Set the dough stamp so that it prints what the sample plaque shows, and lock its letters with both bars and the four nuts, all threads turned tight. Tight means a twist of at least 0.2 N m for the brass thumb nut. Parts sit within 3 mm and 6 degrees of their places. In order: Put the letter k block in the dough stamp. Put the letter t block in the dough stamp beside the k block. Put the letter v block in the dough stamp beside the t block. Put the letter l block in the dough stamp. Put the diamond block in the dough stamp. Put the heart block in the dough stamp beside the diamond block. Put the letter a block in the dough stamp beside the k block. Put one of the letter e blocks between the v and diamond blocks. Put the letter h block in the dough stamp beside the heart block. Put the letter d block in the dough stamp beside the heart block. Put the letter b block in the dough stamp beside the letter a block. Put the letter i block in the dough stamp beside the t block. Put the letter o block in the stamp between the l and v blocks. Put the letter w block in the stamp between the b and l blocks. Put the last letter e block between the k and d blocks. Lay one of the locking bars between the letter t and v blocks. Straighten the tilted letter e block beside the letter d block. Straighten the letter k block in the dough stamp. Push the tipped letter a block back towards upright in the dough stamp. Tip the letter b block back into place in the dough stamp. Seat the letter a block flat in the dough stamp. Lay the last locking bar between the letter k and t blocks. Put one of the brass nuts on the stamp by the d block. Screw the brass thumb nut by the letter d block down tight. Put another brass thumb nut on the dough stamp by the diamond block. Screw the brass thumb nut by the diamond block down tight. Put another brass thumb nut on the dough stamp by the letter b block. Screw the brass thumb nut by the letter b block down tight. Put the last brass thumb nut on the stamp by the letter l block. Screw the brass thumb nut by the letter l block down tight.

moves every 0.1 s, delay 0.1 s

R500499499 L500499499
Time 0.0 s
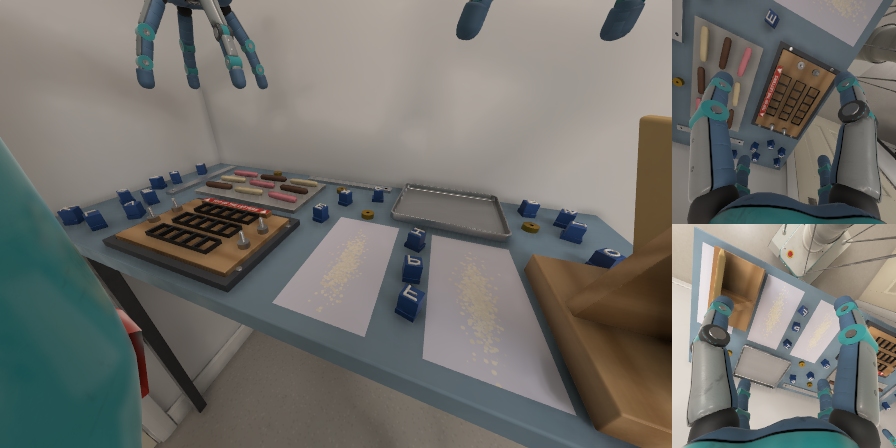C531 R539493288500600500428500569126t500427623i572500623m500572623r428500623e589449236 L462500339501600500572500431126t500573623i573500623m500427623r427500623e392462325 E544531

R499496499 L500496499
R499490499e500502503 L499490499e501499502
R499482499e500501504 L499483500e501495504
R500477500e499495504 L500477500e502488504
R500475500e498490503 L500475499e502484503
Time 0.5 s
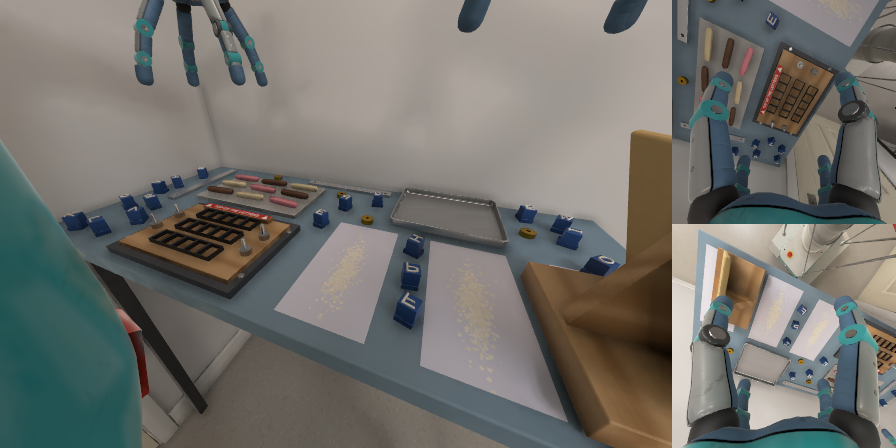C531 R538492288500600500428499569126t500427623i572500623m500572623r428500623e589454237 L462499339501600500572500431126t500573623i573500623m500427623r427500623e392465325 E544531

R500477499e499488502 L500476499e501483502
R499478499e499487502 L499478499e501483501
R499478500e498487502 L499479499e500484501
R500480500e499488502 L500480499e501485501
R500482499e499489501 L500481500e501486502
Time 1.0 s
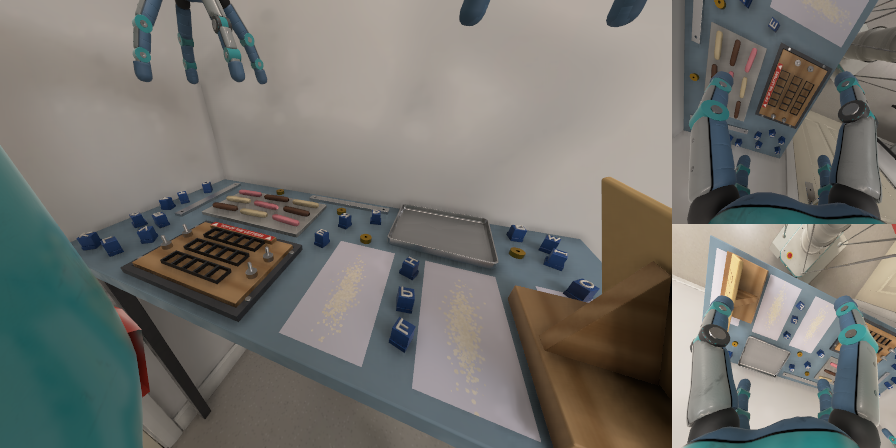C531 R539491288500600500428499569126t500427623i572500623m500572623r428500623e588458239 L462498338501600500573500431126t500573623i573500623m500427623r427500623e393467327 E544531

R499482499e499490502 L500481500e501486502
R499483500e499490502 L499484499e500487502
R499489500e500495502 L499489499e500492501
R500496499e500501501 Le500499501
Re499502501
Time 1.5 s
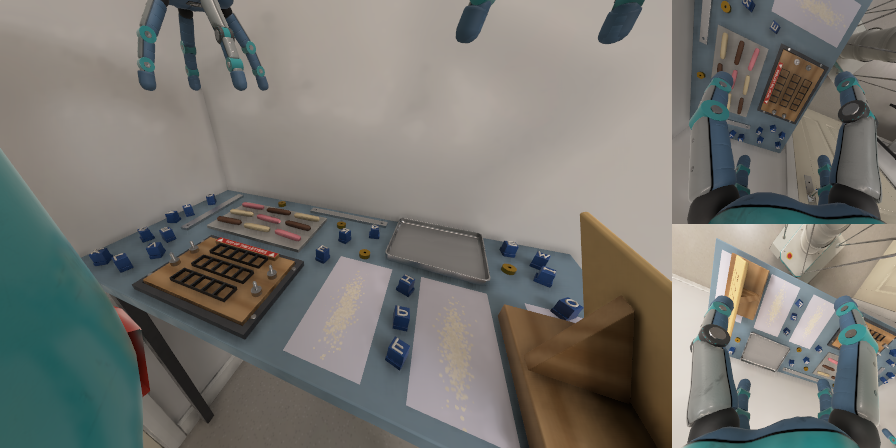C531 R539494288500600500428500569126t500427623i572500623m500572623r428500623e587463240 L462500339501600500573500431126t500573623i573500623m500427623r427500623e393470328 E544531

hold
hold
hold
R508500496500495500500e509498494
R519502493500488500500e518493487
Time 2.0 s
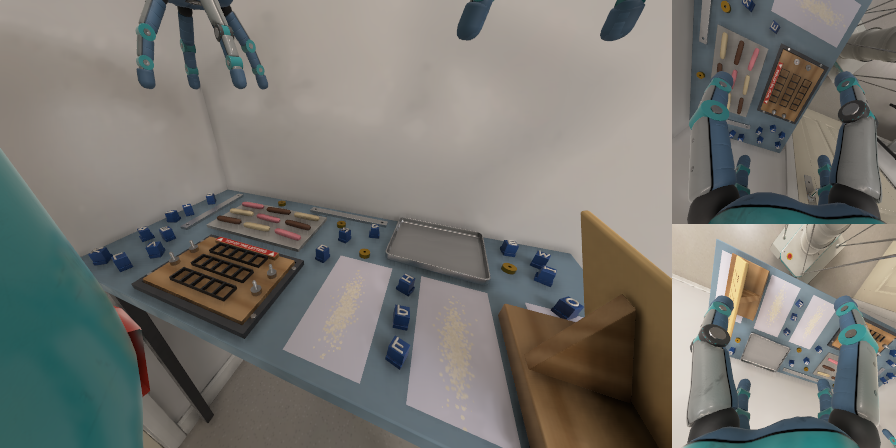C531 R539494288500600500427500568126t500427623i572500623m500572623r428500623e587463240 L462500339501600500573500431126t500573623i573500623m500427623r427500623e394470328 E544531

R533504489500480500500e528487477
R544505485500473500500e534483468
R550505482500469500500e535485463
R551506481500468500500e532495464
R545505484500472500500
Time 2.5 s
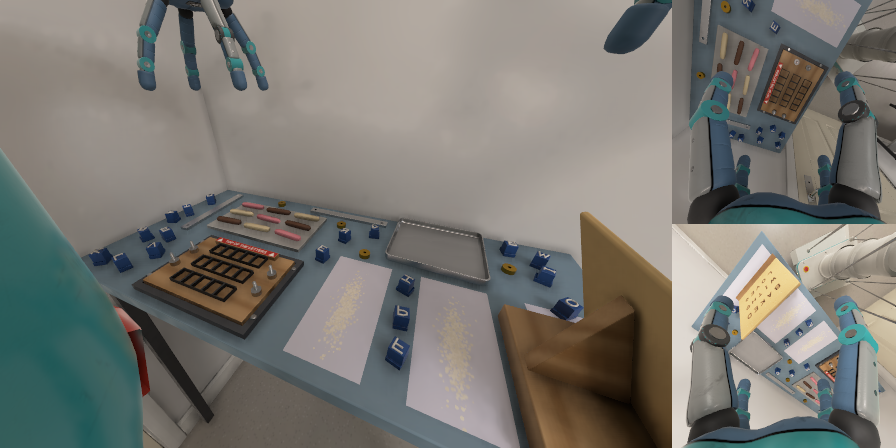C531 R561497280500600501404500529126t500427623i572500623m500572623r428500623e602457226 L462500339501600500573500431126t500573623i573500623m500427623r427500623e393470328 E544531

R535504487500478500500
R524502491500484500500
R514501495500491500500
R506500498500496499500
hold
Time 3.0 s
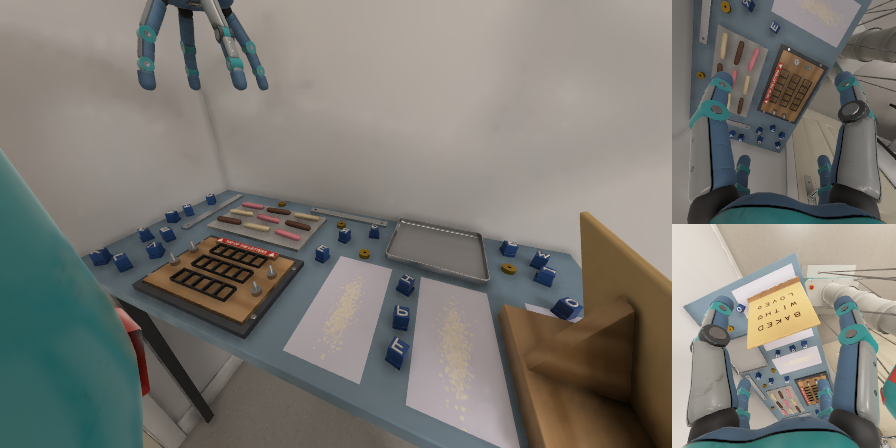C531 R576500275499600501400499498126t500427623i572500623m500572623r428500623e612460214 L462500339501600500573500431126t500573623i573500623m500427623r427500623e393470328 E544531

R499498499
hold
hold
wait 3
R499497499
hold
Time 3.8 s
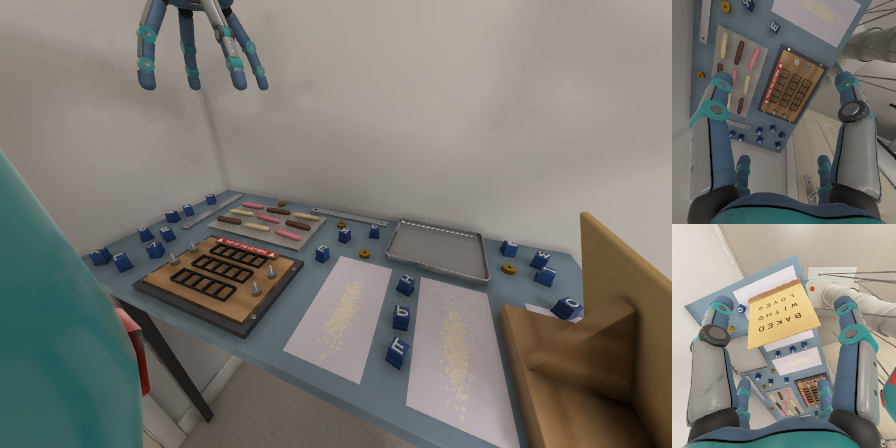C531 R576499275500600501400500498126t500427623i572500623m500572623r428500623e612460214 L462500339501600500573500431126t500573623i573500623m500427623r427500623e393470328 E544531

hold
hold
L495502500500501500500t500492500i491500500m500509500r509500500
L489506501499502500500t500488500i488500500m500512500r512500500e493511495
L485508502498503501500t500489500i489500500m500511500r511500500e490512493
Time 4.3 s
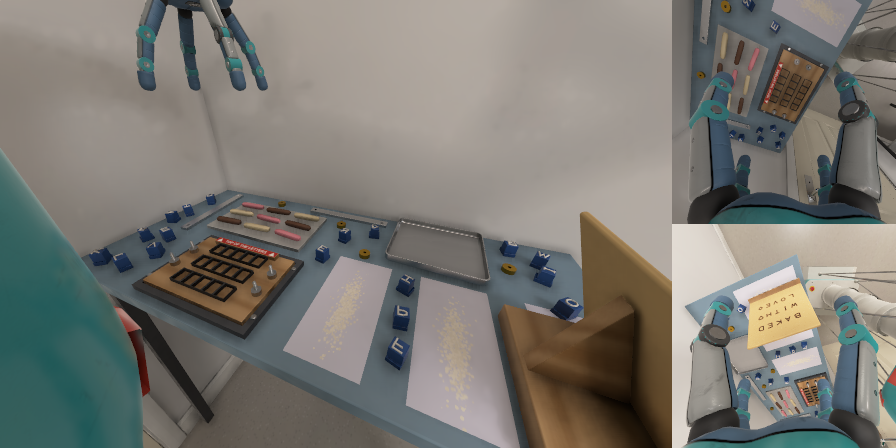C531 R576499275500600501400500498126t500427623i572500623m500572623r428500623e612459214 L461500339501600500572500431126t500571623i570500624m500430624r430500624e393471327 E544531

L481510502499503501500t500491499i490500499m500510499r510500499e489511490
L477513502498504501500t500494500i489500500m500511500r511500500e484515486
L473515503498505501500t500495500i489500500m500511500r511500500e482514483
L470518503497505502500t500495500i488500500m500512500r512500500e480512480
L468519503497505502500t500493500i488500500m500512500r512500500e482509479
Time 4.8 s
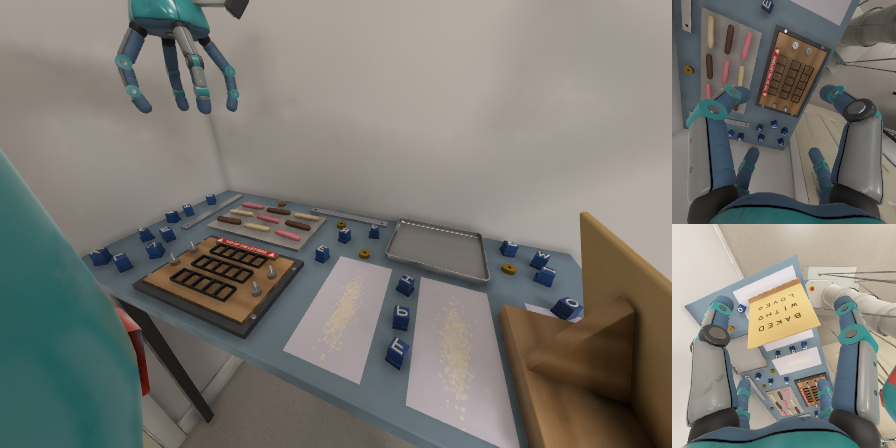C531 R576499275500600501400500498126t500427623i572500623m500572623r428500623e612459214 L450507340499600497567498426095t500556623i552500623m500448623r448500623e385478321 E544531

L467519504497506502500t500492500i488500500m500512500r512500500e482507478
L467519504497506502500t500492500i488500500m500512500r512500500e483503478
L467519504497506501500t500492500i488500500m500512500r512500500e482499476
L467519504497506501500t500491500i488500500m500512500r512500500e485495478
L467519504497506501500t500488500i487500500m500513500r513500500e487494480
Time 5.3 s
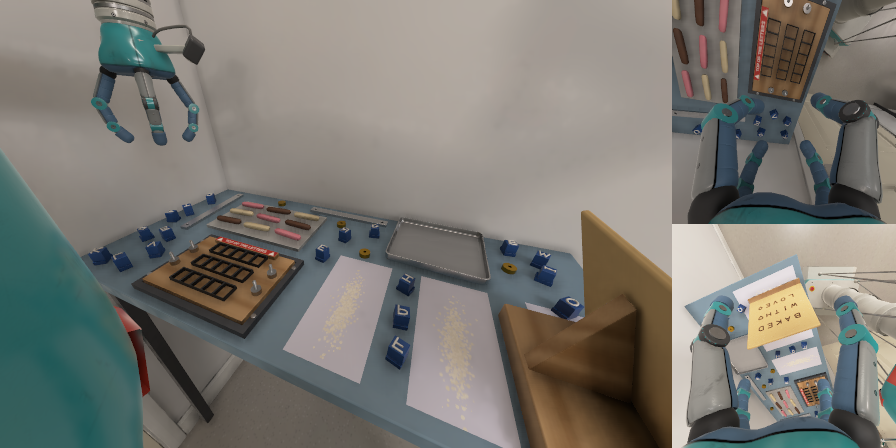C531 R576499275500600501400500498126t500427623i572500623m500572623r428500623e612459214 L433518343496600491559495419066t500545623i535500623m500465623r465500623e375481308 E544531

L467520504497506501500t500488500i494500500m500506500r506500500
L468520504497506502500t500488500i494500500m500506500r506500500
L468519503497506501500t500488500
L467519503497506501500t500492497i486500495m500514495r514500495
L467520504497506501500t500497500i498500500m500502500r502500500
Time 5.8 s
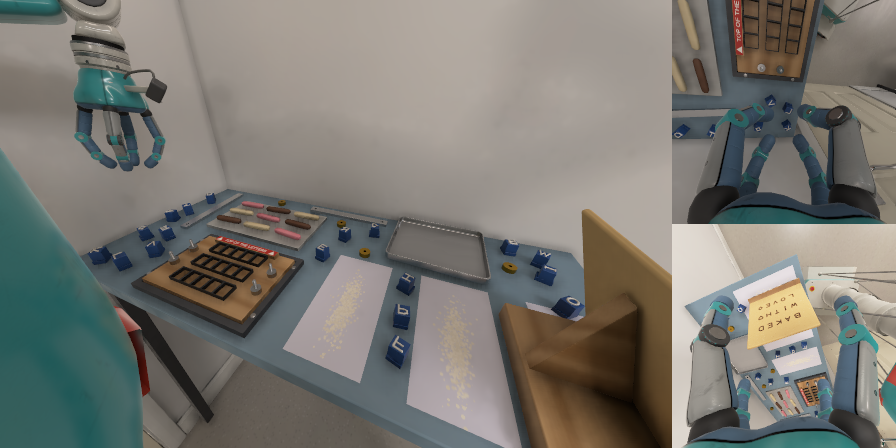C531 R576498275500600501400500498126t500427623i572500623m500572623r428500623e612459214 L415529345493599486549491413036t500527623i523500624m500477624r477500624e370482299 E544531

L468520504497506501500t500494498i492500497m500508497r508500497
L468520504497506501500t500486495i484500492m500516492r516500492
L467520504496506501500t500499500i501500500m500499500r499500500
L468520504496506501500t500505502i509500503m500491503r491500503
L470521502497505500500i513500505r487500505
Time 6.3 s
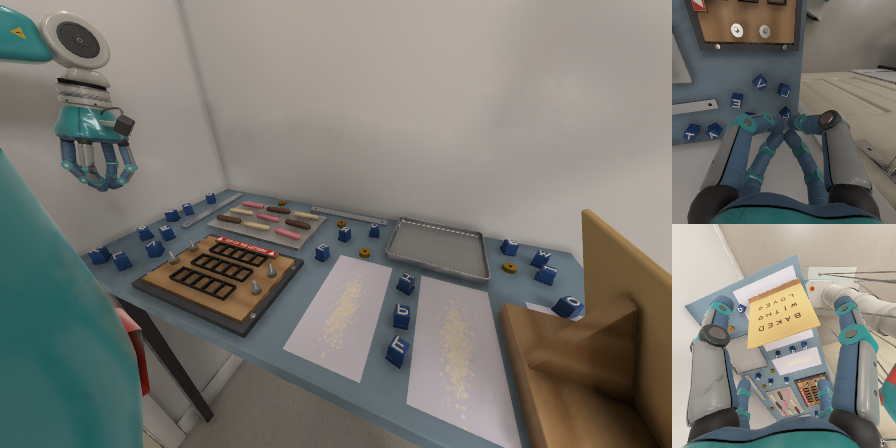C531 R576498275500600501400500498126t500427623i572500623m500572623r428500623e612459214 L397541348490598481539486409010t500514620i509500618m500491618r491500618e368485294 E544531

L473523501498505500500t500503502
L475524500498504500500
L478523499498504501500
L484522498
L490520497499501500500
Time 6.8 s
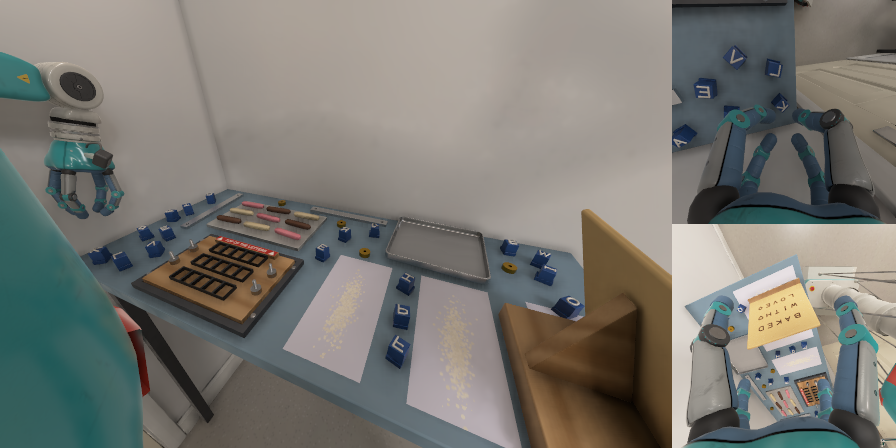C531 R576498275500600501400500498126t500427623i572500623m500572623r428500623e612459214 L382554349487596476531481407029t500522623i521500623m500479623r479500623e368488293 E544531

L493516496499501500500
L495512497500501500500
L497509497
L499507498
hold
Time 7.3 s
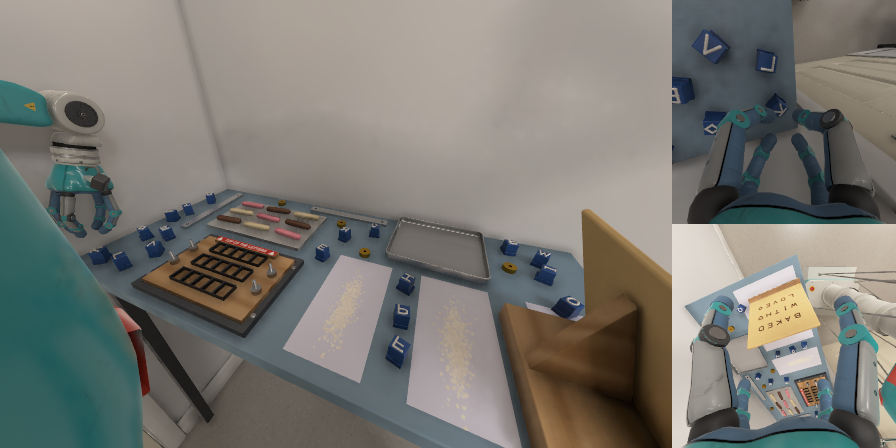C531 R576498275500600501400500498126t500427623i572500623m500572623r428500623e612459214 L379563347487596476529480406029t500522623i522500623m500479623r478500623e368491293 E544531

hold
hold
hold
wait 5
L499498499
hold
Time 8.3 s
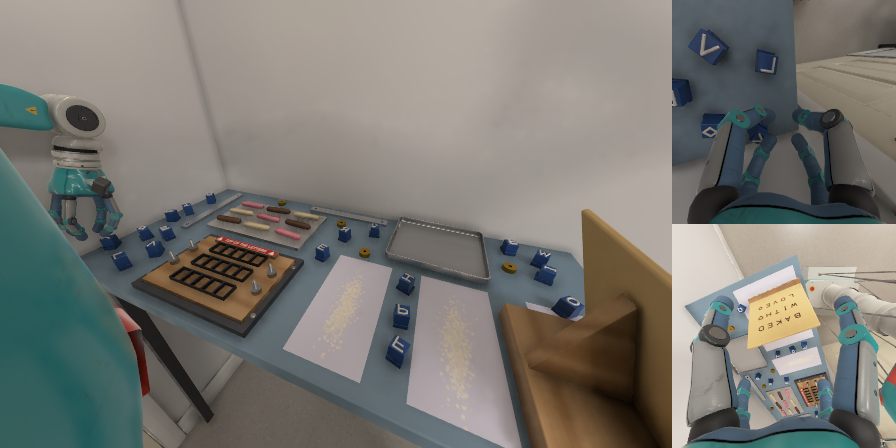C531 R576498275500600501400500498126t500427623i572500623m500572623r428500623e612459214 L379564347487596476529480406029t500522623i522500623m500479623r478500623e368491292 E544531

hold
hold
L499499503504501502500
L498499506509502505500
L497499510514502509500
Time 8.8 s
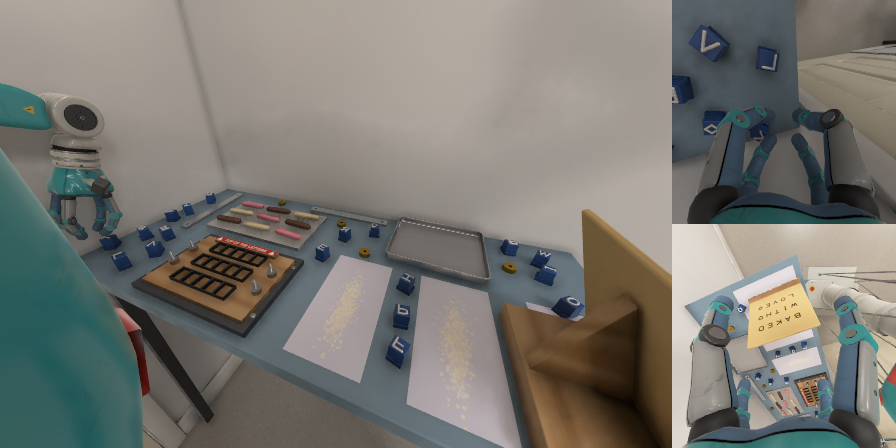C531 R576498275500600501400500498126t500427623i572500623m500572623r428500623e612459214 L378564348484597480529485405029t500522623i522500623m500479623r478500623e368491292 E544531

L496499513518503512500
L497499514519503512500e497501489
L498499512516503509500
L499499508511502506500
L499499504507501504500
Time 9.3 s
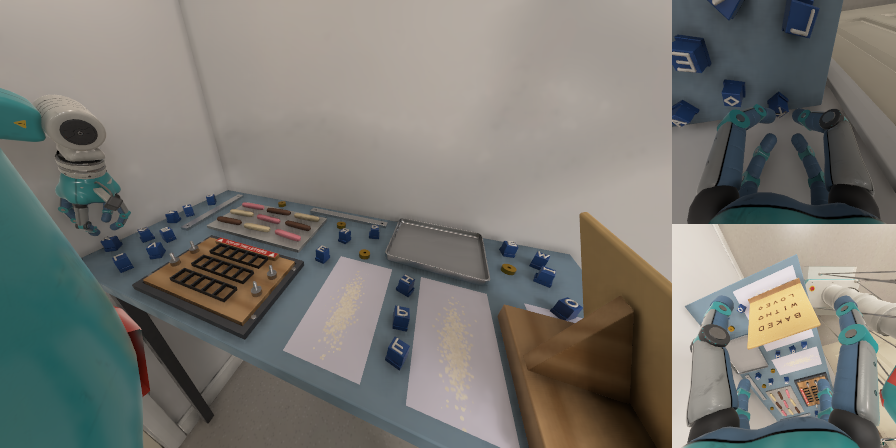C531 R576499275500600501400500498126t500427623i572500623m500572623r428500623e612459214 L377565356466594510524519405029t500522623i522500623m500479623r478500623e366491287 E544531

L499499502
hold
hold
hold
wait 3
L497507501500501501500
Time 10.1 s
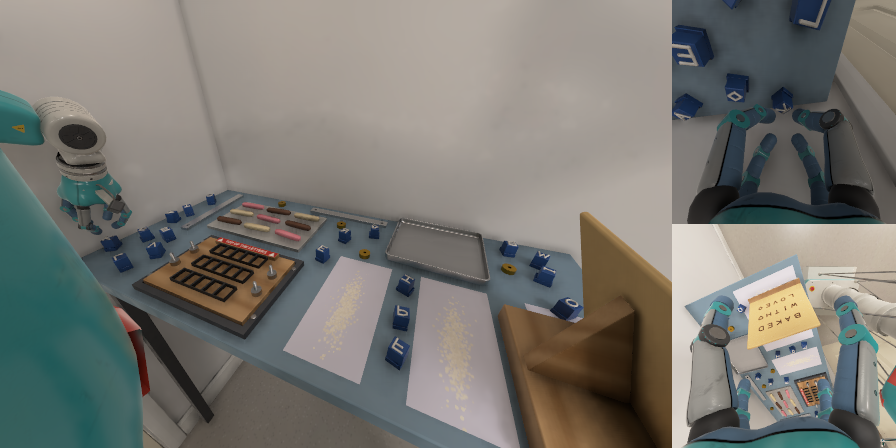C531 R576499275500600501400500498126t500427623i572500623m500572623r428500623e612459214 L376565356464592514523523406029t500522623i522500623m500479623r478500623e366491286 E544531

L494515502
L493521503500501500500
L492524503500502499500t500495499i496500500m500503500r504500500
L494519502t500494499m500504500
L497512500t500495500i495500500r505500500
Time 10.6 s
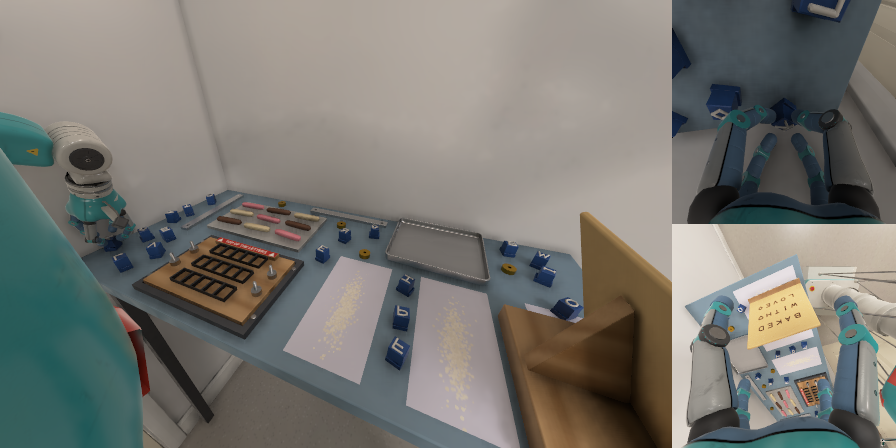C531 R576499275500600501400500498126t500427623i572500623m500572623r428500623e612459214 L373575358464592515521523405026t500519623i520500623m500480623r480500623e367495288 E544531

L499505500t500496500i495500500m500504500r505500500
Lt500496500i495500500m500504500r505500500
Lt500501500i501500500m500504500r500500499
Lt500494497i490500495m500509496r511500495
Lt500483490i475500484m500523485r526500484
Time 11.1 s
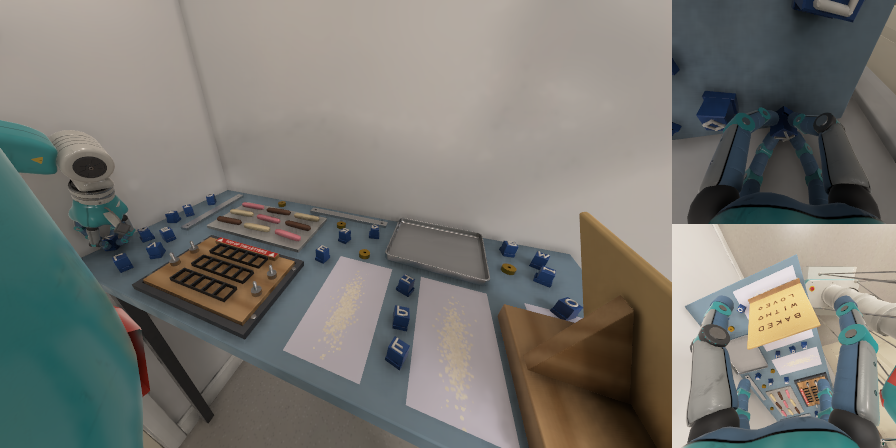C531 R576499275500600501400500498126t500427623i572500623m500572623r428500623e612459214 L372577358464592515521523405019t500516623i517500624m500484623r482500624e368497288 E544531

L500498499t500475483i465500473m500533474r536500473
L503491498t500476483i465500473m500533474r535500473e499499498
L507482497m500532475e497493497
L513469495500498500500e496487498
L521461494501493498500t500476483i466500473r534500473
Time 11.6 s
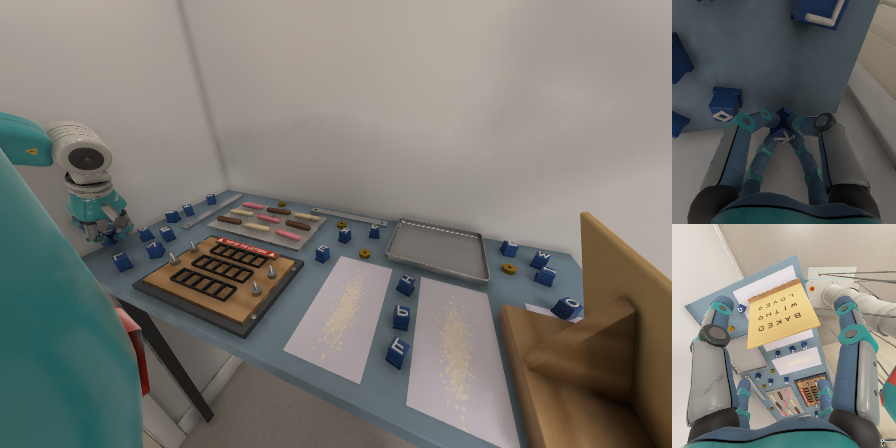C531 R576499275500600501400500498126t500427623i572500623m500572623r428500623e612459214 L375572357464592515521523405014t500513622i515500622m500486622r485500622e367496287 E544531

L531470494503479493500i465500472m500533474r535500472
L539485495505466489500
L543495496505459487500
L543498496503456488500e514531512
L543499496501455489500
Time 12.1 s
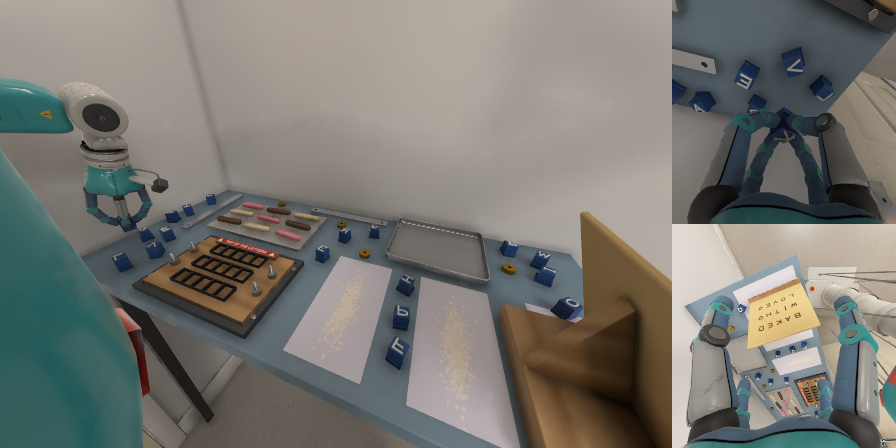C531 R576499275500600501400500498126t500427623i572500623m500572623r428500623e612459214 L394561354476597504570520432014t500513622i515500622m500486622r485500622e369498289 E544531

L542499496500456491500e514518517
L542500496498456493500e511504521
L542499496496455494500e510497523
L542499496495454495500e512500522
L542499496493454497500e512501520
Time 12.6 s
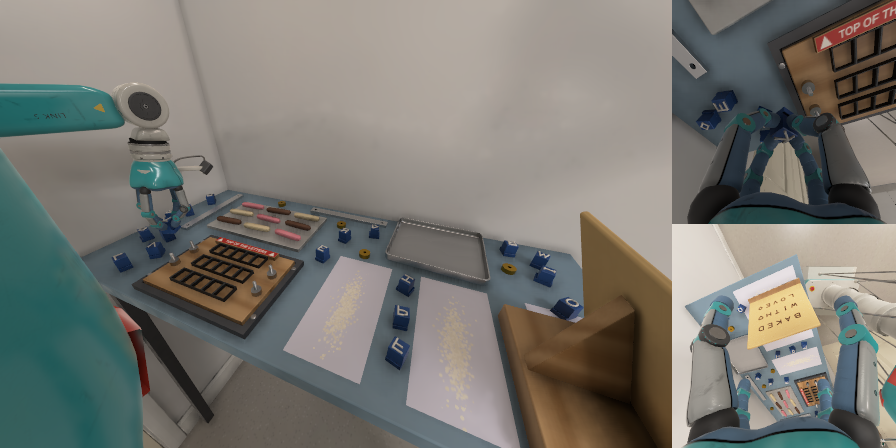C531 R576499275500600501400500498126t500427623i572500623m500572623r428500623e612459214 L418561351495599487599506508014t500513622i515500622m500486622r485500622e376506299 E544531

L542499496491455498500e515508518
L542499496490456500500e516509517
L541500495489457501500e516508517
L537501496488461502500
L531508493490470502500
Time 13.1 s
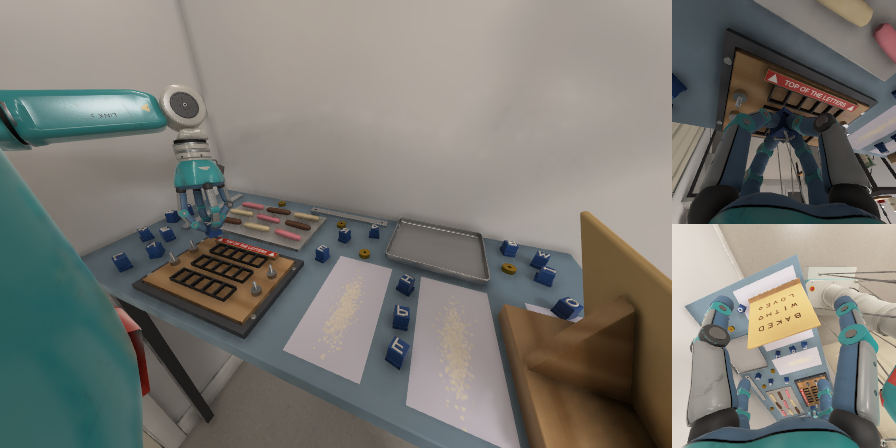C531 R576499275500600501400500498126t500427623i572500623m500572623r428500623e612459214 L442561348514595471562515577014t500513622i515500622m500486622r485500622e384509310 E544531

L522516491493481502500
L512516492497491501500
L505511495499497500500
L501505497
hold
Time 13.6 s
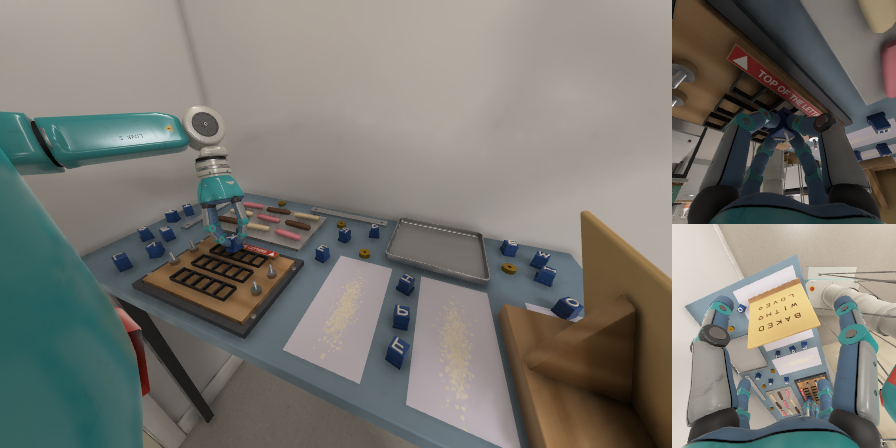C531 R576499275500600501400500498126t500427623i572500623m500572623r428500623e612459214 L451568345519592466541524588014t500513622i515500622m500486622r485500622e389516311 E544531

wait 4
Li466501473r534501473
hold
hold
L500499499504499501500
L502499497510498503500
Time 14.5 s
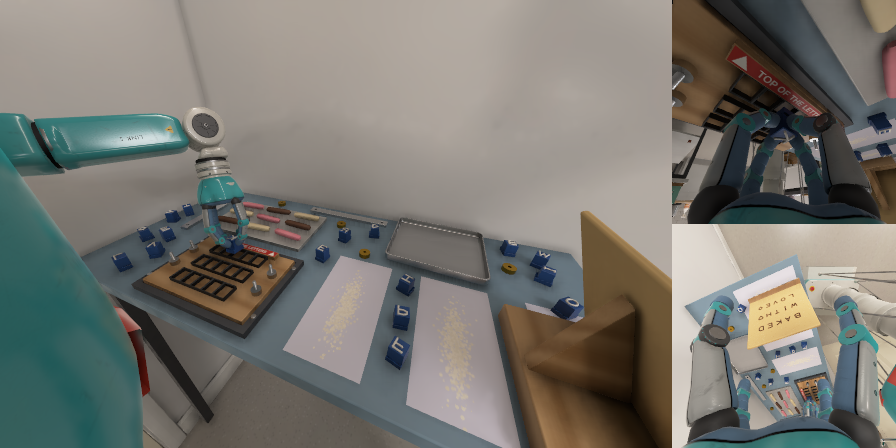C531 R576499275500600501400500498126t500427623i572500623m500572623r428500623e612459214 L450568345519592467541523588014t500513622i515500622m500486622r485500622e389516311 E544531

L502500497511499504500
L501501498506500502500
L500503499
L500504500i465501472m501532474r534501473
L500505500
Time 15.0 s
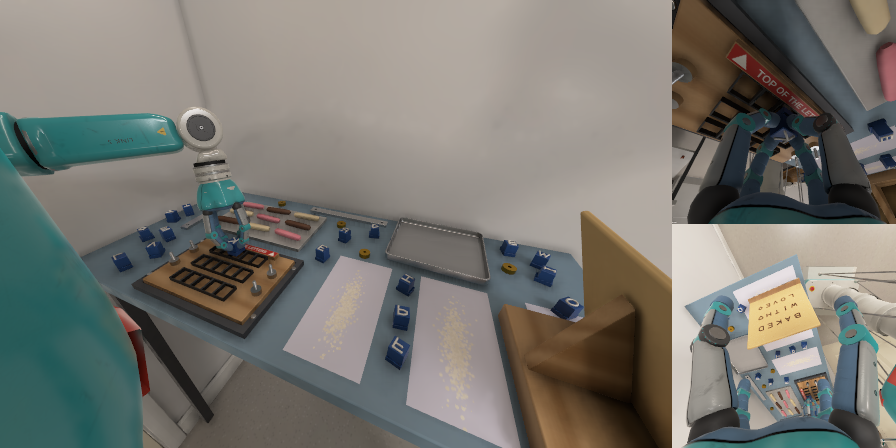C531 R576499275500600501400500498126t500427623i572500623m500572623r428500623e612459214 L451570344516596478539514591014t500513622i515500622m500486622r485500622e387515309 E544531

L500504499
L499504499
Li465501472m501533474r535501473
L500500500t500476482i465501472m501533474r535501472
hold
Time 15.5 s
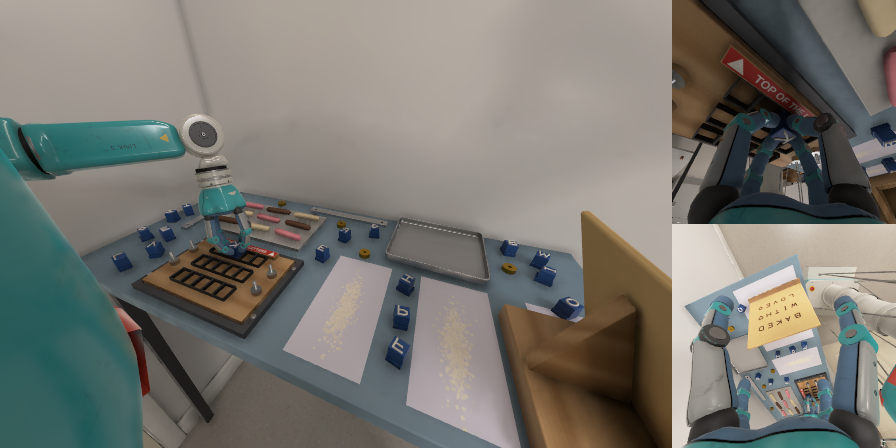C531 R576499275500600501400500498126t500427623i572500623m500572623r428500623e612459214 L451572344516596478539514591014t500513622i515500622m500486621r485500622e388517308 E544531

hold
Li465501471m501533473r535501472
Lt500475482i465501471m501533473r535501471
Li464501471m501533473r535501471
Li464501471m501533473r535501471
Lt500483489i474501483m501524484r526501483
Lt500496498i493500497m500506497r507500497
Lt500501500i501500500m500499500r499500500
L499498500t500502500i502500500m500498500r498500500
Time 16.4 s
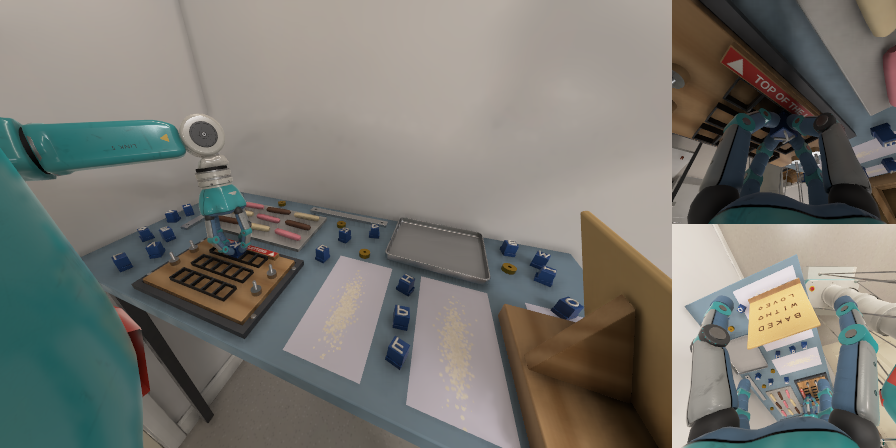C531 R576499275500600501400500498126t500427623i572500623m500572623r428500623e612459214 L451572345516596478539514591015t500514622i515500622m500485622r485500622e388517308 E544531

Lt500503500i503500500m500497500r497500500
hold
L500496499
L500488500t500501500r499500500
L496480504501503500500t500503500i502500500m500498500r498500500
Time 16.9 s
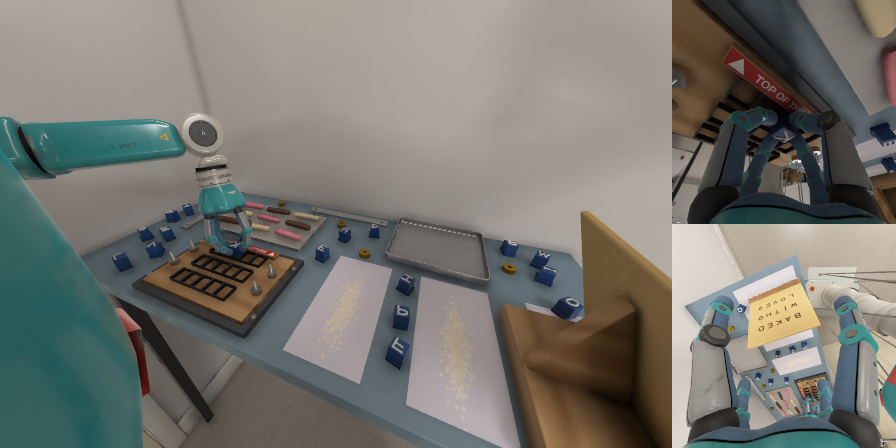C531 R576499275500600501400500498126t500427623i572500623m500572623r428500623e612459214 L451571345516596478539514591022t500517622i519500623m500482622r481500623e388516308 E544531

L486476514503512499500t500503501m500498501
L475477525506523499500t500503501i502500500m500498501r498500500e494479508
L466485533508534500500m500498501e496478509
L462493537508542500500e498479510
L460496539508546501500t500501500e499480510
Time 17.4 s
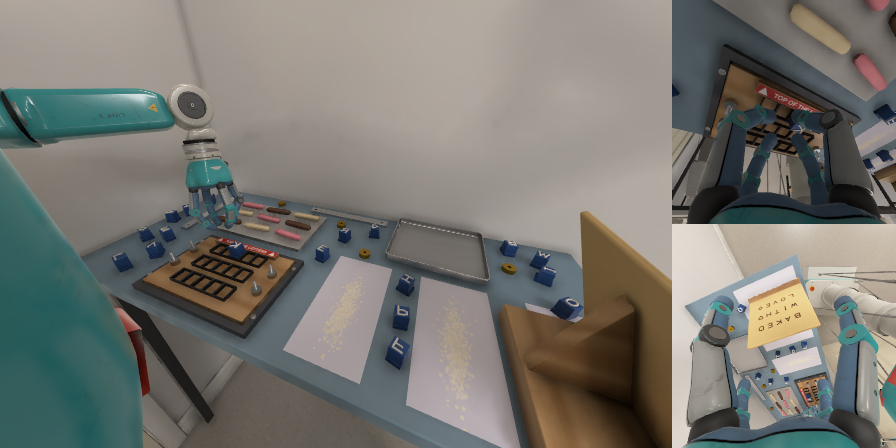C531 R576499275500600501400500498126t500427623i572500623m500572623r428500623e612459214 L441562355510598482566507575028t500521623i521500623m500479623r479500623e385507312 E544531

L460497539507546501500
L460497539505546502500
L460497539504546504500
L460496539502547505500
L460497538501547505500
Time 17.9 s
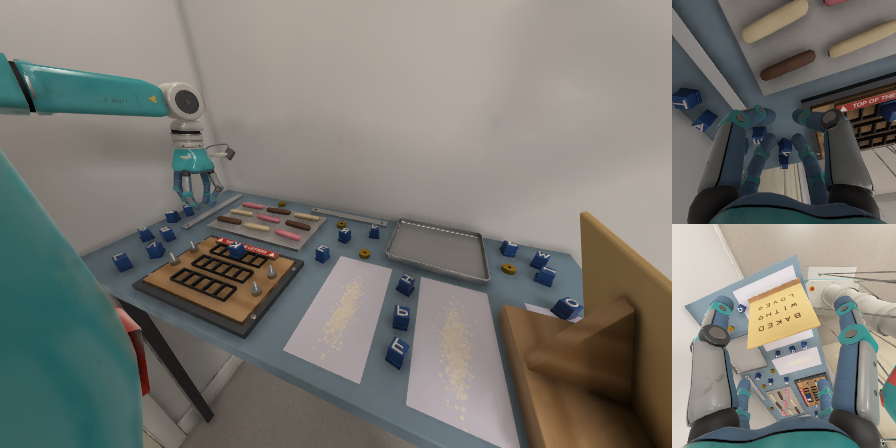C531 R576499275500600501400500498126t500427623i572500623m500572623r428500623e612459214 L419560377495600492600505499029t500522623i521500623m500479623r479500623e386497319 E544531

L461497537500545506500e512497513
L464498535499541507500e515501513
L471503527498533506500e515504512
L478508519498524504500
L487510510499513502500
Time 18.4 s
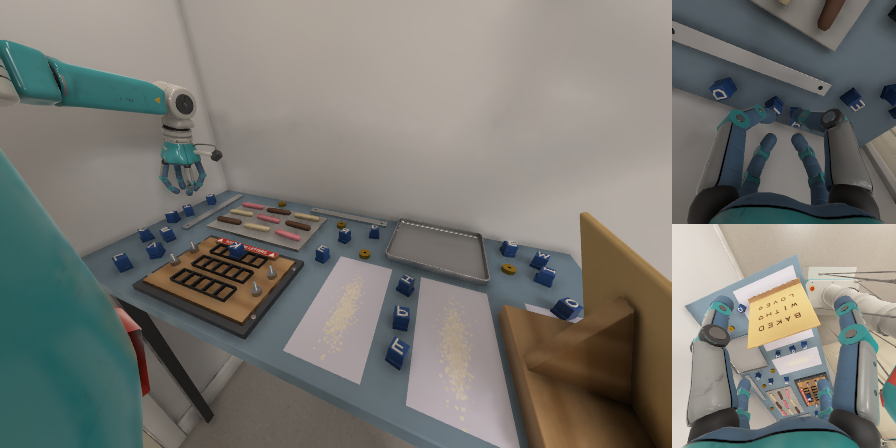C531 R576499275500600501400500498126t500427623i572500623m500572623r428500623e612459214 L399560396480598502570515430029t500522623i521500623m500479623r479500623e394495326 E544531

L495508503500505501500
L499504500
hold
hold
hold
L499499499
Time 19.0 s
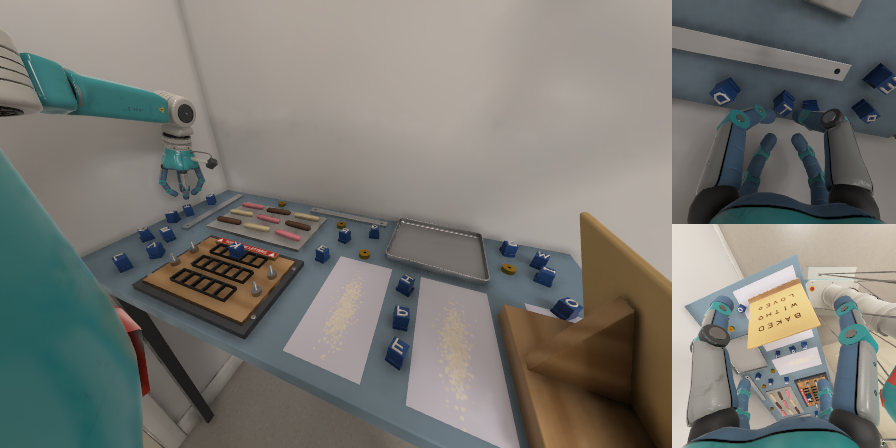C531 R576499275500600501400500498126t500427623i572500623m500572623r428500623e612459214 L396564399478598503560516422029t500522623i521500623m500479623r479500623e396497327 E544531

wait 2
L498506500
L497514500
L496520500
L496522500500499500500t500496500i497500500m500504500r503500500
L498518499t500495500i496500500m500505500r504500500
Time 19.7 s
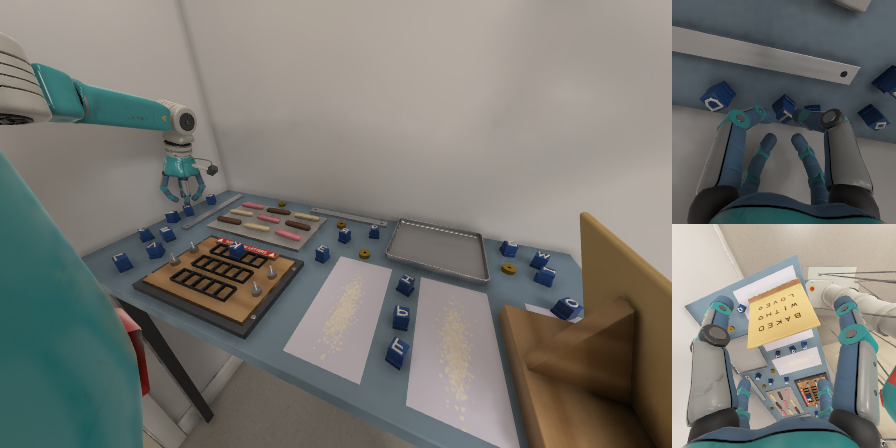C531 R576499275500600501400500498126t500427623i572500623m500572623r428500623e612459214 L394570400478598503561516422029t500522623i521500623m500479623r479500623e398500328 E544531

L498510500t500495500i496500500m500505500
L498504500t500495500i496500500m500505500r504500500
Lt500496500i496500500m500505500r504500500
Lt500499500i496500500m500502500r504500500
Lt500494497i492500496m500510495r508500496
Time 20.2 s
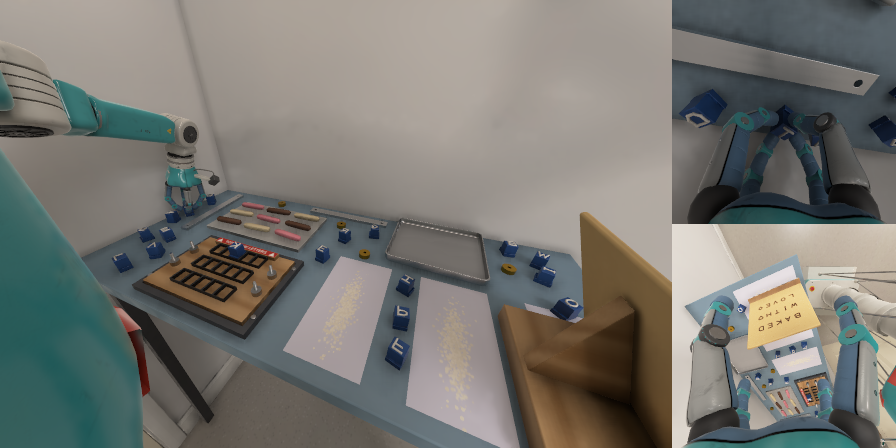C531 R576499275500600501400500498126t500427623i572500623m500572623r428500623e612459214 L394576400478598503561516422018t500515624i517500623m500484624r483500623e401504328 E544531

Lt500483490i477500486m500525484r523500486
L500498499t500476484i468500476m500533474r532500476
L502491499t500478486i471500479m500530478r529500479
L504482499t500479486r528500480
L508470496501497500500i471500479m500530478r529500480
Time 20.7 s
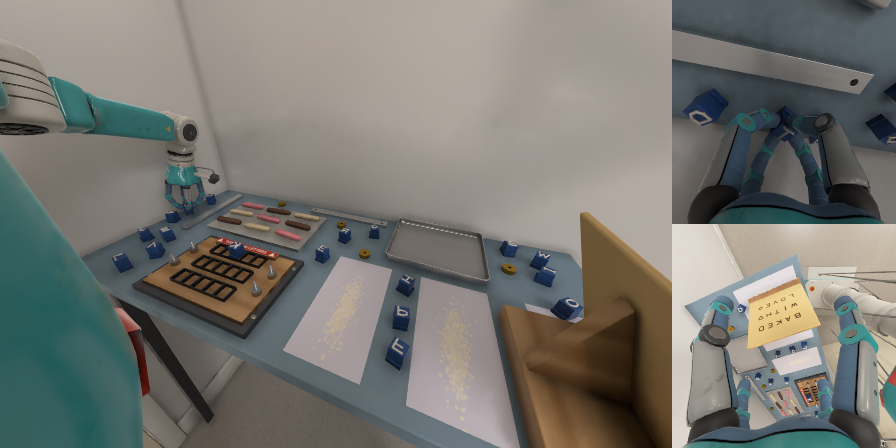C531 R576499275500600501400500498126t500427623i572500623m500572623r428500623e612459214 L394573399479598503561516422014t500513622i515500622m500486622r485500622e400503328 E544531

L514463490501492499500
L523472476502478496500t500478485i470500478m500531477r529500479e478486487
L530487462503465495500e476495480
L533496456503459495500
L534498455502457495500
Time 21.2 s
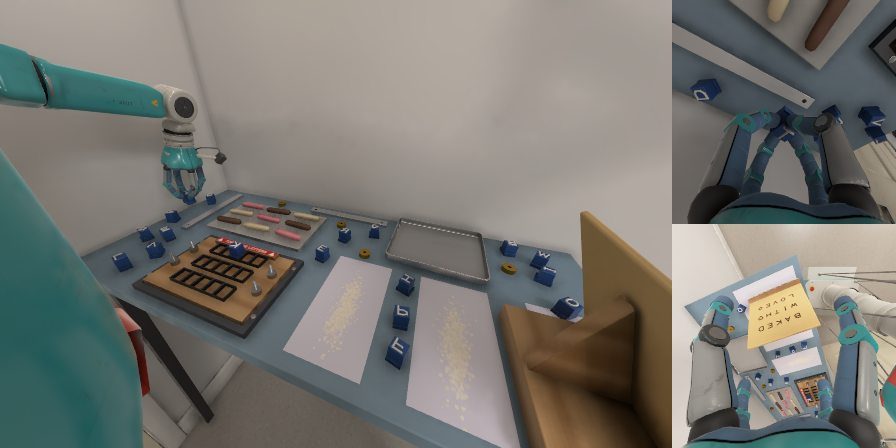C531 R576499275500600500400500498126t500427623i572500623m500572623r428500623e612459214 L406561387483599499586514452014t500513622i515500622m500486622r485500622e390495322 E544531

L535499454501457495500i469500477r530500478
L535499455500457496500
L535499455498456497500e492513485
L534499455497456498500e495518486
L534499454497456499500
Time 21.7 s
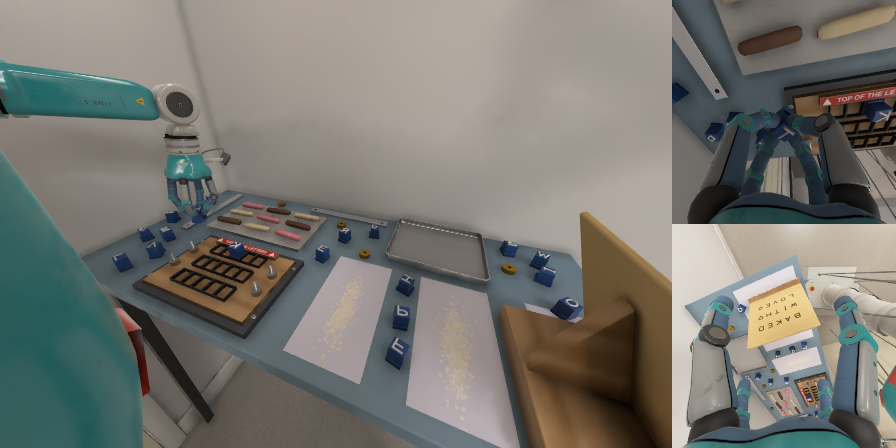C531 R576499275500600501400500498126t500427623i572500623m500572623r428500623e612459214 L426561362496599490595507530014t500513622i515500622m500486622r485500622e382498313 E544531

L534499455496457500500
L533499457495459501500
L531500460494462501500
L524506468495471501500
L516513478497481500500
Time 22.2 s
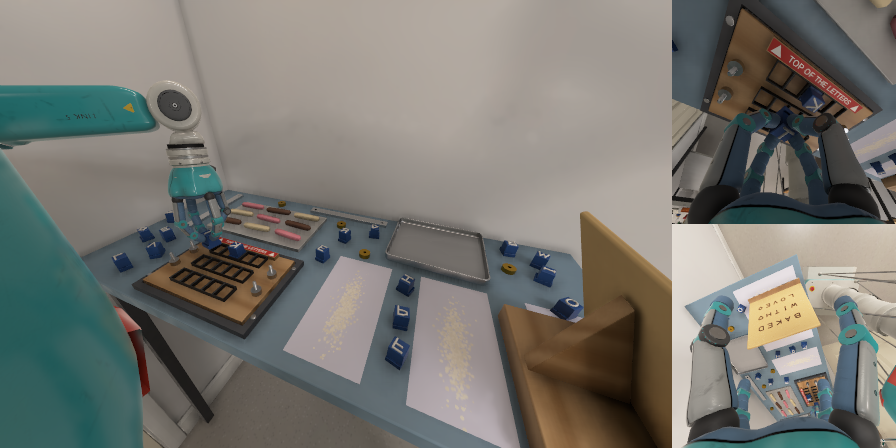C531 R576499275500600501400500498126t500427623i572500623m500572623r428500623e612459214 L444562339506598481550513586014t500513622i515500622m500486622r485500622e381507307 E544531

L509513488498490500500
L503510494
L501505498
hold
hold
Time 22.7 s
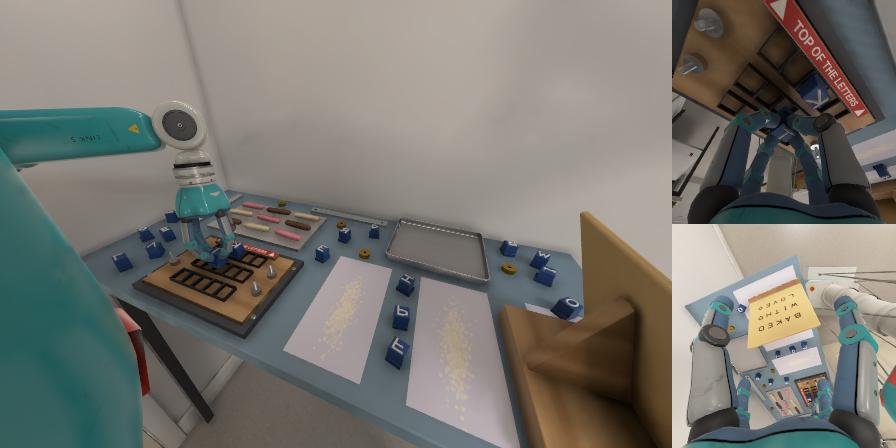C531 R576499275500600501400500498126t500427623i572500623m500572623r428500623e612459214 L447567334508598480539516591014t500513622i515500622m500486622r485500622e382513304 E544531

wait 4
L499499500502500500500
L499500500506499501500
L499501500506499501500
L499502500
L500504500501500500500
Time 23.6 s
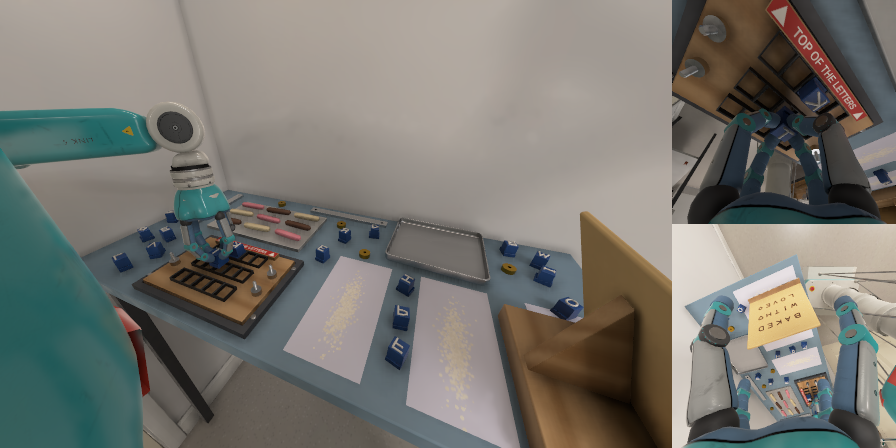C531 R576499275500600501400500498126t500427623i572500623m500572623r428500623e612459214 L447568334507599486538510592014t500513622i515500622m500486622r485500622e381513303 E544531

L500505500
L500505499
L499504499
L499504499
Lt500478485i469500476m500532476
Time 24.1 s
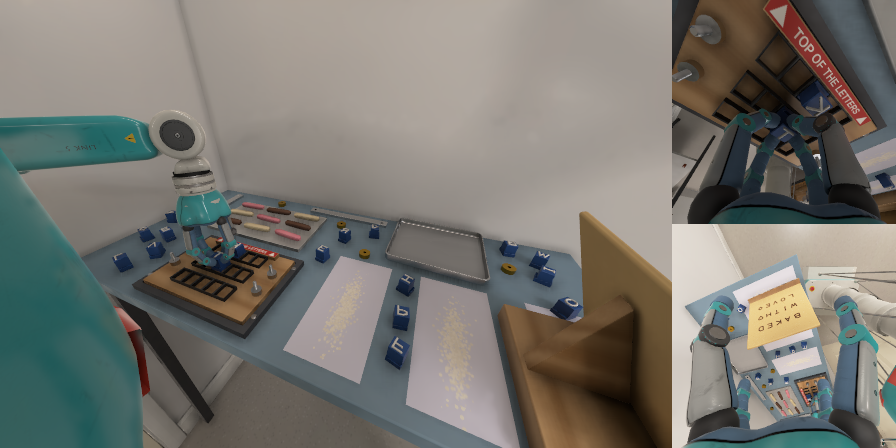C531 R576499275500600501400500498126t500427623i572500623m500572623r428500623e612459214 L447570334508599487538509592014t500513622i514500622m500486622r485500622e382514303 E544531

L499504500i468500475m500532475r531500477
hold
hold
hold
hold
L500498500t500479486i470500478m500530478r529500480
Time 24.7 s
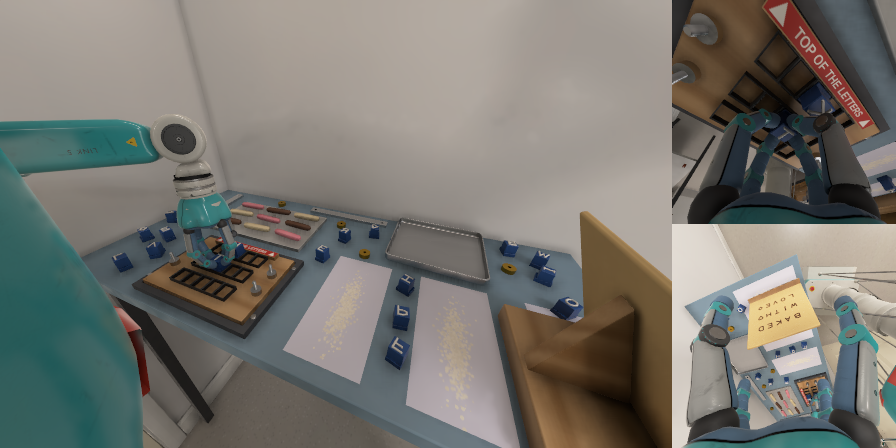C531 R576499275500600501400500498126t500427623i572500623m500572623r428500623e612459214 L447572334507599486538510592013t500513622i514500622m500486622r485500622e382514302 E544531

Lt500490495i485500492m500515492r514500493
Lt500501500i500500501m500500501r500500501
Lt500502500i501500500m500498500r499500500
L500498500t500503499i502500499m500498499r498500499
L500497500t500503499i503500499m500497499r497500499
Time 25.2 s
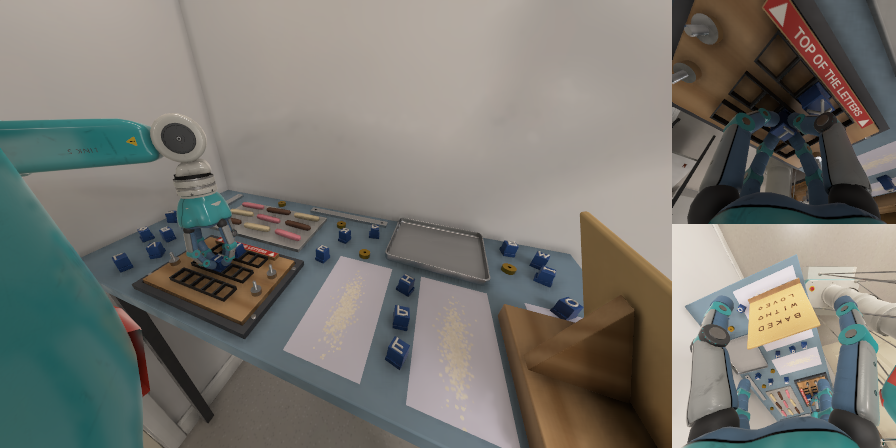C531 R576499275500600501400500498126t500427623i572500623m500572623r428500623e612459214 L447571334507599486538510592018t500515623i516500623m500484623r483500623e382514302 E544531

L499490500t500502500
L498482500500502500500t500502500i502500500r498500500e497495501
L491477503502512499500m500497500
L483477507504525498500t500502501i502500501r499500501
L477484509504536498500t500502501m500498501r498500501
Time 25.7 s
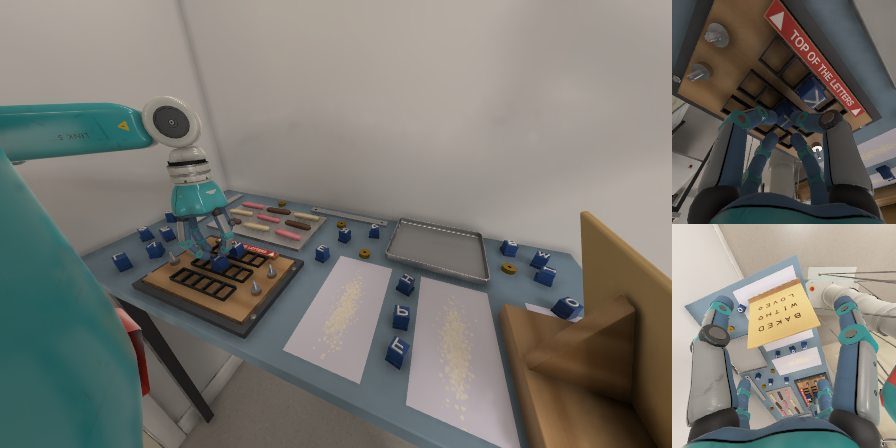C531 R576499275500600501400500498126t500427623i572500623m500572623r428500623e612459214 L445565335507599487545508589024t500519622i519500622m500481622r481500622e380510303 E544531

L474493509504542498500t500502501m500498501
L472497509504545499500i501500500e487479492
L472497509504546499500t500501500i501500500e489482491
L472496509504546499500
L472496509503546500500
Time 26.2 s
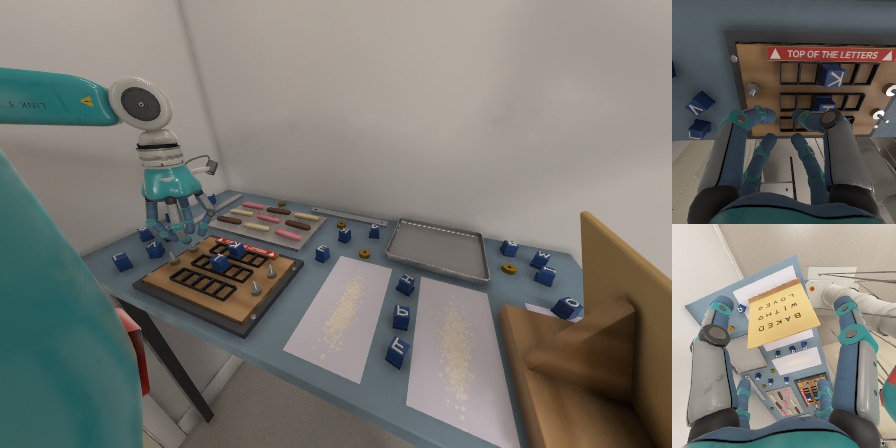C531 R576499275500600501400500498126t500427623i572500623m500572623r428500623e612459214 L432561340502600493595501532029t500521623i521500623m500479623r479500623e373498300 E544531

L473496509503546501500
L473497509502547501500
L473497509502546502500
L472496509501546502500
L473496509500545503500e495489492
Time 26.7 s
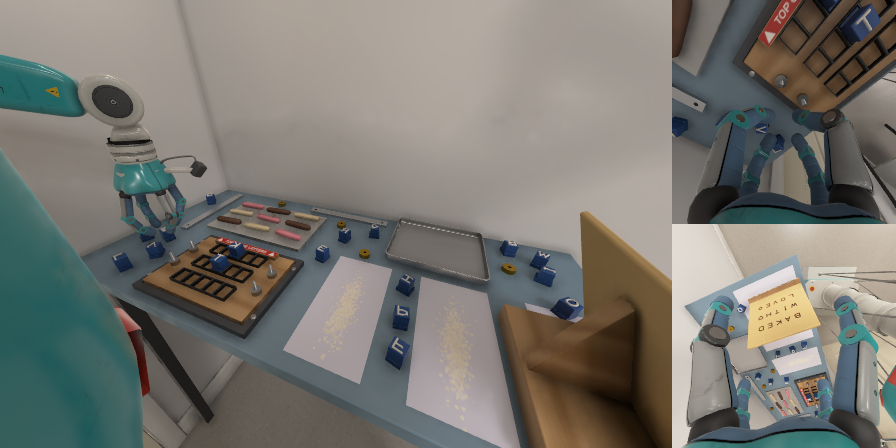C531 R576499275500600501400500498126t500427623i572500623m500572623r428500623e612459214 L417559346496600499586503449029t500521623i521500623m500478623r479500623e369487296 E544531

L475497508500542504500e496502490
L479502507500535503500e497506491
L482508505500527503500e498501495
L489510503500516502500e500499500
L496509501500507501500e501504501
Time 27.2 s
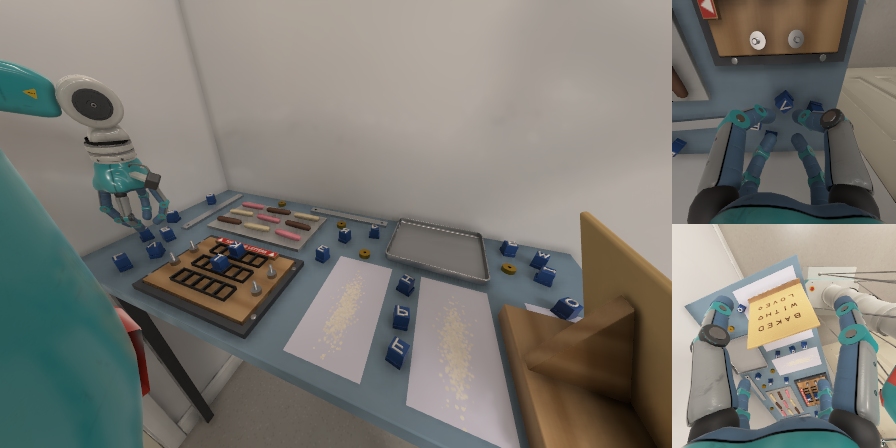C531 R576499275500600501400500498126t500427623i572500623m500572623r428500623e612459214 L404560350492600505531507405029t500521623i521500623m500478623r479500623e367486292 E544531

L499505500e501504501
hold
hold
hold
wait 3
L501507499
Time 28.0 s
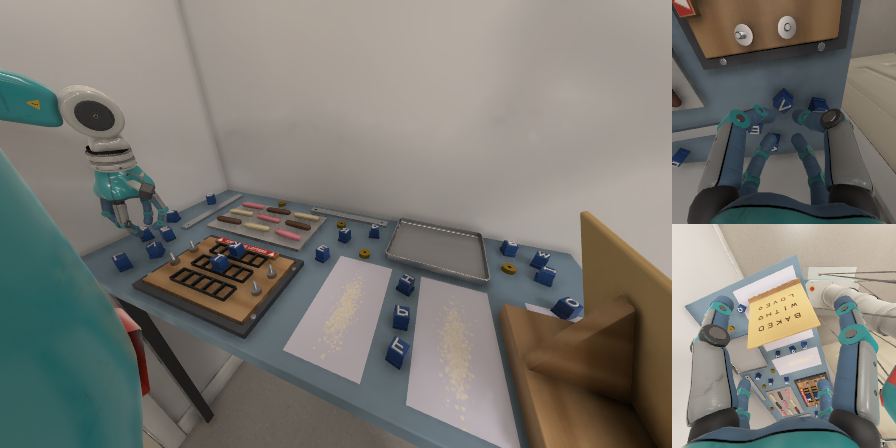C531 R576499275500600501400500498126t500427623i572500623m500572623r428500623e612459214 L403563351491599505525507404029t500521623i521500623m500478623r479500623e367486292 E544531

L501515499
L501522500
L501525500t500496500i496500500m500504500r504500500
L500519500i495500500m500505500
L500511499t500496500m500505500r505500500
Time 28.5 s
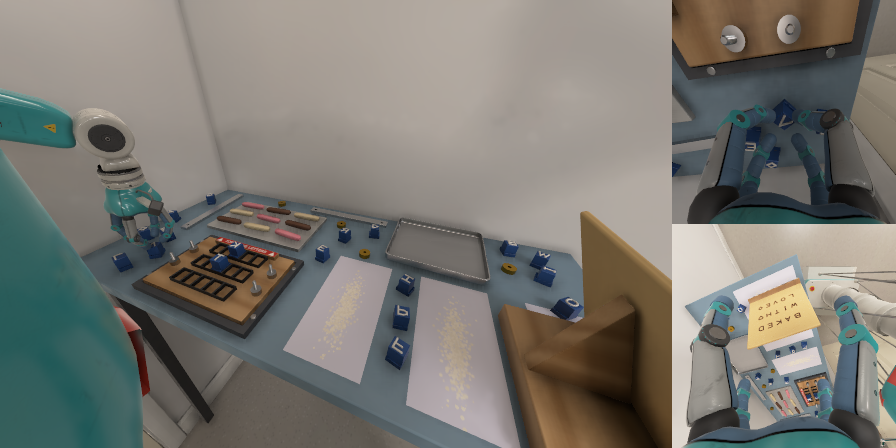C531 R576499275500600501400500498126t500427623i572500623m500572623r428500623e612459214 L403572351491599505526507404028t500521623i521500623m500479623r479500623e369491294 E544531

L500504500t500496500i495500500m500506500r505500500
L500501500t500496500i495500500m500505500r505500500
Lt500498499i495500498m500505498r505500498
Lt500488493i481500488m500519488r519500488
L499499499t500480486i470500477m500530477r531500477
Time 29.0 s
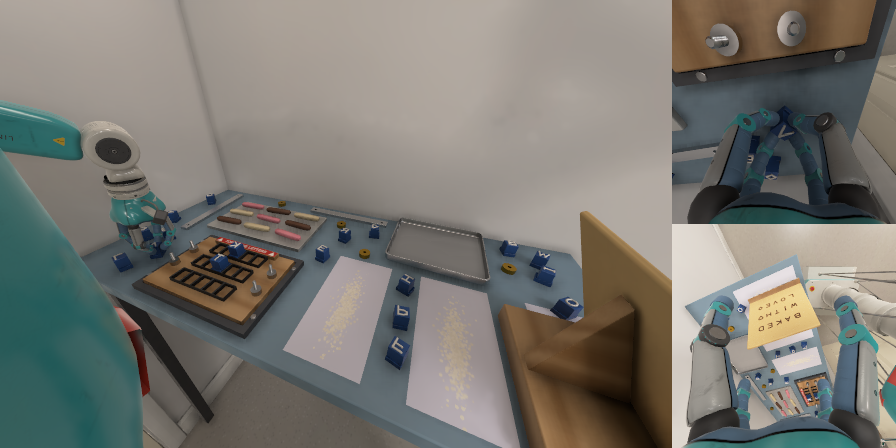C531 R576499275500600501400500498126t500427623i572500623m500572623r428500623e612459214 L404576351491599505526507404017t500515623i516500624m500484624r484500624e369493294 E544531

L499497499t500480486i469500477m500530477r531500477
L501489499t500478485i467500474m500532474r533500474
L502479499500499500500t500476482i465500470m500535470r535500470
L506468496500492499500t500475481i464500468m500536468r536500468
L512462492500483498500i463500468
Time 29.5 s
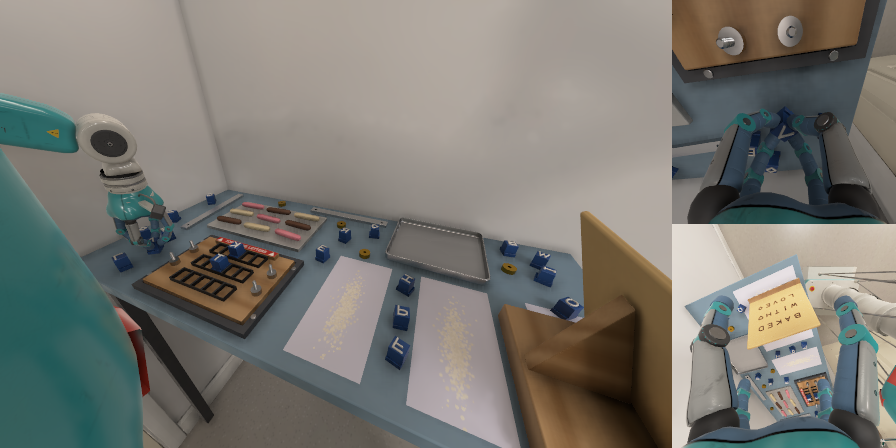C531 R576499275500600501400500498126t500427623i572500623m500572623r428500623e612459214 L404571351491599505526507404013t500513621i514500622m500486622r486500622e368490294 E544531

L518474488501470498500i463500467m500537467r537500468
L522490485501458497500
L525498484501453496500e503523496
L525499483501452497500
L525499482500452498500
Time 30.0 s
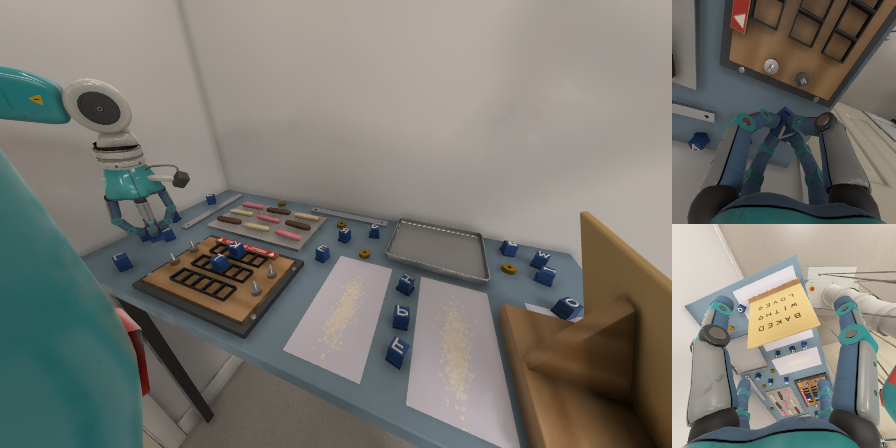C531 R576499275500600501400500498126t500427623i572500623m500572623r428500623e612459214 L414561344495600502577505436013t500513621i514500622m500486622r486500622e368492291 E544531

L525499483499452498500
L525499483499452498500
L524499484499452499500
L525499483498452499500
L525499483497453500500
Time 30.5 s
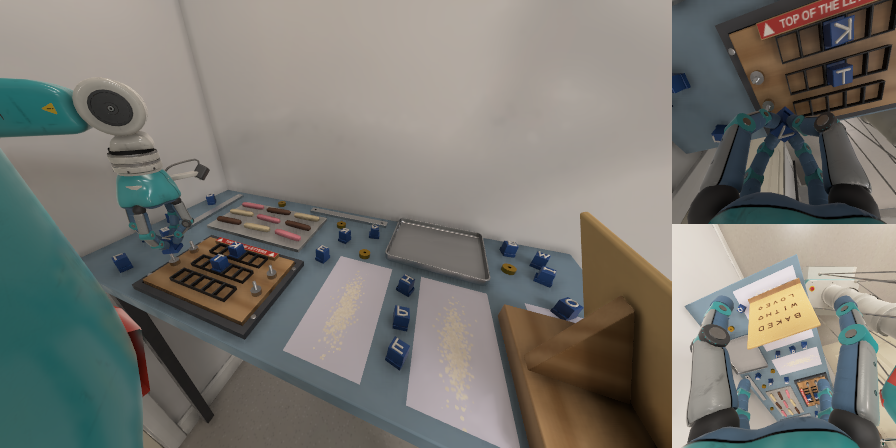C531 R576499275500600501400500498126t500427623i572500623m500572623r428500623e612459214 L428561334499600497598502521013t500513621i514500622m500486622r486500622e371505290 E544531

L524499483497453501500e510519503
L523500485497455501500e509514505
L519506486497463501500e507513502
L514512489498473501500e504506502
L508513493499484500500e502502501
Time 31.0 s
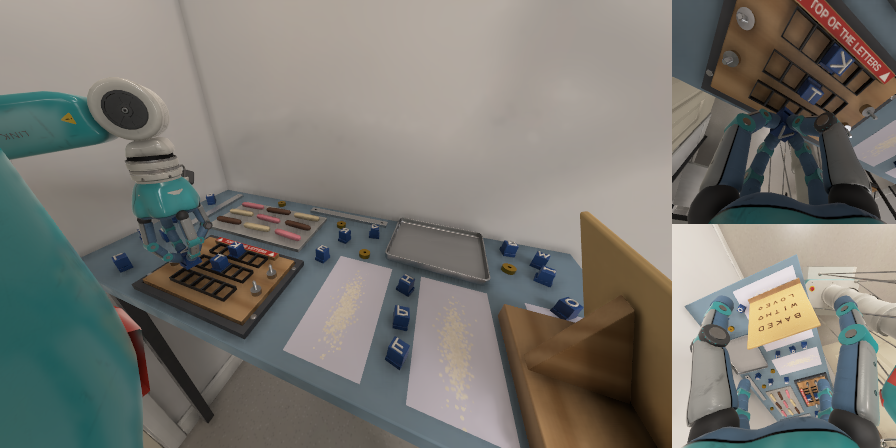C531 R576499275500600501400500498126t500427623i572500623m500572623r428500623e612459214 L440562326503600492551505586013t500513621i514500622m500486622r486500622e377515292 E544531

L503511497
L500506498
hold
L500499499500500500500
L500499500
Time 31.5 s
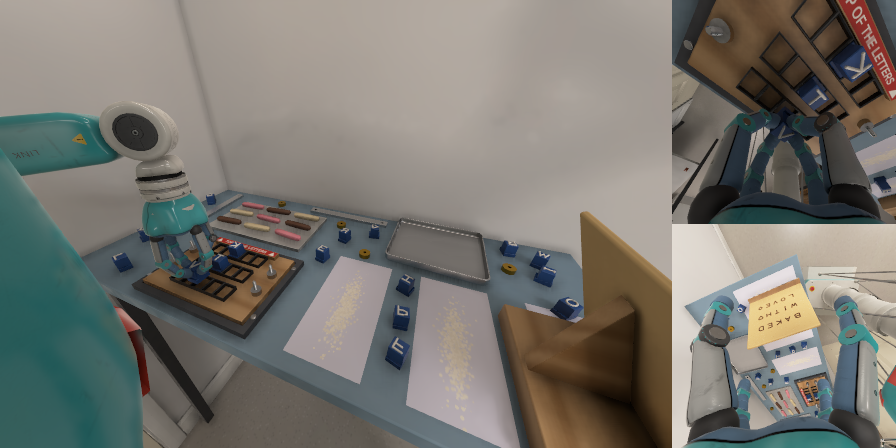C531 R576499275500600501400500498126t500427623i572500623m500572623r428500623e612459214 L443567324505600491538506592013t500513621i514500622m500486622r486500622e377516292 E544531

hold
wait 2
L500500499501500501500
L500502500502500502500
L500504501502501503500
L500504500
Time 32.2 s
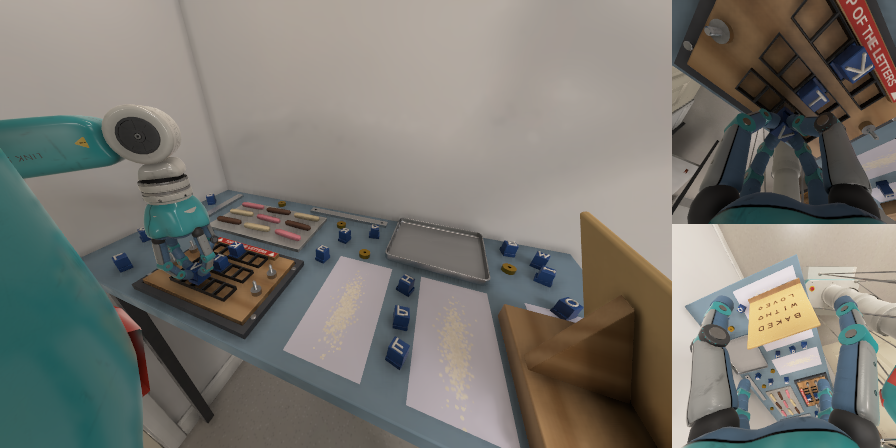C531 R576499275500600501400500498126t500427623i572500623m500572623r428500623e612459214 L443568324502600493538506592013t500513621i514500622m500486622r486500622e378516292 E544531

L500505499
L500505500
L500505500
L500503500
L499501500
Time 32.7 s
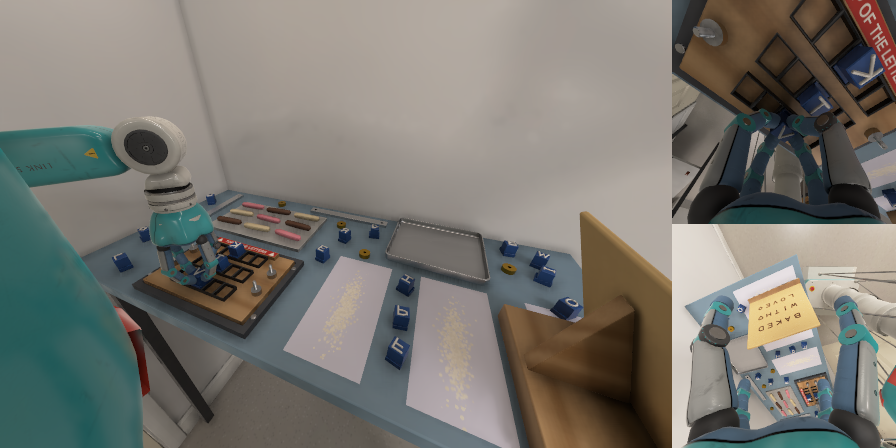C531 R576499275500600501400500498126t500427623i572500623m500572623r428500623e612459214 L443572324501600493539506592013t500513621i514500622m500486622r486500622e379517293 E544531

hold
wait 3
L500499500t500485491i476500484m500524484r524500485
L500498500t500499499i497500499m500503499r503500499
Lt500501500i501500500m500499500r499500500
Lt500502500i502500500m500498500r498500500
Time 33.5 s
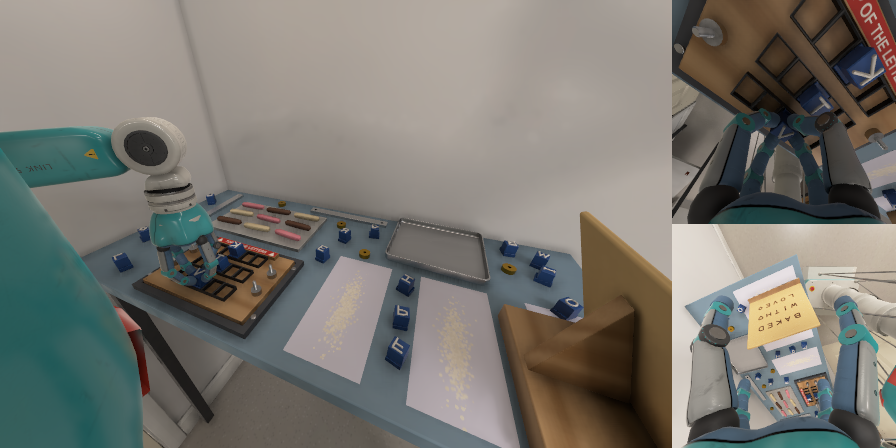C531 R576499275500600501400500498126t500427623i572500623m500572623r428500623e612459214 L443572324501600493539506592016t500514621i516500622m500485623r484500622e379517292 E544531

Lt500502500i502500500m500498500r498500500
L500497500
L500490500
L498481500500502500500
L487477504500513501500i501500500m500498500r499500500
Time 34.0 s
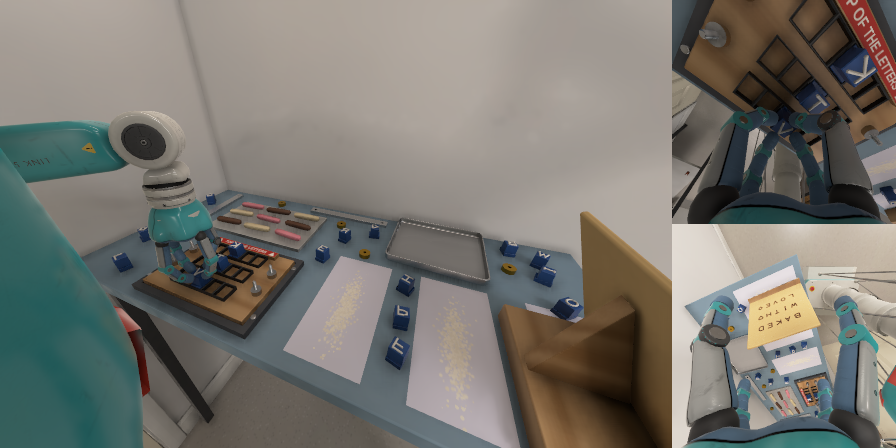C531 R576499275500600501400500498126t500427623i572500623m500572623r428500623e612459214 L443569324501600493539506592021t500517622i518500623m500483623r482500622e378516293 E544531

L475477509500527501500t500502501i502500500m500497500r498500500
L467484512500538501500t500504501i503500500m500496500r497500500
L461491513500544502500t500504501e484465493
L458495514499547503500r498500501e486468491
L458496514497548503500e487468491
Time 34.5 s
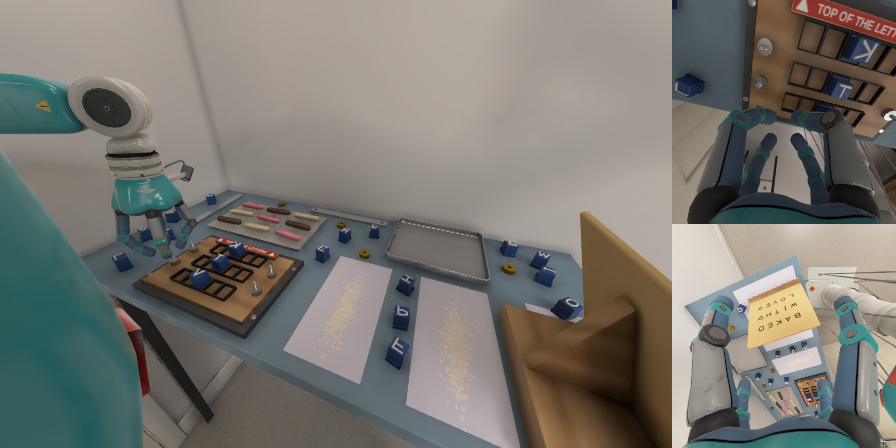C531 R576499275500600501400500498126t500427623i572500623m500572623r428500623e612459214 L427561330494600495585507552028t500520623i521500623m500479623r480500622e371500293 E544531

L458496514496548503500e490470492
L459496514496547503500e493483489
L460496513495546503500e495503483
L462497512494544503500e497511484
L467502510495537503500e498508488
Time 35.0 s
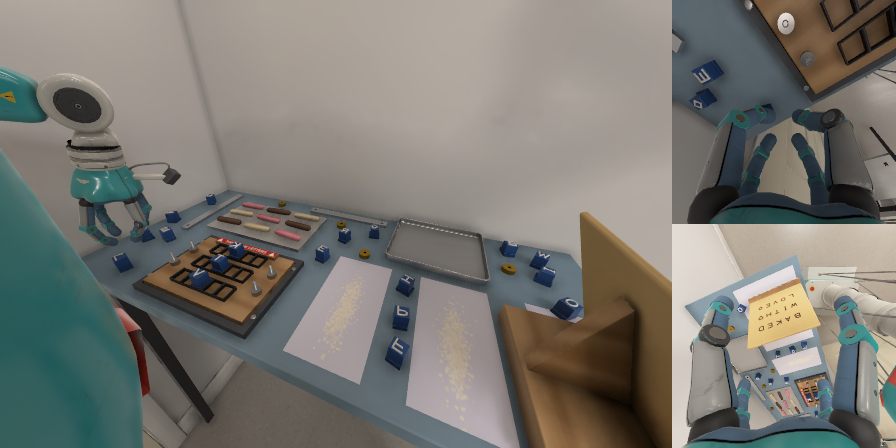C531 R576499275500600501400500498126t500427623i572500623m500572623r428500623e612459214 L405559338485599497593513467029t500521623i521500623m500479623r478500623e366490286 E544531

L474506508496529503500e499501495
L484509504497517502500
L492510501499507501500
L497506500500502500500
hold
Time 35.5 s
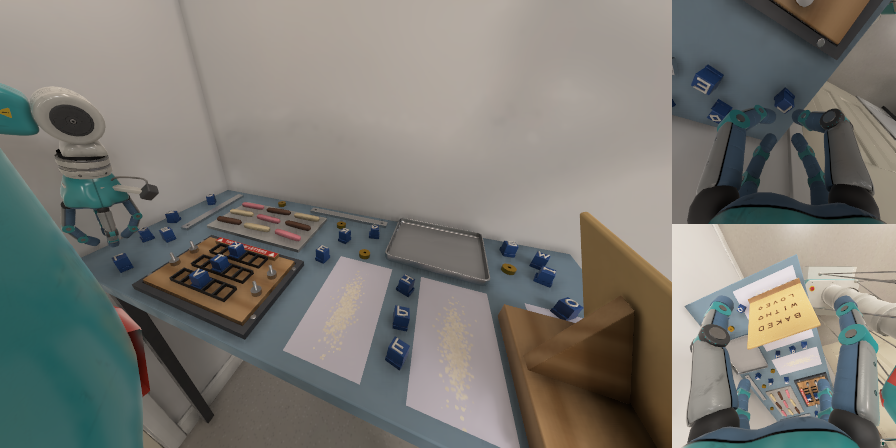C531 R576499275500600501400500498126t500427623i572500623m500572623r428500623e612459214 L394563341481598499575514435029t500521623i521500623m500479623r478500623e365492283 E544531

hold
hold
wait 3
L500507499
L499515499
L498521499
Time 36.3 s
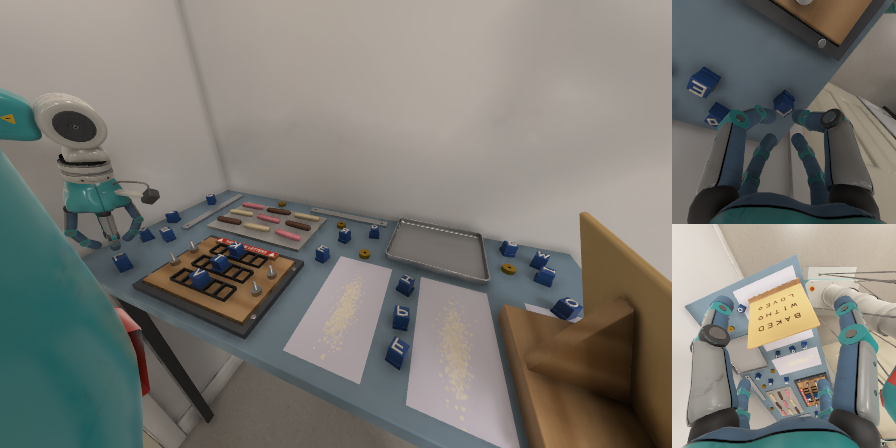C531 R576499275500600501400500498126t500427623i572500623m500572623r428500623e612459214 L394566341481598499575514435029t500521623i521500623m500479623r478500623e365492283 E544531

L498524499t500497501i497500501m500503501r505500500
L498520499t500496501i496500501m500504501r506500500
L499512499t500495500i496500500m500505500r506500500
L500505499t500494500i494500500m500506500r506500500
Lt500496498i494500497m500506497r506500497
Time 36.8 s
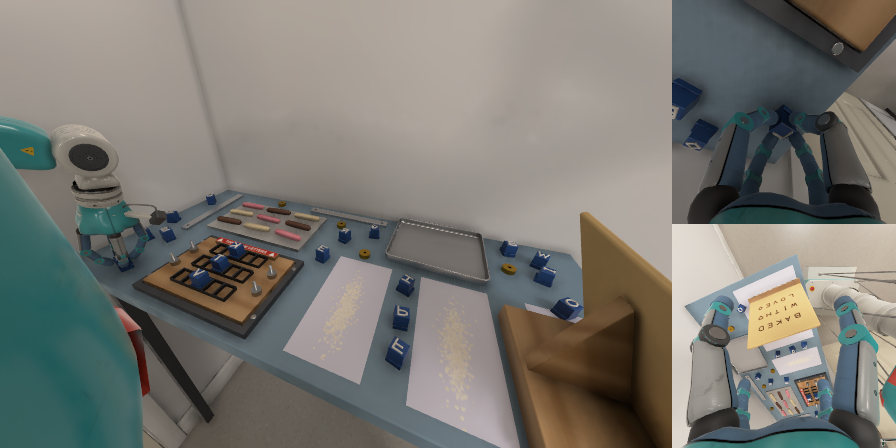C531 R576499275500600501400500498126t500427623i572500623m500572623r428500623e612459214 L394576341481598499575513435021t500517623i518500623m500482624r483500624e367497284 E544531

L499499500t500489493i482500490m500518490r518500489
Lt500484490i475500484m500525484r525500483
Lt500483489i473500482m500526483r527500482
L500497499t500478485i466500474m500533475r533500474
L502489500t500477483i464500471m500534472r535500471
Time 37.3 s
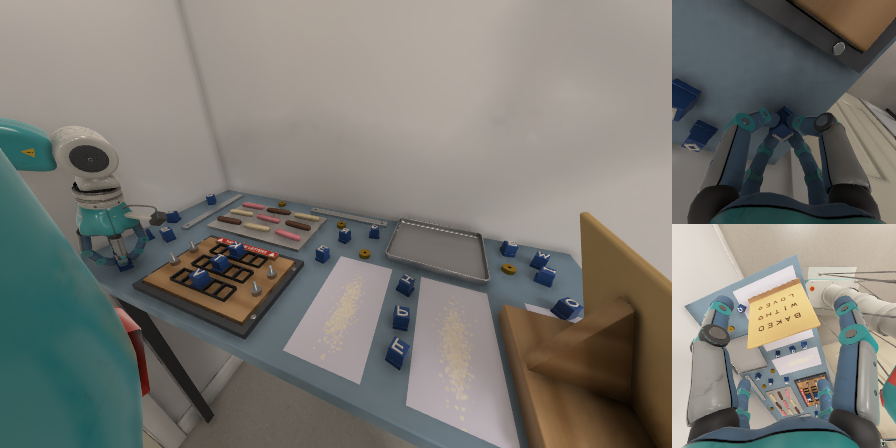C531 R576499275500600501400500498126t500427623i572500623m500572623r428500623e612459214 L393576341481598499575513435014t500513621i515500622m500485622r486500622e367498284 E544531

L504479500t500476483i464500470m500535471
L506464500t500477483e496486499
L510453500500498500500r535500470e497490498
L520453497501489499500e500498501
L530460493502478497500e502503505
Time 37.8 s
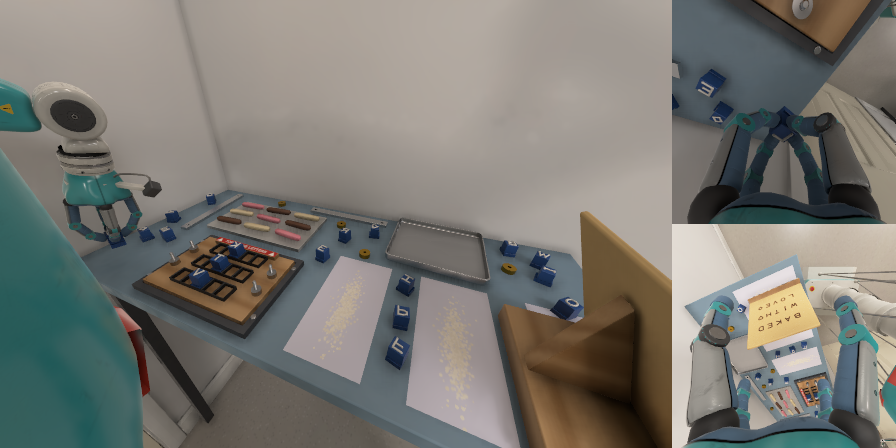C531 R576499275500600501400500498126t500427623i572500623m500572623r428500623e612459214 L398559341481598499577514437013t500512621i515500622m500486622r486500622e365493283 E544531

L539477489503466496500t500476483i463500469m500535470r536500470
L544492486503457496500
L546499485501454497500
L546500485500454497500e512518518
L545499485500454498500e511509520
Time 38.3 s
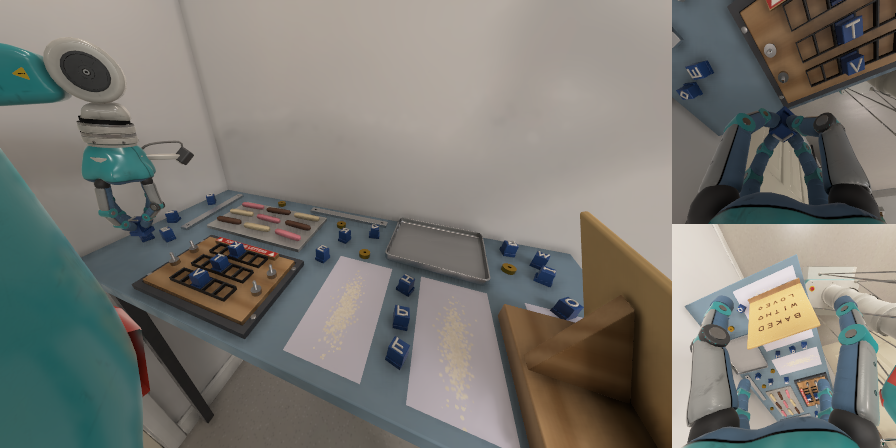C531 R576499275500600501400500498126t500427623i572500623m500572623r428500623e612459214 L420551333491599492600509503013t500512621i515500622m500486622r486500622e369500289 E544531

L545499484499454498500e511505522
L546499484498453499500e512500526
L546499484496453499500e515503526
L542508484496457500500e518517519
L536519484496464500500
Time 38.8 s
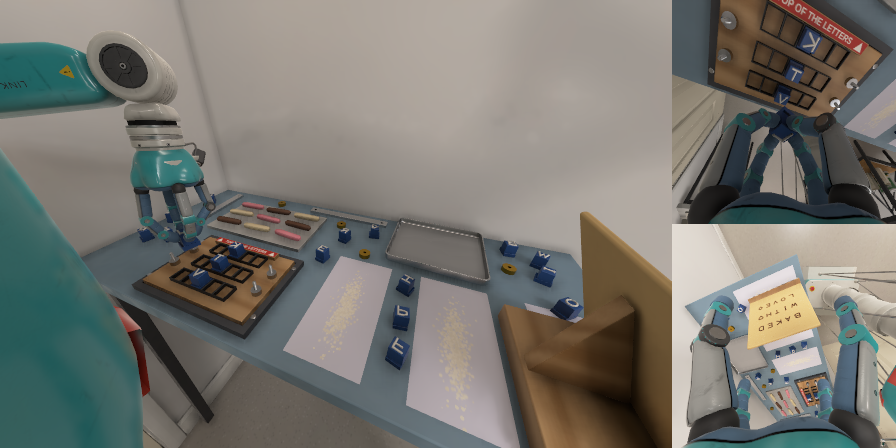C531 R576499275500600501400500498126t500427623i572500623m500572623r428500623e612459214 L446552324504599485562509578013t500512621i515500622m500486622r486500622e376503302 E544531

L524527486497477500500
L511532490
L503527494
L501516497
L500507498
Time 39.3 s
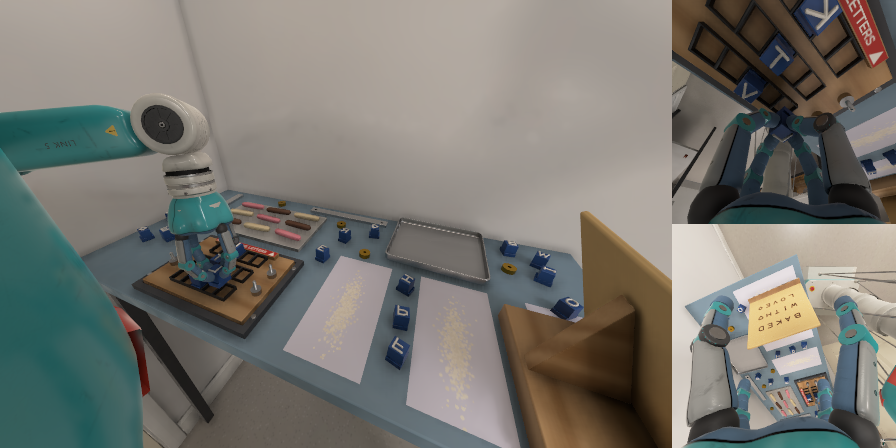C531 R576499275500600501400500498126t500427623i572500623m500572623r428500623e612459214 L455566319507598483539513591013t500512621i515500622m500486622r486500622e383515303 E544531

hold
hold
hold
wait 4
L500500500502500503500
L501501500504500504500
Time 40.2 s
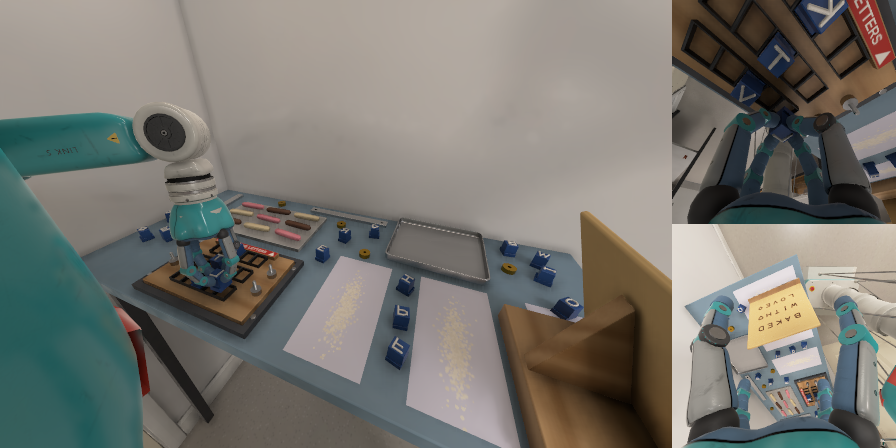C531 R576499275500600501400500498126t500427623i572500623m500572623r428500623e612459214 L455568319507598483539513591013t500512621i515500622m500486622r486500622e383516302 E544531

L501502501
L500504500
L499505499
L499504499
L500504500
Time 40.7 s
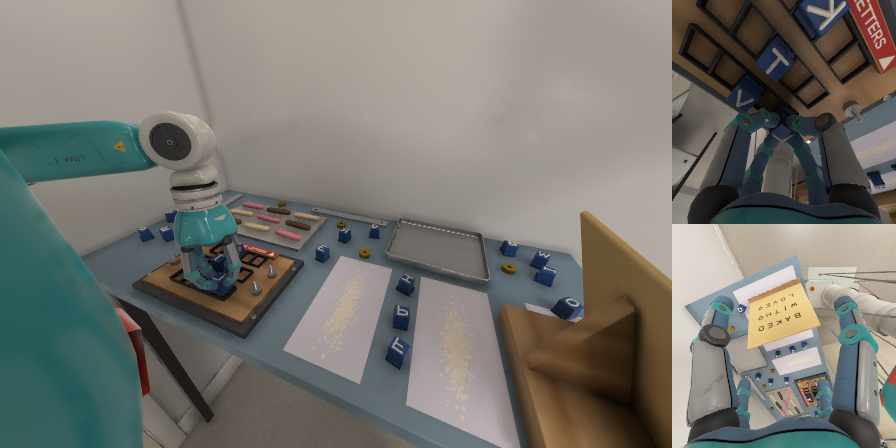C531 R576499275500600501400500498126t500427623i572500623m500572623r428500623e612459214 L455570319504599486539511592013t500512621i515500622m500486622r486500622e384517303 E544531

L500504500
L499504500t500477484i463500468r535500471
hold
hold
hold
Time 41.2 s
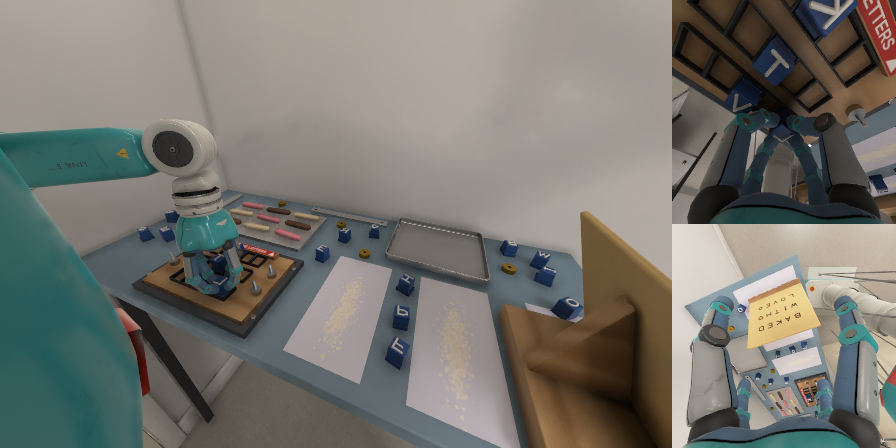C531 R576499275500600501400500498126t500427623i572500623m500572623r428500623e612459214 L455572319504599486538511592013t500512621i515500622m500486622r486500622e384517302 E544531

hold
L500498500t500488493i478500487m500521488r521500488
Lt500501500i499500500m500501500r501500500
Lt500501500i501500500m500499500r499500500
Lt500502500i502500500m500498500r498500500
Lt500503499i502500499m500498499r498500499
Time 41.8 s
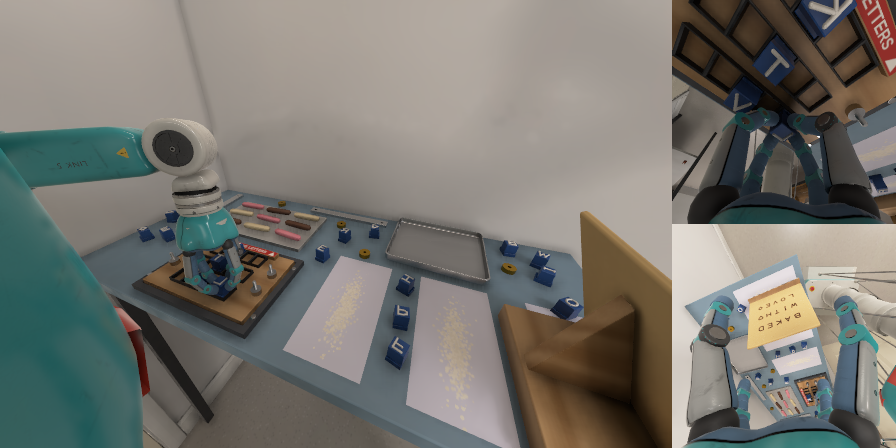C531 R576499275500600501400500498126t500427623i572500623m500572623r428500623e612459214 L455572319504599486538511592018t500515622i517500623m500483623r484500623e384517302 E544531

L500497500
L499489500t500501500
L497481502500501500500i501500500m500499500r499500500
L485477511500502501500t500502501i502500500m500498500r497500500
L472477521501503501500t500503501i502500501m500497501r497500501
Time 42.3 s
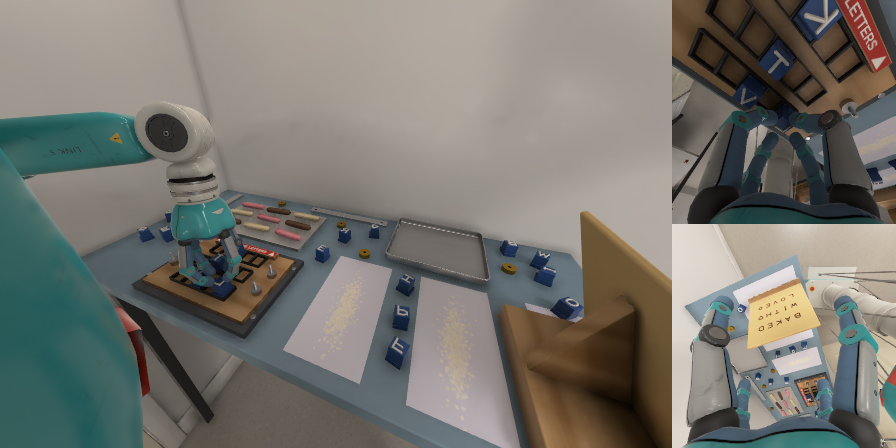C531 R576499275500600501400500498126t500427623i572500623m500572623r428500623e612459214 L454566320504599487539511591022t500517621i519500622m500482622r482500622e383515304 E544531

L459485528501505501500t500504501i502500501r497500501e481473490
L452493532501506501500t500503501e481477485
L449496534501507502500i501500500e485480487
L449497535501507502500i501500500
L449497535501507502500m500499500r499500500
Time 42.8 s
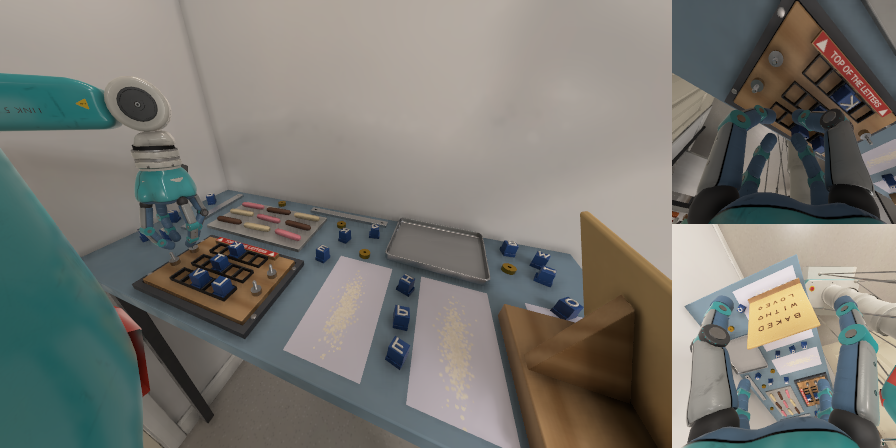C531 R576499275500600501400500498126t500427623i572500623m500572623r428500623e612459214 L430561337500599488548510587029t500521623i521500623m500479623r479500623e374502299 E544531

L449496534501507502500
L449496534502506502500
L450497534502506502500
L451497534501507502500
L453498532501507502500
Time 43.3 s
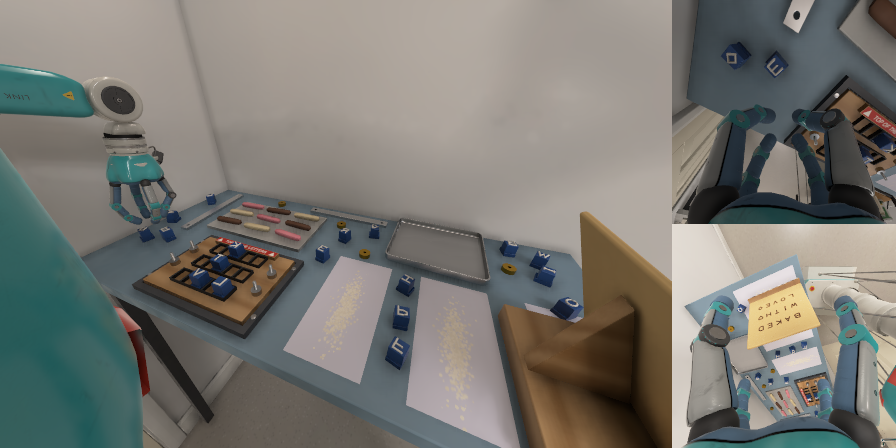C531 R576499275500600501400500498126t500427623i572500623m500572623r428500623e612459214 L402559357496600491558510581029t500521623i522500623m500478623r478500623e371495297 E544531

L461502526501505501500
L471506518501504501500
L483509510e504507504
L492509503500501501500e503508502
L498506500
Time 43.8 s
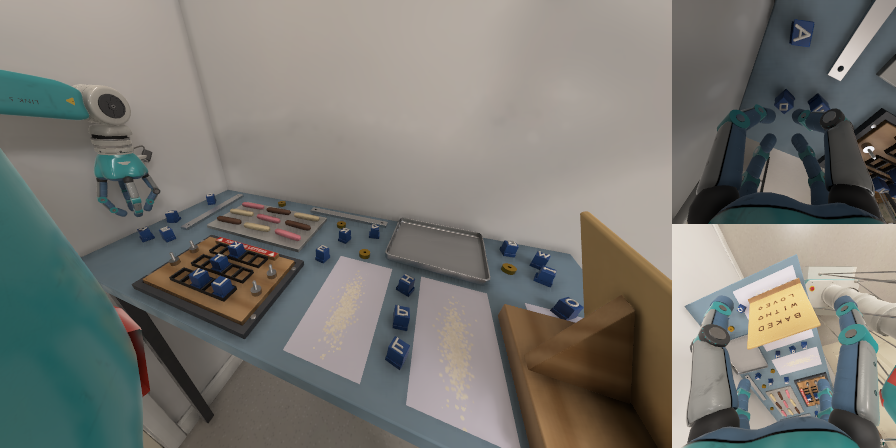C531 R576499275500600501400500498126t500427623i572500623m500572623r428500623e612459214 L386562368494600492564510576029t500521623i522500623m500478623r478500623e374494302 E544531

hold
hold
hold
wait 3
L499507499500501500500
L499515499
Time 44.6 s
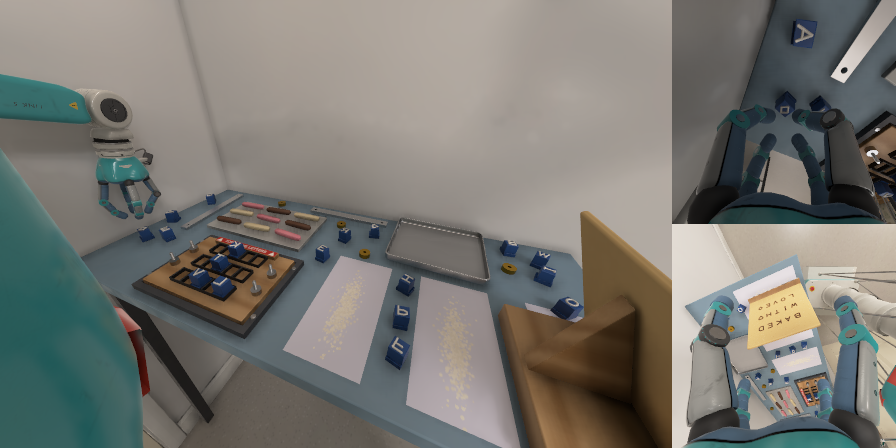C531 R576499275500600501400500498126t500427623i572500623m500572623r428500623e612459214 L386564368494599492564510576029t500521623i522500623m500478623r478500623e374495302 E544531

L499522499500501500500
L499525499t500497500i496500500m500504500r504500500
L500520499t500496500i495500500
L500512499t500496500m500504500r505500500
Lt500496500i495500500m500505500r505500500
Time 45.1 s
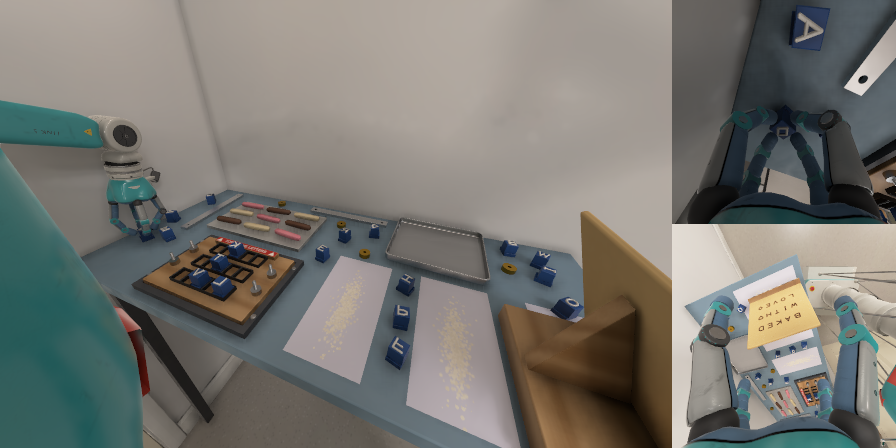C531 R576499275500600501400500498126t500427623i572500623m500572623r428500623e612459214 L386575368493599492565510575024t500518623i518500623m500481623r481500623e376501303 E544531

L499500500t500496500i495500500m500505500r505500500
Lt500496500i498500500m500505500r501500500
Lt500494497i488500494m500511494r512500494
Lt500485490i475500483m500524483r526500483
L500498500t500480486i469500477m500530477r532500477
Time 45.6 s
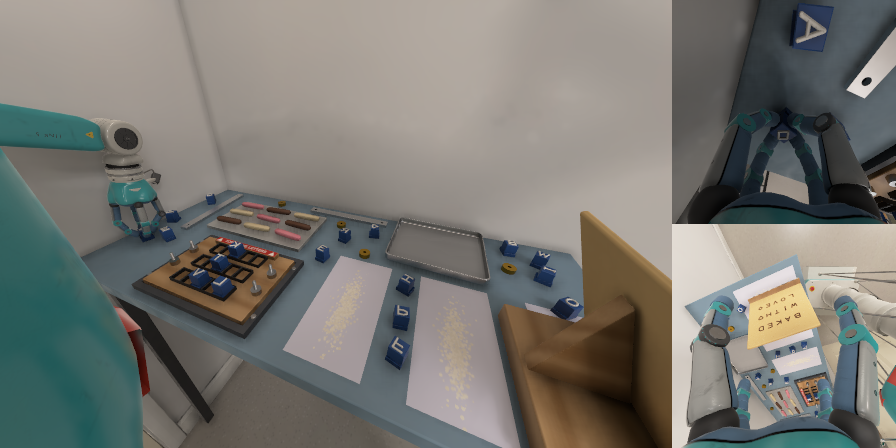C531 R576499275500600501400500498126t500427623i572500623m500572623r428500623e612459214 L386576368493599492565510575016t500514623i515500623m500485623r484500623e376502303 E544531

L501490500t500481487i471500479m500528480r530500479
L502480500t500478484i467500474m500532475r534500473
L505469498500499500500t500477483i465500471m500533473r535500471
L512462493500498500500i465500470m500534472r536500470e491483492
L526472480501495500500t500476483i464500470m500535471
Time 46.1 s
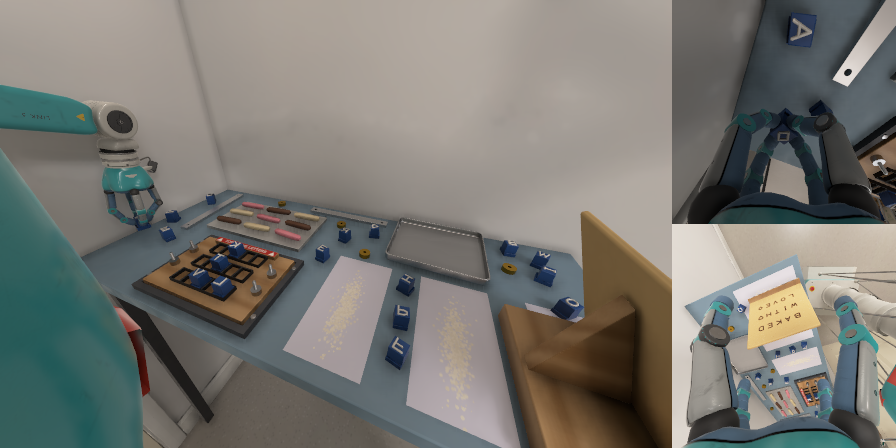C531 R576499275500600501400500498126t500427623i572500623m500572623r428500623e612459214 L388566367493599492564510576013t500513621i514500622m500486622r485500622e375497303 E544531

L538487467500492500500t500476482i464500469m500535470r536500469
L543496462500491499500
L544498461500490499500
L544499461500490500500
L544499461500490500500e500511493
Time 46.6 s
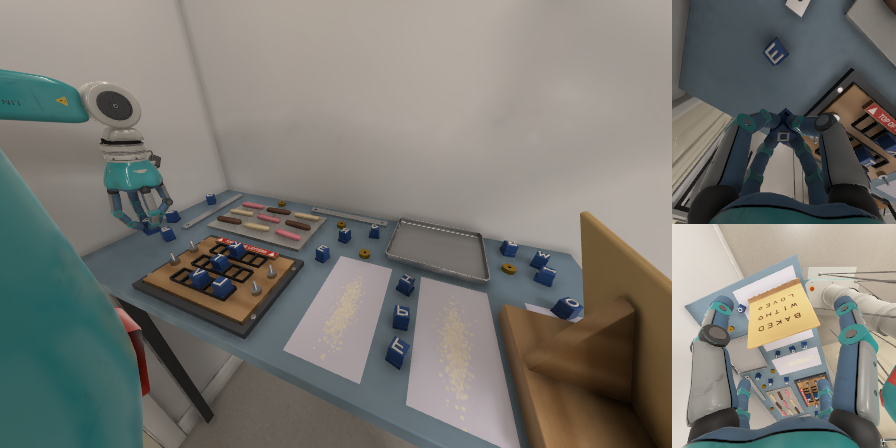C531 R576499275500600500400500498126t500427623i572500623m500572623r428500623e612459214 L409561349495600492552510585013t500513621i514500622m500486622r485500622e370495295 E544531

L543499462500491499500
L540501464500492499500
L530508473500493500500
L519515481499495500500
L510515489
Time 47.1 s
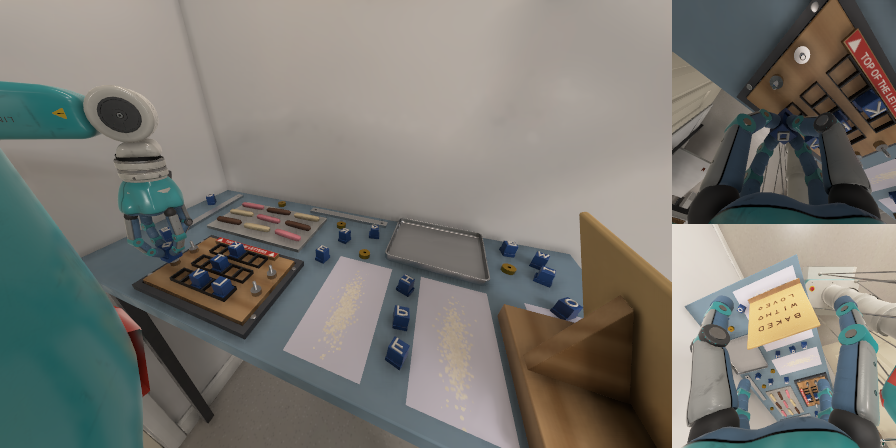C531 R576499275500600501400500498126t500427623i572500623m500572623r428500623e612459214 L429564331496600491539509592013t500513621i514500622m500486622r485500622e371501294 E544531

L503511495
L500505498500500499500
hold
hold
hold
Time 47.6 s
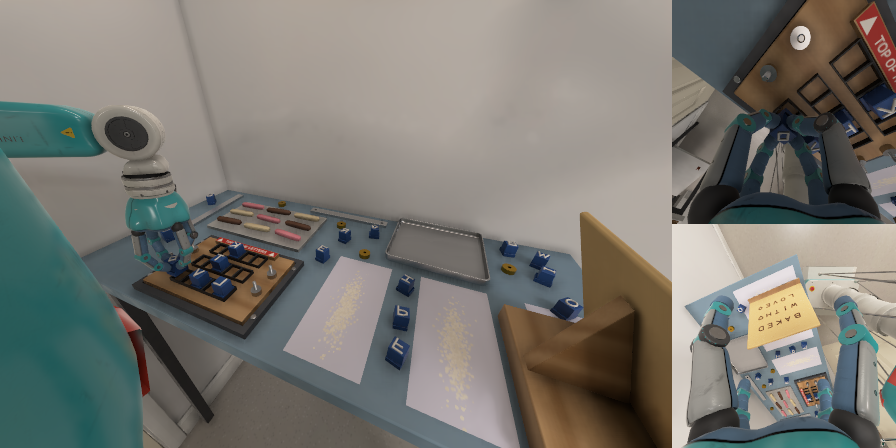C531 R576499275500600501400500498126t500427623i572500623m500572623r428500623e612459214 L431568329497600491538510592013t500513621i514500622m500486622r485500622e373505293 E544531

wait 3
L500500500501500500500
L500500501503499499500
L500501501
L500503500501500499500
L500504500
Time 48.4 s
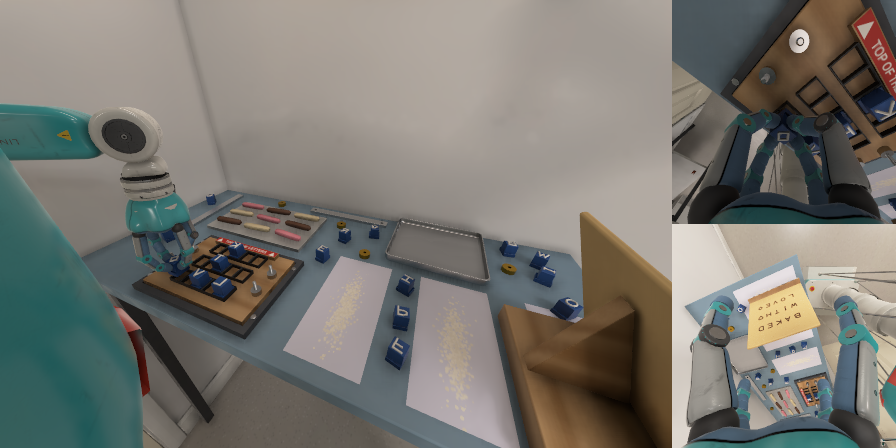C531 R576499275500600501400500498126t500427623i572500623m500572623r428500623e612459214 L431569329498600493537507593013t500513621i514500622m500486622r485500622e372505292 E544531

L500505500
L500505499
L499504499
L499504500r537500468
hold
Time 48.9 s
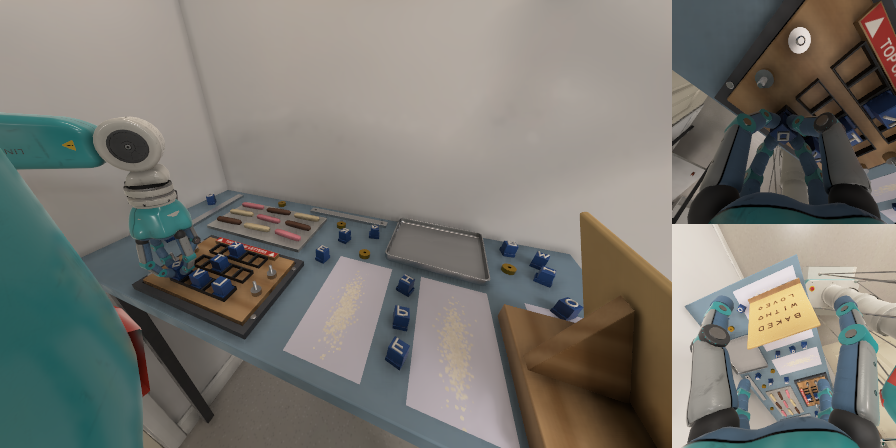C531 R576499275500600501400500498126t500427623i572500623m500572623r428500623e612459214 L431572329499600493538507592013t500513621i514500622m500486622r485500622e373507292 E544531

hold
hold
L500500499
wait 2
Lt500485491i477500485m500523486r524500485
L500499500t500499499i497500499m500503499r503500499
Lt500501500i501500500m500499500r499500500
Lt500502500i502500500m500498500r498500500
Lt500503500i502500500m500498500r498500500
L499498499
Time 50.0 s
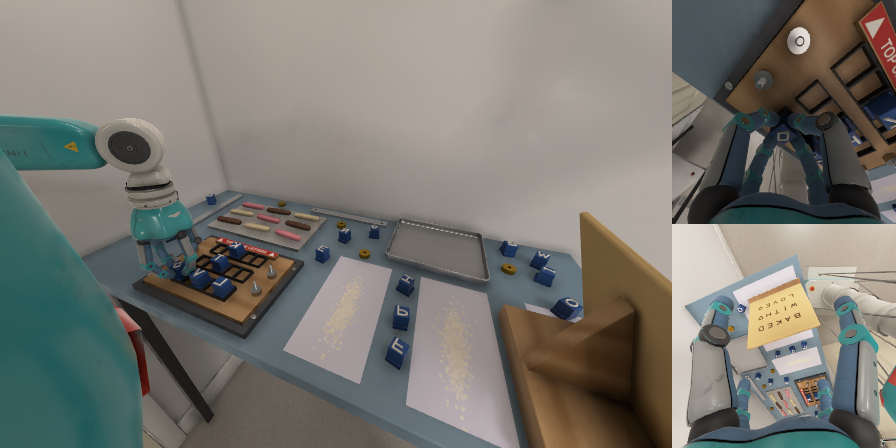C531 R576499275500600501400500498126t500427623i572500623m500572623r428500623e612459214 L431572329498600493537507592018t500515622i517500623m500484622r483500623e373507292 E544531

L499490499t500501500
L502482501500501500500i501500500m500499500r499500500
L512476506501505500500t500502500i503500500m500498500r498500500
L526474512501510499500t500503501m500497500r497500500
L540481518500516499500t500503501i503500500
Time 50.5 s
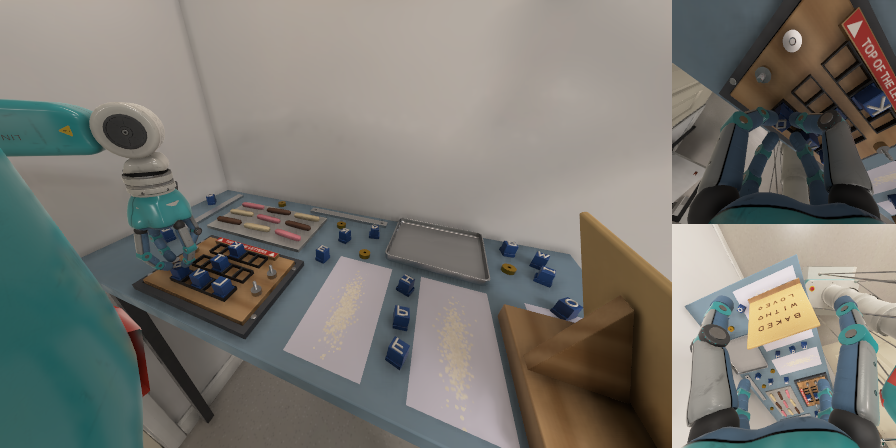C531 R576499275500600501400500498126t500427623i572500623m500572623r428500623e612459214 L433566330498600494540506591022t500517622i518500623m500482622r481500623e373504295 E544531

L550491522500520499500t500503501m500498500
L554497523500522498500m500498501e542517545
L555497523501522498500
L555496522501522498500
L555496523501523498500
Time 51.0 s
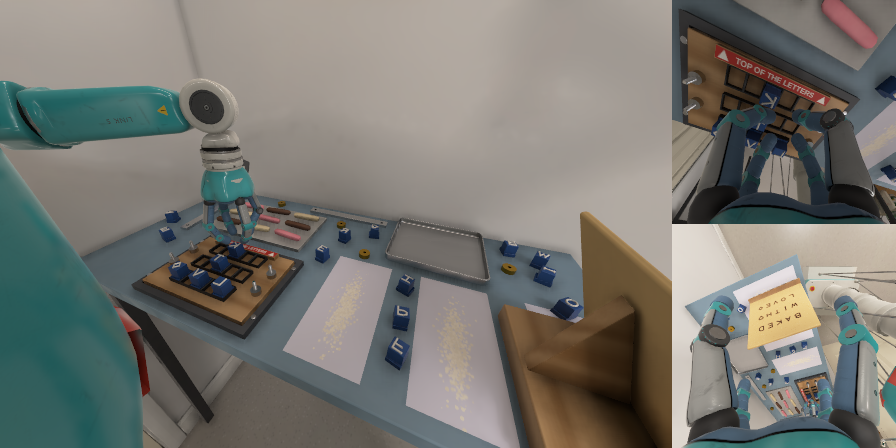C531 R576499275500600501400500498126t500427623i572500623m500572623r428500623e612459214 L459561341498600495570505571029t500521623i521500623m500479623r479500623e392510318 E544531

L555497523501523498500
L555496522501522498500
L554496522501522499500e555507520
L555496522501522499500e556503517
L554497521501522499500e555498514
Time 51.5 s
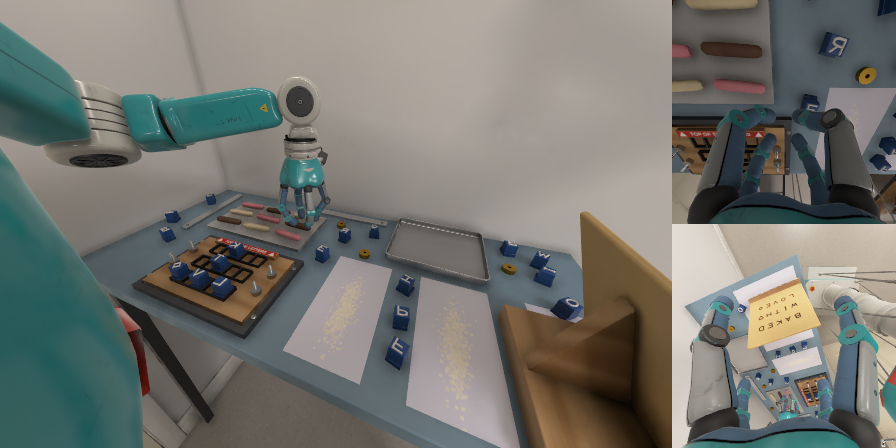C531 R576499275500600501400500498126t500427623i572500623m500572623r428500623e612459214 L489560354499600497594502535030t500521623i521500623m500478623r479500623e421515333 E544531

L553496522502522499500e555494511
L552496521502522499500
L549497520501520499500
L540502516501517499500
L529507512501513499500
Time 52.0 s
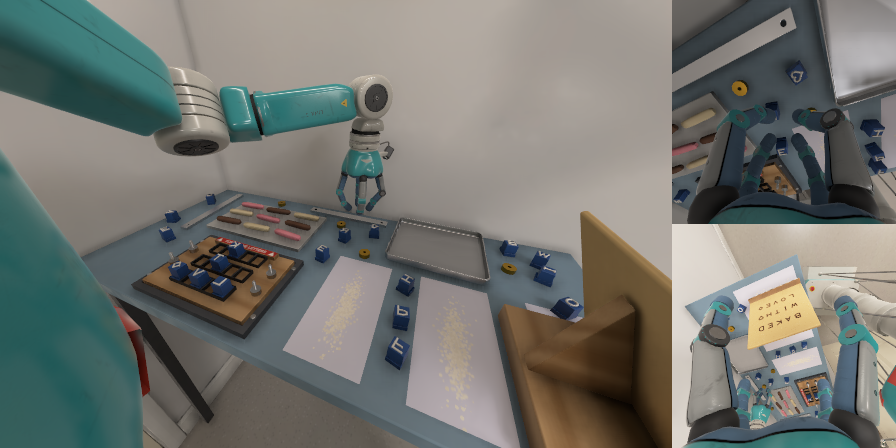C531 R576499275500600501400500498126t500427623i572500623m500572623r428500623e612459214 L518559366499600499600501495030t500521623i521500623m500478623r479500623e452510339 E544531

L515509506501507499500
L505508502
L500505500
L499501499
hold
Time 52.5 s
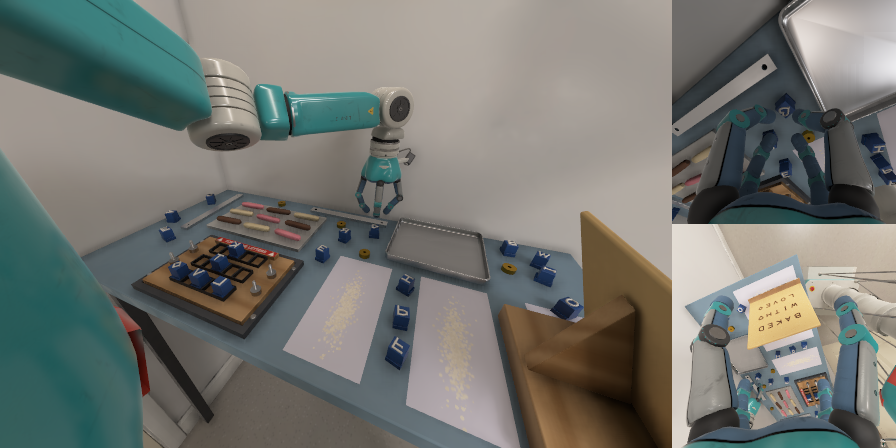C531 R576499275500600501400500498126t500427623i572500623m500572623r428500623e612459214 L527563370500600500599500483030t500521623i521500623m500478623r479500623e462509338 E544531

hold
hold
hold
hold
L500506499
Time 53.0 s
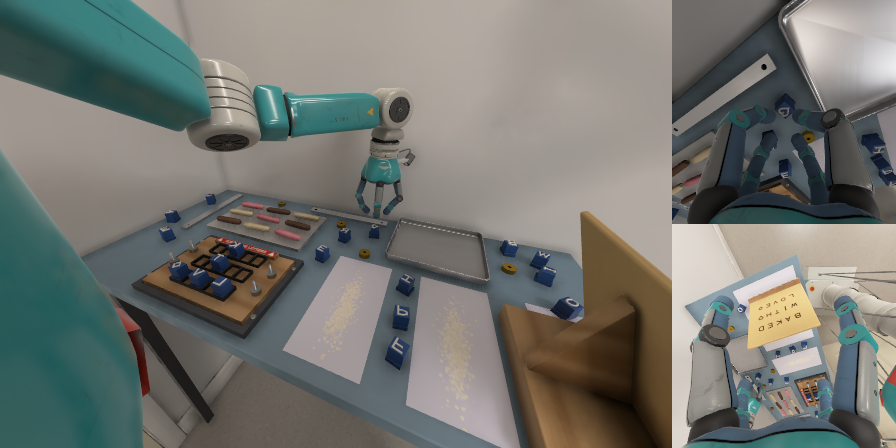C531 R576499275500600501400500498126t500427623i572500623m500572623r428500623e612459214 L527563370500600500599500483030t500521623i521500623m500478623r479500623e462509338 E544531

L500515499
L500522498
L500524498t500497501i497500501m500505500r503500501
L500519499t500496501i496500501r504500501
L500511499t500495500i496500500m500506500r505500500
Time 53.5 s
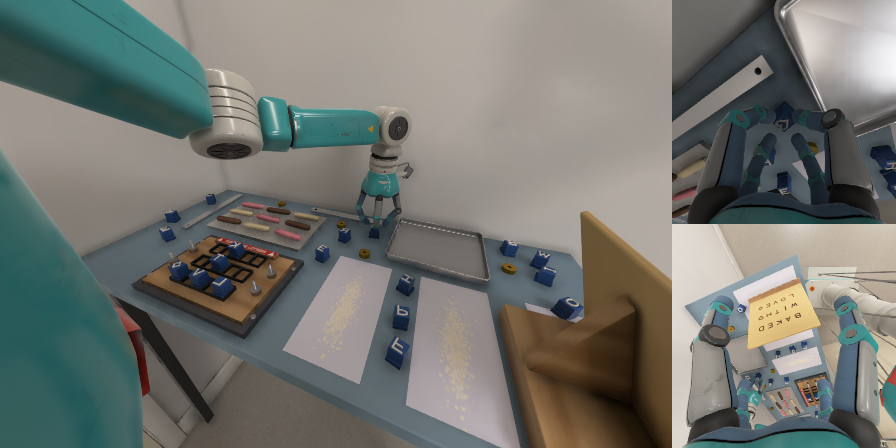C531 R576499275500600501400500498126t500427623i572500623m500572623r428500623e612459214 L527572369500600500599500483029t500521623i521500623m500479623r479500623e463512336 E544531

L499504499t500494500i494500500m500506500r506500500
Lt500498499i497500499m500502499r503500499
Lt500491495i486500493m500513493r514500493
Lt500482489i474500483m500525483r526500483
Lt500478486i469500477m500531477r531500477
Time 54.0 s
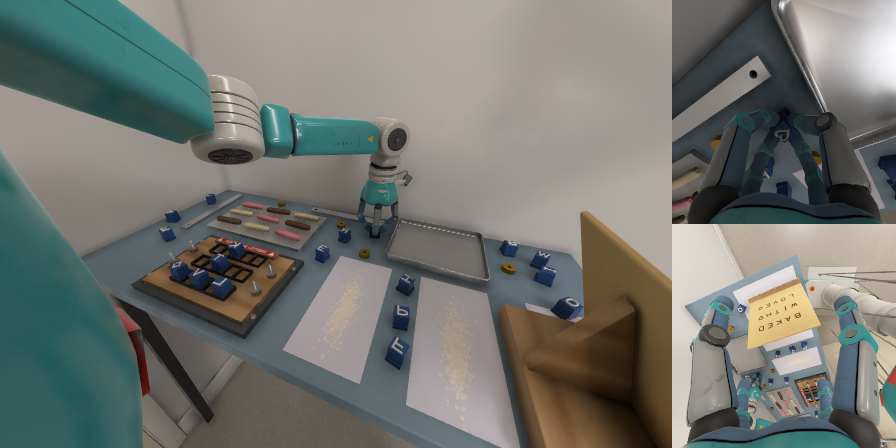C531 R576499275500600501400500498126t500427623i572500623m500572623r428500623e612459214 L527576369500600500599500483015t500514622i516500623m500486623r485500623e464514335 E544531

L500497500t500477484i467500475m500532475r533500474
L500490500t500477484i466500474m500533474r533500473
L499481499
L494469497500503500500t500477483i466500473m500533473r534500472e488494506
L485462495500508500500e479493508
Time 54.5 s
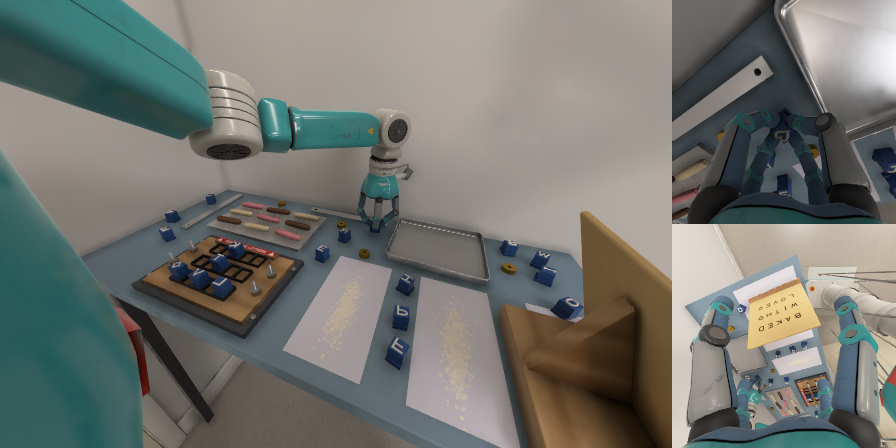C531 R576499275500600501400500498126t500427623i572500623m500572623r428500623e612459214 L527570369500600500598500483013t500513622i515500622m500486622r486500622e463512336 E544531

L467472490500517500500t500476483i466500472m500534473
L452488484499526500500i465500472m500534472r535500471
L444497481499530500500i465500471
L443499481499531500500
L444499481499532500500
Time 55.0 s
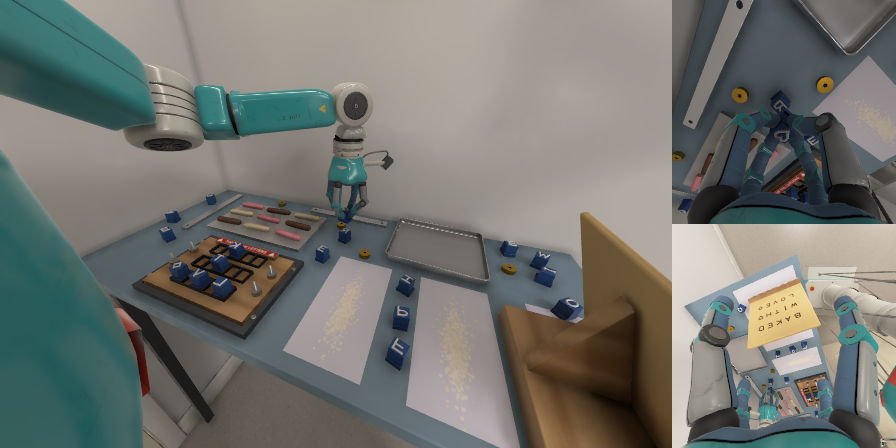C531 R576499275500600500400500498126t500427623i572500623m500572623r428500623e612459214 L505561362500600501583500444013t500513622i515500622m500486622r486500622e440510339 E544531

L444498481499532500500e442486491
L443499481499531500500
L443499481499531500500
L444498481499531500500
L445498481499531500500
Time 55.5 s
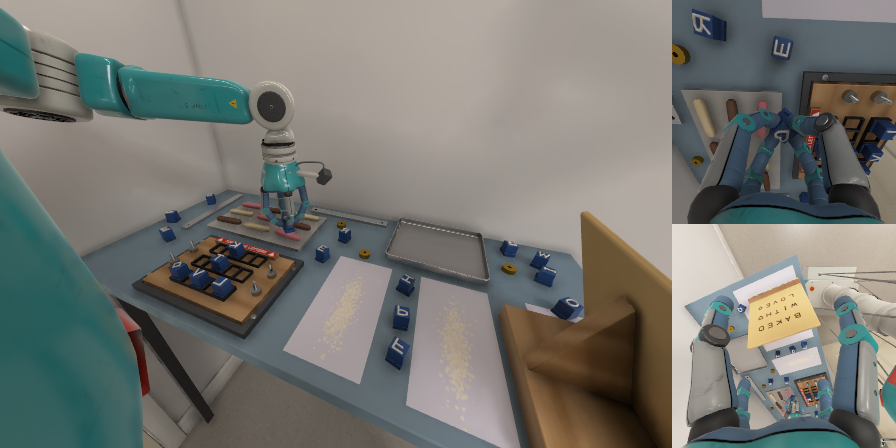C531 R576499275500600500400500498126t500427623i572500623m500572623r428500623e612459214 L474561352500600501537501407013t500513622i515500622m500486622r486500622e407500334 E544531

L444499481499531500500
L444499482500530500500
L445499482500530500500
L450499483499528500500
L462506487499522500500
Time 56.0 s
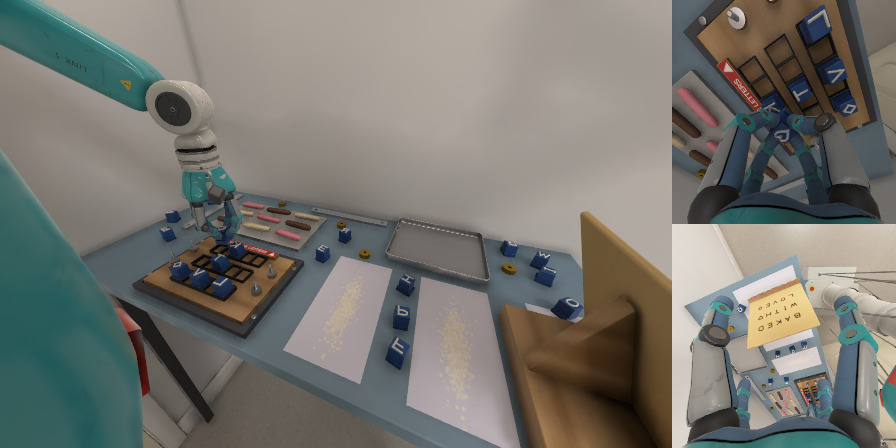C531 R576499275500600501400500498126t500427623i572500623m500572623r428500623e612459214 L445561342501600501480501402013t500513622i515500622m500486622r486500622e389469323 E544531

L475514492500514500500
L486515496500507500500
L494511498
L499505499
hold
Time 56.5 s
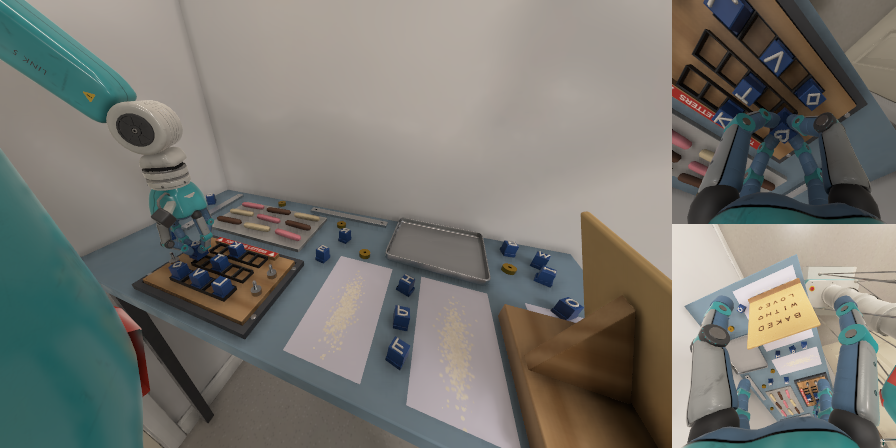C531 R576499275500600501400500498126t500427623i572500623m500572623r428500623e612459214 L435568339501600500462501407013t500513622i515500622m500486622r486500622e389460321 E544531

L500499500
hold
hold
hold
hold
L500500500
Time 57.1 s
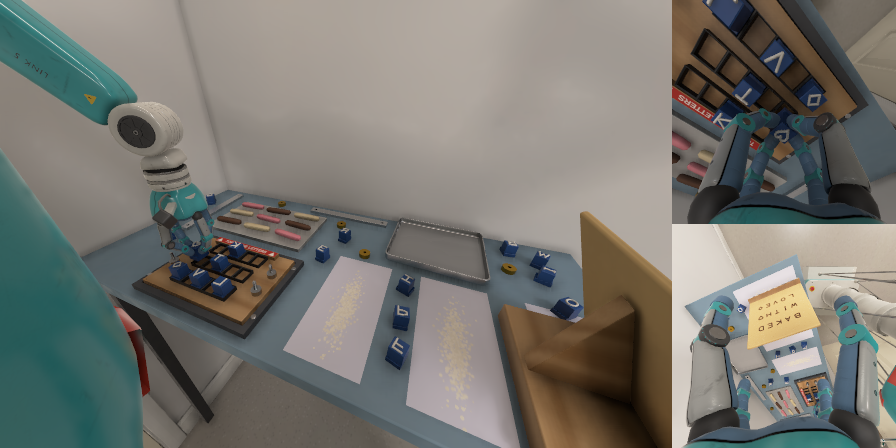C531 R576499275500600501400500498126t500427623i572500623m500572623r428500623e612459214 L435568339500600500462501407013t500513622i515500622m500486622r486500622e389461321 E544531

L500502500
L500504500
L500505500
L499505499
L499504499
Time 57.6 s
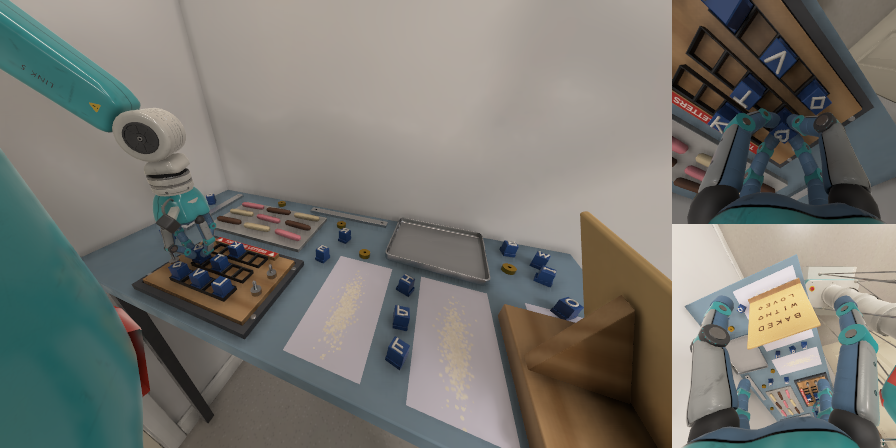C531 R576499275500600501400500498126t500427623i572500623m500572623r428500623e612459214 L435570339501600500462501407013t500513622i515500622m500486622r486500622e388464321 E544531

L499504499
L499504500
L500501500
hold
hold
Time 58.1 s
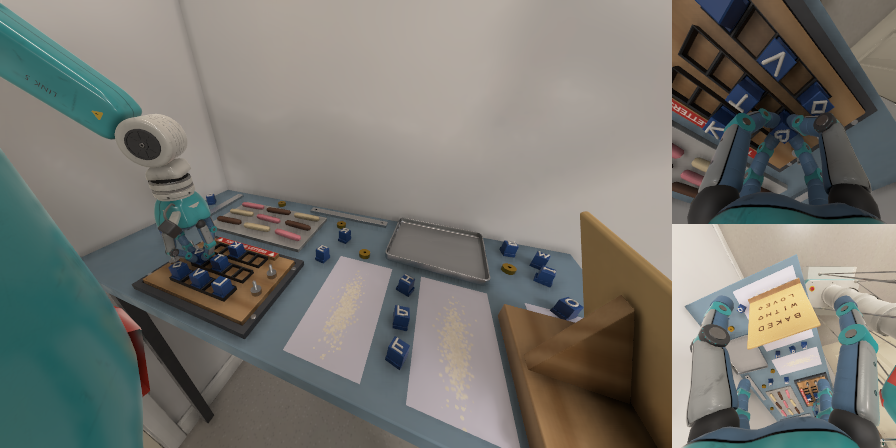C531 R576499275500600501400500498126t500427623i572500623m500572623r428500623e612459214 L435572339500600501462501407013t500513622i515500622m500487622r486500622e387467321 E544531

hold
Lt500482489i473499481m500526482r527499481
L499499500t500495497i491500496m500509496r509500496
Lt500501500i501500500m500499500r499500500
Lt500502500i502500500m500498500r498500500
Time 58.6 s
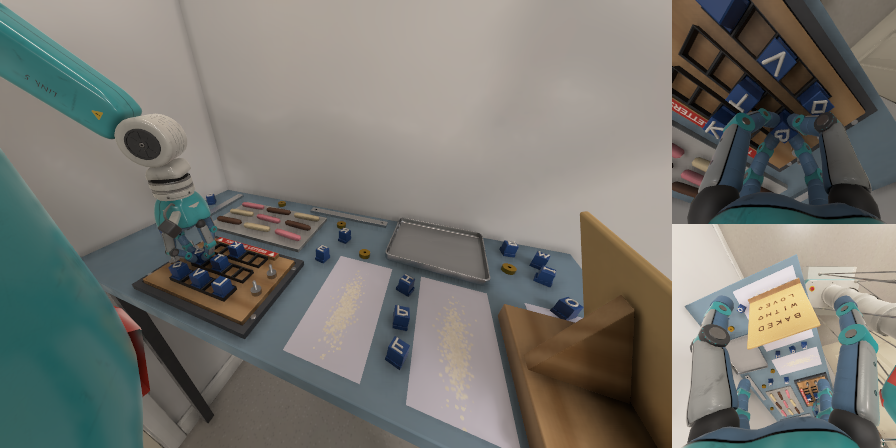C531 R576499275500600501400500498126t500427623i572500623m500572623r428500623e612459214 L435572339501600501462501407015t500514622i516500622m500486622r485500622e387467321 E544531

Lt500503500i503500500m500497500r497500500
L499498500
L500490499m500498500
L499481500t500502500i501500500m500497500r498500500
L493473506500493500500t500503500i502500500m500497500r497500500
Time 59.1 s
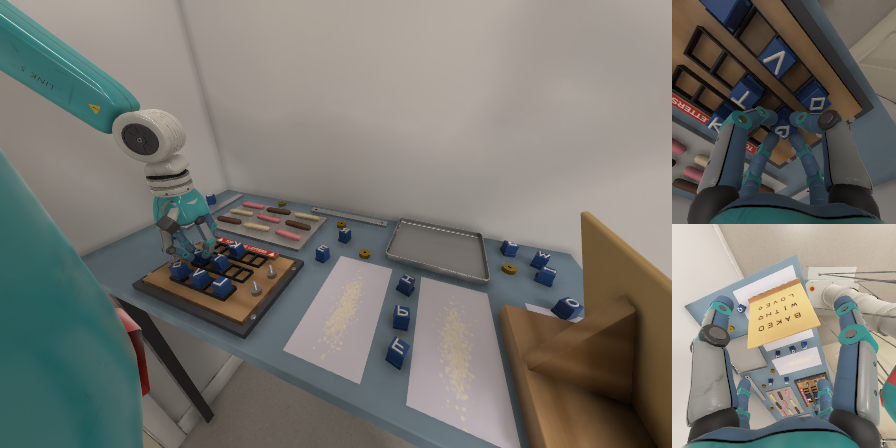C531 R576499275500600501400500498126t500427623i572500623m500572623r428500623e612459214 L435569339501600500463501407022t500518622i519500622m500482622r482500623e388465321 E544531

L488469512500485500500t500503501m500497501
L484475518500480500500i502500501
L482484519500478500500m500498501
L486491515499482500500t500501500
L491494509499489500500r499500501
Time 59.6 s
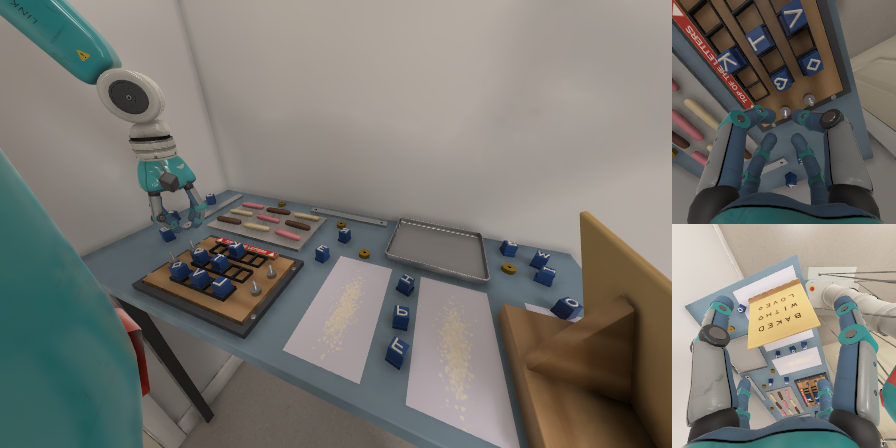C531 R576499275500600501400500498126t500427623i572500623m500572623r428500623e612459214 L428558347500600500493501400029t500521623i521500623m500479623r479500623e396445321 E544531

hold
hold
L499499499
hold
Li501500500
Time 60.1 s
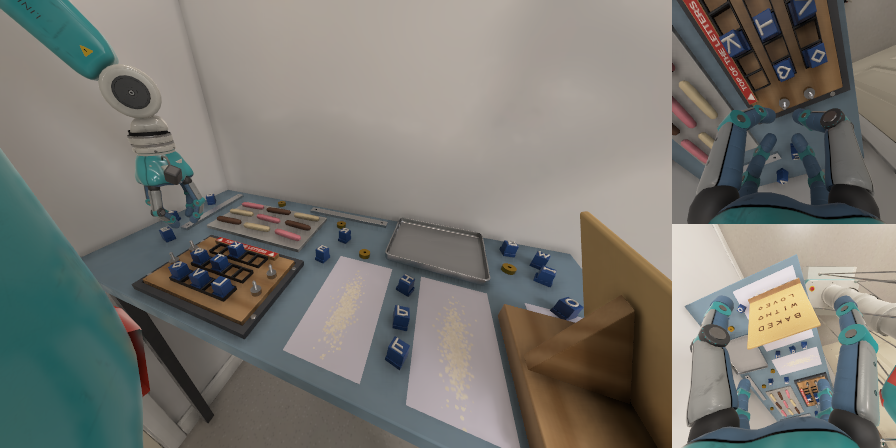C531 R576499275500600501400500498126t500427623i572500623m500572623r428500623e612459214 L426557349500600500499500400030t500522623i521500623m500479623r478500623e397444320 E544531

Lt500507503i511500503m500492502r489500503
Lt500524506i537500503m500476505r464500503
Lt500538503i556500496m500460502r444500496
Lt500541497i560500484m500458497r440500484
Lt500529495m500470495
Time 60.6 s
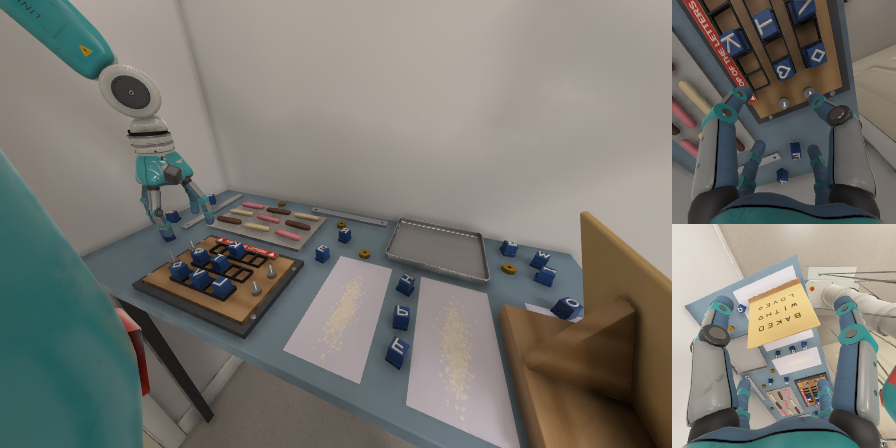C531 R576499275500600501400500498126t500427623i572500623m500572623r428500623e612459214 L426557349500600500499500400088t500552628i564500626m500450628r437500626e397444320 E544531

Lt500515496i521500487r479500487
Li509500493r491500493
Li505500496r495500495
L500498500500499500500t500496500m500504500r497500497
L499495501t500488500m500512500
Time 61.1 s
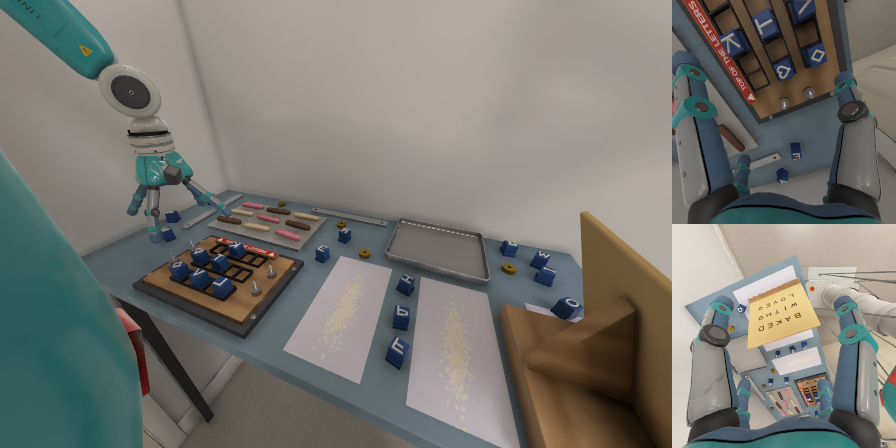C531 R576499275500600501400500498126t500427623i572500623m500572623r428500623e612459214 L426557349500600500499500400126t500573623i596500609m500428623r405500610e397444320 E544531

L498492501501498501500t500488500
L498490501501498501500t500490499m500510499
L498490502500497500500t500493499m500510499
L495493505501493501500t500495500m500511500
L491495509502489502500t500495500m500512500
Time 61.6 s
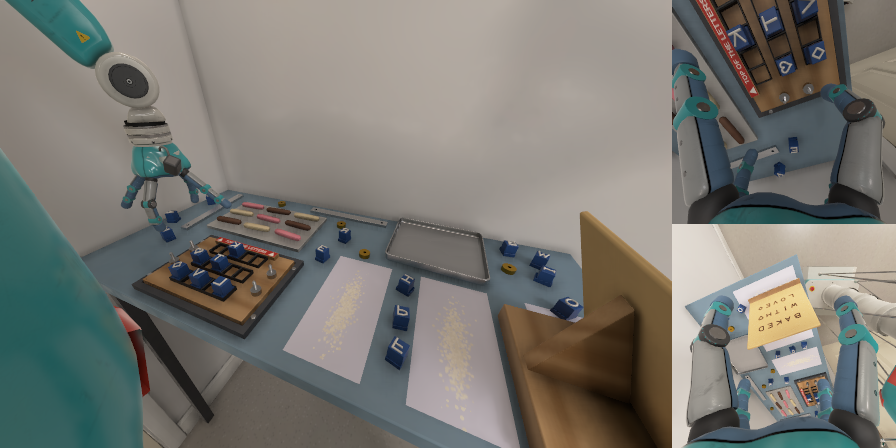C531 R576499275500600501400500498126t500427623i572500623m500572623r428500623e612459214 L426553350500600501505501400098t500557623i596500609m500445623r404500609e398440319 E544531

L488497511502486502500t500494500m500512500
L487499513503484503500t500492500m500512500
L486500514503482503500t500492500m500512500
L486500514504482503500t500492500m500512500
L485501515504481503500t500493500m500512500
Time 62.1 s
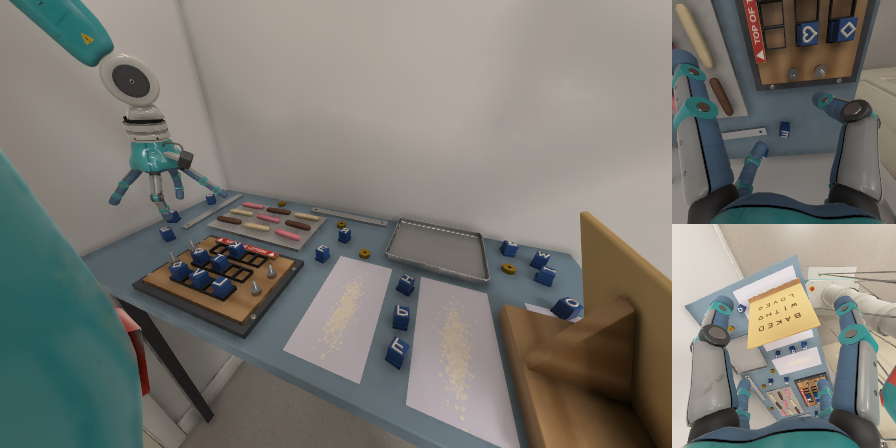C531 R576499275500600501400500498126t500427623i572500623m500572623r428500623e612459214 L419553357494600504533506406070t500546623i596500609m500463623r404500608e399440320 E544531

L485502516505480502500t500490500m500512500
L484503516505480502500t500488500m500511500
L484503516505481502500t500488500m500505500
L485502516506481502500t500488500m500504500
L485502516506480502500t500496499m500505498
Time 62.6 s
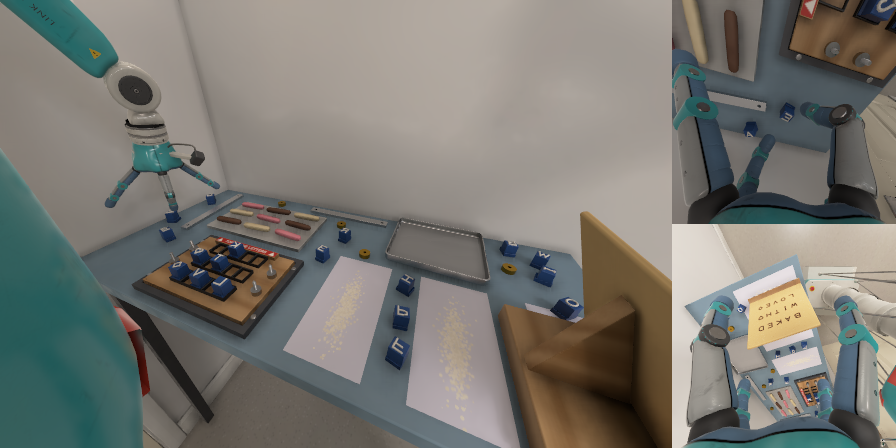C531 R576499275500600501400500498126t500427623i572500623m500572623r428500623e612459214 L411555366488599509565515425041t500530623i596500609m500476623r404500608e397445321 E544531

L485502516506480502500t500488495i498500501m500521491r502500502
L484503516506481502500t500496500i500500499m500501500r499500500
L485503516507482501500t500490497i499500501m500511495r502500502
L485503515507481501500t500503502i502500499m500490504r499500499
L485502514507482501500t500502502
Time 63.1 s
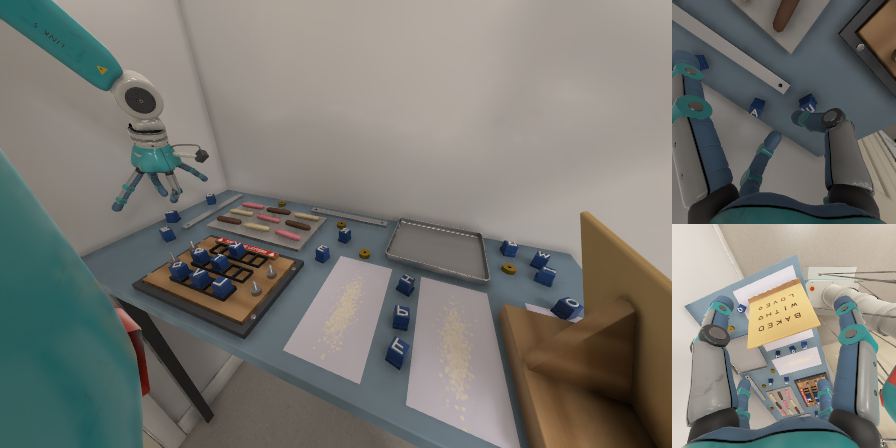C531 R576499275500600501400500498126t500427623i572500623m500572623r428500623e612459214 L402556375481597515587524456017t500519621i596500609m500488619r405500609e393452321 E544531

L486502515507483500500r499500499
L488503514506484500500
L489505512505486500500
L490505510505489500500
L491505508505491501500i501500499
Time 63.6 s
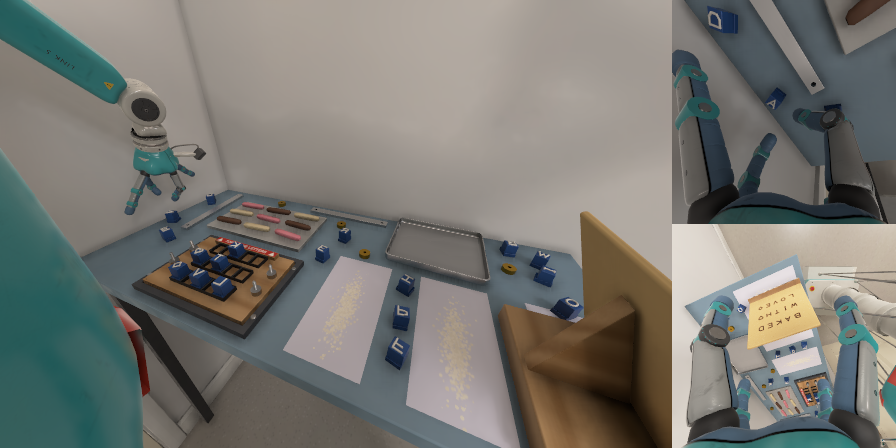C531 R576499275500600501400500498126t500427623i572500623m500572623r428500623e612459214 L395559383476595518595527487030t500522623i595500609m500479623r404500609e389461321 E544531

L492505508504493501500
L493506506503494500500
L495505504502496500500
L497504502
L498503501500499500500
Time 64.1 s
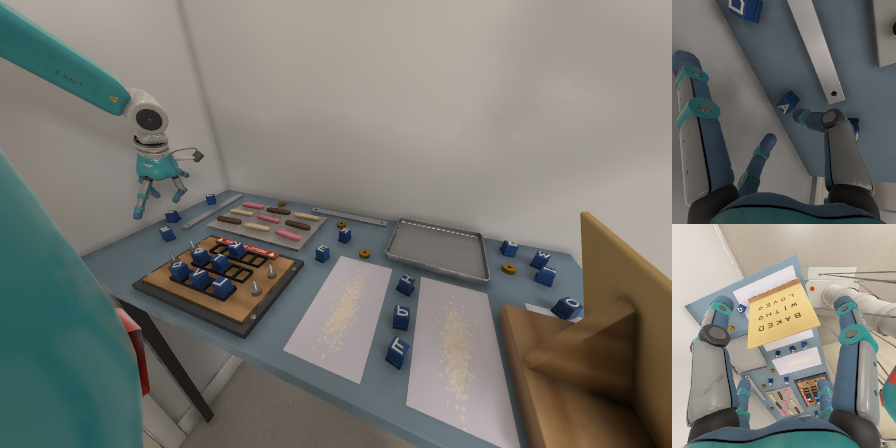C531 R576499275500600501400500498126t500427623i572500623m500572623r428500623e612459214 L392562387473594521596528499030t500522623i595500610m500478623r404500609e387468321 E544531

L498503500
L499502500
hold
hold
hold
hold
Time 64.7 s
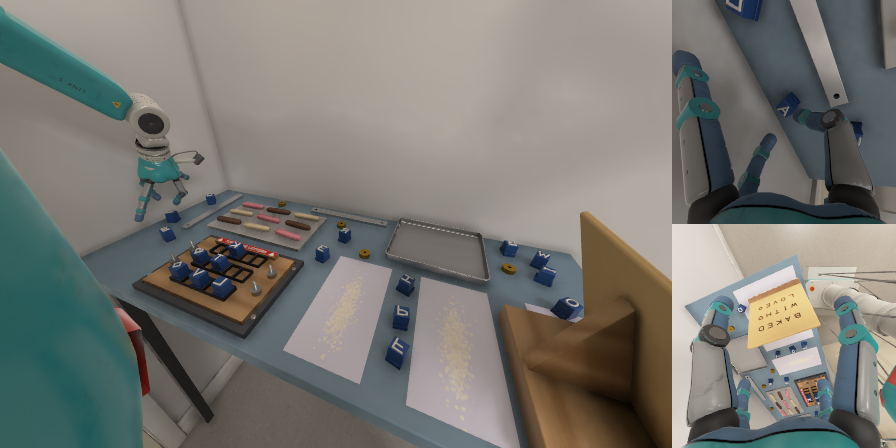C531 R576499275500600501400500498126t500427623i572500623m500572623r428500623e612459214 L391564387473594520596528500030t500522623i595500610m500478623r404500609e386470321 E544531

hold
hold
L497506502498500500500e497515498
L496514504497499500500
L495521505496498500500
L495523505496499500500t500495500m500504500
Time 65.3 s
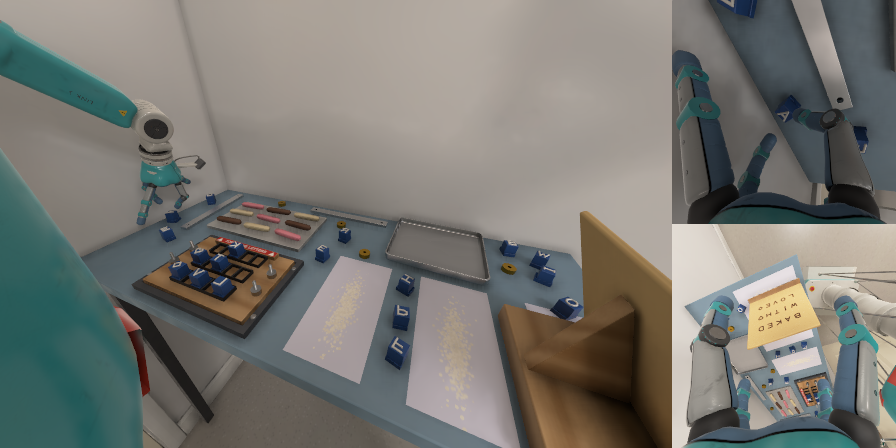C531 R576499275500600501400500498126t500427623i572500623m500572623r428500623e612459214 L390568388473595517596528500030t500522623i595500610m500478623r404500609e386476321 E544531

L497519502497500500500t500494500m500505500
L499511500t500494500m500505500
L499505500t500494500m500505500
Lt500499499m500502499
Lt500489494i499500500m500517491r502500502
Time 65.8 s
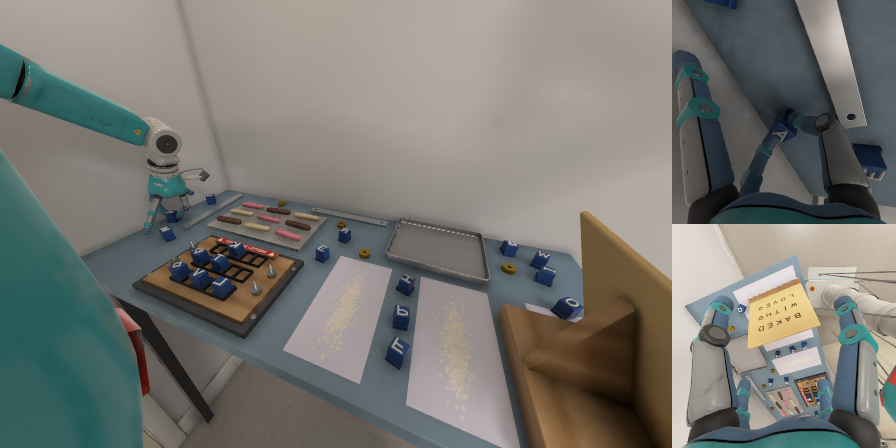C531 R576499275500600501400500498126t500427623i572500623m500572623r428500623e612459214 L389576390473595513596528500019t500515624i595500610m500483624r404500609e388487322 E544531

Lt500481487i497500502m500529480r505500504
Lt500477484i495500504m500533475r505500504
L500497499t500476483i495500504m500533475r505500504
L502491498t500474481i497500502m500534472r505500504
L505482498t500474480i498500502m500535471r505500504
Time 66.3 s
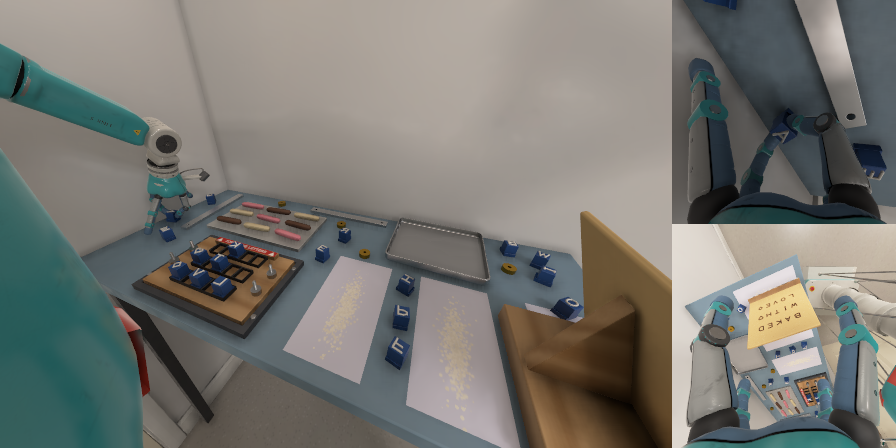C531 R576499275500600501400500498126t500427623i572500623m500572623r428500623e612459214 L389575389473595513596528499014t500513622i587500616m500486621r409500613e388487322 E544531

L510471496r506500504
L519465495499499500500r506500504
L534472496497499499500i499500500m500536470r506500503
L548485497495499499500t500474480i498500501m500536469r506500503
L555494498494499499500i497500502r505500503
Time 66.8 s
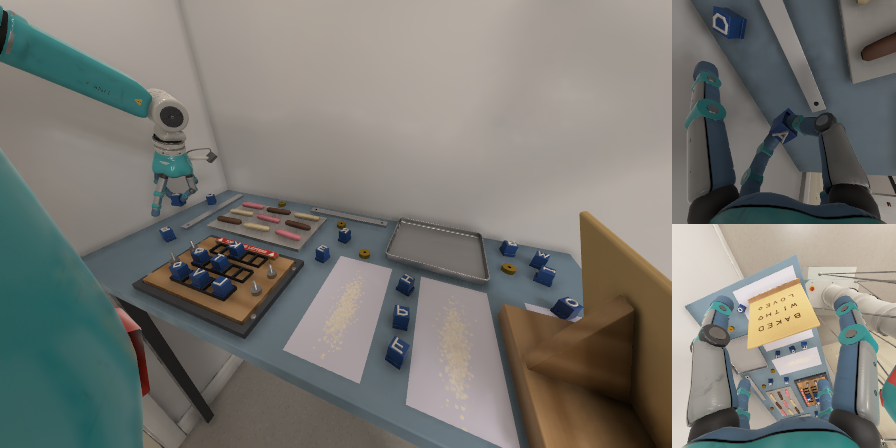C531 R576499275500600501400500498126t500427623i572500623m500572623r428500623e612459214 L401562387473596510596527499014t500513621i584500618m500486621r418500619e388476323 E544531

L557498499494499499500i495500502r506500503
L557498498495499499500
L556498495495497499500
L554499486496490499500i496500502
L549499476498481499500
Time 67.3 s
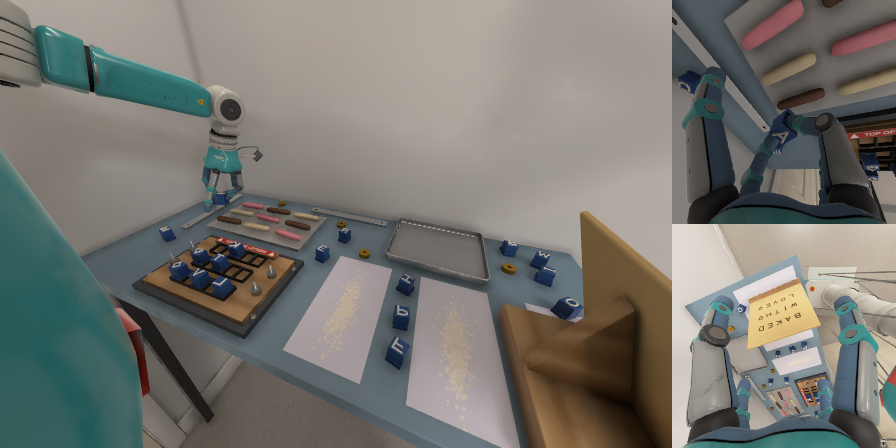C531 R576499275500600501400500498126t500427623i572500623m500572623r428500623e612459214 L432561385475597499597525501013t500513621i579500620m500486621r425500622e399489331 E544531

L539499464501471500500
L529499453504463502500
L523499448505459503500
L521498449504458504500e496512494
L521499451504459505500
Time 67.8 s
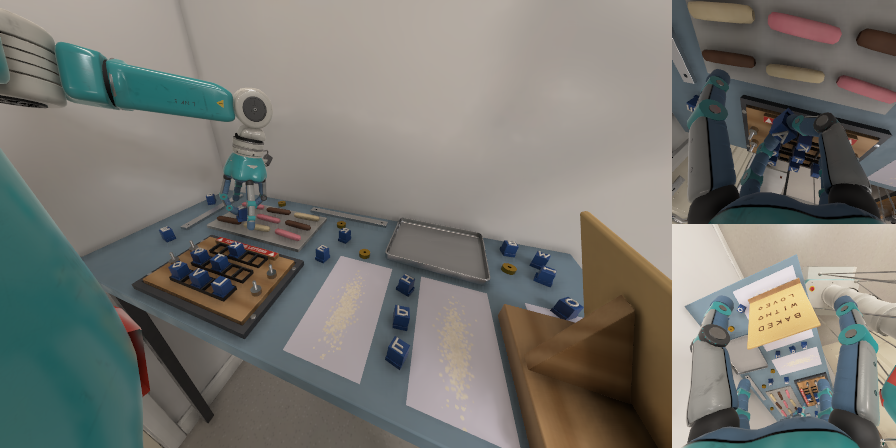C531 R576499275500600501400500498126t500427623i572500623m500572623r428500623e612459214 L451561362477597488577526558013t500513621i576500622m500486621r425500622e402495332 E544531

L519501455504463505500
L512507464502472504500
L505514475501482503500
L500515486500491501500
L499510494500497500500
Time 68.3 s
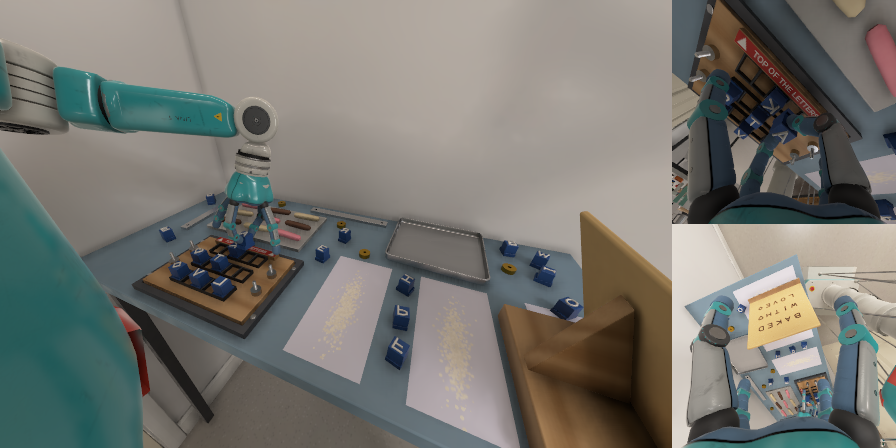C531 R576499275500600501400500498126t500427623i572500623m500572623r428500623e612459214 L458566342478596480536527589013t500513621i575500622m500486621r425500622e402503329 E544531

L499504498
L499501499
hold
hold
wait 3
L499498500504500498500
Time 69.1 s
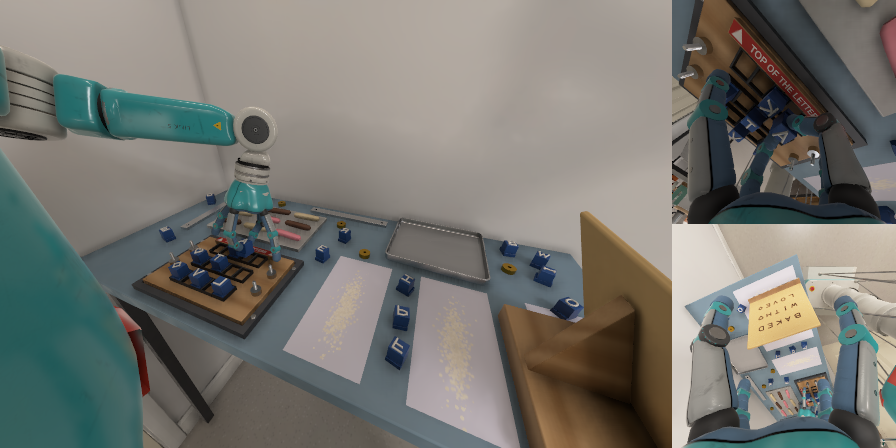C531 R576499275500600501400500498126t500427623i572500623m500572623r428500623e612459214 L457568342479596480535527590013t500513621i575500622m500486621r425500622e401504329 E544531

L499498499508500496500
L498498499508501496500
L499498499505501497500
L499499499503500498500
L500499500
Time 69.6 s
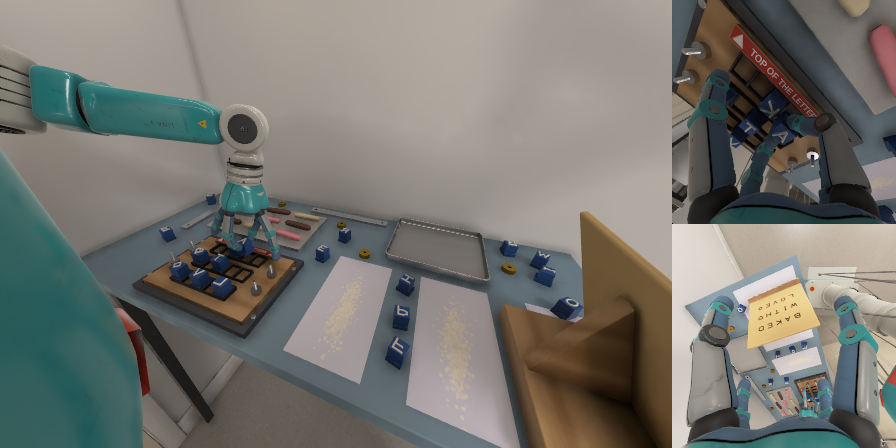C531 R576499275500600501400500498126t500427623i572500623m500572623r428500623e612459214 L457568342483598489536516592013t500513621i575500622m500486621r425500622e398502327 E544531

hold
hold
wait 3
L499500499
L499502499
L499504499
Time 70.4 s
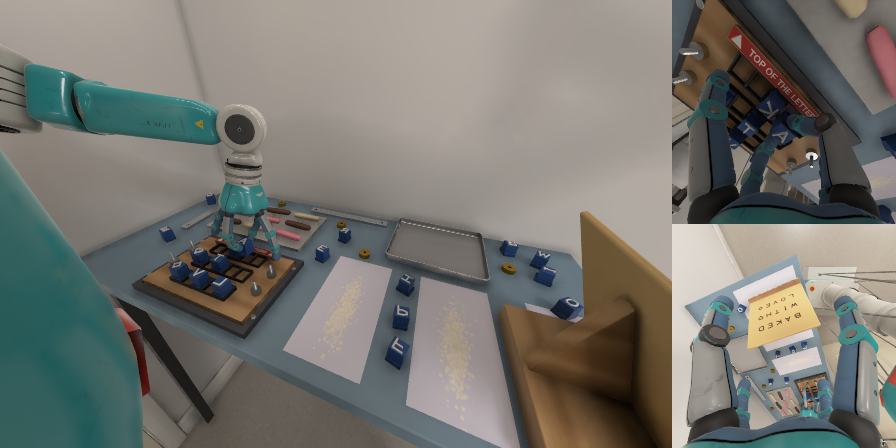C531 R576499275500600501400500498126t500427623i572500623m500572623r428500623e612459214 L457568342484598491536515592013t500513621i575500622m500486621r425500622e397502327 E544531

L499505499
L500505499
L500504499
L500504500
L499504499
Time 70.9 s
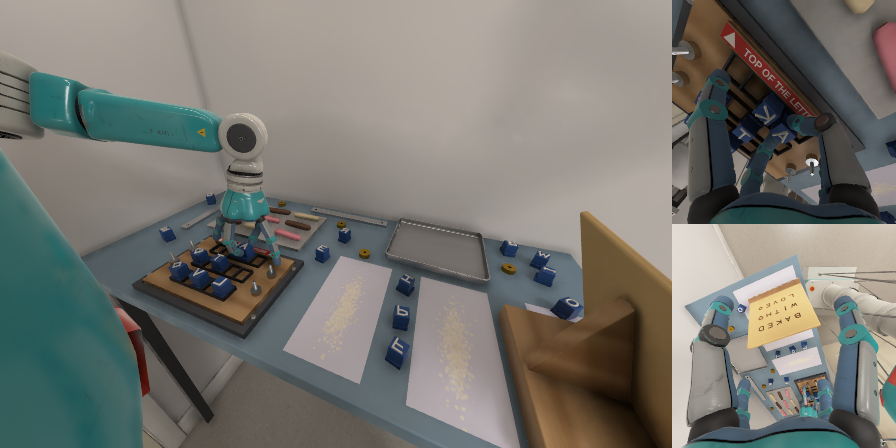C531 R576499275500600501400500498126t500427623i572500623m500572623r428500623e612459214 L457571342484598490536515592013t500513621i575500622m500486621r425500622e398503326 E544531

L499502499
hold
L499500499499500500500
hold
hold
L499499499t500480487m500528480
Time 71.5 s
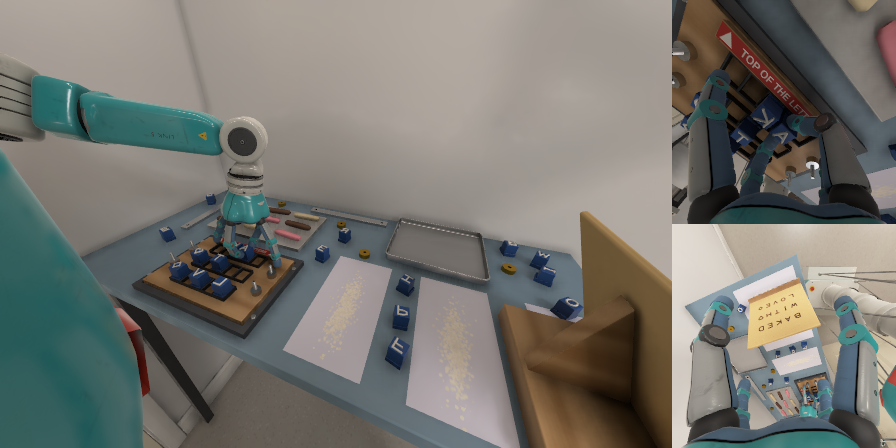C531 R576499275500600501400500498126t500427623i572500623m500572623r428500623e612459214 L457572342484598490537515592014t500513622i575500622m500486621r425500622e398504326 E544531

Lt500494497m500509496
Lt500501500m500499500
Lt500502500m500498500
Lm500498500
L500497500
L500489500
L498481501500502500500t500502500m500499500
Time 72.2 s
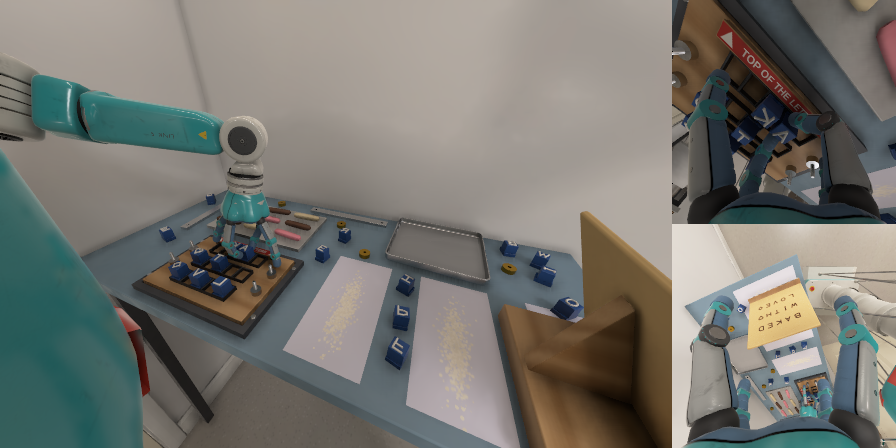C531 R576499275500600501400500498126t500427623i572500623m500572623r428500623e612459214 L457571342484598490536516592020t500516622i575500622m500483622r425500622e398504326 E544531

L489475507498512499500m500499500
L477474514496524498500i503500499r497500499
L463482519494535497500t500502501i511500494m500498501r489500494
L454491521492543497500t500503501i513500493m500497501r485500491e480463490
L450495522492546497500i511500493m500497501r486500491
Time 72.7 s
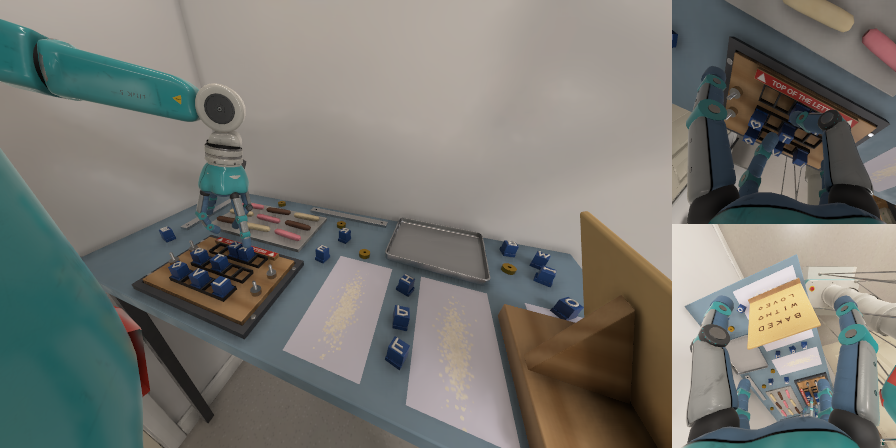C531 R576499275500600501400500498126t500427623i572500623m500572623r428500623e612459214 L445561348483598490571519568024t500519622i582500619m500482622r419500619e392489326 E544531

L450496522491547497500t500502500i509500493r489500492
L450495523491547497500i507500494
L450495522491546496500t500501500i508500493m500499500r496500496
L451495522491546497500
L454496520491543497500i506500495
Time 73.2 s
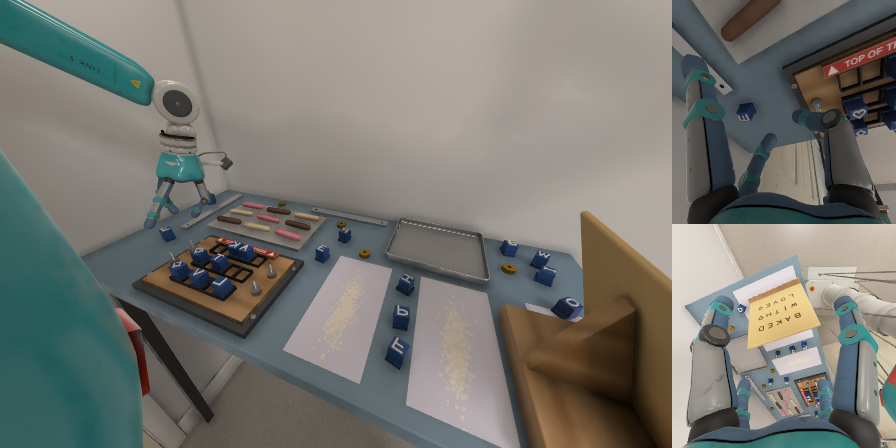C531 R576499275500600501400500498126t500427623i572500623m500572623r428500623e612459214 L418559361480598491597518486029t500521623i592500612m500479623r405500610e386469321 E544531

L461501516492536498500i503500497
L469506511494527499500i503500497
L481510505497515499500
L491510501499506500500i502500498
L497505499
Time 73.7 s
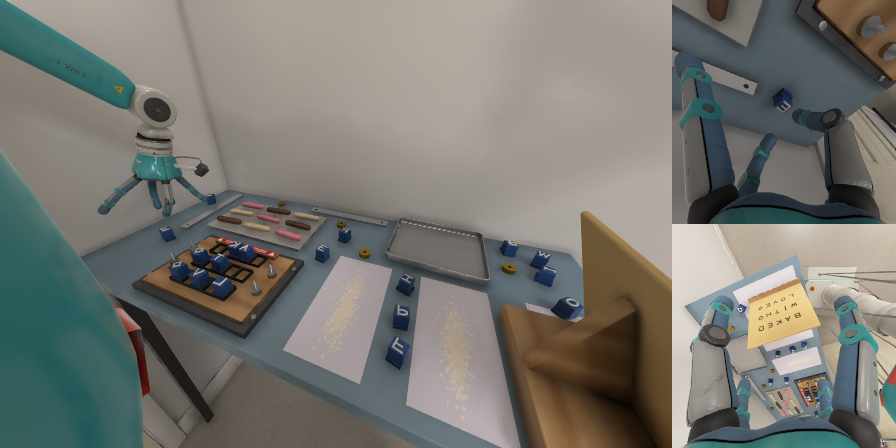C531 R576499275500600501400500498126t500427623i572500623m500572623r428500623e612459214 L402562368479597491579512440029t500521623i594500611m500479623r404500608e386468320 E544531

hold
L500499499500500500500i502500498
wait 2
Li502500498
hold
Li502500498
Li502500498
Li502500498
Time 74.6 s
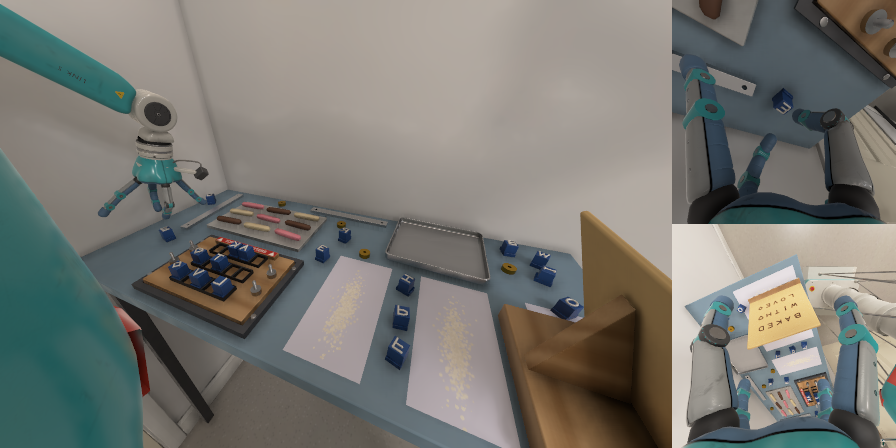C531 R576499275500600501400500498126t500427623i572500623m500572623r428500623e612459214 L402563368478597491578512439029t500522623i591500613m500479623r404500608e385469320 E544531

L500500500i502500498
L499507499
L497515498
L496522498i504500497
L496525498t500496500i506500494m500504500
L497521498
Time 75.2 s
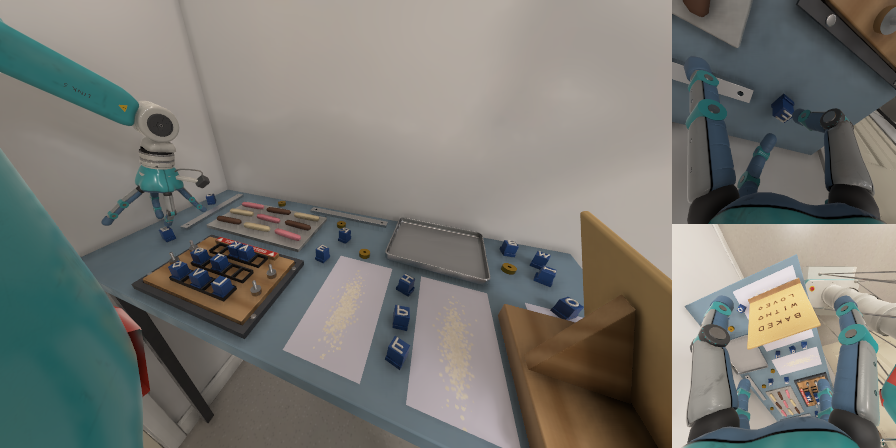C531 R576499275500600501400500498126t500427623i572500623m500572623r428500623e612459214 L401569367478597491578512439029t500522623i590500614m500479623r404500608e384476319 E544531

L498513498t500496500m500504500
L499505499t500496500m500505500
Lt500496500
Lt500499500m500501500
Lt500488494i502500498m500518490r501500501
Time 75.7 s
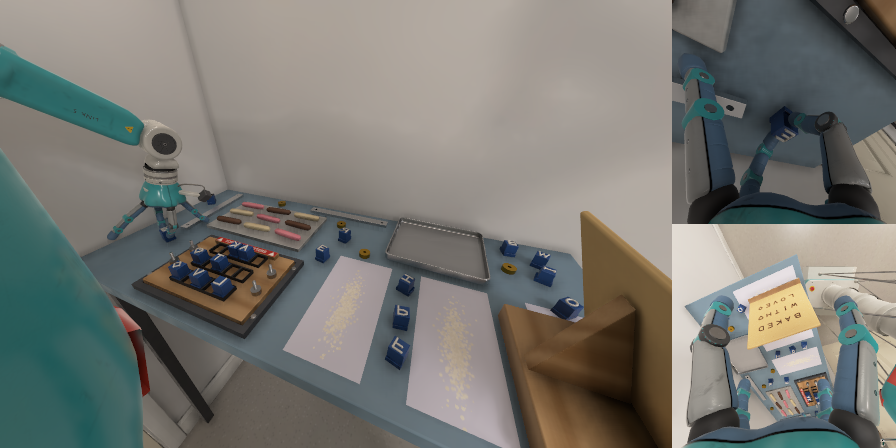C531 R576499275500600501400500498126t500427623i572500623m500572623r428500623e612459214 L400576367478597491578512439018t500516623i593500612m500484623r404500608e384482319 E544531

Lt500478485i499500500m500531477r502500502
L500497500t500475482i497500502m500534472r504500504
L501489500t500477483i496500503m500531475r505500504
L504479501t500476483i497500502m500533474r505500504
L507465503t500475482m500534472r505500504
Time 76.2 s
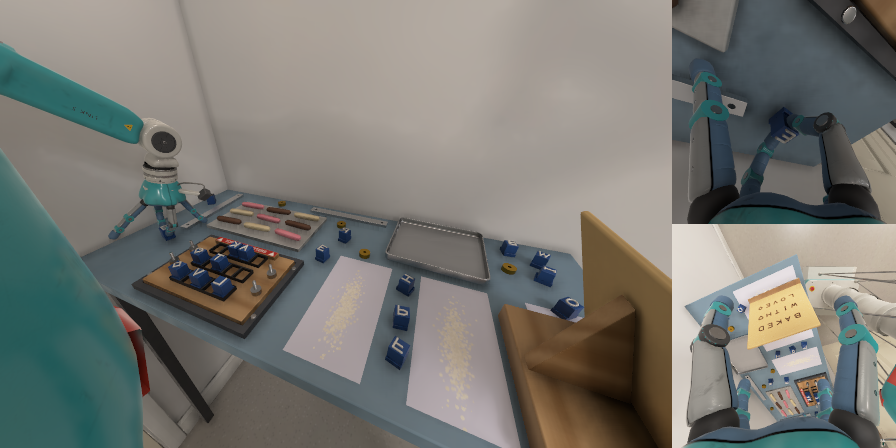C531 R576499275500600501400500498126t500427623i572500623m500572623r428500623e612459214 L400574367478597491578512439013t500513622i587500616m500486622r407500611e384481319 E544531

L509454504500498500500m500535471r506500504
L512456498501491499500
L516463491502485498500i502500499r506500504
L519473484503477497500r506500503e536440508
L523485475504465497500r506500503
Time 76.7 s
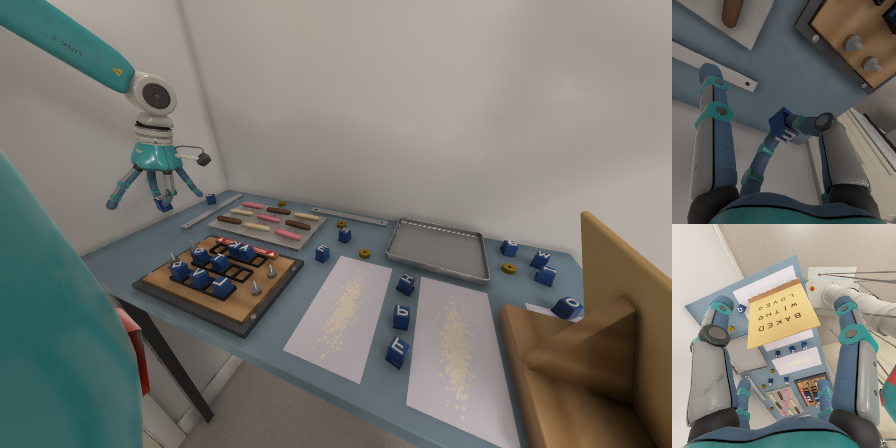C531 R576499275500600501400500498126t500427623i572500623m500572623r428500623e612459214 L406554366481598491585512449013t500513622i583500619m500487622r415500617e391456321 E544531

L524495468504457497500r506500503
L523499464502453496500
L523498464500453497500r504500502
L524498465499453498500e517482498
L525499465498454498500e516485499
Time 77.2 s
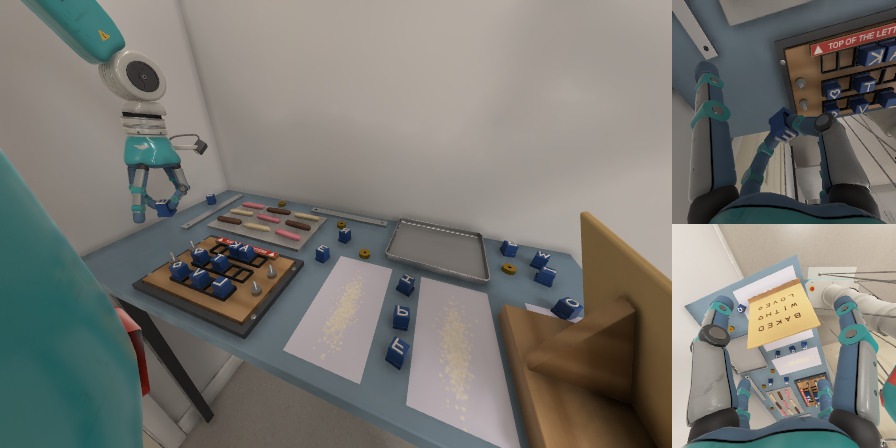C531 R576499275500600501400500498126t500427623i572500623m500572623r428500623e612459214 L420551349496599486597507525013t500513622i585500618m500487622r423500621e404438322 E544531

L524499465496454498500e514489499
L523504466494457499500
L521516469494464499500
L517526475496474499500
L511531484498487500500
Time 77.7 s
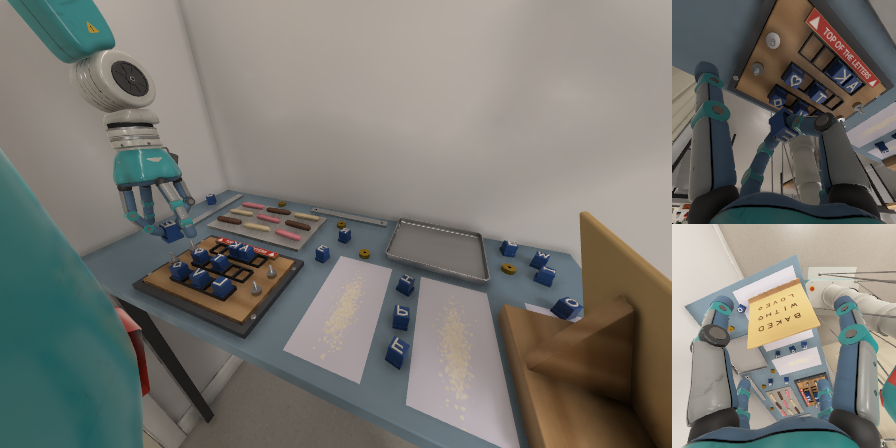C531 R576499275500600501400500498126t500427623i572500623m500572623r428500623e612459214 L433555331512597481549510587013t500513622i585500618m500487622r424500621e411434323 E544531

L506528491
L502520496
L501510498
L500503499
hold
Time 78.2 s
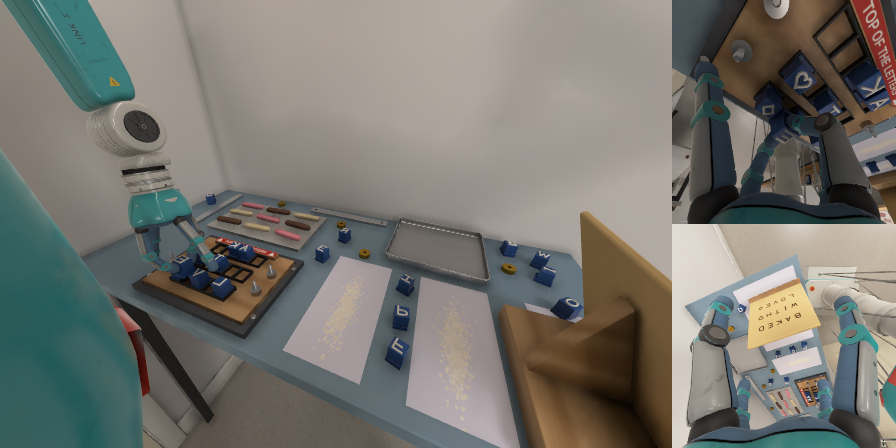C531 R576499275500600501400500498126t500427623i572500623m500572623r428500623e612459214 L437568326514597481538512592013t500513622i585500618m500487622r424500621e415445330 E544531

hold
hold
hold
hold
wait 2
Le493502498
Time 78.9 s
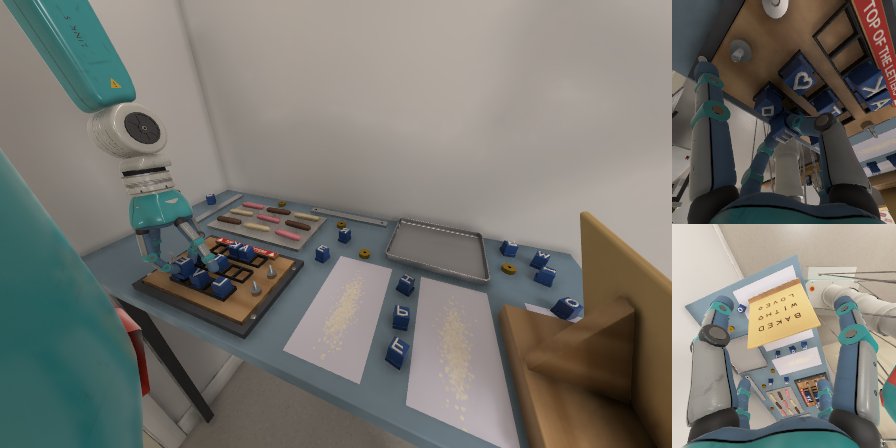C531 R576499275500600501400500498126t500427623i572500623m500572623r428500623e612459214 L437568326515597481538512591013t500513622i585500618m500487622r424500621e415445331 E544531

Le488503497
Le486504496
Le486505496
Le482506494
Le477508492
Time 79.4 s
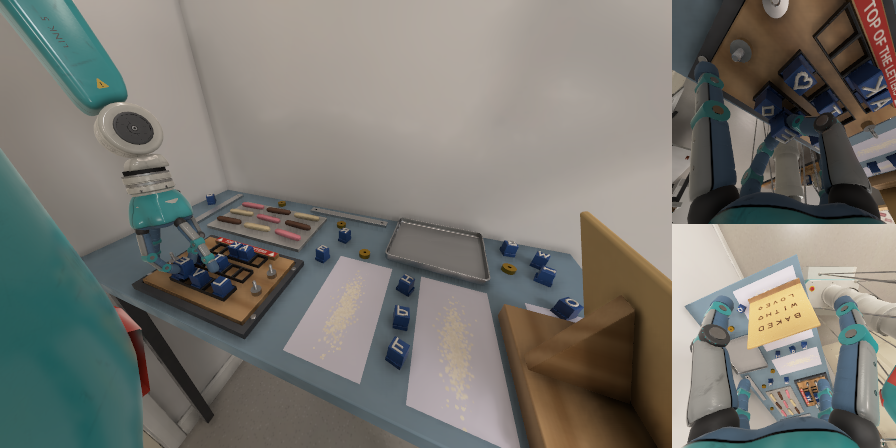C531 R576499275500600501400500498126t500427623i572500623m500572623r428500623e612459214 L437568326515597481539512591013t500513622i585500618m500487622r424500621e409447329 E544531

Le475511491
Le473514489
L499500500502500499500e474513488
L500501500505499497500e487505493
L501501499505499496500
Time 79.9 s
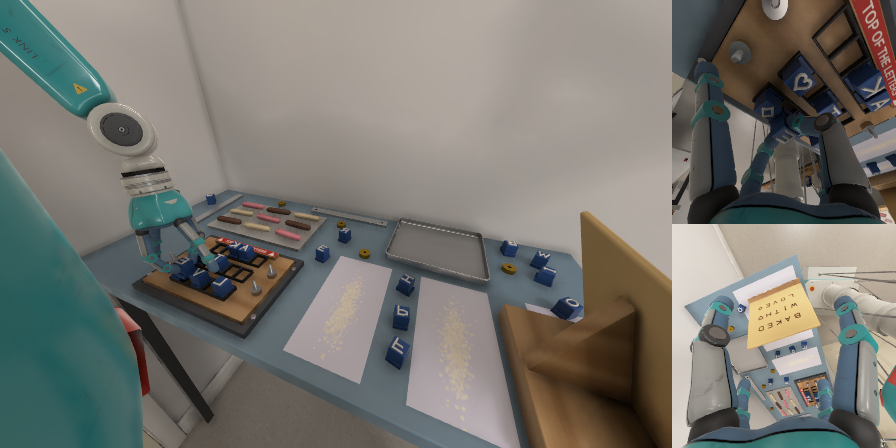C531 R576499275500600501400500498126t500427623i572500623m500572623r428500623e612459214 L437568326516597483538510592013t500513622i585500618m500487622r424500621e395452323 E544531

L502502498e487510493
L500504498e473523486
L498505500e473525485
L497504501e481522488
L500504501501500500500
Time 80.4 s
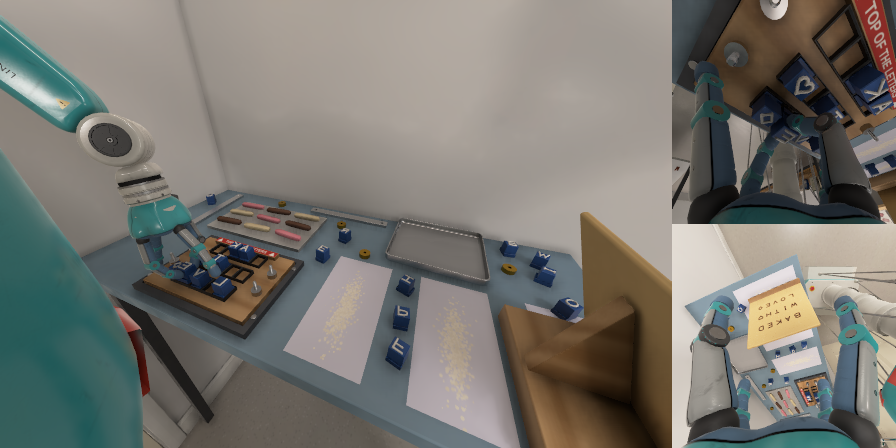C531 R576499275500600501400500498126t500427623i572500623m500572623r428500623e612459214 L437571326519597486538506592013t500513622i585500618m500487622r424500622e387460319 E544531

L500504500
L500504499
L499503499
hold
hold
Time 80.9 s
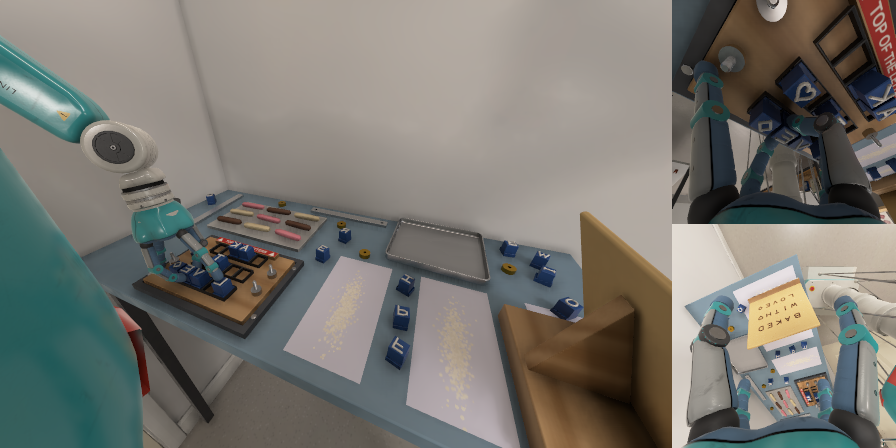C531 R576499275500600501400500498126t500427623i572500623m500572623r428500623e612459214 L437573327519597487538505592013t500513621i585500617m500487621r424500621e382466316 E544531

hold
hold
R499499500
Ri504500498r496500498
Ri511500494r489500494
Ri517500490r483500490
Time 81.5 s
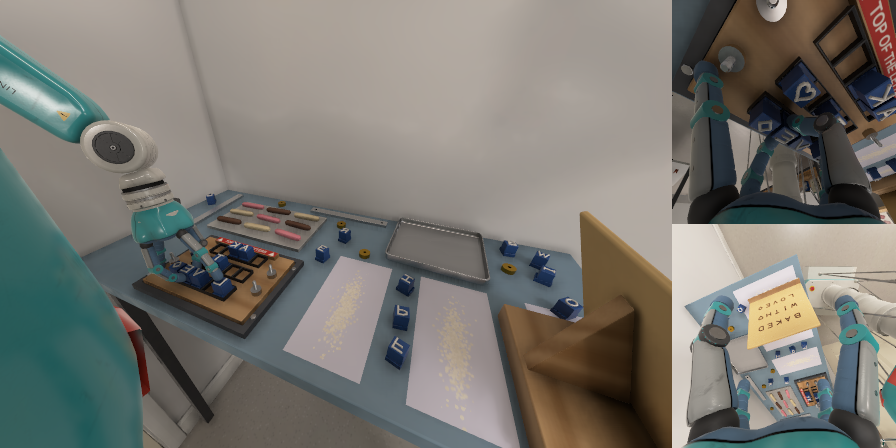C531 R575499275500600501400500498126t500427623i574500622m500572623r426500622e612459214 L437573327519597487538505592013t500513621i585500617m500486621r424500621e382466316 E544531

Ri515500491r485500491
Ri515500490r485500490
hold
hold
hold
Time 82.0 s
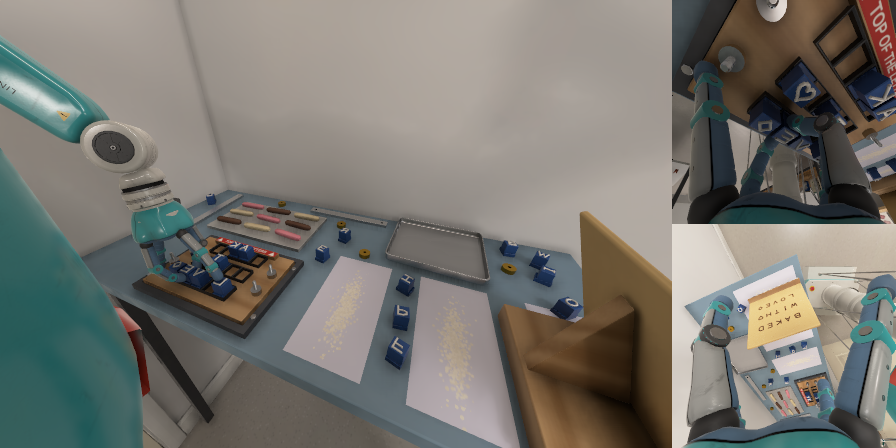C531 R575499275500600501400500498126t500427623i596500609m500572623r404500608e612459214 L437573327519597487538505592013t500513621i585500617m500486621r424500621e382466316 E544531

L499500499t500479486m500529479
L499499499t500491496m500513494
Lt500501500m500499500
Lt500502500m500498500
Lt500502500m500498500
L499498500
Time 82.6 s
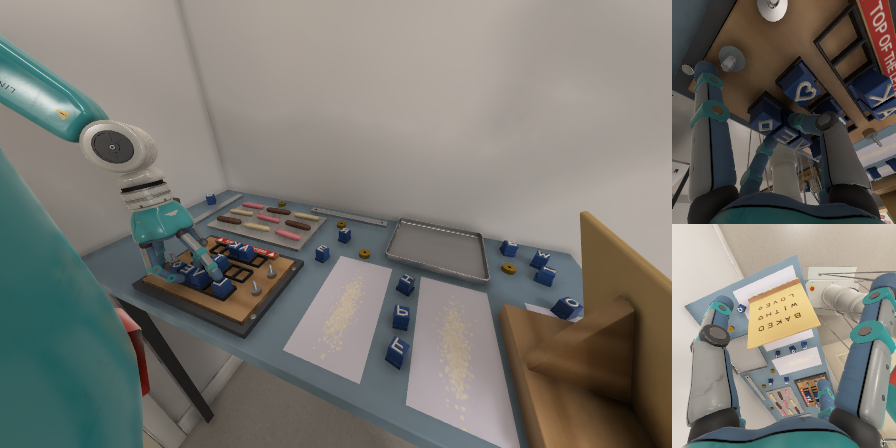C531 R575499275500600501400500498126t500427623i596500608m500572623r404500608e612459214 L437572326519597487538505592018t500516622i585500617m500484622r424500621e382465316 E544531

L500490499e518476512
L500484499t500501499e539456521
L500487500e529468515
Le507493502
Lt500501501i505500496m500498500r490500495
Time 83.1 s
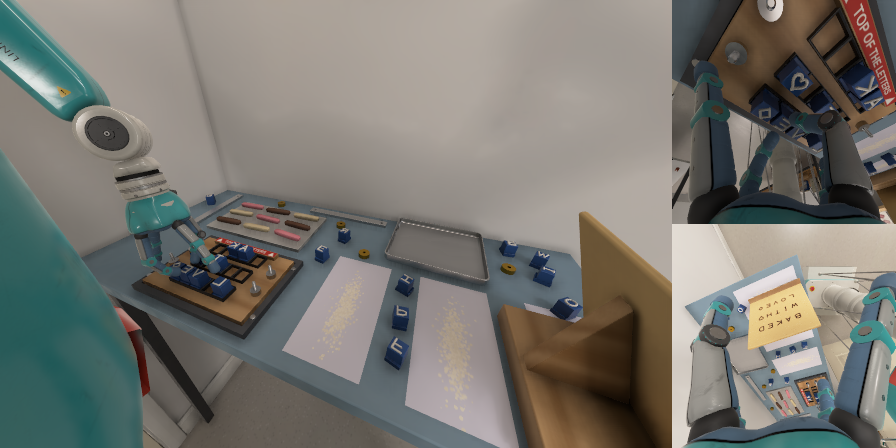C531 R576499275500600501400500498126t500427623i596500608m500572623r404500608e611459214 L437568327519597487538505592020t500517621i585500617m500483622r424500622e392453322 E544531

Lt500502501i508500494r488500494
Li506500495m500497501r489500493e496504497
Lt500502501r489500493
Li505500496r491500493
Li506500495r493500494
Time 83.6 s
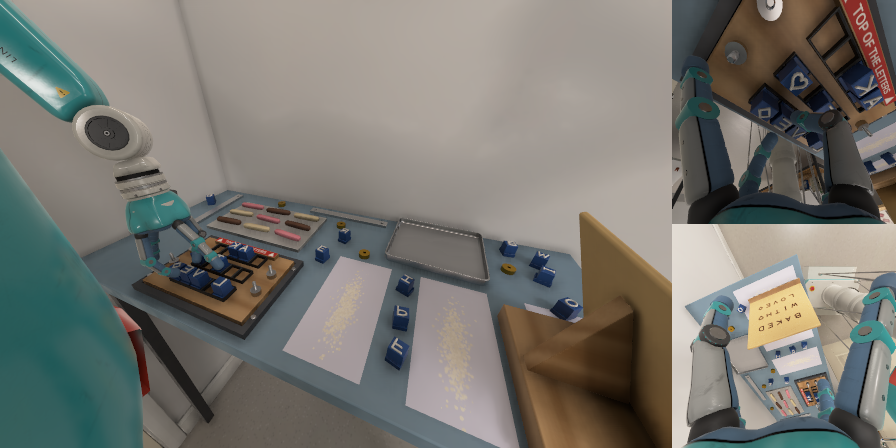C531 R575499275500600501400500498126t500427623i596500608m500572623r404500608e612459214 L437568326519597487538505592025t500519623i591500613m500481623r410500613e391454321 E544531

Lr496500497
hold
L498488501t500502500m500498500r499500499e501490496
L494469504
L503455506501506499500
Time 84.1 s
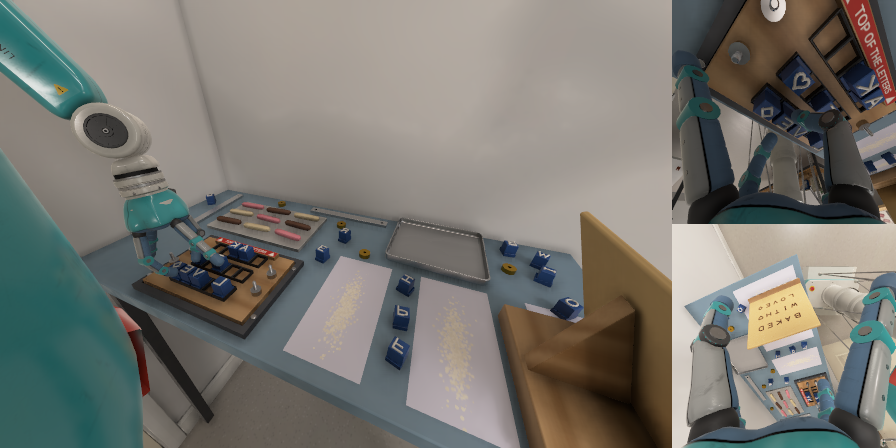C531 R575499275500600500400500498126t500427623i596500608m500572623r404500608e612459214 L436566327519597487538505592028t500521623i595500610m500480623r405500609e392453321 E544531

L522458503504516499500r497500497
L541476499506525499500r497500497
L552491498507530499500
L557498499508531499500r497500497
L558499499509531498500e494588524
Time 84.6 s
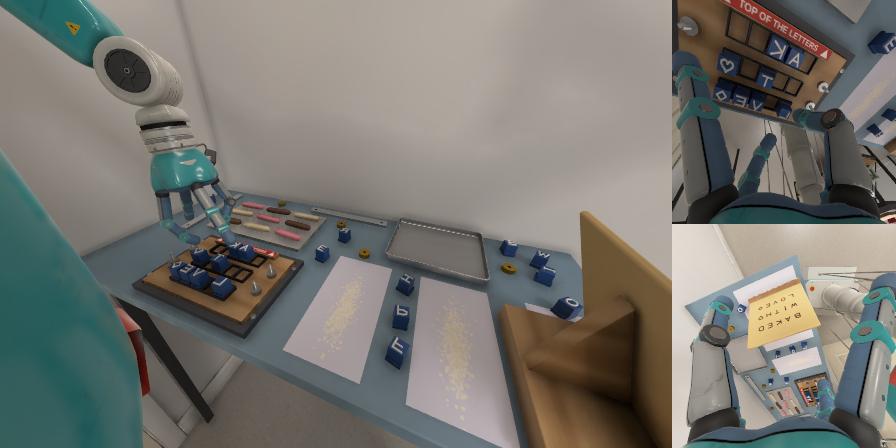C531 R575499275500600501400500498126t500427623i596500608m500572623r404500608e612459214 L454552327515598489571497570030t500522623i595500610m500479623r407500611e393448320 E544531

Re500501500 L559499498509531499500e516589527
L560499497508532500500
L560499497507533501500
L559499496507533501500
L559499495507533501500
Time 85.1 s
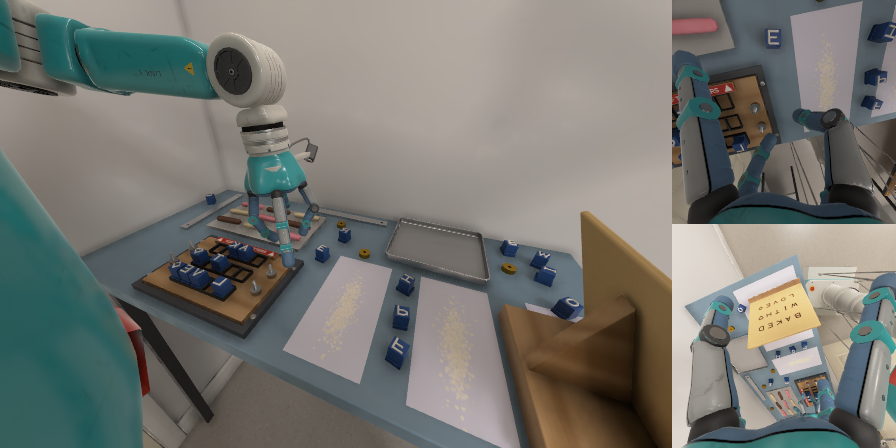C531 R575499275500600501400500498126t500427623i596500608m500572623r404500608e612460214 L487552326511599496598490516030t500522623i595500610m500479623r407500612e405492335 E544531

L559498495507533502500
L558498495506532502500
L558499496505532502500
L556501496505532502500
L553504496505530503500
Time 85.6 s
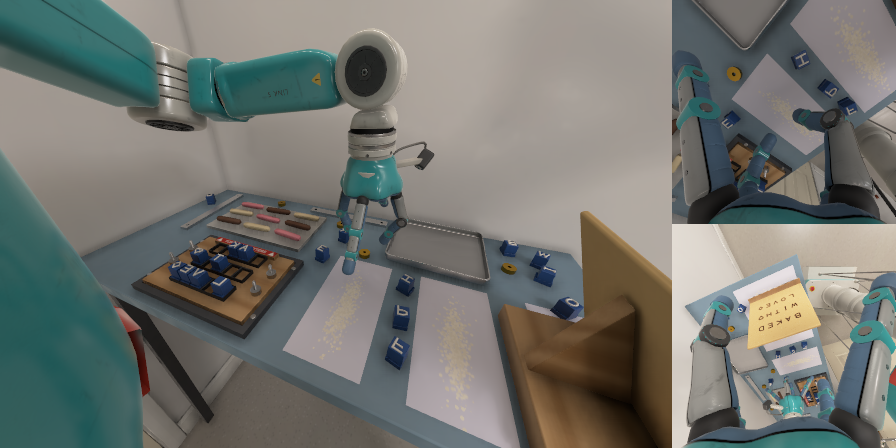C531 R575499275500600501400500498126t500427623i596500608m500572623r404500608e612460214 L519552325506600502589495454030t500522623i595500610m500479623r407500612e442504342 E544531

L541512497504523502500
L522521499502513501500
L508523500
L501517500500501499500
L500509500
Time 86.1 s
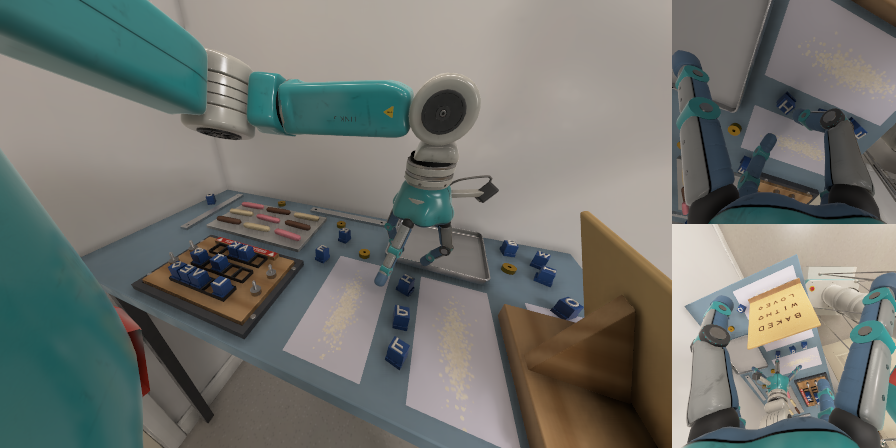C531 R575499275500600501400500498126t500427623i596500608m500572623r404500608e612460214 L534561324504600505572500431030t500522623i595500610m500479623r407500612e462506339 E544531

hold
L499500499
hold
hold
hold
hold
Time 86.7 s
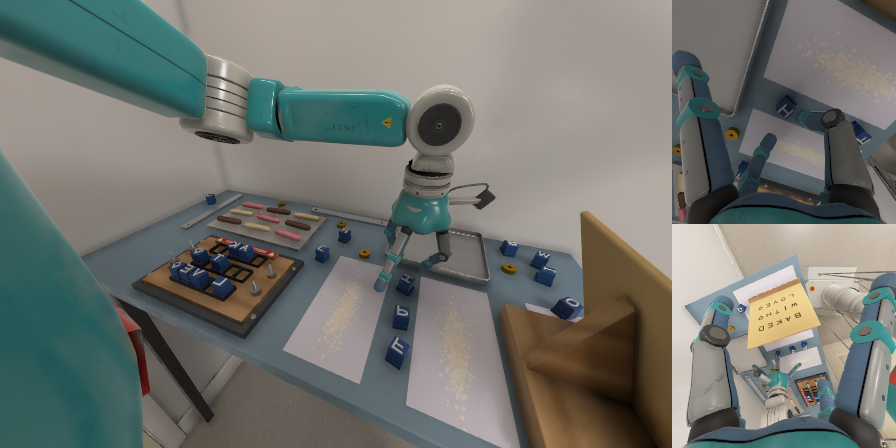C531 R575499275500600501400500498126t500427623i596500608m500572623r404500608e612460214 L534563324505600505572500431030t500522623i595500610m500479623r407500612e462507339 E544531

hold
L500506499
L500515499500499500500
L500522499
L500525498500499500500t500496500m500504500
L500520499t500495500m500505500
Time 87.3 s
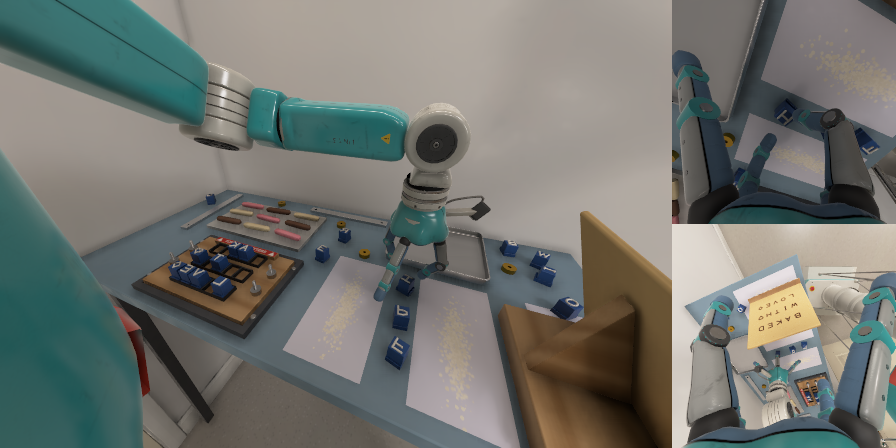C531 R575499275500600501400500498126t500427623i596500608m500572623r404500608e612460214 L535569324505600505573500431030t500522623i595500610m500479623r407500612e462510337 E544531

L500512499t500495500m500505500
L499504499t500495500m500505500
Lt500497500m500503500
Lt500492496i500500499m500512494r498500498
L500499500t500484490i498500502m500524484r500500499
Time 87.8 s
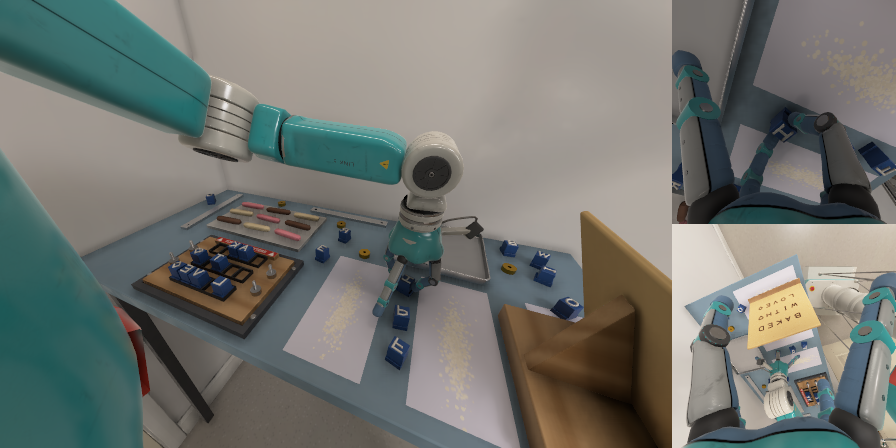C531 R575499275500600501400500498126t500427623i596500608m500572623r404500608e612460214 L535576324505600505573500432018t500515623i595500610m500484624r407500612e462513336 E544531

Lt500479486i495500504m500531478r503500502
L500497499i495500504r504500503
L499489499t500478485i495500504m500532476r503500502
L498479499t500477484i495500504m500532475r502500501
L498465498
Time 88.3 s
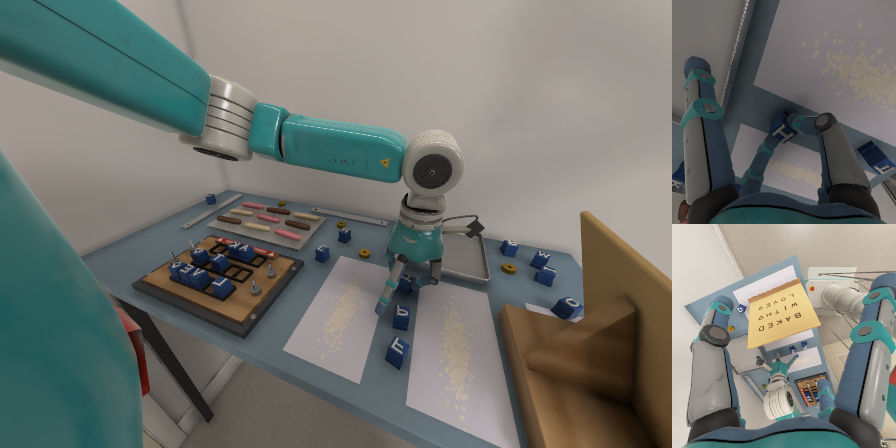C531 R575499275500600501400500498126t500427623i596500608m500572623r404500608e612460214 L535574324505600505573500432014t500513622i589500615m500486622r414500617e462512336 E544531

L495454498r499500499
L485453499500505500500
L471459501500510501500
L456474505500516501500
L445491508499520501500m500533474
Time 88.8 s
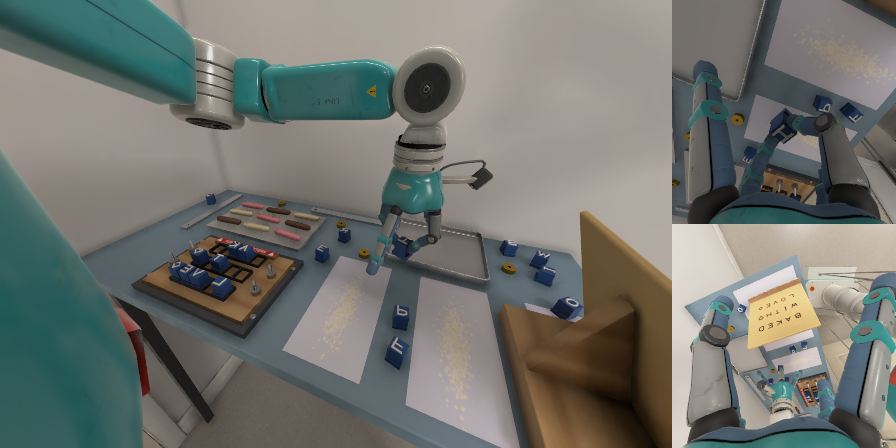C531 R575499275500600501400500498126t500427623i596500608m500572623r404500608e612460214 L528553324505600505568500427013t500513622i586500617m500486622r419500620e456502342 E544531

L440499509499521501500
L440499509499522500500
L440498508499522500500
L439499508500522501500
L439499508500522500500
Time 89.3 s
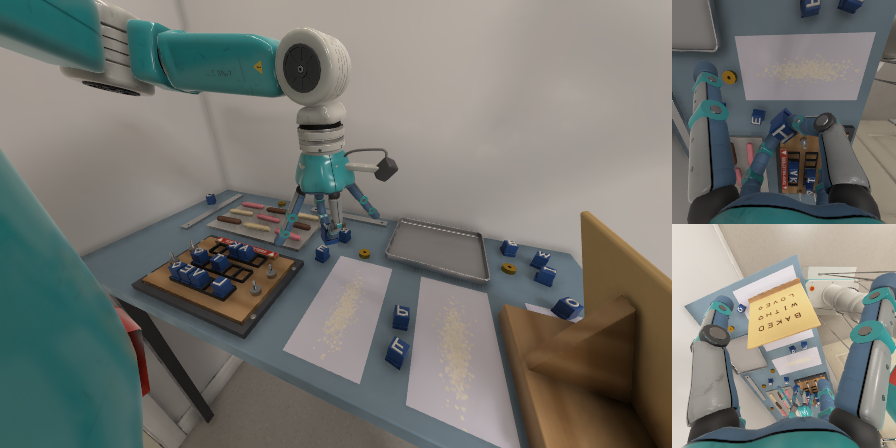C531 R575499275500600501400500498126t500427623i596500608m500572623r404500608e612460214 L496551328506600502534500406013t500513622i585500617m500486622r419500620e423490343 E544531

L440499508499523500500
L440498508499523500500
L440498509500522500500
L439499509500522500500
L441501508499522500500
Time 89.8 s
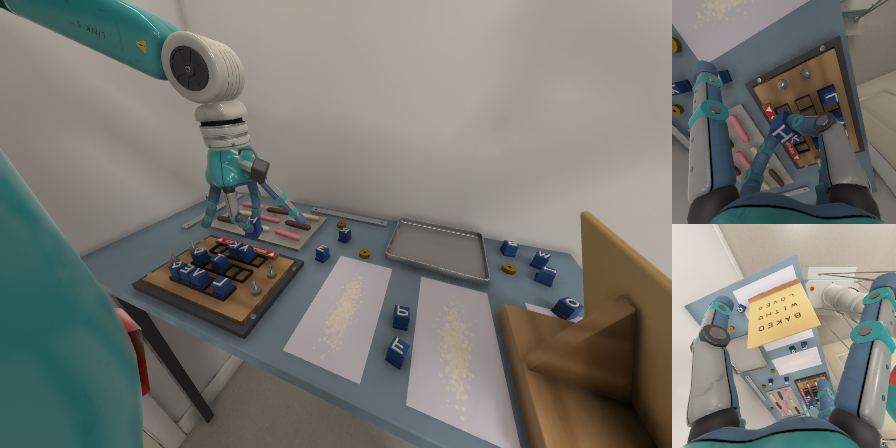C531 R575499275500600500400500498126t500427623i596500608m500572623r404500608e612460214 L464551333507600500492500400013t500513622i585500617m500486622r419500620e396465329 E544531

L450512507499519500500
L462524505500515500500
L480531502500509500500
L495531500
L501523499
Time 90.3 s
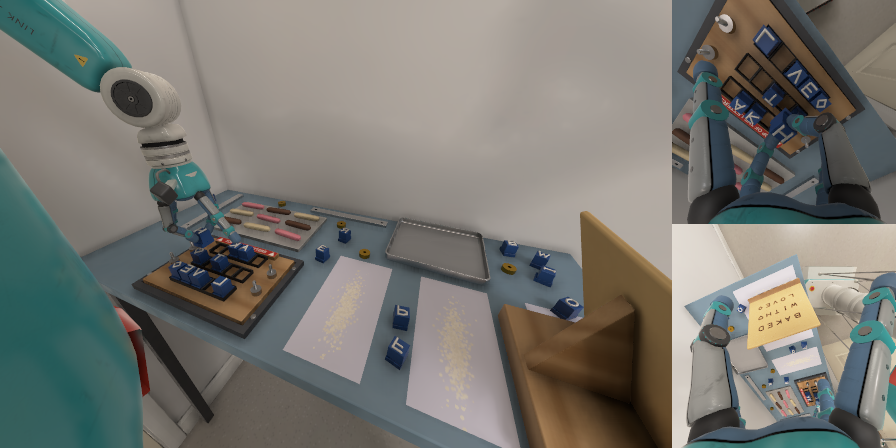C531 R575499275500600501400500498126t500427623i596500608m500572623r404500608e612460214 L441561337507600497462500407013t500513622i585500617m500486622r419500620e391454321 E544531

L501514498
L501505498
hold
L500499500
L500499500
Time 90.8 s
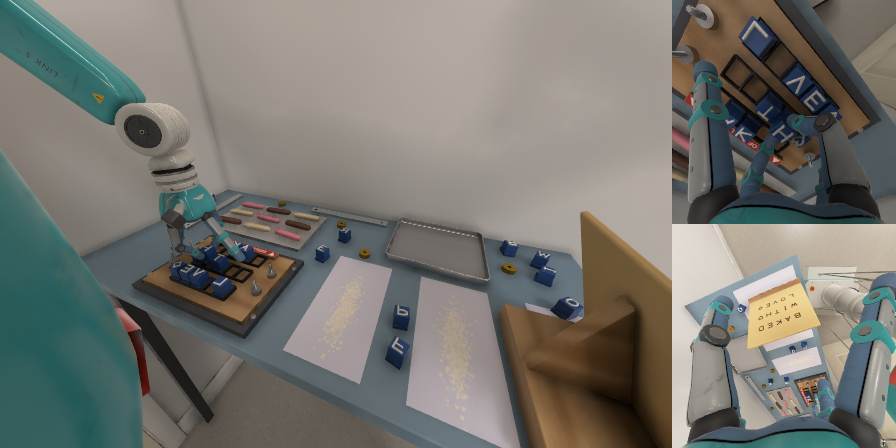C531 R575499275500600501400500498126t500427623i596500608m500572623r404500608e612460214 L441568336506600497462500407013t500513622i585500617m500486622r419500620e391461324 E544531

hold
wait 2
L499500500500500499500
L499502500
L498504500501500499500
L499505500
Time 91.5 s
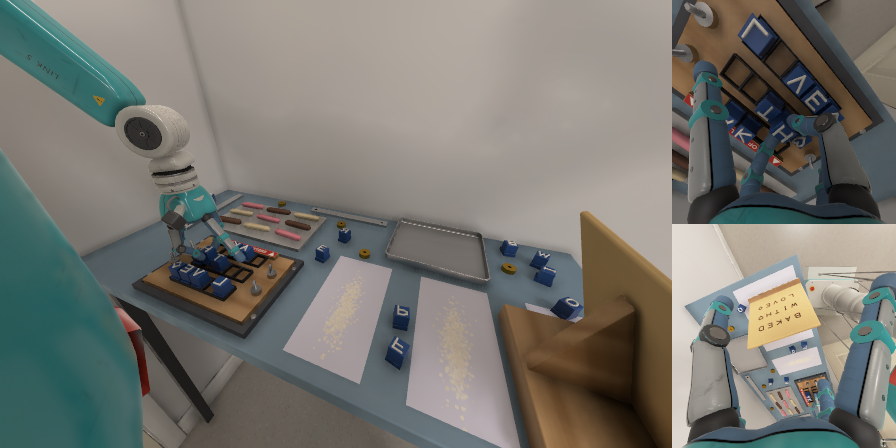C531 R575499275500600501400500498126t500427623i596500608m500572623r404500608e612460214 L441569337508600498462501407013t500513622i585500617m500486622r419500620e391461324 E544531

L499505499
L499504499
L499504500
L500503500
hold
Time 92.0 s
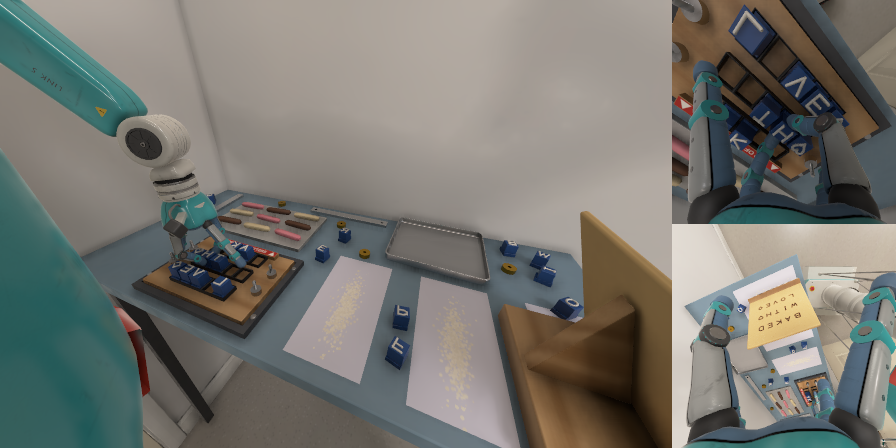C531 R575499275500600501400500498126t500427623i596500608m500572623r404500608e612460214 L441572337508600498462501407013t500513622i585500617m500487622r419500620e391464325 E544531

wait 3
L500499500t500486492m500520488r498500499
L500498500t500499499m500502499r499500500
Lt500501500m500499500
Lt500502500m500498500
Lt500502500m500498500r501500500
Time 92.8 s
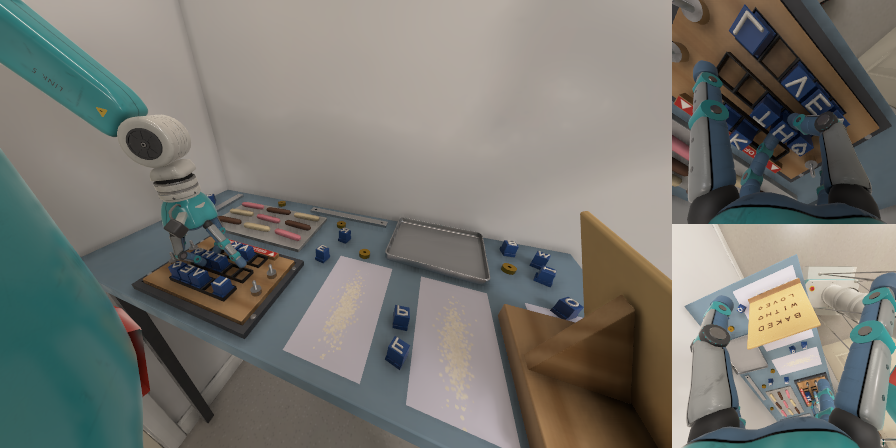C531 R575499275500600501400500498126t500427623i596500608m500572623r404500608e612460214 L441572337508600498462501407018t500516622i585500617m500485622r419500620e391464325 E544531

L500497499r501500501
L499489499t500502500i502500499m500498500r498500499
L498480502500498500500t500503500i504500497m500497500r494500497
L494473512500490502500i507500495m500496500r492500494
L489470523499481504500t500503501m500497501r489500492
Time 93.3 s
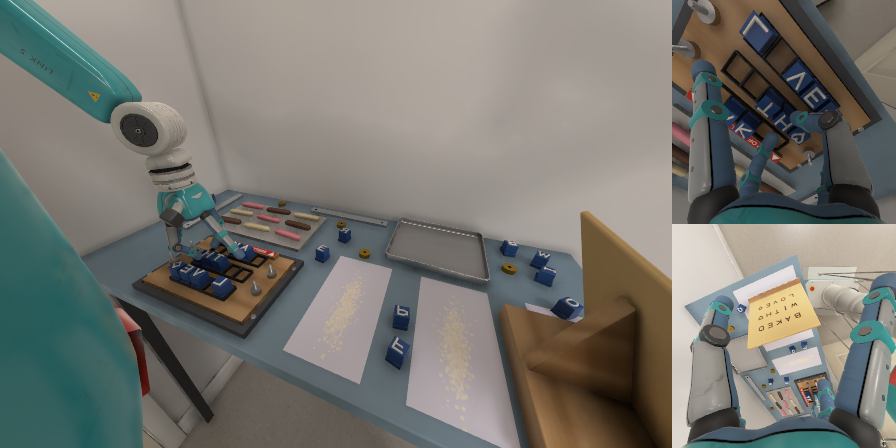C531 R575499275500600501400500498126t500427623i596500608m500572623r404500608e612460214 L440566338508600498465501406024t500519622i587500616m500482622r416500618e391460323 E544531

L486476530500476505500r491500493
L486485530500475505500m500498501r493500495
L490491523501481503500i503500497m500499500
L494495514501488502500i503500497r497500497
L497497506i505500495r496500496
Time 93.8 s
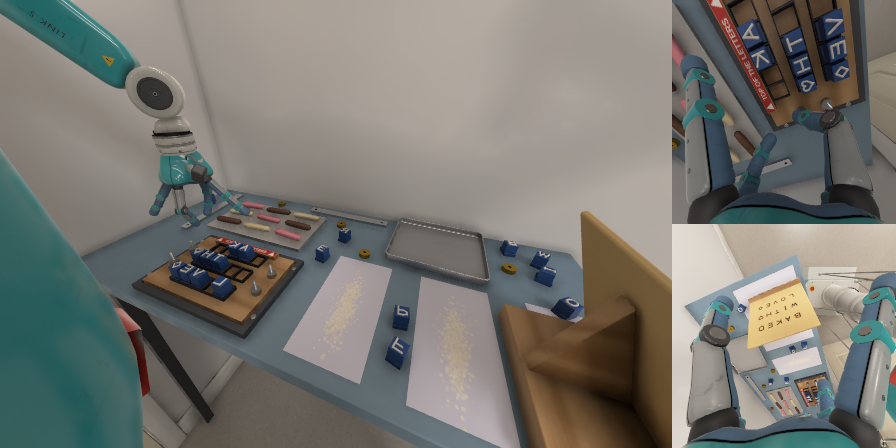C531 R575499275500600501400500498126t500427623i596500608m500572623r404500608e612460214 L434557352501600500504500400029t500521623i591500613m500479623r408500612e391453321 E544531

Li507500494
L499499500500500500500
Li503500497
Li501500499
L500499499t500501500
Lt500508503i497500503m500493503r503500503
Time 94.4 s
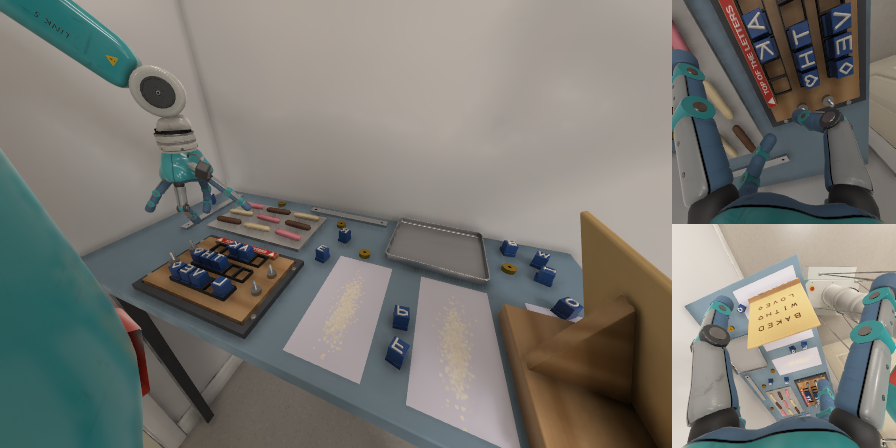C531 R575499275500600501400500498126t500427623i596500608m500572623r404500608e612460214 L434557353500600500506500400029t500521623i596500609m500478623r404500608e391454321 E544531

Lt500524505i490500508m500476505r510500508
Lt500536503i482500512m500460502r518500512
Lt500540498i480500512m500457498r520500512
Lt500527496m500470495
Lt500516496r508500504
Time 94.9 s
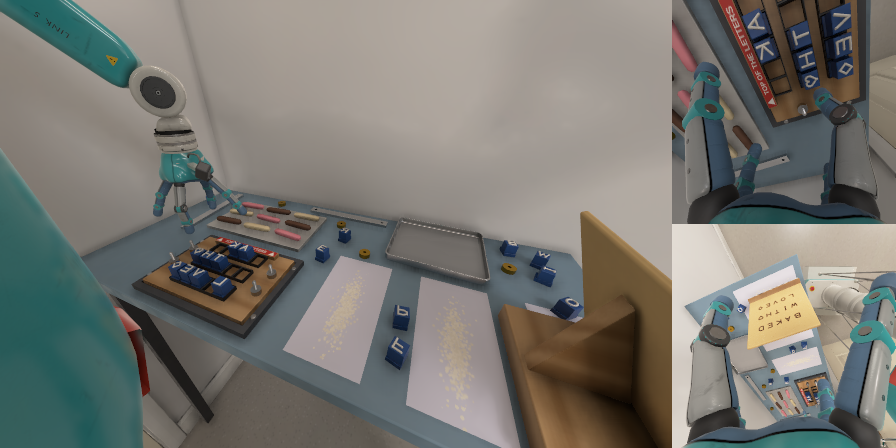C531 R575499275500600501400500498126t500427623i596500608m500572623r404500608e612460214 L434557353500600500506500400101t500557628i581500620m500443628r419500619e391454321 E544531

Lt500507497
Lt500503499
Lt500496499i495500500m500503499r505500500
L499495501500499500500t500488500i487500500m500512500r513500500
L499491502500498500500m500512500
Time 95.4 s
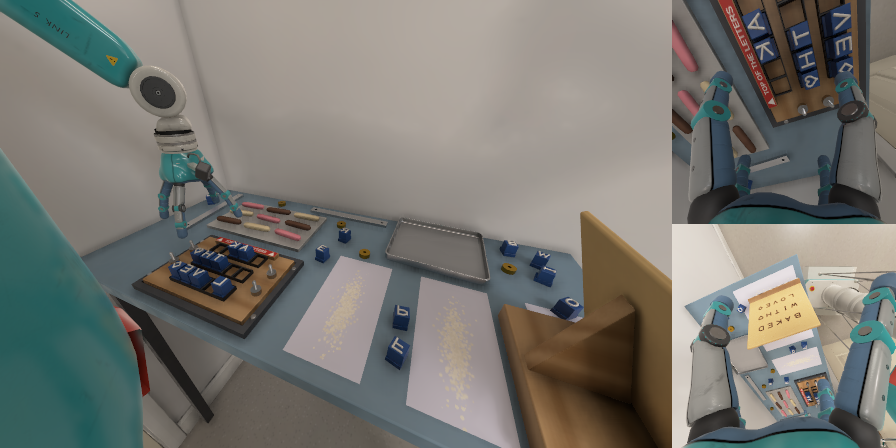C531 R575499275500600501400500498126t500427623i596500608m500572623r404500608e612460214 L434557353500600500506500400126t500572624i572500623m500429623r428500623e391454321 E544531

L499489502t500490500i490500500m500511500r511500500
L498489503501497501500t500493500i489500500m500511500r511500500
L495492510502491502500t500494500i489500500m500511500r512500500
L492496518502485503500t500495500i489500500m500511500r511500500
L490498521502482503500t500494500i489500500m500511500r511500500
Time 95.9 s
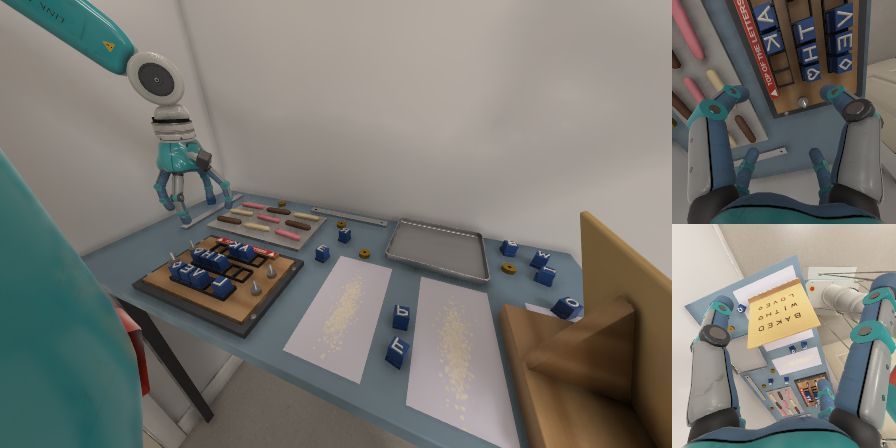C531 R575499275500600501400500498126t500427623i596500608m500572623r404500608e612460214 L433552355499600501514502401095t500556624i553500624m500448623r447500623e391451320 E544531

L490499522503482503500t500493500i489500500m500511500r512500500
L489500524503480503500t500492500i489500500m500512500r512500500
L489501525504479503500t500491500i488500500m500512500r512500500
L488502526505478503500t500492500i487500500m500512500r512500500
L488503527505478503500t500489500i487500500m500513500r513500500
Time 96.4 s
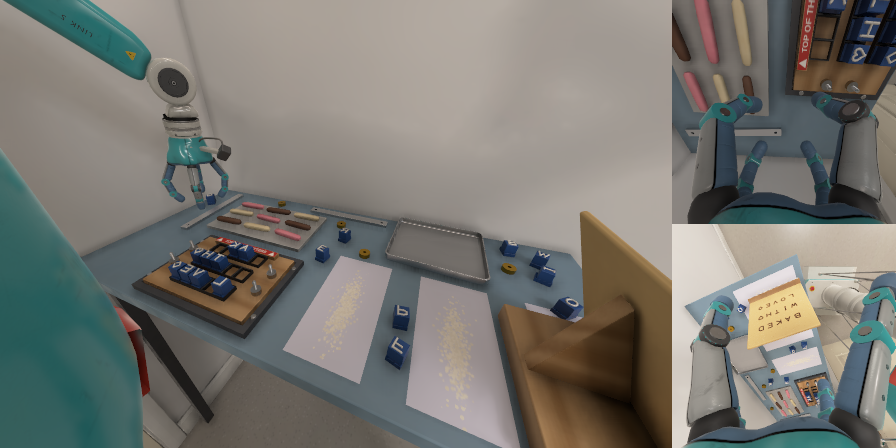C531 R575499275500600501400500498126t500427623i596500608m500572623r404500608e612460214 L427553368492600504549508413068t500545624i538500624m500464624r464500624e392456323 E544531

L488503527505478503500t500488500i488500500m500508500r511500500
L488502526505478503500t500487499i493500499m500506499r506500499
L489502526506479503500t500486499i495500499m500504499r504500499
L489503526507479503500t500492497i487500495m500514495r513500495
L488503526507479502500t500498500i499500500m500502500r501500500
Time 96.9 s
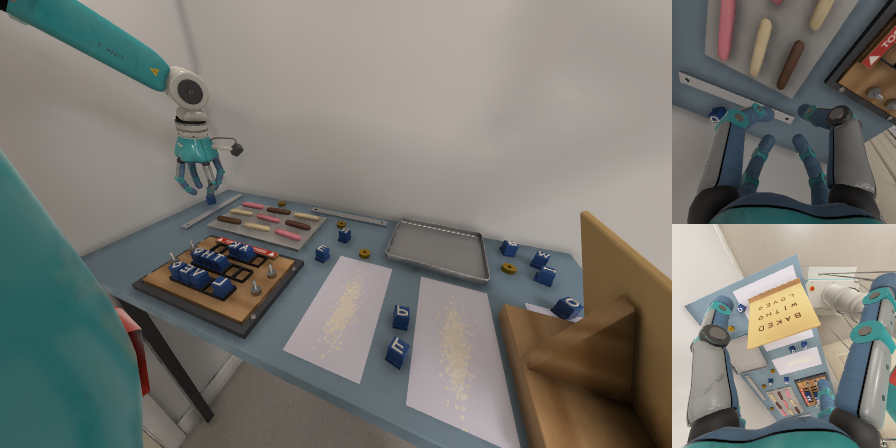C531 R575499275500600501400500498126t500427623i596500608m500572623r404500608e612460214 L420555383484598508579517442037t500527623i523500623m500476623r477500623e394465327 E544531

L488502527507478502500t500495499i494500498m500506498r506500498
L488502526507479502500t500486494i483500491m500516491r516500491
L489502526508479502500t500500501i501500500m500499500r499500500
L489503525508480502500t500504503i508500504m500492504r492500504
L490503525508480501500i513500506m500488506e515513510
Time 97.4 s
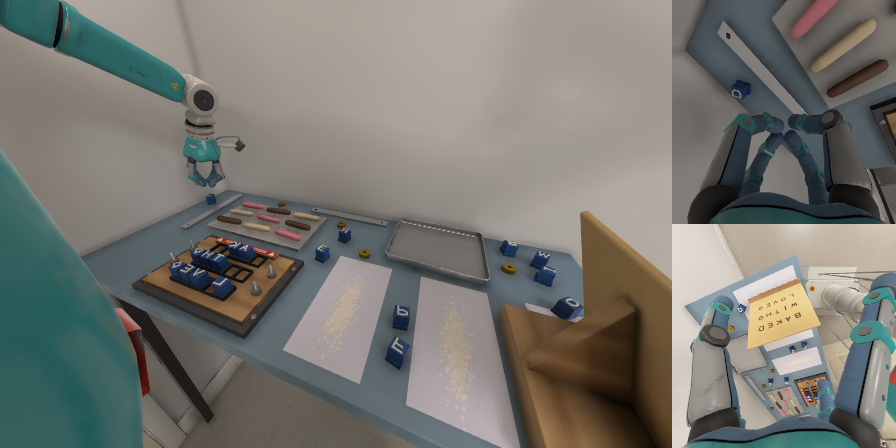C531 R575499275500600501400500498126t500427623i596500608m500572623r404500608e612460214 L414556398477596513595525481011t500515619i509500618m500490617r491500617e398475332 E544531

L489502524508481501500t500502501r493500503e515514509
L490502524508482501500e516516508
L491505518506485501500i501500500
L492505514505489500500
L493506512504492500500
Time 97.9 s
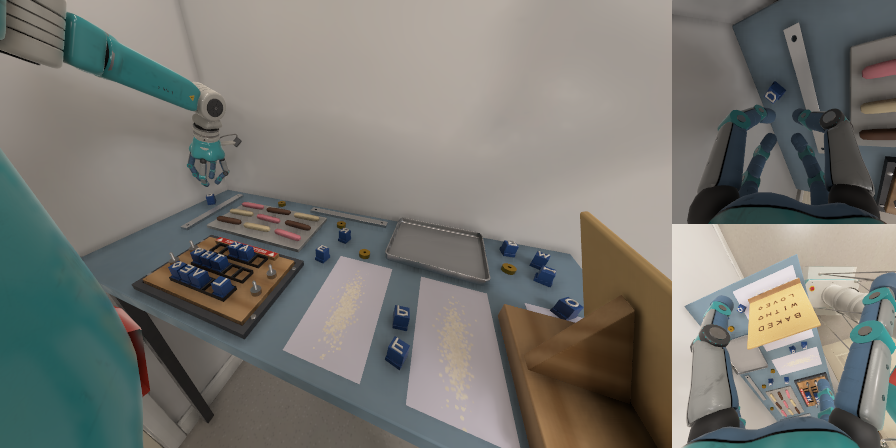C531 R575499275500600501400500498126t500427623i596500608m500572623r404500608e612460214 L408559411471594516595527518029t500522623i522500623m500479623r479500623e407483337 E544531

L493506511504493501500
L495506507503495501500
L497504503
L497503501
L498503501
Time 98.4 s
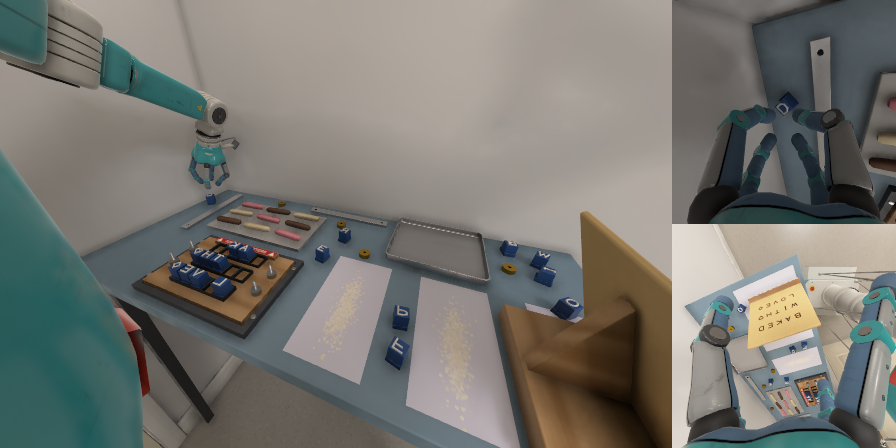C531 R575499275500600501400500498126t500427623i596500608m500572623r404500608e612460214 L405563416468593517592526530030t500522623i522500623m500479623r479500623e413489339 E544531

L499502500
L499500500
hold
hold
hold
hold
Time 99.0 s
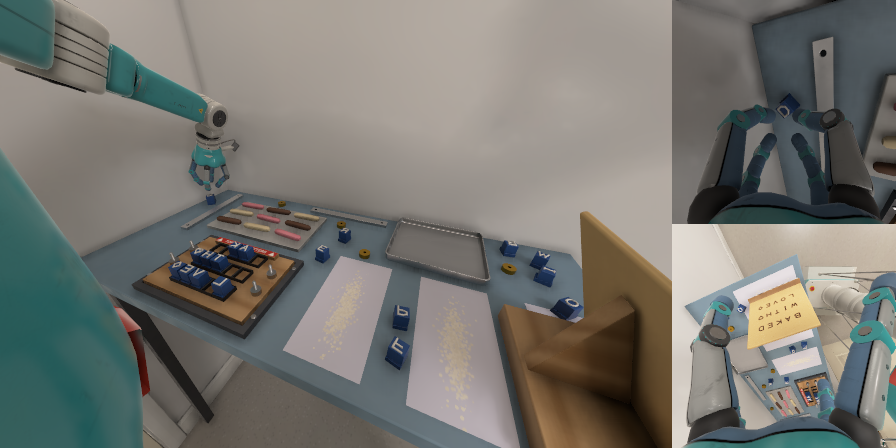C531 R575499275500600501400500498126t500427623i596500608m500572623r404500608e612460214 L405564417468593517592526530030t500522623i522500623m500479623r479500623e414490339 E544531

hold
L496506500502500493500
L492514501504500487500
L489520501506501484500
L491524502506501485500t500496500i496500500m500504500r504500500
L493520502504501490500t500495500i495500500m500505500r505500500
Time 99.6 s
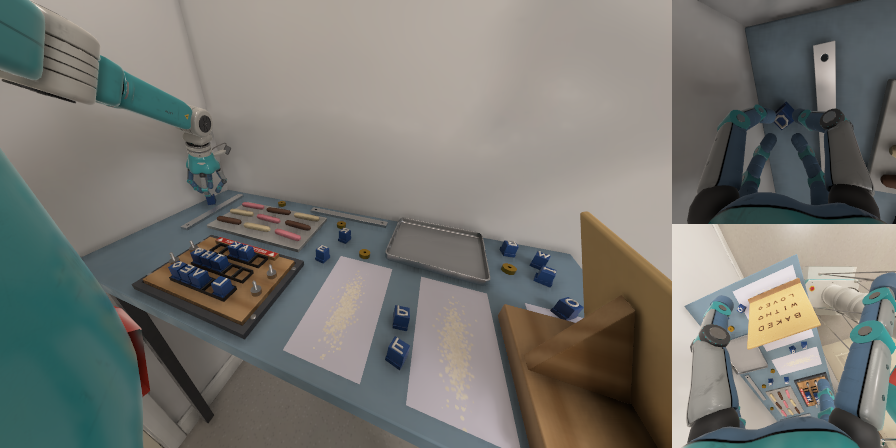C531 R575499275500600501400500498126t500427623i596500608m500572623r404500608e612460214 L402571418486596524595507530029t500522623i521500623m500479623r479500623e411493337 E544531

L498513501t500495500i495500500m500505500r505500500
Lt500495500i495500500m500506500r506500500
L500500499t500495498i492500497m500508497r508500497
Lt500484490i476500485m500525484r524500485
Lt500475481i465500471m500536470r535500470
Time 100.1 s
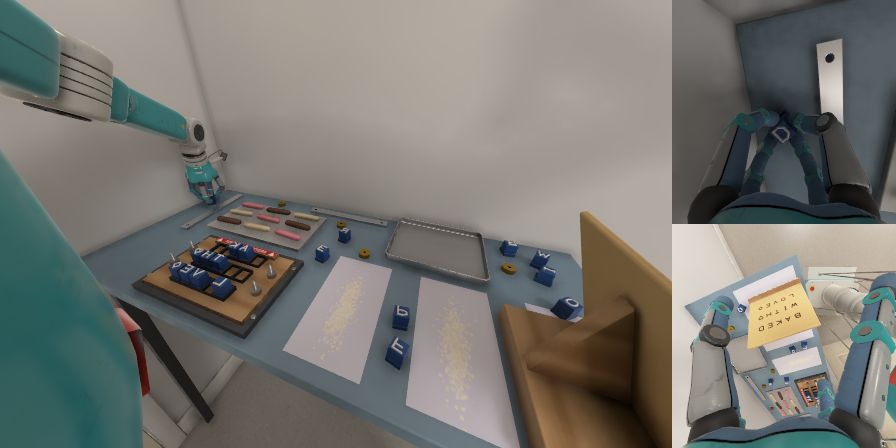C531 R575499275500600501400500498126t500427623i596500608m500572623r404500608e612460214 L401576418492596526596500529018t500516623i515500623m500484624r485500623e413499337 E544531

Lt500476483i468500474m500534472r533500473
L500497500t500476483i467500474m500534472r533500473
L500491498t500474481i465500470m500537468r535500469
L501482495500499500500t500473480i464500469m500538466r536500468
L503470489500497499500
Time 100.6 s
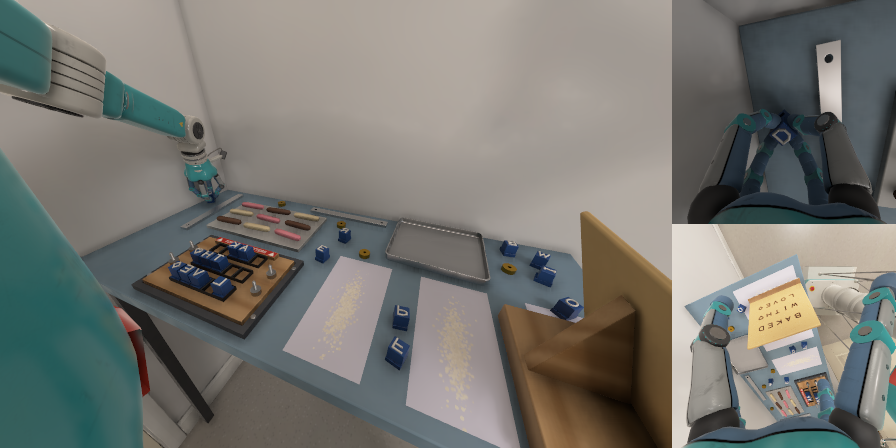C531 R575499275500600501400500498126t500427623i596500608m500572623r404500608e612460214 L401574418491596526596500529015t500514622i514500621m500486622r487500622e411498336 E544531

L506462483500492498500
L513470472498479495500
L520485464496465492500
L523495461495458492500
L522498461494456493500
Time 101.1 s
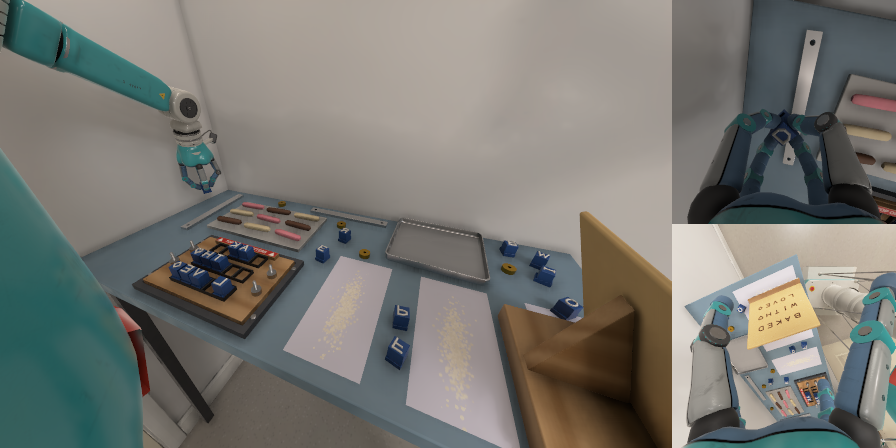C531 R575499275500600501400500498126t500427623i596500608m500572623r404500608e612460214 L409561404491598519577495564015t500514622i514500621m500486622r487500622e397479331 E544531

L522498462495456495500
L523498462495456496500
L523499462495456498500
L522499462495456500500
L522498462495456501500
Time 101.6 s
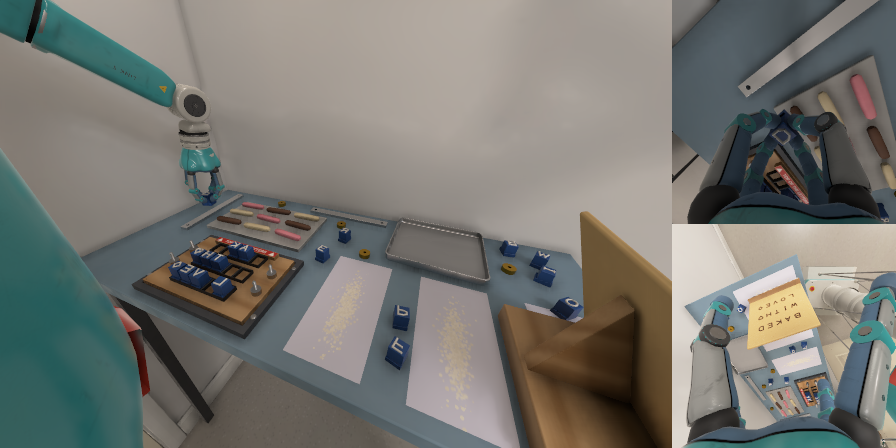C531 R575499275500600501400500498126t500427623i596500608m500572623r404500608e612460214 L421561383491600501505500600015t500514622i514500621m500486622r487500622e394471329 E544531

L523498461495455502500
L523498462496455504500
L522499463496457506500
L521499464495458507500
L520501466495461507500
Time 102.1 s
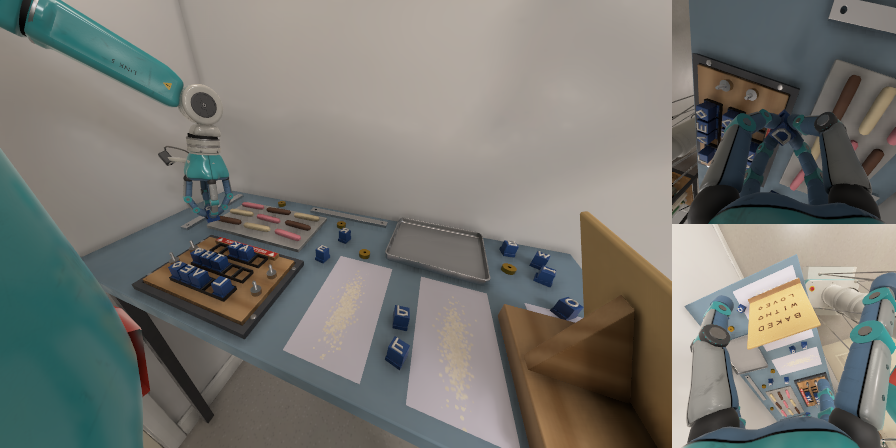C531 R575499275500600501400500498126t500427623i596500608m500572623r404500608e612460214 L434561361490598484430505571015t500514622i514500621m500486622r487500622e394469328 E544531

L514508472497471506500
L508515478498481505500
L503515486498490502500
L500510494499496500500
L499504497500499500500
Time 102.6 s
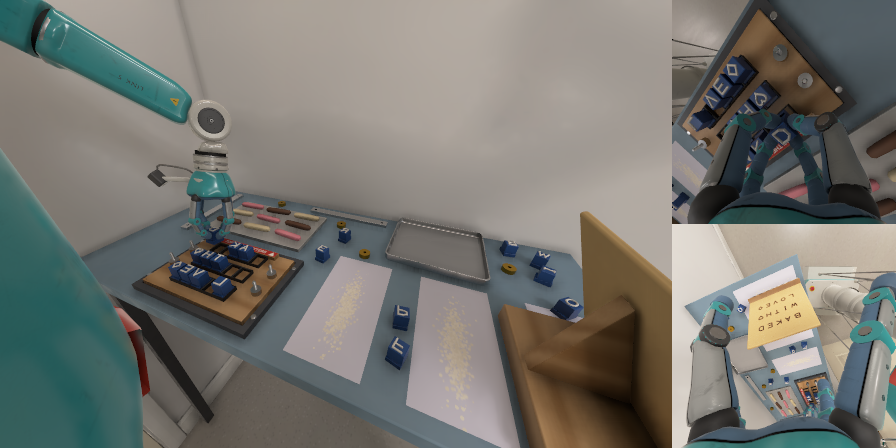C531 R575499275500600501400500498126t500427623i596500608m500572623r404500608e612460214 L439567349491596474407501538015t500514622i514500621m500486622r487500622e395474329 E544531

L499500499
hold
hold
L500499500
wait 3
L500498499505500499500
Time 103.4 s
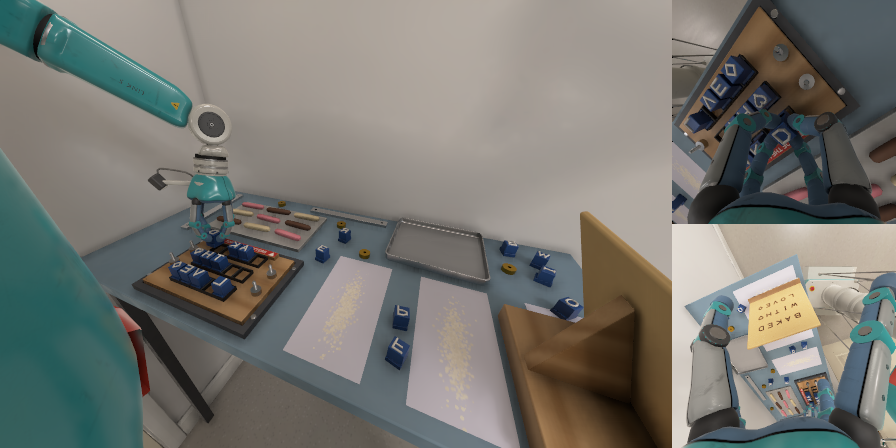C531 R575499275500600501400500498126t500427623i596500608m500572623r404500608e612460214 L439568349491596474407501537015t500514622i514500621m500486622r487500622e395475330 E544531

L500498499509500497500i465500470m500538465
L500498499509500497500
L500499499506499498500
L500499500503499499500
hold
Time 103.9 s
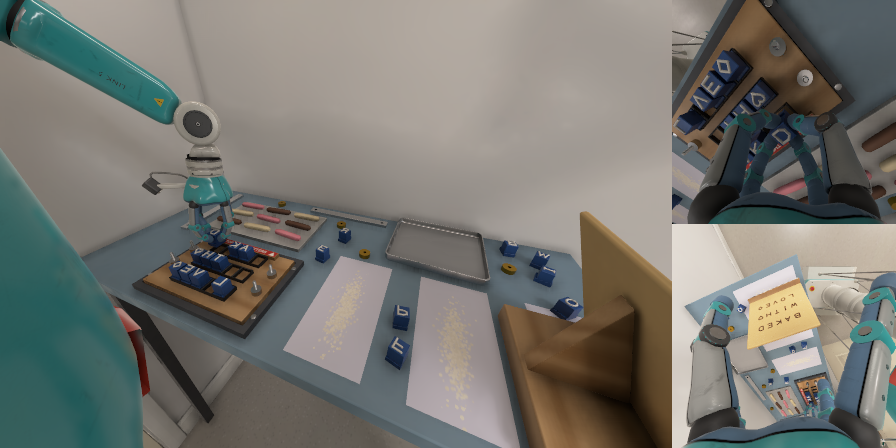C531 R575499275500600501400500498126t500427623i596500608m500572623r404500608e612460214 L440568349494599486407500537015t500514622i514500621m500486622r487500622e393471328 E544531

hold
hold
L500499499
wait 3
L499500499
L499502499501501500500
L499504499
L500505499
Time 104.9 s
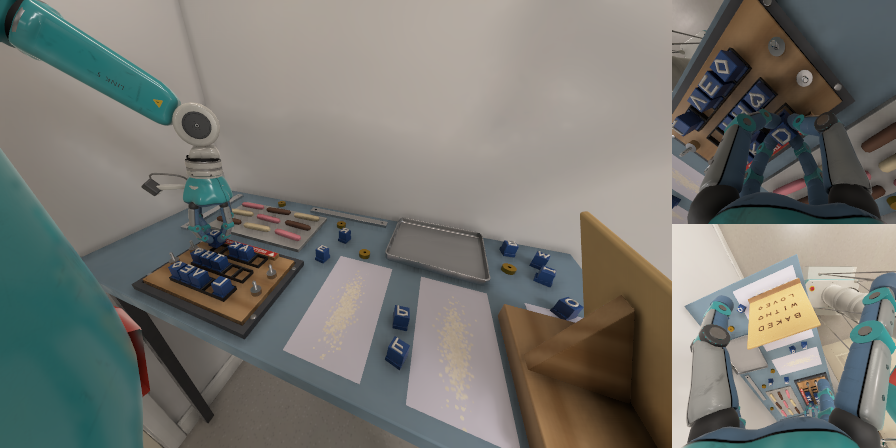C531 R575499275500600501400500498126t500427623i596500608m500572623r404500608e612460214 L439569349494599487407499537015t500514622i514500621m500486622r487500622e393471328 E544531

L500505499500500499500
L499505499
L499504500
L500504500
L500503499
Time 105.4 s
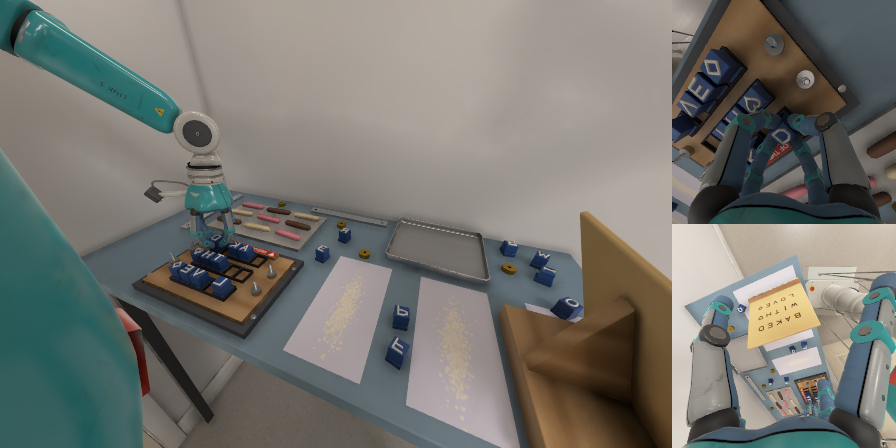C531 R575499275500600501400500498126t500427623i596500608m500572623r404500608e612460214 L439572349495599487407500537015t500514622i514500621m500486622r487500622e393473328 E544531

hold
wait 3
Lt500480487i473500482m500530478r528500480
L500499500t500494497i491500496m500510495r509500496
Lt500501500i501500500m500499500r499500500
Lt500502500i502500500m500498500r498500500
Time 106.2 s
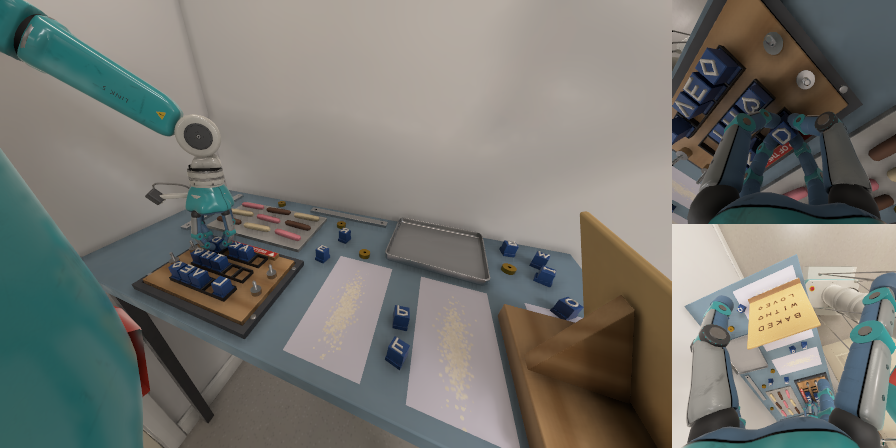C531 R575499275500600501400500498126t500427623i596500608m500572623r404500608e612460214 L439573349495599487407500537017t500515622i515500622m500485622r486500622e394474328 E544531

L500499499t500503500i502500500m500497500r497500500
L500498499
L500491500
L500482500i501500500
L499469499500501500500t500501500i502500500m500498500r498500500
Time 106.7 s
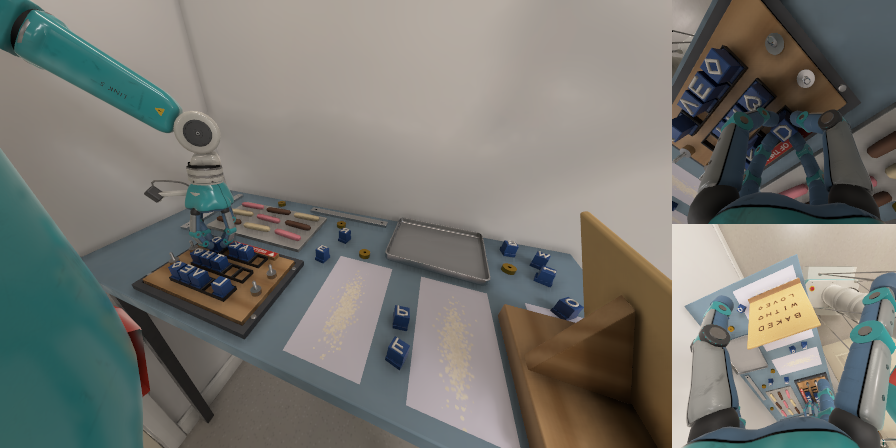C531 R575499275500600501400500498126t500427623i596500608m500572623r404500608e612460214 L440570349495599487407500537023t500519622i517500622m500482622r483500622e393473328 E544531

L499459497501503499500t500502500i503500500m500498500r497500500
L498452491502506498500t500502501i503500501m500497501
L496448484503508498500t500502501i503500501r497500501
L494446481504509498500
L494448481503510497500e501447465
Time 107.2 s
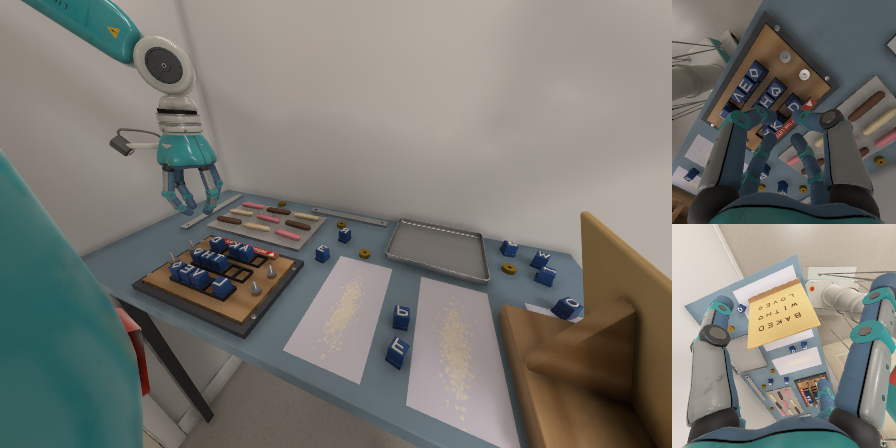C531 R575499275500600500400500498126t500427623i596500608m500572623r404500608e612460214 L438546344496600492411500546029t500521623i520500623m500479623r479500623e392451321 E544531

L495450482503510497500e500454460
L495454484503509498500i501500500
L496462486502507499500
L497470489502505499500
L497480492501504499500
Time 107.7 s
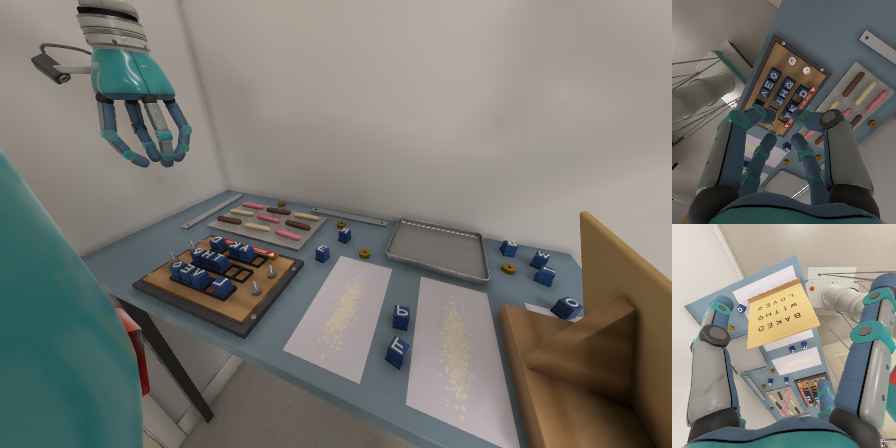C531 R575499275500600501400500498126t500427623i596500608m500572623r404500608e612460215 L436522336499600499420500560029t500521623i522500623m500479623r479500623e392427300 E544531

L498487495
L499493498500501499500
hold
hold
B500500501
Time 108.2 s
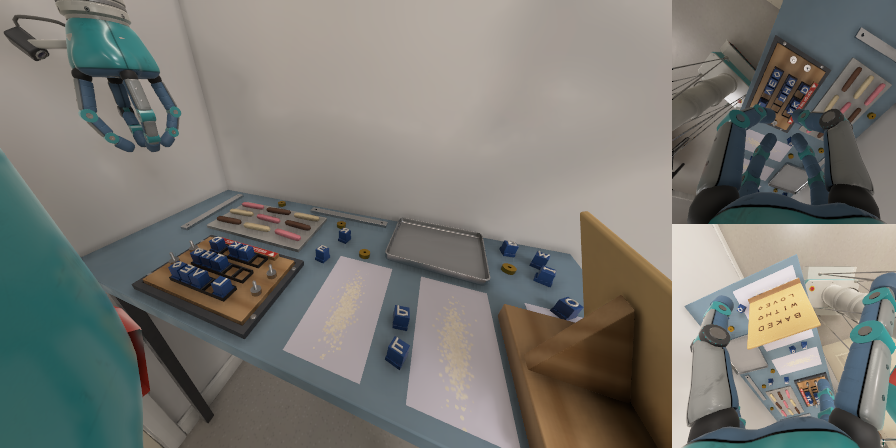C531 R575499275500600501400500498126t500427623i596500608m500572623r404500608e612460214 L436518334500600500422501562029t500521623i522500623m500479623r479500623e392424293 E544531

B496500507
B490500520
R497498498500500500500 B484500536
L496499497 B477500550
L497499498 B472501562
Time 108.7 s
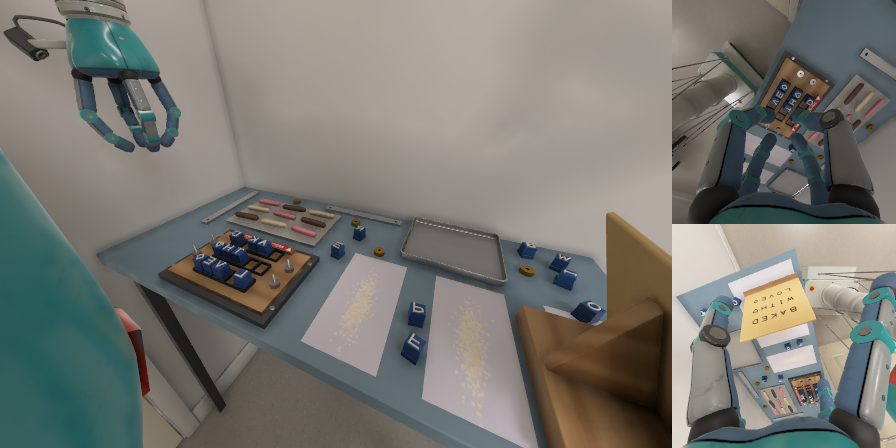C531 R575499275500600500400500498126t500427623i596500608m500572623r404500608e612460213 L435518334500600499422501562029t500521623i522500623m500479623r479500623e394424295 E544531

B469502573
R500499501 L500499500 B466502585
R499499500500499500500 B465502592
R499498499 B466504594
B469505592
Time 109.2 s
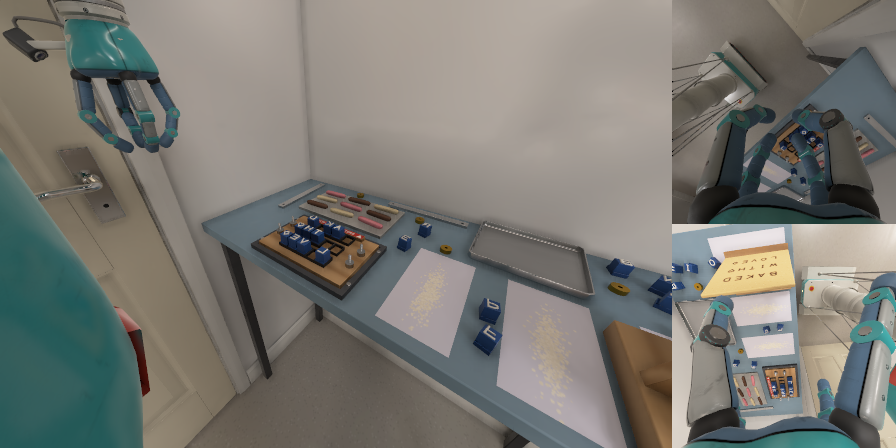C531 R575499276500600500400500497126t500427623i596500608m500572623r404500608e613460214 L435518334501600500422501562029t500521623i522500623m500479623r479500623e395424297 E544531

L500499501500499501500 B472506588
B477506579
L501498499 B483508565
B490509545
L502500502500501500500
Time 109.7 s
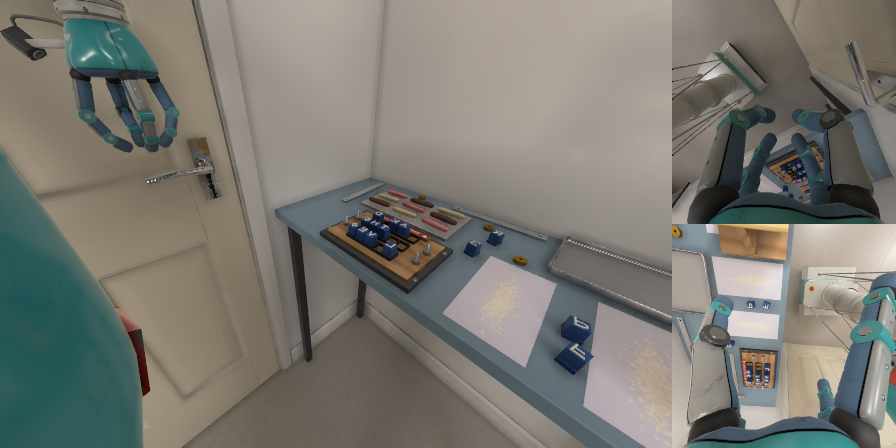C531 R575499276500600501400500497126t500427623i596500608m500572623r404500608e612460214 L435518334500600500421500562029t500521623i522500623m500479623r479500623e394424295 E544531

R502500500 L502500502
R502499498500501500500 L503499500
hold
hold
hold
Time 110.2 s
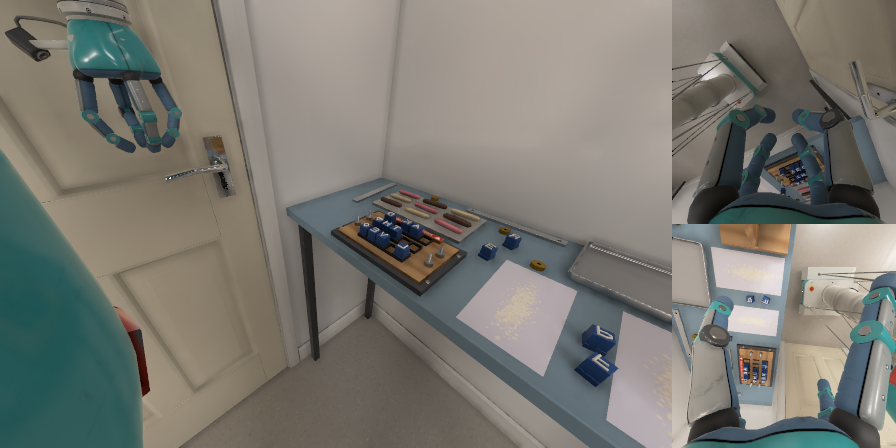C531 R575499275500600500400500497126t500427623i596500608m500572623r404500608e612460215 L436518334500600500422500562029t500521623i522500623m500479623r479500623e392424294 E544531

hold
hold
hold
hold
B500500504
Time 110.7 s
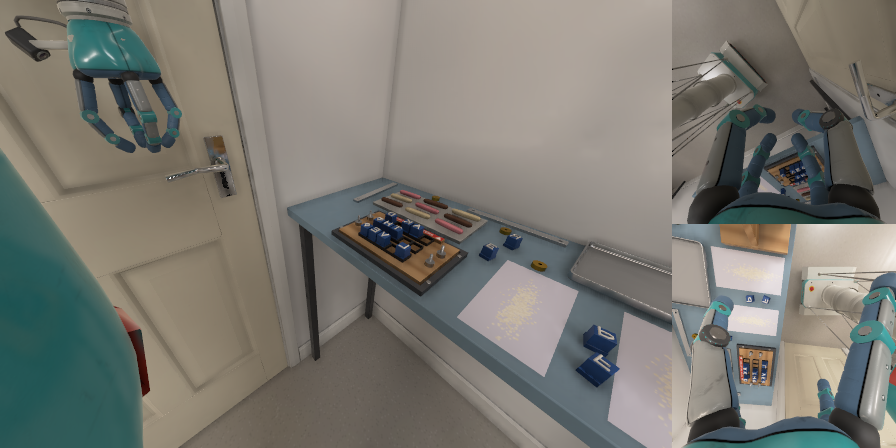C531 R575499275500600500400500498126t500427623i596500608m500572623r404500608e612460215 L436518334500600500422500562029t500521623i522500623m500479623r479500623e392424293 E544531

B500500515
B501500527
B501501528
B501502518
hold
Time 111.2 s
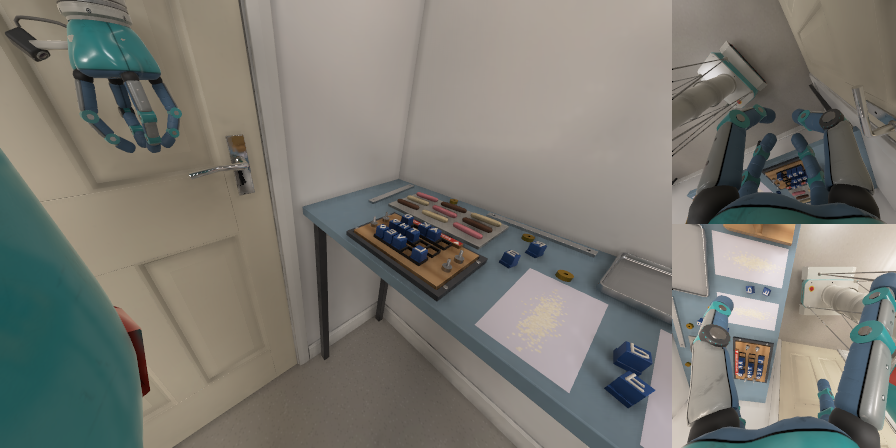C531 R575499275500600500400500497126t500427623i596500608m500572623r404500608e612460214 L436518334500600500422500562029t500521623i522500623m500479623r479500623e393424294 E544531

hold
hold
B500500500
B505500502
B516500507
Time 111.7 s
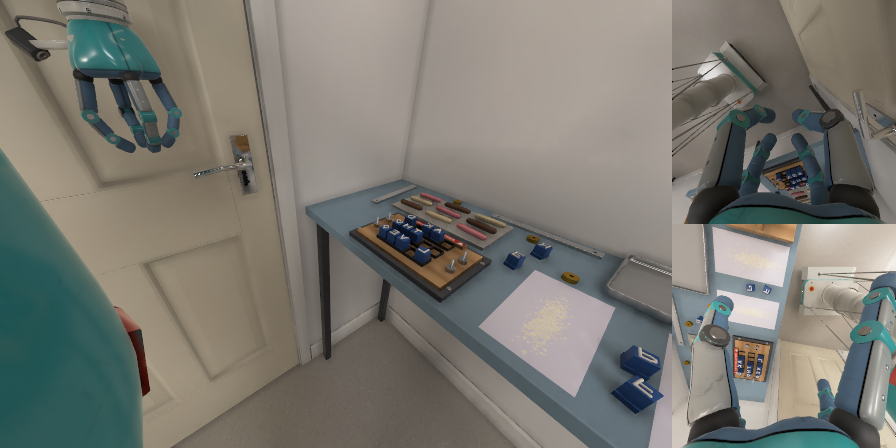C531 R575499275500600500400500498126t500427623i596500608m500572623r404500608e612460214 L436518334500600500422500562029t500521623i522500623m500479623r479500623e392424294 E544531

B529500510
B542499511
B551499515
B557499523
B559500526
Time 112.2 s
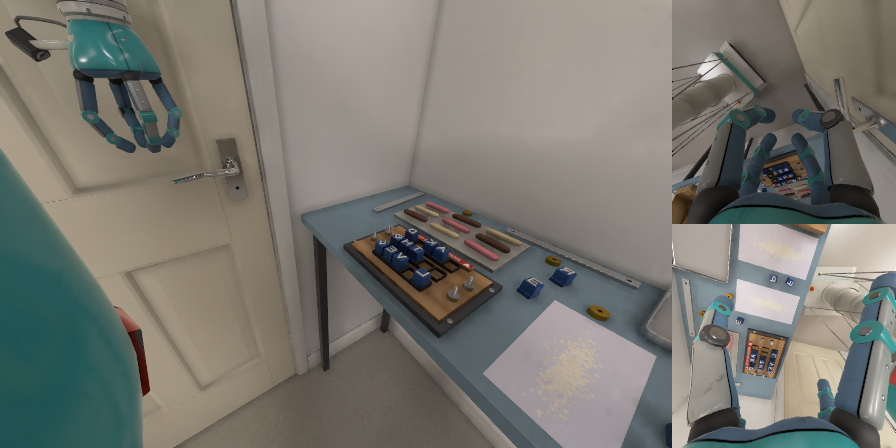C531 R575499275500600500400500498126t500427623i596500608m500572623r404500608e609460211 L436518334500600500422500562029t500521623i522500623m500479623r479500623e391424292 E544531

L498499499 B558501525
B553501520
B544502515
L499498499 B532502509
B519503498
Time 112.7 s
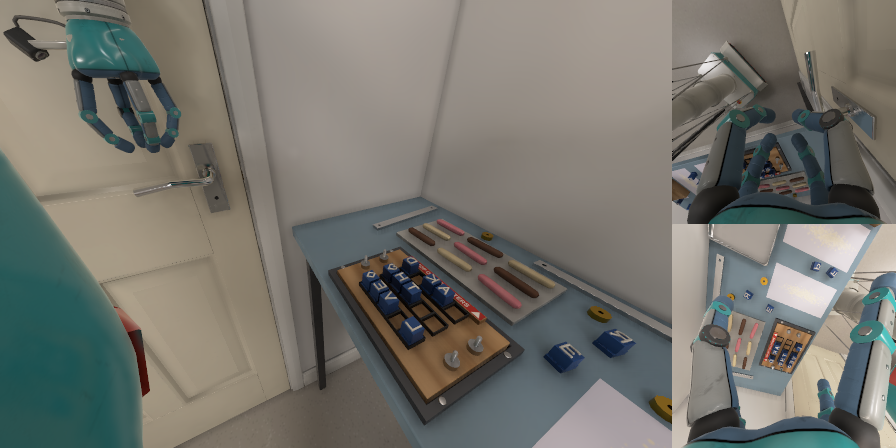C531 R575499275500600500400500497126t500427623i596500608m500572623r404500608e609459211 L435518334499600500422500562029t500521623i522500623m500479623r479500623e391424292 E544531

hold
hold
L499499498
hold
hold
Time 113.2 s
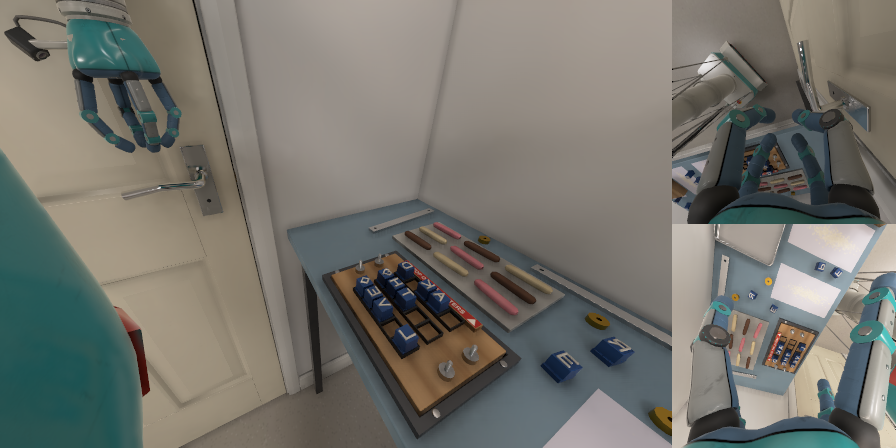C531 R575499275500600500400500497126t500427623i596500608m500572623r404500608e612460215 L436518334500600500422500562029t500521623i522500623m500479623r479500623e392424293 E544531

hold
hold
hold
hold
hold
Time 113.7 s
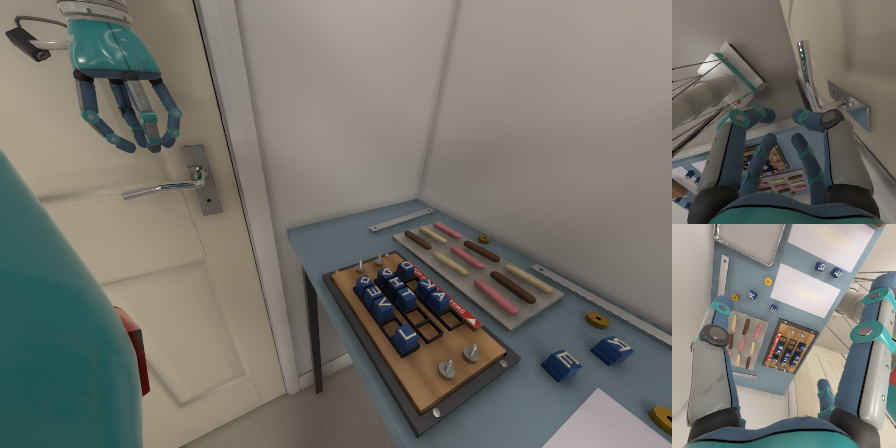C531 R575499275500600500400500498126t500427623i596500608m500572623r404500608e612460215 L436518334500600500422500562029t500521623i522500623m500479623r479500623e392424293 E544531

B500500500 E493500
E471502
E439503
E408505
E389506
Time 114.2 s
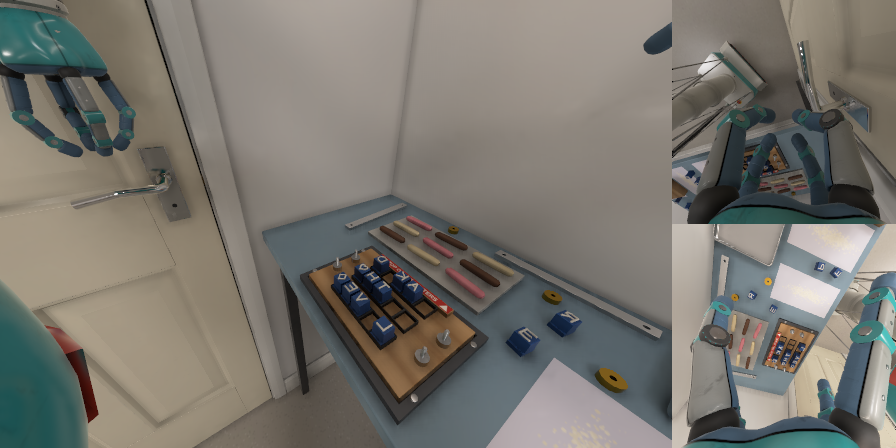C531 R567499286500600500402500482126t500427623i596500608m500572623r404500608e613459232 L420518323500600500413500550029t500521623i522500623m500479623r479500623e383424276 E535531

E388506
E406505
E440503
hold
hold
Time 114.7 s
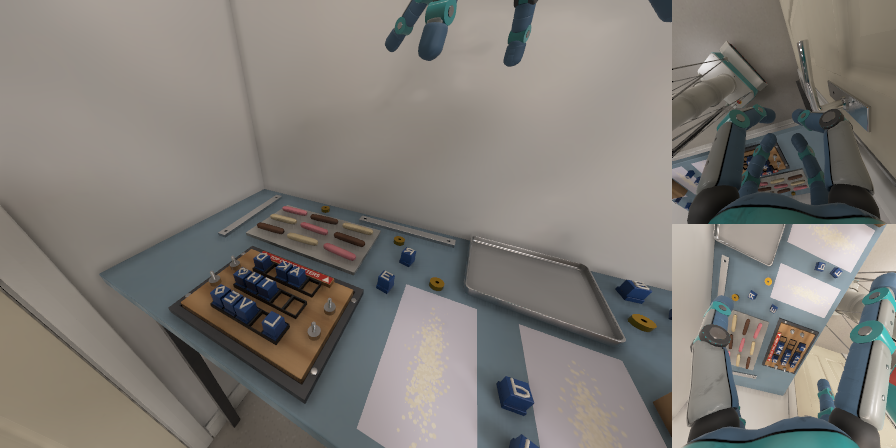C533 R531498310500600500422500437126t500427623i596500608m500572623r404500608e597459284 L385517272500600500400500502029t500521623i522500623m500479623r479500623e375423213 E506533

hold
hold
hold
hold
R506502499500504500500t500503500m500497500
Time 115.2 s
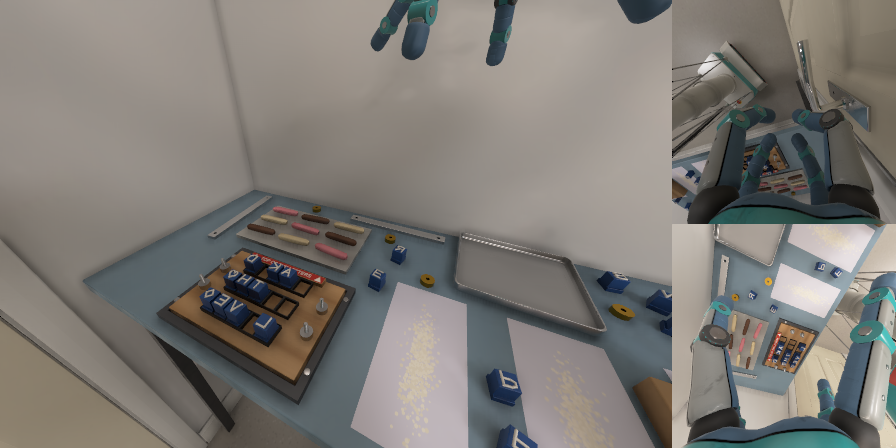C533 R530498311500600500423500436126t500427623i596500608m500572623r404500608e596459286 L384517269500600500400500500029t500521623i522500623m500479623r479500623e375423210 E505533

R512505500501509500500t500512500m500489500
R518509500502514500500m500488500
R522511499502517501500t500510499m500490499
R527514500502520501500t500507500m500490500
R531516500502524501500t500506500m500489500
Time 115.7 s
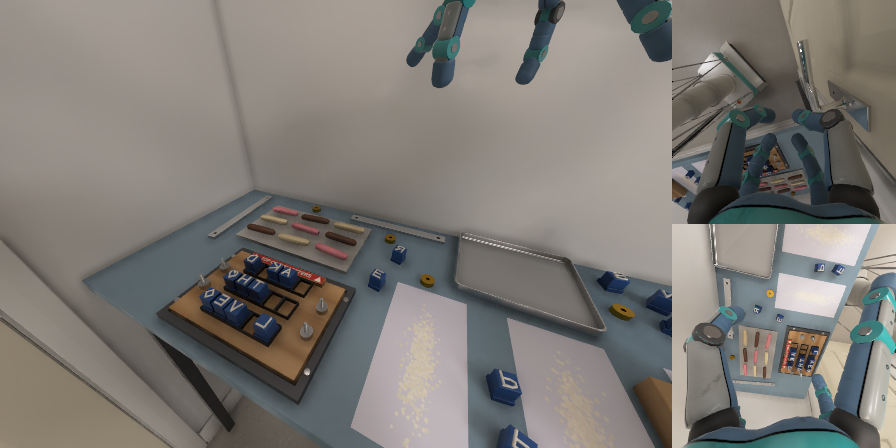C533 R538503311499600503411501455105t500441623i596500608m500559623r404500608e603461283 L384517269500600500400500500029t500521623i522500623m500479623r479500623e375423210 E505533

R534518500502526502500t500505500m500488500
R536518500503528502500t500506500m500489500
R537519500503529502500t500507500m500489500
R537519500502528502500t500508500m500488500
R537519500502528503500t500508500m500488500
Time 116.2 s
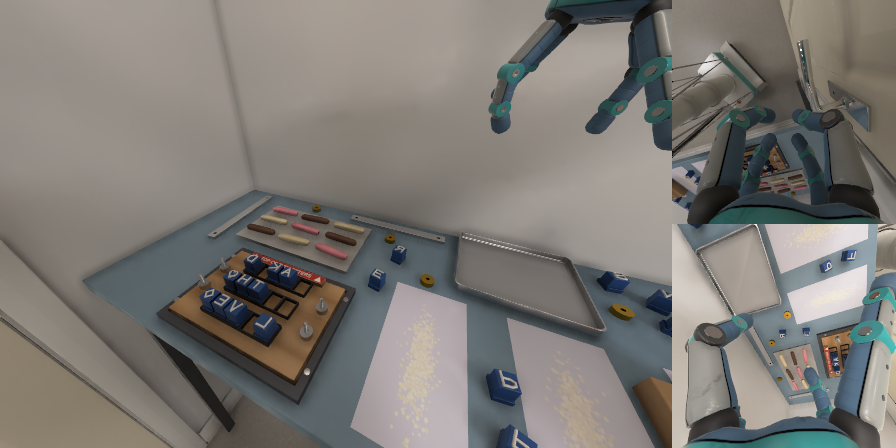C533 R558514311498600508400498505079t500451623i596500608m500542623r404500608e620466274 L384517269500600500400500500029t500521623i522500623m500479623r479500623e375423210 E505533

R537519500503529503500t500508500m500488500
R537519500503528504500t500509500m500487500e523504474
R537519500502528504500t500512500m500488500
R537519501502528504500t500512500m500494500
R537519501502528504500t500512500m500495500
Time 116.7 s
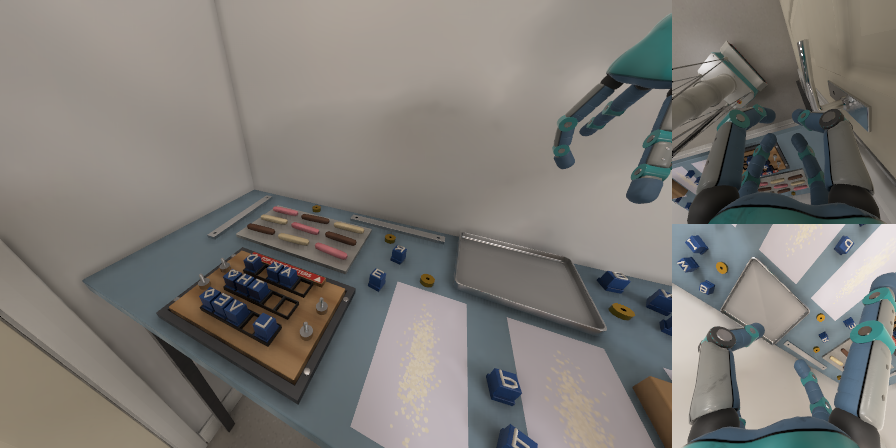C533 R578525312497599513418490556046t500466623i596500608m500525624r404500608e634470259 L384517269500600500400500500029t500521623i522500623m500479623r479500623e375423210 E505533

R537519500502529505500t500505499m500494498
R537519500502528505500t500512495i498500502m500479490r502500502
R537519500502528505500t500504499i499500500m500498499r501500500
R537519501502528506500t500510497i499500501m500489495r501500501
R537519501502528506500t500498503i501500499m500510505r499500499
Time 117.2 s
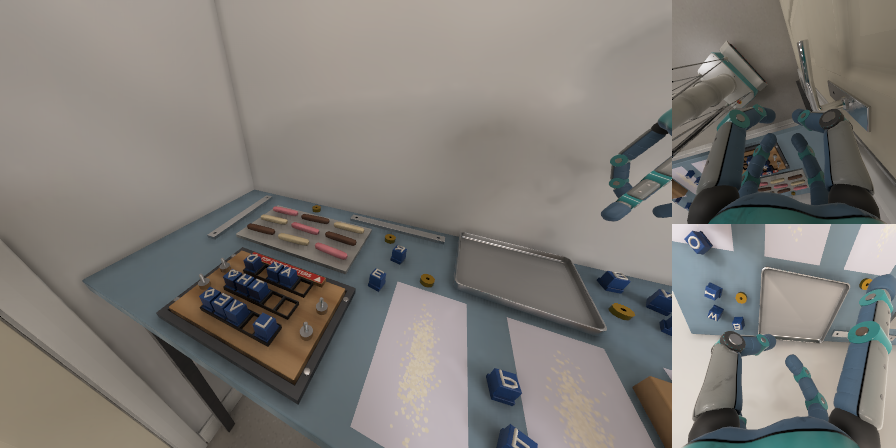C533 R599536312497598519460482590021t500479621i595500610m500513620r405500610e642472246 L384517269500600500400500500029t500521623i522500623m500479623r479500623e375423210 E505533

R537520500502528506500t500501500m500500501
R535521500502527506500t500497503m500510504
R533521501502525506500t500499501i502500498r498500498
R531523502502523506500e503504492
R527525503502520506500
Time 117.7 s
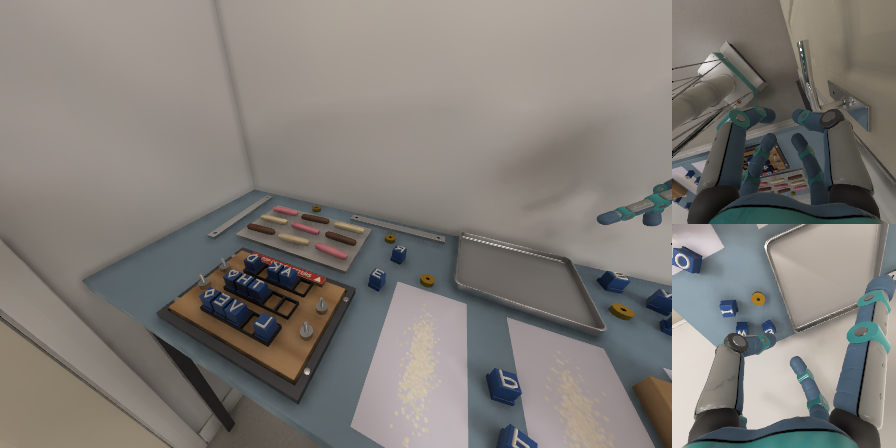C533 R618548313496597524511476597028t500479623i594500610m500520623r406500610e646475236 L384517269500600500400500500029t500521623i522500623m500479623r479500623e375423210 E505533

R519524504501515504500i503500497m500501500r497500497
R510523505500509502500
R505519505500504501500
R503516504501503501500
R502512503
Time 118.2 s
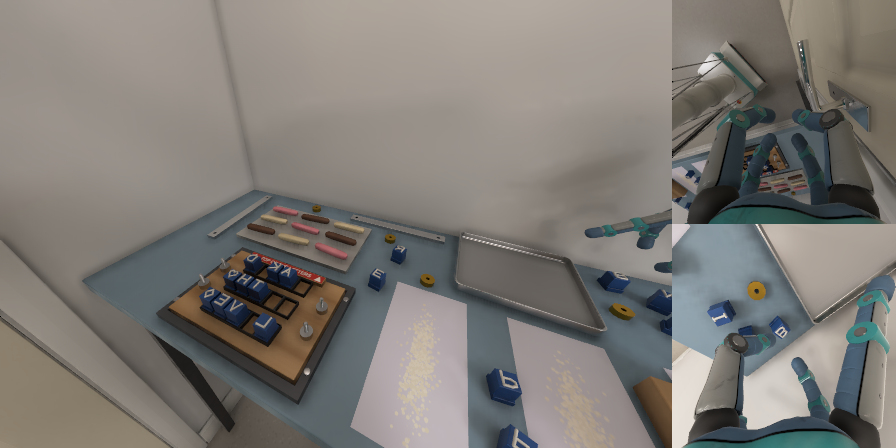C533 R626561316495596526532477592029t500479623i594500610m500522623r406500610e645480237 L384517269500600500400500500029t500521623i522500623m500479623r479500623e375423210 E505533

R500508502
hold
hold
hold
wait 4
R500507502
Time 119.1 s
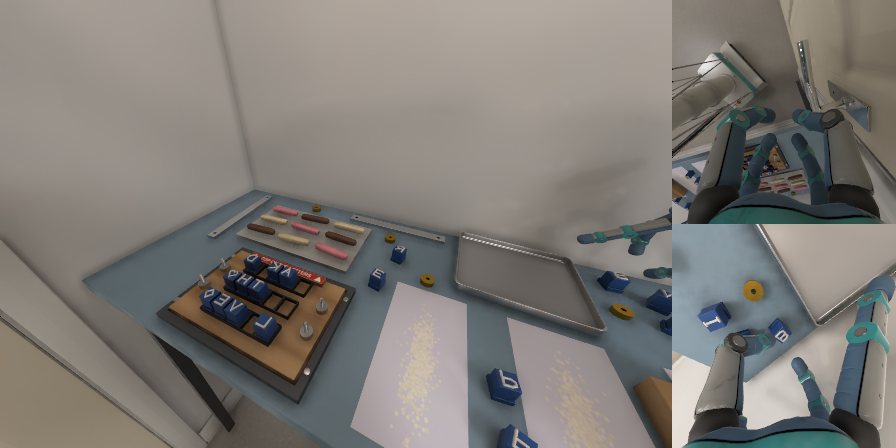C533 R626564316495596527533476592030t500479623i594500610m500522623r406500610e645483238 L384517269500600500400500500029t500521623i522500623m500479623r479500623e375423210 E505533

R501516504
R501523505
R501525505t500504500i502500498m500496500r498500498
R501520503t500505500m500495500
R500511501t500505500m500495500
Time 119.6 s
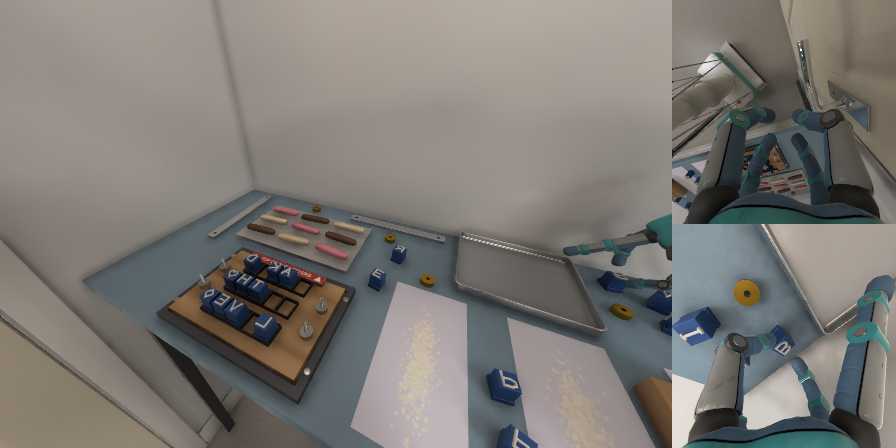C533 R626573319495596526532477592028t500480623i594500610m500521623r406500610e642489241 L384517269500600500400500500029t500521623i522500623m500479623r479500623e375423210 E505533

R500504500t500505500m500495500
Rt500501499m500498499
Rt500512494i501500499m500482490r499500499
Rt500522486i498500501m500468477r502500501
Rt500526482i496500504m500465472r504500504
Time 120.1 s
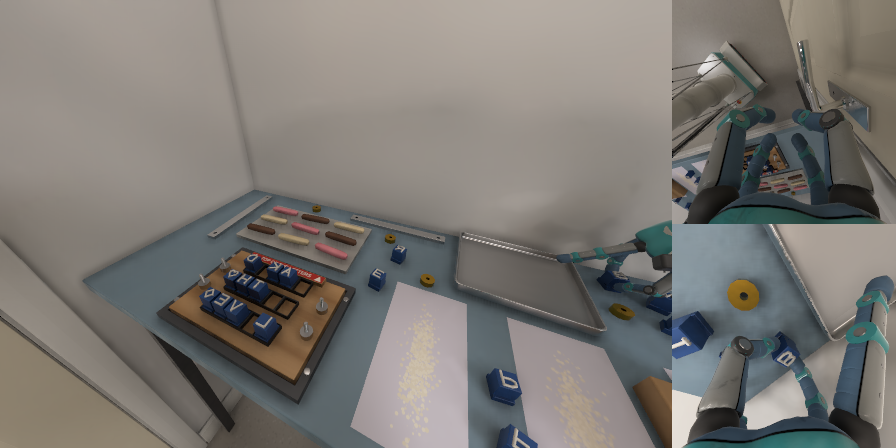C533 R626577319495596527532476592017t500485622i594500611m500515622r406500611e642492242 L384517269500600500400500500029t500521623i522500623m500479623r479500623e375423210 E505533

R500497499t500525481i495500504r505500504
R500491498t500525482i496500503r504500503
R500481495i496500503m500467474r504500503
R498468491m500466473
R491460489
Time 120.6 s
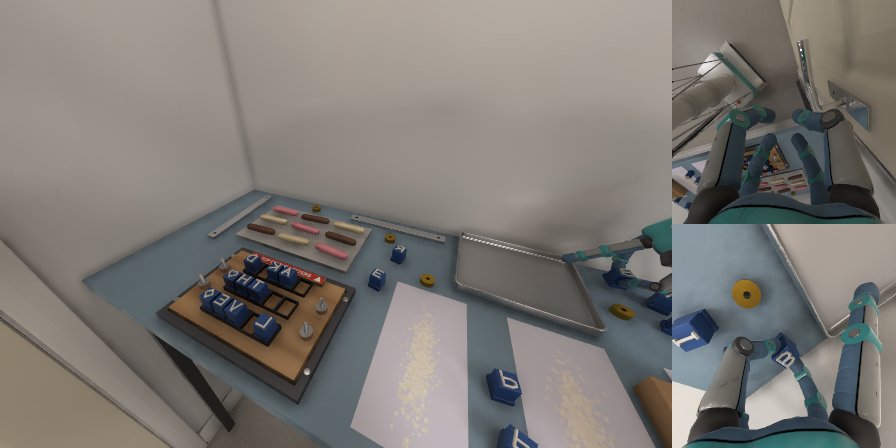C533 R626573318495596527532476592014t500487622i587500616m500514622r413500616e643489241 L384517269500600500400500500029t500521623i522500623m500479623r479500623e375423210 E505533

R472468491e503480498
R453483495500501500500e497495509
R442493498499502500500e493506517
R440497499
R441498499500501500500
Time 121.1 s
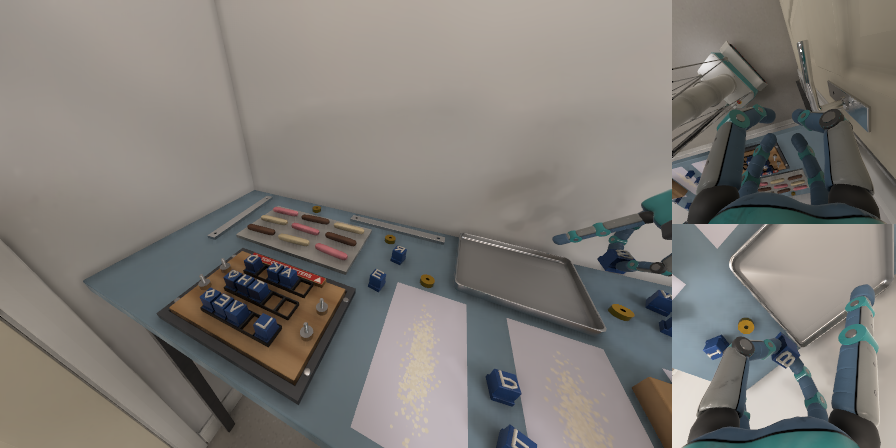C533 R608561314496596527534476591014t500487622i585500617m500514622r414500617e643483241 L384518269500600500400500500029t500521623i522500623m500479623r479500623e375423210 E505533

R441498498500502500500
R440498498500502500500
R441498499
R441498499500501500500
R441497499500502500500e466515534
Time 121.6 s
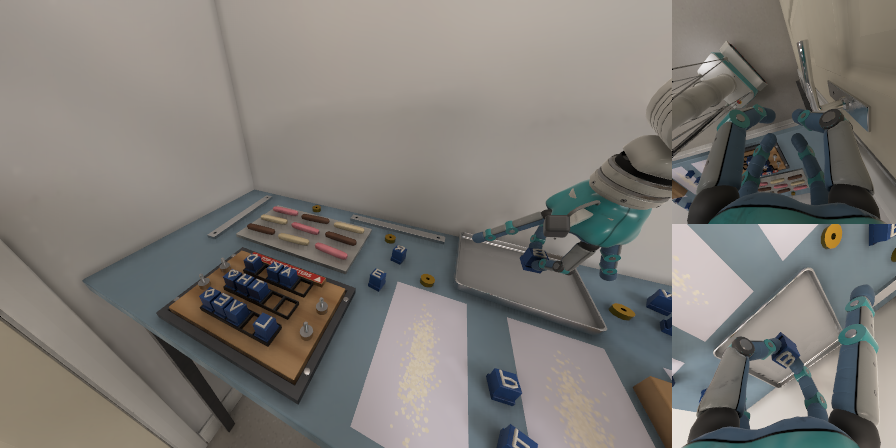C533 R575560314496596526536477590014t500487622i585500617m500514622r415500617e633493257 L384517269500600500400500500029t500521623i522500623m500479623r479500623e375423210 E505533

R440498499500502500500e462514533
R441498499500502500500e458515531
R441498498e455514528
R441498498500501500500e452513525
R440498499501502500500e448509523
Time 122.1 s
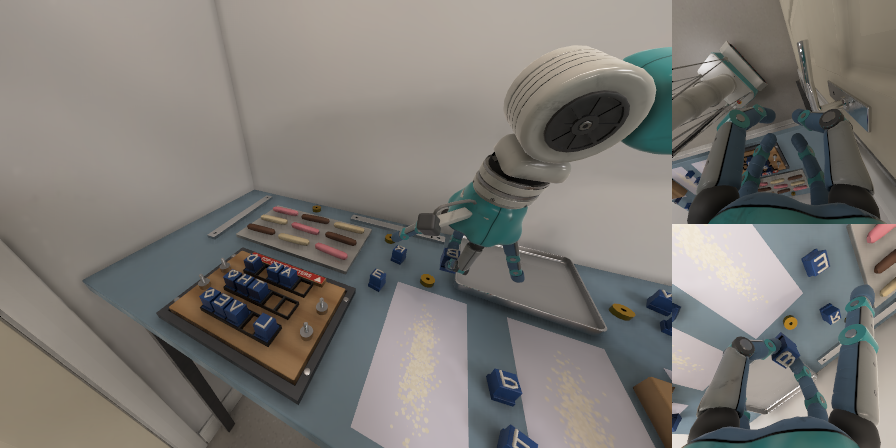C533 R543560314498596526539477589014t500487622i585500617m500514622r415500617e611501274 L384517269500600500400500500029t500521623i522500623m500479623r479500623e375423210 E505533

R440498499
R441497499500501501500
R442498498500501501500
R443498498500502500500
R446499498e445499504
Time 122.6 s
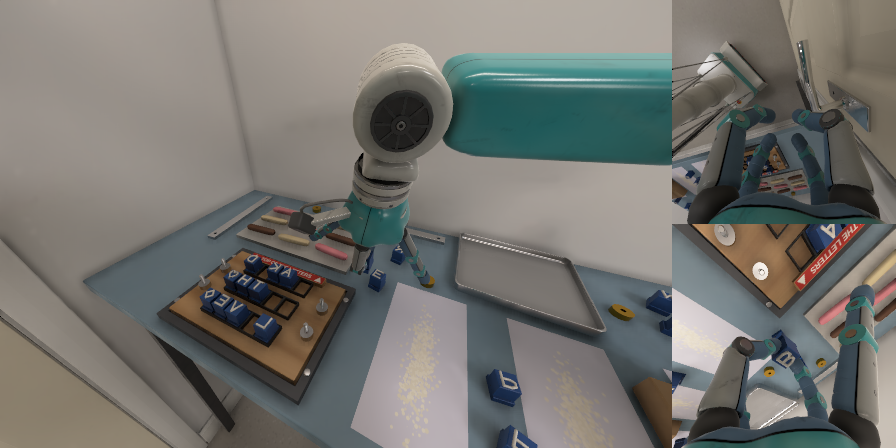C533 R510559314498596527542477588014t500487622i585500617m500514622r415500617e582505284 L384518269500600500400500500029t500521623i522500623m500479623r479500623e375423210 E505533

R455502500e456497501
R468508502501501501500
R483510502
R493508502
R498505501t500525482i499500500m500467474r501500501
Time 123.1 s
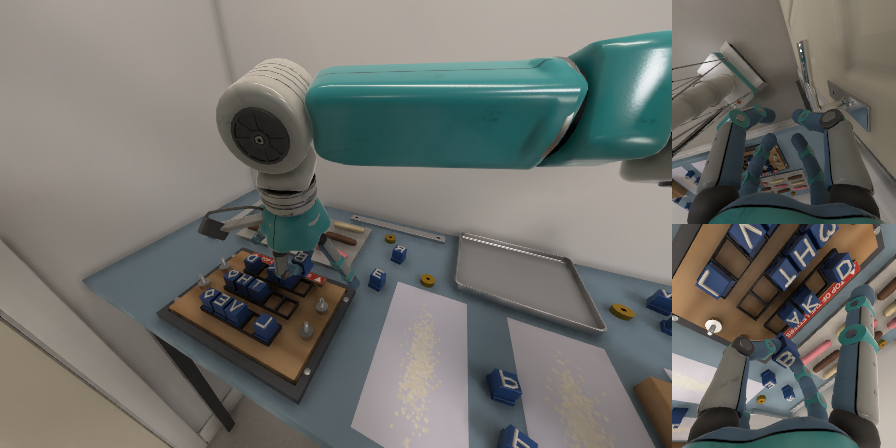C533 R489562314499596527544476587014t500487622i585500617m500514622r415500617e560505284 L384517269500600500400500500029t500521623i522500623m500479623r479500623e375423210 E505533

R500501500
hold
Ri496500502
Ri494500503
hold
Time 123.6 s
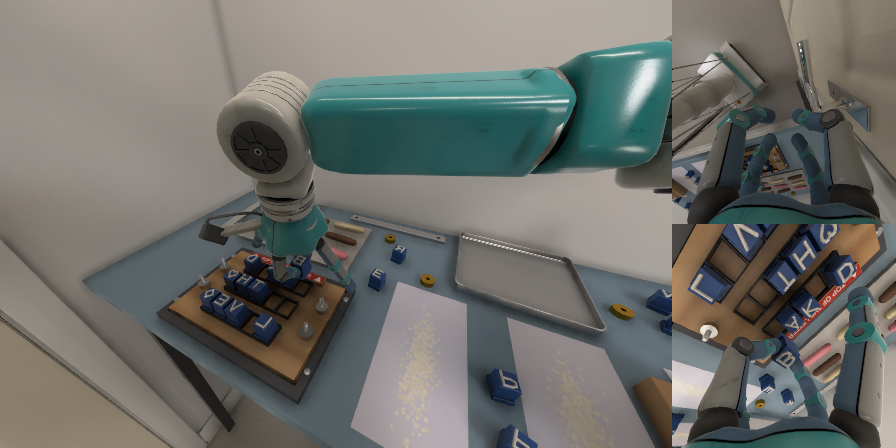C533 R489564315498596527544476587014t500487622i582500619m500514622r416500618e560506283 L384517269500600500400500500029t500521623i522500623m500479623r479500623e375423210 E505533

Ri495500502
hold
hold
R500499500496499502500
R500498500492499503500
R500498501492499504500
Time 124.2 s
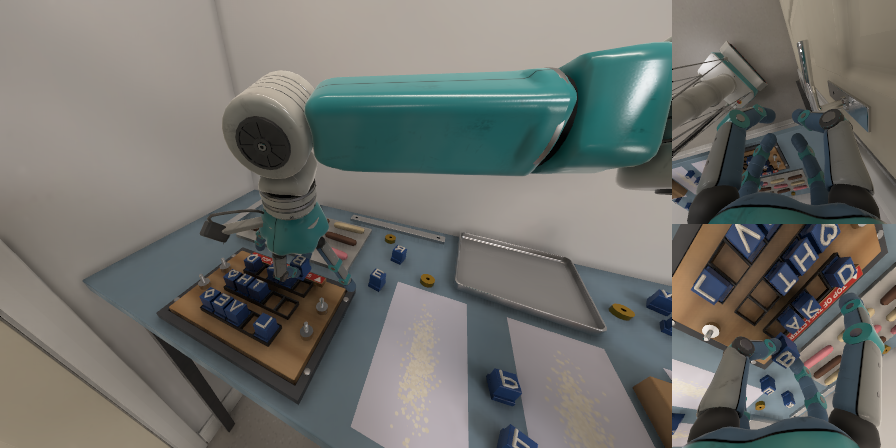C533 R489564315496597523544481588014t500487622i576500621m500514622r416500618e560506283 L384517269500600500400500500029t500521623i522500623m500479623r479500623e375423210 E505533

R499498500495499503500
R500499500497500502500
R500499499499500501500
hold
hold
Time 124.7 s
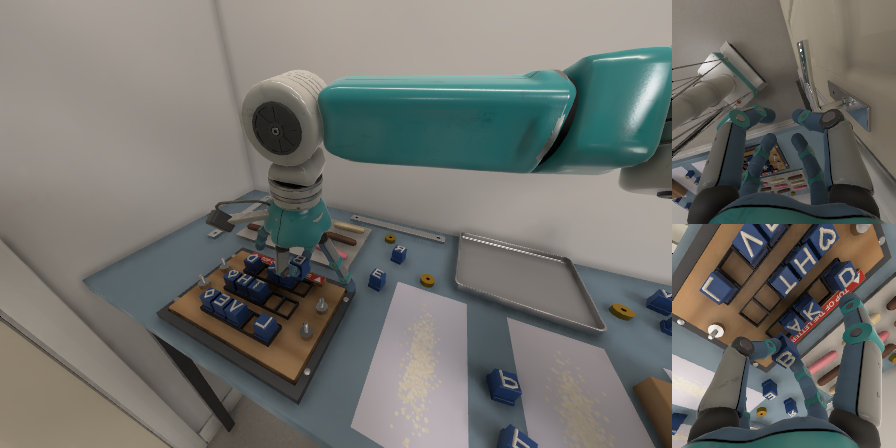C533 R489564315492598516543489589014t500487622i576500621m500514622r416500618e561507283 L384517269500600500400500500029t500521623i522500623m500479623r479500623e375423210 E505533

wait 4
R500499500
R500501500500500499500
R500503500
R499504499
R500505499
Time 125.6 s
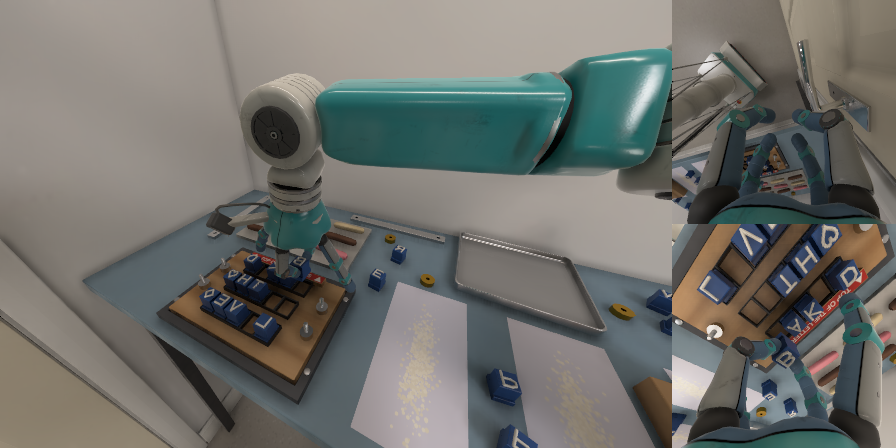C533 R489565315493598516543488589014t500487622i576500621m500514622r416500618e560507283 L384517269500600500400500500029t500521623i522500623m500479623r479500623e375423210 E505533

R500505500
R500504500
R500504499
R500505499
R500505500
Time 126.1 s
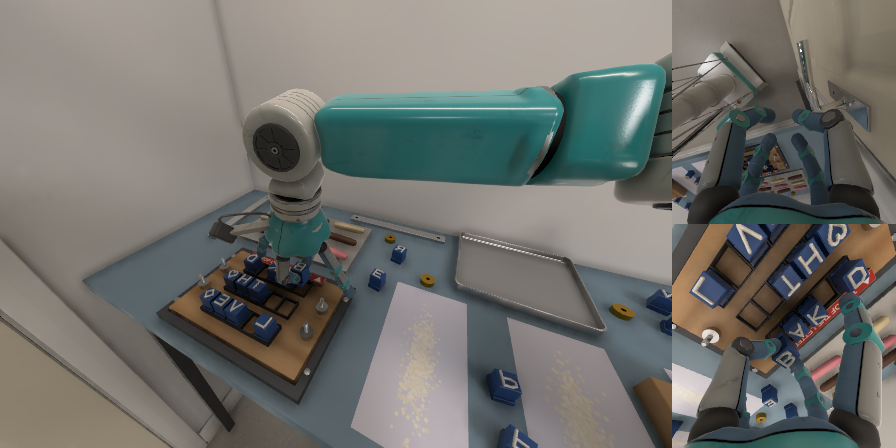C533 R488568315493598516543488589014t500487622i576500621m500514622r416500618e560509282 L384517269500600500400500500029t500521623i522500623m500479623r479500623e375423210 E505533

R500504500
R500504499
R500504499
R500504499
R500504499
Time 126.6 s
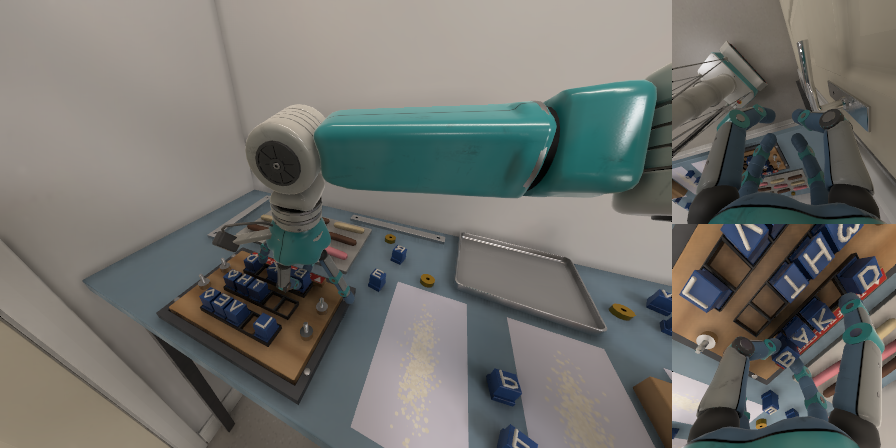C533 R489571315493598516543488589014t500487622i576500621m500514622r416500618e559510281 L384517269500600500400500500029t500521623i522500623m500479623r479500623e375423210 E505533

R500505500
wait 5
Rt500519488m500475484
R500499500t500506497m500492496
Rt500499500m500501500
Rt500498500m500502500
Rt500498500m500502500
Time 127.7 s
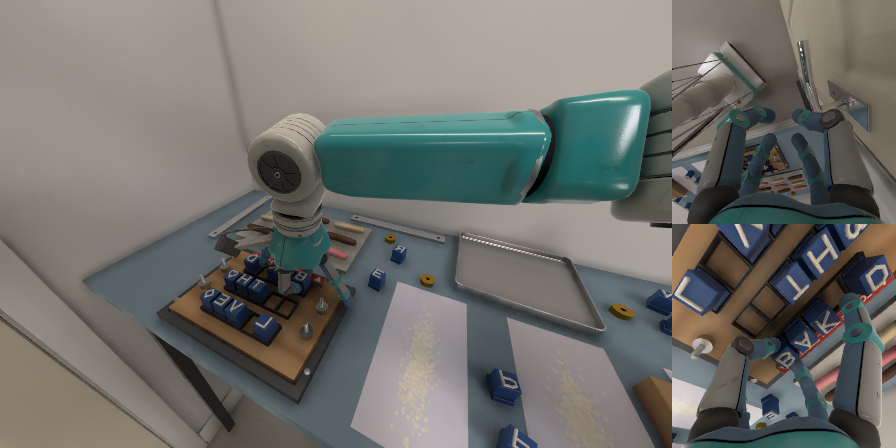C533 R488573315493598516543488589016t500485622i576500621m500515622r416500618e559511281 L384517269500600500400500500029t500521623i522500623m500479623r479500623e375423210 E505533

R500497499
R500489499t500499500i501500499m500501500r499500499
R503481499t500498500m500502500
R515474498501497499500t500498500i504500498m500502500r498500499e518487509
R529471499501494498500t500497500i511500494m500503500r493500495
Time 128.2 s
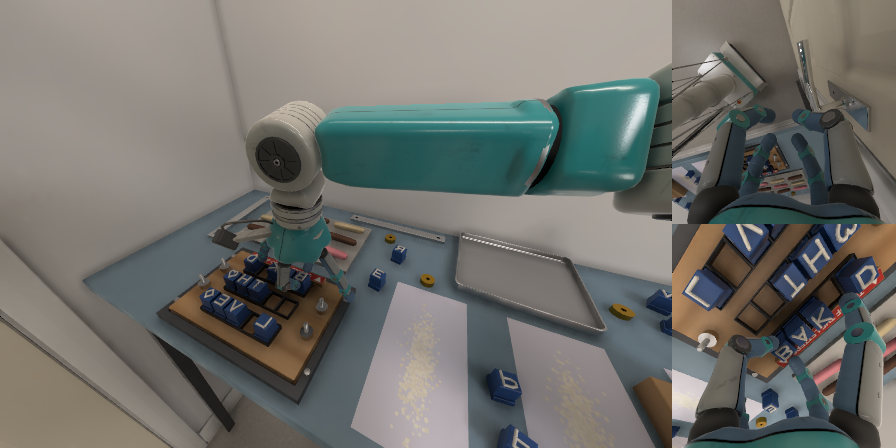C533 R489569315493598516543488589021t500483622i576500621m500517622r416500618e560509282 L384517269500600500400500500029t500521623i522500623m500479623r479500623e375423210 E505533

R545480502500490497500t500497501i511500494m500503501r492500494
R555492505499487496500i513500492
R560497506499485495500i510500494m500502501r494500495
R560498506500485495500t500499500i507500494e550489495
R559498506500486495500r497500497e548487492
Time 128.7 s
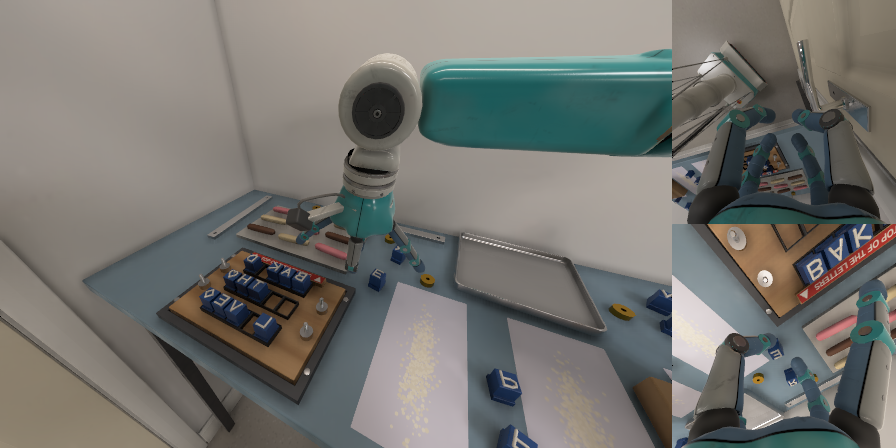C533 R514561316496599516524486596028t500479623i592500612m500521623r407500612e584504284 L384517269500600500400500500029t500521623i522500623m500479623r479500623e375423210 E505533

R560498507500486495500i502500498e546487489
R560498506499486495500i502500498
R560498506499486495500i502500498r499500499
R560498506499486495500i502500498
R559497506499486496500i502500498
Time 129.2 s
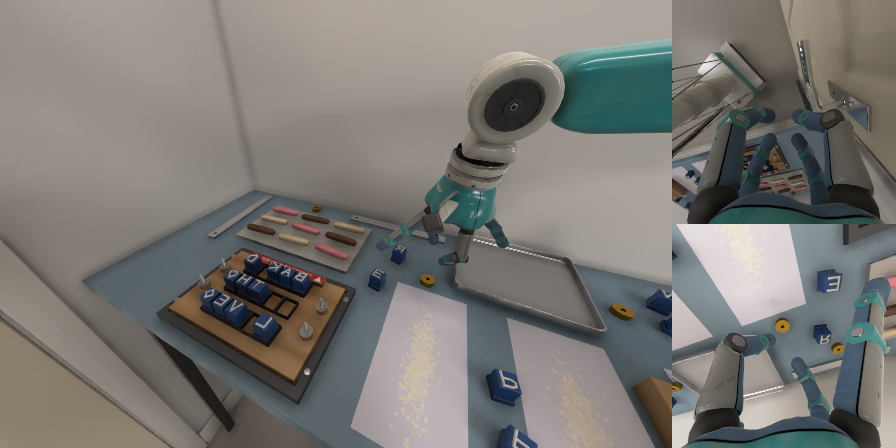C533 R547560320501599515496485599030t500479623i592500612m500521623r404500609e609497277 L384517269500600500400500500029t500521623i522500623m500479623r479500623e375423210 E505533

R559497506499485496500i504500496
R560498506498485495500e529483480
R560498505498486495500
R559497502499486496500
R557497491499485496500
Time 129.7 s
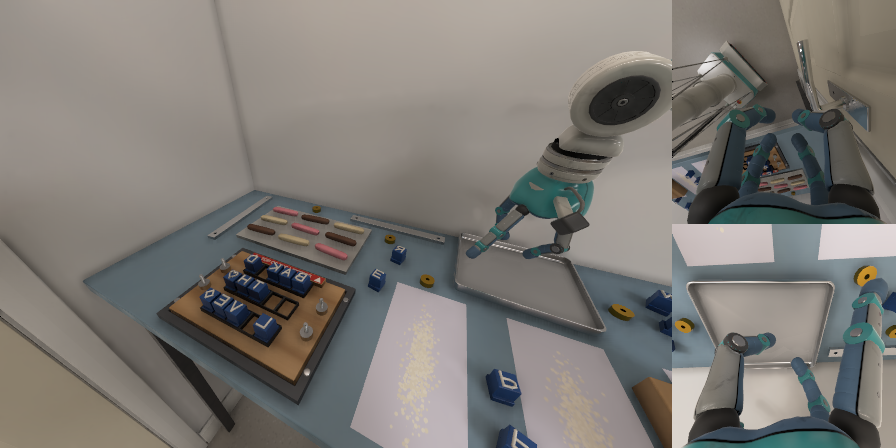C533 R580560323505599513468489594030t500479623i592500612m500521623r404500609e626489266 L384518269500600500400500500029t500521623i522500623m500479623r479500623e375423210 E505533

R557497480498485495500
R552498469498487496500
R546498463499488496500
R543498461499488496500
R540499462498489497500
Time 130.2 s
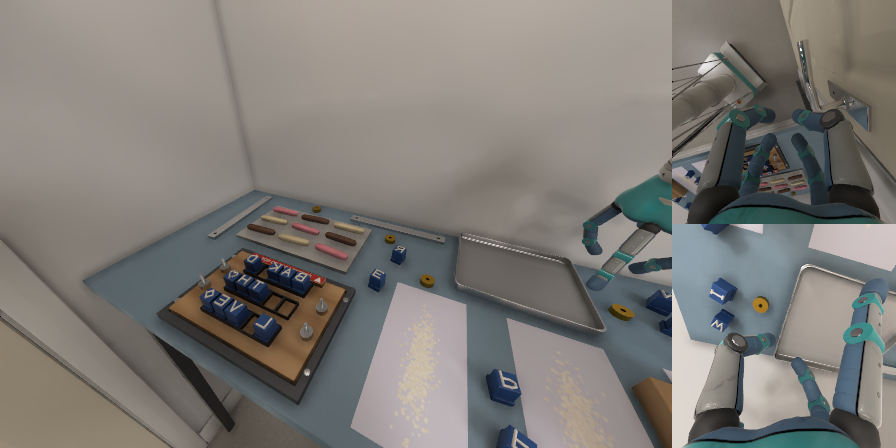C533 R610559311510599512444495583030t500479623i592500612m500521623r404500609e641481247 L384518269500600500400500500029t500521623i522500623m500479623r479500623e375423210 E505533

R533503469498491498500
R525508478498493498500e507490481
R515510488e503497493
R508509496500499499500e501502499
R502506499
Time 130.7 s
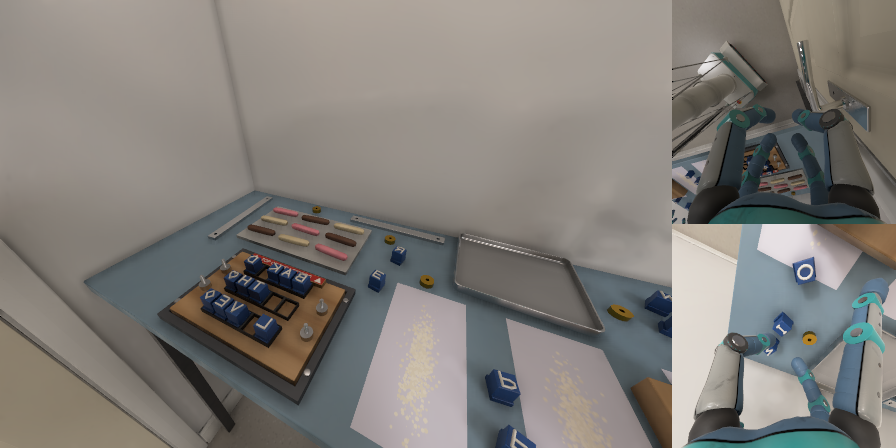C533 R626562297512599511432500573030t500479623i592500612m500521623r404500609e647475233 L384518269500600500400500500029t500521623i522500623m500479623r479500623e375423211 E505533

hold
hold
hold
hold
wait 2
R501506501
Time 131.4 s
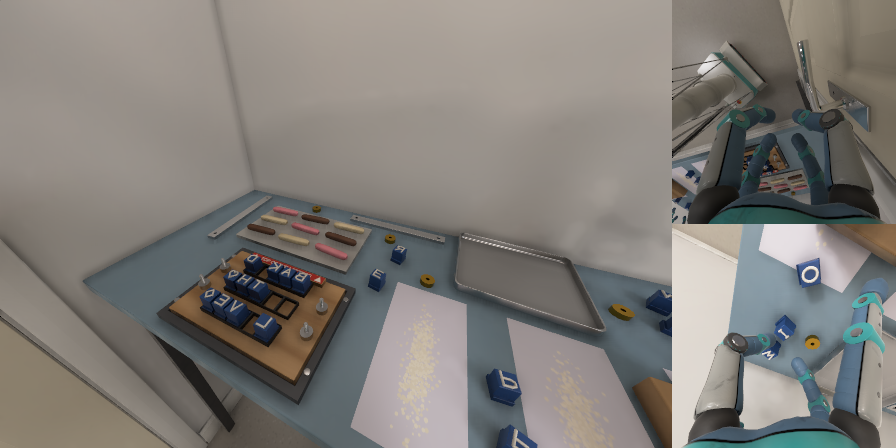C533 R626564296512599512432500573030t500479623i592500612m500521623r404500609e647475233 L384518269500600500400500500029t500521623i522500623m500479623r479500623e375423210 E505533

R502514502
R503521502
R502523502t500504500m500496500
R502519501t500505500m500495500
R501511500t500505500m500495500
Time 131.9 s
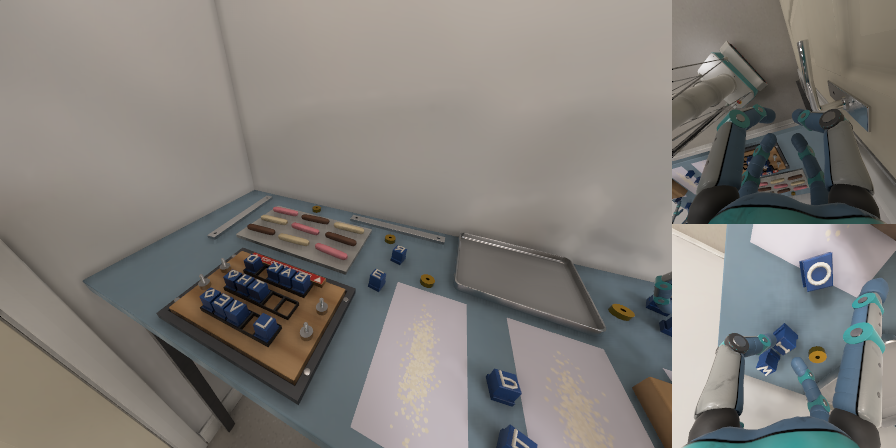C533 R627574298512599511432500573026t500480623i592500612m500520623r404500609e646480236 L384518269500600500400500500029t500521623i522500623m500479623r479500623e375423210 E505533

R500504499t500505500m500495500
Rt500501500m500498500
R500499500t500509495i503500497m500486493r502500502
Rt500519489i501500499m500473482r504500503
Rt500524484i498500502m500467474r505500504
R500497499t500522485i496500503m500469476r505500504
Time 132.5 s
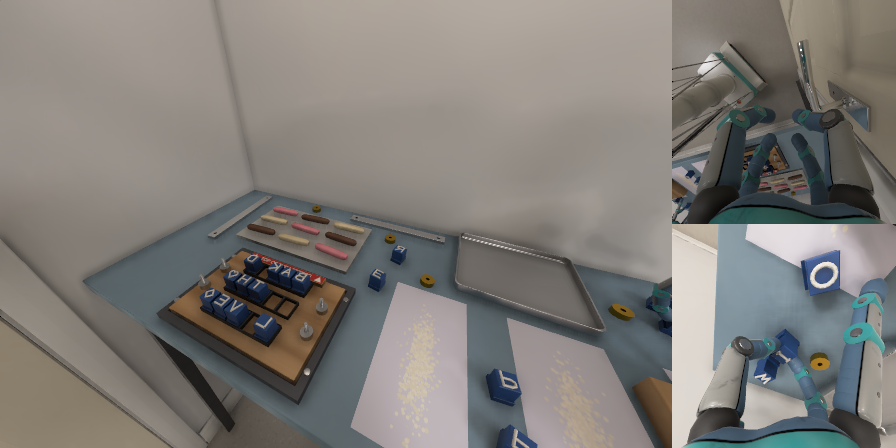C533 R627576298512599512432500573015t500486622i591500613m500514622r406500610e645482237 L384518269500600500400500500029t500521623i522500623m500479623r479500623e375423210 E505533

R499490498t500522485i496500503r505500504
R497481498r505500504
R492469497499497500500i497500502m500468475r506500504
R484462496498491500500r506500504
R467472499497477499500r506500503
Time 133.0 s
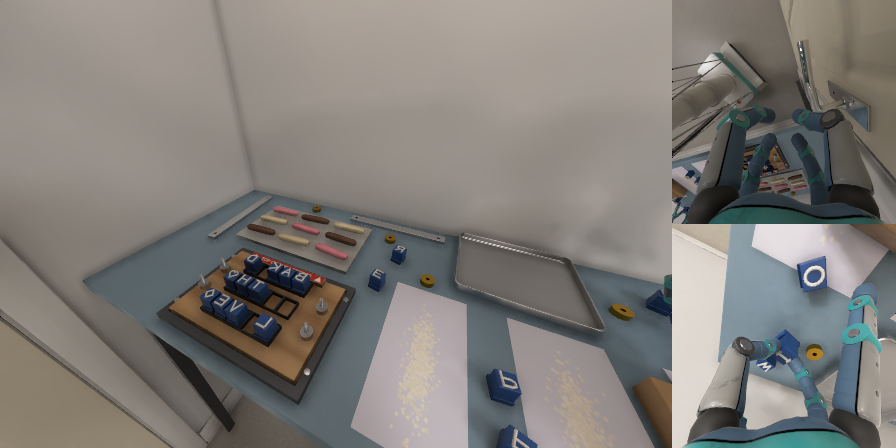C533 R626568297512599511430500572014t500487622i586500617m500514622r413500616e646478235 L384518269500600500400500500029t500521623i522500623m500479623r479500623e375423210 E505533

R451488502496464498500i498500501r506500503
R443496504495458498500i498500501r506500503e490509528
R442498504495456499500i497500501r505500503e486508533
R442499504496455499500i497500502r504500502
R442499504497455499500i496500502
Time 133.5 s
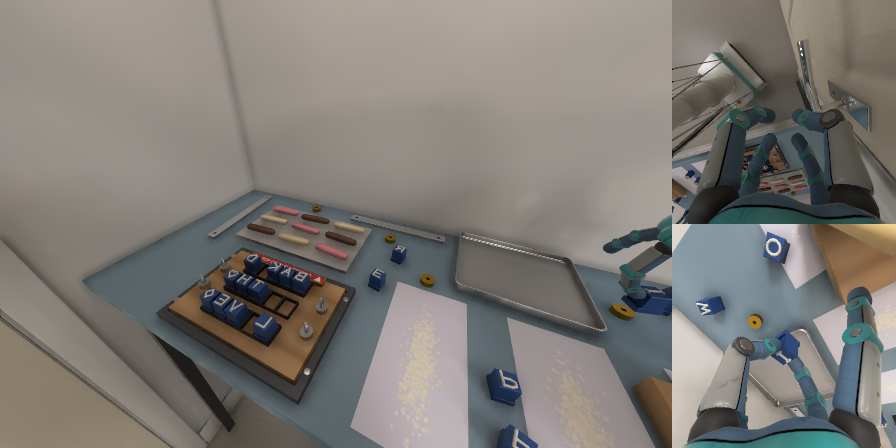C533 R600561298508599510401506515014t500487622i582500619m500514622r422500620e642478245 L384517269500600500400500500029t500521623i522500623m500479623r479500623e375423210 E505533

R442499504498456499500
R442498504498456499500
R442499504499456499500i498500501
R443499504499458499500
R442498504500466500500
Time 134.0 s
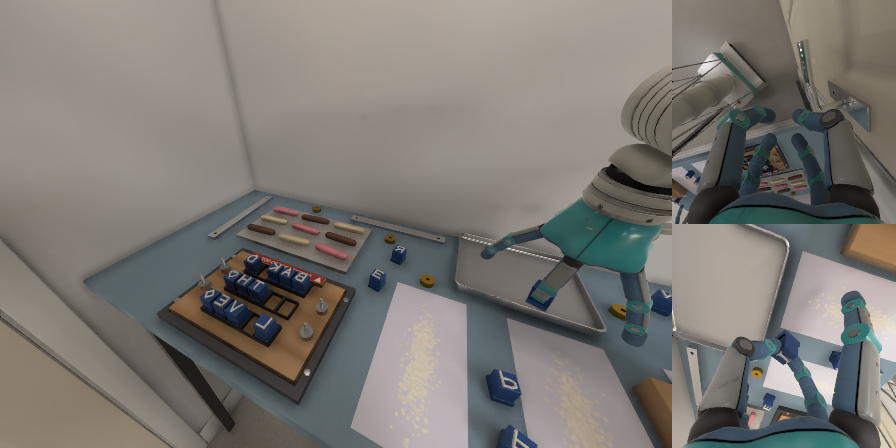C533 R568561300501600510424507436014t500487622i578500621m500514622r424500622e629485264 L384518269500600500400500500029t500521623i522500623m500479623r479500623e375423210 E505533

R442498504500475501500
R443499504500485502500
R442499504500493503500
R442498504500498503500e454507522
R443498504500500503500
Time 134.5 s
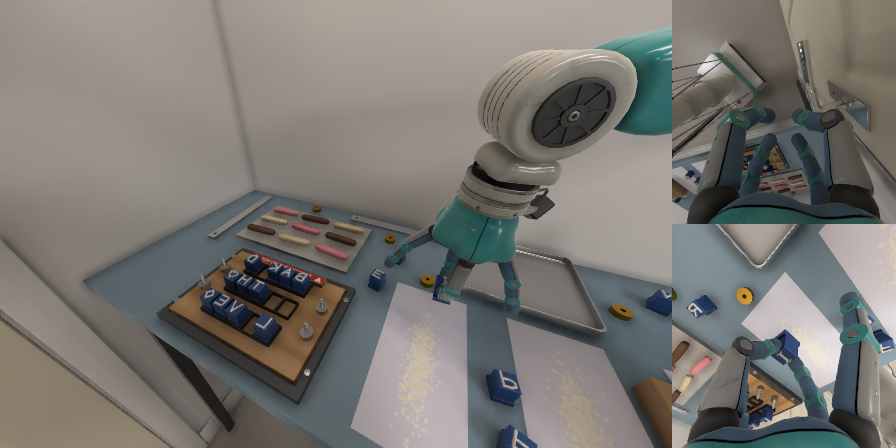C533 R536561303495599509456506410014t500487622i577500621m500514622r424500622e606490281 L384518269500600500400500500029t500521623i522500623m500479623r479500623e375423210 E505533

R443499504500500504500
R442499503500500504500
R442498503500500503500
R442498504500500503500
R444499504500500504500
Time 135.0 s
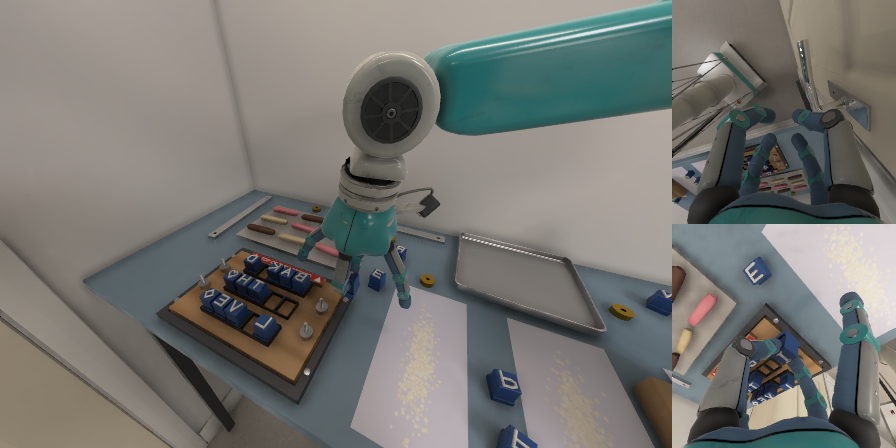C533 R504561305490599508456503410014t500487622i577500621m500514622r424500622e579494288 L384517269500600500400500500029t500521623i522500623m500479623r479500623e375423210 E505533

R449501503500500504500
R461509503
R473515503500500502500
R485515501
R494511500
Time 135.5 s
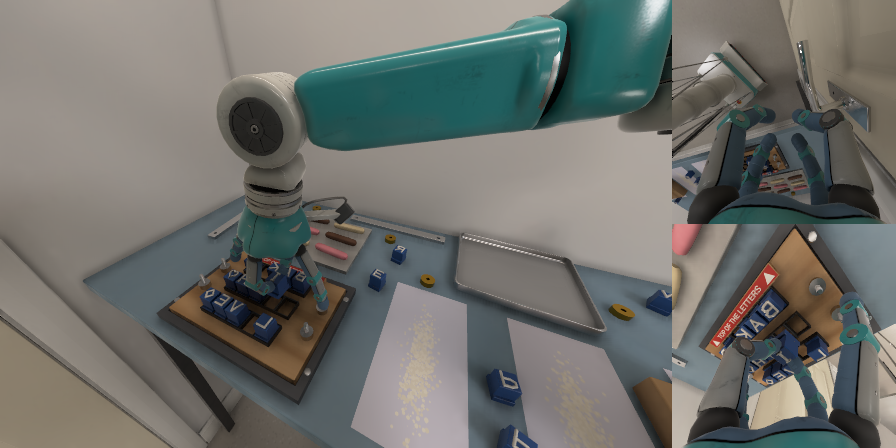C533 R480565308485599507456500410014t500487622i577500621m500514622r424500622e557498286 L384518269500600500400500500029t500521623i522500623m500479623r479500623e375423210 E505533

R499505500
hold
hold
hold
hold
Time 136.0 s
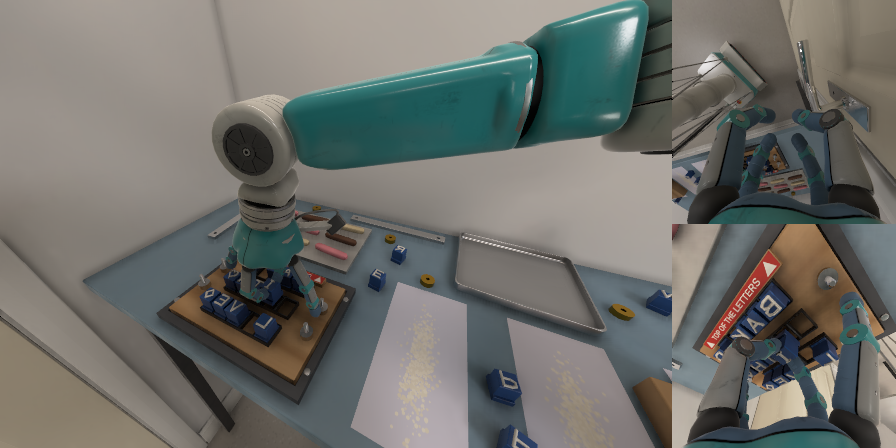C533 R478568308484598507456500410014t500487622i577500621m500514622r424500622e555500285 L384517269500600500400500500029t500521623i522500623m500479623r479500623e375423210 E505533

hold
hold
R500500500
R500501500
R499503500
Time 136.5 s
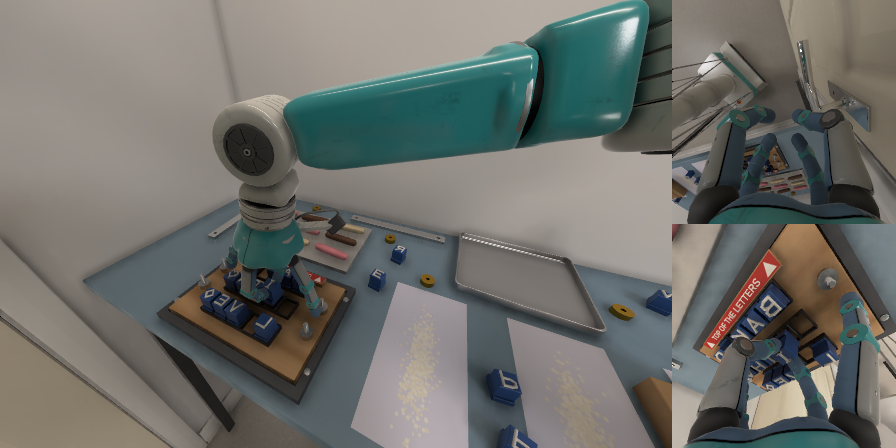C533 R478568308484598507456500410014t500487622i577500621m500514622r424500622e555500285 L384517269500600500400500500029t500521623i522500623m500479623r479500623e375423210 E505533

R499504500
R500505499
R500505499
R500504500
R500501500
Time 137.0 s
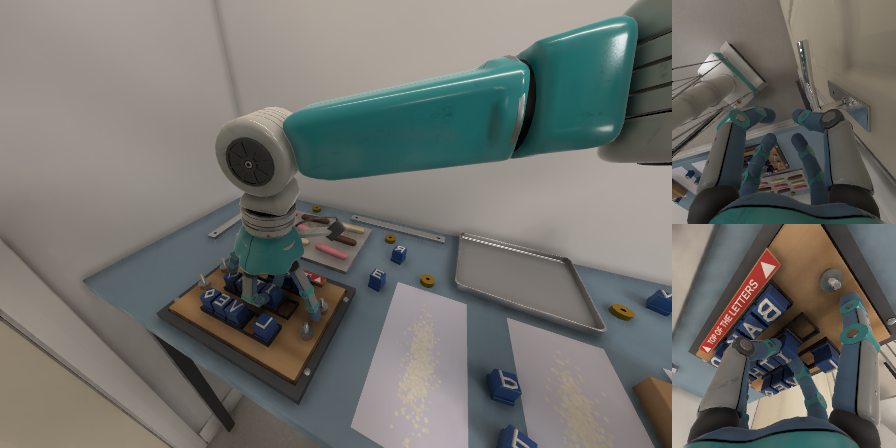C533 R478571308484598507456500410014t500487622i577500621m500514622r424500622e554502284 L384517269500600500400500500029t500521623i522500623m500479623r479500623e375423210 E505533

hold
hold
hold
hold
hold
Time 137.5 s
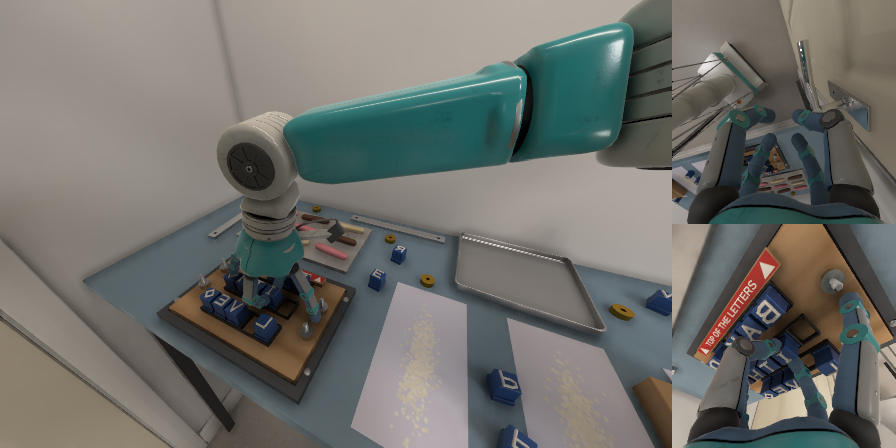C533 R478572308484598507456500410014t500487622i577500621m500514622r424500622e554502284 L384517269500600500400500500029t500521623i522500623m500479623r479500623e375423210 E505533

hold
hold
R501499500
hold
hold
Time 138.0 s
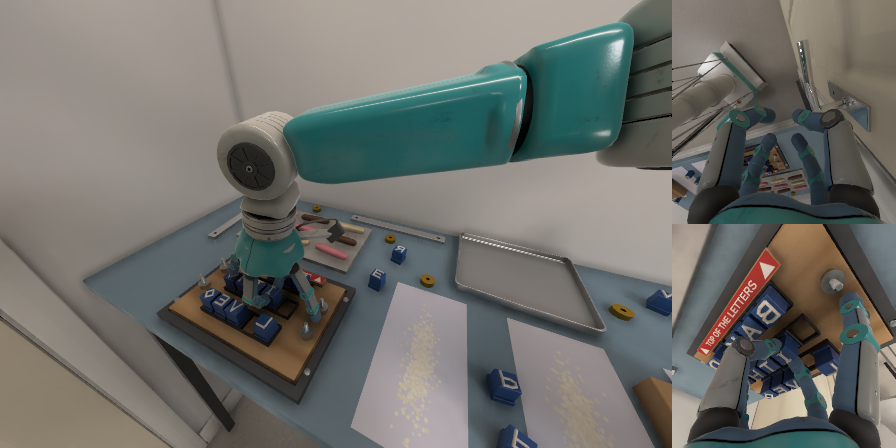C533 R478572308484598507456500410014t500487622i577500621m500514622r424500622e554502284 L384518269500600500400500500029t500521623i522500623m500479623r479500623e375423210 E505533

hold
Lt500505501i506500502m500496501r493500502
Lt500519504i527500505m500482504r481500504
Lt500534504i550500500m500464503r447500498
Lt500540500i564500485m500456499r441500490
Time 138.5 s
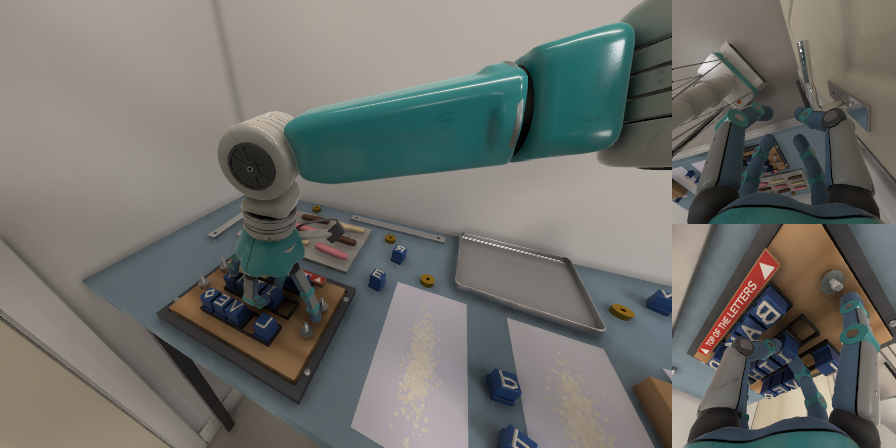C533 R478572308484598507456500410014t500487622i577500621m500514622r424500622e554502284 L384518269500600500400500500041t500528625i530500626m500474625r472500625e375423210 E505533

Lt500533496i548500482m500465496r454500487
Li528500484r476500489
Li512500491r489500493
Lr491500493
Rt500520487i499500500m500470478 Lt500499499m500500499r493500494
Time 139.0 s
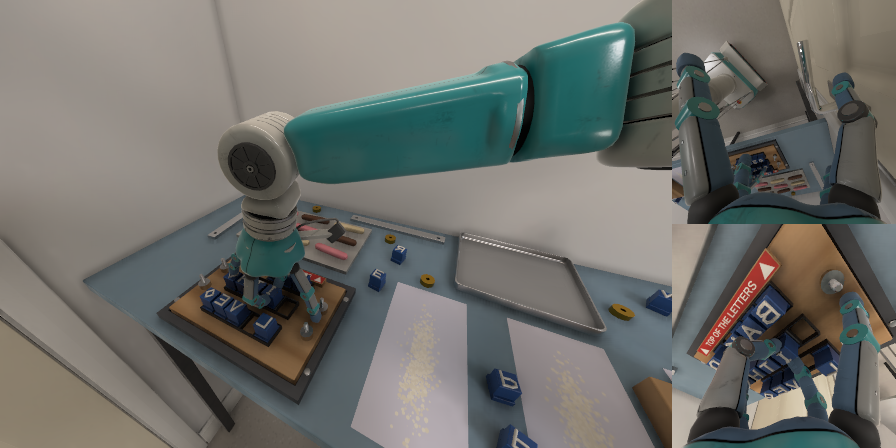C533 R478572308484598507456500410014t500487622i577500621m500514622r424500622e554502284 L384518269500600500400500500126t500572624i594500611m500429624r411500614e375423210 E505533

Rt500510495m500485492 Lt500490500i501500499m500509500
Rt500499500i501500500m500500501 Lt500488500m500511500
R500498500t500498500i501500500m500501500 Lt500489500m500511500
Rt500497500m500502500 Lt500492499m500510499
Lt500494499m500510499
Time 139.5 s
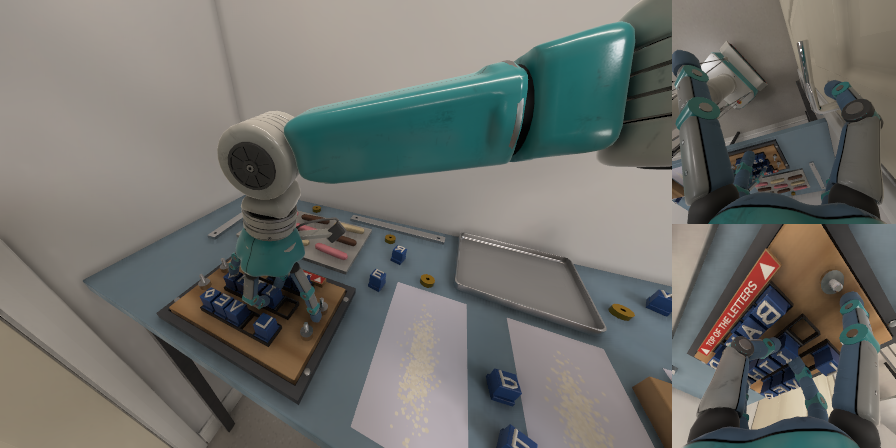C533 R478571308484598507456500410018t500485622i578500621m500516623r424500622e554502284 L384518269500600500400500500108t500560624i595500610m500439624r405500610e375423210 E505533

Rm500501499 Lt500495500m500511500
R500493499 Lt500495500m500512500
R501484499 Lt500494500m500512500
R512477498500500499500t500498500i502500499m500502500r497500499 Lt500492500m500512500
R528475497499499499500t500496501i509500494m500503501r490500495e530483511 Lt500492500m500512500
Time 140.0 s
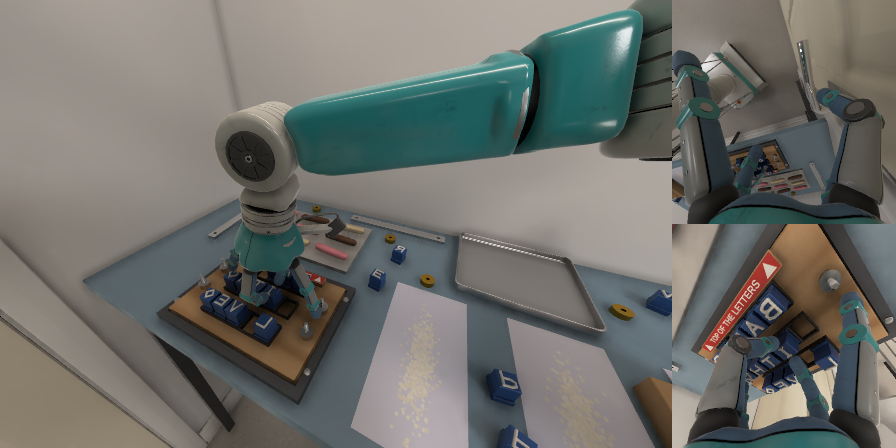C533 R478568308484598508456500410021t500484622i578500621m500518622r424500622e555500285 L384518269500600500400500500082t500551623i595500610m500455623r405500610e375423210 E505533

R543482496498499498500i513500491m500503501r488500493e543487509 Lt500492500m500512500
R554492496497500498500t500497501i514500491r487500491e551494504 Lt500492500m500512500
R559497496496500498500i511500492m500502500r489500492 Lt500489500m500512500
R560498496497500497500r492500494 Lt500488500m500505500
R559498496497500497500t500499500i504500497m500501500 Lt500488500m500506500
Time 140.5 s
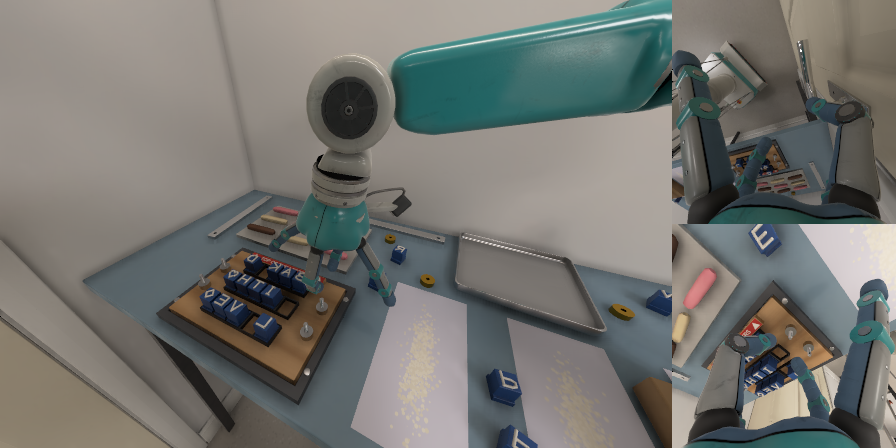C533 R502561306487599504457498410028t500479623i592500612m500521623r410500613e578495288 L384517269500600500400500500052t500538623i595500610m500472623r405500610e375423210 E505533

R560498496497500497500r497500498 Lt500488500
R560497496497500498500 Lt500495499i501500499m500511497r499500499
R559498496496500498500r499500499 Lt500501500m500502500
R559498496496499497500 Lt500496499m500506498
R559498496497499497500 Lt500486495i499500500m500516492r501500500
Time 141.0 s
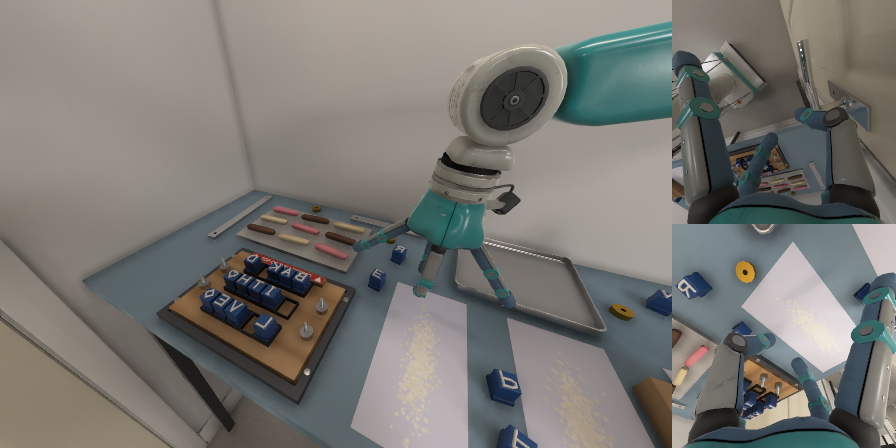C533 R535561304491600498456495410030t500478623i596500608m500521623r404500609e606491281 L384517269500600500400500500030t500525623i595500610m500482622r406500610e375423210 E505533

R560497496497500497500r498500498 Lt500497501i502500498m500497501r498500498
R560497496497500498500r498500498e536485474 Lt500502502i503500497r497500497
R559497496497500498500e532483474 Li502500498r497500497
R559498495497502497500 Li502500498r497500497
R558498491497507496500
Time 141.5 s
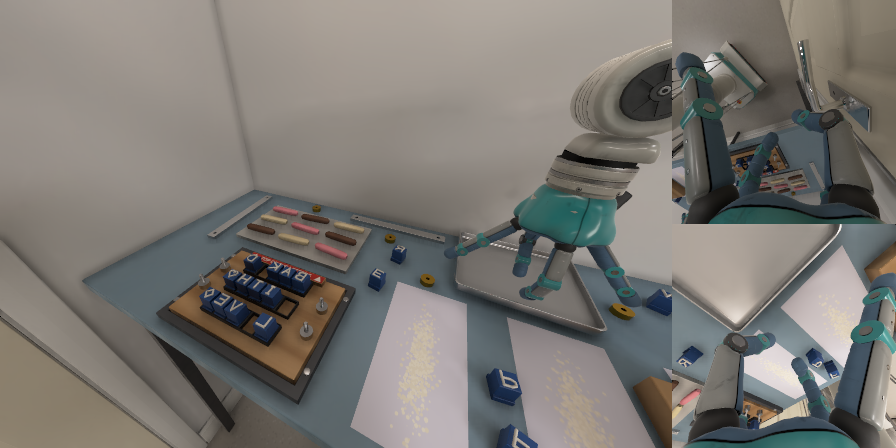C533 R568559302496600493457492410030t500478623i596500609m500522623r407500611e627483267 L384517269500600500400500500027t500521623i593500611m500480623r407500611e375423210 E505533

R558498487497513496500r498500498 Li502500498
R556498482497523495500
R554498476497532494500 Li502500498
R550498473497536493500r498500498 Li502500498
R548498472498537492500
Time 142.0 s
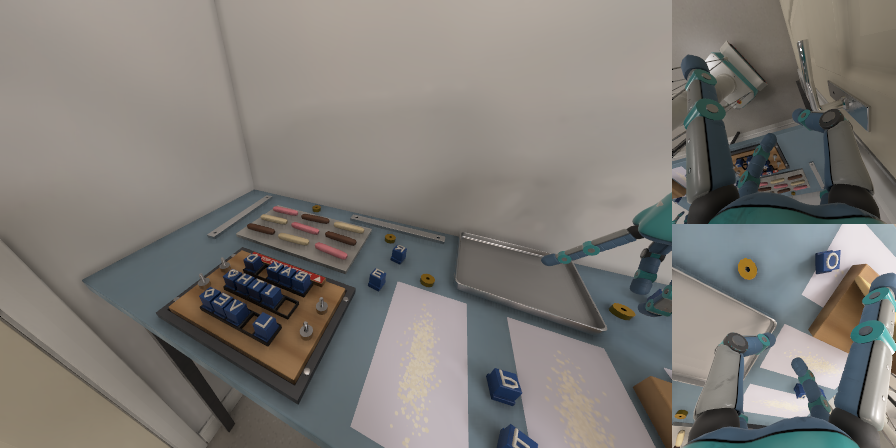C533 R600559294501599487428492431030t500478623i596500609m500522623r408500612e641477248 L384517269500600500400500500030t500522623i591500613m500479623r408500612e375423210 E505533

R541502476499532493500r498500498 Li503500497
R531507481499524495500r498500498
R519509487499515497500r498500498
R509510494499506498500
R502507498
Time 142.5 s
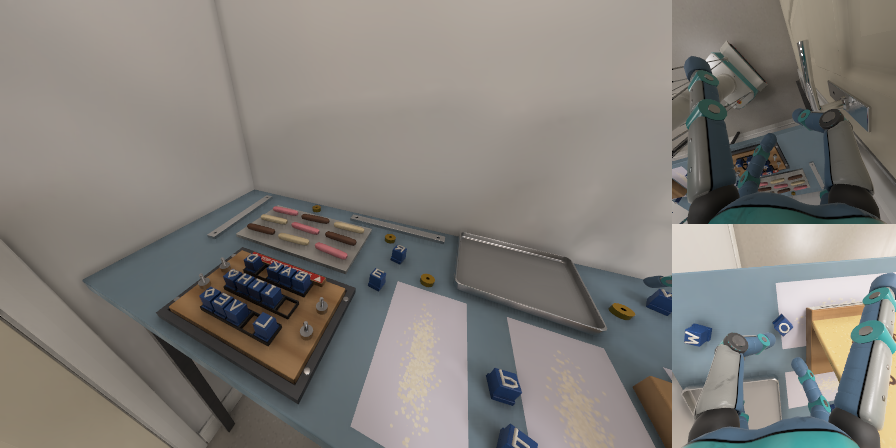C533 R619561282503599484403499476030t500478623i596500609m500522623r410500613e646472235 L384517269500600500400500500030t500522623i590500614m500479623r408500612e375423210 E505533

R500502499500500500500r496500497
hold
hold
Rr497500497
Rr497500497
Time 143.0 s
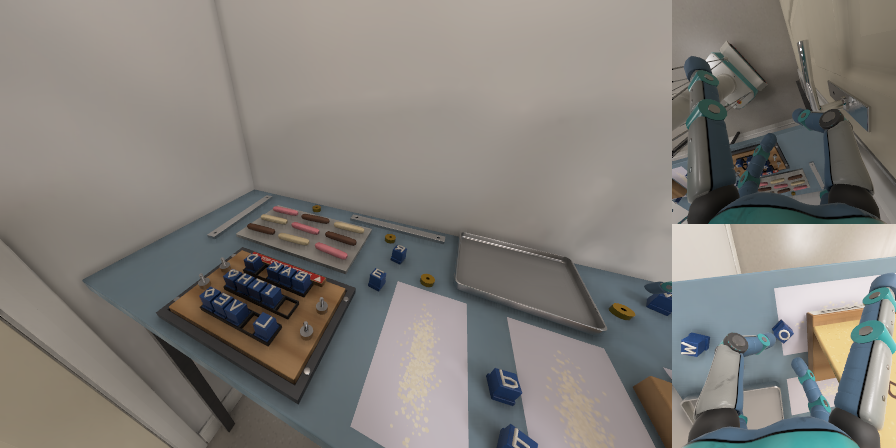C533 R620564281504599483403500477030t500478623i596500609m500522623r407500611e646473235 L384517269500600500400500500030t500522623i590500614m500479623r408500612e375423210 E505533

Rr497500497
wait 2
R500506498
R500514497500501500500e500504504
R500520496
R501522496t500504500m500497500
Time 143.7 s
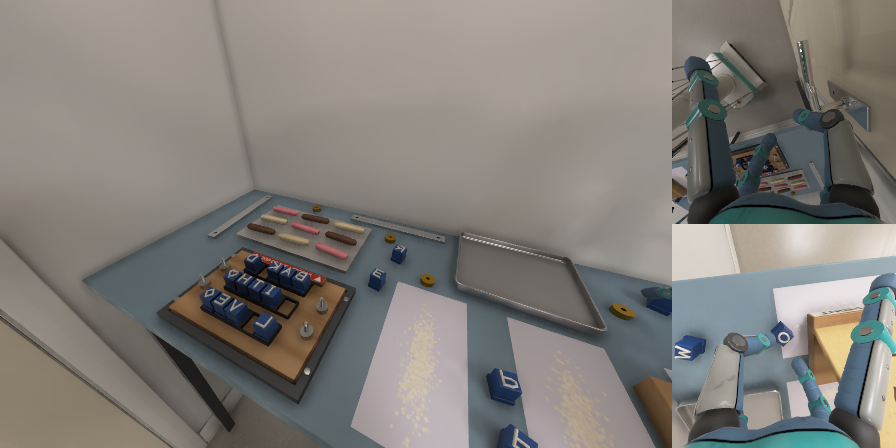C533 R620567281504599483402500478030t500478623i596500609m500522623r407500611e646475236 L384517269500600500400500500030t500522623i590500614m500479623r408500612e375423210 E505533

R501518496t500505500m500496500
R500511498t500505500m500496500
Rt500505500m500496500
R500500500t500504500m500496500
Rt500503500m500495500
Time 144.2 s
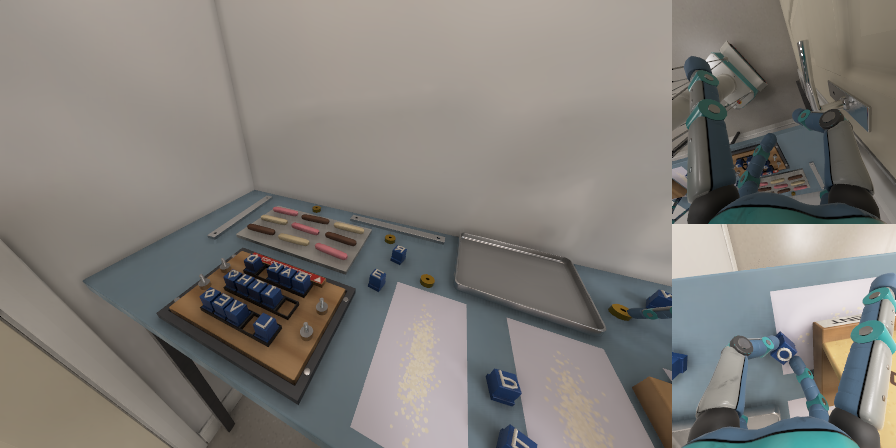C533 R620575279504598483402500478020t500484623i596500609m500518623r407500611e645479237 L384518269500600500400500500030t500522623i590500614m500479623r408500612e375423210 E505533

Rt500506497m500492496r497500498
Rt500516490i497500502m500477486r499500500
R500497500t500522484i494500505m500470477r503500502
R500490501t500519487m500473481r506500505
R499481502t500519488i495500504m500472481r506500505
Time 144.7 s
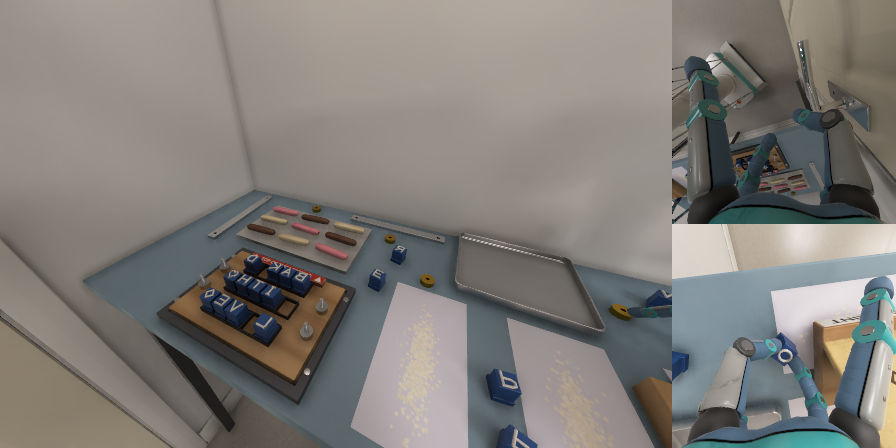C533 R620575279504599483402500478014t500488622i593500612m500515622r409500613e645479237 L384518269500600500400500500030t500522623i590500614m500479623r408500612e375423210 E505533

R499467504t500521486i495500504m500470478r504500503
R497456508i494500504m500469477r503500502
R492453517i494500504
R485459526501500501500
R477475537i495500503r502500501
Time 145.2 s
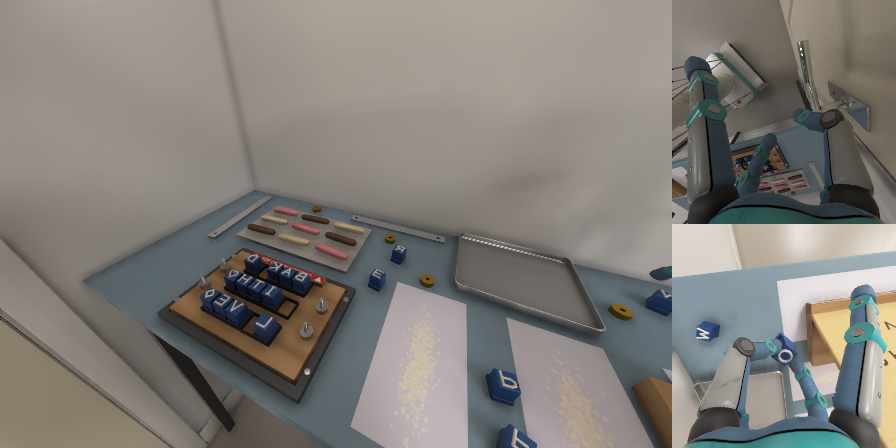C533 R618555286504599484402500478014t500488622i585500617m500515622r415500617e646471236 L384518269500600500400500500030t500522623i590500614m500479623r408500612e375423211 E505533

R470490545501501501500e483509541
R467498548502501501500i496500502r503500502
R466499549502500502500r503500502
R466499548502500502500i497500501
R465499545503502501500
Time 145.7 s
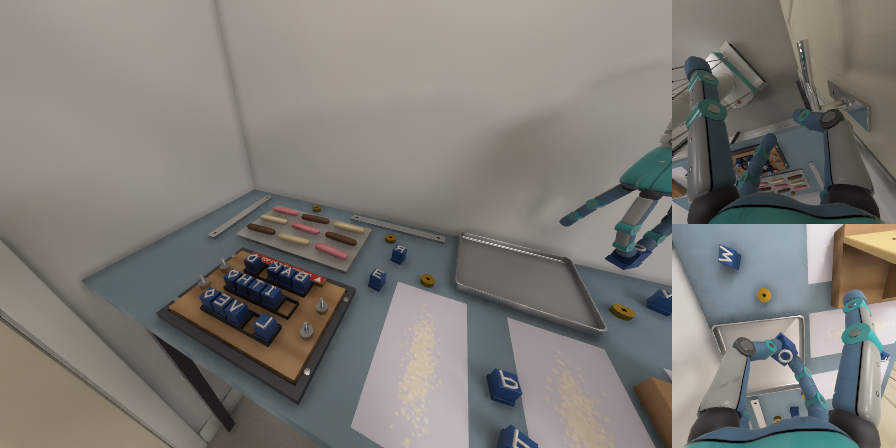C533 R601551311500599486402497479014t500488622i579500620m500515622r418500619e636475256 L384517269500600500400500500030t500522623i590500614m500479623r408500612e375423210 E505533

R458498538503507501500i497500501r500500499
R452498526503514500500
R447499509503522499500i498500501r501500500e477503520
R445499494502529499500r504500502e482500515
R444499485502532500500r505500503
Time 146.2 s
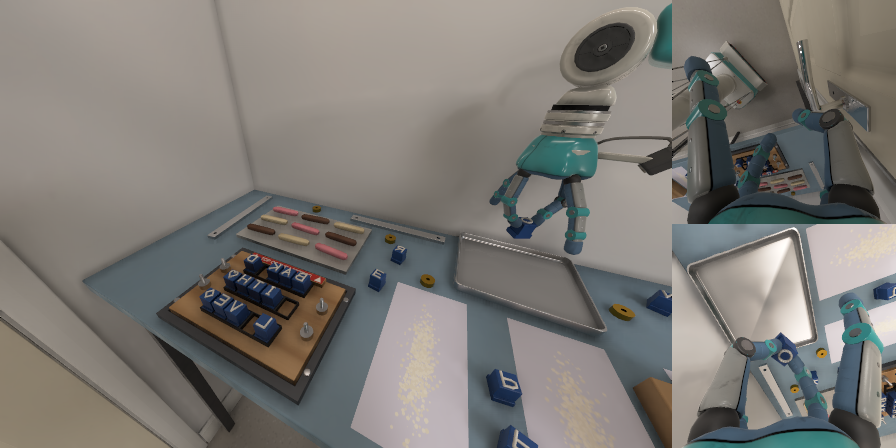C533 R575551325498600491400498505014t500488622i576500621m500515622r420500619e620480273 L384518269500600500400500500030t500522623i590500614m500479623r408500612e375423210 E505533

R443499482502533500500
R443498482501533500500
R444499483501533501500
R444499484501533501500
R444498483500533501500
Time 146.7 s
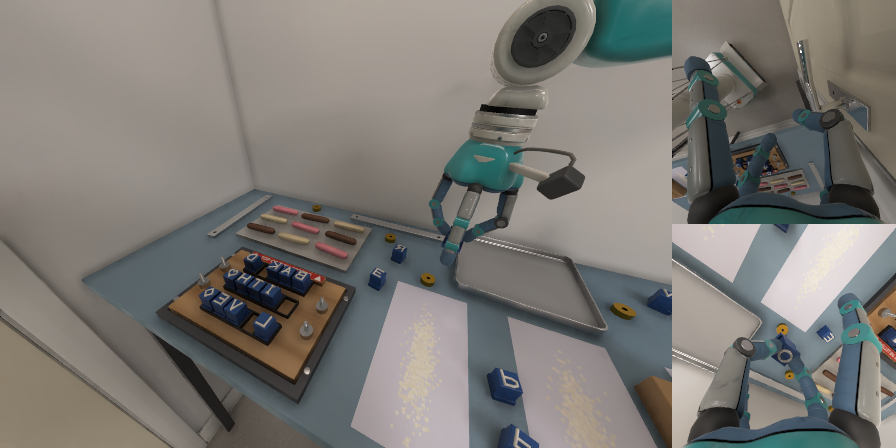C533 R544550316493600497421497562014t500488622i575500622m500515622r424500622e610482280 L384517269500600500400500500030t500522623i590500614m500479623r408500612e376423210 E505533

R444498482500533502500
R444499483500533502500
R444499483499533503500e460507511
R443499483499533503500
R444499483499533503500
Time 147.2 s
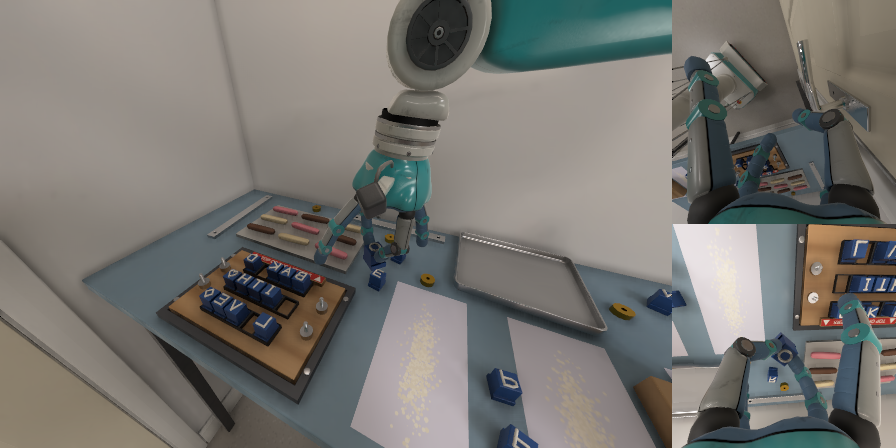C533 R513551307489599501472496596014t500488622i575500622m500515622r424500622e590487288 L384517269500600500400500500030t500522623i590500614m500479623r408500612e375423210 E505533

R444499482499533503500
R444498483499533504500
R446501484499531504500
R453512487499526503500
R463524492499519503500
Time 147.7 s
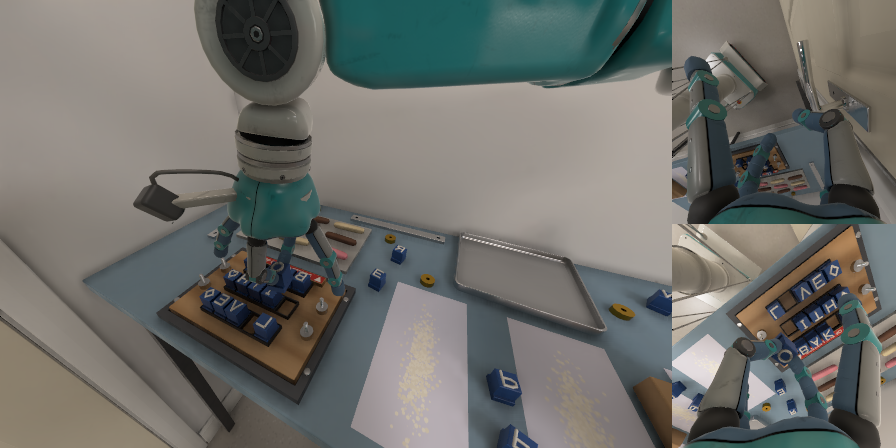C533 R482552299485599507531498595014t500488622i575500622m500515622r424500622e564493289 L384517269500600500400500500030t500522623i590500614m500479623r408500612e375423210 E505533

R478531497499511502500e477517490
R490531500e488514492
R496522501
R498513501
R500505500
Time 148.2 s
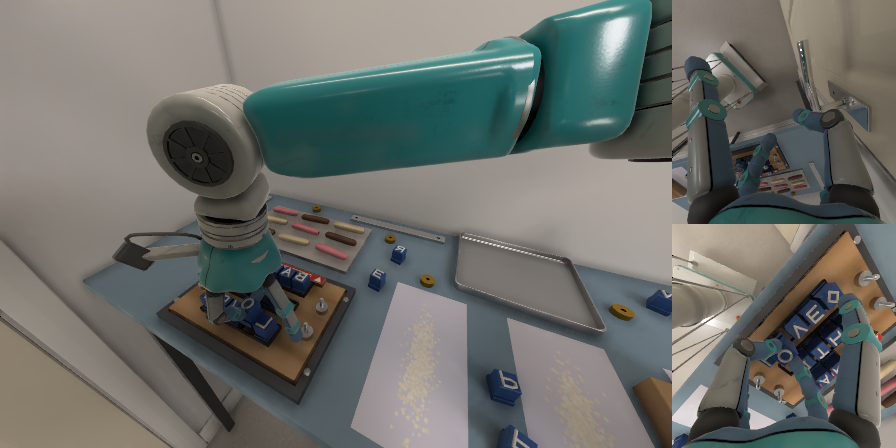C533 R473567298484599507544500590014t500488622i575500622m500515622r424500622e552501284 L384518269500600500400500500030t500522623i590500614m500479623r408500612e375423210 E505533

R500501499
Rt500521487m500468476r499500499
hold
hold
Rm500469477r501500500
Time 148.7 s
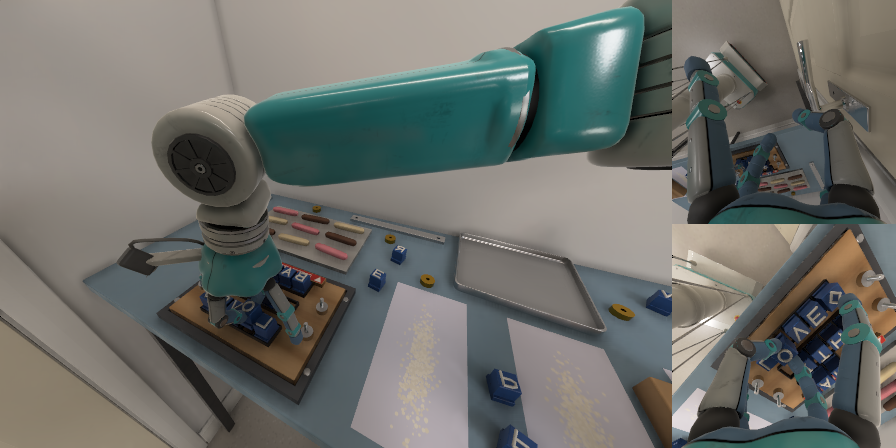C533 R473568298484598508544500590014t500487622i575500622m500514622r424500622e552502283 L384518269500600500400500500030t500522623i590500614m500479623r408500612e375423210 E505533

hold
Rt500520487m500470478
hold
Rt500519488m500471479
hold
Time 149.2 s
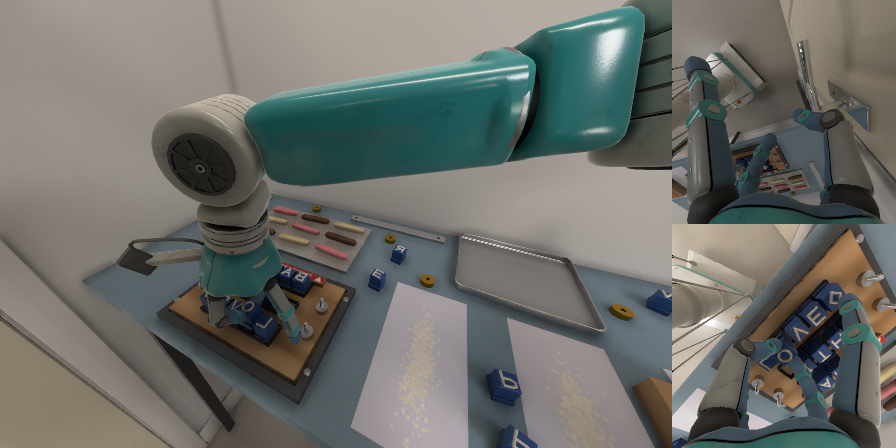C533 R473568298484598507543500590014t500487622i575500622m500514622r425500622e552502284 L384518269500600500400500500030t500522623i590500614m500479623r408500612e375423210 E505533

hold
R500500500
R500502499501500500500
R499504499
R499504499
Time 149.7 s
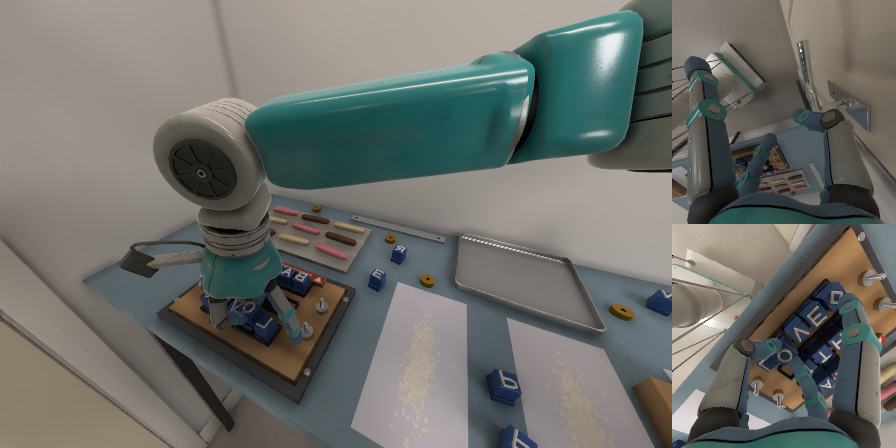C533 R473569298484598508543499590014t500487622i575500622m500514622r425500622e552502283 L384518269500600500400500500030t500522623i590500614m500479623r408500612e375423210 E505533

R500504500
R500505500
R500504500
hold
hold
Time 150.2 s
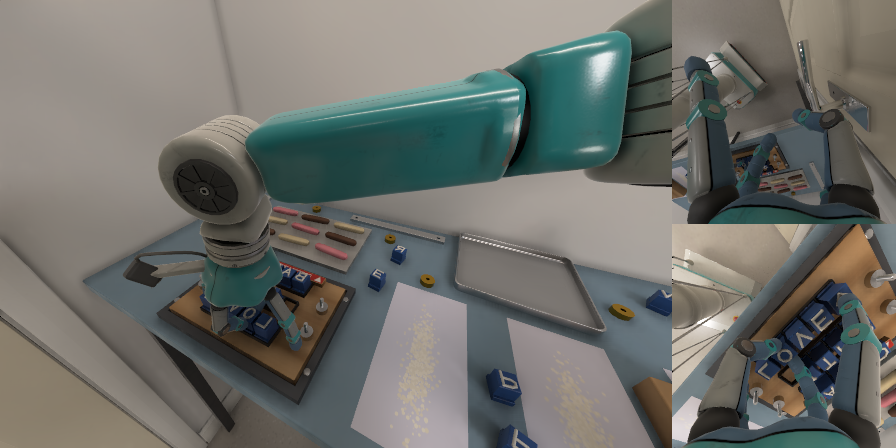C533 R473571298484598508543499590014t500487622i575500622m500514622r425500622e551504283 L384518269500600500400500500030t500522623i590500614m500479623r408500612e375423210 E505533

hold
hold
hold
Rt500513493m500480488
Rt500503499m500495498
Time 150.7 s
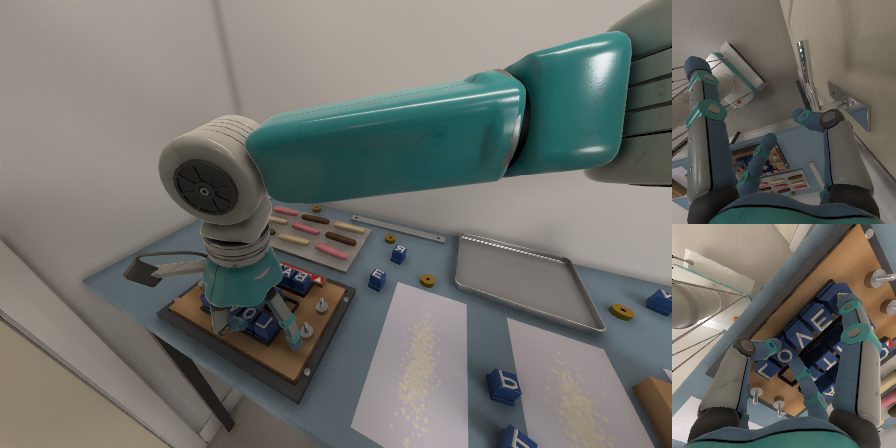C533 R473571298484598508543499590014t500487622i575500622m500514622r425500622e551504283 L384518269500600500400500500030t500522623i590500614m500479623r408500612e375423210 E505533

Rt500499500m500501500
Rt500498500m500502500
R500499499t500497500m500503500
R500497499
R500490499
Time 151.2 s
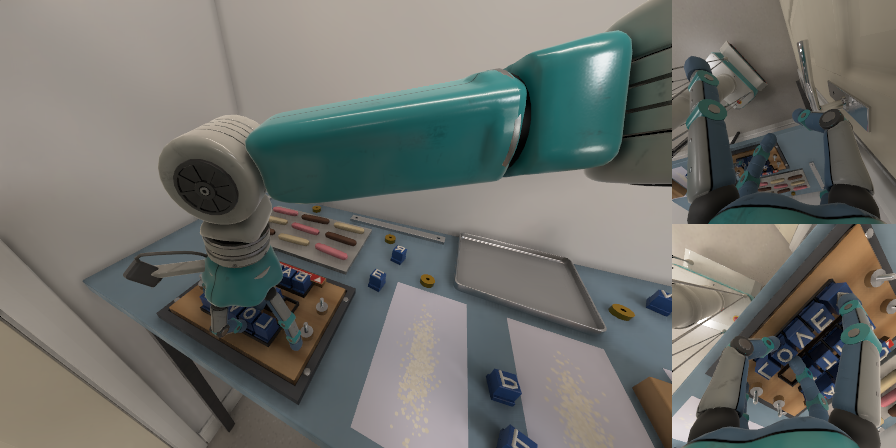C533 R473571298484598508543499590021t500484623i575500622m500518623r425500622e551504283 L384518269500600500400500500030t500522623i590500614m500479623r408500612e375423210 E505533

R503481499t500496500i509500496m500503500r491500496
R518477500500501500500t500496500i512500494r486500492
R535478501500502500500i511500493r486500492
R549485502500504500500t500498500i508500494r489500492e549490510
R557493502500505500500i507500494m500501500r491500493
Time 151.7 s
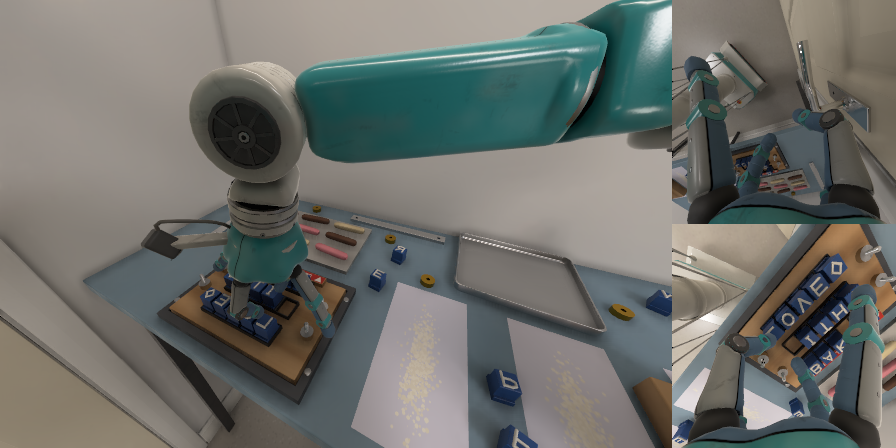C533 R484562298484598509545499589028t500479623i587500616m500521623r412500615e560500286 L384518269500600500400500500030t500522623i590500614m500479623r408500612e375423210 E505533

R560497503499504500500i508500494
R561499503499504500500i506500495r496500497
R560499503500505499500i504500497
R560498503500505499500e555492486
R560497503499505500500e554489482
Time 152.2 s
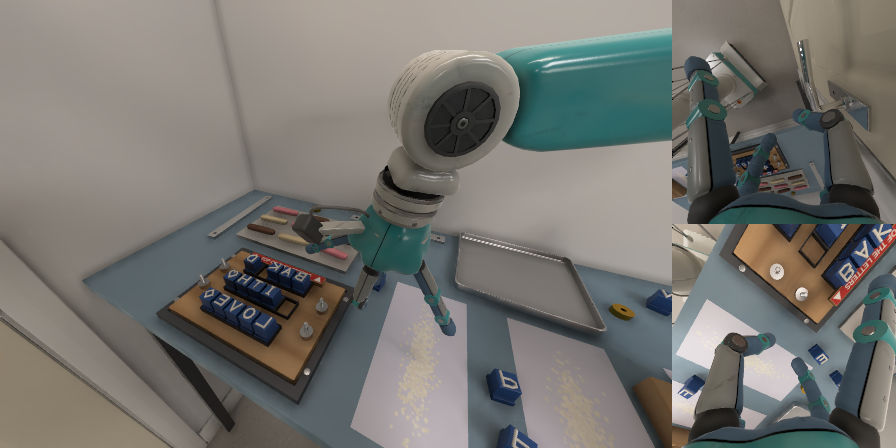C533 R517561300485598510553499585030t500478623i596500609m500521623r404500609e592498284 L384517269500600500400500500030t500522623i590500614m500479623r408500612e375423210 E505533

R561498503499505500500e552490477
R561498503500505499500e549488474
R560498503500505499500e545485472
R559498503500505500500
R560498503499505500500
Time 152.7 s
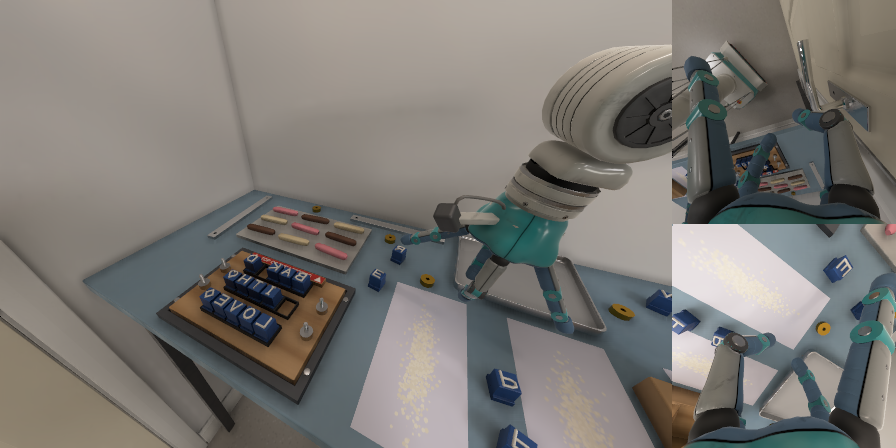C533 R550560302487598511561499579030t500478623i596500608m500521623r404500609e620491272 L384517269500600500400500500030t500522623i590500614m500479623r408500612e375423210 E505533

R561498503499505500500
R561498503500505500500
R560498503500505500500
R560498504500505500500e520481470
R560498504500504500500
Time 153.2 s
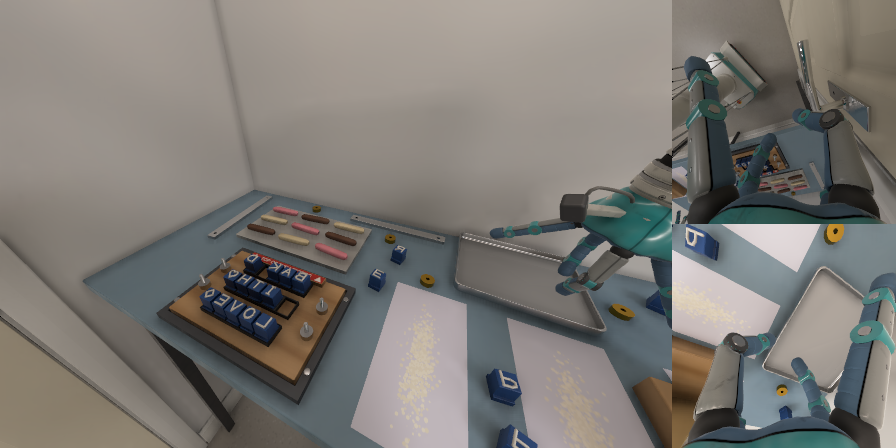C533 R584560304487599512569500573030t500478623i596500609m500521623r404500609e638483252 L384517269500600500400500500030t500522623i590500614m500479623r408500612e375423210 E505533

R560497503500504500500
R560498503500505500500
R560498503500505500500
R559498503500505500500
R555499503500505500500
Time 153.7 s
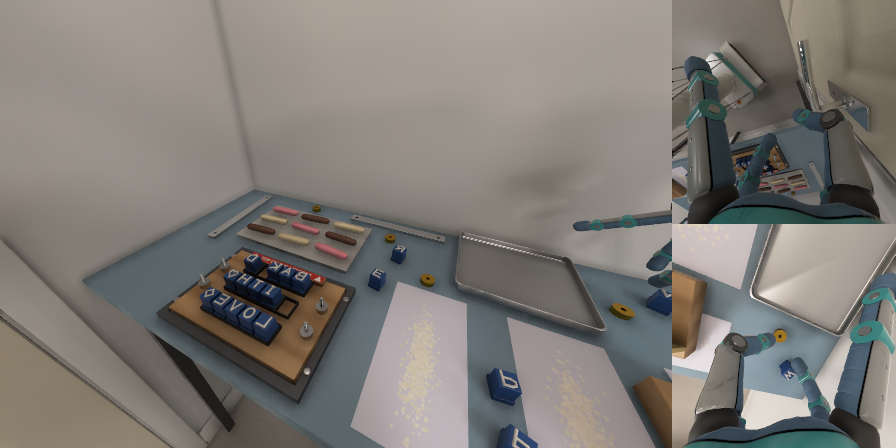C533 R617559306488598513575500567030t500478623i596500609m500521623r404500609e645475238 L384517269500600500400500500030t500522623i590500614m500479623r408500612e375423210 E505533

R545503503500504499500
R533507503500502499500
R519510502500501500500
R507509502
R501505501
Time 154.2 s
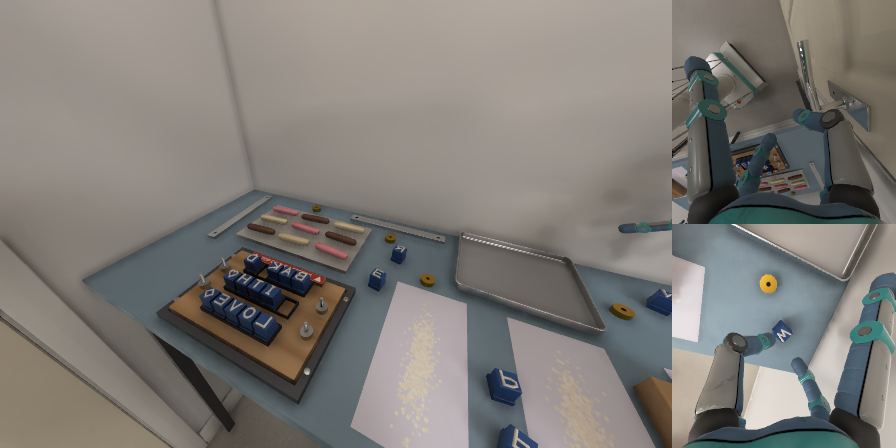C533 R635562307489599513578500563030t500478623i596500609m500521623r404500609e646476236 L384517269500600500400500500030t500522623i590500614m500479623r408500612e375423210 E505533

hold
hold
R500499499
hold
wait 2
R499506500
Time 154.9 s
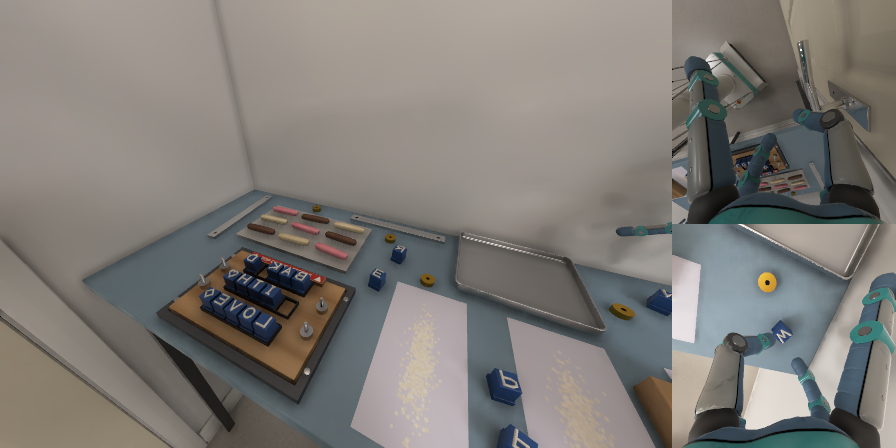C533 R636563307489599513578500563030t500478623i596500609m500521623r404500609e646477236 L384517269500600500400500500030t500522623i590500614m500479623r408500612e375423210 E505533

R499514501e498507505
R499521501e497511507
R499522502t500504500m500497500e496512508
R499518500t500505500m500496500
R500511500t500505500
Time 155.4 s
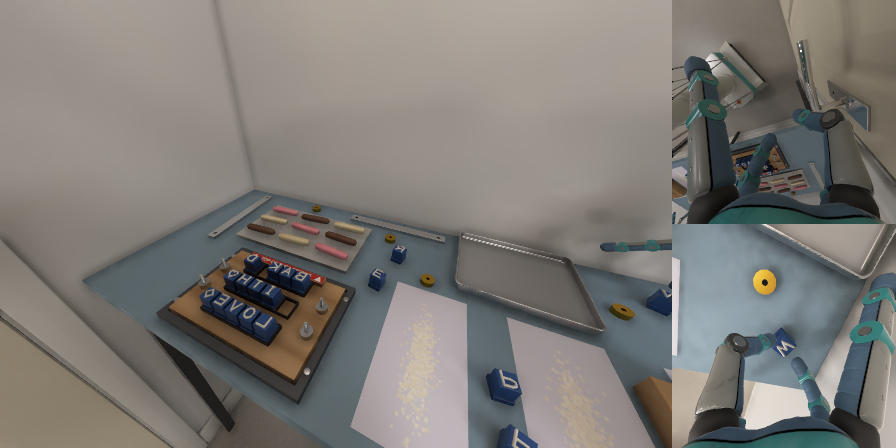C533 R635573308489599513578500563027t500480623i596500609m500520623r404500609e644482239 L384517269500600500400500500030t500522623i590500614m500479623r408500612e375423210 E505533

Rt500505500m500496500
R500500500t500504500m500496500
Rt500503500m500496500
Rt500505497m500493497
Rt500516490i498500502m500478486r502500502
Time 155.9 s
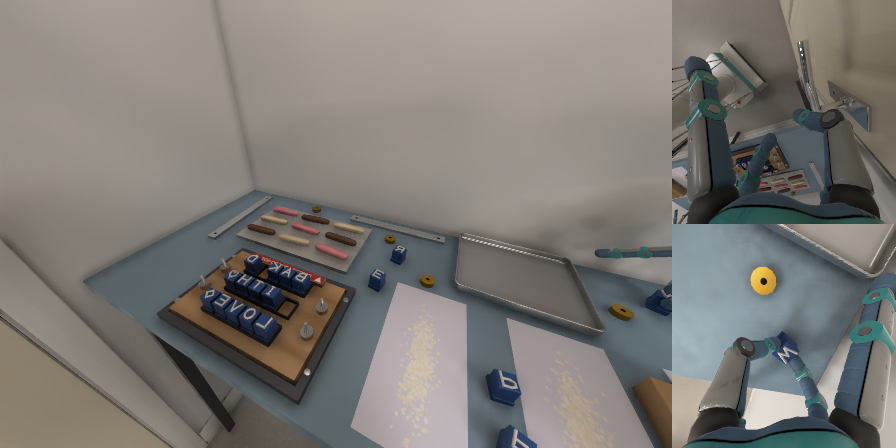C533 R635576308489599513578500563018t500486624i596500609m500516623r404500609e644484240 L384518269500600500400500500030t500522623i590500614m500479623r408500612e375423211 E505533

R500497499t500524483i495500504m500467475r505500504
R501490498t500522485i493500505m500469477r507500505
R501480497i495500504r506500504
R496469496t500522485i495500504m500468476r505500504
R486463495500499500500i494500504r506500504
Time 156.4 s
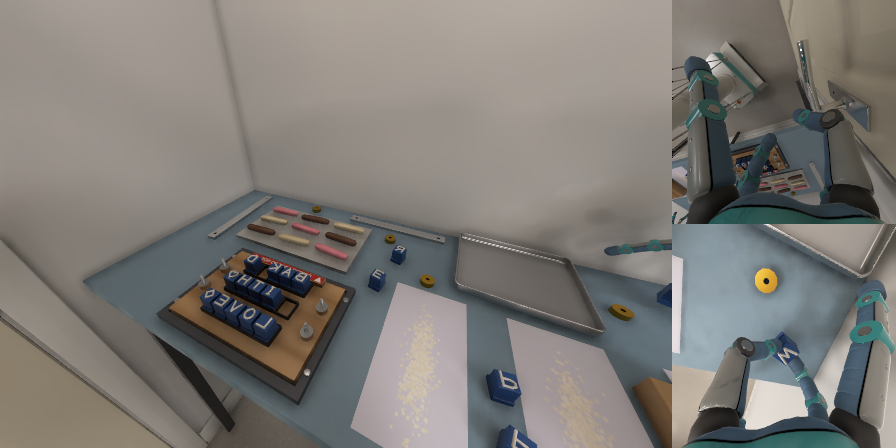C533 R635570307489599513578500563014t500488622i590500614m500515622r411500614e645482238 L384518269500600500400500500030t500522623i590500614m500479623r408500612e375423210 E505533

R468473495500497500500
R450488497500495500500i494500504r506500504
R441497499500495500500i494500503r506500503
R441499500500495500500e493506519
R441499499499495500500e490508524
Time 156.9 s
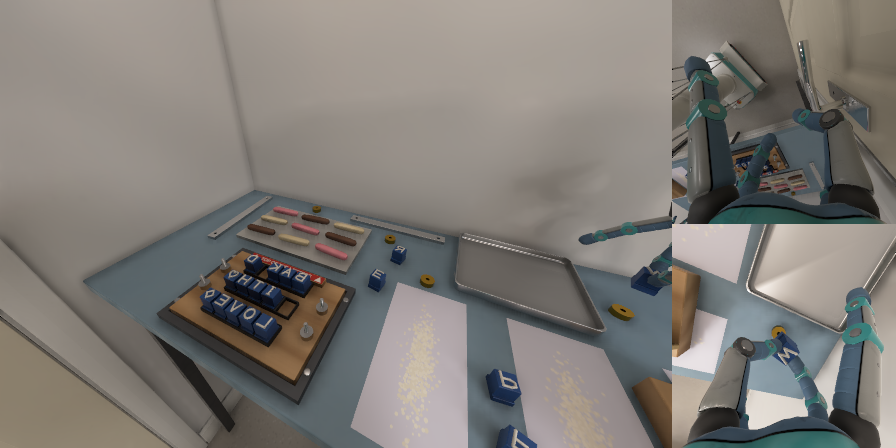C533 R612561306488599513573500568014t500488622i581500619m500515622r420500620e645477238 L384518269500600500400500500030t500522623i590500614m500479623r408500612e375423211 E505533

R441499498499495500500i496500502r503500502e488510526
R441499499500495500500e486513527
R441499499501495500500e482514530
R441498499500495500500
R441498499500494500500i499500500r499500499
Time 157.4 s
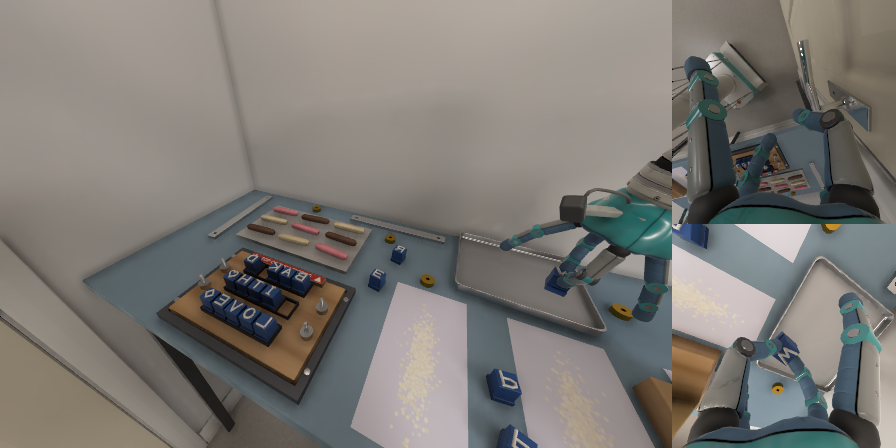C533 R580561305488599511567500575014t500488622i576500622m500515622r423500622e638482253 L384517269500600500400500500030t500522623i590500614m500479623r408500612e375423210 E505533

R441498499500494500500
R441499498500495500500
R441499499500495500500m500468475r501500500e463512533
R441499499500495500500e458511532
R441498499501495500500e455510529
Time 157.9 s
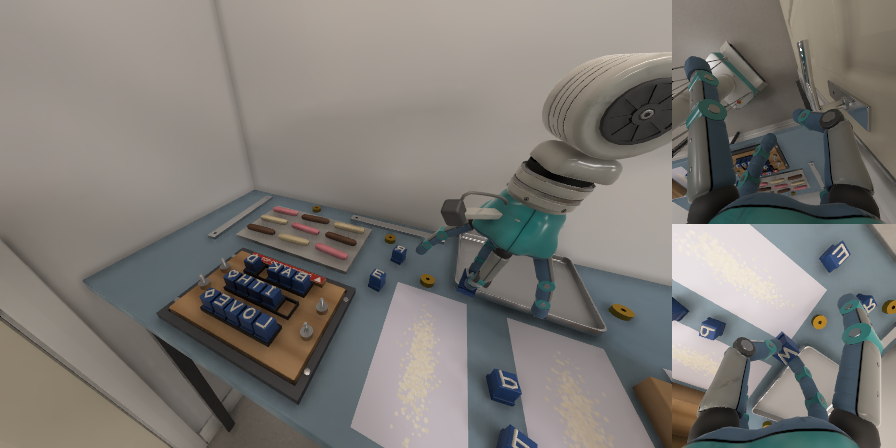C533 R547561305487599510558500581014t500488622i575500622m500515622r423500621e621490271 L384517269500600500400500500030t500522623i590500614m500479623r408500612e375423210 E505533

R441499499501495500500
R442499499500495500500
R441498498500495500500
R441498498500495500500
R441499499500495500500e445502512
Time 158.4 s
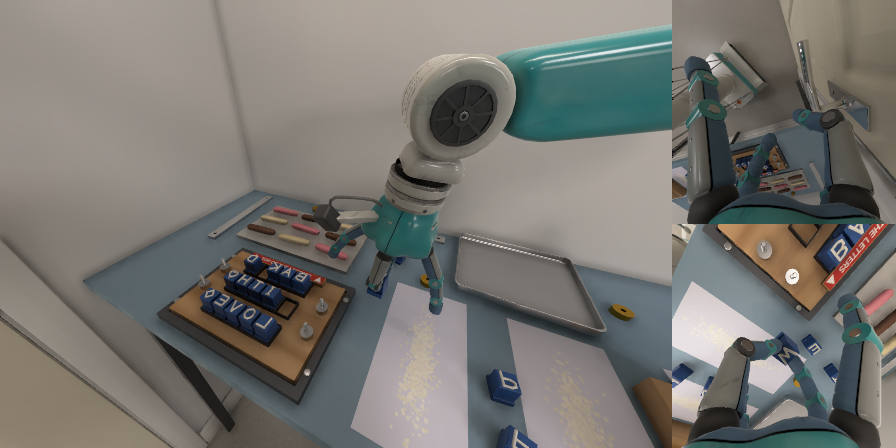C533 R514561305486599509550499586014t500488622i575500622m500515622r424500622e594496284 L384518269500600500400500500030t500522623i590500614m500479623r408500612e375423210 E505533

R444499499501495500500
R447501499501495501500
R459508499500496501500
R473515500
R486515501
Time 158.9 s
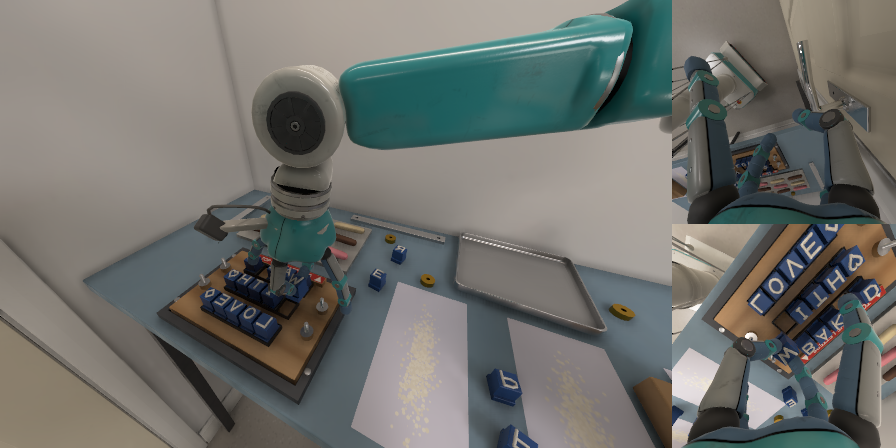C533 R487564305486599507543500590014t500488622i575500622m500515622r424500622e566498287 L384517269500600500400500500030t500522623i590500614m500479623r408500612e375423210 E505533

R494511500
R499506500
hold
hold
hold
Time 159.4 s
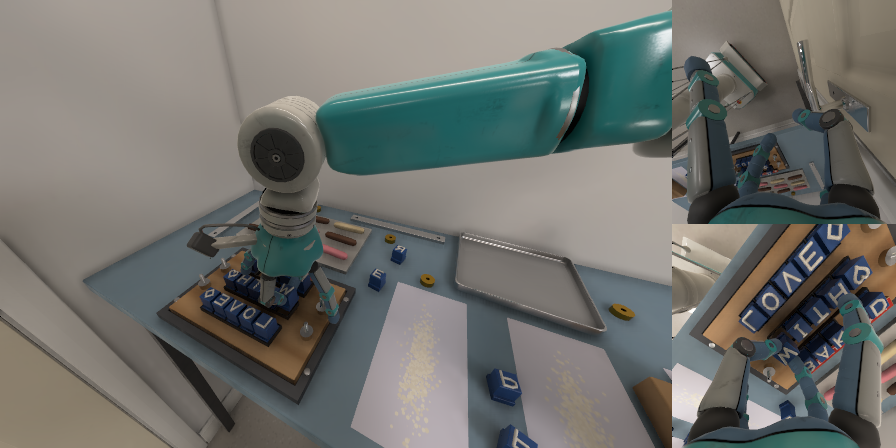C533 R485568305485599508543499590014t500488622i575500622m500515622r424500622e562501286 L384517269500600500400500500030t500522623i590500614m500479623r408500612e375423210 E505533

hold
hold
hold
R499499499
R497500498501500501500
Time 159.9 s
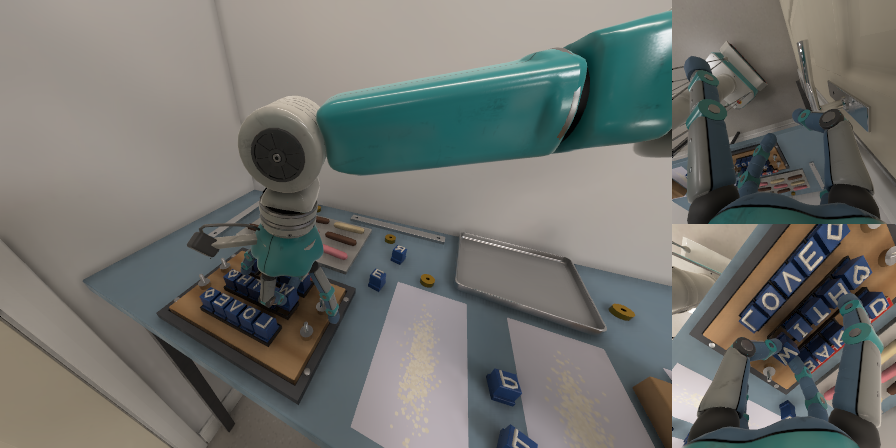C533 R485568305485599508543499590014t500488622i575500622m500515622r424500622e562501286 L384517269500600500400500500030t500522623i590500614m500479623r408500612e375423210 E505533

R497500497
R499500498
R500501499
R500503499
R500504499
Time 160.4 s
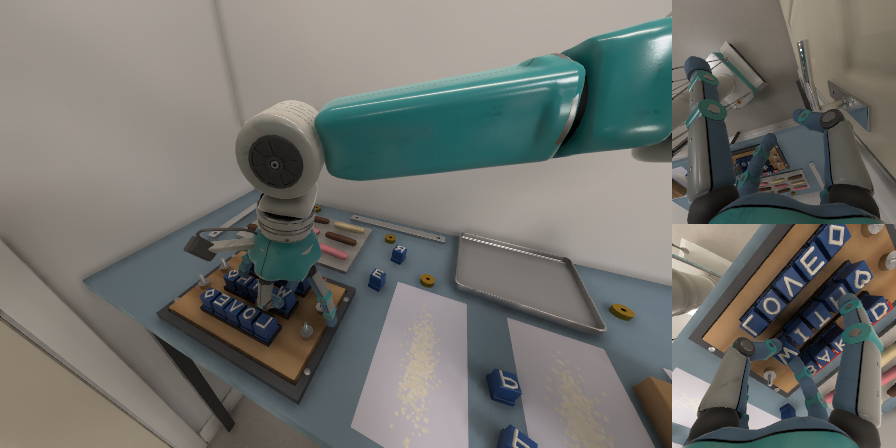C533 R484569305484598509543499590014t500488622i575500622m500515622r424500622e561502285 L384517269500600500400500500030t500522623i590500614m500479623r408500612e375423210 E505533

R500504500
R500504500
hold
hold
hold
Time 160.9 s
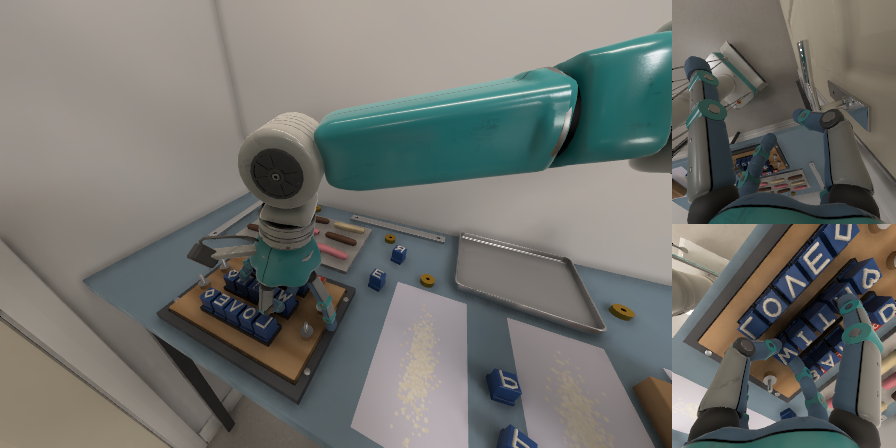C533 R484571305484598508543499590014t500488622i575500622m500515622r424500622e561503285 L384517269500600500400500500030t500522623i590500614m500479623r408500612e375423210 E505533

hold
hold
Rt500515491m500477485
R500498499t500504498m500494497
Rt500499500m500501500
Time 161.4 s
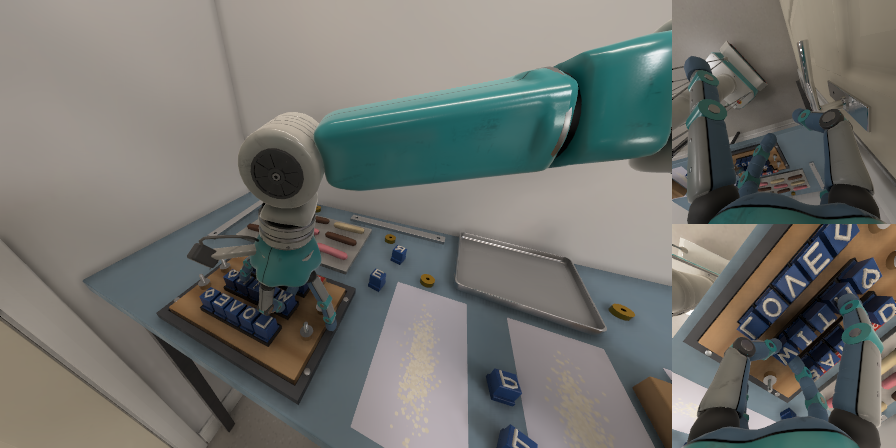C533 R484571305484598508543499590014t500487622i575500622m500515622r424500622e561503285 L384517269500600500400500500030t500522623i590500614m500479623r408500612e375423210 E505533

Rt500498500m500502500
Rt500497500m500502500
R500497500
R500489499t500498500i501500499r499500499
R503480499t500497500i505500498m500502500r495500498e506487505
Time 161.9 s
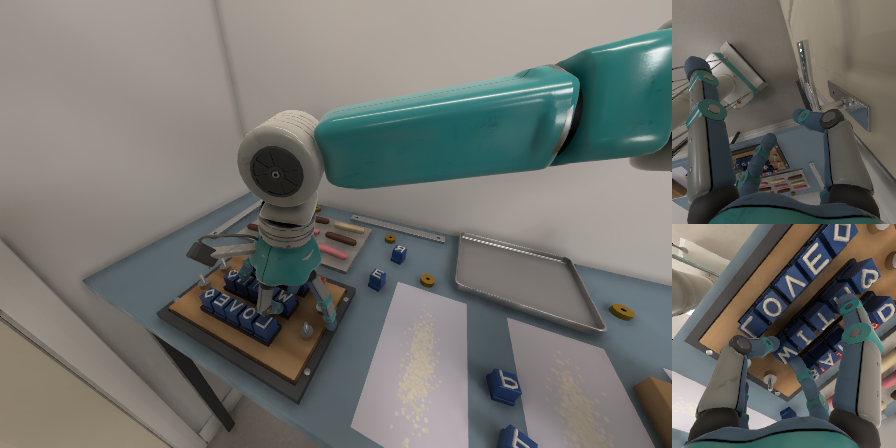C533 R484570305484598508543499590021t500484622i575500622m500518622r424500622e561503285 L384517269500600500400500500030t500522623i590500614m500479623r408500612e375423210 E505533

R513469496t500496500i513500493m500503500r489500494
R525461493499500498500t500496501i512500493r488500493
R537459490498501497500i511500493m500502501r489500493
R544460489498501496500i509500494r490500493
R547461488498501496500i507500495r492500494e542475502
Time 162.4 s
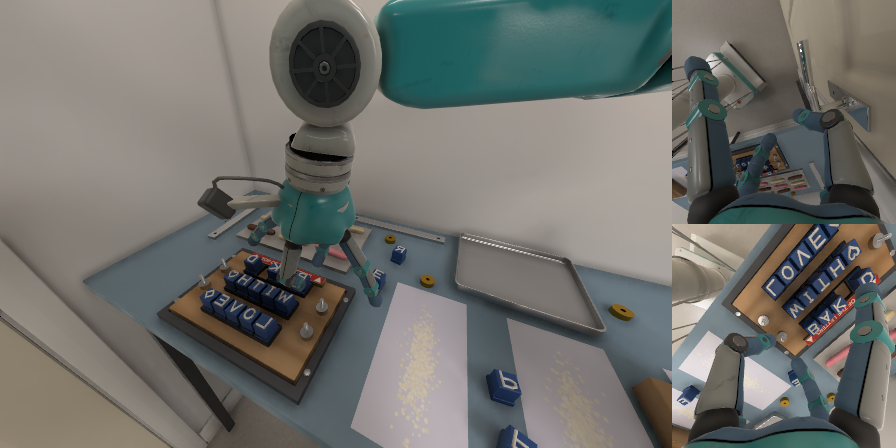C533 R497552301487599507544499590029t500479623i589500614m500521623r410500614e572494289 L384518269500600500400500500030t500522623i590500614m500479623r408500612e375423210 E505533

R547461488497501496500i505500496e541473499
R548461488497501496500
R547461488497500495500i502500498r499500499
R546462489497500495500i502500498
R544464489497501496500
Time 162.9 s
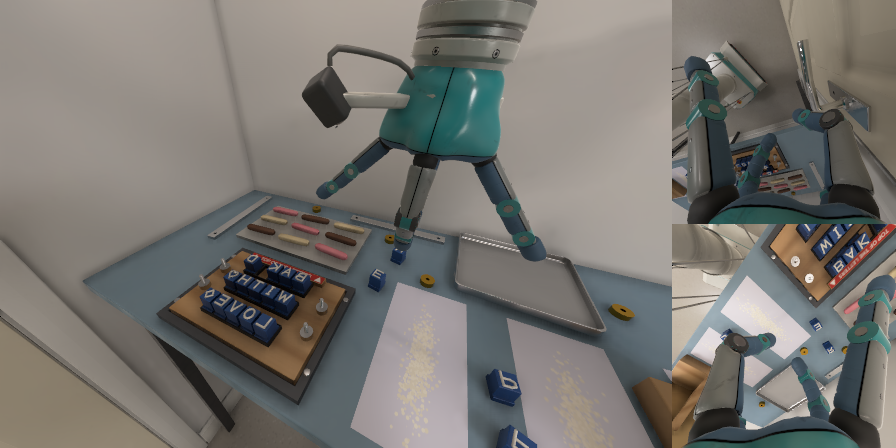C533 R523532295495600503545500589029t500479623i595500610m500521623r404500609e595480287 L384518269500600500400500500030t500522623i590500614m500479623r408500612e375423210 E505533

R538470490498501497500r499500499
R530475492498500497500i503500497
R520483495r498500498
R511489497499500498500
R505495499
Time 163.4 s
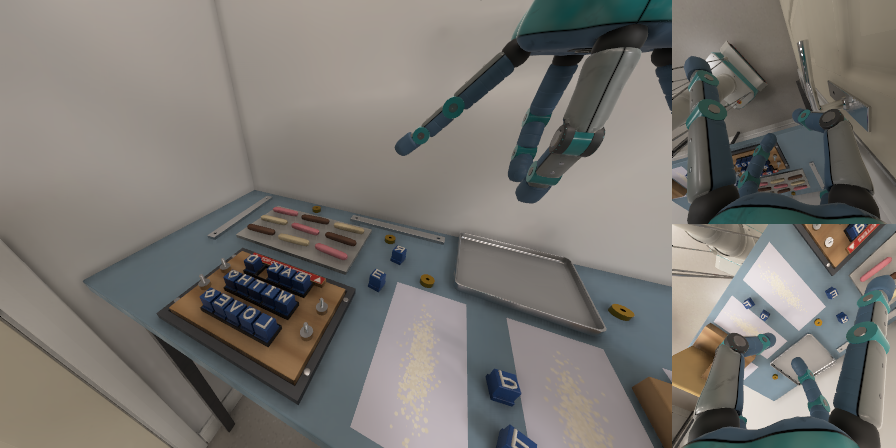C533 R539519291499600500546500589029t500479623i594500610m500521623r405500610e610470280 L384518269500600500400500500030t500522623i590500614m500479623r408500612e375423211 E505533

Ri502500498
R500499499
hold
Ri503500497
hold
Ri502500498 B499500503
B494500511
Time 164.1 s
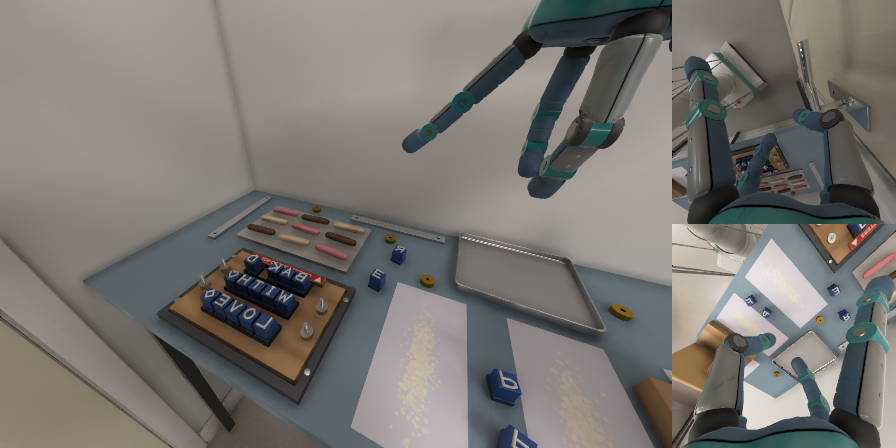C533 R540518291500600500546500589029t500479623i594500610m500521623r405500610e611469280 L384518269500600500400500500030t500522623i590500614m500479623r408500612e375423210 E505533

B488500524
B482500536
R499498497i502500498 L499498495 B476501547
B471501558
B467502571
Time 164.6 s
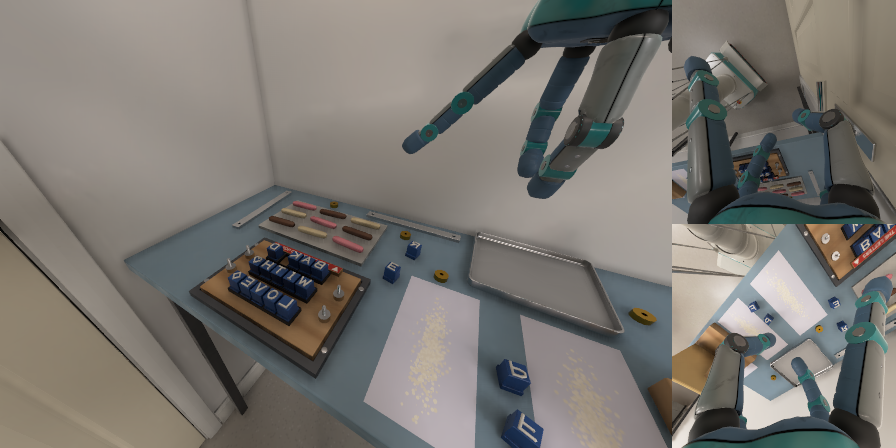C533 R540518291500600500546500589029t500479623i593500611m500521623r405500610e611469280 L384518269500600500400500500030t500522623i590500614m500479623r408500612e375423210 E505533

Ri502500498 B463502581
R500498499 L500499498 B460502591
B460503599
R499499500i502500498 B460503604
L499499500 B461504605
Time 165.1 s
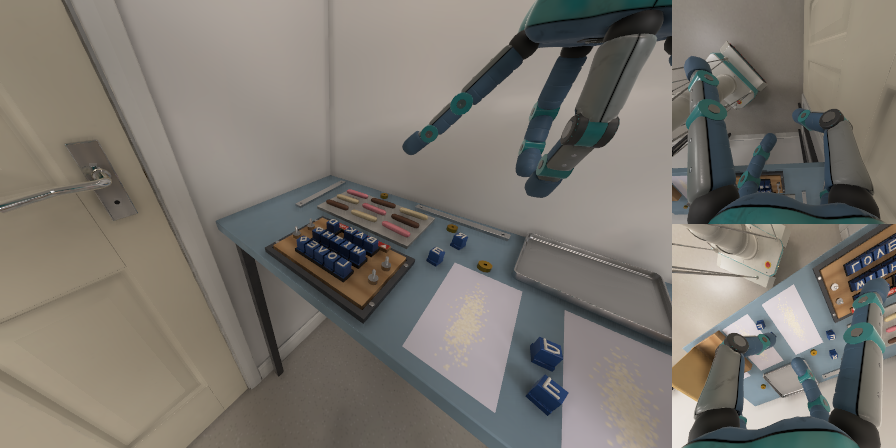C533 R540518291500600500546500589029t500479623i592500612m500521623r405500610e611469280 L383518269500600500400500500030t500522623i590500614m500479623r408500612e375423210 E505533

Ri502500498 B463505602
B466506597
B469507590
B473507582
Ri504500497 L501499501 B479508572
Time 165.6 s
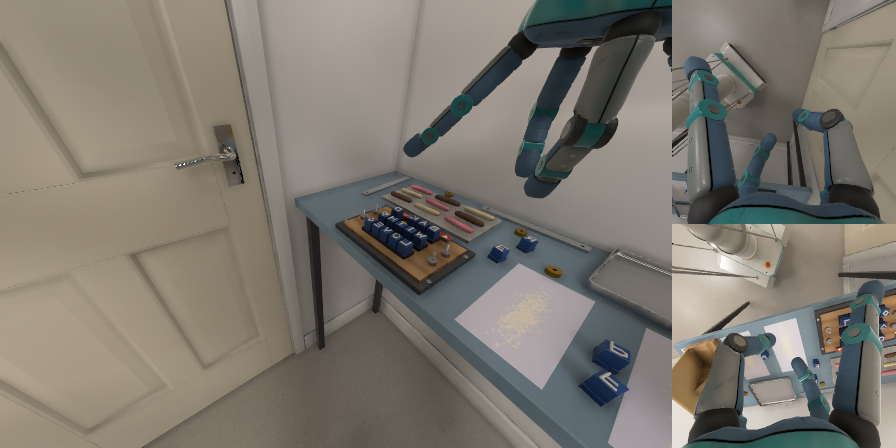C533 R540518291500600500546500589029t500479623i590500614m500521623r405500610e611469281 L383518269500600500400500500030t500522623i590500614m500479623r408500612e376423210 E505533

B485509559
B491510543
R501499501i503500497 L501499503
Ri503500497
R502499500i503500497 L502499501
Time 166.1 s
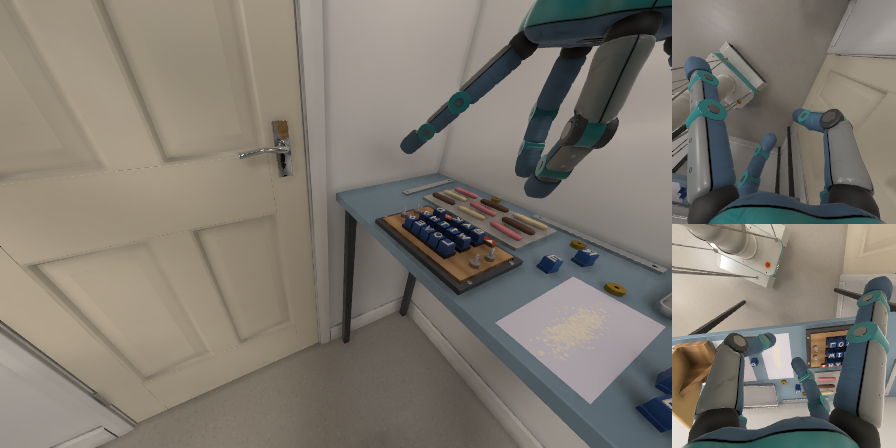C533 R540518291500600500546500589029t500479623i594500611m500521623r405500610e611469280 L383518269500600500400500500030t500522623i590500614m500479623r408500612e376423210 E505533

L500499499
hold
R500499499
hold
hold
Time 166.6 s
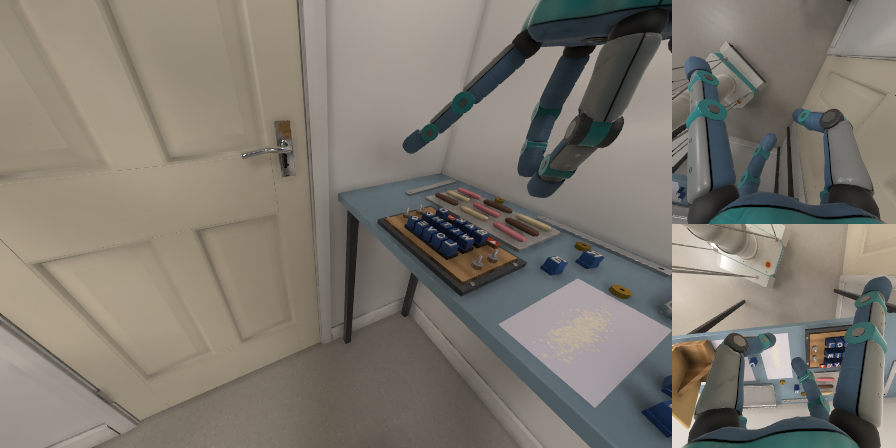C533 R540518291500600500546500589029t500479623i593500611m500521623r405500610e611469280 L384518269500600500400500500030t500522623i590500614m500479623r408500612e375423211 E505533

hold
B501500501
B507500508
B518500522
L499500501 B532501534
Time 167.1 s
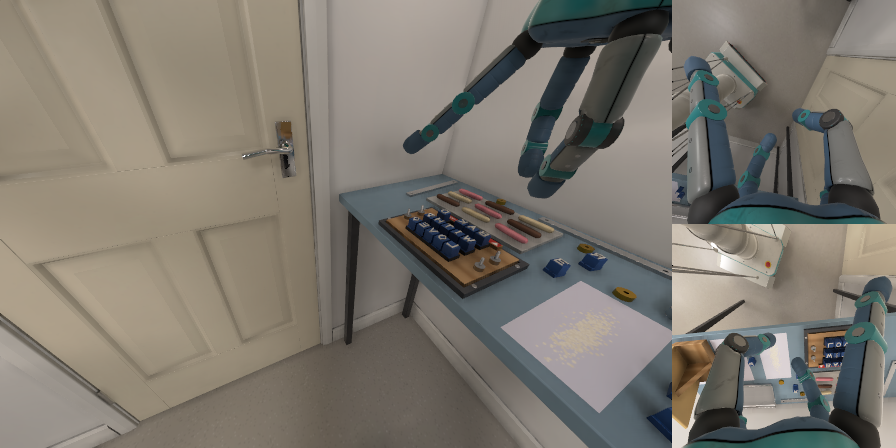C533 R540518291500600500546500589029t500479623i593500611m500521623r405500610e611469281 L384518269500600500400500500030t500522623i590500614m500479623r408500612e375423211 E505533

B545501541
R500500504 B552500550
L501499501 B554500557
B552502557
B545503545
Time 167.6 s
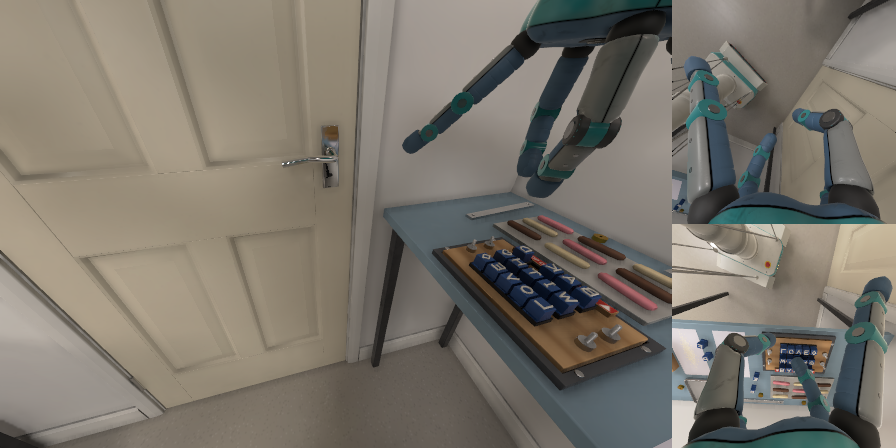C533 R540518291500600500546500589029t500479623i593500611m500521623r405500610e611469280 L383518269500600500400500500030t500522623i590500614m500479623r408500612e375423210 E505533

B533504526
L500498498 B519506505
R501498495 L501497497
L500498496
hold
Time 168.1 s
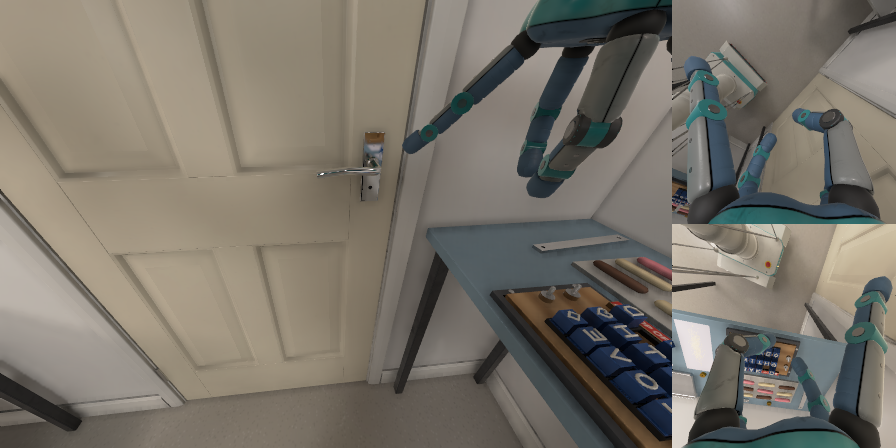C533 R540518290500600499546501589029t500479623i593500611m500521623r405500610e611469279 L384518269500600500400500500030t500522623i590500614m500479623r408500612e375423209 E505533

hold
hold
hold
hold
hold
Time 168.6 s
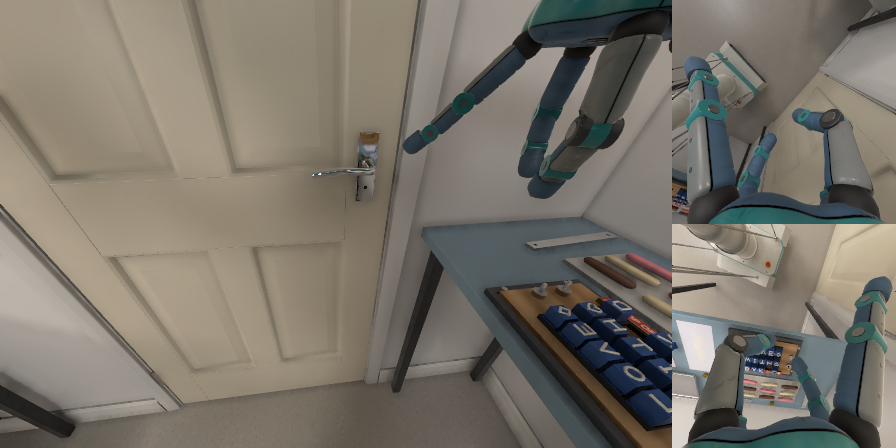C533 R540518291500600500546500589029t500479623i593500611m500521623r405500610e611469280 L384518269500600500400500500030t500522623i590500614m500479623r408500612e375423210 E505533

hold
hold
B504500495
B515500482
B527499463
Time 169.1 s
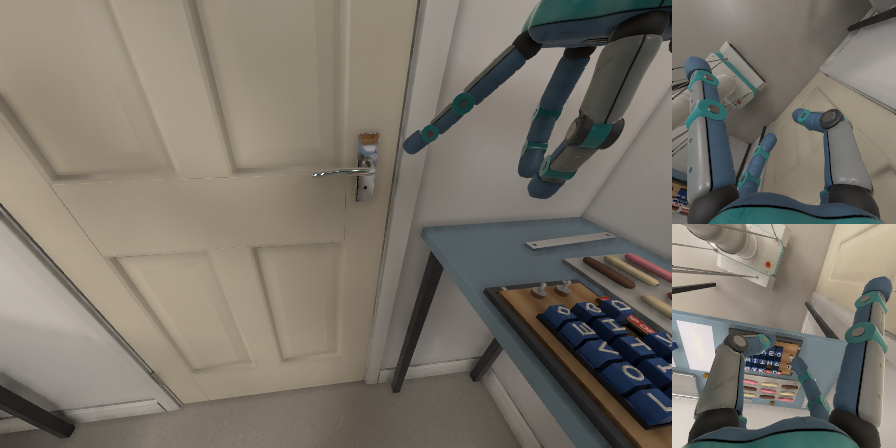C533 R540518291500600500546500589029t500479623i593500611m500521623r405500610e611470281 L384518269500600500400500500030t500522623i590500614m500479623r408500612e375423211 E505533

R501501505 L501500506 B535498443
B539498433
R501499499 B538497434
B529495452
R500498498 B515494480
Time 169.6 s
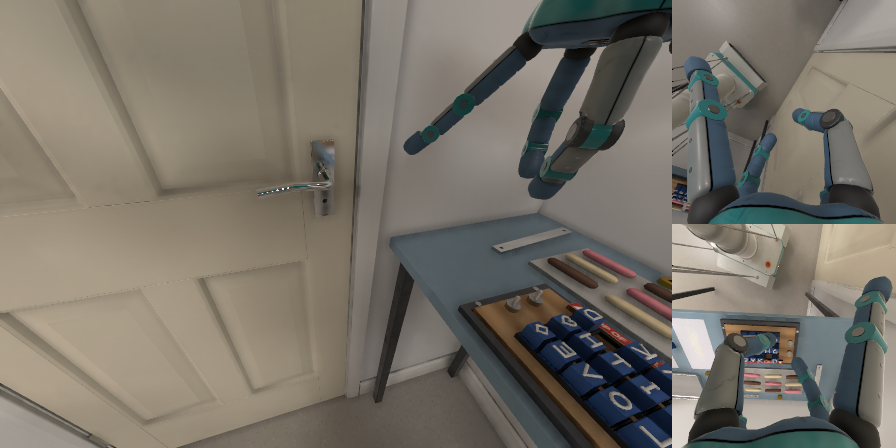C533 R540518291500600500546500589029t500479623i593500611m500521623r405500610e611469280 L384518270500600500400500500030t500522623i590500614m500479623r408500612e375423211 E505533

hold
R498496493 L499498492
hold
R500500503 L500499502
hold
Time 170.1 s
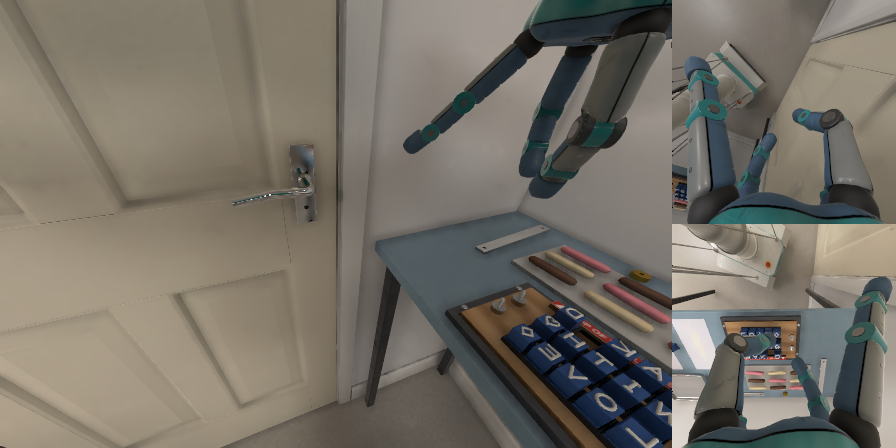C533 R540518290500600500546500589029t500479623i593500611m500521623r405500610e611469281 L384518269500600500400500500030t500522623i590500614m500479623r408500612e375423211 E505533

hold
hold
hold
hold
B500500500 E499500
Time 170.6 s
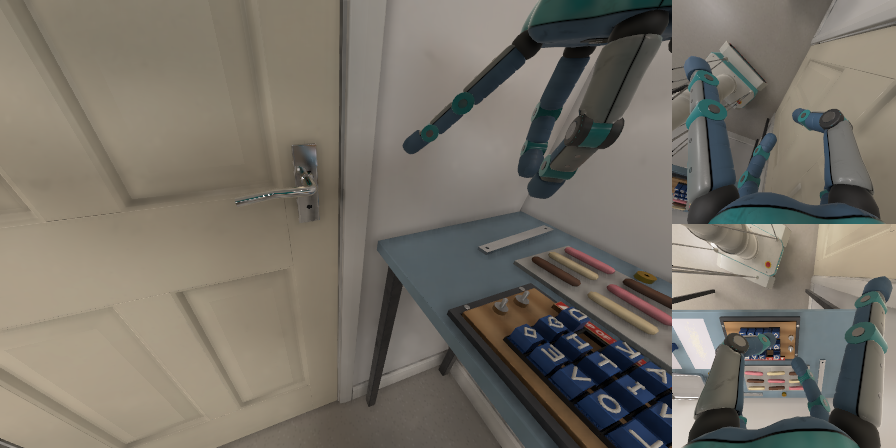C533 R540518291500600500546500589029t500479623i593500611m500521623r405500610e611469280 L384518269500600500400500500030t500522623i590500614m500479623r408500612e375423211 E505533

E488501
E463502
E430503
E398505
E374506
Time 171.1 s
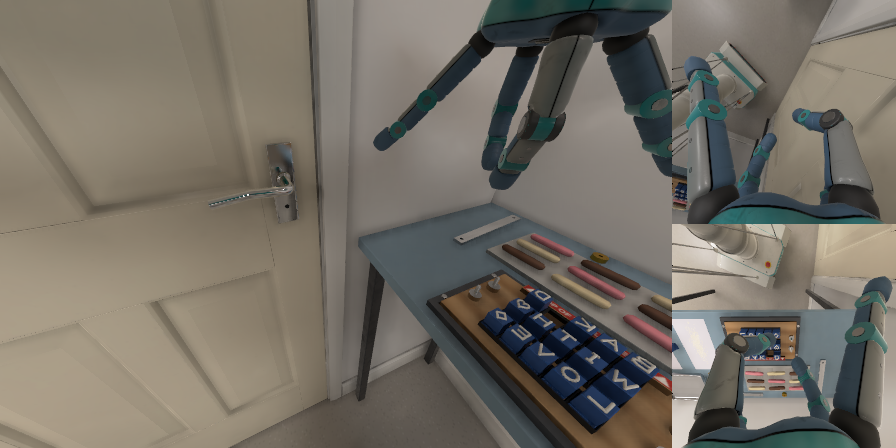C533 R531518295500600500534500594029t500479623i593500611m500521623r405500610e603469294 L379518253500600500401500487030t500522623i590500614m500479623r408500612e379423194 E497533

E362507
E363507
E378506
E405505
E440503
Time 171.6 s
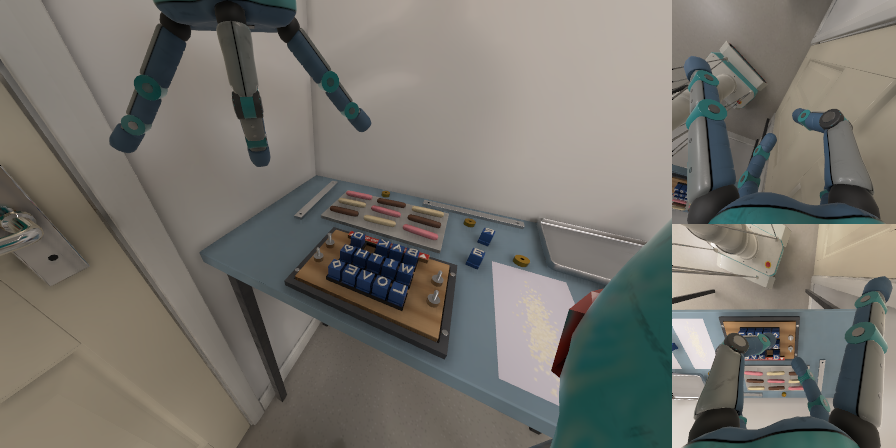C535 R481517298500600500465500594029t500479623i593500611m500521623r405500610e537468344 L392517168500600500433500426030t500522623i590500614m500479623r408500612e430422122 E457535

hold
hold
hold
hold
hold
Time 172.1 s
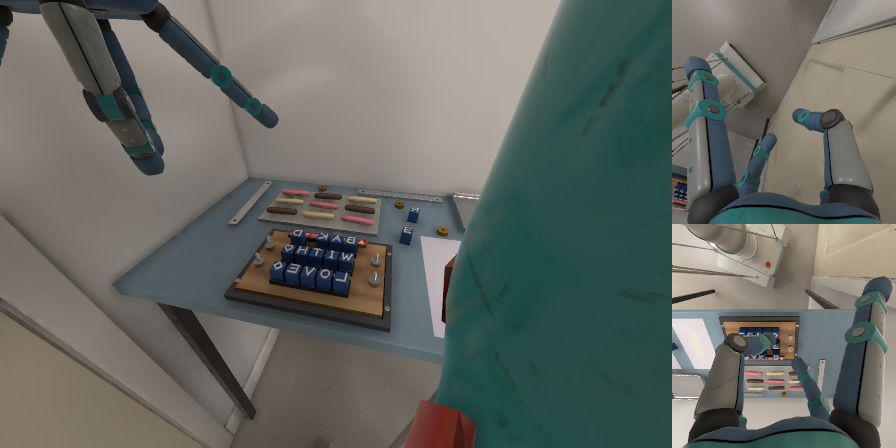C536 R467517292500600500446500584029t500479623i593500611m500521623r405500610e512468348 L407517146500600500450500414030t500522623i590500614m500479623r408500612e453422109 E445536

hold
Ri502500498
Rt500494502i500500499m500505502r501500500
Rt500480504i494500504m500520504r507500505
Rt500463503i486500508m500538503r515500510
Rt500458498i484500509m500544498r518500510
Ri488500505m500533495r513500506
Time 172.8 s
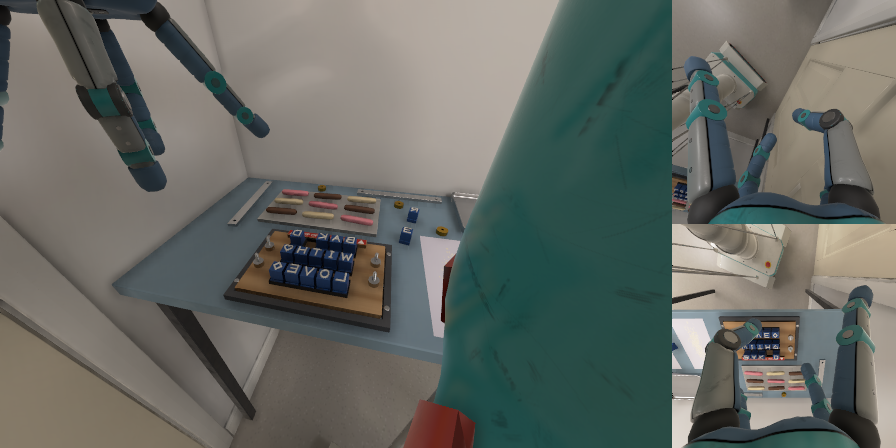C536 R467517292500600500446500584083t500451628i581500620m500547628r418500619e512468348 L407517146500600500450500413030t500522623i590500614m500479623r408500612e453422110 E445536

Rt500483496
hold
Rt500497499i501500499
Rt500502500i498500500m500498500r502500500
R504500503500499500500t500512500i490500500m500489500r510500500
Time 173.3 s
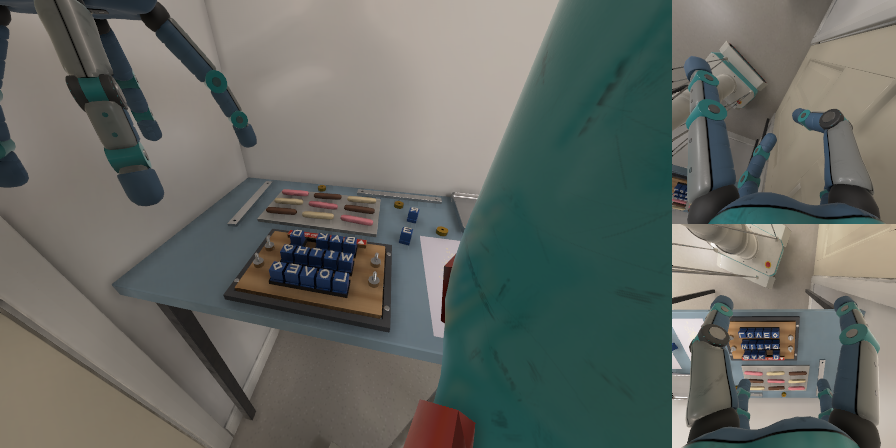C536 R467517292500600500446500584126t500427623i572500623m500572623r428500623e512468348 L407517146500600500450500413030t500522623i590500614m500479623r408500612e453422109 E445536

R507503508500498500500t500512500i488500500m500488500r512500500
R511505512500497500500t500510499i489500499m500489499r510500499
R514507516500496500500t500507499i490500499m500489499r510500499
R517508520500495500500t500506500i489500500m500488500r511500500
R520510523500495500500t500505500i488500500m500487500r512500500
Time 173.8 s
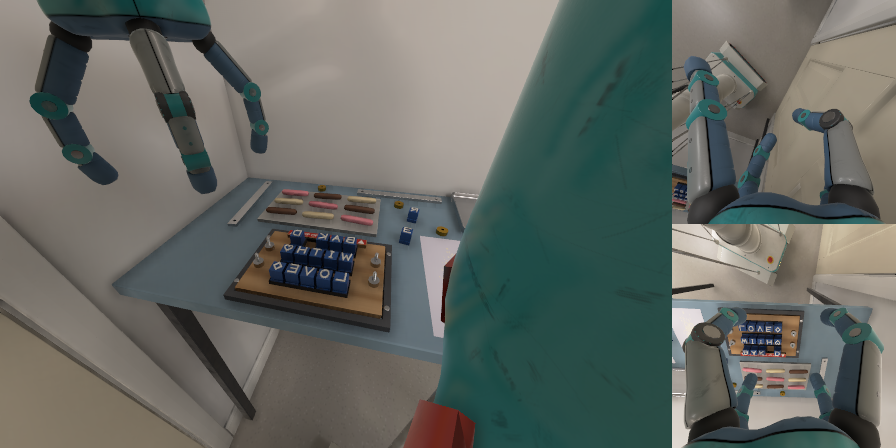C536 R472520298500600500442500581098t500443623i556500623m500554623r444500623e518470352 L407517146500600500450500413030t500522623i590500614m500479623r408500612e453422110 E445536

R523511526500494500500t500506500i487500500m500487500r512500500
R524512528500493500500t500507500i488500500m500488500r512500500
R525513529500493500500t500508500i488500500m500488500r512500500
R525513529500493500500t500509500i488500500m500488500r512500500
R525513528500493500500t500509500i488500500m500488500r512500500
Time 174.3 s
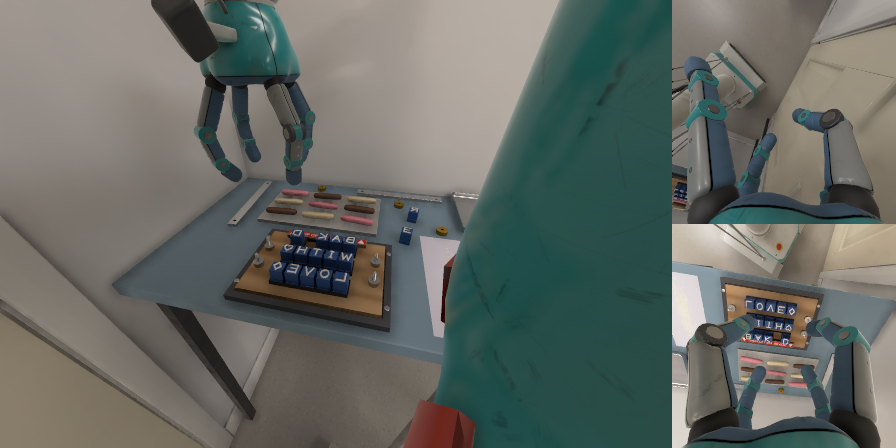C536 R485527313500600500432500574070t500453623i538500623m500536623r462500623e539471357 L407517146500600500450500413030t500522623i590500614m500479623r408500612e453422109 E445536

R526513528500493500500t500512500i488500500m500488500r512500500
R528513525500493500500t500512500i489500500m500495500r512500500
R530513522500493500500t500512500i495500500m500495500r506500500
R533513520500493500500t500512500i496500500m500496500r505500500
R534513518500493500500t500502499i495500498m500495498r505500498
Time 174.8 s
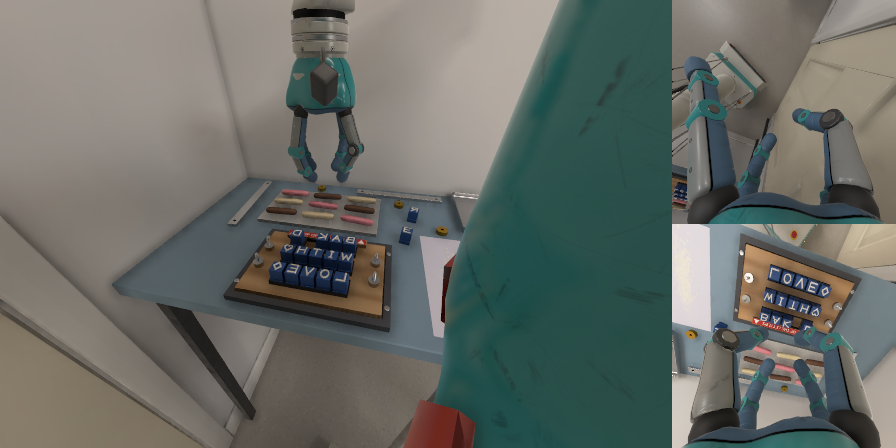C536 R500535327500600500423500564041t500471623i524500623m500524623r476500623e563469357 L407517146500600500450500413030t500522623i590500614m500479623r408500612e453422109 E445536

R535513516500494500500t500511496i480500492m500481492r519500492
R535513514500494500500t500503500i499500500m500499500r501500500
R535513513500493500500t500511497i489500495m500489495r512500495
R536513512500493500500t500497502i509500504m500508504r491500504
R535514512500493500500t500498502
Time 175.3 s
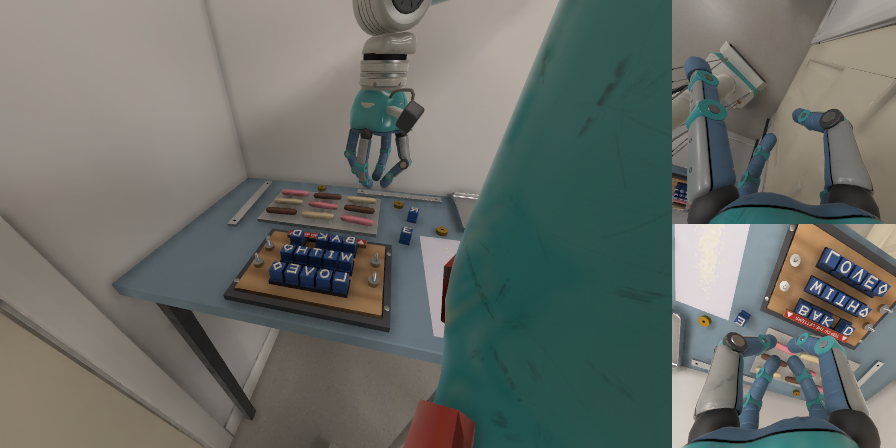C536 R519543336500600500415500553018t500482621i513500619m500513619r488500620e582460350 L407517146500600500450500413030t500522623i590500614m500479623r408500612e453422109 E445536

R534516511500494500500r491500503
R531518511500494500500i504500501
R530520510500495500500
R522520508501496500500
R514520505
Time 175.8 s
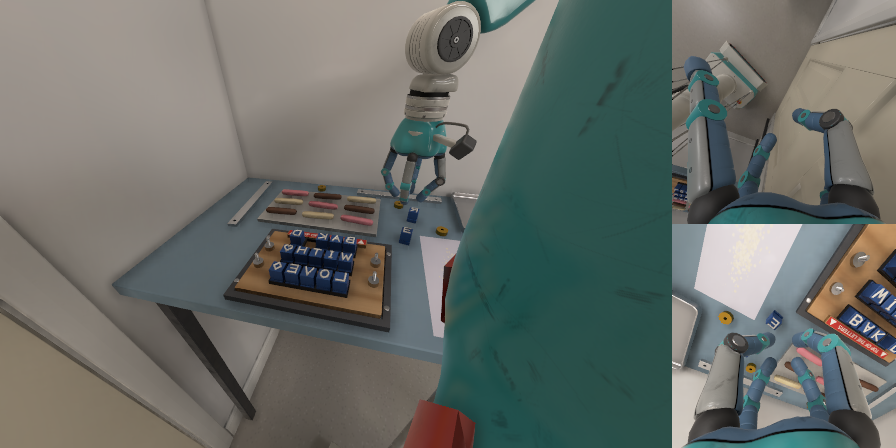C536 R537553342500600500410500543030t500478624i521500623m500521623r479500623e592453343 L407517146500600500450500413030t500522623i590500614m500479623r408500612e453422110 E445536

R507518502500499500500
R505515502500499500500
R503512501
R501508500
R500504500
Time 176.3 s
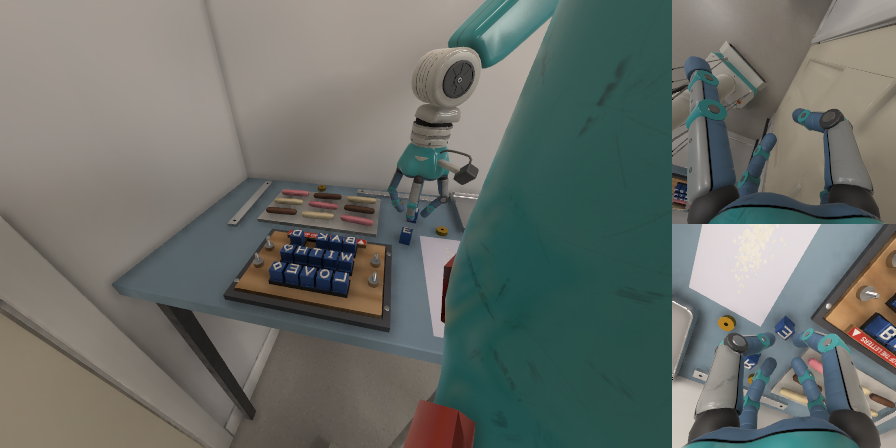C536 R540562343500600500409500541030t500478624i522500623m500521623r479500623e591457344 L407517146500600500450500413030t500522623i590500614m500479623r408500612e453422110 E445536

hold
hold
hold
hold
hold
hold
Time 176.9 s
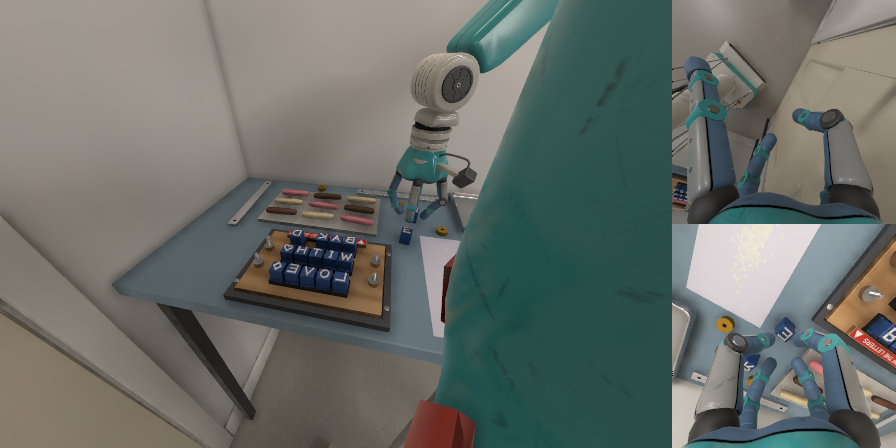C536 R540563343500600500409500541030t500478624i522500623m500521623r479500623e591458345 L407517146500600500450500413030t500522623i590500614m500479623r408500612e453422110 E445536

R500507499
R500515499500499500500
R500521499
R500524499500499500500t500505500i496500500m500496500r504500500
R500519499t500506500i495500500m500495500
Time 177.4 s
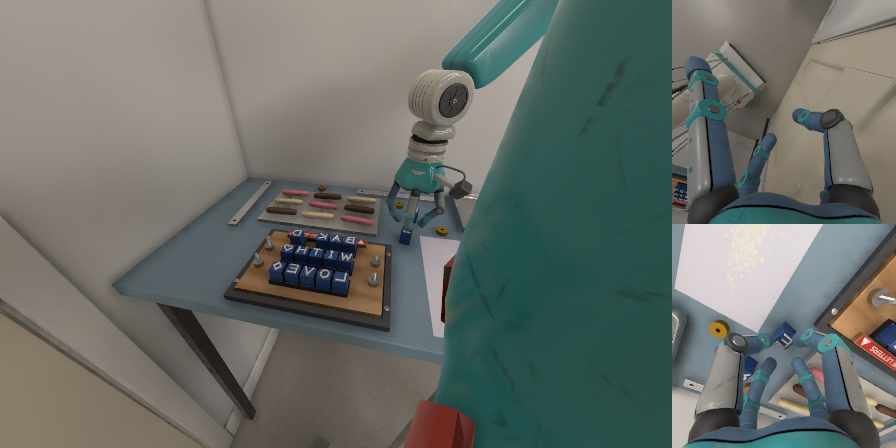C536 R540569343500600500409500541030t500478624i522500623m500521623r479500623e589463347 L407517146500600500450500413030t500522623i590500614m500479623r408500612e453422110 E445536

R500511500t500506500i495500500m500495500r504500500
R501505500t500506500i495500500m500494500r505500500
Ri495500500m500498500
Rt500502499i498500500m500497499r501500500
Rt500512493i484500491m500481490r515500492
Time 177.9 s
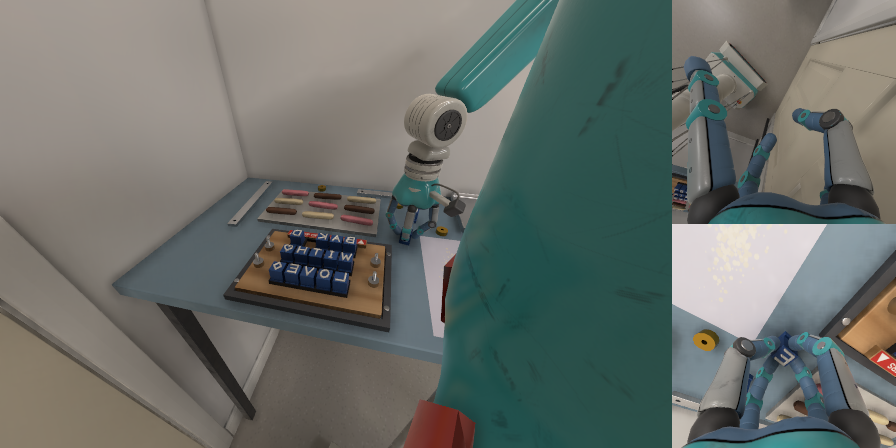C536 R540575342500600500408500540019t500485624i516500624m500517624r484500623e588468348 L407517146500600500450500413030t500522623i590500614m500479623r408500612e453422110 E445536

Rt500521487i473500481m500470480r526500482
R500498500t500519488i475500483m500472481r525500484
R500490500t500518489i478500485m500474483r522500486
R499481500t500517490i478500486m500475484
R496469499500502500500t500517489m500474483
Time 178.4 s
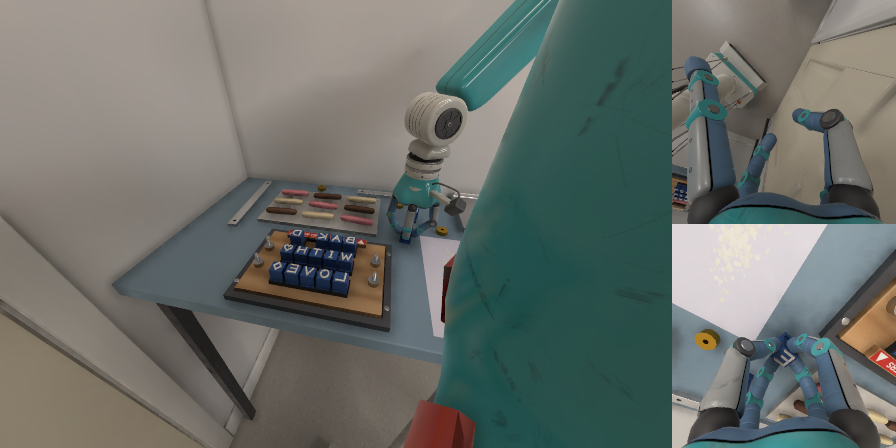C536 R540574342500600500408500540016t500486623i513500622m500516623r486500622e589467348 L407517146500600500450500413030t500522623i590500614m500479623r408500612e453422109 E445536

R489463498500505500500t500518489i478500485
R471472496500513500500
R453486493500521499500i476500485m500472482r523500485e476520517
R444495492500525499500
R443498492500525500500
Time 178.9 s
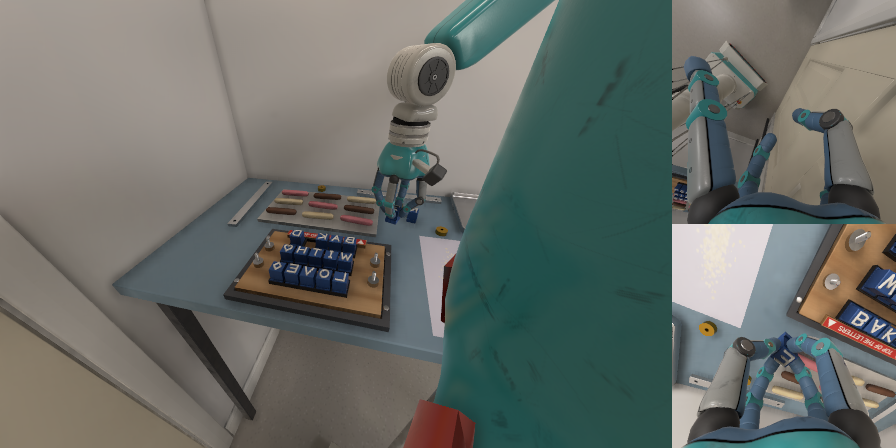C536 R527560341500600500418500557016t500486623i513500622m500515623r486500622e585464349 L407517146500600500450500413030t500522623i590500614m500479623r408500612e453422110 E445536

R444499491500526501500
R444498491500526501500
R444499492500526500500
R443499492500526500500
R444499491500525500500
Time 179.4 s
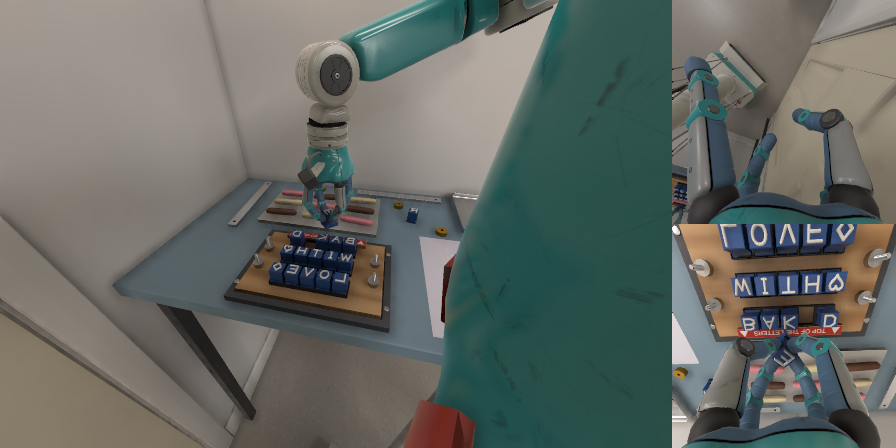C536 R496560336500600500454500589016t500486623i513500622m500515623r486500622e561483357 L407517146500600500450500413030t500522623i590500614m500479623r408500612e453422110 E445536

R444498491500525500500e447518496
R445498491501525500500e448514493
R445499491501525501500e448514488
R448504492500524501500
R456510493500521501500
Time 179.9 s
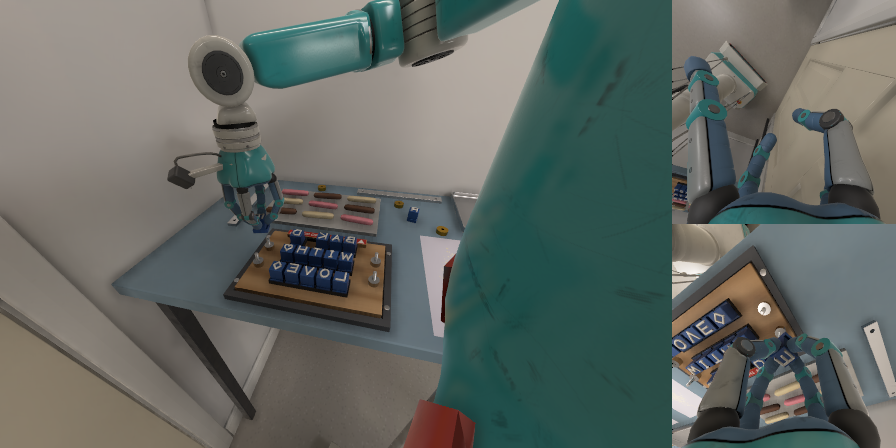C536 R465560332500600500500500600016t500486623i513500622m500515623r486500622e532492354 L407516146500600500450500413030t500522623i590500614m500479623r408500612e453422110 E445536

R473519495500513500500
R489525498
R498521500501501501500
R501512500
R501505500
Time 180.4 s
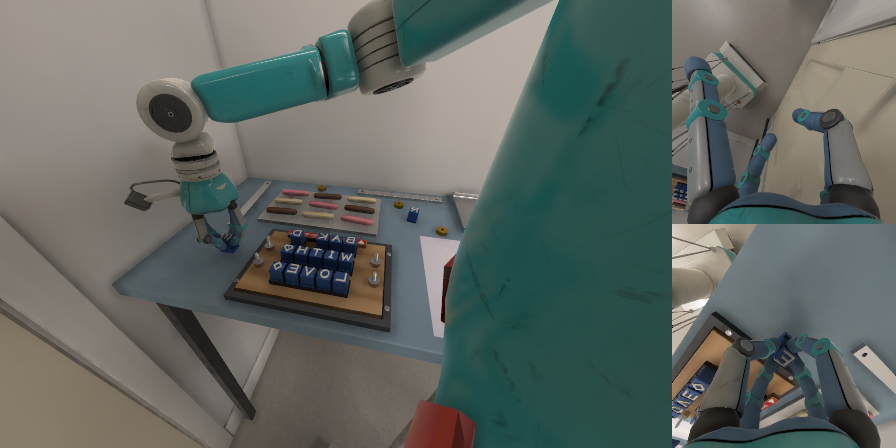C536 R452570330500600500521500598016t500486623i513500622m500515623r486500622e520500347 L407517146500600500450500413030t500522623i590500614m500479623r408500612e453422109 E445536

Ri477501485m500472481r523501485
hold
hold
hold
Ri476501484r523501485
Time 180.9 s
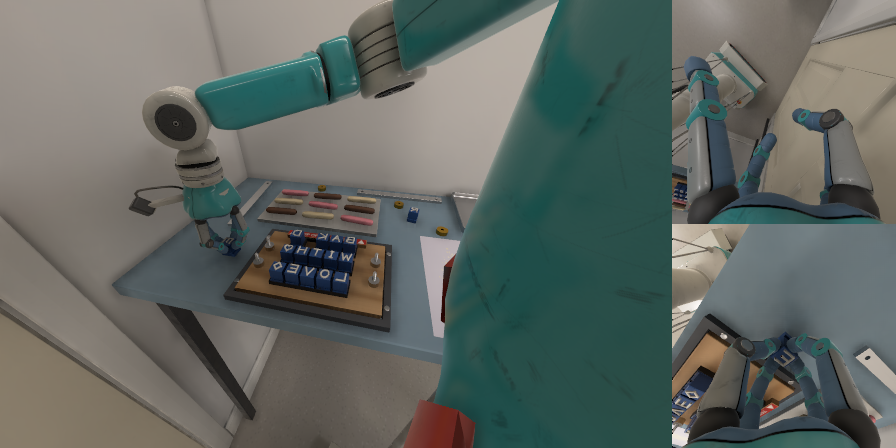C536 R452572330500600500521500598016t500486623i513500622m500515623r486500622e520501347 L407517146500600500450500413030t500522623i590500614m500479623r408500612e453422109 E445536

hold
hold
R500500499t500519488i477501484m500471480r523501485
R500502499i477501484r523501485
R500503499i477501485m499472481r523501485
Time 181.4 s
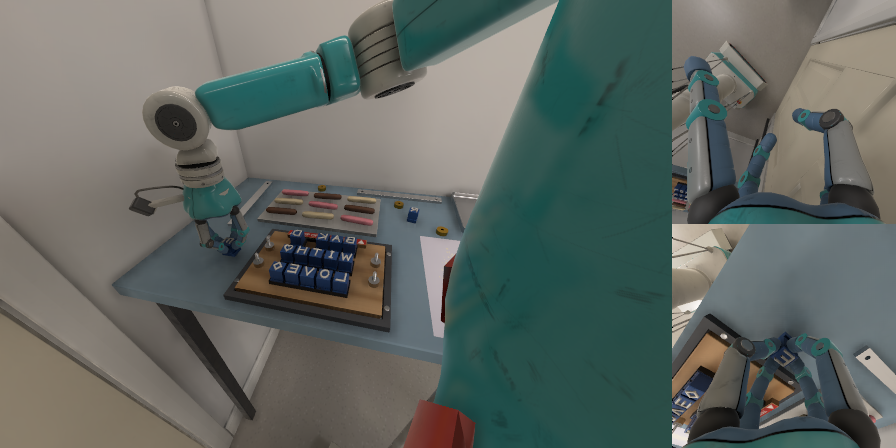C536 R452572330500600500521500598016t500486623i513500622m500515623r486500622e520501347 L407517146500600500450500413030t500522623i590500614m500479623r408500612e453422109 E445536

R500504500i476501484m499471480r524501484
R501505500i476501484r524501484
R501504500i476501484r524501484
R500504500i476501484r524501485
R500504499i476501484r524501485
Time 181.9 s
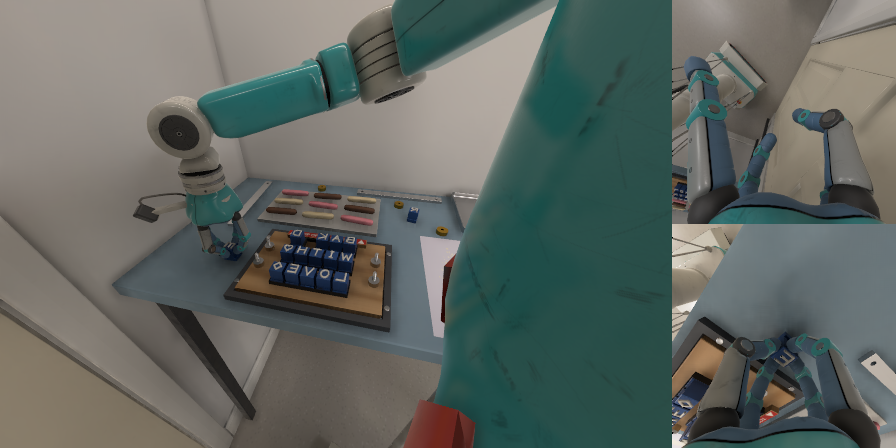C536 R452575330500600500521500598016t500486623i513500622m500515623r486500622e520503346 L407517146500600500450500413030t500522623i590500614m500479623r408500612e453422109 E445536

R501504499i476501484r524501484
R501499500i476501484m499471480r524501484
Ri476502484r524502484
R500499500i476502484m499471480r524502485
Ri476502484m499471480r524502485
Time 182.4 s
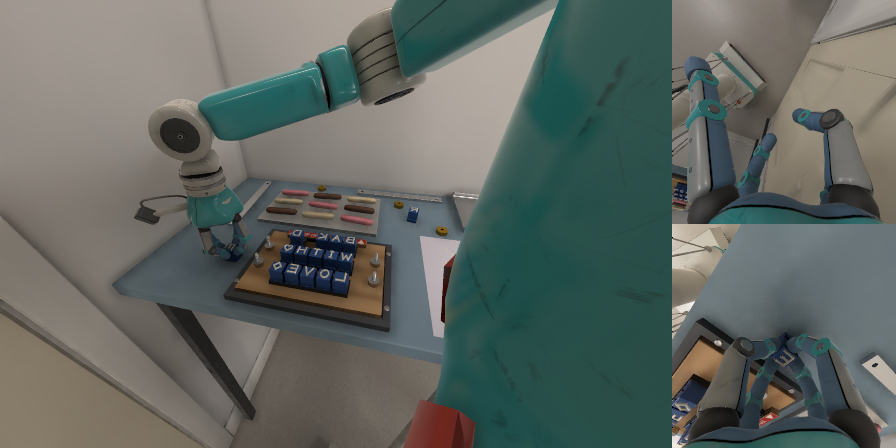C536 R452576330500600500521500598016t500486623i513500622m500515623r486500622e520503346 L407517146500600500450500413030t500522623i590500614m500479623r408500612e453422109 E445536

Ri476502484r524502484
Ri476502484r524502484
Rt500511494i486501492m500482490r514501492
R500498500t500501500i498500500m500498500r502500500
Rt500499500i501500500m500501500r499500500
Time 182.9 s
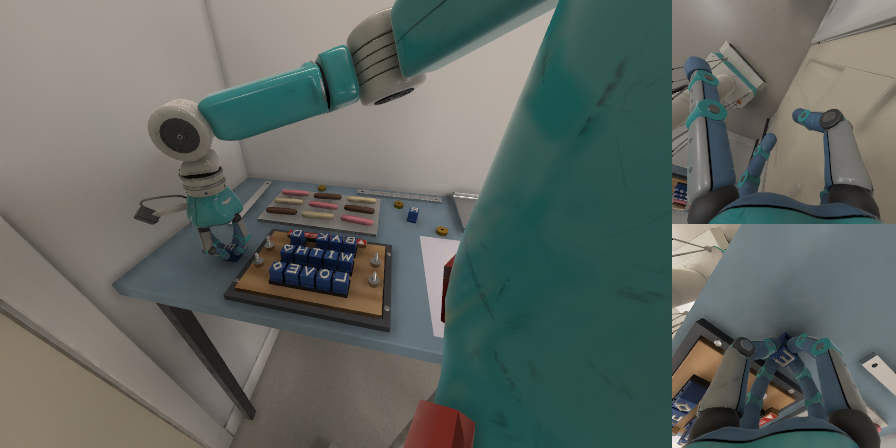C536 R452576330500600500521500598016t500486623i513500622m500515623r486500622e520503346 L407517146500600500450500413030t500522623i590500614m500479623r408500612e453422109 E445536

Rt500498500i502500500m500502500r498500500
Rt500497499i503500499m500503499r497500499
Rt500497499i503500499m500503499r497500499
R501494499t500497500i503500500m500503500r497500500
R501486499t500497500i503500500
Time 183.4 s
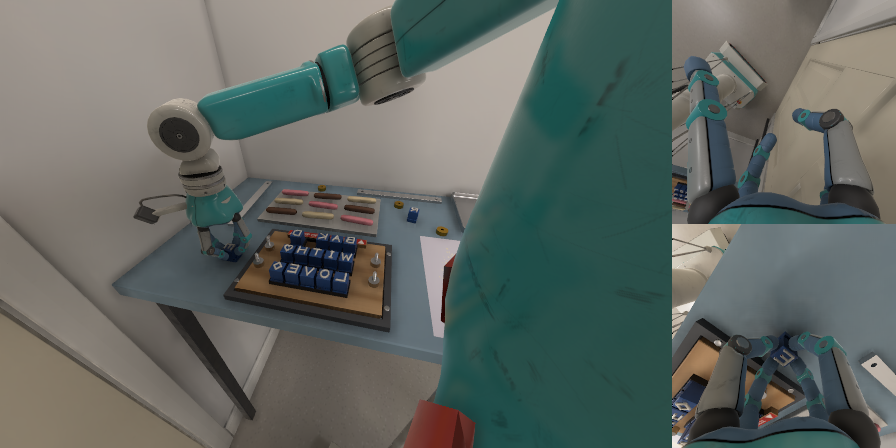C536 R452575330500600500521500598024t500482623i517500622m500519623r482500622e520503346 L407517146500600500450500413030t500522623i590500614m500479623r408500612e453422109 E445536

R500476500500498500500i503500501r498500501
R501464500500495500500t500498500m500501500r498500501
R501461499500490500500i502500501
R500469499500482500500
R500480499500480500500
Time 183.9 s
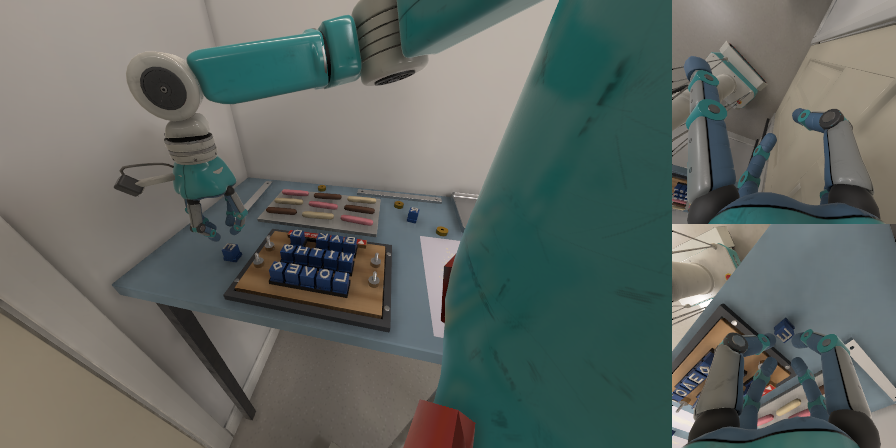C536 R452562330500600500513500599029t500479623i521500623m500521623r479500623e521496349 L407517146500600500450500413030t500522623i590500614m500479623r408500612e453422109 E445536

R500487499499485500500r499500500
R500493499499492499500
R500497500500497499500
hold
hold
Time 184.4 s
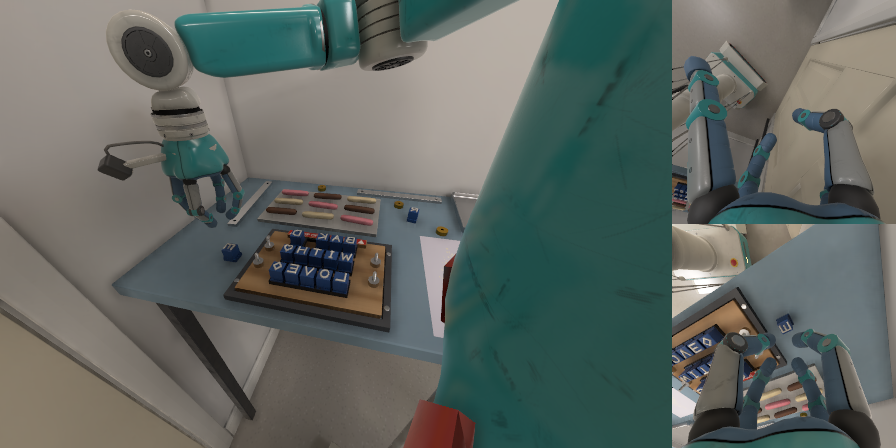C536 R452556329500600500490500600030t500478623i521500623m500521623r478500623e520493350 L407517146500600500450500413030t500522623i590500614m500479623r408500612e453422109 E445536

Ri501500500
Rt500494502i510500503m500506502r491500503
Rt500478505i529500505m500522505r471500505
Rt500464504i552500498m500539503r448500499
Rt500460499i562500484m500543498r438500485
Rt500472496i542500486m500532495r454500481
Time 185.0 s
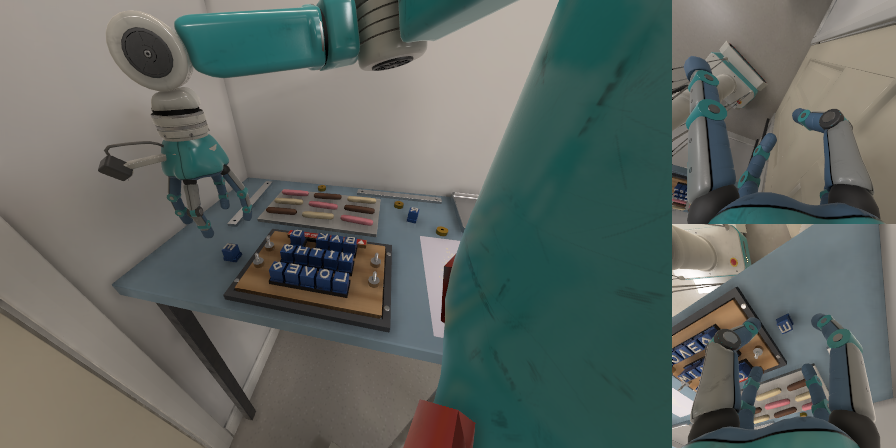C536 R452556329500600500490500600085t500451628i558500627m500548628r441500628e520493350 L407517146500600500450500413030t500522623i590500614m500479623r408500612e453422109 E445536

Rt500483495
Ri511500492r490500492
Rr494500495
Rt500499500i506500495
R501499499500499500500t500506501m500495500
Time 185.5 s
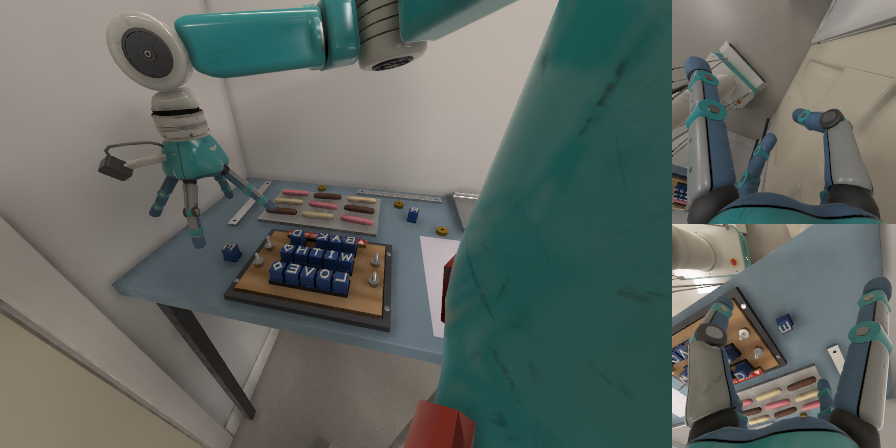C536 R452556329500600500490500600126t500427623i594500611m500572623r406500611e520493350 L407517146500600500450500413030t500522623i590500614m500479623r408500612e453422109 E445536

R501499499500497500500t500514500m500488500r498500498
R501500500501495500500t500512500m500489500
R500500500501494500500t500509499m500490499
R500500499501493500500t500506500m500489500
R500500499501491500500t500505500m500489500
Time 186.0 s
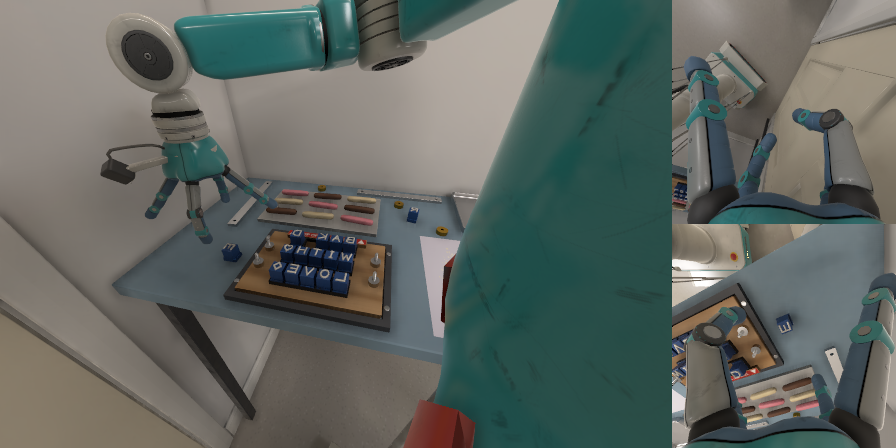C536 R452556329501600501482499598103t500442623i596500609m500558623r406500610e520493350 L407517146500600500450500413030t500522623i590500614m500479623r408500612e453422109 E445536

R500501499501488500500t500505500m500488500
R500501499502486499500t500506500m500489500e498496500
R501502499502485499500t500507500m500488500
R500501499502485499500t500508500m500488500
R500502499502484499500t500508500m500488500
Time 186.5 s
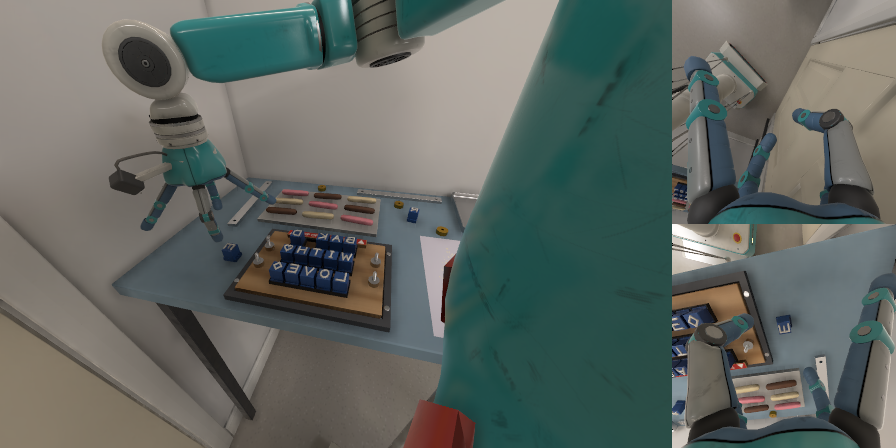C536 R452557329501600504459497591077t500451623i596500609m500541623r406500610e519492349 L407517146500600500450500413030t500522623i590500614m500479623r408500612e453422110 E445536

R500502499502483499500t500508500m500488500
R500502499502482498500t500511500m500487500
R500502499502482498500t500512500m500489500
R501502499502482498500t500512500m500494500
R501502498502482498500t500513500m500496500
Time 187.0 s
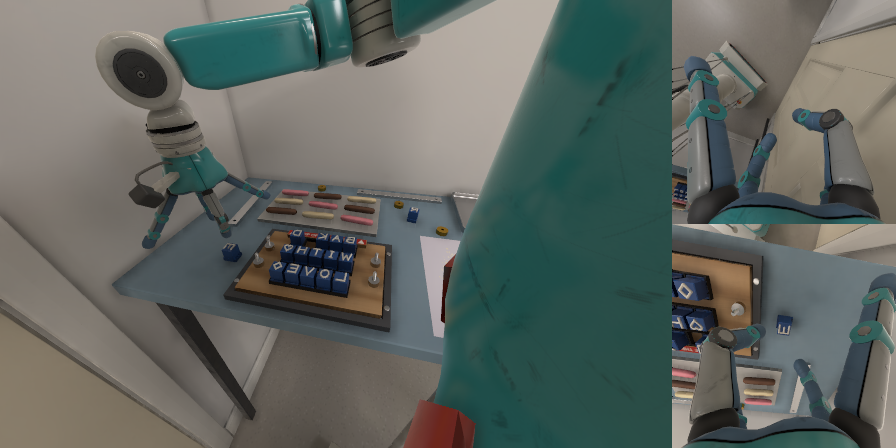C536 R452559329502600508431496572044t500467623i596500609m500524624r406500610e517491349 L407517146500600500450500413030t500522623i590500614m500479623r408500612e453422109 E445536

R500502499502483498500t500505498m500492497
R500502499502483498500t500513494i498500502m500478489r501500500
R500502499502484498500t500503499i500500499m500496498r498500498
R500502499502486498500t500510497i498500501m500490495r499500499e496495499
R500501499501488498500t500497503i501500499m500512505r496500497
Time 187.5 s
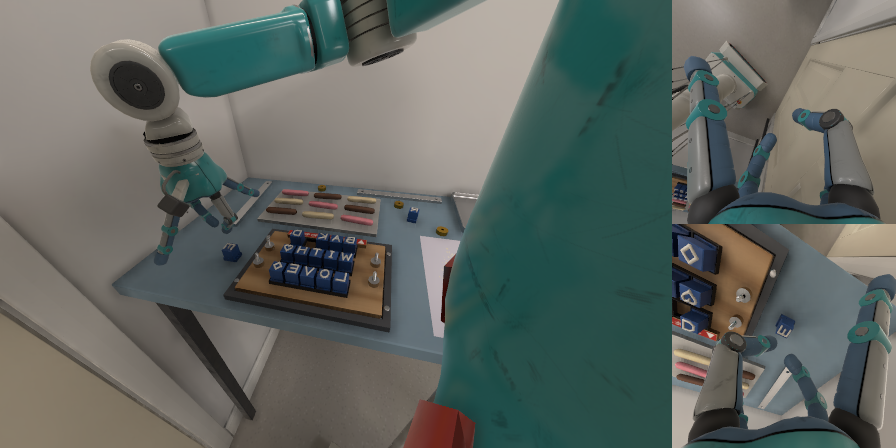C536 R452561328503599513412497546017t500480620i595500610m500511618r407500612e515491348 L407517146500600500450500413030t500522623i590500614m500479623r408500612e453422109 E445536

R500500499501489498500i503500497
R501501499501490498500i503500497
R501501500501491498500i503500497
R500500500501493499500m500502501
R500499499501495499500
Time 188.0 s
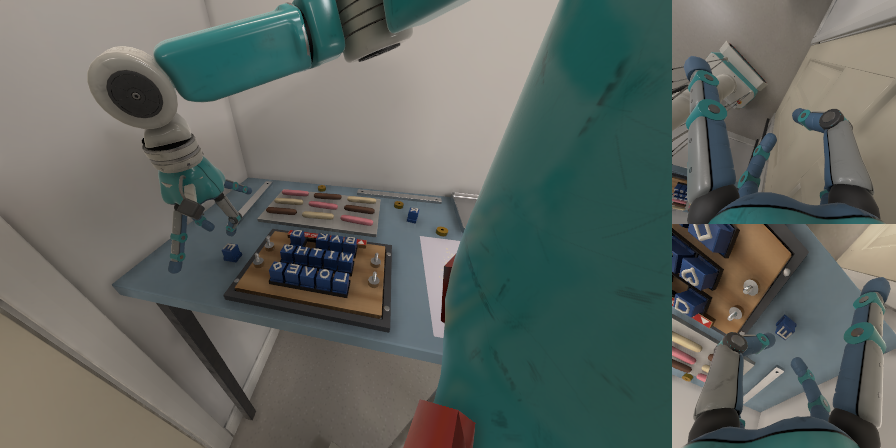C536 R451562328504599516404499528030t500478623i592500612m500521623r404500609e514490347 L407517146500600500450500413030t500522623i590500614m500479623r408500612e453422109 E445536

R501500499500496499500
R501500500500496499500
R501500500500497500500
hold
hold
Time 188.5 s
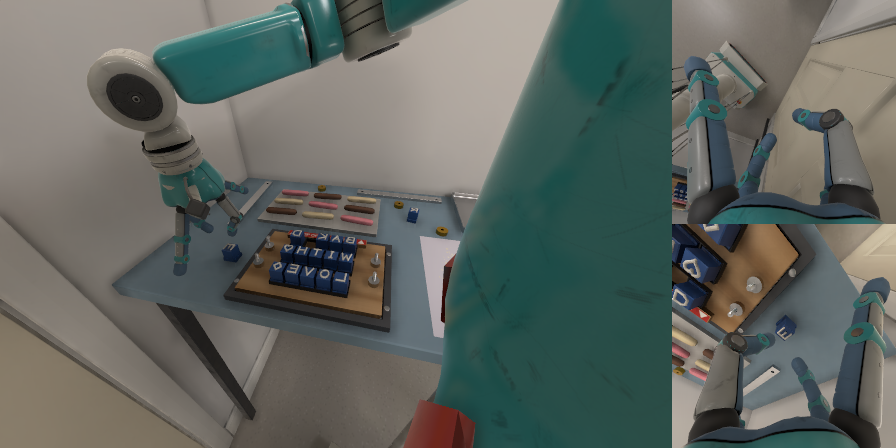C536 R452563328504599516402500522030t500478623i592500612m500522623r404500609e513490347 L407517146500600500450500413030t500522623i590500614m500479623r408500612e453422109 E445536

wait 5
R500506501
R501514502
R501521502
R501523502t500504500m500496500
R501519502m500495500
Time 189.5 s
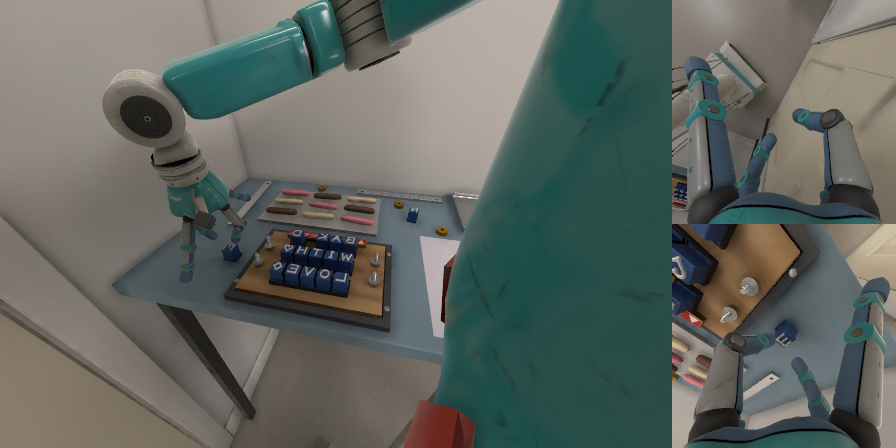C536 R452569329504599516402500522030t500478623i592500612m500522623r404500609e513493346 L407517146500600500450500413030t500522623i590500614m500479623r408500612e453422109 E445536

R501511501t500504500m500495500
R501504500t500504500m500495500
Rt500504500m500495500
Rt500504500
Rt500510495i503500498m500484491r502500501
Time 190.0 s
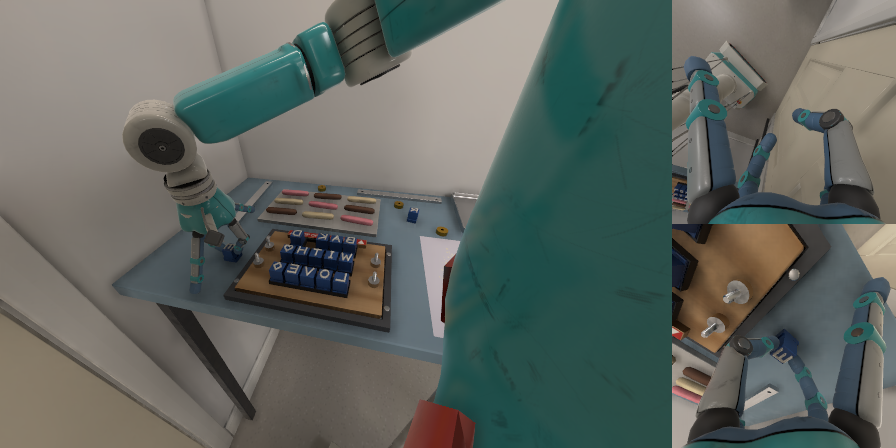C536 R452575329504599516402500522019t500484623i592500612m500516624r404500609e513496345 L407517146500600500450500413030t500522623i590500614m500479623r408500612e453422109 E445536

Rt500519488i500500499m500471480r504500504
R500497500t500520486i497500503m500470477r505500504
R500490499t500519488i495500504m500472481r505500504
R501481497500501500500t500518489i495500504m500473481r505500504
R503469495500504500500t500519488i495500504m500471480r505500504
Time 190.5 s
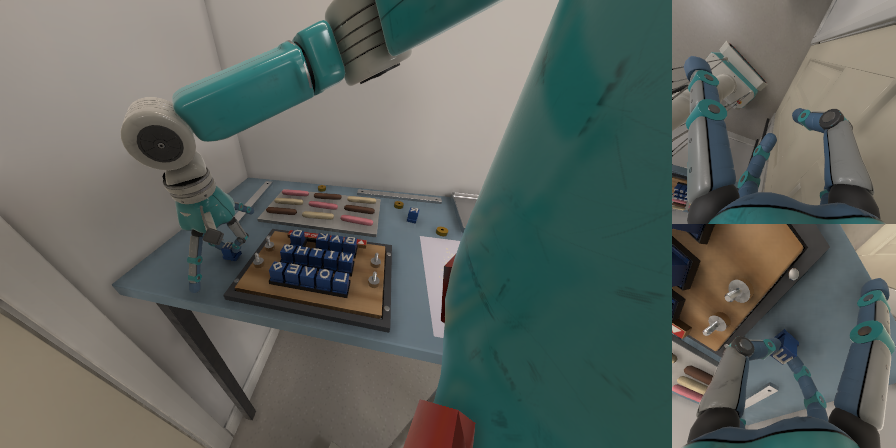C536 R452573329504599516402500522014t500486622i591500613m500513622r409500613e513496345 L407517146500600500450500413030t500522623i590500614m500479623r408500612e453422109 E445536

R508462495499510500500i494500504r506500504
R520471499498524501500e516485512
R532485504498538502500i497500502r505500503
R537493507498544501500i497500502r505500503
R537496507498544500500r505500503
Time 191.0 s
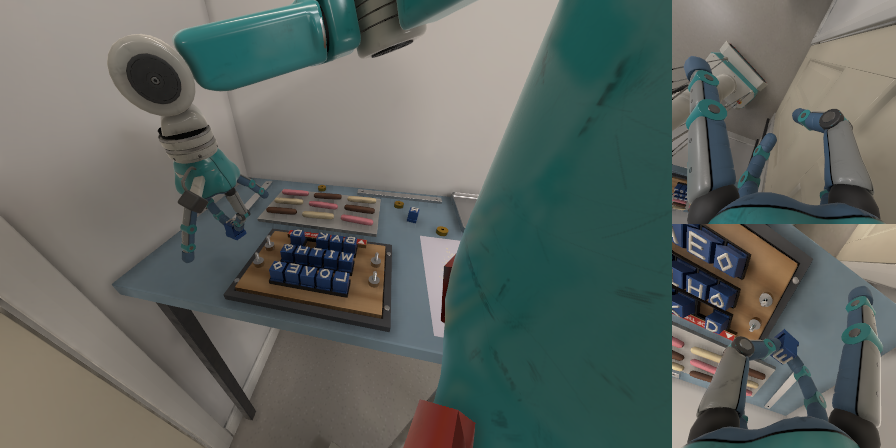C536 R460559329507599512416499554014t500486622i584500618m500513623r416500618e520489351 L407517146500600500450500413030t500522623i590500614m500479623r408500612e453422110 E445536

R537496506499544500500i499500500
R537496506499544499500
R535496507499542498500i499500500r502500501e531494507
R533497506500540497500i497500502
R527502504501532497500i496500502
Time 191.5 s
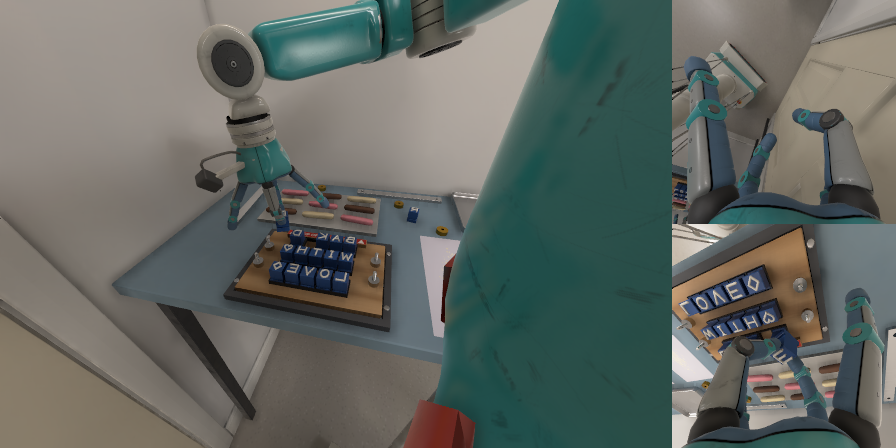C536 R480557332513599501483501599014t500486622i581500619m500513623r421500621e539488356 L407516146500600500450500413030t500522623i590500614m500479623r408500612e453422109 E445536

R522507503501524497500
R513509502500514498500
R506509501500505499500
R502505500i498500501r501500500
R501501500500500500500
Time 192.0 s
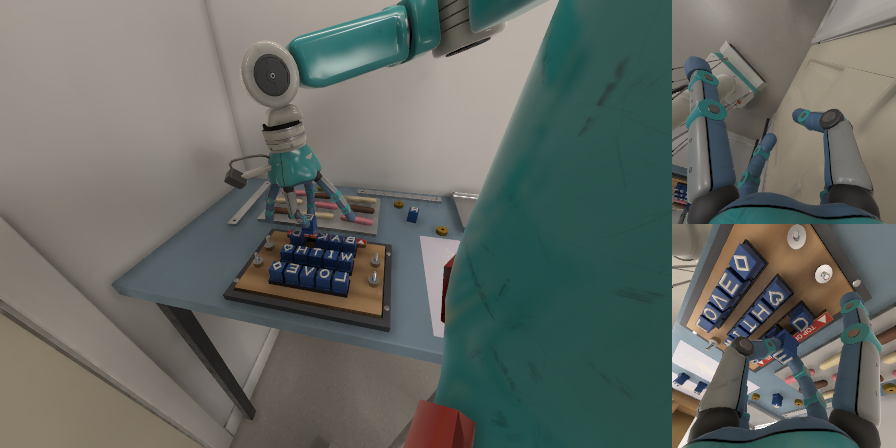C536 R490561333517599496521500598014t500486622i577500621m500513623r422500621e547488357 L407516146500600500450500413030t500522623i590500614m500479623r408500612e453422109 E445536

hold
Rr502500501
hold
hold
hold
R500499499501500500500
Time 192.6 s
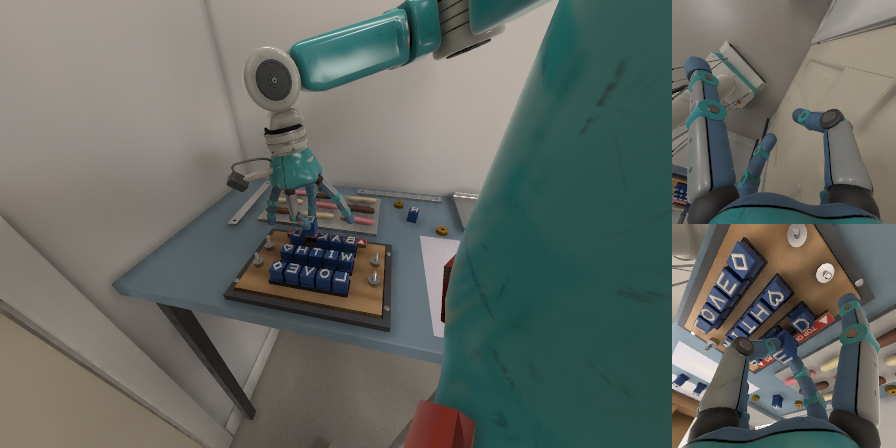C536 R490562334517599496521500598014t500486622i576500622m500513623r425500622e547489357 L407516146500600500450500413030t500522623i590500614m500479623r408500612e453422110 E445536

R499499499502500501500
R499501499
R500503499
R500505499
R500505500
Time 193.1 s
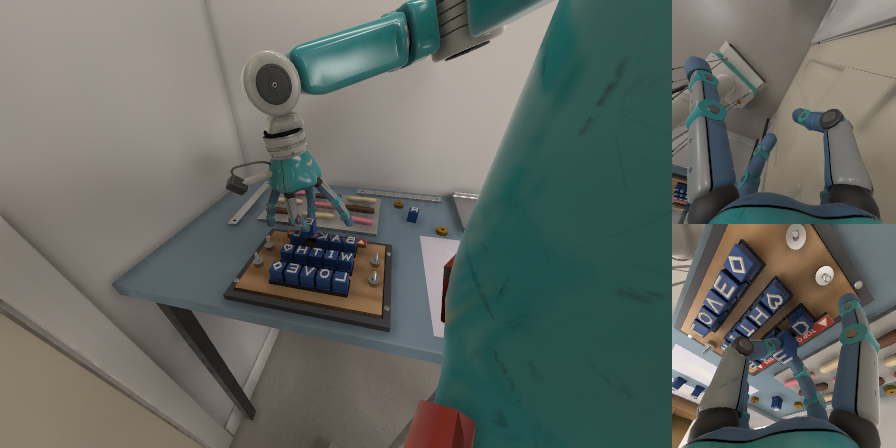C536 R490563333516599498521499598014t500486622i576500622m500513623r425500622e547489356 L407516146500600500450500413030t500522623i590500614m500479623r408500612e453422110 E445536

R500504500
R500504499
R501505499
R501505500
R500504500
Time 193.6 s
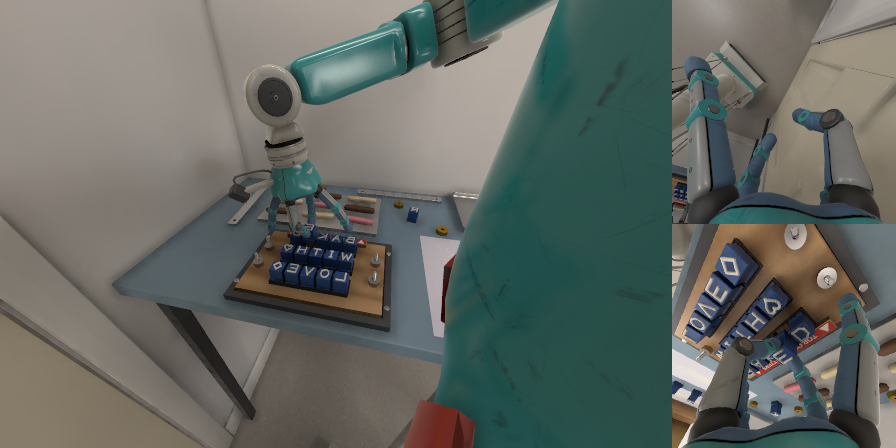C536 R490566333516599498521499598014t500486622i576500622m500513623r425500622e547491356 L407516146500600500450500413030t500522623i590500614m500479623r408500612e453422110 E445536

R500504500
R500504500
R501504500
R501505500
R500505499
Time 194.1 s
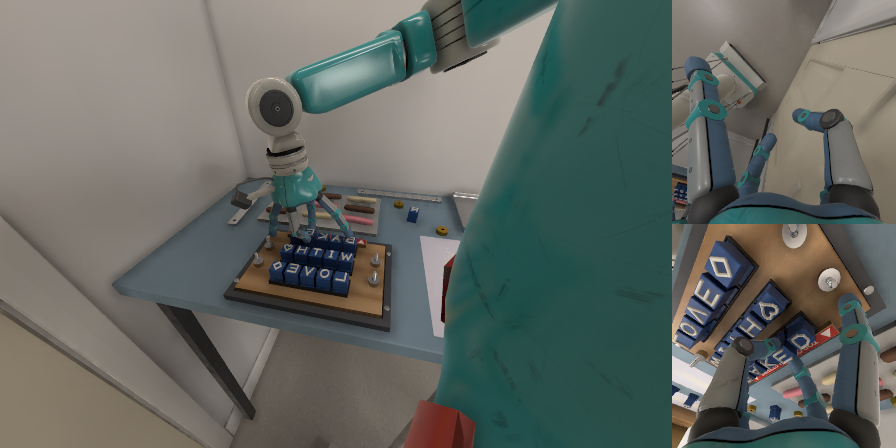C536 R490569333516599498521499598014t500486622i576500622m500513623r425500622e546493356 L407516146500600500450500413030t500522623i590500614m500479623r408500612e453422110 E445536

hold
R500500500
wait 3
Rt500512494m500481489
R501498500t500502499m500496499
Rt500499500m500501500
Rt500498500m500502500
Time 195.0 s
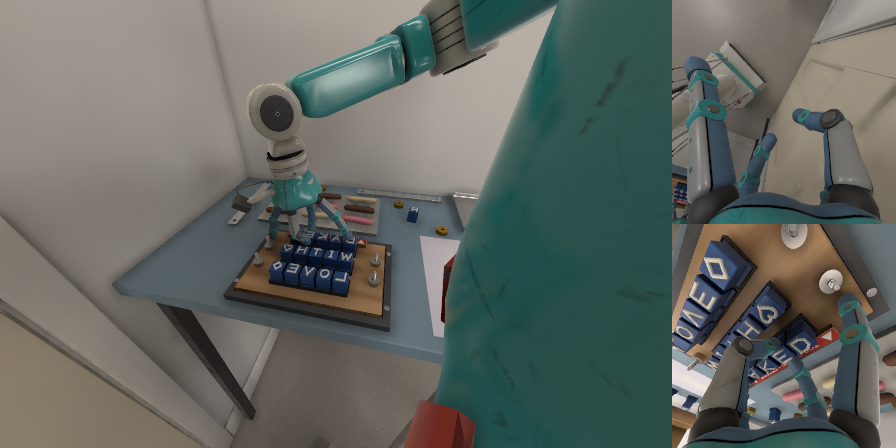C536 R490570333516599498521499598015t500486622i576500622m500514623r425500622e546494355 L407516146500600500450500413030t500522623i590500614m500479623r408500612e453422110 E445536

Rt500497499m500503499
R500498499
R500490499
R498480501500498501500t500498501i509500495m500504501r491500495
R491472505499488504500t500497501i514500492r488500494
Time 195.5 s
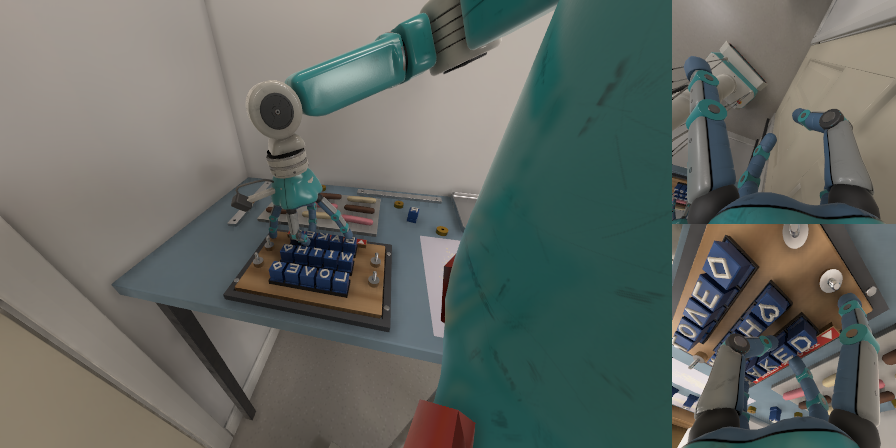C536 R490569333516599498521499598022t500482622i576500622m500517622r425500622e546493356 L407516146500600500450500413030t500522623i590500614m500479623r408500612e453422109 E445536

R485470509498478508500i515500490m500504500r488500493
R484477510498474509500i510500493m500502500r489500493
R485485510500474508500i508500494r492500493
R489492508500480506500r491500493
R493495505500488504500i503500497
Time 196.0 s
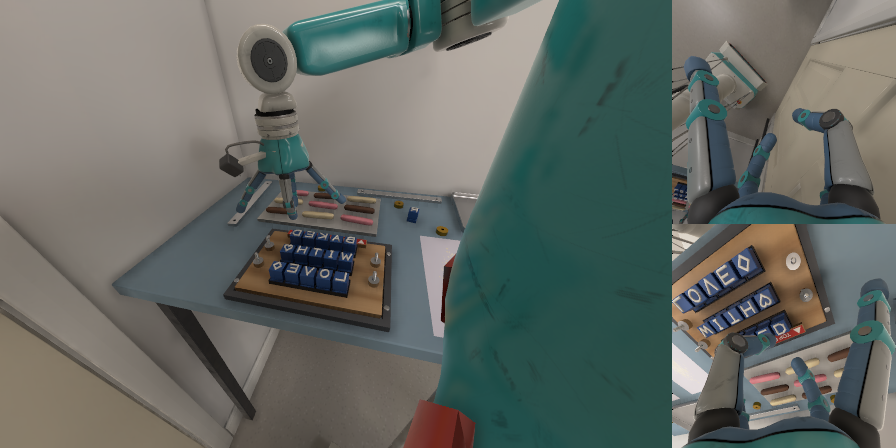C536 R482557338504600499484501599029t500479623i593500612m500521623r411500614e548486357 L407516146500600500450500413030t500522623i590500614m500479623r408500612e453422110 E445536

R497497502500495502500
Ri501500499
R500498500i502500498
Ri502500498r498500498
Rt500499500i503500497m500501500
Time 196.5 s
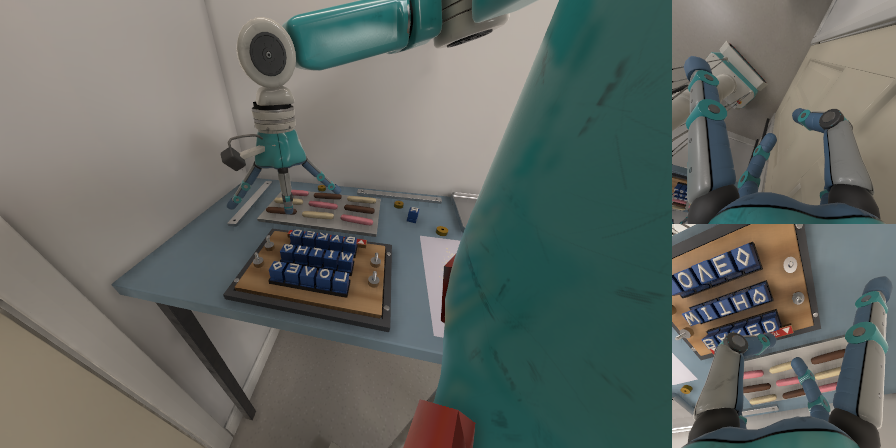C536 R480555339500600500473500596029t500479623i594500611m500521623r405500610e548485357 L407516146500600500450500413030t500522623i590500614m500479623r408500612e453422110 E445536

Rt500492503i500500499m500508503r501500501
Rt500476506i493500505m500524505r509500507
Rt500462503i485500509m500540502r517500511
Rt500459497i483500509m500542497r520500511
Rt500471495i489500505m500530495
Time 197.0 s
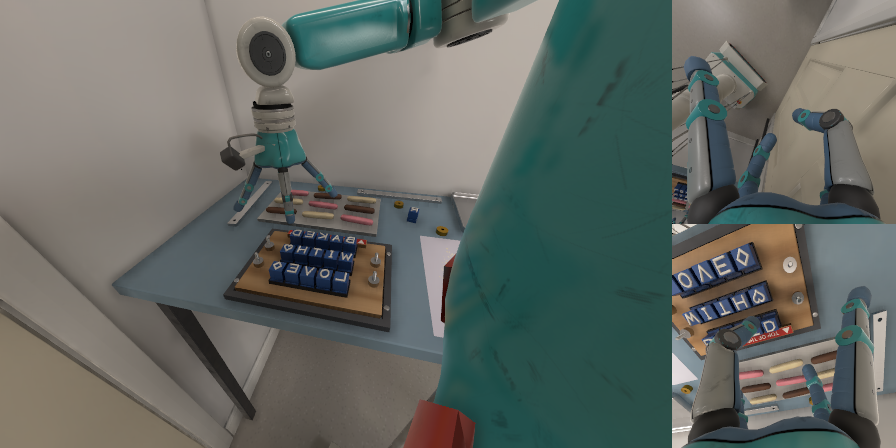C536 R480555339500600500473500596088t500449628i580500620m500550628r417500618e548485357 L407516146500600500450500413030t500522623i590500614m500479623r408500612e453422110 E445536

Rt500485496i496500501
Ri501500498
Ri503500497
R500498500t500505500i499500498m500496500r506500501
R500493500500499500500t500512500i491500498m500488500r513500501e500493501
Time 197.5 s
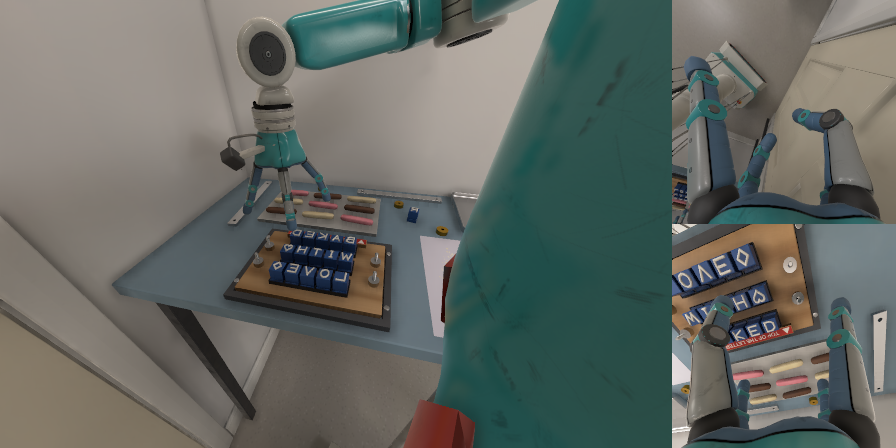C536 R480555339500600500473500596126t500427623i570500625m500572623r427500623e548485357 L407516146500600500450500413030t500522623i590500614m500479623r408500612e453422110 E445536

R498488501500496501500t500512500r512500500
R494489504500490500500t500510499i492500498m500490499r511500499
R489492506500483500500t500506500i491500499m500490500r510500500
R485496509500477500500t500505500i490500500m500489500r512500500
R482499511500473500500t500505500i488500500m500488500r512500500
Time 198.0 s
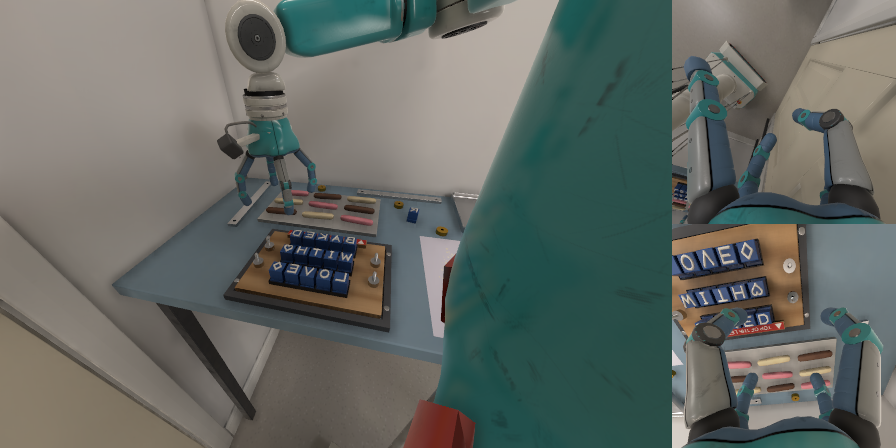C536 R476552341500600500455500589099t500443623i556500623m500555623r445500623e546483357 L407517146500600500450500413030t500522623i590500614m500479623r408500612e453422110 E445536

R480502511500470500500t500506500i489500500m500489500r511500500
R479505512500468500500t500507500i489500500m500488500r512500500
R478505513500467500500t500508500i488500500m500488500r512500500
R478505513500467501500t500509500i488500500m500488500r511500500
R478505513500467501500t500509500i490500500m500495500r505500500
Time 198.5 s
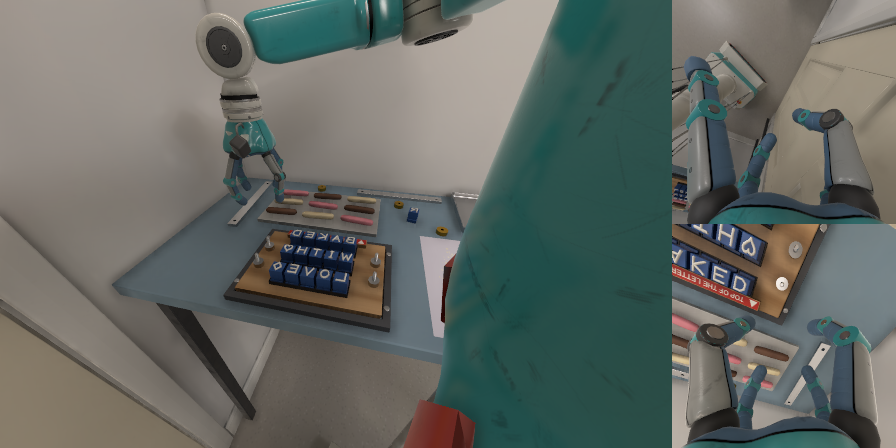C536 R465554348501600500413501549071t500453623i539500624m500538623r463500623e536485356 L407517146500600500450500413030t500522623i590500614m500479623r408500612e453422109 E445536

R478505513500466501500t500511500i494500500m500495500r504500500
R478505513500466500500t500509500i499500500m500499500r501500500
R478506513500467500500t500508498i486500496m500485496r515500496e476502492
R478506512500467501500t500503500i499500500m500499500r502500500e476502491
R479506512501467501500t500508498i490500497m500490497r510500497e477504490
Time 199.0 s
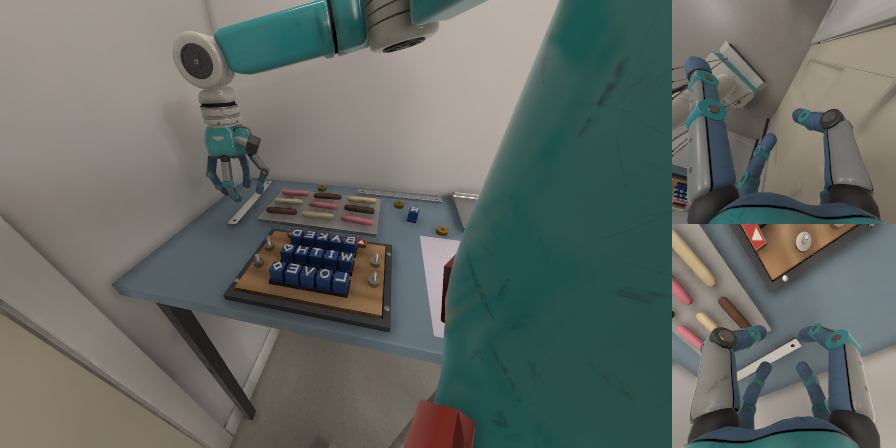C536 R453558356501600499401501489046t500467623i527500622m500527622r473500622e524487352 L407517146500600500450500413030t500522623i590500614m500479623r408500612e453422109 E445536

R480509511501469501500t500501500i505500501m500505501r495500501e477507488
R482514510500472500500r495500501e477508486
R487516508500480500500t500498501e481510487
R492518505501487501500
R496519502501493501500
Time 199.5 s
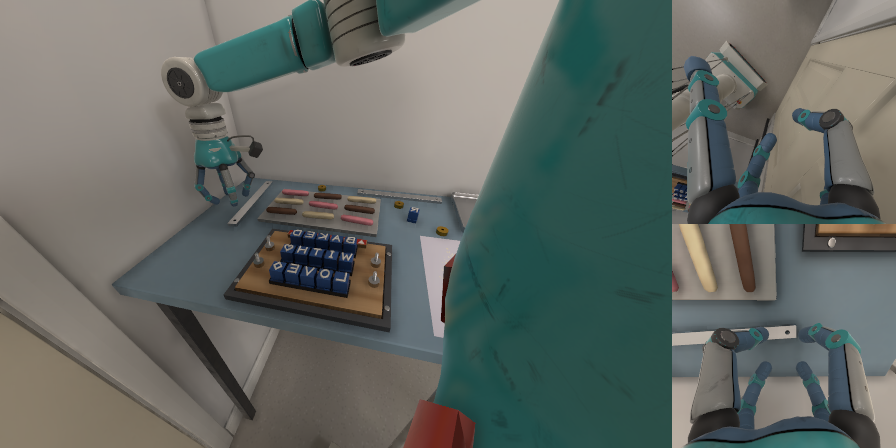C536 R443565361501600500417500444048t500469623i530500623m500530623r470500623e512491346 L407517146500600500450500413030t500522623i590500614m500479623r408500612e453422109 E445536

R499517501500497500500
R500512500
R500508500
R501503500
hold
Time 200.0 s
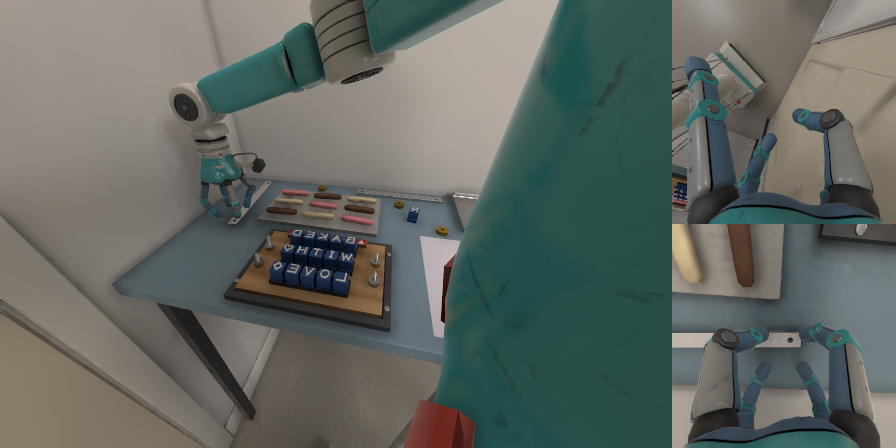C536 R442573362500600500420500440048t500469623i531500623m500531623r469500623e508496342 L407517146500600500450500413030t500522623i590500614m500479623r408500612e453422109 E445536

hold
hold
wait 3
R500500499
R500502498
R500504498
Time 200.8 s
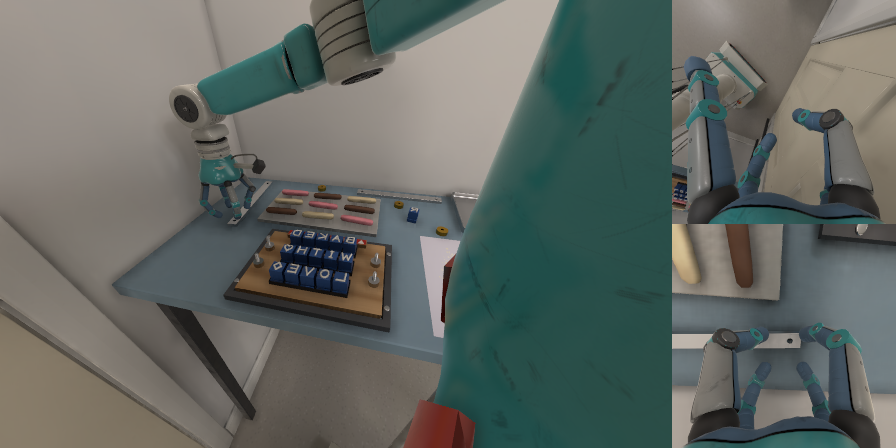C536 R442573361500600500420500440048t500469623i531500623m500531623r469500623e508496342 L407517146500600500450500413030t500522623i590500614m500479623r408500612e453422109 E445536

R501504499
R501504499
R501505500
R500505500
R500504499
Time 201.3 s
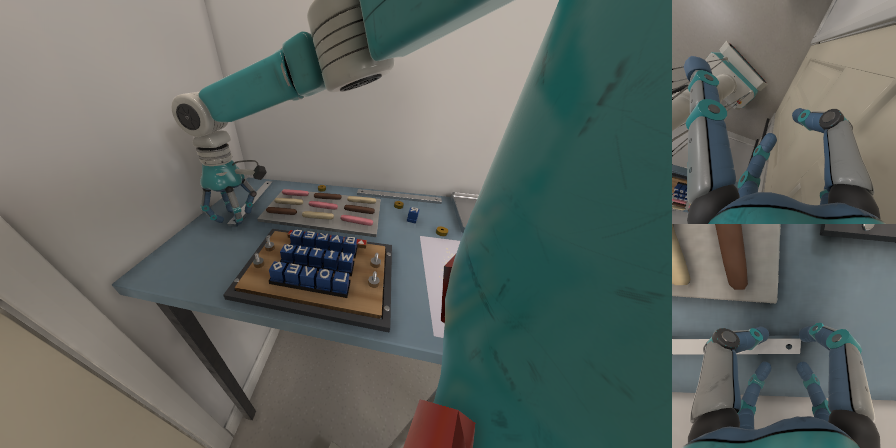C536 R443576361500600500420500440048t500469623i531500623m500531623r469500623e507498341 L407517146500600500450500413030t500522623i590500614m500479623r408500612e453422109 E445536

R501504499
R501504500
R500503500
R500502499
R500502500
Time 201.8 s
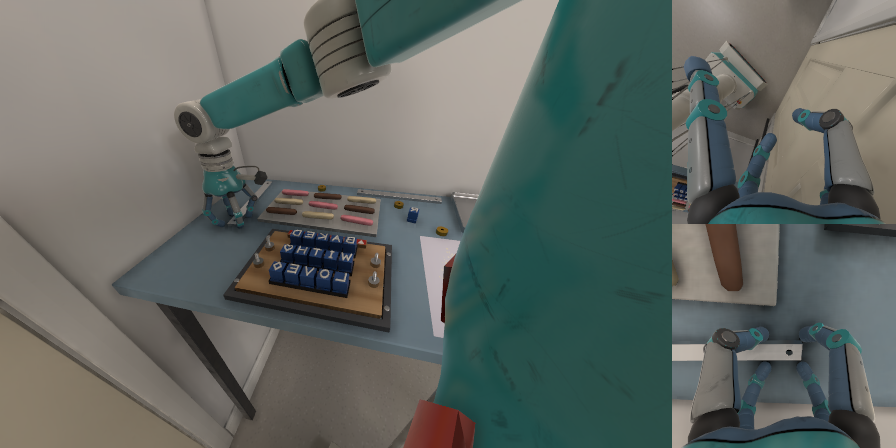C536 R442579361500600500420500440048t500469623i531500623m500531623r469500623e506500339 L407517146500600500450500413030t500522623i590500614m500479623r408500612e453422109 E445536

R501502500
R501499500t500506500i494500500m500494500r506500500
Rt500512500i489500500m500489500r511500500
Rt500512500i489500500m500489500r511500500
R501499499t500501500i498500500m500498500r502500500
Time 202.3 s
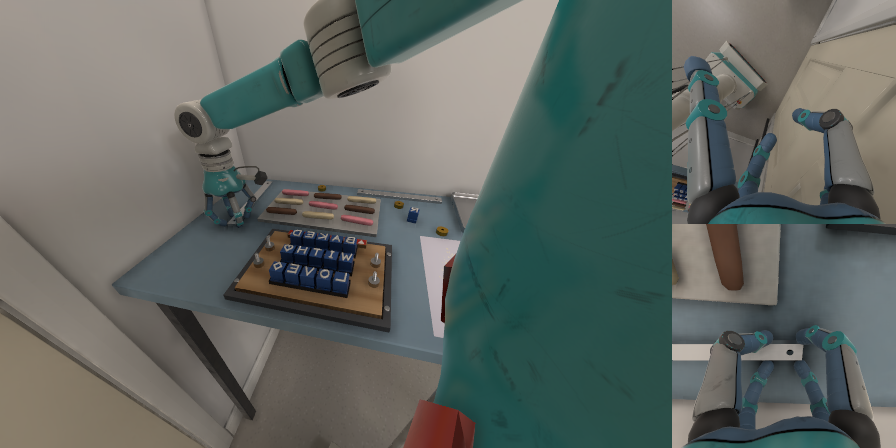C536 R442579361500600500420500440035t500477623i525500623m500524623r476500623e506500339 L407517146500600500450500413030t500522623i590500614m500479623r408500612e453422109 E445536

Rt500502498i497500498m500496498r503500498
hold
Rt500510495i486500494m500485493r514500494
Rt500521488i471500483m500470482r529500483
Rt500529480i461500470m500461469r539500470
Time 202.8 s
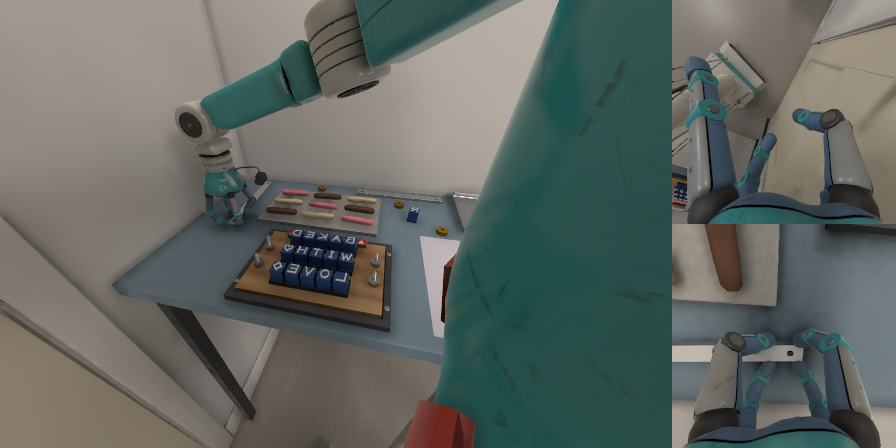C536 R443579361500600500420500440030t500479622i521500622m500522622r478500622e506500339 L407517146500600500450500413030t500522623i590500614m500479623r408500612e453422109 E445536

Rt500528482i463500471m500462471r538500471
Rt500526483
hold
R500497500
R500493500
R501489500
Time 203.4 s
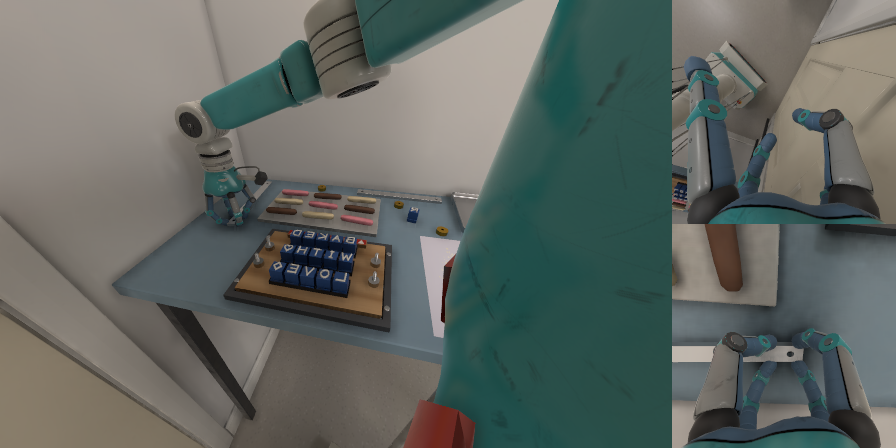C536 R442579361500600500420500440028t500480621i521500621m500521622r479500622e506500339 L407517146500600500450500413030t500522623i590500614m500479623r408500612e453422109 E445536

R501486500
R500485499
R500487499
R501491500
hold
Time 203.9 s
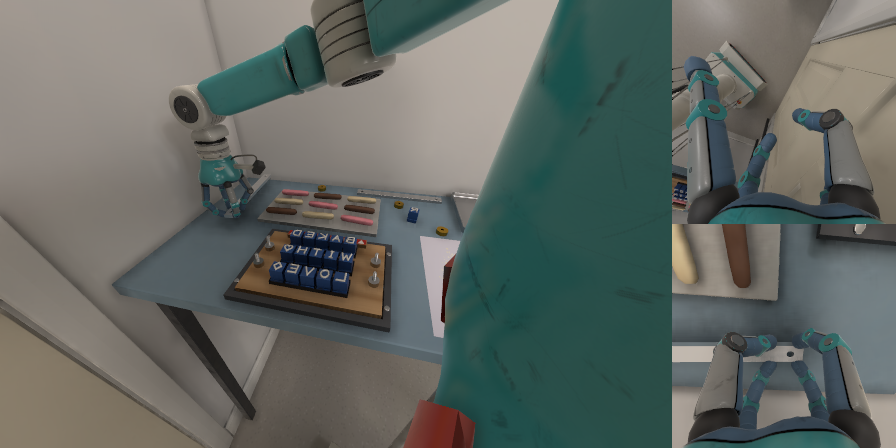C536 R442573361500600500420500440028t500480621i521500621m500521622r479500622e508497342 L407517146500600500450500413030t500522623i590500614m500479623r408500612e453422109 E445536

hold
R500497499
R500491499
R501483500
R502473499
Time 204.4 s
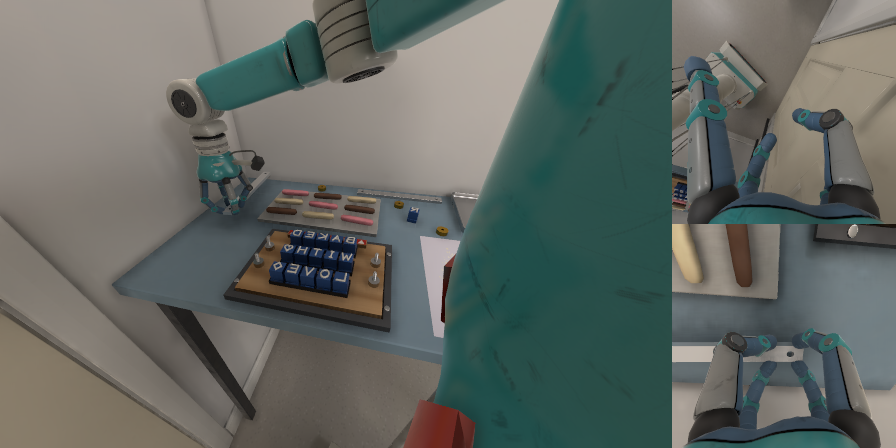C536 R442570361500600500420500440028t500480621i521500621m500521622r479500622e509496342 L407517146500600500450500413030t500522623i590500614m500479623r408500612e453422109 E445536

R506466497501497500500
R518470491501490500500
R532480484500483500500
R540491480500478500500e540489519
R542496479500476500500e538491515
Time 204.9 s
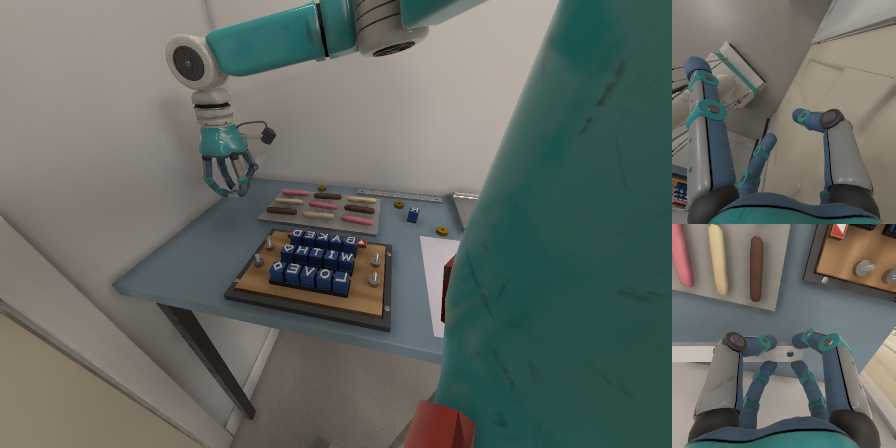C536 R452557356500600500432500426028t500480621i521500621m500521622r479500622e520488351 L407517146500600500450500413030t500522623i590500614m500479623r408500612e453422109 E445536

R542499478499476500500e539491512
R542499478499476500500
R542499479500477499500
R542499479500477500500
R542499478499476500500
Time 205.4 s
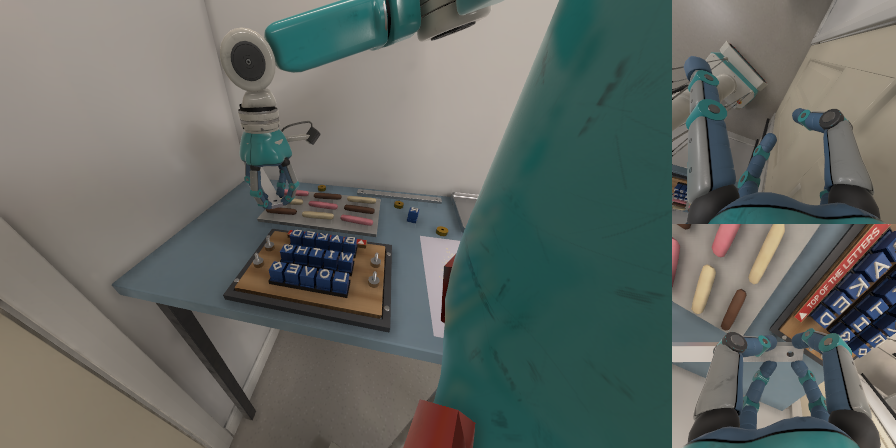C536 R475557344500600500472500404028t500480621i521500621m500521622r479500622e541483357 L407517146500600500450500413030t500522623i590500614m500479623r408500612e453422109 E445536

R542498478499476500500
R542499479500477500500t500525484m500462470r538500470
R542499479500477500500
R542499478500476500500
R541499478500476500500
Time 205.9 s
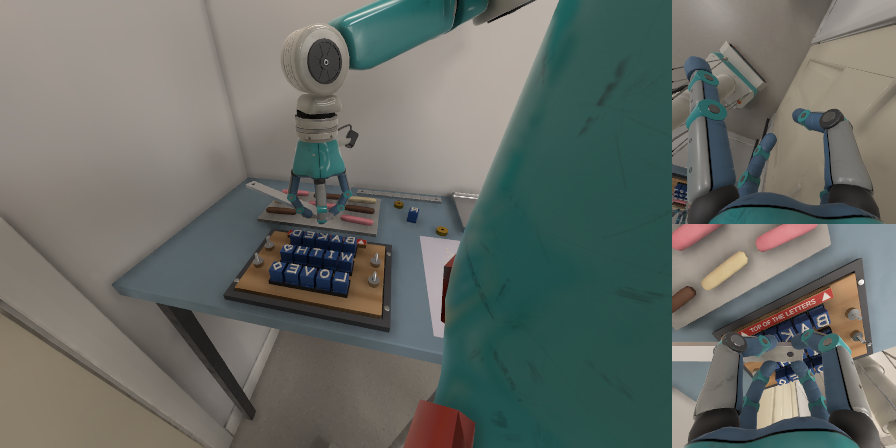C536 R498557332500600499517499401027t500480621i520500621m500521621r479500621e559478357 L407517146500600500450500413030t500522623i590500614m500479623r408500612e453422109 E445536

R539499479499478500500i465500474
R536500482499480500500
R528504486500484500500
R520509490500489500500
R511510494500494501500
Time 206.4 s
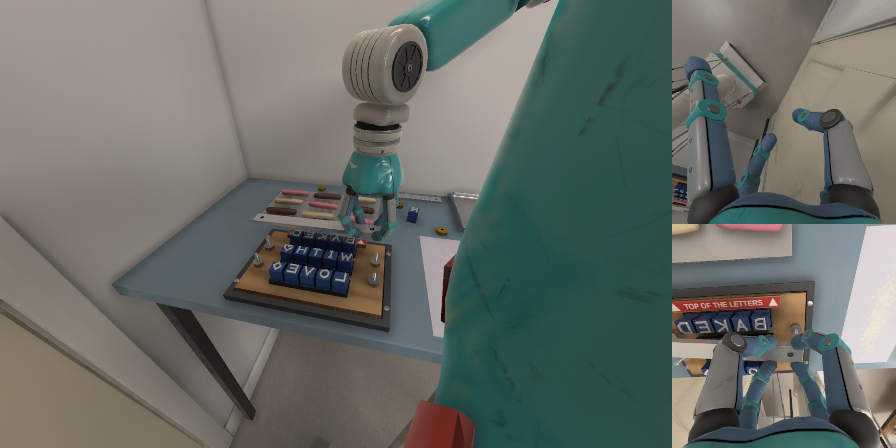C536 R516559323501600498552498414027t500480621i520500621m500520621r479500621e572473355 L407517146500600500450500413030t500522623i590500614m500479623r408500612e453422110 E445536

R504507498
R501503499
R500500500500500500500
hold
hold
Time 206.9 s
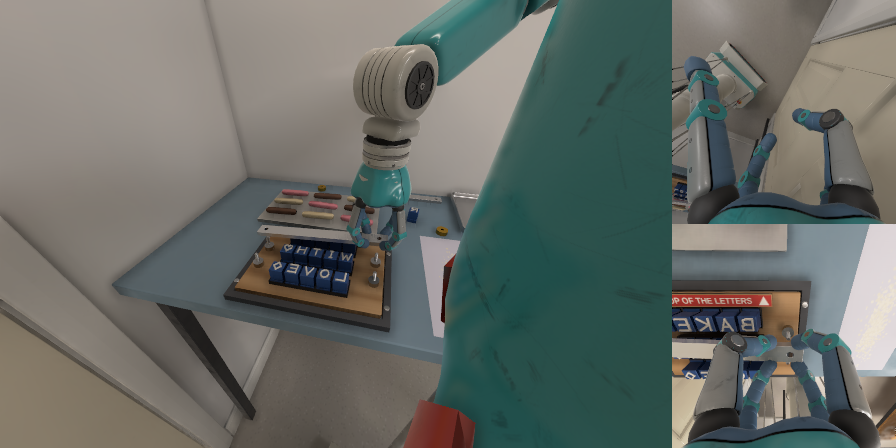C536 R519562321500600498555498416027t500480621i520500621m500520621r479500621e574475354 L407517146500600500450500413030t500522623i590500614m500479623r408500612e453422110 E445536

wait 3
R500504499498500503500
R500508499496500506500
R501508500497501506500
R501505500498500505500
R501502500499500503500
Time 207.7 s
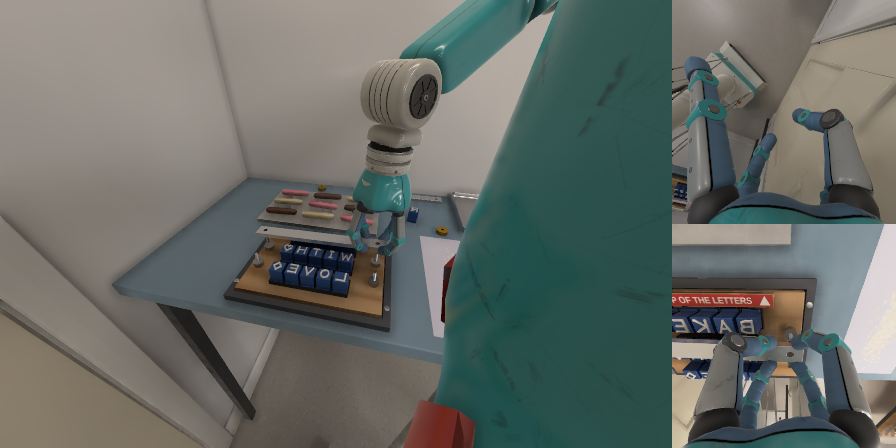C536 R518565321494600494554498416027t500480621i520500621m500520621r479500621e576475354 L407517146500600500450500413030t500522623i590500614m500479623r408500612e453422110 E445536

hold
hold
Rt500525485i465500475m499463471r538500469
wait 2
Rm499463471
Rm499463471
Rm499463471
Rm499463470
Rm499463470r538500468
R500499500502499499500m499463470
R500499501504499498500m498463471
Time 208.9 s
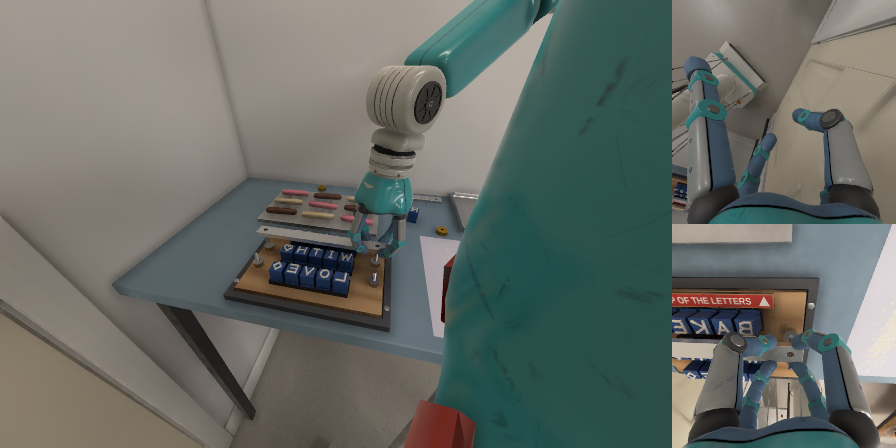C536 R518566321492599493554499416027t500480621i520500621m500520621r479500621e577475353 L407517146500600500450500413030t500522623i590500614m500479623r408500612e453422110 E445536

Rm498463471
R500500500m498463471
R500502499m498463471
R500504499m498463471
R500504500i465500476m498463471
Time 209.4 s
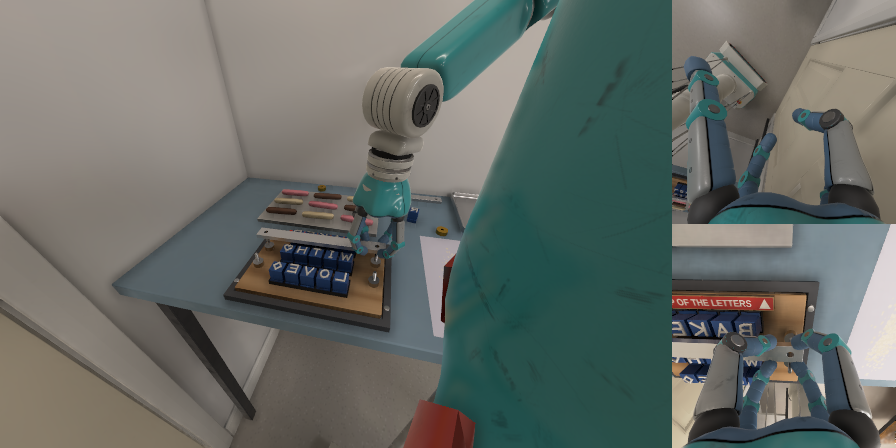C536 R518567322494600497555501417027t500480621i520500621m500520621r479500621e576476354 L407517146500600500450500413030t500522623i590500614m500479623r408500612e453422110 E445536

R501504500m498463471
R501504500m498463471
R500504500m498463471
R500504500m498463471
R500504500m498463471
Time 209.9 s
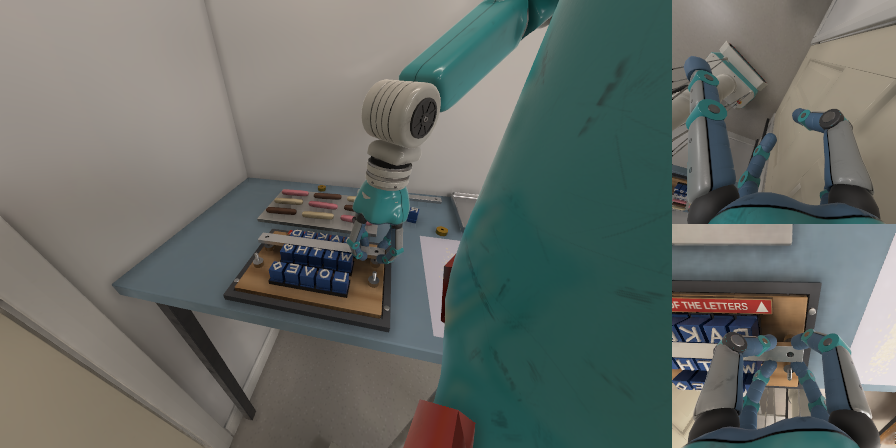C536 R518570322494600497555500417027t500480621i520500621m500520621r479500621e575479354 L407517146500600500450500413030t500522623i590500614m500479623r408500612e453422110 E445536

R500504500m498463471
R500503500m498463471
R500502500m498463471
R500502500m498463471
Rm498463471
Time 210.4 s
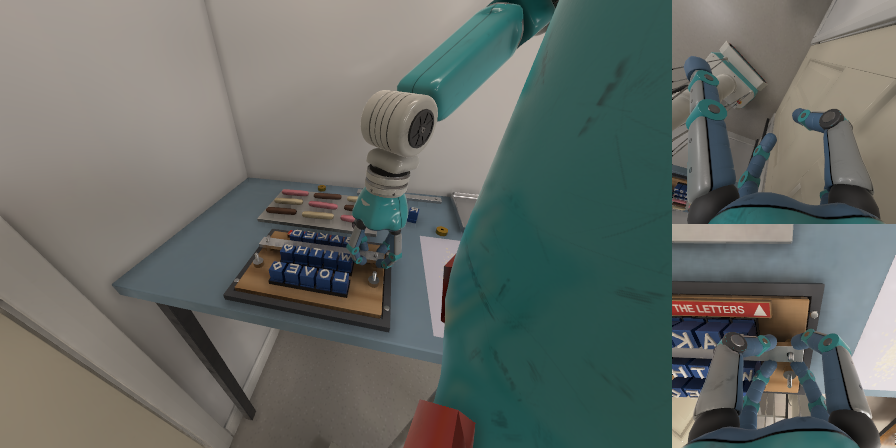C536 R518572322494600497555500417027t500480621i520500621m500520621r479500621e574480354 L407517146500600500450500413030t500522623i590500614m500479623r408500612e453422110 E445536

Rm498463471
Rm498463471
Rm498463471
Rm498463471
Rm498463471r538500467
Rm498463471
Rm498463471
R500499500500500499500t500519490i472500484m498470480r532500478
Rt500507497i490500496m499488495r512500494
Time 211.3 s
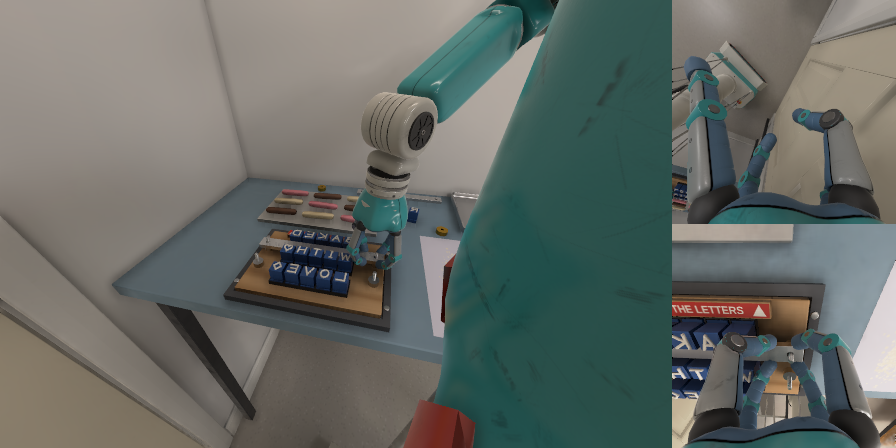C536 R518573322494600497555501417027t500480621i520500621m500520621r479500621e575481354 L407517146500600500450500413030t500522623i590500614m500479623r408500612e453422110 E445536

R500498500t500499500i501500500m500501500r499500500
Rt500498500i501500500m500502500r498500500
Ri501500500
R501499500r499500500
hold
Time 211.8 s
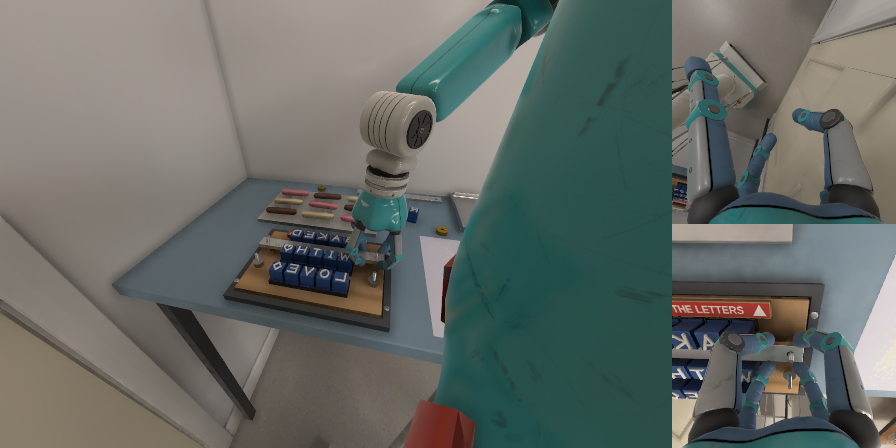C536 R518572322495600497555500417033t500477622i523500622m500523622r477500622e574481354 L407517146500600500450500413030t500522623i590500614m500479623r408500612e453422110 E445536

R502499500
R502498499i499500499
R502491499
R502481501500501500500t500502500i495500499m500495499r505500499
R505473508501509500500t500515493i479500490m500478489r523500489
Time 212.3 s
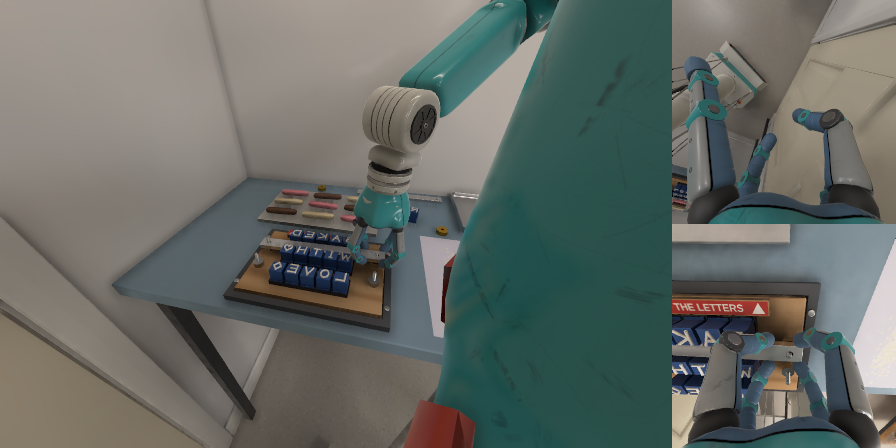C536 R519570321495600497555500417034t500477622i523500621m500524622r476500622e575479354 L407517146500600500450500413030t500522623i590500614m500479623r408500612e453422109 E445536

R509470515502519500500t500524486i466500478m500465477r535500477
R513480525503531500500t500522485i463500473m500465474r537500472
R514492533504541502500t500512491i470500476m500477482r527500478
R514498535504545502500t500508497i479500486m500483490r520500488
R515499535504545503500t500506499i482500490m500486493r516500492
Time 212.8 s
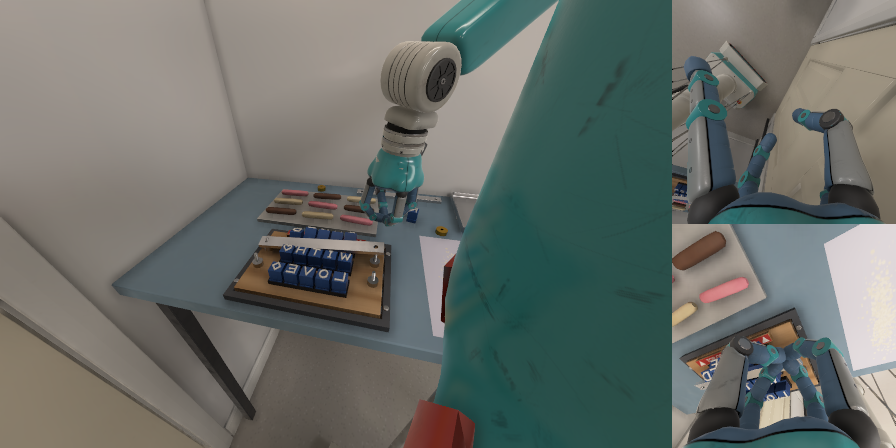C536 R525560334494600505506505400000t500495613i507500614m500504613r493500613e584466350 L407517146500600500450500413030t500522623i590500614m500479623r408500612e453422110 E445536

R516499533504543504500t500486509i509500507m500511508r490500508
R511499520502527503500t500486509i513500507m500515509r487500508
R503499507501510501500t500488507m500515507r488500506
R500499501
Rm500504501
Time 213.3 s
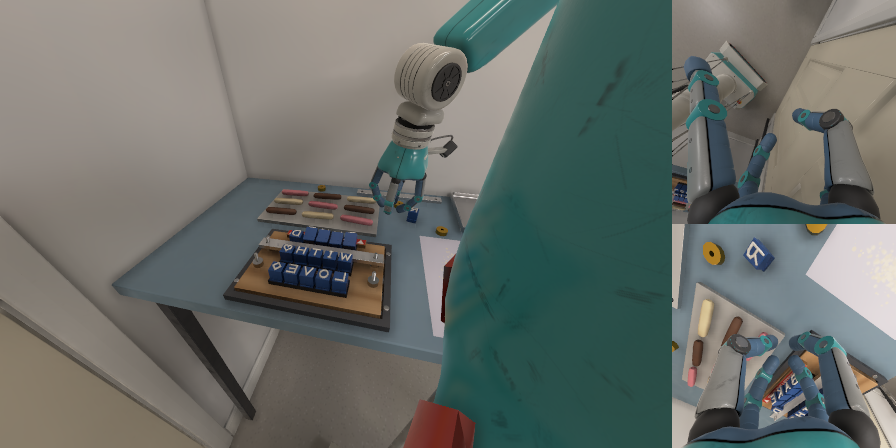C536 R530560345494599512457508410023t500481623i518500623m500517623r482500623e588461347 L407517146500600500450500413030t500522623i590500614m500479623r408500612e453422110 E445536

Rr499500500
R500496499t500495500i505500500m500505500r495500500
R497489498500498500500t500493500i507500500m500507500r493500500
R490484496500494499500
R472488492499486498500
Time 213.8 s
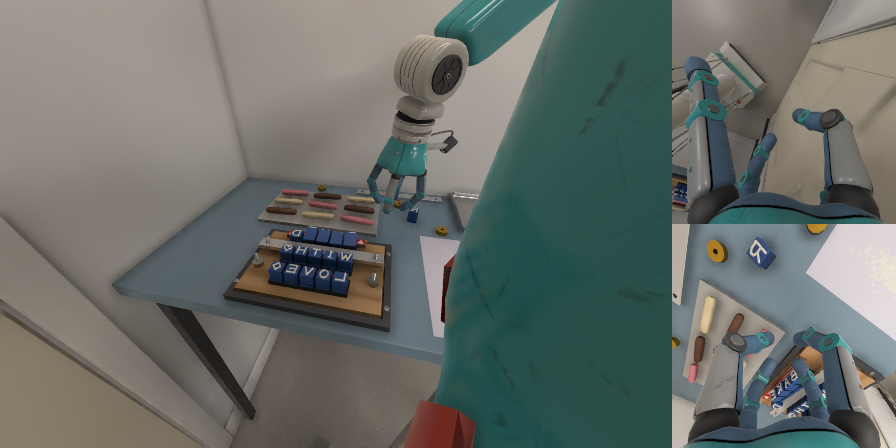C536 R529558345494599512459509409035t500475623i524500623m500524623r476500623e588460347 L407517146500600500450500413030t500522623i590500614m500479623r408500612e453422110 E445536

R455495488498478496500
R444501487498473496500
R440504487498471496500
R439505486497470496500
R441505486497470497500
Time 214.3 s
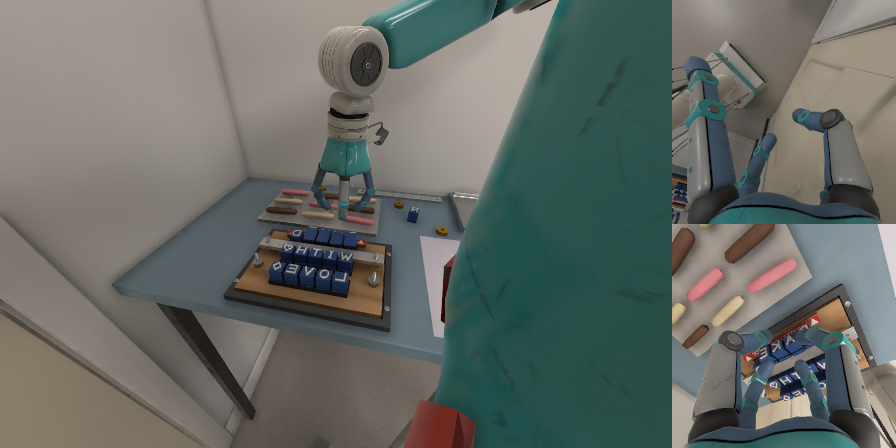C536 R502557338497600506504506400040t500474623i526500623m500526623r474500623e571475355 L407517146500600500450500413030t500522623i590500614m500479623r408500612e453422109 E445536

R442505487497471497500
R447505488498473498500
R457509489498478499500
R470512492498484499500
R484512496499492500500
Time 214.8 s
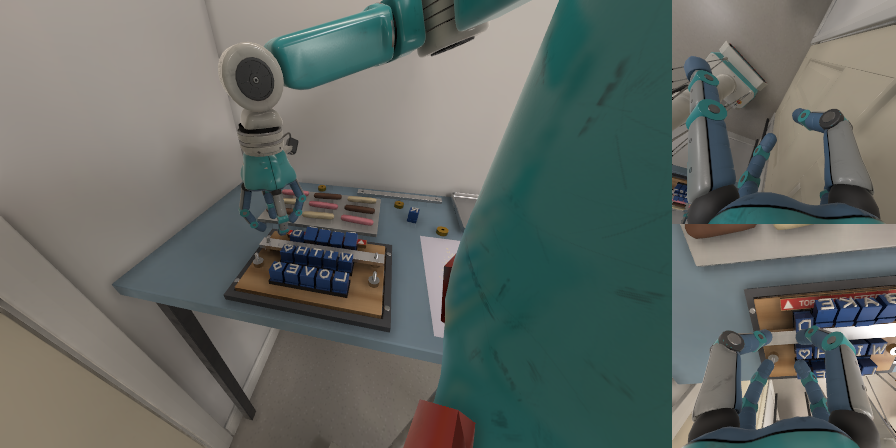C536 R474562332500600500550500413040t500474623i526500623m500526623r474500623e541488356 L407517146500600500450500414030t500522623i590500614m500479623r408500612e453422110 E445536

R495509499500497501500
R500505500
hold
hold
hold
hold
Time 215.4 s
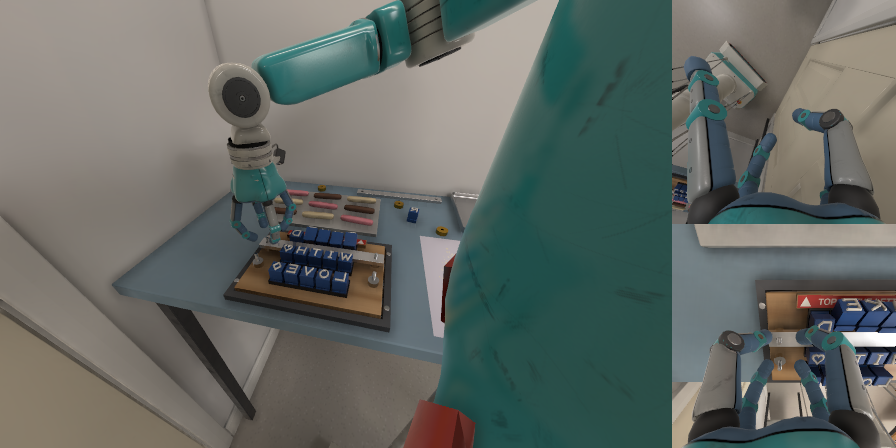C536 R472566331500600500554500416040t500474623i526500623m500526623r474500623e537491355 L407517146500600500450500413030t500522623i590500614m500479623r408500612e453422110 E445536

hold
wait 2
R500501500e497498500
R499504500
R499504500
R500504499
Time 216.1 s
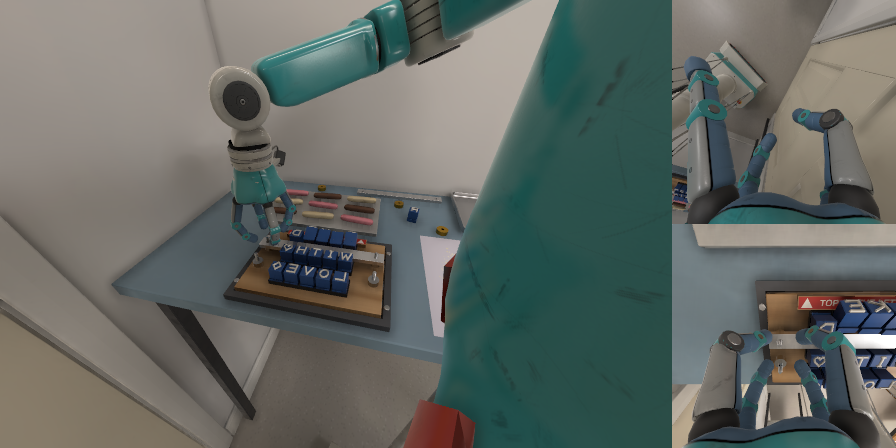C536 R471567331500600500554500416040t500474623i526500623m500526623r474500623e536491355 L407516146500600500450500413030t500522623i590500614m500479623r408500612e453422110 E445536

R500505500
R500505500
R500504500
R500504500
R500504499
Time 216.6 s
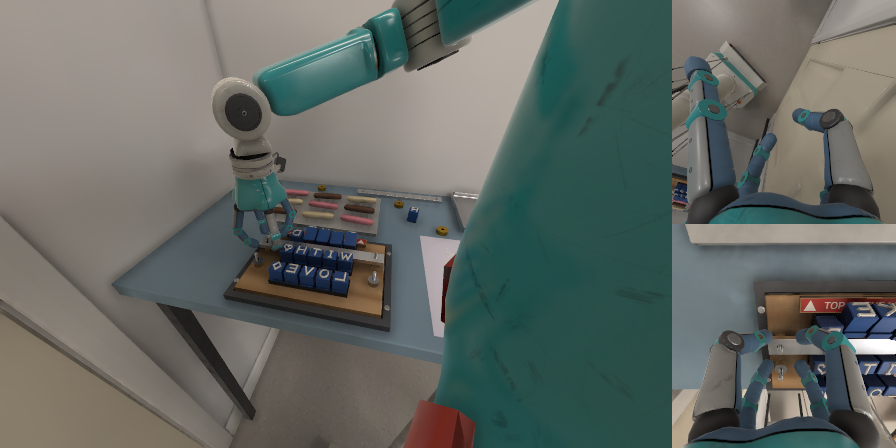C536 R471570331500600500554500416040t500474623i526500623m500526623r474500623e536492354 L407516146500600500450500413030t500522623i590500614m500479623r408500612e453422110 E445536

R501504499
R501503500
R501502500t500505500i495500500m500496500r505500500
Rt500506500m500495500r506500500
R502500499t500506500i495500500m500495500
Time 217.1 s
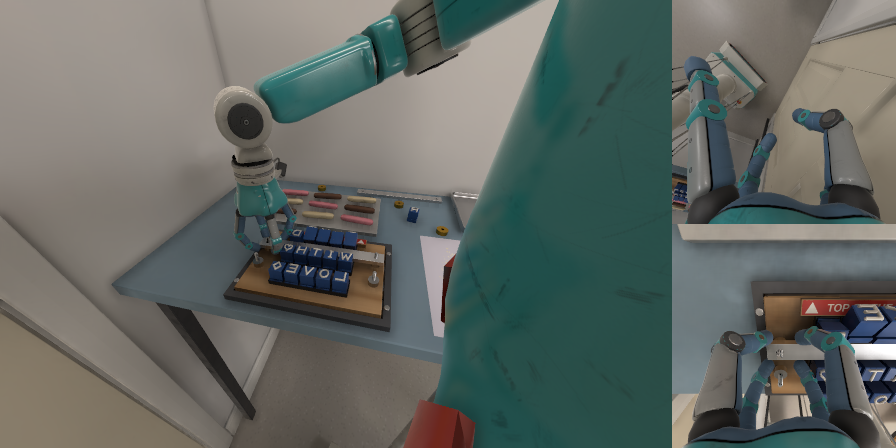C536 R471572331500600500554500416036t500476624i524500623m500525623r475500623e536494354 L407516146500600500450500413030t500522623i590500614m500479623r408500612e453422110 E445536

Rt500500499i500500499m500498500r501500500
Rt500513493i482500491m500483492r519500491
Rt500525486i467500480m500469480r533500479
Rt500531479i459500469m500461469r541500467
Rt500525485i466500478m500468478r534500477
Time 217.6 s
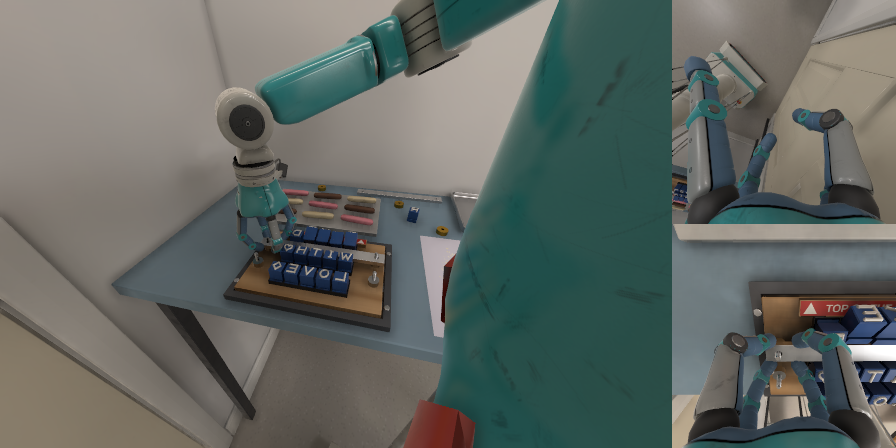C536 R472572331500600500554500416028t500480622i521500622m500520622r480500622e536494354 L407516146500600500450500413030t500522623i590500614m500479623r408500612e453422109 E445536

Rt500522488i470500482m500471482r530500481
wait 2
R500497499
R500495499
R500493500t500523486i468500479m500469480r532500479
R500493500t500522488i470500481m500471482r530500481
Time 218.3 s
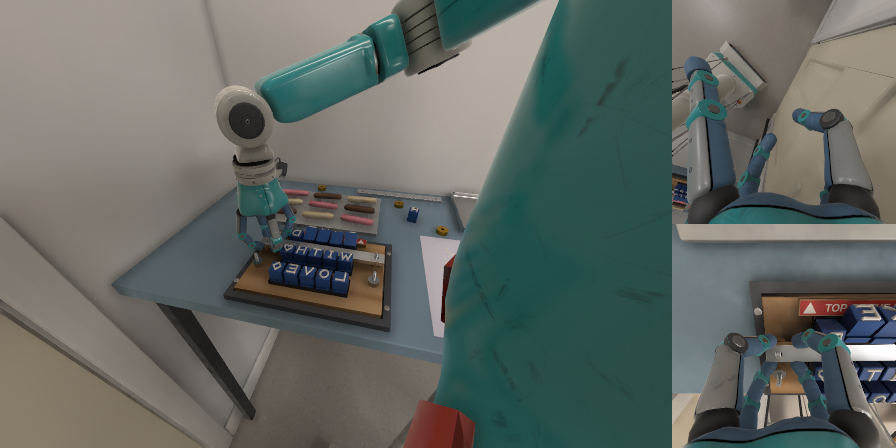C536 R472572331500600500554500416027t500480622i521500622m500520622r480500622e536493354 L407516146500600500450500413030t500522623i590500614m500479623r408500612e453422109 E445536

R501493500
R501493499
R500492500
R500492500
R501493499
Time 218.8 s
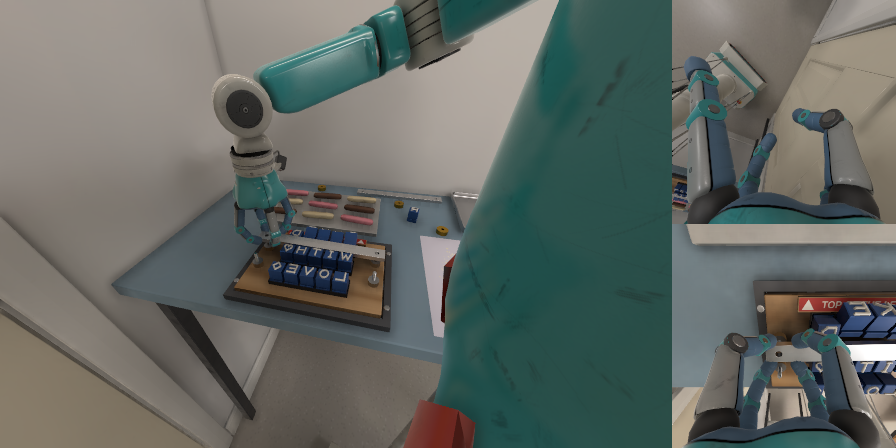C536 R471568331499600500554500416027t500480622i521500622m500520622r480500622e536492355 L407516146500600500450500413030t500522623i590500614m500479623r408500612e453422109 E445536

R501493500
R501493500
R501493500t500525485i466500477m500467478r534500477
R500493499t500527483i463500473m500464474r537500473
R500492500t500530480i461500469m500462470r539500469
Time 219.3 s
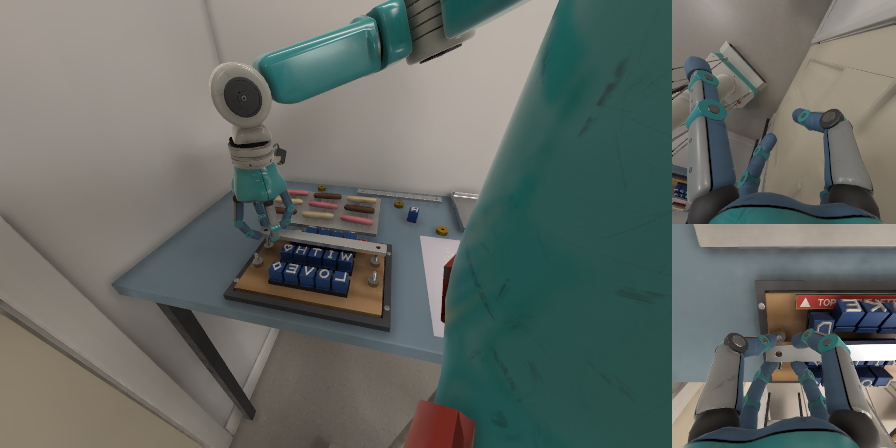C536 R472565331499600500554500416027t500480622i520500622m500520622r480500622e537490355 L407516146500600500450500413030t500522623i590500614m500479623r408500612e453422110 E445536

R500493500500500499500
R500494500t500529480
R500496499
hold
R501498500
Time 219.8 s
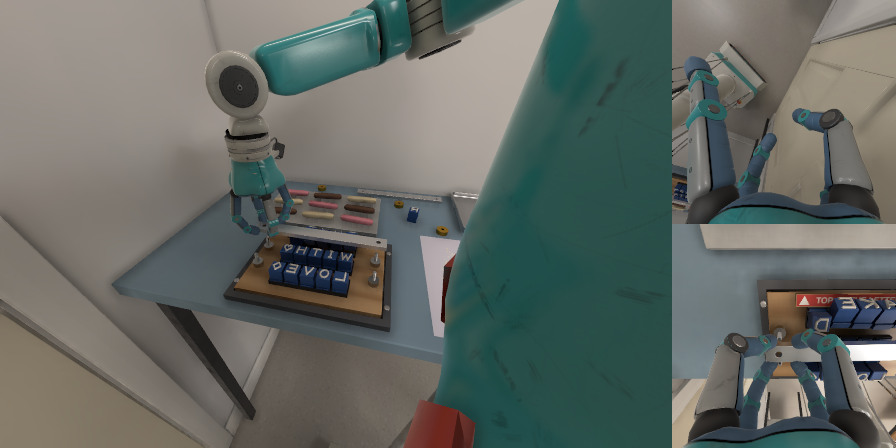C536 R472563331500600500554500416027t500480622i520500622m500520622r480500622e537489355 L407516146500600500450500413030t500522623i590500614m500479623r408500612e453422109 E445536

hold
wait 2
R499499492
R497500484499500499500
R495500478
R495500478499500498500
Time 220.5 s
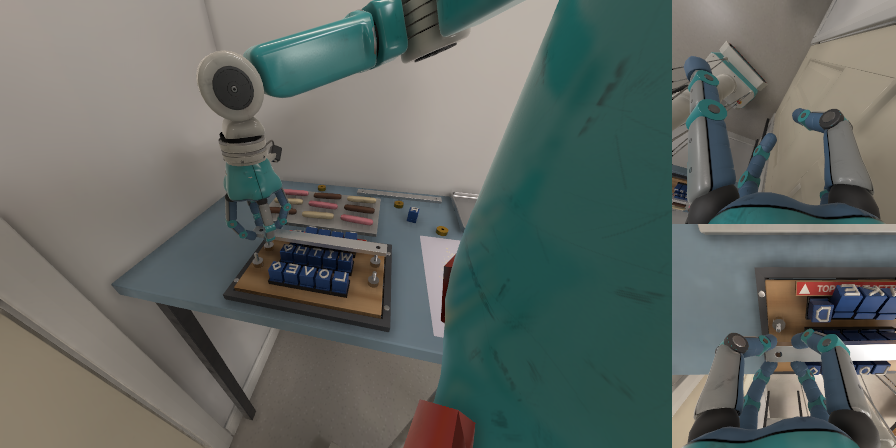C536 R471563327500600499554499416027t500480622i520500622m500520622r480500622e535490355 L407516146500600500450500413030t500522623i590500614m500479623r408500612e453422109 E445536

R496503483
R498505491499500499500
R500503496
hold
hold
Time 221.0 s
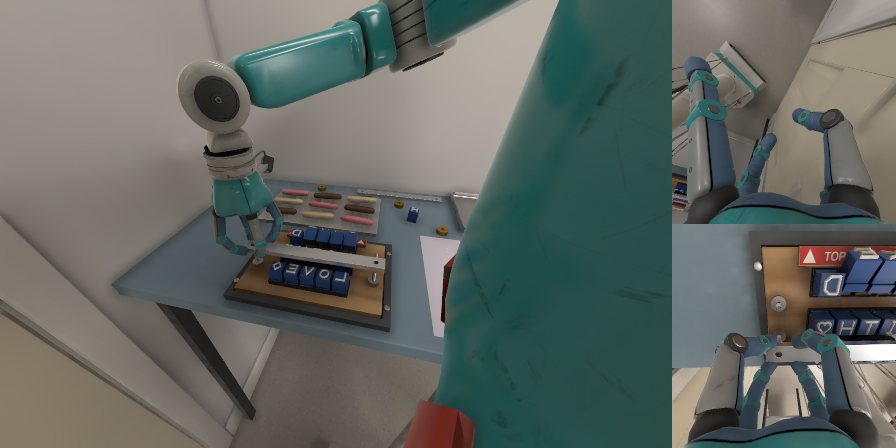C536 R469565321502600498554497416027t500480622i520500622m500520622r480500622e530493353 L407516146500600500450500413030t500522623i590500614m500479623r408500612e453422109 E445536

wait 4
R501500500
R501502500
R500503500
R500502500499500500500
R501502500
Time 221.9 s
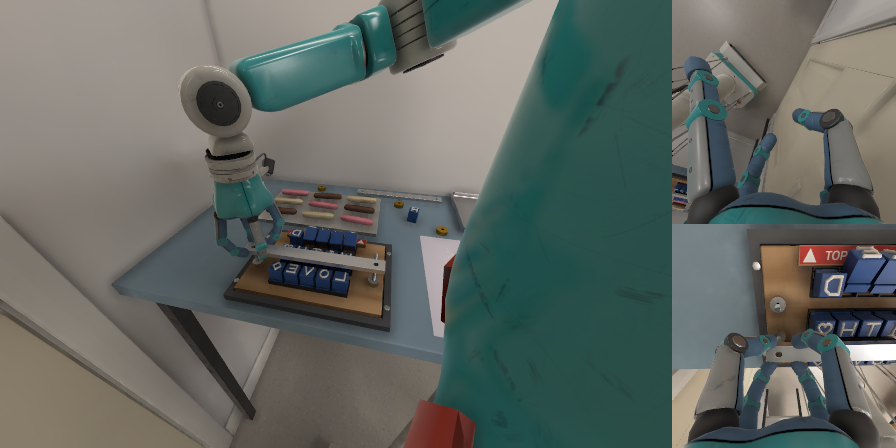C536 R469566321502600498554497416027t500480622i520500622m500520622r480500622e530493353 L407516146500600500450500413030t500522623i590500614m500479623r408500612e453422109 E445536

R501503500
R500504500
R500503500
R500503500
R500504500
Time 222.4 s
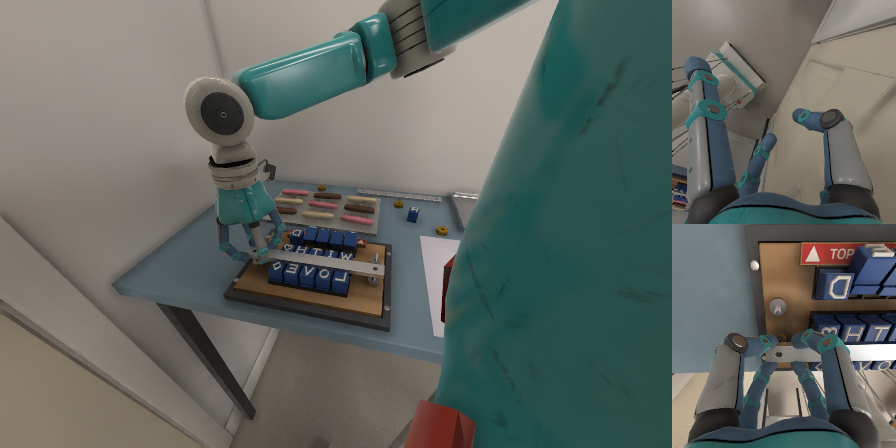C536 R469569321502600497554497416027t500480622i520500622m500520622r480500622e531495353 L407516146500600500450500413030t500522623i590500614m500479623r408500612e453422110 E445536

R501504499
R501504499
R500504499
R500503500
R501502500
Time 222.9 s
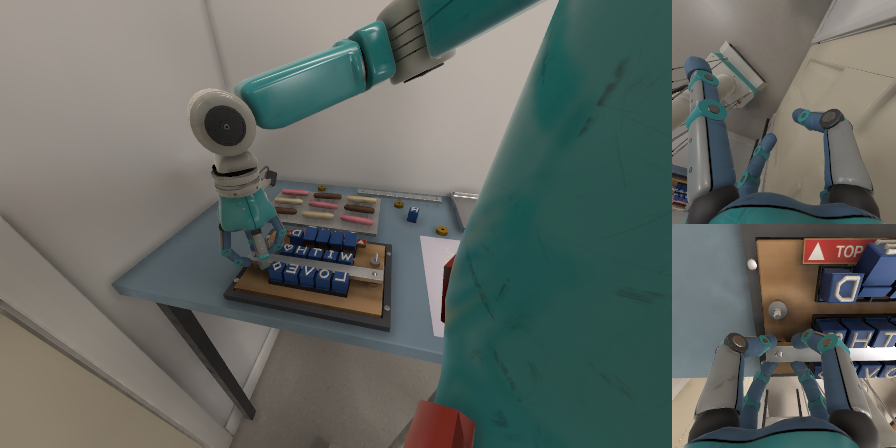C536 R469572321502600497554497416027t500480622i520500622m500520622r480500622e530496352 L407516146500600500450500413030t500522623i590500614m500479623r408500612e453422110 E445536

R501502500
hold
R500501500
hold
hold
hold
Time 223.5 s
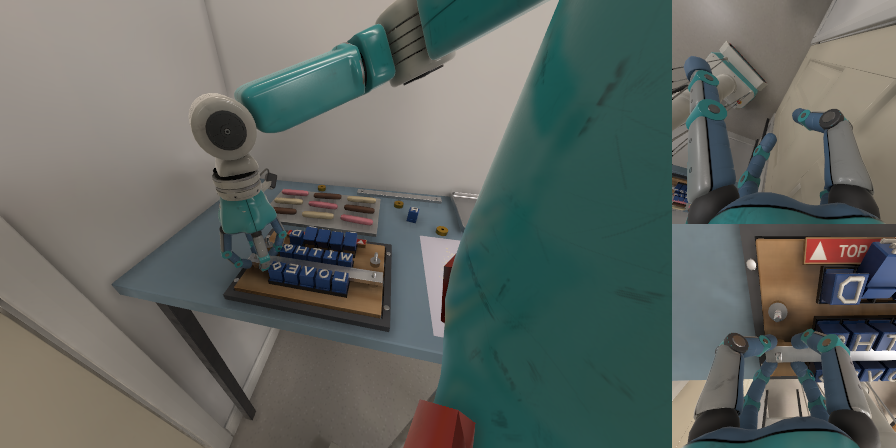C536 R469573321502600497554497416026t500481622i520500622m500520622r480500622e530497352 L407516146500600500450500413030t500522623i590500614m500479623r408500612e453422110 E445536

hold
R501501500500500500500t500516493i477500488m500477488r523500488
Rt500500501i499500500m500499500r501500500
R500500500t500499500i501500500m500501500r499500500
Rt500498499i502500500m500502500r498500500
R499501500t500498499m500502500r498500500
Ri501500500
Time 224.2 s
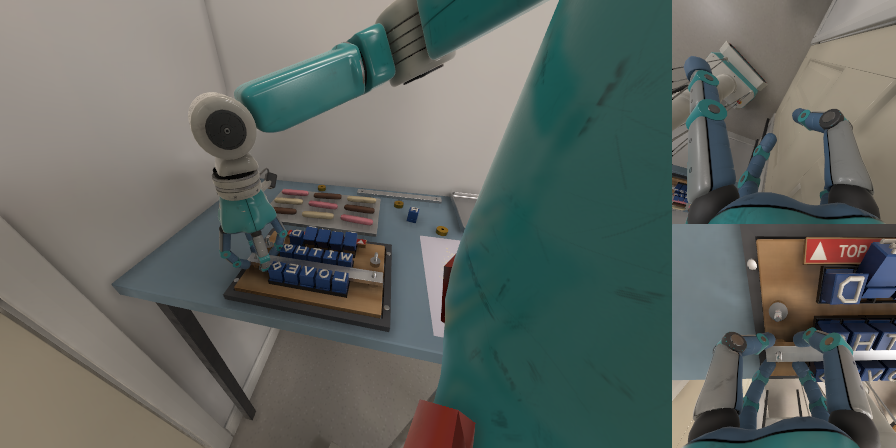C536 R469573321502600497554497416033t500477622i523500622m500523623r477500623e530497352 L407516146500600500450500413030t500522623i590500614m500479623r408500612e453422110 E445536

R499500500m500501499r500500499
Ri500500499m500500499r500500499
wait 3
R499498500t500496500i504500500m500503500r496500500
Rt500494501i505500501m500504501r495500501
R499499500
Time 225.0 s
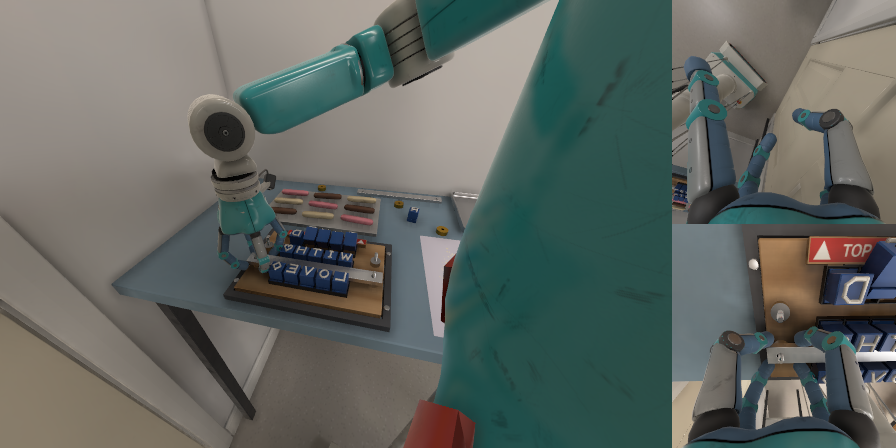C536 R468573321502600497554497416037t500475622i525500622m500525622r475500622e530497352 L407516146500600500450500413030t500522623i590500614m500479623r408500612e453422110 E445536

R499499500t500498501
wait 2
Rm500501500
hold
R501498500
R501494500
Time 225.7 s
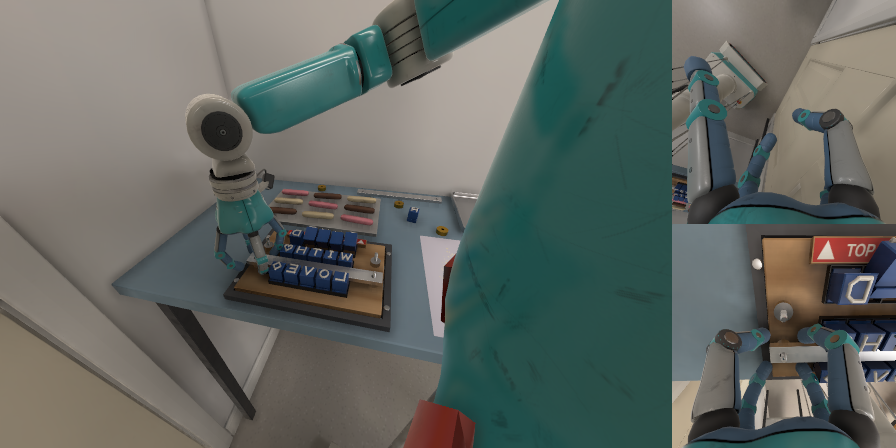C536 R468573321502600497554497416045t500471623i529500623m500529623r471500623e529497351 L407516146500600500450500413030t500522623i590500614m500479623r408500612e453422110 E445536

R500489500
R500485500
R501482500500501500500
R504473502499503500500
R509466507496508499500
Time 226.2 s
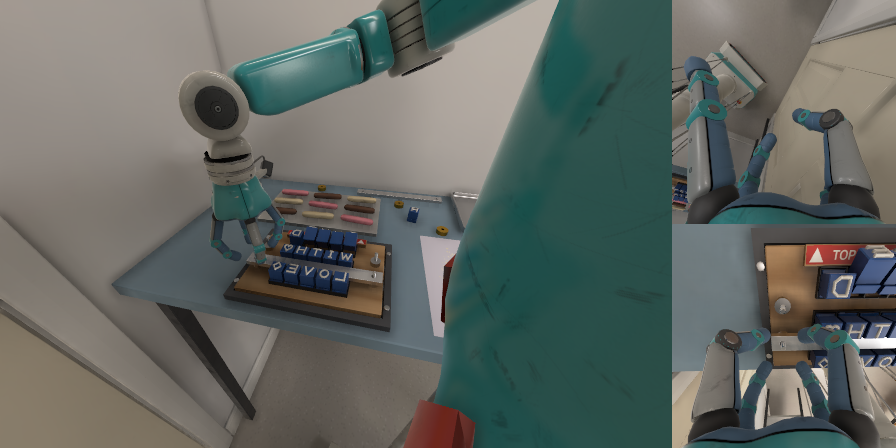C536 R468566321502600497553497415045t500471623i529500623m500529623r471500623e530494353 L407516146500600500450500413030t500522623i590500614m500479623r408500612e453422110 E445536

R520469517490520496500
R531476526484531492500
R535481530483534490500
R532482528484531489500e534484504
R526485522487525489500
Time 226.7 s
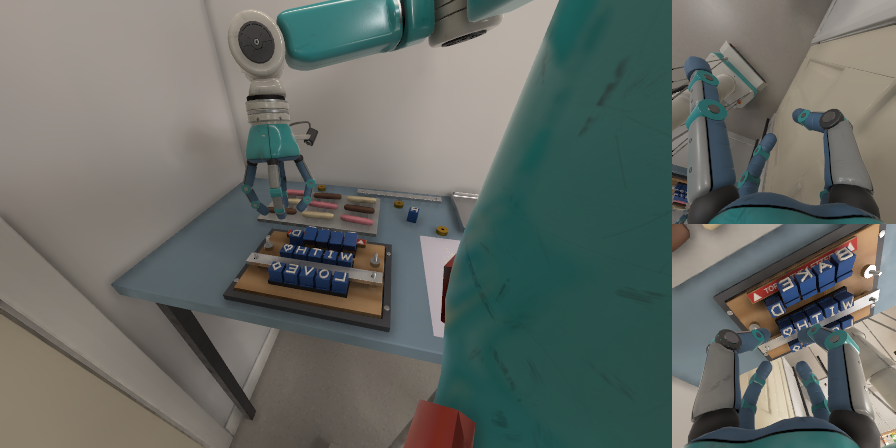C536 R482552332506596473508472404045t500471623i529500623m500529623r471500623e546485357 L407516146500600500450500413030t500522623i590500614m500479623r408500612e453422109 E445536

R520489517490520490500
R514492512493513493500
R509494507496507496500
R504497503498503497500
hold
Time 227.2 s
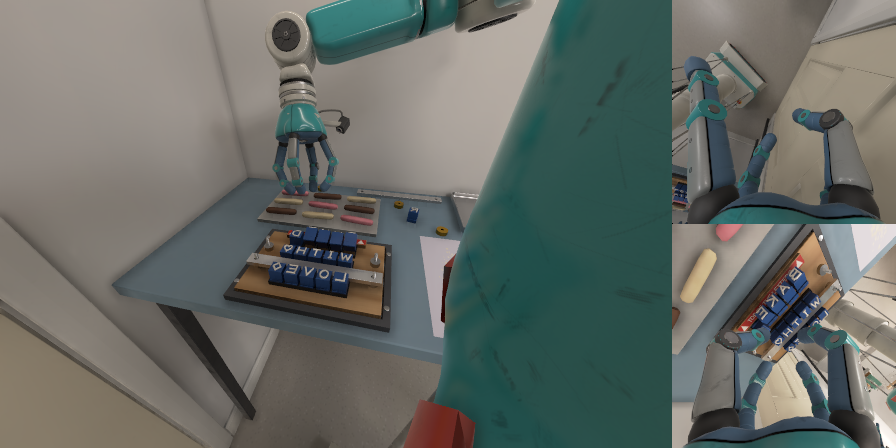C536 R490548339509590457477460411045t500471623i529500623m500529623r471500623e555481357 L407517146500600500450500413030t500522623i590500614m500479623r408500612e453422109 E445536

R500499500500500500500
hold
R501499499i501500501
Rt500494502i511500503m500506502r491500502
Rt500480504i531500503m500520504r468500503
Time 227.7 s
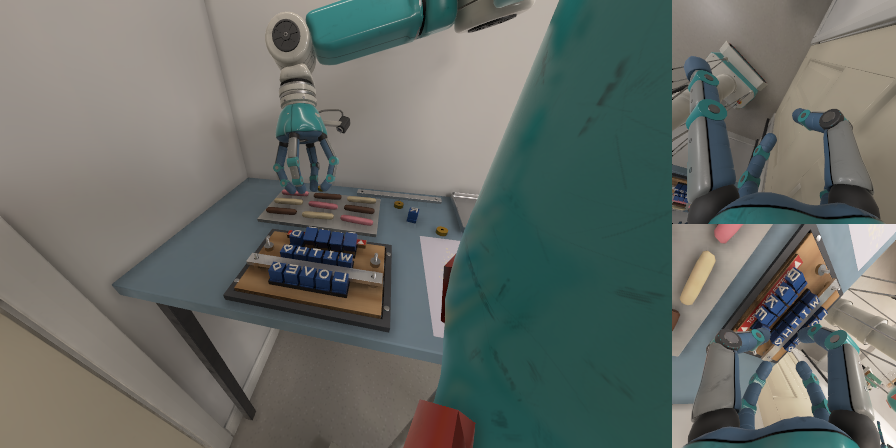C536 R490548339509590457477459412045t500471623i530500623m500529623r471500623e555481358 L407517146500600500450500413030t500522623i590500614m500479623r408500612e453422110 E445536

Rt500467502i553500493m500534502r446500493
Rt500465498i550500487m500536498r450500488
Rm500526496r468500487
Rt500488497
Rt500495498i510500492r489500492
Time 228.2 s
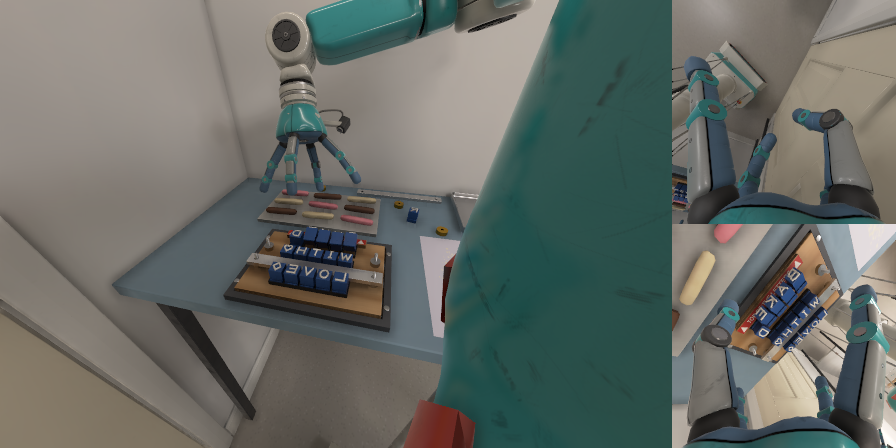C536 R490548339509590457477459412126t500430624i587500615m500570624r413500616e555481358 L407517146500600500450500413030t500522623i590500614m500479623r408500612e453422110 E445536

Rt500498499i508500494
Rt500504500m500496500
R500501500t500513500m500488500r498500498
R501503500m500488500
R501504500t500510499m500489499
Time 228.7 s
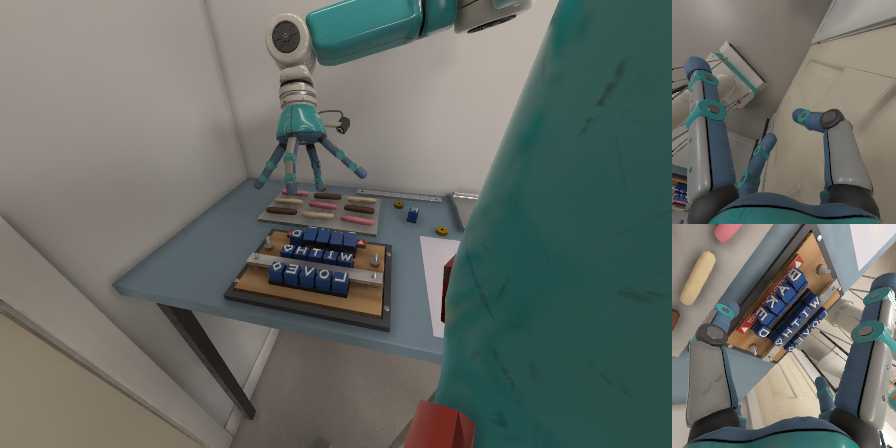C536 R490548339509590457477459412115t500436624i597500608m500564624r405500609e555481358 L407517146500600500450500413030t500522623i590500614m500479623r408500612e453422110 E445536

R500504500t500506500m500489500
R500504500t500505500m500489500
R500504500t500505500m500488500
R500503500t500506500m500489500
R501503500t500507500m500488500
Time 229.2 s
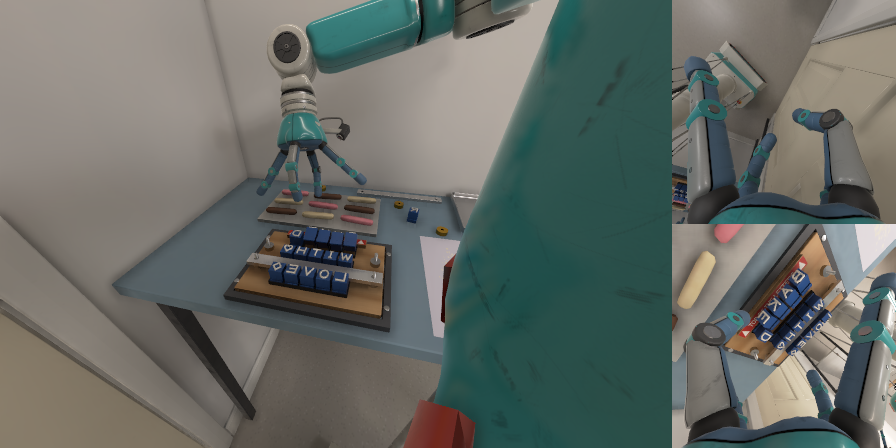C536 R490551339509590456477459412088t500447623i597500608m500547623r406500611e555483357 L407517146500600500450500413030t500522623i590500614m500479623r408500612e453422109 E445536

R501504500t500508500m500488500
R500504499t500508500m500488500
R500504499t500508500m500488500
R501503500t500511500m500488500
R501503500t500512500m500494500
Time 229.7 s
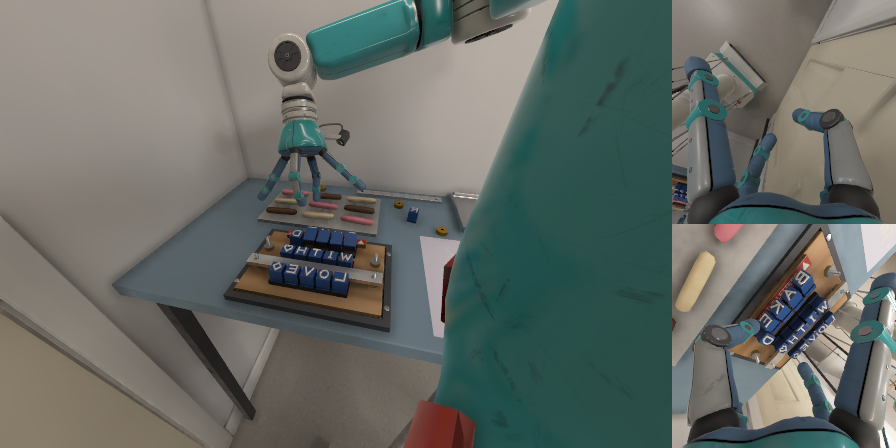C536 R490554339509590457477460412059t500459623i597500608m500530623r406500611e554484357 L407517146500600500450500413030t500522623i590500614m500479623r408500612e453422110 E445536

R500504499t500512500m500495500
R500504499
R500503500t500508497i499500501m500485495r499500499
R500503500t500504500i499500500m500499500r497500498
R500504500t500507498m500492497r498500498
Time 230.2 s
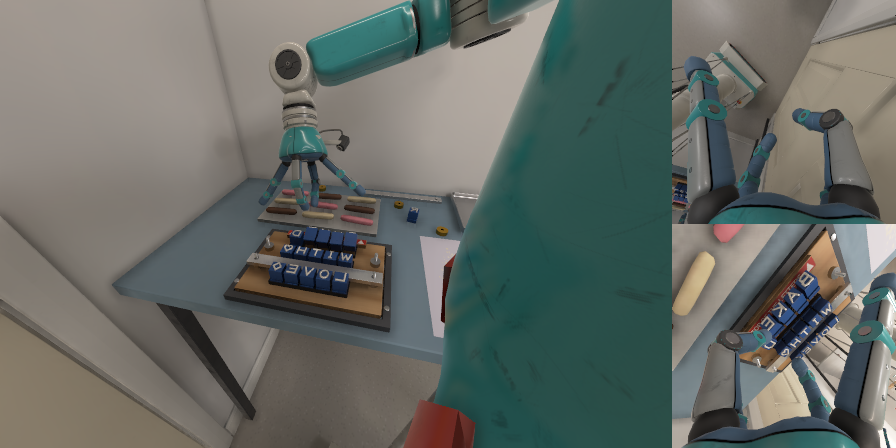C536 R490556339509590457477459412031t500474622i596500609m500519622r407500611e554486357 L407517146500600500450500413030t500522623i590500614m500479623r408500612e453422109 E445536

R501504500t500514495i497500502m500484492r501500500
R501504500t500500501i502500498m500505501r498500498
R500504500i502500498
R500504499i505500496
R501503499
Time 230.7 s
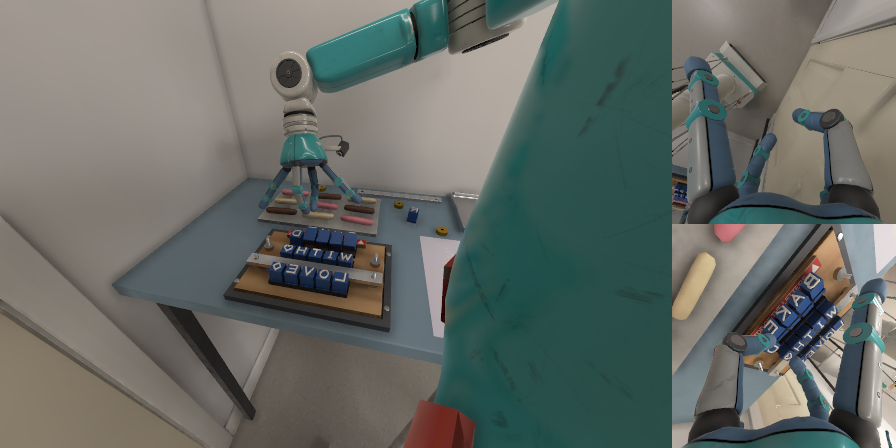C536 R490559339509590457477459412029t500478623i592500613m500520622r404500609e553487357 L407517146500600500450500413030t500522623i590500614m500479623r408500612e453422109 E445536

R501503500i505500495
R500504500i502500498
R500504500i502500498
R501503500i503500497
R501503500
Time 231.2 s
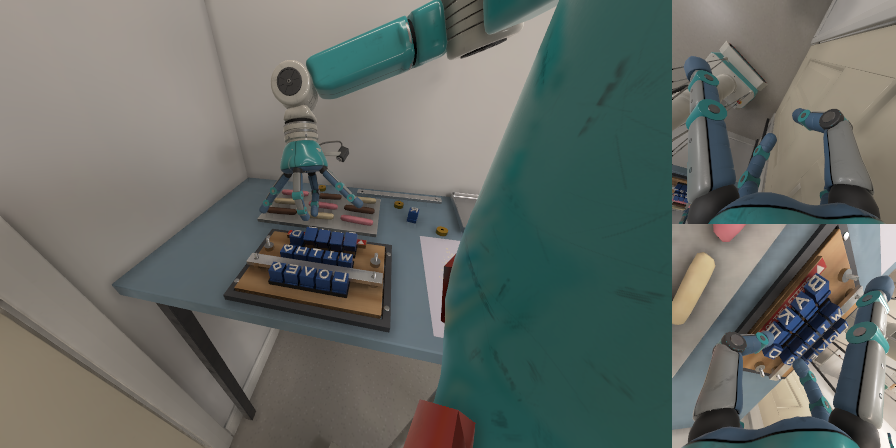C536 R490562339509590457477459412034t500476623i594500610m500524623r404500608e553489357 L407517146500600500450500413030t500522623i590500614m500479623r408500612e453422109 E445536

R500503499
R500502499i502500498
hold
hold
R500499500
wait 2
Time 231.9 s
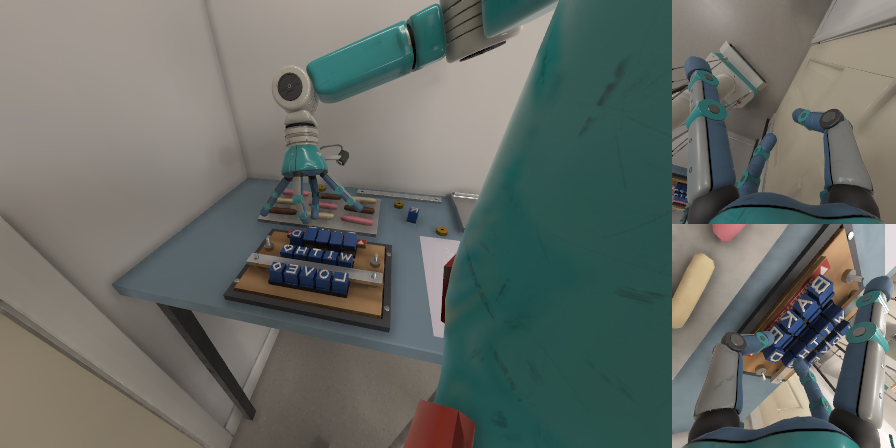C536 R490563339509590457477460412034t500476623i594500611m500524623r404500608e553489356 L407517146500600500450500413030t500522623i590500614m500479623r408500612e453422110 E445536

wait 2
R501500499
R501502499
R501504499
R501505498
R501505498
R501504498
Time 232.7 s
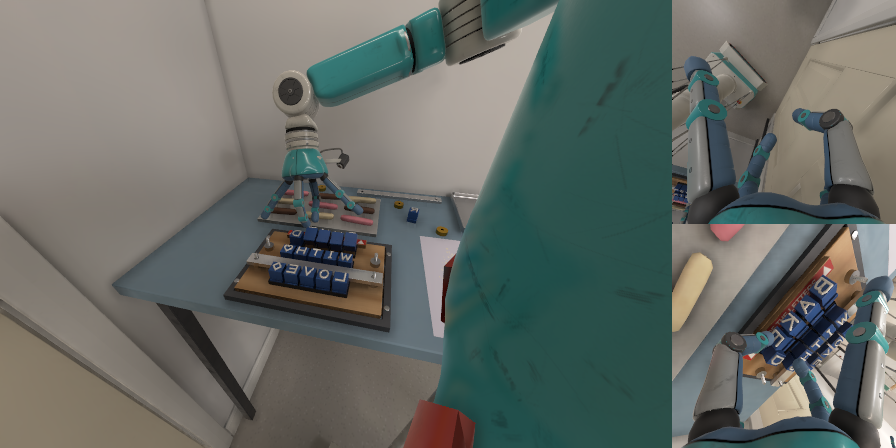C536 R490565339509590457477459412034t500476623i594500611m500524623r404500608e553491356 L407517146500600500450500413030t500522623i590500614m500479623r408500612e453422109 E445536

R501504499
R501504499501501500500
R501504499
R500504499500500500500
R500504499
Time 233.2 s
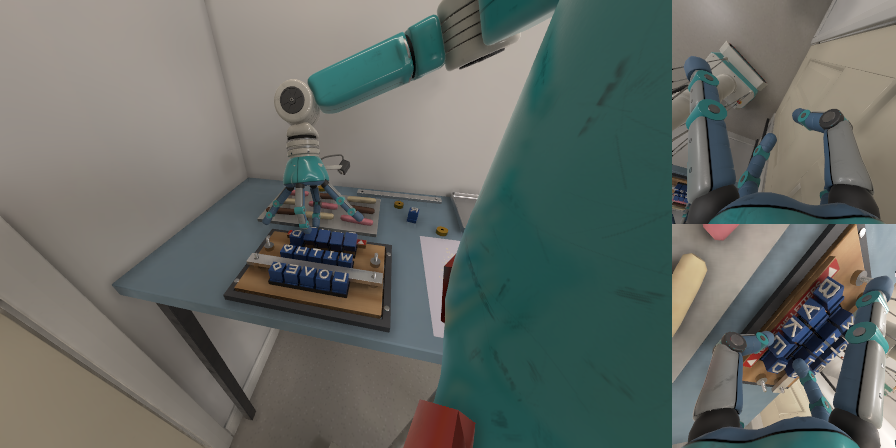C536 R491568338509590457476460411034t500476623i594500611m500524623r404500608e552492356 L407517146500600500450500413030t500522623i590500614m500479623r408500612e453422109 E445536

R500503498
R500501497
R500498496
R500496496
R500495496
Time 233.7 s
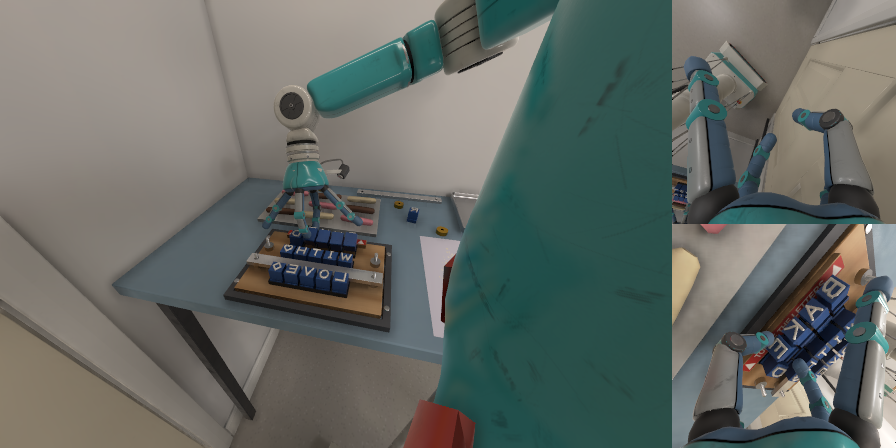C536 R491570337509590457477460411034t500476623i594500611m500524623r404500608e552493356 L407517146500600500450500413030t500522623i590500614m500479623r408500612e453422109 E445536

R499494496
R499494496
R499495496e499495501
R500496495
R500497495
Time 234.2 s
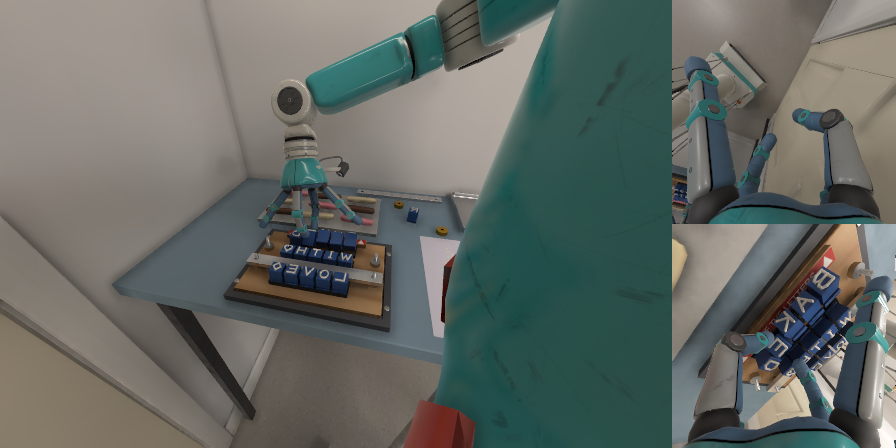C536 R490568335509590457477460411034t500476623i594500611m500524623r404500608e552492356 L407517146500600500450500413030t500522623i590500614m500479623r408500612e453422110 E445536

R500498495
R499498497
hold
hold
hold
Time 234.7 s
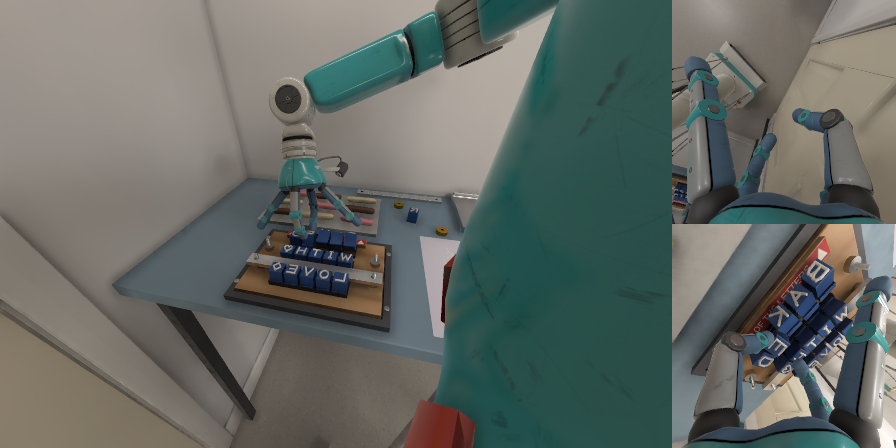C536 R490567333509590457477460411034t500476623i594500611m500524623r404500608e552491356 L407517146500600500450500413030t500522623i590500614m500479623r408500612e453422109 E445536

hold
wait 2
R501501502500499500500
R502504504501497500500
R502505502501497499500
R501505500501497499500
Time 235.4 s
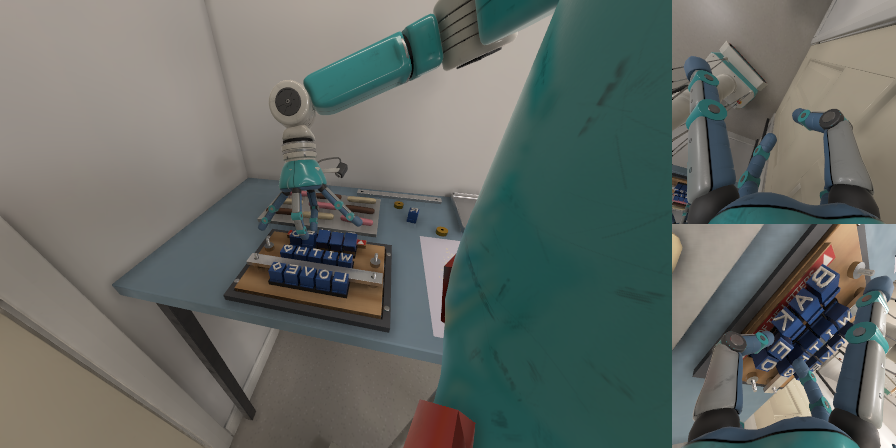C536 R490568334510590458479461411034t500476623i594500611m500524623r404500608e551492356 L407517146500600500450500413030t500522623i590500614m500479623r408500612e453422109 E445536

hold
hold
Rt500505500m500497501
Rt500511500m500489501
Rt500509496i502500499m500488495r502500502
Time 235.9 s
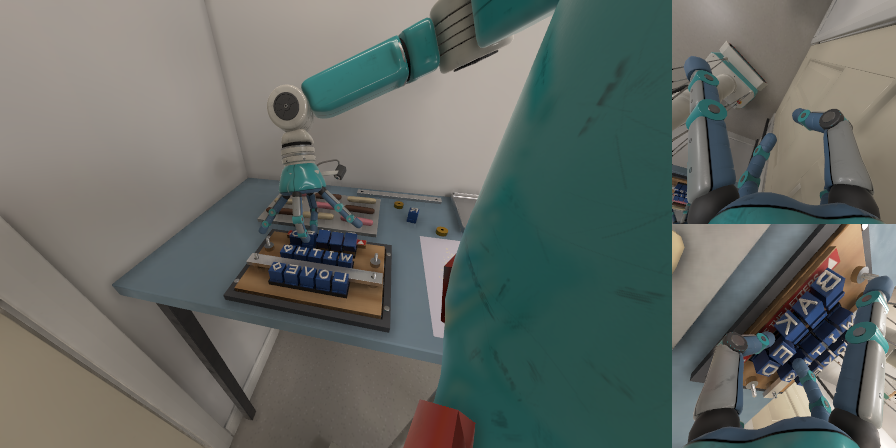C536 R490570334512590459480461410031t500479623i594500611m500523623r404500608e550493356 L407517146500600500450500413030t500522623i590500614m500479623r408500612e453422110 E445536

Rt500503499i502500498m500497499r500500501
Rt500503499i502500498m500495498
Rt500516493i499500501m500479490r502500502
Rt500526483i495500504m500465473r504500504
Rt500528478m500462465r506500505
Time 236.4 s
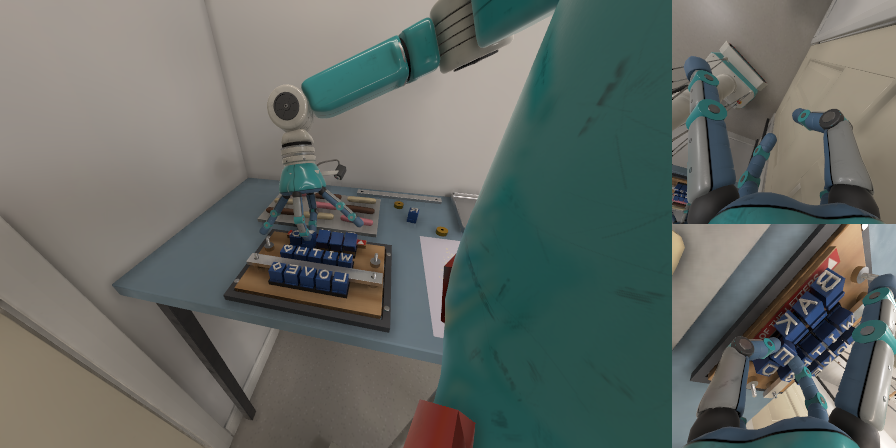C536 R490570334512590459480461410015t500486622i595500610m500514622r405500610e550493356 L407517146500600500450500413030t500522623i590500614m500479623r408500612e453422110 E445536

Rt500526480i495500504m500464468r506500505
Rt500525482i495500504m500465471r506500504
Rt500524483i494500504r505500503
Ri494500504r504500502
Ri495500503r506500503
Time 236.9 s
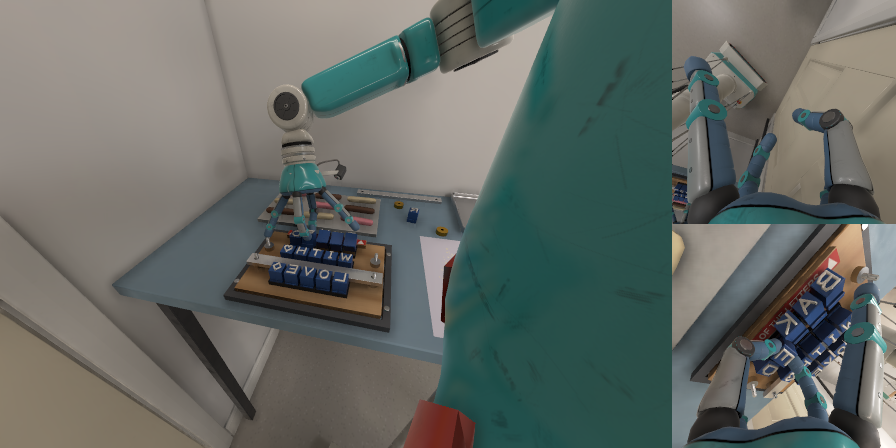C536 R490570334512590459480461410013t500487621i586500616m500514622r414500617e550493356 L407517146500600500450500413030t500522623i590500614m500479623r408500612e453422110 E445536

Ri495500503m500465472r506500503
Rt500523484i495500503r506500503
Ri496500502m500466472r505500503
R500499499501500500500
R500497499506500499500i498500501r503500502
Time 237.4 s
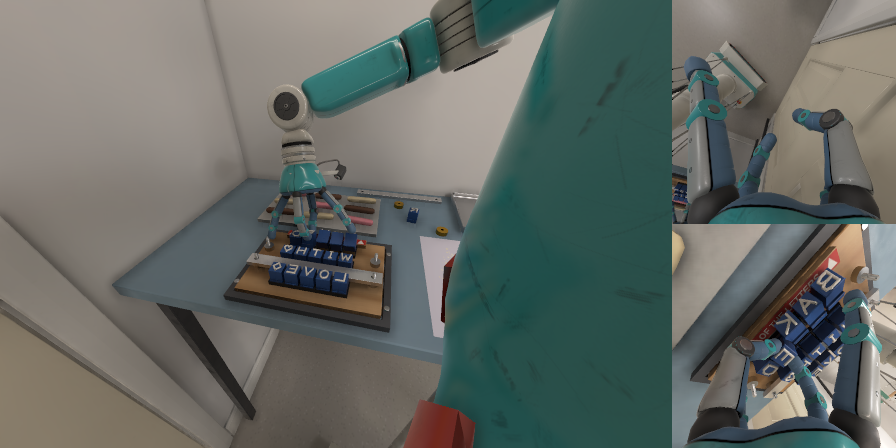C536 R490570334512590459480461410013t500487622i580500620m500514622r422500621e550493356 L407517146500600500450500413030t500522623i590500614m500479623r408500612e453422109 E445536

R500496498511500498500i498500501
R500495498513500498500
R500495497514500498500
R500495497516501498500
R500495497515501498500
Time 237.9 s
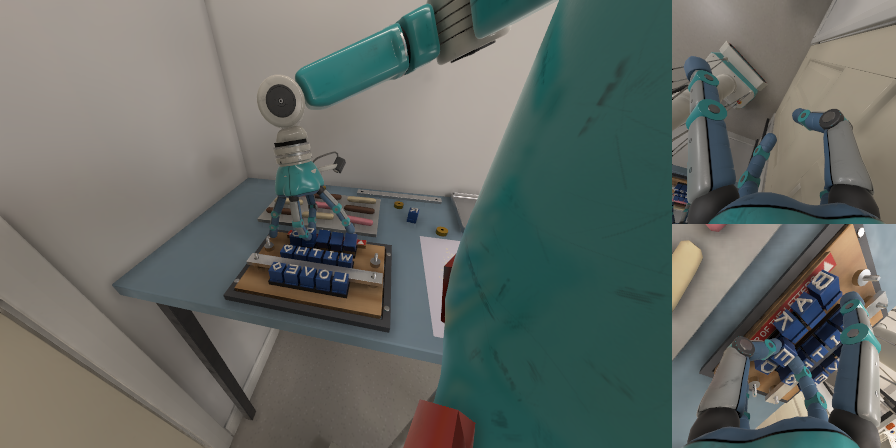C536 R490568334515597479479483404013t500487622i578500621m500514622r424500622e548490356 L407517146500600500450500413030t500522623i590500614m500479623r408500612e453422110 E445536

R500496497512500498500
R500497498509500498500
R500497499505500499500
hold
hold
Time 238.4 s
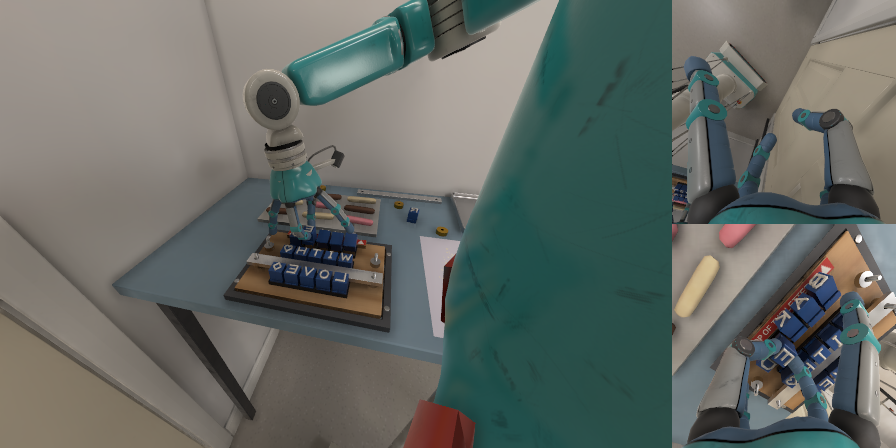C536 R490567333518598496478500402013t500487622i577500621m500514622r424500622e545489356 L407517146500600500450500413030t500522623i590500614m500479623r408500612e453422110 E445536

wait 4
R501500500
R501503500
R501504500499500501500
R500504500
R500504501
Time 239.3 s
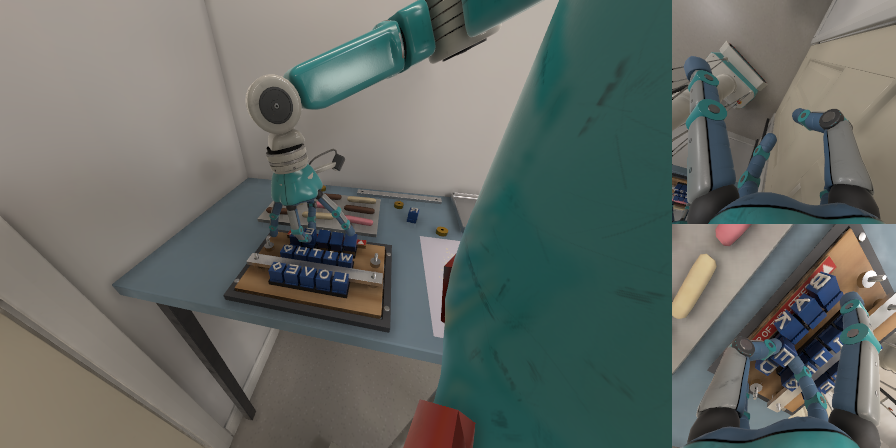C536 R490568333517598495478499402013t500487622i577500621m500514622r424500622e545489356 L407517146500600500450500413030t500522623i590500614m500479623r408500612e453422109 E445536

R501505500
R501505500
R500503500
R500501500
hold
hold
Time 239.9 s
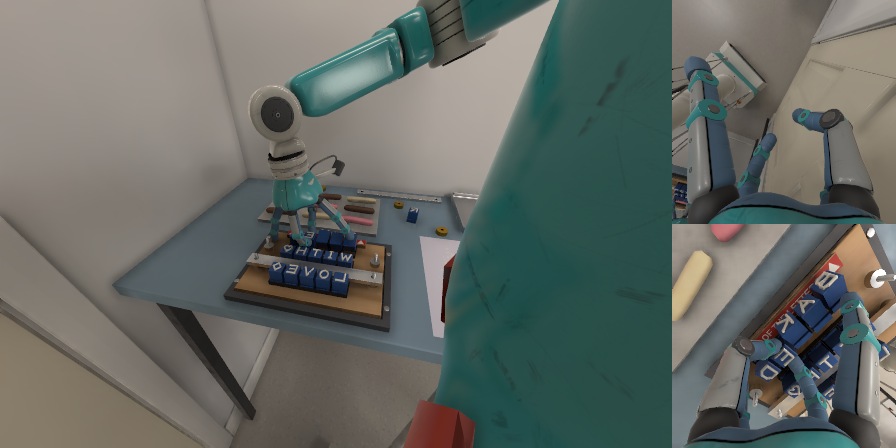C536 R490571333517598495479499402015t500486622i577500621m500515622r424500622e545491356 L407517146500600500450500413030t500522623i590500614m500479623r408500612e453422110 E445536

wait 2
R500500500t500512493m500480488
R500499500t500501500m500499500
Rt500499500m500501500
Rt500498500m500502500
Rt500497499m500503499
R501498499m500503500
R501490499t500498500m500503500
R501481501498500501500t500496501i503500498m500506501r496500498
R507477506490501506500t500495501i511500494r489500494
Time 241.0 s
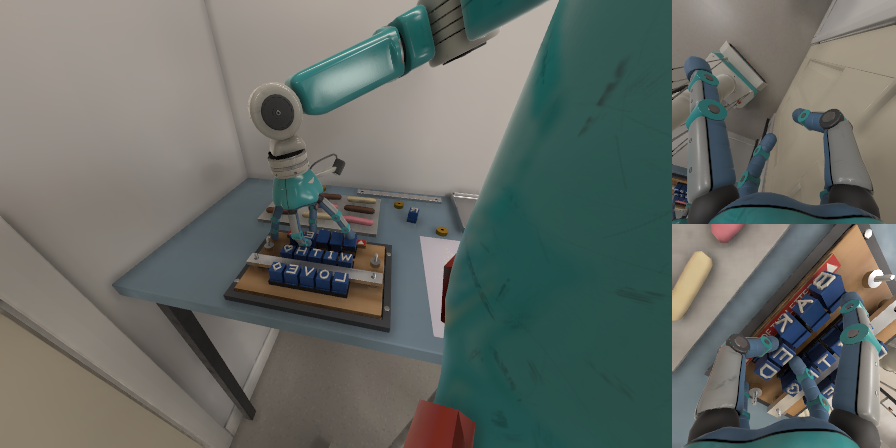C536 R490569333517598495479499402022t500483621i577500621m500518622r424500622e545490356 L407517146500600500450500413030t500522623i590500614m500479623r408500612e453422109 E445536

R514477511482502512500i511500493r488500493
R518487512479502515500t500497501i511500493r489500493
R518498510480502516500i508500493r491500493
R512505505486502511500i508500493m500501500r492500493
R505507501493501505500t500499500r494500495
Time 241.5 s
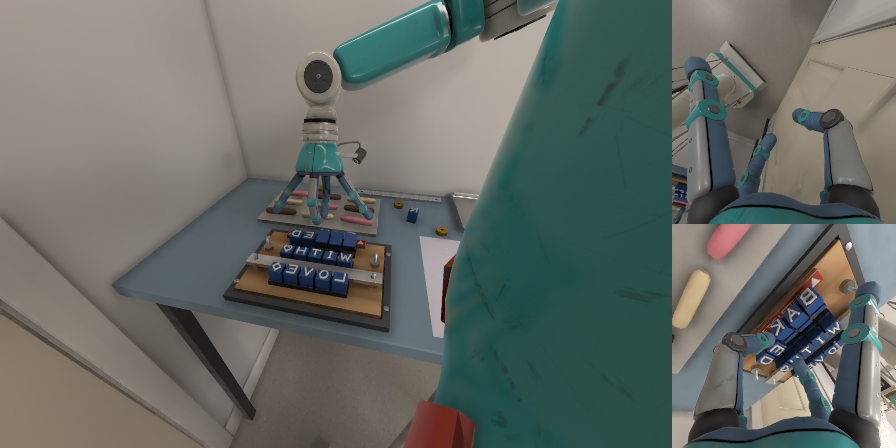C536 R496562337496594466480466408032t500477623i590500614m500523623r410500614e565483356 L407517146500600500450500413030t500522623i590500614m500479623r408500612e453422109 E445536

R501505499i506500495e501500500
Ri506500495r497500498
Ri503500497r499500499
R501499500500500500500i502500498
hold
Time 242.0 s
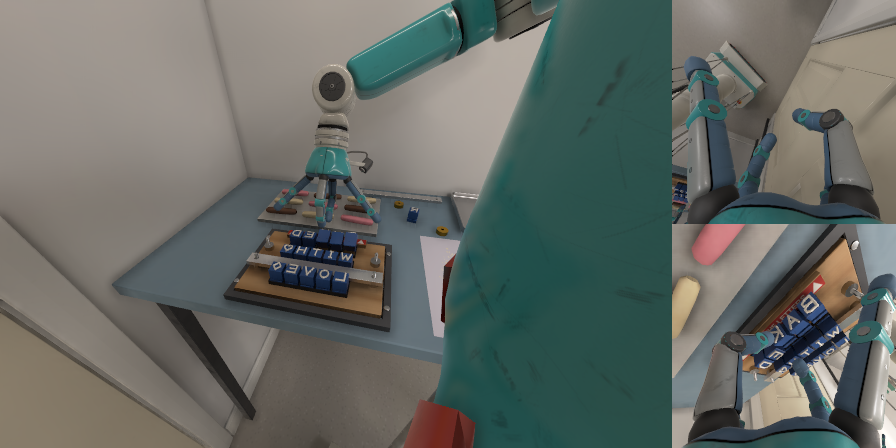C536 R498564337491591460480459411034t500476623i596500609m500524623r404500608e567483356 L407517146500600500450500413030t500522623i590500614m500479623r408500612e453422110 E445536

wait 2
R500500499
R500503498
R500505498
R501504498
R501504498
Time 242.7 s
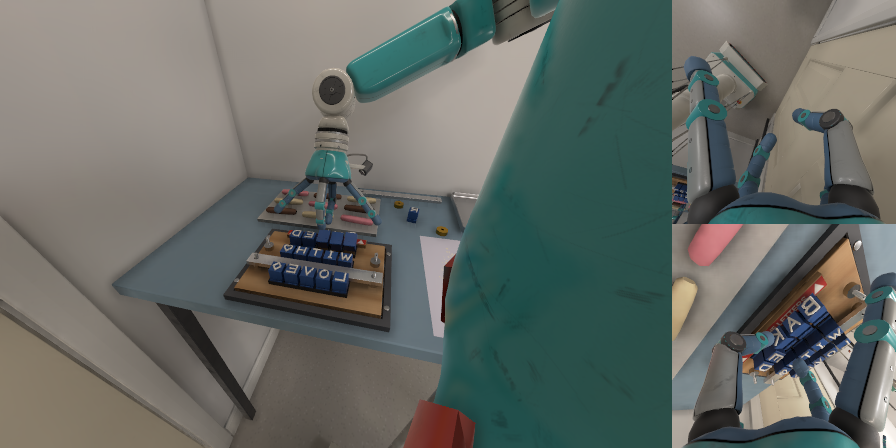C536 R498565337491591460480459411034t500476623i596500608m500524623r404500608e567484356 L407517146500600500450500413030t500522623i590500614m500479623r408500612e453422110 E445536

R500504498
R500505498
R500505498
R500504499
R500504499
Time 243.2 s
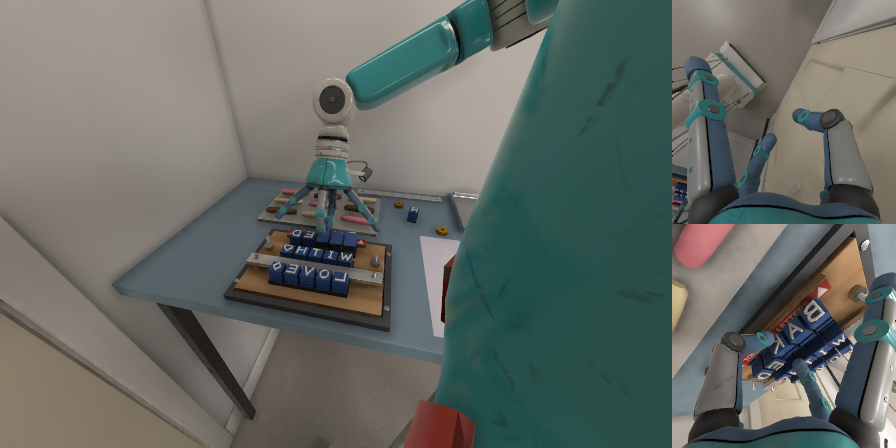C536 R498568336491591460481459411034t500476623i596500608m500524623r404500608e566485356 L407517146500600500450500413030t500522623i590500614m500479623r408500612e453422110 E445536

R500503498
R500501496
R499498496
R499496496
R500494496
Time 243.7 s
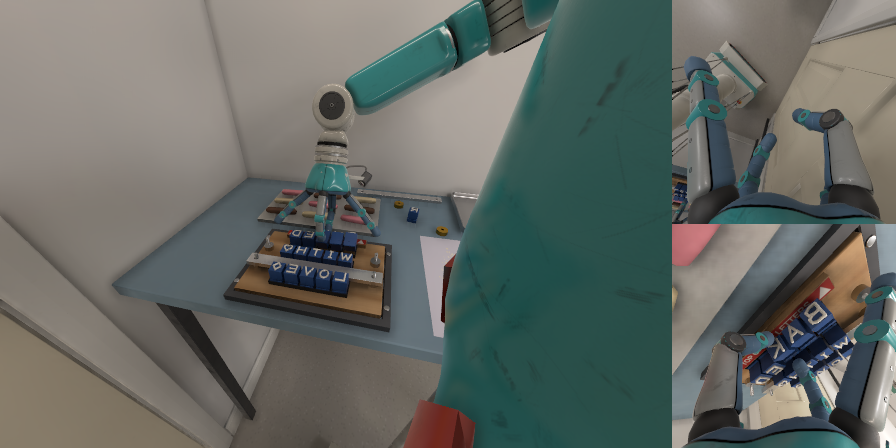C536 R497570335491591460480459411034t500476623i596500608m500524623r404500608e566487355 L407517146500600500450500413030t500522623i590500614m500479623r408500612e453422110 E445536

R500494497
R499495497
R499495496
R499495495
R499496494
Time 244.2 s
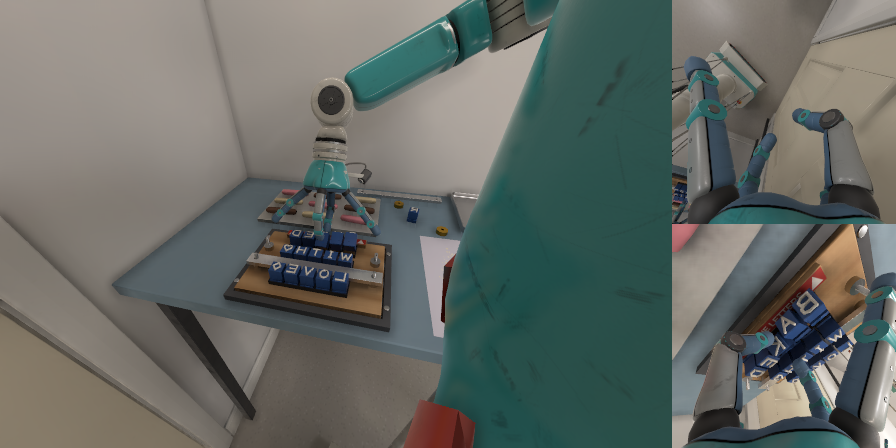C536 R497568333491591460480459411034t500476623i596500608m500524623r404500608e566486356 L407517146500600500450500413030t500522623i590500614m500479623r408500612e453422110 E445536

R500498495
R500499497
R500499498
hold
hold
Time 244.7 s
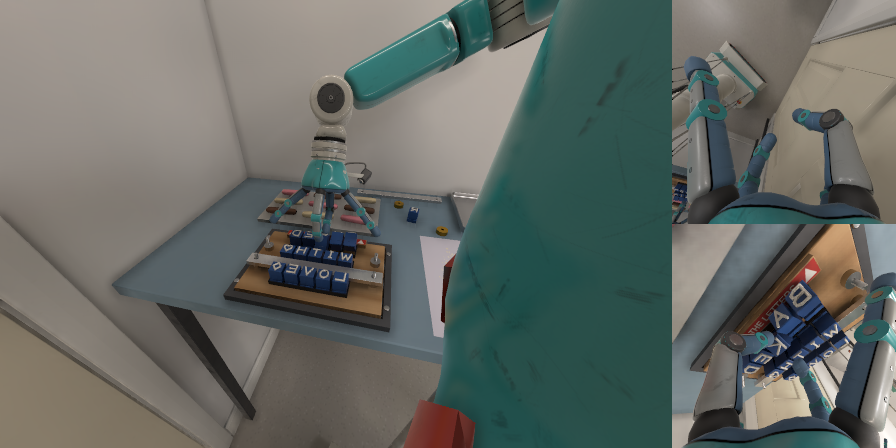C536 R496567331491591460480459411034t500476623i596500608m500524623r404500608e566485356 L407517146500600500450500413030t500522623i590500614m500479623r408500612e453422109 E445536

hold
hold
hold
R501501502499500500500
R501503504498500501500
R501504503497500501500
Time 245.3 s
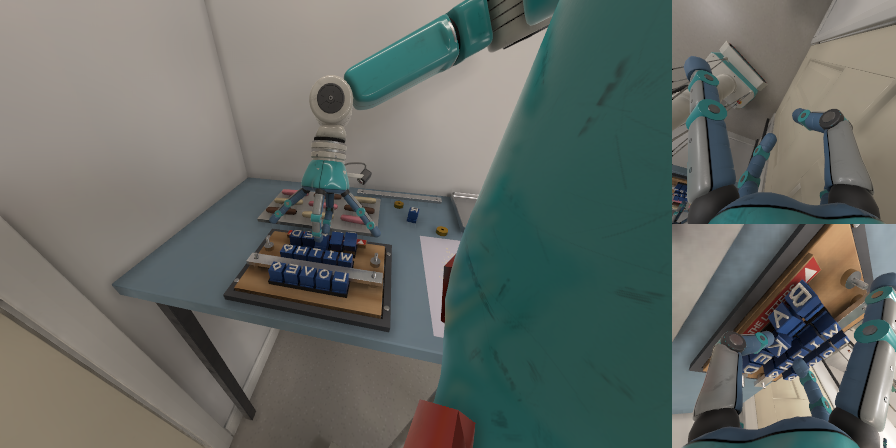C536 R496567331491591460481459411034t500476623i596500608m500524623r404500608e566486356 L407517146500600500450500413030t500522623i590500614m500479623r408500612e453422110 E445536

R501505501497500501500
hold
hold
hold
Rt500508500m500493500
Rt500505499m500496499
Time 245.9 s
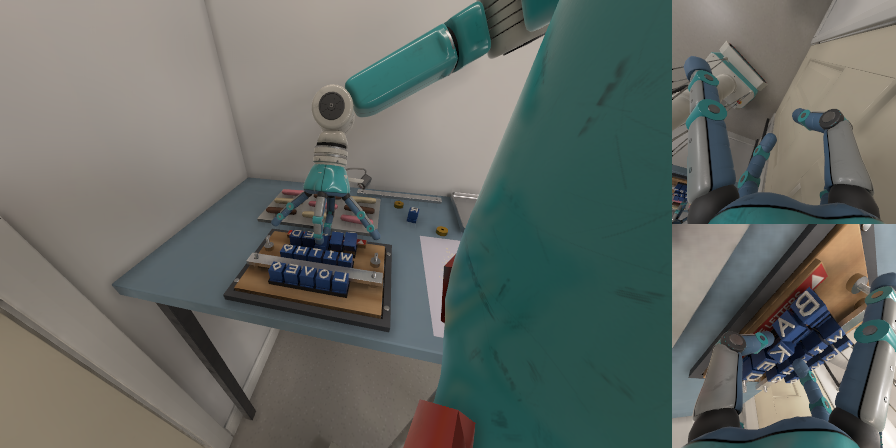C536 R497569332490589457481455413034t500476623i596500608m500524623r404500608e566487355 L407517146500600500450500413030t500522623i590500614m500479623r408500612e453422110 E445536

Rt500513494i497500503m500481491r502500502
Rt500504500i500500501m500496500r499500500
Rt500501502
Rt500507497m500491496r502500501
Rt500518487i497500502m500473481r504500503
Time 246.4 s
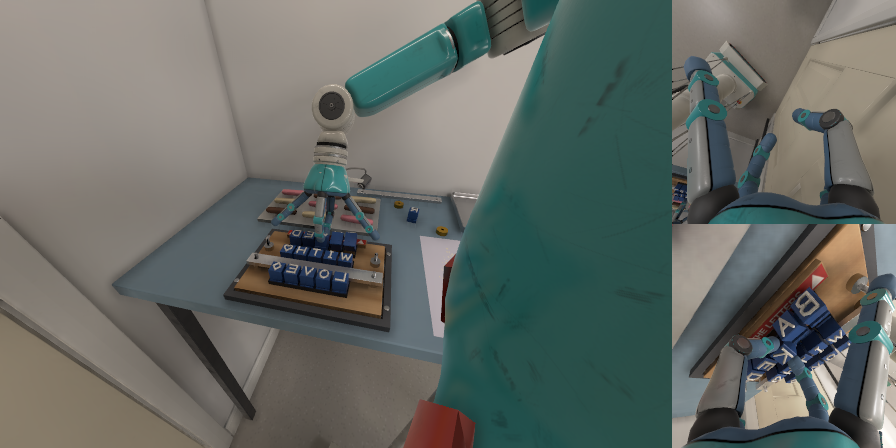C536 R497569332490590457481456412019t500484623i595500609m500516622r403500608e566487355 L407517146500600500450500413030t500522623i590500614m500479623r408500612e453422110 E445536

Rt500526479i495500504m500465468r505500504
Rt500524481i494500505m500466470r505500504
Rt500525481i496500503m500465470r504500503
Rt500525482i497500502
Rr502500501
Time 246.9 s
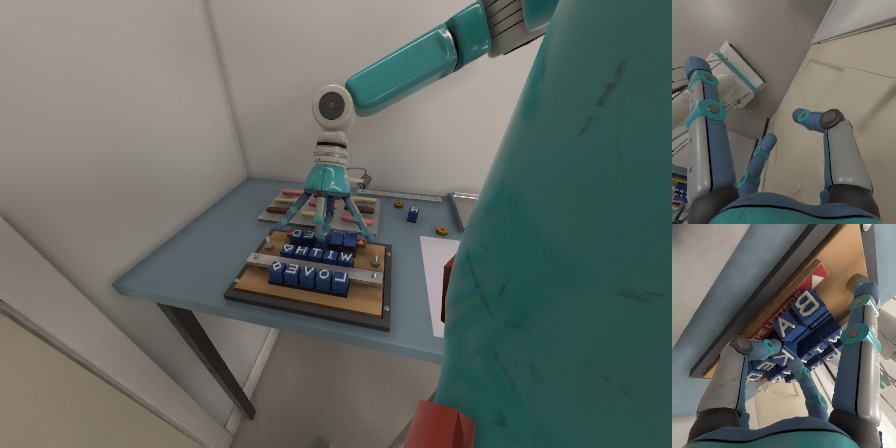C536 R497569332490590457481455412013t500487620i588500616m500513620r413500616e566487355 L407517146500600500450500413030t500522623i590500614m500479623r408500612e453422110 E445536

Ri498500502
Ri497500502
hold
Ri499500500r497500498
R500498499502500499500
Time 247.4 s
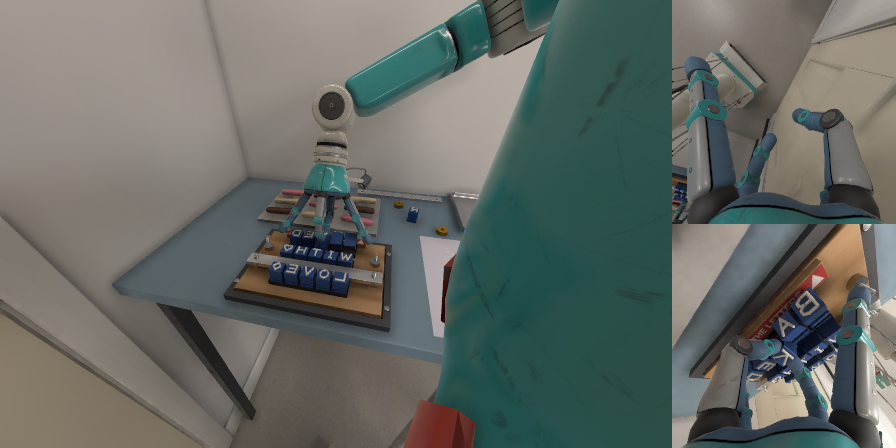C536 R497569332490590457481455412013t500487620i582500619m500513620r419500620e566487355 L407517146500600500450500413030t500522623i590500614m500479623r408500612e453422110 E445536

R500497499507500498500
R500497499512500498500
R500496498514500497500
R500496498514500497500
R500496498514500497500
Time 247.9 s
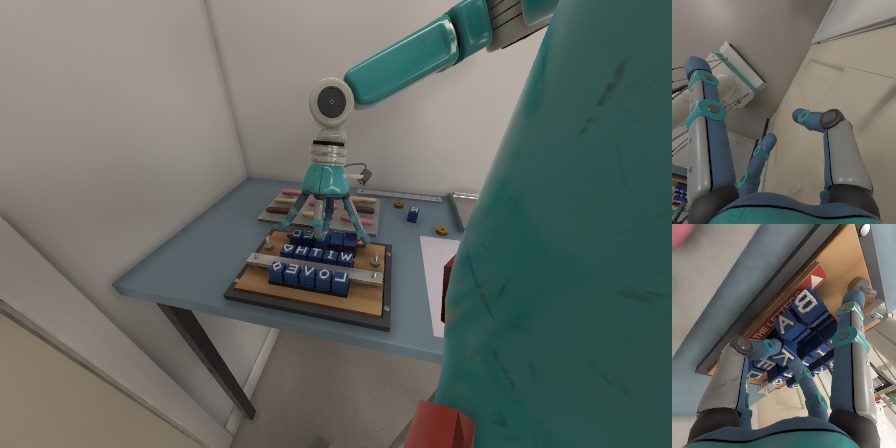C536 R497568332493595471480470407013t500487620i580500621m500513620r418500620e564485356 L407517146500600500450500413030t500522623i590500614m500479623r408500612e453422110 E445536

R500496498515500497500
R500496498515500497500
R500496498513501497500
R500497499510501498500
R500498500507500499500
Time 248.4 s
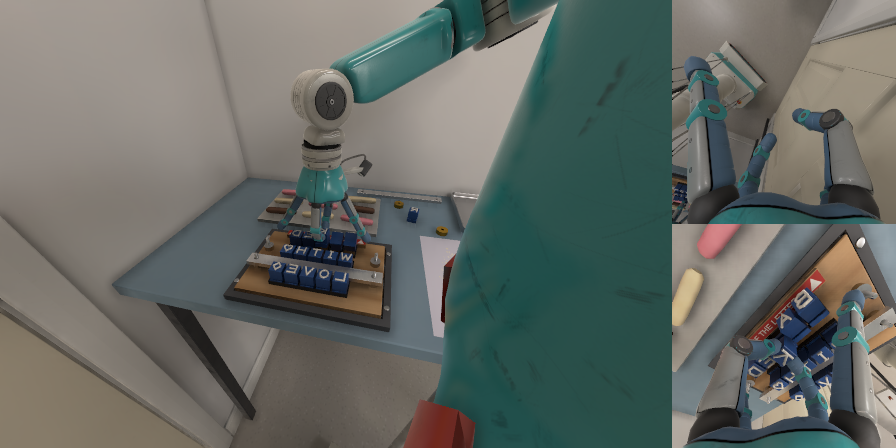C536 R496567331499600497478497402013t500487620i580500621m500513620r418500620e560485357 L407517146500600500450500413030t500522623i590500614m500479623r408500612e453422110 E445536

hold
hold
hold
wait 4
R500500499
R500502500499500500500
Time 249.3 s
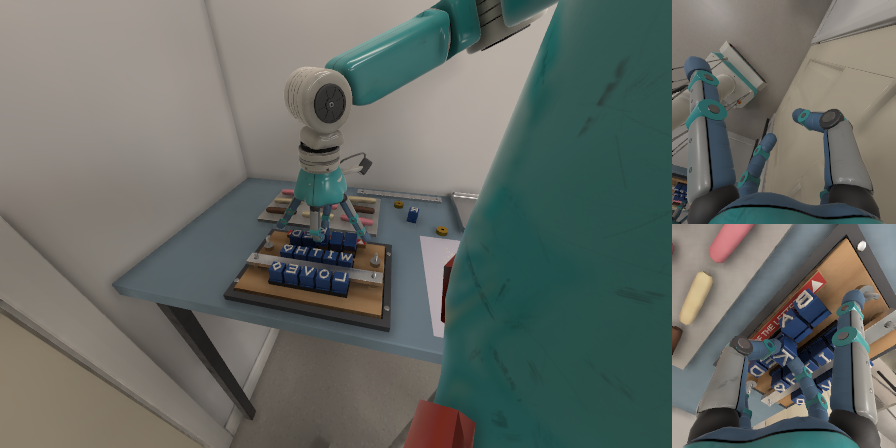C536 R496567332500600503478503402013t500487620i580500621m500513620r418500619e558486357 L407517146500600500450500413030t500522623i590500614m500479623r408500612e453422110 E445536

R501504500498500501500
R501504500498499501500
R501504500
R500505500
R500505500
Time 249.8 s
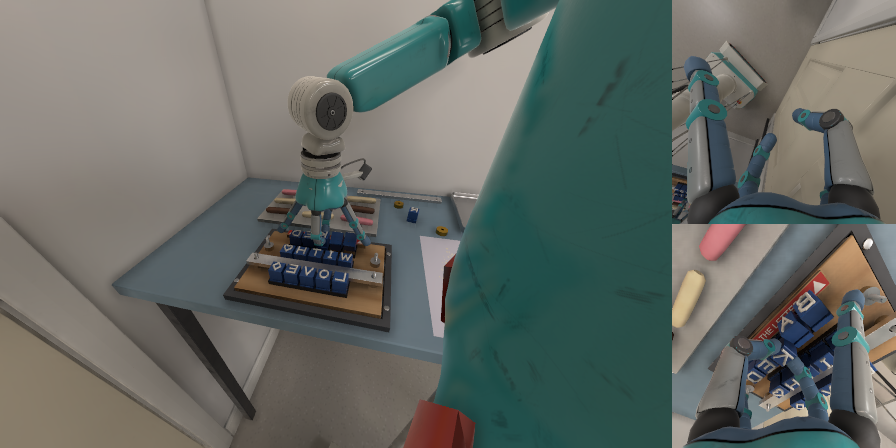C536 R497569332499600500479500402013t500487621i580500621m500513620r418500619e559487356 L407517146500600500450500413030t500522623i590500614m500479623r408500612e453422110 E445536

R500503499
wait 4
Rt500518488i503500498m500473481r499500499
R500499500t500506497i501500499m500491496
Rt500499500i501500500m500501500r499500500
Rt500498500m500502500
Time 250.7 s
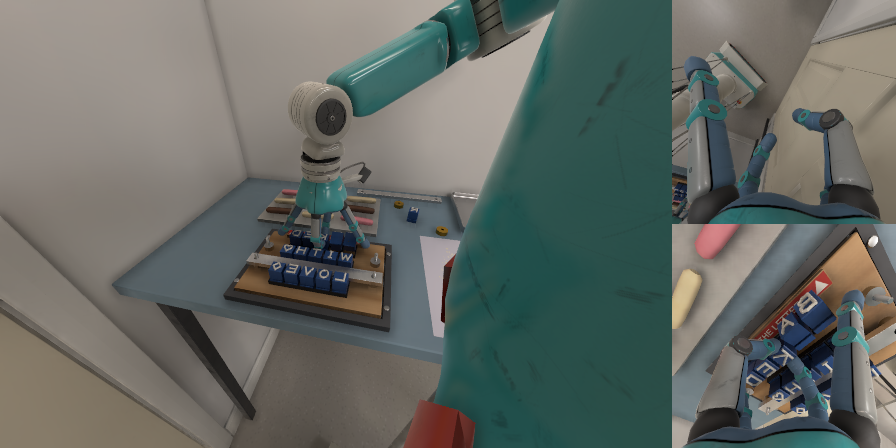C536 R496571332499600501479500402014t500486621i579500621m500513620r419500620e558488356 L407517146500600500450500413030t500522623i590500614m500479623r408500612e453422110 E445536

Rt500498500i502500499m500502500
hold
Rt500498500i503500498m500503501r497500498
R500497499t500499500
R501490499m500504501
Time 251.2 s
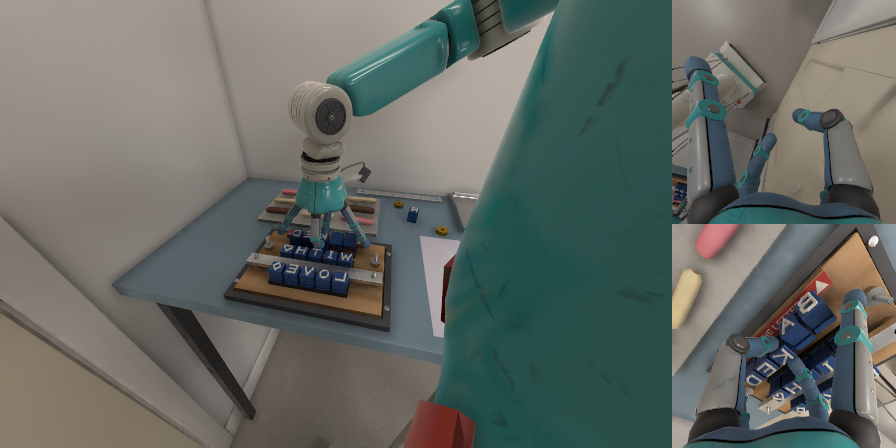C536 R496571332499600500479500402019t500483621i581500620m500515620r417500619e558488356 L407517146500600500450500413030t500522623i590500614m500479623r408500612e453422110 E445536

R502482501499500501500t500499500m500504501
R510477505490500506500t500497501i506500496m500504501r495500497
R518478509481500512500t500496501i510500493m500504501r492500494
R522487511477500515500t500496501i509500494m500503501r492500494
R519498510478500515500t500497501i512500491m500503501r493500494
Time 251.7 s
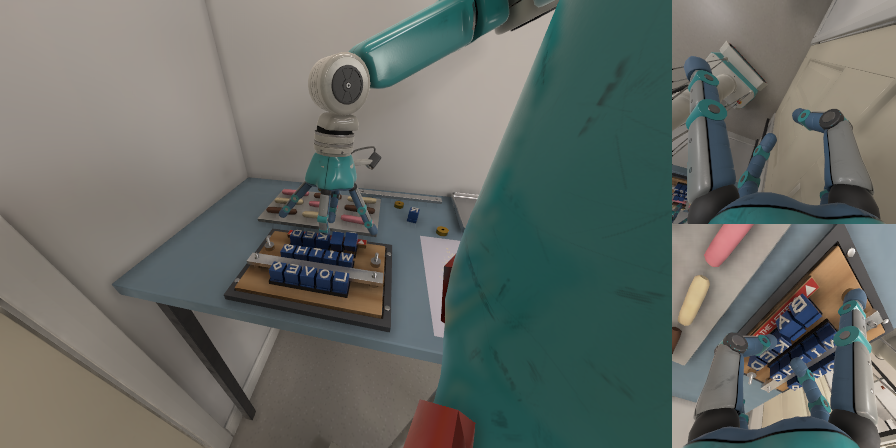C536 R500562333490599486480484403028t500480622i582500619m500521622r412500615e570479356 L407517146500600500450500414030t500522623i590500614m500479623r408500612e453422110 E445536

R510505506486500511500m500502501
R503507502493500506500i505500496
R501505499i503500497r497500497
Ri503500497r498500498
hold
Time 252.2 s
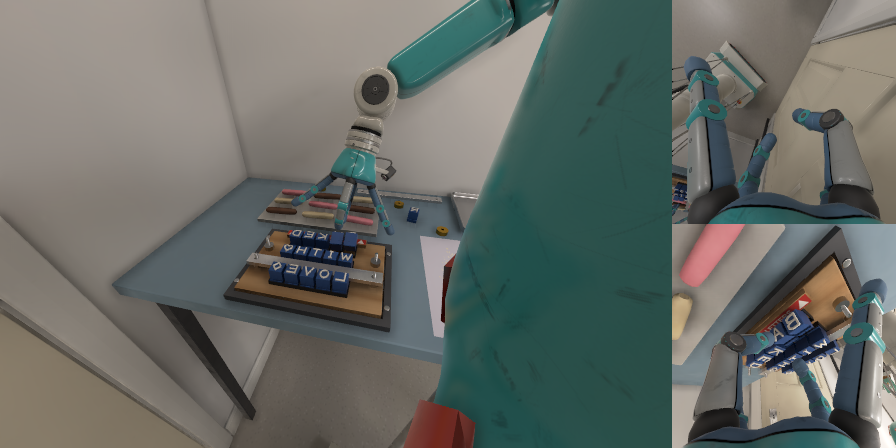C536 R505564335474590464484460410033t500477623i591500613m500523623r407500612e579475353 L407517146500600500450500413030t500522623i590500614m500479623r408500612e453422109 E445536

Ri503500497
Rr496500496
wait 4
R500501499
R499504499e496500502
R499505499e495501502
R498504499e497503501
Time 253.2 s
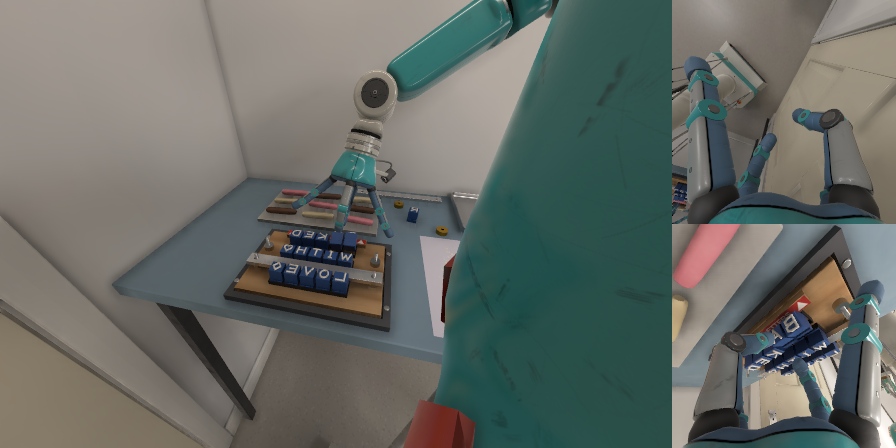C536 R505565335474590464484460410033t500477623i590500614m500523623r408500612e578476353 L407516146500600500450500413030t500522623i590500614m500479623r408500612e453422110 E445536

R499504498e499506500
R499504498e498503501
R500505498e497503501
R500504499e499505500
R500503499
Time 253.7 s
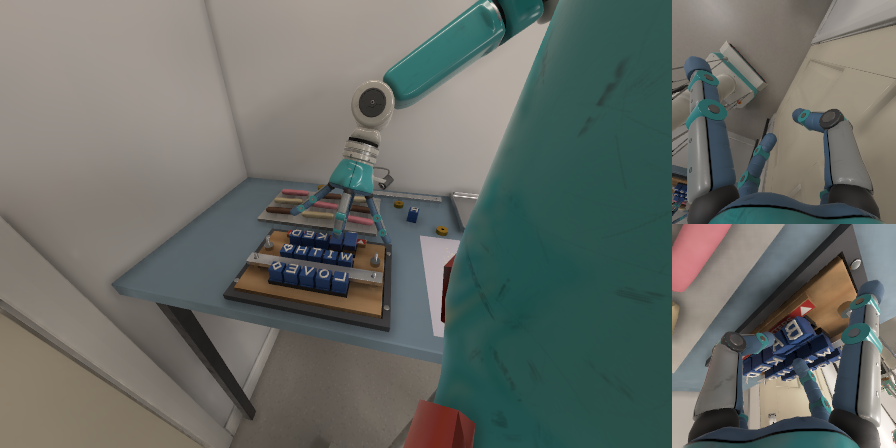C536 R504568334474590464484460410033t500477623i590500614m500523623r408500612e577477353 L407516146500600500450500413030t500522623i590500614m500479623r408500612e453422110 E445536

R500504498
R499502497
R499500497
R500497496
R500495496
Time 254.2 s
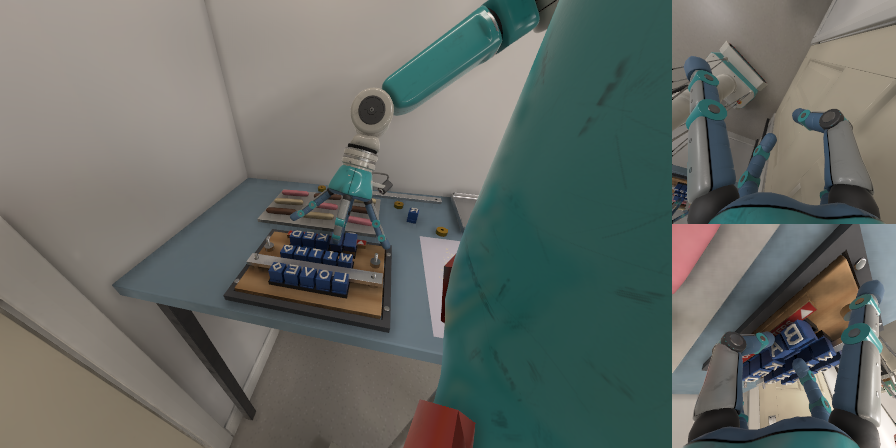C536 R504570333474590464484460410033t500477623i590500614m500523623r408500612e576480353 L407517146500600500450500413030t500522623i590500614m500479623r408500612e453422110 E445536

R499494497
R499495497
R499495496
R499495495
R500496495
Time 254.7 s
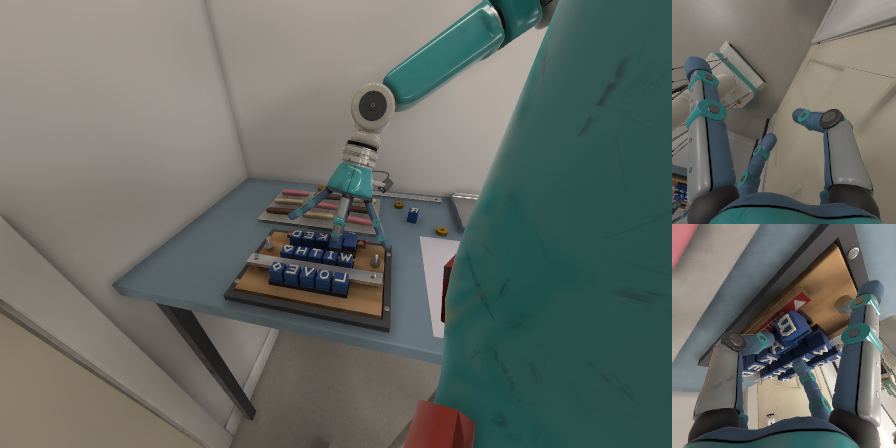C536 R503568331474590464484460410033t500477623i590500614m500523623r408500612e577479353 L407517146500600500450500413030t500522623i590500614m500479623r408500612e453422110 E445536

R500498496
R500499497
hold
hold
hold
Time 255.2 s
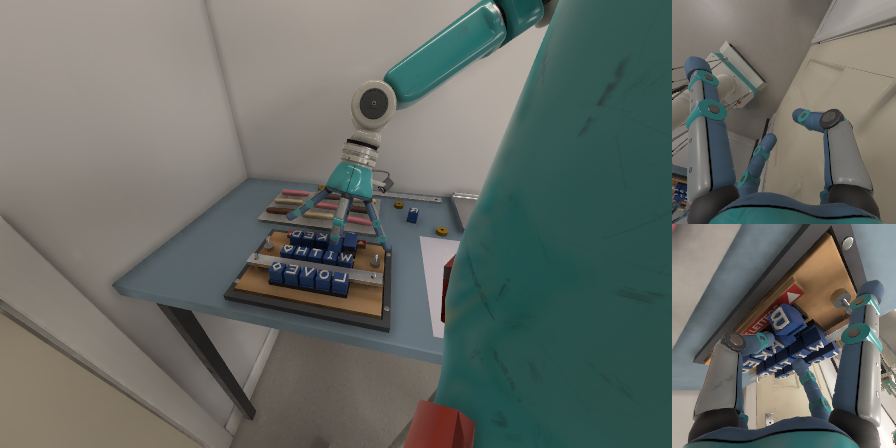C536 R503567330474590464484460410034t500476623i590500614m500523623r408500612e576478353 L407517146500600500450500413030t500522623i590500614m500479623r408500612e453422110 E445536

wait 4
Rt500499501
hold
R500499499
hold
Rt500501500
hold
R500500499501500500500t500499499m500503500
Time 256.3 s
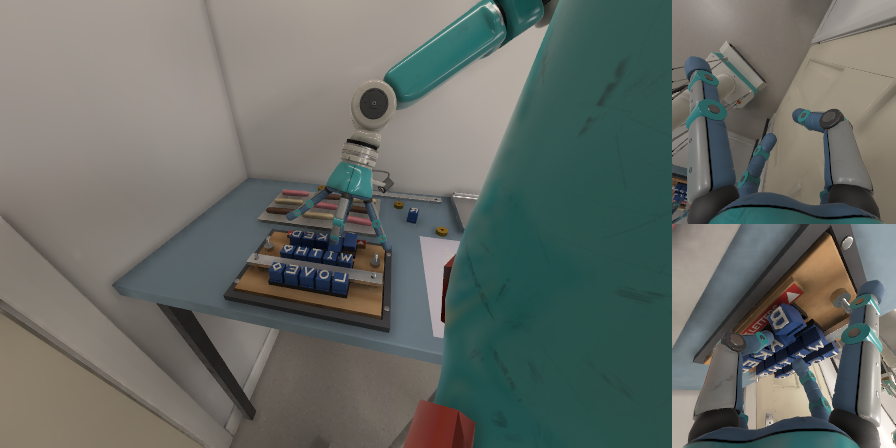C536 R503567329474590464484460410035t500475624i590500614m500523623r408500612e576478353 L407517146500600500450500413030t500522623i590500614m500479623r408500612e453422110 E445536

R501500499503501499500
R501499500505501498500t500498499
R501499502508501498500t500495500m500504500
R500499502510501498500t500496500
R500499502512501497500t500495500m500505500
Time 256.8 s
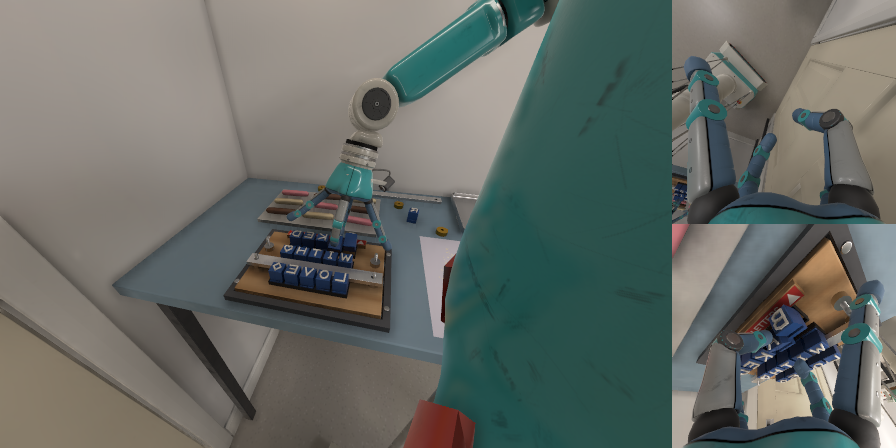C536 R503567330476593472483467407040t500473623i590500614m500526623r408500612e576478354 L407517146500600500450500413030t500522623i590500614m500479623r408500612e453422110 E445536

R500499502513501497500
R500499503514501497500
R501499503514501497500
R501499502512501498500
R500499501509501498500
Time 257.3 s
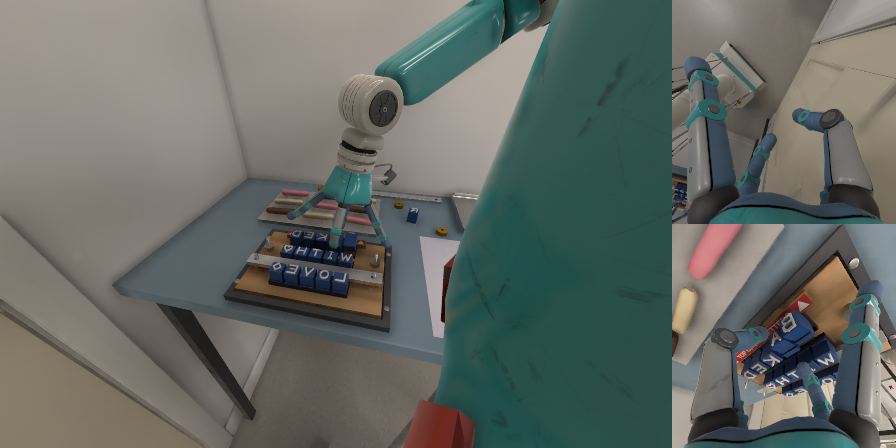C536 R504568332481598496480492402050t500468623i590500614m500531623r408500612e573480354 L407517146500600500450500413030t500522623i590500614m500479623r408500612e453422110 E445536

R500499501505501499500
hold
hold
hold
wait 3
R500500500499500500500
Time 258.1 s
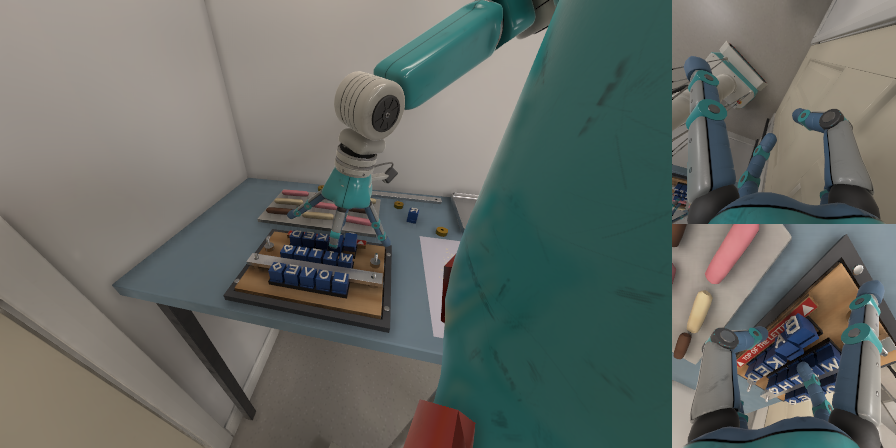C536 R504568332482598504479500402050t500468623i590500614m500531623r408500612e572481355 L407517146500600500450500413030t500522623i590500614m500479623r408500612e453422110 E445536

R500502500495499501500
R500503501491499502500
R501503503491499502500
R501504504492499502500
R501503504495500501500
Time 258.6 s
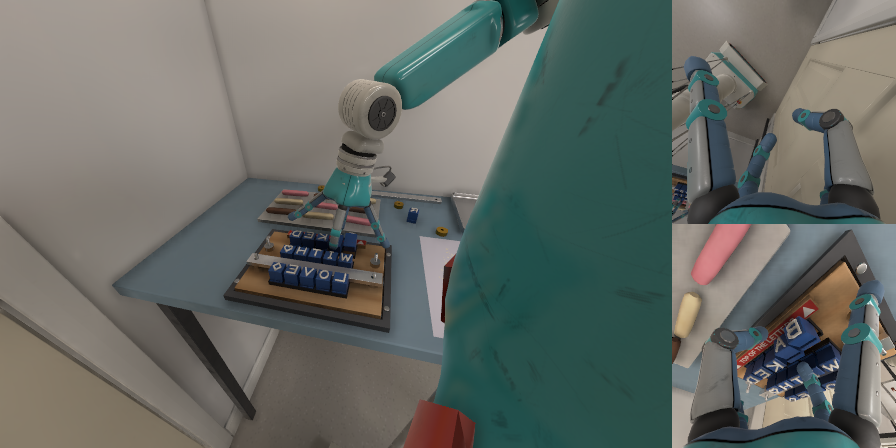C536 R503569333480598492480488403050t500468623i590500614m500531623r408500612e574480354 L407517146500600500450500413030t500522623i590500614m500479623r408500612e453422110 E445536

R501501504
R502500504
R502500504
R501500503
hold
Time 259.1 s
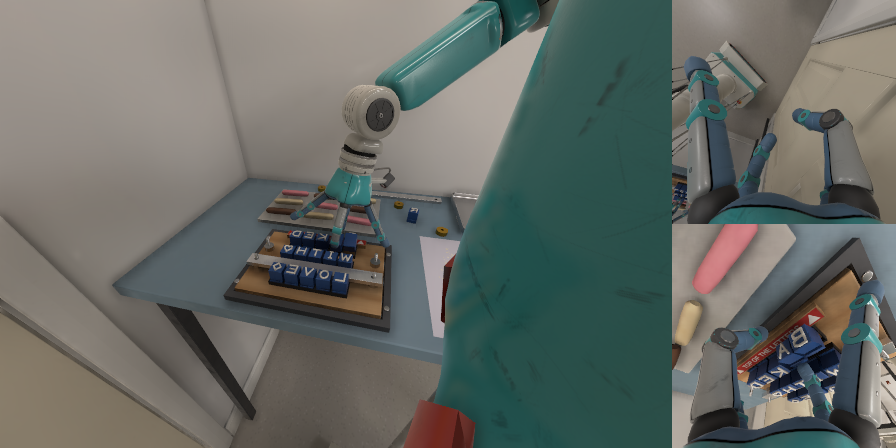C536 R504570335479597489480485403051t500468623i590500614m500533623r408500612e574479354 L407517146500600500450500413030t500522623i590500614m500479623r408500612e453422110 E445536

R500500500
R500501498m500498500
R500502497
R500503497m500498500
R500503498m500497500
R500503499
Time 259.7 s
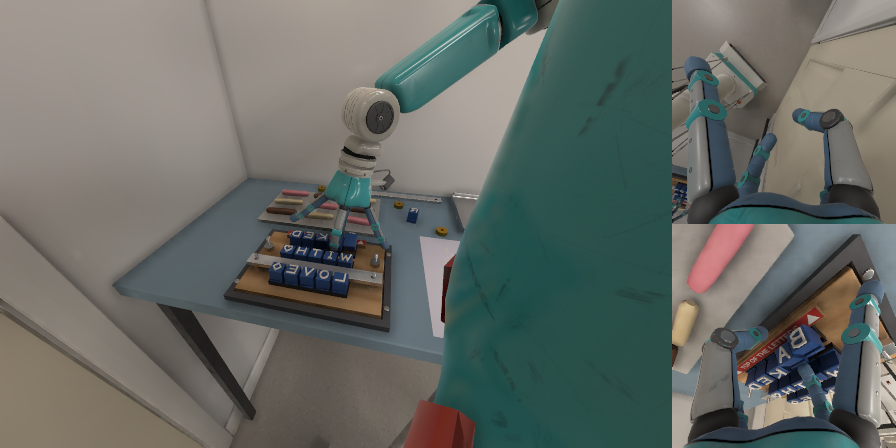C536 R504571334479597489480485403052t500468623i590500614m500533623r408500612e574480354 L407517146500600500450500413030t500522623i590500614m500479623r408500612e453422110 E445536

R500502499
R499500497m500499500
R499498497m500501500
R499497497
R500496498
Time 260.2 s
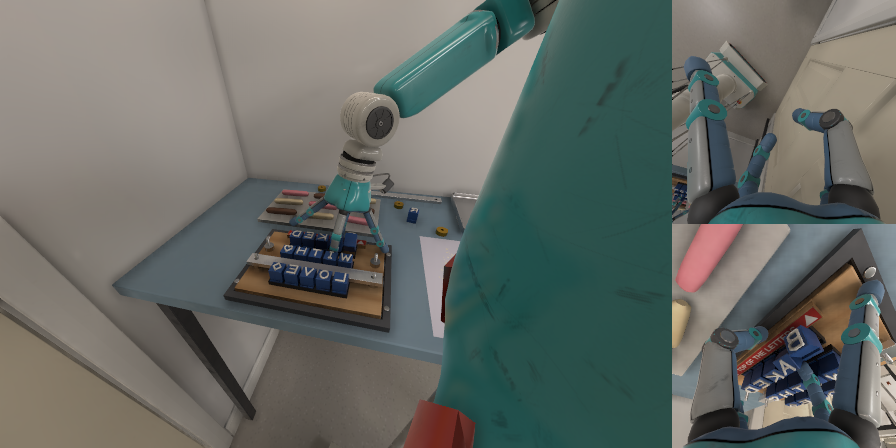C536 R504572333480597490480485403050t500468623i590500614m500531623r408500612e574482354 L407517146500600500450500413030t500522623i590500614m500479623r408500612e453422110 E445536

R500495499
R500494499
R500493499
R500493500
hold
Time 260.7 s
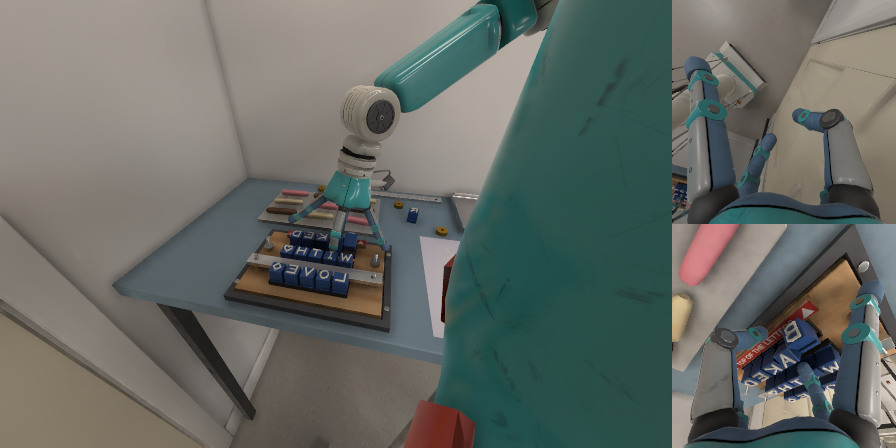C536 R503570333479597490480485403051t500468623i590500614m500532623r408500612e574480354 L407517146500600500450500413030t500522623i590500614m500479623r408500612e453422110 E445536

hold
hold
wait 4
R505498499
R509497499
R512497499
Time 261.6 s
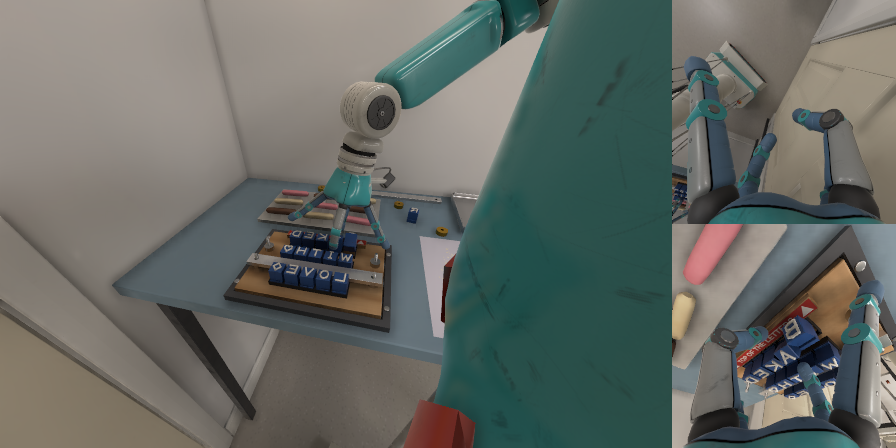C536 R504569333480597490480485403051t500468623i590500614m500532623r408500612e575479354 L407517146500600500450500413030t500522623i590500614m500479623r408500612e453422109 E445536

R513498500
R511499501
R508500502
R505500503
R503501504
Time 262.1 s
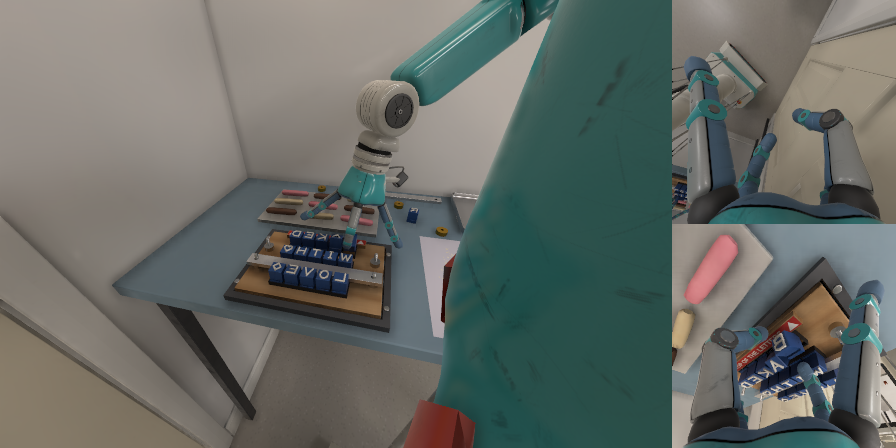C536 R510569333480597490480485403051t500468623i590500614m500532623r408500612e579476353 L407517146500600500450500413030t500522623i590500614m500479623r408500612e453422110 E445536

R502502503
R501502502
R500502501
R500501500
R500501499
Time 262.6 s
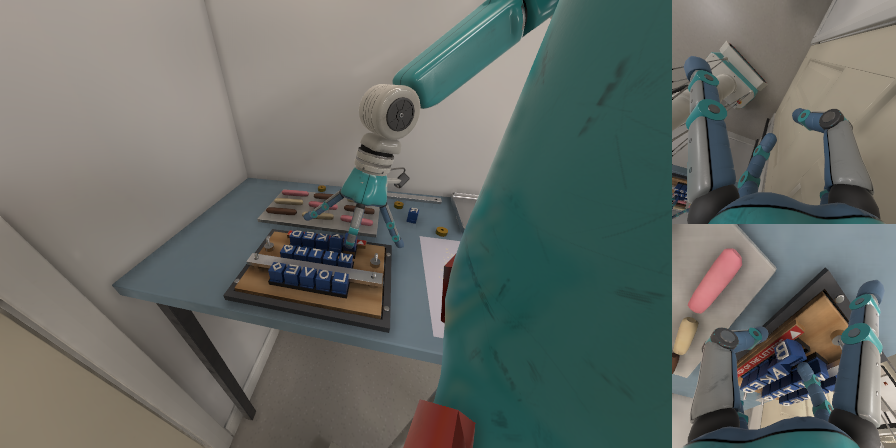C536 R511570334480597490480485403051t500468623i590500614m500532623r408500612e579476353 L407517146500600500450500413030t500522623i590500614m500479623r408500612e453422110 E445536

R500501498
R500502498
R500502498
R500502498m500499500
R500501498
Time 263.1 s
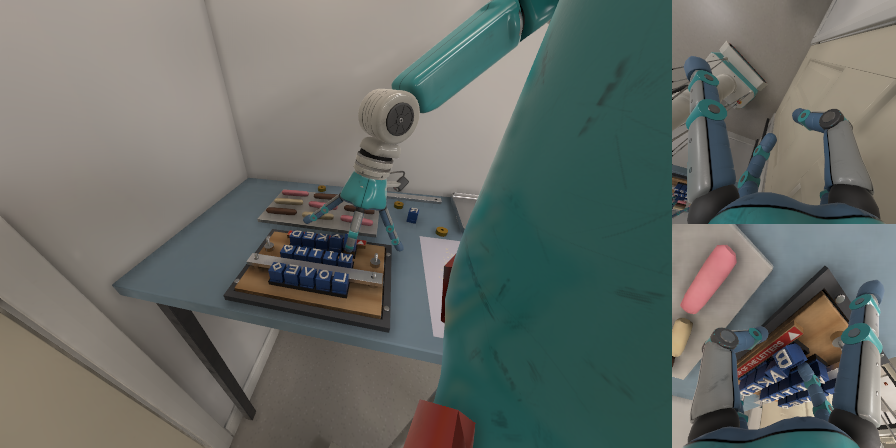C536 R510572333480597490480485403051t500468623i590500614m500532623r408500612e579477353 L407517146500600500450500413030t500522623i590500614m500479623r408500612e453422110 E445536

R500500497
R500500497
R499499497
R499497497
R500495498
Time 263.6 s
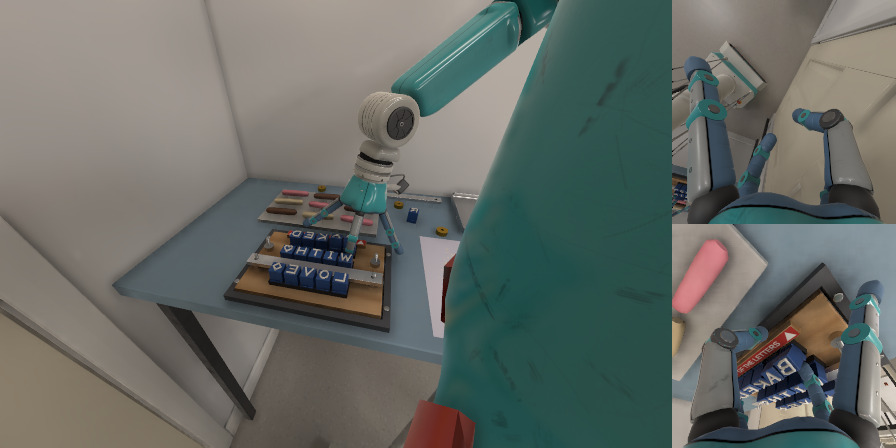C536 R510572332480597490480485403050t500468623i590500614m500532623r408500612e578479353 L407517146500600500450500413030t500522623i590500614m500479623r408500612e453422110 E445536

R500494499
R500493499
R500492499
hold
hold
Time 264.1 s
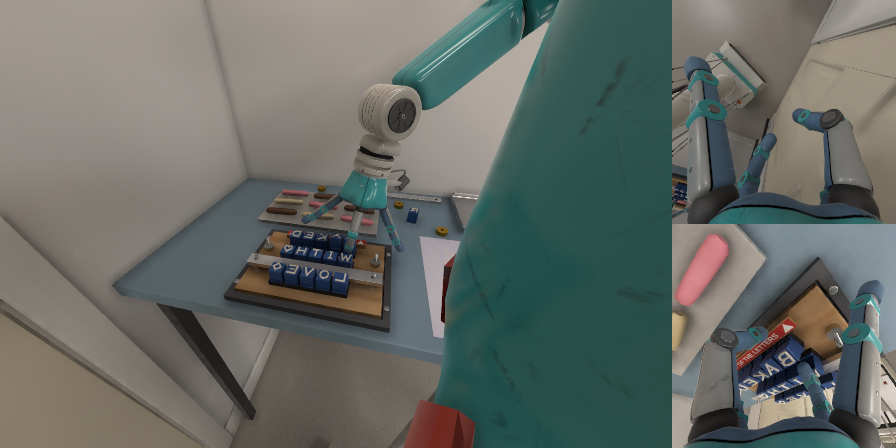C536 R510570331480597490480485403050t500468623i590500614m500532623r408500612e579477353 L407517146500600500450500413030t500522623i590500614m500479623r408500612e453422110 E445536

hold
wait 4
R501499499495500502500t500504500i506500495m500495500
R501499499490500503500
R501500499489500503500t500504500m500495500
R499500498489500503500t500504500i503500497m500495500
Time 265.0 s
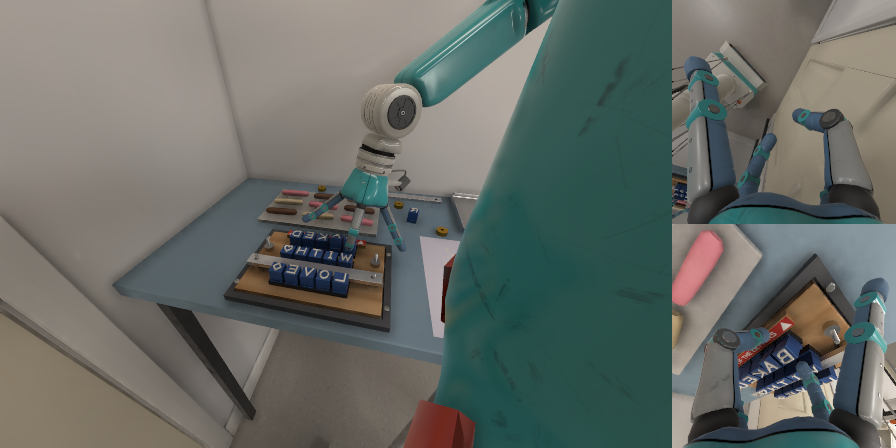C536 R510569331477596483480478404045t500471623i593500611m500529623r408500612e580476352 L407517146500600500450500413030t500522623i590500614m500479623r408500612e453422110 E445536

R499500498491500503500t500504500
R500499499494501502500t500503499i501500499m500494498
R501499500497501501500t500511496i499500500m500483493r498500498
Rt500502500i502500498m500495499r496500497
Rt500507498i500500499m500490496r498500498
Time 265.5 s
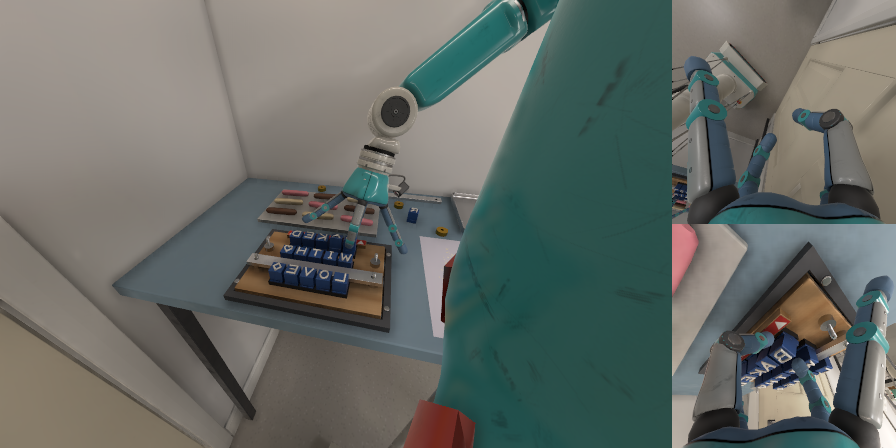C536 R510570330473592470481464409028t500478621i594500611m500519621r408500612e580476352 L407517146500600500450500413030t500522623i590500614m500479623r408500612e453422110 E445536

Rt500498503i504500496m500504504r496500496
Rt500507502m500501503
Rt500501500i504500496m500499500
Rt500516491i502500498m500476486r498500498
Rt500526482i499500501m500463471r501500501
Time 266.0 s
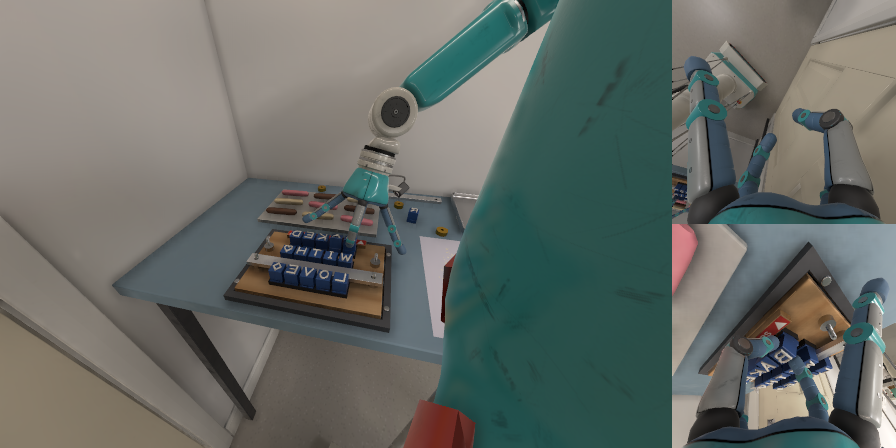C536 R510570330473591470481464409019t500484623i592500612m500516622r408500612e580476352 L407517146500600500450500413030t500522623i590500614m500479623r408500612e453422110 E445536

Rt500528480i497500502m500463469r503500502
Rt500528479i496500503m500465470r504500503
Ri496500503r504500503
Ri494500504r506500504
Ri496500503r504500503
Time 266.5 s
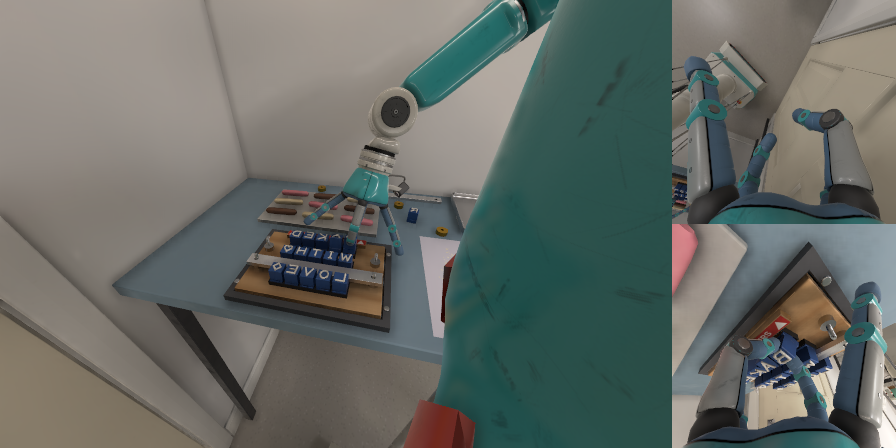C536 R510570330473591470481464409013t500485621i588500615m500512621r412500615e580476352 L407517146500600500450500413030t500522623i590500614m500479623r408500612e453422110 E445536

hold
hold
R500498500
hold
hold
R500498498505500499500
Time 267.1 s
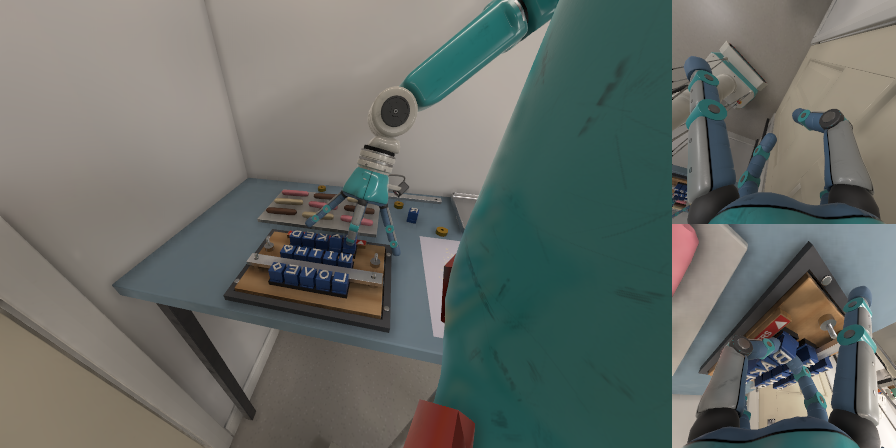C536 R510570330473591470481464409013t500486621i584500618m500512621r416500618e580475352 L407517146500600500450500413030t500522623i590500614m500479623r408500612e453422110 E445536

R500496497510500498500
R500495497513500497500
R500495497514500497500
R499495497514501497500
R499495497514501497500
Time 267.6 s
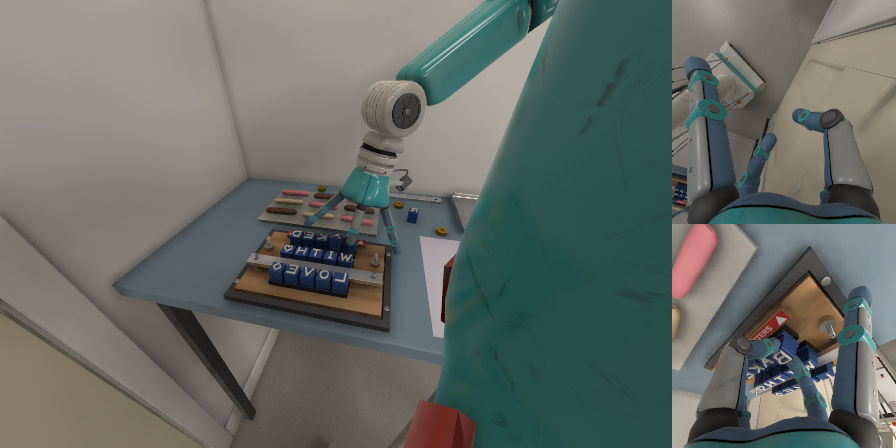C536 R510568329477597489480484403013t500486621i584500618m500512621r416500618e580476352 L407517146500600500450500413030t500522623i590500614m500479623r408500612e453422110 E445536

R500495498512500498500e492506502
R500496499509500498500e494503503
R500497499
hold
hold
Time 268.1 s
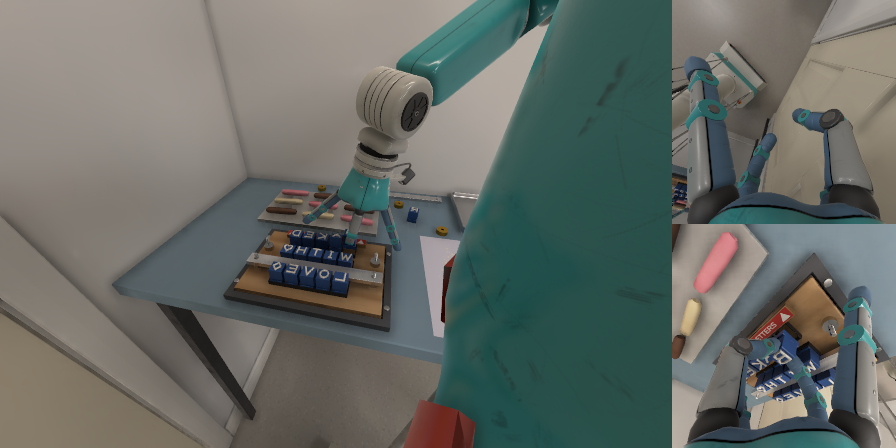C536 R510566329481598504479500402013t500486621i584500618m500512621r416500618e576478353 L407516146500600500450500413030t500522623i590500614m500479623r408500612e453422110 E445536

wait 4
R500500499
R500502499501501500500
R500504499
R500505498501500500500
R500505498
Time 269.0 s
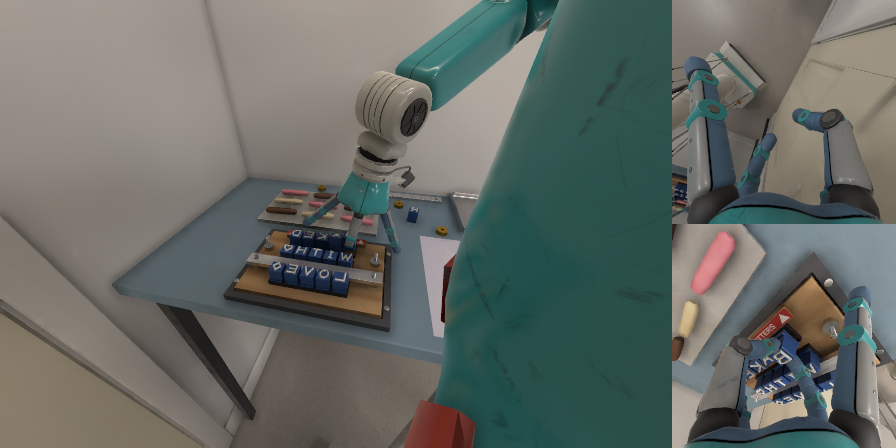C536 R509568329481598506478501402013t500486621i584500618m500512621r416500618e576479354 L407517146500600500450500413030t500522623i590500614m500479623r408500612e453422110 E445536

R500505500
R500505500
R500505500
R500503500
hold
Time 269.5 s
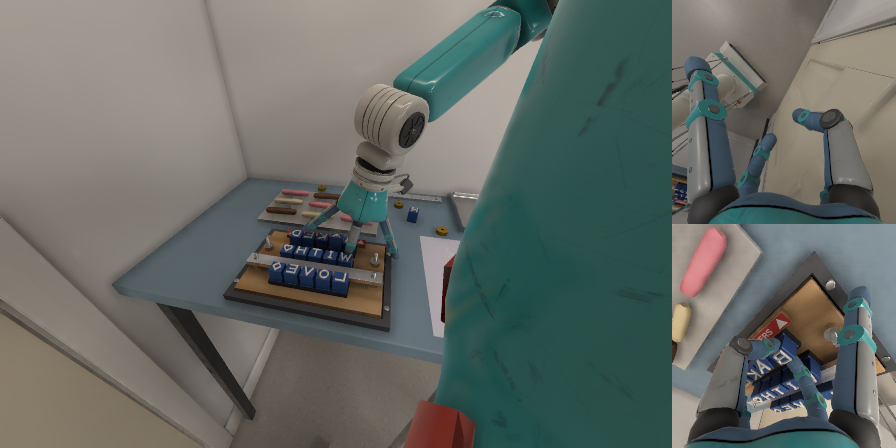C536 R509571328481598506478502402013t500486621i584500618m500512621r416500618e575482354 L407517146500600500450500413030t500522623i590500614m500479623r408500612e453422110 E445536

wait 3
Rt500517489m500476484
R500499500t500503498m500495498
Rt500499500m500501500
Rt500498500m500502500
Rt500498500m500502500
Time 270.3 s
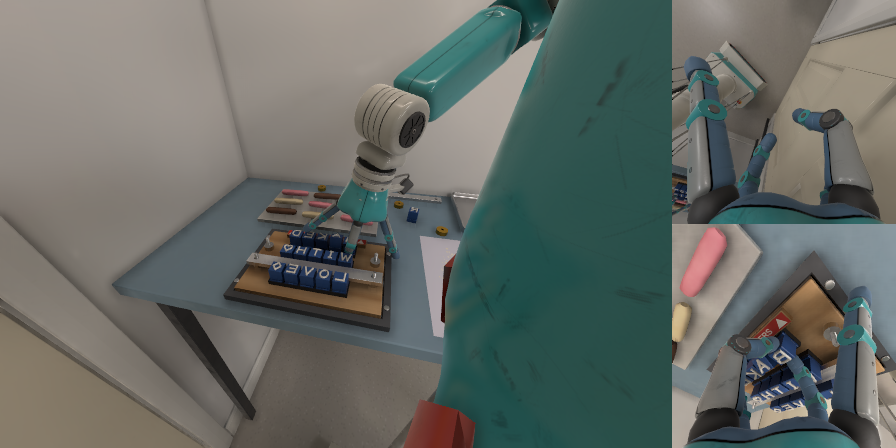C536 R509571328481598506478502402017t500483622i584500618m500513621r416500618e575482354 L407517146500600500450500413030t500522623i590500614m500479623r408500612e453422110 E445536

R500499500t500501500m500501500
R500497500t500499499m500503500
R500495500t500497500i501500499m500506501r499500499
R498494501496500501500t500495501i506500496m500508502r494500496
R496493502492500502500i508500494r492500494
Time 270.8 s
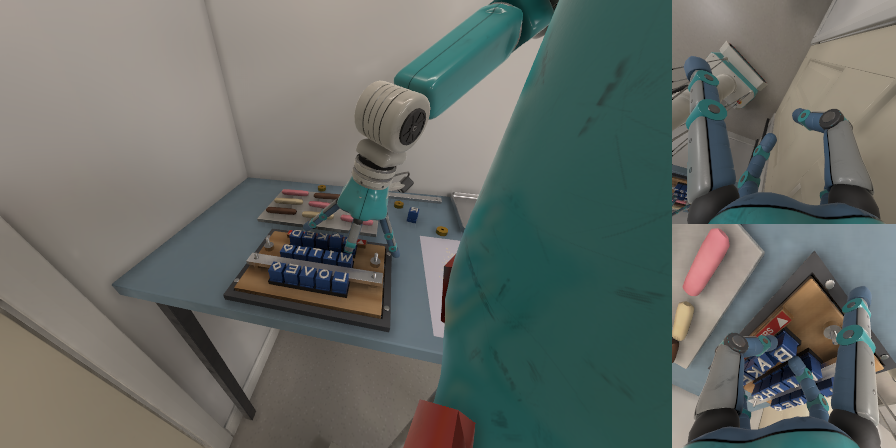C536 R509570328481598505478501402024t500480621i583500619m500517621r416500618e575481354 L407517146500600500450500413030t500522623i590500614m500479623r408500612e453422110 E445536

R494495504487500502500i507500495r493500495
R492498505484499502500t500498501i509500493r491500493
R491499506483500503500m500502500
R491501505484500503500i506500495
R493502504488500502500r497500497
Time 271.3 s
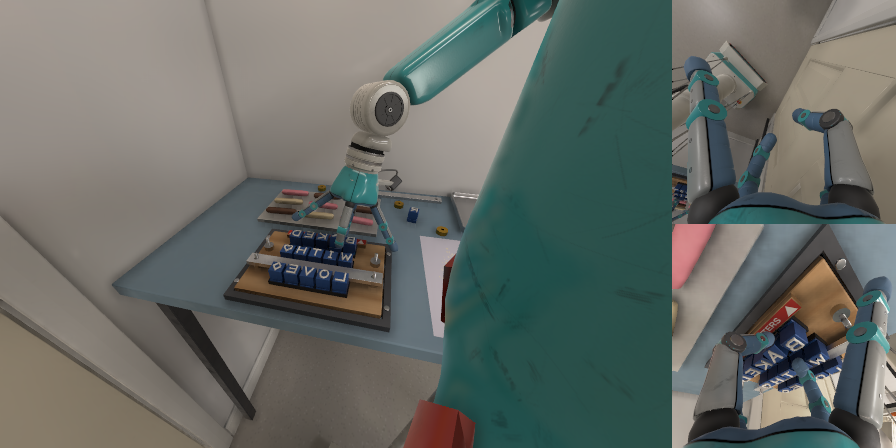C536 R505568331476595479479474406033t500477623i594500611m500523623r406500611e576477354 L407517146500600500450500413030t500522623i590500614m500479623r408500612e453422110 E445536

R496502502493500501500
R498501501496500501500
R500501500r497500497
Rr497500497
hold
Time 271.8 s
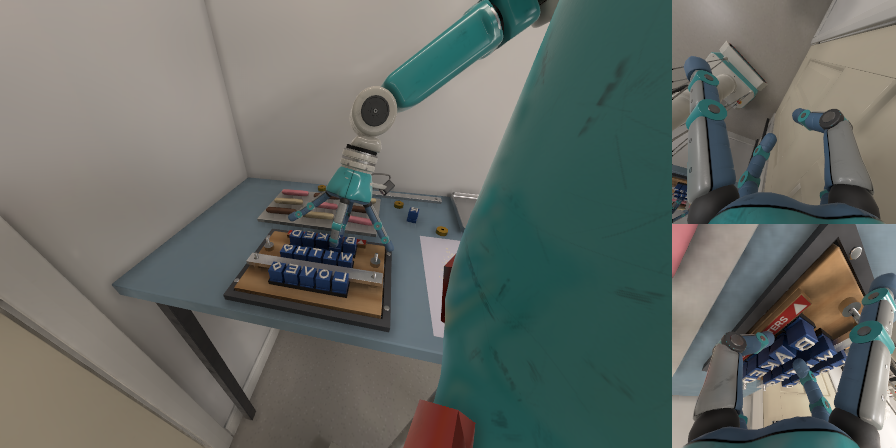C536 R503570331475592470480464409034t500476623i596500609m500524623r406500611e575478354 L407517146500600500450500413030t500522623i590500614m500479623r408500612e453422110 E445536

Rt500504500m500497500r497500498
Rt500511500m500489500
Rt500508497i499500501m500489496r499500499
Rt500502500i500500499m500498500r499500499
Rt500501500m500499501
Rt500512494i499500500m500485493r502500501
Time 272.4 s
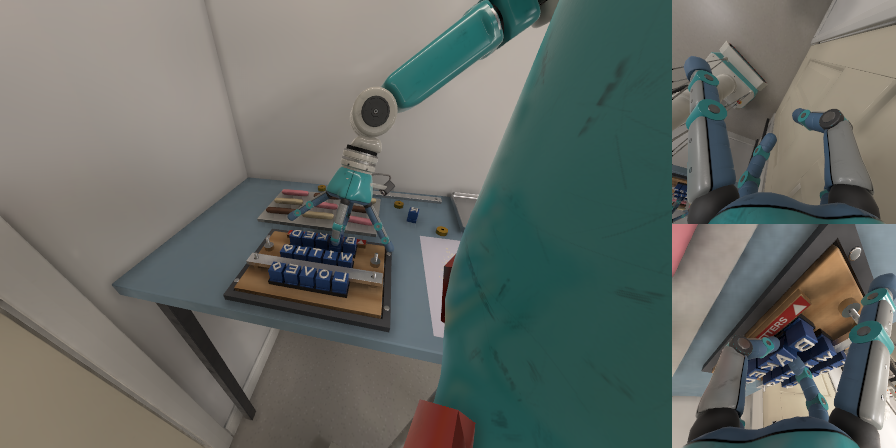C536 R503570331475592470479464409019t500484622i596500609m500516621r405500609e575478354 L407517146500600500450500413030t500522623i590500614m500479623r408500612e453422110 E445536

Rt500523485i498500502m500469478r505500504
Rt500528478i497500503m500462466r505500504
Rt500527480i496500503m500464468r505500504
Ri495500504m500464468r505500504
Ri495500503r506500504
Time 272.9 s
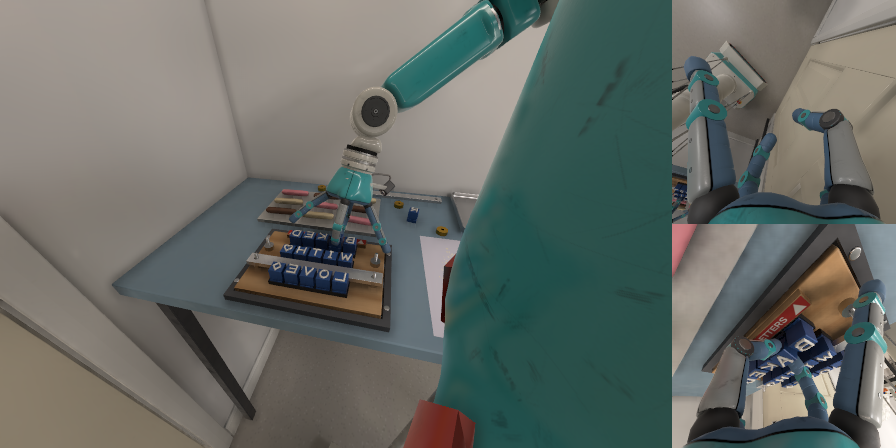C536 R503570331475592470479464409013t500487621i590500614m500514621r409500613e575478354 L407517146500600500450500413030t500522623i590500614m500479623r408500612e453422110 E445536

Ri496500503r506500504
Ri497500502r506500504
Ri496500502r506500503
Ri499500501r506500503
R500498500i498500501r505500503
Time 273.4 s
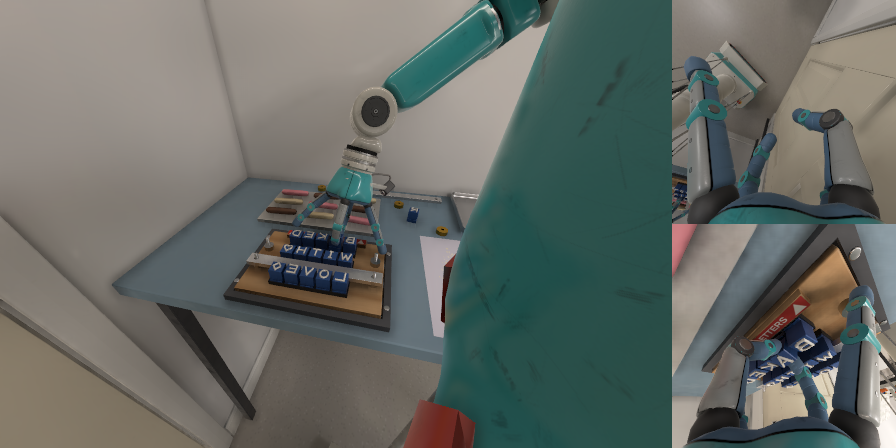C536 R503570331475592470479464409013t500488621i584500618m500514621r418500619e575478354 L407517146500600500450500413030t500522623i590500614m500479623r408500612e453422110 E445536

R500498500501500500500i498500501r505500502
R500497499505500499500i499500501
R500496497510500498500i498500501
R500495497513500497500
R500495497513500497500i501500499
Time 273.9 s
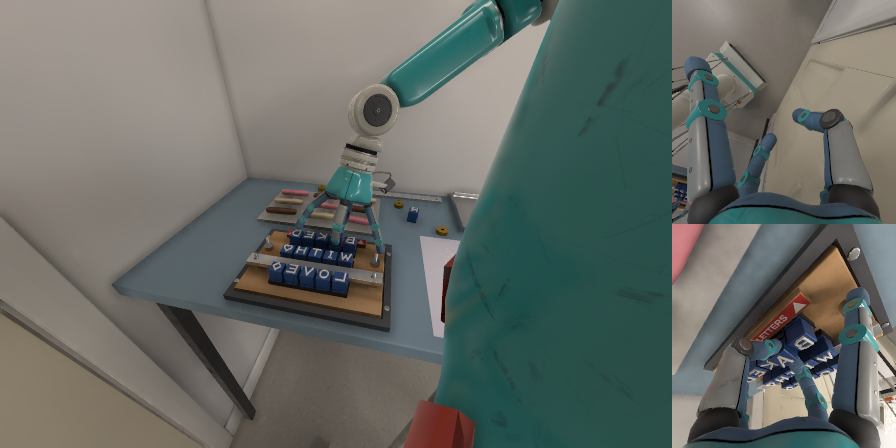C536 R503569331476594477479472406013t500488621i582500619m500514621r425500622e575478354 L407517146500600500450500413030t500522623i590500614m500479623r408500612e453422109 E445536

R499495497514500497500i499500500
R499494497514499497500
R499495497511500498500i497500501
R499496498508500499500i497500501
R500498499505500499500i497500501
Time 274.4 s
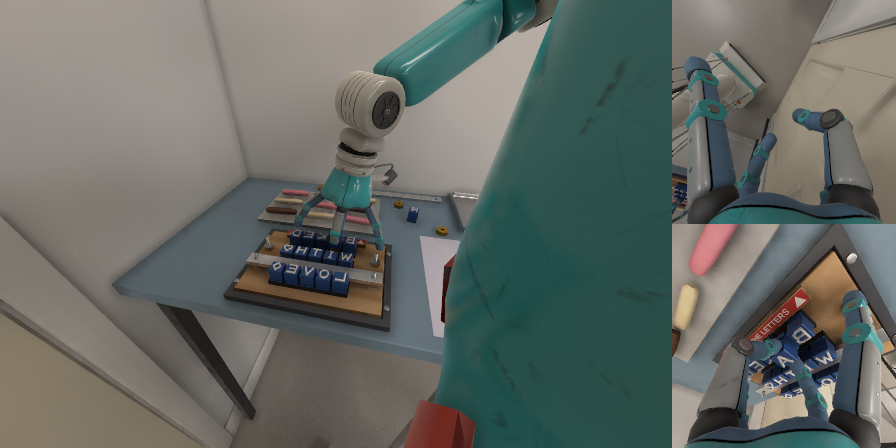C536 R503567330481598500479496402013t500488621i579500620m500514621r425500622e571480355 L407517146500600500450500413030t500522623i590500614m500479623r408500612e453422110 E445536

hold
hold
hold
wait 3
R501500500499500500500
R501502501497500500500
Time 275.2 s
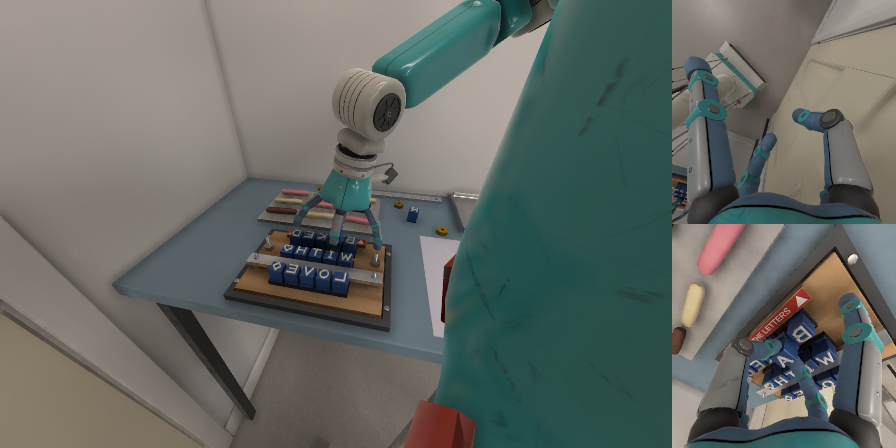C536 R503567330482598504479500402013t500488621i576500621m500514621r425500622e570481355 L407517146500600500450500413030t500522623i590500614m500479623r408500612e453422110 E445536

R502503502496499500500
R501504502497499501500
R500504501
R500504500
R500505500
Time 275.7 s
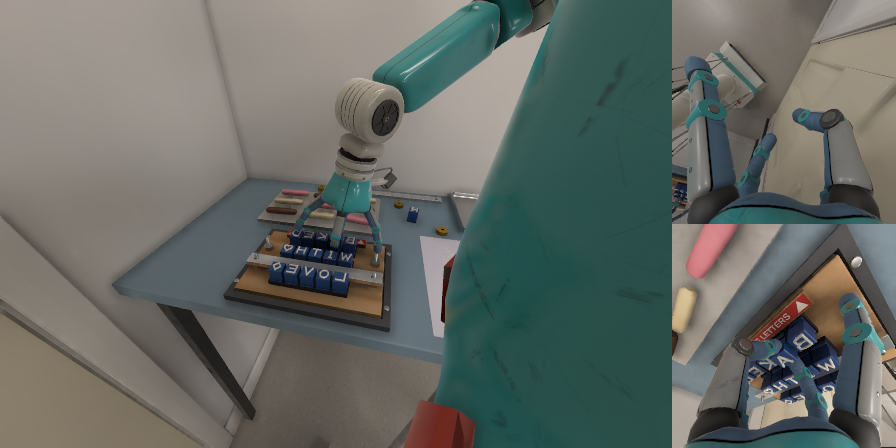C536 R503569330481598499480496402013t500488621i576500621m500514621r425500622e571481355 L407517146500600500450500413030t500522623i590500614m500479623r408500612e453422110 E445536

R501505500
hold
R501500499
hold
hold
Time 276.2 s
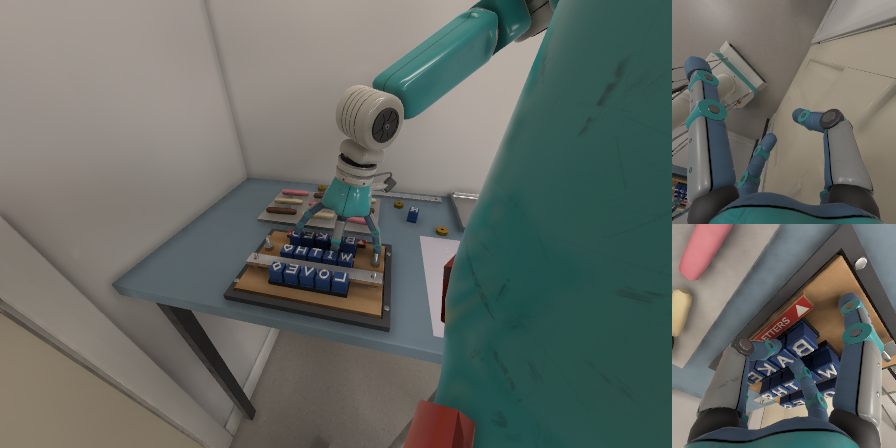C536 R503571330481598500480496402013t500488621i576500621m500514621r424500621e571482355 L407517146500600500450500413030t500522623i590500614m500479623r408500612e453422110 E445536

hold
R500499500t500515491m500476485
Rt500501499m500497499r501500500
Rt500499500m500501500r500500501
R500499500t500498500m500502500r499500500
Rt500498500m500502500r501500500
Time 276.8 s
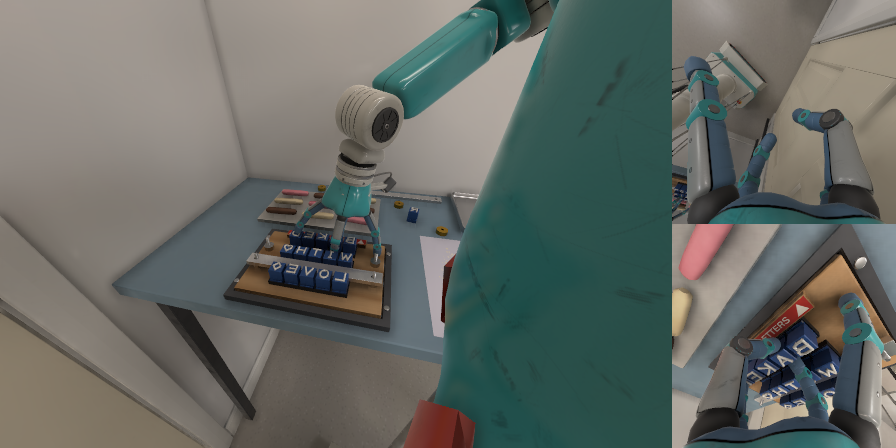C536 R503571330481598500480496402018t500485622i576500621m500516622r423500621e571482355 L407517146500600500450500413030t500522623i590500614m500479623r408500612e453422110 E445536

R500498500r500500499
R501492500t500499500i503500499m500502500r498500499
R502485500500501499500t500499500r497500499
R506476503499505498500t500499500i503500499r497500499
R512470507498510496500t500497501i509500494m500502501r491500495
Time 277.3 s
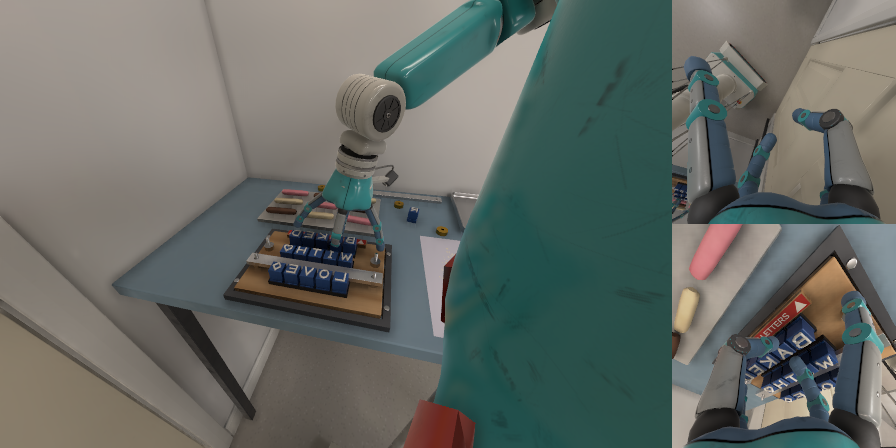C536 R504567331482598500478496403022t500483622i579500620m500518622r421500620e572480355 L407517146500600500450500413030t500522623i590500614m500479623r408500612e453422110 E445536

R519475514498518493500t500496501i511500493m500502501r487500492
R522483519498524491500i511500493m500503501r487500491
R521489518498524491500t500498501i508500494r490500493
R517492514499520492500i507500495
R511494510500513495500i505500496
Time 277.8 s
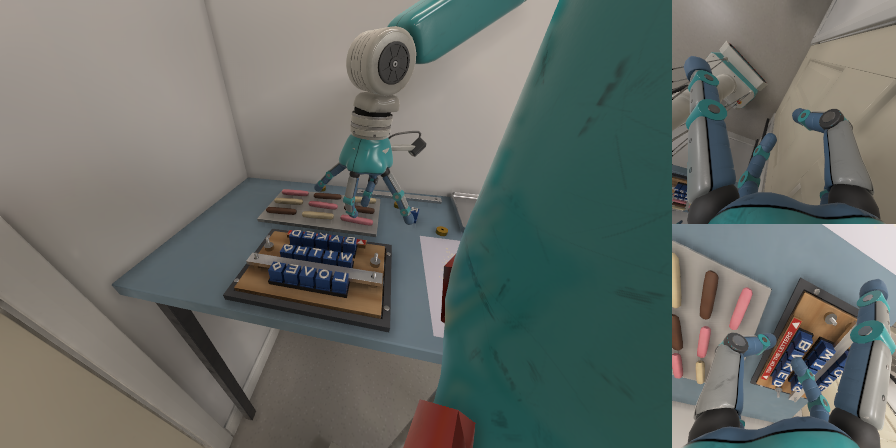C536 R514557339496600500444498417029t500479623i591500612m500521623r406500610e578469353 L407517146500600500450500413030t500522623i590500614m500479623r408500612e453422110 E445536

R506496506500508497500t500499500r499500499
R503498503i501500499
Ri502500498
R501499500r498500498
hold
Ri502500498r498500498
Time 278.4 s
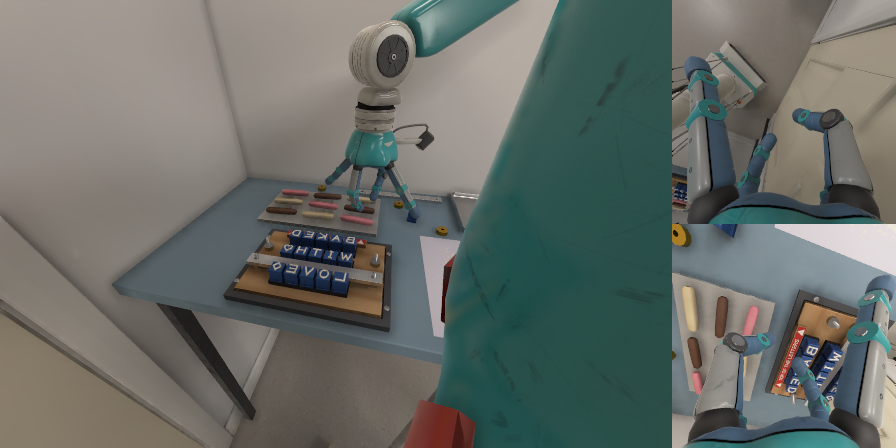C536 R517556341500600500435500424030t500478623i595500610m500521623r405500610e579467352 L407517146500600500450500413030t500522623i590500614m500479623r408500612e453422110 E445536

Rt500493503i499500501m500508503r501500501
Rt500476505i491500506m500524505r509500506
Rt500462503i483500511m500540503r517500511
Rt500462498i481500511m500542497r519500511
Rt500471495m500530495
Rt500485496
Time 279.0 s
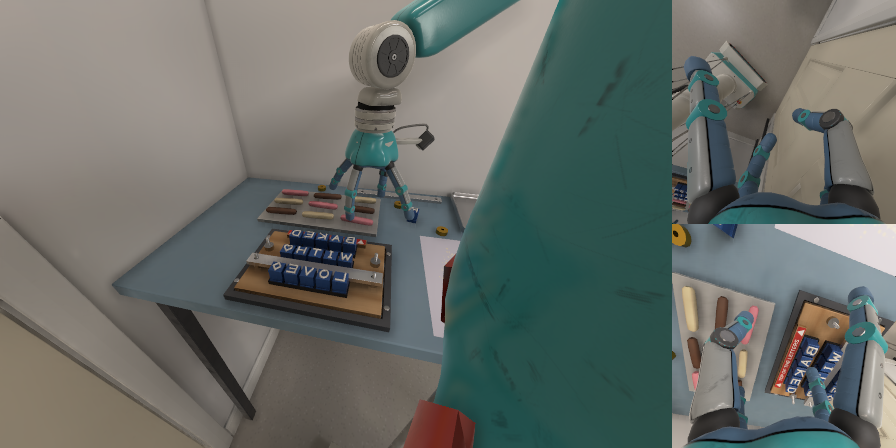C536 R517556341500600500436500424102t500442627i580500620m500557628r420500620e579467352 L407517146500600500450500413030t500522623i590500614m500479623r408500612e453422110 E445536

hold
hold
R501494500500501500500t500504499i495500500m500497499r505500500
R502490501500502500500t500512499i487500500m500489499r513500500
R504489502501504500500t500512500
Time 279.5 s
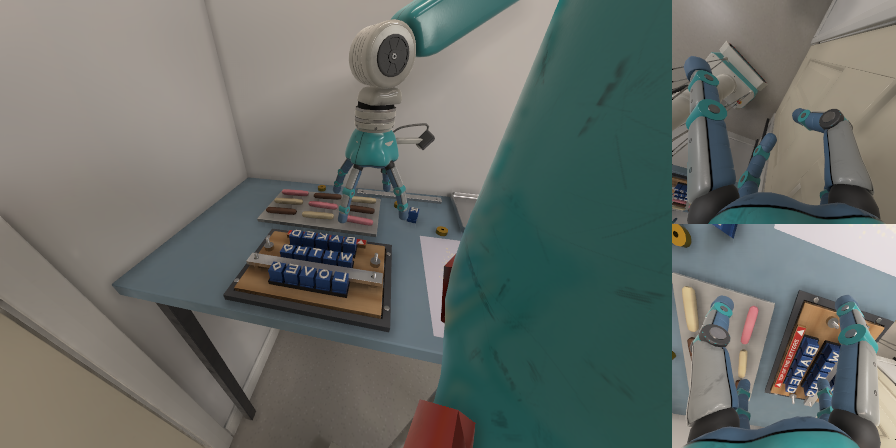C536 R517555341500600500435500424126t500428623i572500623m500571624r428500623e580467352 L407517146500600500450500413030t500522623i590500614m500479623r408500612e453422109 E445536

R507490504502507500500t500510500i489500500m500489500r511500500
R512493508503512501500t500507500i489500500m500488500r511500500
R517497511503517502500t500505500i488500500m500488500r511500500
R521500513504520502500t500505500i489500500m500489500r511500500
R522501514505522502500t500505500i489500500m500488500r511500500
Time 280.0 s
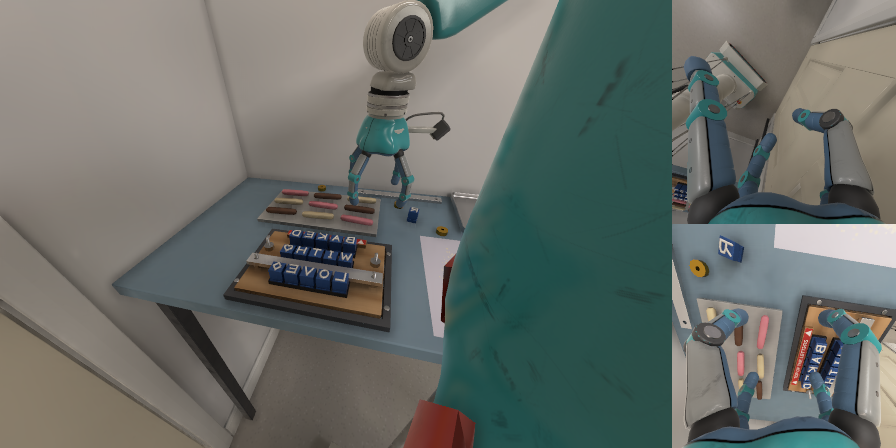C536 R522551345499600504422502437095t500444623i553500623m500553623r447500623e585461349 L407517146500600500450500413030t500522623i590500614m500479623r408500612e453422110 E445536

R523502515505523502500t500507500i488500500m500488500r511500500
R523503516505524503500t500508500i488500500m500488500r512500500
R524504516505524504500t500509500i488500500m500488500r512500500
R525504516505524505500t500509500i488500500m500488500r512500500
R525504516505524505500t500511500i487500500m500488500r513500500
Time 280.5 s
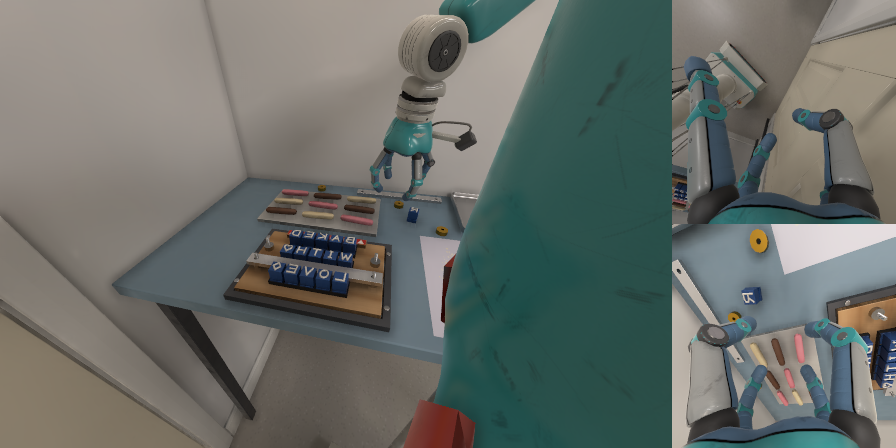C536 R535553353498599514403501477068t500455623i536500623m500536623r463500624e591454343 L407517146500600500450500413030t500522623i590500614m500479623r408500612e453422110 E445536

R524504516505524505500t500512500i487500500m500487500r513500500
R524504516505524506500t500512500i494500500m500494500r506500500
R524504517505524507500t500513500i494500500m500494500r506500500
R524504516505524507500t500508500i497500499m500498499r503500499
R524504516504524507500t500508497i485500494m500485494r516500494
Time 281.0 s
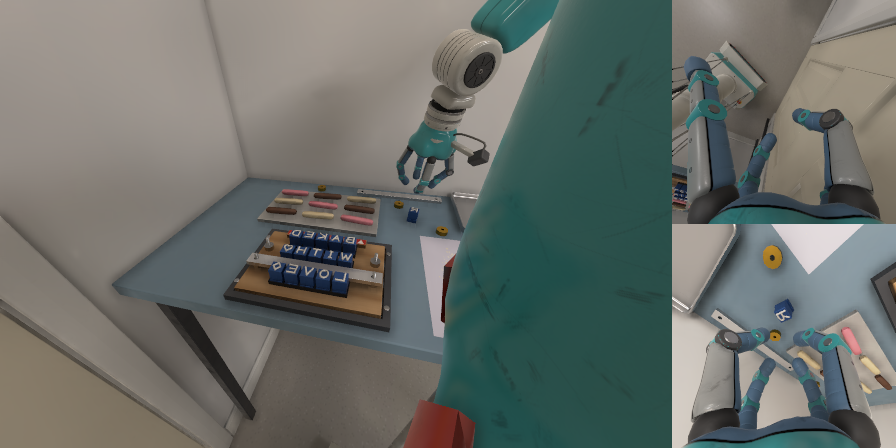C536 R548556363496597525403490522036t500473623i522500624m500522624r477500624e595448339 L407517146500600500450500413030t500522623i590500614m500479623r408500612e453422110 E445536

R524503516504524508500t500504500i499500500m500499500r502500500
R524504516505524509500t500508497i491500496m500491496r509500496
R524504516505523509500t500515493i483500490m500483490r517500490
R523505516504522509500t500499501i505500502m500505502r495500502
R521506516504521509500
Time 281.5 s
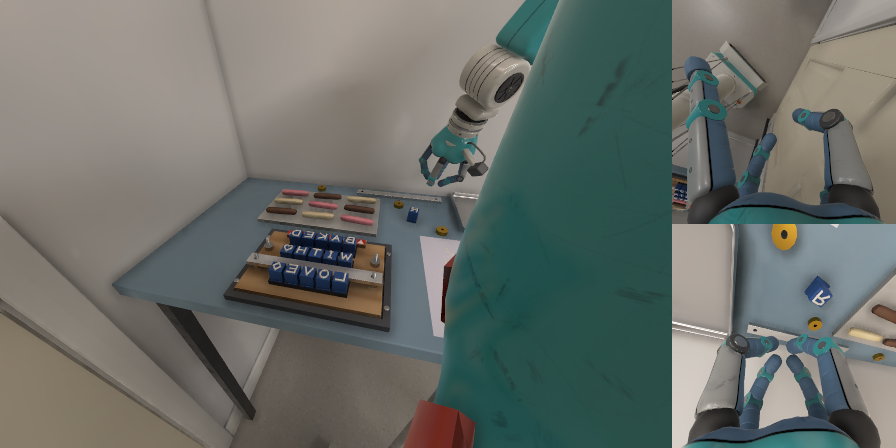C536 R561559372494594535425473560010t500486620i509500618m500509618r491500619e596446336 L407517146500600500450500413030t500522623i590500614m500479623r408500612e453422110 E445536

R519507516503519509500
R516509514503515508500r494500502
R512511512502512506500
R506512511501508503500
R502513510501504502500
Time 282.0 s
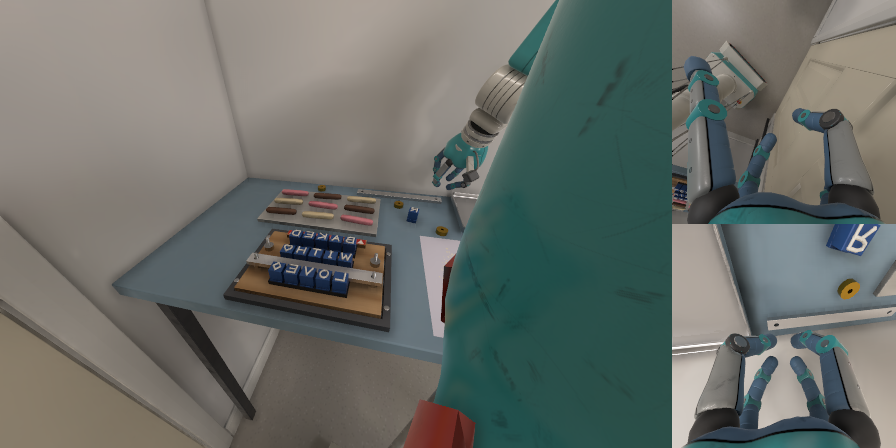C536 R571564380493591542452460578026t500480623i519500623m500520623r481500623e597449338 L407517146500600500450500413030t500522623i590500614m500479623r408500612e453422110 E445536

R501511507
R501508504
R500505503500501500500
R499504503
hold
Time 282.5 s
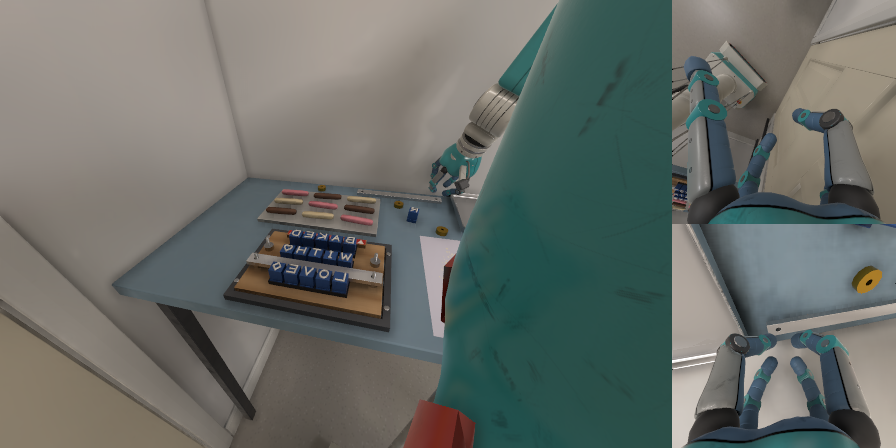C536 R572569383493590543456459580027t500480623i520500623m500520623r480500623e595454341 L407517146500600500450500413030t500522623i590500614m500479623r408500612e453422110 E445536

R500500500
hold
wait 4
R500500501t500505500i495500500m500495500r506500500
R501502502
R501504502t500505500i494500500m500495500r506500500
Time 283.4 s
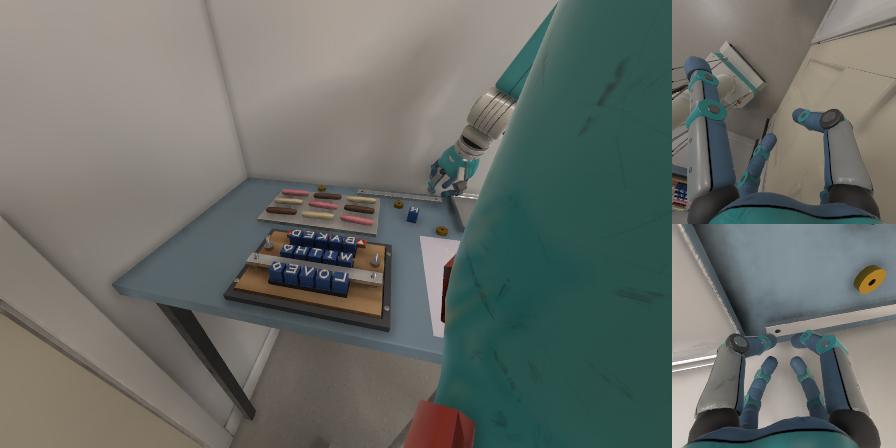C536 R571570384493590543456459580025t500481623i519500623m500519623r481500623e595455342 L407517146500600500450500413030t500522623i590500614m500479623r408500612e453422110 E445536

R500504502t500505500i494500500m500494500r506500500
R499504502t500504498i494500497m500494497r506500497
R499504502t500514492i480500488m500480488r520500488
R500504503t500504498i494500497m500494497r507500497
R500504503t500508496i487500493m500487493r513500493
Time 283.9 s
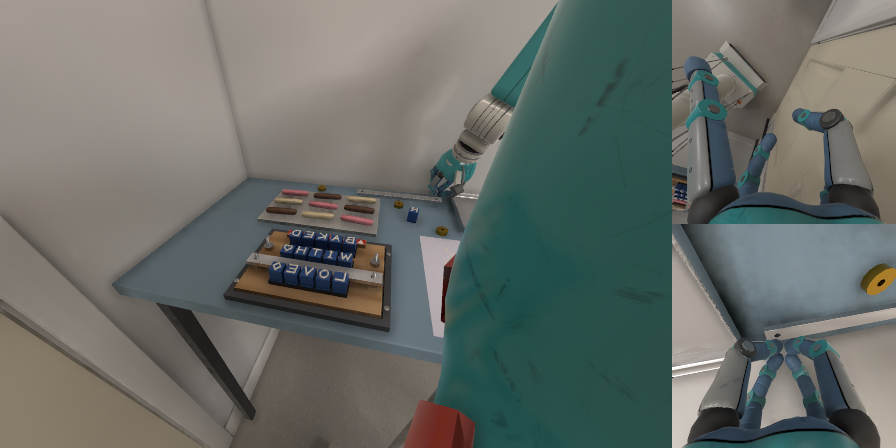C536 R571573385493590543456459580004t500491621i508500620m500508620r493500620e594458343 L407517146500600500450500413030t500522623i590500614m500479623r408500612e453422110 E445536

R500504502t500503499i494500497m500493497r507500497
R500504502t500496503i505500503m500505503r495500503
R500503502t500498501i502500501m500502501r499500501
R499503501t500498502i504500503m500503502r496500502
R499502501m500501501
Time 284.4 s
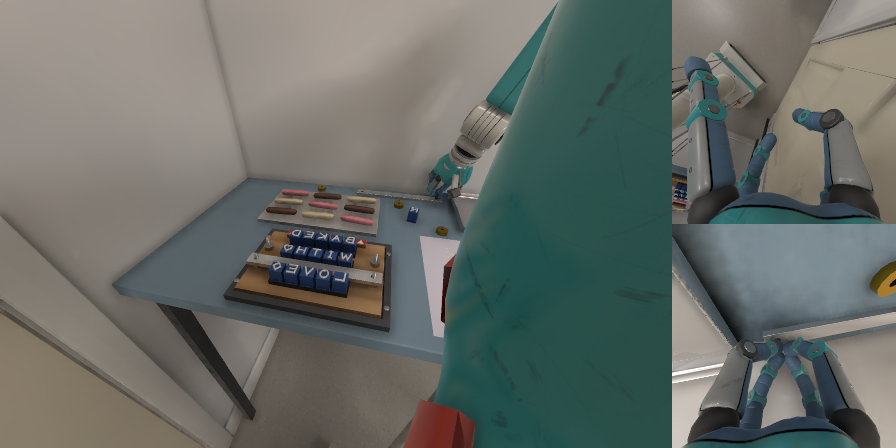C536 R571576387493590543456459580007t500489622i509500622m500510622r492500622e593460344 L407517146500600500450500413030t500522623i590500614m500479623r408500612e453422110 E445536

R500499500i502500501
hold
hold
Rt500497501
hold
Rt500497502
Rt500497502
Rt500496502
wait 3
R500501497t500495502
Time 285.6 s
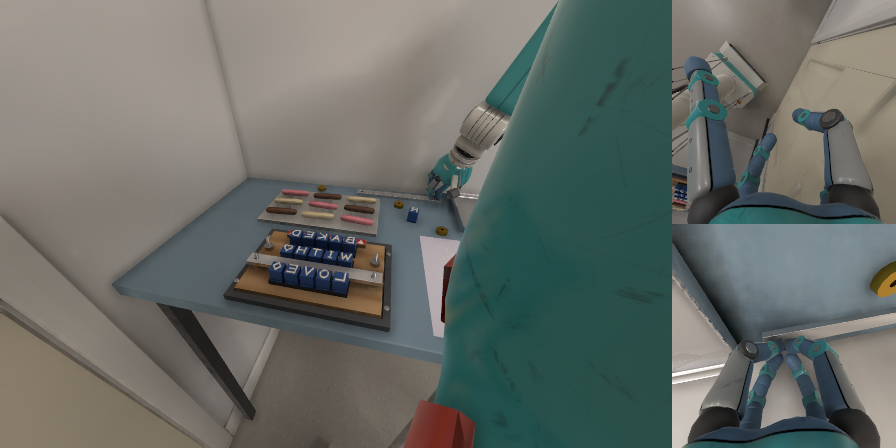C536 R571576387493590543456459580008t500490623i511500623m500511623r490500623e593461344 L407517146500600500450500413030t500522623i590500614m500479623r408500612e453422110 E445536

R499501494
R498500492
R499500492
R499500493
R499501494
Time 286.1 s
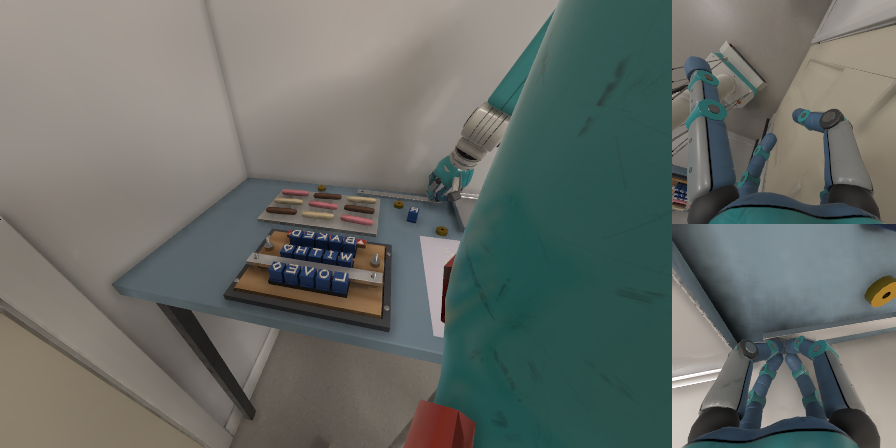C536 R570576384493590543456459580008t500490623i511500623m500511623r490500623e593460344 L407517146500600500450500413030t500522623i590500614m500479623r408500612e453422110 E445536

R499501496t500495502
Rt500495503
R500500499
Rt500494503
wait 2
R500500499
R500498499
R500491498t500494502
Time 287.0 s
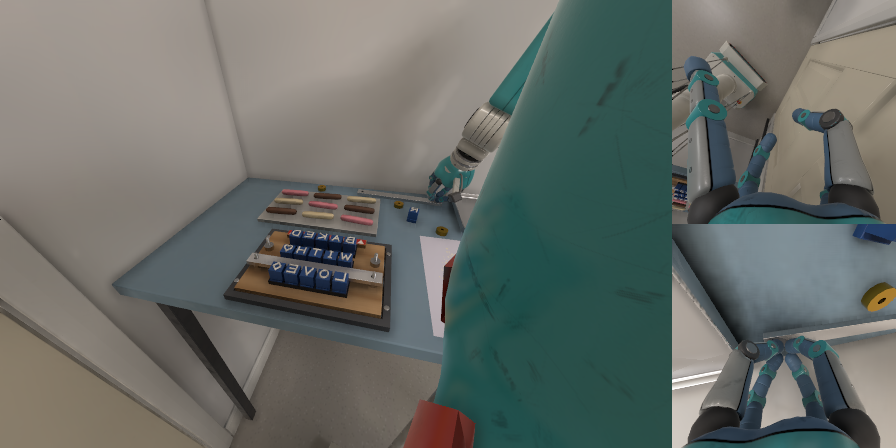C536 R570576383493590543456459580008t500490623i511500623m500511623r490500623e593460344 L407517146500600500450500413030t500522623i590500614m500479623r408500612e453422110 E445536

R501482497t500491501i504500500m500504500r496500500
R502470493496500499500t500488499i512500500m500512500r487500500
R502463488492499498500t500484498i520500500m500520500r480500500
R501472491490499498500t500489498
R500490498489499498500t500494499
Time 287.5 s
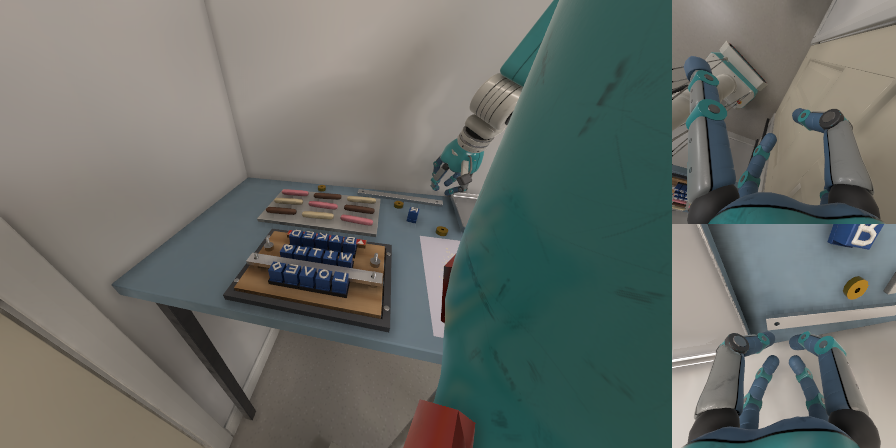C536 R571564379495593537455464582033t500475624i520500623m500520623r480500623e596449338 L407516146500600500450500413030t500522623i590500614m500479623r408500612e453422110 E445536

R499500504489499499500
R499502504489499499500
R498500503489499498500
R498500503489499498500
R498501503489498499500
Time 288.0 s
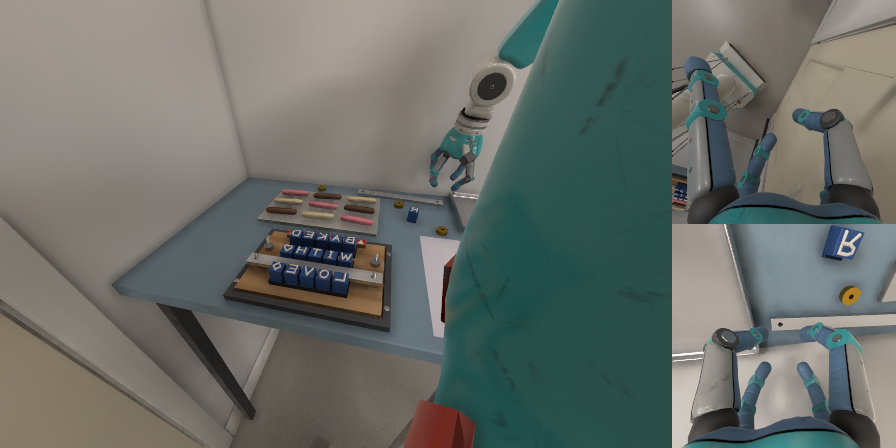C536 R570562380498598519453482586049t500469623i531500623m500531623r469500623e595449339 L407517146500600500450500413030t500522623i590500614m500479623r408500612e453422110 E445536

R498502503489498499500
R498513502491499499500
R499525502493500499500
R500524501
R501515500
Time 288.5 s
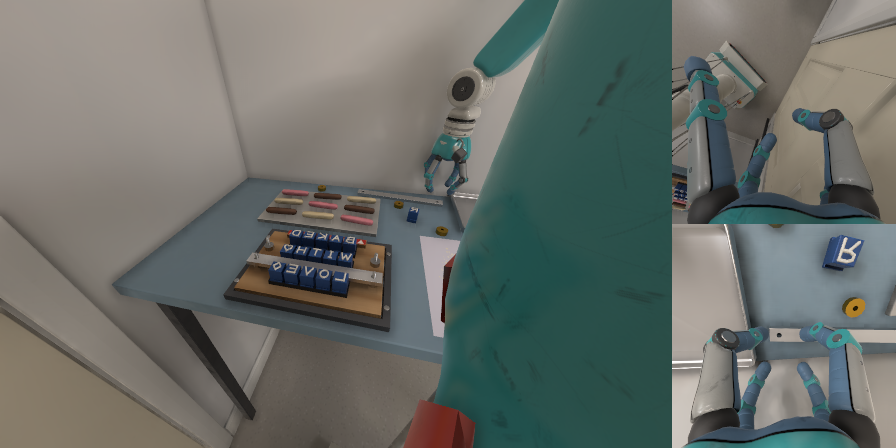C536 R570569381499600501451499587049t500469623i531500623m500531623r469500623e593458344 L407517146500600500450500413030t500522623i590500614m500479623r408500612e453422110 E445536

R501506499
hold
hold
hold
R500499500
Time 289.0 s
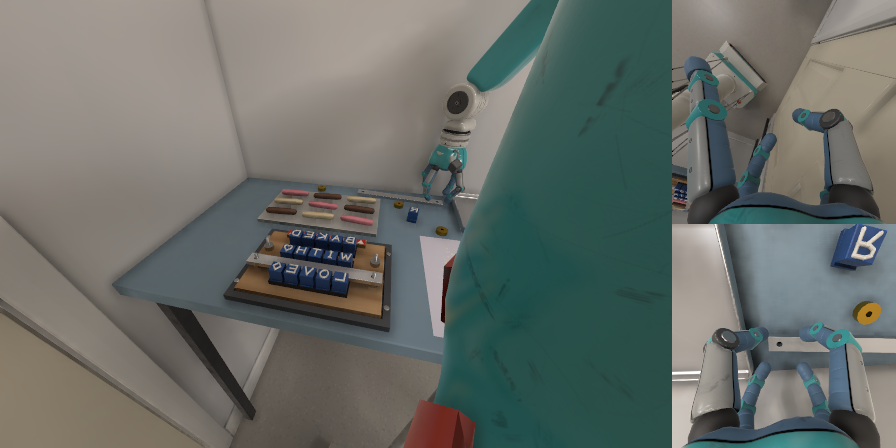C536 R570573381500600500451500587049t500469623i531500623m500531623r469500623e592461345 L407517146500600500450500413030t500522623i590500614m500479623r408500612e453422110 E445536

hold
hold
R500500501t500501500i499500500m500499500
R500502501500502500500
R501504501500503500500
R501505500
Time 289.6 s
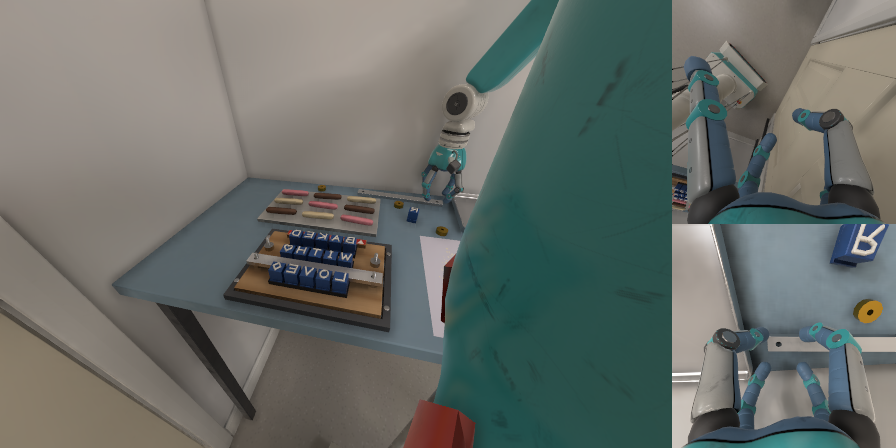C536 R570574382500600500453500588048t500470623i531500623m500531623r469500623e592461345 L407517146500600500450500413030t500522623i590500614m500479623r408500612e453422110 E445536

R500505500
R500504500
R500504500
R500505500
R500505500
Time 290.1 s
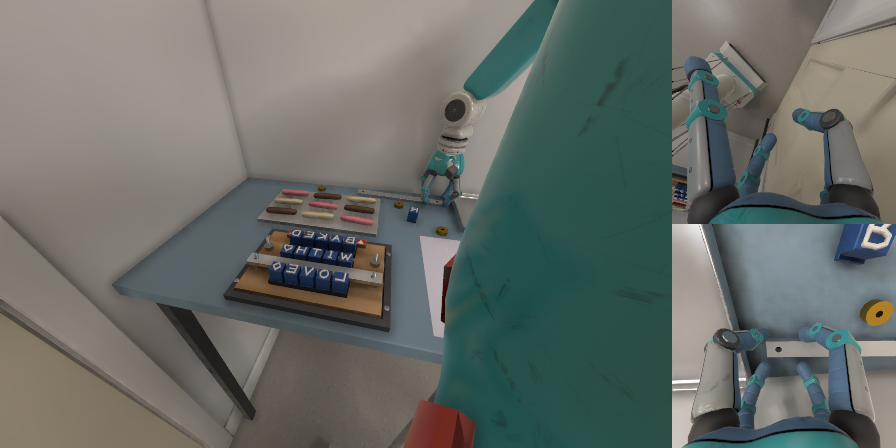C536 R570577382500600500454500589048t500470623i531500623m500531623r469500623e591464346 L407517146500600500450500413030t500522623i590500614m500479623r408500612e453422110 E445536

R500503500
R501502500e502506500
R501502500
R500499500t500506500i494500500m500494500r506500500
Rt500512500i489500500m500489500r511500500
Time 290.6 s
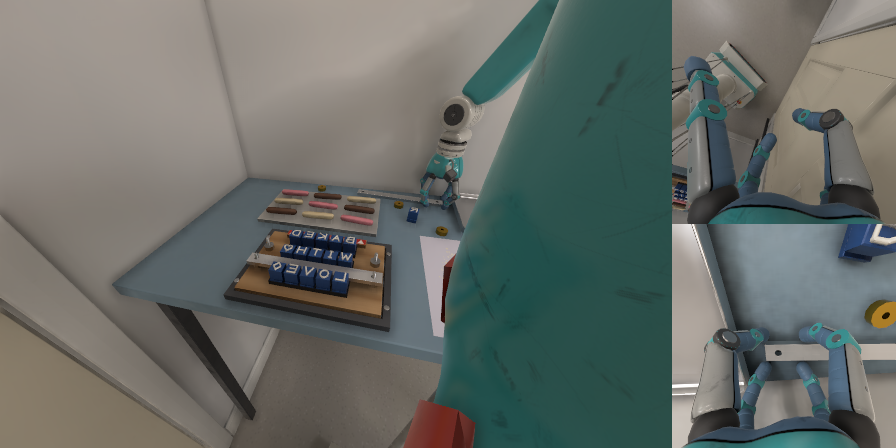C536 R570579382500600501454499589047t500470623i530500623m500530623r470500623e591466346 L407517146500600500450500413030t500522623i590500614m500479623r408500612e453422110 E445536

R500499500t500511500i489500500m500488500r511500500
Rt500502499i496500499m500496499r504500499
Rt500502498i497500498m500496498r504500498
hold
Rt500504498i495500498m500495498r506500498
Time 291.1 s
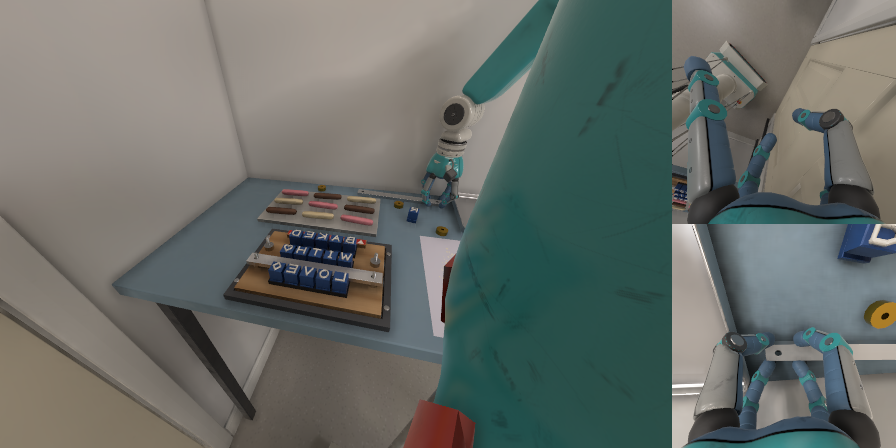C536 R570579382500600500453500589032t500477623i523500623m500523623r477500623e591466346 L407517146500600500450500413030t500522623i590500614m500479623r408500612e453422110 E445536

Rt500516493i478500489m500477489r523500489
Rt500526484i464500476m500464475r536500475
Rt500529480i462500470m500461469r539500469
Rt500528481r538500470
Rt500527482
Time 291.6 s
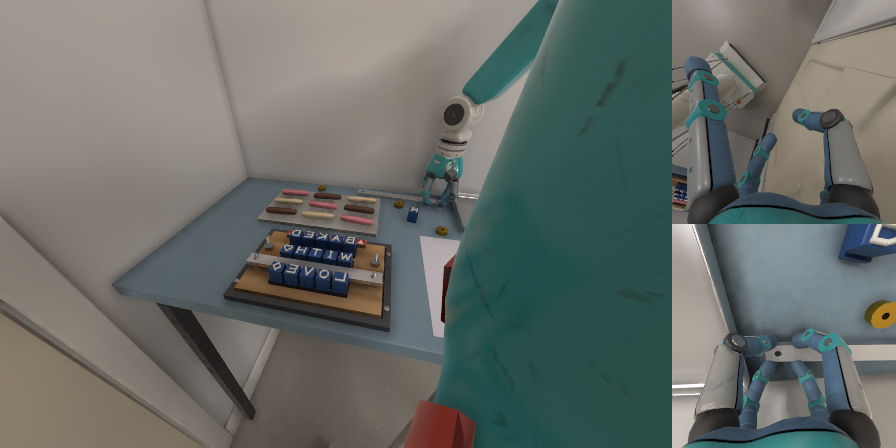C536 R570579382500600500453500589027t500481621i521500622m500521622r479500622e591466346 L407517146500600500450500413030t500522623i590500614m500479623r408500612e453422110 E445536

hold
R500496500
R500492499
R500488499
R500486500
R500487500
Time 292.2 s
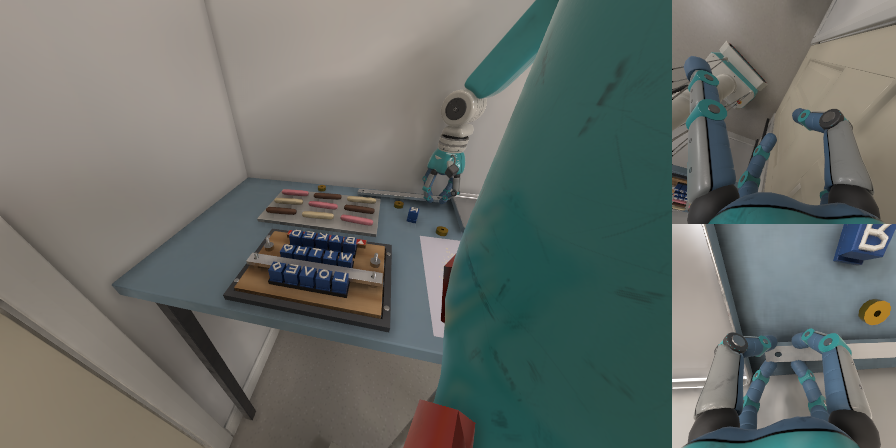C536 R570575382500600500453500589027t500481621i521500622m500521622r479500622e592464345 L407517146500600500450500413030t500522623i590500614m500479623r408500612e453422110 E445536

R500489500
R500493500
hold
hold
R500497500
R500492500
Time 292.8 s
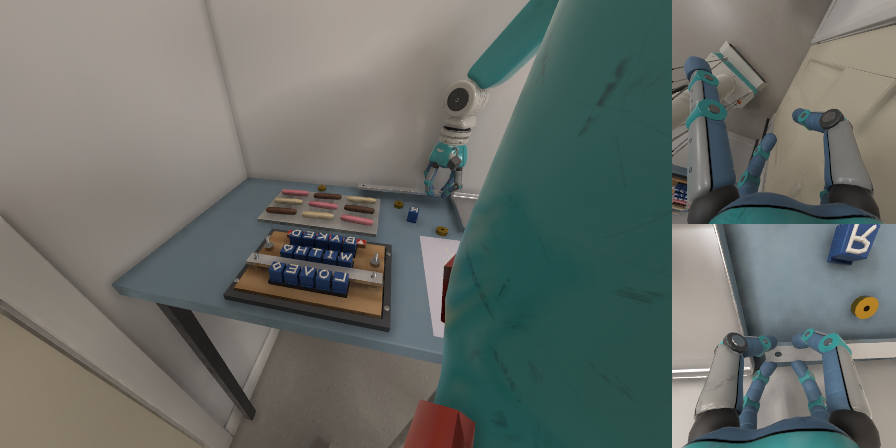C536 R570572382500600500453500589027t500481621i521500622m500521622r479500621e592461344 L407517146500600500450500413030t500522623i590500614m500479623r408500612e453422110 E445536

R500484499
R499475498500499501500
R496468497500496501500
R486472492499486500500
R474481486499475500500
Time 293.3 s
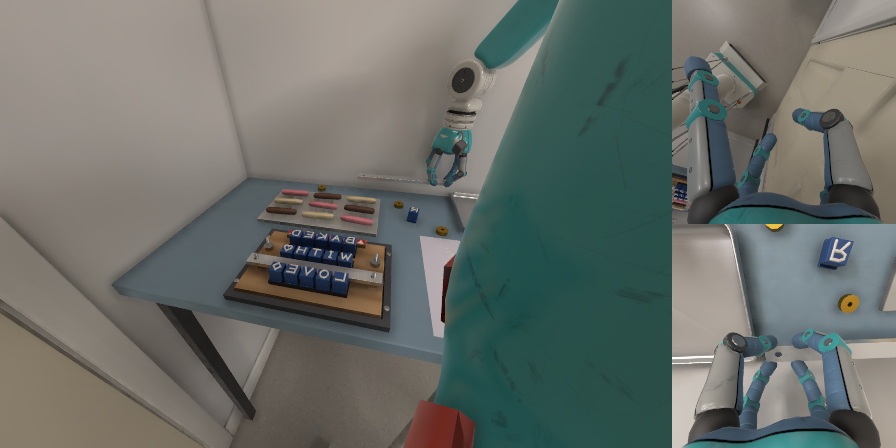C536 R569562381499600500451499587027t500481621i521500622m500521622r479500621e594453341 L407516146500600500450500413030t500522623i590500614m500479623r408500612e453422110 E445536

R467490484500469500500t500526483m500461469
R464495482499466500500
R463498481499465500500
R463499481499465501500
R464499481499466501500
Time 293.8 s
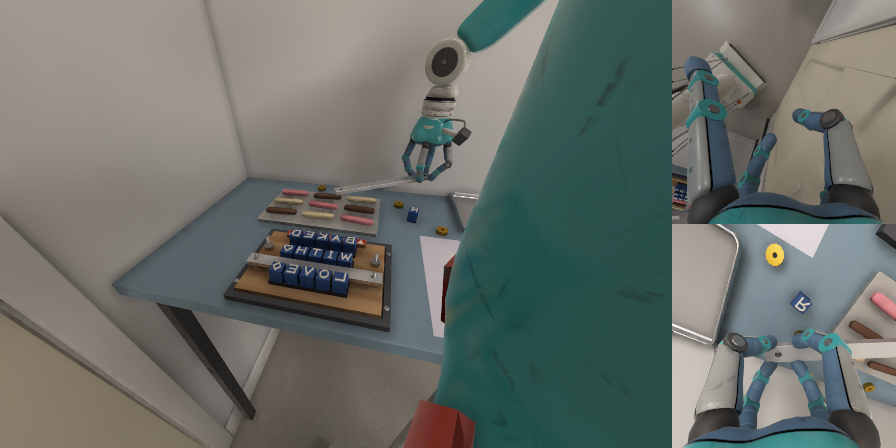C536 R551557372501600499411501546027t500481621i521500622m500521622r479500621e593453342 L407517146500600500450500413030t500522623i590500614m500479623r408500612e453422110 E445536

R463498481499466501500
R463499481499466501500
R464499481498465501500
R464498480498465501500e483518512
R464498480499466501500e481518512
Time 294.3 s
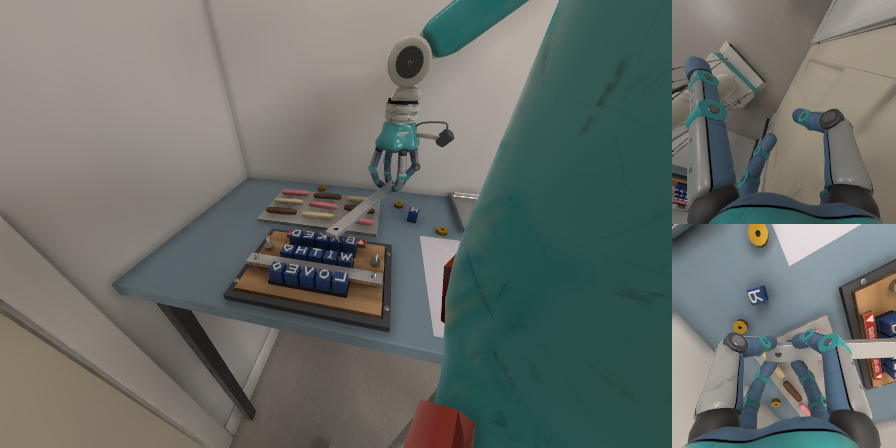C536 R531557362502600497402501482027t500481621i521500622m500521622r479500621e587462348 L407517146500600500450500413030t500522623i590500614m500479623r408500612e453422110 E445536

R463499481499466501500e479521512
R464499481498466501500e477521511
R464498481498465501500e473520511 Le500500500
R464498481498465501500
R463498481498466502500
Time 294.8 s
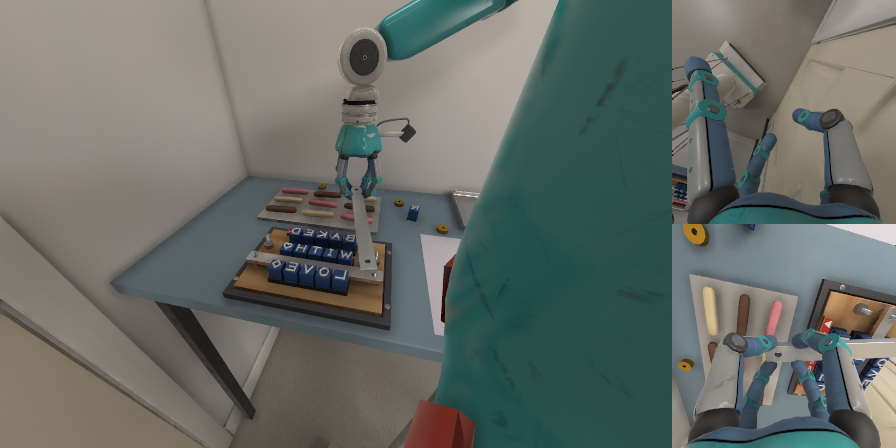C536 R511556351503600496434499425027t500481621i521500622m500521622r479500621e575472354 L407516146500600500450500413030t500522623i590500614m500479623r408500612e454422110 E445536

R464500481498466502500
R464499481498466502500
R464498481498466501500
R464498481498466501500
R465499481498466502500
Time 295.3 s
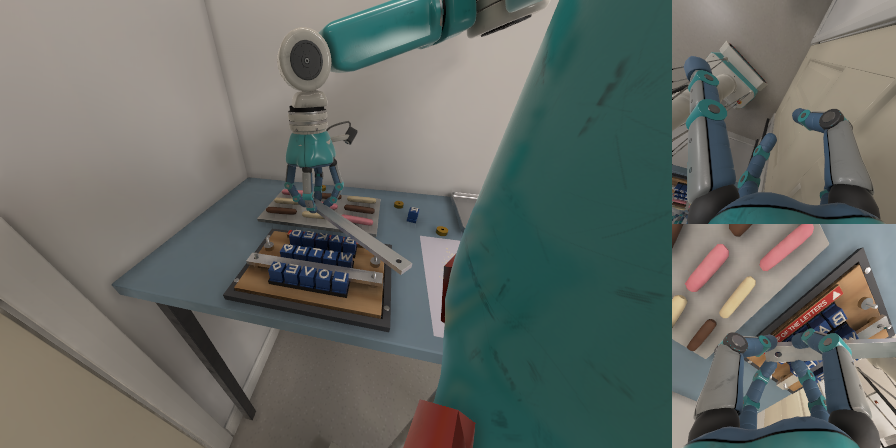C536 R491557341504600494494495400027t500481621i521500622m500521622r479500621e557483357 L407516146500600500450500413030t500522623i590500614m500479623r408500612e453422110 E445536

R467499481498467502500t500525484m500461468
R470500483498471502500
R477505487498478501500
R486511491499486501500
R493510495499493501500
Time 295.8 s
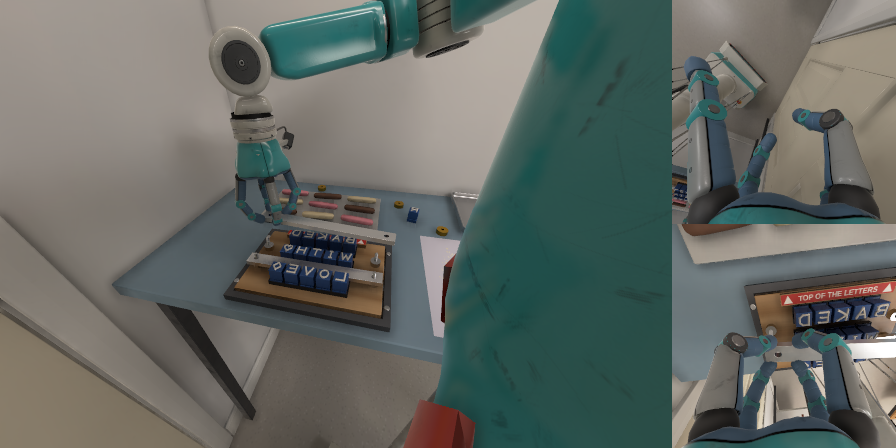C536 R474559332504600493548492413027t500481621i521500622m500521622r479500621e539489356 L407517146500600500450500413030t500522623i590500614m500479623r408500612e453422110 E445536

R498507498
R500503499500499500500
hold
hold
R501498500
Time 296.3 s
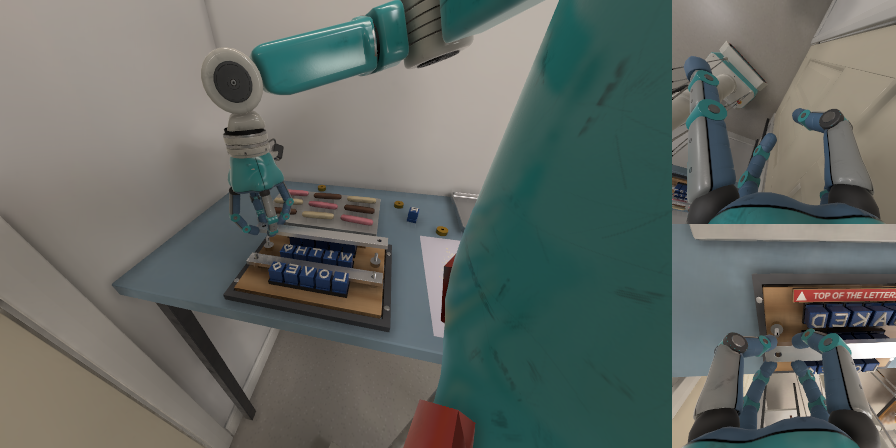C536 R472563331504600493554492416027t500481621i521500622m500521622r479500621e537492355 L407516146500600500450500413030t500522623i590500614m500479623r408500612e453422110 E445536

hold
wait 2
R501500500501500499500
R500501502503500499500
R499502502504501499500
R500503501
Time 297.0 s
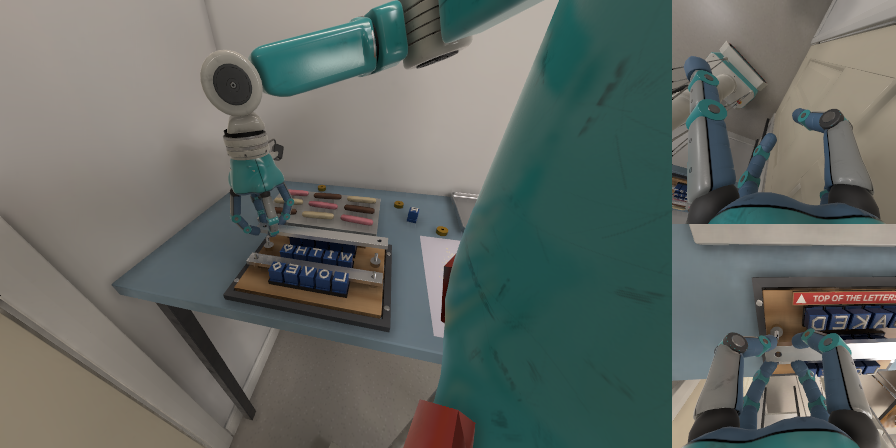C536 R472563331504600496554494416027t500481621i521500622m500521622r479500621e536492355 L407516146500600500450500413030t500522623i590500614m500479623r408500612e453422110 E445536

R500504500501500499500
R501505500
R501504500e499499500
R500503500
R500502500
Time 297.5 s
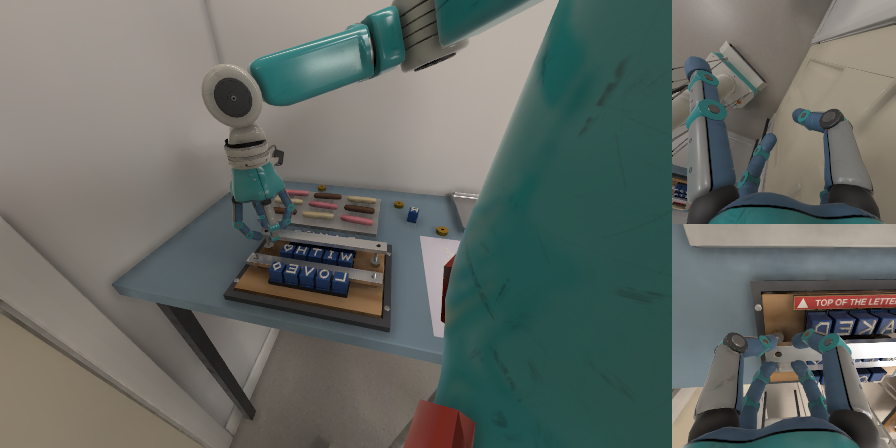C536 R472566332505600497554495416027t500481621i521500622m500521622r479500621e535493354 L407517146500600500450500413030t500522623i590500614m500479623r408500612e453422110 E445536

R500503499m500461466
R501503500
R501503500
R501504499
R500504499
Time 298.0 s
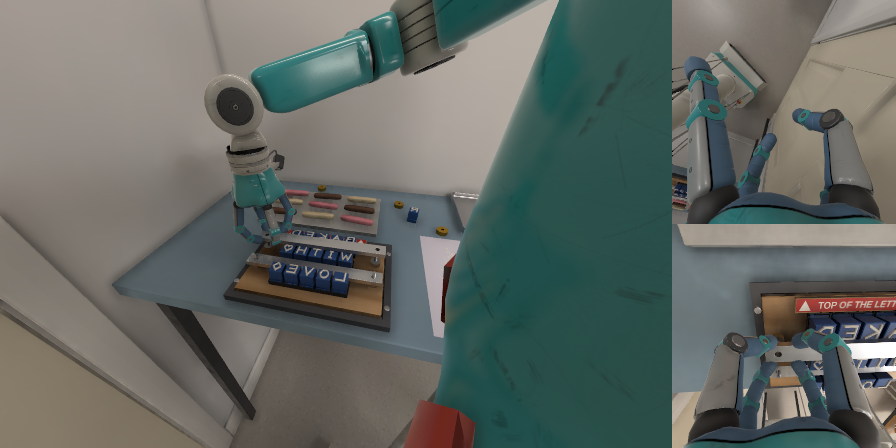C536 R472569332505600497554495416027t500481621i521500622m500521622r479500621e535494354 L407517146500600500450500413030t500522623i590500614m500479623r408500612e453422110 E445536

R500504500
R500504500
R501504499
R501503499
R501503500
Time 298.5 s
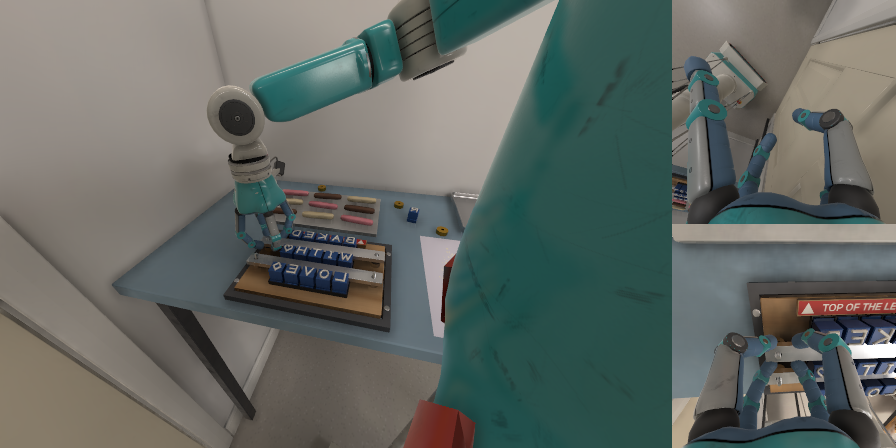C536 R472572331505600497554495416027t500481621i521500622m500521622r479500621e534495353 L407517146500600500450500413030t500522623i590500614m500479623r408500612e453422110 E445536

R500502500
R500501500
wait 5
Rt500517491i472500483m500471481r527500484
Rt500504498i493500497m500492497r507500497
R500500500t500499500i501500500m500501500r499500500
R499500500t500498500i502500500m500502500r498500500
R498500500t500497500i503500500m500503500r498500500
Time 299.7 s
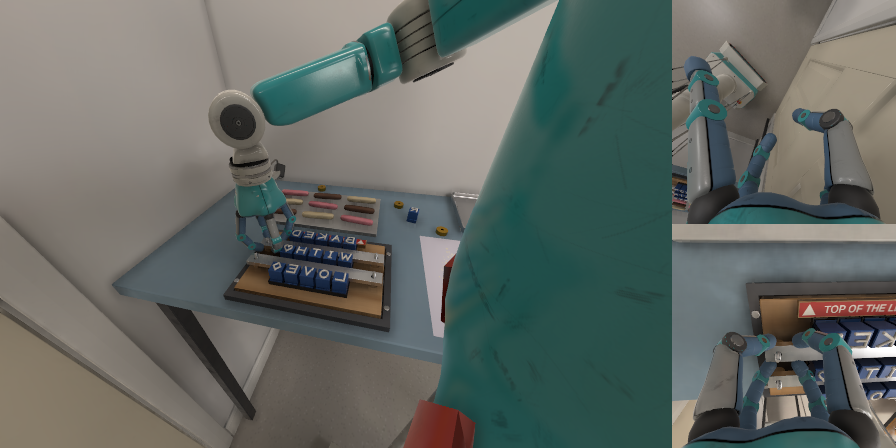C536 R472573332505600497554495416030t500479622i522500622m500522622r478500622e534496353 L407517146500600500450500413030t500522623i590500614m500479623r408500612e453422110 E445536

R497500501t500497500i503500500m500503500r498500500
Ri503500500m500503500r498500500
R499499500r498500500
Ri501500500m500501500r499500500
Rt500499500i501500500m500501500r499500500
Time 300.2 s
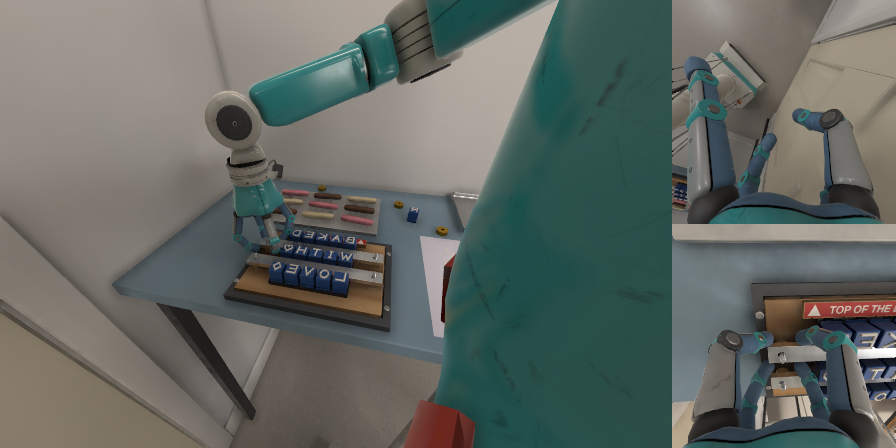C536 R471573332506600497554495416039t500475622i527500622m500527623r474500622e533496353 L407517146500600500450500413030t500522623i590500614m500479623r408500612e453422110 E445536

Rt500497501i502500501m500502501r498500501
Rt500497501
R500498499t500497501i502500501r498500501
R500496500m500501500
R500493500r498500500
R501491500i501500500
R501489500r499500500
R500485500
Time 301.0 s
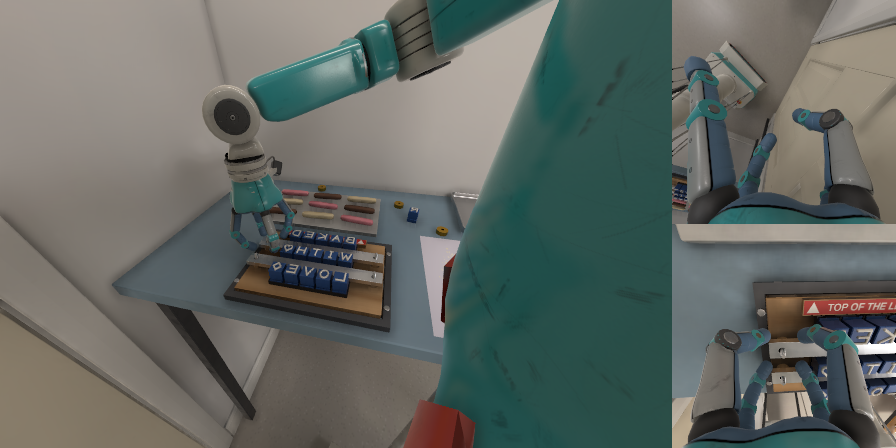C536 R471571332505600497554495416044t500471623i529500623m500529623r471500623e533495353 L407517146500600500450500413030t500522623i590500614m500479623r408500612e453422110 E445536

R500480501500502500500
R502478506502513501500
R504480512504525501500
R507488517505535501500
R508495520505542501500t500503500i496500500m500496500r504500500
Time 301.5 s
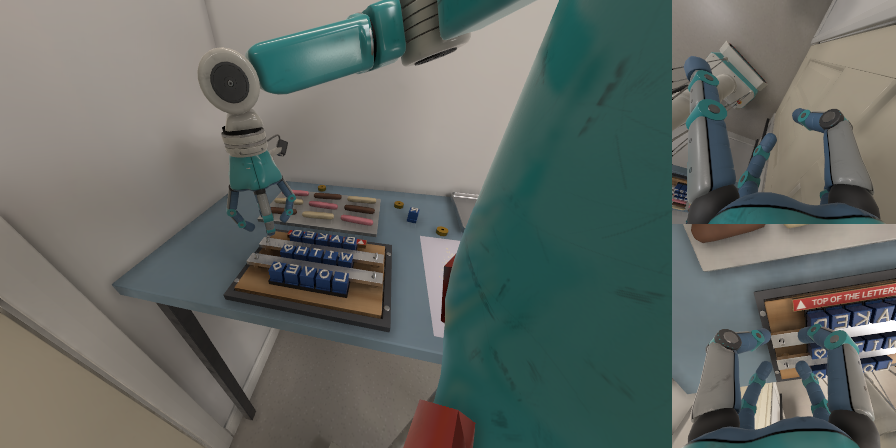C536 R471561335504600499536498407044t500471623i529500623m500529623r471500623e536490355 L407517146500600500450500413030t500522623i590500614m500479623r408500612e453422110 E445536

R508499521505545502500t500504500i495500500m500495500r509500500
R507499521506545503500t500504500i495500500m500495500r504500500
R508499521505545504500t500504500i495500500m500495500r505500500
R508499520505544505500t500504500i495500500m500495500r504500500
R508499521505545505500t500504500i496500500e511499501
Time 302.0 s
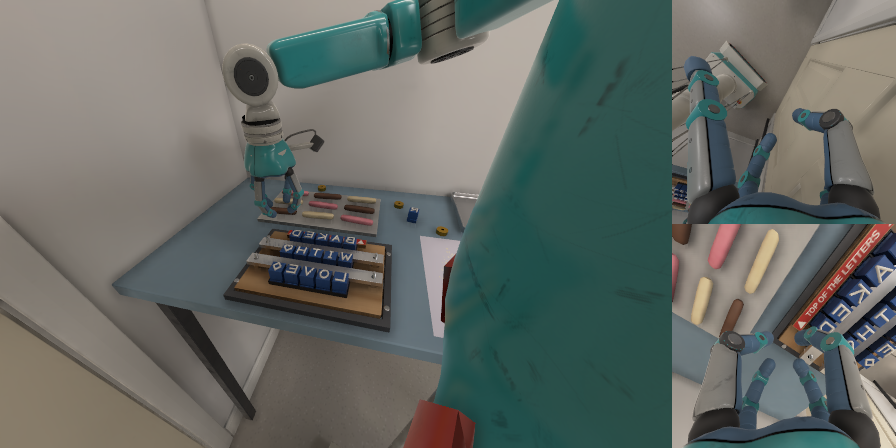C536 R475560346502600506456507410034t500476623i524500623m500524623r477500623e543490356 L407517146500600500450500413030t500522623i590500614m500479623r408500612e453422110 E445536

R508499521505545506500t500503499i494500498m500494498r506500498e511498501
R508499521504544507500t500510496i484500493m500484493r516500493
R508499520504544508500t500502499i496500498m500495498r504500498
R508499521504545508500t500506498i491500496m500491496r508500496
R508499520503544509500t500496503i508500504m500508504r492500504
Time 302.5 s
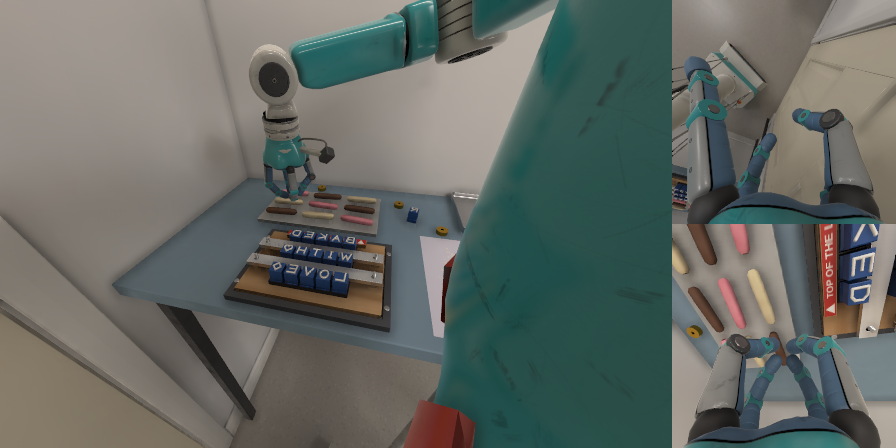C536 R479561358499599515403502475013t500485620i512500619m500511619r489500619e550490356 L407517146500600500450500413030t500522623i590500614m500479623r408500612e453422110 E445536

R508499520503544510500r492500504
R508499521503544511500
R508499521503544511500m500504501
R508499521503543512500t500499500
R508499521502544513500e510501499
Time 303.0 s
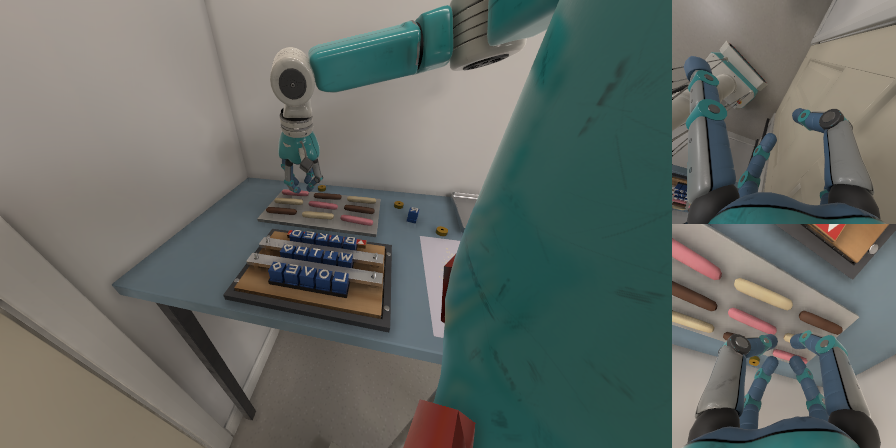C536 R483561370496597523417484554024t500481623i519500623m500519623r481500623e556493356 L407517146500600500450500413030t500522623i590500614m500479623r408500612e453422110 E445536

R508499521502544514500
R508499521502543514500
R508499520502542515500
R508499520501542516500
R508499521501543517500
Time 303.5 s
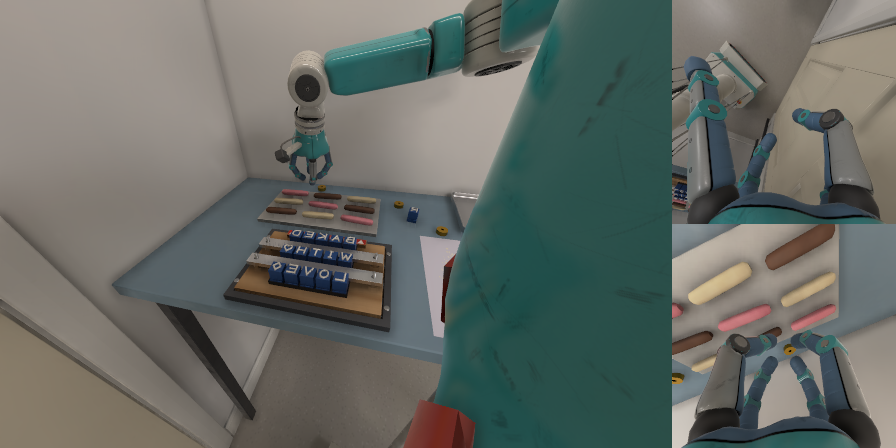C536 R487560382493595532489468594026t500480623i519500623m500519623r481500623e561495354 L407517146500600500450500413030t500522623i590500614m500479623r408500612e453422110 E445536

R508499521501542517500
R508499520501541518500
R507501520500540518500
R506504521500537517500e502510496
R503513519500525512500e497511497
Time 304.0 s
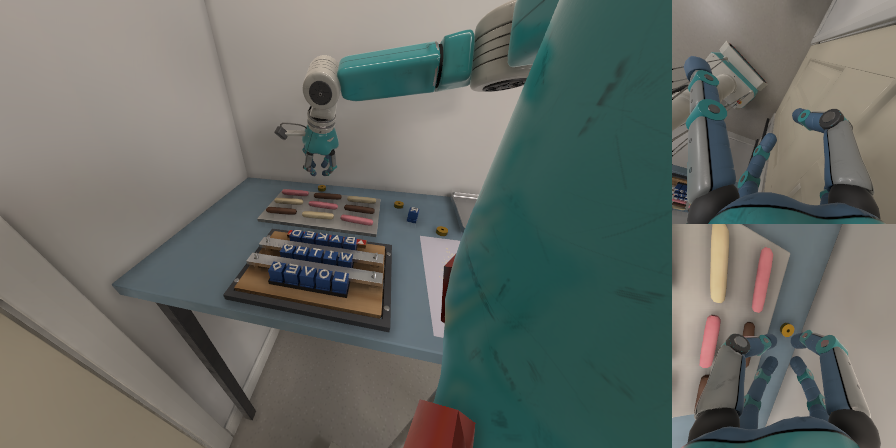C536 R492561394490591539568478570026t500480623i519500623m500519623r481500623e565500352 L407517146500600500450500413030t500522623i590500614m500479623r408500612e453422110 E445536

R501521517500513507500
R499519511500506502500
R499511506
R499504502
hold
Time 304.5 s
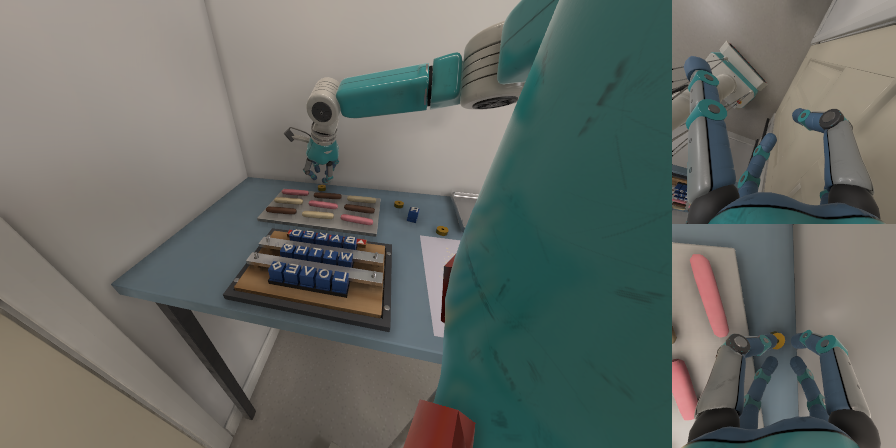C536 R492569401490590542586487550026t500480623i519500623m500519623r481500623e562506351 L407516146500600500450500413030t500522623i590500614m500479623r408500612e453422110 E445536

hold
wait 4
R500500501t500505500i495500500m500495500r505500500
R500502502
R499503502t500505500i494500500m500495500r505500500
R499503502t500505500i494500500m500495500r505500500
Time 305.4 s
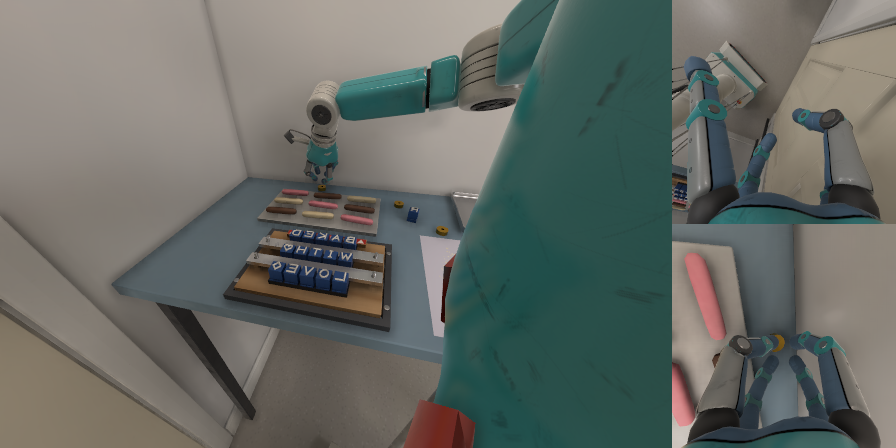C536 R492570402490590542586486550020t500484623i517500623m500517623r483500623e562506351 L407516146500600500450500413030t500522623i590500614m500479623r408500612e453422110 E445536

R499504502t500505498i492500497m500493497r508500497
R500504502t500502500i497500500m500498500r503500500
R500504502t500507497i489500495m500490495r511500495
R500504502t500499500i499500500m500500501r501500500
R500504502t500499501i502500501r498500501
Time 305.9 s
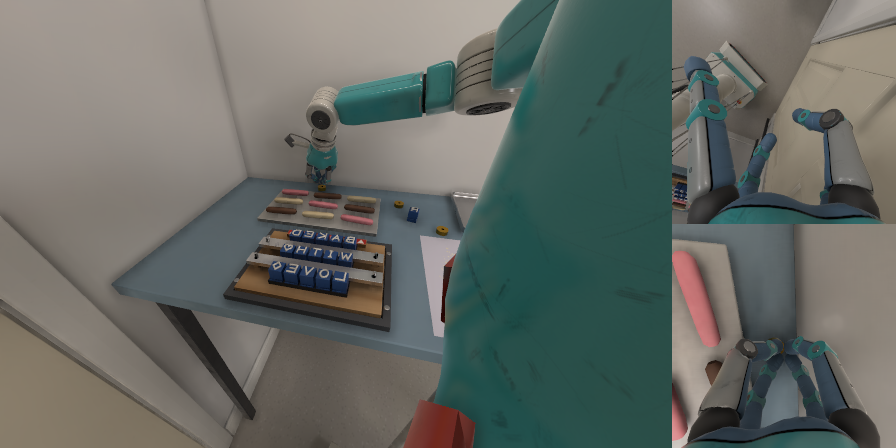C536 R491573403490590542586487550006t500490622i508500622m500510622r491500622e560508350 L407516146500600500450500413030t500522623i590500614m500479623r408500612e453422110 E445536

R499503502
R499502502
R500502502
R500502501
R500502500
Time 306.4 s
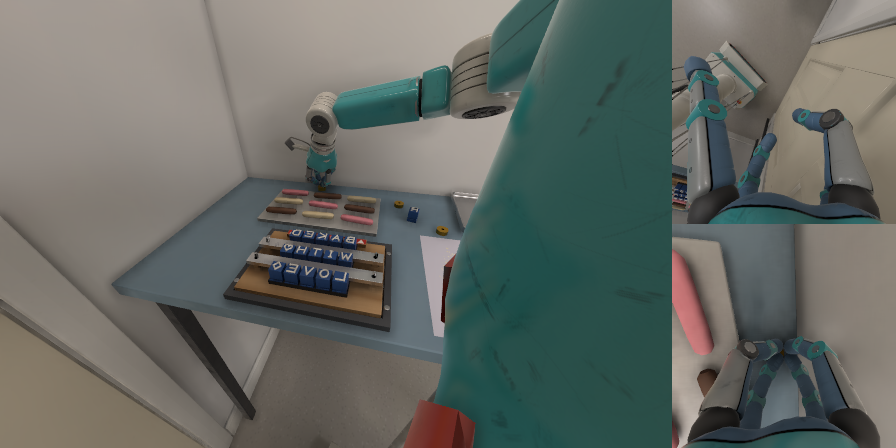C536 R491575405490590542586486550008t500489623i510500623m500510623r490500623e559509350 L407516146500600500450500413030t500522623i590500614m500479623r408500612e453422110 E445536

R500502501
Rr499500501
R500499500
Rr497500502
Rr496500502
hold
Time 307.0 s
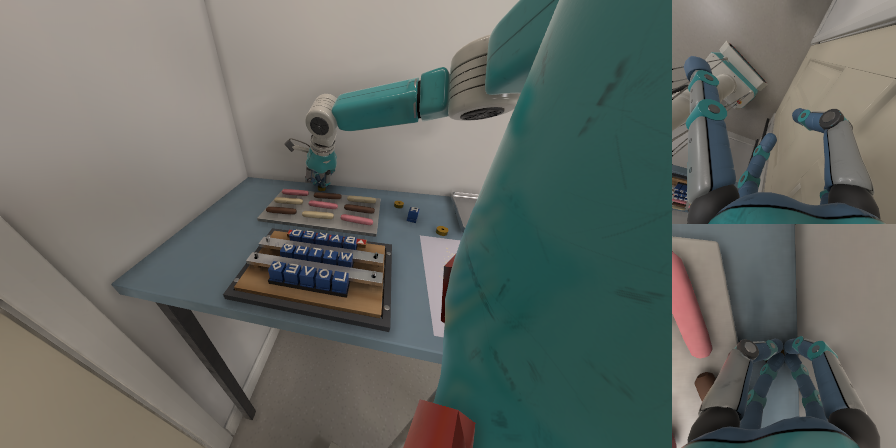C536 R491576405490590542586487550008t500489623i510500623m500510623r491500622e558509350 L407516146500600500450500413030t500522623i590500614m500479623r408500612e453422110 E445536

Rr496500502
Rr495500502
Rr495500503
hold
Rr494500503
hold
Rr493500503
R500500497
R500500495
R500500495r493500503
Rr492500503
R500501499
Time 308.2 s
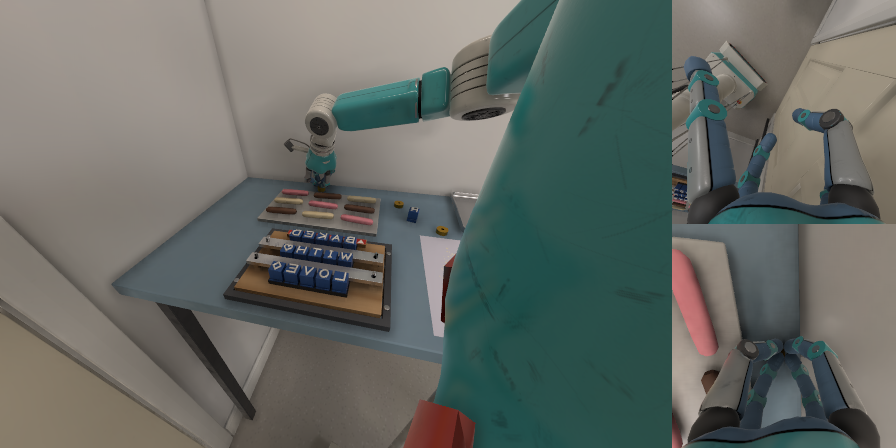C536 R491575403490590542586486550008t500489623i510500623m500510623r491500623e559509350 L407516146500600500450500413030t500522623i590500614m500479623r408500612e453422110 E445536

hold
Rr492500503
hold
Rr491500503
R500500499
R500499499
R501492499
R501483498t500498500i503500500m500503500r489500503
R500470491500495498500t500489500i512500500m500512500r487500500
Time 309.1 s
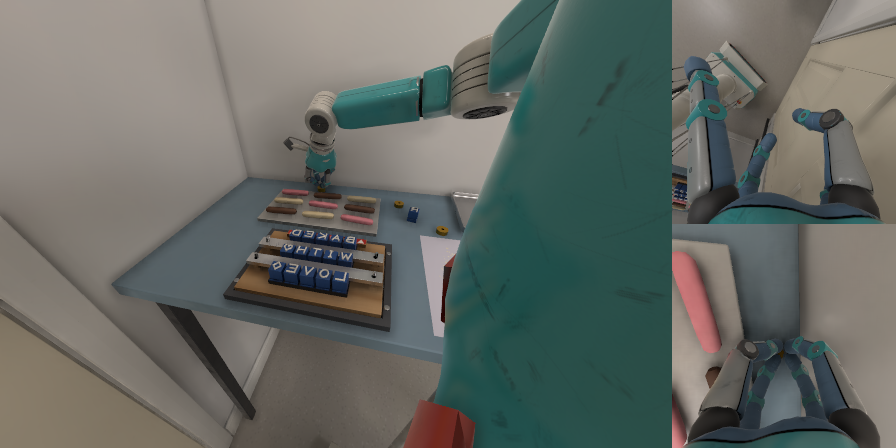C536 R491573403490590542586486550008t500489623i510500623m500510623r484500625e559509350 L407516146500600500450500413030t500522623i590500614m500479623r408500612e453422110 E445536

R498460482499489495500t500488500i513500500m500512500r493500498
R491469482496477490500r497500498
R482486488494465484500r500500499
R481496494493458482500
R486498498492455483500
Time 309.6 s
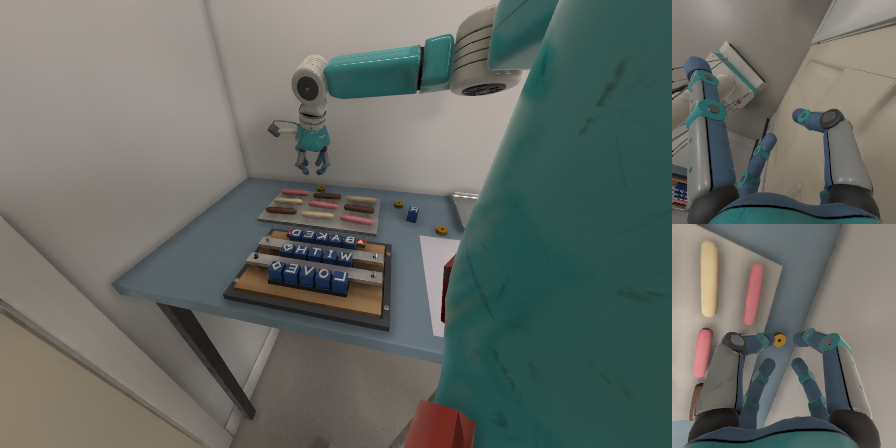C536 R485561396491594532554477581032t500477623i523500623m500522623r476500623e558501353 L407516146500600500450500413030t500522623i590500614m500479623r408500612e453422110 E445536

R499498502491454486500
R510499505491454488500
R517501509491455490500
R520505510491456492500
R515516509493468495500
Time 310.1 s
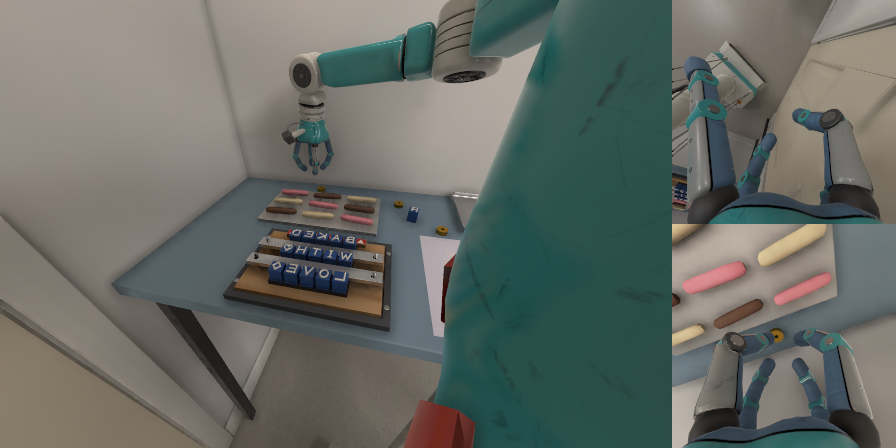C536 R488562398497599511470489595033t500477623i523500623m500523623r476500623e551497355 L407516146500600500450500413030t500522623i590500614m500479623r408500612e453422110 E445536

R508528505497483497500
R503527502499493499500
R501517501e494505498
R500507501
R500501500
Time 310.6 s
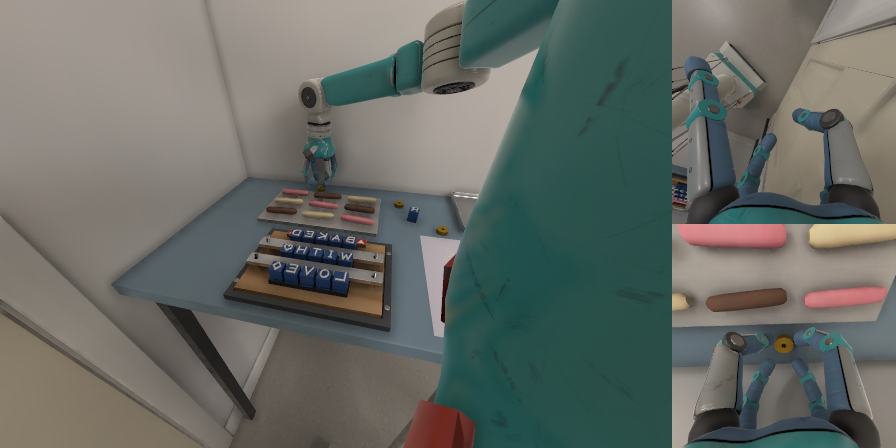C536 R492573400499600505448495585033t500477623i523500623m500523623r476500623e547501353 L407516146500600500450500413030t500522623i590500614m500479623r408500612e453422110 E445536

hold
hold
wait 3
R501499501
R502501502499500500500
R501502503498500500500
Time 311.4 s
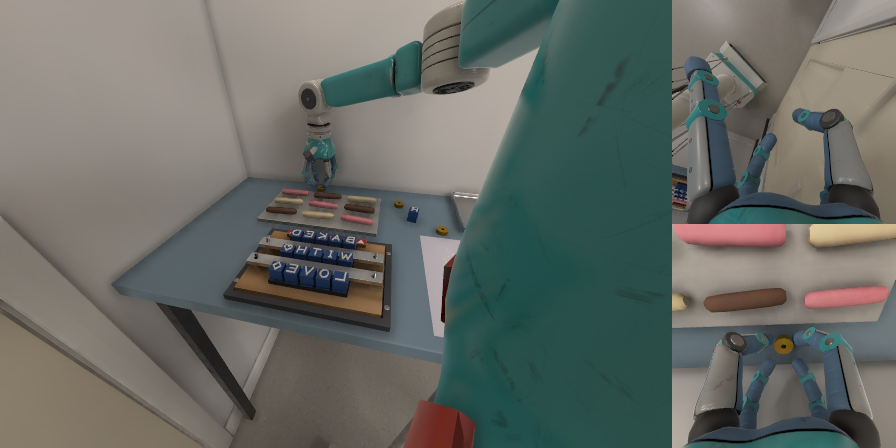C536 R492573400499600505448495585033t500477623i523500623m500523623r476500623e546501353 L407516146500600500450500413030t500522623i590500614m500479623r408500612e453422110 E445536

R501503503498500499500
R500504501
R500504500499500500500
R501504500
R501504500
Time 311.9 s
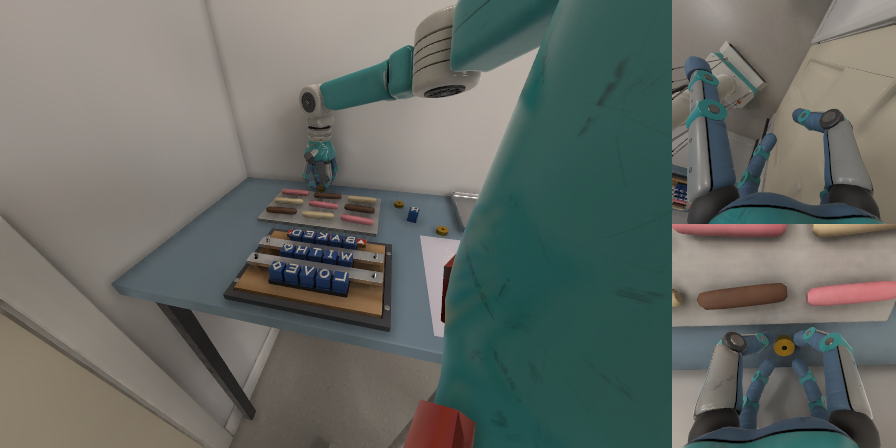C536 R492576401500600502448498585033t500477623i523500623m500523623r476500623e543502353 L407516146500600500450500413030t500522623i590500614m500479623r408500612e453422110 E445536

R501505500
R500504500
R500503500
R500502500
R500502499
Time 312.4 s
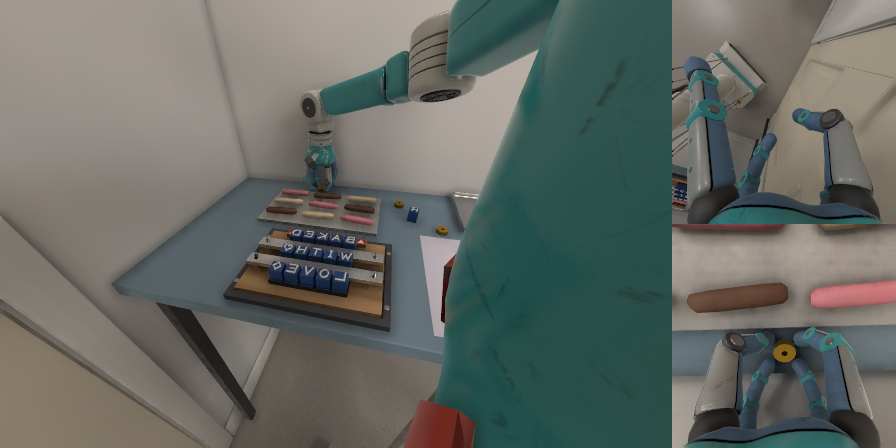C536 R492578402500600502448498585033t500477623i523500623m500523623r476500623e542503352 L407516146500600500450500413030t500522623i590500614m500479623r408500612e453422110 E445536

Rt500505500i495500500m500496500r505500500
R500499500
Rt500505500i495500500m500496500r505500500
Rt500505500i495500500m500496500r506500500
Ri495500500m500496500
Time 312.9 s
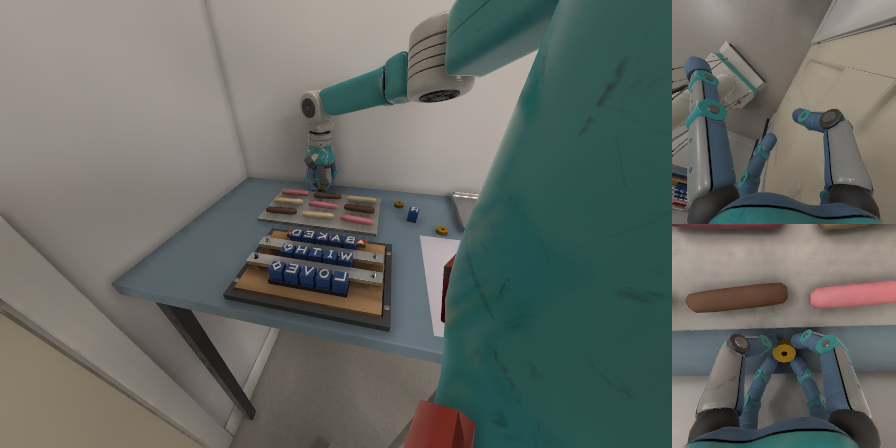C536 R492579402500600502448498585025t500481623i519500623m500519623r481500623e541503352 L407516146500600500450500413030t500522623i590500614m500479623r408500612e453422110 E445536

Rt500502499i497500499m500497499r503500499
Rt500503498i495500497m500495498r505500497
Rt500507496i489500494m500489495r511500494
R501500499t500512493i482500490m500483490r518500490
Rt500518490i474500484m500475484r525500484
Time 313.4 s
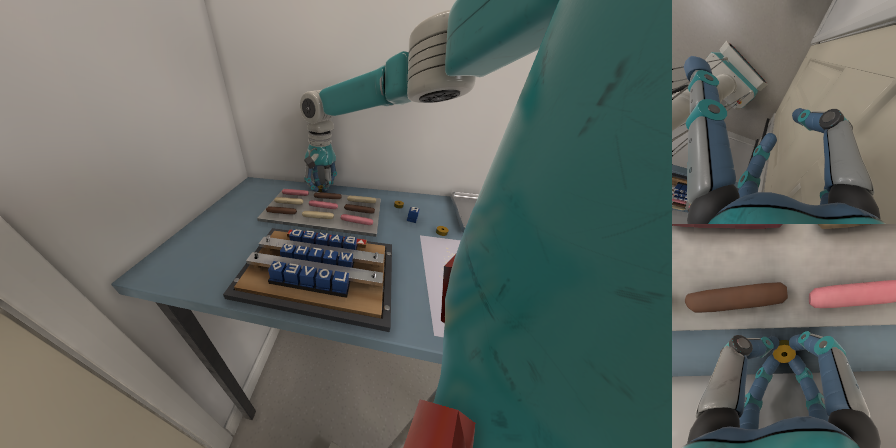C536 R492579402500600502448498585020t500484623i517500623m500517623r484500623e541503352 L407516146500600500450500413030t500522623i590500614m500479623r408500612e453422110 E445536

Rt500521486i470500478m500470478r530500478
R500497500t500523485i468500476m500468477r532500476
R500493500m500468477r532500476
R500488500t500524484i467500474m500467475r533500474
R501482499i466500474m500467474r534500474
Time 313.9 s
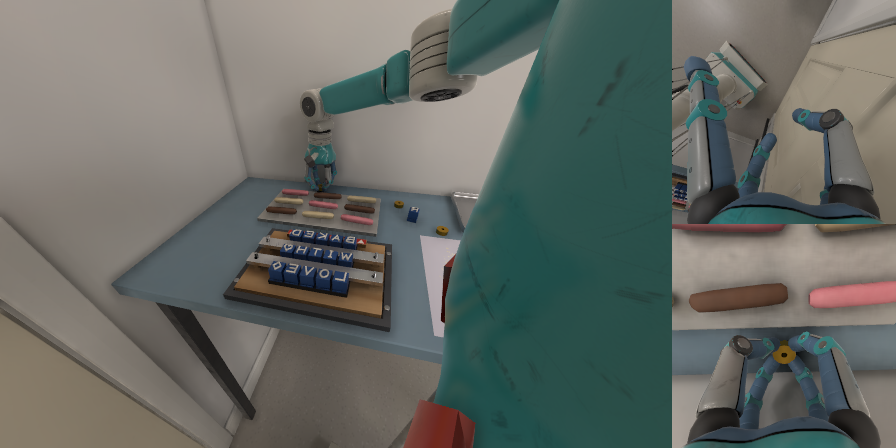C536 R492577401500600502448498585018t500485622i516500622m500516622r485500622e542503352 L407516146500600500450500413030t500522623i590500614m500479623r408500612e453422110 E445536

R501483499
R501490499
hold
R500499500
hold
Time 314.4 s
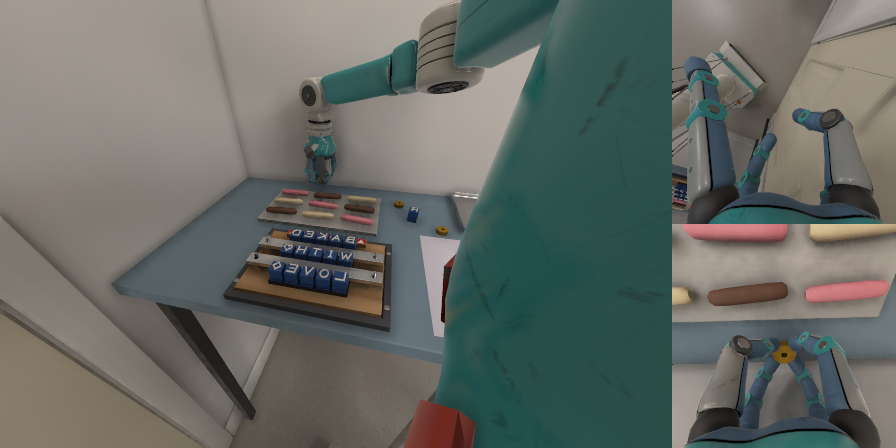C536 R492572401500600502448498585018t500485622i516500622m500516622r485500622e545500353 L407516146500600500450500413030t500522623i590500614m500479623r408500612e453422110 E445536

hold
R500490499
R500480498500498500500
R498474491500488500500
R495473481500477500500
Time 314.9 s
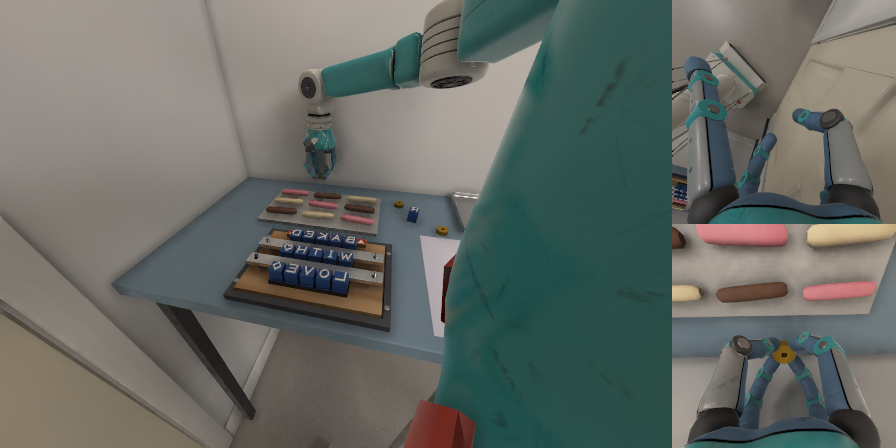C536 R492567401499600502445498583018t500485622i516500622m500516622r485500622e546499354 L407516146500600500450500413030t500522623i590500614m500479623r408500612e453422110 E445536

R493482473500466499500
R491493468500458499500
R490498465500454499500
R490498465500455500500e505496501
R490499465499454500500
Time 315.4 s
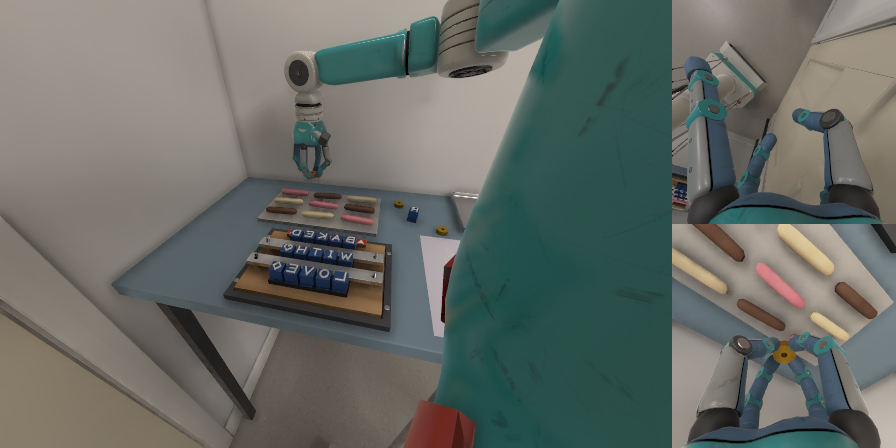C536 R487561384500600502403499526018t500485622i516500622m500516621r485500622e552495355 L407516146500600500450500413030t500522623i590500614m500479623r408500612e453422110 E445536

R489498466499454499500
R489498465500455499500
R489498465500454500500
R490498465499454500500
R490498465499455499500
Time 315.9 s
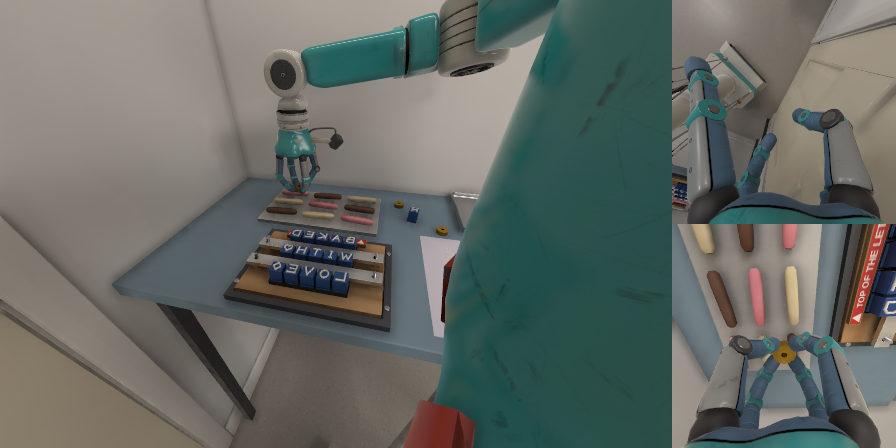C536 R481561365499600501418500442018t500485622i516500622m500516621r485500622e552495355 L407517146500600500450500414030t500522623i590500614m500479623r408500612e453422110 E445536

R489498465499455500500
R489498465499454500500
R490498465500454500500
R490499465500454500500
R490498467500456500500e483499499
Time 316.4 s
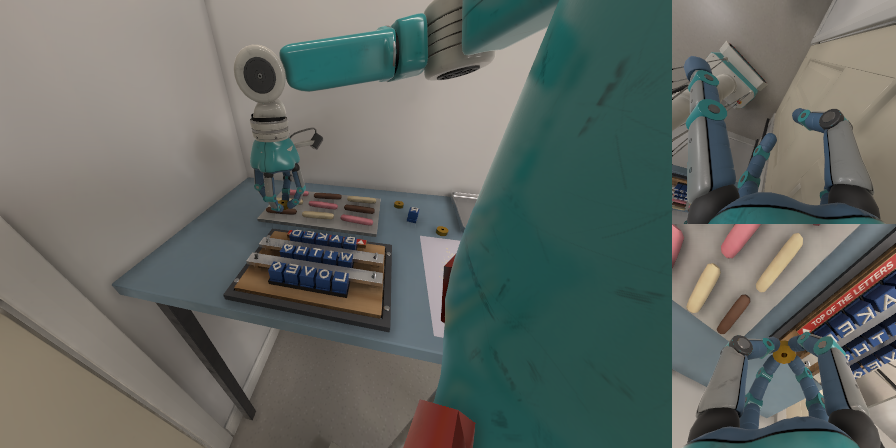C536 R475561346500600500492500400018t500485622i516500622m500516621r485500622e546496355 L407516146500600500450500413030t500522623i590500614m500479623r408500612e453422110 E445536

R490499468499459500500e483499499
R492503474499466500500
R494508480500473500500
R497510489500485500500
R499509495500494500500
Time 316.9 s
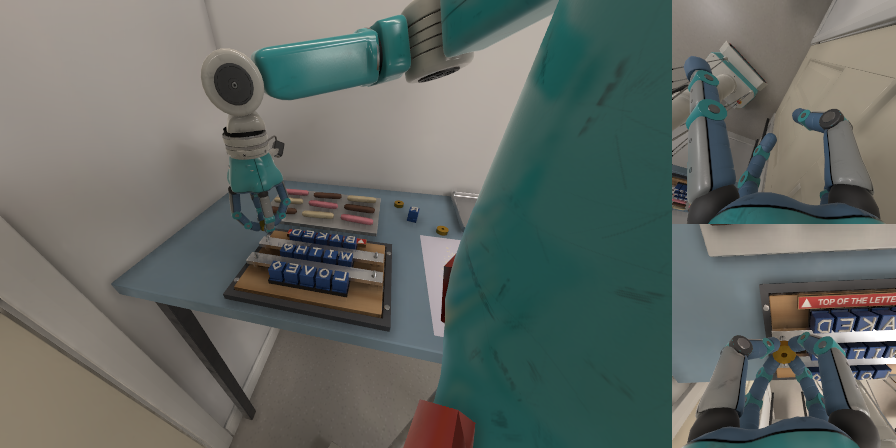C536 R470563332501600500554500416018t500485622i516500622m500516621r485500622e538496354 L407516146500600500450500413030t500522623i590500614m500479623r408500612e454422110 E445536

R501505499
hold
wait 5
R500499500
R499500501500500501500
R499502501
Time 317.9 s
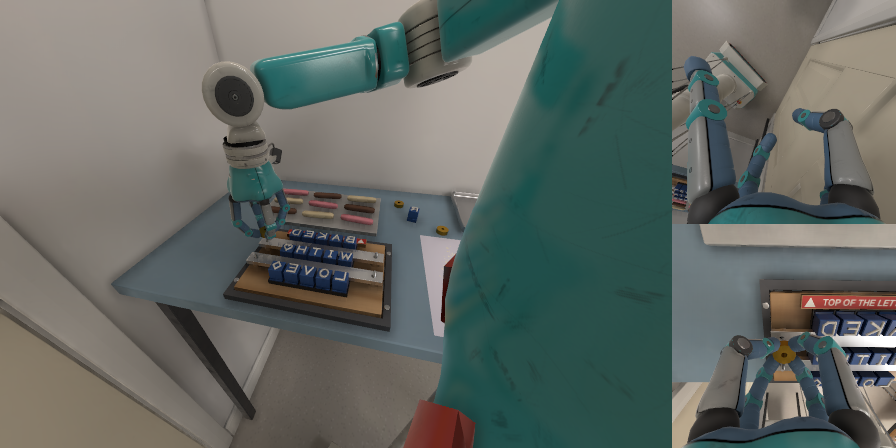C536 R470565331501600500555500417018t500485622i516500622m500516621r485500622e538498353 L407516146500600500450500413030t500522623i590500614m500479623r408500612e453422110 E445536

R500502500
R500502499r533500475
R500502500
R501502500
R501503500
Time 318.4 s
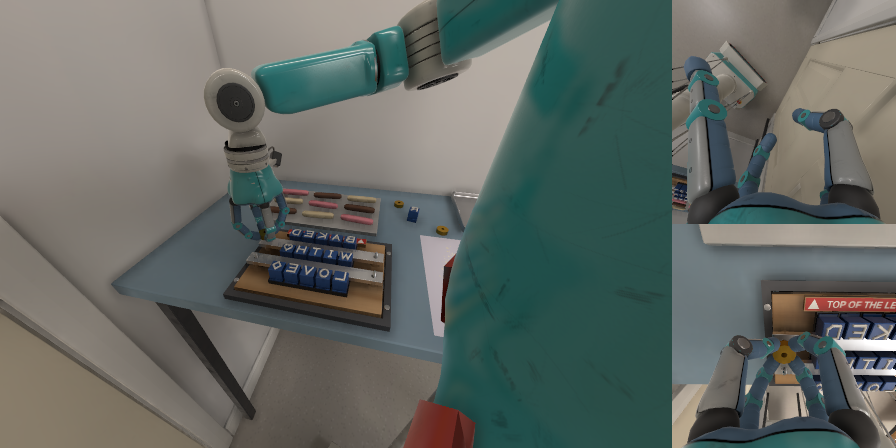C536 R470567332500600500556500417018t500485622i516500622m500516621r485500622e538499353 L407516146500600500450500413030t500522623i590500614m500479623r408500612e453422110 E445536

R500503500
R500502500
R500502500
R500502499
R500501499
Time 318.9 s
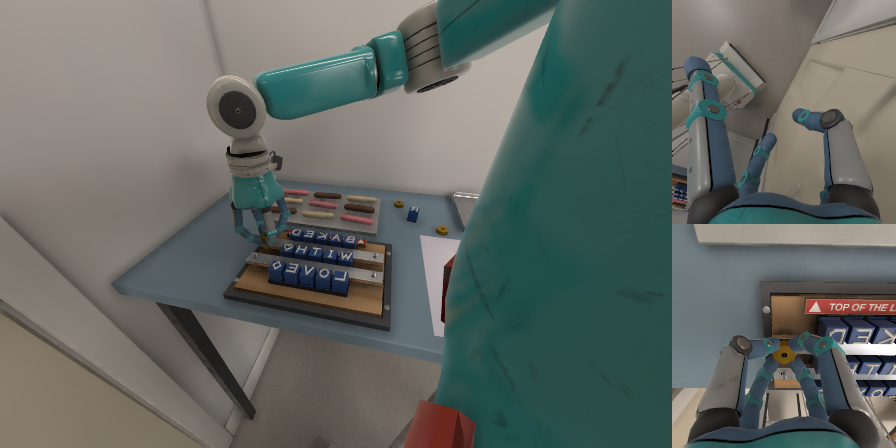C536 R470569332500600500556500417018t500485622i516500622m500516621r485500622e537500353 L407516146500600500450500413030t500522623i590500614m500479623r408500612e453422110 E445536

R500499500
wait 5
R501499498
hold
R501499498
hold
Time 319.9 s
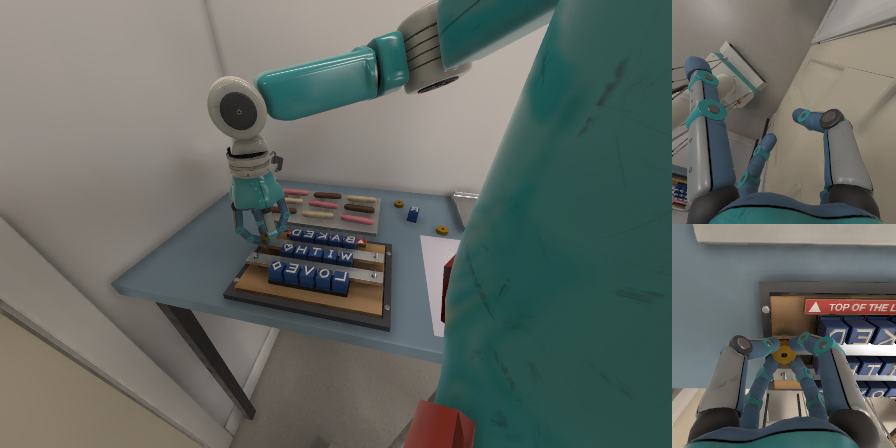C536 R470569332500600500555500417018t500485622i516500622m500516621r485500622e538500352 L407516146500600500450500413030t500522623i590500614m500479623r408500612e453422110 E445536

hold
R501499498500523500500
R501499498500545500500t500522485i468499477m501469478r531499478
R501499498500553500500t500521486i470499478m501471479r529499480
R501499498500553499500t500520487i471499480m501472481r528499481
R501499498500554499500t500520488i472499481m501473482r527499482
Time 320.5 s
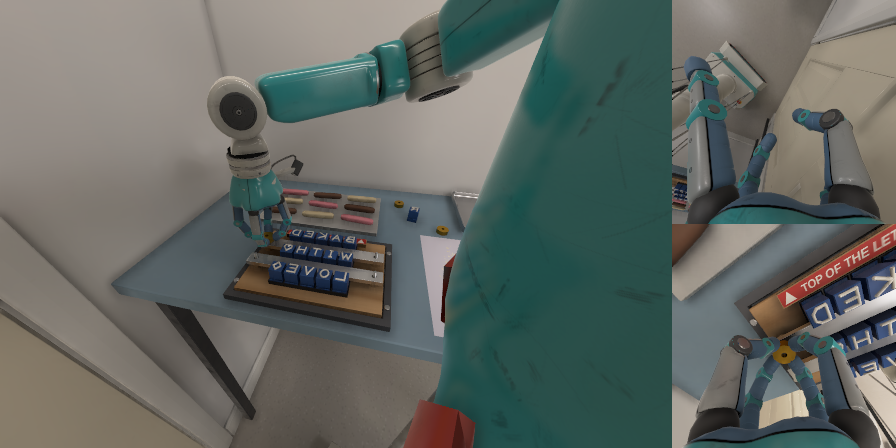C536 R470569332500600500496500400018t500485622i516500622m500516621r485500622e539503352 L407516146500600500450500413030t500522623i590500614m500479623r408500612e453422109 E445536

R501499498500554500500i472499481m501473482r527499482
R501499498500554500500i473499482m501474483r527499483
R501499498500554500500t500519488i473499482m501474483r526499483
R501499498500554500500
R501499498500554500500t500518489i474499483m501474484
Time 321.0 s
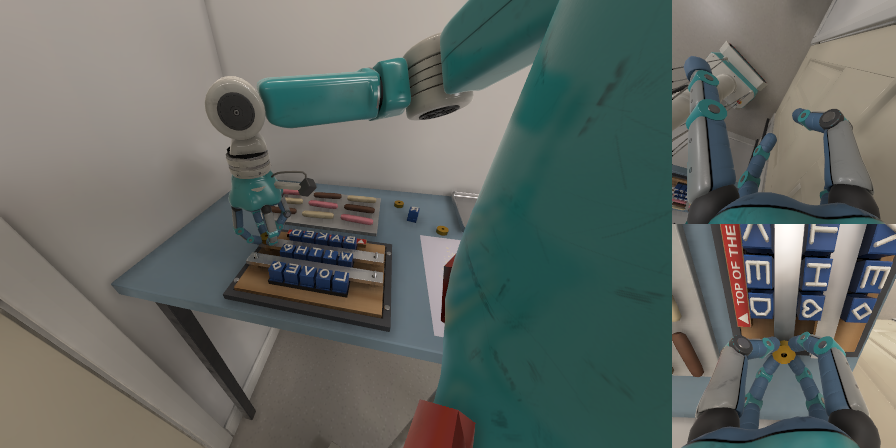C536 R470569332500600501413500451018t500485622i516500622m500516622r484500622e540509349 L407516146500600500450500413030t500522623i590500614m500479623r408500612e453422109 E445536

R501499498499554500500
R501499498499553500500
R501499498500554499500i474499483m501474483r526499483
R501499499500554499500
R501499499500554500500i474499483m501474483r525499484
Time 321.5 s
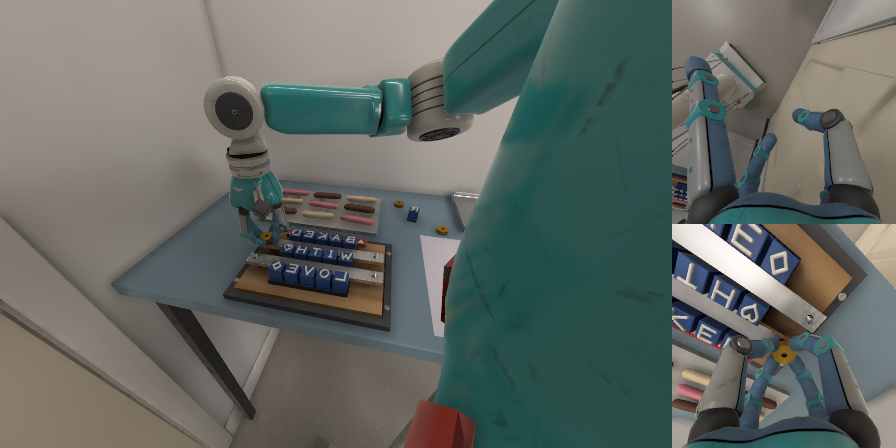C536 R470569331500600500412500548018t500485622i516500622m500516622r484500622e541516345 L407516146500600500450500413030t500522623i590500614m500479623r408500612e454422109 E445536

R501499499500554500500i474499483m501475483r525499484
R501499499500554500500i474499483m501474483r525499484
R501499499500554500500i474499483r525499484
R501499499500553500500e500513489
R501499499500553499500e500506495
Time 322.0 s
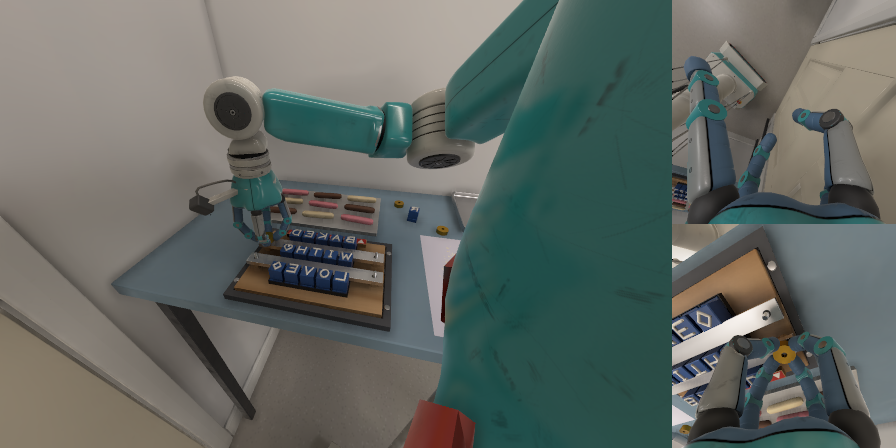C536 R470569331500600500494500600018t500485622i516500622m500516622r484500622e542525339 L407516146500600500450500413030t500522623i590500614m500479623r408500612e454422110 E445536

R501499499500554499500e500502498
R501499499500553500500e501504497
R501499499500553500500
R501499499500551500500t500514493i480499489m501480489r520499489
R501500499500535500500t500505498i493500497m500493497r507500497
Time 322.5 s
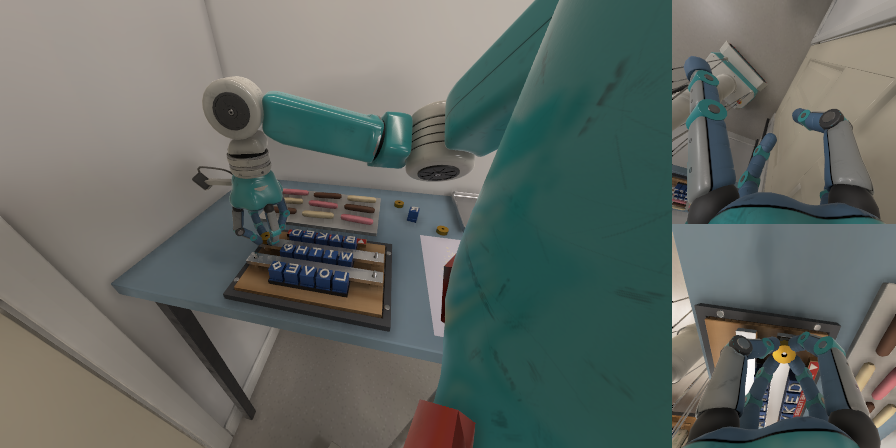C536 R470569331500600500581501559018t500485622i516500622m500516622r484500622e541528336 L407516146500600500450500413030t500522623i590500614m500479623r408500612e453422110 E445536

R502499499500519500500t500499500i501500500m500501500r499500500
Rt500498500i502500500m500502500r498500500
R501500499500502499500t500497500i502500500m500503500r497500500
Ri502500500m500503500r497500500
Rt500498499i501500499m500502500
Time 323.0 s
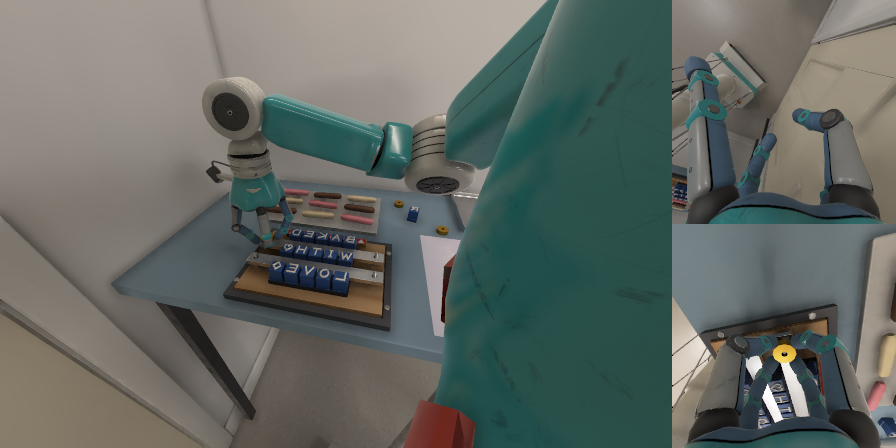C536 R470569331500600500594500535025t500481623i520500623m500519622r482500622e541532332 L407516146500600500450500413030t500522623i590500614m500479623r408500612e454422110 E445536

R500498500500496500500t500499499i501500499
R500496500500476500500
R500495500500456501500e503483517
R500496500500447501500m500501500r498500500e503480519
R501497500500445500500t500499501i501500501e502481516
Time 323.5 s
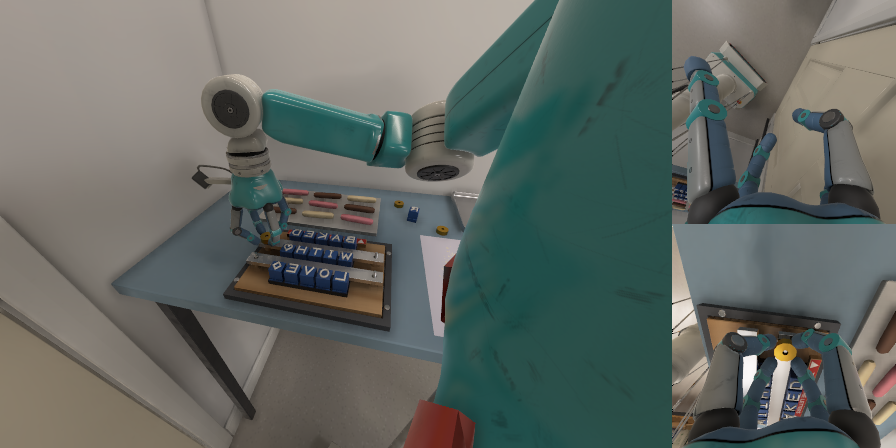C536 R470568331500600500569500572027t500480622i521500622m500520622r480500623e541528336 L407516146500600500450500413030t500522623i590500614m500479623r408500612e454422110 E445536

R501498500500444500500t500498501m500502501r498500500
R500499500500445500500t500498501i502500501m500502501
R500499500499445500500r499500501
R500499500499445500500
R500499500500445500500m500501500r499500500
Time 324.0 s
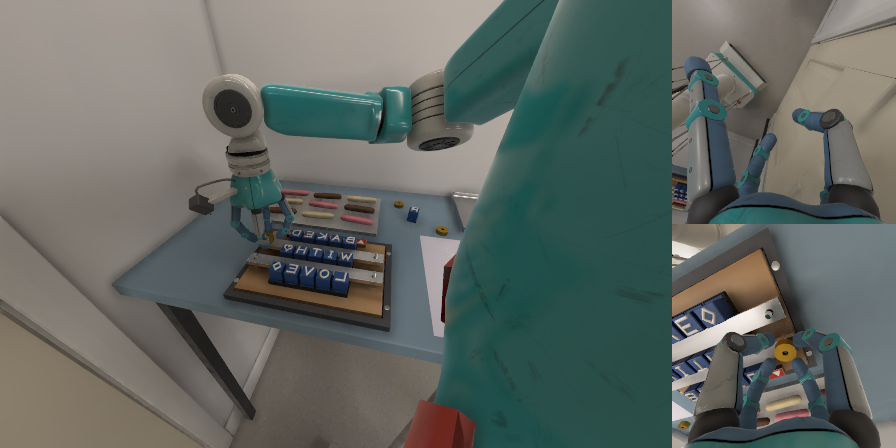C536 R470569331500600500472500596031t500478623i522500623m500522623r478500623e541519343 L407516146500600500450500413030t500522623i590500614m500479623r408500612e453422110 E445536

R500499499500444501500
R501498500499444500500t500499500
R501499500500445500500
R500499500500445500500
R500499499500444500500
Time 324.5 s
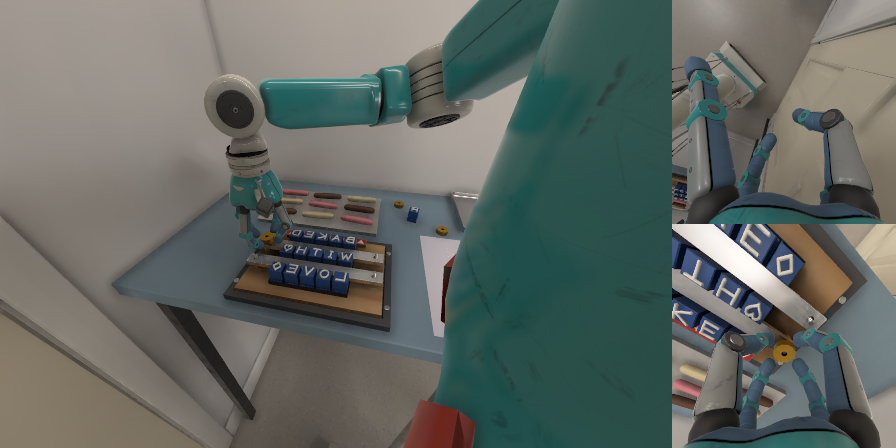C536 R470569331500600500403500523033t500477623i523500623m500523623r477500623e540512348 L407516146500600500450500413030t500522623i590500614m500479623r408500612e453422110 E445536

R500498500499445500500
R500499500499445500500
R501499500500445500500
R500499499500445501500
R500499499500444500500
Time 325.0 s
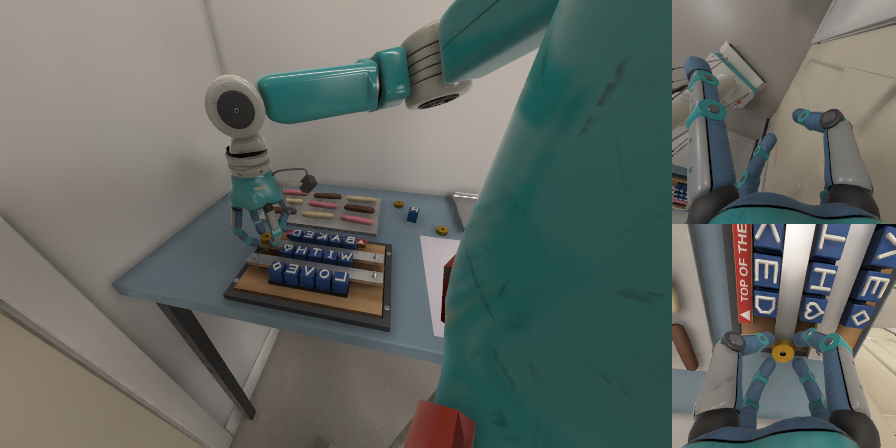C536 R470569331500600500431500427033t500477623i523500623m500523623r477500623e539505351 L407516146500600500450500413030t500522623i590500614m500479623r408500612e453422110 E445536

R501499500500445500500
R501498500500445500500
R501499500500445500500
R500499500500444500500
R500499500500444500500e497487504
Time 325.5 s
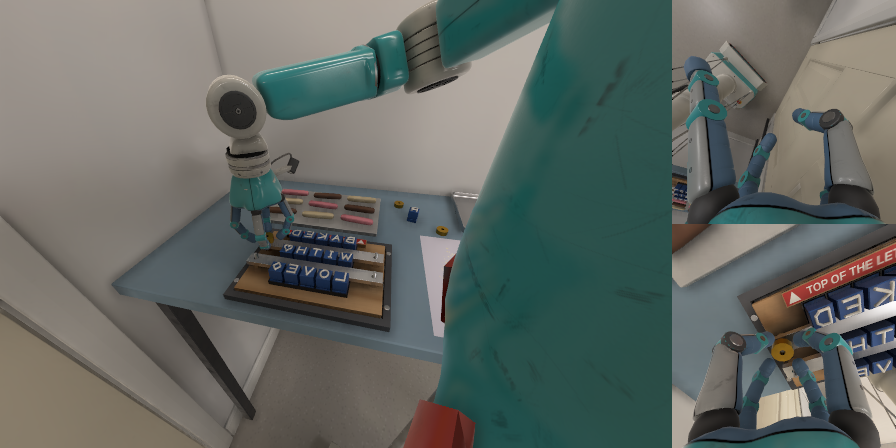C536 R470569331500600500528500404033t500477623i523500623m500523623r477500623e537500353 L407516146500600500450500413030t500522623i590500614m500479623r408500612e453422110 E445536

R500498500499445500500
R501499499499445500500
R501501499500444501500
R500501500500448501500t500503500i497500500m500496500r503500500
R500501500500464500500t500504500i496500500r504500500
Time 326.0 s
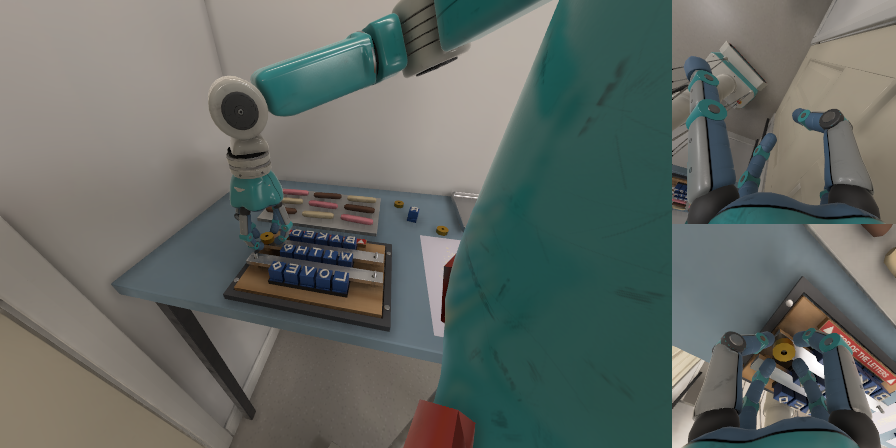C536 R470569331499600500597501476033t500477623i523500623m500523623r477500623e536494354 L407516146500600500450500413030t500522623i590500614m500479623r408500612e453422110 E445536

R500501500500480500500t500504500i496500500m500495500
R500500500500492500500t500504500i496500500m500495500r504500500
Rt500504500i500500501r504500500
Rt500506497i489500495m500490495r510500495
Rt500514492i477500487m500479487r520500488
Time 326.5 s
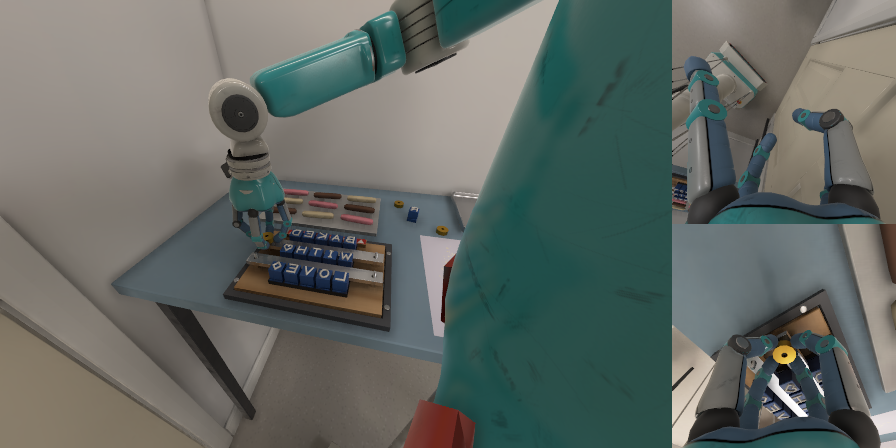C536 R470570331500600500600500503022t500482623i519500624m500517623r483500623e535493354 L407516146500600500450500413030t500522623i590500614m500479623r408500612e453422110 E445536

R501499499500504500500t500515491i476500486m500478486r520500488
R501499499500522500500
R501498499500541500500t500515491i476500485m500478486r520500487
R501498499500550500500t500517490i474500483m500476484r523500486
R501498499500552500500t500520487i471500479m500472480r526500482
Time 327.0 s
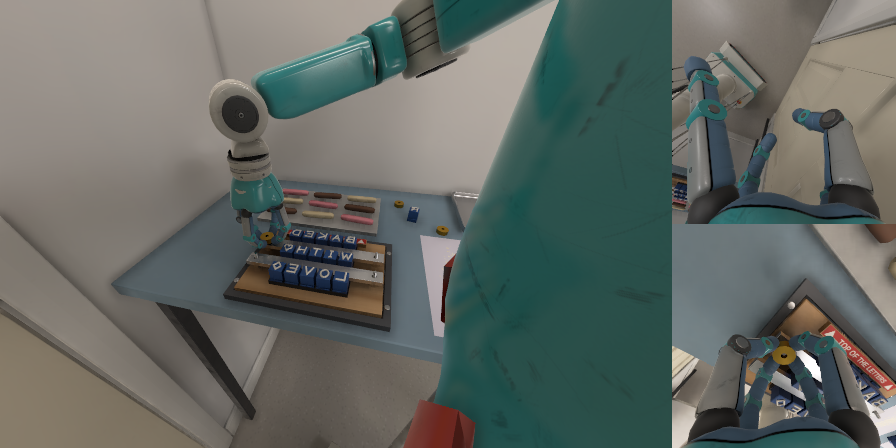C536 R470570331500600500593500462019t500483622i517500622m500515622r485500621e536495354 L407516146500600500450500413030t500522623i590500614m500479623r408500612e454422110 E445536

R501498499500552500500t500523485i467500475m500469476r530500478
R500498499500552500500t500524484i466500474m500467475r532500476
R501498499500551500500t500524483i466500473m500467474r532500475
R501498499500552500500
R501498499500552499500
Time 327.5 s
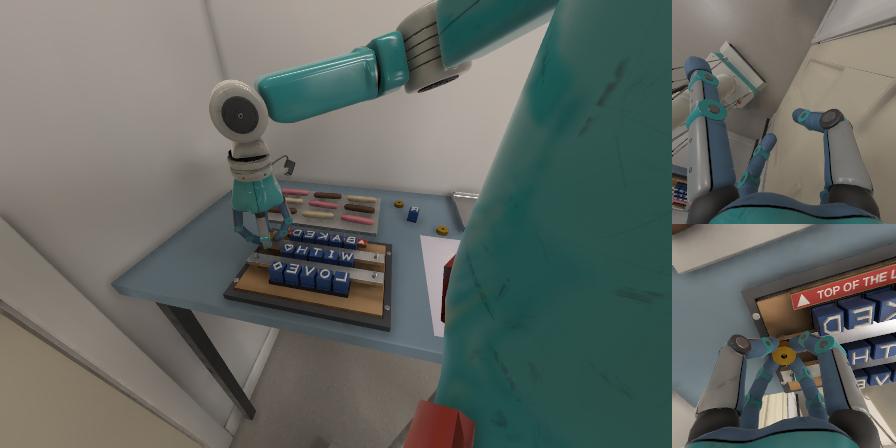C536 R470570331500600500521500402018t500484621i516500622m500515621r485500621e537499353 L407516146500600500450500413030t500522623i590500614m500479623r408500612e453422109 E445536

R500498499500552499500t500524483i465500472m500467473
R501498499500551500500m500466473
R501498499500552500500m500466472r532500474
R500498499500552500500r533500474
R500498499501551500500
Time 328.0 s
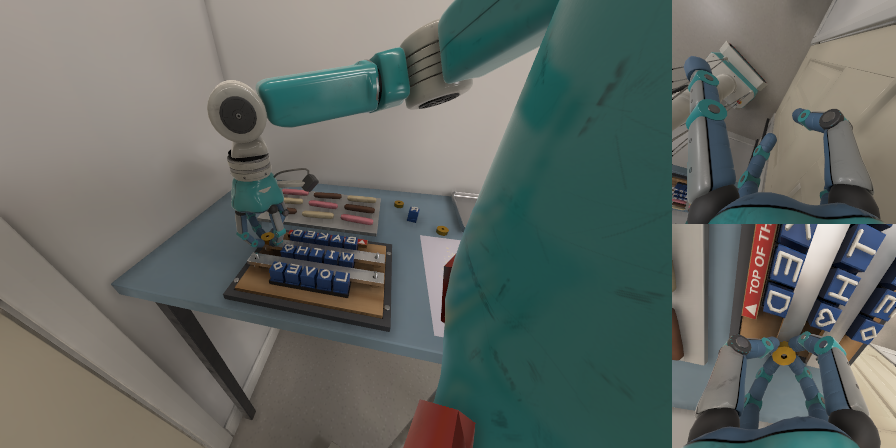C536 R470570331500600500430500428018t500484621i516500621m500515621r485500621e539505351 L407516146500600500450500413030t500522623i590500614m500479623r408500612e453422109 E445536

R500498498501552500500e502508497
R500498498500552500500
R500498498500551500500
R500498498500552500500
R500498498500552500500
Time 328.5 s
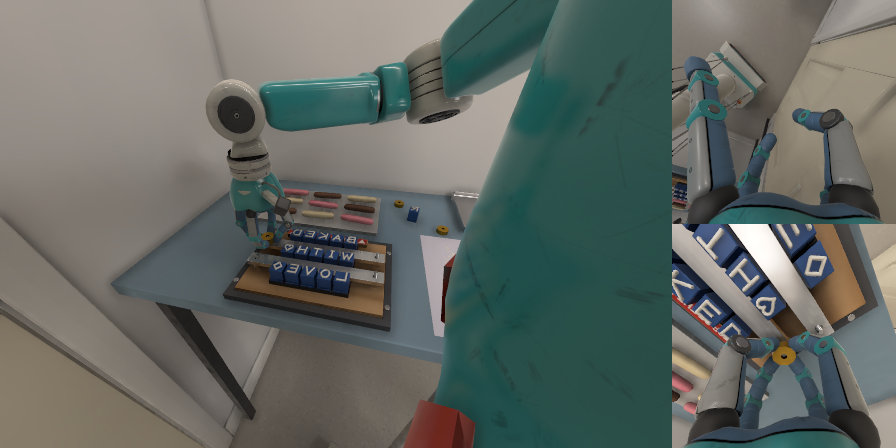C536 R470570331501600500402501518018t500484621i516500621m500515621r485500621e540510348 L407516146500600500450500413030t500522623i590500614m500479623r408500612e454422109 E445536

R500498498500552500500
R500498498500551500500
R500498498500552500500
R499498498500552500500
R499498498500551500500
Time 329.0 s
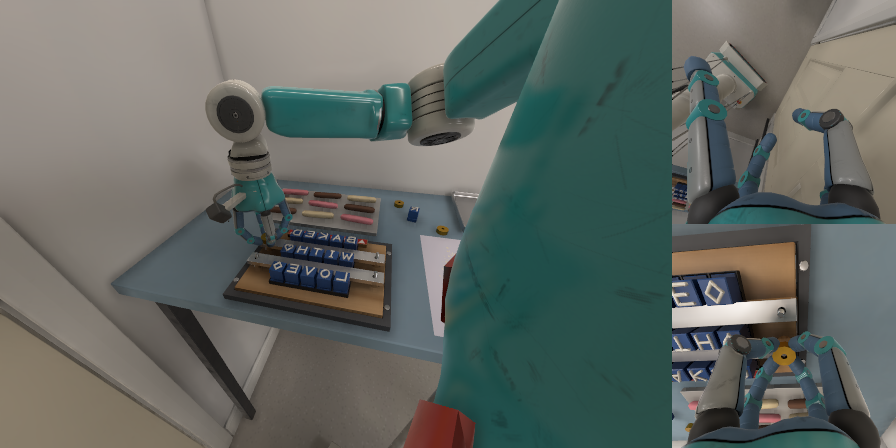C536 R471570331501600500460501592018t500484621i516500621m500515621r485500621e541518344 L407516146500600500450500413030t500522623i590500614m500479623r408500612e454422109 E445536

R499498498500551500500
R499498499500552500500
R499498499501552500500
R499498499501551500500t500525482i465500471m500465471e499514488
R499498499500552500500
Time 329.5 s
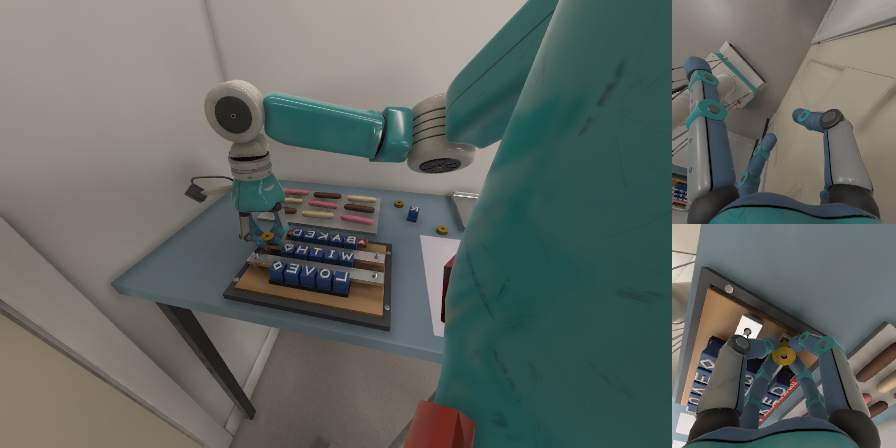C536 R471570331500600500553500585018t500484621i516500621m500515621r485500621e542526338 L407516146500600500450500413030t500522623i590500614m500479623r408500612e453422110 E445536

R499498499500549500500t500519488i471500480m500472480r527500482
R500498499500535500500t500507497i489500495m500489495r510500495
R500498499500518500500t500499500i501500500m500501500r499500500
R500499499500507500500t500498500i502500500m500502500r498500500
R500499499500502500500t500498500i502500500m500502500r498500500
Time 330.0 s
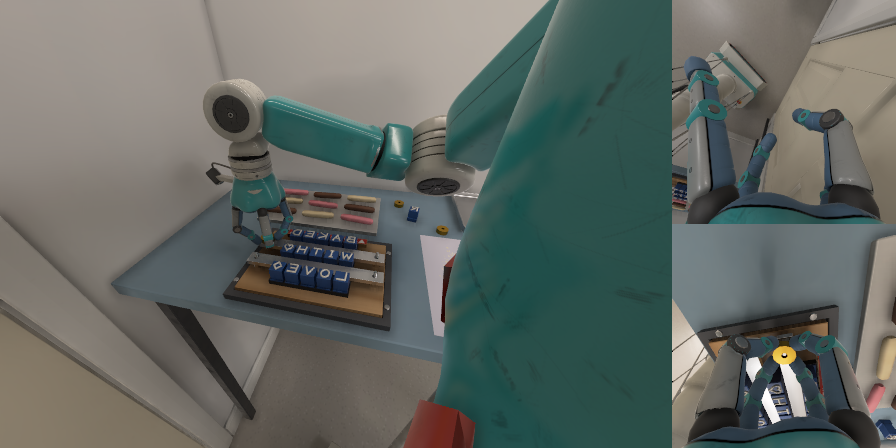C536 R470570331500600500593500536022t500482622i518500622m500517622r483500622e541532332 L407516146500600500450500413030t500522623i590500614m500479623r408500612e454422110 E445536

hold
hold
R500497500500476500500
R500495500500453500500t500501499e502482518
R500495500500446501500i499500499
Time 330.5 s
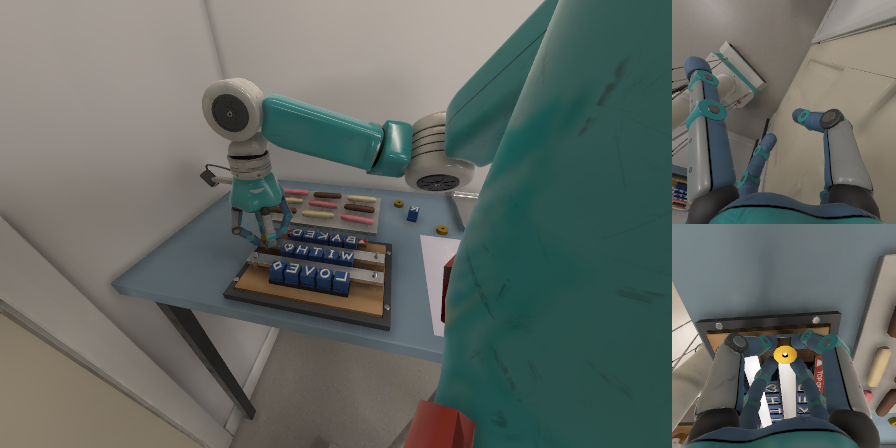C536 R470569331500600500582500557025t500481622i520500622m500519622r482500622e541531333 L407516146500600500450500413030t500522623i590500614m500479623r408500612e454422110 E445536

R500497500500445501500m500499499
R500498500500445500500
R500498500500445500500
R500499500500445500500
R500499500499445500500
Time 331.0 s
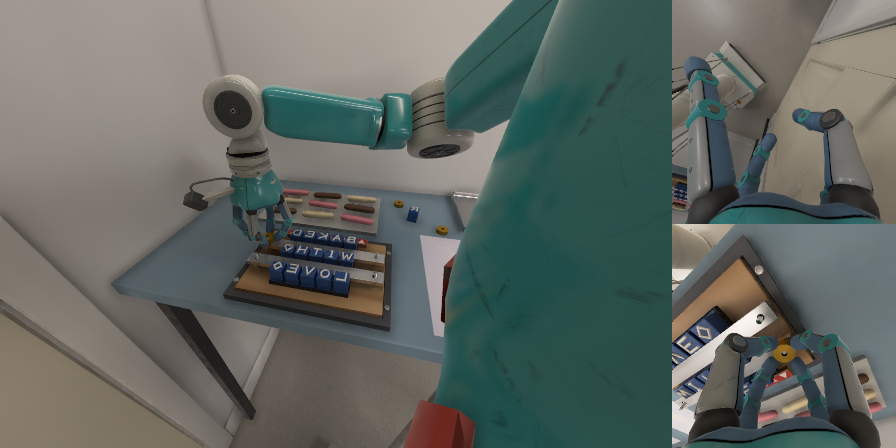C536 R470569331500600500492500600024t500482621i519500621m500519622r481500622e541522342 L407516146500600500450500413030t500522623i590500614m500479623r408500612e453422110 E445536

R500498500499445500500m500498499r501500499
R500498500500445500500
R500499500500445500500
R500499499500444500500m500500501
R500499500500445500500e498484508
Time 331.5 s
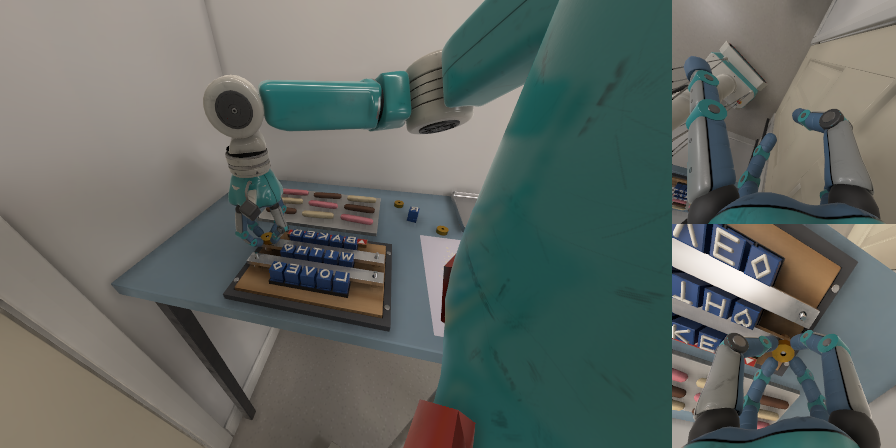C536 R470569331501600500410500543023t500482621i519500621m500518621r481500621e540514347 L407516146500600500450500413030t500522623i590500614m500479623r408500612e453422110 E445536

R500499500499445500500
R500498500499445500500r502500499
R500499499500444501500
R501499499500444501500
R500498500500445500500r501500500
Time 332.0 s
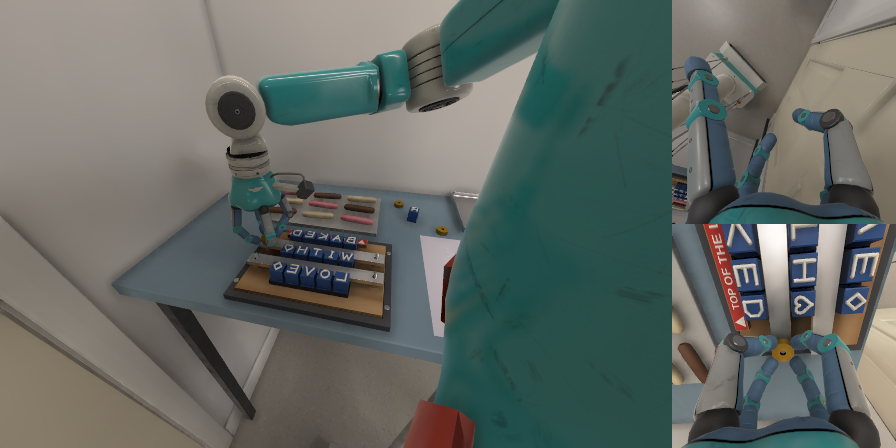C536 R470569331500600500418500443024t500481621i519500621m500518622r482500621e539506350 L407516146500600500450500413030t500522623i590500614m500479623r408500612e453422110 E445536

R500498500500444500500
R500499499500444500500t500501500
R500499499500445500500
R501499500500445500500
R500499500500444500500
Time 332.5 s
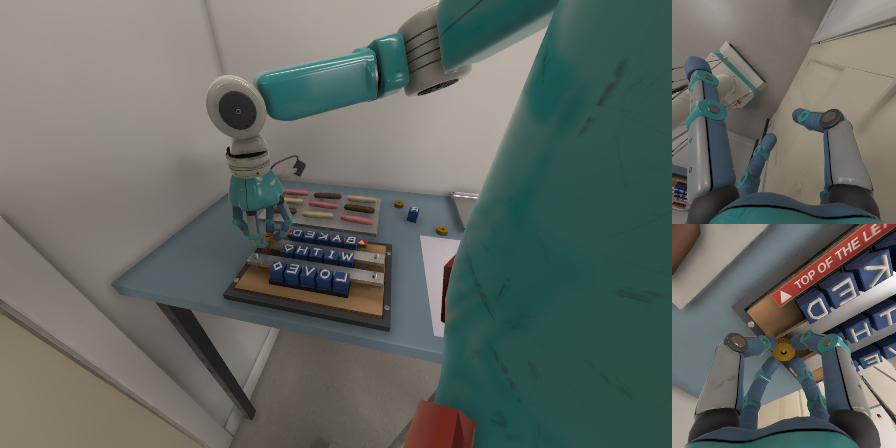C536 R470569331500600500508500400024t500481621i519500621m500518622r482500621e538501352 L407516146500600500450500413030t500522623i590500614m500479623r408500612e453422110 E445536

R500499500500444500500
R500498499500445500500
R501499499500445500500i499500500
R500500500500444500500r499500500
R500501500500447500500t500496502i504500502m500498501r499500502
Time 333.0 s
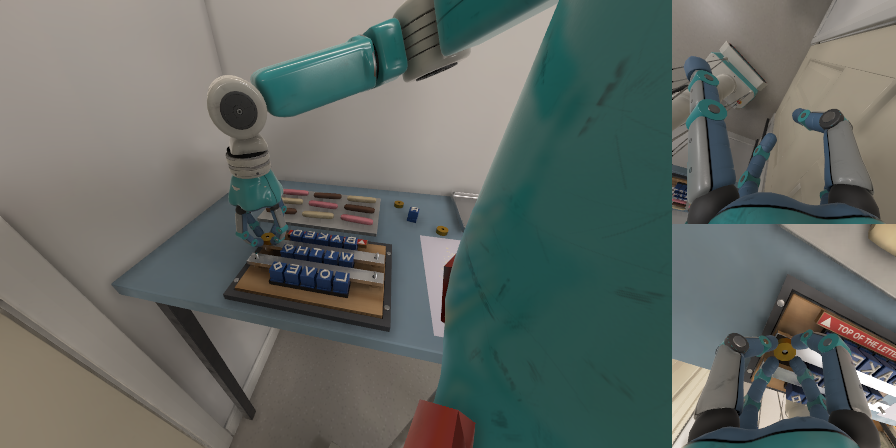C536 R470569331500600500590500457024t500482621i520500621m500519622r482500621e536496354 L407516146500600500450500413030t500522623i590500614m500479623r408500612e453422110 E445536

R500502500499463500500m500497501r500500502
R501501500500482500500m500502501r501500502
R501500500500493500500t500500501i499500500m500499499r499500500
Rt500513495i482500492m500482491r516500492
Rt500524486i467500479m500467477r531500478
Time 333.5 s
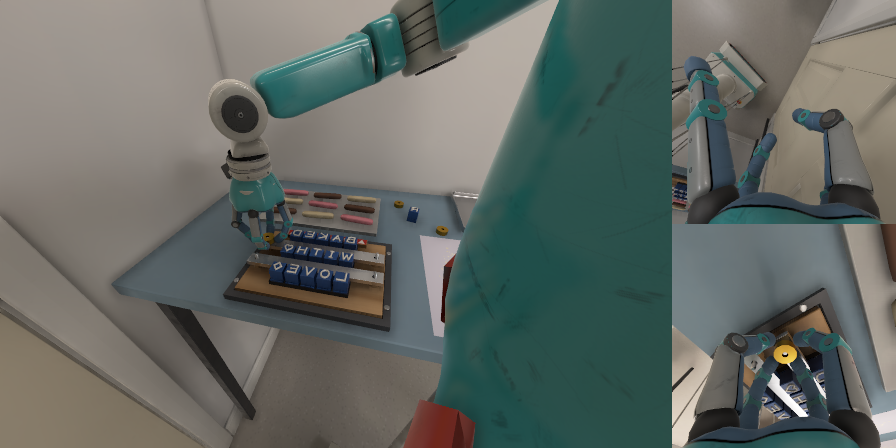C536 R470570331500600500600500503026t500479623i522500623m500518623r482500623e535494354 L407516146500600500450500413030t500522623i590500614m500479623r408500612e453422110 E445536

Rt500528479i462500468m500461466r537500468
R499498500500504501500t500525481i464500470m500464468r534500471
R499498500500522501500i463500470m500465469r532500472
R499498500500541500500t500526482m500465470
R500498500500550500500r532500472
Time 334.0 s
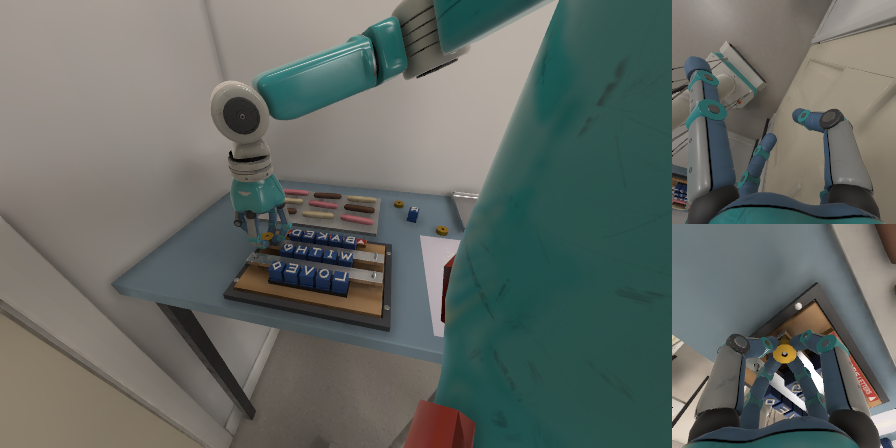C536 R470570331499600500598500481017t500483621i518500621m500514621r487500620e536495354 L407516146500600500450500413030t500522623i590500614m500479623r408500612e453422110 E445536

R500497500501551500500
R500498500500551500500e501504499
R501498500500552500500
R501498500500552500500
R501498500500551500500
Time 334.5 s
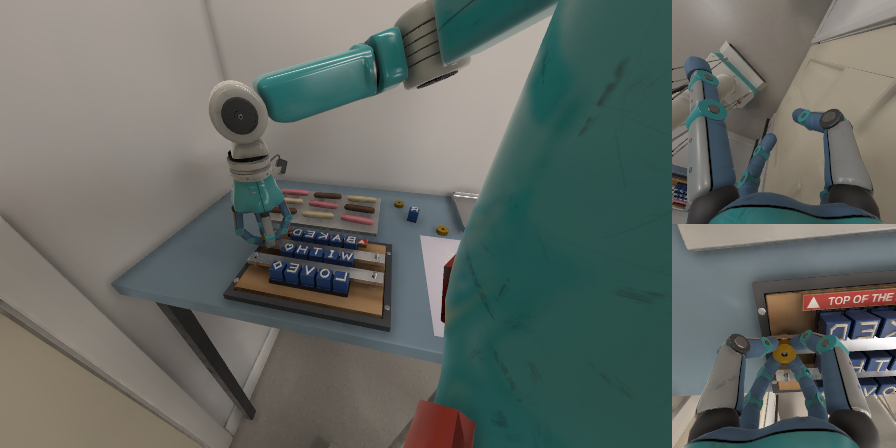C536 R470570331500600501539501408017t500483621i518500621m500513621r487500620e537498353 L407516146500600500450500413030t500522623i590500614m500479623r408500612e454422110 E445536

R501498499500552500500
R502498499500552499500
R502498499500552500500
R502498499500552500500
R502498499500552500500
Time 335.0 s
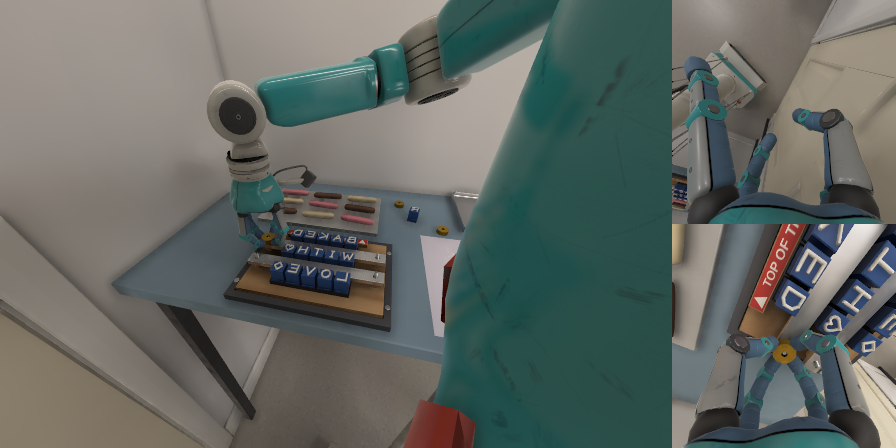C536 R470570331500600501446501416017t500483621i518500621m500513621r487500620e538503351 L407516146500600500450500413030t500522623i590500614m500479623r408500612e454422110 E445536

R502498498500552500500
R502498498500551500500
R502498497499551500500t500526481i463499469m501465470r532499473
R502498497500552500500t500526482i463499469m501465470r532499473
R502498497500551500500i463499469m501465470r532499473
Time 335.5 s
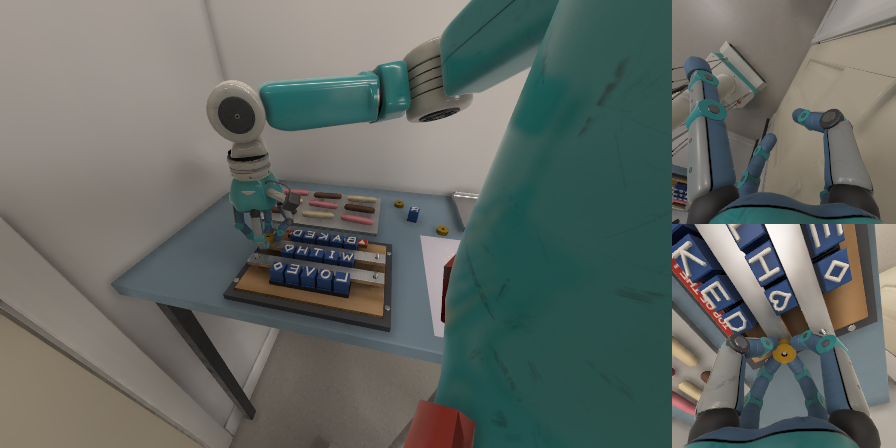C536 R470570332500600500400500498017t500483621i518500621m500514621r487500620e540510349 L407516146500600500450500413030t500522623i590500614m500479623r408500612e454422109 E445536

R501498496500552500500i463499469m501465470r532499473
R500498496500551500500i463499469m501465470r532499473
R500498496500551501500i463499469m502465470r532499473
R500498496500552501500i463499469m502465470r532499473
R499498496500552500500i463499469m502465470r532499473e501513492
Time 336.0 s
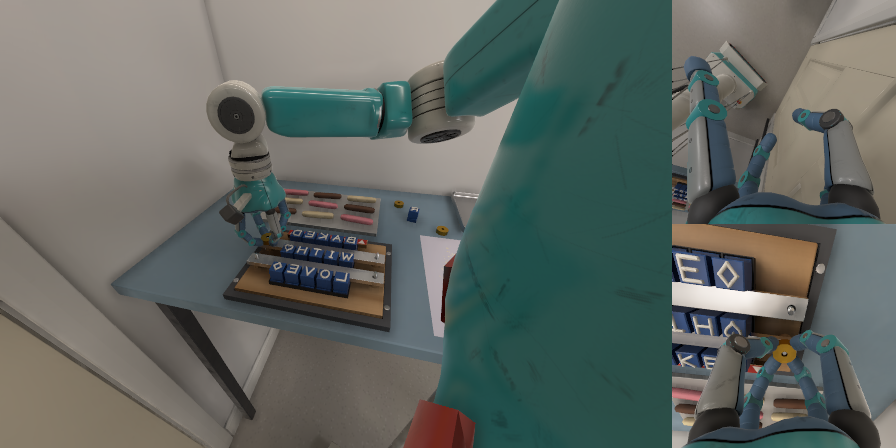C536 R471570332501600500443500582017t500483621i518500621m500514621r487500620e541517345 L407516146500600500450500413030t500522623i590500614m500479623r408500612e453422109 E445536

R498498496500551500500i463499469m502465470r532499473e500513491
R498498496500551501500i463499469m502465470r532499472e500515489
R498498497500552501500i463499470m502465470r532498473
R498498497500552500500i463498470m502465470r532498473
R498498497500552500500i463498470m502465470r532498473
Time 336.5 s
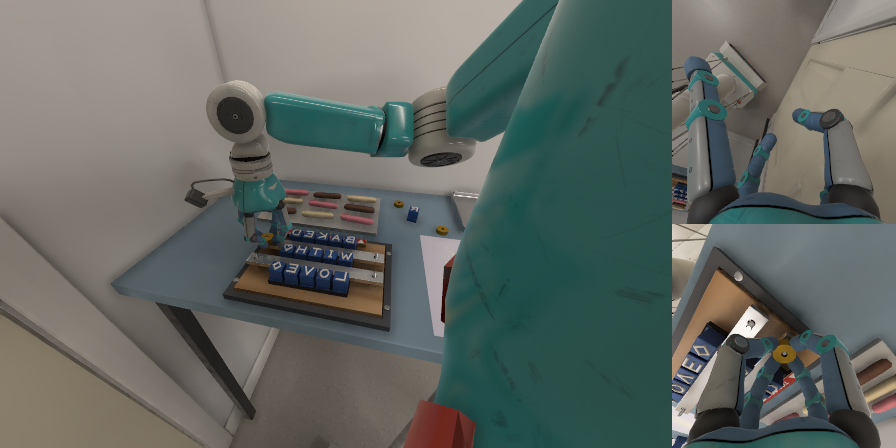C536 R471570332500600500536500593017t500483621i518500621m500514621r487500620e542524340 L407516146500600500450500413030t500522623i590500614m500479623r408500612e453422110 E445536

R499498498500552500500i463498470m502465470r532498473
R499498498500549500500t500521487i470499479m502471479r526499481
R499498499500534500500t500508497i488499495m501489495r510499495
R499498499500518500500t500499500i501500500m500501500r499500500e499503496
R499498499500507500500t500498500i502500500m500502500r498500500
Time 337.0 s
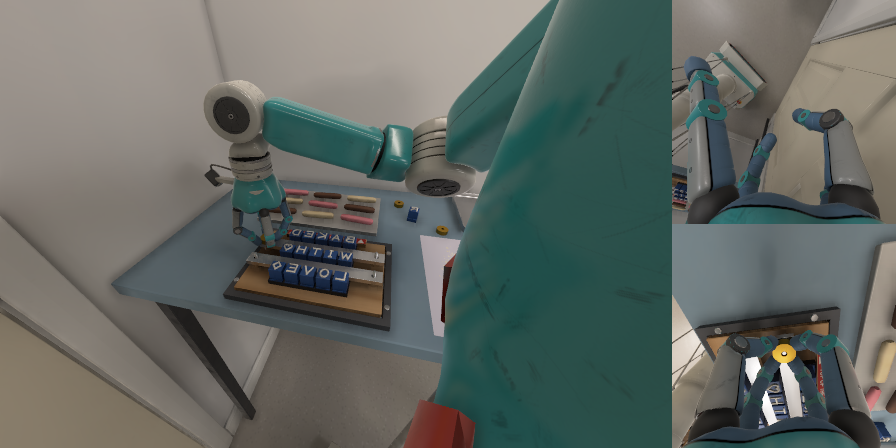C536 R471570331500600500592500539019t500482622i518500621m500514621r486500621e541533332 L407516146500600500450500413030t500522623i590500614m500479623r408500612e453422110 E445536

R499499500
hold
hold
R500497500500477500500r501500499
R500494500500454501500
R500495500500445501500t500501499
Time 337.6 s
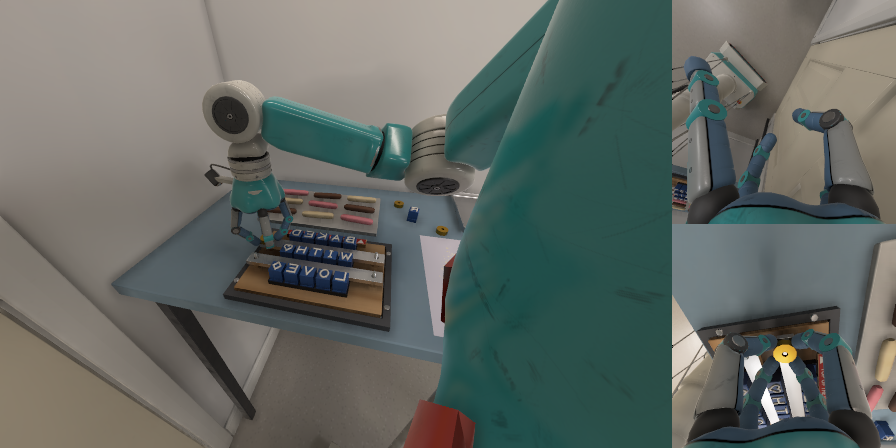C536 R470570331500600500588500548024t500480622i521500621m500517622r484500621e541531333 L407516146500600500450500413030t500522623i590500614m500479623r408500612e453422110 E445536

R500497499500445500500i498500500m500498499
R500498499500445500500t500501500
R500499500499445500500
R500499500499444500500m500497498e500481514
R500499499500445500500m500496498
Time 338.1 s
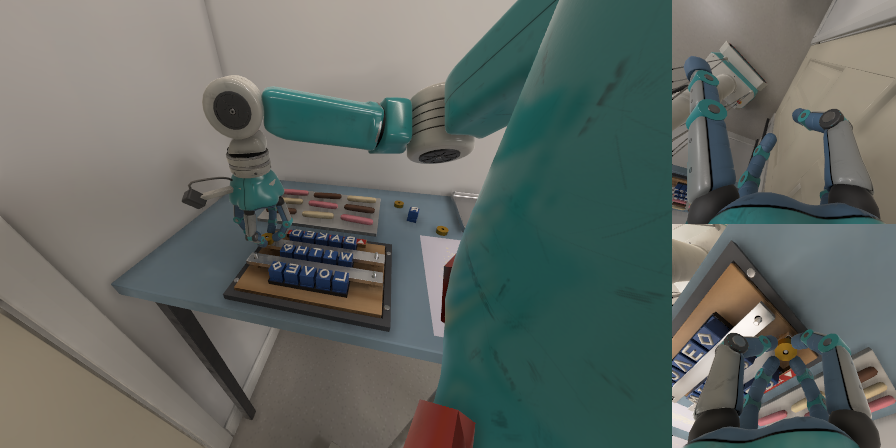C536 R470569331500600500503500600023t500482621i520500622m500518622r484500621e541522341 L407516146500600500450500413030t500522623i590500614m500479623r408500612e453422110 E445536

R500499499500445501500
R500499499499444500500r501500500
R500499499499445500500m500495498
R500499498500444500500i499500499
R501499498500445500500
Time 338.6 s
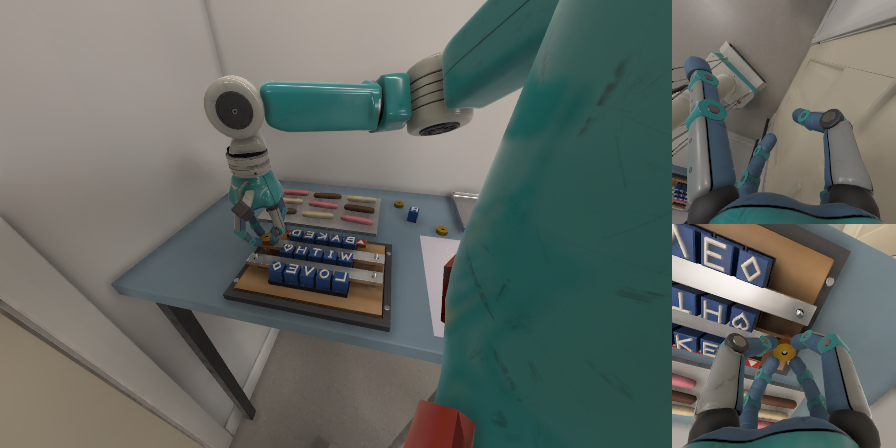C536 R470569332500600500415500552023t500482621i519500621m500518621r483500621e541513347 L407516146500600500450500413030t500522623i590500614m500479623r408500612e453422110 E445536

R501499498499445500500
R501499499499444500500m500495498r503500499
R501499499500444500500
R501500499500444500500m500495499r504500499
R501500499500444500500
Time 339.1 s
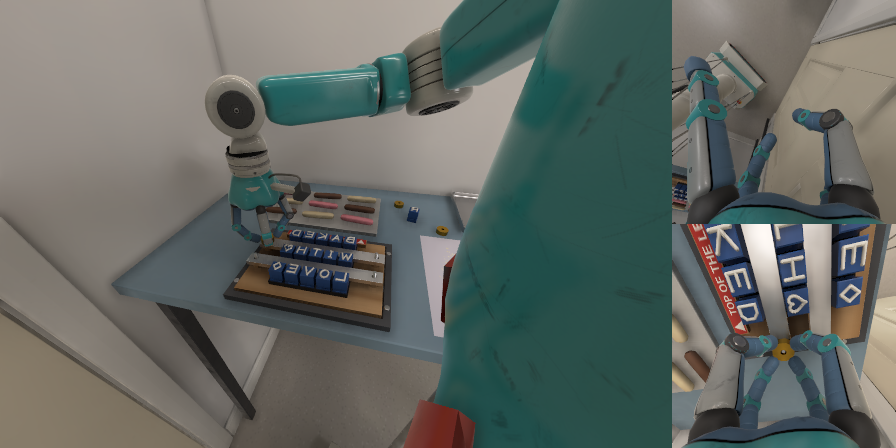C536 R470569331500600500412500453022t500482622i518500621m500517621r483500621e539507350 L407516146500600500450500413030t500522623i590500614m500479623r408500612e453422110 E445536

R502499499500445500500
R502499499500445500500r504500499
R501500500500445500500r505500498
R501500500500445500500m500497498
R501500500500445500500
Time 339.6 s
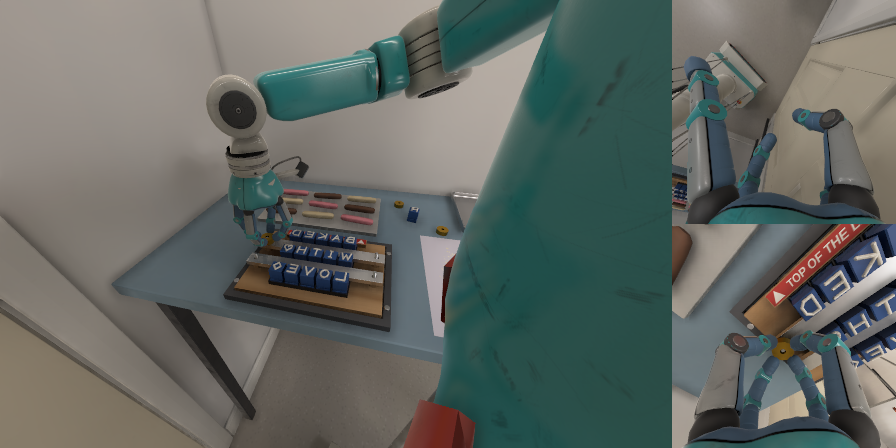C536 R470569331500600500498500400021t500481622i518500621m500515621r483500621e538501352 L407516146500600500450500413030t500522623i590500614m500479623r408500612e453422110 E445536

R501500500500445500500t500501499
R501499500500444500500
R501499500500444500500i500500501m500498499
R500501500500445500500
R500502500500448500500i497500500m500496499r504500499
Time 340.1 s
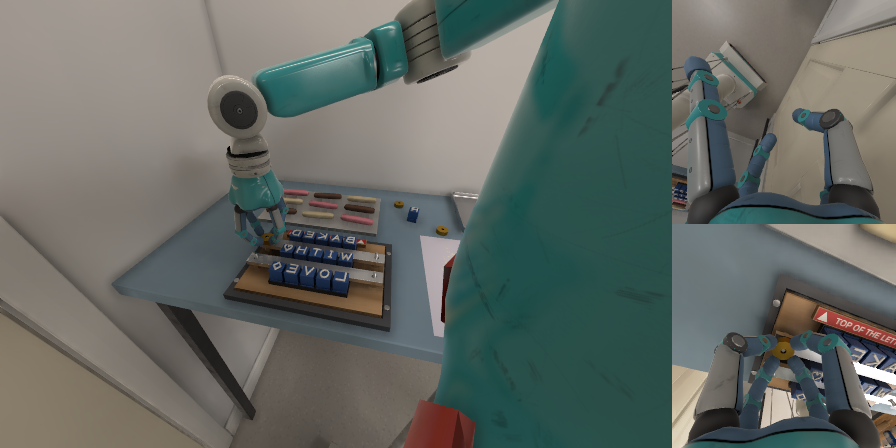C536 R470569331500600500585500448022t500481621i519500621m500515621r484500621e536496354 L407516146500600500450500413030t500522623i590500614m500479623r408500612e453422110 E445536

R500502501500463501500t500513494i479500489m500480489r518500490
R500503501500481501500t500524485i465500474m500468475r530500477
R499502501500492500500t500526483i462500469m500465470r533500472
R499502501i463500469m500467472r531500475
Rt500525482m500468473
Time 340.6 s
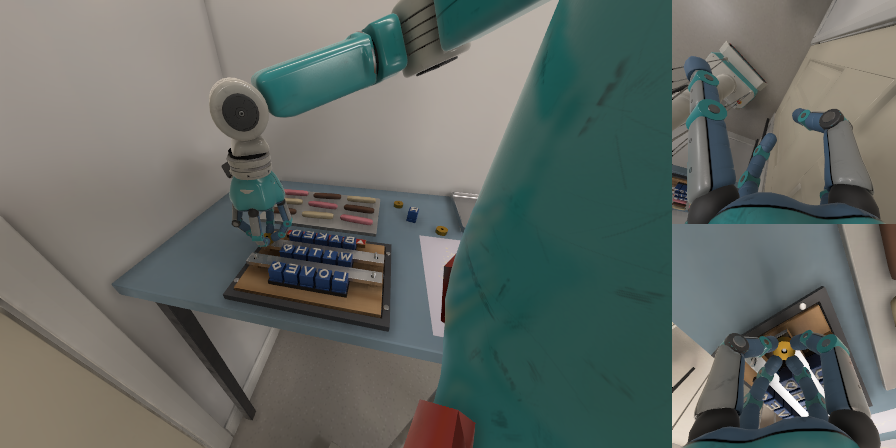C536 R470569331500600500600500503017t500482621i518500621m500513619r488500619e535494354 L407516146500600500450500413030t500522623i590500614m500479623r408500612e453422110 E445536

hold
R499502501500505500500e498499500
R499503501501523500500
R499504501501541500500t500520486i465500472r532500472
R499504501500551500500
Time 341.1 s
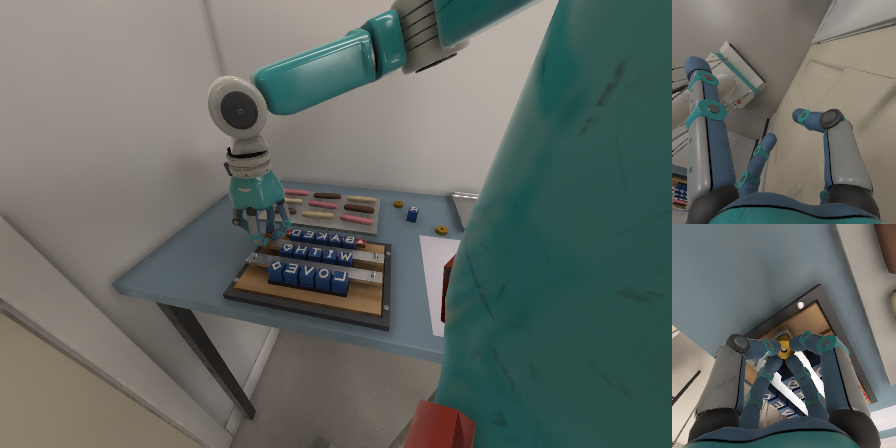C536 R470569331500600500599500490013t500486618i517500620m500512620r488500620e535493354 L407516146500600500450500413030t500522623i590500614m500479623r408500612e453422110 E445536

R500504501500553500500
R500504502500554500500
R501504502500553500500
R501504502500553499500
R502504502500554499500
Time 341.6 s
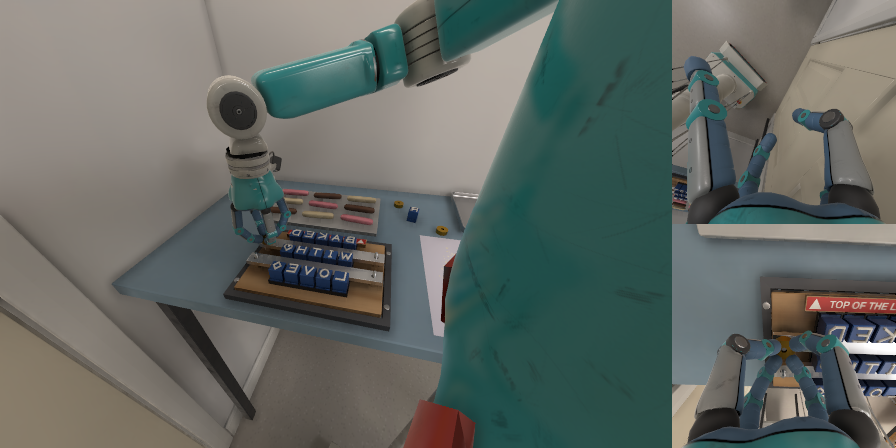C536 R470569331499600500549501413013t500486619i517500620m500512620r488500620e537498353 L407516146500600500450500413030t500522623i590500614m500479623r408500612e453422110 E445536

R503504501500553499500
R503504501500553499500
R503504501500553499500
R504504500500553500500
R504504499500554500500
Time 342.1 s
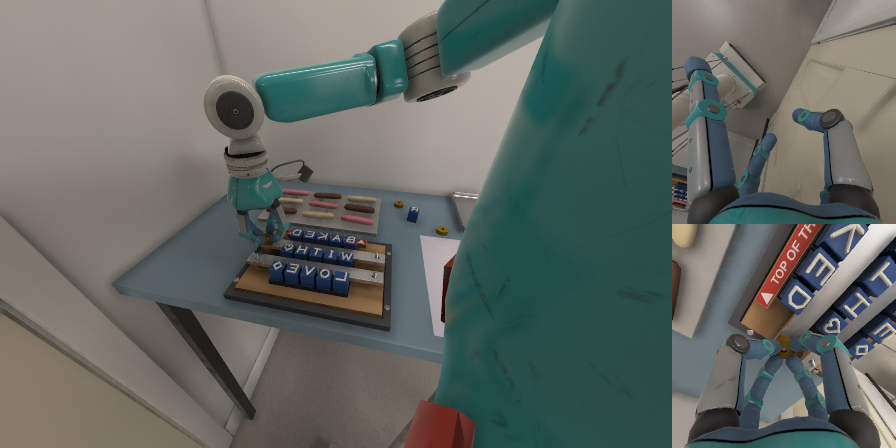C536 R470569331500600501456501410013t500486619i517500620m500512620r488500620e538503351 L407516146500600500450500413030t500522623i590500614m500479623r408500612e453422110 E445536

R504504499499554499500
R503504499499553499500
R503504498499553499500
R503504497499554500500
R502504497500553500500
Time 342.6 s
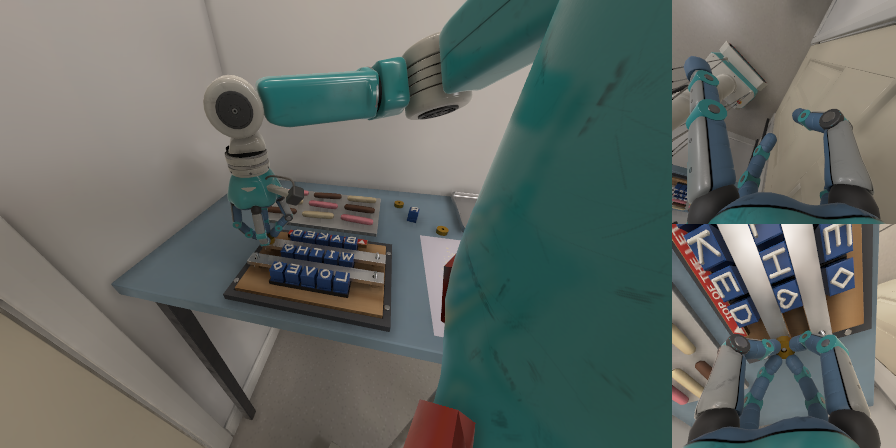C536 R470569332500600500401500487013t500486619i517500620m500512620r488500620e540509349 L407516146500600500450500413030t500522623i590500614m500479623r408500612e453422110 E445536

R502504496500553500500
R502504496499553500500e503514493
R501504496499553500500
R500504495499553500500
R500504495499553500500
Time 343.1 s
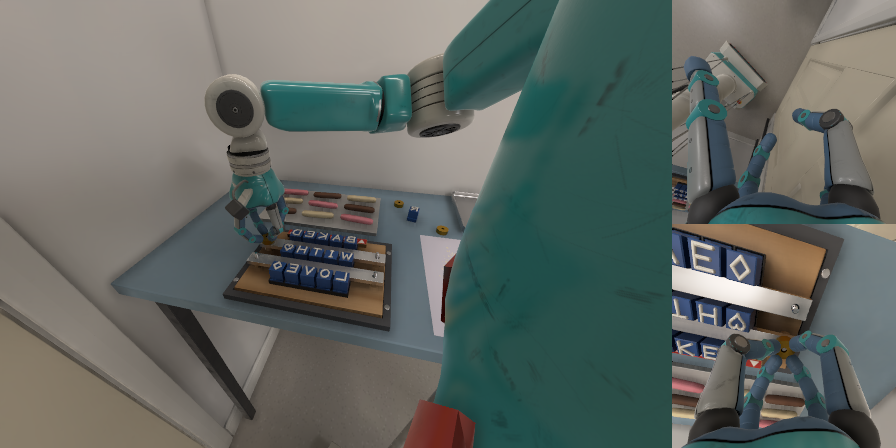C536 R470569332500600500434500575013t500486619i517500620m500512620r488500620e541515346 L407516146500600500450500413030t500522623i590500614m500479623r408500612e453422110 E445536

R499504495500553500500
R498504496500553500500
R498504496500553501500
R498504496500554501500
R497504497499553500500
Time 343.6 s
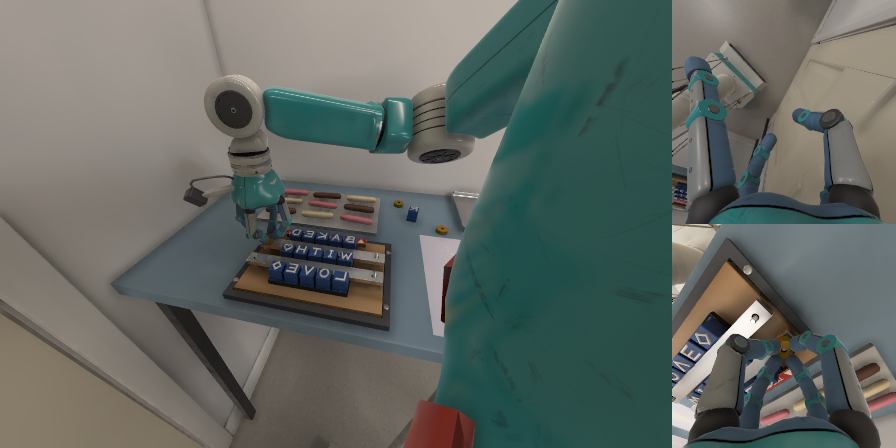C536 R471569332500600500526500597013t500486619i517500620m500512620r488500620e541524340 L407516146500600500450500413030t500522623i590500614m500479623r408500612e453422110 E445536

R497504498499553500500e497517483
R498504498500550500500i466500473e497515484
R498504498500536500500t500515491i473500482m500475482r524500482
R498504499500520500500t500502500i490500496m500494497r506500497
R498504499500509500500t500492504i504500502m500509503r491500503
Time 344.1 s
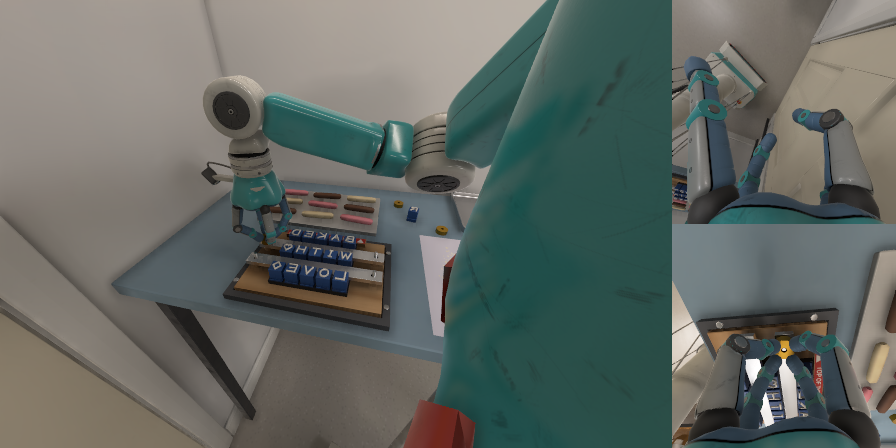C536 R471569332500600500590500543013t500486619i517500620m500512620r488500620e541532332 L407516146500600500450500413030t500522623i590500614m500479623r408500612e453422110 E445536

Rt500490504i507500503m500512503r488500503
Rt500488505i507500503m500513504r487500504
Rt500487505i506500502r492500502
Rt500497502i502500501m500502501r498500501
R501500501500501500500t500501500i499500500m500502501r501500500
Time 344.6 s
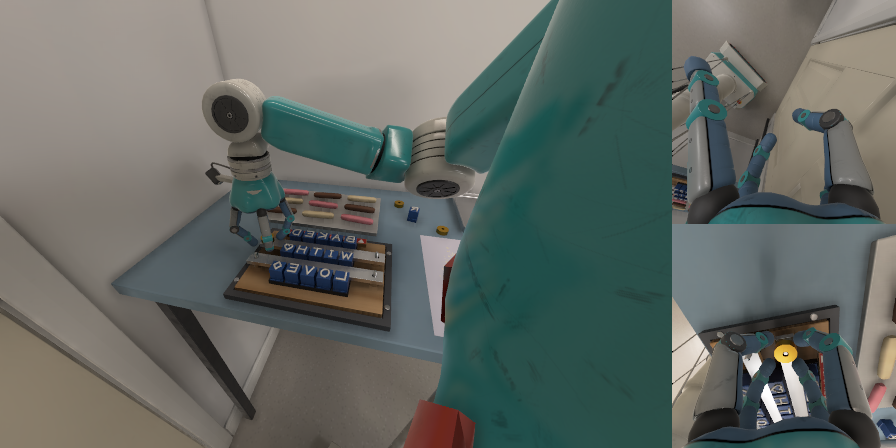C536 R470570331500600500593500537034t500475624i524500623m500522623r476500623e541533331 L407516146500600500450500413030t500522623i590500614m500479623r408500612e454422110 E445536

R501499501500489500500t500503499
R500496500500466500500
R500495500500451500500m500503501
R500496500500446500500m500501501
R501498500499445501500m500499500
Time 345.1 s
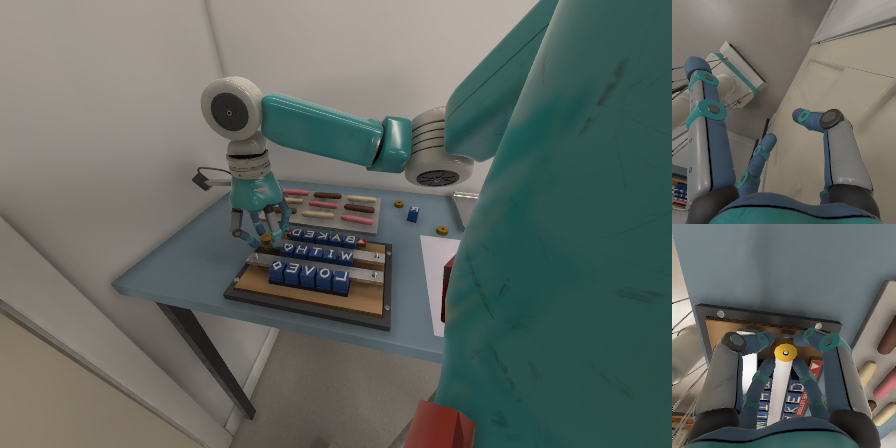C536 R470569331500600500569500572034t500476623i523500624m500524623r477500623e541529335 L407516146500600500450500413030t500522623i590500614m500479623r408500612e454422110 E445536

R501499500499445501500e502481516
R500499500500445500500
R500498500500445500500
R500498500500445500500
R500499500500445500500
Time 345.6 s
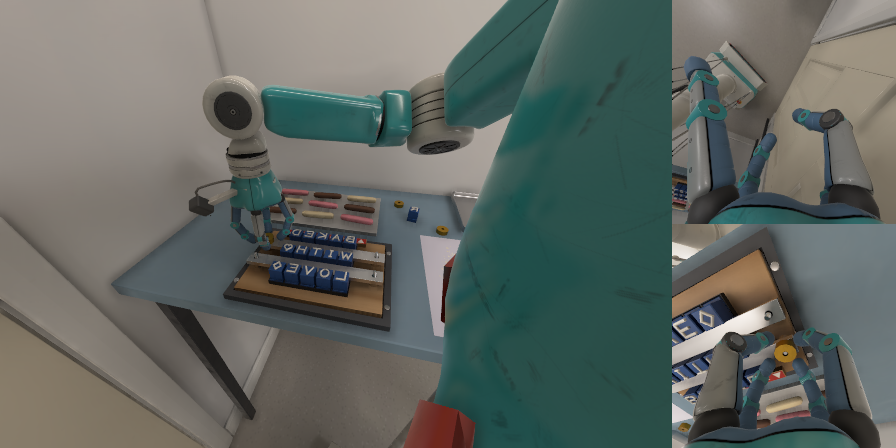C536 R470569331500600500472500596034t500477623i523500624m500523623r477500623e541520343 L407516146500600500450500413030t500522623i590500614m500479623r408500612e454422110 E445536

R500499500499445500500
R501499500499444500500
R501499500500444500500
R500498500500445501500
R500498500500445500500
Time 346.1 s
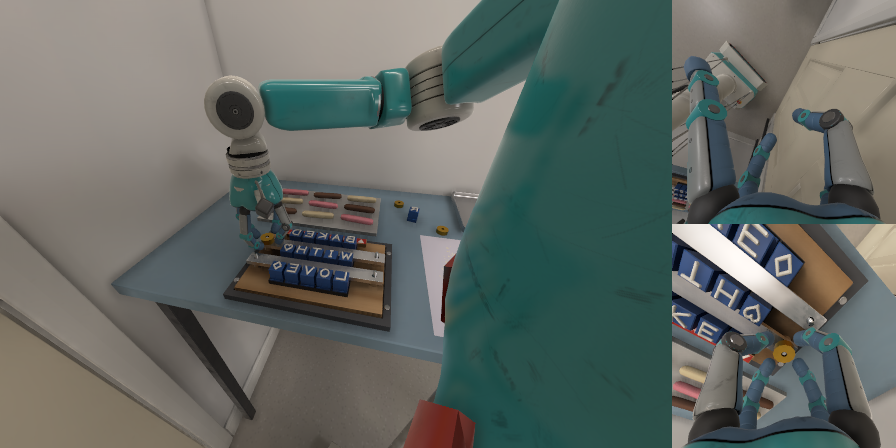C536 R470569331500600500403500524034t500477623i523500624m500523623r477500623e540512348 L407516146500600500450500413030t500522623i590500614m500479623r408500612e453422110 E445536

R500499500500445500500
R500499499500445500500
R501499500500445500500
R500498500500445500500
R500499500500445500500
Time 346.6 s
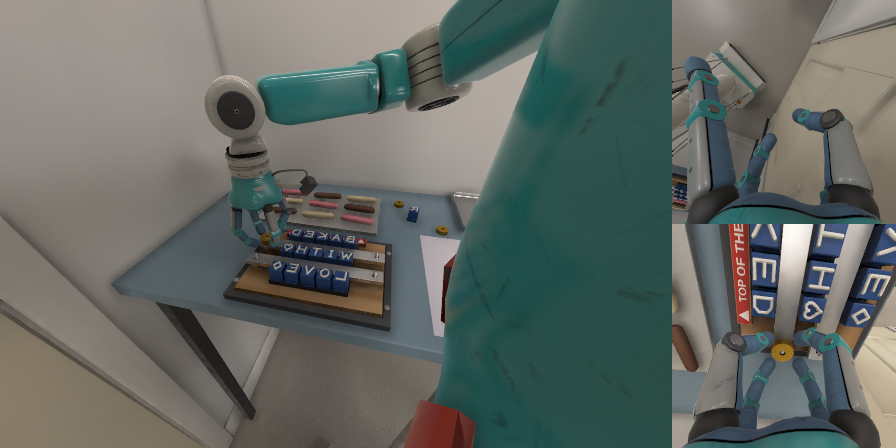C536 R470569331500600500430501428034t500477623i523500624m500523623r477500623e539505351 L407516146500600500450500413030t500522623i590500614m500479623r408500612e453422110 E445536

R501500499499445500500
R501501499499445500500
R501501500500455500500t500505500i494500500m500494500r506500500
R500501500500472500500
R500501500500488500500t500505500i494500500m500494500r506500500
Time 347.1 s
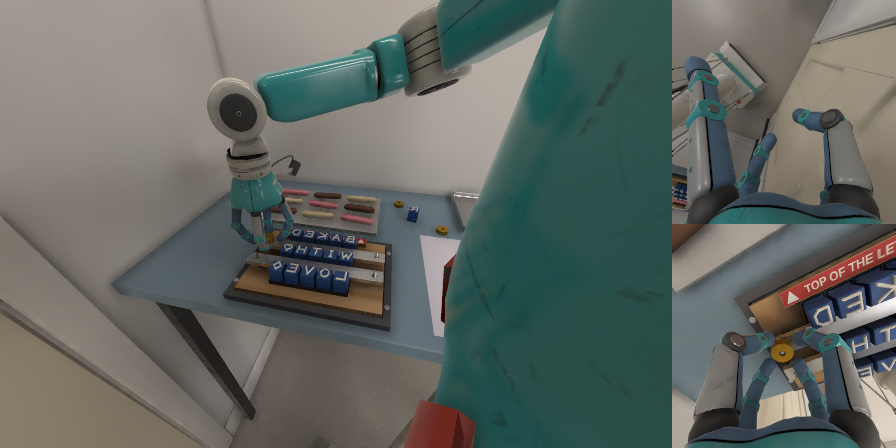C536 R470570331500600500521500402031t500478623i522500624m500522623r478500624e538500352 L407516146500600500450500413030t500522623i590500614m500479623r408500612e453422110 E445536

R500501500500496500500t500503499i495500498m500495498r505500498
Rt500510495i485500492m500485492r515500492
Rt500517490i477500485m500477485r524500484
Rt500518489i475500484m500476484r526500483
R501499499500512501500t500520488i473500482m500474483r529500480
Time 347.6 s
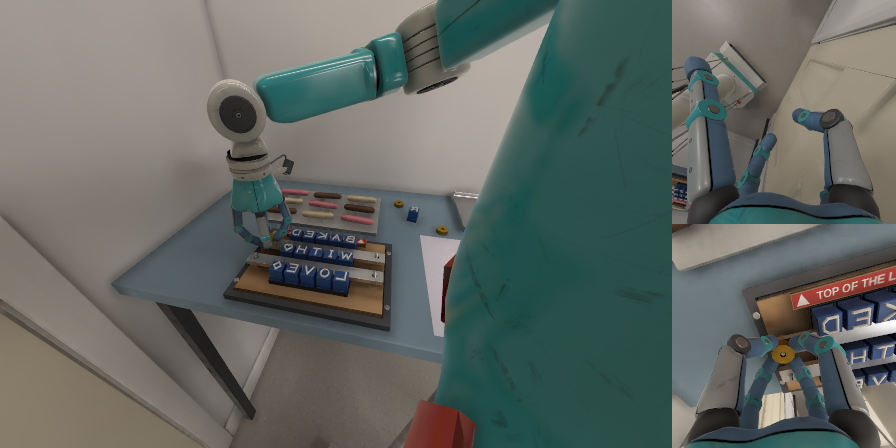C536 R470570331500600500532500405020t500482622i516500622m500515622r483500623e537500352 L407516146500600500450500413030t500522623i590500614m500479623r408500612e453422110 E445536

R501499499500532500500t500522486i470500478m500471479r532500476
R500499500500545499500t500523485i469500477m500471478r534500474e500505498
R500499500500550499500
R501498499500550500500t500523485i468500477m500469477
R501498499500551500500t500524484i467500475m500468476r534500474
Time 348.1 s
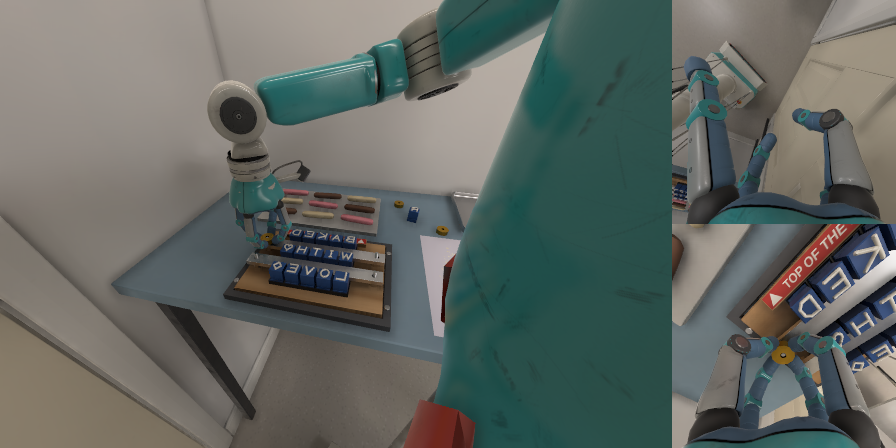C536 R470570331500600500473500404018t500483622i515500621m500515621r484500622e538503352 L407516146500600500450500413030t500522623i590500614m500479623r408500612e454422110 E445536

R501498499500551500500m500468475r534500473
R501498500500551500500t500525483m500470476
R501499499500498500500t500528482m500473479
R504499499t500531481i468499476m500477483r534499473
Rt500530481i467499475r529499478
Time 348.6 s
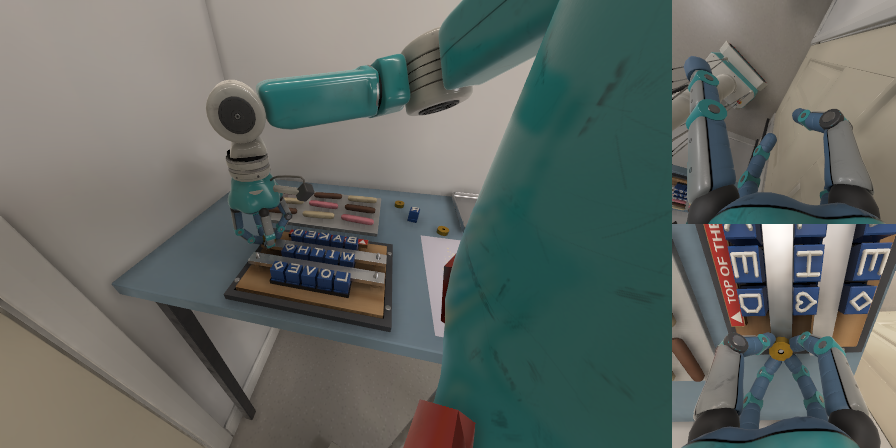C536 R470570331499600500421499439018t500479623i516500622m500510620r487500621e539506350 L407516146500600500450500414030t500522623i590500614m500479623r408500612e454422109 E445536

Ri467498474m500476481r529498477
Ri467498474r529498477
Rt500530480i466498473m500475480r530498476
R503499500500504500500i466498473r530497476
R503499500500510500500i466497473r530497476
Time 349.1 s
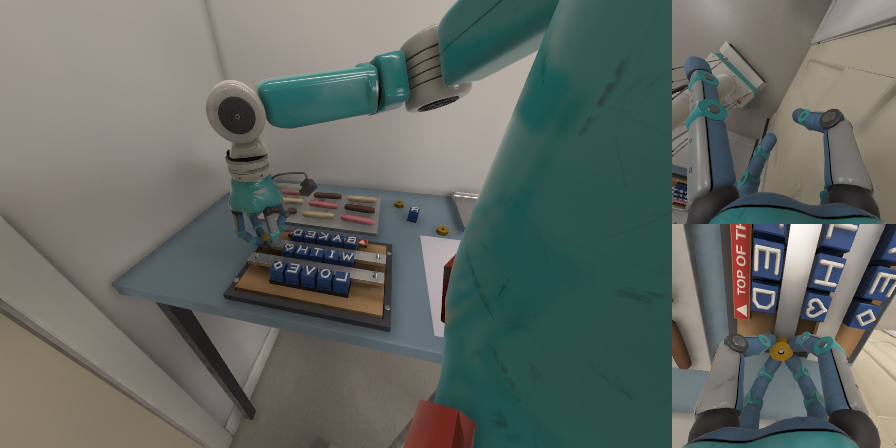C536 R470570331499600500426499433018t500479623i516500622m500511620r487500621e539506350 L407516146500600500450500413030t500522623i590500614m500479623r408500612e454422110 E445536

R503498500500510500500i465497472r530497476
Rt500531479i465497472m501474480r531496476
R503499499i465496472m501474480r531496476
Ri465496472m501475480r530496476
Ri465496472m501475481r530496476
R503498499500504500500i465496472m501475481r530496476
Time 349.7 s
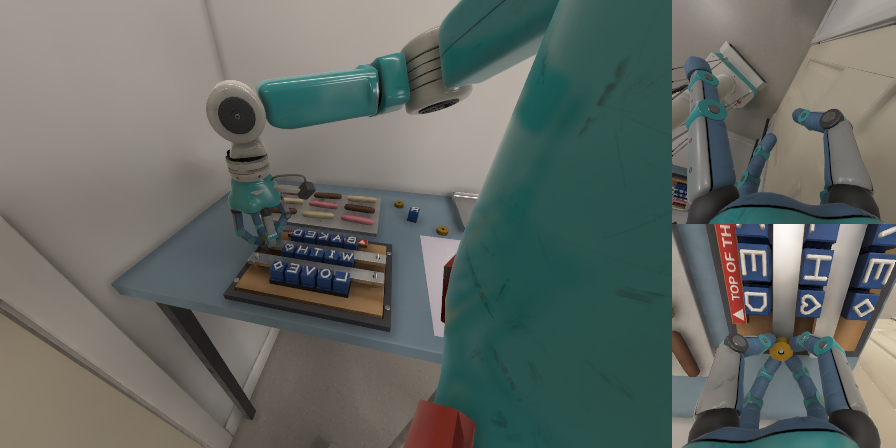C536 R470570331499600500419499442018t500479623i516500622m500511620r487500621e539507350 L407516146500600500450500413030t500522623i590500614m500479623r408500612e454422110 E445536

R503498499500511500500i465496472m501475482r530495476
R503499499500510500500i465496472m501476482r530495476
Ri465495471m501476482r530495477
Ri464495471m501476482r529495477
Ri464495471m502476483r529495478
Rt500528481i466498474m502479485r527497480
R503498499t500514493i483498491m501490494r513498493
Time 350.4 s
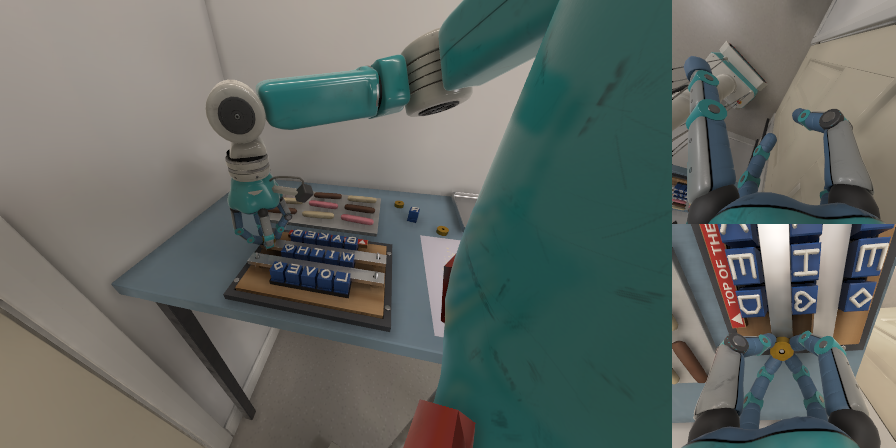C536 R469570331499600501413499451018t500479623i517500622m500511620r487500621e539507350 L407516146500600500450500413030t500522623i590500614m500479623r408500612e454422109 E445536

Rt500499500i500500501m500500501r500500501
R504497499t500498500i501500500m500501500r499500500
R505497500500500499500t500497500i503500500m500502500r498500499
R505497500500492499500m500501499
R505497500500481499500t500500499
R504498500500473499500t500502500m500498498
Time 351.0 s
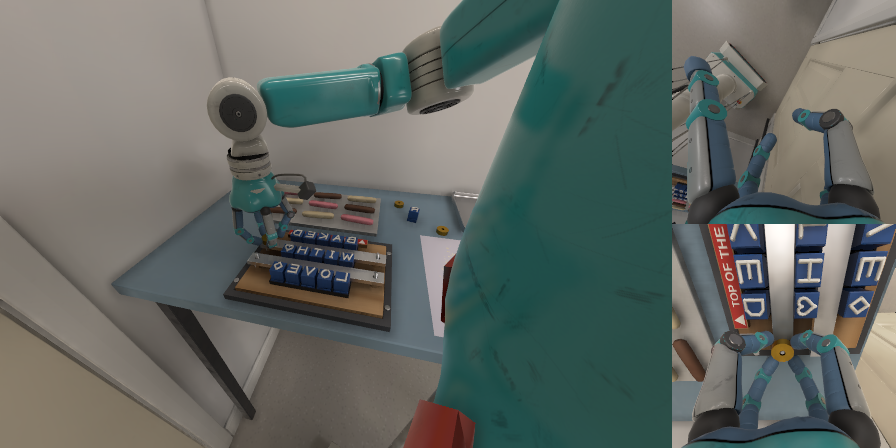C536 R471570331500600500417500444027t500476623i519500622m500516622r482500622e540507350 L407516146500600500450500413030t500522623i590500614m500479623r408500612e454422110 E445536

R503499500499469500500r503500498
R502500500499474500500m500496497r504500498
R502500500500484500500i500500501m500501501r499500501
R502500499500492500500t500504500i497500501m500503501r497500501
Rr497500501
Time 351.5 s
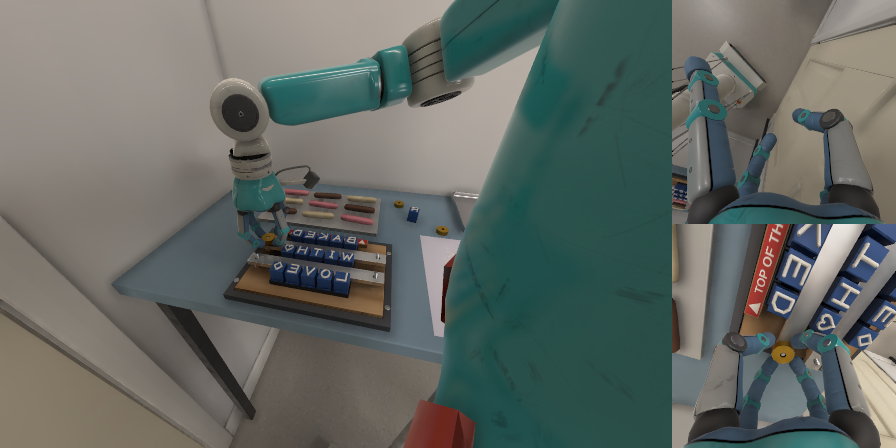C536 R471570331500600500445500416027t500478623i520500623m500518622r481500622e540504351 L407516146500600500450500413030t500522623i590500614m500479623r408500612e453422110 E445536

Rt500504500i496500500m500502501
Rt500501500i498500499m500498500r502500500
Rt500509495i485500492m500484493r516500493
Rt500519489i473500483m500472483r529500484
Rt500516491i478500486m500476486r525500486
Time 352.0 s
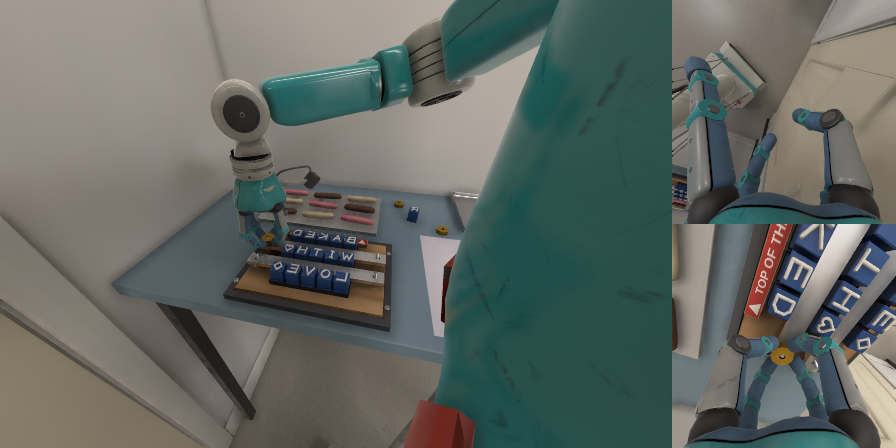C536 R471570331500600499447500415020t500484622i514500621m500517622r481500622e540504351 L407516146500600500450500413030t500522623i590500614m500479623r408500612e453422110 E445536

Rt500516491i477500485m500475484r527500484
Rt500516491
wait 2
Ri478500486m500476485
hold
R500497500
Rt500515491r526500485
hold
Rt500518489i474500482m500472481r529500481
Rt500521487i471500479m500469478r532500478
Rt500522486i470500477m500468476r534500476
R501497500501505500500
R500497500501511500500t500521486i471500478
R500497500500515500500m500469477r533500476
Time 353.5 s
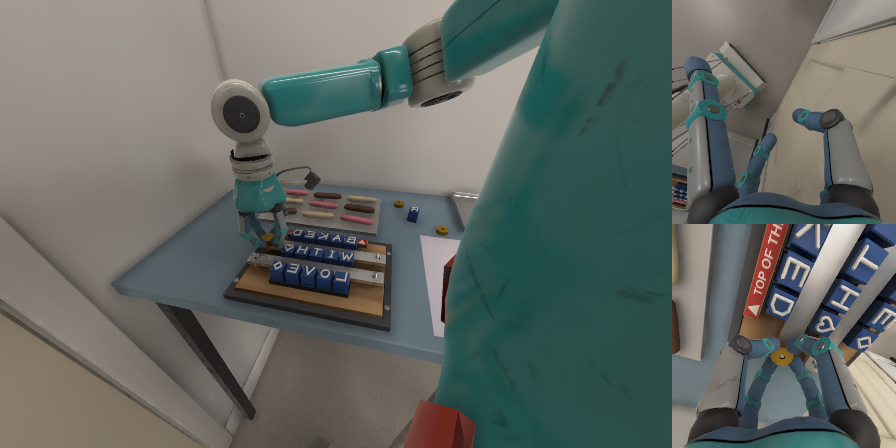C536 R471570331500600500442500418018t500485621i513500621m500516622r481500622e540504351 L407516146500600500450500413030t500522623i590500614m500479623r408500612e453422109 E445536

R501497500500516500500
R501497500500515500500
R501497499500515500500
R501497499500516500500
R501497499500516500500
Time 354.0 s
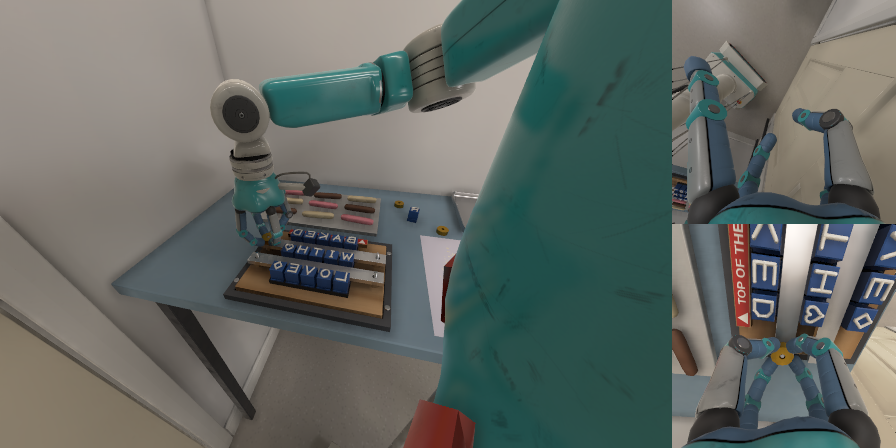C536 R471570331500600500421500439018t500485621i513500621m500516622r482500622e540506350 L407516146500600500450500413030t500522623i590500614m500479623r408500612e454422109 E445536

R501497499500515500500
R501497500500515500500
R501497500500515500500
R502497500500516500500
R502497500500516500500
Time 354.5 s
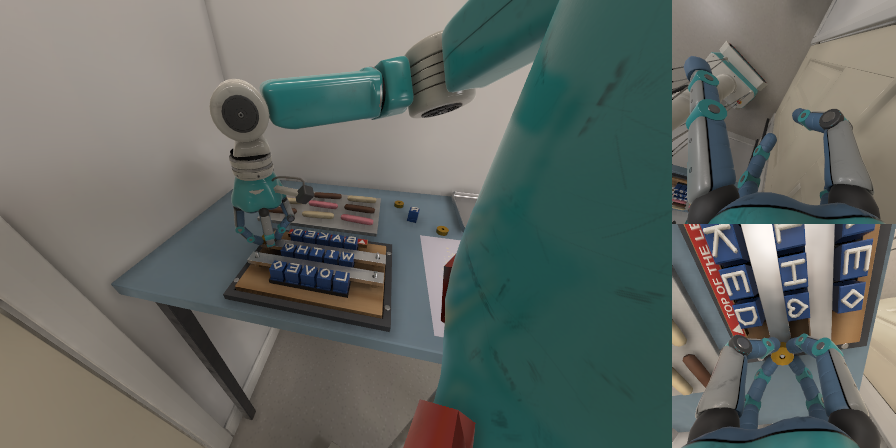C536 R471570331500600500407500464018t500485621i513500621m500516622r482500622e541508350 L407516146500600500450500413030t500522623i590500614m500479623r408500612e454422109 E445536

R502498500500515500500
R502498500500515500500
R502497500500516499500
R502497500500516499500
R502498500500515500500
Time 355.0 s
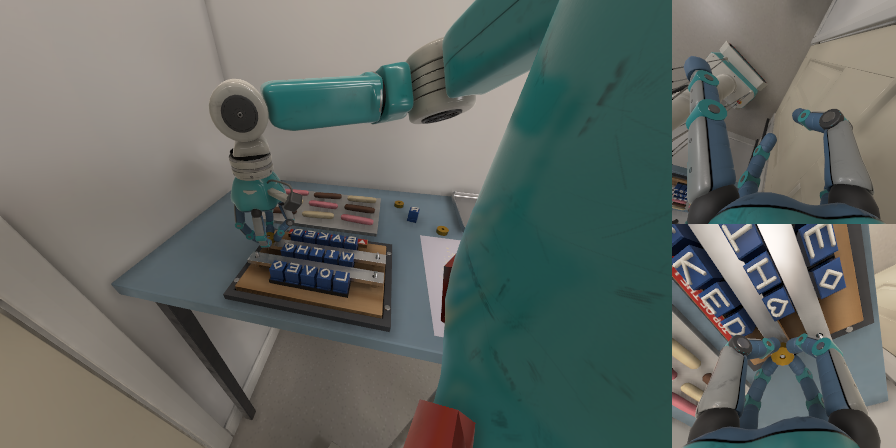C536 R471570331500600500400500493018t500485621i513500621m500516622r482500622e541510349 L407516146500600500450500413030t500522623i590500614m500479623r408500612e454422109 E445536

R502498500500515500500
R503497500500516500500
R503497500500516499500
R503498500501515499500
R503498500501515500500
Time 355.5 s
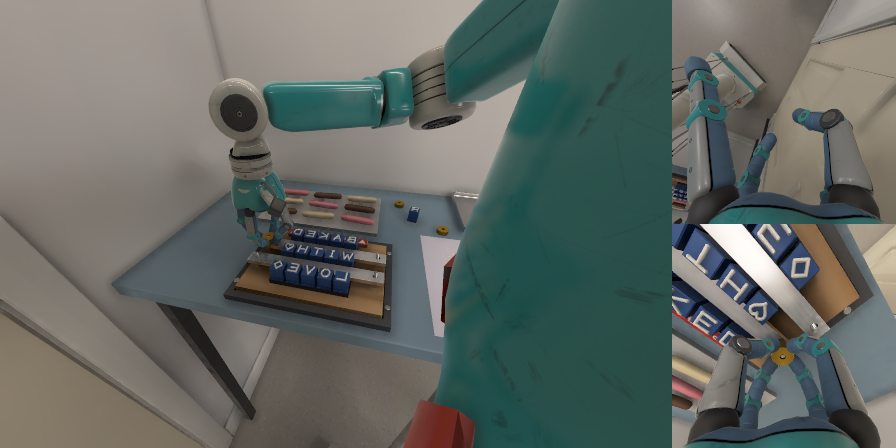C536 R471570331500600500403500522018t500485621i513500621m500516622r482500622e542512348 L407516146500600500450500413030t500522623i590500614m500479623r408500612e454422109 E445536

R503498500500516500500
R503498500500516499500
R503498500500515499500
R504498500500515500500
R504498500500516500500
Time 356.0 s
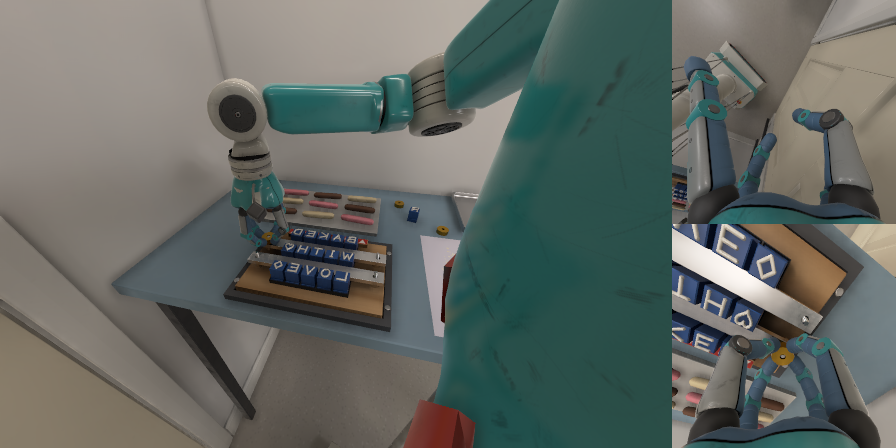C536 R471570331500600500413500549018t500485621i513500621m500516622r482500622e542514346 L407516146500600500450500413030t500522623i590500614m500479623r408500612e454422109 E445536

R504498500500516499500
R504498500500516499500t500520488
R504498499500515499500e501501500
R504498499500515499500
R504498500500516499500
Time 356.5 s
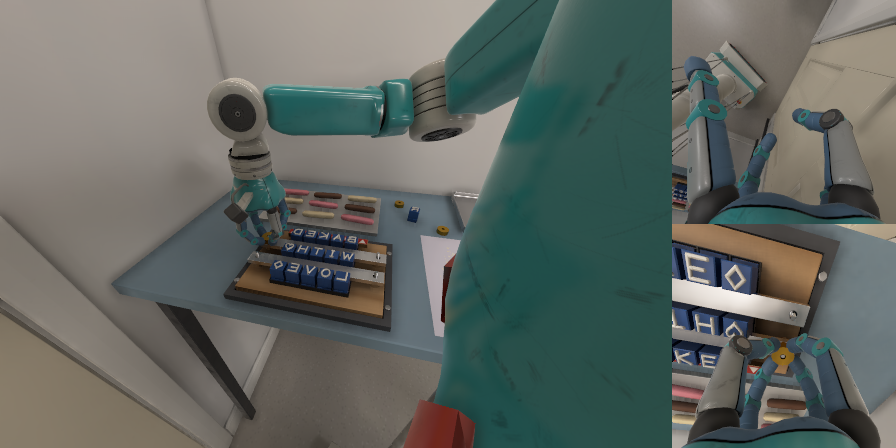C536 R471570331499600500431500573018t500485621i513500621m500516622r482500622e542516345 L407516146500600500450500413030t500522623i590500614m500479623r408500612e454422109 E445536

R504498500500516499500t500519488i471501479m500469478r531501478
R504498500500515500500
R505499499500515500500i472501479m500470479r530501479
R505498499500516499500
R504498499500516499500
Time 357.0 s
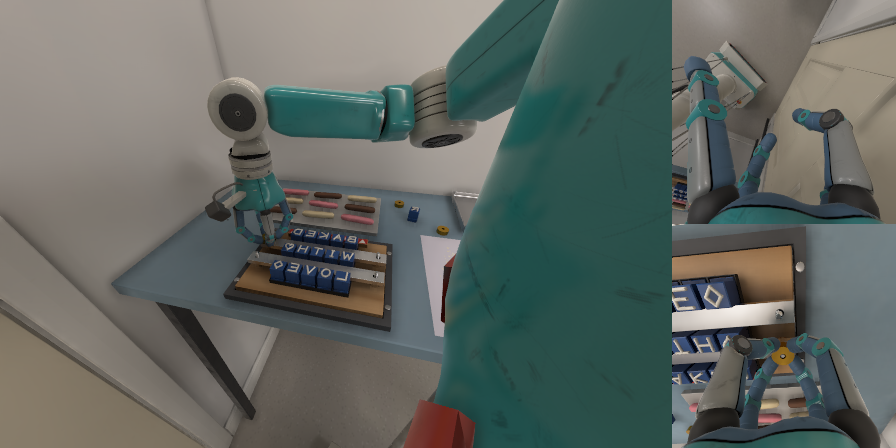C536 R471570331499600500456500590018t500485622i514500622m500516622r482500622e542518344 L407516146500600500450500413030t500522623i590500614m500479623r408500612e454422109 E445536

R504499500500515499500
R505499500500515499500
R505498500500516499500t500518489i472501480m500471480r529501480
R505498499500515499500
R505498499500515499500
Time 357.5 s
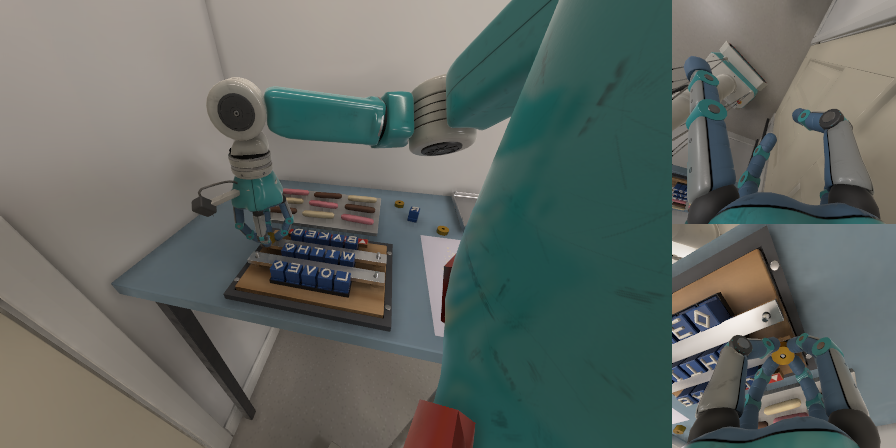C536 R471570331499600500484500599018t500485622i514500622m500516622r482500622e543521342 L407516146500600500450500413030t500522623i590500614m500479623r408500612e454422109 E445536

R505499499500516499500
R505499499500511499500
hold
hold
R505498499500500499500t500512493i480501488m500480488r520501488
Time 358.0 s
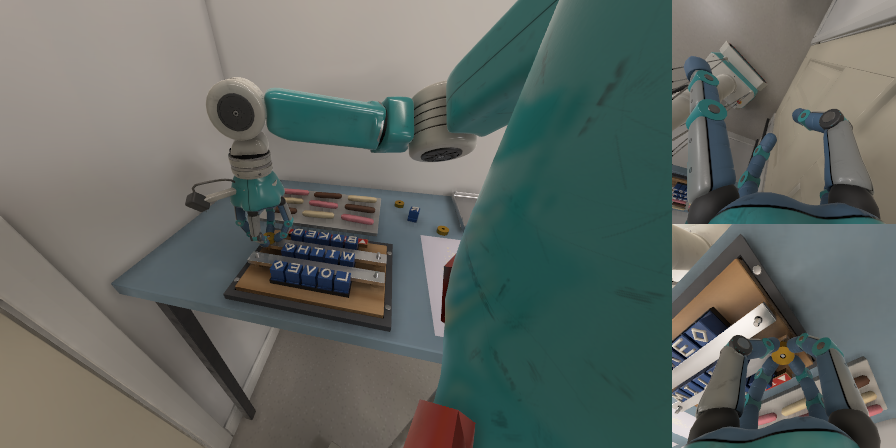C536 R471570331499600500502500600018t500485622i514500622m500516622r482500622e543523341 L407516146500600500450500413030t500522623i590500614m500479623r408500612e454422109 E445536

R505497499t500503499i495500498m500495498r505500498
R505496499t500499500i501500500m500501500r499500500
R504496499500496499500t500498500i501500500m500502500r498500500
R503496499500479500500t500497500i501500499m500503500r496500500
R502496499500460500500r497500500
R501497499500452500500i498500498r499500500
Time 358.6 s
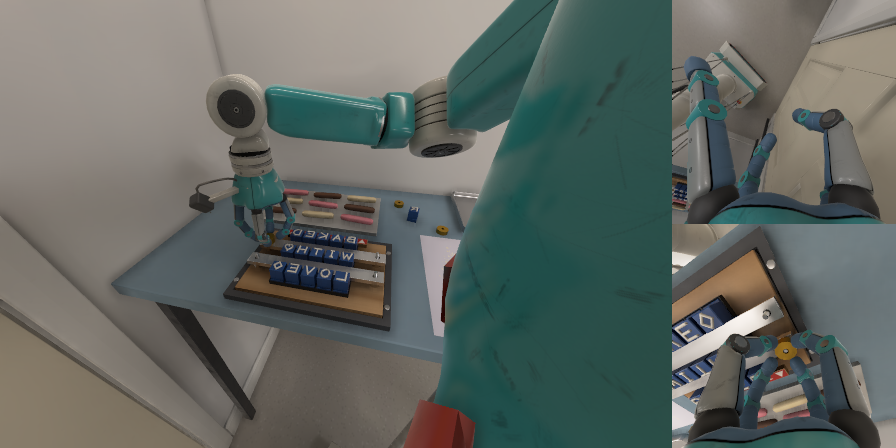C536 R471568331500600500481500598025t500481622i520500623m500519622r480500622e542521342 L407516146500600500450500413030t500522623i590500614m500479623r408500612e454422110 E445536

R500499500500451500500
R501501500500451500500
R501502500500453500500t500502501i498500501m500497501r501500501
R500502499500466500500t500503501i503500502m500499501r502500502
R500501500500483500500t500504500i503500501m500501500r503500501
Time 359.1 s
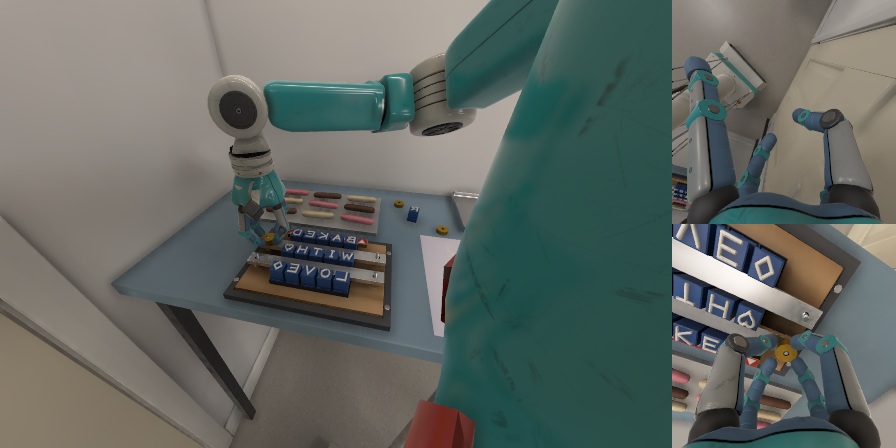C536 R471569331500600500412500547026t500481623i518500623m500521623r480500622e542514346 L407516146500600500450500413030t500522623i590500614m500479623r408500612e454422110 E445536

R501500500500493500500i502500500r504500500
Rt500504498i491500497m500491497r507500497
Rt500511494i480500491m500480491r516500491
Rt500513493i478500489m500477489r518500489
R500499499500501500500t500511494i481500490r517500490
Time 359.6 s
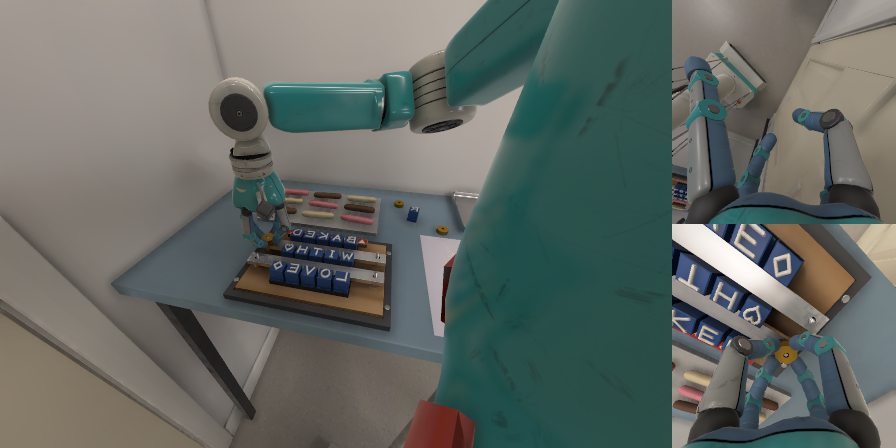C536 R471570331500600500408500538020t500486622i517500622m500519623r484500622e542513347 L407516146500600500450500413030t500522623i590500614m500479623r408500612e454422110 E445536

R500498499500507500500i482500490r516500491
R500498500500513500500t500509495i483500491
R500498500500515500500m500479490r515500492e500501499
R500498500500515500500m500480490
R500498500500515500500
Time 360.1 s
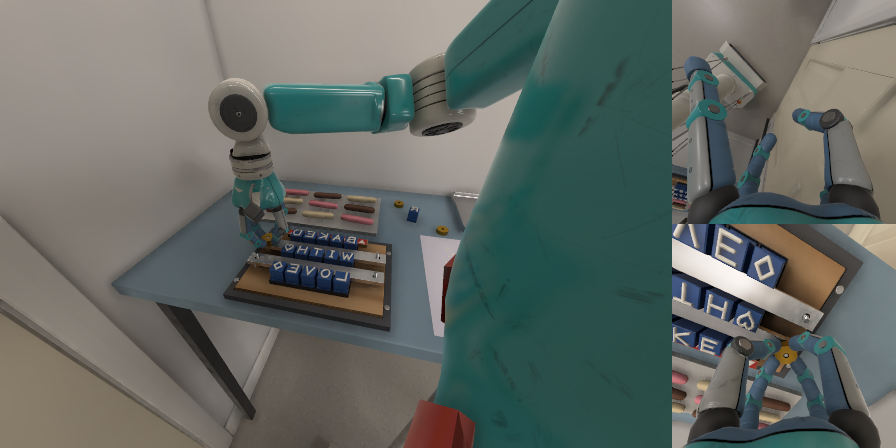C536 R471570331500600500416500554020t500486622i516500622m500519623r484500622e542514346 L407516146500600500450500413030t500522623i590500614m500479623r408500612e453422110 E445536

R501498500500515500500
R501498500500515500500r514500492
R501498500500515500500
R501498500500516500500
R501498500500515500500m499479489r515500492
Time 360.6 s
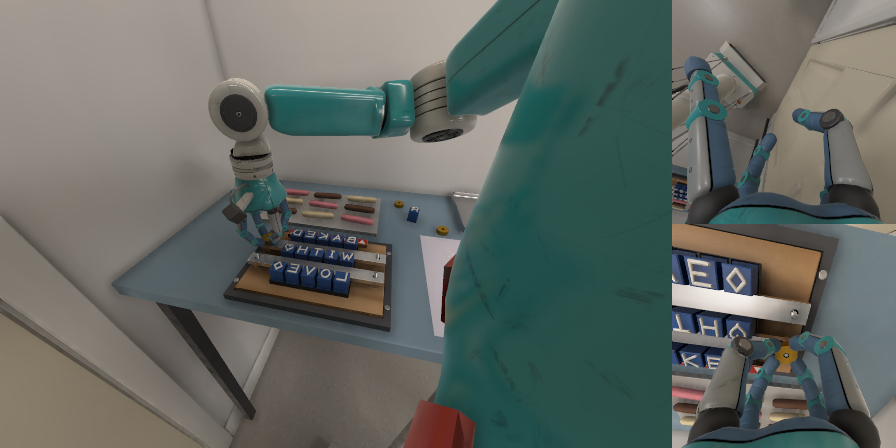C536 R471570331500600500435500576020t500486622i516500622m500519623r485500622e542516345 L407516146500600500450500413030t500522623i590500614m500479623r408500612e453422110 E445536

R501498500500515500500t500511494i480500489m499476487r517500490
R501498500500515500500t500513493i477500487m499474485r520500489
R501498500500515500500t500514492i476500486m499473484r521500488
R501498500500515500500t500513492m499473484r520500488
R501498500500515500500i477500486m499474484
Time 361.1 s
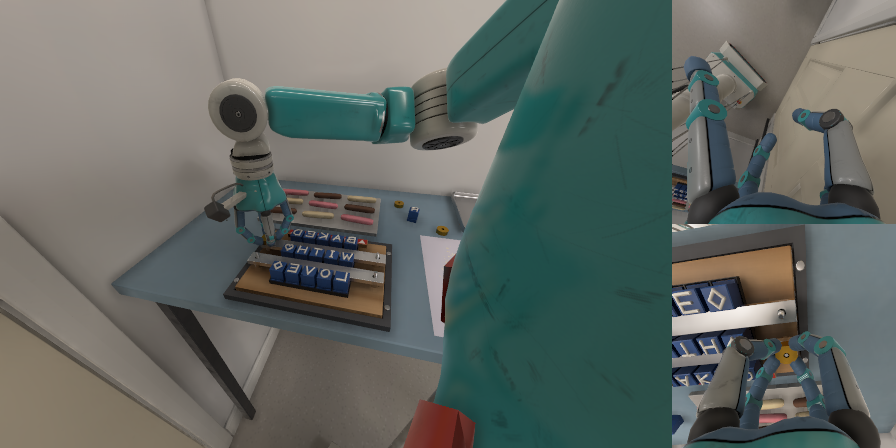C536 R471570331500600500459500591019t500487621i516500622m500519623r485500622e543519344 L407516146500600500450500413030t500522623i590500614m500479623r408500612e453422110 E445536

R501498500500515499500t500512493m499474485r519500489
R502498500500515499500
R502498500500516500500
R502498500500516500500
R502498500500515500500
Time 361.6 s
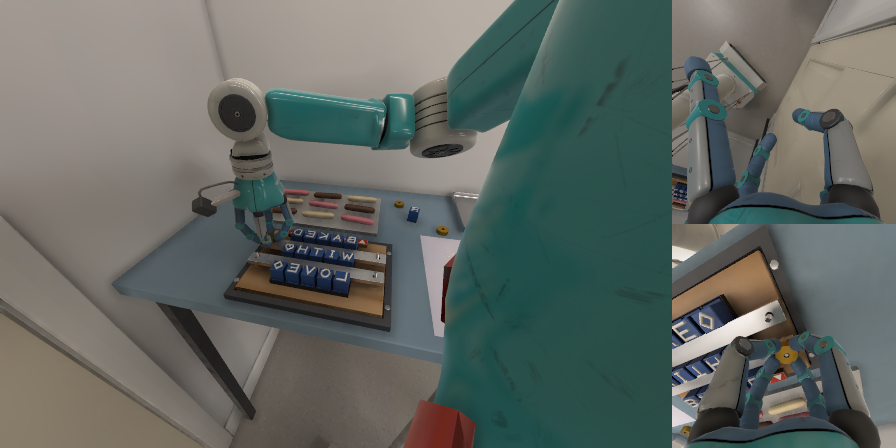C536 R471570331500600500488500599019t500487621i517500622m500519623r485500622e543521342 L407516146500600500450500413030t500522623i590500614m500479623r408500612e454422110 E445536

R502498500501515500500
R502498500501515499500
R502498500500515499500
R503498500500515500500
R503498500500515500500e502502499
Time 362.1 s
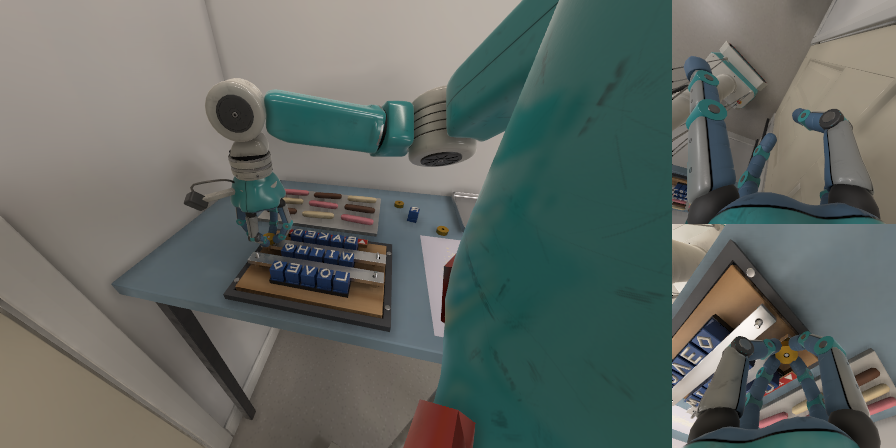C536 R471570331500600500516500599019t500487621i517500622m500519623r485500622e542524340 L407516146500600500450500413030t500522623i590500614m500479623r408500612e454422110 E445536

R503498500500515499500m499474485r518500490
R503498500500515499500
R503498500500515500500
R503498500500515500500
R504498500500515499500
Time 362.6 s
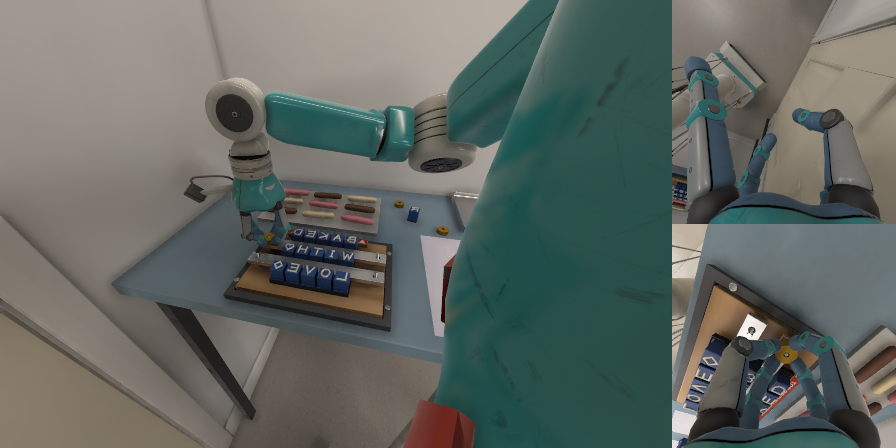C536 R471570331499600500544500590019t500486622i517500622m500519623r485500622e542526338 L407516146500600500450500413030t500522623i590500614m500479623r408500612e454422110 E445536

R504498500500516499500
R504498500500516500500
R504498500500515500500
R504498500500515499500
R504498500500515499500m499475485r516500491
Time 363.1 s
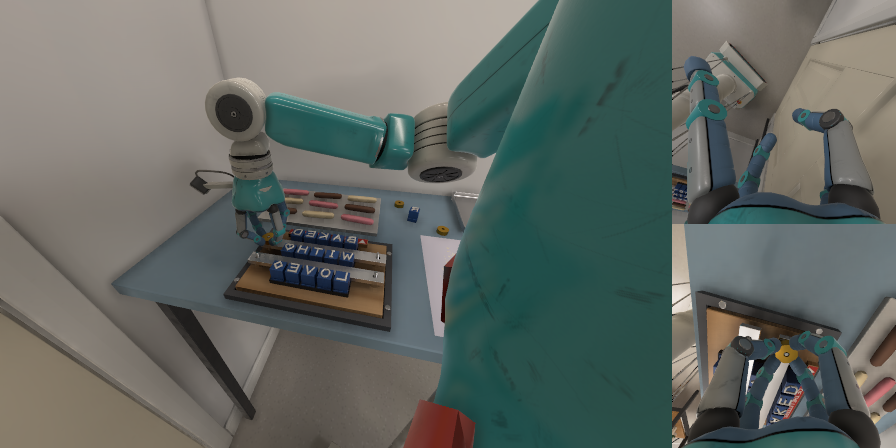C536 R471570331499600500568501574019t500486622i517500622m500518623r486500622e542529335 L407516146500600500450500413030t500522623i590500614m500479623r408500612e454422109 E445536

R504498500500515499500
R504498500500515499500
R504499500500515499500
R505499499500515499500
R505498499500515500500
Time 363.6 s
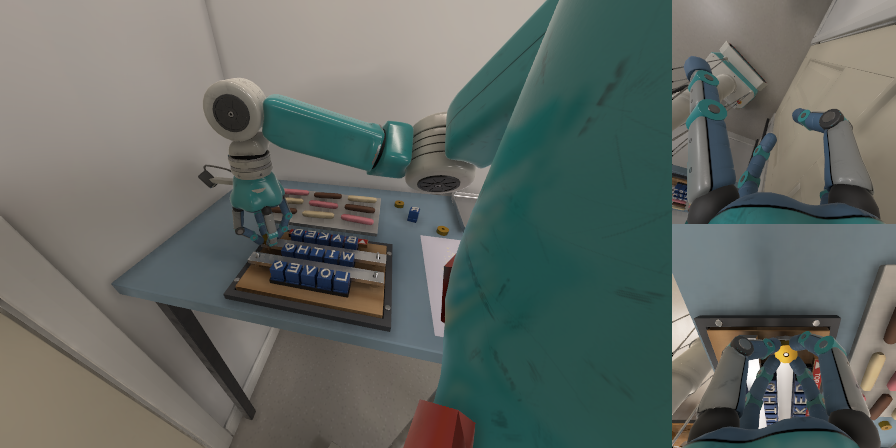C536 R471570331500600500586500552019t500486622i517500622m500518623r485500622e541532333 L407516146500600500450500413030t500522623i590500614m500479623r408500612e454422110 E445536

R505498499500509499500
R505498500500503499500
Rm499477486r518500490
hold
Rt500512494i481499490m499482490r514499493
Rt500504498i493500497m500493497r505500498
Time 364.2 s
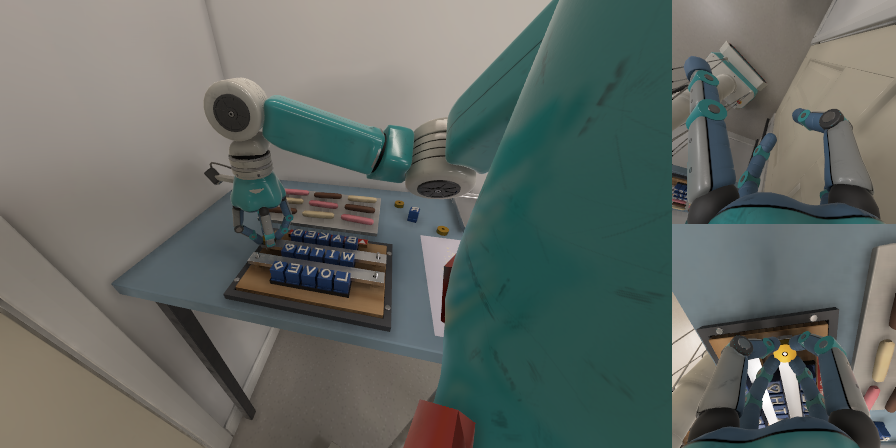C536 R471570331499600500591501541019t500485622i517500622m500517622r485500622e541533331 L407516146500600500450500413030t500522623i590500614m500479623r408500612e454422110 E445536

R504497499t500499500i501500500m500501500r499500500
Rt500498500i502500500m500502500r498500500
R503496500500496500500t500498500i502500500m500504500r497500500e501496505
R502496500500479500500t500498499i502500499r496500500e502490511
R500496500500460500500i502500499e502485515
R500497499500452500500i501500500
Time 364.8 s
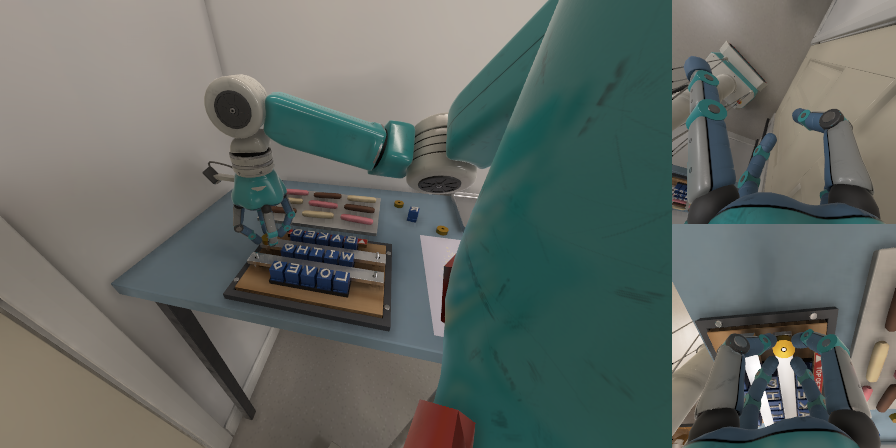C536 R471569332500600500585500553027t500480623i521500623m500520622r481500622e542531333 L407516146500600500450500413030t500522623i590500614m500479623r408500612e453422110 E445536

R500499499500450500500t500499500m500501500r498500500
R500501499499450500500t500498500i501500500m500501500r498500500
R500501500499454500500t500502501i497500501m500497501r503500501
R501501500500467501500t500503501i496500501
R501501500500482501500m500496500
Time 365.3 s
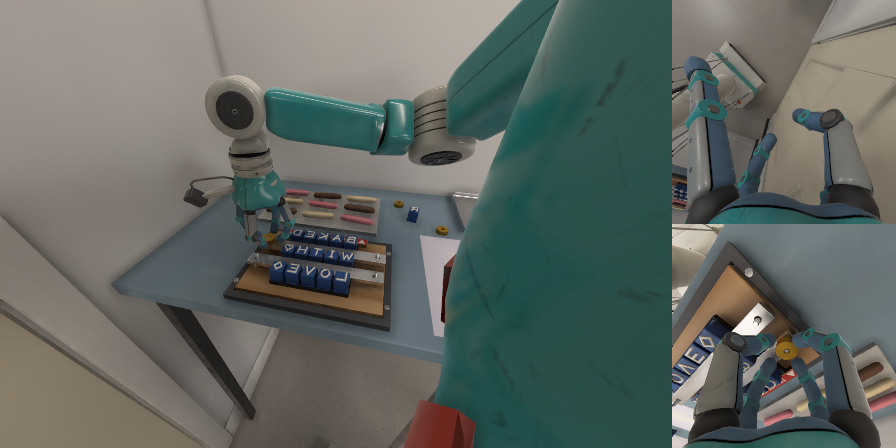C536 R471569331500600500510500599029t500479623i522500623m500521623r479500623e542523341 L407516146500600500450500413030t500522623i590500614m500479623r408500612e453422110 E445536

R501500500500493500500t500501500i498500499m500498499r502500499
Rt500506497i488500494m500490495r510500495
Rt500513493i478500488m500480489r520500489
Rt500519488i470500480m500471481r527500482
R501499499t500515491i473500483m500476485r521500486
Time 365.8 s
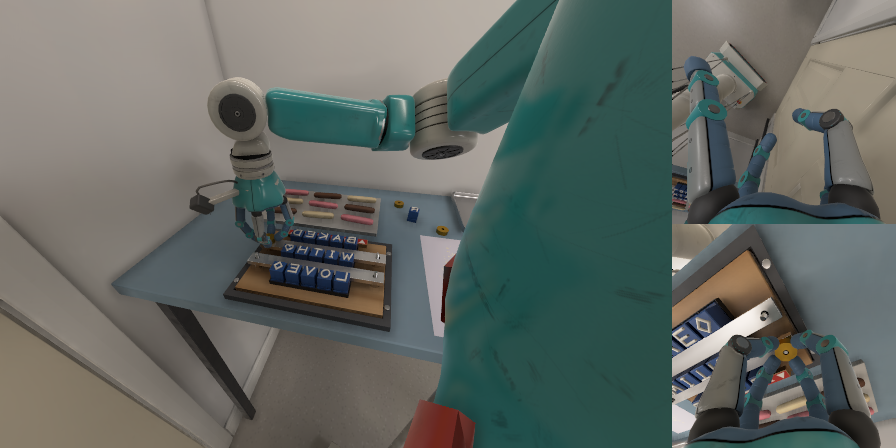C536 R471570331500600500494500600020t500484622i519500623m500517622r486500621e543522341 L407516146500600500450500413030t500522623i590500614m500479623r408500612e453422110 E445536

Rt500513493i474500484m500477486r519500488
Rt500513493i473500483m500476485r519500488
R500499499t500514492i472500482m500475484r520500487
hold
Rt500513492i472500483
Rm501475484
hold
R500499499500503500500
R500499499500509500500
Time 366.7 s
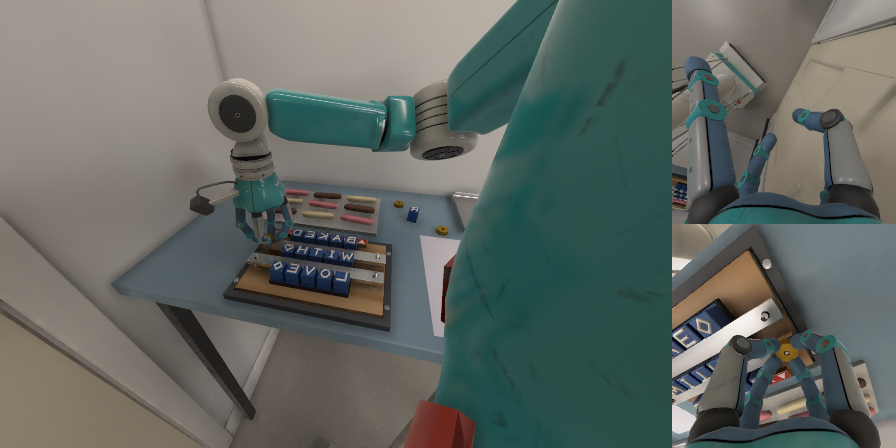C536 R471570331500600500494500600018t500486621i519500623m500517622r487500620e543522341 L407516146500600500450500413030t500522623i590500614m500479623r408500612e453422110 E445536

R500499499500514500500t500514492i470501481m501473482r522501486
R500499499500516500500t500517489i467501477m501470478r525501482
R500499500500516500500t500519488i465501474m501467475r528501480
R501499500500515500500t500520487i463501472m501466473r529501478
R501499500500515500500t500515491i469501480m501472481r522501485e500502498
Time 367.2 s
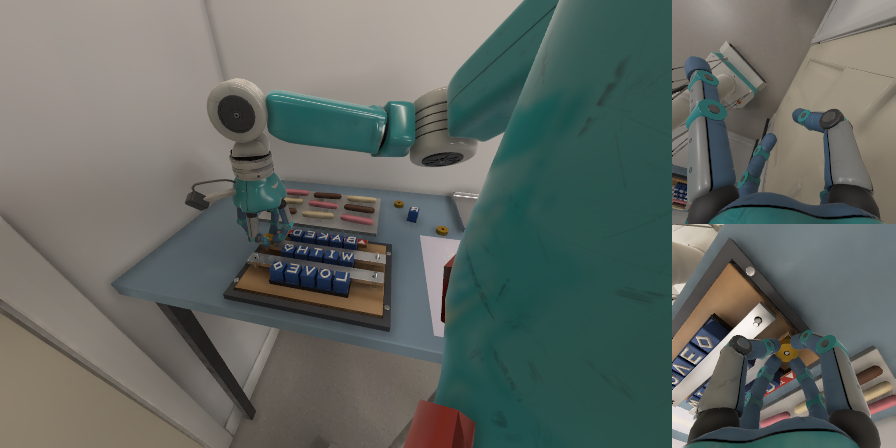C536 R471570331500600500518500598018t500486621i519500622m500516622r487500620e543525339 L407516146500600500450500413030t500522623i590500614m500479623r408500612e453422110 E445536

R500499500500515500500t500512493i472501483m502475484r519501489
R501499500500515500500i472501483m502475484r518501489
R501499500500515500500i472501483m502475484r519501488
R501499500500515499500t500514492i471501481m502473482r521501486
R501499500500515499500t500512493i472502483m502475484r519502488
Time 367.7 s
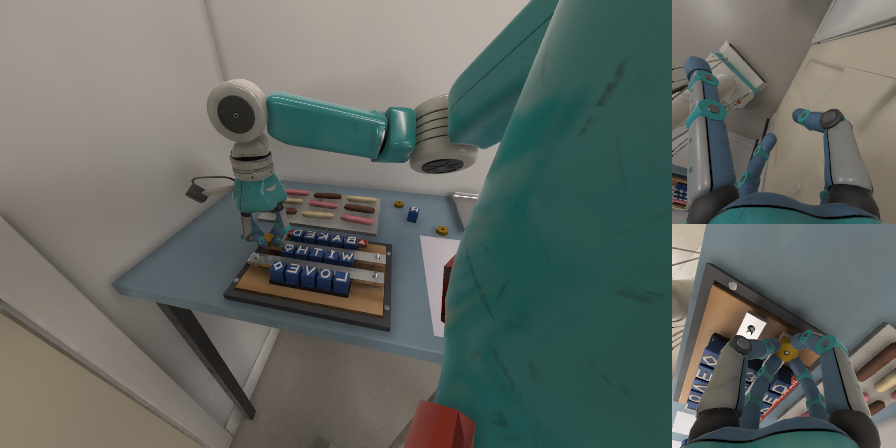C536 R471570331499600500545500589018t500485621i519500623m500517622r487500621e543527338 L407516146500600500450500413030t500522623i590500614m500479623r408500612e453422110 E445536

R501499501500515500500t500513492i471502481m502473482r521502486
R501499501500515500500t500516491i468502478m502471480r524502484
R502499500500515500500t500518488i465501474m502468476r527502480
R502499500500516500500t501520487i464501472m502467474r528502478
R502499500500515500500i464502472m502467474r528502479
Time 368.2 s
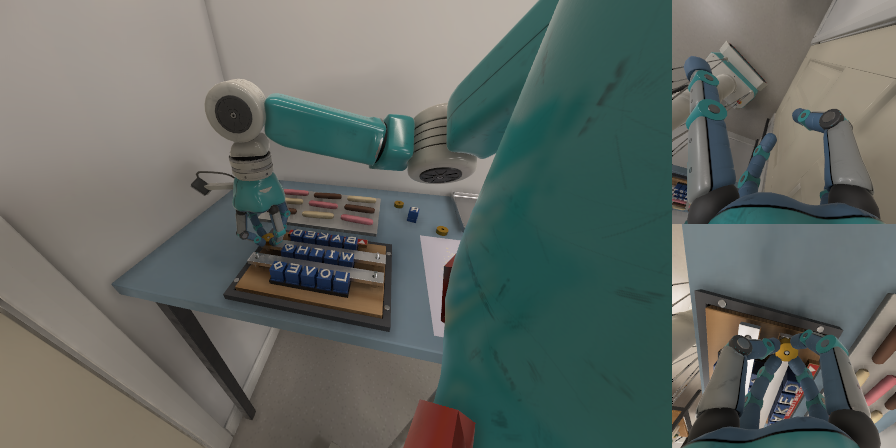C536 R471570331500600500568500573018t500485621i519500622m500516622r487500621e542529335 L407516146500600500450500413030t500522623i590500614m500479623r408500612e453422110 E445536

R502499500500515500500i464502473m502467474r527502479
R502499501500515499500t501519488i464502473m502467474r527502480
R502499501500515499500t501519488i464502473m502467474r526502481
R502500501500515500500i464502472m503467474r526502482
R503500501501516500500t501519488i463502472m503467474r525502482e501503497
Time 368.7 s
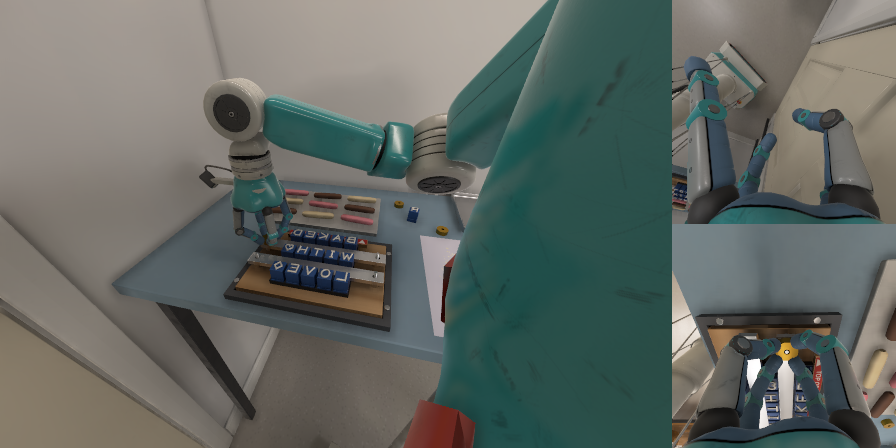C536 R471570331500600500586500550017t500486621i519500623m500516621r489500619e541532332 L407516146500600500450500413030t500522623i590500614m500479623r408500612e453422110 E445536

R503501500501512499500t500516489i465500474m500469477r527500479
R503502500500505499500
Rt500515489i466500476m500470478r526500480
hold
Rt500515490m500471479r525500481
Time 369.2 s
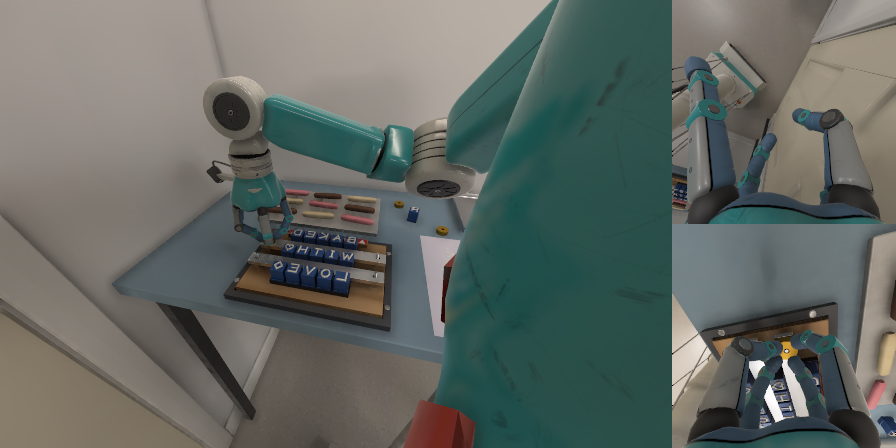C536 R471569331500600500594500535013t500489619i519500623m500515621r489500620e541533331 L407516146500600500450500413030t500522623i590500614m500479623r408500612e453422110 E445536

R503501500t500513491i469500479m500473482r522500483
Rt500503497i481500490m500486492r510500493
R503500500t500492502i498500498m500502500r494500501
R503499500t500488504i504500500m500508502r488500503
R502498500500489500500t500488504m500511503r486500504
R500498499500469500500t500488505i503500501m500508503r491500503
R499498500500455501500i502500500m500503501r497500501
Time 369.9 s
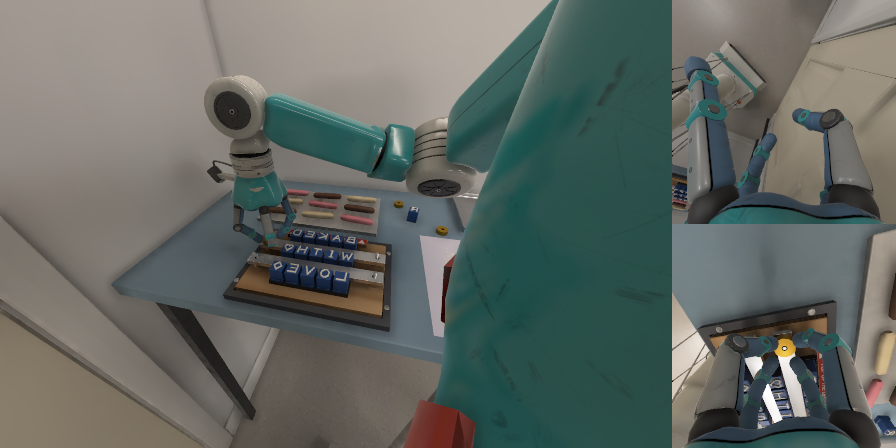C536 R471569331500600500591500541028t500480622i522500623m500520622r480500622e541533332 L407516146500600500450500413030t500522623i590500614m500479623r408500612e453422110 E445536

R500498500500451501500t500499500i501500500
R500499500500451500500t500502499
R500500499500451500500t500503499i499500500
R500501500500460500500t500506499i496500500m500495500r505500500e502486512
R501501500500475500500t500506500
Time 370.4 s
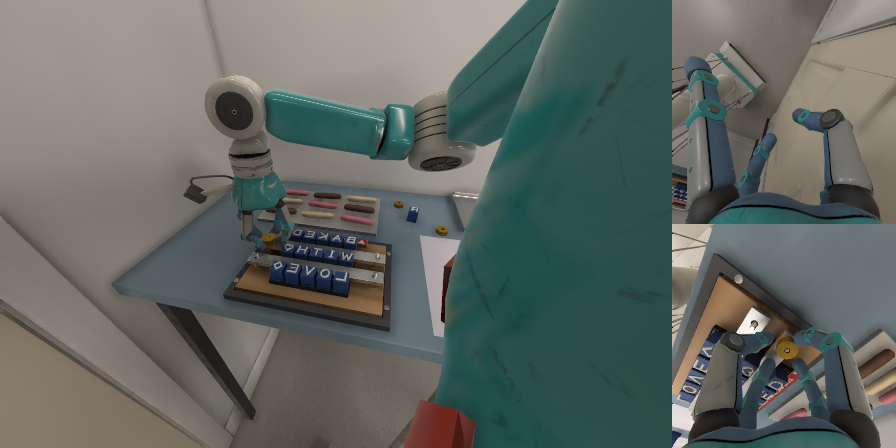C536 R471569331500600500525500597035t500476623i524500623m500523623r477500623e542525339 L407516146500600500450500413030t500522623i590500614m500479623r408500612e453422110 E445536

R501501500499488500500t500505500i495500500m500495500r505500500
R500500499499496500500t500505500i495500500m500495500r505500500
Rt500506497i489500496m500489495r510500496
Rt500514492i477500487m500476486r522500487
Rt500515490i475500484m500474483r522500485
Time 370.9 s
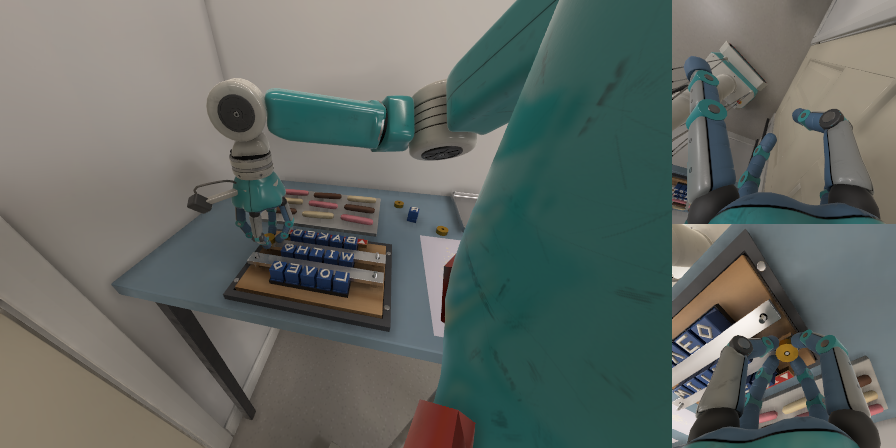C536 R471570331500600500501500600022t500484623i519500623m500519624r484500623e542522341 L407516146500600500450500413030t500522623i590500614m500479623r408500612e453422110 E445536

Rt500508495i483500491m500483491r512500493
R501498499500505500500t500511494i479500488m500478488r516500490
R501498499500511500500t500515490i473500482m500473482r522500485
R501498500500514500500t500519487i467500476m500468476r527500479
R501498500500515500500t500519487m500467476r527500480
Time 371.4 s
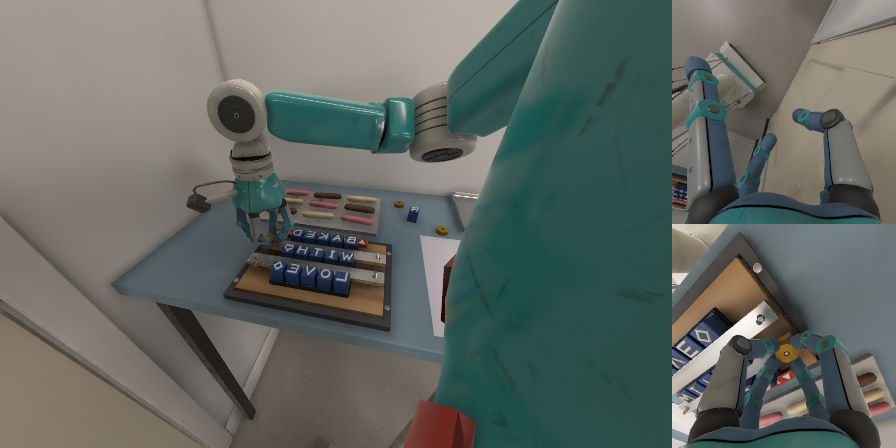C536 R471570331500600500509500600019t500486621i519500622m500517622r487500621e543523341 L407516146500600500450500413030t500522623i590500614m500479623r408500612e453422109 E445536

R501498500501515500500t500519488m500468477r526500481
R500498500501514500500t500514492i473500483m500474484r520500488
R501498500500514500500
R501498500500515500500t500517489i469500479m501471480r524500484
R501498500500515500500t500519487i466500475m501468477r527500480
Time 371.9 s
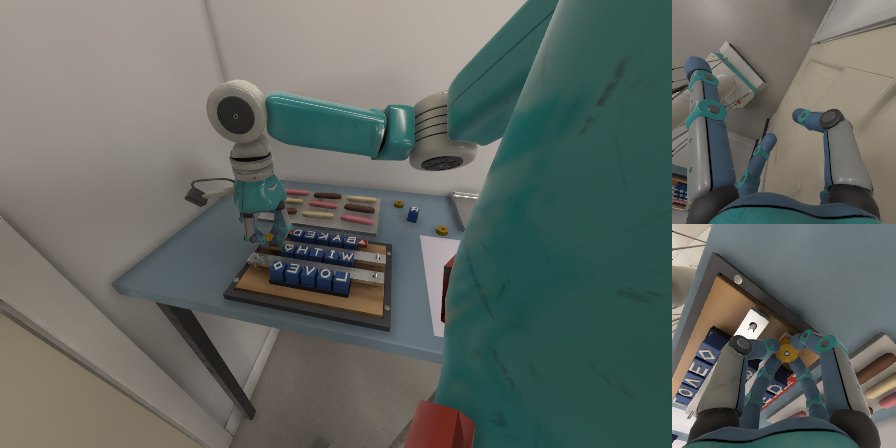C536 R471570331500600500535500594018t500486621i519500622m500517622r487500621e543526338 L407516146500600500450500413030t500522623i590500614m500479623r408500612e453422110 E445536

R501498500500515500500t500521485i464500472m501466474r529500477
R501498500500514500500m501466474
R501498500500514500500m501465473
R502498500500511499500i463500471m501464472r529500477
R502498500500508499500
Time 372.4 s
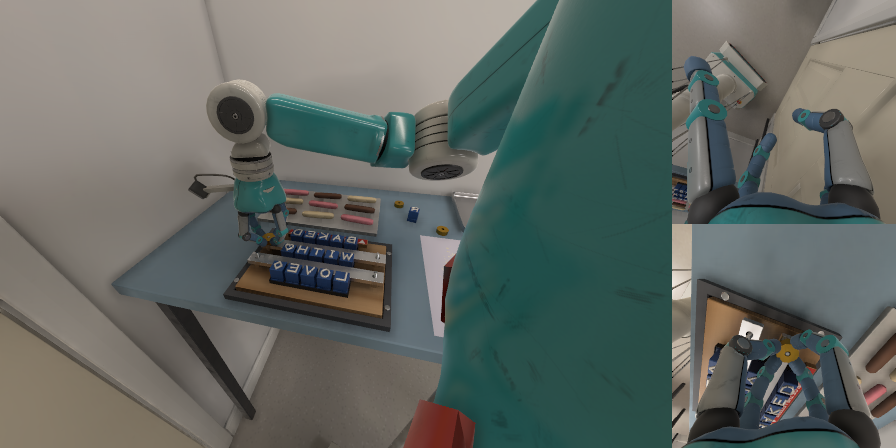C536 R471570331499600500559500581017t500487620i519500622m500517622r488500620e543528336 L407516146500600500450500413030t500522623i590500614m500479623r408500612e454422110 E445536

R502498500500506500500t500521486m501464471r529500476
R502498500500505500500
R502498501500505500500i463500470m501464471
R502498501500505499500t500520486m502464471r529500477
R502497501500506499500i464500471m502465472r528500478
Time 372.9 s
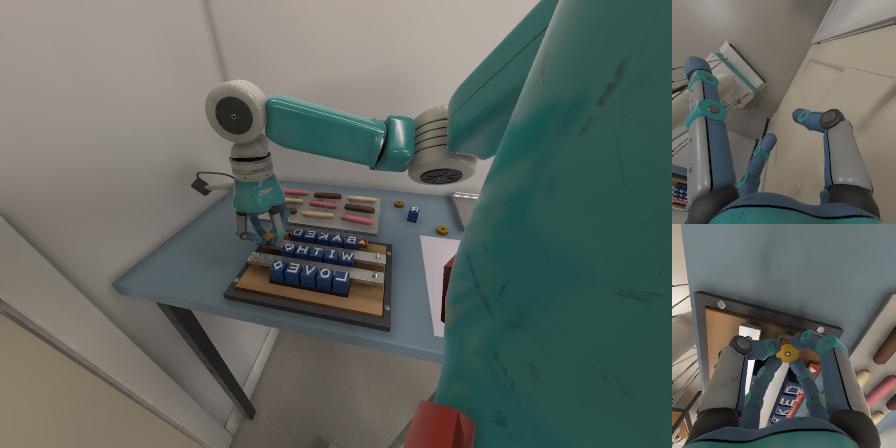C536 R471570331499600500568500574017t500487620i519500622m500517622r488500620e542530335 L407516146500600500450500413030t500522623i590500614m500479623r408500612e454422110 E445536

R502498501500506500500m502465472
R502498501500505500500t501520487i464500472m502465473
R501499500500500500500m502465473
Rm502465473
Rm502465473
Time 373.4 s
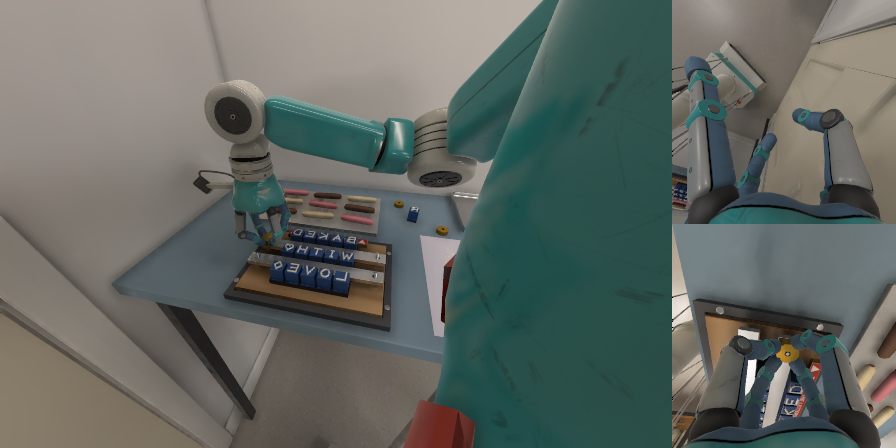C536 R471570331500600500572500569017t500487620i519500622m500517622r488500620e542530334 L407516146500600500450500413030t500522623i590500614m500479623r408500612e453422110 E445536

Rt501519487m502465473
Rt501519487m502465473
Rt501519487m503465473r528500479
R501499500500504500500t501519487m503465473r527500479
R501499500500511500500t501519487m503465473
R501499500500511500500t501518488m503465474r527500480
Rt501518488m503466474
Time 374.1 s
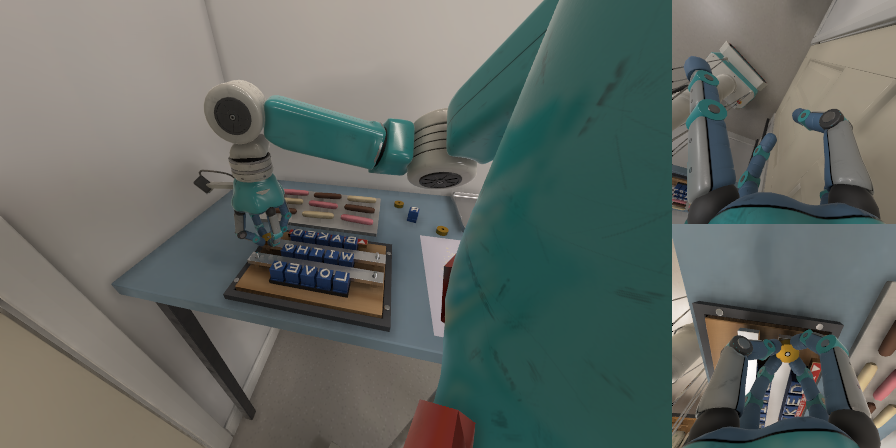C536 R471570331499600501577500564017t500487620i519500622m500517622r488500620e542531334 L407516146500600500450500413030t500522623i590500614m500479623r408500612e453422110 E445536

R502499500499502500500t501518488i465500473m503466474
Rt501518488m503466474
Rt501518488m503466474r526500481
R502499500500503500500t501518488m503466474
R501499500500508500500t501518488m503466474
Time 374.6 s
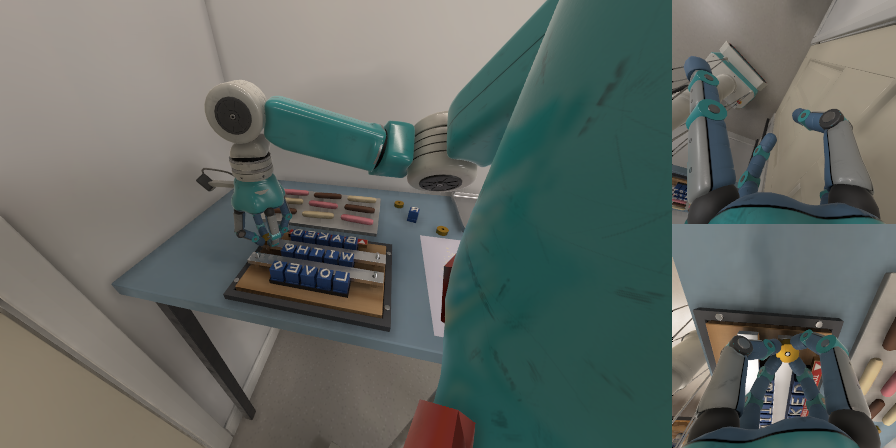C536 R471570331499600500579500561017t500487620i519500622m500517622r488500620e542531333 L407516146500600500450500413030t500522623i590500614m500479623r408500612e453422110 E445536

R502499500500508499500t501518488m503466474
Rt501518488m503466474
Rt501518488i465501472m503466474
Rt501518488m504466473
R502499500t501517489i466501474m502467475r524501483
R502498500t500509495i481500490m502482490r513500493
Rt500499500i500500501m500500501r501500500
R502497500t500498500i501500500m500501500r499500500
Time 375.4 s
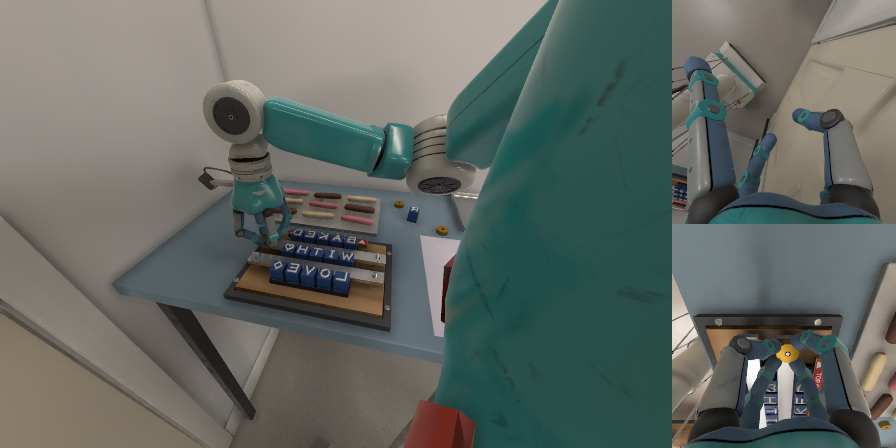C536 R471570331500600501584500555017t500487620i519500622m500517622r488500620e541532332 L407516146500600500450500413030t500522623i590500614m500479623r408500612e454422110 E445536

R502497500i501500500m500501500r499500500
R501492500r499500499
R501484500i498500499r500500499
R506479503500493501500t500499500i500500499m500502500r498500500e504489512
R514477509500481500500t500496501m500503500r494500501e515475526
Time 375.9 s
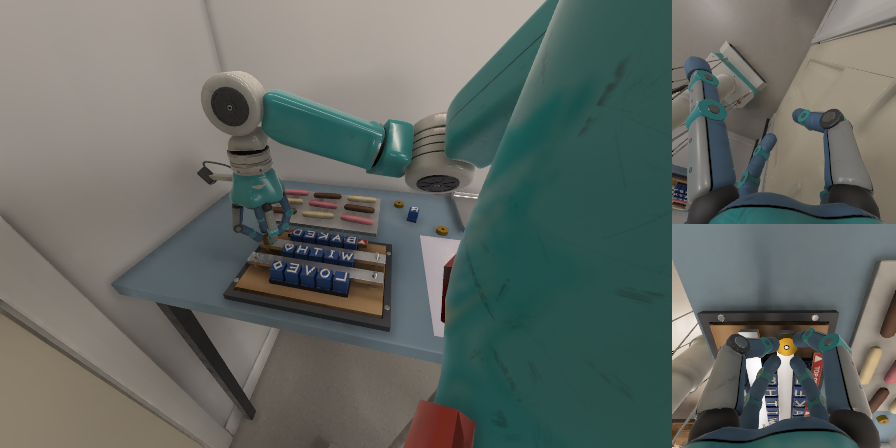C536 R471567331500600501584500554021t500484621i522500623m500519622r486500620e541531333 L407516146500600500450500413030t500522623i590500614m500479623r408500612e453422110 E445536

R524482516500470500500t500495502i501500500m500503500r493500502e527459536
R531491520500461500500t500495502i501500501m500503501r494500502e537455534
R536497521499456500500r496500502e540463523
R536499521499456500500t500498501r497500501e539472513
R536499522500456500500
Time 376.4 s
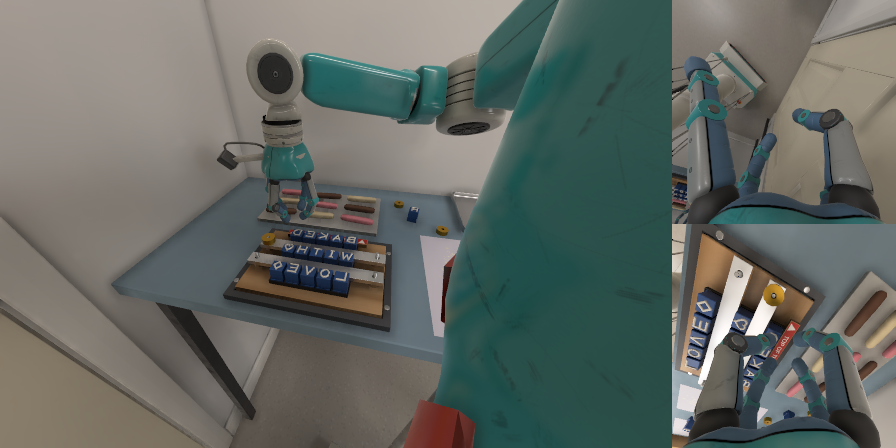C536 R485560340500600501540500592031t500478623i523500623m500522623r479500623e556513348 L407516146500600500450500413030t500522623i590500614m500479623r408500612e453422110 E445536

R535499523500455500500t500499500
R536499523500454499500e534476501
R535499522500455499500e532476499
R535499522499455500500e531473498
R536499523499455500500
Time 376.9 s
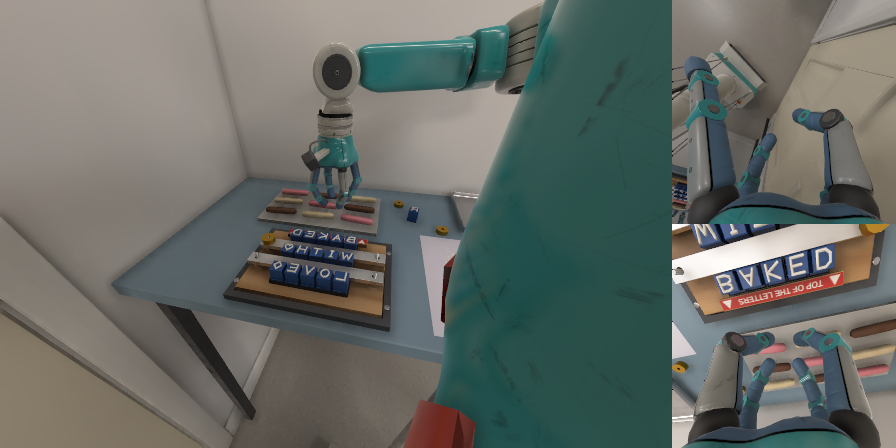C536 R504560352500600500457500590032t500477623i523500623m500523623r477500623e576499350 L407516146500600500450500414030t500522623i590500614m500479623r408500612e453422110 E445536

R536499523500455500500
R535499522500455500500
R535499522500454500500
R535499522500455500500
R535499522500455500500
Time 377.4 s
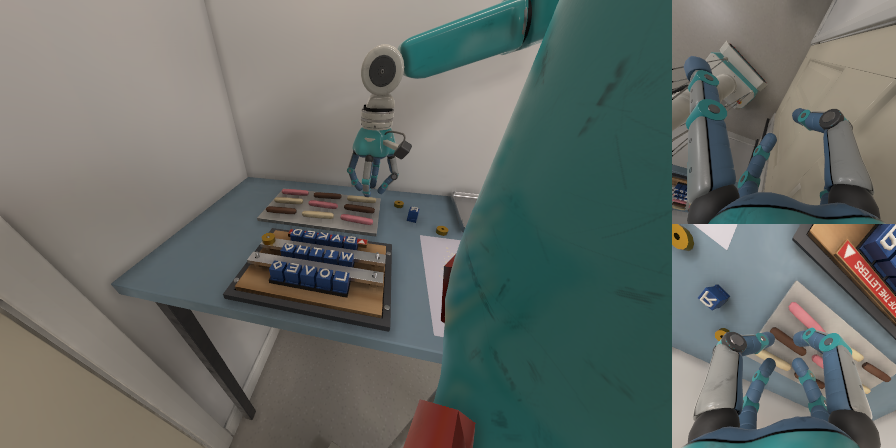C536 R524560364500600500404500527032t500477623i523500623m500523623r477500623e589482348 L407516146500600500450500413030t500522623i590500614m500479623r408500612e453422110 E445536

R536499522500455500500
R534503521500457500500
R531509520500459501500
R523517514500470500500
R511525507500485500500
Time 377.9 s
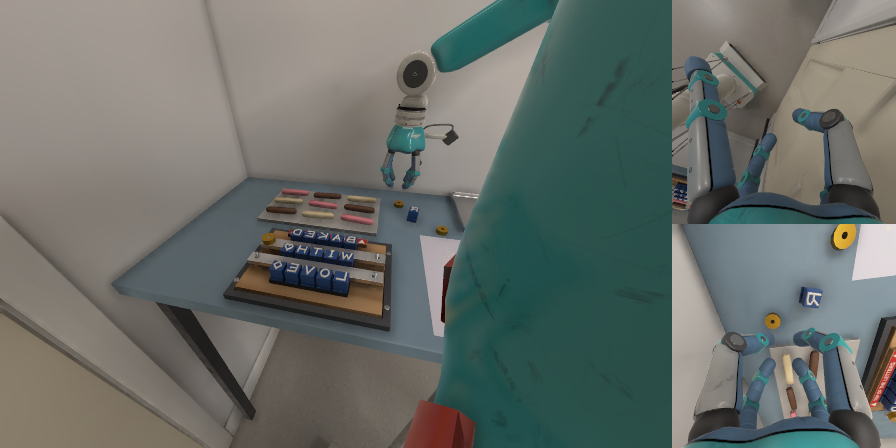C536 R542562376500600500414500448033t500477623i523500623m500523623r477500623e595470345 L407516146500600500450500413030t500522623i590500614m500479623r408500612e453422110 E445536

R503525502
R500517500
R500508499
hold
hold
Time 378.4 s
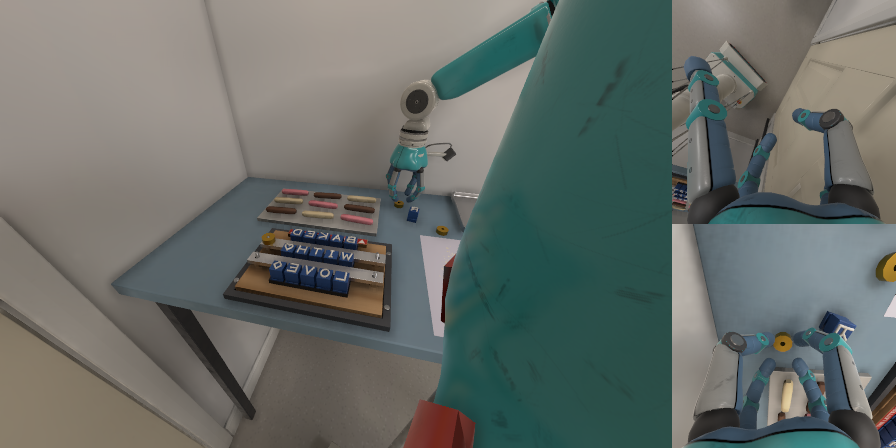C536 R545573378500600500422500438033t500477623i523500623m500523623r477500623e595479344 L407516146500600500450500413030t500522623i590500614m500479623r408500612e453422110 E445536

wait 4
R500500500
R500502500
R499503501
R499504501
R500505500
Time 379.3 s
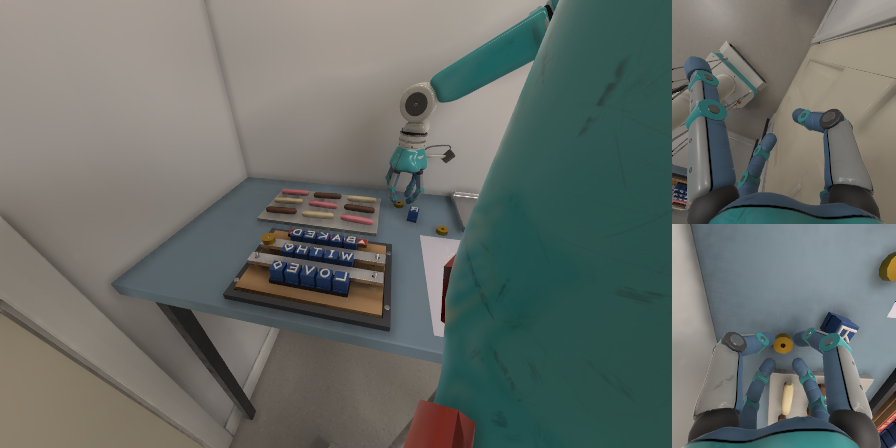C536 R545574378500600500422500438033t500477623i523500623m500523623r477500623e595480345 L407516146500600500450500413030t500522623i590500614m500479623r408500612e453422110 E445536

R500505500
R500504500
R500504499
R500505499
R500504500
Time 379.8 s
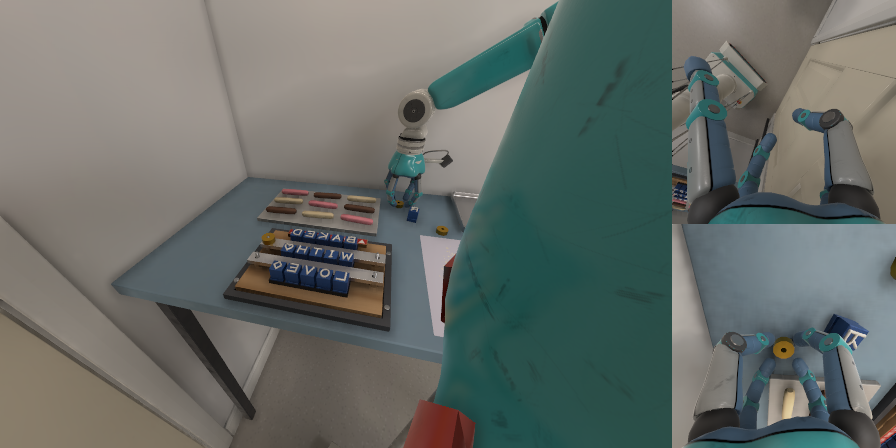C536 R545577378500600500422500438033t500477623i523500623m500523623r477500623e595483344 L407516146500600500450500413030t500522623i590500614m500479623r408500612e453422110 E445536

hold
R501501500
R501502500
R500502500
R500499500
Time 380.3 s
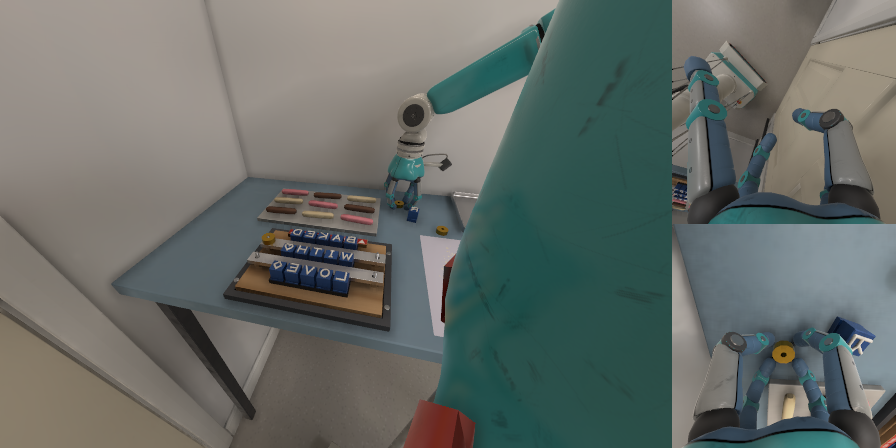C536 R545578378500600500422500438032t500477623i523500623m500523623r477500623e594485344 L407516146500600500450500413030t500522623i590500614m500479623r408500612e453422110 E445536

Rm500501500
hold
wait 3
Rt500504500i495500500m500495500r504500500
R500498500
Rt500504500i495500500m500495500r505500500
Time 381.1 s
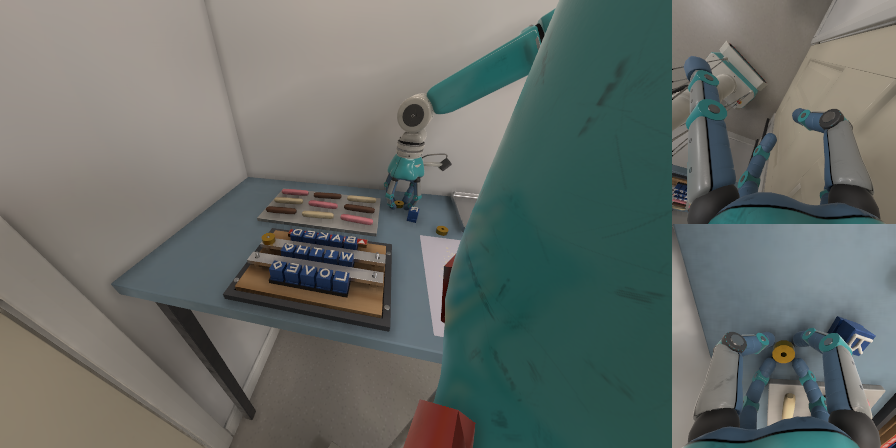C536 R545578378500600500422500438032t500478623i522500623m500523623r478500623e594485344 L407516146500600500450500413030t500522623i590500614m500479623r408500612e453422110 E445536

Rt500505500i495500500m500495500r505500500
Rm500496500r505500500
Rt500511494i483500491m500483491r516500491
R501496499t500520487i469500478m500469478r530500479
R501491499t500522485i467500475m500467475r532500476
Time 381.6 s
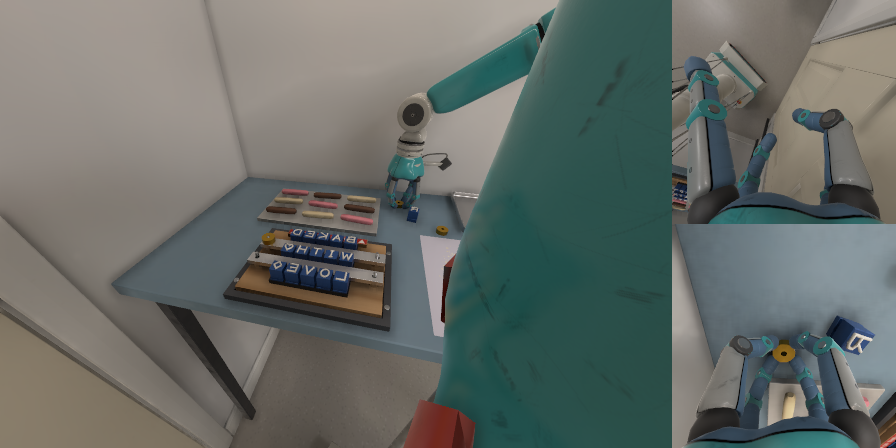C536 R545578378500600500422500438021t500483623i517500623m500517623r483500623e594485344 L407516146500600500450500413030t500522623i590500614m500479623r408500612e453422110 E445536

R500485500t500520487i470500478m500470478r529500479
R500482500t500521486i469500476m500469477r531500477
R500487500t500522485i468500475m500468475r532500476
Ri467500475m500467475
Ri467500474m500467474r533500475
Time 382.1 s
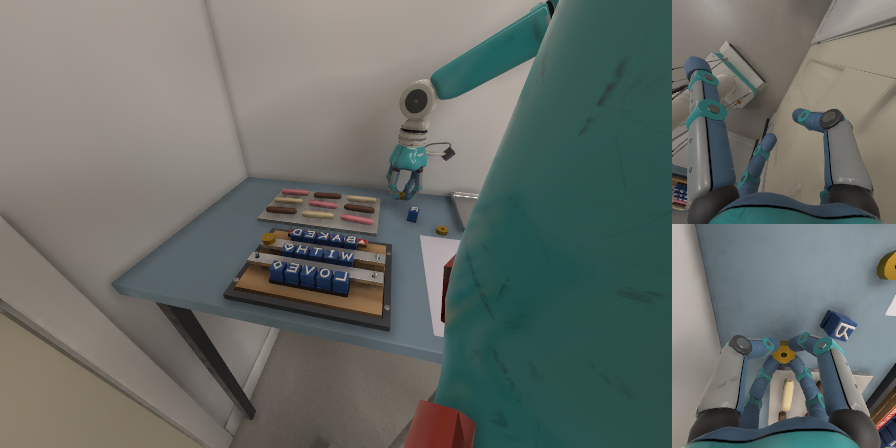C536 R545572378500600500422500438018t500485622i515500622m500516622r484500622e595479345 L407516146500600500450500413030t500522623i590500614m500479623r408500612e453422110 E445536

hold
hold
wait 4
R500489500
R498480499500499500500
R488475491500493500500
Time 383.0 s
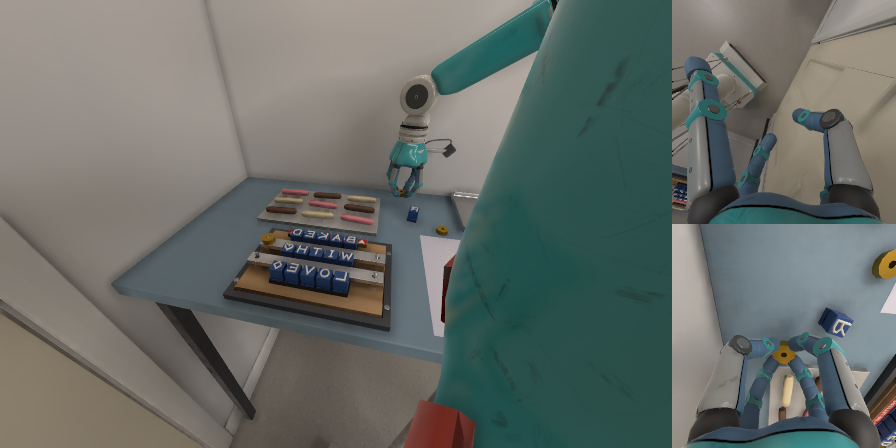C536 R544569379500600500422500438018t500485622i515500622m500516622r484500622e595477344 L407516146500600500450500413030t500522623i590500614m500479623r408500612e453422110 E445536

R475475480500487500500
R463483472500481500500
R455493466500477500500
R451498463500476500500
R451498463500476500500
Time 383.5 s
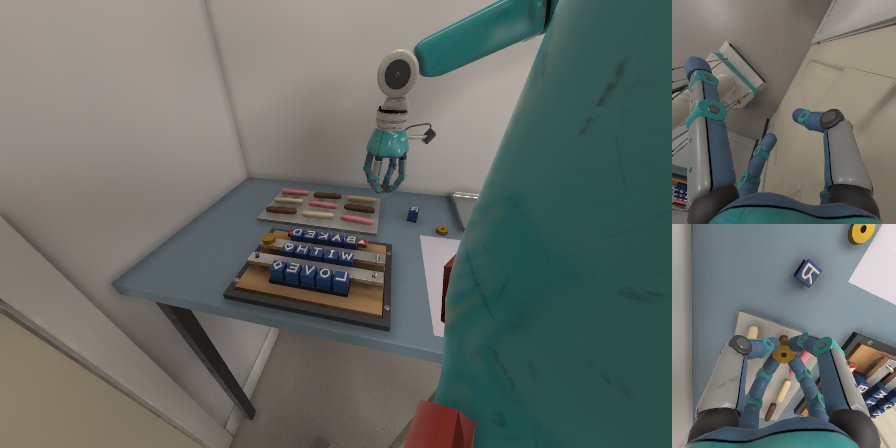C536 R526561365500600500445500416018t500485622i515500622m500516622r484500622e592477347 L407516146500600500450500413030t500522623i590500614m500479623r408500612e453422110 E445536

R451498463500475500500
R452498464500476500500
R452498464500476500500
R451498463500475500500
R451498463500475500500
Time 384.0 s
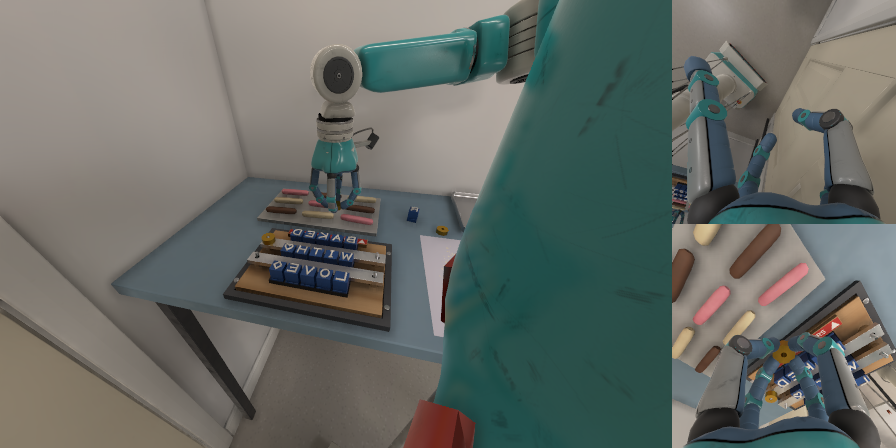C536 R499561345500600500489500401018t500485622i515500622m500516622r484500622e573497351 L407516146500600500450500413030t500522623i590500614m500479623r408500612e453422110 E445536

R452498464499476500500
R454498465499477500500
R456499467500478501500
R463503472500482501500
R473507479500487500500
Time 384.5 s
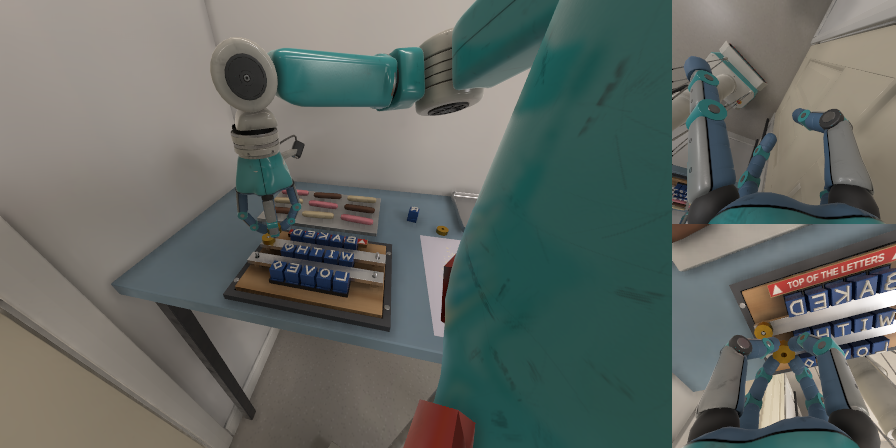C536 R474561326500600500533500405018t500485622i515500622m500516622r484500622e544508350 L407516146500600500450500413030t500522623i590500614m500479623r408500612e454422110 E445536

R486509487500492500500
R495509495
R499505499
hold
hold
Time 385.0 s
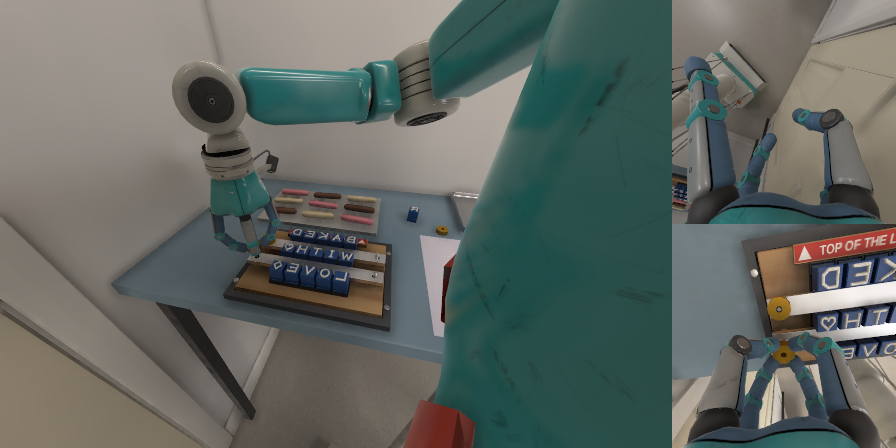C536 R468565321500600500542500409018t500485622i515500622m500516622r484500622e535511347 L407516146500600500450500413030t500522623i590500614m500479623r408500612e453422110 E445536

R501499500
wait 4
R501500500
R501502500
R501503500
R501503500
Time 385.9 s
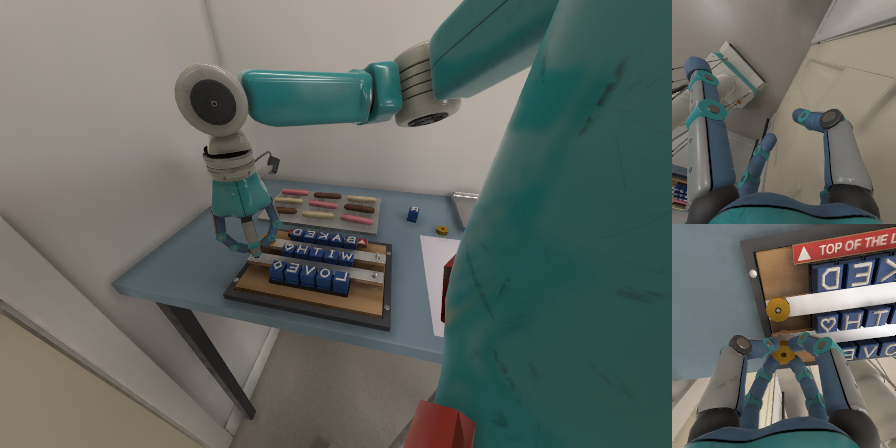C536 R468566321500600500542500409018t500485622i515500622m500516622r484500622e535511347 L407516146500600500450500413030t500522623i590500614m500479623r408500612e453422110 E445536

R500502500
R500502499
R500503499
R501503500
R501502500
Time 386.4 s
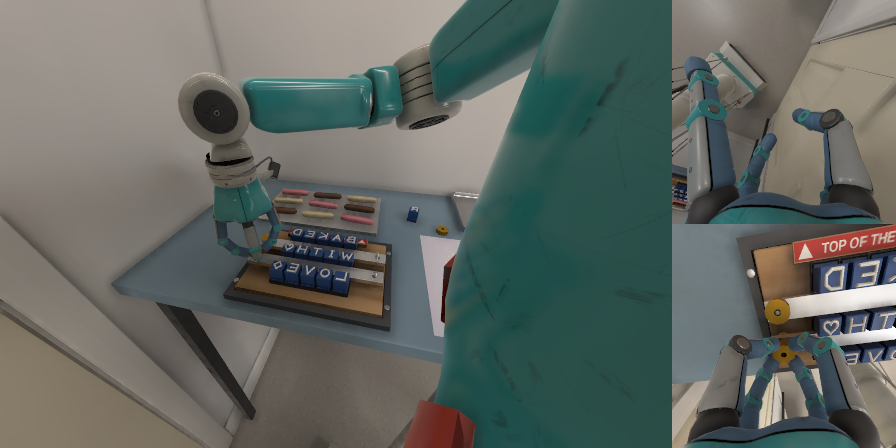C536 R468568321500600500542500409018t500485622i515500622m500516622r484500622e536512347 L407516146500600500450500413030t500522623i590500614m500479623r408500612e453422110 E445536

R501502500
R500502500
R500502500500500499500
R500499500500500500500t500523484i466500473m500466473r534500473
hold
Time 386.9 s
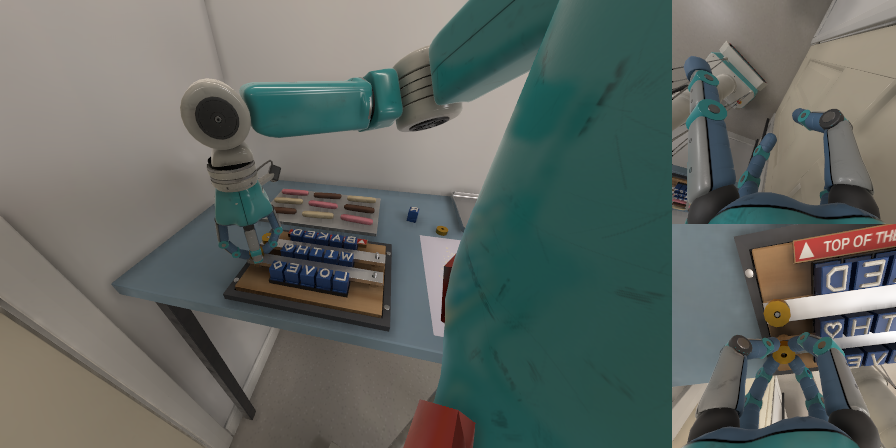C536 R468569321501600500542500409018t500485621i515500622m500516622r484500622e535513347 L407516146500600500450500413030t500522623i590500614m500479623r408500612e453422110 E445536

hold
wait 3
Ri466500472m500465472
R500499499500500499500i465500472
hold
hold
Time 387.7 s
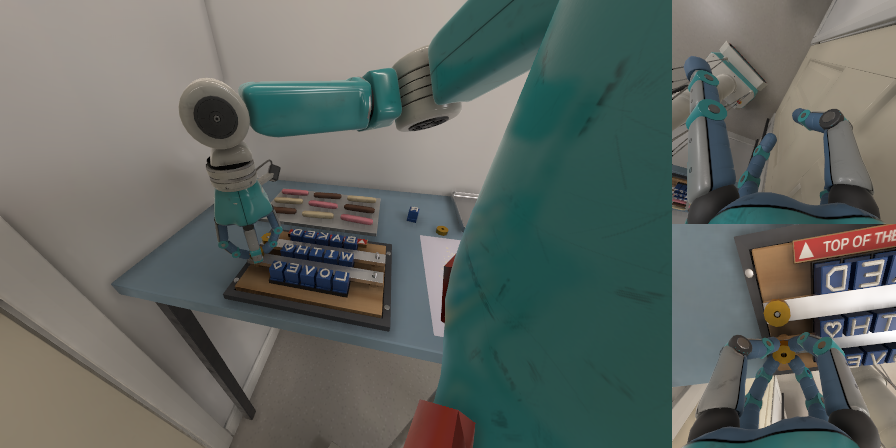C536 R468569321501600500542499409018t500485621i515500622m500516622r484500622e535512346 L407516146500600500450500413030t500522623i590500614m500479623r408500612e453422110 E445536

R500499499500522500500i466500473m500466473r533500474
R500499499500545500500t500521486i468500476m500468476r531500477
R500499499500553500500t500520487i469500477m500469478r530500478
R500499499500554500500i470500479m500470479r529500480
R500499500500554500500t500519488i471500479m500471480
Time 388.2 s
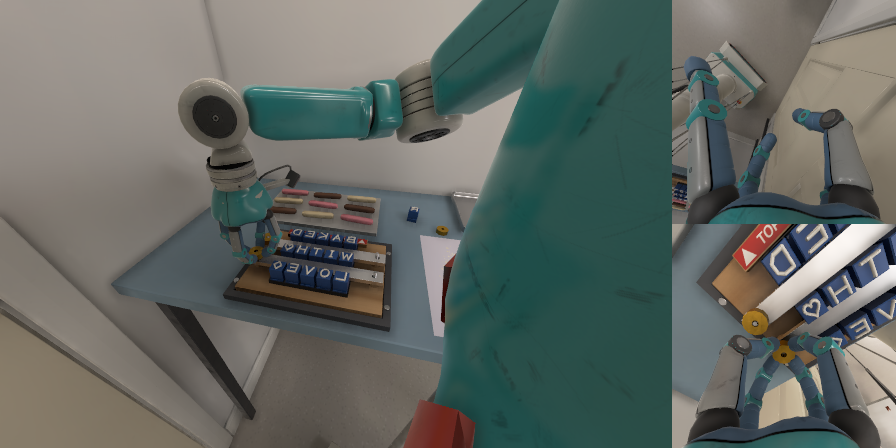C536 R468569321501600499480499402018t500484622i515500622m500516622r484500622e536516344 L407516146500600500450500413030t500522623i590500614m500479623r408500612e453422110 E445536

R500499500501554500500r528500480
R500499500501555500500i471500480r528500481e503519486
R500499500500555500500
R500499500500554500500m500472481e501509493
R500499500500554500500t500519489e500501499
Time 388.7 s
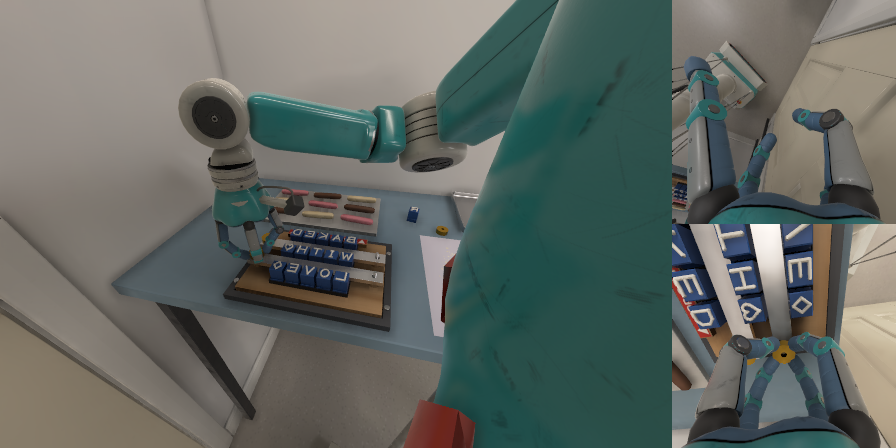C536 R468569321500600499406499467018t500484622i515500622m500516622r484500622e538526338 L407516146500600500450500413030t500522623i590500614m500479623r408500612e453422110 E445536

R500499500500554500500e500501499
R500499500500554500500e500501499
R500499500500554500500e500500500
R500499500500555500500t500518489i472500481r527500482e500501499
R500499500500554500500e500501499
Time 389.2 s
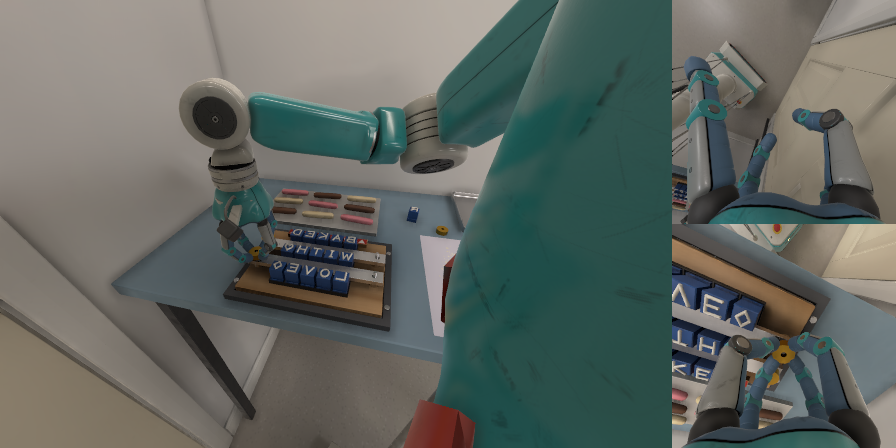C536 R468569321499600500422499563018t500484622i515500622m500516622r484500622e538526337 L407516146500600500450500413030t500522623i590500614m500479623r408500612e453422110 E445536

R500499500500554500500m500473482e499499501
R500499500500554500500e499501499
R500499500500555500500e499502498
R500499500500555500500e499499500
R500499500500554500500
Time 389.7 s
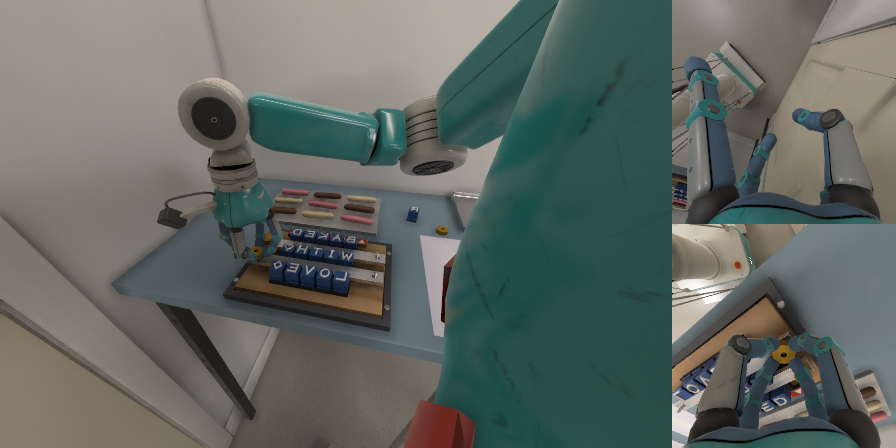C536 R468569321499600501514500599018t500484622i515500622m500516622r484500622e538527337 L407516146500600500450500413030t500522623i590500614m500479623r408500612e453422110 E445536

R500499499500554500500e499512488
R500499499500552500500t500514492i478500487m500479487r521500487
R500500499500536500500t500505498i492500497m500492497r508500497
R500499499500519500500t500499500i501500500m500501500r499500500
Rt500498500i502500500m500501500r498500500
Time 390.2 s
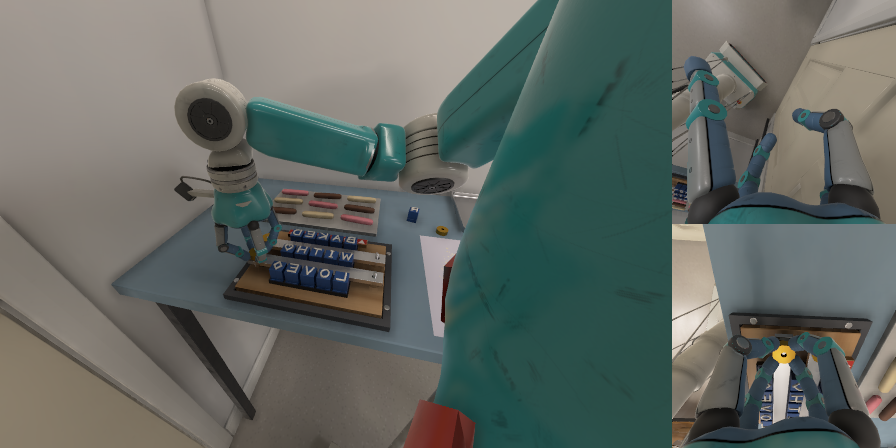C536 R468569321500600501583500556020t500484622i516500623m500517623r483500622e538532332 L407516146500600500450500413030t500522623i590500614m500479623r408500612e453422110 E445536

R500500500500502500500t500497500i502500500m500502500r497500500
Rt500497500i502500500m500502500
Rr498500500
R501498500500496500500t500499500
R501495500500477500500t500499500i503500500m500502500
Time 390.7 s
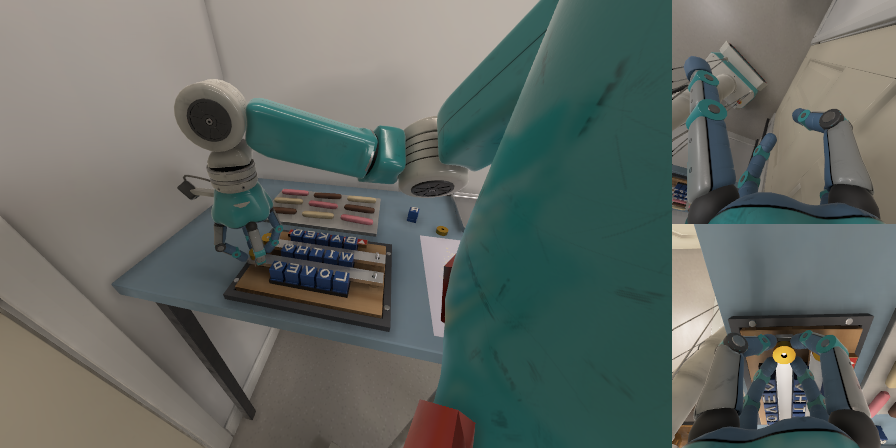C536 R468570321500600501585500553027t500480622i519500623m500520623r480500622e537533331 L407516146500600500450500413030t500522623i590500614m500479623r408500612e453422110 E445536

R500492500500457500500t500498500m500502500r498500500
R500494499500448500500t500498501i503500500m500502500e499472526
R500497499500447500500m500502500r498500501e499470526
R501498501500447500500t500499501
R501498500499446500500
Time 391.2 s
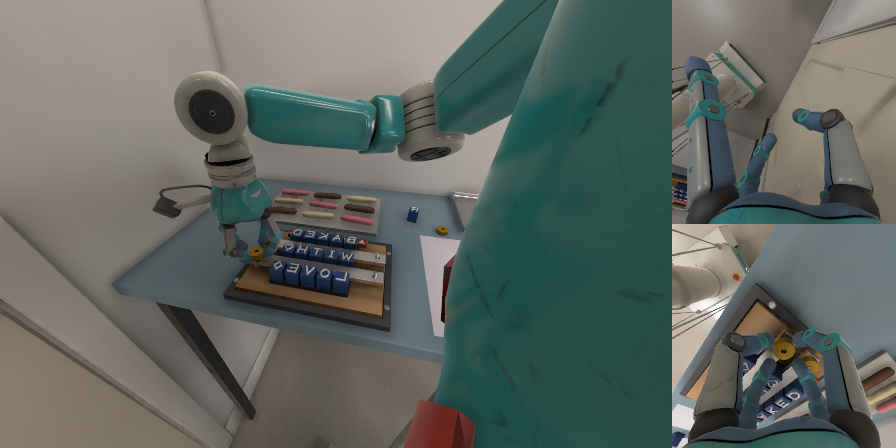C536 R468568321500600501517499599032t500477623i523500623m500522623r477500623e537522340 L407516146500600500450500413030t500522623i590500614m500479623r408500612e453422110 E445536

R501499500499447500500
R500499500500447500500
R500499500500447500500
R500499500500446500500
R500499500500446500500
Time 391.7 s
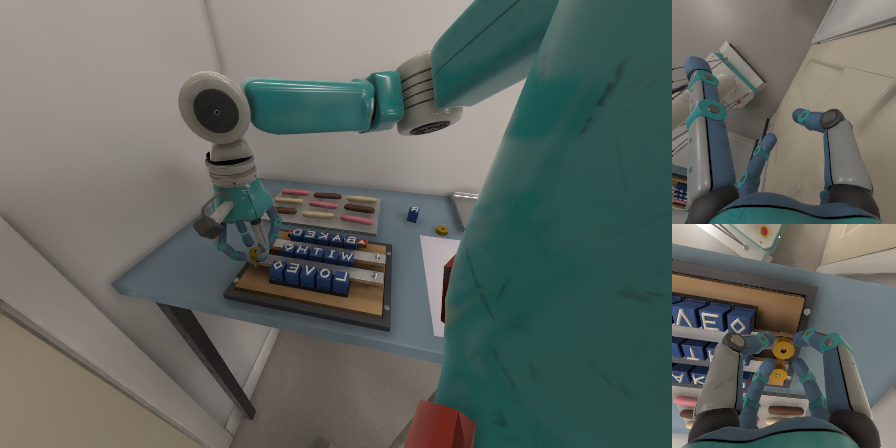C536 R468568321499600500426499567033t500477623i523500623m500523623r477500623e536514346 L407516146500600500450500413030t500522623i590500614m500479623r408500612e453422110 E445536

R500498500499446500500
R501498500499447500500
R501499500500447500500
R500499499500447500500
R500499499500447500500
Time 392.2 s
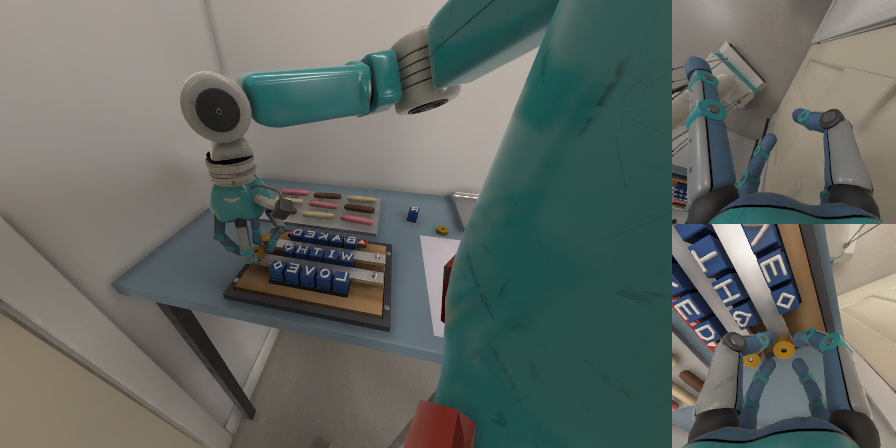C536 R468568321500600499404500472033t500477623i523500623m500523623r477500623e535507349 L407516146500600500450500413030t500522623i590500614m500479623r408500612e453422110 E445536

R500499500500446500500
R500499500499446500500
R500498500499446500500
R500498500500446501500
R501499499500446500500
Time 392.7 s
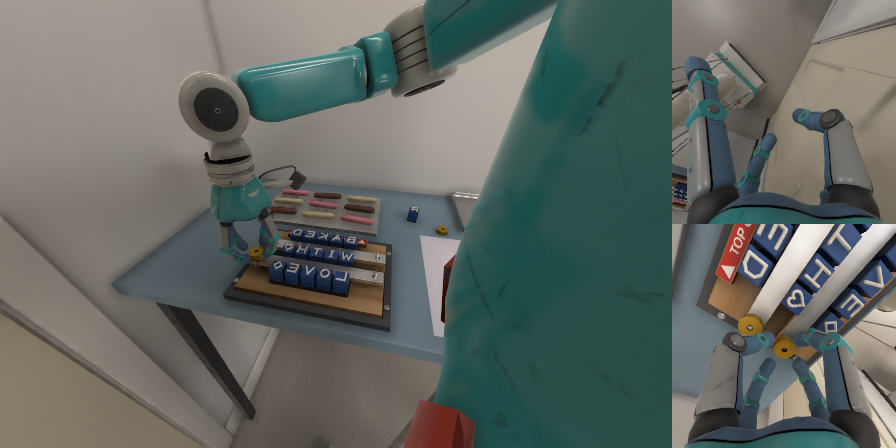C536 R468568321501600499474499404033t500477623i523500623m500523623r477500623e532501351 L407516146500600500450500413030t500522623i590500614m500479623r408500612e453422110 E445536

R501499499500447500500
R500501500500447500500
R500503500500450500500t500505500i497500500m500497500r505500500
R501504499500464500500i496500500m500496500
R501502499500481500500t500506500r506500500
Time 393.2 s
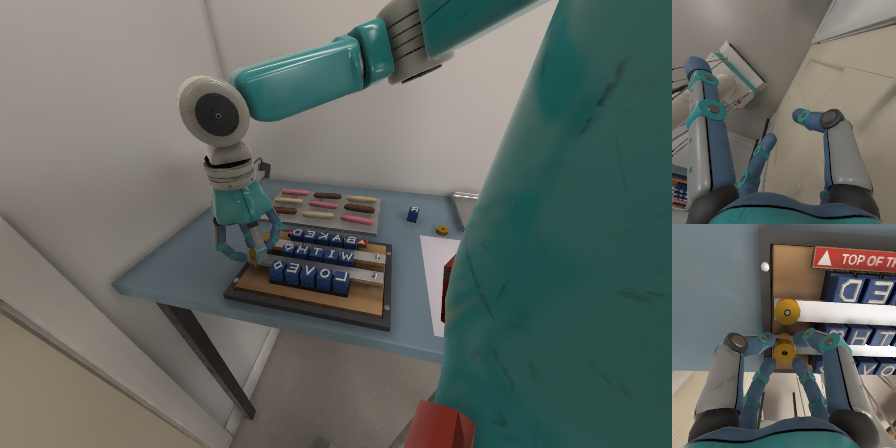C536 R468569321501600500564499423029t500479623i522500623m500522623r479500623e530496352 L407516146500600500450500413030t500522623i590500614m500479623r408500612e453422110 E445536

R500501500500492500500i496500500m500496500r505500500
Rt500501499i499500500m500499500r502500499
Rt500506497i492500497m500492497r508500496
Rt500511494i484500492m500484492r516500491
R501499499500504500500t500516491i477500487m500477487r523500486
R501498499500523501500t500516491i478500487m500477487r523500486
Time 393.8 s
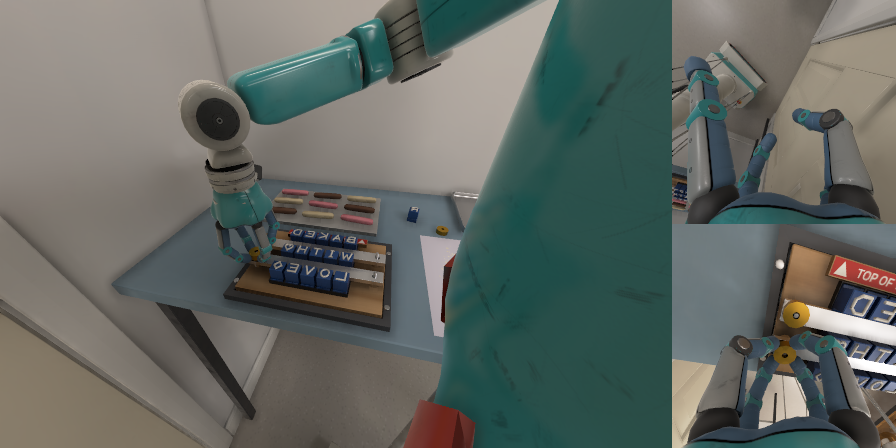C536 R468570321501600500572499430020t500484622i517500622m500517622r484500622e529496352 L407516146500600500450500413030t500522623i590500614m500479623r408500612e453422110 E445536

R501498499500543501500t500514493i481500489m500481489r520500489
R500498500500551500500t500512494i483500491m500484491r517500491
R500498500500553500500t500511494i485500492m500485492r516500491
R500498499500554500500
R500498499500554500500
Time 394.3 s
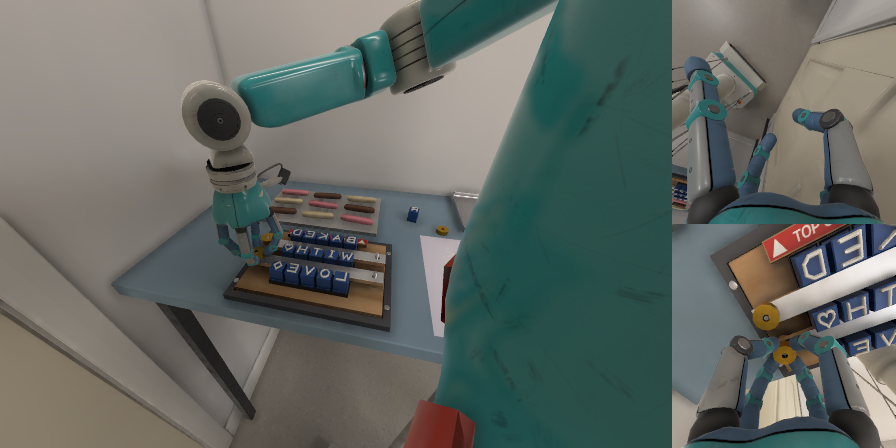C536 R468570321501600500507500400019t500485622i517500622m500517622r484500622e532500351 L407516146500600500450500413030t500522623i590500614m500479623r408500612e453422110 E445536

R500498499500554500500
R500498499500553500500
R500498499500553500500
R500498500500553500500i484500491e503509497
R500498500500554500500
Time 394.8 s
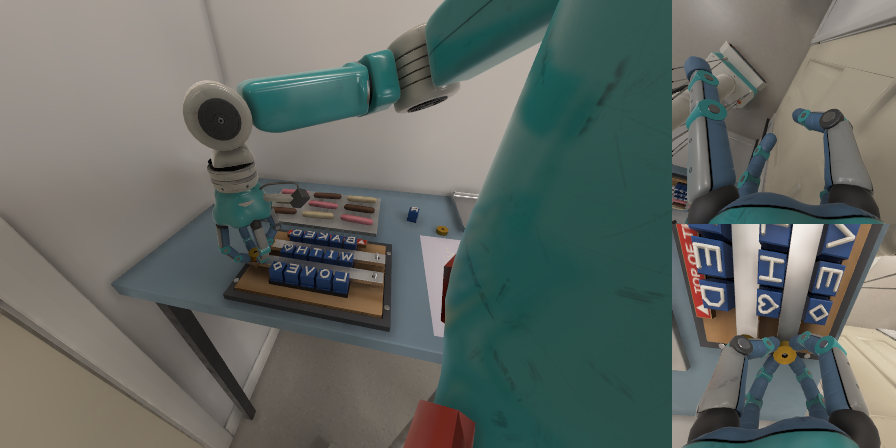C536 R468570321500600499419499441019t500484622i517500622m500517622r485500622e534507349 L407516146500600500450500413030t500522623i590500614m500479623r408500612e453422110 E445536

R500498500500554500500t500512493i483500490m500483490r517500490
R500498500501553500500t500511494i484499491m500484491r516499491
R500498500501554500500
R500498500500554500500t500512494i483499491m500483491r517499491
R500498500500553500500
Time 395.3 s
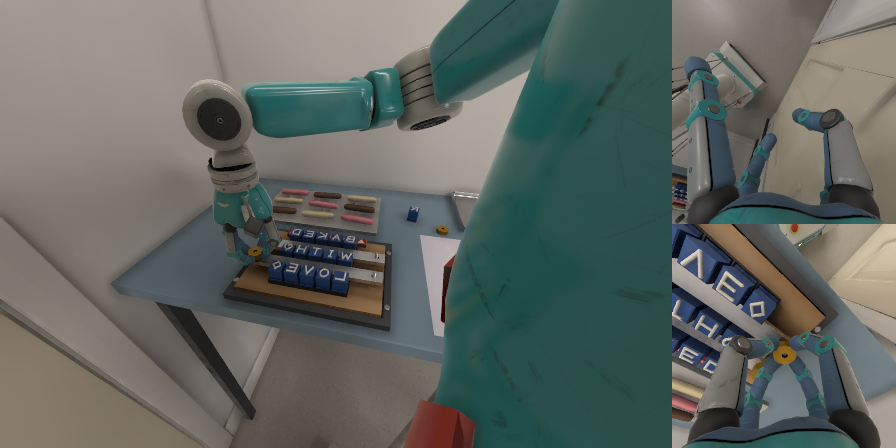C536 R468570321499600500407499538019t500484622i517500622m500517622r484500622e536513346 L407516146500600500450500413030t500522623i590500614m500479623r408500612e454422110 E445536

R500498500500554500500t500514493i481499489m500481489r519499489
R500498500500554500500t500513493i482499490m500483490r518499490
R500498500500553500500i483499491m500483491r518499491
R500498500501553500500t500512494i483499491r517499491
R500498500501554500500i483499491m500484491r517499491
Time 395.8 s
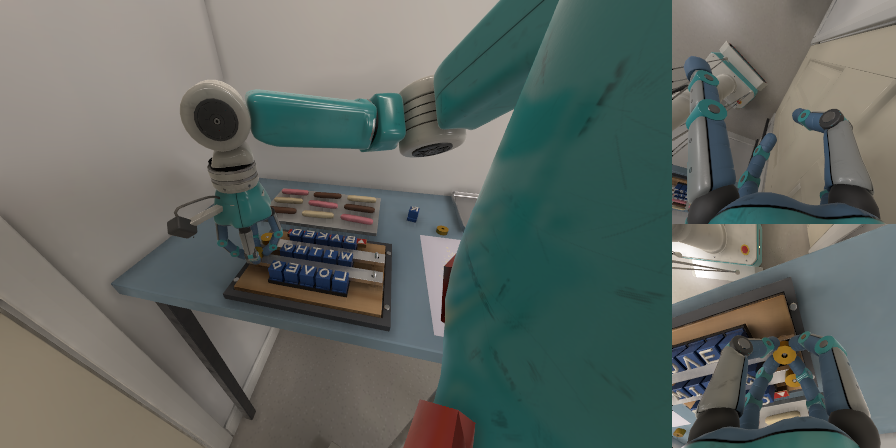C536 R468570321499600500483500599019t500484622i517500622m500516622r484500622e538522341 L407516146500600500450500413030t500522623i590500614m500479623r408500612e454422110 E445536

R501498500500554500500i484499491r517499491e501514487
R501498500500554500500i484499491r517499491
R501499500500550500500t500509496i488499494m500488494r513499494
R501498500500535500500t500503498i496500498m500496498r505500498
R501498500501519499500t500499500i501500500m500501500r499500500
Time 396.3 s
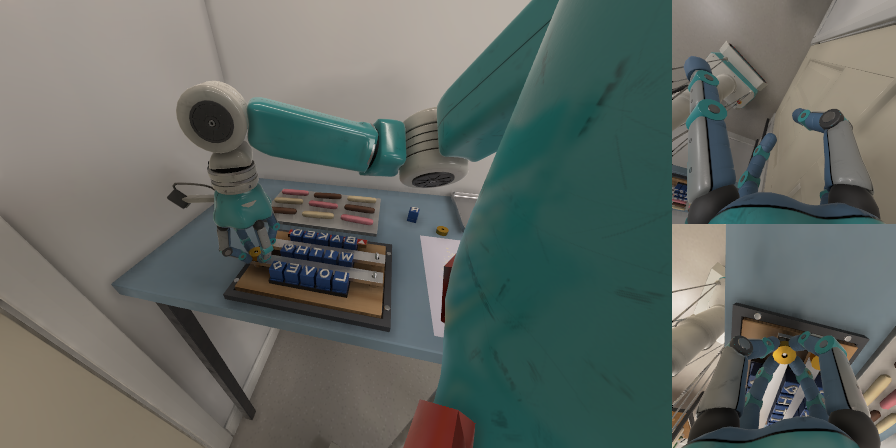C536 R468570321500600500573500568019t500484623i517500622m500517622r484500622e538531333 L407516146500600500450500414030t500522623i590500614m500479623r408500612e453422110 E445536

R501499500501507499500t500498500i502500500m500502500r498500500
R501499500500502500500t500497500i503500500m500503500r497500500
Rt500497500i503500500m500503500r497500500
Rm500502500
R500498500500496500500t500498500i501500500r497500500
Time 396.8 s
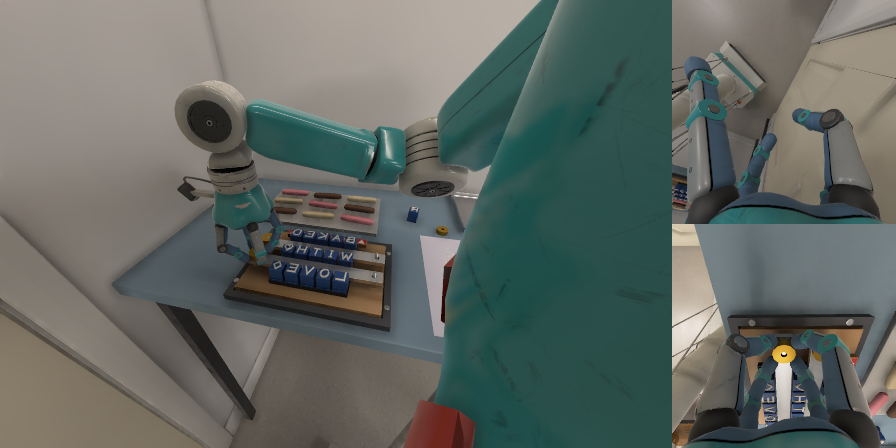C536 R468570321500600501584499554026t500480623i520500622m500520622r481500623e537533331 L407516146500600500450500413030t500522623i590500614m500479623r408500612e453422110 E445536

R500495500500477500500t500498500i501500500m500502500r497500500
R500492499500457500500t500498500i501500501m500502501
R500493499500448500500i502500501e499472526
R500496500500447501500e500469527
R501499501499446500500
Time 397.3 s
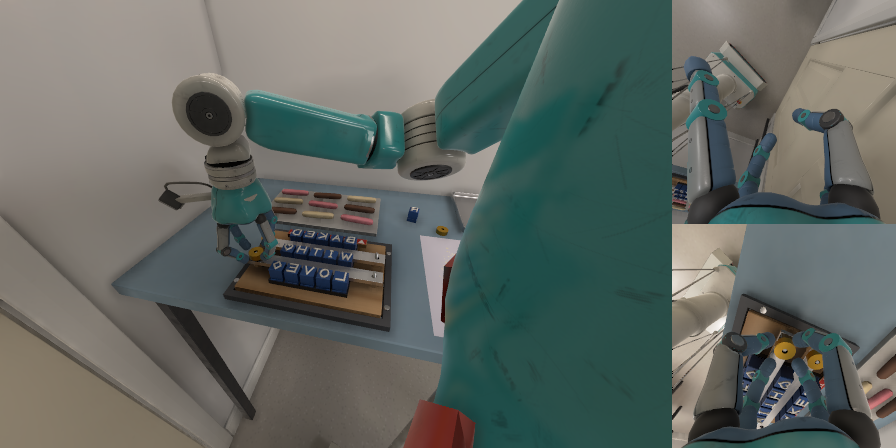C536 R468568321500600501545499589032t500477623i522500623m500522623r478500623e537526337 L407516146500600500450500413030t500522623i590500614m500479623r408500612e453422110 E445536

R501499499499446500500
R500499499500447500500
R500499500500447500500
R500498500499446500500
R500498500499446500500
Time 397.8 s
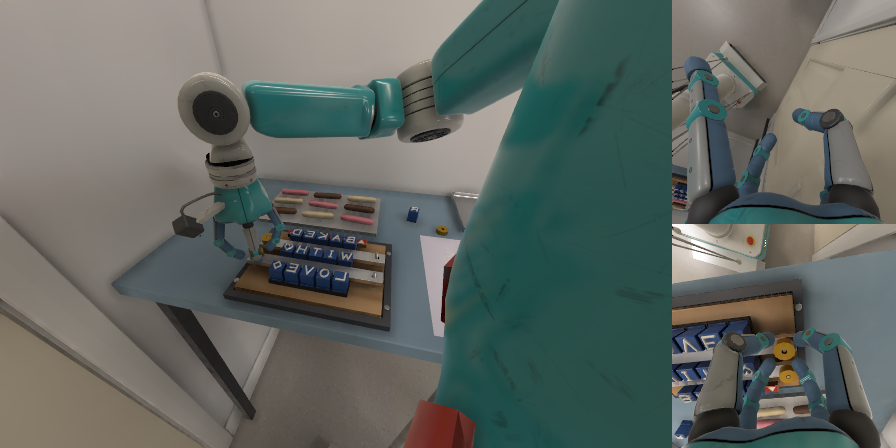C536 R468568321499600500448499585032t500477623i523500623m500523623r477500623e536515345 L407516146500600500450500413030t500522623i590500614m500479623r408500612e453422110 E445536

R501499500500447500500
R501499500500447500500
R500499500500447500500
R500498500500447500500
R500498500500447500500
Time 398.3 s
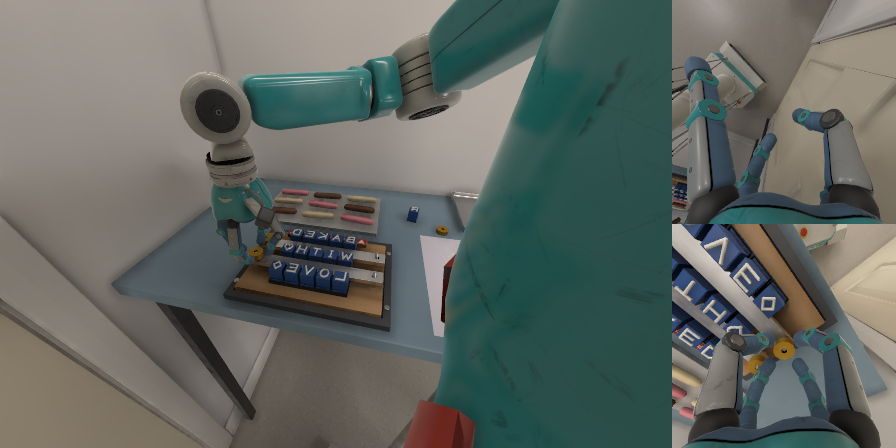C536 R468568321500600500400500501032t500477623i523500623m500523623r477500623e535508349 L407516146500600500450500413030t500522623i590500614m500479623r408500612e453422110 E445536

R500499499499446500500
R500499500499446500500
R501499500500447500500
R501498500500447500500
R500498499500447500500
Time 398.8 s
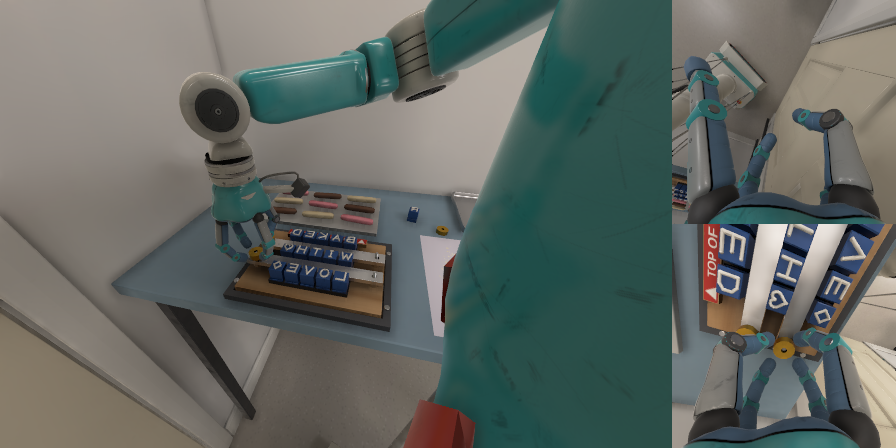C536 R468568321501600499446500416032t500477623i523500623m500523623r477500623e533502351 L407516146500600500450500413030t500522623i590500614m500479623r408500612e453422110 E445536

R500499500500446500500
R500499500500446500500
R501501500499446500500
R501503499499450500500t500504500i496500500m500496500r504500500
R500503499500465501500i495500500m500495500
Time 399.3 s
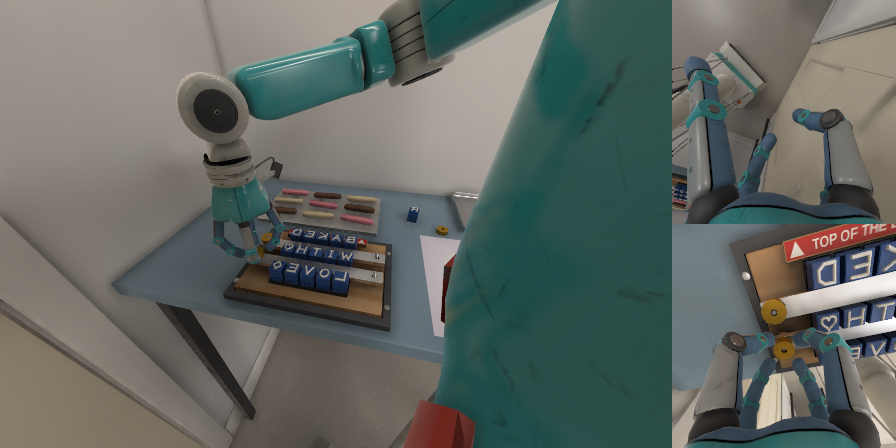C536 R468568321501600500543499410032t500477623i523500623m500523623r477500623e530497352 L407516146500600500450500413030t500522623i590500614m500479623r408500612e453422110 E445536

R500502500500481501500t500504500i495500500m500495500r505500500
R500501500500493500500t500504500i495500500m500495500r505500500
Rt500508496i487500494m500487494r512500494
R501499499500500500500t500518489i473500482m500473482r526500483
Rt500523484i466500474m500466474r533500475
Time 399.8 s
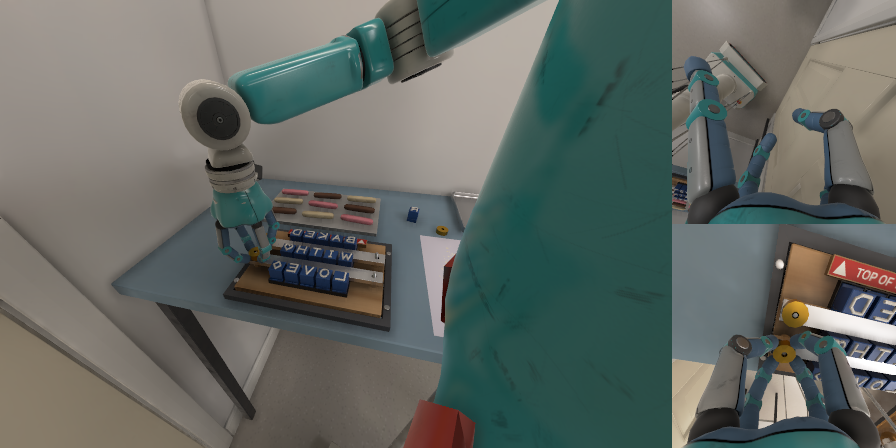C536 R468570321501600500571499430022t500483623i518500623m500517623r483500623e530496352 L407516146500600500450500413030t500522623i590500614m500479623r408500612e453422110 E445536

R501498500500504500500t500521487i470500478m500470479r529500480
R500498499500522500500t500521487i469500478m500470478r530500479
R500498499500542500500t500522486i468500476m500468476r531500477
R501498499500552500500
R501498500500554500500
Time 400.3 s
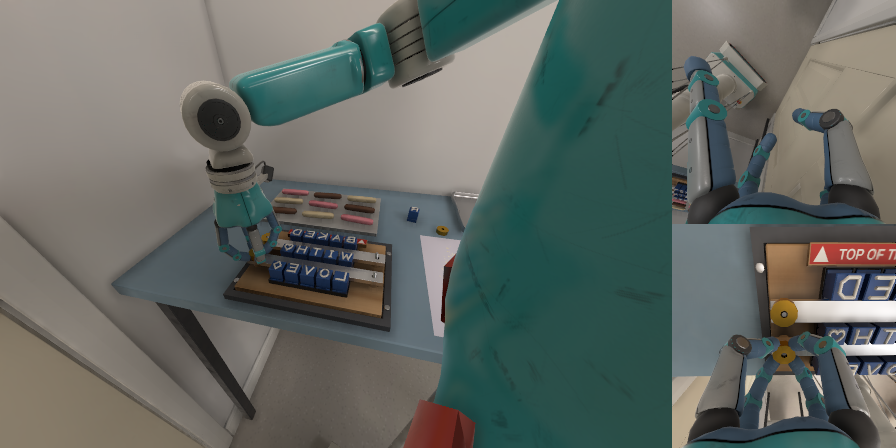C536 R468570321501600500545499411018t500484621i516500622m500516622r484500621e531498352 L407516146500600500450500413030t500522623i590500614m500479623r408500612e453422110 E445536

R500498500500554500500
R501498500501553500500
R501498500501553500500
R500498499500554500500
R500498499500554500500
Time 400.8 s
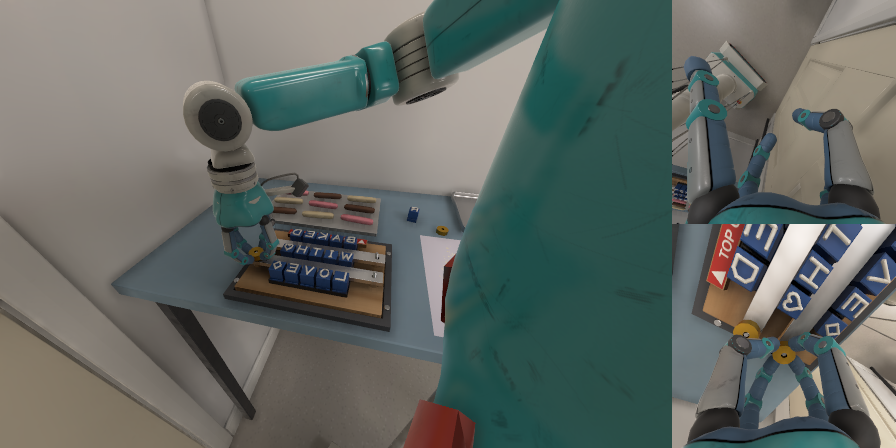C536 R468570321500600500449500414018t500484621i516500622m500516622r484500621e533504350 L407516146500600500450500413030t500522623i590500614m500479623r408500612e453422110 E445536

R501498499500554500500
R500498499500553500500e504509497
R500498500500553500500
R501498500500553500500
R501498499500553500500
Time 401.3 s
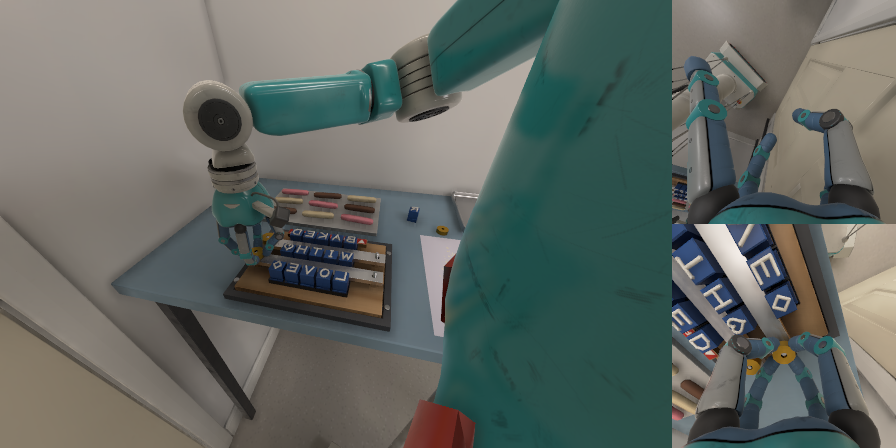C536 R468570321500600499400500499018t500484621i516500622m500516622r484500621e535510348 L407516146500600500450500413030t500522623i590500614m500479623r408500612e453422110 E445536

R500498499500553500500
R500498500500554500500
R501498500500554500500
R500498500500554500500
R500498500500554500500
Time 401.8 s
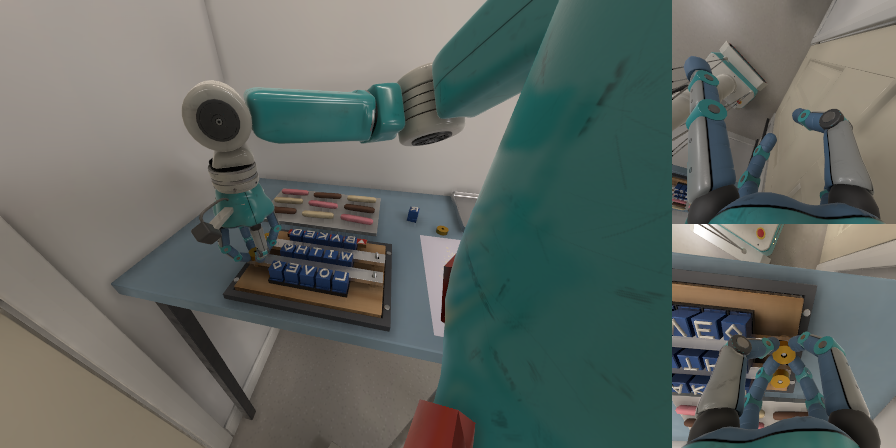C536 R468570321499600500445500584018t500484621i516500622m500516622r484500621e537518343 L407516146500600500450500413030t500522623i590500614m500479623r408500612e454422110 E445536

R501498500501553500500
R501498499501553500500
R500498499500553500500e500515487
R500498499500553500500
R501498499500550500500t500517490i475500484m500475484r525500484
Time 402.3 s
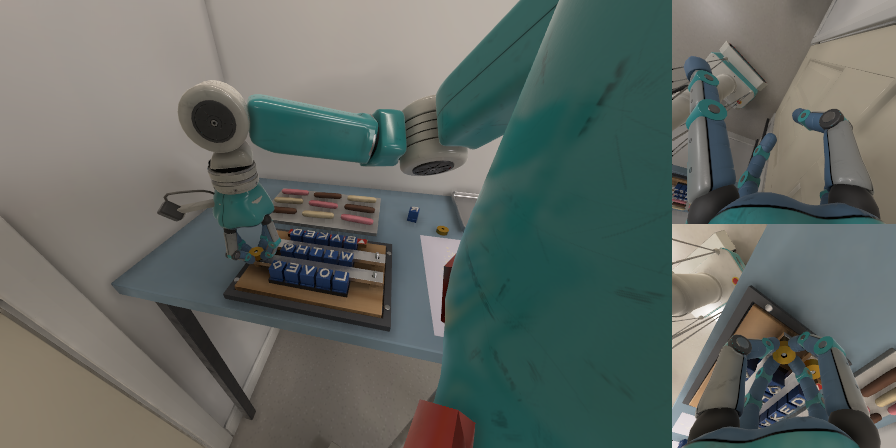C536 R468570321500600501542500591018t500484621i516500622m500516622r484500621e538527336 L407516146500600500450500413030t500522623i590500614m500479623r408500612e454422110 E445536

R501498500500535500500t500506497i491500496m500491496r509500496
R501498500500519500500t500499500i501500500m500501500r499500500
Rt500498500i502500500m500502500r498500500
R500499500500502500500t500497500i502500500m500503500r497500500
hold
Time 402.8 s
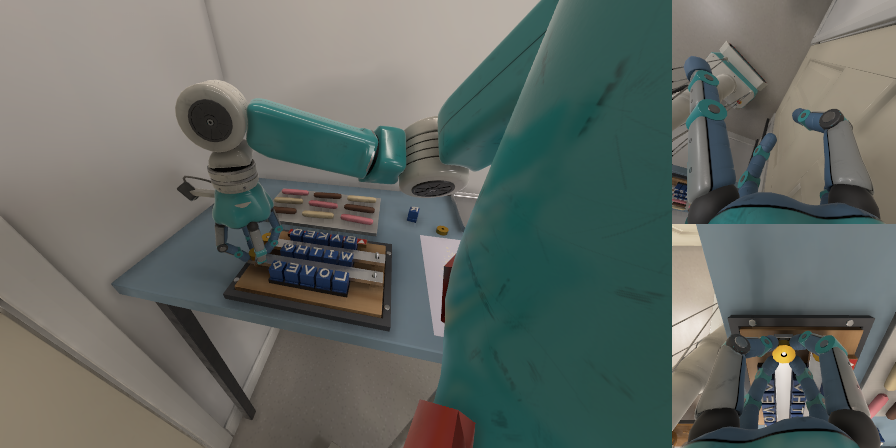C536 R468570321500600501584500555023t500482622i518500623m500518622r482500622e538533331 L407516146500600500450500413030t500522623i590500614m500479623r408500612e453422110 E445536

hold
R501495499500477500500i502500500m500502500r499500500
R501491499500455500500t500499500i503500500m500503500r498500500e500481519
R500493500500447500500t500498501e499470527
R500497500500447500500t500498501i502500501m500502501r498500501e499471524
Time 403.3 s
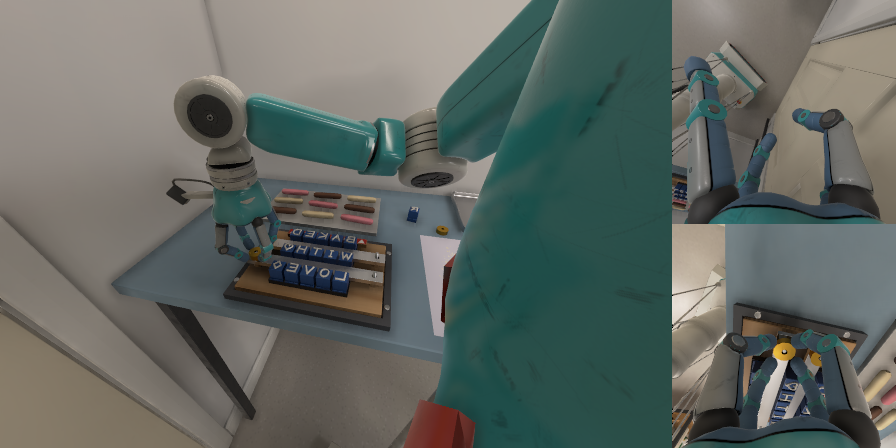C536 R468568321500600501562500579028t500480622i520500622m500521622r480500622e537529335 L407516146500600500450500413030t500522623i590500614m500479623r408500612e453422110 E445536

R501499500500447500500t500498501i502500501r498500501
R501499500500447500500
R500499500499447500500
R500498500499447500500
R500498500500447500500
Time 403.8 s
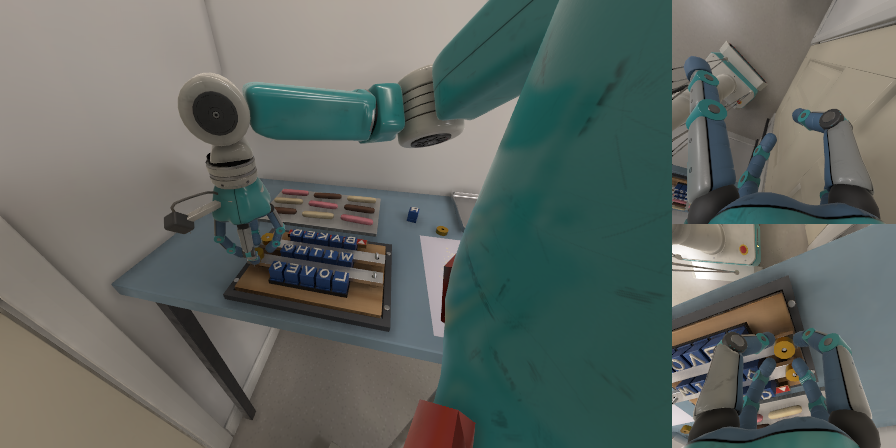C536 R468568321499600501466499594032t500477623i523500623m500523623r478500623e537517344 L407516146500600500450500413030t500522623i590500614m500479623r408500612e453422110 E445536

R500499499500447500500
R500499499499446500500
R501499500499446500500
R501499500500446500500
R500498500500447500500
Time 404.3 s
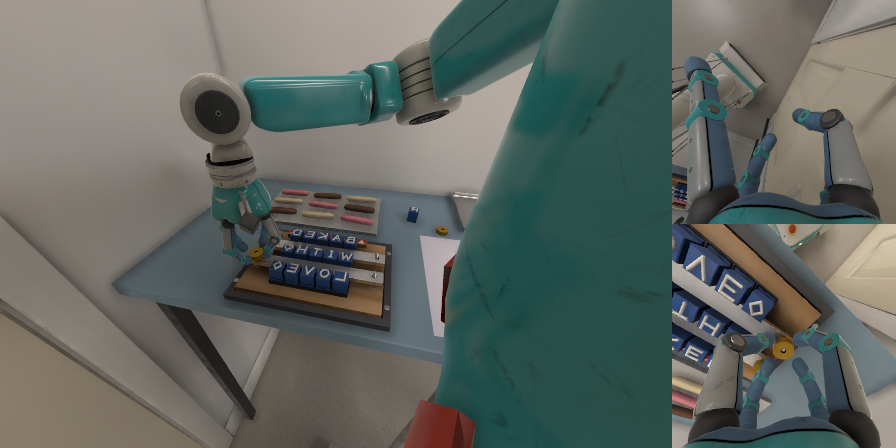C536 R468568321500600499402500521032t500477623i523500623m500523623r477500623e535510348 L407516146500600500450500413030t500522623i590500614m500479623r408500612e453422110 E445536

R500498500500447500500
R500499500500447500500
R500499500500447500500
R501498500499447500500
R501498499499446500500
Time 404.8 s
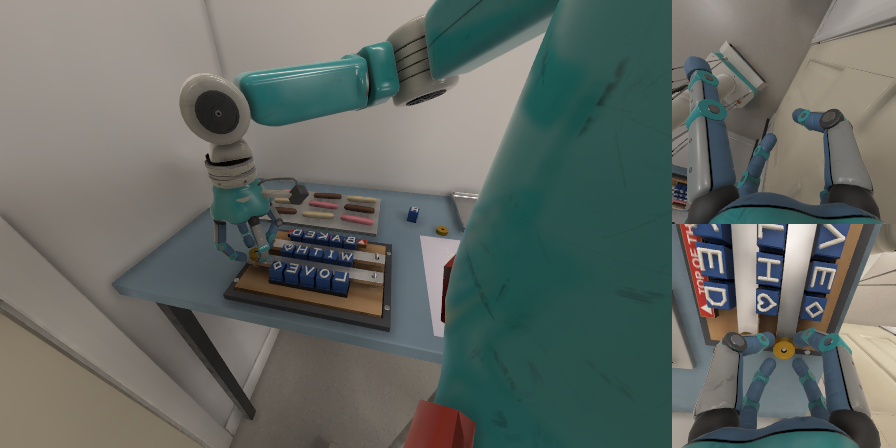C536 R468568321500600500430500429032t500477623i523500623m500523623r477500623e533503350 L407516146500600500450500413030t500522623i590500614m500479623r408500612e453422110 E445536

R500499499500446501500
R500499500500447500500
R500499500500447500500
R501501500500447500500
R501503500500449500500t500504500i495500500m500496500r504500500
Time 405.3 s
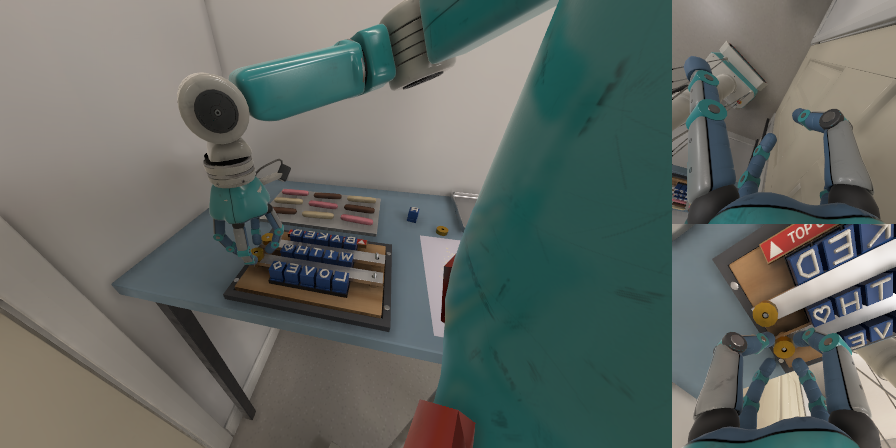C536 R468568321501600500524499403032t500477623i523500623m500523623r477500623e531498352 L407516146500600500450500413030t500522623i590500614m500479623r408500612e453422110 E445536

R500503500500464500500t500505500m500495500r505500500
R500502499500482500500t500505500i494500500m500495500r505500500
R500501499500493500500t500501499i498500499m500498499r502500499
Rt500508496i488500494m500488494r512500494
Rt500515492i478500487m500478488r521500488
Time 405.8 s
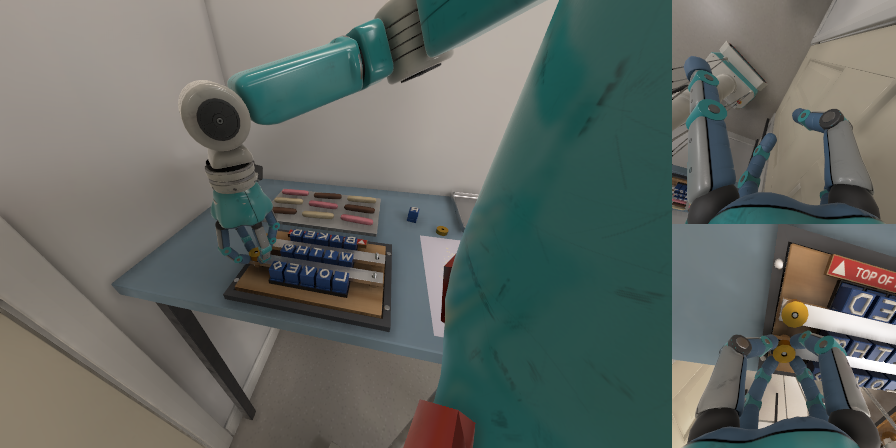C536 R468570321501600500571499430024t500482623i518500623m500519623r482500623e529496352 L407516146500600500450500413030t500522623i590500614m500479623r408500612e453422110 E445536

Rt500520489i471500481m500471482r528500482
R501498500500504500500t500516491i475500485m500475485r524500486
R501498500500522500500r523500486
R500498500500542500500i477500486m500477486r522500487
R500498499500552500500t500515492i478500487m500478487
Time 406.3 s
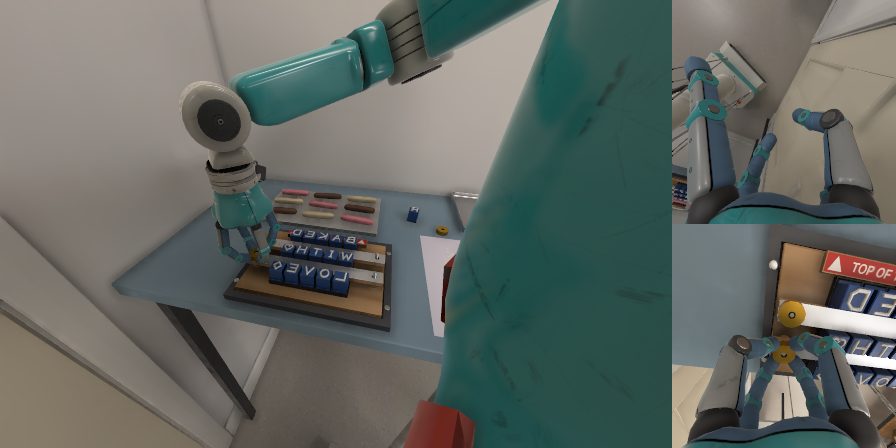C536 R468570321501600500561499421019t500484622i516500622m500516622r484500622e530497352 L407516146500600500450500413030t500522623i590500614m500479623r408500612e453422110 E445536

R501498499500554500500
R500498500500553500500
R500498499500553500500t500514492m500479488r521500488
R501498499501554500500
R500498499501554500500i479500488
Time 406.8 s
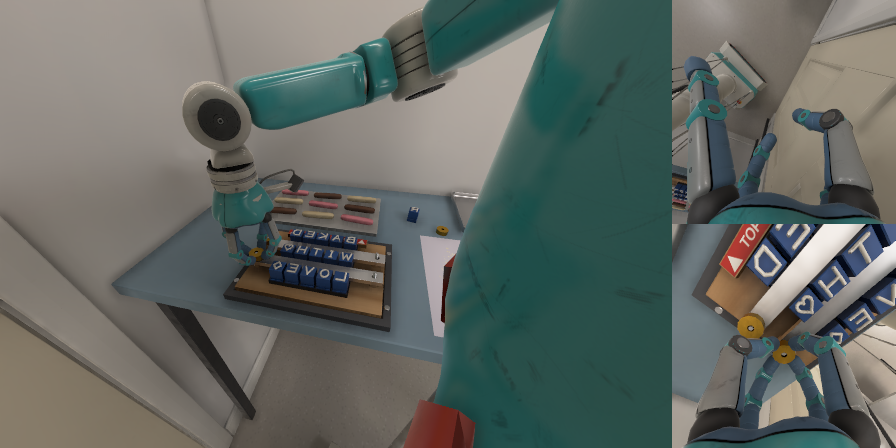C536 R468570321501600499467499406019t500484622i516500622m500516622r484500622e533503350 L407516146500600500450500413030t500522623i590500614m500479623r408500612e453422110 E445536

R500498499500554500500
R500498500500554500500t500515492i477500487m500478487r522500487
R500498500500553500500t500514492i479500488m500479488r521500488
R500498500500553500500e504510496
R501498500500554500500
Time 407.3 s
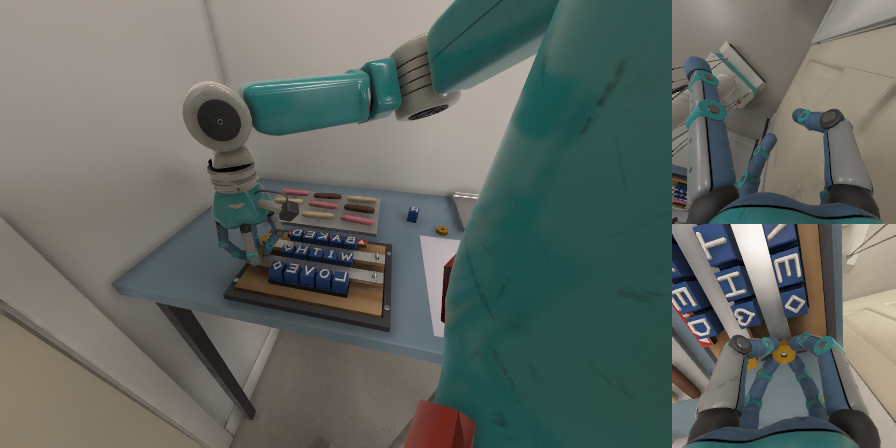C536 R468570321500600499402500478019t500484622i516500622m500516622r484500622e535509348 L407516146500600500450500413030t500522623i590500614m500479623r408500612e453422110 E445536

R500498500501554500500
R500498499501553500500
R501498499500553500500
R501498499500553500500
R500498499500554500500r520500488
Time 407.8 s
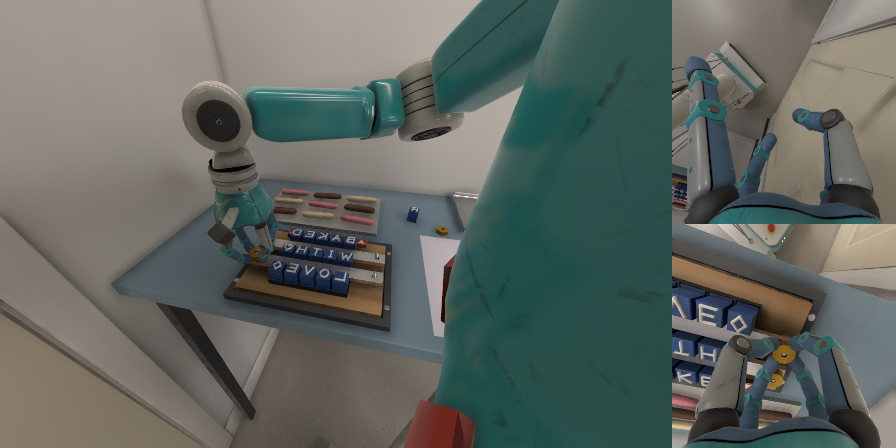C536 R468570321499600500430500571019t500484622i516500622m500516622r484500622e537517344 L407516146500600500450500413030t500522623i590500614m500479623r408500612e453422110 E445536

R500498499500554500500
R501498500500553500500
R501498500501553500500e501515489
R500499499501554500500
R501498500500554500500
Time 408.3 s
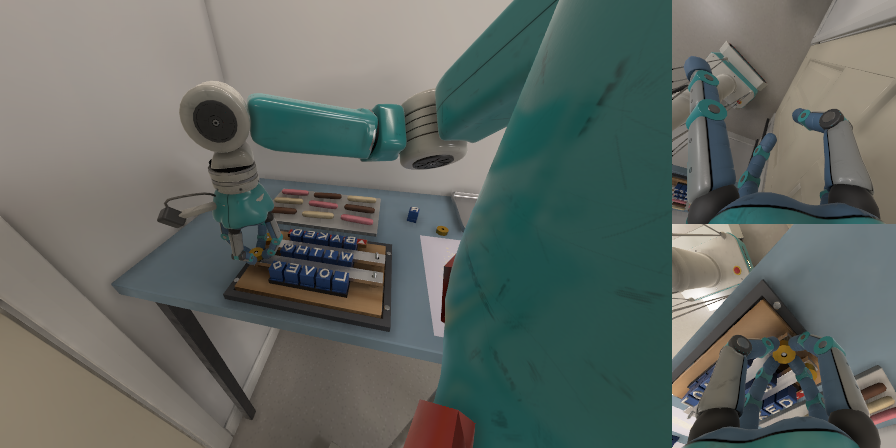C536 R468570321499600501523500597019t500484622i516500622m500516622r484500622e538525338 L407516146500600500450500413030t500522623i590500614m500479623r408500612e454422110 E445536

R501498500500551500500t500511495i484500492m500484492r516500492
R501499500500535499500t500504499i494500498m500494498r506500498
R500498500500518500500t500499500i501500500m500501500r499500500
R501499499500508500500t500498500i502500500m500502500r498500500
Rt500497499i503500499m500503499r497500499
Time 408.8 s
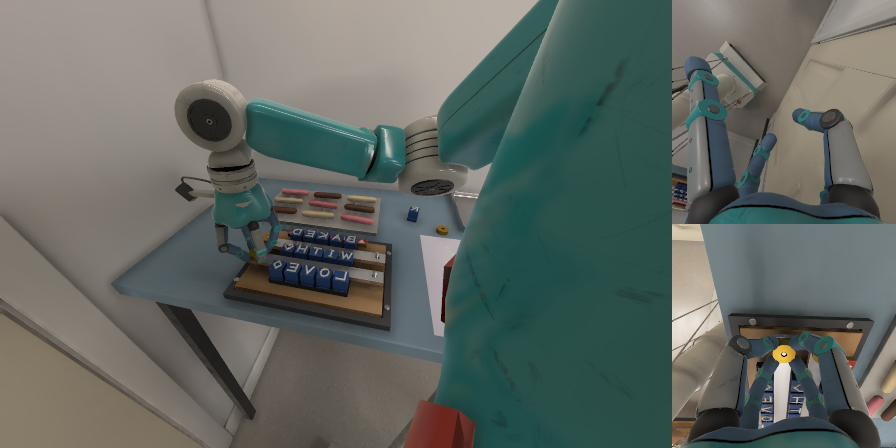C536 R468570321500600500583500556021t500483623i517500623m500517623r483500623e537533331 L407516146500600500450500413030t500522623i590500614m500479623r408500612e454422110 E445536

R500499500
Rm500502500r498500500
R500498500500496500500t500499500i502500500
R500495500500477500500t500498501i502500501m500502501r498500501e500489511
R500492500500457500500t500498501i502500501m500502501r498500501e500481519
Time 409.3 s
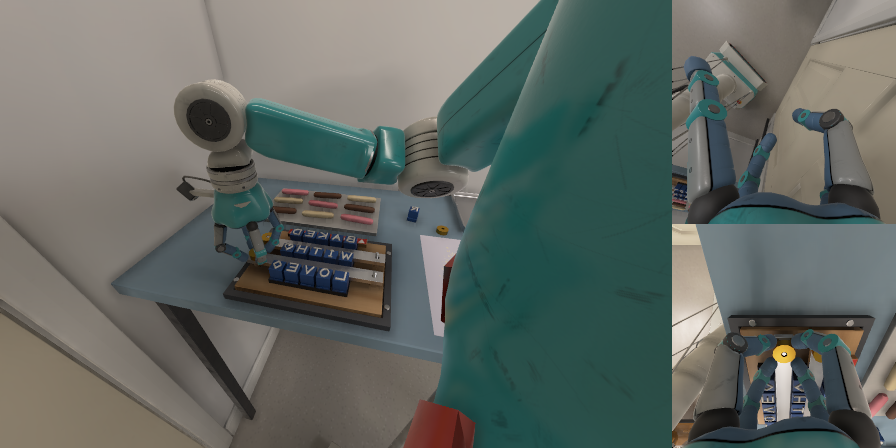C536 R468570321500600500583500556027t500480622i520500622m500520622r480500622e537533331 L407516146500600500450500413030t500522623i590500614m500479623r408500612e454422110 E445536

R501493499500448501500t500498501i502500501m500502501r498500501e500472525
R501497499500446501500e500472524
R501498500500447500500m500501500r498500500
R500499500500447500500t500499500m500501500r499500500
R500499500500446500500
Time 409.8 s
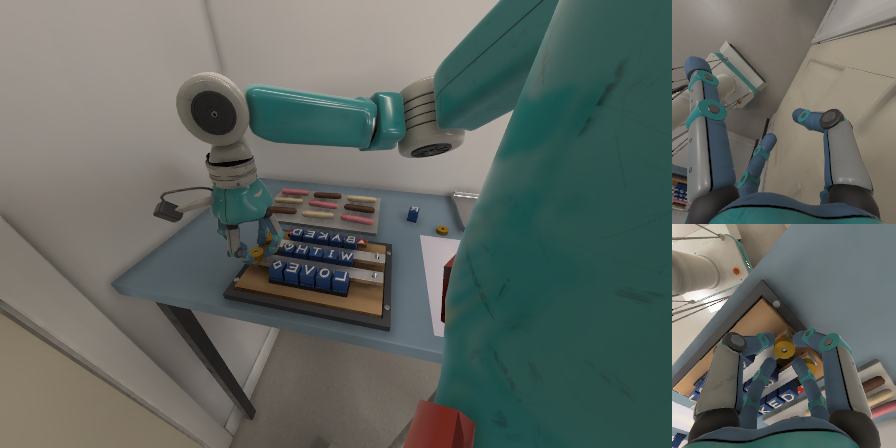C536 R468568321499600501506499600031t500478623i523500623m500522623r478500623e537520342 L407516146500600500450500413030t500522623i590500614m500479623r408500612e453422110 E445536

R501499500499446500500
R500498500499447500500
R500499500500447500500
R500499500500447500500
R501498500500447500500
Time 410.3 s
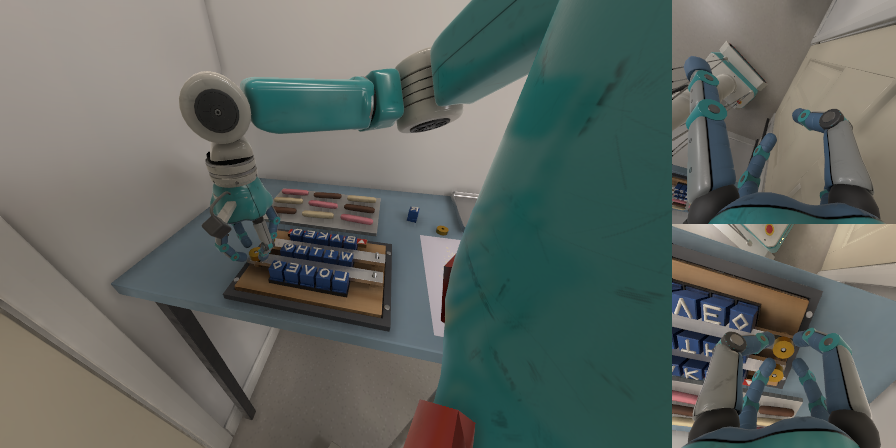C536 R468568321499600500419499558033t500477623i523500623m500523623r477500623e536512347 L407516146500600500450500413030t500522623i590500614m500479623r408500612e453422110 E445536

R501498500500446500500
R500499499500446500500
R500499499500447500500
R500499500500447500500
R500498500500446500500
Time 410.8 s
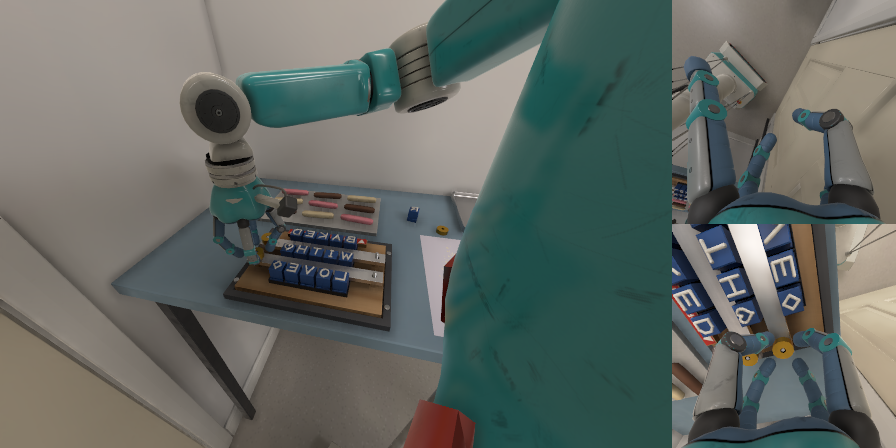C536 R468568321500600499408500462033t500477623i523500623m500523623r477500623e534505350 L407516146500600500450500413030t500522623i590500614m500479623r408500612e454422110 E445536

R501499500499446500500
R501499500499447500500
R500498500500446500500
R500498500500446500500
R500499500500447500500
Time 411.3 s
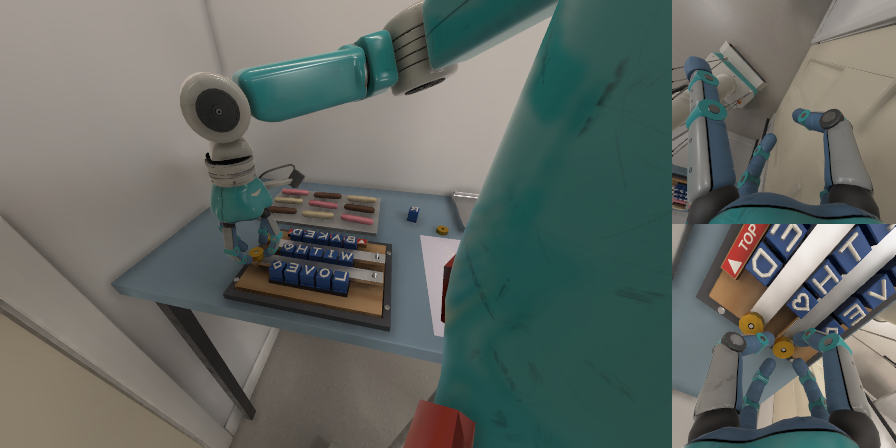C536 R468568321501600499483499401033t500477623i523500623m500523623r477500623e532500351 L407516146500600500450500413030t500522623i590500614m500479623r408500612e453422110 E445536

R501502500500447500500
R500503499500449500500t500504500i496500500m500496500r504500500
R500503499500464500500i495500500m500495500
R500502499500482500500t500504500i495500500m500495500r505500500
R501501499500493501500t500504500i495500500m500495500r505500500
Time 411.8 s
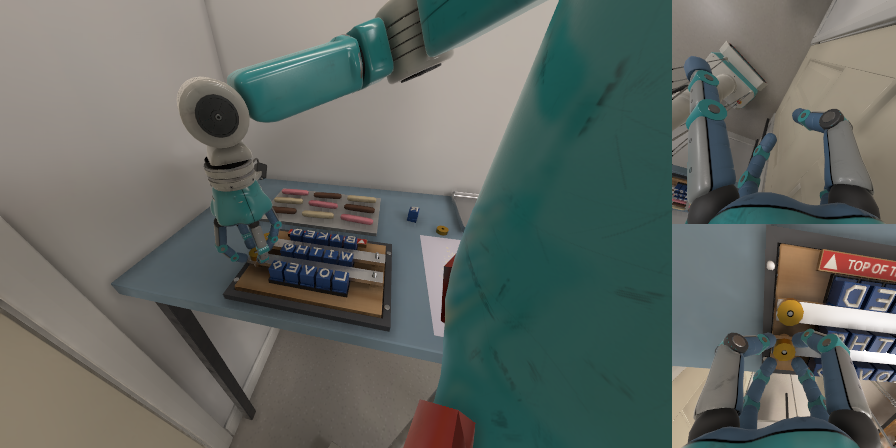C536 R468569321501600500567499426028t500480623i520500623m500521623r479500623e530496352 L407516146500600500450500413030t500522623i590500614m500479623r408500612e454422110 E445536

Rt500507497i489500495m500489495r511500495
R501499500t500515492i477500487m500478487r522500488
Rr520500488
R500499500500504500500t500512494i481500489m500482490r518500490
R500498500500522500500t500512494m500482490
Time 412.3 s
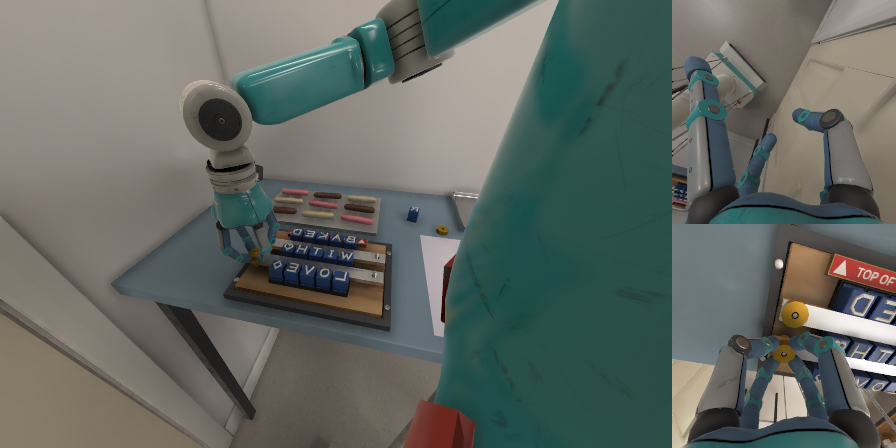C536 R468570321501600500572500430019t500484622i516500622m500516622r484500622e530496352 L407516146500600500450500413030t500522623i590500614m500479623r408500612e454422110 E445536

R500498500500542500500i480500489r518500490
R500498500500552500500t500512493r518500489
R500498500500553500500
R500498500500553500500
R501498500500554500500t500513493i480500488m500481489r519500489
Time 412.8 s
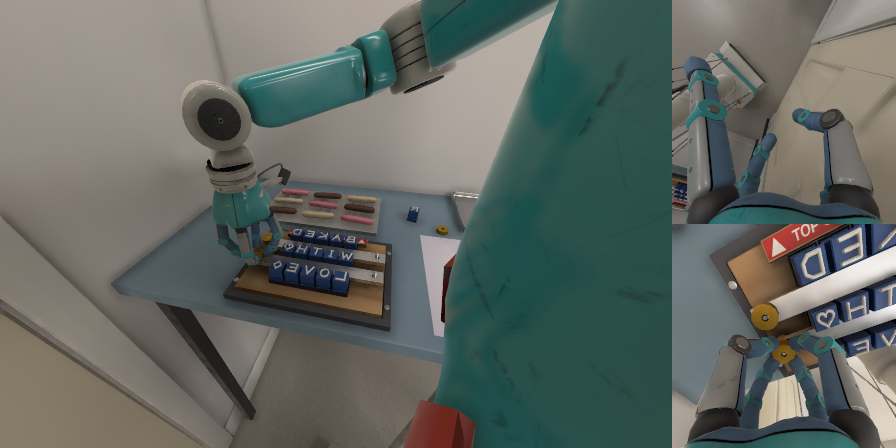C536 R468570321501600500507499400019t500484622i516500622m500516622r484500622e532500351 L407516146500600500450500413030t500522623i590500614m500479623r408500612e454422110 E445536

R501498500500554500500t500514493i478500487m500479488r520500488
R501498499500554500500t500514492m500479487
R501498499500554500500
R501498499500553500500e503508497
R500498499500553500500
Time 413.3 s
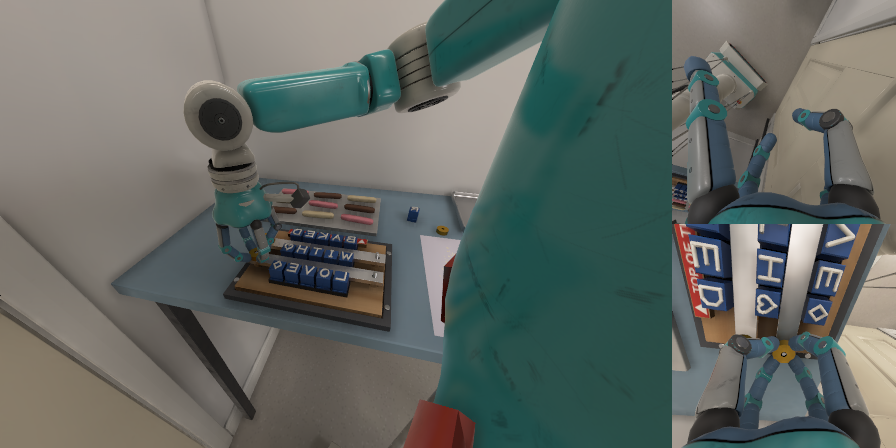C536 R468570321500600499419499442019t500484622i516500622m500516622r484500622e534507349 L407516146500600500450500413030t500522623i590500614m500479623r408500612e454422109 E445536

R501498499500554500500
R501498499500554500500
R500498499500554500500
R500498500500554500500i478500486r521500487
R500498500500553500500
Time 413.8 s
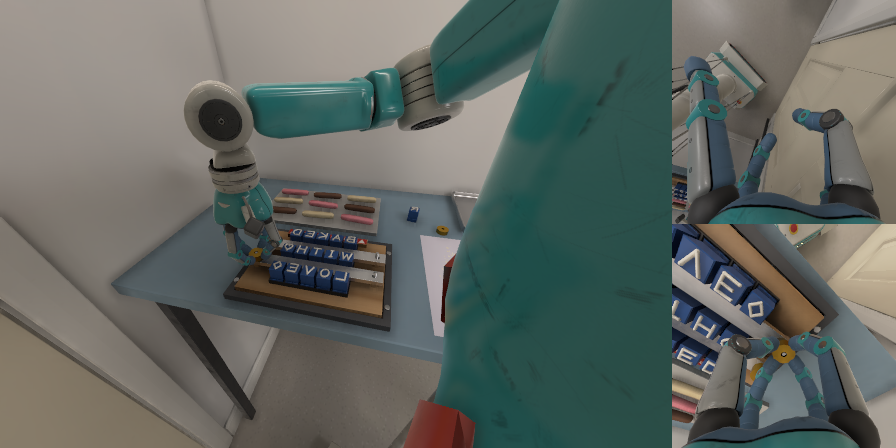C536 R468570321499600499408499538019t500484622i516500622m500516622r484500622e536513346 L407516146500600500450500413030t500522623i590500614m500479623r408500612e454422110 E445536

R500498500500553500500
R500498500500554500500
R500498500500553500500
R500498499500553500500
R500498499501554499500
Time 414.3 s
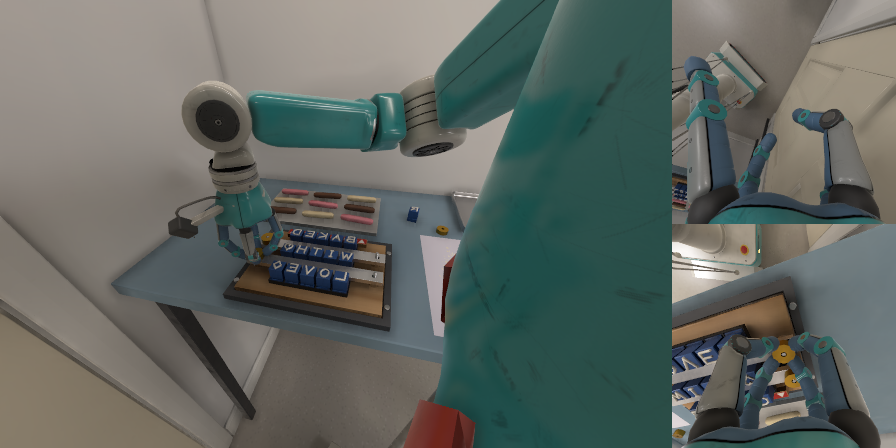C536 R468570321499600500483500599019t500484622i516500622m500516622r484500622e538522341 L407516146500600500450500413030t500522623i590500614m500479623r408500612e453422110 E445536

R500498499500554499500t500516491i476500485m500477486r523500486
R500498499500553500500e500515486
R500498500501550500500t500513493i480500489m500481489r519500489
R500498500501535500500t500505498i493500497m500493497r507500497
R500498499500519500500t500499500i501500500m500501500r499500500
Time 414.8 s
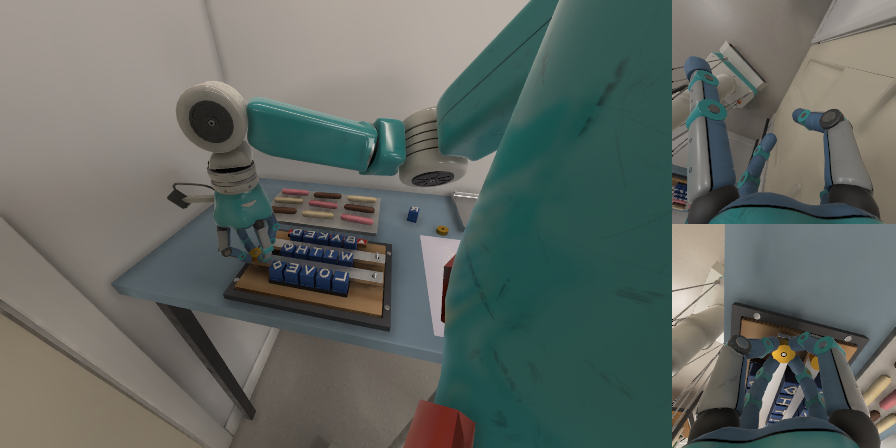C536 R468570321500600501573499568019t500484622i516500622m500516622r484500622e538531333 L407516146500600500450500413030t500522623i590500614m500479623r408500612e453422110 E445536

R501498499500508500500t500498500i502500500m500502500r498500500
Rt500497500i503500500m500503500r497500500
hold
R500499500
R500498500500496500500t500499500i502500500m500502500r498500500
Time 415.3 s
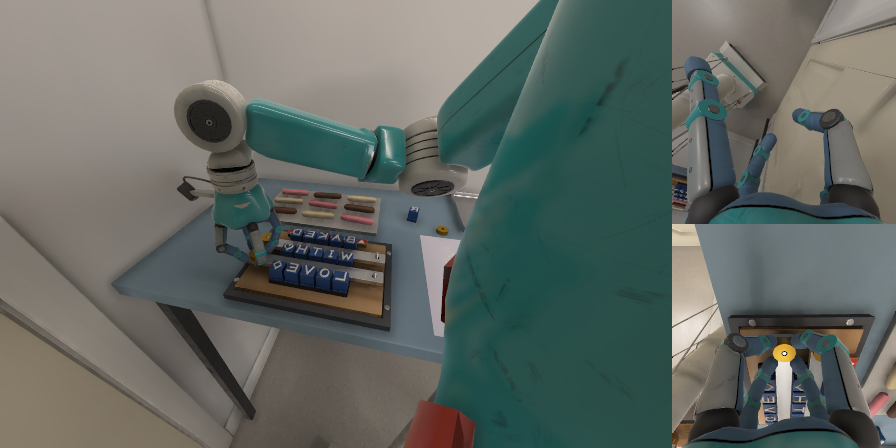C536 R468570321500600501584499554026t500480622i520500623m500519622r481500622e537533331 L407516146500600500450500413030t500522623i590500614m500479623r408500612e453422110 E445536

R500495500500478500500t500498500i502500500m500503500r497500500
R501492500500459500500t500498501i502500501r497500501
R500494499500450500500t500498501m500502501e500475523
R500497500500448501500i502500501e500470525
R501498501499449500500t500499500
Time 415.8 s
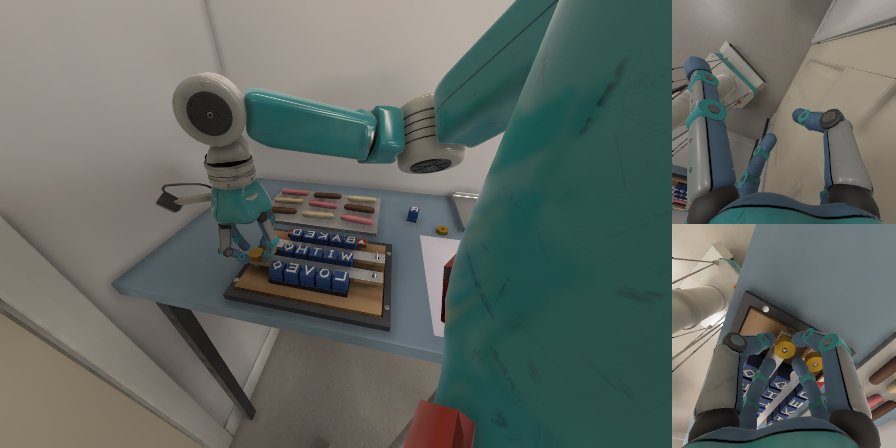C536 R468568321500600501537499593032t500478623i522500623m500523623r477500623e537526337 L407516146500600500450500413030t500522623i590500614m500479623r408500612e453422110 E445536

R501499500499449500500i501500500
R500499499500449500500
R500498500500449500500
R500499500500449500500
R501499500500449500500
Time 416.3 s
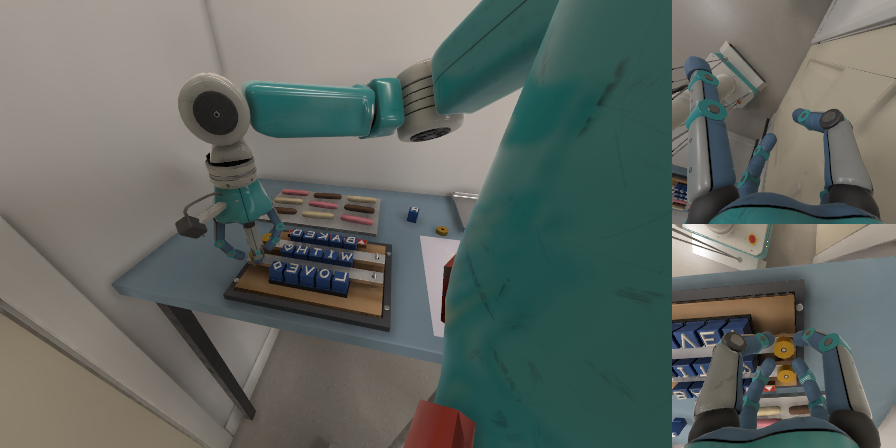C536 R468568321499600500444499583033t500477623i523500624m500523623r477500623e537516345 L407516146500600500450500414030t500522623i590500614m500479623r408500612e453422110 E445536

R501498499499449500500
R500498500499449500500
R500499500500449500500
R500500500500449500500
R500501500500449500500
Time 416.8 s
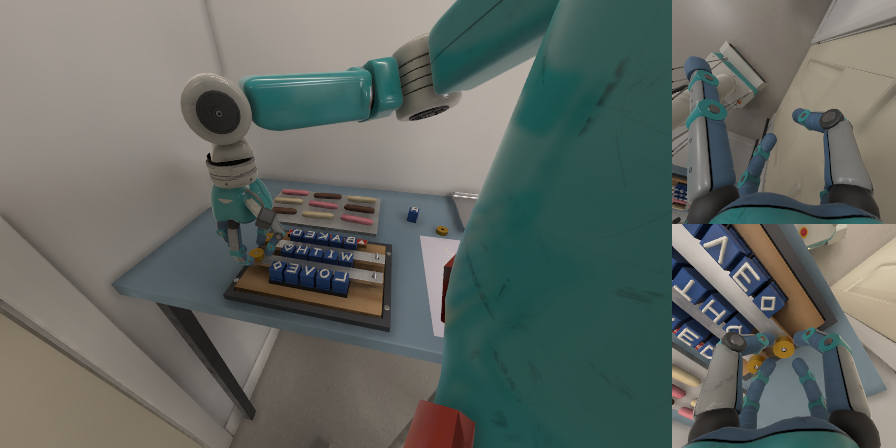C536 R468568321500600499400500501033t500477623i523500624m500523623r477500623e535509348 L407516146500600500450500413030t500522623i590500614m500479623r408500612e453422110 E445536

R500503500500451500500t500504500i495500500m500495500r504500500
R501503499500466500500i494500500r505500500
R501502500500482500500t500504501i494500500m500494500r505500500
R501501500500492500500t500504501i495500500r505500500
Rt500507497i488500495m500489495r511500495
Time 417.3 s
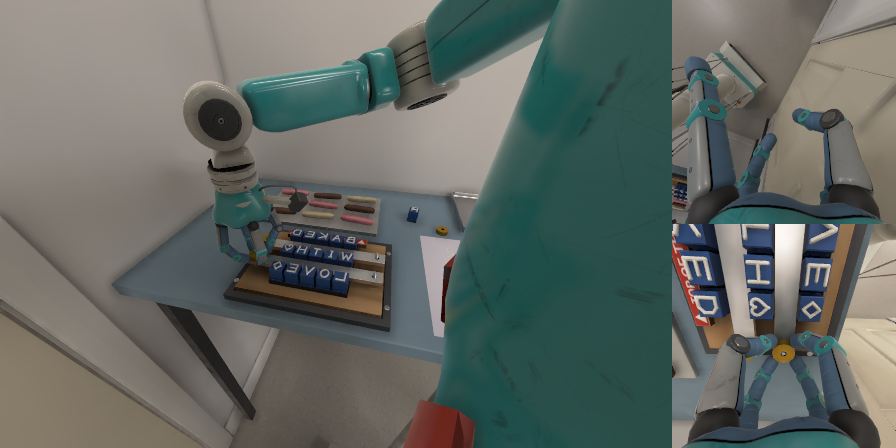C536 R468570321500600499419500442024t500481623i518500624m500518624r481500623e534505350 L407516146500600500450500413030t500522623i590500614m500479623r408500612e453422110 E445536

Rt500513493i480500489m500480489r519500490
Rt500509494i484500491m500484491r515500491
Rt500507496i486500493m500486493r513500493
R500498500500509500500t500510494i483500490m500482490r517500490
R500498500500529500500t500514492i478500486m500478487r522500487
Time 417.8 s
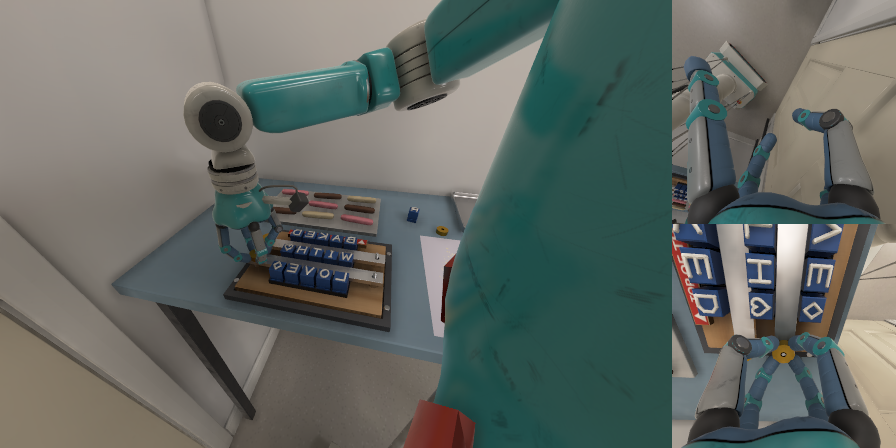C536 R468570321500600499418500442020t500483622i516500623m500516623r483500622e534505350 L407516146500600500450500413030t500522623i590500614m500479623r408500612e453422110 E445536

R500498500500545500500t500515491i476500484m500476485r524500485
R500498500500551500500t500516491i474500484m500475484r525500485
R501498500500553500500t500517491i474500483m500474483r526500484
R501498500501553500500t500517490i473500482r526500483
R501498500501553500500
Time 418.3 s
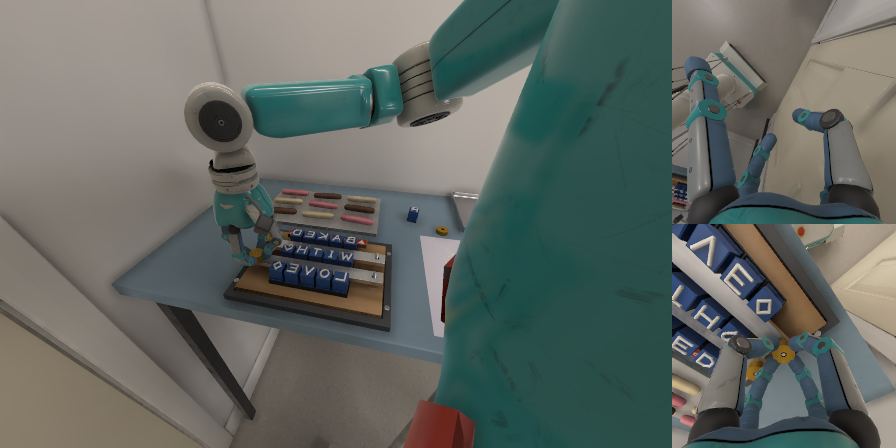C536 R468570321499600499403500525018t500484622i515500622m500516622r484500622e536511347 L407516146500600500450500413030t500522623i590500614m500479623r408500612e453422110 E445536

R501498500500553500500i474500482
R501498500500553500500t500516491i474500483r526500484
R501498499500552500500
R501498499500553500500
R501498499500554500500
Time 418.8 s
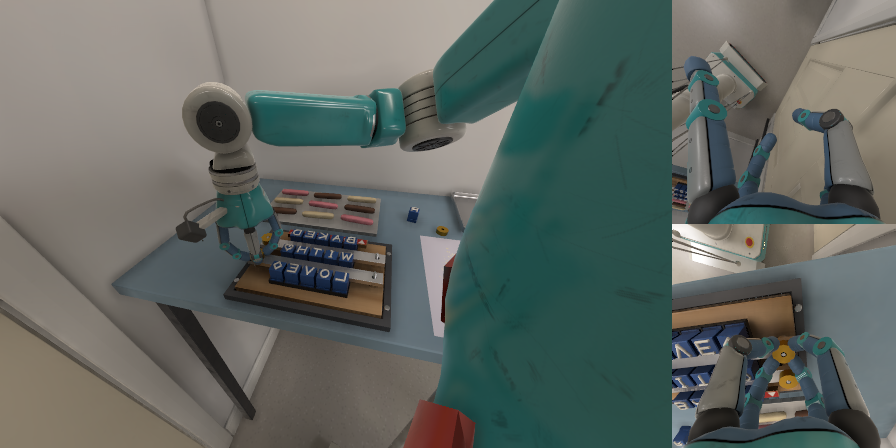C536 R468570321499600500468500595018t500484622i515500622m500516622r484500622e537519343 L407516146500600500450500413030t500522623i590500614m500479623r408500612e453422110 E445536

R501498499500547500500
R501499499500498500500
hold
hold
hold
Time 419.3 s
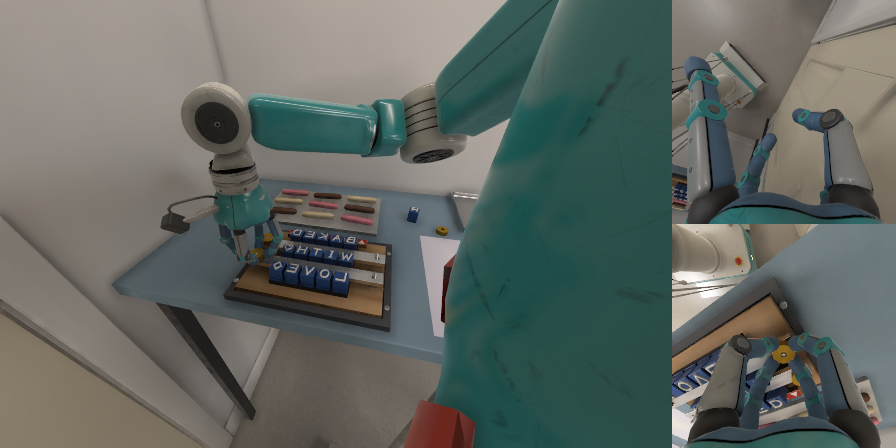C536 R468570321499600500496500600018t500484622i515500622m500516622r484500622e538523340 L407516146500600500450500413030t500522623i590500614m500479623r408500612e453422110 E445536

hold
R501498500500506500500
R501498500500512500500
R501499500500509500500i475500483m500475484r525500484
hold
hold
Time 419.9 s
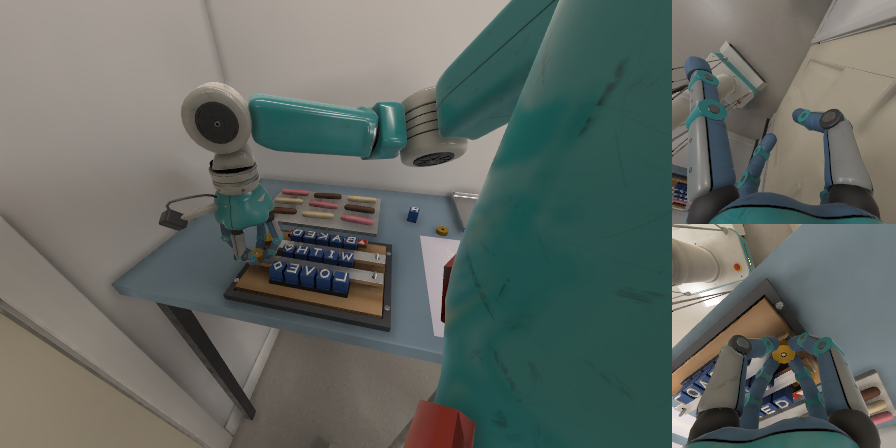C536 R468570321499600500507500600018t500484622i515500622m500516622r484500622e538524339 L407516146500600500450500413030t500522623i590500614m500479623r408500612e453422110 E445536

R500498499500505500500
R500498499500509500500
hold
hold
Rt500512494i480500489m500480489r520500489
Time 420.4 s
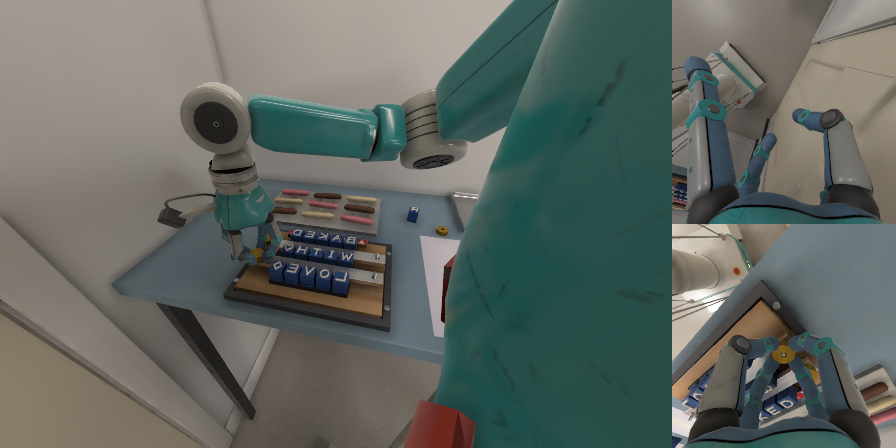C536 R468570321499600500515500599019t500484622i515500622m500516622r484500622e538525338 L407516146500600500450500413030t500522623i590500614m500479623r408500612e453422109 E445536

R501497500t500504498i493500497m500493497r507500497
Rt500499500i501500500m500501500r499500500
R500495499t500498500i502500500m500502500r498500500
R500488499t500498500m500502500r498500500
R502480502500499500500t500501499i499500499m500499499r501500499e498488509
R509477513500492500500t500497500i504500500m500503500r497500500e507480517
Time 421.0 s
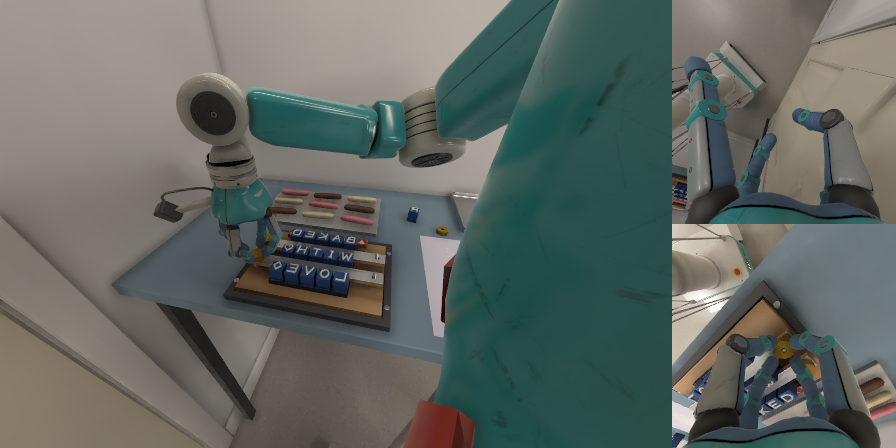C536 R468567321499600500515500599024t500481622i518500623m500518623r481500623e538524339 L407516146500600500450500413030t500522623i590500614m500479623r408500612e453422110 E445536

R518477525500482500500i505500500m500504500r496500500
R526483537500472500500t500496501m500505501r496500501
R531491545500466499500r497500501
R534495548500464499500
R533495548500464500500m500501500
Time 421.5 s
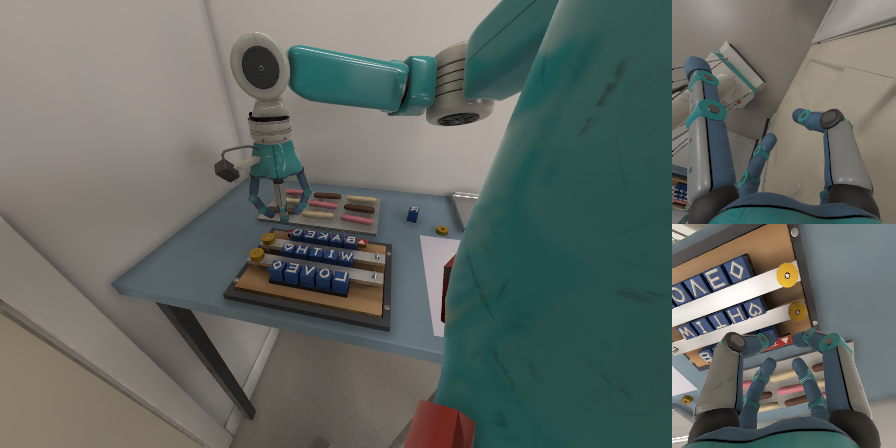C536 R480558339500600500470500595032t500478623i522500623m500523623r478500623e550511349 L407516146500600500450500413030t500522623i590500614m500479623r408500612e453422110 E445536

R533495549500463500500t500499500
R533495549500463500500
R532494548500464500500
R531495544500466500500
R526496536500471500500
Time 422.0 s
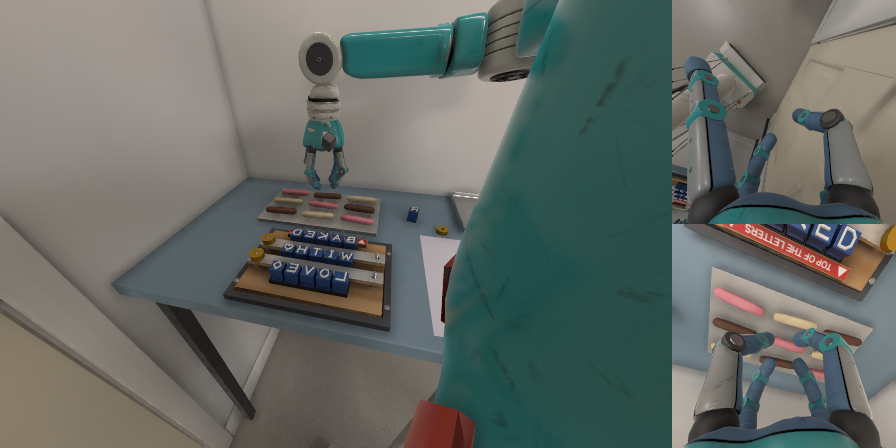C536 R498556366500600500417500555033t500477623i523500623m500523623r477500623e568496353 L407516146500600500450500413030t500522623i590500614m500479623r408500612e453422110 E445536

R520496529500477500500
R513497520500484500500
R508498512501490500500
R504499505
hold
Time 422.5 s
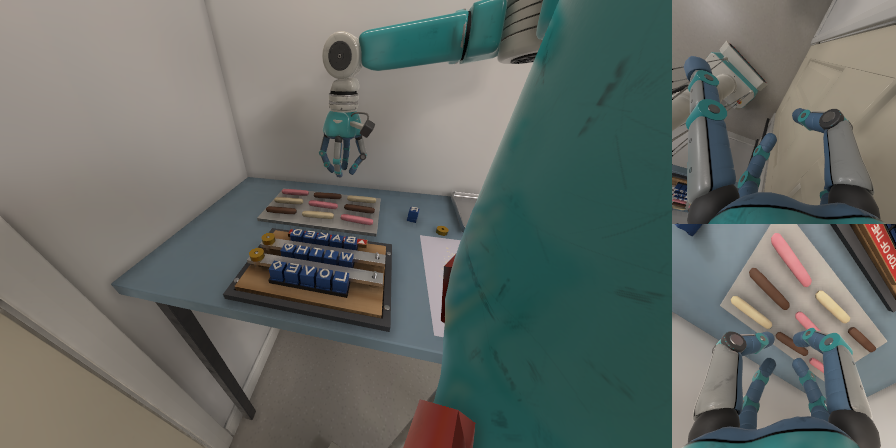C536 R506555378500600500403499525033t500477623i523500623m500523623r477500623e573491353 L407516146500600500450500413030t500522623i590500614m500479623r408500612e453422110 E445536

hold
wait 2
B496500498
B486500494
R502498499500500500500 B472500486
B459501479
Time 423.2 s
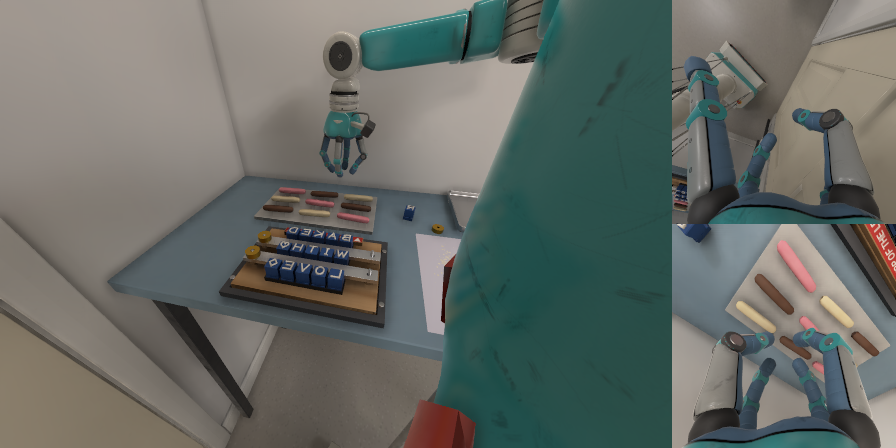C536 R507555378500600500403500525033t500477623i523500623m500523623r477500623e573490353 L407516146501600500450500414030t500522623i590500614m500479623r408500612e454422110 E445536

R505496497 B450501473
L502498499 B445500471
B445500469
B448500468
B456500470
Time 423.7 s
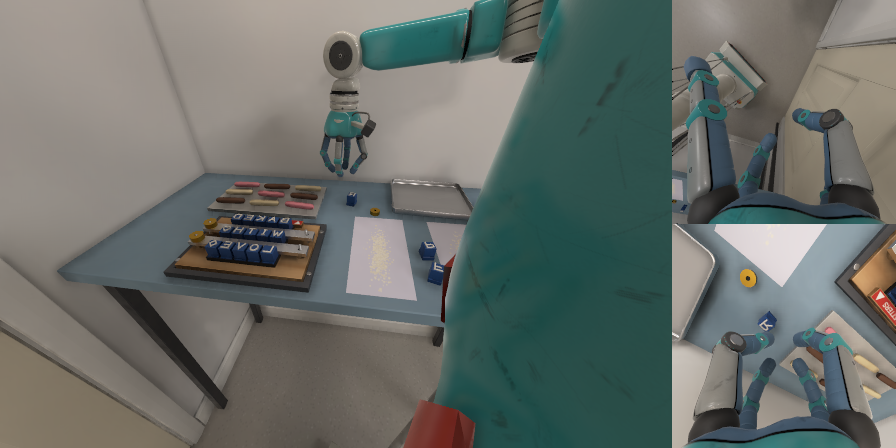C536 R507555378500600500403500525033t500477623i523500623m500523623r477500623e570490355 L407516146500600500450500414030t500522623i590500614m500479623r408500612e452422111 E445536

B467499475
R499500501 B482499482
R496501502 L497500502
hold
hold
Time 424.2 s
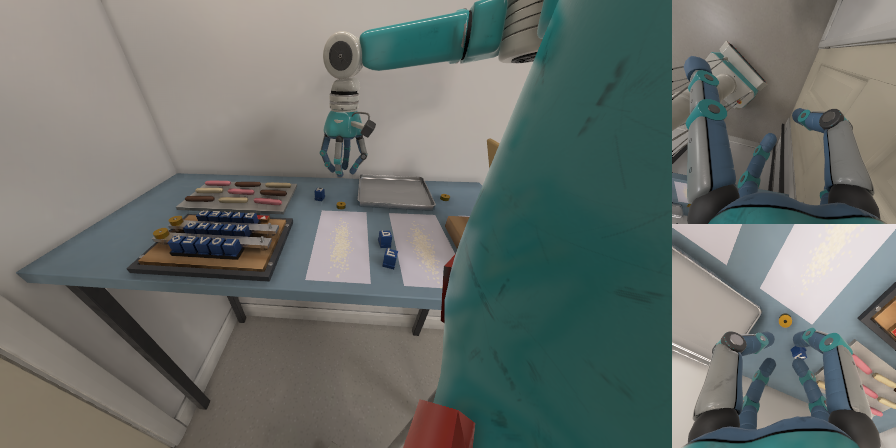C536 R506555378500600500403500525033t500477623i523500623m500523623r477500623e573490353 L407516146500600500450500413030t500522623i590500614m500479623r408500612e453422109 E445536

hold
hold
hold
hold
hold
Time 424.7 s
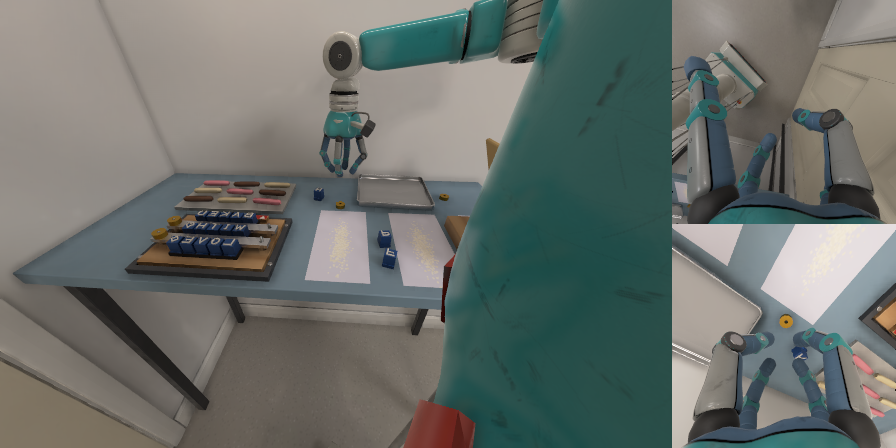C536 R506555378500600500403500525033t500477623i523500623m500523623r477500623e574491353 L407516146500600500450500413030t500522623i590500614m500479623r408500612e454422110 E445536

hold
R501497499
R500492500500498500500
R500489500500495500500
R500499498500485500500
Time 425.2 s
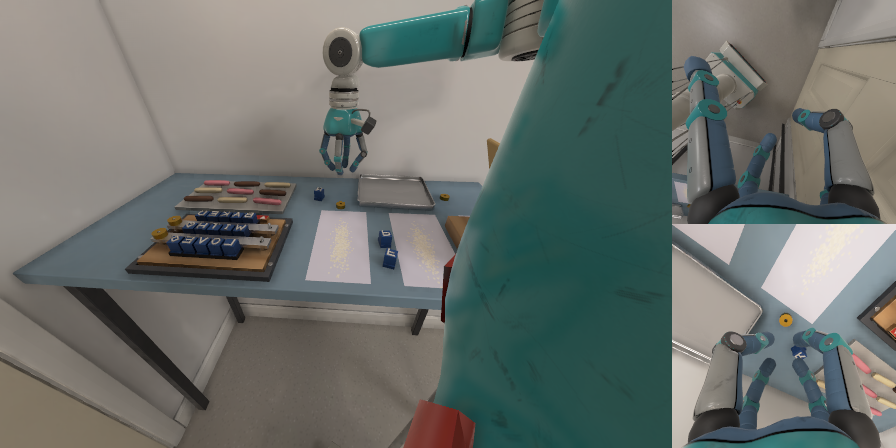C536 R507553378500600500403500523033t500477623i523500623m500523623r477500623e574490353 L407516146500600500450500413030t500522623i590500614m500479623r408500612e454422110 E445536

R500514497500476500500
R500528498500476500500
R500535499500482500500
R500533499500490500500
R500526499500496501500
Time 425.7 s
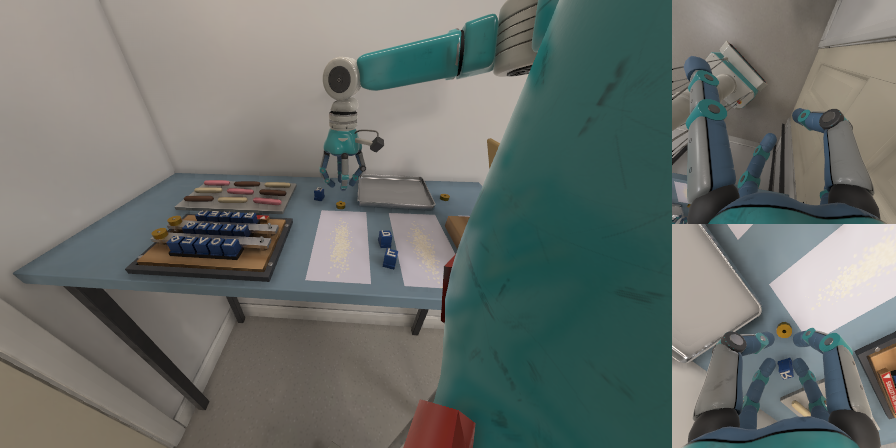C536 R506565377500600500401500488033t500477623i523500623m500523623r477500623e572494352 L407516146500600500450500413030t500522623i590500614m500479623r408500612e454422110 E445536

R500517499
R501510500
hold
R500500500
hold
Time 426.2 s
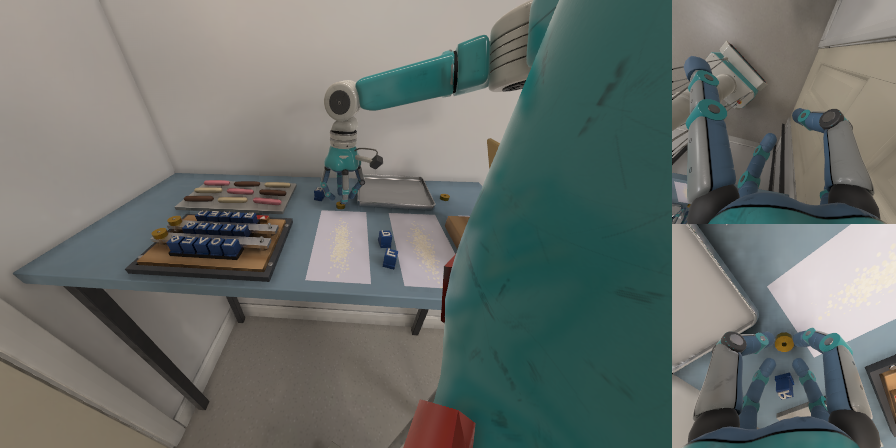C536 R506573377500600500401500486033t500477623i523500623m500523623r477500623e571499351 L407516146500600500450500413030t500522623i590500614m500479623r408500612e453422110 E445536

hold
hold
hold
hold
R500500499
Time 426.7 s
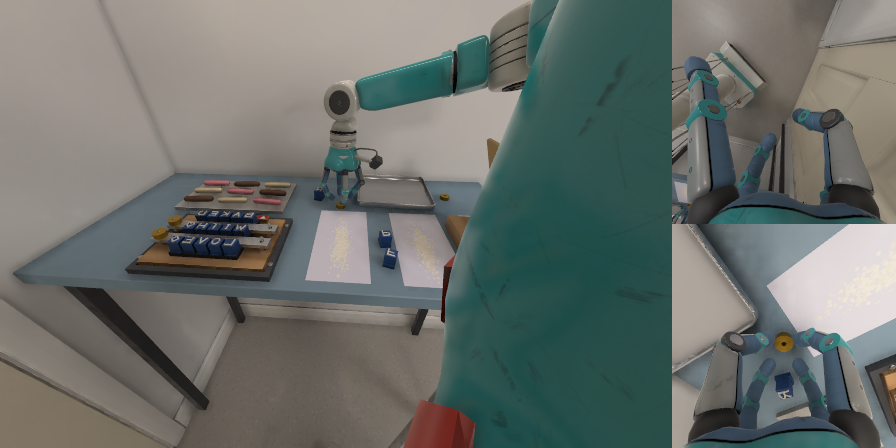C536 R506573377499600500401499486033t500477623i523500623m500523623r477500623e571499351 L407516146500600500450500413030t500522623i590500614m500479623r408500612e453422110 E445536

R499502500
R499504500
R500504500
R501505500
R501505500
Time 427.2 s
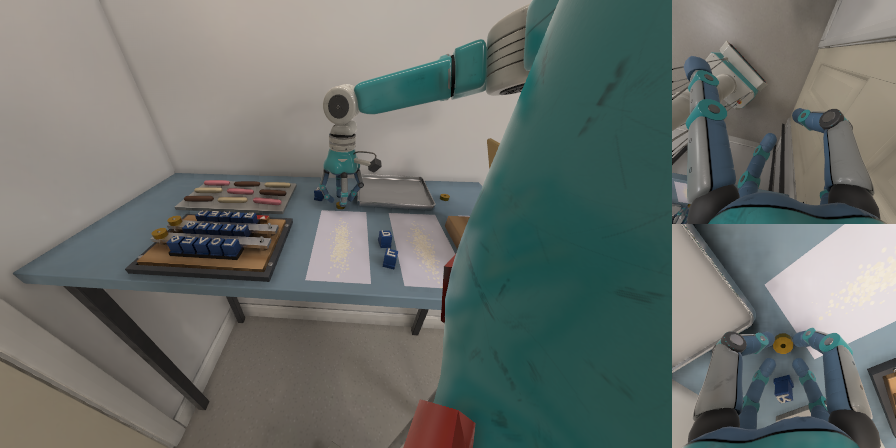C536 R506575377499600500401499486033t500477623i523500623m500523623r477500623e571500351 L407516146500600500450500413030t500522623i590500614m500479623r408500612e454422110 E445536

R500504499
R500504499
R500504500
R500503500
R500502500
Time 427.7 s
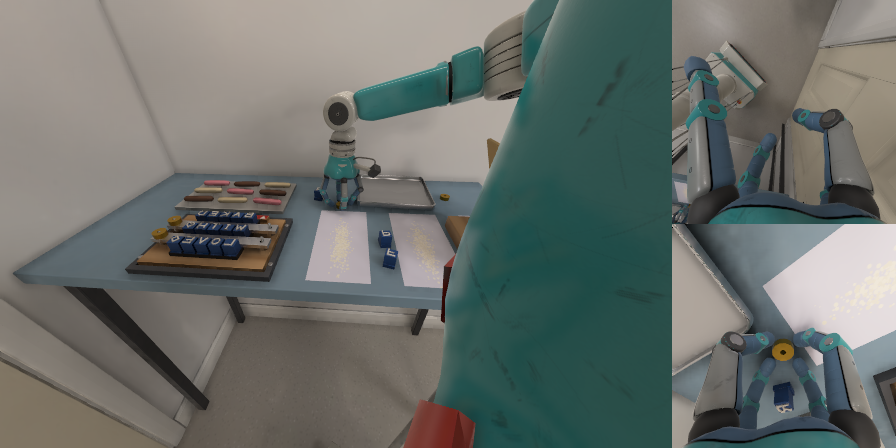C536 R506578377500600500401500486033t500477623i523500623m500523623r477500623e570502351 L407516146500600500450500413030t500522623i590500614m500479623r408500612e453422110 E445536

R501502500
R501502500
R500501499
R500502499t500504500i496500500m500495500r505500500
R500499500
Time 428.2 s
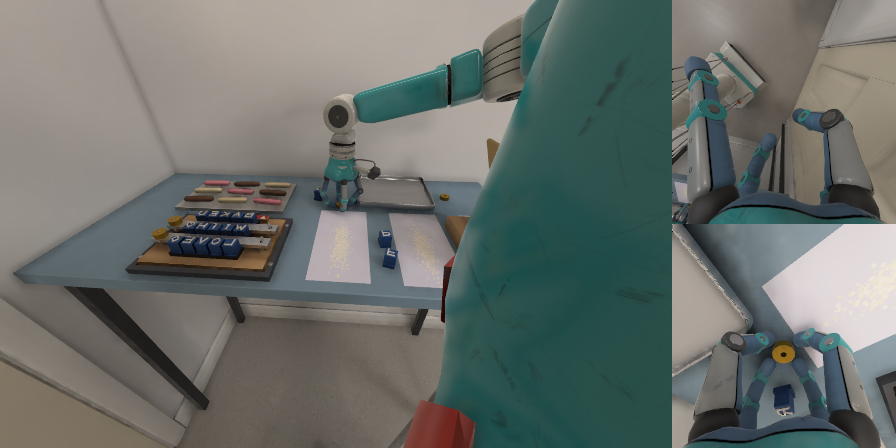C536 R506579377499600500401499486033t500477623i522500623m500523623r477500623e570503351 L407516146500600500450500413030t500522623i590500614m500479623r408500612e453422110 E445536

Rt500504500m500495500
Rt500504500i496500500m500495500r505500500
R501499499t500504500i496500500m500496500
Rt500499500i500500501m500499500r501500500
Rt500504498i494500498m500493497r507500497
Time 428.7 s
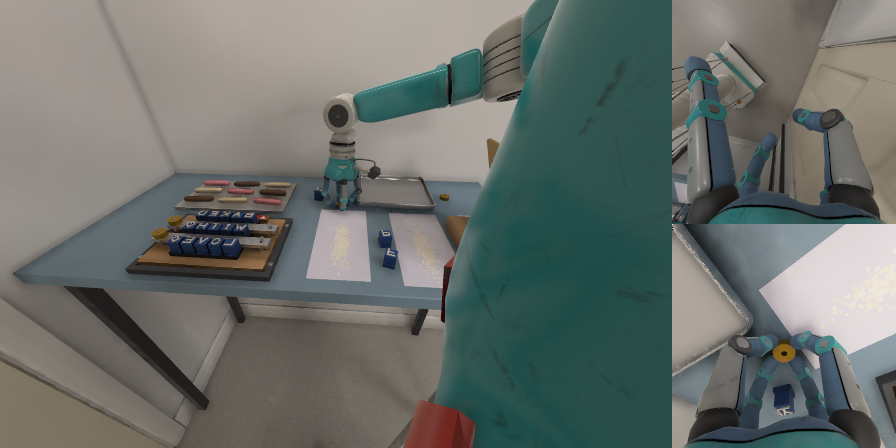C536 R506578377499600500401499486023t500482623i518500623m500518624r482500624e570503351 L407516146500600500450500413030t500522623i590500614m500479623r408500612e453422110 E445536

Rt500513494i483500491m500481490r518500490
R500500499t500520489i473500483m500472482r528500482
R500500500t500524485i467500477m500467476r533500476
Rt500523486i469500478r532500477
R500497500t500522486m500468477
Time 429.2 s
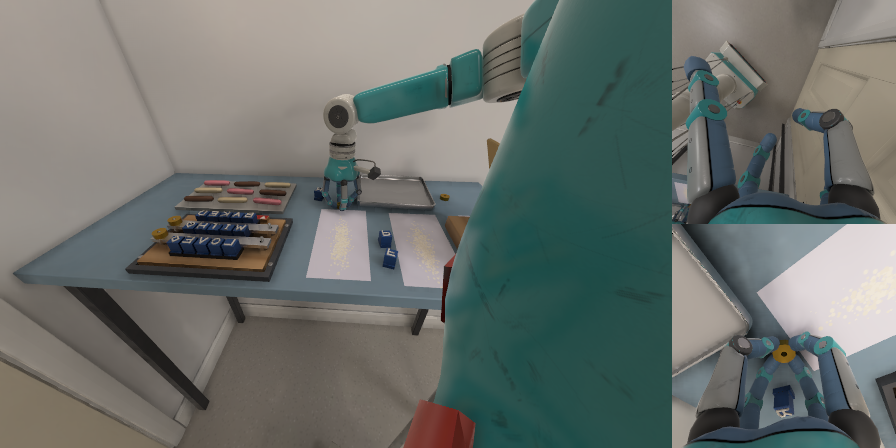C536 R506579377500600500401500486018t500484622i516500622m500515622r485500622e570503350 L407516146500600500450500413030t500522623i590500614m500479623r408500612e453422110 E445536

R500493500r531500478
R500488500i470500479m500469478
R500482500
R501483500
R501491500
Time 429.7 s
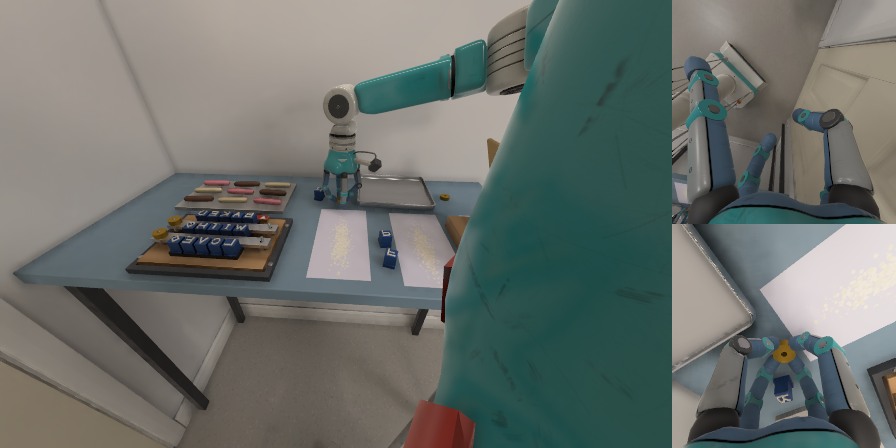C536 R506573377499600500401499486018t500484622i516500622m500515622r485500622e571500351 L407516146500600500450500413030t500522623i590500614m500479623r408500612e453422110 E445536

hold
hold
R500490500
R499481499500498500500
R495474495500489500500
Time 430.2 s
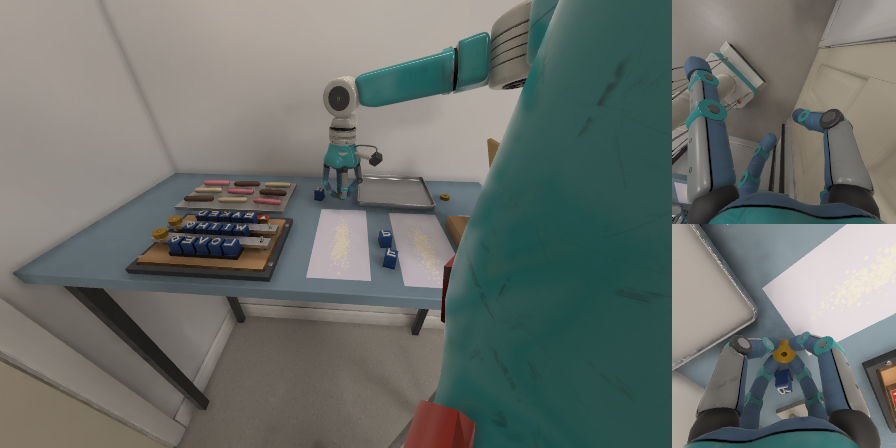C536 R506570377499600500401499486018t500484622i516500622m500515622r485500622e571499351 L407516146500600500450500413030t500522623i590500614m500479623r408500612e453422110 E445536

R491473490500478500500
R485482485500467500500
R481493482500460499500
R479498480500456499500
R479498481500456500500
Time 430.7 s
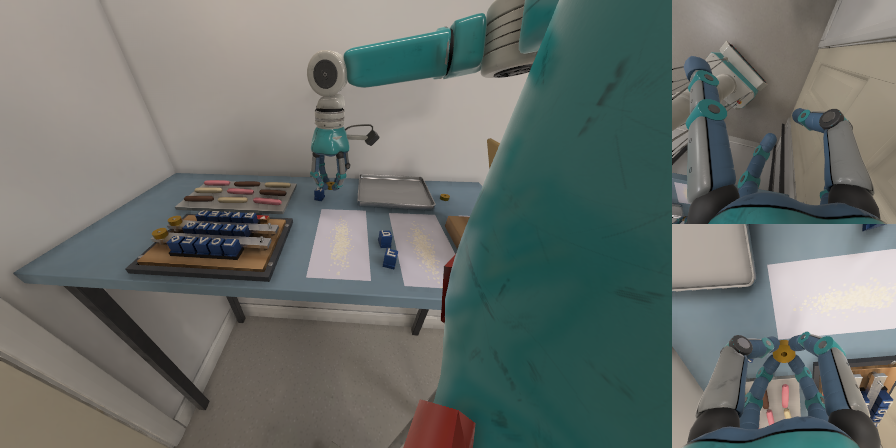C536 R498561370500600500423500436018t500484622i516500622m500515622r485500622e568495353 L407516146500600500450500413030t500522623i590500614m500479623r408500612e453422110 E445536

R479498480500456501500
R479498480500455501500
R479498480500455500500
R478497480500455500500
R479497481500456500500
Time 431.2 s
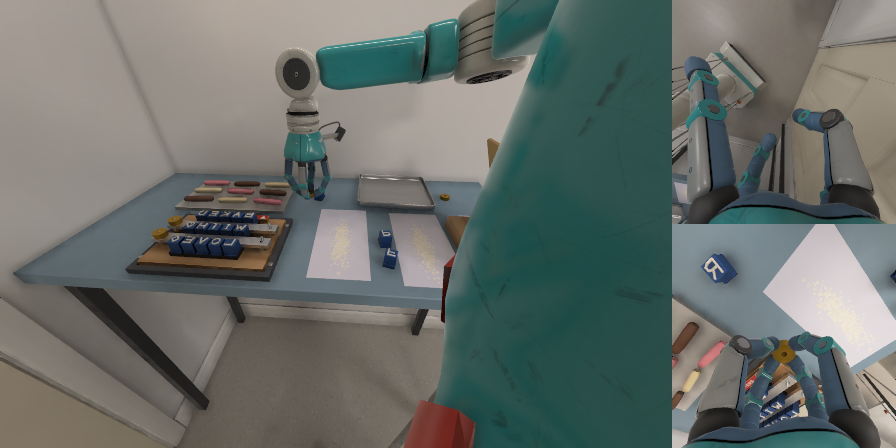C536 R487561359500600500498500400018t500484622i516500622m500515622r485500622e559497354 L407516146500600500450500413030t500522623i590500614m500479623r408500612e453422110 E445536

R479498481500455500500
R479498480500455501500
R480498480500456501500
R481498481500458500500
R481499482500460500500
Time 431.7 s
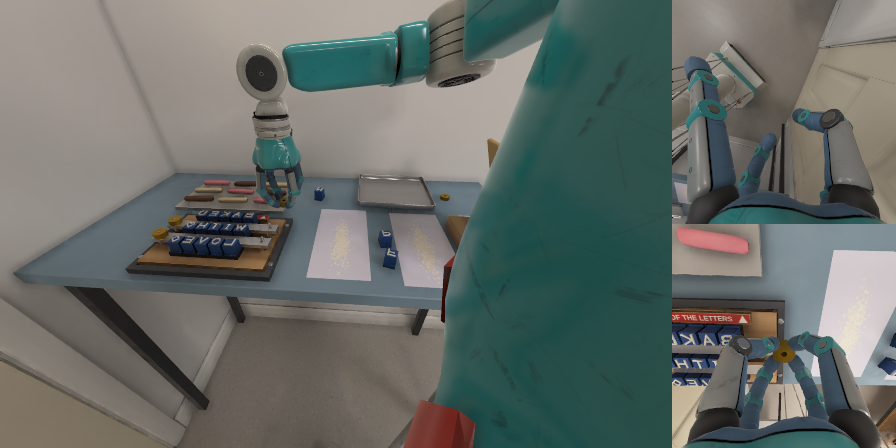C536 R475560348500600500573500432018t500484622i516500622m500515622r485500622e548498354 L407516146500600500450500413030t500522623i590500614m500479623r408500612e454422110 E445536

R484503486500467500500
R489508489500475500500
R494510493500485500500
R498509498500494500500
hold
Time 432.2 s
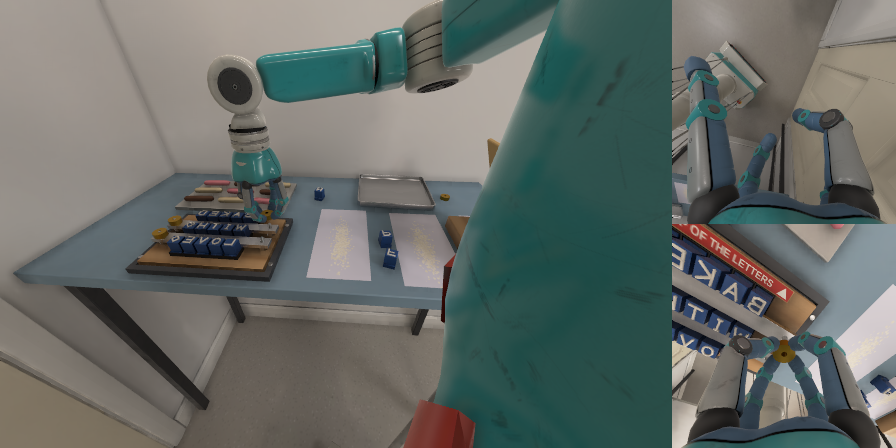C536 R468564343500600500596500473018t500484622i516500622m500515622r485500622e539500353 L407516146500600500450500413030t500522623i590500614m500479623r408500612e454422110 E445536

hold
R501499499
hold
hold
hold
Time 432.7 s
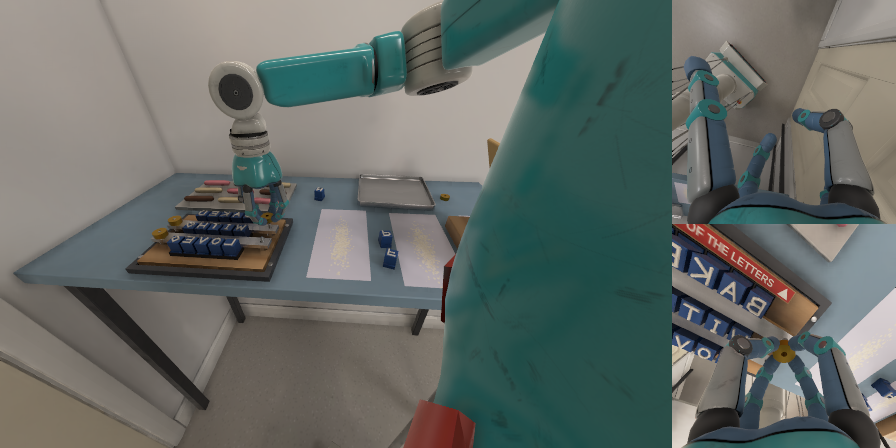C536 R468565342500600500596500473018t500484622i516500622m500515622r485500622e539501352 L407516146500600500450500413030t500522623i590500614m500479623r408500612e454422110 E445536

hold
R500500500
R501502501499500500500
R501504501
R501503500
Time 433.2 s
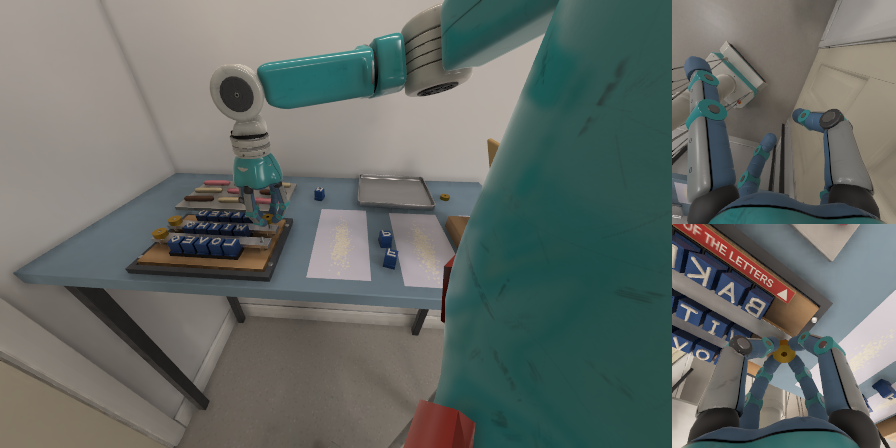C536 R469566343501600499596499473018t500484622i516500622m500515622r485500622e539501352 L407516146500600500450500413030t500522623i590500614m500479623r408500612e453422110 E445536

R500502499
R500502500
R500503500
R500503500
R500502499
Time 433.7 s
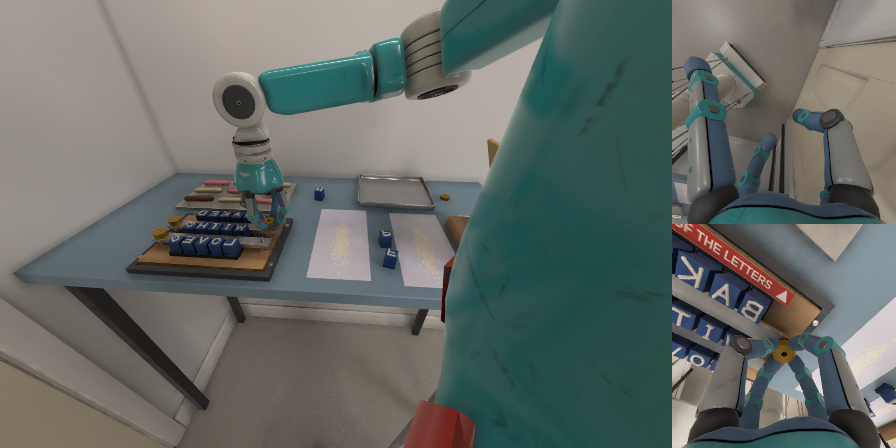C536 R468569343501600499596499473018t500484622i516500622m500515622r485500622e539502352 L407516146500600500450500413030t500522623i590500614m500479623r408500612e453422110 E445536

R500501499
R500501499
R500502500
R500499500
Rm500468477
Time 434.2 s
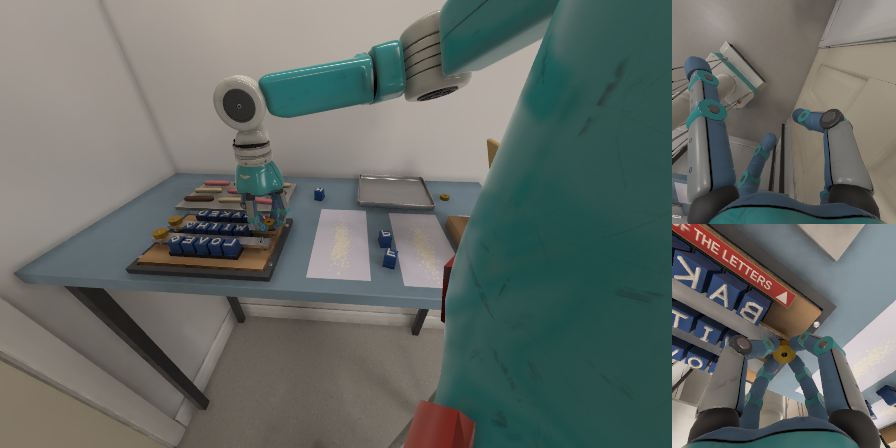C536 R468569343500600500596500473018t500484622i516500622m500516622r485500622e538503352 L407516146500600500450500413030t500522623i590500614m500479623r408500612e453422110 E445536

hold
hold
hold
hold
R501499499
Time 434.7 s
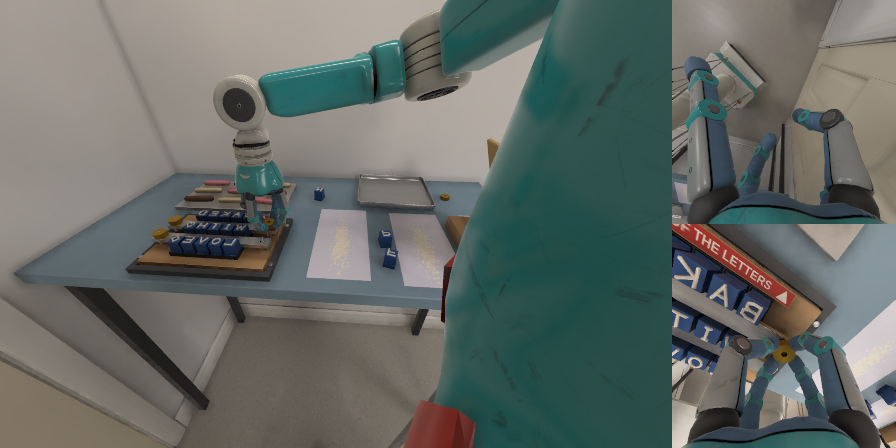C536 R468569343501600500596499473018t500484622i516500622m500516622r485500622e539502352 L407516146500600500450500413030t500522623i590500614m500479623r408500612e453422110 E445536

R501499498
Ri469500478r531500477
hold
hold
R501499498500522500500t500520488i471500481m500470480r529500480
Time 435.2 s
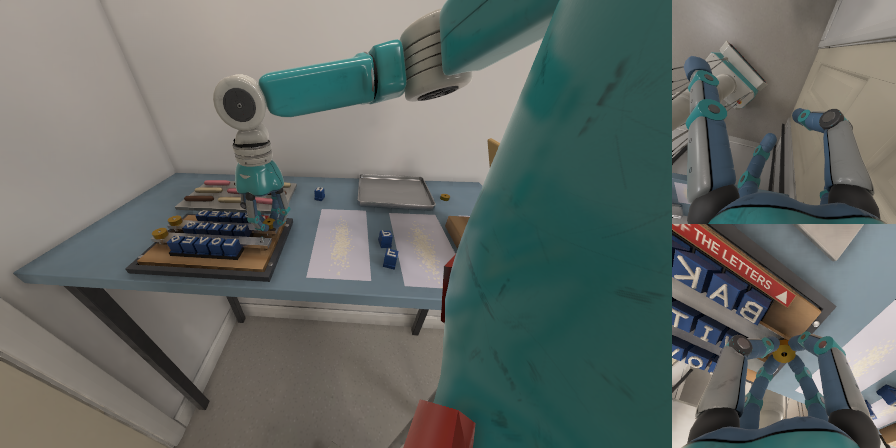C536 R469569343500600500596500473018t500484622i516500622m500515622r485500622e539502352 L407516146500600500450500413030t500522623i590500614m500479623r408500612e454422110 E445536

R501499498500545500500t500519489i473500482m500472481r527500482
R501499498500554500500t500518490i474500484m500473483r526500484
R501499498499555500500t500517491i475500485m500474484r525500485
R501499498500555500500i476500486m500475485r524500485
R501499498500555500500t500516491i477500487m500476486r524500486
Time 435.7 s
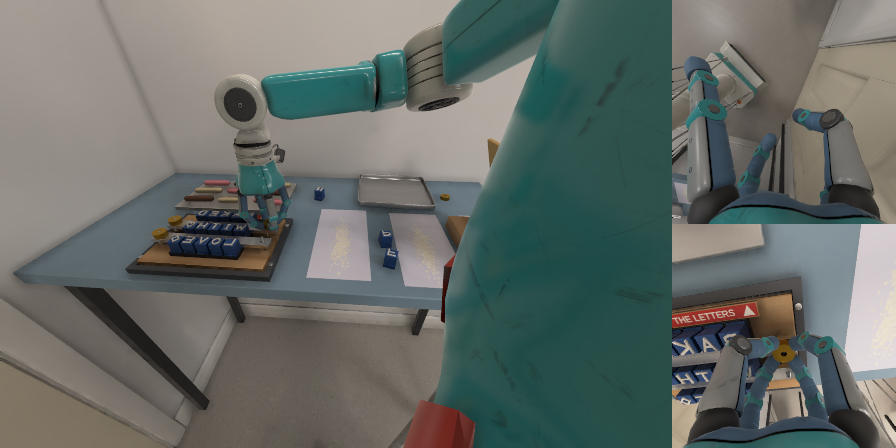C536 R468569343499600499544500410019t500484623i516500622m500515623r484500623e540506350 L407516146500600500450500413030t500522623i590500614m500479623r408500612e454422110 E445536

R501499498500555500500t500516492i478500488m500478487r523500487
R501499498500554500500t500515492i479500488r522500487
R501500498499555500500i480500489m500479488r521500488
R501500498499555500500t500514493i481500490m500480489
R501499498500554499500m500481489r520500489
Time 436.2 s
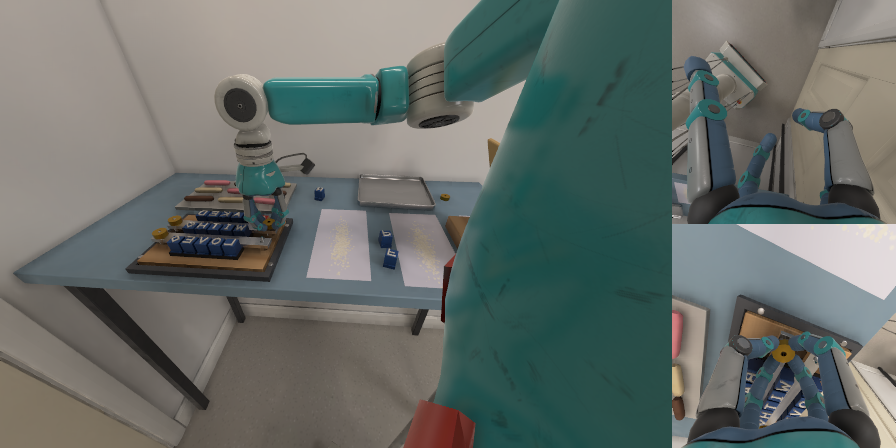C536 R468569343499600500446499416019t500483623i516500622m500515623r484500623e541512348 L407516146500600500450500413030t500522623i590500614m500479623r408500612e454422110 E445536

R501500498500554499500t500513493i482500490
R501500498500555500500m500481490
R502500498499555500500i483500491m500482490r519500489
R502500498499555500500
R501500498500554499500
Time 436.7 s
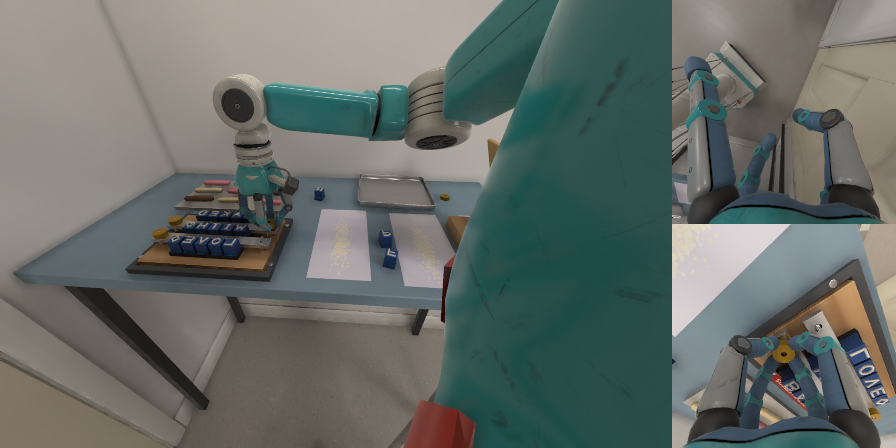C536 R468569343499600501400499501019t500484622i516500622m500516623r484500623e541519343 L407516146500600500450500413030t500522623i590500614m500479623r408500612e454422110 E445536

R501500497500555499500i482500491m500480489r520500489
R501500498500555500500
R501500498500554500500
R501500497500554500500e498509491
R501500498499555500500e499502498
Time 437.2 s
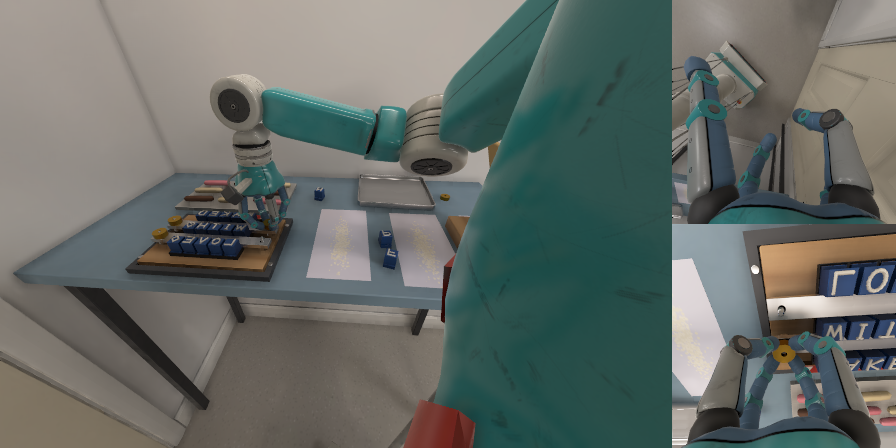C536 R468569343500600501449499586019t500484622i516500622m500516623r484500623e539527337 L407516146500600500450500413030t500522623i590500614m500479623r408500612e453422110 E445536

R501500498499555500500e500500500
R501500498500555499500e499501500
R501500498500555499500e499501500
R501500498500555500500e501499501
R501500498500555500500
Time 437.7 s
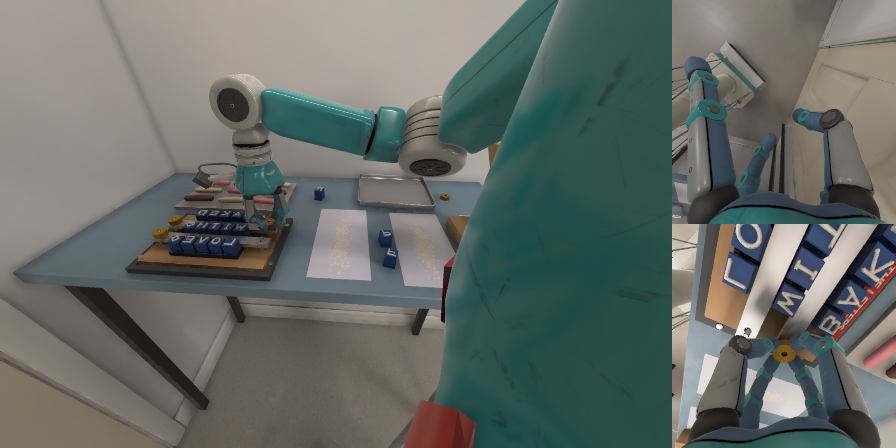C536 R469569343501600500547499588019t500484622i517500623m500516623r484500623e539527337 L407516146500600500450500413030t500522623i590500614m500479623r408500612e454422110 E445536

R501500498499555500500e497511489
R501500498499552500500t500510496i486500493m500485493r515500493
R501500498500536499500t500503499i495500498m500495498r505500498
R501500498500519499500t500499500i501500500m500501500r499500500
R501500498500508500500t500498500i502500500m500502500r498500500
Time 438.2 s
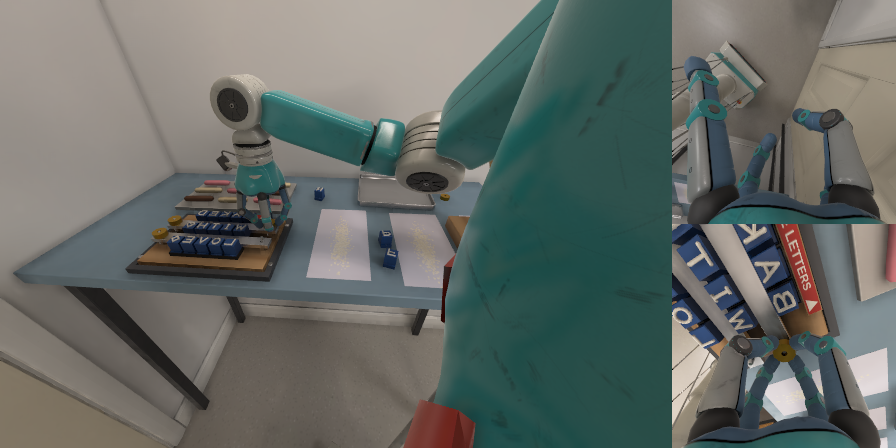C536 R468569343500600500597500524021t500483623i518500623m500517623r484500623e538531332 L407516146500600500450500413030t500522623i590500614m500479623r408500612e453422110 E445536

Rt500497500i502500500m500503500r497500500
Rt500496500i503500500m500504500r495500500
hold
R500499500t500499499i502500499
R500498500500490500500m500502500r498500500
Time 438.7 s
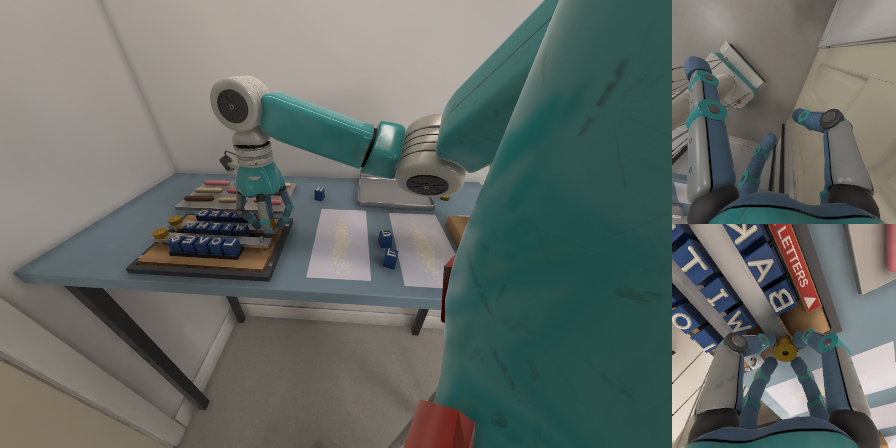C536 R469569342500600500598500521030t500478623i522500623m500521623r479500623e538532331 L407516146500600500450500413030t500522623i590500614m500479623r408500612e454422110 E445536

R500495500500469500500t500499500i501500500r498500500
R500494500500452500500
R501496500500447500500m500501500e504482517
R500498500500447500500e504482516
R500499500500446500500
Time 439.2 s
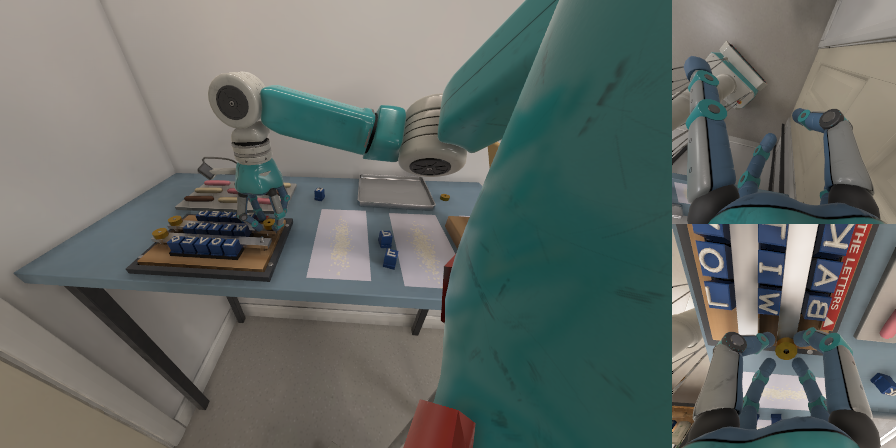C536 R469568342501600500560499580032t500477623i523500623m500523623r477500623e539527337 L407516146500600500450500413030t500522623i590500614m500479623r408500612e453422110 E445536

R500499500499445500500
R501499500499446500500
R501498500500446501500
R500498500500446501500
R500499500499446500500
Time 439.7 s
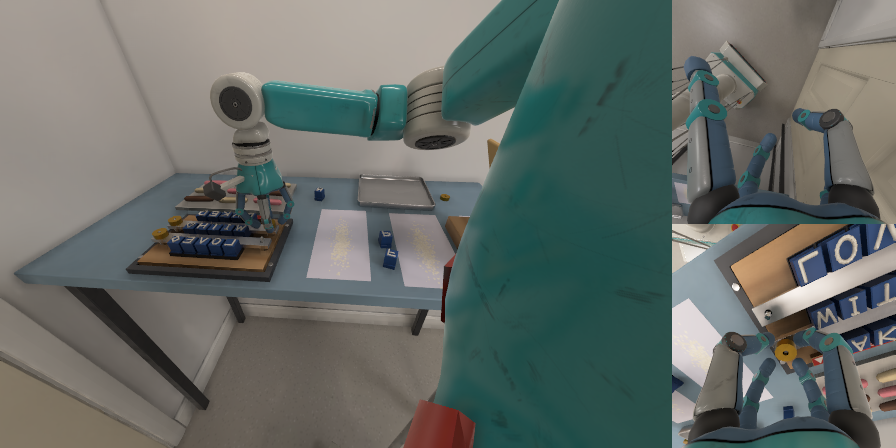C536 R469568342500600501463499593032t500477623i523500623m500523623r477500623e540519343 L407516146500600500450500413030t500522623i590500614m500479623r408500612e453422110 E445536

R500499500499446500500
R500498500500446500500
R501499499500446500500
R501499500500446501500
R500499500500446500500
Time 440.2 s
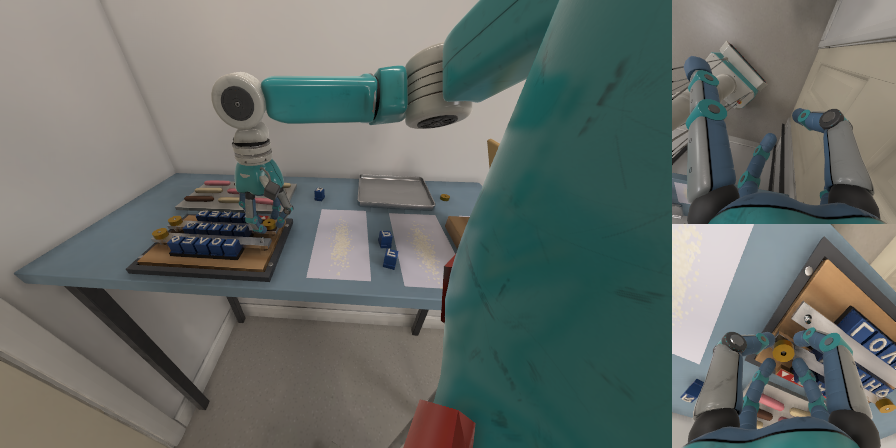C536 R469569342500600501401500517032t500477623i523500623m500523623r477500623e540512348 L407516146500600500450500413030t500522623i590500614m500479623r408500612e453422110 E445536

R500498500500446500500
R500499499500446500500
R501499500500446500500
R501499500499446500500
R500498500499445500500
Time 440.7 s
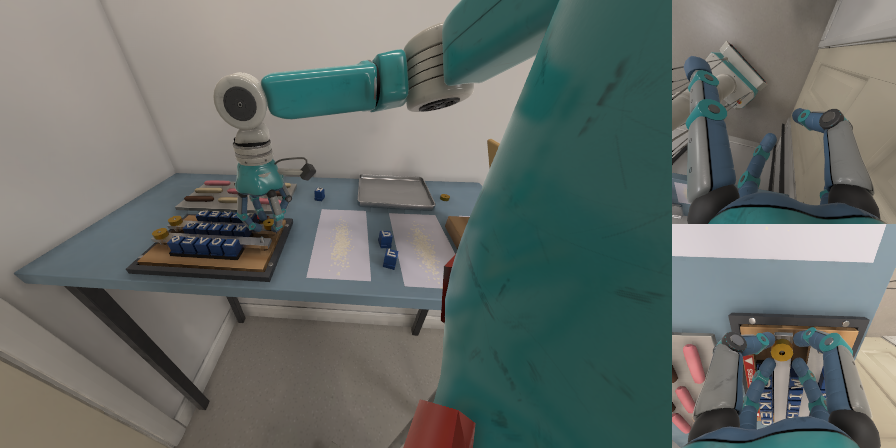C536 R469569342500600500434500425032t500477623i523500623m500523623r477500623e540506350 L407516146500600500450500413030t500522623i590500614m500479623r408500612e453422110 E445536

R500499500500446501500
R501499500500446501500
R501499499500446500500
R500499499500446500500
R500498500500446500500
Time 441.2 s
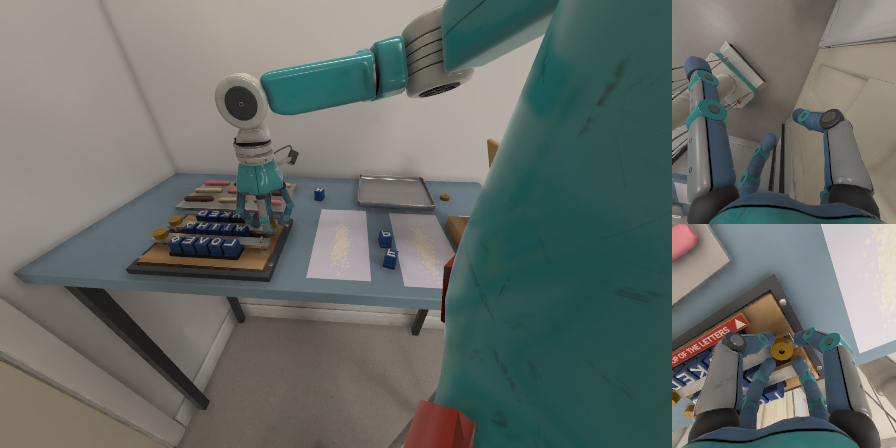C536 R469569342500600499530499405032t500477623i523500623m500523623r477500623e539501352 L407516146500600500450500413030t500522623i590500614m500479623r408500612e453422110 E445536

R501499500500446500500
R500501500500446501500
R500502500500454501500t500504500i495500500m500494500r505500500e497493502
R500501500500471500500
R500500499500486500500t500504500i495500500m500494500r505500500
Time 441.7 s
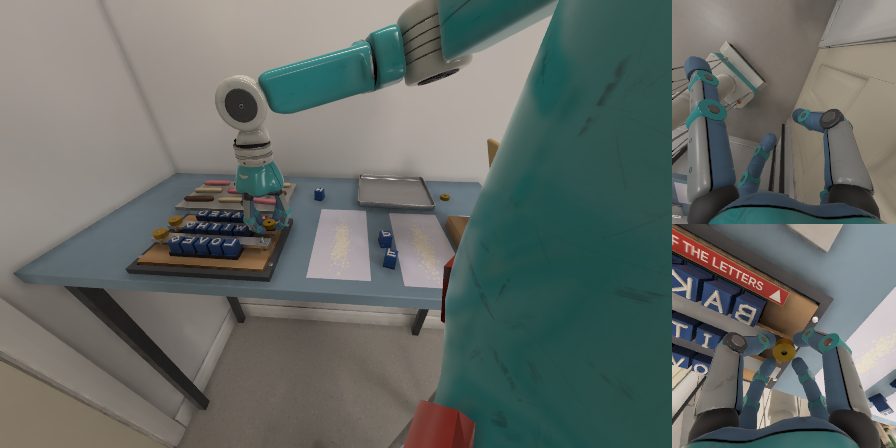C536 R468569343500600499594500466028t500479623i521500623m500521624r479500623e538497353 L407516146500600500450500413030t500522623i590500614m500479623r408500612e453422110 E445536

R501500499t500504500i495500500r504500500
Rt500507497i488500495m500488494r511500495
Rt500513493i479500488m500479488r520500489
Rt500516490i476500484m500476484r522500486
R500498499500510500500t500513493i479500488m500481489r517500490
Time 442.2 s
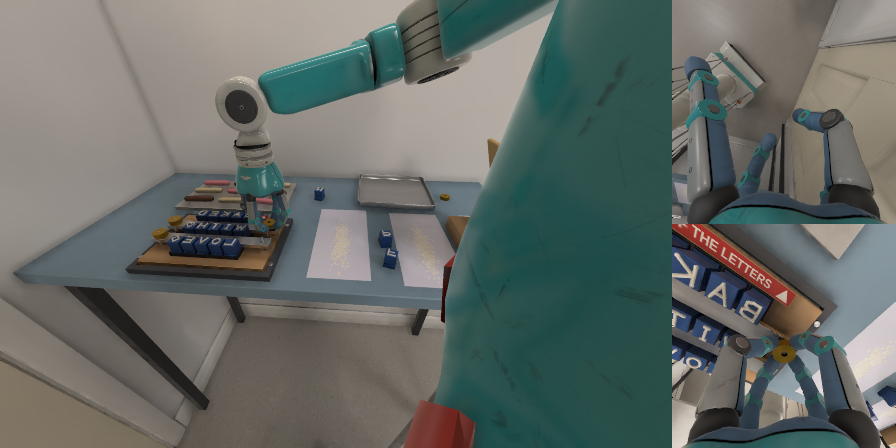C536 R469570343500600499596500473019t500483622i517500623m500515622r485500622e537497353 L407516146500600500450500413030t500522623i590500614m500479623r408500612e454422110 E445536

R500498499500532500500i480500489
R500498499500548500500t500514493i478500488m500479488r519500489
R501498499500553500500t500515492i478500487m500479487r519500488
R501498499500554500500
R501498499500554500500t500516491i477500486m500478486r521500487
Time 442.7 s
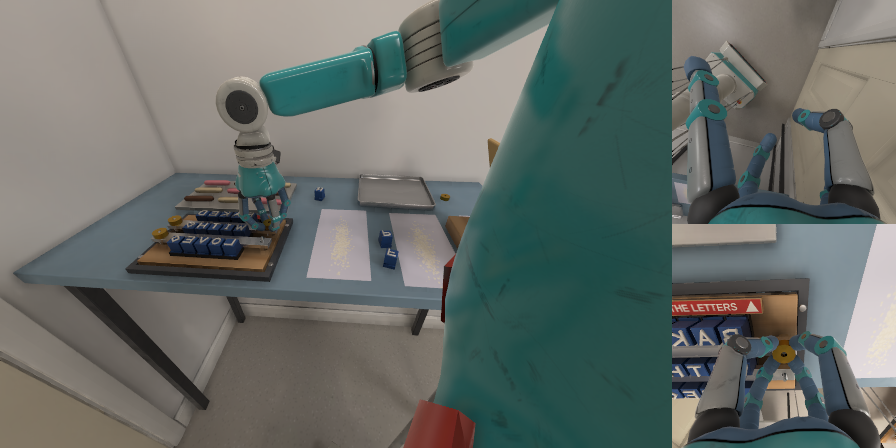C536 R469570342499600499555500416019t500483622i517500622m500515622r485500622e538499353 L407516146500600500450500413030t500522623i590500614m500479623r408500612e454422110 E445536

R501498499500554499500t500518489i474500483m500475484r523500485
R502498499500554499500t500520487i471500480m500472481r526500482
R502498499500554500500t500521486i470500478m500471479r528500480
R502498498500554500500t500521486i469500478m500470478r529500479
R502498498500554500500t500522486i469500477m500469477r530500478
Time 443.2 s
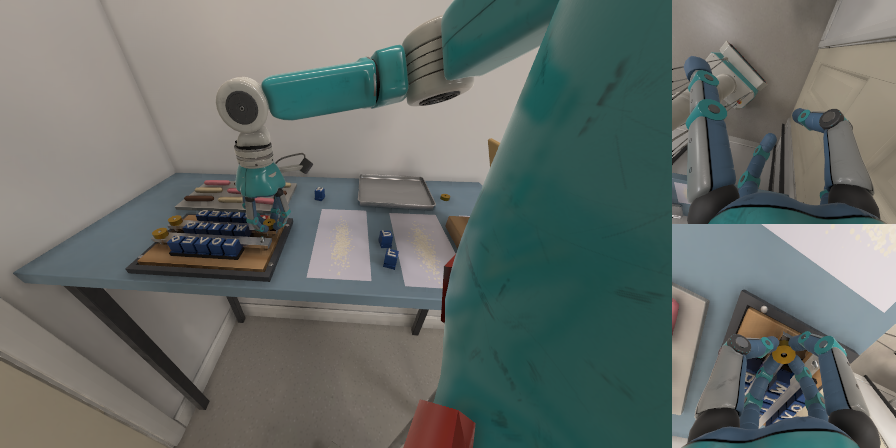C536 R468570343499600500457500410018t500484622i516500622m500515622r485500622e540504351 L407516146500600500450500413030t500522623i590500614m500479623r408500612e454422109 E445536

R502498498500555499500t500523485i468500476m500468476r531500477
R502498498500555499500
R502498498500554500500
R501498497500554500500
R501498497500554500500e500509495
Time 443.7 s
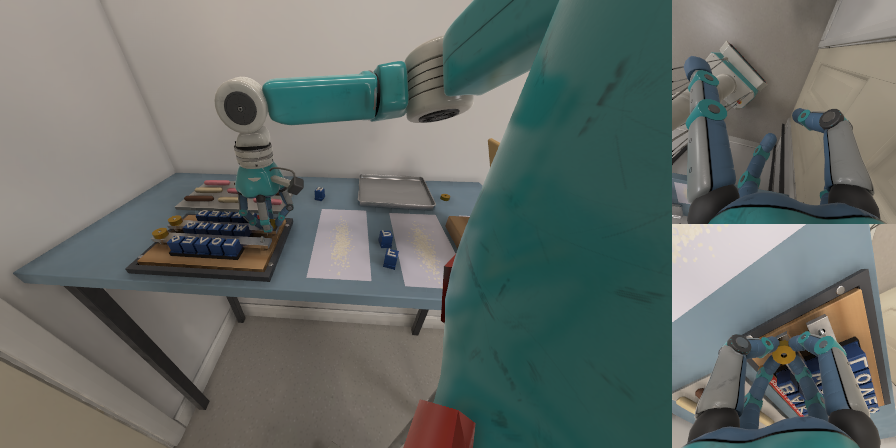C536 R469570343499600501400499490018t500484621i516500622m500515622r485500621e541510349 L407516146500600500450500413030t500522623i590500614m500479623r408500612e454422109 E445536

R501498497500554500500
R501498497499554500500
R501498497499553500500
R501498497500554500500
R501498497500554500500
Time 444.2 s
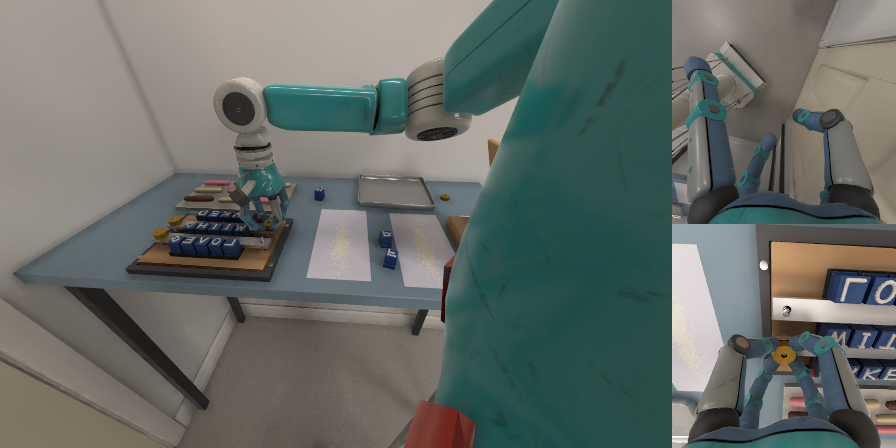C536 R469570343500600501439499579018t500484621i516500622m500515622r485500621e541516345 L407516146500600500450500413030t500522623i590500614m500479623r408500612e453422109 E445536

R500498497500554500500
R500498497499554500500
R500498497499554500500
R500498497500554499500
R500498497500554499500t500522486i469500477m500469476r530500478e497513489
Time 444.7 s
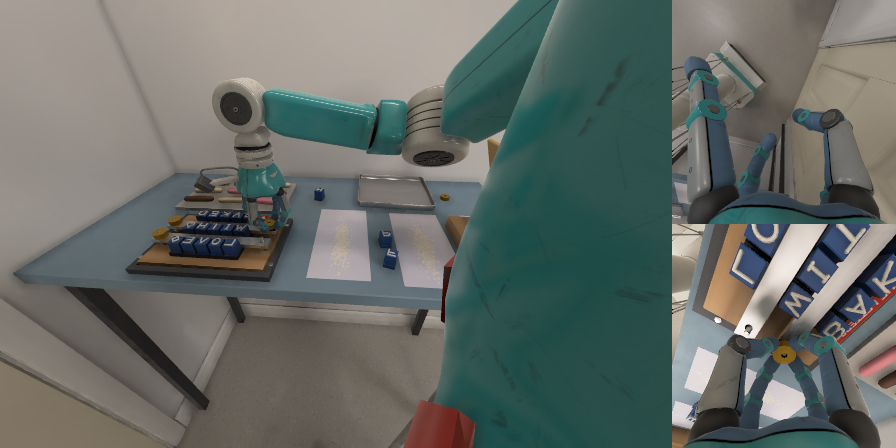C536 R469570343501600500536500593018t500484621i516500622m500515622r485500621e540524339 L407516146500600500450500413030t500522623i590500614m500479623r408500612e453422109 E445536

R500498498500554500500
R500498498500554500500
R500498498500546500500t500513493i481500489m500481489r518500489
R500498498500529500500t500501499i498500499m500498499r502500499
R500498498500514500500t500499500i501500500m500501500r499500500
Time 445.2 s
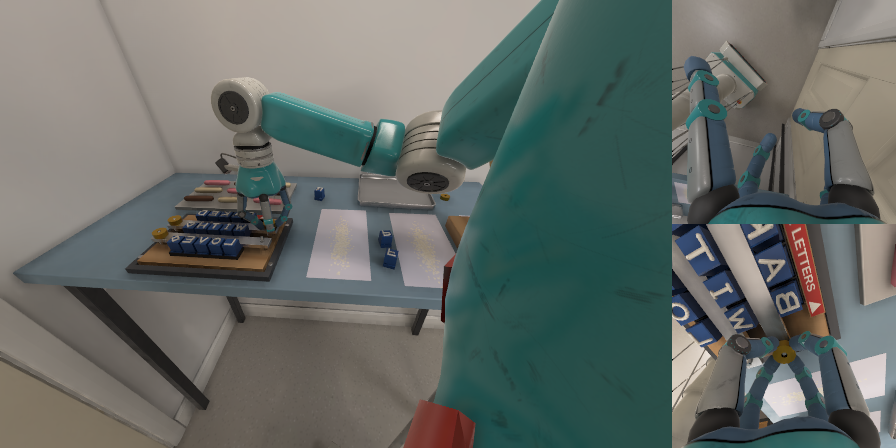C536 R469570343500600499596500527019t500483622i517500622m500515622r485500621e538531332 L407516146500600500450500413030t500522623i590500614m500479623r408500612e454422110 E445536

Rt500498500i501500500m500502500r497500500
Rt500498500i501500500m500502500r497500500
Rr498500500
Ri500500499
R500498500500489500500t500501500
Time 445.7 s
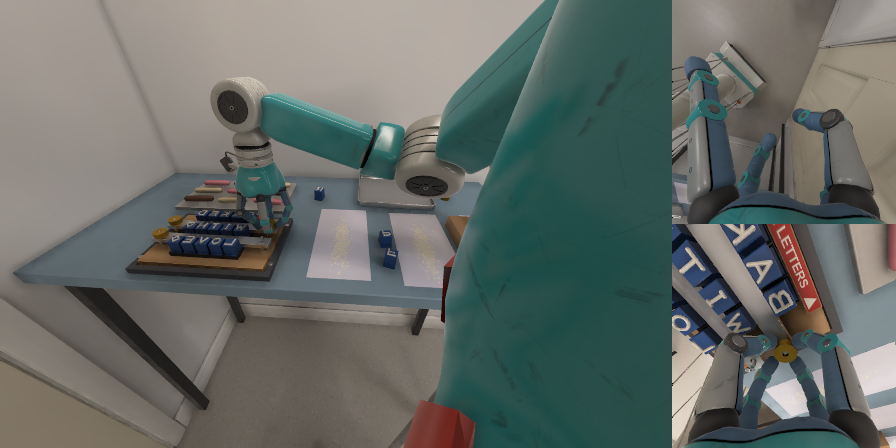C536 R469570342500600499598500520025t500480622i521500623m500518623r482500622e538532331 L407516146500600500450500413030t500522623i590500614m500479623r408500612e454422110 E445536

R500495500500468500500
R500494500500453501500
R501496500500447501500e505482517
R501498500500446500500e504482517
R500499500500446500500m500499499
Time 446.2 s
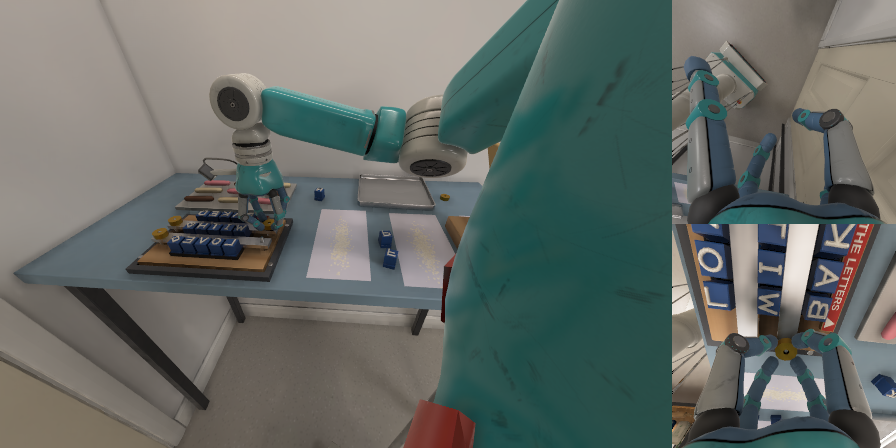C536 R469569342501600500560500580025t500481622i521500622m500519623r482500622e539527337 L407516146500600500450500414030t500522623i590500614m500479623r408500612e453422110 E445536

R500499500500446501500
R500498500500446501500
R500498499500446500500
R500498499500446500500
R500499499499446500500
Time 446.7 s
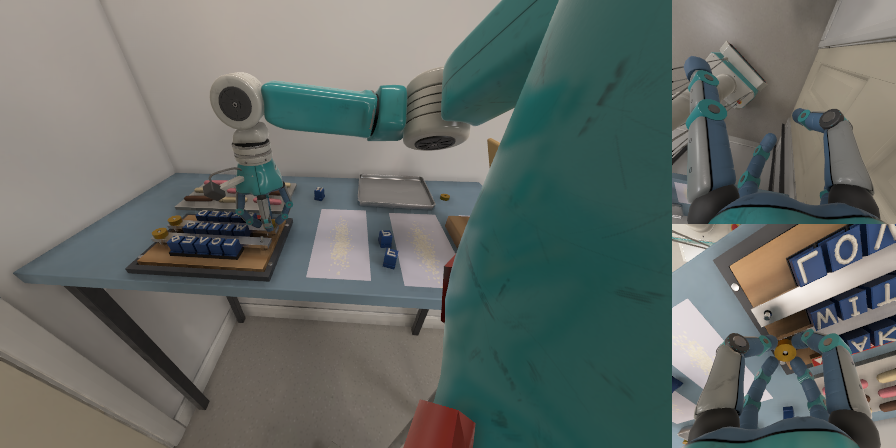C536 R469568342501600501463499593025t500481622i520500622m500520622r482500622e540519343 L407516146500600500450500413030t500522623i590500614m500479623r408500612e454422110 E445536

R501499500499446500500
R501499500500446500500
R500499499500446500500m500498499
R500498500500446500500
R500499500500446500500
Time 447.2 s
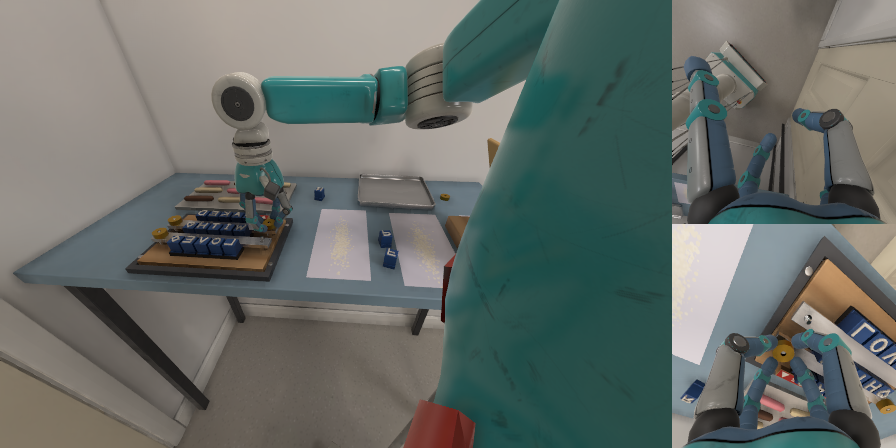C536 R469568342500600501401500517025t500481622i520500622m500519622r481500622e540512348 L407516146500600500450500413030t500522623i590500614m500479623r408500612e454422110 E445536

R500499500499446501500m500500501
R501499499499446500500r502500499
R501498499500446500500
R500498499500445500500
R500499500500446500500e498487505
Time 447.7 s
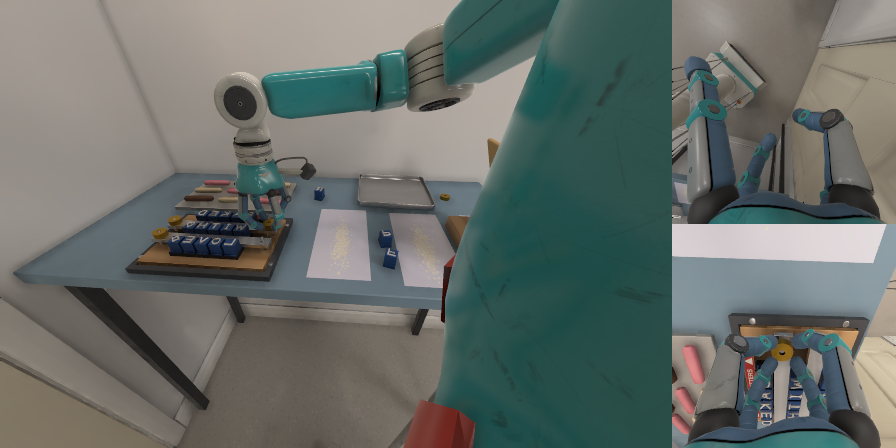C536 R469568342500600500434500425025t500481622i520500622m500519623r481500622e540506350 L407516146500600500450500413030t500522623i590500614m500479623r408500612e454422110 E445536

R500499500500446501500
R500499500500446501500t500500499
R501499499500446500500
R500498499500446500500
R500498500500445500500r499500500
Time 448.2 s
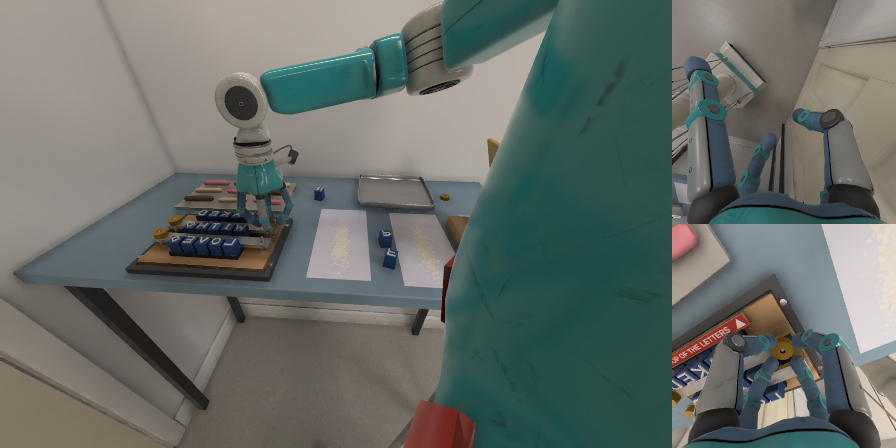C536 R469568342499600500530500405026t500480622i520500622m500519623r482500621e539500353 L407516146500600500450500413030t500522623i590500614m500479623r408500612e454422110 E445536

R500500500500446500500r499500500
R501501500500446500500i501500501m500502500r498500501
R501501500500454500500t500499502i498500501m500497500r501500502
R500501500500472500500t500496502
R500501500500487500500i496500501r503500501
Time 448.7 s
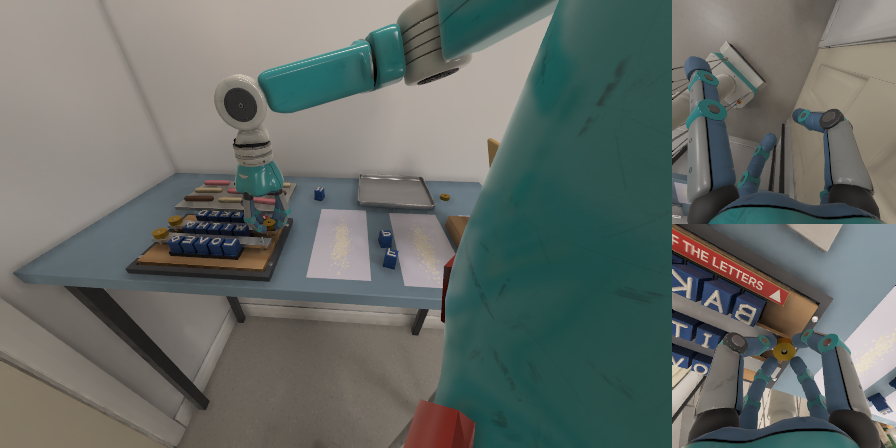C536 R469569342500600500594499466026t500480622i520500623m500519623r481500623e538497353 L407516146500600500450500413030t500522623i590500614m500479623r408500612e454422110 E445536

R500500499500495500500t500500501i499500500m500499500r501500500
Rt500513495i484500492m500485492r516500492
Rt500524487i469500479m500470479r530500479
Rt500528480i461500467m500463467r537500467
R500498499500510501500t500521486i467500475m500469476r530500476
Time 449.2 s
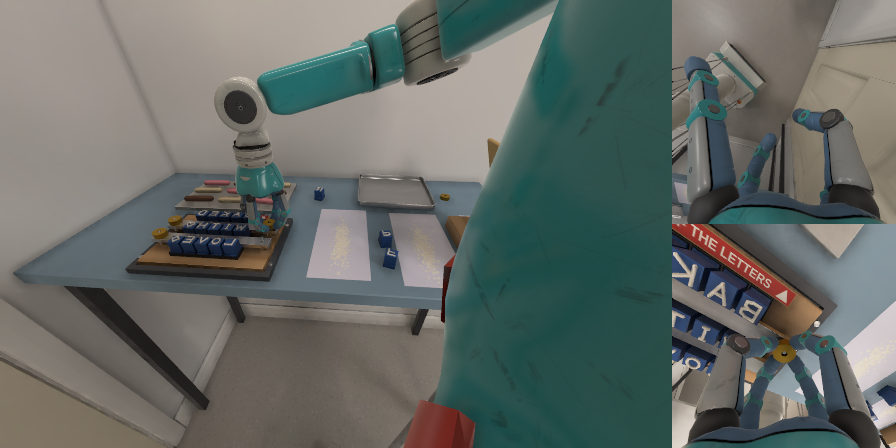C536 R469570342501600500596499473018t500483621i517500622m500515621r486500622e537497353 L407516146500600500450500413030t500522623i590500614m500479623r408500612e454422110 E445536

R500498499500532501500t500520487i468500476r530500477
R500498499500548500500t500523485i465500472m500466473r533500473
R500498499500553500500t500524484i464500470m500465471r534500471
R501498500500553500500t500525483i463500469m500465470r534500470
R501497499500554500500t500525482i463500468m500464469r535500469
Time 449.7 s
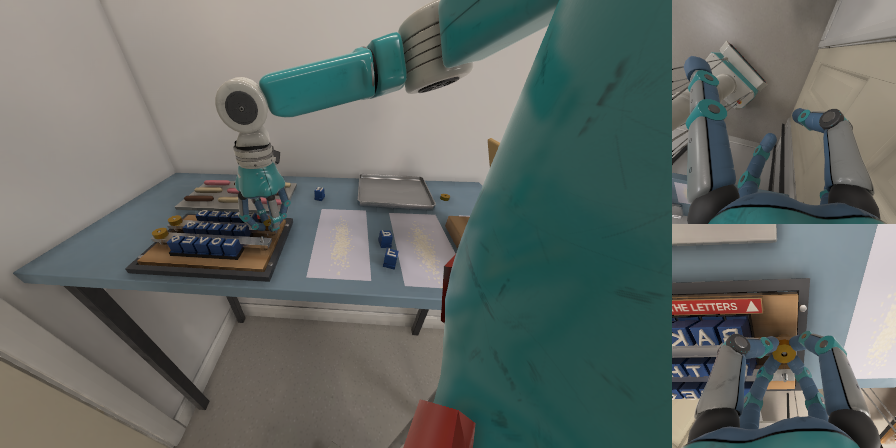C536 R468570342499600500555500416018t500483621i517500622m500514621r486500621e538500353 L407516146500600500450500413030t500522623i590500614m500479623r408500612e454422110 E445536

R501497499500554500500
R502498499500555500500
R502498499500555500500
R502497499500554499500e501505498
R502497498500554499500
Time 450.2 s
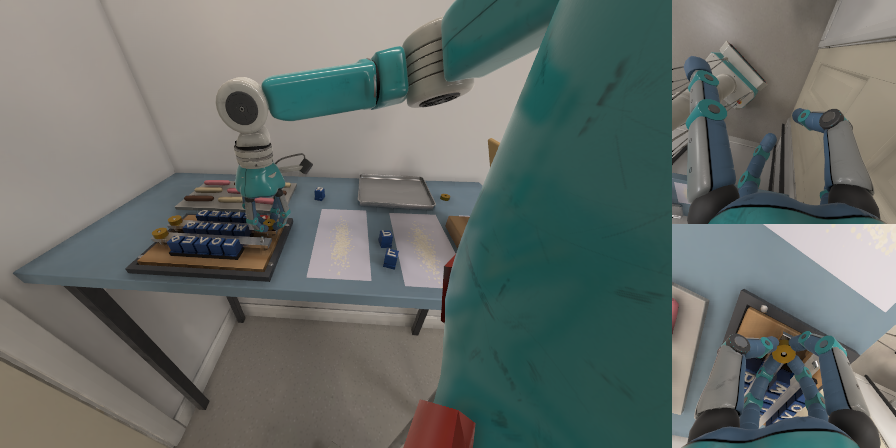C536 R468570343499600500457500410018t500483621i517500621m500514621r486500621e540505351 L407516146500600500450500413030t500522623i590500614m500479623r408500612e454422109 E445536

R502498498500554500500
R502497498500554500500
R502497497500554500500
R502498497499554500500
R502498497499554500500
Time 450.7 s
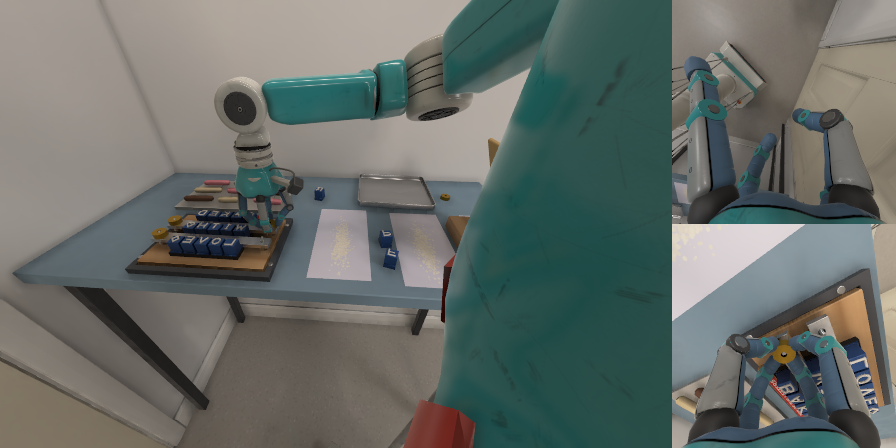C536 R468570343499600501401499490018t500483621i516500621m500514621r486500621e540509349 L407516146500600500450500413030t500522623i590500614m500479623r408500612e454422109 E445536

R502497497500554499500
R501497496500554499500
R501498496500555500500
R501497496500554500500
R501497496500553500500
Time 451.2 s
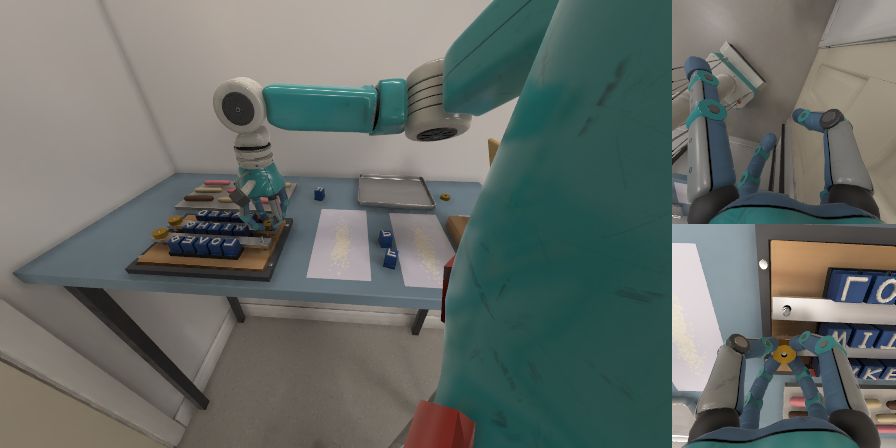C536 R469570343500600501440499580018t500484621i517500621m500514621r486500621e541516345 L407516146500600500450500413030t500522623i590500614m500479623r408500612e454422109 E445536

R500498496499554500500t500524483i463501469m500463467r536501468
R500497497499554500500
R500497497500554500500
R499498497500554500500e497513489
R499497497500554500500
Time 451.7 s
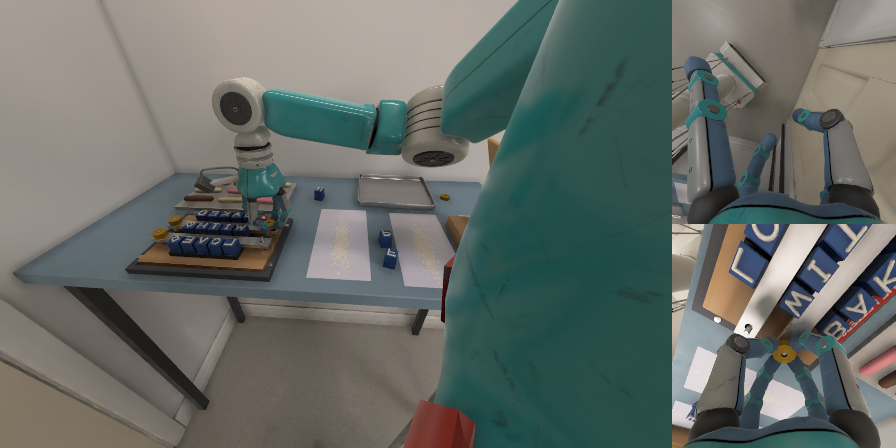C536 R469570343501600500537499593018t500484621i517500621m500514621r486500621e540524339 L407516146500600500450500413030t500522623i590500614m500479623r408500612e454422109 E445536

R499497498500554500500
R499498498500554500500
R499498498500546500500t500515492i476501486m500476485r523501485
R500498498500528500500t500501499i497500499m500497499r503500499
R500498499500513500500t500499500i501500500m500501500r499500500
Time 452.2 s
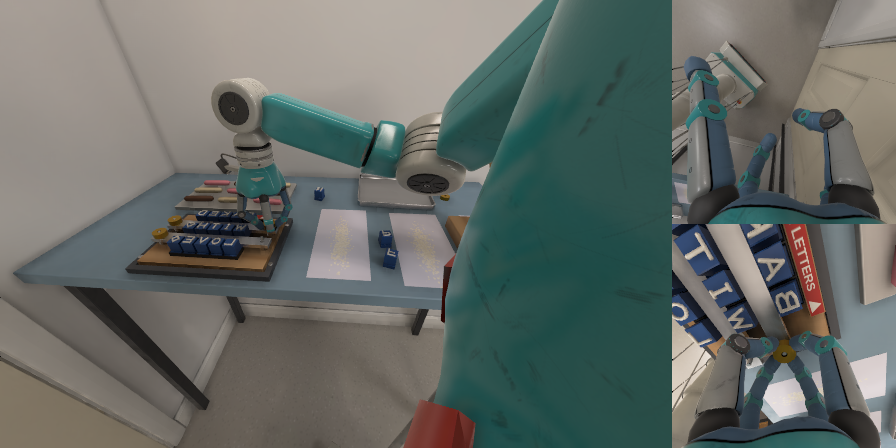C536 R469570343500600499596500527018t500483621i517500622m500515621r486500621e538532332 L407516146500600500450500413030t500522623i590500614m500479623r408500612e453422110 E445536

R500498499500505500500t500498500i502500500m500502500r498500500
Ri501500499
hold
Ri499500499
R500498500500489500500
R500495500500468500500m500500499e503488513
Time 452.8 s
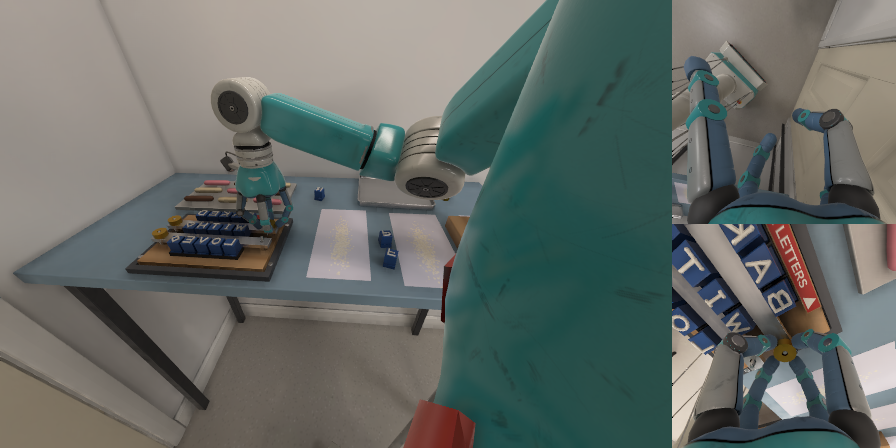C536 R469570342500600499598500520024t500480621i520500622m500517622r484500622e538533331 L407516146500600500450500413030t500522623i590500614m500479623r408500612e454422110 E445536

R500494500500452500500e504483518
R500496500500447500500t500502500m500499499e504483517
R500498499500446501500
R500498499500446501500
R500499500500446500500m500498499
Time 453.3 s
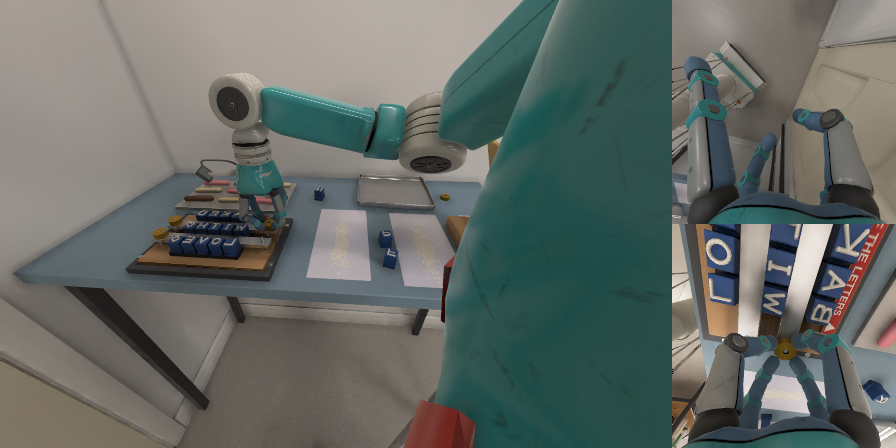C536 R469569342501600500552499586023t500482621i520500622m500518621r483500622e540525338 L407516146500600500450500413030t500522623i590500614m500479623r408500612e454422110 E445536

R500499500499446500500
R500499500499446500500
R500499499500446500500m500498500
R500499499500446501500
R500499499499446500500
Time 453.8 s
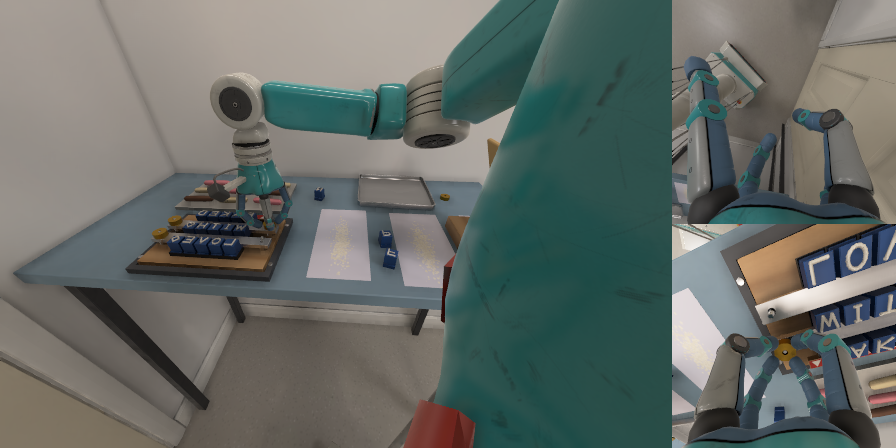C536 R469568343501600501454499589022t500482621i520500622m500518621r483500622e540517344 L407516146500600500450500413030t500522623i590500614m500479623r408500612e453422110 E445536

R500499499500446500500m500498500
R500500499500446500500r501500499
R501499500500446500500
R500499500499446500500
R500500500499445500500
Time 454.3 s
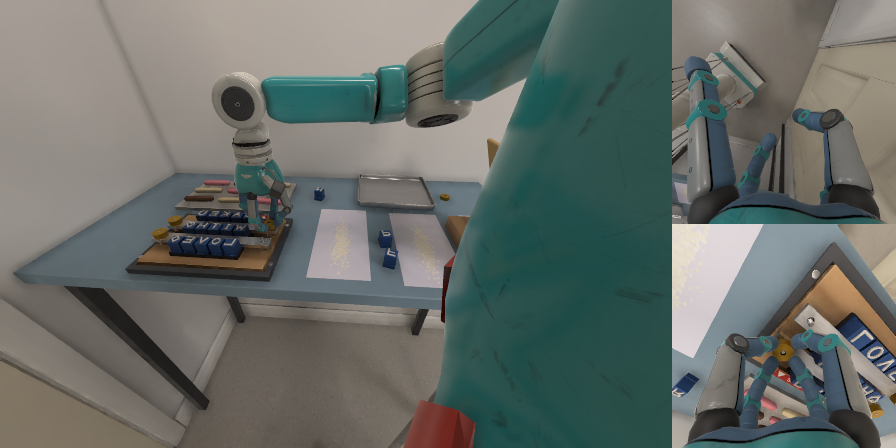C536 R469568342500600501400500507021t500482621i520500622m500517622r482500621e541511348 L407516146500600500450500413030t500522623i590500614m500479623r408500612e453422110 E445536

R501500499500446500500
R501499499500446500500
R500499499500446500500m500500499r502500500
R500499499500446500500m500501500
R500499499499446500500t500500499m500501500
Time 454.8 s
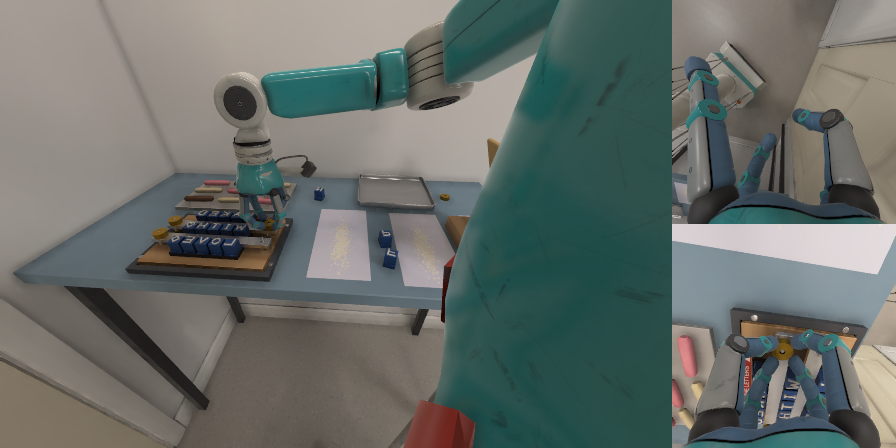C536 R469568342499600500442500418021t500482621i520500622m500516621r483500621e540505351 L407516146500600500450500413030t500522623i590500614m500479623r408500612e453422110 E445536

R500499500499446500500e497488504
R500500500500446501500
R501499500500446501500
R501499500500445500500
R500500500500446500500
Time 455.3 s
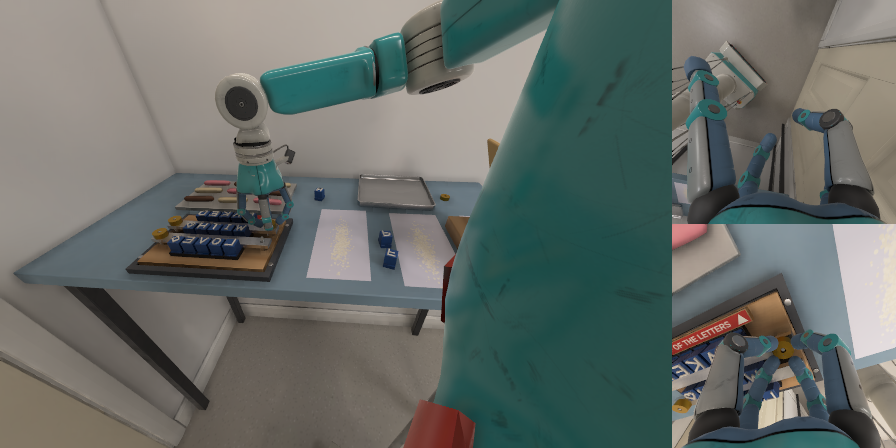C536 R469569342499600499539500408022t500482621i520500622m500517621r484500621e539500353 L407516146500600500450500413030t500522623i590500614m500479623r408500612e453422110 E445536

R500501499500447500500
R501501500500454500500t500495503i498500502m500499502r496500502
R501502500500471500500i503500502
R500501500500486500500t500500501i497500499m500498499r502500499
Rt500514493i481500489m500482489r520500489
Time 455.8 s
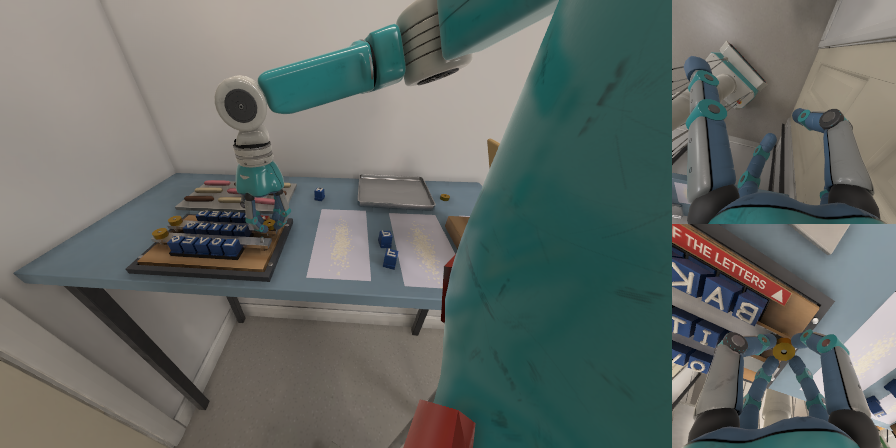C536 R469570343501600499595499469026t500478623i520500623m500517623r482500622e537497353 L407516146500600500450500413030t500522623i590500614m500479623r408500612e453422110 E445536

Rt500524485i467500476m500469476r533500476
R500498499500500501500t500526481i463500468m500464468r536500469
Rt500523485i465500473m500467473r533500473
Rt500517490i472500482m500473481r526500482
Rt500516491i473500483m500475483r525500483
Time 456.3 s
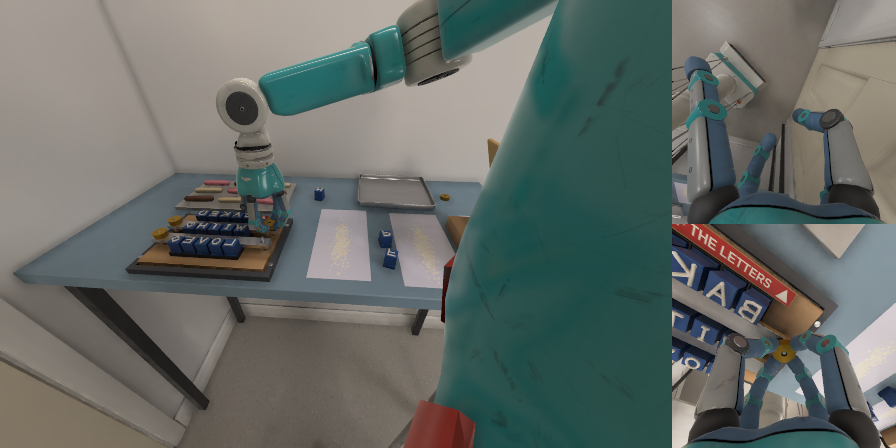C536 R469570342500600499596500473018t500483620i517500621m500514621r486500620e538497353 L407516146500600500450500413030t500522623i590500614m500479623r408500612e453422109 E445536

R500497500500503500500
R500498500500521500500
R500498499500541500500
R500498500500551500500
R500498500500554500500
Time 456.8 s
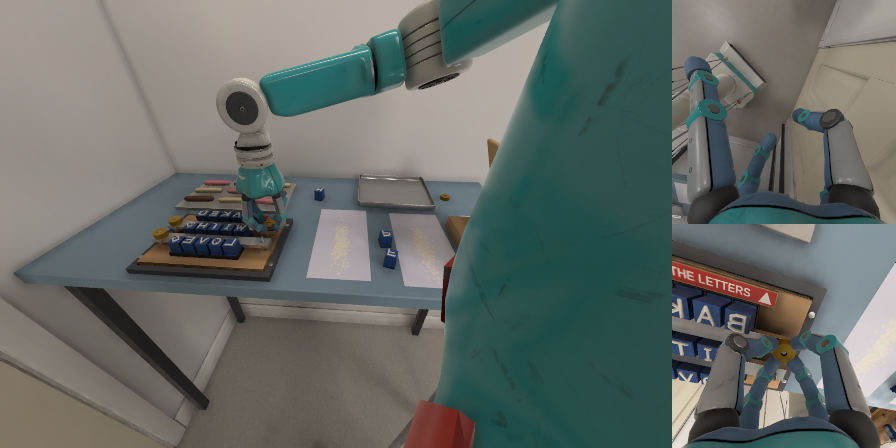C536 R469570342500600499578500437018t500483621i518500621m500514621r486500620e538499353 L407516146500600500450500413030t500522623i590500614m500479623r408500612e454422110 E445536

R501498500500555499500
R501498500500554499500
R501498499500554500500
R502498499500554500500t500518489i472500481m500473481r528500480
R502498499500554499500t500521487i468500477m500470477r531500476
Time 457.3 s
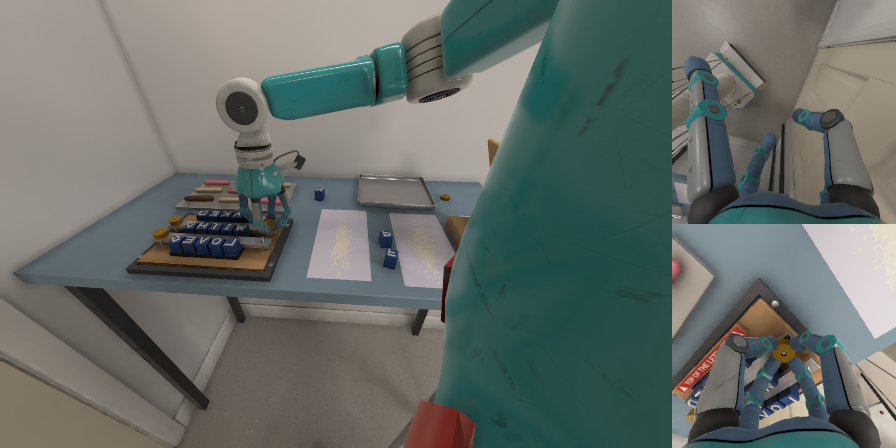C536 R468570342499600500486499401018t500483621i517500621m500514621r486500621e539503351 L407516146500600500450500413030t500522623i590500614m500479623r408500612e454422109 E445536

R502498499500554499500t500523485i466500473m500467473r534500472
R502498498500554500500t500524483i464500471m500466471r535500469e502506498
R502498498500554500500
R502497498500554499500
R502497497500554499500
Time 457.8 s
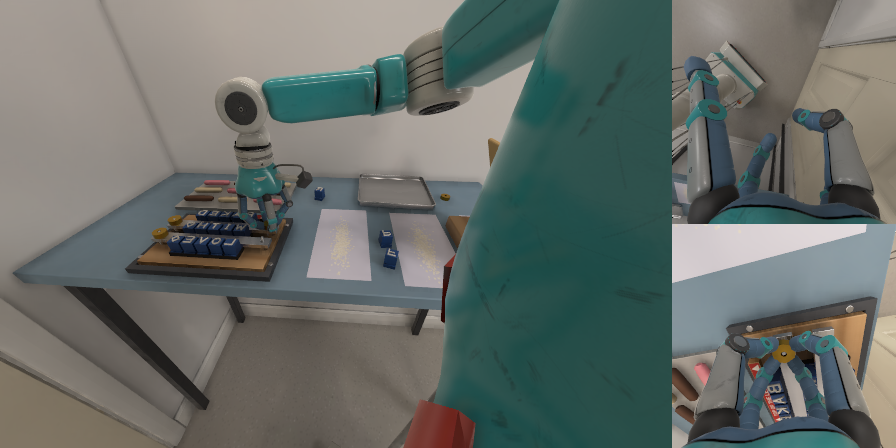C536 R468570343499600501408499461018t500483620i517500621m500514621r486500621e540507350 L407516146500600500450500413030t500522623i590500614m500479623r408500612e454422109 E445536

R502498497500554500500
R502497497500553500500
R502497496499553500500
R501498496499554500500
R501497496500554500500
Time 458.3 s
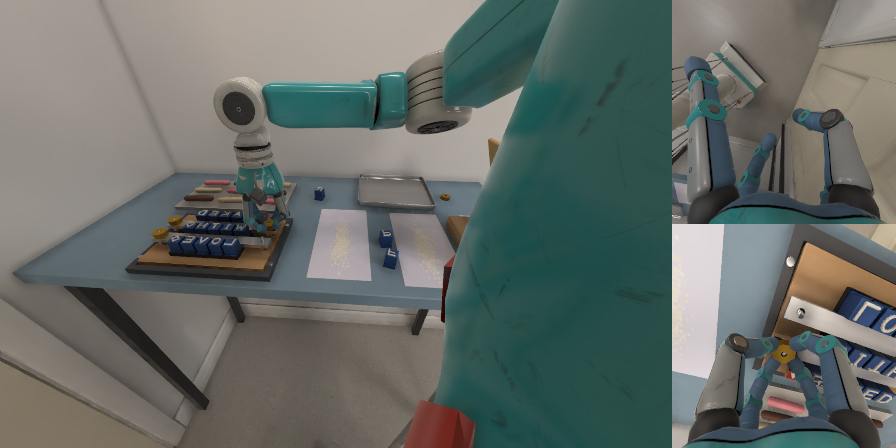C536 R469570343500600501418500558018t500484620i517500621m500514621r486500621e541514346 L407516146500600500450500413030t500522623i590500614m500479623r408500612e454422109 E445536

R501497496500554500500
R500497496500554500500
R500497496500554500500
R500497496500554500500
R500497497499553500500
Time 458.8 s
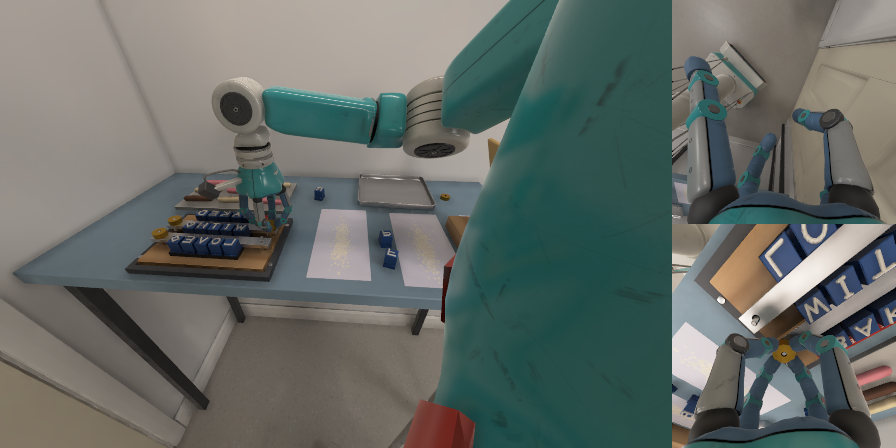C536 R469570343501600501507499600018t500484620i517500621m500514621r486500620e540521341 L407516146500600500450500413030t500522623i590500614m500479623r408500612e454422109 E445536

R499497497499554500500
R499497497500554500500t500523484i465501471r535501468
R499497497501553500500e497513487
R499497498501551500500t500519488i470501478m500471478r530501476
R499497498500537500500t500508496i487501493m500487493r513500493
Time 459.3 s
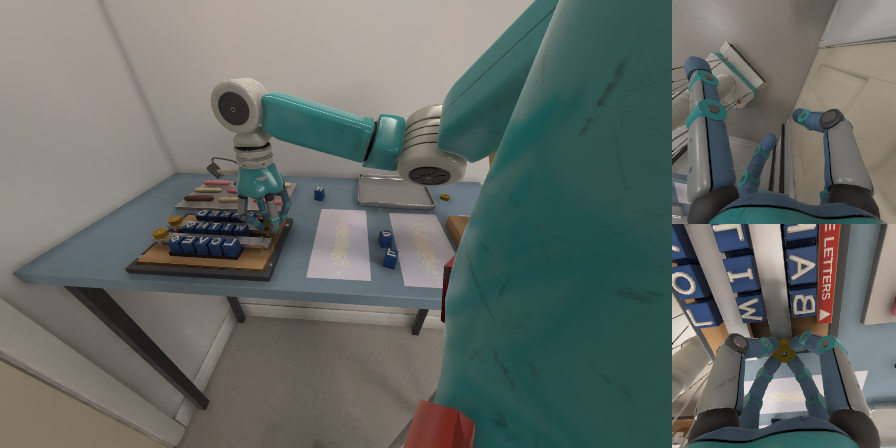C536 R469570343501600500588499547018t500483620i517500621m500514621r486500620e539529334 L407516146500600500450500413030t500522623i590500614m500479623r408500612e454422109 E445536

R499497498500520501500t500499500i500500501m500501500r500500501
R499498499500508501500t500498500i501500500m500501500r498500500
R500498499
R500498499500500500500r500500499
hold
R500499499500497500500i498500499
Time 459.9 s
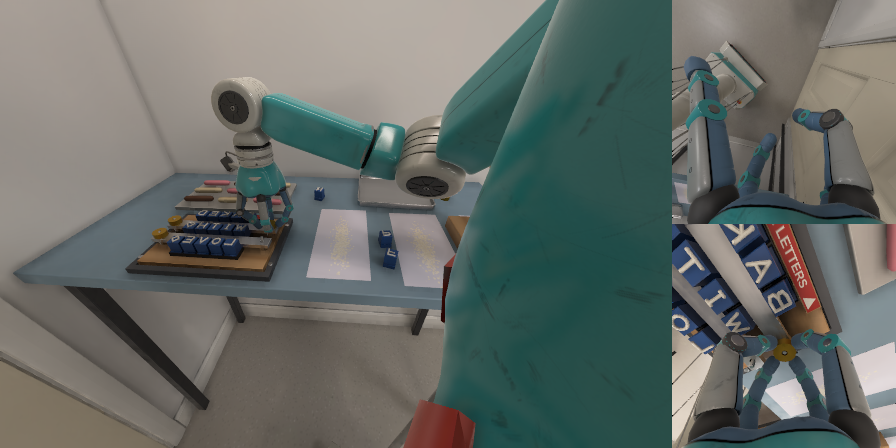C536 R469570342500600499598500520023t500481621i520500622m500517622r484500621e538532331 L407516146500600500450500413030t500522623i590500614m500479623r408500612e454422110 E445536

R500497499500479500500
R500494499500458500500m500498499
R500494500500448500500t500501500i497500499
R500497500500445501500t500502500e504482517
R500499500500446501500i497500499m500497499
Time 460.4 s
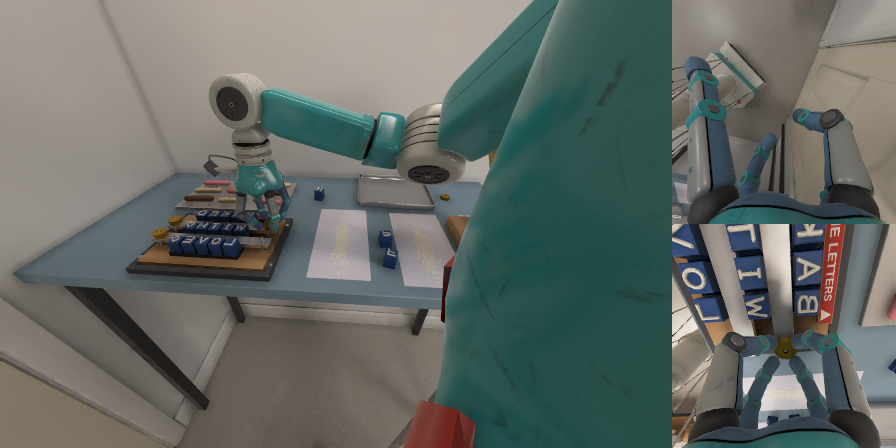C536 R469569342501600500574499567023t500481621i519500621m500517621r484500621e539528336 L407516146500600500450500413030t500522623i590500614m500479623r408500612e454422110 E445536

R501499500500446500500i499500500m500497499
R500499499500445500500
R499500499499445500500m500498499
R499500499499445500500i501500500
R500500499499445500500
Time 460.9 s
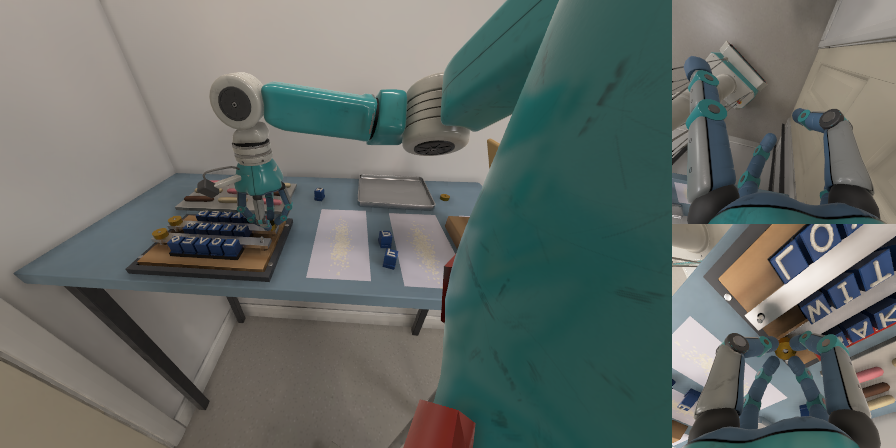C536 R469568343501600501482499598020t500483621i518500621m500516620r484500621e540520343 L407516146500600500450500413030t500522623i590500614m500479623r408500612e453422110 E445536

R500500499499445500500
R500500499500445500500
R501500499500445501500
R501499498499445500500
R501500499499445500500m500500501r501500500
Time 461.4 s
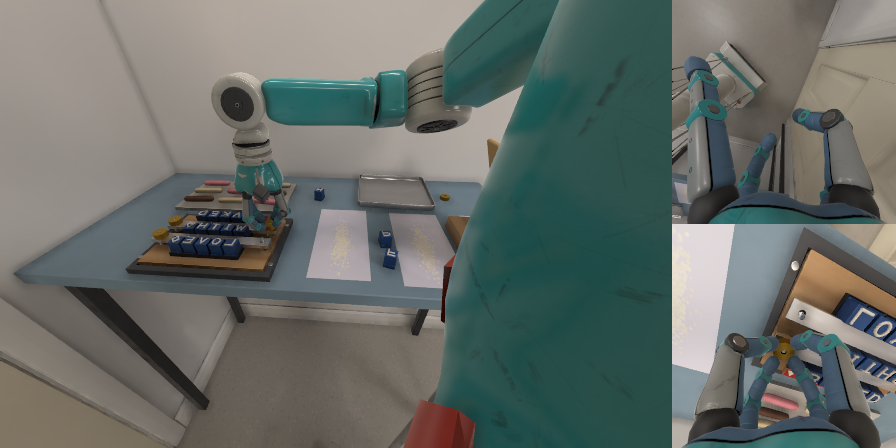C536 R469569343500600501406499534019t500483621i519500621m500515620r484500621e541513347 L407516146500600500450500413030t500522623i590500614m500479623r408500612e453422110 E445536

R500500500500446500500
R500500499500445500500r502500500
R500500499500445500500r502500500
R500501499500445500500
R500503499500447500500t500498502i501500502m500502502r499500502
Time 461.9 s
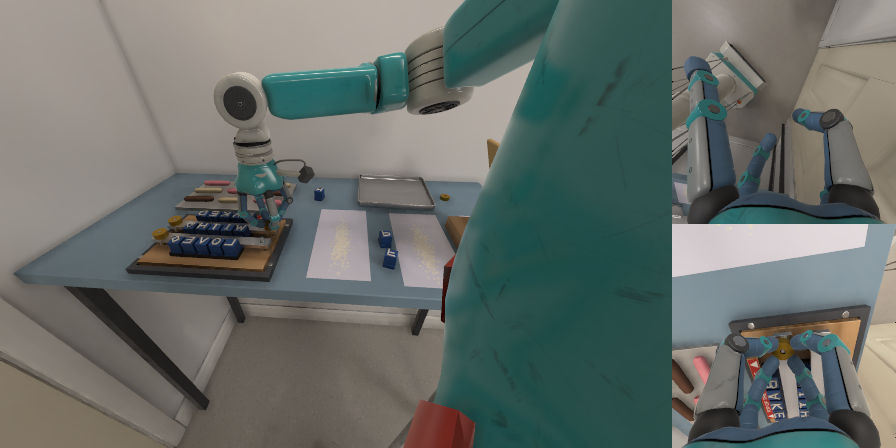C536 R469568342499600501423500436019t500483621i519500621m500515621r483500621e540507350 L407516146500600500450500413030t500522623i590500614m500479623r408500612e453422110 E445536

R500503499499462500500t500500502i499500502m500501502r500500502
R501504500499480500500t500495502m500500502r495500503
R501503500500492500500t500498501m500501501r498500501
Rt500510495i486500492m500486492r516500492
Rt500523487i471500480m500471479r530500480
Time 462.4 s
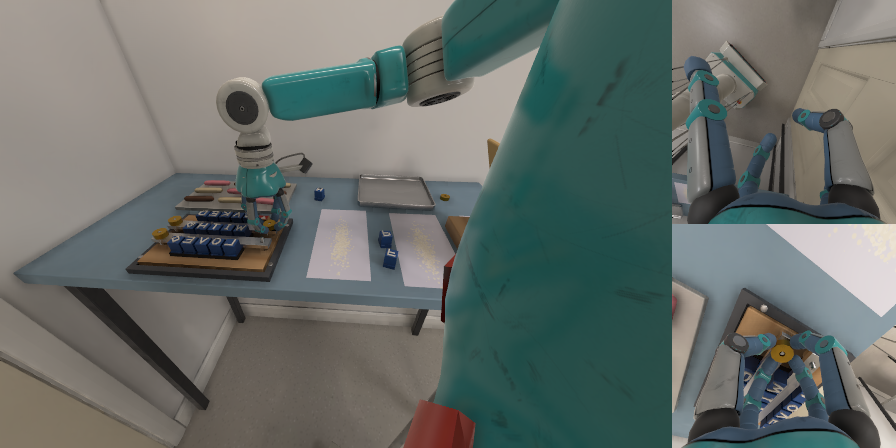C536 R469570342499600500471499404025t500479623i518500623m500517623r481500623e540504351 L407516146500600500450500413030t500522623i590500614m500479623r408500612e453422110 E445536

R500498500500500500500t500526484i467500474m500467473r535500473
Rt500520489i474500483m500474482r529500481
Rt500520488m500474482r529500481
R501497500500506500500
R501498500500525500500r528500481e500501500
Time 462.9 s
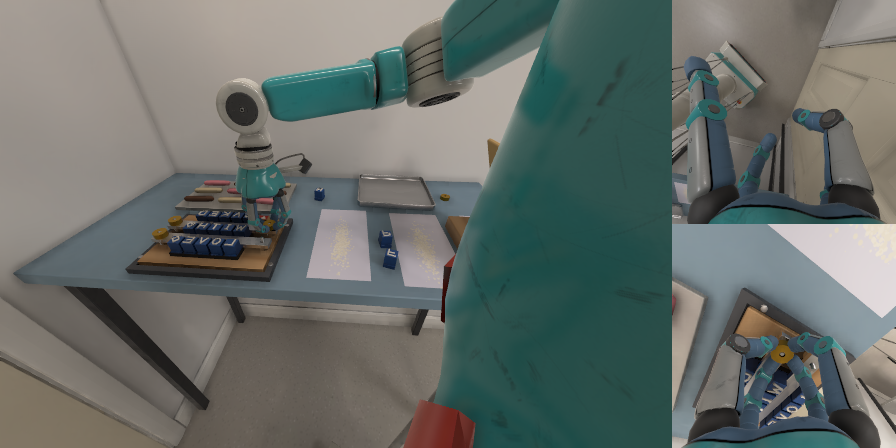C536 R469570342499600500471500404018t500482622i515500621m500514621r484500622e540504351 L407516146500600500450500413030t500522623i590500614m500479623r408500612e453422110 E445536

R501498499500543500500
R501497499500550500500
R501498499500551500500t500521487i472500480m500471479r531500478
R501498499500551499500t500524484i469500476m500468475r534500473
R502497499500551499500t500526482i466500472m500465471r537500469
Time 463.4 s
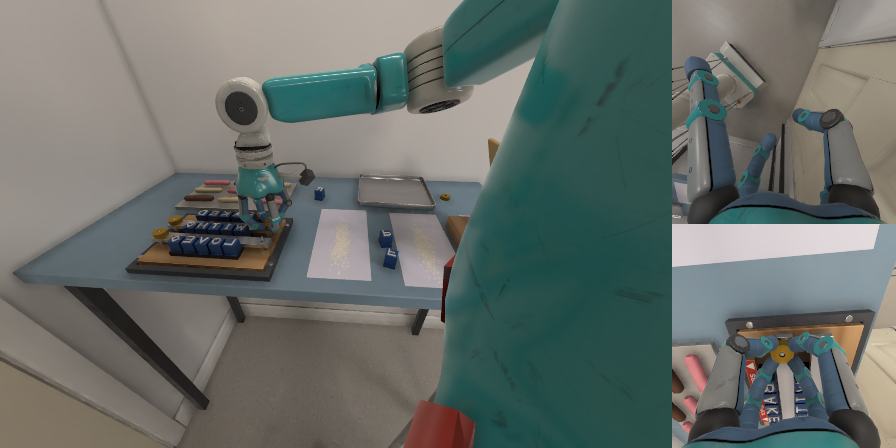C536 R468570342499600501415499448018t500483622i515500621m500514621r483500622e540507350 L407516146500600500450500413030t500522623i590500614m500479623r408500612e454422109 E445536

R502497499500551500500m500465470
R502497499500551500500t500526482
R502497498500551500500
R502497498500551500500
R502497498500551500500
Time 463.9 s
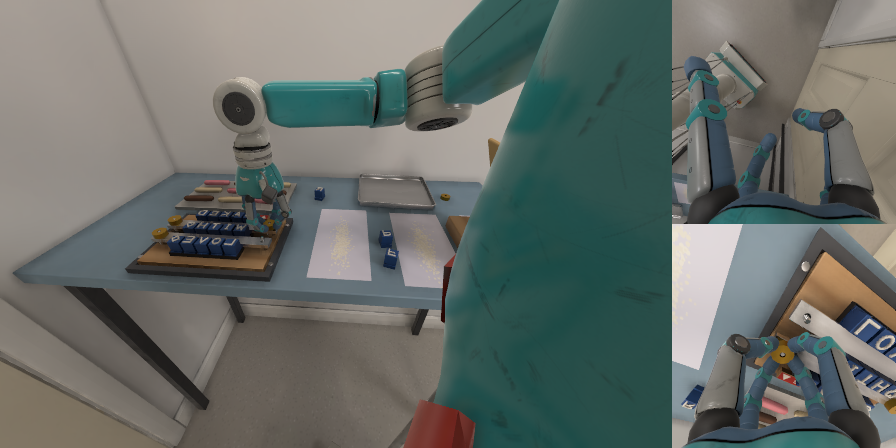C536 R468570343500600501409499541018t500483621i515500621m500514621r484500622e541513347 L407516146500600500450500413030t500522623i590500614m500479623r408500612e454422109 E445536

R502497497499551500500
R502497497499551500500
R502497497500551499500
R502497497500551499500
R501497497500551500500
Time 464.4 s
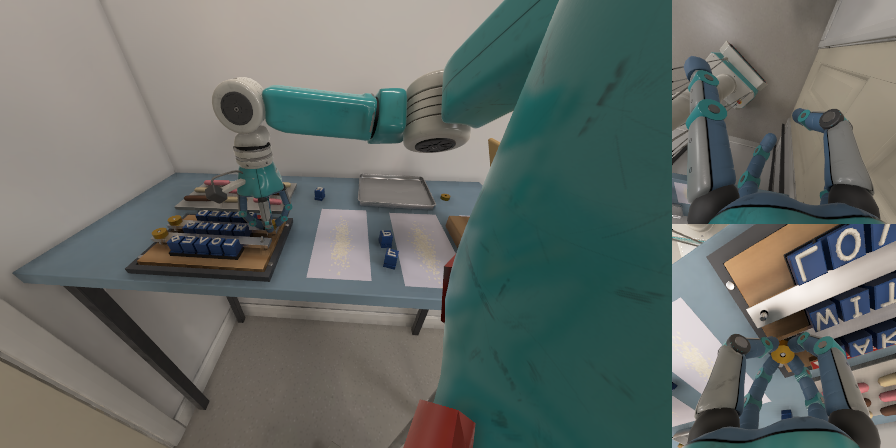C536 R468570343501600501481499598018t500483621i515500621m500514621r484500621e540520342 L407516146500600500450500413030t500522623i590500614m500479623r408500612e454422109 E445536

R501497496500551500500e499512490
R501497496500551500500
R501497496500550500500
R500497496500550500500
R500497497500551500500
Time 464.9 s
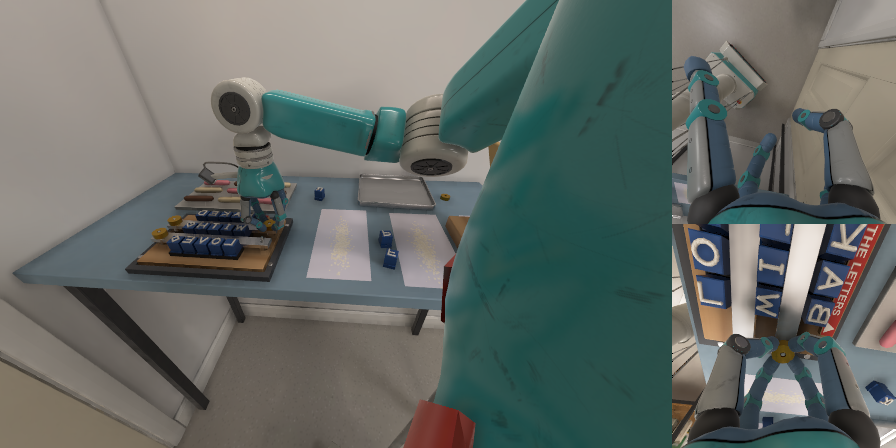C536 R469570343501600500570499572018t500483621i515500621m500514621r484500621e539527336 L407516146500600500450500413030t500522623i590500614m500479623r408500612e454422109 E445536

R500497497500545500500
R500497497500525500500
hold
hold
Rt500523485i468501476m500468475r534501474
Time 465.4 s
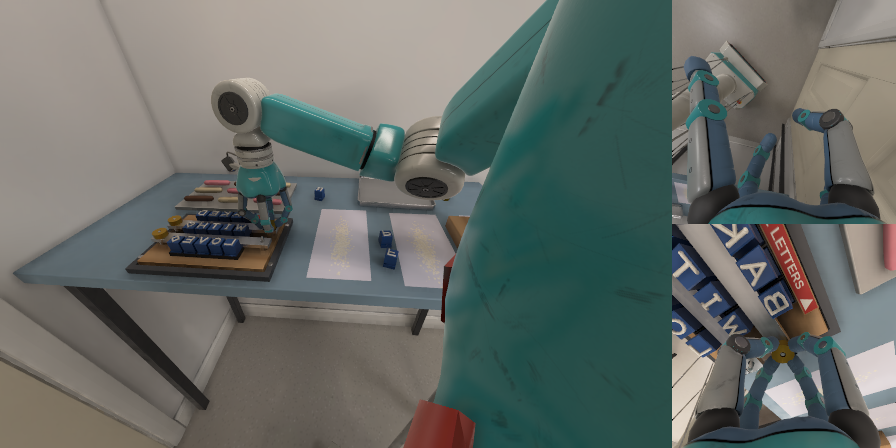C536 R469570343501600500598499518018t500483621i515500621m500514621r484500621e538533330 L407516146500600500450500413030t500522623i590500614m500479623r408500612e454422109 E445536

R500496497t500511494i484501491m500483491r517501490
R500495497t500499500i499500500m500500501r500500501
R500495497499496500500t500498500i501500500m500501500r499500500
R499494497499476501500t500498500i502500500m500502500r498500500e502491510
R499495498500454501500i500500499m500501499e505484517
R500496499500444501500
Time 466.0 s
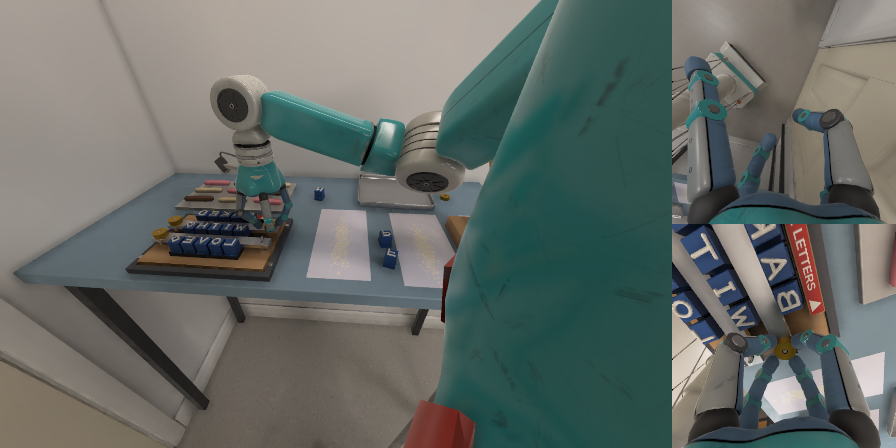C536 R469569343500600500591500542024t500480622i520500623m500518623r482500622e538531332 L407516146500600500450500413030t500522623i590500614m500479623r408500612e453422110 E445536

R500499500500442500500t500501500
R500499500500443500500i498500499m500499499
R501499500500443500500i499500499
R500499499499443500500m500499499
R500499499499443500500
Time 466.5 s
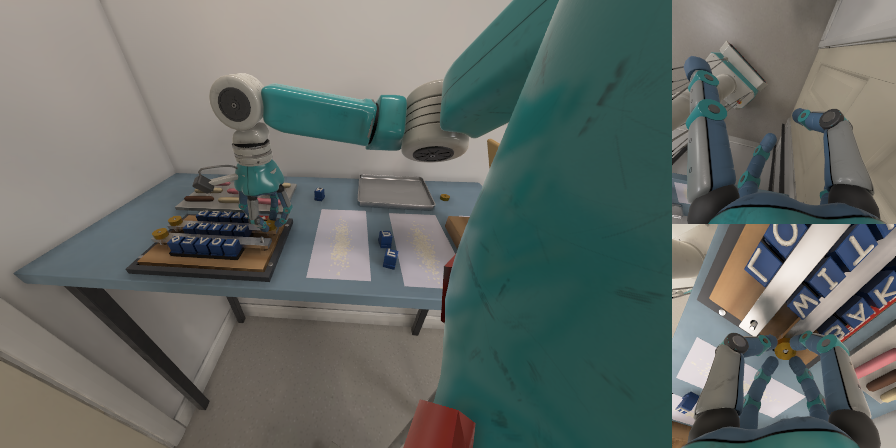C536 R469569343501600501506499600023t500481622i518500621m500517621r482500622e540523341 L407516146500600500450500413030t500522623i590500614m500479623r408500612e453422110 E445536

R500499499500442501500
R500499499500443501500
R501499500500443500500
R501499500500443500500m500499500
R500499500500443500500
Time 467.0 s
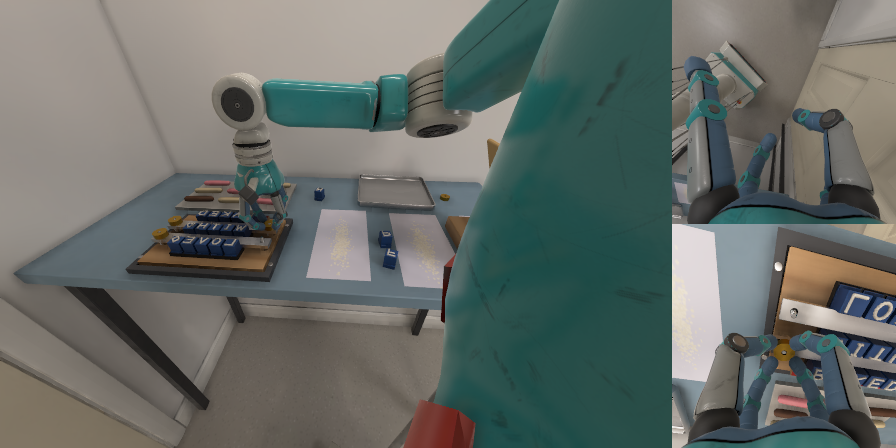C536 R469569342500600501415499552023t500481622i518500621m500517621r481500622e541515346 L407516146500600500450500413030t500522623i590500614m500479623r408500612e453422110 E445536

R500499500500442500500
R500501500499442500500r500500499
R500501500500446500500t500501501i501500502m500500502r498500501
R501502499500463500500t500502501i500500502m500504502
R501501499500481500500t500498501i499500502r498500501
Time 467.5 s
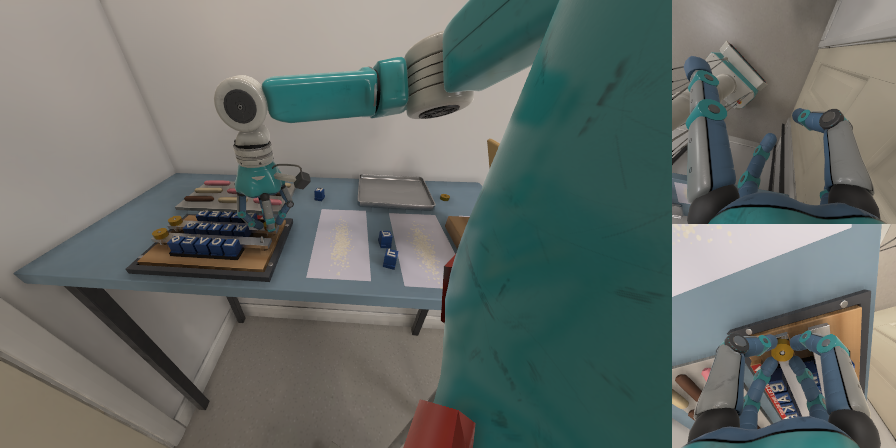C536 R469570342499600501411500454023t500481622i518500622m500518622r480500623e540508349 L407516146500600500450500413030t500522623i590500614m500479623r408500612e453422110 E445536

R500500500500492500500t500499500i501500500m500499500r501500500
Rt500512494i484500491m500481491r518500491
Rt500524486i469500478m500466478r533500478
Rt500529479i464500468m500462467r539500467
Rt500524485i470500478m500469476r532500477
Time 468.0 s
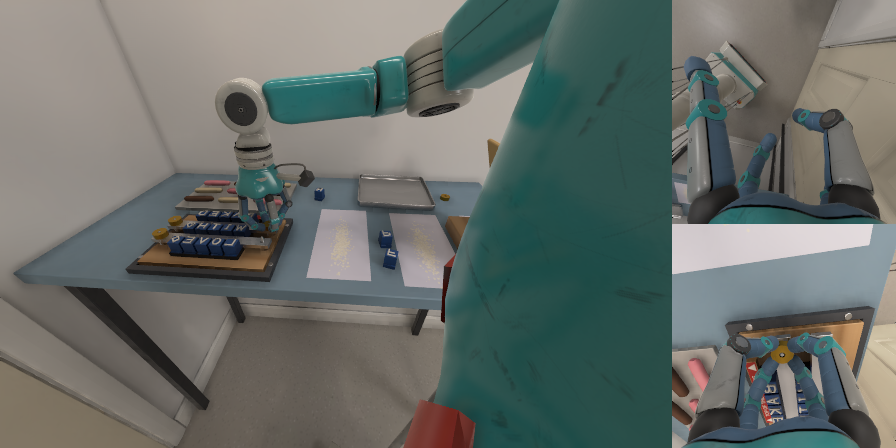C536 R469570342499600500417500444018t500483622i514500621m500515621r483500621e540508350 L407516146500600500450500413030t500522623i590500614m500479623r408500612e453422110 E445536

Rt500520489i476500484m500474482r527500483
R501497499t500519489
hold
R501497499
hold
Rt500520487i475500483m500473481r528500481
Rt500523485i472500480m500470478r531500478
R501497499500512500500t500526482i468500475m500466472r535500472
R501497499500533500500e500503499
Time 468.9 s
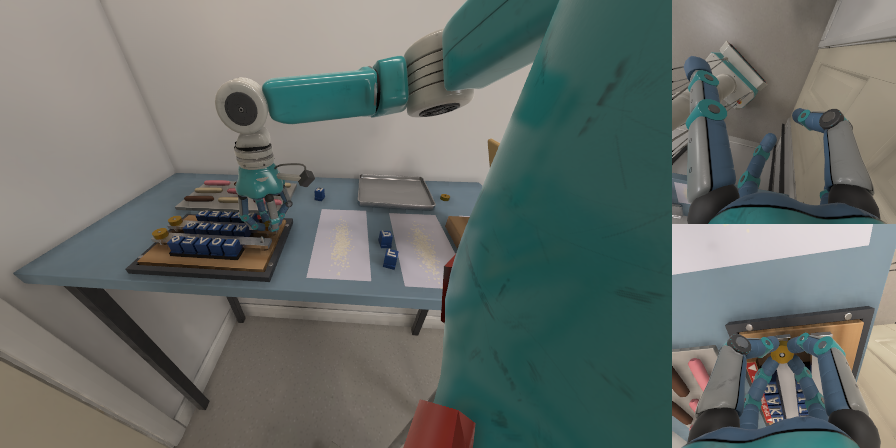C536 R469570342499600500416500446018t500483622i514500621m500515621r483500622e540508350 L407516146500600500450500413030t500522623i590500614m500479623r408500612e454422109 E445536

R501497499500547500500
R501497499500552500500
R501497499500552500500
R502497499500553500500
R502497499500553500500
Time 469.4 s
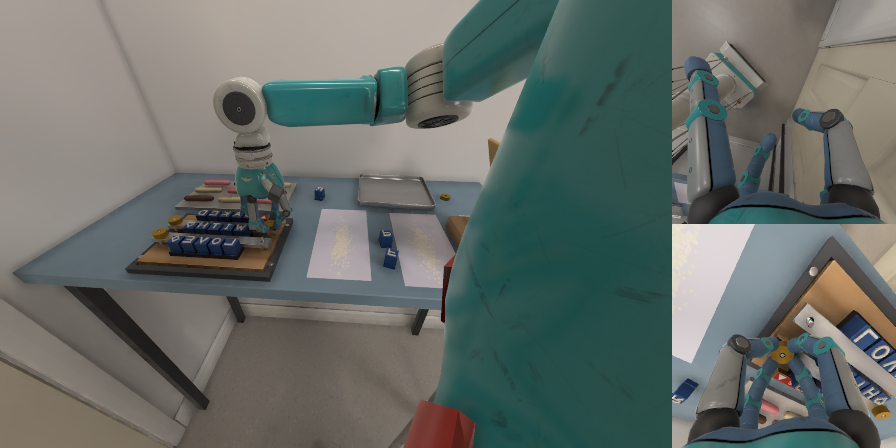C536 R468570342500600501405499530018t500484621i514500621m500515621r483500621e541512348 L407516146500600500450500413030t500522623i590500614m500479623r408500612e454422109 E445536

R502497498500553499500
R502497498500553499500
R502497498500553500500
R503497497500553500500
R503497497500552500500t500524483i469500476r534500473
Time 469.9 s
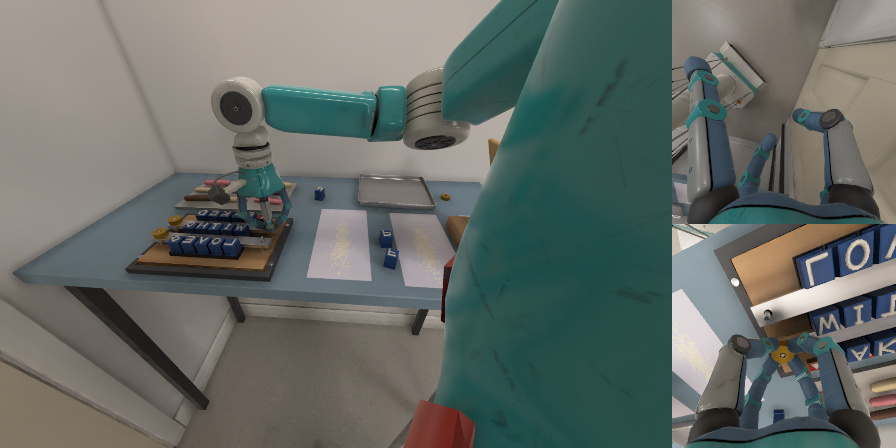C536 R468570343500600501473499596018t500484621i514500621m500515621r483500621e540519343 L407516146500600500450500413030t500522623i590500614m500479623r408500612e454422109 E445536

R502497497500553500500
R502497497500553500500e498513489
R502497496499545500500
R501498499500493500500
Rm500468474r534500474
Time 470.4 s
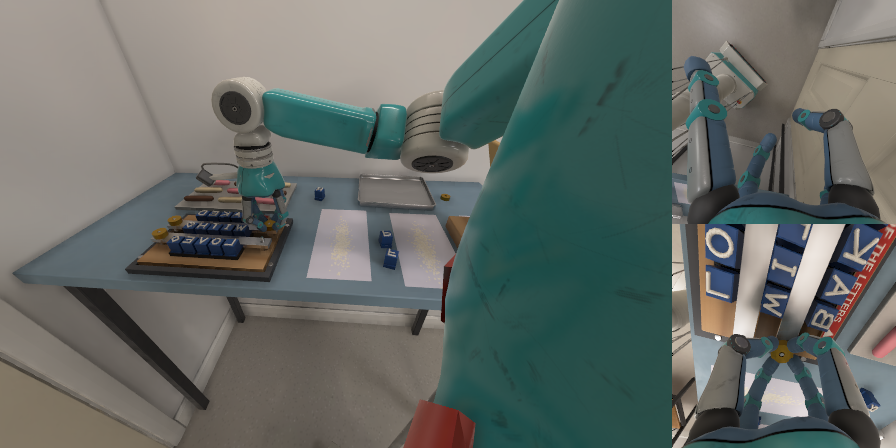C536 R469570343500600500551500586018t500483622i514500621m500514621r483500621e540526338 L407516146500600500450500414030t500522623i590500614m500479623r408500612e454422109 E445536

hold
hold
hold
R501498498500507500500t500526482i468500475m500467473r534500473
R501498498500513500500t500527481i467500473m500466471r535500472
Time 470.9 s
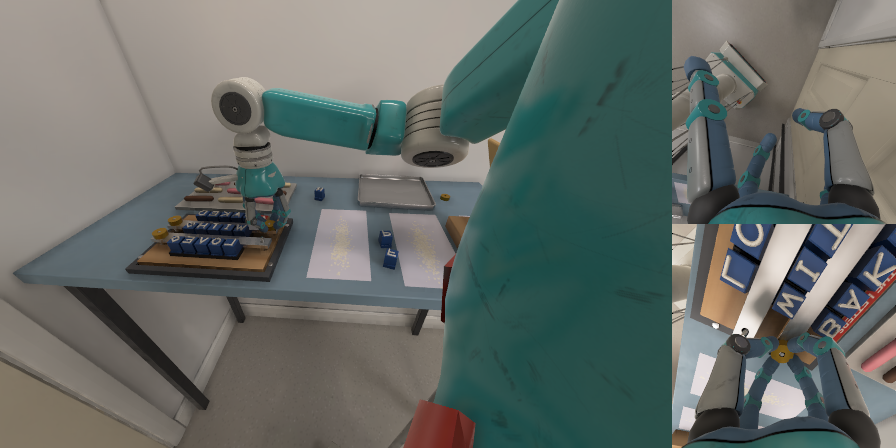C536 R468570343500600501535499594018t500483621i514500621m500514621r483500621e540524339 L407516146500600500450500413030t500522623i590500614m500479623r408500612e454422109 E445536

R501498498500510500500
hold
hold
R501498497500507500500
R501498497500512500500i468499474m500467472r536499471
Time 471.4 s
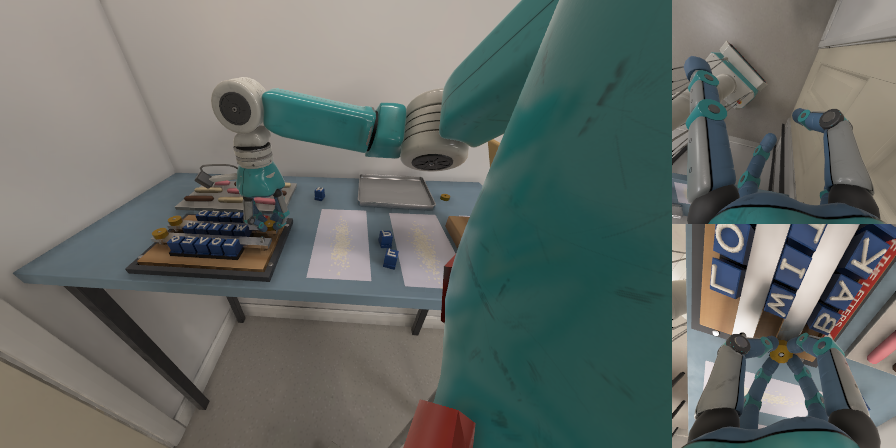C536 R468570343500600501546499589018t500483622i514500621m500513621r483500622e540525338 L407516146500600500450500413030t500522623i590500614m500479623r408500612e454422109 E445536

R501498497500509500500
hold
hold
Rt500522487i475499483m500473481r529499480
R501497497t500508496i490500495m500490495r511500495
R501496497t500499500i501500500m500501500r499500500
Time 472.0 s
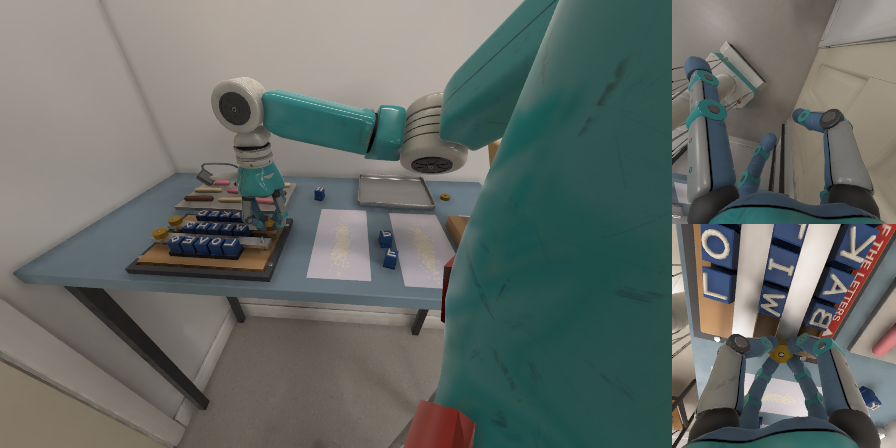C536 R468570343500600501554499584018t500482622i514500621m500514621r483500622e540526337 L407516146500600500450500413030t500522623i590500614m500479623r408500612e454422109 E445536

R501494497t500499500i501500500m500501500r499500500
R500488497
R502481499500500500500e501490509
R513478505500491500500t500498500i503500500m500504500r498500500e513481517
R527479511500480500500i506500501m500506501r497500501e527480519
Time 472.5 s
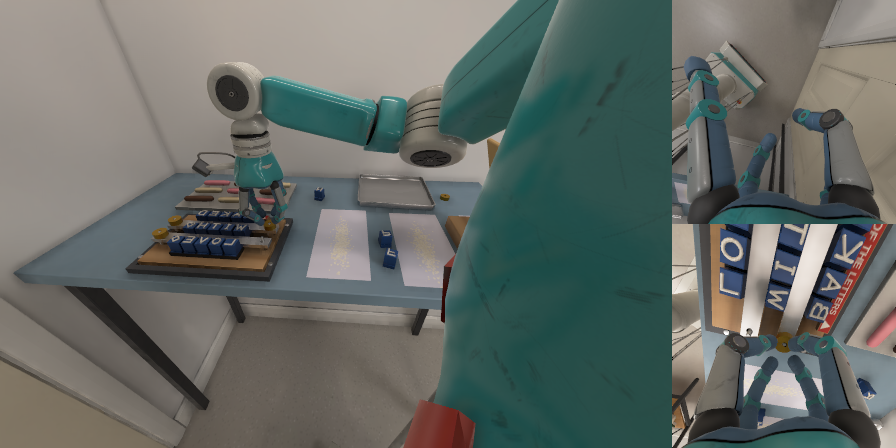C536 R469564343500600501553499585021t500481622i515500621m500515621r481500622e540524339 L407516146500600500450500413030t500522623i590500614m500479623r408500612e454422110 E445536

R541487516499470500500t500497501m500506502r497500501
R551494520499463500500i505500501m500505501r497500501
R553498521499460500500t500498501i503500501
R553499521500459500500
R554499521500459500500
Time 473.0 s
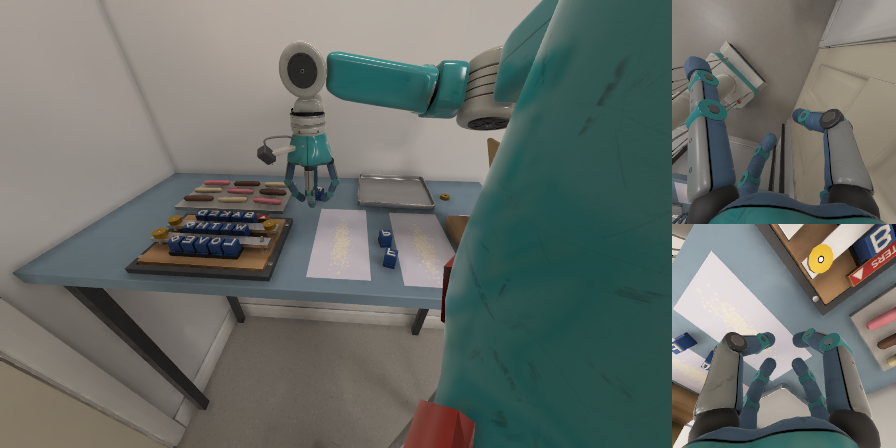C536 R494560353500600500493500600032t500477623i522500623m500522623r478500623e562512347 L407516146500600500450500413030t500522623i590500614m500479623r408500612e454422110 E445536

R554499522500459500500
R554499522500459500500
R553499521499459500500
R554499521500458500500
R553499522500458500500
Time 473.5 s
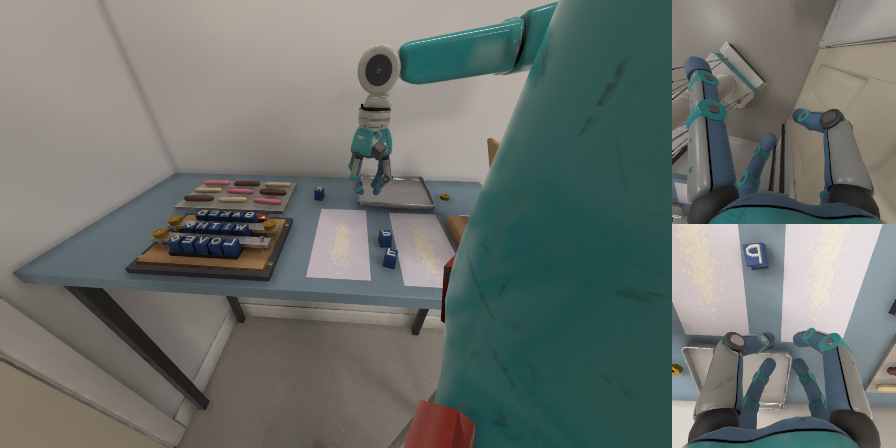C536 R523560365500600500425500566033t500477623i523500623m500523623r477500623e589493346 L407516146500600500450500413030t500522623i590500614m500479623r408500612e454422110 E445536

R554499522500459500500
R554499521500459500500
R553499521500459500500
R553499521500458500500
R554500521500458500500
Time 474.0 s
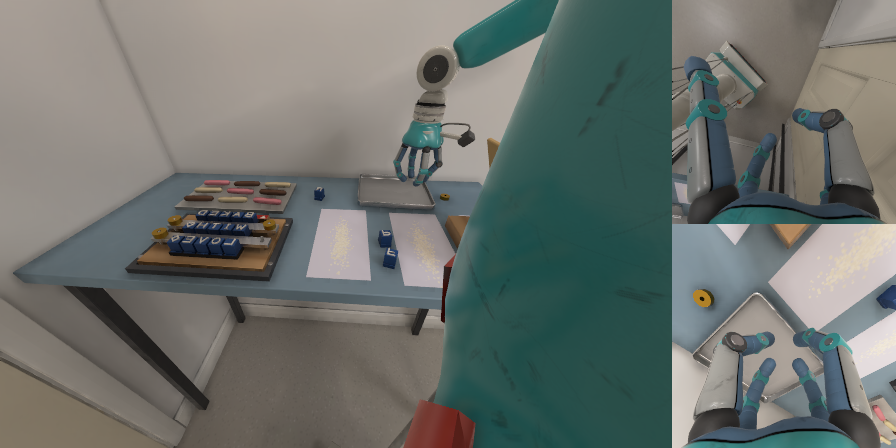C536 R552559377499600500400499495033t500477623i523500623m500523623r477500623e601470340 L407516146500600500450500413030t500522623i590500614m500479623r408500612e454422110 E445536

R555501521501459499500
R550506518500463499500
R542513516500468500500
R525521510500479500500
R510526503
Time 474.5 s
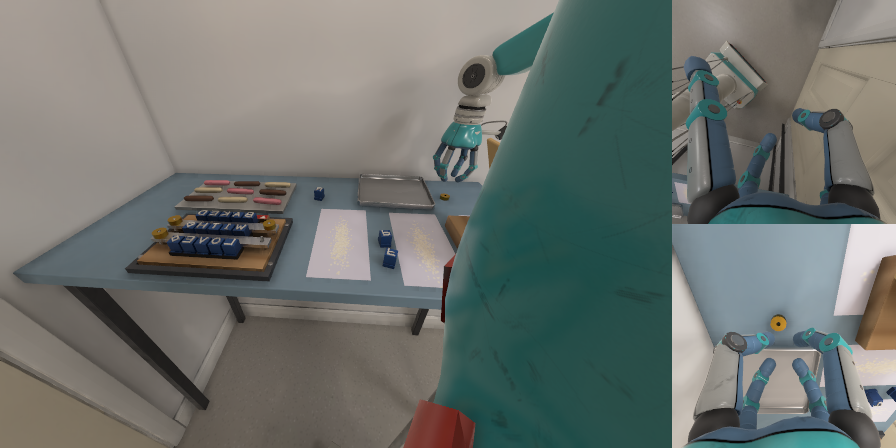C536 R578564387499600500425499434033t500477623i523500623m500523623r477500623e609472333 L407516146500600500450500413030t500522623i590500614m500479623r408500612e453422110 E445536

R502521500
R500513500
R500506500501499500500
hold
R500499499500500500500
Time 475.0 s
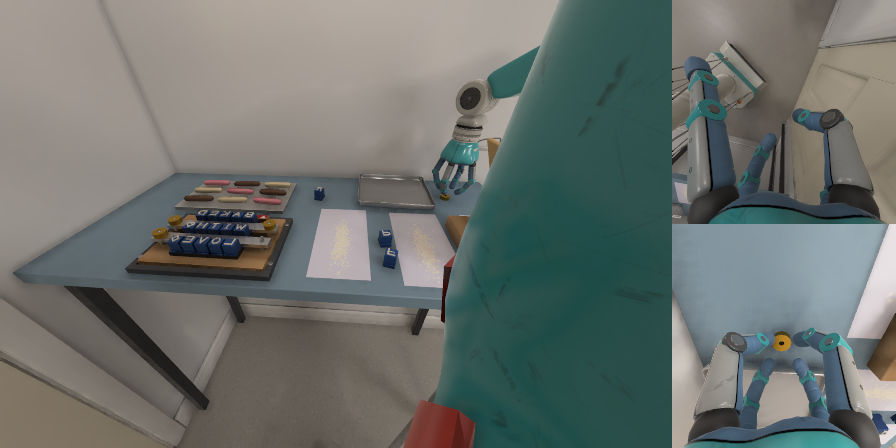C536 R579572387500600500428500430033t500477623i523500623m500523623r477500623e609481334 L407516146500600500450500413030t500522623i590500614m500479623r408500612e454422110 E445536

R500498500
hold
hold
hold
hold
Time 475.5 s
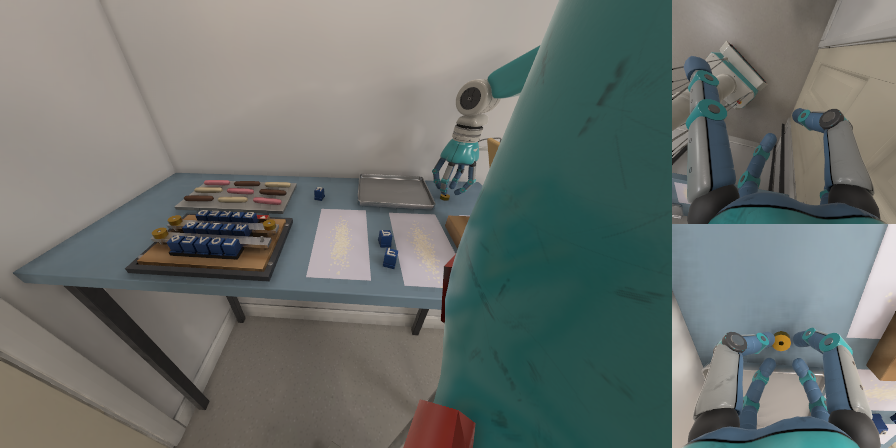C536 R579572387500600500428500430033t500477623i523500623m500523623r477500623e609481334 L407516146500600500450500413030t500522623i590500614m500479623r408500612e454422110 E445536

hold
R499500500
hold
hold
R501499500
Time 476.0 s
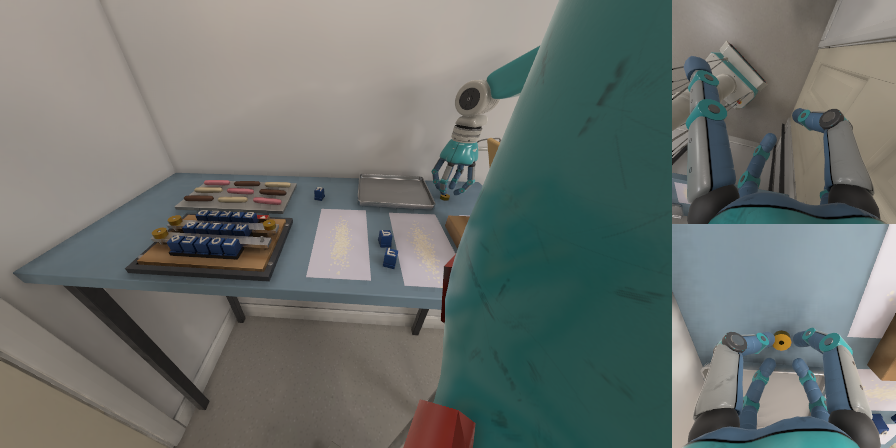C536 R579572387500600500428500430033t500477623i523500623m500523623r477500623e609481334 L407516146500600500450500413030t500522623i590500614m500479623r408500612e454422110 E445536

hold
hold
R500501501
R500503502
R501505501
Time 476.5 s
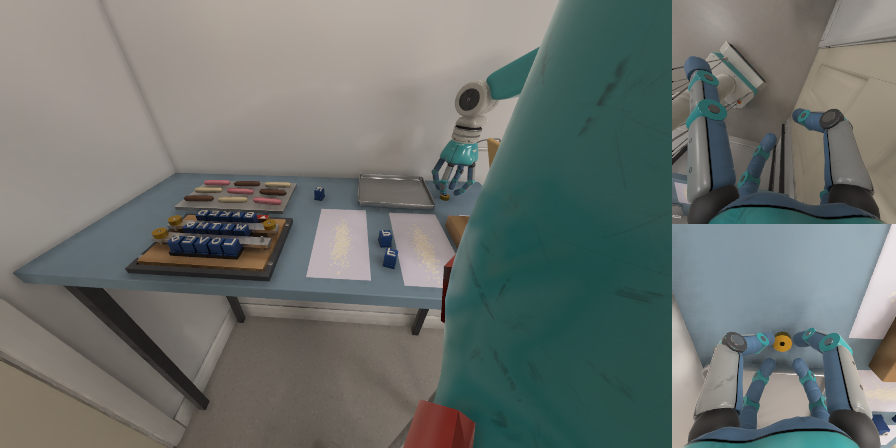C536 R579573388500600500428500431033t500477623i523500623m500523623r477500623e609481334 L407516146500600500450500413030t500522623i590500614m500479623r408500612e454422110 E445536

R501505500
R500505500
R500504500
R500504500
R500504500
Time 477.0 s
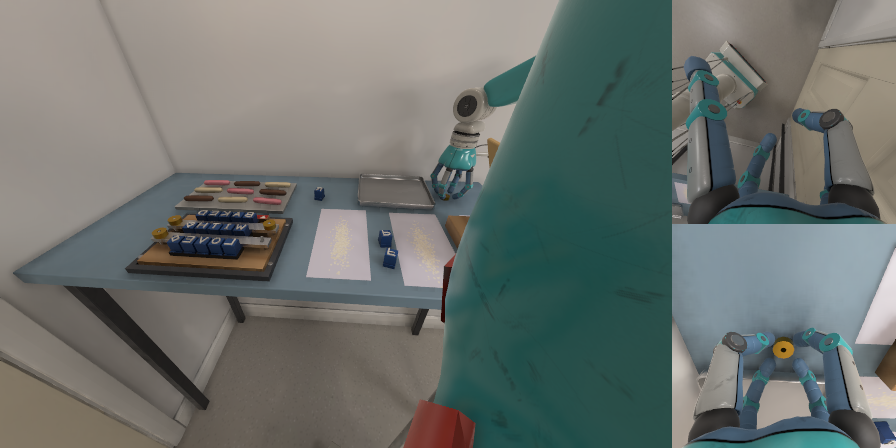C536 R579576388500600500428500430033t500477623i523500623m500523623r477500623e608484334 L407516146500600500450500413030t500522623i590500614m500479623r408500612e454422110 E445536

R500504500
R500503500
R500502500
R501501500
R501502499
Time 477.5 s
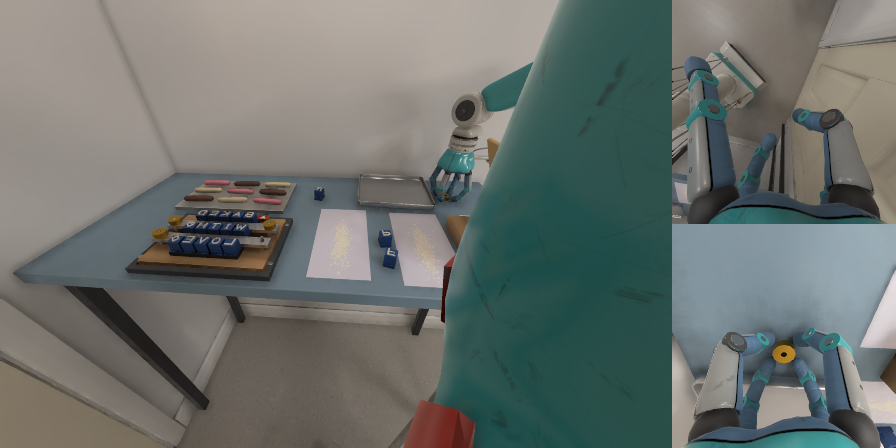C536 R579578388500600500428500430033t500477623i523500623m500523623r477500623e608486334 L407516146500600500450500413030t500522623i590500614m500479623r408500612e454422110 E445536

R500503499t500502500i498500500m500498500r502500500
R500499500t500504500i496500500m500496500r504500500
hold
Rt500505500i496500500m500496500r505500500
Rt500504500i496500500m500496500r505500500
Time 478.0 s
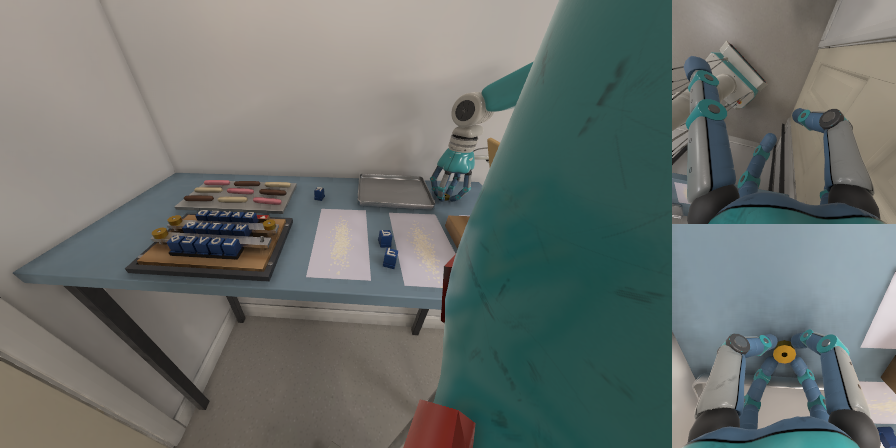C536 R579578388500600500428500430026t500481623i519500623m500520623r481500623e608486334 L407516146500600500450500413030t500522623i590500614m500479623r408500612e454422110 E445536

Rt500504500i496500500m500495500
Rt500502499i497500499m500497499r503500499
R501500499t500508495i487500493m500487493r512500493
Rt500515491i478500486m500478486r522500486
Rt500518489i475500483m500474483r526500483
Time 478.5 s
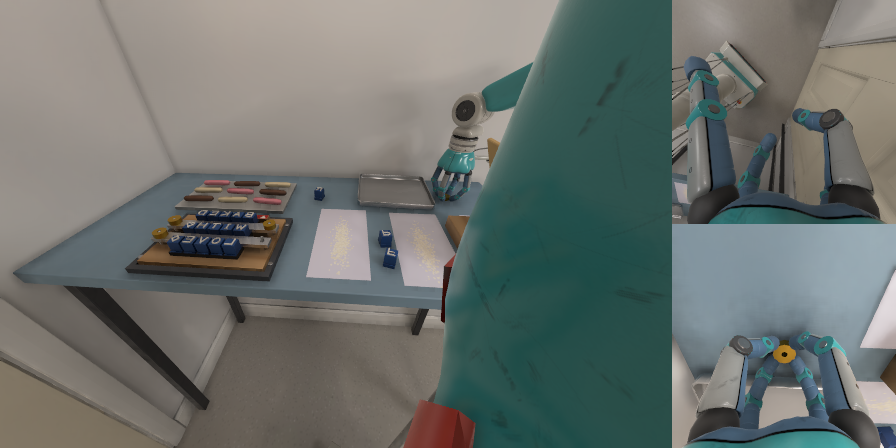C536 R579578388500600500428500430020t500484622i517500622m500517623r484500622e608486334 L407516146500600500450500413030t500522623i590500614m500479623r408500612e454422110 E445536

R500500500t500521487i471500479m500471479r529500479
R500498500t500523484i468500475m500467475r533500475
R500494500t500524483i467500474m500466474r534500473
R500490500i466500473m500466473
R500484500t500525482i465500472m500465471r535500471
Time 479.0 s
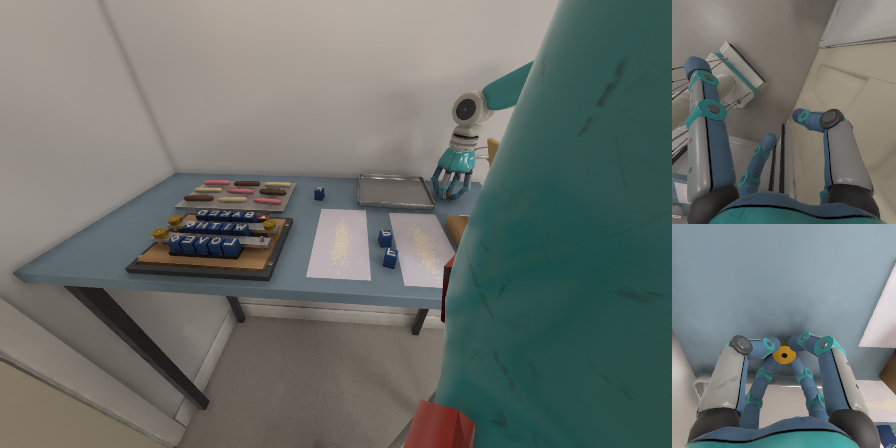C536 R579577388500600500428500430018t500485621i516500621m500516622r485500622e608486334 L407516146500600500450500413030t500522623i590500614m500479623r408500612e454422110 E445536

R499482500
R500489500
hold
R500498500
hold
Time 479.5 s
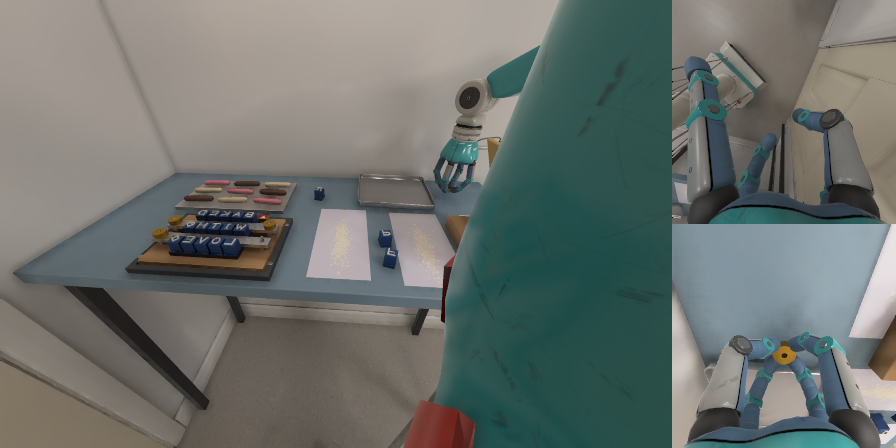C536 R579572388500600500428500430018t500485621i515500621m500516622r485500622e609481334 L407516146500600500450500413030t500522623i590500614m500479623r408500612e454422110 E445536

hold
R500491500
R499482499500499500500
R490475494500494500500
R478473488500487500500
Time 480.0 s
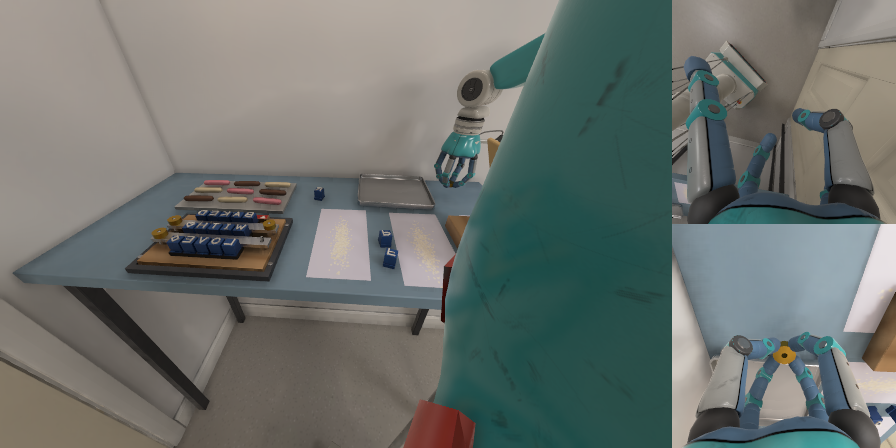C536 R578567387500600500429500429018t500485621i515500621m500516622r485500622e609478333 L407516146500600500450500413030t500522623i590500614m500479623r408500612e454422110 E445536

R464482481500479500500
R453492476500473500500e488489510
R450498475500470500500e483494514
R449499474500469500500
R449498474499470500500
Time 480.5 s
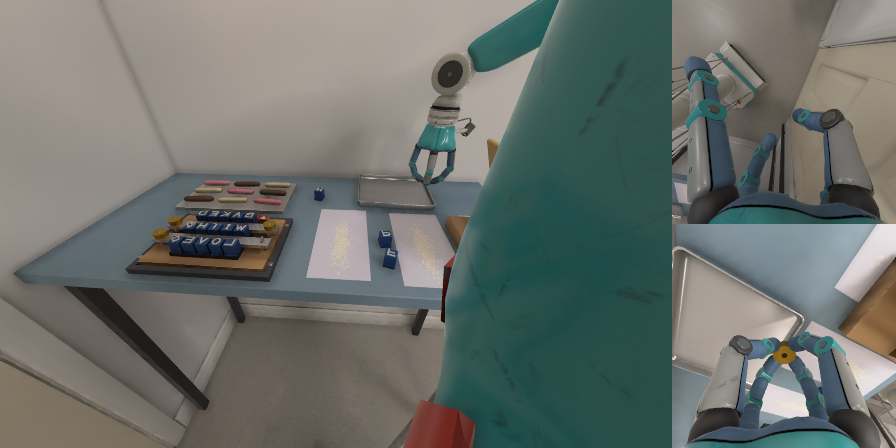C536 R556561376500600500468500405018t500485621i515500621m500516622r485500622e605469337 L407516146500600500450500413030t500522623i590500614m500479623r408500612e453422110 E445536

R450498474499471500500
R449499474500470501500
R449498474500470501500
R449498474500470501500
R448498475500471501500
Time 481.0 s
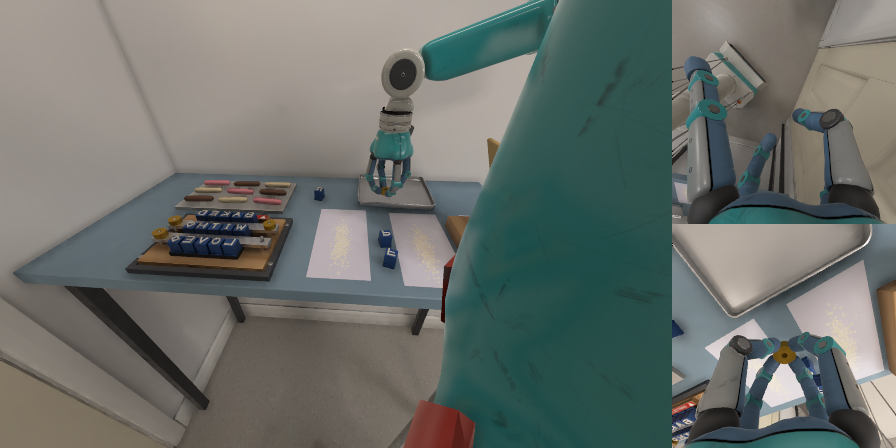C536 R528561362500600500525500403018t500485621i515500621m500516622r485500622e595483344 L407516146500600500450500413030t500522623i590500614m500479623r408500612e454422110 E445536

R448498474500470500500
R449498474500470500500
R449498474499470500500
R449498474499471501500
R450498474500471501500
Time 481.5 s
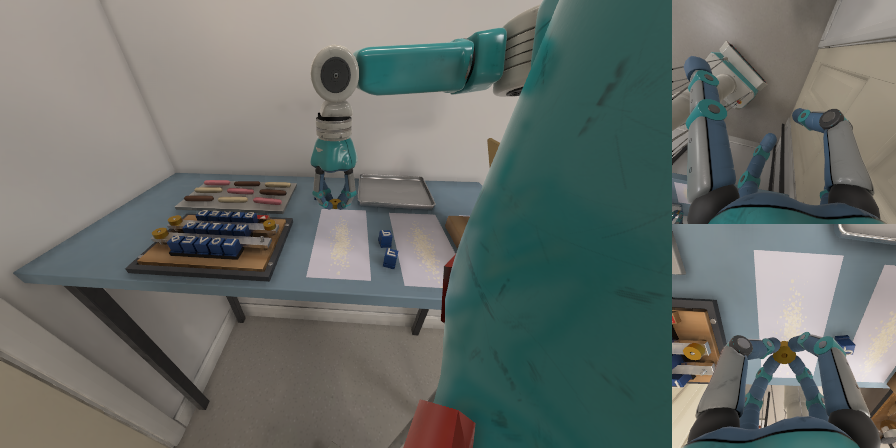C536 R499561347501600499573499432018t500485621i515500621m500516622r485500622e573501350 L407516146500600500450500413030t500522623i590500614m500479623r408500612e454422110 E445536

R450498474500471500500
R451498475500471500500e447515497
R455499477500473501500
R465504481500479501500
R474508486500485501500
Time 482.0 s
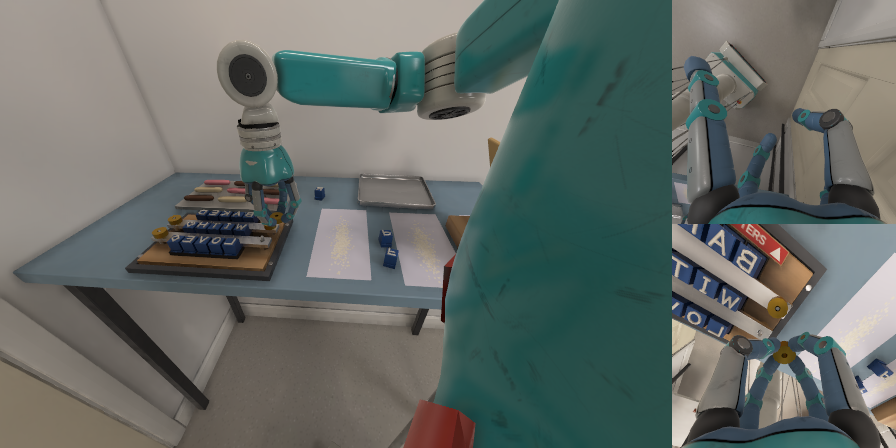C536 R473561334501600500598499479018t500485621i515500621m500516622r485500622e546509350 L407516146500600500450500413030t500522623i590500614m500479623r408500612e454422110 E445536

R486510492500491500500
R495508497
R499504499
hold
hold
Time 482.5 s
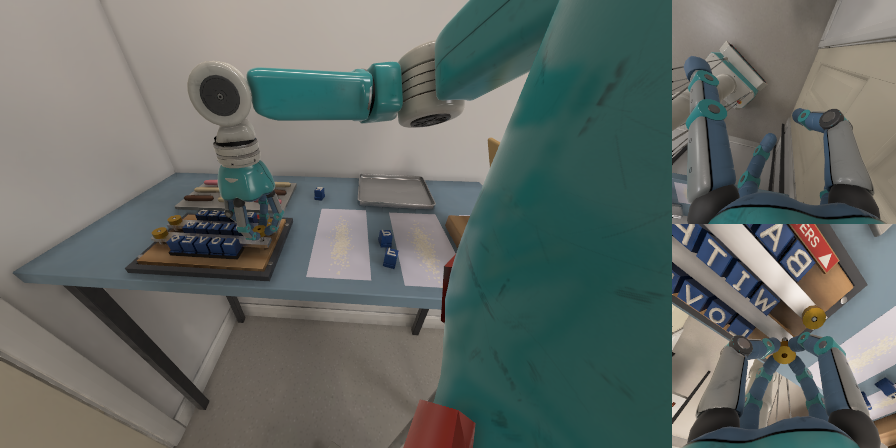C536 R467565331501600500599499490018t500485621i515500621m500516622r485500622e537511347 L407516146500600500450500413030t500522623i590500614m500479623r408500612e454422110 E445536

R501499500
hold
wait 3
R500500502499500500500
R500501502
R501502501
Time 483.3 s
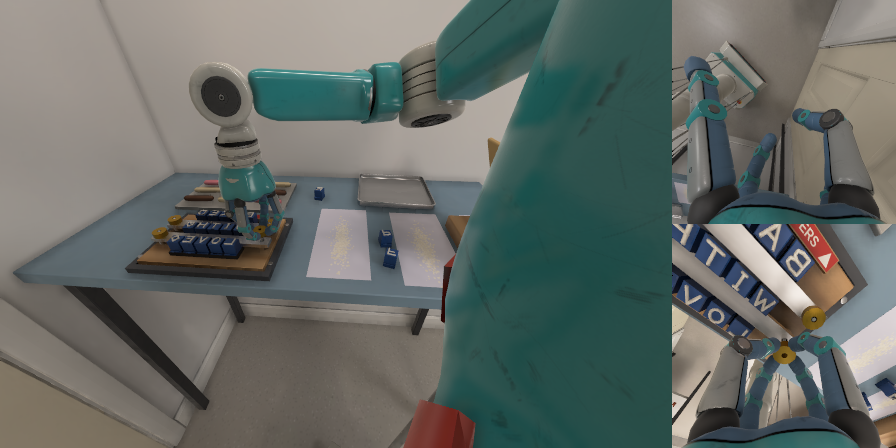C536 R467566332501600499599499489018t500485621i515500621m500516622r485500622e538511347 L407516146500600500450500413030t500522623i590500614m500479623r408500612e454422110 E445536

R501502500
R500502500
R500503499
R500503499
R500502500
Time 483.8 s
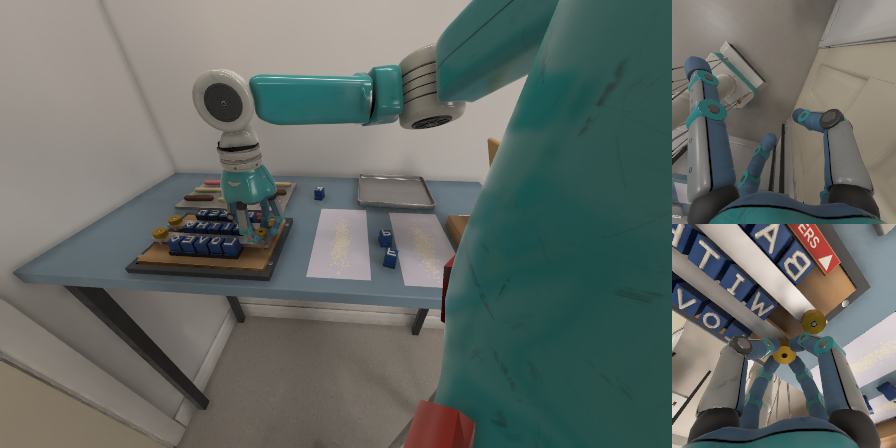C536 R467568332501600499599499489018t500485621i515500621m500516622r485500622e538512347 L407516146500600500450500413030t500522623i590500614m500479623r408500612e454422110 E445536

R501502500
R501502500
R500502500
R500502500
R500499500
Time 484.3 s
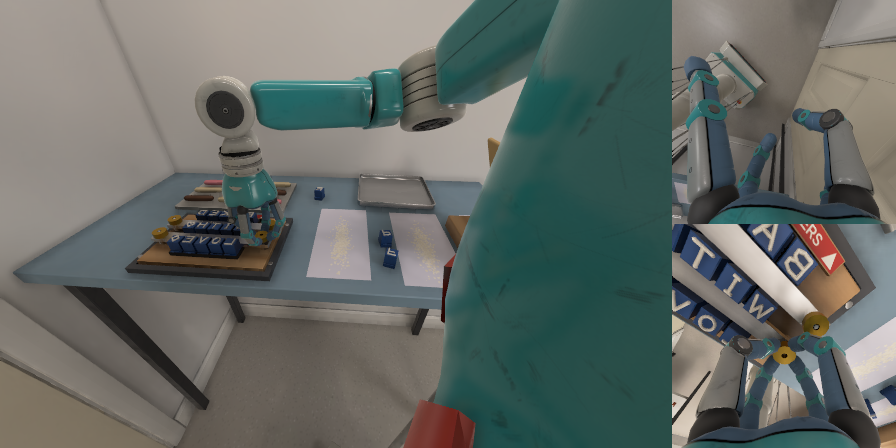C536 R467569332501600499599499489018t500485621i515500621m500516622r485500622e538513347 L407516146500600500450500413030t500522623i590500614m500479623r408500612e454422110 E445536

Rm500464470
hold
hold
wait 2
R501499499
R501499498
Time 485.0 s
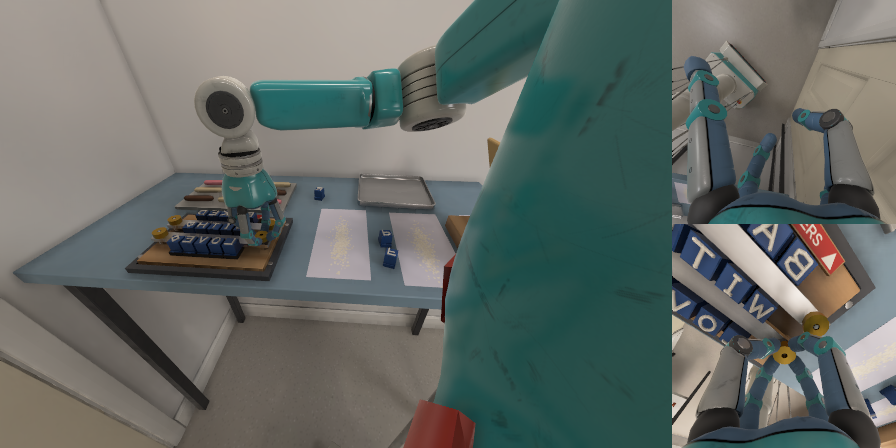C536 R467569332501600499599499489018t500485621i515500621m500516622r485500621e538513347 L407516146500600500450500413030t500522623i590500614m500479623r408500612e454422110 E445536

hold
hold
R501499498500522500500t500523484i467500474m499466473r534500473
R501499498500544500500t500522485i468500476m499467474r532500475
R501499498500552500500t500521486i469500477m499468476r531500476
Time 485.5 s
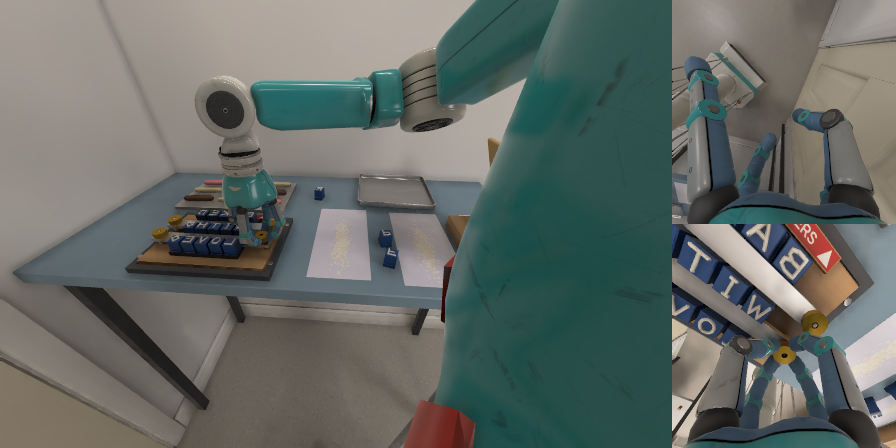C536 R467569332501600499597499477018t500485621i516500621m500516622r485500621e538513346 L407516146500600500450500413030t500522623i590500614m500479623r408500612e454422110 E445536

R501499497500553500500t500521487i470500479m499469477r531500478
R501499497500554500500m499469478r530500478e502517489
R501499497500554500500
R500499497500554500500t500520487i471500480m499470479r530500479
R500499497499554500500m499471479r529500479
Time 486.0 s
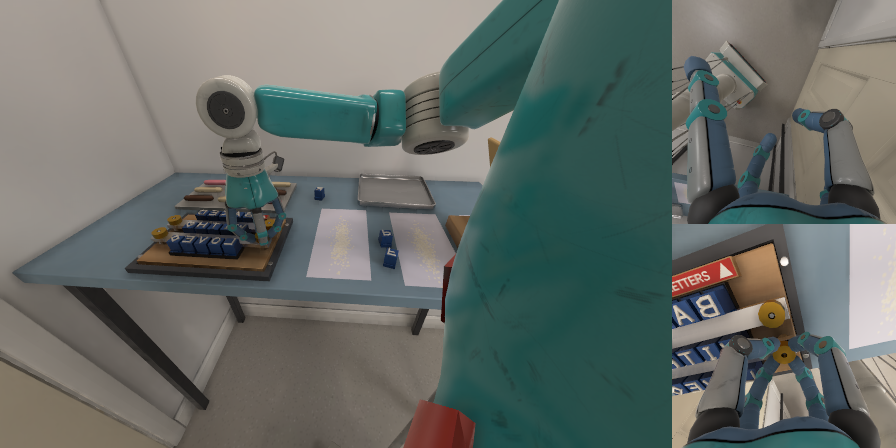C536 R468569332499600500534500406018t500485622i516500621m500516622r485500622e539521342 L407516146500600500450500413030t500522623i590500614m500479623r408500612e454422110 E445536

R500499497499554500500t500520488i472500481m499471480r529500480
R500499497500553500500e499510491
R500499497500553500500e500502498
R500499497500553500500e499502498
R500499498499554500500i473499482m499472481r528499481e499502498
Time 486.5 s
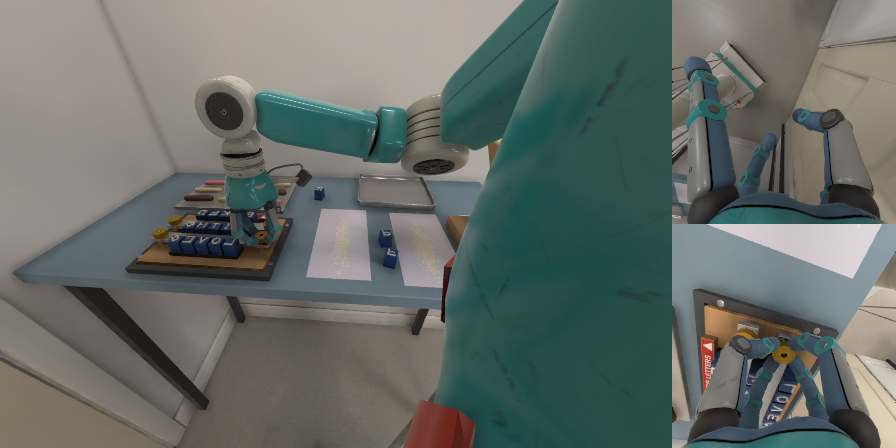C536 R468569332499600501439500421018t500485622i516500621m500516622r484500622e539526337 L407516146500600500450500413030t500522623i590500614m500479623r408500612e454422110 E445536

R500499498499553500500e499500500
R500499498500553500500e499498502
R500499498500554500500e499499501
R500499498500553500500e499500499
R500499498500553500500e499501499
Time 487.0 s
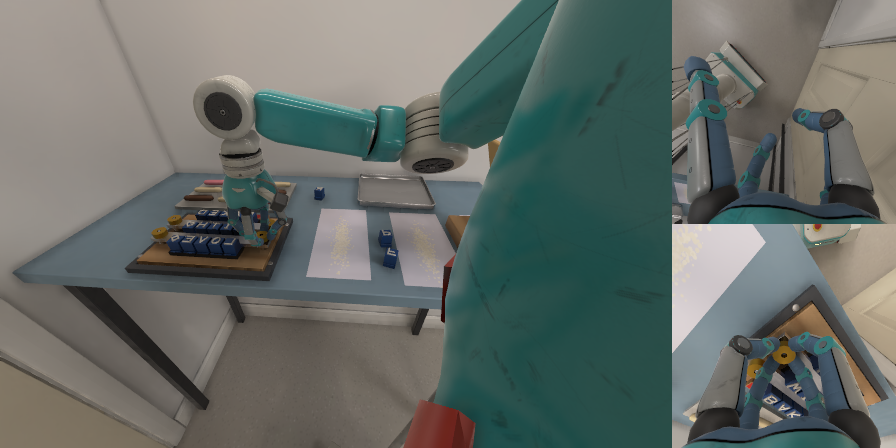C536 R468569332500600501400499510018t500485622i516500621m500516622r484500622e539526337 L407516146500600500450500413030t500522623i590500614m500479623r408500612e454422110 E445536

R500499498500554500500e499501499
R500499498500553500500e499500500
R500499498500553500500t500519489i473499483m499472481r528499481e499498501
R500499498500553500500i474499483m499472481r528499481e500498502
R500499498500553500500t500518489i474499483m499472481r527499481e500501499
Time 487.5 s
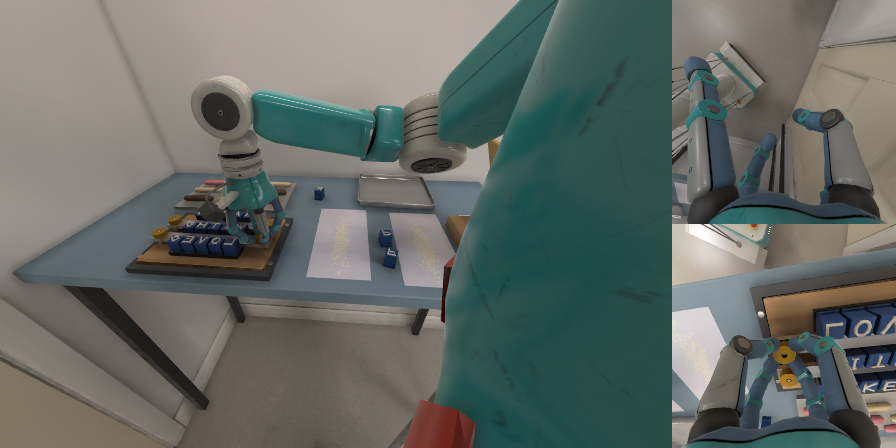C536 R468569332501600501455499589018t500485622i516500622m500516622r484500622e538526337 L407516146500600500450500413030t500522623i590500614m500479623r408500612e454422110 E445536

R500499498500553500500i474499483m499473482r527499482e500501499
R500500498500553500500i474499483m499473482r527499482e500500500
R500499498500553500500e500502498
R500499498500553500500
R500500498500550500500t500514492i479499488m499478487r521499487
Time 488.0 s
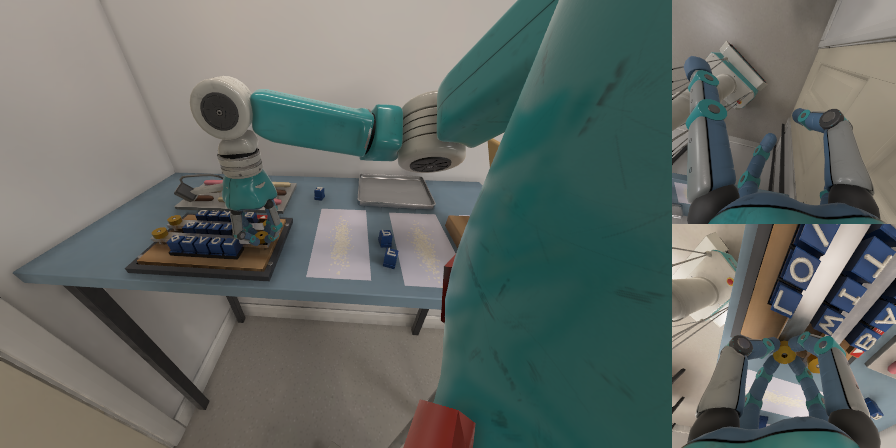C536 R467569332501600500551499586018t500485622i516500622m500516622r485500622e538526337 L407516146500600500450500413030t500522623i590500614m500479623r408500612e454422110 E445536

R501500498500536500500t500505498i492500497m500492497r508500497
R501499498500519500500t500499500i501500500m500501500r499500500
Rt500498500i501500500m500502500r498500500
Rt500497500i502500500m500502500r497500500
R501500499500500500500t500497500i502500500m500502500r497500500
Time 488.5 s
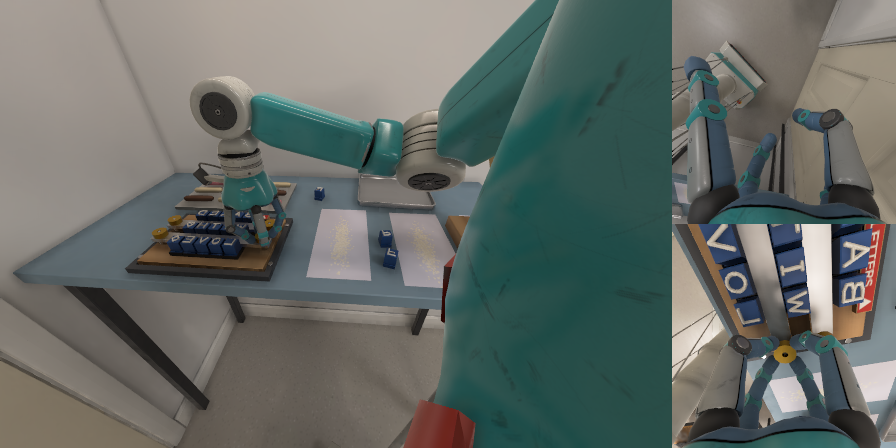C536 R467569332501600500588499547022t500483622i518500622m500519622r483500622e537531333 L407516146500600500450500413030t500522623i590500614m500479623r408500612e454422110 E445536

hold
R500498500500496500500i501500499
R500495500500477500500i500500499e500490511
R500492500500456500500e501482518
R500493500500446500500
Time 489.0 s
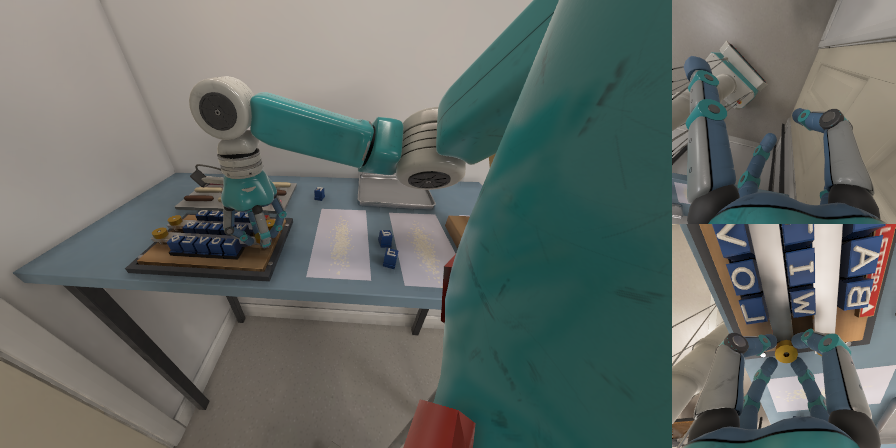C536 R468569331501600500581499559027t500480622i521500622m500520623r480500622e538529334 L407516146500600500450500413030t500522623i590500614m500479623r408500612e454422110 E445536

R500497499499444500500t500499500i501500501m500501500r499500500
R501499500499444500500t500498500i502500501m500502500r498500500
R501498500499444501500t500498501r497500501
R500498500500444501500t500498501
R500499500500444500500i501500501
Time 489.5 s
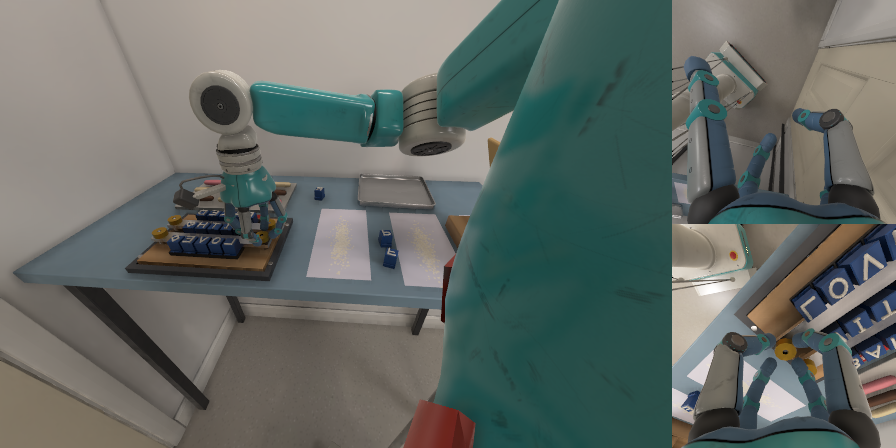C536 R468567331501600501490499599030t500479622i522500623m500522623r478500622e538520342 L407516146500600500450500413030t500522623i590500614m500479623r408500612e454422110 E445536

R500499500500444500500t500499500
R500499500500444500500
R500498500500444500500m500501501
R501498500499444500500
R501498499499445500500
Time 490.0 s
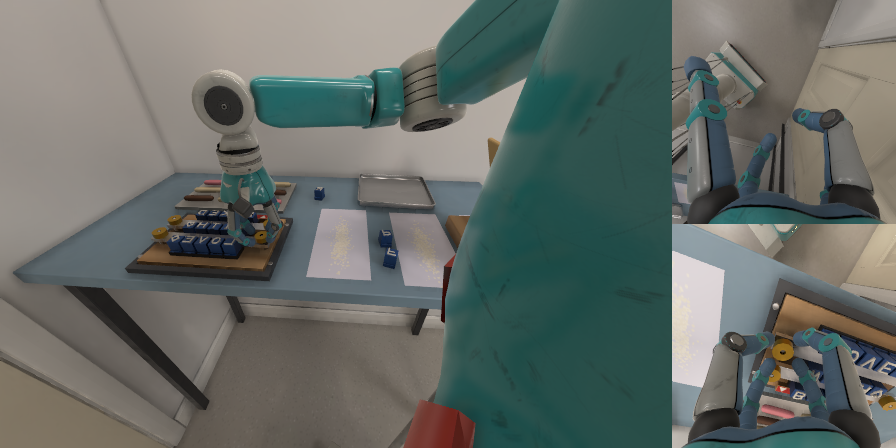C536 R467567331500600502408499539032t500477623i523500623m500523623r477500623e538512347 L407516146500600500450500413030t500522623i590500614m500479623r408500612e454422110 E445536

R500499499500444500500
R500499500500444500500
R500498500500444500500
R501499500500444500500e498486506
R501499500500444500500
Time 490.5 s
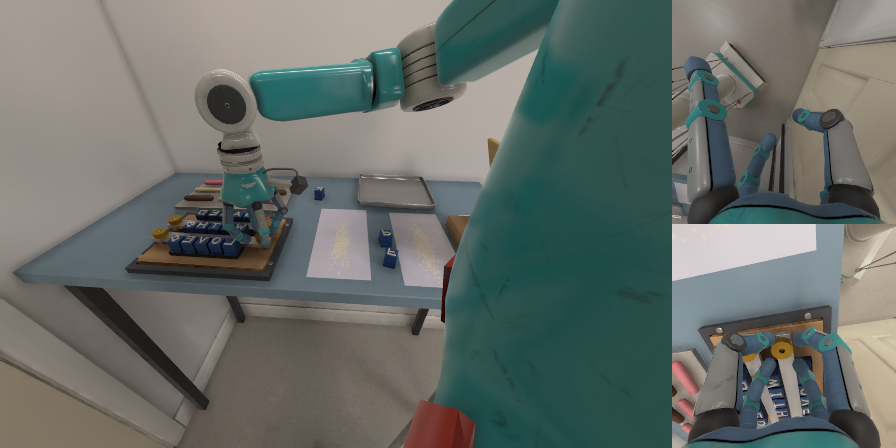C536 R467567331499600500420500440033t500477623i523500623m500524624r477500623e537505350 L407516146500600500450500413030t500522623i590500614m500479623r408500612e454422110 E445536

R500498499499444500500
R500498500499444500500
R500499500500444501500
R500499500500444501500
R501501500500444500500
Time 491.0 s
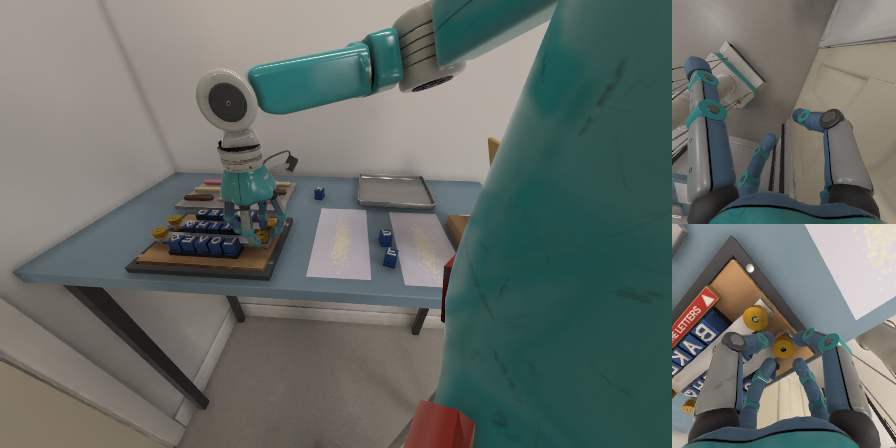C536 R467567331499600499514499401033t500477623i523500623m500523624r477500623e536499352 L407516146500600500450500413030t500522623i590500614m500479623r408500612e454422110 E445536

R501503500500448500500t500504500i495500500m500495500r504500500
R500503500500463500500t500505500i494500500m500494500r505500500
R500503500500481500500i494500500m500494500r505500500
R500501499500493500500t500503500i498500499m500497499
R500500499500498500500t500506497i489500494m500490495r510500495
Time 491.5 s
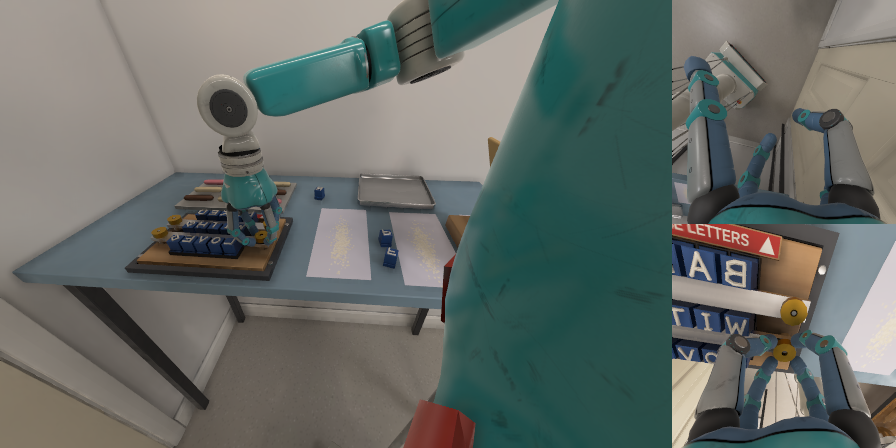C536 R467569332500600499579499439024t500481623i519500624m500519624r481500623e534497353 L407516146500600500450500413030t500522623i590500614m500479623r408500612e454422110 E445536

R500499499t500511494i480500489m500482490r517500490
Rt500509495i483500492m500485492r513500493
R500498499500504501500t500512494i479500489m500481490r516500491
R500498499500522501500t500515492i475500486m500478487r520500488
R500498499500541500500t500517490i472500482m500475484r524500485
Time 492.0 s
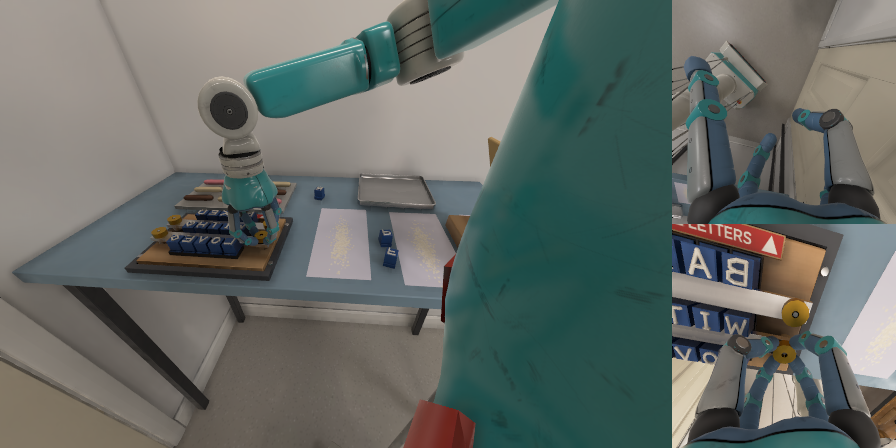C536 R468569332500600499579499439019t500483622i517500623m500516622r485500621e534497353 L407516146500600500450500413030t500522623i590500614m500479623r408500612e454422110 E445536

R500498499500550500500t500519488i470500479m500472481r526500482
R500498499500552500500t500521486i468500476m500470478r528500479
R501498499500552500500i468500477r528500480
R501498498500552500500t500522486i467500476r529500479e502506498
R501498498500552500500m500469477r530500478
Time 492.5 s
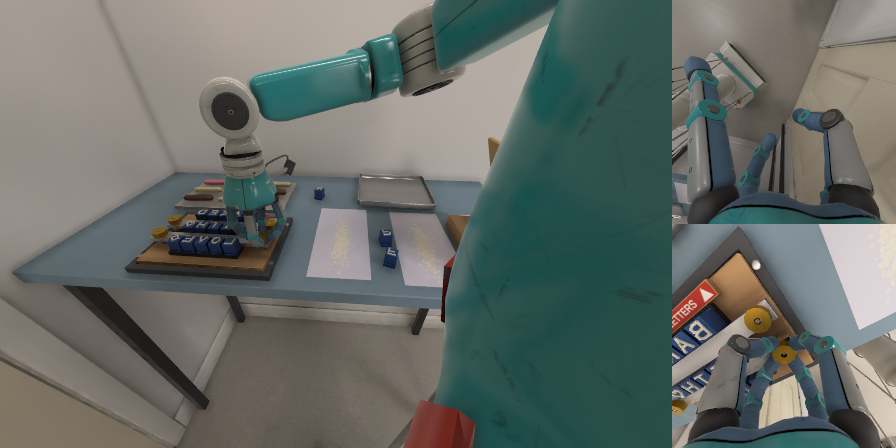C536 R467569332499600499503499400018t500484622i517500622m500515622r485500621e536501352 L407516146500600500450500413030t500522623i590500614m500479623r408500612e454422109 E445536

R501498498500552500500
R501498498500551500500
R501498498500551500500
R501498498500552500500
R501498497500552500500
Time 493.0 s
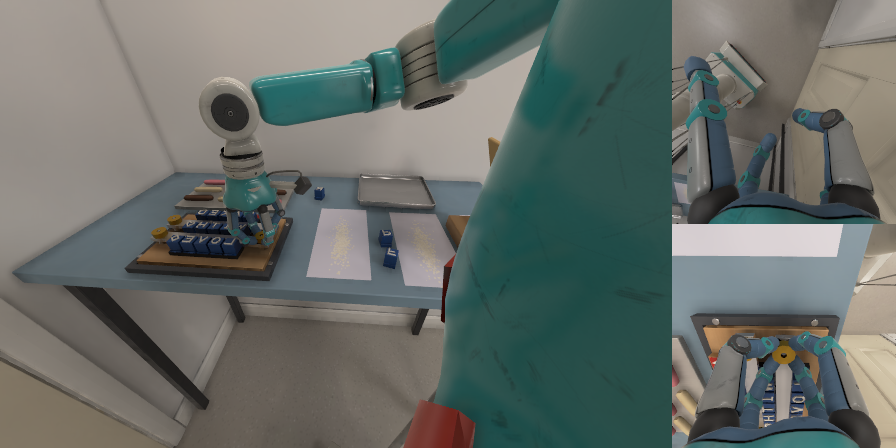C536 R467570332499600501419499441018t500484622i516500622m500515622r485500621e537506350 L407516146500600500450500413030t500522623i590500614m500479623r408500612e454422109 E445536

R501498497500552500500
R501498497499552500500
R501498497499551500500
R500498497500552500500
R500498497500552500500
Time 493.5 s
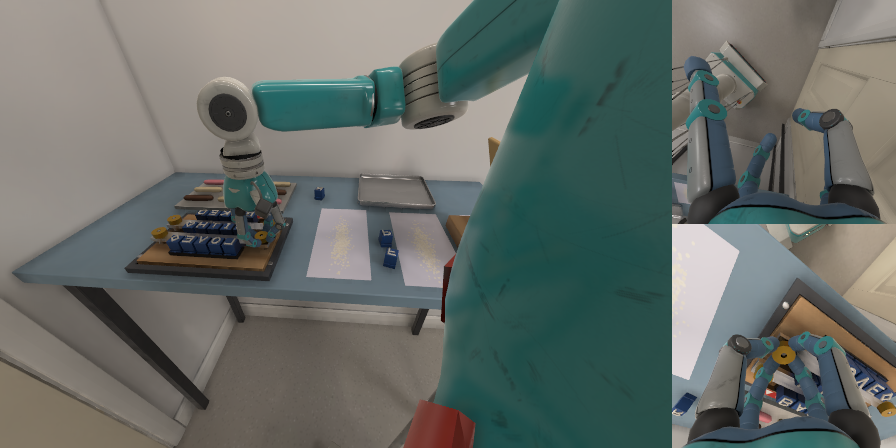C536 R468570332500600501406499534018t500484621i516500622m500515622r485500621e538513347 L407516146500600500450500413030t500522623i590500614m500479623r408500612e454422109 E445536

R500498497500552500500
R500498497500551500500
R500498497500551500500e499512491
R500498497500551500500
R500498497500551500500
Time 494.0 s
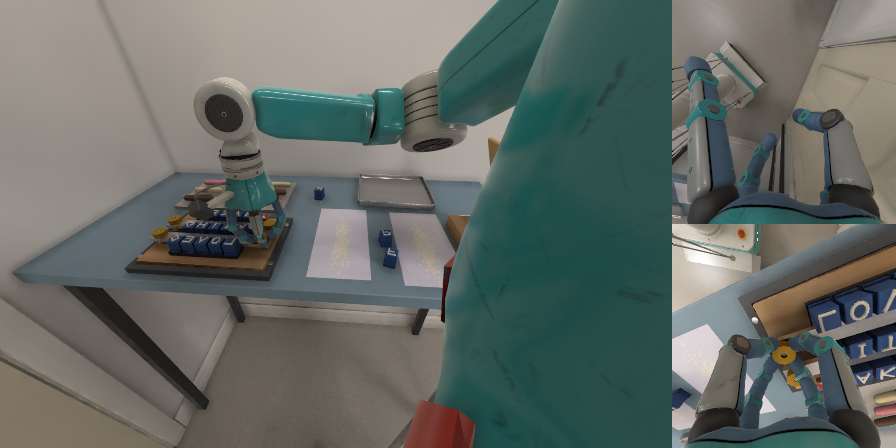C536 R468570332501600501477499597018t500484621i516500622m500515622r485500621e538520342 L407516146500600500450500413030t500522623i590500614m500479623r408500612e454422109 E445536

R500498497500552500500i468499477m500470478r530499478
R500498497500552500500
R500498498500551500500
R499498498500548500500t500516490i475499484m500476484r523499485
R500498498500535500500t500506497i490500496m500491496r509500496e498509491
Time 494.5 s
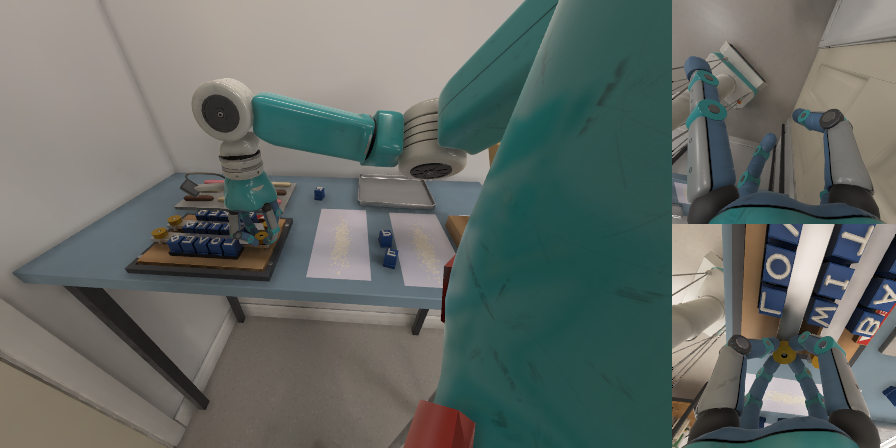C536 R468570332501600500567499574018t500484621i516500622m500515622r485500621e538529335 L407516146500600500450500413030t500522623i590500614m500479623r408500612e454422109 E445536

R500498498500519500500t500499500i501500500m500501500r499500500
Rt500498500i501500500m500501500r498500500
Rt500497500i502500500m500502500r497500500
R500499499500500500500
R500499499t500499500i501500499m500501499
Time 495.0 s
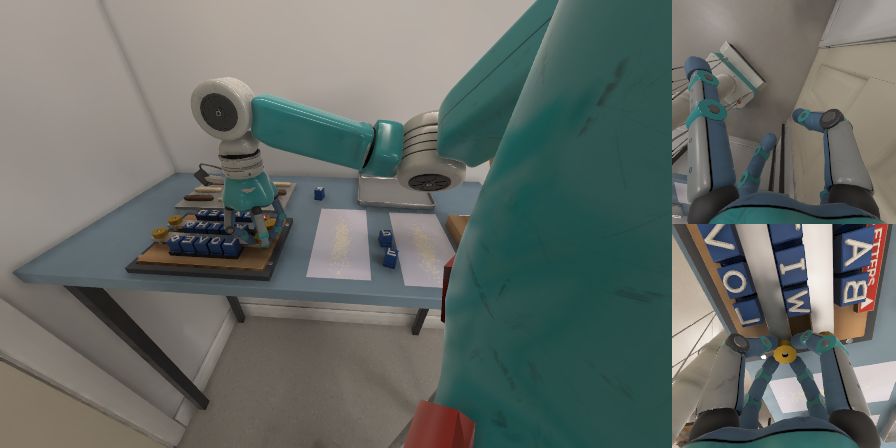C536 R468569331501600500588499547024t500482622i520500623m500519623r483500622e538531332 L407516146500600500450500413030t500522623i590500614m500479623r408500612e454422110 E445536

R500498500500496500500i500500499
R500495500500476500500
R500492500500455500500e502479520
R500493500500446500500m500499500e502472525
R501496500500445500500e502476520
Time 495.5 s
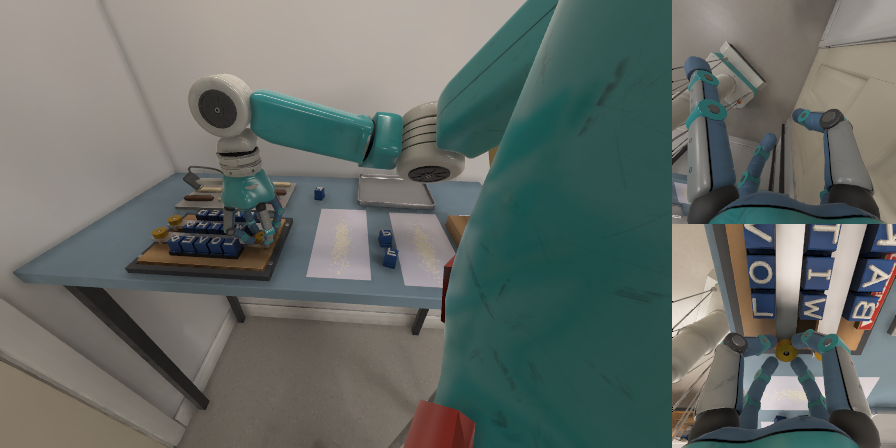C536 R467568331501600500567499574027t500480622i520500622m500520622r481500622e538527337 L407516146500600500450500413030t500522623i590500614m500479623r408500612e454422110 E445536

R501498500499444500500t500499501i502500501m500502501r498500501e501482514
R501499500499444500500t500498501m500503501r497500501
R500499500499444500500t500497501i502500501r496500501
R500498500500444501500i502500500
R501498500500444501500
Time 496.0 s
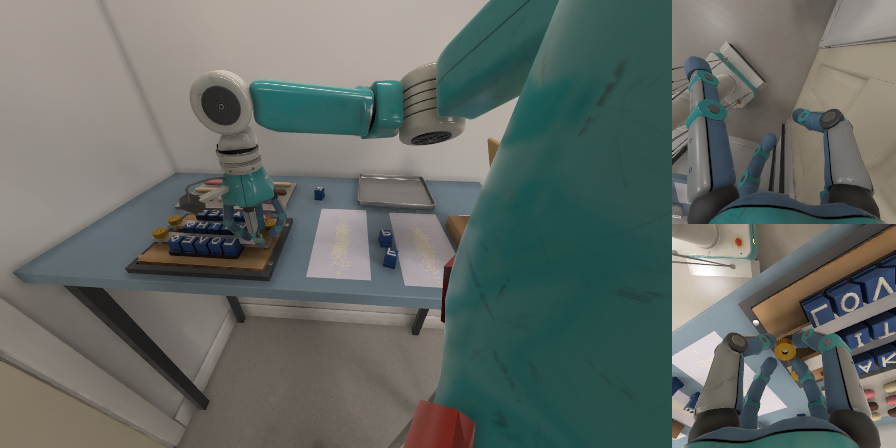C536 R467568331501600501469500595030t500479623i522500623m500522623r479500623e538516345 L407516146500600500450500413030t500522623i590500614m500479623r408500612e454422110 E445536

R501499499500445500500i501500500m500501500
R500499500500444500500
R500499500500444500500
R500498500500444500500
R501498500500444500500
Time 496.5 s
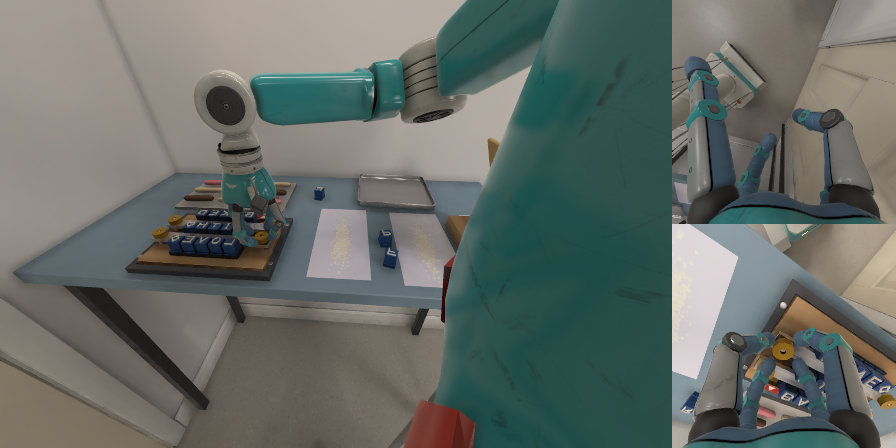C536 R467568331499600501402499519032t500477623i523500623m500523623r477500623e538509349 L407516146500600500450500413030t500522623i590500614m500479623r408500612e454422110 E445536

R500498500500444500500
R500499499499444500500
R500499500500444500500
R501499500500444500500
R500498500500444500500
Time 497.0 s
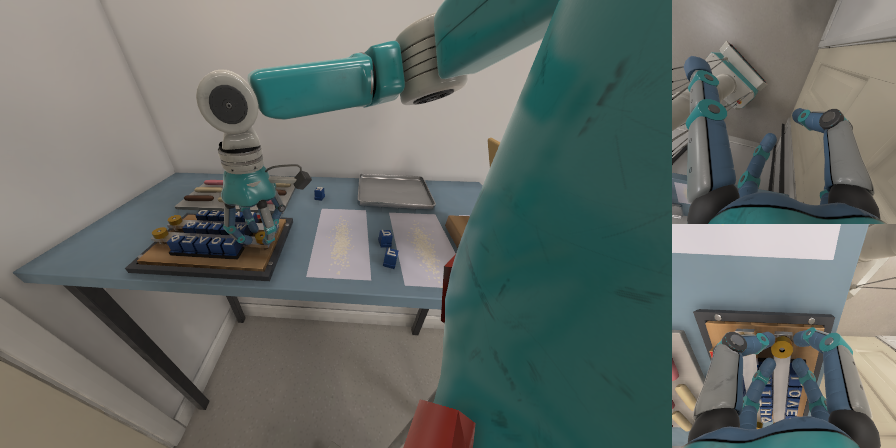C536 R467568331499600500435499424032t500477623i523500623m500523623r477500623e537503351 L407516146500600500450500413030t500522623i590500614m500479623r408500612e454422110 E445536

R500499500500444500500
R501499499500444500500
R501499499500444500500
R500501500500444500500
R500503500500447500500t500504500i496500500m500496500r504500500
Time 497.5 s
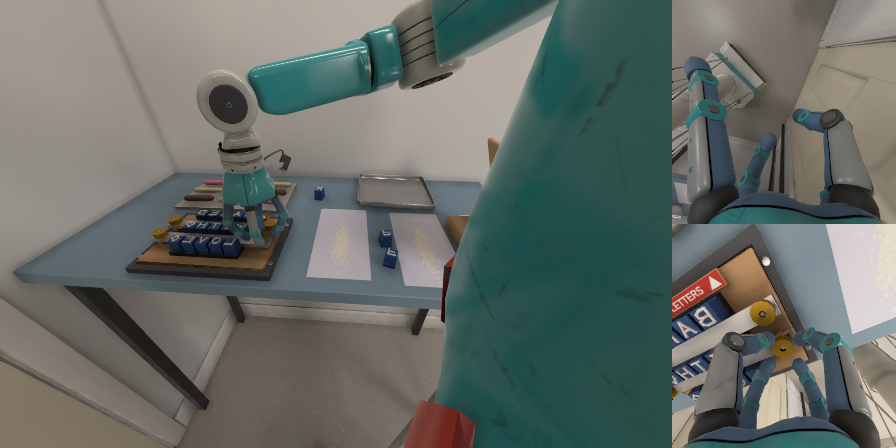C536 R468568331500600499534499406032t500477623i523500623m500523623r477500623e535498353 L407516146500600500450500413030t500522623i590500614m500479623r408500612e454422110 E445536

R500503500500463500500
R500502500499481500500t500505500i495500500m500496500r505500500
R501501500499492500500t500504500i495500500m500495500r505500500
Rt500504498i492500497m500493497r507500497
Rt500512494i482500490m500483491r517500491
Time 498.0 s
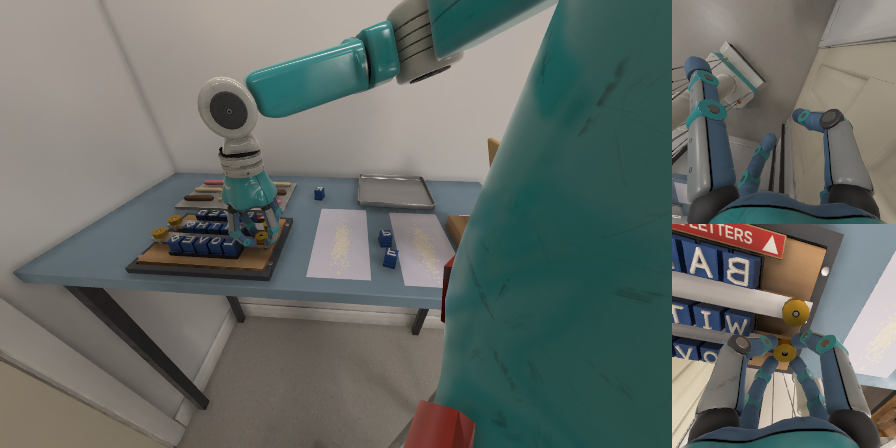C536 R467569332500600499580499441023t500482623i520500623m500519623r482500623e534496353 L407516146500600500450500413030t500522623i590500614m500479623r408500612e454422110 E445536

Rt500513493i481500489m500482490r517500490
Rt500513493i480500489m500482490r517500490
Rt500515491i478500487m500480488r520500488
R500498498
R501497498
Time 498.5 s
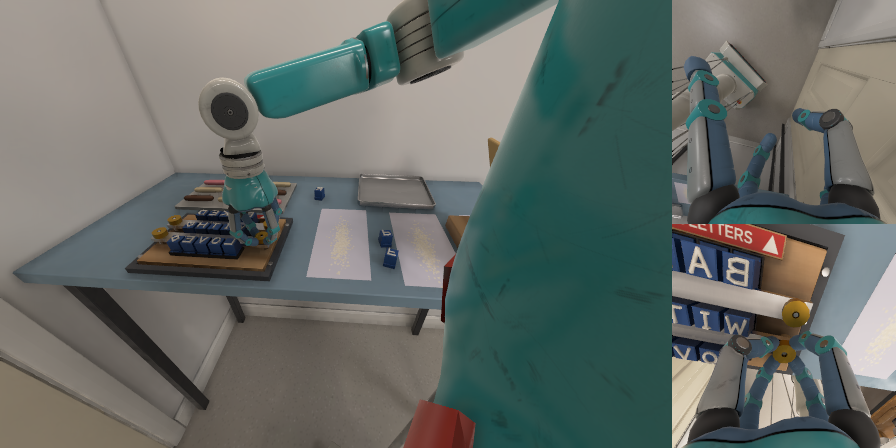C536 R468570332500600499581499441019t500484622i517500622m500516622r485500621e534497353 L407516146500600500450500413030t500522623i590500614m500479623r408500612e454422110 E445536

R501497498t500517490i474500483m500476485r523500485
Rt500520487i470500479m500473481r526500481
Rt500523485i467500476m500470478r529500478
hold
R501497498500512500500t500523484i467500475m500470477r530500477
R501497498500533500500
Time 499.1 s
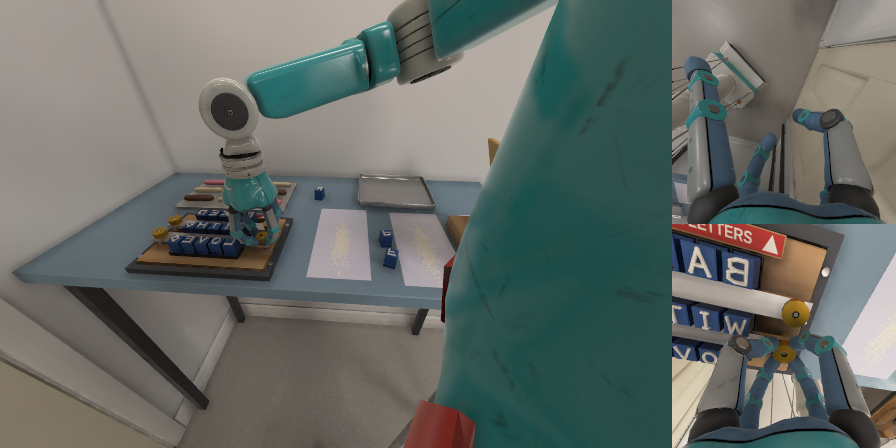C536 R468570331500600499580499441018t500484622i517500622m500515621r485500621e534497353 L407516146500600500450500413030t500522623i590500614m500479623r408500612e454422109 E445536

R501497498500547500500
R501497498500551500500
R501497498500552500500
R501497497500552500500i467499474m500469476r531499476
R501497497500552500500
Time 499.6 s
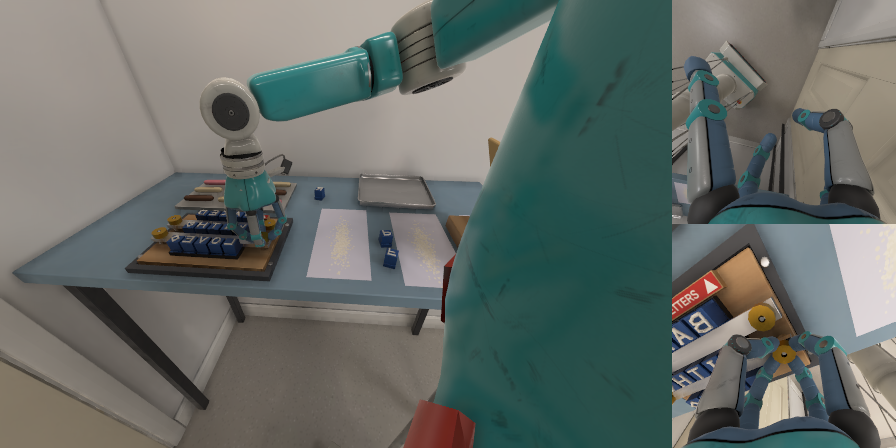C536 R468570332499600499513499401018t500484622i517500622m500515621r485500621e536500352 L407516146500600500450500413030t500522623i590500614m500479623r408500612e454422109 E445536

R501497497500552500500
R501497497500552500500t500524483i467499474r531499476
R501497497500552500500
R501497497500553500500
R501497497500553500500i466499473m500468475r532499475
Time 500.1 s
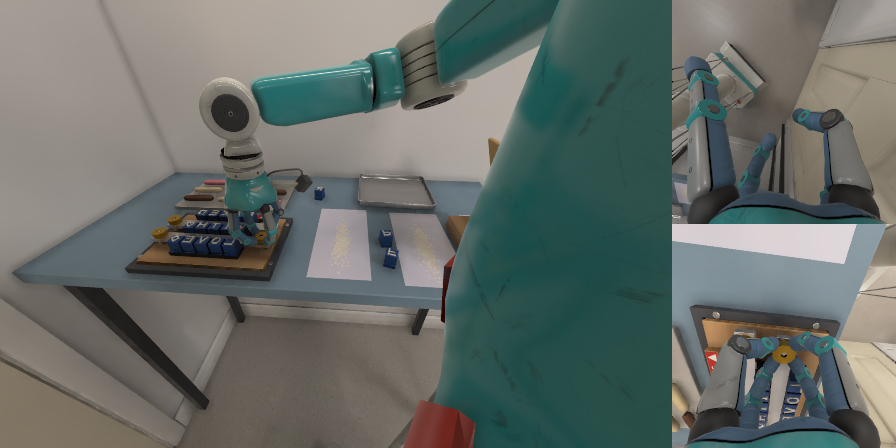C536 R468570332499600501426500433018t500484621i516500621m500515621r485500621e537506350 L407516146500600500450500413030t500522623i590500614m500479623r408500612e454422109 E445536

R501497496500552500500t500525483i466499473r532499475
R501497496499552500500i466499473r532499475
R501497496499553500500i466499474r532499475
R501497496500553500500t500524483i467499474r532499475e501510495
R501497496500552500500
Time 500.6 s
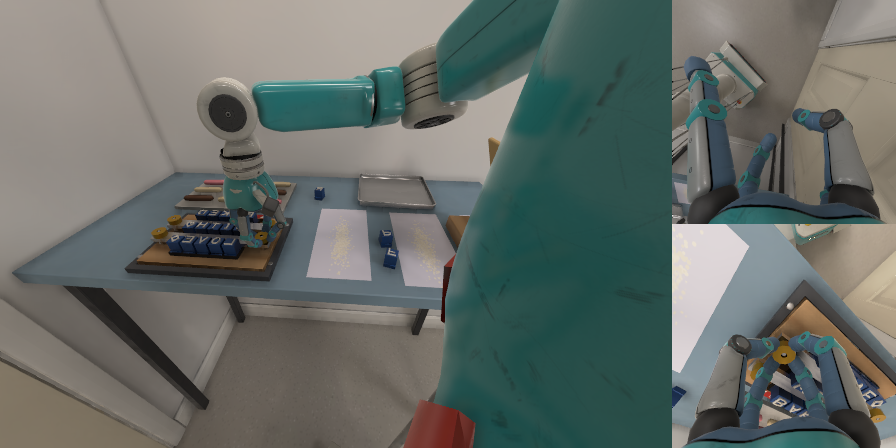C536 R468570332500600501403500525018t500484621i516500621m500515621r485500621e538512347 L407516146500600500450500413030t500522623i590500614m500479623r408500612e454422109 E445536

R500497496500552500500
R500497496500552500500
R500497496500552500500i467499474r532499475
R500497496500552500500i466499473r532499474
R500497497500552501500i466499473r532499474
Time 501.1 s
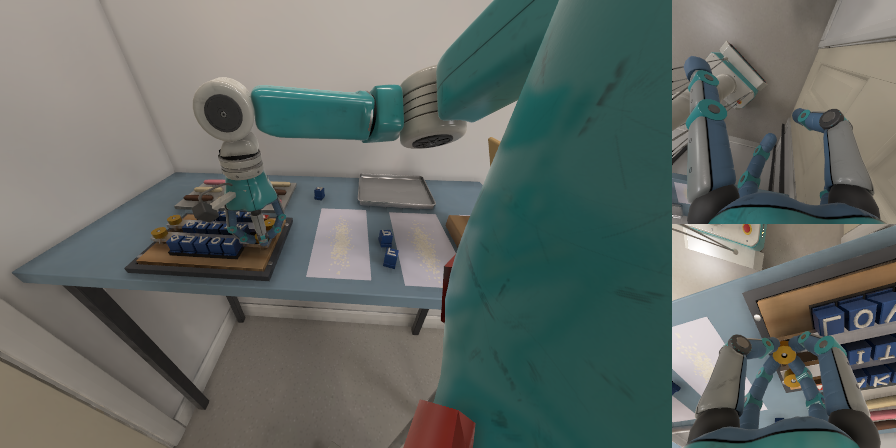C536 R468570332501600501467499594018t500485621i516500621m500516621r485500621e538519343 L407516146500600500450500413030t500522623i590500614m500479623r408500612e454422109 E445536

R500497497500552501500i466499473m500467474r532499474
R500497497500552500500i466499473r532499474
R500497497500553500500t500524483i466499473r532499475
R500497497500553500500i466499473r532499475e498514486
R500497497500543500500t500513493i480499489m500481490r518499490
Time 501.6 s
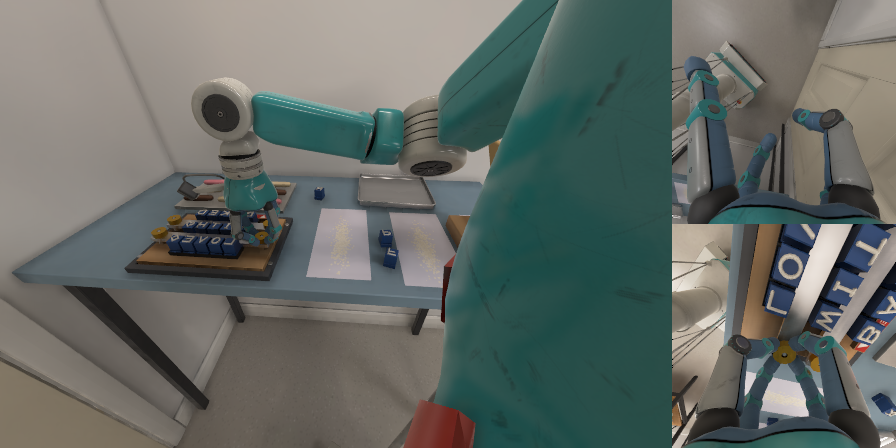C536 R468570332501600500559499580018t500484621i516500621m500515621r485500621e538528336 L407516146500600500450500413030t500522623i590500614m500479623r408500612e454422109 E445536

R500497497500527500500t500499500i499500500m500499500r501500500
R500497498500513500500t500499500i501500500m500501500r499500500
R500498498t500498500i502500500m500502500r497500500
Ri500500499m500501499
Rt500499500
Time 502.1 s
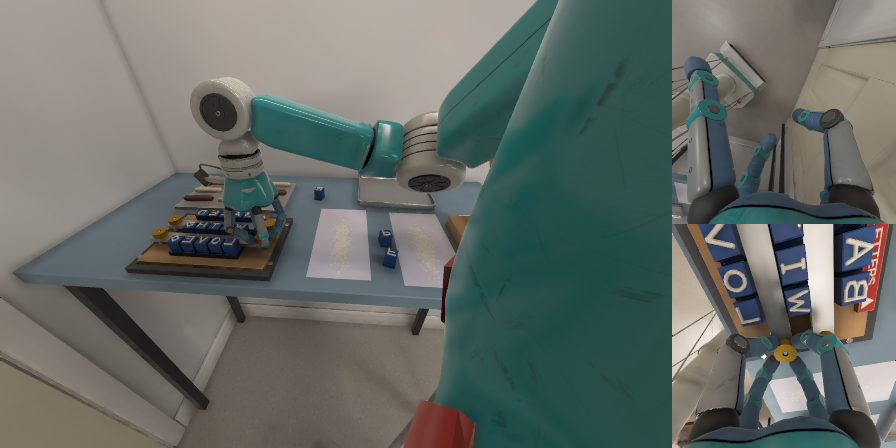C536 R468569331501600500588499547023t500482622i520500623m500519622r483500622e537531332 L407516146500600500450500413030t500522623i590500614m500479623r408500612e454422110 E445536

hold
R501496499500487500500i499500499
R500493499500465501500
R500492500500450501500i498500499m500499499e502474525
R500494500500445500500e501471526
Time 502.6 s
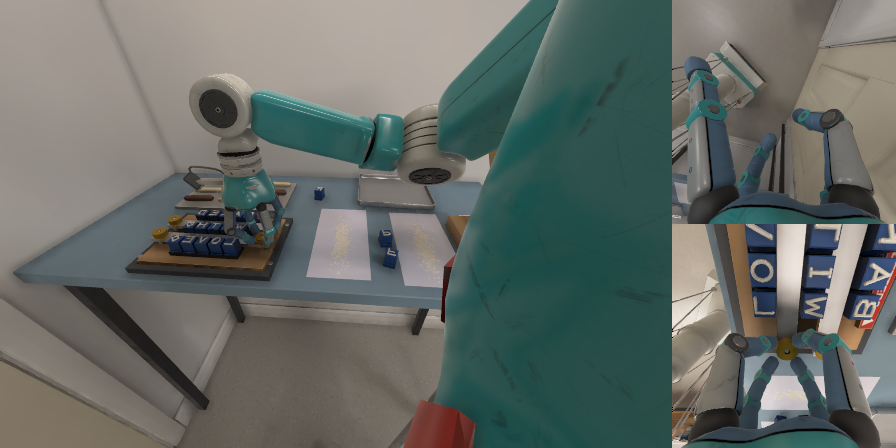C536 R467568331501600500568500574025t500481622i521500622m500520622r482500622e538529334 L407516146500600500450500413030t500522623i590500614m500479623r408500612e454422110 E445536

R501497501500444500500i499500500r499500500e501477518
R501499500499444500500t500498501i502500501m500502501r497500501
R500499500499444500500t500497501i503500501m500503502r496500501
R500499500500444500500t500497501i503500501m500504502
R500499500500444500500t500497501r497500501
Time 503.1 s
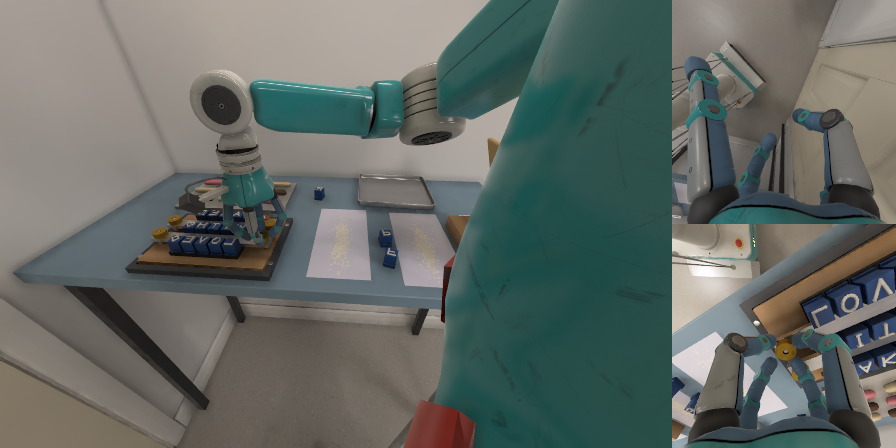C536 R467567331501600501469500595028t500479622i521500622m500521622r479500622e538517344 L407516146500600500450500413030t500522623i590500614m500479623r408500612e454422110 E445536

R500499500500444500500
R501498500500444500500
R501498499499444500500
R501499500499444500500
R500499500500444501500
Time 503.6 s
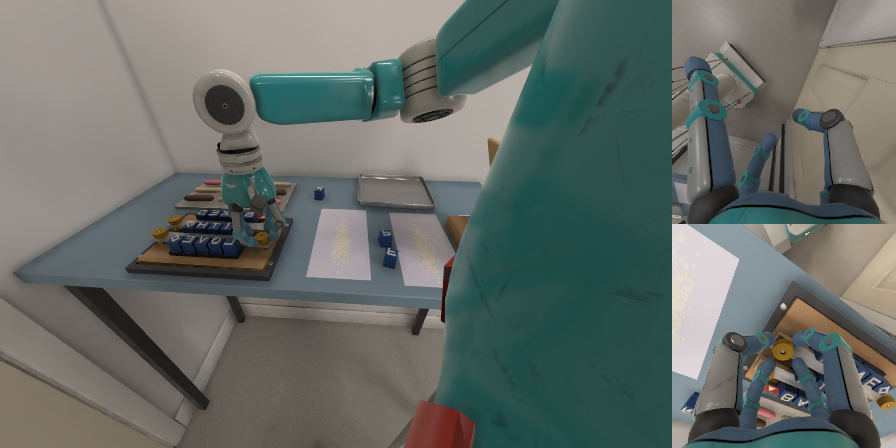C536 R468567331500600501402500519032t500477623i522500623m500523623r477500623e538510348 L407516146500600500450500413030t500522623i590500614m500479623r408500612e454422110 E445536

R500498500500444501500
R500498499500445500500
R500499500500445500500
R501499500500444500500
R501498500500444500500
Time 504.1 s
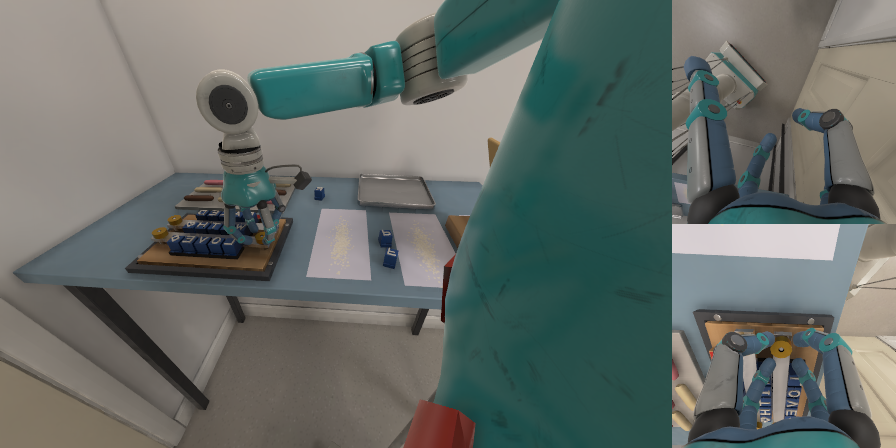C536 R468567331499600500435499424032t500477623i522500623m500523623r477500623e537504351 L407516146500600500450500413030t500522623i590500614m500479623r408500612e454422110 E445536

R500499500500444500500
R500499500500444500500
R500499499500444500500
R501499499500444500500
R501502500500444500500
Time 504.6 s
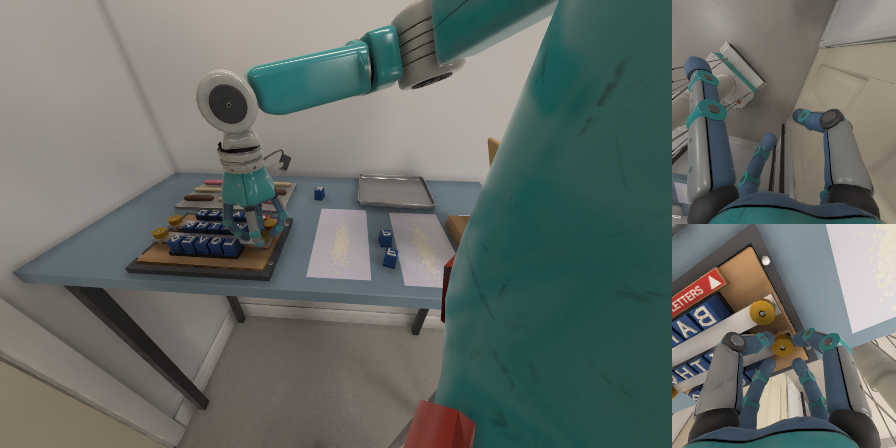C536 R468567331500600499534499406032t500477623i522500623m500523623r477500623e535498353 L407516146500600500450500413030t500522623i590500614m500479623r408500612e454422110 E445536

R500503500500454500500t500505500i496500500m500495500r505500500
R500503500500472500500
R500502500500487500500t500505500i496500500m500495500r505500500
Rt500501500i499500500m500499500r501500500
Rt500509495i486500493m500487493r513500493
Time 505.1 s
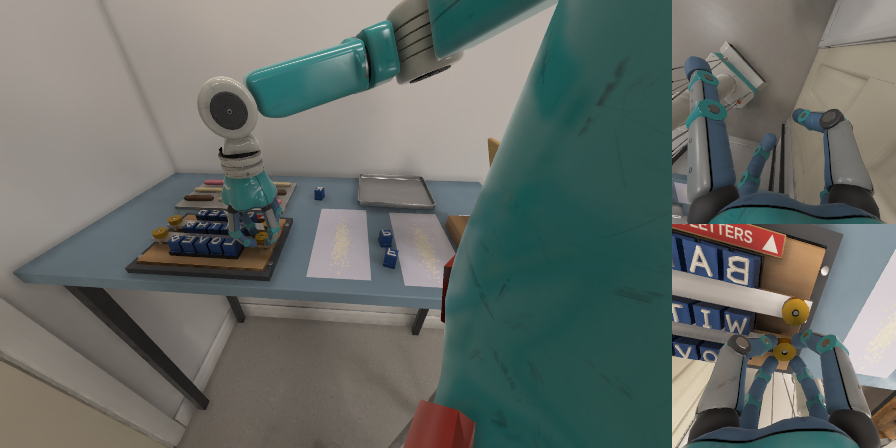C536 R468569331500600499580499441024t500481624i520500623m500518623r482500623e534496353 L407516146500600500450500413030t500522623i590500614m500479623r408500612e454422110 E445536

Rt500515492i478500488m500479488r521500488
Rm500481489
R501498499500512501500t500517490i475500485m500479487r520500487
R501498499500532501500r520500488
R501498500500547500500m500480488r519500488
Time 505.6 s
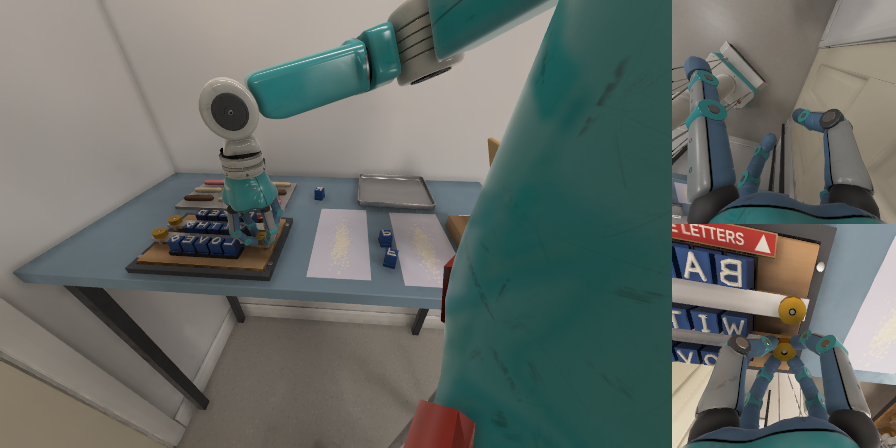C536 R468569331499600499571500430019t500482623i518500622m500514621r486500621e534497353 L407516146500600500450500413030t500522623i590500614m500479623r408500612e454422110 E445536

R501498499500551499500t500520488i472500482m500477485r522500485
R501498499500552500500t500523486i469500479m500474482r526500482
R502498499500552500500t500525483i466500475m501471478r529500478
R502498499500552500500
R502498499499552500500i467499476m501472479r528499479
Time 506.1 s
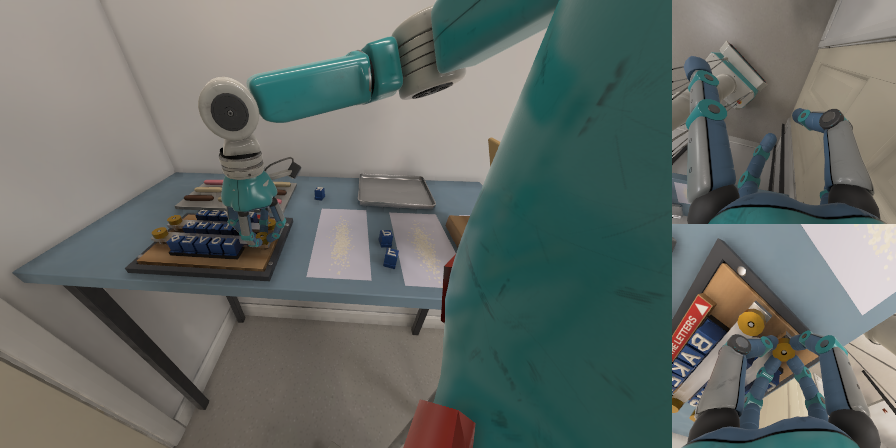C536 R467570331499600500484500401018t500483622i518500622m500514621r486500621e536502351 L407516146500600500450500413030t500522623i590500614m500479623r408500612e454422109 E445536

R502498498499552500500t500525484i467499476m501472479r528499479
R502498498500552500500
R502498497500552500500
R502498497500552500500
R502498496499552500500
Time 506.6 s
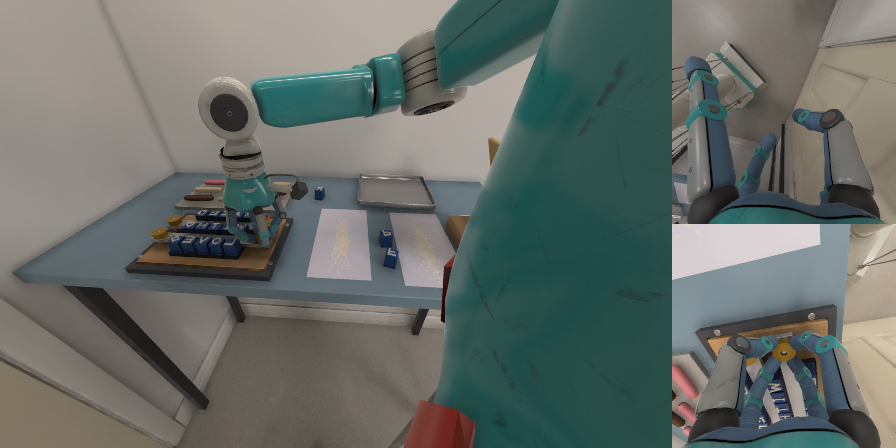C536 R467570332499600501409499459018t500483622i517500622m500514621r486500621e538507349 L407516146500600500450500413030t500522623i590500614m500479623r408500612e454422109 E445536

R502498496499551500500e501509496
R502498495499551500500
R501498495500552500500i467499475m501472479r528499479
R501498495500552500500i467499475m501472479r528499479
R501498495499551500500i467499476m501472480r528498480
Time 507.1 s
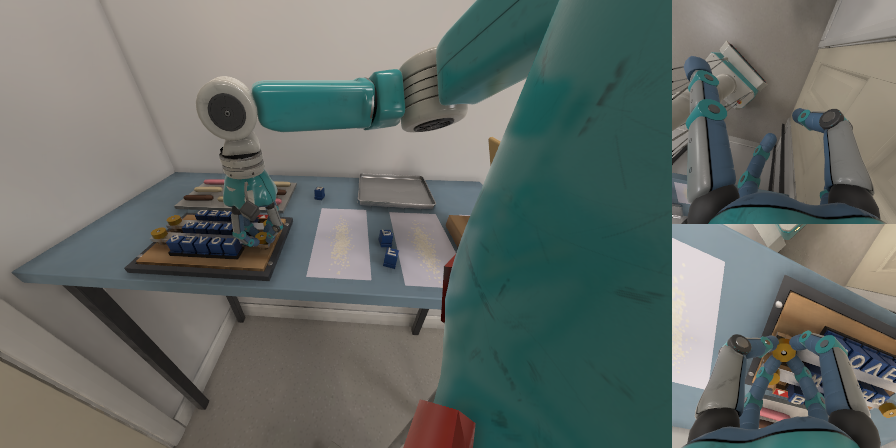C536 R468569332500600502415499553018t500483622i517500622m500514621r486500621e538513346 L407515146500600500450500413030t500522623i590500614m500479623r408500612e454422109 E445536

R500498494499551500500t500525483i467499475m501472479r528498479
R499498494500552500500i467498475m502472479r528498479
R499498495500552500500i467498475m502472479r528498479
R499497495500551500500i467498475m502471479r529498479
R498497495500551501500i466498474m502471478r529498478
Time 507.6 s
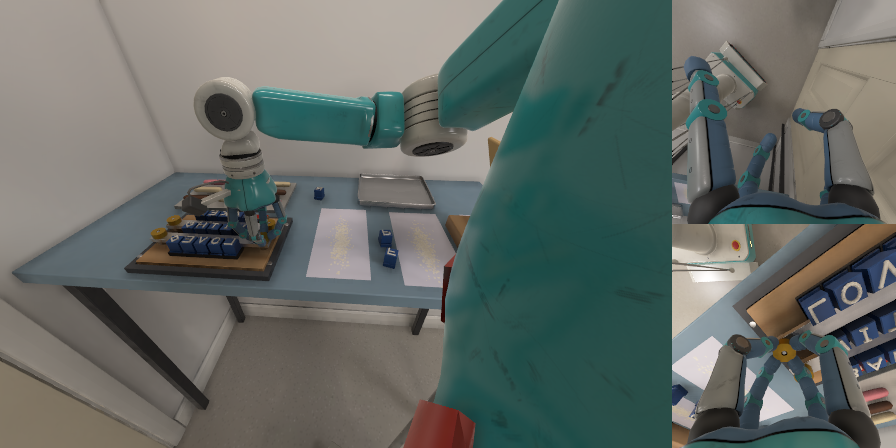C536 R468570332501600501496499600018t500483622i518500622m500514621r486500621e538521341 L407515146500600500450500413030t500522623i590500614m500479623r408500612e454422109 E445536

R498498496500552501500i466498474m502470478r529498478
R498497496500551500500i466498474m502470478r529498478
R498497496500552500500i466498474m502471478r529498479e496514486
R498498497500543500500t500514493i480499490m501483491r516499491
R499498498500525500500t500499500i499500500m500499500r501500500
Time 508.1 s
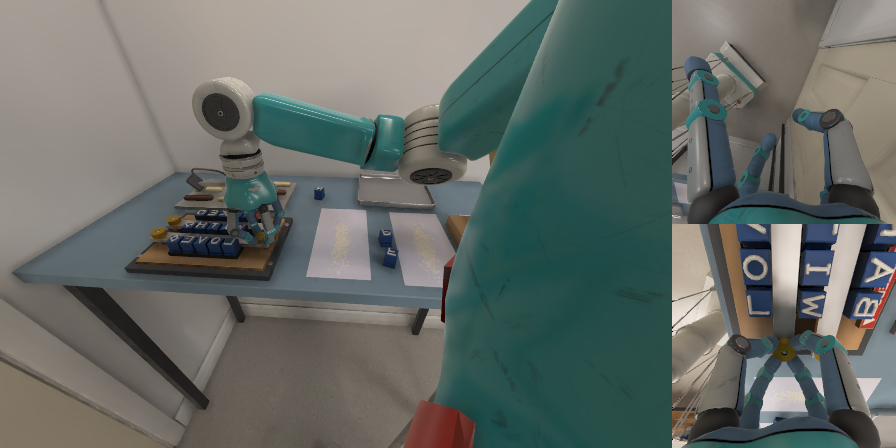C536 R468570331501600500580499560018t500483622i518500622m500514621r487500621e538529334 L407516146500600500450500413030t500522623i590500614m500479623r408500612e454422109 E445536

R499498498500511500500t500498500i501500500m500501500r499500500
R499498498500504500500t500498500i502500500m500502500r498500500
Rt500498499i501500499m500502499r498500499
hold
Rt500499500
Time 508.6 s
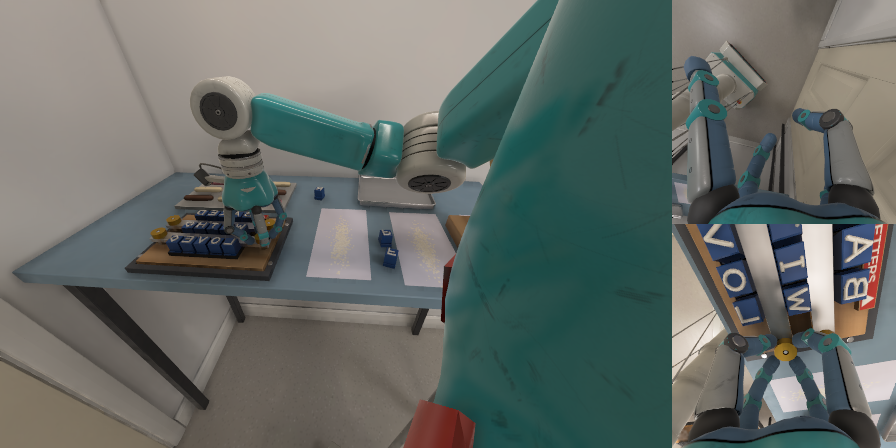C536 R468569331501600500589499546025t500480622i522500622m500518622r484500621e538531332 L407516146500600500450500413030t500522623i590500614m500479623r408500612e454422110 E445536

R500497500500487500500
R500493500500465501500t500501500
R500492500500450501500e502474524
R500495500500444500500i499500500e501470525
R501498500500444500500t500499501i500500501m500502501r497500502e501478517
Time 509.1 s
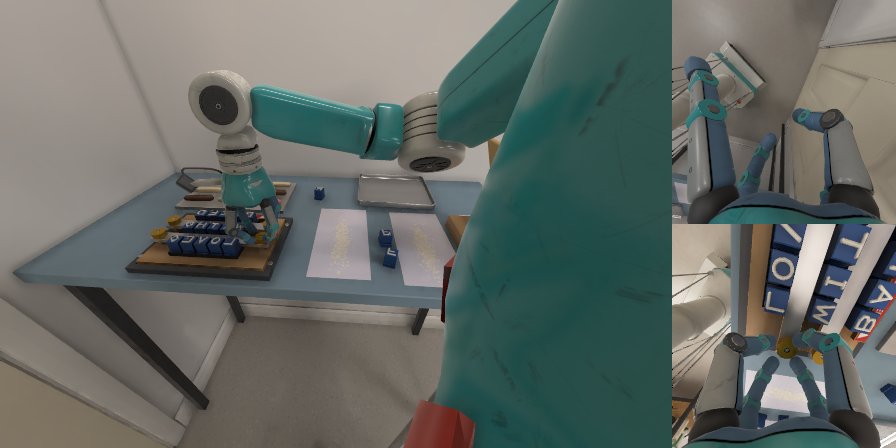C536 R467567331501600501551499586025t500480622i521500622m500518621r483500621e538526338 L407516146500600500450500413030t500522623i590500614m500479623r408500612e454422110 E445536

R501499499499444500500t500498501i501500501m500504501r495500502
R501498500500444500500t500498501r495500502
R500498500500445500500t500498500i501500500m500503501
R500499500499445500500
R500499500499444500500t500499500i501500500r498500500
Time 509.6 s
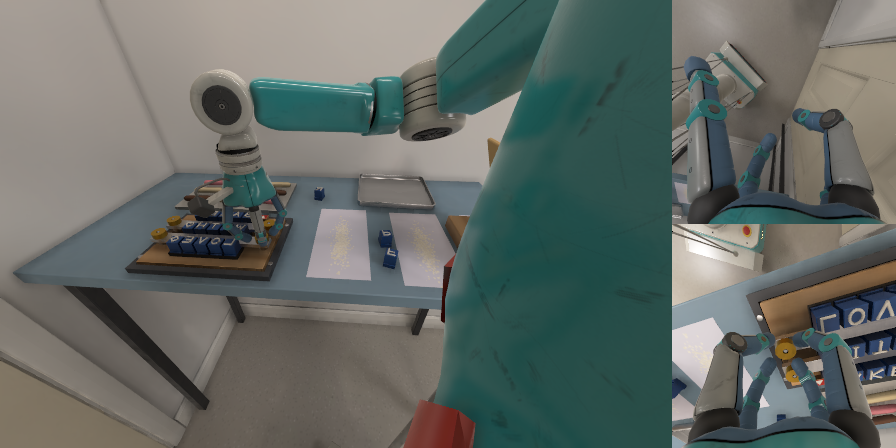C536 R468567331501600501450499586031t500478623i522500623m500522623r478500623e538516345 L407516146500600500450500413030t500522623i590500614m500479623r408500612e454422110 E445536

R501499500500444500500
R501498500500444501500r499500500
R501499500500444500500
R500499499500444500500
R500499500500444500500
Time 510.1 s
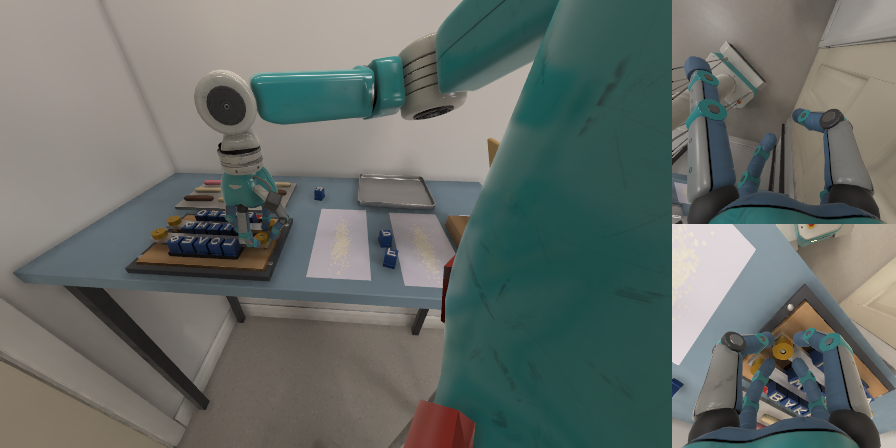C536 R468568331500600501400500499032t500477623i523500623m500522623r477500623e538509349 L407516146500600500450500413030t500522623i590500614m500479623r408500612e454422110 E445536

R500498500500444500500
R500498500499444500500
R500498500500444500500
R500499499500444500500
R501499499500444500500
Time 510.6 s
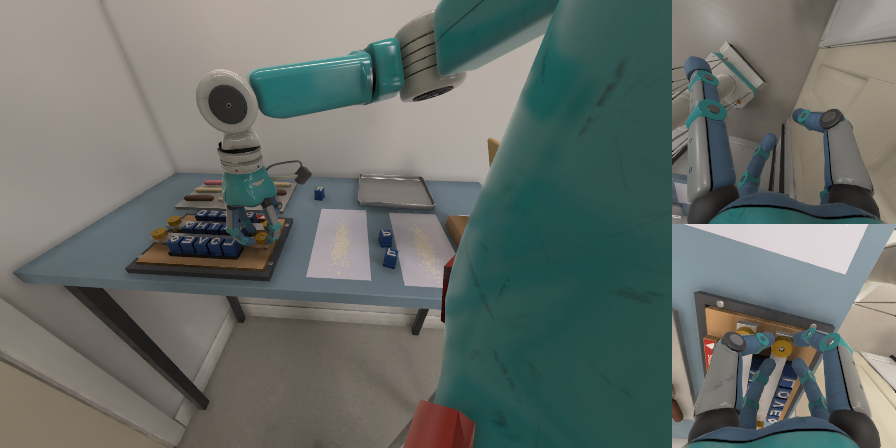C536 R468567331499600500452500412032t500477623i523500623m500522623r477500623e536503351 L407516146500600500450500413030t500522623i590500614m500479623r408500612e454422110 E445536

R501498500500444500500
R501499500500444500500
R500500500499444500500
R500502500499444500500
R500503500500454501500t500504500i496500500m500496500r504500500
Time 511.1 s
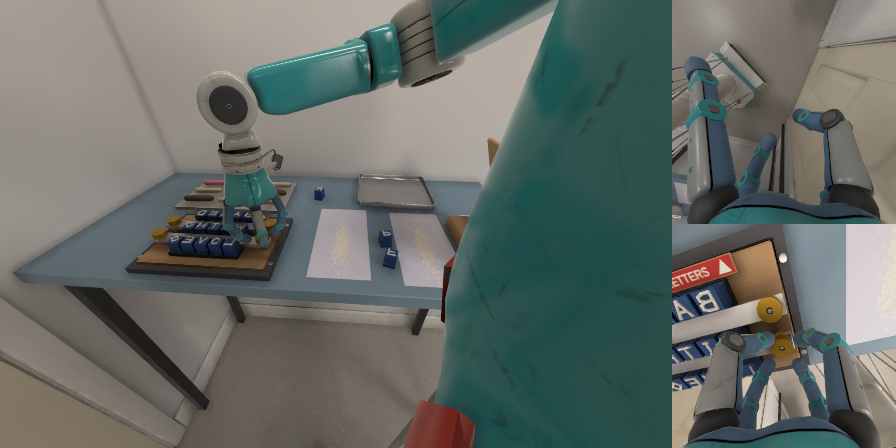C536 R468568331500600499553499415032t500477623i523500623m500522623r477500623e535498353 L407516146500600500450500413030t500522623i590500614m500479623r408500612e454422110 E445536

R501503500500473500500
R500502500500488500500t500504500i496500500m500496500r505500500
R500500499500496500500t500499500i496500500m500496500r505500500
Rt500504498i493500497m500493497r507500497
R501499499t500513494i482500491m500483491r517500491
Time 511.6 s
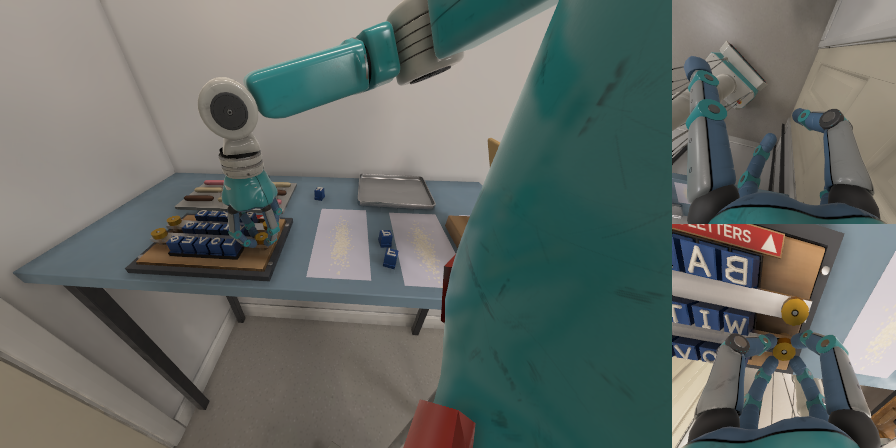C536 R468569331500600499580499440025t500480623i519500623m500518623r483500623e534497353 L407516146500600500450500413030t500522623i590500614m500479623r408500612e454422110 E445536

Rt500515493i479500488m500482489r518500489
R500499499500512500500t500518490i474500484m500478486r522500486
R500498499500533500500t500521488i471500480m500475483r525500483
R501498499500547500500
R501498500500551500500
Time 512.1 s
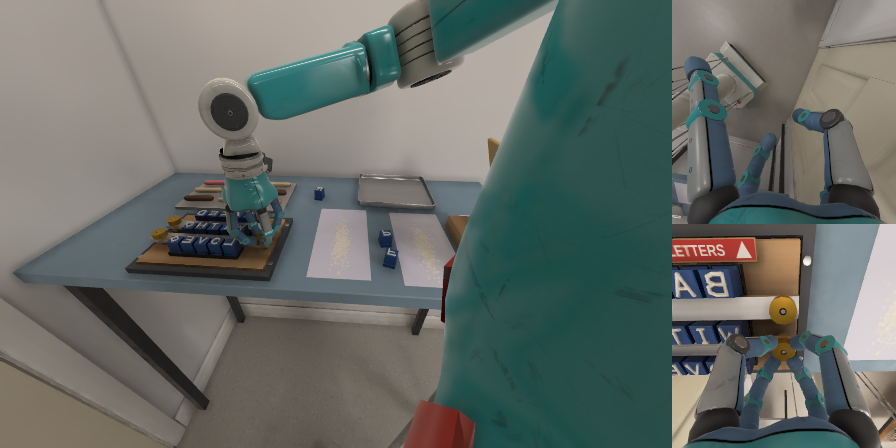C536 R468570331500600499557499418018t500482622i517500622m500513621r486500621e534498352 L407516146500600500450500413030t500522623i590500614m500479623r408500612e454422110 E445536

R501498500500552500500t500522486i469500479m500475482r525500482
R501498500500553500500t500525484i466500475m500472479r529500479
R501498499500553500500t500527481i464500471m500469475r531500475
R502498499500553499500t500528479i462500468m500468472r533500472
R502498499500552500500m500468473
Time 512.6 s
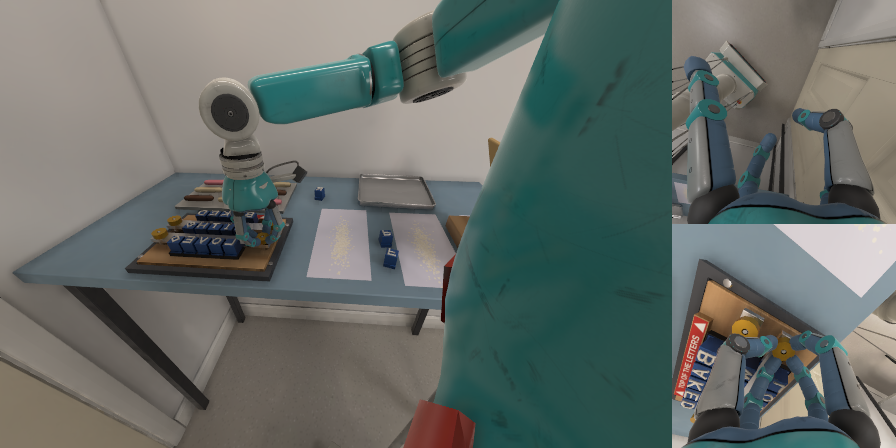C536 R467570331499600500463499407018t500482622i517500622m500513620r487500621e536503351 L407516146500600500450500413030t500522623i590500614m500479623r408500612e454422109 E445536

R503498498500553500500
R503498497500553500500t500528480
R503498497500552500500
R503497496499552500500
R503497496499552500500e501510495
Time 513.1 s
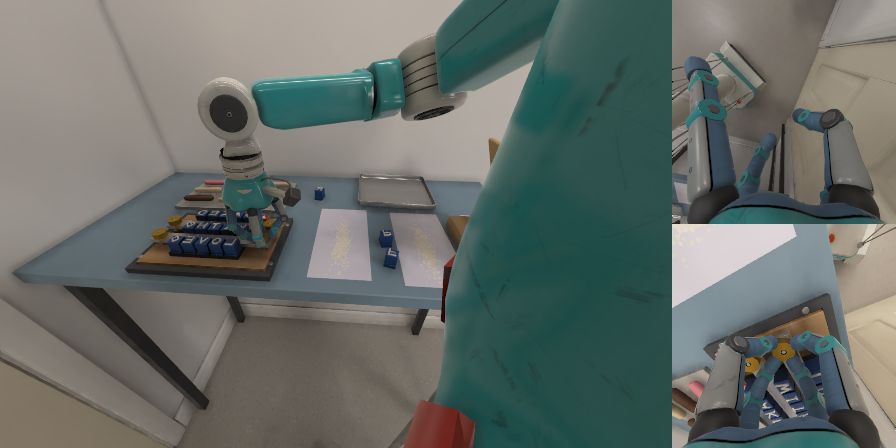C536 R467570332499600501402499481018t500482622i517500622m500513620r487500621e538509348 L407516146500600500450500413030t500522623i590500614m500479623r408500612e454422109 E445536

R502498495500552500500e500510495
R502497495500553500500
R501497494499553500500
R501497494499552500500
R500497494500551500500
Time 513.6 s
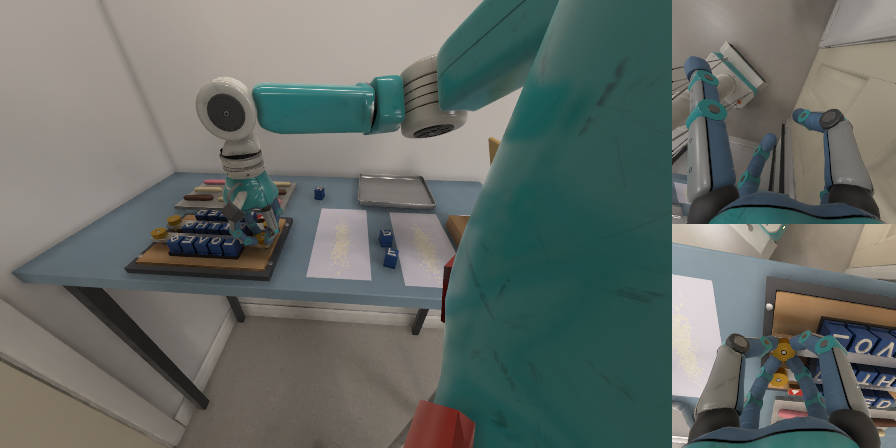C536 R468570332500600501431499572017t500482621i517500622m500513620r487500621e538515345 L407516146500600500450500413030t500522623i590500614m500479623r408500612e454422109 E445536

R500497494500552500500
R499497494500552501500
R498497494500552501500
R498497495500552500500
R497497495499552500500i462499468m501468473r532499473
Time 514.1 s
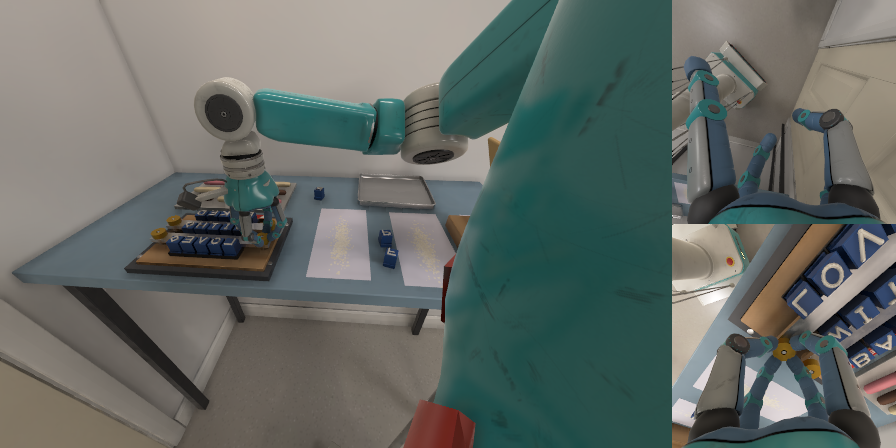C536 R468570332501600501522499598017t500482621i517500622m500513620r487500620e539523340 L407515146500600500450500413030t500522623i590500614m500479623r408500612e454422109 E445536

R497497496500553501500i462499467m501468473r532499473e497515486
R498497496500552500500i462499467m501467472r532499473e497514485
R499497497500540500500i462499467m501466471r533499472e497511487
R499497497500520500500i462499467m501466471r533499472
R500498499500493500500i462499467m501466471r533499472
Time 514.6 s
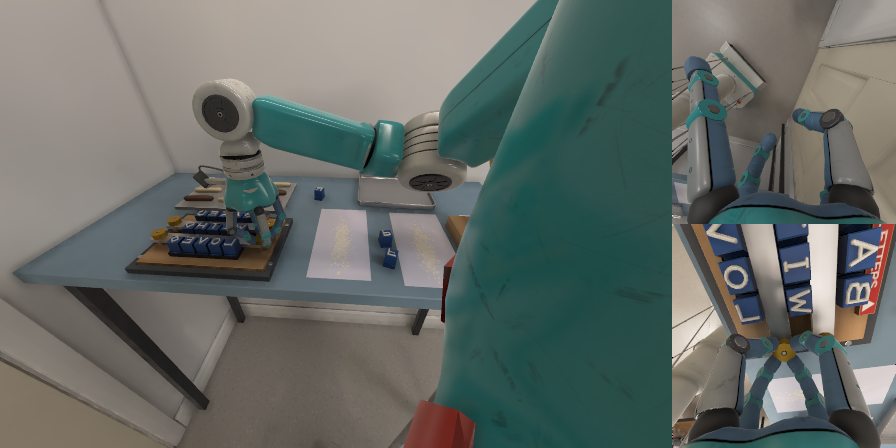C536 R468570331501600499587499548018t500483621i517500622m500514621r486500621e538531332 L407516146500600500450500413030t500522623i590500614m500479623r408500612e454422109 E445536

Ri462499467m501466471r533499472
Ri462499468m502466472r533499473
Ri462499468m502466472r533499473
Ri462499467m502466471r533499472
R500498499500502500500i462499467m502466471r533499472
R500498499500508500500i462499467m502466471r533499472
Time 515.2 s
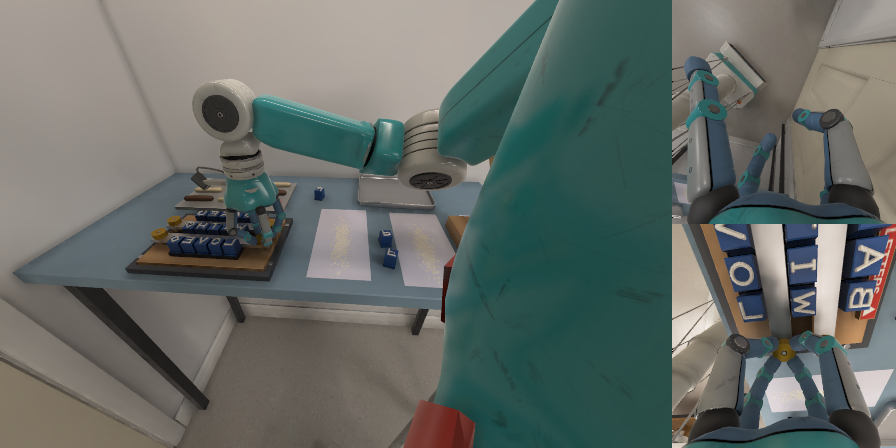C536 R468570332502600500583499556018t500483621i517500622m500514621r486500621e538531333 L407516146500600500450500413030t500522623i590500614m500479623r408500612e454422110 E445536

R500498499500511500500i462499467m502466471r533499472
R501498499500508500500m502466471r533499472
Ri462499467m502466471r533499472
Ri462499467m502466471
Ri462499467m502466471
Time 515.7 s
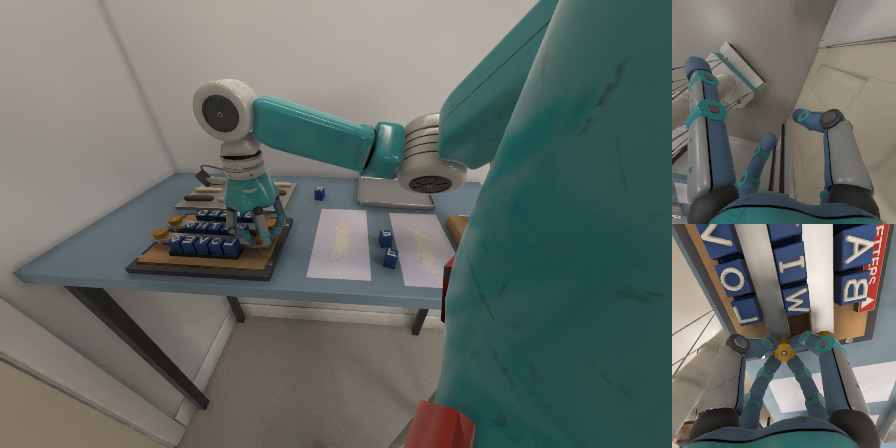C536 R468570332501600499588499547018t500483621i517500622m500514621r486500621e538532332 L407516146500600500450500413030t500522623i590500614m500479623r408500612e454422110 E445536

Rt500519488i472499481m501475483r524499484
Rt500505498i492500497m500493497r506500497
R500497499t500499500i501500500m500501500r499500500
R500496499t500499500
R501494499
R501486500
R500475499500497500500
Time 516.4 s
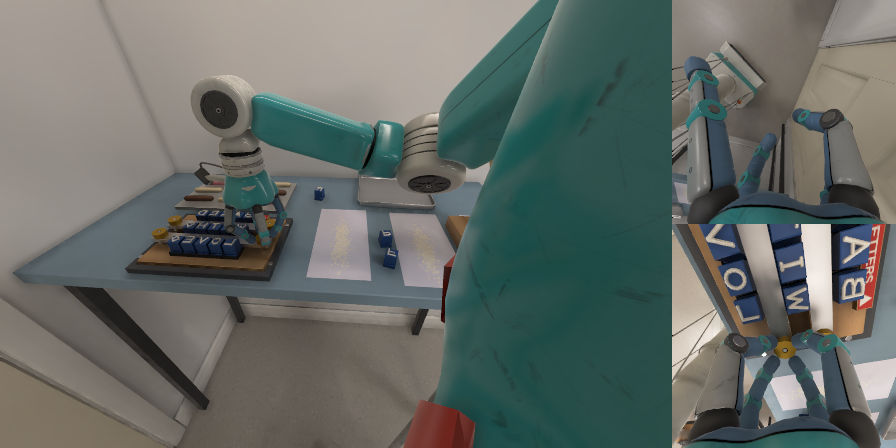C536 R468568331501600499589499546022t500481621i520500622m500516621r485500621e538532332 L407516146500600500450500413030t500522623i590500614m500479623r408500612e454422110 E445536

R498461496500488500500i501500500m500503500r497500500e492480518
R496449494500477501500t500499501i502500501m500504502r495500502e490461531
R496442491500465501500t500498501m500505502r495500502e488446537
R496440488500458500500i502500501r496500502e486437535
R495440487499456500500t500498501m500503501e486432529
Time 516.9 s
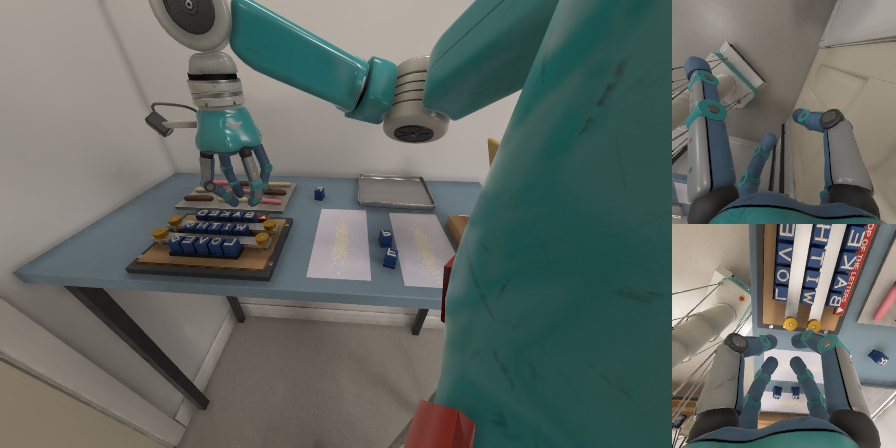C536 R466543328500600500562500578026t500480622i520500623m500519623r481500622e533516344 L407516146500600500450500413030t500522623i590500614m500479623r408500612e454422110 E445536

R495443488499459500500e487433521
R496452490499465500500r499500500e490444513
R498463493499473500500e494457507
R498475495499482500500e496473503
R499485497500490500500e497484501
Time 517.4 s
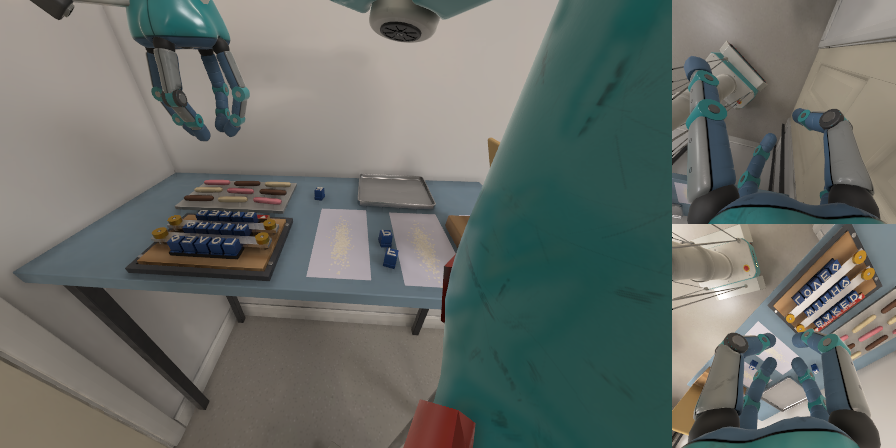C536 R464518323500600500502500600030t500479623i521500623m500522623r479500623e527484354 L407516146500600500450500413030t500522623i590500614m500479623r408500612e454422110 E445536

R500493499500496500500
R500497500
hold
hold
hold
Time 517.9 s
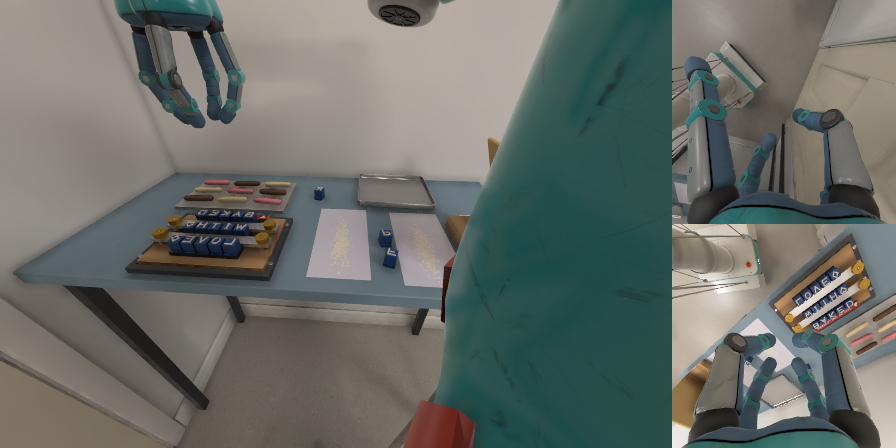C536 R464516323500600500496500600030t500479623i521500623m500522623r479500623e526480354 L407516146500600500450500413030t500522623i590500614m500479623r408500612e454422110 E445536

hold
hold
hold
hold
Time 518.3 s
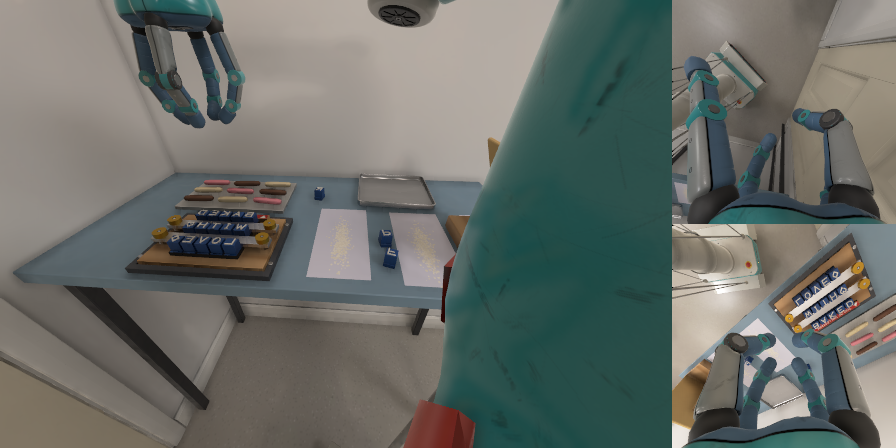C536 R464516323500600500496500600030t500479623i521500623m500522623r479500623e526480354 L407516146500600500450500413030t500522623i590500614m500479623r408500612e454422110 E445536

hold
R500499500
hold
hold
hold
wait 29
done
